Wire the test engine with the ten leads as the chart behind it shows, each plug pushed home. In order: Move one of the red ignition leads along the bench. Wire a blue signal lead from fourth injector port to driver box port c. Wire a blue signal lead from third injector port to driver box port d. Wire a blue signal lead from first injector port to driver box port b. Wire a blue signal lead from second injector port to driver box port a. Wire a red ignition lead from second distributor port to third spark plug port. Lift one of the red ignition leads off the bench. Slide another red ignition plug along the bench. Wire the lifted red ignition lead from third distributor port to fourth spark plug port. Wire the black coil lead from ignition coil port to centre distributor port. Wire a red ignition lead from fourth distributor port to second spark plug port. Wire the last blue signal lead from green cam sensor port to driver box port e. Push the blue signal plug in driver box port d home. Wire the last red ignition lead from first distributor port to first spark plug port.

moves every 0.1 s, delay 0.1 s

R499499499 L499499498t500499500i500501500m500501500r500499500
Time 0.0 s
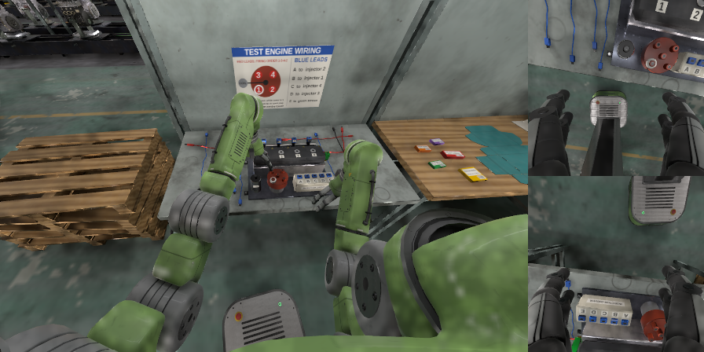C552 R569651337500600500403500477126t518426647i518574647m482574647r482426647e549616267 L488632364500600500597500523126t518574647i518426647m482426647r482574647e467587292 E487551

R499500501500499499500t500506500i500494500m500494500r500506500 L498501499501500501500t500494500i500506500m500506500r500494500
R500502504499498497500t500512500i500489500m500489500r500511500 L496504499503501502500t500488500i500512500m500512500r500488500
R501506511497495495500t500511500i500489500m500489500r500511500 L493509499506502506500t500489500i500511500m500511500r500489500
R501510519495492492500t500509499i500490499m500490499r500510499 L489515500509503509500t500491500i500511500m500511500r500489500
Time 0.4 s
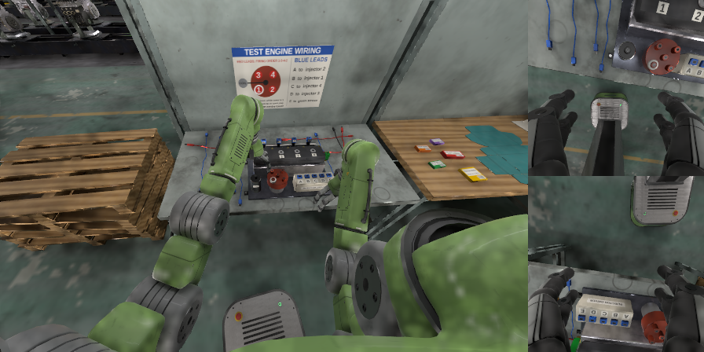C552 R569652338503600498403502475114t518435647i518565647m482565647r482435647e549616268 L487633364498600503598502522113t518565647i518435647m482435647r482565647e467589291 E487551

R500512528494488487500t500506500i500489500m500489500r500511500 L485521499512504513500t500494500i500511500m500511500r500489500
R498513535493485483500t500505500i500489500m500489500r500511500 L481524498516505517500t500495500i500511500m500511500r500489500
R495512537494481481500t500505500i500488500m500488500r500512500e490497532 L478526494518505519500t500495500i500511500m500511500r500489500
R492510534495478480500t500507500i500489500m500489500r500511500e486499527 L477525490518504520500t500493500i500511500m500511500r500489500e499525478
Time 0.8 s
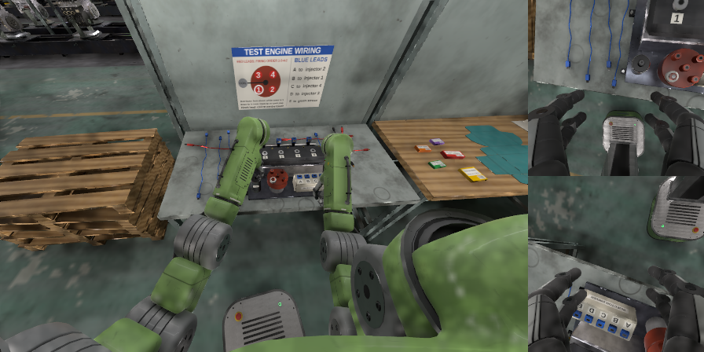C552 R570657349519598491409514460095t518443647i518554647m482554647r482446647e549616280 L481641364482596519597515518094t518557647i518447647m482447647r482553647e468600282 E487551

R489509527496477480500t500508500i500489500m500489500r500511500 L477523487518504520500t500492500i500511500m500511500r500489500
R487509521497476480500t500508500i500488500m500488500r500512500 L478522483519504520500t500492500i500511500m500511500r500488500
R486512513499475480500t500509500i500488500m500488500r500512500e490507501 L478522481518504519500t500492500i500512500m500512500r500488500e489546457
R485514507501474481500t500509500i500489500m500489500r500511500 L479521481518504518500t500491500i500511500m500511500r500489500
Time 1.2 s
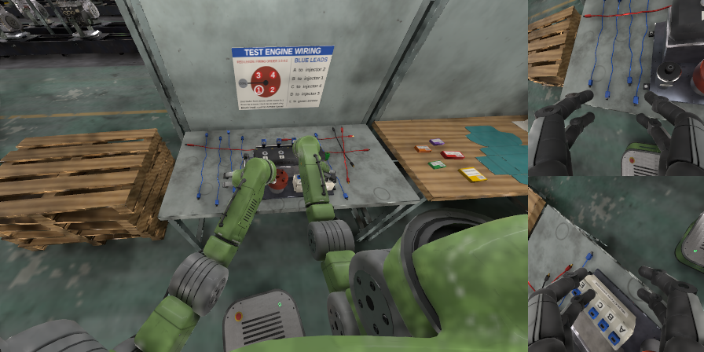C552 R567662362551586496437534430069t518453647i518538647m482538647r482462647e543617288 L471652360456577547590539520069t518547647i518462647m482462647r482538647e465614264 E487551

R484516500502474481500t500509500i500495500m500495500r500505500 L479520481518505517500t500491500i500505500m500505500r500495500
R483514496503474482500t500511500i500496500m500496500r500504500 L479517482518506516500t500489500i500504500m500504500r500496500
R481514492504474482500t500501499i500497499m500497499r500503499 L481515484517508515500t500499499i500503499m500503499r500497499
R478513490506474483500t500512497i500479494m500479494r500521494 L483513486517511514500t500488497i500521494m500521494r500479494
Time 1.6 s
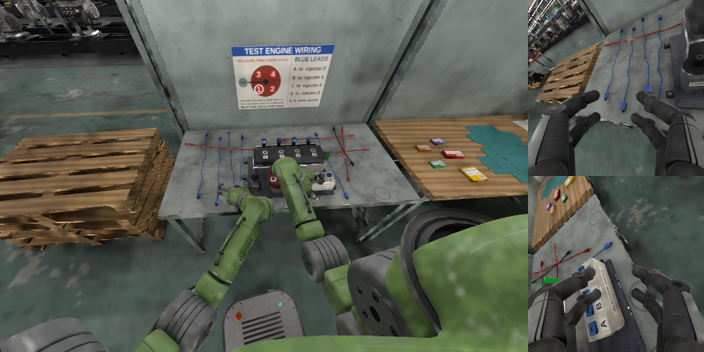C552 R561666363569570520478547415049t518466647i518530647m482530647r482470647e539622278 L462658354446551567581554525049t518535647i518469647m482469647r482530647e459627247 E487551

R476511490507474484500t500503500i500499500m500499500r500501500 L485511489515514512500t500496500i500501500m500501500r500499500
R474509491508474485500t500504501 L488511491513516510500t500496501r500504501
R471508492508473486500 L491511494510518509500t500500501
R469508494508473487500 L494511497507519508500
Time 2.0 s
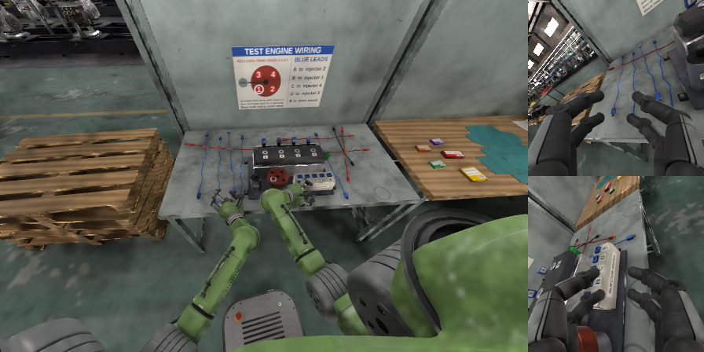C552 R550670361569549553522556420040t518470646i518526646m482526646r482474646e542629262 L457661351456527585576561520040t518530647i518474646m482474646r482526646e450634232 E487551

R467509495507473488500t500501500i500502500m500502500 L496511499505519507500
R465510497507472489500 L498512500503518506500
R464511498505471489500 L499512502501518505500
R464513498503470489500 L499512504500518505500
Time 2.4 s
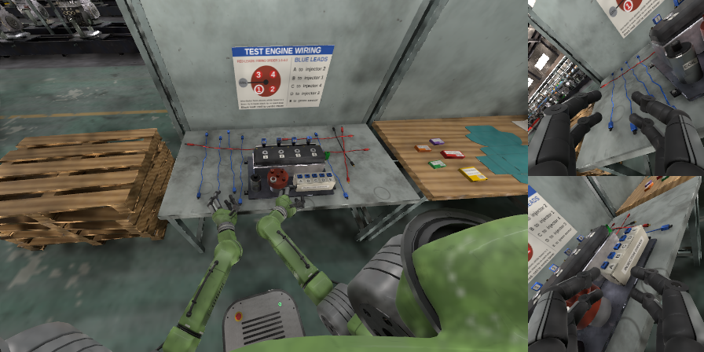C551 R535674361549532581560555442042t518471647i518529647m482529647r482472647e548633251 L456666351478519596574568504041t518529646i518471647m482471647r482528646e446636221 E487551

R465515498502471490500 L498511506499517506500
R466516498500471489500 L497511507498516506500
R467516497499470489500 L496510509498516506500
R469515497499470489500 L496510511498515506500
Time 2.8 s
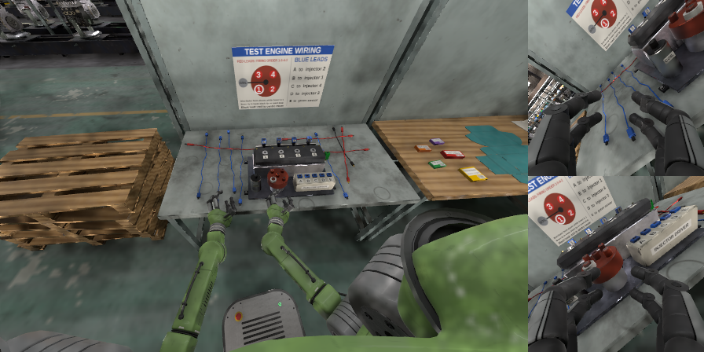C551 R521679360521526594583546469042t518471647i518529647m482529647r482471647e553635245 L456671354497519598568573488042t518529646i518471647m482471647r482529646e448636219 E487551

R470513496499470489500 L497509512498514506500
R471510496499471489500 L498508513498514506500
R471507496499471489500 L498508515496514506500
R470504497500470490500 L499509515494514506500
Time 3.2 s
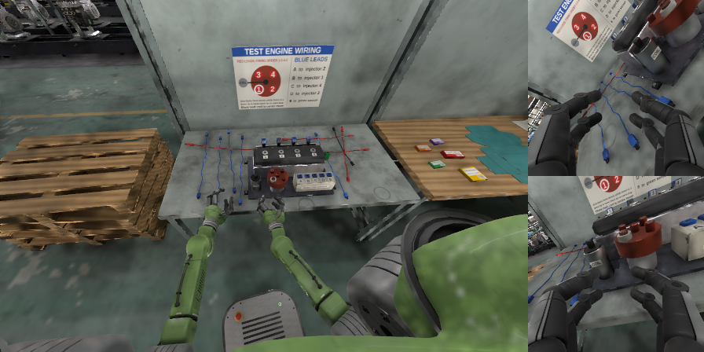C551 R505685358480528594595529512042t518471647i518529647m482529647r482471647e554635240 L455675359517523596556578471042t518529646i518471647m482471647r482529646e450634226 E487551

R468503500501470490500 L501507515492513506500
R467502502502470490500 L502507516491513506500
R466502506502470490500 L501505515488512506500
R465504508500471490500e484497534 L500504513485511505500e496487519
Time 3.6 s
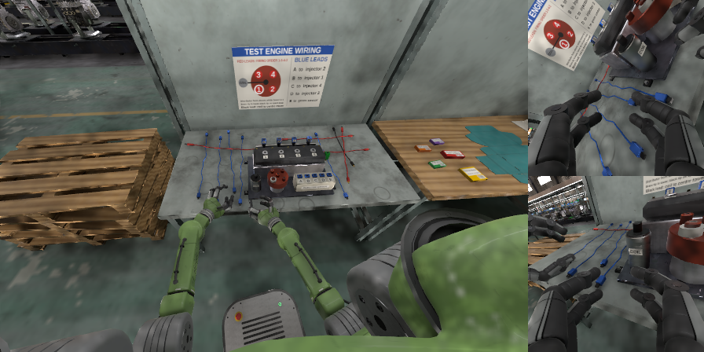C551 R490687357447532578585515551042t518471647i518529647m482529647r482471647e551636242 L455679366532536588542578453042t518529646i518471647m482471647r482529646e448629239 E487551

R464506510498471488500e490496525 L497501511483509506500e492478532
R464508511497472487500e491502524 L492500509482507506500e492471534
R465511513495473485500 L487496505481504507500
R465511513493474483500 L481494501480502508500
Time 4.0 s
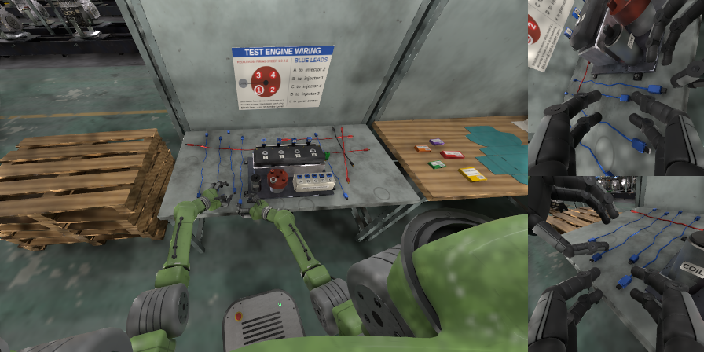C552 R474692359427545552559504580042t518471647i518529647m482529647r482471647e545638255 L453681370538558572529567431042t518529646i518471647m482471647r482529646e445621251 E487551

R465507510492476481500 L473490497479500508500e493482523
R466506506492477479500 L466489492479497508500e492486521
R468502502494479477500 L461487487479496509500e491488518
R469499498495480476500 L457485482479496508500e489489517
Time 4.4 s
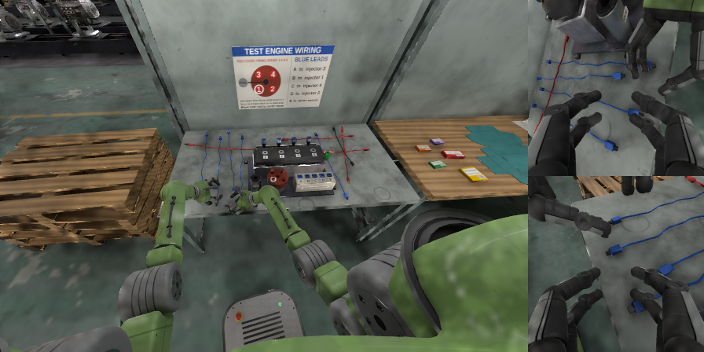C552 R460696361430569520529502596042t518471647i518529647m482529647r482471647e535633278 L441678367529580552523547415042t518529646i518471647m482471647r482529646e442613260 E487551

R470496493496480476500 L453484475479496508500e487489516
R472491490498480475500 L450483470479497507500
R476489487500481476500e457458527 L451483466481498505500e484488513
R479487485501483477500e458464519 L453482463482499504500e483491511
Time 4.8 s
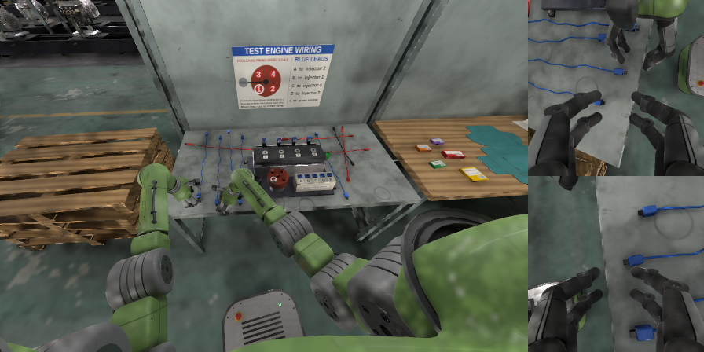C552 R448695358456590500501500600042t518471647i518529647m482529647r482471647e520621294 L421671356518595527524523406042t518529646i518471647m482471647r482529646e438607265 E487551

R483486486502485480500 L460484465484500503500
R488487488502487484500 L468486470487501502500
R493489492502491489500 L478490478490501501500
R497493494501495493500 L488493486494501500500
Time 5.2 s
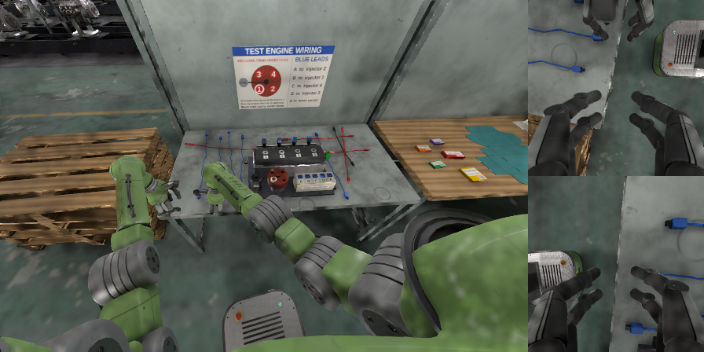C552 R443690353481598496480500598042t518471647i518529647m482529647r482471647e506609300 L405666342514599508524504403042t518529646i518471647m482471647r482529646e432603268 E487551

R499497497501497496500 L495496493497501500500
R500498498
L501499499
hold
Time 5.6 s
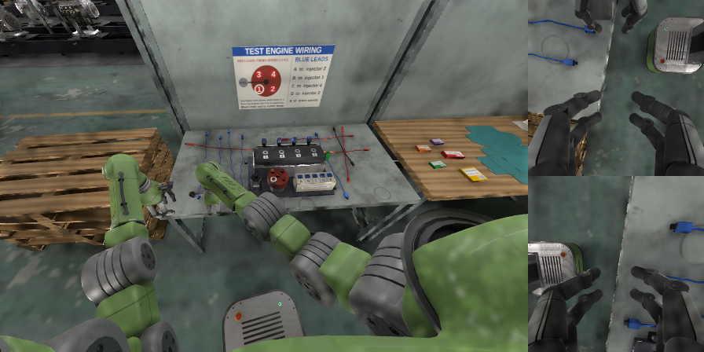C552 R442689352487599497477500597042t518471647i518529647m482529647r482471647e502606300 L402665339514599503523500403042t518529646i518471647m482471647r482529646e430601269 E487551

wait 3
R502499499 L502498499
R503498499 L503498499
hold
hold
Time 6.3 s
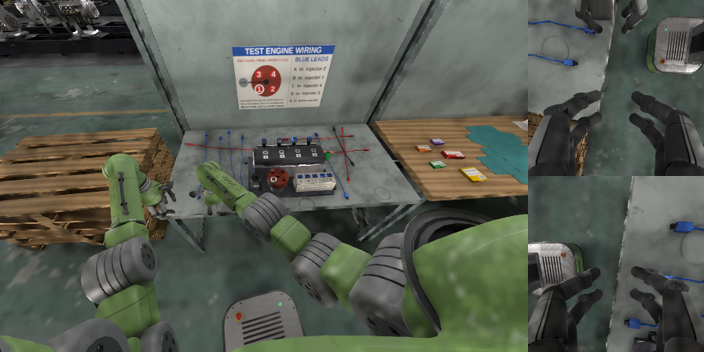C552 R442689352487599497477500597042t518471647i518529647m482529647r482471647e502607300 L402664339514599503523500403042t518529646i518471647m482471647r482529646e430601269 E487551

hold
E503501
E519504
E541509
E555512
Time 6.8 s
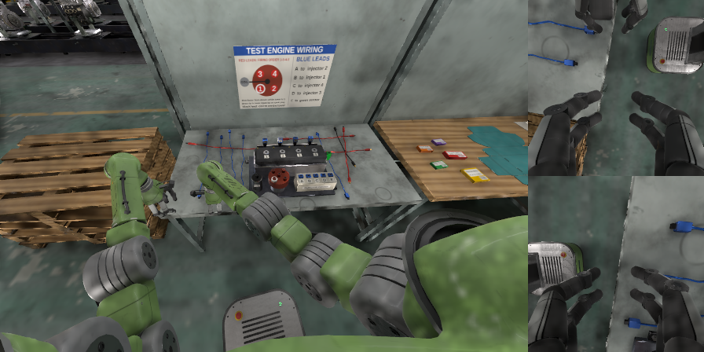C552 R444689353487599497478500598042t518471647i518529647m482529647r482471647e503606300 L404664341514599503521500402042t518529646i518471647m482471647r482529646e431601270 E488551

E549510
hold
hold
hold
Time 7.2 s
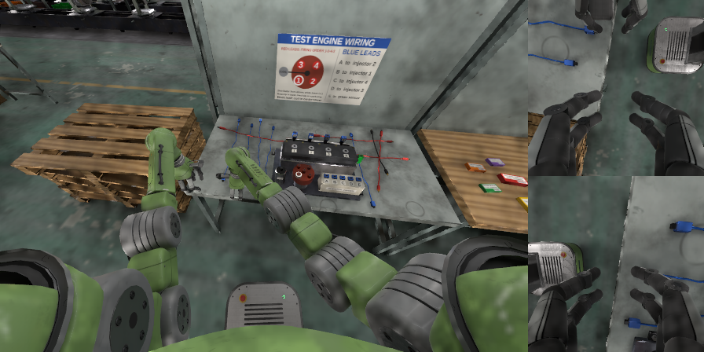C554 R468688362486599500497500600042t518471647i518529647m482529647r482471647e516606298 L426663357514599500503500400042t518529646i518471647m482471647r482529646e439600283 E498554

hold
hold
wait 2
B503501499
B509503495
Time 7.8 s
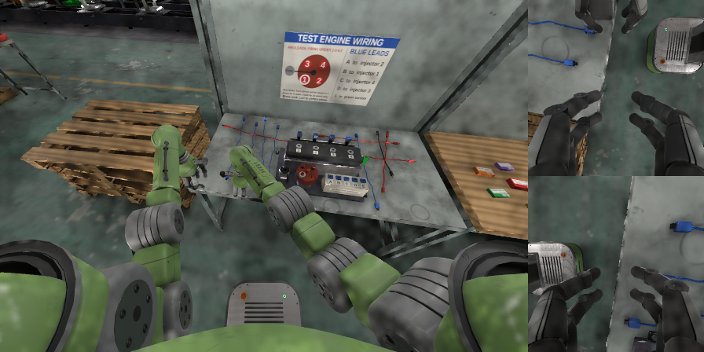C554 R472688363486599500500500600042t518471647i518529647m482529647r482471647e518606298 L430663360514599500500500400042t518529646i518471647m482471647r482529646e441600285 E500554

B519505490
R500501501 B529508485
B537510481
B543512478
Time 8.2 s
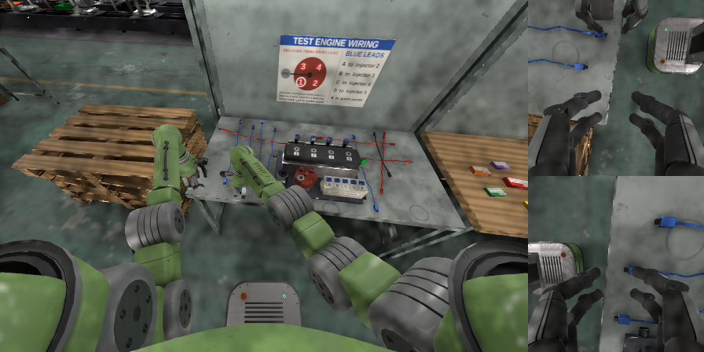C554 R471688364486599500500500600042t518471647i518529647m482529647r482471647e517606299 L429663361514599500500500400042t518529646i518471647m482471647r482529646e440600285 E500554

B548513476
B551514474
B551514473
B550514474
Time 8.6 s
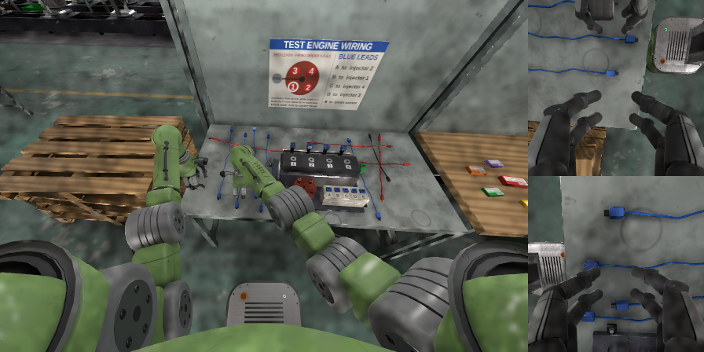C554 R472688363486599500500500600042t518471647i518529647m482529647r482471647e518605295 L430664360514599500500500400042t518529646i518471647m482471647r482529646e441600281 E500554

B547513476
B543511478
B536509481
B529508485
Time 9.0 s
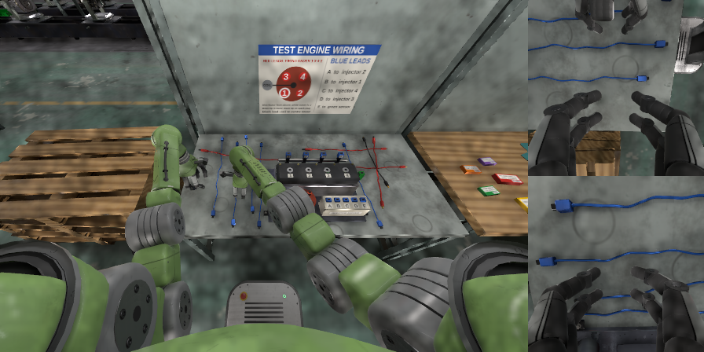C555 R472688362486599500500500600042t518471647i518529647m482529647r482471647e518606295 L430663359514599500500500400042t518529646i518471647m482471647r482529646e441600281 E500554

B519506490
B509503495
B505502497
B510505494
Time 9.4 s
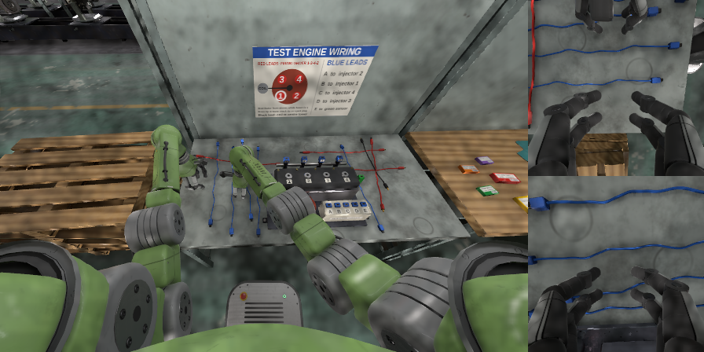C555 R472688361486599500500500600042t518471647i518529647m482529647r482471647e518606296 L430663358514599500500500400042t518529646i518471647m482471647r482529646e441600282 E500554

B520511489
B530516483
B538520479
B545522475
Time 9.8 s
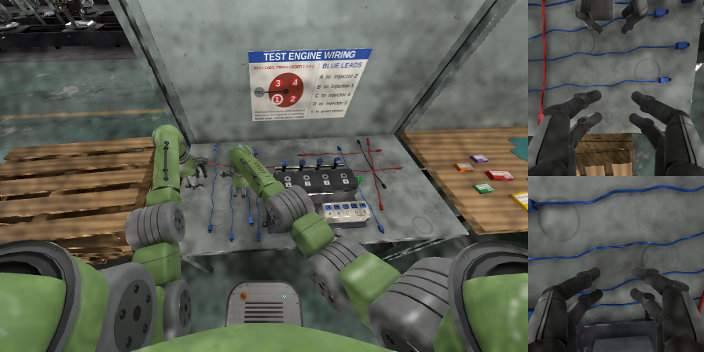C554 R471688364486599501500499600042t518471647i518529647m482529647r482471647e517606299 L429663361514599500500500400042t518529646i518471647m482471647r482529646e440600285 E500554

B549524473
B551525472
B550526472
B547524473
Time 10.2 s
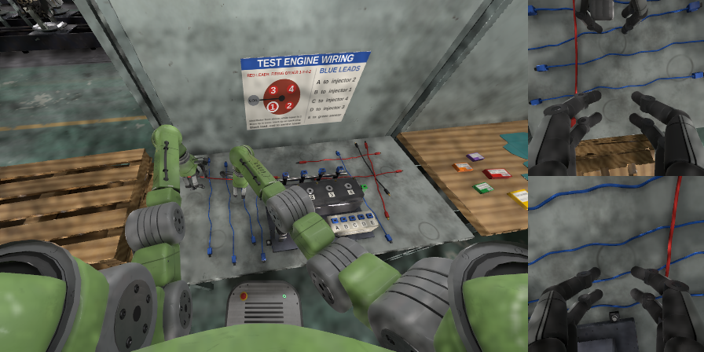C554 R472688363486599500500500600042t518471647i518529647m482529647r482471647e519605295 L430664360514599500500500400042t518529646i518471647m482471647r482529646e442600281 E500554

B543522476
B537519479
B530515483
B521510488
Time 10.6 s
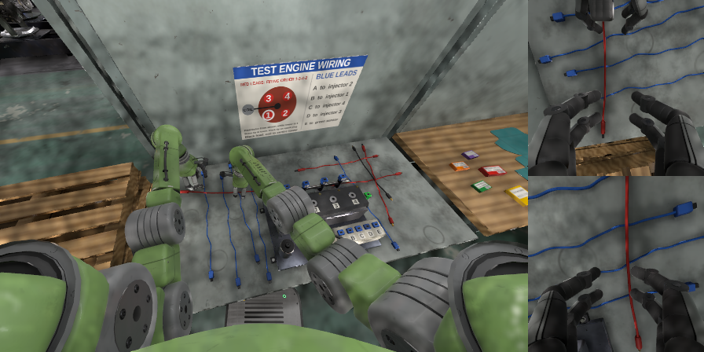C555 R472689362486599500500500600042t518471647i518529647m482529647r482471647e519606295 L430664359514599500500500400042t518529646i518471647m482471647r482529646e442600281 E500554

B511505494
hold
hold
hold
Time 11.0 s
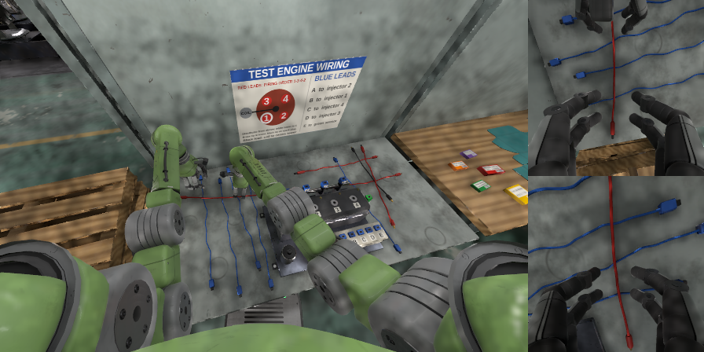C555 R472688362486599500500500600042t518471647i518529647m482529647r482471647e518606296 L430663359514599500500500400042t518529646i518471647m482471647r482529646e441600283 E500554

hold
hold
hold
hold
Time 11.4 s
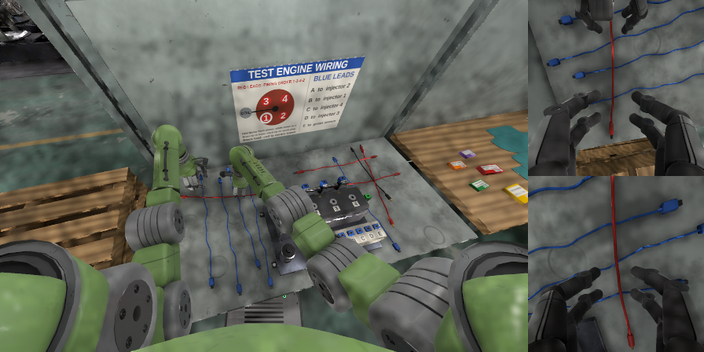C554 R471688363486599500500500600042t518471647i518529647m482529647r482471647e518606298 L430663360514599500500500400042t518529646i518471647m482471647r482529646e441600285 E500554

hold
hold
hold
R508499500500499500500e504504500 L496504499
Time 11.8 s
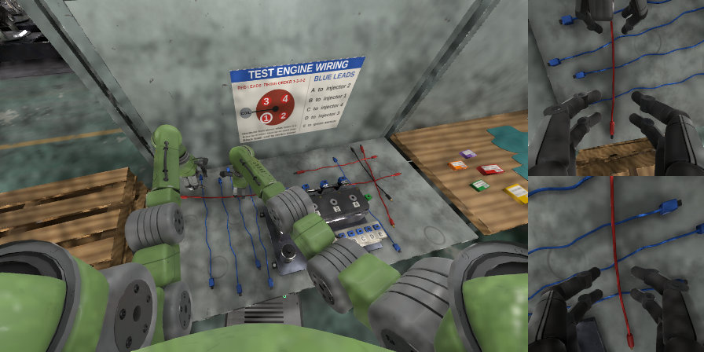C554 R471688363486599500500500600042t518471647i518529647m482529647r482471647e518606298 L430663360514599500500500400042t518529646i518471647m482471647r482529646e441600285 E500554

R517500502500498500500 L489510501500499500500
R532500505500496500500 L479518501500498500500
R544499507500495500500 L470525501500497500500
R554499508500493500500 L463532501501497501500
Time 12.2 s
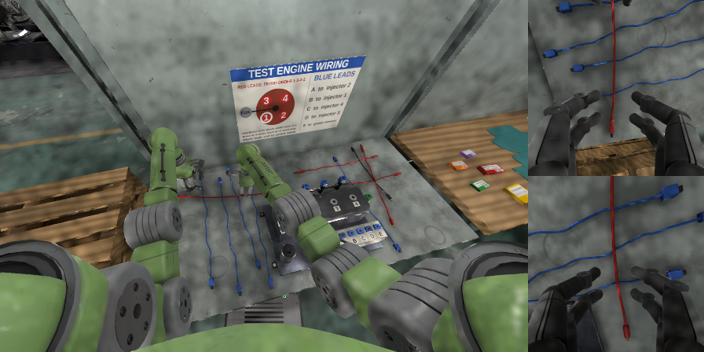C554 R481688364486599500496500600042t518471647i518529647m482529647r482471647e522607297 L423668360515599500502499400042t518529646i518471647m482471647r482529646e439601286 E500554

R557500508500493500500 L460534501501497501500
R556500508500493500500 L460533501501497501500
R550500508500494500500 L464530502501497501500
R538500506500495500500 L474522501
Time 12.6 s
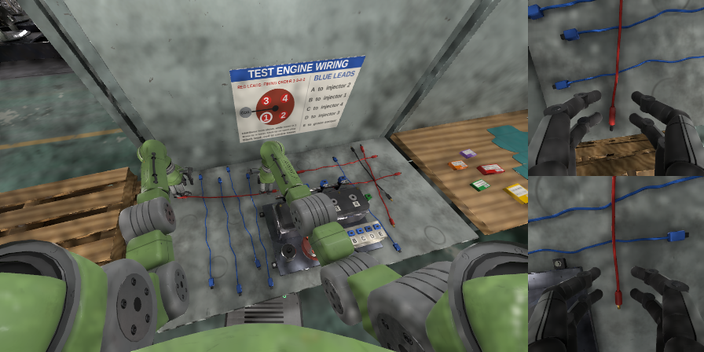C554 R503688368486599498486499599042t518471647i518529647m482529647r482471647e533610296 L407682361515599501506500400042t518529646i518471647m482471647r482529646e430606291 E500554

R524499503500497500500 L484513500
R512499500 L493505499
hold
R501499499500500499500
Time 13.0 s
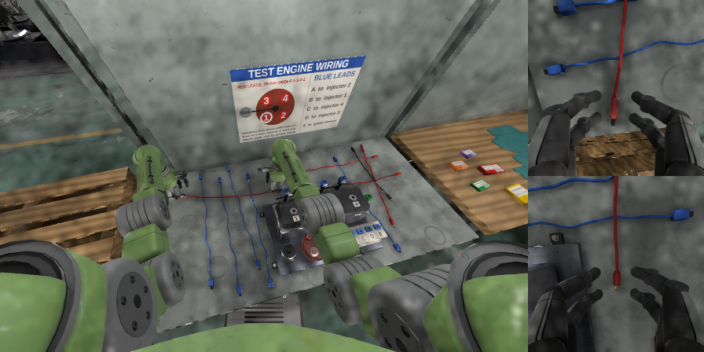C554 R512688369486599498482500598042t518471647i518529647m482529647r482471647e538610296 L400688362514599501507500400042t518529646i518471647m482471647r482529646e426608293 E500554

L501499499
hold
L501499500500499500500
hold
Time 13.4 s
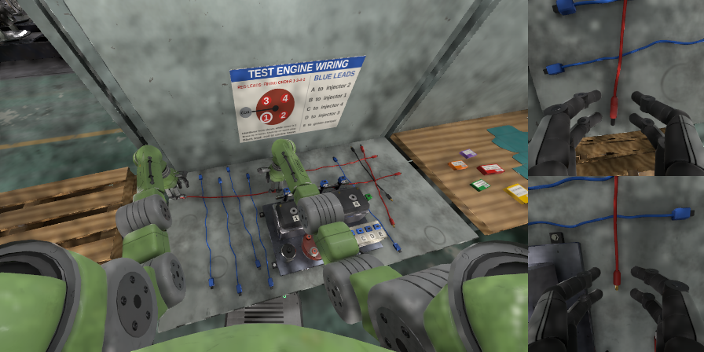C554 R512688370487599498482500598042t518471647i518529647m482529647r482471647e538610297 L400688362514599501507500400042t518529646i518471647m482471647r482529646e426608293 E500554

hold
R500502498t500503500i500497500m500497500r500503500 L501502499500501500500t500498500i500503500m500503500r500498500
R499505498t500505500i500495500m500495500r500505500e499500502 L501505499t500495500i500505500m500505500r500495500e500506503
R497511499500501500500t500505500r500505500 L502511500500502500500i500505500m500505500
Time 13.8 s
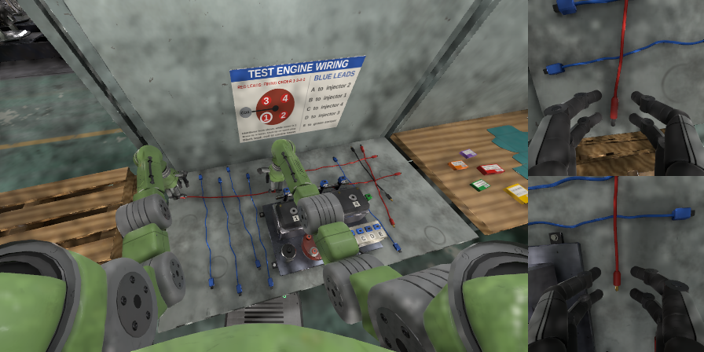C554 R511688370486599498482500598039t518473647i518528646m482528646r482473647e537610297 L400689362514599501507500400039t518528646i518473647m482473647r482528646e426608294 E500554

R496516500500502501500t500504500i500495500m500495500r500504500 L502516500500503500500t500495500i500504500m500504500r500495500
R497518499t500510497i500486496m500486496r500515496 L501518500500503501500t500495499i500508498m500508498r500493498
R498518499500501500500t500501500i500498500m500498500r500502500 L501518500500502501500t500483494i500525490m500525490r500476491
R499514498 L501513499t500496499i500506498m500506498r500494499
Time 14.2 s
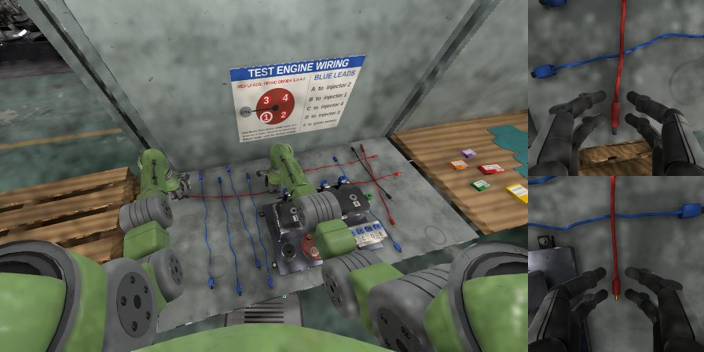C554 R510695370486599498484500599021t518481645i518518645m482518645r482483645e537611298 L401695362514599500504500400024t518521646i518481646m482481646r482520645e425610295 E500554

R500508499 L501507499t500505502i500493503m500493503r500506503
R501503498 L501502499501500500500
hold
Rr500499500
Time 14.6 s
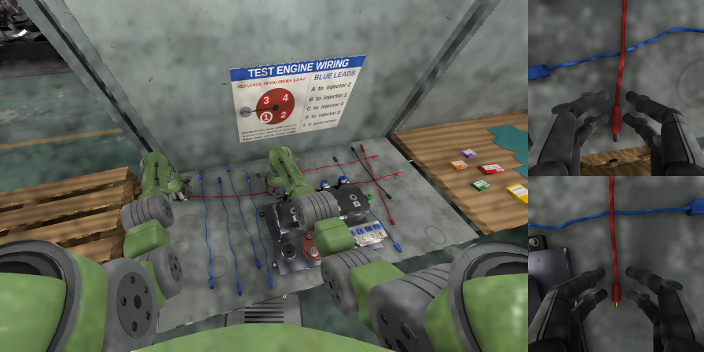C554 R510698370486599497484500599028t518478646i518522646m482522646r482479646e536612299 L401698362514599501503500400025t518522646i518480646m482480646r482520646e425611296 E500554

R501499499
R501500499 Lr500501500
L501500499
R501501499 L501501499
R501501499 L501501498
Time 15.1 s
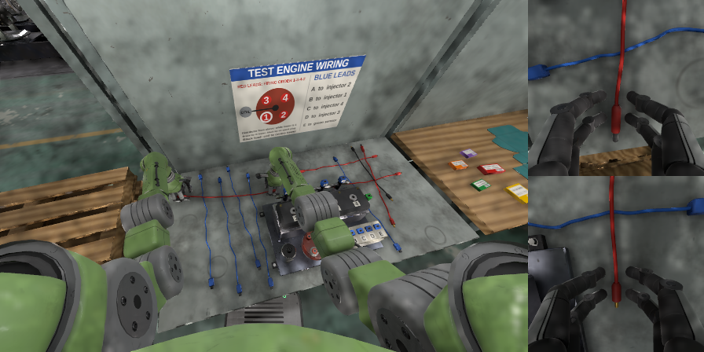C554 R510698370486599498484500599028t518478647i518522646m482522646r482478647e536612299 L401698362514599501503500400028t518522647i518479647m482479647r482522647e425611296 E500554

R501501498 L501501498
R501501498 L501501499
R501502499
L501500499
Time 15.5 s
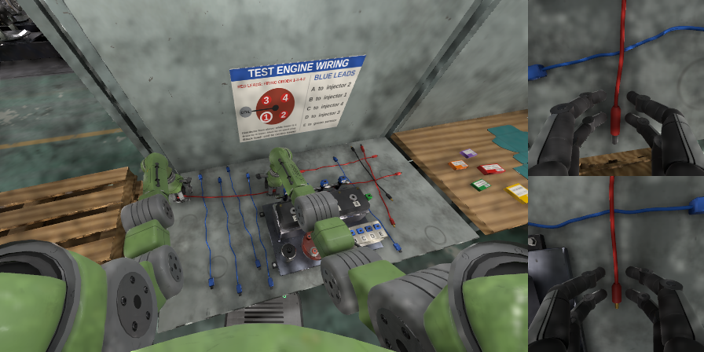C554 R510699370486599498484500599028t518478647i518522646m482522646r482478647e536612299 L401700362514599501503500400028t518522647i518479647m482479647r482522647e425612296 E500554

R501501499 L501501498
R501501498 L501501499
R501501498 L501501499
R501501499 L502501498
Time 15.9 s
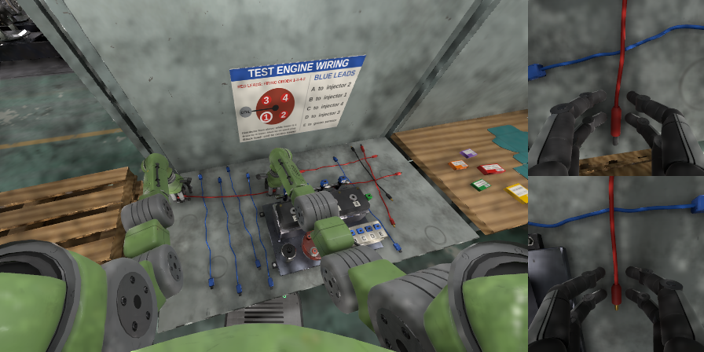C554 R510700370486599498484500599028t518478647i518522646m482522646r482478647e536613300 L401700362514599501503500400028t518522647i518479647m482479647r482522647e425612296 E500554

R501502499 L502502498
R501503499
R501500499 L501499499500500500500
hold
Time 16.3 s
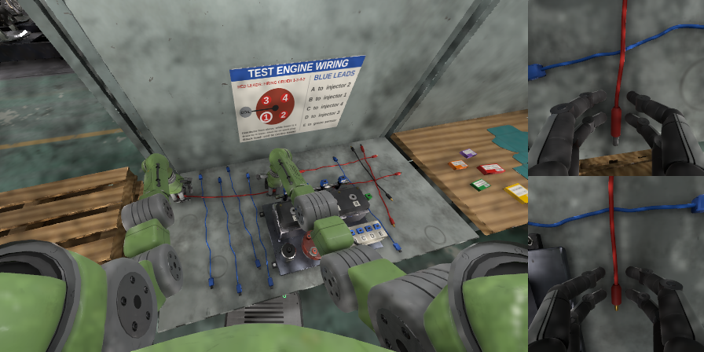C554 R510700370486599498484500599028t518478647i518522646m482522646r482478646e536613301 L401700363513599501503501400028t518522647i518479647m482478647r482522646e425612297 E500554

hold
Lm500499500
Rm500501501
hold
Rr500500501
hold
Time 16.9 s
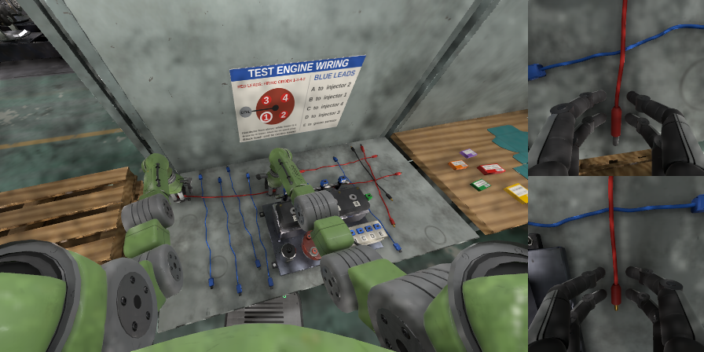C554 R510700370486599498484500599028t518478647i518522646m482521647r482478647e536613300 L401700363513599501503500400028t518522647i518479647m482478647r482522647e425612297 E500554

Lr500501500
Rm500502500
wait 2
R501500498501501501500t500503500i500497500m500497500r500504500 L501499498500501500500t500496500i500504500m500504500r500497500
R502500498501502501500t500505500i500496500m500495500r500506500 L500499497499501499500t500495500i500506500m500505500r500495500
Rt500505500i500495500m500495500e501504499 Lt500495500m500505500e498501502
Rt500505500i500495500m500495500r500506500 Lt500495500i500506500m500505500r500495500
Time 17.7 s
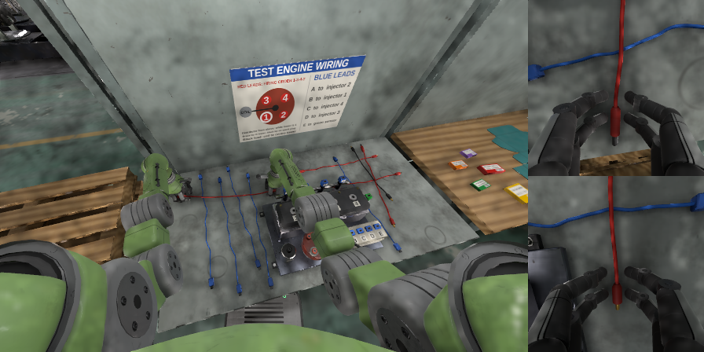C554 R510700370486599499486499599022t518481647i518519646m482519647r482482647e536613299 L401700362514599500502500400020t518518647i518482647m482481647r482519646e425612297 E500554

R501500499500500500500t500505500i500495500m500495500r500505500 Lt500495500i500506500m500505500r500495500
Rt500505500i500495500m500495500r500505500 Lt500495500i500506500m500505500r500495500
Rt500505500i500495500m500495500r500505500 Lt500495500i500506500m500505500r500495500
Rt500505500i500495500m500499500r500501500 Lt500495500i500506500m500501500r500500499
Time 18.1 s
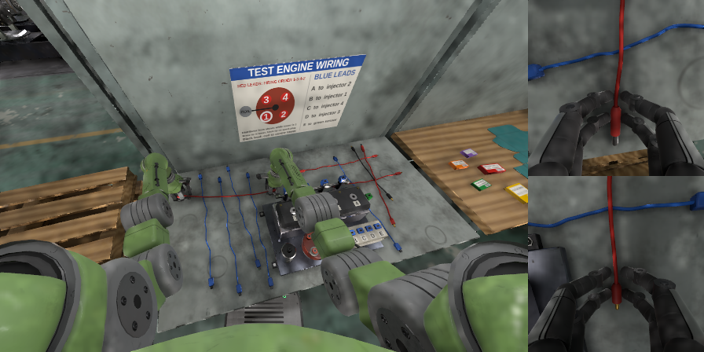C554 R510699370486599498486500599010t518488647i518513646m482515647r482486647e536613299 L401700362514599500502500400007t518512647i518489647m482485647r482515647e424612297 E500554

Rt500505500i500495500m500500499 Lt500495500i500506500r500500499
Rt500505500i500495500m500500499r500500499 Lt500495500
Rt500504500i500495500 Lt500495500i500507499
Rt500505500i500495500 Lt500494499r500500501
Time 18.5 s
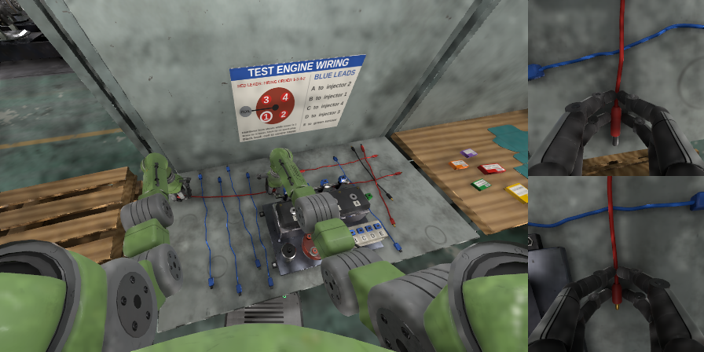C554 R510700370486599498486500599000t518493647i518509647m482516647r482486647e536613299 L400700362514599500502500400000t518508647i518493648m482485647r482515646e424612297 E500554

Rt500506500i500494500 Lt500493499
Rt500507499i500493499 Lt500482490i500526485m500523489r500477490
Rt500510495i500486493m500489496r500511496 Lt500468478i500544465m500543472r500458472
Rt500526484i500464476m500466482r500533482 Lt500460466i500554445m500552455r500448455
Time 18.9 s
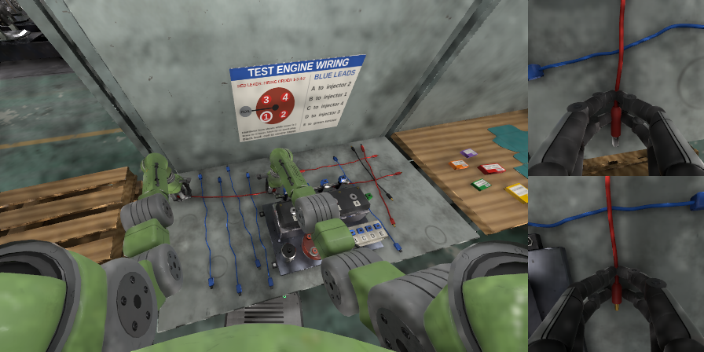C554 R510700370486599499486499599000t518495649i518508649m482516647r482486646e536613299 L401700362514599500502499400000t518505648i518494648m482487646r482514646e424612297 E500554

Rt500538470i500450454m500451463r500548463 Lr500449456
Rt500539467i500447447m500449456r500551456 Li500553446r500450457
Rm500450457 Lm500551456
Rt500537469r500550457
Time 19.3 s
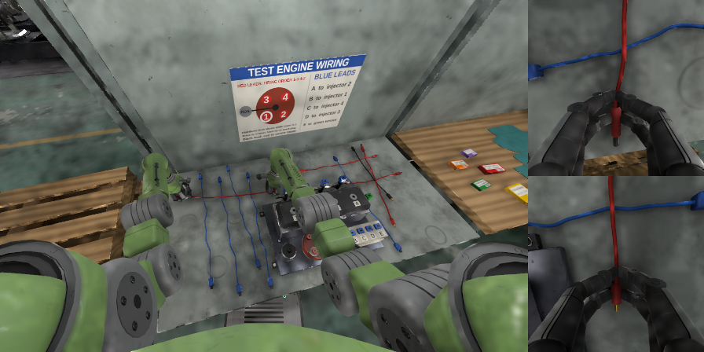C554 R510700370486599498486500599000t519499646i518507648m482513645r482488646e537613299 L401700362514599500502499400000t519504647i518495648m482488646r482512646e424612297 E500554

hold
Lt500492493i500526482
Lt500509500i500492499
Li500492499
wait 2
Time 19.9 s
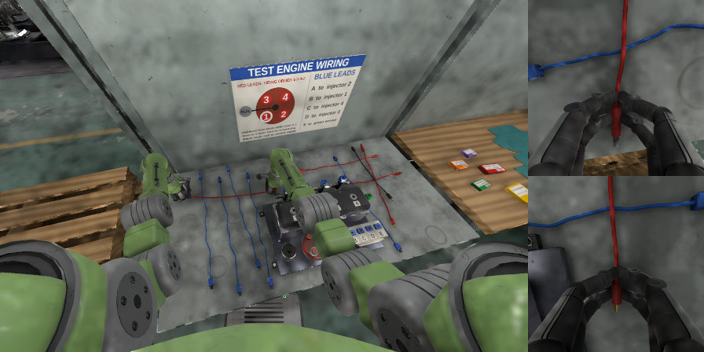C554 R510700370486599498486500599000t519499646i518508648m482513646r482488646e537613299 L401700362514599500502499400002t519511646i518492646m482489646r482513646e424612297 E500554

hold
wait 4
Rt500506494i500474483
Rt500488501i500505499
hold
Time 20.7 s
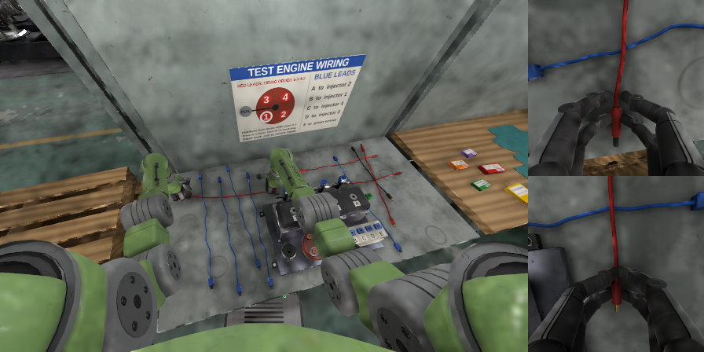C554 R510700370486599498486500599000t519498646i518507648m482513646r482488646e537613299 L401700362514599500502499400010t519513647i518487647m482489646r482513646e424612297 E500554

hold
hold
Ri500502500
hold
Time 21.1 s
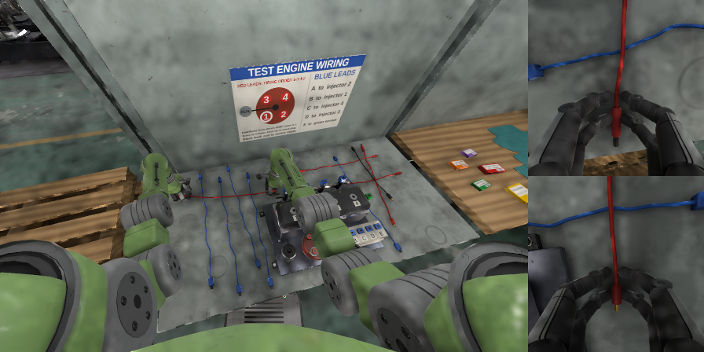C554 R510700370486599498486500599009t519487647i518512647m482513645r482488646e537613299 L401700362514599500502499400010t519513647i518487647m482489646r482513646e424612297 E500554

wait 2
R500492499 L502491499e502502498
R499482499 L504482499e505505494
R501466500e501491498 L510467500501500501500e503504497
R506453503500499500500 L517455502501499501500
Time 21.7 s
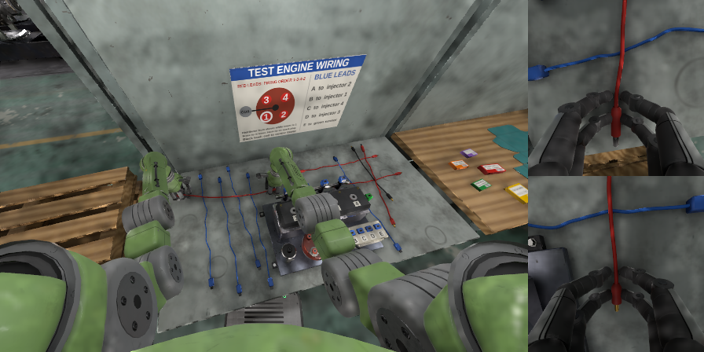C554 R510697369486599498486500599010t519487647i518513647m482513645r482488646e537612298 L401697362514599500502500400010t519513647i518487647m482489646r482513646e426614295 E500554

R519446507499498500500 L526449505502498501500
R533447509 L536451507502497500500
R543451509498498500500 L543454507501496499500
R548456507 L548456505500496498500
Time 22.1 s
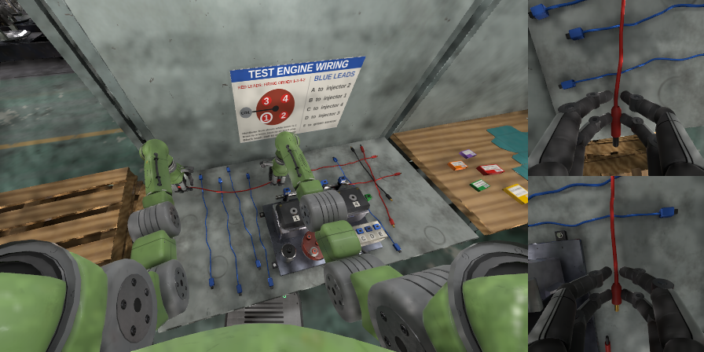C554 R517678373486599498484500599010t519487647i518513647m482513645r482488646e540607298 L411679365513599503505503400010t519513647i518487647m482489646r482513646e432612291 E500554

R550461503497499500500e520489507 L550456502499497497500
R550467498497500500500 L550455498499498497500
R549471495e520495503 L550455494e510487498
R549473493498501499500 L552457492500499498500
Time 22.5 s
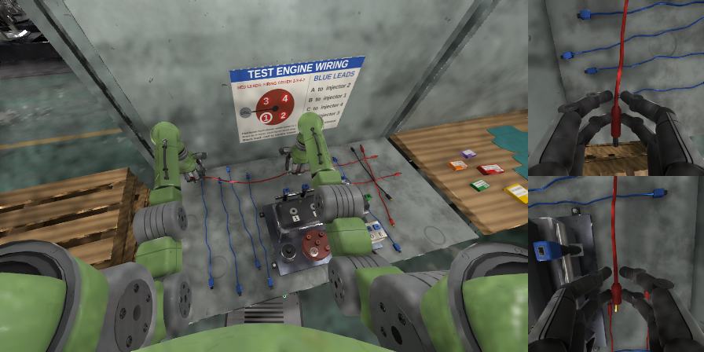C554 R536662374486599495483503598010t519487647i518513647m482513645r482488646e548601299 L430661366515599504510503401010t519513647i518487647m482489646r482513646e440605288 E500554

R552474492499502499500 L555463491500499498500
R555473492500502499500 L557468491498500498500e520487498
R558473491501502499500e513492500 L559475489497502499500e521490501
R558473491501502499500 L560477488496504500500e522492503
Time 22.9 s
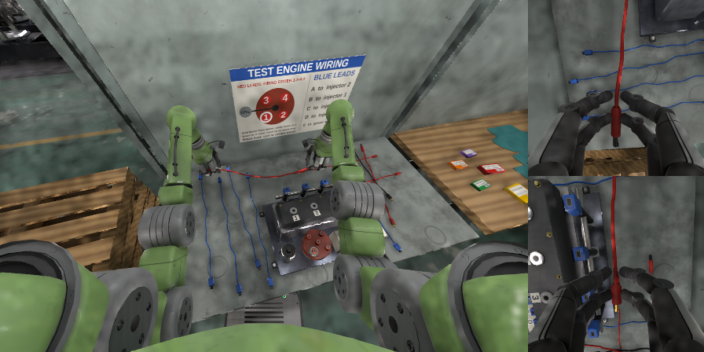C554 R555651372486599494485503599010t519487647i518513647m482513645r482488646e557596298 L449646363516599505511503401010t519513647i518487647m482489646r482513646e448600285 E500554

R559472489501502500500e515492501 L558475484497505502500e523493501
R558472487501502500500 L553471482500505504500e522492497
R554473486501502500500 L546477481501501502500e519496495
R547475486501502500500e514490500 L539485484500498500500e514499496
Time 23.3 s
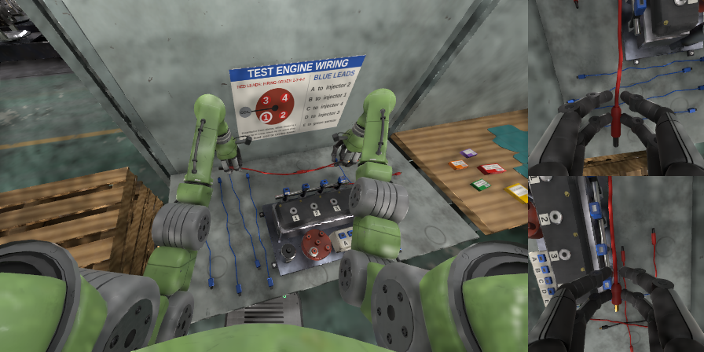C554 R579640368487599497487502599010t519487647i518513647m482513645r482488646e567592297 L473636358514599501505500400010t519513647i518487647m482489646r482513646e457597283 E500554

R534482489 L527496488499497499500e510502499
R521488494500501500500 L516499494499497498500
R508494497500501500500e505489500 L506500498e501501501
Re501495499 Le501500502
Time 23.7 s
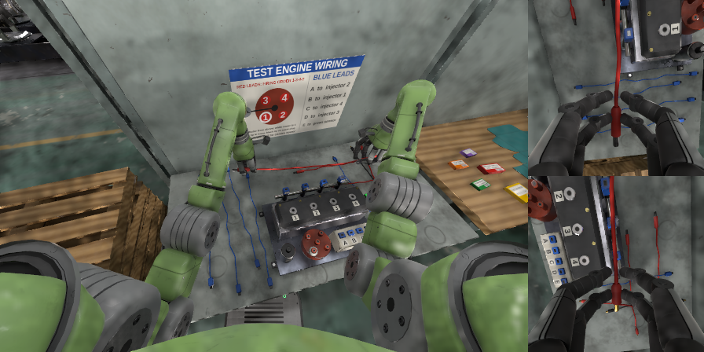C554 R597631364486599498490500599010t519487647i518513647m482513645r482488646e574588297 L488631353513599502508500400010t519513647i518487647m482489646r482513646e461597282 E500554

R499499498500500499500
hold
R499498499
hold
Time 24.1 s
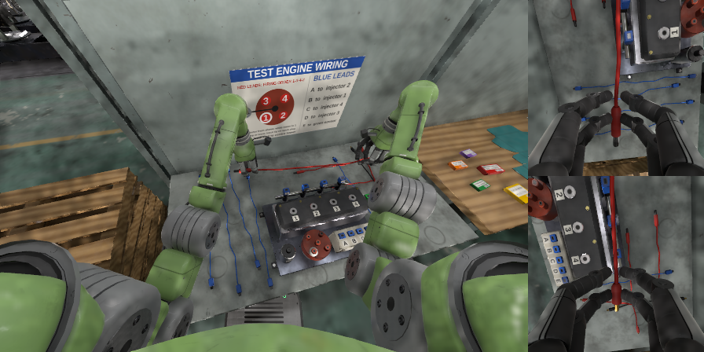C554 R598631363486599498490501600010t519487647i518513647m482513645r482488646e575587296 L488631352514599501509500400010t519513647i518487647m482489646r482513646e461598282 E500554

hold
hold
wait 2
R498498498 L497500498
R497498498 L496500498
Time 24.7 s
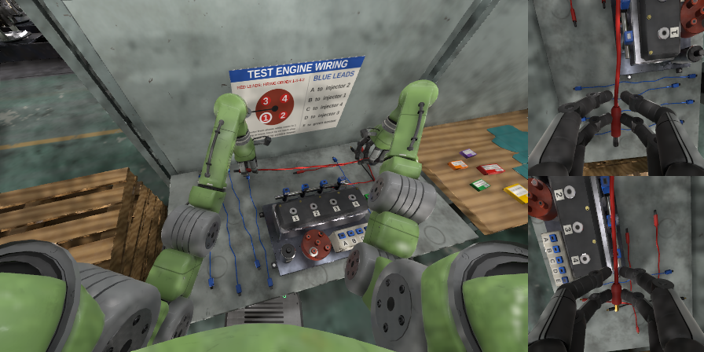C554 R598631363486599498490501600010t519487647i518513647m482513645r482488646e575587296 L488632352514599501509500400010t519513647i518487647m482489646r482513646e461598282 E500554

hold
L498499499
hold
hold
B503497501
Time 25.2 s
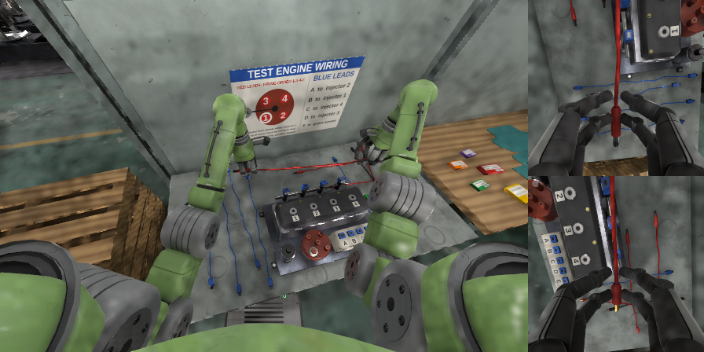C554 R598631363486599498490501600010t519487647i518513647m482513645r482488646e574587296 L488632352514599501509500400010t519513647i518487647m482489646r482513646e461598282 E500554

B509489504
B518477509
B527466513
B534458515
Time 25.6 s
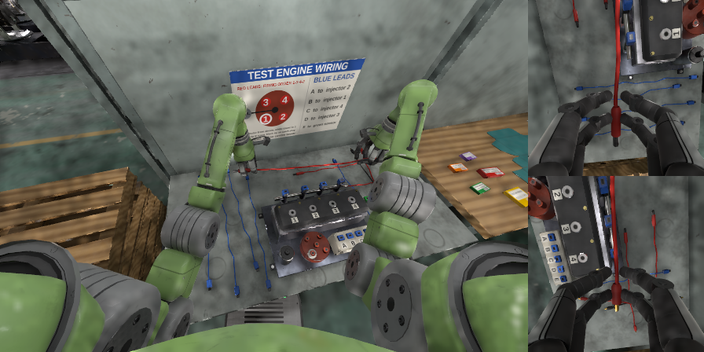C554 R598630364487599499491500600010t519487647i518513647m482513645r482488646e577587298 L488631353514599502509500400010t519513647i518487647m482489646r482513646e463598284 E500554

B538453517
B540451518
B539453518
B535458516
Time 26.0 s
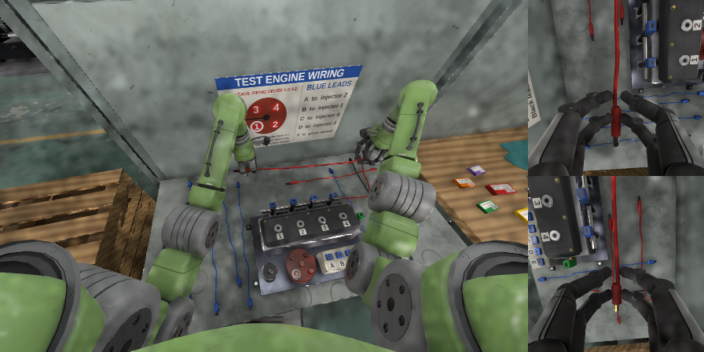C554 R597632364486599498491501600010t519487647i518513647m482513645r482488646e574587296 L487632352513599501509500400010t519513647i518487647m482489646r482513646e460598282 E500554

B528465513
B520474510
B512485506
hold
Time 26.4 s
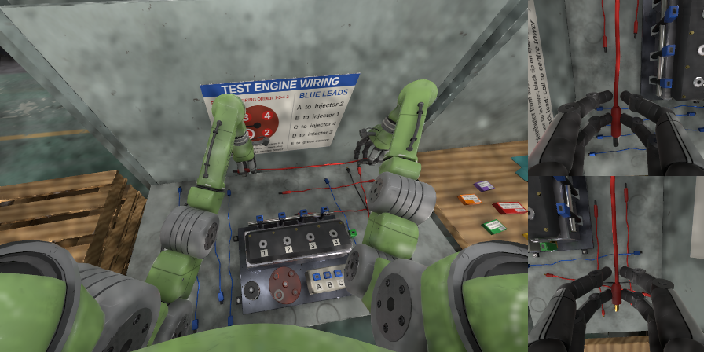C555 R597632362486599498490501600010t519487647i518513647m482513645r482488646e573587294 L487632351513599501509500400010t519513647i518487647m482489646r482513646e459598280 E500554

hold
hold
hold
hold
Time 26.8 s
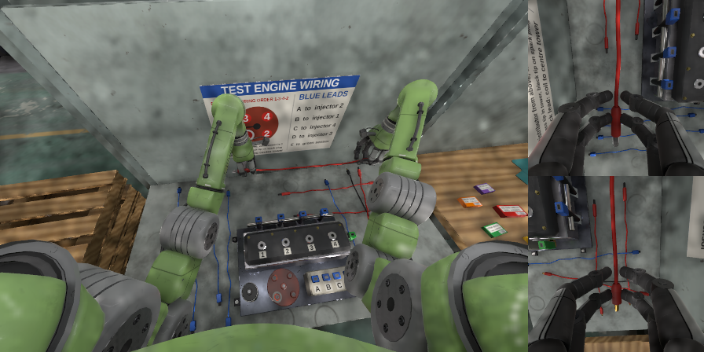C554 R597631363486599498490500600010t519487647i518513647m482513645r482488646e574587296 L487631352514599501509500400010t519513647i518487647m482489646r482513646e461598282 E500554

hold
hold
hold
R497497497
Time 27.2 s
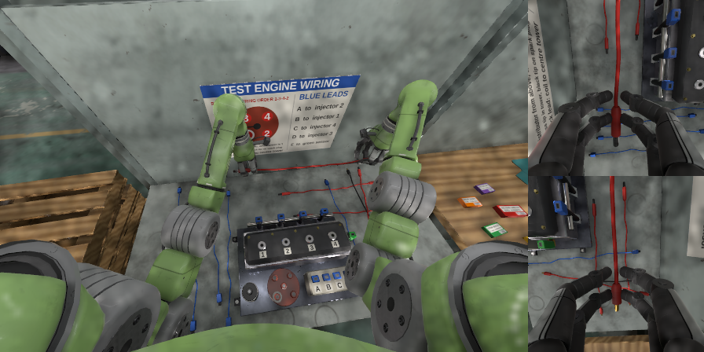C554 R597631363486599498491501600010t519487647i518513647m482513645r482488646e574587296 L488632352514599501509500400010t519513647i518487647m482489646r482513646e460598281 E500554

hold
R498502498 L498503498
R500509499 L500509499
R501520499 L501520499
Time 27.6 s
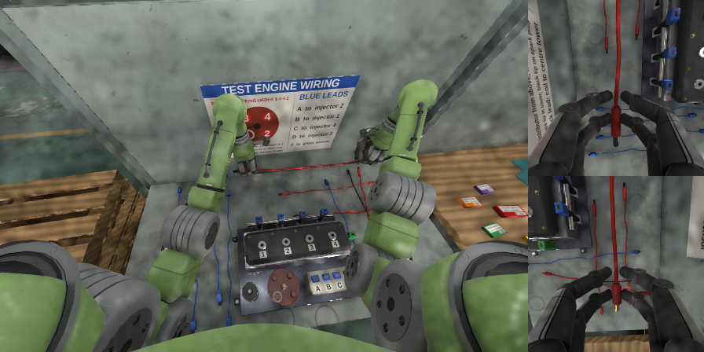C554 R597631363486599498490500600010t519487647i518513647m482513645r482488646e575587296 L488632352514599501509500400010t519513647i518487647m482489646r482513646e461598282 E500554

R502530498 L501529499
R502538497 L500538497
R502542497 L501542497
R501544497 L501544497
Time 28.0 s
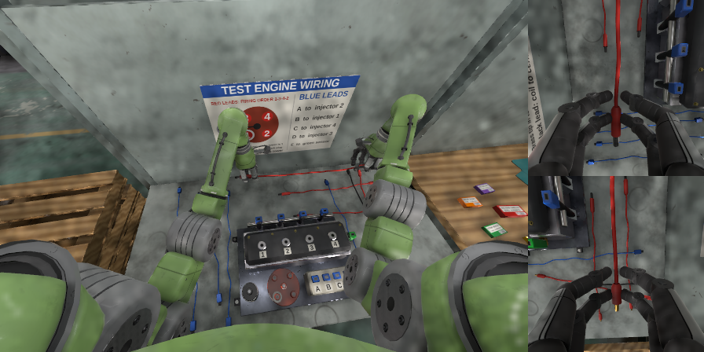C554 R598641363486599498491501600010t519487647i518513647m482513645r482488646e574596295 L488641352514599501509500400010t519513647i518487647m482489646r482513646e461606280 E500554

R501544497 L501545498
R502545498 L501545499
R502544498e500528498 L501545499e500512498
R502544497501500499500 L501545498
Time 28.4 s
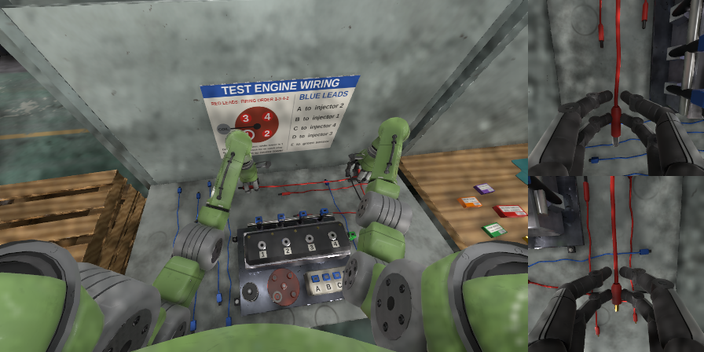C554 R599662362486599498491501600010t519487647i518513647m482513645r482488646e575607294 L489663352514599501509499400010t519513647i518487647m482489646r482513646e461617278 E500554

R502544497 L501545497501499500500
R502543498 L501544498
R501543498 L501544498
R501542498 L500543498
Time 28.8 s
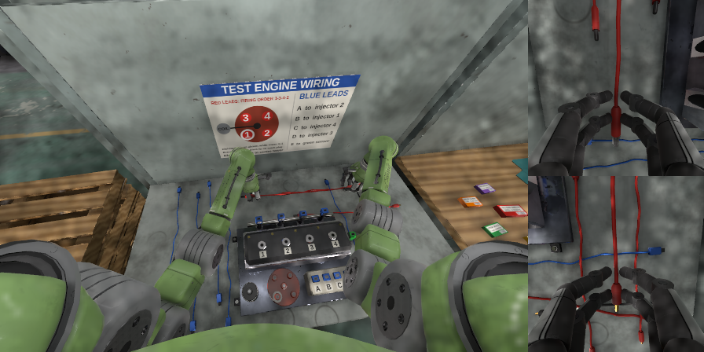C554 R600678362486599498490501600010t519487647i518513647m482513645r482488646e575616293 L490679351513599501509500400010t519513647i518487647m482489646r482513646e460622276 E500554

R501539498 L500540499
R500530498 L499530500
R500519498 L499520499
R500509499 L499509499
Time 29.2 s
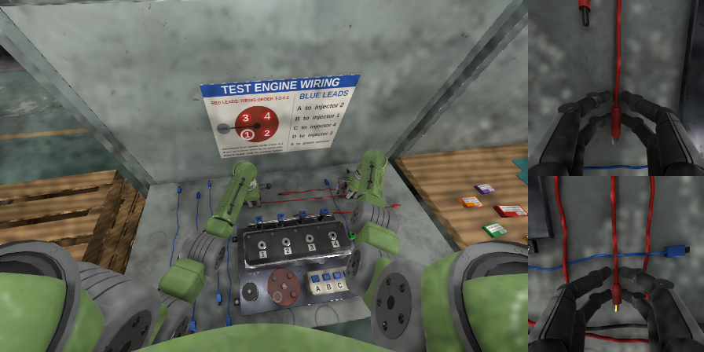C554 R601697361486599498490501600010t519487647i518513647m482513645r482488646e575619294 L490698351513599501509499400010t519513647i518487647m482489646r482513646e460627276 E500554

hold
L499499499
R499498499
hold
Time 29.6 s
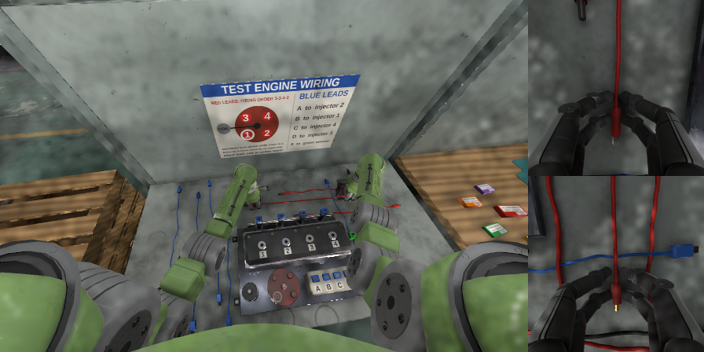C554 R601700361486599498490500600010t519487647i518513647m482513645r482488646e576620295 L491700351514599501509500400010t519513647i518487647m482489646r482513646e460628276 E500554

hold
Rm500453463r500547463 Lm500548462r500453463
Rm500475487r500525487 Lm500526487r500475487
Rm500499500r500501500 Lm500501500r500499500
Rt500499500i500501500m500501500r500499500 Lt500501500i500499500m500499500r500501500
Rt500498500i500502500m500501500r500499500 Lt500502500i500498500m500499500r500500499
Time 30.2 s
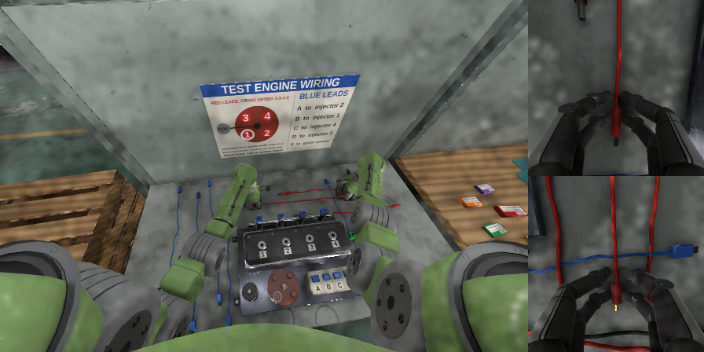C554 R601700361487599499491500600010t519487647i518513647m482514646r482487646e576620295 L491700351514599501509500400010t519513647i518487647m482488646r482514646e460628276 E500554

Rt500497500i500503500m500501499r500499499 Lt500503500i500497500m500499499r500501499
Rt500495500i500505500m500502499r500498499 Lt500505500i500495500m500497499r500502499
Rt500491500i500510500m500510500r500490500 Lt500509500i500490500m500490500r500510500
Rt500487500i500513500m500514501r500486501 Lt500513500i500487500m500486501r500514501
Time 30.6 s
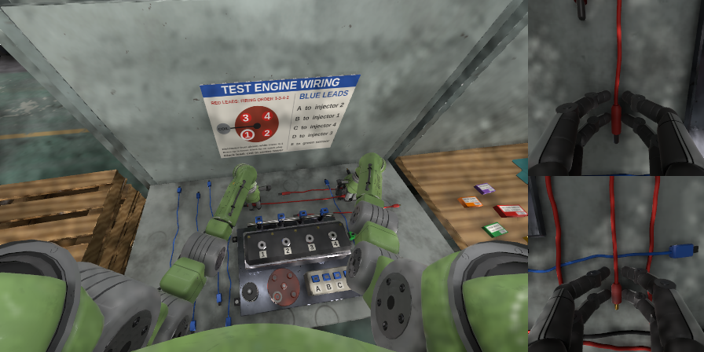C554 R601700361487599499491500600016t519484647i518516647m482516646r482485646e576620295 L490700351513599501509500400016t519517647i518484647m482485646r482516646e460628276 E500554

Rm500511501 Lr500511501
hold
Lt500501500i500497500m500497500
hold
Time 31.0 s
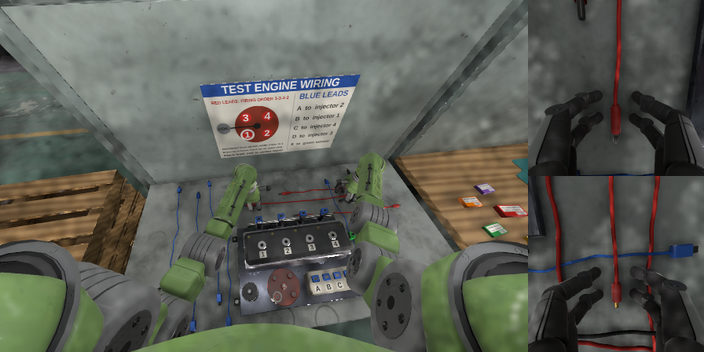C554 R601700361487599499491500600041t519471647i518528647m482528647r482472647e576620295 L490700351513599501509500400041t519529647i518472647m482473647r482528647e460628276 E500554

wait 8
R499495499 L499496499
R498490499 L499490499
R494481499501501500500e499498500 L497480499500501499500e499503499
R487472499501503500500e492500494 L495470498500503500500
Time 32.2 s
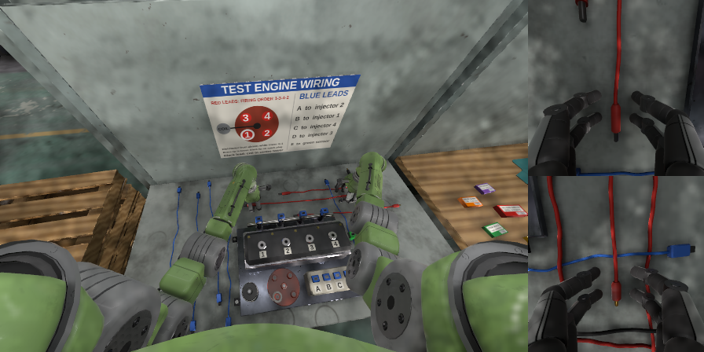C554 R601698361487599499491500600042t519471647i518529647m482529647r482471647e575620294 L491698351514599501509500400042t519529647i518471647m482471647r482529647e460627276 E500554

R470471500501507500500 L490465498500507500500
R451476501502511501500 L485465497500511501500
R437484499502514502500 L480472496500515502500
R430487499503515502500 L478477497500516502500
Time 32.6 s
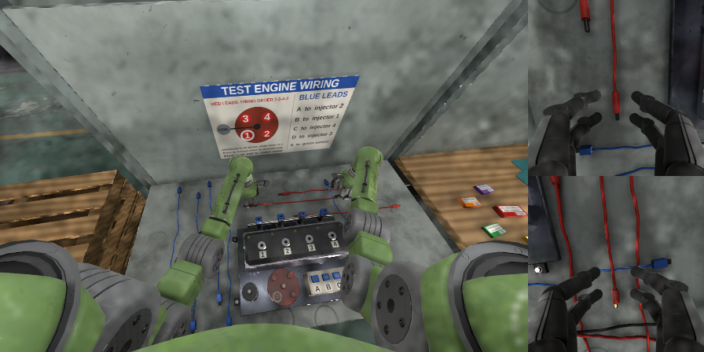C554 R589689362487599502500498600042t519471647i518529647m482529647r482471647e568622289 L487686350513599501500501400042t519529647i518471647m482471647r482529647e459626275 E500554

R427492496503516503500 L478484497499516502500
R427495494503516504500 L478488498499516502500
R428496491503516505500 L479491498500517502500
R429496488503516506500 L479493497500517502500
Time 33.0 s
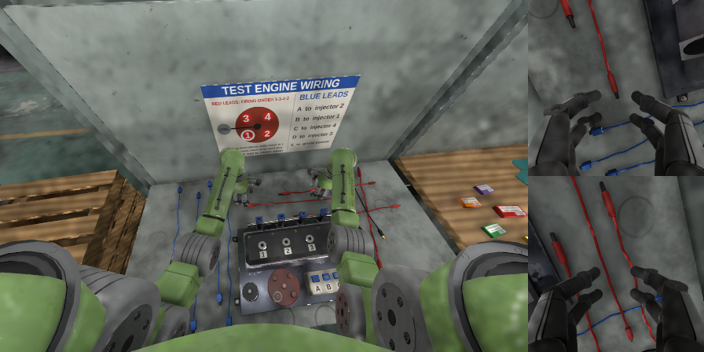C554 R564685362485599509520494598042t519471647i518529647m482529647r482471647e556626279 L479679350511599498480500402042t519529647i518471647m482471647r482529647e457624275 E500554

R429495485502517508500 L478494497500516502500e495502503
R429494483501517509500 L478494498500516501500e495502504
R430491482501517511500 L478494500500517501500e495502505
R432488481501517512500 L478494501500517501500
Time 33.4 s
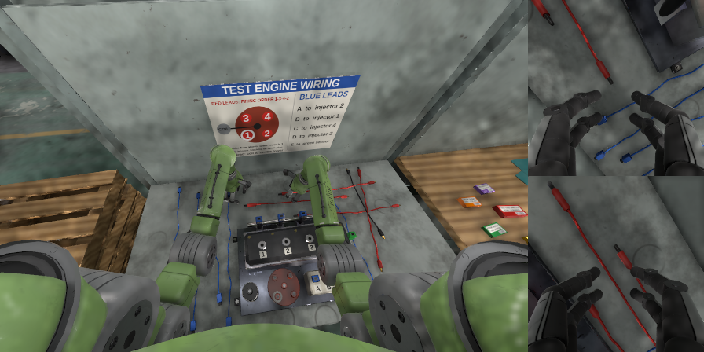C554 R531682356480596517546494589042t519471647i518529647m482529647r482471647e548628269 L469676349508600496454500411042t519529647i518471647m482471647r482529647e455624276 E500554

R433485479500517513500 L477495502500517501500
R434482478500516514500e493502483 L478496502500517501500
R435482475499516515500e495502483 L477497503500516501500
R436483472497515515500e496502484 L478499504500516501500e497500505
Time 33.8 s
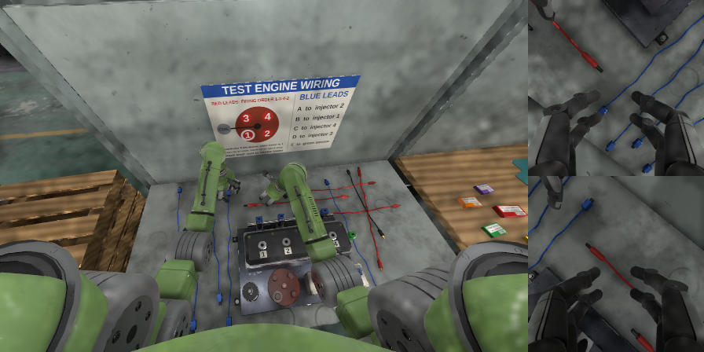C554 R503676349469592525566503575042t519471647i518529647m482529647r482471647e545628260 L460674350506600494434499425042t519529647i518471647m482471647r482529647e453624278 E500554

R438485468496515516500e498499493 L479501505500517500500e494500508
R440490463494514517500e500502483 L479503506500517500500e496500506
R443496458493514517500 L481503507500517500500
R447502453491513516500 L483504508501516500500
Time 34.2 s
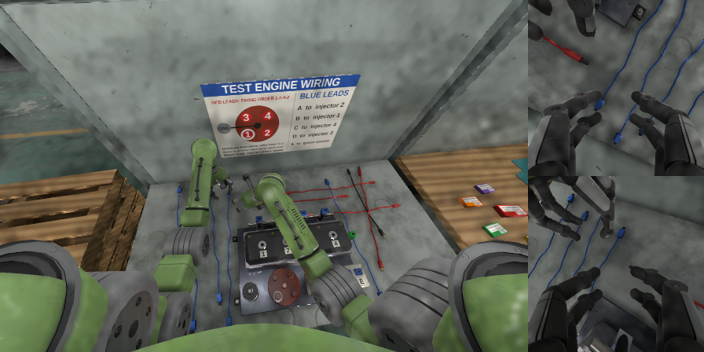C554 R477669336456585528579522558042t519471647i518529647m482529647r482471647e544628253 L451674352504600492417499444042t519529647i518471647m482471647r482529647e450624281 E500554

R451509448489513516500 L485506508501516500500
R455513445488513516500 L487506509501517500500
R462517445487512515500 L489506509501516500500
R467519446486510514500 L491507508501515500500
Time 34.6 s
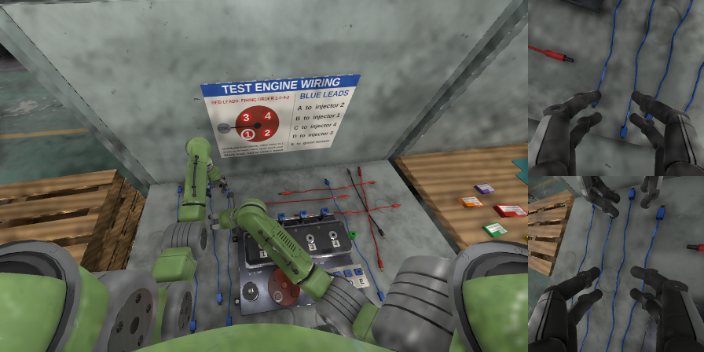C554 R455671315443578526581546537042t519471647i518529647m482529647r482471647e547629246 L444676356503600492406500465042t519529647i518471647m482471647r482529647e448624285 E500554

R474518451488508513500 L492507507500513500500
R480514459490507511500 L494505506500511500500
R488510470492505508500 L497503504501508500500
R493507480495503505500 L498502501501505500500
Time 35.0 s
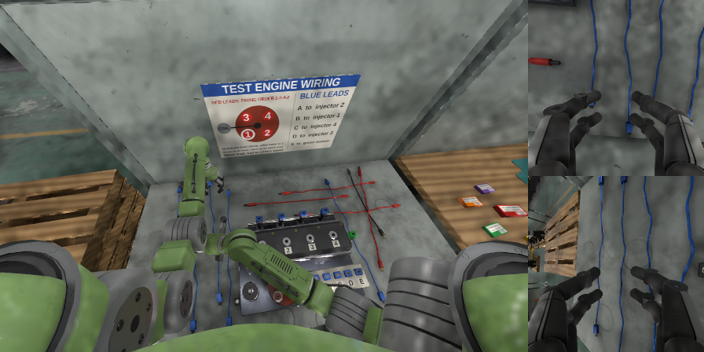C554 R443678296433571522574565517042t519471647i518529647m482529647r482471647e551631242 L440679360502600492401501484042t519529647i518471647m482471647r482529647e447625289 E500554

R497504489 L499501500
R499501496499500501500
hold
hold
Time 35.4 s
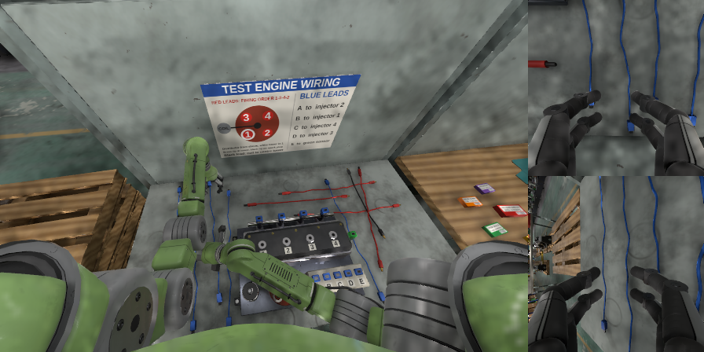C554 R441680290431569521572569512042t519471647i518529647m482529647r482471647e553632242 L439680361502600492401501488042t519529647i518471647m482471647r482529647e447625289 E500554

hold
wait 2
L502499499
R501500499
hold
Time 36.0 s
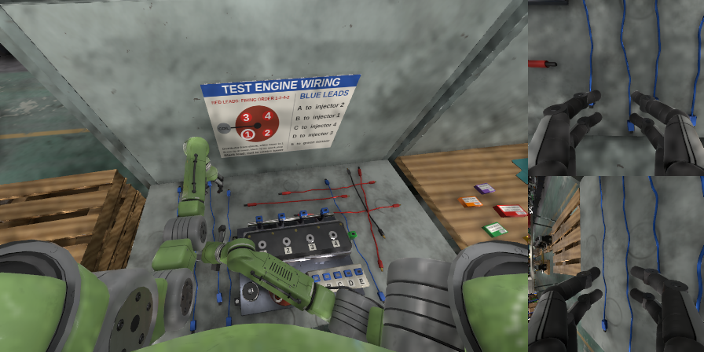C554 R441680290431569520572569512042t519471647i518529647m482529647r482471647e553632242 L440680361502600492401501488042t519529647i518471647m482471647r482529647e447625289 E500554

hold
hold
B498505501
B496516504
B493531508
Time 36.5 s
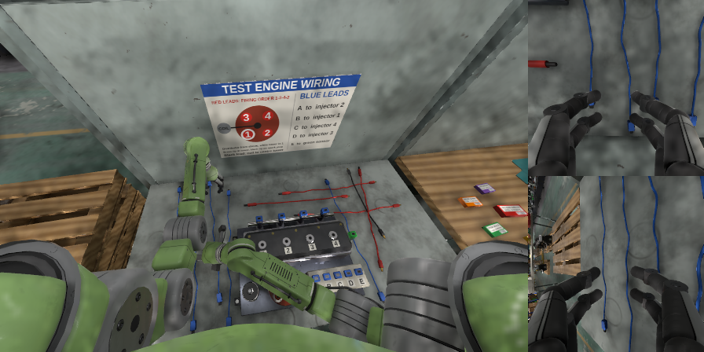C554 R441680290430569520572569512042t519471647i518529647m482529647r482471647e552632241 L440680360501600492401501488042t519529647i518471647m482471647r482529647e446625289 E500554

B490543511
B488550513
B487553514
B488551513
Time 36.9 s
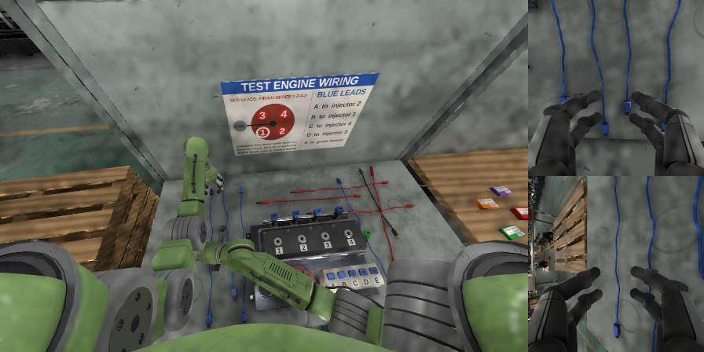C554 R440680290430569520572569512042t519471647i518529647m482529647r482471647e551632241 L439680360501600492401500488042t519529647i518471647m482471647r482529647e445625288 E500554

B489545511
B492534508
B495520505
hold
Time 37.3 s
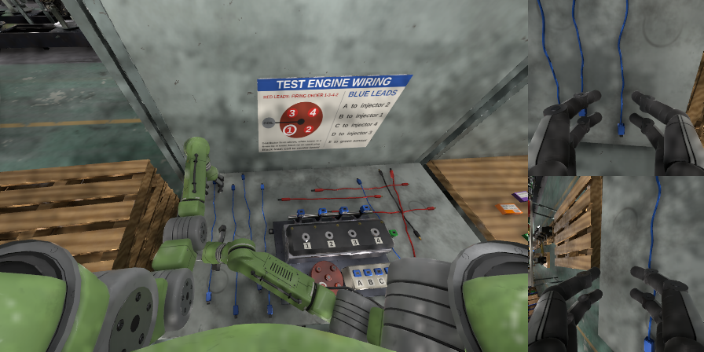C554 R443680291431569520572568512042t519471647i518529647m482529647r482471647e555632242 L441680361502600492401501488042t519529647i518471647m482471647r482529647e449625289 E500554

hold
hold
hold
hold
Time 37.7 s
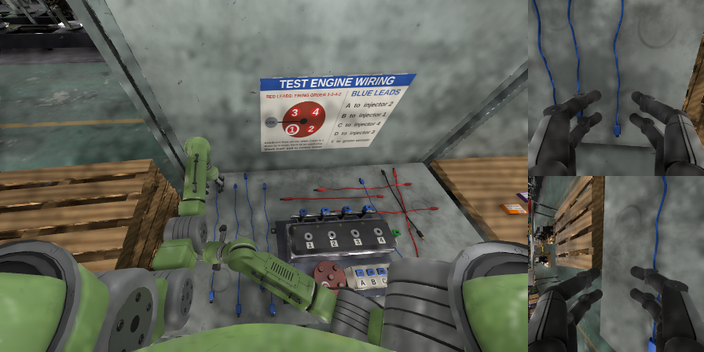C554 R441680290430569520572569512042t519471647i518529647m482529647r482471647e552631241 L440680361501600492401500488042t519529647i518471647m482471647r482529647e446625289 E500554

hold
hold
hold
hold
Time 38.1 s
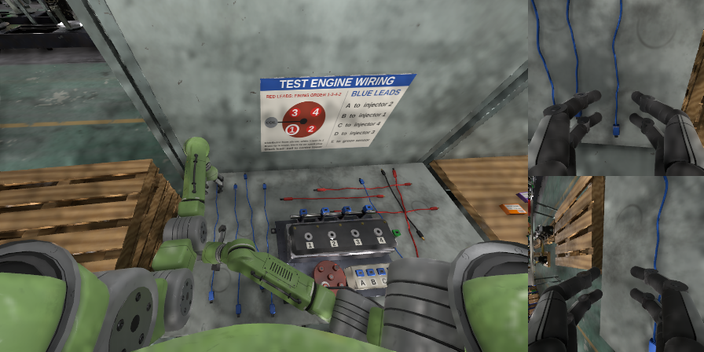C554 R442680290431569520572569512042t519471647i518529647m482529647r482471647e553632242 L440680361502600492401501488042t519529647i518471647m482471647r482529647e447625289 E500554

hold
R501503499e500504500 L501503499e500504500
R500511499e500511500 L500510499e500511500
R500518499e500518500 L500517499e500518500
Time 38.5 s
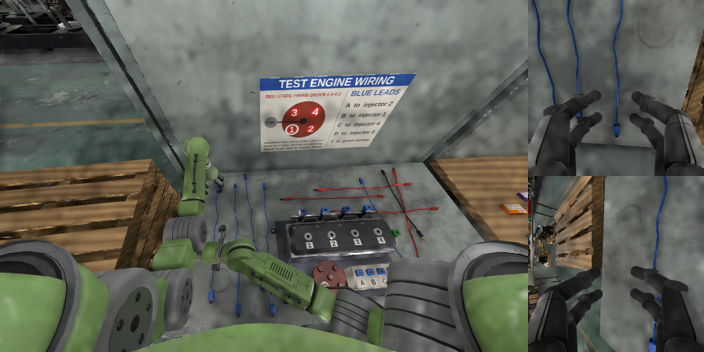C554 R441680290431569520572569512042t519471647i518529647m482529647r482471647e553632241 L440680361502600492401501488042t519529647i518471647m482471647r482529647e446626289 E500554

R500518499e500520500 L500518499e500519501
R500513499e500516500 L500514499e500515500
R501506499
R501501499 L501500499
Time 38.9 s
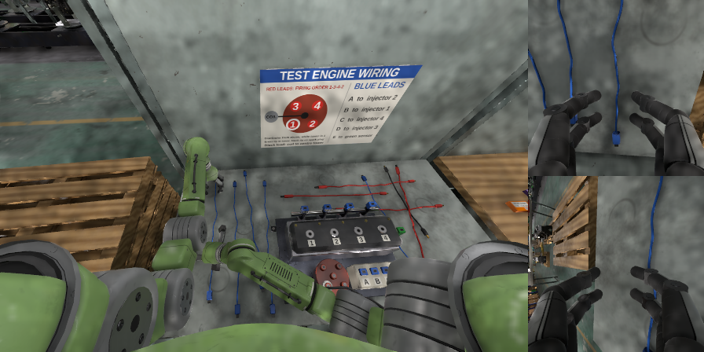C554 R441680290431569520572569512042t519471647i518529647m482529647r482471647e553632241 L440680360502600492401501488042t519529647i518471647m482471647r482529647e447625289 E500554

hold
hold
hold
L499499505
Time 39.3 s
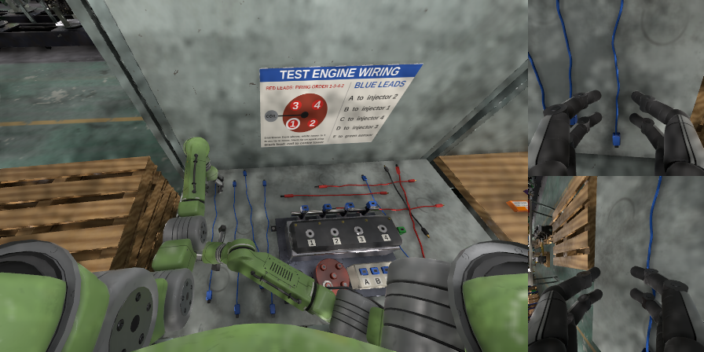C554 R441680290431569520572569512042t519471647i518529647m482529647r482471647e553632241 L440680360502600492401501488042t519529647i518471647m482471647r482529647e447625289 E500554

L498499511500499500500
L497499522
L496498531500498501500
L495497537501498501500
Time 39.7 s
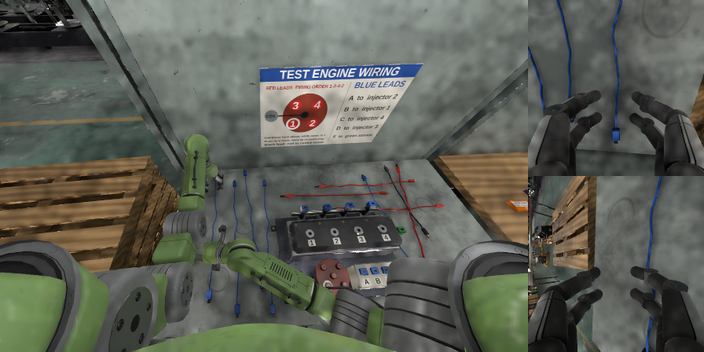C554 R441680290431569520572569512042t519471647i518529647m482529647r482471647e553632242 L439680366502600492401501487042t519529647i518471647m482471647r482529647e446623294 E500554

L495498536501498500500
L496498527501498500500
L497498516
L499498506
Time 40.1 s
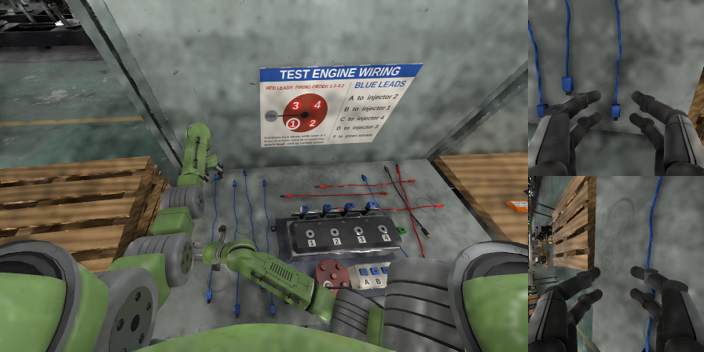C554 R441680290431569520572569512042t519471647i518529647m482529647r482471647e553632241 L437680379502600492401500484042t519529647i518471647m482471647r482529647e444613308 E500554

L500498501
hold
hold
hold
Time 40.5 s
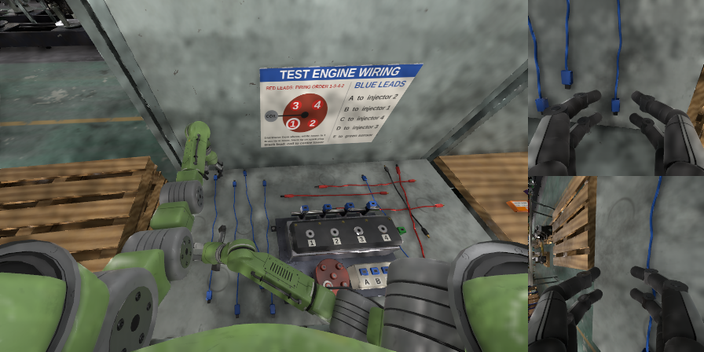C554 R441680290431569520572569512042t519471647i518529647m482529647r482471647e553632241 L437680382502600492401500484042t519529647i518471647m482471647r482529647e444611310 E500554

R500500499501498500500
R500500497503496499500
R500500495506492498500
R500500493509487498500
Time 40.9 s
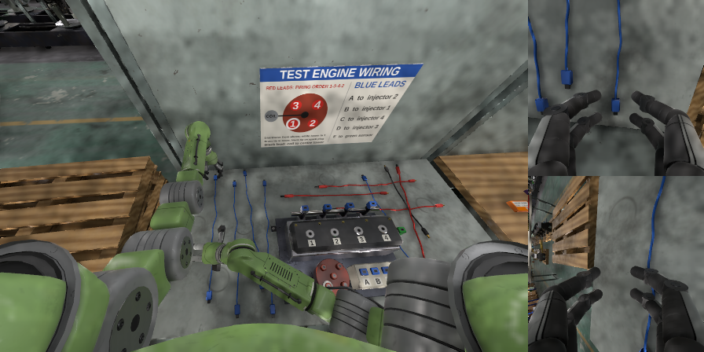C554 R441680290430569520572568515042t519471647i518529647m482529647r482471647e553632241 L437680381502600492401500484042t519529647i518471647m482471647r482529647e444611309 E500554

R500500492512482498500
R500501491515479497500
R499500490517477497500
R499501489517475497500
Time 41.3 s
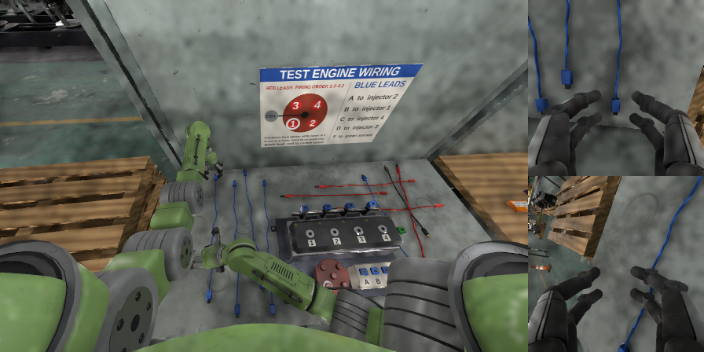C554 R441681286429569514566559547042t519471647i518529647m482529647r482471647e553632241 L437680381502600492401500484042t519529647i518471647m482471647r482529647e444611309 E500554

R500501489517474498500
R500501489518474498500
R500500490518474499500
R500500490517474499500
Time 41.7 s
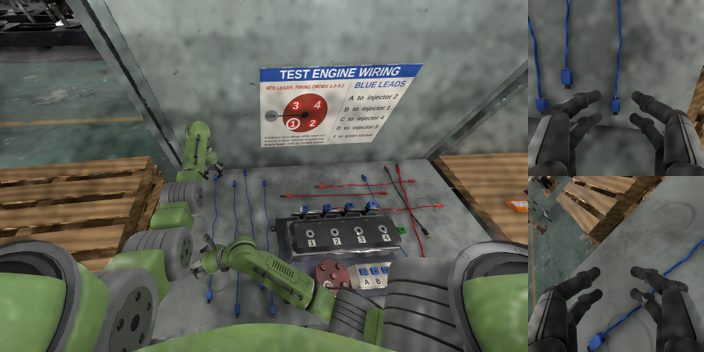C554 R440681282428569505544540580042t519471647i518529647m482529647r482471647e553634241 L437680381502600492401500484042t519529647i518471647m482471647r482529647e444611309 E500554

R501501490517473499500
R501502490517473499500
R501501491517473500500
R502502491516473501500
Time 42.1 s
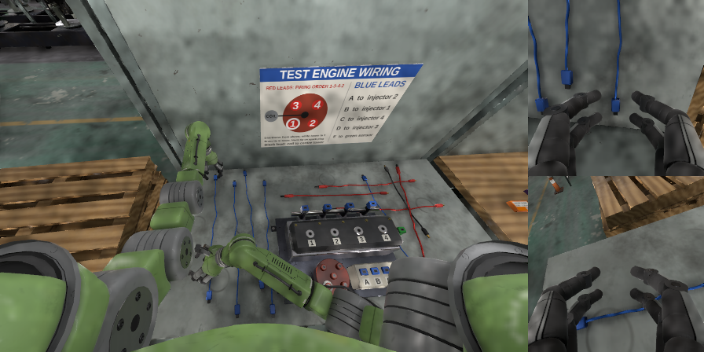C554 R440682278429570494509517598042t519471647i518529647m482529647r482471647e552635242 L437680381502600492401500484042t519529647i518471647m482471647r482529647e444611309 E500554

R502502491516473501500
R502502491516473501500
R502503491516473501500
R502503491515473502500
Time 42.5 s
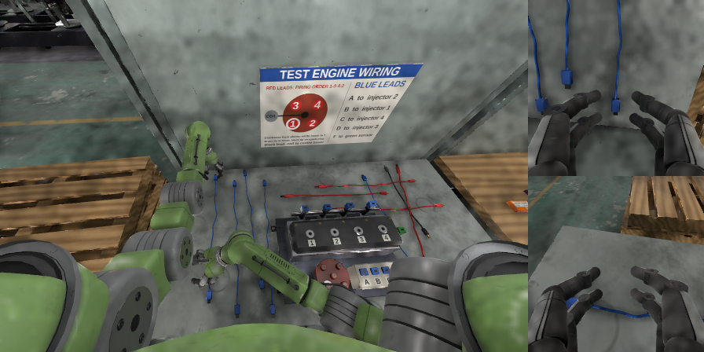C554 R441683274432572483470494595042t519471647i518529647m482529647r482471647e550636243 L437680381502600492401500484042t519529647i518471647m482471647r482529647e444611309 E500554

R502503491516473502500
R503504491516473502500
R503504491515473503500
R503504492515473503500
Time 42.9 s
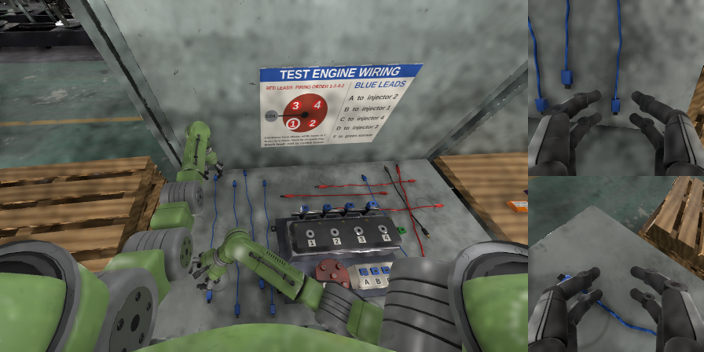C554 R442684271438574476441475577042t519471647i518529647m482529647r482471647e547637245 L437680381502600492401500484042t519529647i518471647m482471647r482529647e444611309 E500554

R503504492515473503500
R504504492514472503500
R503503492514472503500
R503504492514472503500
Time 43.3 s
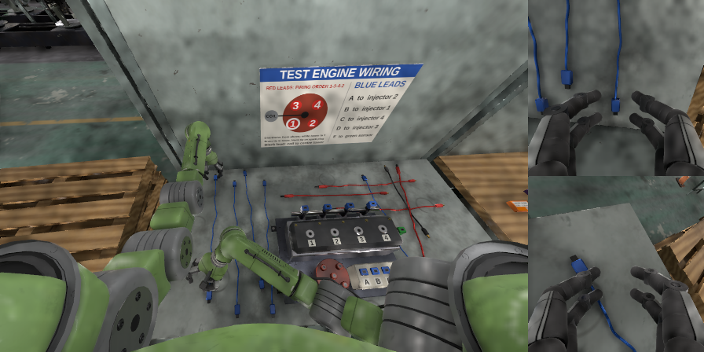C554 R444686267446578468417458536042t519471647i518529647m482529647r482471647e544637247 L437680381502600492401500484042t519529647i518471647m482471647r482529647e444611309 E500554

R503503493514472504500
R504503493513472504500
R503502494513472504500
R503503494513472503500
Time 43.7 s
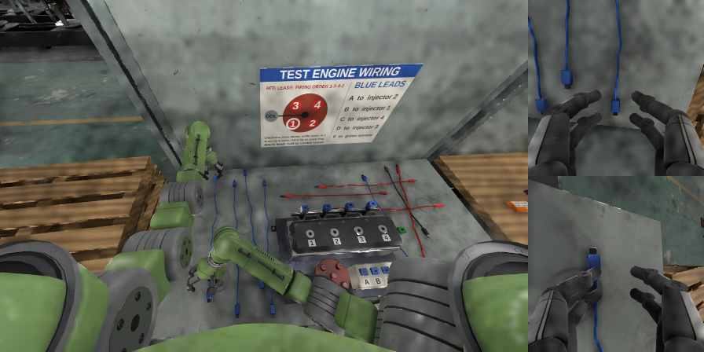C554 R445688264456582464414450491040t519473646i518529647m482529647r482471647e540637248 L437680381502600492401500484042t519529647i518471647m482471647r482529647e444611309 E500554

R504504494513472503500
R504504494512471503500t500495501
R504505495512471503500t499492502
R504505495512471504500t499490503
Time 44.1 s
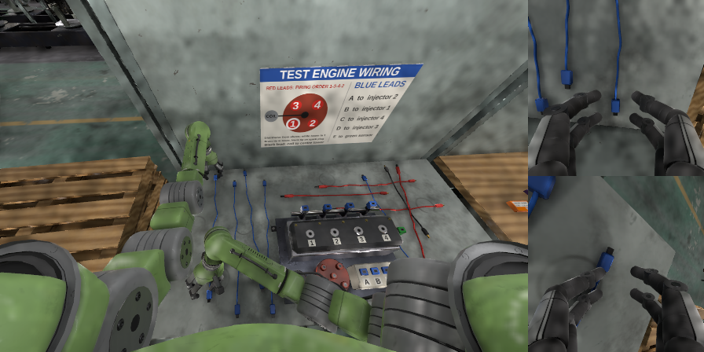C554 R446688262467587463429451449035t519478644i518529647m482529647r482471647e536637250 L437680381502600492401500484042t519529647i518471647m482471647r482529647e444611310 E500554

R505507494512471503500t499488504
R505508493511471503500t500486504
R503504494511471503500t500498500
R503505495511471503500
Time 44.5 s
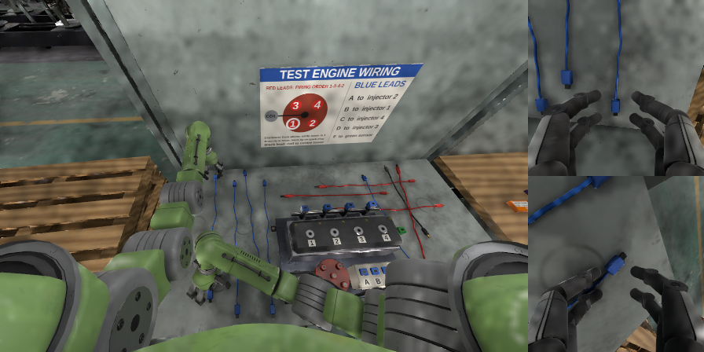C554 R448690260478591466460460418041t518472647i518529647m482529647r482471647e532637251 L437680381502600492401500484042t519529647i518471647m482471647r482529647e444611309 E500554

R503506495511471503500
R504506495510471503500
R504506495510470503500t500491502
R504506495510470502500t500489503
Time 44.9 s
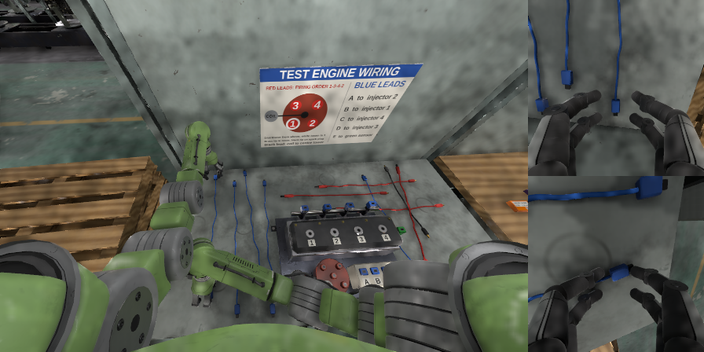C554 R449691259487595472494471404036t518477645i518529647m482529647r482471647e529637250 L437680382502600493401500484042t519529647i518471647m482471647r482529647e444611310 E500554

R503506495509470502500t500487504
R503507496508470502500t500485504
R503506496508470502500t500484504
R503505496507470502500t499482504
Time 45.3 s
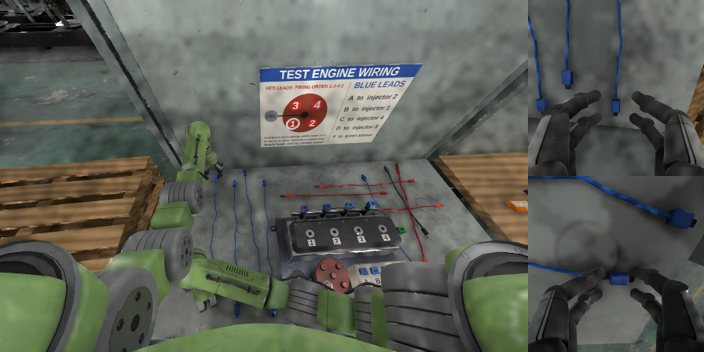C554 R450692258495598483541487410035t519478644i518529647m482529647r482471647e527637249 L436680382502600493401500484042t519529647i518471647m482471647r482529647e444611310 E500554

R503503498507469502500t499482504
R502502499506469501500t499483504
R501499499506469501500e498506498 Le500498501
R501496500506469501500
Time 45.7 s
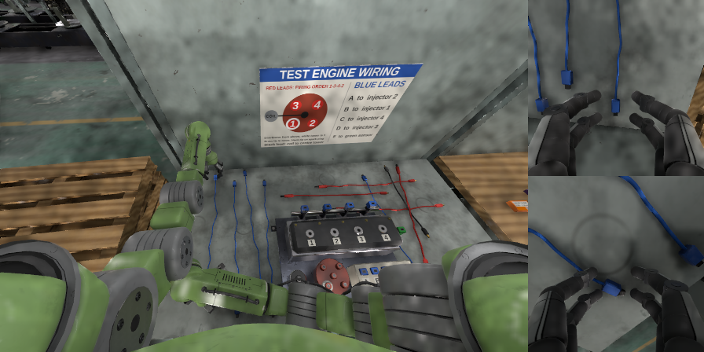C554 R451692257499600493577496436049t518464648i518529647m482529647r482471647e527638247 L437679382502600492401500484042t519529647i518471647m482471647r482529647e444611310 E500554

R500492501505470501500t500498500
R499489502505470500500t500508498
R500489503506471500500t500511498
R500489503506472500500t500510498
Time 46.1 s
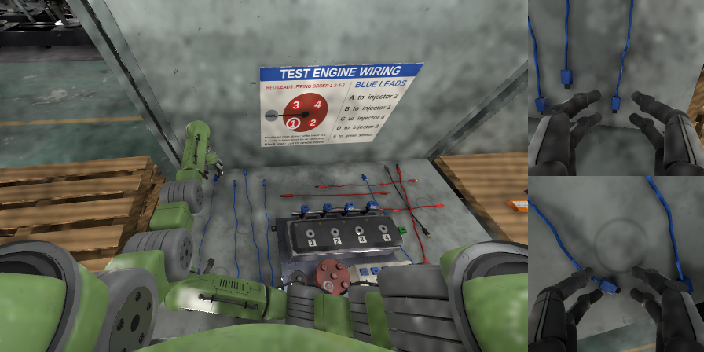C554 R451688258500600501597500474050t518463648i518529647m482529647r482471647e527639246 L437679381502600492401500484042t519529647i518471647m482471647r482529647e444610310 E500554

R500490502505476499500
R500492502503482499500
R500494501502488500500
R501496501502493500500
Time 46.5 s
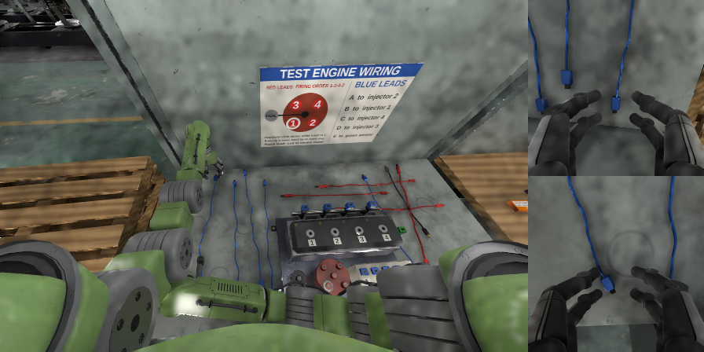C554 R451685260499600507600500506043t518471647i518529647m482529647r482471647e526638246 L437679382502600492401500484042t519529647i518471647m482471647r482529647e444610310 E500554

R501498500501496500500
L501499499
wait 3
R501500499
R502500499
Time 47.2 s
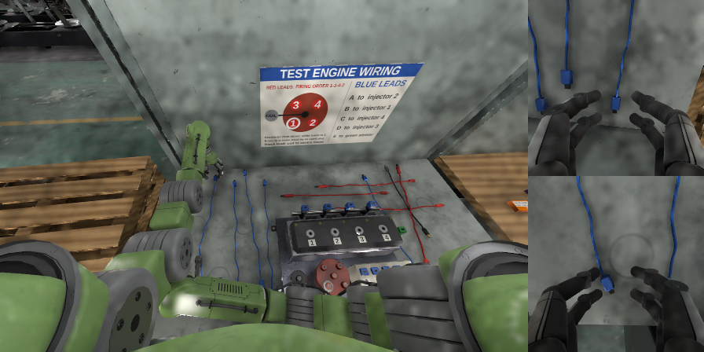C554 R451684260499600508599500511043t518471647i518529647m482529647r482471647e526638246 L437679382502600492401500484042t519529647i518471647m482471647r482529647e444610310 E500554

hold
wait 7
R501500499
R501501499e501496500 L501500499e501497501
Re501492500 Le501493501
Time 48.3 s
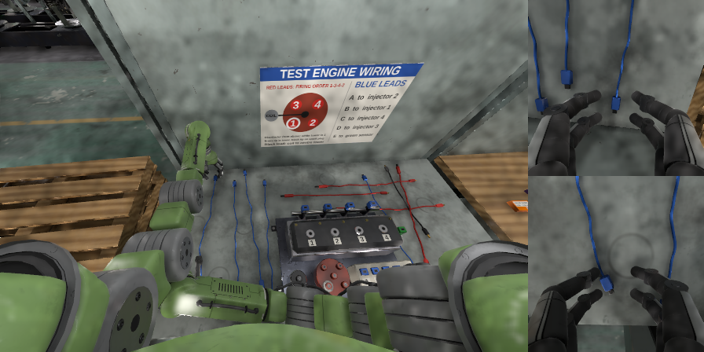C554 R451684260499600508599500511043t518471647i518529647m482529647r482471647e526639246 L437679382502600492401500484042t519529647i518471647m482471647r482529647e444610310 E500554

Re501491500 Le501490501
Re501492500 Le501490501
R500499500e501493500 L501498499e501491501
Re501494500 Le501492501
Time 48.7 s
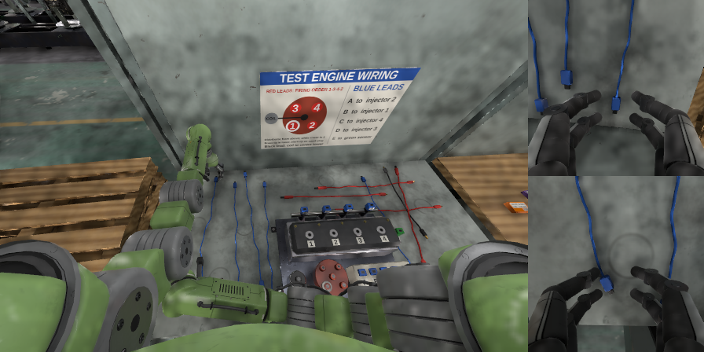C554 R451688260499600508599500511043t518471647i518529647m482529647r482471647e527639246 L437683382502600492401500484042t519529647i518471647m482471647r482529647e444611310 E500554

R501499499e501495500 Le501493501
Re501495500 Le501494501
Re501495500 Le501494501
Re501496500 Le501494501
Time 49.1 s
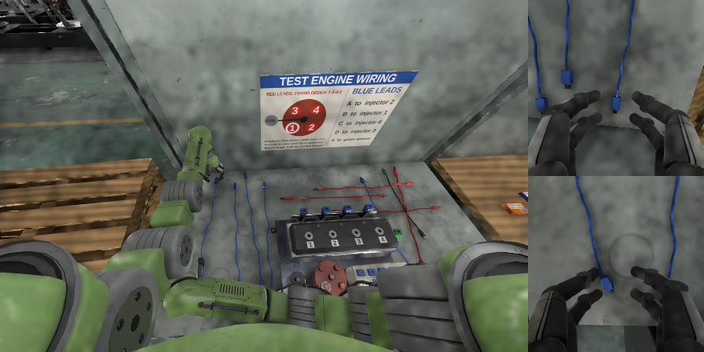C554 R451691260499600508599500511043t518471647i518529647m482529647r482471647e527639246 L437686382502600492401500484042t519529647i518471647m482471647r482529647e444611310 E500554

Re500497500 Le501495501
hold
hold
L500498499
R500499499 L498498498500499500500 B499500498
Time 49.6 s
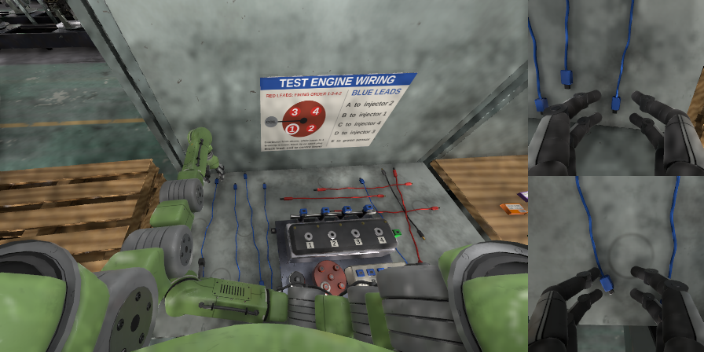C554 R451692260499600508599500511043t518471647i518529647m482529647r482471647e527639246 L437687382502600492401500484042t519529647i518471647m482471647r482529647e444610311 E500554

R500499499500499500500 L494499498 B499500495
R499499498500498500500 L491499497500498501500 B498500491
R498499498500498500500 L488498496500497501500 B497501488
R498500498500497500500 L486499496500497500500 B496501485
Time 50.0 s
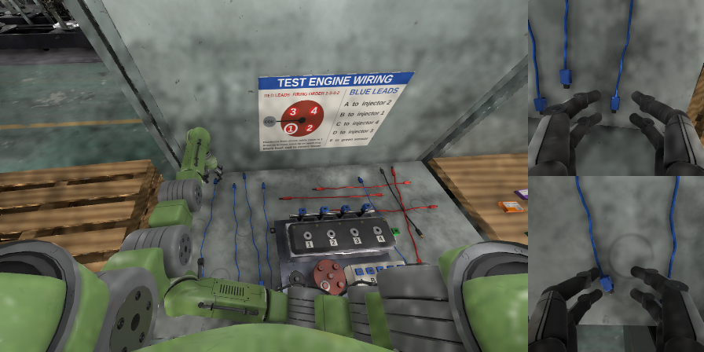C554 R451692260499600508599500512043t518471647i518529647m482529647r482471647e527639245 L434687381501600492402500482042t519529647i518471647m482471647r482529647e443610310 E500554

R497500498500496500500 L483499495500497500500 B495501483
R496499497500496500500 L481499494500496500500 B495501481
R496499497501496500500 L480498493500496500500 B494501480
R497499497501496500500 L478498493500496500500 B494501478
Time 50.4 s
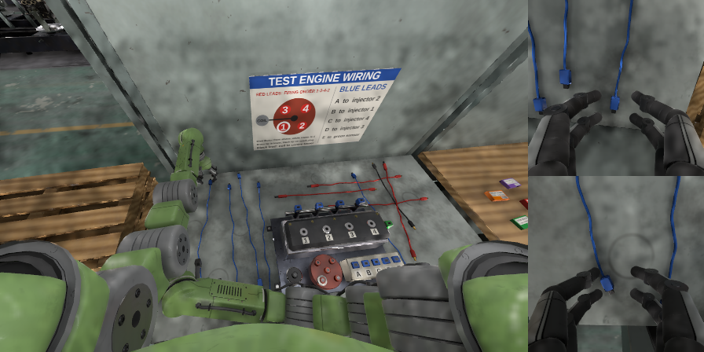C554 R449692259499600507599500517043t518471647i518529647m482529647r482471647e526639245 L427687380502600492403500477042t519529647i518471647m482471647r482529647e440611309 E500554

R497500497500496500500 L477499492500496501500 B494500477
R496500496500495501500 L477499492501495501500 B494501476
R496500497500495501500 L477499492500495500500 B494501477
R496499497500495500500 L477499491500495500500 B494501477
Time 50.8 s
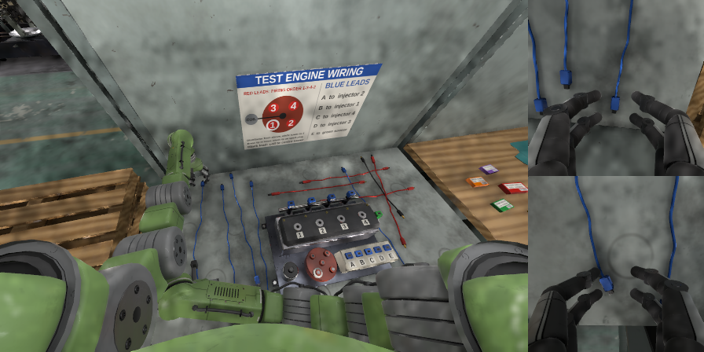C554 R447692258498600508597500523043t518471647i518529647m482529647r482471647e525639245 L417687377502600493404500471042t519529647i518471647m482471647r482529647e435611308 E500554

R496499497500496500500 L478499491500496500500 B495501478
R497499497500496500500 L481499491500496500500 B495501479
R497499497500496500500 L482498492500496501500 B495501481
R497499497500497500500 L485499492500497501500 B495500483
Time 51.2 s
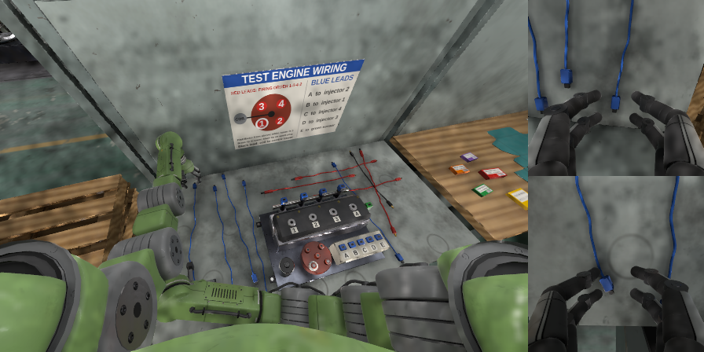C554 R445692258498600508596500530043t518471647i518529647m482529647r482471647e523638245 L408687374503600493406501465042t519529647i518471647m482471647r482529647e431611306 E500554

R498499497500498500500 L487499493500497500500 B496500486
R499500498500498500500 L490499494500498500500 B497500489
R500500499500498500500 L492498496 B498501492
R500500499 L496499497500499500500 B499501494
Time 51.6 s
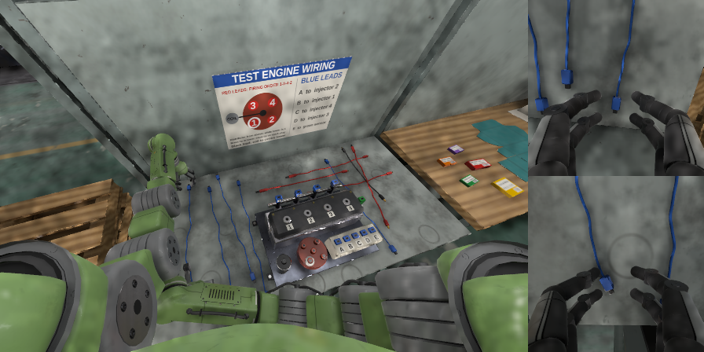C554 R444692257498600507594500533043t518471647i518529647m482529647r482471647e522638245 L402687372503600493408500461042t519529647i518471647m482471647r482529647e428612305 E500554

hold
hold
L501498499
hold
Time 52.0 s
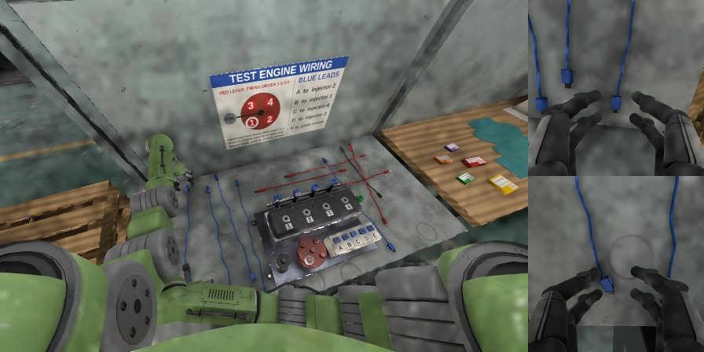C554 R444692257498600507594500534043t518471647i518529647m482529647r482471647e522638245 L401687371503600493408500460042t519529647i518471647m482471647r482529647e427612304 E500554

hold
hold
R501500499500522502500
R501500499499544503500
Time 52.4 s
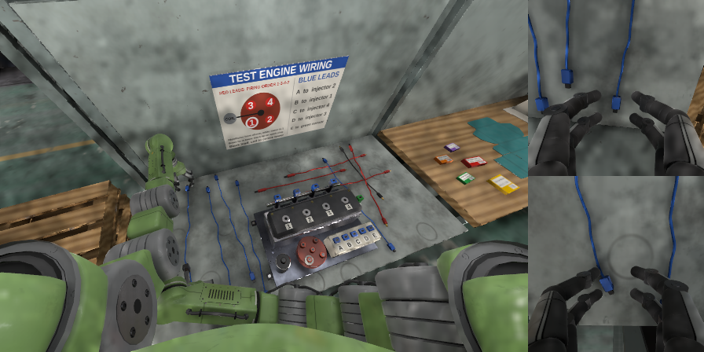C554 R444692257498600507595500532043t518471647i518529647m482529647r482471647e522638245 L401687371503600493408500460042t519529647i518471647m482471647r482529647e427612305 E500554

R501499499499553504500
R500498499499554504500
R501499499499555504500
R501500499498555504500
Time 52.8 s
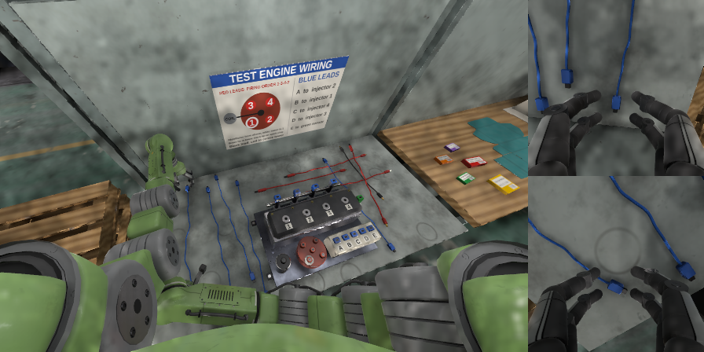C554 R444692256498600508590505457043t518471647i518529647m482529647r482471647e522637245 L401687371503600493408500460042t519529647i518471647m482471647r482529647e427612304 E500554

R501500499499554505500
R500500500499554504500
R501499500499555504500
R501499499499555504500
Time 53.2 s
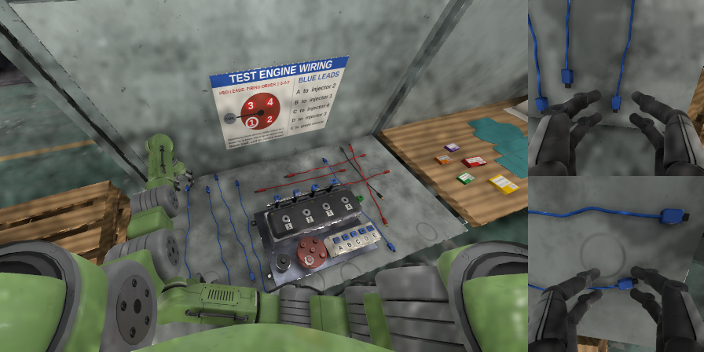C554 R444692256498600507543508410043t518471647i518529647m482529647r482471647e522635245 L401687371503600493408500460042t519529647i518471647m482471647r482529647e427612305 E500554

R501500499499554504500
R501500499498554504500
R501499499499555505500e500498500
R501499499499555504500
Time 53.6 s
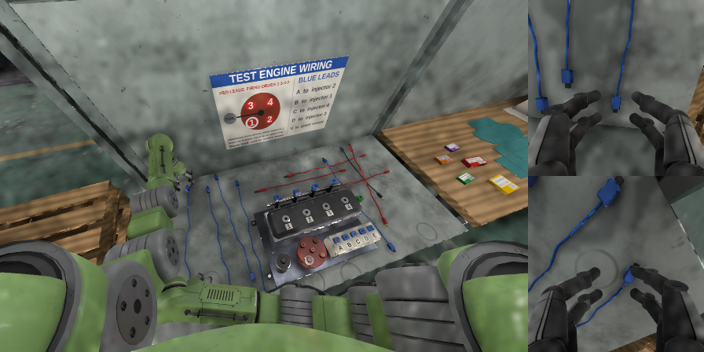C554 R444692257498600507466506406043t518471647i518529647m482529647r482471647e522633245 L401687371503600493408500460042t519529647i518471647m482471647r482529647e427612305 E500554

R501499499499554504500
R500499499499554504500
R501500499499554504500
R501500499498555505500
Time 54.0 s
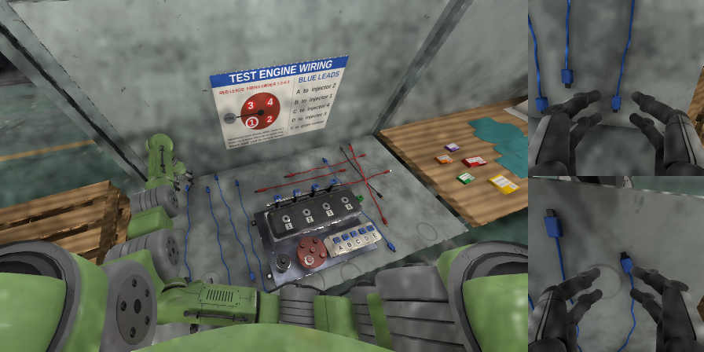C554 R444692257498600508406501467043t518471647i518529647m482529647r482471647e522631245 L401687371503600493408500460042t519529647i518471647m482471647r482529647e427612304 E500554

R501499499499555505500
R501499500499554504500e499497500
R500499499499554504500
R500500499499554504500
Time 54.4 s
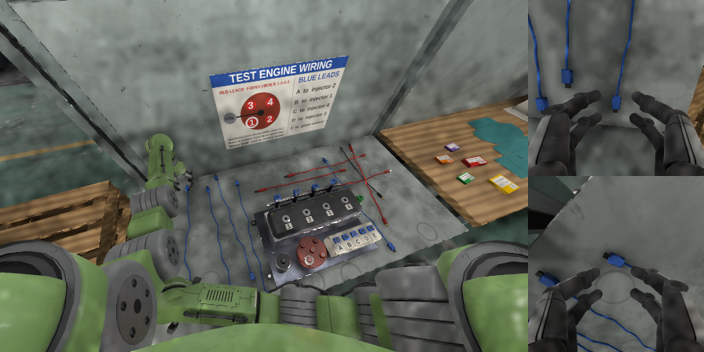C554 R444692257498600507410495544043t518471647i518529647m482529647r482471647e522629245 L401686371503600493408500460042t519529647i518471647m482471647r482529647e427612304 E500554

R501500499499555504500
R502499499499555505500
R501499499499555505500
R501500499499554504500e499497501
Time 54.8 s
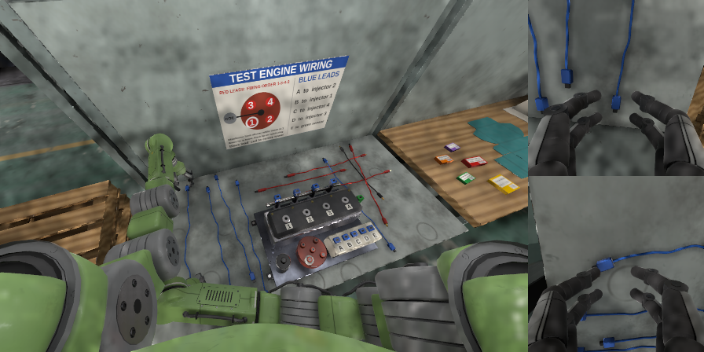C554 R444692256498600508469492595043t518471647i518529647m482529647r482471647e522627245 L401686371503600493408500460042t519529647i518471647m482471647r482529647e427612304 E500554

R501500500498554504500
R501499500499554504500
R501499499499554504500
R501500499499551504500
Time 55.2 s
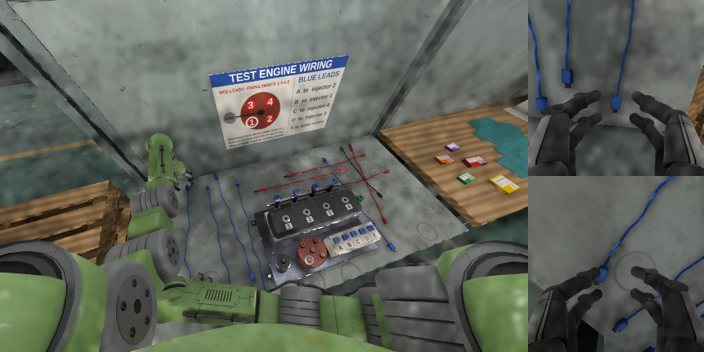C554 R444691257498600507536494593043t518471647i518529647m482529647r482471647e522625245 L401686371503600493408500460042t519529647i518471647m482471647r482529647e427612304 E500554

R501500499499533503500
hold
R501499499500502500500
hold
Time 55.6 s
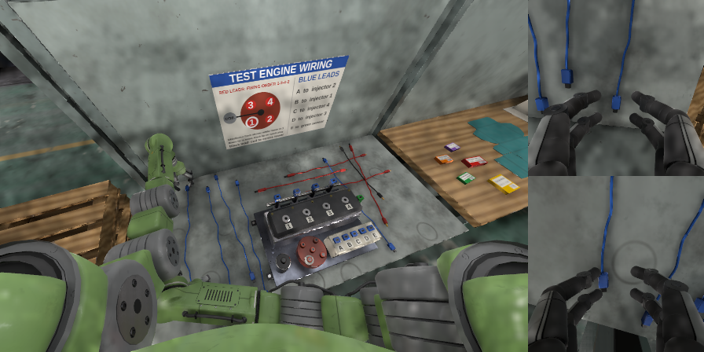C554 R444692257498600507576497565043t518471647i518529647m482529647r482471647e522623245 L401686371503600493408500460042t519529647i518471647m482471647r482529647e427612304 E500554

hold
R501505497502498501500e501497499 Le499491502
R499511494503495502500
R493515486505492503500
R488512482505491503500
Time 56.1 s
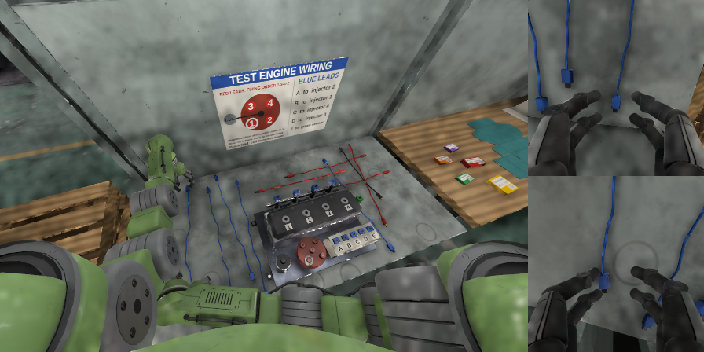C554 R444695256497600509574496567043t518471647i518529647m482529647r482471647e522625245 L400688371503600493408500460042t519529647i518471647m482471647r482529647e427611305 E500554

R487491491501498502500
R490472504495506501500
R494470509494508500500
R499481507496505499500
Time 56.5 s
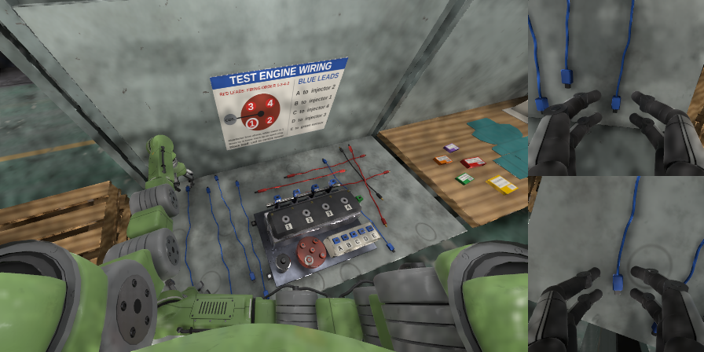C554 R439695252494599511570496571043t518471647i518529647m482529647r482471647e519623244 L401688371503600493408500460042t519529647i518471647m482471647r482529647e427611305 E500554

R500491503
hold
hold
hold
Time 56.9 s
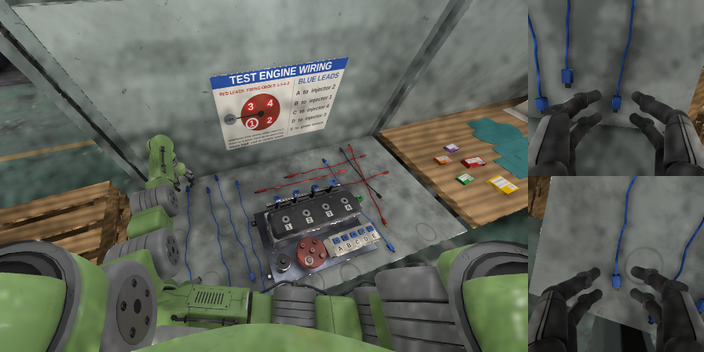C554 R438688255495600506575500566043t518471647i518529647m482529647r482471647e518621245 L401688371503600493408500460042t519529647i518471647m482471647r482529647e427611305 E500554

R501499499
hold
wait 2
R501503499t500505500i500494500m500495500r500505500 L501502498500501500500t500494500i500505500m500505500r500495500
R501508499 L501506497500503500500
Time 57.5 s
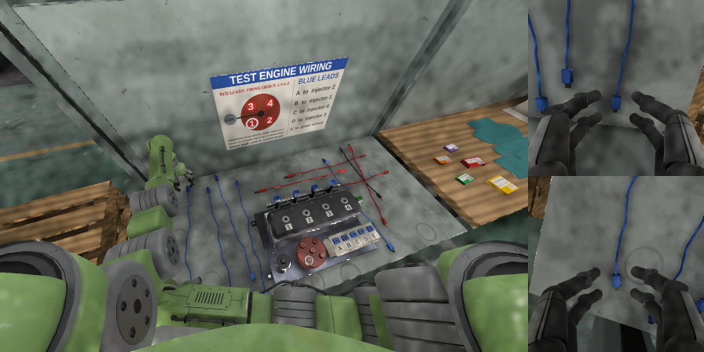C554 R438688255495600507575499566043t518471647i518529647m482529647r482471647e518621245 L401688371503600493408500460042t519529647i518471647m482471647r482529647e427611305 E500554

R501514499499501500500t500505500m500495500r500505500 L500513496500505500500i500505500m500505500r500495500
R501520499t500510497i500485496m500485496r500515496 L500519496500506501500t500490497i500514496m500514496r500486496
R501522500500500501500t500501500i500499500m500499500r500502500 L500522496500506501500t500499500i500502500m500501500r500498500
R502522499 L501521497501504500500t500502500
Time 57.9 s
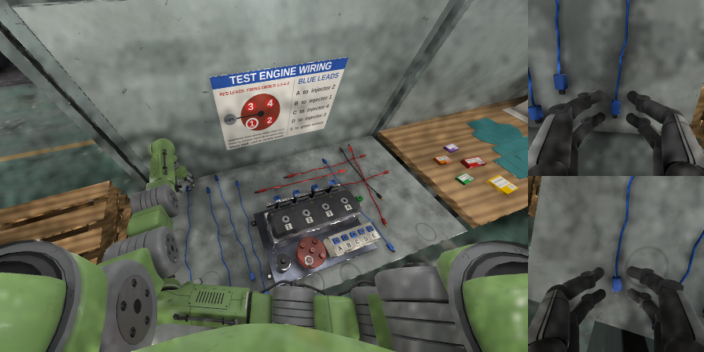C554 R438693255495600506575500566027t518478646i518521646m482521646r482479646e517623245 L400693370503600492406500466026t519521646i518479646m482479646r482521646e427612305 E500554

R501516499 L501516498501502500500
R501511499 L501510499
R501505499 L501504499
Rr500499500 Li500499500r500501500
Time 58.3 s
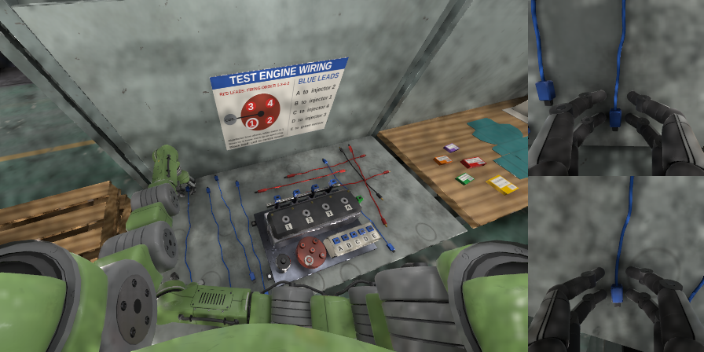C554 R438701255494600506575500566029t518477647i518522647m482523647r482478647e517625245 L400701370502600493405500470029t519523646i518478647m482477647r482522647e426613306 E500554

hold
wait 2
R502500499t500505500i500495500m500496500r500504500 L501499498t500495500i500505500m500505500r500496500
R502499499500499499500 L501498498
Rt500505500i500494500m500496500r500505500 L501498498499500500500t500495500i500505500m500505500r500495500
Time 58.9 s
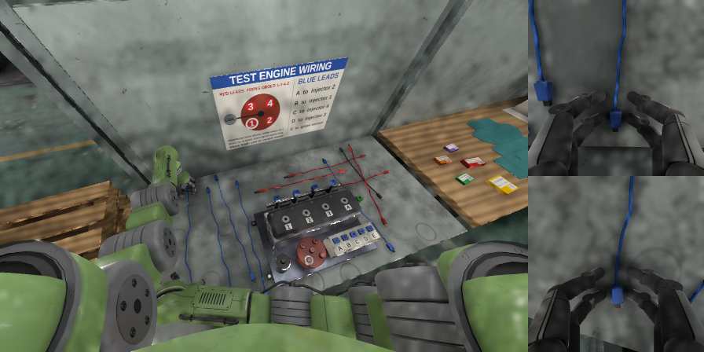C554 R438701255494600506575500566028t518478647i518522647m482522646r482478646e517625245 L400701370502600493405500470028t519522646i518478647m482478647r482522646e426613306 E500554

Rt500505500i500494500m500496500r500505500 L500498499t500495500i500505500m500505500r500495500
Rt500505500i500494500m500496500r500505500 Lt500495500i500505500m500505500r500495500
Rt500505500i500494500m500496500r500505500 L501498499t500495500i500505500m500505500r500495500
Rt500505500i500494500m500496500r500505500 Lt500495500i500505500m500501500r500499500
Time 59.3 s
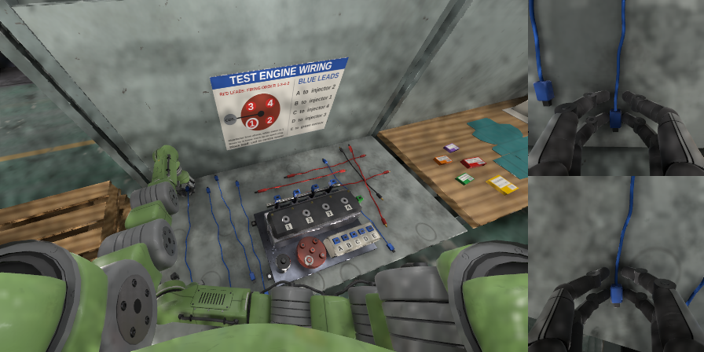C554 R438701254495600506575500567014t518485647i518514647m482517646r482484647e517625245 L400701369502600492405500470014t519515646i518484647m482484647r482516647e426612307 E500554

Rt500505500i500494500m500501500r500500499 Lt500495500i500505500r500500499
Rt500505500i500494500r500499500 Lt500495500i500505500m500500499r500500499
Rt500505500i500494500 Lt500495500i500505500
Rt500505500i500494499 Lt500495500i500505500
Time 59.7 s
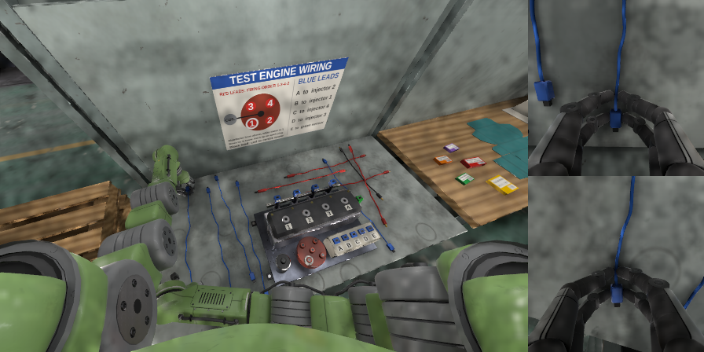C554 R438701254495600506575500567002t518490647i518509647m482517647r482485647e517625245 L400701369502600492405500470004t519509646i518489647m482484647r482516647e426612307 E500554

Rt500505500i500493499m500499500 Lt500496498i500507497m500507498r500493498
Rt500506499 Lt500481489i500528483m500530486r500471486
Rt500509496i500486494m500489497r500511496 Lt500468477i500544464m500546468r500454469
Rt500525485i500464476m500467483r500534482 Lt500463470i500549452m500552456r500449457
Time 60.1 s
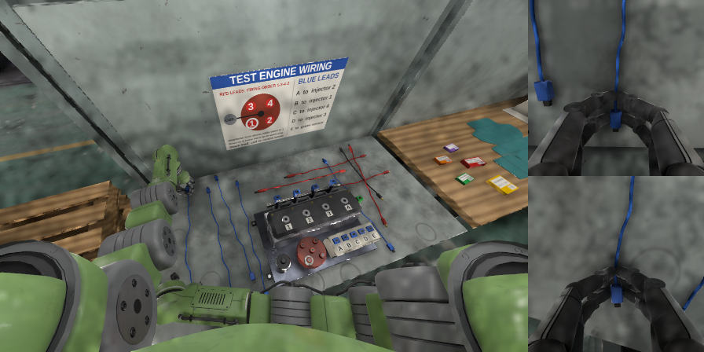C554 R438701254495600506575500567000t518494648i518506649m482518647r482484647e517625245 L400701369502600492405500470000t519505646i518493647m482486646r482515646e426612307 E500554

Rt500537472i500450454m500452465r500548463 Lt500466472i500548453m500551457
Rt500539468i500447446m500449457r500551456 Li500548454r500450458
Lt500467473
Rm500450458
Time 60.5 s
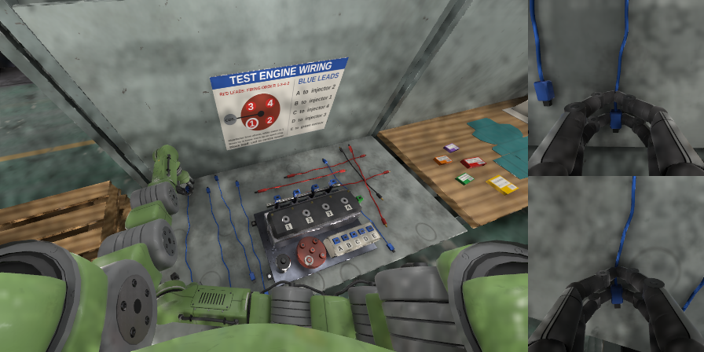C554 R438701254495600506575500567000t518496646i518505648m482514646r482487646e517625245 L400701369502600492405500470000t519502644i518494646m482487645r482514645e426612307 E500554

Lm500550458
Rm500450459
L502498499i500549453
hold
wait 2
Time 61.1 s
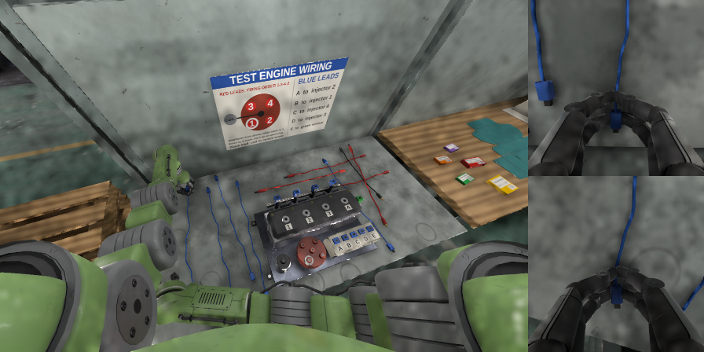C554 R438701254495600506575500567000t518496646i518505648m482514646r482487646e517625245 L400701370502600492405500470000t519502644i518494646m482487645r482514645e426612307 E500554

Lt500503500i500518490
Lt500511503i500493501
hold
hold
hold
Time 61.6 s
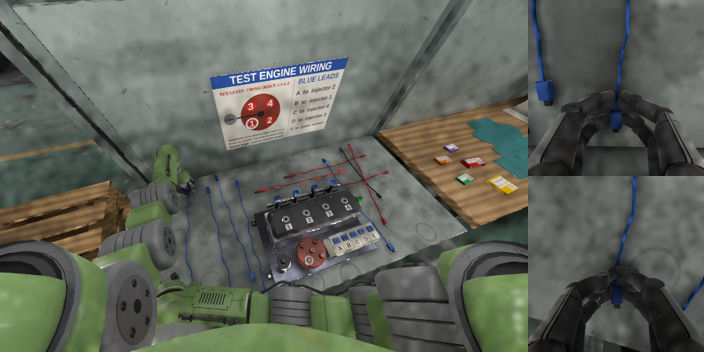C554 R438701254495600506575500567000t518496646i518505648m482514646r482487646e517625245 L400701370502600492405500470006t519512647i518490646m482487645r482514645e426612307 E500554

hold
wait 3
Rt500506495i500475483
Rt500491501i500508499
hold
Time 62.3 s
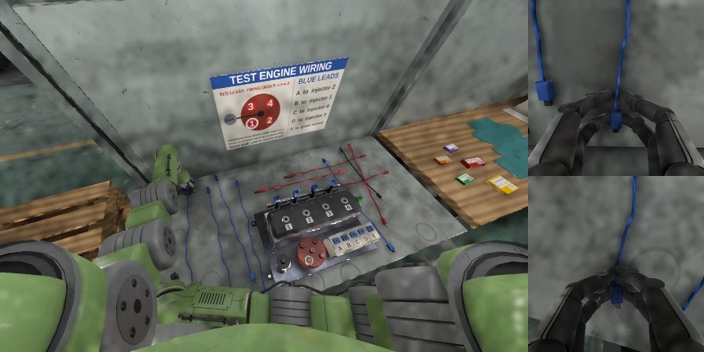C554 R438701254495600506575500567000t518494646i518504647m482514646r482487646e517625245 L400701370502600492405500470009t519513647i518487647m482487645r482514645e426612307 E500554

hold
hold
hold
hold
hold
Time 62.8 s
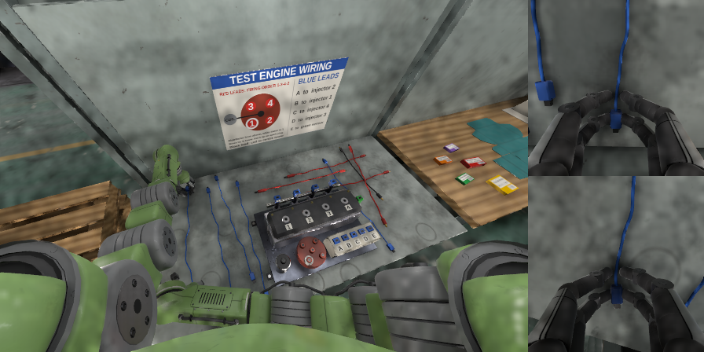C554 R438701254495600506575500567010t518488647i518513647m482514646r482487646e517625245 L400701370502600492405500470009t519513647i518487647m482487645r482514645e426612307 E500554

hold
R501494500 L501493498
R501488501 L502486497
R500477502 L503475496
R503472502502499501500 L507467496501498499500
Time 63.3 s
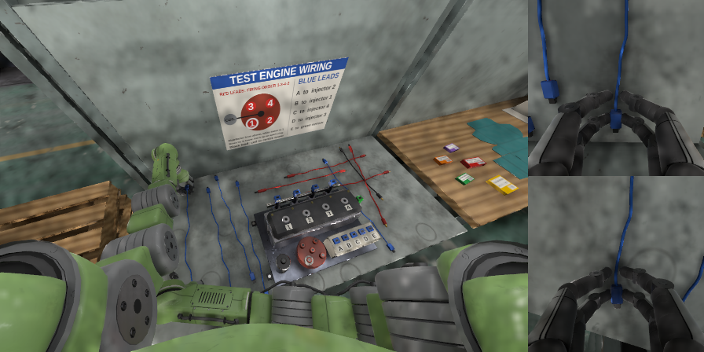C554 R438699255495600506575500567010t518488647i518513647m482514646r482487646e517624245 L401698369502600492405500470009t519513647i518487647m482487645r482514645e427613305 E500554

R516486500508498504500 L520465501502493493500
R531506499515496507500 L536470506503488486500
R539514507517496509500e558522493 L549480512505483482500e505500495
R540510518517496511500 L557488516507480479500
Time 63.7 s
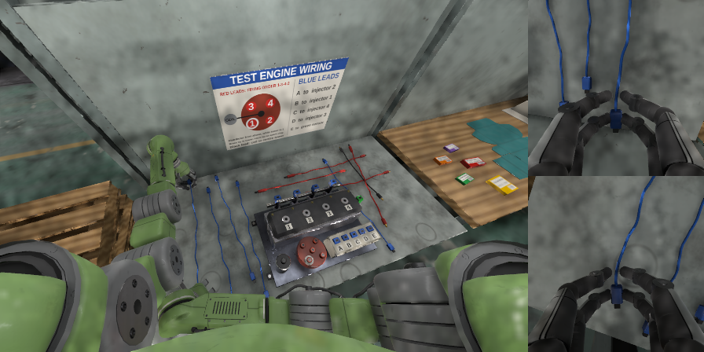C554 R446694256488597519572496569010t518488647i518513647m482514646r482487646e528625244 L411684371515599497410513459010t519513647i518487647m482487645r482514645e429613301 E500554

R537498530513499509500 L560494517509478479500
R531485539509503507500 L561495518511478479500
R526477545506507504500 L562495517512478479500
R524472548505509503500 L563492517512478479500
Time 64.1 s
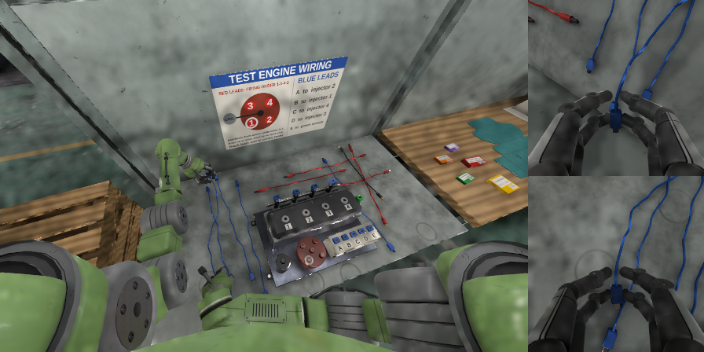C554 R459691270476591535573493568010t518488647i518513647m482514646r482487646e549629243 L436681379540590519433542438010t519513647i518487647m482487645r482514645e434617295 E500554

R524469550505510503500 L564487516512478479500
R524468550505511503500 L565483516511479478500
R525468549506511503500 L563479516511480477500
R525468548507510503500 L561476516510480476500
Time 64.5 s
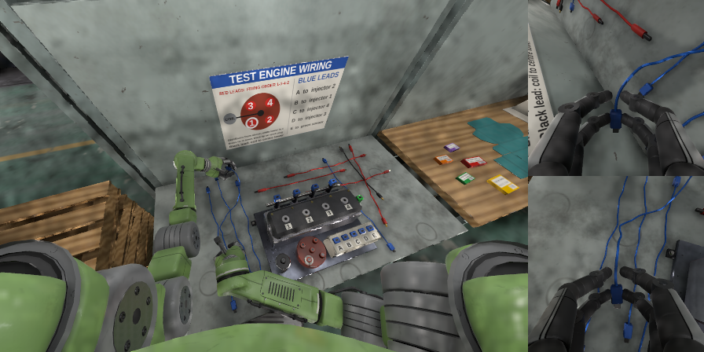C554 R469678291478587543582493556010t518488647i518513647m482514646r482487646e556626241 L462675387554571546470567432010t519513647i518487647m482487645r482514645e443626284 E500554

R524470547509510503500 L556473514510481475500
R524472546510510503500 L550469512509482475500
R525473545511510503500 L541467509509482474500
R526473545511509503500 L532465506509482474500
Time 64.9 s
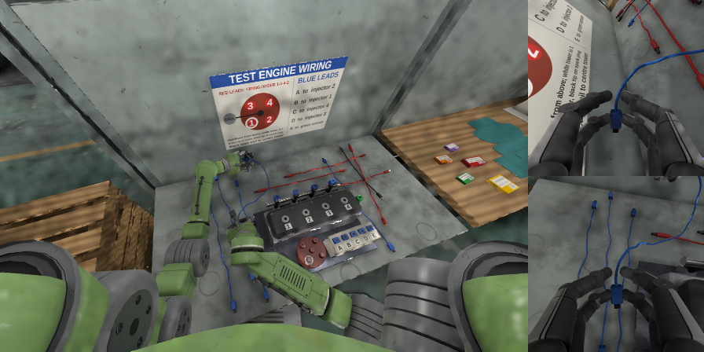C554 R479665311480580556590492544010t518488647i518513647m482514646r482487646e558625239 L484662393558545568512578439010t519513647i518487647m482487645r482514645e450631275 E500554

R528472546510509503500 L520467501508482474500
R532471547510509504500 L512467498508482474500
R536469547510510504500 L504470494507482475500
R540467544510509504500 L499473492506482475500
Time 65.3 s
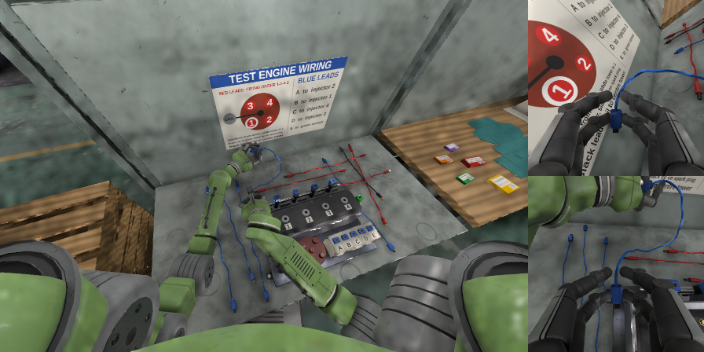C554 R492653331484571569595492531010t518488647i518513647m482514646r482487646e557625237 L492648395550516585553572455010t519513647i518487647m482487645r482514645e453634265 E500554

R543463541511509503500 L497477490506482476500
R545462537512508503500 L497481490506482477500
R545459533514508503500 L498483490506481477500
R546457529517507503500 L500483490506481477500
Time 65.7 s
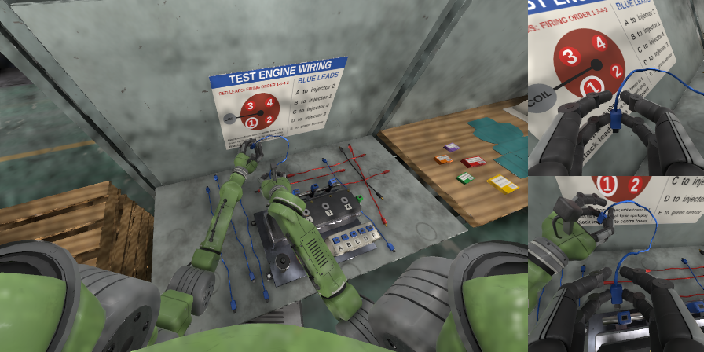C554 R510638348489559580598493518010t518488647i518513647m482514646r482487646e555625236 L490638391528496596583551477010t519513647i518487647m482487645r482514645e454636257 E500554

R546456525520507504500 L501481491505480478500
R545456521522506505500 L501478491505479479500
R543458516524506505500 L501477491503478480500
R540462512525506504500 L501478490501479481500
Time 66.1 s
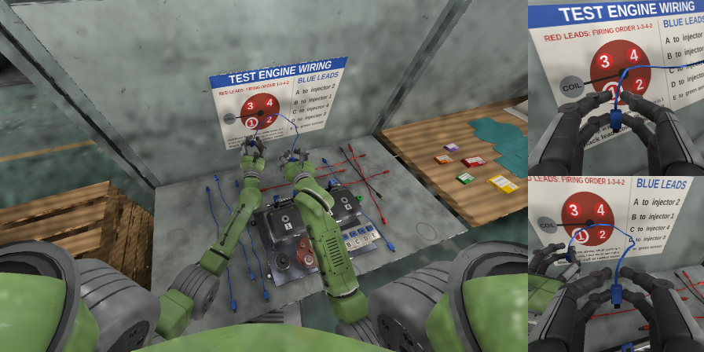C554 R529619359494534594600496508010t518488647i518513647m482514646r482487646e554626232 L489630388497485599597523506010t519513647i518487647m482487645r482514645e457634256 E500554

R534469507522505503500 L501481490498482484500
R527476503518504503500 L500487491496486488500
R518484500513503502500 L500491493496490492500
R511490499508502501500 L500494495498494494500
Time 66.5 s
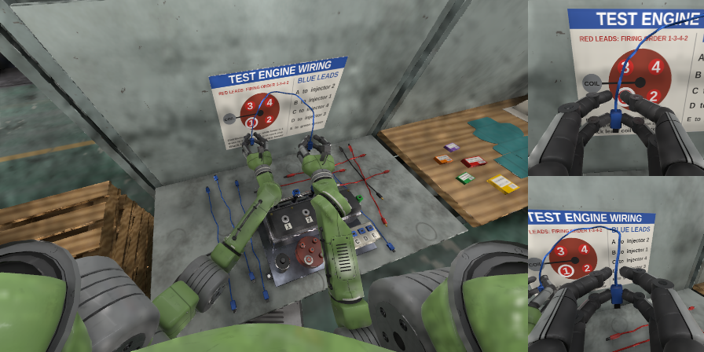C554 R542606362499506600600499501010t518488647i518513647m482514646r482487646e552629228 L489624384472492596596503529010t519513647i518487647m482487645r482514645e462630260 E500554

R505495499504501501500
R501498500
hold
R499499499
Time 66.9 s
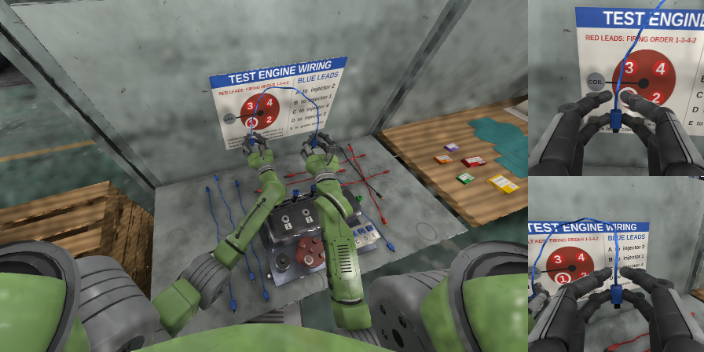C554 R544605362500501600600501500010t518488647i518513647m482514646r482487646e551630227 L489623384468494595595500532010t519513647i518487647m482487645r482514645e464629262 E500554

hold
hold
hold
hold
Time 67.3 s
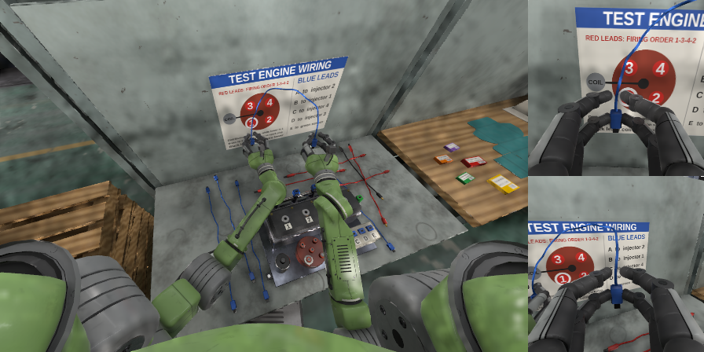C554 R544604362500501600600500500010t518488647i518513647m482514646r482487646e551630227 L489623384468494595595500532010t519513647i518487647m482487645r482514645e464629262 E500554

R498499499 L498500499
hold
hold
hold
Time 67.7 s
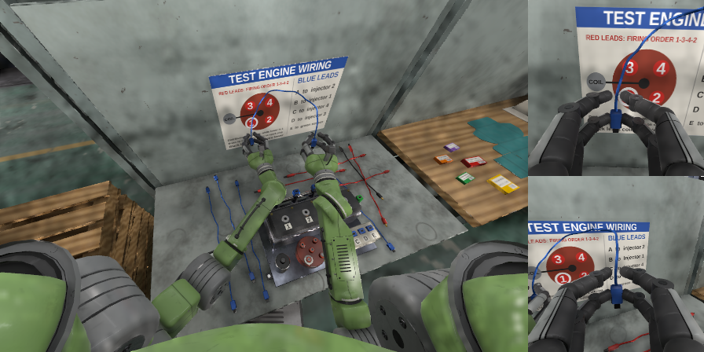C554 R544604362500501600600500500010t518488647i518513647m482514646r482487646e551630227 L489623384468494595595500532010t519513647i518487647m482487645r482514645e464629262 E500554

hold
hold
hold
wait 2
B499498500
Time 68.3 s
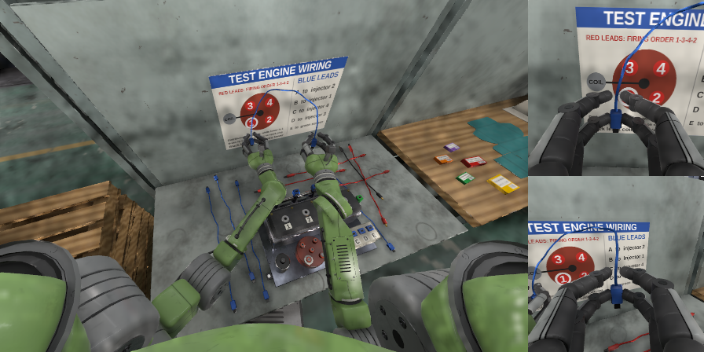C554 R544604362500501600600500500010t518488647i518513647m482514646r482487646e551630227 L489623384468494595595500532010t519513647i518487647m482487645r482514645e464629262 E500554

B498492500
B495483500
B493473499
B490464499
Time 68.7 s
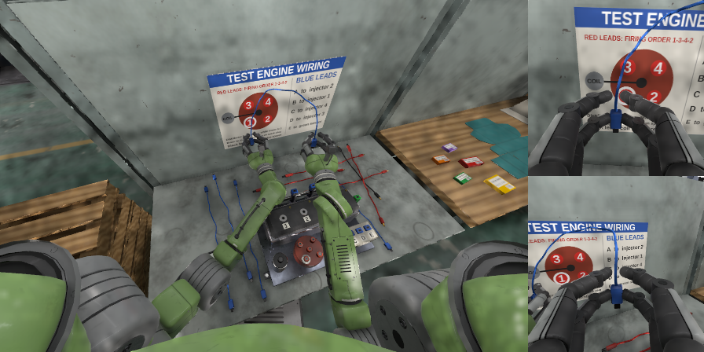C554 R545604362500501600600500500010t518488647i518513647m482514646r482487646e552630227 L489623383468494595595499532010t519513647i518487647m482487645r482514645e465629261 E500554

B488456499
B486449499
B485444499
B484441499
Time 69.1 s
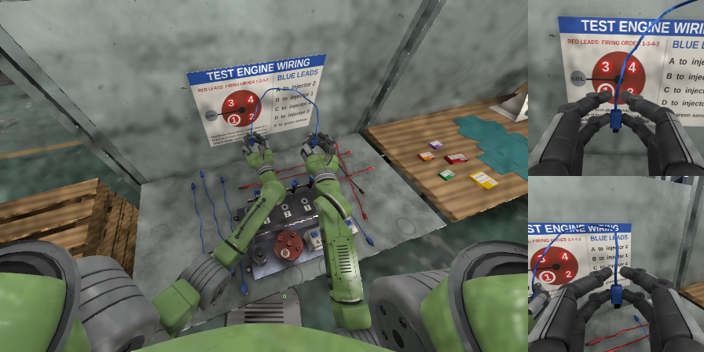C554 R544604362500501600600500500010t518488647i518513647m482514646r482487646e549630228 L489623383468494595595500532010t519513647i518487647m482487645r482514645e461629262 E500554

B483437499
B482436498
B482436498
B483438499
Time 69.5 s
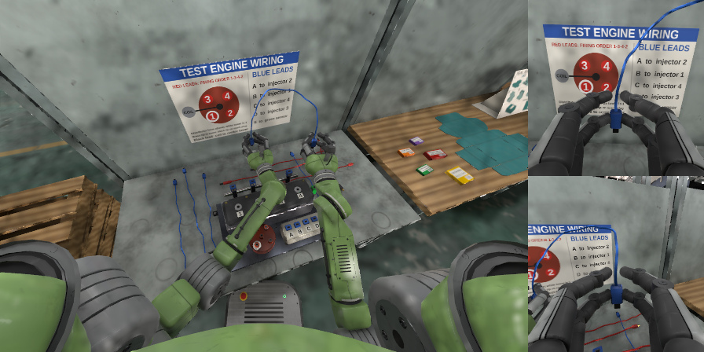C554 R544604362500501600600500500010t518488647i518513647m482514646r482487646e548630228 L489623383468494595595500532010t519513647i518487647m482487645r482514645e461629262 E500554

B484441499
B485446499
B486452499
B489459499
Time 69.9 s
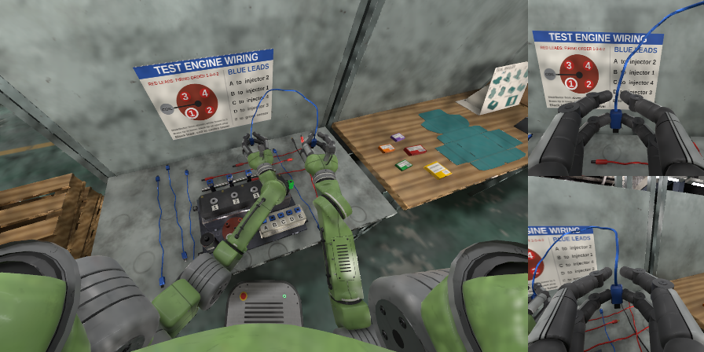C554 R544604362500501600600501500010t518488647i518513647m482514646r482487646e548630228 L488623384468494595595500532010t519513647i518487647m482487645r482514645e460629263 E500554

B491466499
B493475499
B495484500
hold
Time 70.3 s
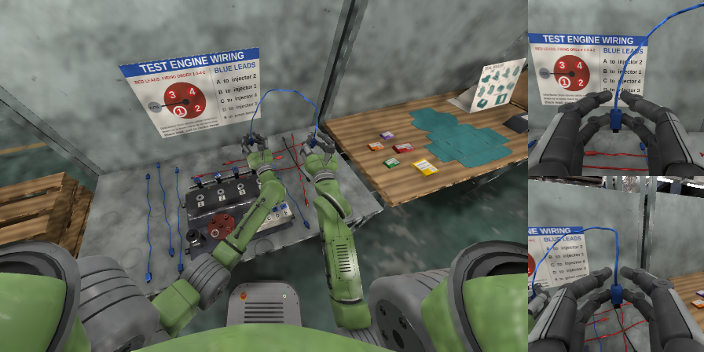C554 R543604362500501600600501500010t518488647i518513647m482514646r482487646e549630228 L488623384468494595595500532010t519513647i518487647m482487645r482514645e461629262 E500554

hold
hold
hold
hold
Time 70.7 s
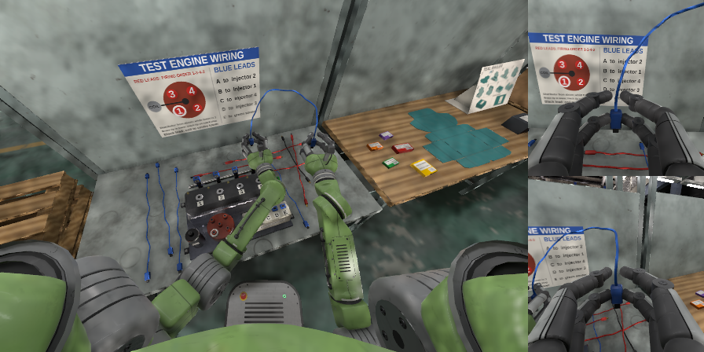C554 R544604362500501600600500500010t518488647i518513647m482514646r482487646e552630227 L489623384468494595595500532010t519513647i518487647m482487645r482514645e464629261 E500554

hold
hold
hold
hold
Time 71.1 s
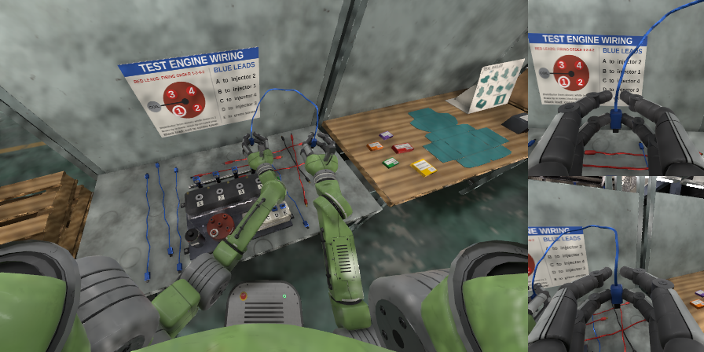C554 R544604362500501600600501500010t518488647i518513647m482514646r482487646e551630227 L488623384468494595595500532010t519513647i518487647m482487645r482514645e463629262 E500554

hold
R497500499499498500500 L499501498
R495502498497496499500 L500503497
R491507497495492498500e498498499 L500506495
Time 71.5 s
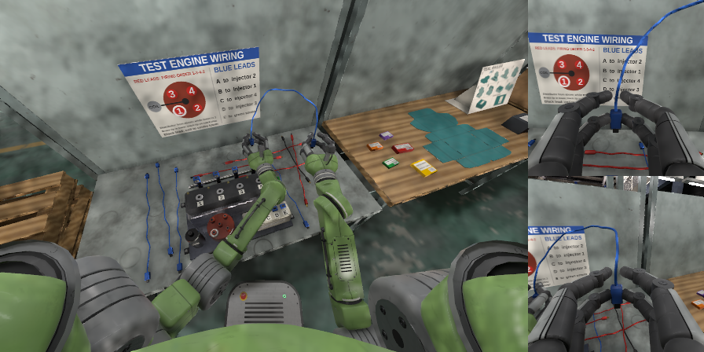C554 R543605362499502600600500501010t518488647i518513647m482514646r482487646e551630227 L489623383468494595595500532010t519513647i518487647m482487645r482514645e464629261 E500554

R484514496494487498500e497503501 L499510493e499501498
R473526493496482498500e498503501 L498515492e497504495
R468537490500480499500 L497517491
R477549486506487502500 L498519491
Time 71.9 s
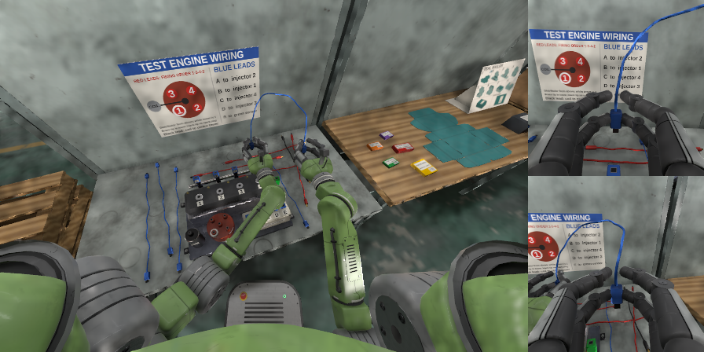C554 R534613360479509597598498521010t518488647i518513647m482514646r482487646e550630226 L488628381468494595595500532010t519513647i518487647m482487645r482514645e463630260 E500554

R492555483509496504500 L499519491500501500500
R508559483507507504500 L501520493
R521555486504515503500 L503520495500501500500
R524548488501518501500 L502521502
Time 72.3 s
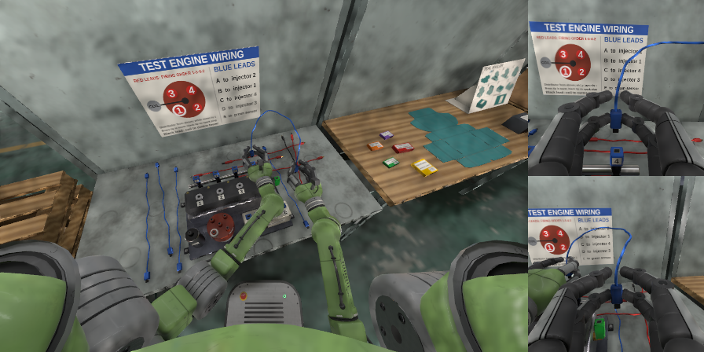C554 R533635354478498598598501522010t518488647i518513647m482514646r482487646e551637217 L488636378469494595595500531010t519513647i518487647m482487645r482514645e462632258 E500554

R521538490499516500500 L498523510
R515525493498512499500 L496519512
R511516495498507498500 L496513508
R506507497499504499500 L498506504
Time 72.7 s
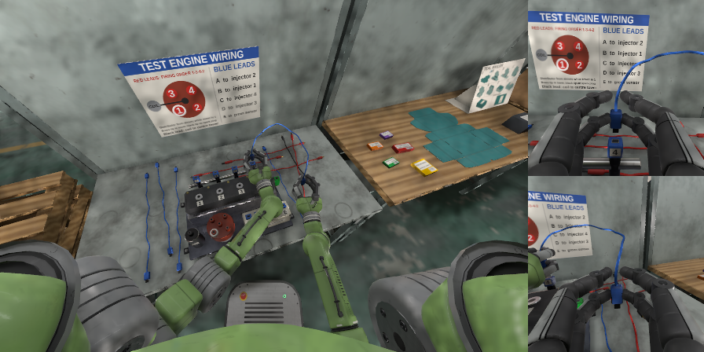C554 R542649351498500600600501502010t518488647i518513647m482514646r482487646e554635213 L488645382469494595595500531010t519513647i518487647m482487645r482514645e463634260 E500554

hold
hold
hold
hold
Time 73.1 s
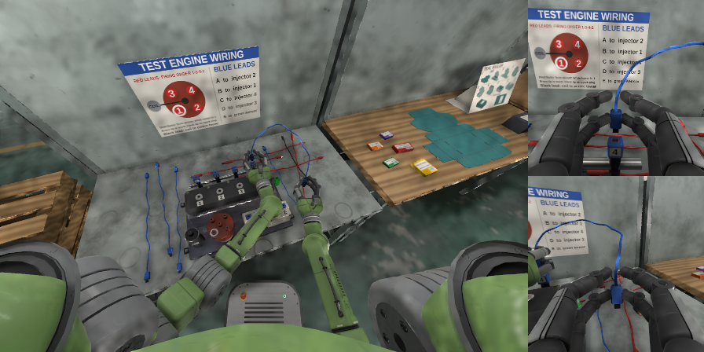C554 R543651351501500600600500499010t518488647i518513647m482514646r482487646e554634214 L488646383469494595595500531010t519513647i518487647m482487645r482514645e463634261 E500554

hold
hold
hold
hold
L500501498
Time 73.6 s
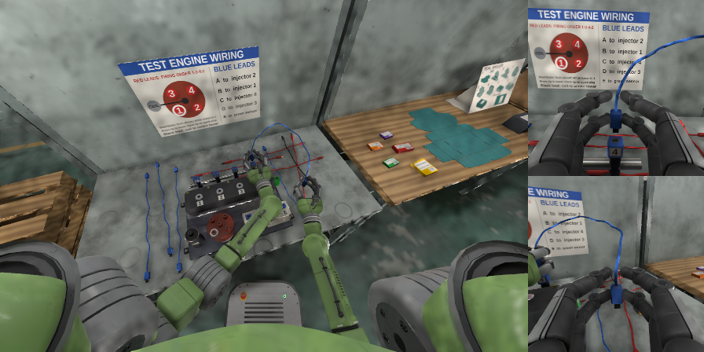C554 R543651351501500600600500499010t518488647i518513647m482514646r482487646e554634214 L488646383469494595595500531010t519513647i518487647m482487645r482514645e463634261 E500554

L500503497
L500504497
L500503498
L500503499
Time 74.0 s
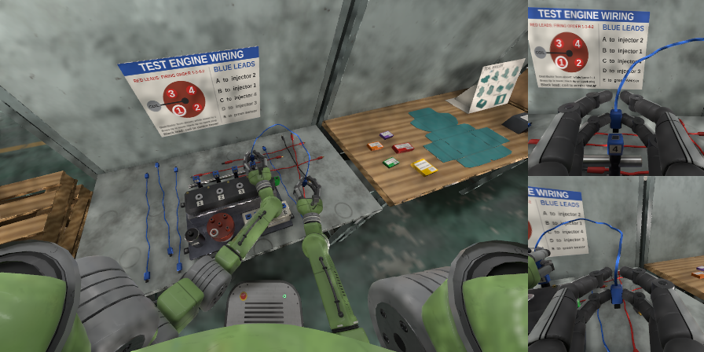C554 R543651351501500600600500499010t518488647i518513647m482514646r482487646e554634214 L488647382469494595595500531010t519513647i518487647m482487645r482514645e463634261 E500554

L499503500
L499504500
L500504500
L500505499
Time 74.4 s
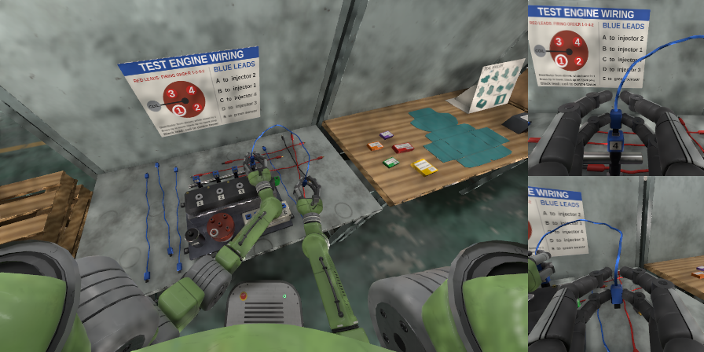C554 R543651351501500600600500499010t518488647i518513647m482514646r482487646e554634214 L488649382469494595595500531010t519513647i518487647m482487645r482514645e464635261 E500554

L499505499
L499505499
L499506499499500500500
L499508499
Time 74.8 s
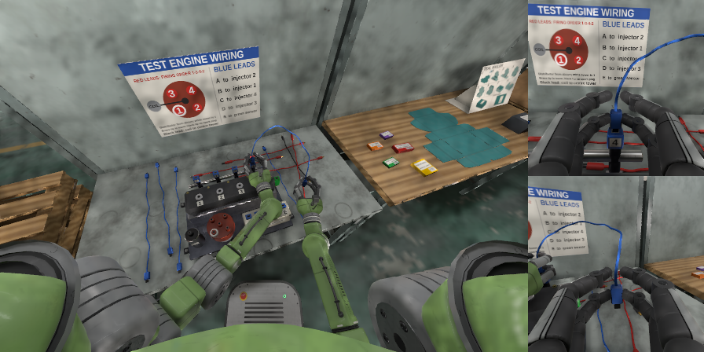C554 R543651351501500600600500499010t518488647i518513647m482514646r482487646e554634214 L488650383469494595595500531010t519513647i518487647m482487645r482514645e464635262 E500554

L498509500
L498511500498500500500
L498512500
L498513500
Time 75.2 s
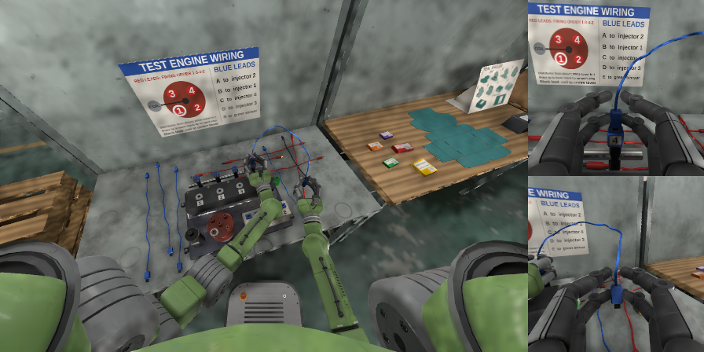C554 R543651351501500600600500499010t518488647i518513647m482514646r482487646e554634214 L488651383469494595595500531010t519513647i518487647m482487645r482514645e464635263 E500554

L497515500
L497517500497499500500
L497519500
L497517500497500500500
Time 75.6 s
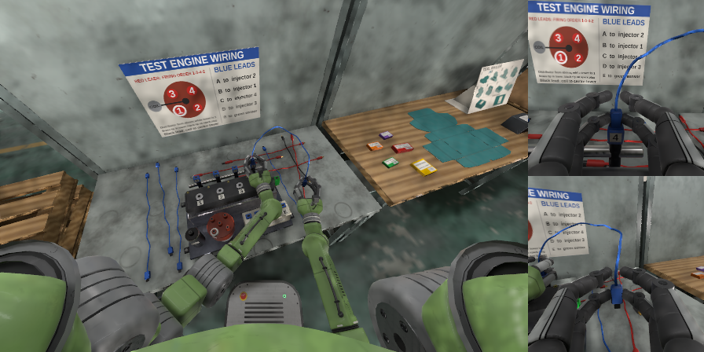C554 R543650351501500600600500499010t518488647i518513647m482514646r482487646e554634215 L488653384469494595595500531010t519513647i518487647m482487645r482514645e465635264 E500554

L496519500
L496522500
L499502503500500500500
L499501503499500500500
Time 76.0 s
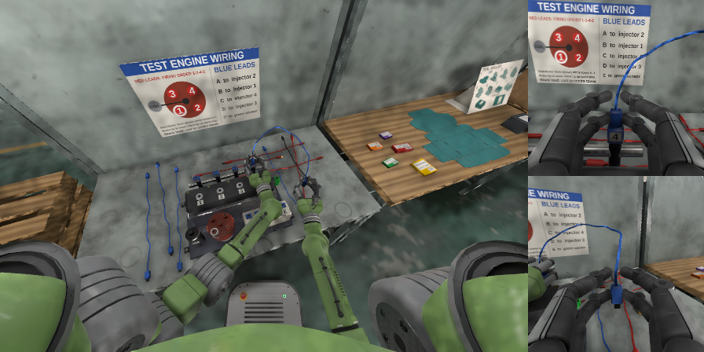C554 R543650351501500600600500499010t518488647i518513647m482514646r482487646e554634215 L488653384469494595595499531010t519513647i518487647m482487645r482514645e465636265 E500554

hold
hold
hold
hold
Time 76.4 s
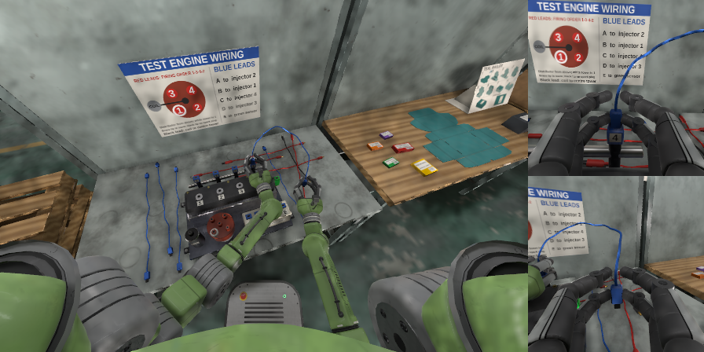C554 R543650351500500600600500500010t518488647i518513647m482514646r482487646e554634214 L488652383469495595595500531010t519513647i518487647m482487645r482513645e464635263 E500554

hold
L499503502m500546467r500455467
Lm500522490r500478490
Lm500501500r500499500
Lt500501500i500499500m500499500r500501500
Lt500503500i500497500r500501500
Lt500503500i500496500m500500499r500501500
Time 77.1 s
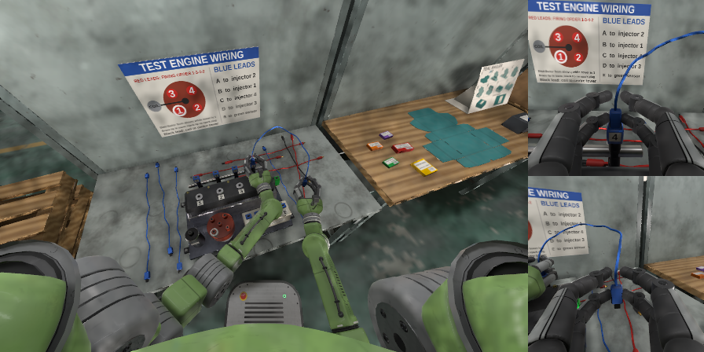C554 R543650351501500600600500499010t518488647i518513647m482514646r482487646e554634214 L488653383469495595595500531010t519513647i518487647m482485646r482515646e464635263 E500554

Lt500505500i500494500m500497500r500504500
L500499499t500510500i500490500m500490500r500511500
Lt500514500i500486500m500483500r500516500
Lt500514500i500486500m500485501r500516501
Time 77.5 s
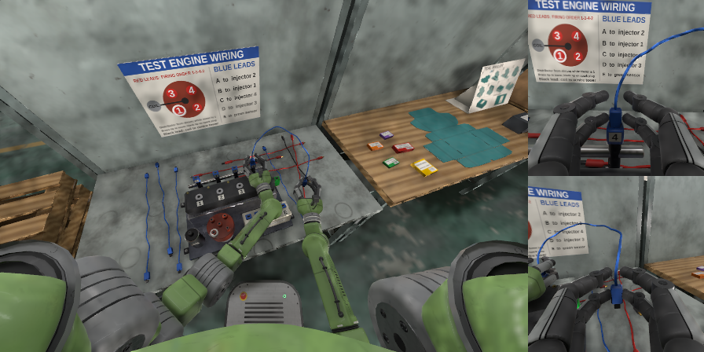C554 R543651351501500600600500499010t518488647i518513647m482514646r482487646e554634213 L488654383469495595595500531020t519518647i518482647m482482646r482518646e465635263 E500554

Lr500509501
Lm500497500
hold
hold
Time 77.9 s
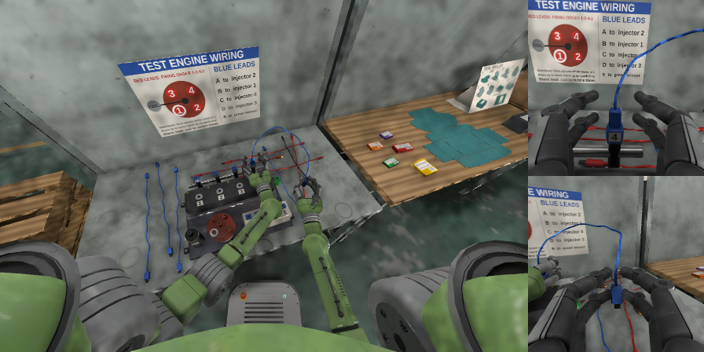C554 R543651351501500600600500499010t518488647i518513647m482514646r482487646e554634213 L488653383469495595595500531051t519533647i518467647m482467647r482534647e465635263 E500554

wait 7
L501499496
R500499500500501501500 L502498491
R501498502500502501500 L505497481
R502498503501504502500 L507496472
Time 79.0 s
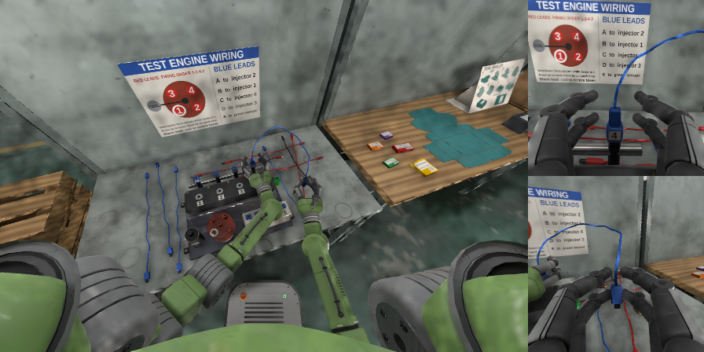C554 R543651351501500600600501499010t518488647i518513647m482514646r482487646e554634214 L488653382469495595595500531051t519533647i518466647m482467646r482534647e464635262 E500554

R494501497502505502500 L501493464500501500500
R482506487504504502500 L490490461500502500500
R468510475505500501500 L478487468500502500500
R456512467505494500500 L470485478500502500500
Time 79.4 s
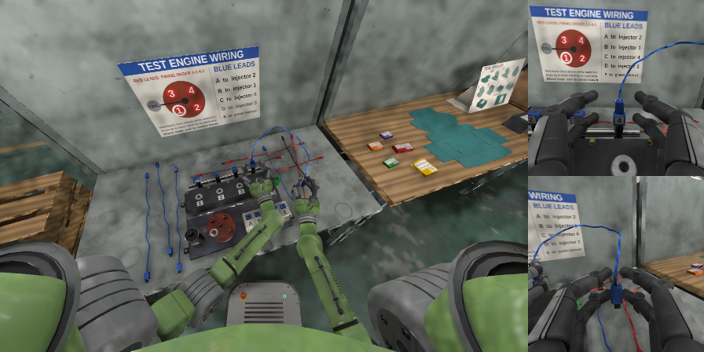C554 R541651350507498600600504493010t518488647i518513647m482514646r482487646e558633216 L488651368471496596596500529051t519533647i518466647m482467646r482534647e458636251 E500554

R451512465505487499500 L468485486
R450510465505482499500 L471486490
R451509467504479498500 L473486491
R453509471504479498500 L475487492
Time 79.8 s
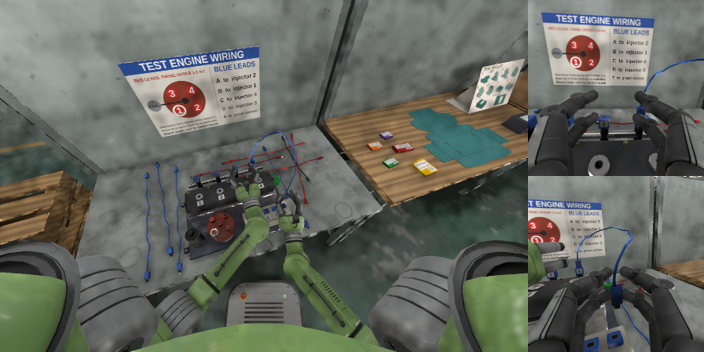C554 R522656336491491599600503509010t518488647i518513647m482514646r482487646e570634217 L477645362473496596596500527051t519533647i518466647m482467646r482534647e449634240 E500554

R462513483503483499500 L477489494501498500500
R473519497501489499500 L479490497501497500500
R485518506500494499500 L484494499501497500500
R493513508 L490497500
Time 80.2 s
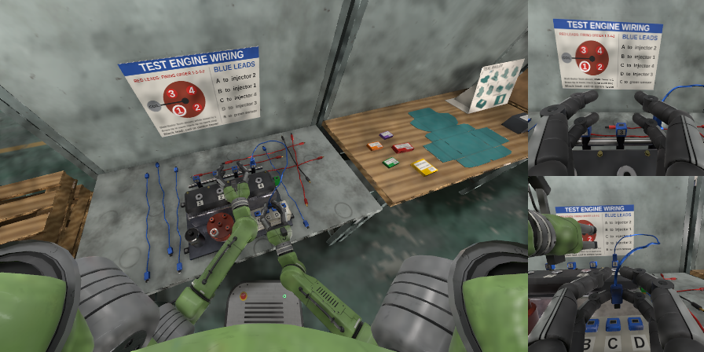C554 R505662329469487594595500531010t518488647i518513647m482514646r482487646e572636220 L467640359471496596596500529051t519533647i518466647m482467646r482534647e445632234 E500554

R498506505
L499499500501499500500
R500500499
hold
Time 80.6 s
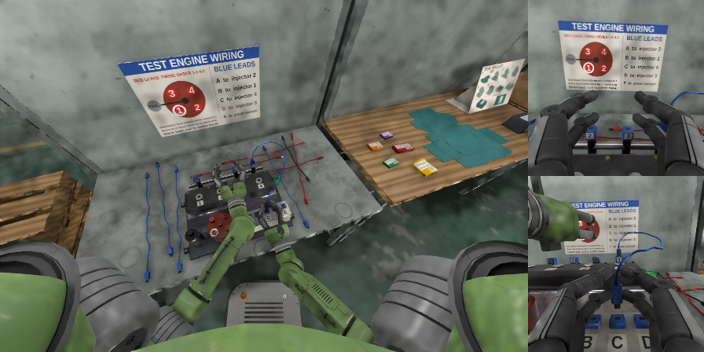C554 R504665331467488594594500533010t518488647i518513647m482514646r482487646e570638221 L464639359469495595595500531051t519533647i518466647m482467646r482534647e445632234 E500554

hold
R500499500
hold
hold
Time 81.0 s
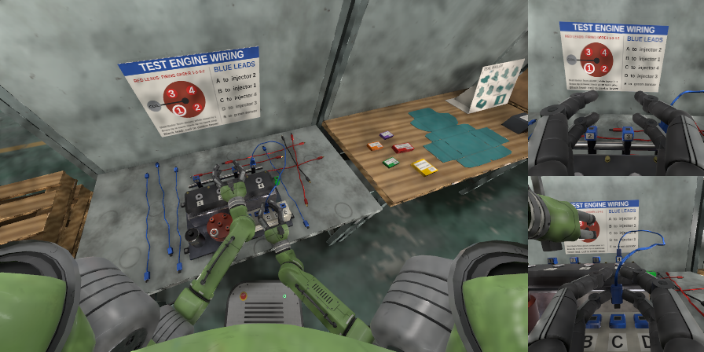C554 R504665331467488594594500533010t518488647i518513647m482514646r482487646e570638221 L464639359469495595595499531051t519533647i518466647m482467646r482534647e445632234 E500554

L500500500
hold
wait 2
R500501499
R500503498501500500500
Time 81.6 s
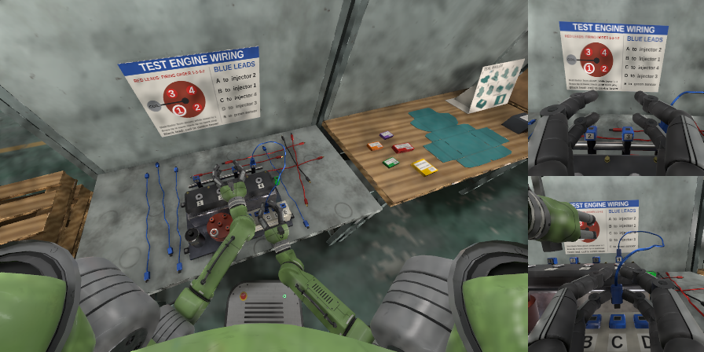C554 R504665331467488594594500533010t518488647i518513647m482514646r482487646e570638221 L464639360469495595595499531051t519533647i518466647m482467646r482534647e445632234 E500554

R501505497
R501505497501499500500
R500505499
R499504500
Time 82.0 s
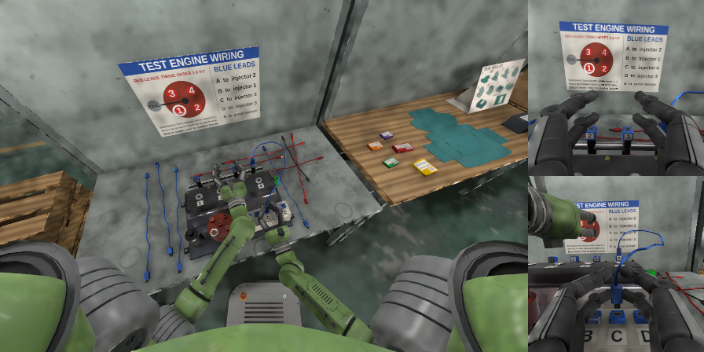C554 R504667330467487593594500534010t518488647i518513647m482514646r482487646e570638221 L464639360469495595595499531051t519533647i518466647m482467646r482534647e445632234 E500554

R499504500
R500505500 L500500500
R500505500
R500505500
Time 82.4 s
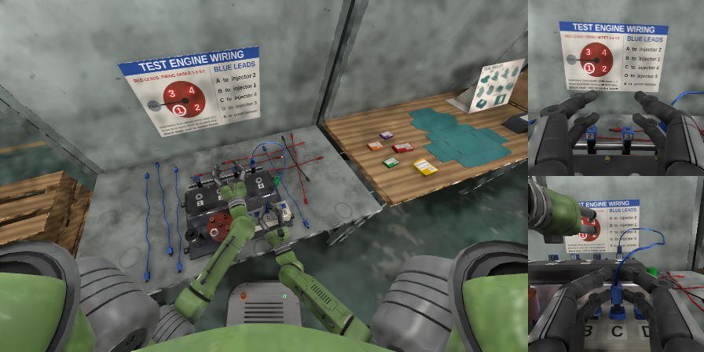C554 R504669330466486593594500534010t518488647i518513647m482514646r482487646e569639222 L464639360469495595595499531051t519533647i518466647m482467646r482534647e445633234 E500554

R500505499
R500506499
R501507499
R501509499
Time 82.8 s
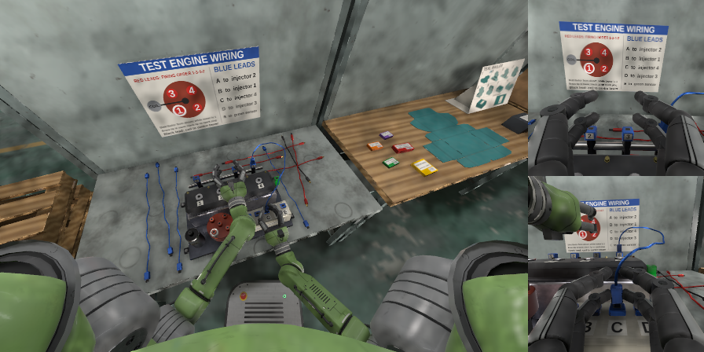C554 R504671330466486593594500534010t518488647i518513647m482514646r482487646e568640223 L464639360469495595595499531051t519533647i518466647m482467646r482534647e445633234 E500554

R501510499
R501511499498500499500
R502512499
R502514499
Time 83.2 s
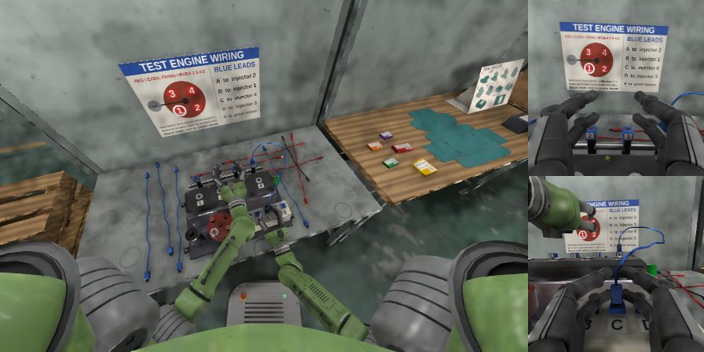C554 R504672331467485593594500534010t518488647i518513647m482514646r482487646e568640224 L464639360469494595595499531051t519533647i518466647m482467646r482534647e445633235 E500554

R502516499497500498500
R502517499
R502516499497499498500
R503518498
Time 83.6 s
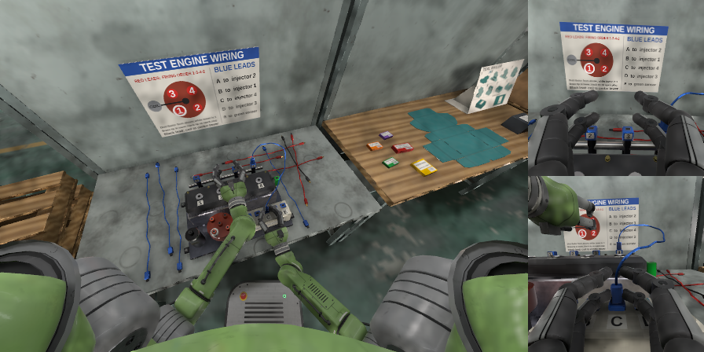C554 R504673331467486593594500534010t518488647i518513647m482514646r482487646e567641224 L464639360469494595595499531051t519533647i518466647m482467646r482534647e445633235 E500554

R500501502500500500500
hold
hold
hold
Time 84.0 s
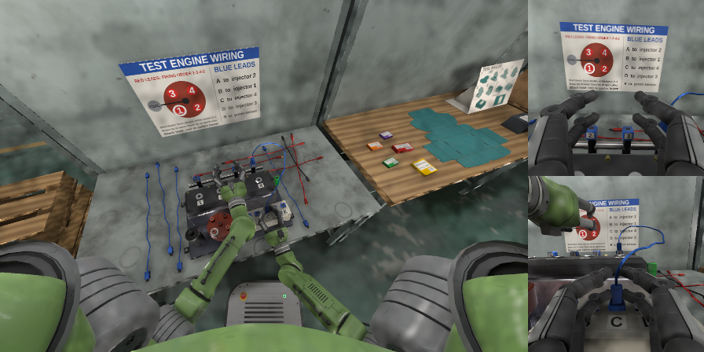C554 R504673331466485593594500534010t518488647i518513647m482514645r482487646e567641224 L464639360469494595595499531051t519533647i518466647m482467646r482534647e445633235 E500554

hold
hold
R500501501
hold
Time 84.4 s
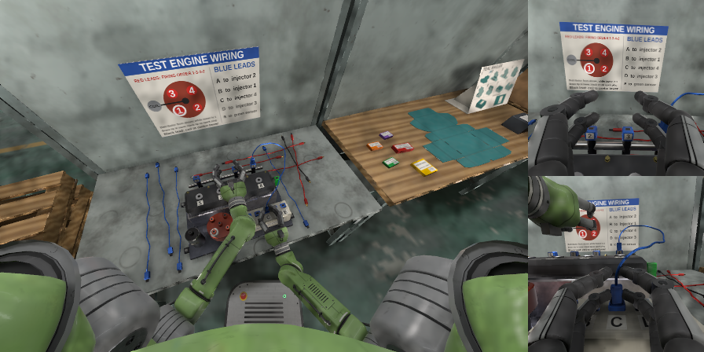C554 R504673331466485593594500534010t518488647i518513647m482514645r482487646e567641224 L464639360469494595595499531051t519533647i518466647m482467646r482534647e445633235 E500554

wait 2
Rm500459473r500542471
Rm500484494r500517493
Rm500500501r500500501
R499500502t500498500i500502500m500501500r500499500
R499500502t500497500i500503500m500501500r500499500
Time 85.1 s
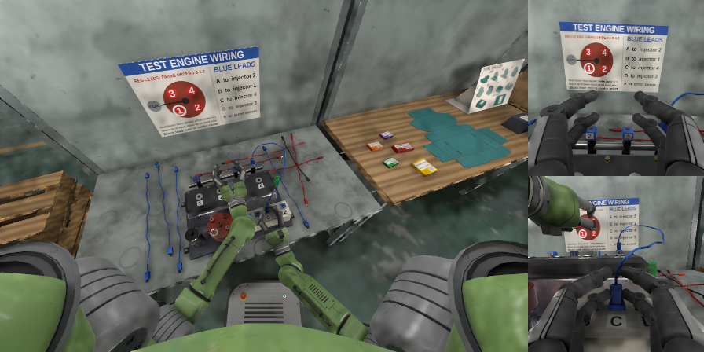C554 R504673330466486593594500534010t518487647i518513647m482515646r482485647e567640224 L464639360469495595595499531051t519533647i518466647m482467646r482534647e445633235 E500554

Rt500497500i500504500m500501499r500499499
Rt500493500i500506500m500505500r500496500
Rt500492500i500508500m500510500r500491500
Rm500508500
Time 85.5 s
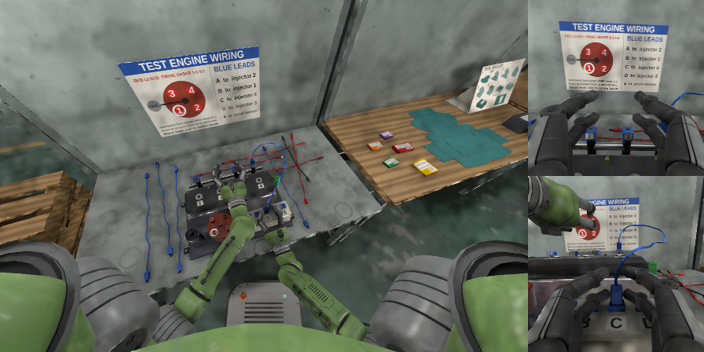C554 R504673331466486593594500534021t518481647i518518647m482519646r482482646e567640223 L464639360469495595595499531051t519533647i518466647m482467646r482534647e445633234 E500554

Rt500497499m500503500r500496500
Rm500499500
hold
Ri500500499
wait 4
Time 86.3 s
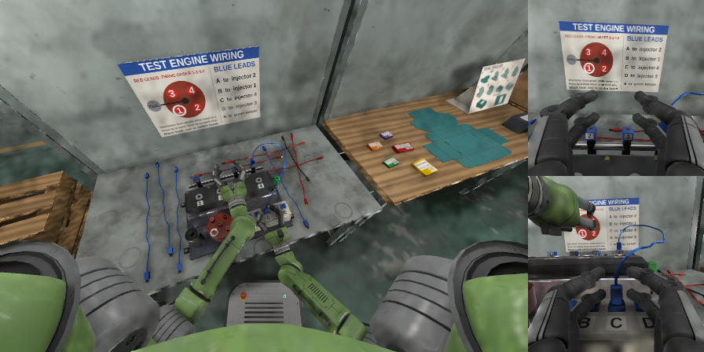C554 R504673331466485593594500534031t518477646i518523646m482523646r482476646e567640223 L464639360469495595595499531051t519533647i518466647m482467646r482534647e445633234 E500554

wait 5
R501500500
hold
hold
hold
B496499500
B485495500
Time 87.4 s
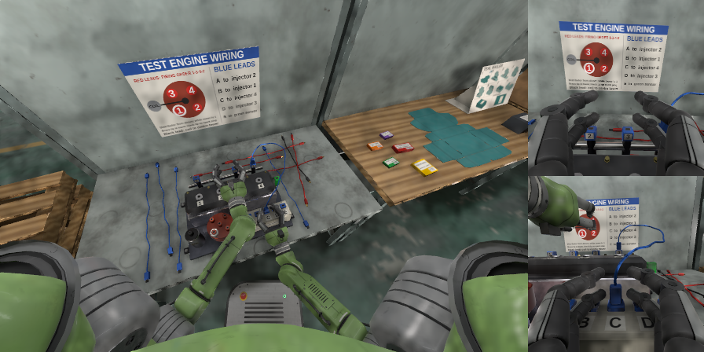C554 R504673331466486593594500534031t518477646i518523646m482523646r482476646e567640223 L464639360469495595595499531051t519533647i518466647m482467646r482534647e445633234 E500554

B470489500
R501498495 B456484500
B449481500
B449481500
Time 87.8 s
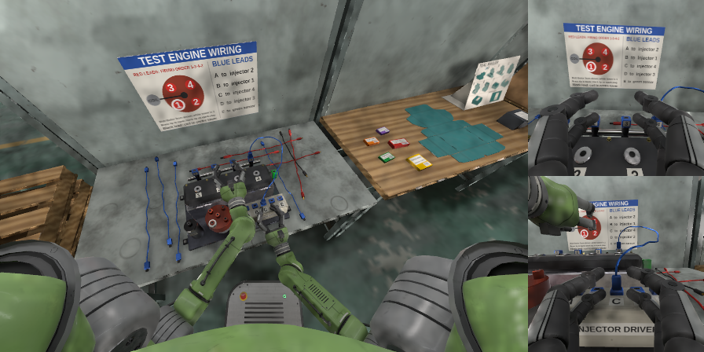C555 R504673329466486593594500534031t518477646i518523646m482523646r482476646e567640223 L465640358469495595595499531051t519533647i518466647m482467646r482534647e445632234 E500554

B455483500
B467488500
B484494500
hold
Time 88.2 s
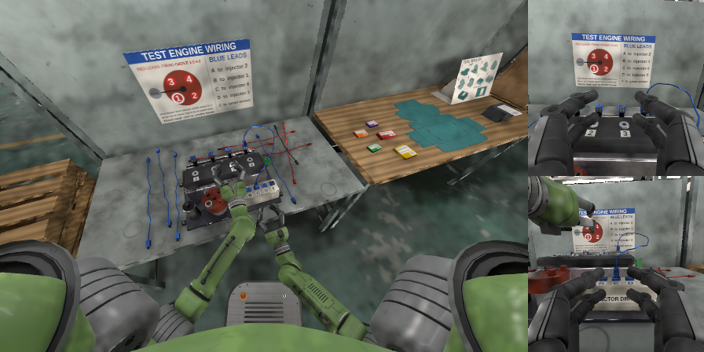C554 R503672332466485593594500534031t518477646i518523646m482523646r482476646e566641227 L464638361469494595595499531051t519533647i518466647m482467646r482534647e444633237 E500554

hold
hold
hold
hold
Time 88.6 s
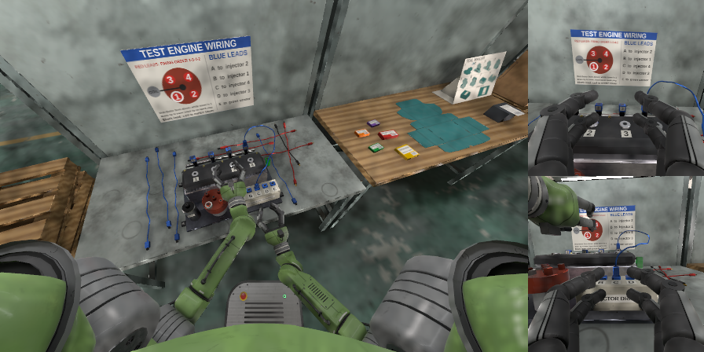C555 R504673330466486593594500534031t518477646i518523646m482523646r482476646e568640221 L464640359469495595595499531051t519533647i518466647m482467646r482534647e446632232 E500554

hold
hold
hold
hold
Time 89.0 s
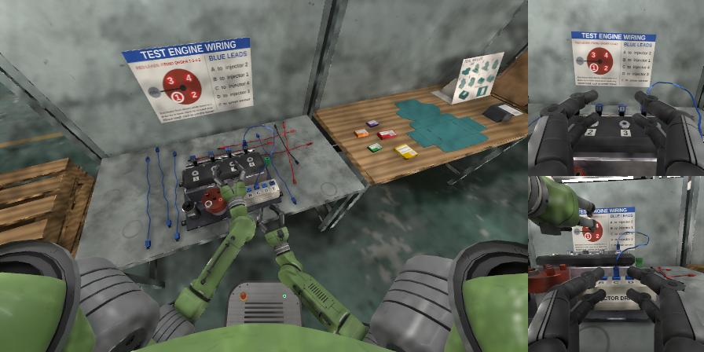C554 R504673331466485593594500534031t518477646i518523646m482523646r482476646e567641224 L464639360469494595595499531051t519533647i518466647m482467646r482534647e445633235 E500554

hold
R500499500499501500500t500495500i500505500m500505500r500496500 L499499500501502499500t500496500i500504500m500504500r500496500
R501498500497502501500t500494500m500506500r500495500 L498498500501505498500t500494499i500508498m500508499r500491498
R501498501493504501500i500505500r500495500 L497498501502509496500t500480494i500528491m500527492r500472491
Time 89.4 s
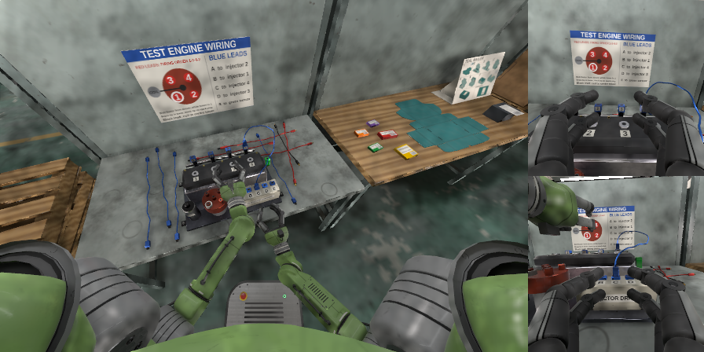C554 R504673331467487594594501533036t518474646i518526646m482525646r482475647e567640223 L464639360471494595596498529047t519531647i518468647m482468646r482532647e445633234 E500554

R499499504488505500500 L497499502502513493500t500498500i500502500m500502500r500498500
R495506505483503499500 L498503501500518490500t500504501i500494502m500494502r500507502
R491513508479499497500 L502506497498523489500r500513504
R488517515478492495500 L512510490496527490500
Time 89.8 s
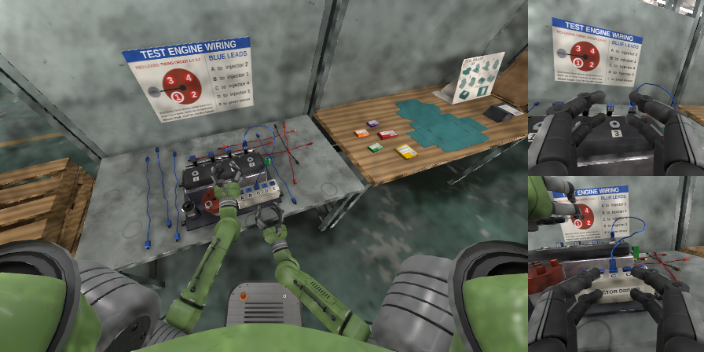C554 R503675333472505596596506528042t518471646i518529646m482529646r482471647e569638224 L464640361491496599599487508036t519527646i518475646m482474646r482526646e445632228 E500554

R489516523480484494500 L521514485494528492500
R497508527486479493500 L527515482493526496500
R506500528492476492500 L529514482494524500500
R513497523494474489500 L529514482495521503500
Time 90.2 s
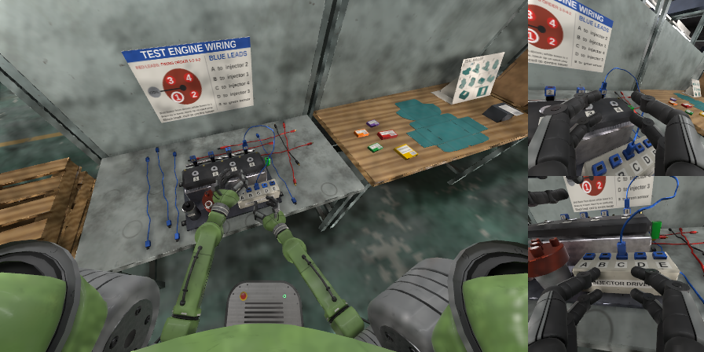C554 R499680342453530583588506548043t518471646i518529646m482529646r482471647e560632225 L474645355527503596594477474041t519528646i518472646m482471647r482529647e448634219 E500554

R517497516493474486500 L528513482496519505500
R517497509492475482500 L526514481496518506500
R516496506492477480500 L524513481495517507500
R516494505492479478500 L522512481493516507500
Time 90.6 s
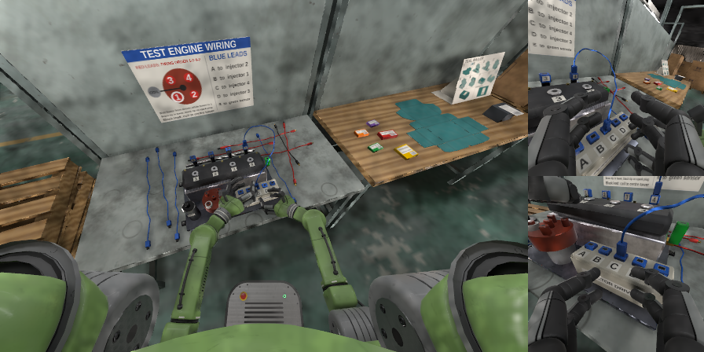C554 R505679348435548559565495576043t518471646i518529646m482529646r482471647e551628235 L485652346551512585585481452041t519528646i518472646m482471647r482529647e450634217 E500554

R515491506492479477500 L520512481491516508500
R516489508492480475500 L519511481489515509500
R518487510492481475500 L518510481488515510500
R526485513493482475500 L517509481486514512500e498497510
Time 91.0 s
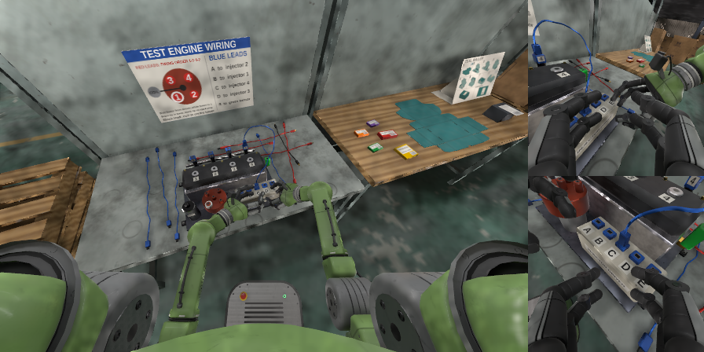C554 R512676350441574534537487592043t518471646i518529646m482529646r482471647e550623250 L494657338565530570575482437041t519528646i518472646m482471647r482529647e450632218 E500554

R535484514493482475500 L515508482484512515500e496501514
R548483514492483476500e500488527 L513506482483510518500e494499517
R560484513492484479500 L512505482484509518500
R567486511493486484500 L511504482485507517500
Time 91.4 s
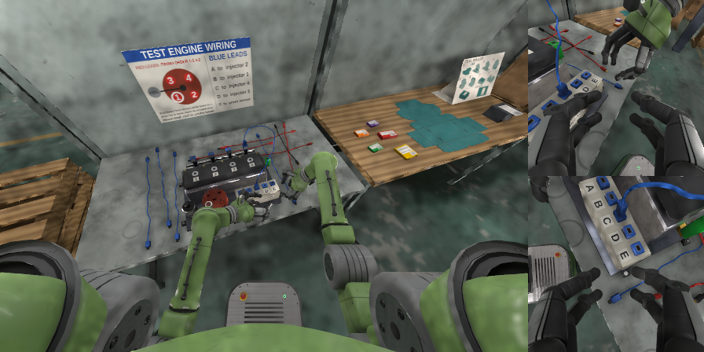C554 R529670355463592514509488599043t518471646i518529646m482529646r482471647e550617267 L500661330565558549568483429041t519528646i518472646m482471647r482529647e449631222 E500554

R569487507494488488500 L511503483487506517500
R570489502496489490500e518482521 L511503482488505516500e498496512
R570489499497490492500 L511503480489504514500
R569489497499491493500 L510503479490503514500
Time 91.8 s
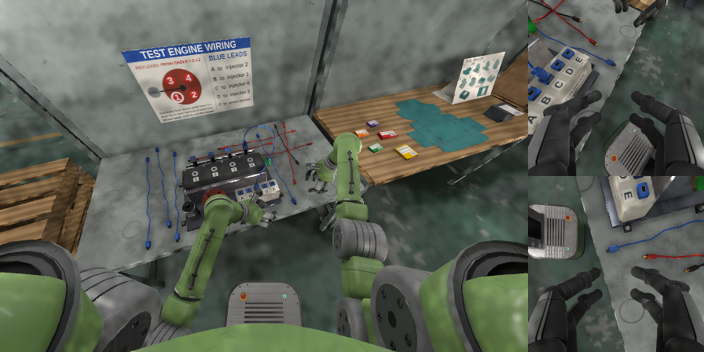C554 R559666357477597502490496599043t518471646i518529646m482529646r482471647e556610279 L504664322552579532566486426041t519528646i518472646m482471647r482529647e446629229 E500554

R569490495499491494500 L510503477490503514500
R569489493500491495500 L510502476491503514500
R568487492501492496500 L510501475491502513500
R568486489501492496500 L510499473491502513500
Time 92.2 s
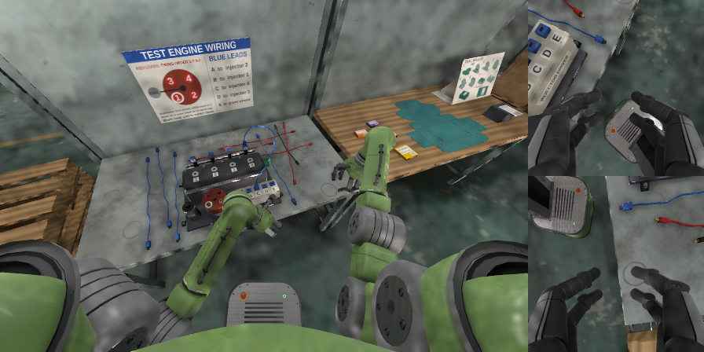C554 R588661355484599499477498597043t518471646i518529646m482529646r482471647e566606285 L508666312536591519566490426041t519528646i518472646m482471647r482529647e446626235 E500554

R567485487500492495500e529495508 L509497472492502513500
R565484486500492495500 L508495474493501513500e507493513
R561483485501493496500 L507494476494500512500e509496512
R551484485500494497500 L505493480496500510500e509496510
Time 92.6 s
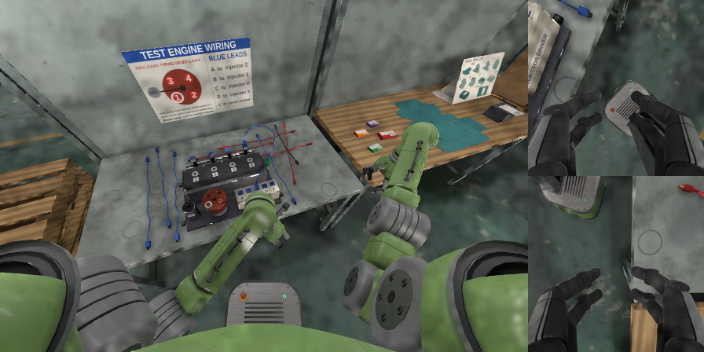C554 R616655349489599497466499594043t518471646i518529646m482529646r482471647e578602287 L511665301518598509566495425041t519528646i518472646m482471647r482529647e448622240 E500554

R540487487500495497500 L503493484498500508500e507496507
R528490490500497497500 L502495488498500506500e506497505
R517493493500498498500 L500497492499500504500e505499504
R508495496 L500498496
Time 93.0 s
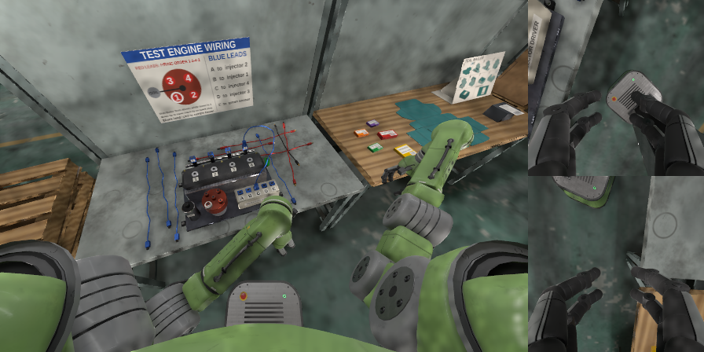C554 R632650345492600497460500592043t518471646i518529646m482529646r482471647e587599288 L512663295507600506567500426041t519528646i518472646m482471647r482529647e450620243 E500554

hold
hold
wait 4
R498498499 L499499498
L498499498
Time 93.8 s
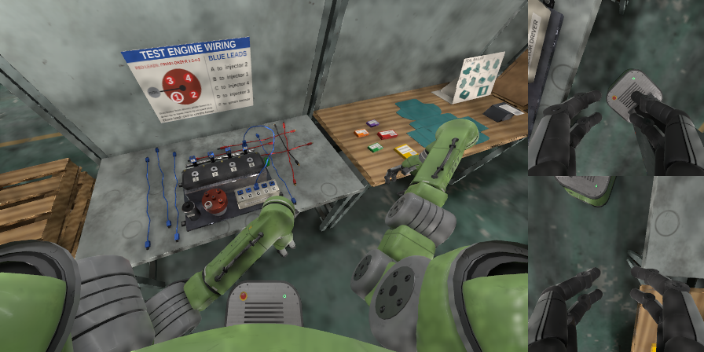C554 R634649344493600497460500592043t518471646i518529646m482529646r482471647e588598288 L512662295506600506567500426041t519528646i518472646m482471647r482529647e451620244 E500554

hold
hold
hold
B500500501
B503501509
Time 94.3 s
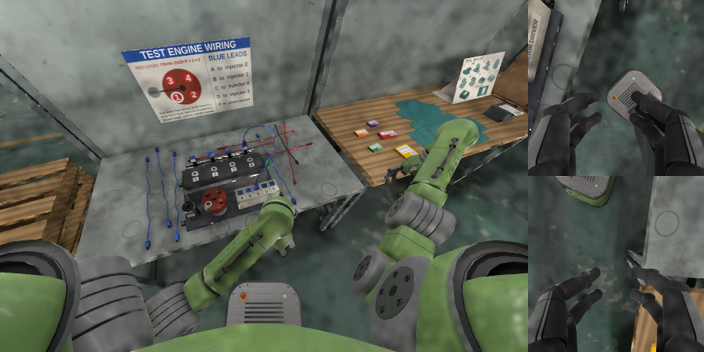C554 R633649344493600497460500592043t518471646i518529646m482529646r482471647e588598288 L512662295506600506567500426041t519528646i518472646m482471647r482529647e451620243 E500554

B508504521
B513506535
L497501501499500500500 B518509547
B522511559
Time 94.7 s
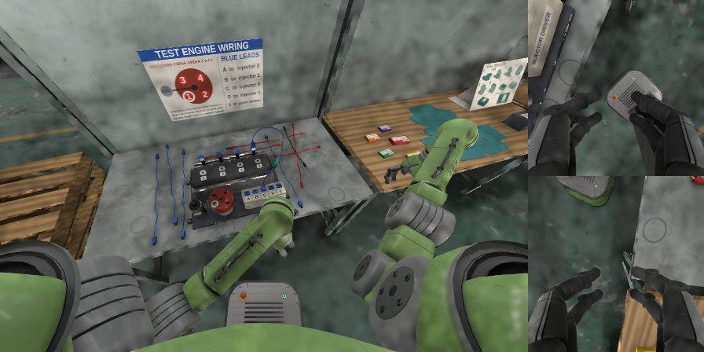C554 R633649345492600497460500592043t518471646i518529646m482529646r482471647e587598290 L511662295506600506567501426041t519528646i518472646m482471647r482529647e450620245 E500554

B525512567
B527513574
L500499499 B528515578
B529515579
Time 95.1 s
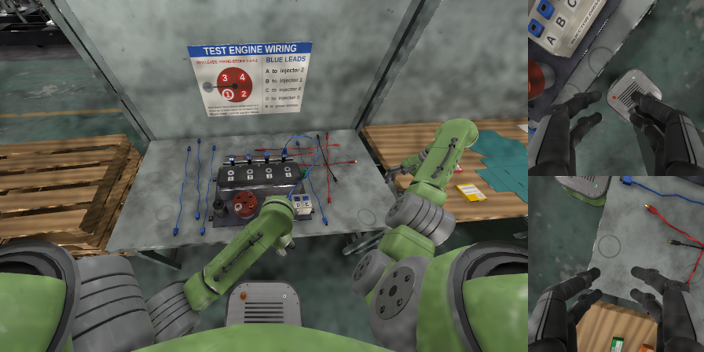C554 R633649344492600497460500592043t518471646i518529646m482529646r482471647e590598284 L511662295506600505567500426041t519528646i518472646m482471647r482529647e452620243 E500554

B528515577
B527514574
B524513567
B521511559
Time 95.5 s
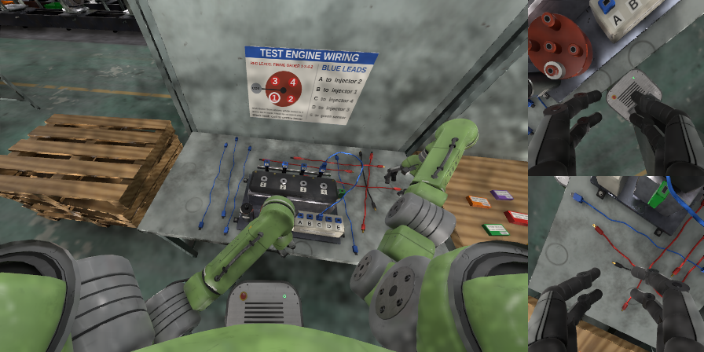C554 R633649344493600496460500592043t518471646i518529646m482529646r482471647e590598284 L512662294506600505567500426041t519528646i518472646m482471647r482529647e452620243 E500554

B517509548
B514506537
B509503524
B504501511
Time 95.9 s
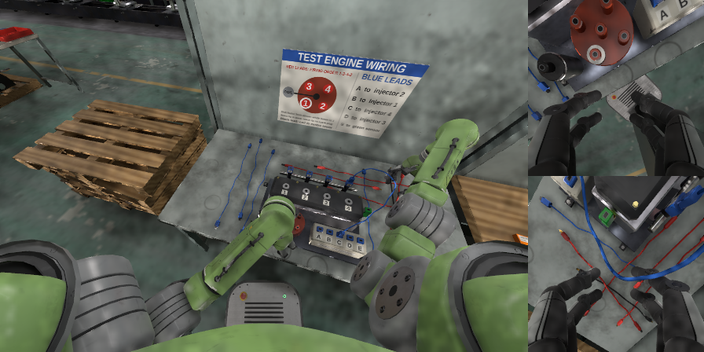C554 R634649344493600497460500592043t518471646i518529646m482529646r482471647e590598286 L512662294506600505567500426041t519528646i518472646m482471647r482529647e452620243 E500554

B503500508
B507498517
B512497532
B518497545
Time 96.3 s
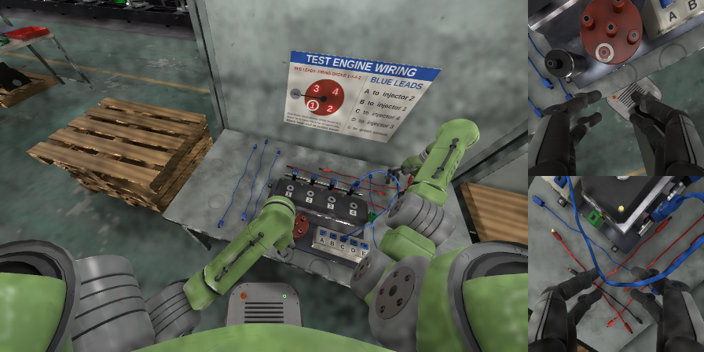C554 R633649344492600497460500592043t518471646i518529646m482529646r482471647e588598289 L512662295506600505567500426041t519528646i518472646m482471647r482529647e451620245 E500554

B522496556
B526495565
B529495572
B531495576
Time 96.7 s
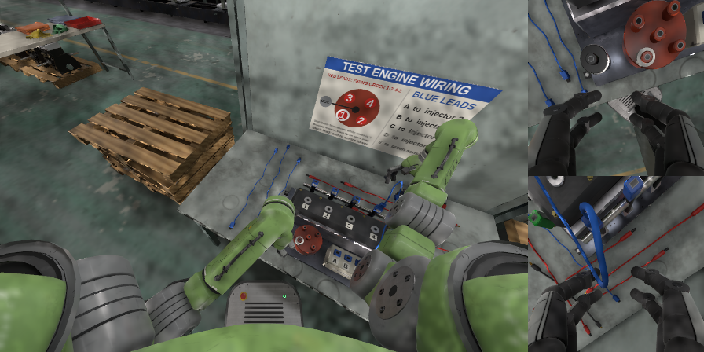C554 R633649344493600497460500592043t518471646i518529646m482529646r482471647e589598284 L512662295506600505567500426041t519528646i518472646m482471647r482529647e451620243 E500554

B531495579
B530495578
B529496575
B528496570
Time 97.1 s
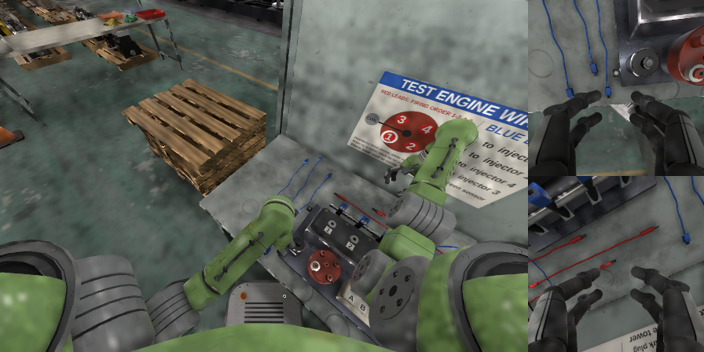C554 R633649344493600497460500592043t518471646i518529646m482529646r482471647e589598284 L512662295506600505567500426041t519528646i518472646m482471647r482529647e451620243 E500554

B525496562
B521496552
B515497540
B510498527
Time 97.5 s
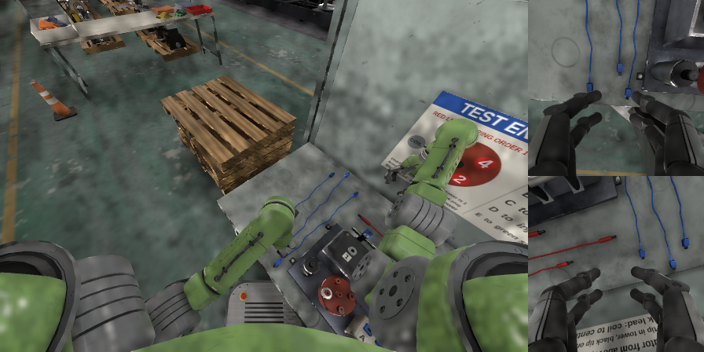C554 R633649344493600496460500592043t518471646i518529646m482529646r482471647e589598285 L512662294506600505567500426041t519528646i518472646m482471647r482529647e451620242 E500554

B505499514
hold
hold
hold
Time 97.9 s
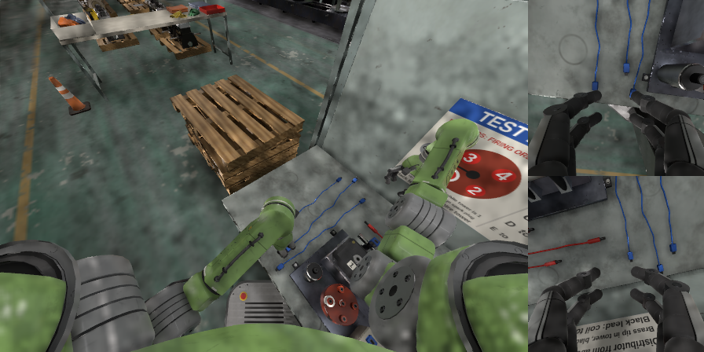C554 R633649344493600497460500592043t518471646i518529646m482529646r482471647e588598288 L512662294506600505567500426041t519528646i518472646m482471647r482529647e451620243 E500554

hold
hold
hold
hold
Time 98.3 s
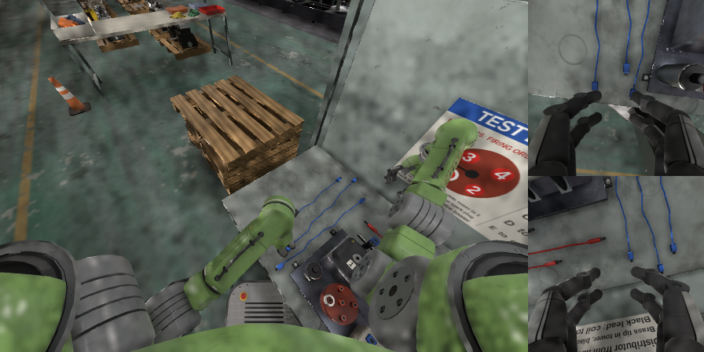C554 R633649344493600497460500592043t518471646i518529646m482529646r482471647e588598288 L512662295506600505567500426041t519528646i518472646m482471647r482529647e451620244 E500554

hold
hold
hold
R499496499e500497501 L499496499e501497501
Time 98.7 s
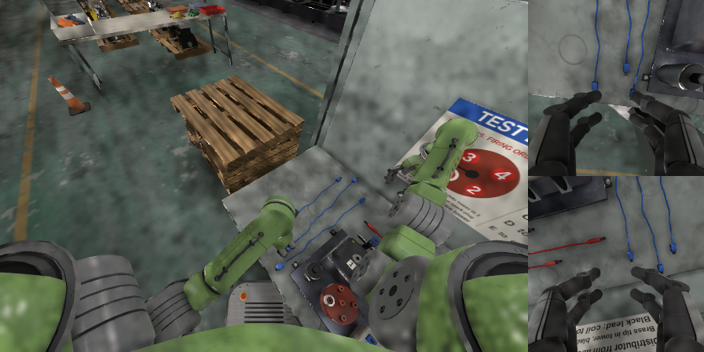C554 R633649344493600497460500592043t518471646i518529646m482529646r482471647e588598288 L512662295506600505567500426041t519528646i518472646m482471647r482529647e451620244 E500554

R499489500e500490501 L499490500e501490501
R499483499e500484501 L499484500e501484500
R499484499e500484500 L499485499e500484500
R499490498 L499491498
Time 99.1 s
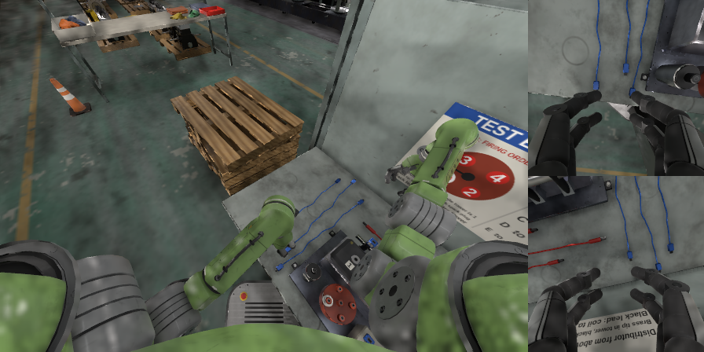C554 R633649344493600497460500592043t518471646i518529646m482529646r482471647e588599288 L512662295506600505567500426041t519528646i518472646m482471647r482529647e451621244 E500554

hold
hold
hold
hold
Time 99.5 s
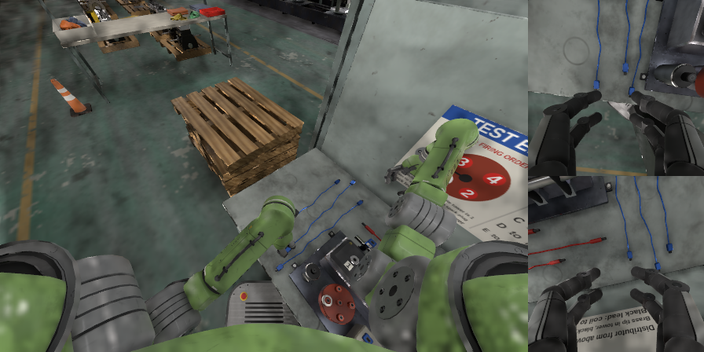C554 R633649344493600497460500592043t518471646i518529646m482529646r482471647e588598288 L512662295506600505567500426041t519528646i518472646m482471647r482529647e451620244 E500554

R497504500500499500500 L500503498
R495512501500498500500 L502508495500501500500
R492524504500496500500 L504517492500502500500
R489534506500494500500 L506524490500503500500
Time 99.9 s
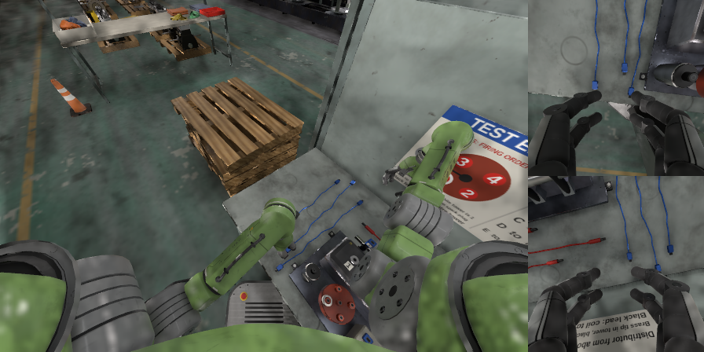C554 R633652345493600496458500591043t518471646i518529646m482529646r482471647e588599288 L513664294506600505566500425041t519528646i518472646m482471647r482529647e451620244 E500554

R487543508500492500500 L508531488500504499500
R486546508501492499500 L509533487500504499500
R486548508501492499500 L509534486500504499500
R486547508501492499500 L509533486501503499500
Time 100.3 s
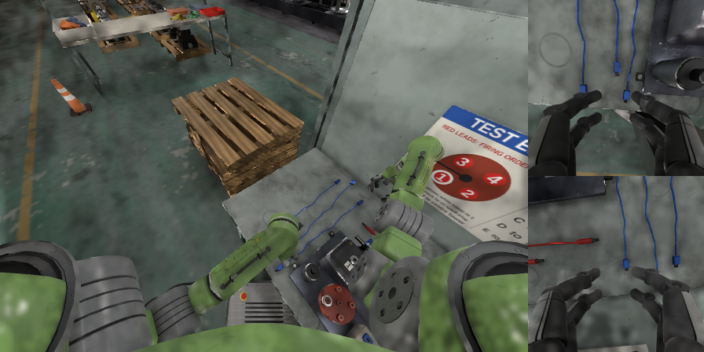C554 R628668348493600495449500586043t518471646i518529646m482529646r482471647e585608289 L516676290506600504562500422041t519528646i518472646m482471647r482529647e450625243 E500554

R487543508501492499500 L509531487501503499500
R488539507501493499500 L508527489500503500500
R492528505501495500500 L506520491500503500500
R494518503500496500500 L503512494
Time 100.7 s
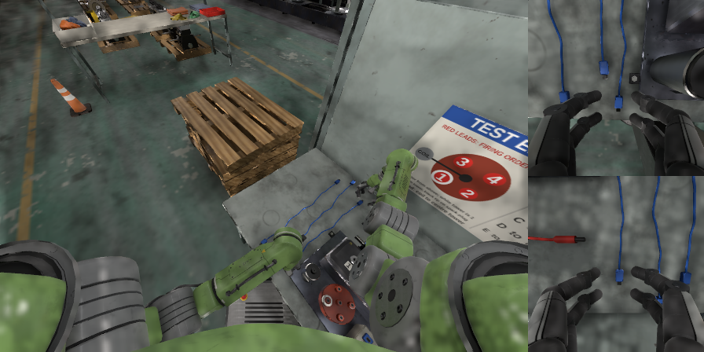C554 R623689352494600495439500580043t518471646i518529646m482529646r482471647e583615292 L520690284506600504558500419041t519528646i518472646m482471647r482529647e450629243 E500554

R497507501 L501506497
hold
hold
hold
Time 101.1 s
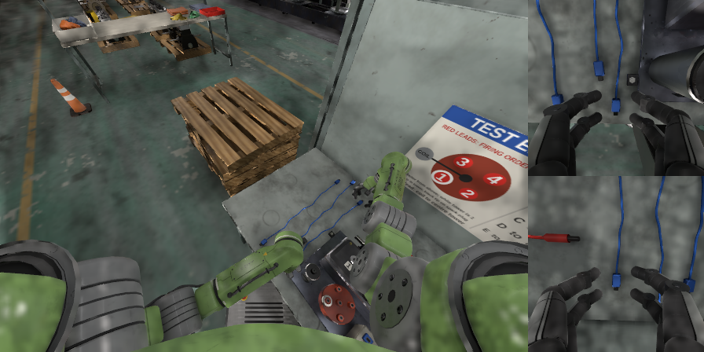C554 R622692352494600494437500578043t518471646i518529646m482529646r482471647e583616293 L521692283506600505558500418041t519528646i518472646m482471647r482529647e450630243 E500554

L499499499
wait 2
R499502499501501500500t500504500i500496500m500496500r500505500 L499503499t500496500i500505500m500505500r500495500
R499507499501502500500 L499508499
R498514499500504500500t500504500i500496500m500496500r500505500 L499514498t500496500m500505500r500495500
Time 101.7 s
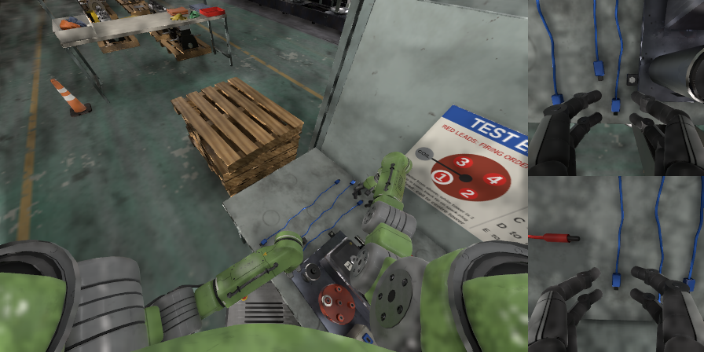C554 R622693352494600495438500578041t518472646i518529646m482528646r482472647e583616292 L521693283506600505558500418039t519528646i518472646m482472647r482528647e450630243 E500554

R499519500500505499500t501500500i500500501m500500501r500501500 L500519498500501499500t500496499i500507498m500507498r500493498
R499523500500504500500t500511497i500485496m500485496r500516495 L499523499t500484494i500523491m500524491r500476491
R499521500501503500500t500502500i500498500m500498500r500501500 L499522499t500497500i500505499m500506499r500494499
R499516500t500509498i500487496m500487496r500513496 L499517499t500504502i500493502m500493502r500507502
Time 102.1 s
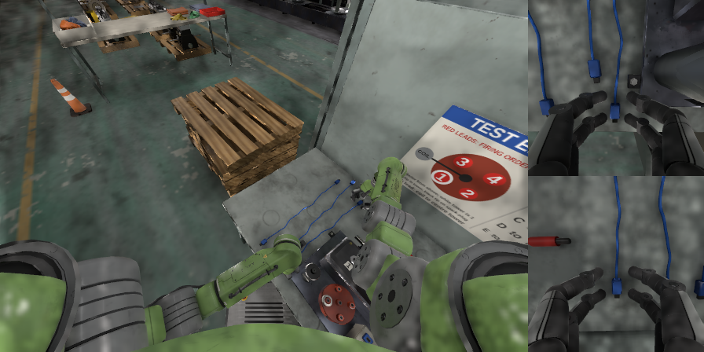C554 R622701353494600495442500582030t519477646i518523646m482523646r482479646e584617294 L521700283507600504557500418019t519519644i518484644m482484644r482516644e450632243 E500554

R499510499t500496502i500505502m500505502r500494502 L499511499i500487505
R499504499r500494502 Lm500485505r500515505
Rm500507502r500491502 Lm500483507r500509503
Rm500503501r500496501 Lm500480509r500502501
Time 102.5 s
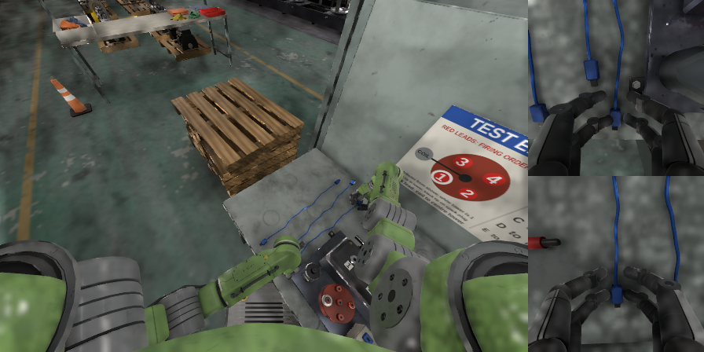C554 R622706353494600496444499583026t518479646i518520646m482520646r482481646e585617295 L522704284507600505557500418029t519523646i518478646m482489640r482521646e451633244 E500554

Lm500478509
Rm500502501r500498501 Lm500475510
Lm500472510r500499500
Lm500470510
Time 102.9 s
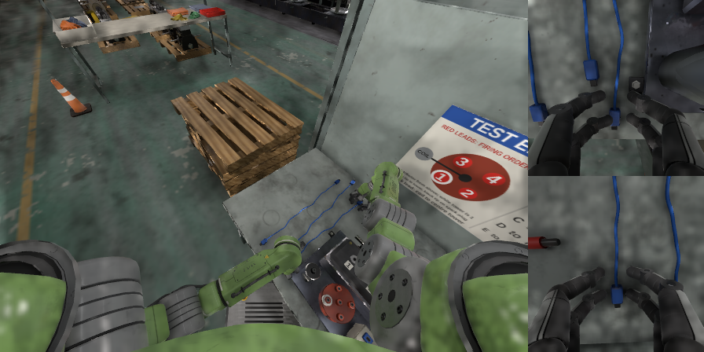C554 R622706353494600496444499583030t518477647i518523647m482522647r482478646e585617296 L522704284506600504557500418030t519523646i518477647m482488641r482524647e451633244 E500554

L497509499m500468510
Lm500468509
Lt500501501m500501500
Rm500502500 L498503499t500505501i500496500m500502498r500503500
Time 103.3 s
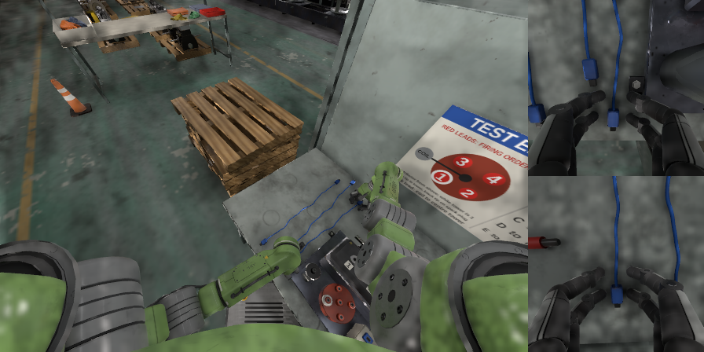C554 R622705353494600496444500583030t518477647i518523647m482523647r482477647e585617295 L522705283507600505557500418029t519522646i518477647m482465650r482523647e451633244 E500554

L498498499t500508501i500495500r500505500
L498493499t500509501m500503497
L499490500m500504498
L500491499t499500500m500504499
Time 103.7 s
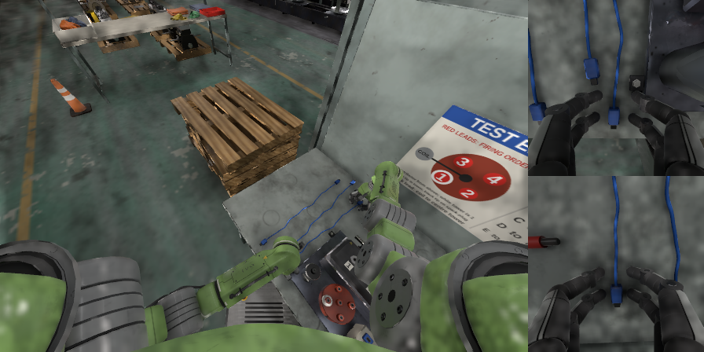C554 R622705353494600496444500583030t518477647i518523647m482524647r482477647e585617295 L521703283507600504557500418041t519530647i518473647m482468647r482527647e450633243 E500554

L500494499t500498500
hold
Rm500499500
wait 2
L499501500
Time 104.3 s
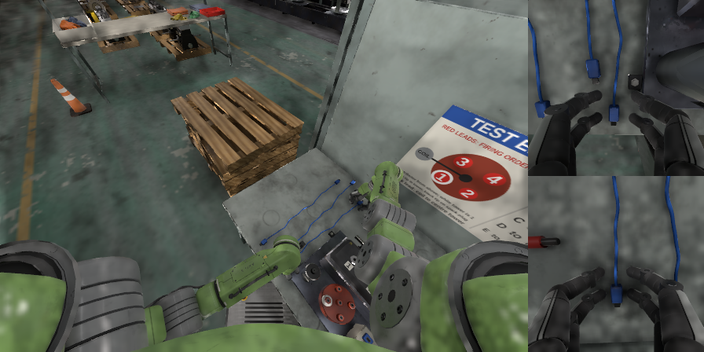C554 R622705353494600496444500583030t518477647i518523647m482523647r482477647e585617295 L521701283507600504557500418040t519528647i518472647m482472647r482528647e450633243 E500554

L499502500
L499504500500499500500
L499506500
L498508500
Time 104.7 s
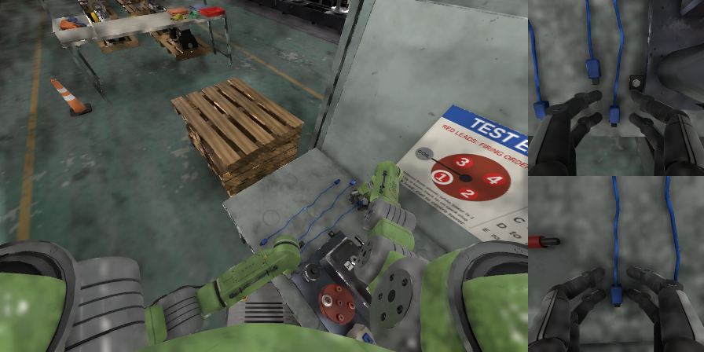C554 R622705353494600496444500583030t518477647i518523647m482523647r482477647e585617295 L521703283507600504558500418040t519528647i518472647m482472647r482528647e450633243 E500554

L498507500500500500500
L499505500
Rr500500501 L499504500
Rr500500501
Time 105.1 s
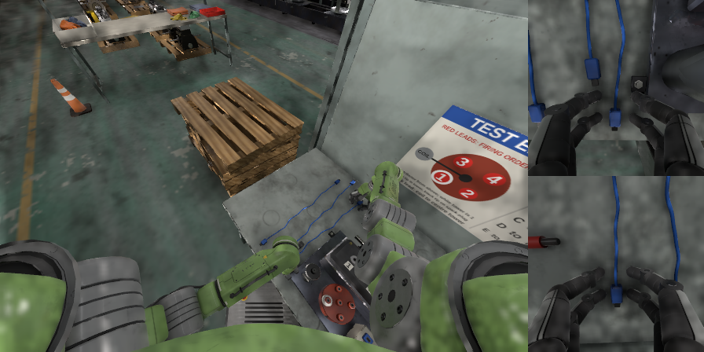C554 R622706353494600496444500583030t518477647i518523647m482523647r482477647e585617295 L521705284507600504557499418040t518528646i518472647m482472647r482528647e450633243 E500554

Rr500500501
Rr500499500
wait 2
Re500499500 L497505499504499497500e490506495
L496506499507499494500
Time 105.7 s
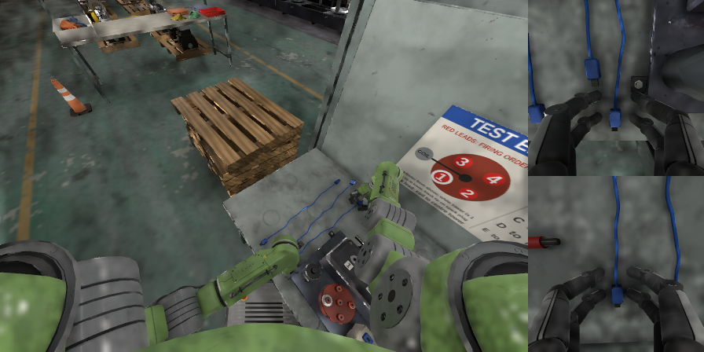C554 R622706353494600496444500583030t518477647i518523647m482523647r482477647e585617295 L521705284508600504557499418040t518528646i518472647m482472647r482528647e450633243 E500554

L496505499506499495500
hold
hold
hold
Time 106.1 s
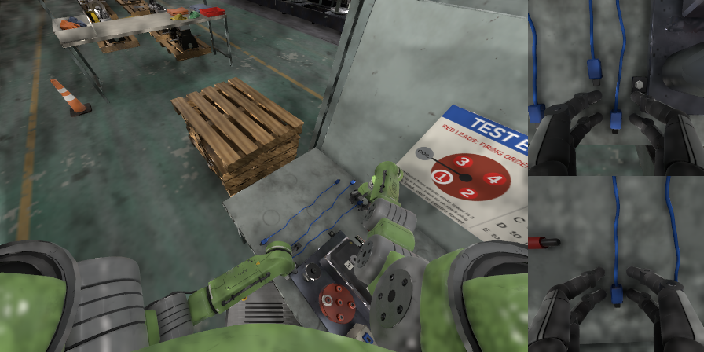C554 R622705353494600496444500583030t518477647i518523647m482523647r482477647e585617295 L521705284515598511558500419040t519528647i518472647m482473646r482529646e445635240 E500554

hold
R499499500t500506500i500495500m500495500r500505500 L499505499498502505500t500495500i500505500m500504500r500495500
R499498501499499500500 L499504499495503508500
R500498501t500506500i500495500m500495500r500505500 L498504500496502507500i500505500m500505500r500495500
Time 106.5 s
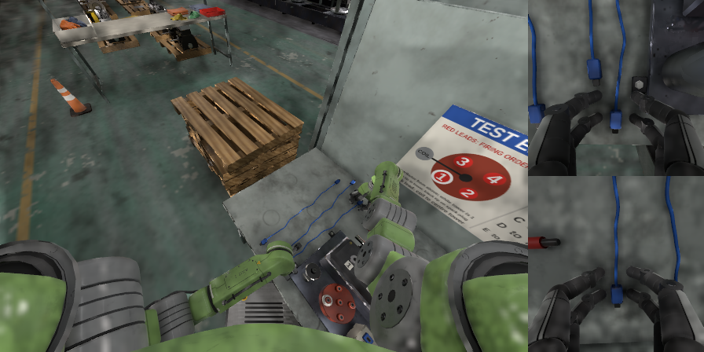C554 R622705353494600496444500583028t518478647i518522647m482522647r482477647e585617295 L521705284513599509557500418038t519527646i518473647m482473646r482528646e446635241 E500554

Rt500506500i500495500m500495500r500505500 L497505500t500495500i500505500m500504500r500496500
Rt500506500i500495500m500495500r500505500 Li500505500m500504500r500496500
Rt500506500i500495500m500495500r500505500 Lt500495500i500505500m500504500r500496500
Rt500506500i500495500m500499500r500501500 Li500505500m500504500r500496500
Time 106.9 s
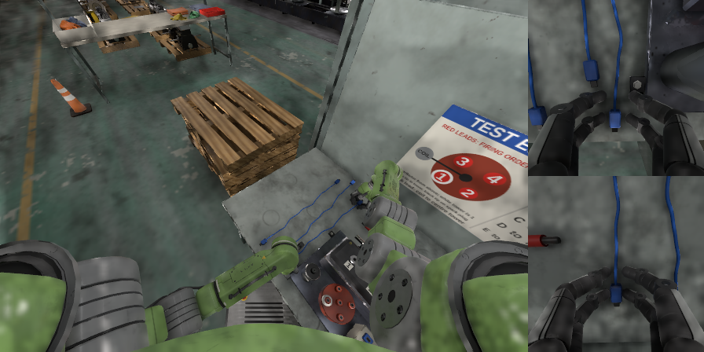C554 R622705353494600495443500582013t518487647i518516647m482516647r482484647e585616296 L521704284509599505555499417030t519525647i518480647m482478646r482522646e449634243 E500554

Rt500506500i500495500 Lt499495500i500505500m500504500r500496500
Rt500506500i500495500 Li500505500m500504500r500496500
Rt500505500i500495500 Lt500495500i500505500m500504500r500496500
Rt500506500i500494500 Lt500494500i500505500m500504500r500496500
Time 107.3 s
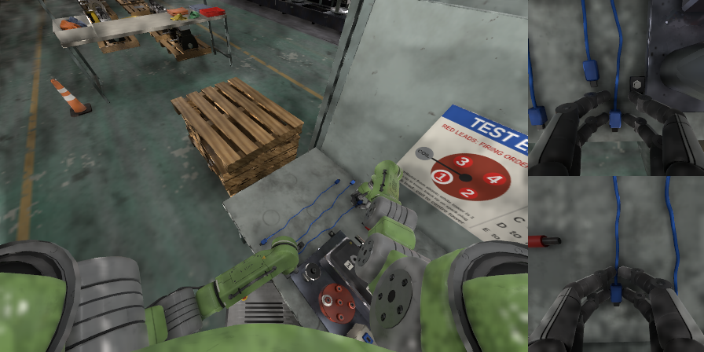C554 R622705353494600495443500582000t518494647i518510647m482516647r482484647e585616296 L521704284509599505555499417023t518524647i518485647m482483646r482517646e449634243 E500554

Rt500505499i500494499 Li500505500m500500501r500500501
Ri500492499 Lt500494500i500505500m500499500r500501500
Ri500493498m500498499r500502499 Lt500494500i500506500
Rt500519490i500475486m500476489r500524489 Lt500493499m500500499
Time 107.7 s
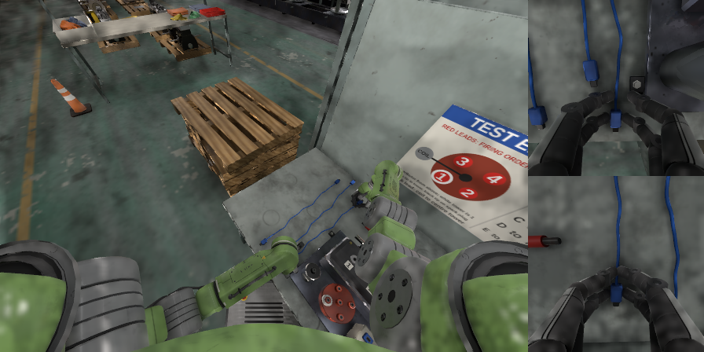C554 R622705353494600495443500582000t518496648i518508648m482516647r482484647e585616296 L521704284509599505555499417016t519523647i518491647m482484647r482517647e449634243 E500554

Rt500532477i500457466m500457472r500542472 Lt500493499
Rt500541465i500448447m500448456r500552456 Lt500493499
Rt500540466r500551457
Ri500448448r500550458 Lt500495500i500501500
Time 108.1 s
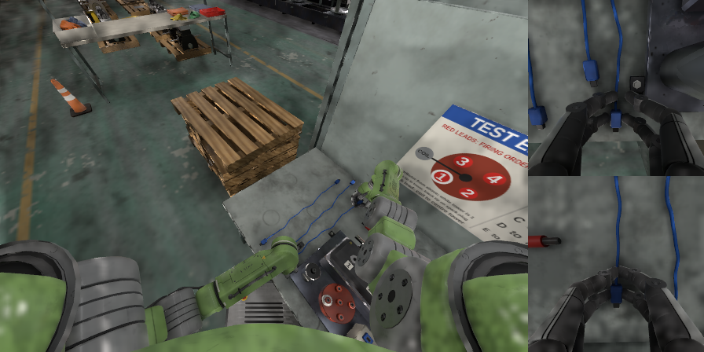C554 R622705353494600495443500582000t518499647i518507648m482514646r482487646e585616296 L521704284509599505555499417008t519519647i518495647m482484646r482517647e449634243 E500554

Rt500538468m500449457 Lt500495500i500502500
Lt500495500i500504500m500499501
Lt500495500
Lt500495500
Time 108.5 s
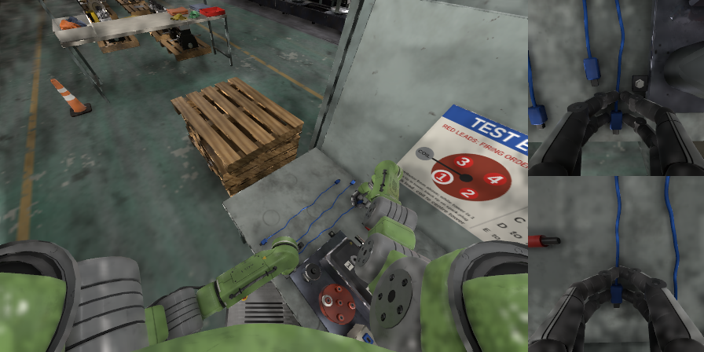C554 R622705353494600495443500582000t518499646i518508648m482514646r482487645e585616296 L521705284507600505556500417000t519512647i518497647m482484646r482517646e449634243 E500554

Lt500494499r500501500
Lt500494499
Lt500493499
hold
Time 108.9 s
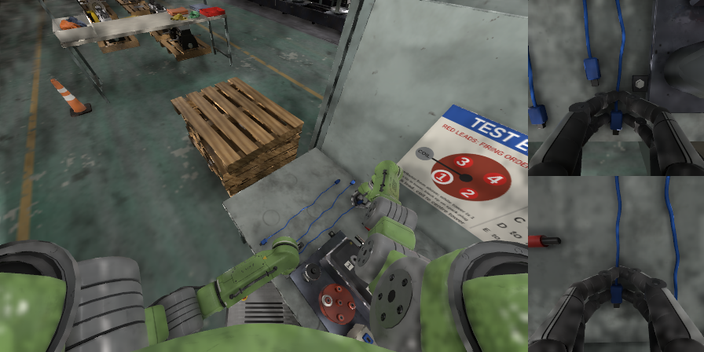C554 R622705353494600495443500582000t518499646i518508648m482514646r482487645e585616296 L521705284507600505556501417000t519509647i518497648m482484646r482518646e449634243 E500554

Lt500492499r500501501
Lt500494497i500509496m500504499r500497499
Lt500482490i500527484m500522490r500478491
Lt500468478i500544465m500541474r500459476
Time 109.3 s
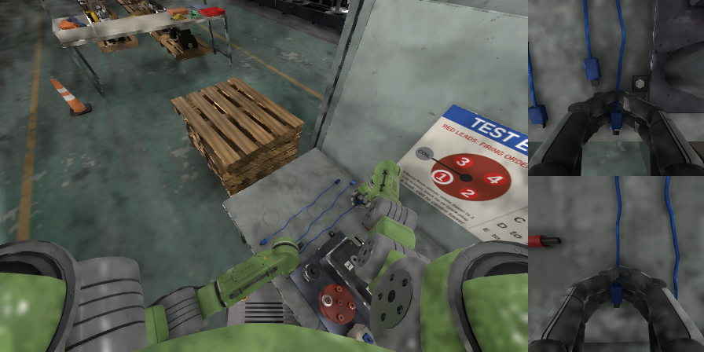C554 R622705353494600495443500582000t518499646i518508648m482514646r482487645e585616296 L521705284507600505556501417000t519507648i518495649m482485646r482518646e449634243 E500554

Lt500460467i500553445m500550458r500450460
Lt499471480i500544461
R499498499 Lt499508500i500510492
Li500491499m500548459
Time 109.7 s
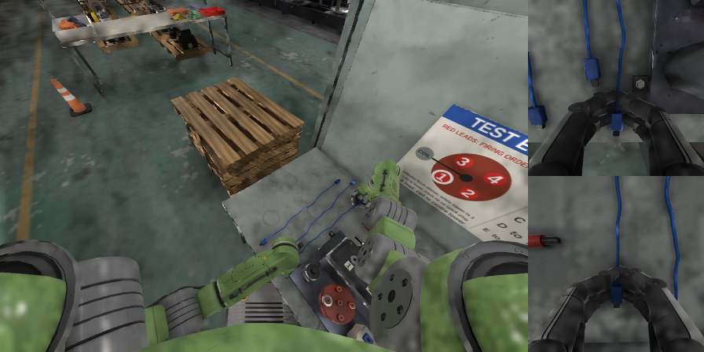C554 R622705353494600495443500582000t518499646i518508648m482514646r482487645e585616296 L520706284507600505556501417000t519505646i518496648m482488645r482515645e449634243 E500554

hold
R499499499
hold
hold
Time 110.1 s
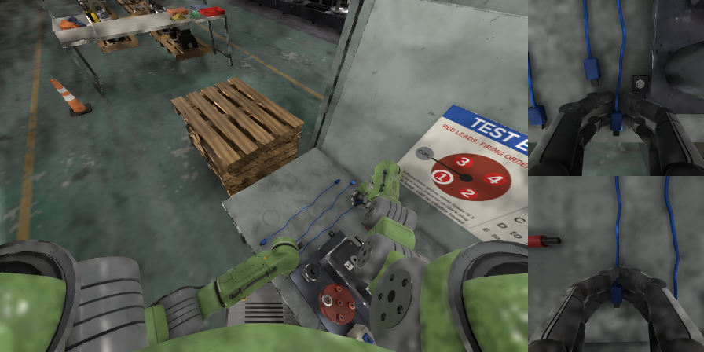C554 R622705353494600495443500582000t518499646i518508648m482514646r482487645e585616296 L520706284507600505556501417008t518512646i518488647m482488645r482515645e449634243 E500554

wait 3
Rt500512491i500473482
Rt500488500i500505499
hold
Ri500506500
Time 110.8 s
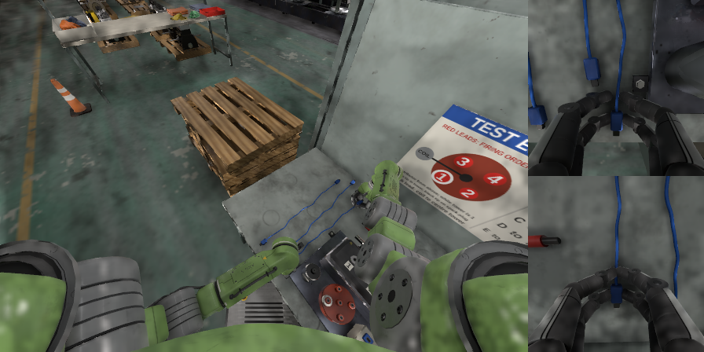C554 R622705353494600495443500582000t518493646i518508646m482514646r482487645e585616296 L520706284507600505556501417009t518512646i518487647m482488645r482515645e449634243 E500554

hold
hold
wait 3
R499494499 L499495499
R498487498 L500488500
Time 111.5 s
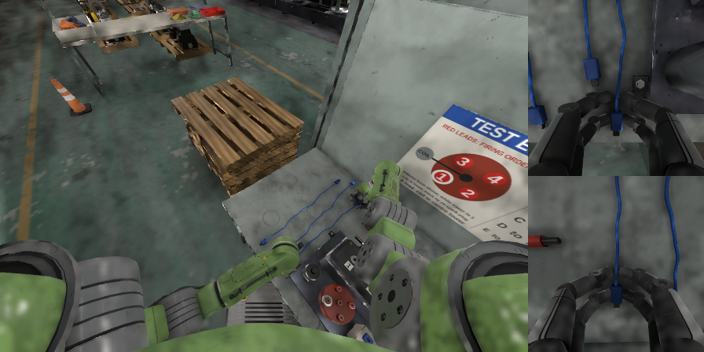C554 R622705353494600495443500582009t518487646i518513647m482514646r482487645e585616296 L520706284507600505556501417009t518512646i518487647m482488645r482515645e449634243 E500554

R496475497e494505491 L502476501
R492465499501501501500 L502466504500500499500
R480461508505504504500 L500460513502500496500
R466462517509507508500 L498460524504499493500
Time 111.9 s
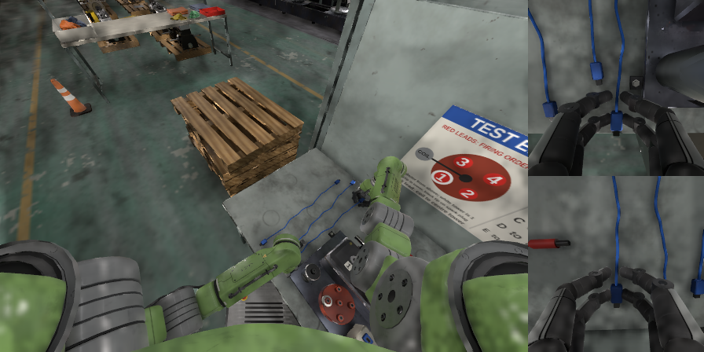C554 R620696353494600496443500582009t518487646i518513647m482514646r482487645e582618292 L521697284507600505556500417009t518512646i518487647m482488645r482515645e449632242 E500554

R453469527513509511500 L494465533506500490500
R446477534516510513500 L492472537507500488500
R443486537517511515500e491503495 L490480538508500486500e494506492
R442490539518512517500 L490484537509500486500e495508491
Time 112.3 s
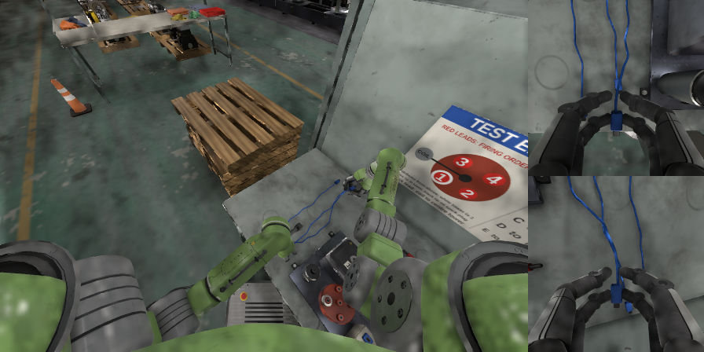C554 R603683364481597515455478586010t518487646i518513647m482514646r482487645e576619288 L520683297521597512556499417009t518512646i518487647m482488645r482515645e448630241 E500554

R440493539518513517500 L489487536510500486500
R440494538517513517500 L487490535510500486500
R440494538517513518500 L485492536512498486500
R440495536517513519500 L485494537513497486500
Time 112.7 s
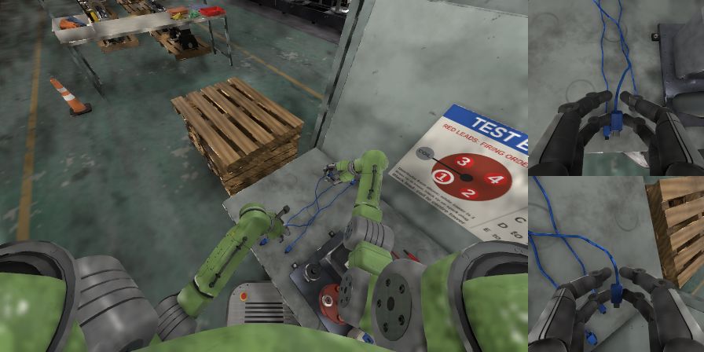C554 R579679381466584542478450584010t518487646i518513647m482514646r482487645e568622285 L516676313540588524555497417009t518512646i518487647m482488645r482515645e446632237 E500554

R438495534517514520500 L484496537514496485500
R437493531517514520500 L483497537516495485500
R436489526517515521500 L484496536517493484500
R436485519518515522500 L485494536518493483500
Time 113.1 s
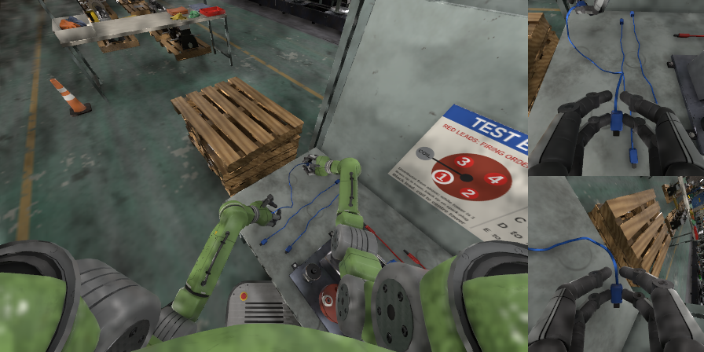C554 R553676397456561566509430571010t518487646i518513647m482514646r482487645e560629281 L511674330556572542559501419009t518512646i518487647m482488645r482515645e446636232 E500554

R442481509518516522500 L487490536520492483500
R451477498517517522500 L489486536521491483500
R464475484515518522500 L490481537521489484500
R478474472513519523500 L489478537520487485500
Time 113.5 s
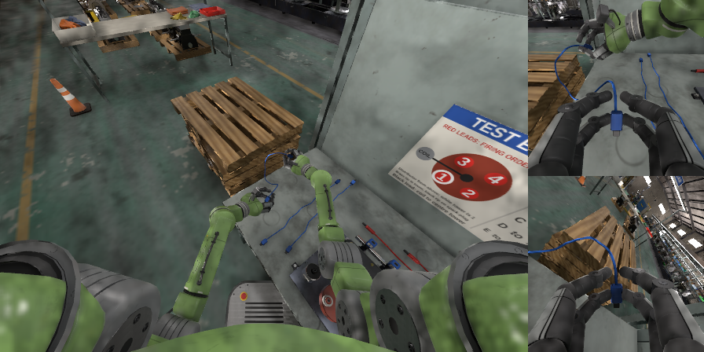C554 R530667402460529587545424547010t518487646i518513647m482514646r482487645e551636272 L506669346564542564568506427009t518512646i518487647m482488645r482515645e448640231 E500554

R494474460511520523500 L490474537518484487500
R506473451509520524500 L491472538515482488500
R515470445508519524500 L494470538513482489500
R521466442507518524500 L496467538512481490500
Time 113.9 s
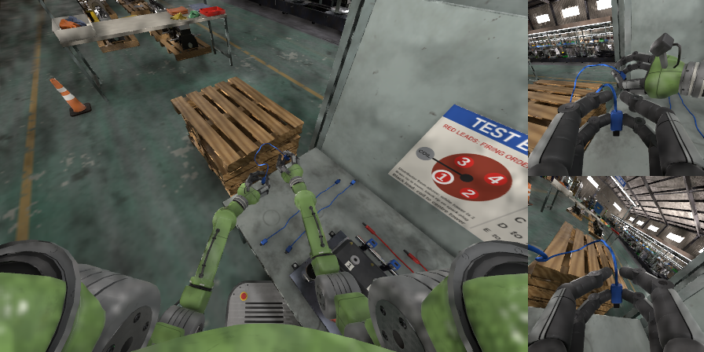C554 R526656388480506598577439519010t518487646i518513647m482514646r482487645e549641251 L500658363553512584584508446009t518512646i518487647m482488645r482515645e449644236 E500554

R524462443506517524500 L499463538511482491500
R525458446506517523500 L502458539510483491500
R524457451505516522500 L504457539508485493500
R521458456503514521500 L505457539506486495500
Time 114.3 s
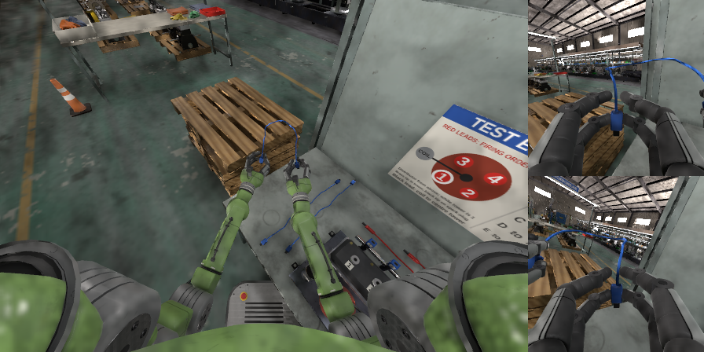C554 R536640365504495600595468494010t518487646i518513647m482514646r482487645e554637229 L498642381530492595595503470010t518512646i518487647m482488645r482515645e453643249 E500554

R517464463501511519500 L504463534503488497500
R513472471499509516500 L504469528500491498500
R508482479499507511500 L503479519499494499500
R504489487499504507500 L502486511499496500500
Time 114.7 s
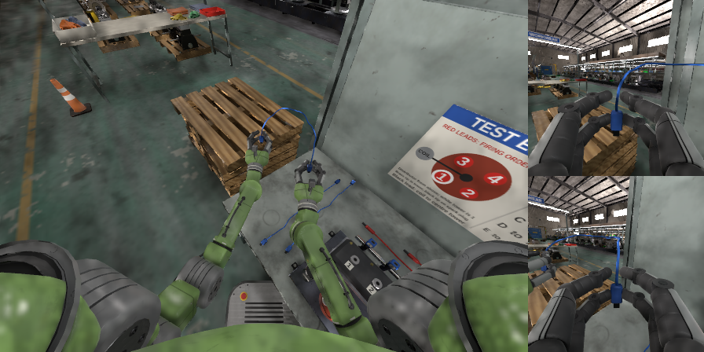C554 R543627351520497598598492480010t518487646i518513647m482514646r482487645e561630218 L498629394514486598599500486010t518512646i518487647m482488645r482515645e459634263 E500554

R502495493 L501494504
hold
hold
R499500499500501500500
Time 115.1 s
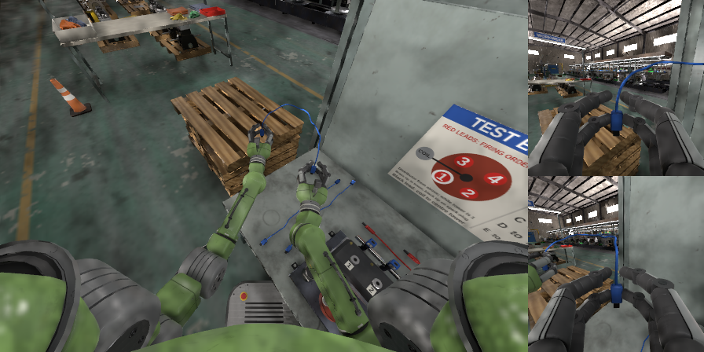C554 R545623346524500597597500476010t518487646i518513647m482514646r482487645e562628216 L498623399509487599600500491010t518512646i518487647m482488645r482515645e461630266 E500554

hold
hold
hold
B498500496
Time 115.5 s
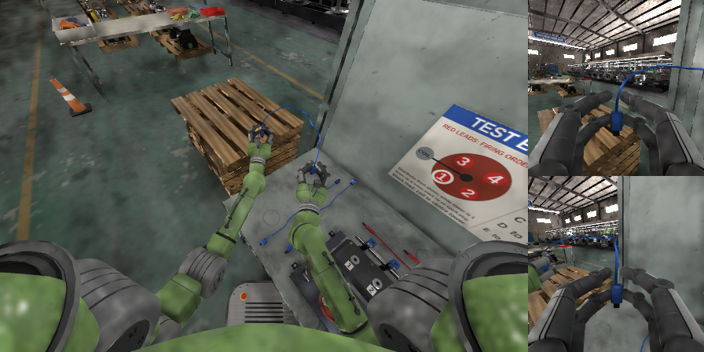C554 R545623347525500597597500475010t518487646i518513647m482514646r482487645e563629217 L498624399509487599600500491010t518512646i518487647m482488645r482515645e461630266 E500554

B493500486
R500499498 B485500471
B477501456
B470501442
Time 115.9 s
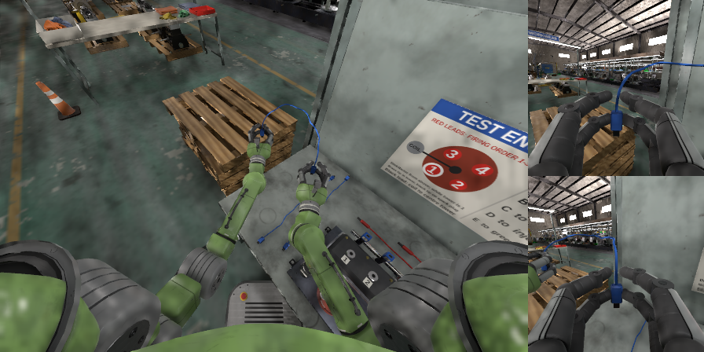C555 R545623346525501597597500475010t518487646i518513647m482514646r482487645e563628217 L499624398509487599600499491010t518512646i518487647m482488645r482515645e461630265 E500554

B465502433
B462502428
B461502426
B463502427
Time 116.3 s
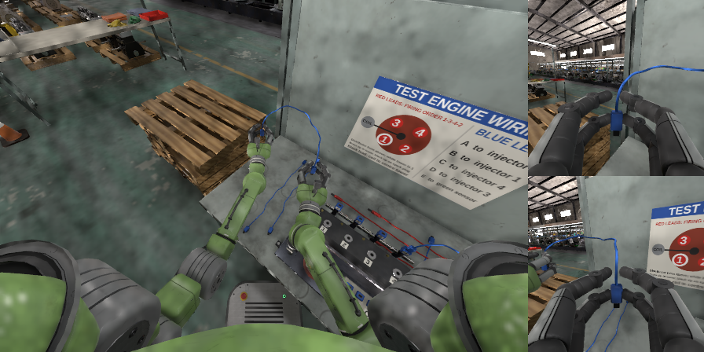C554 R545623346525500597597500475010t518487646i518513647m482514646r482487645e562628220 L498623398509487599600500491010t518512646i518487647m482488645r482515645e459630267 E500554

B465502432
B470502442
B476501454
B484501468
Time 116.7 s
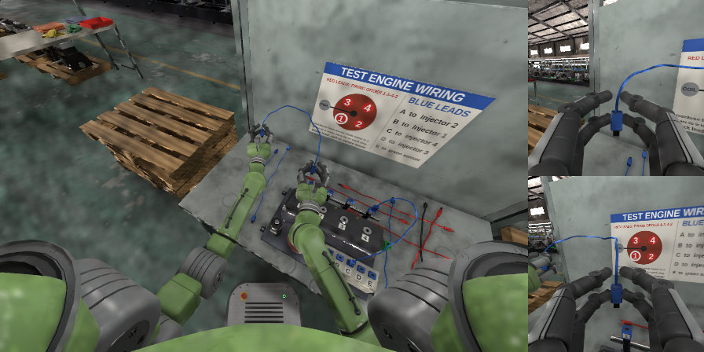C554 R545623347525500597597500475010t518487646i518513647m482514646r482487645e562629217 L498623399509487599600500491010t518512646i518487647m482488645r482515645e461630267 E500554

B492500484
B496499491
B493496484
B486492468
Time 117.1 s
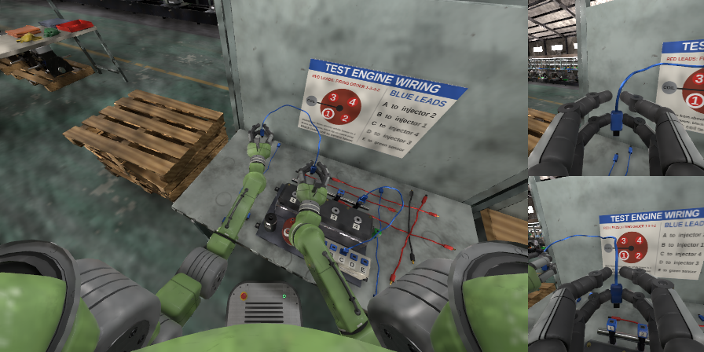C554 R545623347525500597597500475010t518487646i518513647m482514646r482487645e563629217 L499624399509487599600499491010t518512646i518487647m482488645r482515645e461630267 E500554

B478489453
B472487441
B467486433
B465484427
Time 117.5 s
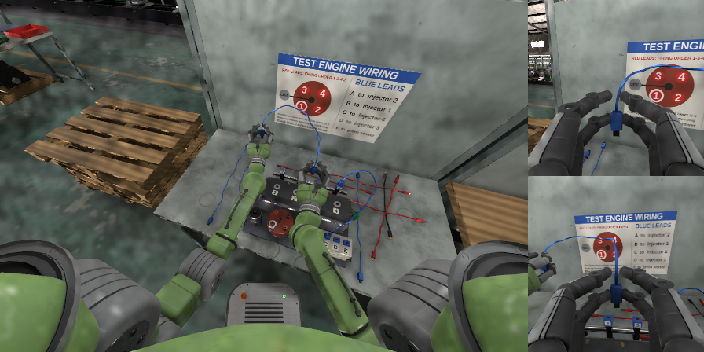C554 R545623345525500597597500475010t518487646i518513647m482514646r482487645e562628218 L498624398509487599600499491010t518512646i518487647m482488645r482515645e459630265 E500554

B465484426
B467485428
B470487435
B474489445
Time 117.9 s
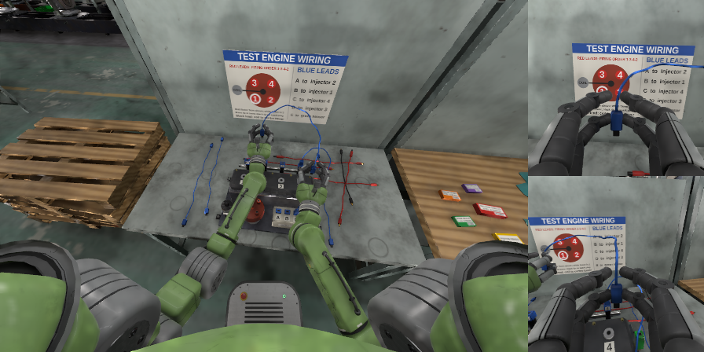C554 R545623347525500597597500475010t518487646i518513647m482514646r482487645e562629217 L498623399509487599600500491010t518512646i518487647m482488645r482515645e460630267 E500554

B480491456
B487494471
B494497487
hold
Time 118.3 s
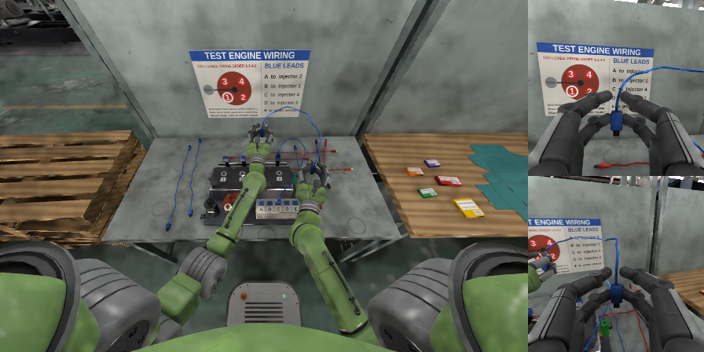C554 R545623347525500597597500475010t518487646i518513647m482514646r482487645e562629219 L498623399509486599600500491010t518512646i518487647m482488645r482515645e460630268 E500554

hold
hold
hold
hold
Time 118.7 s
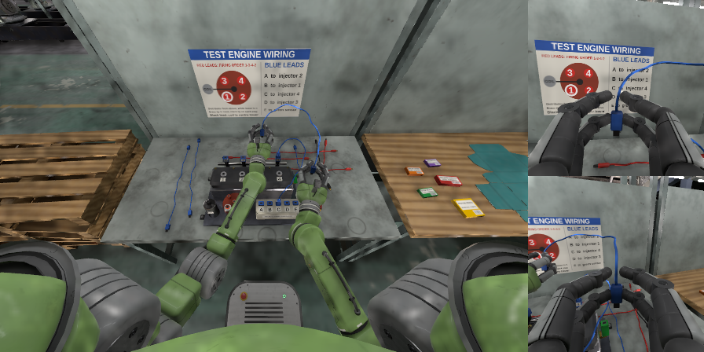C554 R545623346525500597597500475010t518487646i518513647m482514646r482487645e563629216 L499624398509487599600499491010t518512646i518487647m482488645r482515645e462630266 E500554

hold
hold
L499500500
hold
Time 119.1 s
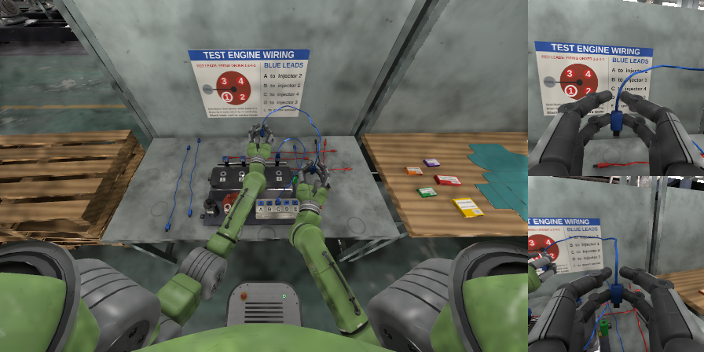C554 R545623347525500597597500475010t518487646i518513647m482514646r482487645e562629217 L498623399509487599600500491010t518512646i518487647m482488645r482515645e461630267 E500554

hold
hold
hold
R499507496500498500500 L499505496500499500500
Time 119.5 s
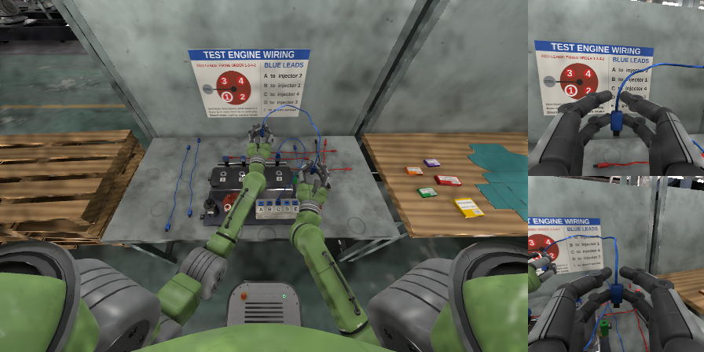C554 R545623346525500597597500475010t518487646i518513647m482514646r482487645e563629216 L498624399509487599600499491010t518512646i518487647m482488645r482515645e461630266 E500554

R499518493500496500500e502508489 L498515494500498500500e500502498
R499536488500492500500 L496530491501497500500
R498548484501488500500 L495541489501496500500
R498553481501487499500 L495545492501495500500
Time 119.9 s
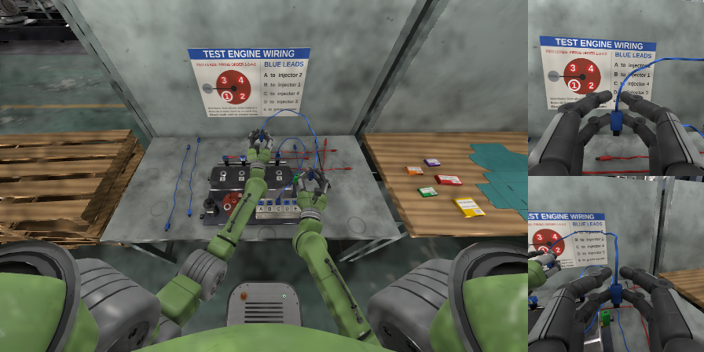C554 R544633343517500599599500483010t518487646i518513647m482514646r482487645e563630212 L497632396506487599600500494010t518512646i518487647m482488645r482515645e461631265 E500554

R498552482501487500500 L496543498501496500500
R498543486500490500500 L497534504
R498532490499493500500 L498524507500499500500
R498517494499496500500 L499511506
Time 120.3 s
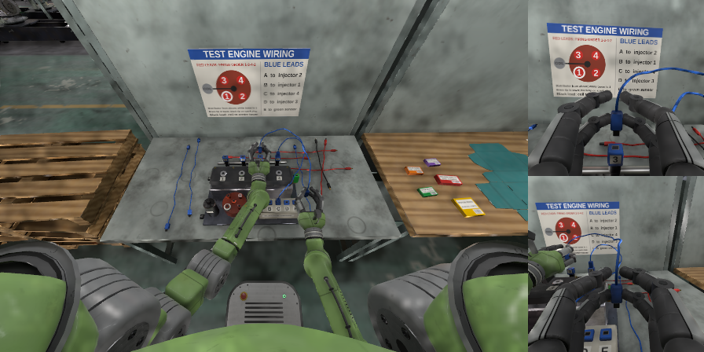C554 R543652337501499600600500499010t518487646i518513647m482514646r482487645e560634202 L496648396502485599600500498010t518512646i518487647m482488645r482515645e462638267 E500554

R499506497 L499504502
hold
hold
R500499499 L500499499
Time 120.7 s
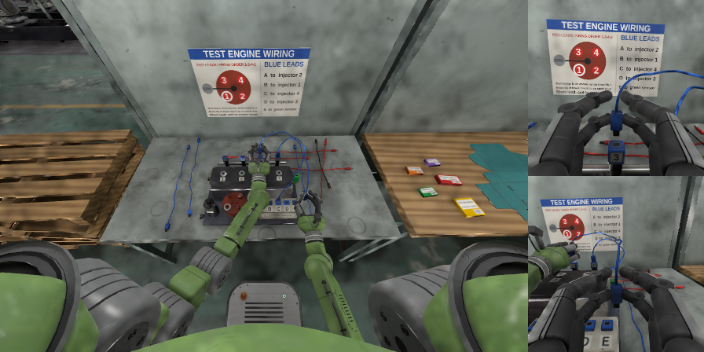C554 R543655336499500600600500501010t518487646i518513647m482514646r482487645e558635200 L496650398501486599600500499010t518512646i518487647m482488645r482515645e463638268 E500554

hold
hold
hold
hold
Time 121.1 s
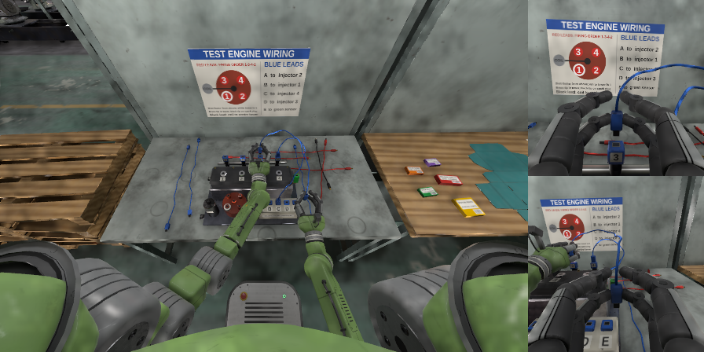C554 R543655336499500600600500501010t518487646i518513647m482514646r482487645e558635201 L496650398501486599600500499010t518512646i518487647m482488645r482515645e463638269 E500554

hold
hold
hold
L500500499
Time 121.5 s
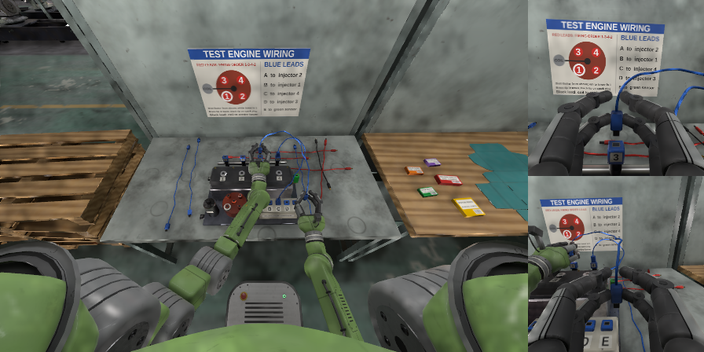C554 R543655336499500600600500501010t518487646i518513647m482514646r482487645e558635201 L496650398501486599600500499010t518512646i518487647m482488645r482515645e463638269 E500554

L500502498
L500504498
L499504498
L499503499500499500500
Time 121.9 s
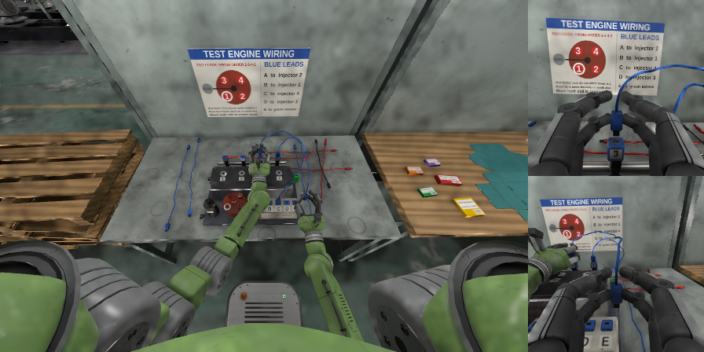C554 R543655336499500600600500501010t518487646i518513647m482514646r482487645e558635201 L496651397501486599600500499010t518512646i518487647m482488645r482515645e463638269 E500554

L499504499
L500504499
L500504500
L500503500
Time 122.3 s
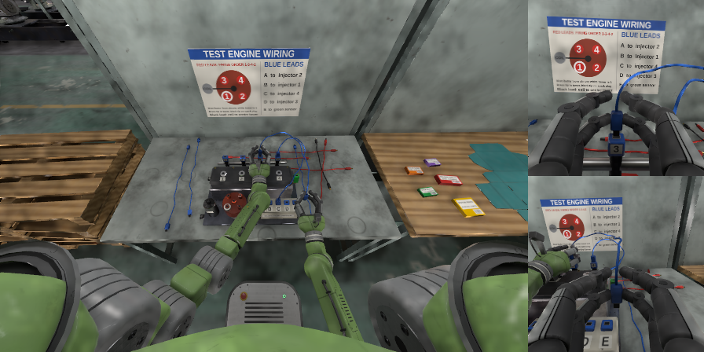C554 R543655336499500600600500501010t518487646i518513647m482514646r482487645e558635201 L496653397500486599600500500010t518512646i518487647m482488645r482515645e463638269 E500554

L499503500
L499503498499500500500
L499502497
L500503496498500500500
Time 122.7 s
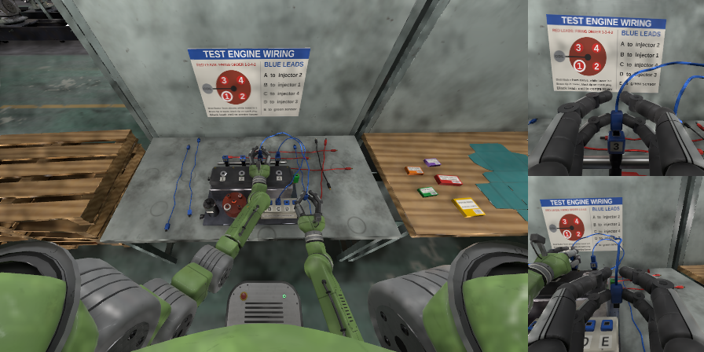C554 R543655336499500600600500501010t518487646i518513647m482514646r482487645e558635201 L496655398500486599600500500010t518512646i518487647m482488645r482515645e464638270 E500554

L500503497496500500500
L500503498495500500500
hold
hold
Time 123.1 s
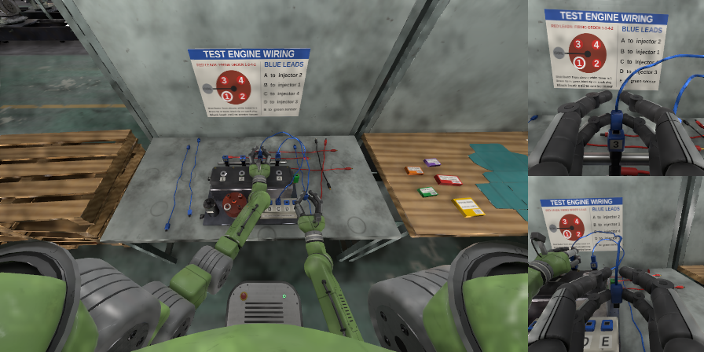C554 R543655336499500600600500501010t518487646i518513647m482514646r482487645e558635201 L496655398500490600600500500010t518512646i518487647m482488645r482515645e463638269 E500554

hold
hold
hold
hold
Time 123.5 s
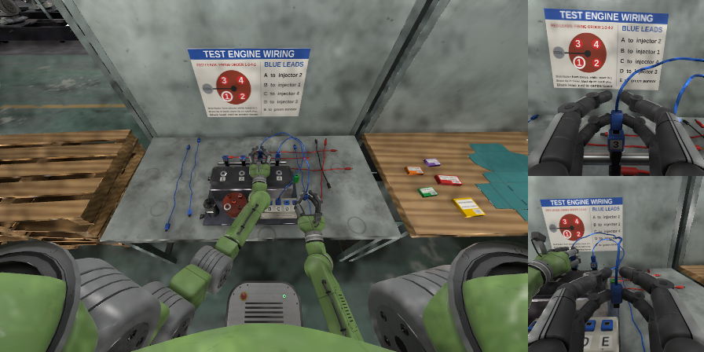C554 R543655336499500600600500501010t518487646i518513647m482514646r482487645e558635201 L496655398500490600600500500010t518512646i518487647m482488645r482515645e463638269 E500554

hold
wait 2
L499505497
L499508497
L499509497
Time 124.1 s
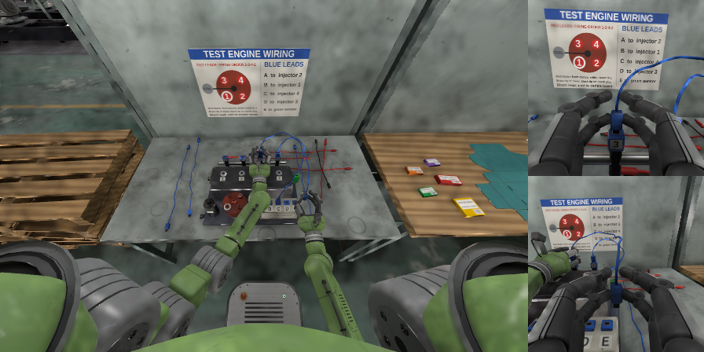C554 R543655336499500600600500501010t518487646i518513647m482514646r482487645e558635201 L496655398500490600600499500010t518512646i518487647m482488645r482515645e463638269 E500554

L499511497498501500500
L499512497
L499514497497500501500
L499515497
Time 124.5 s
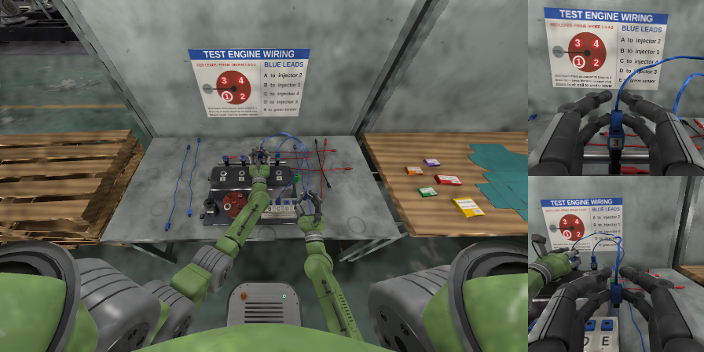C554 R543655337499500600600500501010t518487646i518513647m482514646r482487645e558635201 L496656398501490599600499499010t518512646i518487647m482488645r482515645e464638270 E500554

L499517497
L498519497
L498521497496501501500
L498522497
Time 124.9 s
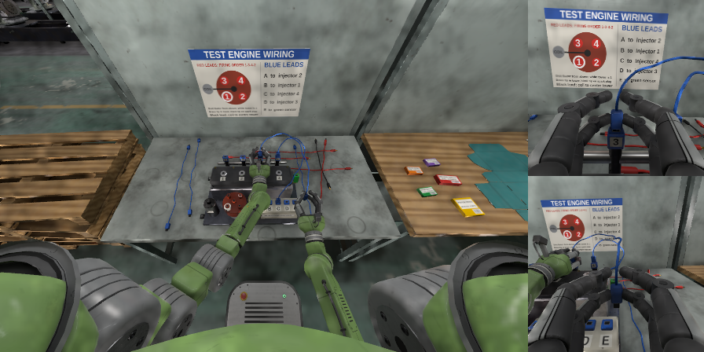C554 R543655337499500600600500501010t518487646i518513647m482514646r482487645e558636202 L496657399500490599600500500010t518512646i518487647m482488645r482515645e464638271 E500554

L498519498
L498521498496500501500
L498523498
L497526498
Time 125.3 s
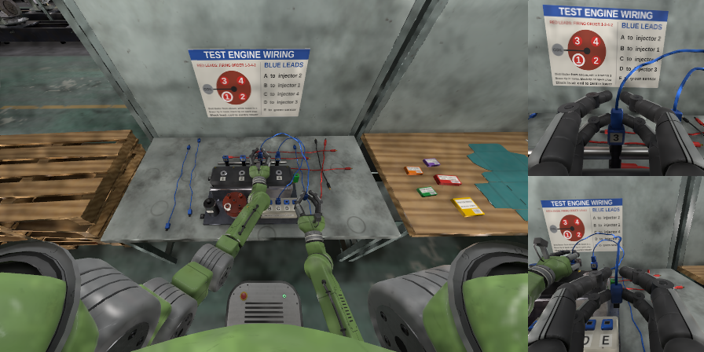C554 R543655337499500600600500501010t518487646i518513647m482514646r482487645e558636202 L496658399501491600600500499010t518512646i518487647m482488645r482515645e464638272 E500554

L497527498495500501500
L500502503499500500500
hold
L500502503501500500500
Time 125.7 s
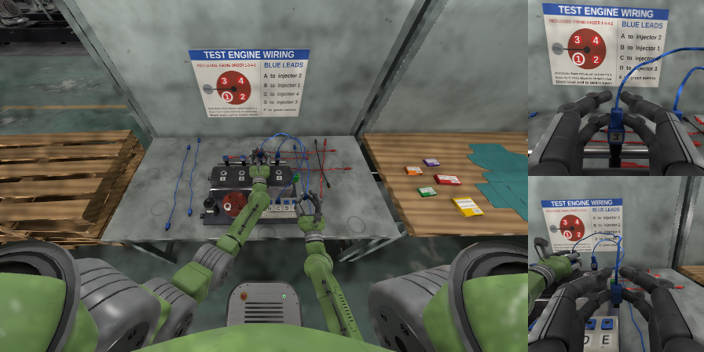C554 R543655337499500600600500501010t518487646i518513647m482514646r482487645e558635202 L496658399501491600600499499010t518512646i518487647m482488645r482515645e464638272 E500554

hold
hold
hold
hold
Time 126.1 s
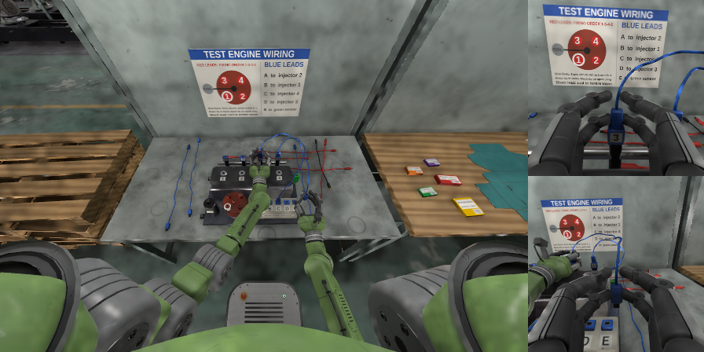C554 R543655337499500600600500501010t518487646i518513647m482514646r482487645e558635201 L496658399501491600600499499010t518512646i518487647m482488645r482515644e464638271 E500554

L499501503
hold
hold
Lt500507500i500494500m500512495r500488497
Lt500513501i500488500m500483503r500513503
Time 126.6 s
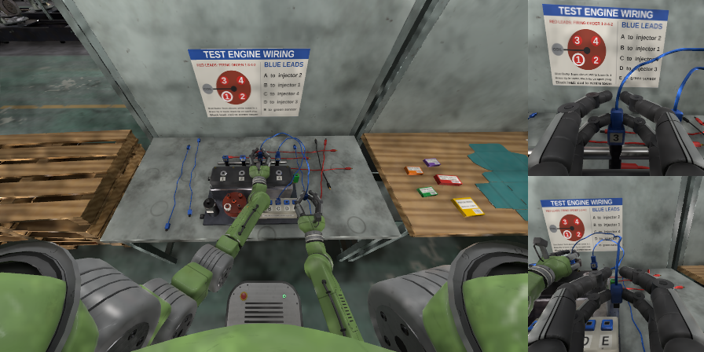C554 R543655337499500600600500501010t518487646i518513647m482514646r482487645e558635201 L496658399501491600600500499010t518513646i518487647m482488645r482515645e464638271 E500554

Lt500517500i500483500m500474502r500521502
Lt500515500i500484500m500469501r500526501
Lm500486500r500514500
Lm500499500r500503500
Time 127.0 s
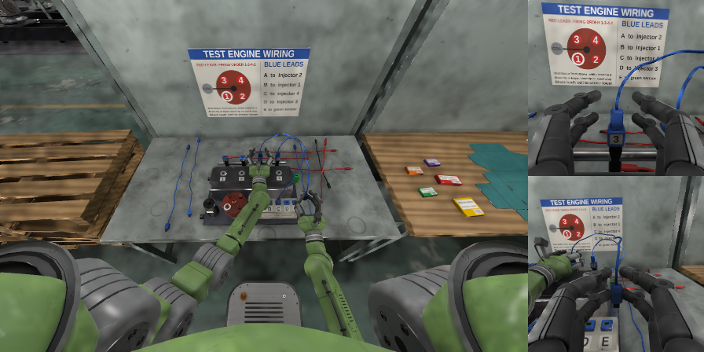C554 R543655336499500600600500501010t518487646i518513647m482514646r482487645e558635200 L496658399501491600600499499046t518532647i518469647m482462647r482536647e464638271 E500554

Lm500505500r500497500
hold
L500500499r500498500
hold
Lm500501500
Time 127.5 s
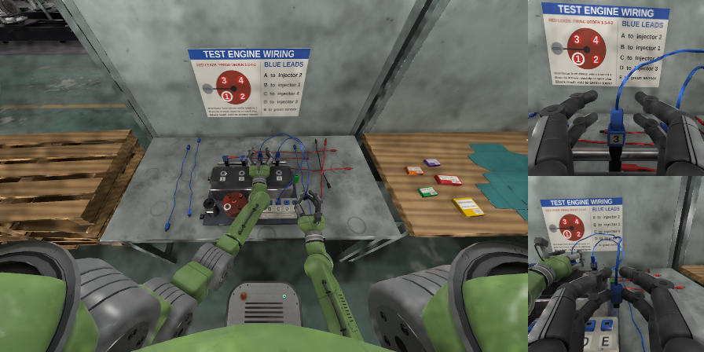C554 R543655336499500600600500501010t518487646i518513647m482514646r482487645e558635201 L496658399501491600600499499052t518534647i518466647m482465647r482535647e464638271 E500554

hold
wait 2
R497501500 L499499495
R494503500501500500500 L499498487
R488506500503500500500 L497496473
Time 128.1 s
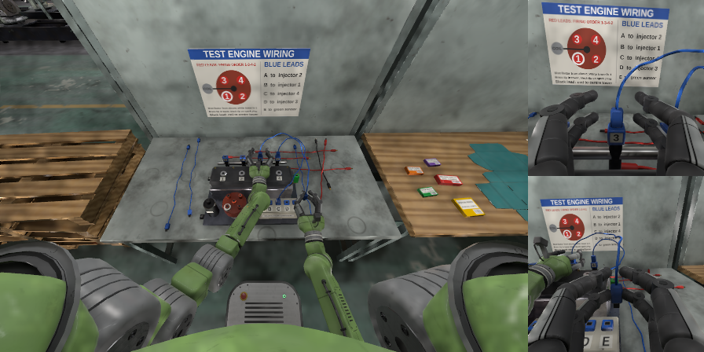C554 R542656336499500600600500501010t518487646i518513647m482514646r482487645e559635201 L496658398501492600600499499052t518534647i518466647m482466647r482535647e464638270 E500554

R480511501505499500500 L493495458
R473514503506499500500 L479493453
R471518505507499500500 L458494460
R474521508506499500500 L444496469
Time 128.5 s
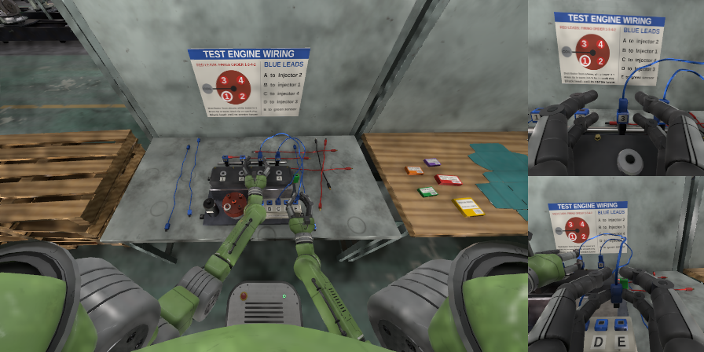C554 R534660338498493600600500502010t518487646i518513647m482514646r482487645e564638208 L490657382501492600600500499052t518534647i518466647m482466647r482535647e457640256 E500554

R481523512504499500500 L443497474
R488520512 L453498479
R495514509501500500500 L469498486
R499508505 L483499492
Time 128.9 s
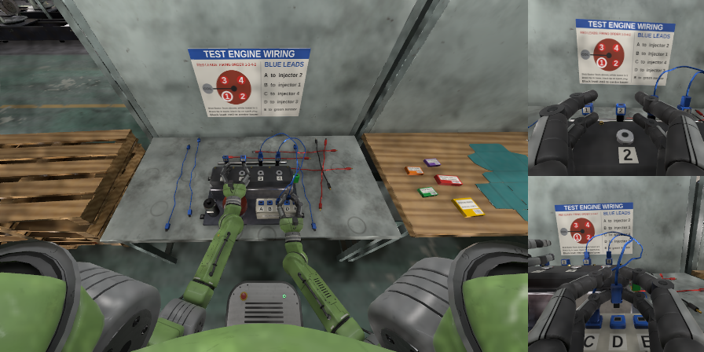C554 R527669342497487599600500503010t518487646i518513647m482514646r482487645e564644219 L469656372501491600600499499052t518534647i518466647m482466647r482535647e450641238 E500554

R501503502 L493499496
hold
hold
hold
hold
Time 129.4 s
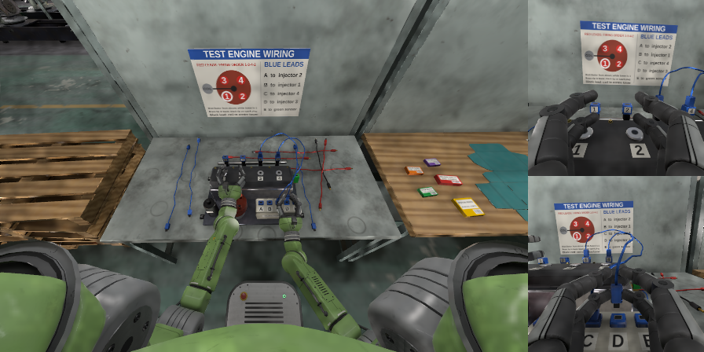C554 R527670343497487599600500503010t518487646i518513647m482514646r482487645e562645221 L466655371501491600600499499052t518534647i518466647m482466647r482535647e449642235 E500554

hold
L500499500
R501500500 L501499500
L501499500
hold
R500500499
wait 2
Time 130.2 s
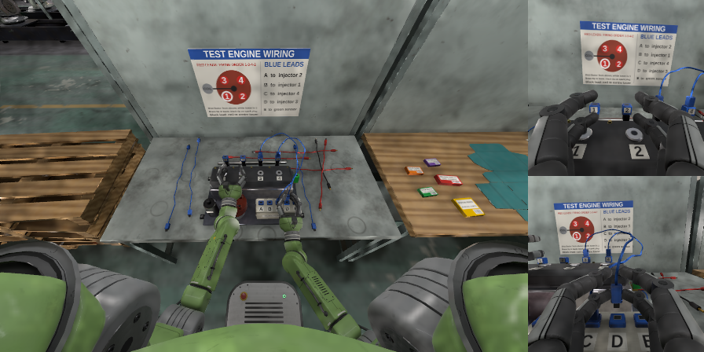C554 R527671344497487599600500503010t518487646i518513647m482514646r482487645e562644221 L466655371501491600600499499052t518534647i518466647m482466647r482535647e449642236 E500554

R500501498
R500503497
R500504497
R500503497501500499500
R500504498
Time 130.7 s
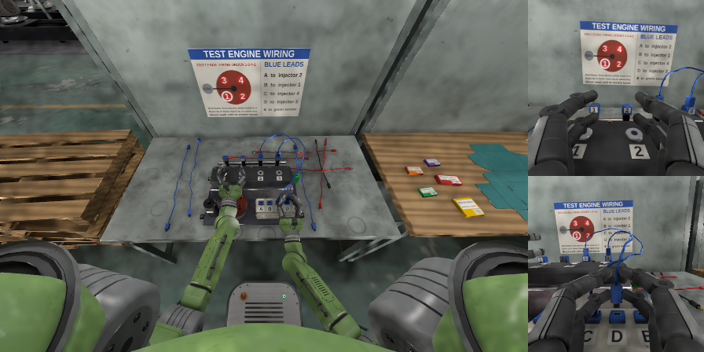C554 R527671343497487599600500503010t518487646i518513647m482514646r482487645e562645221 L466655371501491600600499499052t518534647i518466647m482466647r482535647e449642236 E500554

R501504499
R501504500
R500505500
R500505500
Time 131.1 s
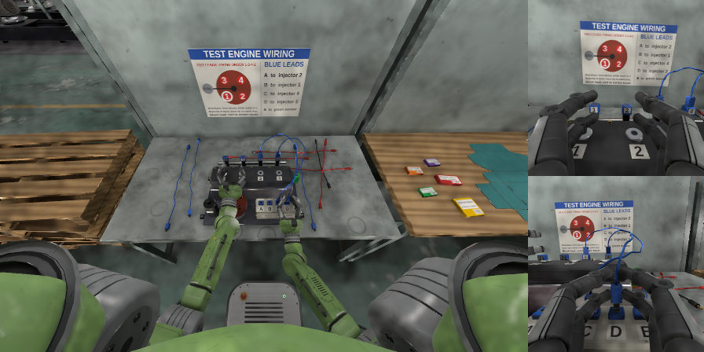C554 R527673343497486599600499503010t518487646i518513647m482514646r482487645e562645222 L466655371501491600600499499052t518534647i518466647m482466647r482535647e449642236 E500554

R500505499
R500505499
R500506499
R500507499499500500500
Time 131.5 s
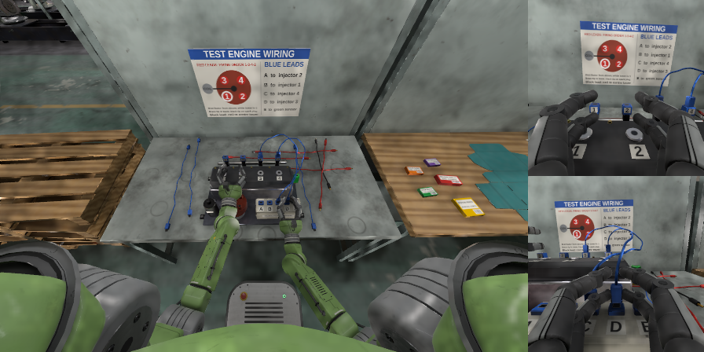C554 R527675343497486599600499503010t518487646i518513647m482514646r482487645e561645223 L466655371501491600600499499052t518534647i518466647m482466647r482535647e449642236 E500554

R501509499
R501510499
R501511499498500499500
R501513499497500499500
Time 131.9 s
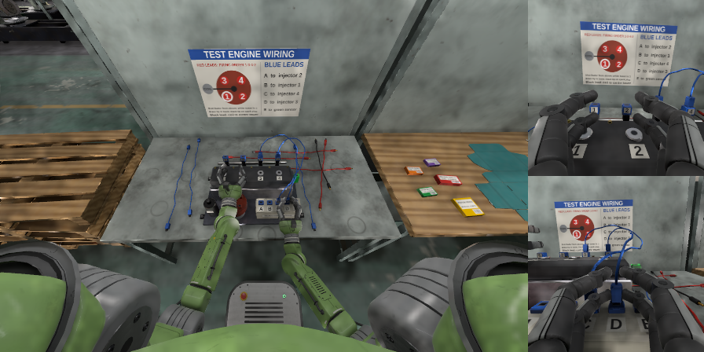C554 R527676343497485599600499503010t518487646i518513647m482514646r482487645e561646224 L466655371501491600600499499052t518534647i518466647m482466647r482535647e449642236 E500554

R502514499
R502516498
R502515499497500500500
R503516498
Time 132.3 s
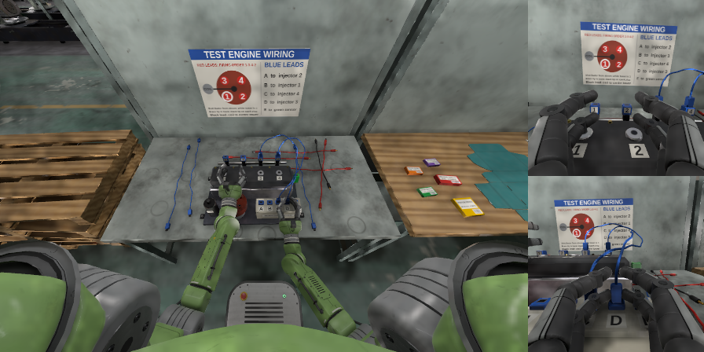C554 R527678344497485599600499502010t518487646i518513647m482514646r482487645e561646225 L466655371501490600600499499052t518534647i518466647m482466647r482535647e449642237 E500554

R500501501500500500500
hold
hold
hold
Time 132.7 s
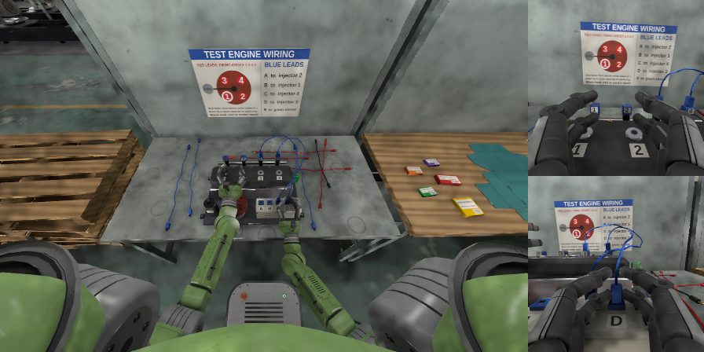C554 R527677343498485599600499502010t518487646i518513647m482514646r482487645e561646225 L466655371501491600600499499052t518534647i518466647m482466647r482535647e449642236 E500554

hold
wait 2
R500501502
hold
hold
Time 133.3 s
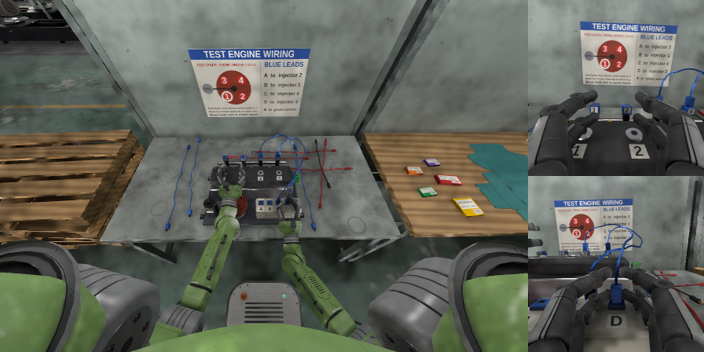C554 R527677343497485599600499502010t518487646i518513647m482514646r482487645e561646224 L466655371501491600600499499052t518534647i518466647m482466647r482535647e449642236 E500554

Rm500469483r500530483 Lt500495500i500505500m500505500r500495500
Rm500499500r500501500 Lt500489497i500516496m500516496r500484496
Rt500499500i500501500m500501500r500499500 Lt500498500i500502500m500502500r500498500
Rt500498500i500502500m500501500r500499500 Lt500493499i500510498m500510498r500490498
Rt500497500i500503500m500501500r500499500 Lt500502501i500496501m500496501r500504501
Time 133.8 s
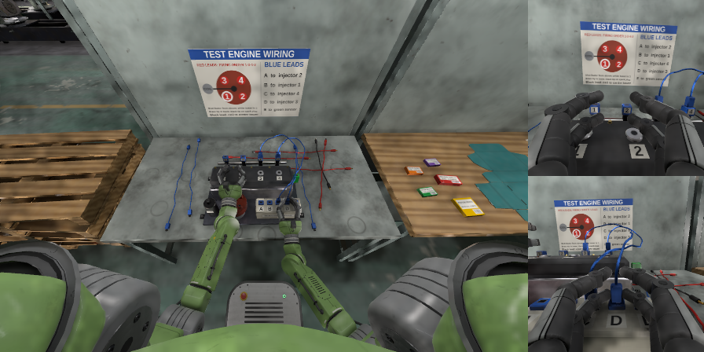C554 R527677343497486599600499502010t518487646i518513647m482516647r482486646e561646224 L466655371501491600600499499035t518527645i518475645m482475645r482525645e449642236 E500554

Rt500496500i500504500m500501500r500498500 Li500497501m500497501r500503501
Rt500491500i500509500m500508500r500490501
Rt500487500i500514500m500514499r500482501
R500500501m500511500r500479501
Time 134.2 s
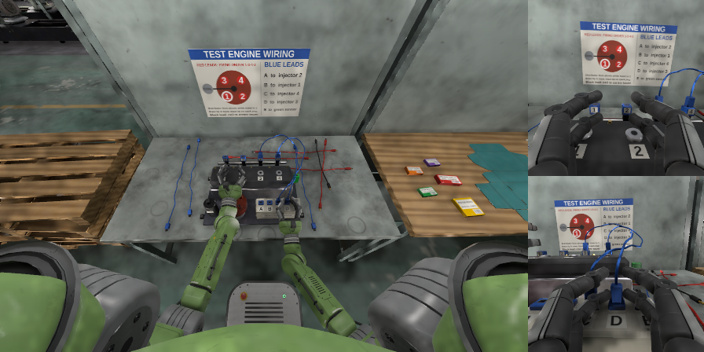C554 R527677343497486599600499503020t518482646i518518647m482519647r482485645e561646224 L466655371501491600600499499040t518528646i518472647m482472646r482528647e449642236 E500554

Ri500507500m500506500r500477501
Rr500477502
Rr500478502
Rr500477503
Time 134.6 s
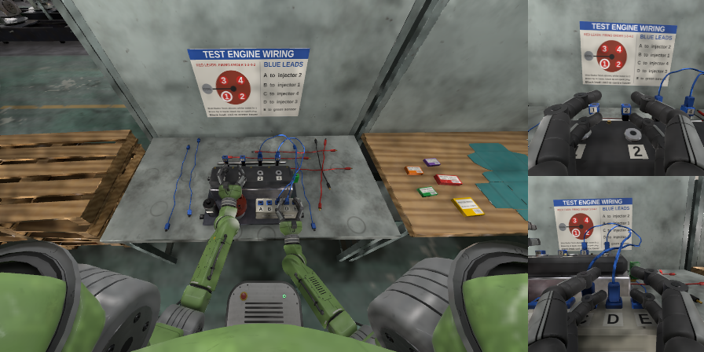C554 R528678343497486599600499502042t518471646i518529647m482529646r482478644e560646224 L466655371501491600600500499041t518528646i518472647m482472647r482529647e449642236 E500554

Rr500476503
R496499503r500476503
Rr500474503
Rr500474503
Rr500473503
R495498501r500472503 L498501501499501500500
R495498496r500471502 L498501501498502501500
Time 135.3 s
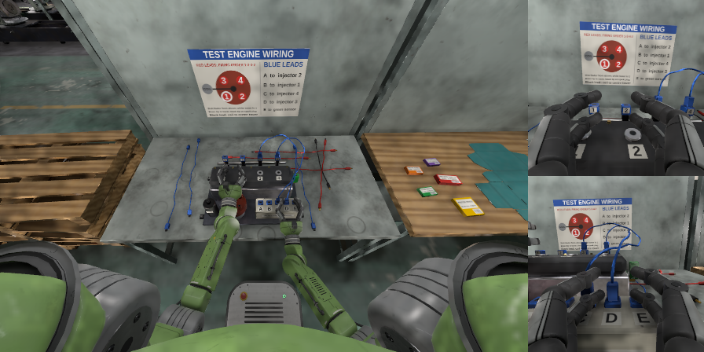C554 R528678343497486599600499502042t518471646i518529647m482529646r482475645e560646224 L466655371501491600600500499041t518528646i518472647m482471647r482529647e448642236 E500554

R495496487500500500500r500472502 L498501501495504502500
R495494476499500499500r500473501 L498501501492506504500
R494490474495497496500 L499501499489509507500
R494488481489493491500r500509499 L501501495486512509500
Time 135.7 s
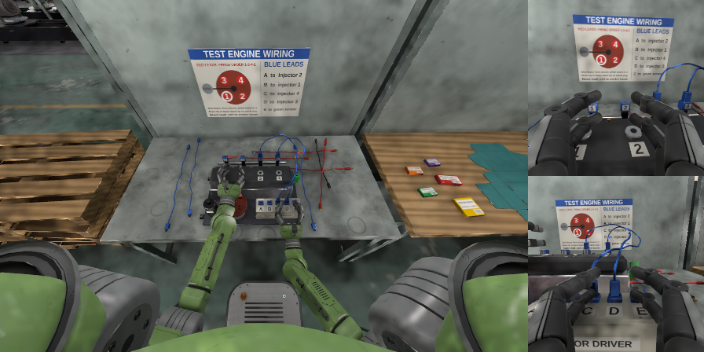C554 R528677338497487599600498503042t518471646i518529647m482529646r482460648e565644220 L466656371505496600600502495041t518528646i518472647m482471647r482529647e449641234 E500554

R490483490487488486500r500521499 L504502490484514510500
R485478496487483484500r500521499 L506503485483514510500
R483475500489479483500r500512499 L506504481483513510500
R483475502491478482500 L506503479484511510500
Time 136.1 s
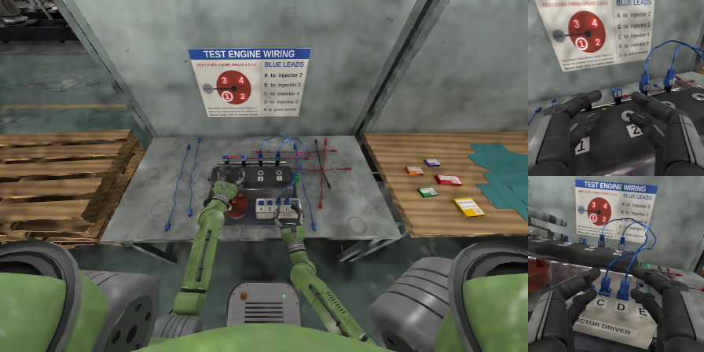C554 R523671332481506598596482520042t518471646i518529647m482529646r482465647e569638208 L468657368523521595596513474041t518528646i518472647m482471647r482529647e450637232 E500554

R487479504492478481500 L507502478485510510500
R491481507492478480500 L507502478486508509500
R497482509492480478500r500501500 L506501478487507508500
R503484512491482476500 L506500478487506508500
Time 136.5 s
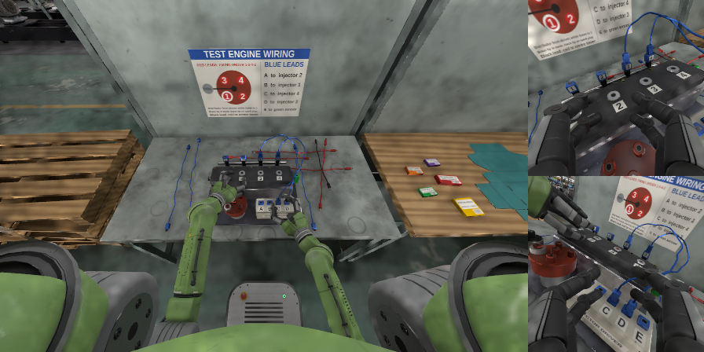C554 R517662333456526586578463551042t518471646i518529647m482529646r482470647e556637204 L472659359531544584589518458041t518528646i518472647m482471647r482529647e451633229 E500554

R508484516491484475500 L507499478487505508500
R511482520491486474500e493514555 L507499477487504508500
R511479525491487473500e498512567 L508500477487503508500e496496500
R511475531491487473500 L510501476486503508500
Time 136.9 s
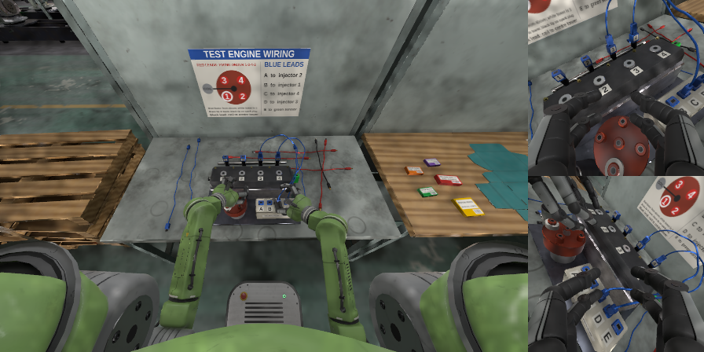C554 R519656339451552571548448571042t518471646i518529647m482529646r482471647e550641220 L474659349531562573583520448041t518528646i518472647m482471647r482529647e450628227 E500554

R512474537490487473500 L513503476486503508500e495503506
R514474542490486474500 L518505475486503507500
R520475544490484475500 L524509474486503506500
R529477544489483477500 L528513471486503506500e494503511
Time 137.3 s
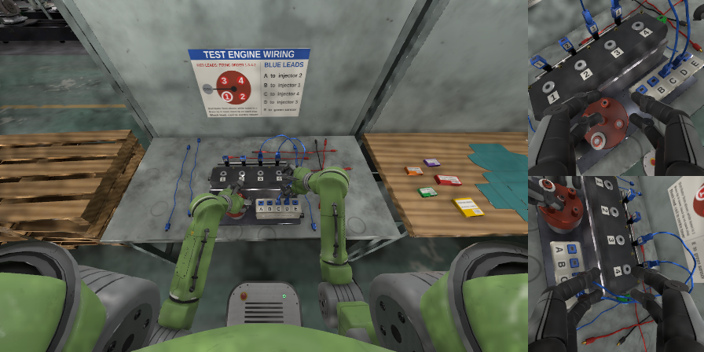C554 R524646353464576554512446583042t518471646i518529647m482529646r482471647e549640254 L479661338525578558579518442041t518528646i518472647m482471647r482529647e448629228 E500554

R542479540488483478500 L532516468486504506500
R554483532488483481500 L534518467487504505500
R562487523490483483500 L534520464488503505500
R566491515493484485500 L533521462489503504500
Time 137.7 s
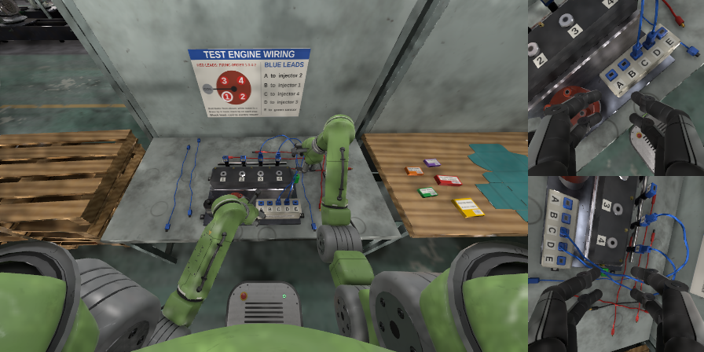C554 R541638369478592533476462589042t518471646i518529647m482529646r482471647e552624285 L491668324520589541575513435041t518528646i518472647m482471647r482529647e445629231 E500554

R567492508495483486500 L532522458489502504500
R568494502497483486500 L531523455489502504500
R568493498499482486500 L531524452489501504500
R568493494500481486500 L531525449489501504500
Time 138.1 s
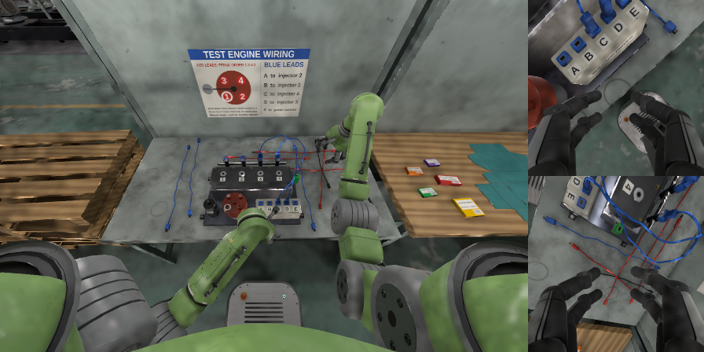C554 R565635374489597522452476584042t518471646i518529647m482529646r482471647e561613296 L502676310515595529573509432041t518528646i518472647m482471647r482529647e443628235 E500554

R565493491500482487500 L529523449490501503500
R562493489498483489500 L527521450490501503500
R554493489497485491500 L522517455491501502500
R545493489497488493500 L518513463493501501500
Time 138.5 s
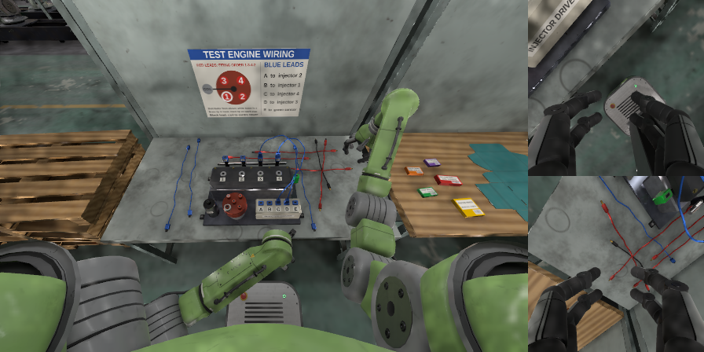C554 R597632372502598519425489566042t518471646i518529647m482529646r482471647e571610298 L516687287508599513571504430041t518528646i518472647m482471647r482529647e444627239 E500554

R532495490498492495500 L512509473495501501500
R519496493499495497500 L507506482
R509497496499497498500 L503503490498500500500
Re497483491
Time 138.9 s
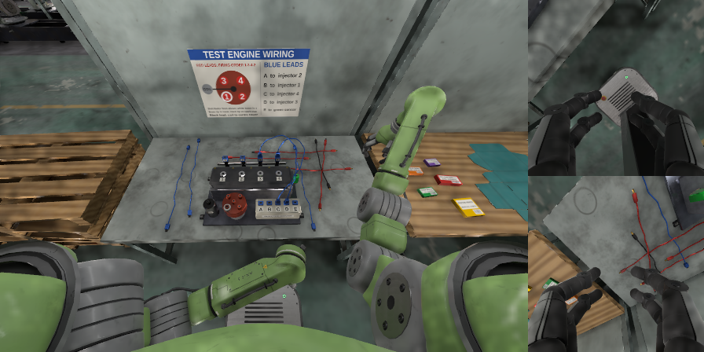C554 R612630368506598517417496555042t518471646i518529647m482529646r482471647e578608299 L521692275505600507570501429041t518528646i518472647m482471647r482529647e446627241 E500554

R499499498
hold
hold
R499499499
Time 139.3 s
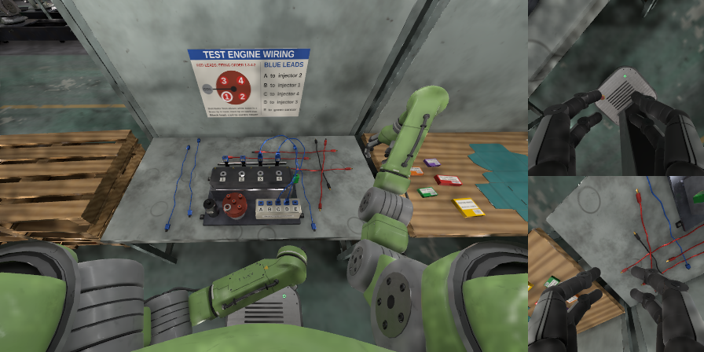C554 R613630368507598516416497554042t518471646i518529647m482529646r482471647e578608299 L521692274505600506571500429041t518528646i518472647m482471647r482529647e446627242 E500554

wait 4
R498498499 L499500499
hold
Re494483490 L498500499
R498499498
hold
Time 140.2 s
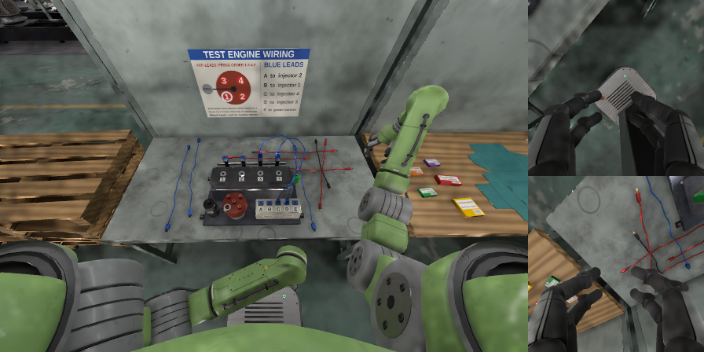C554 R613629368507598516416497554042t518471646i518529647m482529646r482471647e578607299 L521692274505600506571500429041t518528646i518472647m482471647r482529647e446627242 E500554

hold
B502502504
B509510514
B518521530
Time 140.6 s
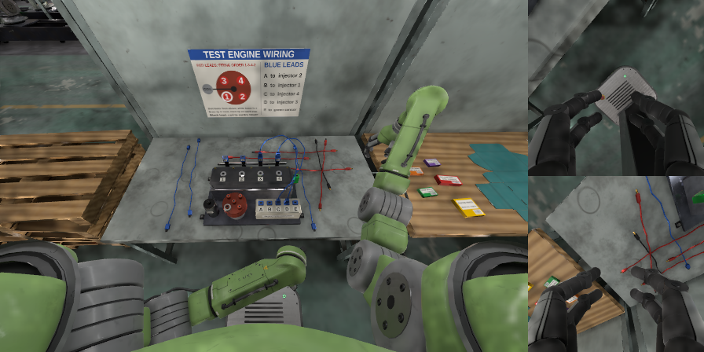C554 R613629368507598516416497554042t518471646i518529647m482529646r482471647e578608299 L521692274505600506571500429041t518528646i518472647m482471647r482529647e446627242 E500554

B527531545
B534539558
B538546566
B540549570
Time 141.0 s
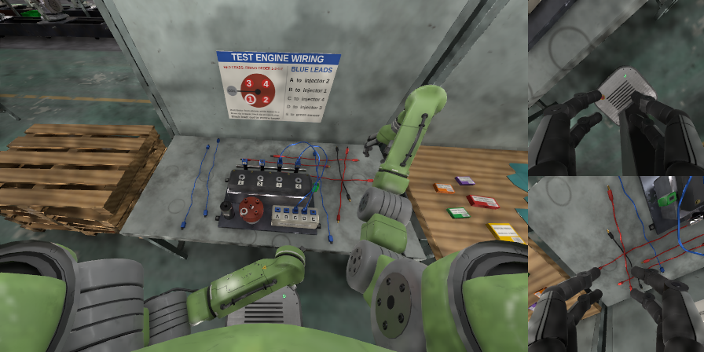C554 R611629368507598517416497554042t518471646i518529647m482529646r482471647e576608300 L519692275505600506571501429041t518528646i518472647m482471647r482529647e443627243 E500554

B540548569
B537545565
B532539556
B525530545
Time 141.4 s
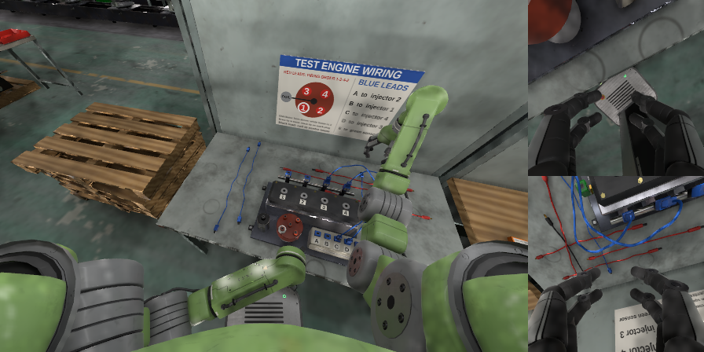C555 R613629367507598516416498554042t518471646i518529647m482529646r482471647e579607297 L521692273506600505571500429041t518528646i518472647m482471647r482529647e447627240 E500554

B517519530
B508509514
B507504509
B514505516
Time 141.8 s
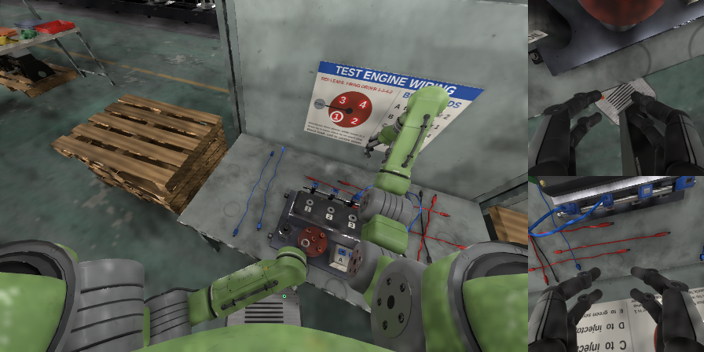C555 R614629366508598516416498554042t518471646i518529647m482529646r482471647e580607297 L522692272506600505571499429041t518528646i518472647m482471647r482529647e448627240 E500554

B525510530
B536515543
L494501506 B544520553
B550523560
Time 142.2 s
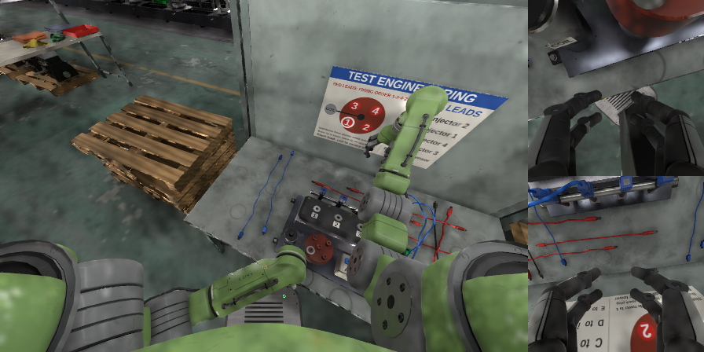C554 R612629369506598517416496554042t518471646i518529647m482529646r482471647e573608306 L520692276505600507571501429041t518528646i518472647m482471647r482529647e442627246 E500554

B553524564
B552524564
B549523561
B544520555
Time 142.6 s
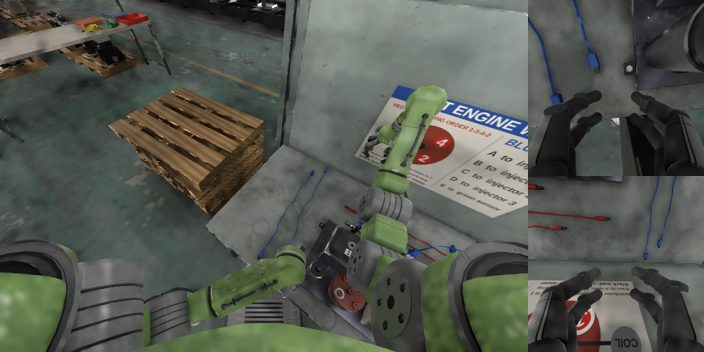C555 R613630367507599516416498554042t518471646i518529647m482529646r482471647e578607297 L521692273506600505571500429041t518528646i518472647m482471647r482529647e446627240 E500554

B537516546
B529512535
B519508523
hold
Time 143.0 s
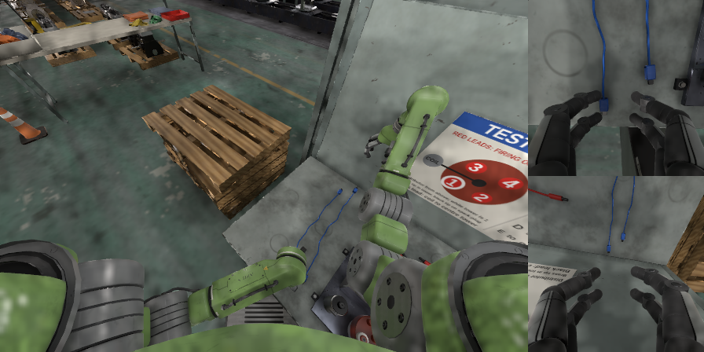C555 R613629367507598516416498554042t518471646i518529647m482529646r482471647e579607297 L522692273506600505571500429041t518528646i518472647m482471647r482529647e447627240 E500554

hold
hold
hold
hold
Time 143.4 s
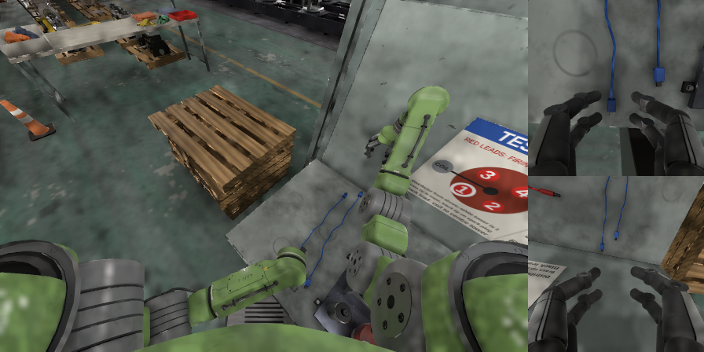C554 R613629367507598516416497554042t518471646i518529647m482529646r482471647e578608298 L521692273506600506571500429041t518528646i518472647m482471647r482529647e446627242 E500554

hold
hold
hold
hold
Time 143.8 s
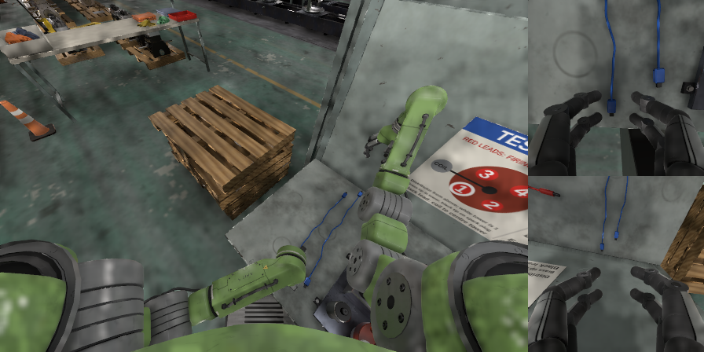C554 R613630368507598516416497554042t518471646i518529647m482529646r482471647e578608298 L521692274506600505571500429041t518528646i518472647m482471647r482529647e446627241 E500554

R500499497
R498505498
R496514499498501501500
R494528498497502502500e496508495 Le500501500
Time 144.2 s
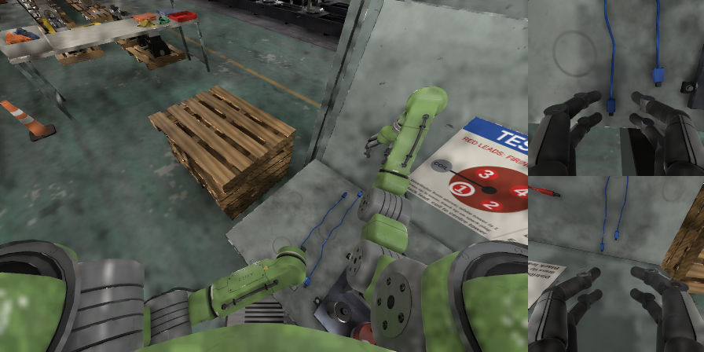C554 R613630368507598516416497554042t518471646i518529647m482529646r482471647e578608299 L521692274505600506571500429041t518528646i518472647m482471647r482529647e446627242 E500554

R494540497496503502500e494511493
R493549495495503503500e494516492
R492553494495503503500
R492554494495504503500
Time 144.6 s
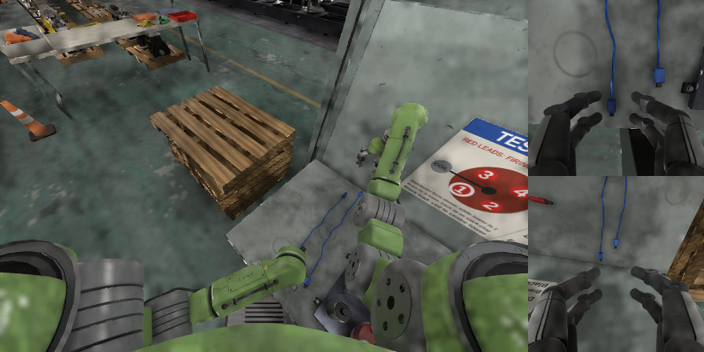C554 R610647366504599510418498558042t518471646i518529647m482529646r482471647e576613296 L521692274506600506571500429041t518528646i518472647m482471647r482529647e446628241 E500554

R492554495495504503500
R492555496495504503500
R492554496495503503500
R492551495495503503500
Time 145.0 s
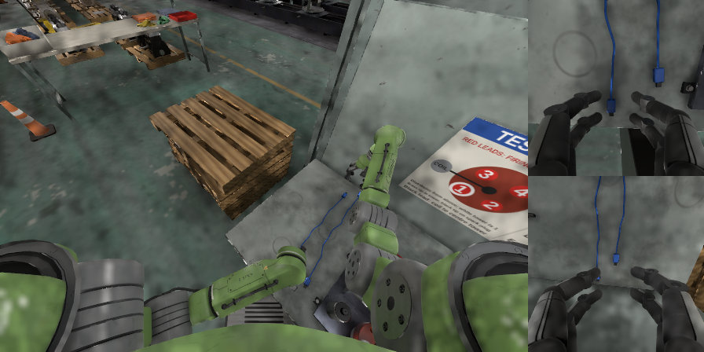C554 R607670365499600502422498562042t518471646i518529647m482529646r482471647e575620295 L521692274505600506571500429041t518528646i518472647m482471647r482529647e446628242 E500554

R493545496496503502500
R495533496498503501500
R496520497499502501500
R498509498
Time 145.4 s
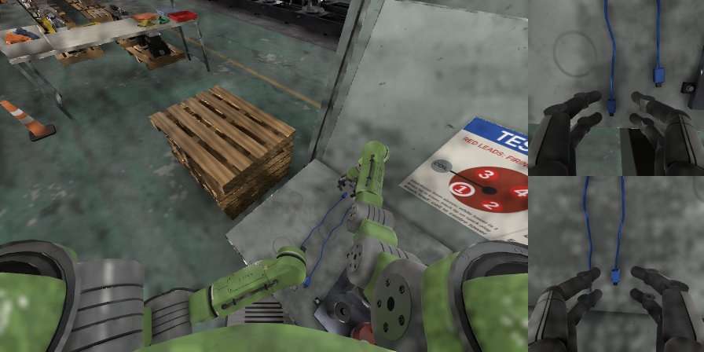C554 R605689363496600495424500565042t518471646i518529647m482529646r482471647e575622296 L521692274505600506571500429041t518528646i518472647m482471647r482529647e446628241 E500554

R499502499500500500500
hold
hold
hold
R499502499t500504500i500495500m500495500r500505500 L498503500t500496500i500505500m500505500r500495500
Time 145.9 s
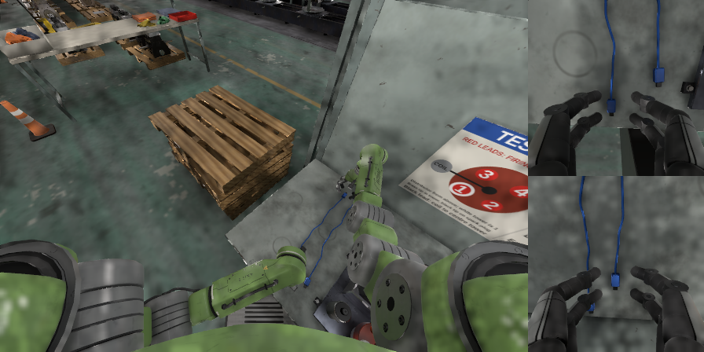C554 R604692363495600494425500566042t518471646i518529647m482529646r482471647e575622297 L521692274505600506571500429041t518528646i518472647m482471647r482529647e446628241 E500554

R499506499500501500500 L497507501
R499513499500503500500t500504500i500495500m500495500r500505500 L495514502500499500500t500496500i500505500m500505500r500495500
R500519499500503500500t500504499i500493498m500494498r500507498 L494519502t500495499i500508498m500508498r500492498
R499523498500503500500t500517495i500476491m500476491r500524491 L495522502t500484495i500523491m500523491r500476491
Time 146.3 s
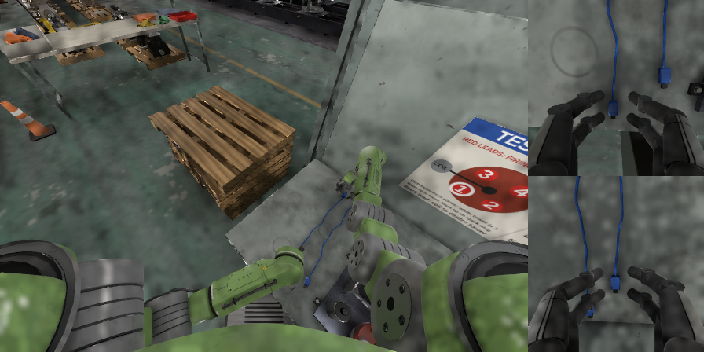C554 R604696363495600494427500568033t518476646i518524647m482524646r482476647e575622297 L520697274505600505571500430031t518524646i518477647m482476647r482524647e446629241 E500554

R500521499t500503500i500495499m500495499r500505499 L497521501t500497500i500505499m500505499r500494499
R499516499t500496502i500507503m500506503r500494503 L498517500t500505502i500493503m500493503r500507503
R499509499 L499510499
R498509497m500510503r500486505 L497510498t500504501i500492502m500485505r500516505
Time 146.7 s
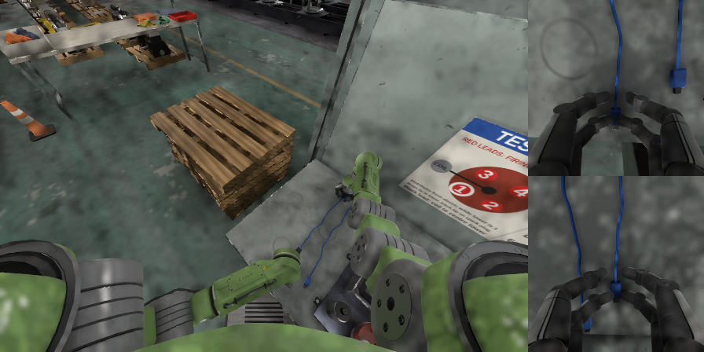C554 R605703364495600495428500569023t518479646i518518646m482518645r482488642e576621299 L520703276506600506571500430022t518521646i518482646m482489642r482510642e446631242 E500554

Rm500503500r500484505 Lm500483506r500518506
Ri500501500m500501500r500482506 L497511499m500481506r500521506
Rr500480507 L497510499500499500500m500478507r500523507
Rr500478508 Lm500476509r500502501
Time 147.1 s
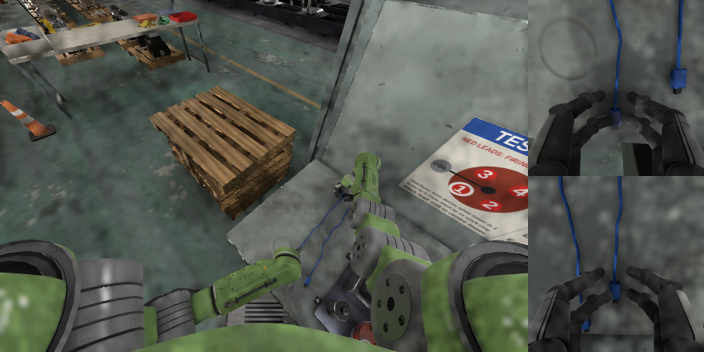C554 R605703364496600496428500569030t518477647i518523647m482523646r482486641e577621300 L520703276505600505571500430029t518523646i518477647m482488641r482527648e447631243 E500554

Rr500478508 Lm500474509r500495499
Rr500498501 Lm500483506r500493498
Rr500502500 L499503499m500500501r500495499
Rt500503500i500496500m500497500r500504499 Lt500497500i500503500m500503500r500496500
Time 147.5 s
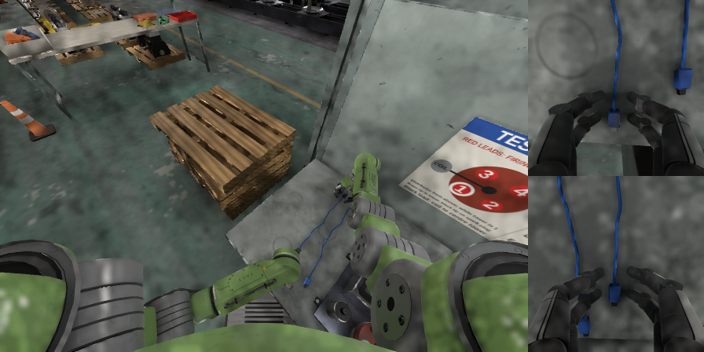C554 R605704363495600494428501569030t518477647i518523647m482523647r482470648e576621299 L519704275505600505572500431029t518523646i518477647m482471648r482525647e446631242 E500554

R499500497500501501500t500505500i500494500m500495500r500508499 L498502498t500495500i500505500m500508499r500495500
R499499497t500505500m500495500 L498501498500501499500i500505500m500508499r500494500
Rt500505500i500494500m500495500r500507499 Lt500495500i500505500r500494500
R499498498500500501500t500505500i500494500m500495500r500506500 Lt500495500i500505500m500507499r500494500
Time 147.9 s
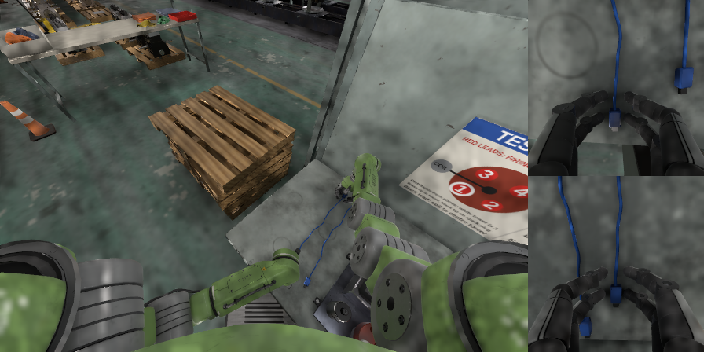C554 R605705362495600494429500570020t518482647i518518647m482519647r482476647e576622298 L519705275505600506571500430020t518518646i518482647m482476647r482519647e446631241 E500554

Rt500505500i500494500m500495500r500506500 L499500498501500499500t500495500i500505500m500506500r500494500
Rt500505500i500494500m500495500r500505500 L499500499t500495500i500505500m500506500r500494500
Rt500505500i500494500m500495500r500506500 Lt500495500i500505500m500505500r500494500
R499499500t500505500i500494500m500499500r500501500 Lt500495500i500505500m500501500r500499500
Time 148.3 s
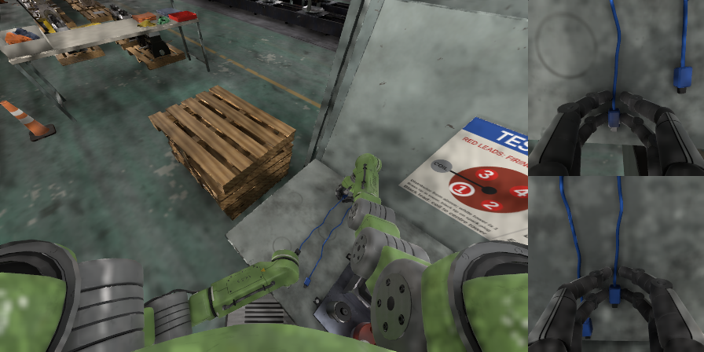C554 R605704362494600494429500570007t518488647i518511647m482514647r482482647e576622298 L519705275506600506571500430008t518512646i518487647m482482647r482514647e445631241 E500554

Rt500505500i500494499r500501499 Lt500495500i500505500
Rt500505500m500500499 Lt500495500i500506500
Rt500510495i500485492m500482493r500518493 Lt500495500i500506499
Rt500524485i500465477m500462478r500539479 Lt500495500i500506500
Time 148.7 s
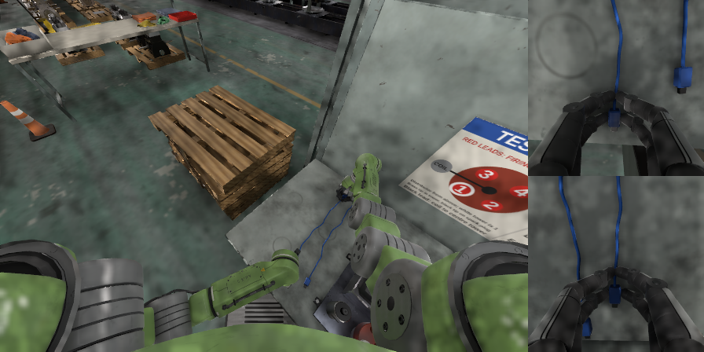C554 R605705362494600494429500570000t518493647i518506647m482514647r482482647e576621299 L519705275506600506571500430000t518506647i518492647m482482647r482514647e445631241 E500554

Rt500535472i500452456m500449458r500552460 Lt500494500i500507499
Rt500536471i500451452m500448454r500554456 Lt500497499i500504498m500503499r500497499
Lt500482490i500527485m500526489r500474488
Lt500468477i500545465m500545472r500456470
Lt500460466i500553446m500553455r500447453
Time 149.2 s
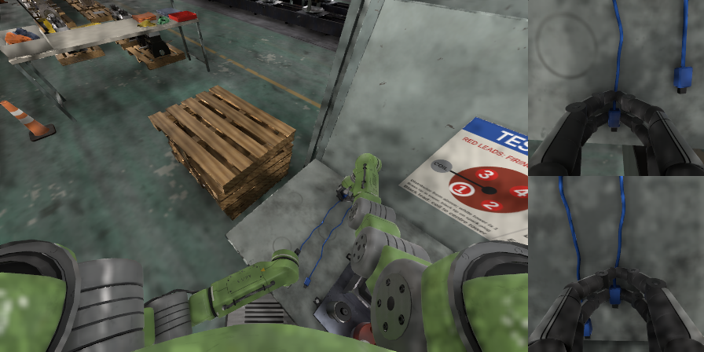C554 R605705362494600494429500570000t518496645i518505646m482512646r482485646e576621299 L519705275506600506571500430000t518504648i518493648m482483647r482513647e445631241 E500554

Li500553447m500553456r500448454
Lt500462468
Lt500476482i500542467r500449455
Lt500511500i500504495
Li500494499m500552457
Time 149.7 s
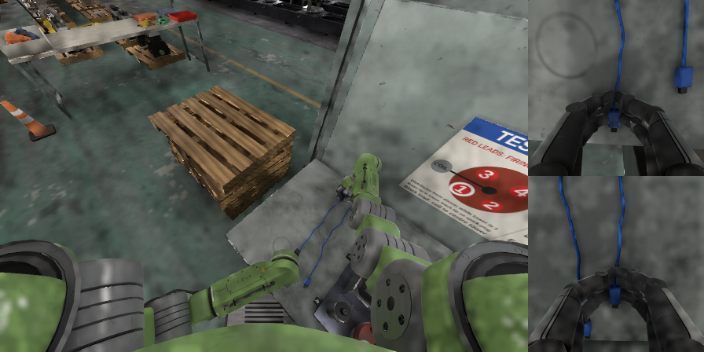C554 R605705362494600494429500570000t518496645i518505646m482512646r482485646e576621299 L519705275506600506571500430000t518503646i518494647m482484646r482511646e445631241 E500554

hold
hold
hold
hold
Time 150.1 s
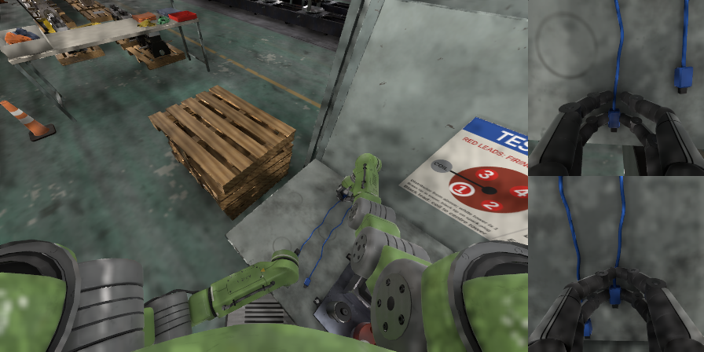C554 R605705362494600494429500570000t518496645i518505646m482512646r482485646e576621299 L519705275506600506571500430009t518513646i518488646m482484646r482511646e445631241 E500554

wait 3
Rt500499499i500481489
Rt500491502i500508501
Rt500492501
hold
hold
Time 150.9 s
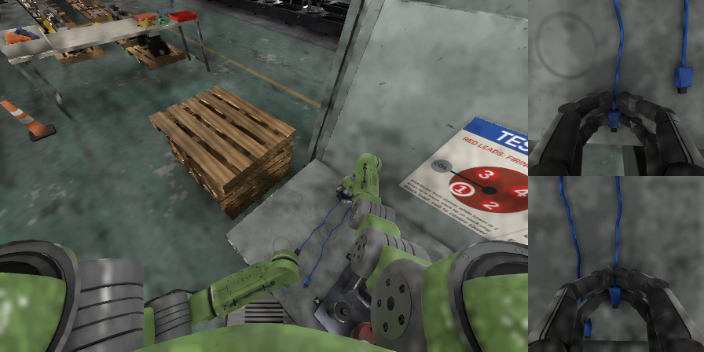C554 R605705362494600494429500570004t518488647i518508646m482512646r482485646e576621299 L519705275506600506571500430009t518513646i518488647m482484646r482511646e445631241 E500554

hold
hold
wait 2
R499493498 L500494499
R498486498 L500487500
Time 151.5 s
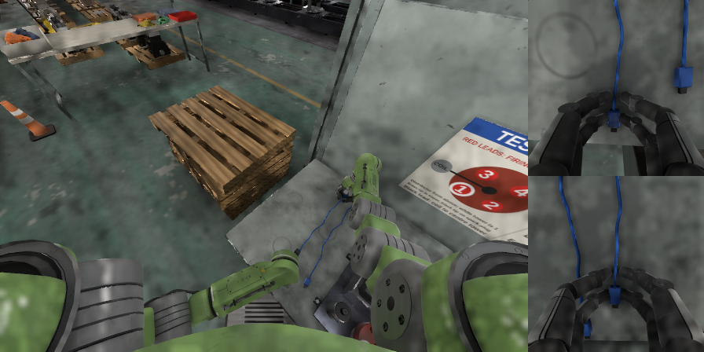C554 R605705362494600494429500570010t518487647i518513647m482512646r482485646e576621299 L519705275506600506571500430009t518513646i518488647m482484646r482511646e445631241 E500554

R496475497 L501476502
R493467498501501501500 L501467505500500499500
R482461506505504506500 L500460516502500496500
R468460516510507511500 L498459529504500493500
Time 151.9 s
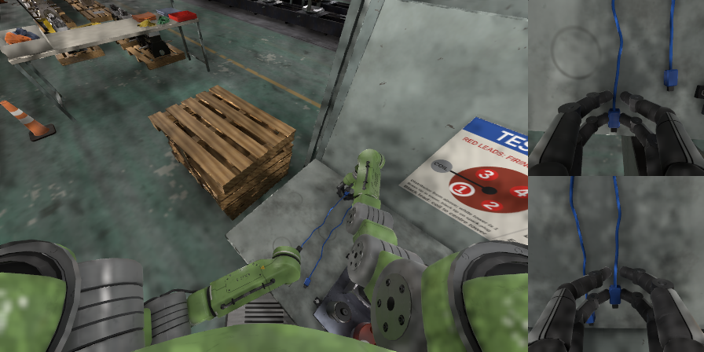C554 R603696362494600495429499570010t518487647i518513647m482512646r482485646e574624295 L520696276507600506571500430009t518513646i518488647m482484646r482511646e445629241 E500554

R455467525515509516500e492507490 L495465539507501490500
R447476530517511520500e491511489 L493473544509502487500
R443484531518513522500 L491482545510502487500
R443487532518513523500 L490488544511502487500
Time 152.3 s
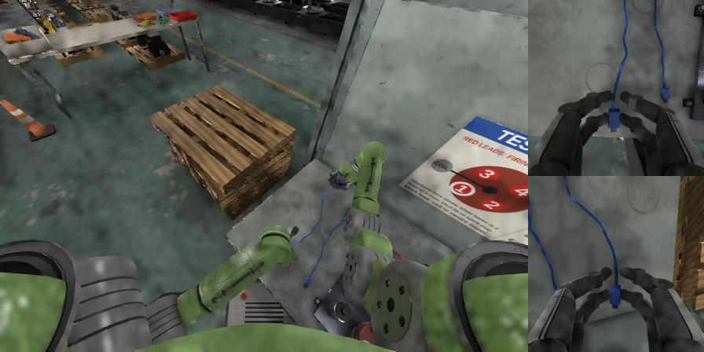C554 R587681372475595516441472576010t518487647i518513647m482512646r482485646e571626291 L519680291521597514570495429009t518513646i518488647m482484646r482511646e443627238 E500554

R443489531518513524500 L489492543512501486500
R443490531518514524500 L488494543513500486500
R442490531517515524500 L486495543515499486500
R442490531516515524500 L486497543516498486500
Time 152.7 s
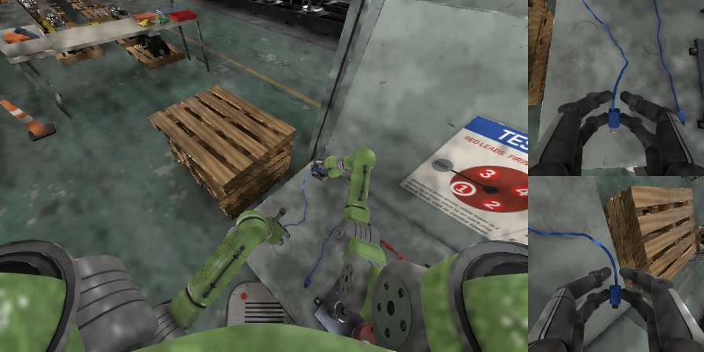C554 R566676384455579541465442574010t518487647i518513647m482512646r482485646e565631286 L516676308537589526568493427009t518513646i518488647m482484646r482511646e442630233 E500554

R441489529516515524500 L485498542517497485500
R441487524516516524500 L485497542517496485500
R444484516516516524500 L486497541518496485500
R449481507515517524500 L488495540519496484500
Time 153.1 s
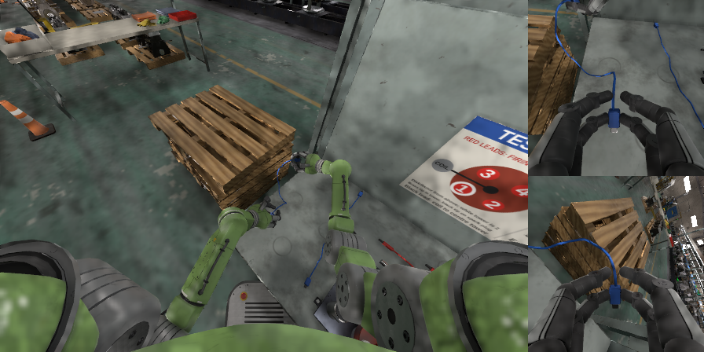C554 R538670399444546569508420560010t518487647i518513647m482512646r482485646e557637280 L510674329555569547569495427009t518513646i518488647m482484646r482511646e445634229 E500554

R459477495514517524500 L488492540520495485500
R470474483513518524500 L489489540520493486500
R484472470510519525500 L489488541520491487500
R497469461508519525500 L490486542519488489500
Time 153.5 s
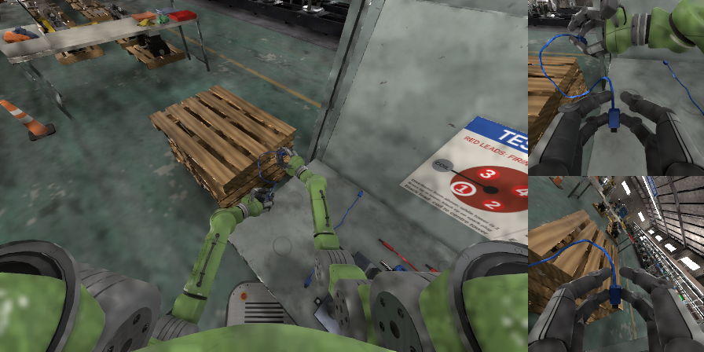C554 R522662400451517585542419540010t518487647i518513647m482512646r482485646e550643267 L506671345562545564572499430009t518513646i518488647m482484646r482511646e448639230 E500554

R508465452506518526500 L490484544516485491500
R517463446504517526500 L492483544514483492500
R523460445502515525500 L495481543512482493500
R527458447502514524500 L498479541510482493500
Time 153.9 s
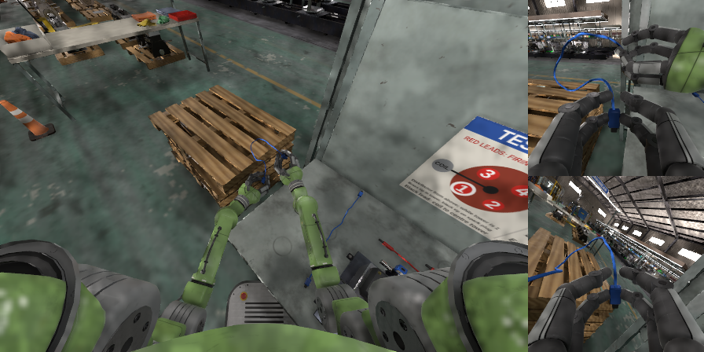C554 R523646381476493597579441516010t518487647i518513647m482512646r482485646e550647244 L500663366552515584585503447009t518513646i518488647m482484646r482511646e450644239 E500554

R531456450502512523500 L501475538509482494500
R534457452501511522500 L502473537508483494500
R534458455499509520500 L502472536507484495500
R532461458498508519500 L501474534506484497500
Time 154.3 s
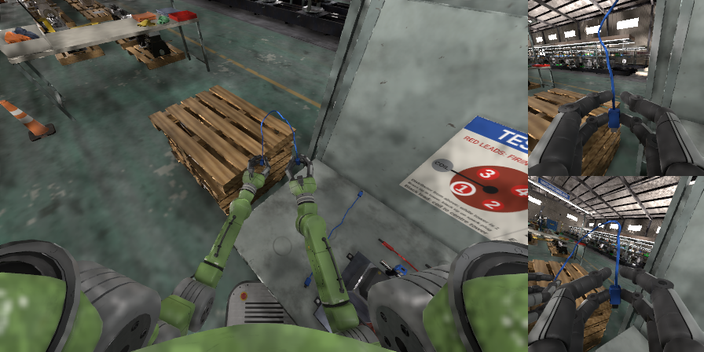C554 R536629360496488599595470500010t518487647i518513647m482512646r482485646e554640222 L499652383530499596596501470009t518513646i518488647m482484646r482511646e454643252 E500554

R527466464497506517500e505476465 L500477529505486499500
R521472471497504514500e502482473 L500482523503489499500e513491525
R513481481497503509500e501489482 L500488515501493499500e509495517
R507489488498502505500e501494490 L500493510500495500500e506496511
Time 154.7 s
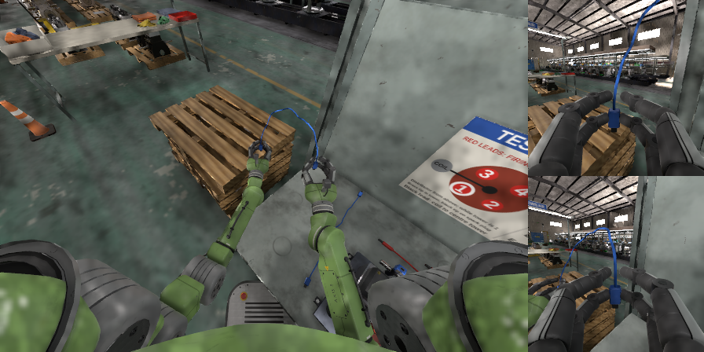C554 R546616345506493600600493493010t518487647i518513647m482512646r482485646e556630208 L497643396511491599599500489009t518513646i518488647m482484646r482511646e460638264 E500554

R503494494e500498496 L499496504e503497505
Re500500498
hold
hold
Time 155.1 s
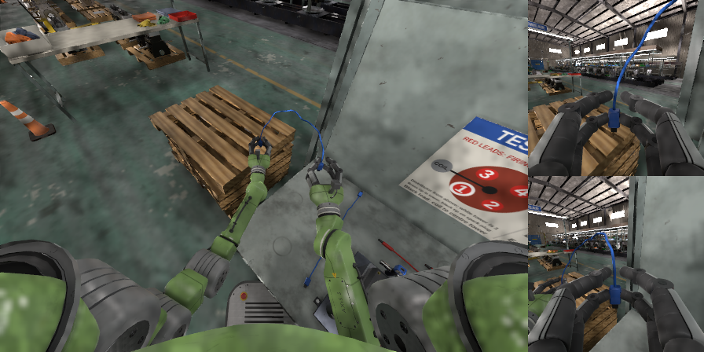C554 R549613342508495600600498492010t518487647i518513647m482512646r482485646e556629205 L497641399506491599600500494009t518513646i518488647m482484646r482511646e462637267 E500554

hold
hold
hold
R501500499500500501500 L500499499
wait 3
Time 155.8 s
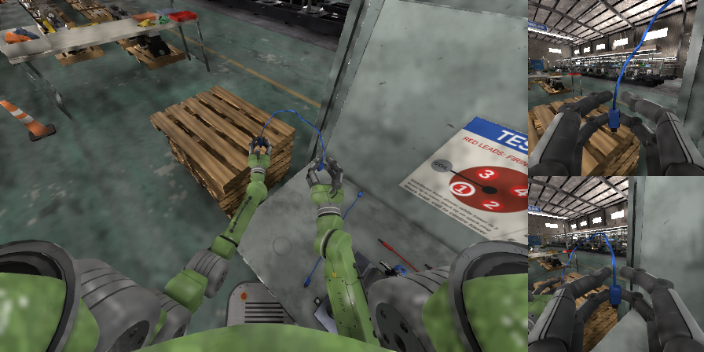C554 R549613342508495600600499492010t518487647i518513647m482512646r482485646e556629205 L497641399506491599600500494009t518513646i518488647m482484646r482511646e462637267 E500554

B497500496
B489499484
B476498468
B464497452
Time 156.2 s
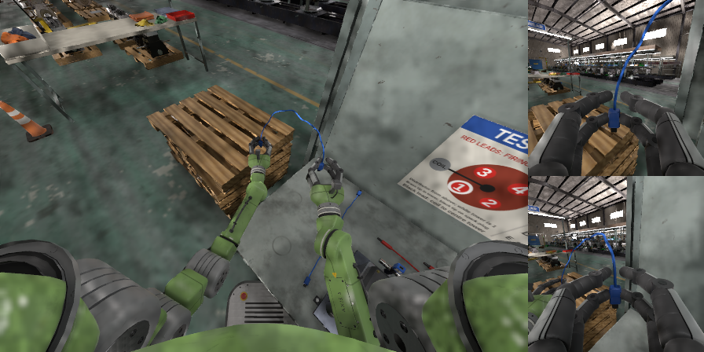C555 R549613342508495600600498492010t518487647i518513647m482512646r482485646e556628203 L498642398506492599600500494009t518513646i518488647m482484646r482511646e462637265 E500554

B455497440
B449497432
B447497429
B450498432
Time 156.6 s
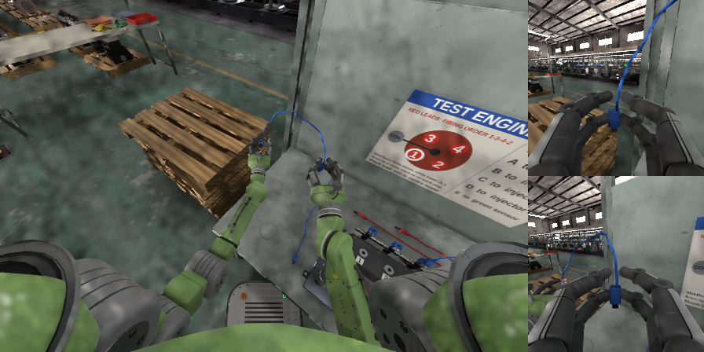C554 R549613341508495600600499492010t518487647i518513647m482512646r482485646e556628203 L497641398506491599600500494009t518513646i518488647m482484646r482511646e461637266 E500554

B456498439
B464498451
B476498466
R499501503 B488499483
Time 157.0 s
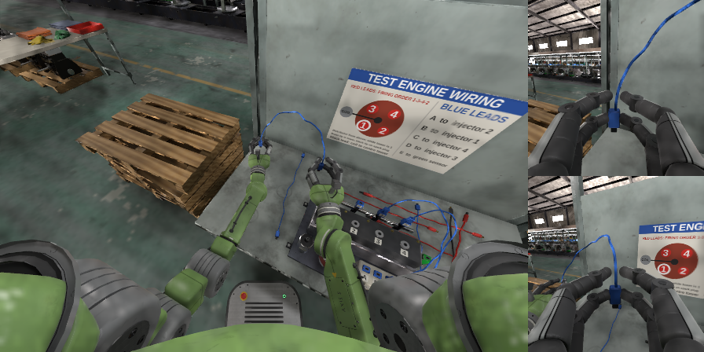C554 R549613343508494600600499492010t518487647i518513647m482512646r482485646e556629206 L497641400506491599600500494009t518513646i518488647m482484646r482511646e461638269 E500554

B494498489
B488493481
B477488464
B467483448
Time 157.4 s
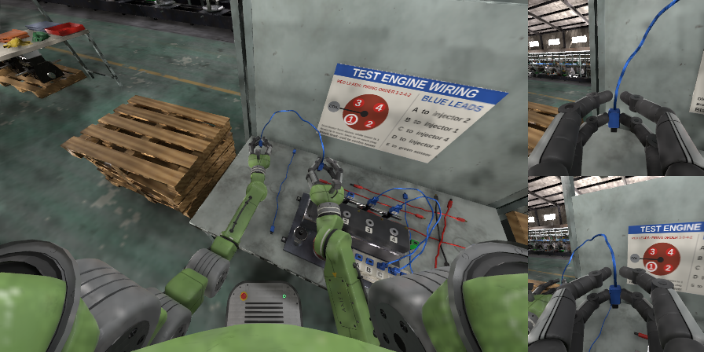C554 R549613342508495600600498492010t518487647i518513647m482512646r482485646e557628203 L498642399506492599600500494009t518513646i518488647m482484646r482511646e463637266 E500554

B459480437
R504497490501500500500 B454477430
B454477429
B457479433
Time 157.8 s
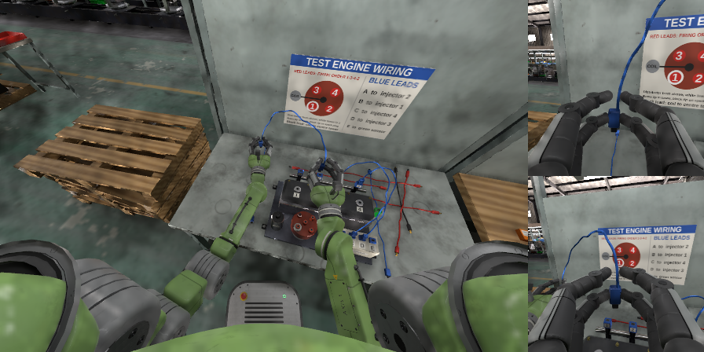C554 R549613341508495600600498492010t518487647i518513647m482512646r482485646e556628203 L497641398506491599600500494009t518513646i518488647m482484646r482511646e461637266 E500554

R495501505 B462482440
B471486453
B481491469
B491496486
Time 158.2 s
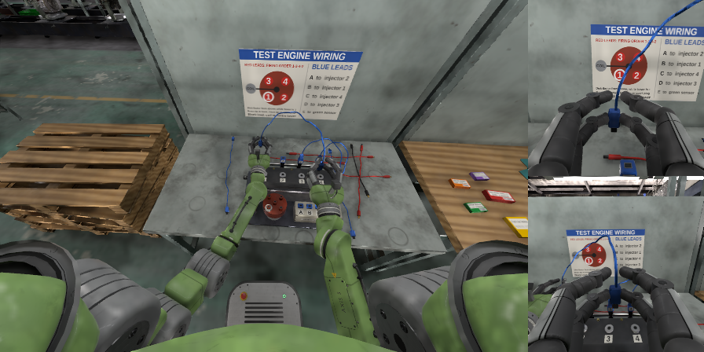C554 R548613342508494600600498492010t518487647i518513647m482512646r482485646e555629206 L497641399506491599600500494009t518513646i518488647m482484646r482511646e461637268 E500554

hold
hold
hold
hold
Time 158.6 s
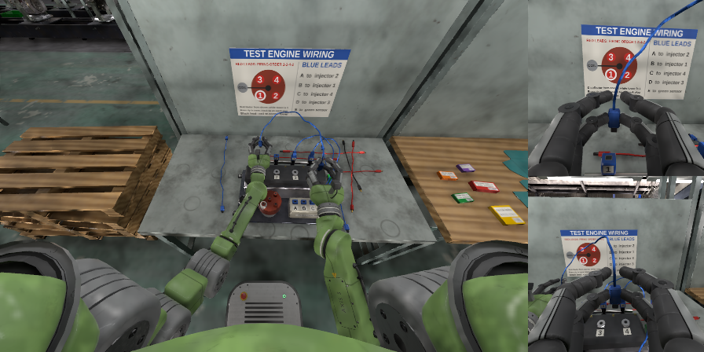C554 R549613342508495600600498492010t518487647i518513647m482512646r482485646e556629205 L497641399506491599600500494009t518513646i518488647m482484646r482511646e462637267 E500554

hold
hold
hold
hold
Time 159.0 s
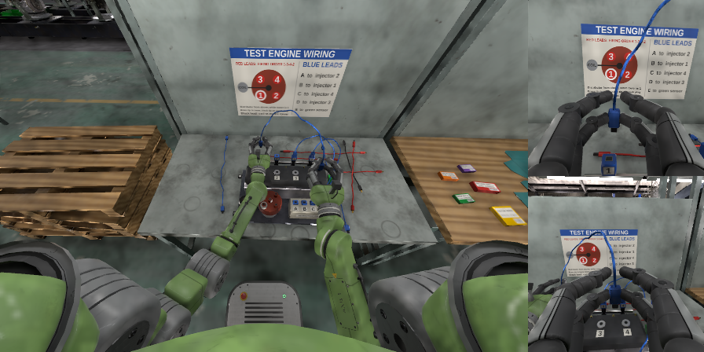C554 R549613342508495600600498492010t518487647i518513647m482512646r482485646e556629204 L497641399506491599600500494009t518513646i518488647m482484646r482511646e461637267 E500554

hold
hold
hold
hold
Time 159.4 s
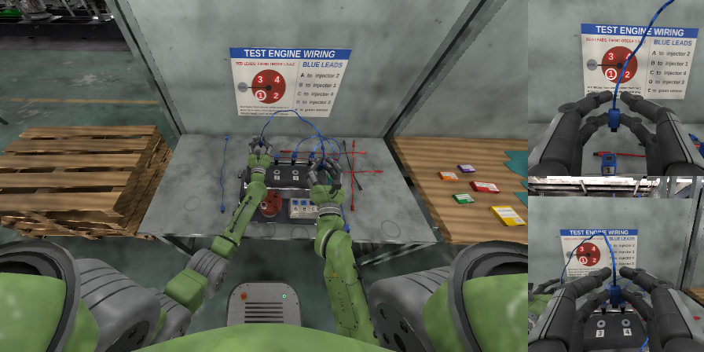C554 R549613342508495600600498492010t518487647i518513647m482512646r482485646e556629204 L497641399506491599600500494009t518513646i518488647m482484646r482511646e462637267 E500554

hold
hold
R499507499 L499500497
R499518499e500512499 L498502495500499500500e499500498
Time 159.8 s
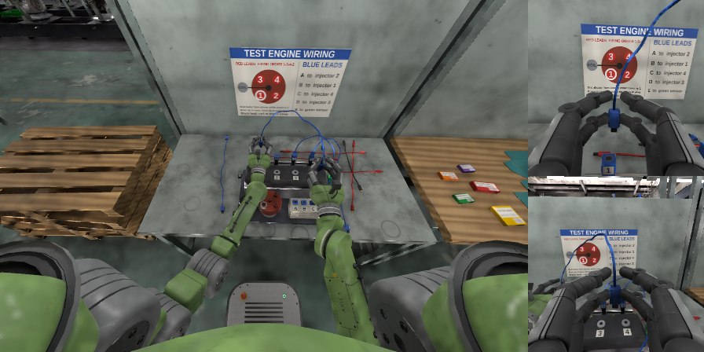C554 R549613342508495600600498492010t518487647i518513647m482512646r482485646e556629205 L497641399506491599600500494009t518513646i518488647m482484646r482511646e462637267 E500554

R498535500e500509499 L497506493e499503495
R498548500 L497508491501498500500
R497556500500499500500 L497511493501498500500
R498556501 L498513498501498500500
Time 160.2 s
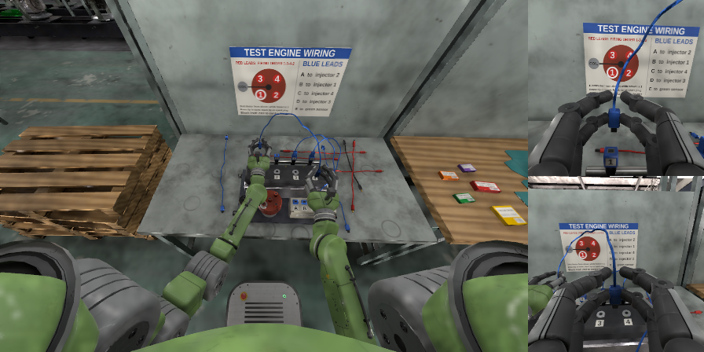C554 R549626342508495600600498492010t518487647i518513647m482512646r482485646e557632204 L496643397505491599600500495009t518513646i518488647m482484646r482511646e461638265 E500554

R498558501 L498514503
R498559501 L498513506
R497549500 L499510506
R498533498 L500506503
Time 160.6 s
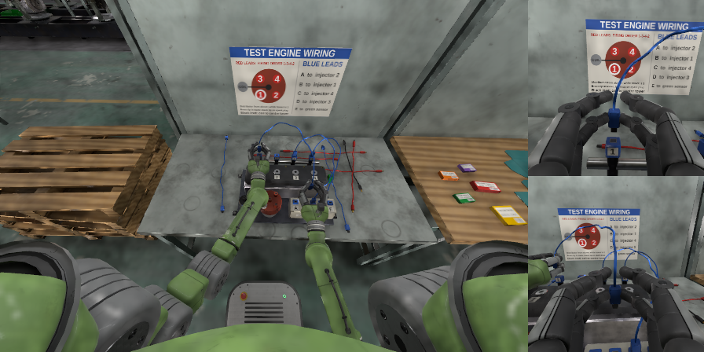C554 R548649343508494600600498492010t518487647i518513647m482512646r482485646e556640206 L496648397503490599600500497009t518513646i518488647m482484646r482511646e462639266 E500554

R499517498500499500500 L500502501
R500506498
L499499499
hold
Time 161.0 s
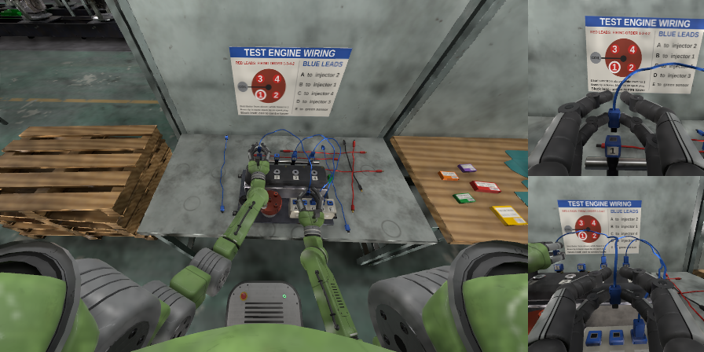C554 R547659343507494600600498493010t518487647i518513647m482512646r482485646e556641208 L496650399503490599600500497009t518513646i518488647m482484646r482511646e462640268 E500554

hold
hold
hold
hold
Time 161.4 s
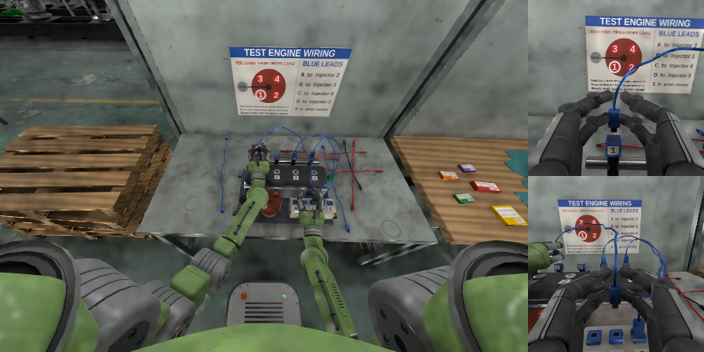C554 R547659343507494600600498493010t518487647i518513647m482512646r482485646e556641208 L496651399503490599600500497009t518513646i518488647m482484646r482511646e462640268 E500554

hold
hold
L500500499
L500501499
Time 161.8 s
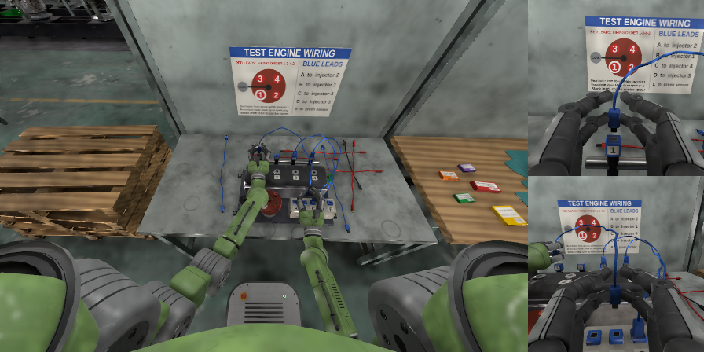C554 R547659343507494600600498493010t518487647i518513647m482512646r482485646e556641208 L496650399503490599600500497009t518513646i518488647m482484646r482511646e462640268 E500554

L500502499
L499503499
L499503499
L499503500
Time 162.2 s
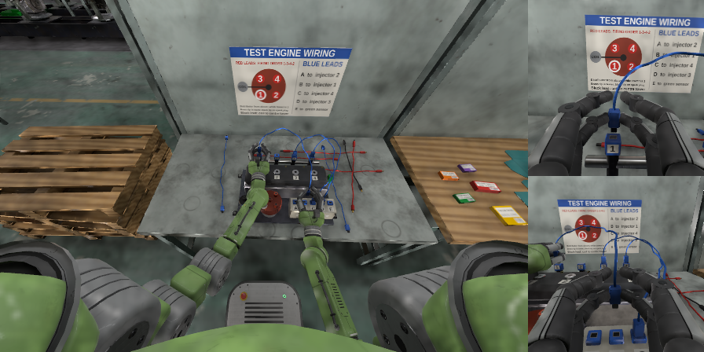C554 R547659343507494600600498493010t518487647i518513647m482512646r482485646e556641207 L496652399503490599600500497009t518513646i518488647m482484646r482511646e462640268 E500554

L500503500
L500503500
L500504499
L499505499
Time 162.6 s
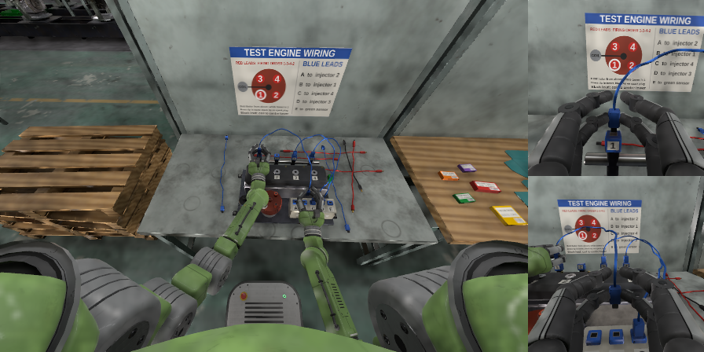C554 R547659343507494600600498493010t518487647i518513647m482512646r482485646e556641207 L496653399503490599600500497009t518513646i518488647m482484646r482511646e463640269 E500554

L499505499
L499505499
L499506499
L499507499499499500500
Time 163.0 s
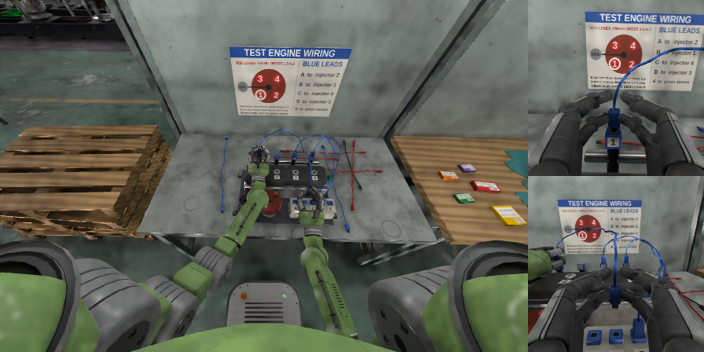C554 R547659343507494600600498493010t518487647i518513647m482512646r482485646e556641208 L496655399503490599600500497009t518513646i518488647m482484646r482511646e463640269 E500554

L499509499
L499511499498500500500
L499512499
L499513499
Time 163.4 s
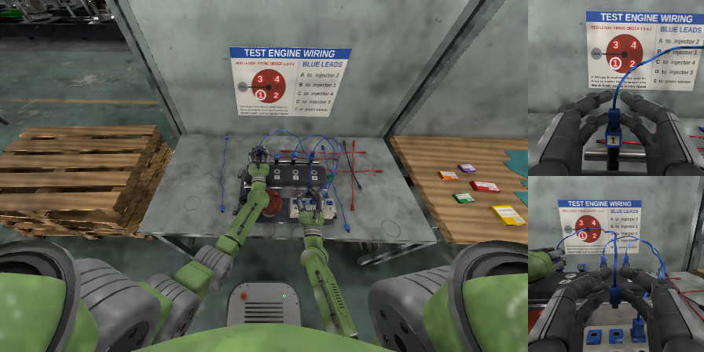C554 R547659343507494600600498493010t518487647i518513647m482512646r482485646e556641208 L496656400502490599600500498009t518513646i518488647m482484646r482511646e463640271 E500554

L499515499
L499517499497500501500
L499519499
L498520499
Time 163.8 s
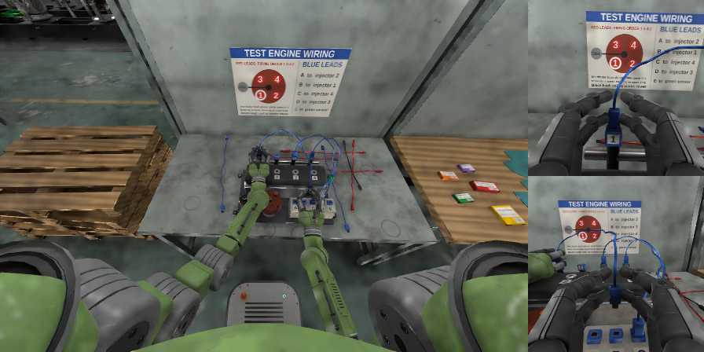C554 R547659344507494600600498493010t518487647i518513647m482512646r482485646e556641209 L496656400502489599600500498009t518513646i518488647m482484646r482511646e464640272 E500554

L498519500
L498522500496500501500
L502505506499500500500
hold
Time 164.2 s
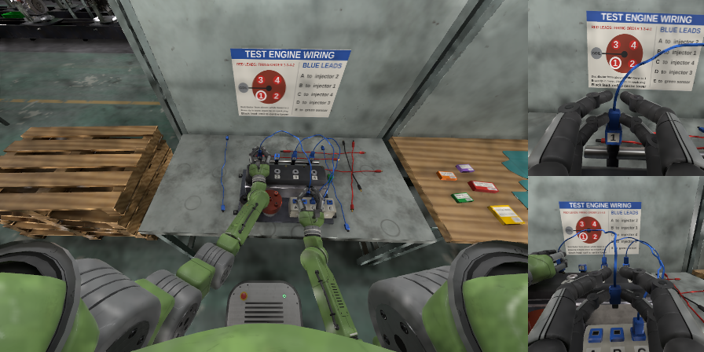C554 R548658345507494600600498493010t518487647i518513647m482512646r482485646e557642211 L496657402502489599600499498009t518513646i518488647m482484646r482511646e465640276 E500554

L501505505
hold
hold
hold
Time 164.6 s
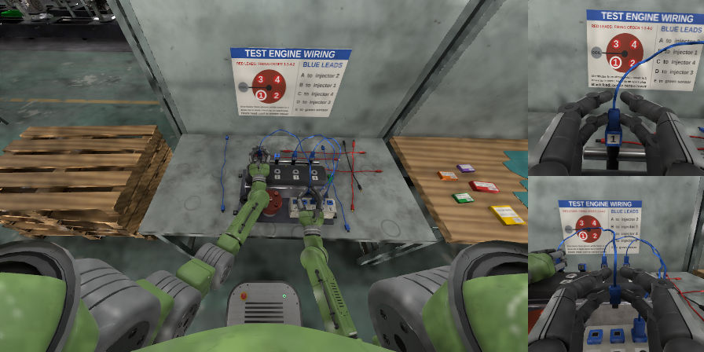C554 R548659344507494600600498493010t518487647i518513647m482512646r482485646e556642209 L496657401502490599600499498009t518513646i518488647m482484646r482511646e464640272 E500554

hold
hold
hold
hold
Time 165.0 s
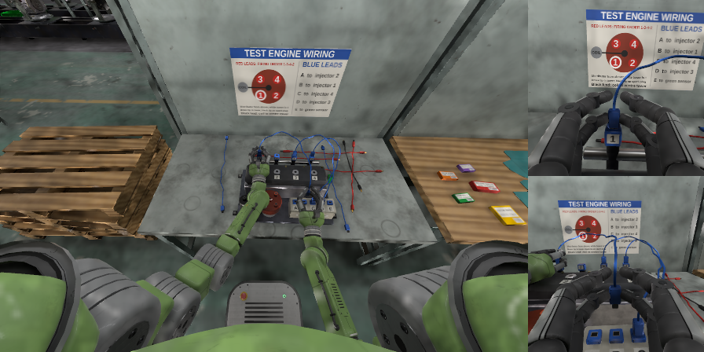C554 R548659343507494600600498493010t518487647i518513647m482512646r482485646e556641209 L496657401502490599600499498009t518513646i518488647m482484646r482511646e464640272 E500554

hold
L501505503
Lm500549463r500452461
Lm500526488r500474487
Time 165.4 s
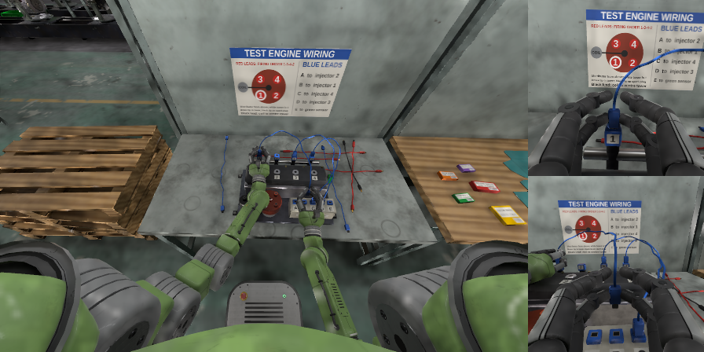C554 R548659344507494600600498493010t518487647i518513647m482512646r482485646e556641209 L496657401502490599600499498009t518513646i518488647m482484646r482511646e464640272 E500554

Lm500501500r500499500
Lt500501500i500499500m500500501r500501500
Lt500502500i500498500m500500499r500502500
Lt500503500i500497500m500500499r500502500
Lt500505500i500495500m500499499r500503500
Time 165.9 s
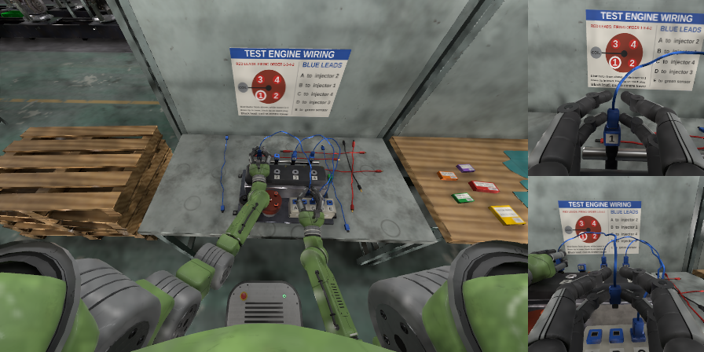C554 R548659344507494600600498493010t518487647i518513647m482512646r482485646e556641209 L496657401502490599600499498012t518514646i518486647m482480647r482512646e464640273 E500554

Lt500509500i500490500m500493500r500511500
Lt500514500i500485500m500485499r500516500
Lt500515500i500484500m500484500r500518500
Lm500491500
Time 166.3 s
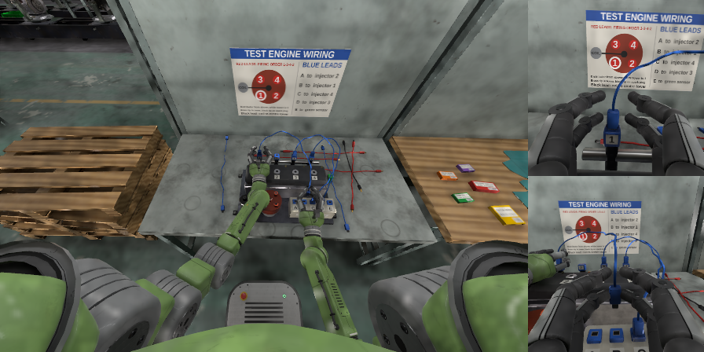C554 R548659344507494600600498493010t518487647i518513647m482512646r482485646e556641210 L496657402502489599600499498036t518527647i518474647m482470646r482524646e464640274 E500554

Lm500498500
hold
hold
Lm500501500
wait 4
R500503503 L500505496
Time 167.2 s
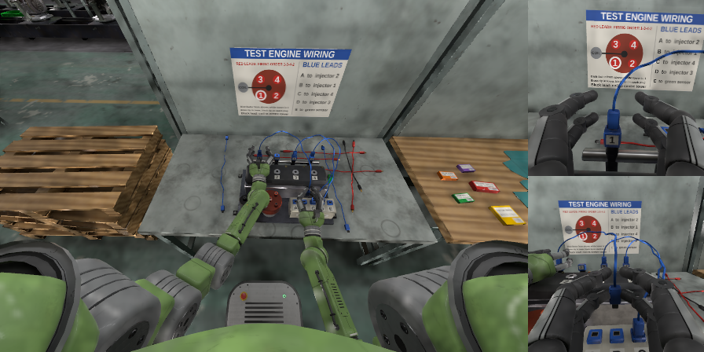C554 R548659344507494600600498493010t518487647i518513647m482512646r482485646e556641209 L496657401502489599600499498052t518534647i518466647m482466646r482534646e464640273 E500554

R500504503 L500504489
R500507502500501500500 L497502474
R500510499 L492498458
R500512497501501501500 L474491463
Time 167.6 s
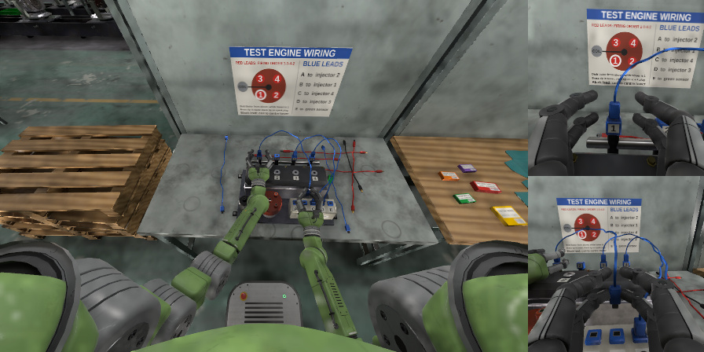C554 R547661343508495600600498492010t518487647i518513647m482512646r482485646e556641207 L495658393502491600600499498052t518534647i518466647m482466646r482534646e462641265 E500554

R500513497501502501500 L453492479
R499514500 L442495495
R499514502500502500500 L444498502
R500511502 L456499502
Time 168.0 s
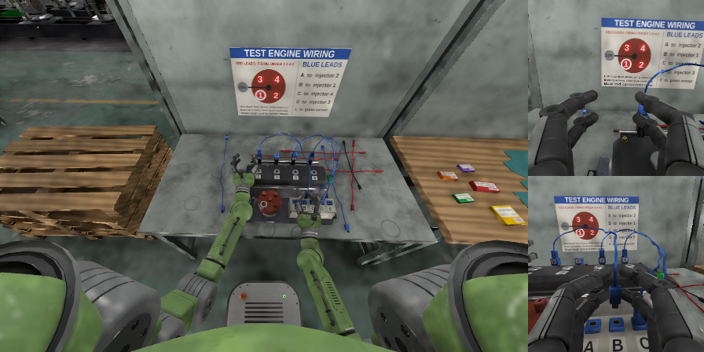C554 R547666344509493599600499491010t518487647i518513647m482512646r482485646e557643212 L479655387503490600600499497052t518534646i518466647m482466646r482534646e454644254 E500554

R501507501 L471498501
R501504499 L485498499
hold
hold
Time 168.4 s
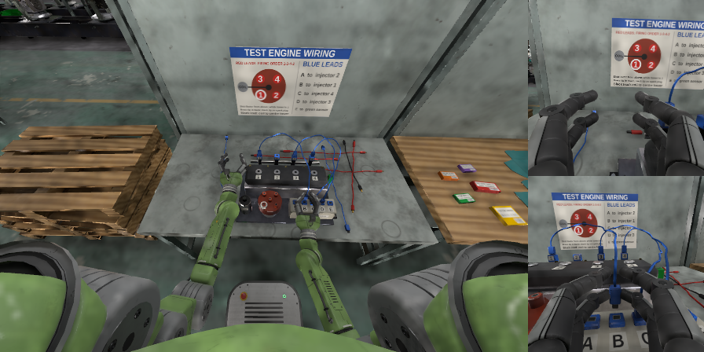C554 R548670344510493599599499489010t518487647i518513647m482512646r482485646e557643212 L466655386503490600600499497052t518534646i518466647m482466646r482534646e452646249 E500554

hold
L500500500
hold
hold
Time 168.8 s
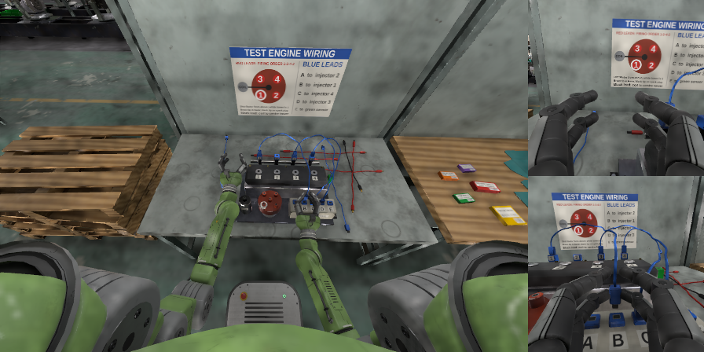C554 R548670344511494599599499489010t518487647i518513647m482512646r482485646e557643212 L466655387502490599600499498052t518534646i518466647m482466646r482534646e452646250 E500554

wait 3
L500499499
hold
hold
L500499499
R500500498
R500502497
R500503497
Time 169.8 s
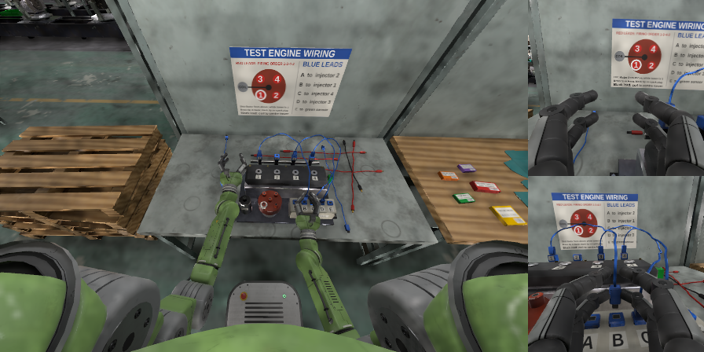C554 R548670344511493599599499489010t518487647i518513647m482512646r482485646e557643212 L466655387502490599600499498052t518534646i518466647m482466646r482534646e452646250 E500554

R500503497
R500503498499500499500
R500504499
R500504500
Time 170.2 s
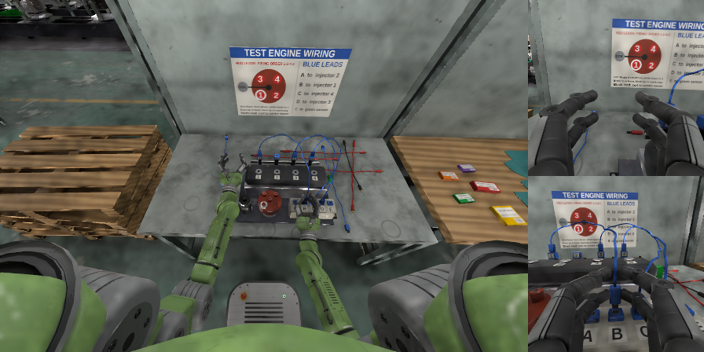C554 R548671343510494599599498489010t518487647i518513647m482512646r482485646e557643212 L466655387502490599600499498052t518534646i518466647m482466646r482534646e452646250 E500554

R500505499
R500504499
R500505499
R500505499
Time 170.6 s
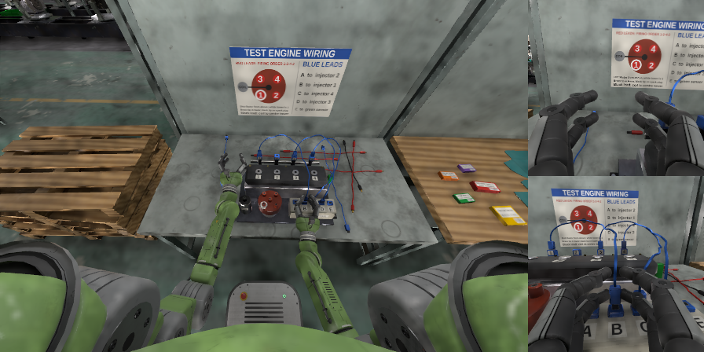C554 R548673343510494599599498489010t518487647i518513647m482512646r482485646e557643213 L466655387502490599600499498052t518534646i518466647m482466646r482534646e452646250 E500554

R500505499
R500506499
R501508498499499500500
R501510498498499500500
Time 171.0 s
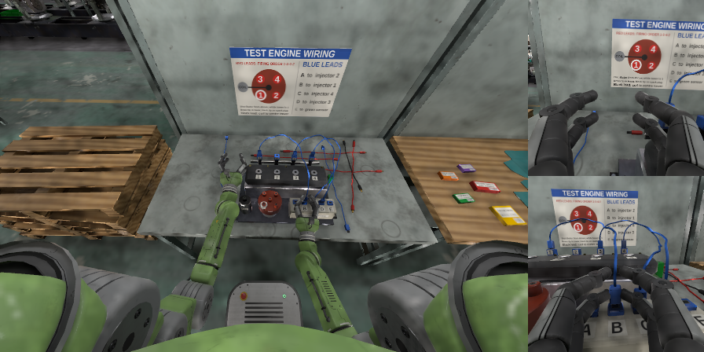C554 R548674343511493599599499489010t518487647i518513647m482512646r482485646e557644214 L466655387502490599600499498052t518534646i518466647m482466646r482534646e452646250 E500554

R501510498
R500511498
R501513498497500500500 L501500500
R501515498
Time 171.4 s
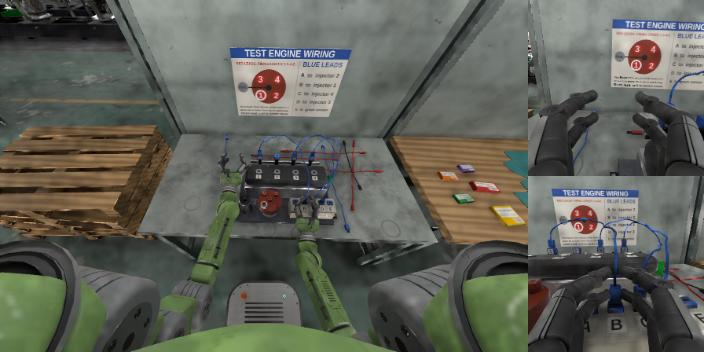C554 R548676344510493599599499490010t518487647i518513647m482512646r482485646e556644215 L466655387502490599600499498052t518534646i518466647m482466646r482534646e452646251 E500554

R501513498
R501515497497500500500
R501517497
hold
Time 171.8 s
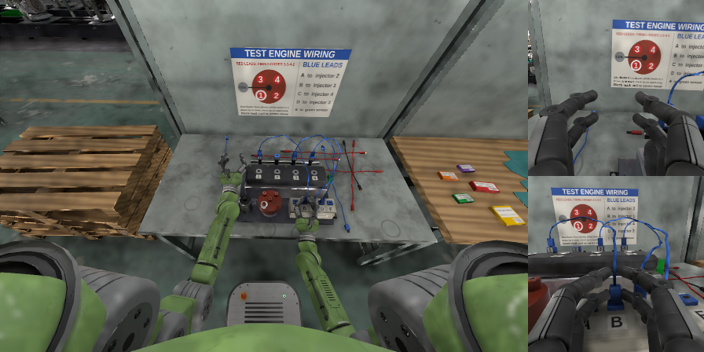C554 R548677344510494599599499490010t518487647i518513647m482512646r482485646e556644216 L466655387502490599600499498052t518534646i518466647m482466646r482534646e453646251 E500554

R501501502500500500500
hold
hold
R501502501499500500500
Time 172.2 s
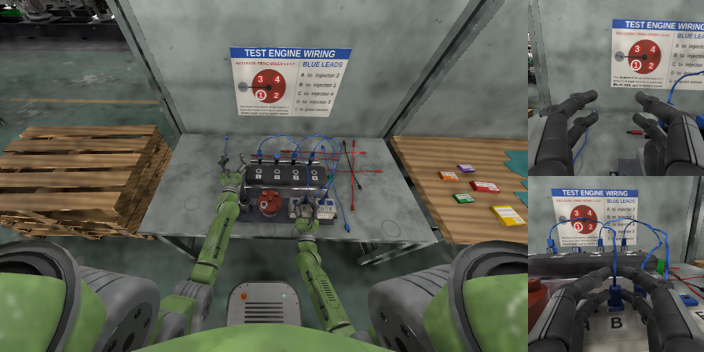C554 R548676344510493599599499490010t518487647i518513647m482512646r482485646e556644215 L466655387502490599600499498052t518534646i518466647m482466646r482534646e452646250 E500554

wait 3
R501501501
hold
hold
Rm500468482r500532483 L501500500499501502500t500495500i500505500m500505500r500495500
Rm500499500r500501500 L501500500498502504500
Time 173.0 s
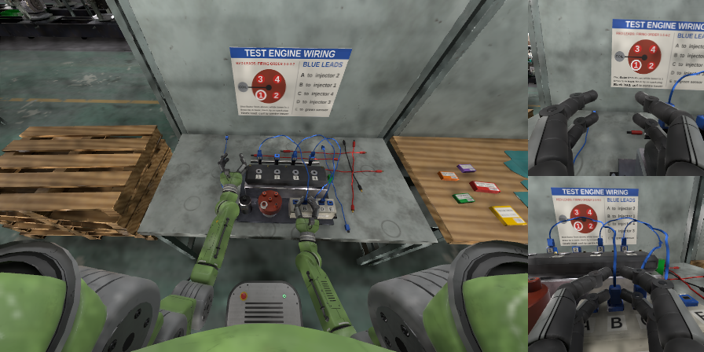C554 R548676343510494599599499490010t518487647i518513647m482512646r482485646e556644215 L466655387502490599600499498052t518534646i518466647m482466646r482534646e452646250 E500554

Rt500499500i500501500m500501500r500499500 L501501501496503508500t500499500i500501500m500501500r500499500
R500501502t500498500i500502500m500501500 L502501502493505512500t500489497i500516496m500515496r500485496
Rt500497500i500503500m500501500r500500499 L501502502490508517500t500499500i500501500m500501500r500499500
Rt500496500i500504500m500502500r500499500 L500502501489509521500t500490498i500514497m500513497r500487497
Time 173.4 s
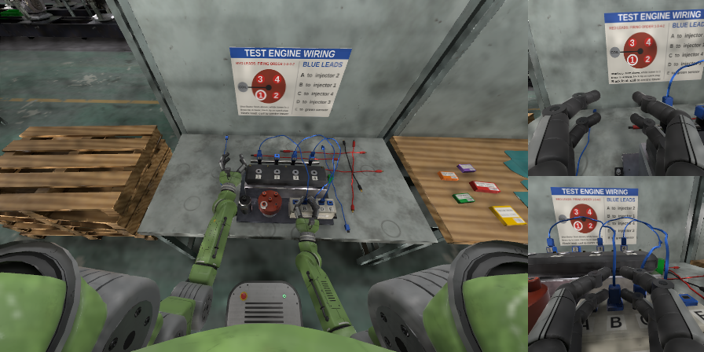C554 R548677343510494599599499490012t518486647i518514647m482513647r482482647e556644215 L467655387507496600599510493040t518528646i518472646m482472646r482528646e452645249 E500554

Rt500492500i500509500m500511500r500492500 L499504501488510524500t500504502i500494502m500495502r500506502
R500500500t500487500i500514500m500519500r500485500 L500504502487510525500t500504501
R500499496t500490500m500522500r500489500 L501504504487511525500
R500498490m500523501r500496500 L502504505487512526500
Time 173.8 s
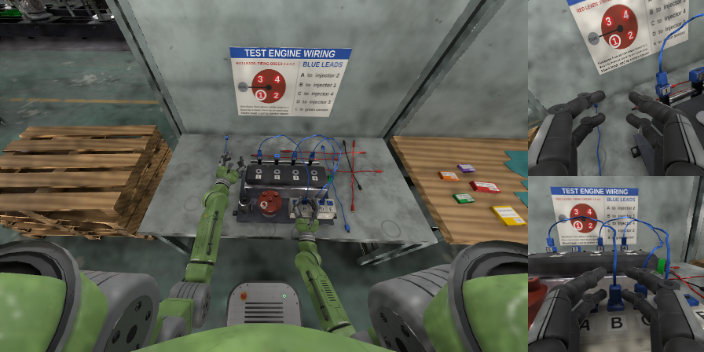C554 R548677344510494599599499490029t518477647i518522647m482516645r482475646e556644215 L467657388519518597589538476036t518527646i518475646m482475646r482526646e452644250 E500554

R499496481m500521501 L503505505487513526500m500498500r500501500
R497493474500499500500m500517501 L504506505488514525500m500499500
R492486478498498501500m500504501 L504507504488515524500
R485479488497496503500m500493501 L502509501488515524500
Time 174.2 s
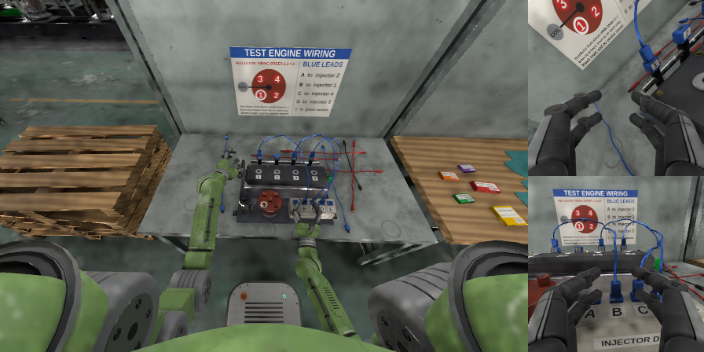C554 R547676338510494599599499490042t518471647i518529647m482536646r482471646e560642209 L468660389524539589567559456041t518529647i518471647m482471647r482529646e452642258 E500554

R479475497495492503500m500490501 L498511500488516523500
R476476502493489503500m500492500 L495514498488517522500
R474482500491486502500 L489515496488519522500
R473489495491483501500m500498500 L485516493488520521500
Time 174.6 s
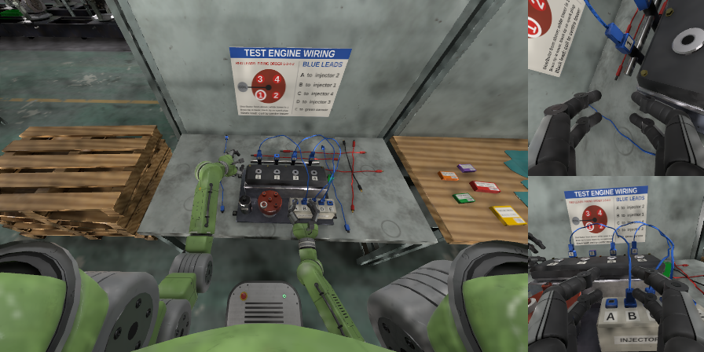C554 R539667334500503600600503500042t518471647i518529647m482531647r482471646e565638204 L468666390525564573528567431042t518529647i518471647m482471647r482529646e451638268 E500554

R474495488492482501500 L479517491488521519500
R474500484492481501500 L475518489488521518500
R474506479490481501500 L471518487488522516500
R473511477488481500500 L469518485488523515500
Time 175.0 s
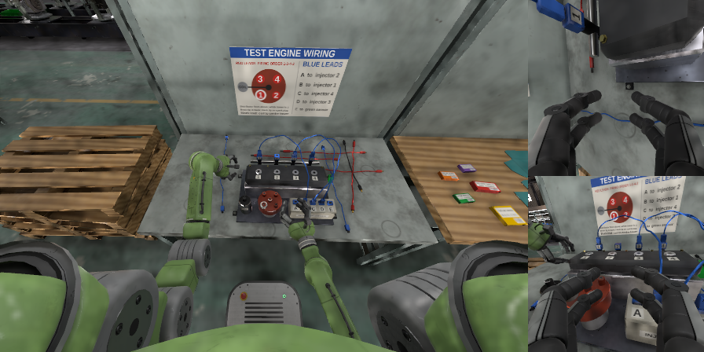C554 R528665330476515596597506524042t518471647i518529647m482529647r482471646e561635198 L459674386523582553487557419042t518529647i518471647m482471647r482529646e449634277 E500554

R472515475486483499500 L467518484488524515500
R471517475483484498500 L466518482488525514500
R470518475481484497500 L465518481487525514500
R471517475480486495500 L466517480487524514500e491496516
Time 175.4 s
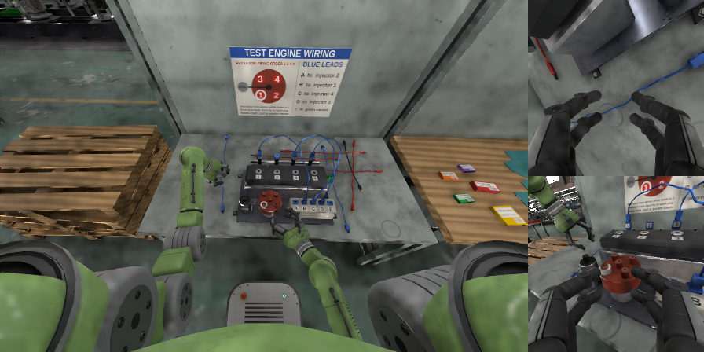C554 R516670320454532582589512545042t518471647i518529647m482529647r482471646e560633195 L446682379519593530448536423042t518529647i518471647m482471647r482529646e445631284 E500554

R469516474480488494500 L467515480487523513500
R468514474480489493500 L469513481488522511500
R467513471480490491500 L475510484490518509500
R466511469480491490500 L480506487492514507500
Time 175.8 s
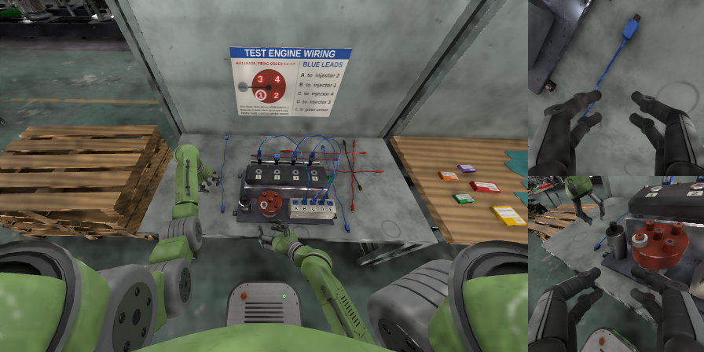C554 R502678309444557560580520556042t518471647i518529647m482529647r482471646e569634201 L431689370509599508420512441042t518529647i518471647m482471647r482529646e442629290 E500554

R465511466481493490500 L486503491494510505500
R463511463482495489500 L492502494496506503500
R462511461483496488500
R461511459485497488500 L499500499500501501500
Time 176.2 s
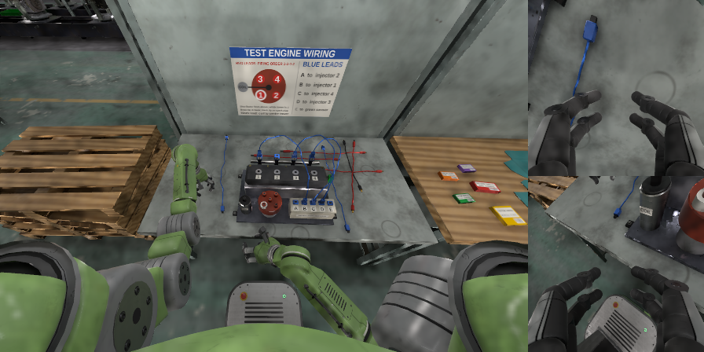C554 R488683295450578537578523558042t518471647i518529647m482529647r482471646e575638219 L425691366502600498411501454042t518529647i518471647m482471647r482529646e440627292 E500554

R462511458487499489500
R464512459488499489500
R470510464491499491500
R477507469493500493500
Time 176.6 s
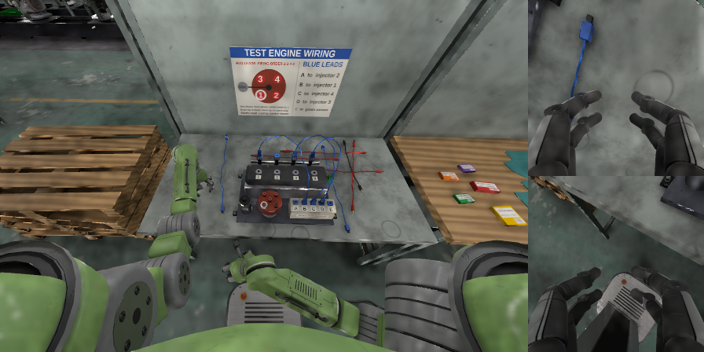C554 R473689278463591521581520556042t518471647i518529647m482529647r482471646e567642236 L424692366501600498411500455042t518529647i518471647m482471647r482529646e440628292 E500554

R485505478495500495500
R491503486497500497500
R496501493
hold
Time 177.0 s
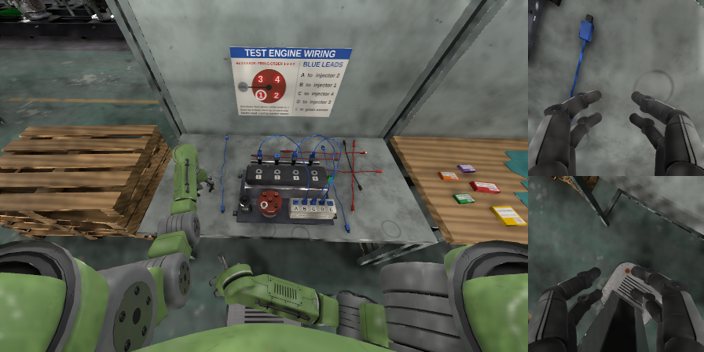C554 R466691269470594515582517555042t518471647i518529647m482529647r482471646e558643241 L424692366501600498411500455042t518529647i518471647m482471647r482529646e441628292 E500554

Re500485500
Re500485500
Re500485500
Re500485500
Re500485500
Re500485500
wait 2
L501499499
R501500500 L502499499
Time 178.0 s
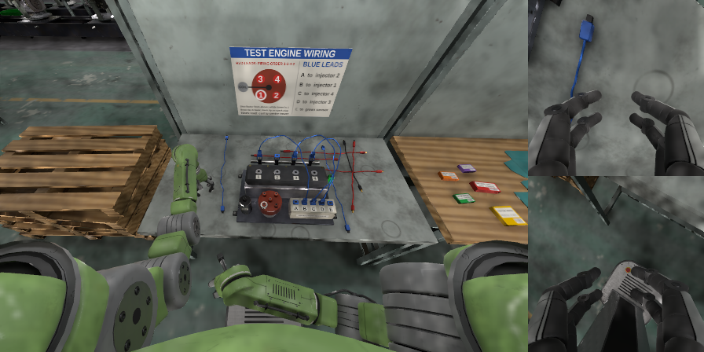C554 R465691268471595514582517554042t518471647i518529647m482529647r482471646e558643241 L424692366501600498411500455042t518529647i518471647m482471647r482529646e441628292 E500554

hold
Re500485500
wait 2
B502501499
B508506495
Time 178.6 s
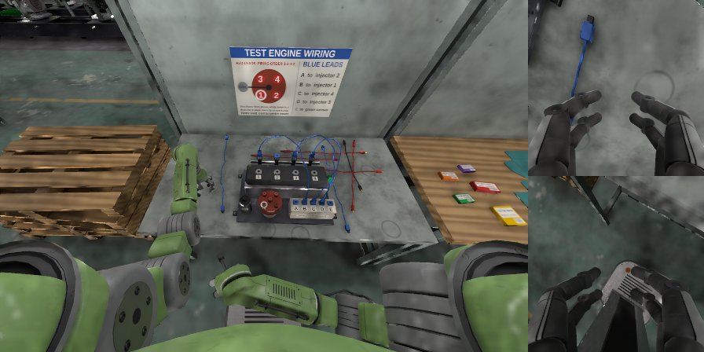C554 R466691268471595514582517554042t518471647i518529647m482529647r482471646e558643241 L425692366501600498411500455042t518529647i518471647m482471647r482529646e441628292 E500554

B516513489
B525519482
R498501502499500499500 B534525477
B541530472
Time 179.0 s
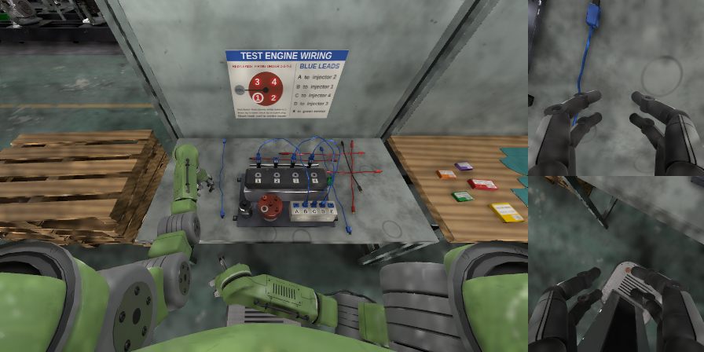C554 R465691269470594515582517554042t518471647i518529647m482529647r482471646e556643243 L424691367501600498411500455042t518529647i518471647m482471647r482529646e439628294 E500554

B547535468
B551537465
B555540462
B556541461
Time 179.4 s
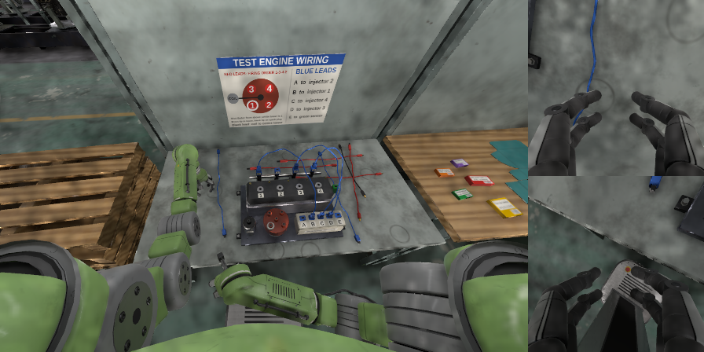C554 R466691269471595514582517554042t518471647i518529647m482529647r482471646e560643239 L425692366501600498411500455042t518529647i518471647m482471647r482529646e442628289 E500554

B556541461
B555540462
R501499499 B553538464
B549535466
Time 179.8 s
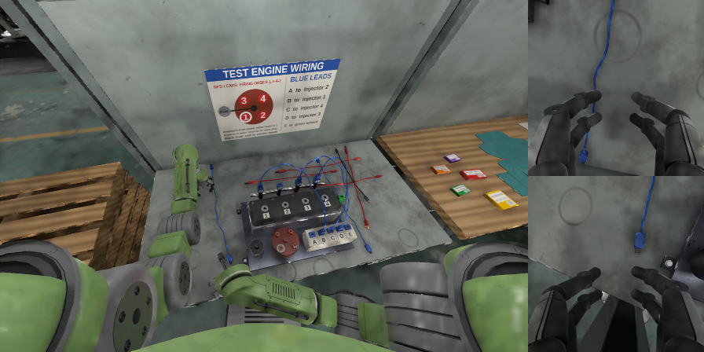C554 R466691268472595514582517554042t518471647i518529647m482529647r482471646e560643239 L425692366501600498411500455042t518529647i518471647m482471647r482529646e443627288 E500554

B543531470
B537527474
B529522480
B521516485
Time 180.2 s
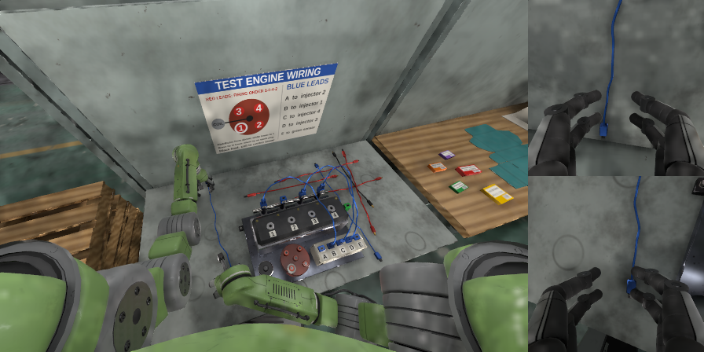C554 R466691267471595514582517554042t518471647i518529647m482529647r482471646e560643239 L425692365501600497411500455042t518529647i518471647m482471647r482529646e442628289 E500554

B512509492
hold
hold
hold
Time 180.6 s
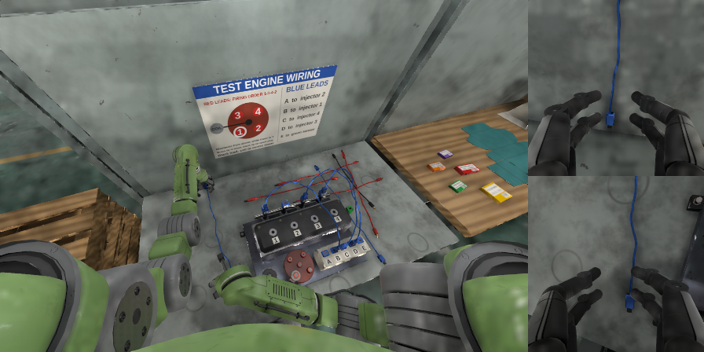C555 R466691267472595514582517554042t518471647i518529647m482529647r482471646e559642240 L425692365501600497411500455042t518529647i518471647m482471647r482529646e442628290 E500554

hold
hold
hold
hold
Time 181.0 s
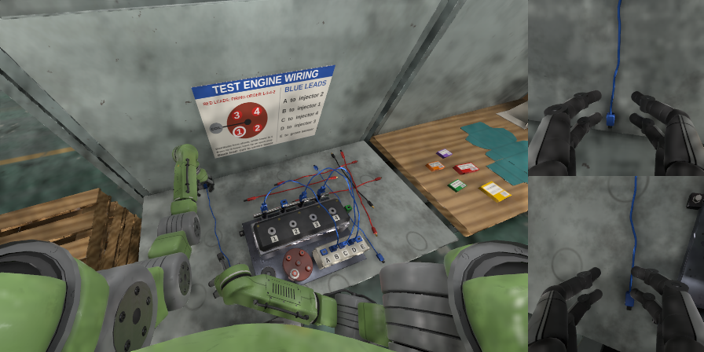C554 R466691268471595514582517554042t518471647i518529647m482529647r482471646e557643241 L425692366501600498411500455042t518529647i518471647m482471647r482529646e440628292 E500554

hold
hold
R504499497499501497500e497493501 L500498503e499491505
R507499497498502494500 L499498508500501500500
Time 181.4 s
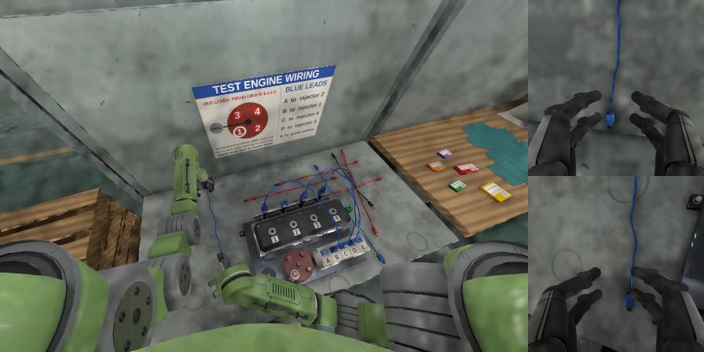C554 R466691268472595514582517554042t518471647i518529647m482529647r482471646e558643241 L425692366501600498411500455042t518529647i518471647m482471647r482529646e441628292 E500554

R507499497498502493500 L498498510
R507501497498503492500e491492502 L499500509500501500500e499498505
R507500497497503492500e494493502 L498498510501501500500e498493510
R508499496497502492500 L498498510501502500500
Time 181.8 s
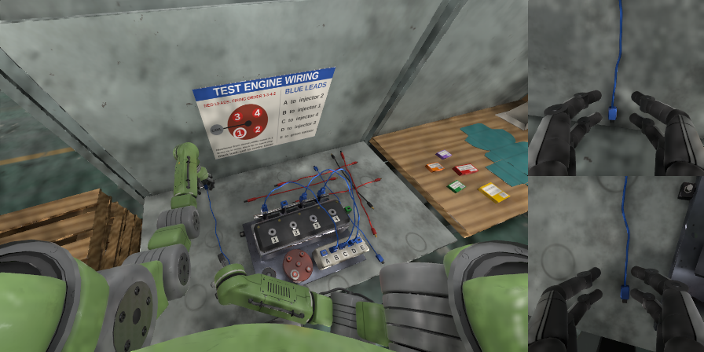C554 R469693267481597512585510551042t518471647i518529647m482529647r482471646e555641242 L424693370501600498410500456042t518529647i518471647m482471647r482529646e440626296 E500554

R508499496498502492500 L498498509
R508498496498503492500 L499498509500501501500
R507498497498503494500 L499498508
R505498498499501496500 L500498504500501500500
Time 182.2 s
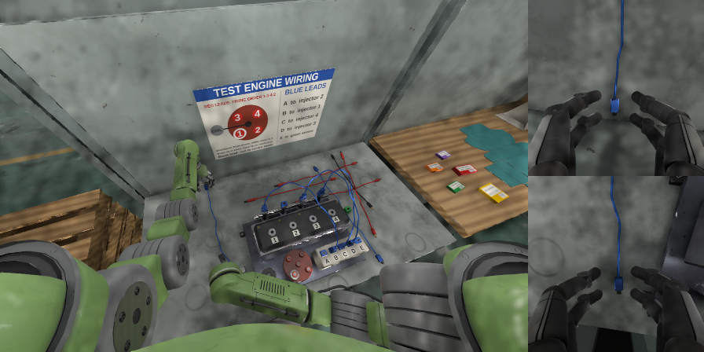C554 R472694266494600508588501547042t518471647i518529647m482529647r482471646e551630243 L423694375501600498409500458042t518529647i518471647m482471647r482529646e439623301 E500554

hold
R500499499500500500500
hold
Re499490500 L501499499e500501501
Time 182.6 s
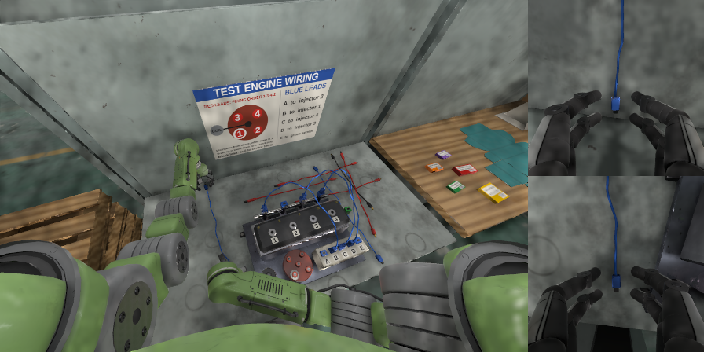C554 R473694265496600507588500547042t518471647i518529647m482529647r482471646e550625243 L423694376501600498409500459042t518529647i518471647m482471647r482529646e439621302 E500554

Le500501501
hold
hold
R501503499t500503500i500496500m500497500r500503500 L500503499t500497500i500504500m500503500r500497500
R501507498t500505500i500494500m500495500r500505500 L500507500t500495500i500506500m500505500r500495500
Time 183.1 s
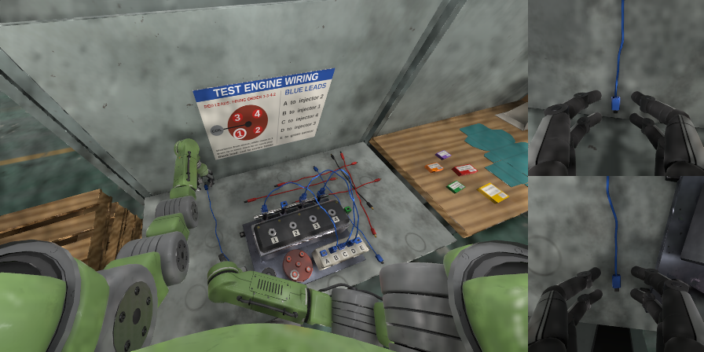C554 R473694265496600507588500547042t518471647i518529647m482529647r482471646e550623243 L423694376501600498409500459042t518529647i518471647m482471647r482529646e439622302 E500554

R501514498500499500500t500505500m500495500 L501514500t500495500m500505500
R501520498t500504499i500494498m500494499r500505499 L501519501501499500500t500496499i500507498m500506499r500495499
R501523499t500516494i500476491m500477492r500523492 L501523499t500484495i500523491m500523492r500478492
R501522499500499500500t500503499i500495499m500495499r500504499 L500521500t500499500i500499500m500501500r500499500
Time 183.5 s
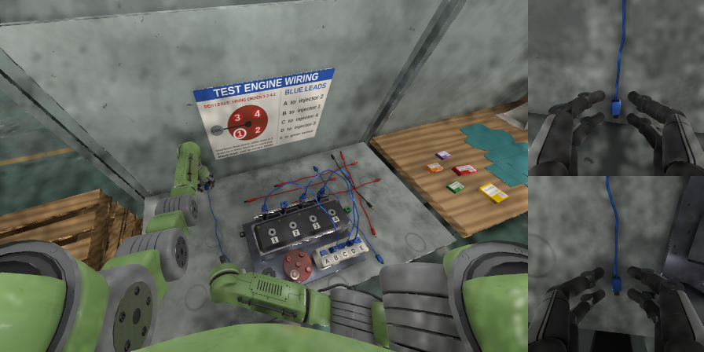C554 R473699265497600507588500547031t518477646i518523647m482524646r482476646e550625243 L423700376501600498409500458030t518524646i518478647m482477646r482524646e438621304 E500554

R500516499t500496502i500506502m500505502r500496502 L500517499m500495502
R501511498r500489504 L501511499i500488504r500510504
R501505499500500501500m500508502
Rm500503501
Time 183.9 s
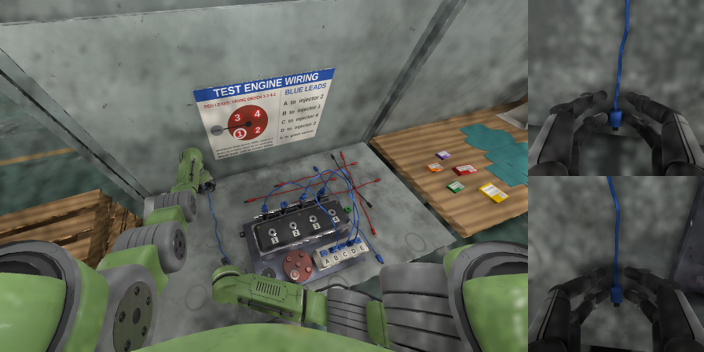C554 R473707265497600507588499548026t518478646i518520646m482521646r482479646e549627243 L423707376501600498409500458027t518522646i518479646m482480646r482521646e438619306 E500554

Lm500497500
Rr500498501
Lr500502501
Rm500503501 Lm500498501
Rr500498501 Lm500500501r500503501
hold
Rt500503500i500498501m500499501r500502501 Lt500498500i500503500m500502500r500499500
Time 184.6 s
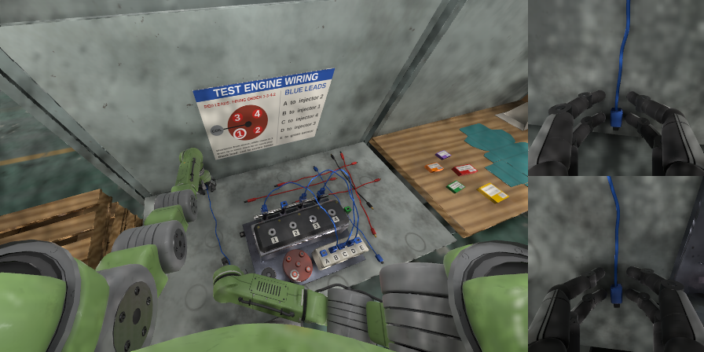C554 R473707265496600507588500548030t518477647i518523646m482522646r482478647e549627243 L423707377501600499409500458029t518522646i518477647m482477647r482522646e438619306 E500554

Rt500506500i500496500m500496500r500505500 L500500497499501500500t500496500i500505500m500505500r500496500
R501500499501501500500i500495500m500495500r500505500 L500499497t500496500i500505500r500495500
R501500499t500506500i500494500m500494500r500506500 Lt500496500i500505500m500505500r500495500
Rt500506500i500495500m500495500r500506500 Lt500496500i500505500m500505500r500495500
Rt500506500i500495500m500495500r500505500 Lt500496500i500505500m500505500r500495500
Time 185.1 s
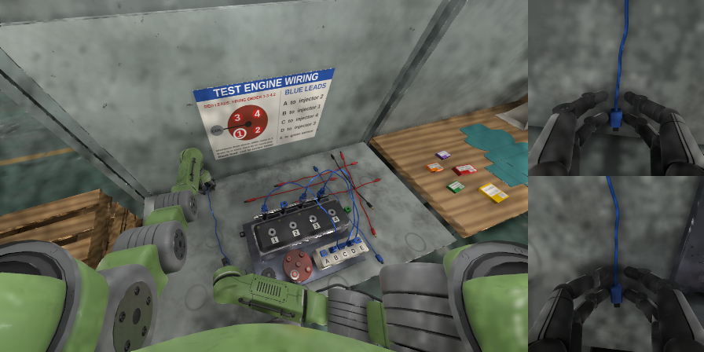C554 R473707265496600507588500547019t518483647i518518647m482518647r482482647e549627243 L423707376501600498409500459020t518518646i518482647m482481647r482518646e438619306 E500554

Rt500506500i500495500m500498500r500503500 Lt500496500i500505500m500505500r500495500
Rt500506500i500495500m500499500r500501500 Lt500496500i500505500m500501500r500500499
Rt500506500i500495500r500501499 Lt500496500i500505500m500500499r500501500
Rt500505500i500494500 Lt500496501i500505500
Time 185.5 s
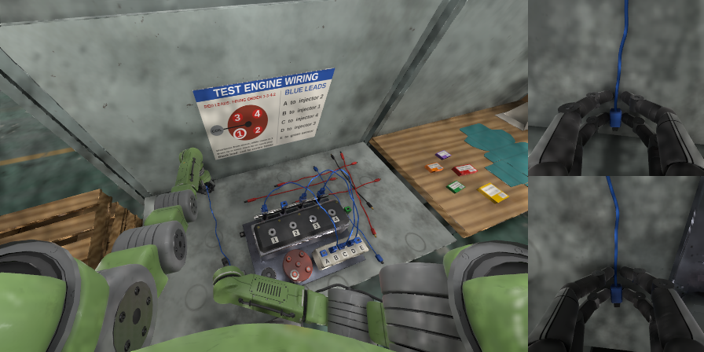C554 R473706265496600507588500547005t518491647i518512647m482516647r482484647e549627243 L423707376501600498409500459009t518513646i518488647m482484647r482516647e438619306 E500554

Rt500506500i500495500 Lt500496500i500505500
Rt500506500i500494500 Lt500495500i500505500
Rt500505499i500493499 Lt500494499i500506499m500499500
Ri500491499 Lt500494499i500507499
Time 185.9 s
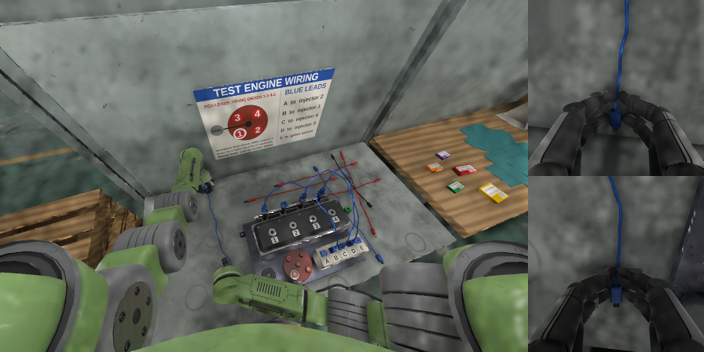C554 R473707265496600507588500547000t518496648i518509648m482516647r482484647e549627243 L423707376501600498409500459001t518509647i518492647m482483646r482516647e438619306 E500554

Rt500511495i500485493m500488496r500511496 Lt500491496i500513494m500510497r500489496
Rt500526484i500465476m500466482r500533482 Lt500475485i500535477m500533483r500467482
Rt500538470i500451454m500451462r500548463 Lt500462472i500549456m500548465r500452464
R500500499500500500500t500541465i500447447m500448455r500551456 Lt500459467i500553448m500550458r500449457
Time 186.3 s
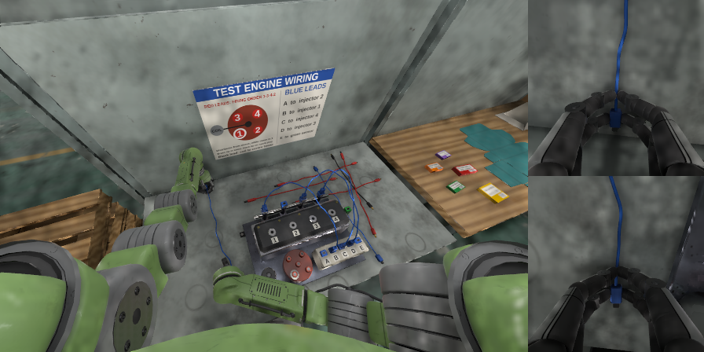C554 R473707265496600507588500547000t518497648i518508648m482514647r482486646e549627243 L423707376501600498409500459000t518508647i518493648m482486646r482514646e438619306 E500554

Rm500449456r500551458 Lt500460468m500549459r500450458
Rr500550458 Lt500464470i500548452
R501499500 Lt500479486i500536472
Lt500508501i500497499
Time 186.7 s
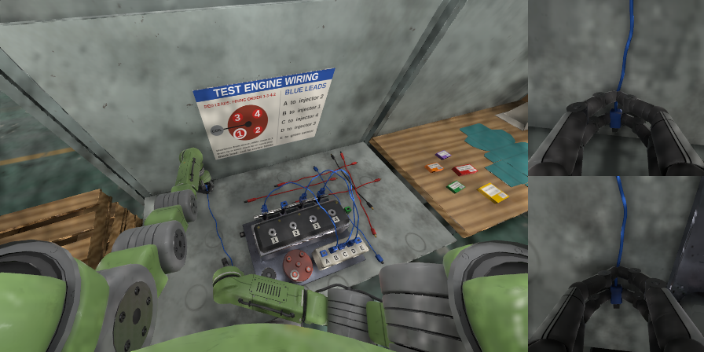C554 R473707265496600507588500547000t518498647i518507648m482513646r482487645e549627243 L423707376501600498409500459000t518505646i518496646m482487645r482513645e438619306 E500554

Li500491501
hold
hold
hold
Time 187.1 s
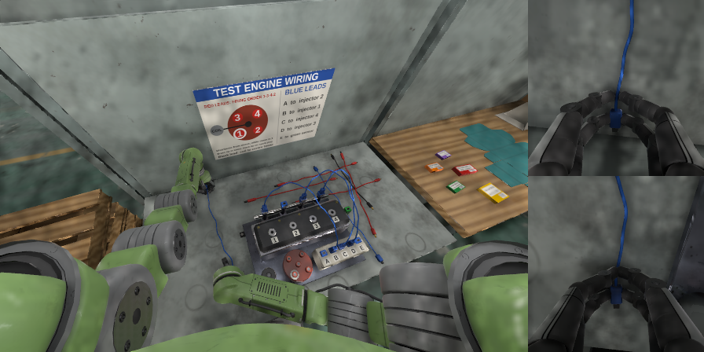C554 R473707265496600507588500547000t518498647i518507648m482513646r482487645e549627243 L423707376501600498409500459006t518512647i518489646m482487645r482513645e438619306 E500554

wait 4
Rt500510492i500476485
Rt500489500i500506499
hold
hold
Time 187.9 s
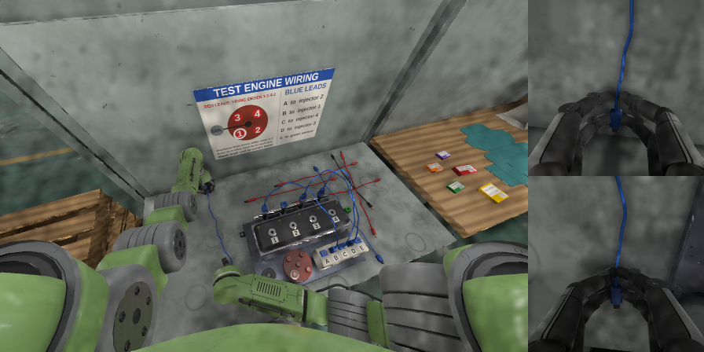C554 R473707265496600507588500547000t518495646i518506647m482513646r482487645e549627243 L423707376501600498409500459008t518512647i518488647m482487645r482513645e438619306 E500554

hold
hold
hold
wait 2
R500494499 L501494498
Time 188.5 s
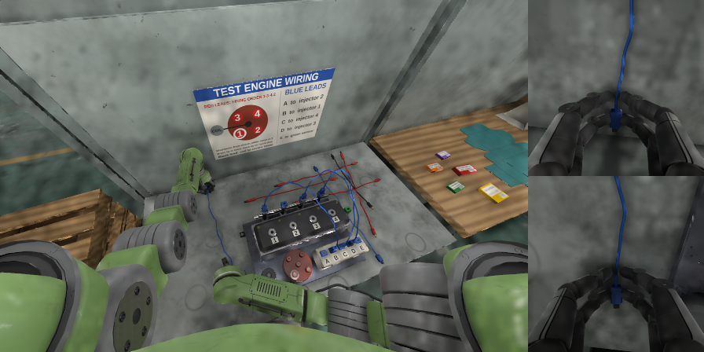C554 R473707265496600507588500547010t518487647i518513647m482513646r482487645e549627243 L423707376501600498409500459008t518512647i518488647m482487645r482513645e438619306 E500554

R500487500 L501487497
R499476502 L502475496
R499467507501499501500 L505465495500500499500
R497462521504498505500 L515460495502496492500
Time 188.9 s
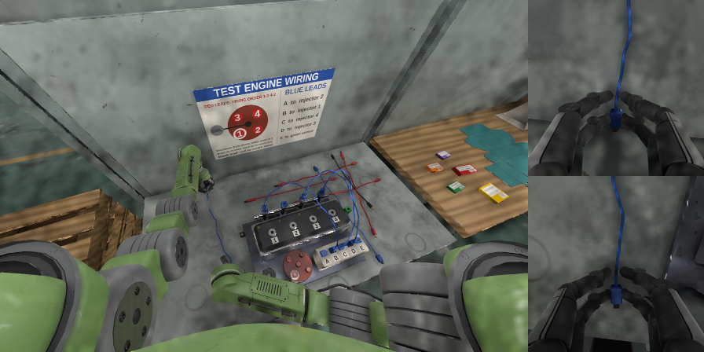C554 R473700266496600507588500547010t518487647i518513647m482513646r482487645e549625243 L423700375501600498409500459008t518512647i518488647m482487645r482513645e439622303 E500554

R497462537509496509500 L526460495504492485500
R497461549513495512500 L534465496505490479500
R498460555516495513500 L539469499506489476500
R499458555518496512500 L540473501507489474500
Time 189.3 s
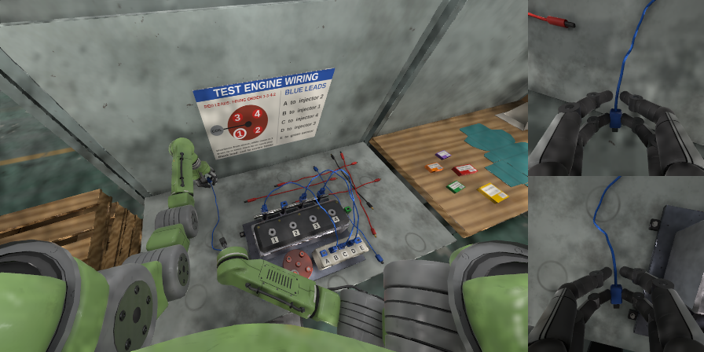C554 R471685280484597517585505552010t518487647i518513647m482513646r482487645e553623242 L433686374519598504415518451008t518512647i518488647m482487645r482513645e439625296 E500554

R499454553518498510500 L539474503507489473500
R501452550517500509500 L538475505506488473500
R504450549516501508500 L538474507506488472500
R510451549516502508500 L539474509506488471500
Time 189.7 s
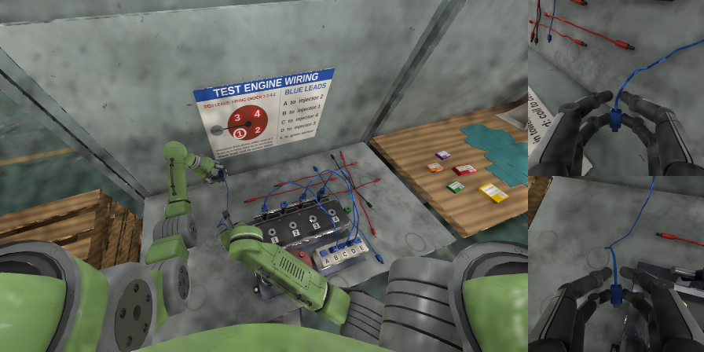C554 R471664306467585541583505556010t518487647i518513647m482513646r482487645e556622240 L451674376554582521440554441008t518512647i518488647m482487645r482513645e439628290 E500554

R515453549515504507500 L540473511506487471500
R523457548514505506500 L541472512504487471500
R529460548513505505500e496504499 L542471514504487470500
R536467545513505504500e497507497 L543471515504486470500e511511487
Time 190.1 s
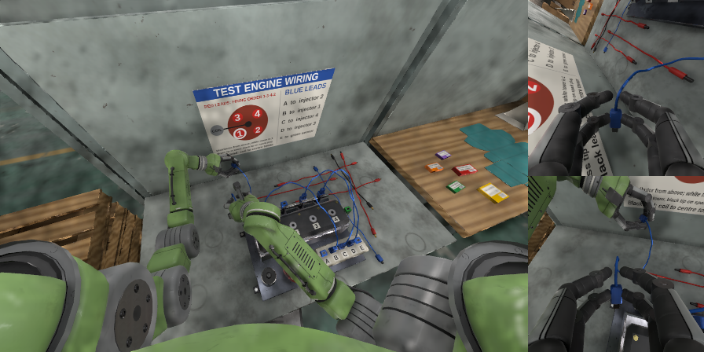C554 R478644327462572558585502553010t518487647i518513647m482513646r482487645e554622239 L469662382576553538478575438009t518512647i518488647m482487645r482513645e440631284 E500554

R540472542513506504500e499506496 L544471516504485471500e514510485
R543476537513506504500 L542469516505484472500e516508483
R544482531512506504500 L540470513505482473500
R541484524511506504500e500511492 L534471510503480475500e511509486
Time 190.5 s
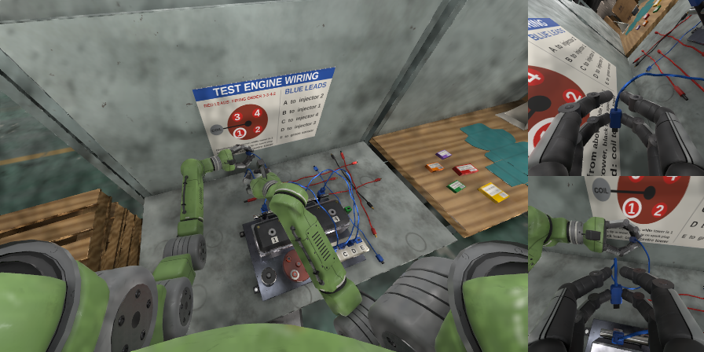C554 R495632345464558572589498546010t518487647i518513647m482513646r482487645e554623237 L486648389580519557522579443009t518512647i518488647m482487645r482513645e446635278 E500554

R537486517511506504500e499512492 L527474506502479476500e516511473
R533486512510505504500 L518477501501477477500e514513469
R529487507510504504500 L509479496500476478500
R525487503510504504500 L501479492499475478500
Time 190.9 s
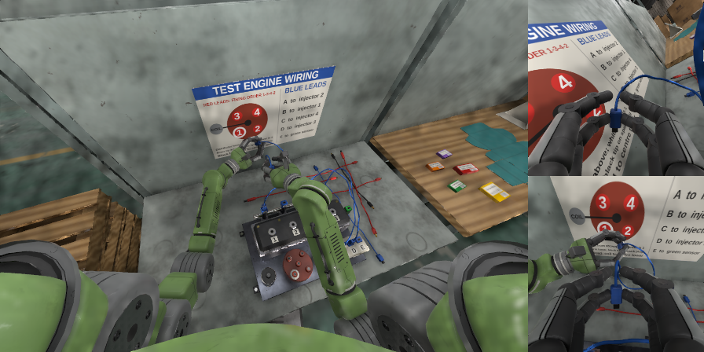C554 R510625352466545582592497540010t518487647i518513647m482513646r482487645e553626233 L496635392562494578561566457009t518512647i518488647m482487645r482513645e452638267 E500554

R523486500511504504500 L494481488498475479500
R521487497511504504500 L488480484497475479500
R519487496511503504500 L483477483497476479500
R517487495512503505500 L480475483497476479500
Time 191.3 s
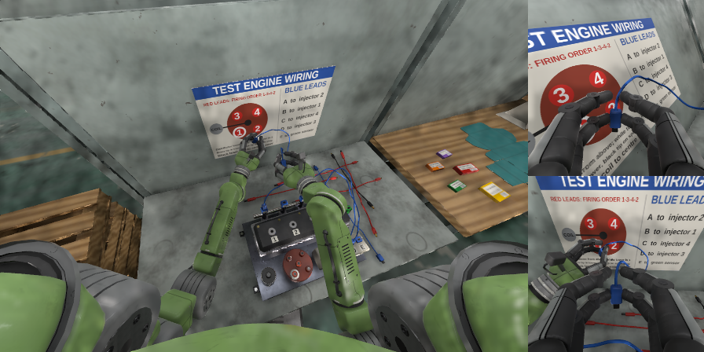C554 R518619353468532589594497535010t518487647i518513647m482513646r482487645e553627227 L493628389532484593586546478009t518512647i518488647m482487645r482513645e454641255 E500554

R516488494512504505500 L478473483498475480500
R513490493512504505500 L479473483497476481500
R510491494512504505500 L481475483496477482500
R508493495510503504500 L485482485496481485500
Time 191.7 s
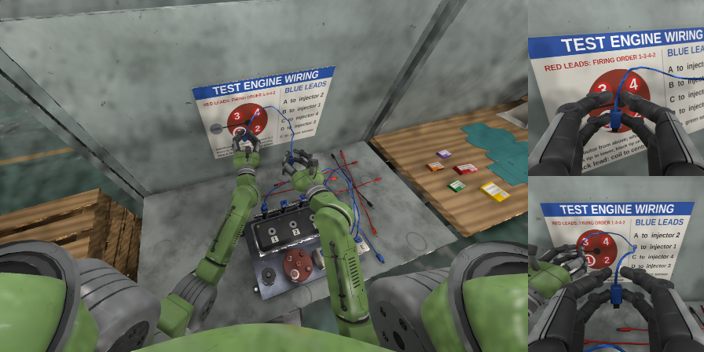C554 R525614351471514594595498530010t518487647i518513647m482513646r482487645e553629219 L483617382494484599598518509009t518512647i518488647m482487645r482513645e455640251 E500554

R506495496508503503500 L489487487496485488500
R504496497506502502500 L493493491497490491500
R501498498503501501500 L496496494498494494500
hold
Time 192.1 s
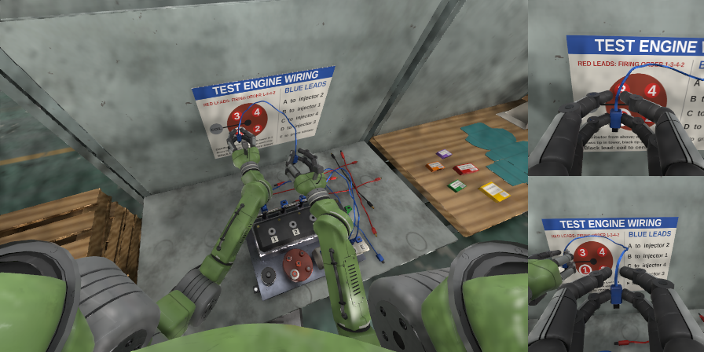C554 R528611349474501597597500526010t518487647i518513647m482513646r482487645e553630215 L477612376471494595596501530009t518512647i518488647m482487645r482513645e457638254 E500554

L499499498
hold
L500499499
hold
hold
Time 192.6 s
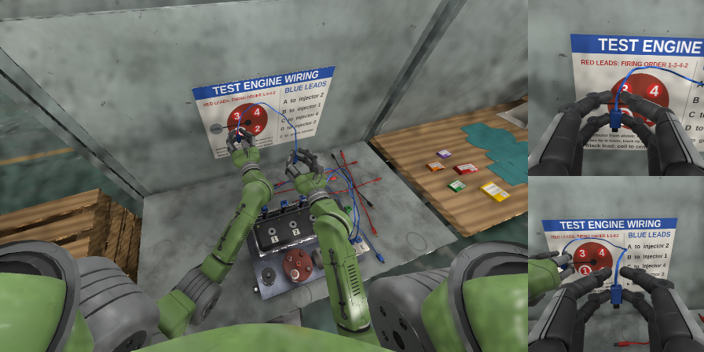C554 R528611349474501597597500526010t518487647i518513647m482513646r482487645e553630215 L477612376469495595595500531009t518512647i518488647m482487645r482513645e458638254 E500554

hold
R500499499
hold
L498499499
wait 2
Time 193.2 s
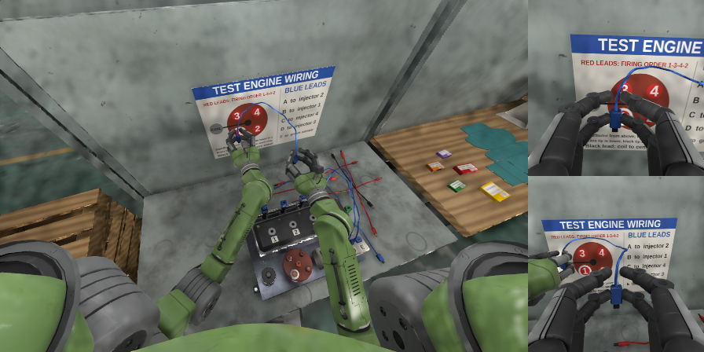C554 R528611349474501597597500526010t518487647i518513647m482513646r482487645e553630215 L477612376469495595595500531009t518512647i518488647m482487645r482513645e458638254 E500554

hold
B498498500
B492492500
B482482500
R503499496501500501500 B473473499
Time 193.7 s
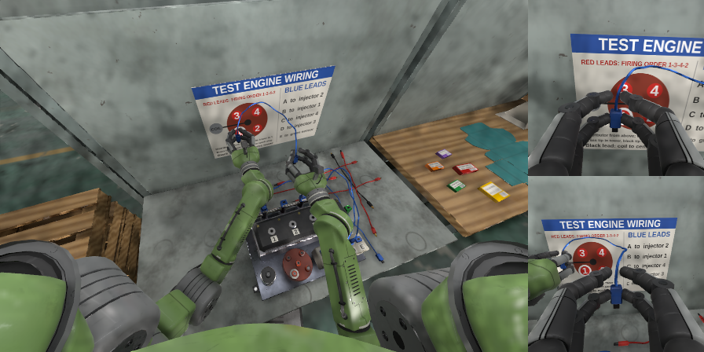C554 R528611349474501597597500526010t518487647i518513647m482513646r482487645e554630214 L477612376469495595595499531009t518512647i518488647m482487645r482513645e458638253 E500554

B465465499
B459459499
B455455499
B454454498
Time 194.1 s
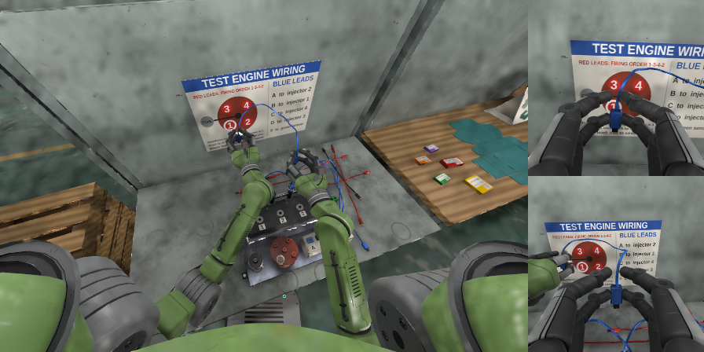C554 R529611349474500597597500526010t518487647i518513647m482513646r482487645e554630213 L477611375469495595595500531009t518512647i518488647m482487645r482513645e458638253 E500554

B455455498
B457457499
B462462499
R498499500 B468468499
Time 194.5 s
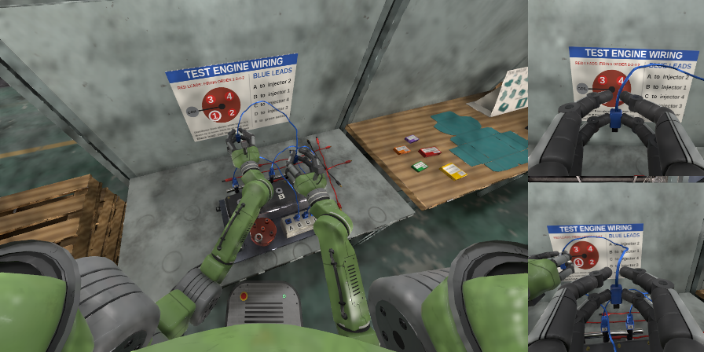C554 R528611350474500597597500526010t518487647i518513647m482513646r482487645e553630215 L477611376469494595595500531009t518512647i518488647m482487645r482513645e457638254 E500554

B476476499
B485484500
hold
hold
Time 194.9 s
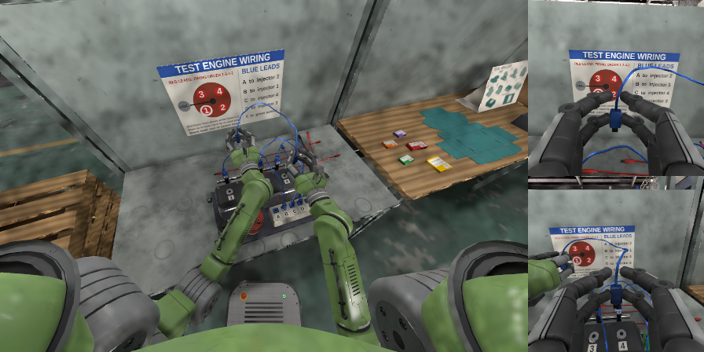C554 R527611350474500597597500526010t518487647i518513647m482513646r482487645e552630217 L476611377469494595595500531009t518512647i518488647m482487645r482513645e456638256 E500554

hold
hold
L502499498500500500500
hold
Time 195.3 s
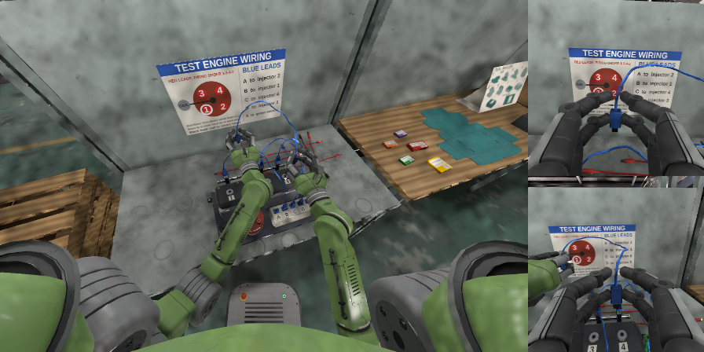C554 R528611349474501597597500526010t518487647i518513647m482513646r482487645e554630214 L477612376469495595595499531009t518512647i518488647m482487645r482513645e458638253 E500554

hold
L500499499
hold
hold
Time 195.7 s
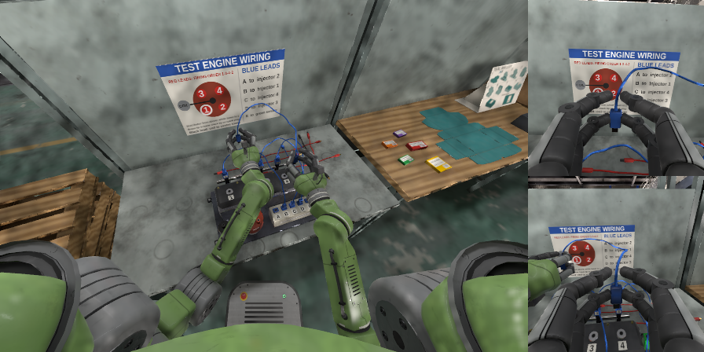C554 R528611350474500597597500526010t518487647i518513647m482513646r482487645e553630215 L477611376469495595595500531009t518512647i518488647m482487645r482513645e457638255 E500554

hold
hold
hold
hold
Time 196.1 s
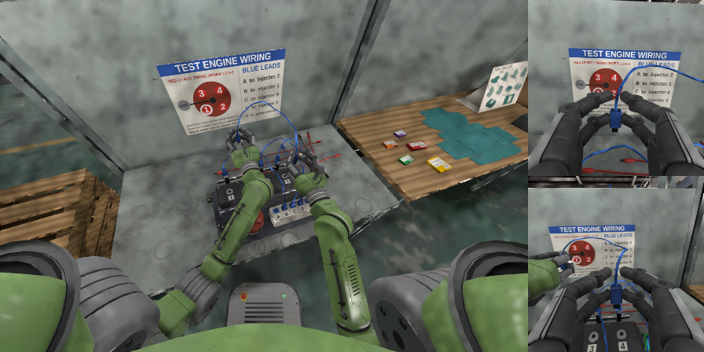C554 R528611349474500597597500526010t518487647i518513647m482513646r482487645e553630215 L477612376469495595595500531009t518512647i518488647m482487645r482513645e458638254 E500554

hold
R499502499 L500506499
R499505500 L500516498
R500511500e500509501 L501531496e498502497
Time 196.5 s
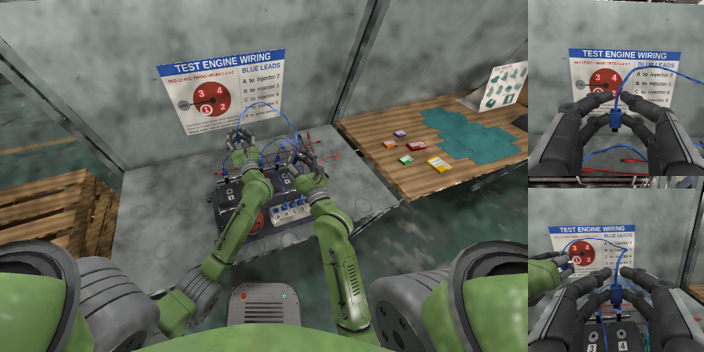C554 R528612349474500597597500526010t518487647i518513647m482513646r482487645e553630215 L477612376469495595595500531009t518512647i518488647m482487645r482513645e457638254 E500554

R500515501 L502544494500499500500
R500519501 L503552494
R500521501 L502556495
R500520501 L500555500500499500500
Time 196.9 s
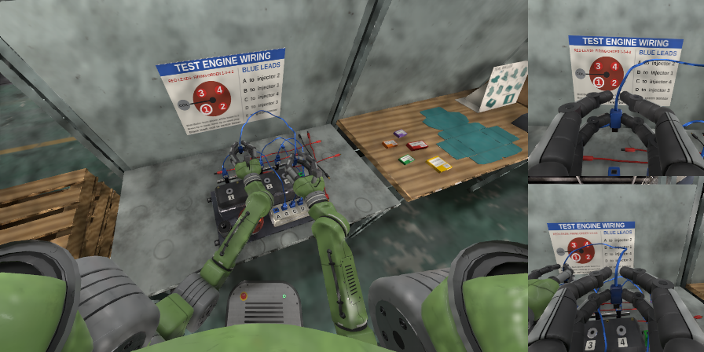C554 R528617350474500597597500526010t518487647i518513647m482513646r482487645e553633215 L478629374468495595595500532009t518512647i518488647m482487645r482513645e456640251 E500554

R500518501 L498549505
R499513501 L497534508
R499509500 L497521508
L498508505
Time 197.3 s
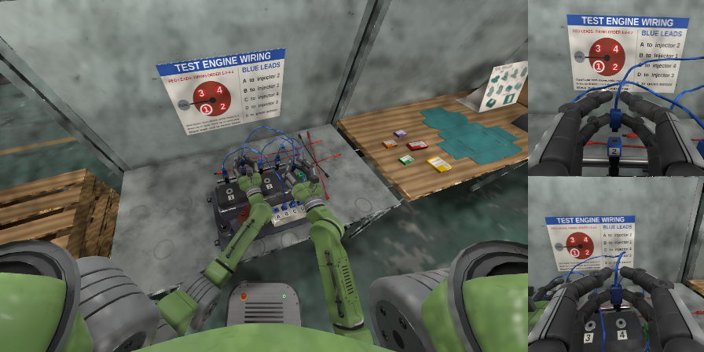C554 R528625351474500597597500526010t518487647i518513647m482513646r482487645e553635214 L477649376467495594594500533009t518512647i518488647m482487645r482513645e457643252 E500554

R500500498 L499502501
R500499498
hold
hold
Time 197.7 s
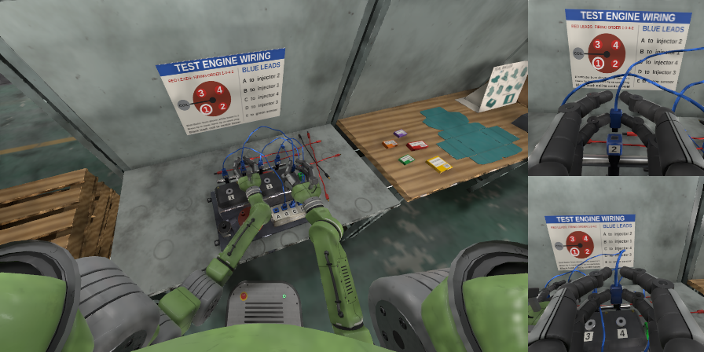C554 R528626351474500597597500526010t518487647i518513647m482513646r482487645e553635214 L477651378467495594594500533009t518512647i518488647m482487645r482513645e457643254 E500554

hold
hold
hold
R499499499
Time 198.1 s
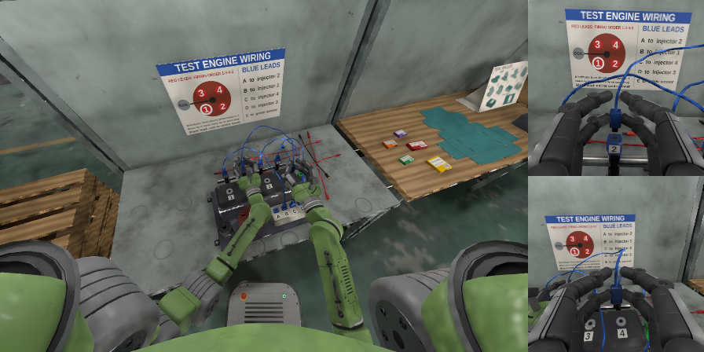C554 R528626351474500597597500526010t518487647i518513647m482513646r482487645e553635214 L477651377467495594594500533009t518512647i518488647m482487645r482513645e457643254 E500554

hold
hold
hold
L500500499
L500502499
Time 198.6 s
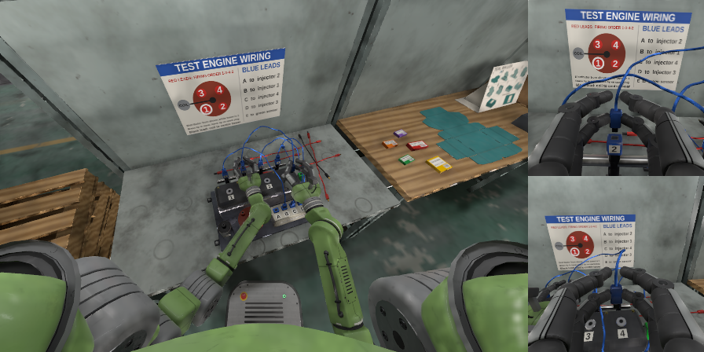C554 R528626351474500597597500526010t518487647i518513647m482513646r482487645e553635214 L477651377467495594594500533009t518512647i518488647m482487645r482513645e457643254 E500554

L500503499
L500503499
L499502499501499500500
L499502500
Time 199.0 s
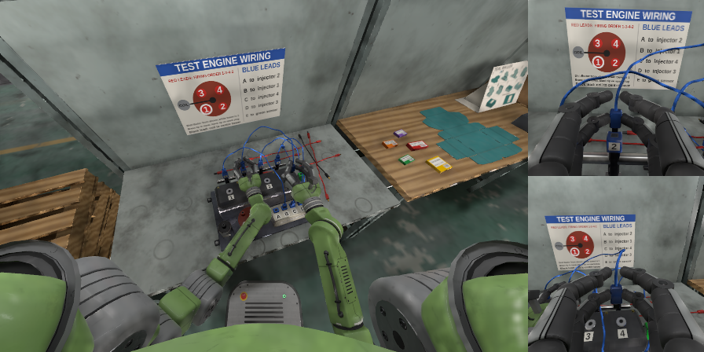C554 R528626351474500597597500526010t518487647i518513647m482513646r482487645e553635214 L477652377467495594594500533009t518512647i518488647m482487645r482513645e457643254 E500554

L499503501
L499505500
L500505499
L500504499
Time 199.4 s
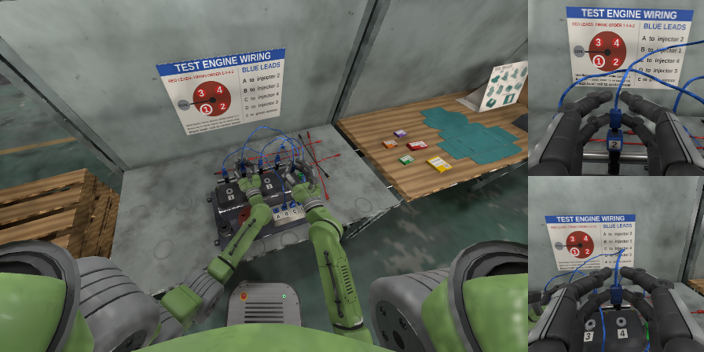C554 R528626351474500597597500526010t518487647i518513647m482513646r482487645e553635214 L477654378466494594594499534009t518512647i518488647m482487645r482513645e458643255 E500554

L500504499
L499505499
L499506499499500500500
L499507499
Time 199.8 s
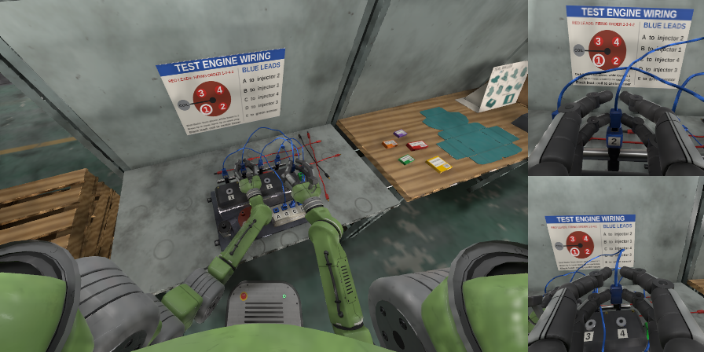C554 R528626351474500597597500526010t518487647i518513647m482513646r482487645e553635214 L477656378466494594594499534009t518512647i518488647m482487645r482513645e458643255 E500554

L498509499
L498510500
L498511500498500500500
L498512500
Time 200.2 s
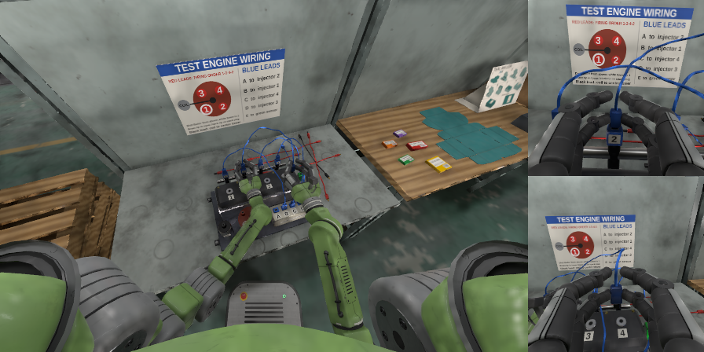C554 R528626351474500597597500526010t518487647i518513647m482513646r482487645e553635215 L477657379466494594594499534009t518512647i518488647m482486645r482513645e458643256 E500554

R499500501 L497514500
L497513500498500500500
L497515499497500500500
L497517500
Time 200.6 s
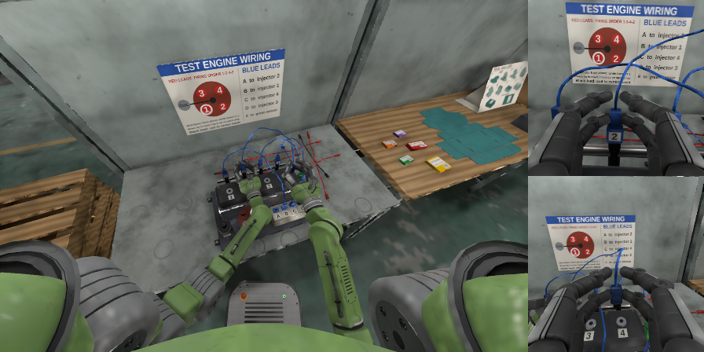C554 R528626351474500597597500526010t518487647i518513647m482513646r482487645e553635215 L477658379467494594594499533009t518512647i518488647m482486645r482513645e458644257 E500554

L497519500
L496521500496500500500
L499502503499500500500
hold
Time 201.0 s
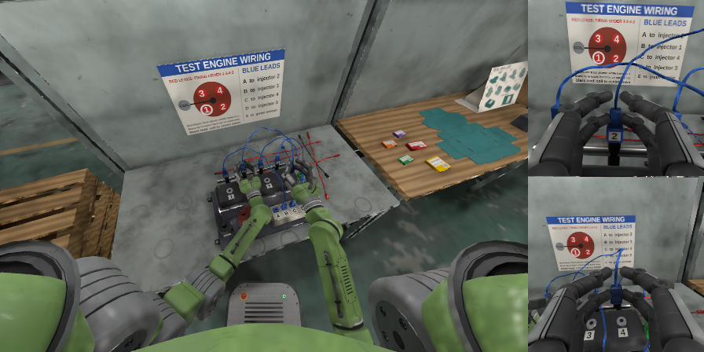C554 R528625351474500597597500526010t518487647i518513647m482513646r482487645e553635216 L476658380467495594594499533009t518512647i518488647m482486645r482513645e458644258 E500554

L500502503500500500500
hold
hold
hold
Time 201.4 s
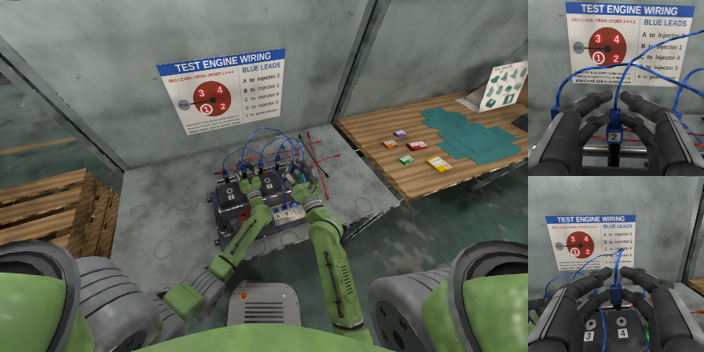C554 R528625351474500597597500526010t518487647i518513647m482513646r482487645e553635215 L477658379467494594594499533009t518512647i518488647m482486645r482513645e459643256 E500554

hold
L499502502
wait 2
Lm500530484r500470484
Lm500501500r500499500
Lt500501500i500499500m500499500r500501500
Lt500502500i500498500r500501500
L499501502t500503500i500497500m500500499r500501500
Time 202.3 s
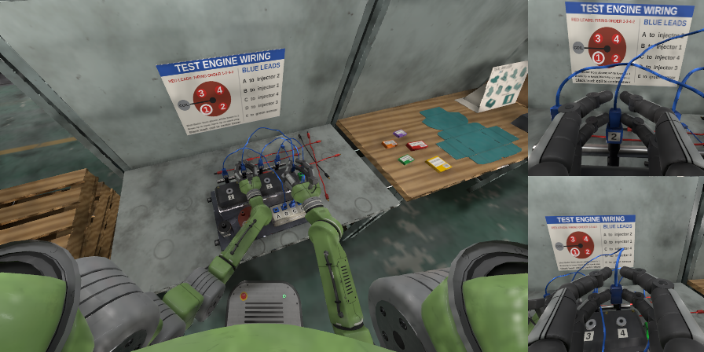C554 R528626351474500597597500526010t518487647i518513647m482513646r482487645e553635215 L477658379467495594594499533009t518513647i518488647m482484646r482514646e458643256 E500554

Lt500504500i500496500m500499500r500502500
Lt500509500i500490500m500492500r500509500
Lt500514500i500486500m500484501r500515501
Lt500516500i500484500m500482501r500518501
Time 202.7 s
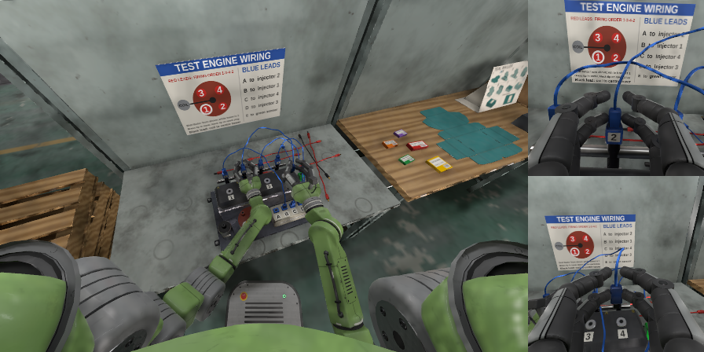C554 R528626351474500597597500526010t518487647i518513647m482513646r482487645e553635214 L477658379467495594594499533019t518518647i518483647m482481646r482517646e459643256 E500554

Li500488500m500489501r500511501
Lm500497500
hold
Lr500501500
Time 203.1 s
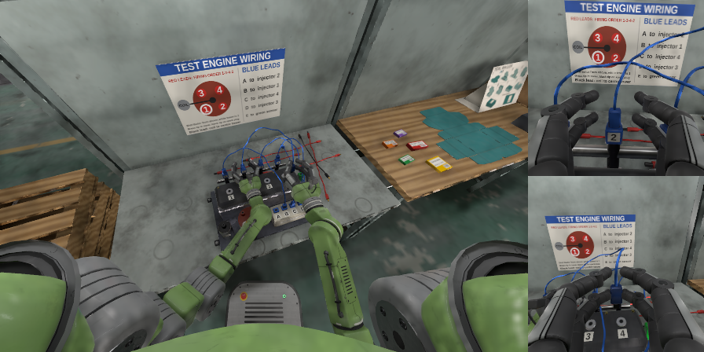C554 R528626351474500597597500526010t518487647i518513647m482513646r482487645e553635214 L477658379467495594594499533050t518534647i518467647m482465647r482533647e458643256 E500554

hold
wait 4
L500499497
R500500499501501501500 L502498492
R500501499503502503500 L505497484
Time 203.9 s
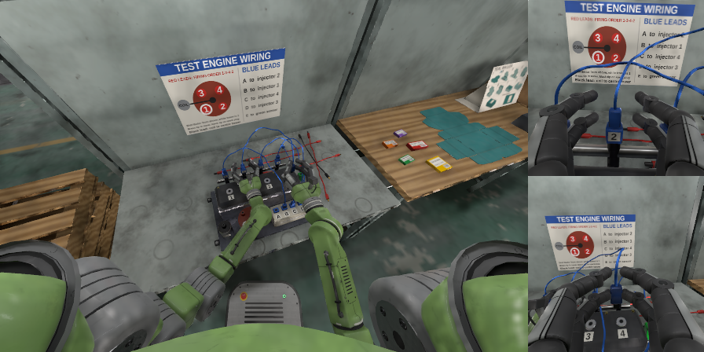C554 R528626351474500597597500526010t518487647i518513647m482513646r482487645e553635214 L477658378467495594594499533052t518534647i518466647m482466647r482534647e458643256 E500554

R499501498504503505500 L509496474
R499501498506504507500 L509496467502505499500
R499501499509504509500 L505496467504513497500
R498502499509505509500 L498494476504520495500
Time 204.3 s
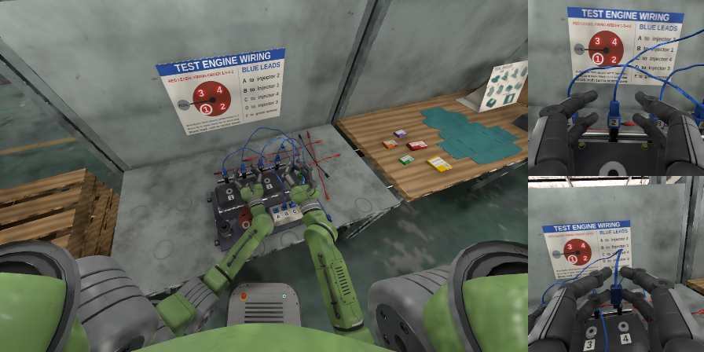C554 R528626351479491597597507521010t518487647i518513647m482513646r482487645e555633214 L480657368471494596596498529052t518534647i518466647m482466647r482534647e455644249 E500554

R498503499508507508500 L493491488502525494500
R496506495507508507500 L490489496498528494500
R492511488507508505500 L490488500493528496500
R488517481505506503500e517506506 L492486501491526497500
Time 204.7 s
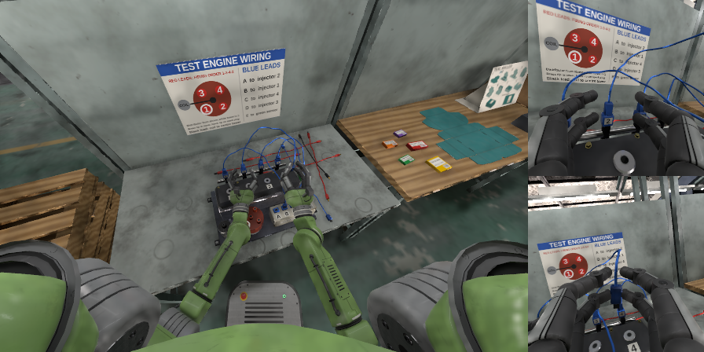C554 R527628350490478597598516514010t518487647i518513647m482513646r482487645e559628217 L479653363506495600599489493052t518534647i518466647m482466647r482534647e446643233 E500554

R486523478503503501500e517513502 L495482501491521499500e507492493
R485524478502500499500e516513502 L496481501490517500500
R486526480501498497500 L495483502487512501500
R488529481499496495500 L495479503482506502500
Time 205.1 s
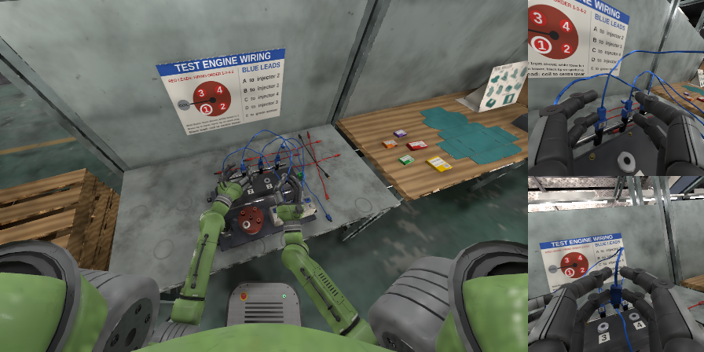C554 R522636342494475597598516511010t518487647i518513647m482513646r482487645e565632219 L477648364532507595594485470052t518534647i518466647m482466647r482534647e449639228 E500554

R491532482497494493500 L493479503477500504500
R495531483497494493500 L489477502476492505500
R498529484497494494500 L486477500477485506500
R498527486497495494500 L485480497479480508500
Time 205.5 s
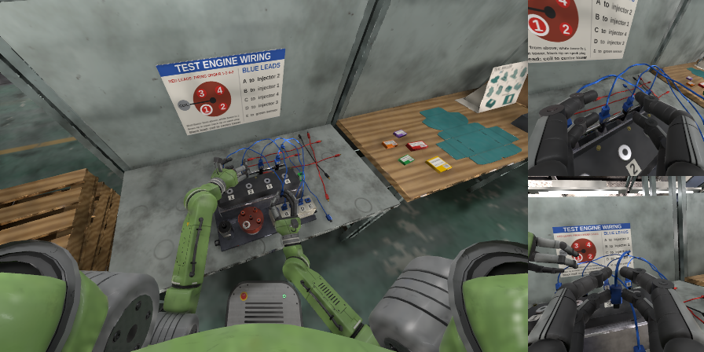C554 R518651334484479596598507518010t518487647i518513647m482513646r482487645e569633217 L473639365529539587595481477052t518534647i518466647m482466647r482534647e451629234 E500554

R498527489496495495500 L485484495481478508500e500486522
R496527494496496495500 L487488492484477508500e502494523
R496526499496497496500 L489491491488477507500e504495522
R496523505497497498500e497502502 L491492491491479506500e506497520
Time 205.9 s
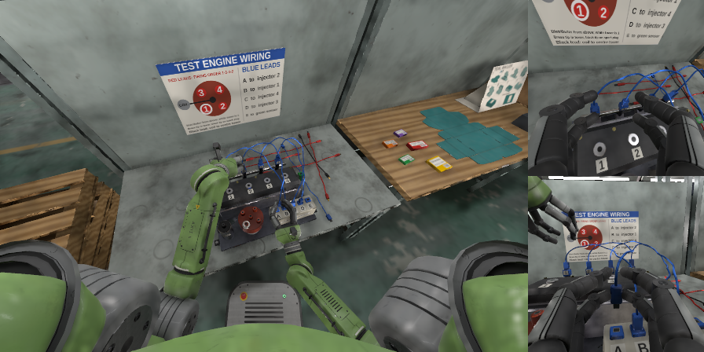C554 R516661330477485596597501524010t518487647i518513647m482513646r482487645e570633215 L466633362497562579599491511052t518534647i518466647m482466647r482534647e451621242 E500554

R496521509498498499500e487506509 L493494491494483505500e506500517
R497515509e489506510 L496496493497489504500e505500512
R498509506e493505506 L498498496498493502500e503500507
R499504502 L499499498
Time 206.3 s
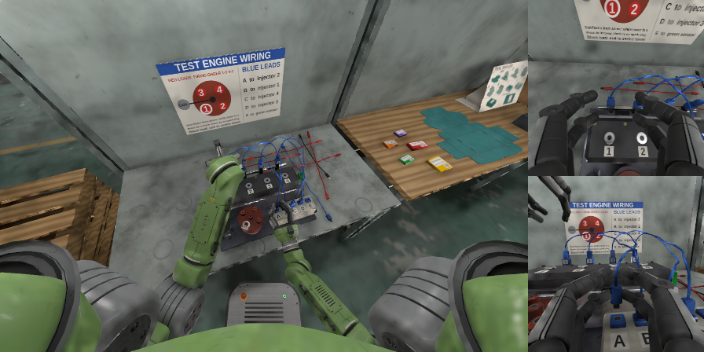C554 R515669333474488596597500526010t518487647i518513647m482513646r482487645e566635218 L463631359477566571595499532052t518534647i518466647m482466647r482534647e453620248 E500554

hold
hold
hold
R500499500
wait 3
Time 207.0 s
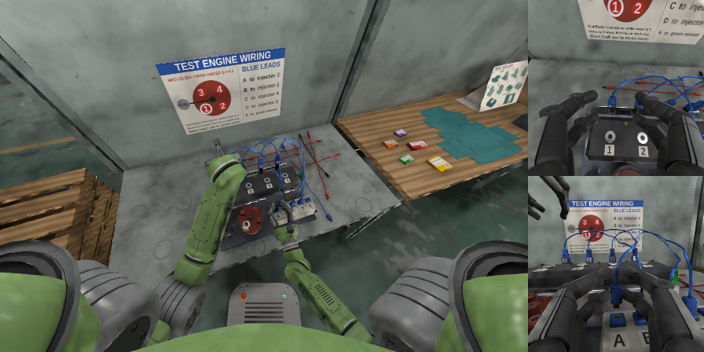C554 R515670334474488596597500526010t518487647i518513647m482513646r482487645e565636219 L463630359475567570594499534052t518534647i518466647m482466647r482534647e453620249 E500554

hold
R500500499
R500502498501500499500
R500503497502499499500
R500504497503499499500
R501505497503499498500
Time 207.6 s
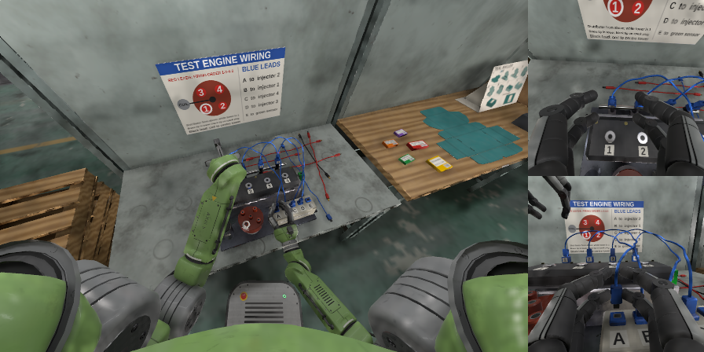C554 R515670333474487596596499526010t518487647i518513647m482513646r482487645e565636219 L463630359476567570594499534052t518534647i518466647m482466647r482534647e453620249 E500554

R501505498
R500504498501499499500
R500504500
R500505501
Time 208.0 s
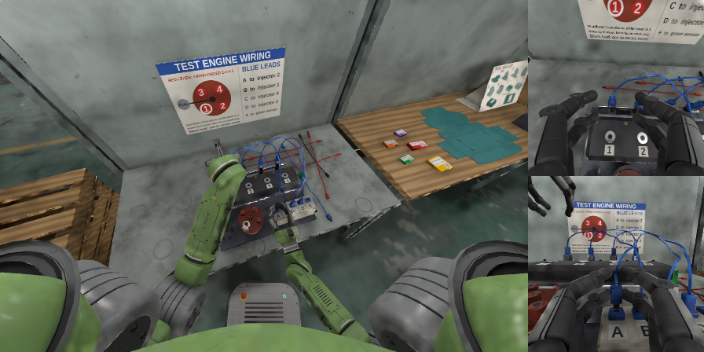C554 R515672332472485595596496527010t518487647i518513647m482513646r482487645e564637219 L463630359476567570594499534052t518534647i518466647m482466647r482534647e453620249 E500554

R500505501
R499504501
R500504501498500501500
R500505500497500501500
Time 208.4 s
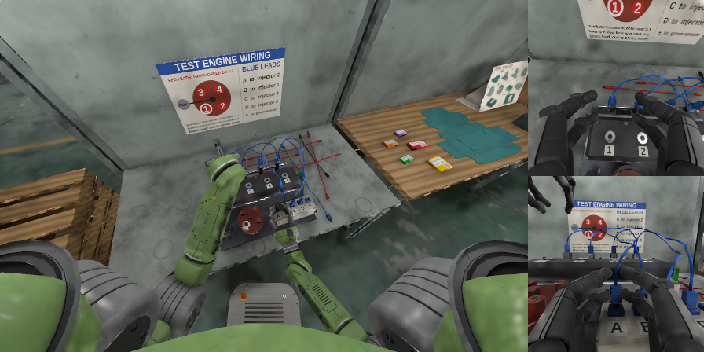C554 R515674333472484595596496528010t518487647i518513647m482513646r482487645e563638220 L463630359476567570594499534052t518534647i518466647m482466647r482534647e453620249 E500554

R500504500497500501500
hold
hold
hold
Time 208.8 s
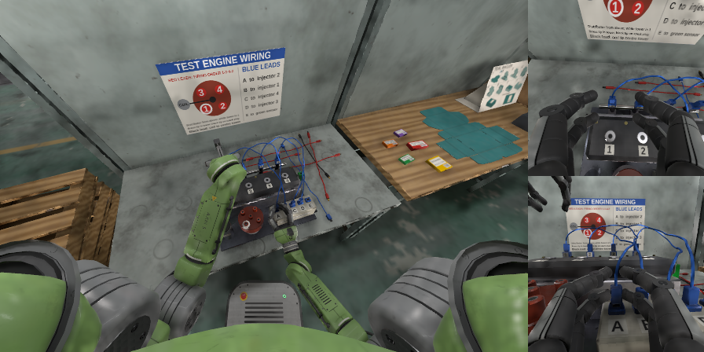C554 R515675334472487595596499528010t518487647i518513647m482513646r482487645e563638220 L463630359476567570594499534052t518534647i518466647m482466647r482534647e453620249 E500554

R500502499
R500503499
R500505499
R501507499
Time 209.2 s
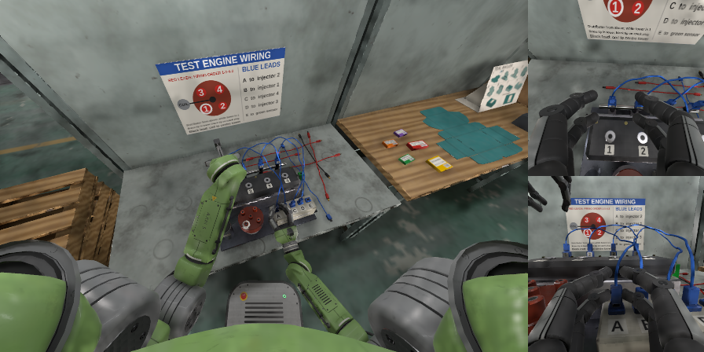C554 R515675334472487595596499528010t518487647i518513647m482513646r482487645e563638220 L463630359476567570594499534052t518534647i518466647m482466647r482534647e453620249 E500554

R501508499
R501510499498500499500
R501511499
R501511499
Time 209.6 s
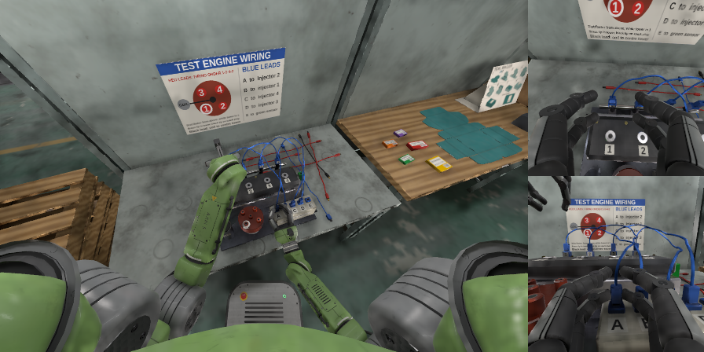C554 R515676334472487595596499528010t518487647i518513647m482513646r482487645e563638221 L463630359476567570594499534052t518534647i518466647m482466647r482534647e453620249 E500554

R502511498498500499500
R502513498
R502515498
R502517498
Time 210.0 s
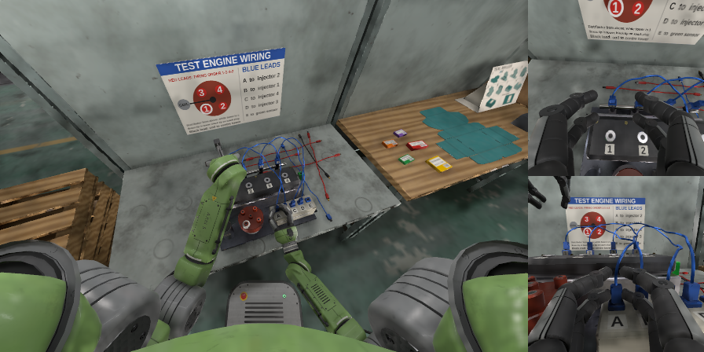C554 R515677334473486595596499528010t518487647i518513647m482513646r482487645e563639222 L463630359476567570594499534052t518534647i518466647m482466647r482534647e453620250 E500554

R503519498496499498500
R503521498
hold
R500499503500500500500
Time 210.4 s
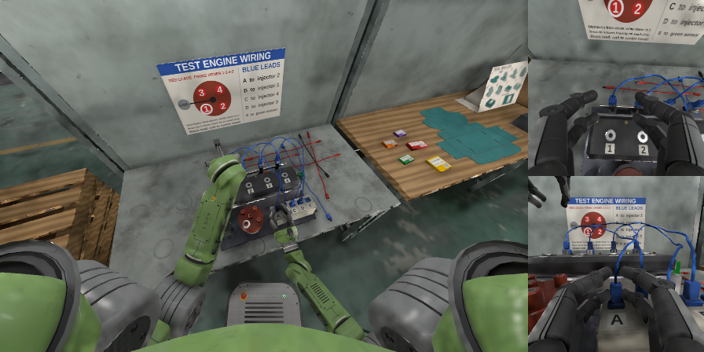C554 R515678335472486595596499528010t518487647i518513647m482513646r482487645e562639223 L463630359476566571594499534052t518534647i518466647m482466647r482534647e453620250 E500554

hold
hold
R500500502
hold
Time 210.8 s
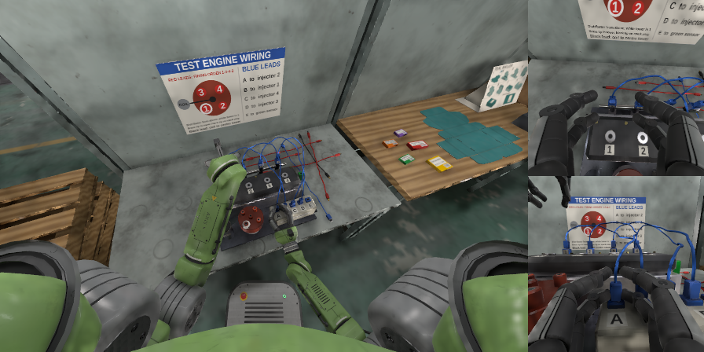C554 R515677334472487595596499528010t518487647i518513647m482513646r482486645e562639221 L463630359476567570594499534052t518534647i518466647m482466647r482534647e453620249 E500554

hold
R500499502
hold
hold
Rm500469483r500531484 L502501501499502501500t500495500i500505500m500505500r500495500
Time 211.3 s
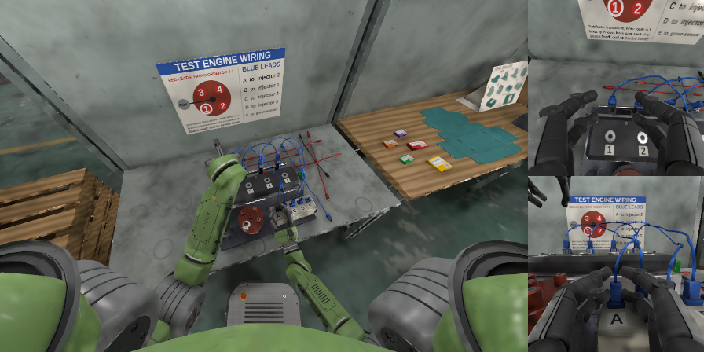C554 R515678334472487595596499528010t518487647i518513647m482513646r482486645e562639221 L463630359476567570594499534052t518534647i518466647m482466647r482534647e453620249 E500554

Rm500499500r500501500 L504500502498504501500t500489498i500516497m500516497r500484497e502502504
Rt500499500i500501500m500501500r500499500e499501500 L508499505496508502500t500498500i500502500m500502500r500498500e504504510
Rt500498500i500502500m500501500 L512500508493512504500t500492499i500510498m500510498r500489498
Rt500497500i500503500m500502500r500500499 L517499510491517506500t500502501i500496501m500495501r500504501
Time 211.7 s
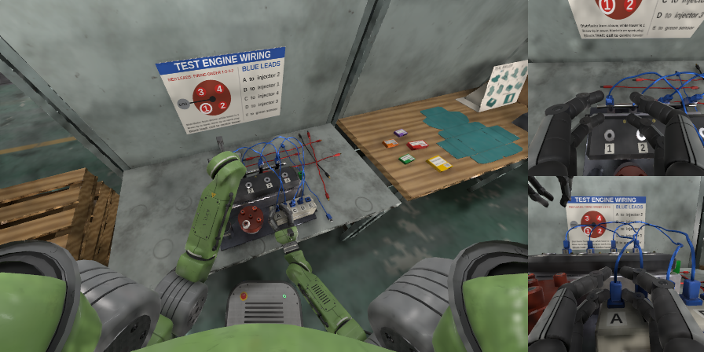C554 R515677334472487595596499528011t518487647i518514647m482514646r482484646e562639221 L465629360480569569597502526038t518528646i518474646m482474646r482526646e454620251 E500554

Rt500496500i500504500m500503500r500499500 L520499511489521507500
Rt500491500i500508500m500510500r500492500e499500501 L520499511490522506500r500506501e507496524
Rt500487500i500513500m500519501r500484501 L517500510491521505500e506498522
R501498497m500523501r500486501 L514500508492518504500e505496518
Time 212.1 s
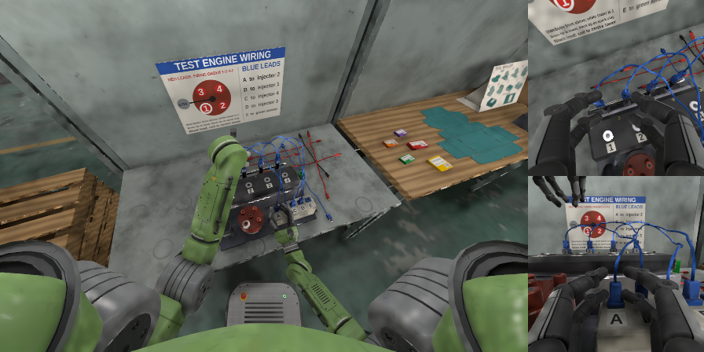C554 R515677334472487595596499528024t518479647i518520647m482514645r482479646e562638221 L473630364492577563599514496040t518528647i518472646m482471646r482528646e457618260 E500554

R504497490m500525501r500494500 L511499506493515504500e504494515
R507496479m500524502r500501500 L510500504495512504500
R510494470499500501500m500520502r500502500 L510500503496511503500
R512492466495499501500m500505501 L510499502496511502500
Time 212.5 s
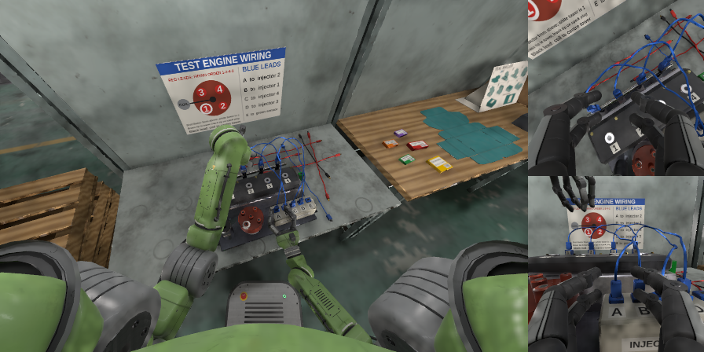C554 R517676327472487595596499528041t518471647i518529647m482537646r482470647e565637218 L478631366499582557595518474041t518529647i518472646m482471646r482529647e458617266 E500554

R511490470490498500500m500491501e528479474 L508498501496510502500
R504494486484497494500m500488500e513481470 L506498501496510502500
R496499502479494489500m500490500e492489469 L505499501496510502500
R493499509481493487500 L505500501497509502500
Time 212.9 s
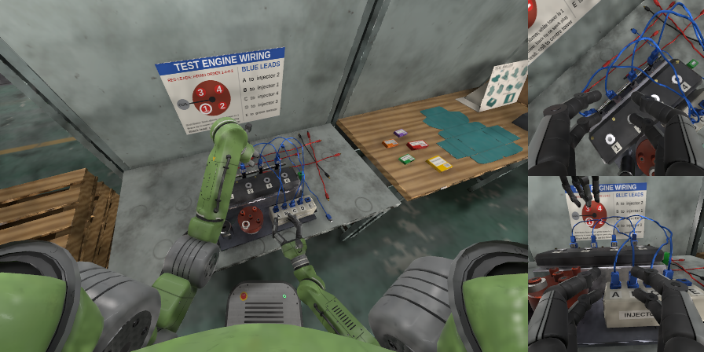C554 R520674319469506595595500531042t518471647i518529647m482532647r482471647e574628207 L482630367505586551589519459041t518529647i518472646m482471646r482529647e459614271 E500554

R497499509484493487500 L504500501497507502500
R499497509486493487500 L504499500497506501500
R504495510486492485500 L505499500497508502500
R509492511485490481500 L507499500496511502500
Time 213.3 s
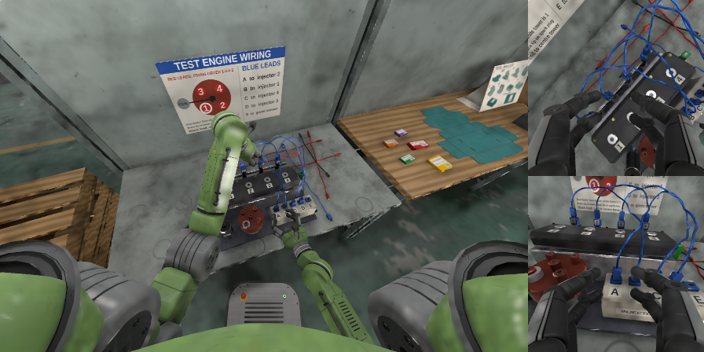C554 R519674323464534587591491541042t518471647i518529647m482529647r482471647e566627200 L484629367508588546584519449041t518529647i518472646m482471646r482529647e460612273 E500554

R517488512484490477500 L508498500495513503500
R526487511483491474500 L509499500494515503500
R534485512484493473500 L510499500493517504500
R540483514486495472500 L511498500492520504500
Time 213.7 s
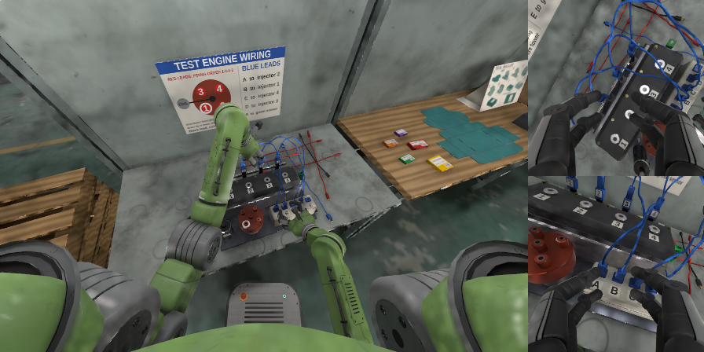C554 R528669328470562572578474556042t518471647i518529647m482529647r482471647e554628204 L488629367512592537571518432041t518529647i518472646m482471646r482529647e461608278 E500554

R545480517487496471500 L512497500492522504500
R548477520487498470500 L512497499492522504500
R548474526487500470500 L512498498492522504500
R547471532488501470500 L511498498492521503500
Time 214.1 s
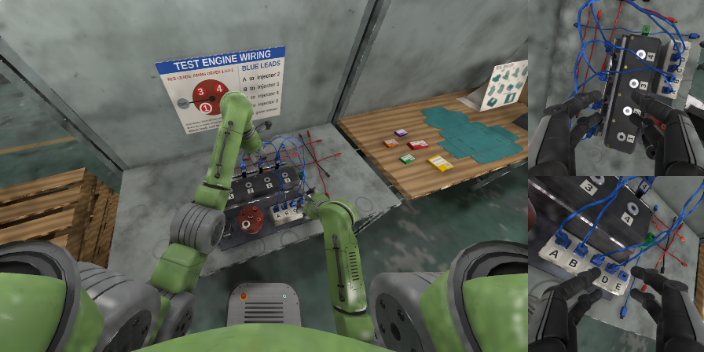C554 R547661335496582558561456566042t518471647i518529647m482529647r482471647e550628221 L493629367515596522545513412041t518529647i518472646m482471646r482529647e463601285 E500554

R544470540487501472500 L510498498493519503500
R541472548486501474500 L509498497494518503500
R539480554484499479500 L507498497494517502500
R539492556481496485500 L506498497495514502500
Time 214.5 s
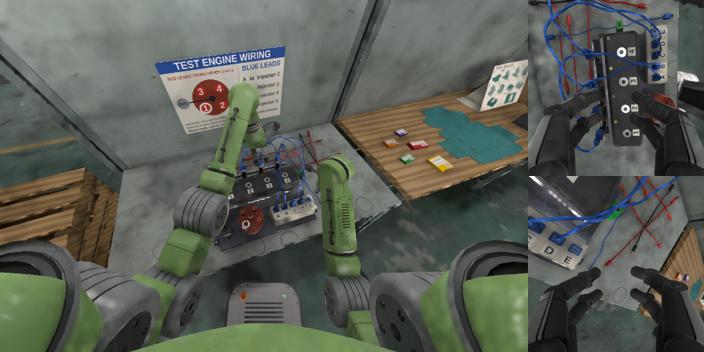C554 R565651350525586544545450573042t518471647i518529647m482529647r482471647e550626251 L497628366515598509522506403041t518529647i518472646m482471646r482529647e466595292 E500554

R542511547480492494500 L504498498496510501500
R545530533481488504500 L503499498498506501500
R546546516483485512500 L502498497499503500500
R543554502487484517500
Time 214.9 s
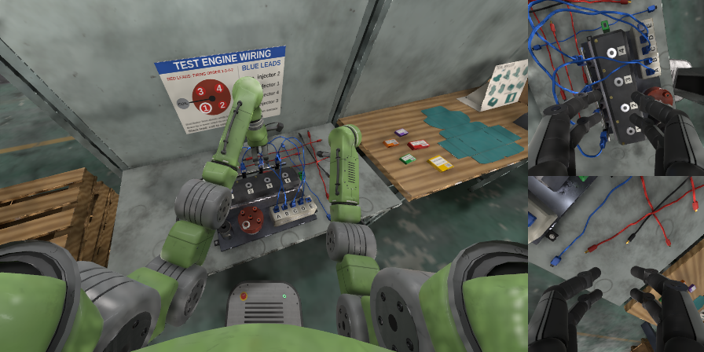C554 R586657368528594519531472591042t518471647i518529647m482529647r482471647e555617279 L499628365514599501505500400041t518529647i518472646m482471646r482529647e468590294 E500554

R540557491490484519500 L500498497500500500500
R537555486492484519500
R531546484494487516500
R526536484495490513500
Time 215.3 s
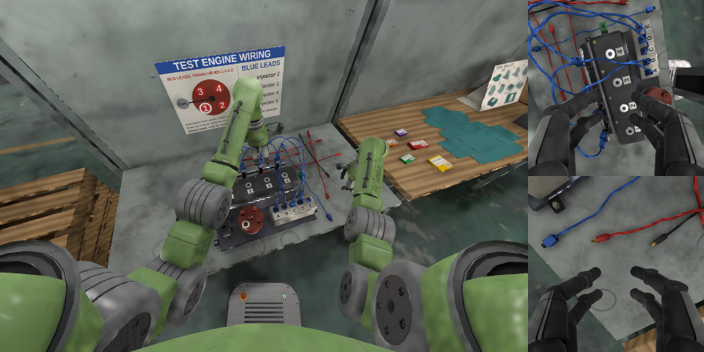C554 R602680365499600507514493599042t518471647i518529647m482529647r482471647e569616289 L499627365514599501505500400041t518529647i518472646m482471646r482529647e467590294 E500554

R519524486496492510500 L498500500
R512514490498495506500
R505506493499498503500
hold
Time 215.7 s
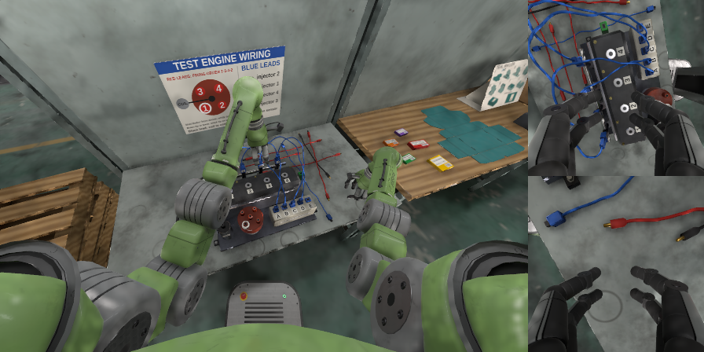C554 R609689360486599501505499600042t518471647i518529647m482529647r482471647e578614293 L499628365514599501505500400041t518529647i518472646m482471646r482529647e467590294 E500554

R499499499
hold
hold
R499499499
hold
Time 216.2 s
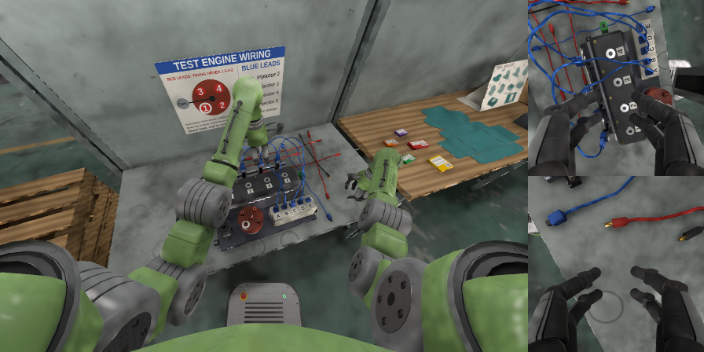C554 R609690360485599501505500600042t518471647i518529647m482529647r482471647e579614293 L499628365514599501505500400041t518529647i518472646m482471646r482529647e467590294 E500554

L499499498
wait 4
L498499498
R498498499
hold
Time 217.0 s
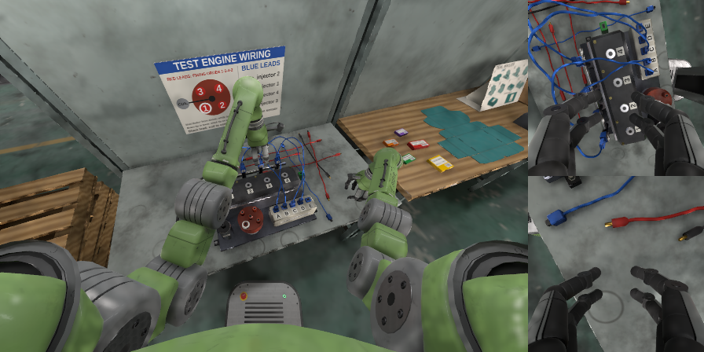C554 R609690360486599501505500600042t518471647i518529647m482529647r482471647e579614293 L499628365514599501505500400041t518529647i518472646m482471646r482529647e467590294 E500554

hold
L499500499
B506500505
B514501514
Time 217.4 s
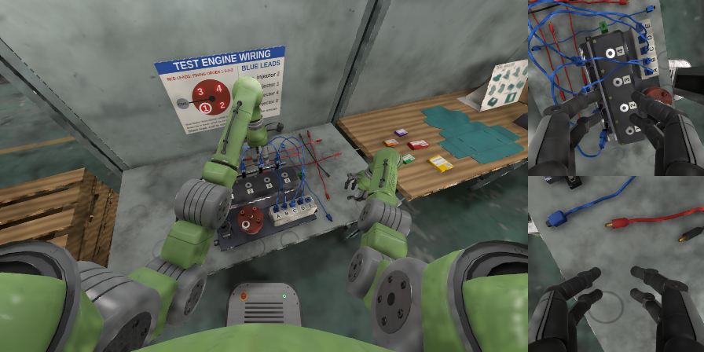C554 R609690360486599501505500600042t518471647i518529647m482529647r482471647e579614293 L499628365514599501505500400041t518529647i518472646m482471646r482529647e467590294 E500554

B525502523
B533502531
B541503538
R499501502 B546504543
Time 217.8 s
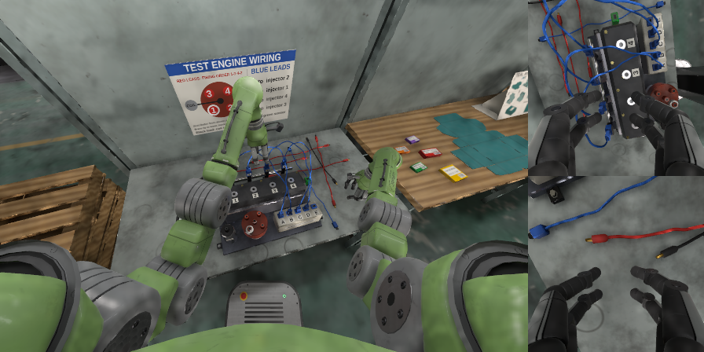C554 R608689361485599502505499600042t518471647i518529647m482529647r482471647e579614296 L498627366514599501505500400041t518529647i518472646m482471646r482529647e467590297 E500554

B549504545
B549504546
B548505546
B545504543
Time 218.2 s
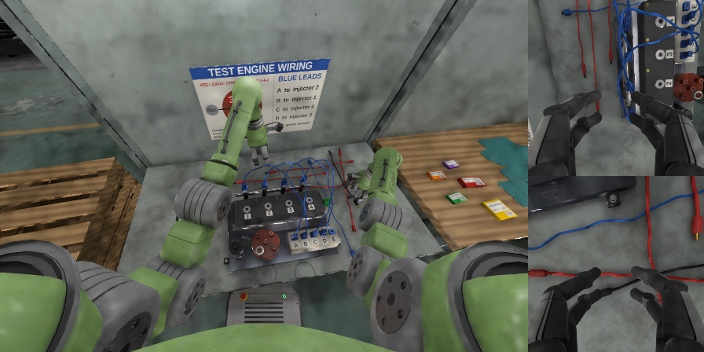C554 R609690360486599501505500600042t518471647i518529647m482529647r482471647e578614297 L498628365514599500505500400041t518529647i518472646m482471646r482529647e465590296 E500554

B540503538
R499498498 B533503532
B525502524
B516501515
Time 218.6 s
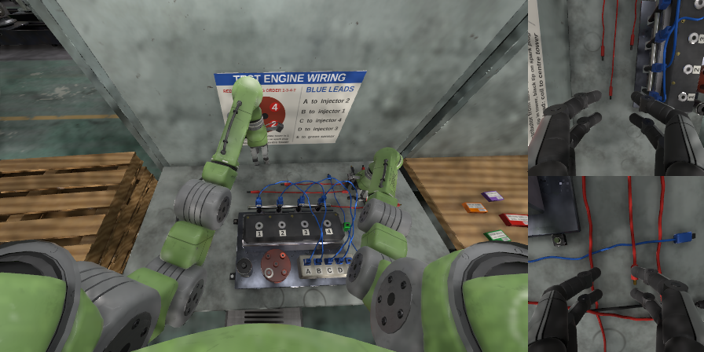C555 R609690359486599501505500600042t518471647i518529647m482529647r482471647e579614291 L499628364514599500505500400041t518529647i518472646m482471646r482529647e467590292 E500554

hold
hold
hold
hold
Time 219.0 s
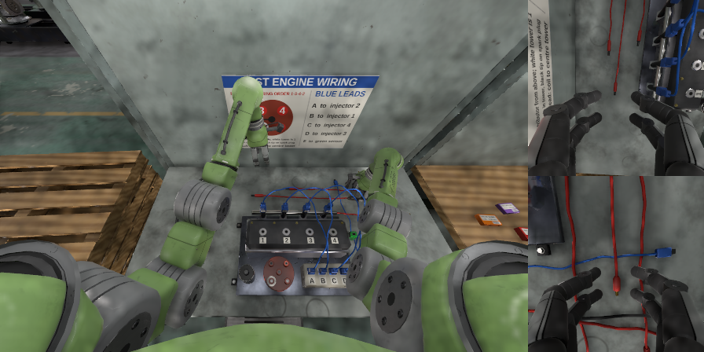C555 R609690359486599501505500600042t518471647i518529647m482529647r482471647e579614292 L499628364514599500505500400041t518529647i518472646m482471646r482529647e467590292 E500554

hold
hold
hold
hold
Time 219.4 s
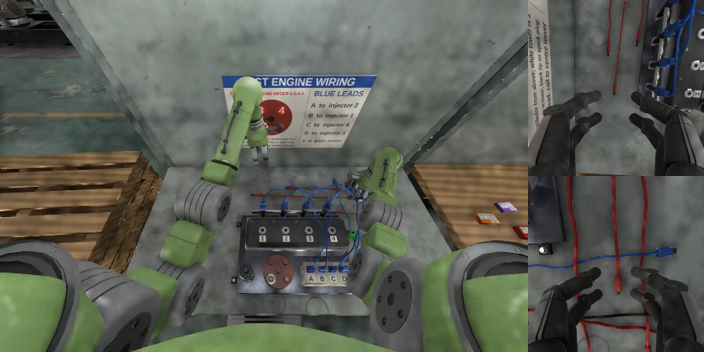C554 R609690360486599501505500600042t518471647i518529647m482529647r482471647e579614293 L499628365514599500505500400041t518529647i518472646m482471646r482529647e467590294 E500554

hold
hold
Re501492503 L499500498
L499506500
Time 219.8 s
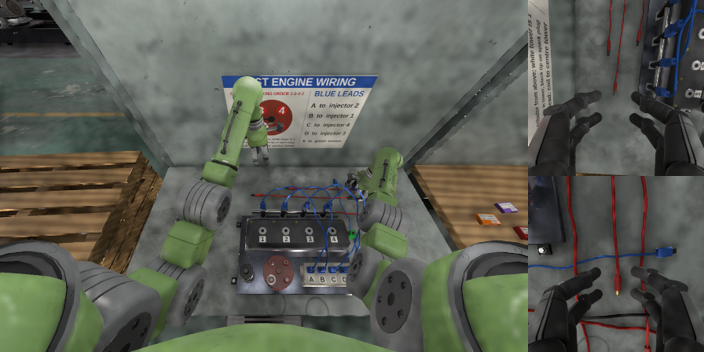C554 R609690360486599501505500600042t518471647i518529647m482529647r482471647e579614293 L499628365514599501505500400041t518529647i518472646m482471646r482529647e467590294 E500554

L499515500
L499530499500501500500
L500540499
L500549498500501500500
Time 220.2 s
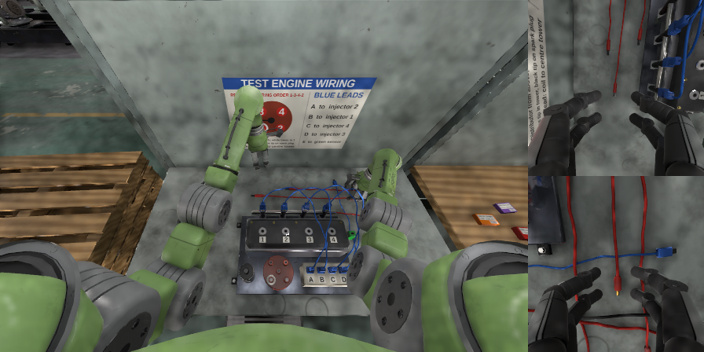C554 R609691360485599501505500600042t518471647i518529647m482529647r482471647e579613293 L499634365514599500505500400041t518529647i518472646m482471646r482529647e467595294 E500554

L500553499
L500555499501502500500
L500555499
L500556499
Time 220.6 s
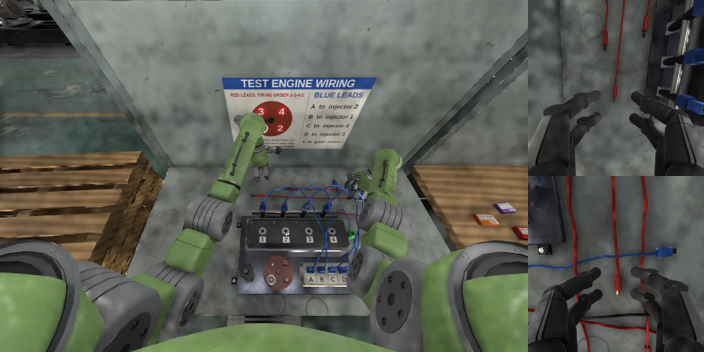C554 R609691360486599501505500600042t518471647i518529647m482529647r482471647e579614293 L499658365514599500503499400041t518529647i518472646m482471646r482529647e467608292 E500554

L500555499501501499500
L500551499501502499500
L500546500
L500534500
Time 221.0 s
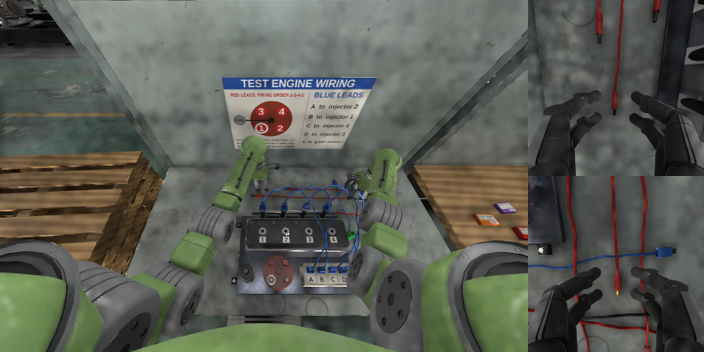C554 R609691360486599501505500600042t518471647i518529647m482529647r482471647e579613293 L500681365514599500500500400041t518529647i518472646m482471646r482529647e467617291 E500554

L500521499501500500500
L499509499
hold
hold
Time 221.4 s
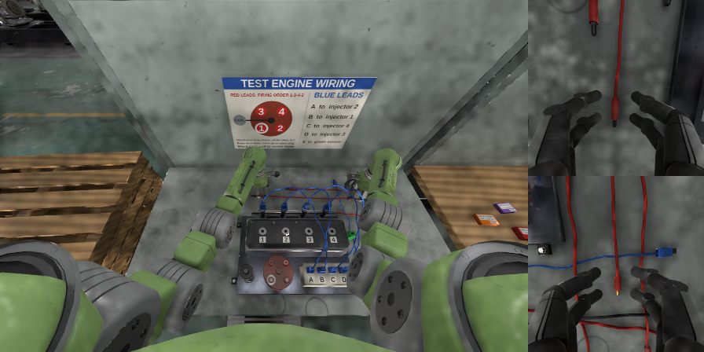C554 R609691360486599501505500600042t518471647i518529647m482529647r482471647e579614293 L500691365514599500500500400041t518529647i518472646m482471646r482529647e467620292 E500554

hold
hold
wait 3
L500499500
hold
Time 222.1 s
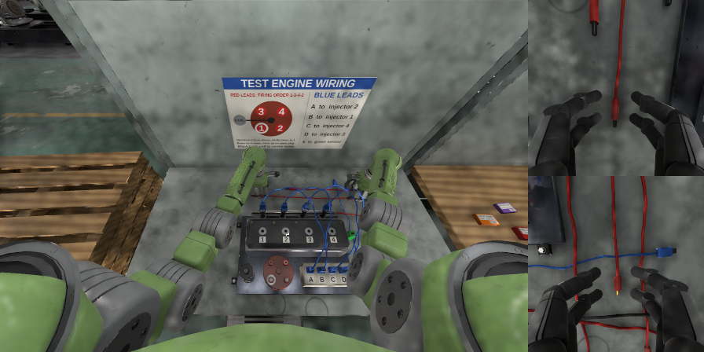C554 R609691360486599501505500600042t518471647i518529647m482529647r482471647e579613293 L500691365514599500500500400041t518529647i518472646m482471646r482529647e467620292 E500554

L499499499
hold
R499499499t500504500i500496500m500497500r500503500e501493503 Lt500497500i500502500m500502500r500497500e501492503
R499502499t500506500i500494500m500495500r500505500 L499502499t500495500i500505500m500504500r500495500
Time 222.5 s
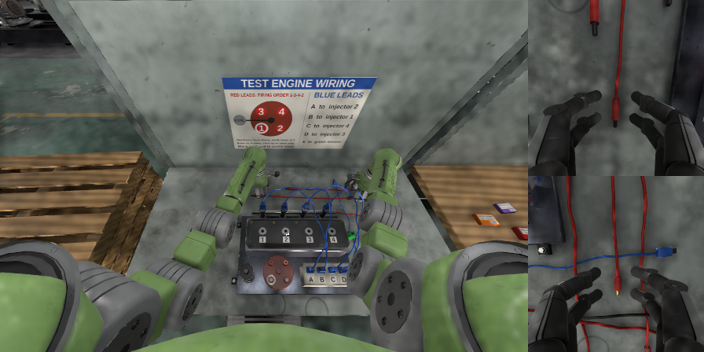C554 R609691360486599501505500600042t518471647i518529647m482529647r482471647e579613293 L500691365514599500500500400041t518529647i518472646m482471646r482529647e467620292 E500554

R500506499t500506500m500495500r500505500 L499506499t500495500m500504500
R500513500500501499500t500502500i500498500m500498500r500501500 L498515498t500496500i500505500m500504500r500495500
R501517501t500509497i500487496m500487496r500513496 L499518500500501500500t500499500i500501500m500501500r500499500
R500521500500501500500t500501500i500498500m500498500r500502500 L498522499t500490497i500513496m500513496r500487496
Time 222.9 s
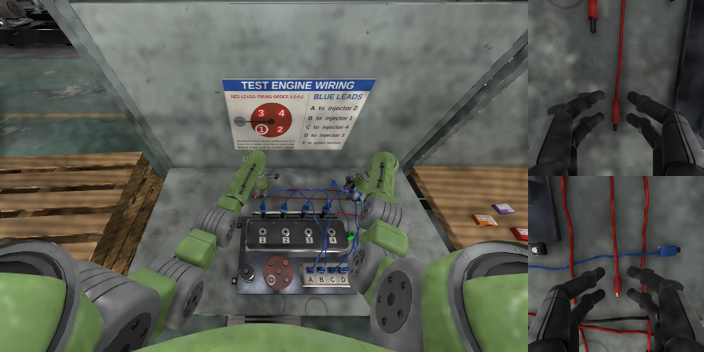C554 R609696360486599501505500600030t518477647i518524647m482524647r482476647e580614295 L500696365514599500500500400031t518523647i518476646m482475646r482524647e467620293 E500554

R501521500500501500500t500499500 L498521499t500499500i500501500m500501500r500499500
R500516499r500496502 L499515499m500500501
R499509499 L499509499
L499504498
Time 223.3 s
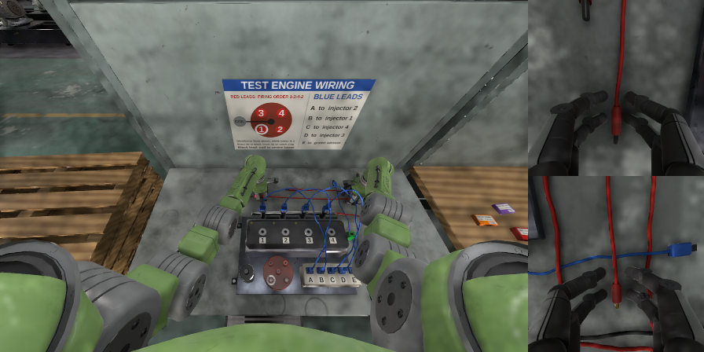C554 R610705360486599501507500600027t518478646i518521647m482522647r482478647e582614297 L500705365514599500499500400025t518521646i518480646m482479646r482521646e467621294 E500554

R498501498
hold
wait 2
R499501498500499500500t500505500i500494500m500495500r500505500 Lt500495500i500504500m500504500r500496500
R499501498500498500500
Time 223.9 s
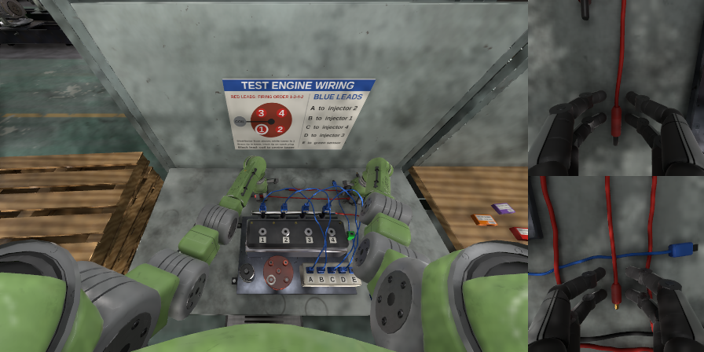C554 R610705361486599501507500600027t518478646i518521647m482522646r482478647e582614298 L500705366514599500499500400027t518521647i518478646m482478646r482521646e468622295 E500554

Rt500505500i500494500m500495500 L499501497t500495500i500504500m500504500
R498501498t500505500i500494500m500495500r500505500 Lt500495500i500504500m500504500r500496500
Rt500505500i500494499m500495500r500505500 L499501498t500495500i500504500m500504500r500496500
Rt500505500i500494499m500495500 Lt500495500i500504500m500504500
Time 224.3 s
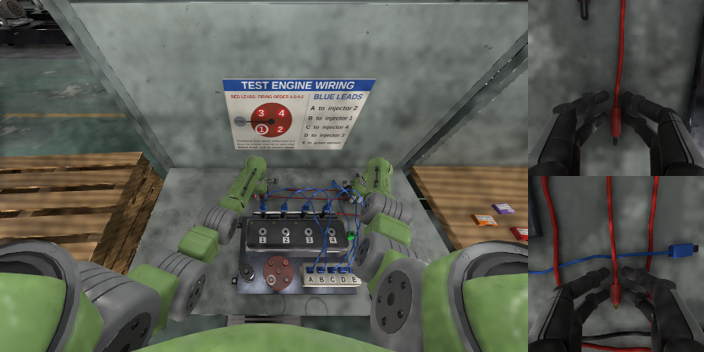C554 R610705361487599501505500600014t518485646i518515647m482517646r482483646e582614298 L500705365514599500499500400016t518515647i518483646m482482646r482517646e468622295 E500554

Rt500505500i500494500m500495500r500504500 Lt500495500i500504500m500504500r500496500
Rt500505500m500501500r500499500 Lt500495500i500504500m500504500
Rt500505500i500495500m500501500 Lt500495500i500504500m500499500r500501500
Rt500506500i500494500 Lt500495500i500504500m500499500r500501500
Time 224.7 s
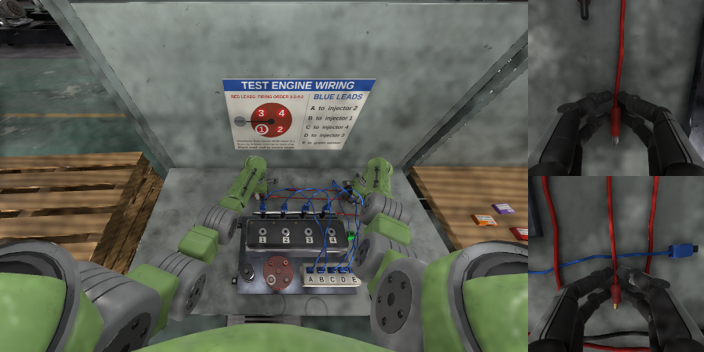C554 R610705361487599501505500600003t518490647i518509647m482514647r482485647e582614298 L500705365514599500499500400005t518509647i518488646m482485646r482515646e468622295 E500554

Rt500506499i500493499 Lt500495500i500505500
Rt500503499i500495499 Lt500494500i500505500
Rt500519490i500475485m500478490r500522490 Li500506499
Rt500533478i500457466m500459473r500541474 Li500507499
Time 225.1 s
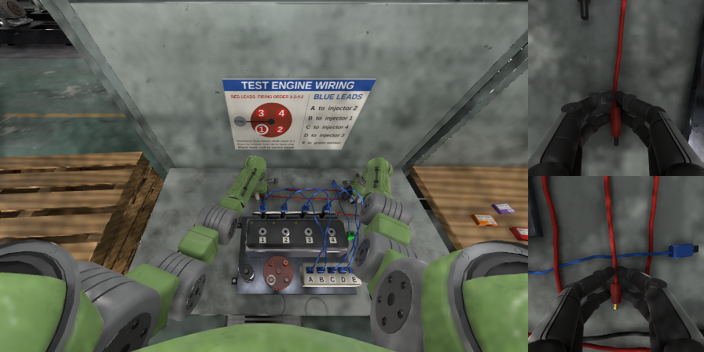C554 R610705361487599501505500600001t518491648i518508648m482515646r482485646e582614298 L500705365514599500499500400000t518505648i518490648m482485646r482515646e468622295 E500554

Rt500542467i500447448m500449457r500550458 Lt500497499i500506499
Lt500481489i500525486m500521491r500479491
Rm500451458r500549459 Lt500467477i500543468m500540475r500460475
Lt501458464i500553448m500550458r500450458
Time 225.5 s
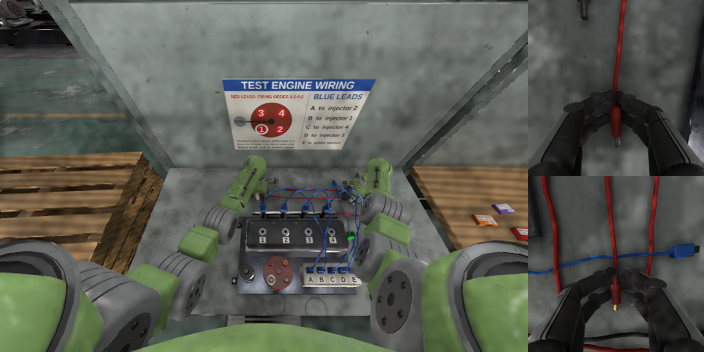C554 R610706361486599501505500600000t518492647i518506647m482512645r482487645e582614298 L500705365514599500499500400000t518504648i518491648m482486646r482513646e468622295 E500554

Lt500460466i500552449r500452459
hold
Lt500474481i500539470m500550459r500453460
Lt500509499i500499498
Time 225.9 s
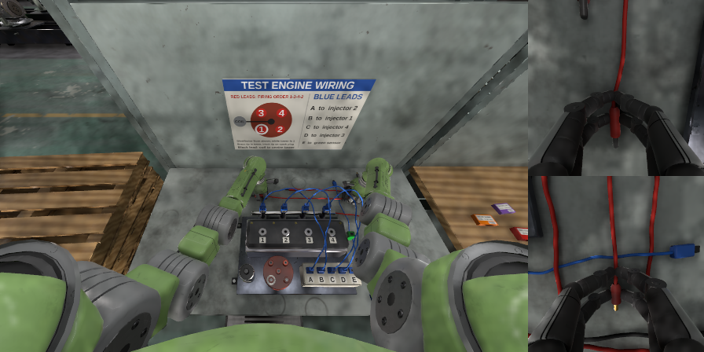C554 R610706361486599501505500600000t518492647i518506647m482512645r482487645e582614298 L500706365514599500499500400000t518501647i518492648m482486645r482511645e468622294 E500554

Lt500511500i500495499
hold
hold
hold
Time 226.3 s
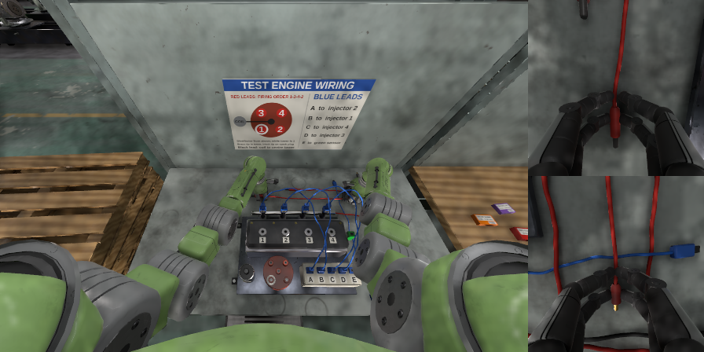C554 R610706361486599501505500600000t518492647i518506647m482512645r482487645e582614298 L500706365514599500499500400007t518512647i518488646m482487645r482511645e468622294 E500554

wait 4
Rt500508495i500478486
Rt500495499i500507499
hold
hold
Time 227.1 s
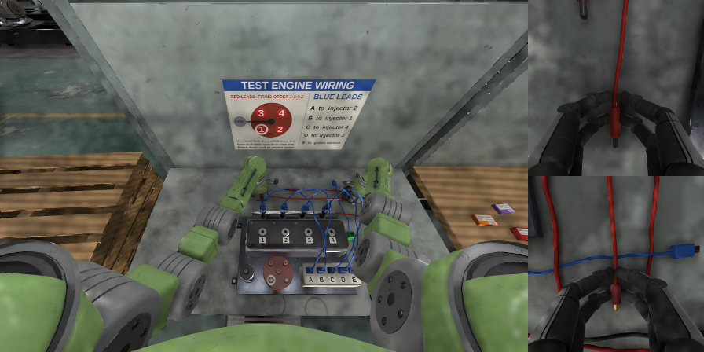C554 R610706361486599501505500600000t518491647i518506646m482512645r482487645e582614298 L500706365514599500499500400009t518512647i518487646m482487645r482511645e468622294 E500554

hold
hold
hold
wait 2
R498494498 L499495499
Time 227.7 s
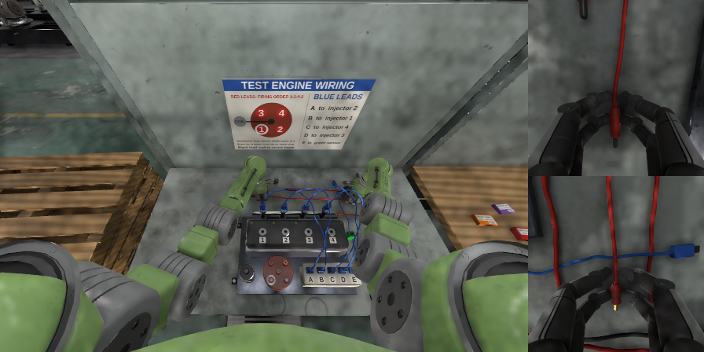C554 R610706361486599501505500600010t518487646i518513646m482512645r482487645e582614298 L500706365514599500499500400009t518512647i518487646m482487645r482511645e468622294 E500554

R497487498 L500488499
R495475499 L502475499500500499500
R491465501502500501500 L503465499500499498500
R480458507506500505500 L502457500502498494500
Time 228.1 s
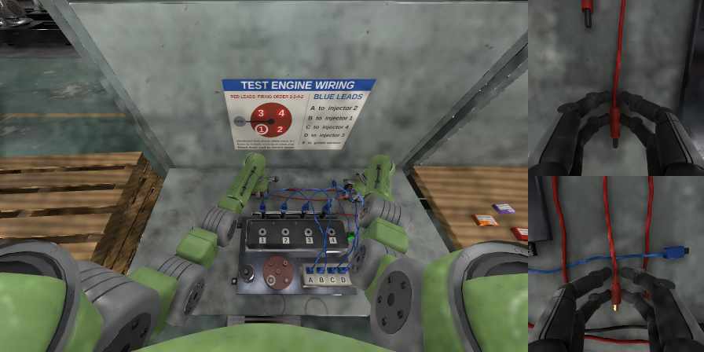C554 R608699360486599501505500600010t518487646i518513646m482512645r482487645e580615295 L500699365514599500499500400009t518512647i518487646m482487645r482511645e467621293 E500554

R467456513510500509500 L500455501504497489500
R455458519515499513500 L499458502507496484500e484506483
R447462523518499516500e486506486 L497462503508495481500
R443465525519499517500 L496466503509494480500
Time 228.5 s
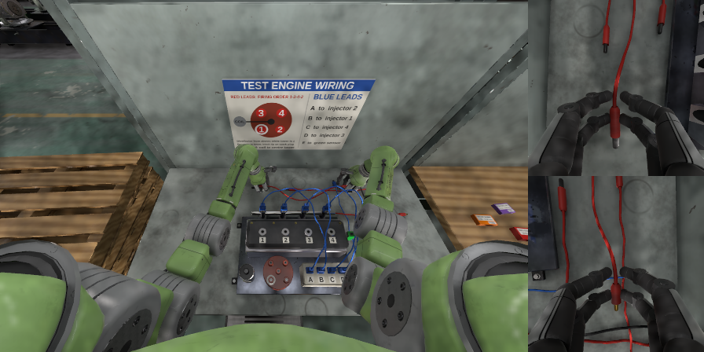C554 R594682368473595517506484598010t518487646i518513646m482512645r482487645e575614290 L501682366531595508505507400009t518512647i518487647m482487645r482511645e463621287 E500554

R443467525519499518500 L496470504510493481500
R442468524520499518500 L496474504511492481500
R442468523520499518500 L496476504511492481500
R440469523520500518500 L497477503511492480500
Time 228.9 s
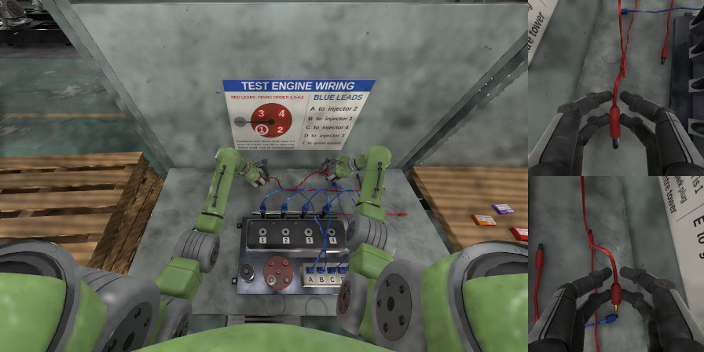C554 R570668379452578541511459591010t518487646i518513646m482512645r482487645e569618283 L500669369553581526519519404009t518512647i518487647m482487645r482511645e456626277 E500554

R440469523519501518500 L497478502512491480500
R440469521518502518500 L497477501513491480500
R441467519518503518500 L496476500514491480500
R441465516518504518500 L496474498515490480500
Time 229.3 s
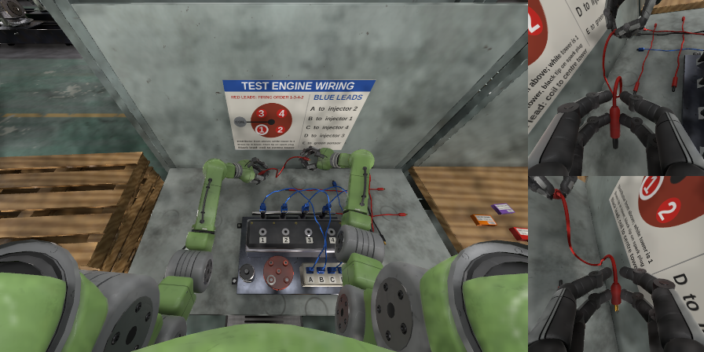C554 R545655389438551559525442577010t518487646i518513646m482512645r482487645e562623279 L500659370568557545537527411009t518512647i518487647m482487645r482511645e453631267 E500554

R441463514518505518500 L495471496515489480500
R443459510519507519500 L494468495515487480500
R448456506519509520500 L493465495516485480500
R459453498519512520500 L493464494514482480500
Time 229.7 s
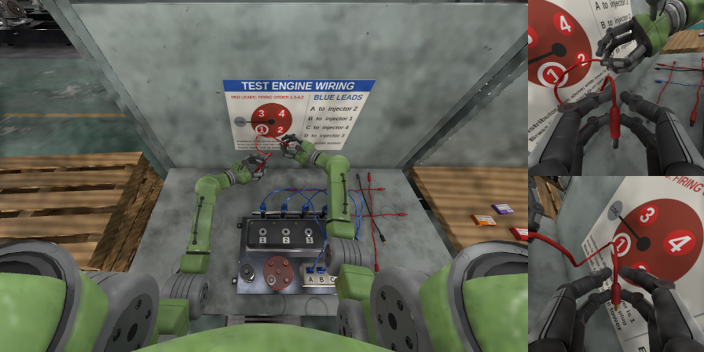C554 R522638395434518573547433558010t518487646i518513646m482512645r482487645e554628273 L498645370570526566559531425009t518512647i518487647m482487645r482511645e451636253 E500554

R473451491518515521500 L493463493512479480500
R493455480514519521500 L497464491510479481500
R512462471510521521500 L501466490509479483500
R528474460505523520500 L507470488507482485500
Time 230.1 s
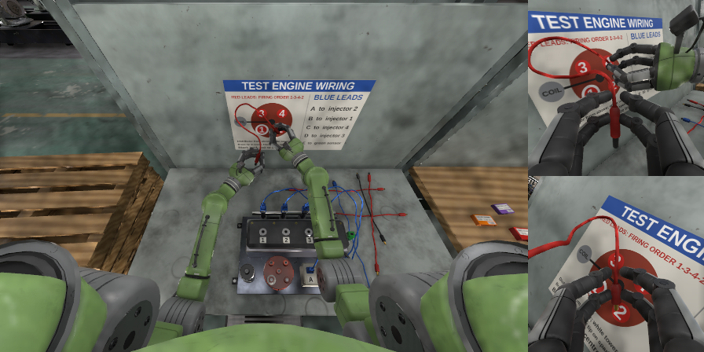C554 R514617391453484587575441530010t518487646i518513646m482512645r482487645e549634262 L495630368551497586584521451009t518512647i518487647m482487645r482511645e451638239 E500554

R539484453501523521500 L511472486507484486500
R545491448498523520500 L514477487505486489500
R546496447496521519500 L515483489502488492500
R548498448494520518500 L515488492499489495500
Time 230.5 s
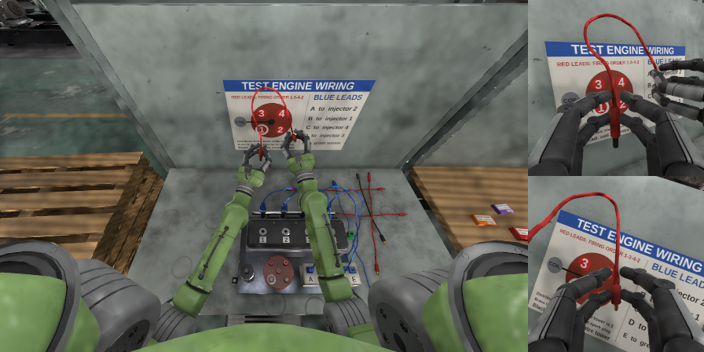C554 R530611372488476596594465503010t518487646i518513646m482512645r482487645e551636239 L499619364529483594596508472009t518513647i518487647m482487645r482511645e447630235 E500554

R551499450493520518500e512488450 L514491494496488497500e500486506
R552500455493519517500e507495473 L514492495492487498500e505478513
R550502462492518516500e504503481 L514493495489487499500e508477514
R544503469492515514500 L513493493489489500500e509484512
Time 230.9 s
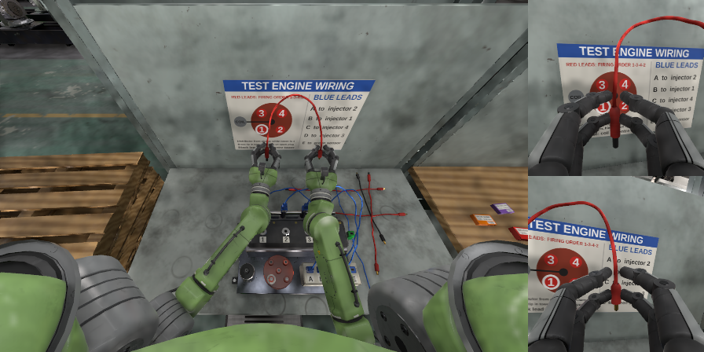C554 R552611352518487597597488480010t518487646i518513646m482512645r482487645e555633219 L504615362512489599599503488009t518513647i518487647m482487645r482511645e448621240 E500554

R536504475493511511500e500495486 L512496493490492501500e509494510
R525502483495508507500 L510496494492495500500e507497508
R515503489497505505500 L506499495494497500500e505501505
R507501495 Le502501502
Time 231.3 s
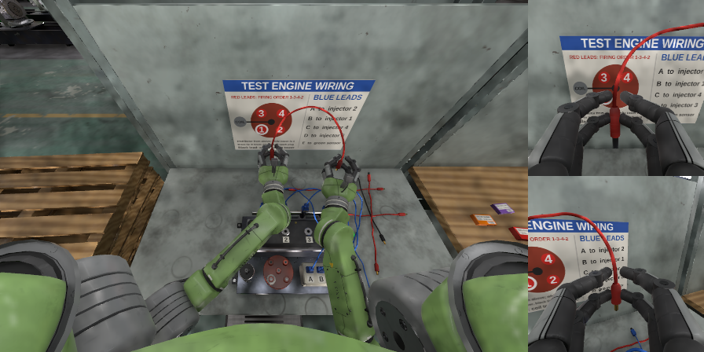C554 R565612343532499595595499468010t518487646i518513646m482512645r482487645e554631210 L509614359501503600600502499009t518513647i518487647m482487645r482511645e451617244 E500554

R503501498499502501500
hold
hold
hold
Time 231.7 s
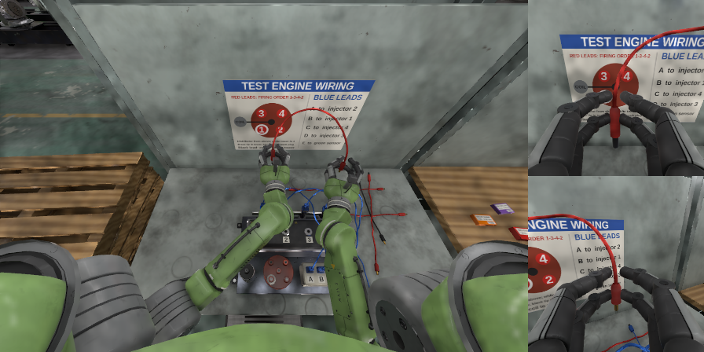C554 R566613342534500594594500466010t518487646i518513646m482512645r482487645e554630209 L509614359501504600600502499009t518513647i518487647m482487645r482511645e452617244 E500554

hold
hold
hold
R500500500
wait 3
B497499500
B488497500
B475495500
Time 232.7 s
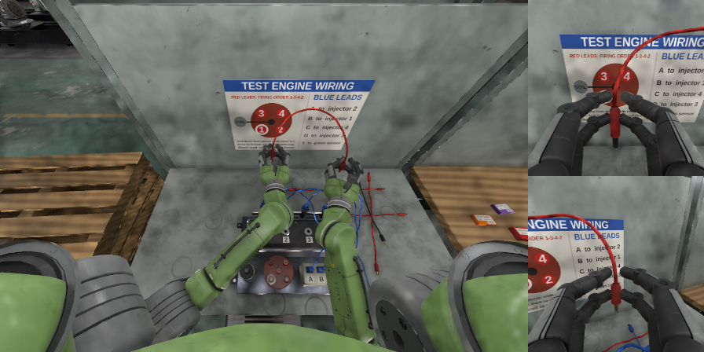C554 R567613342534501594594500466010t518487646i518513646m482512645r482487645e554631209 L509614359501504600600502499009t518513647i518487647m482487645r482511645e452617244 E500554

B462492501
B452489501
B444487501
B440487501
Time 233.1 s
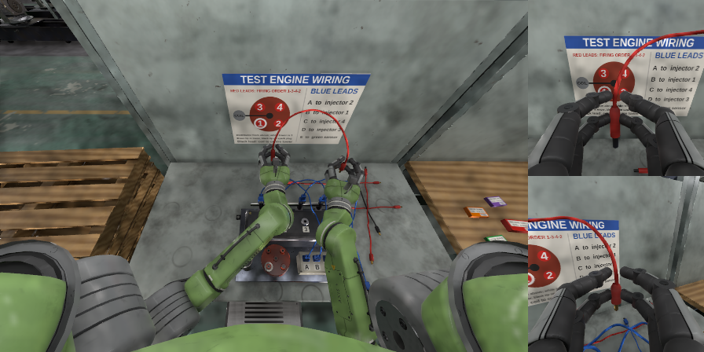C555 R567613341535501594594500465010t518487646i518513646m482512645r482487645e555630203 L509615357501504600600502499009t518513647i518487647m482487645r482511645e453617238 E500554

B439487501
B441487501
B447488500
B455490500
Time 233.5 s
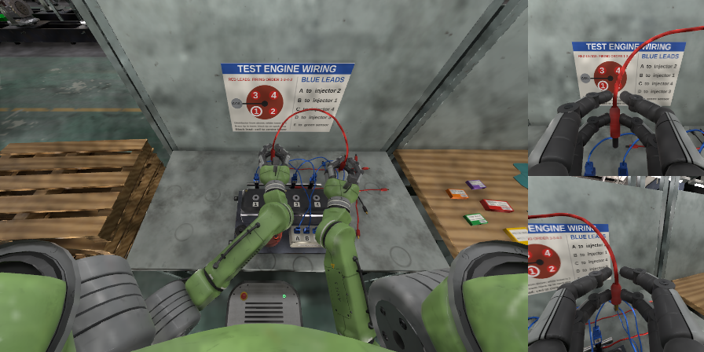C554 R566613343534500594594500466010t518487646i518513646m482512645r482487645e554631210 L509614359501504600600502499009t518513647i518487647m482487645r482511645e452617245 E500554

B466493501
B479496501
hold
hold
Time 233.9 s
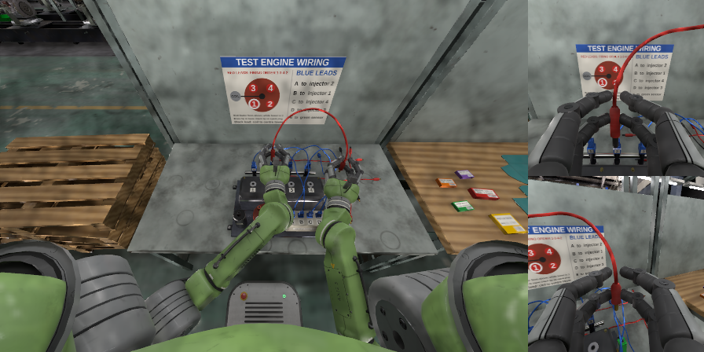C554 R566612343534500594594501466010t518487646i518513646m482512645r482487645e553631212 L509614360501503600600502499009t518513647i518487647m482487645r482511645e451617247 E500554

hold
hold
hold
hold
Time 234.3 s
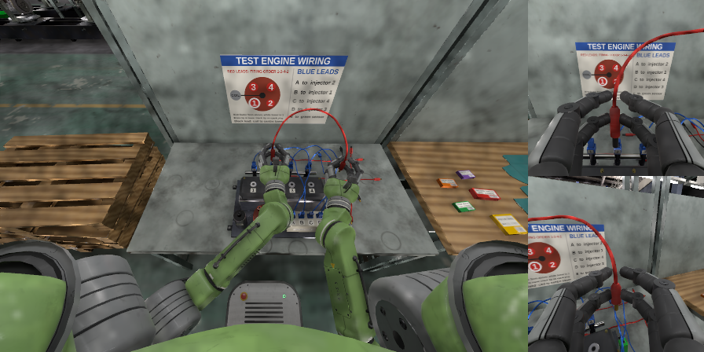C554 R567613342534501594594500466010t518487646i518513646m482512645r482487645e554630208 L509615359501504600600502499009t518513647i518487647m482487645r482511645e452617243 E500554

hold
hold
hold
hold
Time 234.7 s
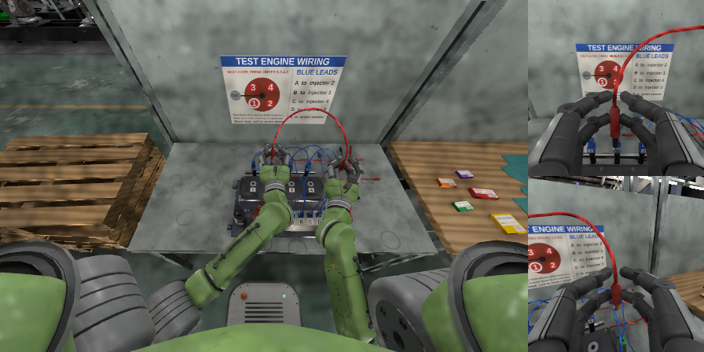C554 R567613343534500594594500466010t518487646i518513646m482512645r482487645e554631210 L509614359501504600600502499009t518513647i518487647m482487645r482511645e452617245 E500554

hold
hold
hold
R500499497 L504505497502500500500
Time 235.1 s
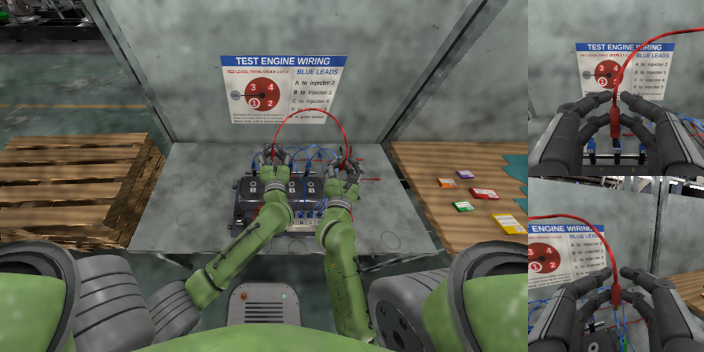C554 R567613342534501594594500466010t518487646i518513646m482512645r482487645e554631209 L509614359501504600600502499009t518513647i518487647m482487645r482511645e452617244 E500554

R499499495 L510514496504500500500
R499500492 L520527495507500500500
R500500489 L529538493510500500500
R501500486 L536547491512501500500
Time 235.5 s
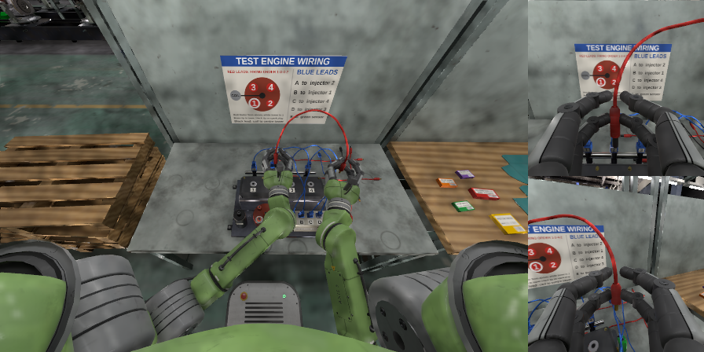C554 R566613341534500594594500466010t518487646i518513646m482512645r482487645e555630208 L513620358500499600600502500009t518513647i518487647m482487645r482511645e454621246 E500554

R500499485 L539551491513501500500
R500499486 L535550495511501500500
R500499487 L528546501509501501500
R499499490 L516534507505501501500
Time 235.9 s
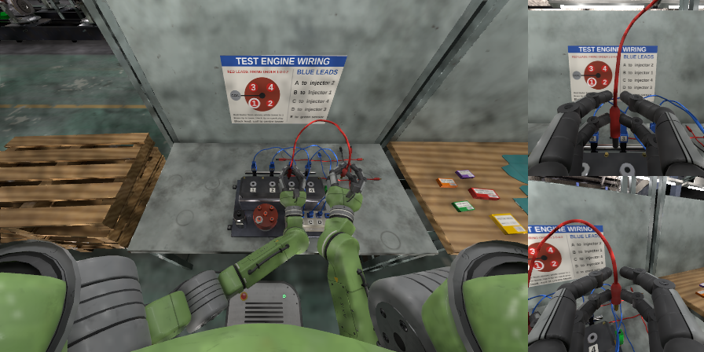C554 R567613335535501594594500465010t518487646i518513646m482512645r482487645e556627202 L528640355501481598600502500009t518513647i518487647m482487645r482511645e465631253 E500554

R499500494501501499500 L505521509
L499509506500500500500
R498499499
Re499511501 L499499500
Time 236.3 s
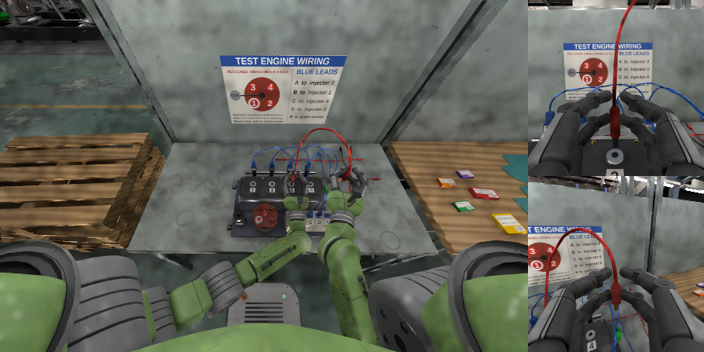C554 R567613332535500594594500465010t518487646i518513646m482512645r482487645e557627199 L532650357502476597600503499009t518513647i518487647m482487645r482511645e472634258 E500554

Re498511501
Re498508501
Re498505500
Re498505500
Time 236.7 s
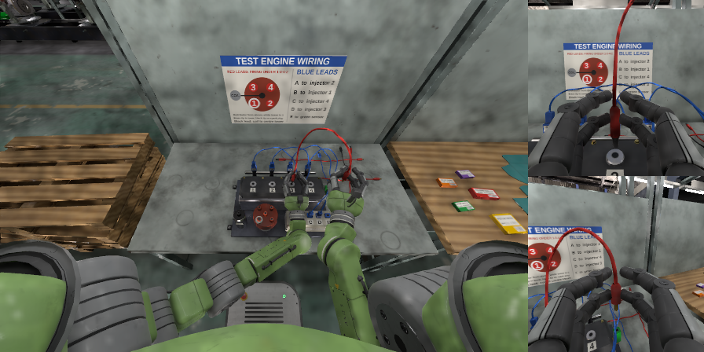C554 R567613332535499594594500465010t518487646i518513646m482512645r482487645e557628199 L533650358501477597600503499009t518513647i518487647m482487645r482511645e473633258 E500554

Re498505500
Re498505500
R499499499e499506501 Le500499500
Re500505501 Le498503499
hold
L499500499
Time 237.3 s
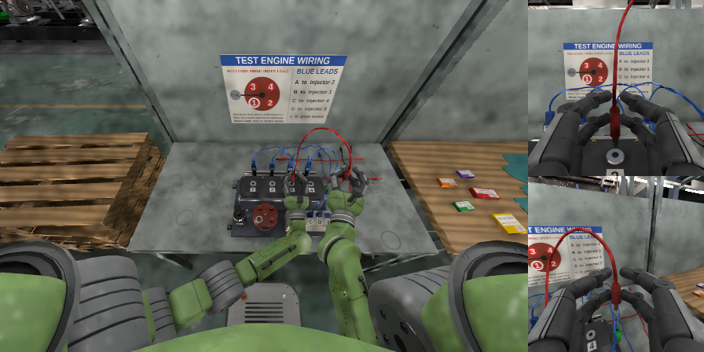C554 R567612332535499594594500465010t518487646i518513646m482512645r482487645e557628200 L533649358502477597600503499009t518513647i518487647m482487645r482511645e473633258 E500554

L499502499501500500500
L499504499
L499504499502500500500
L499504500
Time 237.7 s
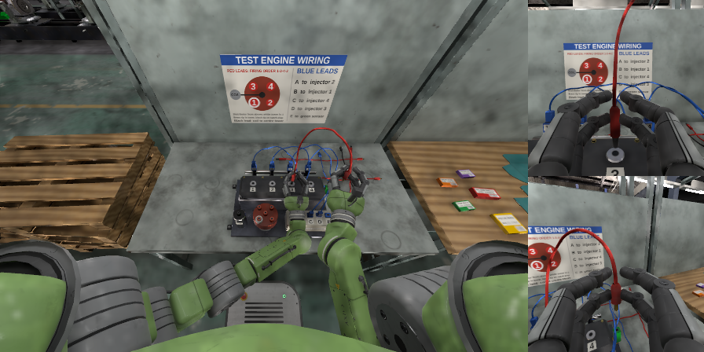C554 R567612332535500594594500465010t518487646i518513646m482512645r482487645e557628200 L533650357502476597600503499009t518513647i518487647m482487645r482511645e473634258 E500554

L499503501
L499503501
L498504500
L499505500
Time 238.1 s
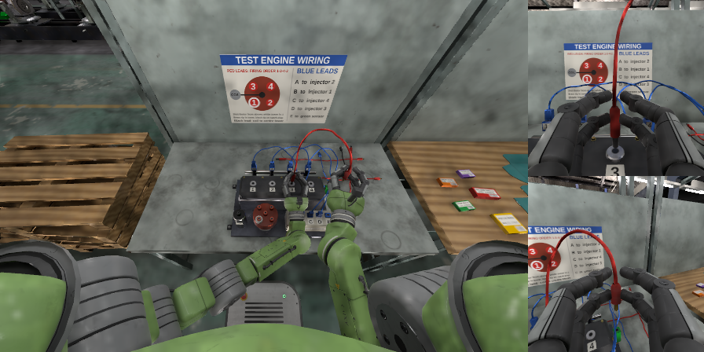C554 R567612332535500594594500465010t518487646i518513646m482512645r482487645e557628199 L532652358502475597600503499009t518513647i518487647m482487645r482511645e474634259 E500554

L499505499
L499505499
L499505499
L499505500
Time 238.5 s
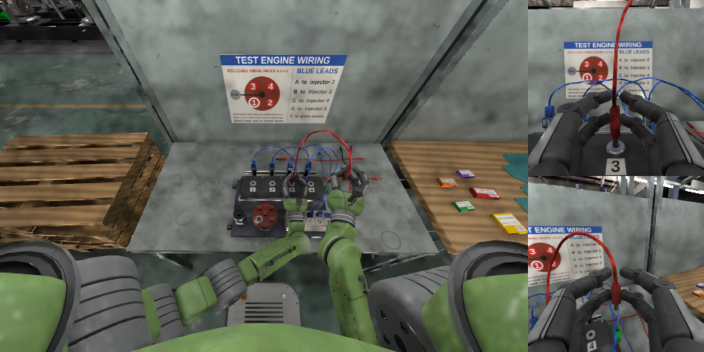C554 R567612332535500594594500465010t518487646i518513646m482512645r482487645e557628199 L532654358502474597600503499009t518513647i518487647m482487645r482511645e474634259 E500554

L499505500
L499506499
L498508499
L498509500
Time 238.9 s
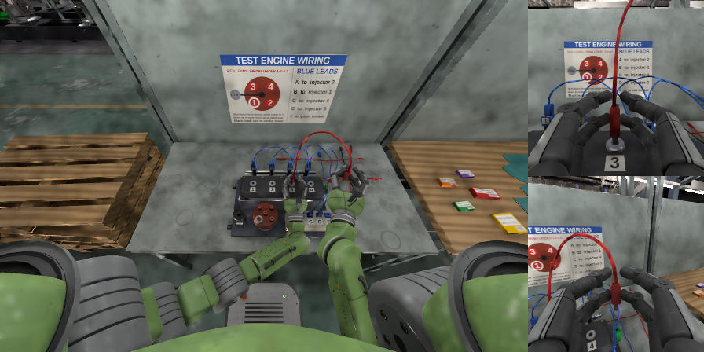C554 R567612332535499594594500465010t518487646i518513646m482512645r482487645e557628200 L533655358501474597600503499009t518513647i518487647m482487645r482511645e475635260 E500554

L498510501499500501500
L498509500
L497510500498500501500
L497512500
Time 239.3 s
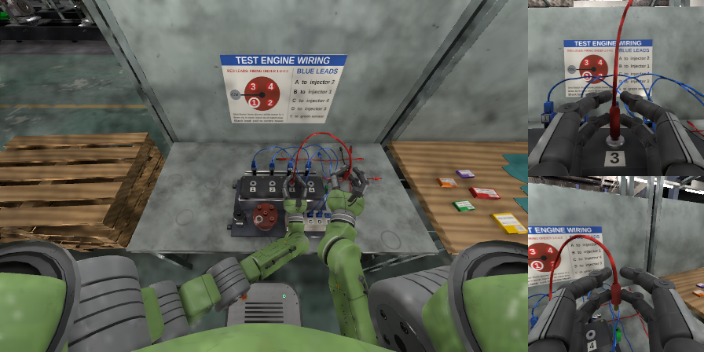C554 R567612332535499594594500465010t518487646i518513646m482512645r482487645e557628200 L533657358501474597600503499009t518513647i518487647m482487645r482511645e476635261 E500554

L497513500
L496515500
L496517500
L496519500498500502500
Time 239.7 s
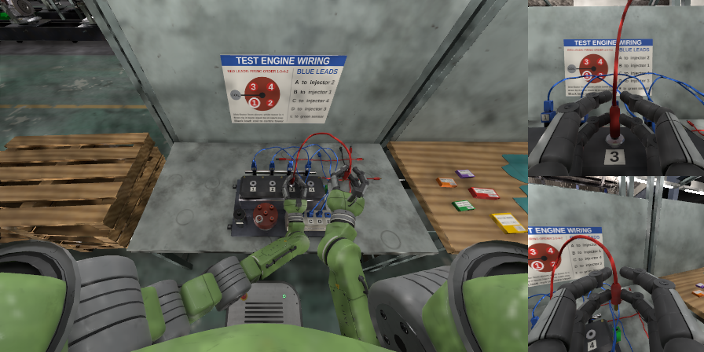C554 R567611333535499594594500465010t518487646i518513646m482512645r482487645e558628201 L533658359501474597600503499009t518513647i518487647m482487645r482511645e477635262 E500554

L495519500
L495518499498500502500
L500501502500500500500
hold
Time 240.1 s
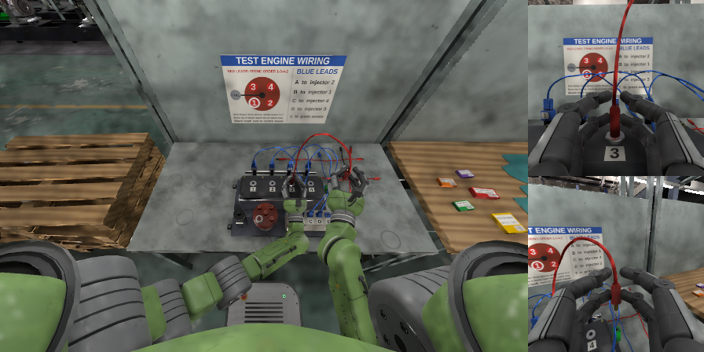C554 R567611333535499594594500465010t518487646i518513646m482512645r482487645e558628201 L533659360501475597600504499009t518513647i518487647m482486645r482511645e477635263 E500554

hold
hold
L499502501
hold
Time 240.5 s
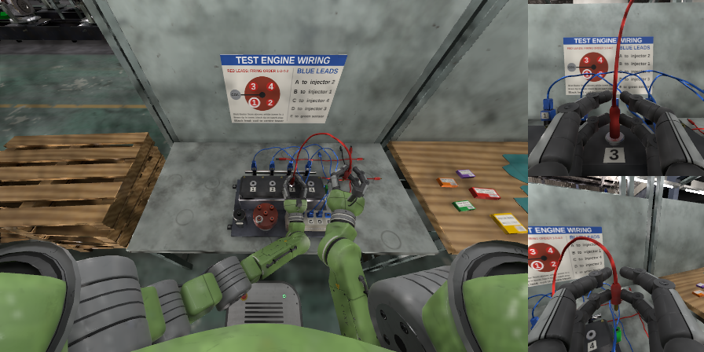C554 R567611332535499594594500465010t518487646i518513646m482512645r482487645e558628200 L533658359501476597600503500009t518513647i518487647m482486645r482511645e477635261 E500554

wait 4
Lm500533482r500469482
Lm500504499r500496499
Lt500501500i500499500m500500501r500501500
Lt500502500i500498500m500499500r500501500
Lt500503500i500497500m500500499r500501500
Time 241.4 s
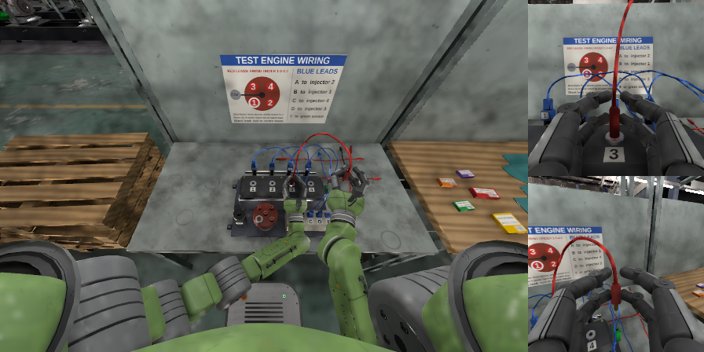C554 R567611332535499594594500465010t518487646i518513646m482512645r482487645e557628200 L533658359501476597600503500010t518513647i518487647m482484646r482512645e477635262 E500554

Lt500503500i500496500m500499499r500502500
Lt500509500i500492500m500493500r500509501
Lt500513500i500487500m500485500r500517501
Lt500516500i500484500m500482501r500519501
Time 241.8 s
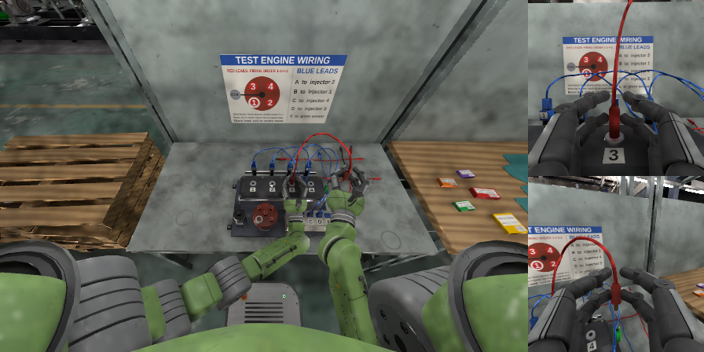C554 R567612332535500594594500465010t518487646i518513646m482512645r482487645e557628199 L533659359501476597600503500019t518518647i518482647m482482646r482515645e477635261 E500554

Lm500488500r500515500
Lm500495500r500509500
Lr500505500
Lr500503500
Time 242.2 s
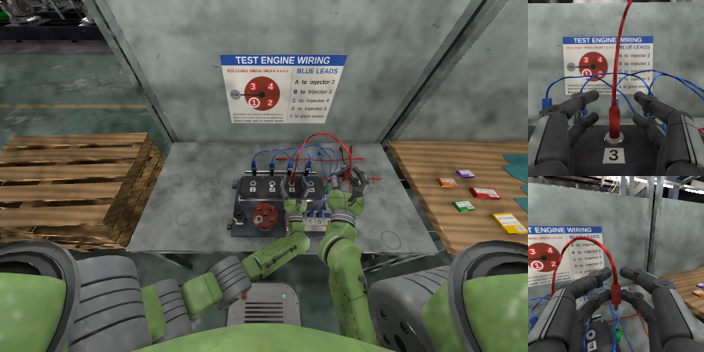C554 R567612332535500594594500465010t518487646i518513646m482512645r482487645e557628200 L533659359501476597600503500050t518533647i518467647m482466646r482534646e477635261 E500554

hold
Lr500501500
hold
Lr500499500
hold
L499500496r500498500
L499500492
L498499483r500498500
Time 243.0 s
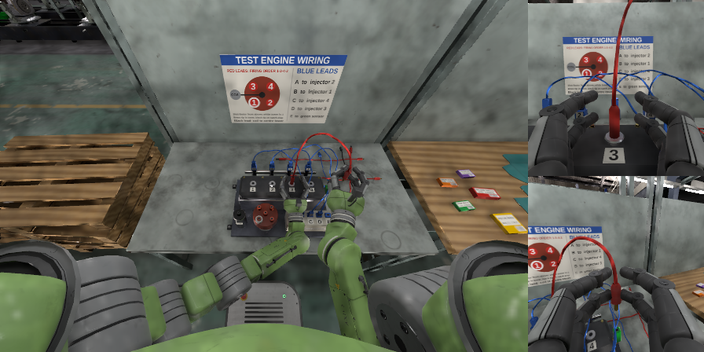C554 R567612332535500594594500465010t518487646i518513646m482512645r482487645e557628200 L533659359501476597600503500051t518534647i518466647m482466646r482536646e477635261 E500554

L498498471
L498491460502501499500
L497479452503502498500
L491471446504503496500
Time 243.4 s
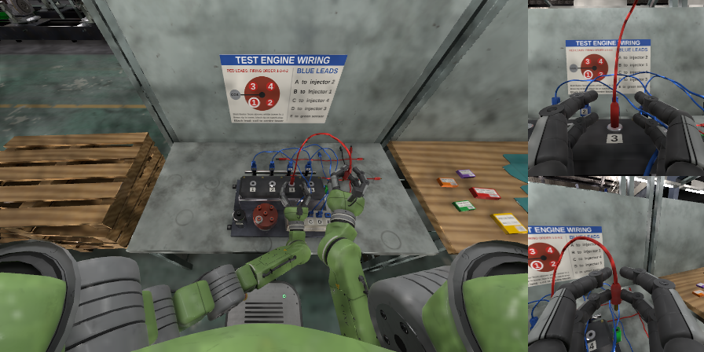C554 R567612332535500594594500465010t518487646i518513646m482512645r482487645e557628199 L532657348502475597600503499051t518534647i518466647m482466646r482534646e472636255 E500554

L481469444504504495500
L468472447505504495500
R497500500 L454476456505503495500
R488504500499498501500e510505503 L444479469505501495500
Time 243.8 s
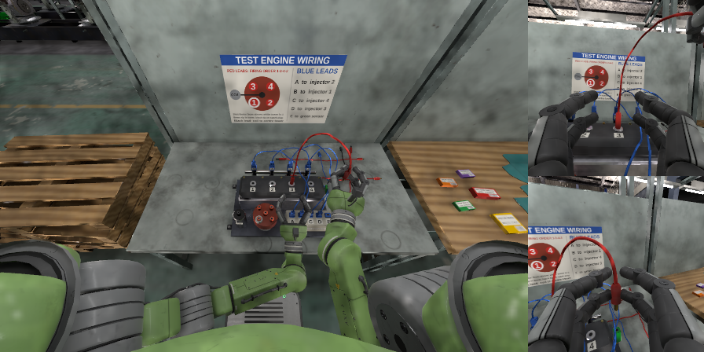C554 R567612332535499594594500465010t518487646i518513646m482512645r482487645e557628200 L525645326506471596600498493051t518534647i518466647m482466646r482534646e453635245 E500554

R470510501499495502500e526508510 L438479485506498495500e448485485
R453515500499492503500e539508518 L438480499506495495500e460485482
R442517497500489503500e543508526 L442484511506493495500
R437519492502485502500 L445492517506493496500
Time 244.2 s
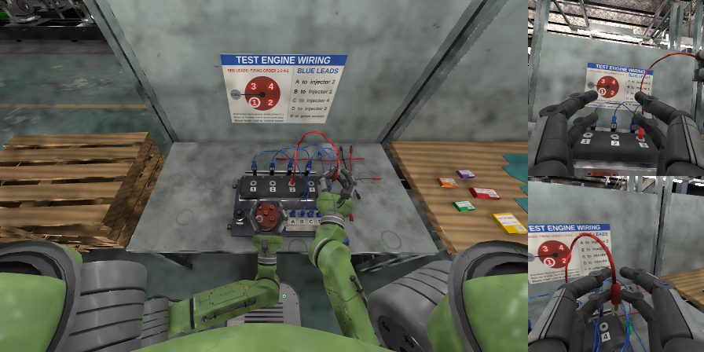C554 R556615332529501596596502471010t518487646i518513646m482512645r482487645e568630204 L502636318503465594599491494051t518534647i518466647m482466646r482534646e432629238 E500554

R436519486505482501500 L448502521504493497500
R437522483508480500500 L451512520501494498500
R439528486510479499500 L455521519497496500500
R442536493510480499500 L460528517493499502500
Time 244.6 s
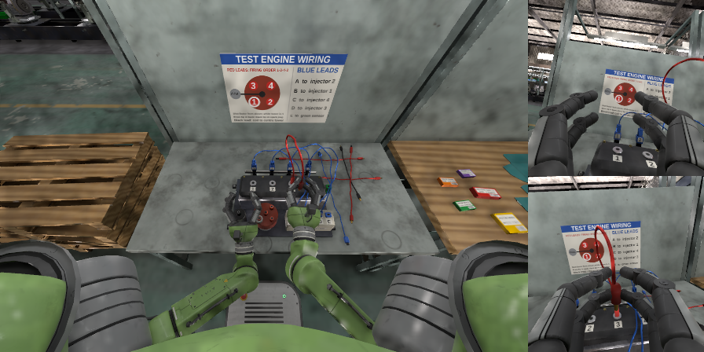C554 R532621328510497599599504491010t518487646i518513646m482512645r482487645e583632215 L482635325494461592599487501051t518534647i518466647m482466646r482534646e428627227 E500554

R448545499509482499500 L465531515489501504500
R456552504507483499500 L470530514486502504500
R464556508503484498500 L475526513483503505500
R473554512500487498500 L480521510483503505500
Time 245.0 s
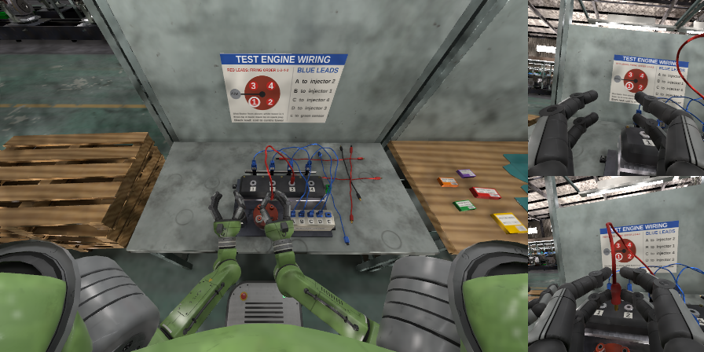C554 R506639326481481596598502520010t518487646i518513646m482512645r482487645e580638222 L465648333495474596600492503051t518534647i518466647m482466646r482534646e434626215 E500554

R483545515499491498500 L484516507485503504500
R490534515498495499500 L488511505488502503500
R495522512498498499500 L492507503491501503500
R497511508 L495504501494501502500
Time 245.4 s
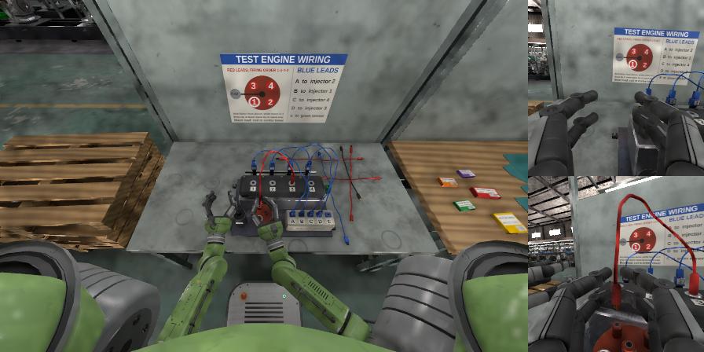C554 R497658332468481593594500533010t518487646i518513646m482512645r482487645e571643224 L458655337500494600600498500051t518534647i518466647m482466646r482534646e442623208 E500554

R499504504
Le498525489
hold
hold
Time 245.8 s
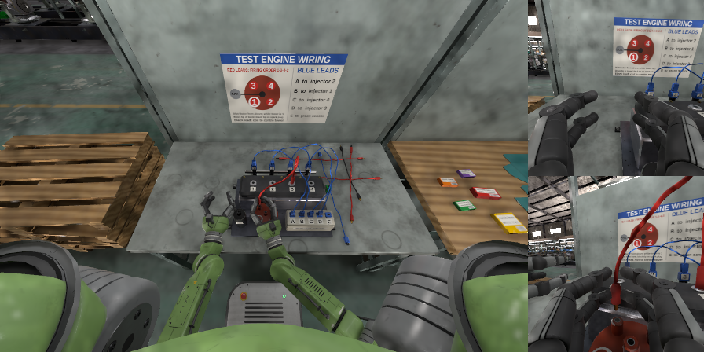C554 R496661334467482593594500533010t518487646i518513646m482512645r482487645e569644225 L457657337501500600600500499051t518534647i518466647m482466646r482534646e444623206 E500554

hold
R500500500
hold
L501500501
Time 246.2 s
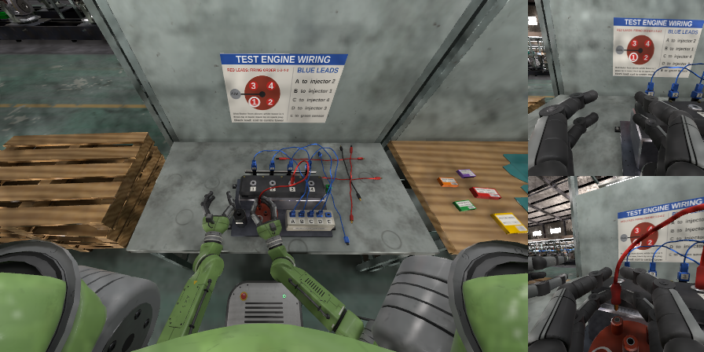C554 R496661334467483593594500533010t518487646i518513646m482512645r482487645e569644225 L457657337501499600600500499051t518534647i518466647m482466646r482534646e444623206 E500554

L502500501
hold
hold
L500500500
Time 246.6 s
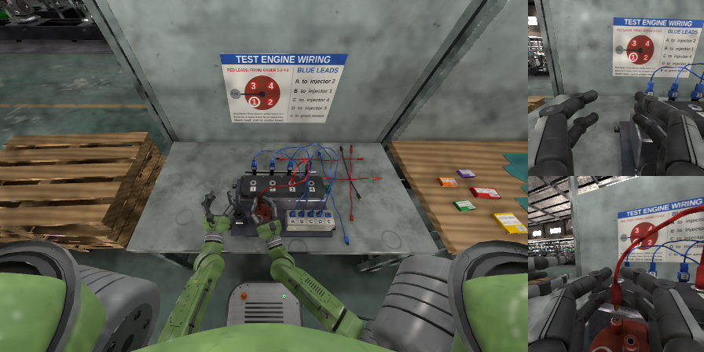C554 R496661334467483593594500533010t518487646i518513646m482512645r482487645e569644225 L458657337501499600600500499051t518534647i518466647m482466646r482534646e444623207 E500554

hold
R500501500499500500500
R501503499498500499500
R501503499498500499500
R501503499498500499500
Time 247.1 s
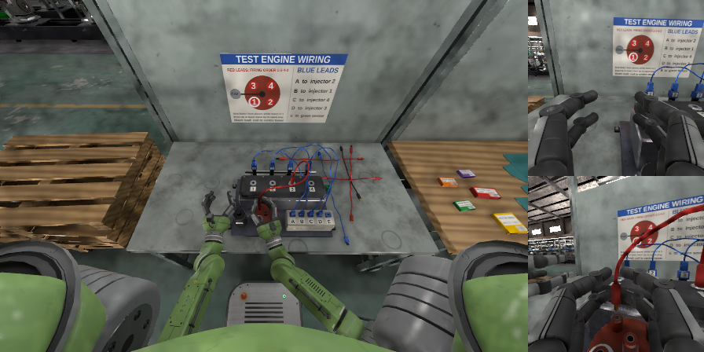C554 R497661334467484593594500533010t518487646i518513646m482512645r482487645e569644225 L458657337501499600600500499051t518534647i518466647m482466646r482534646e444623207 E500554

R500503500
R500504501
R500504502
R500504501
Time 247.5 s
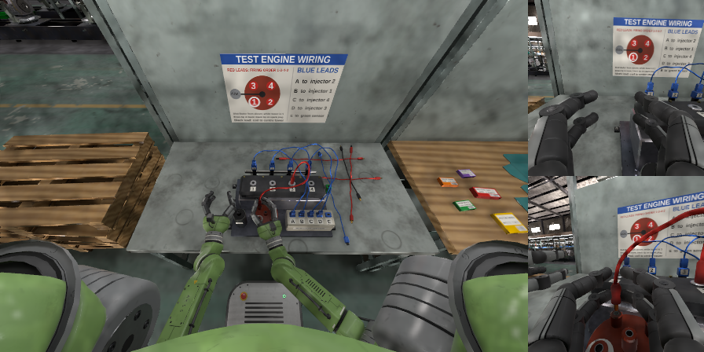C554 R497663334467486593594500533010t518487646i518513646m482512645r482487645e569644225 L458657337501499600600500499051t518534647i518466647m482466646r482534646e444623207 E500554

R500505500
R500506500
R500506500
R500505500
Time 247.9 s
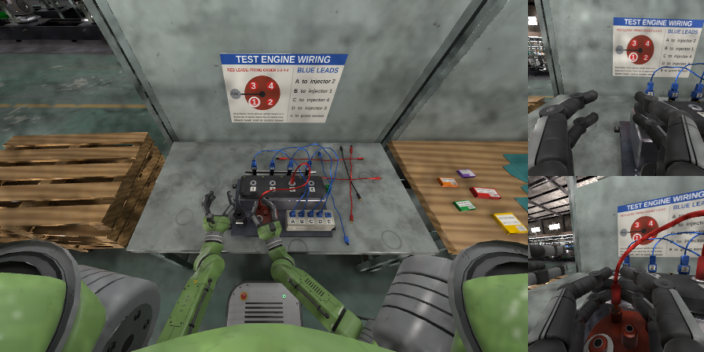C554 R497665334467486593594500533010t518487646i518513646m482512645r482487645e568644226 L458657337501499600600500499051t518534647i518466647m482466646r482534646e444623207 E500554

R500506500499500500500
R501507500
R501509500
R501510500498500499500
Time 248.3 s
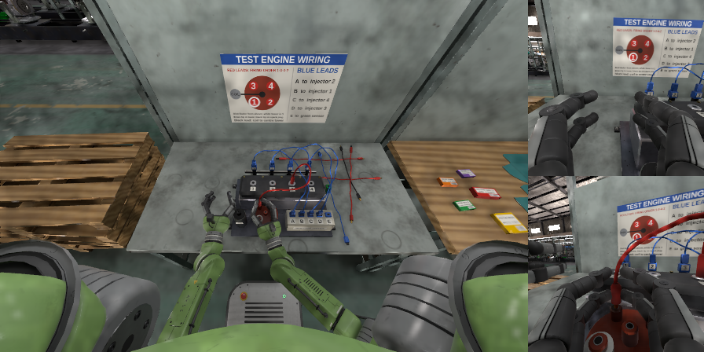C554 R497666334467486593594500533010t518487646i518513646m482512645r482487645e568645227 L457657337501499600600500499051t518534647i518466647m482466646r482534646e444624207 E500554

R501510500
R502512499
R502513499499499499500
R502515500
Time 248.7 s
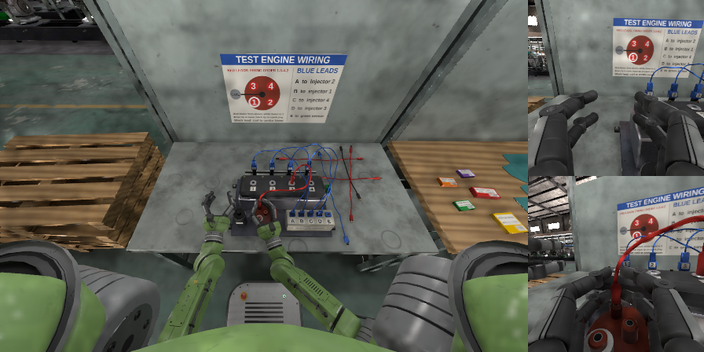C554 R497667335467487594594500533010t518487646i518513646m482512645r482488645e567645227 L458657337501499600600500499051t518534647i518466647m482466646r482534646e444624208 E500554

R502517500
R500501502
hold
R500501502501500501500
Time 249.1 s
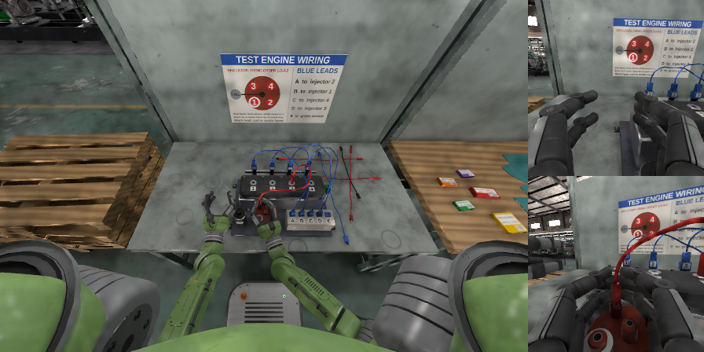C554 R497667335466489594594499534010t518487646i518513646m482512645r482487645e568645227 L458657338501499600600500499051t518534647i518466647m482466646r482534646e444624208 E500554

hold
hold
hold
hold
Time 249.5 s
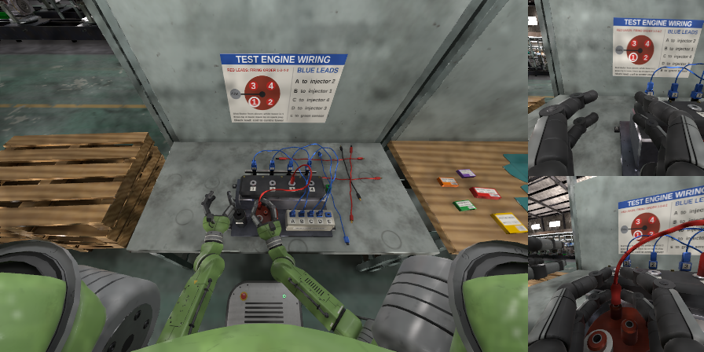C554 R496667335466488593594499534010t518487646i518513646m482512645r482487645e568645226 L457657337501499600600500499051t518534647i518466647m482466646r482534646e444623207 E500554

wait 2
Rm500471483r500530484
Rm500499500r500501500
R500502501t500499500i500501500m500501500r500499500
Rt500498500i500502500m500501500r500499500
Rt500497500i500503500m500501500r500499500
Rt500496500i500504500m500501500r500499500
Rm500502499r500498499
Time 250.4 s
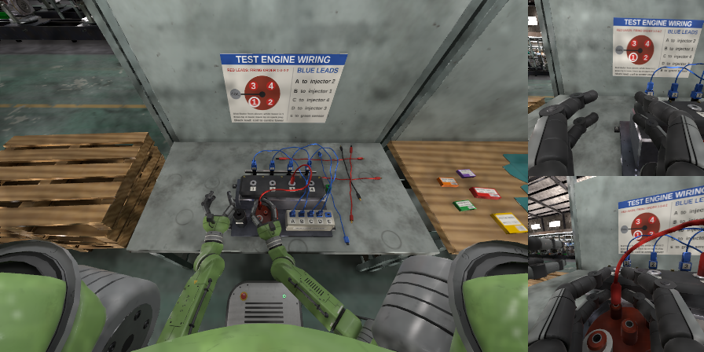C554 R496667335466488593594499534014t518485646i518515646m482515646r482485646e568645226 L458657337501499600600500499051t518534647i518466647m482466646r482534646e444623207 E500554

hold
Rr500500499
Rr500501500
hold
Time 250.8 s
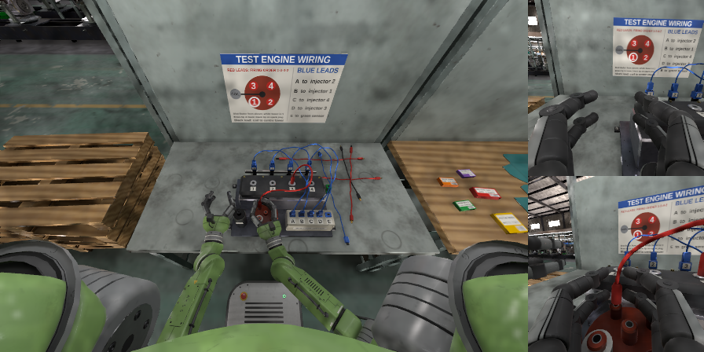C554 R497667335467489594594499533019t518483646i518518646m482516645r482484645e568645226 L458657337501499600600500499051t518534647i518466647m482466646r482534646e444623207 E500554

Rm500500501
hold
hold
R501499500
R501497500
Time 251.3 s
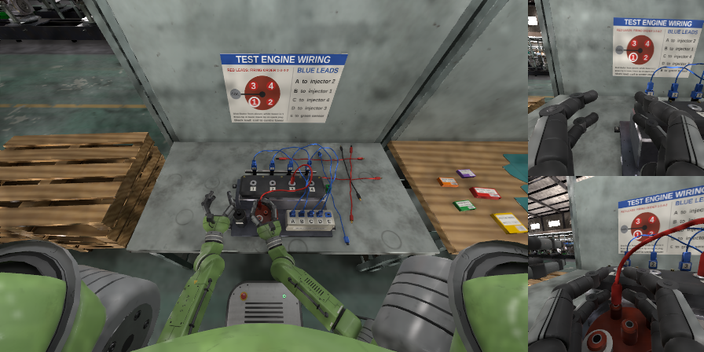C554 R497667335467489594594499533019t518483646i518518646m482516646r482484645e568645226 L458657337501499600600500499051t518534647i518466647m482466646r482534646e444623207 E500554

R500492499
R500486498
R500485497t500499500r500499501
R500488498
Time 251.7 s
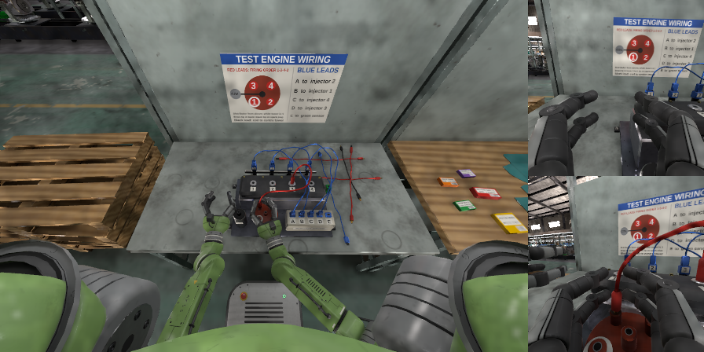C554 R497663334467488593594499534020t518483646i518518646m482516646r482484645e569644225 L458657337501499600600500499051t518534647i518466647m482466646r482534646e444623206 E500554

R500492499m500501500r500499501
Rr500499500
Rm500502500r500499500
Ri500501501m500501501
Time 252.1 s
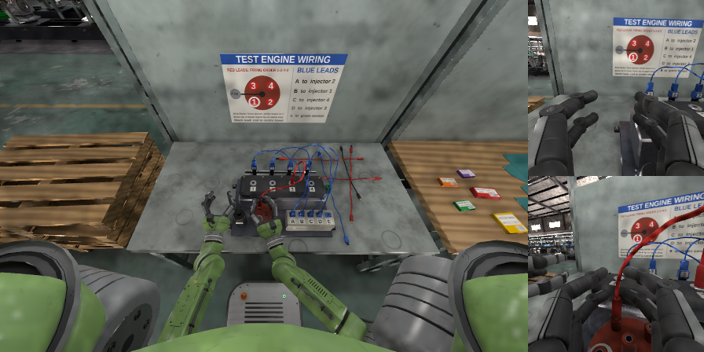C554 R497661334466488593594499534021t518482646i518518646m482517646r482483646e570643224 L458657337501499600600500499051t518534647i518466647m482466646r482534646e444623207 E500554

Rm500501501
Rt500505500i500496500m500496500r500504500
Ri500494500m500495500
Rt500505500m500495500
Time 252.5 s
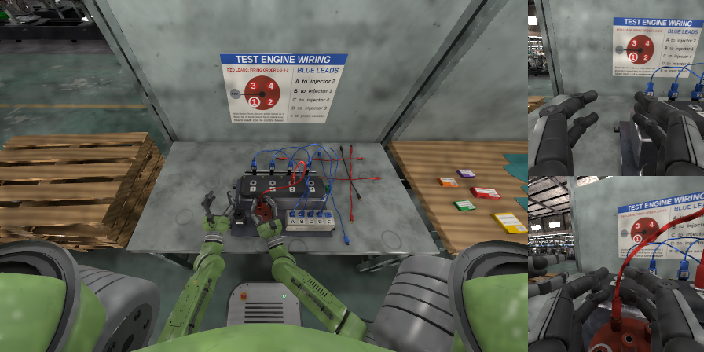C554 R497661334466488593594499534017t518484647i518517647m482516646r482484646e570643224 L458657337501499600600500499051t518534647i518466647m482466646r482534646e444623207 E500554

Rt500505500i500494500m500496500r500504501
Rt500505500i500494499m500495500
Rt500505500i500494499m500495500r500504500
Rt500505500i500494500m500495500r500506500
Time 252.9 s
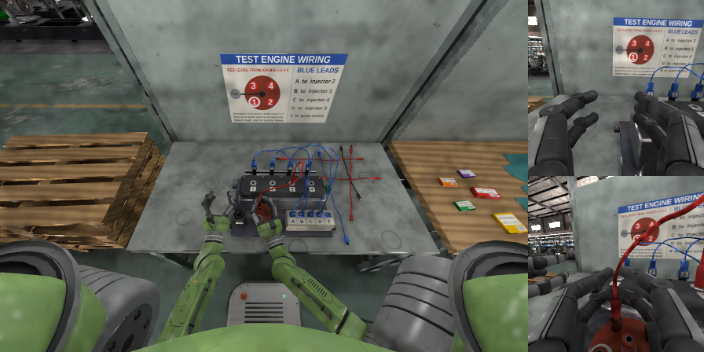C554 R497661334466488593594499534006t518490647i518512647m482512646r482487647e570643224 L458657337501499600600500499051t518534647i518466647m482466646r482534646e444623207 E500554

Rt500505500i500495500m500495500r500506499
Rt500505500i500494500m500495500r500507500
Rt500506500i500492499m500493500r500508499
Rt500506499i500491498m500492499r500504498
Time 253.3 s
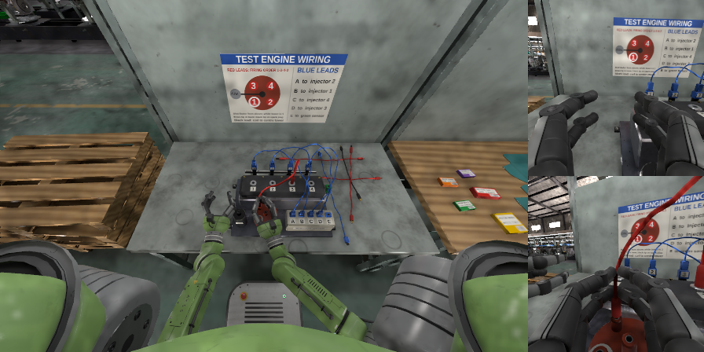C554 R497661334466488593594499534000t518494648i518510649m482509648r482489649e570643224 L458657337501499600600500499051t518534647i518466647m482466646r482534646e444623207 E500554

Rt500504498i500493497m500495497r500507497
R500499499t500519490i500472485m500474486r500529485
R500499498t500528483i500460473m500462474r500542474
R500500498t500523487i500466479m500467480r500536479
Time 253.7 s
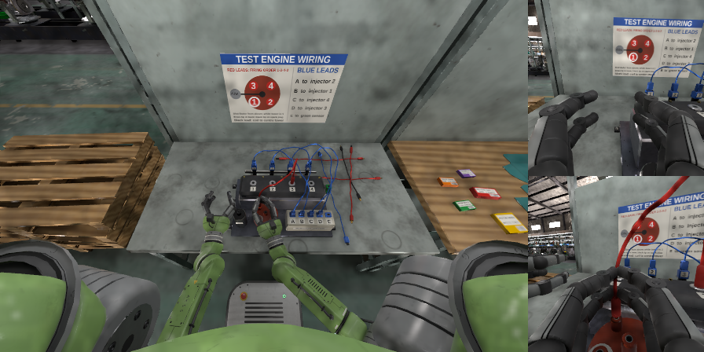C554 R497661333466488593594499534000t518497647i518507649m482508648r482489648e570643224 L458657337501499600600500499051t518534647i518466647m482466646r482534646e444623207 E500554

R500503499t500520488
R500505500
R500507500
R501509499t500524485i500461474m500462475r500541474
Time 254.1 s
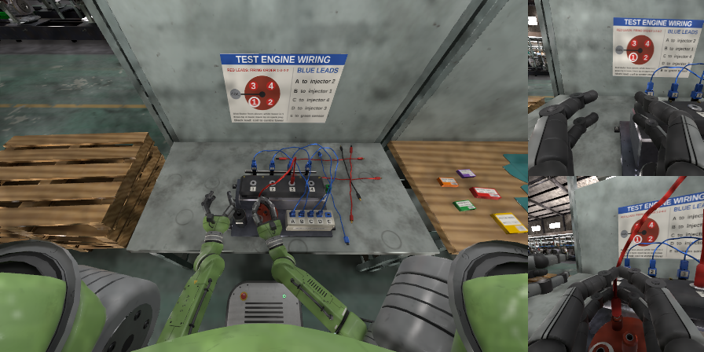C554 R497661333467487593594500534000t518498646i518508649m482508648r482489648e570643225 L458657337501499600600500499051t518534647i518466647m482466646r482534646e444623207 E500554

R501511499t500527481i500457468m500457469r500545468
R501499500t500530478i500453462m500453463r500549463
hold
hold
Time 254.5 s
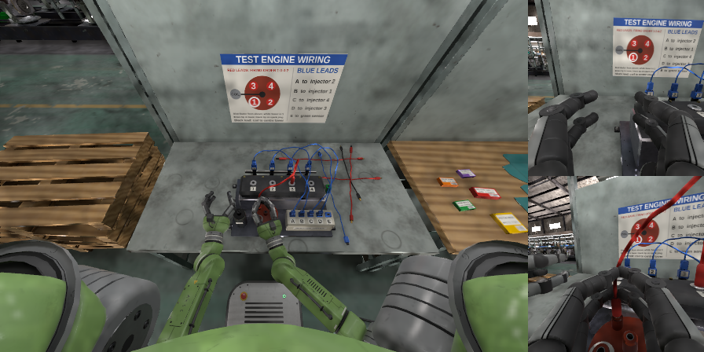C554 R497661333467487593594500534000t518499646i518508648m482508648r482489648e570644225 L458657337501499600600500499051t518534647i518466647m482466646r482534646e444623207 E500554

R500501500500500500500
hold
hold
R501504499499500499500t501534473i500448452m500449454r500554453
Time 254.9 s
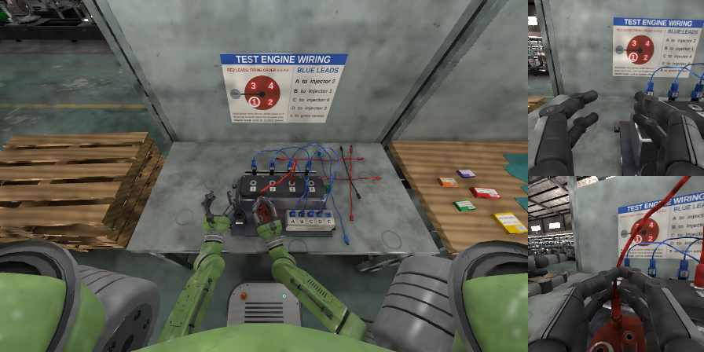C554 R497661333467487593594500534000t518500646i518508648m482508648r482489648e570643224 L458657337501499600600500499051t518534647i518466647m482466646r482534646e444623207 E500554

R501507498t501536469i500446446m500446448r500556447
R502510498498500499500
R502513498t500536470
R503516499i500445446
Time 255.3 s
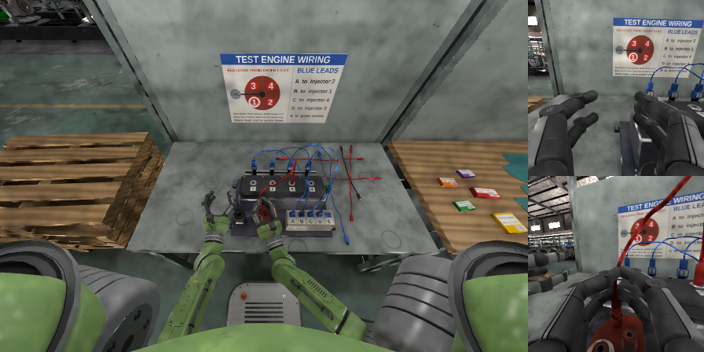C554 R497662333467488594594500533000t519501645i518508648m482508648r482489648e570643225 L458657337501499600600500499051t518534647i518466647m482466646r482534646e444624207 E500554

R502518499
R503519499496499498500
R503521499
R503522499
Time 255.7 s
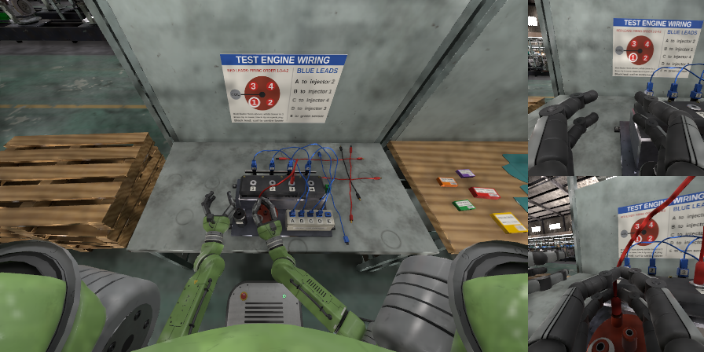C554 R497662334467487593594500534000t518501645i518508649m482508648r482489648e569644226 L457657338501499600600500499051t518534647i518466647m482466646r482534646e444624208 E500554

R503523499
Rr500556447
R503518497
R502512497
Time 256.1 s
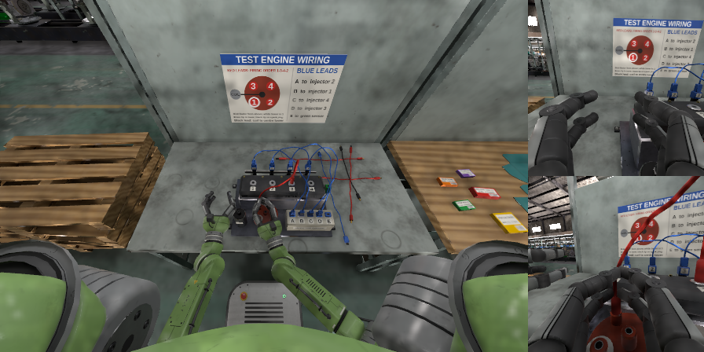C554 R497663334467487593594500534000t518501645i518508649m482508648r482489648e569644226 L457657338501499600600500499051t518534647i518466647m482466646r482534646e444624208 E500554

R501505497497500498500
R501499497499500499500
R500495498
R500495498500500500500
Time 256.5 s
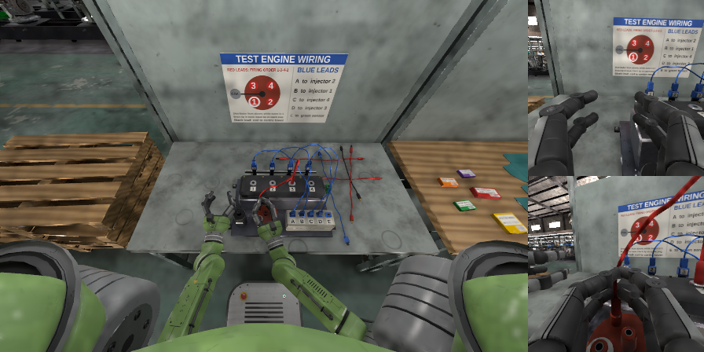C554 R497662333467488593594499534000t518501645i518508649m482508648r482489648e570643224 L458657337501500600600500499051t518534647i518466647m482466646r482534646e444623206 E500554

hold
hold
hold
hold
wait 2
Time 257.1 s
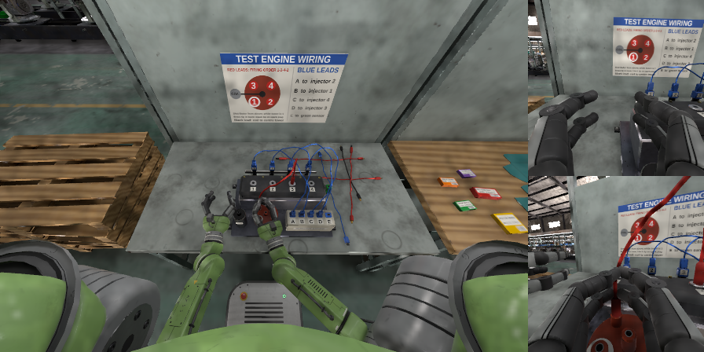C554 R497662332467488594594499534000t518501645i518508649m482508648r482489648e570643224 L458657337501500600600500499051t518534647i518466647m482466646r482534646e444623206 E500554

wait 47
R500499499
hold
hold
hold
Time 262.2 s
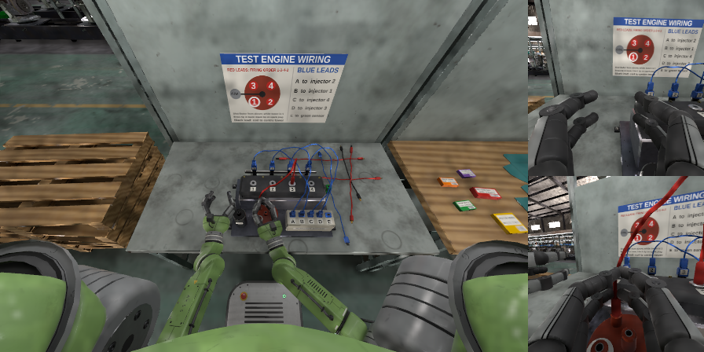C554 R497662333467488593594499534000t518501645i518508649m482508648r482489648e570643224 L458657337501499600600500499051t518534647i518466647m482466646r482534646e444623206 E500554

R500500499
hold
R500499499
hold
Rt500534472i500446448m500447450r500555449 Lt500496500i500503500m500503500r500497500
Rt500520485i500460468m500461470r500542469 Lt500495500i500505500m500505500r500495500
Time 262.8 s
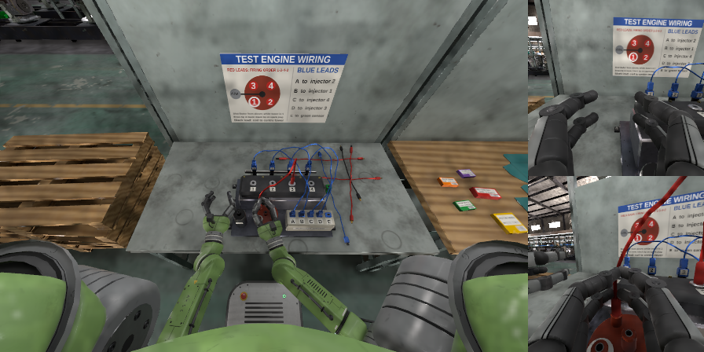C554 R497662333467488593594499534000t518501645i518508649m482508648r482489648e570643224 L458657337501499600600500499051t518534647i518466647m482466646r482534646e444623206 E500554

Rt500491498i500493492m500494493r500509492
Rt500473502i500518498m500519499r500484498 Lt500494499i500509499m500508499r500492499
Rt500473502i500524499m500522499r500480499 Lt500484495i500522494m500521494r500478494
Rt500479502i500527501m500524501r500478500 Lt500501500i500499500m500500501r500500501
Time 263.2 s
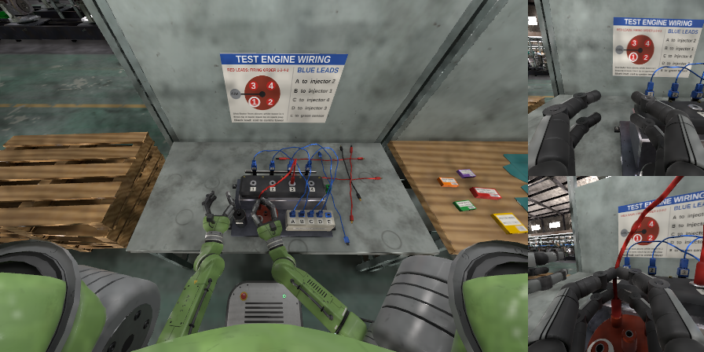C554 R497662333467488593594499534003t518490644i518509645m482510645r482488646e570643224 L458657337501500600600500499040t518528647i518472646m482471646r482529646e444623206 E500554

Rt500493500i500515500m500510500r500490500 Lm500494502r500506502
Ri500503500m500502500r500498500
Ri500497500
Ri500496501 Lr500502500
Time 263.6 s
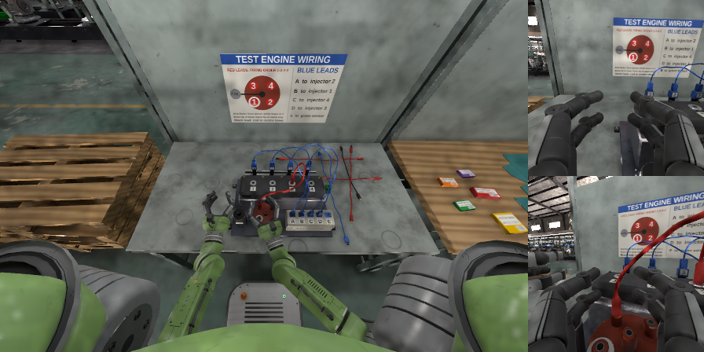C554 R497662333467488593594499534046t518471646i518533646m482531646r482469646e570643224 L458657337501499600600500499039t518528647i518473646m482473647r482527647e444623207 E500554

hold
hold
R501499499
R502498494 L502502498502500500500e497505500
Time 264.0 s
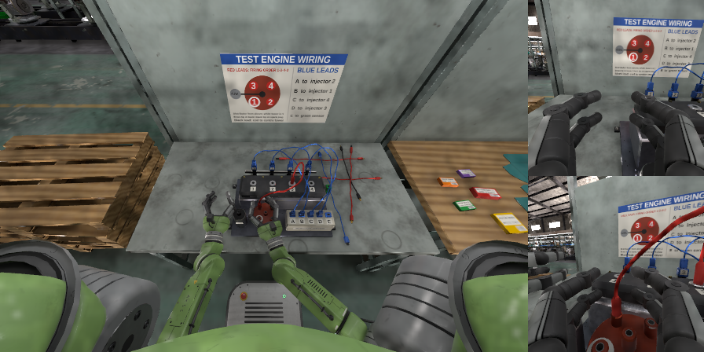C554 R497662333467488593594499534043t518471646i518529647m482530646r482470646e570643224 L458657337501499600600500499042t518529647i518471646m482471647r482529647e444623207 E500554

R504496488e505500498 L505504496504500499500e493509500
R509494478499500499500e521489492 L509508492507500498500e487514503
R513493472497498496500e528482487 L513512486510500498500e480516507
R514493476494493490500e524479472 L519516477512501498500e471516513
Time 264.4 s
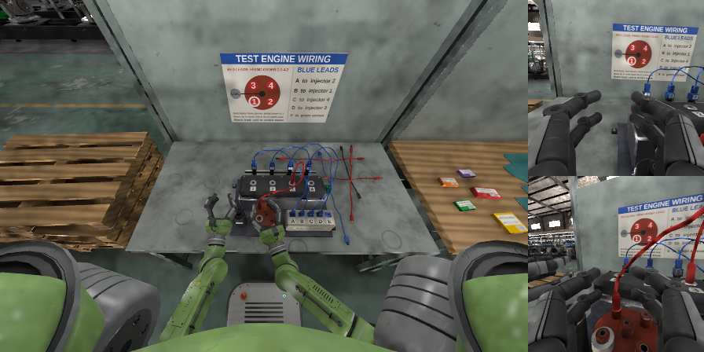C554 R500660326466490594594498534042t518471646i518529647m482530646r482470646e575641222 L460659335501492600600498499042t518529647i518471646m482471647r482529647e441627207 E500554

R512490486491488483500e507479457 L523517470511502498500
R506486492492484480500 L525513467509504498500
R500483494495481479500 L526510467506506498500
R499486495496481477500 L527506472502507499500
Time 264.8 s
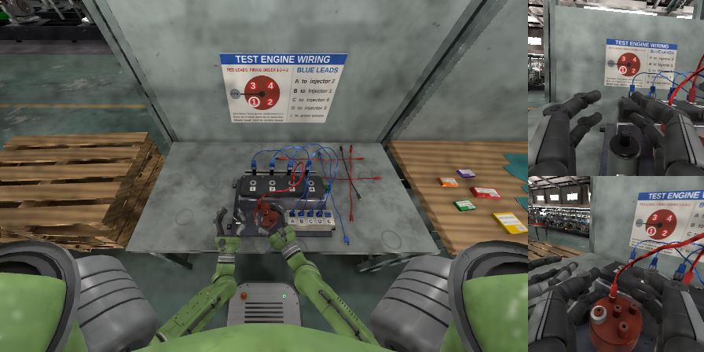C554 R503656320450509586584482551042t518471646i518529647m482529646r482470646e578633207 L470664322505478597600496494042t518529647i518471646m482471647r482529647e427632215 E500554

R503489497496482475500e455494483 L527504477499507500500
R510492497495484474500e459503494 L528502482498506501500
R517493497494486473500e466507503 L529501485496506501500
R524492497494489472500e474506510 L531500487495506501500
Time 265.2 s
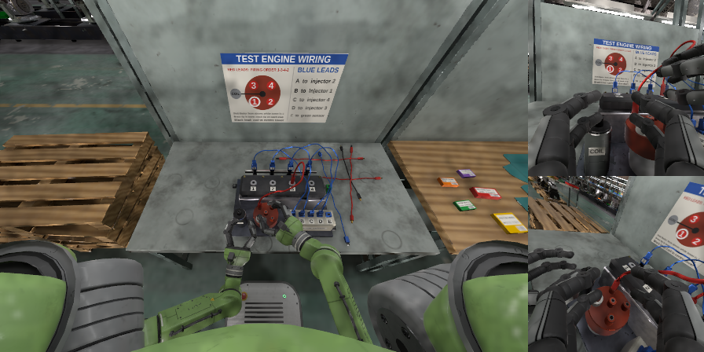C554 R505652318438534571558460570042t518471646i518529647m482529646r482471646e561629198 L482666313514479597599496485042t518529647i518471646m482471647r482529647e417632229 E500554

R529490497494492471500 L531501487494506502500
R533488497495494470500 L530502487493505502500
R536485499495496470500 L530501487493505502500
R539481502495497470500 L531502487492505502500
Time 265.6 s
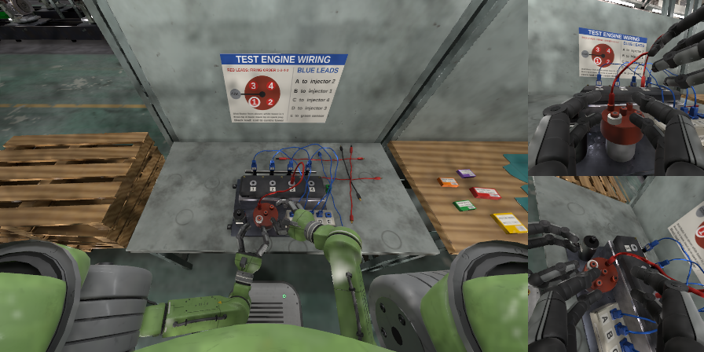C554 R517648315451563561530446579042t518471646i518529647m482529646r482471646e553631203 L494667307522488597597496478042t518529647i518471646m482471647r482529647e416632240 E500554

R541479507496498469500 L532503487490505503500
R543477514496499469500 L532504486489505504500
R542476521496500469500 L532505485488506504500
R541476530494500469500 L532506484487507504500
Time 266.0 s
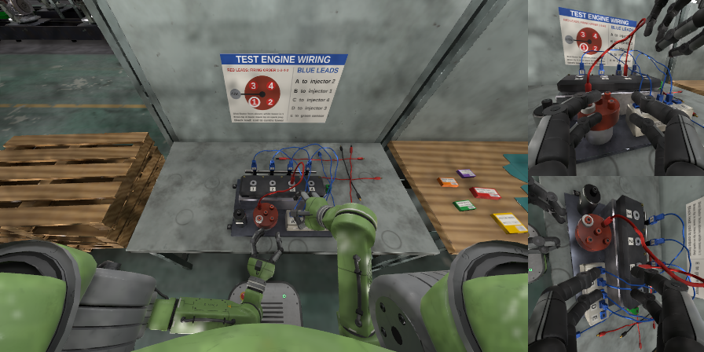C554 R535640319481581555503444583042t518471646i518529647m482529646r482471646e551631217 L507669301528503596596497472042t518529647i518471646m482471647r482529647e421633246 E500554

R540478539492499470500 L532507483486507505500
R540480548489498472500 L532509482485507506500
R540484553487497474500 L531511482484508506500
R542490554483496478500 L532511481483508506500
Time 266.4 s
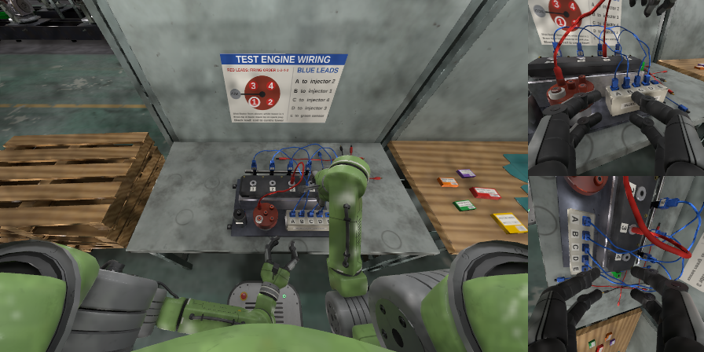C554 R553632335514589543479460589042t518471646i518529647m482529646r482471646e550626244 L521673294536524590593498463042t518529647i518471646m482471647r482529647e426633247 E500554

R545497553480495483500 L533512480482509506500
R549506548479493490500e509470565 L533513480482509506500e507500497
R552517541479491496500 L534513480482509505500
R552530530481490503500e523481545 L534512479482509505500e512502497
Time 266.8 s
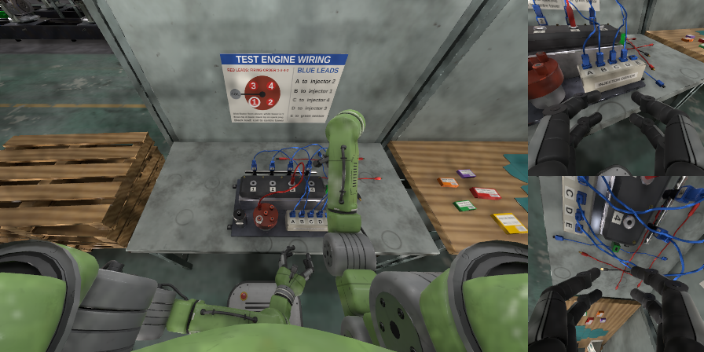C554 R573634354529594518465493593042t518471646i518529647m482529646r482471646e551615273 L535680285544548576588495453042t518529647i518471646m482471647r482529647e432634246 E500554

R550541521483489508500 L533512479483509504500
R544550510487489511500 L531511480484509503500
R538556502491488513500 L529511481484509503500e520497497
R531560493494488514500 L524511483485509503500
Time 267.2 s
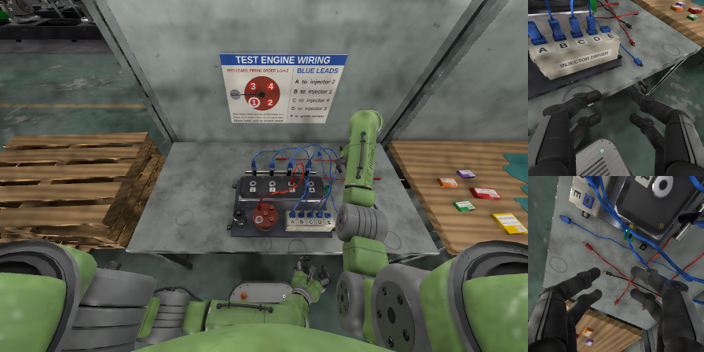C554 R592652360516599498450510586042t518471646i518529647m482529646r482471646e561611289 L548686276549566557582487444042t518529647i518471646m482471647r482529647e440635244 E500554

R526560487496489513500 L522510483486509502500
R520559482498489511500 L518510484488508501500
R516555480499490509500 L516508485489507500500
R511546481499492507500e509520492 L512506488491506500500
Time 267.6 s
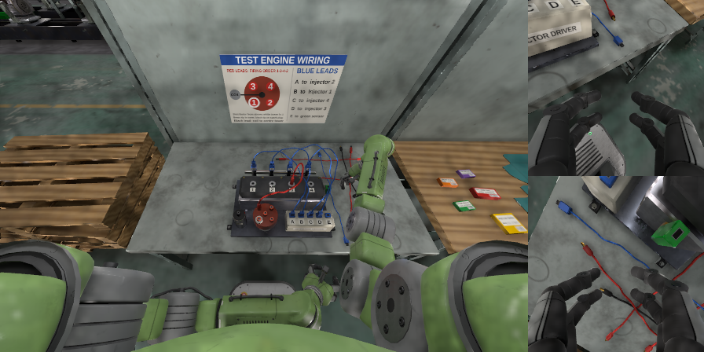C554 R602678355498600492435504576042t518471646i518529647m482529646r482471646e570618290 L558691268552577537575479438042t518529647i518471646m482471647r482529647e448635243 E500554

R508535484500493505500 L509504491493504500500e508500500
R504523489500495503500 L505502494495503500500
R502512494 L503500496497502500500
R500506496500499500500
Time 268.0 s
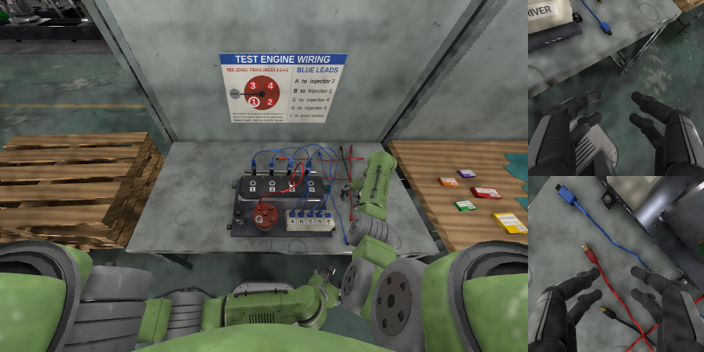C554 R605690349491599491429500570042t518471646i518529647m482529646r482471646e573623287 L561692265554580527572473436042t518529647i518471646m482471647r482529647e451634243 E500554

hold
R499499499 L499500499
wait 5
R499498499 L498500498
hold
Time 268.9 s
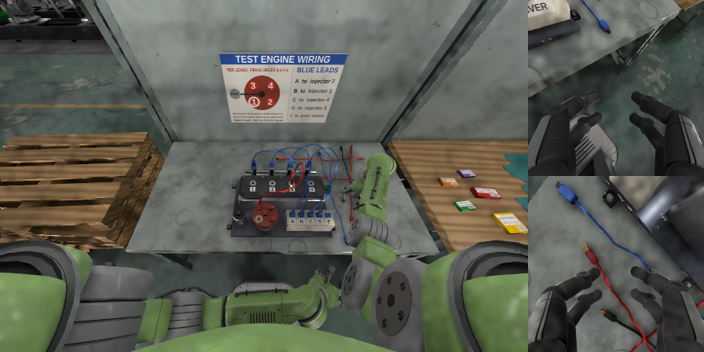C554 R605691349491599491428500570042t518471646i518529647m482529646r482471646e573624287 L562692265554580526572473436042t518529647i518471646m482471647r482529647e451634243 E500554

hold
L499499499
hold
B500499501
B503493504
R499499499 B507483510
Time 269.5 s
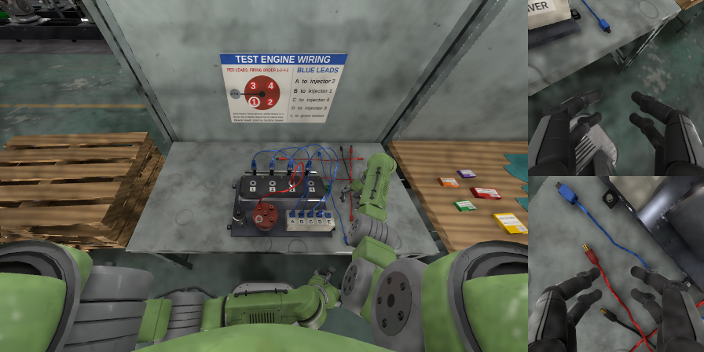C554 R605691349492599491428500570042t518471646i518529647m482529646r482471646e574624287 L562692264554580526572473436042t518529647i518471646m482471647r482529647e451634243 E500554

B513471518
B517461525
B521453529
B523447532
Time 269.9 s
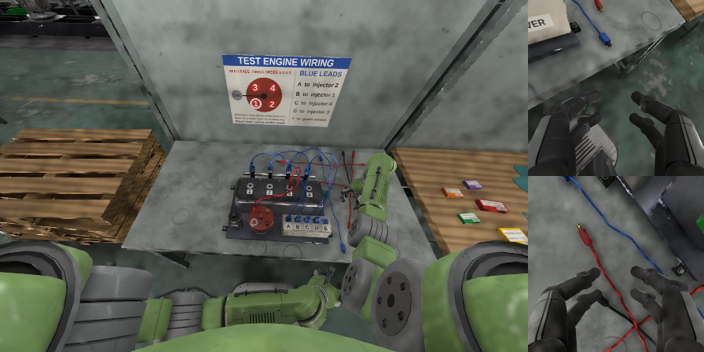C554 R606691349492599491428500570042t518471646i518529647m482529646r482471646e573624286 L563692265554580526571473436042t518529647i518471646m482471647r482529647e451634244 E500554

B525445534
B525446535
B523449533
B521453530
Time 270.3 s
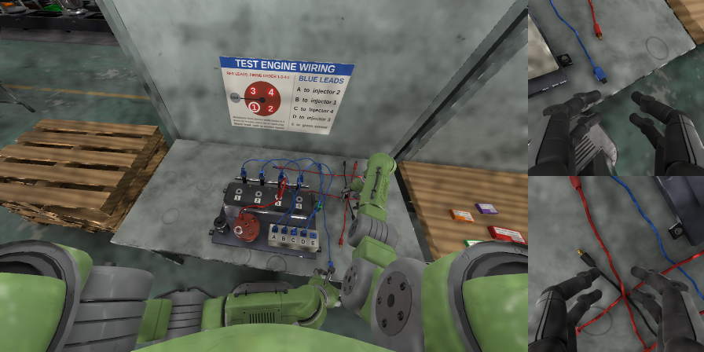C554 R605691349491599491428500570042t518471646i518529647m482529646r482471646e570624285 L561692264554580526572473436042t518529647i518471646m482471647r482529647e448634243 E500554

B517460525
B513471519
B508482511
B504492505
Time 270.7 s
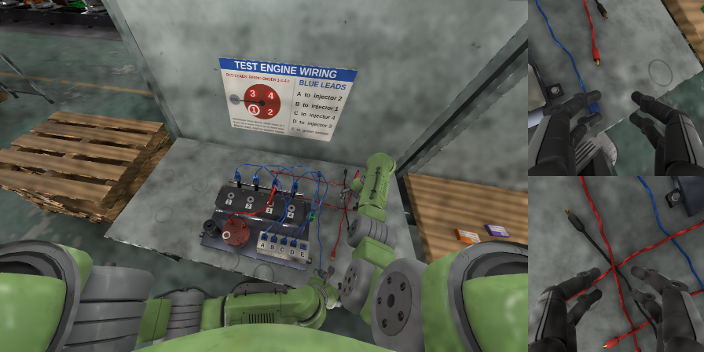C554 R604692348491599491428500570042t518471646i518529647m482529646r482471646e570624285 L560692264554580526572473436042t518529647i518471646m482471647r482529647e448634242 E500554

B501492504
B502484510
B505472517
B508462523
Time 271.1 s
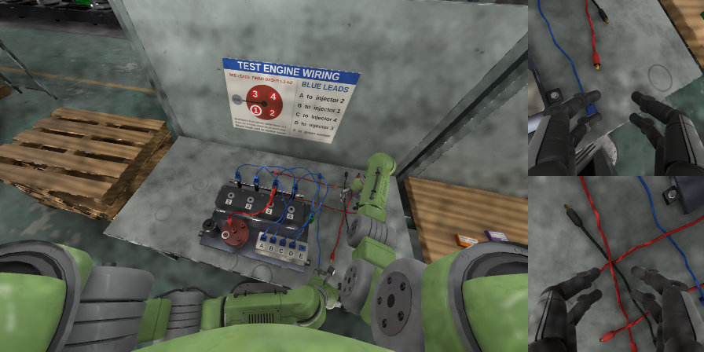C554 R607690349492599491428501570042t518471646i518529647m482529646r482471646e575624286 L563692265555579526571472436042t518529647i518471646m482471647r482529647e453634244 E500554

B510453527
B511447530
B511445532
B511445534
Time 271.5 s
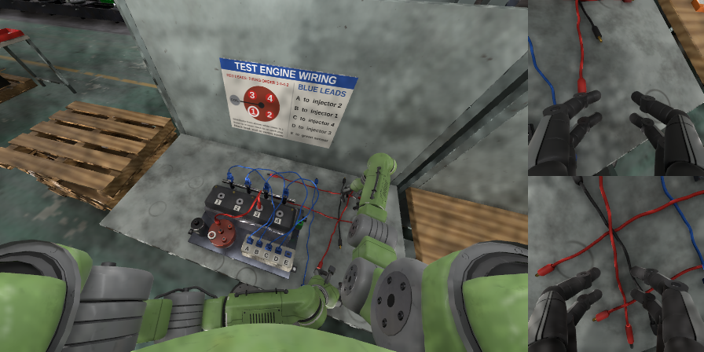C554 R605691349491599491428500570042t518471646i518529647m482529646r482471646e571624285 L561692264554580526572473436042t518529647i518471646m482471647r482529647e448634243 E500554

B511447533
B510451530
B509458525
B507466520
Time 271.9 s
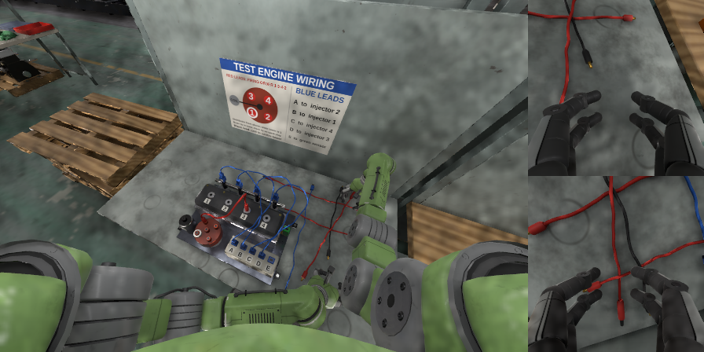C554 R605691349491599491428500570042t518471646i518529647m482529646r482471646e571624286 L561692264554580526572473436042t518529647i518471646m482471647r482529647e448634244 E500554

B505476514
B502487507
hold
hold
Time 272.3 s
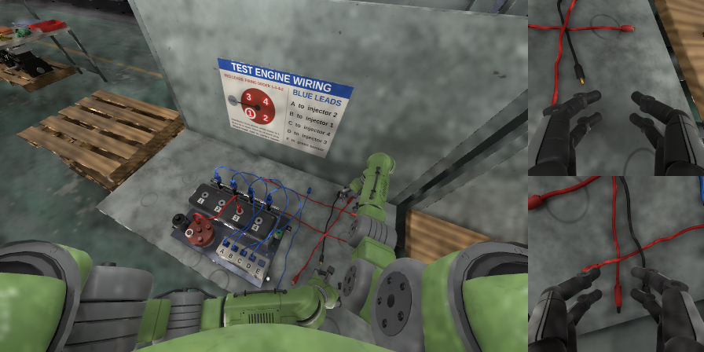C554 R604692348491599491428500570042t518471646i518529647m482529646r482471646e571624286 L560692264554580526572473436042t518529647i518471646m482471647r482529647e448634243 E500554

hold
hold
hold
hold
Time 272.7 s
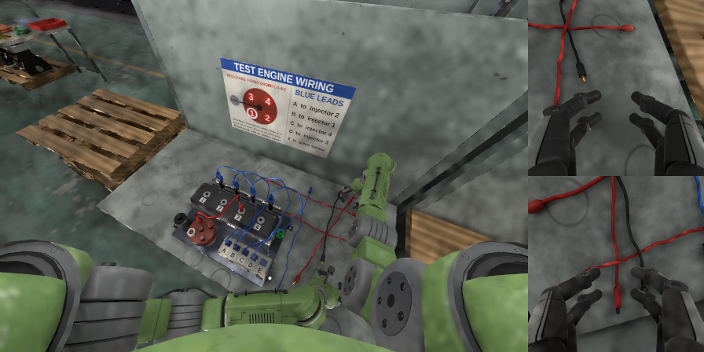C554 R606691349492599491428500570042t518471646i518529647m482529646r482471646e574624287 L562692264554580526571473436042t518529647i518471646m482471647r482529647e452634244 E500554

hold
hold
hold
L497501498502499498500
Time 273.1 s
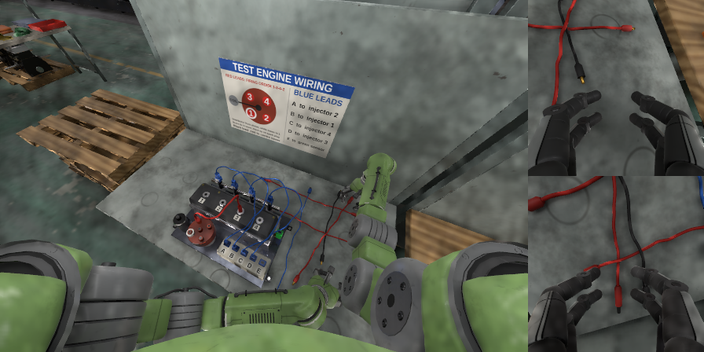C554 R605691348491599491428500570042t518471646i518529647m482529646r482471646e573624286 L561692264554580526572473436042t518529647i518471646m482471647r482529647e451634243 E500554

R500499500 L496505497503498496500
R501499500 L492509495506497492500
R502499500500500501500 L489511492508496488500
R501499500 L481512489509497481500
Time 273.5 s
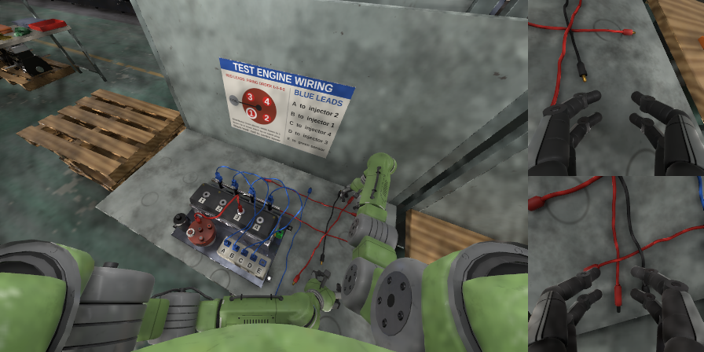C554 R605691349491599491428500570042t518471646i518529647m482529646r482471646e573624287 L560694263559574533572471436042t518529647i518471646m482471647r482529647e448635243 E500554

R501499501 L476509488509499476500
R502499502500499501500 L469506490507505473500
R503499503 L467502494504512474500
R503499503 L468503497500518483500
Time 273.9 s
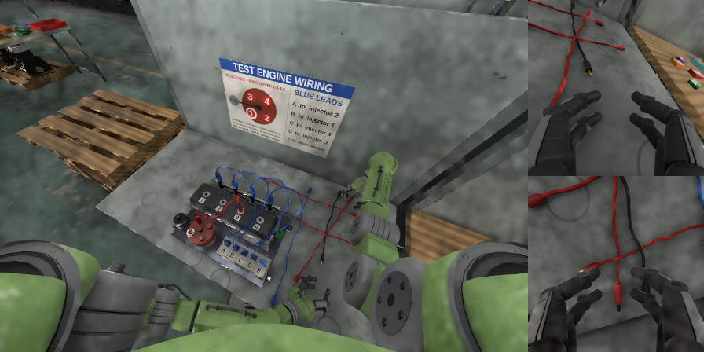C554 R607691350490599491428499569042t518471646i518529647m482529646r482471646e575622288 L550697260580546538558456431042t518529647i518471646m482471647r482529647e432639246 E500554

R502499502500500501500 L473505499497520493500
R502499501 L476503501497520498500
R503498501 L480497499496518501500
R502499501e501500502 L485491497495515505500e510476466
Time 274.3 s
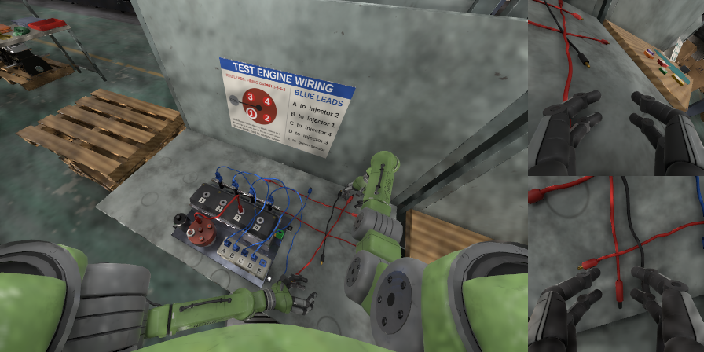C554 R608691351489599491428498569042t518471646i518529647m482529646r482471646e577621290 L540698259591539512532448421042t518529647i518471646m482471647r482529647e418636238 E500554

R501499501e501502501 L488489497495513508500e512482474
R501499502e500503501 L488493497494511513500e512486482
R502500502 L491496498494507521500
R502500502 L496497501495502528500e510491511
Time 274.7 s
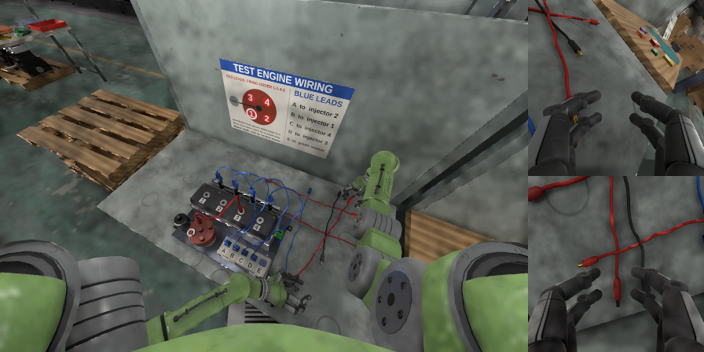C554 R609692352488599491428498569042t518471646i518529647m482529646r482471646e577622291 L535696257587549495526446420042t518529647i518471646m482471647r482529647e422629227 E500554

R501499501 L502495505498497531500e512501520
R501498502500500499500 L505493510502493531500e521504525
R501498502e500497502 L507491512504491530500e533499527
R500500501500501499500 L508492514504489529500
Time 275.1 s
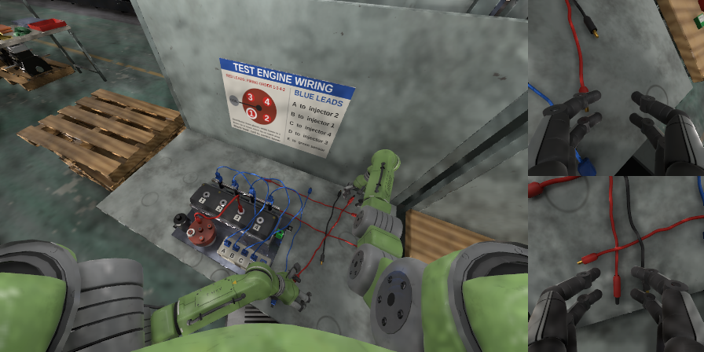C554 R610691353489599490428499569042t518471646i518529647m482529646r482471646e578622292 L534695260556583496551462423042t518529647i518471646m482471647r482529647e427626233 E500554

R500500501 L507493516504488527500
L505494516504488524500
R500498501500500499500 L503494515504490520500
L502495512503492515500
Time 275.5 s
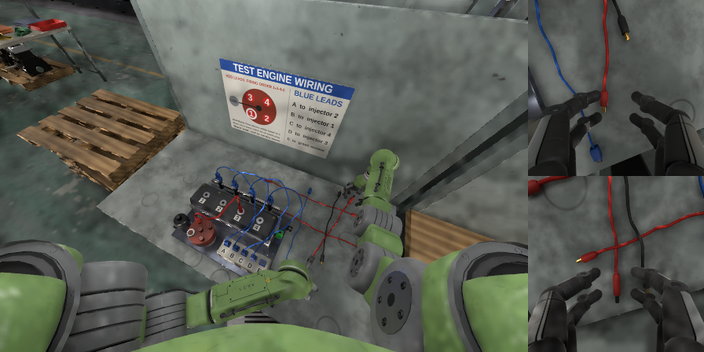C554 R610692354490599490428499570042t518471646i518529647m482529646r482471646e578622293 L535694267522597507573489432042t518529647i518471646m482471647r482529647e445625242 E500554

R499499500 L500496507502494509500
L500497503501497505500
hold
hold
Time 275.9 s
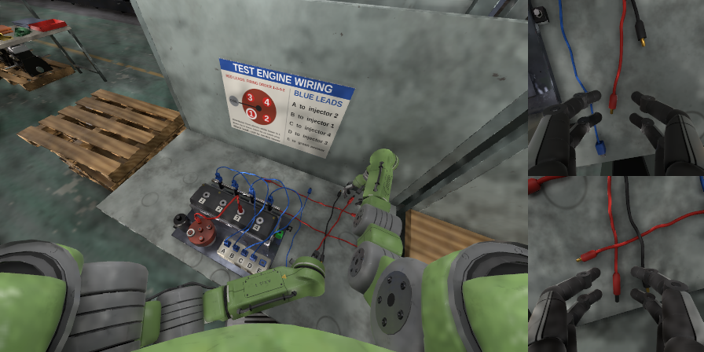C554 R610692354490599490428500570042t518471646i518529647m482529646r482471646e578622293 L535692271509599511578500437042t518529647i518471646m482471647r482529647e454623244 E500554

hold
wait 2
R499502499t500504500i500495499m500496500r500504500 L500503500500501500500t500495500i500505500m500505500r500494500
R499506499i500495499 L500507502500503500500
R499513499t500504500i500495500m500496500r500504500 L500513504500505500500t500495500m500506500r500494500
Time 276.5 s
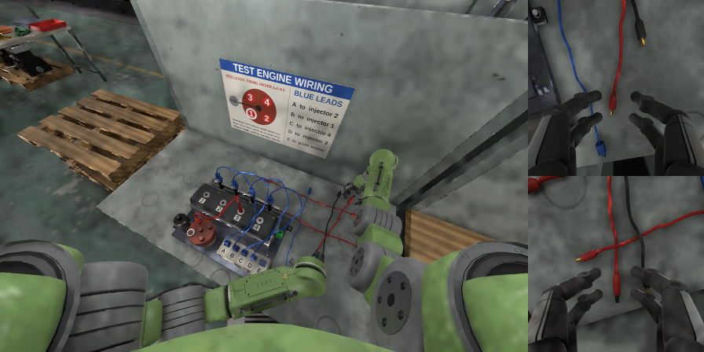C554 R610693354490599490428500570038t518473646i518527646m482528646r482472646e578622293 L535693271509599511577500436037t518526647i518473646m482473647r482526647e455624244 E500554

R499518499t500504500i500496500m500496500r500504500 L501519504500507499500t500499500i500501500m500502500r500498500
R499521499t500501500i500499500m500499500r500501500 L501522504500506499500t500490497i500514496m500515495r500485495
R499521500t500511497i500485495m500484495r500516495 L500521503501504500500t500498500i500502500m500501500r500499500
R499516500t500501500i500499500m500499500r500501500 L500516501t500493498i500509498m500510497r500490497
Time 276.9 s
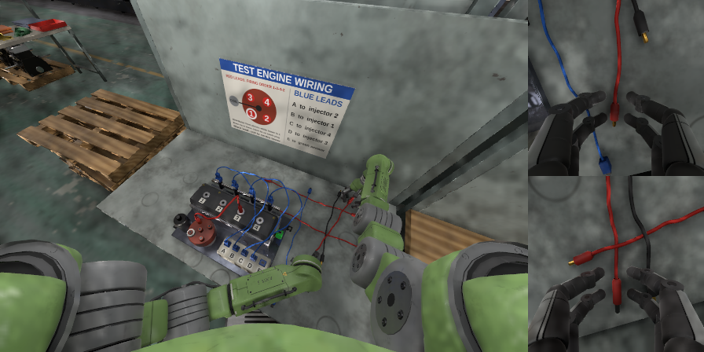C554 R610700354490599490428500570030t518477646i518523646m482524646r482476646e578622294 L535700273510599510572500431027t518522646i518478646m482480646r482520646e456626245 E500554

R499509499t500508498i500488497m500489497r500511497 L499511499t500504501i500496502m500494502r500506502
R499503498t500496502i500506503m500505503r500495503 L499504499500500499500
R499500499 Lr500507502
Rm500506502r500494502 Lm500495502r500506502
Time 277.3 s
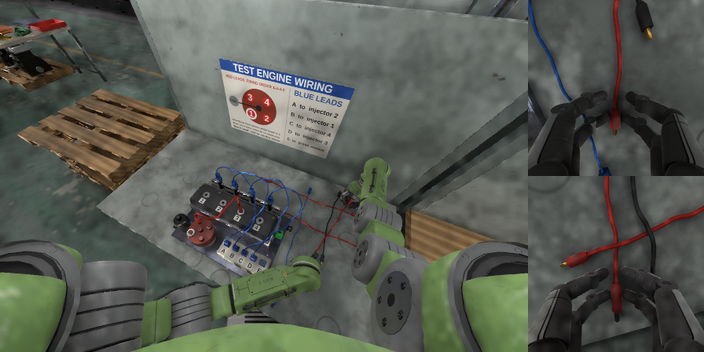C554 R610705354490599490428500570019t518481646i518517646m482517645r482483645e579622295 L536705273510599510571500430025t518521646i518480646m482482645r482518645e457628245 E500554

Rm500504501r500496501 Lm500495501r500506501
Rm500503501r500496501 Li500499500m500495501r500506501
Rm500503501
Rm500503501 Lm500495502r500505502
Rm500504501
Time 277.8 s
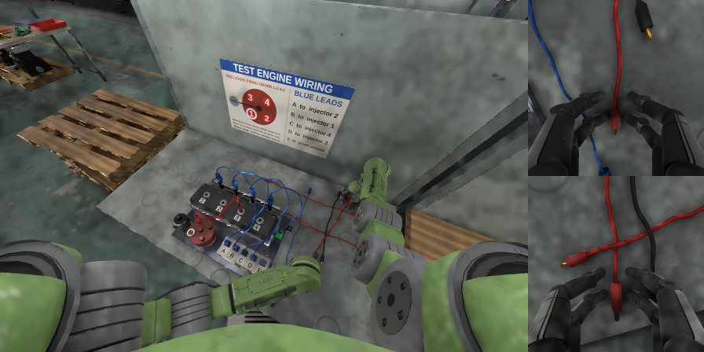C554 R610705354491599491428500570027t518478647i518521647m482521646r482479646e579622295 L536705273510599510571500430027t518522646i518479647m482479646r482521646e457628245 E500554

Rt500503500i500496500m500499501r500501501 Lt500498500i500503500m500499501r500501501
R499500499499500500500t500505500i500494500m500495500r500504500 L498502499t500496500i500505500m500504500r500496500
Rt500505500i500494500r500505500 Li500505500r500495500
Rt500505500i500494500m500494500r500506500 L497502498500499501500t500496500i500505500m500505500
Rt500505500i500494500m500495500r500505500 Lt500496500i500505500m500504500r500495500
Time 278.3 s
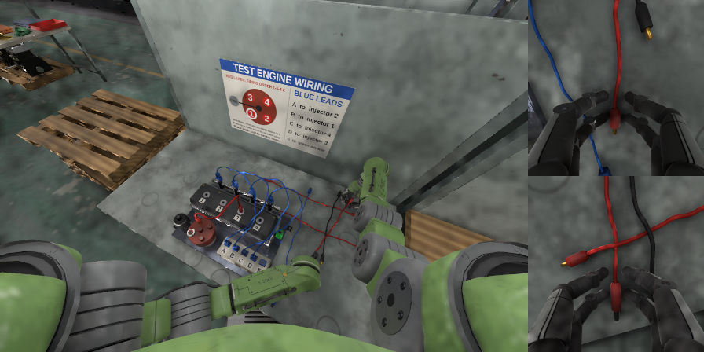C554 R610705354491599490428500570017t518483647i518516647m482518647r482482647e579621296 L536705273510599510571500430020t518518646i518483647m482481646r482520646e457628245 E500554

Rt500505500i500494500m500495500r500505500 L498502499t500496500i500505500m500504500r500496500
Rt500505500i500494500m500495500r500506500 Lt500496500i500505500m500504500r500496500
R499501498t500505500i500494500m500499500r500501500 Lt500496500i500505500m500504500r500496500
Rt500505499i500494499 Lt500496501i500505500m500504501r500496501
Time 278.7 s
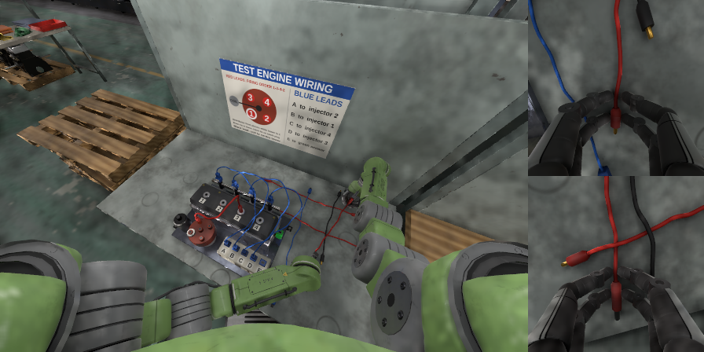C554 R610704355491599490428500570004t518490647i518509647m482515647r482486647e579621296 L536705273509599510572500430009t518513646i518488647m482485646r482516646e457628246 E500554

Rt500505500r500500499 Lt500496501i500505500m500499501r500500501
Rt500511495i500483491m500481492r500519492 Lt500496500i500505500m500499500r500501500
Rt500525484i500463474m500461477r500539476 Lt500494500i500505500
Rt500536471i500450453m500448457r500552457 Lt500494500i500506500
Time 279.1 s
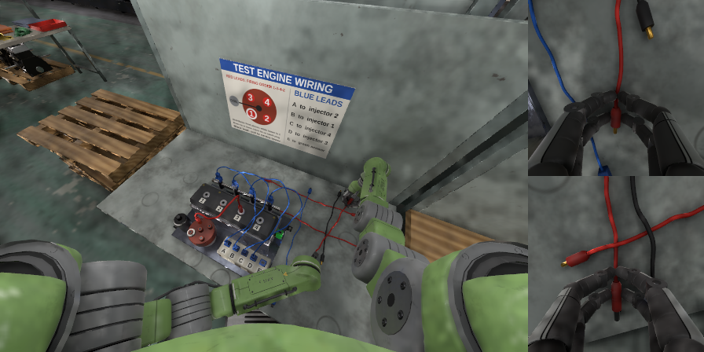C554 R610705354491599490428500570000t518494647i518507647m482514646r482487646e579621296 L536705273509599510572500430000t518509647i518493647m482485646r482515646e457627245 E500554

Rt500536471i500450451m500448455r500552455 Lt500494499i500507499
Lt500496498i500505498m500501500r500499500
Rm500449456 Lt500481490i500527485m500523490r500477490
Lt500467478i500544465m500541474r500459474
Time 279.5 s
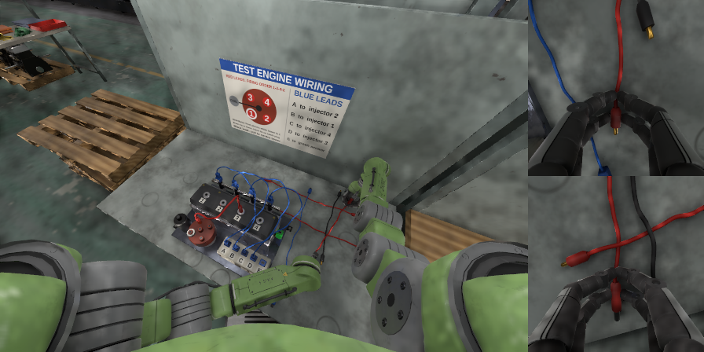C554 R610705354491599490428500570000t518495645i518505646m482512646r482488646e579621296 L536705273509599510572500430000t518507648i518494649m482485646r482515646e457628245 E500554

Lt500460467i500552446m500550457r500449457
Li500552447r500451458
Lm500549458
Lt500461468r500452459
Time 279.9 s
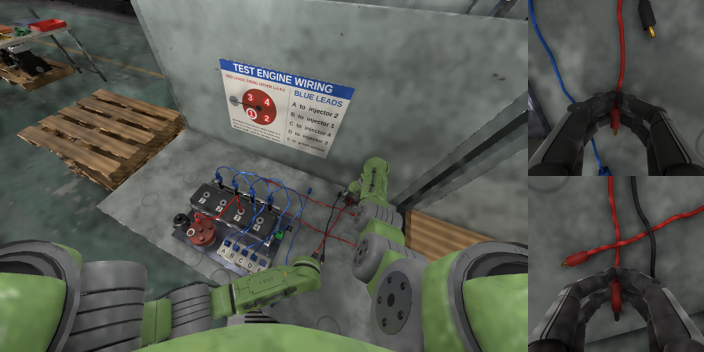C554 R610705354491599490428500570000t518495645i518505646m482512646r482488646e579621296 L536705273509599510572500430000t518505647i518495648m482488645r482512645e457628245 E500554

Lt500475483i500540467
Lt500508500i500503495
Li500492499
hold
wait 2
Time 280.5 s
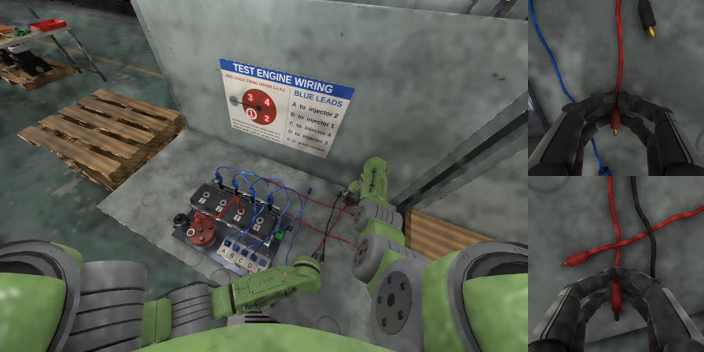C554 R610705354491599490428500570000t518495645i518505646m482512646r482488646e579621296 L536705273509599510572500430005t518512647i518491646m482488645r482512645e457628245 E500554

hold
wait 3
Rt500499499i500480487
Rt500492501i500507500
Ri500508500
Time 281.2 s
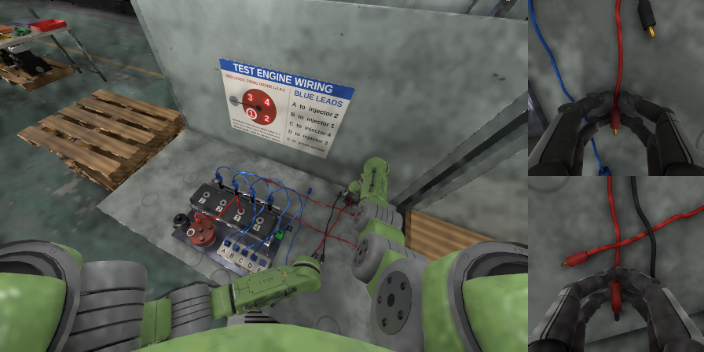C554 R610705354491599490428500570000t518494645i518505646m482512646r482487646e579621296 L536705273509599510572500430009t518513647i518487647m482488645r482512645e457628245 E500554

hold
hold
hold
hold
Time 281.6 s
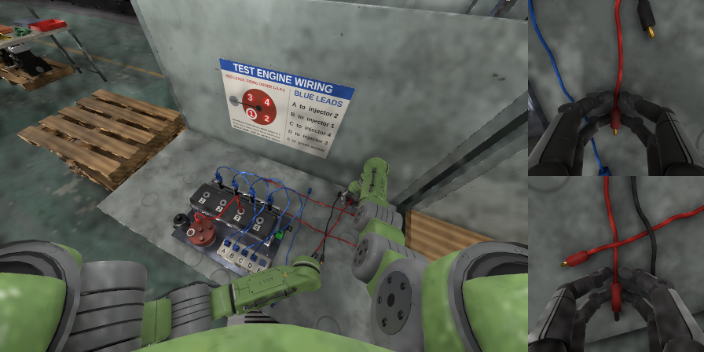C554 R610705354491599490428500570009t518487646i518513646m482512646r482488646e579621296 L536705273509599510572500430009t518513647i518487647m482488645r482512645e457628245 E500554

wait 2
R499496498 L499498499
R501492497 L500494499
R507488494500501500500 L501488499
R513486490 L502483499
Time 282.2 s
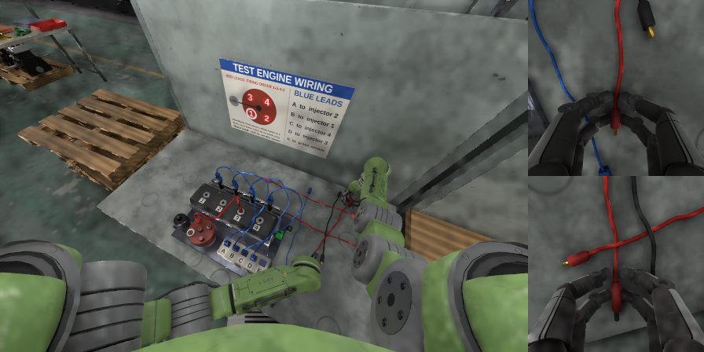C554 R610704354491599490428500570010t518487646i518513646m482512646r482488646e579622295 L535704273509599510572500430009t518513647i518487647m482488645r482512645e457627245 E500554

R520489488 L505480498
R525493486 L509481498
R528496486 L514485498
R528496486 L518489499500500500500
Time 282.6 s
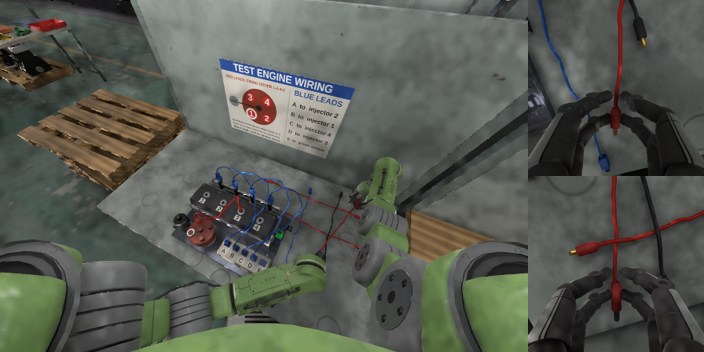C554 R618700349490599490429500570010t518487646i518513646m482512646r482488646e583621293 L538697273510599510572500430009t518513647i518487647m482488645r482512645e458625246 E500554

R528496487 L520491498
R527496486 L520492498
R525496486 L519492498
R522496487 L517493498
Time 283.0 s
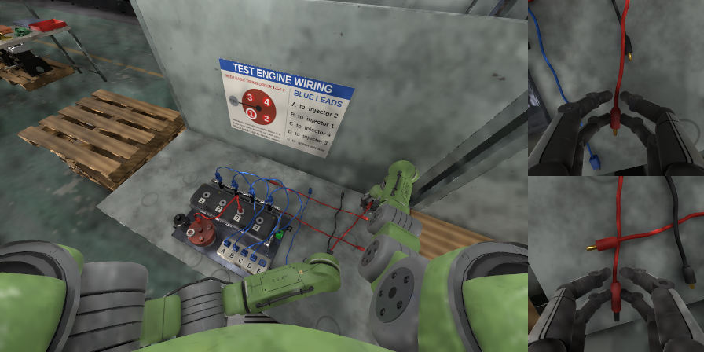C554 R628699344490599490429500570010t518487646i518513646m482512646r482488646e589619292 L545693272509599510572500430009t518513647i518487647m482488645r482512645e466624247 E500554

R515497490 L512494498
R509497494 L507496499
R503498497
L500499499
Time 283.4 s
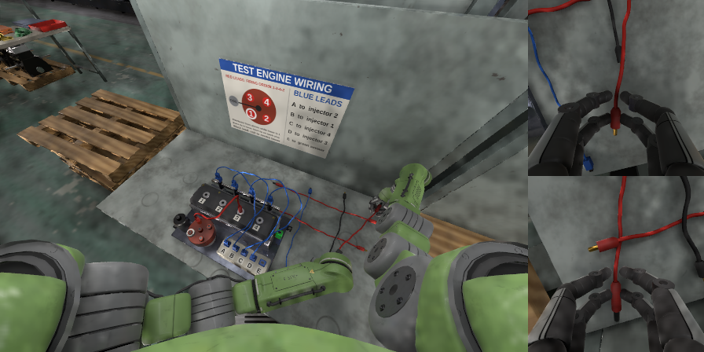C554 R637698340490599490429500570010t518487646i518513646m482512646r482488646e592617291 L552691272509599510572500430009t518513647i518487647m482488645r482512645e471622248 E500554

hold
hold
hold
R498500500 L500501499
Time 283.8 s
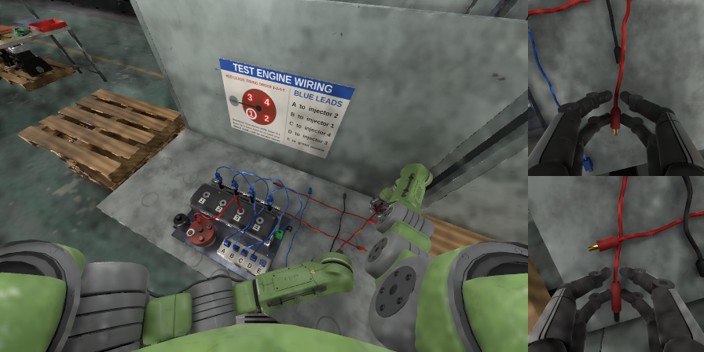C554 R637698340490599490429501570010t518487646i518513646m482512646r482488646e593617291 L552691272509599510572500430009t518513647i518487647m482488645r482512645e471622248 E500554

R496502501 L500503499
R492505503500499500500 L499508497
R489508504 L498511496
R488510504 L497513497
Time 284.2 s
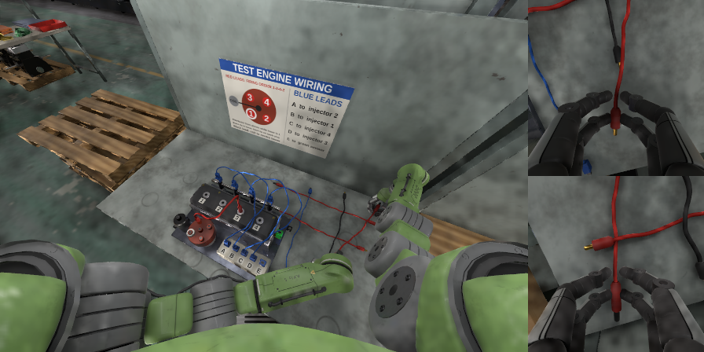C554 R635700341490599489428500570010t518487646i518513646m482512646r482488646e592617292 L552693272509599510572500430009t518513647i518487647m482488645r482512645e471623248 E500554

R489510504 L497511499
R492507503 L496509500
R494504501 L497505501
R497501500 L498502500
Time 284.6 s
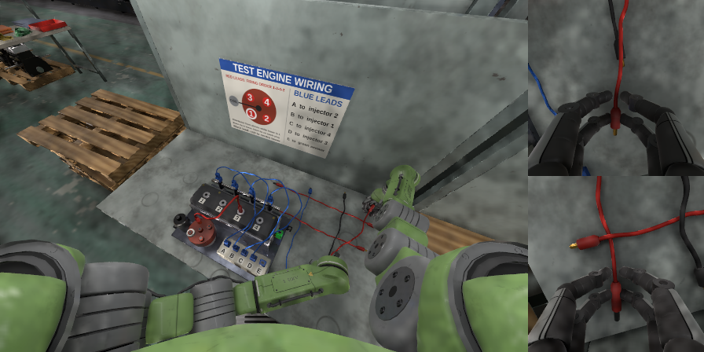C554 R632704343490599489428501570010t518487646i518513646m482512646r482488646e591617293 L551697271509599510572500430009t518513647i518487647m482488645r482512645e471624248 E500554

hold
hold
hold
hold
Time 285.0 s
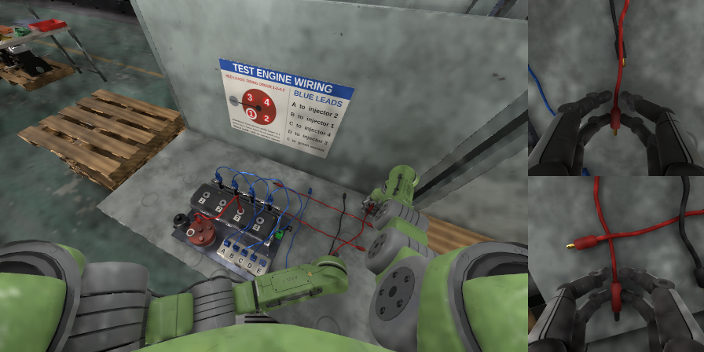C554 R632704343490599489428501570010t518487646i518513646m482512646r482488646e591616294 L551698272509599510572500430009t518513647i518487647m482488645r482512645e471625248 E500554

hold
Rm500469482r500532482
Rm500499500r500501500
Rt500499500i500501500m500501500r500499500
Rt500498500i500502500r500499500
Rt500497500i500503500m500500499r500499499
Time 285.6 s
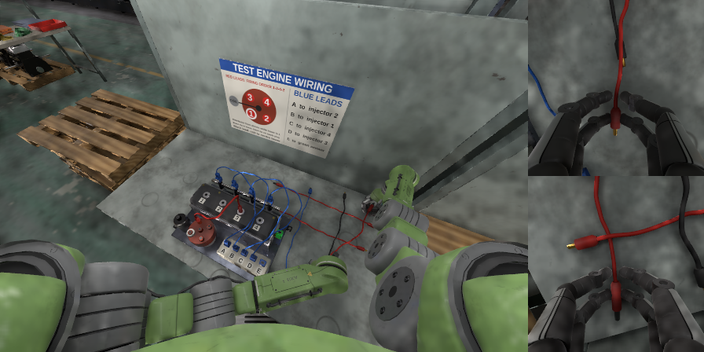C554 R632704343490599489428500570010t518487646i518513646m482514647r482486647e591617293 L551698272509599510572500430009t518513647i518487647m482488645r482512645e471625248 E500554

Rt500496500i500504500m500501499r500499499
Rt500492500i500509500m500509500r500492500
Rt500487500i500513500m500517500r500484500
Rm500513500r500487500
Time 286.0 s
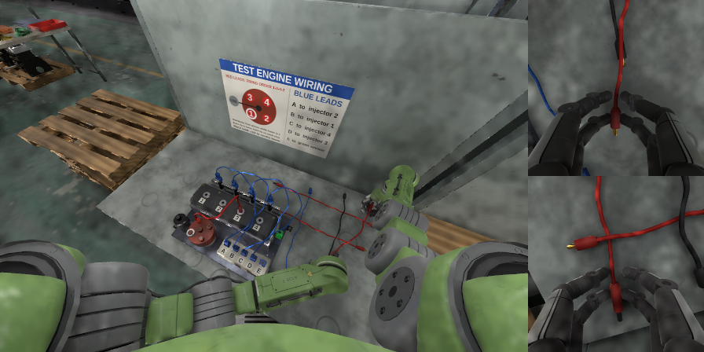C554 R632705343490599489428500570020t518482646i518518646m482517646r482483646e591617293 L551698272509599510572500430009t518513647i518487647m482488645r482512645e471625248 E500554

Rm500507500r500493500
hold
hold
hold
hold
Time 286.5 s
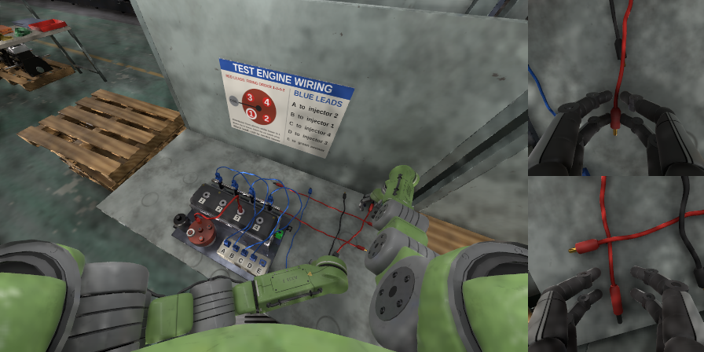C554 R632704343490599489428500570042t518471646i518529646m482529646r482471646e591617293 L551698272509599510572500430009t518513647i518487647m482488645r482512645e471625248 E500554

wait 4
R499497499
R499493498
R499486497501501501500
R501480496500503503500
R503483492500508506500
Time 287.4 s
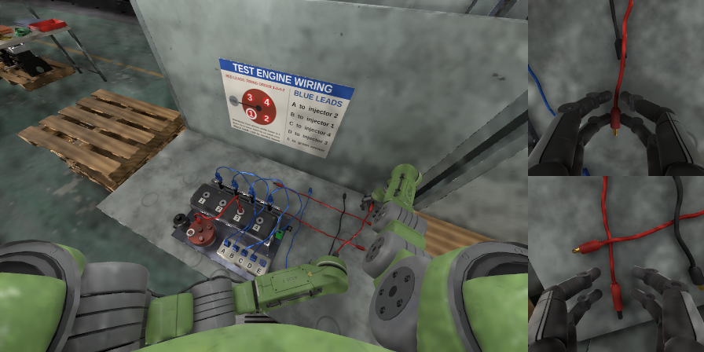C554 R632701343489599490429499570042t518471646i518529646m482529646r482471646e590618292 L551698272509599510572500430009t518513647i518487647m482488645r482512645e471625248 E500554

R506495487499515511500
R504502484497521513500
R501498485495525512500
R496494486493527510500e517487499
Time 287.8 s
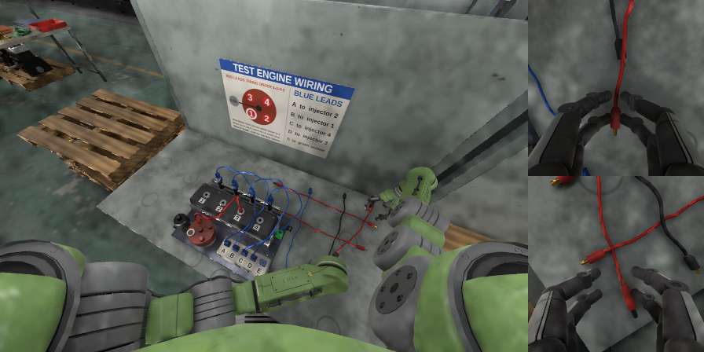C554 R634699339475596492444493583042t518471646i518529646m482529646r482471646e598611293 L551698272510599510572500430009t518513647i518487647m482488645r482512645e471625248 E500554

R493490487492527509500
R493491487493528506500
R494494489496529501500
R494497488497529497500
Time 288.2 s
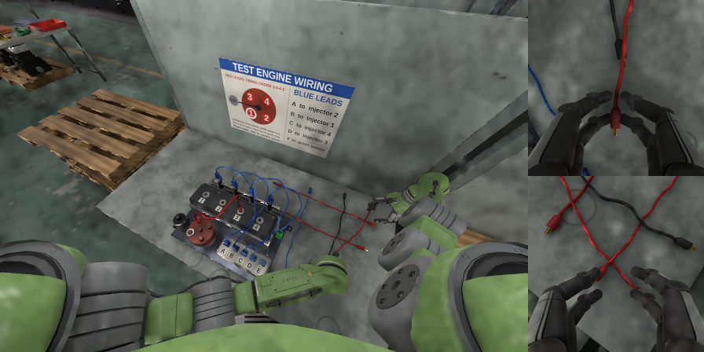C554 R631695333460592496487498599042t518471646i518529646m482529646r482471646e603607290 L551697272509599510572500430009t518513647i518487647m482488645r482512645e470625248 E500554

R495493489498528495500e474522471 Le502501500
R493491489498528493500
R490492489498527493500
R487494491498523493500
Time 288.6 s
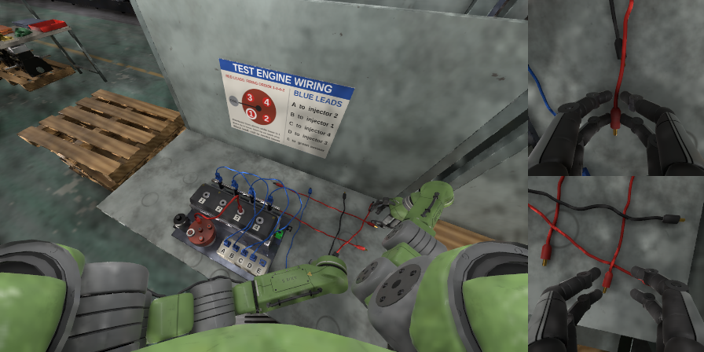C554 R629694330469595509528500596042t518471646i518529646m482529646r482471646e592616278 L551698272509599510572500430009t518513647i518487647m482488645r482512645e470625248 E500554

R487494493498519494500
R489496495498514495500
R492497496499509497500
R495498497499504498500
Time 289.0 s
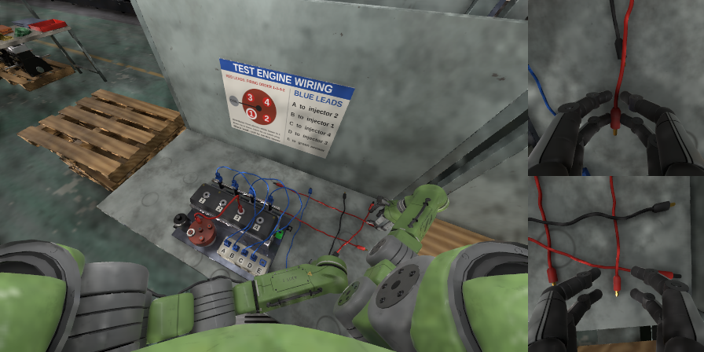C554 R626692328480597513551499586042t518471646i518529646m482529646r482471646e581621270 L551698272509599510572500430009t518513647i518487647m482488645r482512645e471625248 E500554

hold
R499499499500500500500
hold
hold
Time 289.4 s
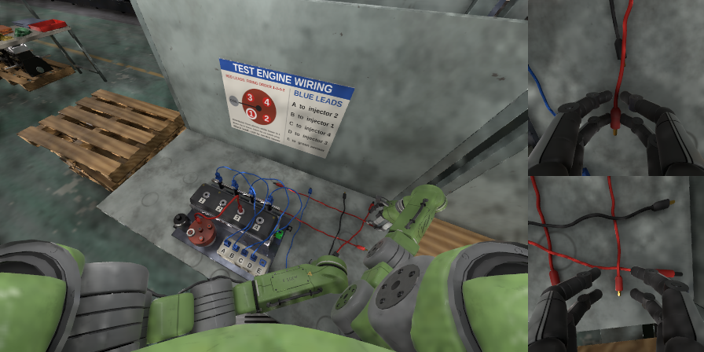C554 R625692327481597512553499585042t518471646i518529646m482529646r482471646e579621269 L551698272509599510572500430009t518513647i518487647m482488645r482512645e471625248 E500554

hold
R499503500t500504500i500495500m500496500r500505500
R500507501501500501500
R501513501501499502500t500504500i500495500m500496500r500505500
R502518501502499503500t500504500i500496500m500496500r500504500
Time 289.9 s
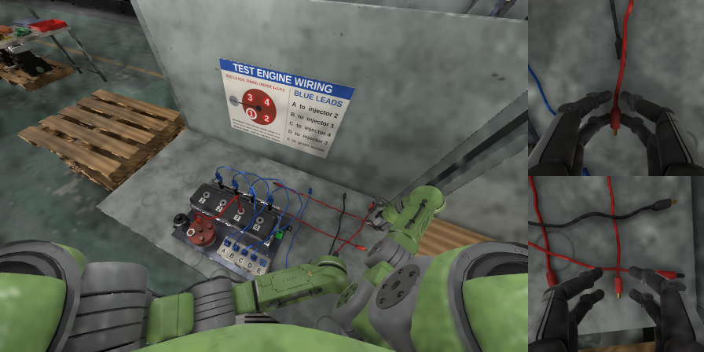C554 R625694328480597513553499585034t518475646i518525646m482526646r482475646e580622269 L551698272510599510572500430009t518513647i518487647m482488645r482512645e471625248 E500554

R501521501502499502500t500509497i500486496m500486496r500514496
R500520501501499501500t500501500i500499500m500499500r500501500
R500515500t500507498i500490497m500490497r500510497
R499509499t500497502i500506502m500504502r500495502
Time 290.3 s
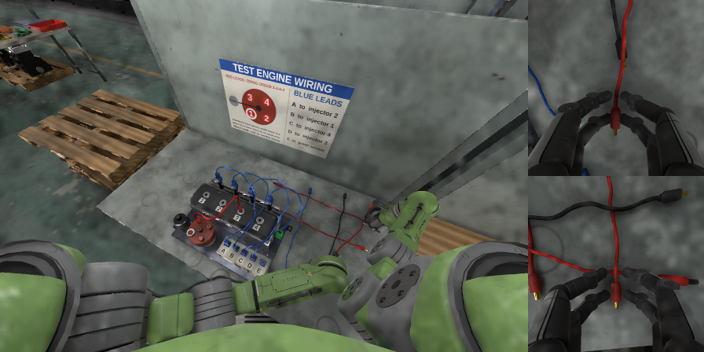C554 R626703328477596514551500586021t518480645i518517645m482519645r482482645e582623271 L551698272509599510572500430009t518513647i518487647m482488645r482512645e470625248 E500554

R499504499
hold
Rm500505502r500495502
Ri500501500r500495501
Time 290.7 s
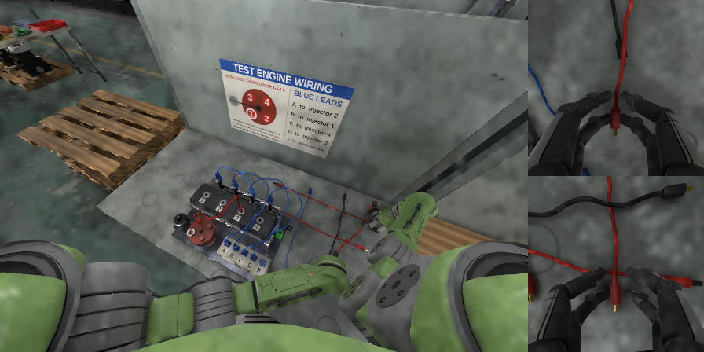C554 R626704329477596514551499586027t518478647i518522647m482519646r482481646e583624272 L551698272510599510572500430009t518513647i518487647m482488645r482512645e471625248 E500554

Rm500505502r500494502
Rm500505501
R498501498500500501500m500505501r500494502
Rm500505501
hold
Rt500503500i500497500m500499501r500500501
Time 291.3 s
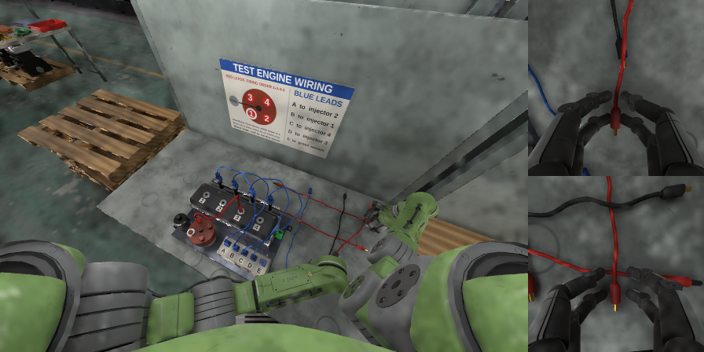C554 R626704329477596514551500586028t518478647i518522646m482522646r482479646e583624272 L551698272509599510572500430009t518513647i518487647m482488645r482512645e471625248 E500554

R497502498498499498500t500505500i500495500m500496500r500504500
R496502498497498496500t500505500m500495500
Rt500505500i500495500m500494500r500505500
R498502498t500505500i500495500m500495500r500505500
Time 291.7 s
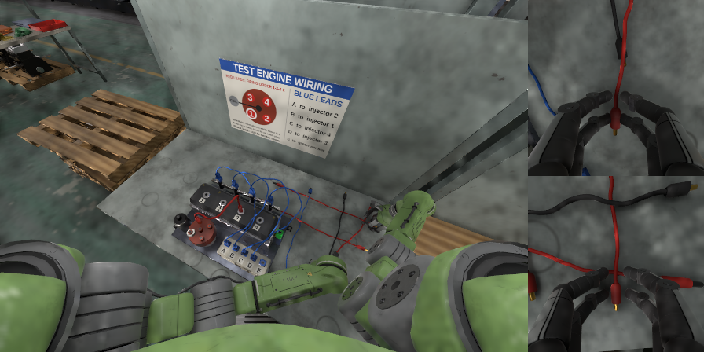C554 R626704329480597512550500587019t518483647i518518647m482520647r482482646e582624272 L551698272509599510572500430009t518513647i518487647m482488645r482512645e471625248 E500554

Rt500505500i500495500m500495500r500505500
Rt500505500i500495500m500495500r500505500
Rt500505500i500495500m500495500r500505500
Rt500505500i500495500m500499500r500500501
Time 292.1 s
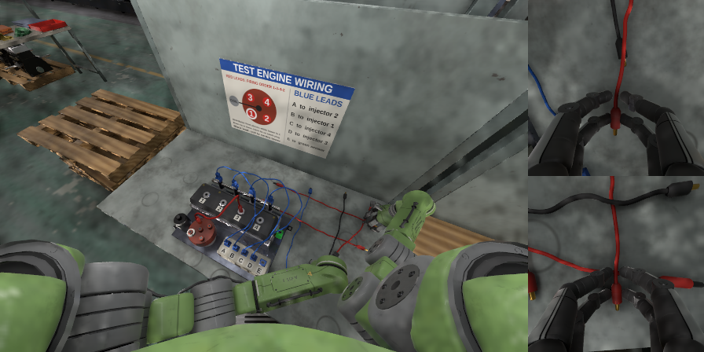C554 R626704329480597512550500587007t518490647i518512647m482516647r482486647e582624272 L551698272509599510572500430009t518513647i518487647m482488645r482512645e471625248 E500554

Rt500505500i500495500r500499500
Rt500504500i500495500
Rt500504498i500494498m500493498r500507498
Rt500517490i500476486m500474488r500526488
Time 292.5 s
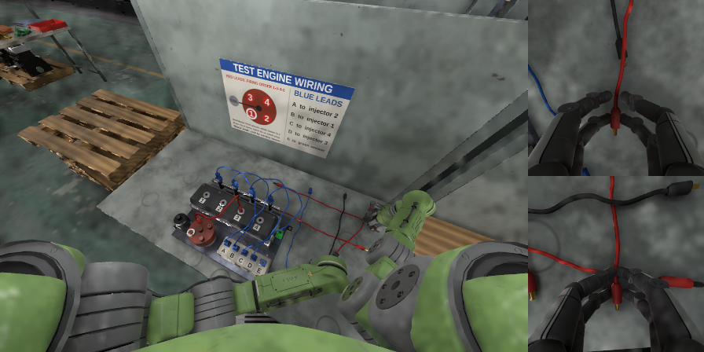C554 R626704329480597512550500587000t518494647i518508647m482516647r482486646e582624272 L551698272509599510572500430009t518513647i518487647m482488645r482512645e471625248 E500554

Rt500529480i500460469m500457472r500543472
Rt500537470i500452453m500448456r500551455
Ri500452454
Rt501535471r500550456
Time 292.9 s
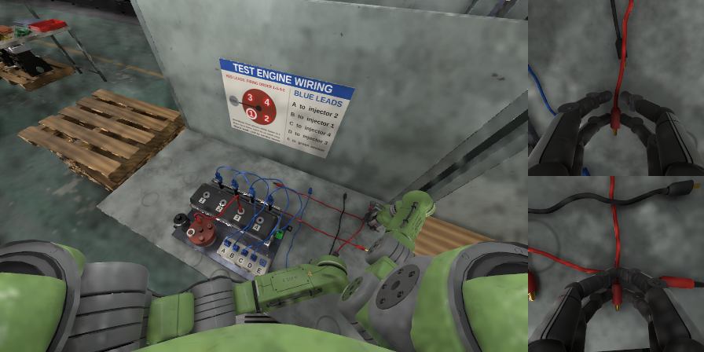C554 R626704328480597511550500587000t518497645i518506645m482513646r482489646e582624272 L551698272509599510572500430009t518513647i518487647m482488645r482512645e471625248 E500554

Rm500449457
hold
Rt500534472
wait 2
R499499499500500500500
Ri500453455
Rt500533472
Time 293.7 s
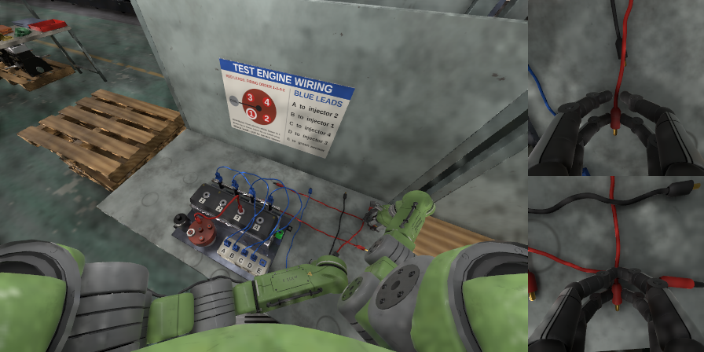C554 R626704328480597511550500587000t518497645i518506646m482513646r482489646e582624272 L551698272509599510572500430009t518513647i518487647m482488645r482512645e471625248 E500554

Rt500532472i500454455
Ri500455455
Rt500528476i500459461m500452463r500547462
Rt500522482i500465471m500458471r500541471
Rt500516487i500473480m500465479r500534479
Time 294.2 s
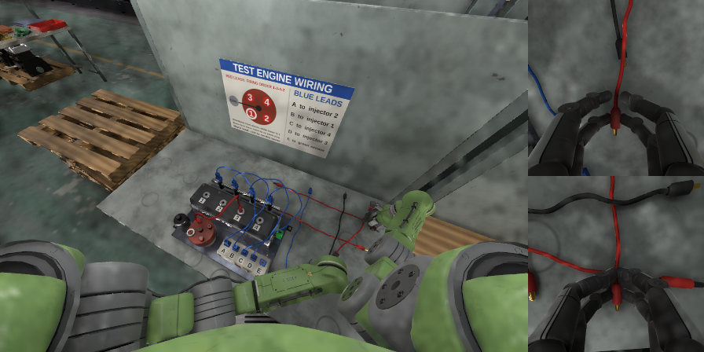C554 R626704328480597511550500587000t518497643i518506645m482513646r482489646e582624272 L551698272509599510572500430009t518513647i518487647m482488645r482512645e471625248 E500554

Rt500510493i500481489m500473487r500527487
Rt500504497i500491495m500482492r500518492
Rt500498500i500501501m500492497r500508497
Rt500496501i500505502m500495498r500506498
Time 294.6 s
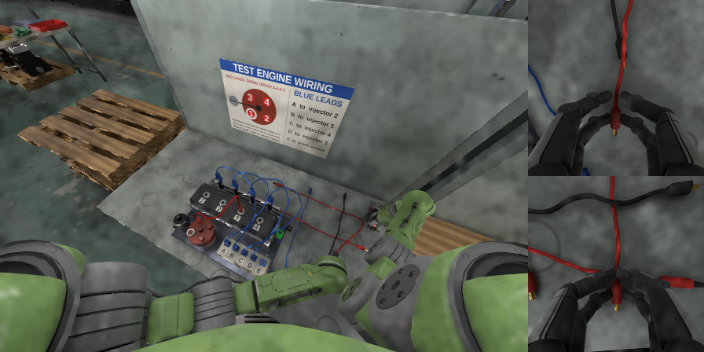C554 R626704328480597511550500587000t518494643i518505643m482514646r482488646e582624272 L551698272509599510572500430009t518513647i518487647m482488645r482512645e471625248 E500554

Rm500494498
Rt501500500i500501500m500491497r500508497
Rt500517491i500476485m500469484r500530483
Rt500531479i500459466m500453465r500546464
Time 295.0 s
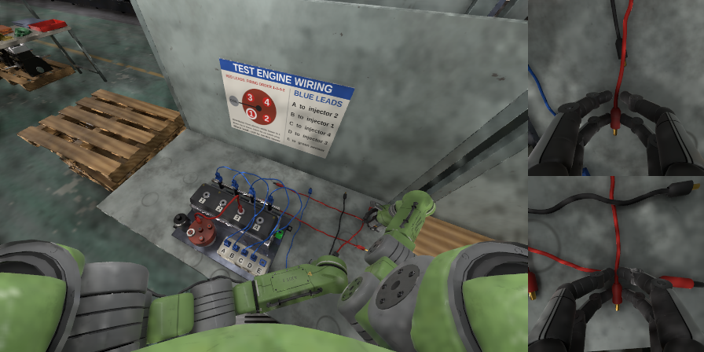C554 R626704328480597511550500587002t518491644i518509645m482515647r482488647e582624272 L551698272509599510572500430009t518513647i518487647m482488645r482512645e471625248 E500554

Rt500532476i500458461m500448457r500551456
Rt500525482i500465471m500454466r500545466
Rt500518487i500471479m500461475r500538474
Rt500512492i500479486m500468482r500531482
Rt500506496i500487493m500476489r500523489
Rt500500499i500496499m500485495r500514495
Rt500495502i500505503m500495498r500505498
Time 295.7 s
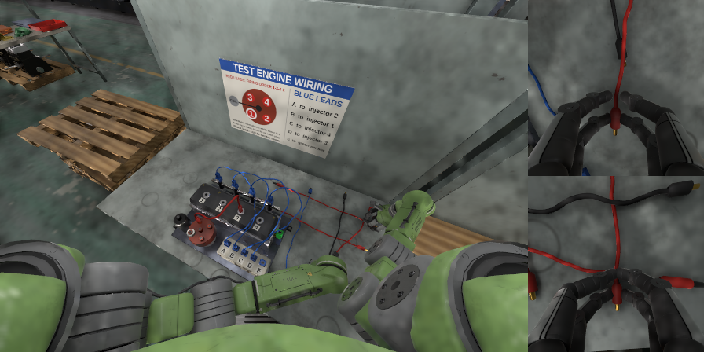C554 R626704328480597511550500587000t518495641i518506643m482514646r482489646e582624272 L551698272509599510572500430009t518513647i518487647m482488645r482512645e471625248 E500554

Rm500494498r500505498
Rt500499501i500501501m500491497r500508497
Rt500517491i500477485m500469483r500530483
Rt500531479i500459466m500453465r500546464
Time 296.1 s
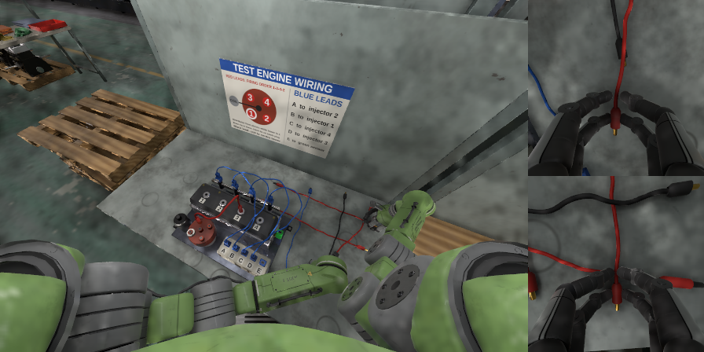C554 R626704328480597511550500587003t518491643i518509645m482515647r482488647e582624272 L551698272509599510572500430009t518513647i518487647m482488645r482512645e471625248 E500554

Rt500531476i500459461m500449457r500551456
Rt500524482i500465471m500454466r500545466
Rt500518488i500472480m500461475r500538475
Rt500511492i500479486m500468482r500531482
Rt500505496i500487493m500476489r500523489
Rt501500500i500496499m500486495r500514495
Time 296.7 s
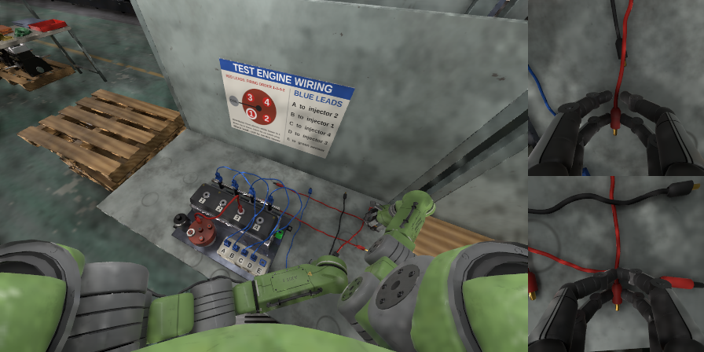C554 R626704328480597511550500587000t518496641i518506643m482513646r482489646e582624272 L551698272509599510572500430009t518513647i518487647m482488645r482512645e471625248 E500554

Rt500495503i500505504m500495499r500505499
Ri500505503m500494498
hold
Rt500511495i500484491m500477489r500522489
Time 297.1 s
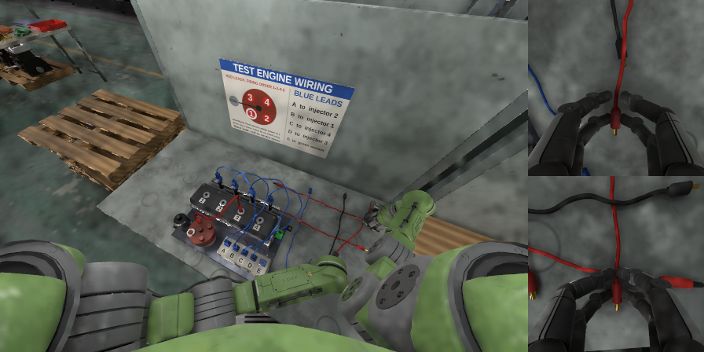C554 R626704328480597511550500587002t518491643i518509645m482515647r482488647e582624272 L551698272509599510572500430009t518513647i518487647m482488645r482512645e471625248 E500554

Rt500527484i500464473m500459473r500541472
Rt501534474i500457458m500448455r500551454
Rt500527480i500463468m500453464r500546463
Rt500520485i500470477m500460473r500540472
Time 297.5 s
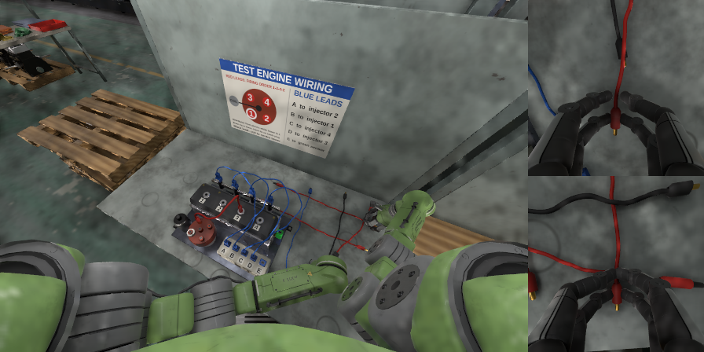C554 R626704328480597511550500587000t518496642i518505643m482513646r482489646e582624272 L551698272509599510572500430009t518513647i518487647m482488645r482512645e471625248 E500554

Rt500513491i500477485m500467481r500533481
Rt500507496i500485492m500475488r500525488
Rt500501499i500495498m500484494r500516493
Rt500495502i500504503m500494498r500506498
Rt500495502i500505503m500495498r500505498
Rm500494498r500506498
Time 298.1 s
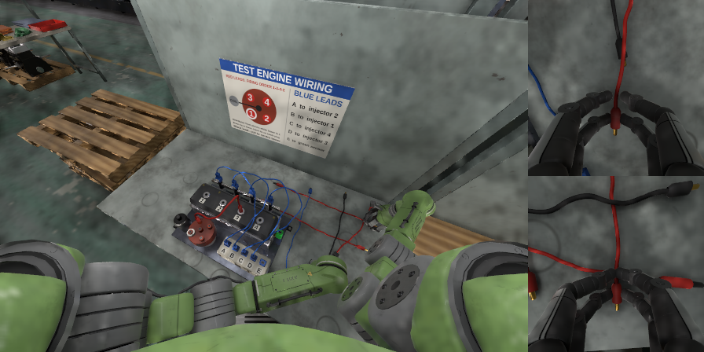C554 R626704328480597511550500587000t518493642i518506644m482514647r482488646e582624272 L551698272509599510572500430009t518513647i518487647m482488645r482512645e471625248 E500554

Rt500514494i500481489m500473487r500527487
Rt500529481i500461469m500456469r500544468
Rt500533474i500457458m500448455r500551454
Rt501526481i500464469m500454465r500546464
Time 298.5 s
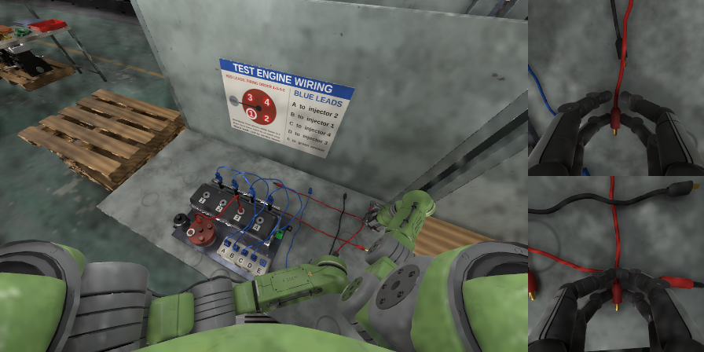C554 R626704328480597511550500587000t518495642i518505643m482513646r482489646e582624272 L551698272509599510572500430009t518513647i518487647m482488645r482512645e471625248 E500554

Rt501519487i500471478m500460474r500539473
Rt501514490i500475482m500464478r500535477
Rt500498498i500494495m500481490r500518490
Rt500476504i500520504m500505499r500493499
Rt500469505i500532506m500515501r500483501
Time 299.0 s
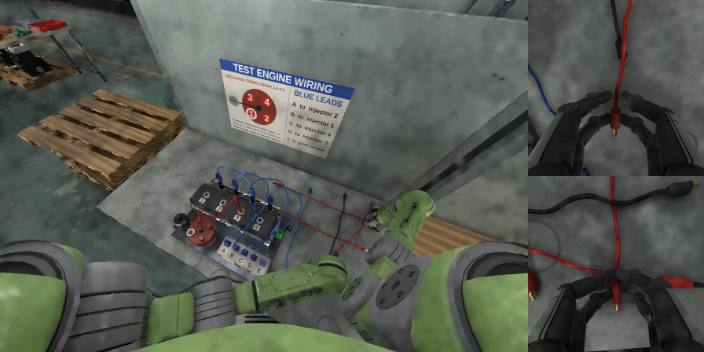C554 R626704328480597511550500587000t519493641i518505642m482514646r482488646e582624272 L551698272509599510572500430009t518513647i518487647m482488645r482512645e471625248 E500554

Rt500475504i500528505m500517501r500481501
Rt500490501i500514501m500515501
Rt500500501i500503500m500511501r500490501
Rt500502501i500499500m500507501r500493501
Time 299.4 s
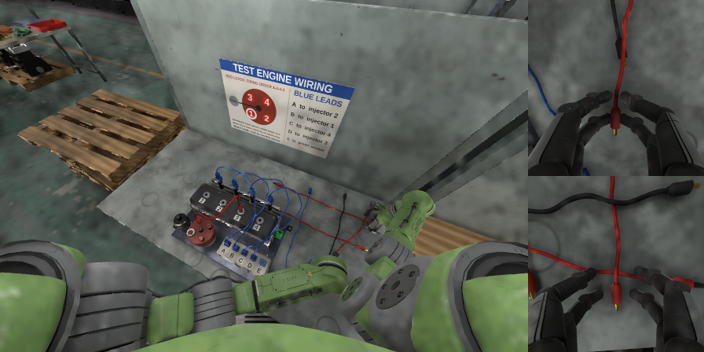C554 R626704328480597511550500587052t519465645i518533647m482528646r482472646e582624272 L551698272509599510572500430009t518513647i518487647m482488645r482512645e471625248 E500554

Rt500503501i500498500
Rt500502500r500497500
Rt500502500i500498499m500502500
Rm500501500r500499500
Rt500501500m500500501r500501500
Rt500501500i500499500m500499500
Rr500502500
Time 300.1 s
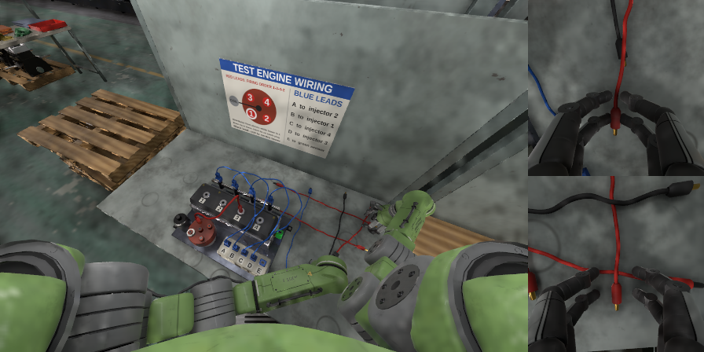C554 R626704328480597511550500587045t519470646i518530646m482532647r482468646e582624272 L551698272509599510572500430009t518513647i518487647m482488645r482512645e471625248 E500554

Rm500498500r500503500
Rt500501500i500499500
Rm500497500r500504500
hold
Rm500497500
Rm500497500
hold
Rm500497500
Rr500501501
R499497499
R499492499
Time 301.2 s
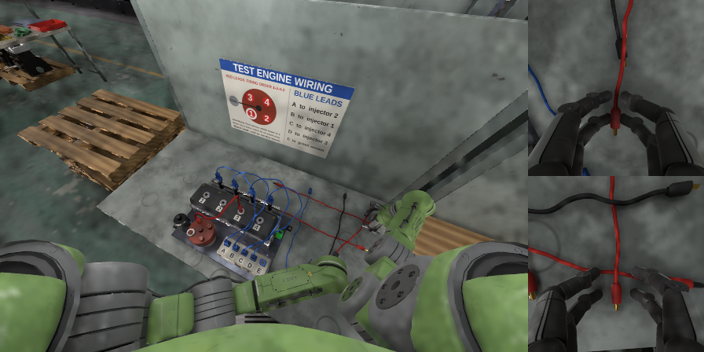C554 R626704328480597511550500587043t519471646i518529647m482528647r482472646e582624272 L551698272509599510572500430009t518513647i518487647m482488645r482512645e471625248 E500554

R499484500m500501500
R499474499r500499499
R499471499
R499477499m500501500
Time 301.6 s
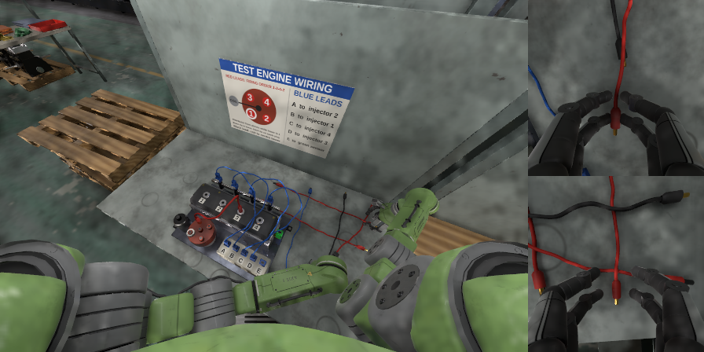C554 R625698328480597512550500587043t519471646i518529647m482528647r482472647e581622271 L551698272509599510572500430009t518513647i518487647m482488645r482512645e470625248 E500554

R499486499r500499500
R500494499
hold
hold
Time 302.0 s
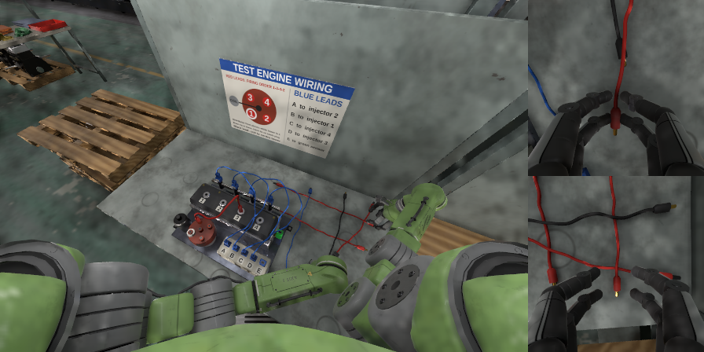C554 R626692328480597511550500587043t519471646i518529647m482529647r482471646e580620270 L551698272509599510572500430009t518513647i518487647m482488645r482512645e471625248 E500554

hold
hold
R499502499t500504500i500495500m500495500r500505500
R499506499501500501500
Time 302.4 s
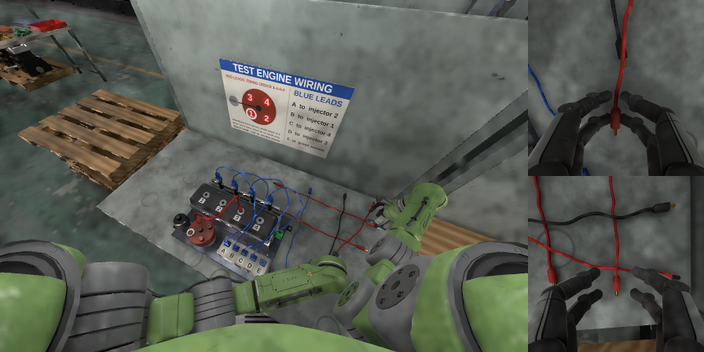C554 R626692328480597511550500587043t519471646i518529647m482529647r482471646e580620271 L551698272509599510572500430009t518513647i518487647m482488645r482512645e471625248 E500554

R499513500502500502500t500504500i500495500m500495500r500505500
R500518500502499502500t500504500i500496500m500497500r500504500
R500520499501500502500t500510497i500485495m500485495r500515495
R500520499501500501500t500501500i500498500m500499500r500501500
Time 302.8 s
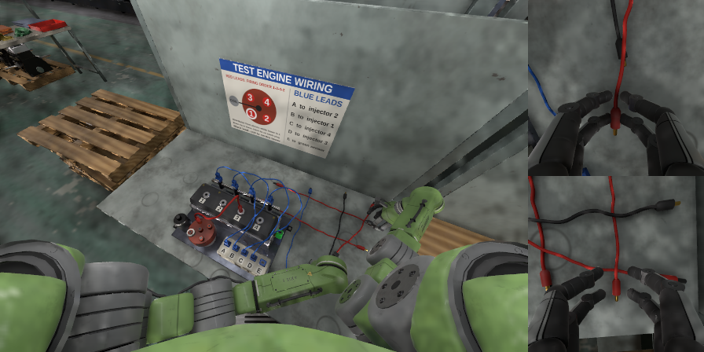C554 R626697329478597513549500587032t519476646i518524647m482523647r482477646e582622271 L551698272509599510572500430009t518513647i518487647m482488645r482512645e471625248 E500554

R499516499t500508498i500488496m500488496r500512496
R499509499t500497501i500506502m500506502r500494502
R499503499t500497501
R499501499500500500500m500508503r500492503
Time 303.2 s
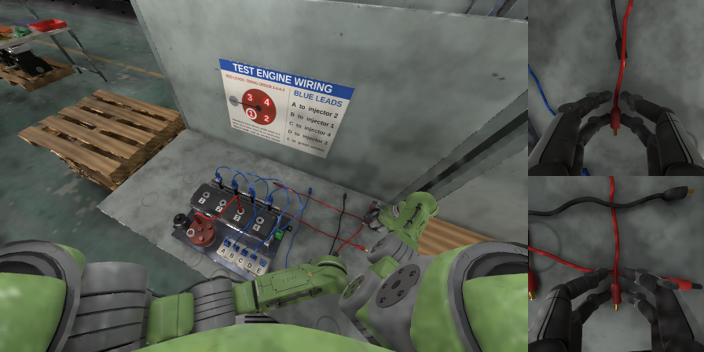C554 R626704329477596514549500587016t519483645i518515644m482515644r482485644e583623272 L551698272509599510572500430009t518513647i518487647m482488645r482512645e470625248 E500554

hold
Rr500496501
Rm500503501r500496501
hold
Rm500504501
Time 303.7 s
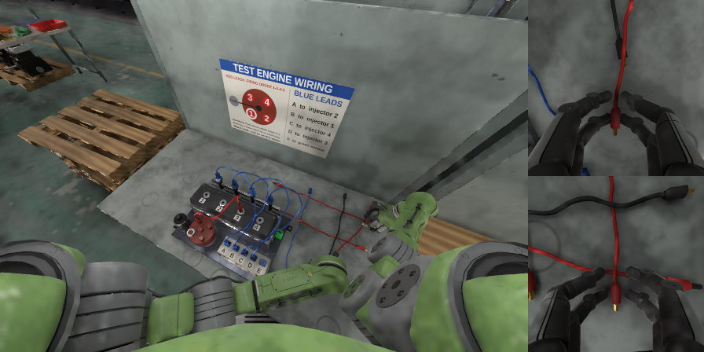C554 R626704329477596514549500587028t519478646i518522646m482520646r482479646e584623272 L551698272509599510572500430009t518513647i518487647m482488645r482512645e471625248 E500554

Rr500496501
Rm500504501
Rt500502500i500498500m500499501r500500501
R498501498499500498500t500504500i500496500m500496500r500503500
R497501498498500497500r500504500
R497502498498500497500t500504500i500496500m500495500r500505500
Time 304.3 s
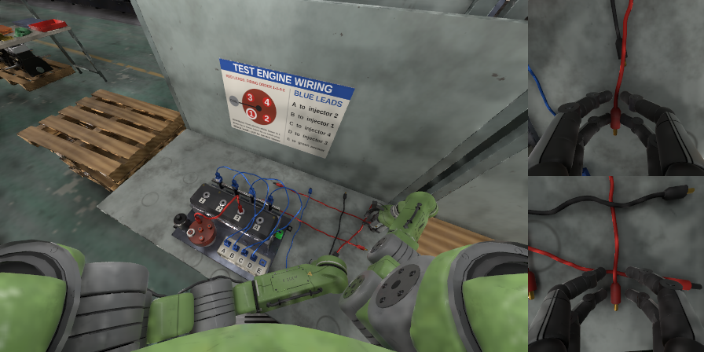C554 R626704329478597513549499587025t519480646i518520646m482521647r482479646e583623272 L551698272509599510572500430009t518513647i518487647m482488645r482512645e471625248 E500554

R498501499t500504500i500496500m500495500r500504500
Rt500504500i500496500r500504500
Rt500504500i500496500m500495500r500504500
Rt500504500i500496500m500495500r500504500
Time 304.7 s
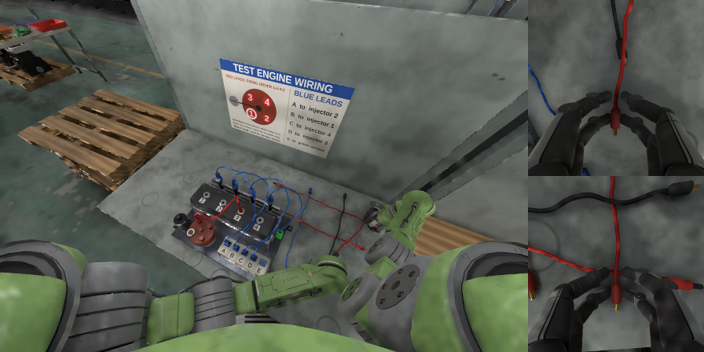C554 R626704328481597512549499587015t519485646i518516646m482516646r482484646e582624272 L551698272509599510572500430009t518513647i518487647m482488645r482512645e471625248 E500554

Rt500504500i500496500m500495500r500499500
Rt500504500i500496500m500501500r500499500
Rt500504501i500496501m500501500
Rt500504500i500496500
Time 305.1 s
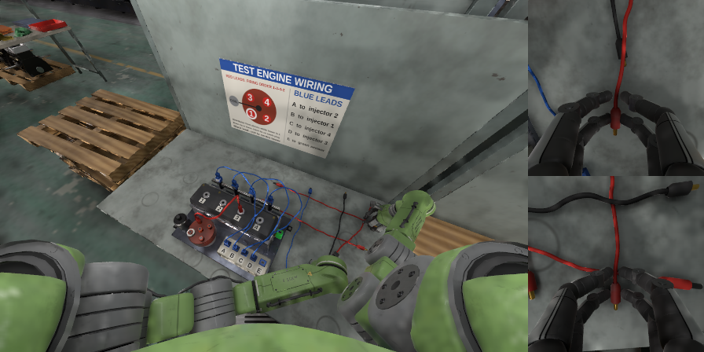C554 R626704329481597512549499587005t519490646i518511646m482514647r482484647e582624272 L551698272509599510572500430009t518513647i518487647m482488645r482512645e471625248 E500554

Rt500505500i500495500
Rt500504498i500494497m500494498r500505498
Rt500515491i500477487m500476488r500523489
Rt500528481i500460470m500458472r500542474
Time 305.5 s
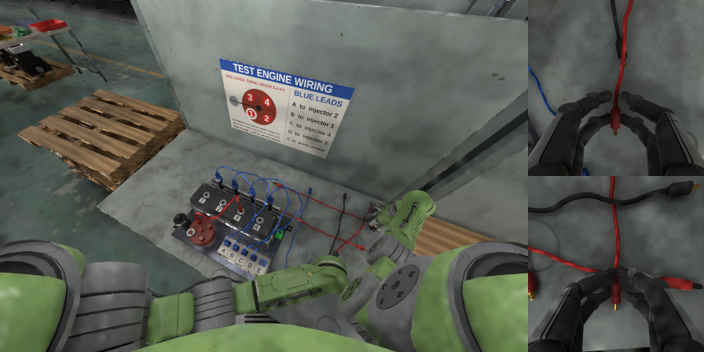C554 R626704328481597512549499587000t519494647i518507647m482514646r482484646e582624272 L551698272509599510572500430009t518513647i518487647m482488645r482512645e471625248 E500554

Rt500536471i500452454m500450457r500551458
Rm500450457
Ri500453455r500549459
Rt500518489i500466476m500450458
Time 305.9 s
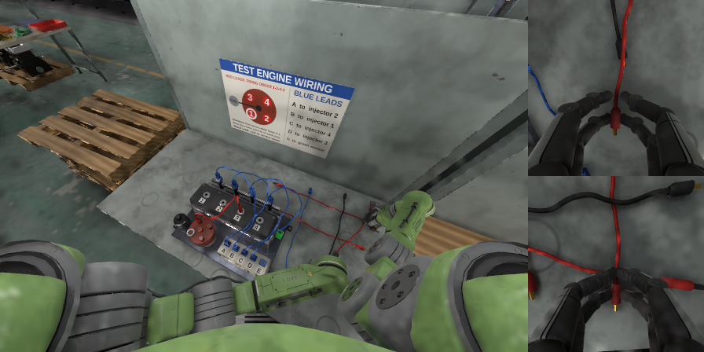C554 R626704328480597511549500587000t519497644i518505645m482512645r482488645e582624272 L551698272509599510572500430009t518513647i518487647m482488645r482512645e471625248 E500554

Rt500490503i500507502
Rt500491502
hold
Ri500505501
hold
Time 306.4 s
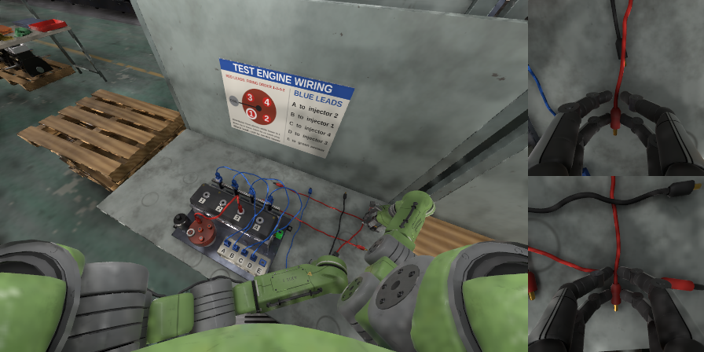C554 R626704328480597511549500587006t519488646i518511647m482512645r482488645e582624272 L551698272509599510572500430009t518513647i518487647m482488645r482512645e471625248 E500554

hold
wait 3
R498496500
R496491501
R492485503
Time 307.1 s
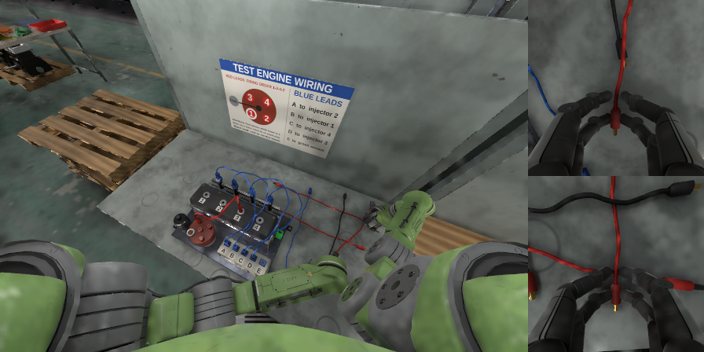C554 R625704328480597511549500587009t519487647i518513647m482512645r482488645e581624272 L551698272509599510572500430009t518513647i518487647m482488645r482512645e471625248 E500554

R487481506
R479486512
R473494516
R470499518
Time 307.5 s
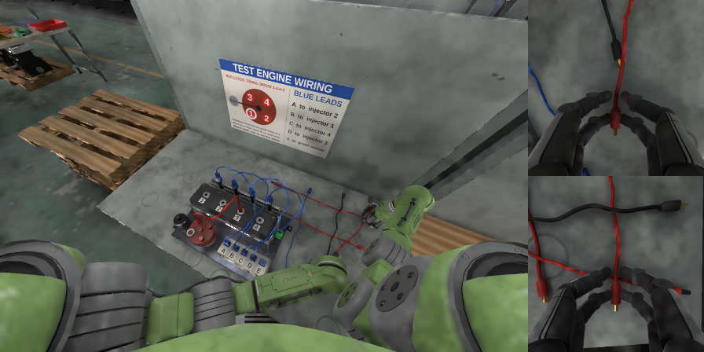C554 R620698331481597512549500587009t519487647i518513647m482512645r482488645e578623271 L551698272509599510572500430009t518513647i518487647m482488645r482512645e471625248 E500554

R471501517
R476507514
R481514510
R488514505
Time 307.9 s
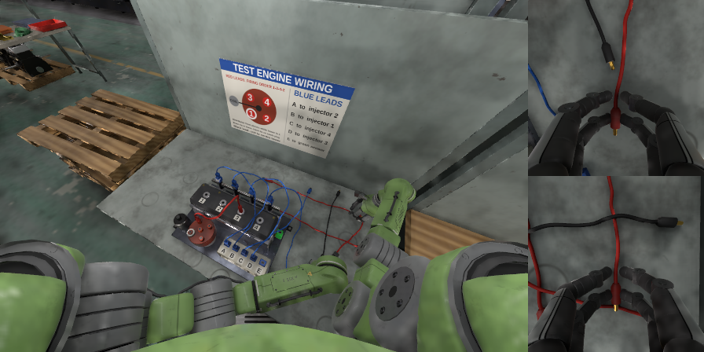C554 R610699338481597511549500587009t519487647i518513647m482512645r482488645e573623273 L551698272509599510572500430009t518513647i518487647m482488645r482512645e471625248 E500554

R494510502
hold
hold
R499499499
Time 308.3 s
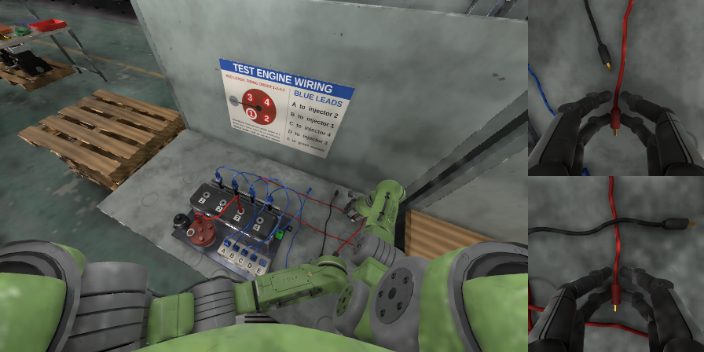C554 R606704340480597511549500587009t519487647i518513647m482511645r482488645e573625274 L551698272509599510572500430009t518513647i518487647m482488645r482512645e471625248 E500554

hold
hold
Rm500470483r500529484
Rm500499500r500501500
Rt500499500i500501500m500501500r500499500
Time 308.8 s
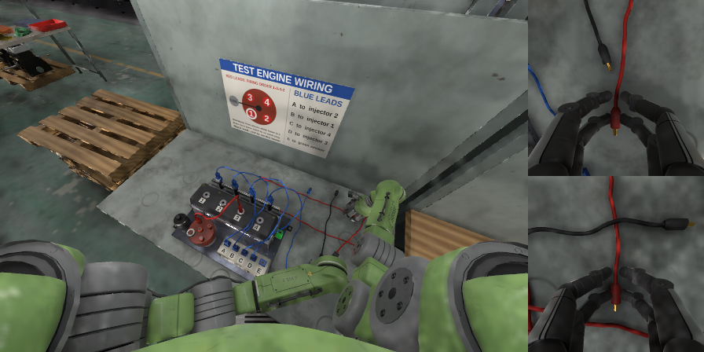C554 R606704340480597511549500587009t519487647i518513647m482512646r482487645e573625274 L551698272509599510572500430009t518513647i518487647m482488645r482512645e471625248 E500554

Rt500498500i500502500m500501500
Rt500497500i500503500m500501499r500499499
Rt500496500i500504500m500502500r500499500
Rt500491500i500509500m500509500r500491500
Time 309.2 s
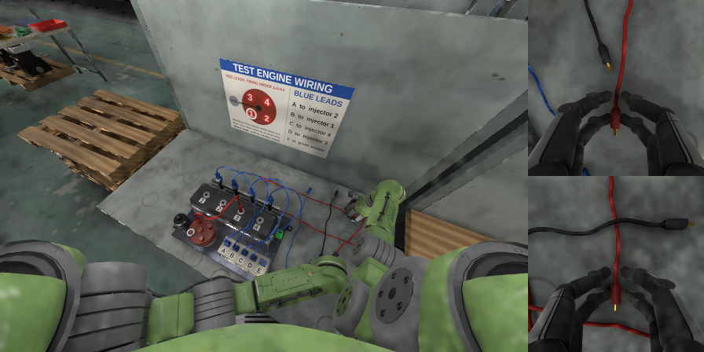C554 R606704340480597511549500587014t519485647i518515647m482514645r482484645e573625274 L551698272509599510572500430009t518513647i518487647m482488645r482512645e471625248 E500554

Rt500487500i500514500m500517501r500483501
Rm500519501r500481501
Rm500516501r500483501
Rm500511500r500488500
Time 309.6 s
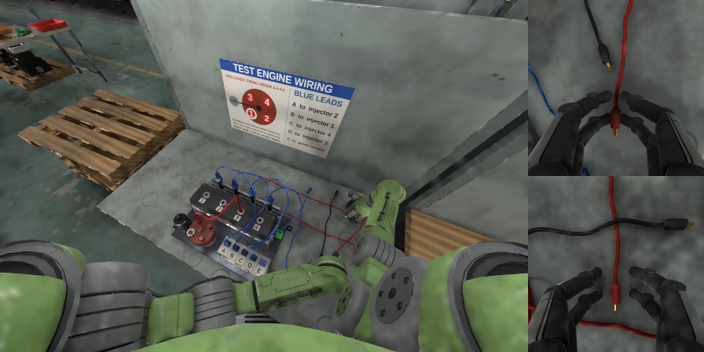C554 R606704340480597511549500587040t519472647i518528647m482530646r482469646e573625274 L551698272509599510572500430009t518513647i518487647m482488645r482512645e471625248 E500554

Rr500492500
Rm500503500r500496500
Rm500500501r500499501
Rm500498501r500501501
Rm500497501r500503501
Rm500496500r500504501
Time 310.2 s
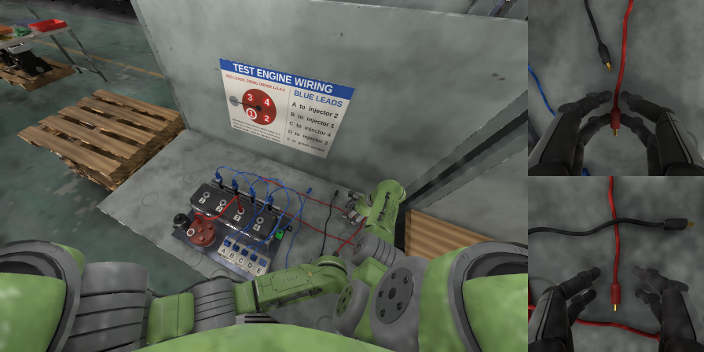C554 R606704340481597511549500587042t519471647i518529647m482536647r482462646e573625274 L551698272509599510572500430009t518513647i518487647m482488645r482512645e471625248 E500554

Rm500495500r500506501
R499498499m500495500r500507500
R499495500m500496500r500507500
R501487500500498500500m500497500
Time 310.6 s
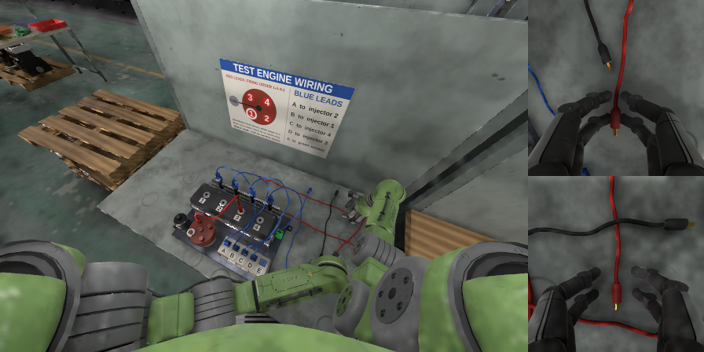C554 R606704340480597511549500587042t519471647i518529647m482531647r482467647e573625274 L551698272509599510572500430009t518513647i518487647m482488645r482512645e471625248 E500554

R503477500500495500500r500503500
R507476500501488499500
R512484501501480499500
R518491502500473498500
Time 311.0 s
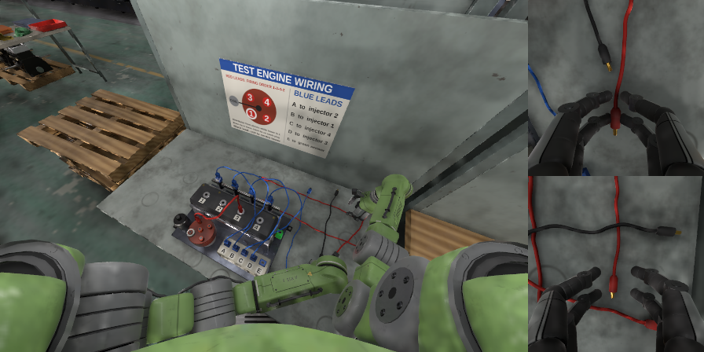C554 R607697340480597510542499591042t519471647i518529647m482529647r482470647e573622274 L551698272509599510572500430009t518513647i518487647m482488645r482512645e471625248 E500554

R521495503500470498500
R521496502500469498500
R520496502500468497500
R519495502501468497500
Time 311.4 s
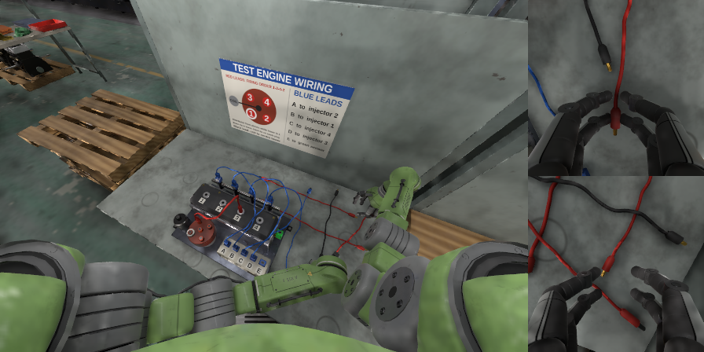C554 R617694341480598501496499600042t519471647i518529647m482529647r482470647e580619281 L551698272509599510572500430009t518513647i518487647m482488645r482512645e471625248 E500554

R519495502501469497500
R520496501500470497500
R519496501500471497500
R517496502501474498500
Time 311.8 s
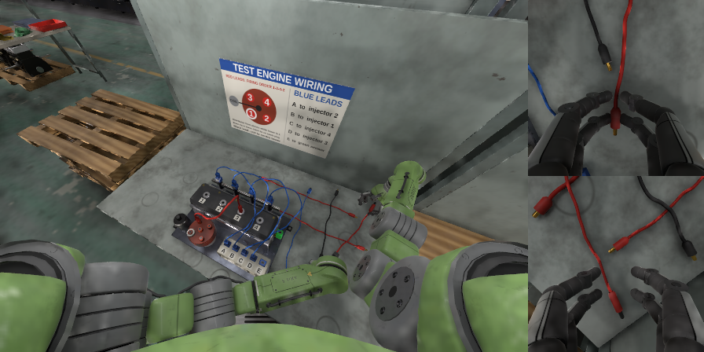C554 R626693342485599493453499588042t519471647i518529647m482529647r482470647e586616288 L551698272510599510572500430009t518513647i518487647m482488645r482512645e471625248 E500554

R513497501501478498500
R509497500500484498500
R505498500500490499500
R502498500500495499500
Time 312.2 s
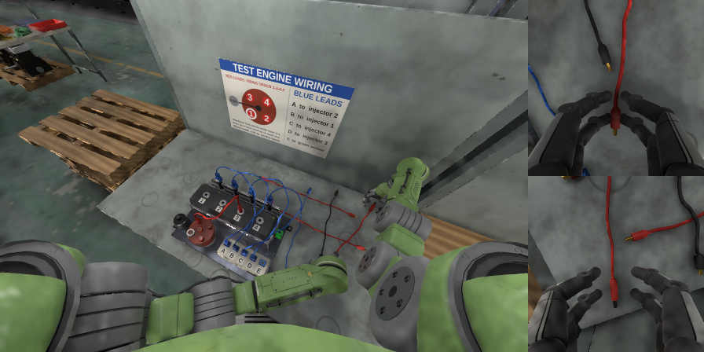C554 R631692343489599490430500571042t519471647i518529647m482529647r482470647e589614291 L551698272509599510572500430009t518513647i518487647m482488645r482512645e470625248 E500554

hold
hold
hold
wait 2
R500502499t500505500i500494500m500494500r500506500
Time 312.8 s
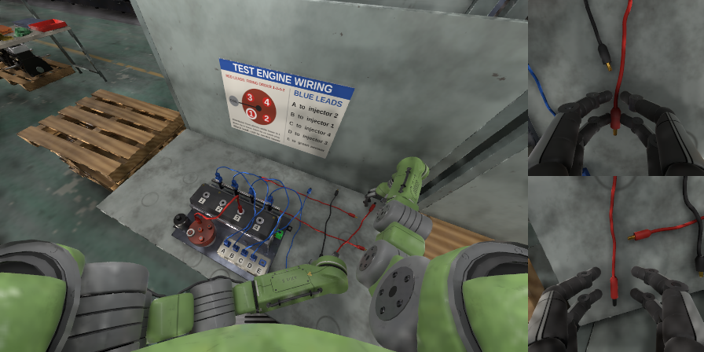C554 R632692343490599490428500569042t519471647i518529647m482529647r482470647e589613291 L551698272509599510572500430009t518513647i518487647m482488645r482512645e471625248 E500554

R501506499
R503513499t500505500i500494500m500494500r500506500
R504518500501500500500t500505499i500492498m500492498r500508498
R504520500t500516494i500477491m500477491r500524491
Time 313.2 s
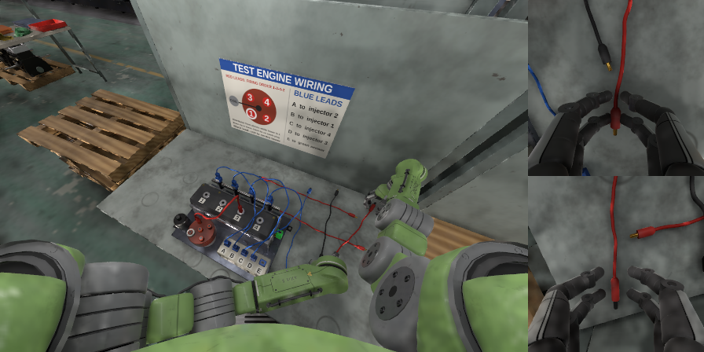C554 R633697343490599490428500569031t519477646i518523647m482523647r482477647e591613292 L551698272509599510572500430009t518513647i518487647m482488645r482512645e471625248 E500554

R502520499t500501500i500499500m500501500r500501500
R501515499t500496502i500506502m500507502r500494502
R499509499r500488504
R499503499
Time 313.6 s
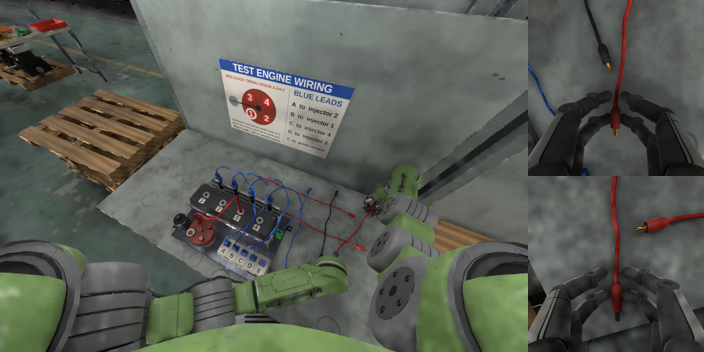C554 R634704343490599490428500569023t519480646i518519646m482519646r482482646e594611295 L551698272509599510572500430009t518513647i518487647m482488645r482512645e470625248 E500554

hold
hold
Rm500501501r500497501
hold
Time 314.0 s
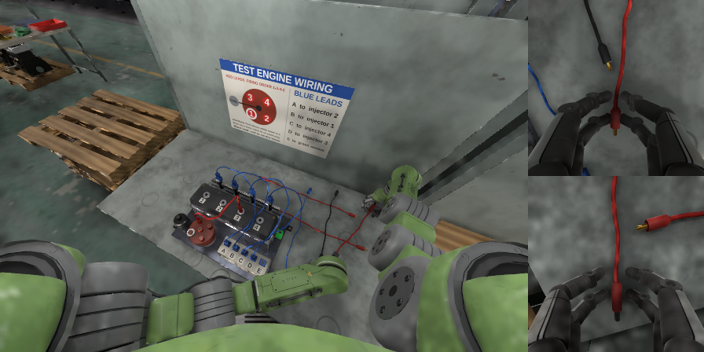C554 R634705344490599490428500569027t519479647i518521646m482521646r482480646e594611296 L551698272510599510572500430009t518513647i518487647m482488645r482512645e471625248 E500554

hold
Rr500496501
Rt500505500i500496501m500496501r500503501
R498500499
R498501499499501500500t500505500i500495500m500495500r500504500
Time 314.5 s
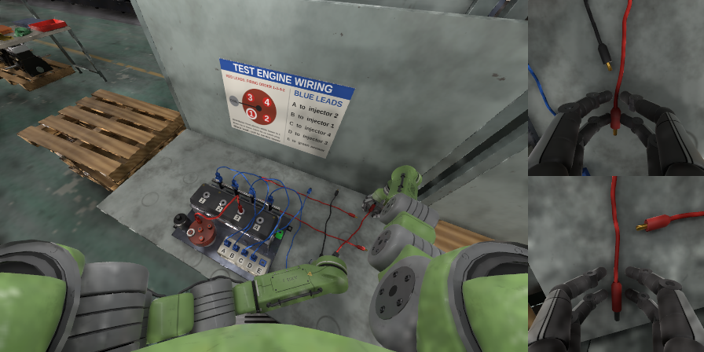C554 R634705344490599491428499569023t519481647i518520647m482520647r482480647e594611296 L551698272510599510572500430009t518513647i518487647m482488645r482512645e471625248 E500554

Rt500505500i500494500m500494500r500505500
Rt500505500i500494500m500494500r500505500
Rt500505500i500494500r500505500
Rt500505500i500494500m500495500r500505500
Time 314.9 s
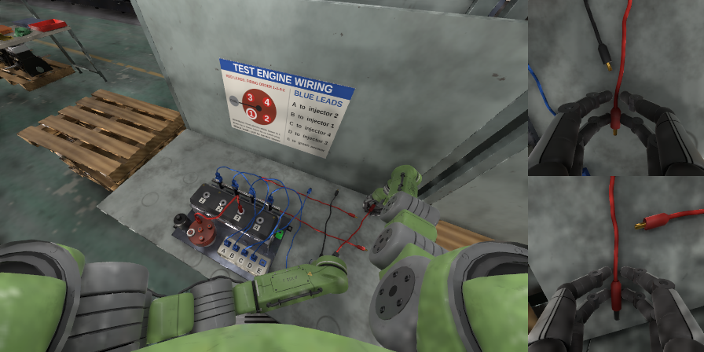C554 R634705344490599490428500570010t519487647i518513647m482515647r482485647e595610297 L551698272510599510572500430009t518513647i518487647m482488645r482512645e471625248 E500554

Rt500505500i500494500m500499500r500501500
Rt500505500i500494500
Rt500504498i500494497m500493497r500507497
Rt500517491i500475485m500472487r500527487
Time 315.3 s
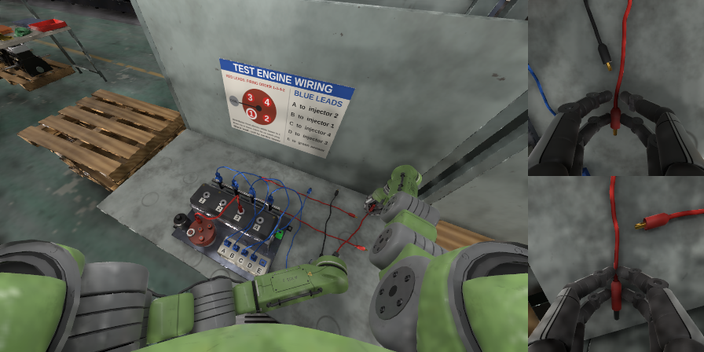C554 R634705344490599490428500570000t519492647i518508648m482515647r482485647e595610297 L551698272509599510572500430009t518513647i518487647m482488645r482512645e471625248 E500554

Rt500531479i500458466m500455469r500545469
Rt500538470i500450452m500447455r500552455
hold
Rt500534472m500449456r500551456
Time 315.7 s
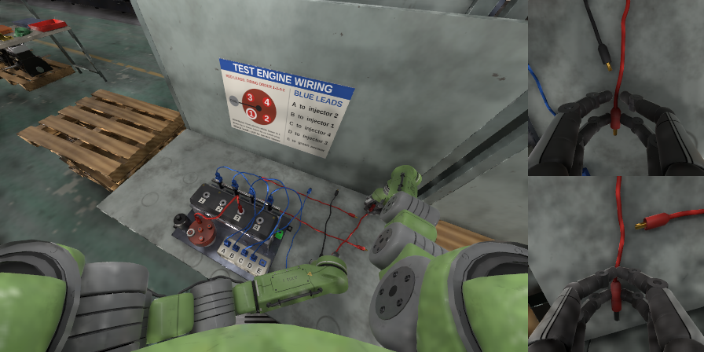C554 R634705344490599490428500570000t519496645i518506646m482512646r482488646e595610296 L551698272509599510572500430009t518513647i518487647m482488645r482512645e471625248 E500554

hold
hold
Rt500499499i500482489
Rt500491501i500507500
hold
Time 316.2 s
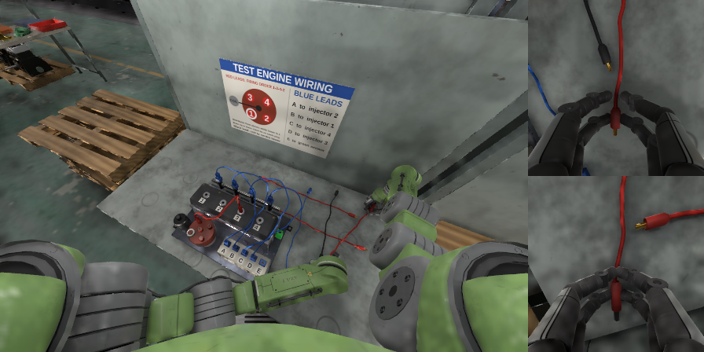C554 R634705344490599490428500570000t519494645i518506646m482512646r482488646e595610296 L551698272509599510572500430009t518513647i518487647m482488645r482512645e471625248 E500554

Rt500494502i500508502
hold
hold
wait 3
L500494500
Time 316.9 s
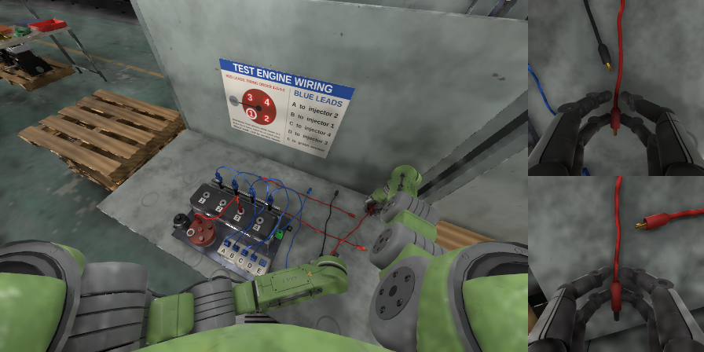C554 R634705344490599490428500570010t519487647i518513647m482512646r482488646e595610296 L551698272509599510572500430009t518513647i518487647m482488645r482512645e471625248 E500554

L500487500
L501476501
L501467505
L501459518502500497500
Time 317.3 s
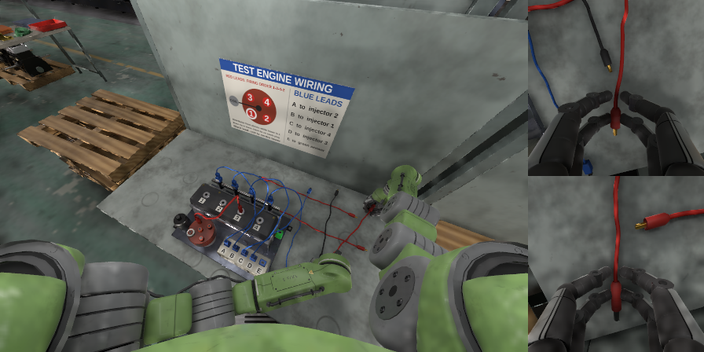C554 R634705344490599490428500570010t519487647i518513647m482512646r482488646e595610296 L552693272510599510572500430009t518513647i518487647m482488645r482512645e471624248 E500554

L499457533504501494500
R498498497 L495459546506501491500
R496493497500500500500e494511493 L494463554508502491500
R492472498501501501500 L495468553509502491500
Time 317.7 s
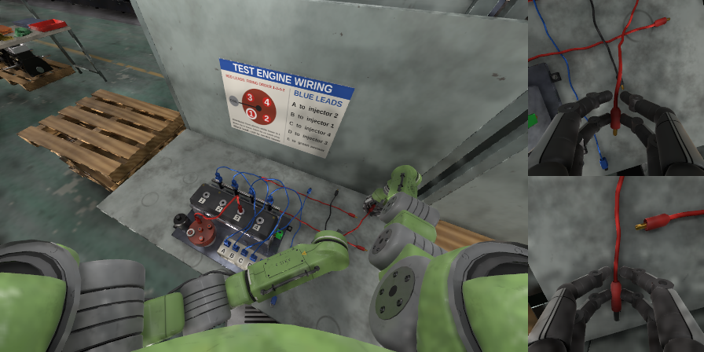C554 R634705344490599490428500570010t519487647i518513647m482512646r482488646e594611296 L551674288520597516571497429009t518513647i518487647m482488645r482512645e468620250 E500554

R484451499502502502500 L496473548509501492500
R467450506505505506500 L497477541509501494500
R449461514508509510500 L498480536508501495500
R441471520509511513500 L499483532507501495500
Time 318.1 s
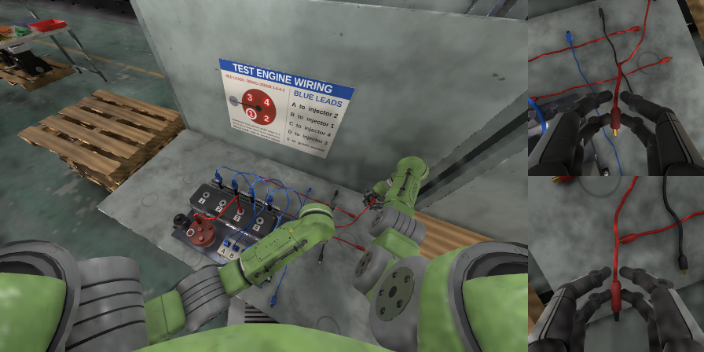C554 R624688346485599496432492573010t519487647i518513647m482512646r482488646e587616289 L551663308530592526568499427009t518513647i518487647m482488645r482512645e466620252 E500554

R439474524510511514500e479504490 L499485530507500495500
R438475526510512515500 L499485528507500495500
R438476527511512515500 L498486527506500495500
R439476528511512515500 L497487524506501495500
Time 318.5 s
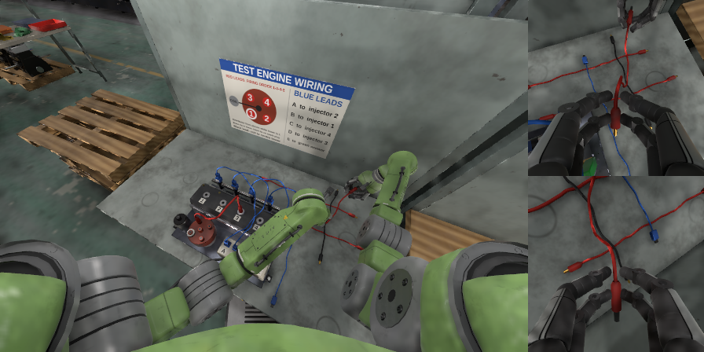C554 R599678356468594514449470581010t519487647i518513647m482512646r482488646e577618283 L551657321536587534568500427009t518513647i518487647m482488645r482512645e467620255 E500554

R440476529511512515500 L495487522506500496500
R440476530511512515500 L493488521506500496500
R440477531510512515500 L492488521505500496500
R440476532510512516500 L490489519505500496500
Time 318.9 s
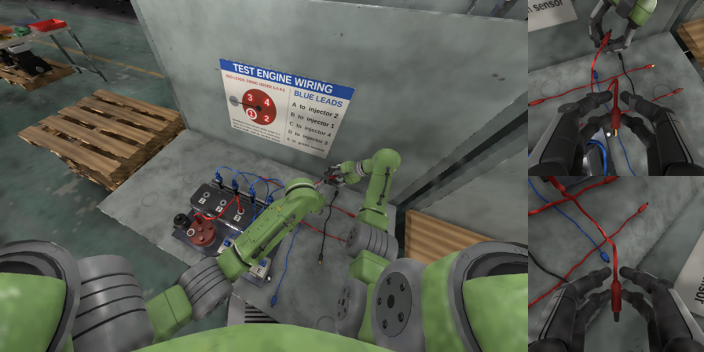C554 R575668369455583534470450581010t519487647i518513647m482512646r482488646e569621279 L549651331541582540568502426009t518513647i518487647m482488645r482512645e467620257 E500554

R441476532510513516500 L488488518506499496500
R440475531511513517500e489504496 L485489517506499496500e493507499
R440473530511513517500 L482489516506499496500
R442471529512513517500 L477488516506499496500
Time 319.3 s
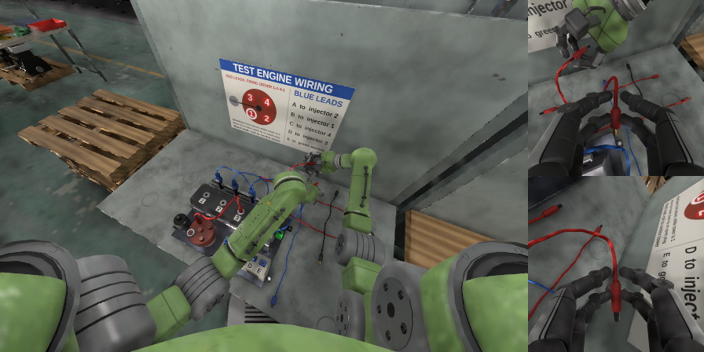C554 R550658383446566553497436576010t519487647i518513647m482512646r482488646e561623277 L544647339545576546568504427009t518513647i518487647m482488645r482512645e465622257 E500554

R443469528513514518500 L473487515506498496500
R447465525514515520500 L467486514507497495500
R453461520516517521500 L462485512508497495500
R466459512516518521500 L460483509508497495500
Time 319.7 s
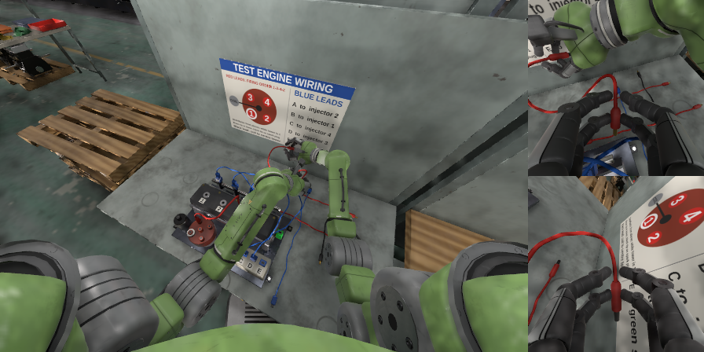C554 R528644395446540574530427561010t519487647i518513647m482512646r482488646e554626273 L533641346549569554571506430009t518513647i518487647m482488645r482512645e460624254 E500554

R479460503516519520500 L460483505508496494500
R494464494516520521500 L462482502509496494500
R504469485515520521500e495515468 L464482500509496494500e491502486
R513475474513520522500 L468481498509496493500
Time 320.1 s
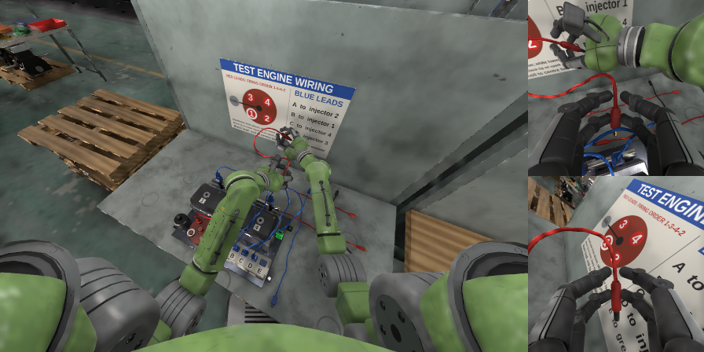C554 R522628397462509592563430533010t519487647i518513647m482512646r482488646e549630264 L517633349551557564575508434009t518513647i518487647m482488645r482512645e453625246 E500554

R518478466512520522500 L471480497509495492500
R521481457512519523500 L475477496510495492500
R521481451512519523500 L478476495511496491500
R522479447511520523500e509472460 L481475495511496490500
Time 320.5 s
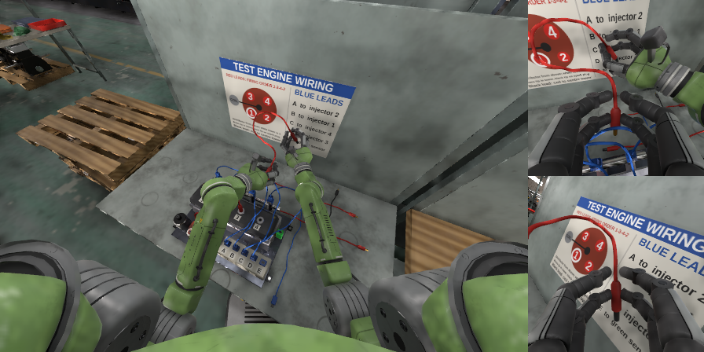C554 R530618382489486598587451503010t519487647i518513647m482512646r482488646e549627247 L505623348553542574579507440009t518513647i518487647m482488645r482512645e448626236 E500554

R523477446510521523500 L484473496512496489500
R524476448508521522500 L488472496512496488500
R523477452505520520500e509490487 L490475496512496489500e498514487
R520481460501518518500 L492477497511496490500
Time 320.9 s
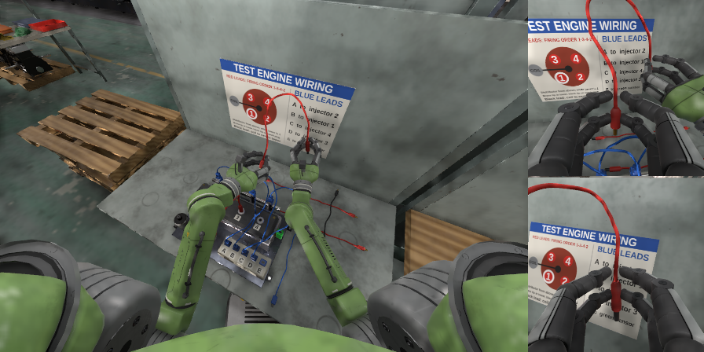C554 R539611364519476595595478476010t519487647i518513647m482512646r482488646e554617232 L499614347553523581583504444009t518513647i518487647m482488645r482512645e447628228 E500554

R515489469498514515500 L493481498509497492500
R509494480498509511500 L495487498506498495500
R505497488498506507500 L496492498503499497500
R503499494 L498496499501499498500
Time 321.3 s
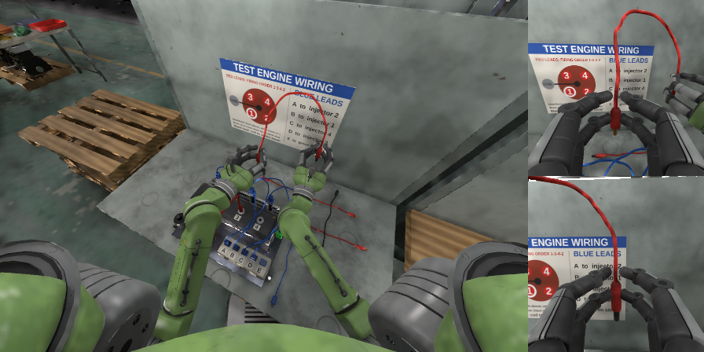C554 R546604350542484589590499457010t519487647i518513647m482512646r482488646e559618228 L496605346551506586586501448009t518513647i518487647m482488645r482512645e446631224 E500554

Re499517503
R500500499500501500500
hold
hold
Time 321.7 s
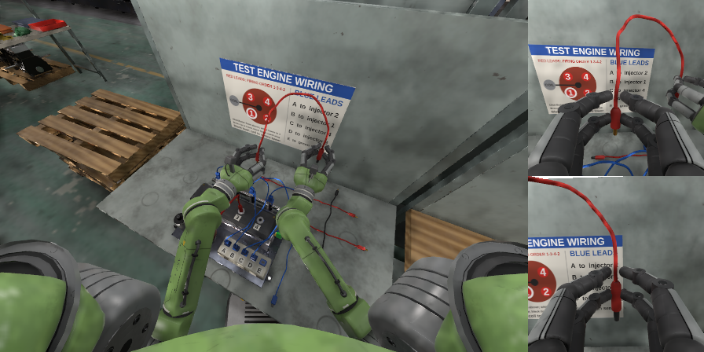C554 R547604348544485588589500455010t519487647i518513647m482512646r482488646e559620228 L495604346551505586586500449009t518513647i518487647m482488645r482512645e446631224 E500554

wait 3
L501499500
R501501499
hold
L500500499
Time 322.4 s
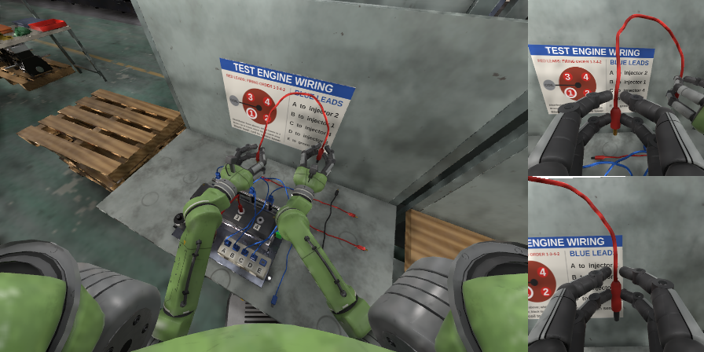C554 R547605348544485588589500455010t519487647i518513647m482512646r482488646e559620228 L496604346551505586586500449009t518513647i518487647m482488645r482512645e446631224 E500554

hold
hold
B497505500
B490514500
R498499499 B482526500
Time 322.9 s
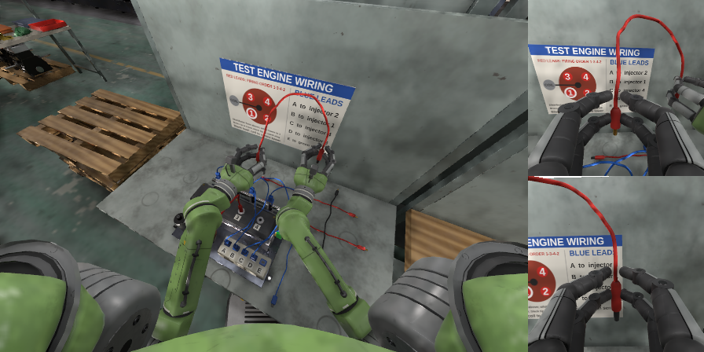C554 R547605348544485588589500455010t519487647i518513647m482512646r482488646e559620227 L496604346551505586586500449009t518513647i518487647m482488645r482512645e445631223 E500554

B475537500
B470545500
B466550500
B464554500
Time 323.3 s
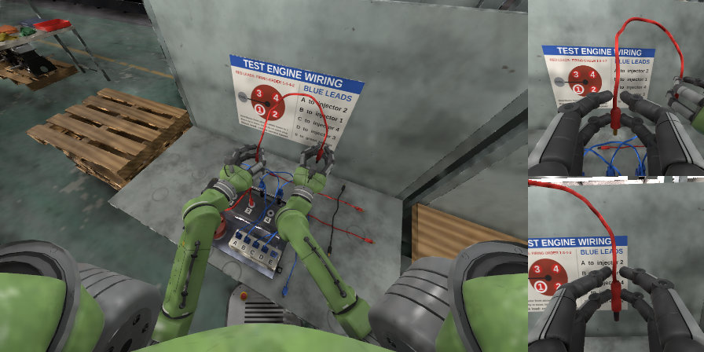C554 R546605348544485588589500455010t519487647i518513647m482512646r482488646e558620227 L495604345551505586586500449009t518513647i518487647m482488645r482512645e444631222 E500554

B463554500
B465551500
B469546501
B474539501
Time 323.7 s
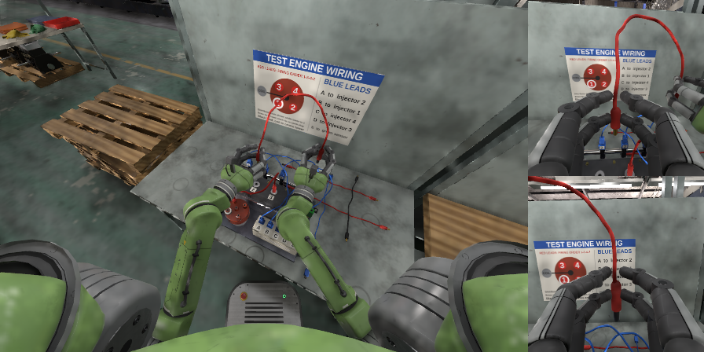C554 R547605349544485588589500455010t519487647i518513647m482512646r482488646e558620226 L496604346551505586586500449009t518513647i518487647m482488645r482512645e444631222 E500554

B480530500
B487519500
B494509500
hold
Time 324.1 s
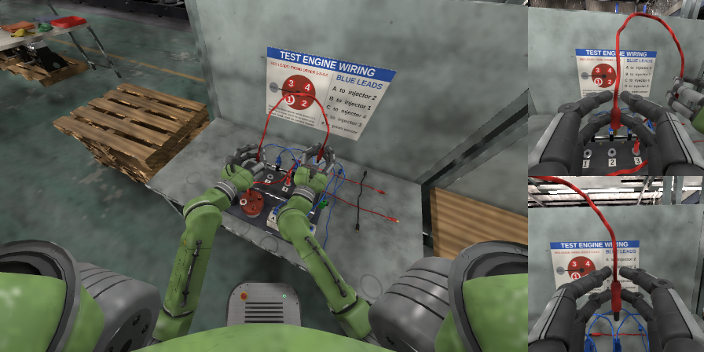C554 R548604349544485588589500455010t519487647i518513647m482512646r482488646e561620229 L497604347551505586586500449009t518513647i518487647m482488645r482512645e448631225 E500554

hold
hold
hold
hold
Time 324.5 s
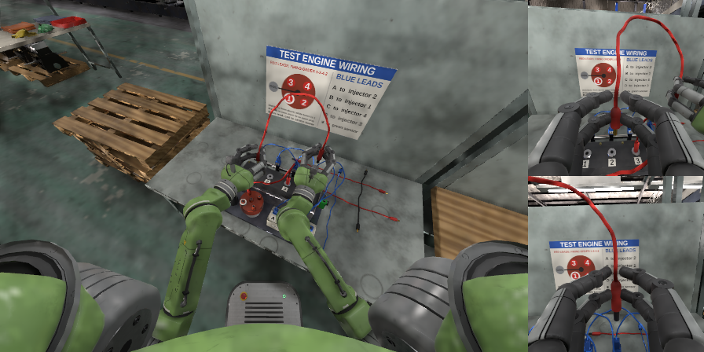C554 R547605348544486588589500455010t519487647i518513647m482512646r482488646e558620227 L496604346551506586586500449009t518513647i518487647m482488645r482512645e445631223 E500554

hold
hold
hold
hold
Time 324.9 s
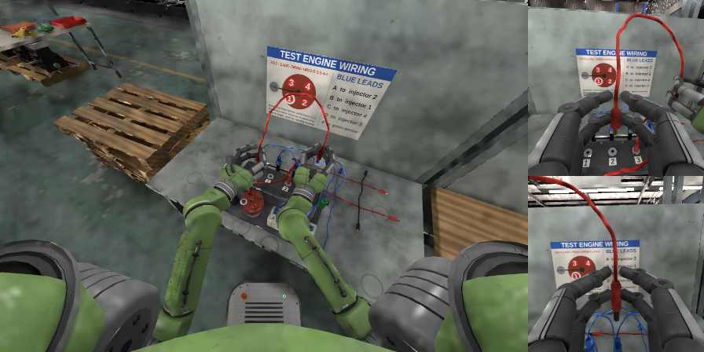C554 R547605349544485588589500455010t519487647i518513647m482512646r482488646e560620228 L496604346551505586586500449009t518513647i518487647m482488645r482512645e446631224 E500554

hold
hold
hold
R498502500 L498504499
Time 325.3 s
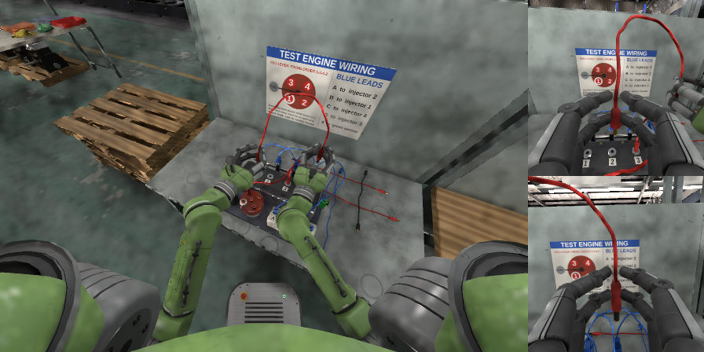C554 R547605348544485588589500455010t519487647i518513647m482512646r482488646e559620228 L496604346551505586586500449009t518513647i518487647m482488645r482512645e446631224 E500554

R498506501501501500500e498508504 L497511500499501499500e500500498
R497514502502502500500 L496522501499503498500
R496520502 L494533501499504497500
R496528499 L494546501499502494500
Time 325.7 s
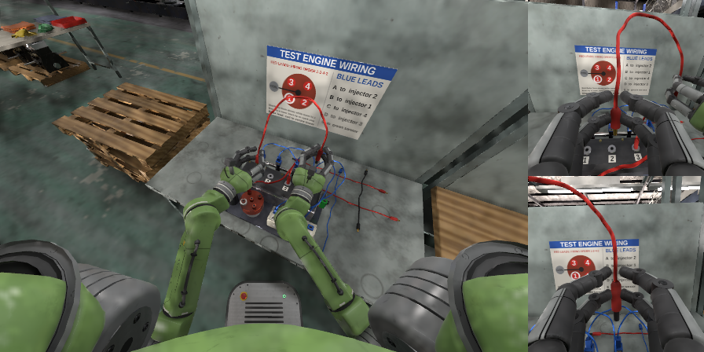C554 R546607349546484588589500454010t519487647i518513647m482512646r482488646e559622230 L495608346553505585585498447009t518513647i518487647m482488645r482512645e446631223 E500554

R497535495 L495556500500499492500
R497541491 L500563498501493492500
R498543490 L505565496502488494500
R499547491500499500500 L507558496505484498500
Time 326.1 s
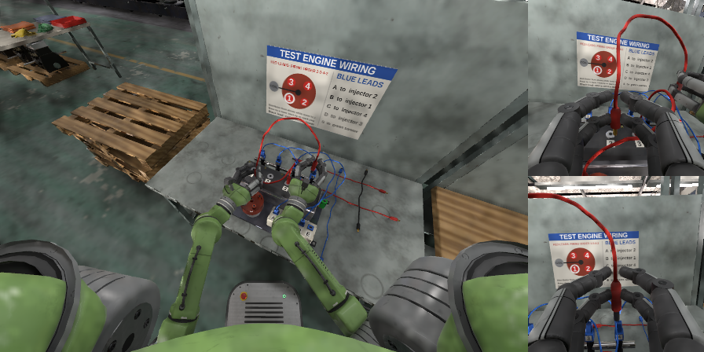C554 R545621347546484587589500454010t519487647i518513647m482512646r482488646e559626229 L493630347551500586585489449009t518513647i518487647m482488645r482512645e446637218 E500554

R499548493e503525497 L506549497508482502500e486511504
R502543500500499500500 L503531498511485503500
R505534508500499500500 L501513498514491503500
R506525510 L499502500512496502500
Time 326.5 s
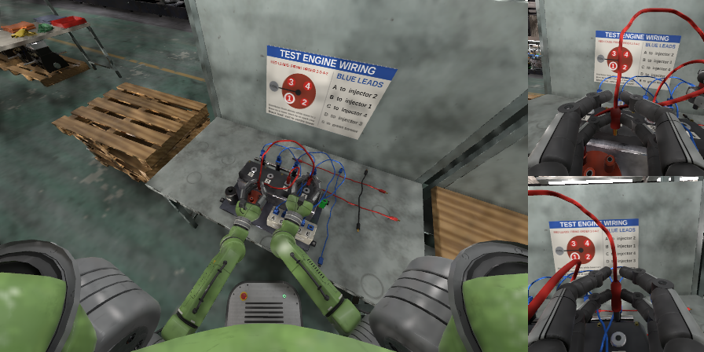C554 R545640345545483588589501455010t519487647i518513647m482512646r482488646e560634229 L495650346531490594595494468009t518513647i518487647m482488645r482512645e438642221 E500554

R505515508 L500500500508499501500
R503507504
L500499499
hold
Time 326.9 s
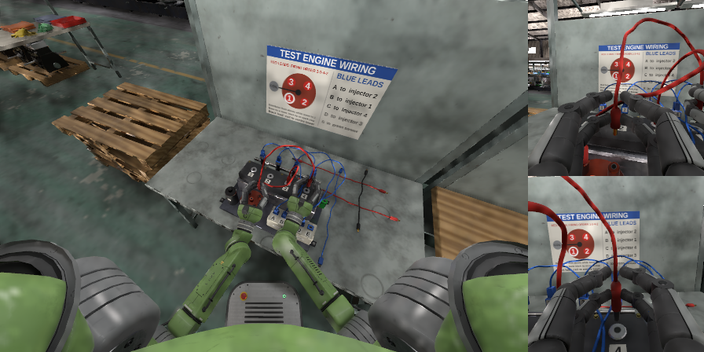C554 R547648349544483588589500455010t519487647i518513647m482512646r482488646e558636231 L495651346528479594596500471009t518513647i518487647m482488645r482512645e439644224 E500554

hold
hold
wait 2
R500502499499500500500
R499503499
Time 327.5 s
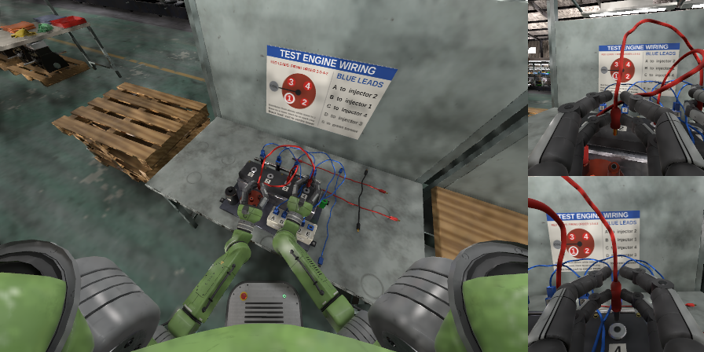C554 R547648349544484588589500455010t519487647i518513647m482512646r482488646e558636231 L495650346528479594596500471009t518513647i518487647m482488645r482512645e439644223 E500554

R499504498498500500500
R500504499
R501503500499500501500
R501503500
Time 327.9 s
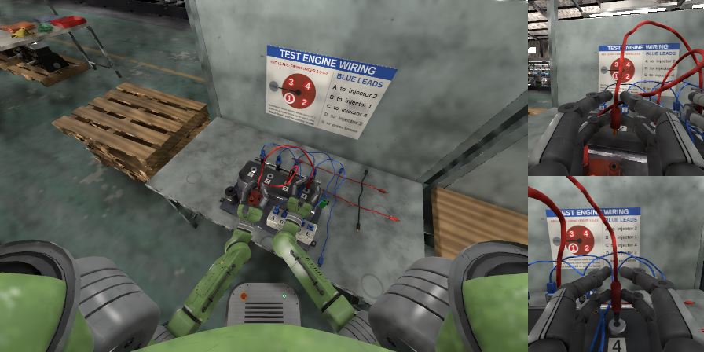C554 R547650349544486588589499455010t519487647i518513647m482512646r482488646e558636231 L495650346528479594596500471009t518513647i518487647m482488645r482512645e439644224 E500554

R500504500
R500505500
R500505500
R500505499
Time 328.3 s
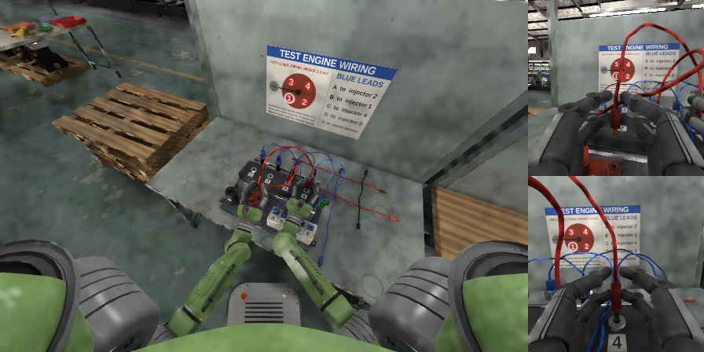C554 R547652349544486588589500455010t519487647i518513647m482512646r482488646e557636231 L495650346528479594596500471009t518513647i518487647m482488645r482512645e439644223 E500554

R500505499
R500505499
R500505500
R500506500
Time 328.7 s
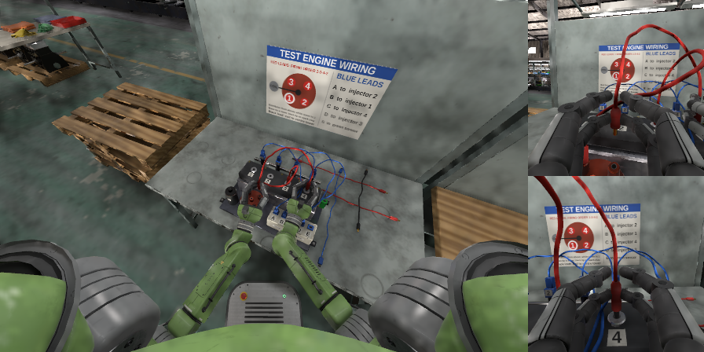C554 R547654349544486588589500455010t519487647i518513647m482512646r482488646e557637232 L495650346528479594596500471009t518513647i518487647m482488645r482512645e439644224 E500554

R501507499499500500500
R501509499
R502510500
R502509501499500500500
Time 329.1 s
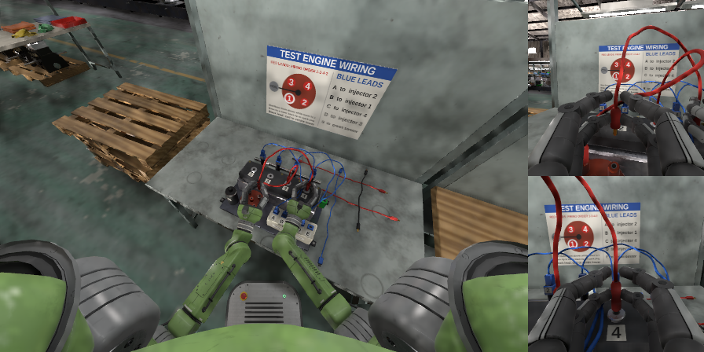C554 R547656349544486589589500455010t519487647i518513647m482512646r482488646e557637232 L495650346528479594596500471009t518513647i518487647m482488645r482512645e439644224 E500554

R502509499
R502511499498500500500
R502513499
R503514499
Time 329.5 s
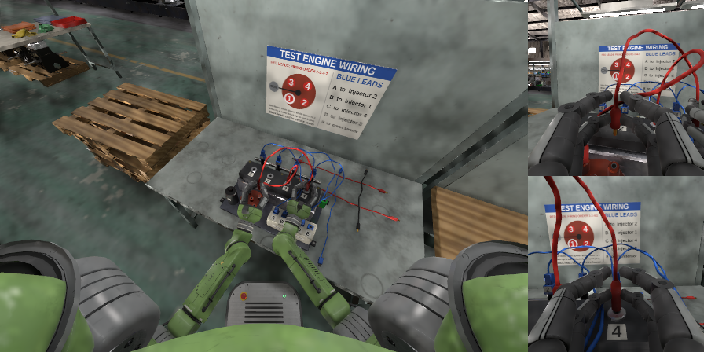C554 R547656350544486589589500455010t519487647i518513647m482512646r482488646e557638233 L495650346528479594596500471009t518513647i518487647m482488645r482512645e439644224 E500554

R504516499497500501500
R504518500
R501501502500500500500
hold
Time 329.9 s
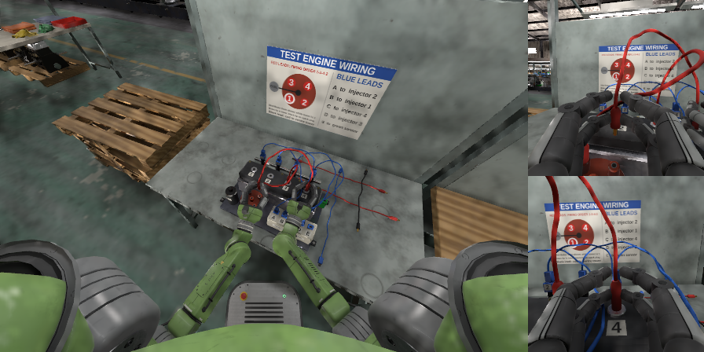C554 R547658350544486589590500455010t519487647i518513647m482512646r482488646e557638234 L495650346528479594596500471009t518513647i518487647m482488645r482512645e439644225 E500554

hold
hold
hold
hold
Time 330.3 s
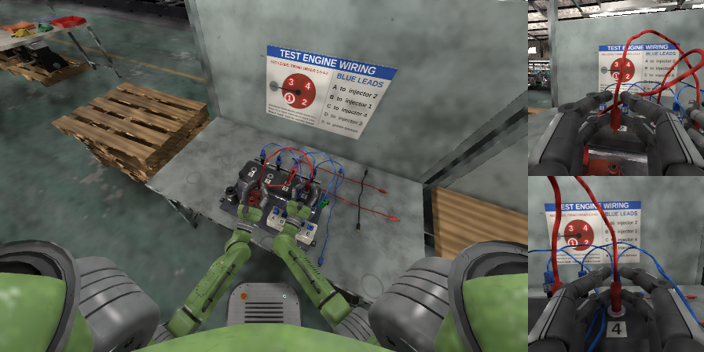C554 R547657349544486589589500455010t519487647i518513647m482512646r482488646e557638232 L495650346528479594596500471009t518513647i518487647m482488645r482512645e439644224 E500554

hold
R500497502
hold
R500496502
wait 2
Rt500495500i500506500m500483492r500517492
Rt500489500i500511500m500515501r500486501
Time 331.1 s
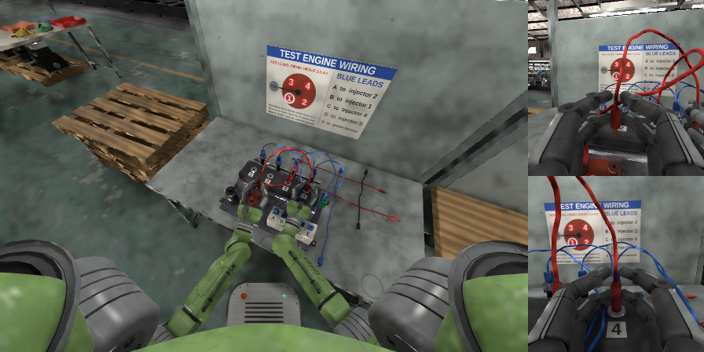C554 R547657349544486589589500455010t519487647i518513647m482512646r482488646e557638232 L495650346528479594596500471009t518513647i518487647m482488645r482512645e439644224 E500554

Rt500485500i500516500m500523501r500477501
Rt500484500i500517500m500530500r500471500
R501500499i500512500m500516500r500484500
Rm500503500r500497500
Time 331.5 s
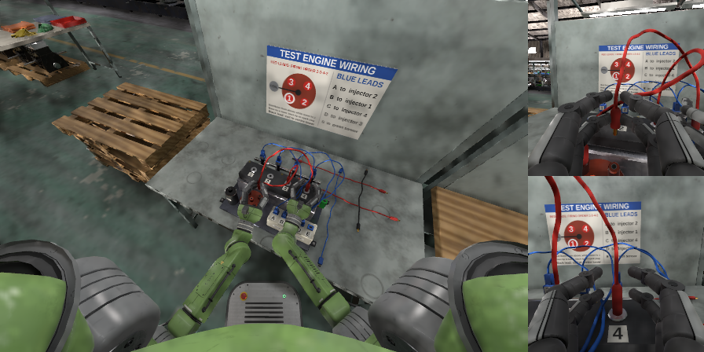C554 R547656350544486589590500455040t519471647i518528647m482532647r482468647e556638233 L495650346528479594596500471009t518513647i518487647m482488645r482512645e439644223 E500554

Rm500496500
hold
Rr500502500
hold
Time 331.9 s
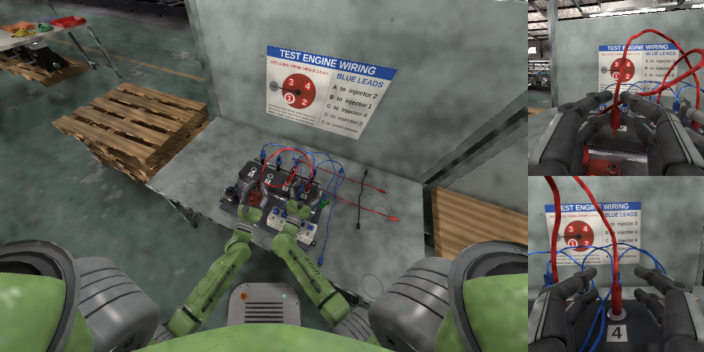C554 R547656350544486589589500455052t519466647i518534647m482534646r482466647e556638232 L495650346528479594596500471009t518513647i518487647m482488645r482512645e439644223 E500554

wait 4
R498499496 L500501499
R495498490 L500502499
R492497477 L500504499
R492496462499502500500 L500507499
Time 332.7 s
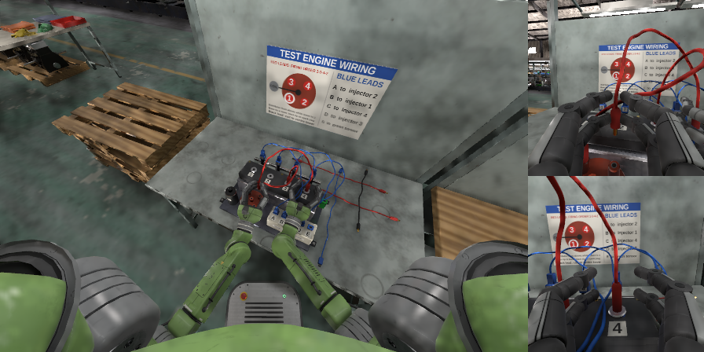C554 R546656347544486589589500455052t519466647i518534647m482534646r482466647e557637232 L495651346528479594596500471009t518513647i518487647m482488645r482512645e439644223 E500554

R508495459498504501500 L500509499
R535497467497507502500 L501510499501500500500
R556498475496509503500 L501510499
R562499479496510503500e503492460 L500512499e501500502
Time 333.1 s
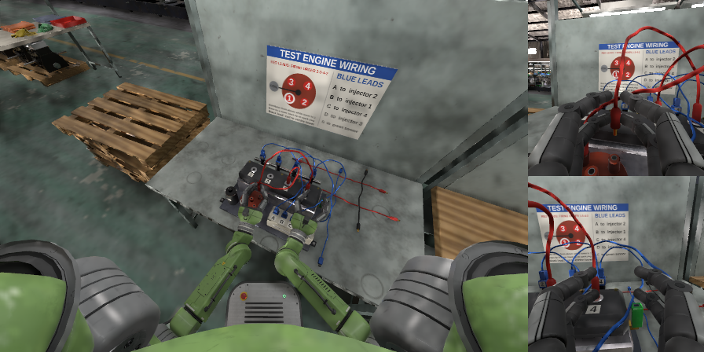C554 R551655333549489587587500451052t519466647i518534647m482534646r482466647e566633224 L495654346528479594596500471009t518513647i518487647m482488645r482512645e439645224 E500554

R561499480496510503500e492498458 L500511499e502500504
R556499482497510502500e481501461 L499510499e502501504
R546499485497508502500e476500471 L500508500e502502503
R535499489498505501500m500513502e477498480 L500506500
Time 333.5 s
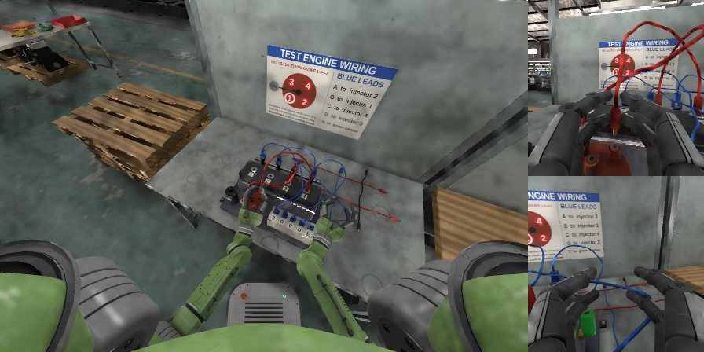C554 R578654324562497578578501438052t519466647i518534647m482517644r482466647e565631208 L496659345528478594596500471009t518513647i518487647m482488645r482512645e441645226 E500554

R525499492498502500500m500526504e481496487 L503502499
Rm500536506e489498493
Rm500546506 L505499497501500501500
Rm500552505
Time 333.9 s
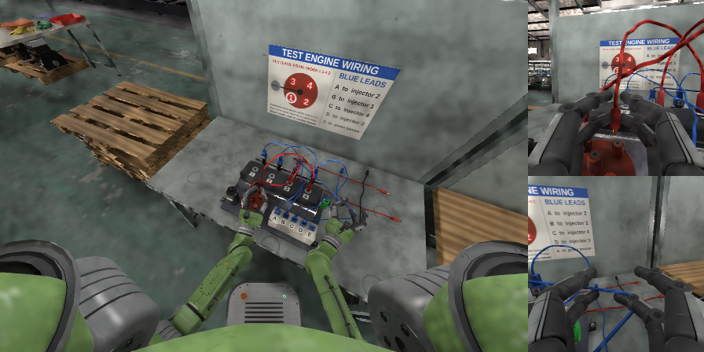C554 R585654322565500576576502435052t519466647i518534647m482504640r482466647e560631202 L496660345528478594596499471009t518513647i518487647m482488645r482512645e442645225 E500554

Rm500558504
Rm500564502
Rm500566501
Rm500566500
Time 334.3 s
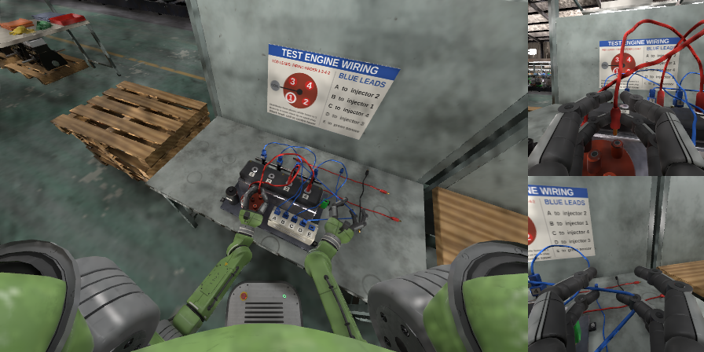C554 R585654322565500576576502435052t519466647i518534647m482508642r482467646e561631202 L496660345528478593596500471009t518513647i518487647m482488645r482512645e442645225 E500554

Rm500565499
Rm500564498
R511499493499499498500m500564497r500499500
L505498496
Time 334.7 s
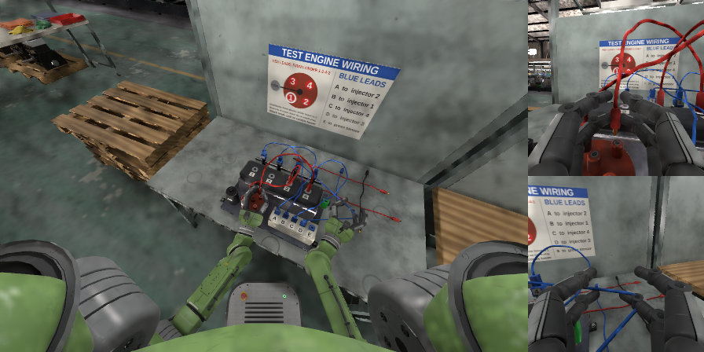C554 R585654322565500576576503435052t519466647i518534647m482512644r482467646e561631202 L497660345528478593596500471009t518513647i518487647m482488645r482512645e442645225 E500554

L507497495
L508497495
hold
Rr500498501
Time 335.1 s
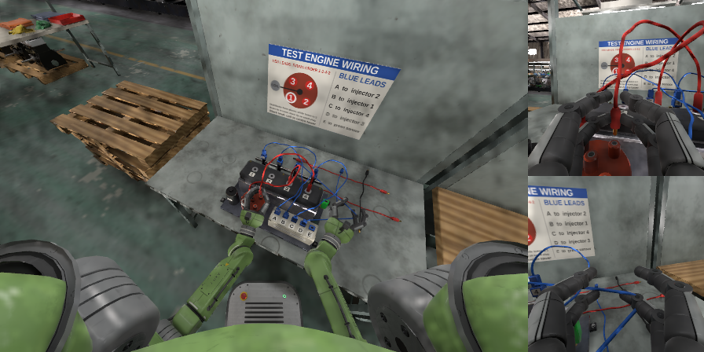C554 R585654322565500576576503435052t519466647i518534647m482512644r482467646e561631202 L498660344528478593596500471009t518513647i518487647m482488645r482512645e442645225 E500554

hold
R510499494
Rr500498500 L504499497
L503500497502500500500
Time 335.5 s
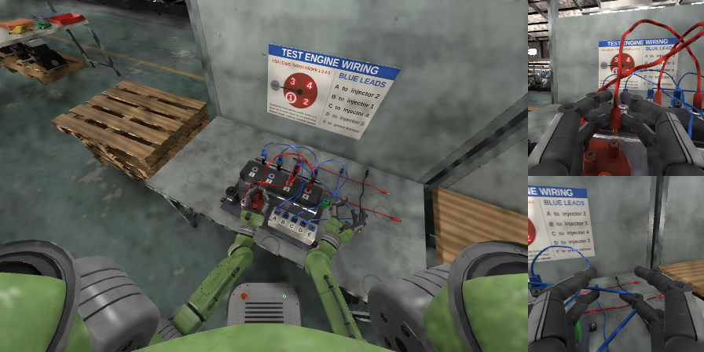C554 R585654322565500576576503435052t519466647i518534647m482512645r482467647e561631202 L498660344528478593596500471009t518513647i518487647m482488645r482512645e442645225 E500554

L503502497
L503503497503500500500
L504502498503500499500
L504502498
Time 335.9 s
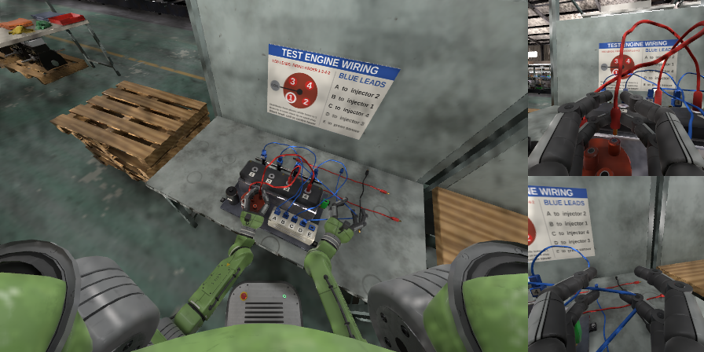C554 R585654322565500576576503435052t519466647i518534647m482512645r482467647e561631202 L498661344528475593596500471009t518513647i518487647m482488645r482512645e443645226 E500554

L504502499
Rr500497500 L503503498
L504503498
L504504497
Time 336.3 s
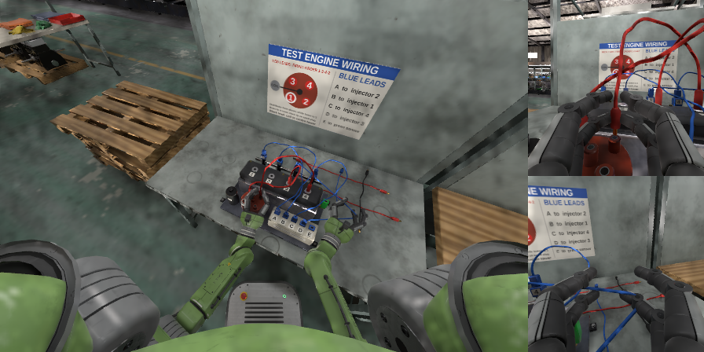C554 R585654322565500576576503435052t519466647i518534647m482512645r482466647e561631202 L498663344528474593596499471009t518513647i518487647m482488645r482512645e443646227 E500554

L504504498
L503504497
L503506497500500501500
L504506498
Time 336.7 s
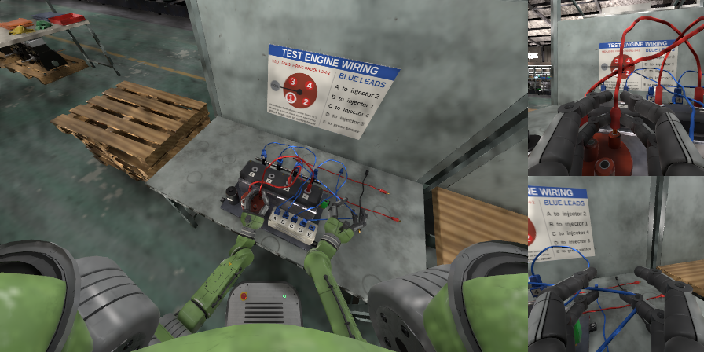C554 R585654322565500576576503435052t519466647i518534647m482512645r482466647e561631203 L498665344528474592596499471009t518513647i518487647m482488645r482512645e444646228 E500554

Rr500498500 L504507498
L503509497499500501500
L503509497498500501500
L503509497
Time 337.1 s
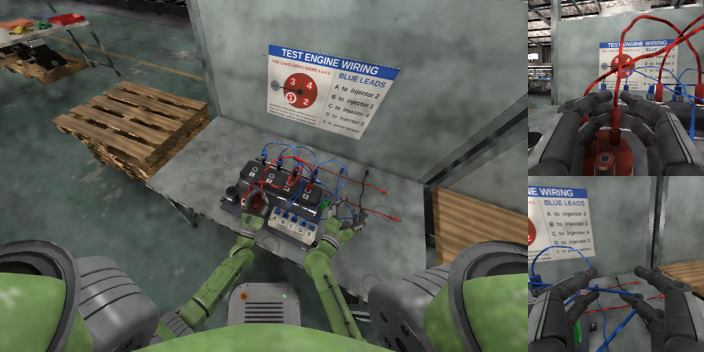C554 R585654323565500576576503435052t519466647i518534647m482512645r482466646e561631203 L498666345527473592596500471009t518513647i518487647m482488645r482512645e445646230 E500554

L503511497498500502500
L502513497
R504501499500500500500 L504499498499500501500
L504498497
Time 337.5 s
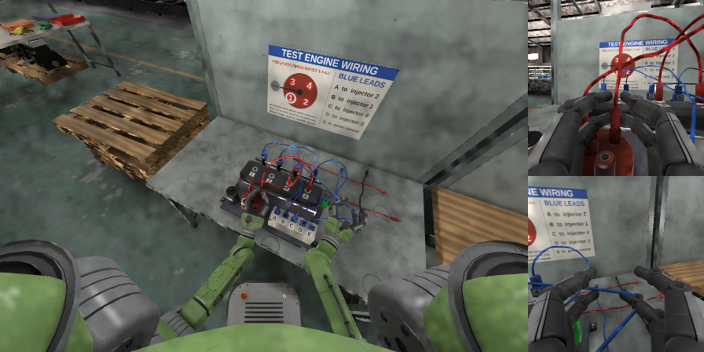C554 R585654323566500575575503434052t519466647i518534647m482512645r482466646e561631204 L498667345527473592596500472009t518513647i518487647m482488645r482512645e445647231 E500554

hold
hold
Rr500498501
hold
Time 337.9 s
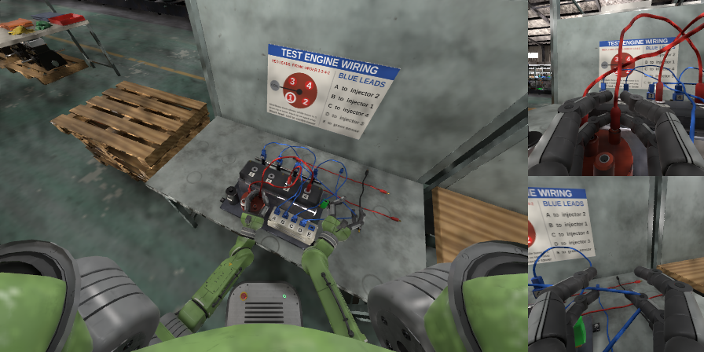C554 R583654323566500575575505434052t519466647i518534647m482520647r482466646e562632205 L497666344527475593596500472009t518513647i518487647m482487645r482512645e444646229 E500554

L504499497499501501500
hold
Rr500498500
hold
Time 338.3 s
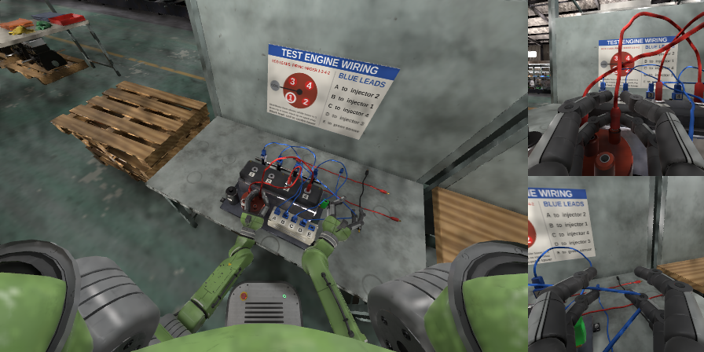C554 R583654323566500575575505434052t519466647i518534647m482520647r482466647e562632205 L497666344528476593596500471009t518513647i518487647m482487645r482512645e444646228 E500554

hold
Lm500537477r500464477
Lm500510496r500490496
Lt500501500i500499500m500500501r500500501
Lt500502500i500498500m500499500r500501500
Lt500503500i500497500m500499499r500501499
Lt500503500i500497500m500499499r500502499
Lt500504500i500496500m500498499r500503499
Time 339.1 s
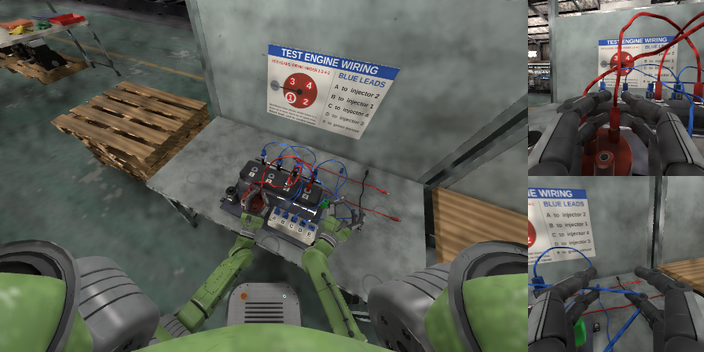C554 R583654323566500575575505434052t519466647i518534647m482520647r482466647e562632205 L497666344528476593596500471013t518515647i518486647m482484646r482514646e444646228 E500554

hold
Lr500501500
Lr500499500
hold
hold
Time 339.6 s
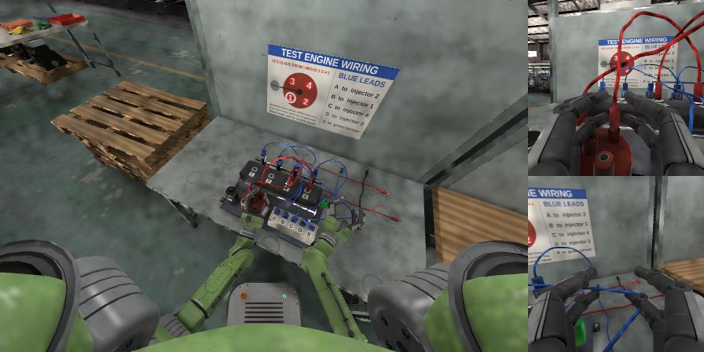C554 R583654323566500575575505434052t519466647i518534647m482520647r482466647e562632205 L497666344528476593596500471021t518518647i518482647m482483645r482516645e444646228 E500554

hold
Rr500497500 Lm500500501
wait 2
Lr500501501
L503495497r500502502
L503491497m500499500r500502501
L503486497r500502501
L503484497
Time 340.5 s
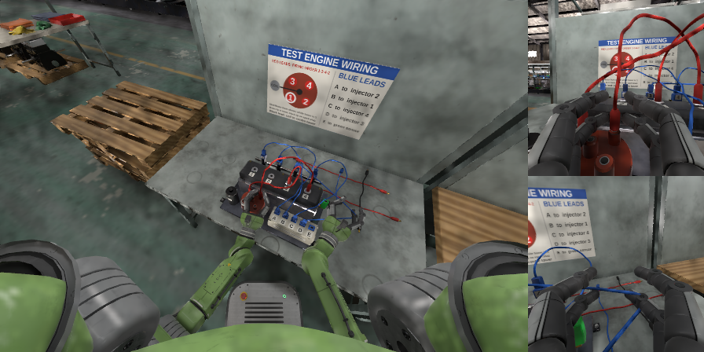C554 R583654323566500575575505434052t519466647i518534647m482520647r482466646e562632205 L497665344528476593596500471021t518518647i518482647m482482646r482517646e443646227 E500554

L503486497
L503491497
hold
L503497498
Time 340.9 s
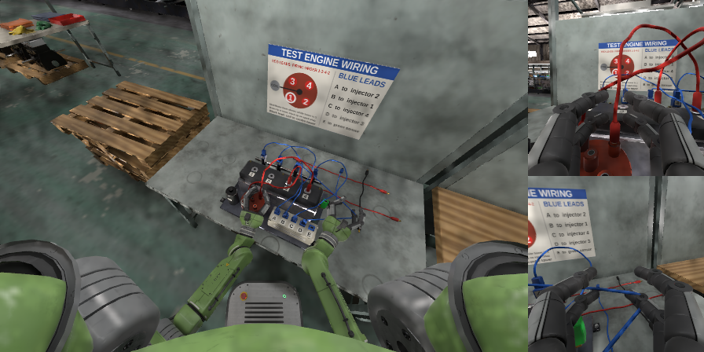C554 R583654323566500575575505434052t519466647i518534647m482520647r482466646e562632205 L497661344528476593596500471021t518518647i518482647m482482646r482518646e442645226 E500554

hold
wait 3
L502499498
hold
hold
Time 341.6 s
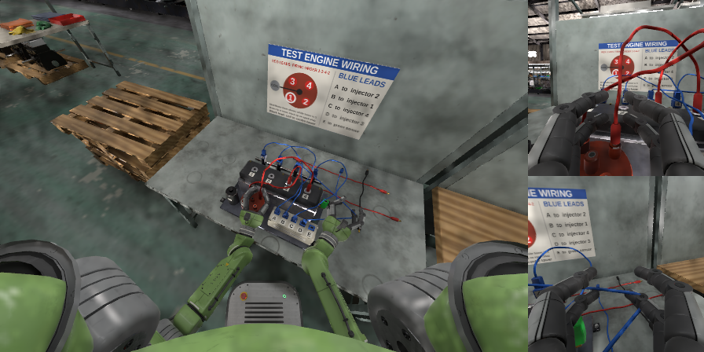C554 R583654323566500575575505434052t519466647i518534647m482520647r482466646e562632205 L497660344528476593596500471021t518518647i518482647m482482646r482518646e442645226 E500554

hold
Lt500496500i500504500m500503500r500496500
Lt500495500i500505500m500504500r500495500
Lt500495500i500505500m500504500r500495500
Rr500497501 Lt500495500i500505500m500504500r500495500
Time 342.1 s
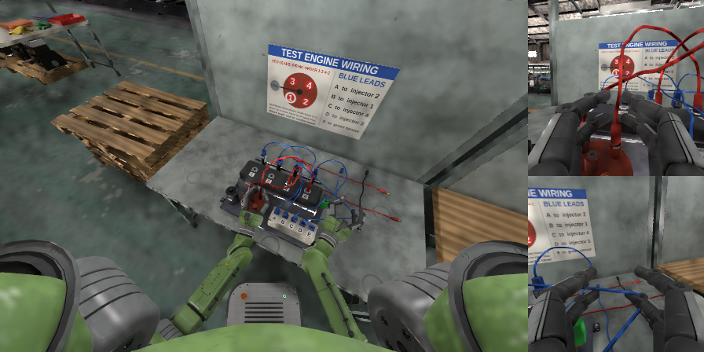C554 R583654323566500575575505434052t519466647i518534647m482520647r482466646e562632205 L497660344528476593596500471013t518514647i518485647m482484646r482515647e442645225 E500554

Lt500495500i500505500m500504500r500495500
Lt500495500i500505500m500504500r500495500
Lt500495500i500505500m500504500r500495500
Lt500495500i500506500m500504500r500495500
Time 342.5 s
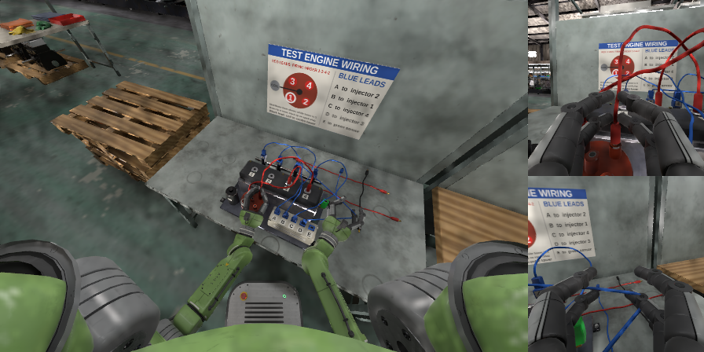C554 R583654323566500575575505434052t519466647i518534647m482520647r482466647e562632205 L497660344528476593596500471002t518508647i518491647m482488646r482510647e442645225 E500554

Lt500495500i500506500m500505500r500494500
Lt500494500i500506500m500506500r500493500
Lt500494499i500507499m500507499r500492499
Rr500497500 Lt500495498i500508497m500508497r500492497
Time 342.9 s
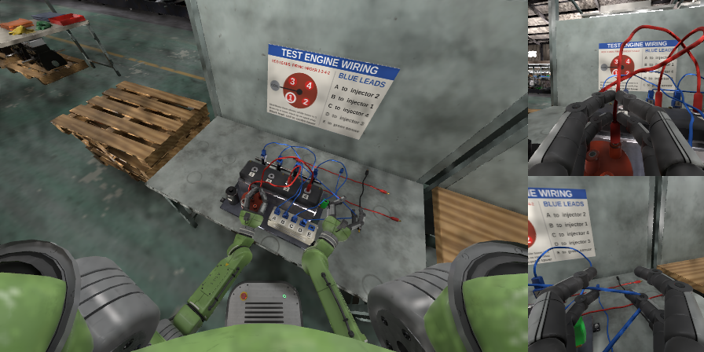C554 R583654323566500575575505434052t519466647i518534647m482520647r482466647e562632205 L497660344528476593596500471000t518505648i518493649m482488649r482508649e442645225 E500554

Lt500478487i500532480m500532482r500468480
L504496497t500465474i500548459m500549462r500451459
Rr500498500 Lt500459466i500554446m500555448r500445445
L504499497
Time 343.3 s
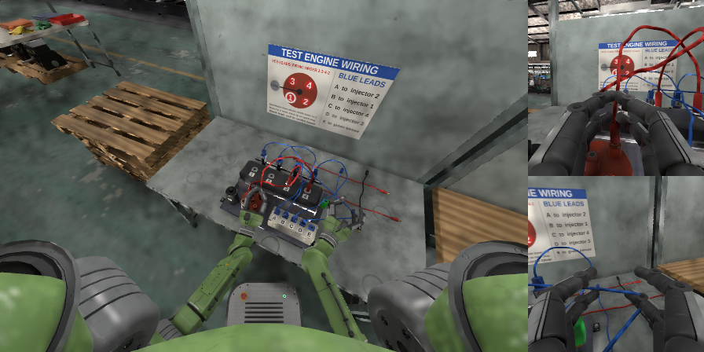C554 R583654323566500575575505434052t519466647i518534647m482520647r482466647e562632205 L497660344528476593596500471000t518503647i518494648m482489648r482507648e442645225 E500554

L504502498r500446446
L504504498i500554446
L503506497t500462468
L503507497
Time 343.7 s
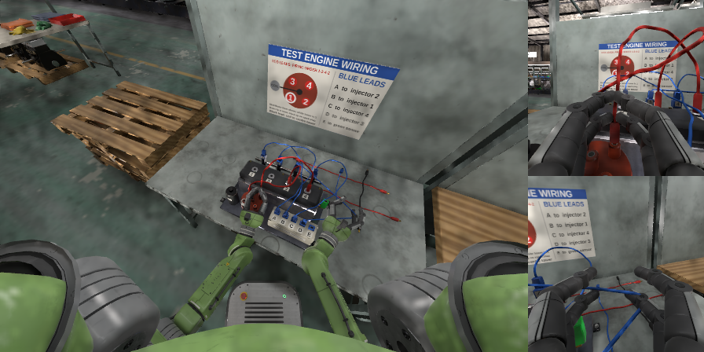C554 R583654324566500575575505434052t519466647i518534647m482520647r482466647e562632205 L497660344528475593596500471000t518502646i518494648m482489648r482507648e442645226 E500554

L503509497
R503500498500500500500r500498500 L503499497500500501500
L502498497
R506500497 L502499497499500501500
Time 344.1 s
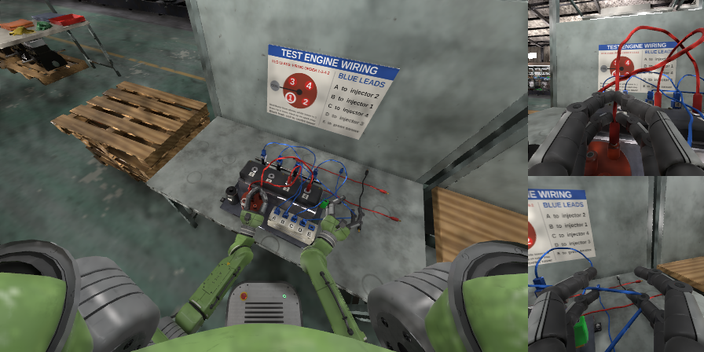C554 R582654325567500575574507434052t519466647i518534647m482525647r482466647e562632206 L497660345528474592596500471000t518502646i518494648m482489648r482507648e443645227 E500554

hold
hold
Rr500497500
L503501497499500501500
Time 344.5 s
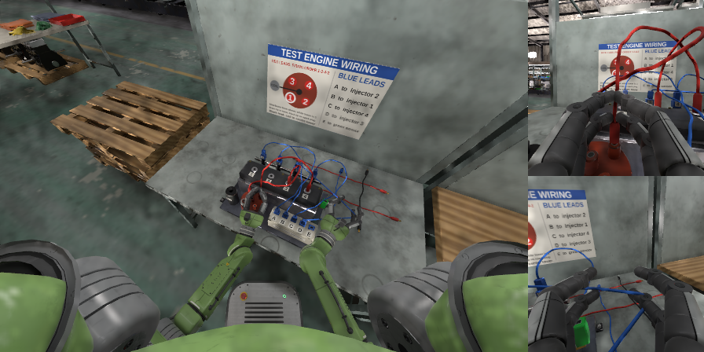C554 R582654324567500575574507433052t519466647i518534647m482527648r482467646e563632207 L497660344528475593596500471000t518502646i518494648m482489648r482507648e442645226 E500554

Rm500548494 L502505496
L502508496499500502500
L501511496498500502500
L501514496
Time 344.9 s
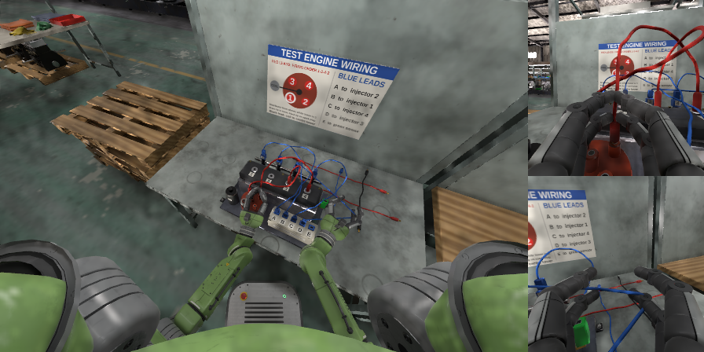C554 R582654325567500575574507434052t519466647i518534647m482526648r482466646e563632207 L497661344528475593596500471000t518502646i518494648m482489648r482507648e442645226 E500554

L501516496
Rm500548494r500497501 L501518496497500502500
Rm500547494 L501519496496500503500
L500519495
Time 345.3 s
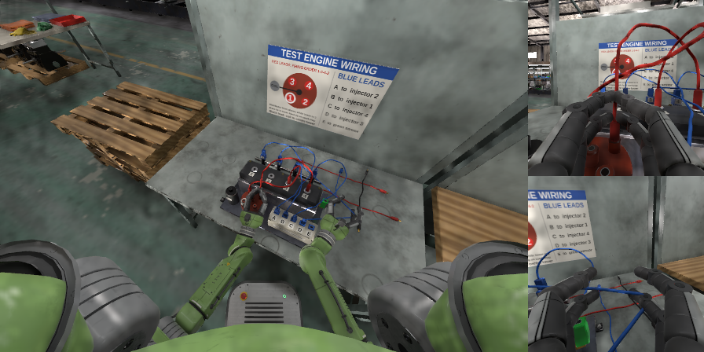C554 R581654325567500575574507434052t519466647i518534647m482526648r482466646e562633208 L497662345528475593596500471000t518502646i518494648m482489648r482507648e443646228 E500554

L500520495
L500521495
Rm500547494
L500518495
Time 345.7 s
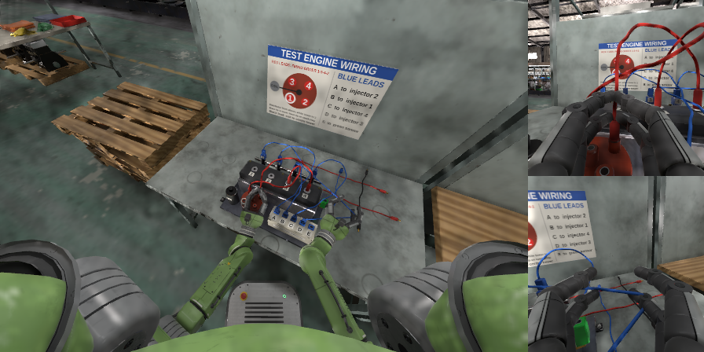C554 R581654325567500575574507434052t519466647i518534647m482526648r482466647e562633208 L497663346528474593596501471000t518502646i518494648m482489648r482507648e443646229 E500554

Rm500546494 L500511495496500502500
L501503495497500502500
L502497496499500501500
L502494496
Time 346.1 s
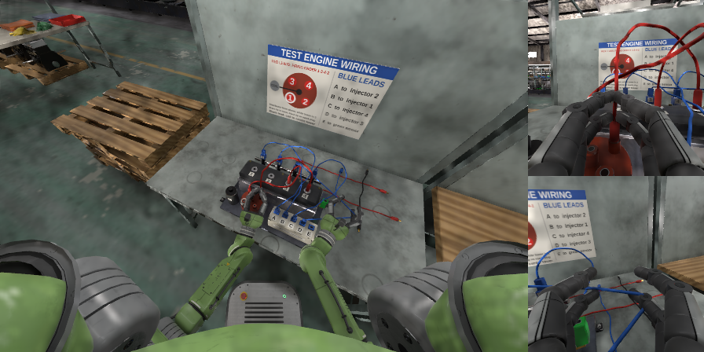C554 R581654325567500575574507434052t519466647i518534647m482526647r482466647e562632207 L497662344528476593596501471000t518502646i518494648m482489648r482507648e442645227 E500554

L502495496
Rm500545494
hold
L503496497501500500500
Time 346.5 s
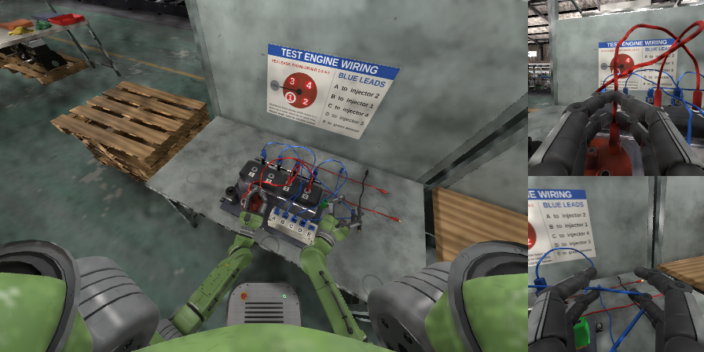C554 R582654324567500575574507433052t519466647i518534647m482526647r482466647e563632206 L497661343528476593596501471000t518502646i518494648m482489648r482507648e442645225 E500554

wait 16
Rr500496500
hold
hold
Rm500546494
hold
Rr500497500
hold
hold
Rm500547495
hold
Rr500497501
Rm500547494
hold
hold
hold
hold
hold
hold
Rr500496501
hold
hold
hold
hold
Rr500497500
hold
hold
Rm500547494
hold
hold
Rr500497500
hold
hold
hold
hold
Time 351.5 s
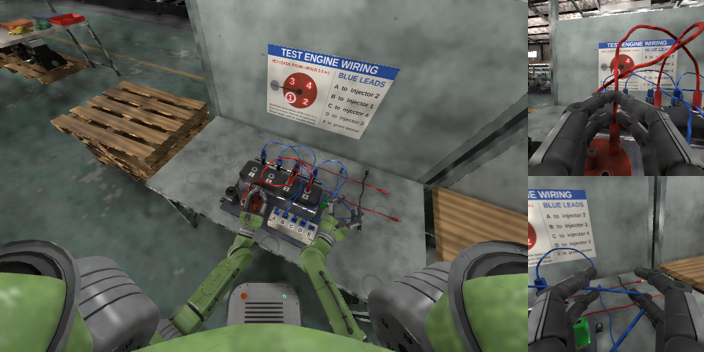C554 R582654324567500575574507433052t519466647i518534647m482527647r482466647e563632206 L497661343528476593596500471000t518502646i518494648m482489648r482507648e442645225 E500554

hold
hold
Rm500548494
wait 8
Rr500498501
hold
hold
Rr500498500
hold
hold
hold
hold
hold
hold
hold
R506500494499498499500
R502500495499497499500
R497501497499495498500
R492501499499493498500
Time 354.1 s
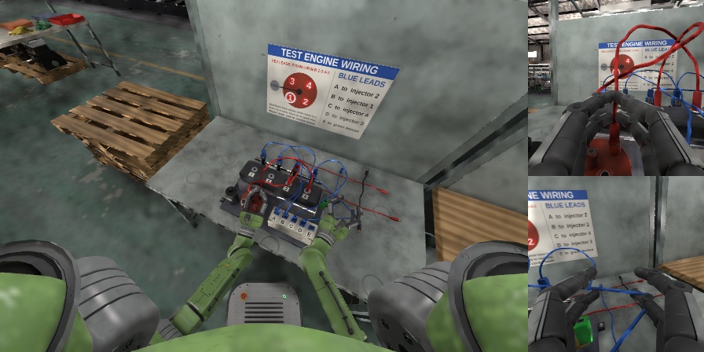C554 R580654325565500576576508435052t519466647i518534647m482531648r482466647e563632206 L497661343528476593596500471000t518502646i518494648m482489648r482507648e441645225 E500554

R488501499499492498500m500541493 Lm500555449
R484501499499491499500m500535493r500499500
R482501496499491499500m500527494r500501500
R481500492499491499500m500519496e517498494 Le500499500
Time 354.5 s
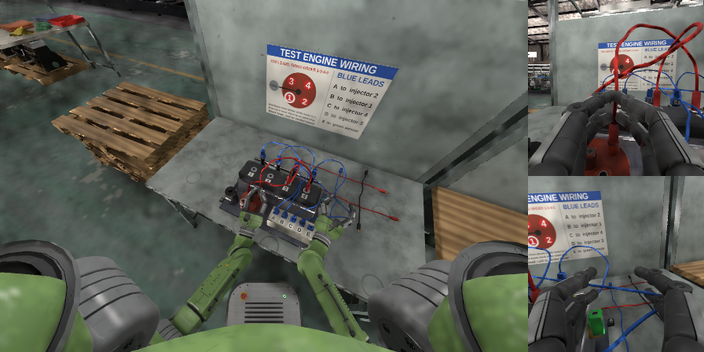C554 R572654327556500583582507444052t519466647i518534647m482553647r482465647e564632206 L496661344528476593596501471000t518502646i518494648m482489648r482507648e440645226 E500554

R481500487499491499500m500510497e521497493
R483499485499491500500m500504499r500501500e524497492 L501498498e500500500
R485499484499492500500m500498499
R487499485500493500500m500494500
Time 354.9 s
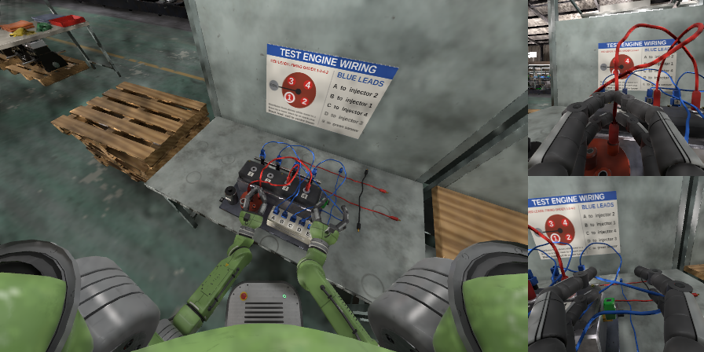C554 R565653324547500588588506453052t519466647i518534647m482557646r482465647e572630204 L496661344528476593596501471000t518502646i518494648m482489648r482507648e440645226 E500554

R490499488500495499500m500492500
R493499492500497499500m500491500
Rm500491500
Rm500491500
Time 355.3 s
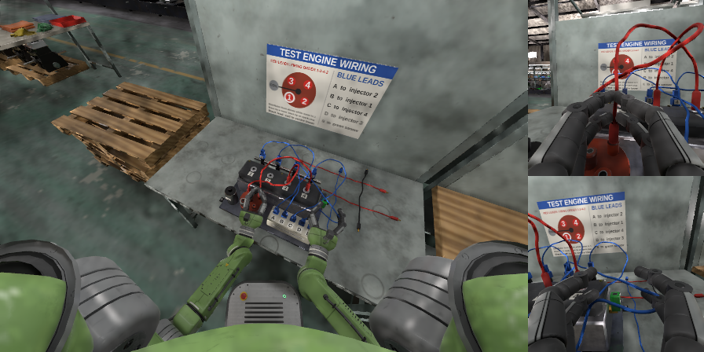C554 R560653320540501592592505460052t519466647i518534647m482545647r482466647e579628204 L496661344528476593596501471000t518502646i518494648m482489648r482507648e440644226 E500554

R499500498m500491500
Rm500492500
R499499499m500493499
Rm500494499
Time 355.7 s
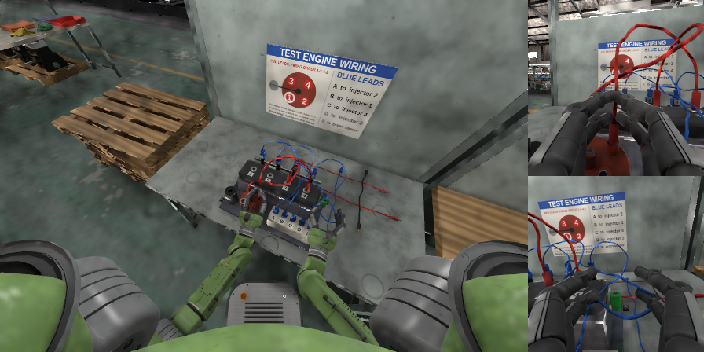C554 R560653319540500592592505460052t519466647i518534647m482536647r482466647e580628204 L496661344528476593596501471000t518502646i518494648m482489648r482507648e440644226 E500554

hold
Rr500501500
hold
Rr500502499
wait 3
Rm500499500
hold
Rr500500501
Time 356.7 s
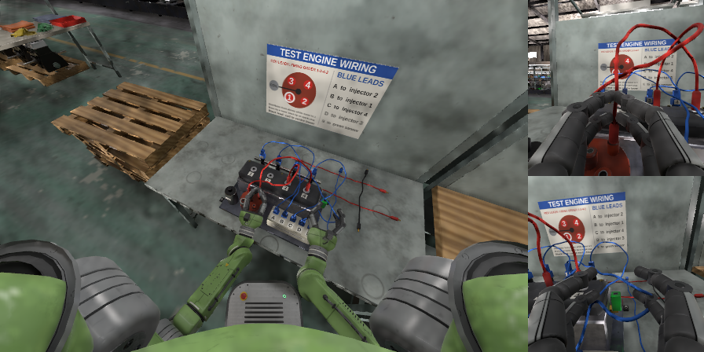C554 R560653320540500592592505460052t519466647i518534647m482533646r482467646e580628205 L496661344528476593596501471000t518502646i518494648m482489648r482507648e440644226 E500554

Rm500499500
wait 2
Rm500499500
Rr500500499
hold
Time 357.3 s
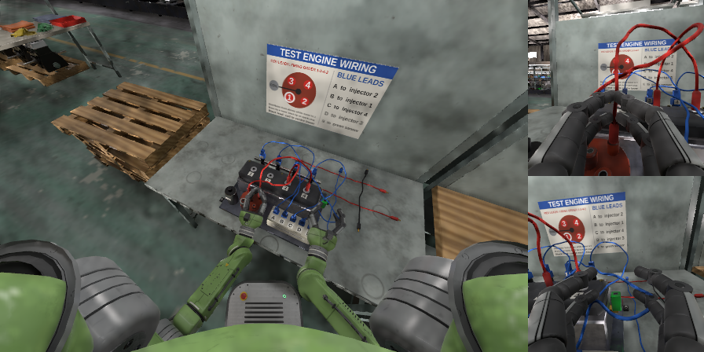C554 R560653320540500592592505460052t519466647i518534647m482533647r482466647e580628205 L496661344528476593596501471000t518502646i518494648m482489648r482507648e440644226 E500554

Rm500499500
hold
Rr500501500
hold
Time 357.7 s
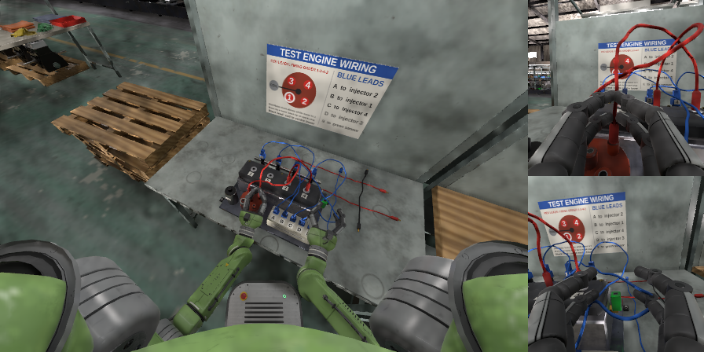C554 R560653320540500592592505460052t519466647i518534647m482534647r482466646e580628205 L496661344528476593596501471000t518502646i518494648m482489648r482507648e440644226 E500554

hold
hold
hold
hold
Rm500499499
hold
hold
hold
hold
Rm500499500
Rr500501501
hold
hold
Rm500499500r500501500
hold
hold
Rr500500499
hold
hold
hold
Rm500498500
hold
hold
hold
hold
hold
Rm500499500r500501500
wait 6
L500499499
hold
hold
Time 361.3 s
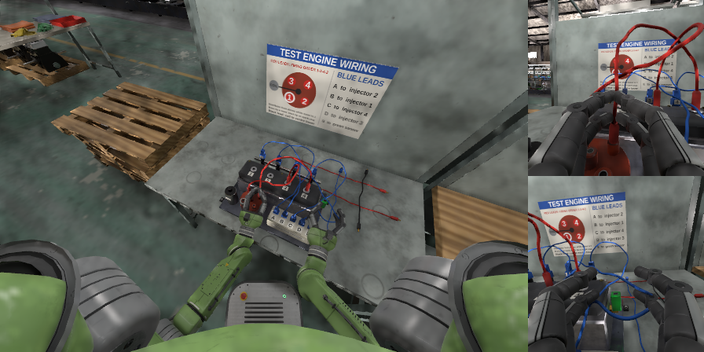C554 R560653320540500592592505460052t519466647i518534647m482534647r482466646e580628205 L496661344528476593596501471000t518502646i518494648m482489647r482507648e440644227 E500554

hold
Rt500504500i500497500m500496500r500503501 Lt500462469i500554447m500554450r500447447
Rt500506500i500495500m500495500r500505500 Lt500474480i500543465m500544467r500457465
Ri500495500m500495500r500505500 Lt500499495i500513489m500515490r500487489
Rt500505500i500495500m500494500r500506500 Lt500518500i500487498m500491498r500513498
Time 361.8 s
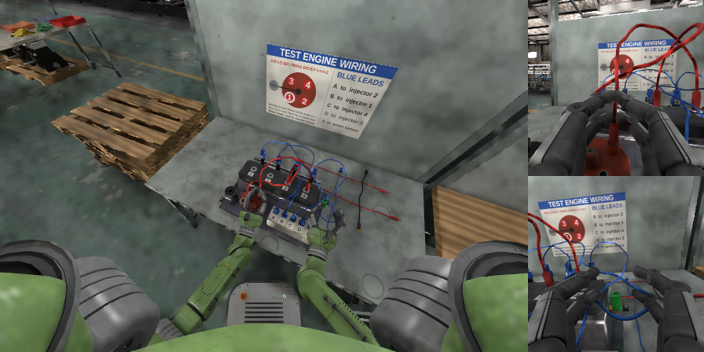C554 R560653320540500592592505460045t519470647i518531647m482531647r482469647e580628205 L496661344528476593596501471000t518503646i518494648m482489648r482507648e440645227 E500554

Rt500506498i500492498m500491498r500508498 Lt500519501i500482500m500487500r500516499
Rt500518494i500475492m500475491r500525492 Li500483502m500485501r500518500
Rt499500500i500499500m500499500r500501500 Lm500491501r500510501
Rt500495502m500506502r500494502 Lm500498500r500503500
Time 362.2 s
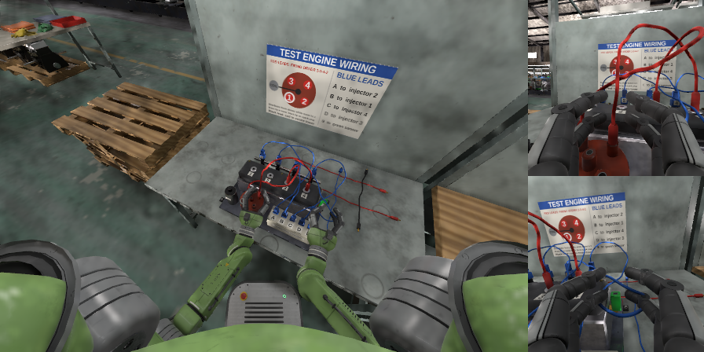C554 R560653320540500592592505460016t519483644i518515643m482516643r482485643e580628205 L496660345528475593596501471027t518522646i518479646m482477647r482523646e440645227 E500554

Rt500491503m500513504 Lr500499500
Rm500509502r500492502
Rr500494501 Lm500501500r500499500
Rm500503500r500495501
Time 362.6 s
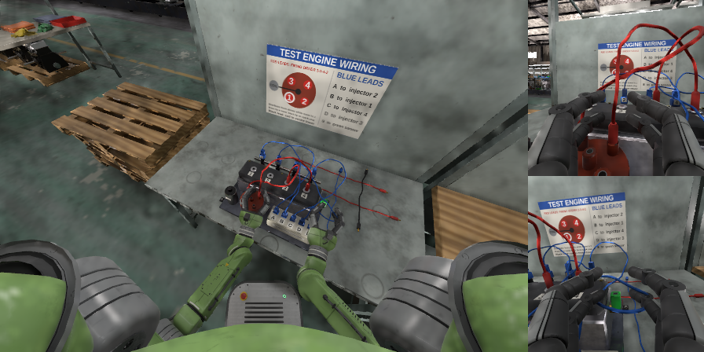C554 R560653320540500592592505460035t519474647i518525646m482528648r482475647e580628205 L496660344528476593596501471030t518523647i518477647m482476646r482524646e440645227 E500554

hold
Rm500500499
Rm500499499
Rm500498499
hold
Rm500498500r500499500
Rm500498500
Rm500498500 L499500500
L497501501
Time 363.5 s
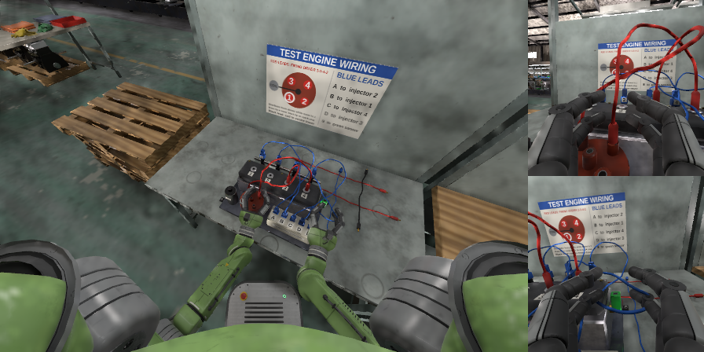C554 R560653320540500592592505460036t519474647i518525646m482527647r482473647e580628205 L496660344528476593596501471030t518523647i518477647m482477646r482523646e440645227 E500554

Rm500498500 L496501502
Rr500500499
Rr500501500
hold
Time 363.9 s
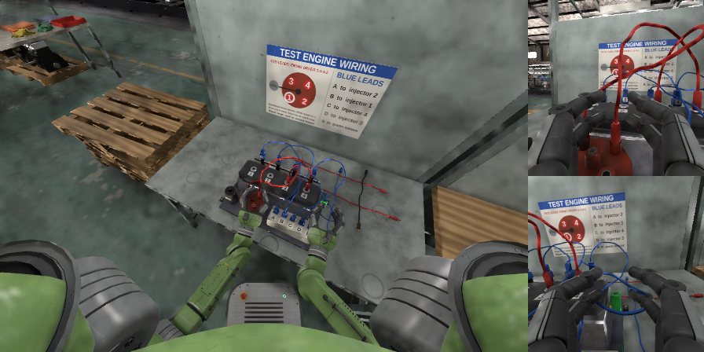C554 R560653320540500592592505460036t519474647i518525646m482526647r482473647e580628205 L495661345528476593596501471030t518523647i518477647m482477646r482523646e441645227 E500554

Rm500499499
B497501500
B488505500
B473511500
B460517500
R496496492501500500500 B454520500
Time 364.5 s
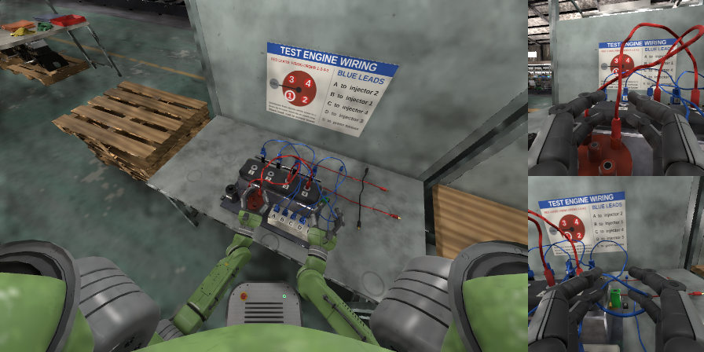C555 R560654318540501592592505460036t519474647i518525646m482525646r482474647e579628202 L494661344528476593596501471030t518523647i518477647m482477646r482523646e439644224 E500554

R498498491m500506501 B456519500
Rm500518504 B465514499
Rm500526505 B480508498
Rm500508501
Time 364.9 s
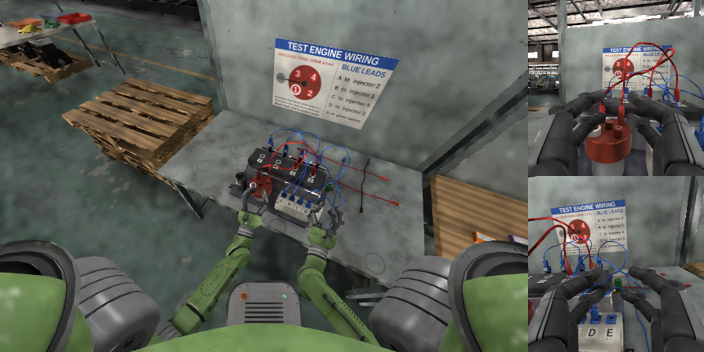C554 R561652320539499592592505461036t519474647i518526646m482520646r482474647e582628205 L496660345528475593596500471030t518523647i518477647m482477646r482523646e443644227 E500554

Rm500501500
Rm500497500
hold
hold
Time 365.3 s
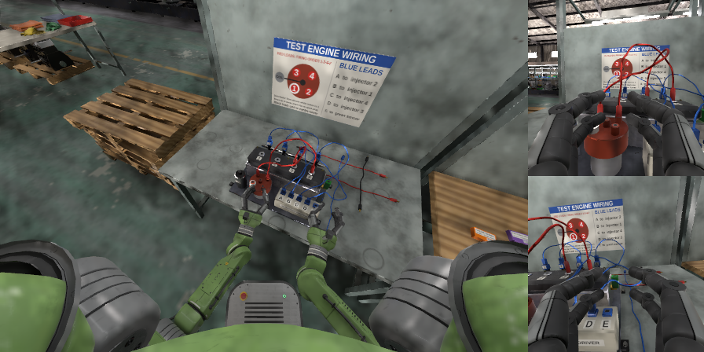C554 R560654320540501592592506460036t519474647i518526646m482527647r482474647e579628204 L494661345528476593596501471030t518523647i518477647m482477646r482523646e440645226 E500554

hold
hold
hold
hold
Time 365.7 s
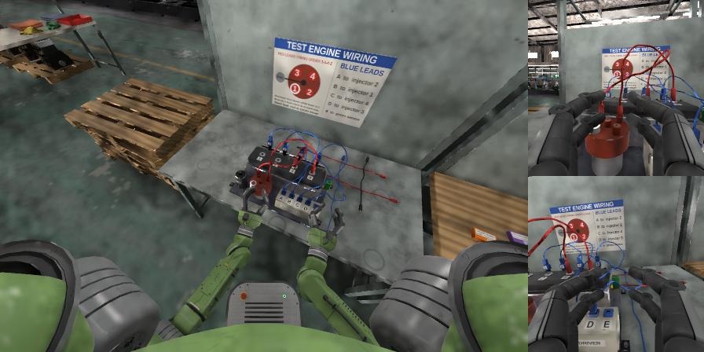C554 R560653320540500592592506460036t519474647i518526646m482526647r482474647e581628205 L495661345528475593596501471030t518523647i518477647m482477646r482523646e441645227 E500554

hold
hold
R496499502500499501500t500497500i500503500m500503500r500497500 L499500499500500502500t500503500i500496500m500497500r500503500
R492499504500497502500 L499499499499499505500t500506500i500494500m500494500r500506500
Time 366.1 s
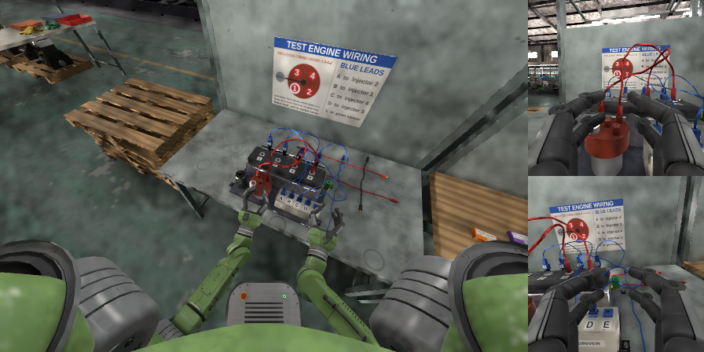C554 R560653319540501592592506460036t519474647i518526646m482526647r482474647e580628205 L495661345528476593596501471030t518523647i518477647m482477646r482523646e440645226 E500554

R484498510500494503500i500503500e496506502 L498499499497498509500
R477498516499491505500e493508503 L499499500496499514500
R468496523499487507500 L499499500494501519500
R460493527500483508500 L499498500492503523500
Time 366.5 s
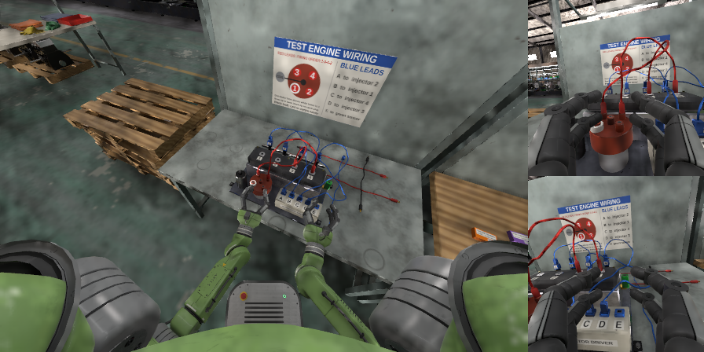C554 R554652324533503594594510467042t519471647i518529646m482529647r482471647e578630206 L494660345529482594595512472041t518529647i518472647m482471647r482529646e439643225 E500554

R457491528501480509500 L500498499489506524500
R457488526502478508500 L501497500487509524500
R461488522502478506500 L499496502485511523500
R466489518501478504500 L495496505484511523500
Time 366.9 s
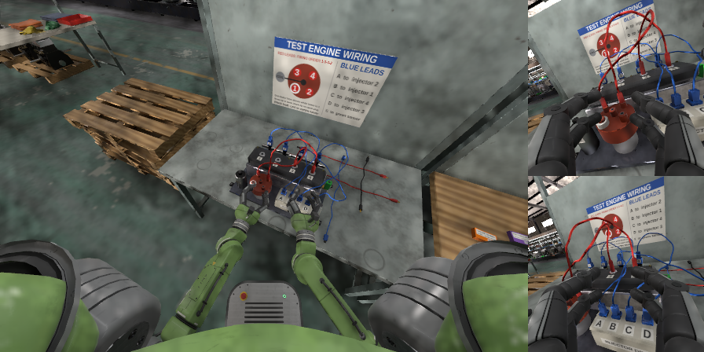C554 R537649336507503600597521493042t519471647i518529646m482529647r482471647e571633208 L495660345539507592584538461042t518529647i518471647m482471647r482529646e440639219 E500554

R470489514502478502500 L491493509484511524500
R474488512503479500500 L487490513484510524500
R476488510503480498500 L484484517485510525500
R478486508503481497500 L482480520487511525500
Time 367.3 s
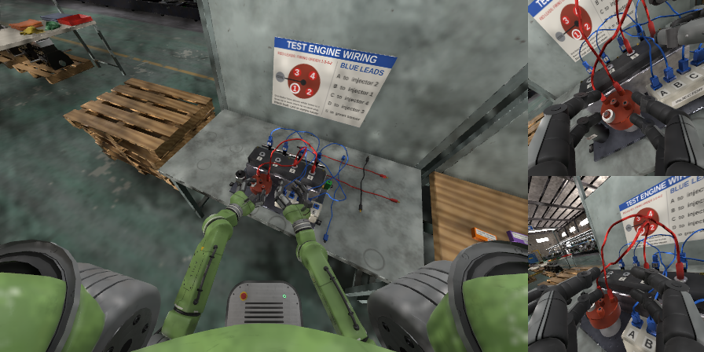C554 R524645342481500598595524519042t519471647i518529646m482529647r482471647e561635209 L492659348544536582564551443042t518529647i518471647m482471647r482529646e446636224 E500554

R479484507503481496500 L482474523489513526500
R479481506503481496500 L482470525490514526500
R478478507502481495500 L480467528491516525500
R476475509500482494500e493500515 L478467529492517523500e506478569
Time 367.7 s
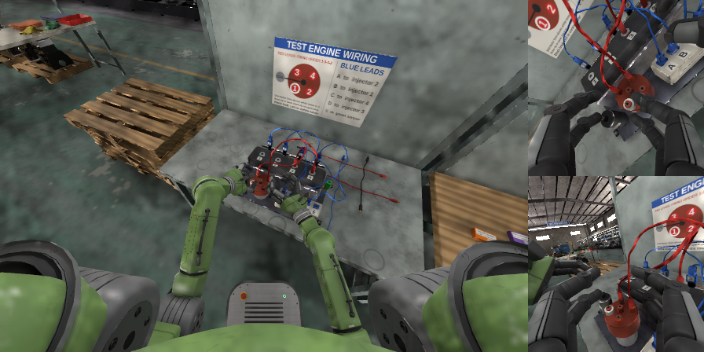C554 R513637345452497588586518547042t519471647i518529646m482529647r482471647e554635214 L484648358537567565528558424042t518529647i518471647m482471647r482529646e451633245 E500554

R474472510497483493500 L472468529491519522500
R471468511494483492500 L465469528491519522500
R468464511491485490500 L456470525490520521500
R465460509490489488500 L449470521490520520500
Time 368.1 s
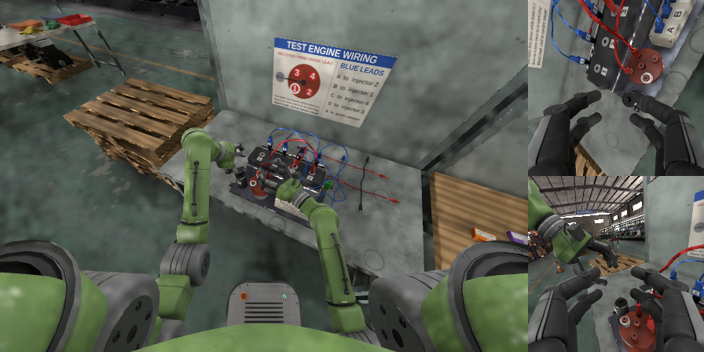C554 R502626349432505574574513567042t519471647i518529646m482529647r482471647e551634227 L472636369528584547489551415042t518529647i518471647m482471647r482529646e452622273 E500554

R463456506489492486500 L444470517491521519500
R461455502489495485500 L443469513493523519500
R459454497491497486500 L444468510495524518500
R458457493492498486500 L445468507496524516500
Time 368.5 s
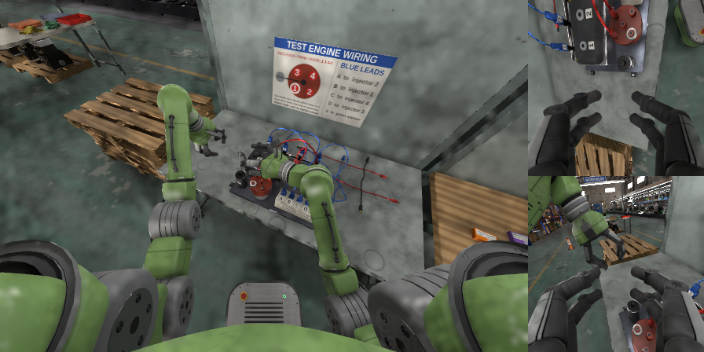C554 R486610352427529562567510574042t519471647i518529646m482529647r482471647e549625245 L450624377515595529450532419042t518529647i518471647m482471647r482529646e447603292 E500554

R459459489492500487500e471477545 L446469504496523514500
R462461487492502488500e465480545 L448471502497522513500
R469467488493503490500e465481536 L456477500497518510500
R477472489495503493500e470481525 L464482498497513508500
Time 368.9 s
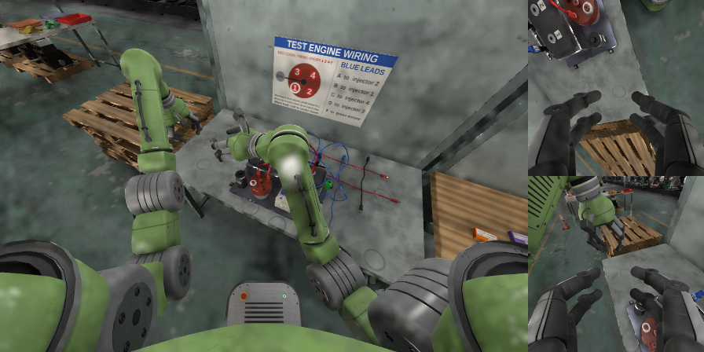C554 R469593348435549558568505573042t519471647i518529646m482529647r482471647e538614263 L427610379504598520421515440042t518529647i518471647m482471647r482529646e439588302 E500554

R486482490497502495500e479487516 L476488496498508506500
R494489493498501497500e487492510 L487491497500505503500
R499494496 L496495497500502502500
hold
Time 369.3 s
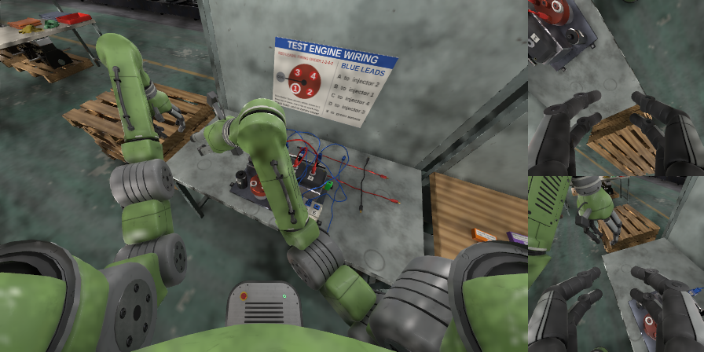C554 R463586345441557557571503570042t519471647i518529646m482529647r482471647e530609270 L416606379499599517413507452042t518529647i518471647m482471647r482529646e435583304 E500554

hold
hold
hold
hold
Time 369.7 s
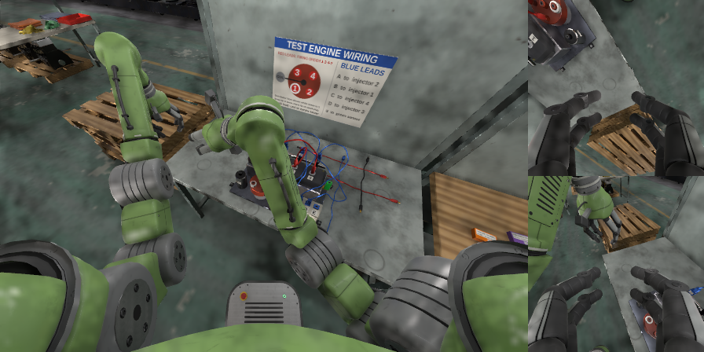C554 R462585345441557557571504570042t519471647i518529646m482529647r482471647e529609270 L415606379498599517412506453042t518529647i518471647m482471647r482529646e434583304 E500554

hold
hold
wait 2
R502499498 L503499498
L503498498
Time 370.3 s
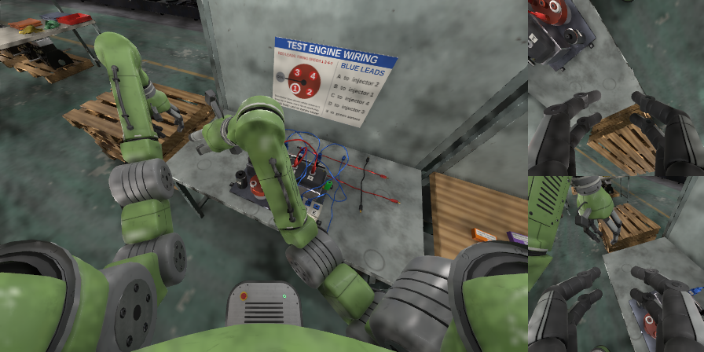C554 R462585345441557557571504570042t519471647i518529646m482529647r482471647e529609270 L415606379498599517412506452042t518529647i518471647m482471647r482529646e434583304 E500554

hold
hold
R502500499
hold
B502499495
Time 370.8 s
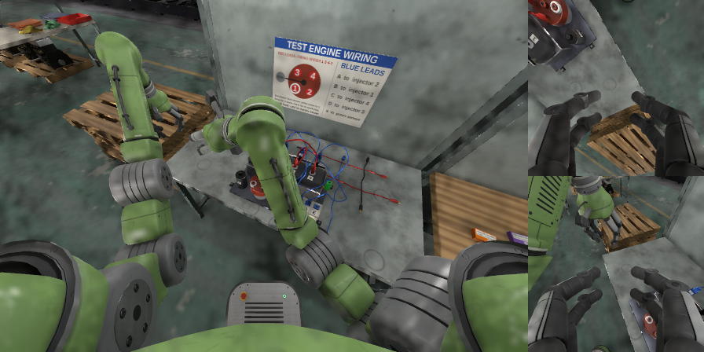C554 R462585345441557557571504570042t519471647i518529646m482529647r482471647e529609270 L415605378498599517412506452042t518529647i518471647m482471647r482529646e435583304 E500554

B507497484
B513493469
B519490456
B524486444
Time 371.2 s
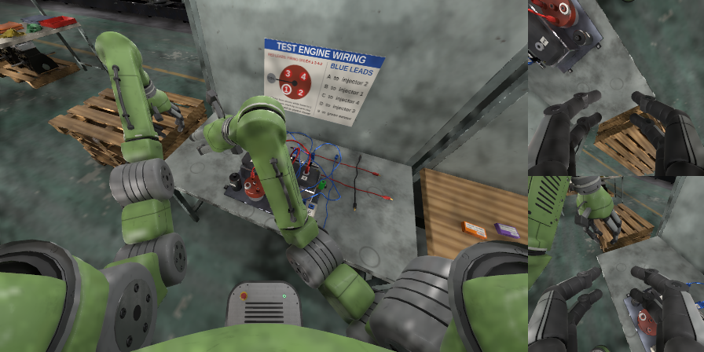C554 R463585345441557557571503570042t519471647i518529646m482529647r482471647e529609272 L416605379498598517412507453042t518529647i518471647m482471647r482529646e434583304 E500554

R504500502 B529484434
B532482427
B532482424
B532482424
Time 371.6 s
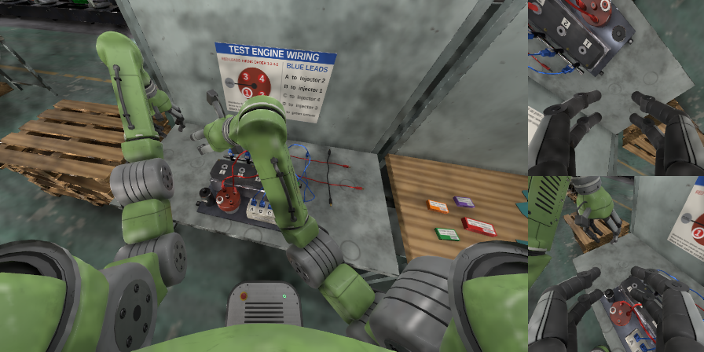C554 R463585345441557557571504570042t519471647i518529646m482529647r482471647e527609269 L416606379498599517412506453042t518529647i518471647m482471647r482529646e432583300 E500554

B530482427
B528484433
B524486441
B520489452
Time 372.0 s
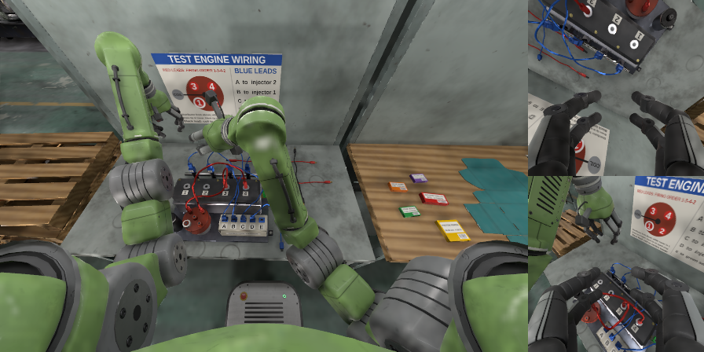C554 R462585344441557557571504570042t519471647i518529646m482529647r482471647e527609269 L415606378497599517412506452042t518529647i518471647m482471647r482529646e432583300 E500554

B515492466
B509496481
B504499491
L498499496 B505501488
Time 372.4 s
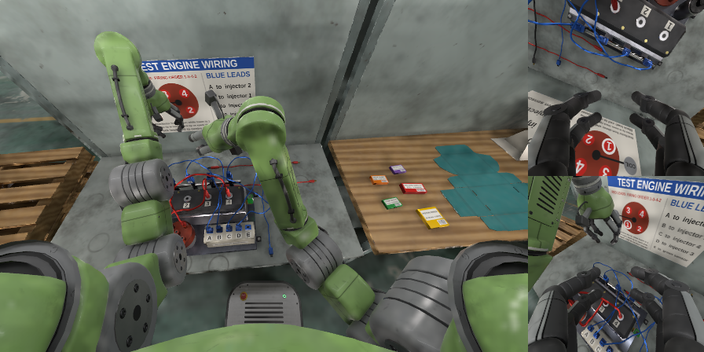C555 R462585344441557557571504570042t519471647i518529646m482529647r482471647e528609269 L415605378497599517412506452042t518529647i518471647m482471647r482529646e434583302 E500554

B512501475
B520501459
B527501446
B532501437
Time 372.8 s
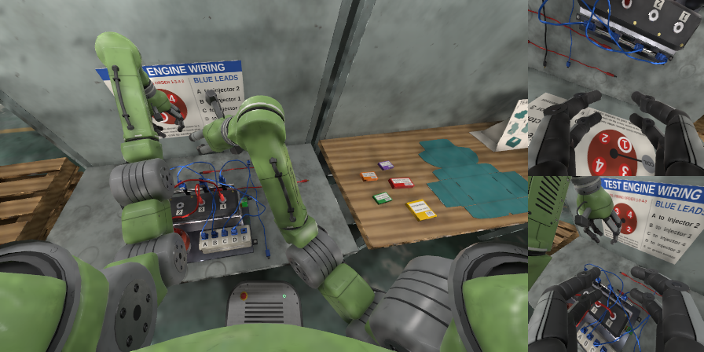C554 R463585346441557557571503570042t519471647i518529646m482529647r482471647e529609272 L416605380498598518412507453042t518529647i518471647m482471647r482529646e434583304 E500554

B536501429
B538501424
B537501424
B536501426
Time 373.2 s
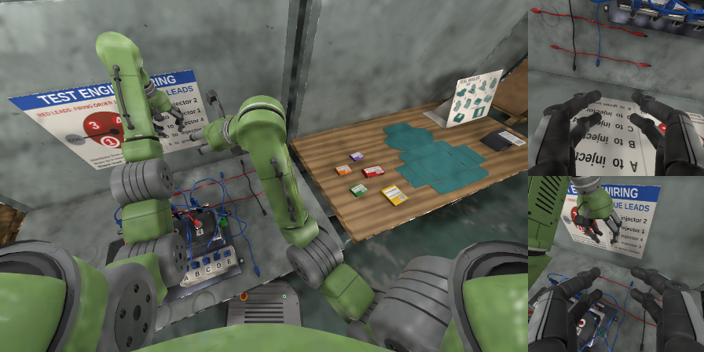C554 R463585345441557557571504570042t519471647i518529646m482529647r482471647e528609268 L416606378498599517412506452042t518529647i518471647m482471647r482529646e433583299 E500554

B533501430
B530501438
B525501449
B519501462
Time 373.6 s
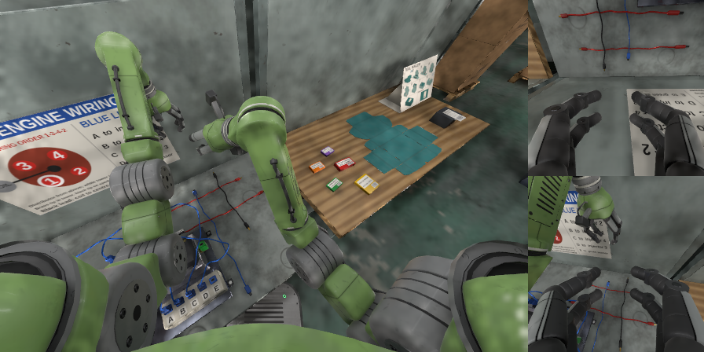C554 R463585344441557557571504570042t519471647i518529646m482529647r482471647e528609269 L416606378498599517412506452042t518529647i518471647m482471647r482529646e433583300 E500554

B512501476
hold
hold
hold
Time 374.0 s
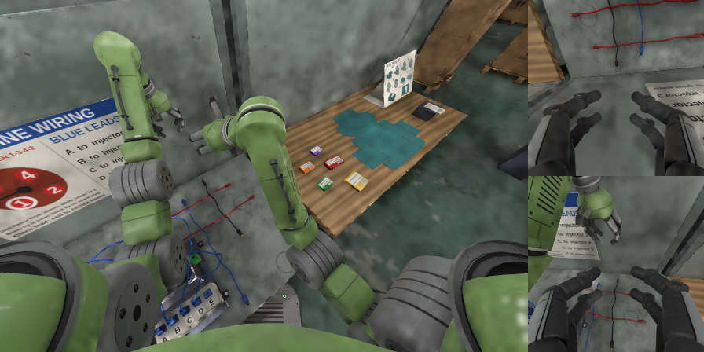C555 R462585344441557557571504570042t519471647i518529646m482529647r482471647e529609269 L415606377497599517412506452042t518529647i518471647m482471647r482529646e435583302 E500554

hold
hold
hold
hold
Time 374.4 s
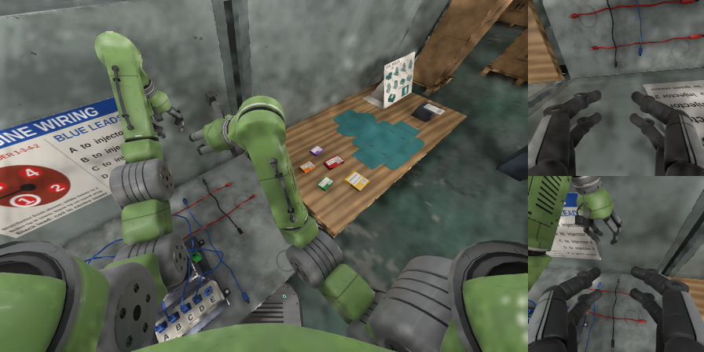C554 R462585345441557557571503570042t519471647i518529646m482529647r482471647e529609271 L415605379498598517412506452042t518529647i518471647m482471647r482529646e435583304 E500554

hold
hold
hold
hold
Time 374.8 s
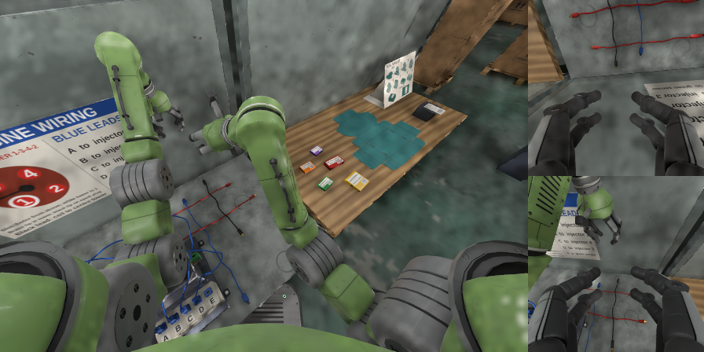C554 R462585344441557557571504570042t519471647i518529646m482529647r482471647e529609270 L415606378498598517412506452042t518529647i518471647m482471647r482529646e435583303 E500554

R501502500 L501501499
R502508500e500508501 L502508500e500509502
R502516499e500516501 L502516499e500517501
R501523499e501523500 L501523499e500523501
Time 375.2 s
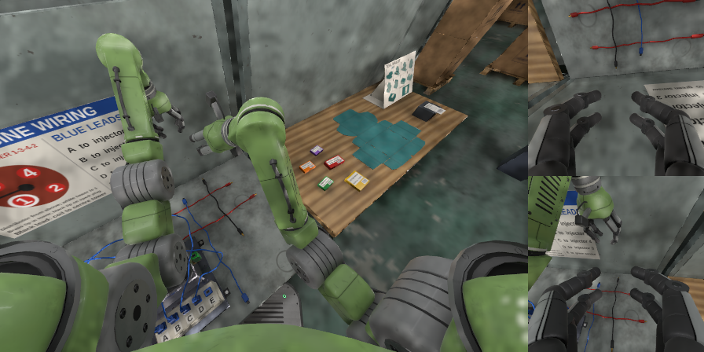C554 R462586345441557557571503570042t519471647i518529646m482529647r482471647e529609270 L415606379498598517412506452042t518529647i518471647m482471647r482529646e435584304 E500554

R501525499e501525499 L501524499e500526501
R501525498e501525500 L501525498e500527501
R501523498e500524501 L501523498e500525501
R501522498e500523501 L501522498e500523501
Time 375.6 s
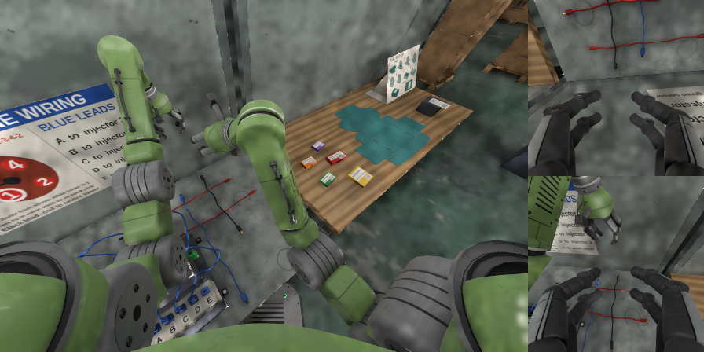C554 R462587345441557557571504570042t519471647i518529646m482529647r482471647e529610270 L415607378498599517412506452042t518529647i518471647m482471647r482529646e435585304 E500554

R501521499e500522501 L501521499e500522501
R501520499e500521501 L501520499e500521501
R501516499e499518503 L501515499e500517502
R502509499e498513504 L501509498e499511502
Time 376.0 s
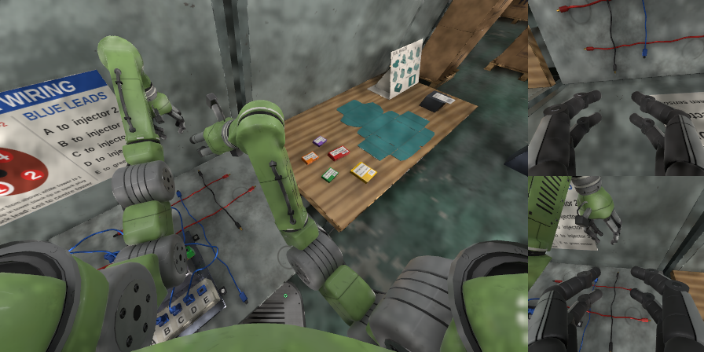C554 R462587345441557557571504570042t519471647i518529646m482529647r482471647e529609270 L415607378498599517412506453042t518529647i518471647m482471647r482529646e435584304 E500554

Re499506504
hold
hold
hold
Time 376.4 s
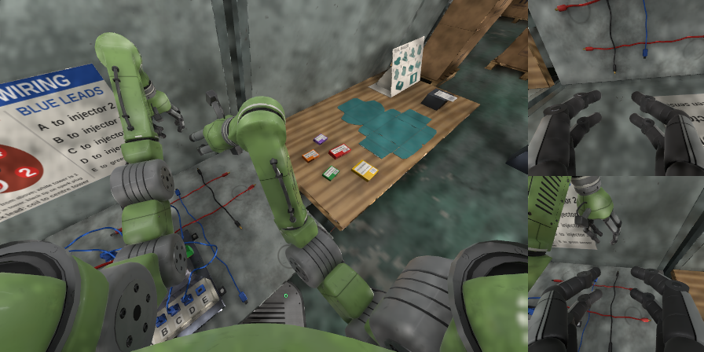C554 R463585345441557557571504570042t519471647i518529646m482529647r482471647e529610271 L415606378498598517412506452042t518529647i518471647m482471647r482529646e435584304 E500554

hold
R501504498499500499500 L502502500500499499500
R501509497498500498500 L502505502501498498500
R501517494497500497500 L502512504501497497500e498508502
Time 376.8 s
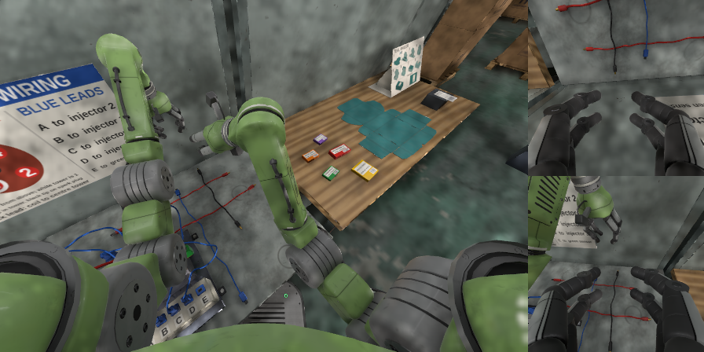C554 R463587344441558556571504570042t519471647i518529646m482529647r482471647e529610271 L416607379498599517413507452042t518529647i518471647m482471647r482529646e435584304 E500554

R501525492495500495500 L502519506502496496500e498510501
R502536490493500492500 L503527507500496495500e498512501
R503544488491500491500 L504533507499497496500e499512502
R503550487490501490500 L504538505497498498500e501513502
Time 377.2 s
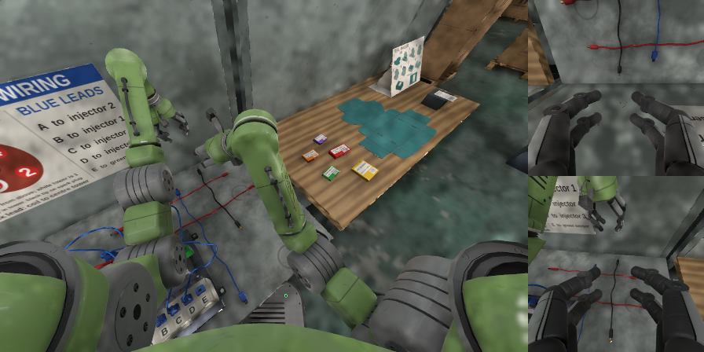C554 R463599341447568551571503570042t519471647i518529646m482529647r482471647e530611268 L416616382504598517416512447042t518529647i518471647m482471647r482529646e434587304 E500554

R504551486490501489500 L505540503495498500500e503514503
R504552485489500489500 L505540501494498500500e503515505
R504552484489500489500e501503498 L505539501494499500500e502516507
R505552484490501489500 L504539501495499500500
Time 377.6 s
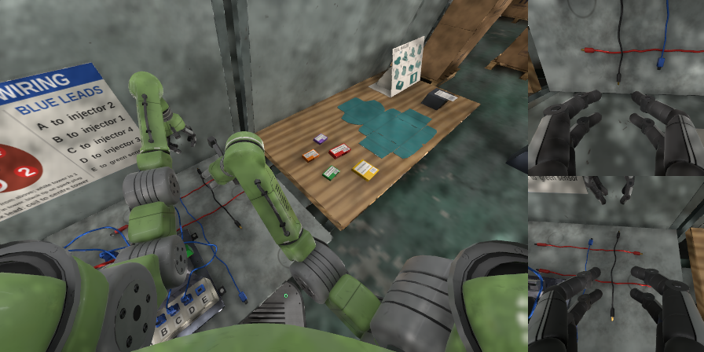C554 R464618336457580542572503569042t519471647i518529646m482529647r482471647e531615264 L418630383504599511417510444042t518529647i518471647m482471647r482529646e435592305 E500554

R505552483490501489500 L504539501494499500500
R505552482490500489500 L504538500494499500500
R506551483490500490500 L504537499494499500500
R506549483490501490500 L504537498495499500500
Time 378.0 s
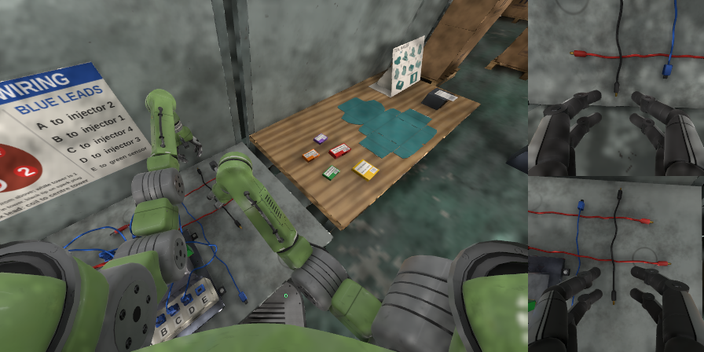C554 R467643328473592528573501568042t519471647i518529646m482529647r482471647e532617261 L419649384505600501418504442042t518529647i518471647m482471647r482529646e435597309 E500554

R506546484491501491500 L504534498496499500500
R505538486493500492500 L504528498497499500500
R504530488494500494500 L503521498497499500500
R503520491496500496500 L503514498
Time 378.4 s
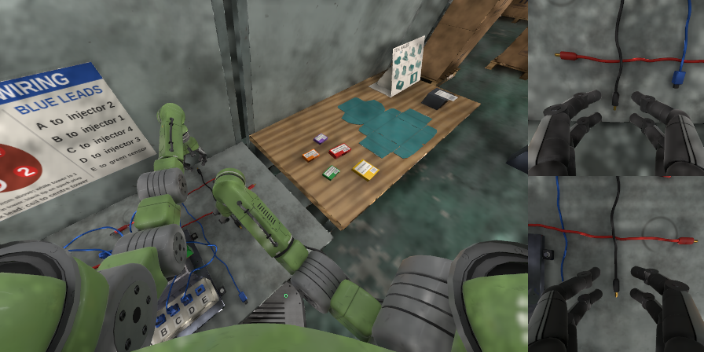C554 R469661322485598516574500568042t519471647i518529646m482529647r482471647e532620260 L420663383505600494419501441042t518529647i518471647m482471647r482529646e435600311 E500554

R503512494497500498500 L502508498
R502505497 L501503498500500500500
hold
hold
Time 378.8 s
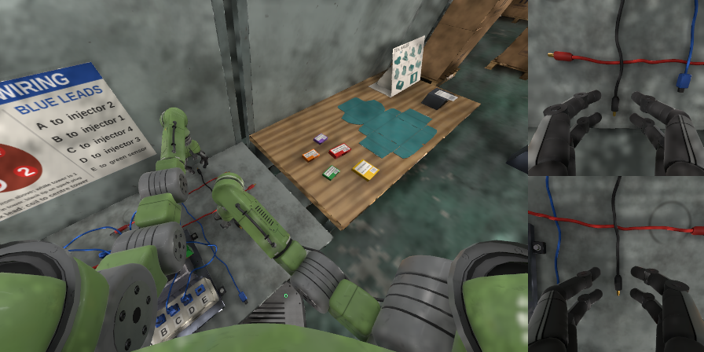C554 R469666320488599513574500567042t519471647i518529646m482529647r482471647e532620260 L421666383505600493419500441042t518529647i518471647m482471647r482529646e435601312 E500554

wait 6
R501503500t500505500i500495500m500495500r500506500 L501502499500501500500t500495500i500505500m500505500r500496500
R502507500 L501506499500502500500
R502513500501499500500t500505500m500495500r500506500 L501513499500503500500t500495500i500505500m500505500r500496500
R502518500t500502500i500499500r500502500 L501518498500504500500t500497500i500504500m500504500r500496500
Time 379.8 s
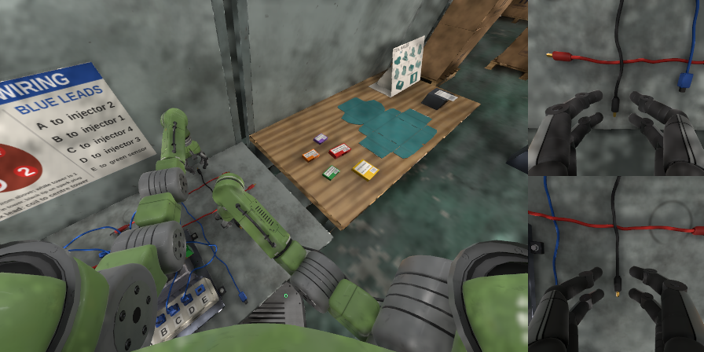C554 R470667320488598513574500568037t519474647i518527646m482527647r482473647e532621260 L421667383505600493419500441037t518527647i518473647m482473647r482528646e435601312 E500554

R502522499500499500500t500510497i500486496m500485495r500515495 L501521498500503500500t500495498i500507498m500507498r500494498
R502521499500499500500t500501500i500498500m500498500r500501500 L501520499500502500500t500484495i500523492m500522492r500478493
R502516499i500500501 L501515499t500499500i500502500m500502500r500498500
R501510499 L501510498t500505502i500493502m500494502r500505502
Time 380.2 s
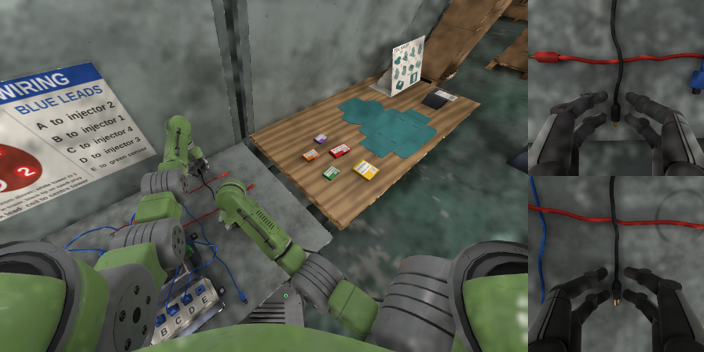C554 R470676320488598513573500569020t519482645i518518645m482516645r482484645e533624259 L421676383505600492416500445016t518517645i518485644m482484644r482517644e435603313 E500554

R501504499 Li500488504m500488505r500511504
Rm500502500 L501501499
Lm500496501
Rr500498500
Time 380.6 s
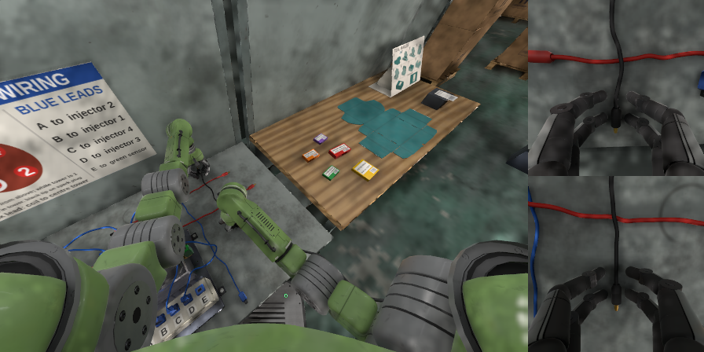C554 R470678321488598513573500569028t519478647i518521647m482521646r482480646e533625259 L421679383505600492416500446026t518522646i518479646m482480646r482521646e435604314 E500554

Rr500497501 Lm500496501
Rm500502501
Rr500497501
hold
Rt500503500i500497500m500499501r500500501 Lt500497500i500503500m500501501r500499501
R501502499500501500500t500505500i500495500m500496501r500503501 L501501497t500495500i500505500m500504500r500496500
R502502499500503500500t500505500i500495500m500496500r500504500 L501501496500501500500t500495500i500505500
Rt500505500i500495500m500495500r500505500 Lt500495500i500505500m500505500r500495500
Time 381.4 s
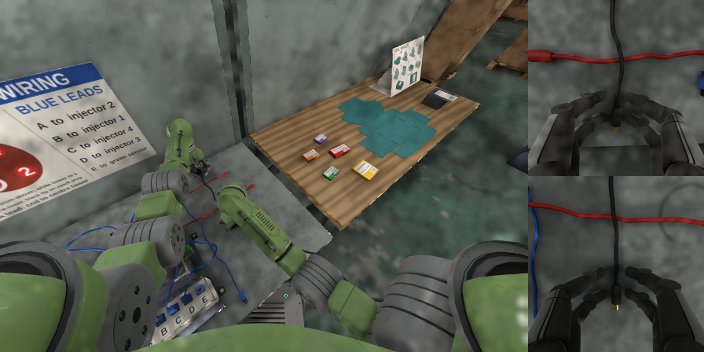C554 R470678321488598513573500568023t519481647i518519647m482521647r482479647e533625259 L421678383505600492416500446023t518519647i518481647m482480647r482521647e435604314 E500554

Rt500505500i500495500m500494500r500505500 Lt500495500i500505500m500505500r500495500
Rt500505500i500495500r500505500 Lt500495500i500505500
Rt500505500i500495500m500495500r500505500 Lt500495500i500505500m500505500r500495500
Rt500505500i500495500m500495500r500505500 Lt500495500i500505500m500505500r500495500
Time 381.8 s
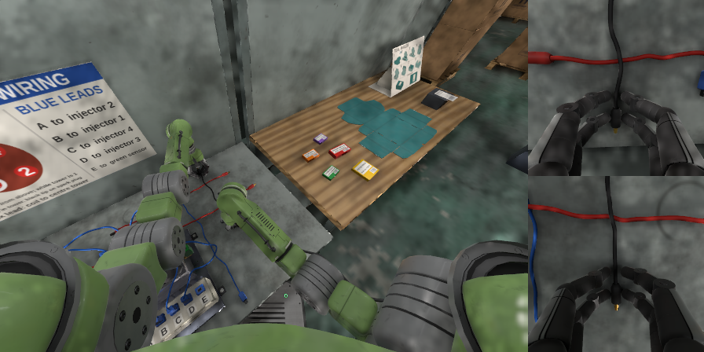C554 R470678321489598513574500567011t519487647i518513647m482515647r482484647e533625259 L421678383505600493416500446010t518513647i518486647m482485646r482516646e435605313 E500554

Rt500505500i500495500m500499500r500499500 Lt500495500i500506500m500499500r500501500
Rt500505500i500495500r500499500 Lt500495500i500506500m500499500r500501500
Rt500501499i500499499m500497499r500502499 Lt500494500i500506500
Rt500510495i500485492m500482493r500518493 Lt500493499i500508499
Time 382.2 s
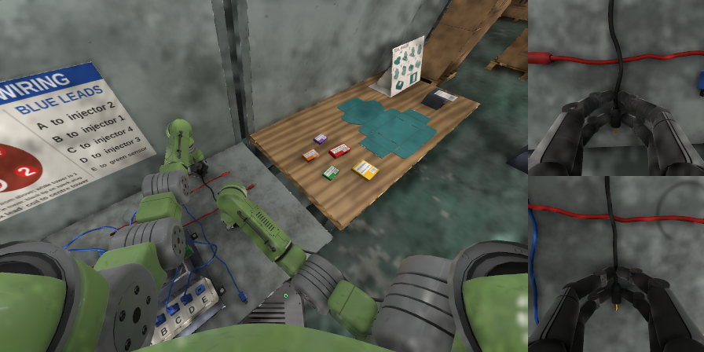C554 R470678321489598513574500567000t519493647i518508647m482515647r482485647e533625259 L421678383505600493416500446002t518509647i518491648m482485646r482515646e435605313 E500554

Rt500525485i500465476m500462478r500538478 Lt500496498i500506498m500502500r500498500
Rt500536473i500453457m500449458r500551459 Lt500480489i500528484m500524489r500476489
Rt500535471i500452454m500448455r500552455 Lt500466477i500546465m500543472r500457472
Rr500552456 Lt500457466i500554447m500551456r500449456
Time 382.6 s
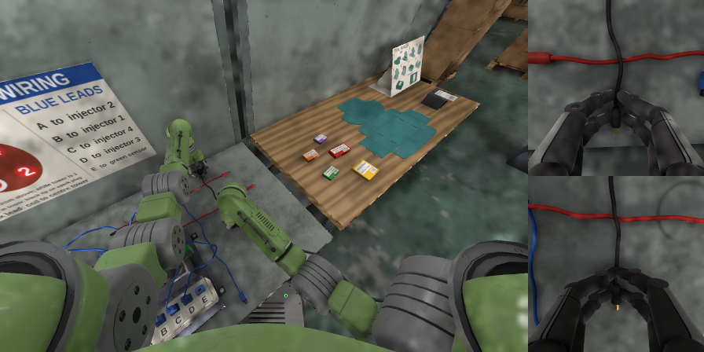C554 R470678321489598513574500567000t518496645i518506646m482512646r482487646e533625259 L421679383505600493416500446001t518509648i518491648m482487646r482514646e435605313 E500554

Rt500534472
R501501499t500533474 Lr500449457
Rm500449456 Lm500549457
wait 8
Lt500491494i500525484
Lt500505499i500496499
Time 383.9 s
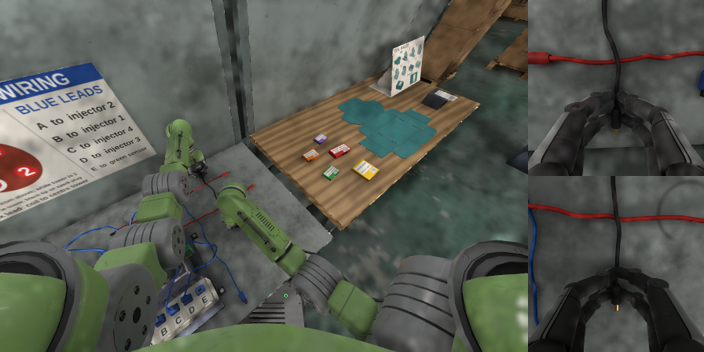C554 R470678321489598513574500567000t519498644i518507646m482512646r482487646e533625259 L421679383505600492416500446000t518508648i518491648m482489645r482513645e435605313 E500554

hold
hold
Li500497500
hold
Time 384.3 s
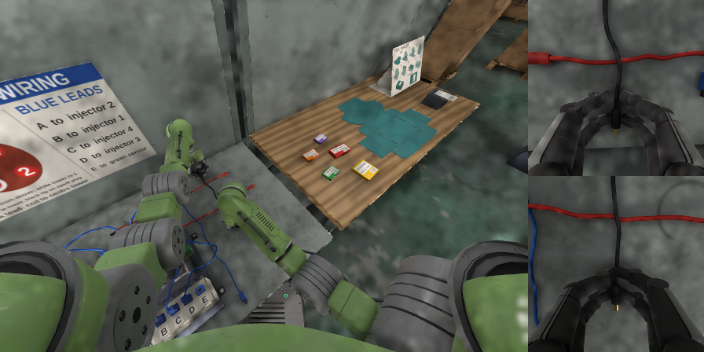C554 R470678321489598513574500567000t519498644i518507646m482512646r482487646e533625259 L421679383505600492416500446008t518512647i518489647m482489645r482513645e435605313 E500554

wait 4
Rt500523484i500458466
Rt500489502i500496497
Rt500490503i500506501
hold
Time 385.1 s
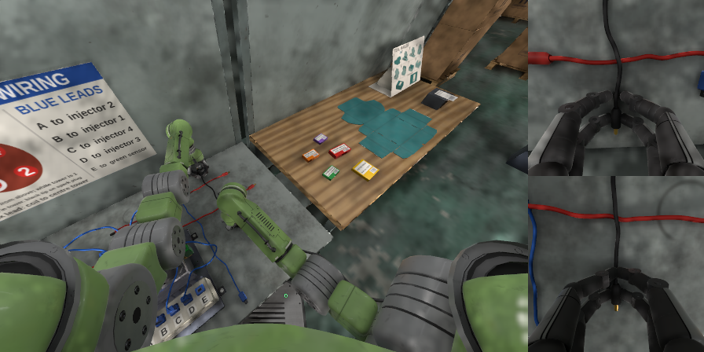C554 R470678321489598513574500567000t519495644i518506645m482512646r482487646e533625259 L421679383505600492416500446009t518513647i518487647m482489645r482513645e435605313 E500554

hold
hold
hold
hold
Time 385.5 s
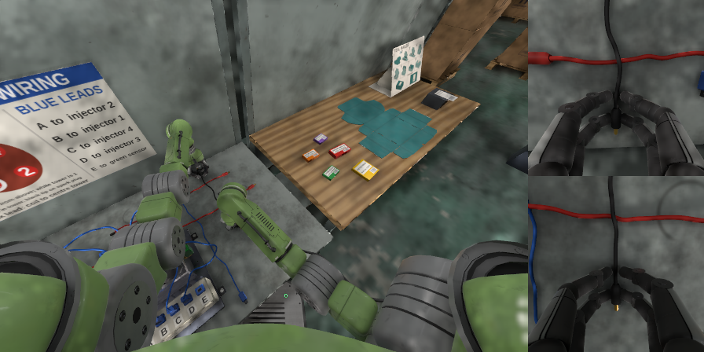C554 R470678321489598513574500567009t519488647i518512647m482512646r482487646e533625259 L421679383505600492416500446009t518513647i518487647m482489645r482513645e435605313 E500554

hold
R501496499 L502495498
R500489500e498499503 L502488497
R499477502e496496505 L503476497
R499467503500500501500 L504465497501498500500e502497495
R505461508503498506500 L511456498504492499500
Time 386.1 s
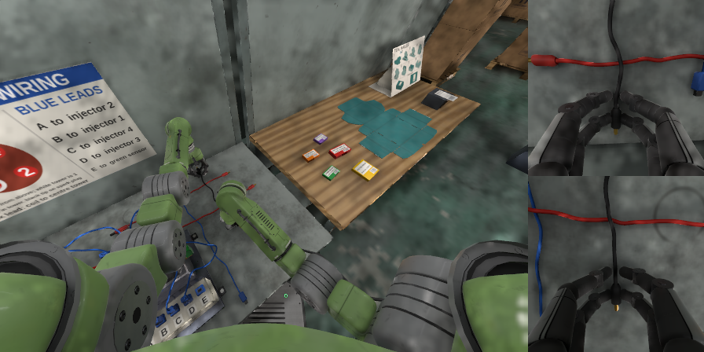C554 R470675321489598513574500567009t519488647i518512647m482512646r482487646e532625259 L421675382505600492416500446009t518513647i518487647m482489645r482513645e436605311 E500554

R512462512506496511500 L517453500508486499500
R519469515508495516500 L523456503511480498500
R524478516510495519500 L526464504513476497500
R528486514512495520500 L527472505514474495500
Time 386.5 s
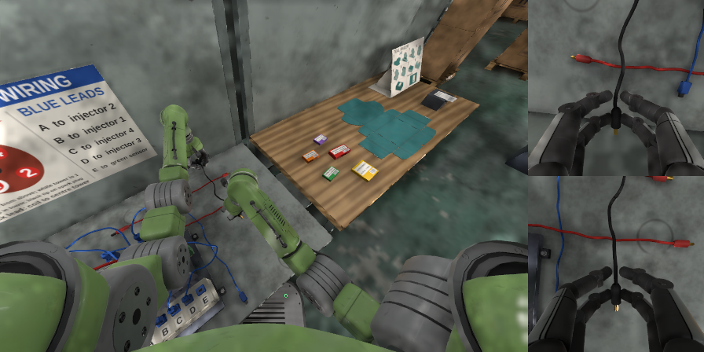C554 R474660326474595519571505571009t519488647i518512647m482512646r482487646e538624258 L427658383507600504427508432009t518513647i518487647m482489645r482513645e439607305 E500554

R528491511514495520500 L527477505514474494500
R528495507515496520500 L526480504513474493500
R528498504516498520500 L526481503513474493500
R527500500518500519500 L526481501514474493500
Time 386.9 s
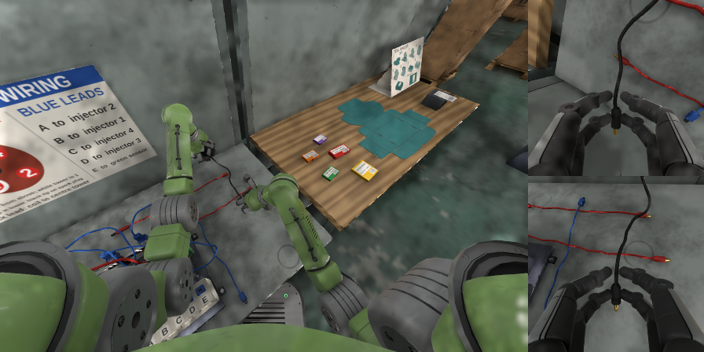C554 R484655331447578532563511577009t519488647i518512647m482512646r482487646e549631245 L438648386508596527458528414009t518513647i518487647m482489645r482513645e443611296 E500554

R525502498518501519500 L526481500514474493500
R523502496519503518500 L524480497513474492500
R520500496520506518500 L522479495513475490500
R518496497520508516500 L518479493514476488500
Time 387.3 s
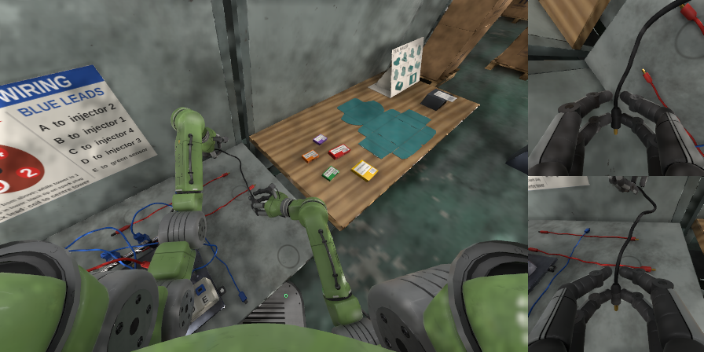C554 R494654332430551550561508579009t519488647i518512647m482512646r482487646e553635226 L448639387503588547495547412009t518513647i518487647m482489645r482513645e449616287 E500554

R516491498520509515500 L515479491514477487500
R513486499519510513500 L511480488513478485500
R511482501517512511500 L508482486513479483500
R509479503515513509500 L505483484513480482500
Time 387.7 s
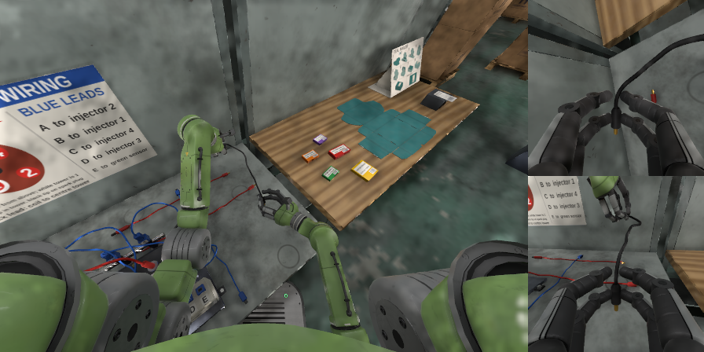C554 R501650332430518569570500572009t519488647i518512647m482512646r482487646e553636212 L455630384500577564534560428010t518513647i518487647m482489645r482513645e452621277 E500554

R507478504512513507500 L502483482513481481500
R505477506509514506500 L501483480513482480500
R502475507507515506500 L501483478514483479500
R500473509507515506500 L500483476513483479500
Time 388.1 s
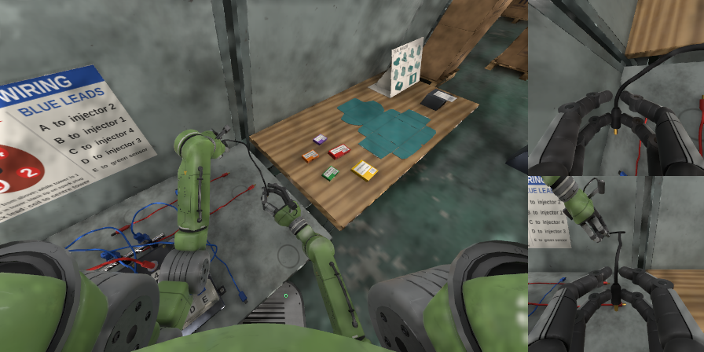C554 R504641334441500581581497559009t519488647i518512647m482512646r482487646e558636208 L456624378500565576563559450010t518513647i518487647m482489645r482513645e452625265 E500554

R499468510507516506500 L499483474513484478500
R499463512507517506500 L499482473513484478500
R499459512506518505500 L498483473512485478500
R499457513505517503500e503500519 L497484475512486478500e497508469
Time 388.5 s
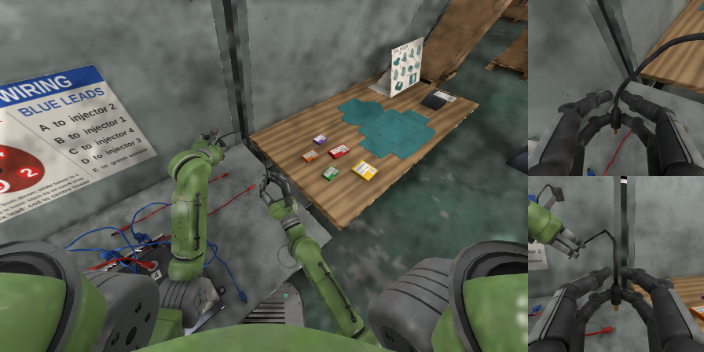C554 R505627339464486592593500537009t519488647i518512647m482512646r482487646e566637215 L456615367498548588591538482010t518513647i518487647m482489645r482513645e452629249 E500554

R498459513503516501500 L495485477511487479500
R497466511500514500500 L495487481510490482500
R497474508498511499500 L497490485508493485500
R498484505497507499500 L498492490505495490500
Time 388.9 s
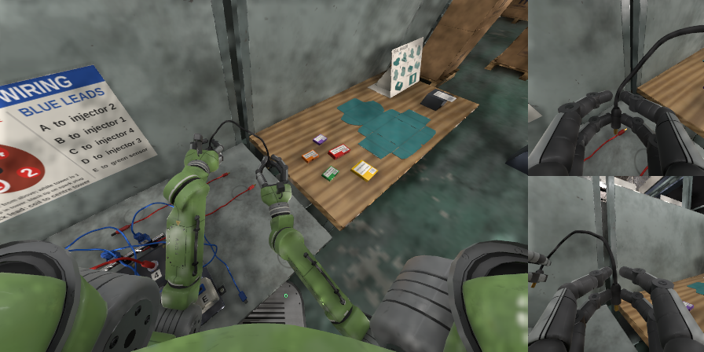C554 R505611345485481597599501515009t519488647i518513647m482512646r482487646e564637227 L454609358494535594599511503010t518513647i518487647m482489645r482513645e450631237 E500554

R499490502498504499500 L499495493503497494500
hold
R500499500 L500500499501499499500
R500500500 L500500499
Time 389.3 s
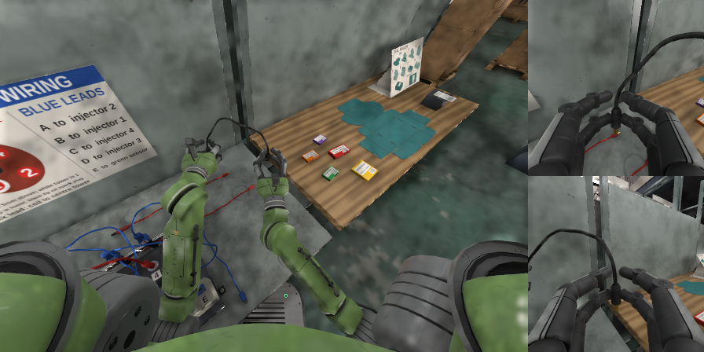C554 R505606346492485598600500508009t519487647i518512647m482512646r482487646e562636231 L453606355493530595600500508010t518513647i518487647m482489645r482513645e450631233 E500554

hold
hold
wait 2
L499500500
hold
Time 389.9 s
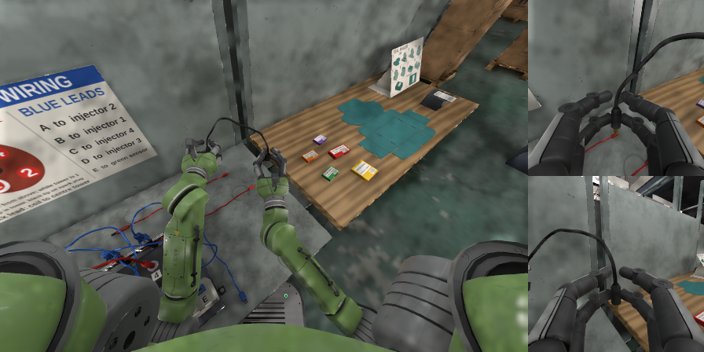C554 R505607347492485598600500508009t519487647i518512647m482512646r482487646e562636231 L453606355492530595600499508010t518513647i518487647m482489645r482513645e450632233 E500554

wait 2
R500498499 L500498499
R500492499e500492500 L500493499e500493500
R500484499e500484500 L500485500e500484500
R500477499e500478500 L500477500e500478501
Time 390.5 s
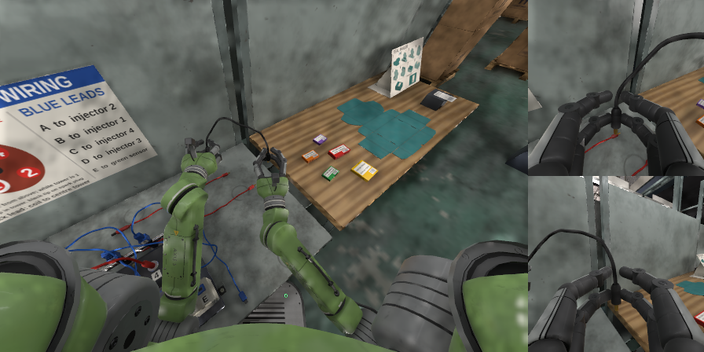C554 R505606346492485598600500508009t519487647i518512647m482512646r482487646e561636231 L453606355492530595600500508010t518513647i518487647m482489645r482513645e450632233 E500554

R500473499e499477501 L500473499e500476503
R500473499e499476500 L500472499e500476502
R500473499e500476500 L500473499e500476502
R500476500e500476500 L500476499e500476501
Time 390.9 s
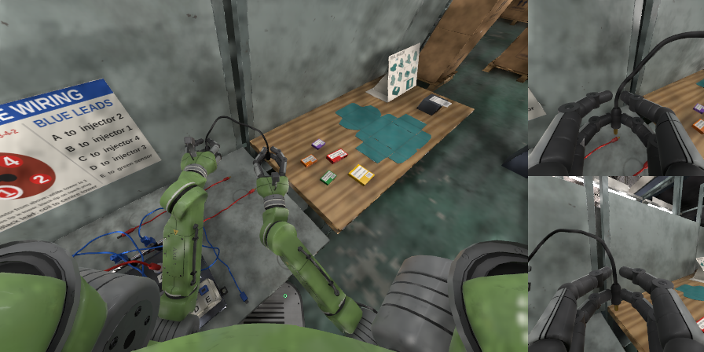C554 R505605346492484598600500508009t519487647i518512647m482512646r482487646e561636232 L453605355492530595600500508010t518513647i518487647m482489645r482513645e450631234 E500554

R500477500e500477500 L500477499e500476499
R501477499e500477500 L500477499e500477500
R501477499e500478499 L500478499e500478500
R500482499e501479499 L501482499e500479498
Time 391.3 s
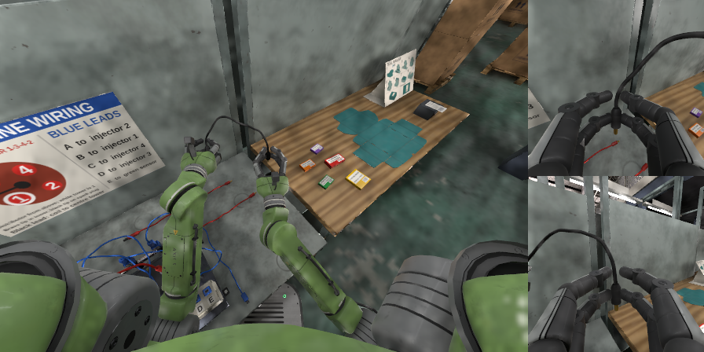C554 R505605346492485598600500508009t519487647i518512647m482512646r482487646e561636232 L453605355492530595600500508010t518513647i518487647m482489645r482513645e450631234 E500554

R500489499e501484499 L501489500e499484497
hold
hold
R500500500 L500500499
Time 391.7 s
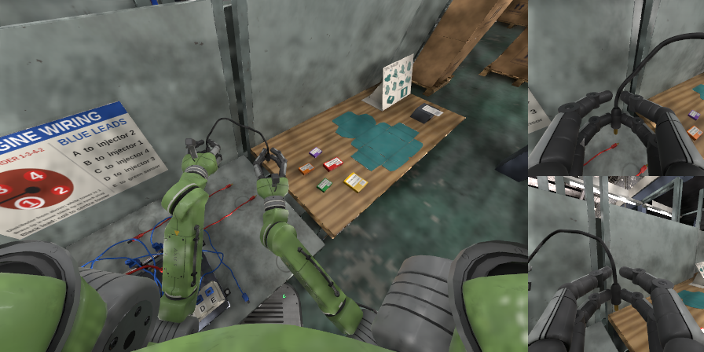C554 R505607346492485598600500508009t519487647i518512647m482512646r482487646e562636231 L453607355492530595600499508010t518513647i518487647m482489645r482513645e450632233 E500554

hold
hold
hold
B497501502
B488504509
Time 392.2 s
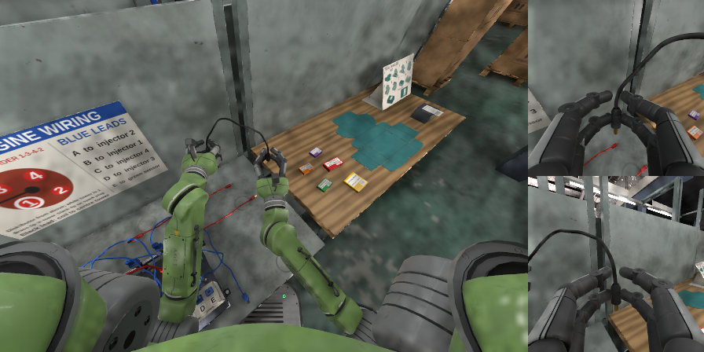C554 R505607347492485598600500508009t519487647i518512647m482512646r482487646e562636231 L453607355492530595600499508010t518513647i518487647m482489645r482513645e450631233 E500554

B474509520
B461513530
B450516538
B443518543
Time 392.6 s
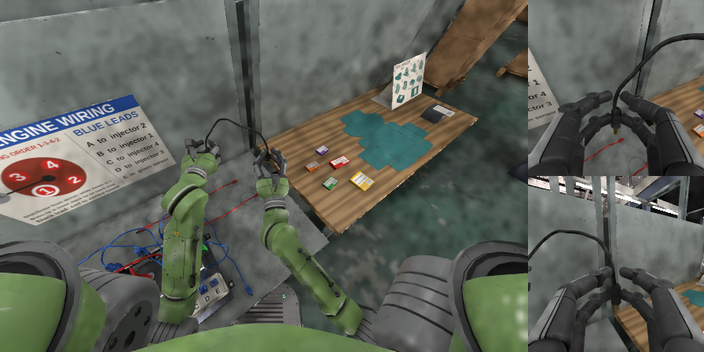C555 R504607345492485599600500508009t519487647i518513647m482512646r482487646e561635228 L453607353492531595600500509010t518513647i518487647m482489645r482513645e448631229 E500554

B440519546
B440519546
B445517543
B452515537
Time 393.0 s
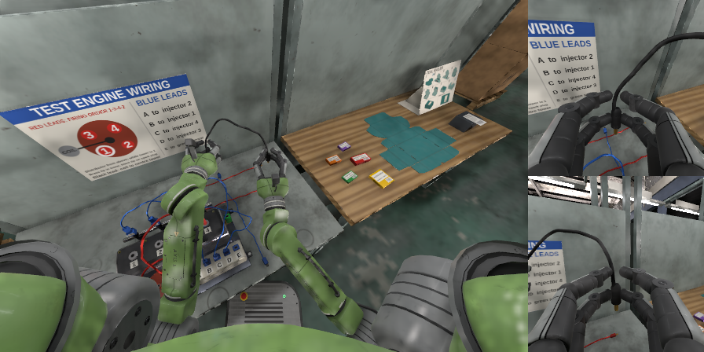C554 R505606347492484598600500508009t519487647i518512647m482512646r482487646e563636232 L453606355492530595600499508010t518513647i518487647m482489645r482513645e451632234 E500554

B462512530
B474509520
B487504510
B493504506
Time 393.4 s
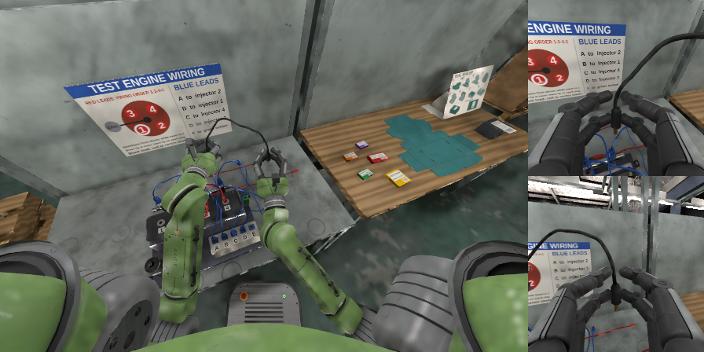C554 R505606347492484598600500508009t519487647i518512647m482512646r482487646e562636233 L453606356492530595600499508010t518513647i518487647m482489645r482513645e450632235 E500554

B487509512
B475518522
B463525531
B454531539
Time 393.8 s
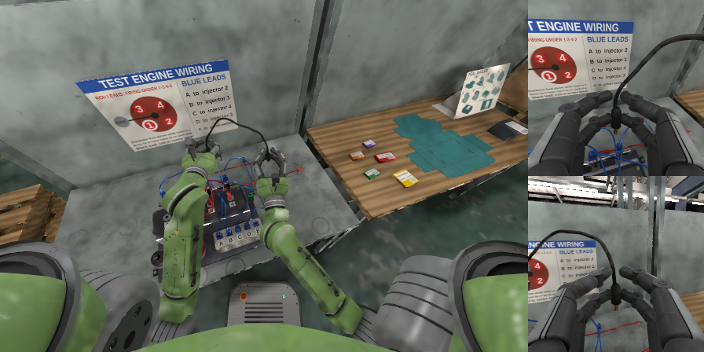C555 R504607345492485599600501508009t519487647i518513647m482512646r482487646e559635227 L452607354492531595600500509010t518513647i518487647m482489645r482513645e447631229 E500554

B448534544
B446535545
B448534544
B454530540
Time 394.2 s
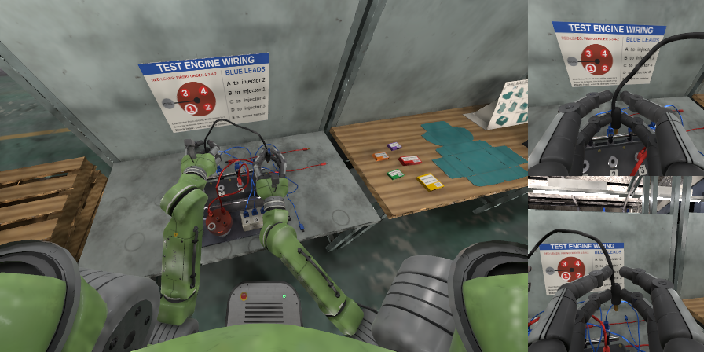C554 R505606346492484598600499508009t519487647i518512647m482512646r482487646e563636232 L453606355492530595600499508010t518513647i518487647m482489645r482513645e451631233 E500554

B462525534
B471520526
B482512516
hold
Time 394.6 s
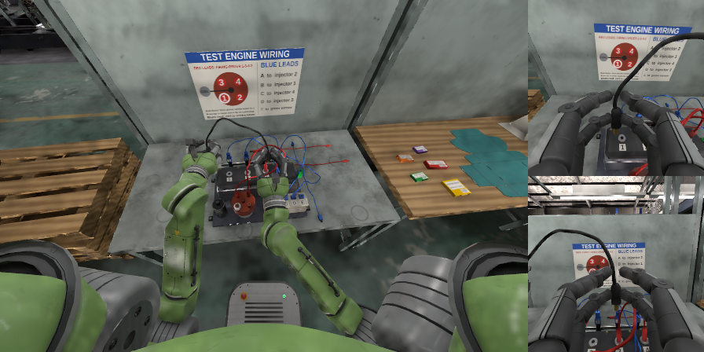C554 R505606347492484598600500508009t519487647i518512647m482512646r482487646e563636232 L454606355492530595600499508010t518513647i518487647m482489645r482513645e451632234 E500554

hold
hold
hold
hold
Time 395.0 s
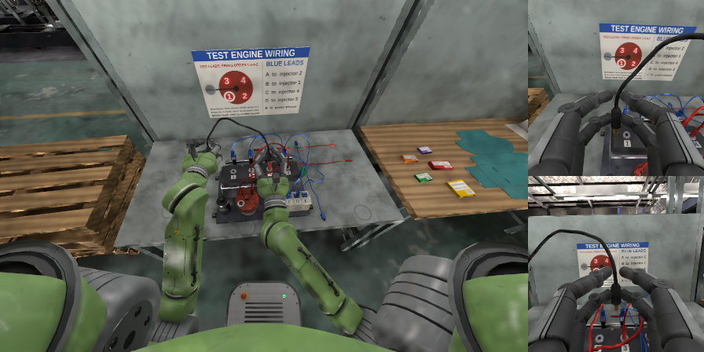C554 R505607347492485598600500508009t519487647i518512647m482512646r482487646e561636231 L453606355492530595600500508010t518513647i518487647m482489645r482513645e450632233 E500554

L497499496500500500500
hold
hold
hold
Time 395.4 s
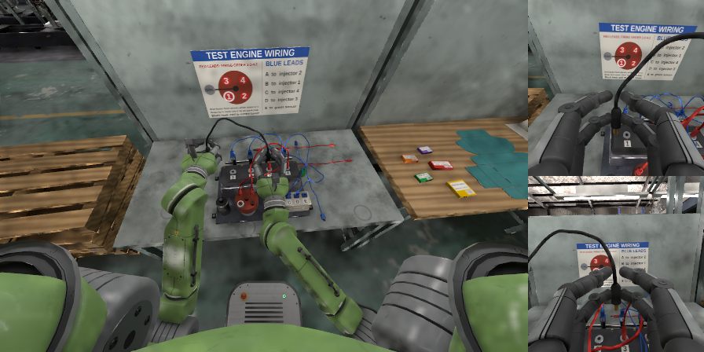C554 R505606347492484598600500508009t519487647i518512647m482512646r482487646e562636232 L453606355492530595600500508010t518513647i518487647m482489645r482513645e450631233 E500554

hold
R496506500499500500500 L501503499
R489515498498501500500 L499507496
R478529495497502500500 L498514492
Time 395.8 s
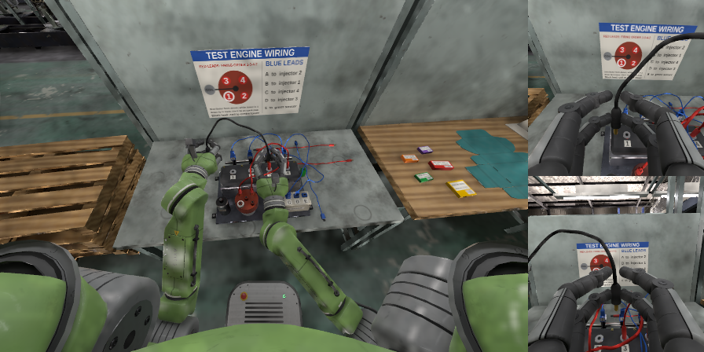C554 R504607346492485599600500508009t519487647i518513647m482512646r482487646e561636231 L453607355492530595600500508010t518513647i518487647m482489645r482513645e449632232 E500554

R470542493497503500500 L498520489500499501500
R466553490498502500500 L498525487
R467559489500501501500 L498527487500499501500
R471564488501499500500 L497528486500499501500
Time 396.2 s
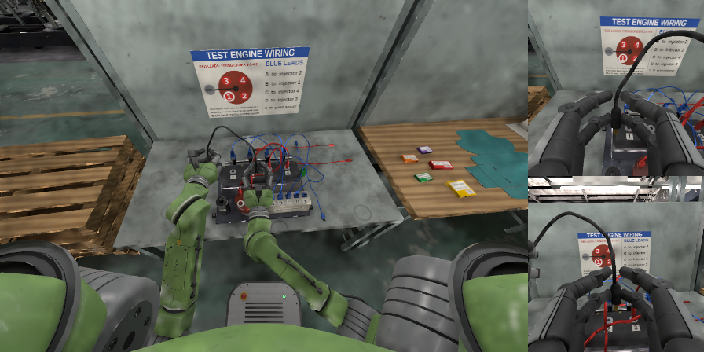C554 R493624344495489599600500505009t519487647i518512647m482512646r482487646e558640237 L452615351491531595600501509010t518513647i518487647m482489645r482513645e448632225 E500554

R476566490502497500500 L498528485
R483563498503496500500e494505504 L499526485e496504478
R489555508503496500500 L501521488
R494540513501497500500 L502514492500500499500
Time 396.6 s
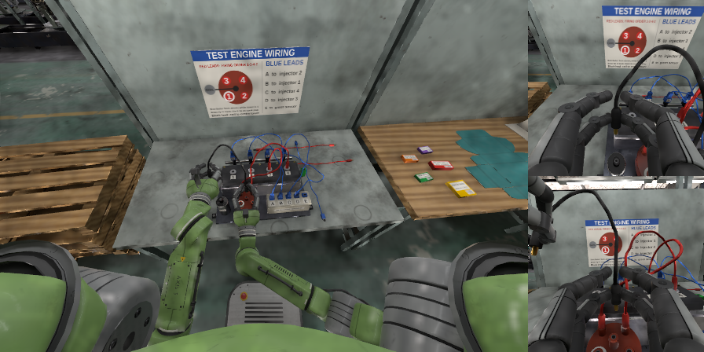C554 R483650341492485599600500508009t519487647i518512647m482512646r482487646e553644242 L451626345490531595599502510010t518513647i518487647m482489645r482513645e447632214 E500554

R497524513 L503508496500500498500
R500510508
R501503503
R501500499
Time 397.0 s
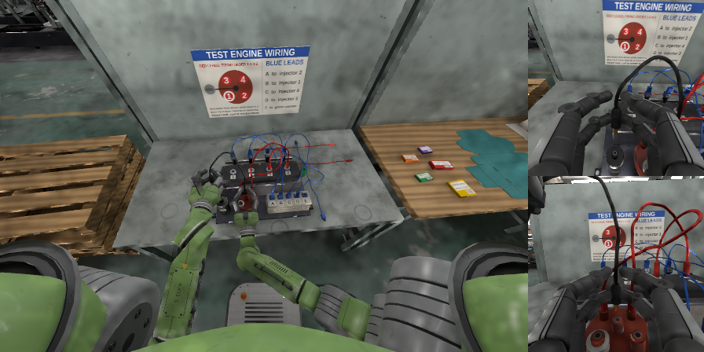C554 R481662346490484598599500510009t519487647i518512647m482512646r482487646e548645245 L452631343490531595599500510010t518513647i518487647m482489645r482513645e446632211 E500554

hold
hold
hold
hold
hold
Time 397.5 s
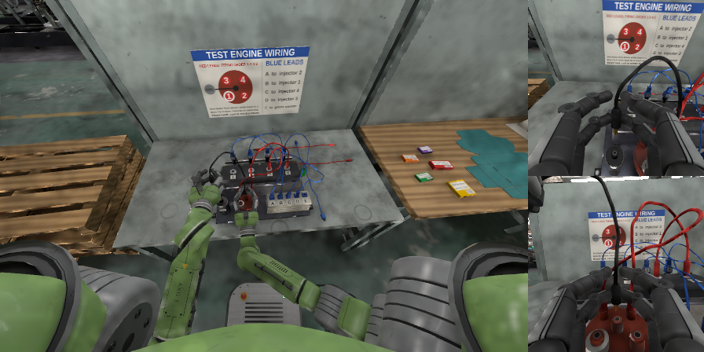C554 R481662346490484598599500510009t519487647i518512647m482512646r482487646e548645245 L452630343490531595599500510010t518513647i518487647m482489645r482513645e446632211 E500554

R500500499
R501502498501500500500
R501504498502500500500
R501504498502501500500
R501503499
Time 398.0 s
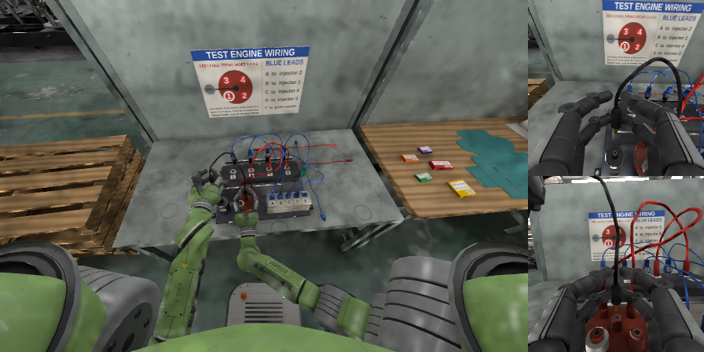C554 R481663345490483598599500510009t519487647i518512647m482512646r482487646e547645245 L452630343490531595599500510010t518513647i518487647m482489645r482513645e446632211 E500554

R500503500501500500500
R501504501
R501505500
R501505499
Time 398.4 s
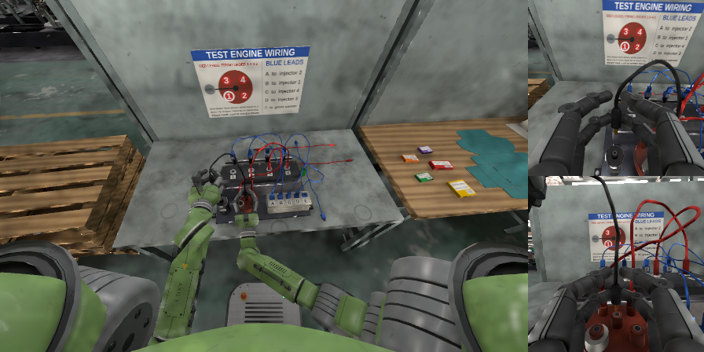C554 R481665345490481598600500510009t519487647i518512647m482512646r482487646e546645246 L452630343490531595599500510010t518513647i518487647m482489645r482513645e446632211 E500554

R500505499
R500505500
R500505500
R501505500
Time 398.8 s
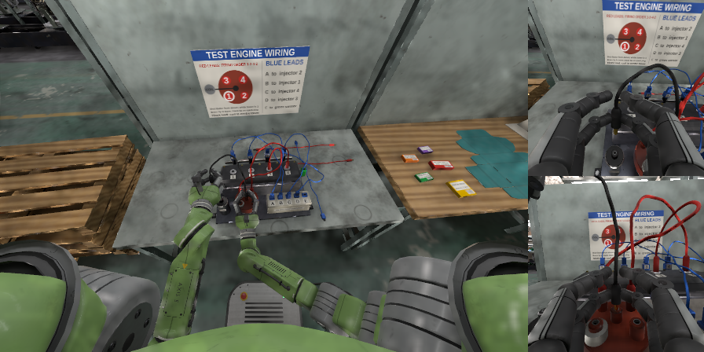C554 R481667345490481598600500510009t519487647i518512647m482512646r482488646e545646246 L452630343490531595599500510010t518513647i518487647m482489645r482513645e446632211 E500554

R501506499
R502508500
R502509500
R501508500498500499500
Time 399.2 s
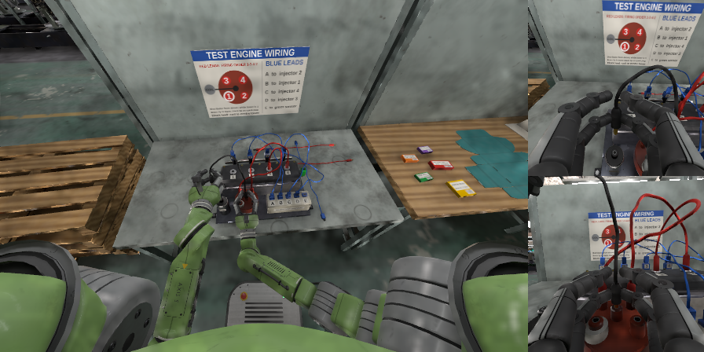C554 R481668346490481598600500510009t519487647i518513647m482512646r482488646e545646247 L452630343490531595599500510010t518513647i518487647m482489645r482513645e446633211 E500554

R502510500
R503511500
R500500501500500500500
R500500500499500500500
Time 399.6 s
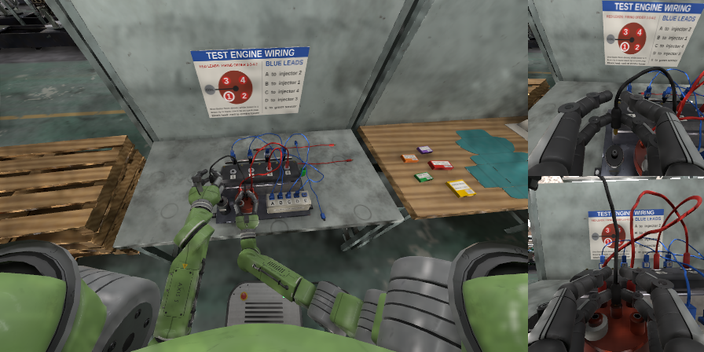C554 R481669346490481598600500510009t519487647i518512647m482512646r482488646e544646248 L452630344490530595599500510010t518513647i518487647m482489645r482513645e445633212 E500554

hold
hold
hold
hold
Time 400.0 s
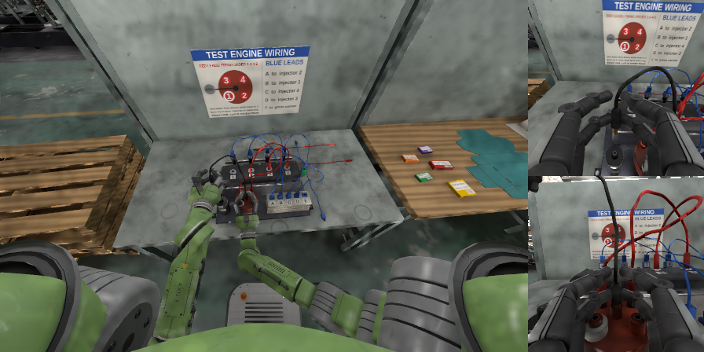C554 R481669346490482598600500510009t519487647i518512647m482512646r482488646e545646247 L452630343490531595599500510010t518513647i518487647m482489645r482513645e446632211 E500554

R501501499
R501501499499500500500
hold
hold
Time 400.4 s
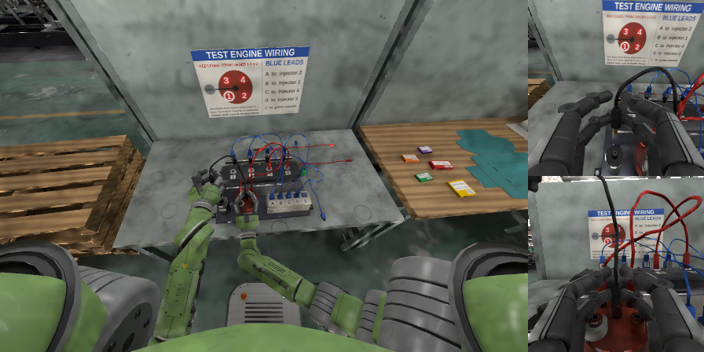C554 R481669346490482598600500510009t519487647i518513647m482512646r482488646e545646247 L452630343490531595599500510010t518513647i518487647m482489645r482513645e446632211 E500554

Rm500457470r500543470
Rm500483493r500517493
Rm500500501r500500501
Rt500498500i500502500m500501500r500499500
Rt500497500i500503500m500501499r500499499
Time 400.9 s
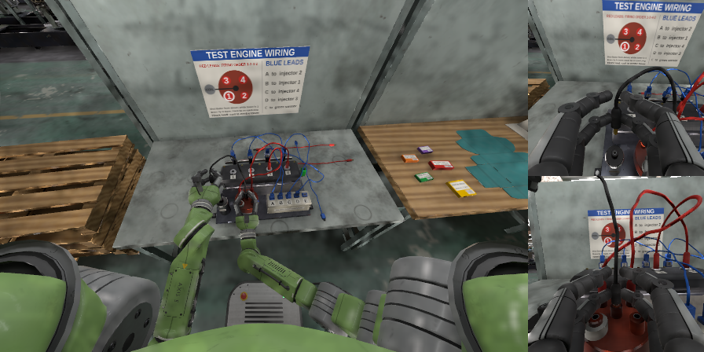C554 R481669346490482598600500510009t519487647i518512647m482513647r482487647e545646247 L452630343490531595599500510010t518513647i518487647m482489645r482513645e446632211 E500554

Rt500497500i500504500m500501499r500499499
Rt500495500i500505500m500503499r500496499
Rm500504500r500495500
Rr500497501
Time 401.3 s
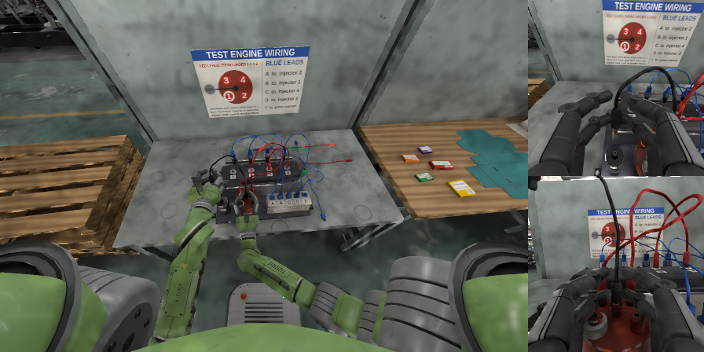C554 R481669345490483598600500510017t519484647i518516647m482516646r482484646e545646246 L452630343490531595599500510010t518513647i518487647m482489645r482513645e446632211 E500554

hold
hold
Rr500501500
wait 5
R500497500
R500493500
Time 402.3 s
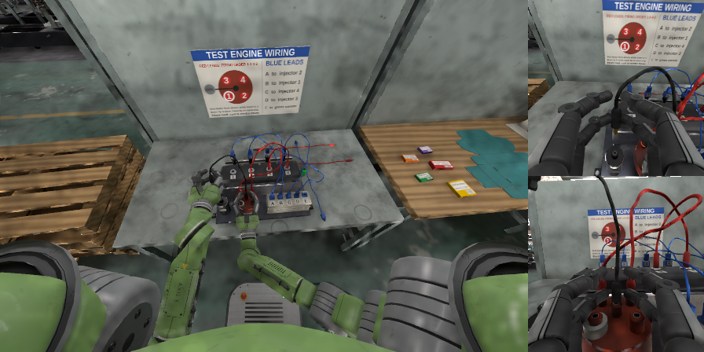C554 R481669345490483598600500510022t519481647i518519647m482519647r482481647e545646246 L452630343490531595599500510010t518513647i518487647m482489645r482513645e446632211 E500554

R500488500
R501486499
R500487499
R500491499
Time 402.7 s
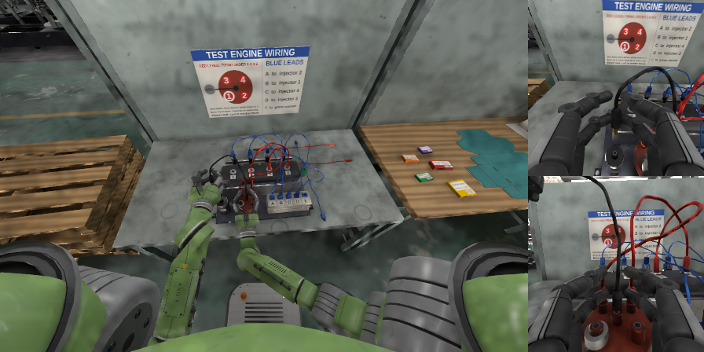C554 R481665346490483598600500510022t519481647i518519647m482519647r482481647e546645246 L452630343490531595599500510010t518513647i518487647m482489645r482513645e446632211 E500554

hold
hold
hold
hold
Rt500504500i500497500m500497500r500504500
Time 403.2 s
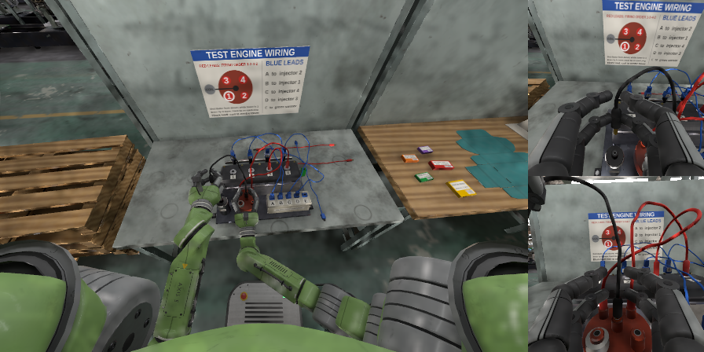C554 R481663345490483598600500510022t519481647i518519647m482519647r482481647e547645245 L452630343490531595599500510010t518513647i518487647m482489645r482513645e446632211 E500554

Rt500506500i500495500m500495500r500506500
Rt500506500i500495500r500506500
Rt500506500i500494500m500495500r500506500
Rt500506500i500494500m500495500r500506500
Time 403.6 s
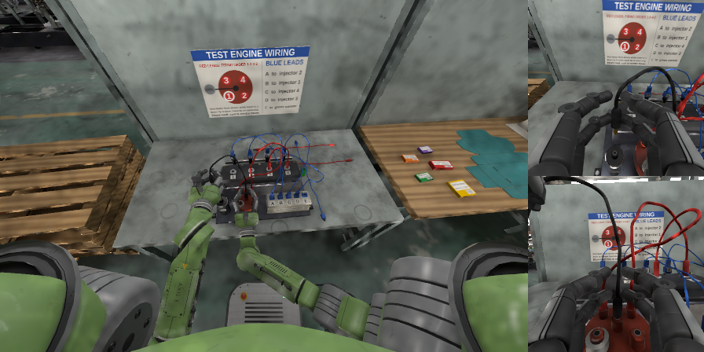C554 R481663345490483598600500510011t519487647i518514647m482515647r482487647e547645245 L452630343490531595599500510010t518513647i518487647m482489645r482513645e446632211 E500554

Rt500506500i500494500m500495500r500506500
Rt500506500i500494500m500495500r500506500
Rt500506500i500494500m500494500r500507500
Rt500506499i500494499m500493499r500508499
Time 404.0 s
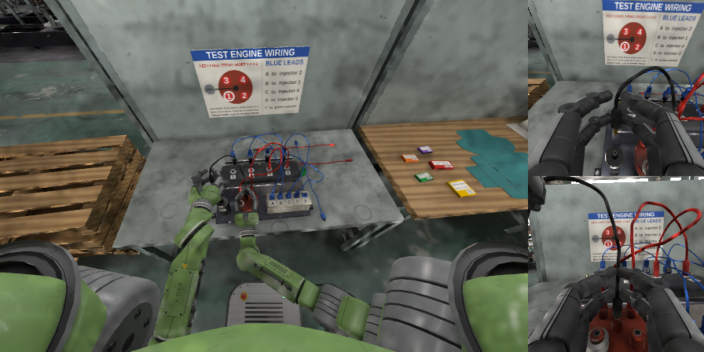C554 R481663345490483598600500510000t519494647i518508647m482511648r482492648e547645245 L452630343490531595599500510010t518513647i518487647m482489645r482513645e446632211 E500554

Ri500493499m500492499r500508498
Rt500507497i500490496m500489496r500511495
R501499500t500520489i500472484m500470484r500530483
Rt499533477i500456465m500454465r500546463
R501498500t499540467i500448448m500446448r500555445
R501498499m500446448
R501501499t500538468
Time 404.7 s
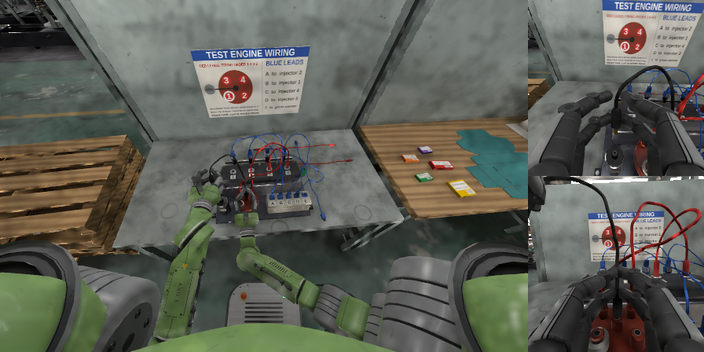C554 R481663345490483598600500510000t518498647i518507647m482510648r482493648e547645245 L452630343490531595599500510010t518513647i518487647m482489645r482513645e446632211 E500554

R501503499
R501505499
R501507499
R501509499m500446448
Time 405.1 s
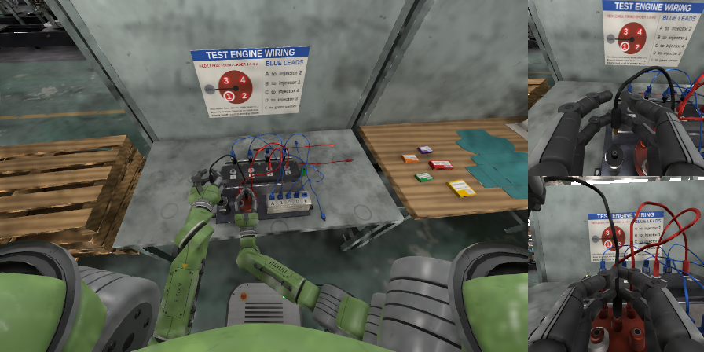C554 R481663345490482598600500510000t518498646i518507647m482510648r482493648e547645246 L452630343490531595599500510010t518513647i518487647m482489645r482513645e446632211 E500554

R500500500500500500500
R501499500
hold
hold
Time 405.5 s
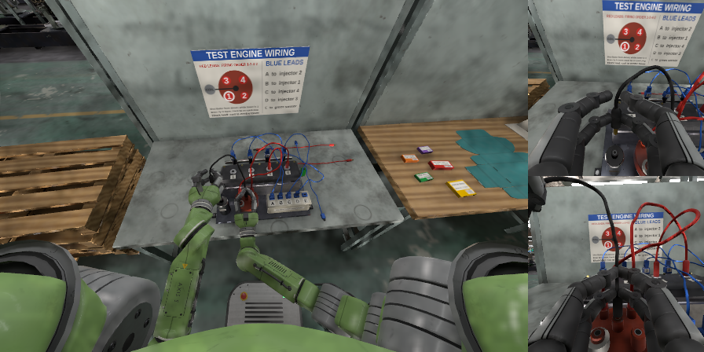C554 R481663345491482598600501510000t519498646i518507647m482510648r482493648e547645246 L452630343490531595599500510010t518513647i518487647m482489645r482513645e446632211 E500554

hold
hold
R502504498499500499500
R503508498
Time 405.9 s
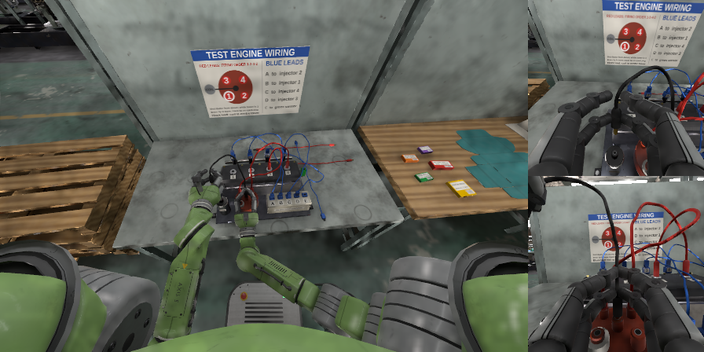C554 R481663345491482598600501510000t519498646i518507647m482510648r482493648e547645246 L452630343490531595599500510010t518513647i518487647m482489645r482513645e446632211 E500554

R503511498498500499500
R503514499
R504516499
R504517500497500498500
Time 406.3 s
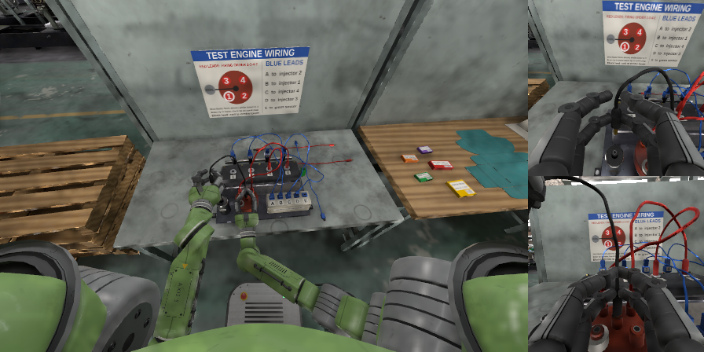C554 R481664346490482598600500510000t519498646i518507647m482510648r482493648e546645246 L452630344490530595599500510010t518513647i518487647m482489645r482513645e446633212 E500554

R504517500
R505518500
R506520500
R507521501496501498500
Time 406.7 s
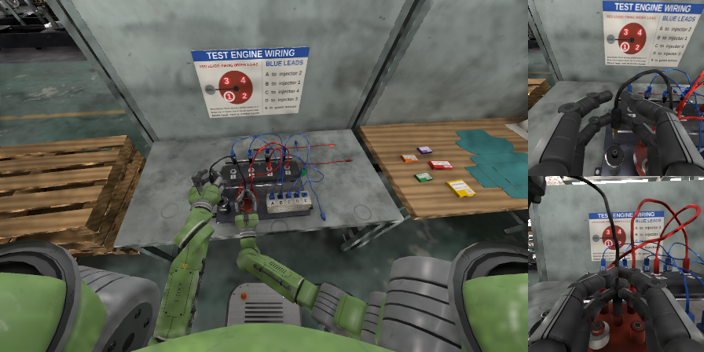C554 R481665346490482598599500510000t519498646i518507647m482510648r482493648e546645247 L452630344490530595599500510010t518513647i518487647m482489645r482513645e446633212 E500554

hold
R506520501
R505513500497500499500
R504506500
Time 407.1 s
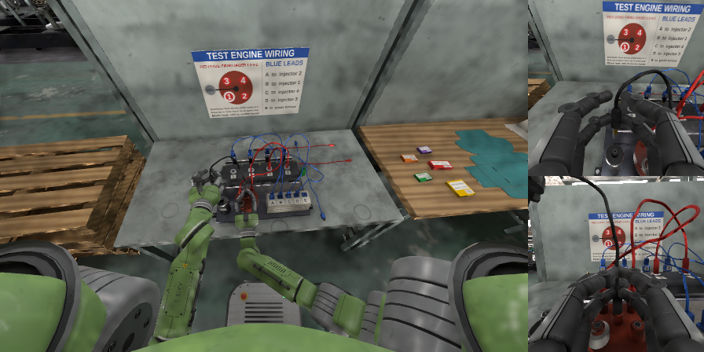C554 R481665347491481598600500510000t519498646i518507647m482510648r482493648e546646248 L452630344490530595599500510010t518513647i518487647m482489645r482513645e446633213 E500554

R503499500498500499500
R502495500499501500500
R502495500
hold
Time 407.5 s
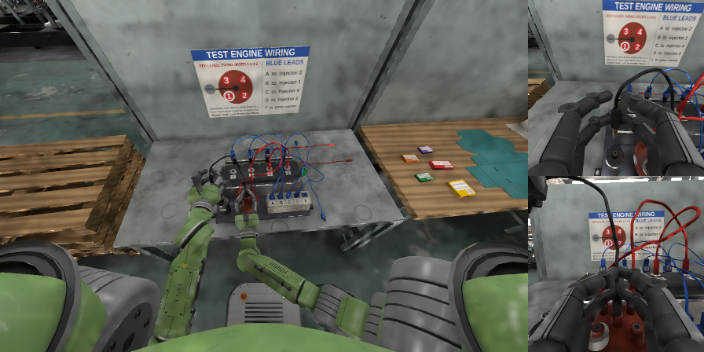C554 R481664345490483598600500510000t519498646i518507647m482510648r482493648e547645245 L452630343490531595599500510010t518513647i518487647m482489645r482513645e446632211 E500554

R501497499
R501497499501500500500
hold
hold
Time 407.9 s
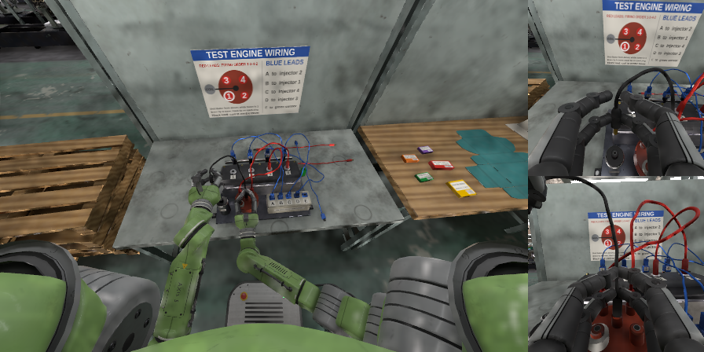C554 R481664345491483598600500509000t519498646i518507647m482510648r482493648e547645245 L452630343490531595599500510010t518513647i518487647m482489645r482513645e446632211 E500554

hold
hold
hold
hold
hold
hold
hold
hold
hold
hold
hold
hold
hold
hold
hold
hold
hold
hold
hold
hold
Rr500554446
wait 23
R501499499
hold
R501499499500500500500
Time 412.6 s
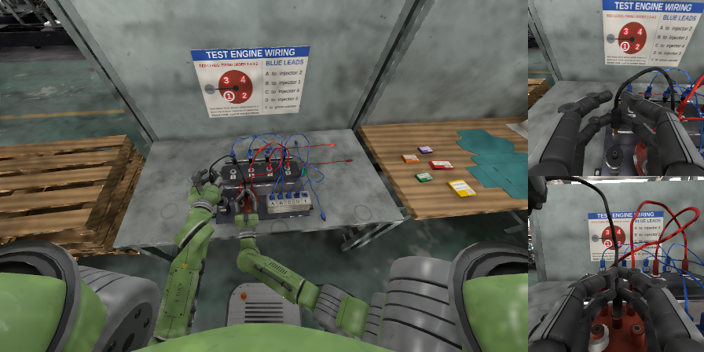C554 R481664345491483598600500509000t519498646i518507647m482510648r482493648e547645245 L452630343490531595599500510010t518513647i518487647m482489645r482513645e446632211 E500554

hold
hold
R501499499
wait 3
Rt500536470i500449451m500447451r500553449
Rt500522484i500463472m500461471r500538470
Rt500495497i500494493m500491492r500506492
Rt500480500i500515499m500511498r500485498
Rt500482501i500517500m500514499r500483499
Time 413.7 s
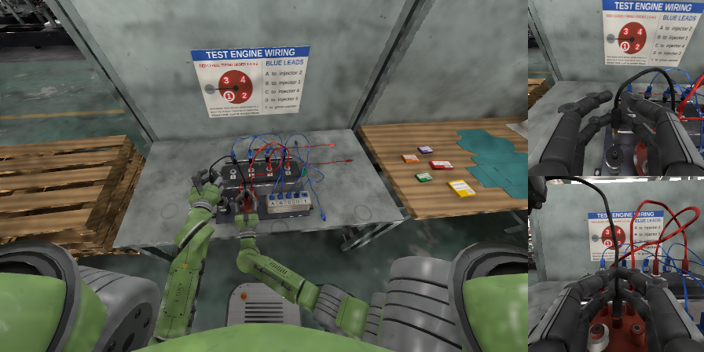C554 R481664345491483598600500509000t519494645i518506645m482510646r482491646e547645245 L452630343490531595599500510010t518513647i518487647m482489645r482513645e446632211 E500554

Rt500486502m500516501r500483501
Ri500508501m500507501r500493501
hold
Rm500499500r500502500
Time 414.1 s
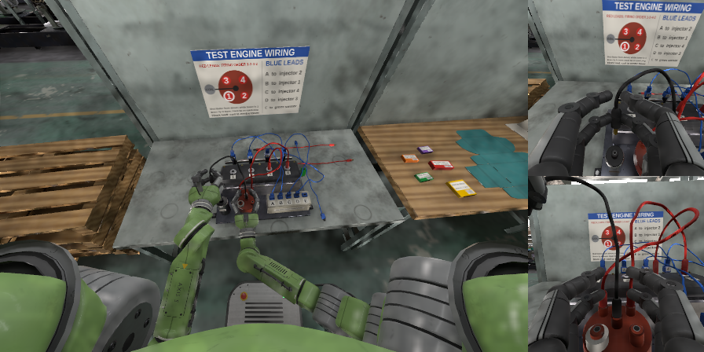C554 R481664345491482598600500509030t519477647i518523646m482524646r482476647e547645245 L452630343490531595599500510010t518513647i518487647m482489645r482513645e446632211 E500554

Rm500499500
R501500499r500501500 L502499499
R501498495 L505499498500503499500
R502497490 L510498497501506499500e502501497
R503496483 L517496496502510498500e504502495
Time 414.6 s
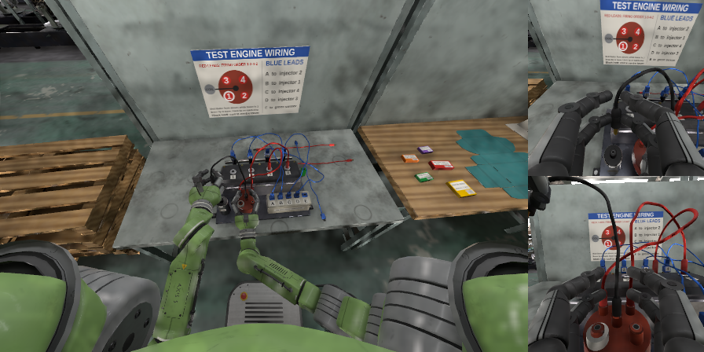C554 R481663343491483598600500509030t519477647i518523646m482523646r482477647e548645245 L453630343493531595600499507010t518513647i518487647m482489645r482513645e446632211 E500554

R503496475 L526496494503516496500e505500492
R505496468 L535497493506521494500e507498489
R508496469 L539501492510522493500
R513497480 L533510489513517491500
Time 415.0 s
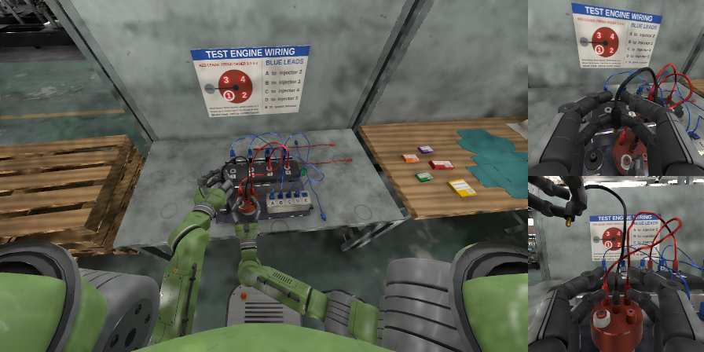C554 R483661333490483598600500510030t519477647i518523646m482523646r482477647e553645242 L466628341517524595598493484010t518513647i518487647m482489645r482513645e448632207 E500554

R517498492 L524517487515511490500
R521500499 L506527489514500490500
R524500502 L484540493510486491500
R525499503 L470550498508477495500e473497502
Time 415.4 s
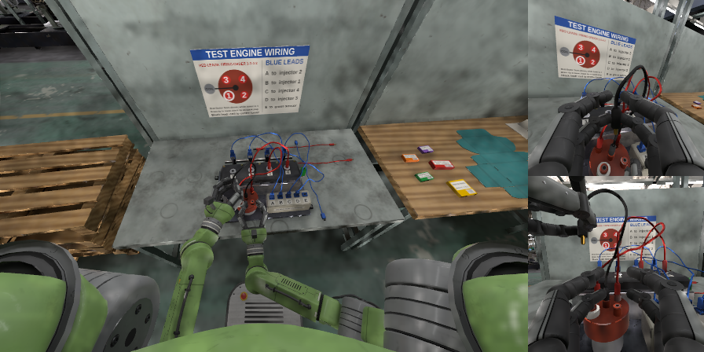C554 R490661329491483598600500510030t519477647i518523646m482523646r482477647e560644239 L472636336527502596595485474010t518513647i518487647m482489645r482513645e447633200 E500554

R524498504 L467551504509474502500
R521499504 L468546510509478508500
R517500504 L471539514508484511500
R512498503 L478524514506491511500
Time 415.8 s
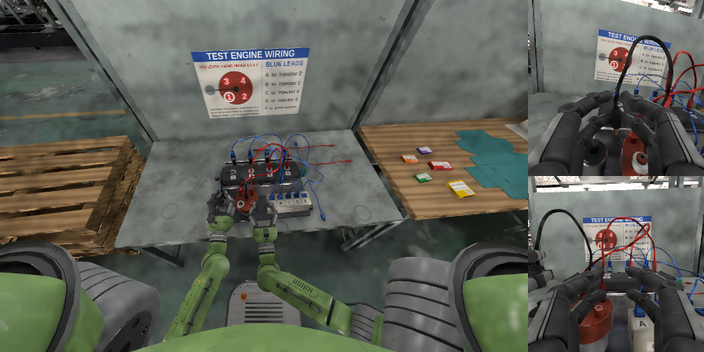C554 R500662331490483598600500510030t519477647i518523646m482523646r482477647e566642234 L458658339495490599599490504010t518513647i518487647m482489645r482513645e440637206 E500554

R508498502 L487515511503496508500
R505498501 L492509506501498505500
hold
hold
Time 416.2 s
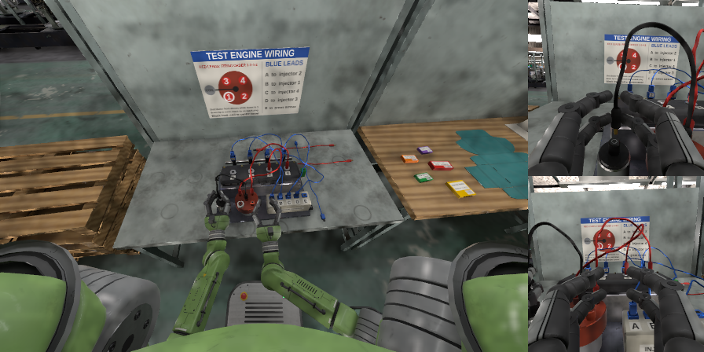C554 R503661332491483598600500510030t519477647i518523646m482523646r482477647e568642232 L452664342491485598600500509010t518513647i518487647m482489645r482513645e445642211 E500554

hold
hold
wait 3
R499500500
hold
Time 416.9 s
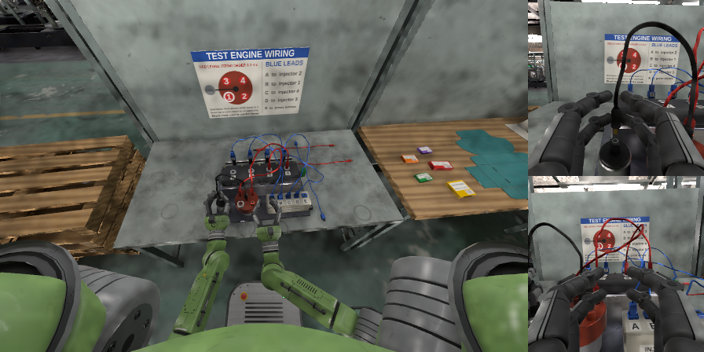C554 R503661332491483598600500509030t519477647i518523646m482523646r482477647e568642232 L452664343491485598600500510010t518513647i518487647m482489645r482513645e445642212 E500554

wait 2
L500500500
L500501500
L500503500501500500500
L500504501
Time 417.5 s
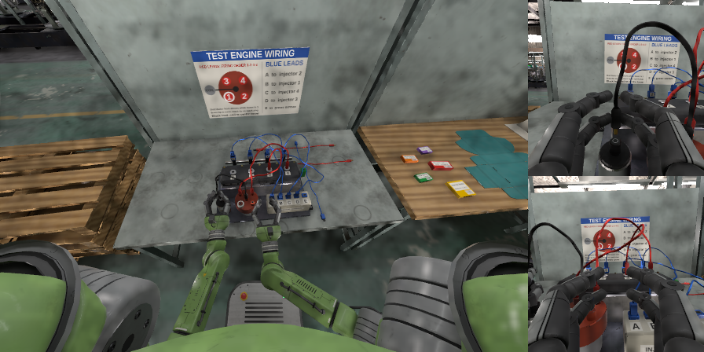C554 R502661332491483598600500509030t519477647i518523646m482523646r482477647e567642232 L452664343491485598600500509010t518513647i518487647m482489645r482513645e445642212 E500554

L500503501
L499503501
L500503501
L500504501
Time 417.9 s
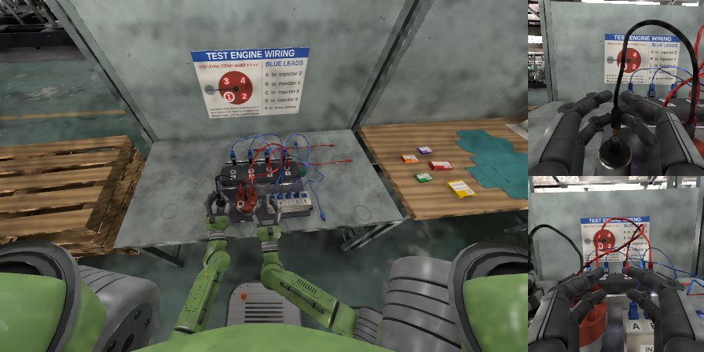C554 R502661332491483598600500509030t519477647i518523646m482523646r482477647e567642232 L452665343491484598600500509010t518513647i518487647m482489645r482513645e446642213 E500554

L500505500
L500506500
L500505499
L500505499
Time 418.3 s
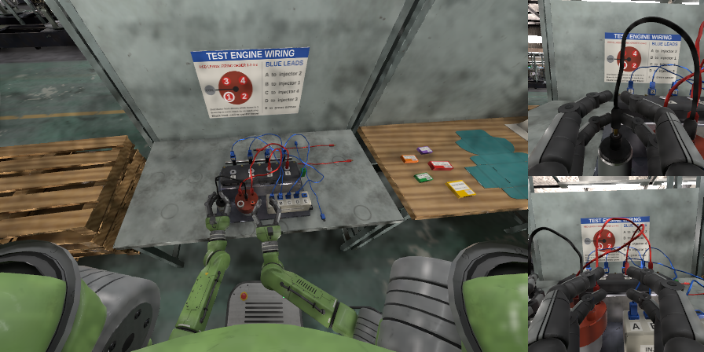C554 R502661332491483598600500509030t519477647i518523646m482523646r482477647e567642232 L452667343491484598600500509010t518513647i518487647m482489645r482513645e446643214 E500554

L500505500
L500507500
L500508499
L500509499498500500500
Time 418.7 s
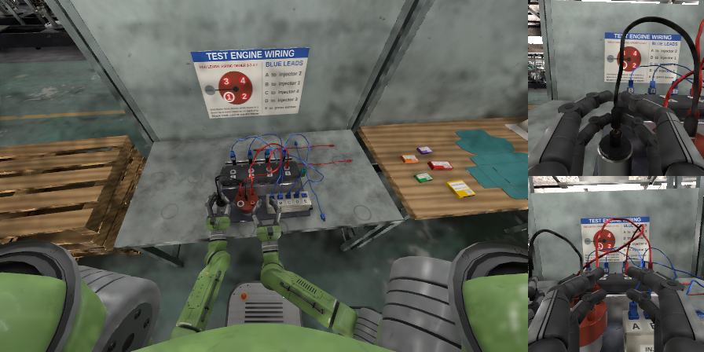C554 R502661332491482598600500509030t519477647i518523646m482523646r482477647e567642232 L452669344491483598600500510010t518513647i518487647m482489645r482513645e446643215 E500554

L499509500
L499510500
L499512499498500501500
L499513499497500501500
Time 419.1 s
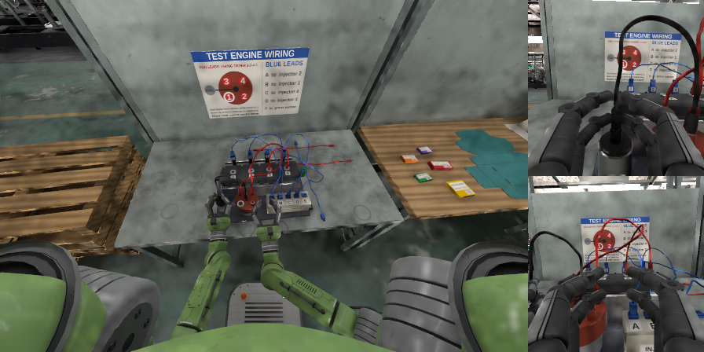C554 R502661332491482598600500509030t519477647i518523646m482523646r482477647e567642233 L452670344490484598600500510010t518513647i518487647m482489645r482513645e446644216 E500554

L499501501500500500500
L500500500498500500500
hold
hold
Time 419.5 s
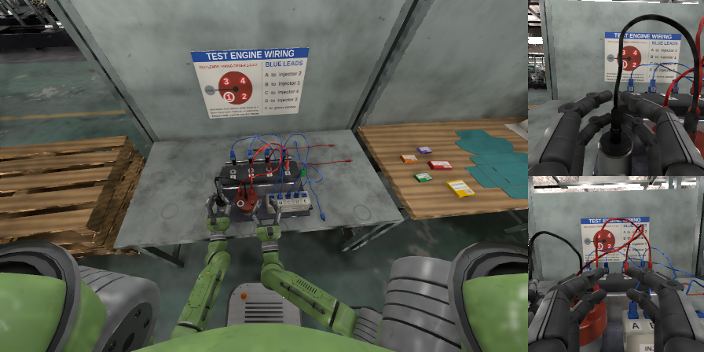C554 R502661332491482598600500509030t519477647i518523646m482523646r482477647e567642232 L452670344490484598600500510010t518513647i518487647m482489645r482513645e446643216 E500554

hold
hold
L500501499499500500500
hold
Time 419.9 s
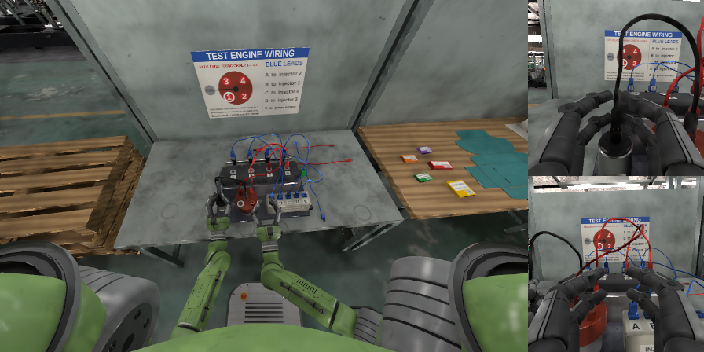C554 R502661332491482598600500509030t519477647i518523646m482523646r482477647e567642232 L452670344490485598600500510010t518513647i518487647m482488645r482513645e446643215 E500554

hold
hold
Lm500530483r500469483
Lm500501500r500499500
Lt500501500i500499500m500499500r500501500
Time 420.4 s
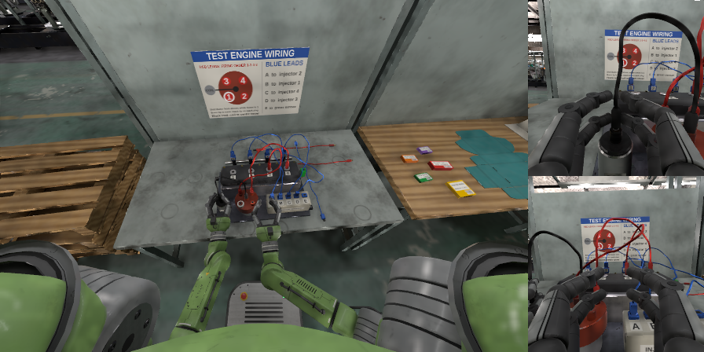C554 R502661332491483598600500509030t519477647i518523646m482523646r482477647e567642232 L452670343490486598600500510010t518513647i518487647m482488646r482513646e446643215 E500554

Lt500502500i500498500m500499500r500501500
Lt500503500i500497500m500499499r500501499
Lt500504500i500496500m500499499r500501499
Lt500504500i500496500m500498499r500503499
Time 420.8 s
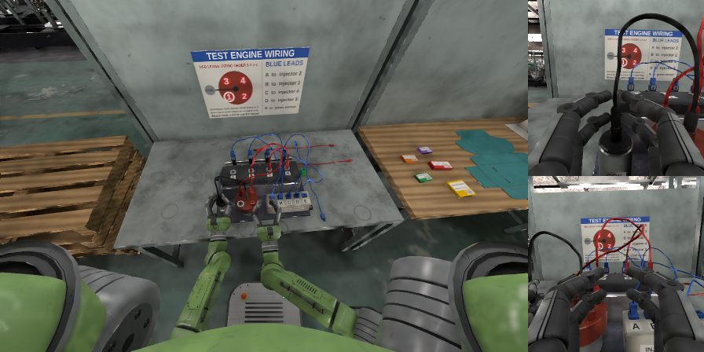C554 R502661332491483598600500509030t519477647i518523646m482523646r482477647e567642232 L452670343490486599600500510013t518515647i518486647m482485646r482515646e446643214 E500554

Lm500498500r500502500
Lr500501500
Li500499500r500500501
Lm500499501
Lr500501501
Lm500499501
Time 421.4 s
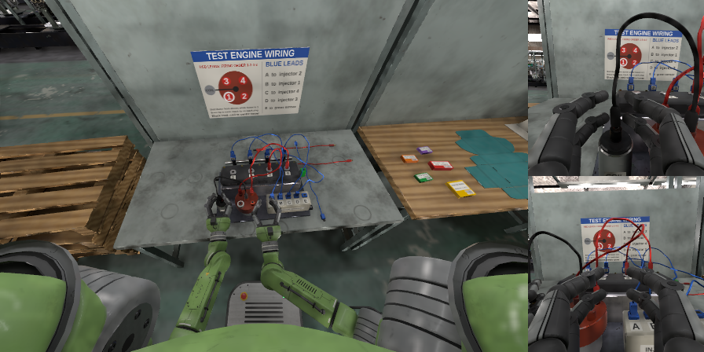C554 R502661332491483598600500509030t519477647i518523646m482523646r482477647e567642232 L452670343490486599600500510021t518519647i518481647m482482647r482518647e446643214 E500554

Lm500499500
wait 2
L500498500
L500496499
L500491499
L501486498
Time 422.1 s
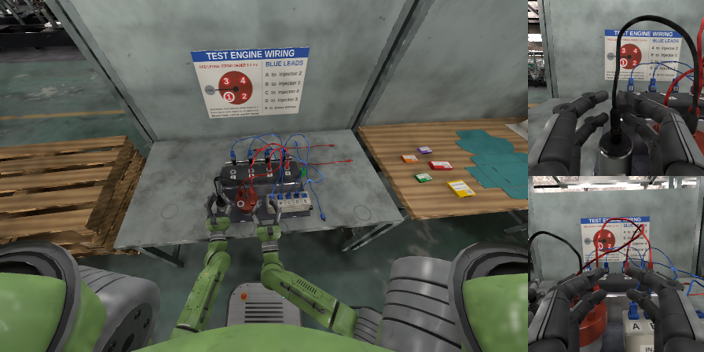C554 R502661332491483598600500509030t519477647i518523646m482523646r482477647e567642232 L452669343490486599600500510021t518519647i518481647m482481647r482518647e446643214 E500554

L501484498
L501488499
L501493499
hold
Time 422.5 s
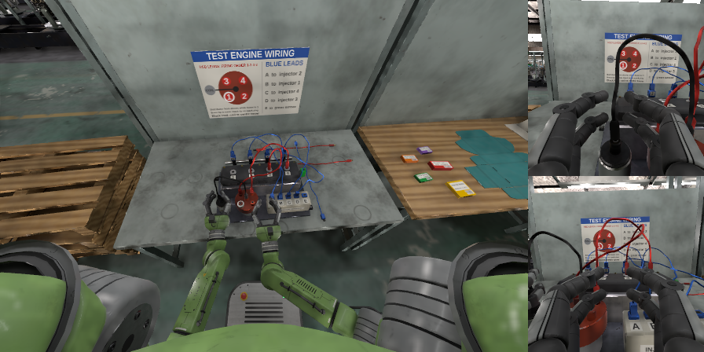C554 R502661332491482598600500509030t519477647i518523646m482523646r482477647e567642232 L452664343490486599600500510021t518519647i518481647m482481647r482518647e445642212 E500554

L500499500
hold
hold
Lt500495500i500506500m500505500r500495500
hold
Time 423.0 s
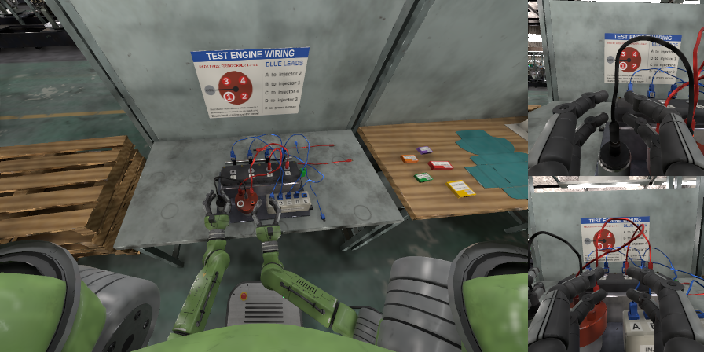C554 R502661332491483598600500509030t519477647i518523646m482523646r482477647e567642232 L452663343490486599600500510021t518519647i518481647m482481647r482518647e445642212 E500554

Lt500495500i500506500m500505500r500495500
Lt500495500i500506500m500505500r500495500
Lt500495500i500506500m500505500r500495500
Lt500495500i500506500m500506500r500495500
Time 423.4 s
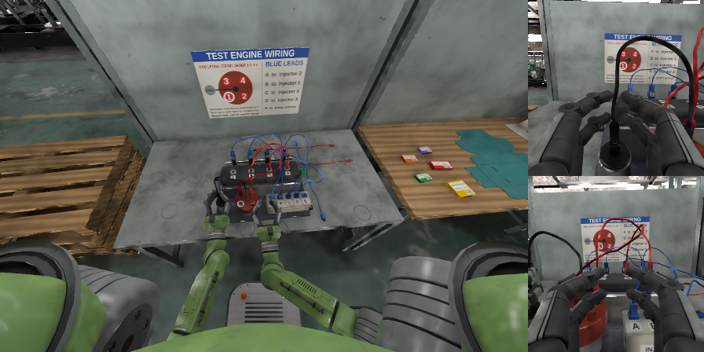C554 R502661332491483598600500509030t519477647i518523646m482523646r482477647e567642232 L452663343490486599600500510010t518513647i518487647m482486647r482513647e445642212 E500554

Lt500495500i500506500m500506500r500495500
Lt500495500i500506500m500507500r500495500
Lt500494500i500507499m500507499r500494500
Lt500494499m500509498r500493499
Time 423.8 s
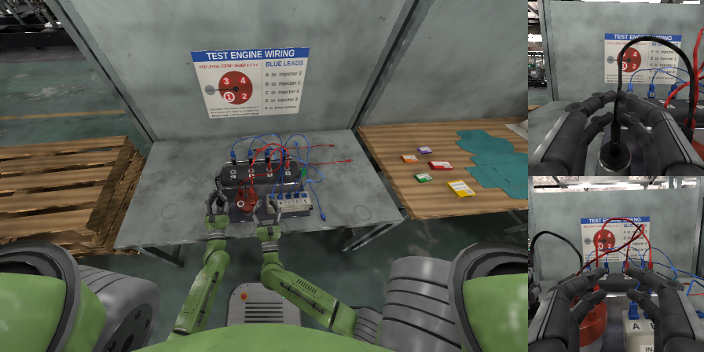C554 R502661332491483598600500509030t519477647i518523646m482523646r482477647e567642232 L452663343490486599600500510000t518507647i518494648m482490648r482509648e445642212 E500554

Lt500494499m500505498r500491498
Lt500482490i500527485m500528485r500474485
Lt500468478i500545465m500547465r500456466
L500498500t500459466i500554445m500556445r500446446
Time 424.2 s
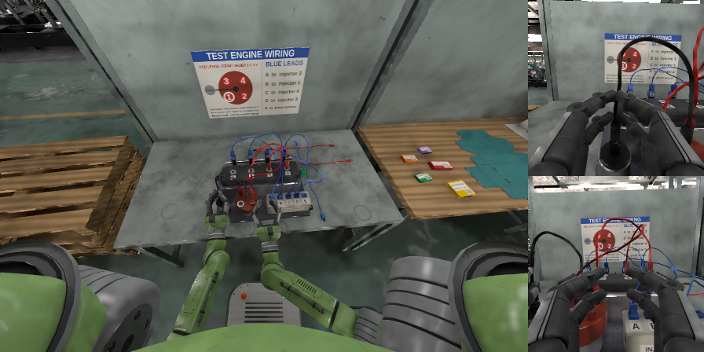C554 R502661332491483598600500509030t519477647i518523646m482523646r482477647e567642232 L452663343490486599600500510000t518505648i518494649m482490649r482507649e445642212 E500554

L500499500t500461467i500554445m500556445
L500502500r500447447
L500504500m500555446
L500506499t500463469
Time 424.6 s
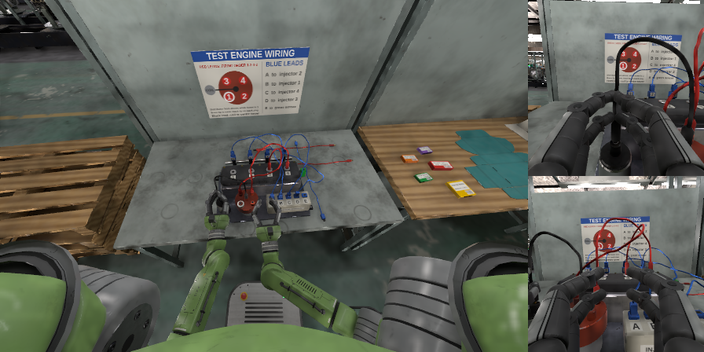C554 R502661332491483598600500509030t519477647i518523646m482523646r482477647e568642232 L452663343490486599600500510000t518502646i518494648m482491649r482506648e445642212 E500554

L501508499
L501510499
L500500500500500500500
L499499499499500500500t501463469
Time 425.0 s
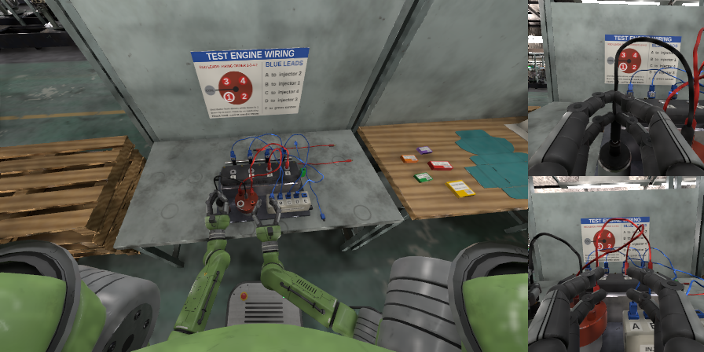C554 R502661332491482598600500509030t519477647i518523646m482523646r482477647e567642233 L452664343490484598600500510000t518502646i518494648m482491649r482506648e445642213 E500554

hold
L500501500
Lt500463469
hold
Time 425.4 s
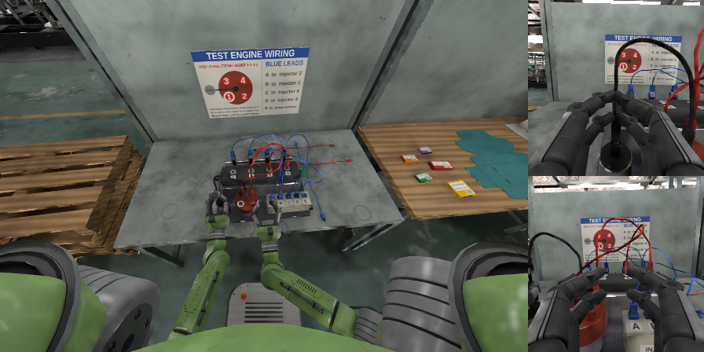C554 R502661332491483598600500509030t519477647i518523646m482523646r482477647e568642232 L452663343490485598600500510000t519502646i518494648m482491649r482506648e445642212 E500554

hold
L501504499498500500500
L501507498
L500510497498500501500
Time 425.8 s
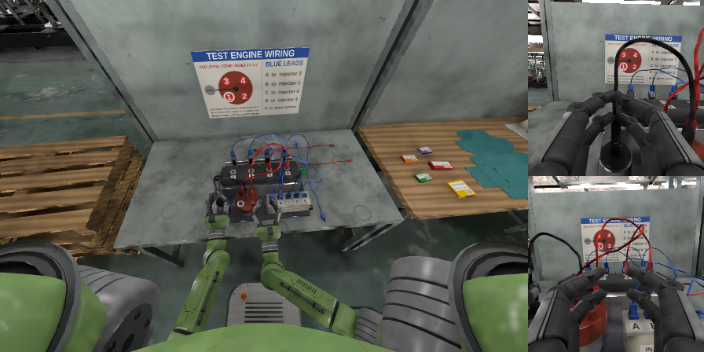C554 R502661332491483598600500509030t519477647i518523646m482523646r482477647e567642232 L452664343490485598599500510000t518502646i518494648m482491649r482506648e445642212 E500554

L500513497
L500516497497501500500
L499518498496501500500
L498520498
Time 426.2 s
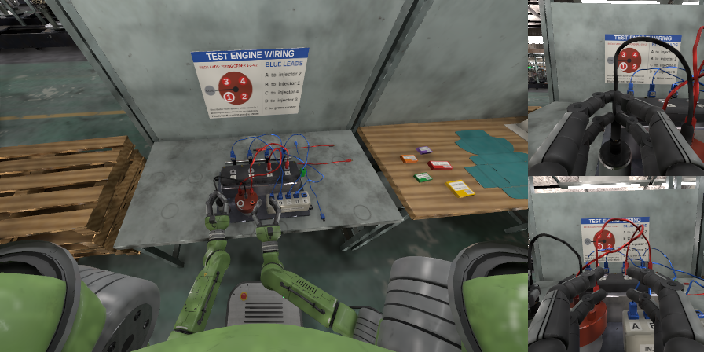C554 R502661332491482598600500509030t519477647i518523646m482523646r482477647e567642233 L452665343490485598600500510000t518502646i518494648m482491649r482506648e445642214 E500554

L499519498
L499520498495500500500
L499521498
L499522498
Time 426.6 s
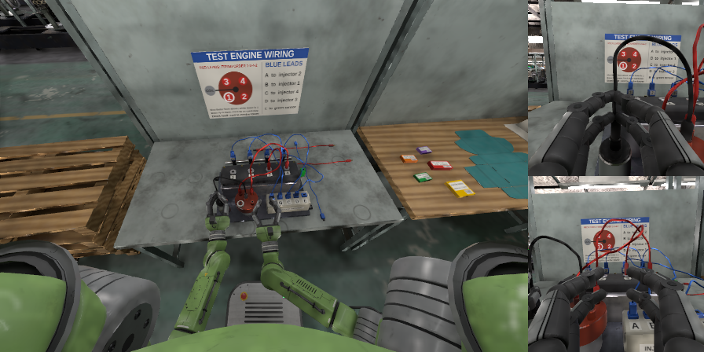C554 R502661332491482598600500509030t519477647i518523646m482523646r482477647e567642233 L452666344490484598600500510000t518502646i518494648m482491649r482506648e445643214 E500554

hold
L499516498495501501500
L499508499496500501500
L499502499498500500500
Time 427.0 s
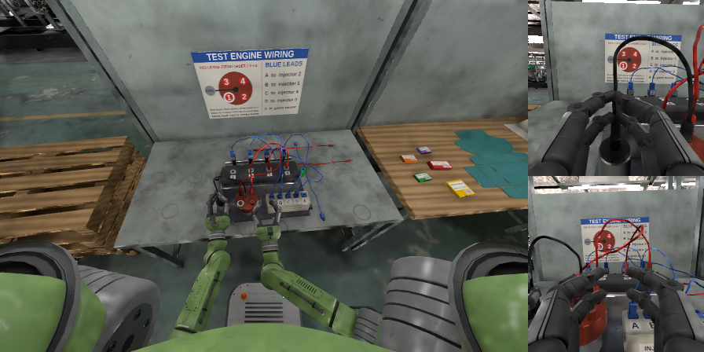C554 R502661333491482598600500509030t519477647i518523646m482523646r482477647e567642234 L452666344490485598600500510000t518502646i518494648m482491649r482506648e445643215 E500554

L500496499
L500495500499500500500
L501497500500500500500
hold
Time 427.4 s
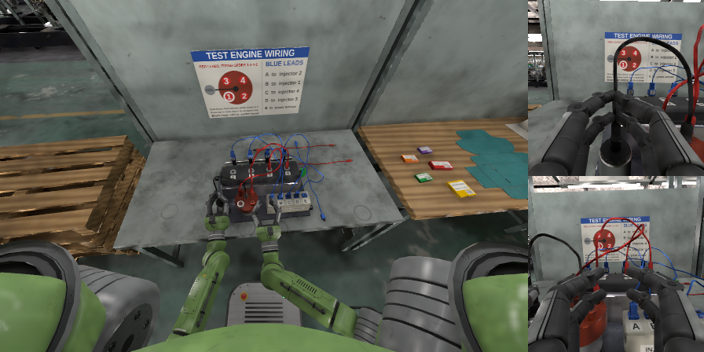C554 R502661332491483598600500509030t519477647i518523646m482523646r482477647e568642232 L452664342490486599600501510000t518502646i518494648m482491649r482506648e445641211 E500554

hold
L500498500
hold
hold
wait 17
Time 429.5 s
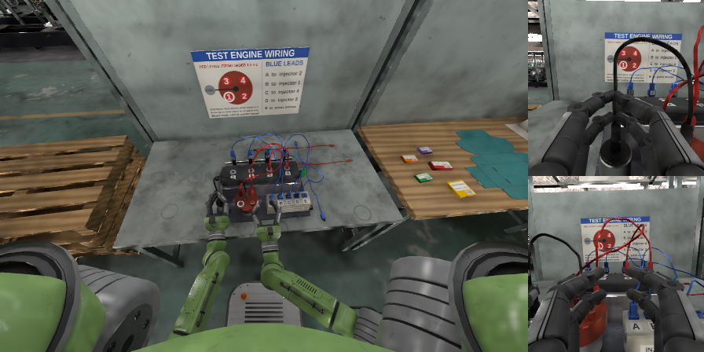C554 R502661332491483598600500509030t519477647i518523646m482523646r482477647e568642232 L452664342490486599600501510000t518502646i518494648m482491649r482506648e445642211 E500554

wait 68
L500499499
hold
hold
hold
R500495502500499499500t500498500i500503500m500502500r500497500 Lt500463470i500554446r500448448
R500489505500497498500t500494500i500506500m500506500r500494500 Lt500474480i500545462m500546462r500458464
R500478510499494496500 Lt500501495i500513488m500515488r500488489
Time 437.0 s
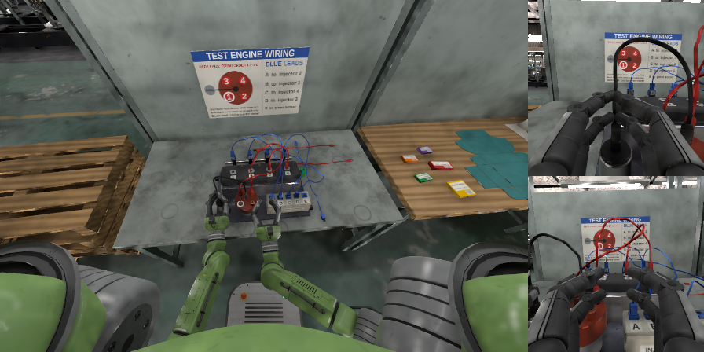C554 R502661332490483598599499510031t519476647i518524646m482523646r482477647e568642232 L452664342490486599600500510000t518502646i518494648m482491649r482506648e445642211 E500554

R501468514499491493500 L501499499t500523500i500482497m500485497r500518498
R502454518499487491500 L501498494t500524501i500476499m500479498r500523499
R503445520499484489500 L502497487i500477503m500476500r500525501
R504439521500483486500 L503497478m500487501r500512501
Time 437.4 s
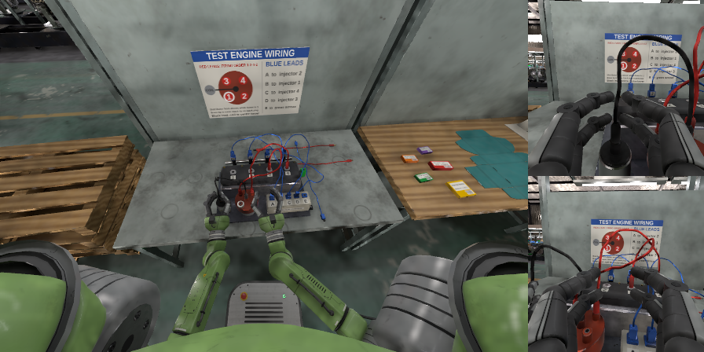C554 R502648338477486596597491522042t519471647i518529647m482529646r482471647e568638224 L452664342490486598600500510021t518520646i518484645m482482645r482518645e445641211 E500554

R505438522501482485500 L505496472499501500500m500497501
R506442525500481483500 L512494470497504500500i500498500r500499500
R508450528499482479500 L523492474494508501500
R510462531497483476500 L536492482491514502500r500499500
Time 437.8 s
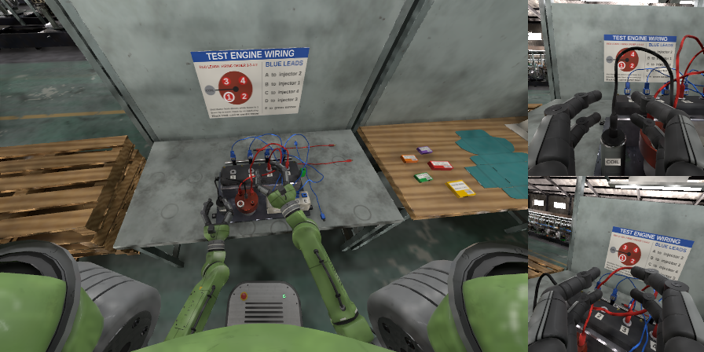C554 R503624348451493587584472545042t519471647i518529646m482529646r482471647e557634221 L455662331493488599600501508041t518529646i518472647m482470647r482530646e437637204 E500554

R511474533494485474500 L546494491489520502500
R511484534491488473500 L553497497488524504500
R510491532489490472500 L556501501487527506500
R510496528488492472500 L552507500487528508500
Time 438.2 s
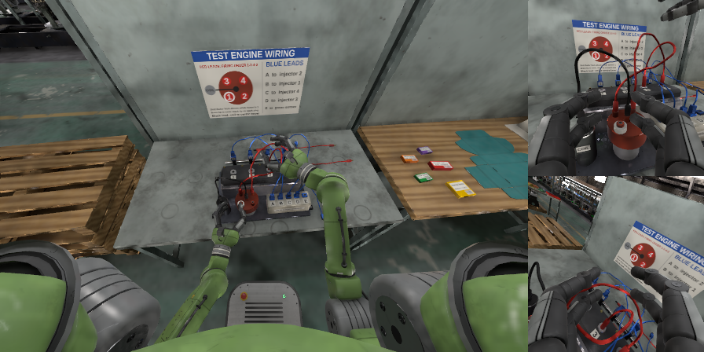C554 R507612361436520574558450564042t519471647i518529646m482529646r482471647e550630244 L473660326518503598598503482042t518529646i518471647m482471647r482529646e429631201 E500554

R512499525487492471500 L546513496487528510500
R516502523486492472500 L539519491487526512500
R521504521486492473500 L534522487487525514500
R530507518485491474500 L529525484485523515500
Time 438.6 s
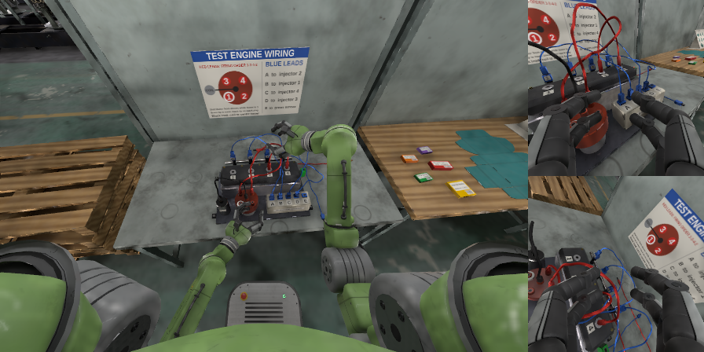C554 R512612372442556560528446579042t519471647i518529646m482529646r482471647e549617269 L493666324550524583584509446042t518529646i518471647m482471647r482529646e436634201 E500554

R539509516484490475500 L526524482484521516500
R548511513483489477500 L525523481484519518500
R554515511482488478500 L524521480484518520500
R557519507482488480500 L524518479483517522500
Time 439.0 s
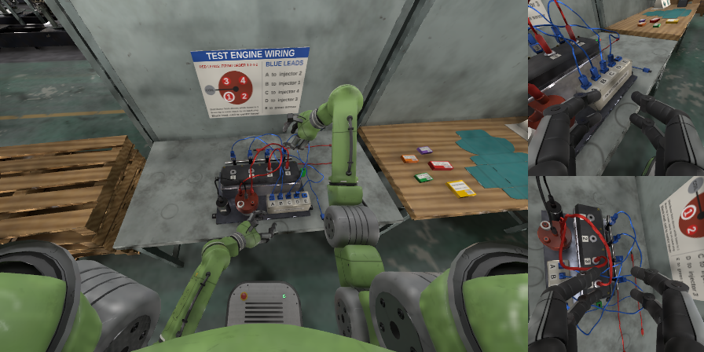C554 R528617378460584536499460592042t519471647i518529646m482529646r482471647e551601288 L505676316563552557561512422042t518529646i518471647m482471647r482529646e437636209 E500554

R556523502482489482500 L524517477483515524500e503511544
R549522497484490486500 L525517475485514525500e509512547
R540519495486492489500 L526518472485513525500
R527513494490494492500 L526518470486512525500
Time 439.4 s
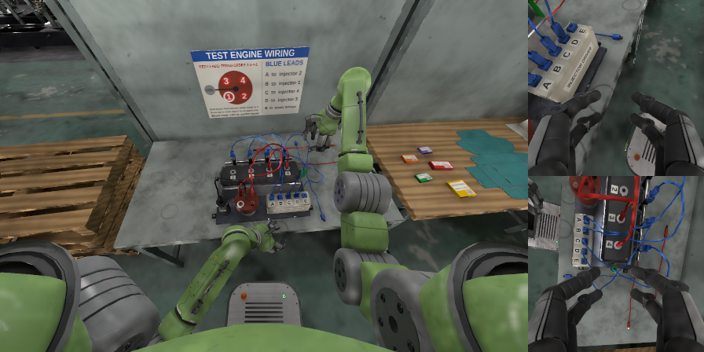C554 R551626379479597508476487596042t519471647i518529646m482529646r482471647e556589301 L515684305552581529538509408042t518529646i518471647m482471647r482529646e437640225 E500554

R517508495494496495500 L524516469488511524500
R508504496497498497500 L520512472490509520500
Re500504505 L515508477493506516500
L510504485495504512500
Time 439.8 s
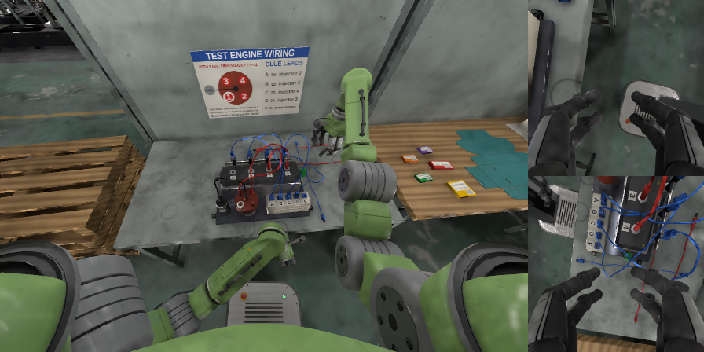C554 R560630377486599496469499595042t519471647i518529646m482529646r482471647e558586305 L524691293528595510522503402042t518529646i518471647m482471647r482529646e447641240 E500554

R498499499 L506501491497503507500
L503500495499501503500
L500500498500500501500
hold
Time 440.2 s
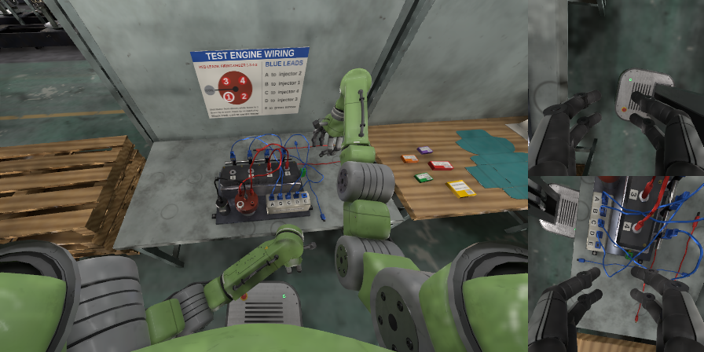C554 R560630377487599496469500595042t519471647i518529646m482529646r482471647e558587306 L528693287514599503516501401042t518529646i518471647m482471647r482529646e453640245 E500554

hold
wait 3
R499499498
R498499498
hold
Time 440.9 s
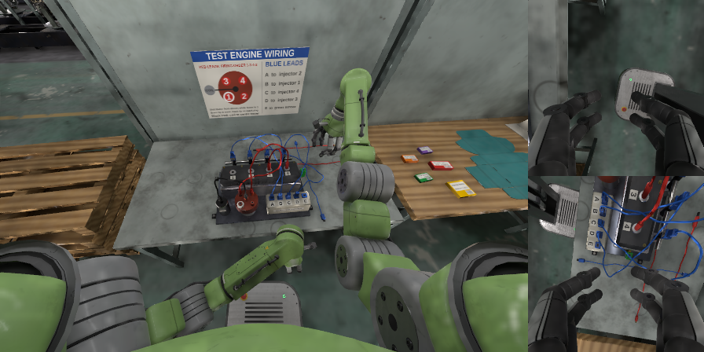C554 R560630377487599496469500595042t519471647i518529646m482529646r482471647e558587306 L527693287514599503516500401042t518529646i518471647m482471647r482529646e454640245 E500554

hold
hold
B501499500
B506495498
B514488495
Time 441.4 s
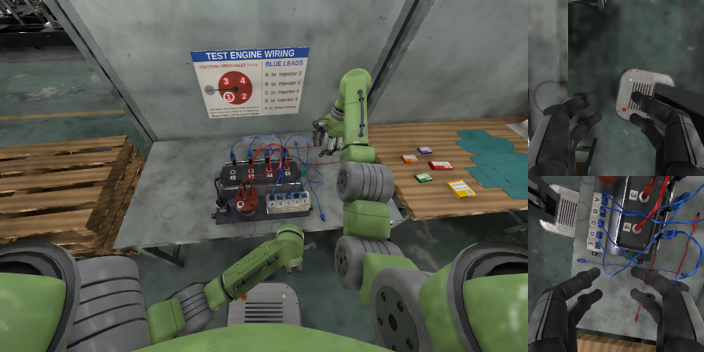C554 R560630377487599496469500595042t519471647i518529646m482529646r482471647e558587306 L528693287514599503516500401042t518529646i518471647m482471647r482529646e454640245 E500554

B523480492
B531473489
B538467487
B543463485
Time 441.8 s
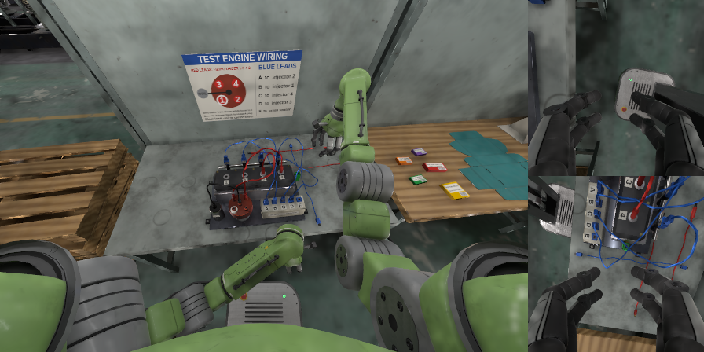C554 R560630378487599496469500595042t519471647i518529646m482529646r482471647e560587308 L528693288514599503516501401042t518529646i518471647m482471647r482529646e456640247 E500554

B547459484
B550456482
B552454482
B552454481
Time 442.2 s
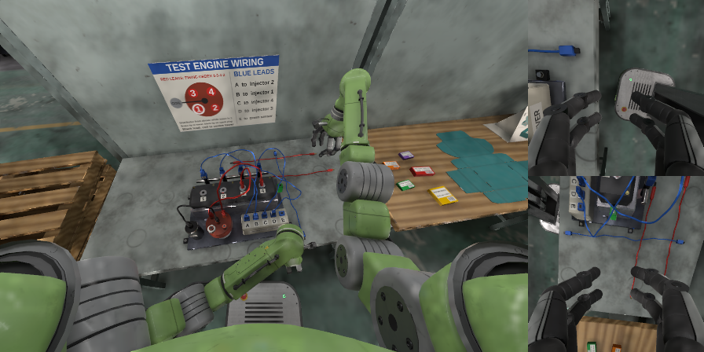C554 R560630377487599496469500595042t519471647i518529646m482529646r482471647e558587306 L528693287514599503516500401042t518529646i518471647m482471647r482529646e454640245 E500554

B550456482
B548458483
B544461485
B539466487
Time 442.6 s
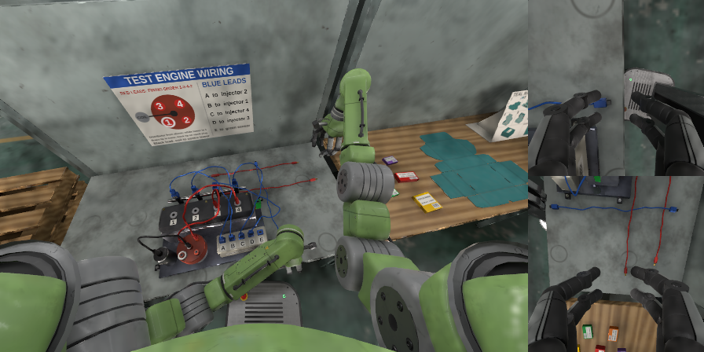C554 R559631377487599495469500595042t519471647i518529646m482529646r482471647e557587305 L527693287514599503516500401042t518529646i518471647m482471647r482529646e453640244 E500554

B532472489
B525479491
B517486494
B508493497
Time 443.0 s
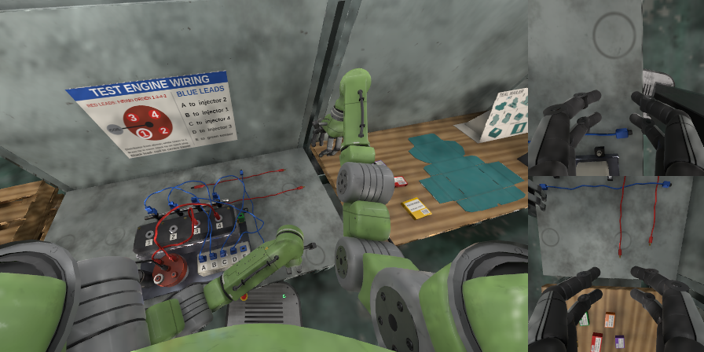C555 R559631376487599495469500595042t519471647i518529646m482529646r482471647e556587304 L527693286514599503516500401042t518529646i518471647m482471647r482529646e452640243 E500554

hold
hold
hold
hold
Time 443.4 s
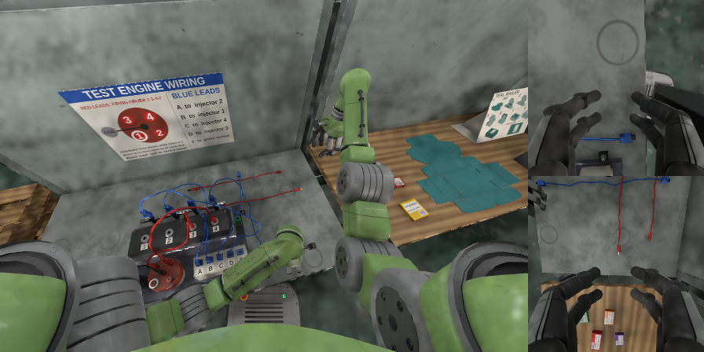C554 R559630377487599496469500595042t519471647i518529646m482529646r482471647e558587305 L527693287514599503516501401042t518529646i518471647m482471647r482529646e453640244 E500554

hold
hold
hold
hold
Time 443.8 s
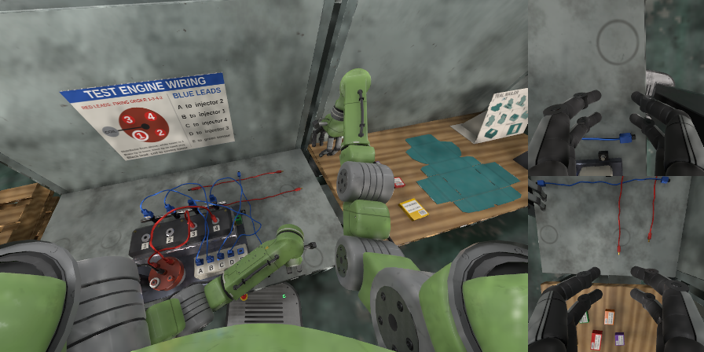C554 R560631377487599496469500595042t519471647i518529646m482529646r482471647e558587305 L527693287514599503516500401042t518529646i518471647m482471647r482529646e454640245 E500554

hold
R497505498
R495515499
R492530498
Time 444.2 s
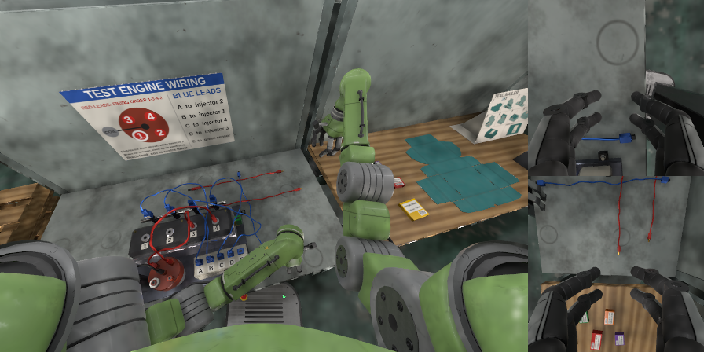C554 R559631377487599496469500595042t519471647i518529646m482529646r482471647e558588306 L528693287514599503516501401042t518529646i518471647m482471647r482529646e454640245 E500554

R489541498e495525494
R486551497e494531494 Le501500500
R485555497
R484557497
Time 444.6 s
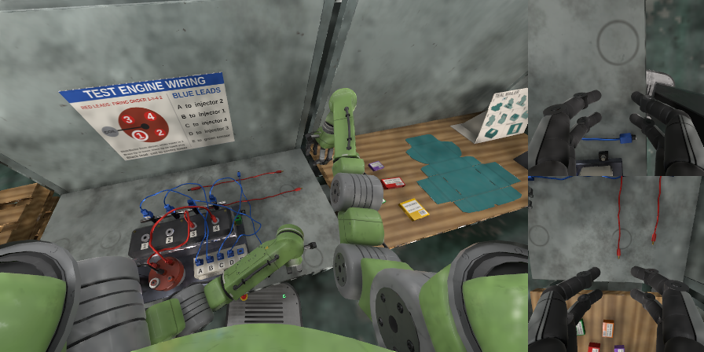C554 R555647377487599495469501595042t519471647i518529646m482529646r482471647e556597304 L528693287514599503516500401042t518529646i518471647m482471647r482529646e454640245 E500554

R485557497
R485557497
R485556497
R486553498
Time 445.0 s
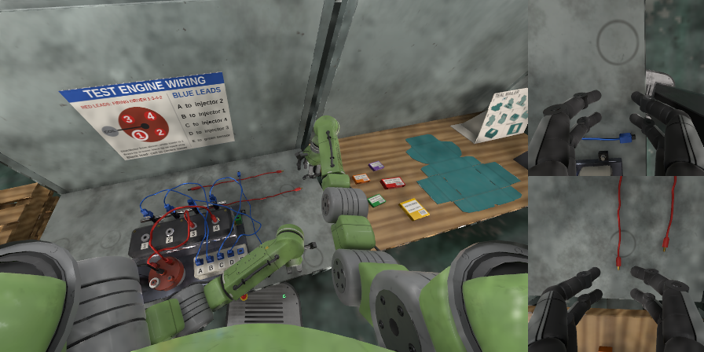C554 R549671376487599495469501595042t519471647i518529646m482529646r482471647e553610302 L528692287514599503516501401042t518529646i518471647m482471647r482529646e454640245 E500554

R487547498
R490534498
R493521498
R497509499
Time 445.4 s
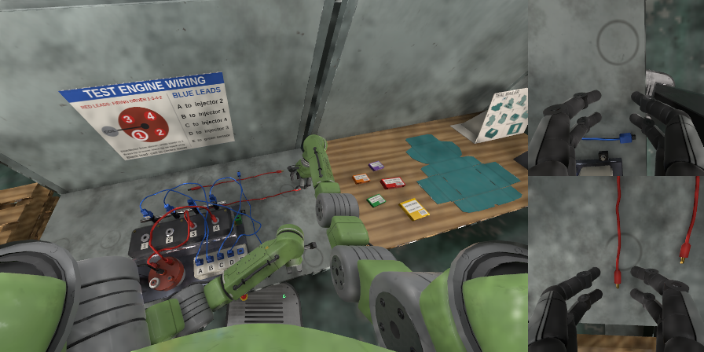C554 R544690375487599495469501595042t519471647i518529646m482529646r482471647e551616302 L528692287514599503516501401042t518529646i518471647m482471647r482529646e454640245 E500554

R499502499
hold
hold
hold
hold
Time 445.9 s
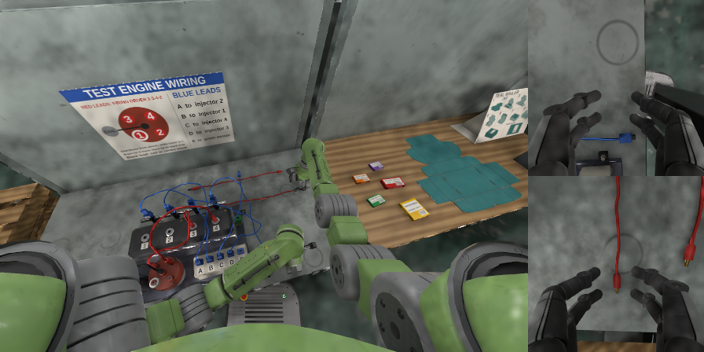C554 R543694375487599496469500595042t519471647i518529646m482529646r482471647e550617302 L528692287514599503516500401042t518529646i518471647m482471647r482529646e454640245 E500554

R499502499t500503500i500497500m500498500r500503500
R499507499t500505500i500495500m500495500r500505500
R499513499501501500500t500505500r500505500
R499518499t500505500i500495500m500495500r500505500
R499522499t500505499i500494499m500494499r500507499
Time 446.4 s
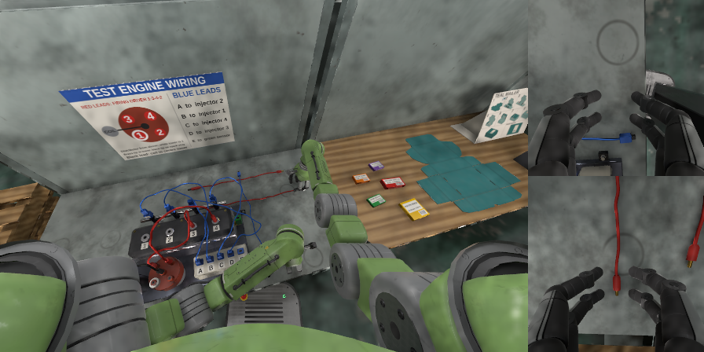C554 R543697376487599496470500595034t519475647i518525646m482526646r482475647e550618302 L528692287514599503516500401042t518529646i518471647m482471647r482529646e454640245 E500554

R499521500t500517494i500476491m500476491r500524491
R500516499t500503499i500495499m500495499r500505499
R500510499t500495502i500506502m500505502r500494502
Rm500512505r500487505
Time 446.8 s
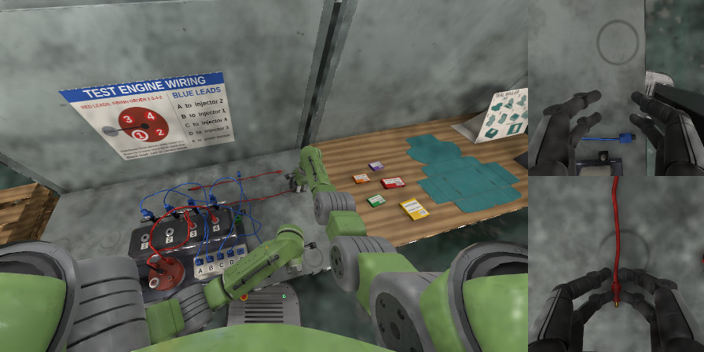C554 R543705376487599496470500595006t519487643i518510642m482511642r482490642e550618305 L528692287514599503516500401042t518529646i518471647m482471647r482529646e454640245 E500554

Rm500509503
Rm500505501r500494501
Rr500495501
hold
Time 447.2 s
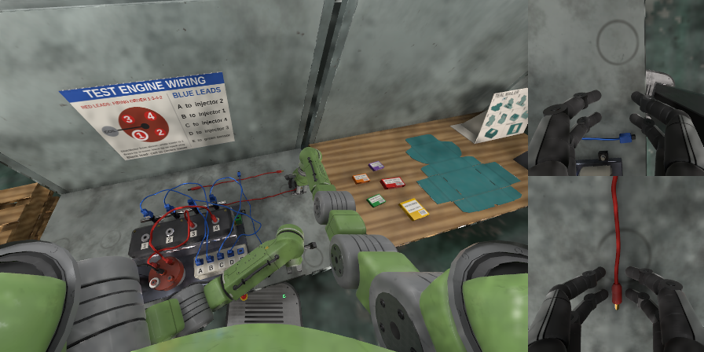C554 R543706376487599497470499595028t519478647i518522646m482522647r482480646e550618305 L528692287514599503516501401042t518529646i518471647m482471647r482529646e454640245 E500554

Rm500502501r500496501
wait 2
Rt500506499i500496500m500495500r500503500
R499501499499500501500t500506500r500504500
Rt500505500i500495500m500494500r500505500
Rt500504500i500495500m500495500r500505500
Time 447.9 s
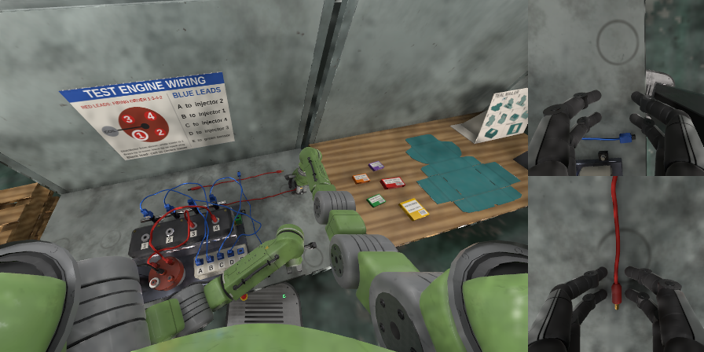C554 R543706376487599497470499595021t519482646i518519646m482520647r482479646e551617306 L528692287514599503516501401042t518529646i518471647m482471647r482529646e454640245 E500554

Rt500505500i500495500m500495500r500504500
Rt500505500i500495500m500495500r500505500
Rt500505500i500495500m500495500r500504500
Rt500505500i500495500m500495500r500504500
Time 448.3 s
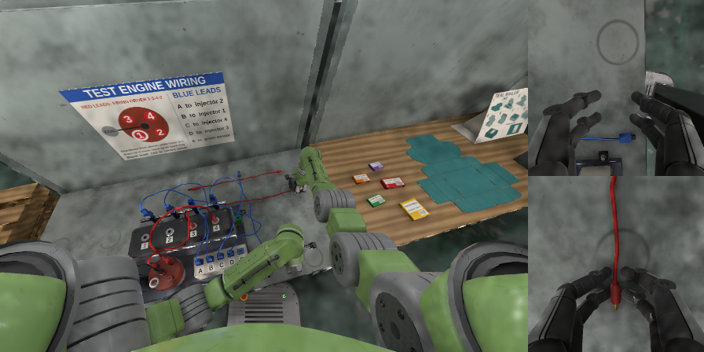C554 R543706376486599496470500595010t519488647i518514646m482515647r482484646e551617306 L528692287514599503516500401042t518529646i518471647m482471647r482529646e454640245 E500554

Rt500505500i500495500m500499500r500499500
Rt500505500i500495500m500500499
Rt500505500i500495500
Rt500506500i500494500
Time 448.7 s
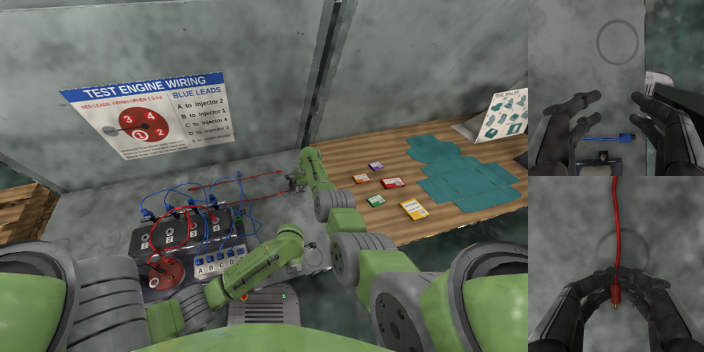C554 R543706376486599496470499595000t519493647i518509647m482514647r482485647e551617306 L528692287514599503516500401042t518529646i518471647m482471647r482529646e454640245 E500554

Rt500506499i500493499
Rt500504499i500492499m500501501
Rt500512494i500484492m500488496r500512496
Rt500527483i500463475m500467482r500533482
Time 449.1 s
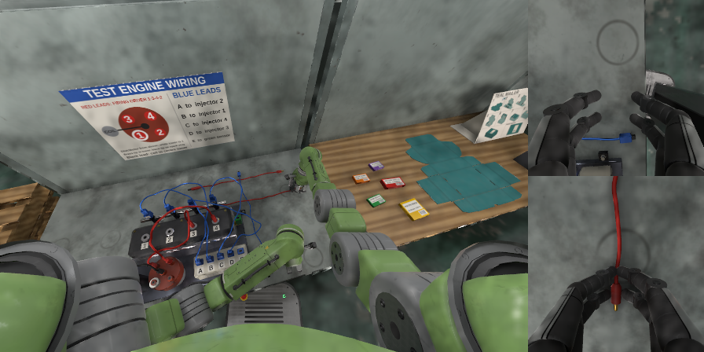C554 R543706376486599496470500595000t519495649i518508649m482515646r482485646e551617306 L528692287514599503516500401042t518529646i518471647m482471647r482529646e454640245 E500554

Rt500539469i500450453m500452463r500548463
Rt500540467i500448447m500450458r500550458
hold
Rt499524482i500459467
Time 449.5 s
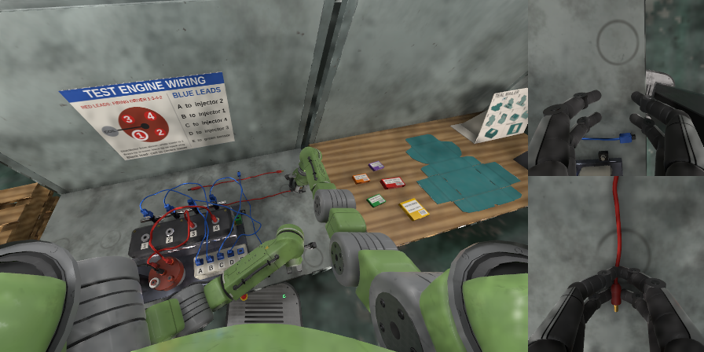C554 R543706376486599496470500595000t519499646i518507648m482512645r482487645e551617306 L528692287514599503516500401042t518529646i518471647m482471647r482529646e454640245 E500554

Rt500489501i500497496
Ri500506499
Rt500491501
hold
Ri500503500
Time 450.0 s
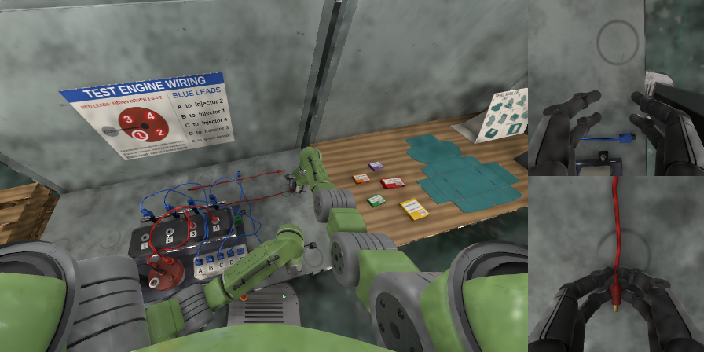C554 R543706376486599496470500595006t519489647i518510647m482512645r482488645e551617306 L528692287514599503516500401042t518529646i518471647m482471647r482529646e454640245 E500554

hold
hold
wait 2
R499493498
R498484498
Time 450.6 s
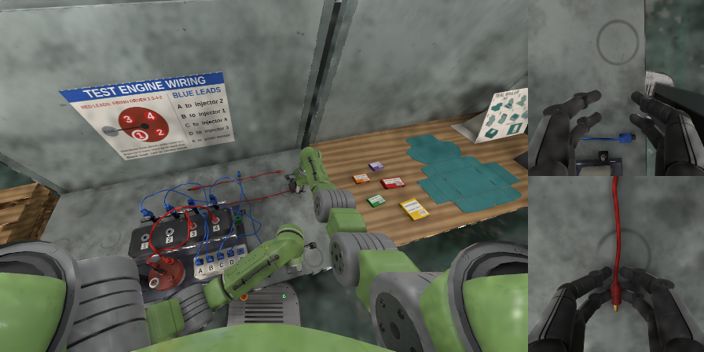C554 R543706376486599496470500595010t519487647i518513647m482512645r482488645e551617306 L528692287514599503516500401042t518529646i518471647m482471647r482529646e454640245 E500554

R497468499
R494455499
R491446499
R488442499e495487497
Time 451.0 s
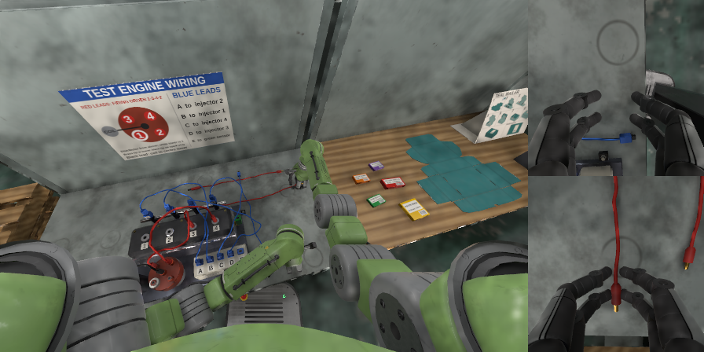C554 R541693375486599496470499596010t519487647i518513647m482512645r482488645e550617302 L528692287514599503516500401042t518529646i518471647m482471647r482529646e454640245 E500554

R486440500e494484501
R485440500 Le501502500
R484441500499500500500
R485441500
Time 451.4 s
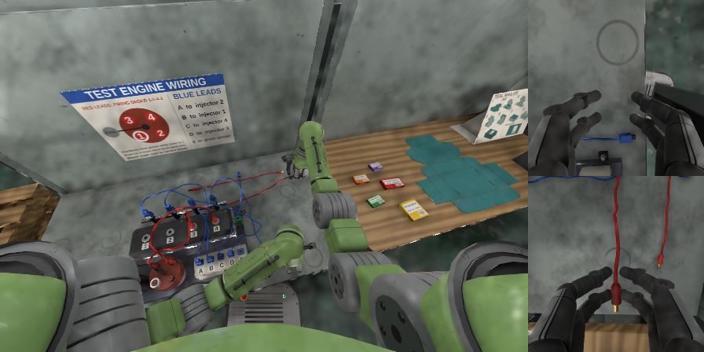C554 R536669376486599497470499596010t519487647i518513647m482512645r482488645e548612301 L528693287514599503516500401042t518529646i518471647m482471647r482529646e454640245 E500554

R488439500
R491439500
R497439501
R505441501
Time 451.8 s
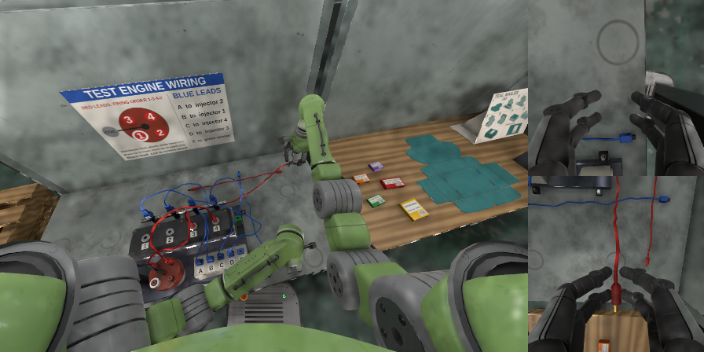C554 R531645376487599496470500596010t519487647i518513647m482512645r482488645e545600302 L528693287514599503516500401042t518529646i518471647m482471647r482529646e454641245 E500554

R521449502
R537460504
R549479505
R556494504
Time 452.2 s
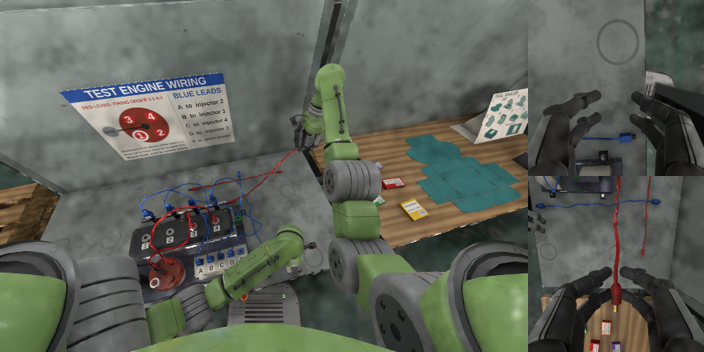C554 R542626378486599496470500596010t519487647i518513647m482512645r482488645e549584305 L528693287514599503516500401042t518529646i518471647m482471647r482529646e454641245 E500554

R558507502e527507506 Le500499500
R556516499
R551525496
R547531492
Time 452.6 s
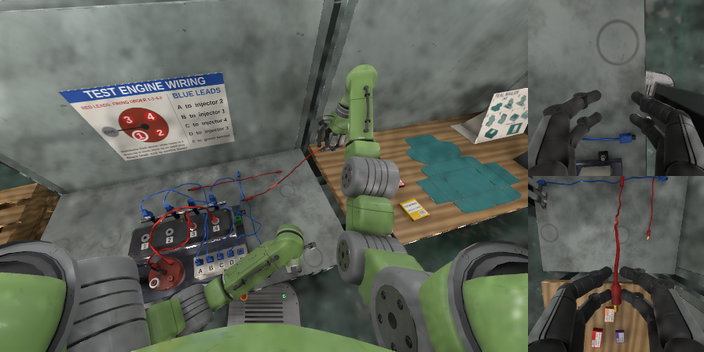C554 R566630378486599495470500596010t519487647i518513647m482512645r482488645e560585307 L527693287514599503516500401042t518529646i518471647m482471647r482529646e453640245 E500554

R543537490
R540540489
R538542488
R537542488
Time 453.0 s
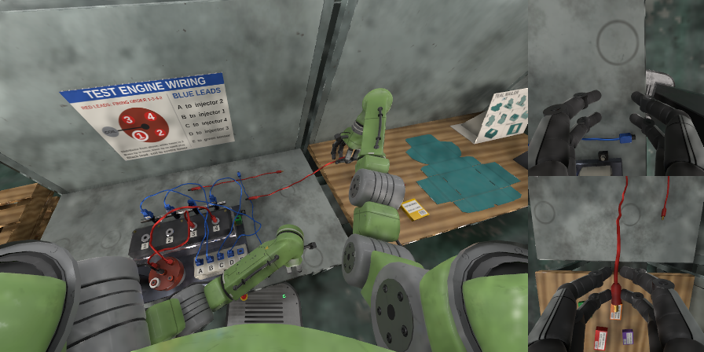C554 R584646375486599495470500596010t519487647i518513647m482512645r482488645e569595305 L527693287514599503516500401042t518529646i518471647m482471647r482529646e454640245 E500554

R537542488
R537542488
R535539489
R531535490
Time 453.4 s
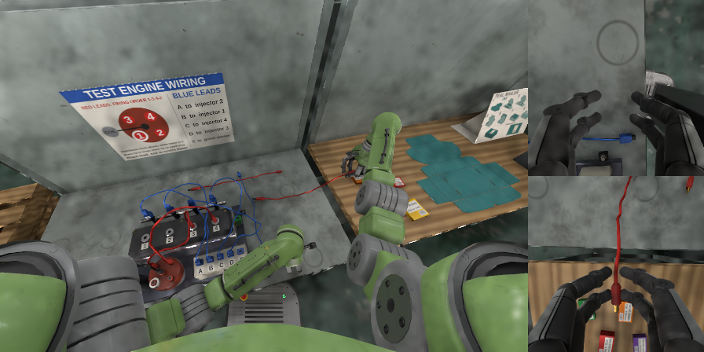C554 R600664370486599495470500596010t519487647i518513647m482512645r482488645e576605303 L527693287514599503516500401042t518529646i518471647m482471647r482529646e453640245 E500554

R523525492
R514515495
R505505497
R500501498
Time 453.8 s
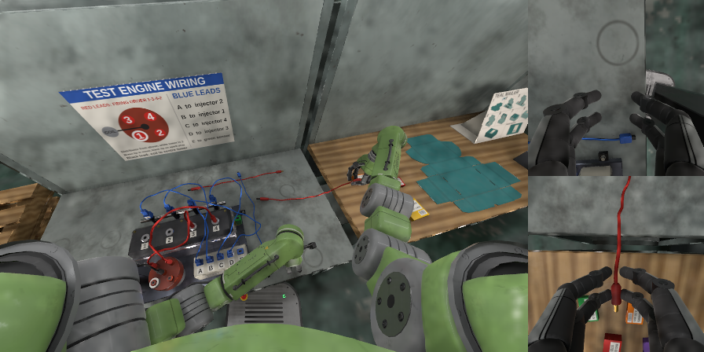C554 R609674368486599495470500596010t519487647i518513647m482512645r482488645e581608302 L527693287514599503516500401042t518529646i518471647m482471647r482529646e453640245 E500554

hold
hold
hold
L498500506
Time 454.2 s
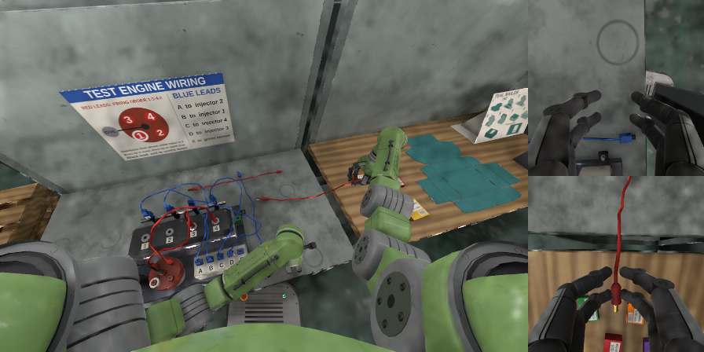C554 R609674368486599496470500596010t519487647i518513647m482512645r482488645e581609302 L527693287514599503516500401042t518529646i518471647m482471647r482529646e453640245 E500554

L495500515500501500500
L491500529500502500500
L487500541500503500500
L485500550500504500500
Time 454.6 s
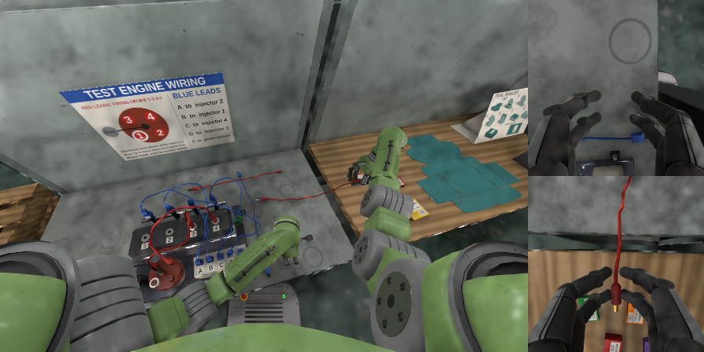C554 R609674368486599496470500596010t519487647i518513647m482512645r482488645e581609302 L525693296514599502514500401042t518529646i518471647m482471647r482529646e455640247 E500554

L484500554501504500500
L483500556501504500500
L482501556501504500500
L483500557501504500500
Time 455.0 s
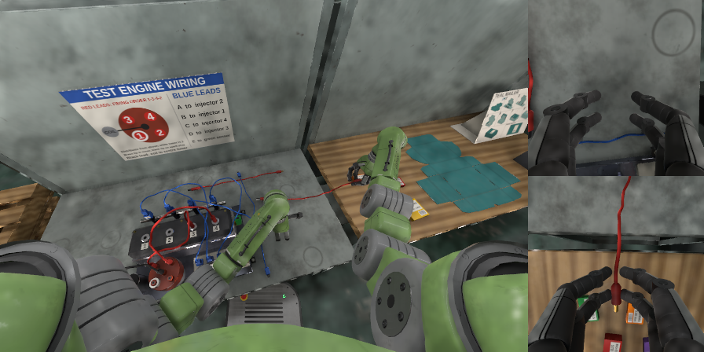C554 R609674367486599496470500596010t519487647i518513647m482512645r482488645e581609302 L519694319514599501508500400042t518529646i518471647m482471647r482529646e461639256 E500554

L483500556501504501500
R499498499 L483500557501504501500
L483500556501504500500
L484500553501504500500
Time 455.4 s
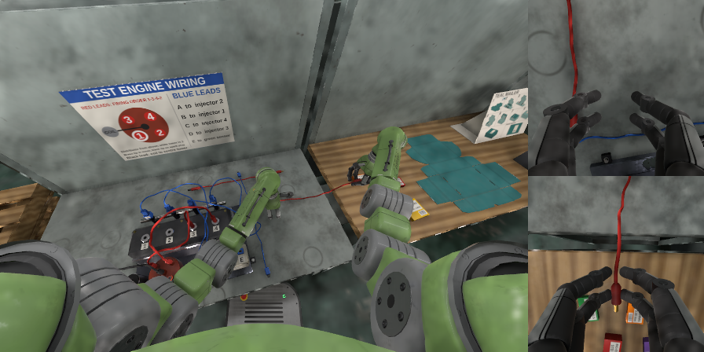C554 R609674367486599496470500596010t519487647i518513647m482512645r482488645e581609302 L512694343514599499502499400042t518529646i518471647m482471647r482529646e467635272 E500554

L486499547501504500500
L490499534
L494499521501501500500
L497499509
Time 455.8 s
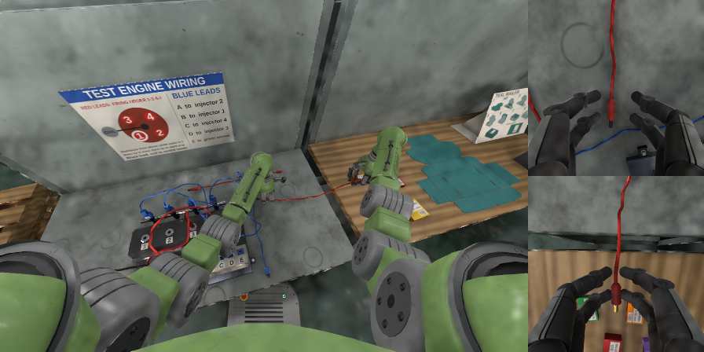C554 R609674367486599496470500596010t519487647i518513647m482512645r482488645e581609301 L507695360514599499498499400042t518529646i518471647m482471647r482529646e469628288 E500554

hold
hold
L499500498
hold
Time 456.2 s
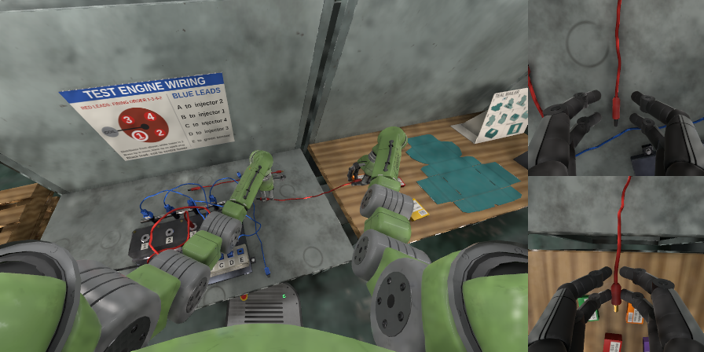C554 R609674367486599496470500596010t519487647i518513647m482512645r482488645e581609301 L507694362514599499497500400042t518529646i518471647m482471647r482529646e469627290 E500554

hold
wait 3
L499498498
hold
hold
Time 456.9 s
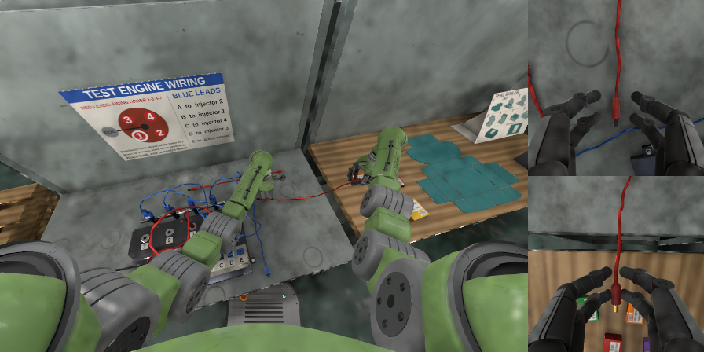C554 R609674367486599496470500596010t519487647i518513647m482512645r482488645e581609301 L506694362514599499497500400042t518529646i518471647m482471647r482529646e469627290 E500554

hold
L499502499t500495500i500505500m500505500r500496500
L499507498501501500500
L499514498t500495500i500505500m500506500r500496500
L499519498t500497500i500504500m500504500r500496500
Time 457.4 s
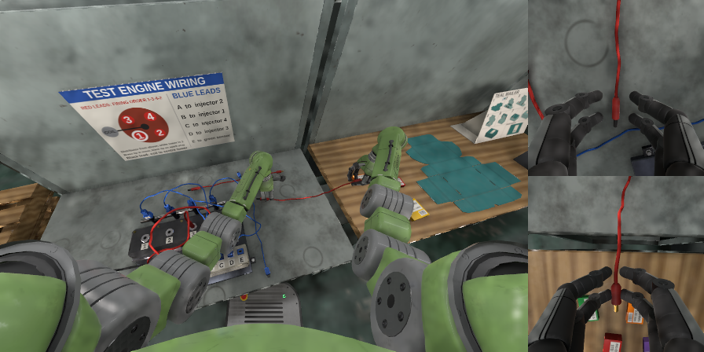C554 R609674367486599496470500596010t519487647i518513647m482512645r482488645e581609301 L506696362514599500497500400035t518525646i518474647m482474647r482527646e469628290 E500554

L499521498t500496499i500507498m500507498r500493499
L499521498t500485494i500523491m500523491r500478492
L499516499t500499500i500502500m500503500r500498500
L499510499t500504502i500494502m500493502r500505502
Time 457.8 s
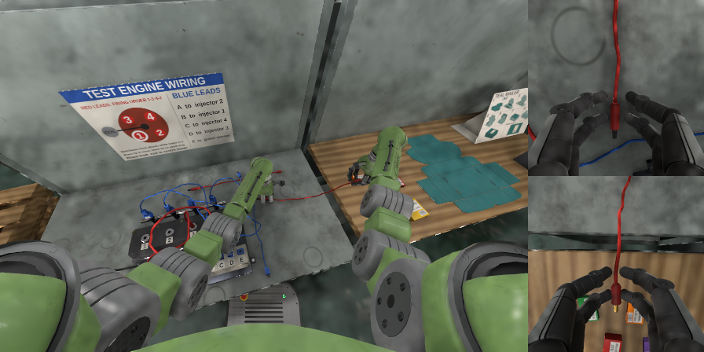C554 R609674367486599496470500596010t519487647i518513647m482512645r482488645e581609301 L506704361514599500497500400017t518518645i518484644m482485644r482517644e470628290 E500554

L499505498i500488504m500487504r500511504
Lm500492502r500506502
Lm500495502r500505502
Lt500501500m500496502
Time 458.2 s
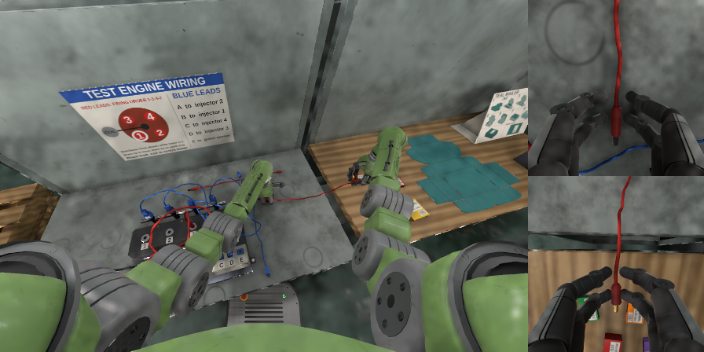C554 R609674367486599496470500596010t519487647i518513647m482512645r482488645e581609302 L507707362514599500497501400026t518521646i518479646m482480646r482519646e470628291 E500554

Lm500496501r500505501
Lm500496501r500505501
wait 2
L499501497499500500500t500495500i500504500m500504500r500497501
hold
Lt500495500m500505500r500496500
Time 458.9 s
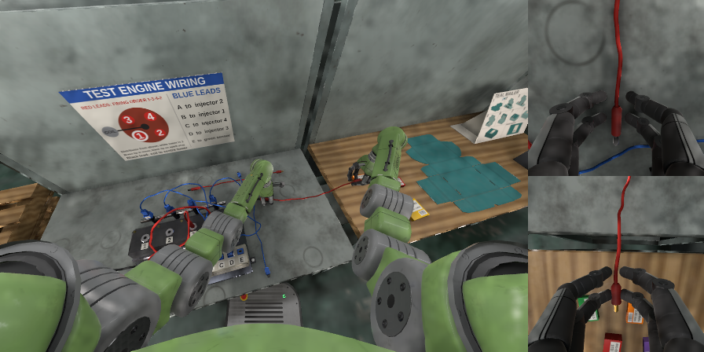C554 R609674367486599496470500596010t519487647i518513647m482512645r482488645e581609302 L507707362514599500497500400024t518520647i518480646m482479647r482521647e470628291 E500554

Lt500495500i500504500m500505500r500495500
L499502498t500495500i500504500m500505500r500495500
Lt500495500i500504500m500505500r500495500
Lt500495500i500504500m500505500r500495500
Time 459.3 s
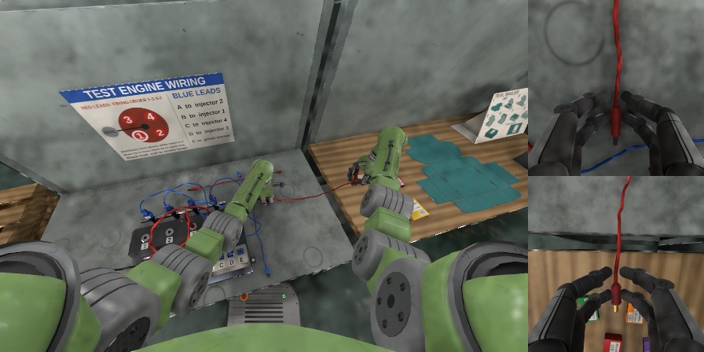C554 R609674367486599496470500596010t519487647i518513647m482512645r482488645e581609302 L507707362514599500497500400013t518513647i518484646m482484646r482517646e470628291 E500554

Lt500495500i500504500m500505500r500495500
Lt500495500i500504500m500499500r500501500
Lt500495500i500504500m500499500r500501500
Lt500495500i500504501
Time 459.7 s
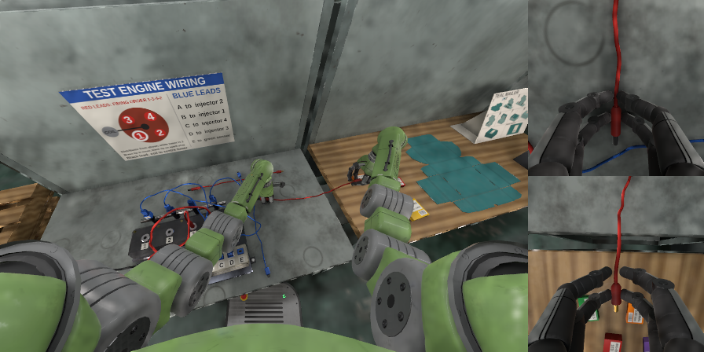C554 R609674367486599496470500596010t519487647i518513647m482512645r482488645e581609302 L507707362514599500497500400003t518508647i518488646m482486647r482515647e470628292 E500554

Lt500495500i500504500
Lt500495500i500505500
Lt500495499i500507499
hold
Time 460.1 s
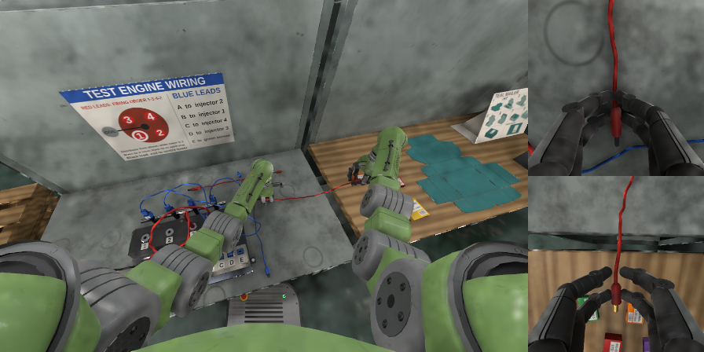C554 R609674367486599496470500596010t519487647i518513647m482512645r482488645e581609302 L507707362514599500497500400000t518504648i518490648m482486646r482515646e470628291 E500554

Lt500496498i500506498
Lt500481489i500525486m500522490r500479490
Lt500467477i500543467m500540473r500460474
L498501498t500459466i500552449m500550457r500450458
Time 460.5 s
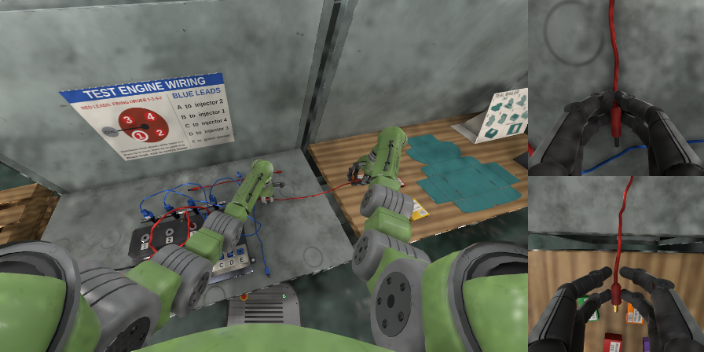C554 R609674367486599496470500596010t519487647i518513647m482512645r482488645e581609302 L507707361514599500497500400000t518503647i518492648m482487646r482513645e470628291 E500554

hold
Lr500452460
Lt500461467m500550459
hold
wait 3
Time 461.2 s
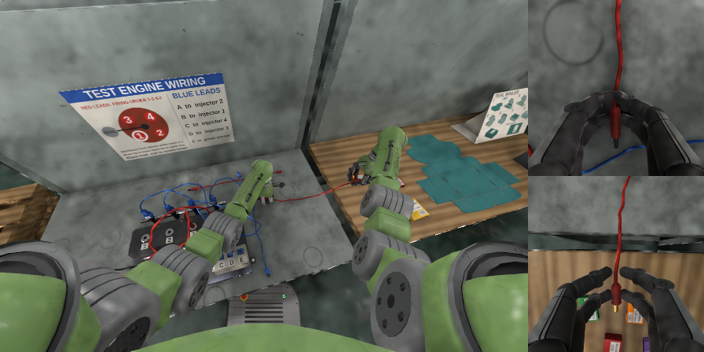C554 R609674367486599496470500596010t519487647i518513647m482512645r482488645e581609301 L507707361514599500497500400000t518502647i518492647m482487645r482512645e470628291 E500554

hold
hold
hold
Lt500491492i500522486
Lt500511500i500495499
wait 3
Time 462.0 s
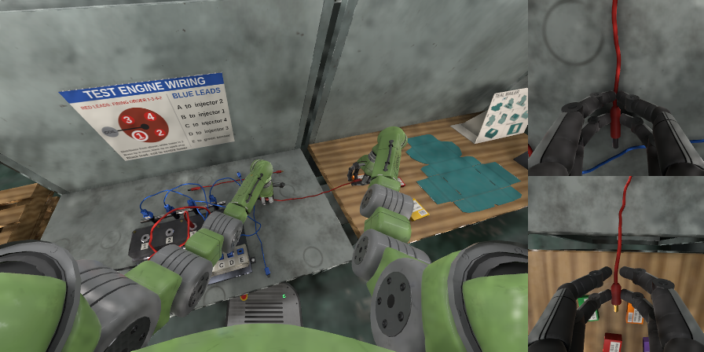C554 R609674367486599496470500596010t519487647i518513647m482512645r482488645e581609301 L507707361514599500497500400003t518510646i518491646m482487645r482512645e470628291 E500554

hold
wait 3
R498493498 L499495498
R497486498 L500488498
R495475499 L502474500e500500499
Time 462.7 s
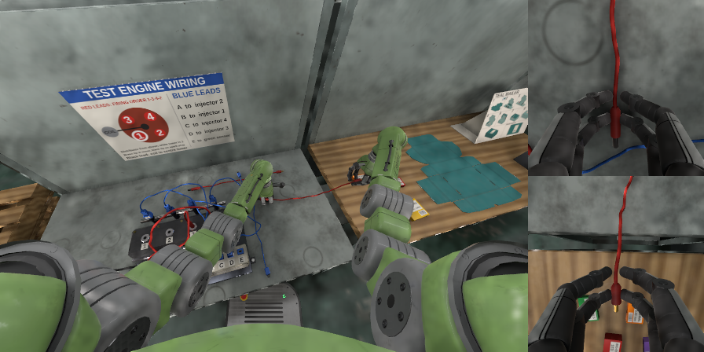C554 R609674367486599496471500596010t519487647i518513647m482512645r482488645e581609301 L506707361513599499497500400009t518513647i518487646m482487645r482512645e470628291 E500554

R490467500501501502500 L502464500
R475463503503502507500 L498454503500499498500
R459465507506503512500 L492448507500498495500
R444473510508504517500 L485451511501497493500
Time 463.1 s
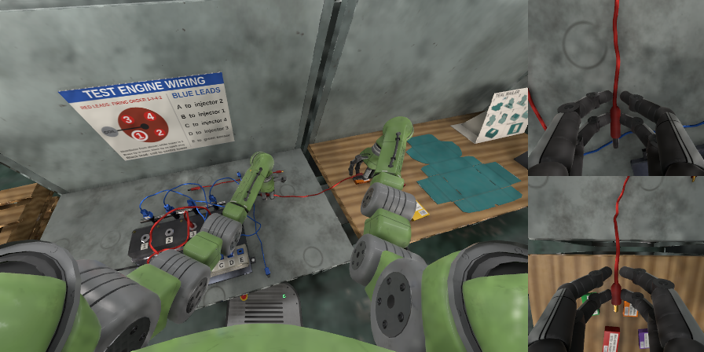C554 R604661368483598498472497596010t519487647i518513647m482512645r482488645e579605300 L507693361515599500497500400009t518513647i518487646m482487645r482512645e469628289 E500554

R435481512510505521500 L479458513501497492500
R430488514511505523500 L475464513501497491500
R430492513511505524500 L474468513501496490500
R430494512511506524500 L473473513501496490500
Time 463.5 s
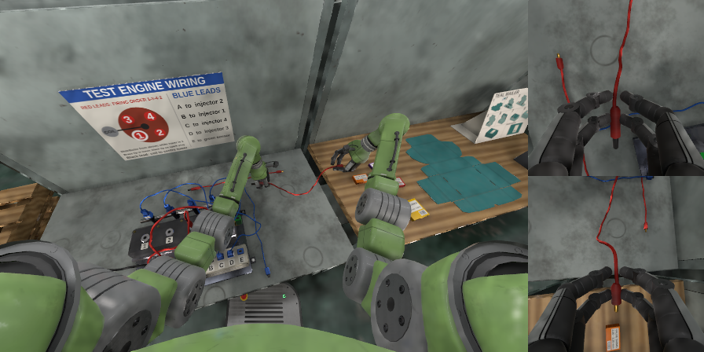C554 R579653374458590513482477596010t519487647i518513647m482512645r482488645e573606295 L500675367526597502501502400009t518513647i518487646m482487645r482512645e464625291 E500554

R429496511511506524500 L472476512502496490500
R428497509510506524500 L471478512502496490500
R428497507509507525500 L470478512502495489500
R428497505509507525500e488516488 L469478511503495489500e480498506
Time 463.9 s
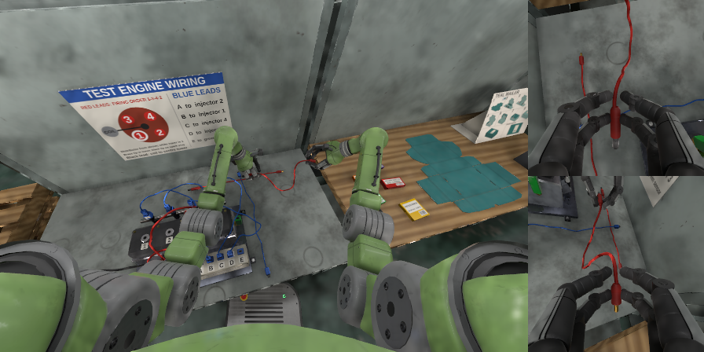C554 R549650379434569529500460592010t519487647i518513647m482512645r482488645e565614288 L489664373539592507508504400009t518513647i518487646m482487645r482512645e456622293 E500554

R427497504509508524500 L467477511503495489500e479499505
R427495501509509524500 L467476510503496488500
R427492497509509524500 L466475509503495488500
R429487494509510524500 L464473509504494487500
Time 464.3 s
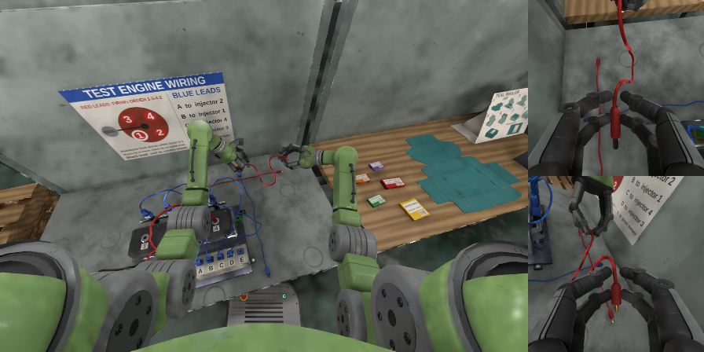C554 R519648382419539544524454585010t519487647i518513647m482512645r482488645e556623278 L476655378553584513515506401009t518513647i518487646m482487645r482512645e448621295 E500554

R430483489509512523500 L462471509504494486500
R433478483507515523500 L458469508505494485500
R436473478505518523500 L454465508506492484500
R441470471502520523500 L449462508507491482500
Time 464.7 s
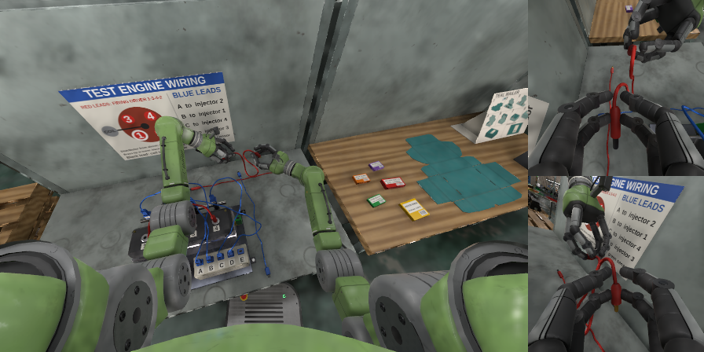C554 R490639379420507560552457574010t519487647i518513647m482512645r482488645e548631264 L461642383567571523525507403009t518513647i518487646m482487645r482512645e438618296 E500554

R444468465498520521500 L446460507507491481500
R449466462495519519500 L445459506507491480500
R452461462495517518500 L447458505507491480500
R457457464494514514500 L450460503506491482500
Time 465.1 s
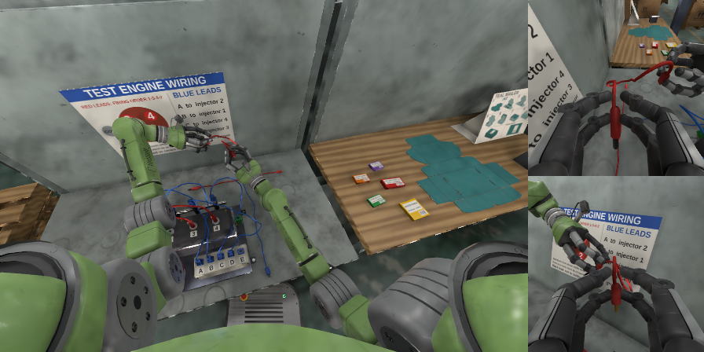C554 R467626367441488580580478556010t519487647i518513647m482512645r482488645e545633251 L439625387579548538539507408009t518513647i518487646m482487645r482512645e424612296 E500554

R462456467492511511500 L455463502506491484500
R470463471490508506500 L463469501505492486500
R478473475490505502500 L472475500504494489500
R486482481492502500500 L481482499503496492500
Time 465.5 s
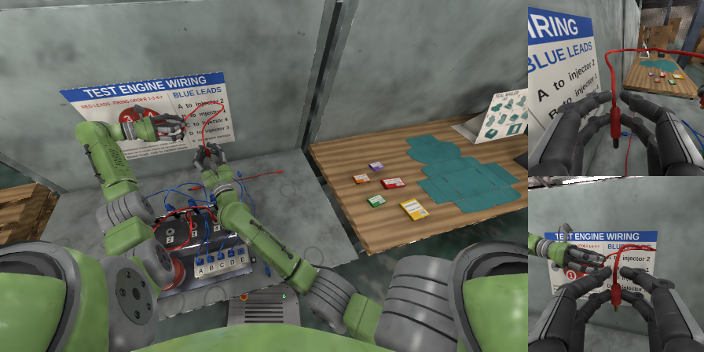C554 R451609354457490590590497542010t519487647i518513647m482512645r482488645e539625251 L420610389583524551552503415009t518513647i518487646m482487645r482512645e414607295 E500554

R492490488495501500500 L489489499502497495500
R497495494498500500500 L496494499
L500498499
hold
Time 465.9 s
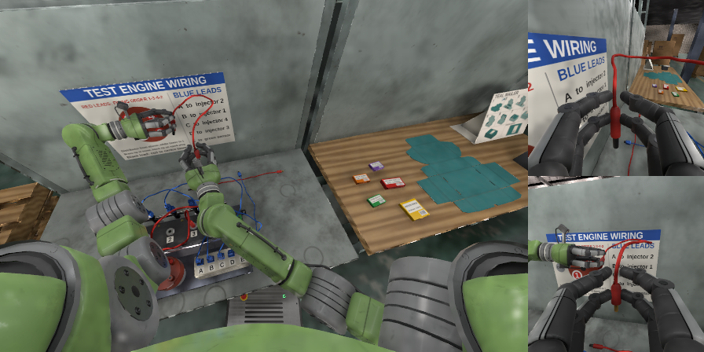C554 R446604349460497591591500540010t519487647i518513647m482512645r482488645e537620251 L414604389582516555556501417009t518513647i518487646m482487645r482512645e410605295 E500554

hold
hold
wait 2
R502499499 L503499498
R503499499
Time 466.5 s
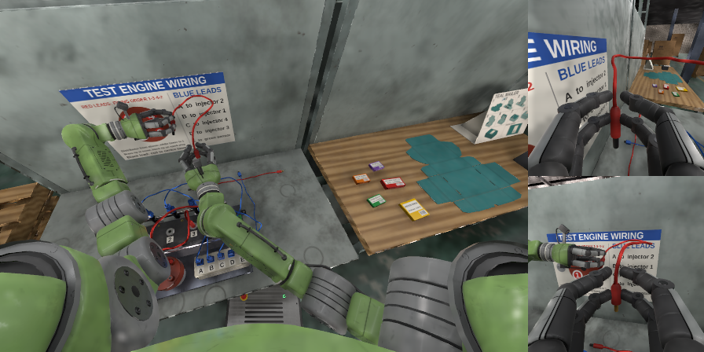C554 R446604349459497591591500541010t519487647i518513647m482512645r482488645e537620251 L413605389582516555556502417009t518513647i518487646m482487645r482512645e410606295 E500554

L503498499
L502498499
hold
hold
B498501500
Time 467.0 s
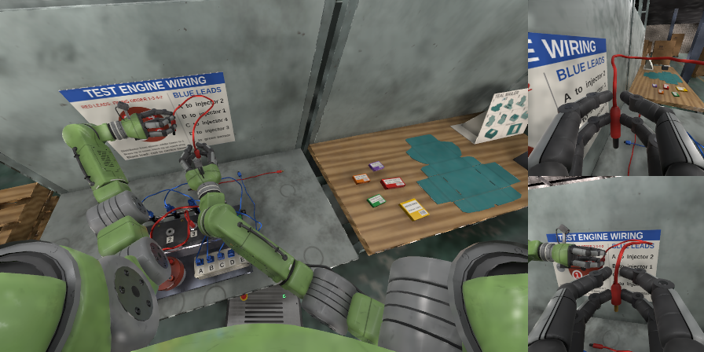C554 R447604349459497591591500541010t519487647i518513647m482512645r482488645e537620251 L414605389582516555556502417009t518513647i518487646m482487645r482512645e411606295 E500554

B491503500
B480506501
R500498495500500500500 B468510501
B458514501
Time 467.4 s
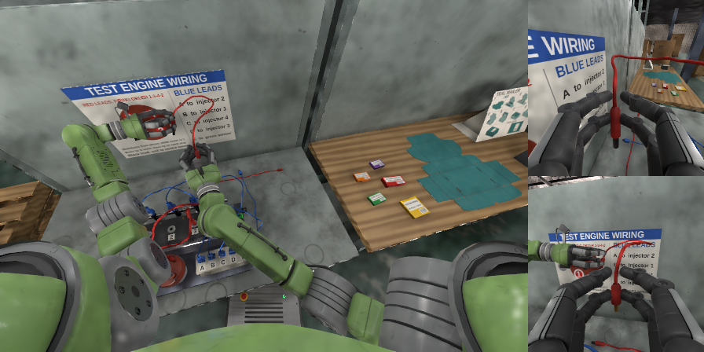C555 R446605347459497591591500541010t519487647i518513647m482512645r482488645e537620250 L414605388582517555556501417009t518513647i518487646m482487645r482512645e410606293 E500554

B450517501
R500498496 B443518502
B438520502
B435521502
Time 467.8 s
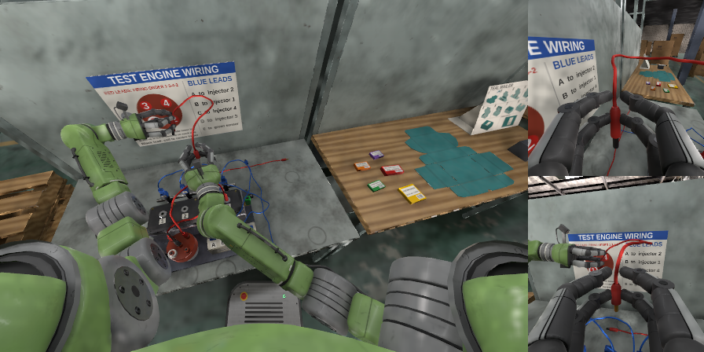C554 R447604348459497591591500541010t519487647i518513647m482512645r482488645e538620254 L414604388582516555556502417009t518513647i518487646m482487645r482512645e412606297 E500554

B435521502
B436520502
B441519502
B446518502
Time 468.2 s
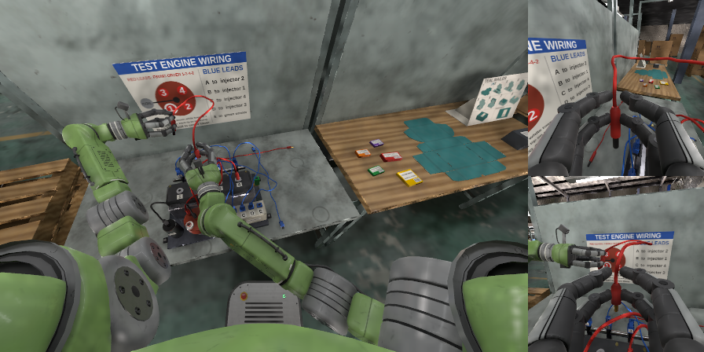C554 R447604349459497591591500541010t519487647i518513647m482512645r482488645e537620251 L414605389582516555556502417009t518513647i518487646m482487645r482512645e411606295 E500554

B454515501
B463512501
B473509501
B484505501
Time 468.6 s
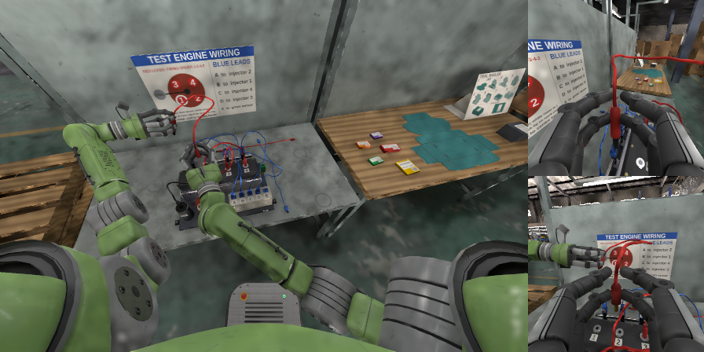C554 R447604349459497591591500541010t519487647i518513647m482512645r482488645e538620254 L414604390582516555556502417009t518513647i518487646m482487645r482512645e412606298 E500554

hold
hold
hold
hold
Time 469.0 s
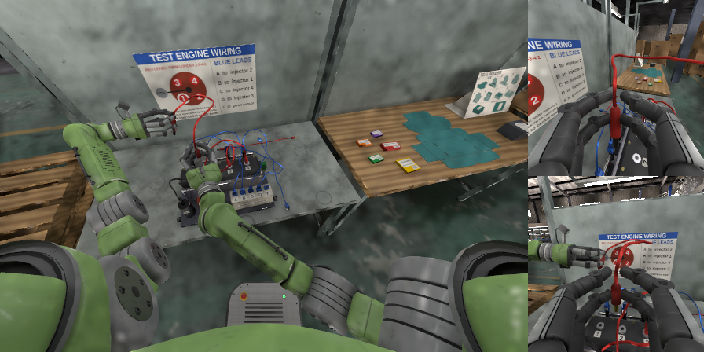C554 R447604349459497591591500541010t519487647i518513647m482512645r482488645e537620252 L414604390582516555556502417009t518513647i518487646m482487645r482512645e411606296 E500554

hold
hold
hold
hold
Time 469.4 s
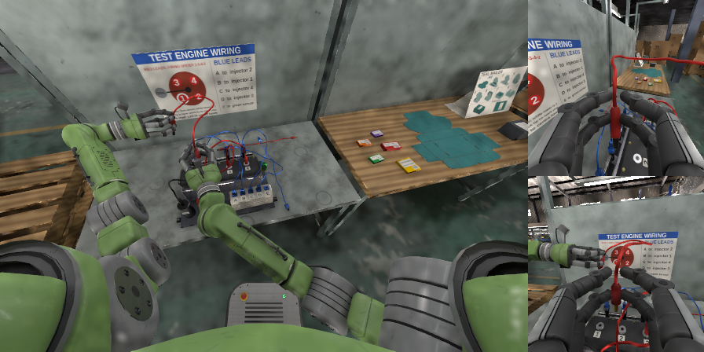C554 R447604348459497591591500541010t519487647i518513647m482512645r482488645e537620251 L414605389582516555556502417009t518513647i518487646m482487645r482512645e411606294 E500554

hold
R502506499501500501500 L504506499501500499500
R501514497502500501500 L507513495502500498500
R500528494504500502500 L513526491503500496500
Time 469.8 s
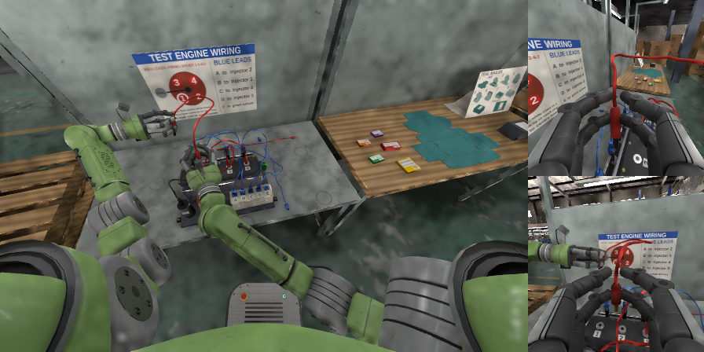C554 R447605349459497591591500541010t519487647i518513647m482512645r482488645e537620251 L414605389582516555556502417009t518513647i518487646m482487645r482512645e411606294 E500554

R500539491506500503500 L519537488504501494500
R500550490507500503500 L523547486505501492500
R500553491508500503500 L525551486506501492500
R500556491508500503500 L525553486506500492500
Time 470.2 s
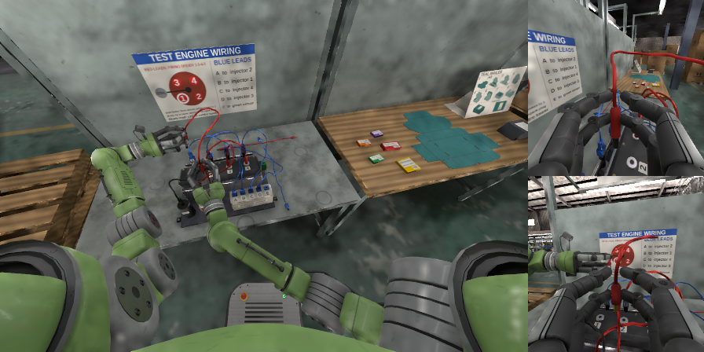C554 R446620346460489591591500540010t519487647i518513647m482512645r482488645e538630250 L421620385583506555555502417009t518513647i518487646m482487645r482512645e416617289 E500554

R500555491508500504500 L525552487506500492500
R500552491508500504500 L524549492505501493500
R500546491507500503500 L523543497504501495500
R500534493505499502500 L518531501
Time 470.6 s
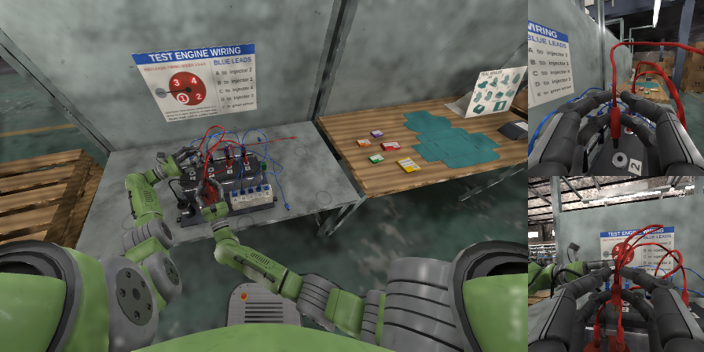C554 R446643343461477589592500540010t519487647i518513647m482512645r482488645e536640251 L431641381583492555555502417009t518513647i518487646m482487645r482512645e422627285 E500554

R500521496 L513518503
R501509498501500501500 L507507502
hold
hold
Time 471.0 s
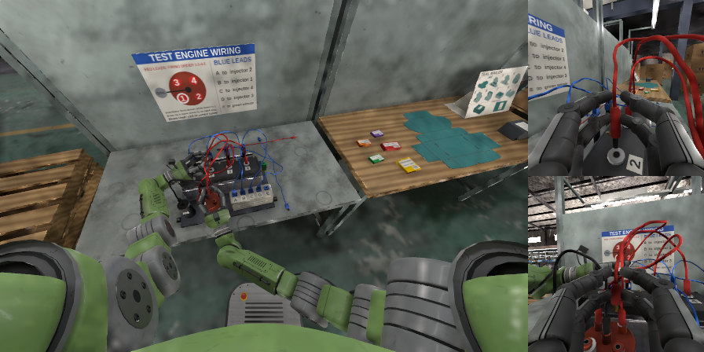C554 R446653341461471588591501540010t519487647i518513647m482512645r482488645e533642252 L436651381583489555555503417009t518513647i518487646m482487645r482512645e423627287 E500554

hold
R501499499
hold
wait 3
L501500498
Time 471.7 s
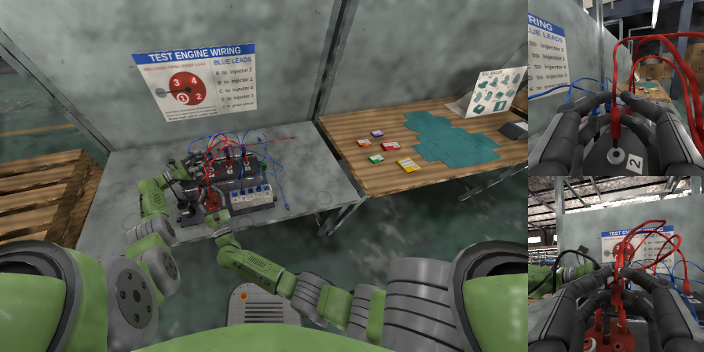C554 R446653341461471588591501540010t519487647i518513647m482512645r482488645e533642252 L436651382583490555555503417009t518513647i518487646m482487645r482512645e423627287 E500554

L500502498
L500504498
L500504498
L501504498
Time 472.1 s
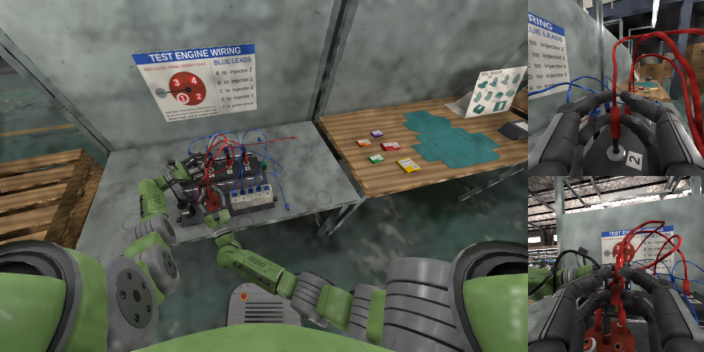C554 R446653341461471588591501540010t519487647i518513647m482512645r482488645e533642252 L436652381583490555555503417009t518513647i518487646m482487645r482512645e423627288 E500554

L502503499
L503503500
L502503499
L500503498
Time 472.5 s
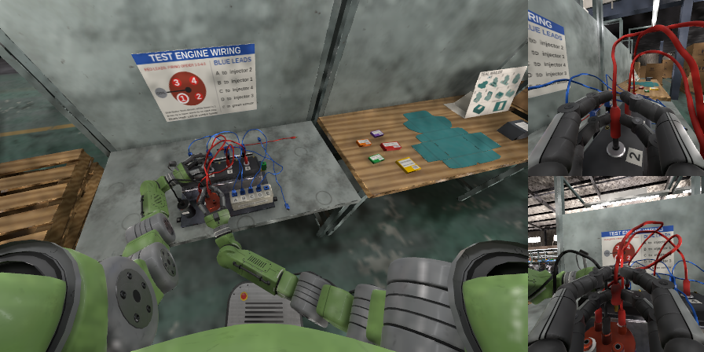C554 R446653341461471588591501540010t519487647i518513647m482512645r482488645e533642252 L436654381583490555555503417009t518513647i518487646m482487645r482512645e422627289 E500554

L498502497
L499501497500500501500
L499502497499500502500
L500503498498500503500
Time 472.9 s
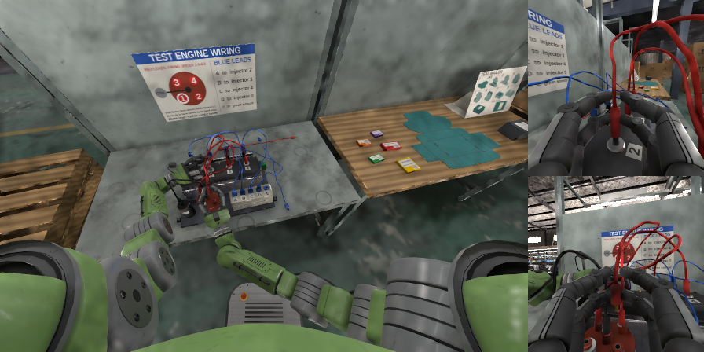C554 R446653341461471588591501540010t519487647i518513647m482512645r482488645e533642252 L435655381583490555555503417009t518513647i518487646m482487645r482512645e421626289 E500554

L501504498498500504500
L501503498498500503500
hold
L500503499
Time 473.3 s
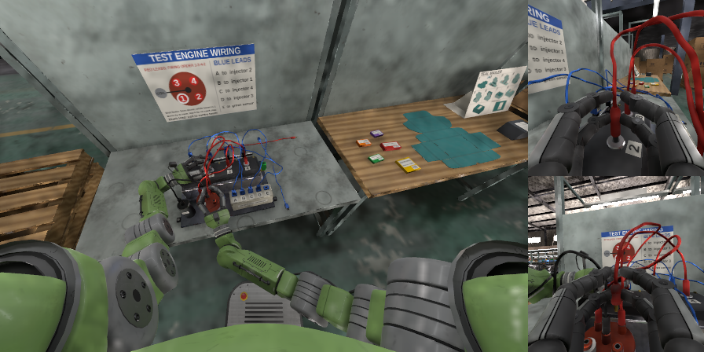C554 R446653341461471588591501540010t519487647i518513647m482512645r482488645e533642252 L435656381583494555555503417009t518513647i518487646m482487645r482512645e421627289 E500554

hold
hold
hold
L501501498
L501498498
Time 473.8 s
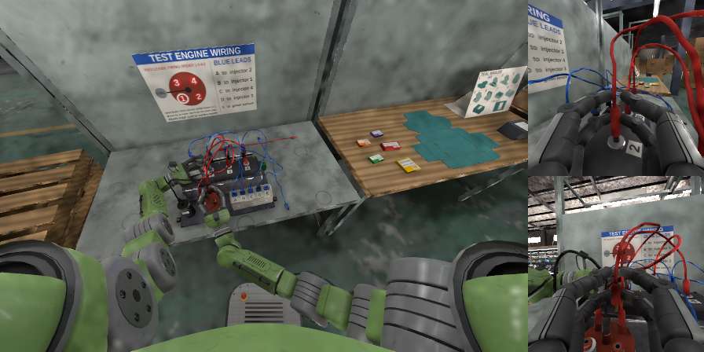C554 R446653341461471588591501540010t519487647i518513647m482512645r482488645e533642253 L435656382583494555555503417009t518513647i518487646m482487645r482512645e421627289 E500554

L501494498
L500491499
L500490499501500500500
L501492498
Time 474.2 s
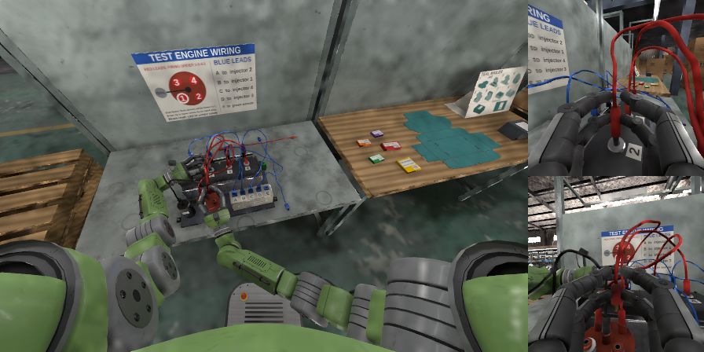C554 R446653341461471588591500540010t519487647i518513647m482512645r482488645e533642252 L435654381583495555555503417010t518513647i518487646m482487645r482512645e423627287 E500554

hold
hold
hold
hold
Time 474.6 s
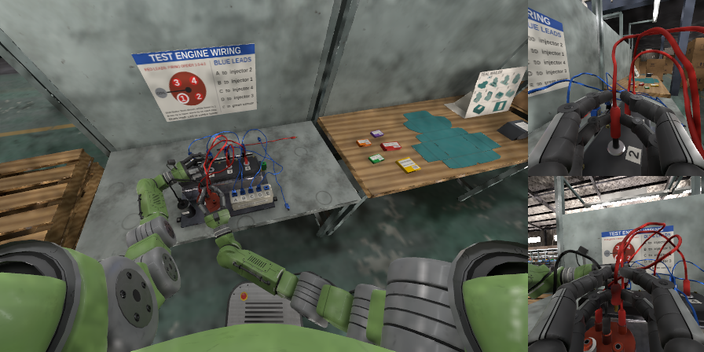C554 R446653341461471588591501540010t519487647i518513647m482512645r482488645e533642252 L435653381583494555555503417010t518513647i518487646m482487645r482512645e423628287 E500554

L501498499
hold
hold
hold
hold
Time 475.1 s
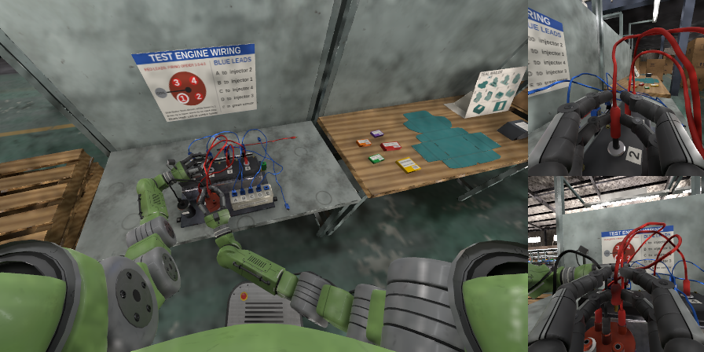C554 R446653341461471588591501540010t519487647i518513647m482512645r482488645e533642252 L435653381583494555555503417010t518513647i518487646m482487645r482512645e423628287 E500554

L502500499501500499500
L503500500502500498500
L503499500502500498500
L503499500501500498500
hold
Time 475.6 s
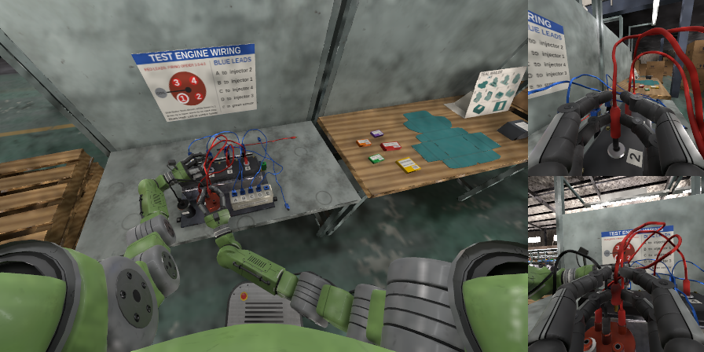C554 R446653341461471588591501540010t519487647i518513647m482512645r482488645e533642252 L436653381583491555555503417010t518513647i518487646m482487645r482512645e423627288 E500554

L502499499501500499500
hold
hold
hold
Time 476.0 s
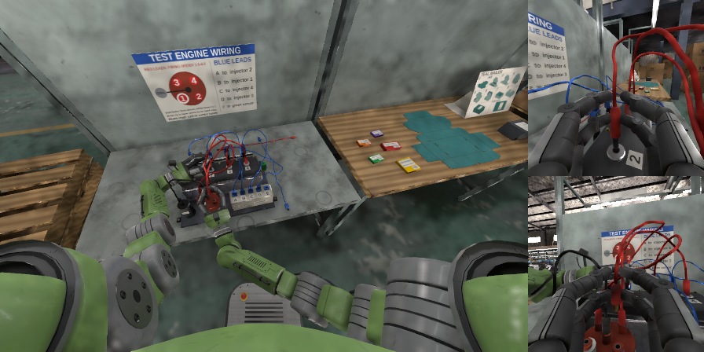C554 R446653341461471588591501540010t519487647i518513647m482512645r482488645e533642252 L436653382583489555555503417010t518513647i518487646m482487645r482512645e423627288 E500554

hold
L501500499
L501502498
L502503499
L502504499
L502503499
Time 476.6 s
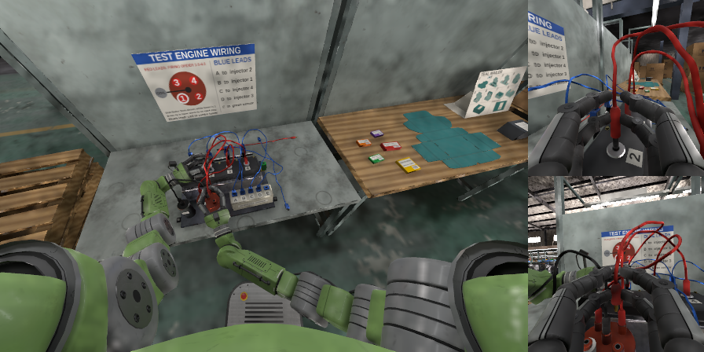C554 R446653341461471588591501540010t519487647i518513647m482512645r482488645e533642252 L436654381583489555555503417010t518513647i518487646m482487645r482512645e422627289 E500554

L500502498
L499502497499500501500
L499502497499500502500
L500503498498500503500
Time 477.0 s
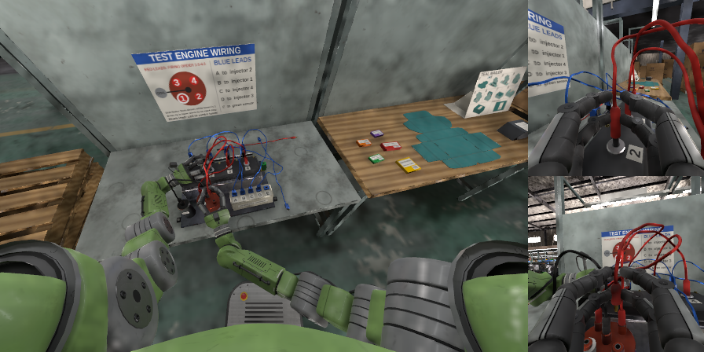C554 R446653341461471588591501540010t519487647i518513647m482512645r482488645e533642252 L436656381583490555555503417010t518513647i518487646m482487645r482512645e422626289 E500554

L500504498498500503500
L500504498498500503500
hold
hold
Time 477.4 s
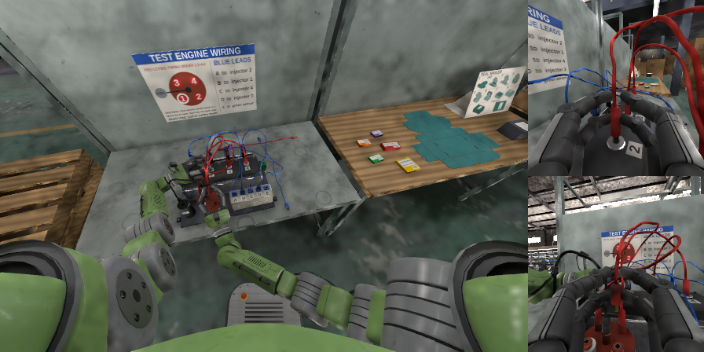C554 R446653341461471588591501540010t519487647i518513647m482512645r482488645e533642252 L435656382583493555555503417010t518513647i518487646m482487645r482512645e421627289 E500554

hold
L501504498
hold
hold
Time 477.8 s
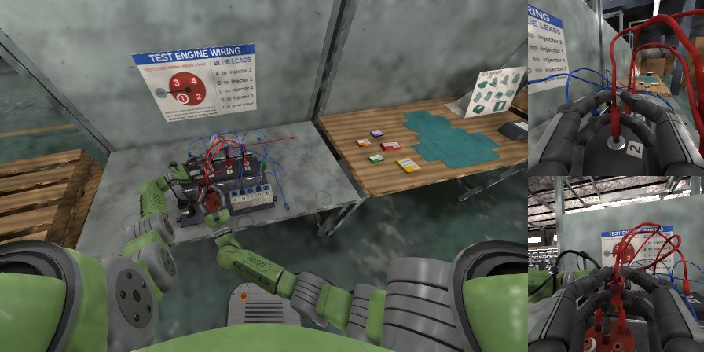C554 R446653341461471588591501540010t519487647i518513647m482512645r482488645e533642253 L435656382583494555555503417010t518513647i518487646m482487645r482512645e421627289 E500554

L501505498
L501507498
L501508498
L500506498
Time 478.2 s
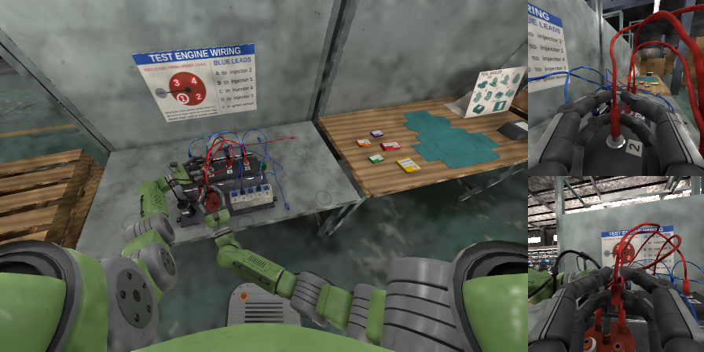C554 R446653341461471588591501540010t519487647i518513647m482512645r482488645e533642253 L436658382583494555555503417010t518513647i518487646m482487645r482512645e421627289 E500554

L501508497
L501510498498500501500
L501511498
L502513498
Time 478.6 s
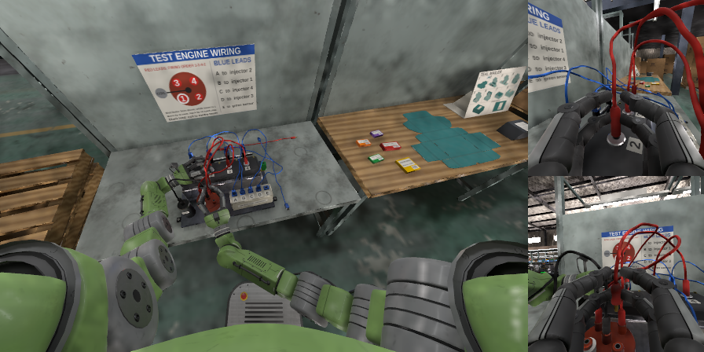C554 R446653341461471588591501540010t519487647i518513647m482512645r482488645e532642253 L435658382583494555555503417010t518513647i518487646m482488645r482512645e420626291 E500554

L502515498498501501500
L502516498
L502518497497501501500
L503520497
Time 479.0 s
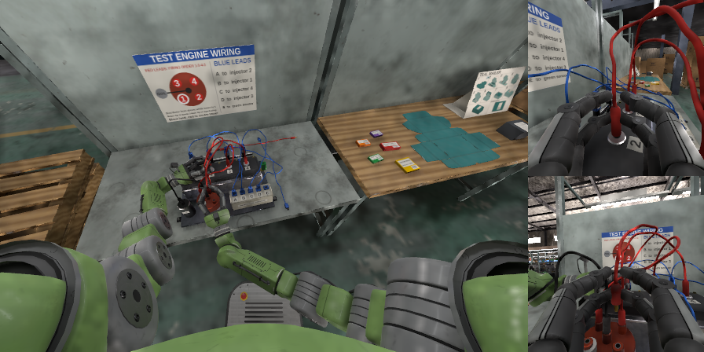C554 R445653342461471588591500540010t519487647i518513647m482512645r482488645e532642254 L435659383583494555555504417010t518513647i518487646m482488645r482512645e419624294 E500554

L499500504500500500500
hold
hold
L501492501
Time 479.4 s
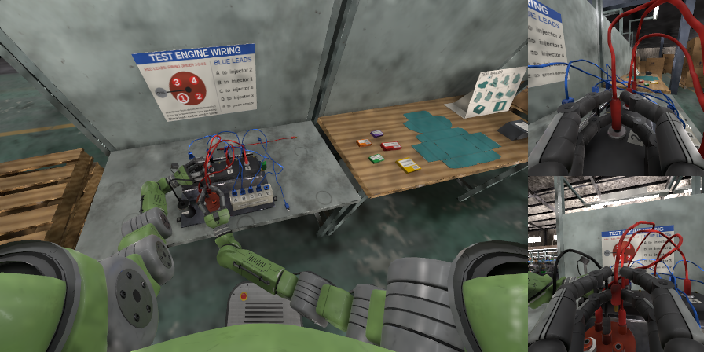C554 R446653341461472588591500540010t519487647i518513647m482512645r482488645e533642252 L436661382584495554555502416010t518513647i518487646m482490645r482514645e420624292 E500554

hold
hold
hold
L500493501
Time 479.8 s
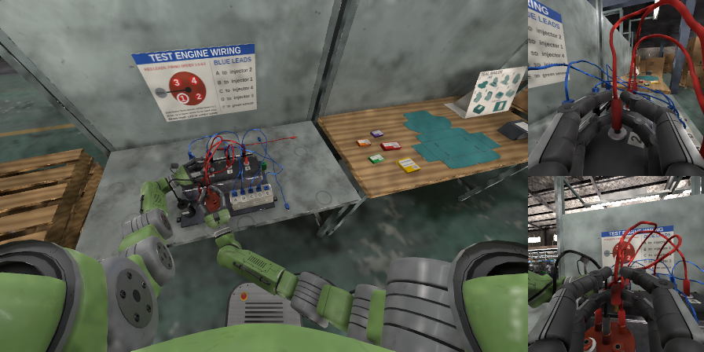C554 R446653341461471588591500540010t519487647i518513647m482512645r482488645e533642252 L435660382584495555555502416010t518513647i518487646m482490645r482514645e420625291 E500554

hold
L501493501
L501493501
hold
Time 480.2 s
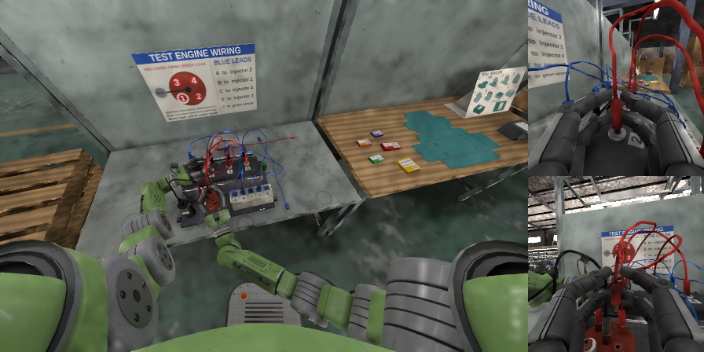C554 R446653341461471588591501540010t519487647i518513647m482512645r482488645e533642252 L435660382584495555555502416010t518513647i518487646m482490645r482514645e420625291 E500554

hold
hold
Lm500529484r500470484
Lm500501500r500499500
Lt500501500i500499500m500499500r500500501
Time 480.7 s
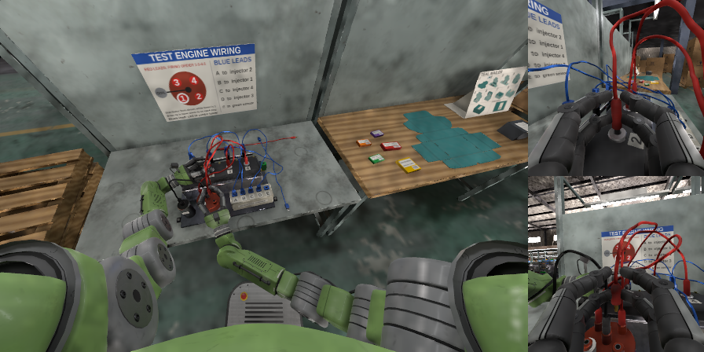C554 R446653341461471588591500540010t519487647i518513647m482512645r482488645e533642252 L436660382584495555555502416010t518513647i518487646m482489645r482514645e421625291 E500554

Lt500502500i500498500m500499500r500500499
Lt500503500i500497500m500499500r500500499
Lt500504500i500496500m500498500r500500499
Lm500497500r500501500
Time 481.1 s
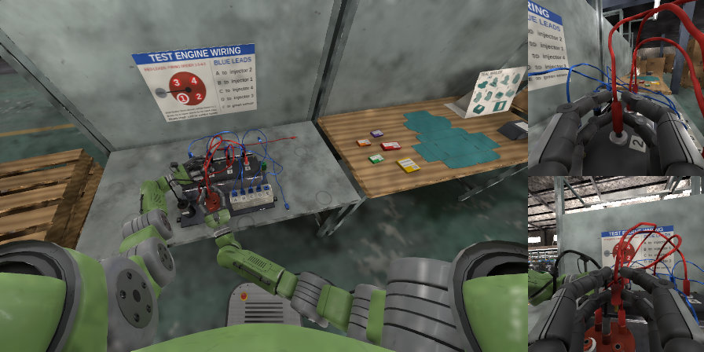C554 R446653341461471588591501540010t519487647i518513647m482512645r482488645e533642252 L435659382584495555555503417013t518515647i518485646m482487646r482517646e420625291 E500554

Lt500502500
hold
Li500499500r500500499
hold
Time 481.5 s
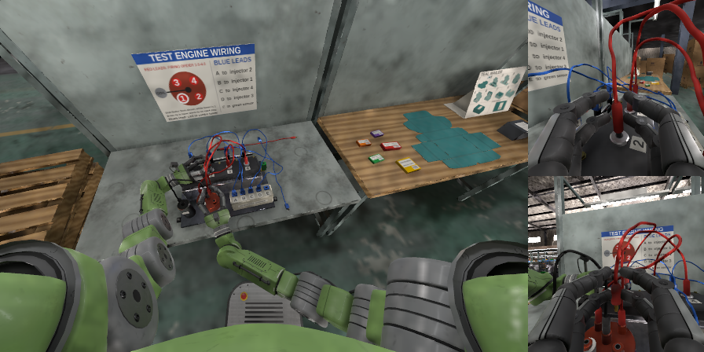C554 R446653341461471588591500540010t519487647i518513647m482512645r482488645e533642252 L435659382583495555555503417019t518518647i518482646m482485646r482519646e420625291 E500554

hold
L501499499
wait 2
Lr500499501
L501497498
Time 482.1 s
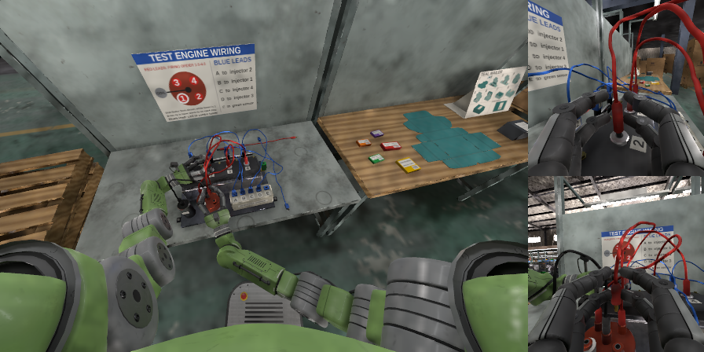C554 R446653341461471588591500540010t519487647i518513647m482512645r482488645e533642252 L435659382583495555555503417020t518518647i518482646m482485646r482519645e420625291 E500554

L501495498
L501491498
L501487497
L500483496
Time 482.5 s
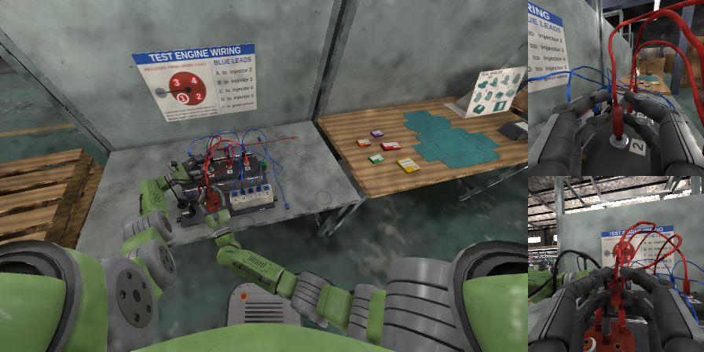C554 R446653341461471588591501540010t519487647i518513647m482512645r482488645e533642252 L435657382583495555555503417020t518518647i518482646m482485646r482518646e421626290 E500554

L500482496t500501500m500499500
L500484496m500498501
L501489497m500498501
L501494498m500498501
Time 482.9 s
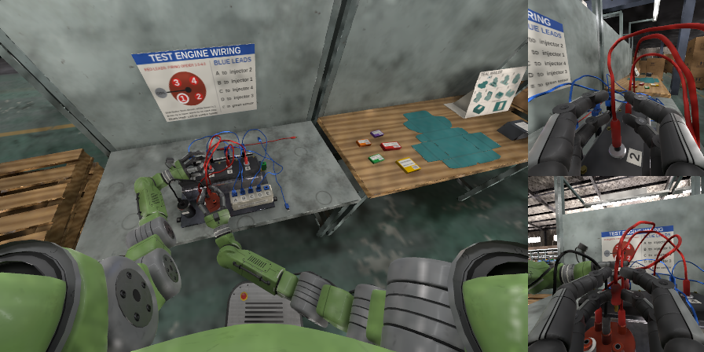C554 R446653341461471588591501540010t519487647i518513647m482512645r482488645e533642252 L435650381583495555555503417021t518519647i518482646m482483646r482518646e423628286 E500554

hold
Lr500501501
Lm500499500
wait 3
L501500498
L502501498499500500500
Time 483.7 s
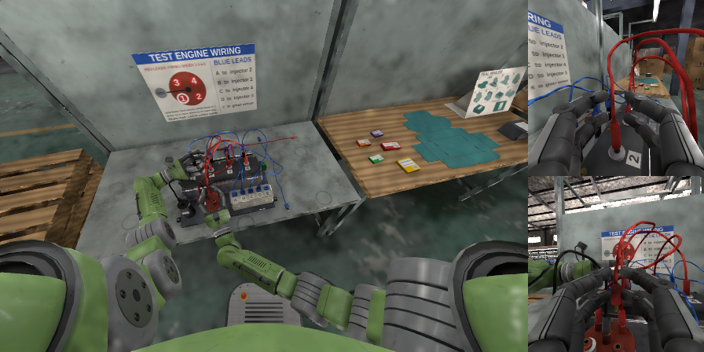C554 R446653341461471588591501540010t519487647i518513647m482512645r482488645e533642252 L435650381583495555555503417021t518519647i518482646m482481647r482519647e423628286 E500554

L502501498
L501500498
L501500498
hold
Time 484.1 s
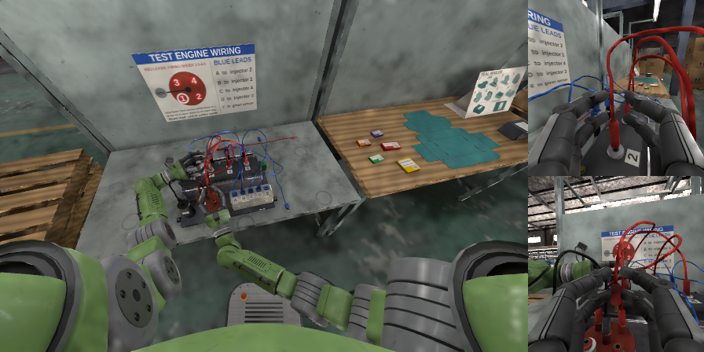C554 R446653341461471588591501540010t519487647i518513647m482512645r482488645e533642252 L435650380583495555555502417021t518519647i518482646m482481647r482519647e423628285 E500554

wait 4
Lt500494500i500505500m500505500r500494500
hold
Lt500494500i500505500m500505500r500494500
Lt500494500i500505500m500505500r500494500
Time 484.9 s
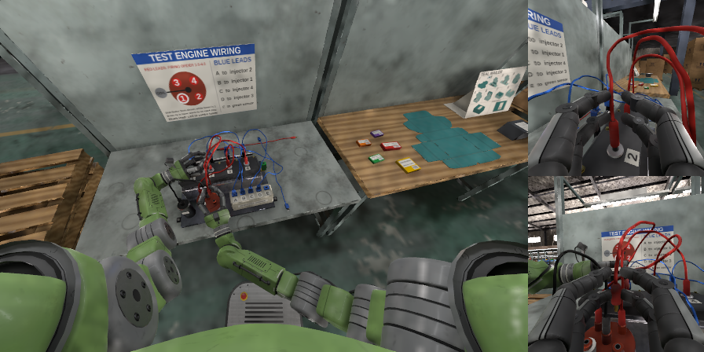C554 R446653341461471588591501540010t519487647i518513647m482512645r482488645e533642252 L435650380583495555555502417012t518514647i518486647m482485647r482514647e423628285 E500554

Lt500495500i500505500m500506500r500494500
Lt500494500i500505500m500506500r500494500
Lt500494500i500505500m500507499r500493499
Lt500495500i500505500m500507499r500493499
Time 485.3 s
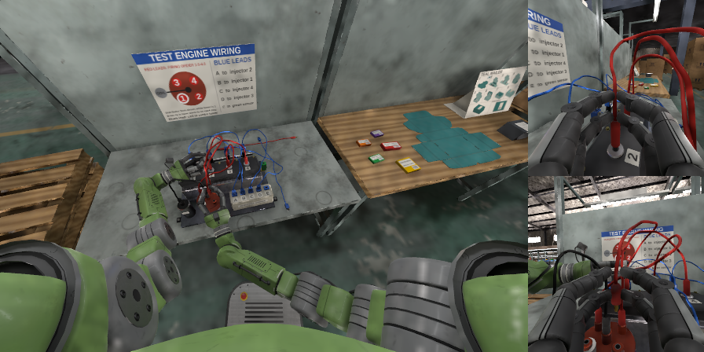C554 R446653341461471588591501540010t519487647i518513647m482512645r482488645e533642252 L435650380583495555555502417000t518507647i518491647m482489648r482509648e423628285 E500554

Lt500494500i500505500m500508499r500492499
Lt500495499i500507499m500504498
Li500508499r500495498
Lt500492496i500511495m500513494r500488494
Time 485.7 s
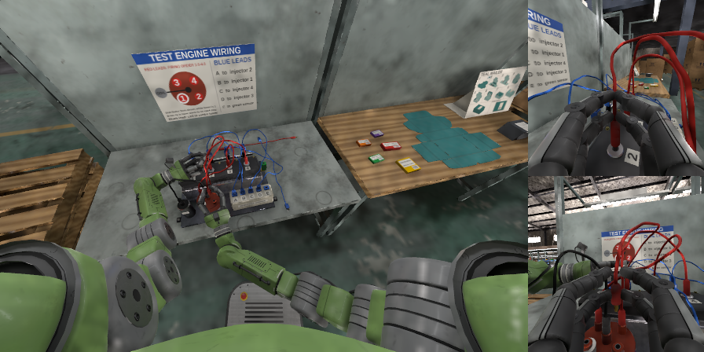C554 R446653341461471588591500540010t519487647i518513647m482512645r482488645e533642252 L435650380583495555555502417000t518504648i518492649m482489649r482507649e423628285 E500554

Lt500479488i500529483m500532483r500471482
Lt500467476i500544464m500548465r500455464
L501501498499500500500t500460466i500552448m500556447r500447446
L501503498
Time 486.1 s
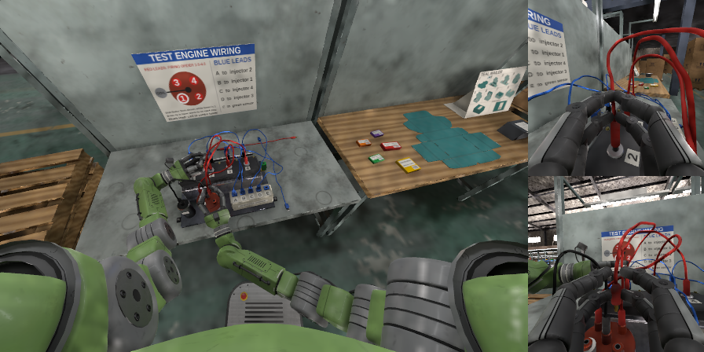C554 R446653341461471588591501540010t519487647i518513647m482512645r482488645e533642252 L435650381583495555555502417000t518502647i518493648m482490648r482506648e423628285 E500554

L501506498m500555448
L501507498t500462468
L501507499
L502509499
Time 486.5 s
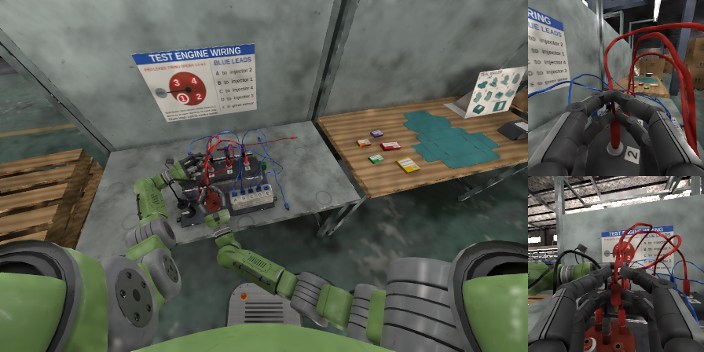C554 R446653341461471588591501540010t519487647i518513647m482512645r482488645e533642252 L434652381583495555555502417000t518501646i518493648m482491648r482506648e423628286 E500554

L501500500500500500500
L501499498
hold
hold
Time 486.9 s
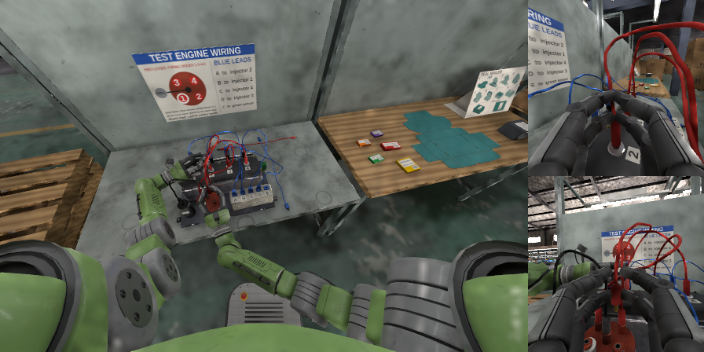C554 R446653341461471588591500540010t519487647i518513647m482512645r482488645e533642252 L434652381583495555555502417000t518501646i518493648m482491648r482506648e423628287 E500554

L502500498
hold
hold
L502502498499501500500
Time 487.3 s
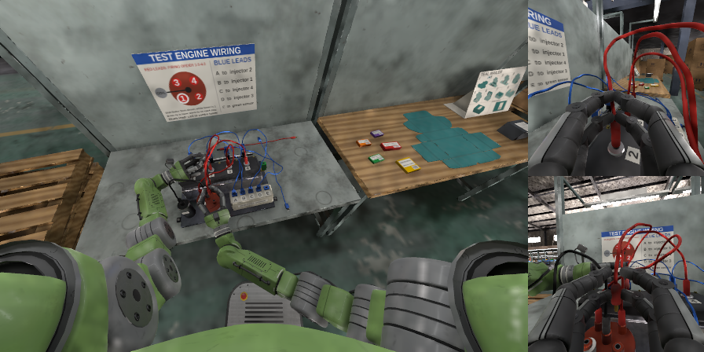C554 R446653341461471588591500540010t519487647i518513647m482512645r482488645e533642252 L435652381583495555555502417000t518501646i518493648m482491648r482506648e423628286 E500554

L501506497498501500500
L501510497
L501513497498500501500
L502515497497501501500
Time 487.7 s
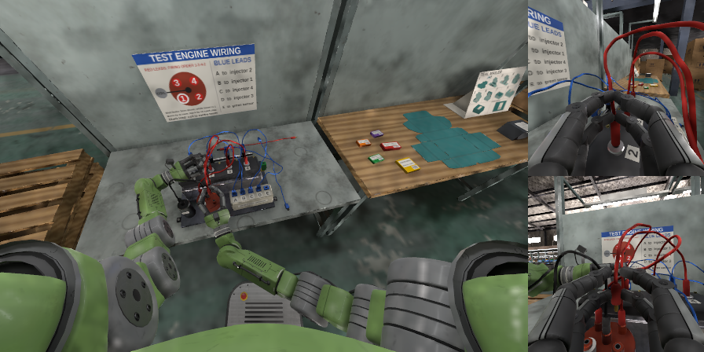C554 R446653341461471588591501540010t519487647i518513647m482512645r482488645e533642253 L434652381584495555555502416000t518501646i518493648m482490648r482506648e422627288 E500554

L502518497
L503520498
L503518499497500501500
L503520498496500501500
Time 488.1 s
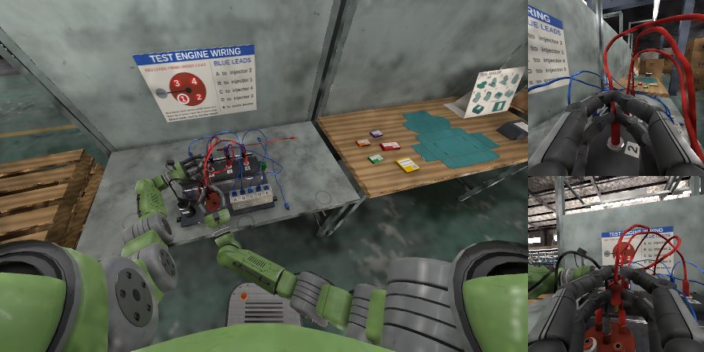C554 R445653342461471588591500540010t519487647i518513647m482512645r482488645e532642254 L434654382584495554555502416000t518501646i518493648m482491648r482507648e420626290 E500554

L503522499496501501500
L503522499
hold
L503517499
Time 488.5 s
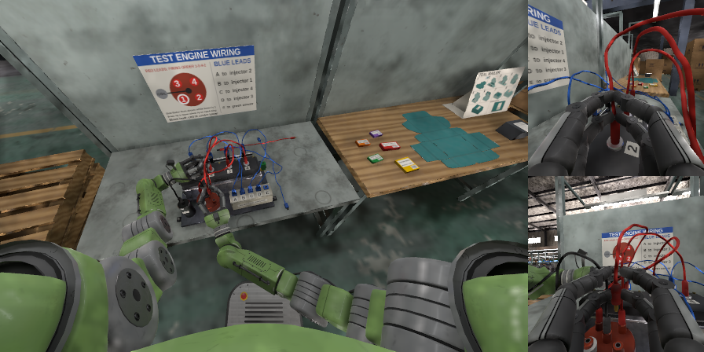C554 R445653342461471588591500540010t519487647i518513647m482512645r482488645e532642255 L433654383584495554555502416000t518501646i518493648m482491648r482506648e419625292 E500554

L503509498497500501500
L503502499499500501500
L502496499500500501500
L502494498
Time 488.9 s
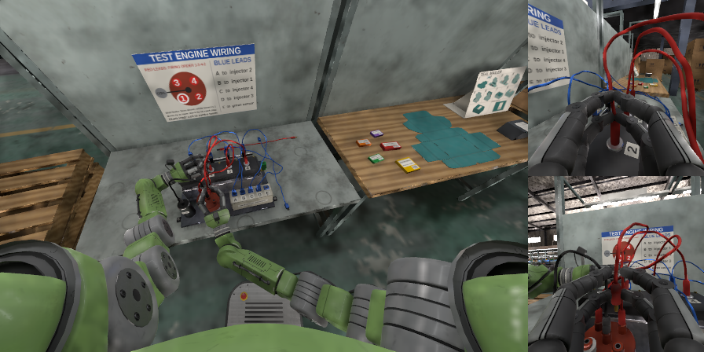C554 R446653341461471588591500540010t519487647i518513647m482512645r482488645e533642253 L434653381584495554555501416000t518501646i518493648m482491648r482506648e422627288 E500554

L502494498
hold
L502496498501500500500
hold
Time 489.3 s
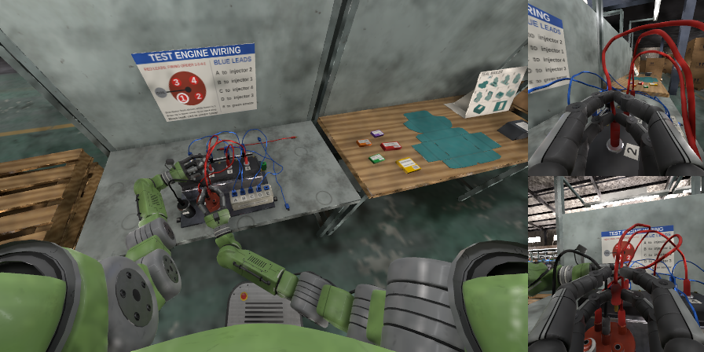C554 R446653341461472588591500540010t519487647i518513647m482512645r482488645e533642252 L435652380584496555555501416000t518501646i518493648m482491648r482506648e423628285 E500554

hold
hold
hold
hold
hold
hold
hold
hold
hold
hold
hold
hold
Lr500447447
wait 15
L501498498
hold
hold
hold
Li500552449
Lt500474480i500541466m500544465r500458465
Lt500503496i500509491m500512490r500490490
Lt500527500i500478498m500481498r500523498
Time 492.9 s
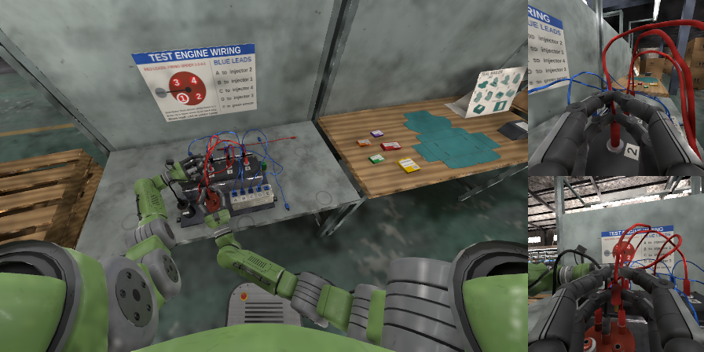C554 R446653341461471588591501540010t519487647i518513647m482512645r482488645e533642252 L435653380584496555555502416000t518502646i518493648m482490648r482506648e423628285 E500554

Lt500530501i500472500m500475499r500529499
Lm500472501r500531501
L502501498m500486500r500515500
Lm500496500r500504500
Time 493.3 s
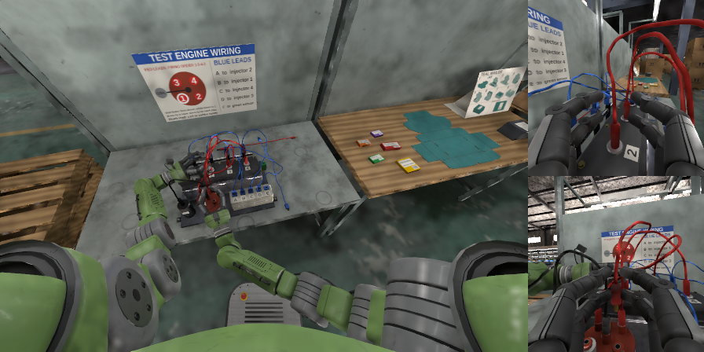C554 R446653341461471588591501540010t519487647i518513647m482512645r482488645e533642252 L434652380584495555555502416044t518531646i518471646m482469646r482531646e423628286 E500554

Lm500501500
Lr500498500
L500499498
R501500498 L496497495
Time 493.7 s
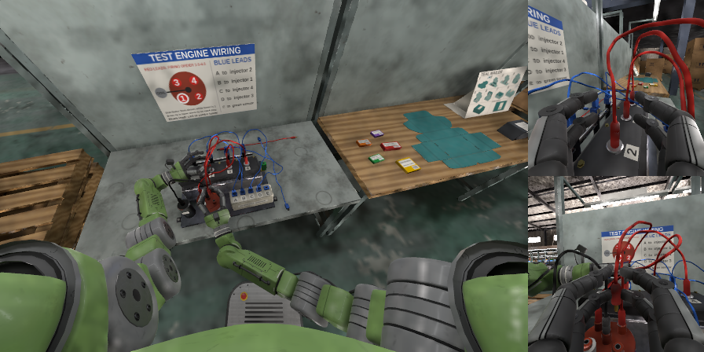C554 R446653341461471588591501540010t519487647i518513647m482512645r482488645e533642252 L435652380584495555555502416051t518534646i518466646m482465646r482535646e423628286 E500554

R501502499 L488496491
R501506499499500499500 L476493483499500501500
R500509499498500499500 L463488477498500503500
R500512498498500499500 L457475477494500510500
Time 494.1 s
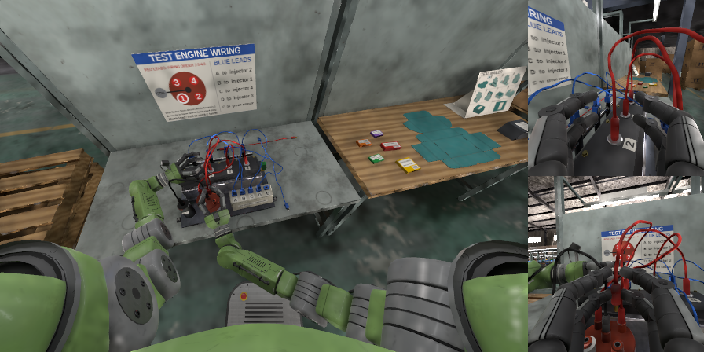C554 R446654341461472588592500540010t519487647i518513647m482512645r482488645e533642252 L429651377584496555555501416051t518534646i518466646m482466646r482534646e421628284 E500554

R501512499498500499500 L457463482490500517500
R501511499498500499500 L460457486487500520500
R501511499498500499500 L464458489487500520500
R501508499 L474468493490500515500
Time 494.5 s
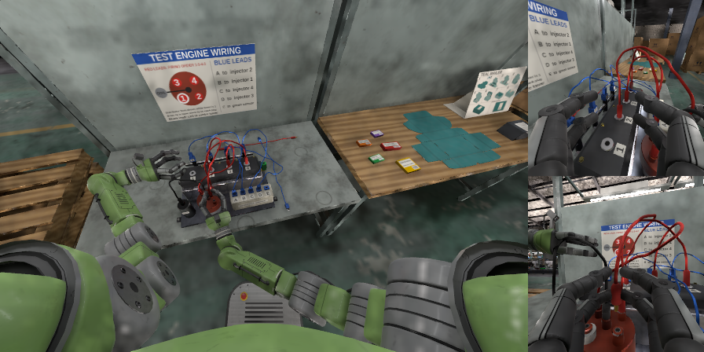C554 R446660341461475589592500540010t519487647i518513647m482512645r482488645e532642253 L411639369582520554555502416051t518534646i518466646m482466646r482534646e415622281 E500554

R501505500499500499500 L484479496494500510500
R501502500 L493490497497501505500
R501500499 L498495498
hold
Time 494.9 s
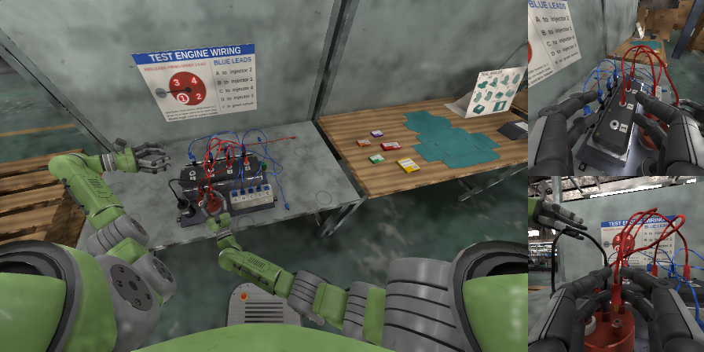C554 R446663341461477589592499540010t519487647i518513647m482512645r482488645e531642253 L403630367577538551555502416051t518534646i518466646m482466646r482534646e410615282 E500554

hold
hold
R501500499
R501502499
R501503499500500501500
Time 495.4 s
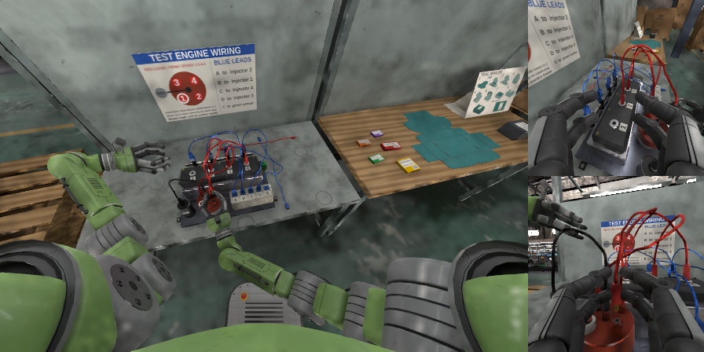C554 R446663341461477589592499540010t519487647i518513647m482512645r482488645e531642253 L403630367577538551554502416051t518534646i518466646m482466646r482534646e410615282 E500554

R501503498
R501503498
R502504498
R502504499
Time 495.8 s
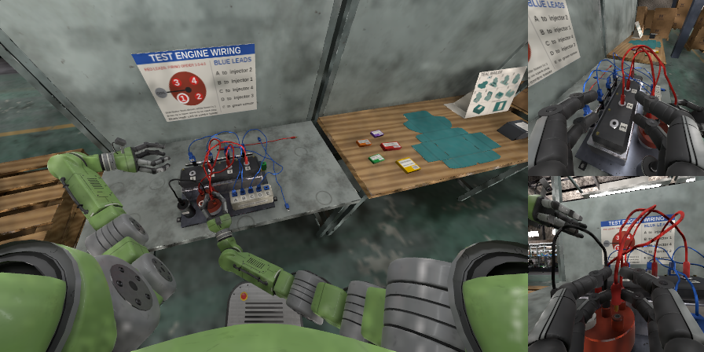C554 R446665341461477589592500540010t519487647i518513647m482512645r482488645e531642253 L403630367577538551554502416051t518534646i518466646m482466646r482534646e410615282 E500554

R501504500
R500504500
R500503501
R501503500
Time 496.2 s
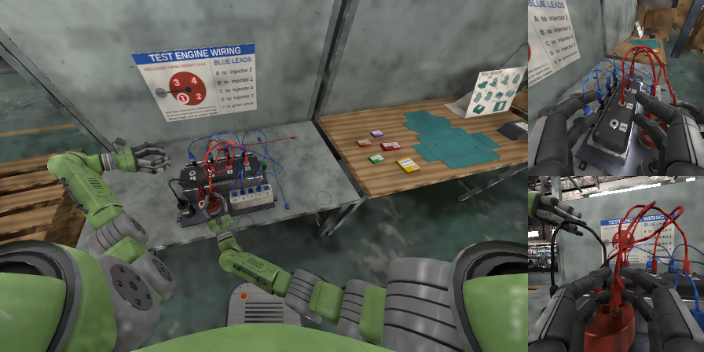C554 R446666341461477589592500540010t519487647i518513647m482512645r482488645e530642254 L403630367577538551554502416051t518534646i518466646m482466646r482534646e410615283 E500554

R501504500
R501504499499500500500
R501504499498500499500
R501504499
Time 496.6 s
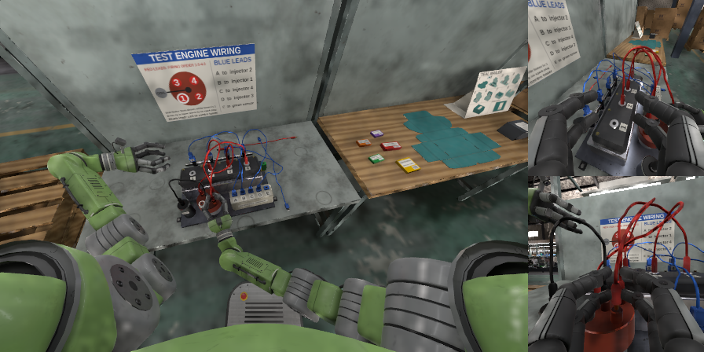C554 R446668341461477589592500540010t519487647i518513647m482512645r482488645e528642255 L403630367577538551554502416051t518534646i518466646m482466646r482534646e410615283 E500554

R501504499
hold
hold
hold
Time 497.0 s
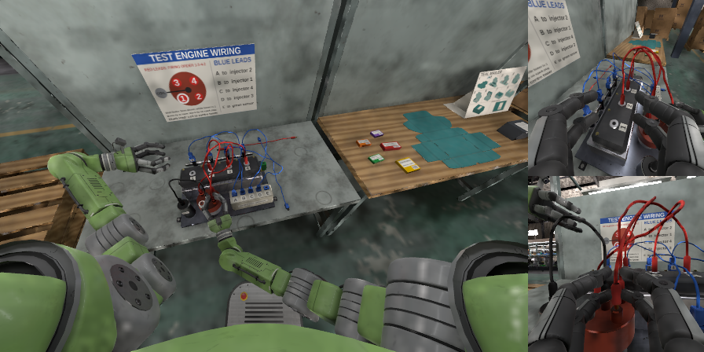C554 R446668342461478589592500540010t519487647i518513647m482512645r482488645e528642255 L402630367577538551554502416051t518534646i518466646m482466646r482534646e410615283 E500554

hold
R501504498
R501507498
R502509499
R502510499498499499500
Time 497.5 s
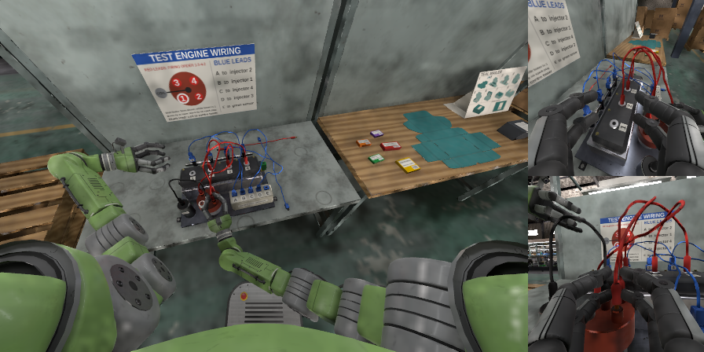C554 R445668342461478589592500540010t519487647i518513647m482512645r482488645e528642255 L402630367577538551554502416051t518534646i518466646m482466646r482534646e410615283 E500554

R502509499
R503511498
R503513498
R503515498498500498500
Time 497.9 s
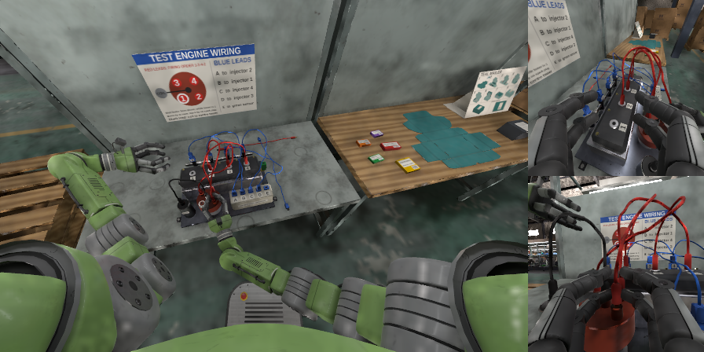C554 R445670342461478589591501541010t519487647i518513647m482512645r482488645e527642256 L402630367577538551554502416051t518534646i518466646m482466646r482534646e410615283 E500554

R503516498
R504518498
R500500500500500500500
hold
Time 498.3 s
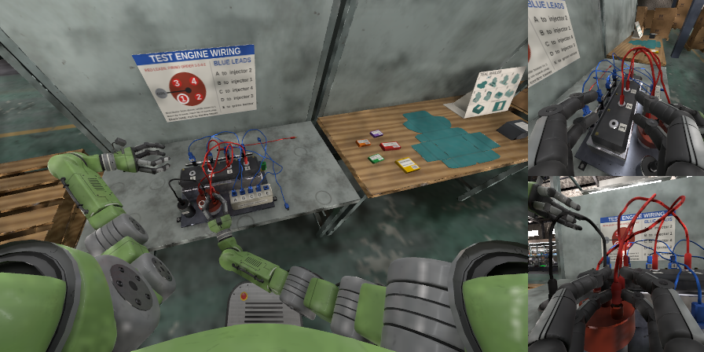C554 R445670343461478589592501540010t519487647i518513647m482512645r482488645e526642257 L402630368577538551554502416051t518534646i518466646m482466646r482534646e409615284 E500554

R500497501
hold
hold
hold
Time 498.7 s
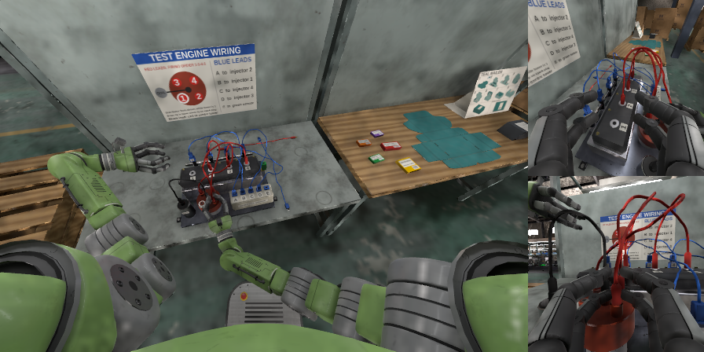C554 R446671342461478589592500540010t519487647i518513647m482512645r482488645e527642255 L402630367577538551554502416051t518534646i518466646m482466646r482534646e410615283 E500554

hold
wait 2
Rm500470484r500530484 L499500499500500502500t500495500i500504500m500505500r500496500
Rm500499500r500501500 L497501498501500504500
Rt500499500i500501500m500501500r500499500 L493501496502501507500i500504500r500496500
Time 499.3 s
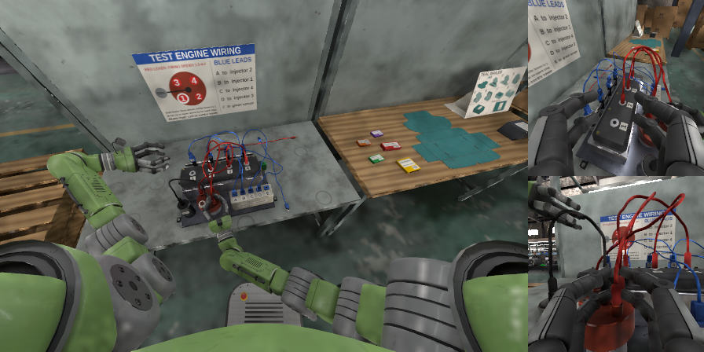C554 R446671342461478589592500540010t519487647i518513647m482513646r482487645e527642255 L402630367577539551554503416047t518531647i518468646m482468646r482532646e410615283 E500554

Rt500498500i500502500m500501500 L488503495502501511500t500490498i500514497m500514497r500486497
Rt500497500i500503500m500501500r500499500 L480504492502503518500t500499500i500501500m500501500r500499500
Rt500496500i500504500m500501500r500499500 L475505488503504522500t500502501r500501501
Rt500491500i500509500m500508500r500491500 L475503486503505523500t500505501i500495502r500505502
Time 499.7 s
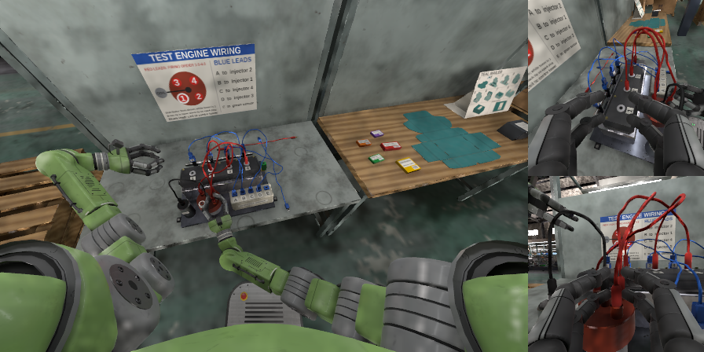C554 R446670342461478589592500540015t519485647i518515647m482515646r482485646e527642255 L395633365569552550550516415035t518526646i518475645m482475645r482525645e409614282 E500554

R501499498t500487500i500513500m500516500r500484500 L477503485502506522500
R503498494m500512500r500488501 L478502486501507521500
R506498488 L478502486500507520500
R510497478500499500500 L477501485500508521500
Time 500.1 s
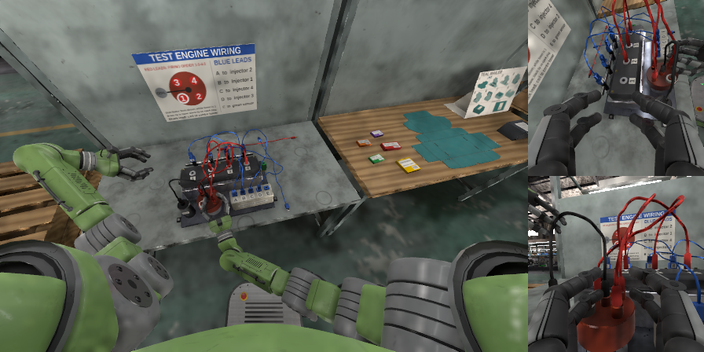C554 R446670341461478589592501540039t519472647i518527647m482528646r482472646e528642255 L384635359555570546534532412042t518529647i518471647m482471646r482529647e407612282 E500554

R515496469499498500500 L475501483499509522500
R517497464494492499500 L474501482499510522500
R517499463489485498500 L474500481498511522500
R513500469485480496500 L476499481496512522500
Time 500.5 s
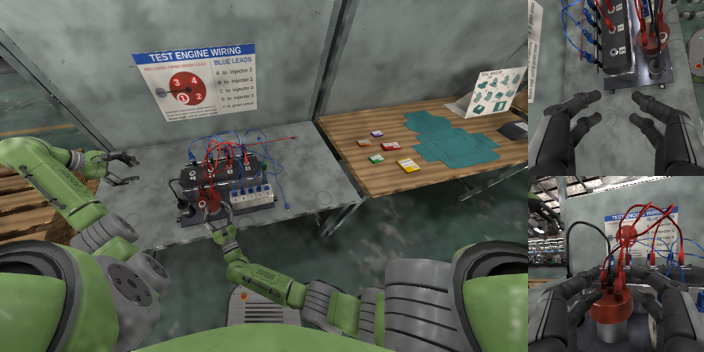C554 R451669328454484587588502547042t519471647i518529647m482529646r482471647e540644247 L373636352536584539511538408042t518529647i518471647m482471646r482529647e406611282 E500554

R508501479483478494500 L477498482495512520500
R505503485482477493500e521495488 L477496483495512518500e501488500
R505504487482477491500 L477495483495512517500
R507502485483476490500 L478494483494512517500
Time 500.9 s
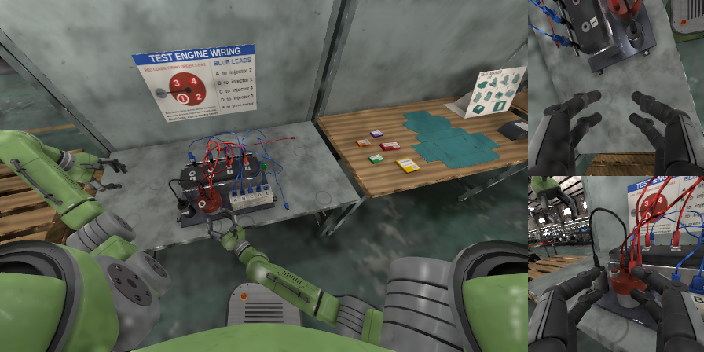C554 R453671320432506573573509568042t519471647i518529647m482529646r482471647e558641238 L362637346520593530487533406042t518529647i518471647m482471646r482529647e405609282 E500554

R508500483483476488500 L480494483494511517500
R507499481483479485500 L481490483494511516500
R506501479483483481500e492476501 L483490484493511514500
R505503479483488477500 L485491487494509512500
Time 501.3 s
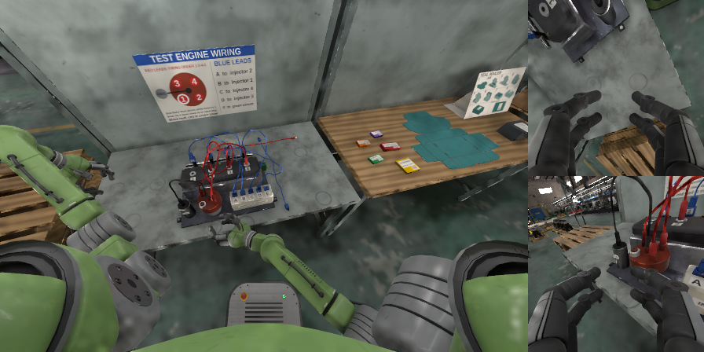C554 R456673311416538539548519585042t519471647i518529647m482529646r482471647e560631233 L352634338499598519463518409042t518529647i518471647m482471646r482529647e405609282 E500554

R504504480484493474500 L489493490495507510500
R503505481485497472500 L493495492496505506500
R504505481487499471500e483492520 L496496495498503504500
R505506480489500471500e478499521 Le506483495
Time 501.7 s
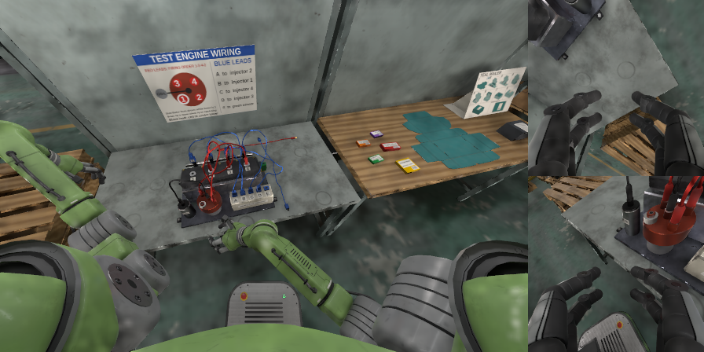C554 R457676303434572520548521585042t519471647i518529647m482529646r482471647e557623237 L347632334489599513453507412042t518529647i518471647m482471646r482529647e405610283 E500554

R505507478490500471500e474501522 L501498498
R505507476491501471500e470494521 Le507480495
R506507476493501472500e469493518
R506505478495502476500e472495514 Le506482495
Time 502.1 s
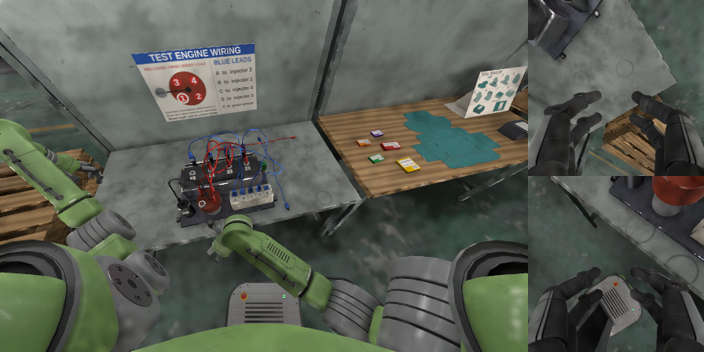C554 R461678293468594509556511582042t519471647i518529647m482529646r482471647e547621245 L347630334488598513452506412042t518529647i518471647m482471646r482529647e405609283 E500554

R505502482496502482500e476495510 Le506482495
R504501487498502487500 Le506482495
R503500492499501492500
R503500495
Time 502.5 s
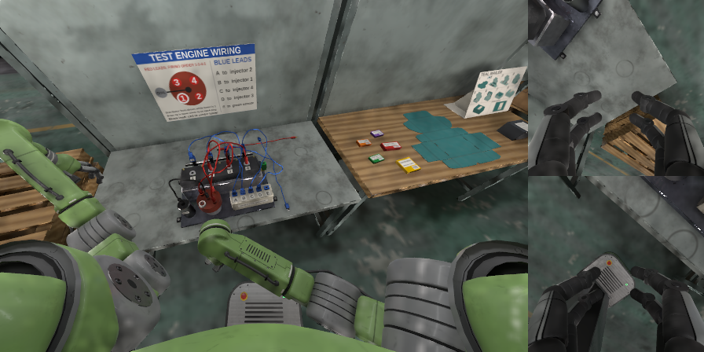C554 R463679287491599505560501580042t519471647i518529647m482529646r482471647e539618249 L347630334488598513452506412042t518529647i518471647m482471646r482529647e405609283 E500554

R502499498500500499500
R501500499
hold
hold
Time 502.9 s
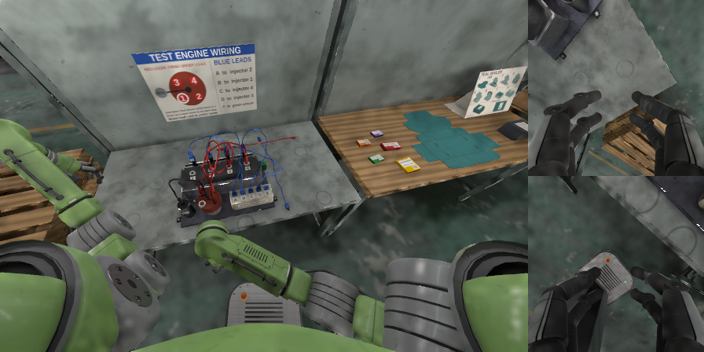C554 R464679286493600505560500580042t519471647i518529647m482529646r482471647e537618249 L347630334488598513452506412042t518529647i518471647m482471646r482529647e405609283 E500554

hold
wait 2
B503500496
B510499484
B520497468
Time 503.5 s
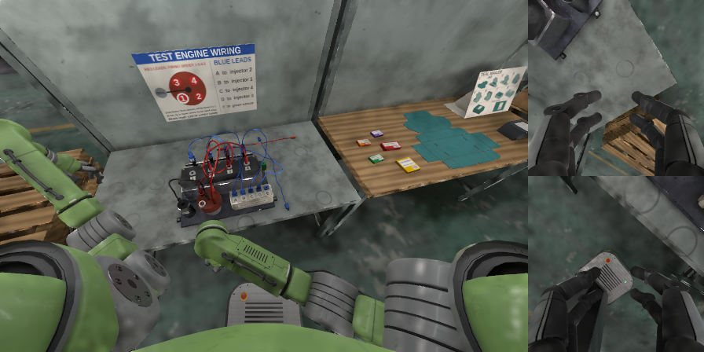C554 R463679287493600505560500580042t519471647i518529647m482529646r482471647e537618250 L347630334488598513452506412042t518529647i518471647m482471646r482529647e405609283 E500554

L502500503 B531494451
B539493439
B544492432
B545492430
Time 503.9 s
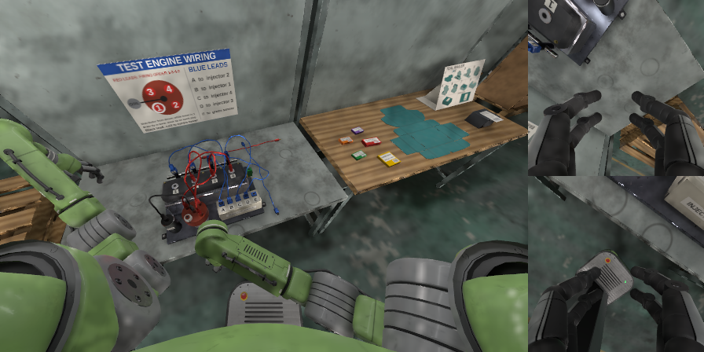C554 R464679288493600506560499580042t519471647i518529647m482529646r482471647e538618252 L347630335488598514452507412042t518529647i518471647m482471646r482529647e406609285 E500554

B544492432
L501497495500500500500 B538493438
B531494449
B522496465
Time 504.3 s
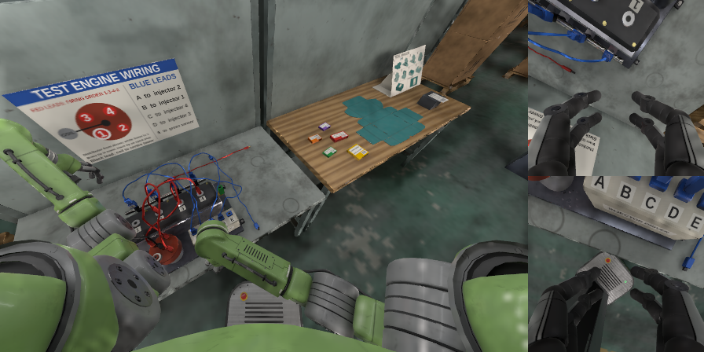C555 R464680285493600505560500580042t519471647i518529647m482529646r482471647e538618247 L347631333488598513452505412042t518529647i518471647m482471646r482529647e405609281 E500554

B511498482
B506500489
B511503482
B522506466
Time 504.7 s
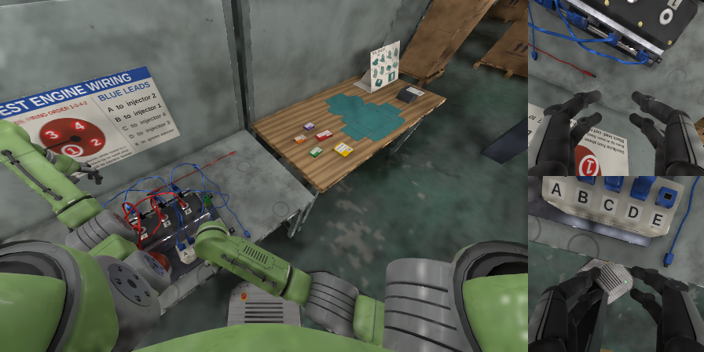C555 R463679285493600505560500580042t519471647i518529647m482529646r482471647e537618247 L346630332488598512452505412042t518529647i518471647m482471646r482529647e404608281 E500554

B532508449
B540509437
B545510430
B546509429
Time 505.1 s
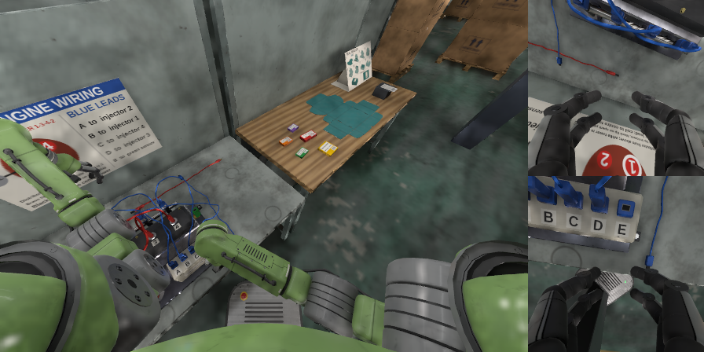C554 R464679288493600506560499580042t519471647i518529647m482529646r482471647e537618252 L347630335488598514452506412042t518529647i518471647m482471646r482529647e405609286 E500554

B543509432
B538508440
B530507452
B521504467
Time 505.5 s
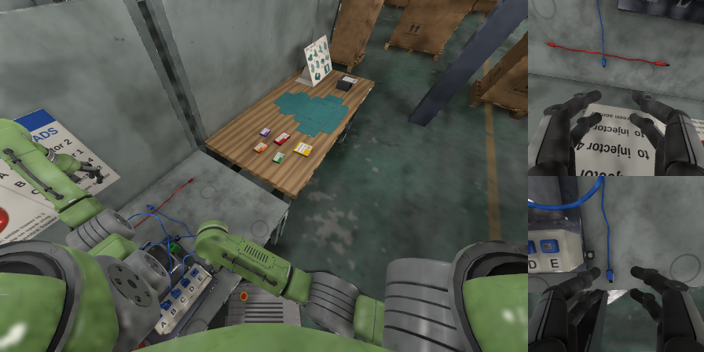C555 R464680285493600505560500580042t519471647i518529647m482529646r482471647e538618247 L347631333488599512452505412042t518529647i518471647m482471646r482529647e405608281 E500554

B510502483
hold
hold
hold
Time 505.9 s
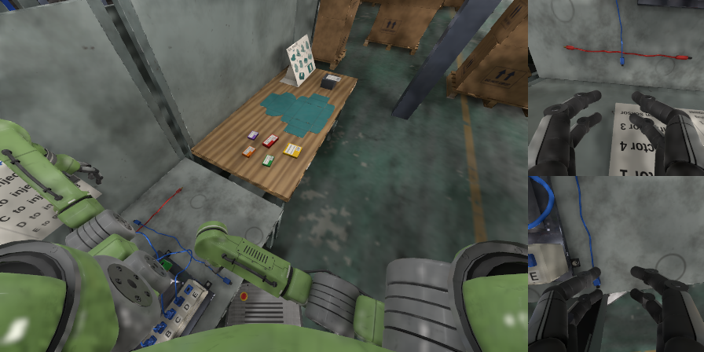C555 R464680285493600505560500580042t519471647i518529647m482529646r482471647e538618247 L347631332488599512452505412042t518529647i518471647m482471646r482529647e405608281 E500554

L502499500
hold
hold
hold
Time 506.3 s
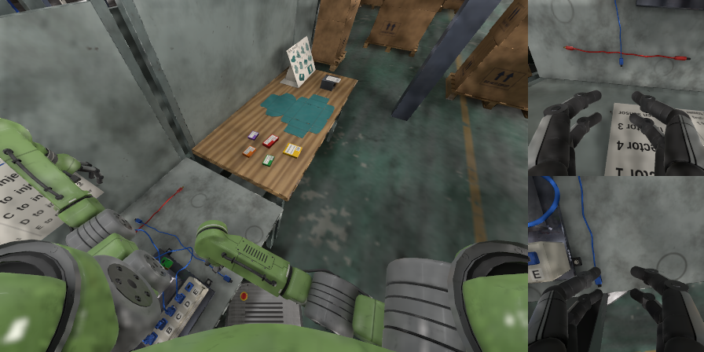C554 R463679287493600505560500580042t519471647i518529647m482529646r482471647e537618250 L347630334488598513452506412042t518529647i518471647m482471646r482529647e405609284 E500554

hold
hold
R501501497 L502505497
R500503496500499500500 L503514498499500499500
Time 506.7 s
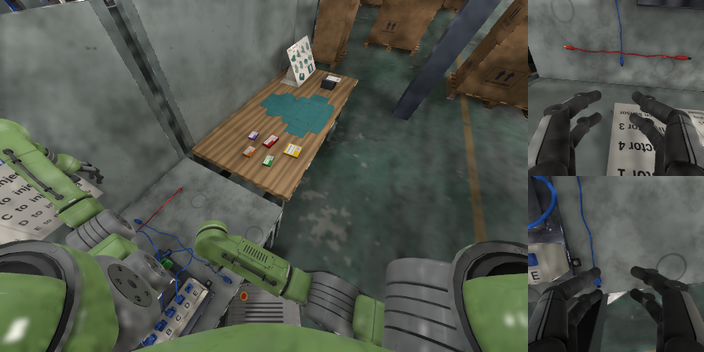C554 R463679286493600505560500580042t519471647i518529647m482529646r482471647e537618249 L347630333488598513452506412042t518529647i518471647m482471646r482529647e405609283 E500554

R499506493500498500500 L505529498497499497500
R498509490500497500500 L505540498497499496500
R497511488500496500500 L506550496497499495500
R496511487500496500500 L506554494496498495500
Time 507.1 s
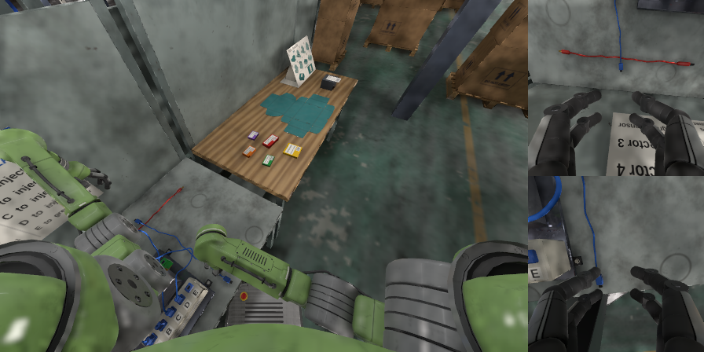C554 R463681285493600505559500581042t519471647i518529647m482529646r482471647e537619249 L348639333491599510453505412042t518529647i518471647m482471646r482529647e406615283 E500554

R497512486500496500500 L507555494496498495500
R497512486500496500500 L507555495496499495500
R497512487500496500500 L507555495496499496500
R497512487500497501500 L507555495496498496500
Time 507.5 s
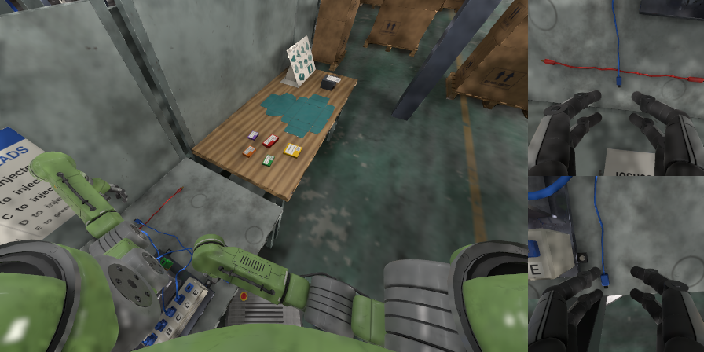C554 R461687279494600505553500585042t519471647i518529647m482529646r482471647e537620248 L351665331500600504455503411042t518529647i518471647m482471646r482529647e408623281 E500554

R497511487500497501500 L507552495497498496500
R498510488500497500500 L506546496497499496500
R498507491500497500500 L504534496498499497500
R500504494e499506500 L503520497499499499500e497495502
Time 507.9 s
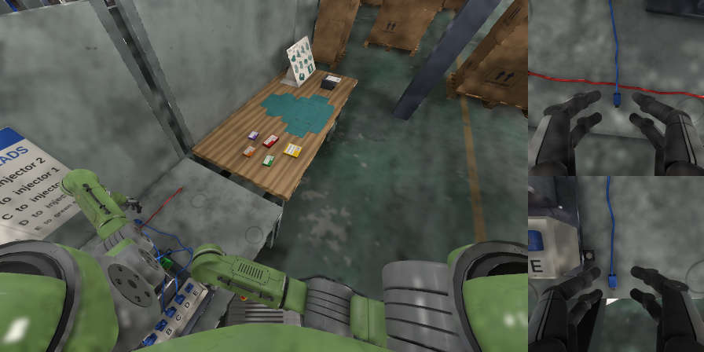C554 R459692274493600504549500587042t519471647i518529647m482529646r482471647e537622247 L353688329506600498457501409042t518529647i518471647m482471646r482529647e408625281 E500554

R501502497 L502508498
hold
L502499499500500500500
hold
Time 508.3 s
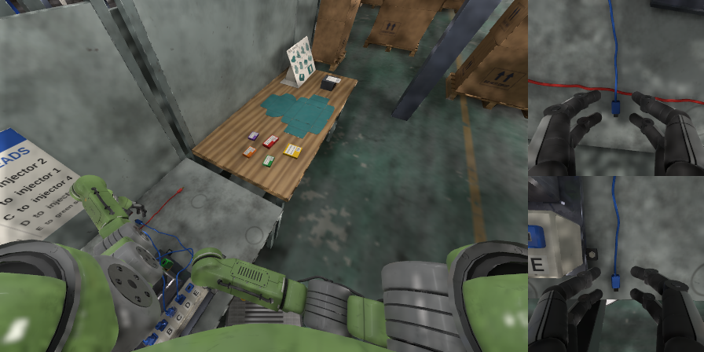C554 R459695272493600504548500588042t519471647i518529647m482529646r482471647e537625247 L354694329507600497458500409042t518529647i518471647m482471646r482529647e408625281 E500554

hold
hold
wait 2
L500499500
hold
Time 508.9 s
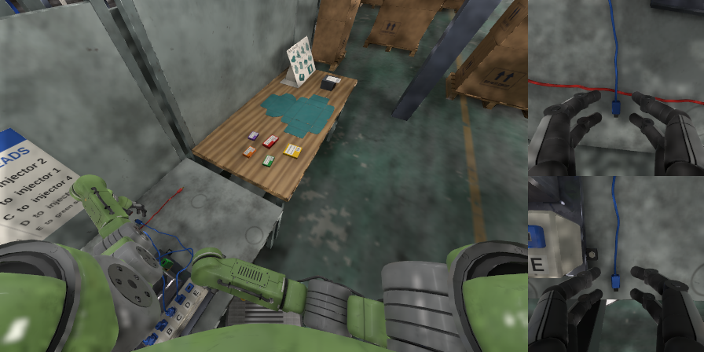C554 R459694272493600504548500588042t519471647i518529647m482529646r482471647e537625247 L354694329508600496458500409042t518529647i518471647m482471646r482529647e408625281 E500554

hold
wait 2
L501498499
hold
Rt500501500i500499500r500501500 Lt500499500i500501500m500501500r500499500
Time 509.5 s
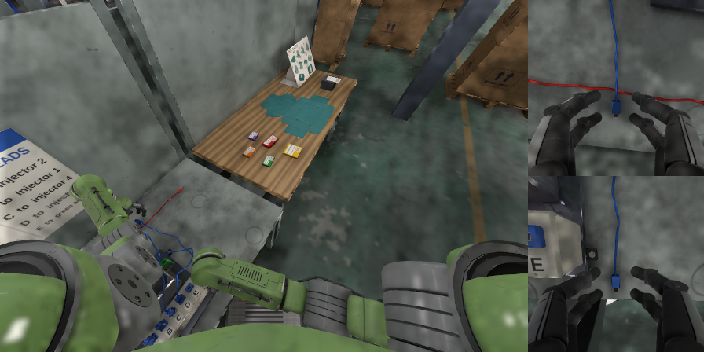C554 R459694272493600504548500588042t519471647i518529647m482529646r482471647e537625247 L353694329508600496458500409042t518529647i518471647m482471646r482529647e407625281 E500554

R501502499t500505500i500495500m500496500r500505500 L501501499500500499500t500495500i500505500m500504500r500495500
R501505499 L501505499499500498500
R501512498500499500500t500504500i500496500m500496500r500504500 L500511499498499496500t500495500i500504500m500504500r500496500
R501518498i500497499r500503499 L500518499498498494500t500494498i500510497m500509498r500491497
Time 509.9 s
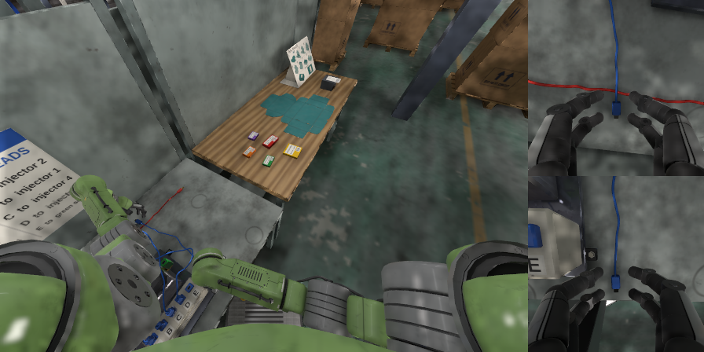C554 R459696272493600504548500588033t519476647i518525647m482526646r482475647e537625247 L353696329510599495458500409033t518525647i518475647m482474646r482525647e406624282 E500554

R501522498t500510497i500486496m500487497r500514496 L499521499498499495500t500499500i500501500m500500501r500499500
R501523498t500501500i500499500m500498500r500501500 L500522499498499496500m500500501e476465518
R501519499t500498501m500501501 L501516499e481470515
R501512499r500494502 L502509498500500500500e491483507
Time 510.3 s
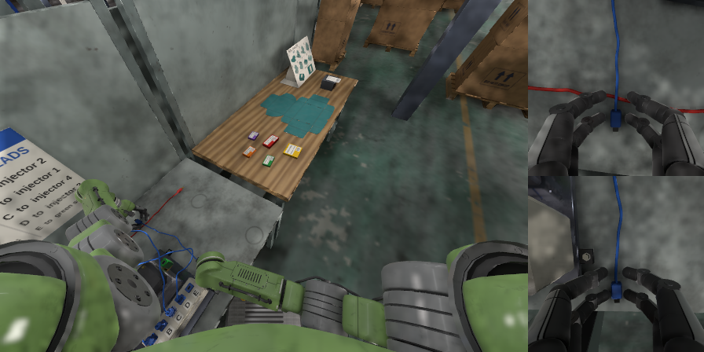C554 R459705272493600504547500588022t519480646i518518645m482519645r482482645e536627247 L353704329517598492460500408029t518523646i518478646m482477647r482522646e398612288 E500554

R501506499 L503504497e497495502
Le500499500
hold
Rr500498500
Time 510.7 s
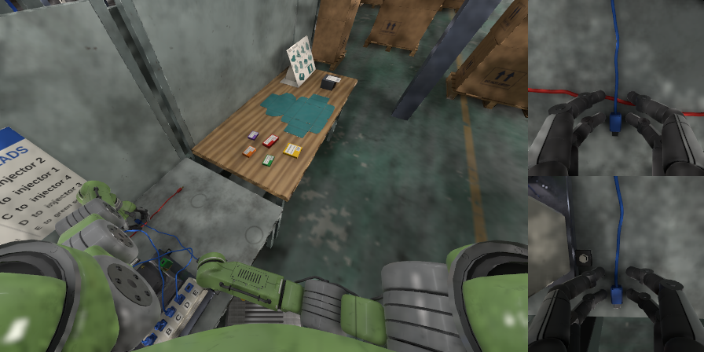C554 R459706272493600504547500588029t519477647i518522646m482523646r482478646e536628248 L353706329517598493460500408030t518523647i518477647m482477647r482523647e395607290 E500554

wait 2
R502500499t500505499i500497500m500497500r500503500 L501501500501500503500t500496500i500504500m500504500r500496500e516529489
Rt500506499i500496500m500496500 L502501500503500507500t500495500i500505500m500505500r500495500e530549479
R503499499i500496500 L505500497503500508500t500495500i500505500m500505500
Rt500504500i500496500m500496500r500504500 L505500497502500505500t500495500i500505500m500505500r500495500
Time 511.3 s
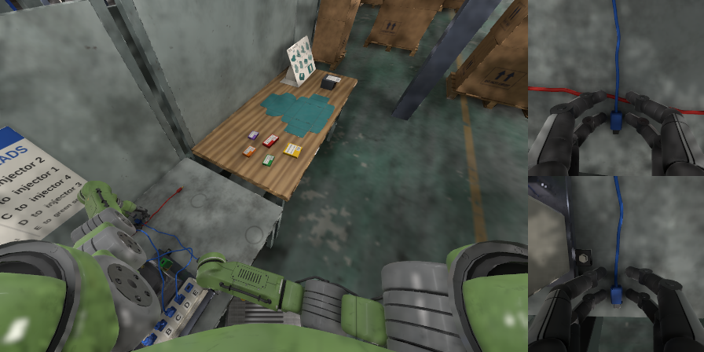C554 R459706272493600504547500588026t519480647i518521646m482522646r482479646e536628247 L353706329514599494460500408026t518521647i518479647m482479646r482521646e401618286 E500554

Rt500504500i500496500m500496500 Lt500495500i500505500m500505500r500495500
Rt500504500i500496500m500496500r500504500 L501500498t500495500i500505500m500505500r500495500
Rt500504500i500496500m500496500r500504500 Lt500495500i500505500m500505500r500498500
Rt500504500i500496500m500496500r500504500 Lt500495500i500505500m500500499r500500499
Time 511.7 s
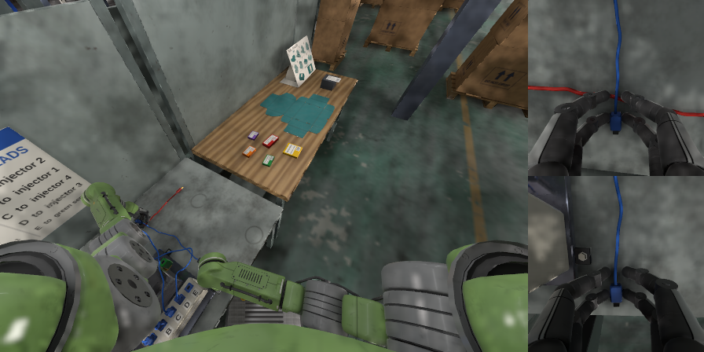C554 R459706272493600504547500588014t519486646i518516646m482516646r482483646e536628247 L353706329508600497460500408014t518514647i518484647m482484647r482516647e405623283 E500554

Rt500504500i500496500m500501500r500499500 Lt500495500i500505500m500500499r500500499
Rt500504500i500496500m500501500 Lt500495500i500506500
Rt500504500i500495500 Lt500495500i500506500
Rt500504500i500495500 Lt500495500i500506500r500500501
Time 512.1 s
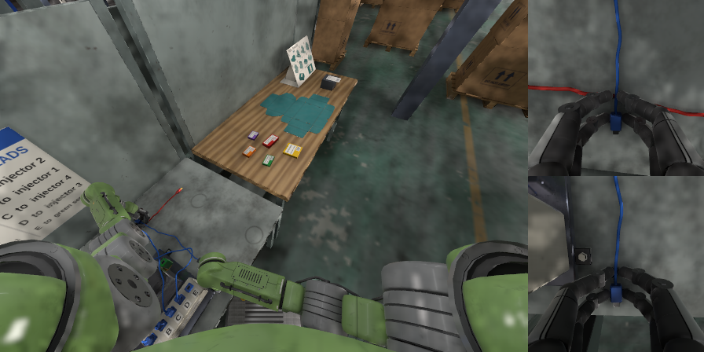C554 R459706272493600504547500588004t519491646i518511646m482516647r482483647e536628247 L353706329508600497460500408003t518507647i518488647m482484647r482517646e405623283 E500554

Rt500504500i500495500 Lt500495500i500506500r500500501
Rt500504500i500495500 Lt500495498i500507497m500506498r500494498
Rt500505500i500494500 Lt500479487i500531482m500530485r500469484
Rt500506500i500493499 Lt500467475i500547462m500546467r500453466
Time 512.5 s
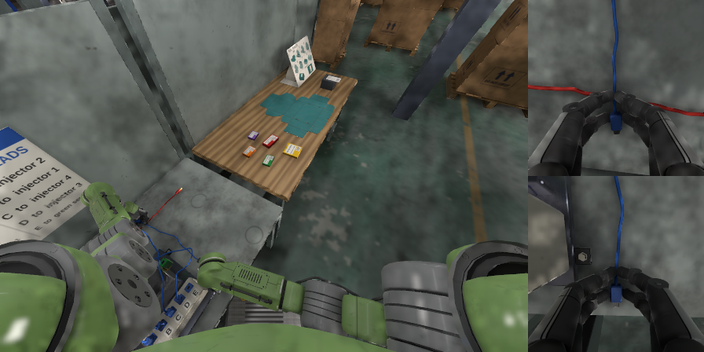C554 R459706272493600504547500588000t519494647i518508647m482516647r482483646e536628247 L353706329508600497460500408000t518504647i518491648m482485646r482517647e405623283 E500554

Rt500506497i500491496m500493498r500506498 Lt500463469i500551451m500551457r500449457
Rt500522487i500468480m500469485r500530486 Li500550452
Rt500535474i500452459m500453467r500546469 Lr500450459
Rt499539467i500447447m500449457r500551458 Lt500465471
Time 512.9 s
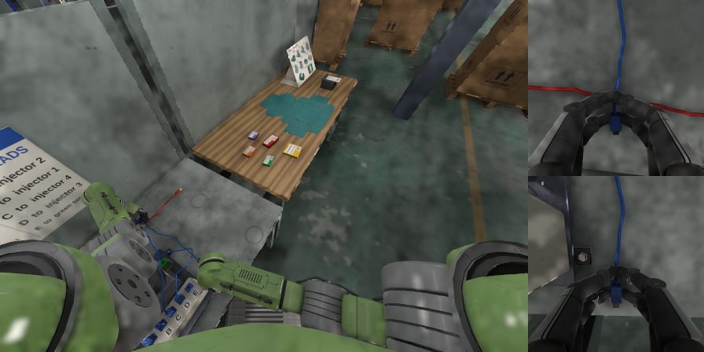C554 R459706272493600504547500588000t519496648i518507648m482515646r482484646e536628247 L353706329508600497460500408000t518501645i518492646m482486645r482513645e405623283 E500554

hold
Rt499537469r500550459
Rt500536470
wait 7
R500500500
hold
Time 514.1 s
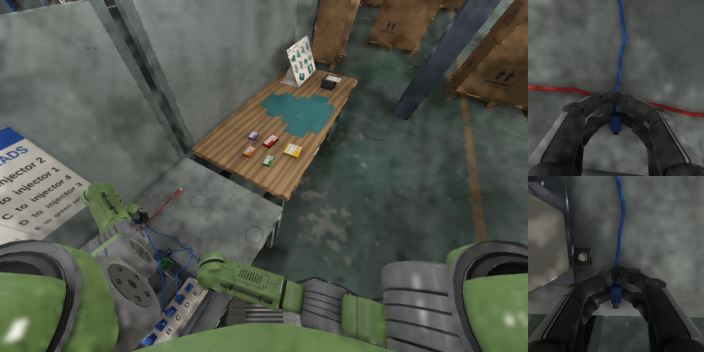C554 R459706272493600504547500588000t519499645i518507648m482513646r482486645e536628247 L353706329508600496460500408000t518501645i518492647m482486645r482513645e405623283 E500554

hold
hold
Lt500489492i500528483
Lt500512502i500495500
hold
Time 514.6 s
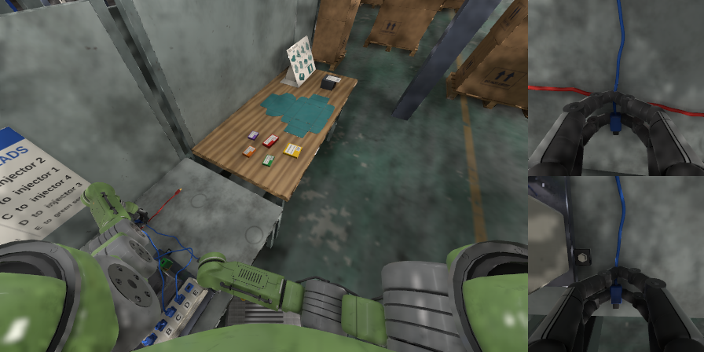C554 R459706272493600504547500588000t519499645i518507648m482513646r482486645e536628247 L353706329508600497460500408000t518502645i518493646m482486645r482513645e405623283 E500554

hold
hold
hold
hold
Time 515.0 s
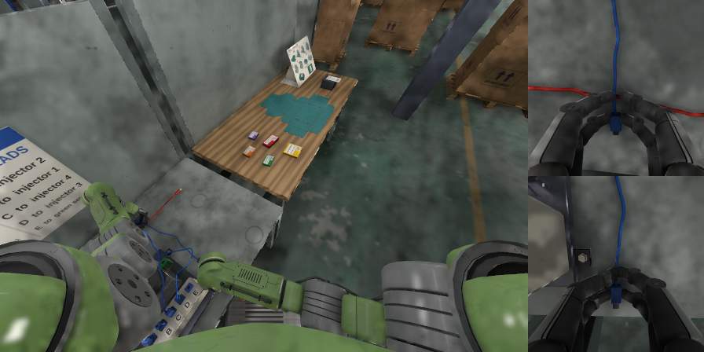C554 R459706272493600504547500588000t519499645i518507648m482513646r482486645e536628247 L354706329508600496460500408006t518512647i518490645m482486645r482513645e406623283 E500554

hold
hold
Rt500505495i500475483
Rt500488501i500506498
Ri500506499
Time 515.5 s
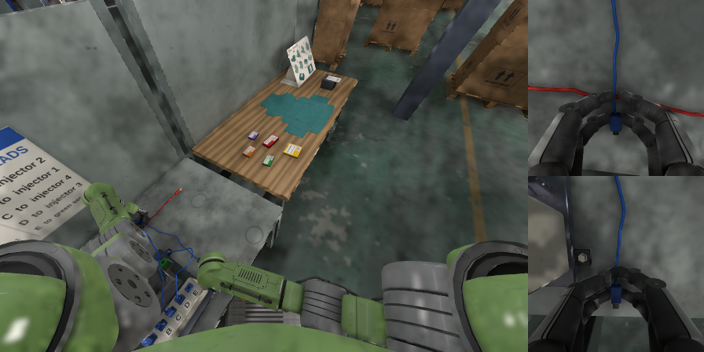C554 R459706272493600504547500588000t519498646i518507648m482513646r482486645e536628247 L354706329508600496460500408006t518512647i518490645m482486645r482513645e406623283 E500554

hold
hold
hold
hold
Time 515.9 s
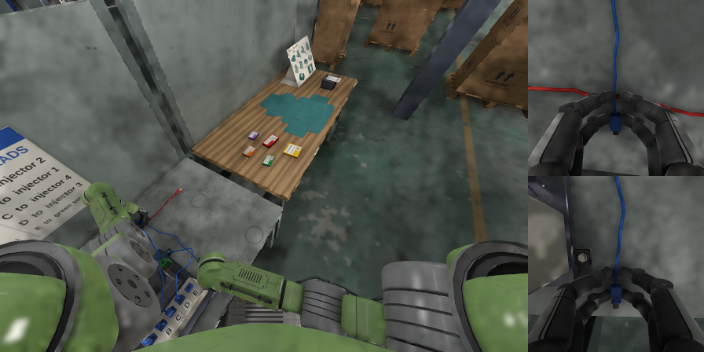C554 R459706272493600504547500588009t519487646i518512647m482513646r482486645e536628247 L354706329508600496460500408007t518512647i518490645m482486645r482513645e406623283 E500554

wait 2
R501495502 L503494500
R502490506 L505488500
R504483513 L510478501
R507477520 L515469503
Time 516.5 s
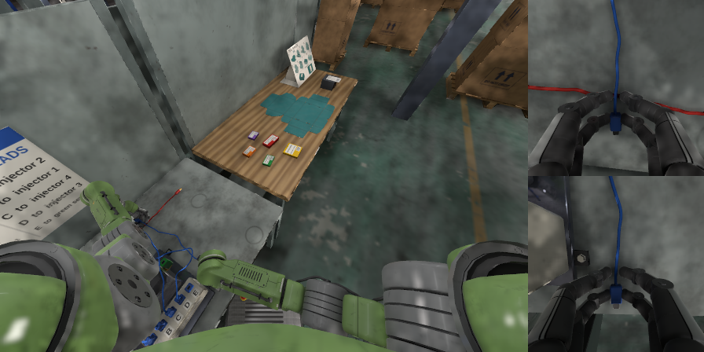C554 R460704274493600504547500588009t519487646i518512647m482513646r482486645e537628247 L355703329508600497460500408009t518513647i518488646m482486645r482513645e407625282 E500554

R512473532 L522461512502499499500
R517473541 L528459522506497497500e513506501
R517475543 L532466536512495494500e510504503
R516479540501500501500 L533474548518493492500e507502504
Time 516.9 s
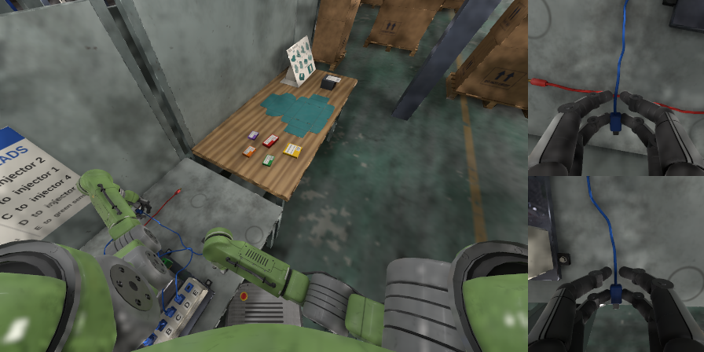C554 R465693288492600504547500588009t519487646i518512647m482513646r482486645e537624250 L364688336509600503463506407009t518513647i518487646m482487645r482513645e413628281 E500554

R514483535502500504500 L534480553521491489500e507502502
R513486530503500506500 L535482552523490487500
R512488526503500508500 L537484550524489486500
R511489523504499509500 L538485548525488485500
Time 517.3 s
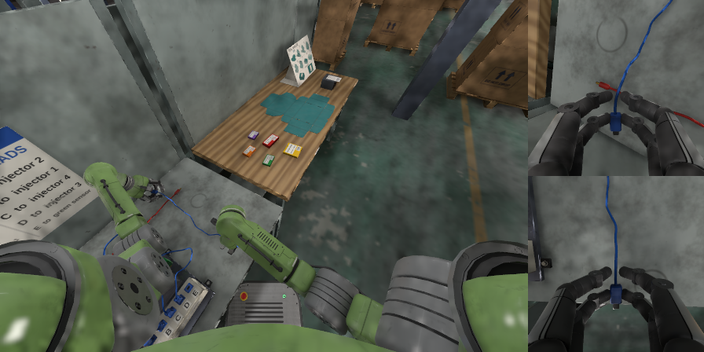C554 R470686303486599506547502588009t519487646i518512647m482513646r482486645e539623251 L378679358522592534478538410009t518513647i518487646m482487645r482513645e417630281 E500554

R511492520505499510500 L537486544524488484500
R510493519505500512500 L536487542524488484500
R508494517505500512500 L534487540525487485500
R507494515506500513500 L534486539525486485500
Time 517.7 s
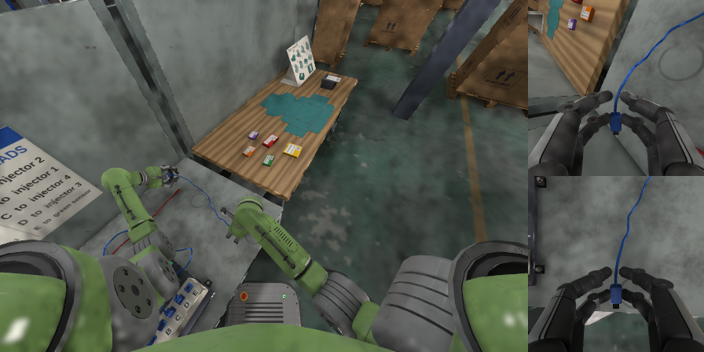C554 R474682312471595511546504589009t519487646i518512647m482513646r482486645e544625249 L393673378531569565504567426009t518513647i518487646m482487645r482513645e422634278 E500554

R507495513507501513500 L534483538524486485500
R508495512507501513500 L534480537523485486500
R508494511508501514500 L536477537523483486500
R508493511508501515500 L538476537522482485500
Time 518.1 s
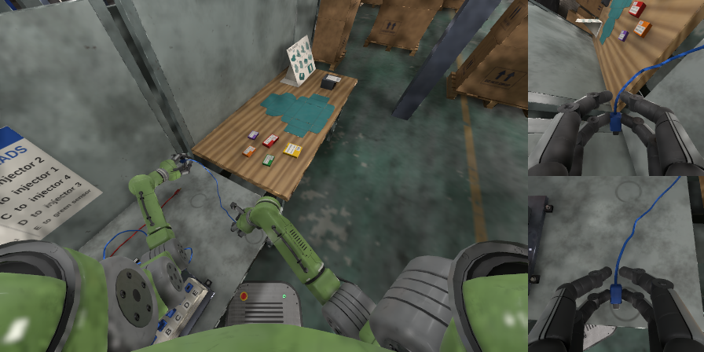C554 R476680318454586520546504589009t519487646i518512647m482513646r482486645e550627244 L407665395526538589532583455009t518513647i518487646m482487645r482513645e431639274 E500554

R509493511508502514500 L541475534520481484500
R509491512509502514500 L543474531518480484500
R509490511510502515500 L544473523516480484500
R509488510510503515500 L544471514515480484500
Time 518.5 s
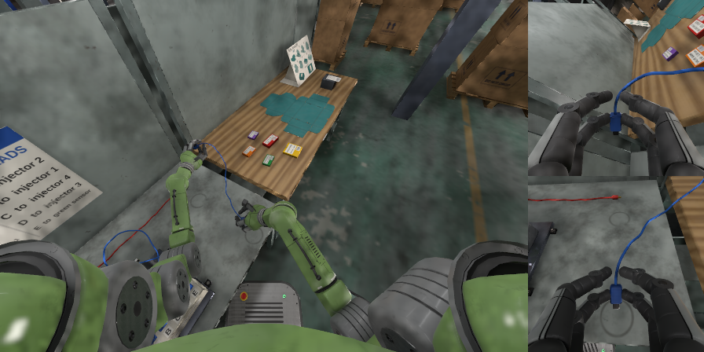C554 R478676323438572531547503588009t519487646i518512647m482513646r482486645e554630237 L423654409506509599558581489009t518513647i518487646m482487645r482513645e441642273 E500554

R508487508509503514500 L538471501514481485500
R507486507509503513500 L531472490513483486500
R507484507510504513500 L525471479512484486500
R507480507512505515500 L519467465512483485500
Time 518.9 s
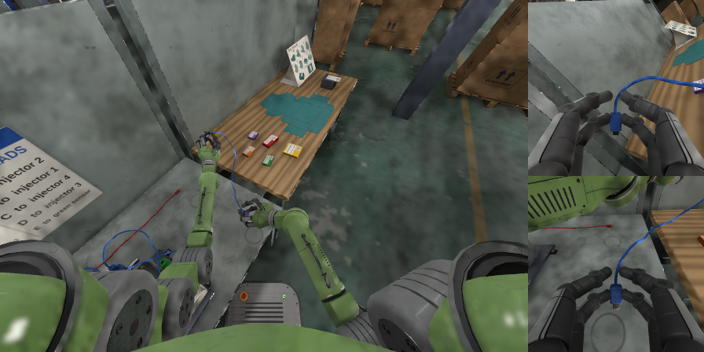C554 R481670328427554542551501586009t519487646i518512647m482513646r482486645e555632230 L437642409480492598573566520009t518513647i518487646m482487645r482513645e450642271 E500554

R508476507513506516500 L511466452511484483500
R508471506513506516500 L502467443508486483500
R506467506512506516500 L496468439505489484500
R503463506512505516500 L494469437503491484500
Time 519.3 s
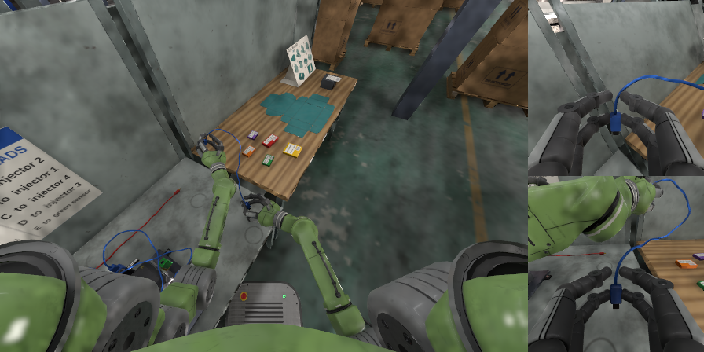C554 R484661331422531554557498582009t519487646i518512647m482513646r482486645e556634224 L440631392460487591579546541009t518513647i518487646m482487645r482513645e453642259 E500554

R500460507512505516500 L493470438502492485500
R498457507512504515500e501504499 L492472440501493486500e491497461
R497458505511504514500 L493476446500494487500
R497463504509503512500 L494481454500495488500
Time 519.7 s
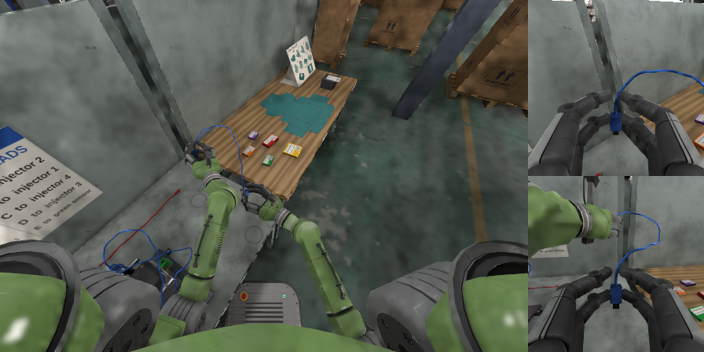C554 R484641335423501563563498577009t519487646i518512647m482513646r482486645e557636222 L437618364448497585582525551009t518513647i518487646m482487645r482513645e450641241 E500554

R498471503507502509500 L495485465500496491500
R499480501505501506500 L496490477500496494500
R500488500503501504500 L497494487500497497500
R500496500
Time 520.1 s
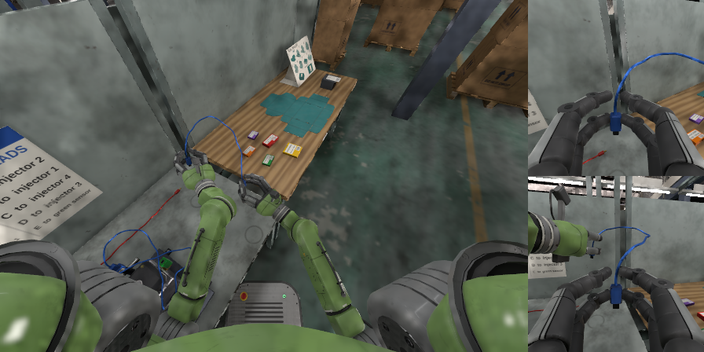C554 R484630336425486565566499575009t519487646i518512647m482513646r482486645e557637223 L435613351444505582582516555009t518513647i518487646m482487645r482513645e447638232 E500554

R500498500
hold
hold
hold
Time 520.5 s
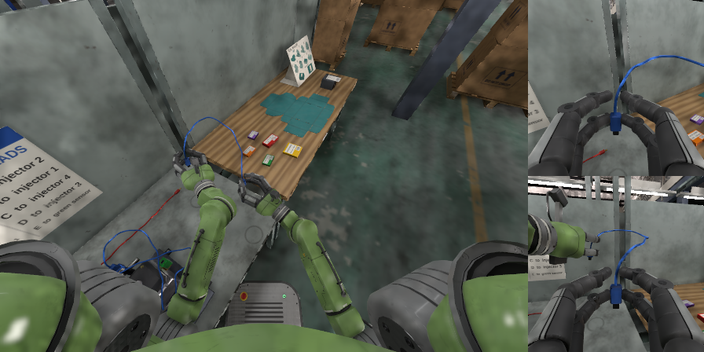C554 R484629336426485565566499575009t519487646i518512647m482513646r482486645e558638223 L435613350443505582582515556009t518513647i518487646m482487645r482513645e447638231 E500554

hold
hold
L500500499
hold
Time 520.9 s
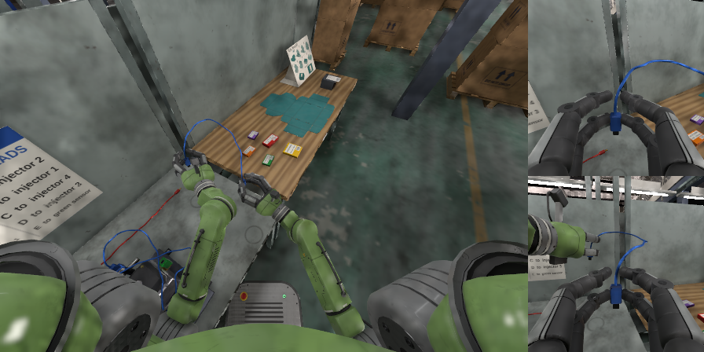C554 R484629336426485565566499575009t519487646i518512647m482513646r482486645e558638223 L435613350443505582582515556009t518513647i518487646m482487645r482513645e447638232 E500554

hold
hold
L500500499
hold
B497499507
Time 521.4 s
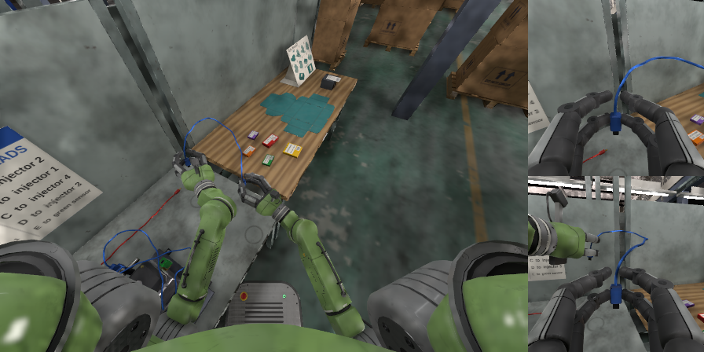C554 R484629336426485565566499575009t519487646i518512647m482513646r482486645e558638223 L435613350443505582582516556009t518513647i518487646m482487645r482513645e447638231 E500554

B491496520
B483492537
B477489552
B472487563
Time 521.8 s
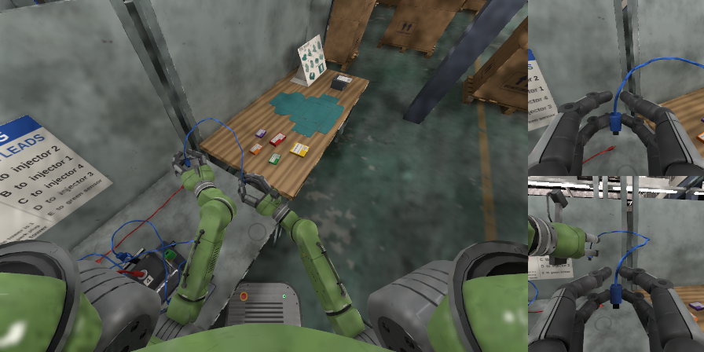C555 R484629335426485565566499575009t519487646i518512647m482513646r482486645e558638221 L435613349443505582582516556009t518513647i518487646m482487645r482513645e447638231 E500554

B470485570
L501499499 B469485571
B471485568
B474487560
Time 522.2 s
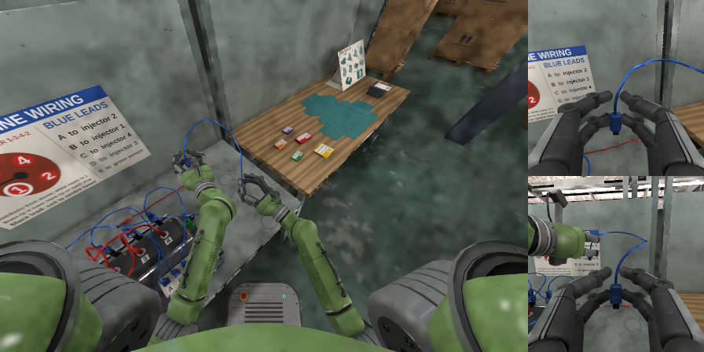C554 R484629336426485565566499575009t519487646i518512647m482513646r482486645e557638224 L435613350443505582582515556009t518513647i518487646m482487645r482513645e447638235 E500554

B480490547
B487494532
B494497514
hold
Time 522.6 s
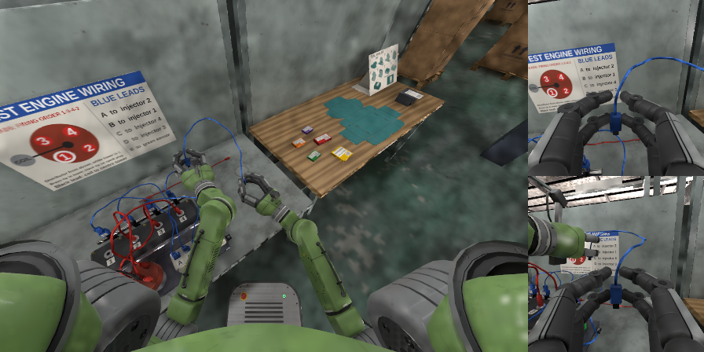C554 R484629337426485565566499575009t519487646i518512647m482513646r482486645e557638225 L435612351443505582582515556009t518513647i518487646m482487645r482513645e446638233 E500554

hold
hold
hold
hold
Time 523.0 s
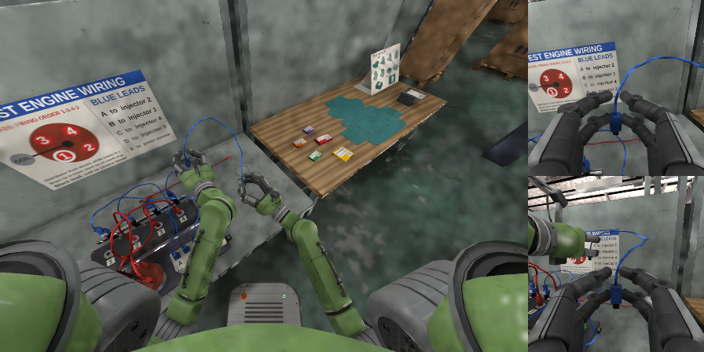C554 R484629336426485565566499575009t519487646i518512647m482513646r482486645e558638222 L435613350443505582582516556009t518513647i518487646m482487645r482513645e447638231 E500554

hold
hold
hold
hold
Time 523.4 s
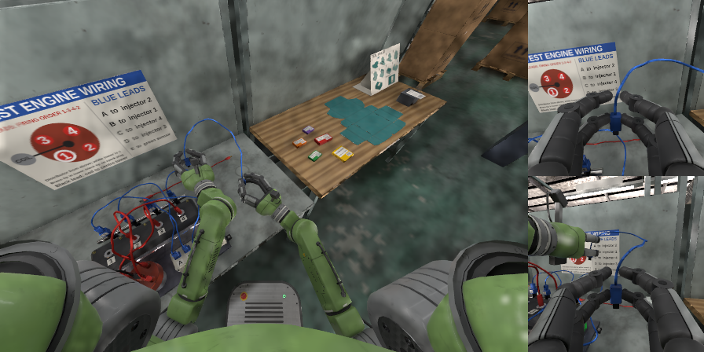C554 R484629336426485565566499575009t519487646i518512647m482513646r482486645e557638223 L435613350443505582582515556009t518513647i518487646m482487645r482513645e447638232 E500554

hold
hold
hold
L502505495
L504514491
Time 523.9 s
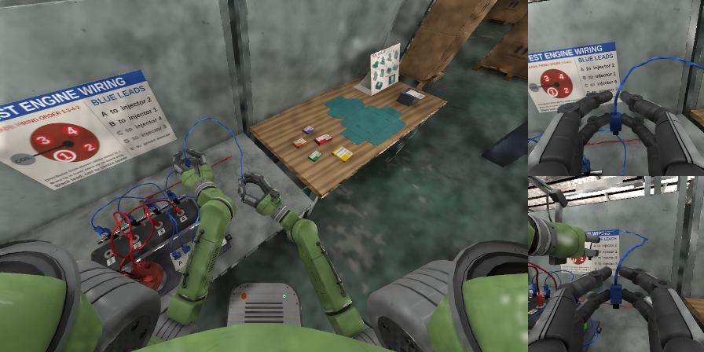C554 R484629336426485565566499575009t519487646i518512647m482513646r482486645e558638223 L435613350443505582582515556009t518513647i518487646m482487645r482513645e447638231 E500554

L507527483
L509539477
L511547472501499501500
L512552471
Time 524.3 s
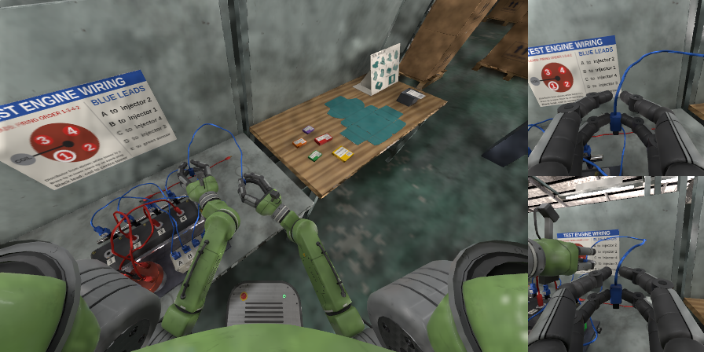C554 R484629336426485565566499575009t519487646i518512647m482513646r482486645e557638223 L438623344443505582582515556009t518513647i518487646m482487645r482513645e442638224 E500554

L508552475
L503549481501500500500
L500537489
L499524495
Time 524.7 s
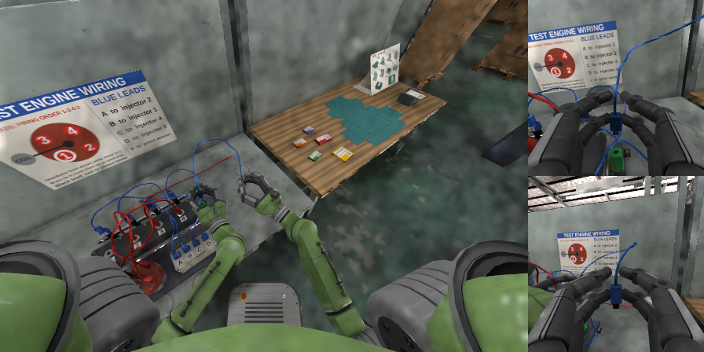C554 R484629336426485565566499575009t519487646i518512647m482513646r482486645e558638223 L441644334443503582581515556009t518513647i518487646m482487645r482513645e434638219 E500554

L499511498
hold
hold
hold
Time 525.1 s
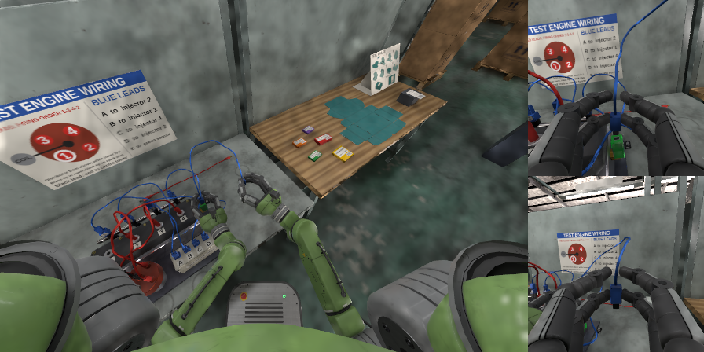C554 R484629336426485565566499575009t519487646i518512647m482513646r482486645e558638223 L440651332443503582581515556009t518513647i518487646m482487645r482513645e434638218 E500554

hold
hold
hold
L501500501
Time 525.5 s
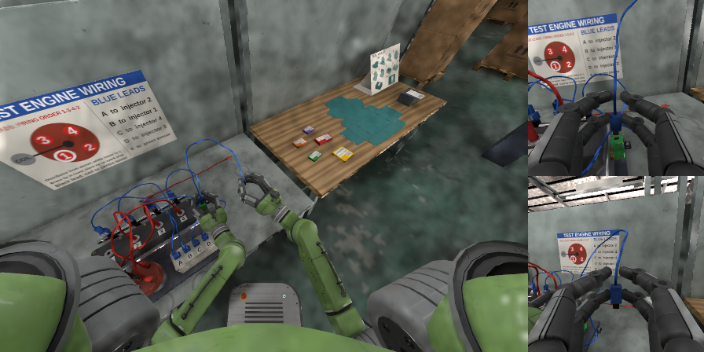C554 R484629336426485565566499575009t519487646i518512647m482513646r482486645e558638223 L440651332443503582581515556009t518513647i518487646m482487645r482513645e434638218 E500554

hold
hold
hold
hold
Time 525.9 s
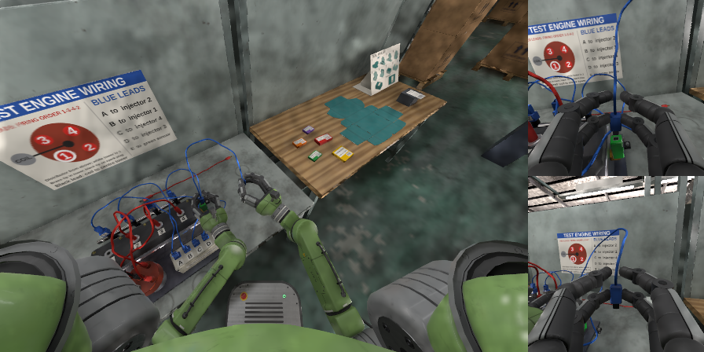C554 R484629336426485565566499575009t519487646i518512647m482513646r482486645e558638223 L441651333442503582581515556009t518513647i518487646m482487645r482513645e434638218 E500554

hold
hold
hold
hold
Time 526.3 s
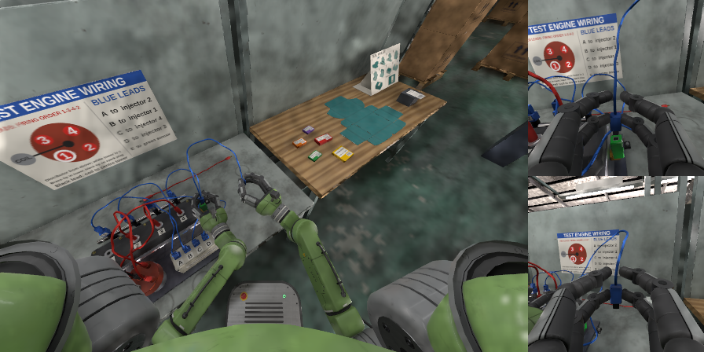C554 R484629336426485565566499575009t519487646i518512647m482513646r482486645e558638223 L441651333443503582581515556009t518513647i518487646m482487645r482513645e434638218 E500554

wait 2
L500502500
L499505500
L499511500499500500500
L498515500
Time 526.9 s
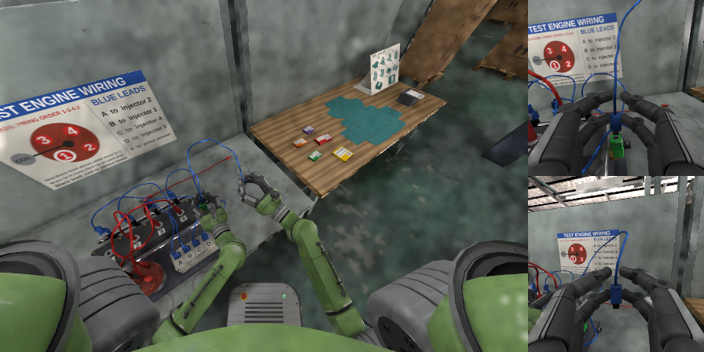C554 R484629336426485565566499575009t519487646i518512647m482513646r482486645e558638223 L440652333442503582581515556009t518513647i518487646m482487645r482513645e434639218 E500554

L496517502499499500500
L494517505
L491512510
L488506513
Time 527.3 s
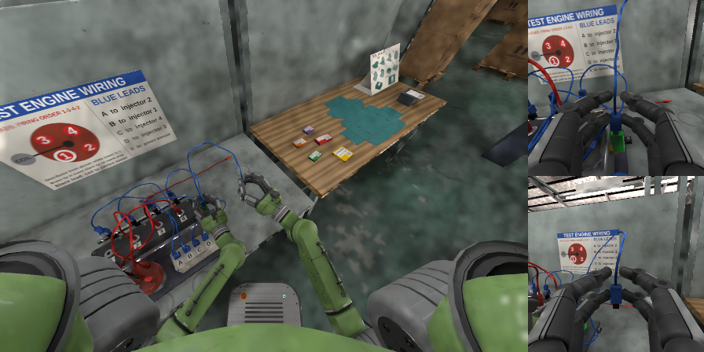C554 R484629336426485565566499575009t519487646i518512647m482513646r482486645e558638223 L439659334442504581581516557009t518513647i518487646m482487645r482513645e436640219 E500554

L488501512
L491501509
L496500503
L501499498
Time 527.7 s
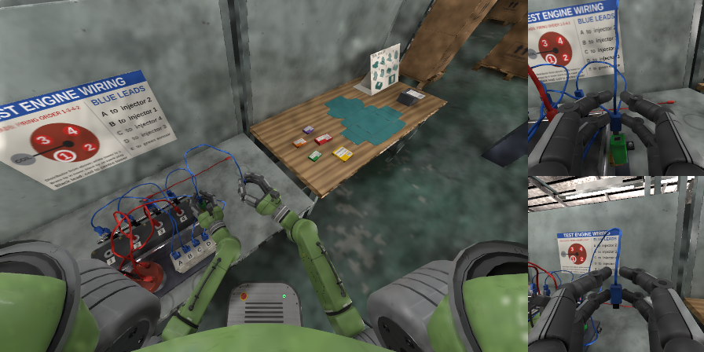C554 R484629336426485565566499575009t519487646i518512647m482513646r482486645e558638223 L434661339442504581581516557009t518513647i518487646m482487645r482513645e440641219 E500554

hold
hold
L500500499
hold
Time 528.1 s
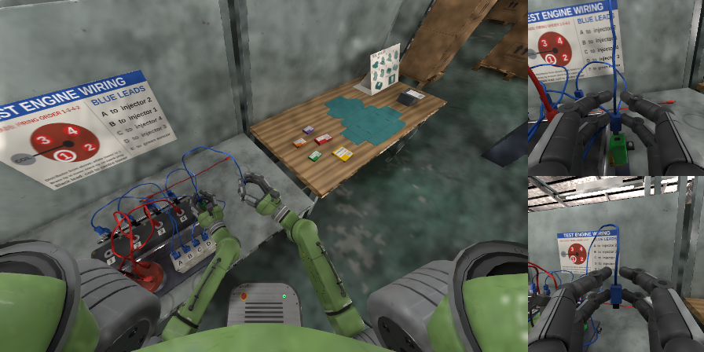C554 R484629336426485565566499575009t519487646i518512647m482513646r482486645e558638223 L434660339442504581581516557009t518513647i518487646m482487645r482513645e440641219 E500554

hold
hold
hold
hold
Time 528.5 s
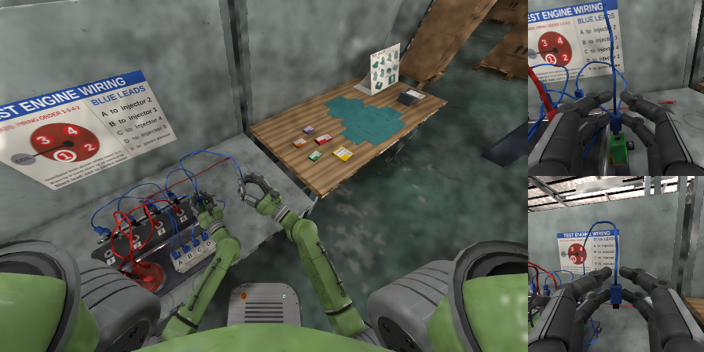C554 R484629336426485565566499575009t519487646i518512647m482513646r482486645e558638223 L434661338442504581581516557009t518513647i518487646m482487645r482513645e440641219 E500554

hold
hold
hold
hold
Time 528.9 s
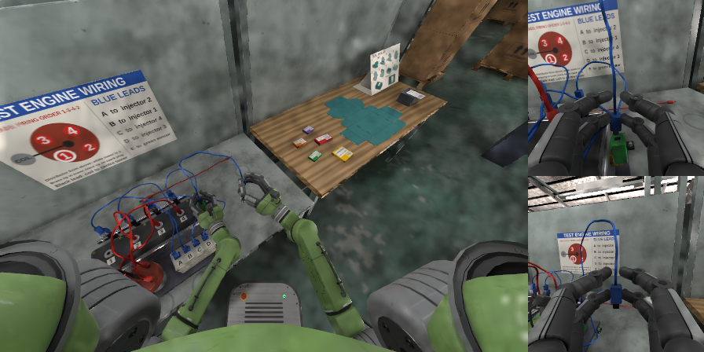C554 R484629336426485565566499575009t519487646i518512647m482513646r482486645e558638223 L434661338442504581581516557009t518513647i518487646m482487645r482513645e440641219 E500554

hold
L501500500
L501502500499499500500
L501503500499498500500
L501503501
L500503501500499499500
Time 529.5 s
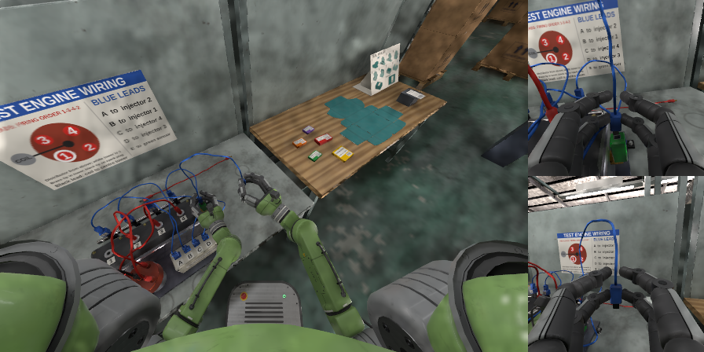C554 R484629336426485565566499575009t519487646i518512647m482513646r482486645e558638223 L435661339441505580580516558009t518513647i518487646m482487645r482513645e440641220 E500554

L500504501
L500505500
L500505499
L500504499
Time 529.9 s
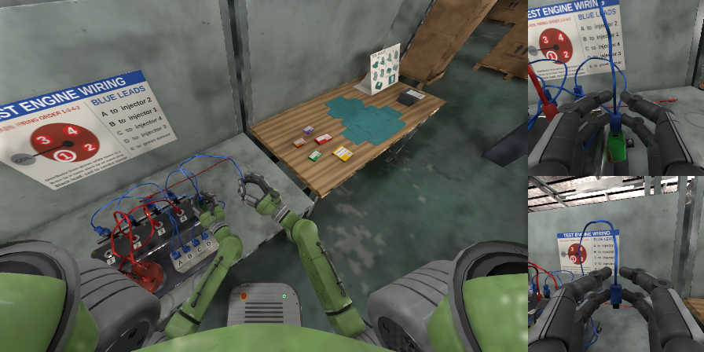C554 R484629336426485565566499575009t519487646i518512647m482513646r482486645e558638223 L435663339440506580579516559009t518513647i518487646m482487645r482513645e441641221 E500554

L500505499
L499507500
L499508500499500500500
L499508500
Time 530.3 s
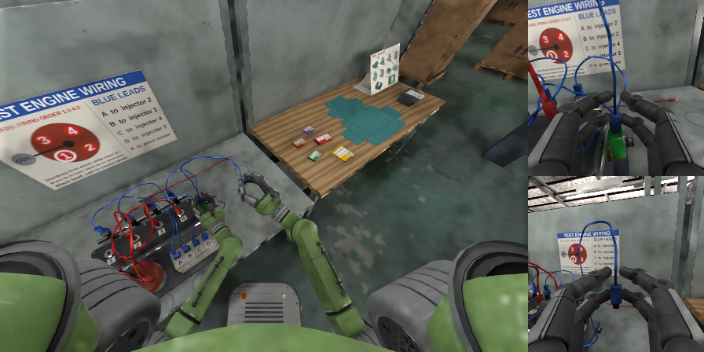C554 R484629336426485565566499575009t519487646i518512647m482513646r482486645e557638224 L434664339440505580579516559009t518513647i518487646m482486645r482513645e441642222 E500554

L498510499
L498511499498499499500
L500500501499500499500
hold
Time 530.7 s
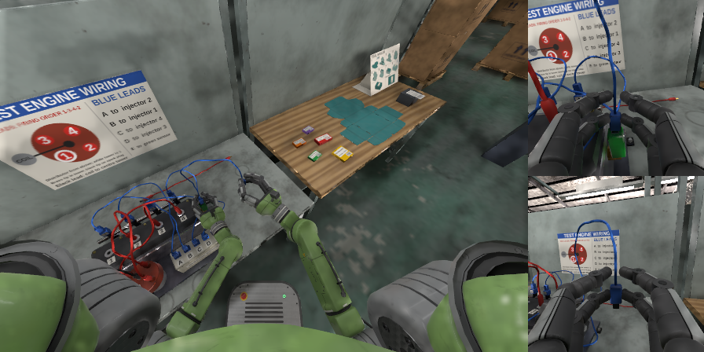C554 R484629336426485565566499575009t519487646i518512647m482513646r482486645e557638224 L434665340440505580579516559009t518513647i518487646m482486646r482513645e441642223 E500554

hold
hold
hold
hold
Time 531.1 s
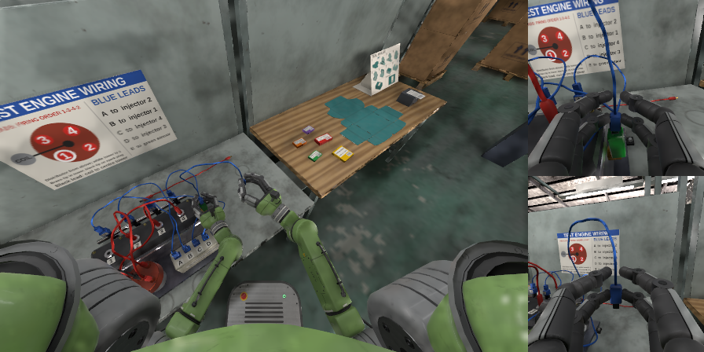C554 R484629336426485565566499575009t519487646i518512647m482513646r482486645e558638223 L435665339440506580580516558009t518513647i518487646m482486646r482513645e441642222 E500554

L500501500499499500500
hold
L500501500500500499500
hold
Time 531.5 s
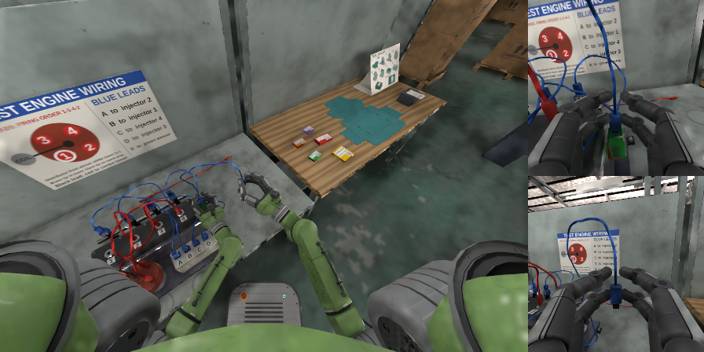C554 R484629336426485565566499575009t519487646i518512647m482513646r482486645e557638223 L435665339440506579579517559009t518513647i518487646m482486646r482513645e441642222 E500554

hold
hold
Lt500506499i500494500m500516493r500486494
Lt500507500i500493500m500493501r500509502
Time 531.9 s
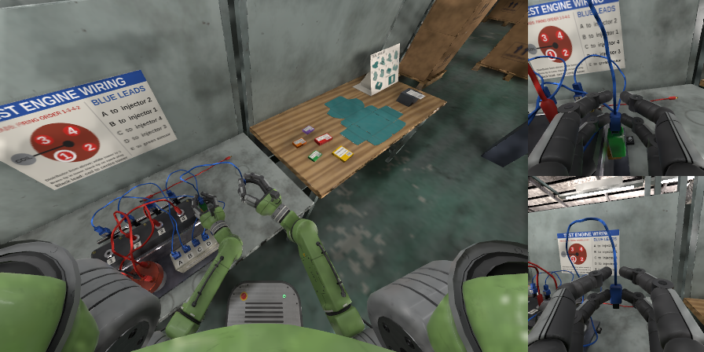C554 R484629336426485565566499575009t519487646i518512647m482513646r482486645e557638223 L435665339440506580579516559010t518513647i518487646m482486646r482513645e441642222 E500554

Lm500492501r500510502
Lm500492501r500510501
Li500499500r500504500
Lm500496501r500499500
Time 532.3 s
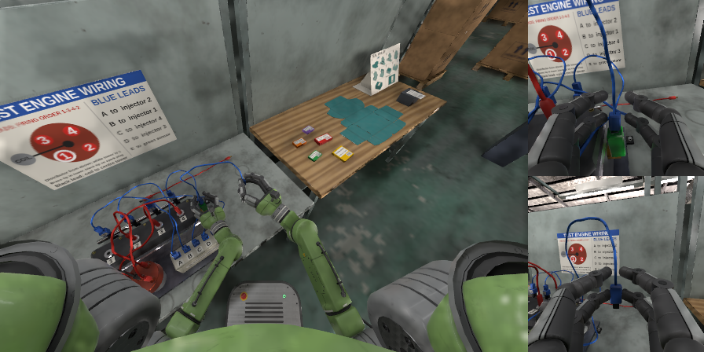C554 R484629336426485565566499575009t519487646i518512647m482513646r482486645e557638223 L435665339440507580579516559023t518519647i518481646m482479647r482522647e441642222 E500554

Lm500499500r500497500
Lm500503500
hold
hold
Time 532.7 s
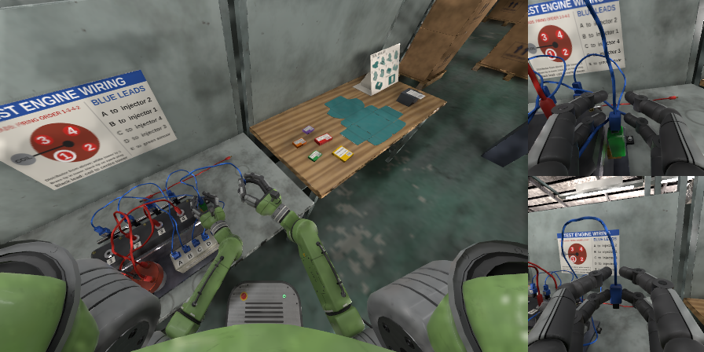C554 R484629336426485565566499575009t519487646i518512647m482513646r482486645e558638223 L435665339440507580579516559023t518519647i518481646m482478647r482520647e441642222 E500554

hold
hold
L500498499501500500500
L499497498503500499500
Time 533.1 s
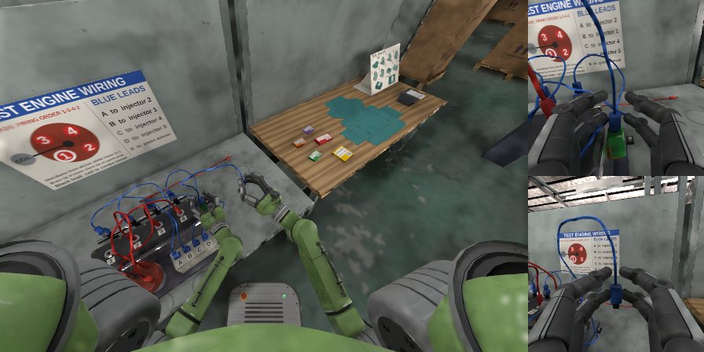C554 R484629336426485565566499575009t519487646i518512647m482513646r482486645e558638223 L435665339440507580579516559023t518519647i518481646m482480647r482520647e441642222 E500554

L499495497506500497500
L498492496509499495500
L498491496509499494500
L499493497507500495500
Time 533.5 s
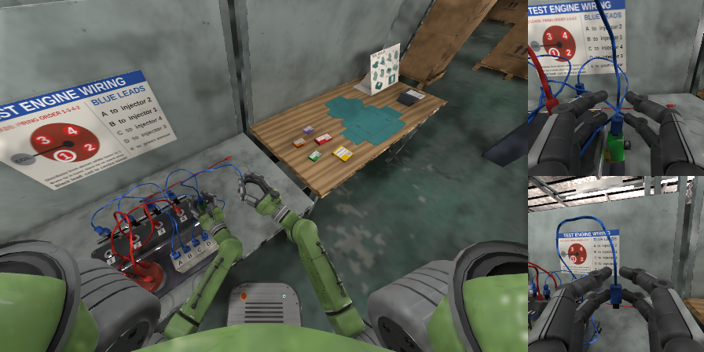C554 R484629336426485565566499575009t519487646i518512647m482513646r482486645e558638223 L434663338440503580580508560023t518519647i518481646m482480647r482520647e440642221 E500554

L499496498505500497500
hold
hold
hold
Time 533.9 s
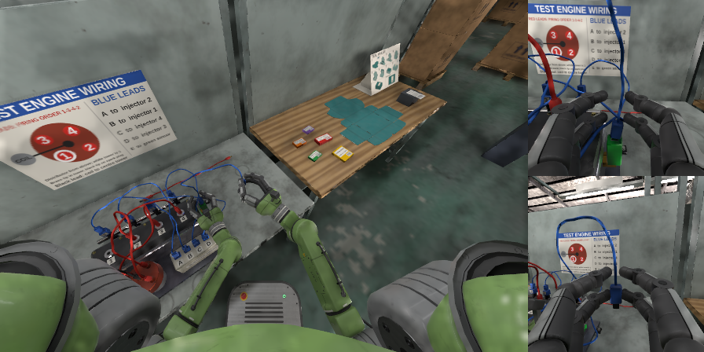C554 R484629336426485565566499575009t519487646i518512647m482513646r482486645e558638223 L434661337440500580580500560023t518519647i518481646m482480647r482520647e440641220 E500554

Lt500494500i500505500m500506500r500495500
hold
Lt500494500i500505500m500506500r500494500
Lt500494500i500505500m500506500r500494500
Lt500494500i500505500m500506500r500494500
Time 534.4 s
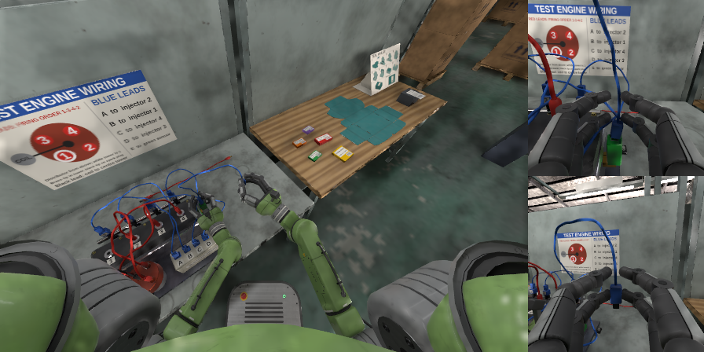C554 R484629336426485565566499575009t519487646i518512647m482513646r482486645e558638223 L434661337440500580580500560011t518513647i518485647m482486647r482515647e440641220 E500554

Lt500494499i500505500m500506499r500494499
Lt500494499i500505500m500506499r500493499
Lt500494500i500505500m500506500r500493499
Li500506500m500505500
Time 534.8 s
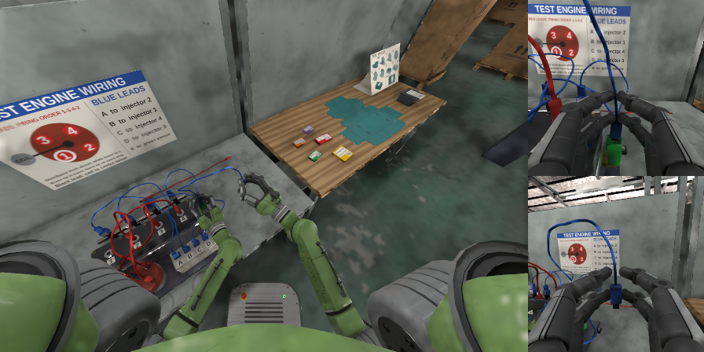C554 R484629336426485565566499575009t519487646i518512647m482513646r482486645e557638223 L434661337440500580580500560001t518507647i518490647m482492647r482510647e440641220 E500554

Lt500493499i500507499m500506499r500493499
Lt500497499i500508499m500507499r500492499
Lt500488494i500516493m500515493r500484493
Lt500472483i500537476m500537476r500463476
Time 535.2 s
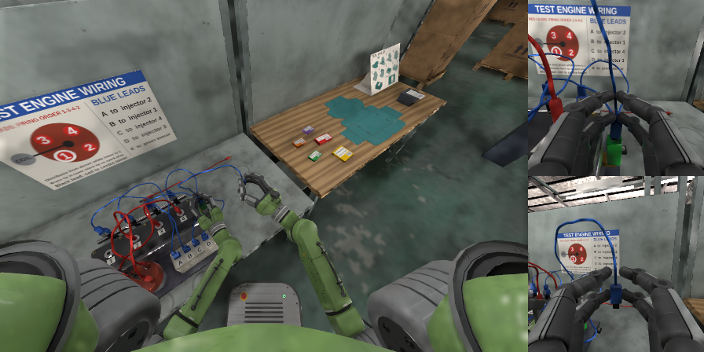C554 R484629336426485565566499575009t519487646i518512647m482513646r482486645e557638223 L434661337440500580580500560000t518507649i518491649m482493649r482510649e440641220 E500554

Lt500459469i500551454m500551453r500448453
Lt500456464i500554446m500553446r500446446
Li500554447r500446447
L500500499t501461467i500550450
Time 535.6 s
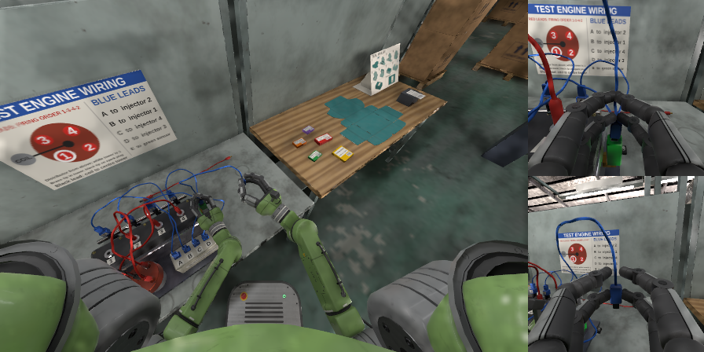C554 R484629336426485565566499575009t519487646i518512647m482513646r482486645e558638223 L434661337440500580580500560000t518502647i518495647m482494648r482509648e440641220 E500554

hold
hold
L500499499
L500500499
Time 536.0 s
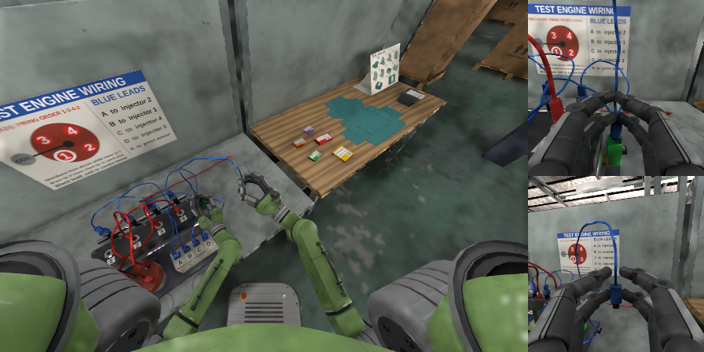C554 R484629336426485565566499575009t519487646i518512647m482513646r482486645e557638223 L434661337440500580580500560000t518503647i518494647m482494648r482509648e440641220 E500554

L500503499
L500505500
L500507499m500552447
L499509499499500500500
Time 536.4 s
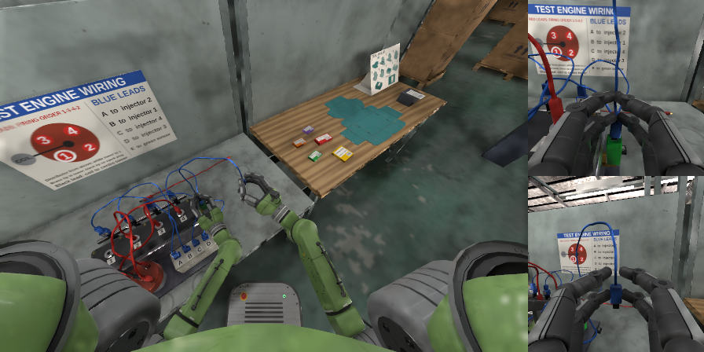C554 R484629336426485565566499575009t519487646i518512647m482513646r482486645e557638224 L434661338440499580580499560000t518503647i518494647m482494648r482509648e440642220 E500554

L499499500499500500500
hold
hold
hold
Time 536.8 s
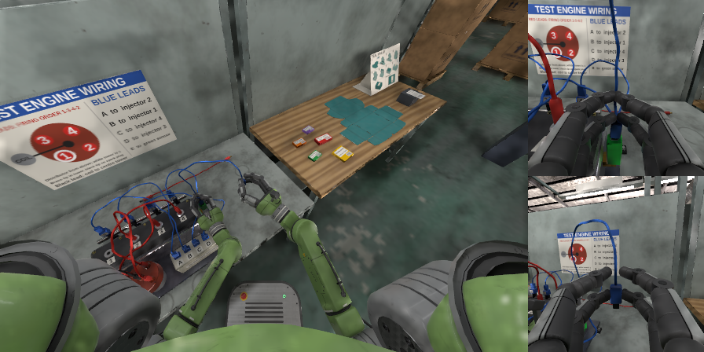C554 R484629336426485565566499575009t519487646i518512647m482513646r482486645e557638223 L434661337440500580580500560000t518503647i518494647m482494648r482509648e440641220 E500554

L500500499
hold
L500501499t500463471i500548457m500550454r500449454
L499504499499500500500t500468477i500543466m500545464r500454464
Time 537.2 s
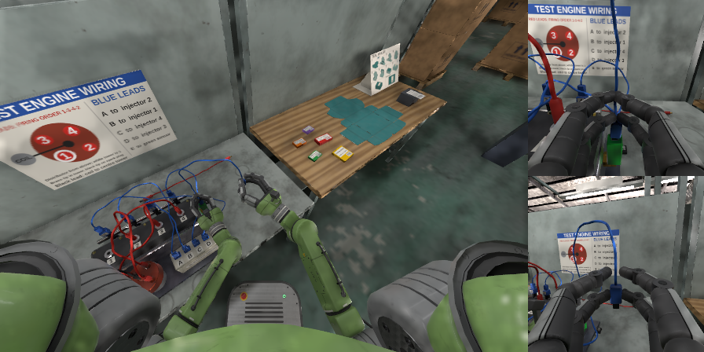C554 R484629336426485565566499575009t519487646i518512647m482513646r482486645e557638223 L434661337440500580580500560000t518503647i518494647m482494648r482509648e440641220 E500554

L499507499t500473483i500536475m500538473r500461473
L498510498498500500500t501474484i500536476r500461474
L498512498t501470480i500540470m500542468r500457468
L497514498t501467475i500545463m500546461r500452461
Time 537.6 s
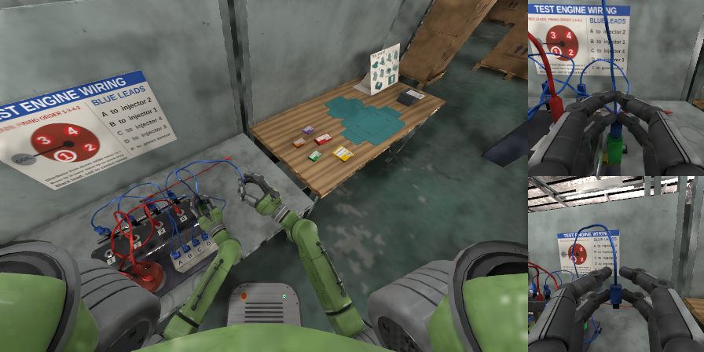C554 R484629336426485565566499575009t519487646i518512647m482513646r482486645e557638224 L433662338440500580580500560000t518503647i518494647m482494648r482509648e440642221 E500554

L497514499498499499500t500464471i500548457m500550454r500449455
L497515499497499499500t500461468i500551451m500552448r500447449
L497517499t500461467i500551450m500553447r500446447
L496518499496500499500
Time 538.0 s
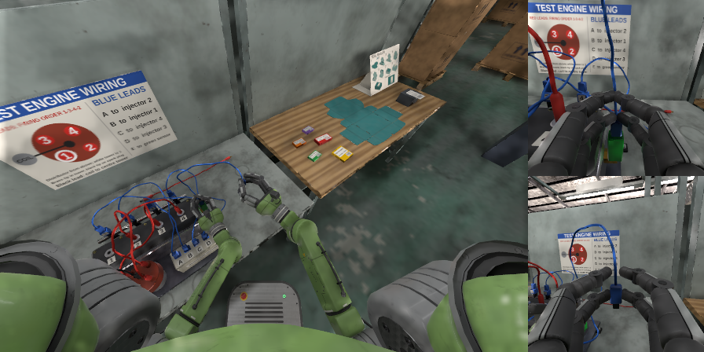C554 R484629337426485565566499575009t519487646i518512647m482513646r482486645e557638224 L433663338439499580580500561000t518502647i518494647m482494648r482509648e440642222 E500554

L496519500
hold
L496517499r500447448
L497511500498500499500
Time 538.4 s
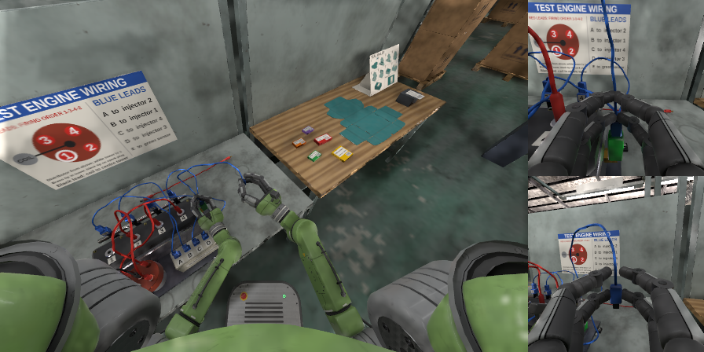C554 R483629337426485565566499575009t519487646i518512647m482513646r482486645e557638225 L433663339440500580580500560000t518502646i518494647m482494648r482509648e440642223 E500554

L498504500
L500498500499500500500
L501495500500500500500
L501495500
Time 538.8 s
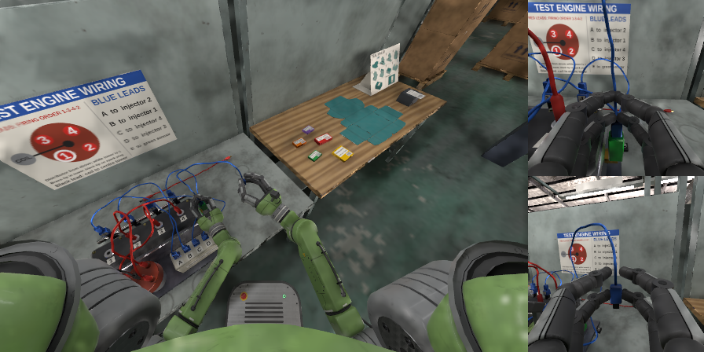C554 R484629336426485565566499575009t519487646i518512647m482513646r482486645e557638224 L433662337440501580580501560000t518502646i518494647m482494648r482509648e440641220 E500554

Lt501462468i500551451m500552448r500447449
Lt500463470i500549454m500551451r500448452
Lt500461468i500551450m500552447r500446448
hold
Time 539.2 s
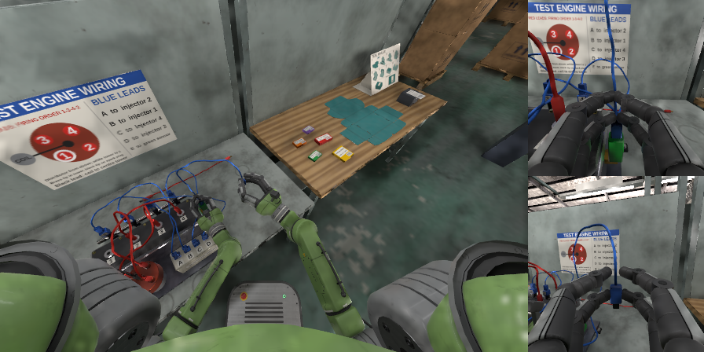C554 R484629336426485565566499575009t519487646i518512647m482513646r482486645e558638223 L434662337440501580580500560000t518502646i518494647m482494648r482509648e440641219 E500554

L500500499500500500500
hold
L501499499
hold
hold
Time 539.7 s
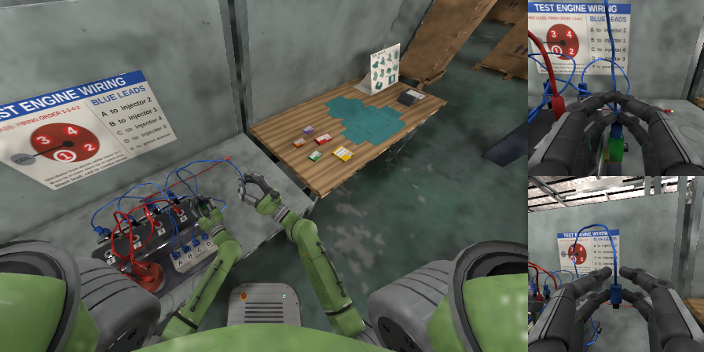C554 R484629336426485565566499575009t519487646i518512647m482513646r482486645e558638223 L434662337440501580580501560000t518502647i518494647m482494648r482509648e440641219 E500554

L500500499
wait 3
Lt501463469i500550453m500551450r500448450
Lt501477483i500535473m500537471r500462471
Lt501504497i500505494m500505493r500493493
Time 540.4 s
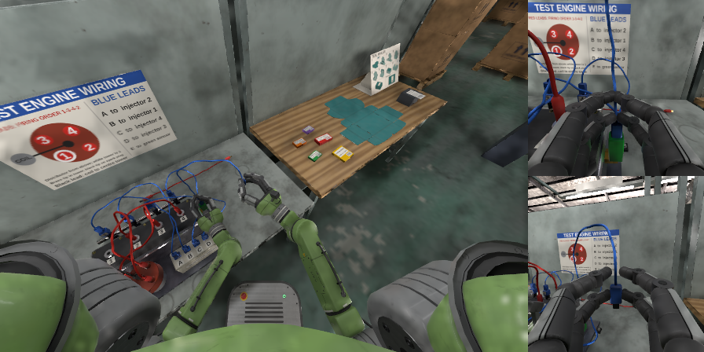C554 R484629336426485565566499575009t519487646i518512647m482513646r482486645e558638223 L434662336440501580580501560000t518502646i518494647m482494648r482509648e440641219 E500554

Lt500520500i500485499m500484498r500513498
Li500483501m500482499r500516499
Lm500481501r500517501
Lm500492501r500507501
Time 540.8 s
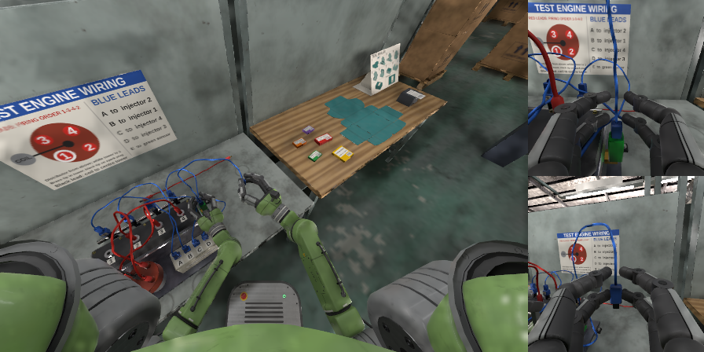C554 R484629336426485565566499575009t519487646i518512647m482513646r482486645e558638223 L434662337440501580580500560022t518520646i518482646m482481646r482520646e440641219 E500554

Lm500499501
L500500500t500501500r500498500
hold
L501499498
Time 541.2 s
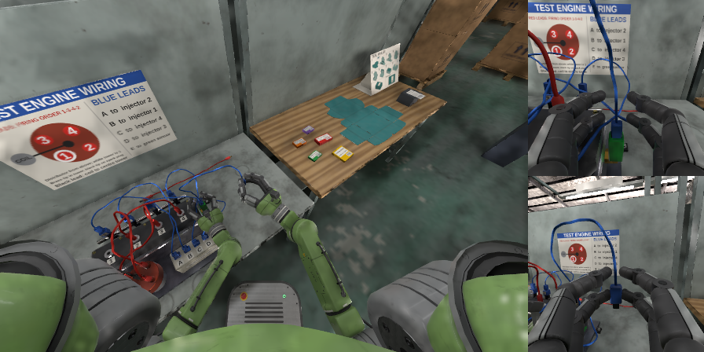C554 R484629336426485565566499575009t519487646i518512647m482513646r482486645e558638223 L434662337440501580580500560029t518522646i518478646m482476647r482524646e440641220 E500554

L506497493501500500500
L512492485
L517482475
L516469471
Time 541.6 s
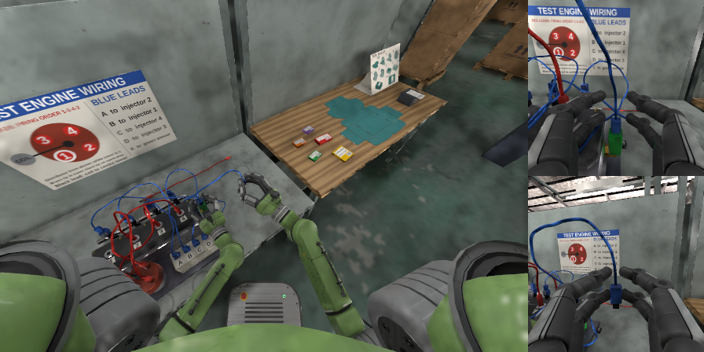C554 R484629336426485565566499575009t519487646i518512647m482513646r482486645e557638223 L437659332440500580580500560029t518523646i518478646m482477647r482523646e437641219 E500554

L507451477
L495439485
R498501500499500499500 L486433490
R491505501497500497500 L478435493500498501500
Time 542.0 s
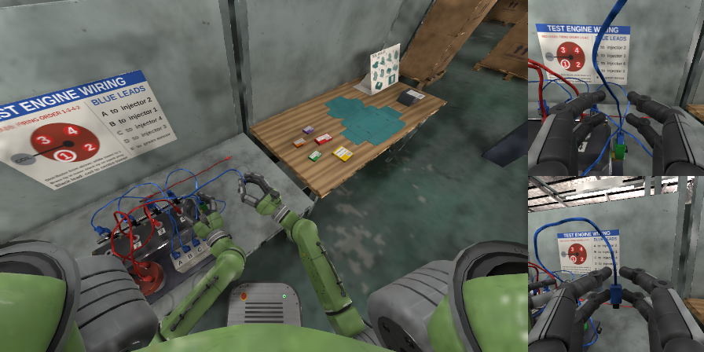C554 R484629336426485565566499575009t519487646i518512647m482513646r482486645e558638223 L438639324440501580580500560029t518523646i518478646m482477647r482523646e427635216 E500554

R474514503494500493500 L470437496501496501500e513494480
R459524502491500489500e502496511 L464444499501495501500e526499482
R452530497491502490500 L458456503501493500500
R453533488494505493500 L457469505501492500500
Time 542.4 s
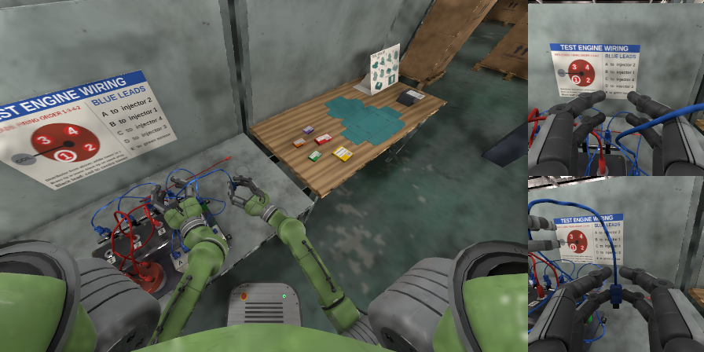C554 R471637337425499566566499575009t519487646i518512647m482513646r482486645e558637229 L425615323436501577577500564029t518523646i518478646m482477647r482523646e432632208 E500554

R459535473498508497500 L466483505501493501500
R467536458501510500500e504483515 L478492504501495501500
R478537446505510503500e506507512 Le509501505
R487541444508509506500 L498497500
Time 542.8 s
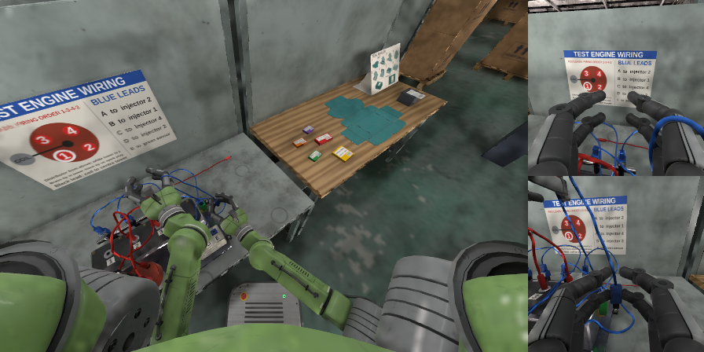C554 R455650325434502575575499566009t519487646i518512647m482513646r482486645e559627236 L412608324429500570570501571030t518523646i518478646m482477647r482523646e445633208 E500554

R493543453511507509500
R495547467510504509500 Lt500498500
R495543485506501505500 L499494500
R493526499
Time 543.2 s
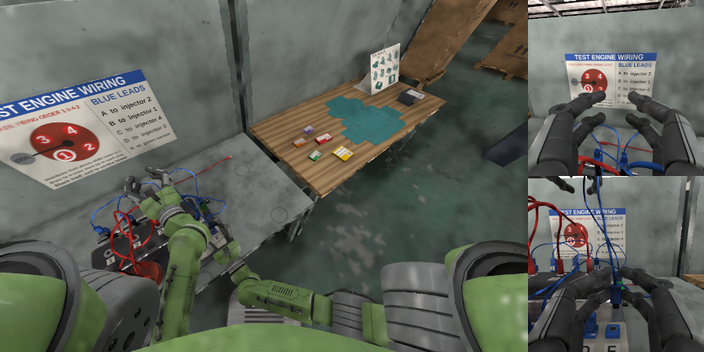C554 R451665309441483579580499560009t519487646i518512647m482513646r482486645e555638242 L412608325429498571571502571029t518523646i518478646m482477647r482523646e446632208 E500554

R497520505500500500500 L500498501500500497500
R501515503
R503511501
Lt500501500
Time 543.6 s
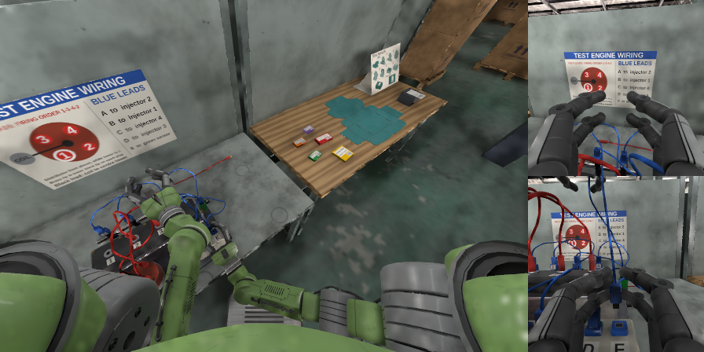C554 R448669310442480579580500560009t519487646i518512647m482513646r482486645e548641244 L412609324430498571571502570029t518522646i518478646m482477647r482524646e446632207 E500554

L500494500
Lr500498500
hold
hold
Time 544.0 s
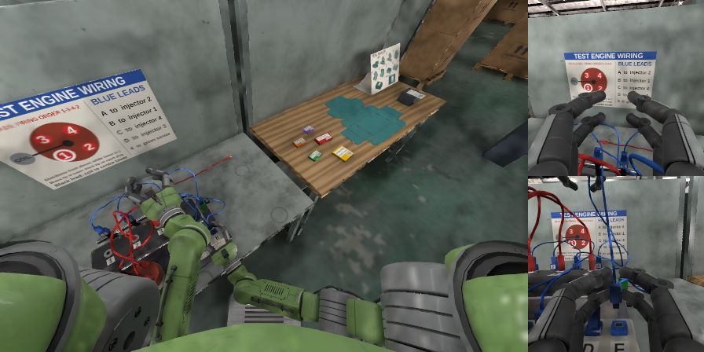C554 R448669310442480579580500560009t519487646i518512647m482513646r482486645e548641244 L412609324430497571571503570030t518523646i518478646m482477647r482524646e446632207 E500554

R505509499
hold
hold
Lr500498500
hold
hold
hold
Lr500498500
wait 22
Lr500499500
hold
hold
hold
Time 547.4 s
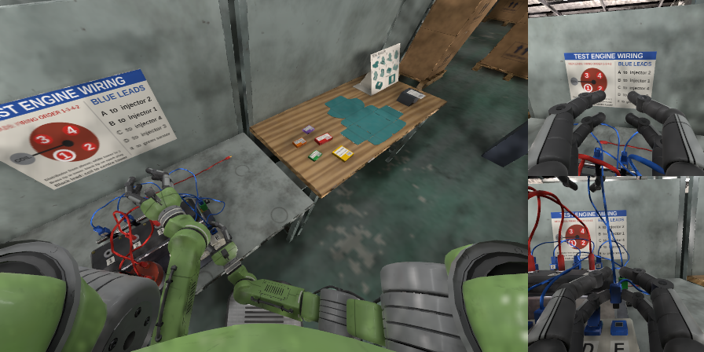C554 R448669310442480579580500560009t519487646i518512647m482513646r482486645e548641244 L412609324430497571571503570030t518523646i518478646m482477647r482523647e446632207 E500554

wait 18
L501497501t500502500i500498500m500498500r500501500
L503499501499500495500t500507500i500492500m500493500r500508500
L506504502498500494500t500512500i500487500m500487500r500515499
L509510502497500494500t500516500i500483500m500484500r500521499
L513516501495500493500t500513500i500486500m500486500r500520498
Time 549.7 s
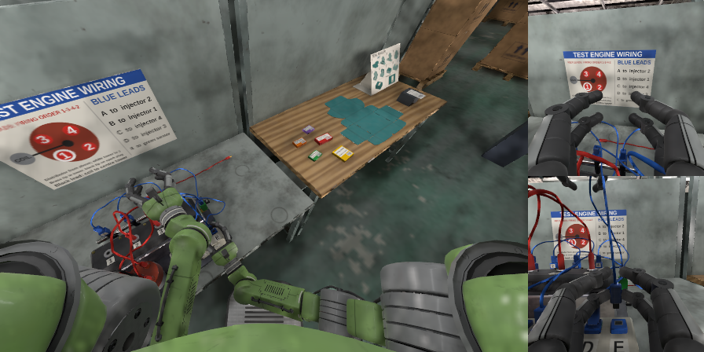C554 R448670310441480579580500560009t519487646i518512647m482513646r482486645e548641244 L413610325430499571571503570043t518530647i518471647m482471647r482531647e445632207 E500554

L517520500493501491500r500516499
L519521497490503490500
Re500499500 L519519494489505490500r500498501e489499500
L517514492489506490500r500492501e492499499
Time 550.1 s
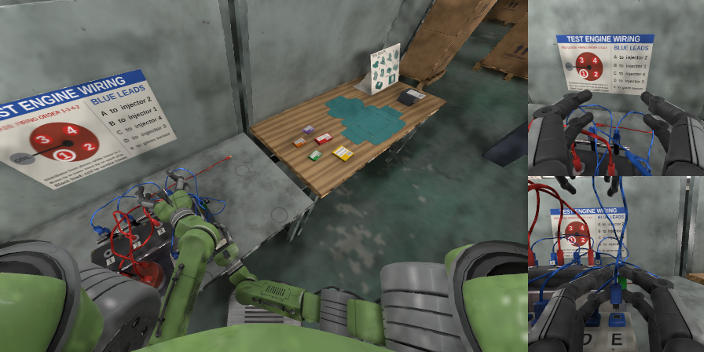C554 R449672310441482579580499560009t519487646i518512647m482513646r482486645e548641244 L420618325432512572573502569069t518543647i518458647m482458647r482551645e440632209 E500554

L515511492489506491500e495498499
L514508491489506491500
L513506491489506491500
L513506491489506491500
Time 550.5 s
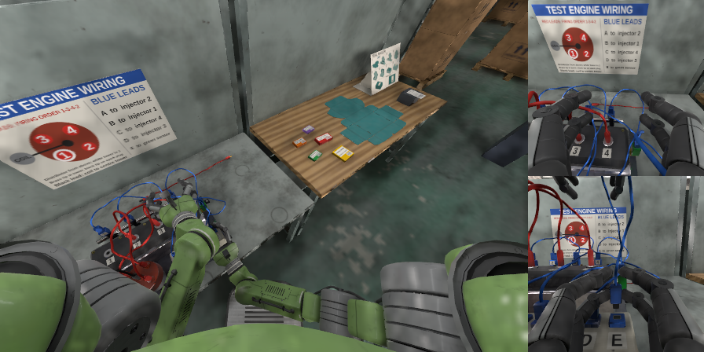C554 R449671310441482579580499560009t519487646i518512647m482513646r482486645e548640244 L426624321441532574579502562070t518543647i518457647m482457647r482544646e437631208 E500554

L513506491489506491500r500499500
L513506491489506491500
L513506492489506491500
L513506492489505491500
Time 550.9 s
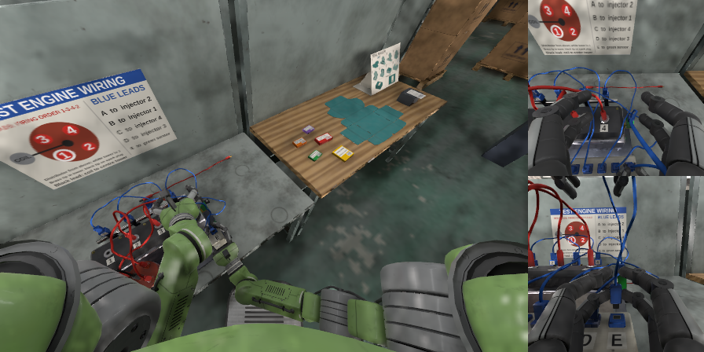C554 R449671310441482579580499560009t519487646i518512647m482513646r482486645e548640244 L431626318451549572583501555070t518543647i518457647m482457647r482543646e438628207 E500554

Re500499500 L512506492490505492500e510501505
L510504494492505493500e510503506
L508503495493504494500e509503506
L506502496495503496500e506501504
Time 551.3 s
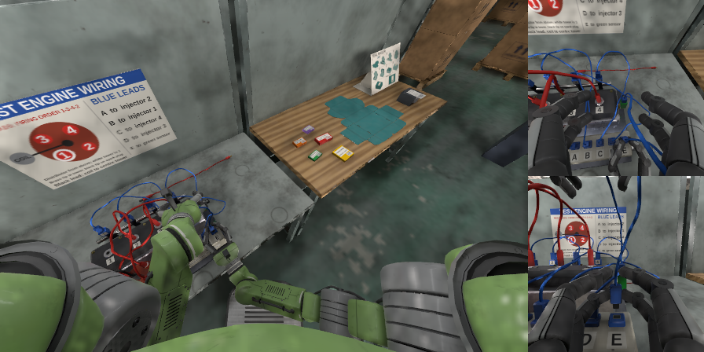C554 R449671310441482579580499560009t519487646i518512647m482513646r482486645e548640244 L437630314465565567588498548070t518543647i518457647m482457647r482543646e442628209 E500554

hold
L502501499499500499500
hold
hold
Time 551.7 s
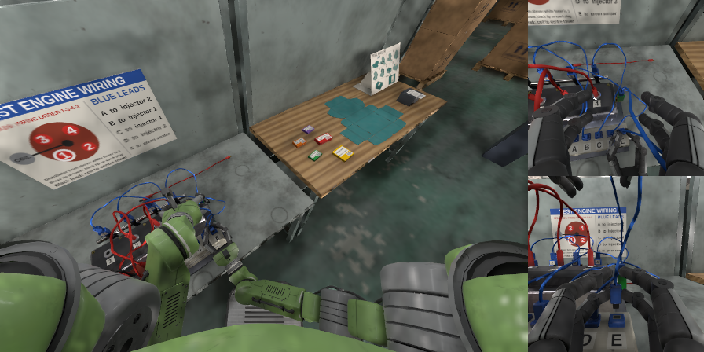C554 R449671310441482579580499560009t519487646i518512647m482513646r482486645e548640244 L439630313469570565589497546070t518543647i518457647m482457647r482543646e443628210 E500554

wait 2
R500499501 L500499501
R499499502 L499499502 B498499500
R497500504 L497500504 B496497500
R496500506 L496499506 B493495500
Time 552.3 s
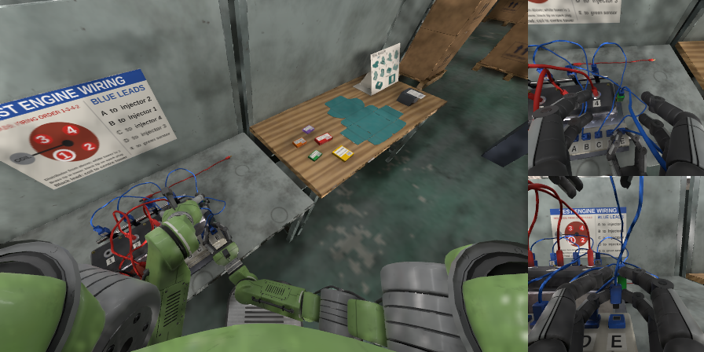C554 R449671310441482579580499560009t519487646i518512647m482513646r482486645e548640244 L438631314469570564589497546070t518543647i518457647m482457647r482543646e444628210 E500554

R495499507 L495498507 B492493500
R495499509 L495499508 B490492500
R494500510 L493499510 B489492500
R492499512 L492500511 B488492500
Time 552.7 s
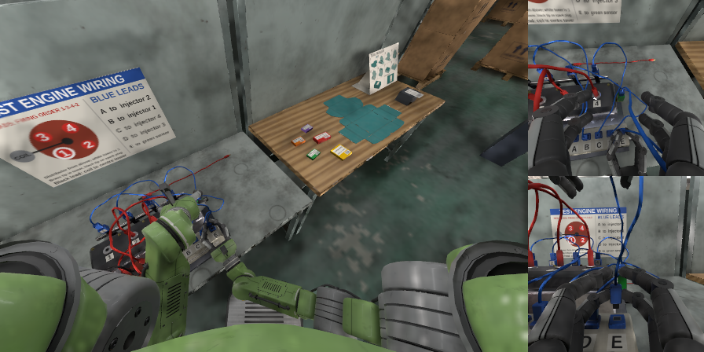C554 R447671314441482579580499560009t519487646i518512647m482513646r482486645e545640245 L436631317469570564589497546070t518543647i518457647m482457647r482543646e448629213 E500554

R491499512 L491500511 B487491500
R490500512 L491500512 B487491500
R491500511 L492499512 B488491500
R493499510 L493499510 B489492500
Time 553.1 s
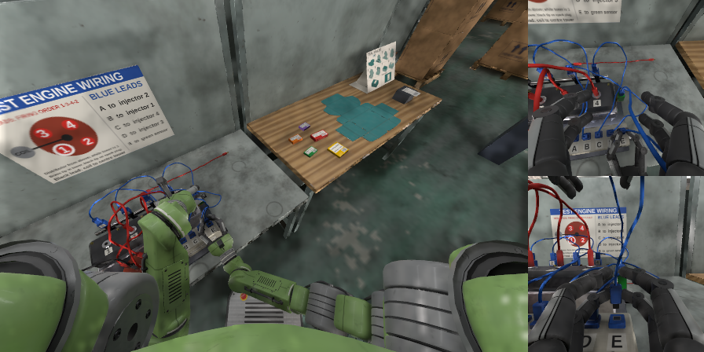C554 R443671319441482579580499560009t519487646i518512647m482513646r482486645e540640247 L432631322469570564589497546070t518543647i518457647m482457647r482543646e451631219 E500554

R494500510 L493499510 B490492501
R495500509 L494499509 B491493501
R495500507 L495500507 B493495500
R496499505 L498500504 B495497500
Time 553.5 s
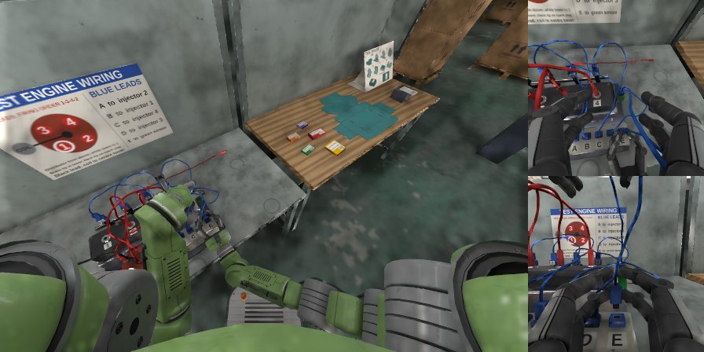C554 R440671323441482579580499560009t519487646i518512647m482513646r482486645e536640249 L429630326469570564589497546070t518543647i518457647m482457647r482543646e453632224 E500554

L499500502 B497498500
hold
hold
hold
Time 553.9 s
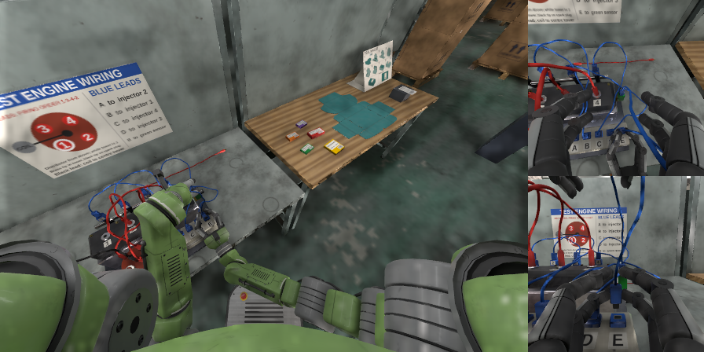C554 R439671324441482579580499560009t519487646i518512647m482513646r482486645e535640250 L428631328469570564589497546070t518543647i518457647m482457647r482543646e453632226 E500554

L501499499
L503497497499500500500
L504495496498500500500
L504495496497500499500
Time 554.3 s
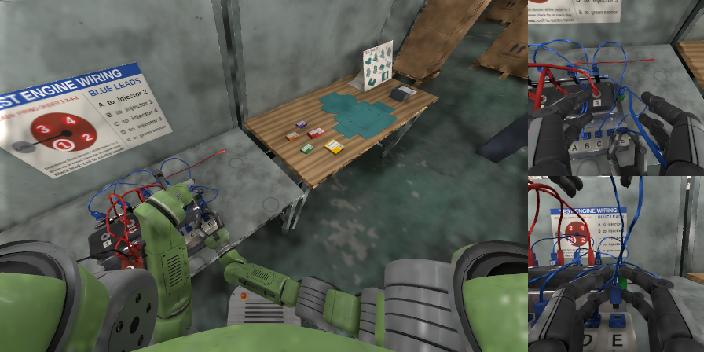C554 R439671324441482579580499560009t519487646i518512647m482513646r482486645e535640250 L428630327469570564589497546070t518543647i518457647m482457647r482543646e453632226 E500554

L504496496
L503496496498501500500
L503495496498501500500
L504495496497500500500
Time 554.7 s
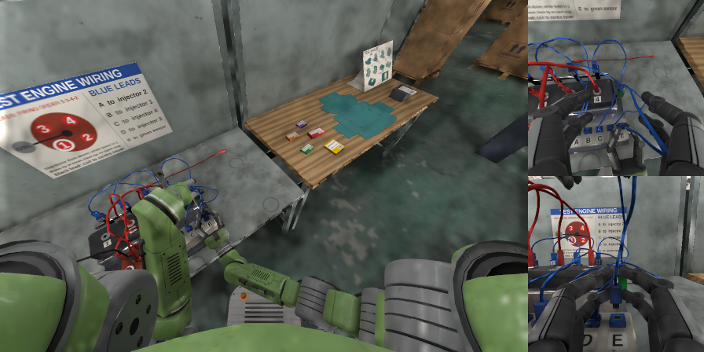C554 R439671324441482579580499560009t519487646i518512647m482513646r482486645e535640250 L430629326470573562589498546070t518543647i518457647m482457647r482543646e452631227 E500554

L504495496
L504495496498500499500e499499504
L503494496e500500505
L503494496499501499500r500501500e500500506
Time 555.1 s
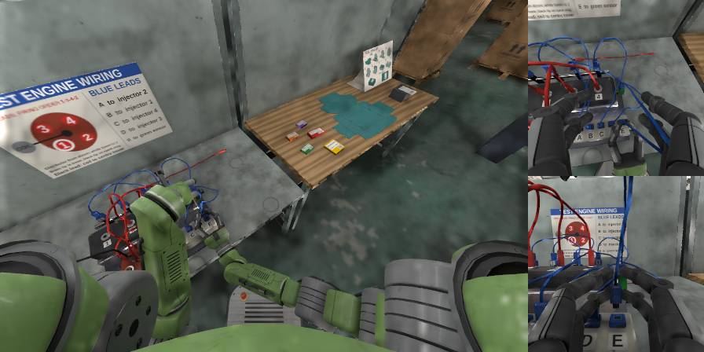C554 R439671324441482579580499560009t519487646i518512647m482513646r482486645e535640250 L431627324470575559589499546070t518543647i518457647m482457647r482542647e452629228 E500554

L504494496e499499505
L504493496499500499500
L504493496498500499500r500503500
L504493496r500504500
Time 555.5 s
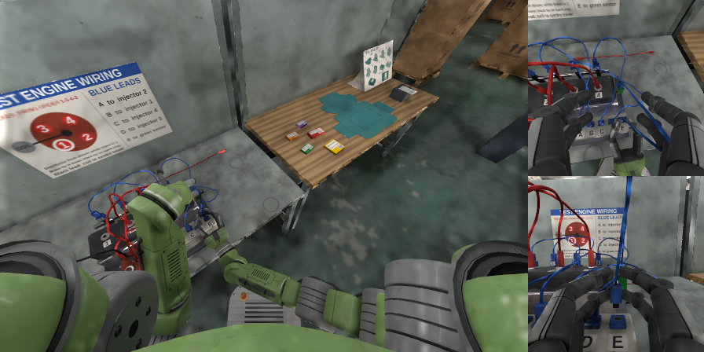C554 R439671324441482579580499560009t519487646i518512647m482513646r482486645e535640250 L432625323470575559589500545070t518543647i518457647m482457647r482540647e452629229 E500554

L504492496r500506500
L505491496499501498500
R501499499500500500500 L501500499500500499500r500507499
Lr500508499
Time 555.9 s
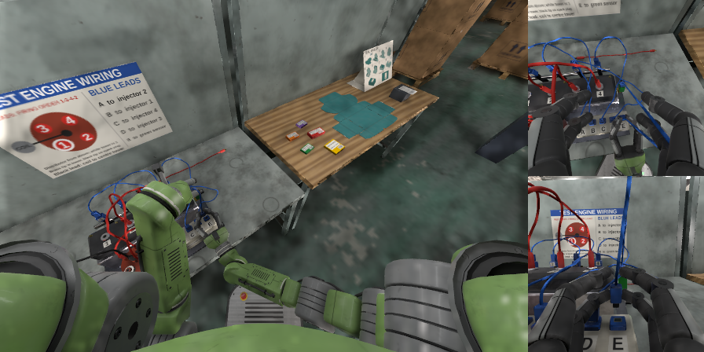C554 R439670324441481579580500560009t519487646i518512647m482513646r482486645e535640249 L432624322470576557589502545070t518543647i518457647m482457647r482539648e452628230 E500554

hold
R501500499 L502498498r500505499
hold
hold
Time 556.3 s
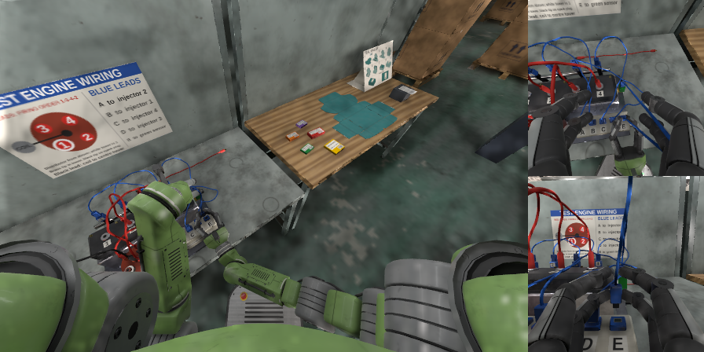C554 R439670324441481579580500560009t519487646i518512647m482513646r482486645e535640250 L432625323469576557589502546070t518543647i518457647m482457647r482544647e451628230 E500554

Lr500503499
hold
Lr500502499
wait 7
Lr500503500
hold
Lr500499500
Lt500492503i500503502m500503502r500496502
Lt500469505i500511506m500511505r500490505
Lt500447500i500523508m500523508r500479508
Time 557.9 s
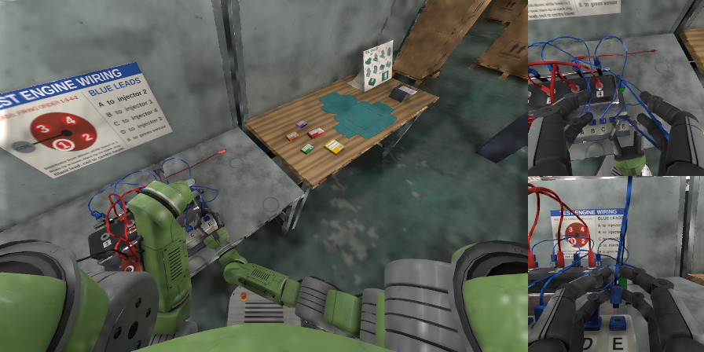C554 R439670324441481579580500560009t519487646i518512647m482513646r482486645e535640250 L432625323469576557589501546064t518538649i518458648m482458648r482540648e451628230 E500554

Lt500434486i500529506m500529507r500473507
Lt500448480
Lt500468482i500513501m500514500r500486500
Lt500481488i500514499m500509499r500493499
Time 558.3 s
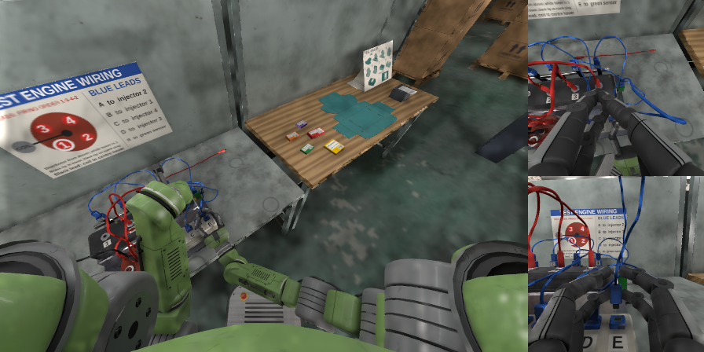C554 R439670324441481579580500560009t519487646i518512647m482513646r482486645e535640250 L432624323470576557589501546000t518479645i518471657m482484657r482516656e451628230 E500554

Lt500485489i500516499r500495499
Lt500488490i500516499
hold
Lt500487489i500515499
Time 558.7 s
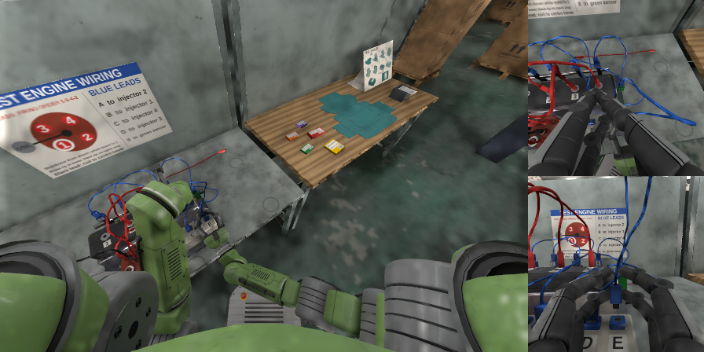C554 R439670324441481579580500560009t519487646i518512647m482513646r482486645e535640250 L432624323470577557589501546000t518478644i518468658m482490656r482510655e452628230 E500554

Lt500486488
Lt500486487i500513499
Lt500485487
Lt500486487i500513500
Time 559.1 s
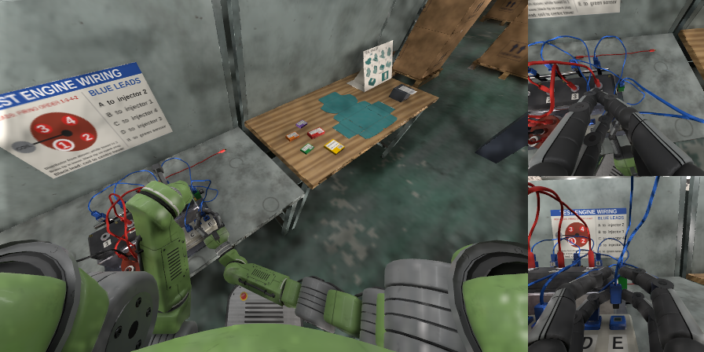C554 R439670324441481579580500560009t519487646i518512647m482513646r482486645e535640250 L432624323470577557589501546000t518478643i518468658m482491656r482509655e452628230 E500554

Lt500486487
Lt500484484i500513500
Lt500486486i500513500
Lt500489488i500512500
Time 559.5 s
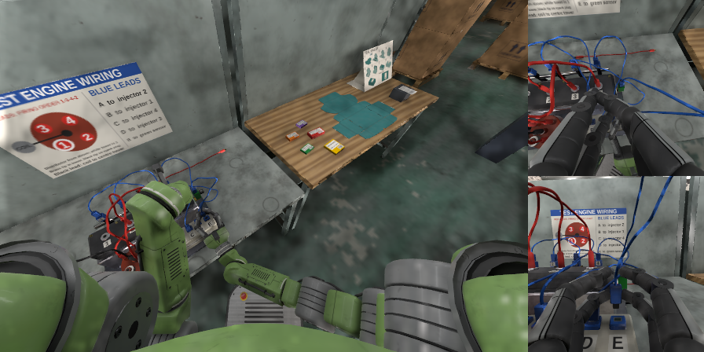C554 R439670324441481579580500560009t519487646i518512647m482513646r482486645e535640250 L432624323470577557589501546000t518477641i518466658m482491656r482509655e452628230 E500554

Lt500487486i500511500
Li500510500
Lt500484483
Lt500488487i500509500
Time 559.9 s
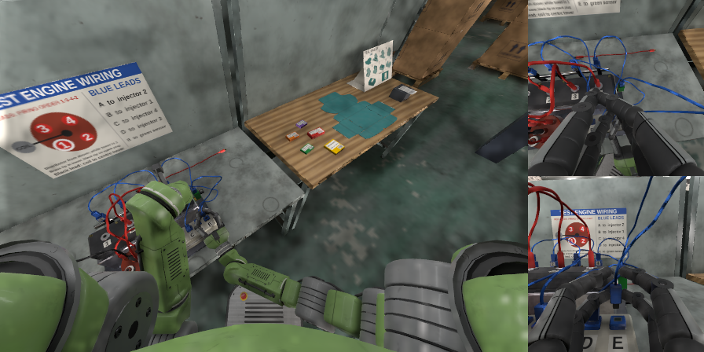C554 R439670324441481579580500560009t519487646i518512647m482513646r482486645e535640250 L432624323470577557589501546000t518479641i518467658m482491656r482509655e452628230 E500554

Lt500486486i500508500
Lt500487487
Lt500489489
Li500507500
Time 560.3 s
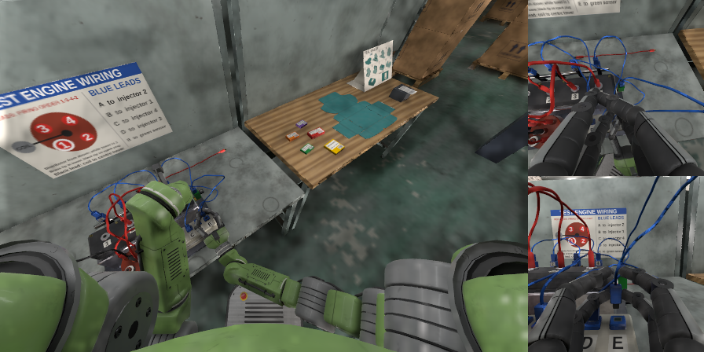C554 R439670324441481579580500560009t519487646i518512647m482513646r482486645e535640250 L432624323470577557589501546000t518479640i518467658m482491656r482509655e452628230 E500554

Lt500489490
Lt500489489
Lt500489490
hold
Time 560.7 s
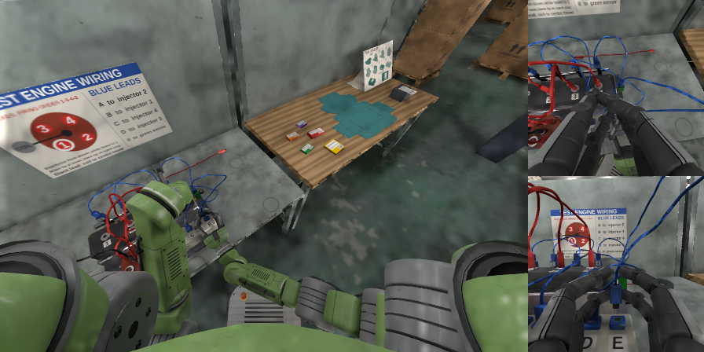C554 R439670324441481579580500560009t519487646i518512647m482513646r482486645e535640250 L432624323470577557589501546000t518479640i518467658m482491656r482509655e452628230 E500554

Lt500488489
Lt500489491
hold
Lt500488490i500507499
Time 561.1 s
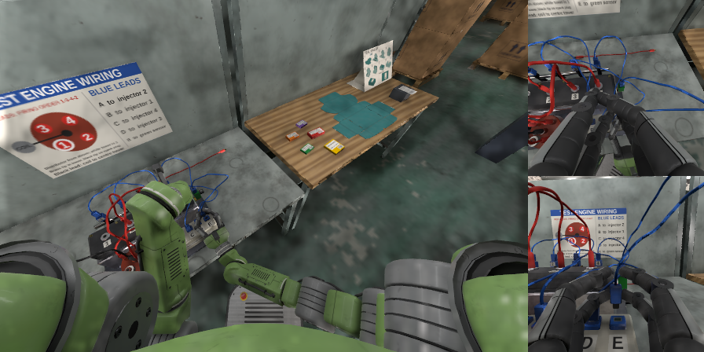C554 R439670324441481579580500560009t519487646i518512647m482513646r482486645e535640250 L432624323470577557589501546000t518479640i518467658m482491656r482509655e452628230 E500554

Lt500486488
Lt500490492i500508499
Lt500490491i500510498
Lt500492494
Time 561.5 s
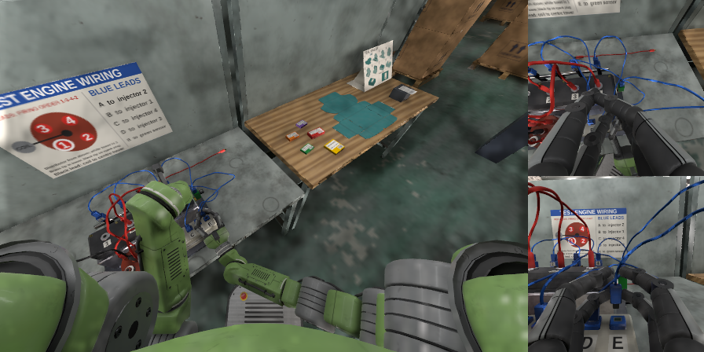C554 R439670324441481579580500560009t519487646i518512647m482513646r482486645e535640250 L432624323470577557589501546000t518476639i518467657m482491656r482509655e452628230 E500554

Lt500491492i500511499
Lt500493493i500513499
Lt500491492i500513499
Lt500489490i500510500
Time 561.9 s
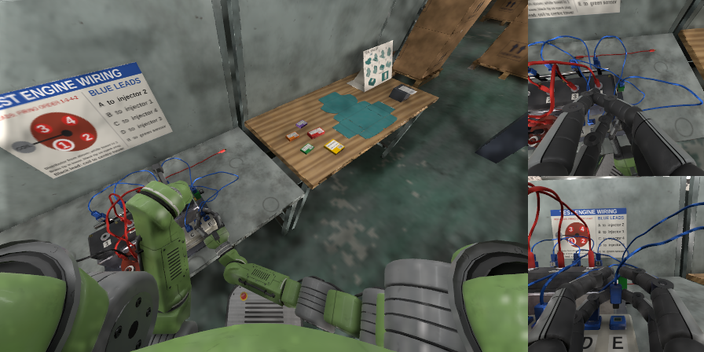C554 R439670324441481579580500560009t519487646i518512647m482513646r482486645e535640250 L432624323470577557589501546000t518476638i518468657m482491656r482509655e452628230 E500554

Lt500492493i500510500
Lt500492492i500512500
Li500511500
Lt500489490i500512499
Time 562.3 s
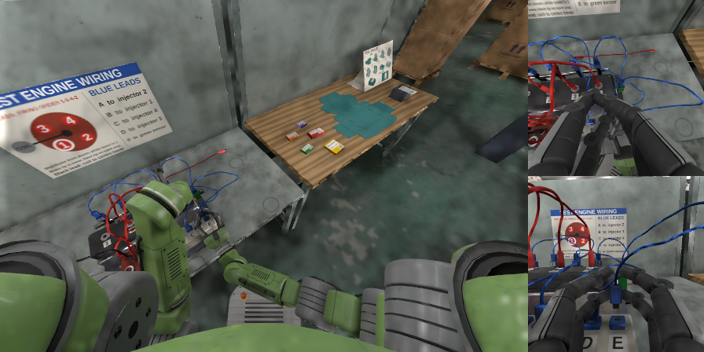C554 R439670324441481579580500560009t519487646i518512647m482513646r482486645e535640250 L432624323470577557589501546000t518476638i518467657m482491656r482509655e452628230 E500554

Lt500492493i500510499
hold
Lt500491493i500511499
Lt500492492
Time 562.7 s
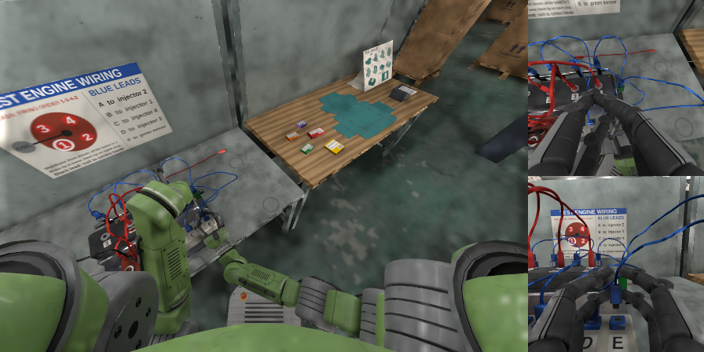C554 R439670324441481579580500560009t519487646i518512647m482513646r482486645e535640250 L432624323470577557589501546000t518475638i518467657m482491656r482509655e452628230 E500554

Lt500491492i500512499
R501500499 L501500499499501499500t500493493i500511500
R501502499 Lt500492493i500512499
R502503499500499500500 L501500499500500500500t500492492i500511500
R502503500 Lt500493493
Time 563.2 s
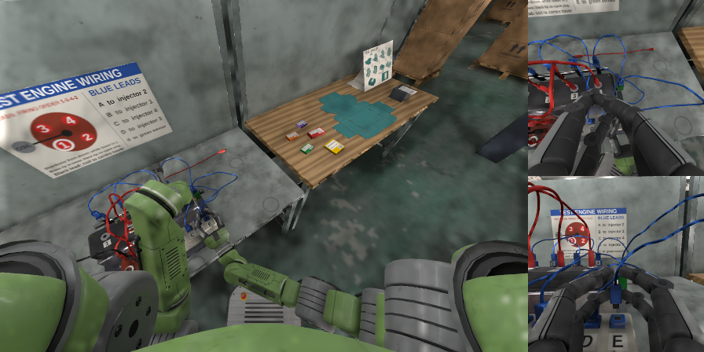C554 R439671324441481579580500560009t519487646i518512647m482513646r482486645e535640250 L432625322471577557589500545000t518475638i518467657m482491656r482509655e452628230 E500554

R503504500 Lt500492492
R502504499499499499500
R502504499 Lt500489490i500511499
R501503500 Lt500492493
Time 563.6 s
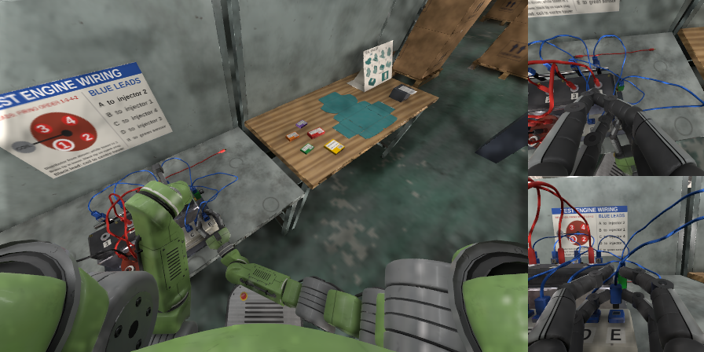C554 R439673324440483578579499561009t519487646i518512647m482513646r482486645e535640250 L432625322471577557589500545000t518475638i518467657m482491656r482509655e452628230 E500554

R500503501
R500503501 Lt500492493i500512499
R500504500 Lt500493494i500511499
R500506499 Lt500493493i500512499
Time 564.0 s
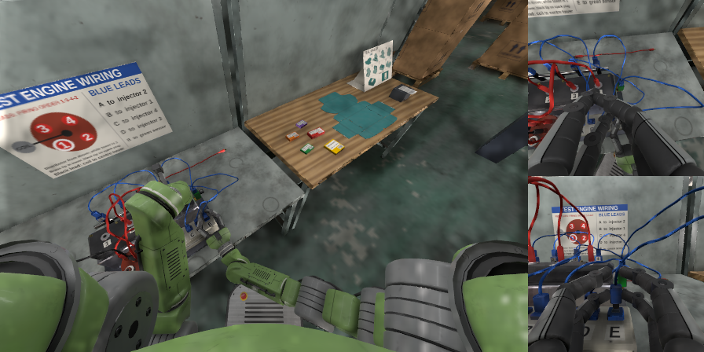C554 R439674325440483578579499561009t519487646i518512647m482513646r482486645e535641250 L432625322471577557589500545000t518475638i518467657m482491656r482509655e452628230 E500554

R500505499 Lt500491492i500511499
R501504499 Li500512499
R501506499 Lt500493494i500511500
R502507499 Lt500493493i500513499
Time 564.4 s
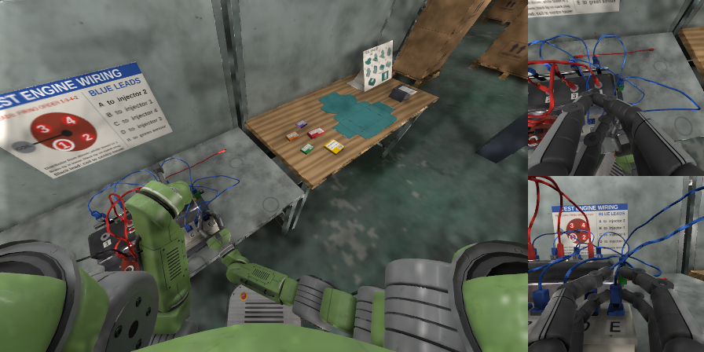C554 R439676325440482578579500561009t519487646i518512647m482513646r482486645e533641251 L432625322471577557589500545000t518475637i518467657m482491656r482509655e452628230 E500554

R502508500499500499500 Lt500492492i500511500
R502509500 Lt500494494i500512499
R502510499 Lt500493494i500511499
R503511499 Lt500491492i500511499
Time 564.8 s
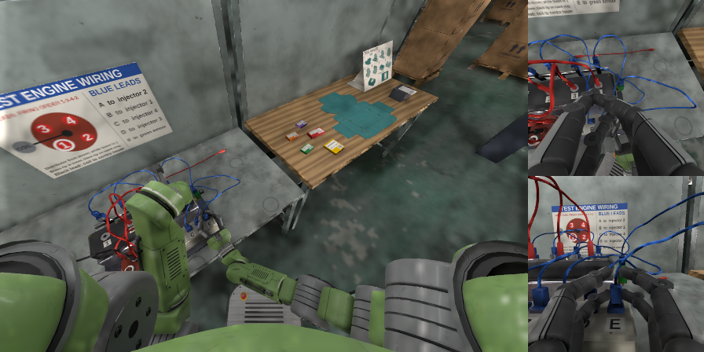C554 R439677325440482578579500561009t519487646i518512647m482513646r482486645e532641252 L432625323471577557589500545000t518475638i518468657m482491656r482509655e451628230 E500554

R503513499498500498500 Lt500492493i500512499
R503513500 Lt500490490i500511500
R504514499 Lt500493494i500513499
R504516499 Li500511499
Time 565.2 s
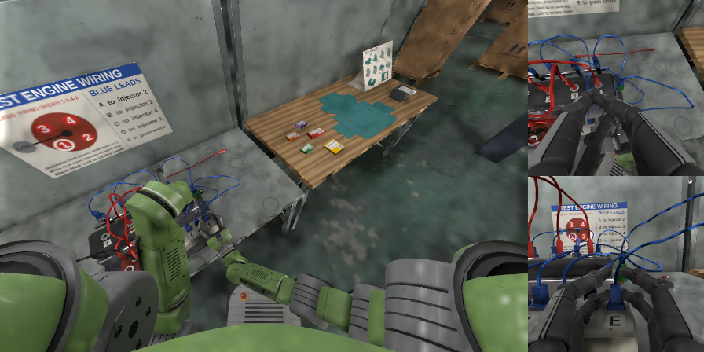C554 R439678325440482578579500561009t519487646i518512647m482513646r482486645e531641252 L432625323471577557589500545000t518475637i518467657m482491656r482509655e451628231 E500554

R504518500498500497500 Lt500492493i500512499
R505520500 Li500511499
R499501502500500500500 Li500513499
Lt500490491i500511499
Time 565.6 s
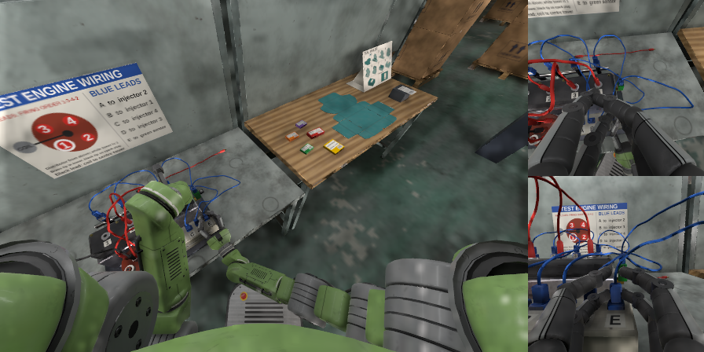C554 R438678326440482578579500561009t519487646i518512647m482513646r482486645e530641253 L432624323471577557589500545000t518475637i518467657m482491656r482509655e451628231 E500554

Lt500493494i500513499
Lt500493494i500511499
Lt500493494i500514498
Lt500494494i500511499
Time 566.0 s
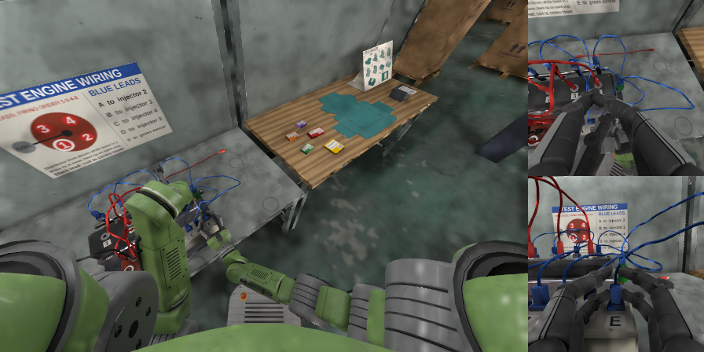C554 R439678325440481578579500561009t519487646i518512647m482513646r482486645e531641252 L432624323471577557589500545000t518474637i518467656m482491656r482509655e451628230 E500554

Lt500493493i500511500
hold
R499501501 Li500511500
Lt500492493
Lt500493494i500512499
Lt500492493i500511499
Lt500494495i500512499
Rm500456469r500543470 Li500511499
Rm500480491r500519492 Lt500492494
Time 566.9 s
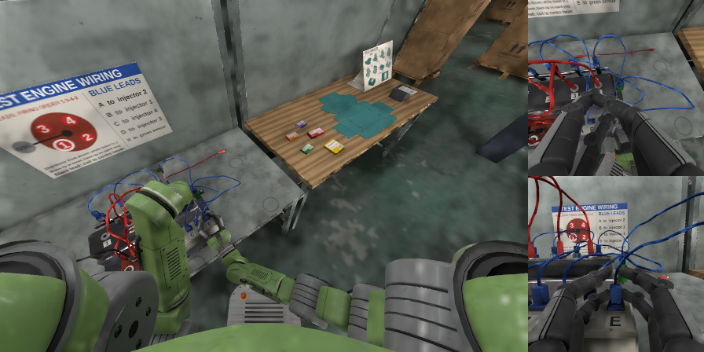C554 R439678325440482578579500561009t519487646i518512647m482513646r482486645e531641252 L432624323471577557589500545000t518474637i518467656m482491656r482509655e451628230 E500554

Rm500500501r500500501 Lt500494495i500512499
Rt500498500i500502500m500501500r500499500 Li500511499
Rt500497500i500503500m500501500r500499500 Lt500493493
R499500502t500497500i500503500m500501499r500498500 Lt500495494i500513499
Rt500495500i500506500m500503499r500494500 Li500512500
Rt500491500i500510500m500510500r500487501 Li500511500
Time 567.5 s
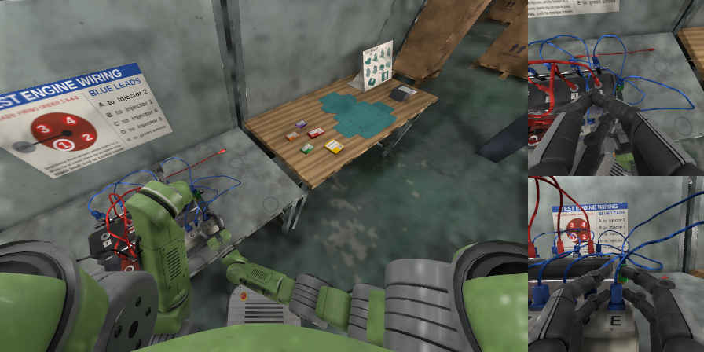C554 R439678325440482578579500561014t519484646i518515647m482516646r482485645e531641252 L432625323471577557589500545000t518474637i518467656m482491656r482509655e451628230 E500554

Ri500509500m500509500r500484501
Rt500495500m500506501r500483502 Lt500492493
Rr500482502 Li500511499
Rr500481503 Lt500492494i500510499
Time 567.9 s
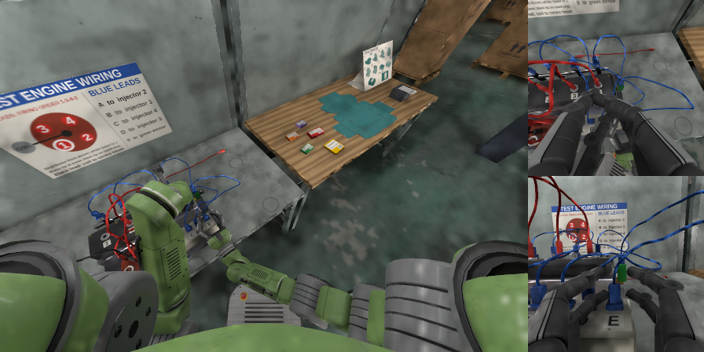C554 R439678325440482578579501561032t519476646i518524647m482525646r482481644e531641252 L432625322471577557589500545000t518475637i518467657m482491656r482509655e451628230 E500554

Rr500481503 Lt500493495i500511499
Rr500480503
Rr500479503 Lt500492493i500513498
Rr500478503 Li500511499
R496499499r500477503 Lt500495495
R498499497r500477503 Lt500495495i500511500
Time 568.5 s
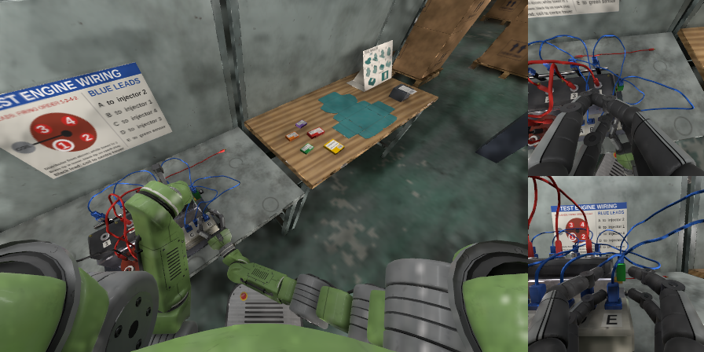C554 R439678325440482578579501561034t519475646i518525647m482525647r482478645e531641252 L432625322471577557589500545000t518473637i518467656m482491656r482509655e451628230 E500554

R500498493r500476503
R505495486r500477502
R511493480
R515490477 Li500513499
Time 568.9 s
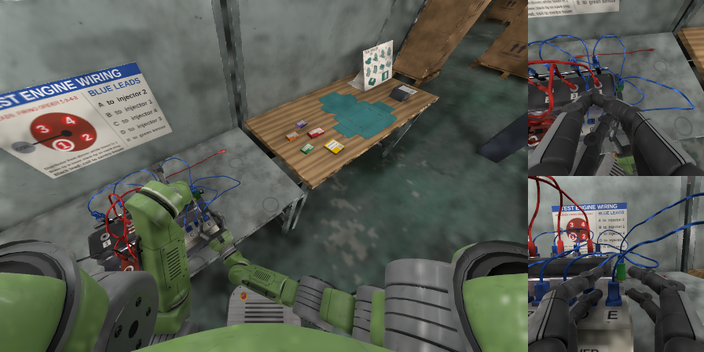C554 R441678322440482578579500561034t519475646i518525647m482525647r482469647e534642250 L432625322471577557589500545000t518474637i518467657m482491656r482509655e451628230 E500554

R516487479r500507500 Lt500493494i500511499
R513488485r500518499
R508492490r500518499 Li500512499
R504496495r500511499 Lt500495495i500511499
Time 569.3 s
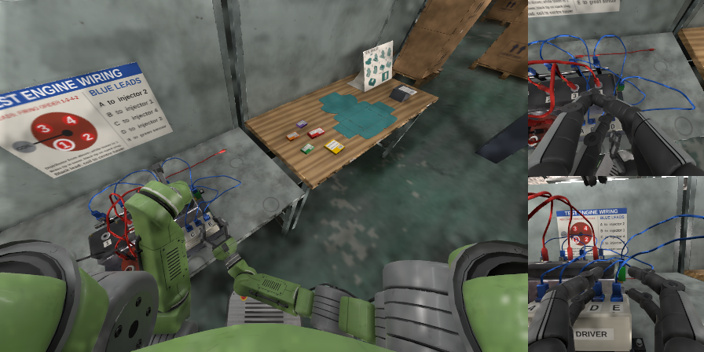C554 R447674315440482578579500561034t519475646i518525647m482525647r482463648e545641245 L432625323471577557589500545000t518474637i518467656m482491656r482509655e452628230 E500554

Lt500495496
Rr500503499 Li500513498
Lt500494495i500511499
Lt500492493
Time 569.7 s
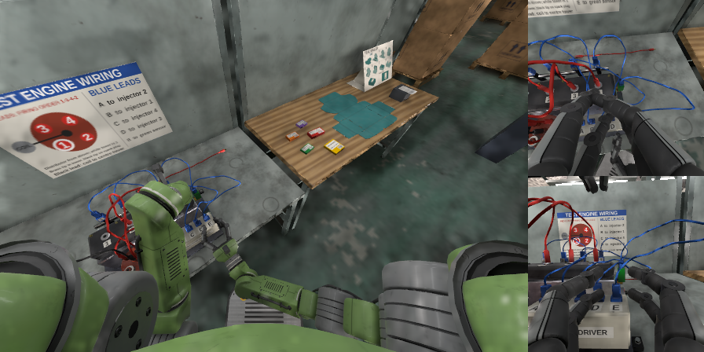C554 R448673313440482578579500561034t519475646i518525647m482525647r482474647e546641245 L432625322471577557589500545000t518474637i518467656m482491656r482509655e452628230 E500554

Lt500493494i500511500
Li500511500
hold
Rt500502500i500498500m500497500r500502500e495493501 Le500495496
R498499499499500499500t500504500i500495500m500494500r500504500 Li500513499
R494498498498500499500t500504500i500495500r500504500 Li500512499
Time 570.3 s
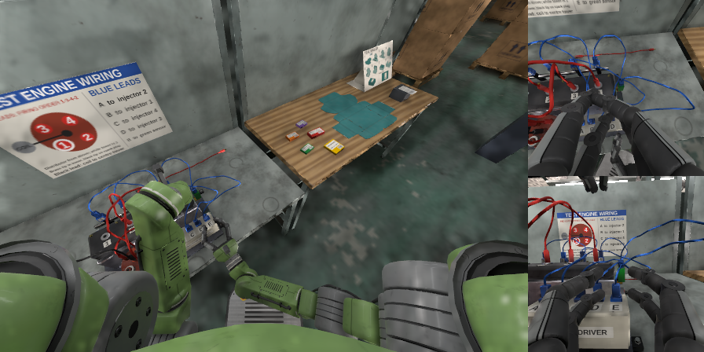C554 R448673313440482578579500561033t519476646i518525647m482525647r482475646e545641245 L432625322471577557589500545000t518473637i518466656m482491656r482509655e452628229 E500554

R490498496496501497500t500504500i500495500m500495500r500504500
R485495495495501496500t500503499i500495498m500494498r500505499 Lt500494495i500513498
R481494496494501495500t500515494i500477490m500477490r500522491 Li500512499
R478494498494501495500t499500500i500499500m500498500r500501500
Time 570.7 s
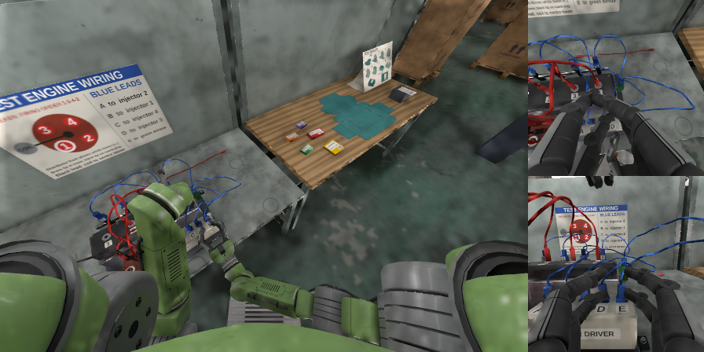C554 R444673312440488579580501560022t519481646i518519646m482518646r482480646e543639245 L432626322471577557589500545000t518473637i518467656m482491656r482509655e452628229 E500554

R478495504495501496500t500510497i500486495m500486495r500514495 Lt500494494
R481497510t500494503i500511504m500511504r500491504
R485499514i500509503m500510503 Li500512500
R488501515t500493503i500511504
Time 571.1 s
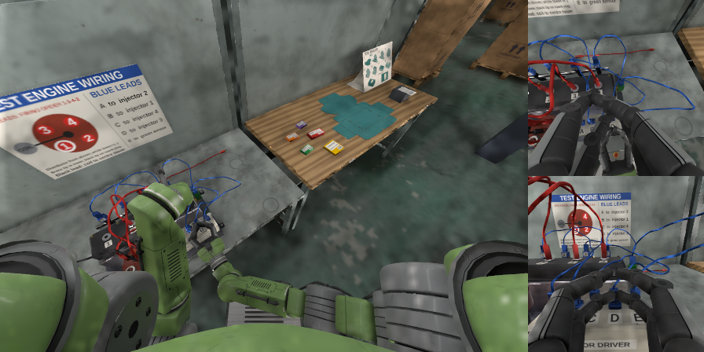C554 R435672314441496581581500559002t519489644i518507642m482507643r482491643e537637247 L432626322471577557589500545000t518473636i518466656m482491656r482509655e452628229 E500554

R491501512
R495500507 Li500513499
R498499503 Li500511499
Lt500494495i500512499
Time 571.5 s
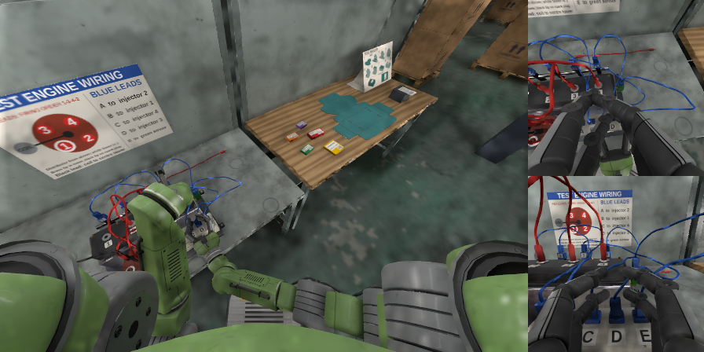C554 R431672319441496581581500559019t519482647i518517646m482518646r482483646e532637249 L432626322471577557589500545000t518474637i518466657m482491656r482509655e452628229 E500554

Li500513498
Li500511499
Li500511499
Lt500493494
Lt500495495i500511500
hold
Rt500503499i500498500m500498500r500501500
Rt500506499i500496500m500496500r500504500
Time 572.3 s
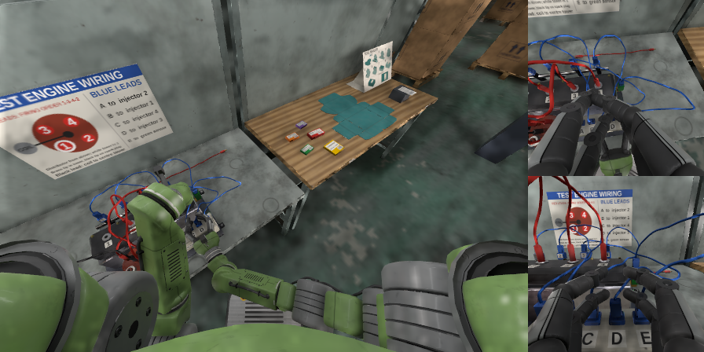C554 R430672319441496581581500559020t519482647i518518646m482518646r482483646e532637249 L432626322471577557589500545000t518474637i518466656m482491656r482509655e452628229 E500554

Rt500505500i500496500m500495500 Li500513499
Rt500504500i500495500m500495500r500504500 Lt500494496i500511499
Rt500504500i500495500m500495500r500504500
Rt500504500i500495500m500495500r500504500 Lt500492494i500513499
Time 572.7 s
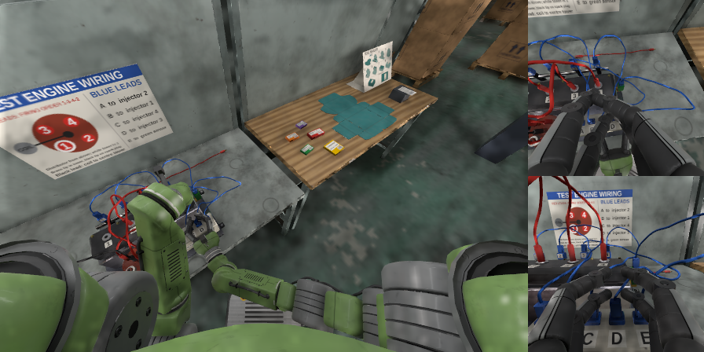C554 R430672319441496581581500559010t519488646i518514646m482514647r482486646e532637249 L432626322471577557589500545000t518474637i518467656m482491656r482509655e452628229 E500554

Rt500504500i500495500m500495500r500504500 Lt500491491i500512499
Rt500504500i500495500m500494499r500504500 Lt500494494i500511500
Rt500504500i500495500m500494499r500504500
Rt500504500i500495500m500493499r500505500 Li500514499
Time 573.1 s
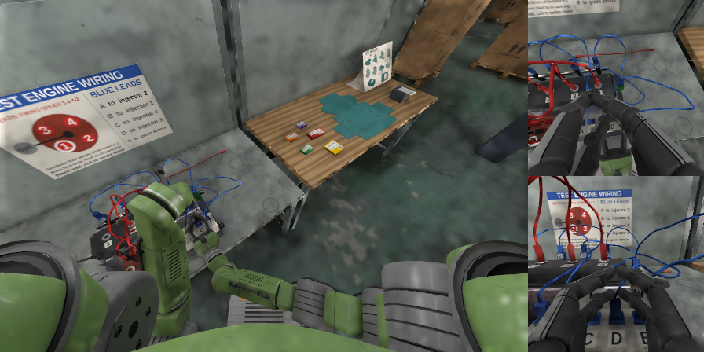C554 R430672319441496581581500559000t519493646i518508647m482510647r482490646e532637249 L432626322471577557589500545000t518473636i518466656m482491656r482509655e452628229 E500554

Rt500505500i500494500r500505500 Li500512499
Rt500506500i500493499m500492499r500506500 Li500513498
Rm500491498r500507499 Li500513498
Rt500504498i500494497m500494497r500504498 Lt500494495i500512499
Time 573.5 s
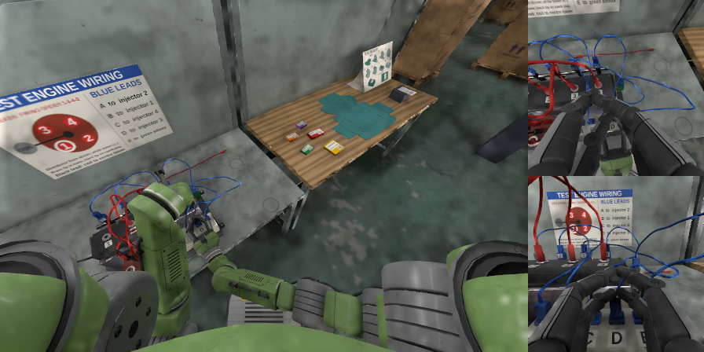C554 R430672319441496581581500559000t519495648i518507649m482509649r482492648e532637249 L432626322471577557589500545000t518473637i518466656m482491656r482509655e452628229 E500554

Rt500514493i500479490m500480490r500518491
R500500500t500527483i500461474m500462474r500537476 Lt500494495
R499500499t500538471i500448453m500449455r500550456 Li500512500
R500502499499500499500t500541466i500446445m500449449r500550450 Lt500494494
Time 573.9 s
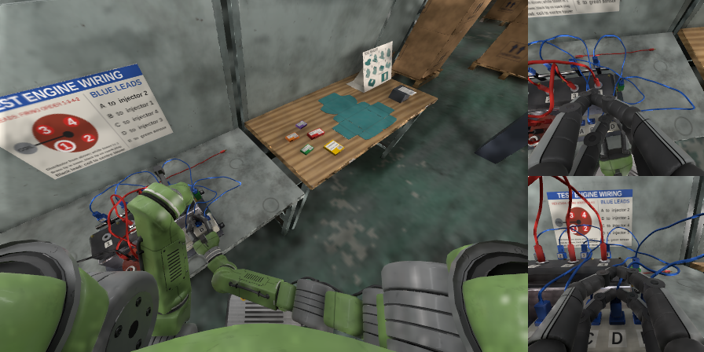C554 R430672319441496581581500559000t519496648i518506648m482504647r482495647e532637249 L432626322471577557589500545000t518473637i518466656m482491656r482509655e452628229 E500554

R500504499
R501506499r500550450 Lt500494495i500512499
R501507499m500449449
R501508499 Li500514498
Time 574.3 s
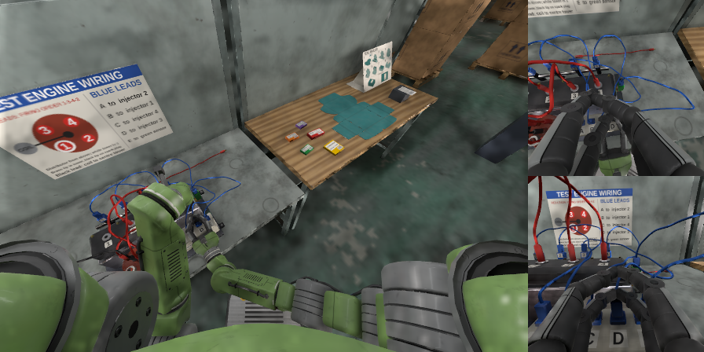C554 R430673319441497581581500559000t519498646i518506648m482505647r482495647e531637249 L432626322471577557589500545000t518473637i518466656m482491656r482509655e451628229 E500554

R500500500500500500500 Lt500493494i500512499
R501499499 Lt500495495
hold
Li500512500
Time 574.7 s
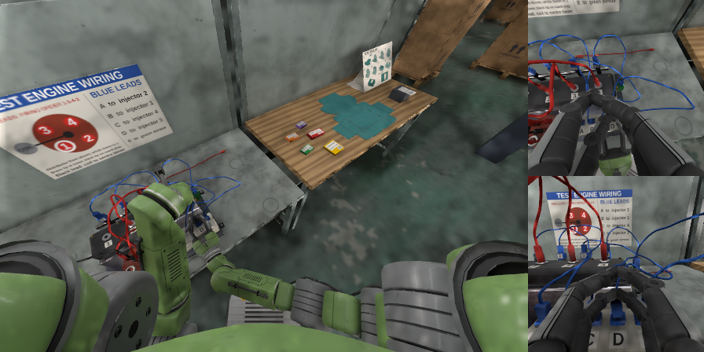C554 R430672319441496581581500559000t519498646i518506648m482504647r482495647e531637249 L432626322471577557589500545000t518473637i518466656m482491656r482509655e451628229 E500554

hold
hold
R502505499499500499500 Li500511499
R503508499 Li500512499
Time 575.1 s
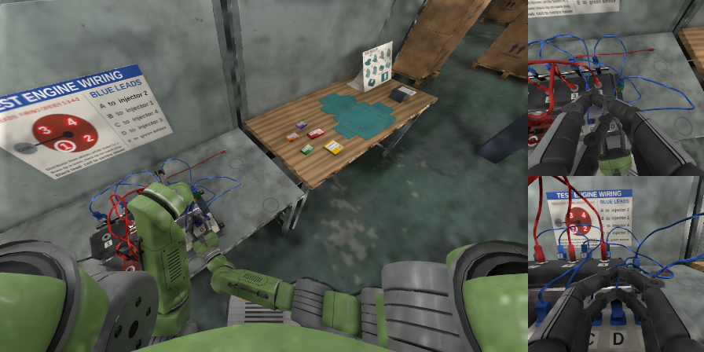C554 R430672319441496581581500559000t519498646i518506648m482504647r482495647e531637249 L432626322471577557589500545000t518474637i518466656m482491656r482509655e451628229 E500554

R503511498499499498500 Li500513499
R504513498 Li500511499
R504515498 Lt500495496
R504517499498500498500 Li500513498
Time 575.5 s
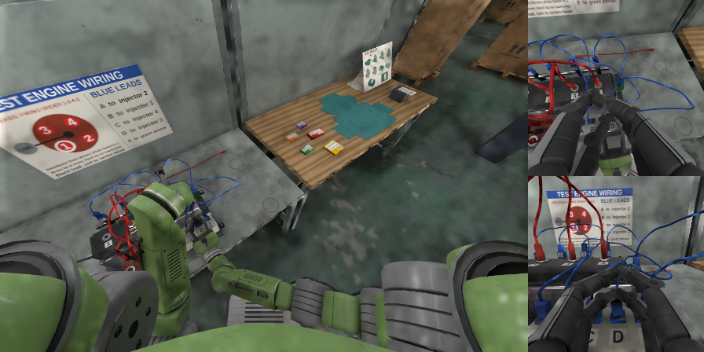C554 R430673319441496581581500559000t519498646i518506648m482505647r482495647e531637249 L432626323471577557589500545000t518474637i518467656m482491656r482509655e451629229 E500554

R504518499498500497500 Li500511499
R505520499 Lt500495495
R505521498 Li500511500
R505522499
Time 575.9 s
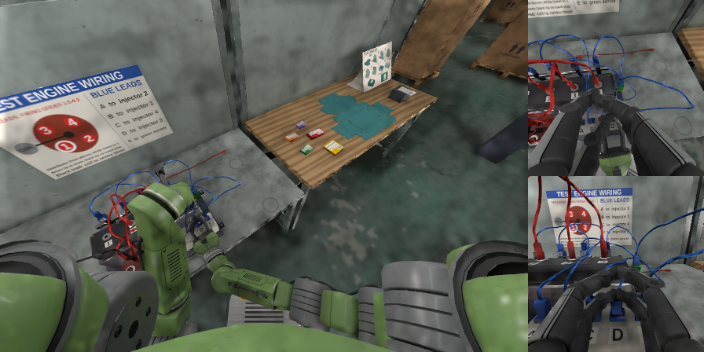C554 R429674320441496581581501559000t519498646i518506648m482505647r482496646e529638250 L432626323471577557589500545000t518473637i518467656m482491656r482509655e451629230 E500554

R505522499497500496500
R505521499 Li500514499
R504514498498500497500 Li500512499
R503507498 Li500511499
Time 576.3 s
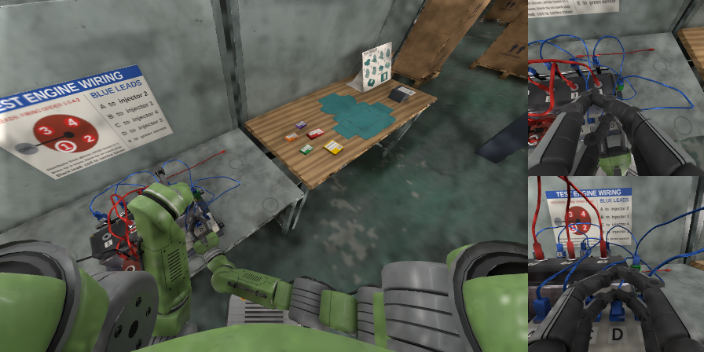C554 R429674320441496581581501559000t519498646i518506648m482505647r482496646e529638251 L432626323471577557589500545000t518474637i518467656m482491656r482509655e451629230 E500554

R501501498499499498500
R500497498500499499500
R501497498500500500500
hold
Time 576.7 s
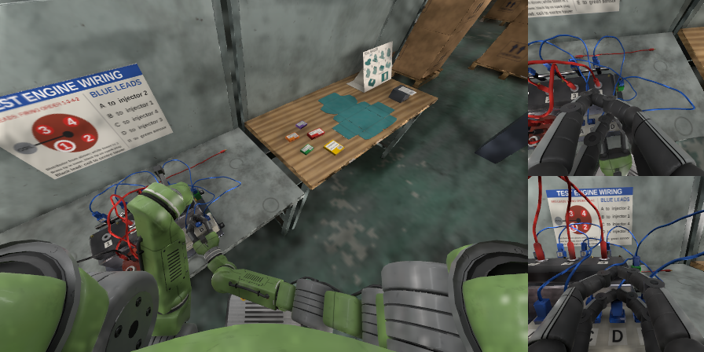C554 R430673319441497581581500559000t519498646i518506648m482505647r482496646e532637249 L432626322471577557589500545000t518474637i518467656m482491656r482509655e452628229 E500554

Lt500494496
Li500511499
hold
Lt500494495
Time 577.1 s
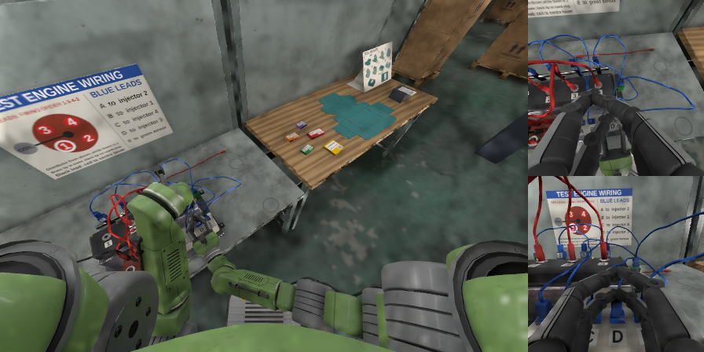C554 R430672319441497581581500559000t519498646i518506648m482505647r482496646e532637249 L432626322471577557589500545000t518473637i518467656m482491656r482509655e451628229 E500554

Lt500494494
Li500512500
hold
Li500512500
Li500514499
Li500512499
Li500513499
Lt500494495i500511499
Li500512499
Li500513498
Li500512499
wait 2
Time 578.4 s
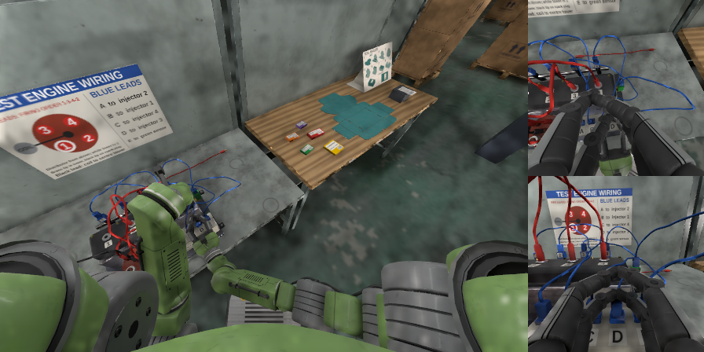C554 R430673319441497581581500559000t519498646i518506648m482505647r482496646e532637249 L432626322471577557589500545000t518473636i518466656m482491656r482509655e452628229 E500554

Lt500494495
hold
Lt500494494i500512500
hold
Li500512500
Li500514499
Lt500494495i500512499
Ri500446447
Rt500534473i500450454m500454457r500545459 Lt500493494i500513498
Rt500513490i500474481m500476483r500522484 Li500512499
Rt500487499i500506496m500508497r500491498 Lt500495496
Rt500480501i500517499m500518500r500481501
Rt500483501m500520500r500480502
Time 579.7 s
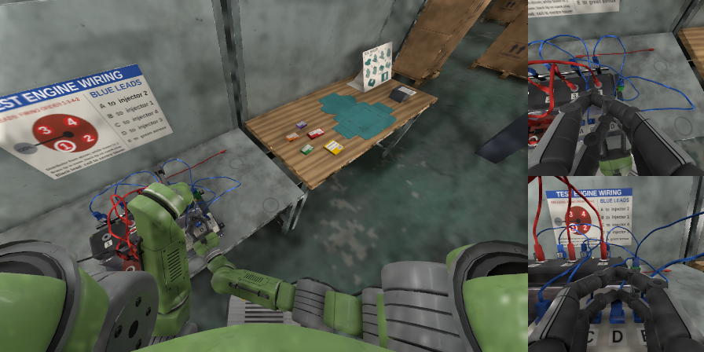C554 R430673319441497581581500559000t519491645i518507645m482509645r482493644e532637249 L432626322471577557589500545000t518473637i518466656m482491656r482509655e452628229 E500554

Rm500518501r500487502
Rm500506500
Rm500499500 Lt500495495
Li500512500
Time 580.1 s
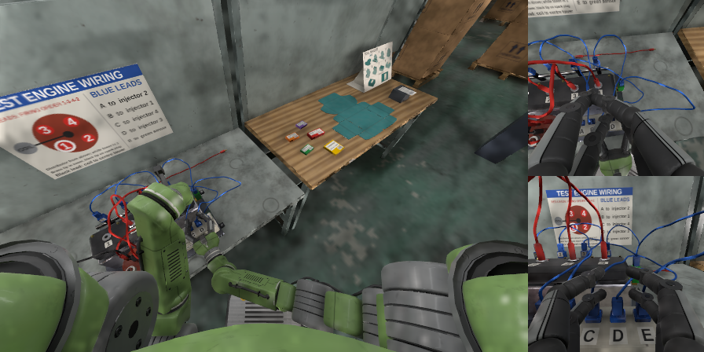C554 R430673319441497581581500559029t519477646i518522647m482526646r482477647e532637249 L432626322471577557589500545000t518473637i518466656m482491656r482509655e452628229 E500554

hold
R502499497 Li500512500
R505498494
R510497487m500500501 Li500513499
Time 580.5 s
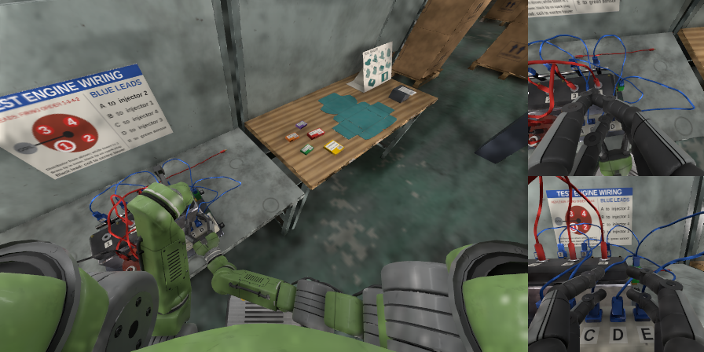C554 R431673318441497581581500559030t519477646i518522647m482523646r482477647e532637249 L432626322471577557589500545000t518474637i518466657m482491656r482509655e452628229 E500554

R515496480 Li500512499
R519496476 Li500513499
R519494475 Lt500495495i500513498
R516494479 Lt500495496i500511499
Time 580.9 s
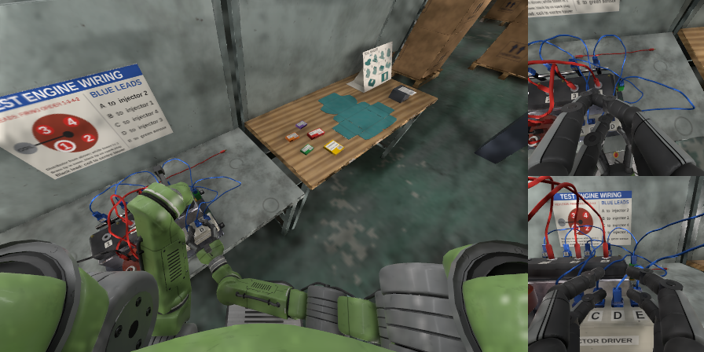C554 R437671310441498581581500559030t519477646i518522647m482524647r482477647e539637246 L432626322471577557589500545000t518474637i518467656m482491656r482509655e452628229 E500554

R511495485 Li500511499
R506498492
R502499498 Lt500495495
hold
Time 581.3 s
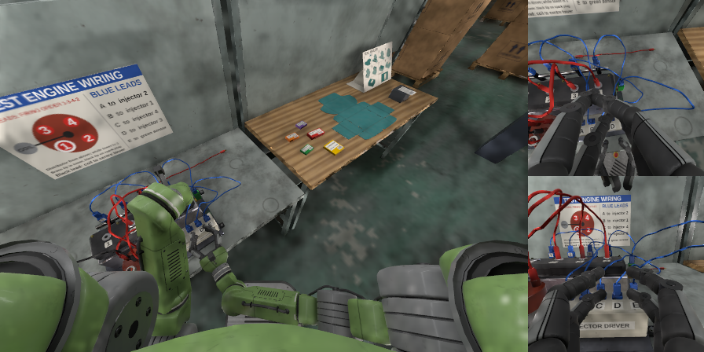C554 R441670305441497581581500559030t519477646i518522647m482523647r482477647e545636244 L432626322471577557589500545000t518474637i518467656m482491656r482509655e451628229 E500554

R500500500 Li500511500
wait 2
Li500513499
R501497500 L501497500i500511499
R500490500e500490500 L501490500e500491500
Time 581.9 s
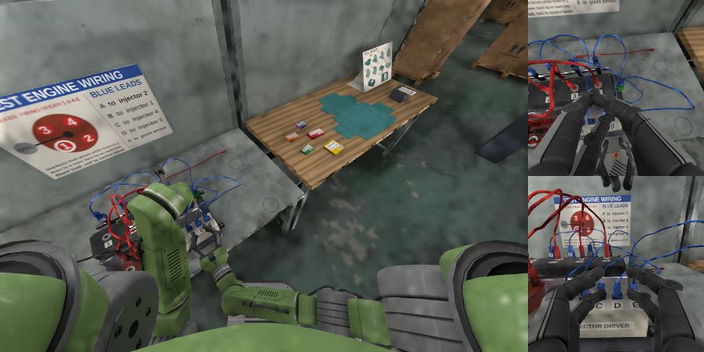C554 R441670305441497581581500559030t519477646i518522647m482523647r482477647e545636244 L432626322471577557589500545000t518474637i518467657m482491656r482509655e452628229 E500554

R500482500e499481500 L501482499i500512498e500482500
R501475499e500476500 L500475499t500494496i500511499e500477500
R501472499e502476500 L500472499e500475502
R500473499e501476500 L501473500e500475502
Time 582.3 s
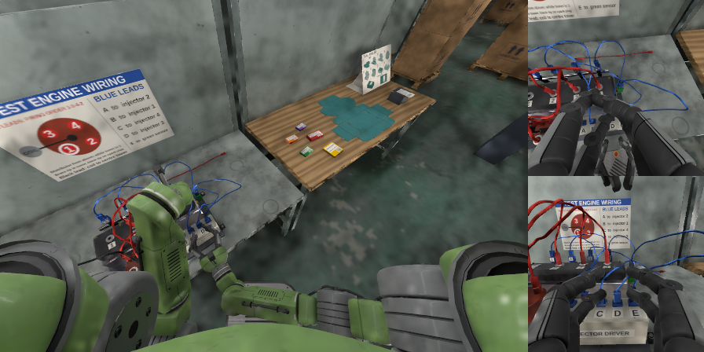C554 R441669305441497581581500559030t519477646i518522647m482523647r482477647e545636244 L432626322471577557589500545000t518474637i518467656m482491656r482509655e452628229 E500554

R500476500e499477500 L501476500t500494495e500476500
R501482500e498478500 L500482500t500494494e500479497
R501490500e498485500 L500490499e500487496
Li500511500
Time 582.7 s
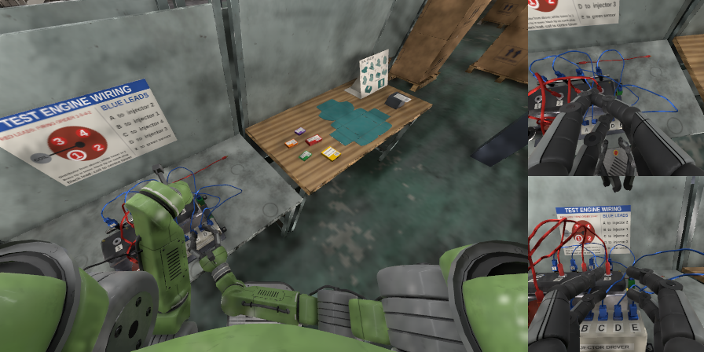C554 R440668305441497581581500559030t519477646i518522647m482523647r482477647e545635244 L432625323471577557589500545000t518473637i518466656m482491656r482509655e452627229 E500554

hold
hold
Li500513499
Lt500496496i500512499
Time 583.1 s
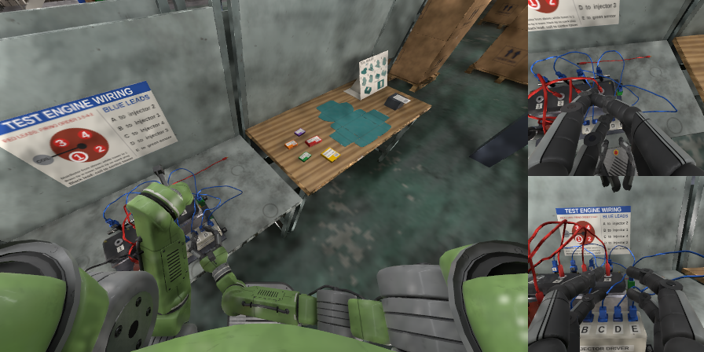C554 R441670305441497581581500559030t519477646i518522647m482523647r482477647e545636244 L432626322471577557589500545000t518473636i518466656m482491656r482509655e452628229 E500554

Lt500502502i500507500m500495501r500506502
Lt500527515i500489500m500476502r500524502
Lt500560520i500467495m500453497r500546497
Lt500586509i500457490m500445491r500553490
Lt500576495i500466490m500457489r500544489
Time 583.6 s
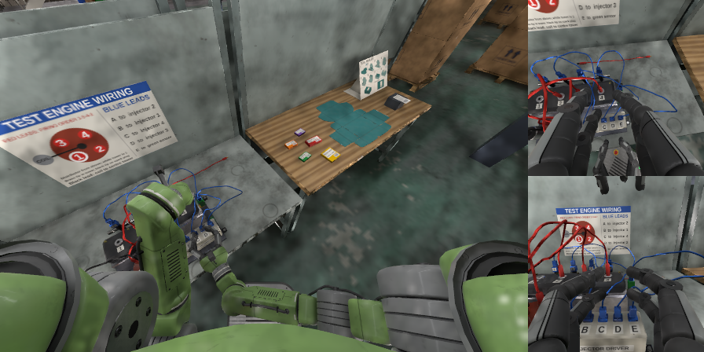C554 R441670305441497581581500559030t519477646i518522647m482523647r482477647e545636244 L432626322471577557589500545053t518516656i518447655m482460657r482539657e452628229 E500554

Li500483493r500526491
Li500495497
Lt501504498i500500499
Rt500499500i500502500m500501500r500499500 L501500500t501499499i500499498m500500499r500500499
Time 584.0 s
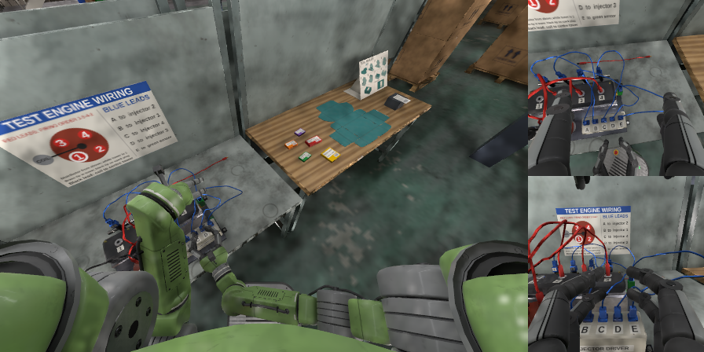C554 R441670305441497581581500559030t519477646i518522647m482523647r482477647e545636244 L432626322471577557589500545126t518577647i518427649m482427647r482573647e452628229 E500554

R502501501500500499500t500494500i500507500m500505500r500494500 L503502502500501501500t500492500i500504498m500506500r500494500
R504503504499499498500i500506500 L506505504501502503500t500487500i500508497m500512500r500489500
R507506508498499496500 L511511509503503507500i500508497m500512500r500489500
R511510513496499494500 L517516514506505511500t500492499i500504497m500511499r500490499
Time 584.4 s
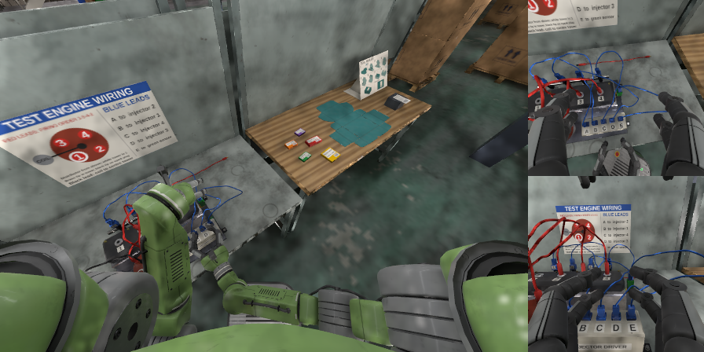C554 R442671306440499580580499560040t519472646i518528647m482528647r482472647e546636244 L434628324470576558590502544114t518566647i518436648m482436647r482565647e451629229 E500554

R515514517494498492500 L523519518510507515500t500494500i500507499m500511500r500489500
R518516520493497491500 L527519521514509517500t500494500i500510500m500512500r500489500
R521518521493496490500 L527517522517511518500t500493500i500512500m500512500r500488500
R523518521494496490500 L524514521520512517500t500492500i500512500m500512500r500489500
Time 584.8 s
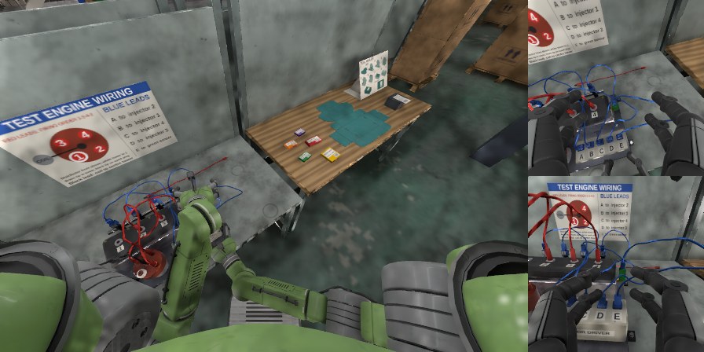C554 R448677313438513578578495563042t519471646i518529647m482528647r482471647e550634243 L443635332462558572592517536097t518557647i518445647m482450647r482551647e445635224 E500554

R525519521494495490500 L521513518522514516500t500492500i500511500m500512500r500489500
R526519522494495490500 L519513516522517514500t500492500i500512500m500512500r500488500
R527520523494495490500 L520517513519520513500t500492500i500512500m500512500r500488500
R528520523495494490500 L521522511515523513500t500491500i500512500m500505500r500490500
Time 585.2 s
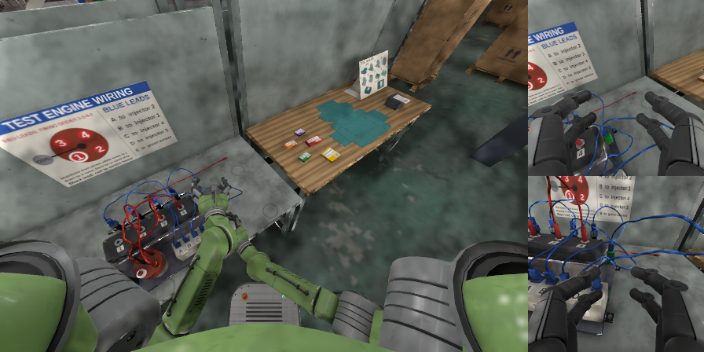C554 R458686322436529571572490569042t519471646i518529647m482528647r482471647e554631241 L452640341470525592593528523072t518547647i518459647m482464647r482537647e437638216 E500554

R530520523495493489500 L524525508512525513500t500491500i500510500m500505500r500495500
R532519524495493489500 L526526507509526513500t500489500i500505500r500496500
R534519523495492489500 L528523507507526514500t500495499r500497499
R535519523495492489500 L528519509507526515500t500487497i500521494m500520494r500479494
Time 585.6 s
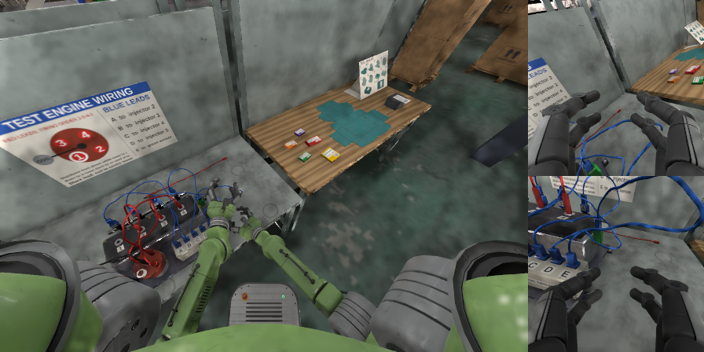C554 R471694332435543562563485576042t519471646i518529647m482528647r482471647e553629240 L463649345501507600590544496050t518535647i518469647m482470647r482530647e440638209 E500554

R537518525495491487500 L528513512508525517500t500497500i500502500m500501500r500499500
R540518526494490486500 L529510516507524518500t500492499i500509498m500508498r500493499
R544517528494489484500 L529510521502523519500t500501501i500491502m500490502r500510502e514502533
R547517528493489483500 L527512526495522519500r500507501
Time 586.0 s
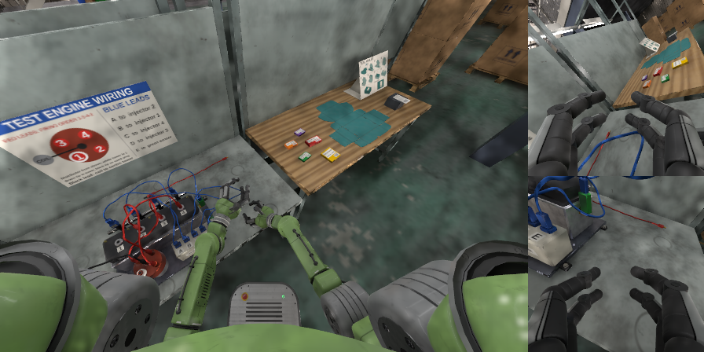C554 R484701341436557551550481584042t519471646i518529647m482528647r482471647e549628246 L475654349531502595574563475035t518528646i518478645m482478645r482522645e448639214 E500554

R547513527492489483500 L522513530487519518500
R545511524492490483500 L515512531481515518500m500497501
R541507521493491484500 L506507531478510518500
R537505517494492485500 L498504529476507519500
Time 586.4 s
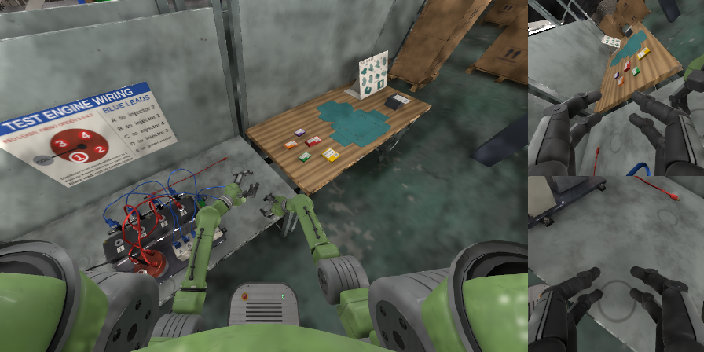C554 R506709352445577533530481594042t519471646i518529647m482528647r482471647e548626261 L487661361553530579542572444041t518529646i518471646m482471646r482529646e451638232 E500554

R535502514494492486500 L489499525476505519500
R533501513494492487500 L481494522476503520500
R533500513494493487500e504497527 L473490518476502520500
R533500512494493487500e504498526 L466486514476502520500
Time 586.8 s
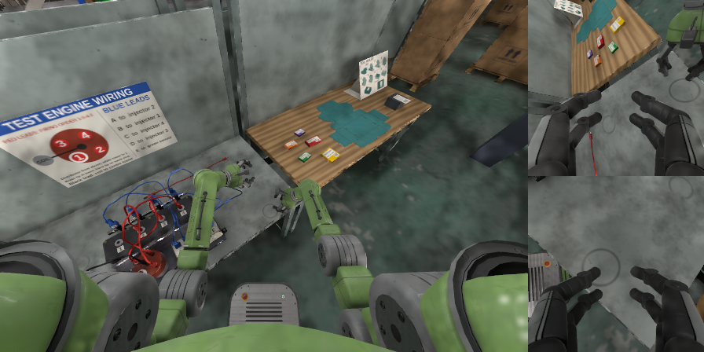C554 R521711358457588520515485598042t519471646i518529647m482528647r482471647e549622274 L481662372544567559519557420042t518529646i518471646m482471647r482529646e451630255 E500554

R535500511494493487500e504498526 L457483507475502519500
R536499511494493487500e505497527 L449480501474503517500
R534499509494494488500e505497525 L445480494475503514500
R531498508495494489500e504497523 L444479489477503511500
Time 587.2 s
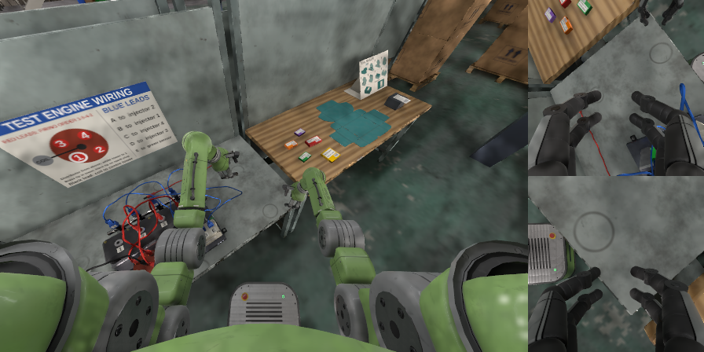C554 R537711362473596508503492600042t519471646i518529647m482528647r482471647e551622284 L462656373525592529505529404042t518529646i518471646m482471647r482529646e450617277 E500554

R526498505495495491500e504497519 L450482486481502509500
R521497503496496492500 L459486486485502506500
R515497502498498494500 L472490489489502503500
R509498500499499497500 L483494492493501502500
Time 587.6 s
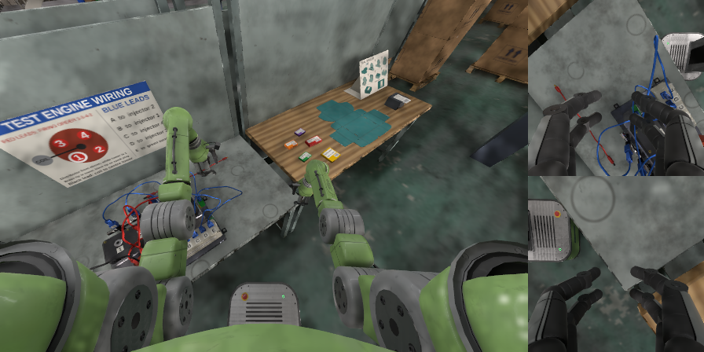C554 R548710365484599501496499600042t519471646i518529647m482528647r482471647e553620291 L442649368515599505500505400042t518529646i518471646m482471647r482529646e445603289 E500554

R504499499499499499500 L492497495
L498498497
L500499498499500500500
hold
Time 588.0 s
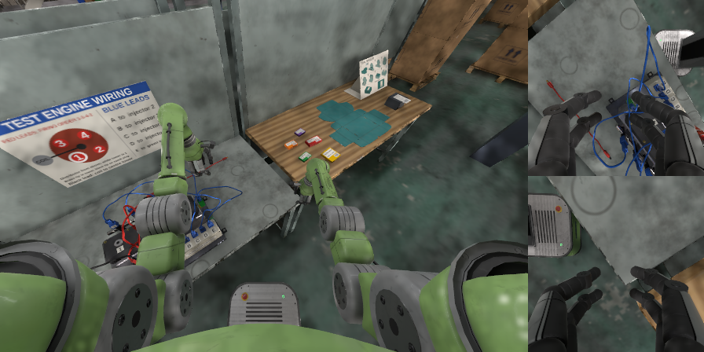C554 R549710365486599499495500600042t519471646i518529647m482528647r482471647e553619293 L439648366514599500500500400042t518529646i518471646m482471647r482529646e443600291 E500554

hold
L501500499
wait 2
L501499498
hold
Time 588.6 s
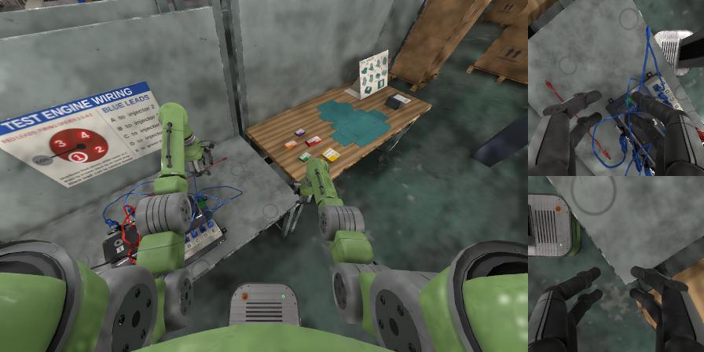C554 R549710365486599499495500600042t519471646i518529647m482528647r482471647e553619293 L439648366514599500500500400042t518529646i518471646m482471647r482529646e443599291 E500554

L501500498
hold
hold
B501500501
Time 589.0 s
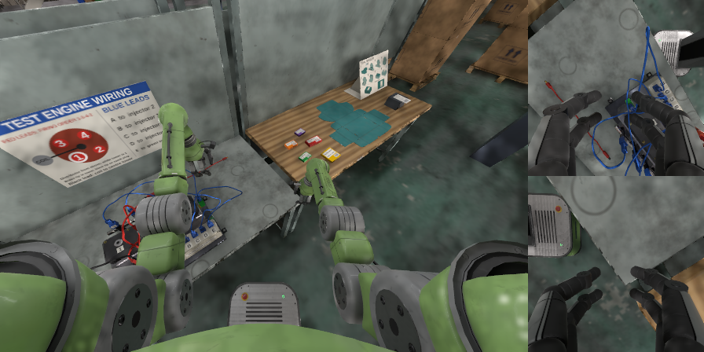C554 R549710365486599499495500600042t519471646i518529647m482528647r482471647e553619293 L439648366514599500500500400042t518529646i518471646m482471647r482529646e443599291 E500554

B507501507
B517503518
B527505530
R498501503 B536507539
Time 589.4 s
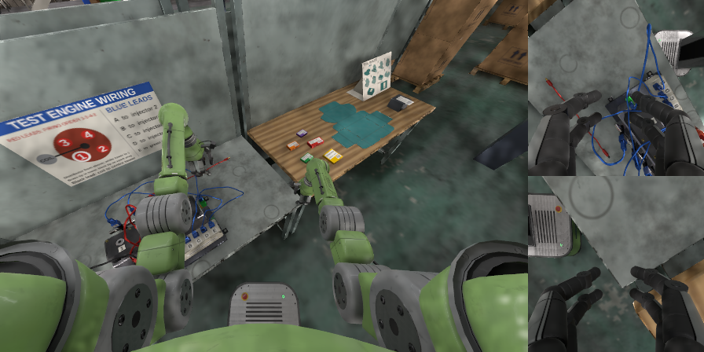C554 R549710366485599500495499600042t519471646i518529647m482528647r482471647e553619296 L439647367514599500500500400042t518529646i518471646m482471647r482529646e442599294 E500554

B543508546
B546509550
B547509552
B546509551
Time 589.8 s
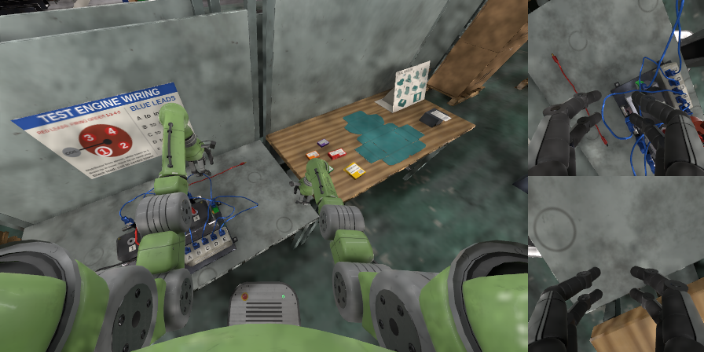C554 R549710365486599499495500600042t519471646i518529647m482528647r482471647e553619293 L439649367514599499500499400042t518529646i518471646m482471647r482529646e443599291 E500554

B542508546
B534507539
B526505529
B517503519
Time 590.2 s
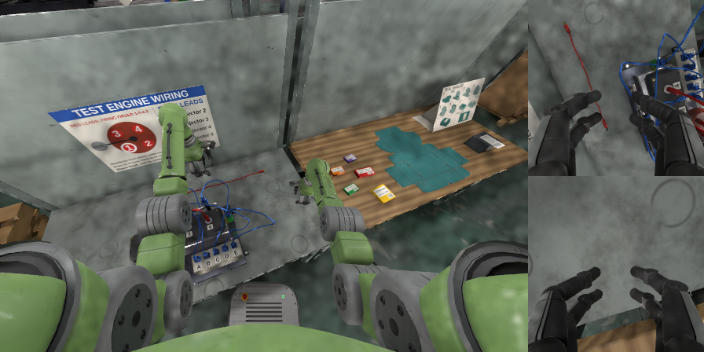C555 R549710364486599499495500600042t519471646i518529647m482528647r482471647e553619291 L439648365514599499500499400042t518529646i518471646m482471647r482529646e443599289 E500554

B508501509
B507499508
L502497496 B514497516
B525496528
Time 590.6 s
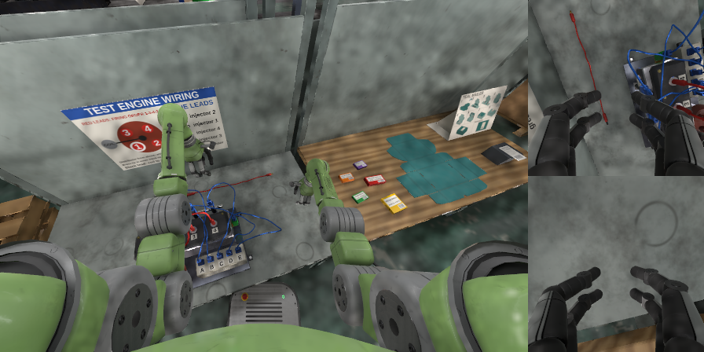C554 R549710364486599499495500600042t519471646i518529647m482528647r482471647e554619292 L439648366514599500500500400042t518529646i518471646m482471647r482529646e443599290 E500554

B535495538
B543495545
B547495550
B548495552
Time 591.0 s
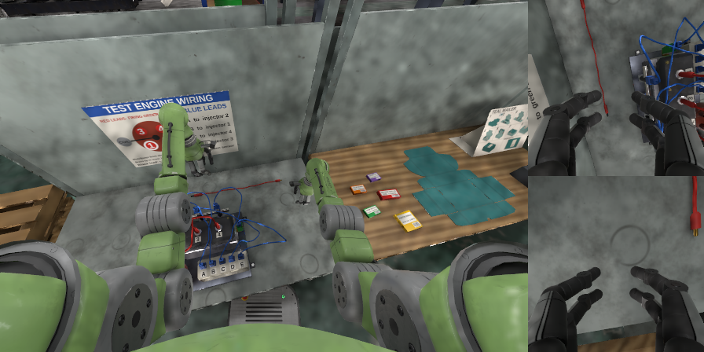C554 R549710366486599500495499600042t519471646i518529647m482528647r482471647e553619296 L439648367514599500500500400042t518529646i518471646m482471647r482529646e442599293 E500554

B546494550
B541494546
B535495539
B526497530
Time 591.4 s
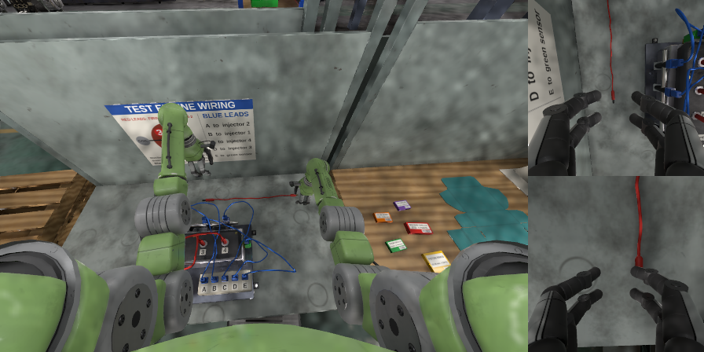C555 R549710364486599499495500600042t519471646i518529647m482528647r482471647e553619291 L439648365514599499500499400042t518529646i518471646m482471647r482529646e443599289 E500554

B517498519
hold
hold
hold
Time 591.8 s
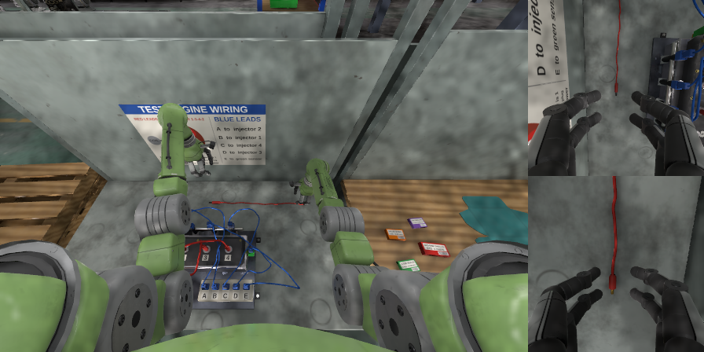C555 R549710364486599499495500600042t519471646i518529647m482528647r482471647e553619291 L439648365514599499500499400042t518529646i518471646m482471647r482529646e443599289 E500554

hold
hold
hold
hold
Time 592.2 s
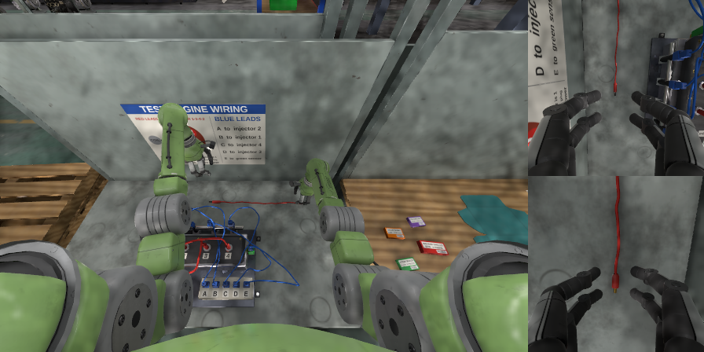C554 R549710366486599500495500600042t519471646i518529647m482528647r482471647e553619294 L439648367514599500500500400042t518529646i518471646m482471647r482529646e443599292 E500554

hold
hold
hold
L500499497
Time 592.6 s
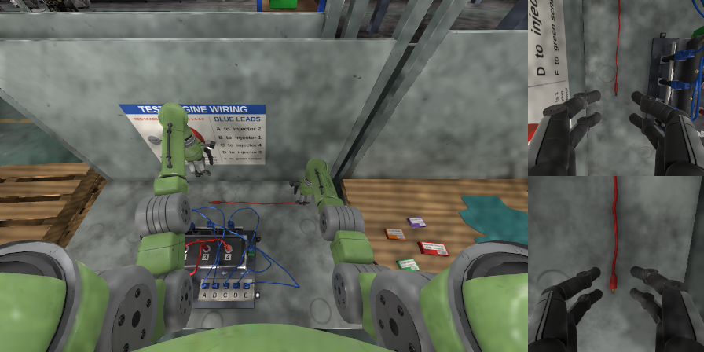C554 R549710365486599499495500600042t519471646i518529647m482528647r482471647e553619293 L439648366514599499500499400042t518529646i518471646m482471647r482529646e443599290 E500554

L500506499
L500515500
L500529499
L500541498
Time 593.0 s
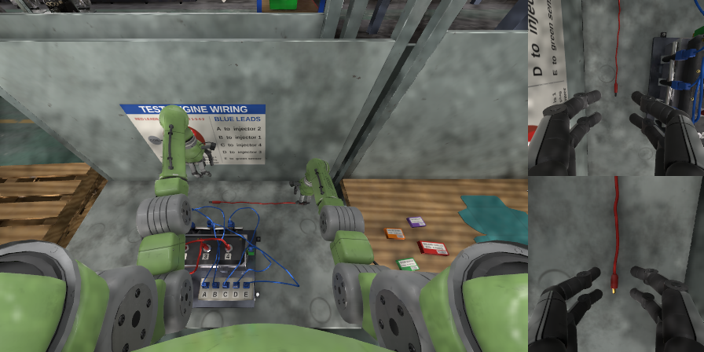C554 R549710365486599499495500600042t519471646i518529647m482528647r482471647e553619294 L439651366514599500500500400042t518529646i518471646m482471647r482529646e443601291 E500554

L500550498
L500553498
L499556497
L499557497
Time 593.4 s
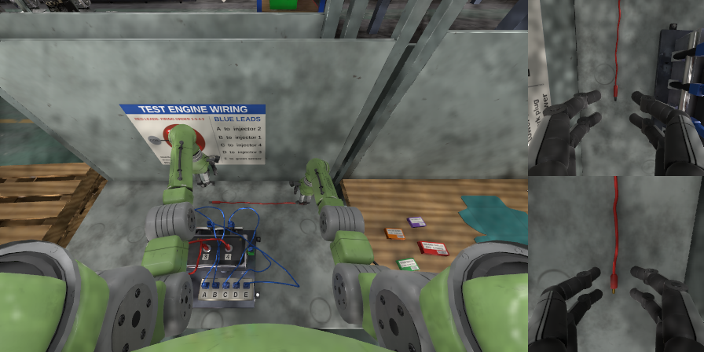C554 R549710365486599499495500600042t519471646i518529647m482528647r482471647e553619293 L439671366514599499500499400042t518529646i518471646m482471647r482529646e443611290 E500554

L500556498
L500556499
L500553499
L499546498
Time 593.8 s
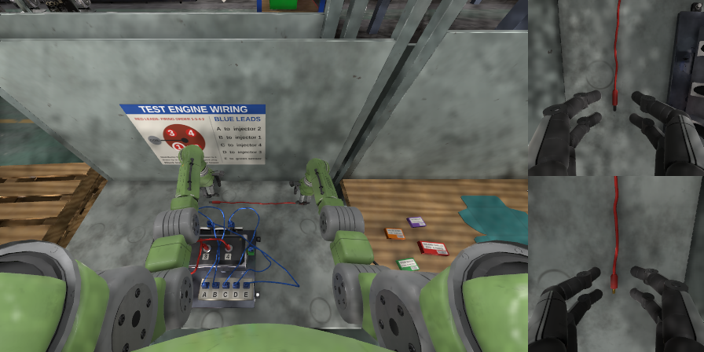C554 R549710365486599499495500600042t519471646i518529647m482528647r482471647e553619293 L439695366514599499500499400042t518529646i518471646m482471647r482529646e443619291 E500554

L500534498
L500521498
L500509499
hold
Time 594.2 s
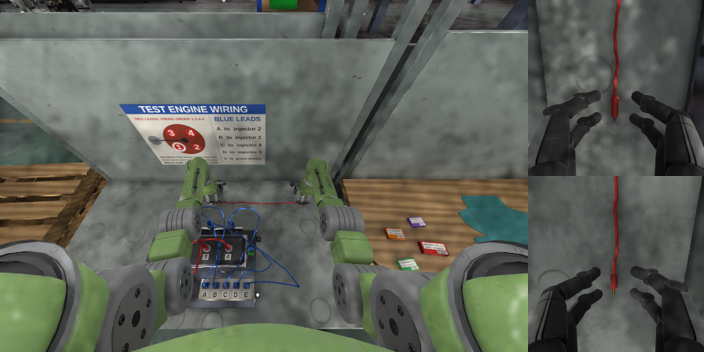C554 R549710365486599499495500600042t519471646i518529647m482528647r482471647e553619293 L439710365514599499500499400042t518529646i518471646m482471647r482529646e442623293 E500554

hold
hold
hold
hold
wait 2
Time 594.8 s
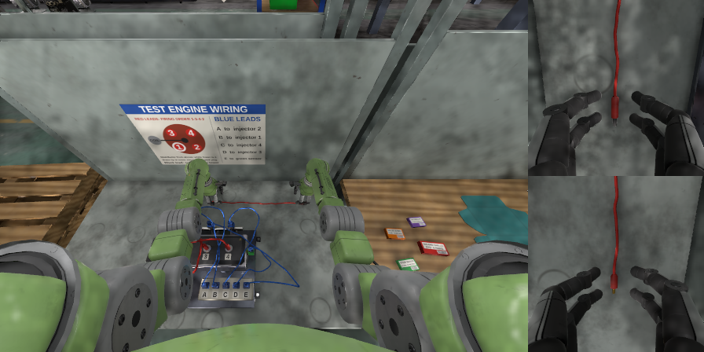C554 R549710365486599499495500600042t519471646i518529647m482528647r482471647e553619293 L438711365514599500500500400042t518529646i518471646m482471647r482529646e442623293 E500554

L500498499
hold
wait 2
R500502499500501500500t500504501i500495500m500494500r500505500 L500502499501500500500t500495500i500505500m500505500r500496500
R500507498500502500500 L500507499
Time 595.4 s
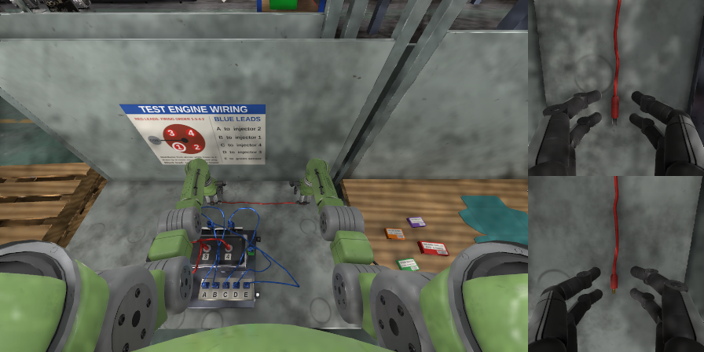C554 R549710365486599499495500600042t519471646i518529647m482528647r482471647e553619293 L438711365514599500500500400041t518529646i518471646m482471647r482529646e442623293 E500554

R500514497500503500500t500505500i500495500r500505500 L500514499500499500500t500495500m500505500r500496500
R501520496500504500500t500506498i500493498m500492498r500507498 L501519500t500497500i500504500m500504500r500496500
R501522497500504500500t500517494i500477492m500477491r500523492 L501522500t500490497i500515496m500515495r500486496
R500522498500503499500t500504499i500495499m500494498r500505499e500508506 L501521499t500499500i500501500m500502500r500499500e499498508
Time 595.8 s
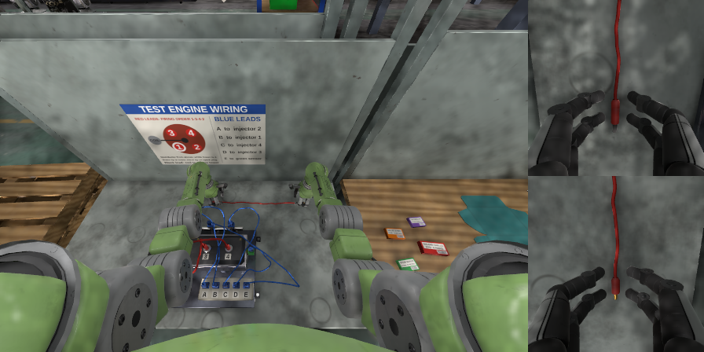C554 R549716364486599500499500600030t519477646i518523646m482522647r482477646e553621295 L438716366514599500501500400031t518523646i518476646m482476647r482524646e442623296 E500554

R500516498t500496502i500506502m500507502r500495502 L500516499501500501500t500492498i500511497m500511497r500489497
R500510498501501500500 L500510498t500504502i500494502m500494502r500505502
R500503498i500507502m500510503r500493502 L500502499501500500500
R500501498m500504501
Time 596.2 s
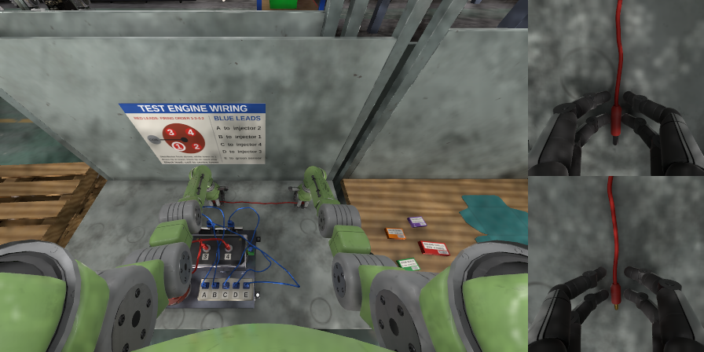C554 R549722364486599500502500600026t519479647i518521646m482520646r482480646e553622296 L438723366513599500501500400020t518519646i518483645m482484645r482517645e442622299 E500554

Lt500502500m500494502r500505502
Rr500498501 Lr500505502
Rr500497501 Lm500496501
Lm500496501
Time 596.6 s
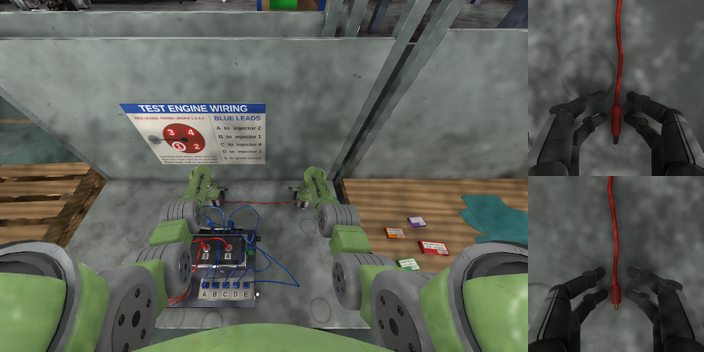C554 R549722365486599501502499600028t519478647i518522647m482521646r482479646e553622297 L438722366514599501501501400028t518522647i518478647m482479646r482520646e441622299 E500554

Lr500505501
hold
Rt500503500i500497500m500499501r500501501 Lt500498500i500503500m500501500r500500501
R500501497t500505500i500495500m500496501r500504501 L501502497t500495500i500505500m500504500r500496501
R500501497499499501500t500505500i500495500m500495500r500504500 L502502496499500499500i500505500m500505500
Rt500505500i500495500m500494500r500505500 Lt500495500i500505500m500505500r500495500
Rt500505500i500495500m500494500r500506500 Lt500495500i500505500m500505500r500495500
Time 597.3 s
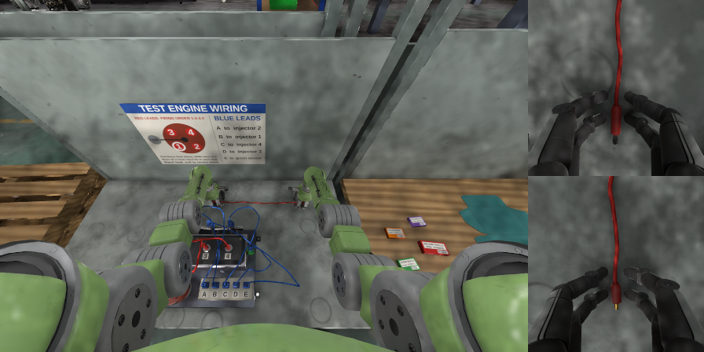C554 R549722365486599500502500600020t519483647i518518647m482519647r482481647e553622297 L438722366514599500501500400020t518518646i518482647m482481647r482519646e441622300 E500554

R500502498500500500500t500505500i500495500m500495500 Lt500495500i500505500m500505500r500495500
Rt500505500i500495500m500495500r500505500 Lt500495500i500505500m500505500
Rt500505500i500495500m500497500r500501500 Lt500495500i500505500m500504500r500496500
Rt500505500i500495500m500499500 Lt500495500i500505500m500499500r500501500
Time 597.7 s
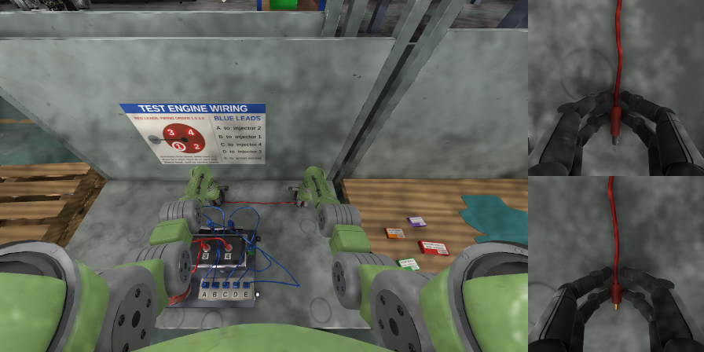C554 R549722364486599500502500600008t519489647i518512647m482515647r482485647e553622297 L439722366514599500501500400008t518512646i518488647m482485647r482515646e441622300 E500554

Rt500505500i500495500 Lt500495500i500505500m500499500r500501500
Rt500505500i500495500 Lt500495500i500505500
Rt500506500i500494500 Lt500493497i500512495m500513496r500488496
Rt500507499i500493499 Lt500477486i500533478m500534482r500466482
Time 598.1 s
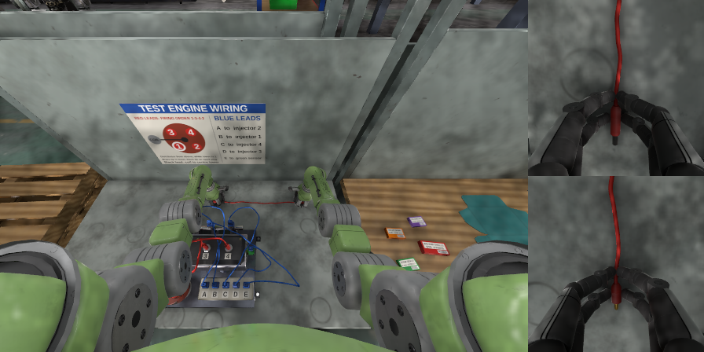C554 R549722365486599500502500600000t519493647i518508647m482515647r482485647e553622297 L439722366514599500500500400000t518507647i518492647m482485646r482515646e441622300 E500554

Rt500505498i500494498m500498499 Lt500465473i500548457m500549462r500451463
Rt500519489i500473485m500476489r500524489 Lt500463469i500550451m500551456r500449456
Rt500533477i500455465m500457472r500543472 Lt500464471i500549452m500551457r500450457
Rt500541466i500447446m500448455r500552455 Lr500450458
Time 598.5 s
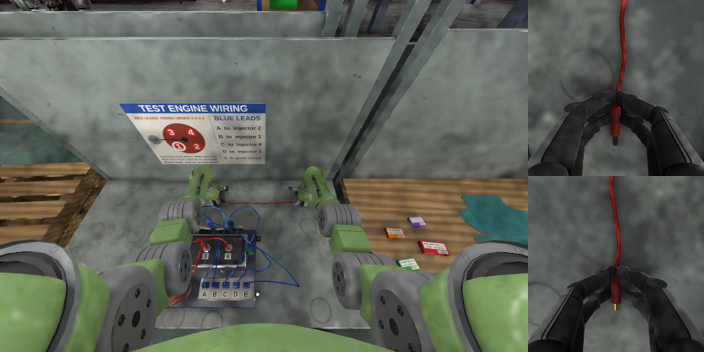C554 R549722364486599500502500600000t519496648i518508648m482513646r482486646e553622297 L439723366514599500501500400000t519504645i518494646m482488645r482512645e441622300 E500554

Rt499537469i500447447r500551456 Li500549453
Rm500449456
hold
Lt500481487i500536473
Lt500509501i500495500
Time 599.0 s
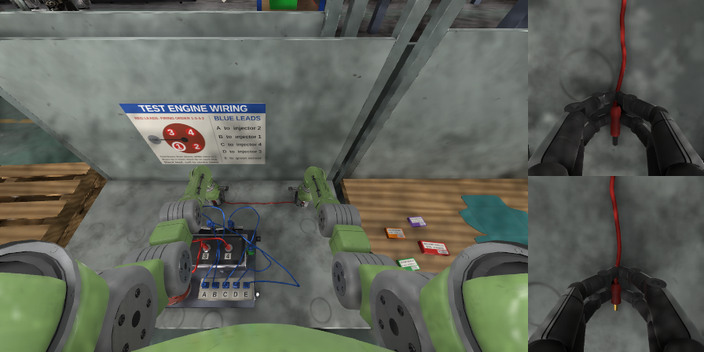C554 R549722364486599500502500600000t519499646i518508648m482512646r482488646e554622297 L439723366514599500501500400000t519504645i518494646m482488645r482512645e441622300 E500554

Li500493500
hold
hold
hold
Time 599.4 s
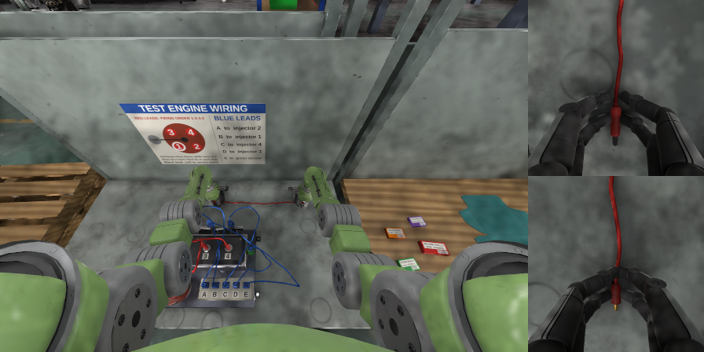C554 R549722364486599500502500600000t519499646i518508648m482512646r482488646e554622297 L439723366514599500501500400007t519512646i518489646m482488645r482512645e441622300 E500554

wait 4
Rt499506494i500475483
Rt499488501i500505498
hold
hold
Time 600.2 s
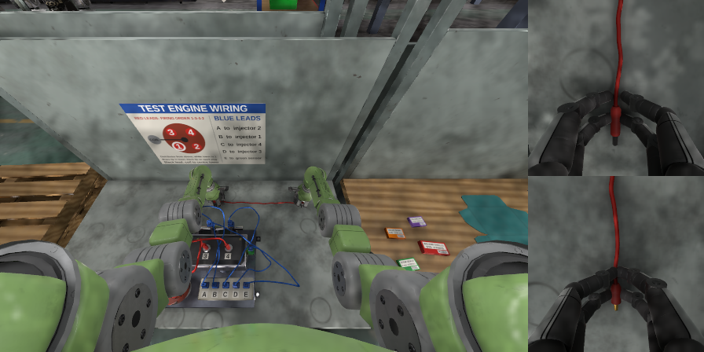C554 R549722364486599500502500600000t518495645i518507646m482512646r482487646e554622297 L439723366514599500501500400010t519513646i518487646m482488645r482512645e441622300 E500554

hold
hold
hold
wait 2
R500495498 L501496498
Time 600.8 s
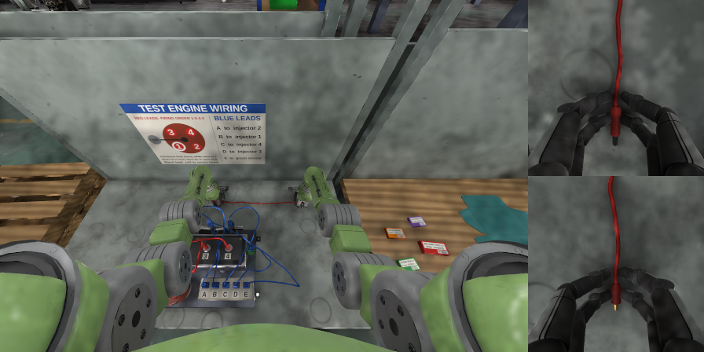C554 R549722364486599500502500600010t518487647i518513646m482512646r482488646e554622297 L439723366514599500501500400010t519513646i518487646m482488645r482512645e441622300 E500554

R499489498 L502489498
R497477499e498499490 L504477498e503502488
R493467499501500501500e497500486 L506465498500500499500e504503486
R481460500505502504500 L511455499501499497500
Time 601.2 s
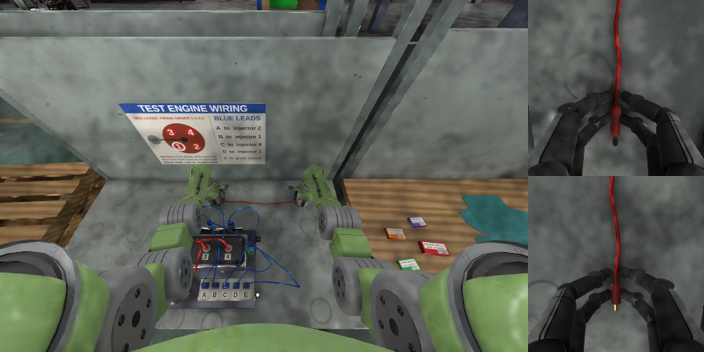C554 R549718363486599500501500600010t518487647i518513646m482512646r482488646e553622293 L440719365514599500501500400010t519513646i518487646m482488645r482512645e442623295 E500554

R468460501510505508500 L517449501501499493500
R457465501515507513500 L524450503502499489500
R452471500518509517500 L528454505502499486500
R455477498519510520500 L529462505502498485500
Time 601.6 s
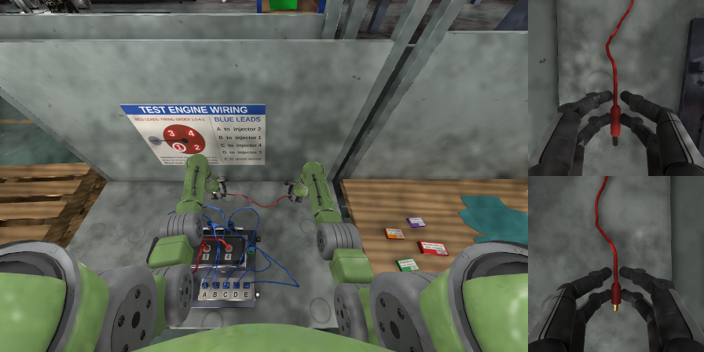C554 R537704365477596514508487599010t518487647i518513646m482512646r482488646e550625281 L446700367523597503502502400010t519513646i518487646m482488645r482512645e444623290 E500554

R462479496520510522500 L528468506502498485500
R470481494519510522500 L527472506502498485500
R477481491519510523500 L526473506502499485500
R484480491519511523500 L525474505502499485500
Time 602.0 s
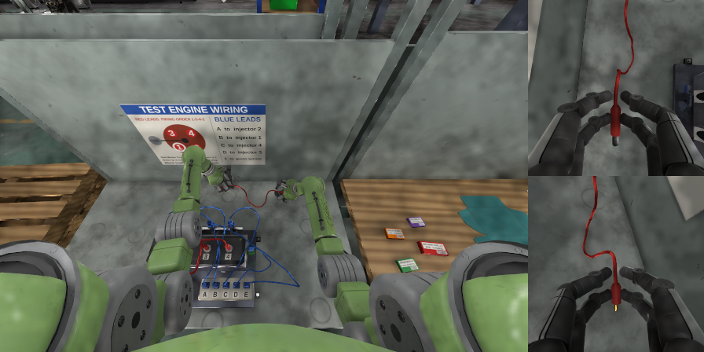C554 R521695365458581540526469591010t518487647i518513646m482512646r482488646e550631261 L457687369540592506505505400010t519513646i518487646m482488645r482512645e444620289 E500554

R490479490518512522500 L526473505502498485500
R497476489517514522500 L526471504502498485500
R503473489517516521500 L527470504502498485500
R508469489517519519500 L528469504502499484500
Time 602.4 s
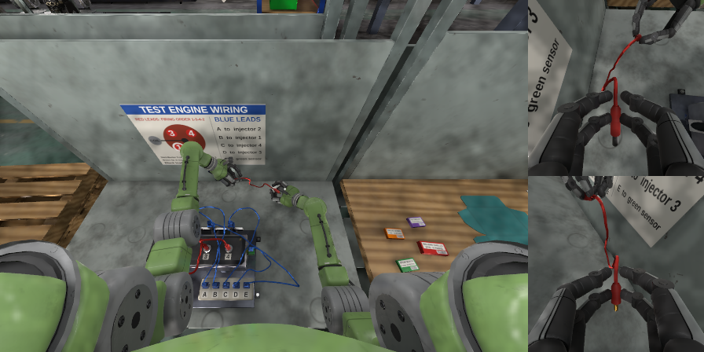C554 R514684362445549568554459573010t518487647i518513646m482512646r482488646e550636244 L470674372559580510509506401010t519513646i518487646m482488645r482512645e444617289 E500554

R512466488515521518500 L529468503502499483500
R516462487513522516500 L529467503502498482500
R519458486511524515500 L530466504502498482500
R521455484510526514500 L530464504501499482500
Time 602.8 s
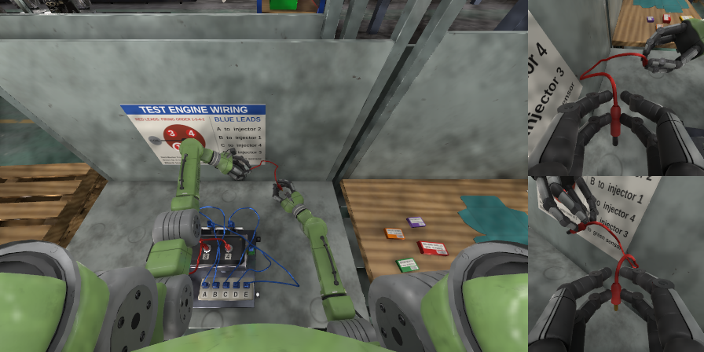C554 R519669358459520589581463546010t518487647i518513646m482512646r482488646e551637227 L482660374576563514513506401010t519513646i518487646m482488645r482512645e445616289 E500554

R522453483509527514500 L531463503501499481500
R523451481509526514500 L531462503501498481500
R525450479509526513500 L531462502502499481500
R526450475510525512500 L530462501502499482500
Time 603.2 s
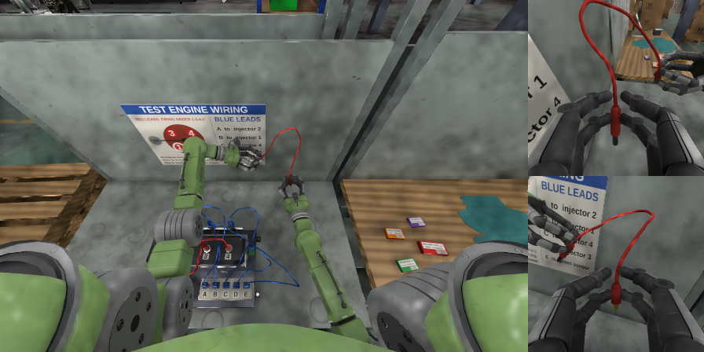C554 R527652352487505599596475514010t518487647i518513646m482512646r482488646e559634217 L494647376588544516516504401010t519513646i518487646m482488645r482512645e447615289 E500554

R526453474511523510500 L527465500501499483500
R523462475510519508500 L522470500500499485500
R519471479508514506500 L517476500500500488500
R513481485506510504500e507505502 L511484500501500492500e502499502
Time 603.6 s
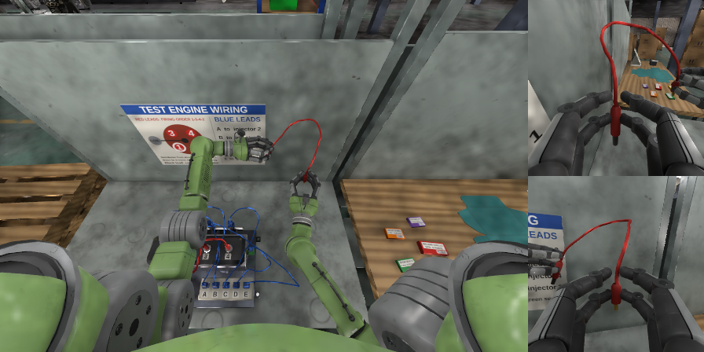C554 R540630341522491597597493477010t518487647i518513646m482512646r482488646e567632216 L507630377596519518519500402010t519513646i518487646m482488645r482512645e449615289 E500554

R509488490504507503500e504506503 L507490500501500495500
Re501504502
hold
R500500499
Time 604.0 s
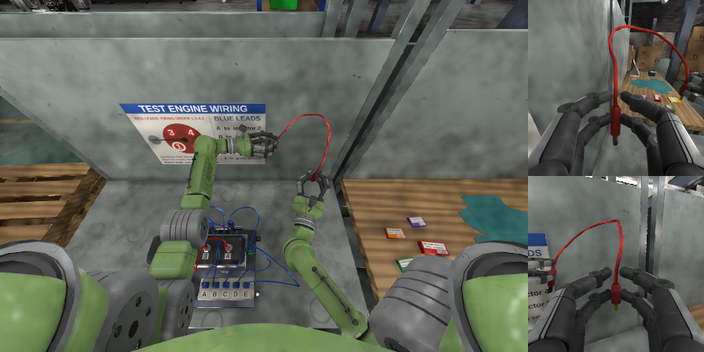C554 R544623337532487594595500468010t518487647i518513646m482512646r482488646e570632216 L510624378598511518519499402010t519513646i518487646m482488645r482512645e450614289 E500554

L500499498
hold
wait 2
B499501500
B497505500
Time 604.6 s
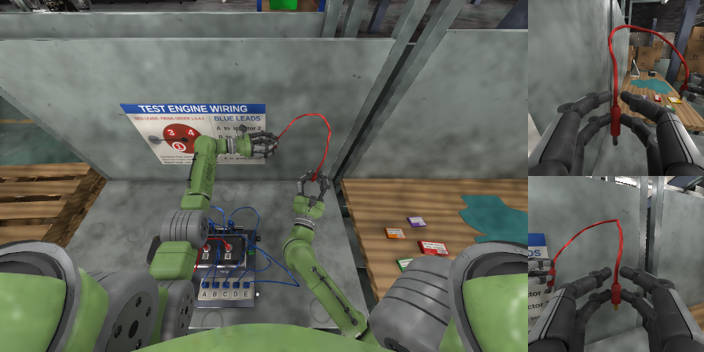C554 R544623337532487594595499467010t518487647i518513646m482512646r482488646e570632216 L510624377598511518519500402010t519513646i518487646m482488645r482512645e450614289 E500554

B493511499
B489518499
B486524499
B482530499
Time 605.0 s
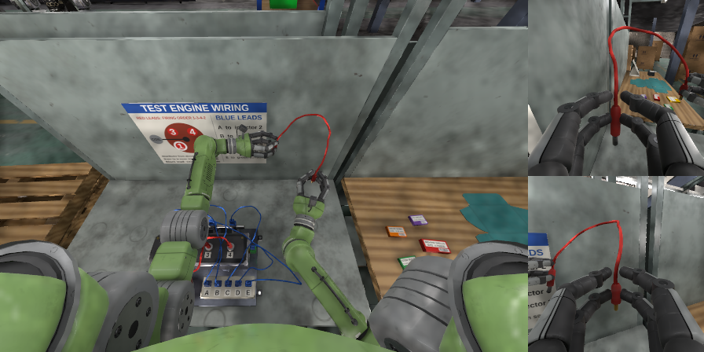C554 R544624337532488594595500467010t518487647i518513646m482512646r482488646e568632215 L510624377598511518519499402010t519513646i518487646m482488645r482512645e449614287 E500554

B479535499
B475540498
R499499498 B473544498
B471549498
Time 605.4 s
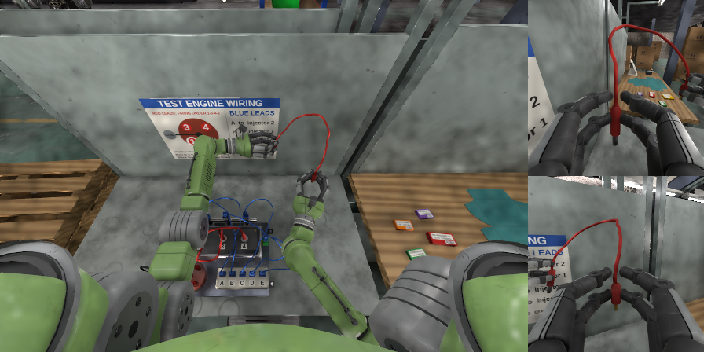C554 R544623337532487594595500467010t518487647i518513646m482512646r482488646e569632216 L510624377598511518519500402010t519513646i518487646m482488645r482512645e450614288 E500554

B469553498
B466556497
B464559497
B463560498
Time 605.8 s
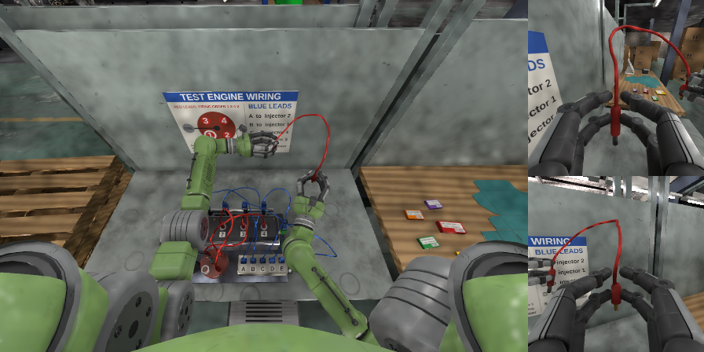C554 R544623337532487594595500467010t518487647i518513646m482512646r482488646e569632216 L510624377598511518519499402010t519513646i518487646m482488645r482512645e450614288 E500554

B461563498
B461564497
B461564497
B461565497
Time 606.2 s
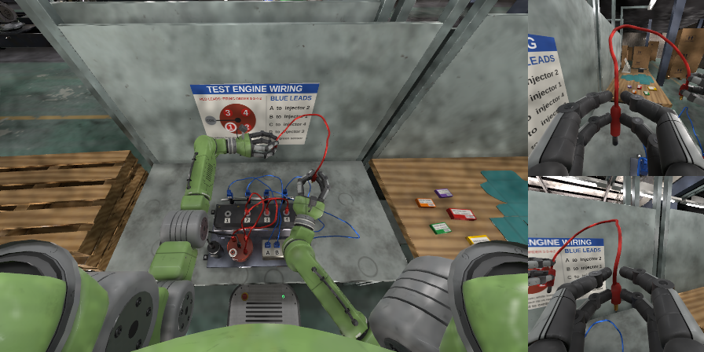C554 R544623337532487594595499467010t518487647i518513646m482512646r482488646e570632216 L510624377598511518519500402010t519513646i518487646m482488645r482512645e450614289 E500554

B461564497
B462563497
B463561498
B465557498
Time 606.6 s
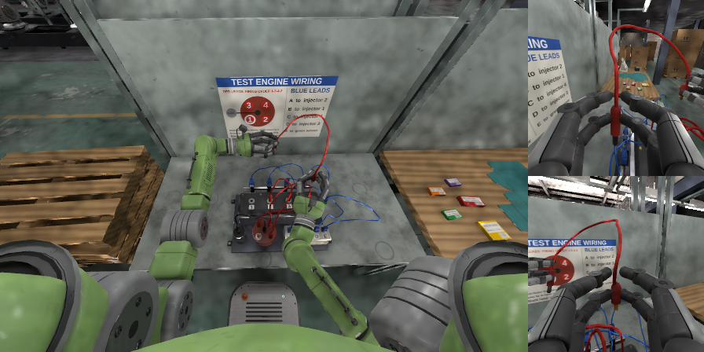C554 R544623337532487594595499467010t518487647i518513646m482512646r482488646e566632214 L510624378598511518519499402010t519513646i518487646m482488645r482512645e447614287 E500554

B467554498
L502500500 B469552497
B471548498
B474543498
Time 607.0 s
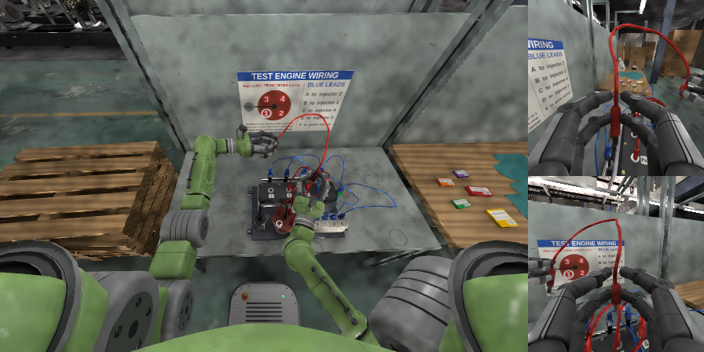C554 R544623337532487594595499467010t518487647i518513646m482512646r482488646e570632217 L511624378598511518519500402010t519513646i518487646m482488645r482512645e451614289 E500554

B477538498
B480533498
B483528499
B487522499
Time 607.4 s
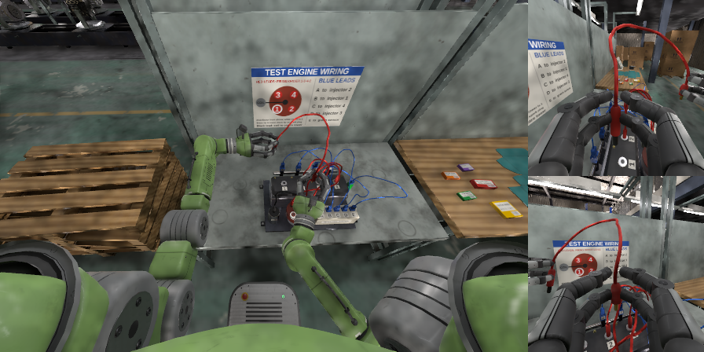C554 R544623337532487594595499467010t518487647i518513646m482512646r482488646e571632217 L511624378598511519519500402010t519513646i518487646m482488645r482512645e451614289 E500554

B490516499
B494509500
hold
hold
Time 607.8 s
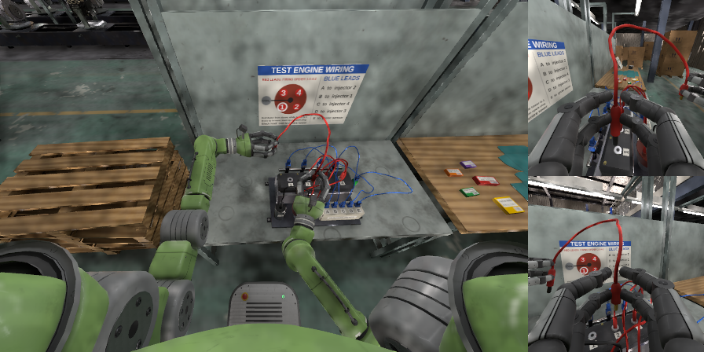C554 R545623337532487594595499467010t518487647i518513646m482512646r482488646e571632217 L511624378598511519519500402010t519513646i518487646m482488645r482512645e452614289 E500554

hold
R501502500 L501502499
R499508498e500509500 L499508498e500509500
R498516497e500518500 L498516497e500518500
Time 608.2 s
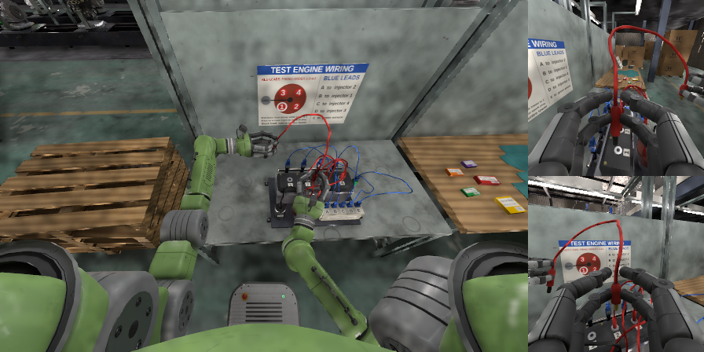C554 R544624337532487594595500467010t518487647i518513646m482512646r482488646e569632216 L510624377598511518519499402010t519513646i518487646m482488645r482512645e450614288 E500554

R498523498e500523500 L498523498e500523501
R499525499e499523501 L499525499e500523501
R500525500e499523500 L500525500e500523501
R501523499e500523500 L501523500e500522501
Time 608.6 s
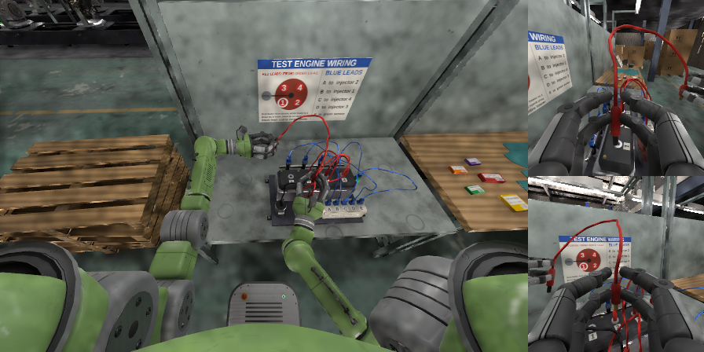C554 R544624337532487594595499467010t518487647i518513646m482512646r482488646e570633216 L510625378598511518519500402010t519513646i518487646m482488645r482512645e451616289 E500554

R500520499e500522500 L501520499e500522500
R500515498e500521500 L500515498e500520500
Re499514500 Le500513500
hold
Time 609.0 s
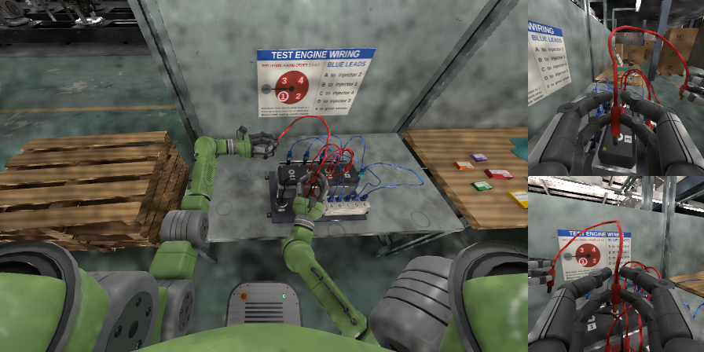C554 R544624337532487594595500467010t518487647i518513646m482512646r482488646e570632216 L510625377598511518519499402010t519513646i518487646m482488645r482512645e450614289 E500554

hold
hold
hold
L500500499
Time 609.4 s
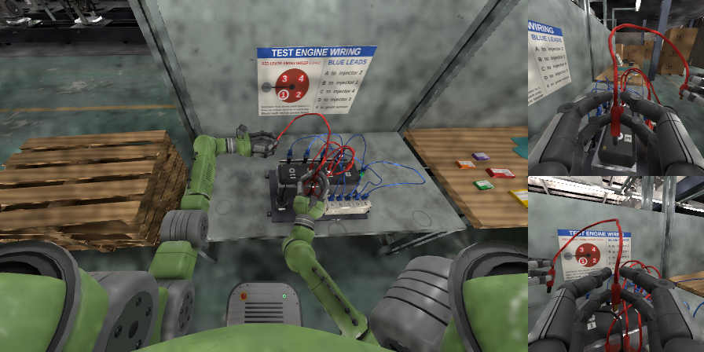C554 R544623337532487594595499467010t518487647i518513646m482512646r482488646e570632216 L510623377598511518519500402010t519513646i518487646m482488645r482512645e450614289 E500554

hold
R499500499
L502502498500499499500
L507508497501497497500
L516519495503493493500
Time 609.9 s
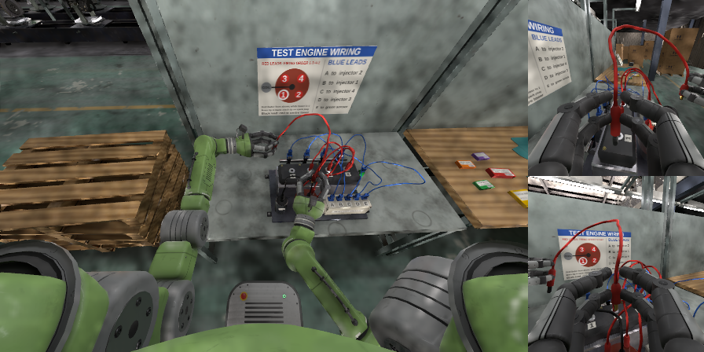C554 R544623337532487594595499467010t518487647i518513646m482512646r482488646e570632216 L511624377598510519519499402010t519513646i518487646m482488645r482512645e450614288 E500554

L528532493504489488500
L535541493505487486500
L537545496505487487500
L532541499503489490500
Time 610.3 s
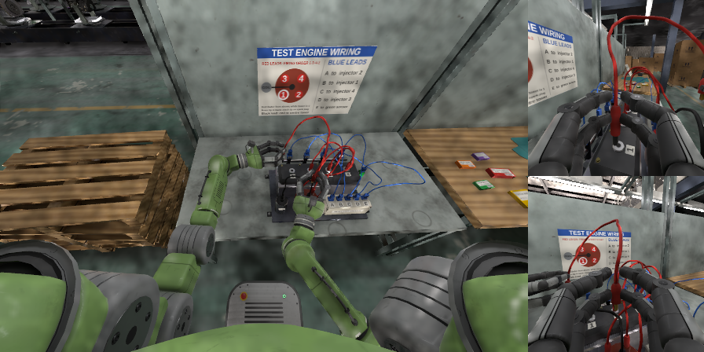C554 R544623337532487594595499467010t518487647i518513646m482512646r482488646e570632216 L521635376595495532532500405010t519513646i518487646m482488645r482512645e455624281 E500554

L522530502502494495500
L512517503
L505506501500499500500
hold
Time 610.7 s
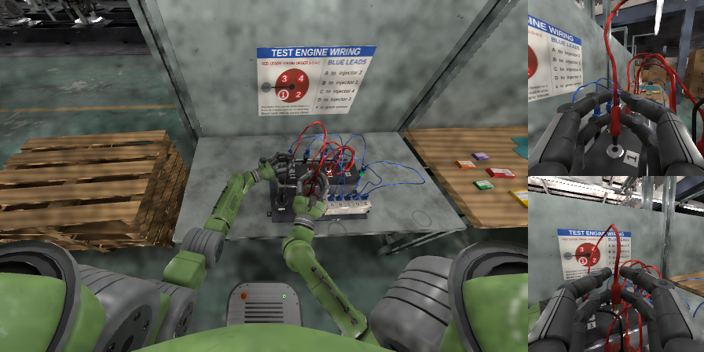C554 R544623337532487594595499467010t518487647i518513646m482512646r482488646e569632216 L531648377590486540541501409010t519513646i518487646m482488645r482512645e459629281 E500554

hold
hold
hold
hold
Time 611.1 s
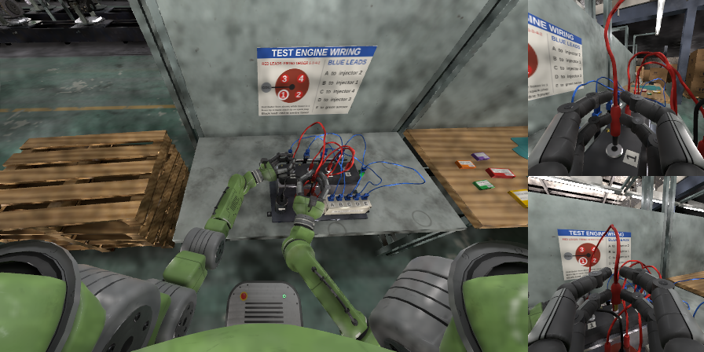C554 R544623337532487594595499467010t518487647i518513646m482512646r482488646e570632216 L531648377590486541541500409010t519513646i518487646m482488645r482512645e459629281 E500554

hold
L499499499
L498499499
hold
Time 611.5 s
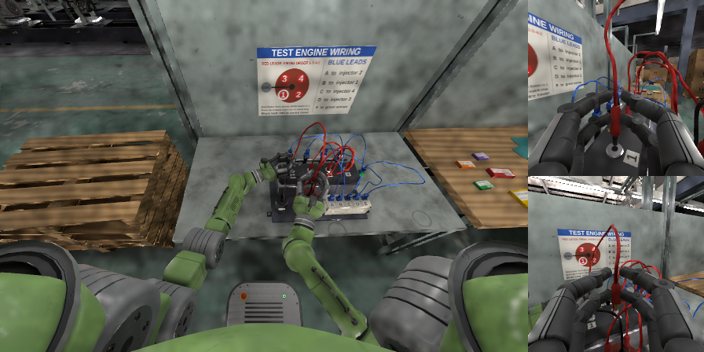C554 R544623337532487594595499467010t518487647i518513646m482512646r482488646e570632216 L531649377590486541541500409010t519513646i518487646m482488645r482512645e459629281 E500554

hold
hold
L500500499
L500502499501500499500
L501504499
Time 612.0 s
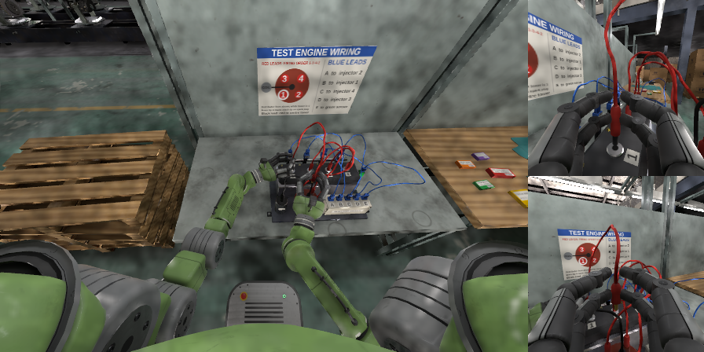C554 R544623337532487594595499467010t518487647i518513646m482512646r482488646e570632216 L531649377590486541541500409010t519513646i518487646m482488645r482512645e459629281 E500554

L502504500501500499500
L502504500
L501504500
L500506499
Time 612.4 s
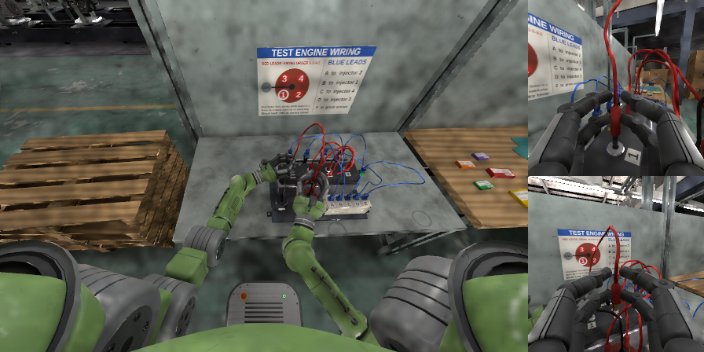C554 R544623337532487594595499467010t518487647i518513646m482512646r482488646e570632216 L532651377590485541541500409010t519513646i518487646m482488645r482512645e460630282 E500554

L500505499
L500504499
L499505499
L499505499
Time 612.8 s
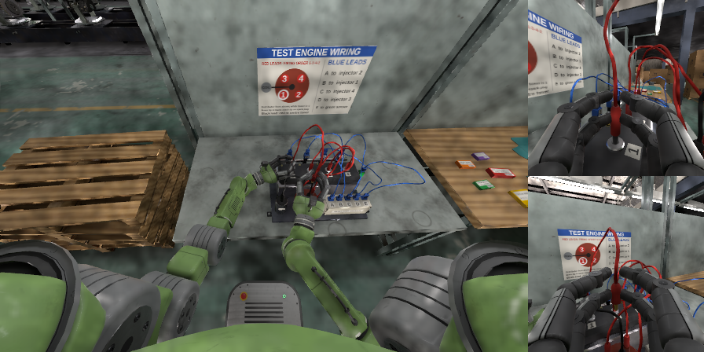C554 R544623337532487594595499467010t518487647i518513646m482512646r482488646e570632216 L532653377590485541541500409010t519513646i518487646m482488645r482512645e460630284 E500554

L499505499
L500506499
L500508499
L499510498499500501500
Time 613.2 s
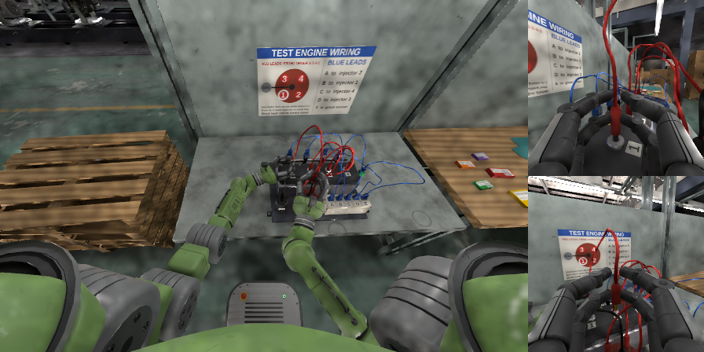C554 R544623337532487594595499467010t518487647i518513646m482512646r482488646e570632217 L532654378590484541541501409010t519513646i518487646m482488645r482512645e460630285 E500554

L499511498498500501500
L500508499
L500510498
L499512498
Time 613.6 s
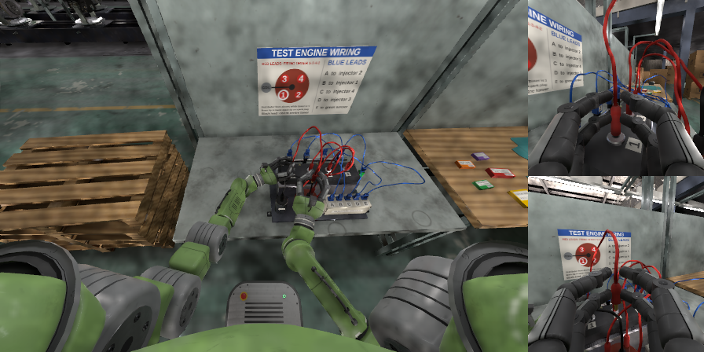C554 R544623337532487594595499467010t518487647i518513646m482512646r482488646e570632217 L532656378590484541541500409010t519513646i518487646m482488645r482512645e461630286 E500554

L499514498498500502500
L499515498
L500517498
L500519498497501502500
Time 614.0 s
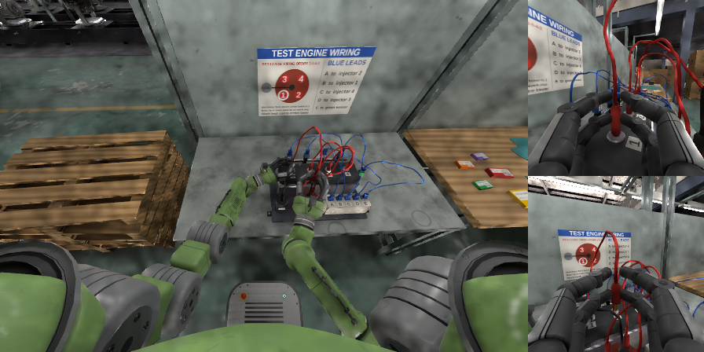C554 R544623337532487594595499467010t518487647i518513646m482512646r482488646e570632218 L532657379590484541541500409010t519513646i518487646m482488645r482512645e461630288 E500554

L499521497
L499519497497500502500
L499521497
L500501502500500500500
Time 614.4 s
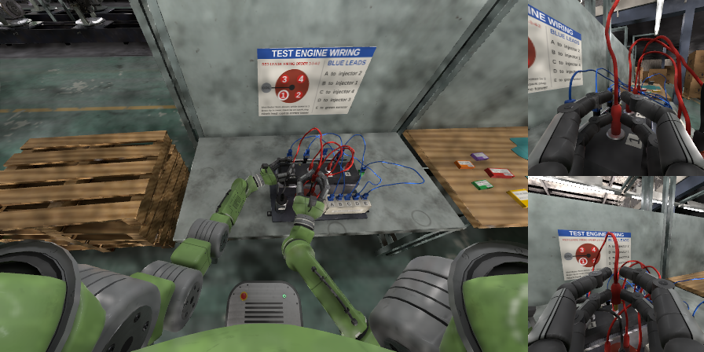C554 R544623338532487594595500467010t518487647i518513646m482512646r482488646e570632218 L532658379590484540541500409010t519513646i518487646m482489645r482513646e461630289 E500554

hold
L500502502
hold
hold
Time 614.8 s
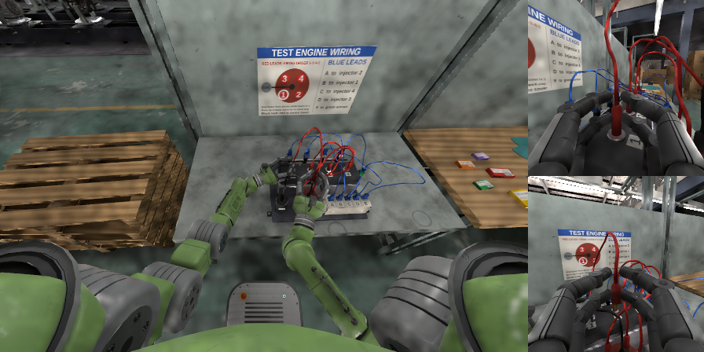C554 R544623337532487594595499467010t518487647i518513646m482512646r482488646e570632217 L532657378590484540540500409010t519513646i518487646m482489645r482513646e461630288 E500554

hold
L500502501
L500501501
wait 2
Lm500530483r500469483
Lm500501500r500499500
Lt500501500i500499500m500499500r500501500
Lt500502500i500498500m500499500
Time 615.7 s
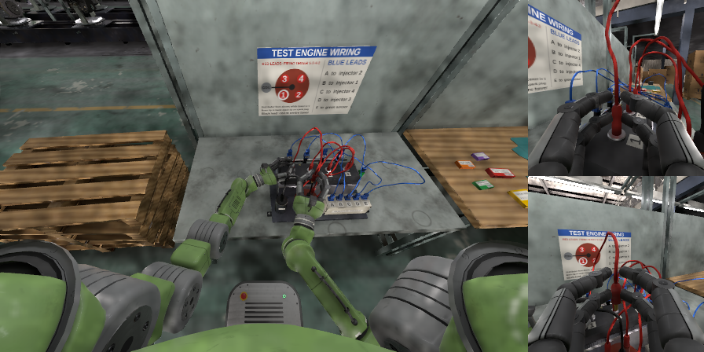C554 R544623337532487594595499467010t518487647i518513646m482512646r482488646e570632217 L532658379590484540541500409010t519513646i518487646m482488646r482516647e461630288 E500554

Lt500503500i500497500m500498500r500500499
Lt500504500i500496500m500498500r500500499
L500499499t500508500i500491500m500490500r500506499
Lt500510500i500490500m500488500r500510500
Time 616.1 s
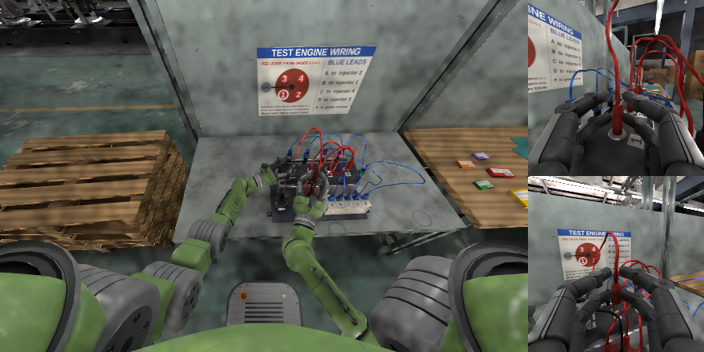C554 R544623337532487594595499467010t518487647i518513646m482512646r482488646e570632216 L532658378590485540541500409017t519517646i518484646m482486646r482518646e461630287 E500554

Li500492500
Lr500505500
Lr500501500
hold
hold
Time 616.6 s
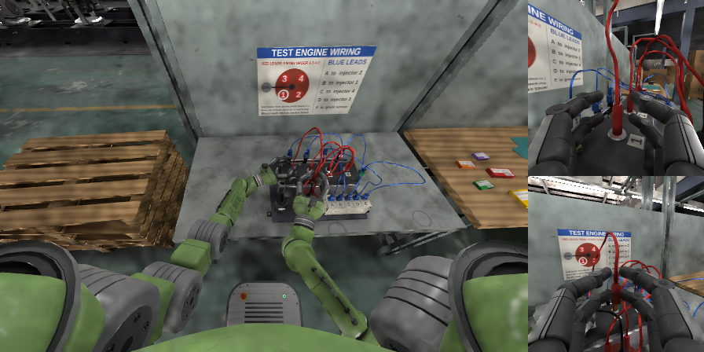C554 R544623337532487594595499467010t518487647i518513646m482512646r482488646e570632216 L532658378590485540541500409036t519526646i518474646m482475646r482527646e461630287 E500554

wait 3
R499502498
R498507497501500499500
R496516496503500498500 L496499498
R495527494505500497500 L491498495
R494536492506500497500 L481497491
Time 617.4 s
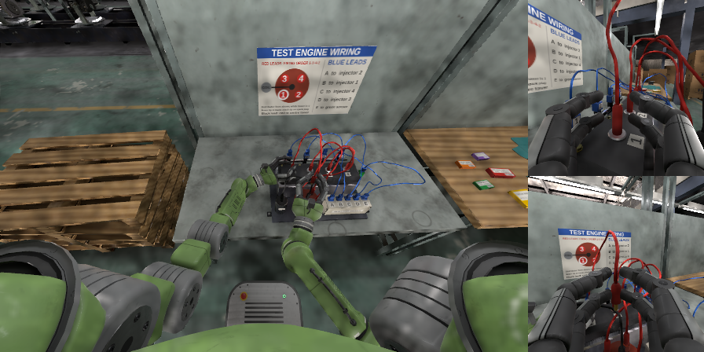C554 R543627336532485594595499467010t518487647i518513646m482512646r482488646e570633217 L532658378590485540541500409036t519526646i518474646m482475646r482527646e460630287 E500554

R493540491507500496500 L468496487
R493542492507501496500 L457494487
R494544493505501497500 L451491490
R497542499503500498500 L449489495
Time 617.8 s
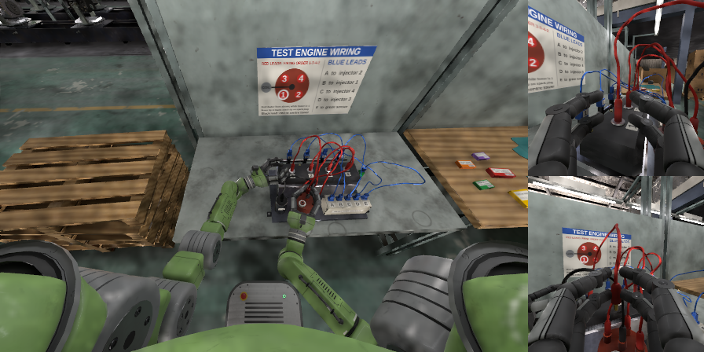C554 R541640333531476592594497467010t518487647i518513646m482512646r482488646e570637220 L522657375590485541541500409036t519526646i518474646m482475646r482527646e455633279 E500554

R501538507 L452490498e484497498
R504529510 L461492500e487495502
R504519509 L473493500
R502509506 L485496499
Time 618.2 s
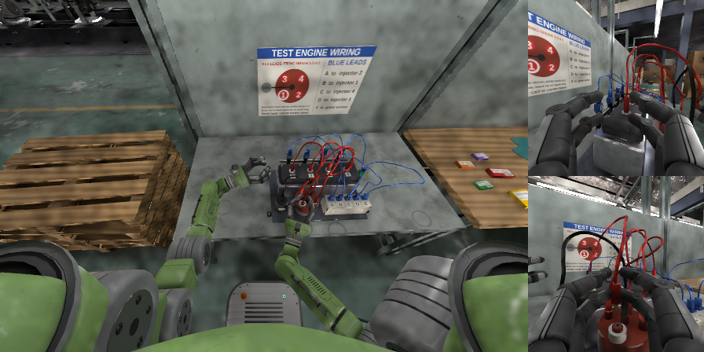C554 R541659335531471591594496466010t518487647i518513646m482512646r482488646e565642225 L501653373590485540541500409036t519526646i518474646m482475646r482526646e449632277 E500554

R501503502
hold
hold
hold
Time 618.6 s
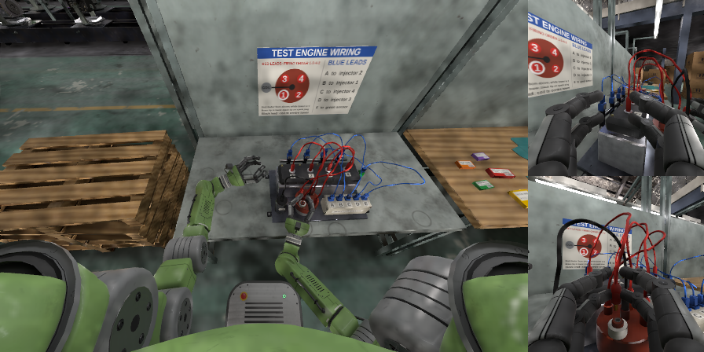C554 R542661337531472591594496467010t518487647i518513646m482512646r482488646e563643226 L497652373590485540541500409036t519526646i518474646m482475646r482526646e448632277 E500554

hold
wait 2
L501499499
hold
hold
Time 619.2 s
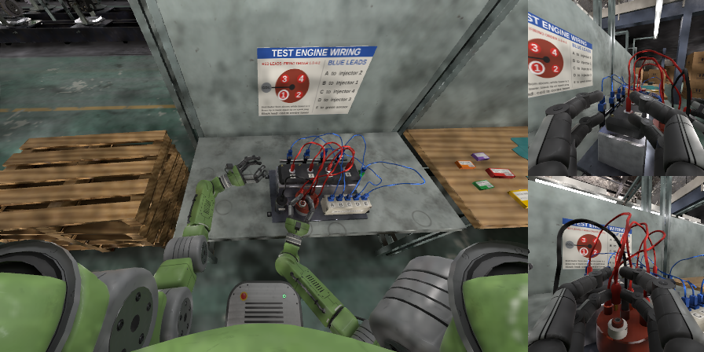C554 R542661337531472591594496467010t518487647i518513646m482512646r482488646e563643225 L497652373590484540541500409036t519526646i518474646m482475646r482526646e448632277 E500554

hold
R501500499499500501500
R501500499496500502500
R501501499495500502500
R502501498494500502500 L500499499
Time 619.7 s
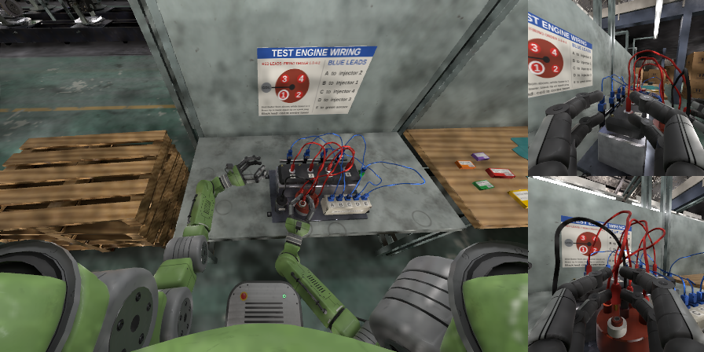C554 R542661337532476592594497467010t518487647i518513646m482512646r482488646e564642225 L497652373590484540541500409036t519526646i518474646m482475646r482526646e448632277 E500554

R502502499495500502500
R501502500496500502500
R501503501
R501504500
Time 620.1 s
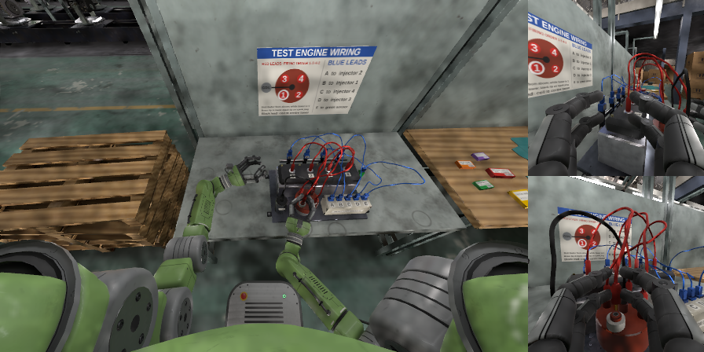C554 R543663337532483593594497467010t518487647i518513646m482512646r482488646e565641223 L497652373590484540541500409036t519526646i518474646m482475646r482526646e448632277 E500554

R500505499
R500505499
R500505499
R500505499
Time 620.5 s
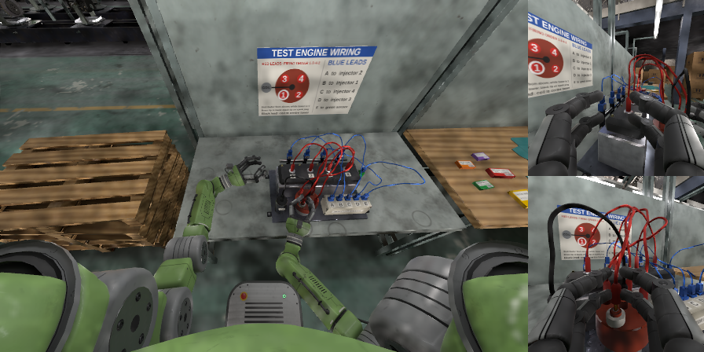C554 R543665337532483593594497467010t518487647i518513646m482512646r482488646e565641224 L497652373590485540541500409036t519526646i518474646m482475646r482526646e448632277 E500554

R500506499499500500500
R501506499
R502508499
R502509499
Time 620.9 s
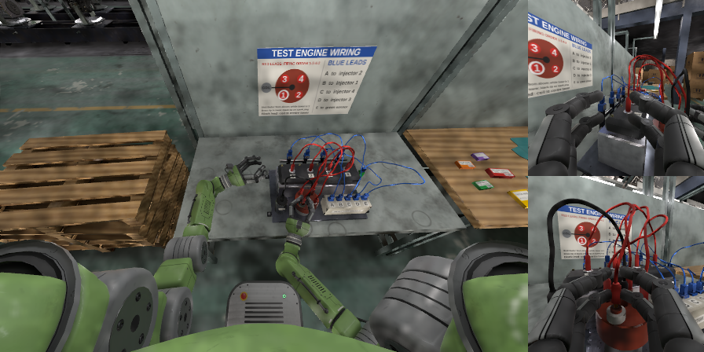C554 R543666338532483593594497467010t518487647i518513646m482512646r482487646e564642225 L497652373590484540541500409036t519526646i518474646m482475646r482526646e448632277 E500554

R502509499498500500500
R503510498
R503512498
R500500500500500500500
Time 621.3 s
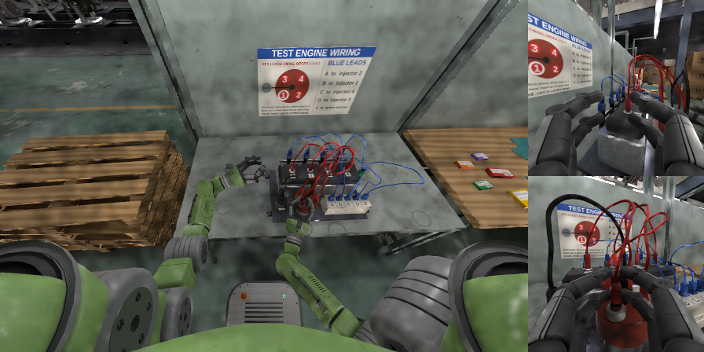C554 R543668338532483593594497467010t518487647i518513646m482512646r482487646e564642226 L497652374590484540541500409036t519526646i518474646m482475646r482526646e448632278 E500554

R501499499499500500500
hold
hold
hold
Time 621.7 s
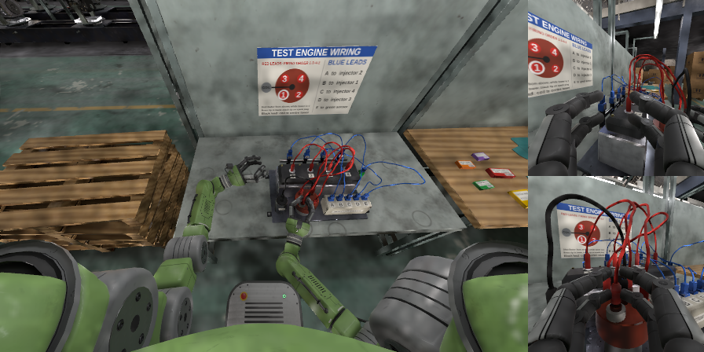C554 R543667337532484593594497467010t518487647i518513646m482512646r482487646e564642224 L497652373590485540541500409036t519526646i518474646m482475646r482526646e448632277 E500554

hold
R501500498499500500500
hold
hold
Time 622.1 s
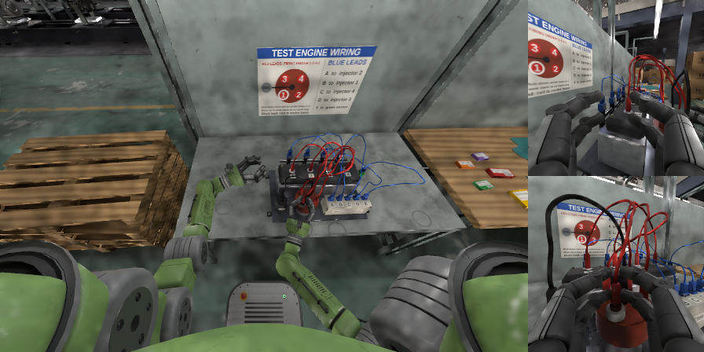C554 R543667338532484593594497467010t518487647i518513646m482511646r482487646e564642225 L497652373590484540541500409036t519526646i518474646m482475646r482526646e448632277 E500554

hold
Rm500458470r500543470
Rm500483493r500517493
Rm500500501r500500501
Rt500498500i500502500m500501500r500499500
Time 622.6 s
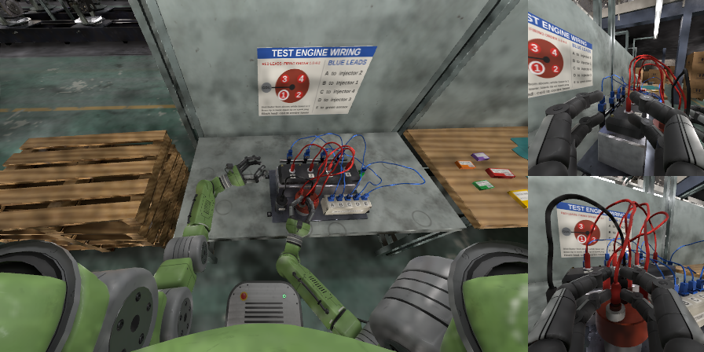C554 R543667337532484593594497467010t518487647i518513646m482512646r482486647e564642224 L497652373590484540541500409036t519526646i518474646m482475646r482526646e448632277 E500554

R500500499t500497500i500503500m500501499r500500499
Rt500497500i500504500m500502499r500500499
Rt500496500i500504500m500503499r500498499
Rm500503500
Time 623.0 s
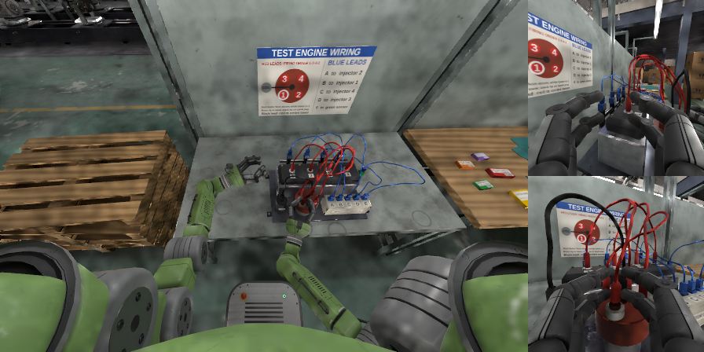C554 R543667337532485593594497467016t518484647i518516646m482514646r482484647e564642224 L497652373590485540541500409036t519526646i518474646m482475646r482526646e448632277 E500554

Rm500502500
Rm500502500
hold
Rm500502501
hold
Rr500499500
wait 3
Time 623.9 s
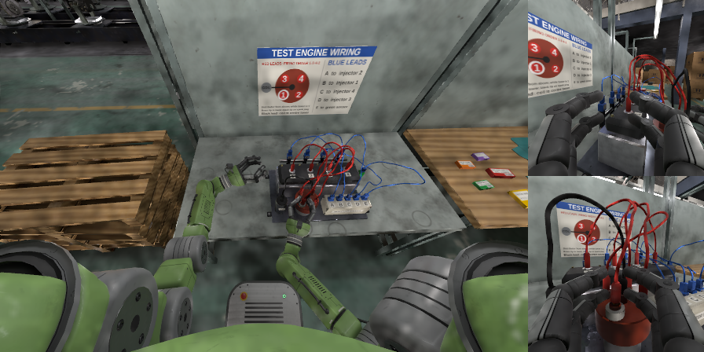C554 R543667337532484593594497467021t518481647i518518646m482519647r482481646e564642224 L497652373590484540541500409036t519526646i518474646m482475646r482526646e448632277 E500554

R500497499
R500493499
R499488499
R499485499
R500486499
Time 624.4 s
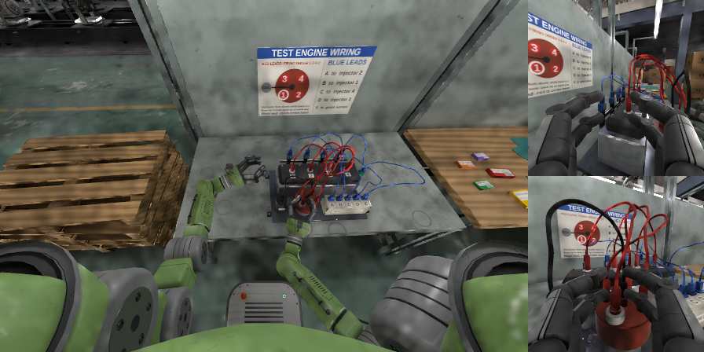C554 R543666337532485593594497467021t518481647i518518646m482519647r482481646e565641223 L497652373590484540541500409036t519526646i518474646m482475646r482526646e448632277 E500554

R500490499
hold
hold
hold
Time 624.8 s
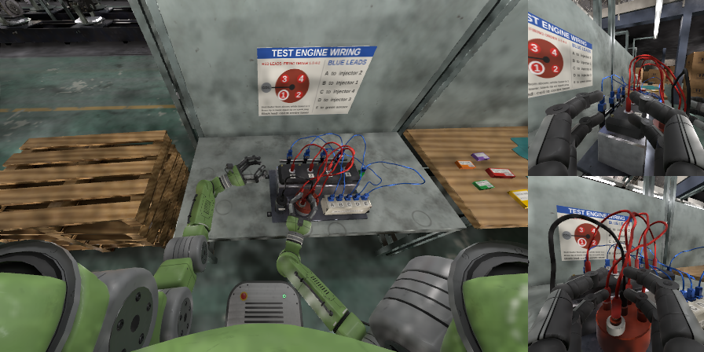C554 R543661337532485593594497467021t518481647i518518646m482519647r482481646e566640223 L497652373590484540541500409036t519526646i518474646m482475646r482526646e448632277 E500554

hold
Rt500503500i500498500m500497500r500502500
Rt500505500i500495500m500495500r500504500
Rt500505500m500495500
Rt500505500i500495500m500494500r500504500
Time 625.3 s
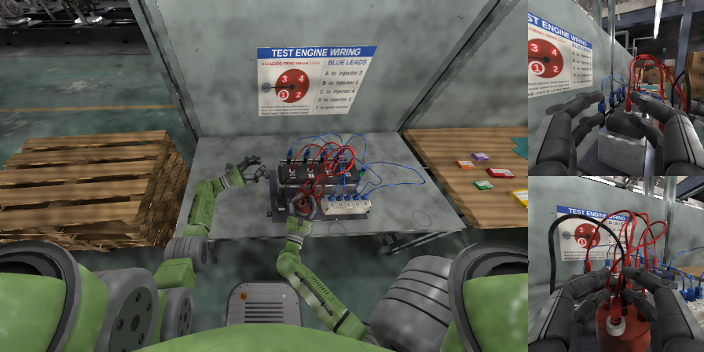C554 R543661337532485593594497467016t518484647i518516646m482517647r482483646e566640222 L497652373590484540541500409036t519526646i518474646m482475646r482526646e448632277 E500554

Rt500505500i500495500m500494500r500504500
Rt500505500i500495500m500494500r500504500
Rt500505500i500495500m500494500r500504500
Rt500505500i500495500m500494499r500504500
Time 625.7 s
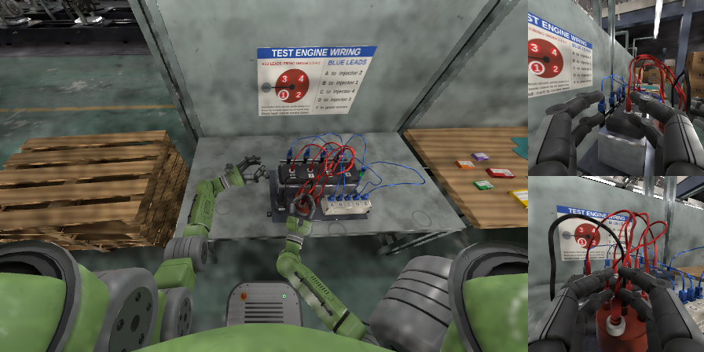C554 R543661337532484593594497467003t518491647i518510647m482510647r482488646e566640223 L497652373590485540541500409036t519526646i518474646m482475646r482526646e448632277 E500554

Rt500505500i500495500m500493499r500504500
Rt500505500i500495500m500493499r500505500
Rt500506500i500493500m500492499r500506500
R500499499i500492499m500495498r500507499
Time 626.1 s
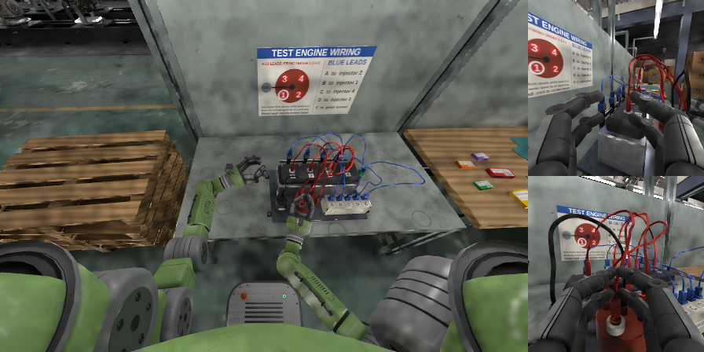C554 R543661337532485593594497467000t518495648i518508648m482508649r482489648e566640223 L497652373590485540541500409036t519526646i518474646m482475646r482526646e448632277 E500554

Rt501507496i500490495m500489495r500509496
R500499499t501521488i500471483m500469483r500528485
R500499498t500534477i500455464m500453464r500545467
R500501498t500541466i500446446m500445445r500554449
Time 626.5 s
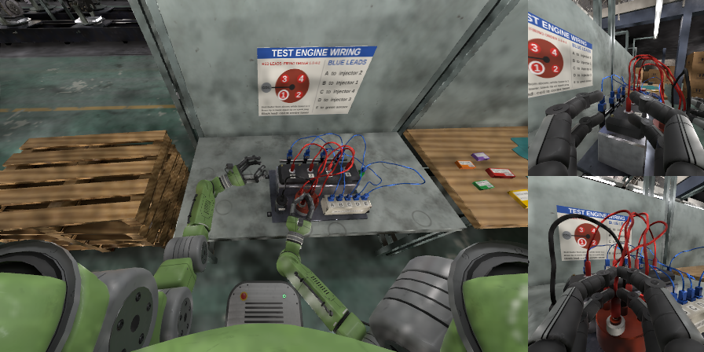C554 R543661337532485593594497467000t519496648i518506648m482508649r482490648e566640222 L497652373590485540541500409036t519526646i518474646m482475646r482526646e448632277 E500554

R500503498
R500505499m500446445
R500507499
R501509499
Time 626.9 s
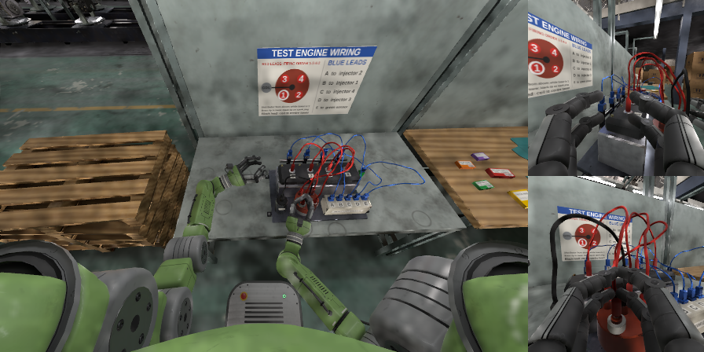C554 R542661337532484593594497467000t518499646i518507648m482506648r482491648e566641223 L497652373590484540541500409036t519526646i518474646m482475646r482526646e448632277 E500554

R501499499
hold
R502500499
R501501499500500500500
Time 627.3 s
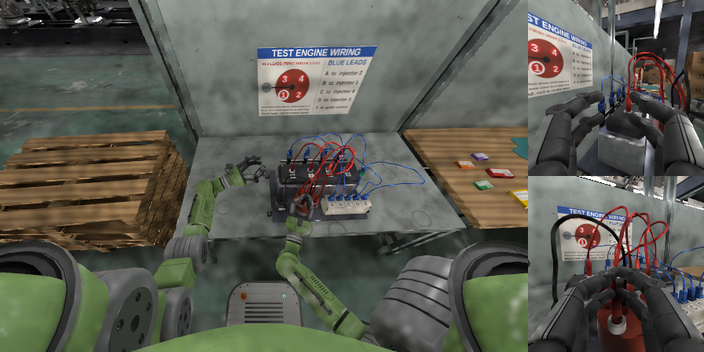C554 R542661337532484593594497467000t518499646i518507648m482506648r482491648e566640223 L497652373590484540541500409036t519526646i518474646m482475646r482526646e448632277 E500554

hold
hold
R502504497499500500500
R503507497
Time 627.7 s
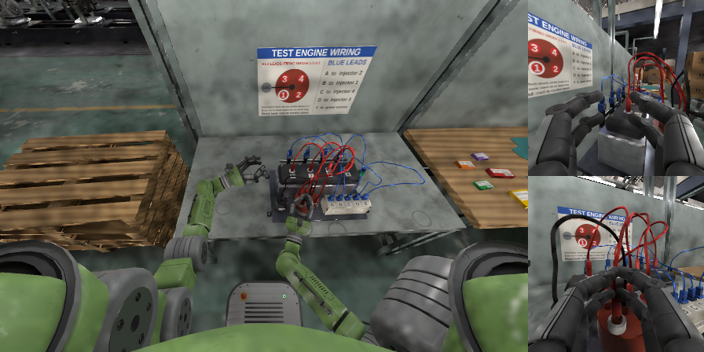C554 R542661337532484593594497467000t518499646i518507648m482506648r482491648e566641223 L497652373590484540541500409036t519526646i518474646m482475646r482526646e448632277 E500554

R503510497498500500500
R503512497
R504514497
R505516498497501500500
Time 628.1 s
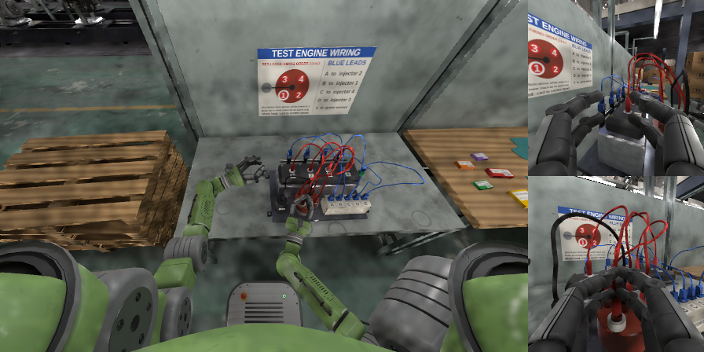C554 R543662337532484593594498467000t518499646i518507648m482506648r482491648e566641224 L497652374590484540541500409036t519526646i518474646m482475646r482526646e448632278 E500554

R505517499
R504516499
R505517498496500500500
R505518498
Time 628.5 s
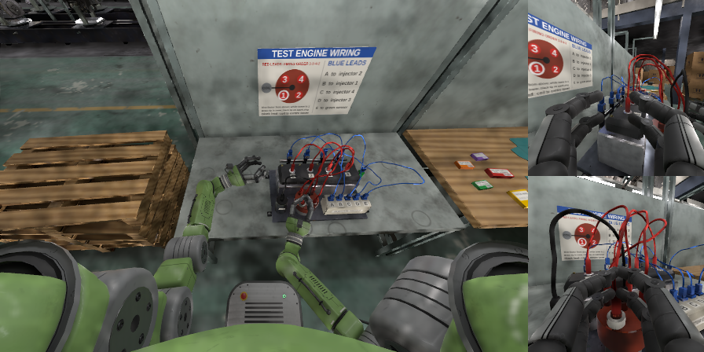C554 R543663338532483593594498467000t518499646i518507648m482507649r482491648e566641225 L497652374590484540541500409036t519526646i518474646m482475646r482526646e448632278 E500554

hold
hold
R504511498496500500500
R503505498497500500500
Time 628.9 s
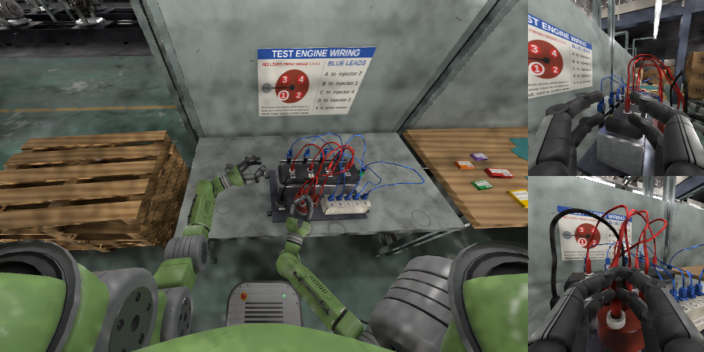C554 R543663338532483593594497467000t518499646i518507648m482507649r482491648e565641225 L497652374590484540541500409036t519526646i518474646m482475646r482526646e448632279 E500554

R502499499498500500500
R500495498499500500500
R500495498
hold
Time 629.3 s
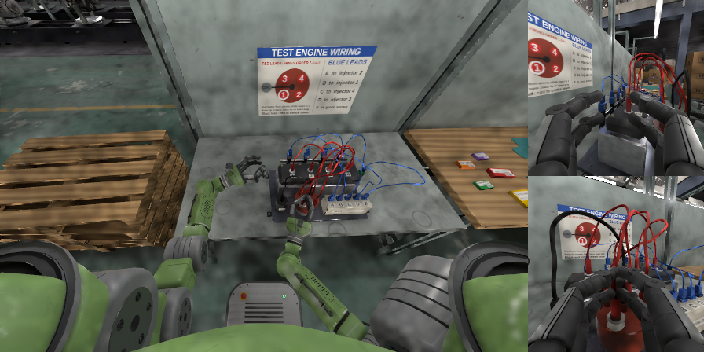C554 R543662336532485594594497467000t518499646i518507648m482506648r482491648e566640222 L497652373590485540541500409036t519526646i518474646m482475646r482526646e448632277 E500554

hold
hold
hold
hold
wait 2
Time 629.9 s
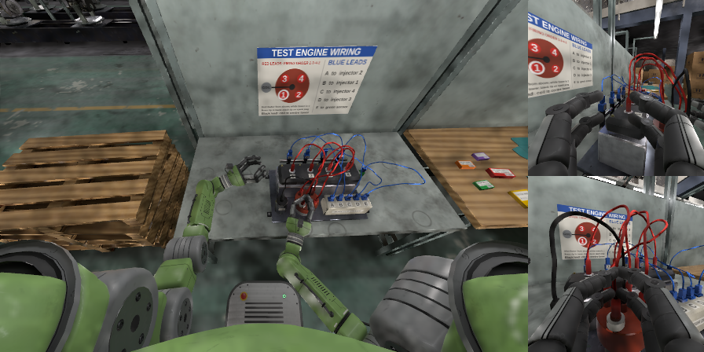C554 R543662336532485594594497467000t518499646i518507648m482506648r482491648e566640222 L497652373590485540541500409036t519526646i518474646m482475646r482526646e448632277 E500554

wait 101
R500499499
hold
hold
hold
Rt500538468i500446447m500446446r500553450
Rt500527480i500457465m500457464r500542467
Rt500501495i500487489m500487489r500514490
Rt500481500i500513498m500513498r500489499
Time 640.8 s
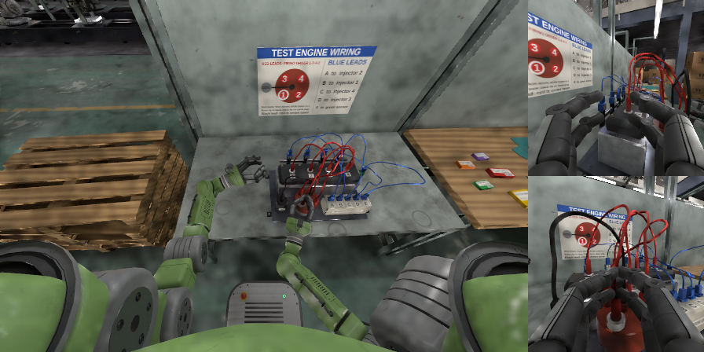C554 R542662336532485594594497467000t518498646i518507648m482506648r482491647e566640222 L497652373590485540541500409036t519526646i518474646m482475646r482526646e448632277 E500554

Rt500481500i500517499m500517498r500485499
Rm500518500r500484501
Rm500510501r500491501
Rm500503501r500498501
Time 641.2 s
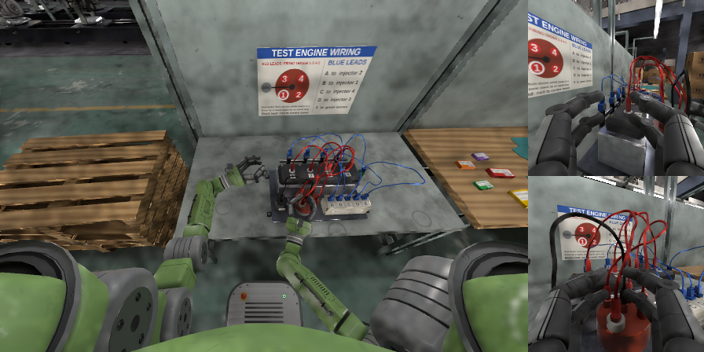C554 R542662336532485594594497467025t518479646i518520646m482521646r482479646e566640222 L497652373590484540541500409036t519526646i518474646m482475646r482526646e448632277 E500554

Rm500499500r500501500
R500500499
hold
hold
B496501500
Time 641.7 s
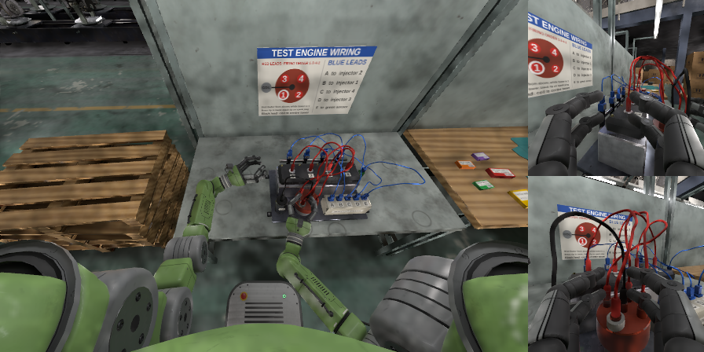C554 R542662336532485594594497467030t518477646i518523646m482523646r482477646e566640222 L497652373590485540541500409036t519526646i518474646m482475646r482526646e448632277 E500554

B486505500
B472510500
B458515499
B449518499
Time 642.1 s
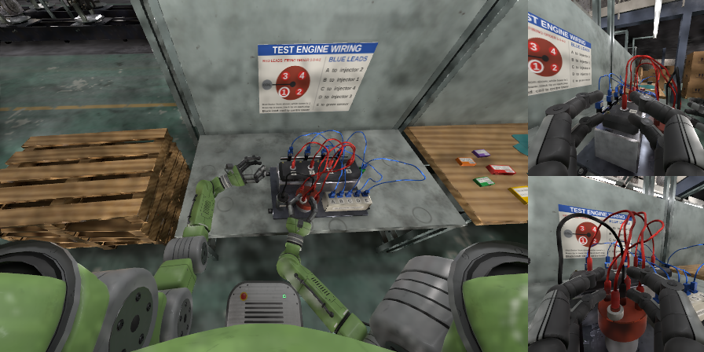C555 R542662334532486594594497467030t518477646i518523646m482523646r482477646e566640221 L497653371590485540541499409036t519526646i518474646m482475646r482526646e447632275 E500554

B444519499
B446518500
B452516499
B464513499
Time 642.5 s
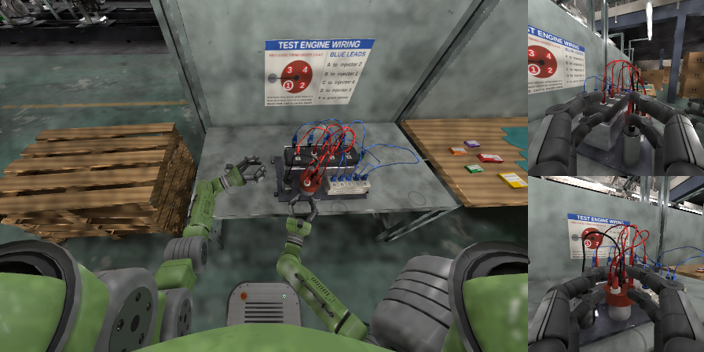C554 R543661337532484593594497467030t518477646i518523646m482523646r482477646e568640227 L497651374590484540541500409036t519526646i518474646m482475646r482526646e449632281 E500554

B477508500
hold
hold
hold
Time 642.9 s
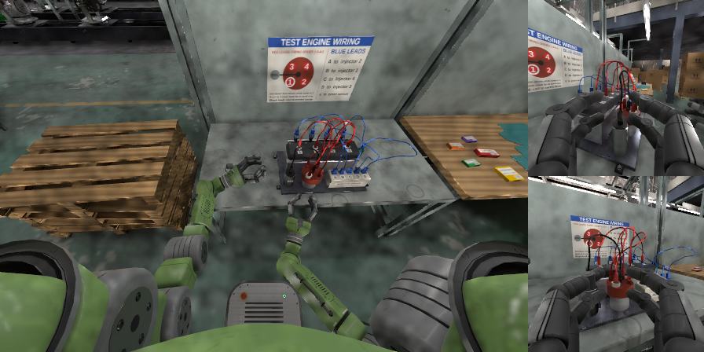C554 R543661337532485593594497467030t518477646i518523646m482523646r482477646e567640224 L497652374590484540541500409036t519526646i518474646m482475646r482526646e448632279 E500554

hold
hold
hold
hold
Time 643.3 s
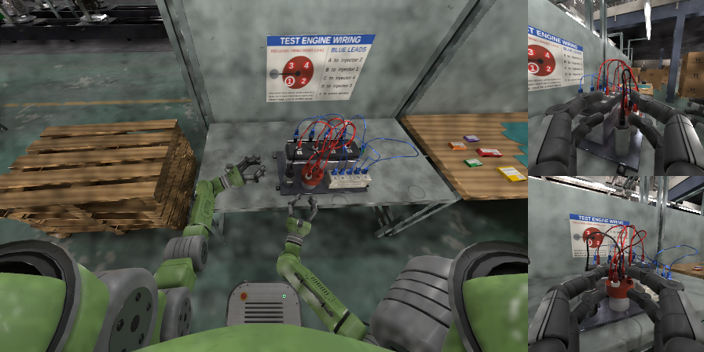C554 R542662336532485594594497467030t518477646i518523646m482523646r482477646e566640222 L497652373590485540541500409036t519526646i518474646m482475646r482526646e447632276 E500554

hold
hold
hold
hold
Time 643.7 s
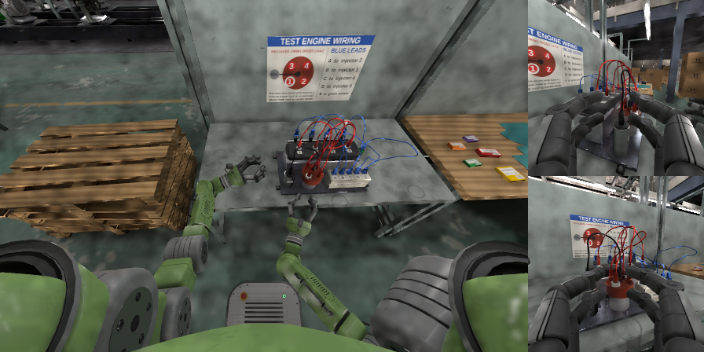C554 R542662337532485594594497467030t518477646i518523646m482523646r482477646e566640223 L497652373590484540541500409036t519526646i518474646m482475646r482526646e448632277 E500554

hold
hold
hold
hold
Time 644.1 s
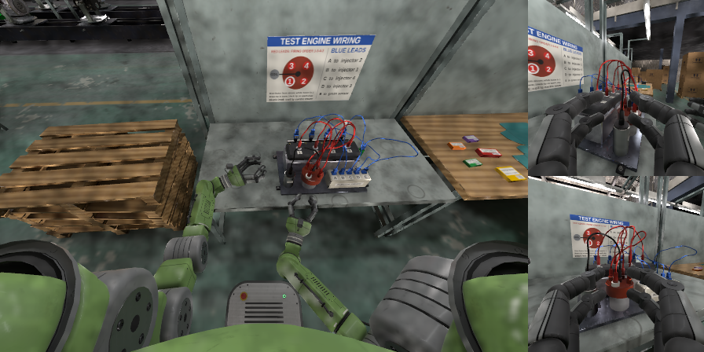C554 R542662336532485594594497467030t518477646i518523646m482523646r482477646e566640223 L497652373590484540541500409036t519526646i518474646m482475646r482526646e448632277 E500554

hold
hold
hold
hold
hold
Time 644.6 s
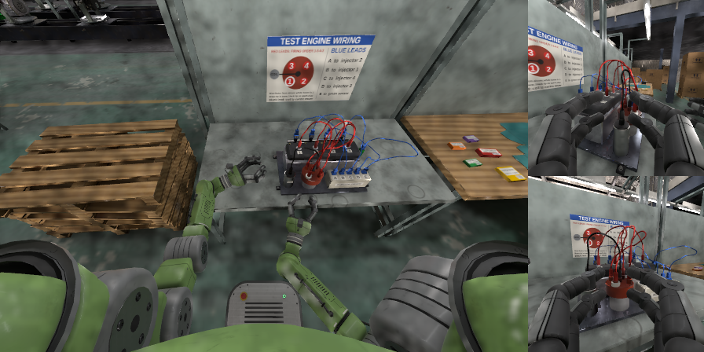C554 R542662336532485594594497467030t518477646i518523646m482523646r482477646e566640222 L497652373590485540541500409036t519526646i518474646m482475646r482526646e448632277 E500554

hold
hold
hold
hold
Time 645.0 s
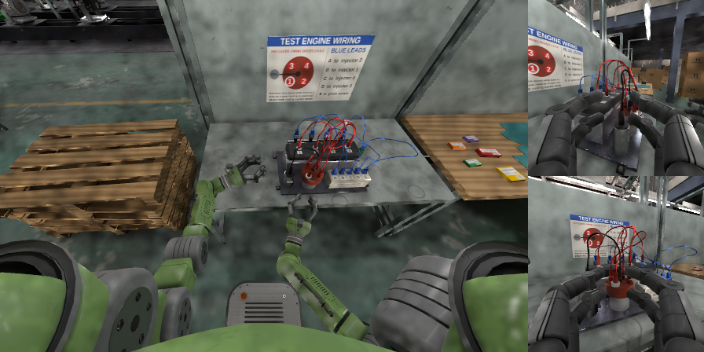C554 R542662336532485594594497467030t518477646i518523646m482523646r482477646e566640222 L497652373590484540541500409036t519526646i518474646m482475646r482526646e448632277 E500554

done
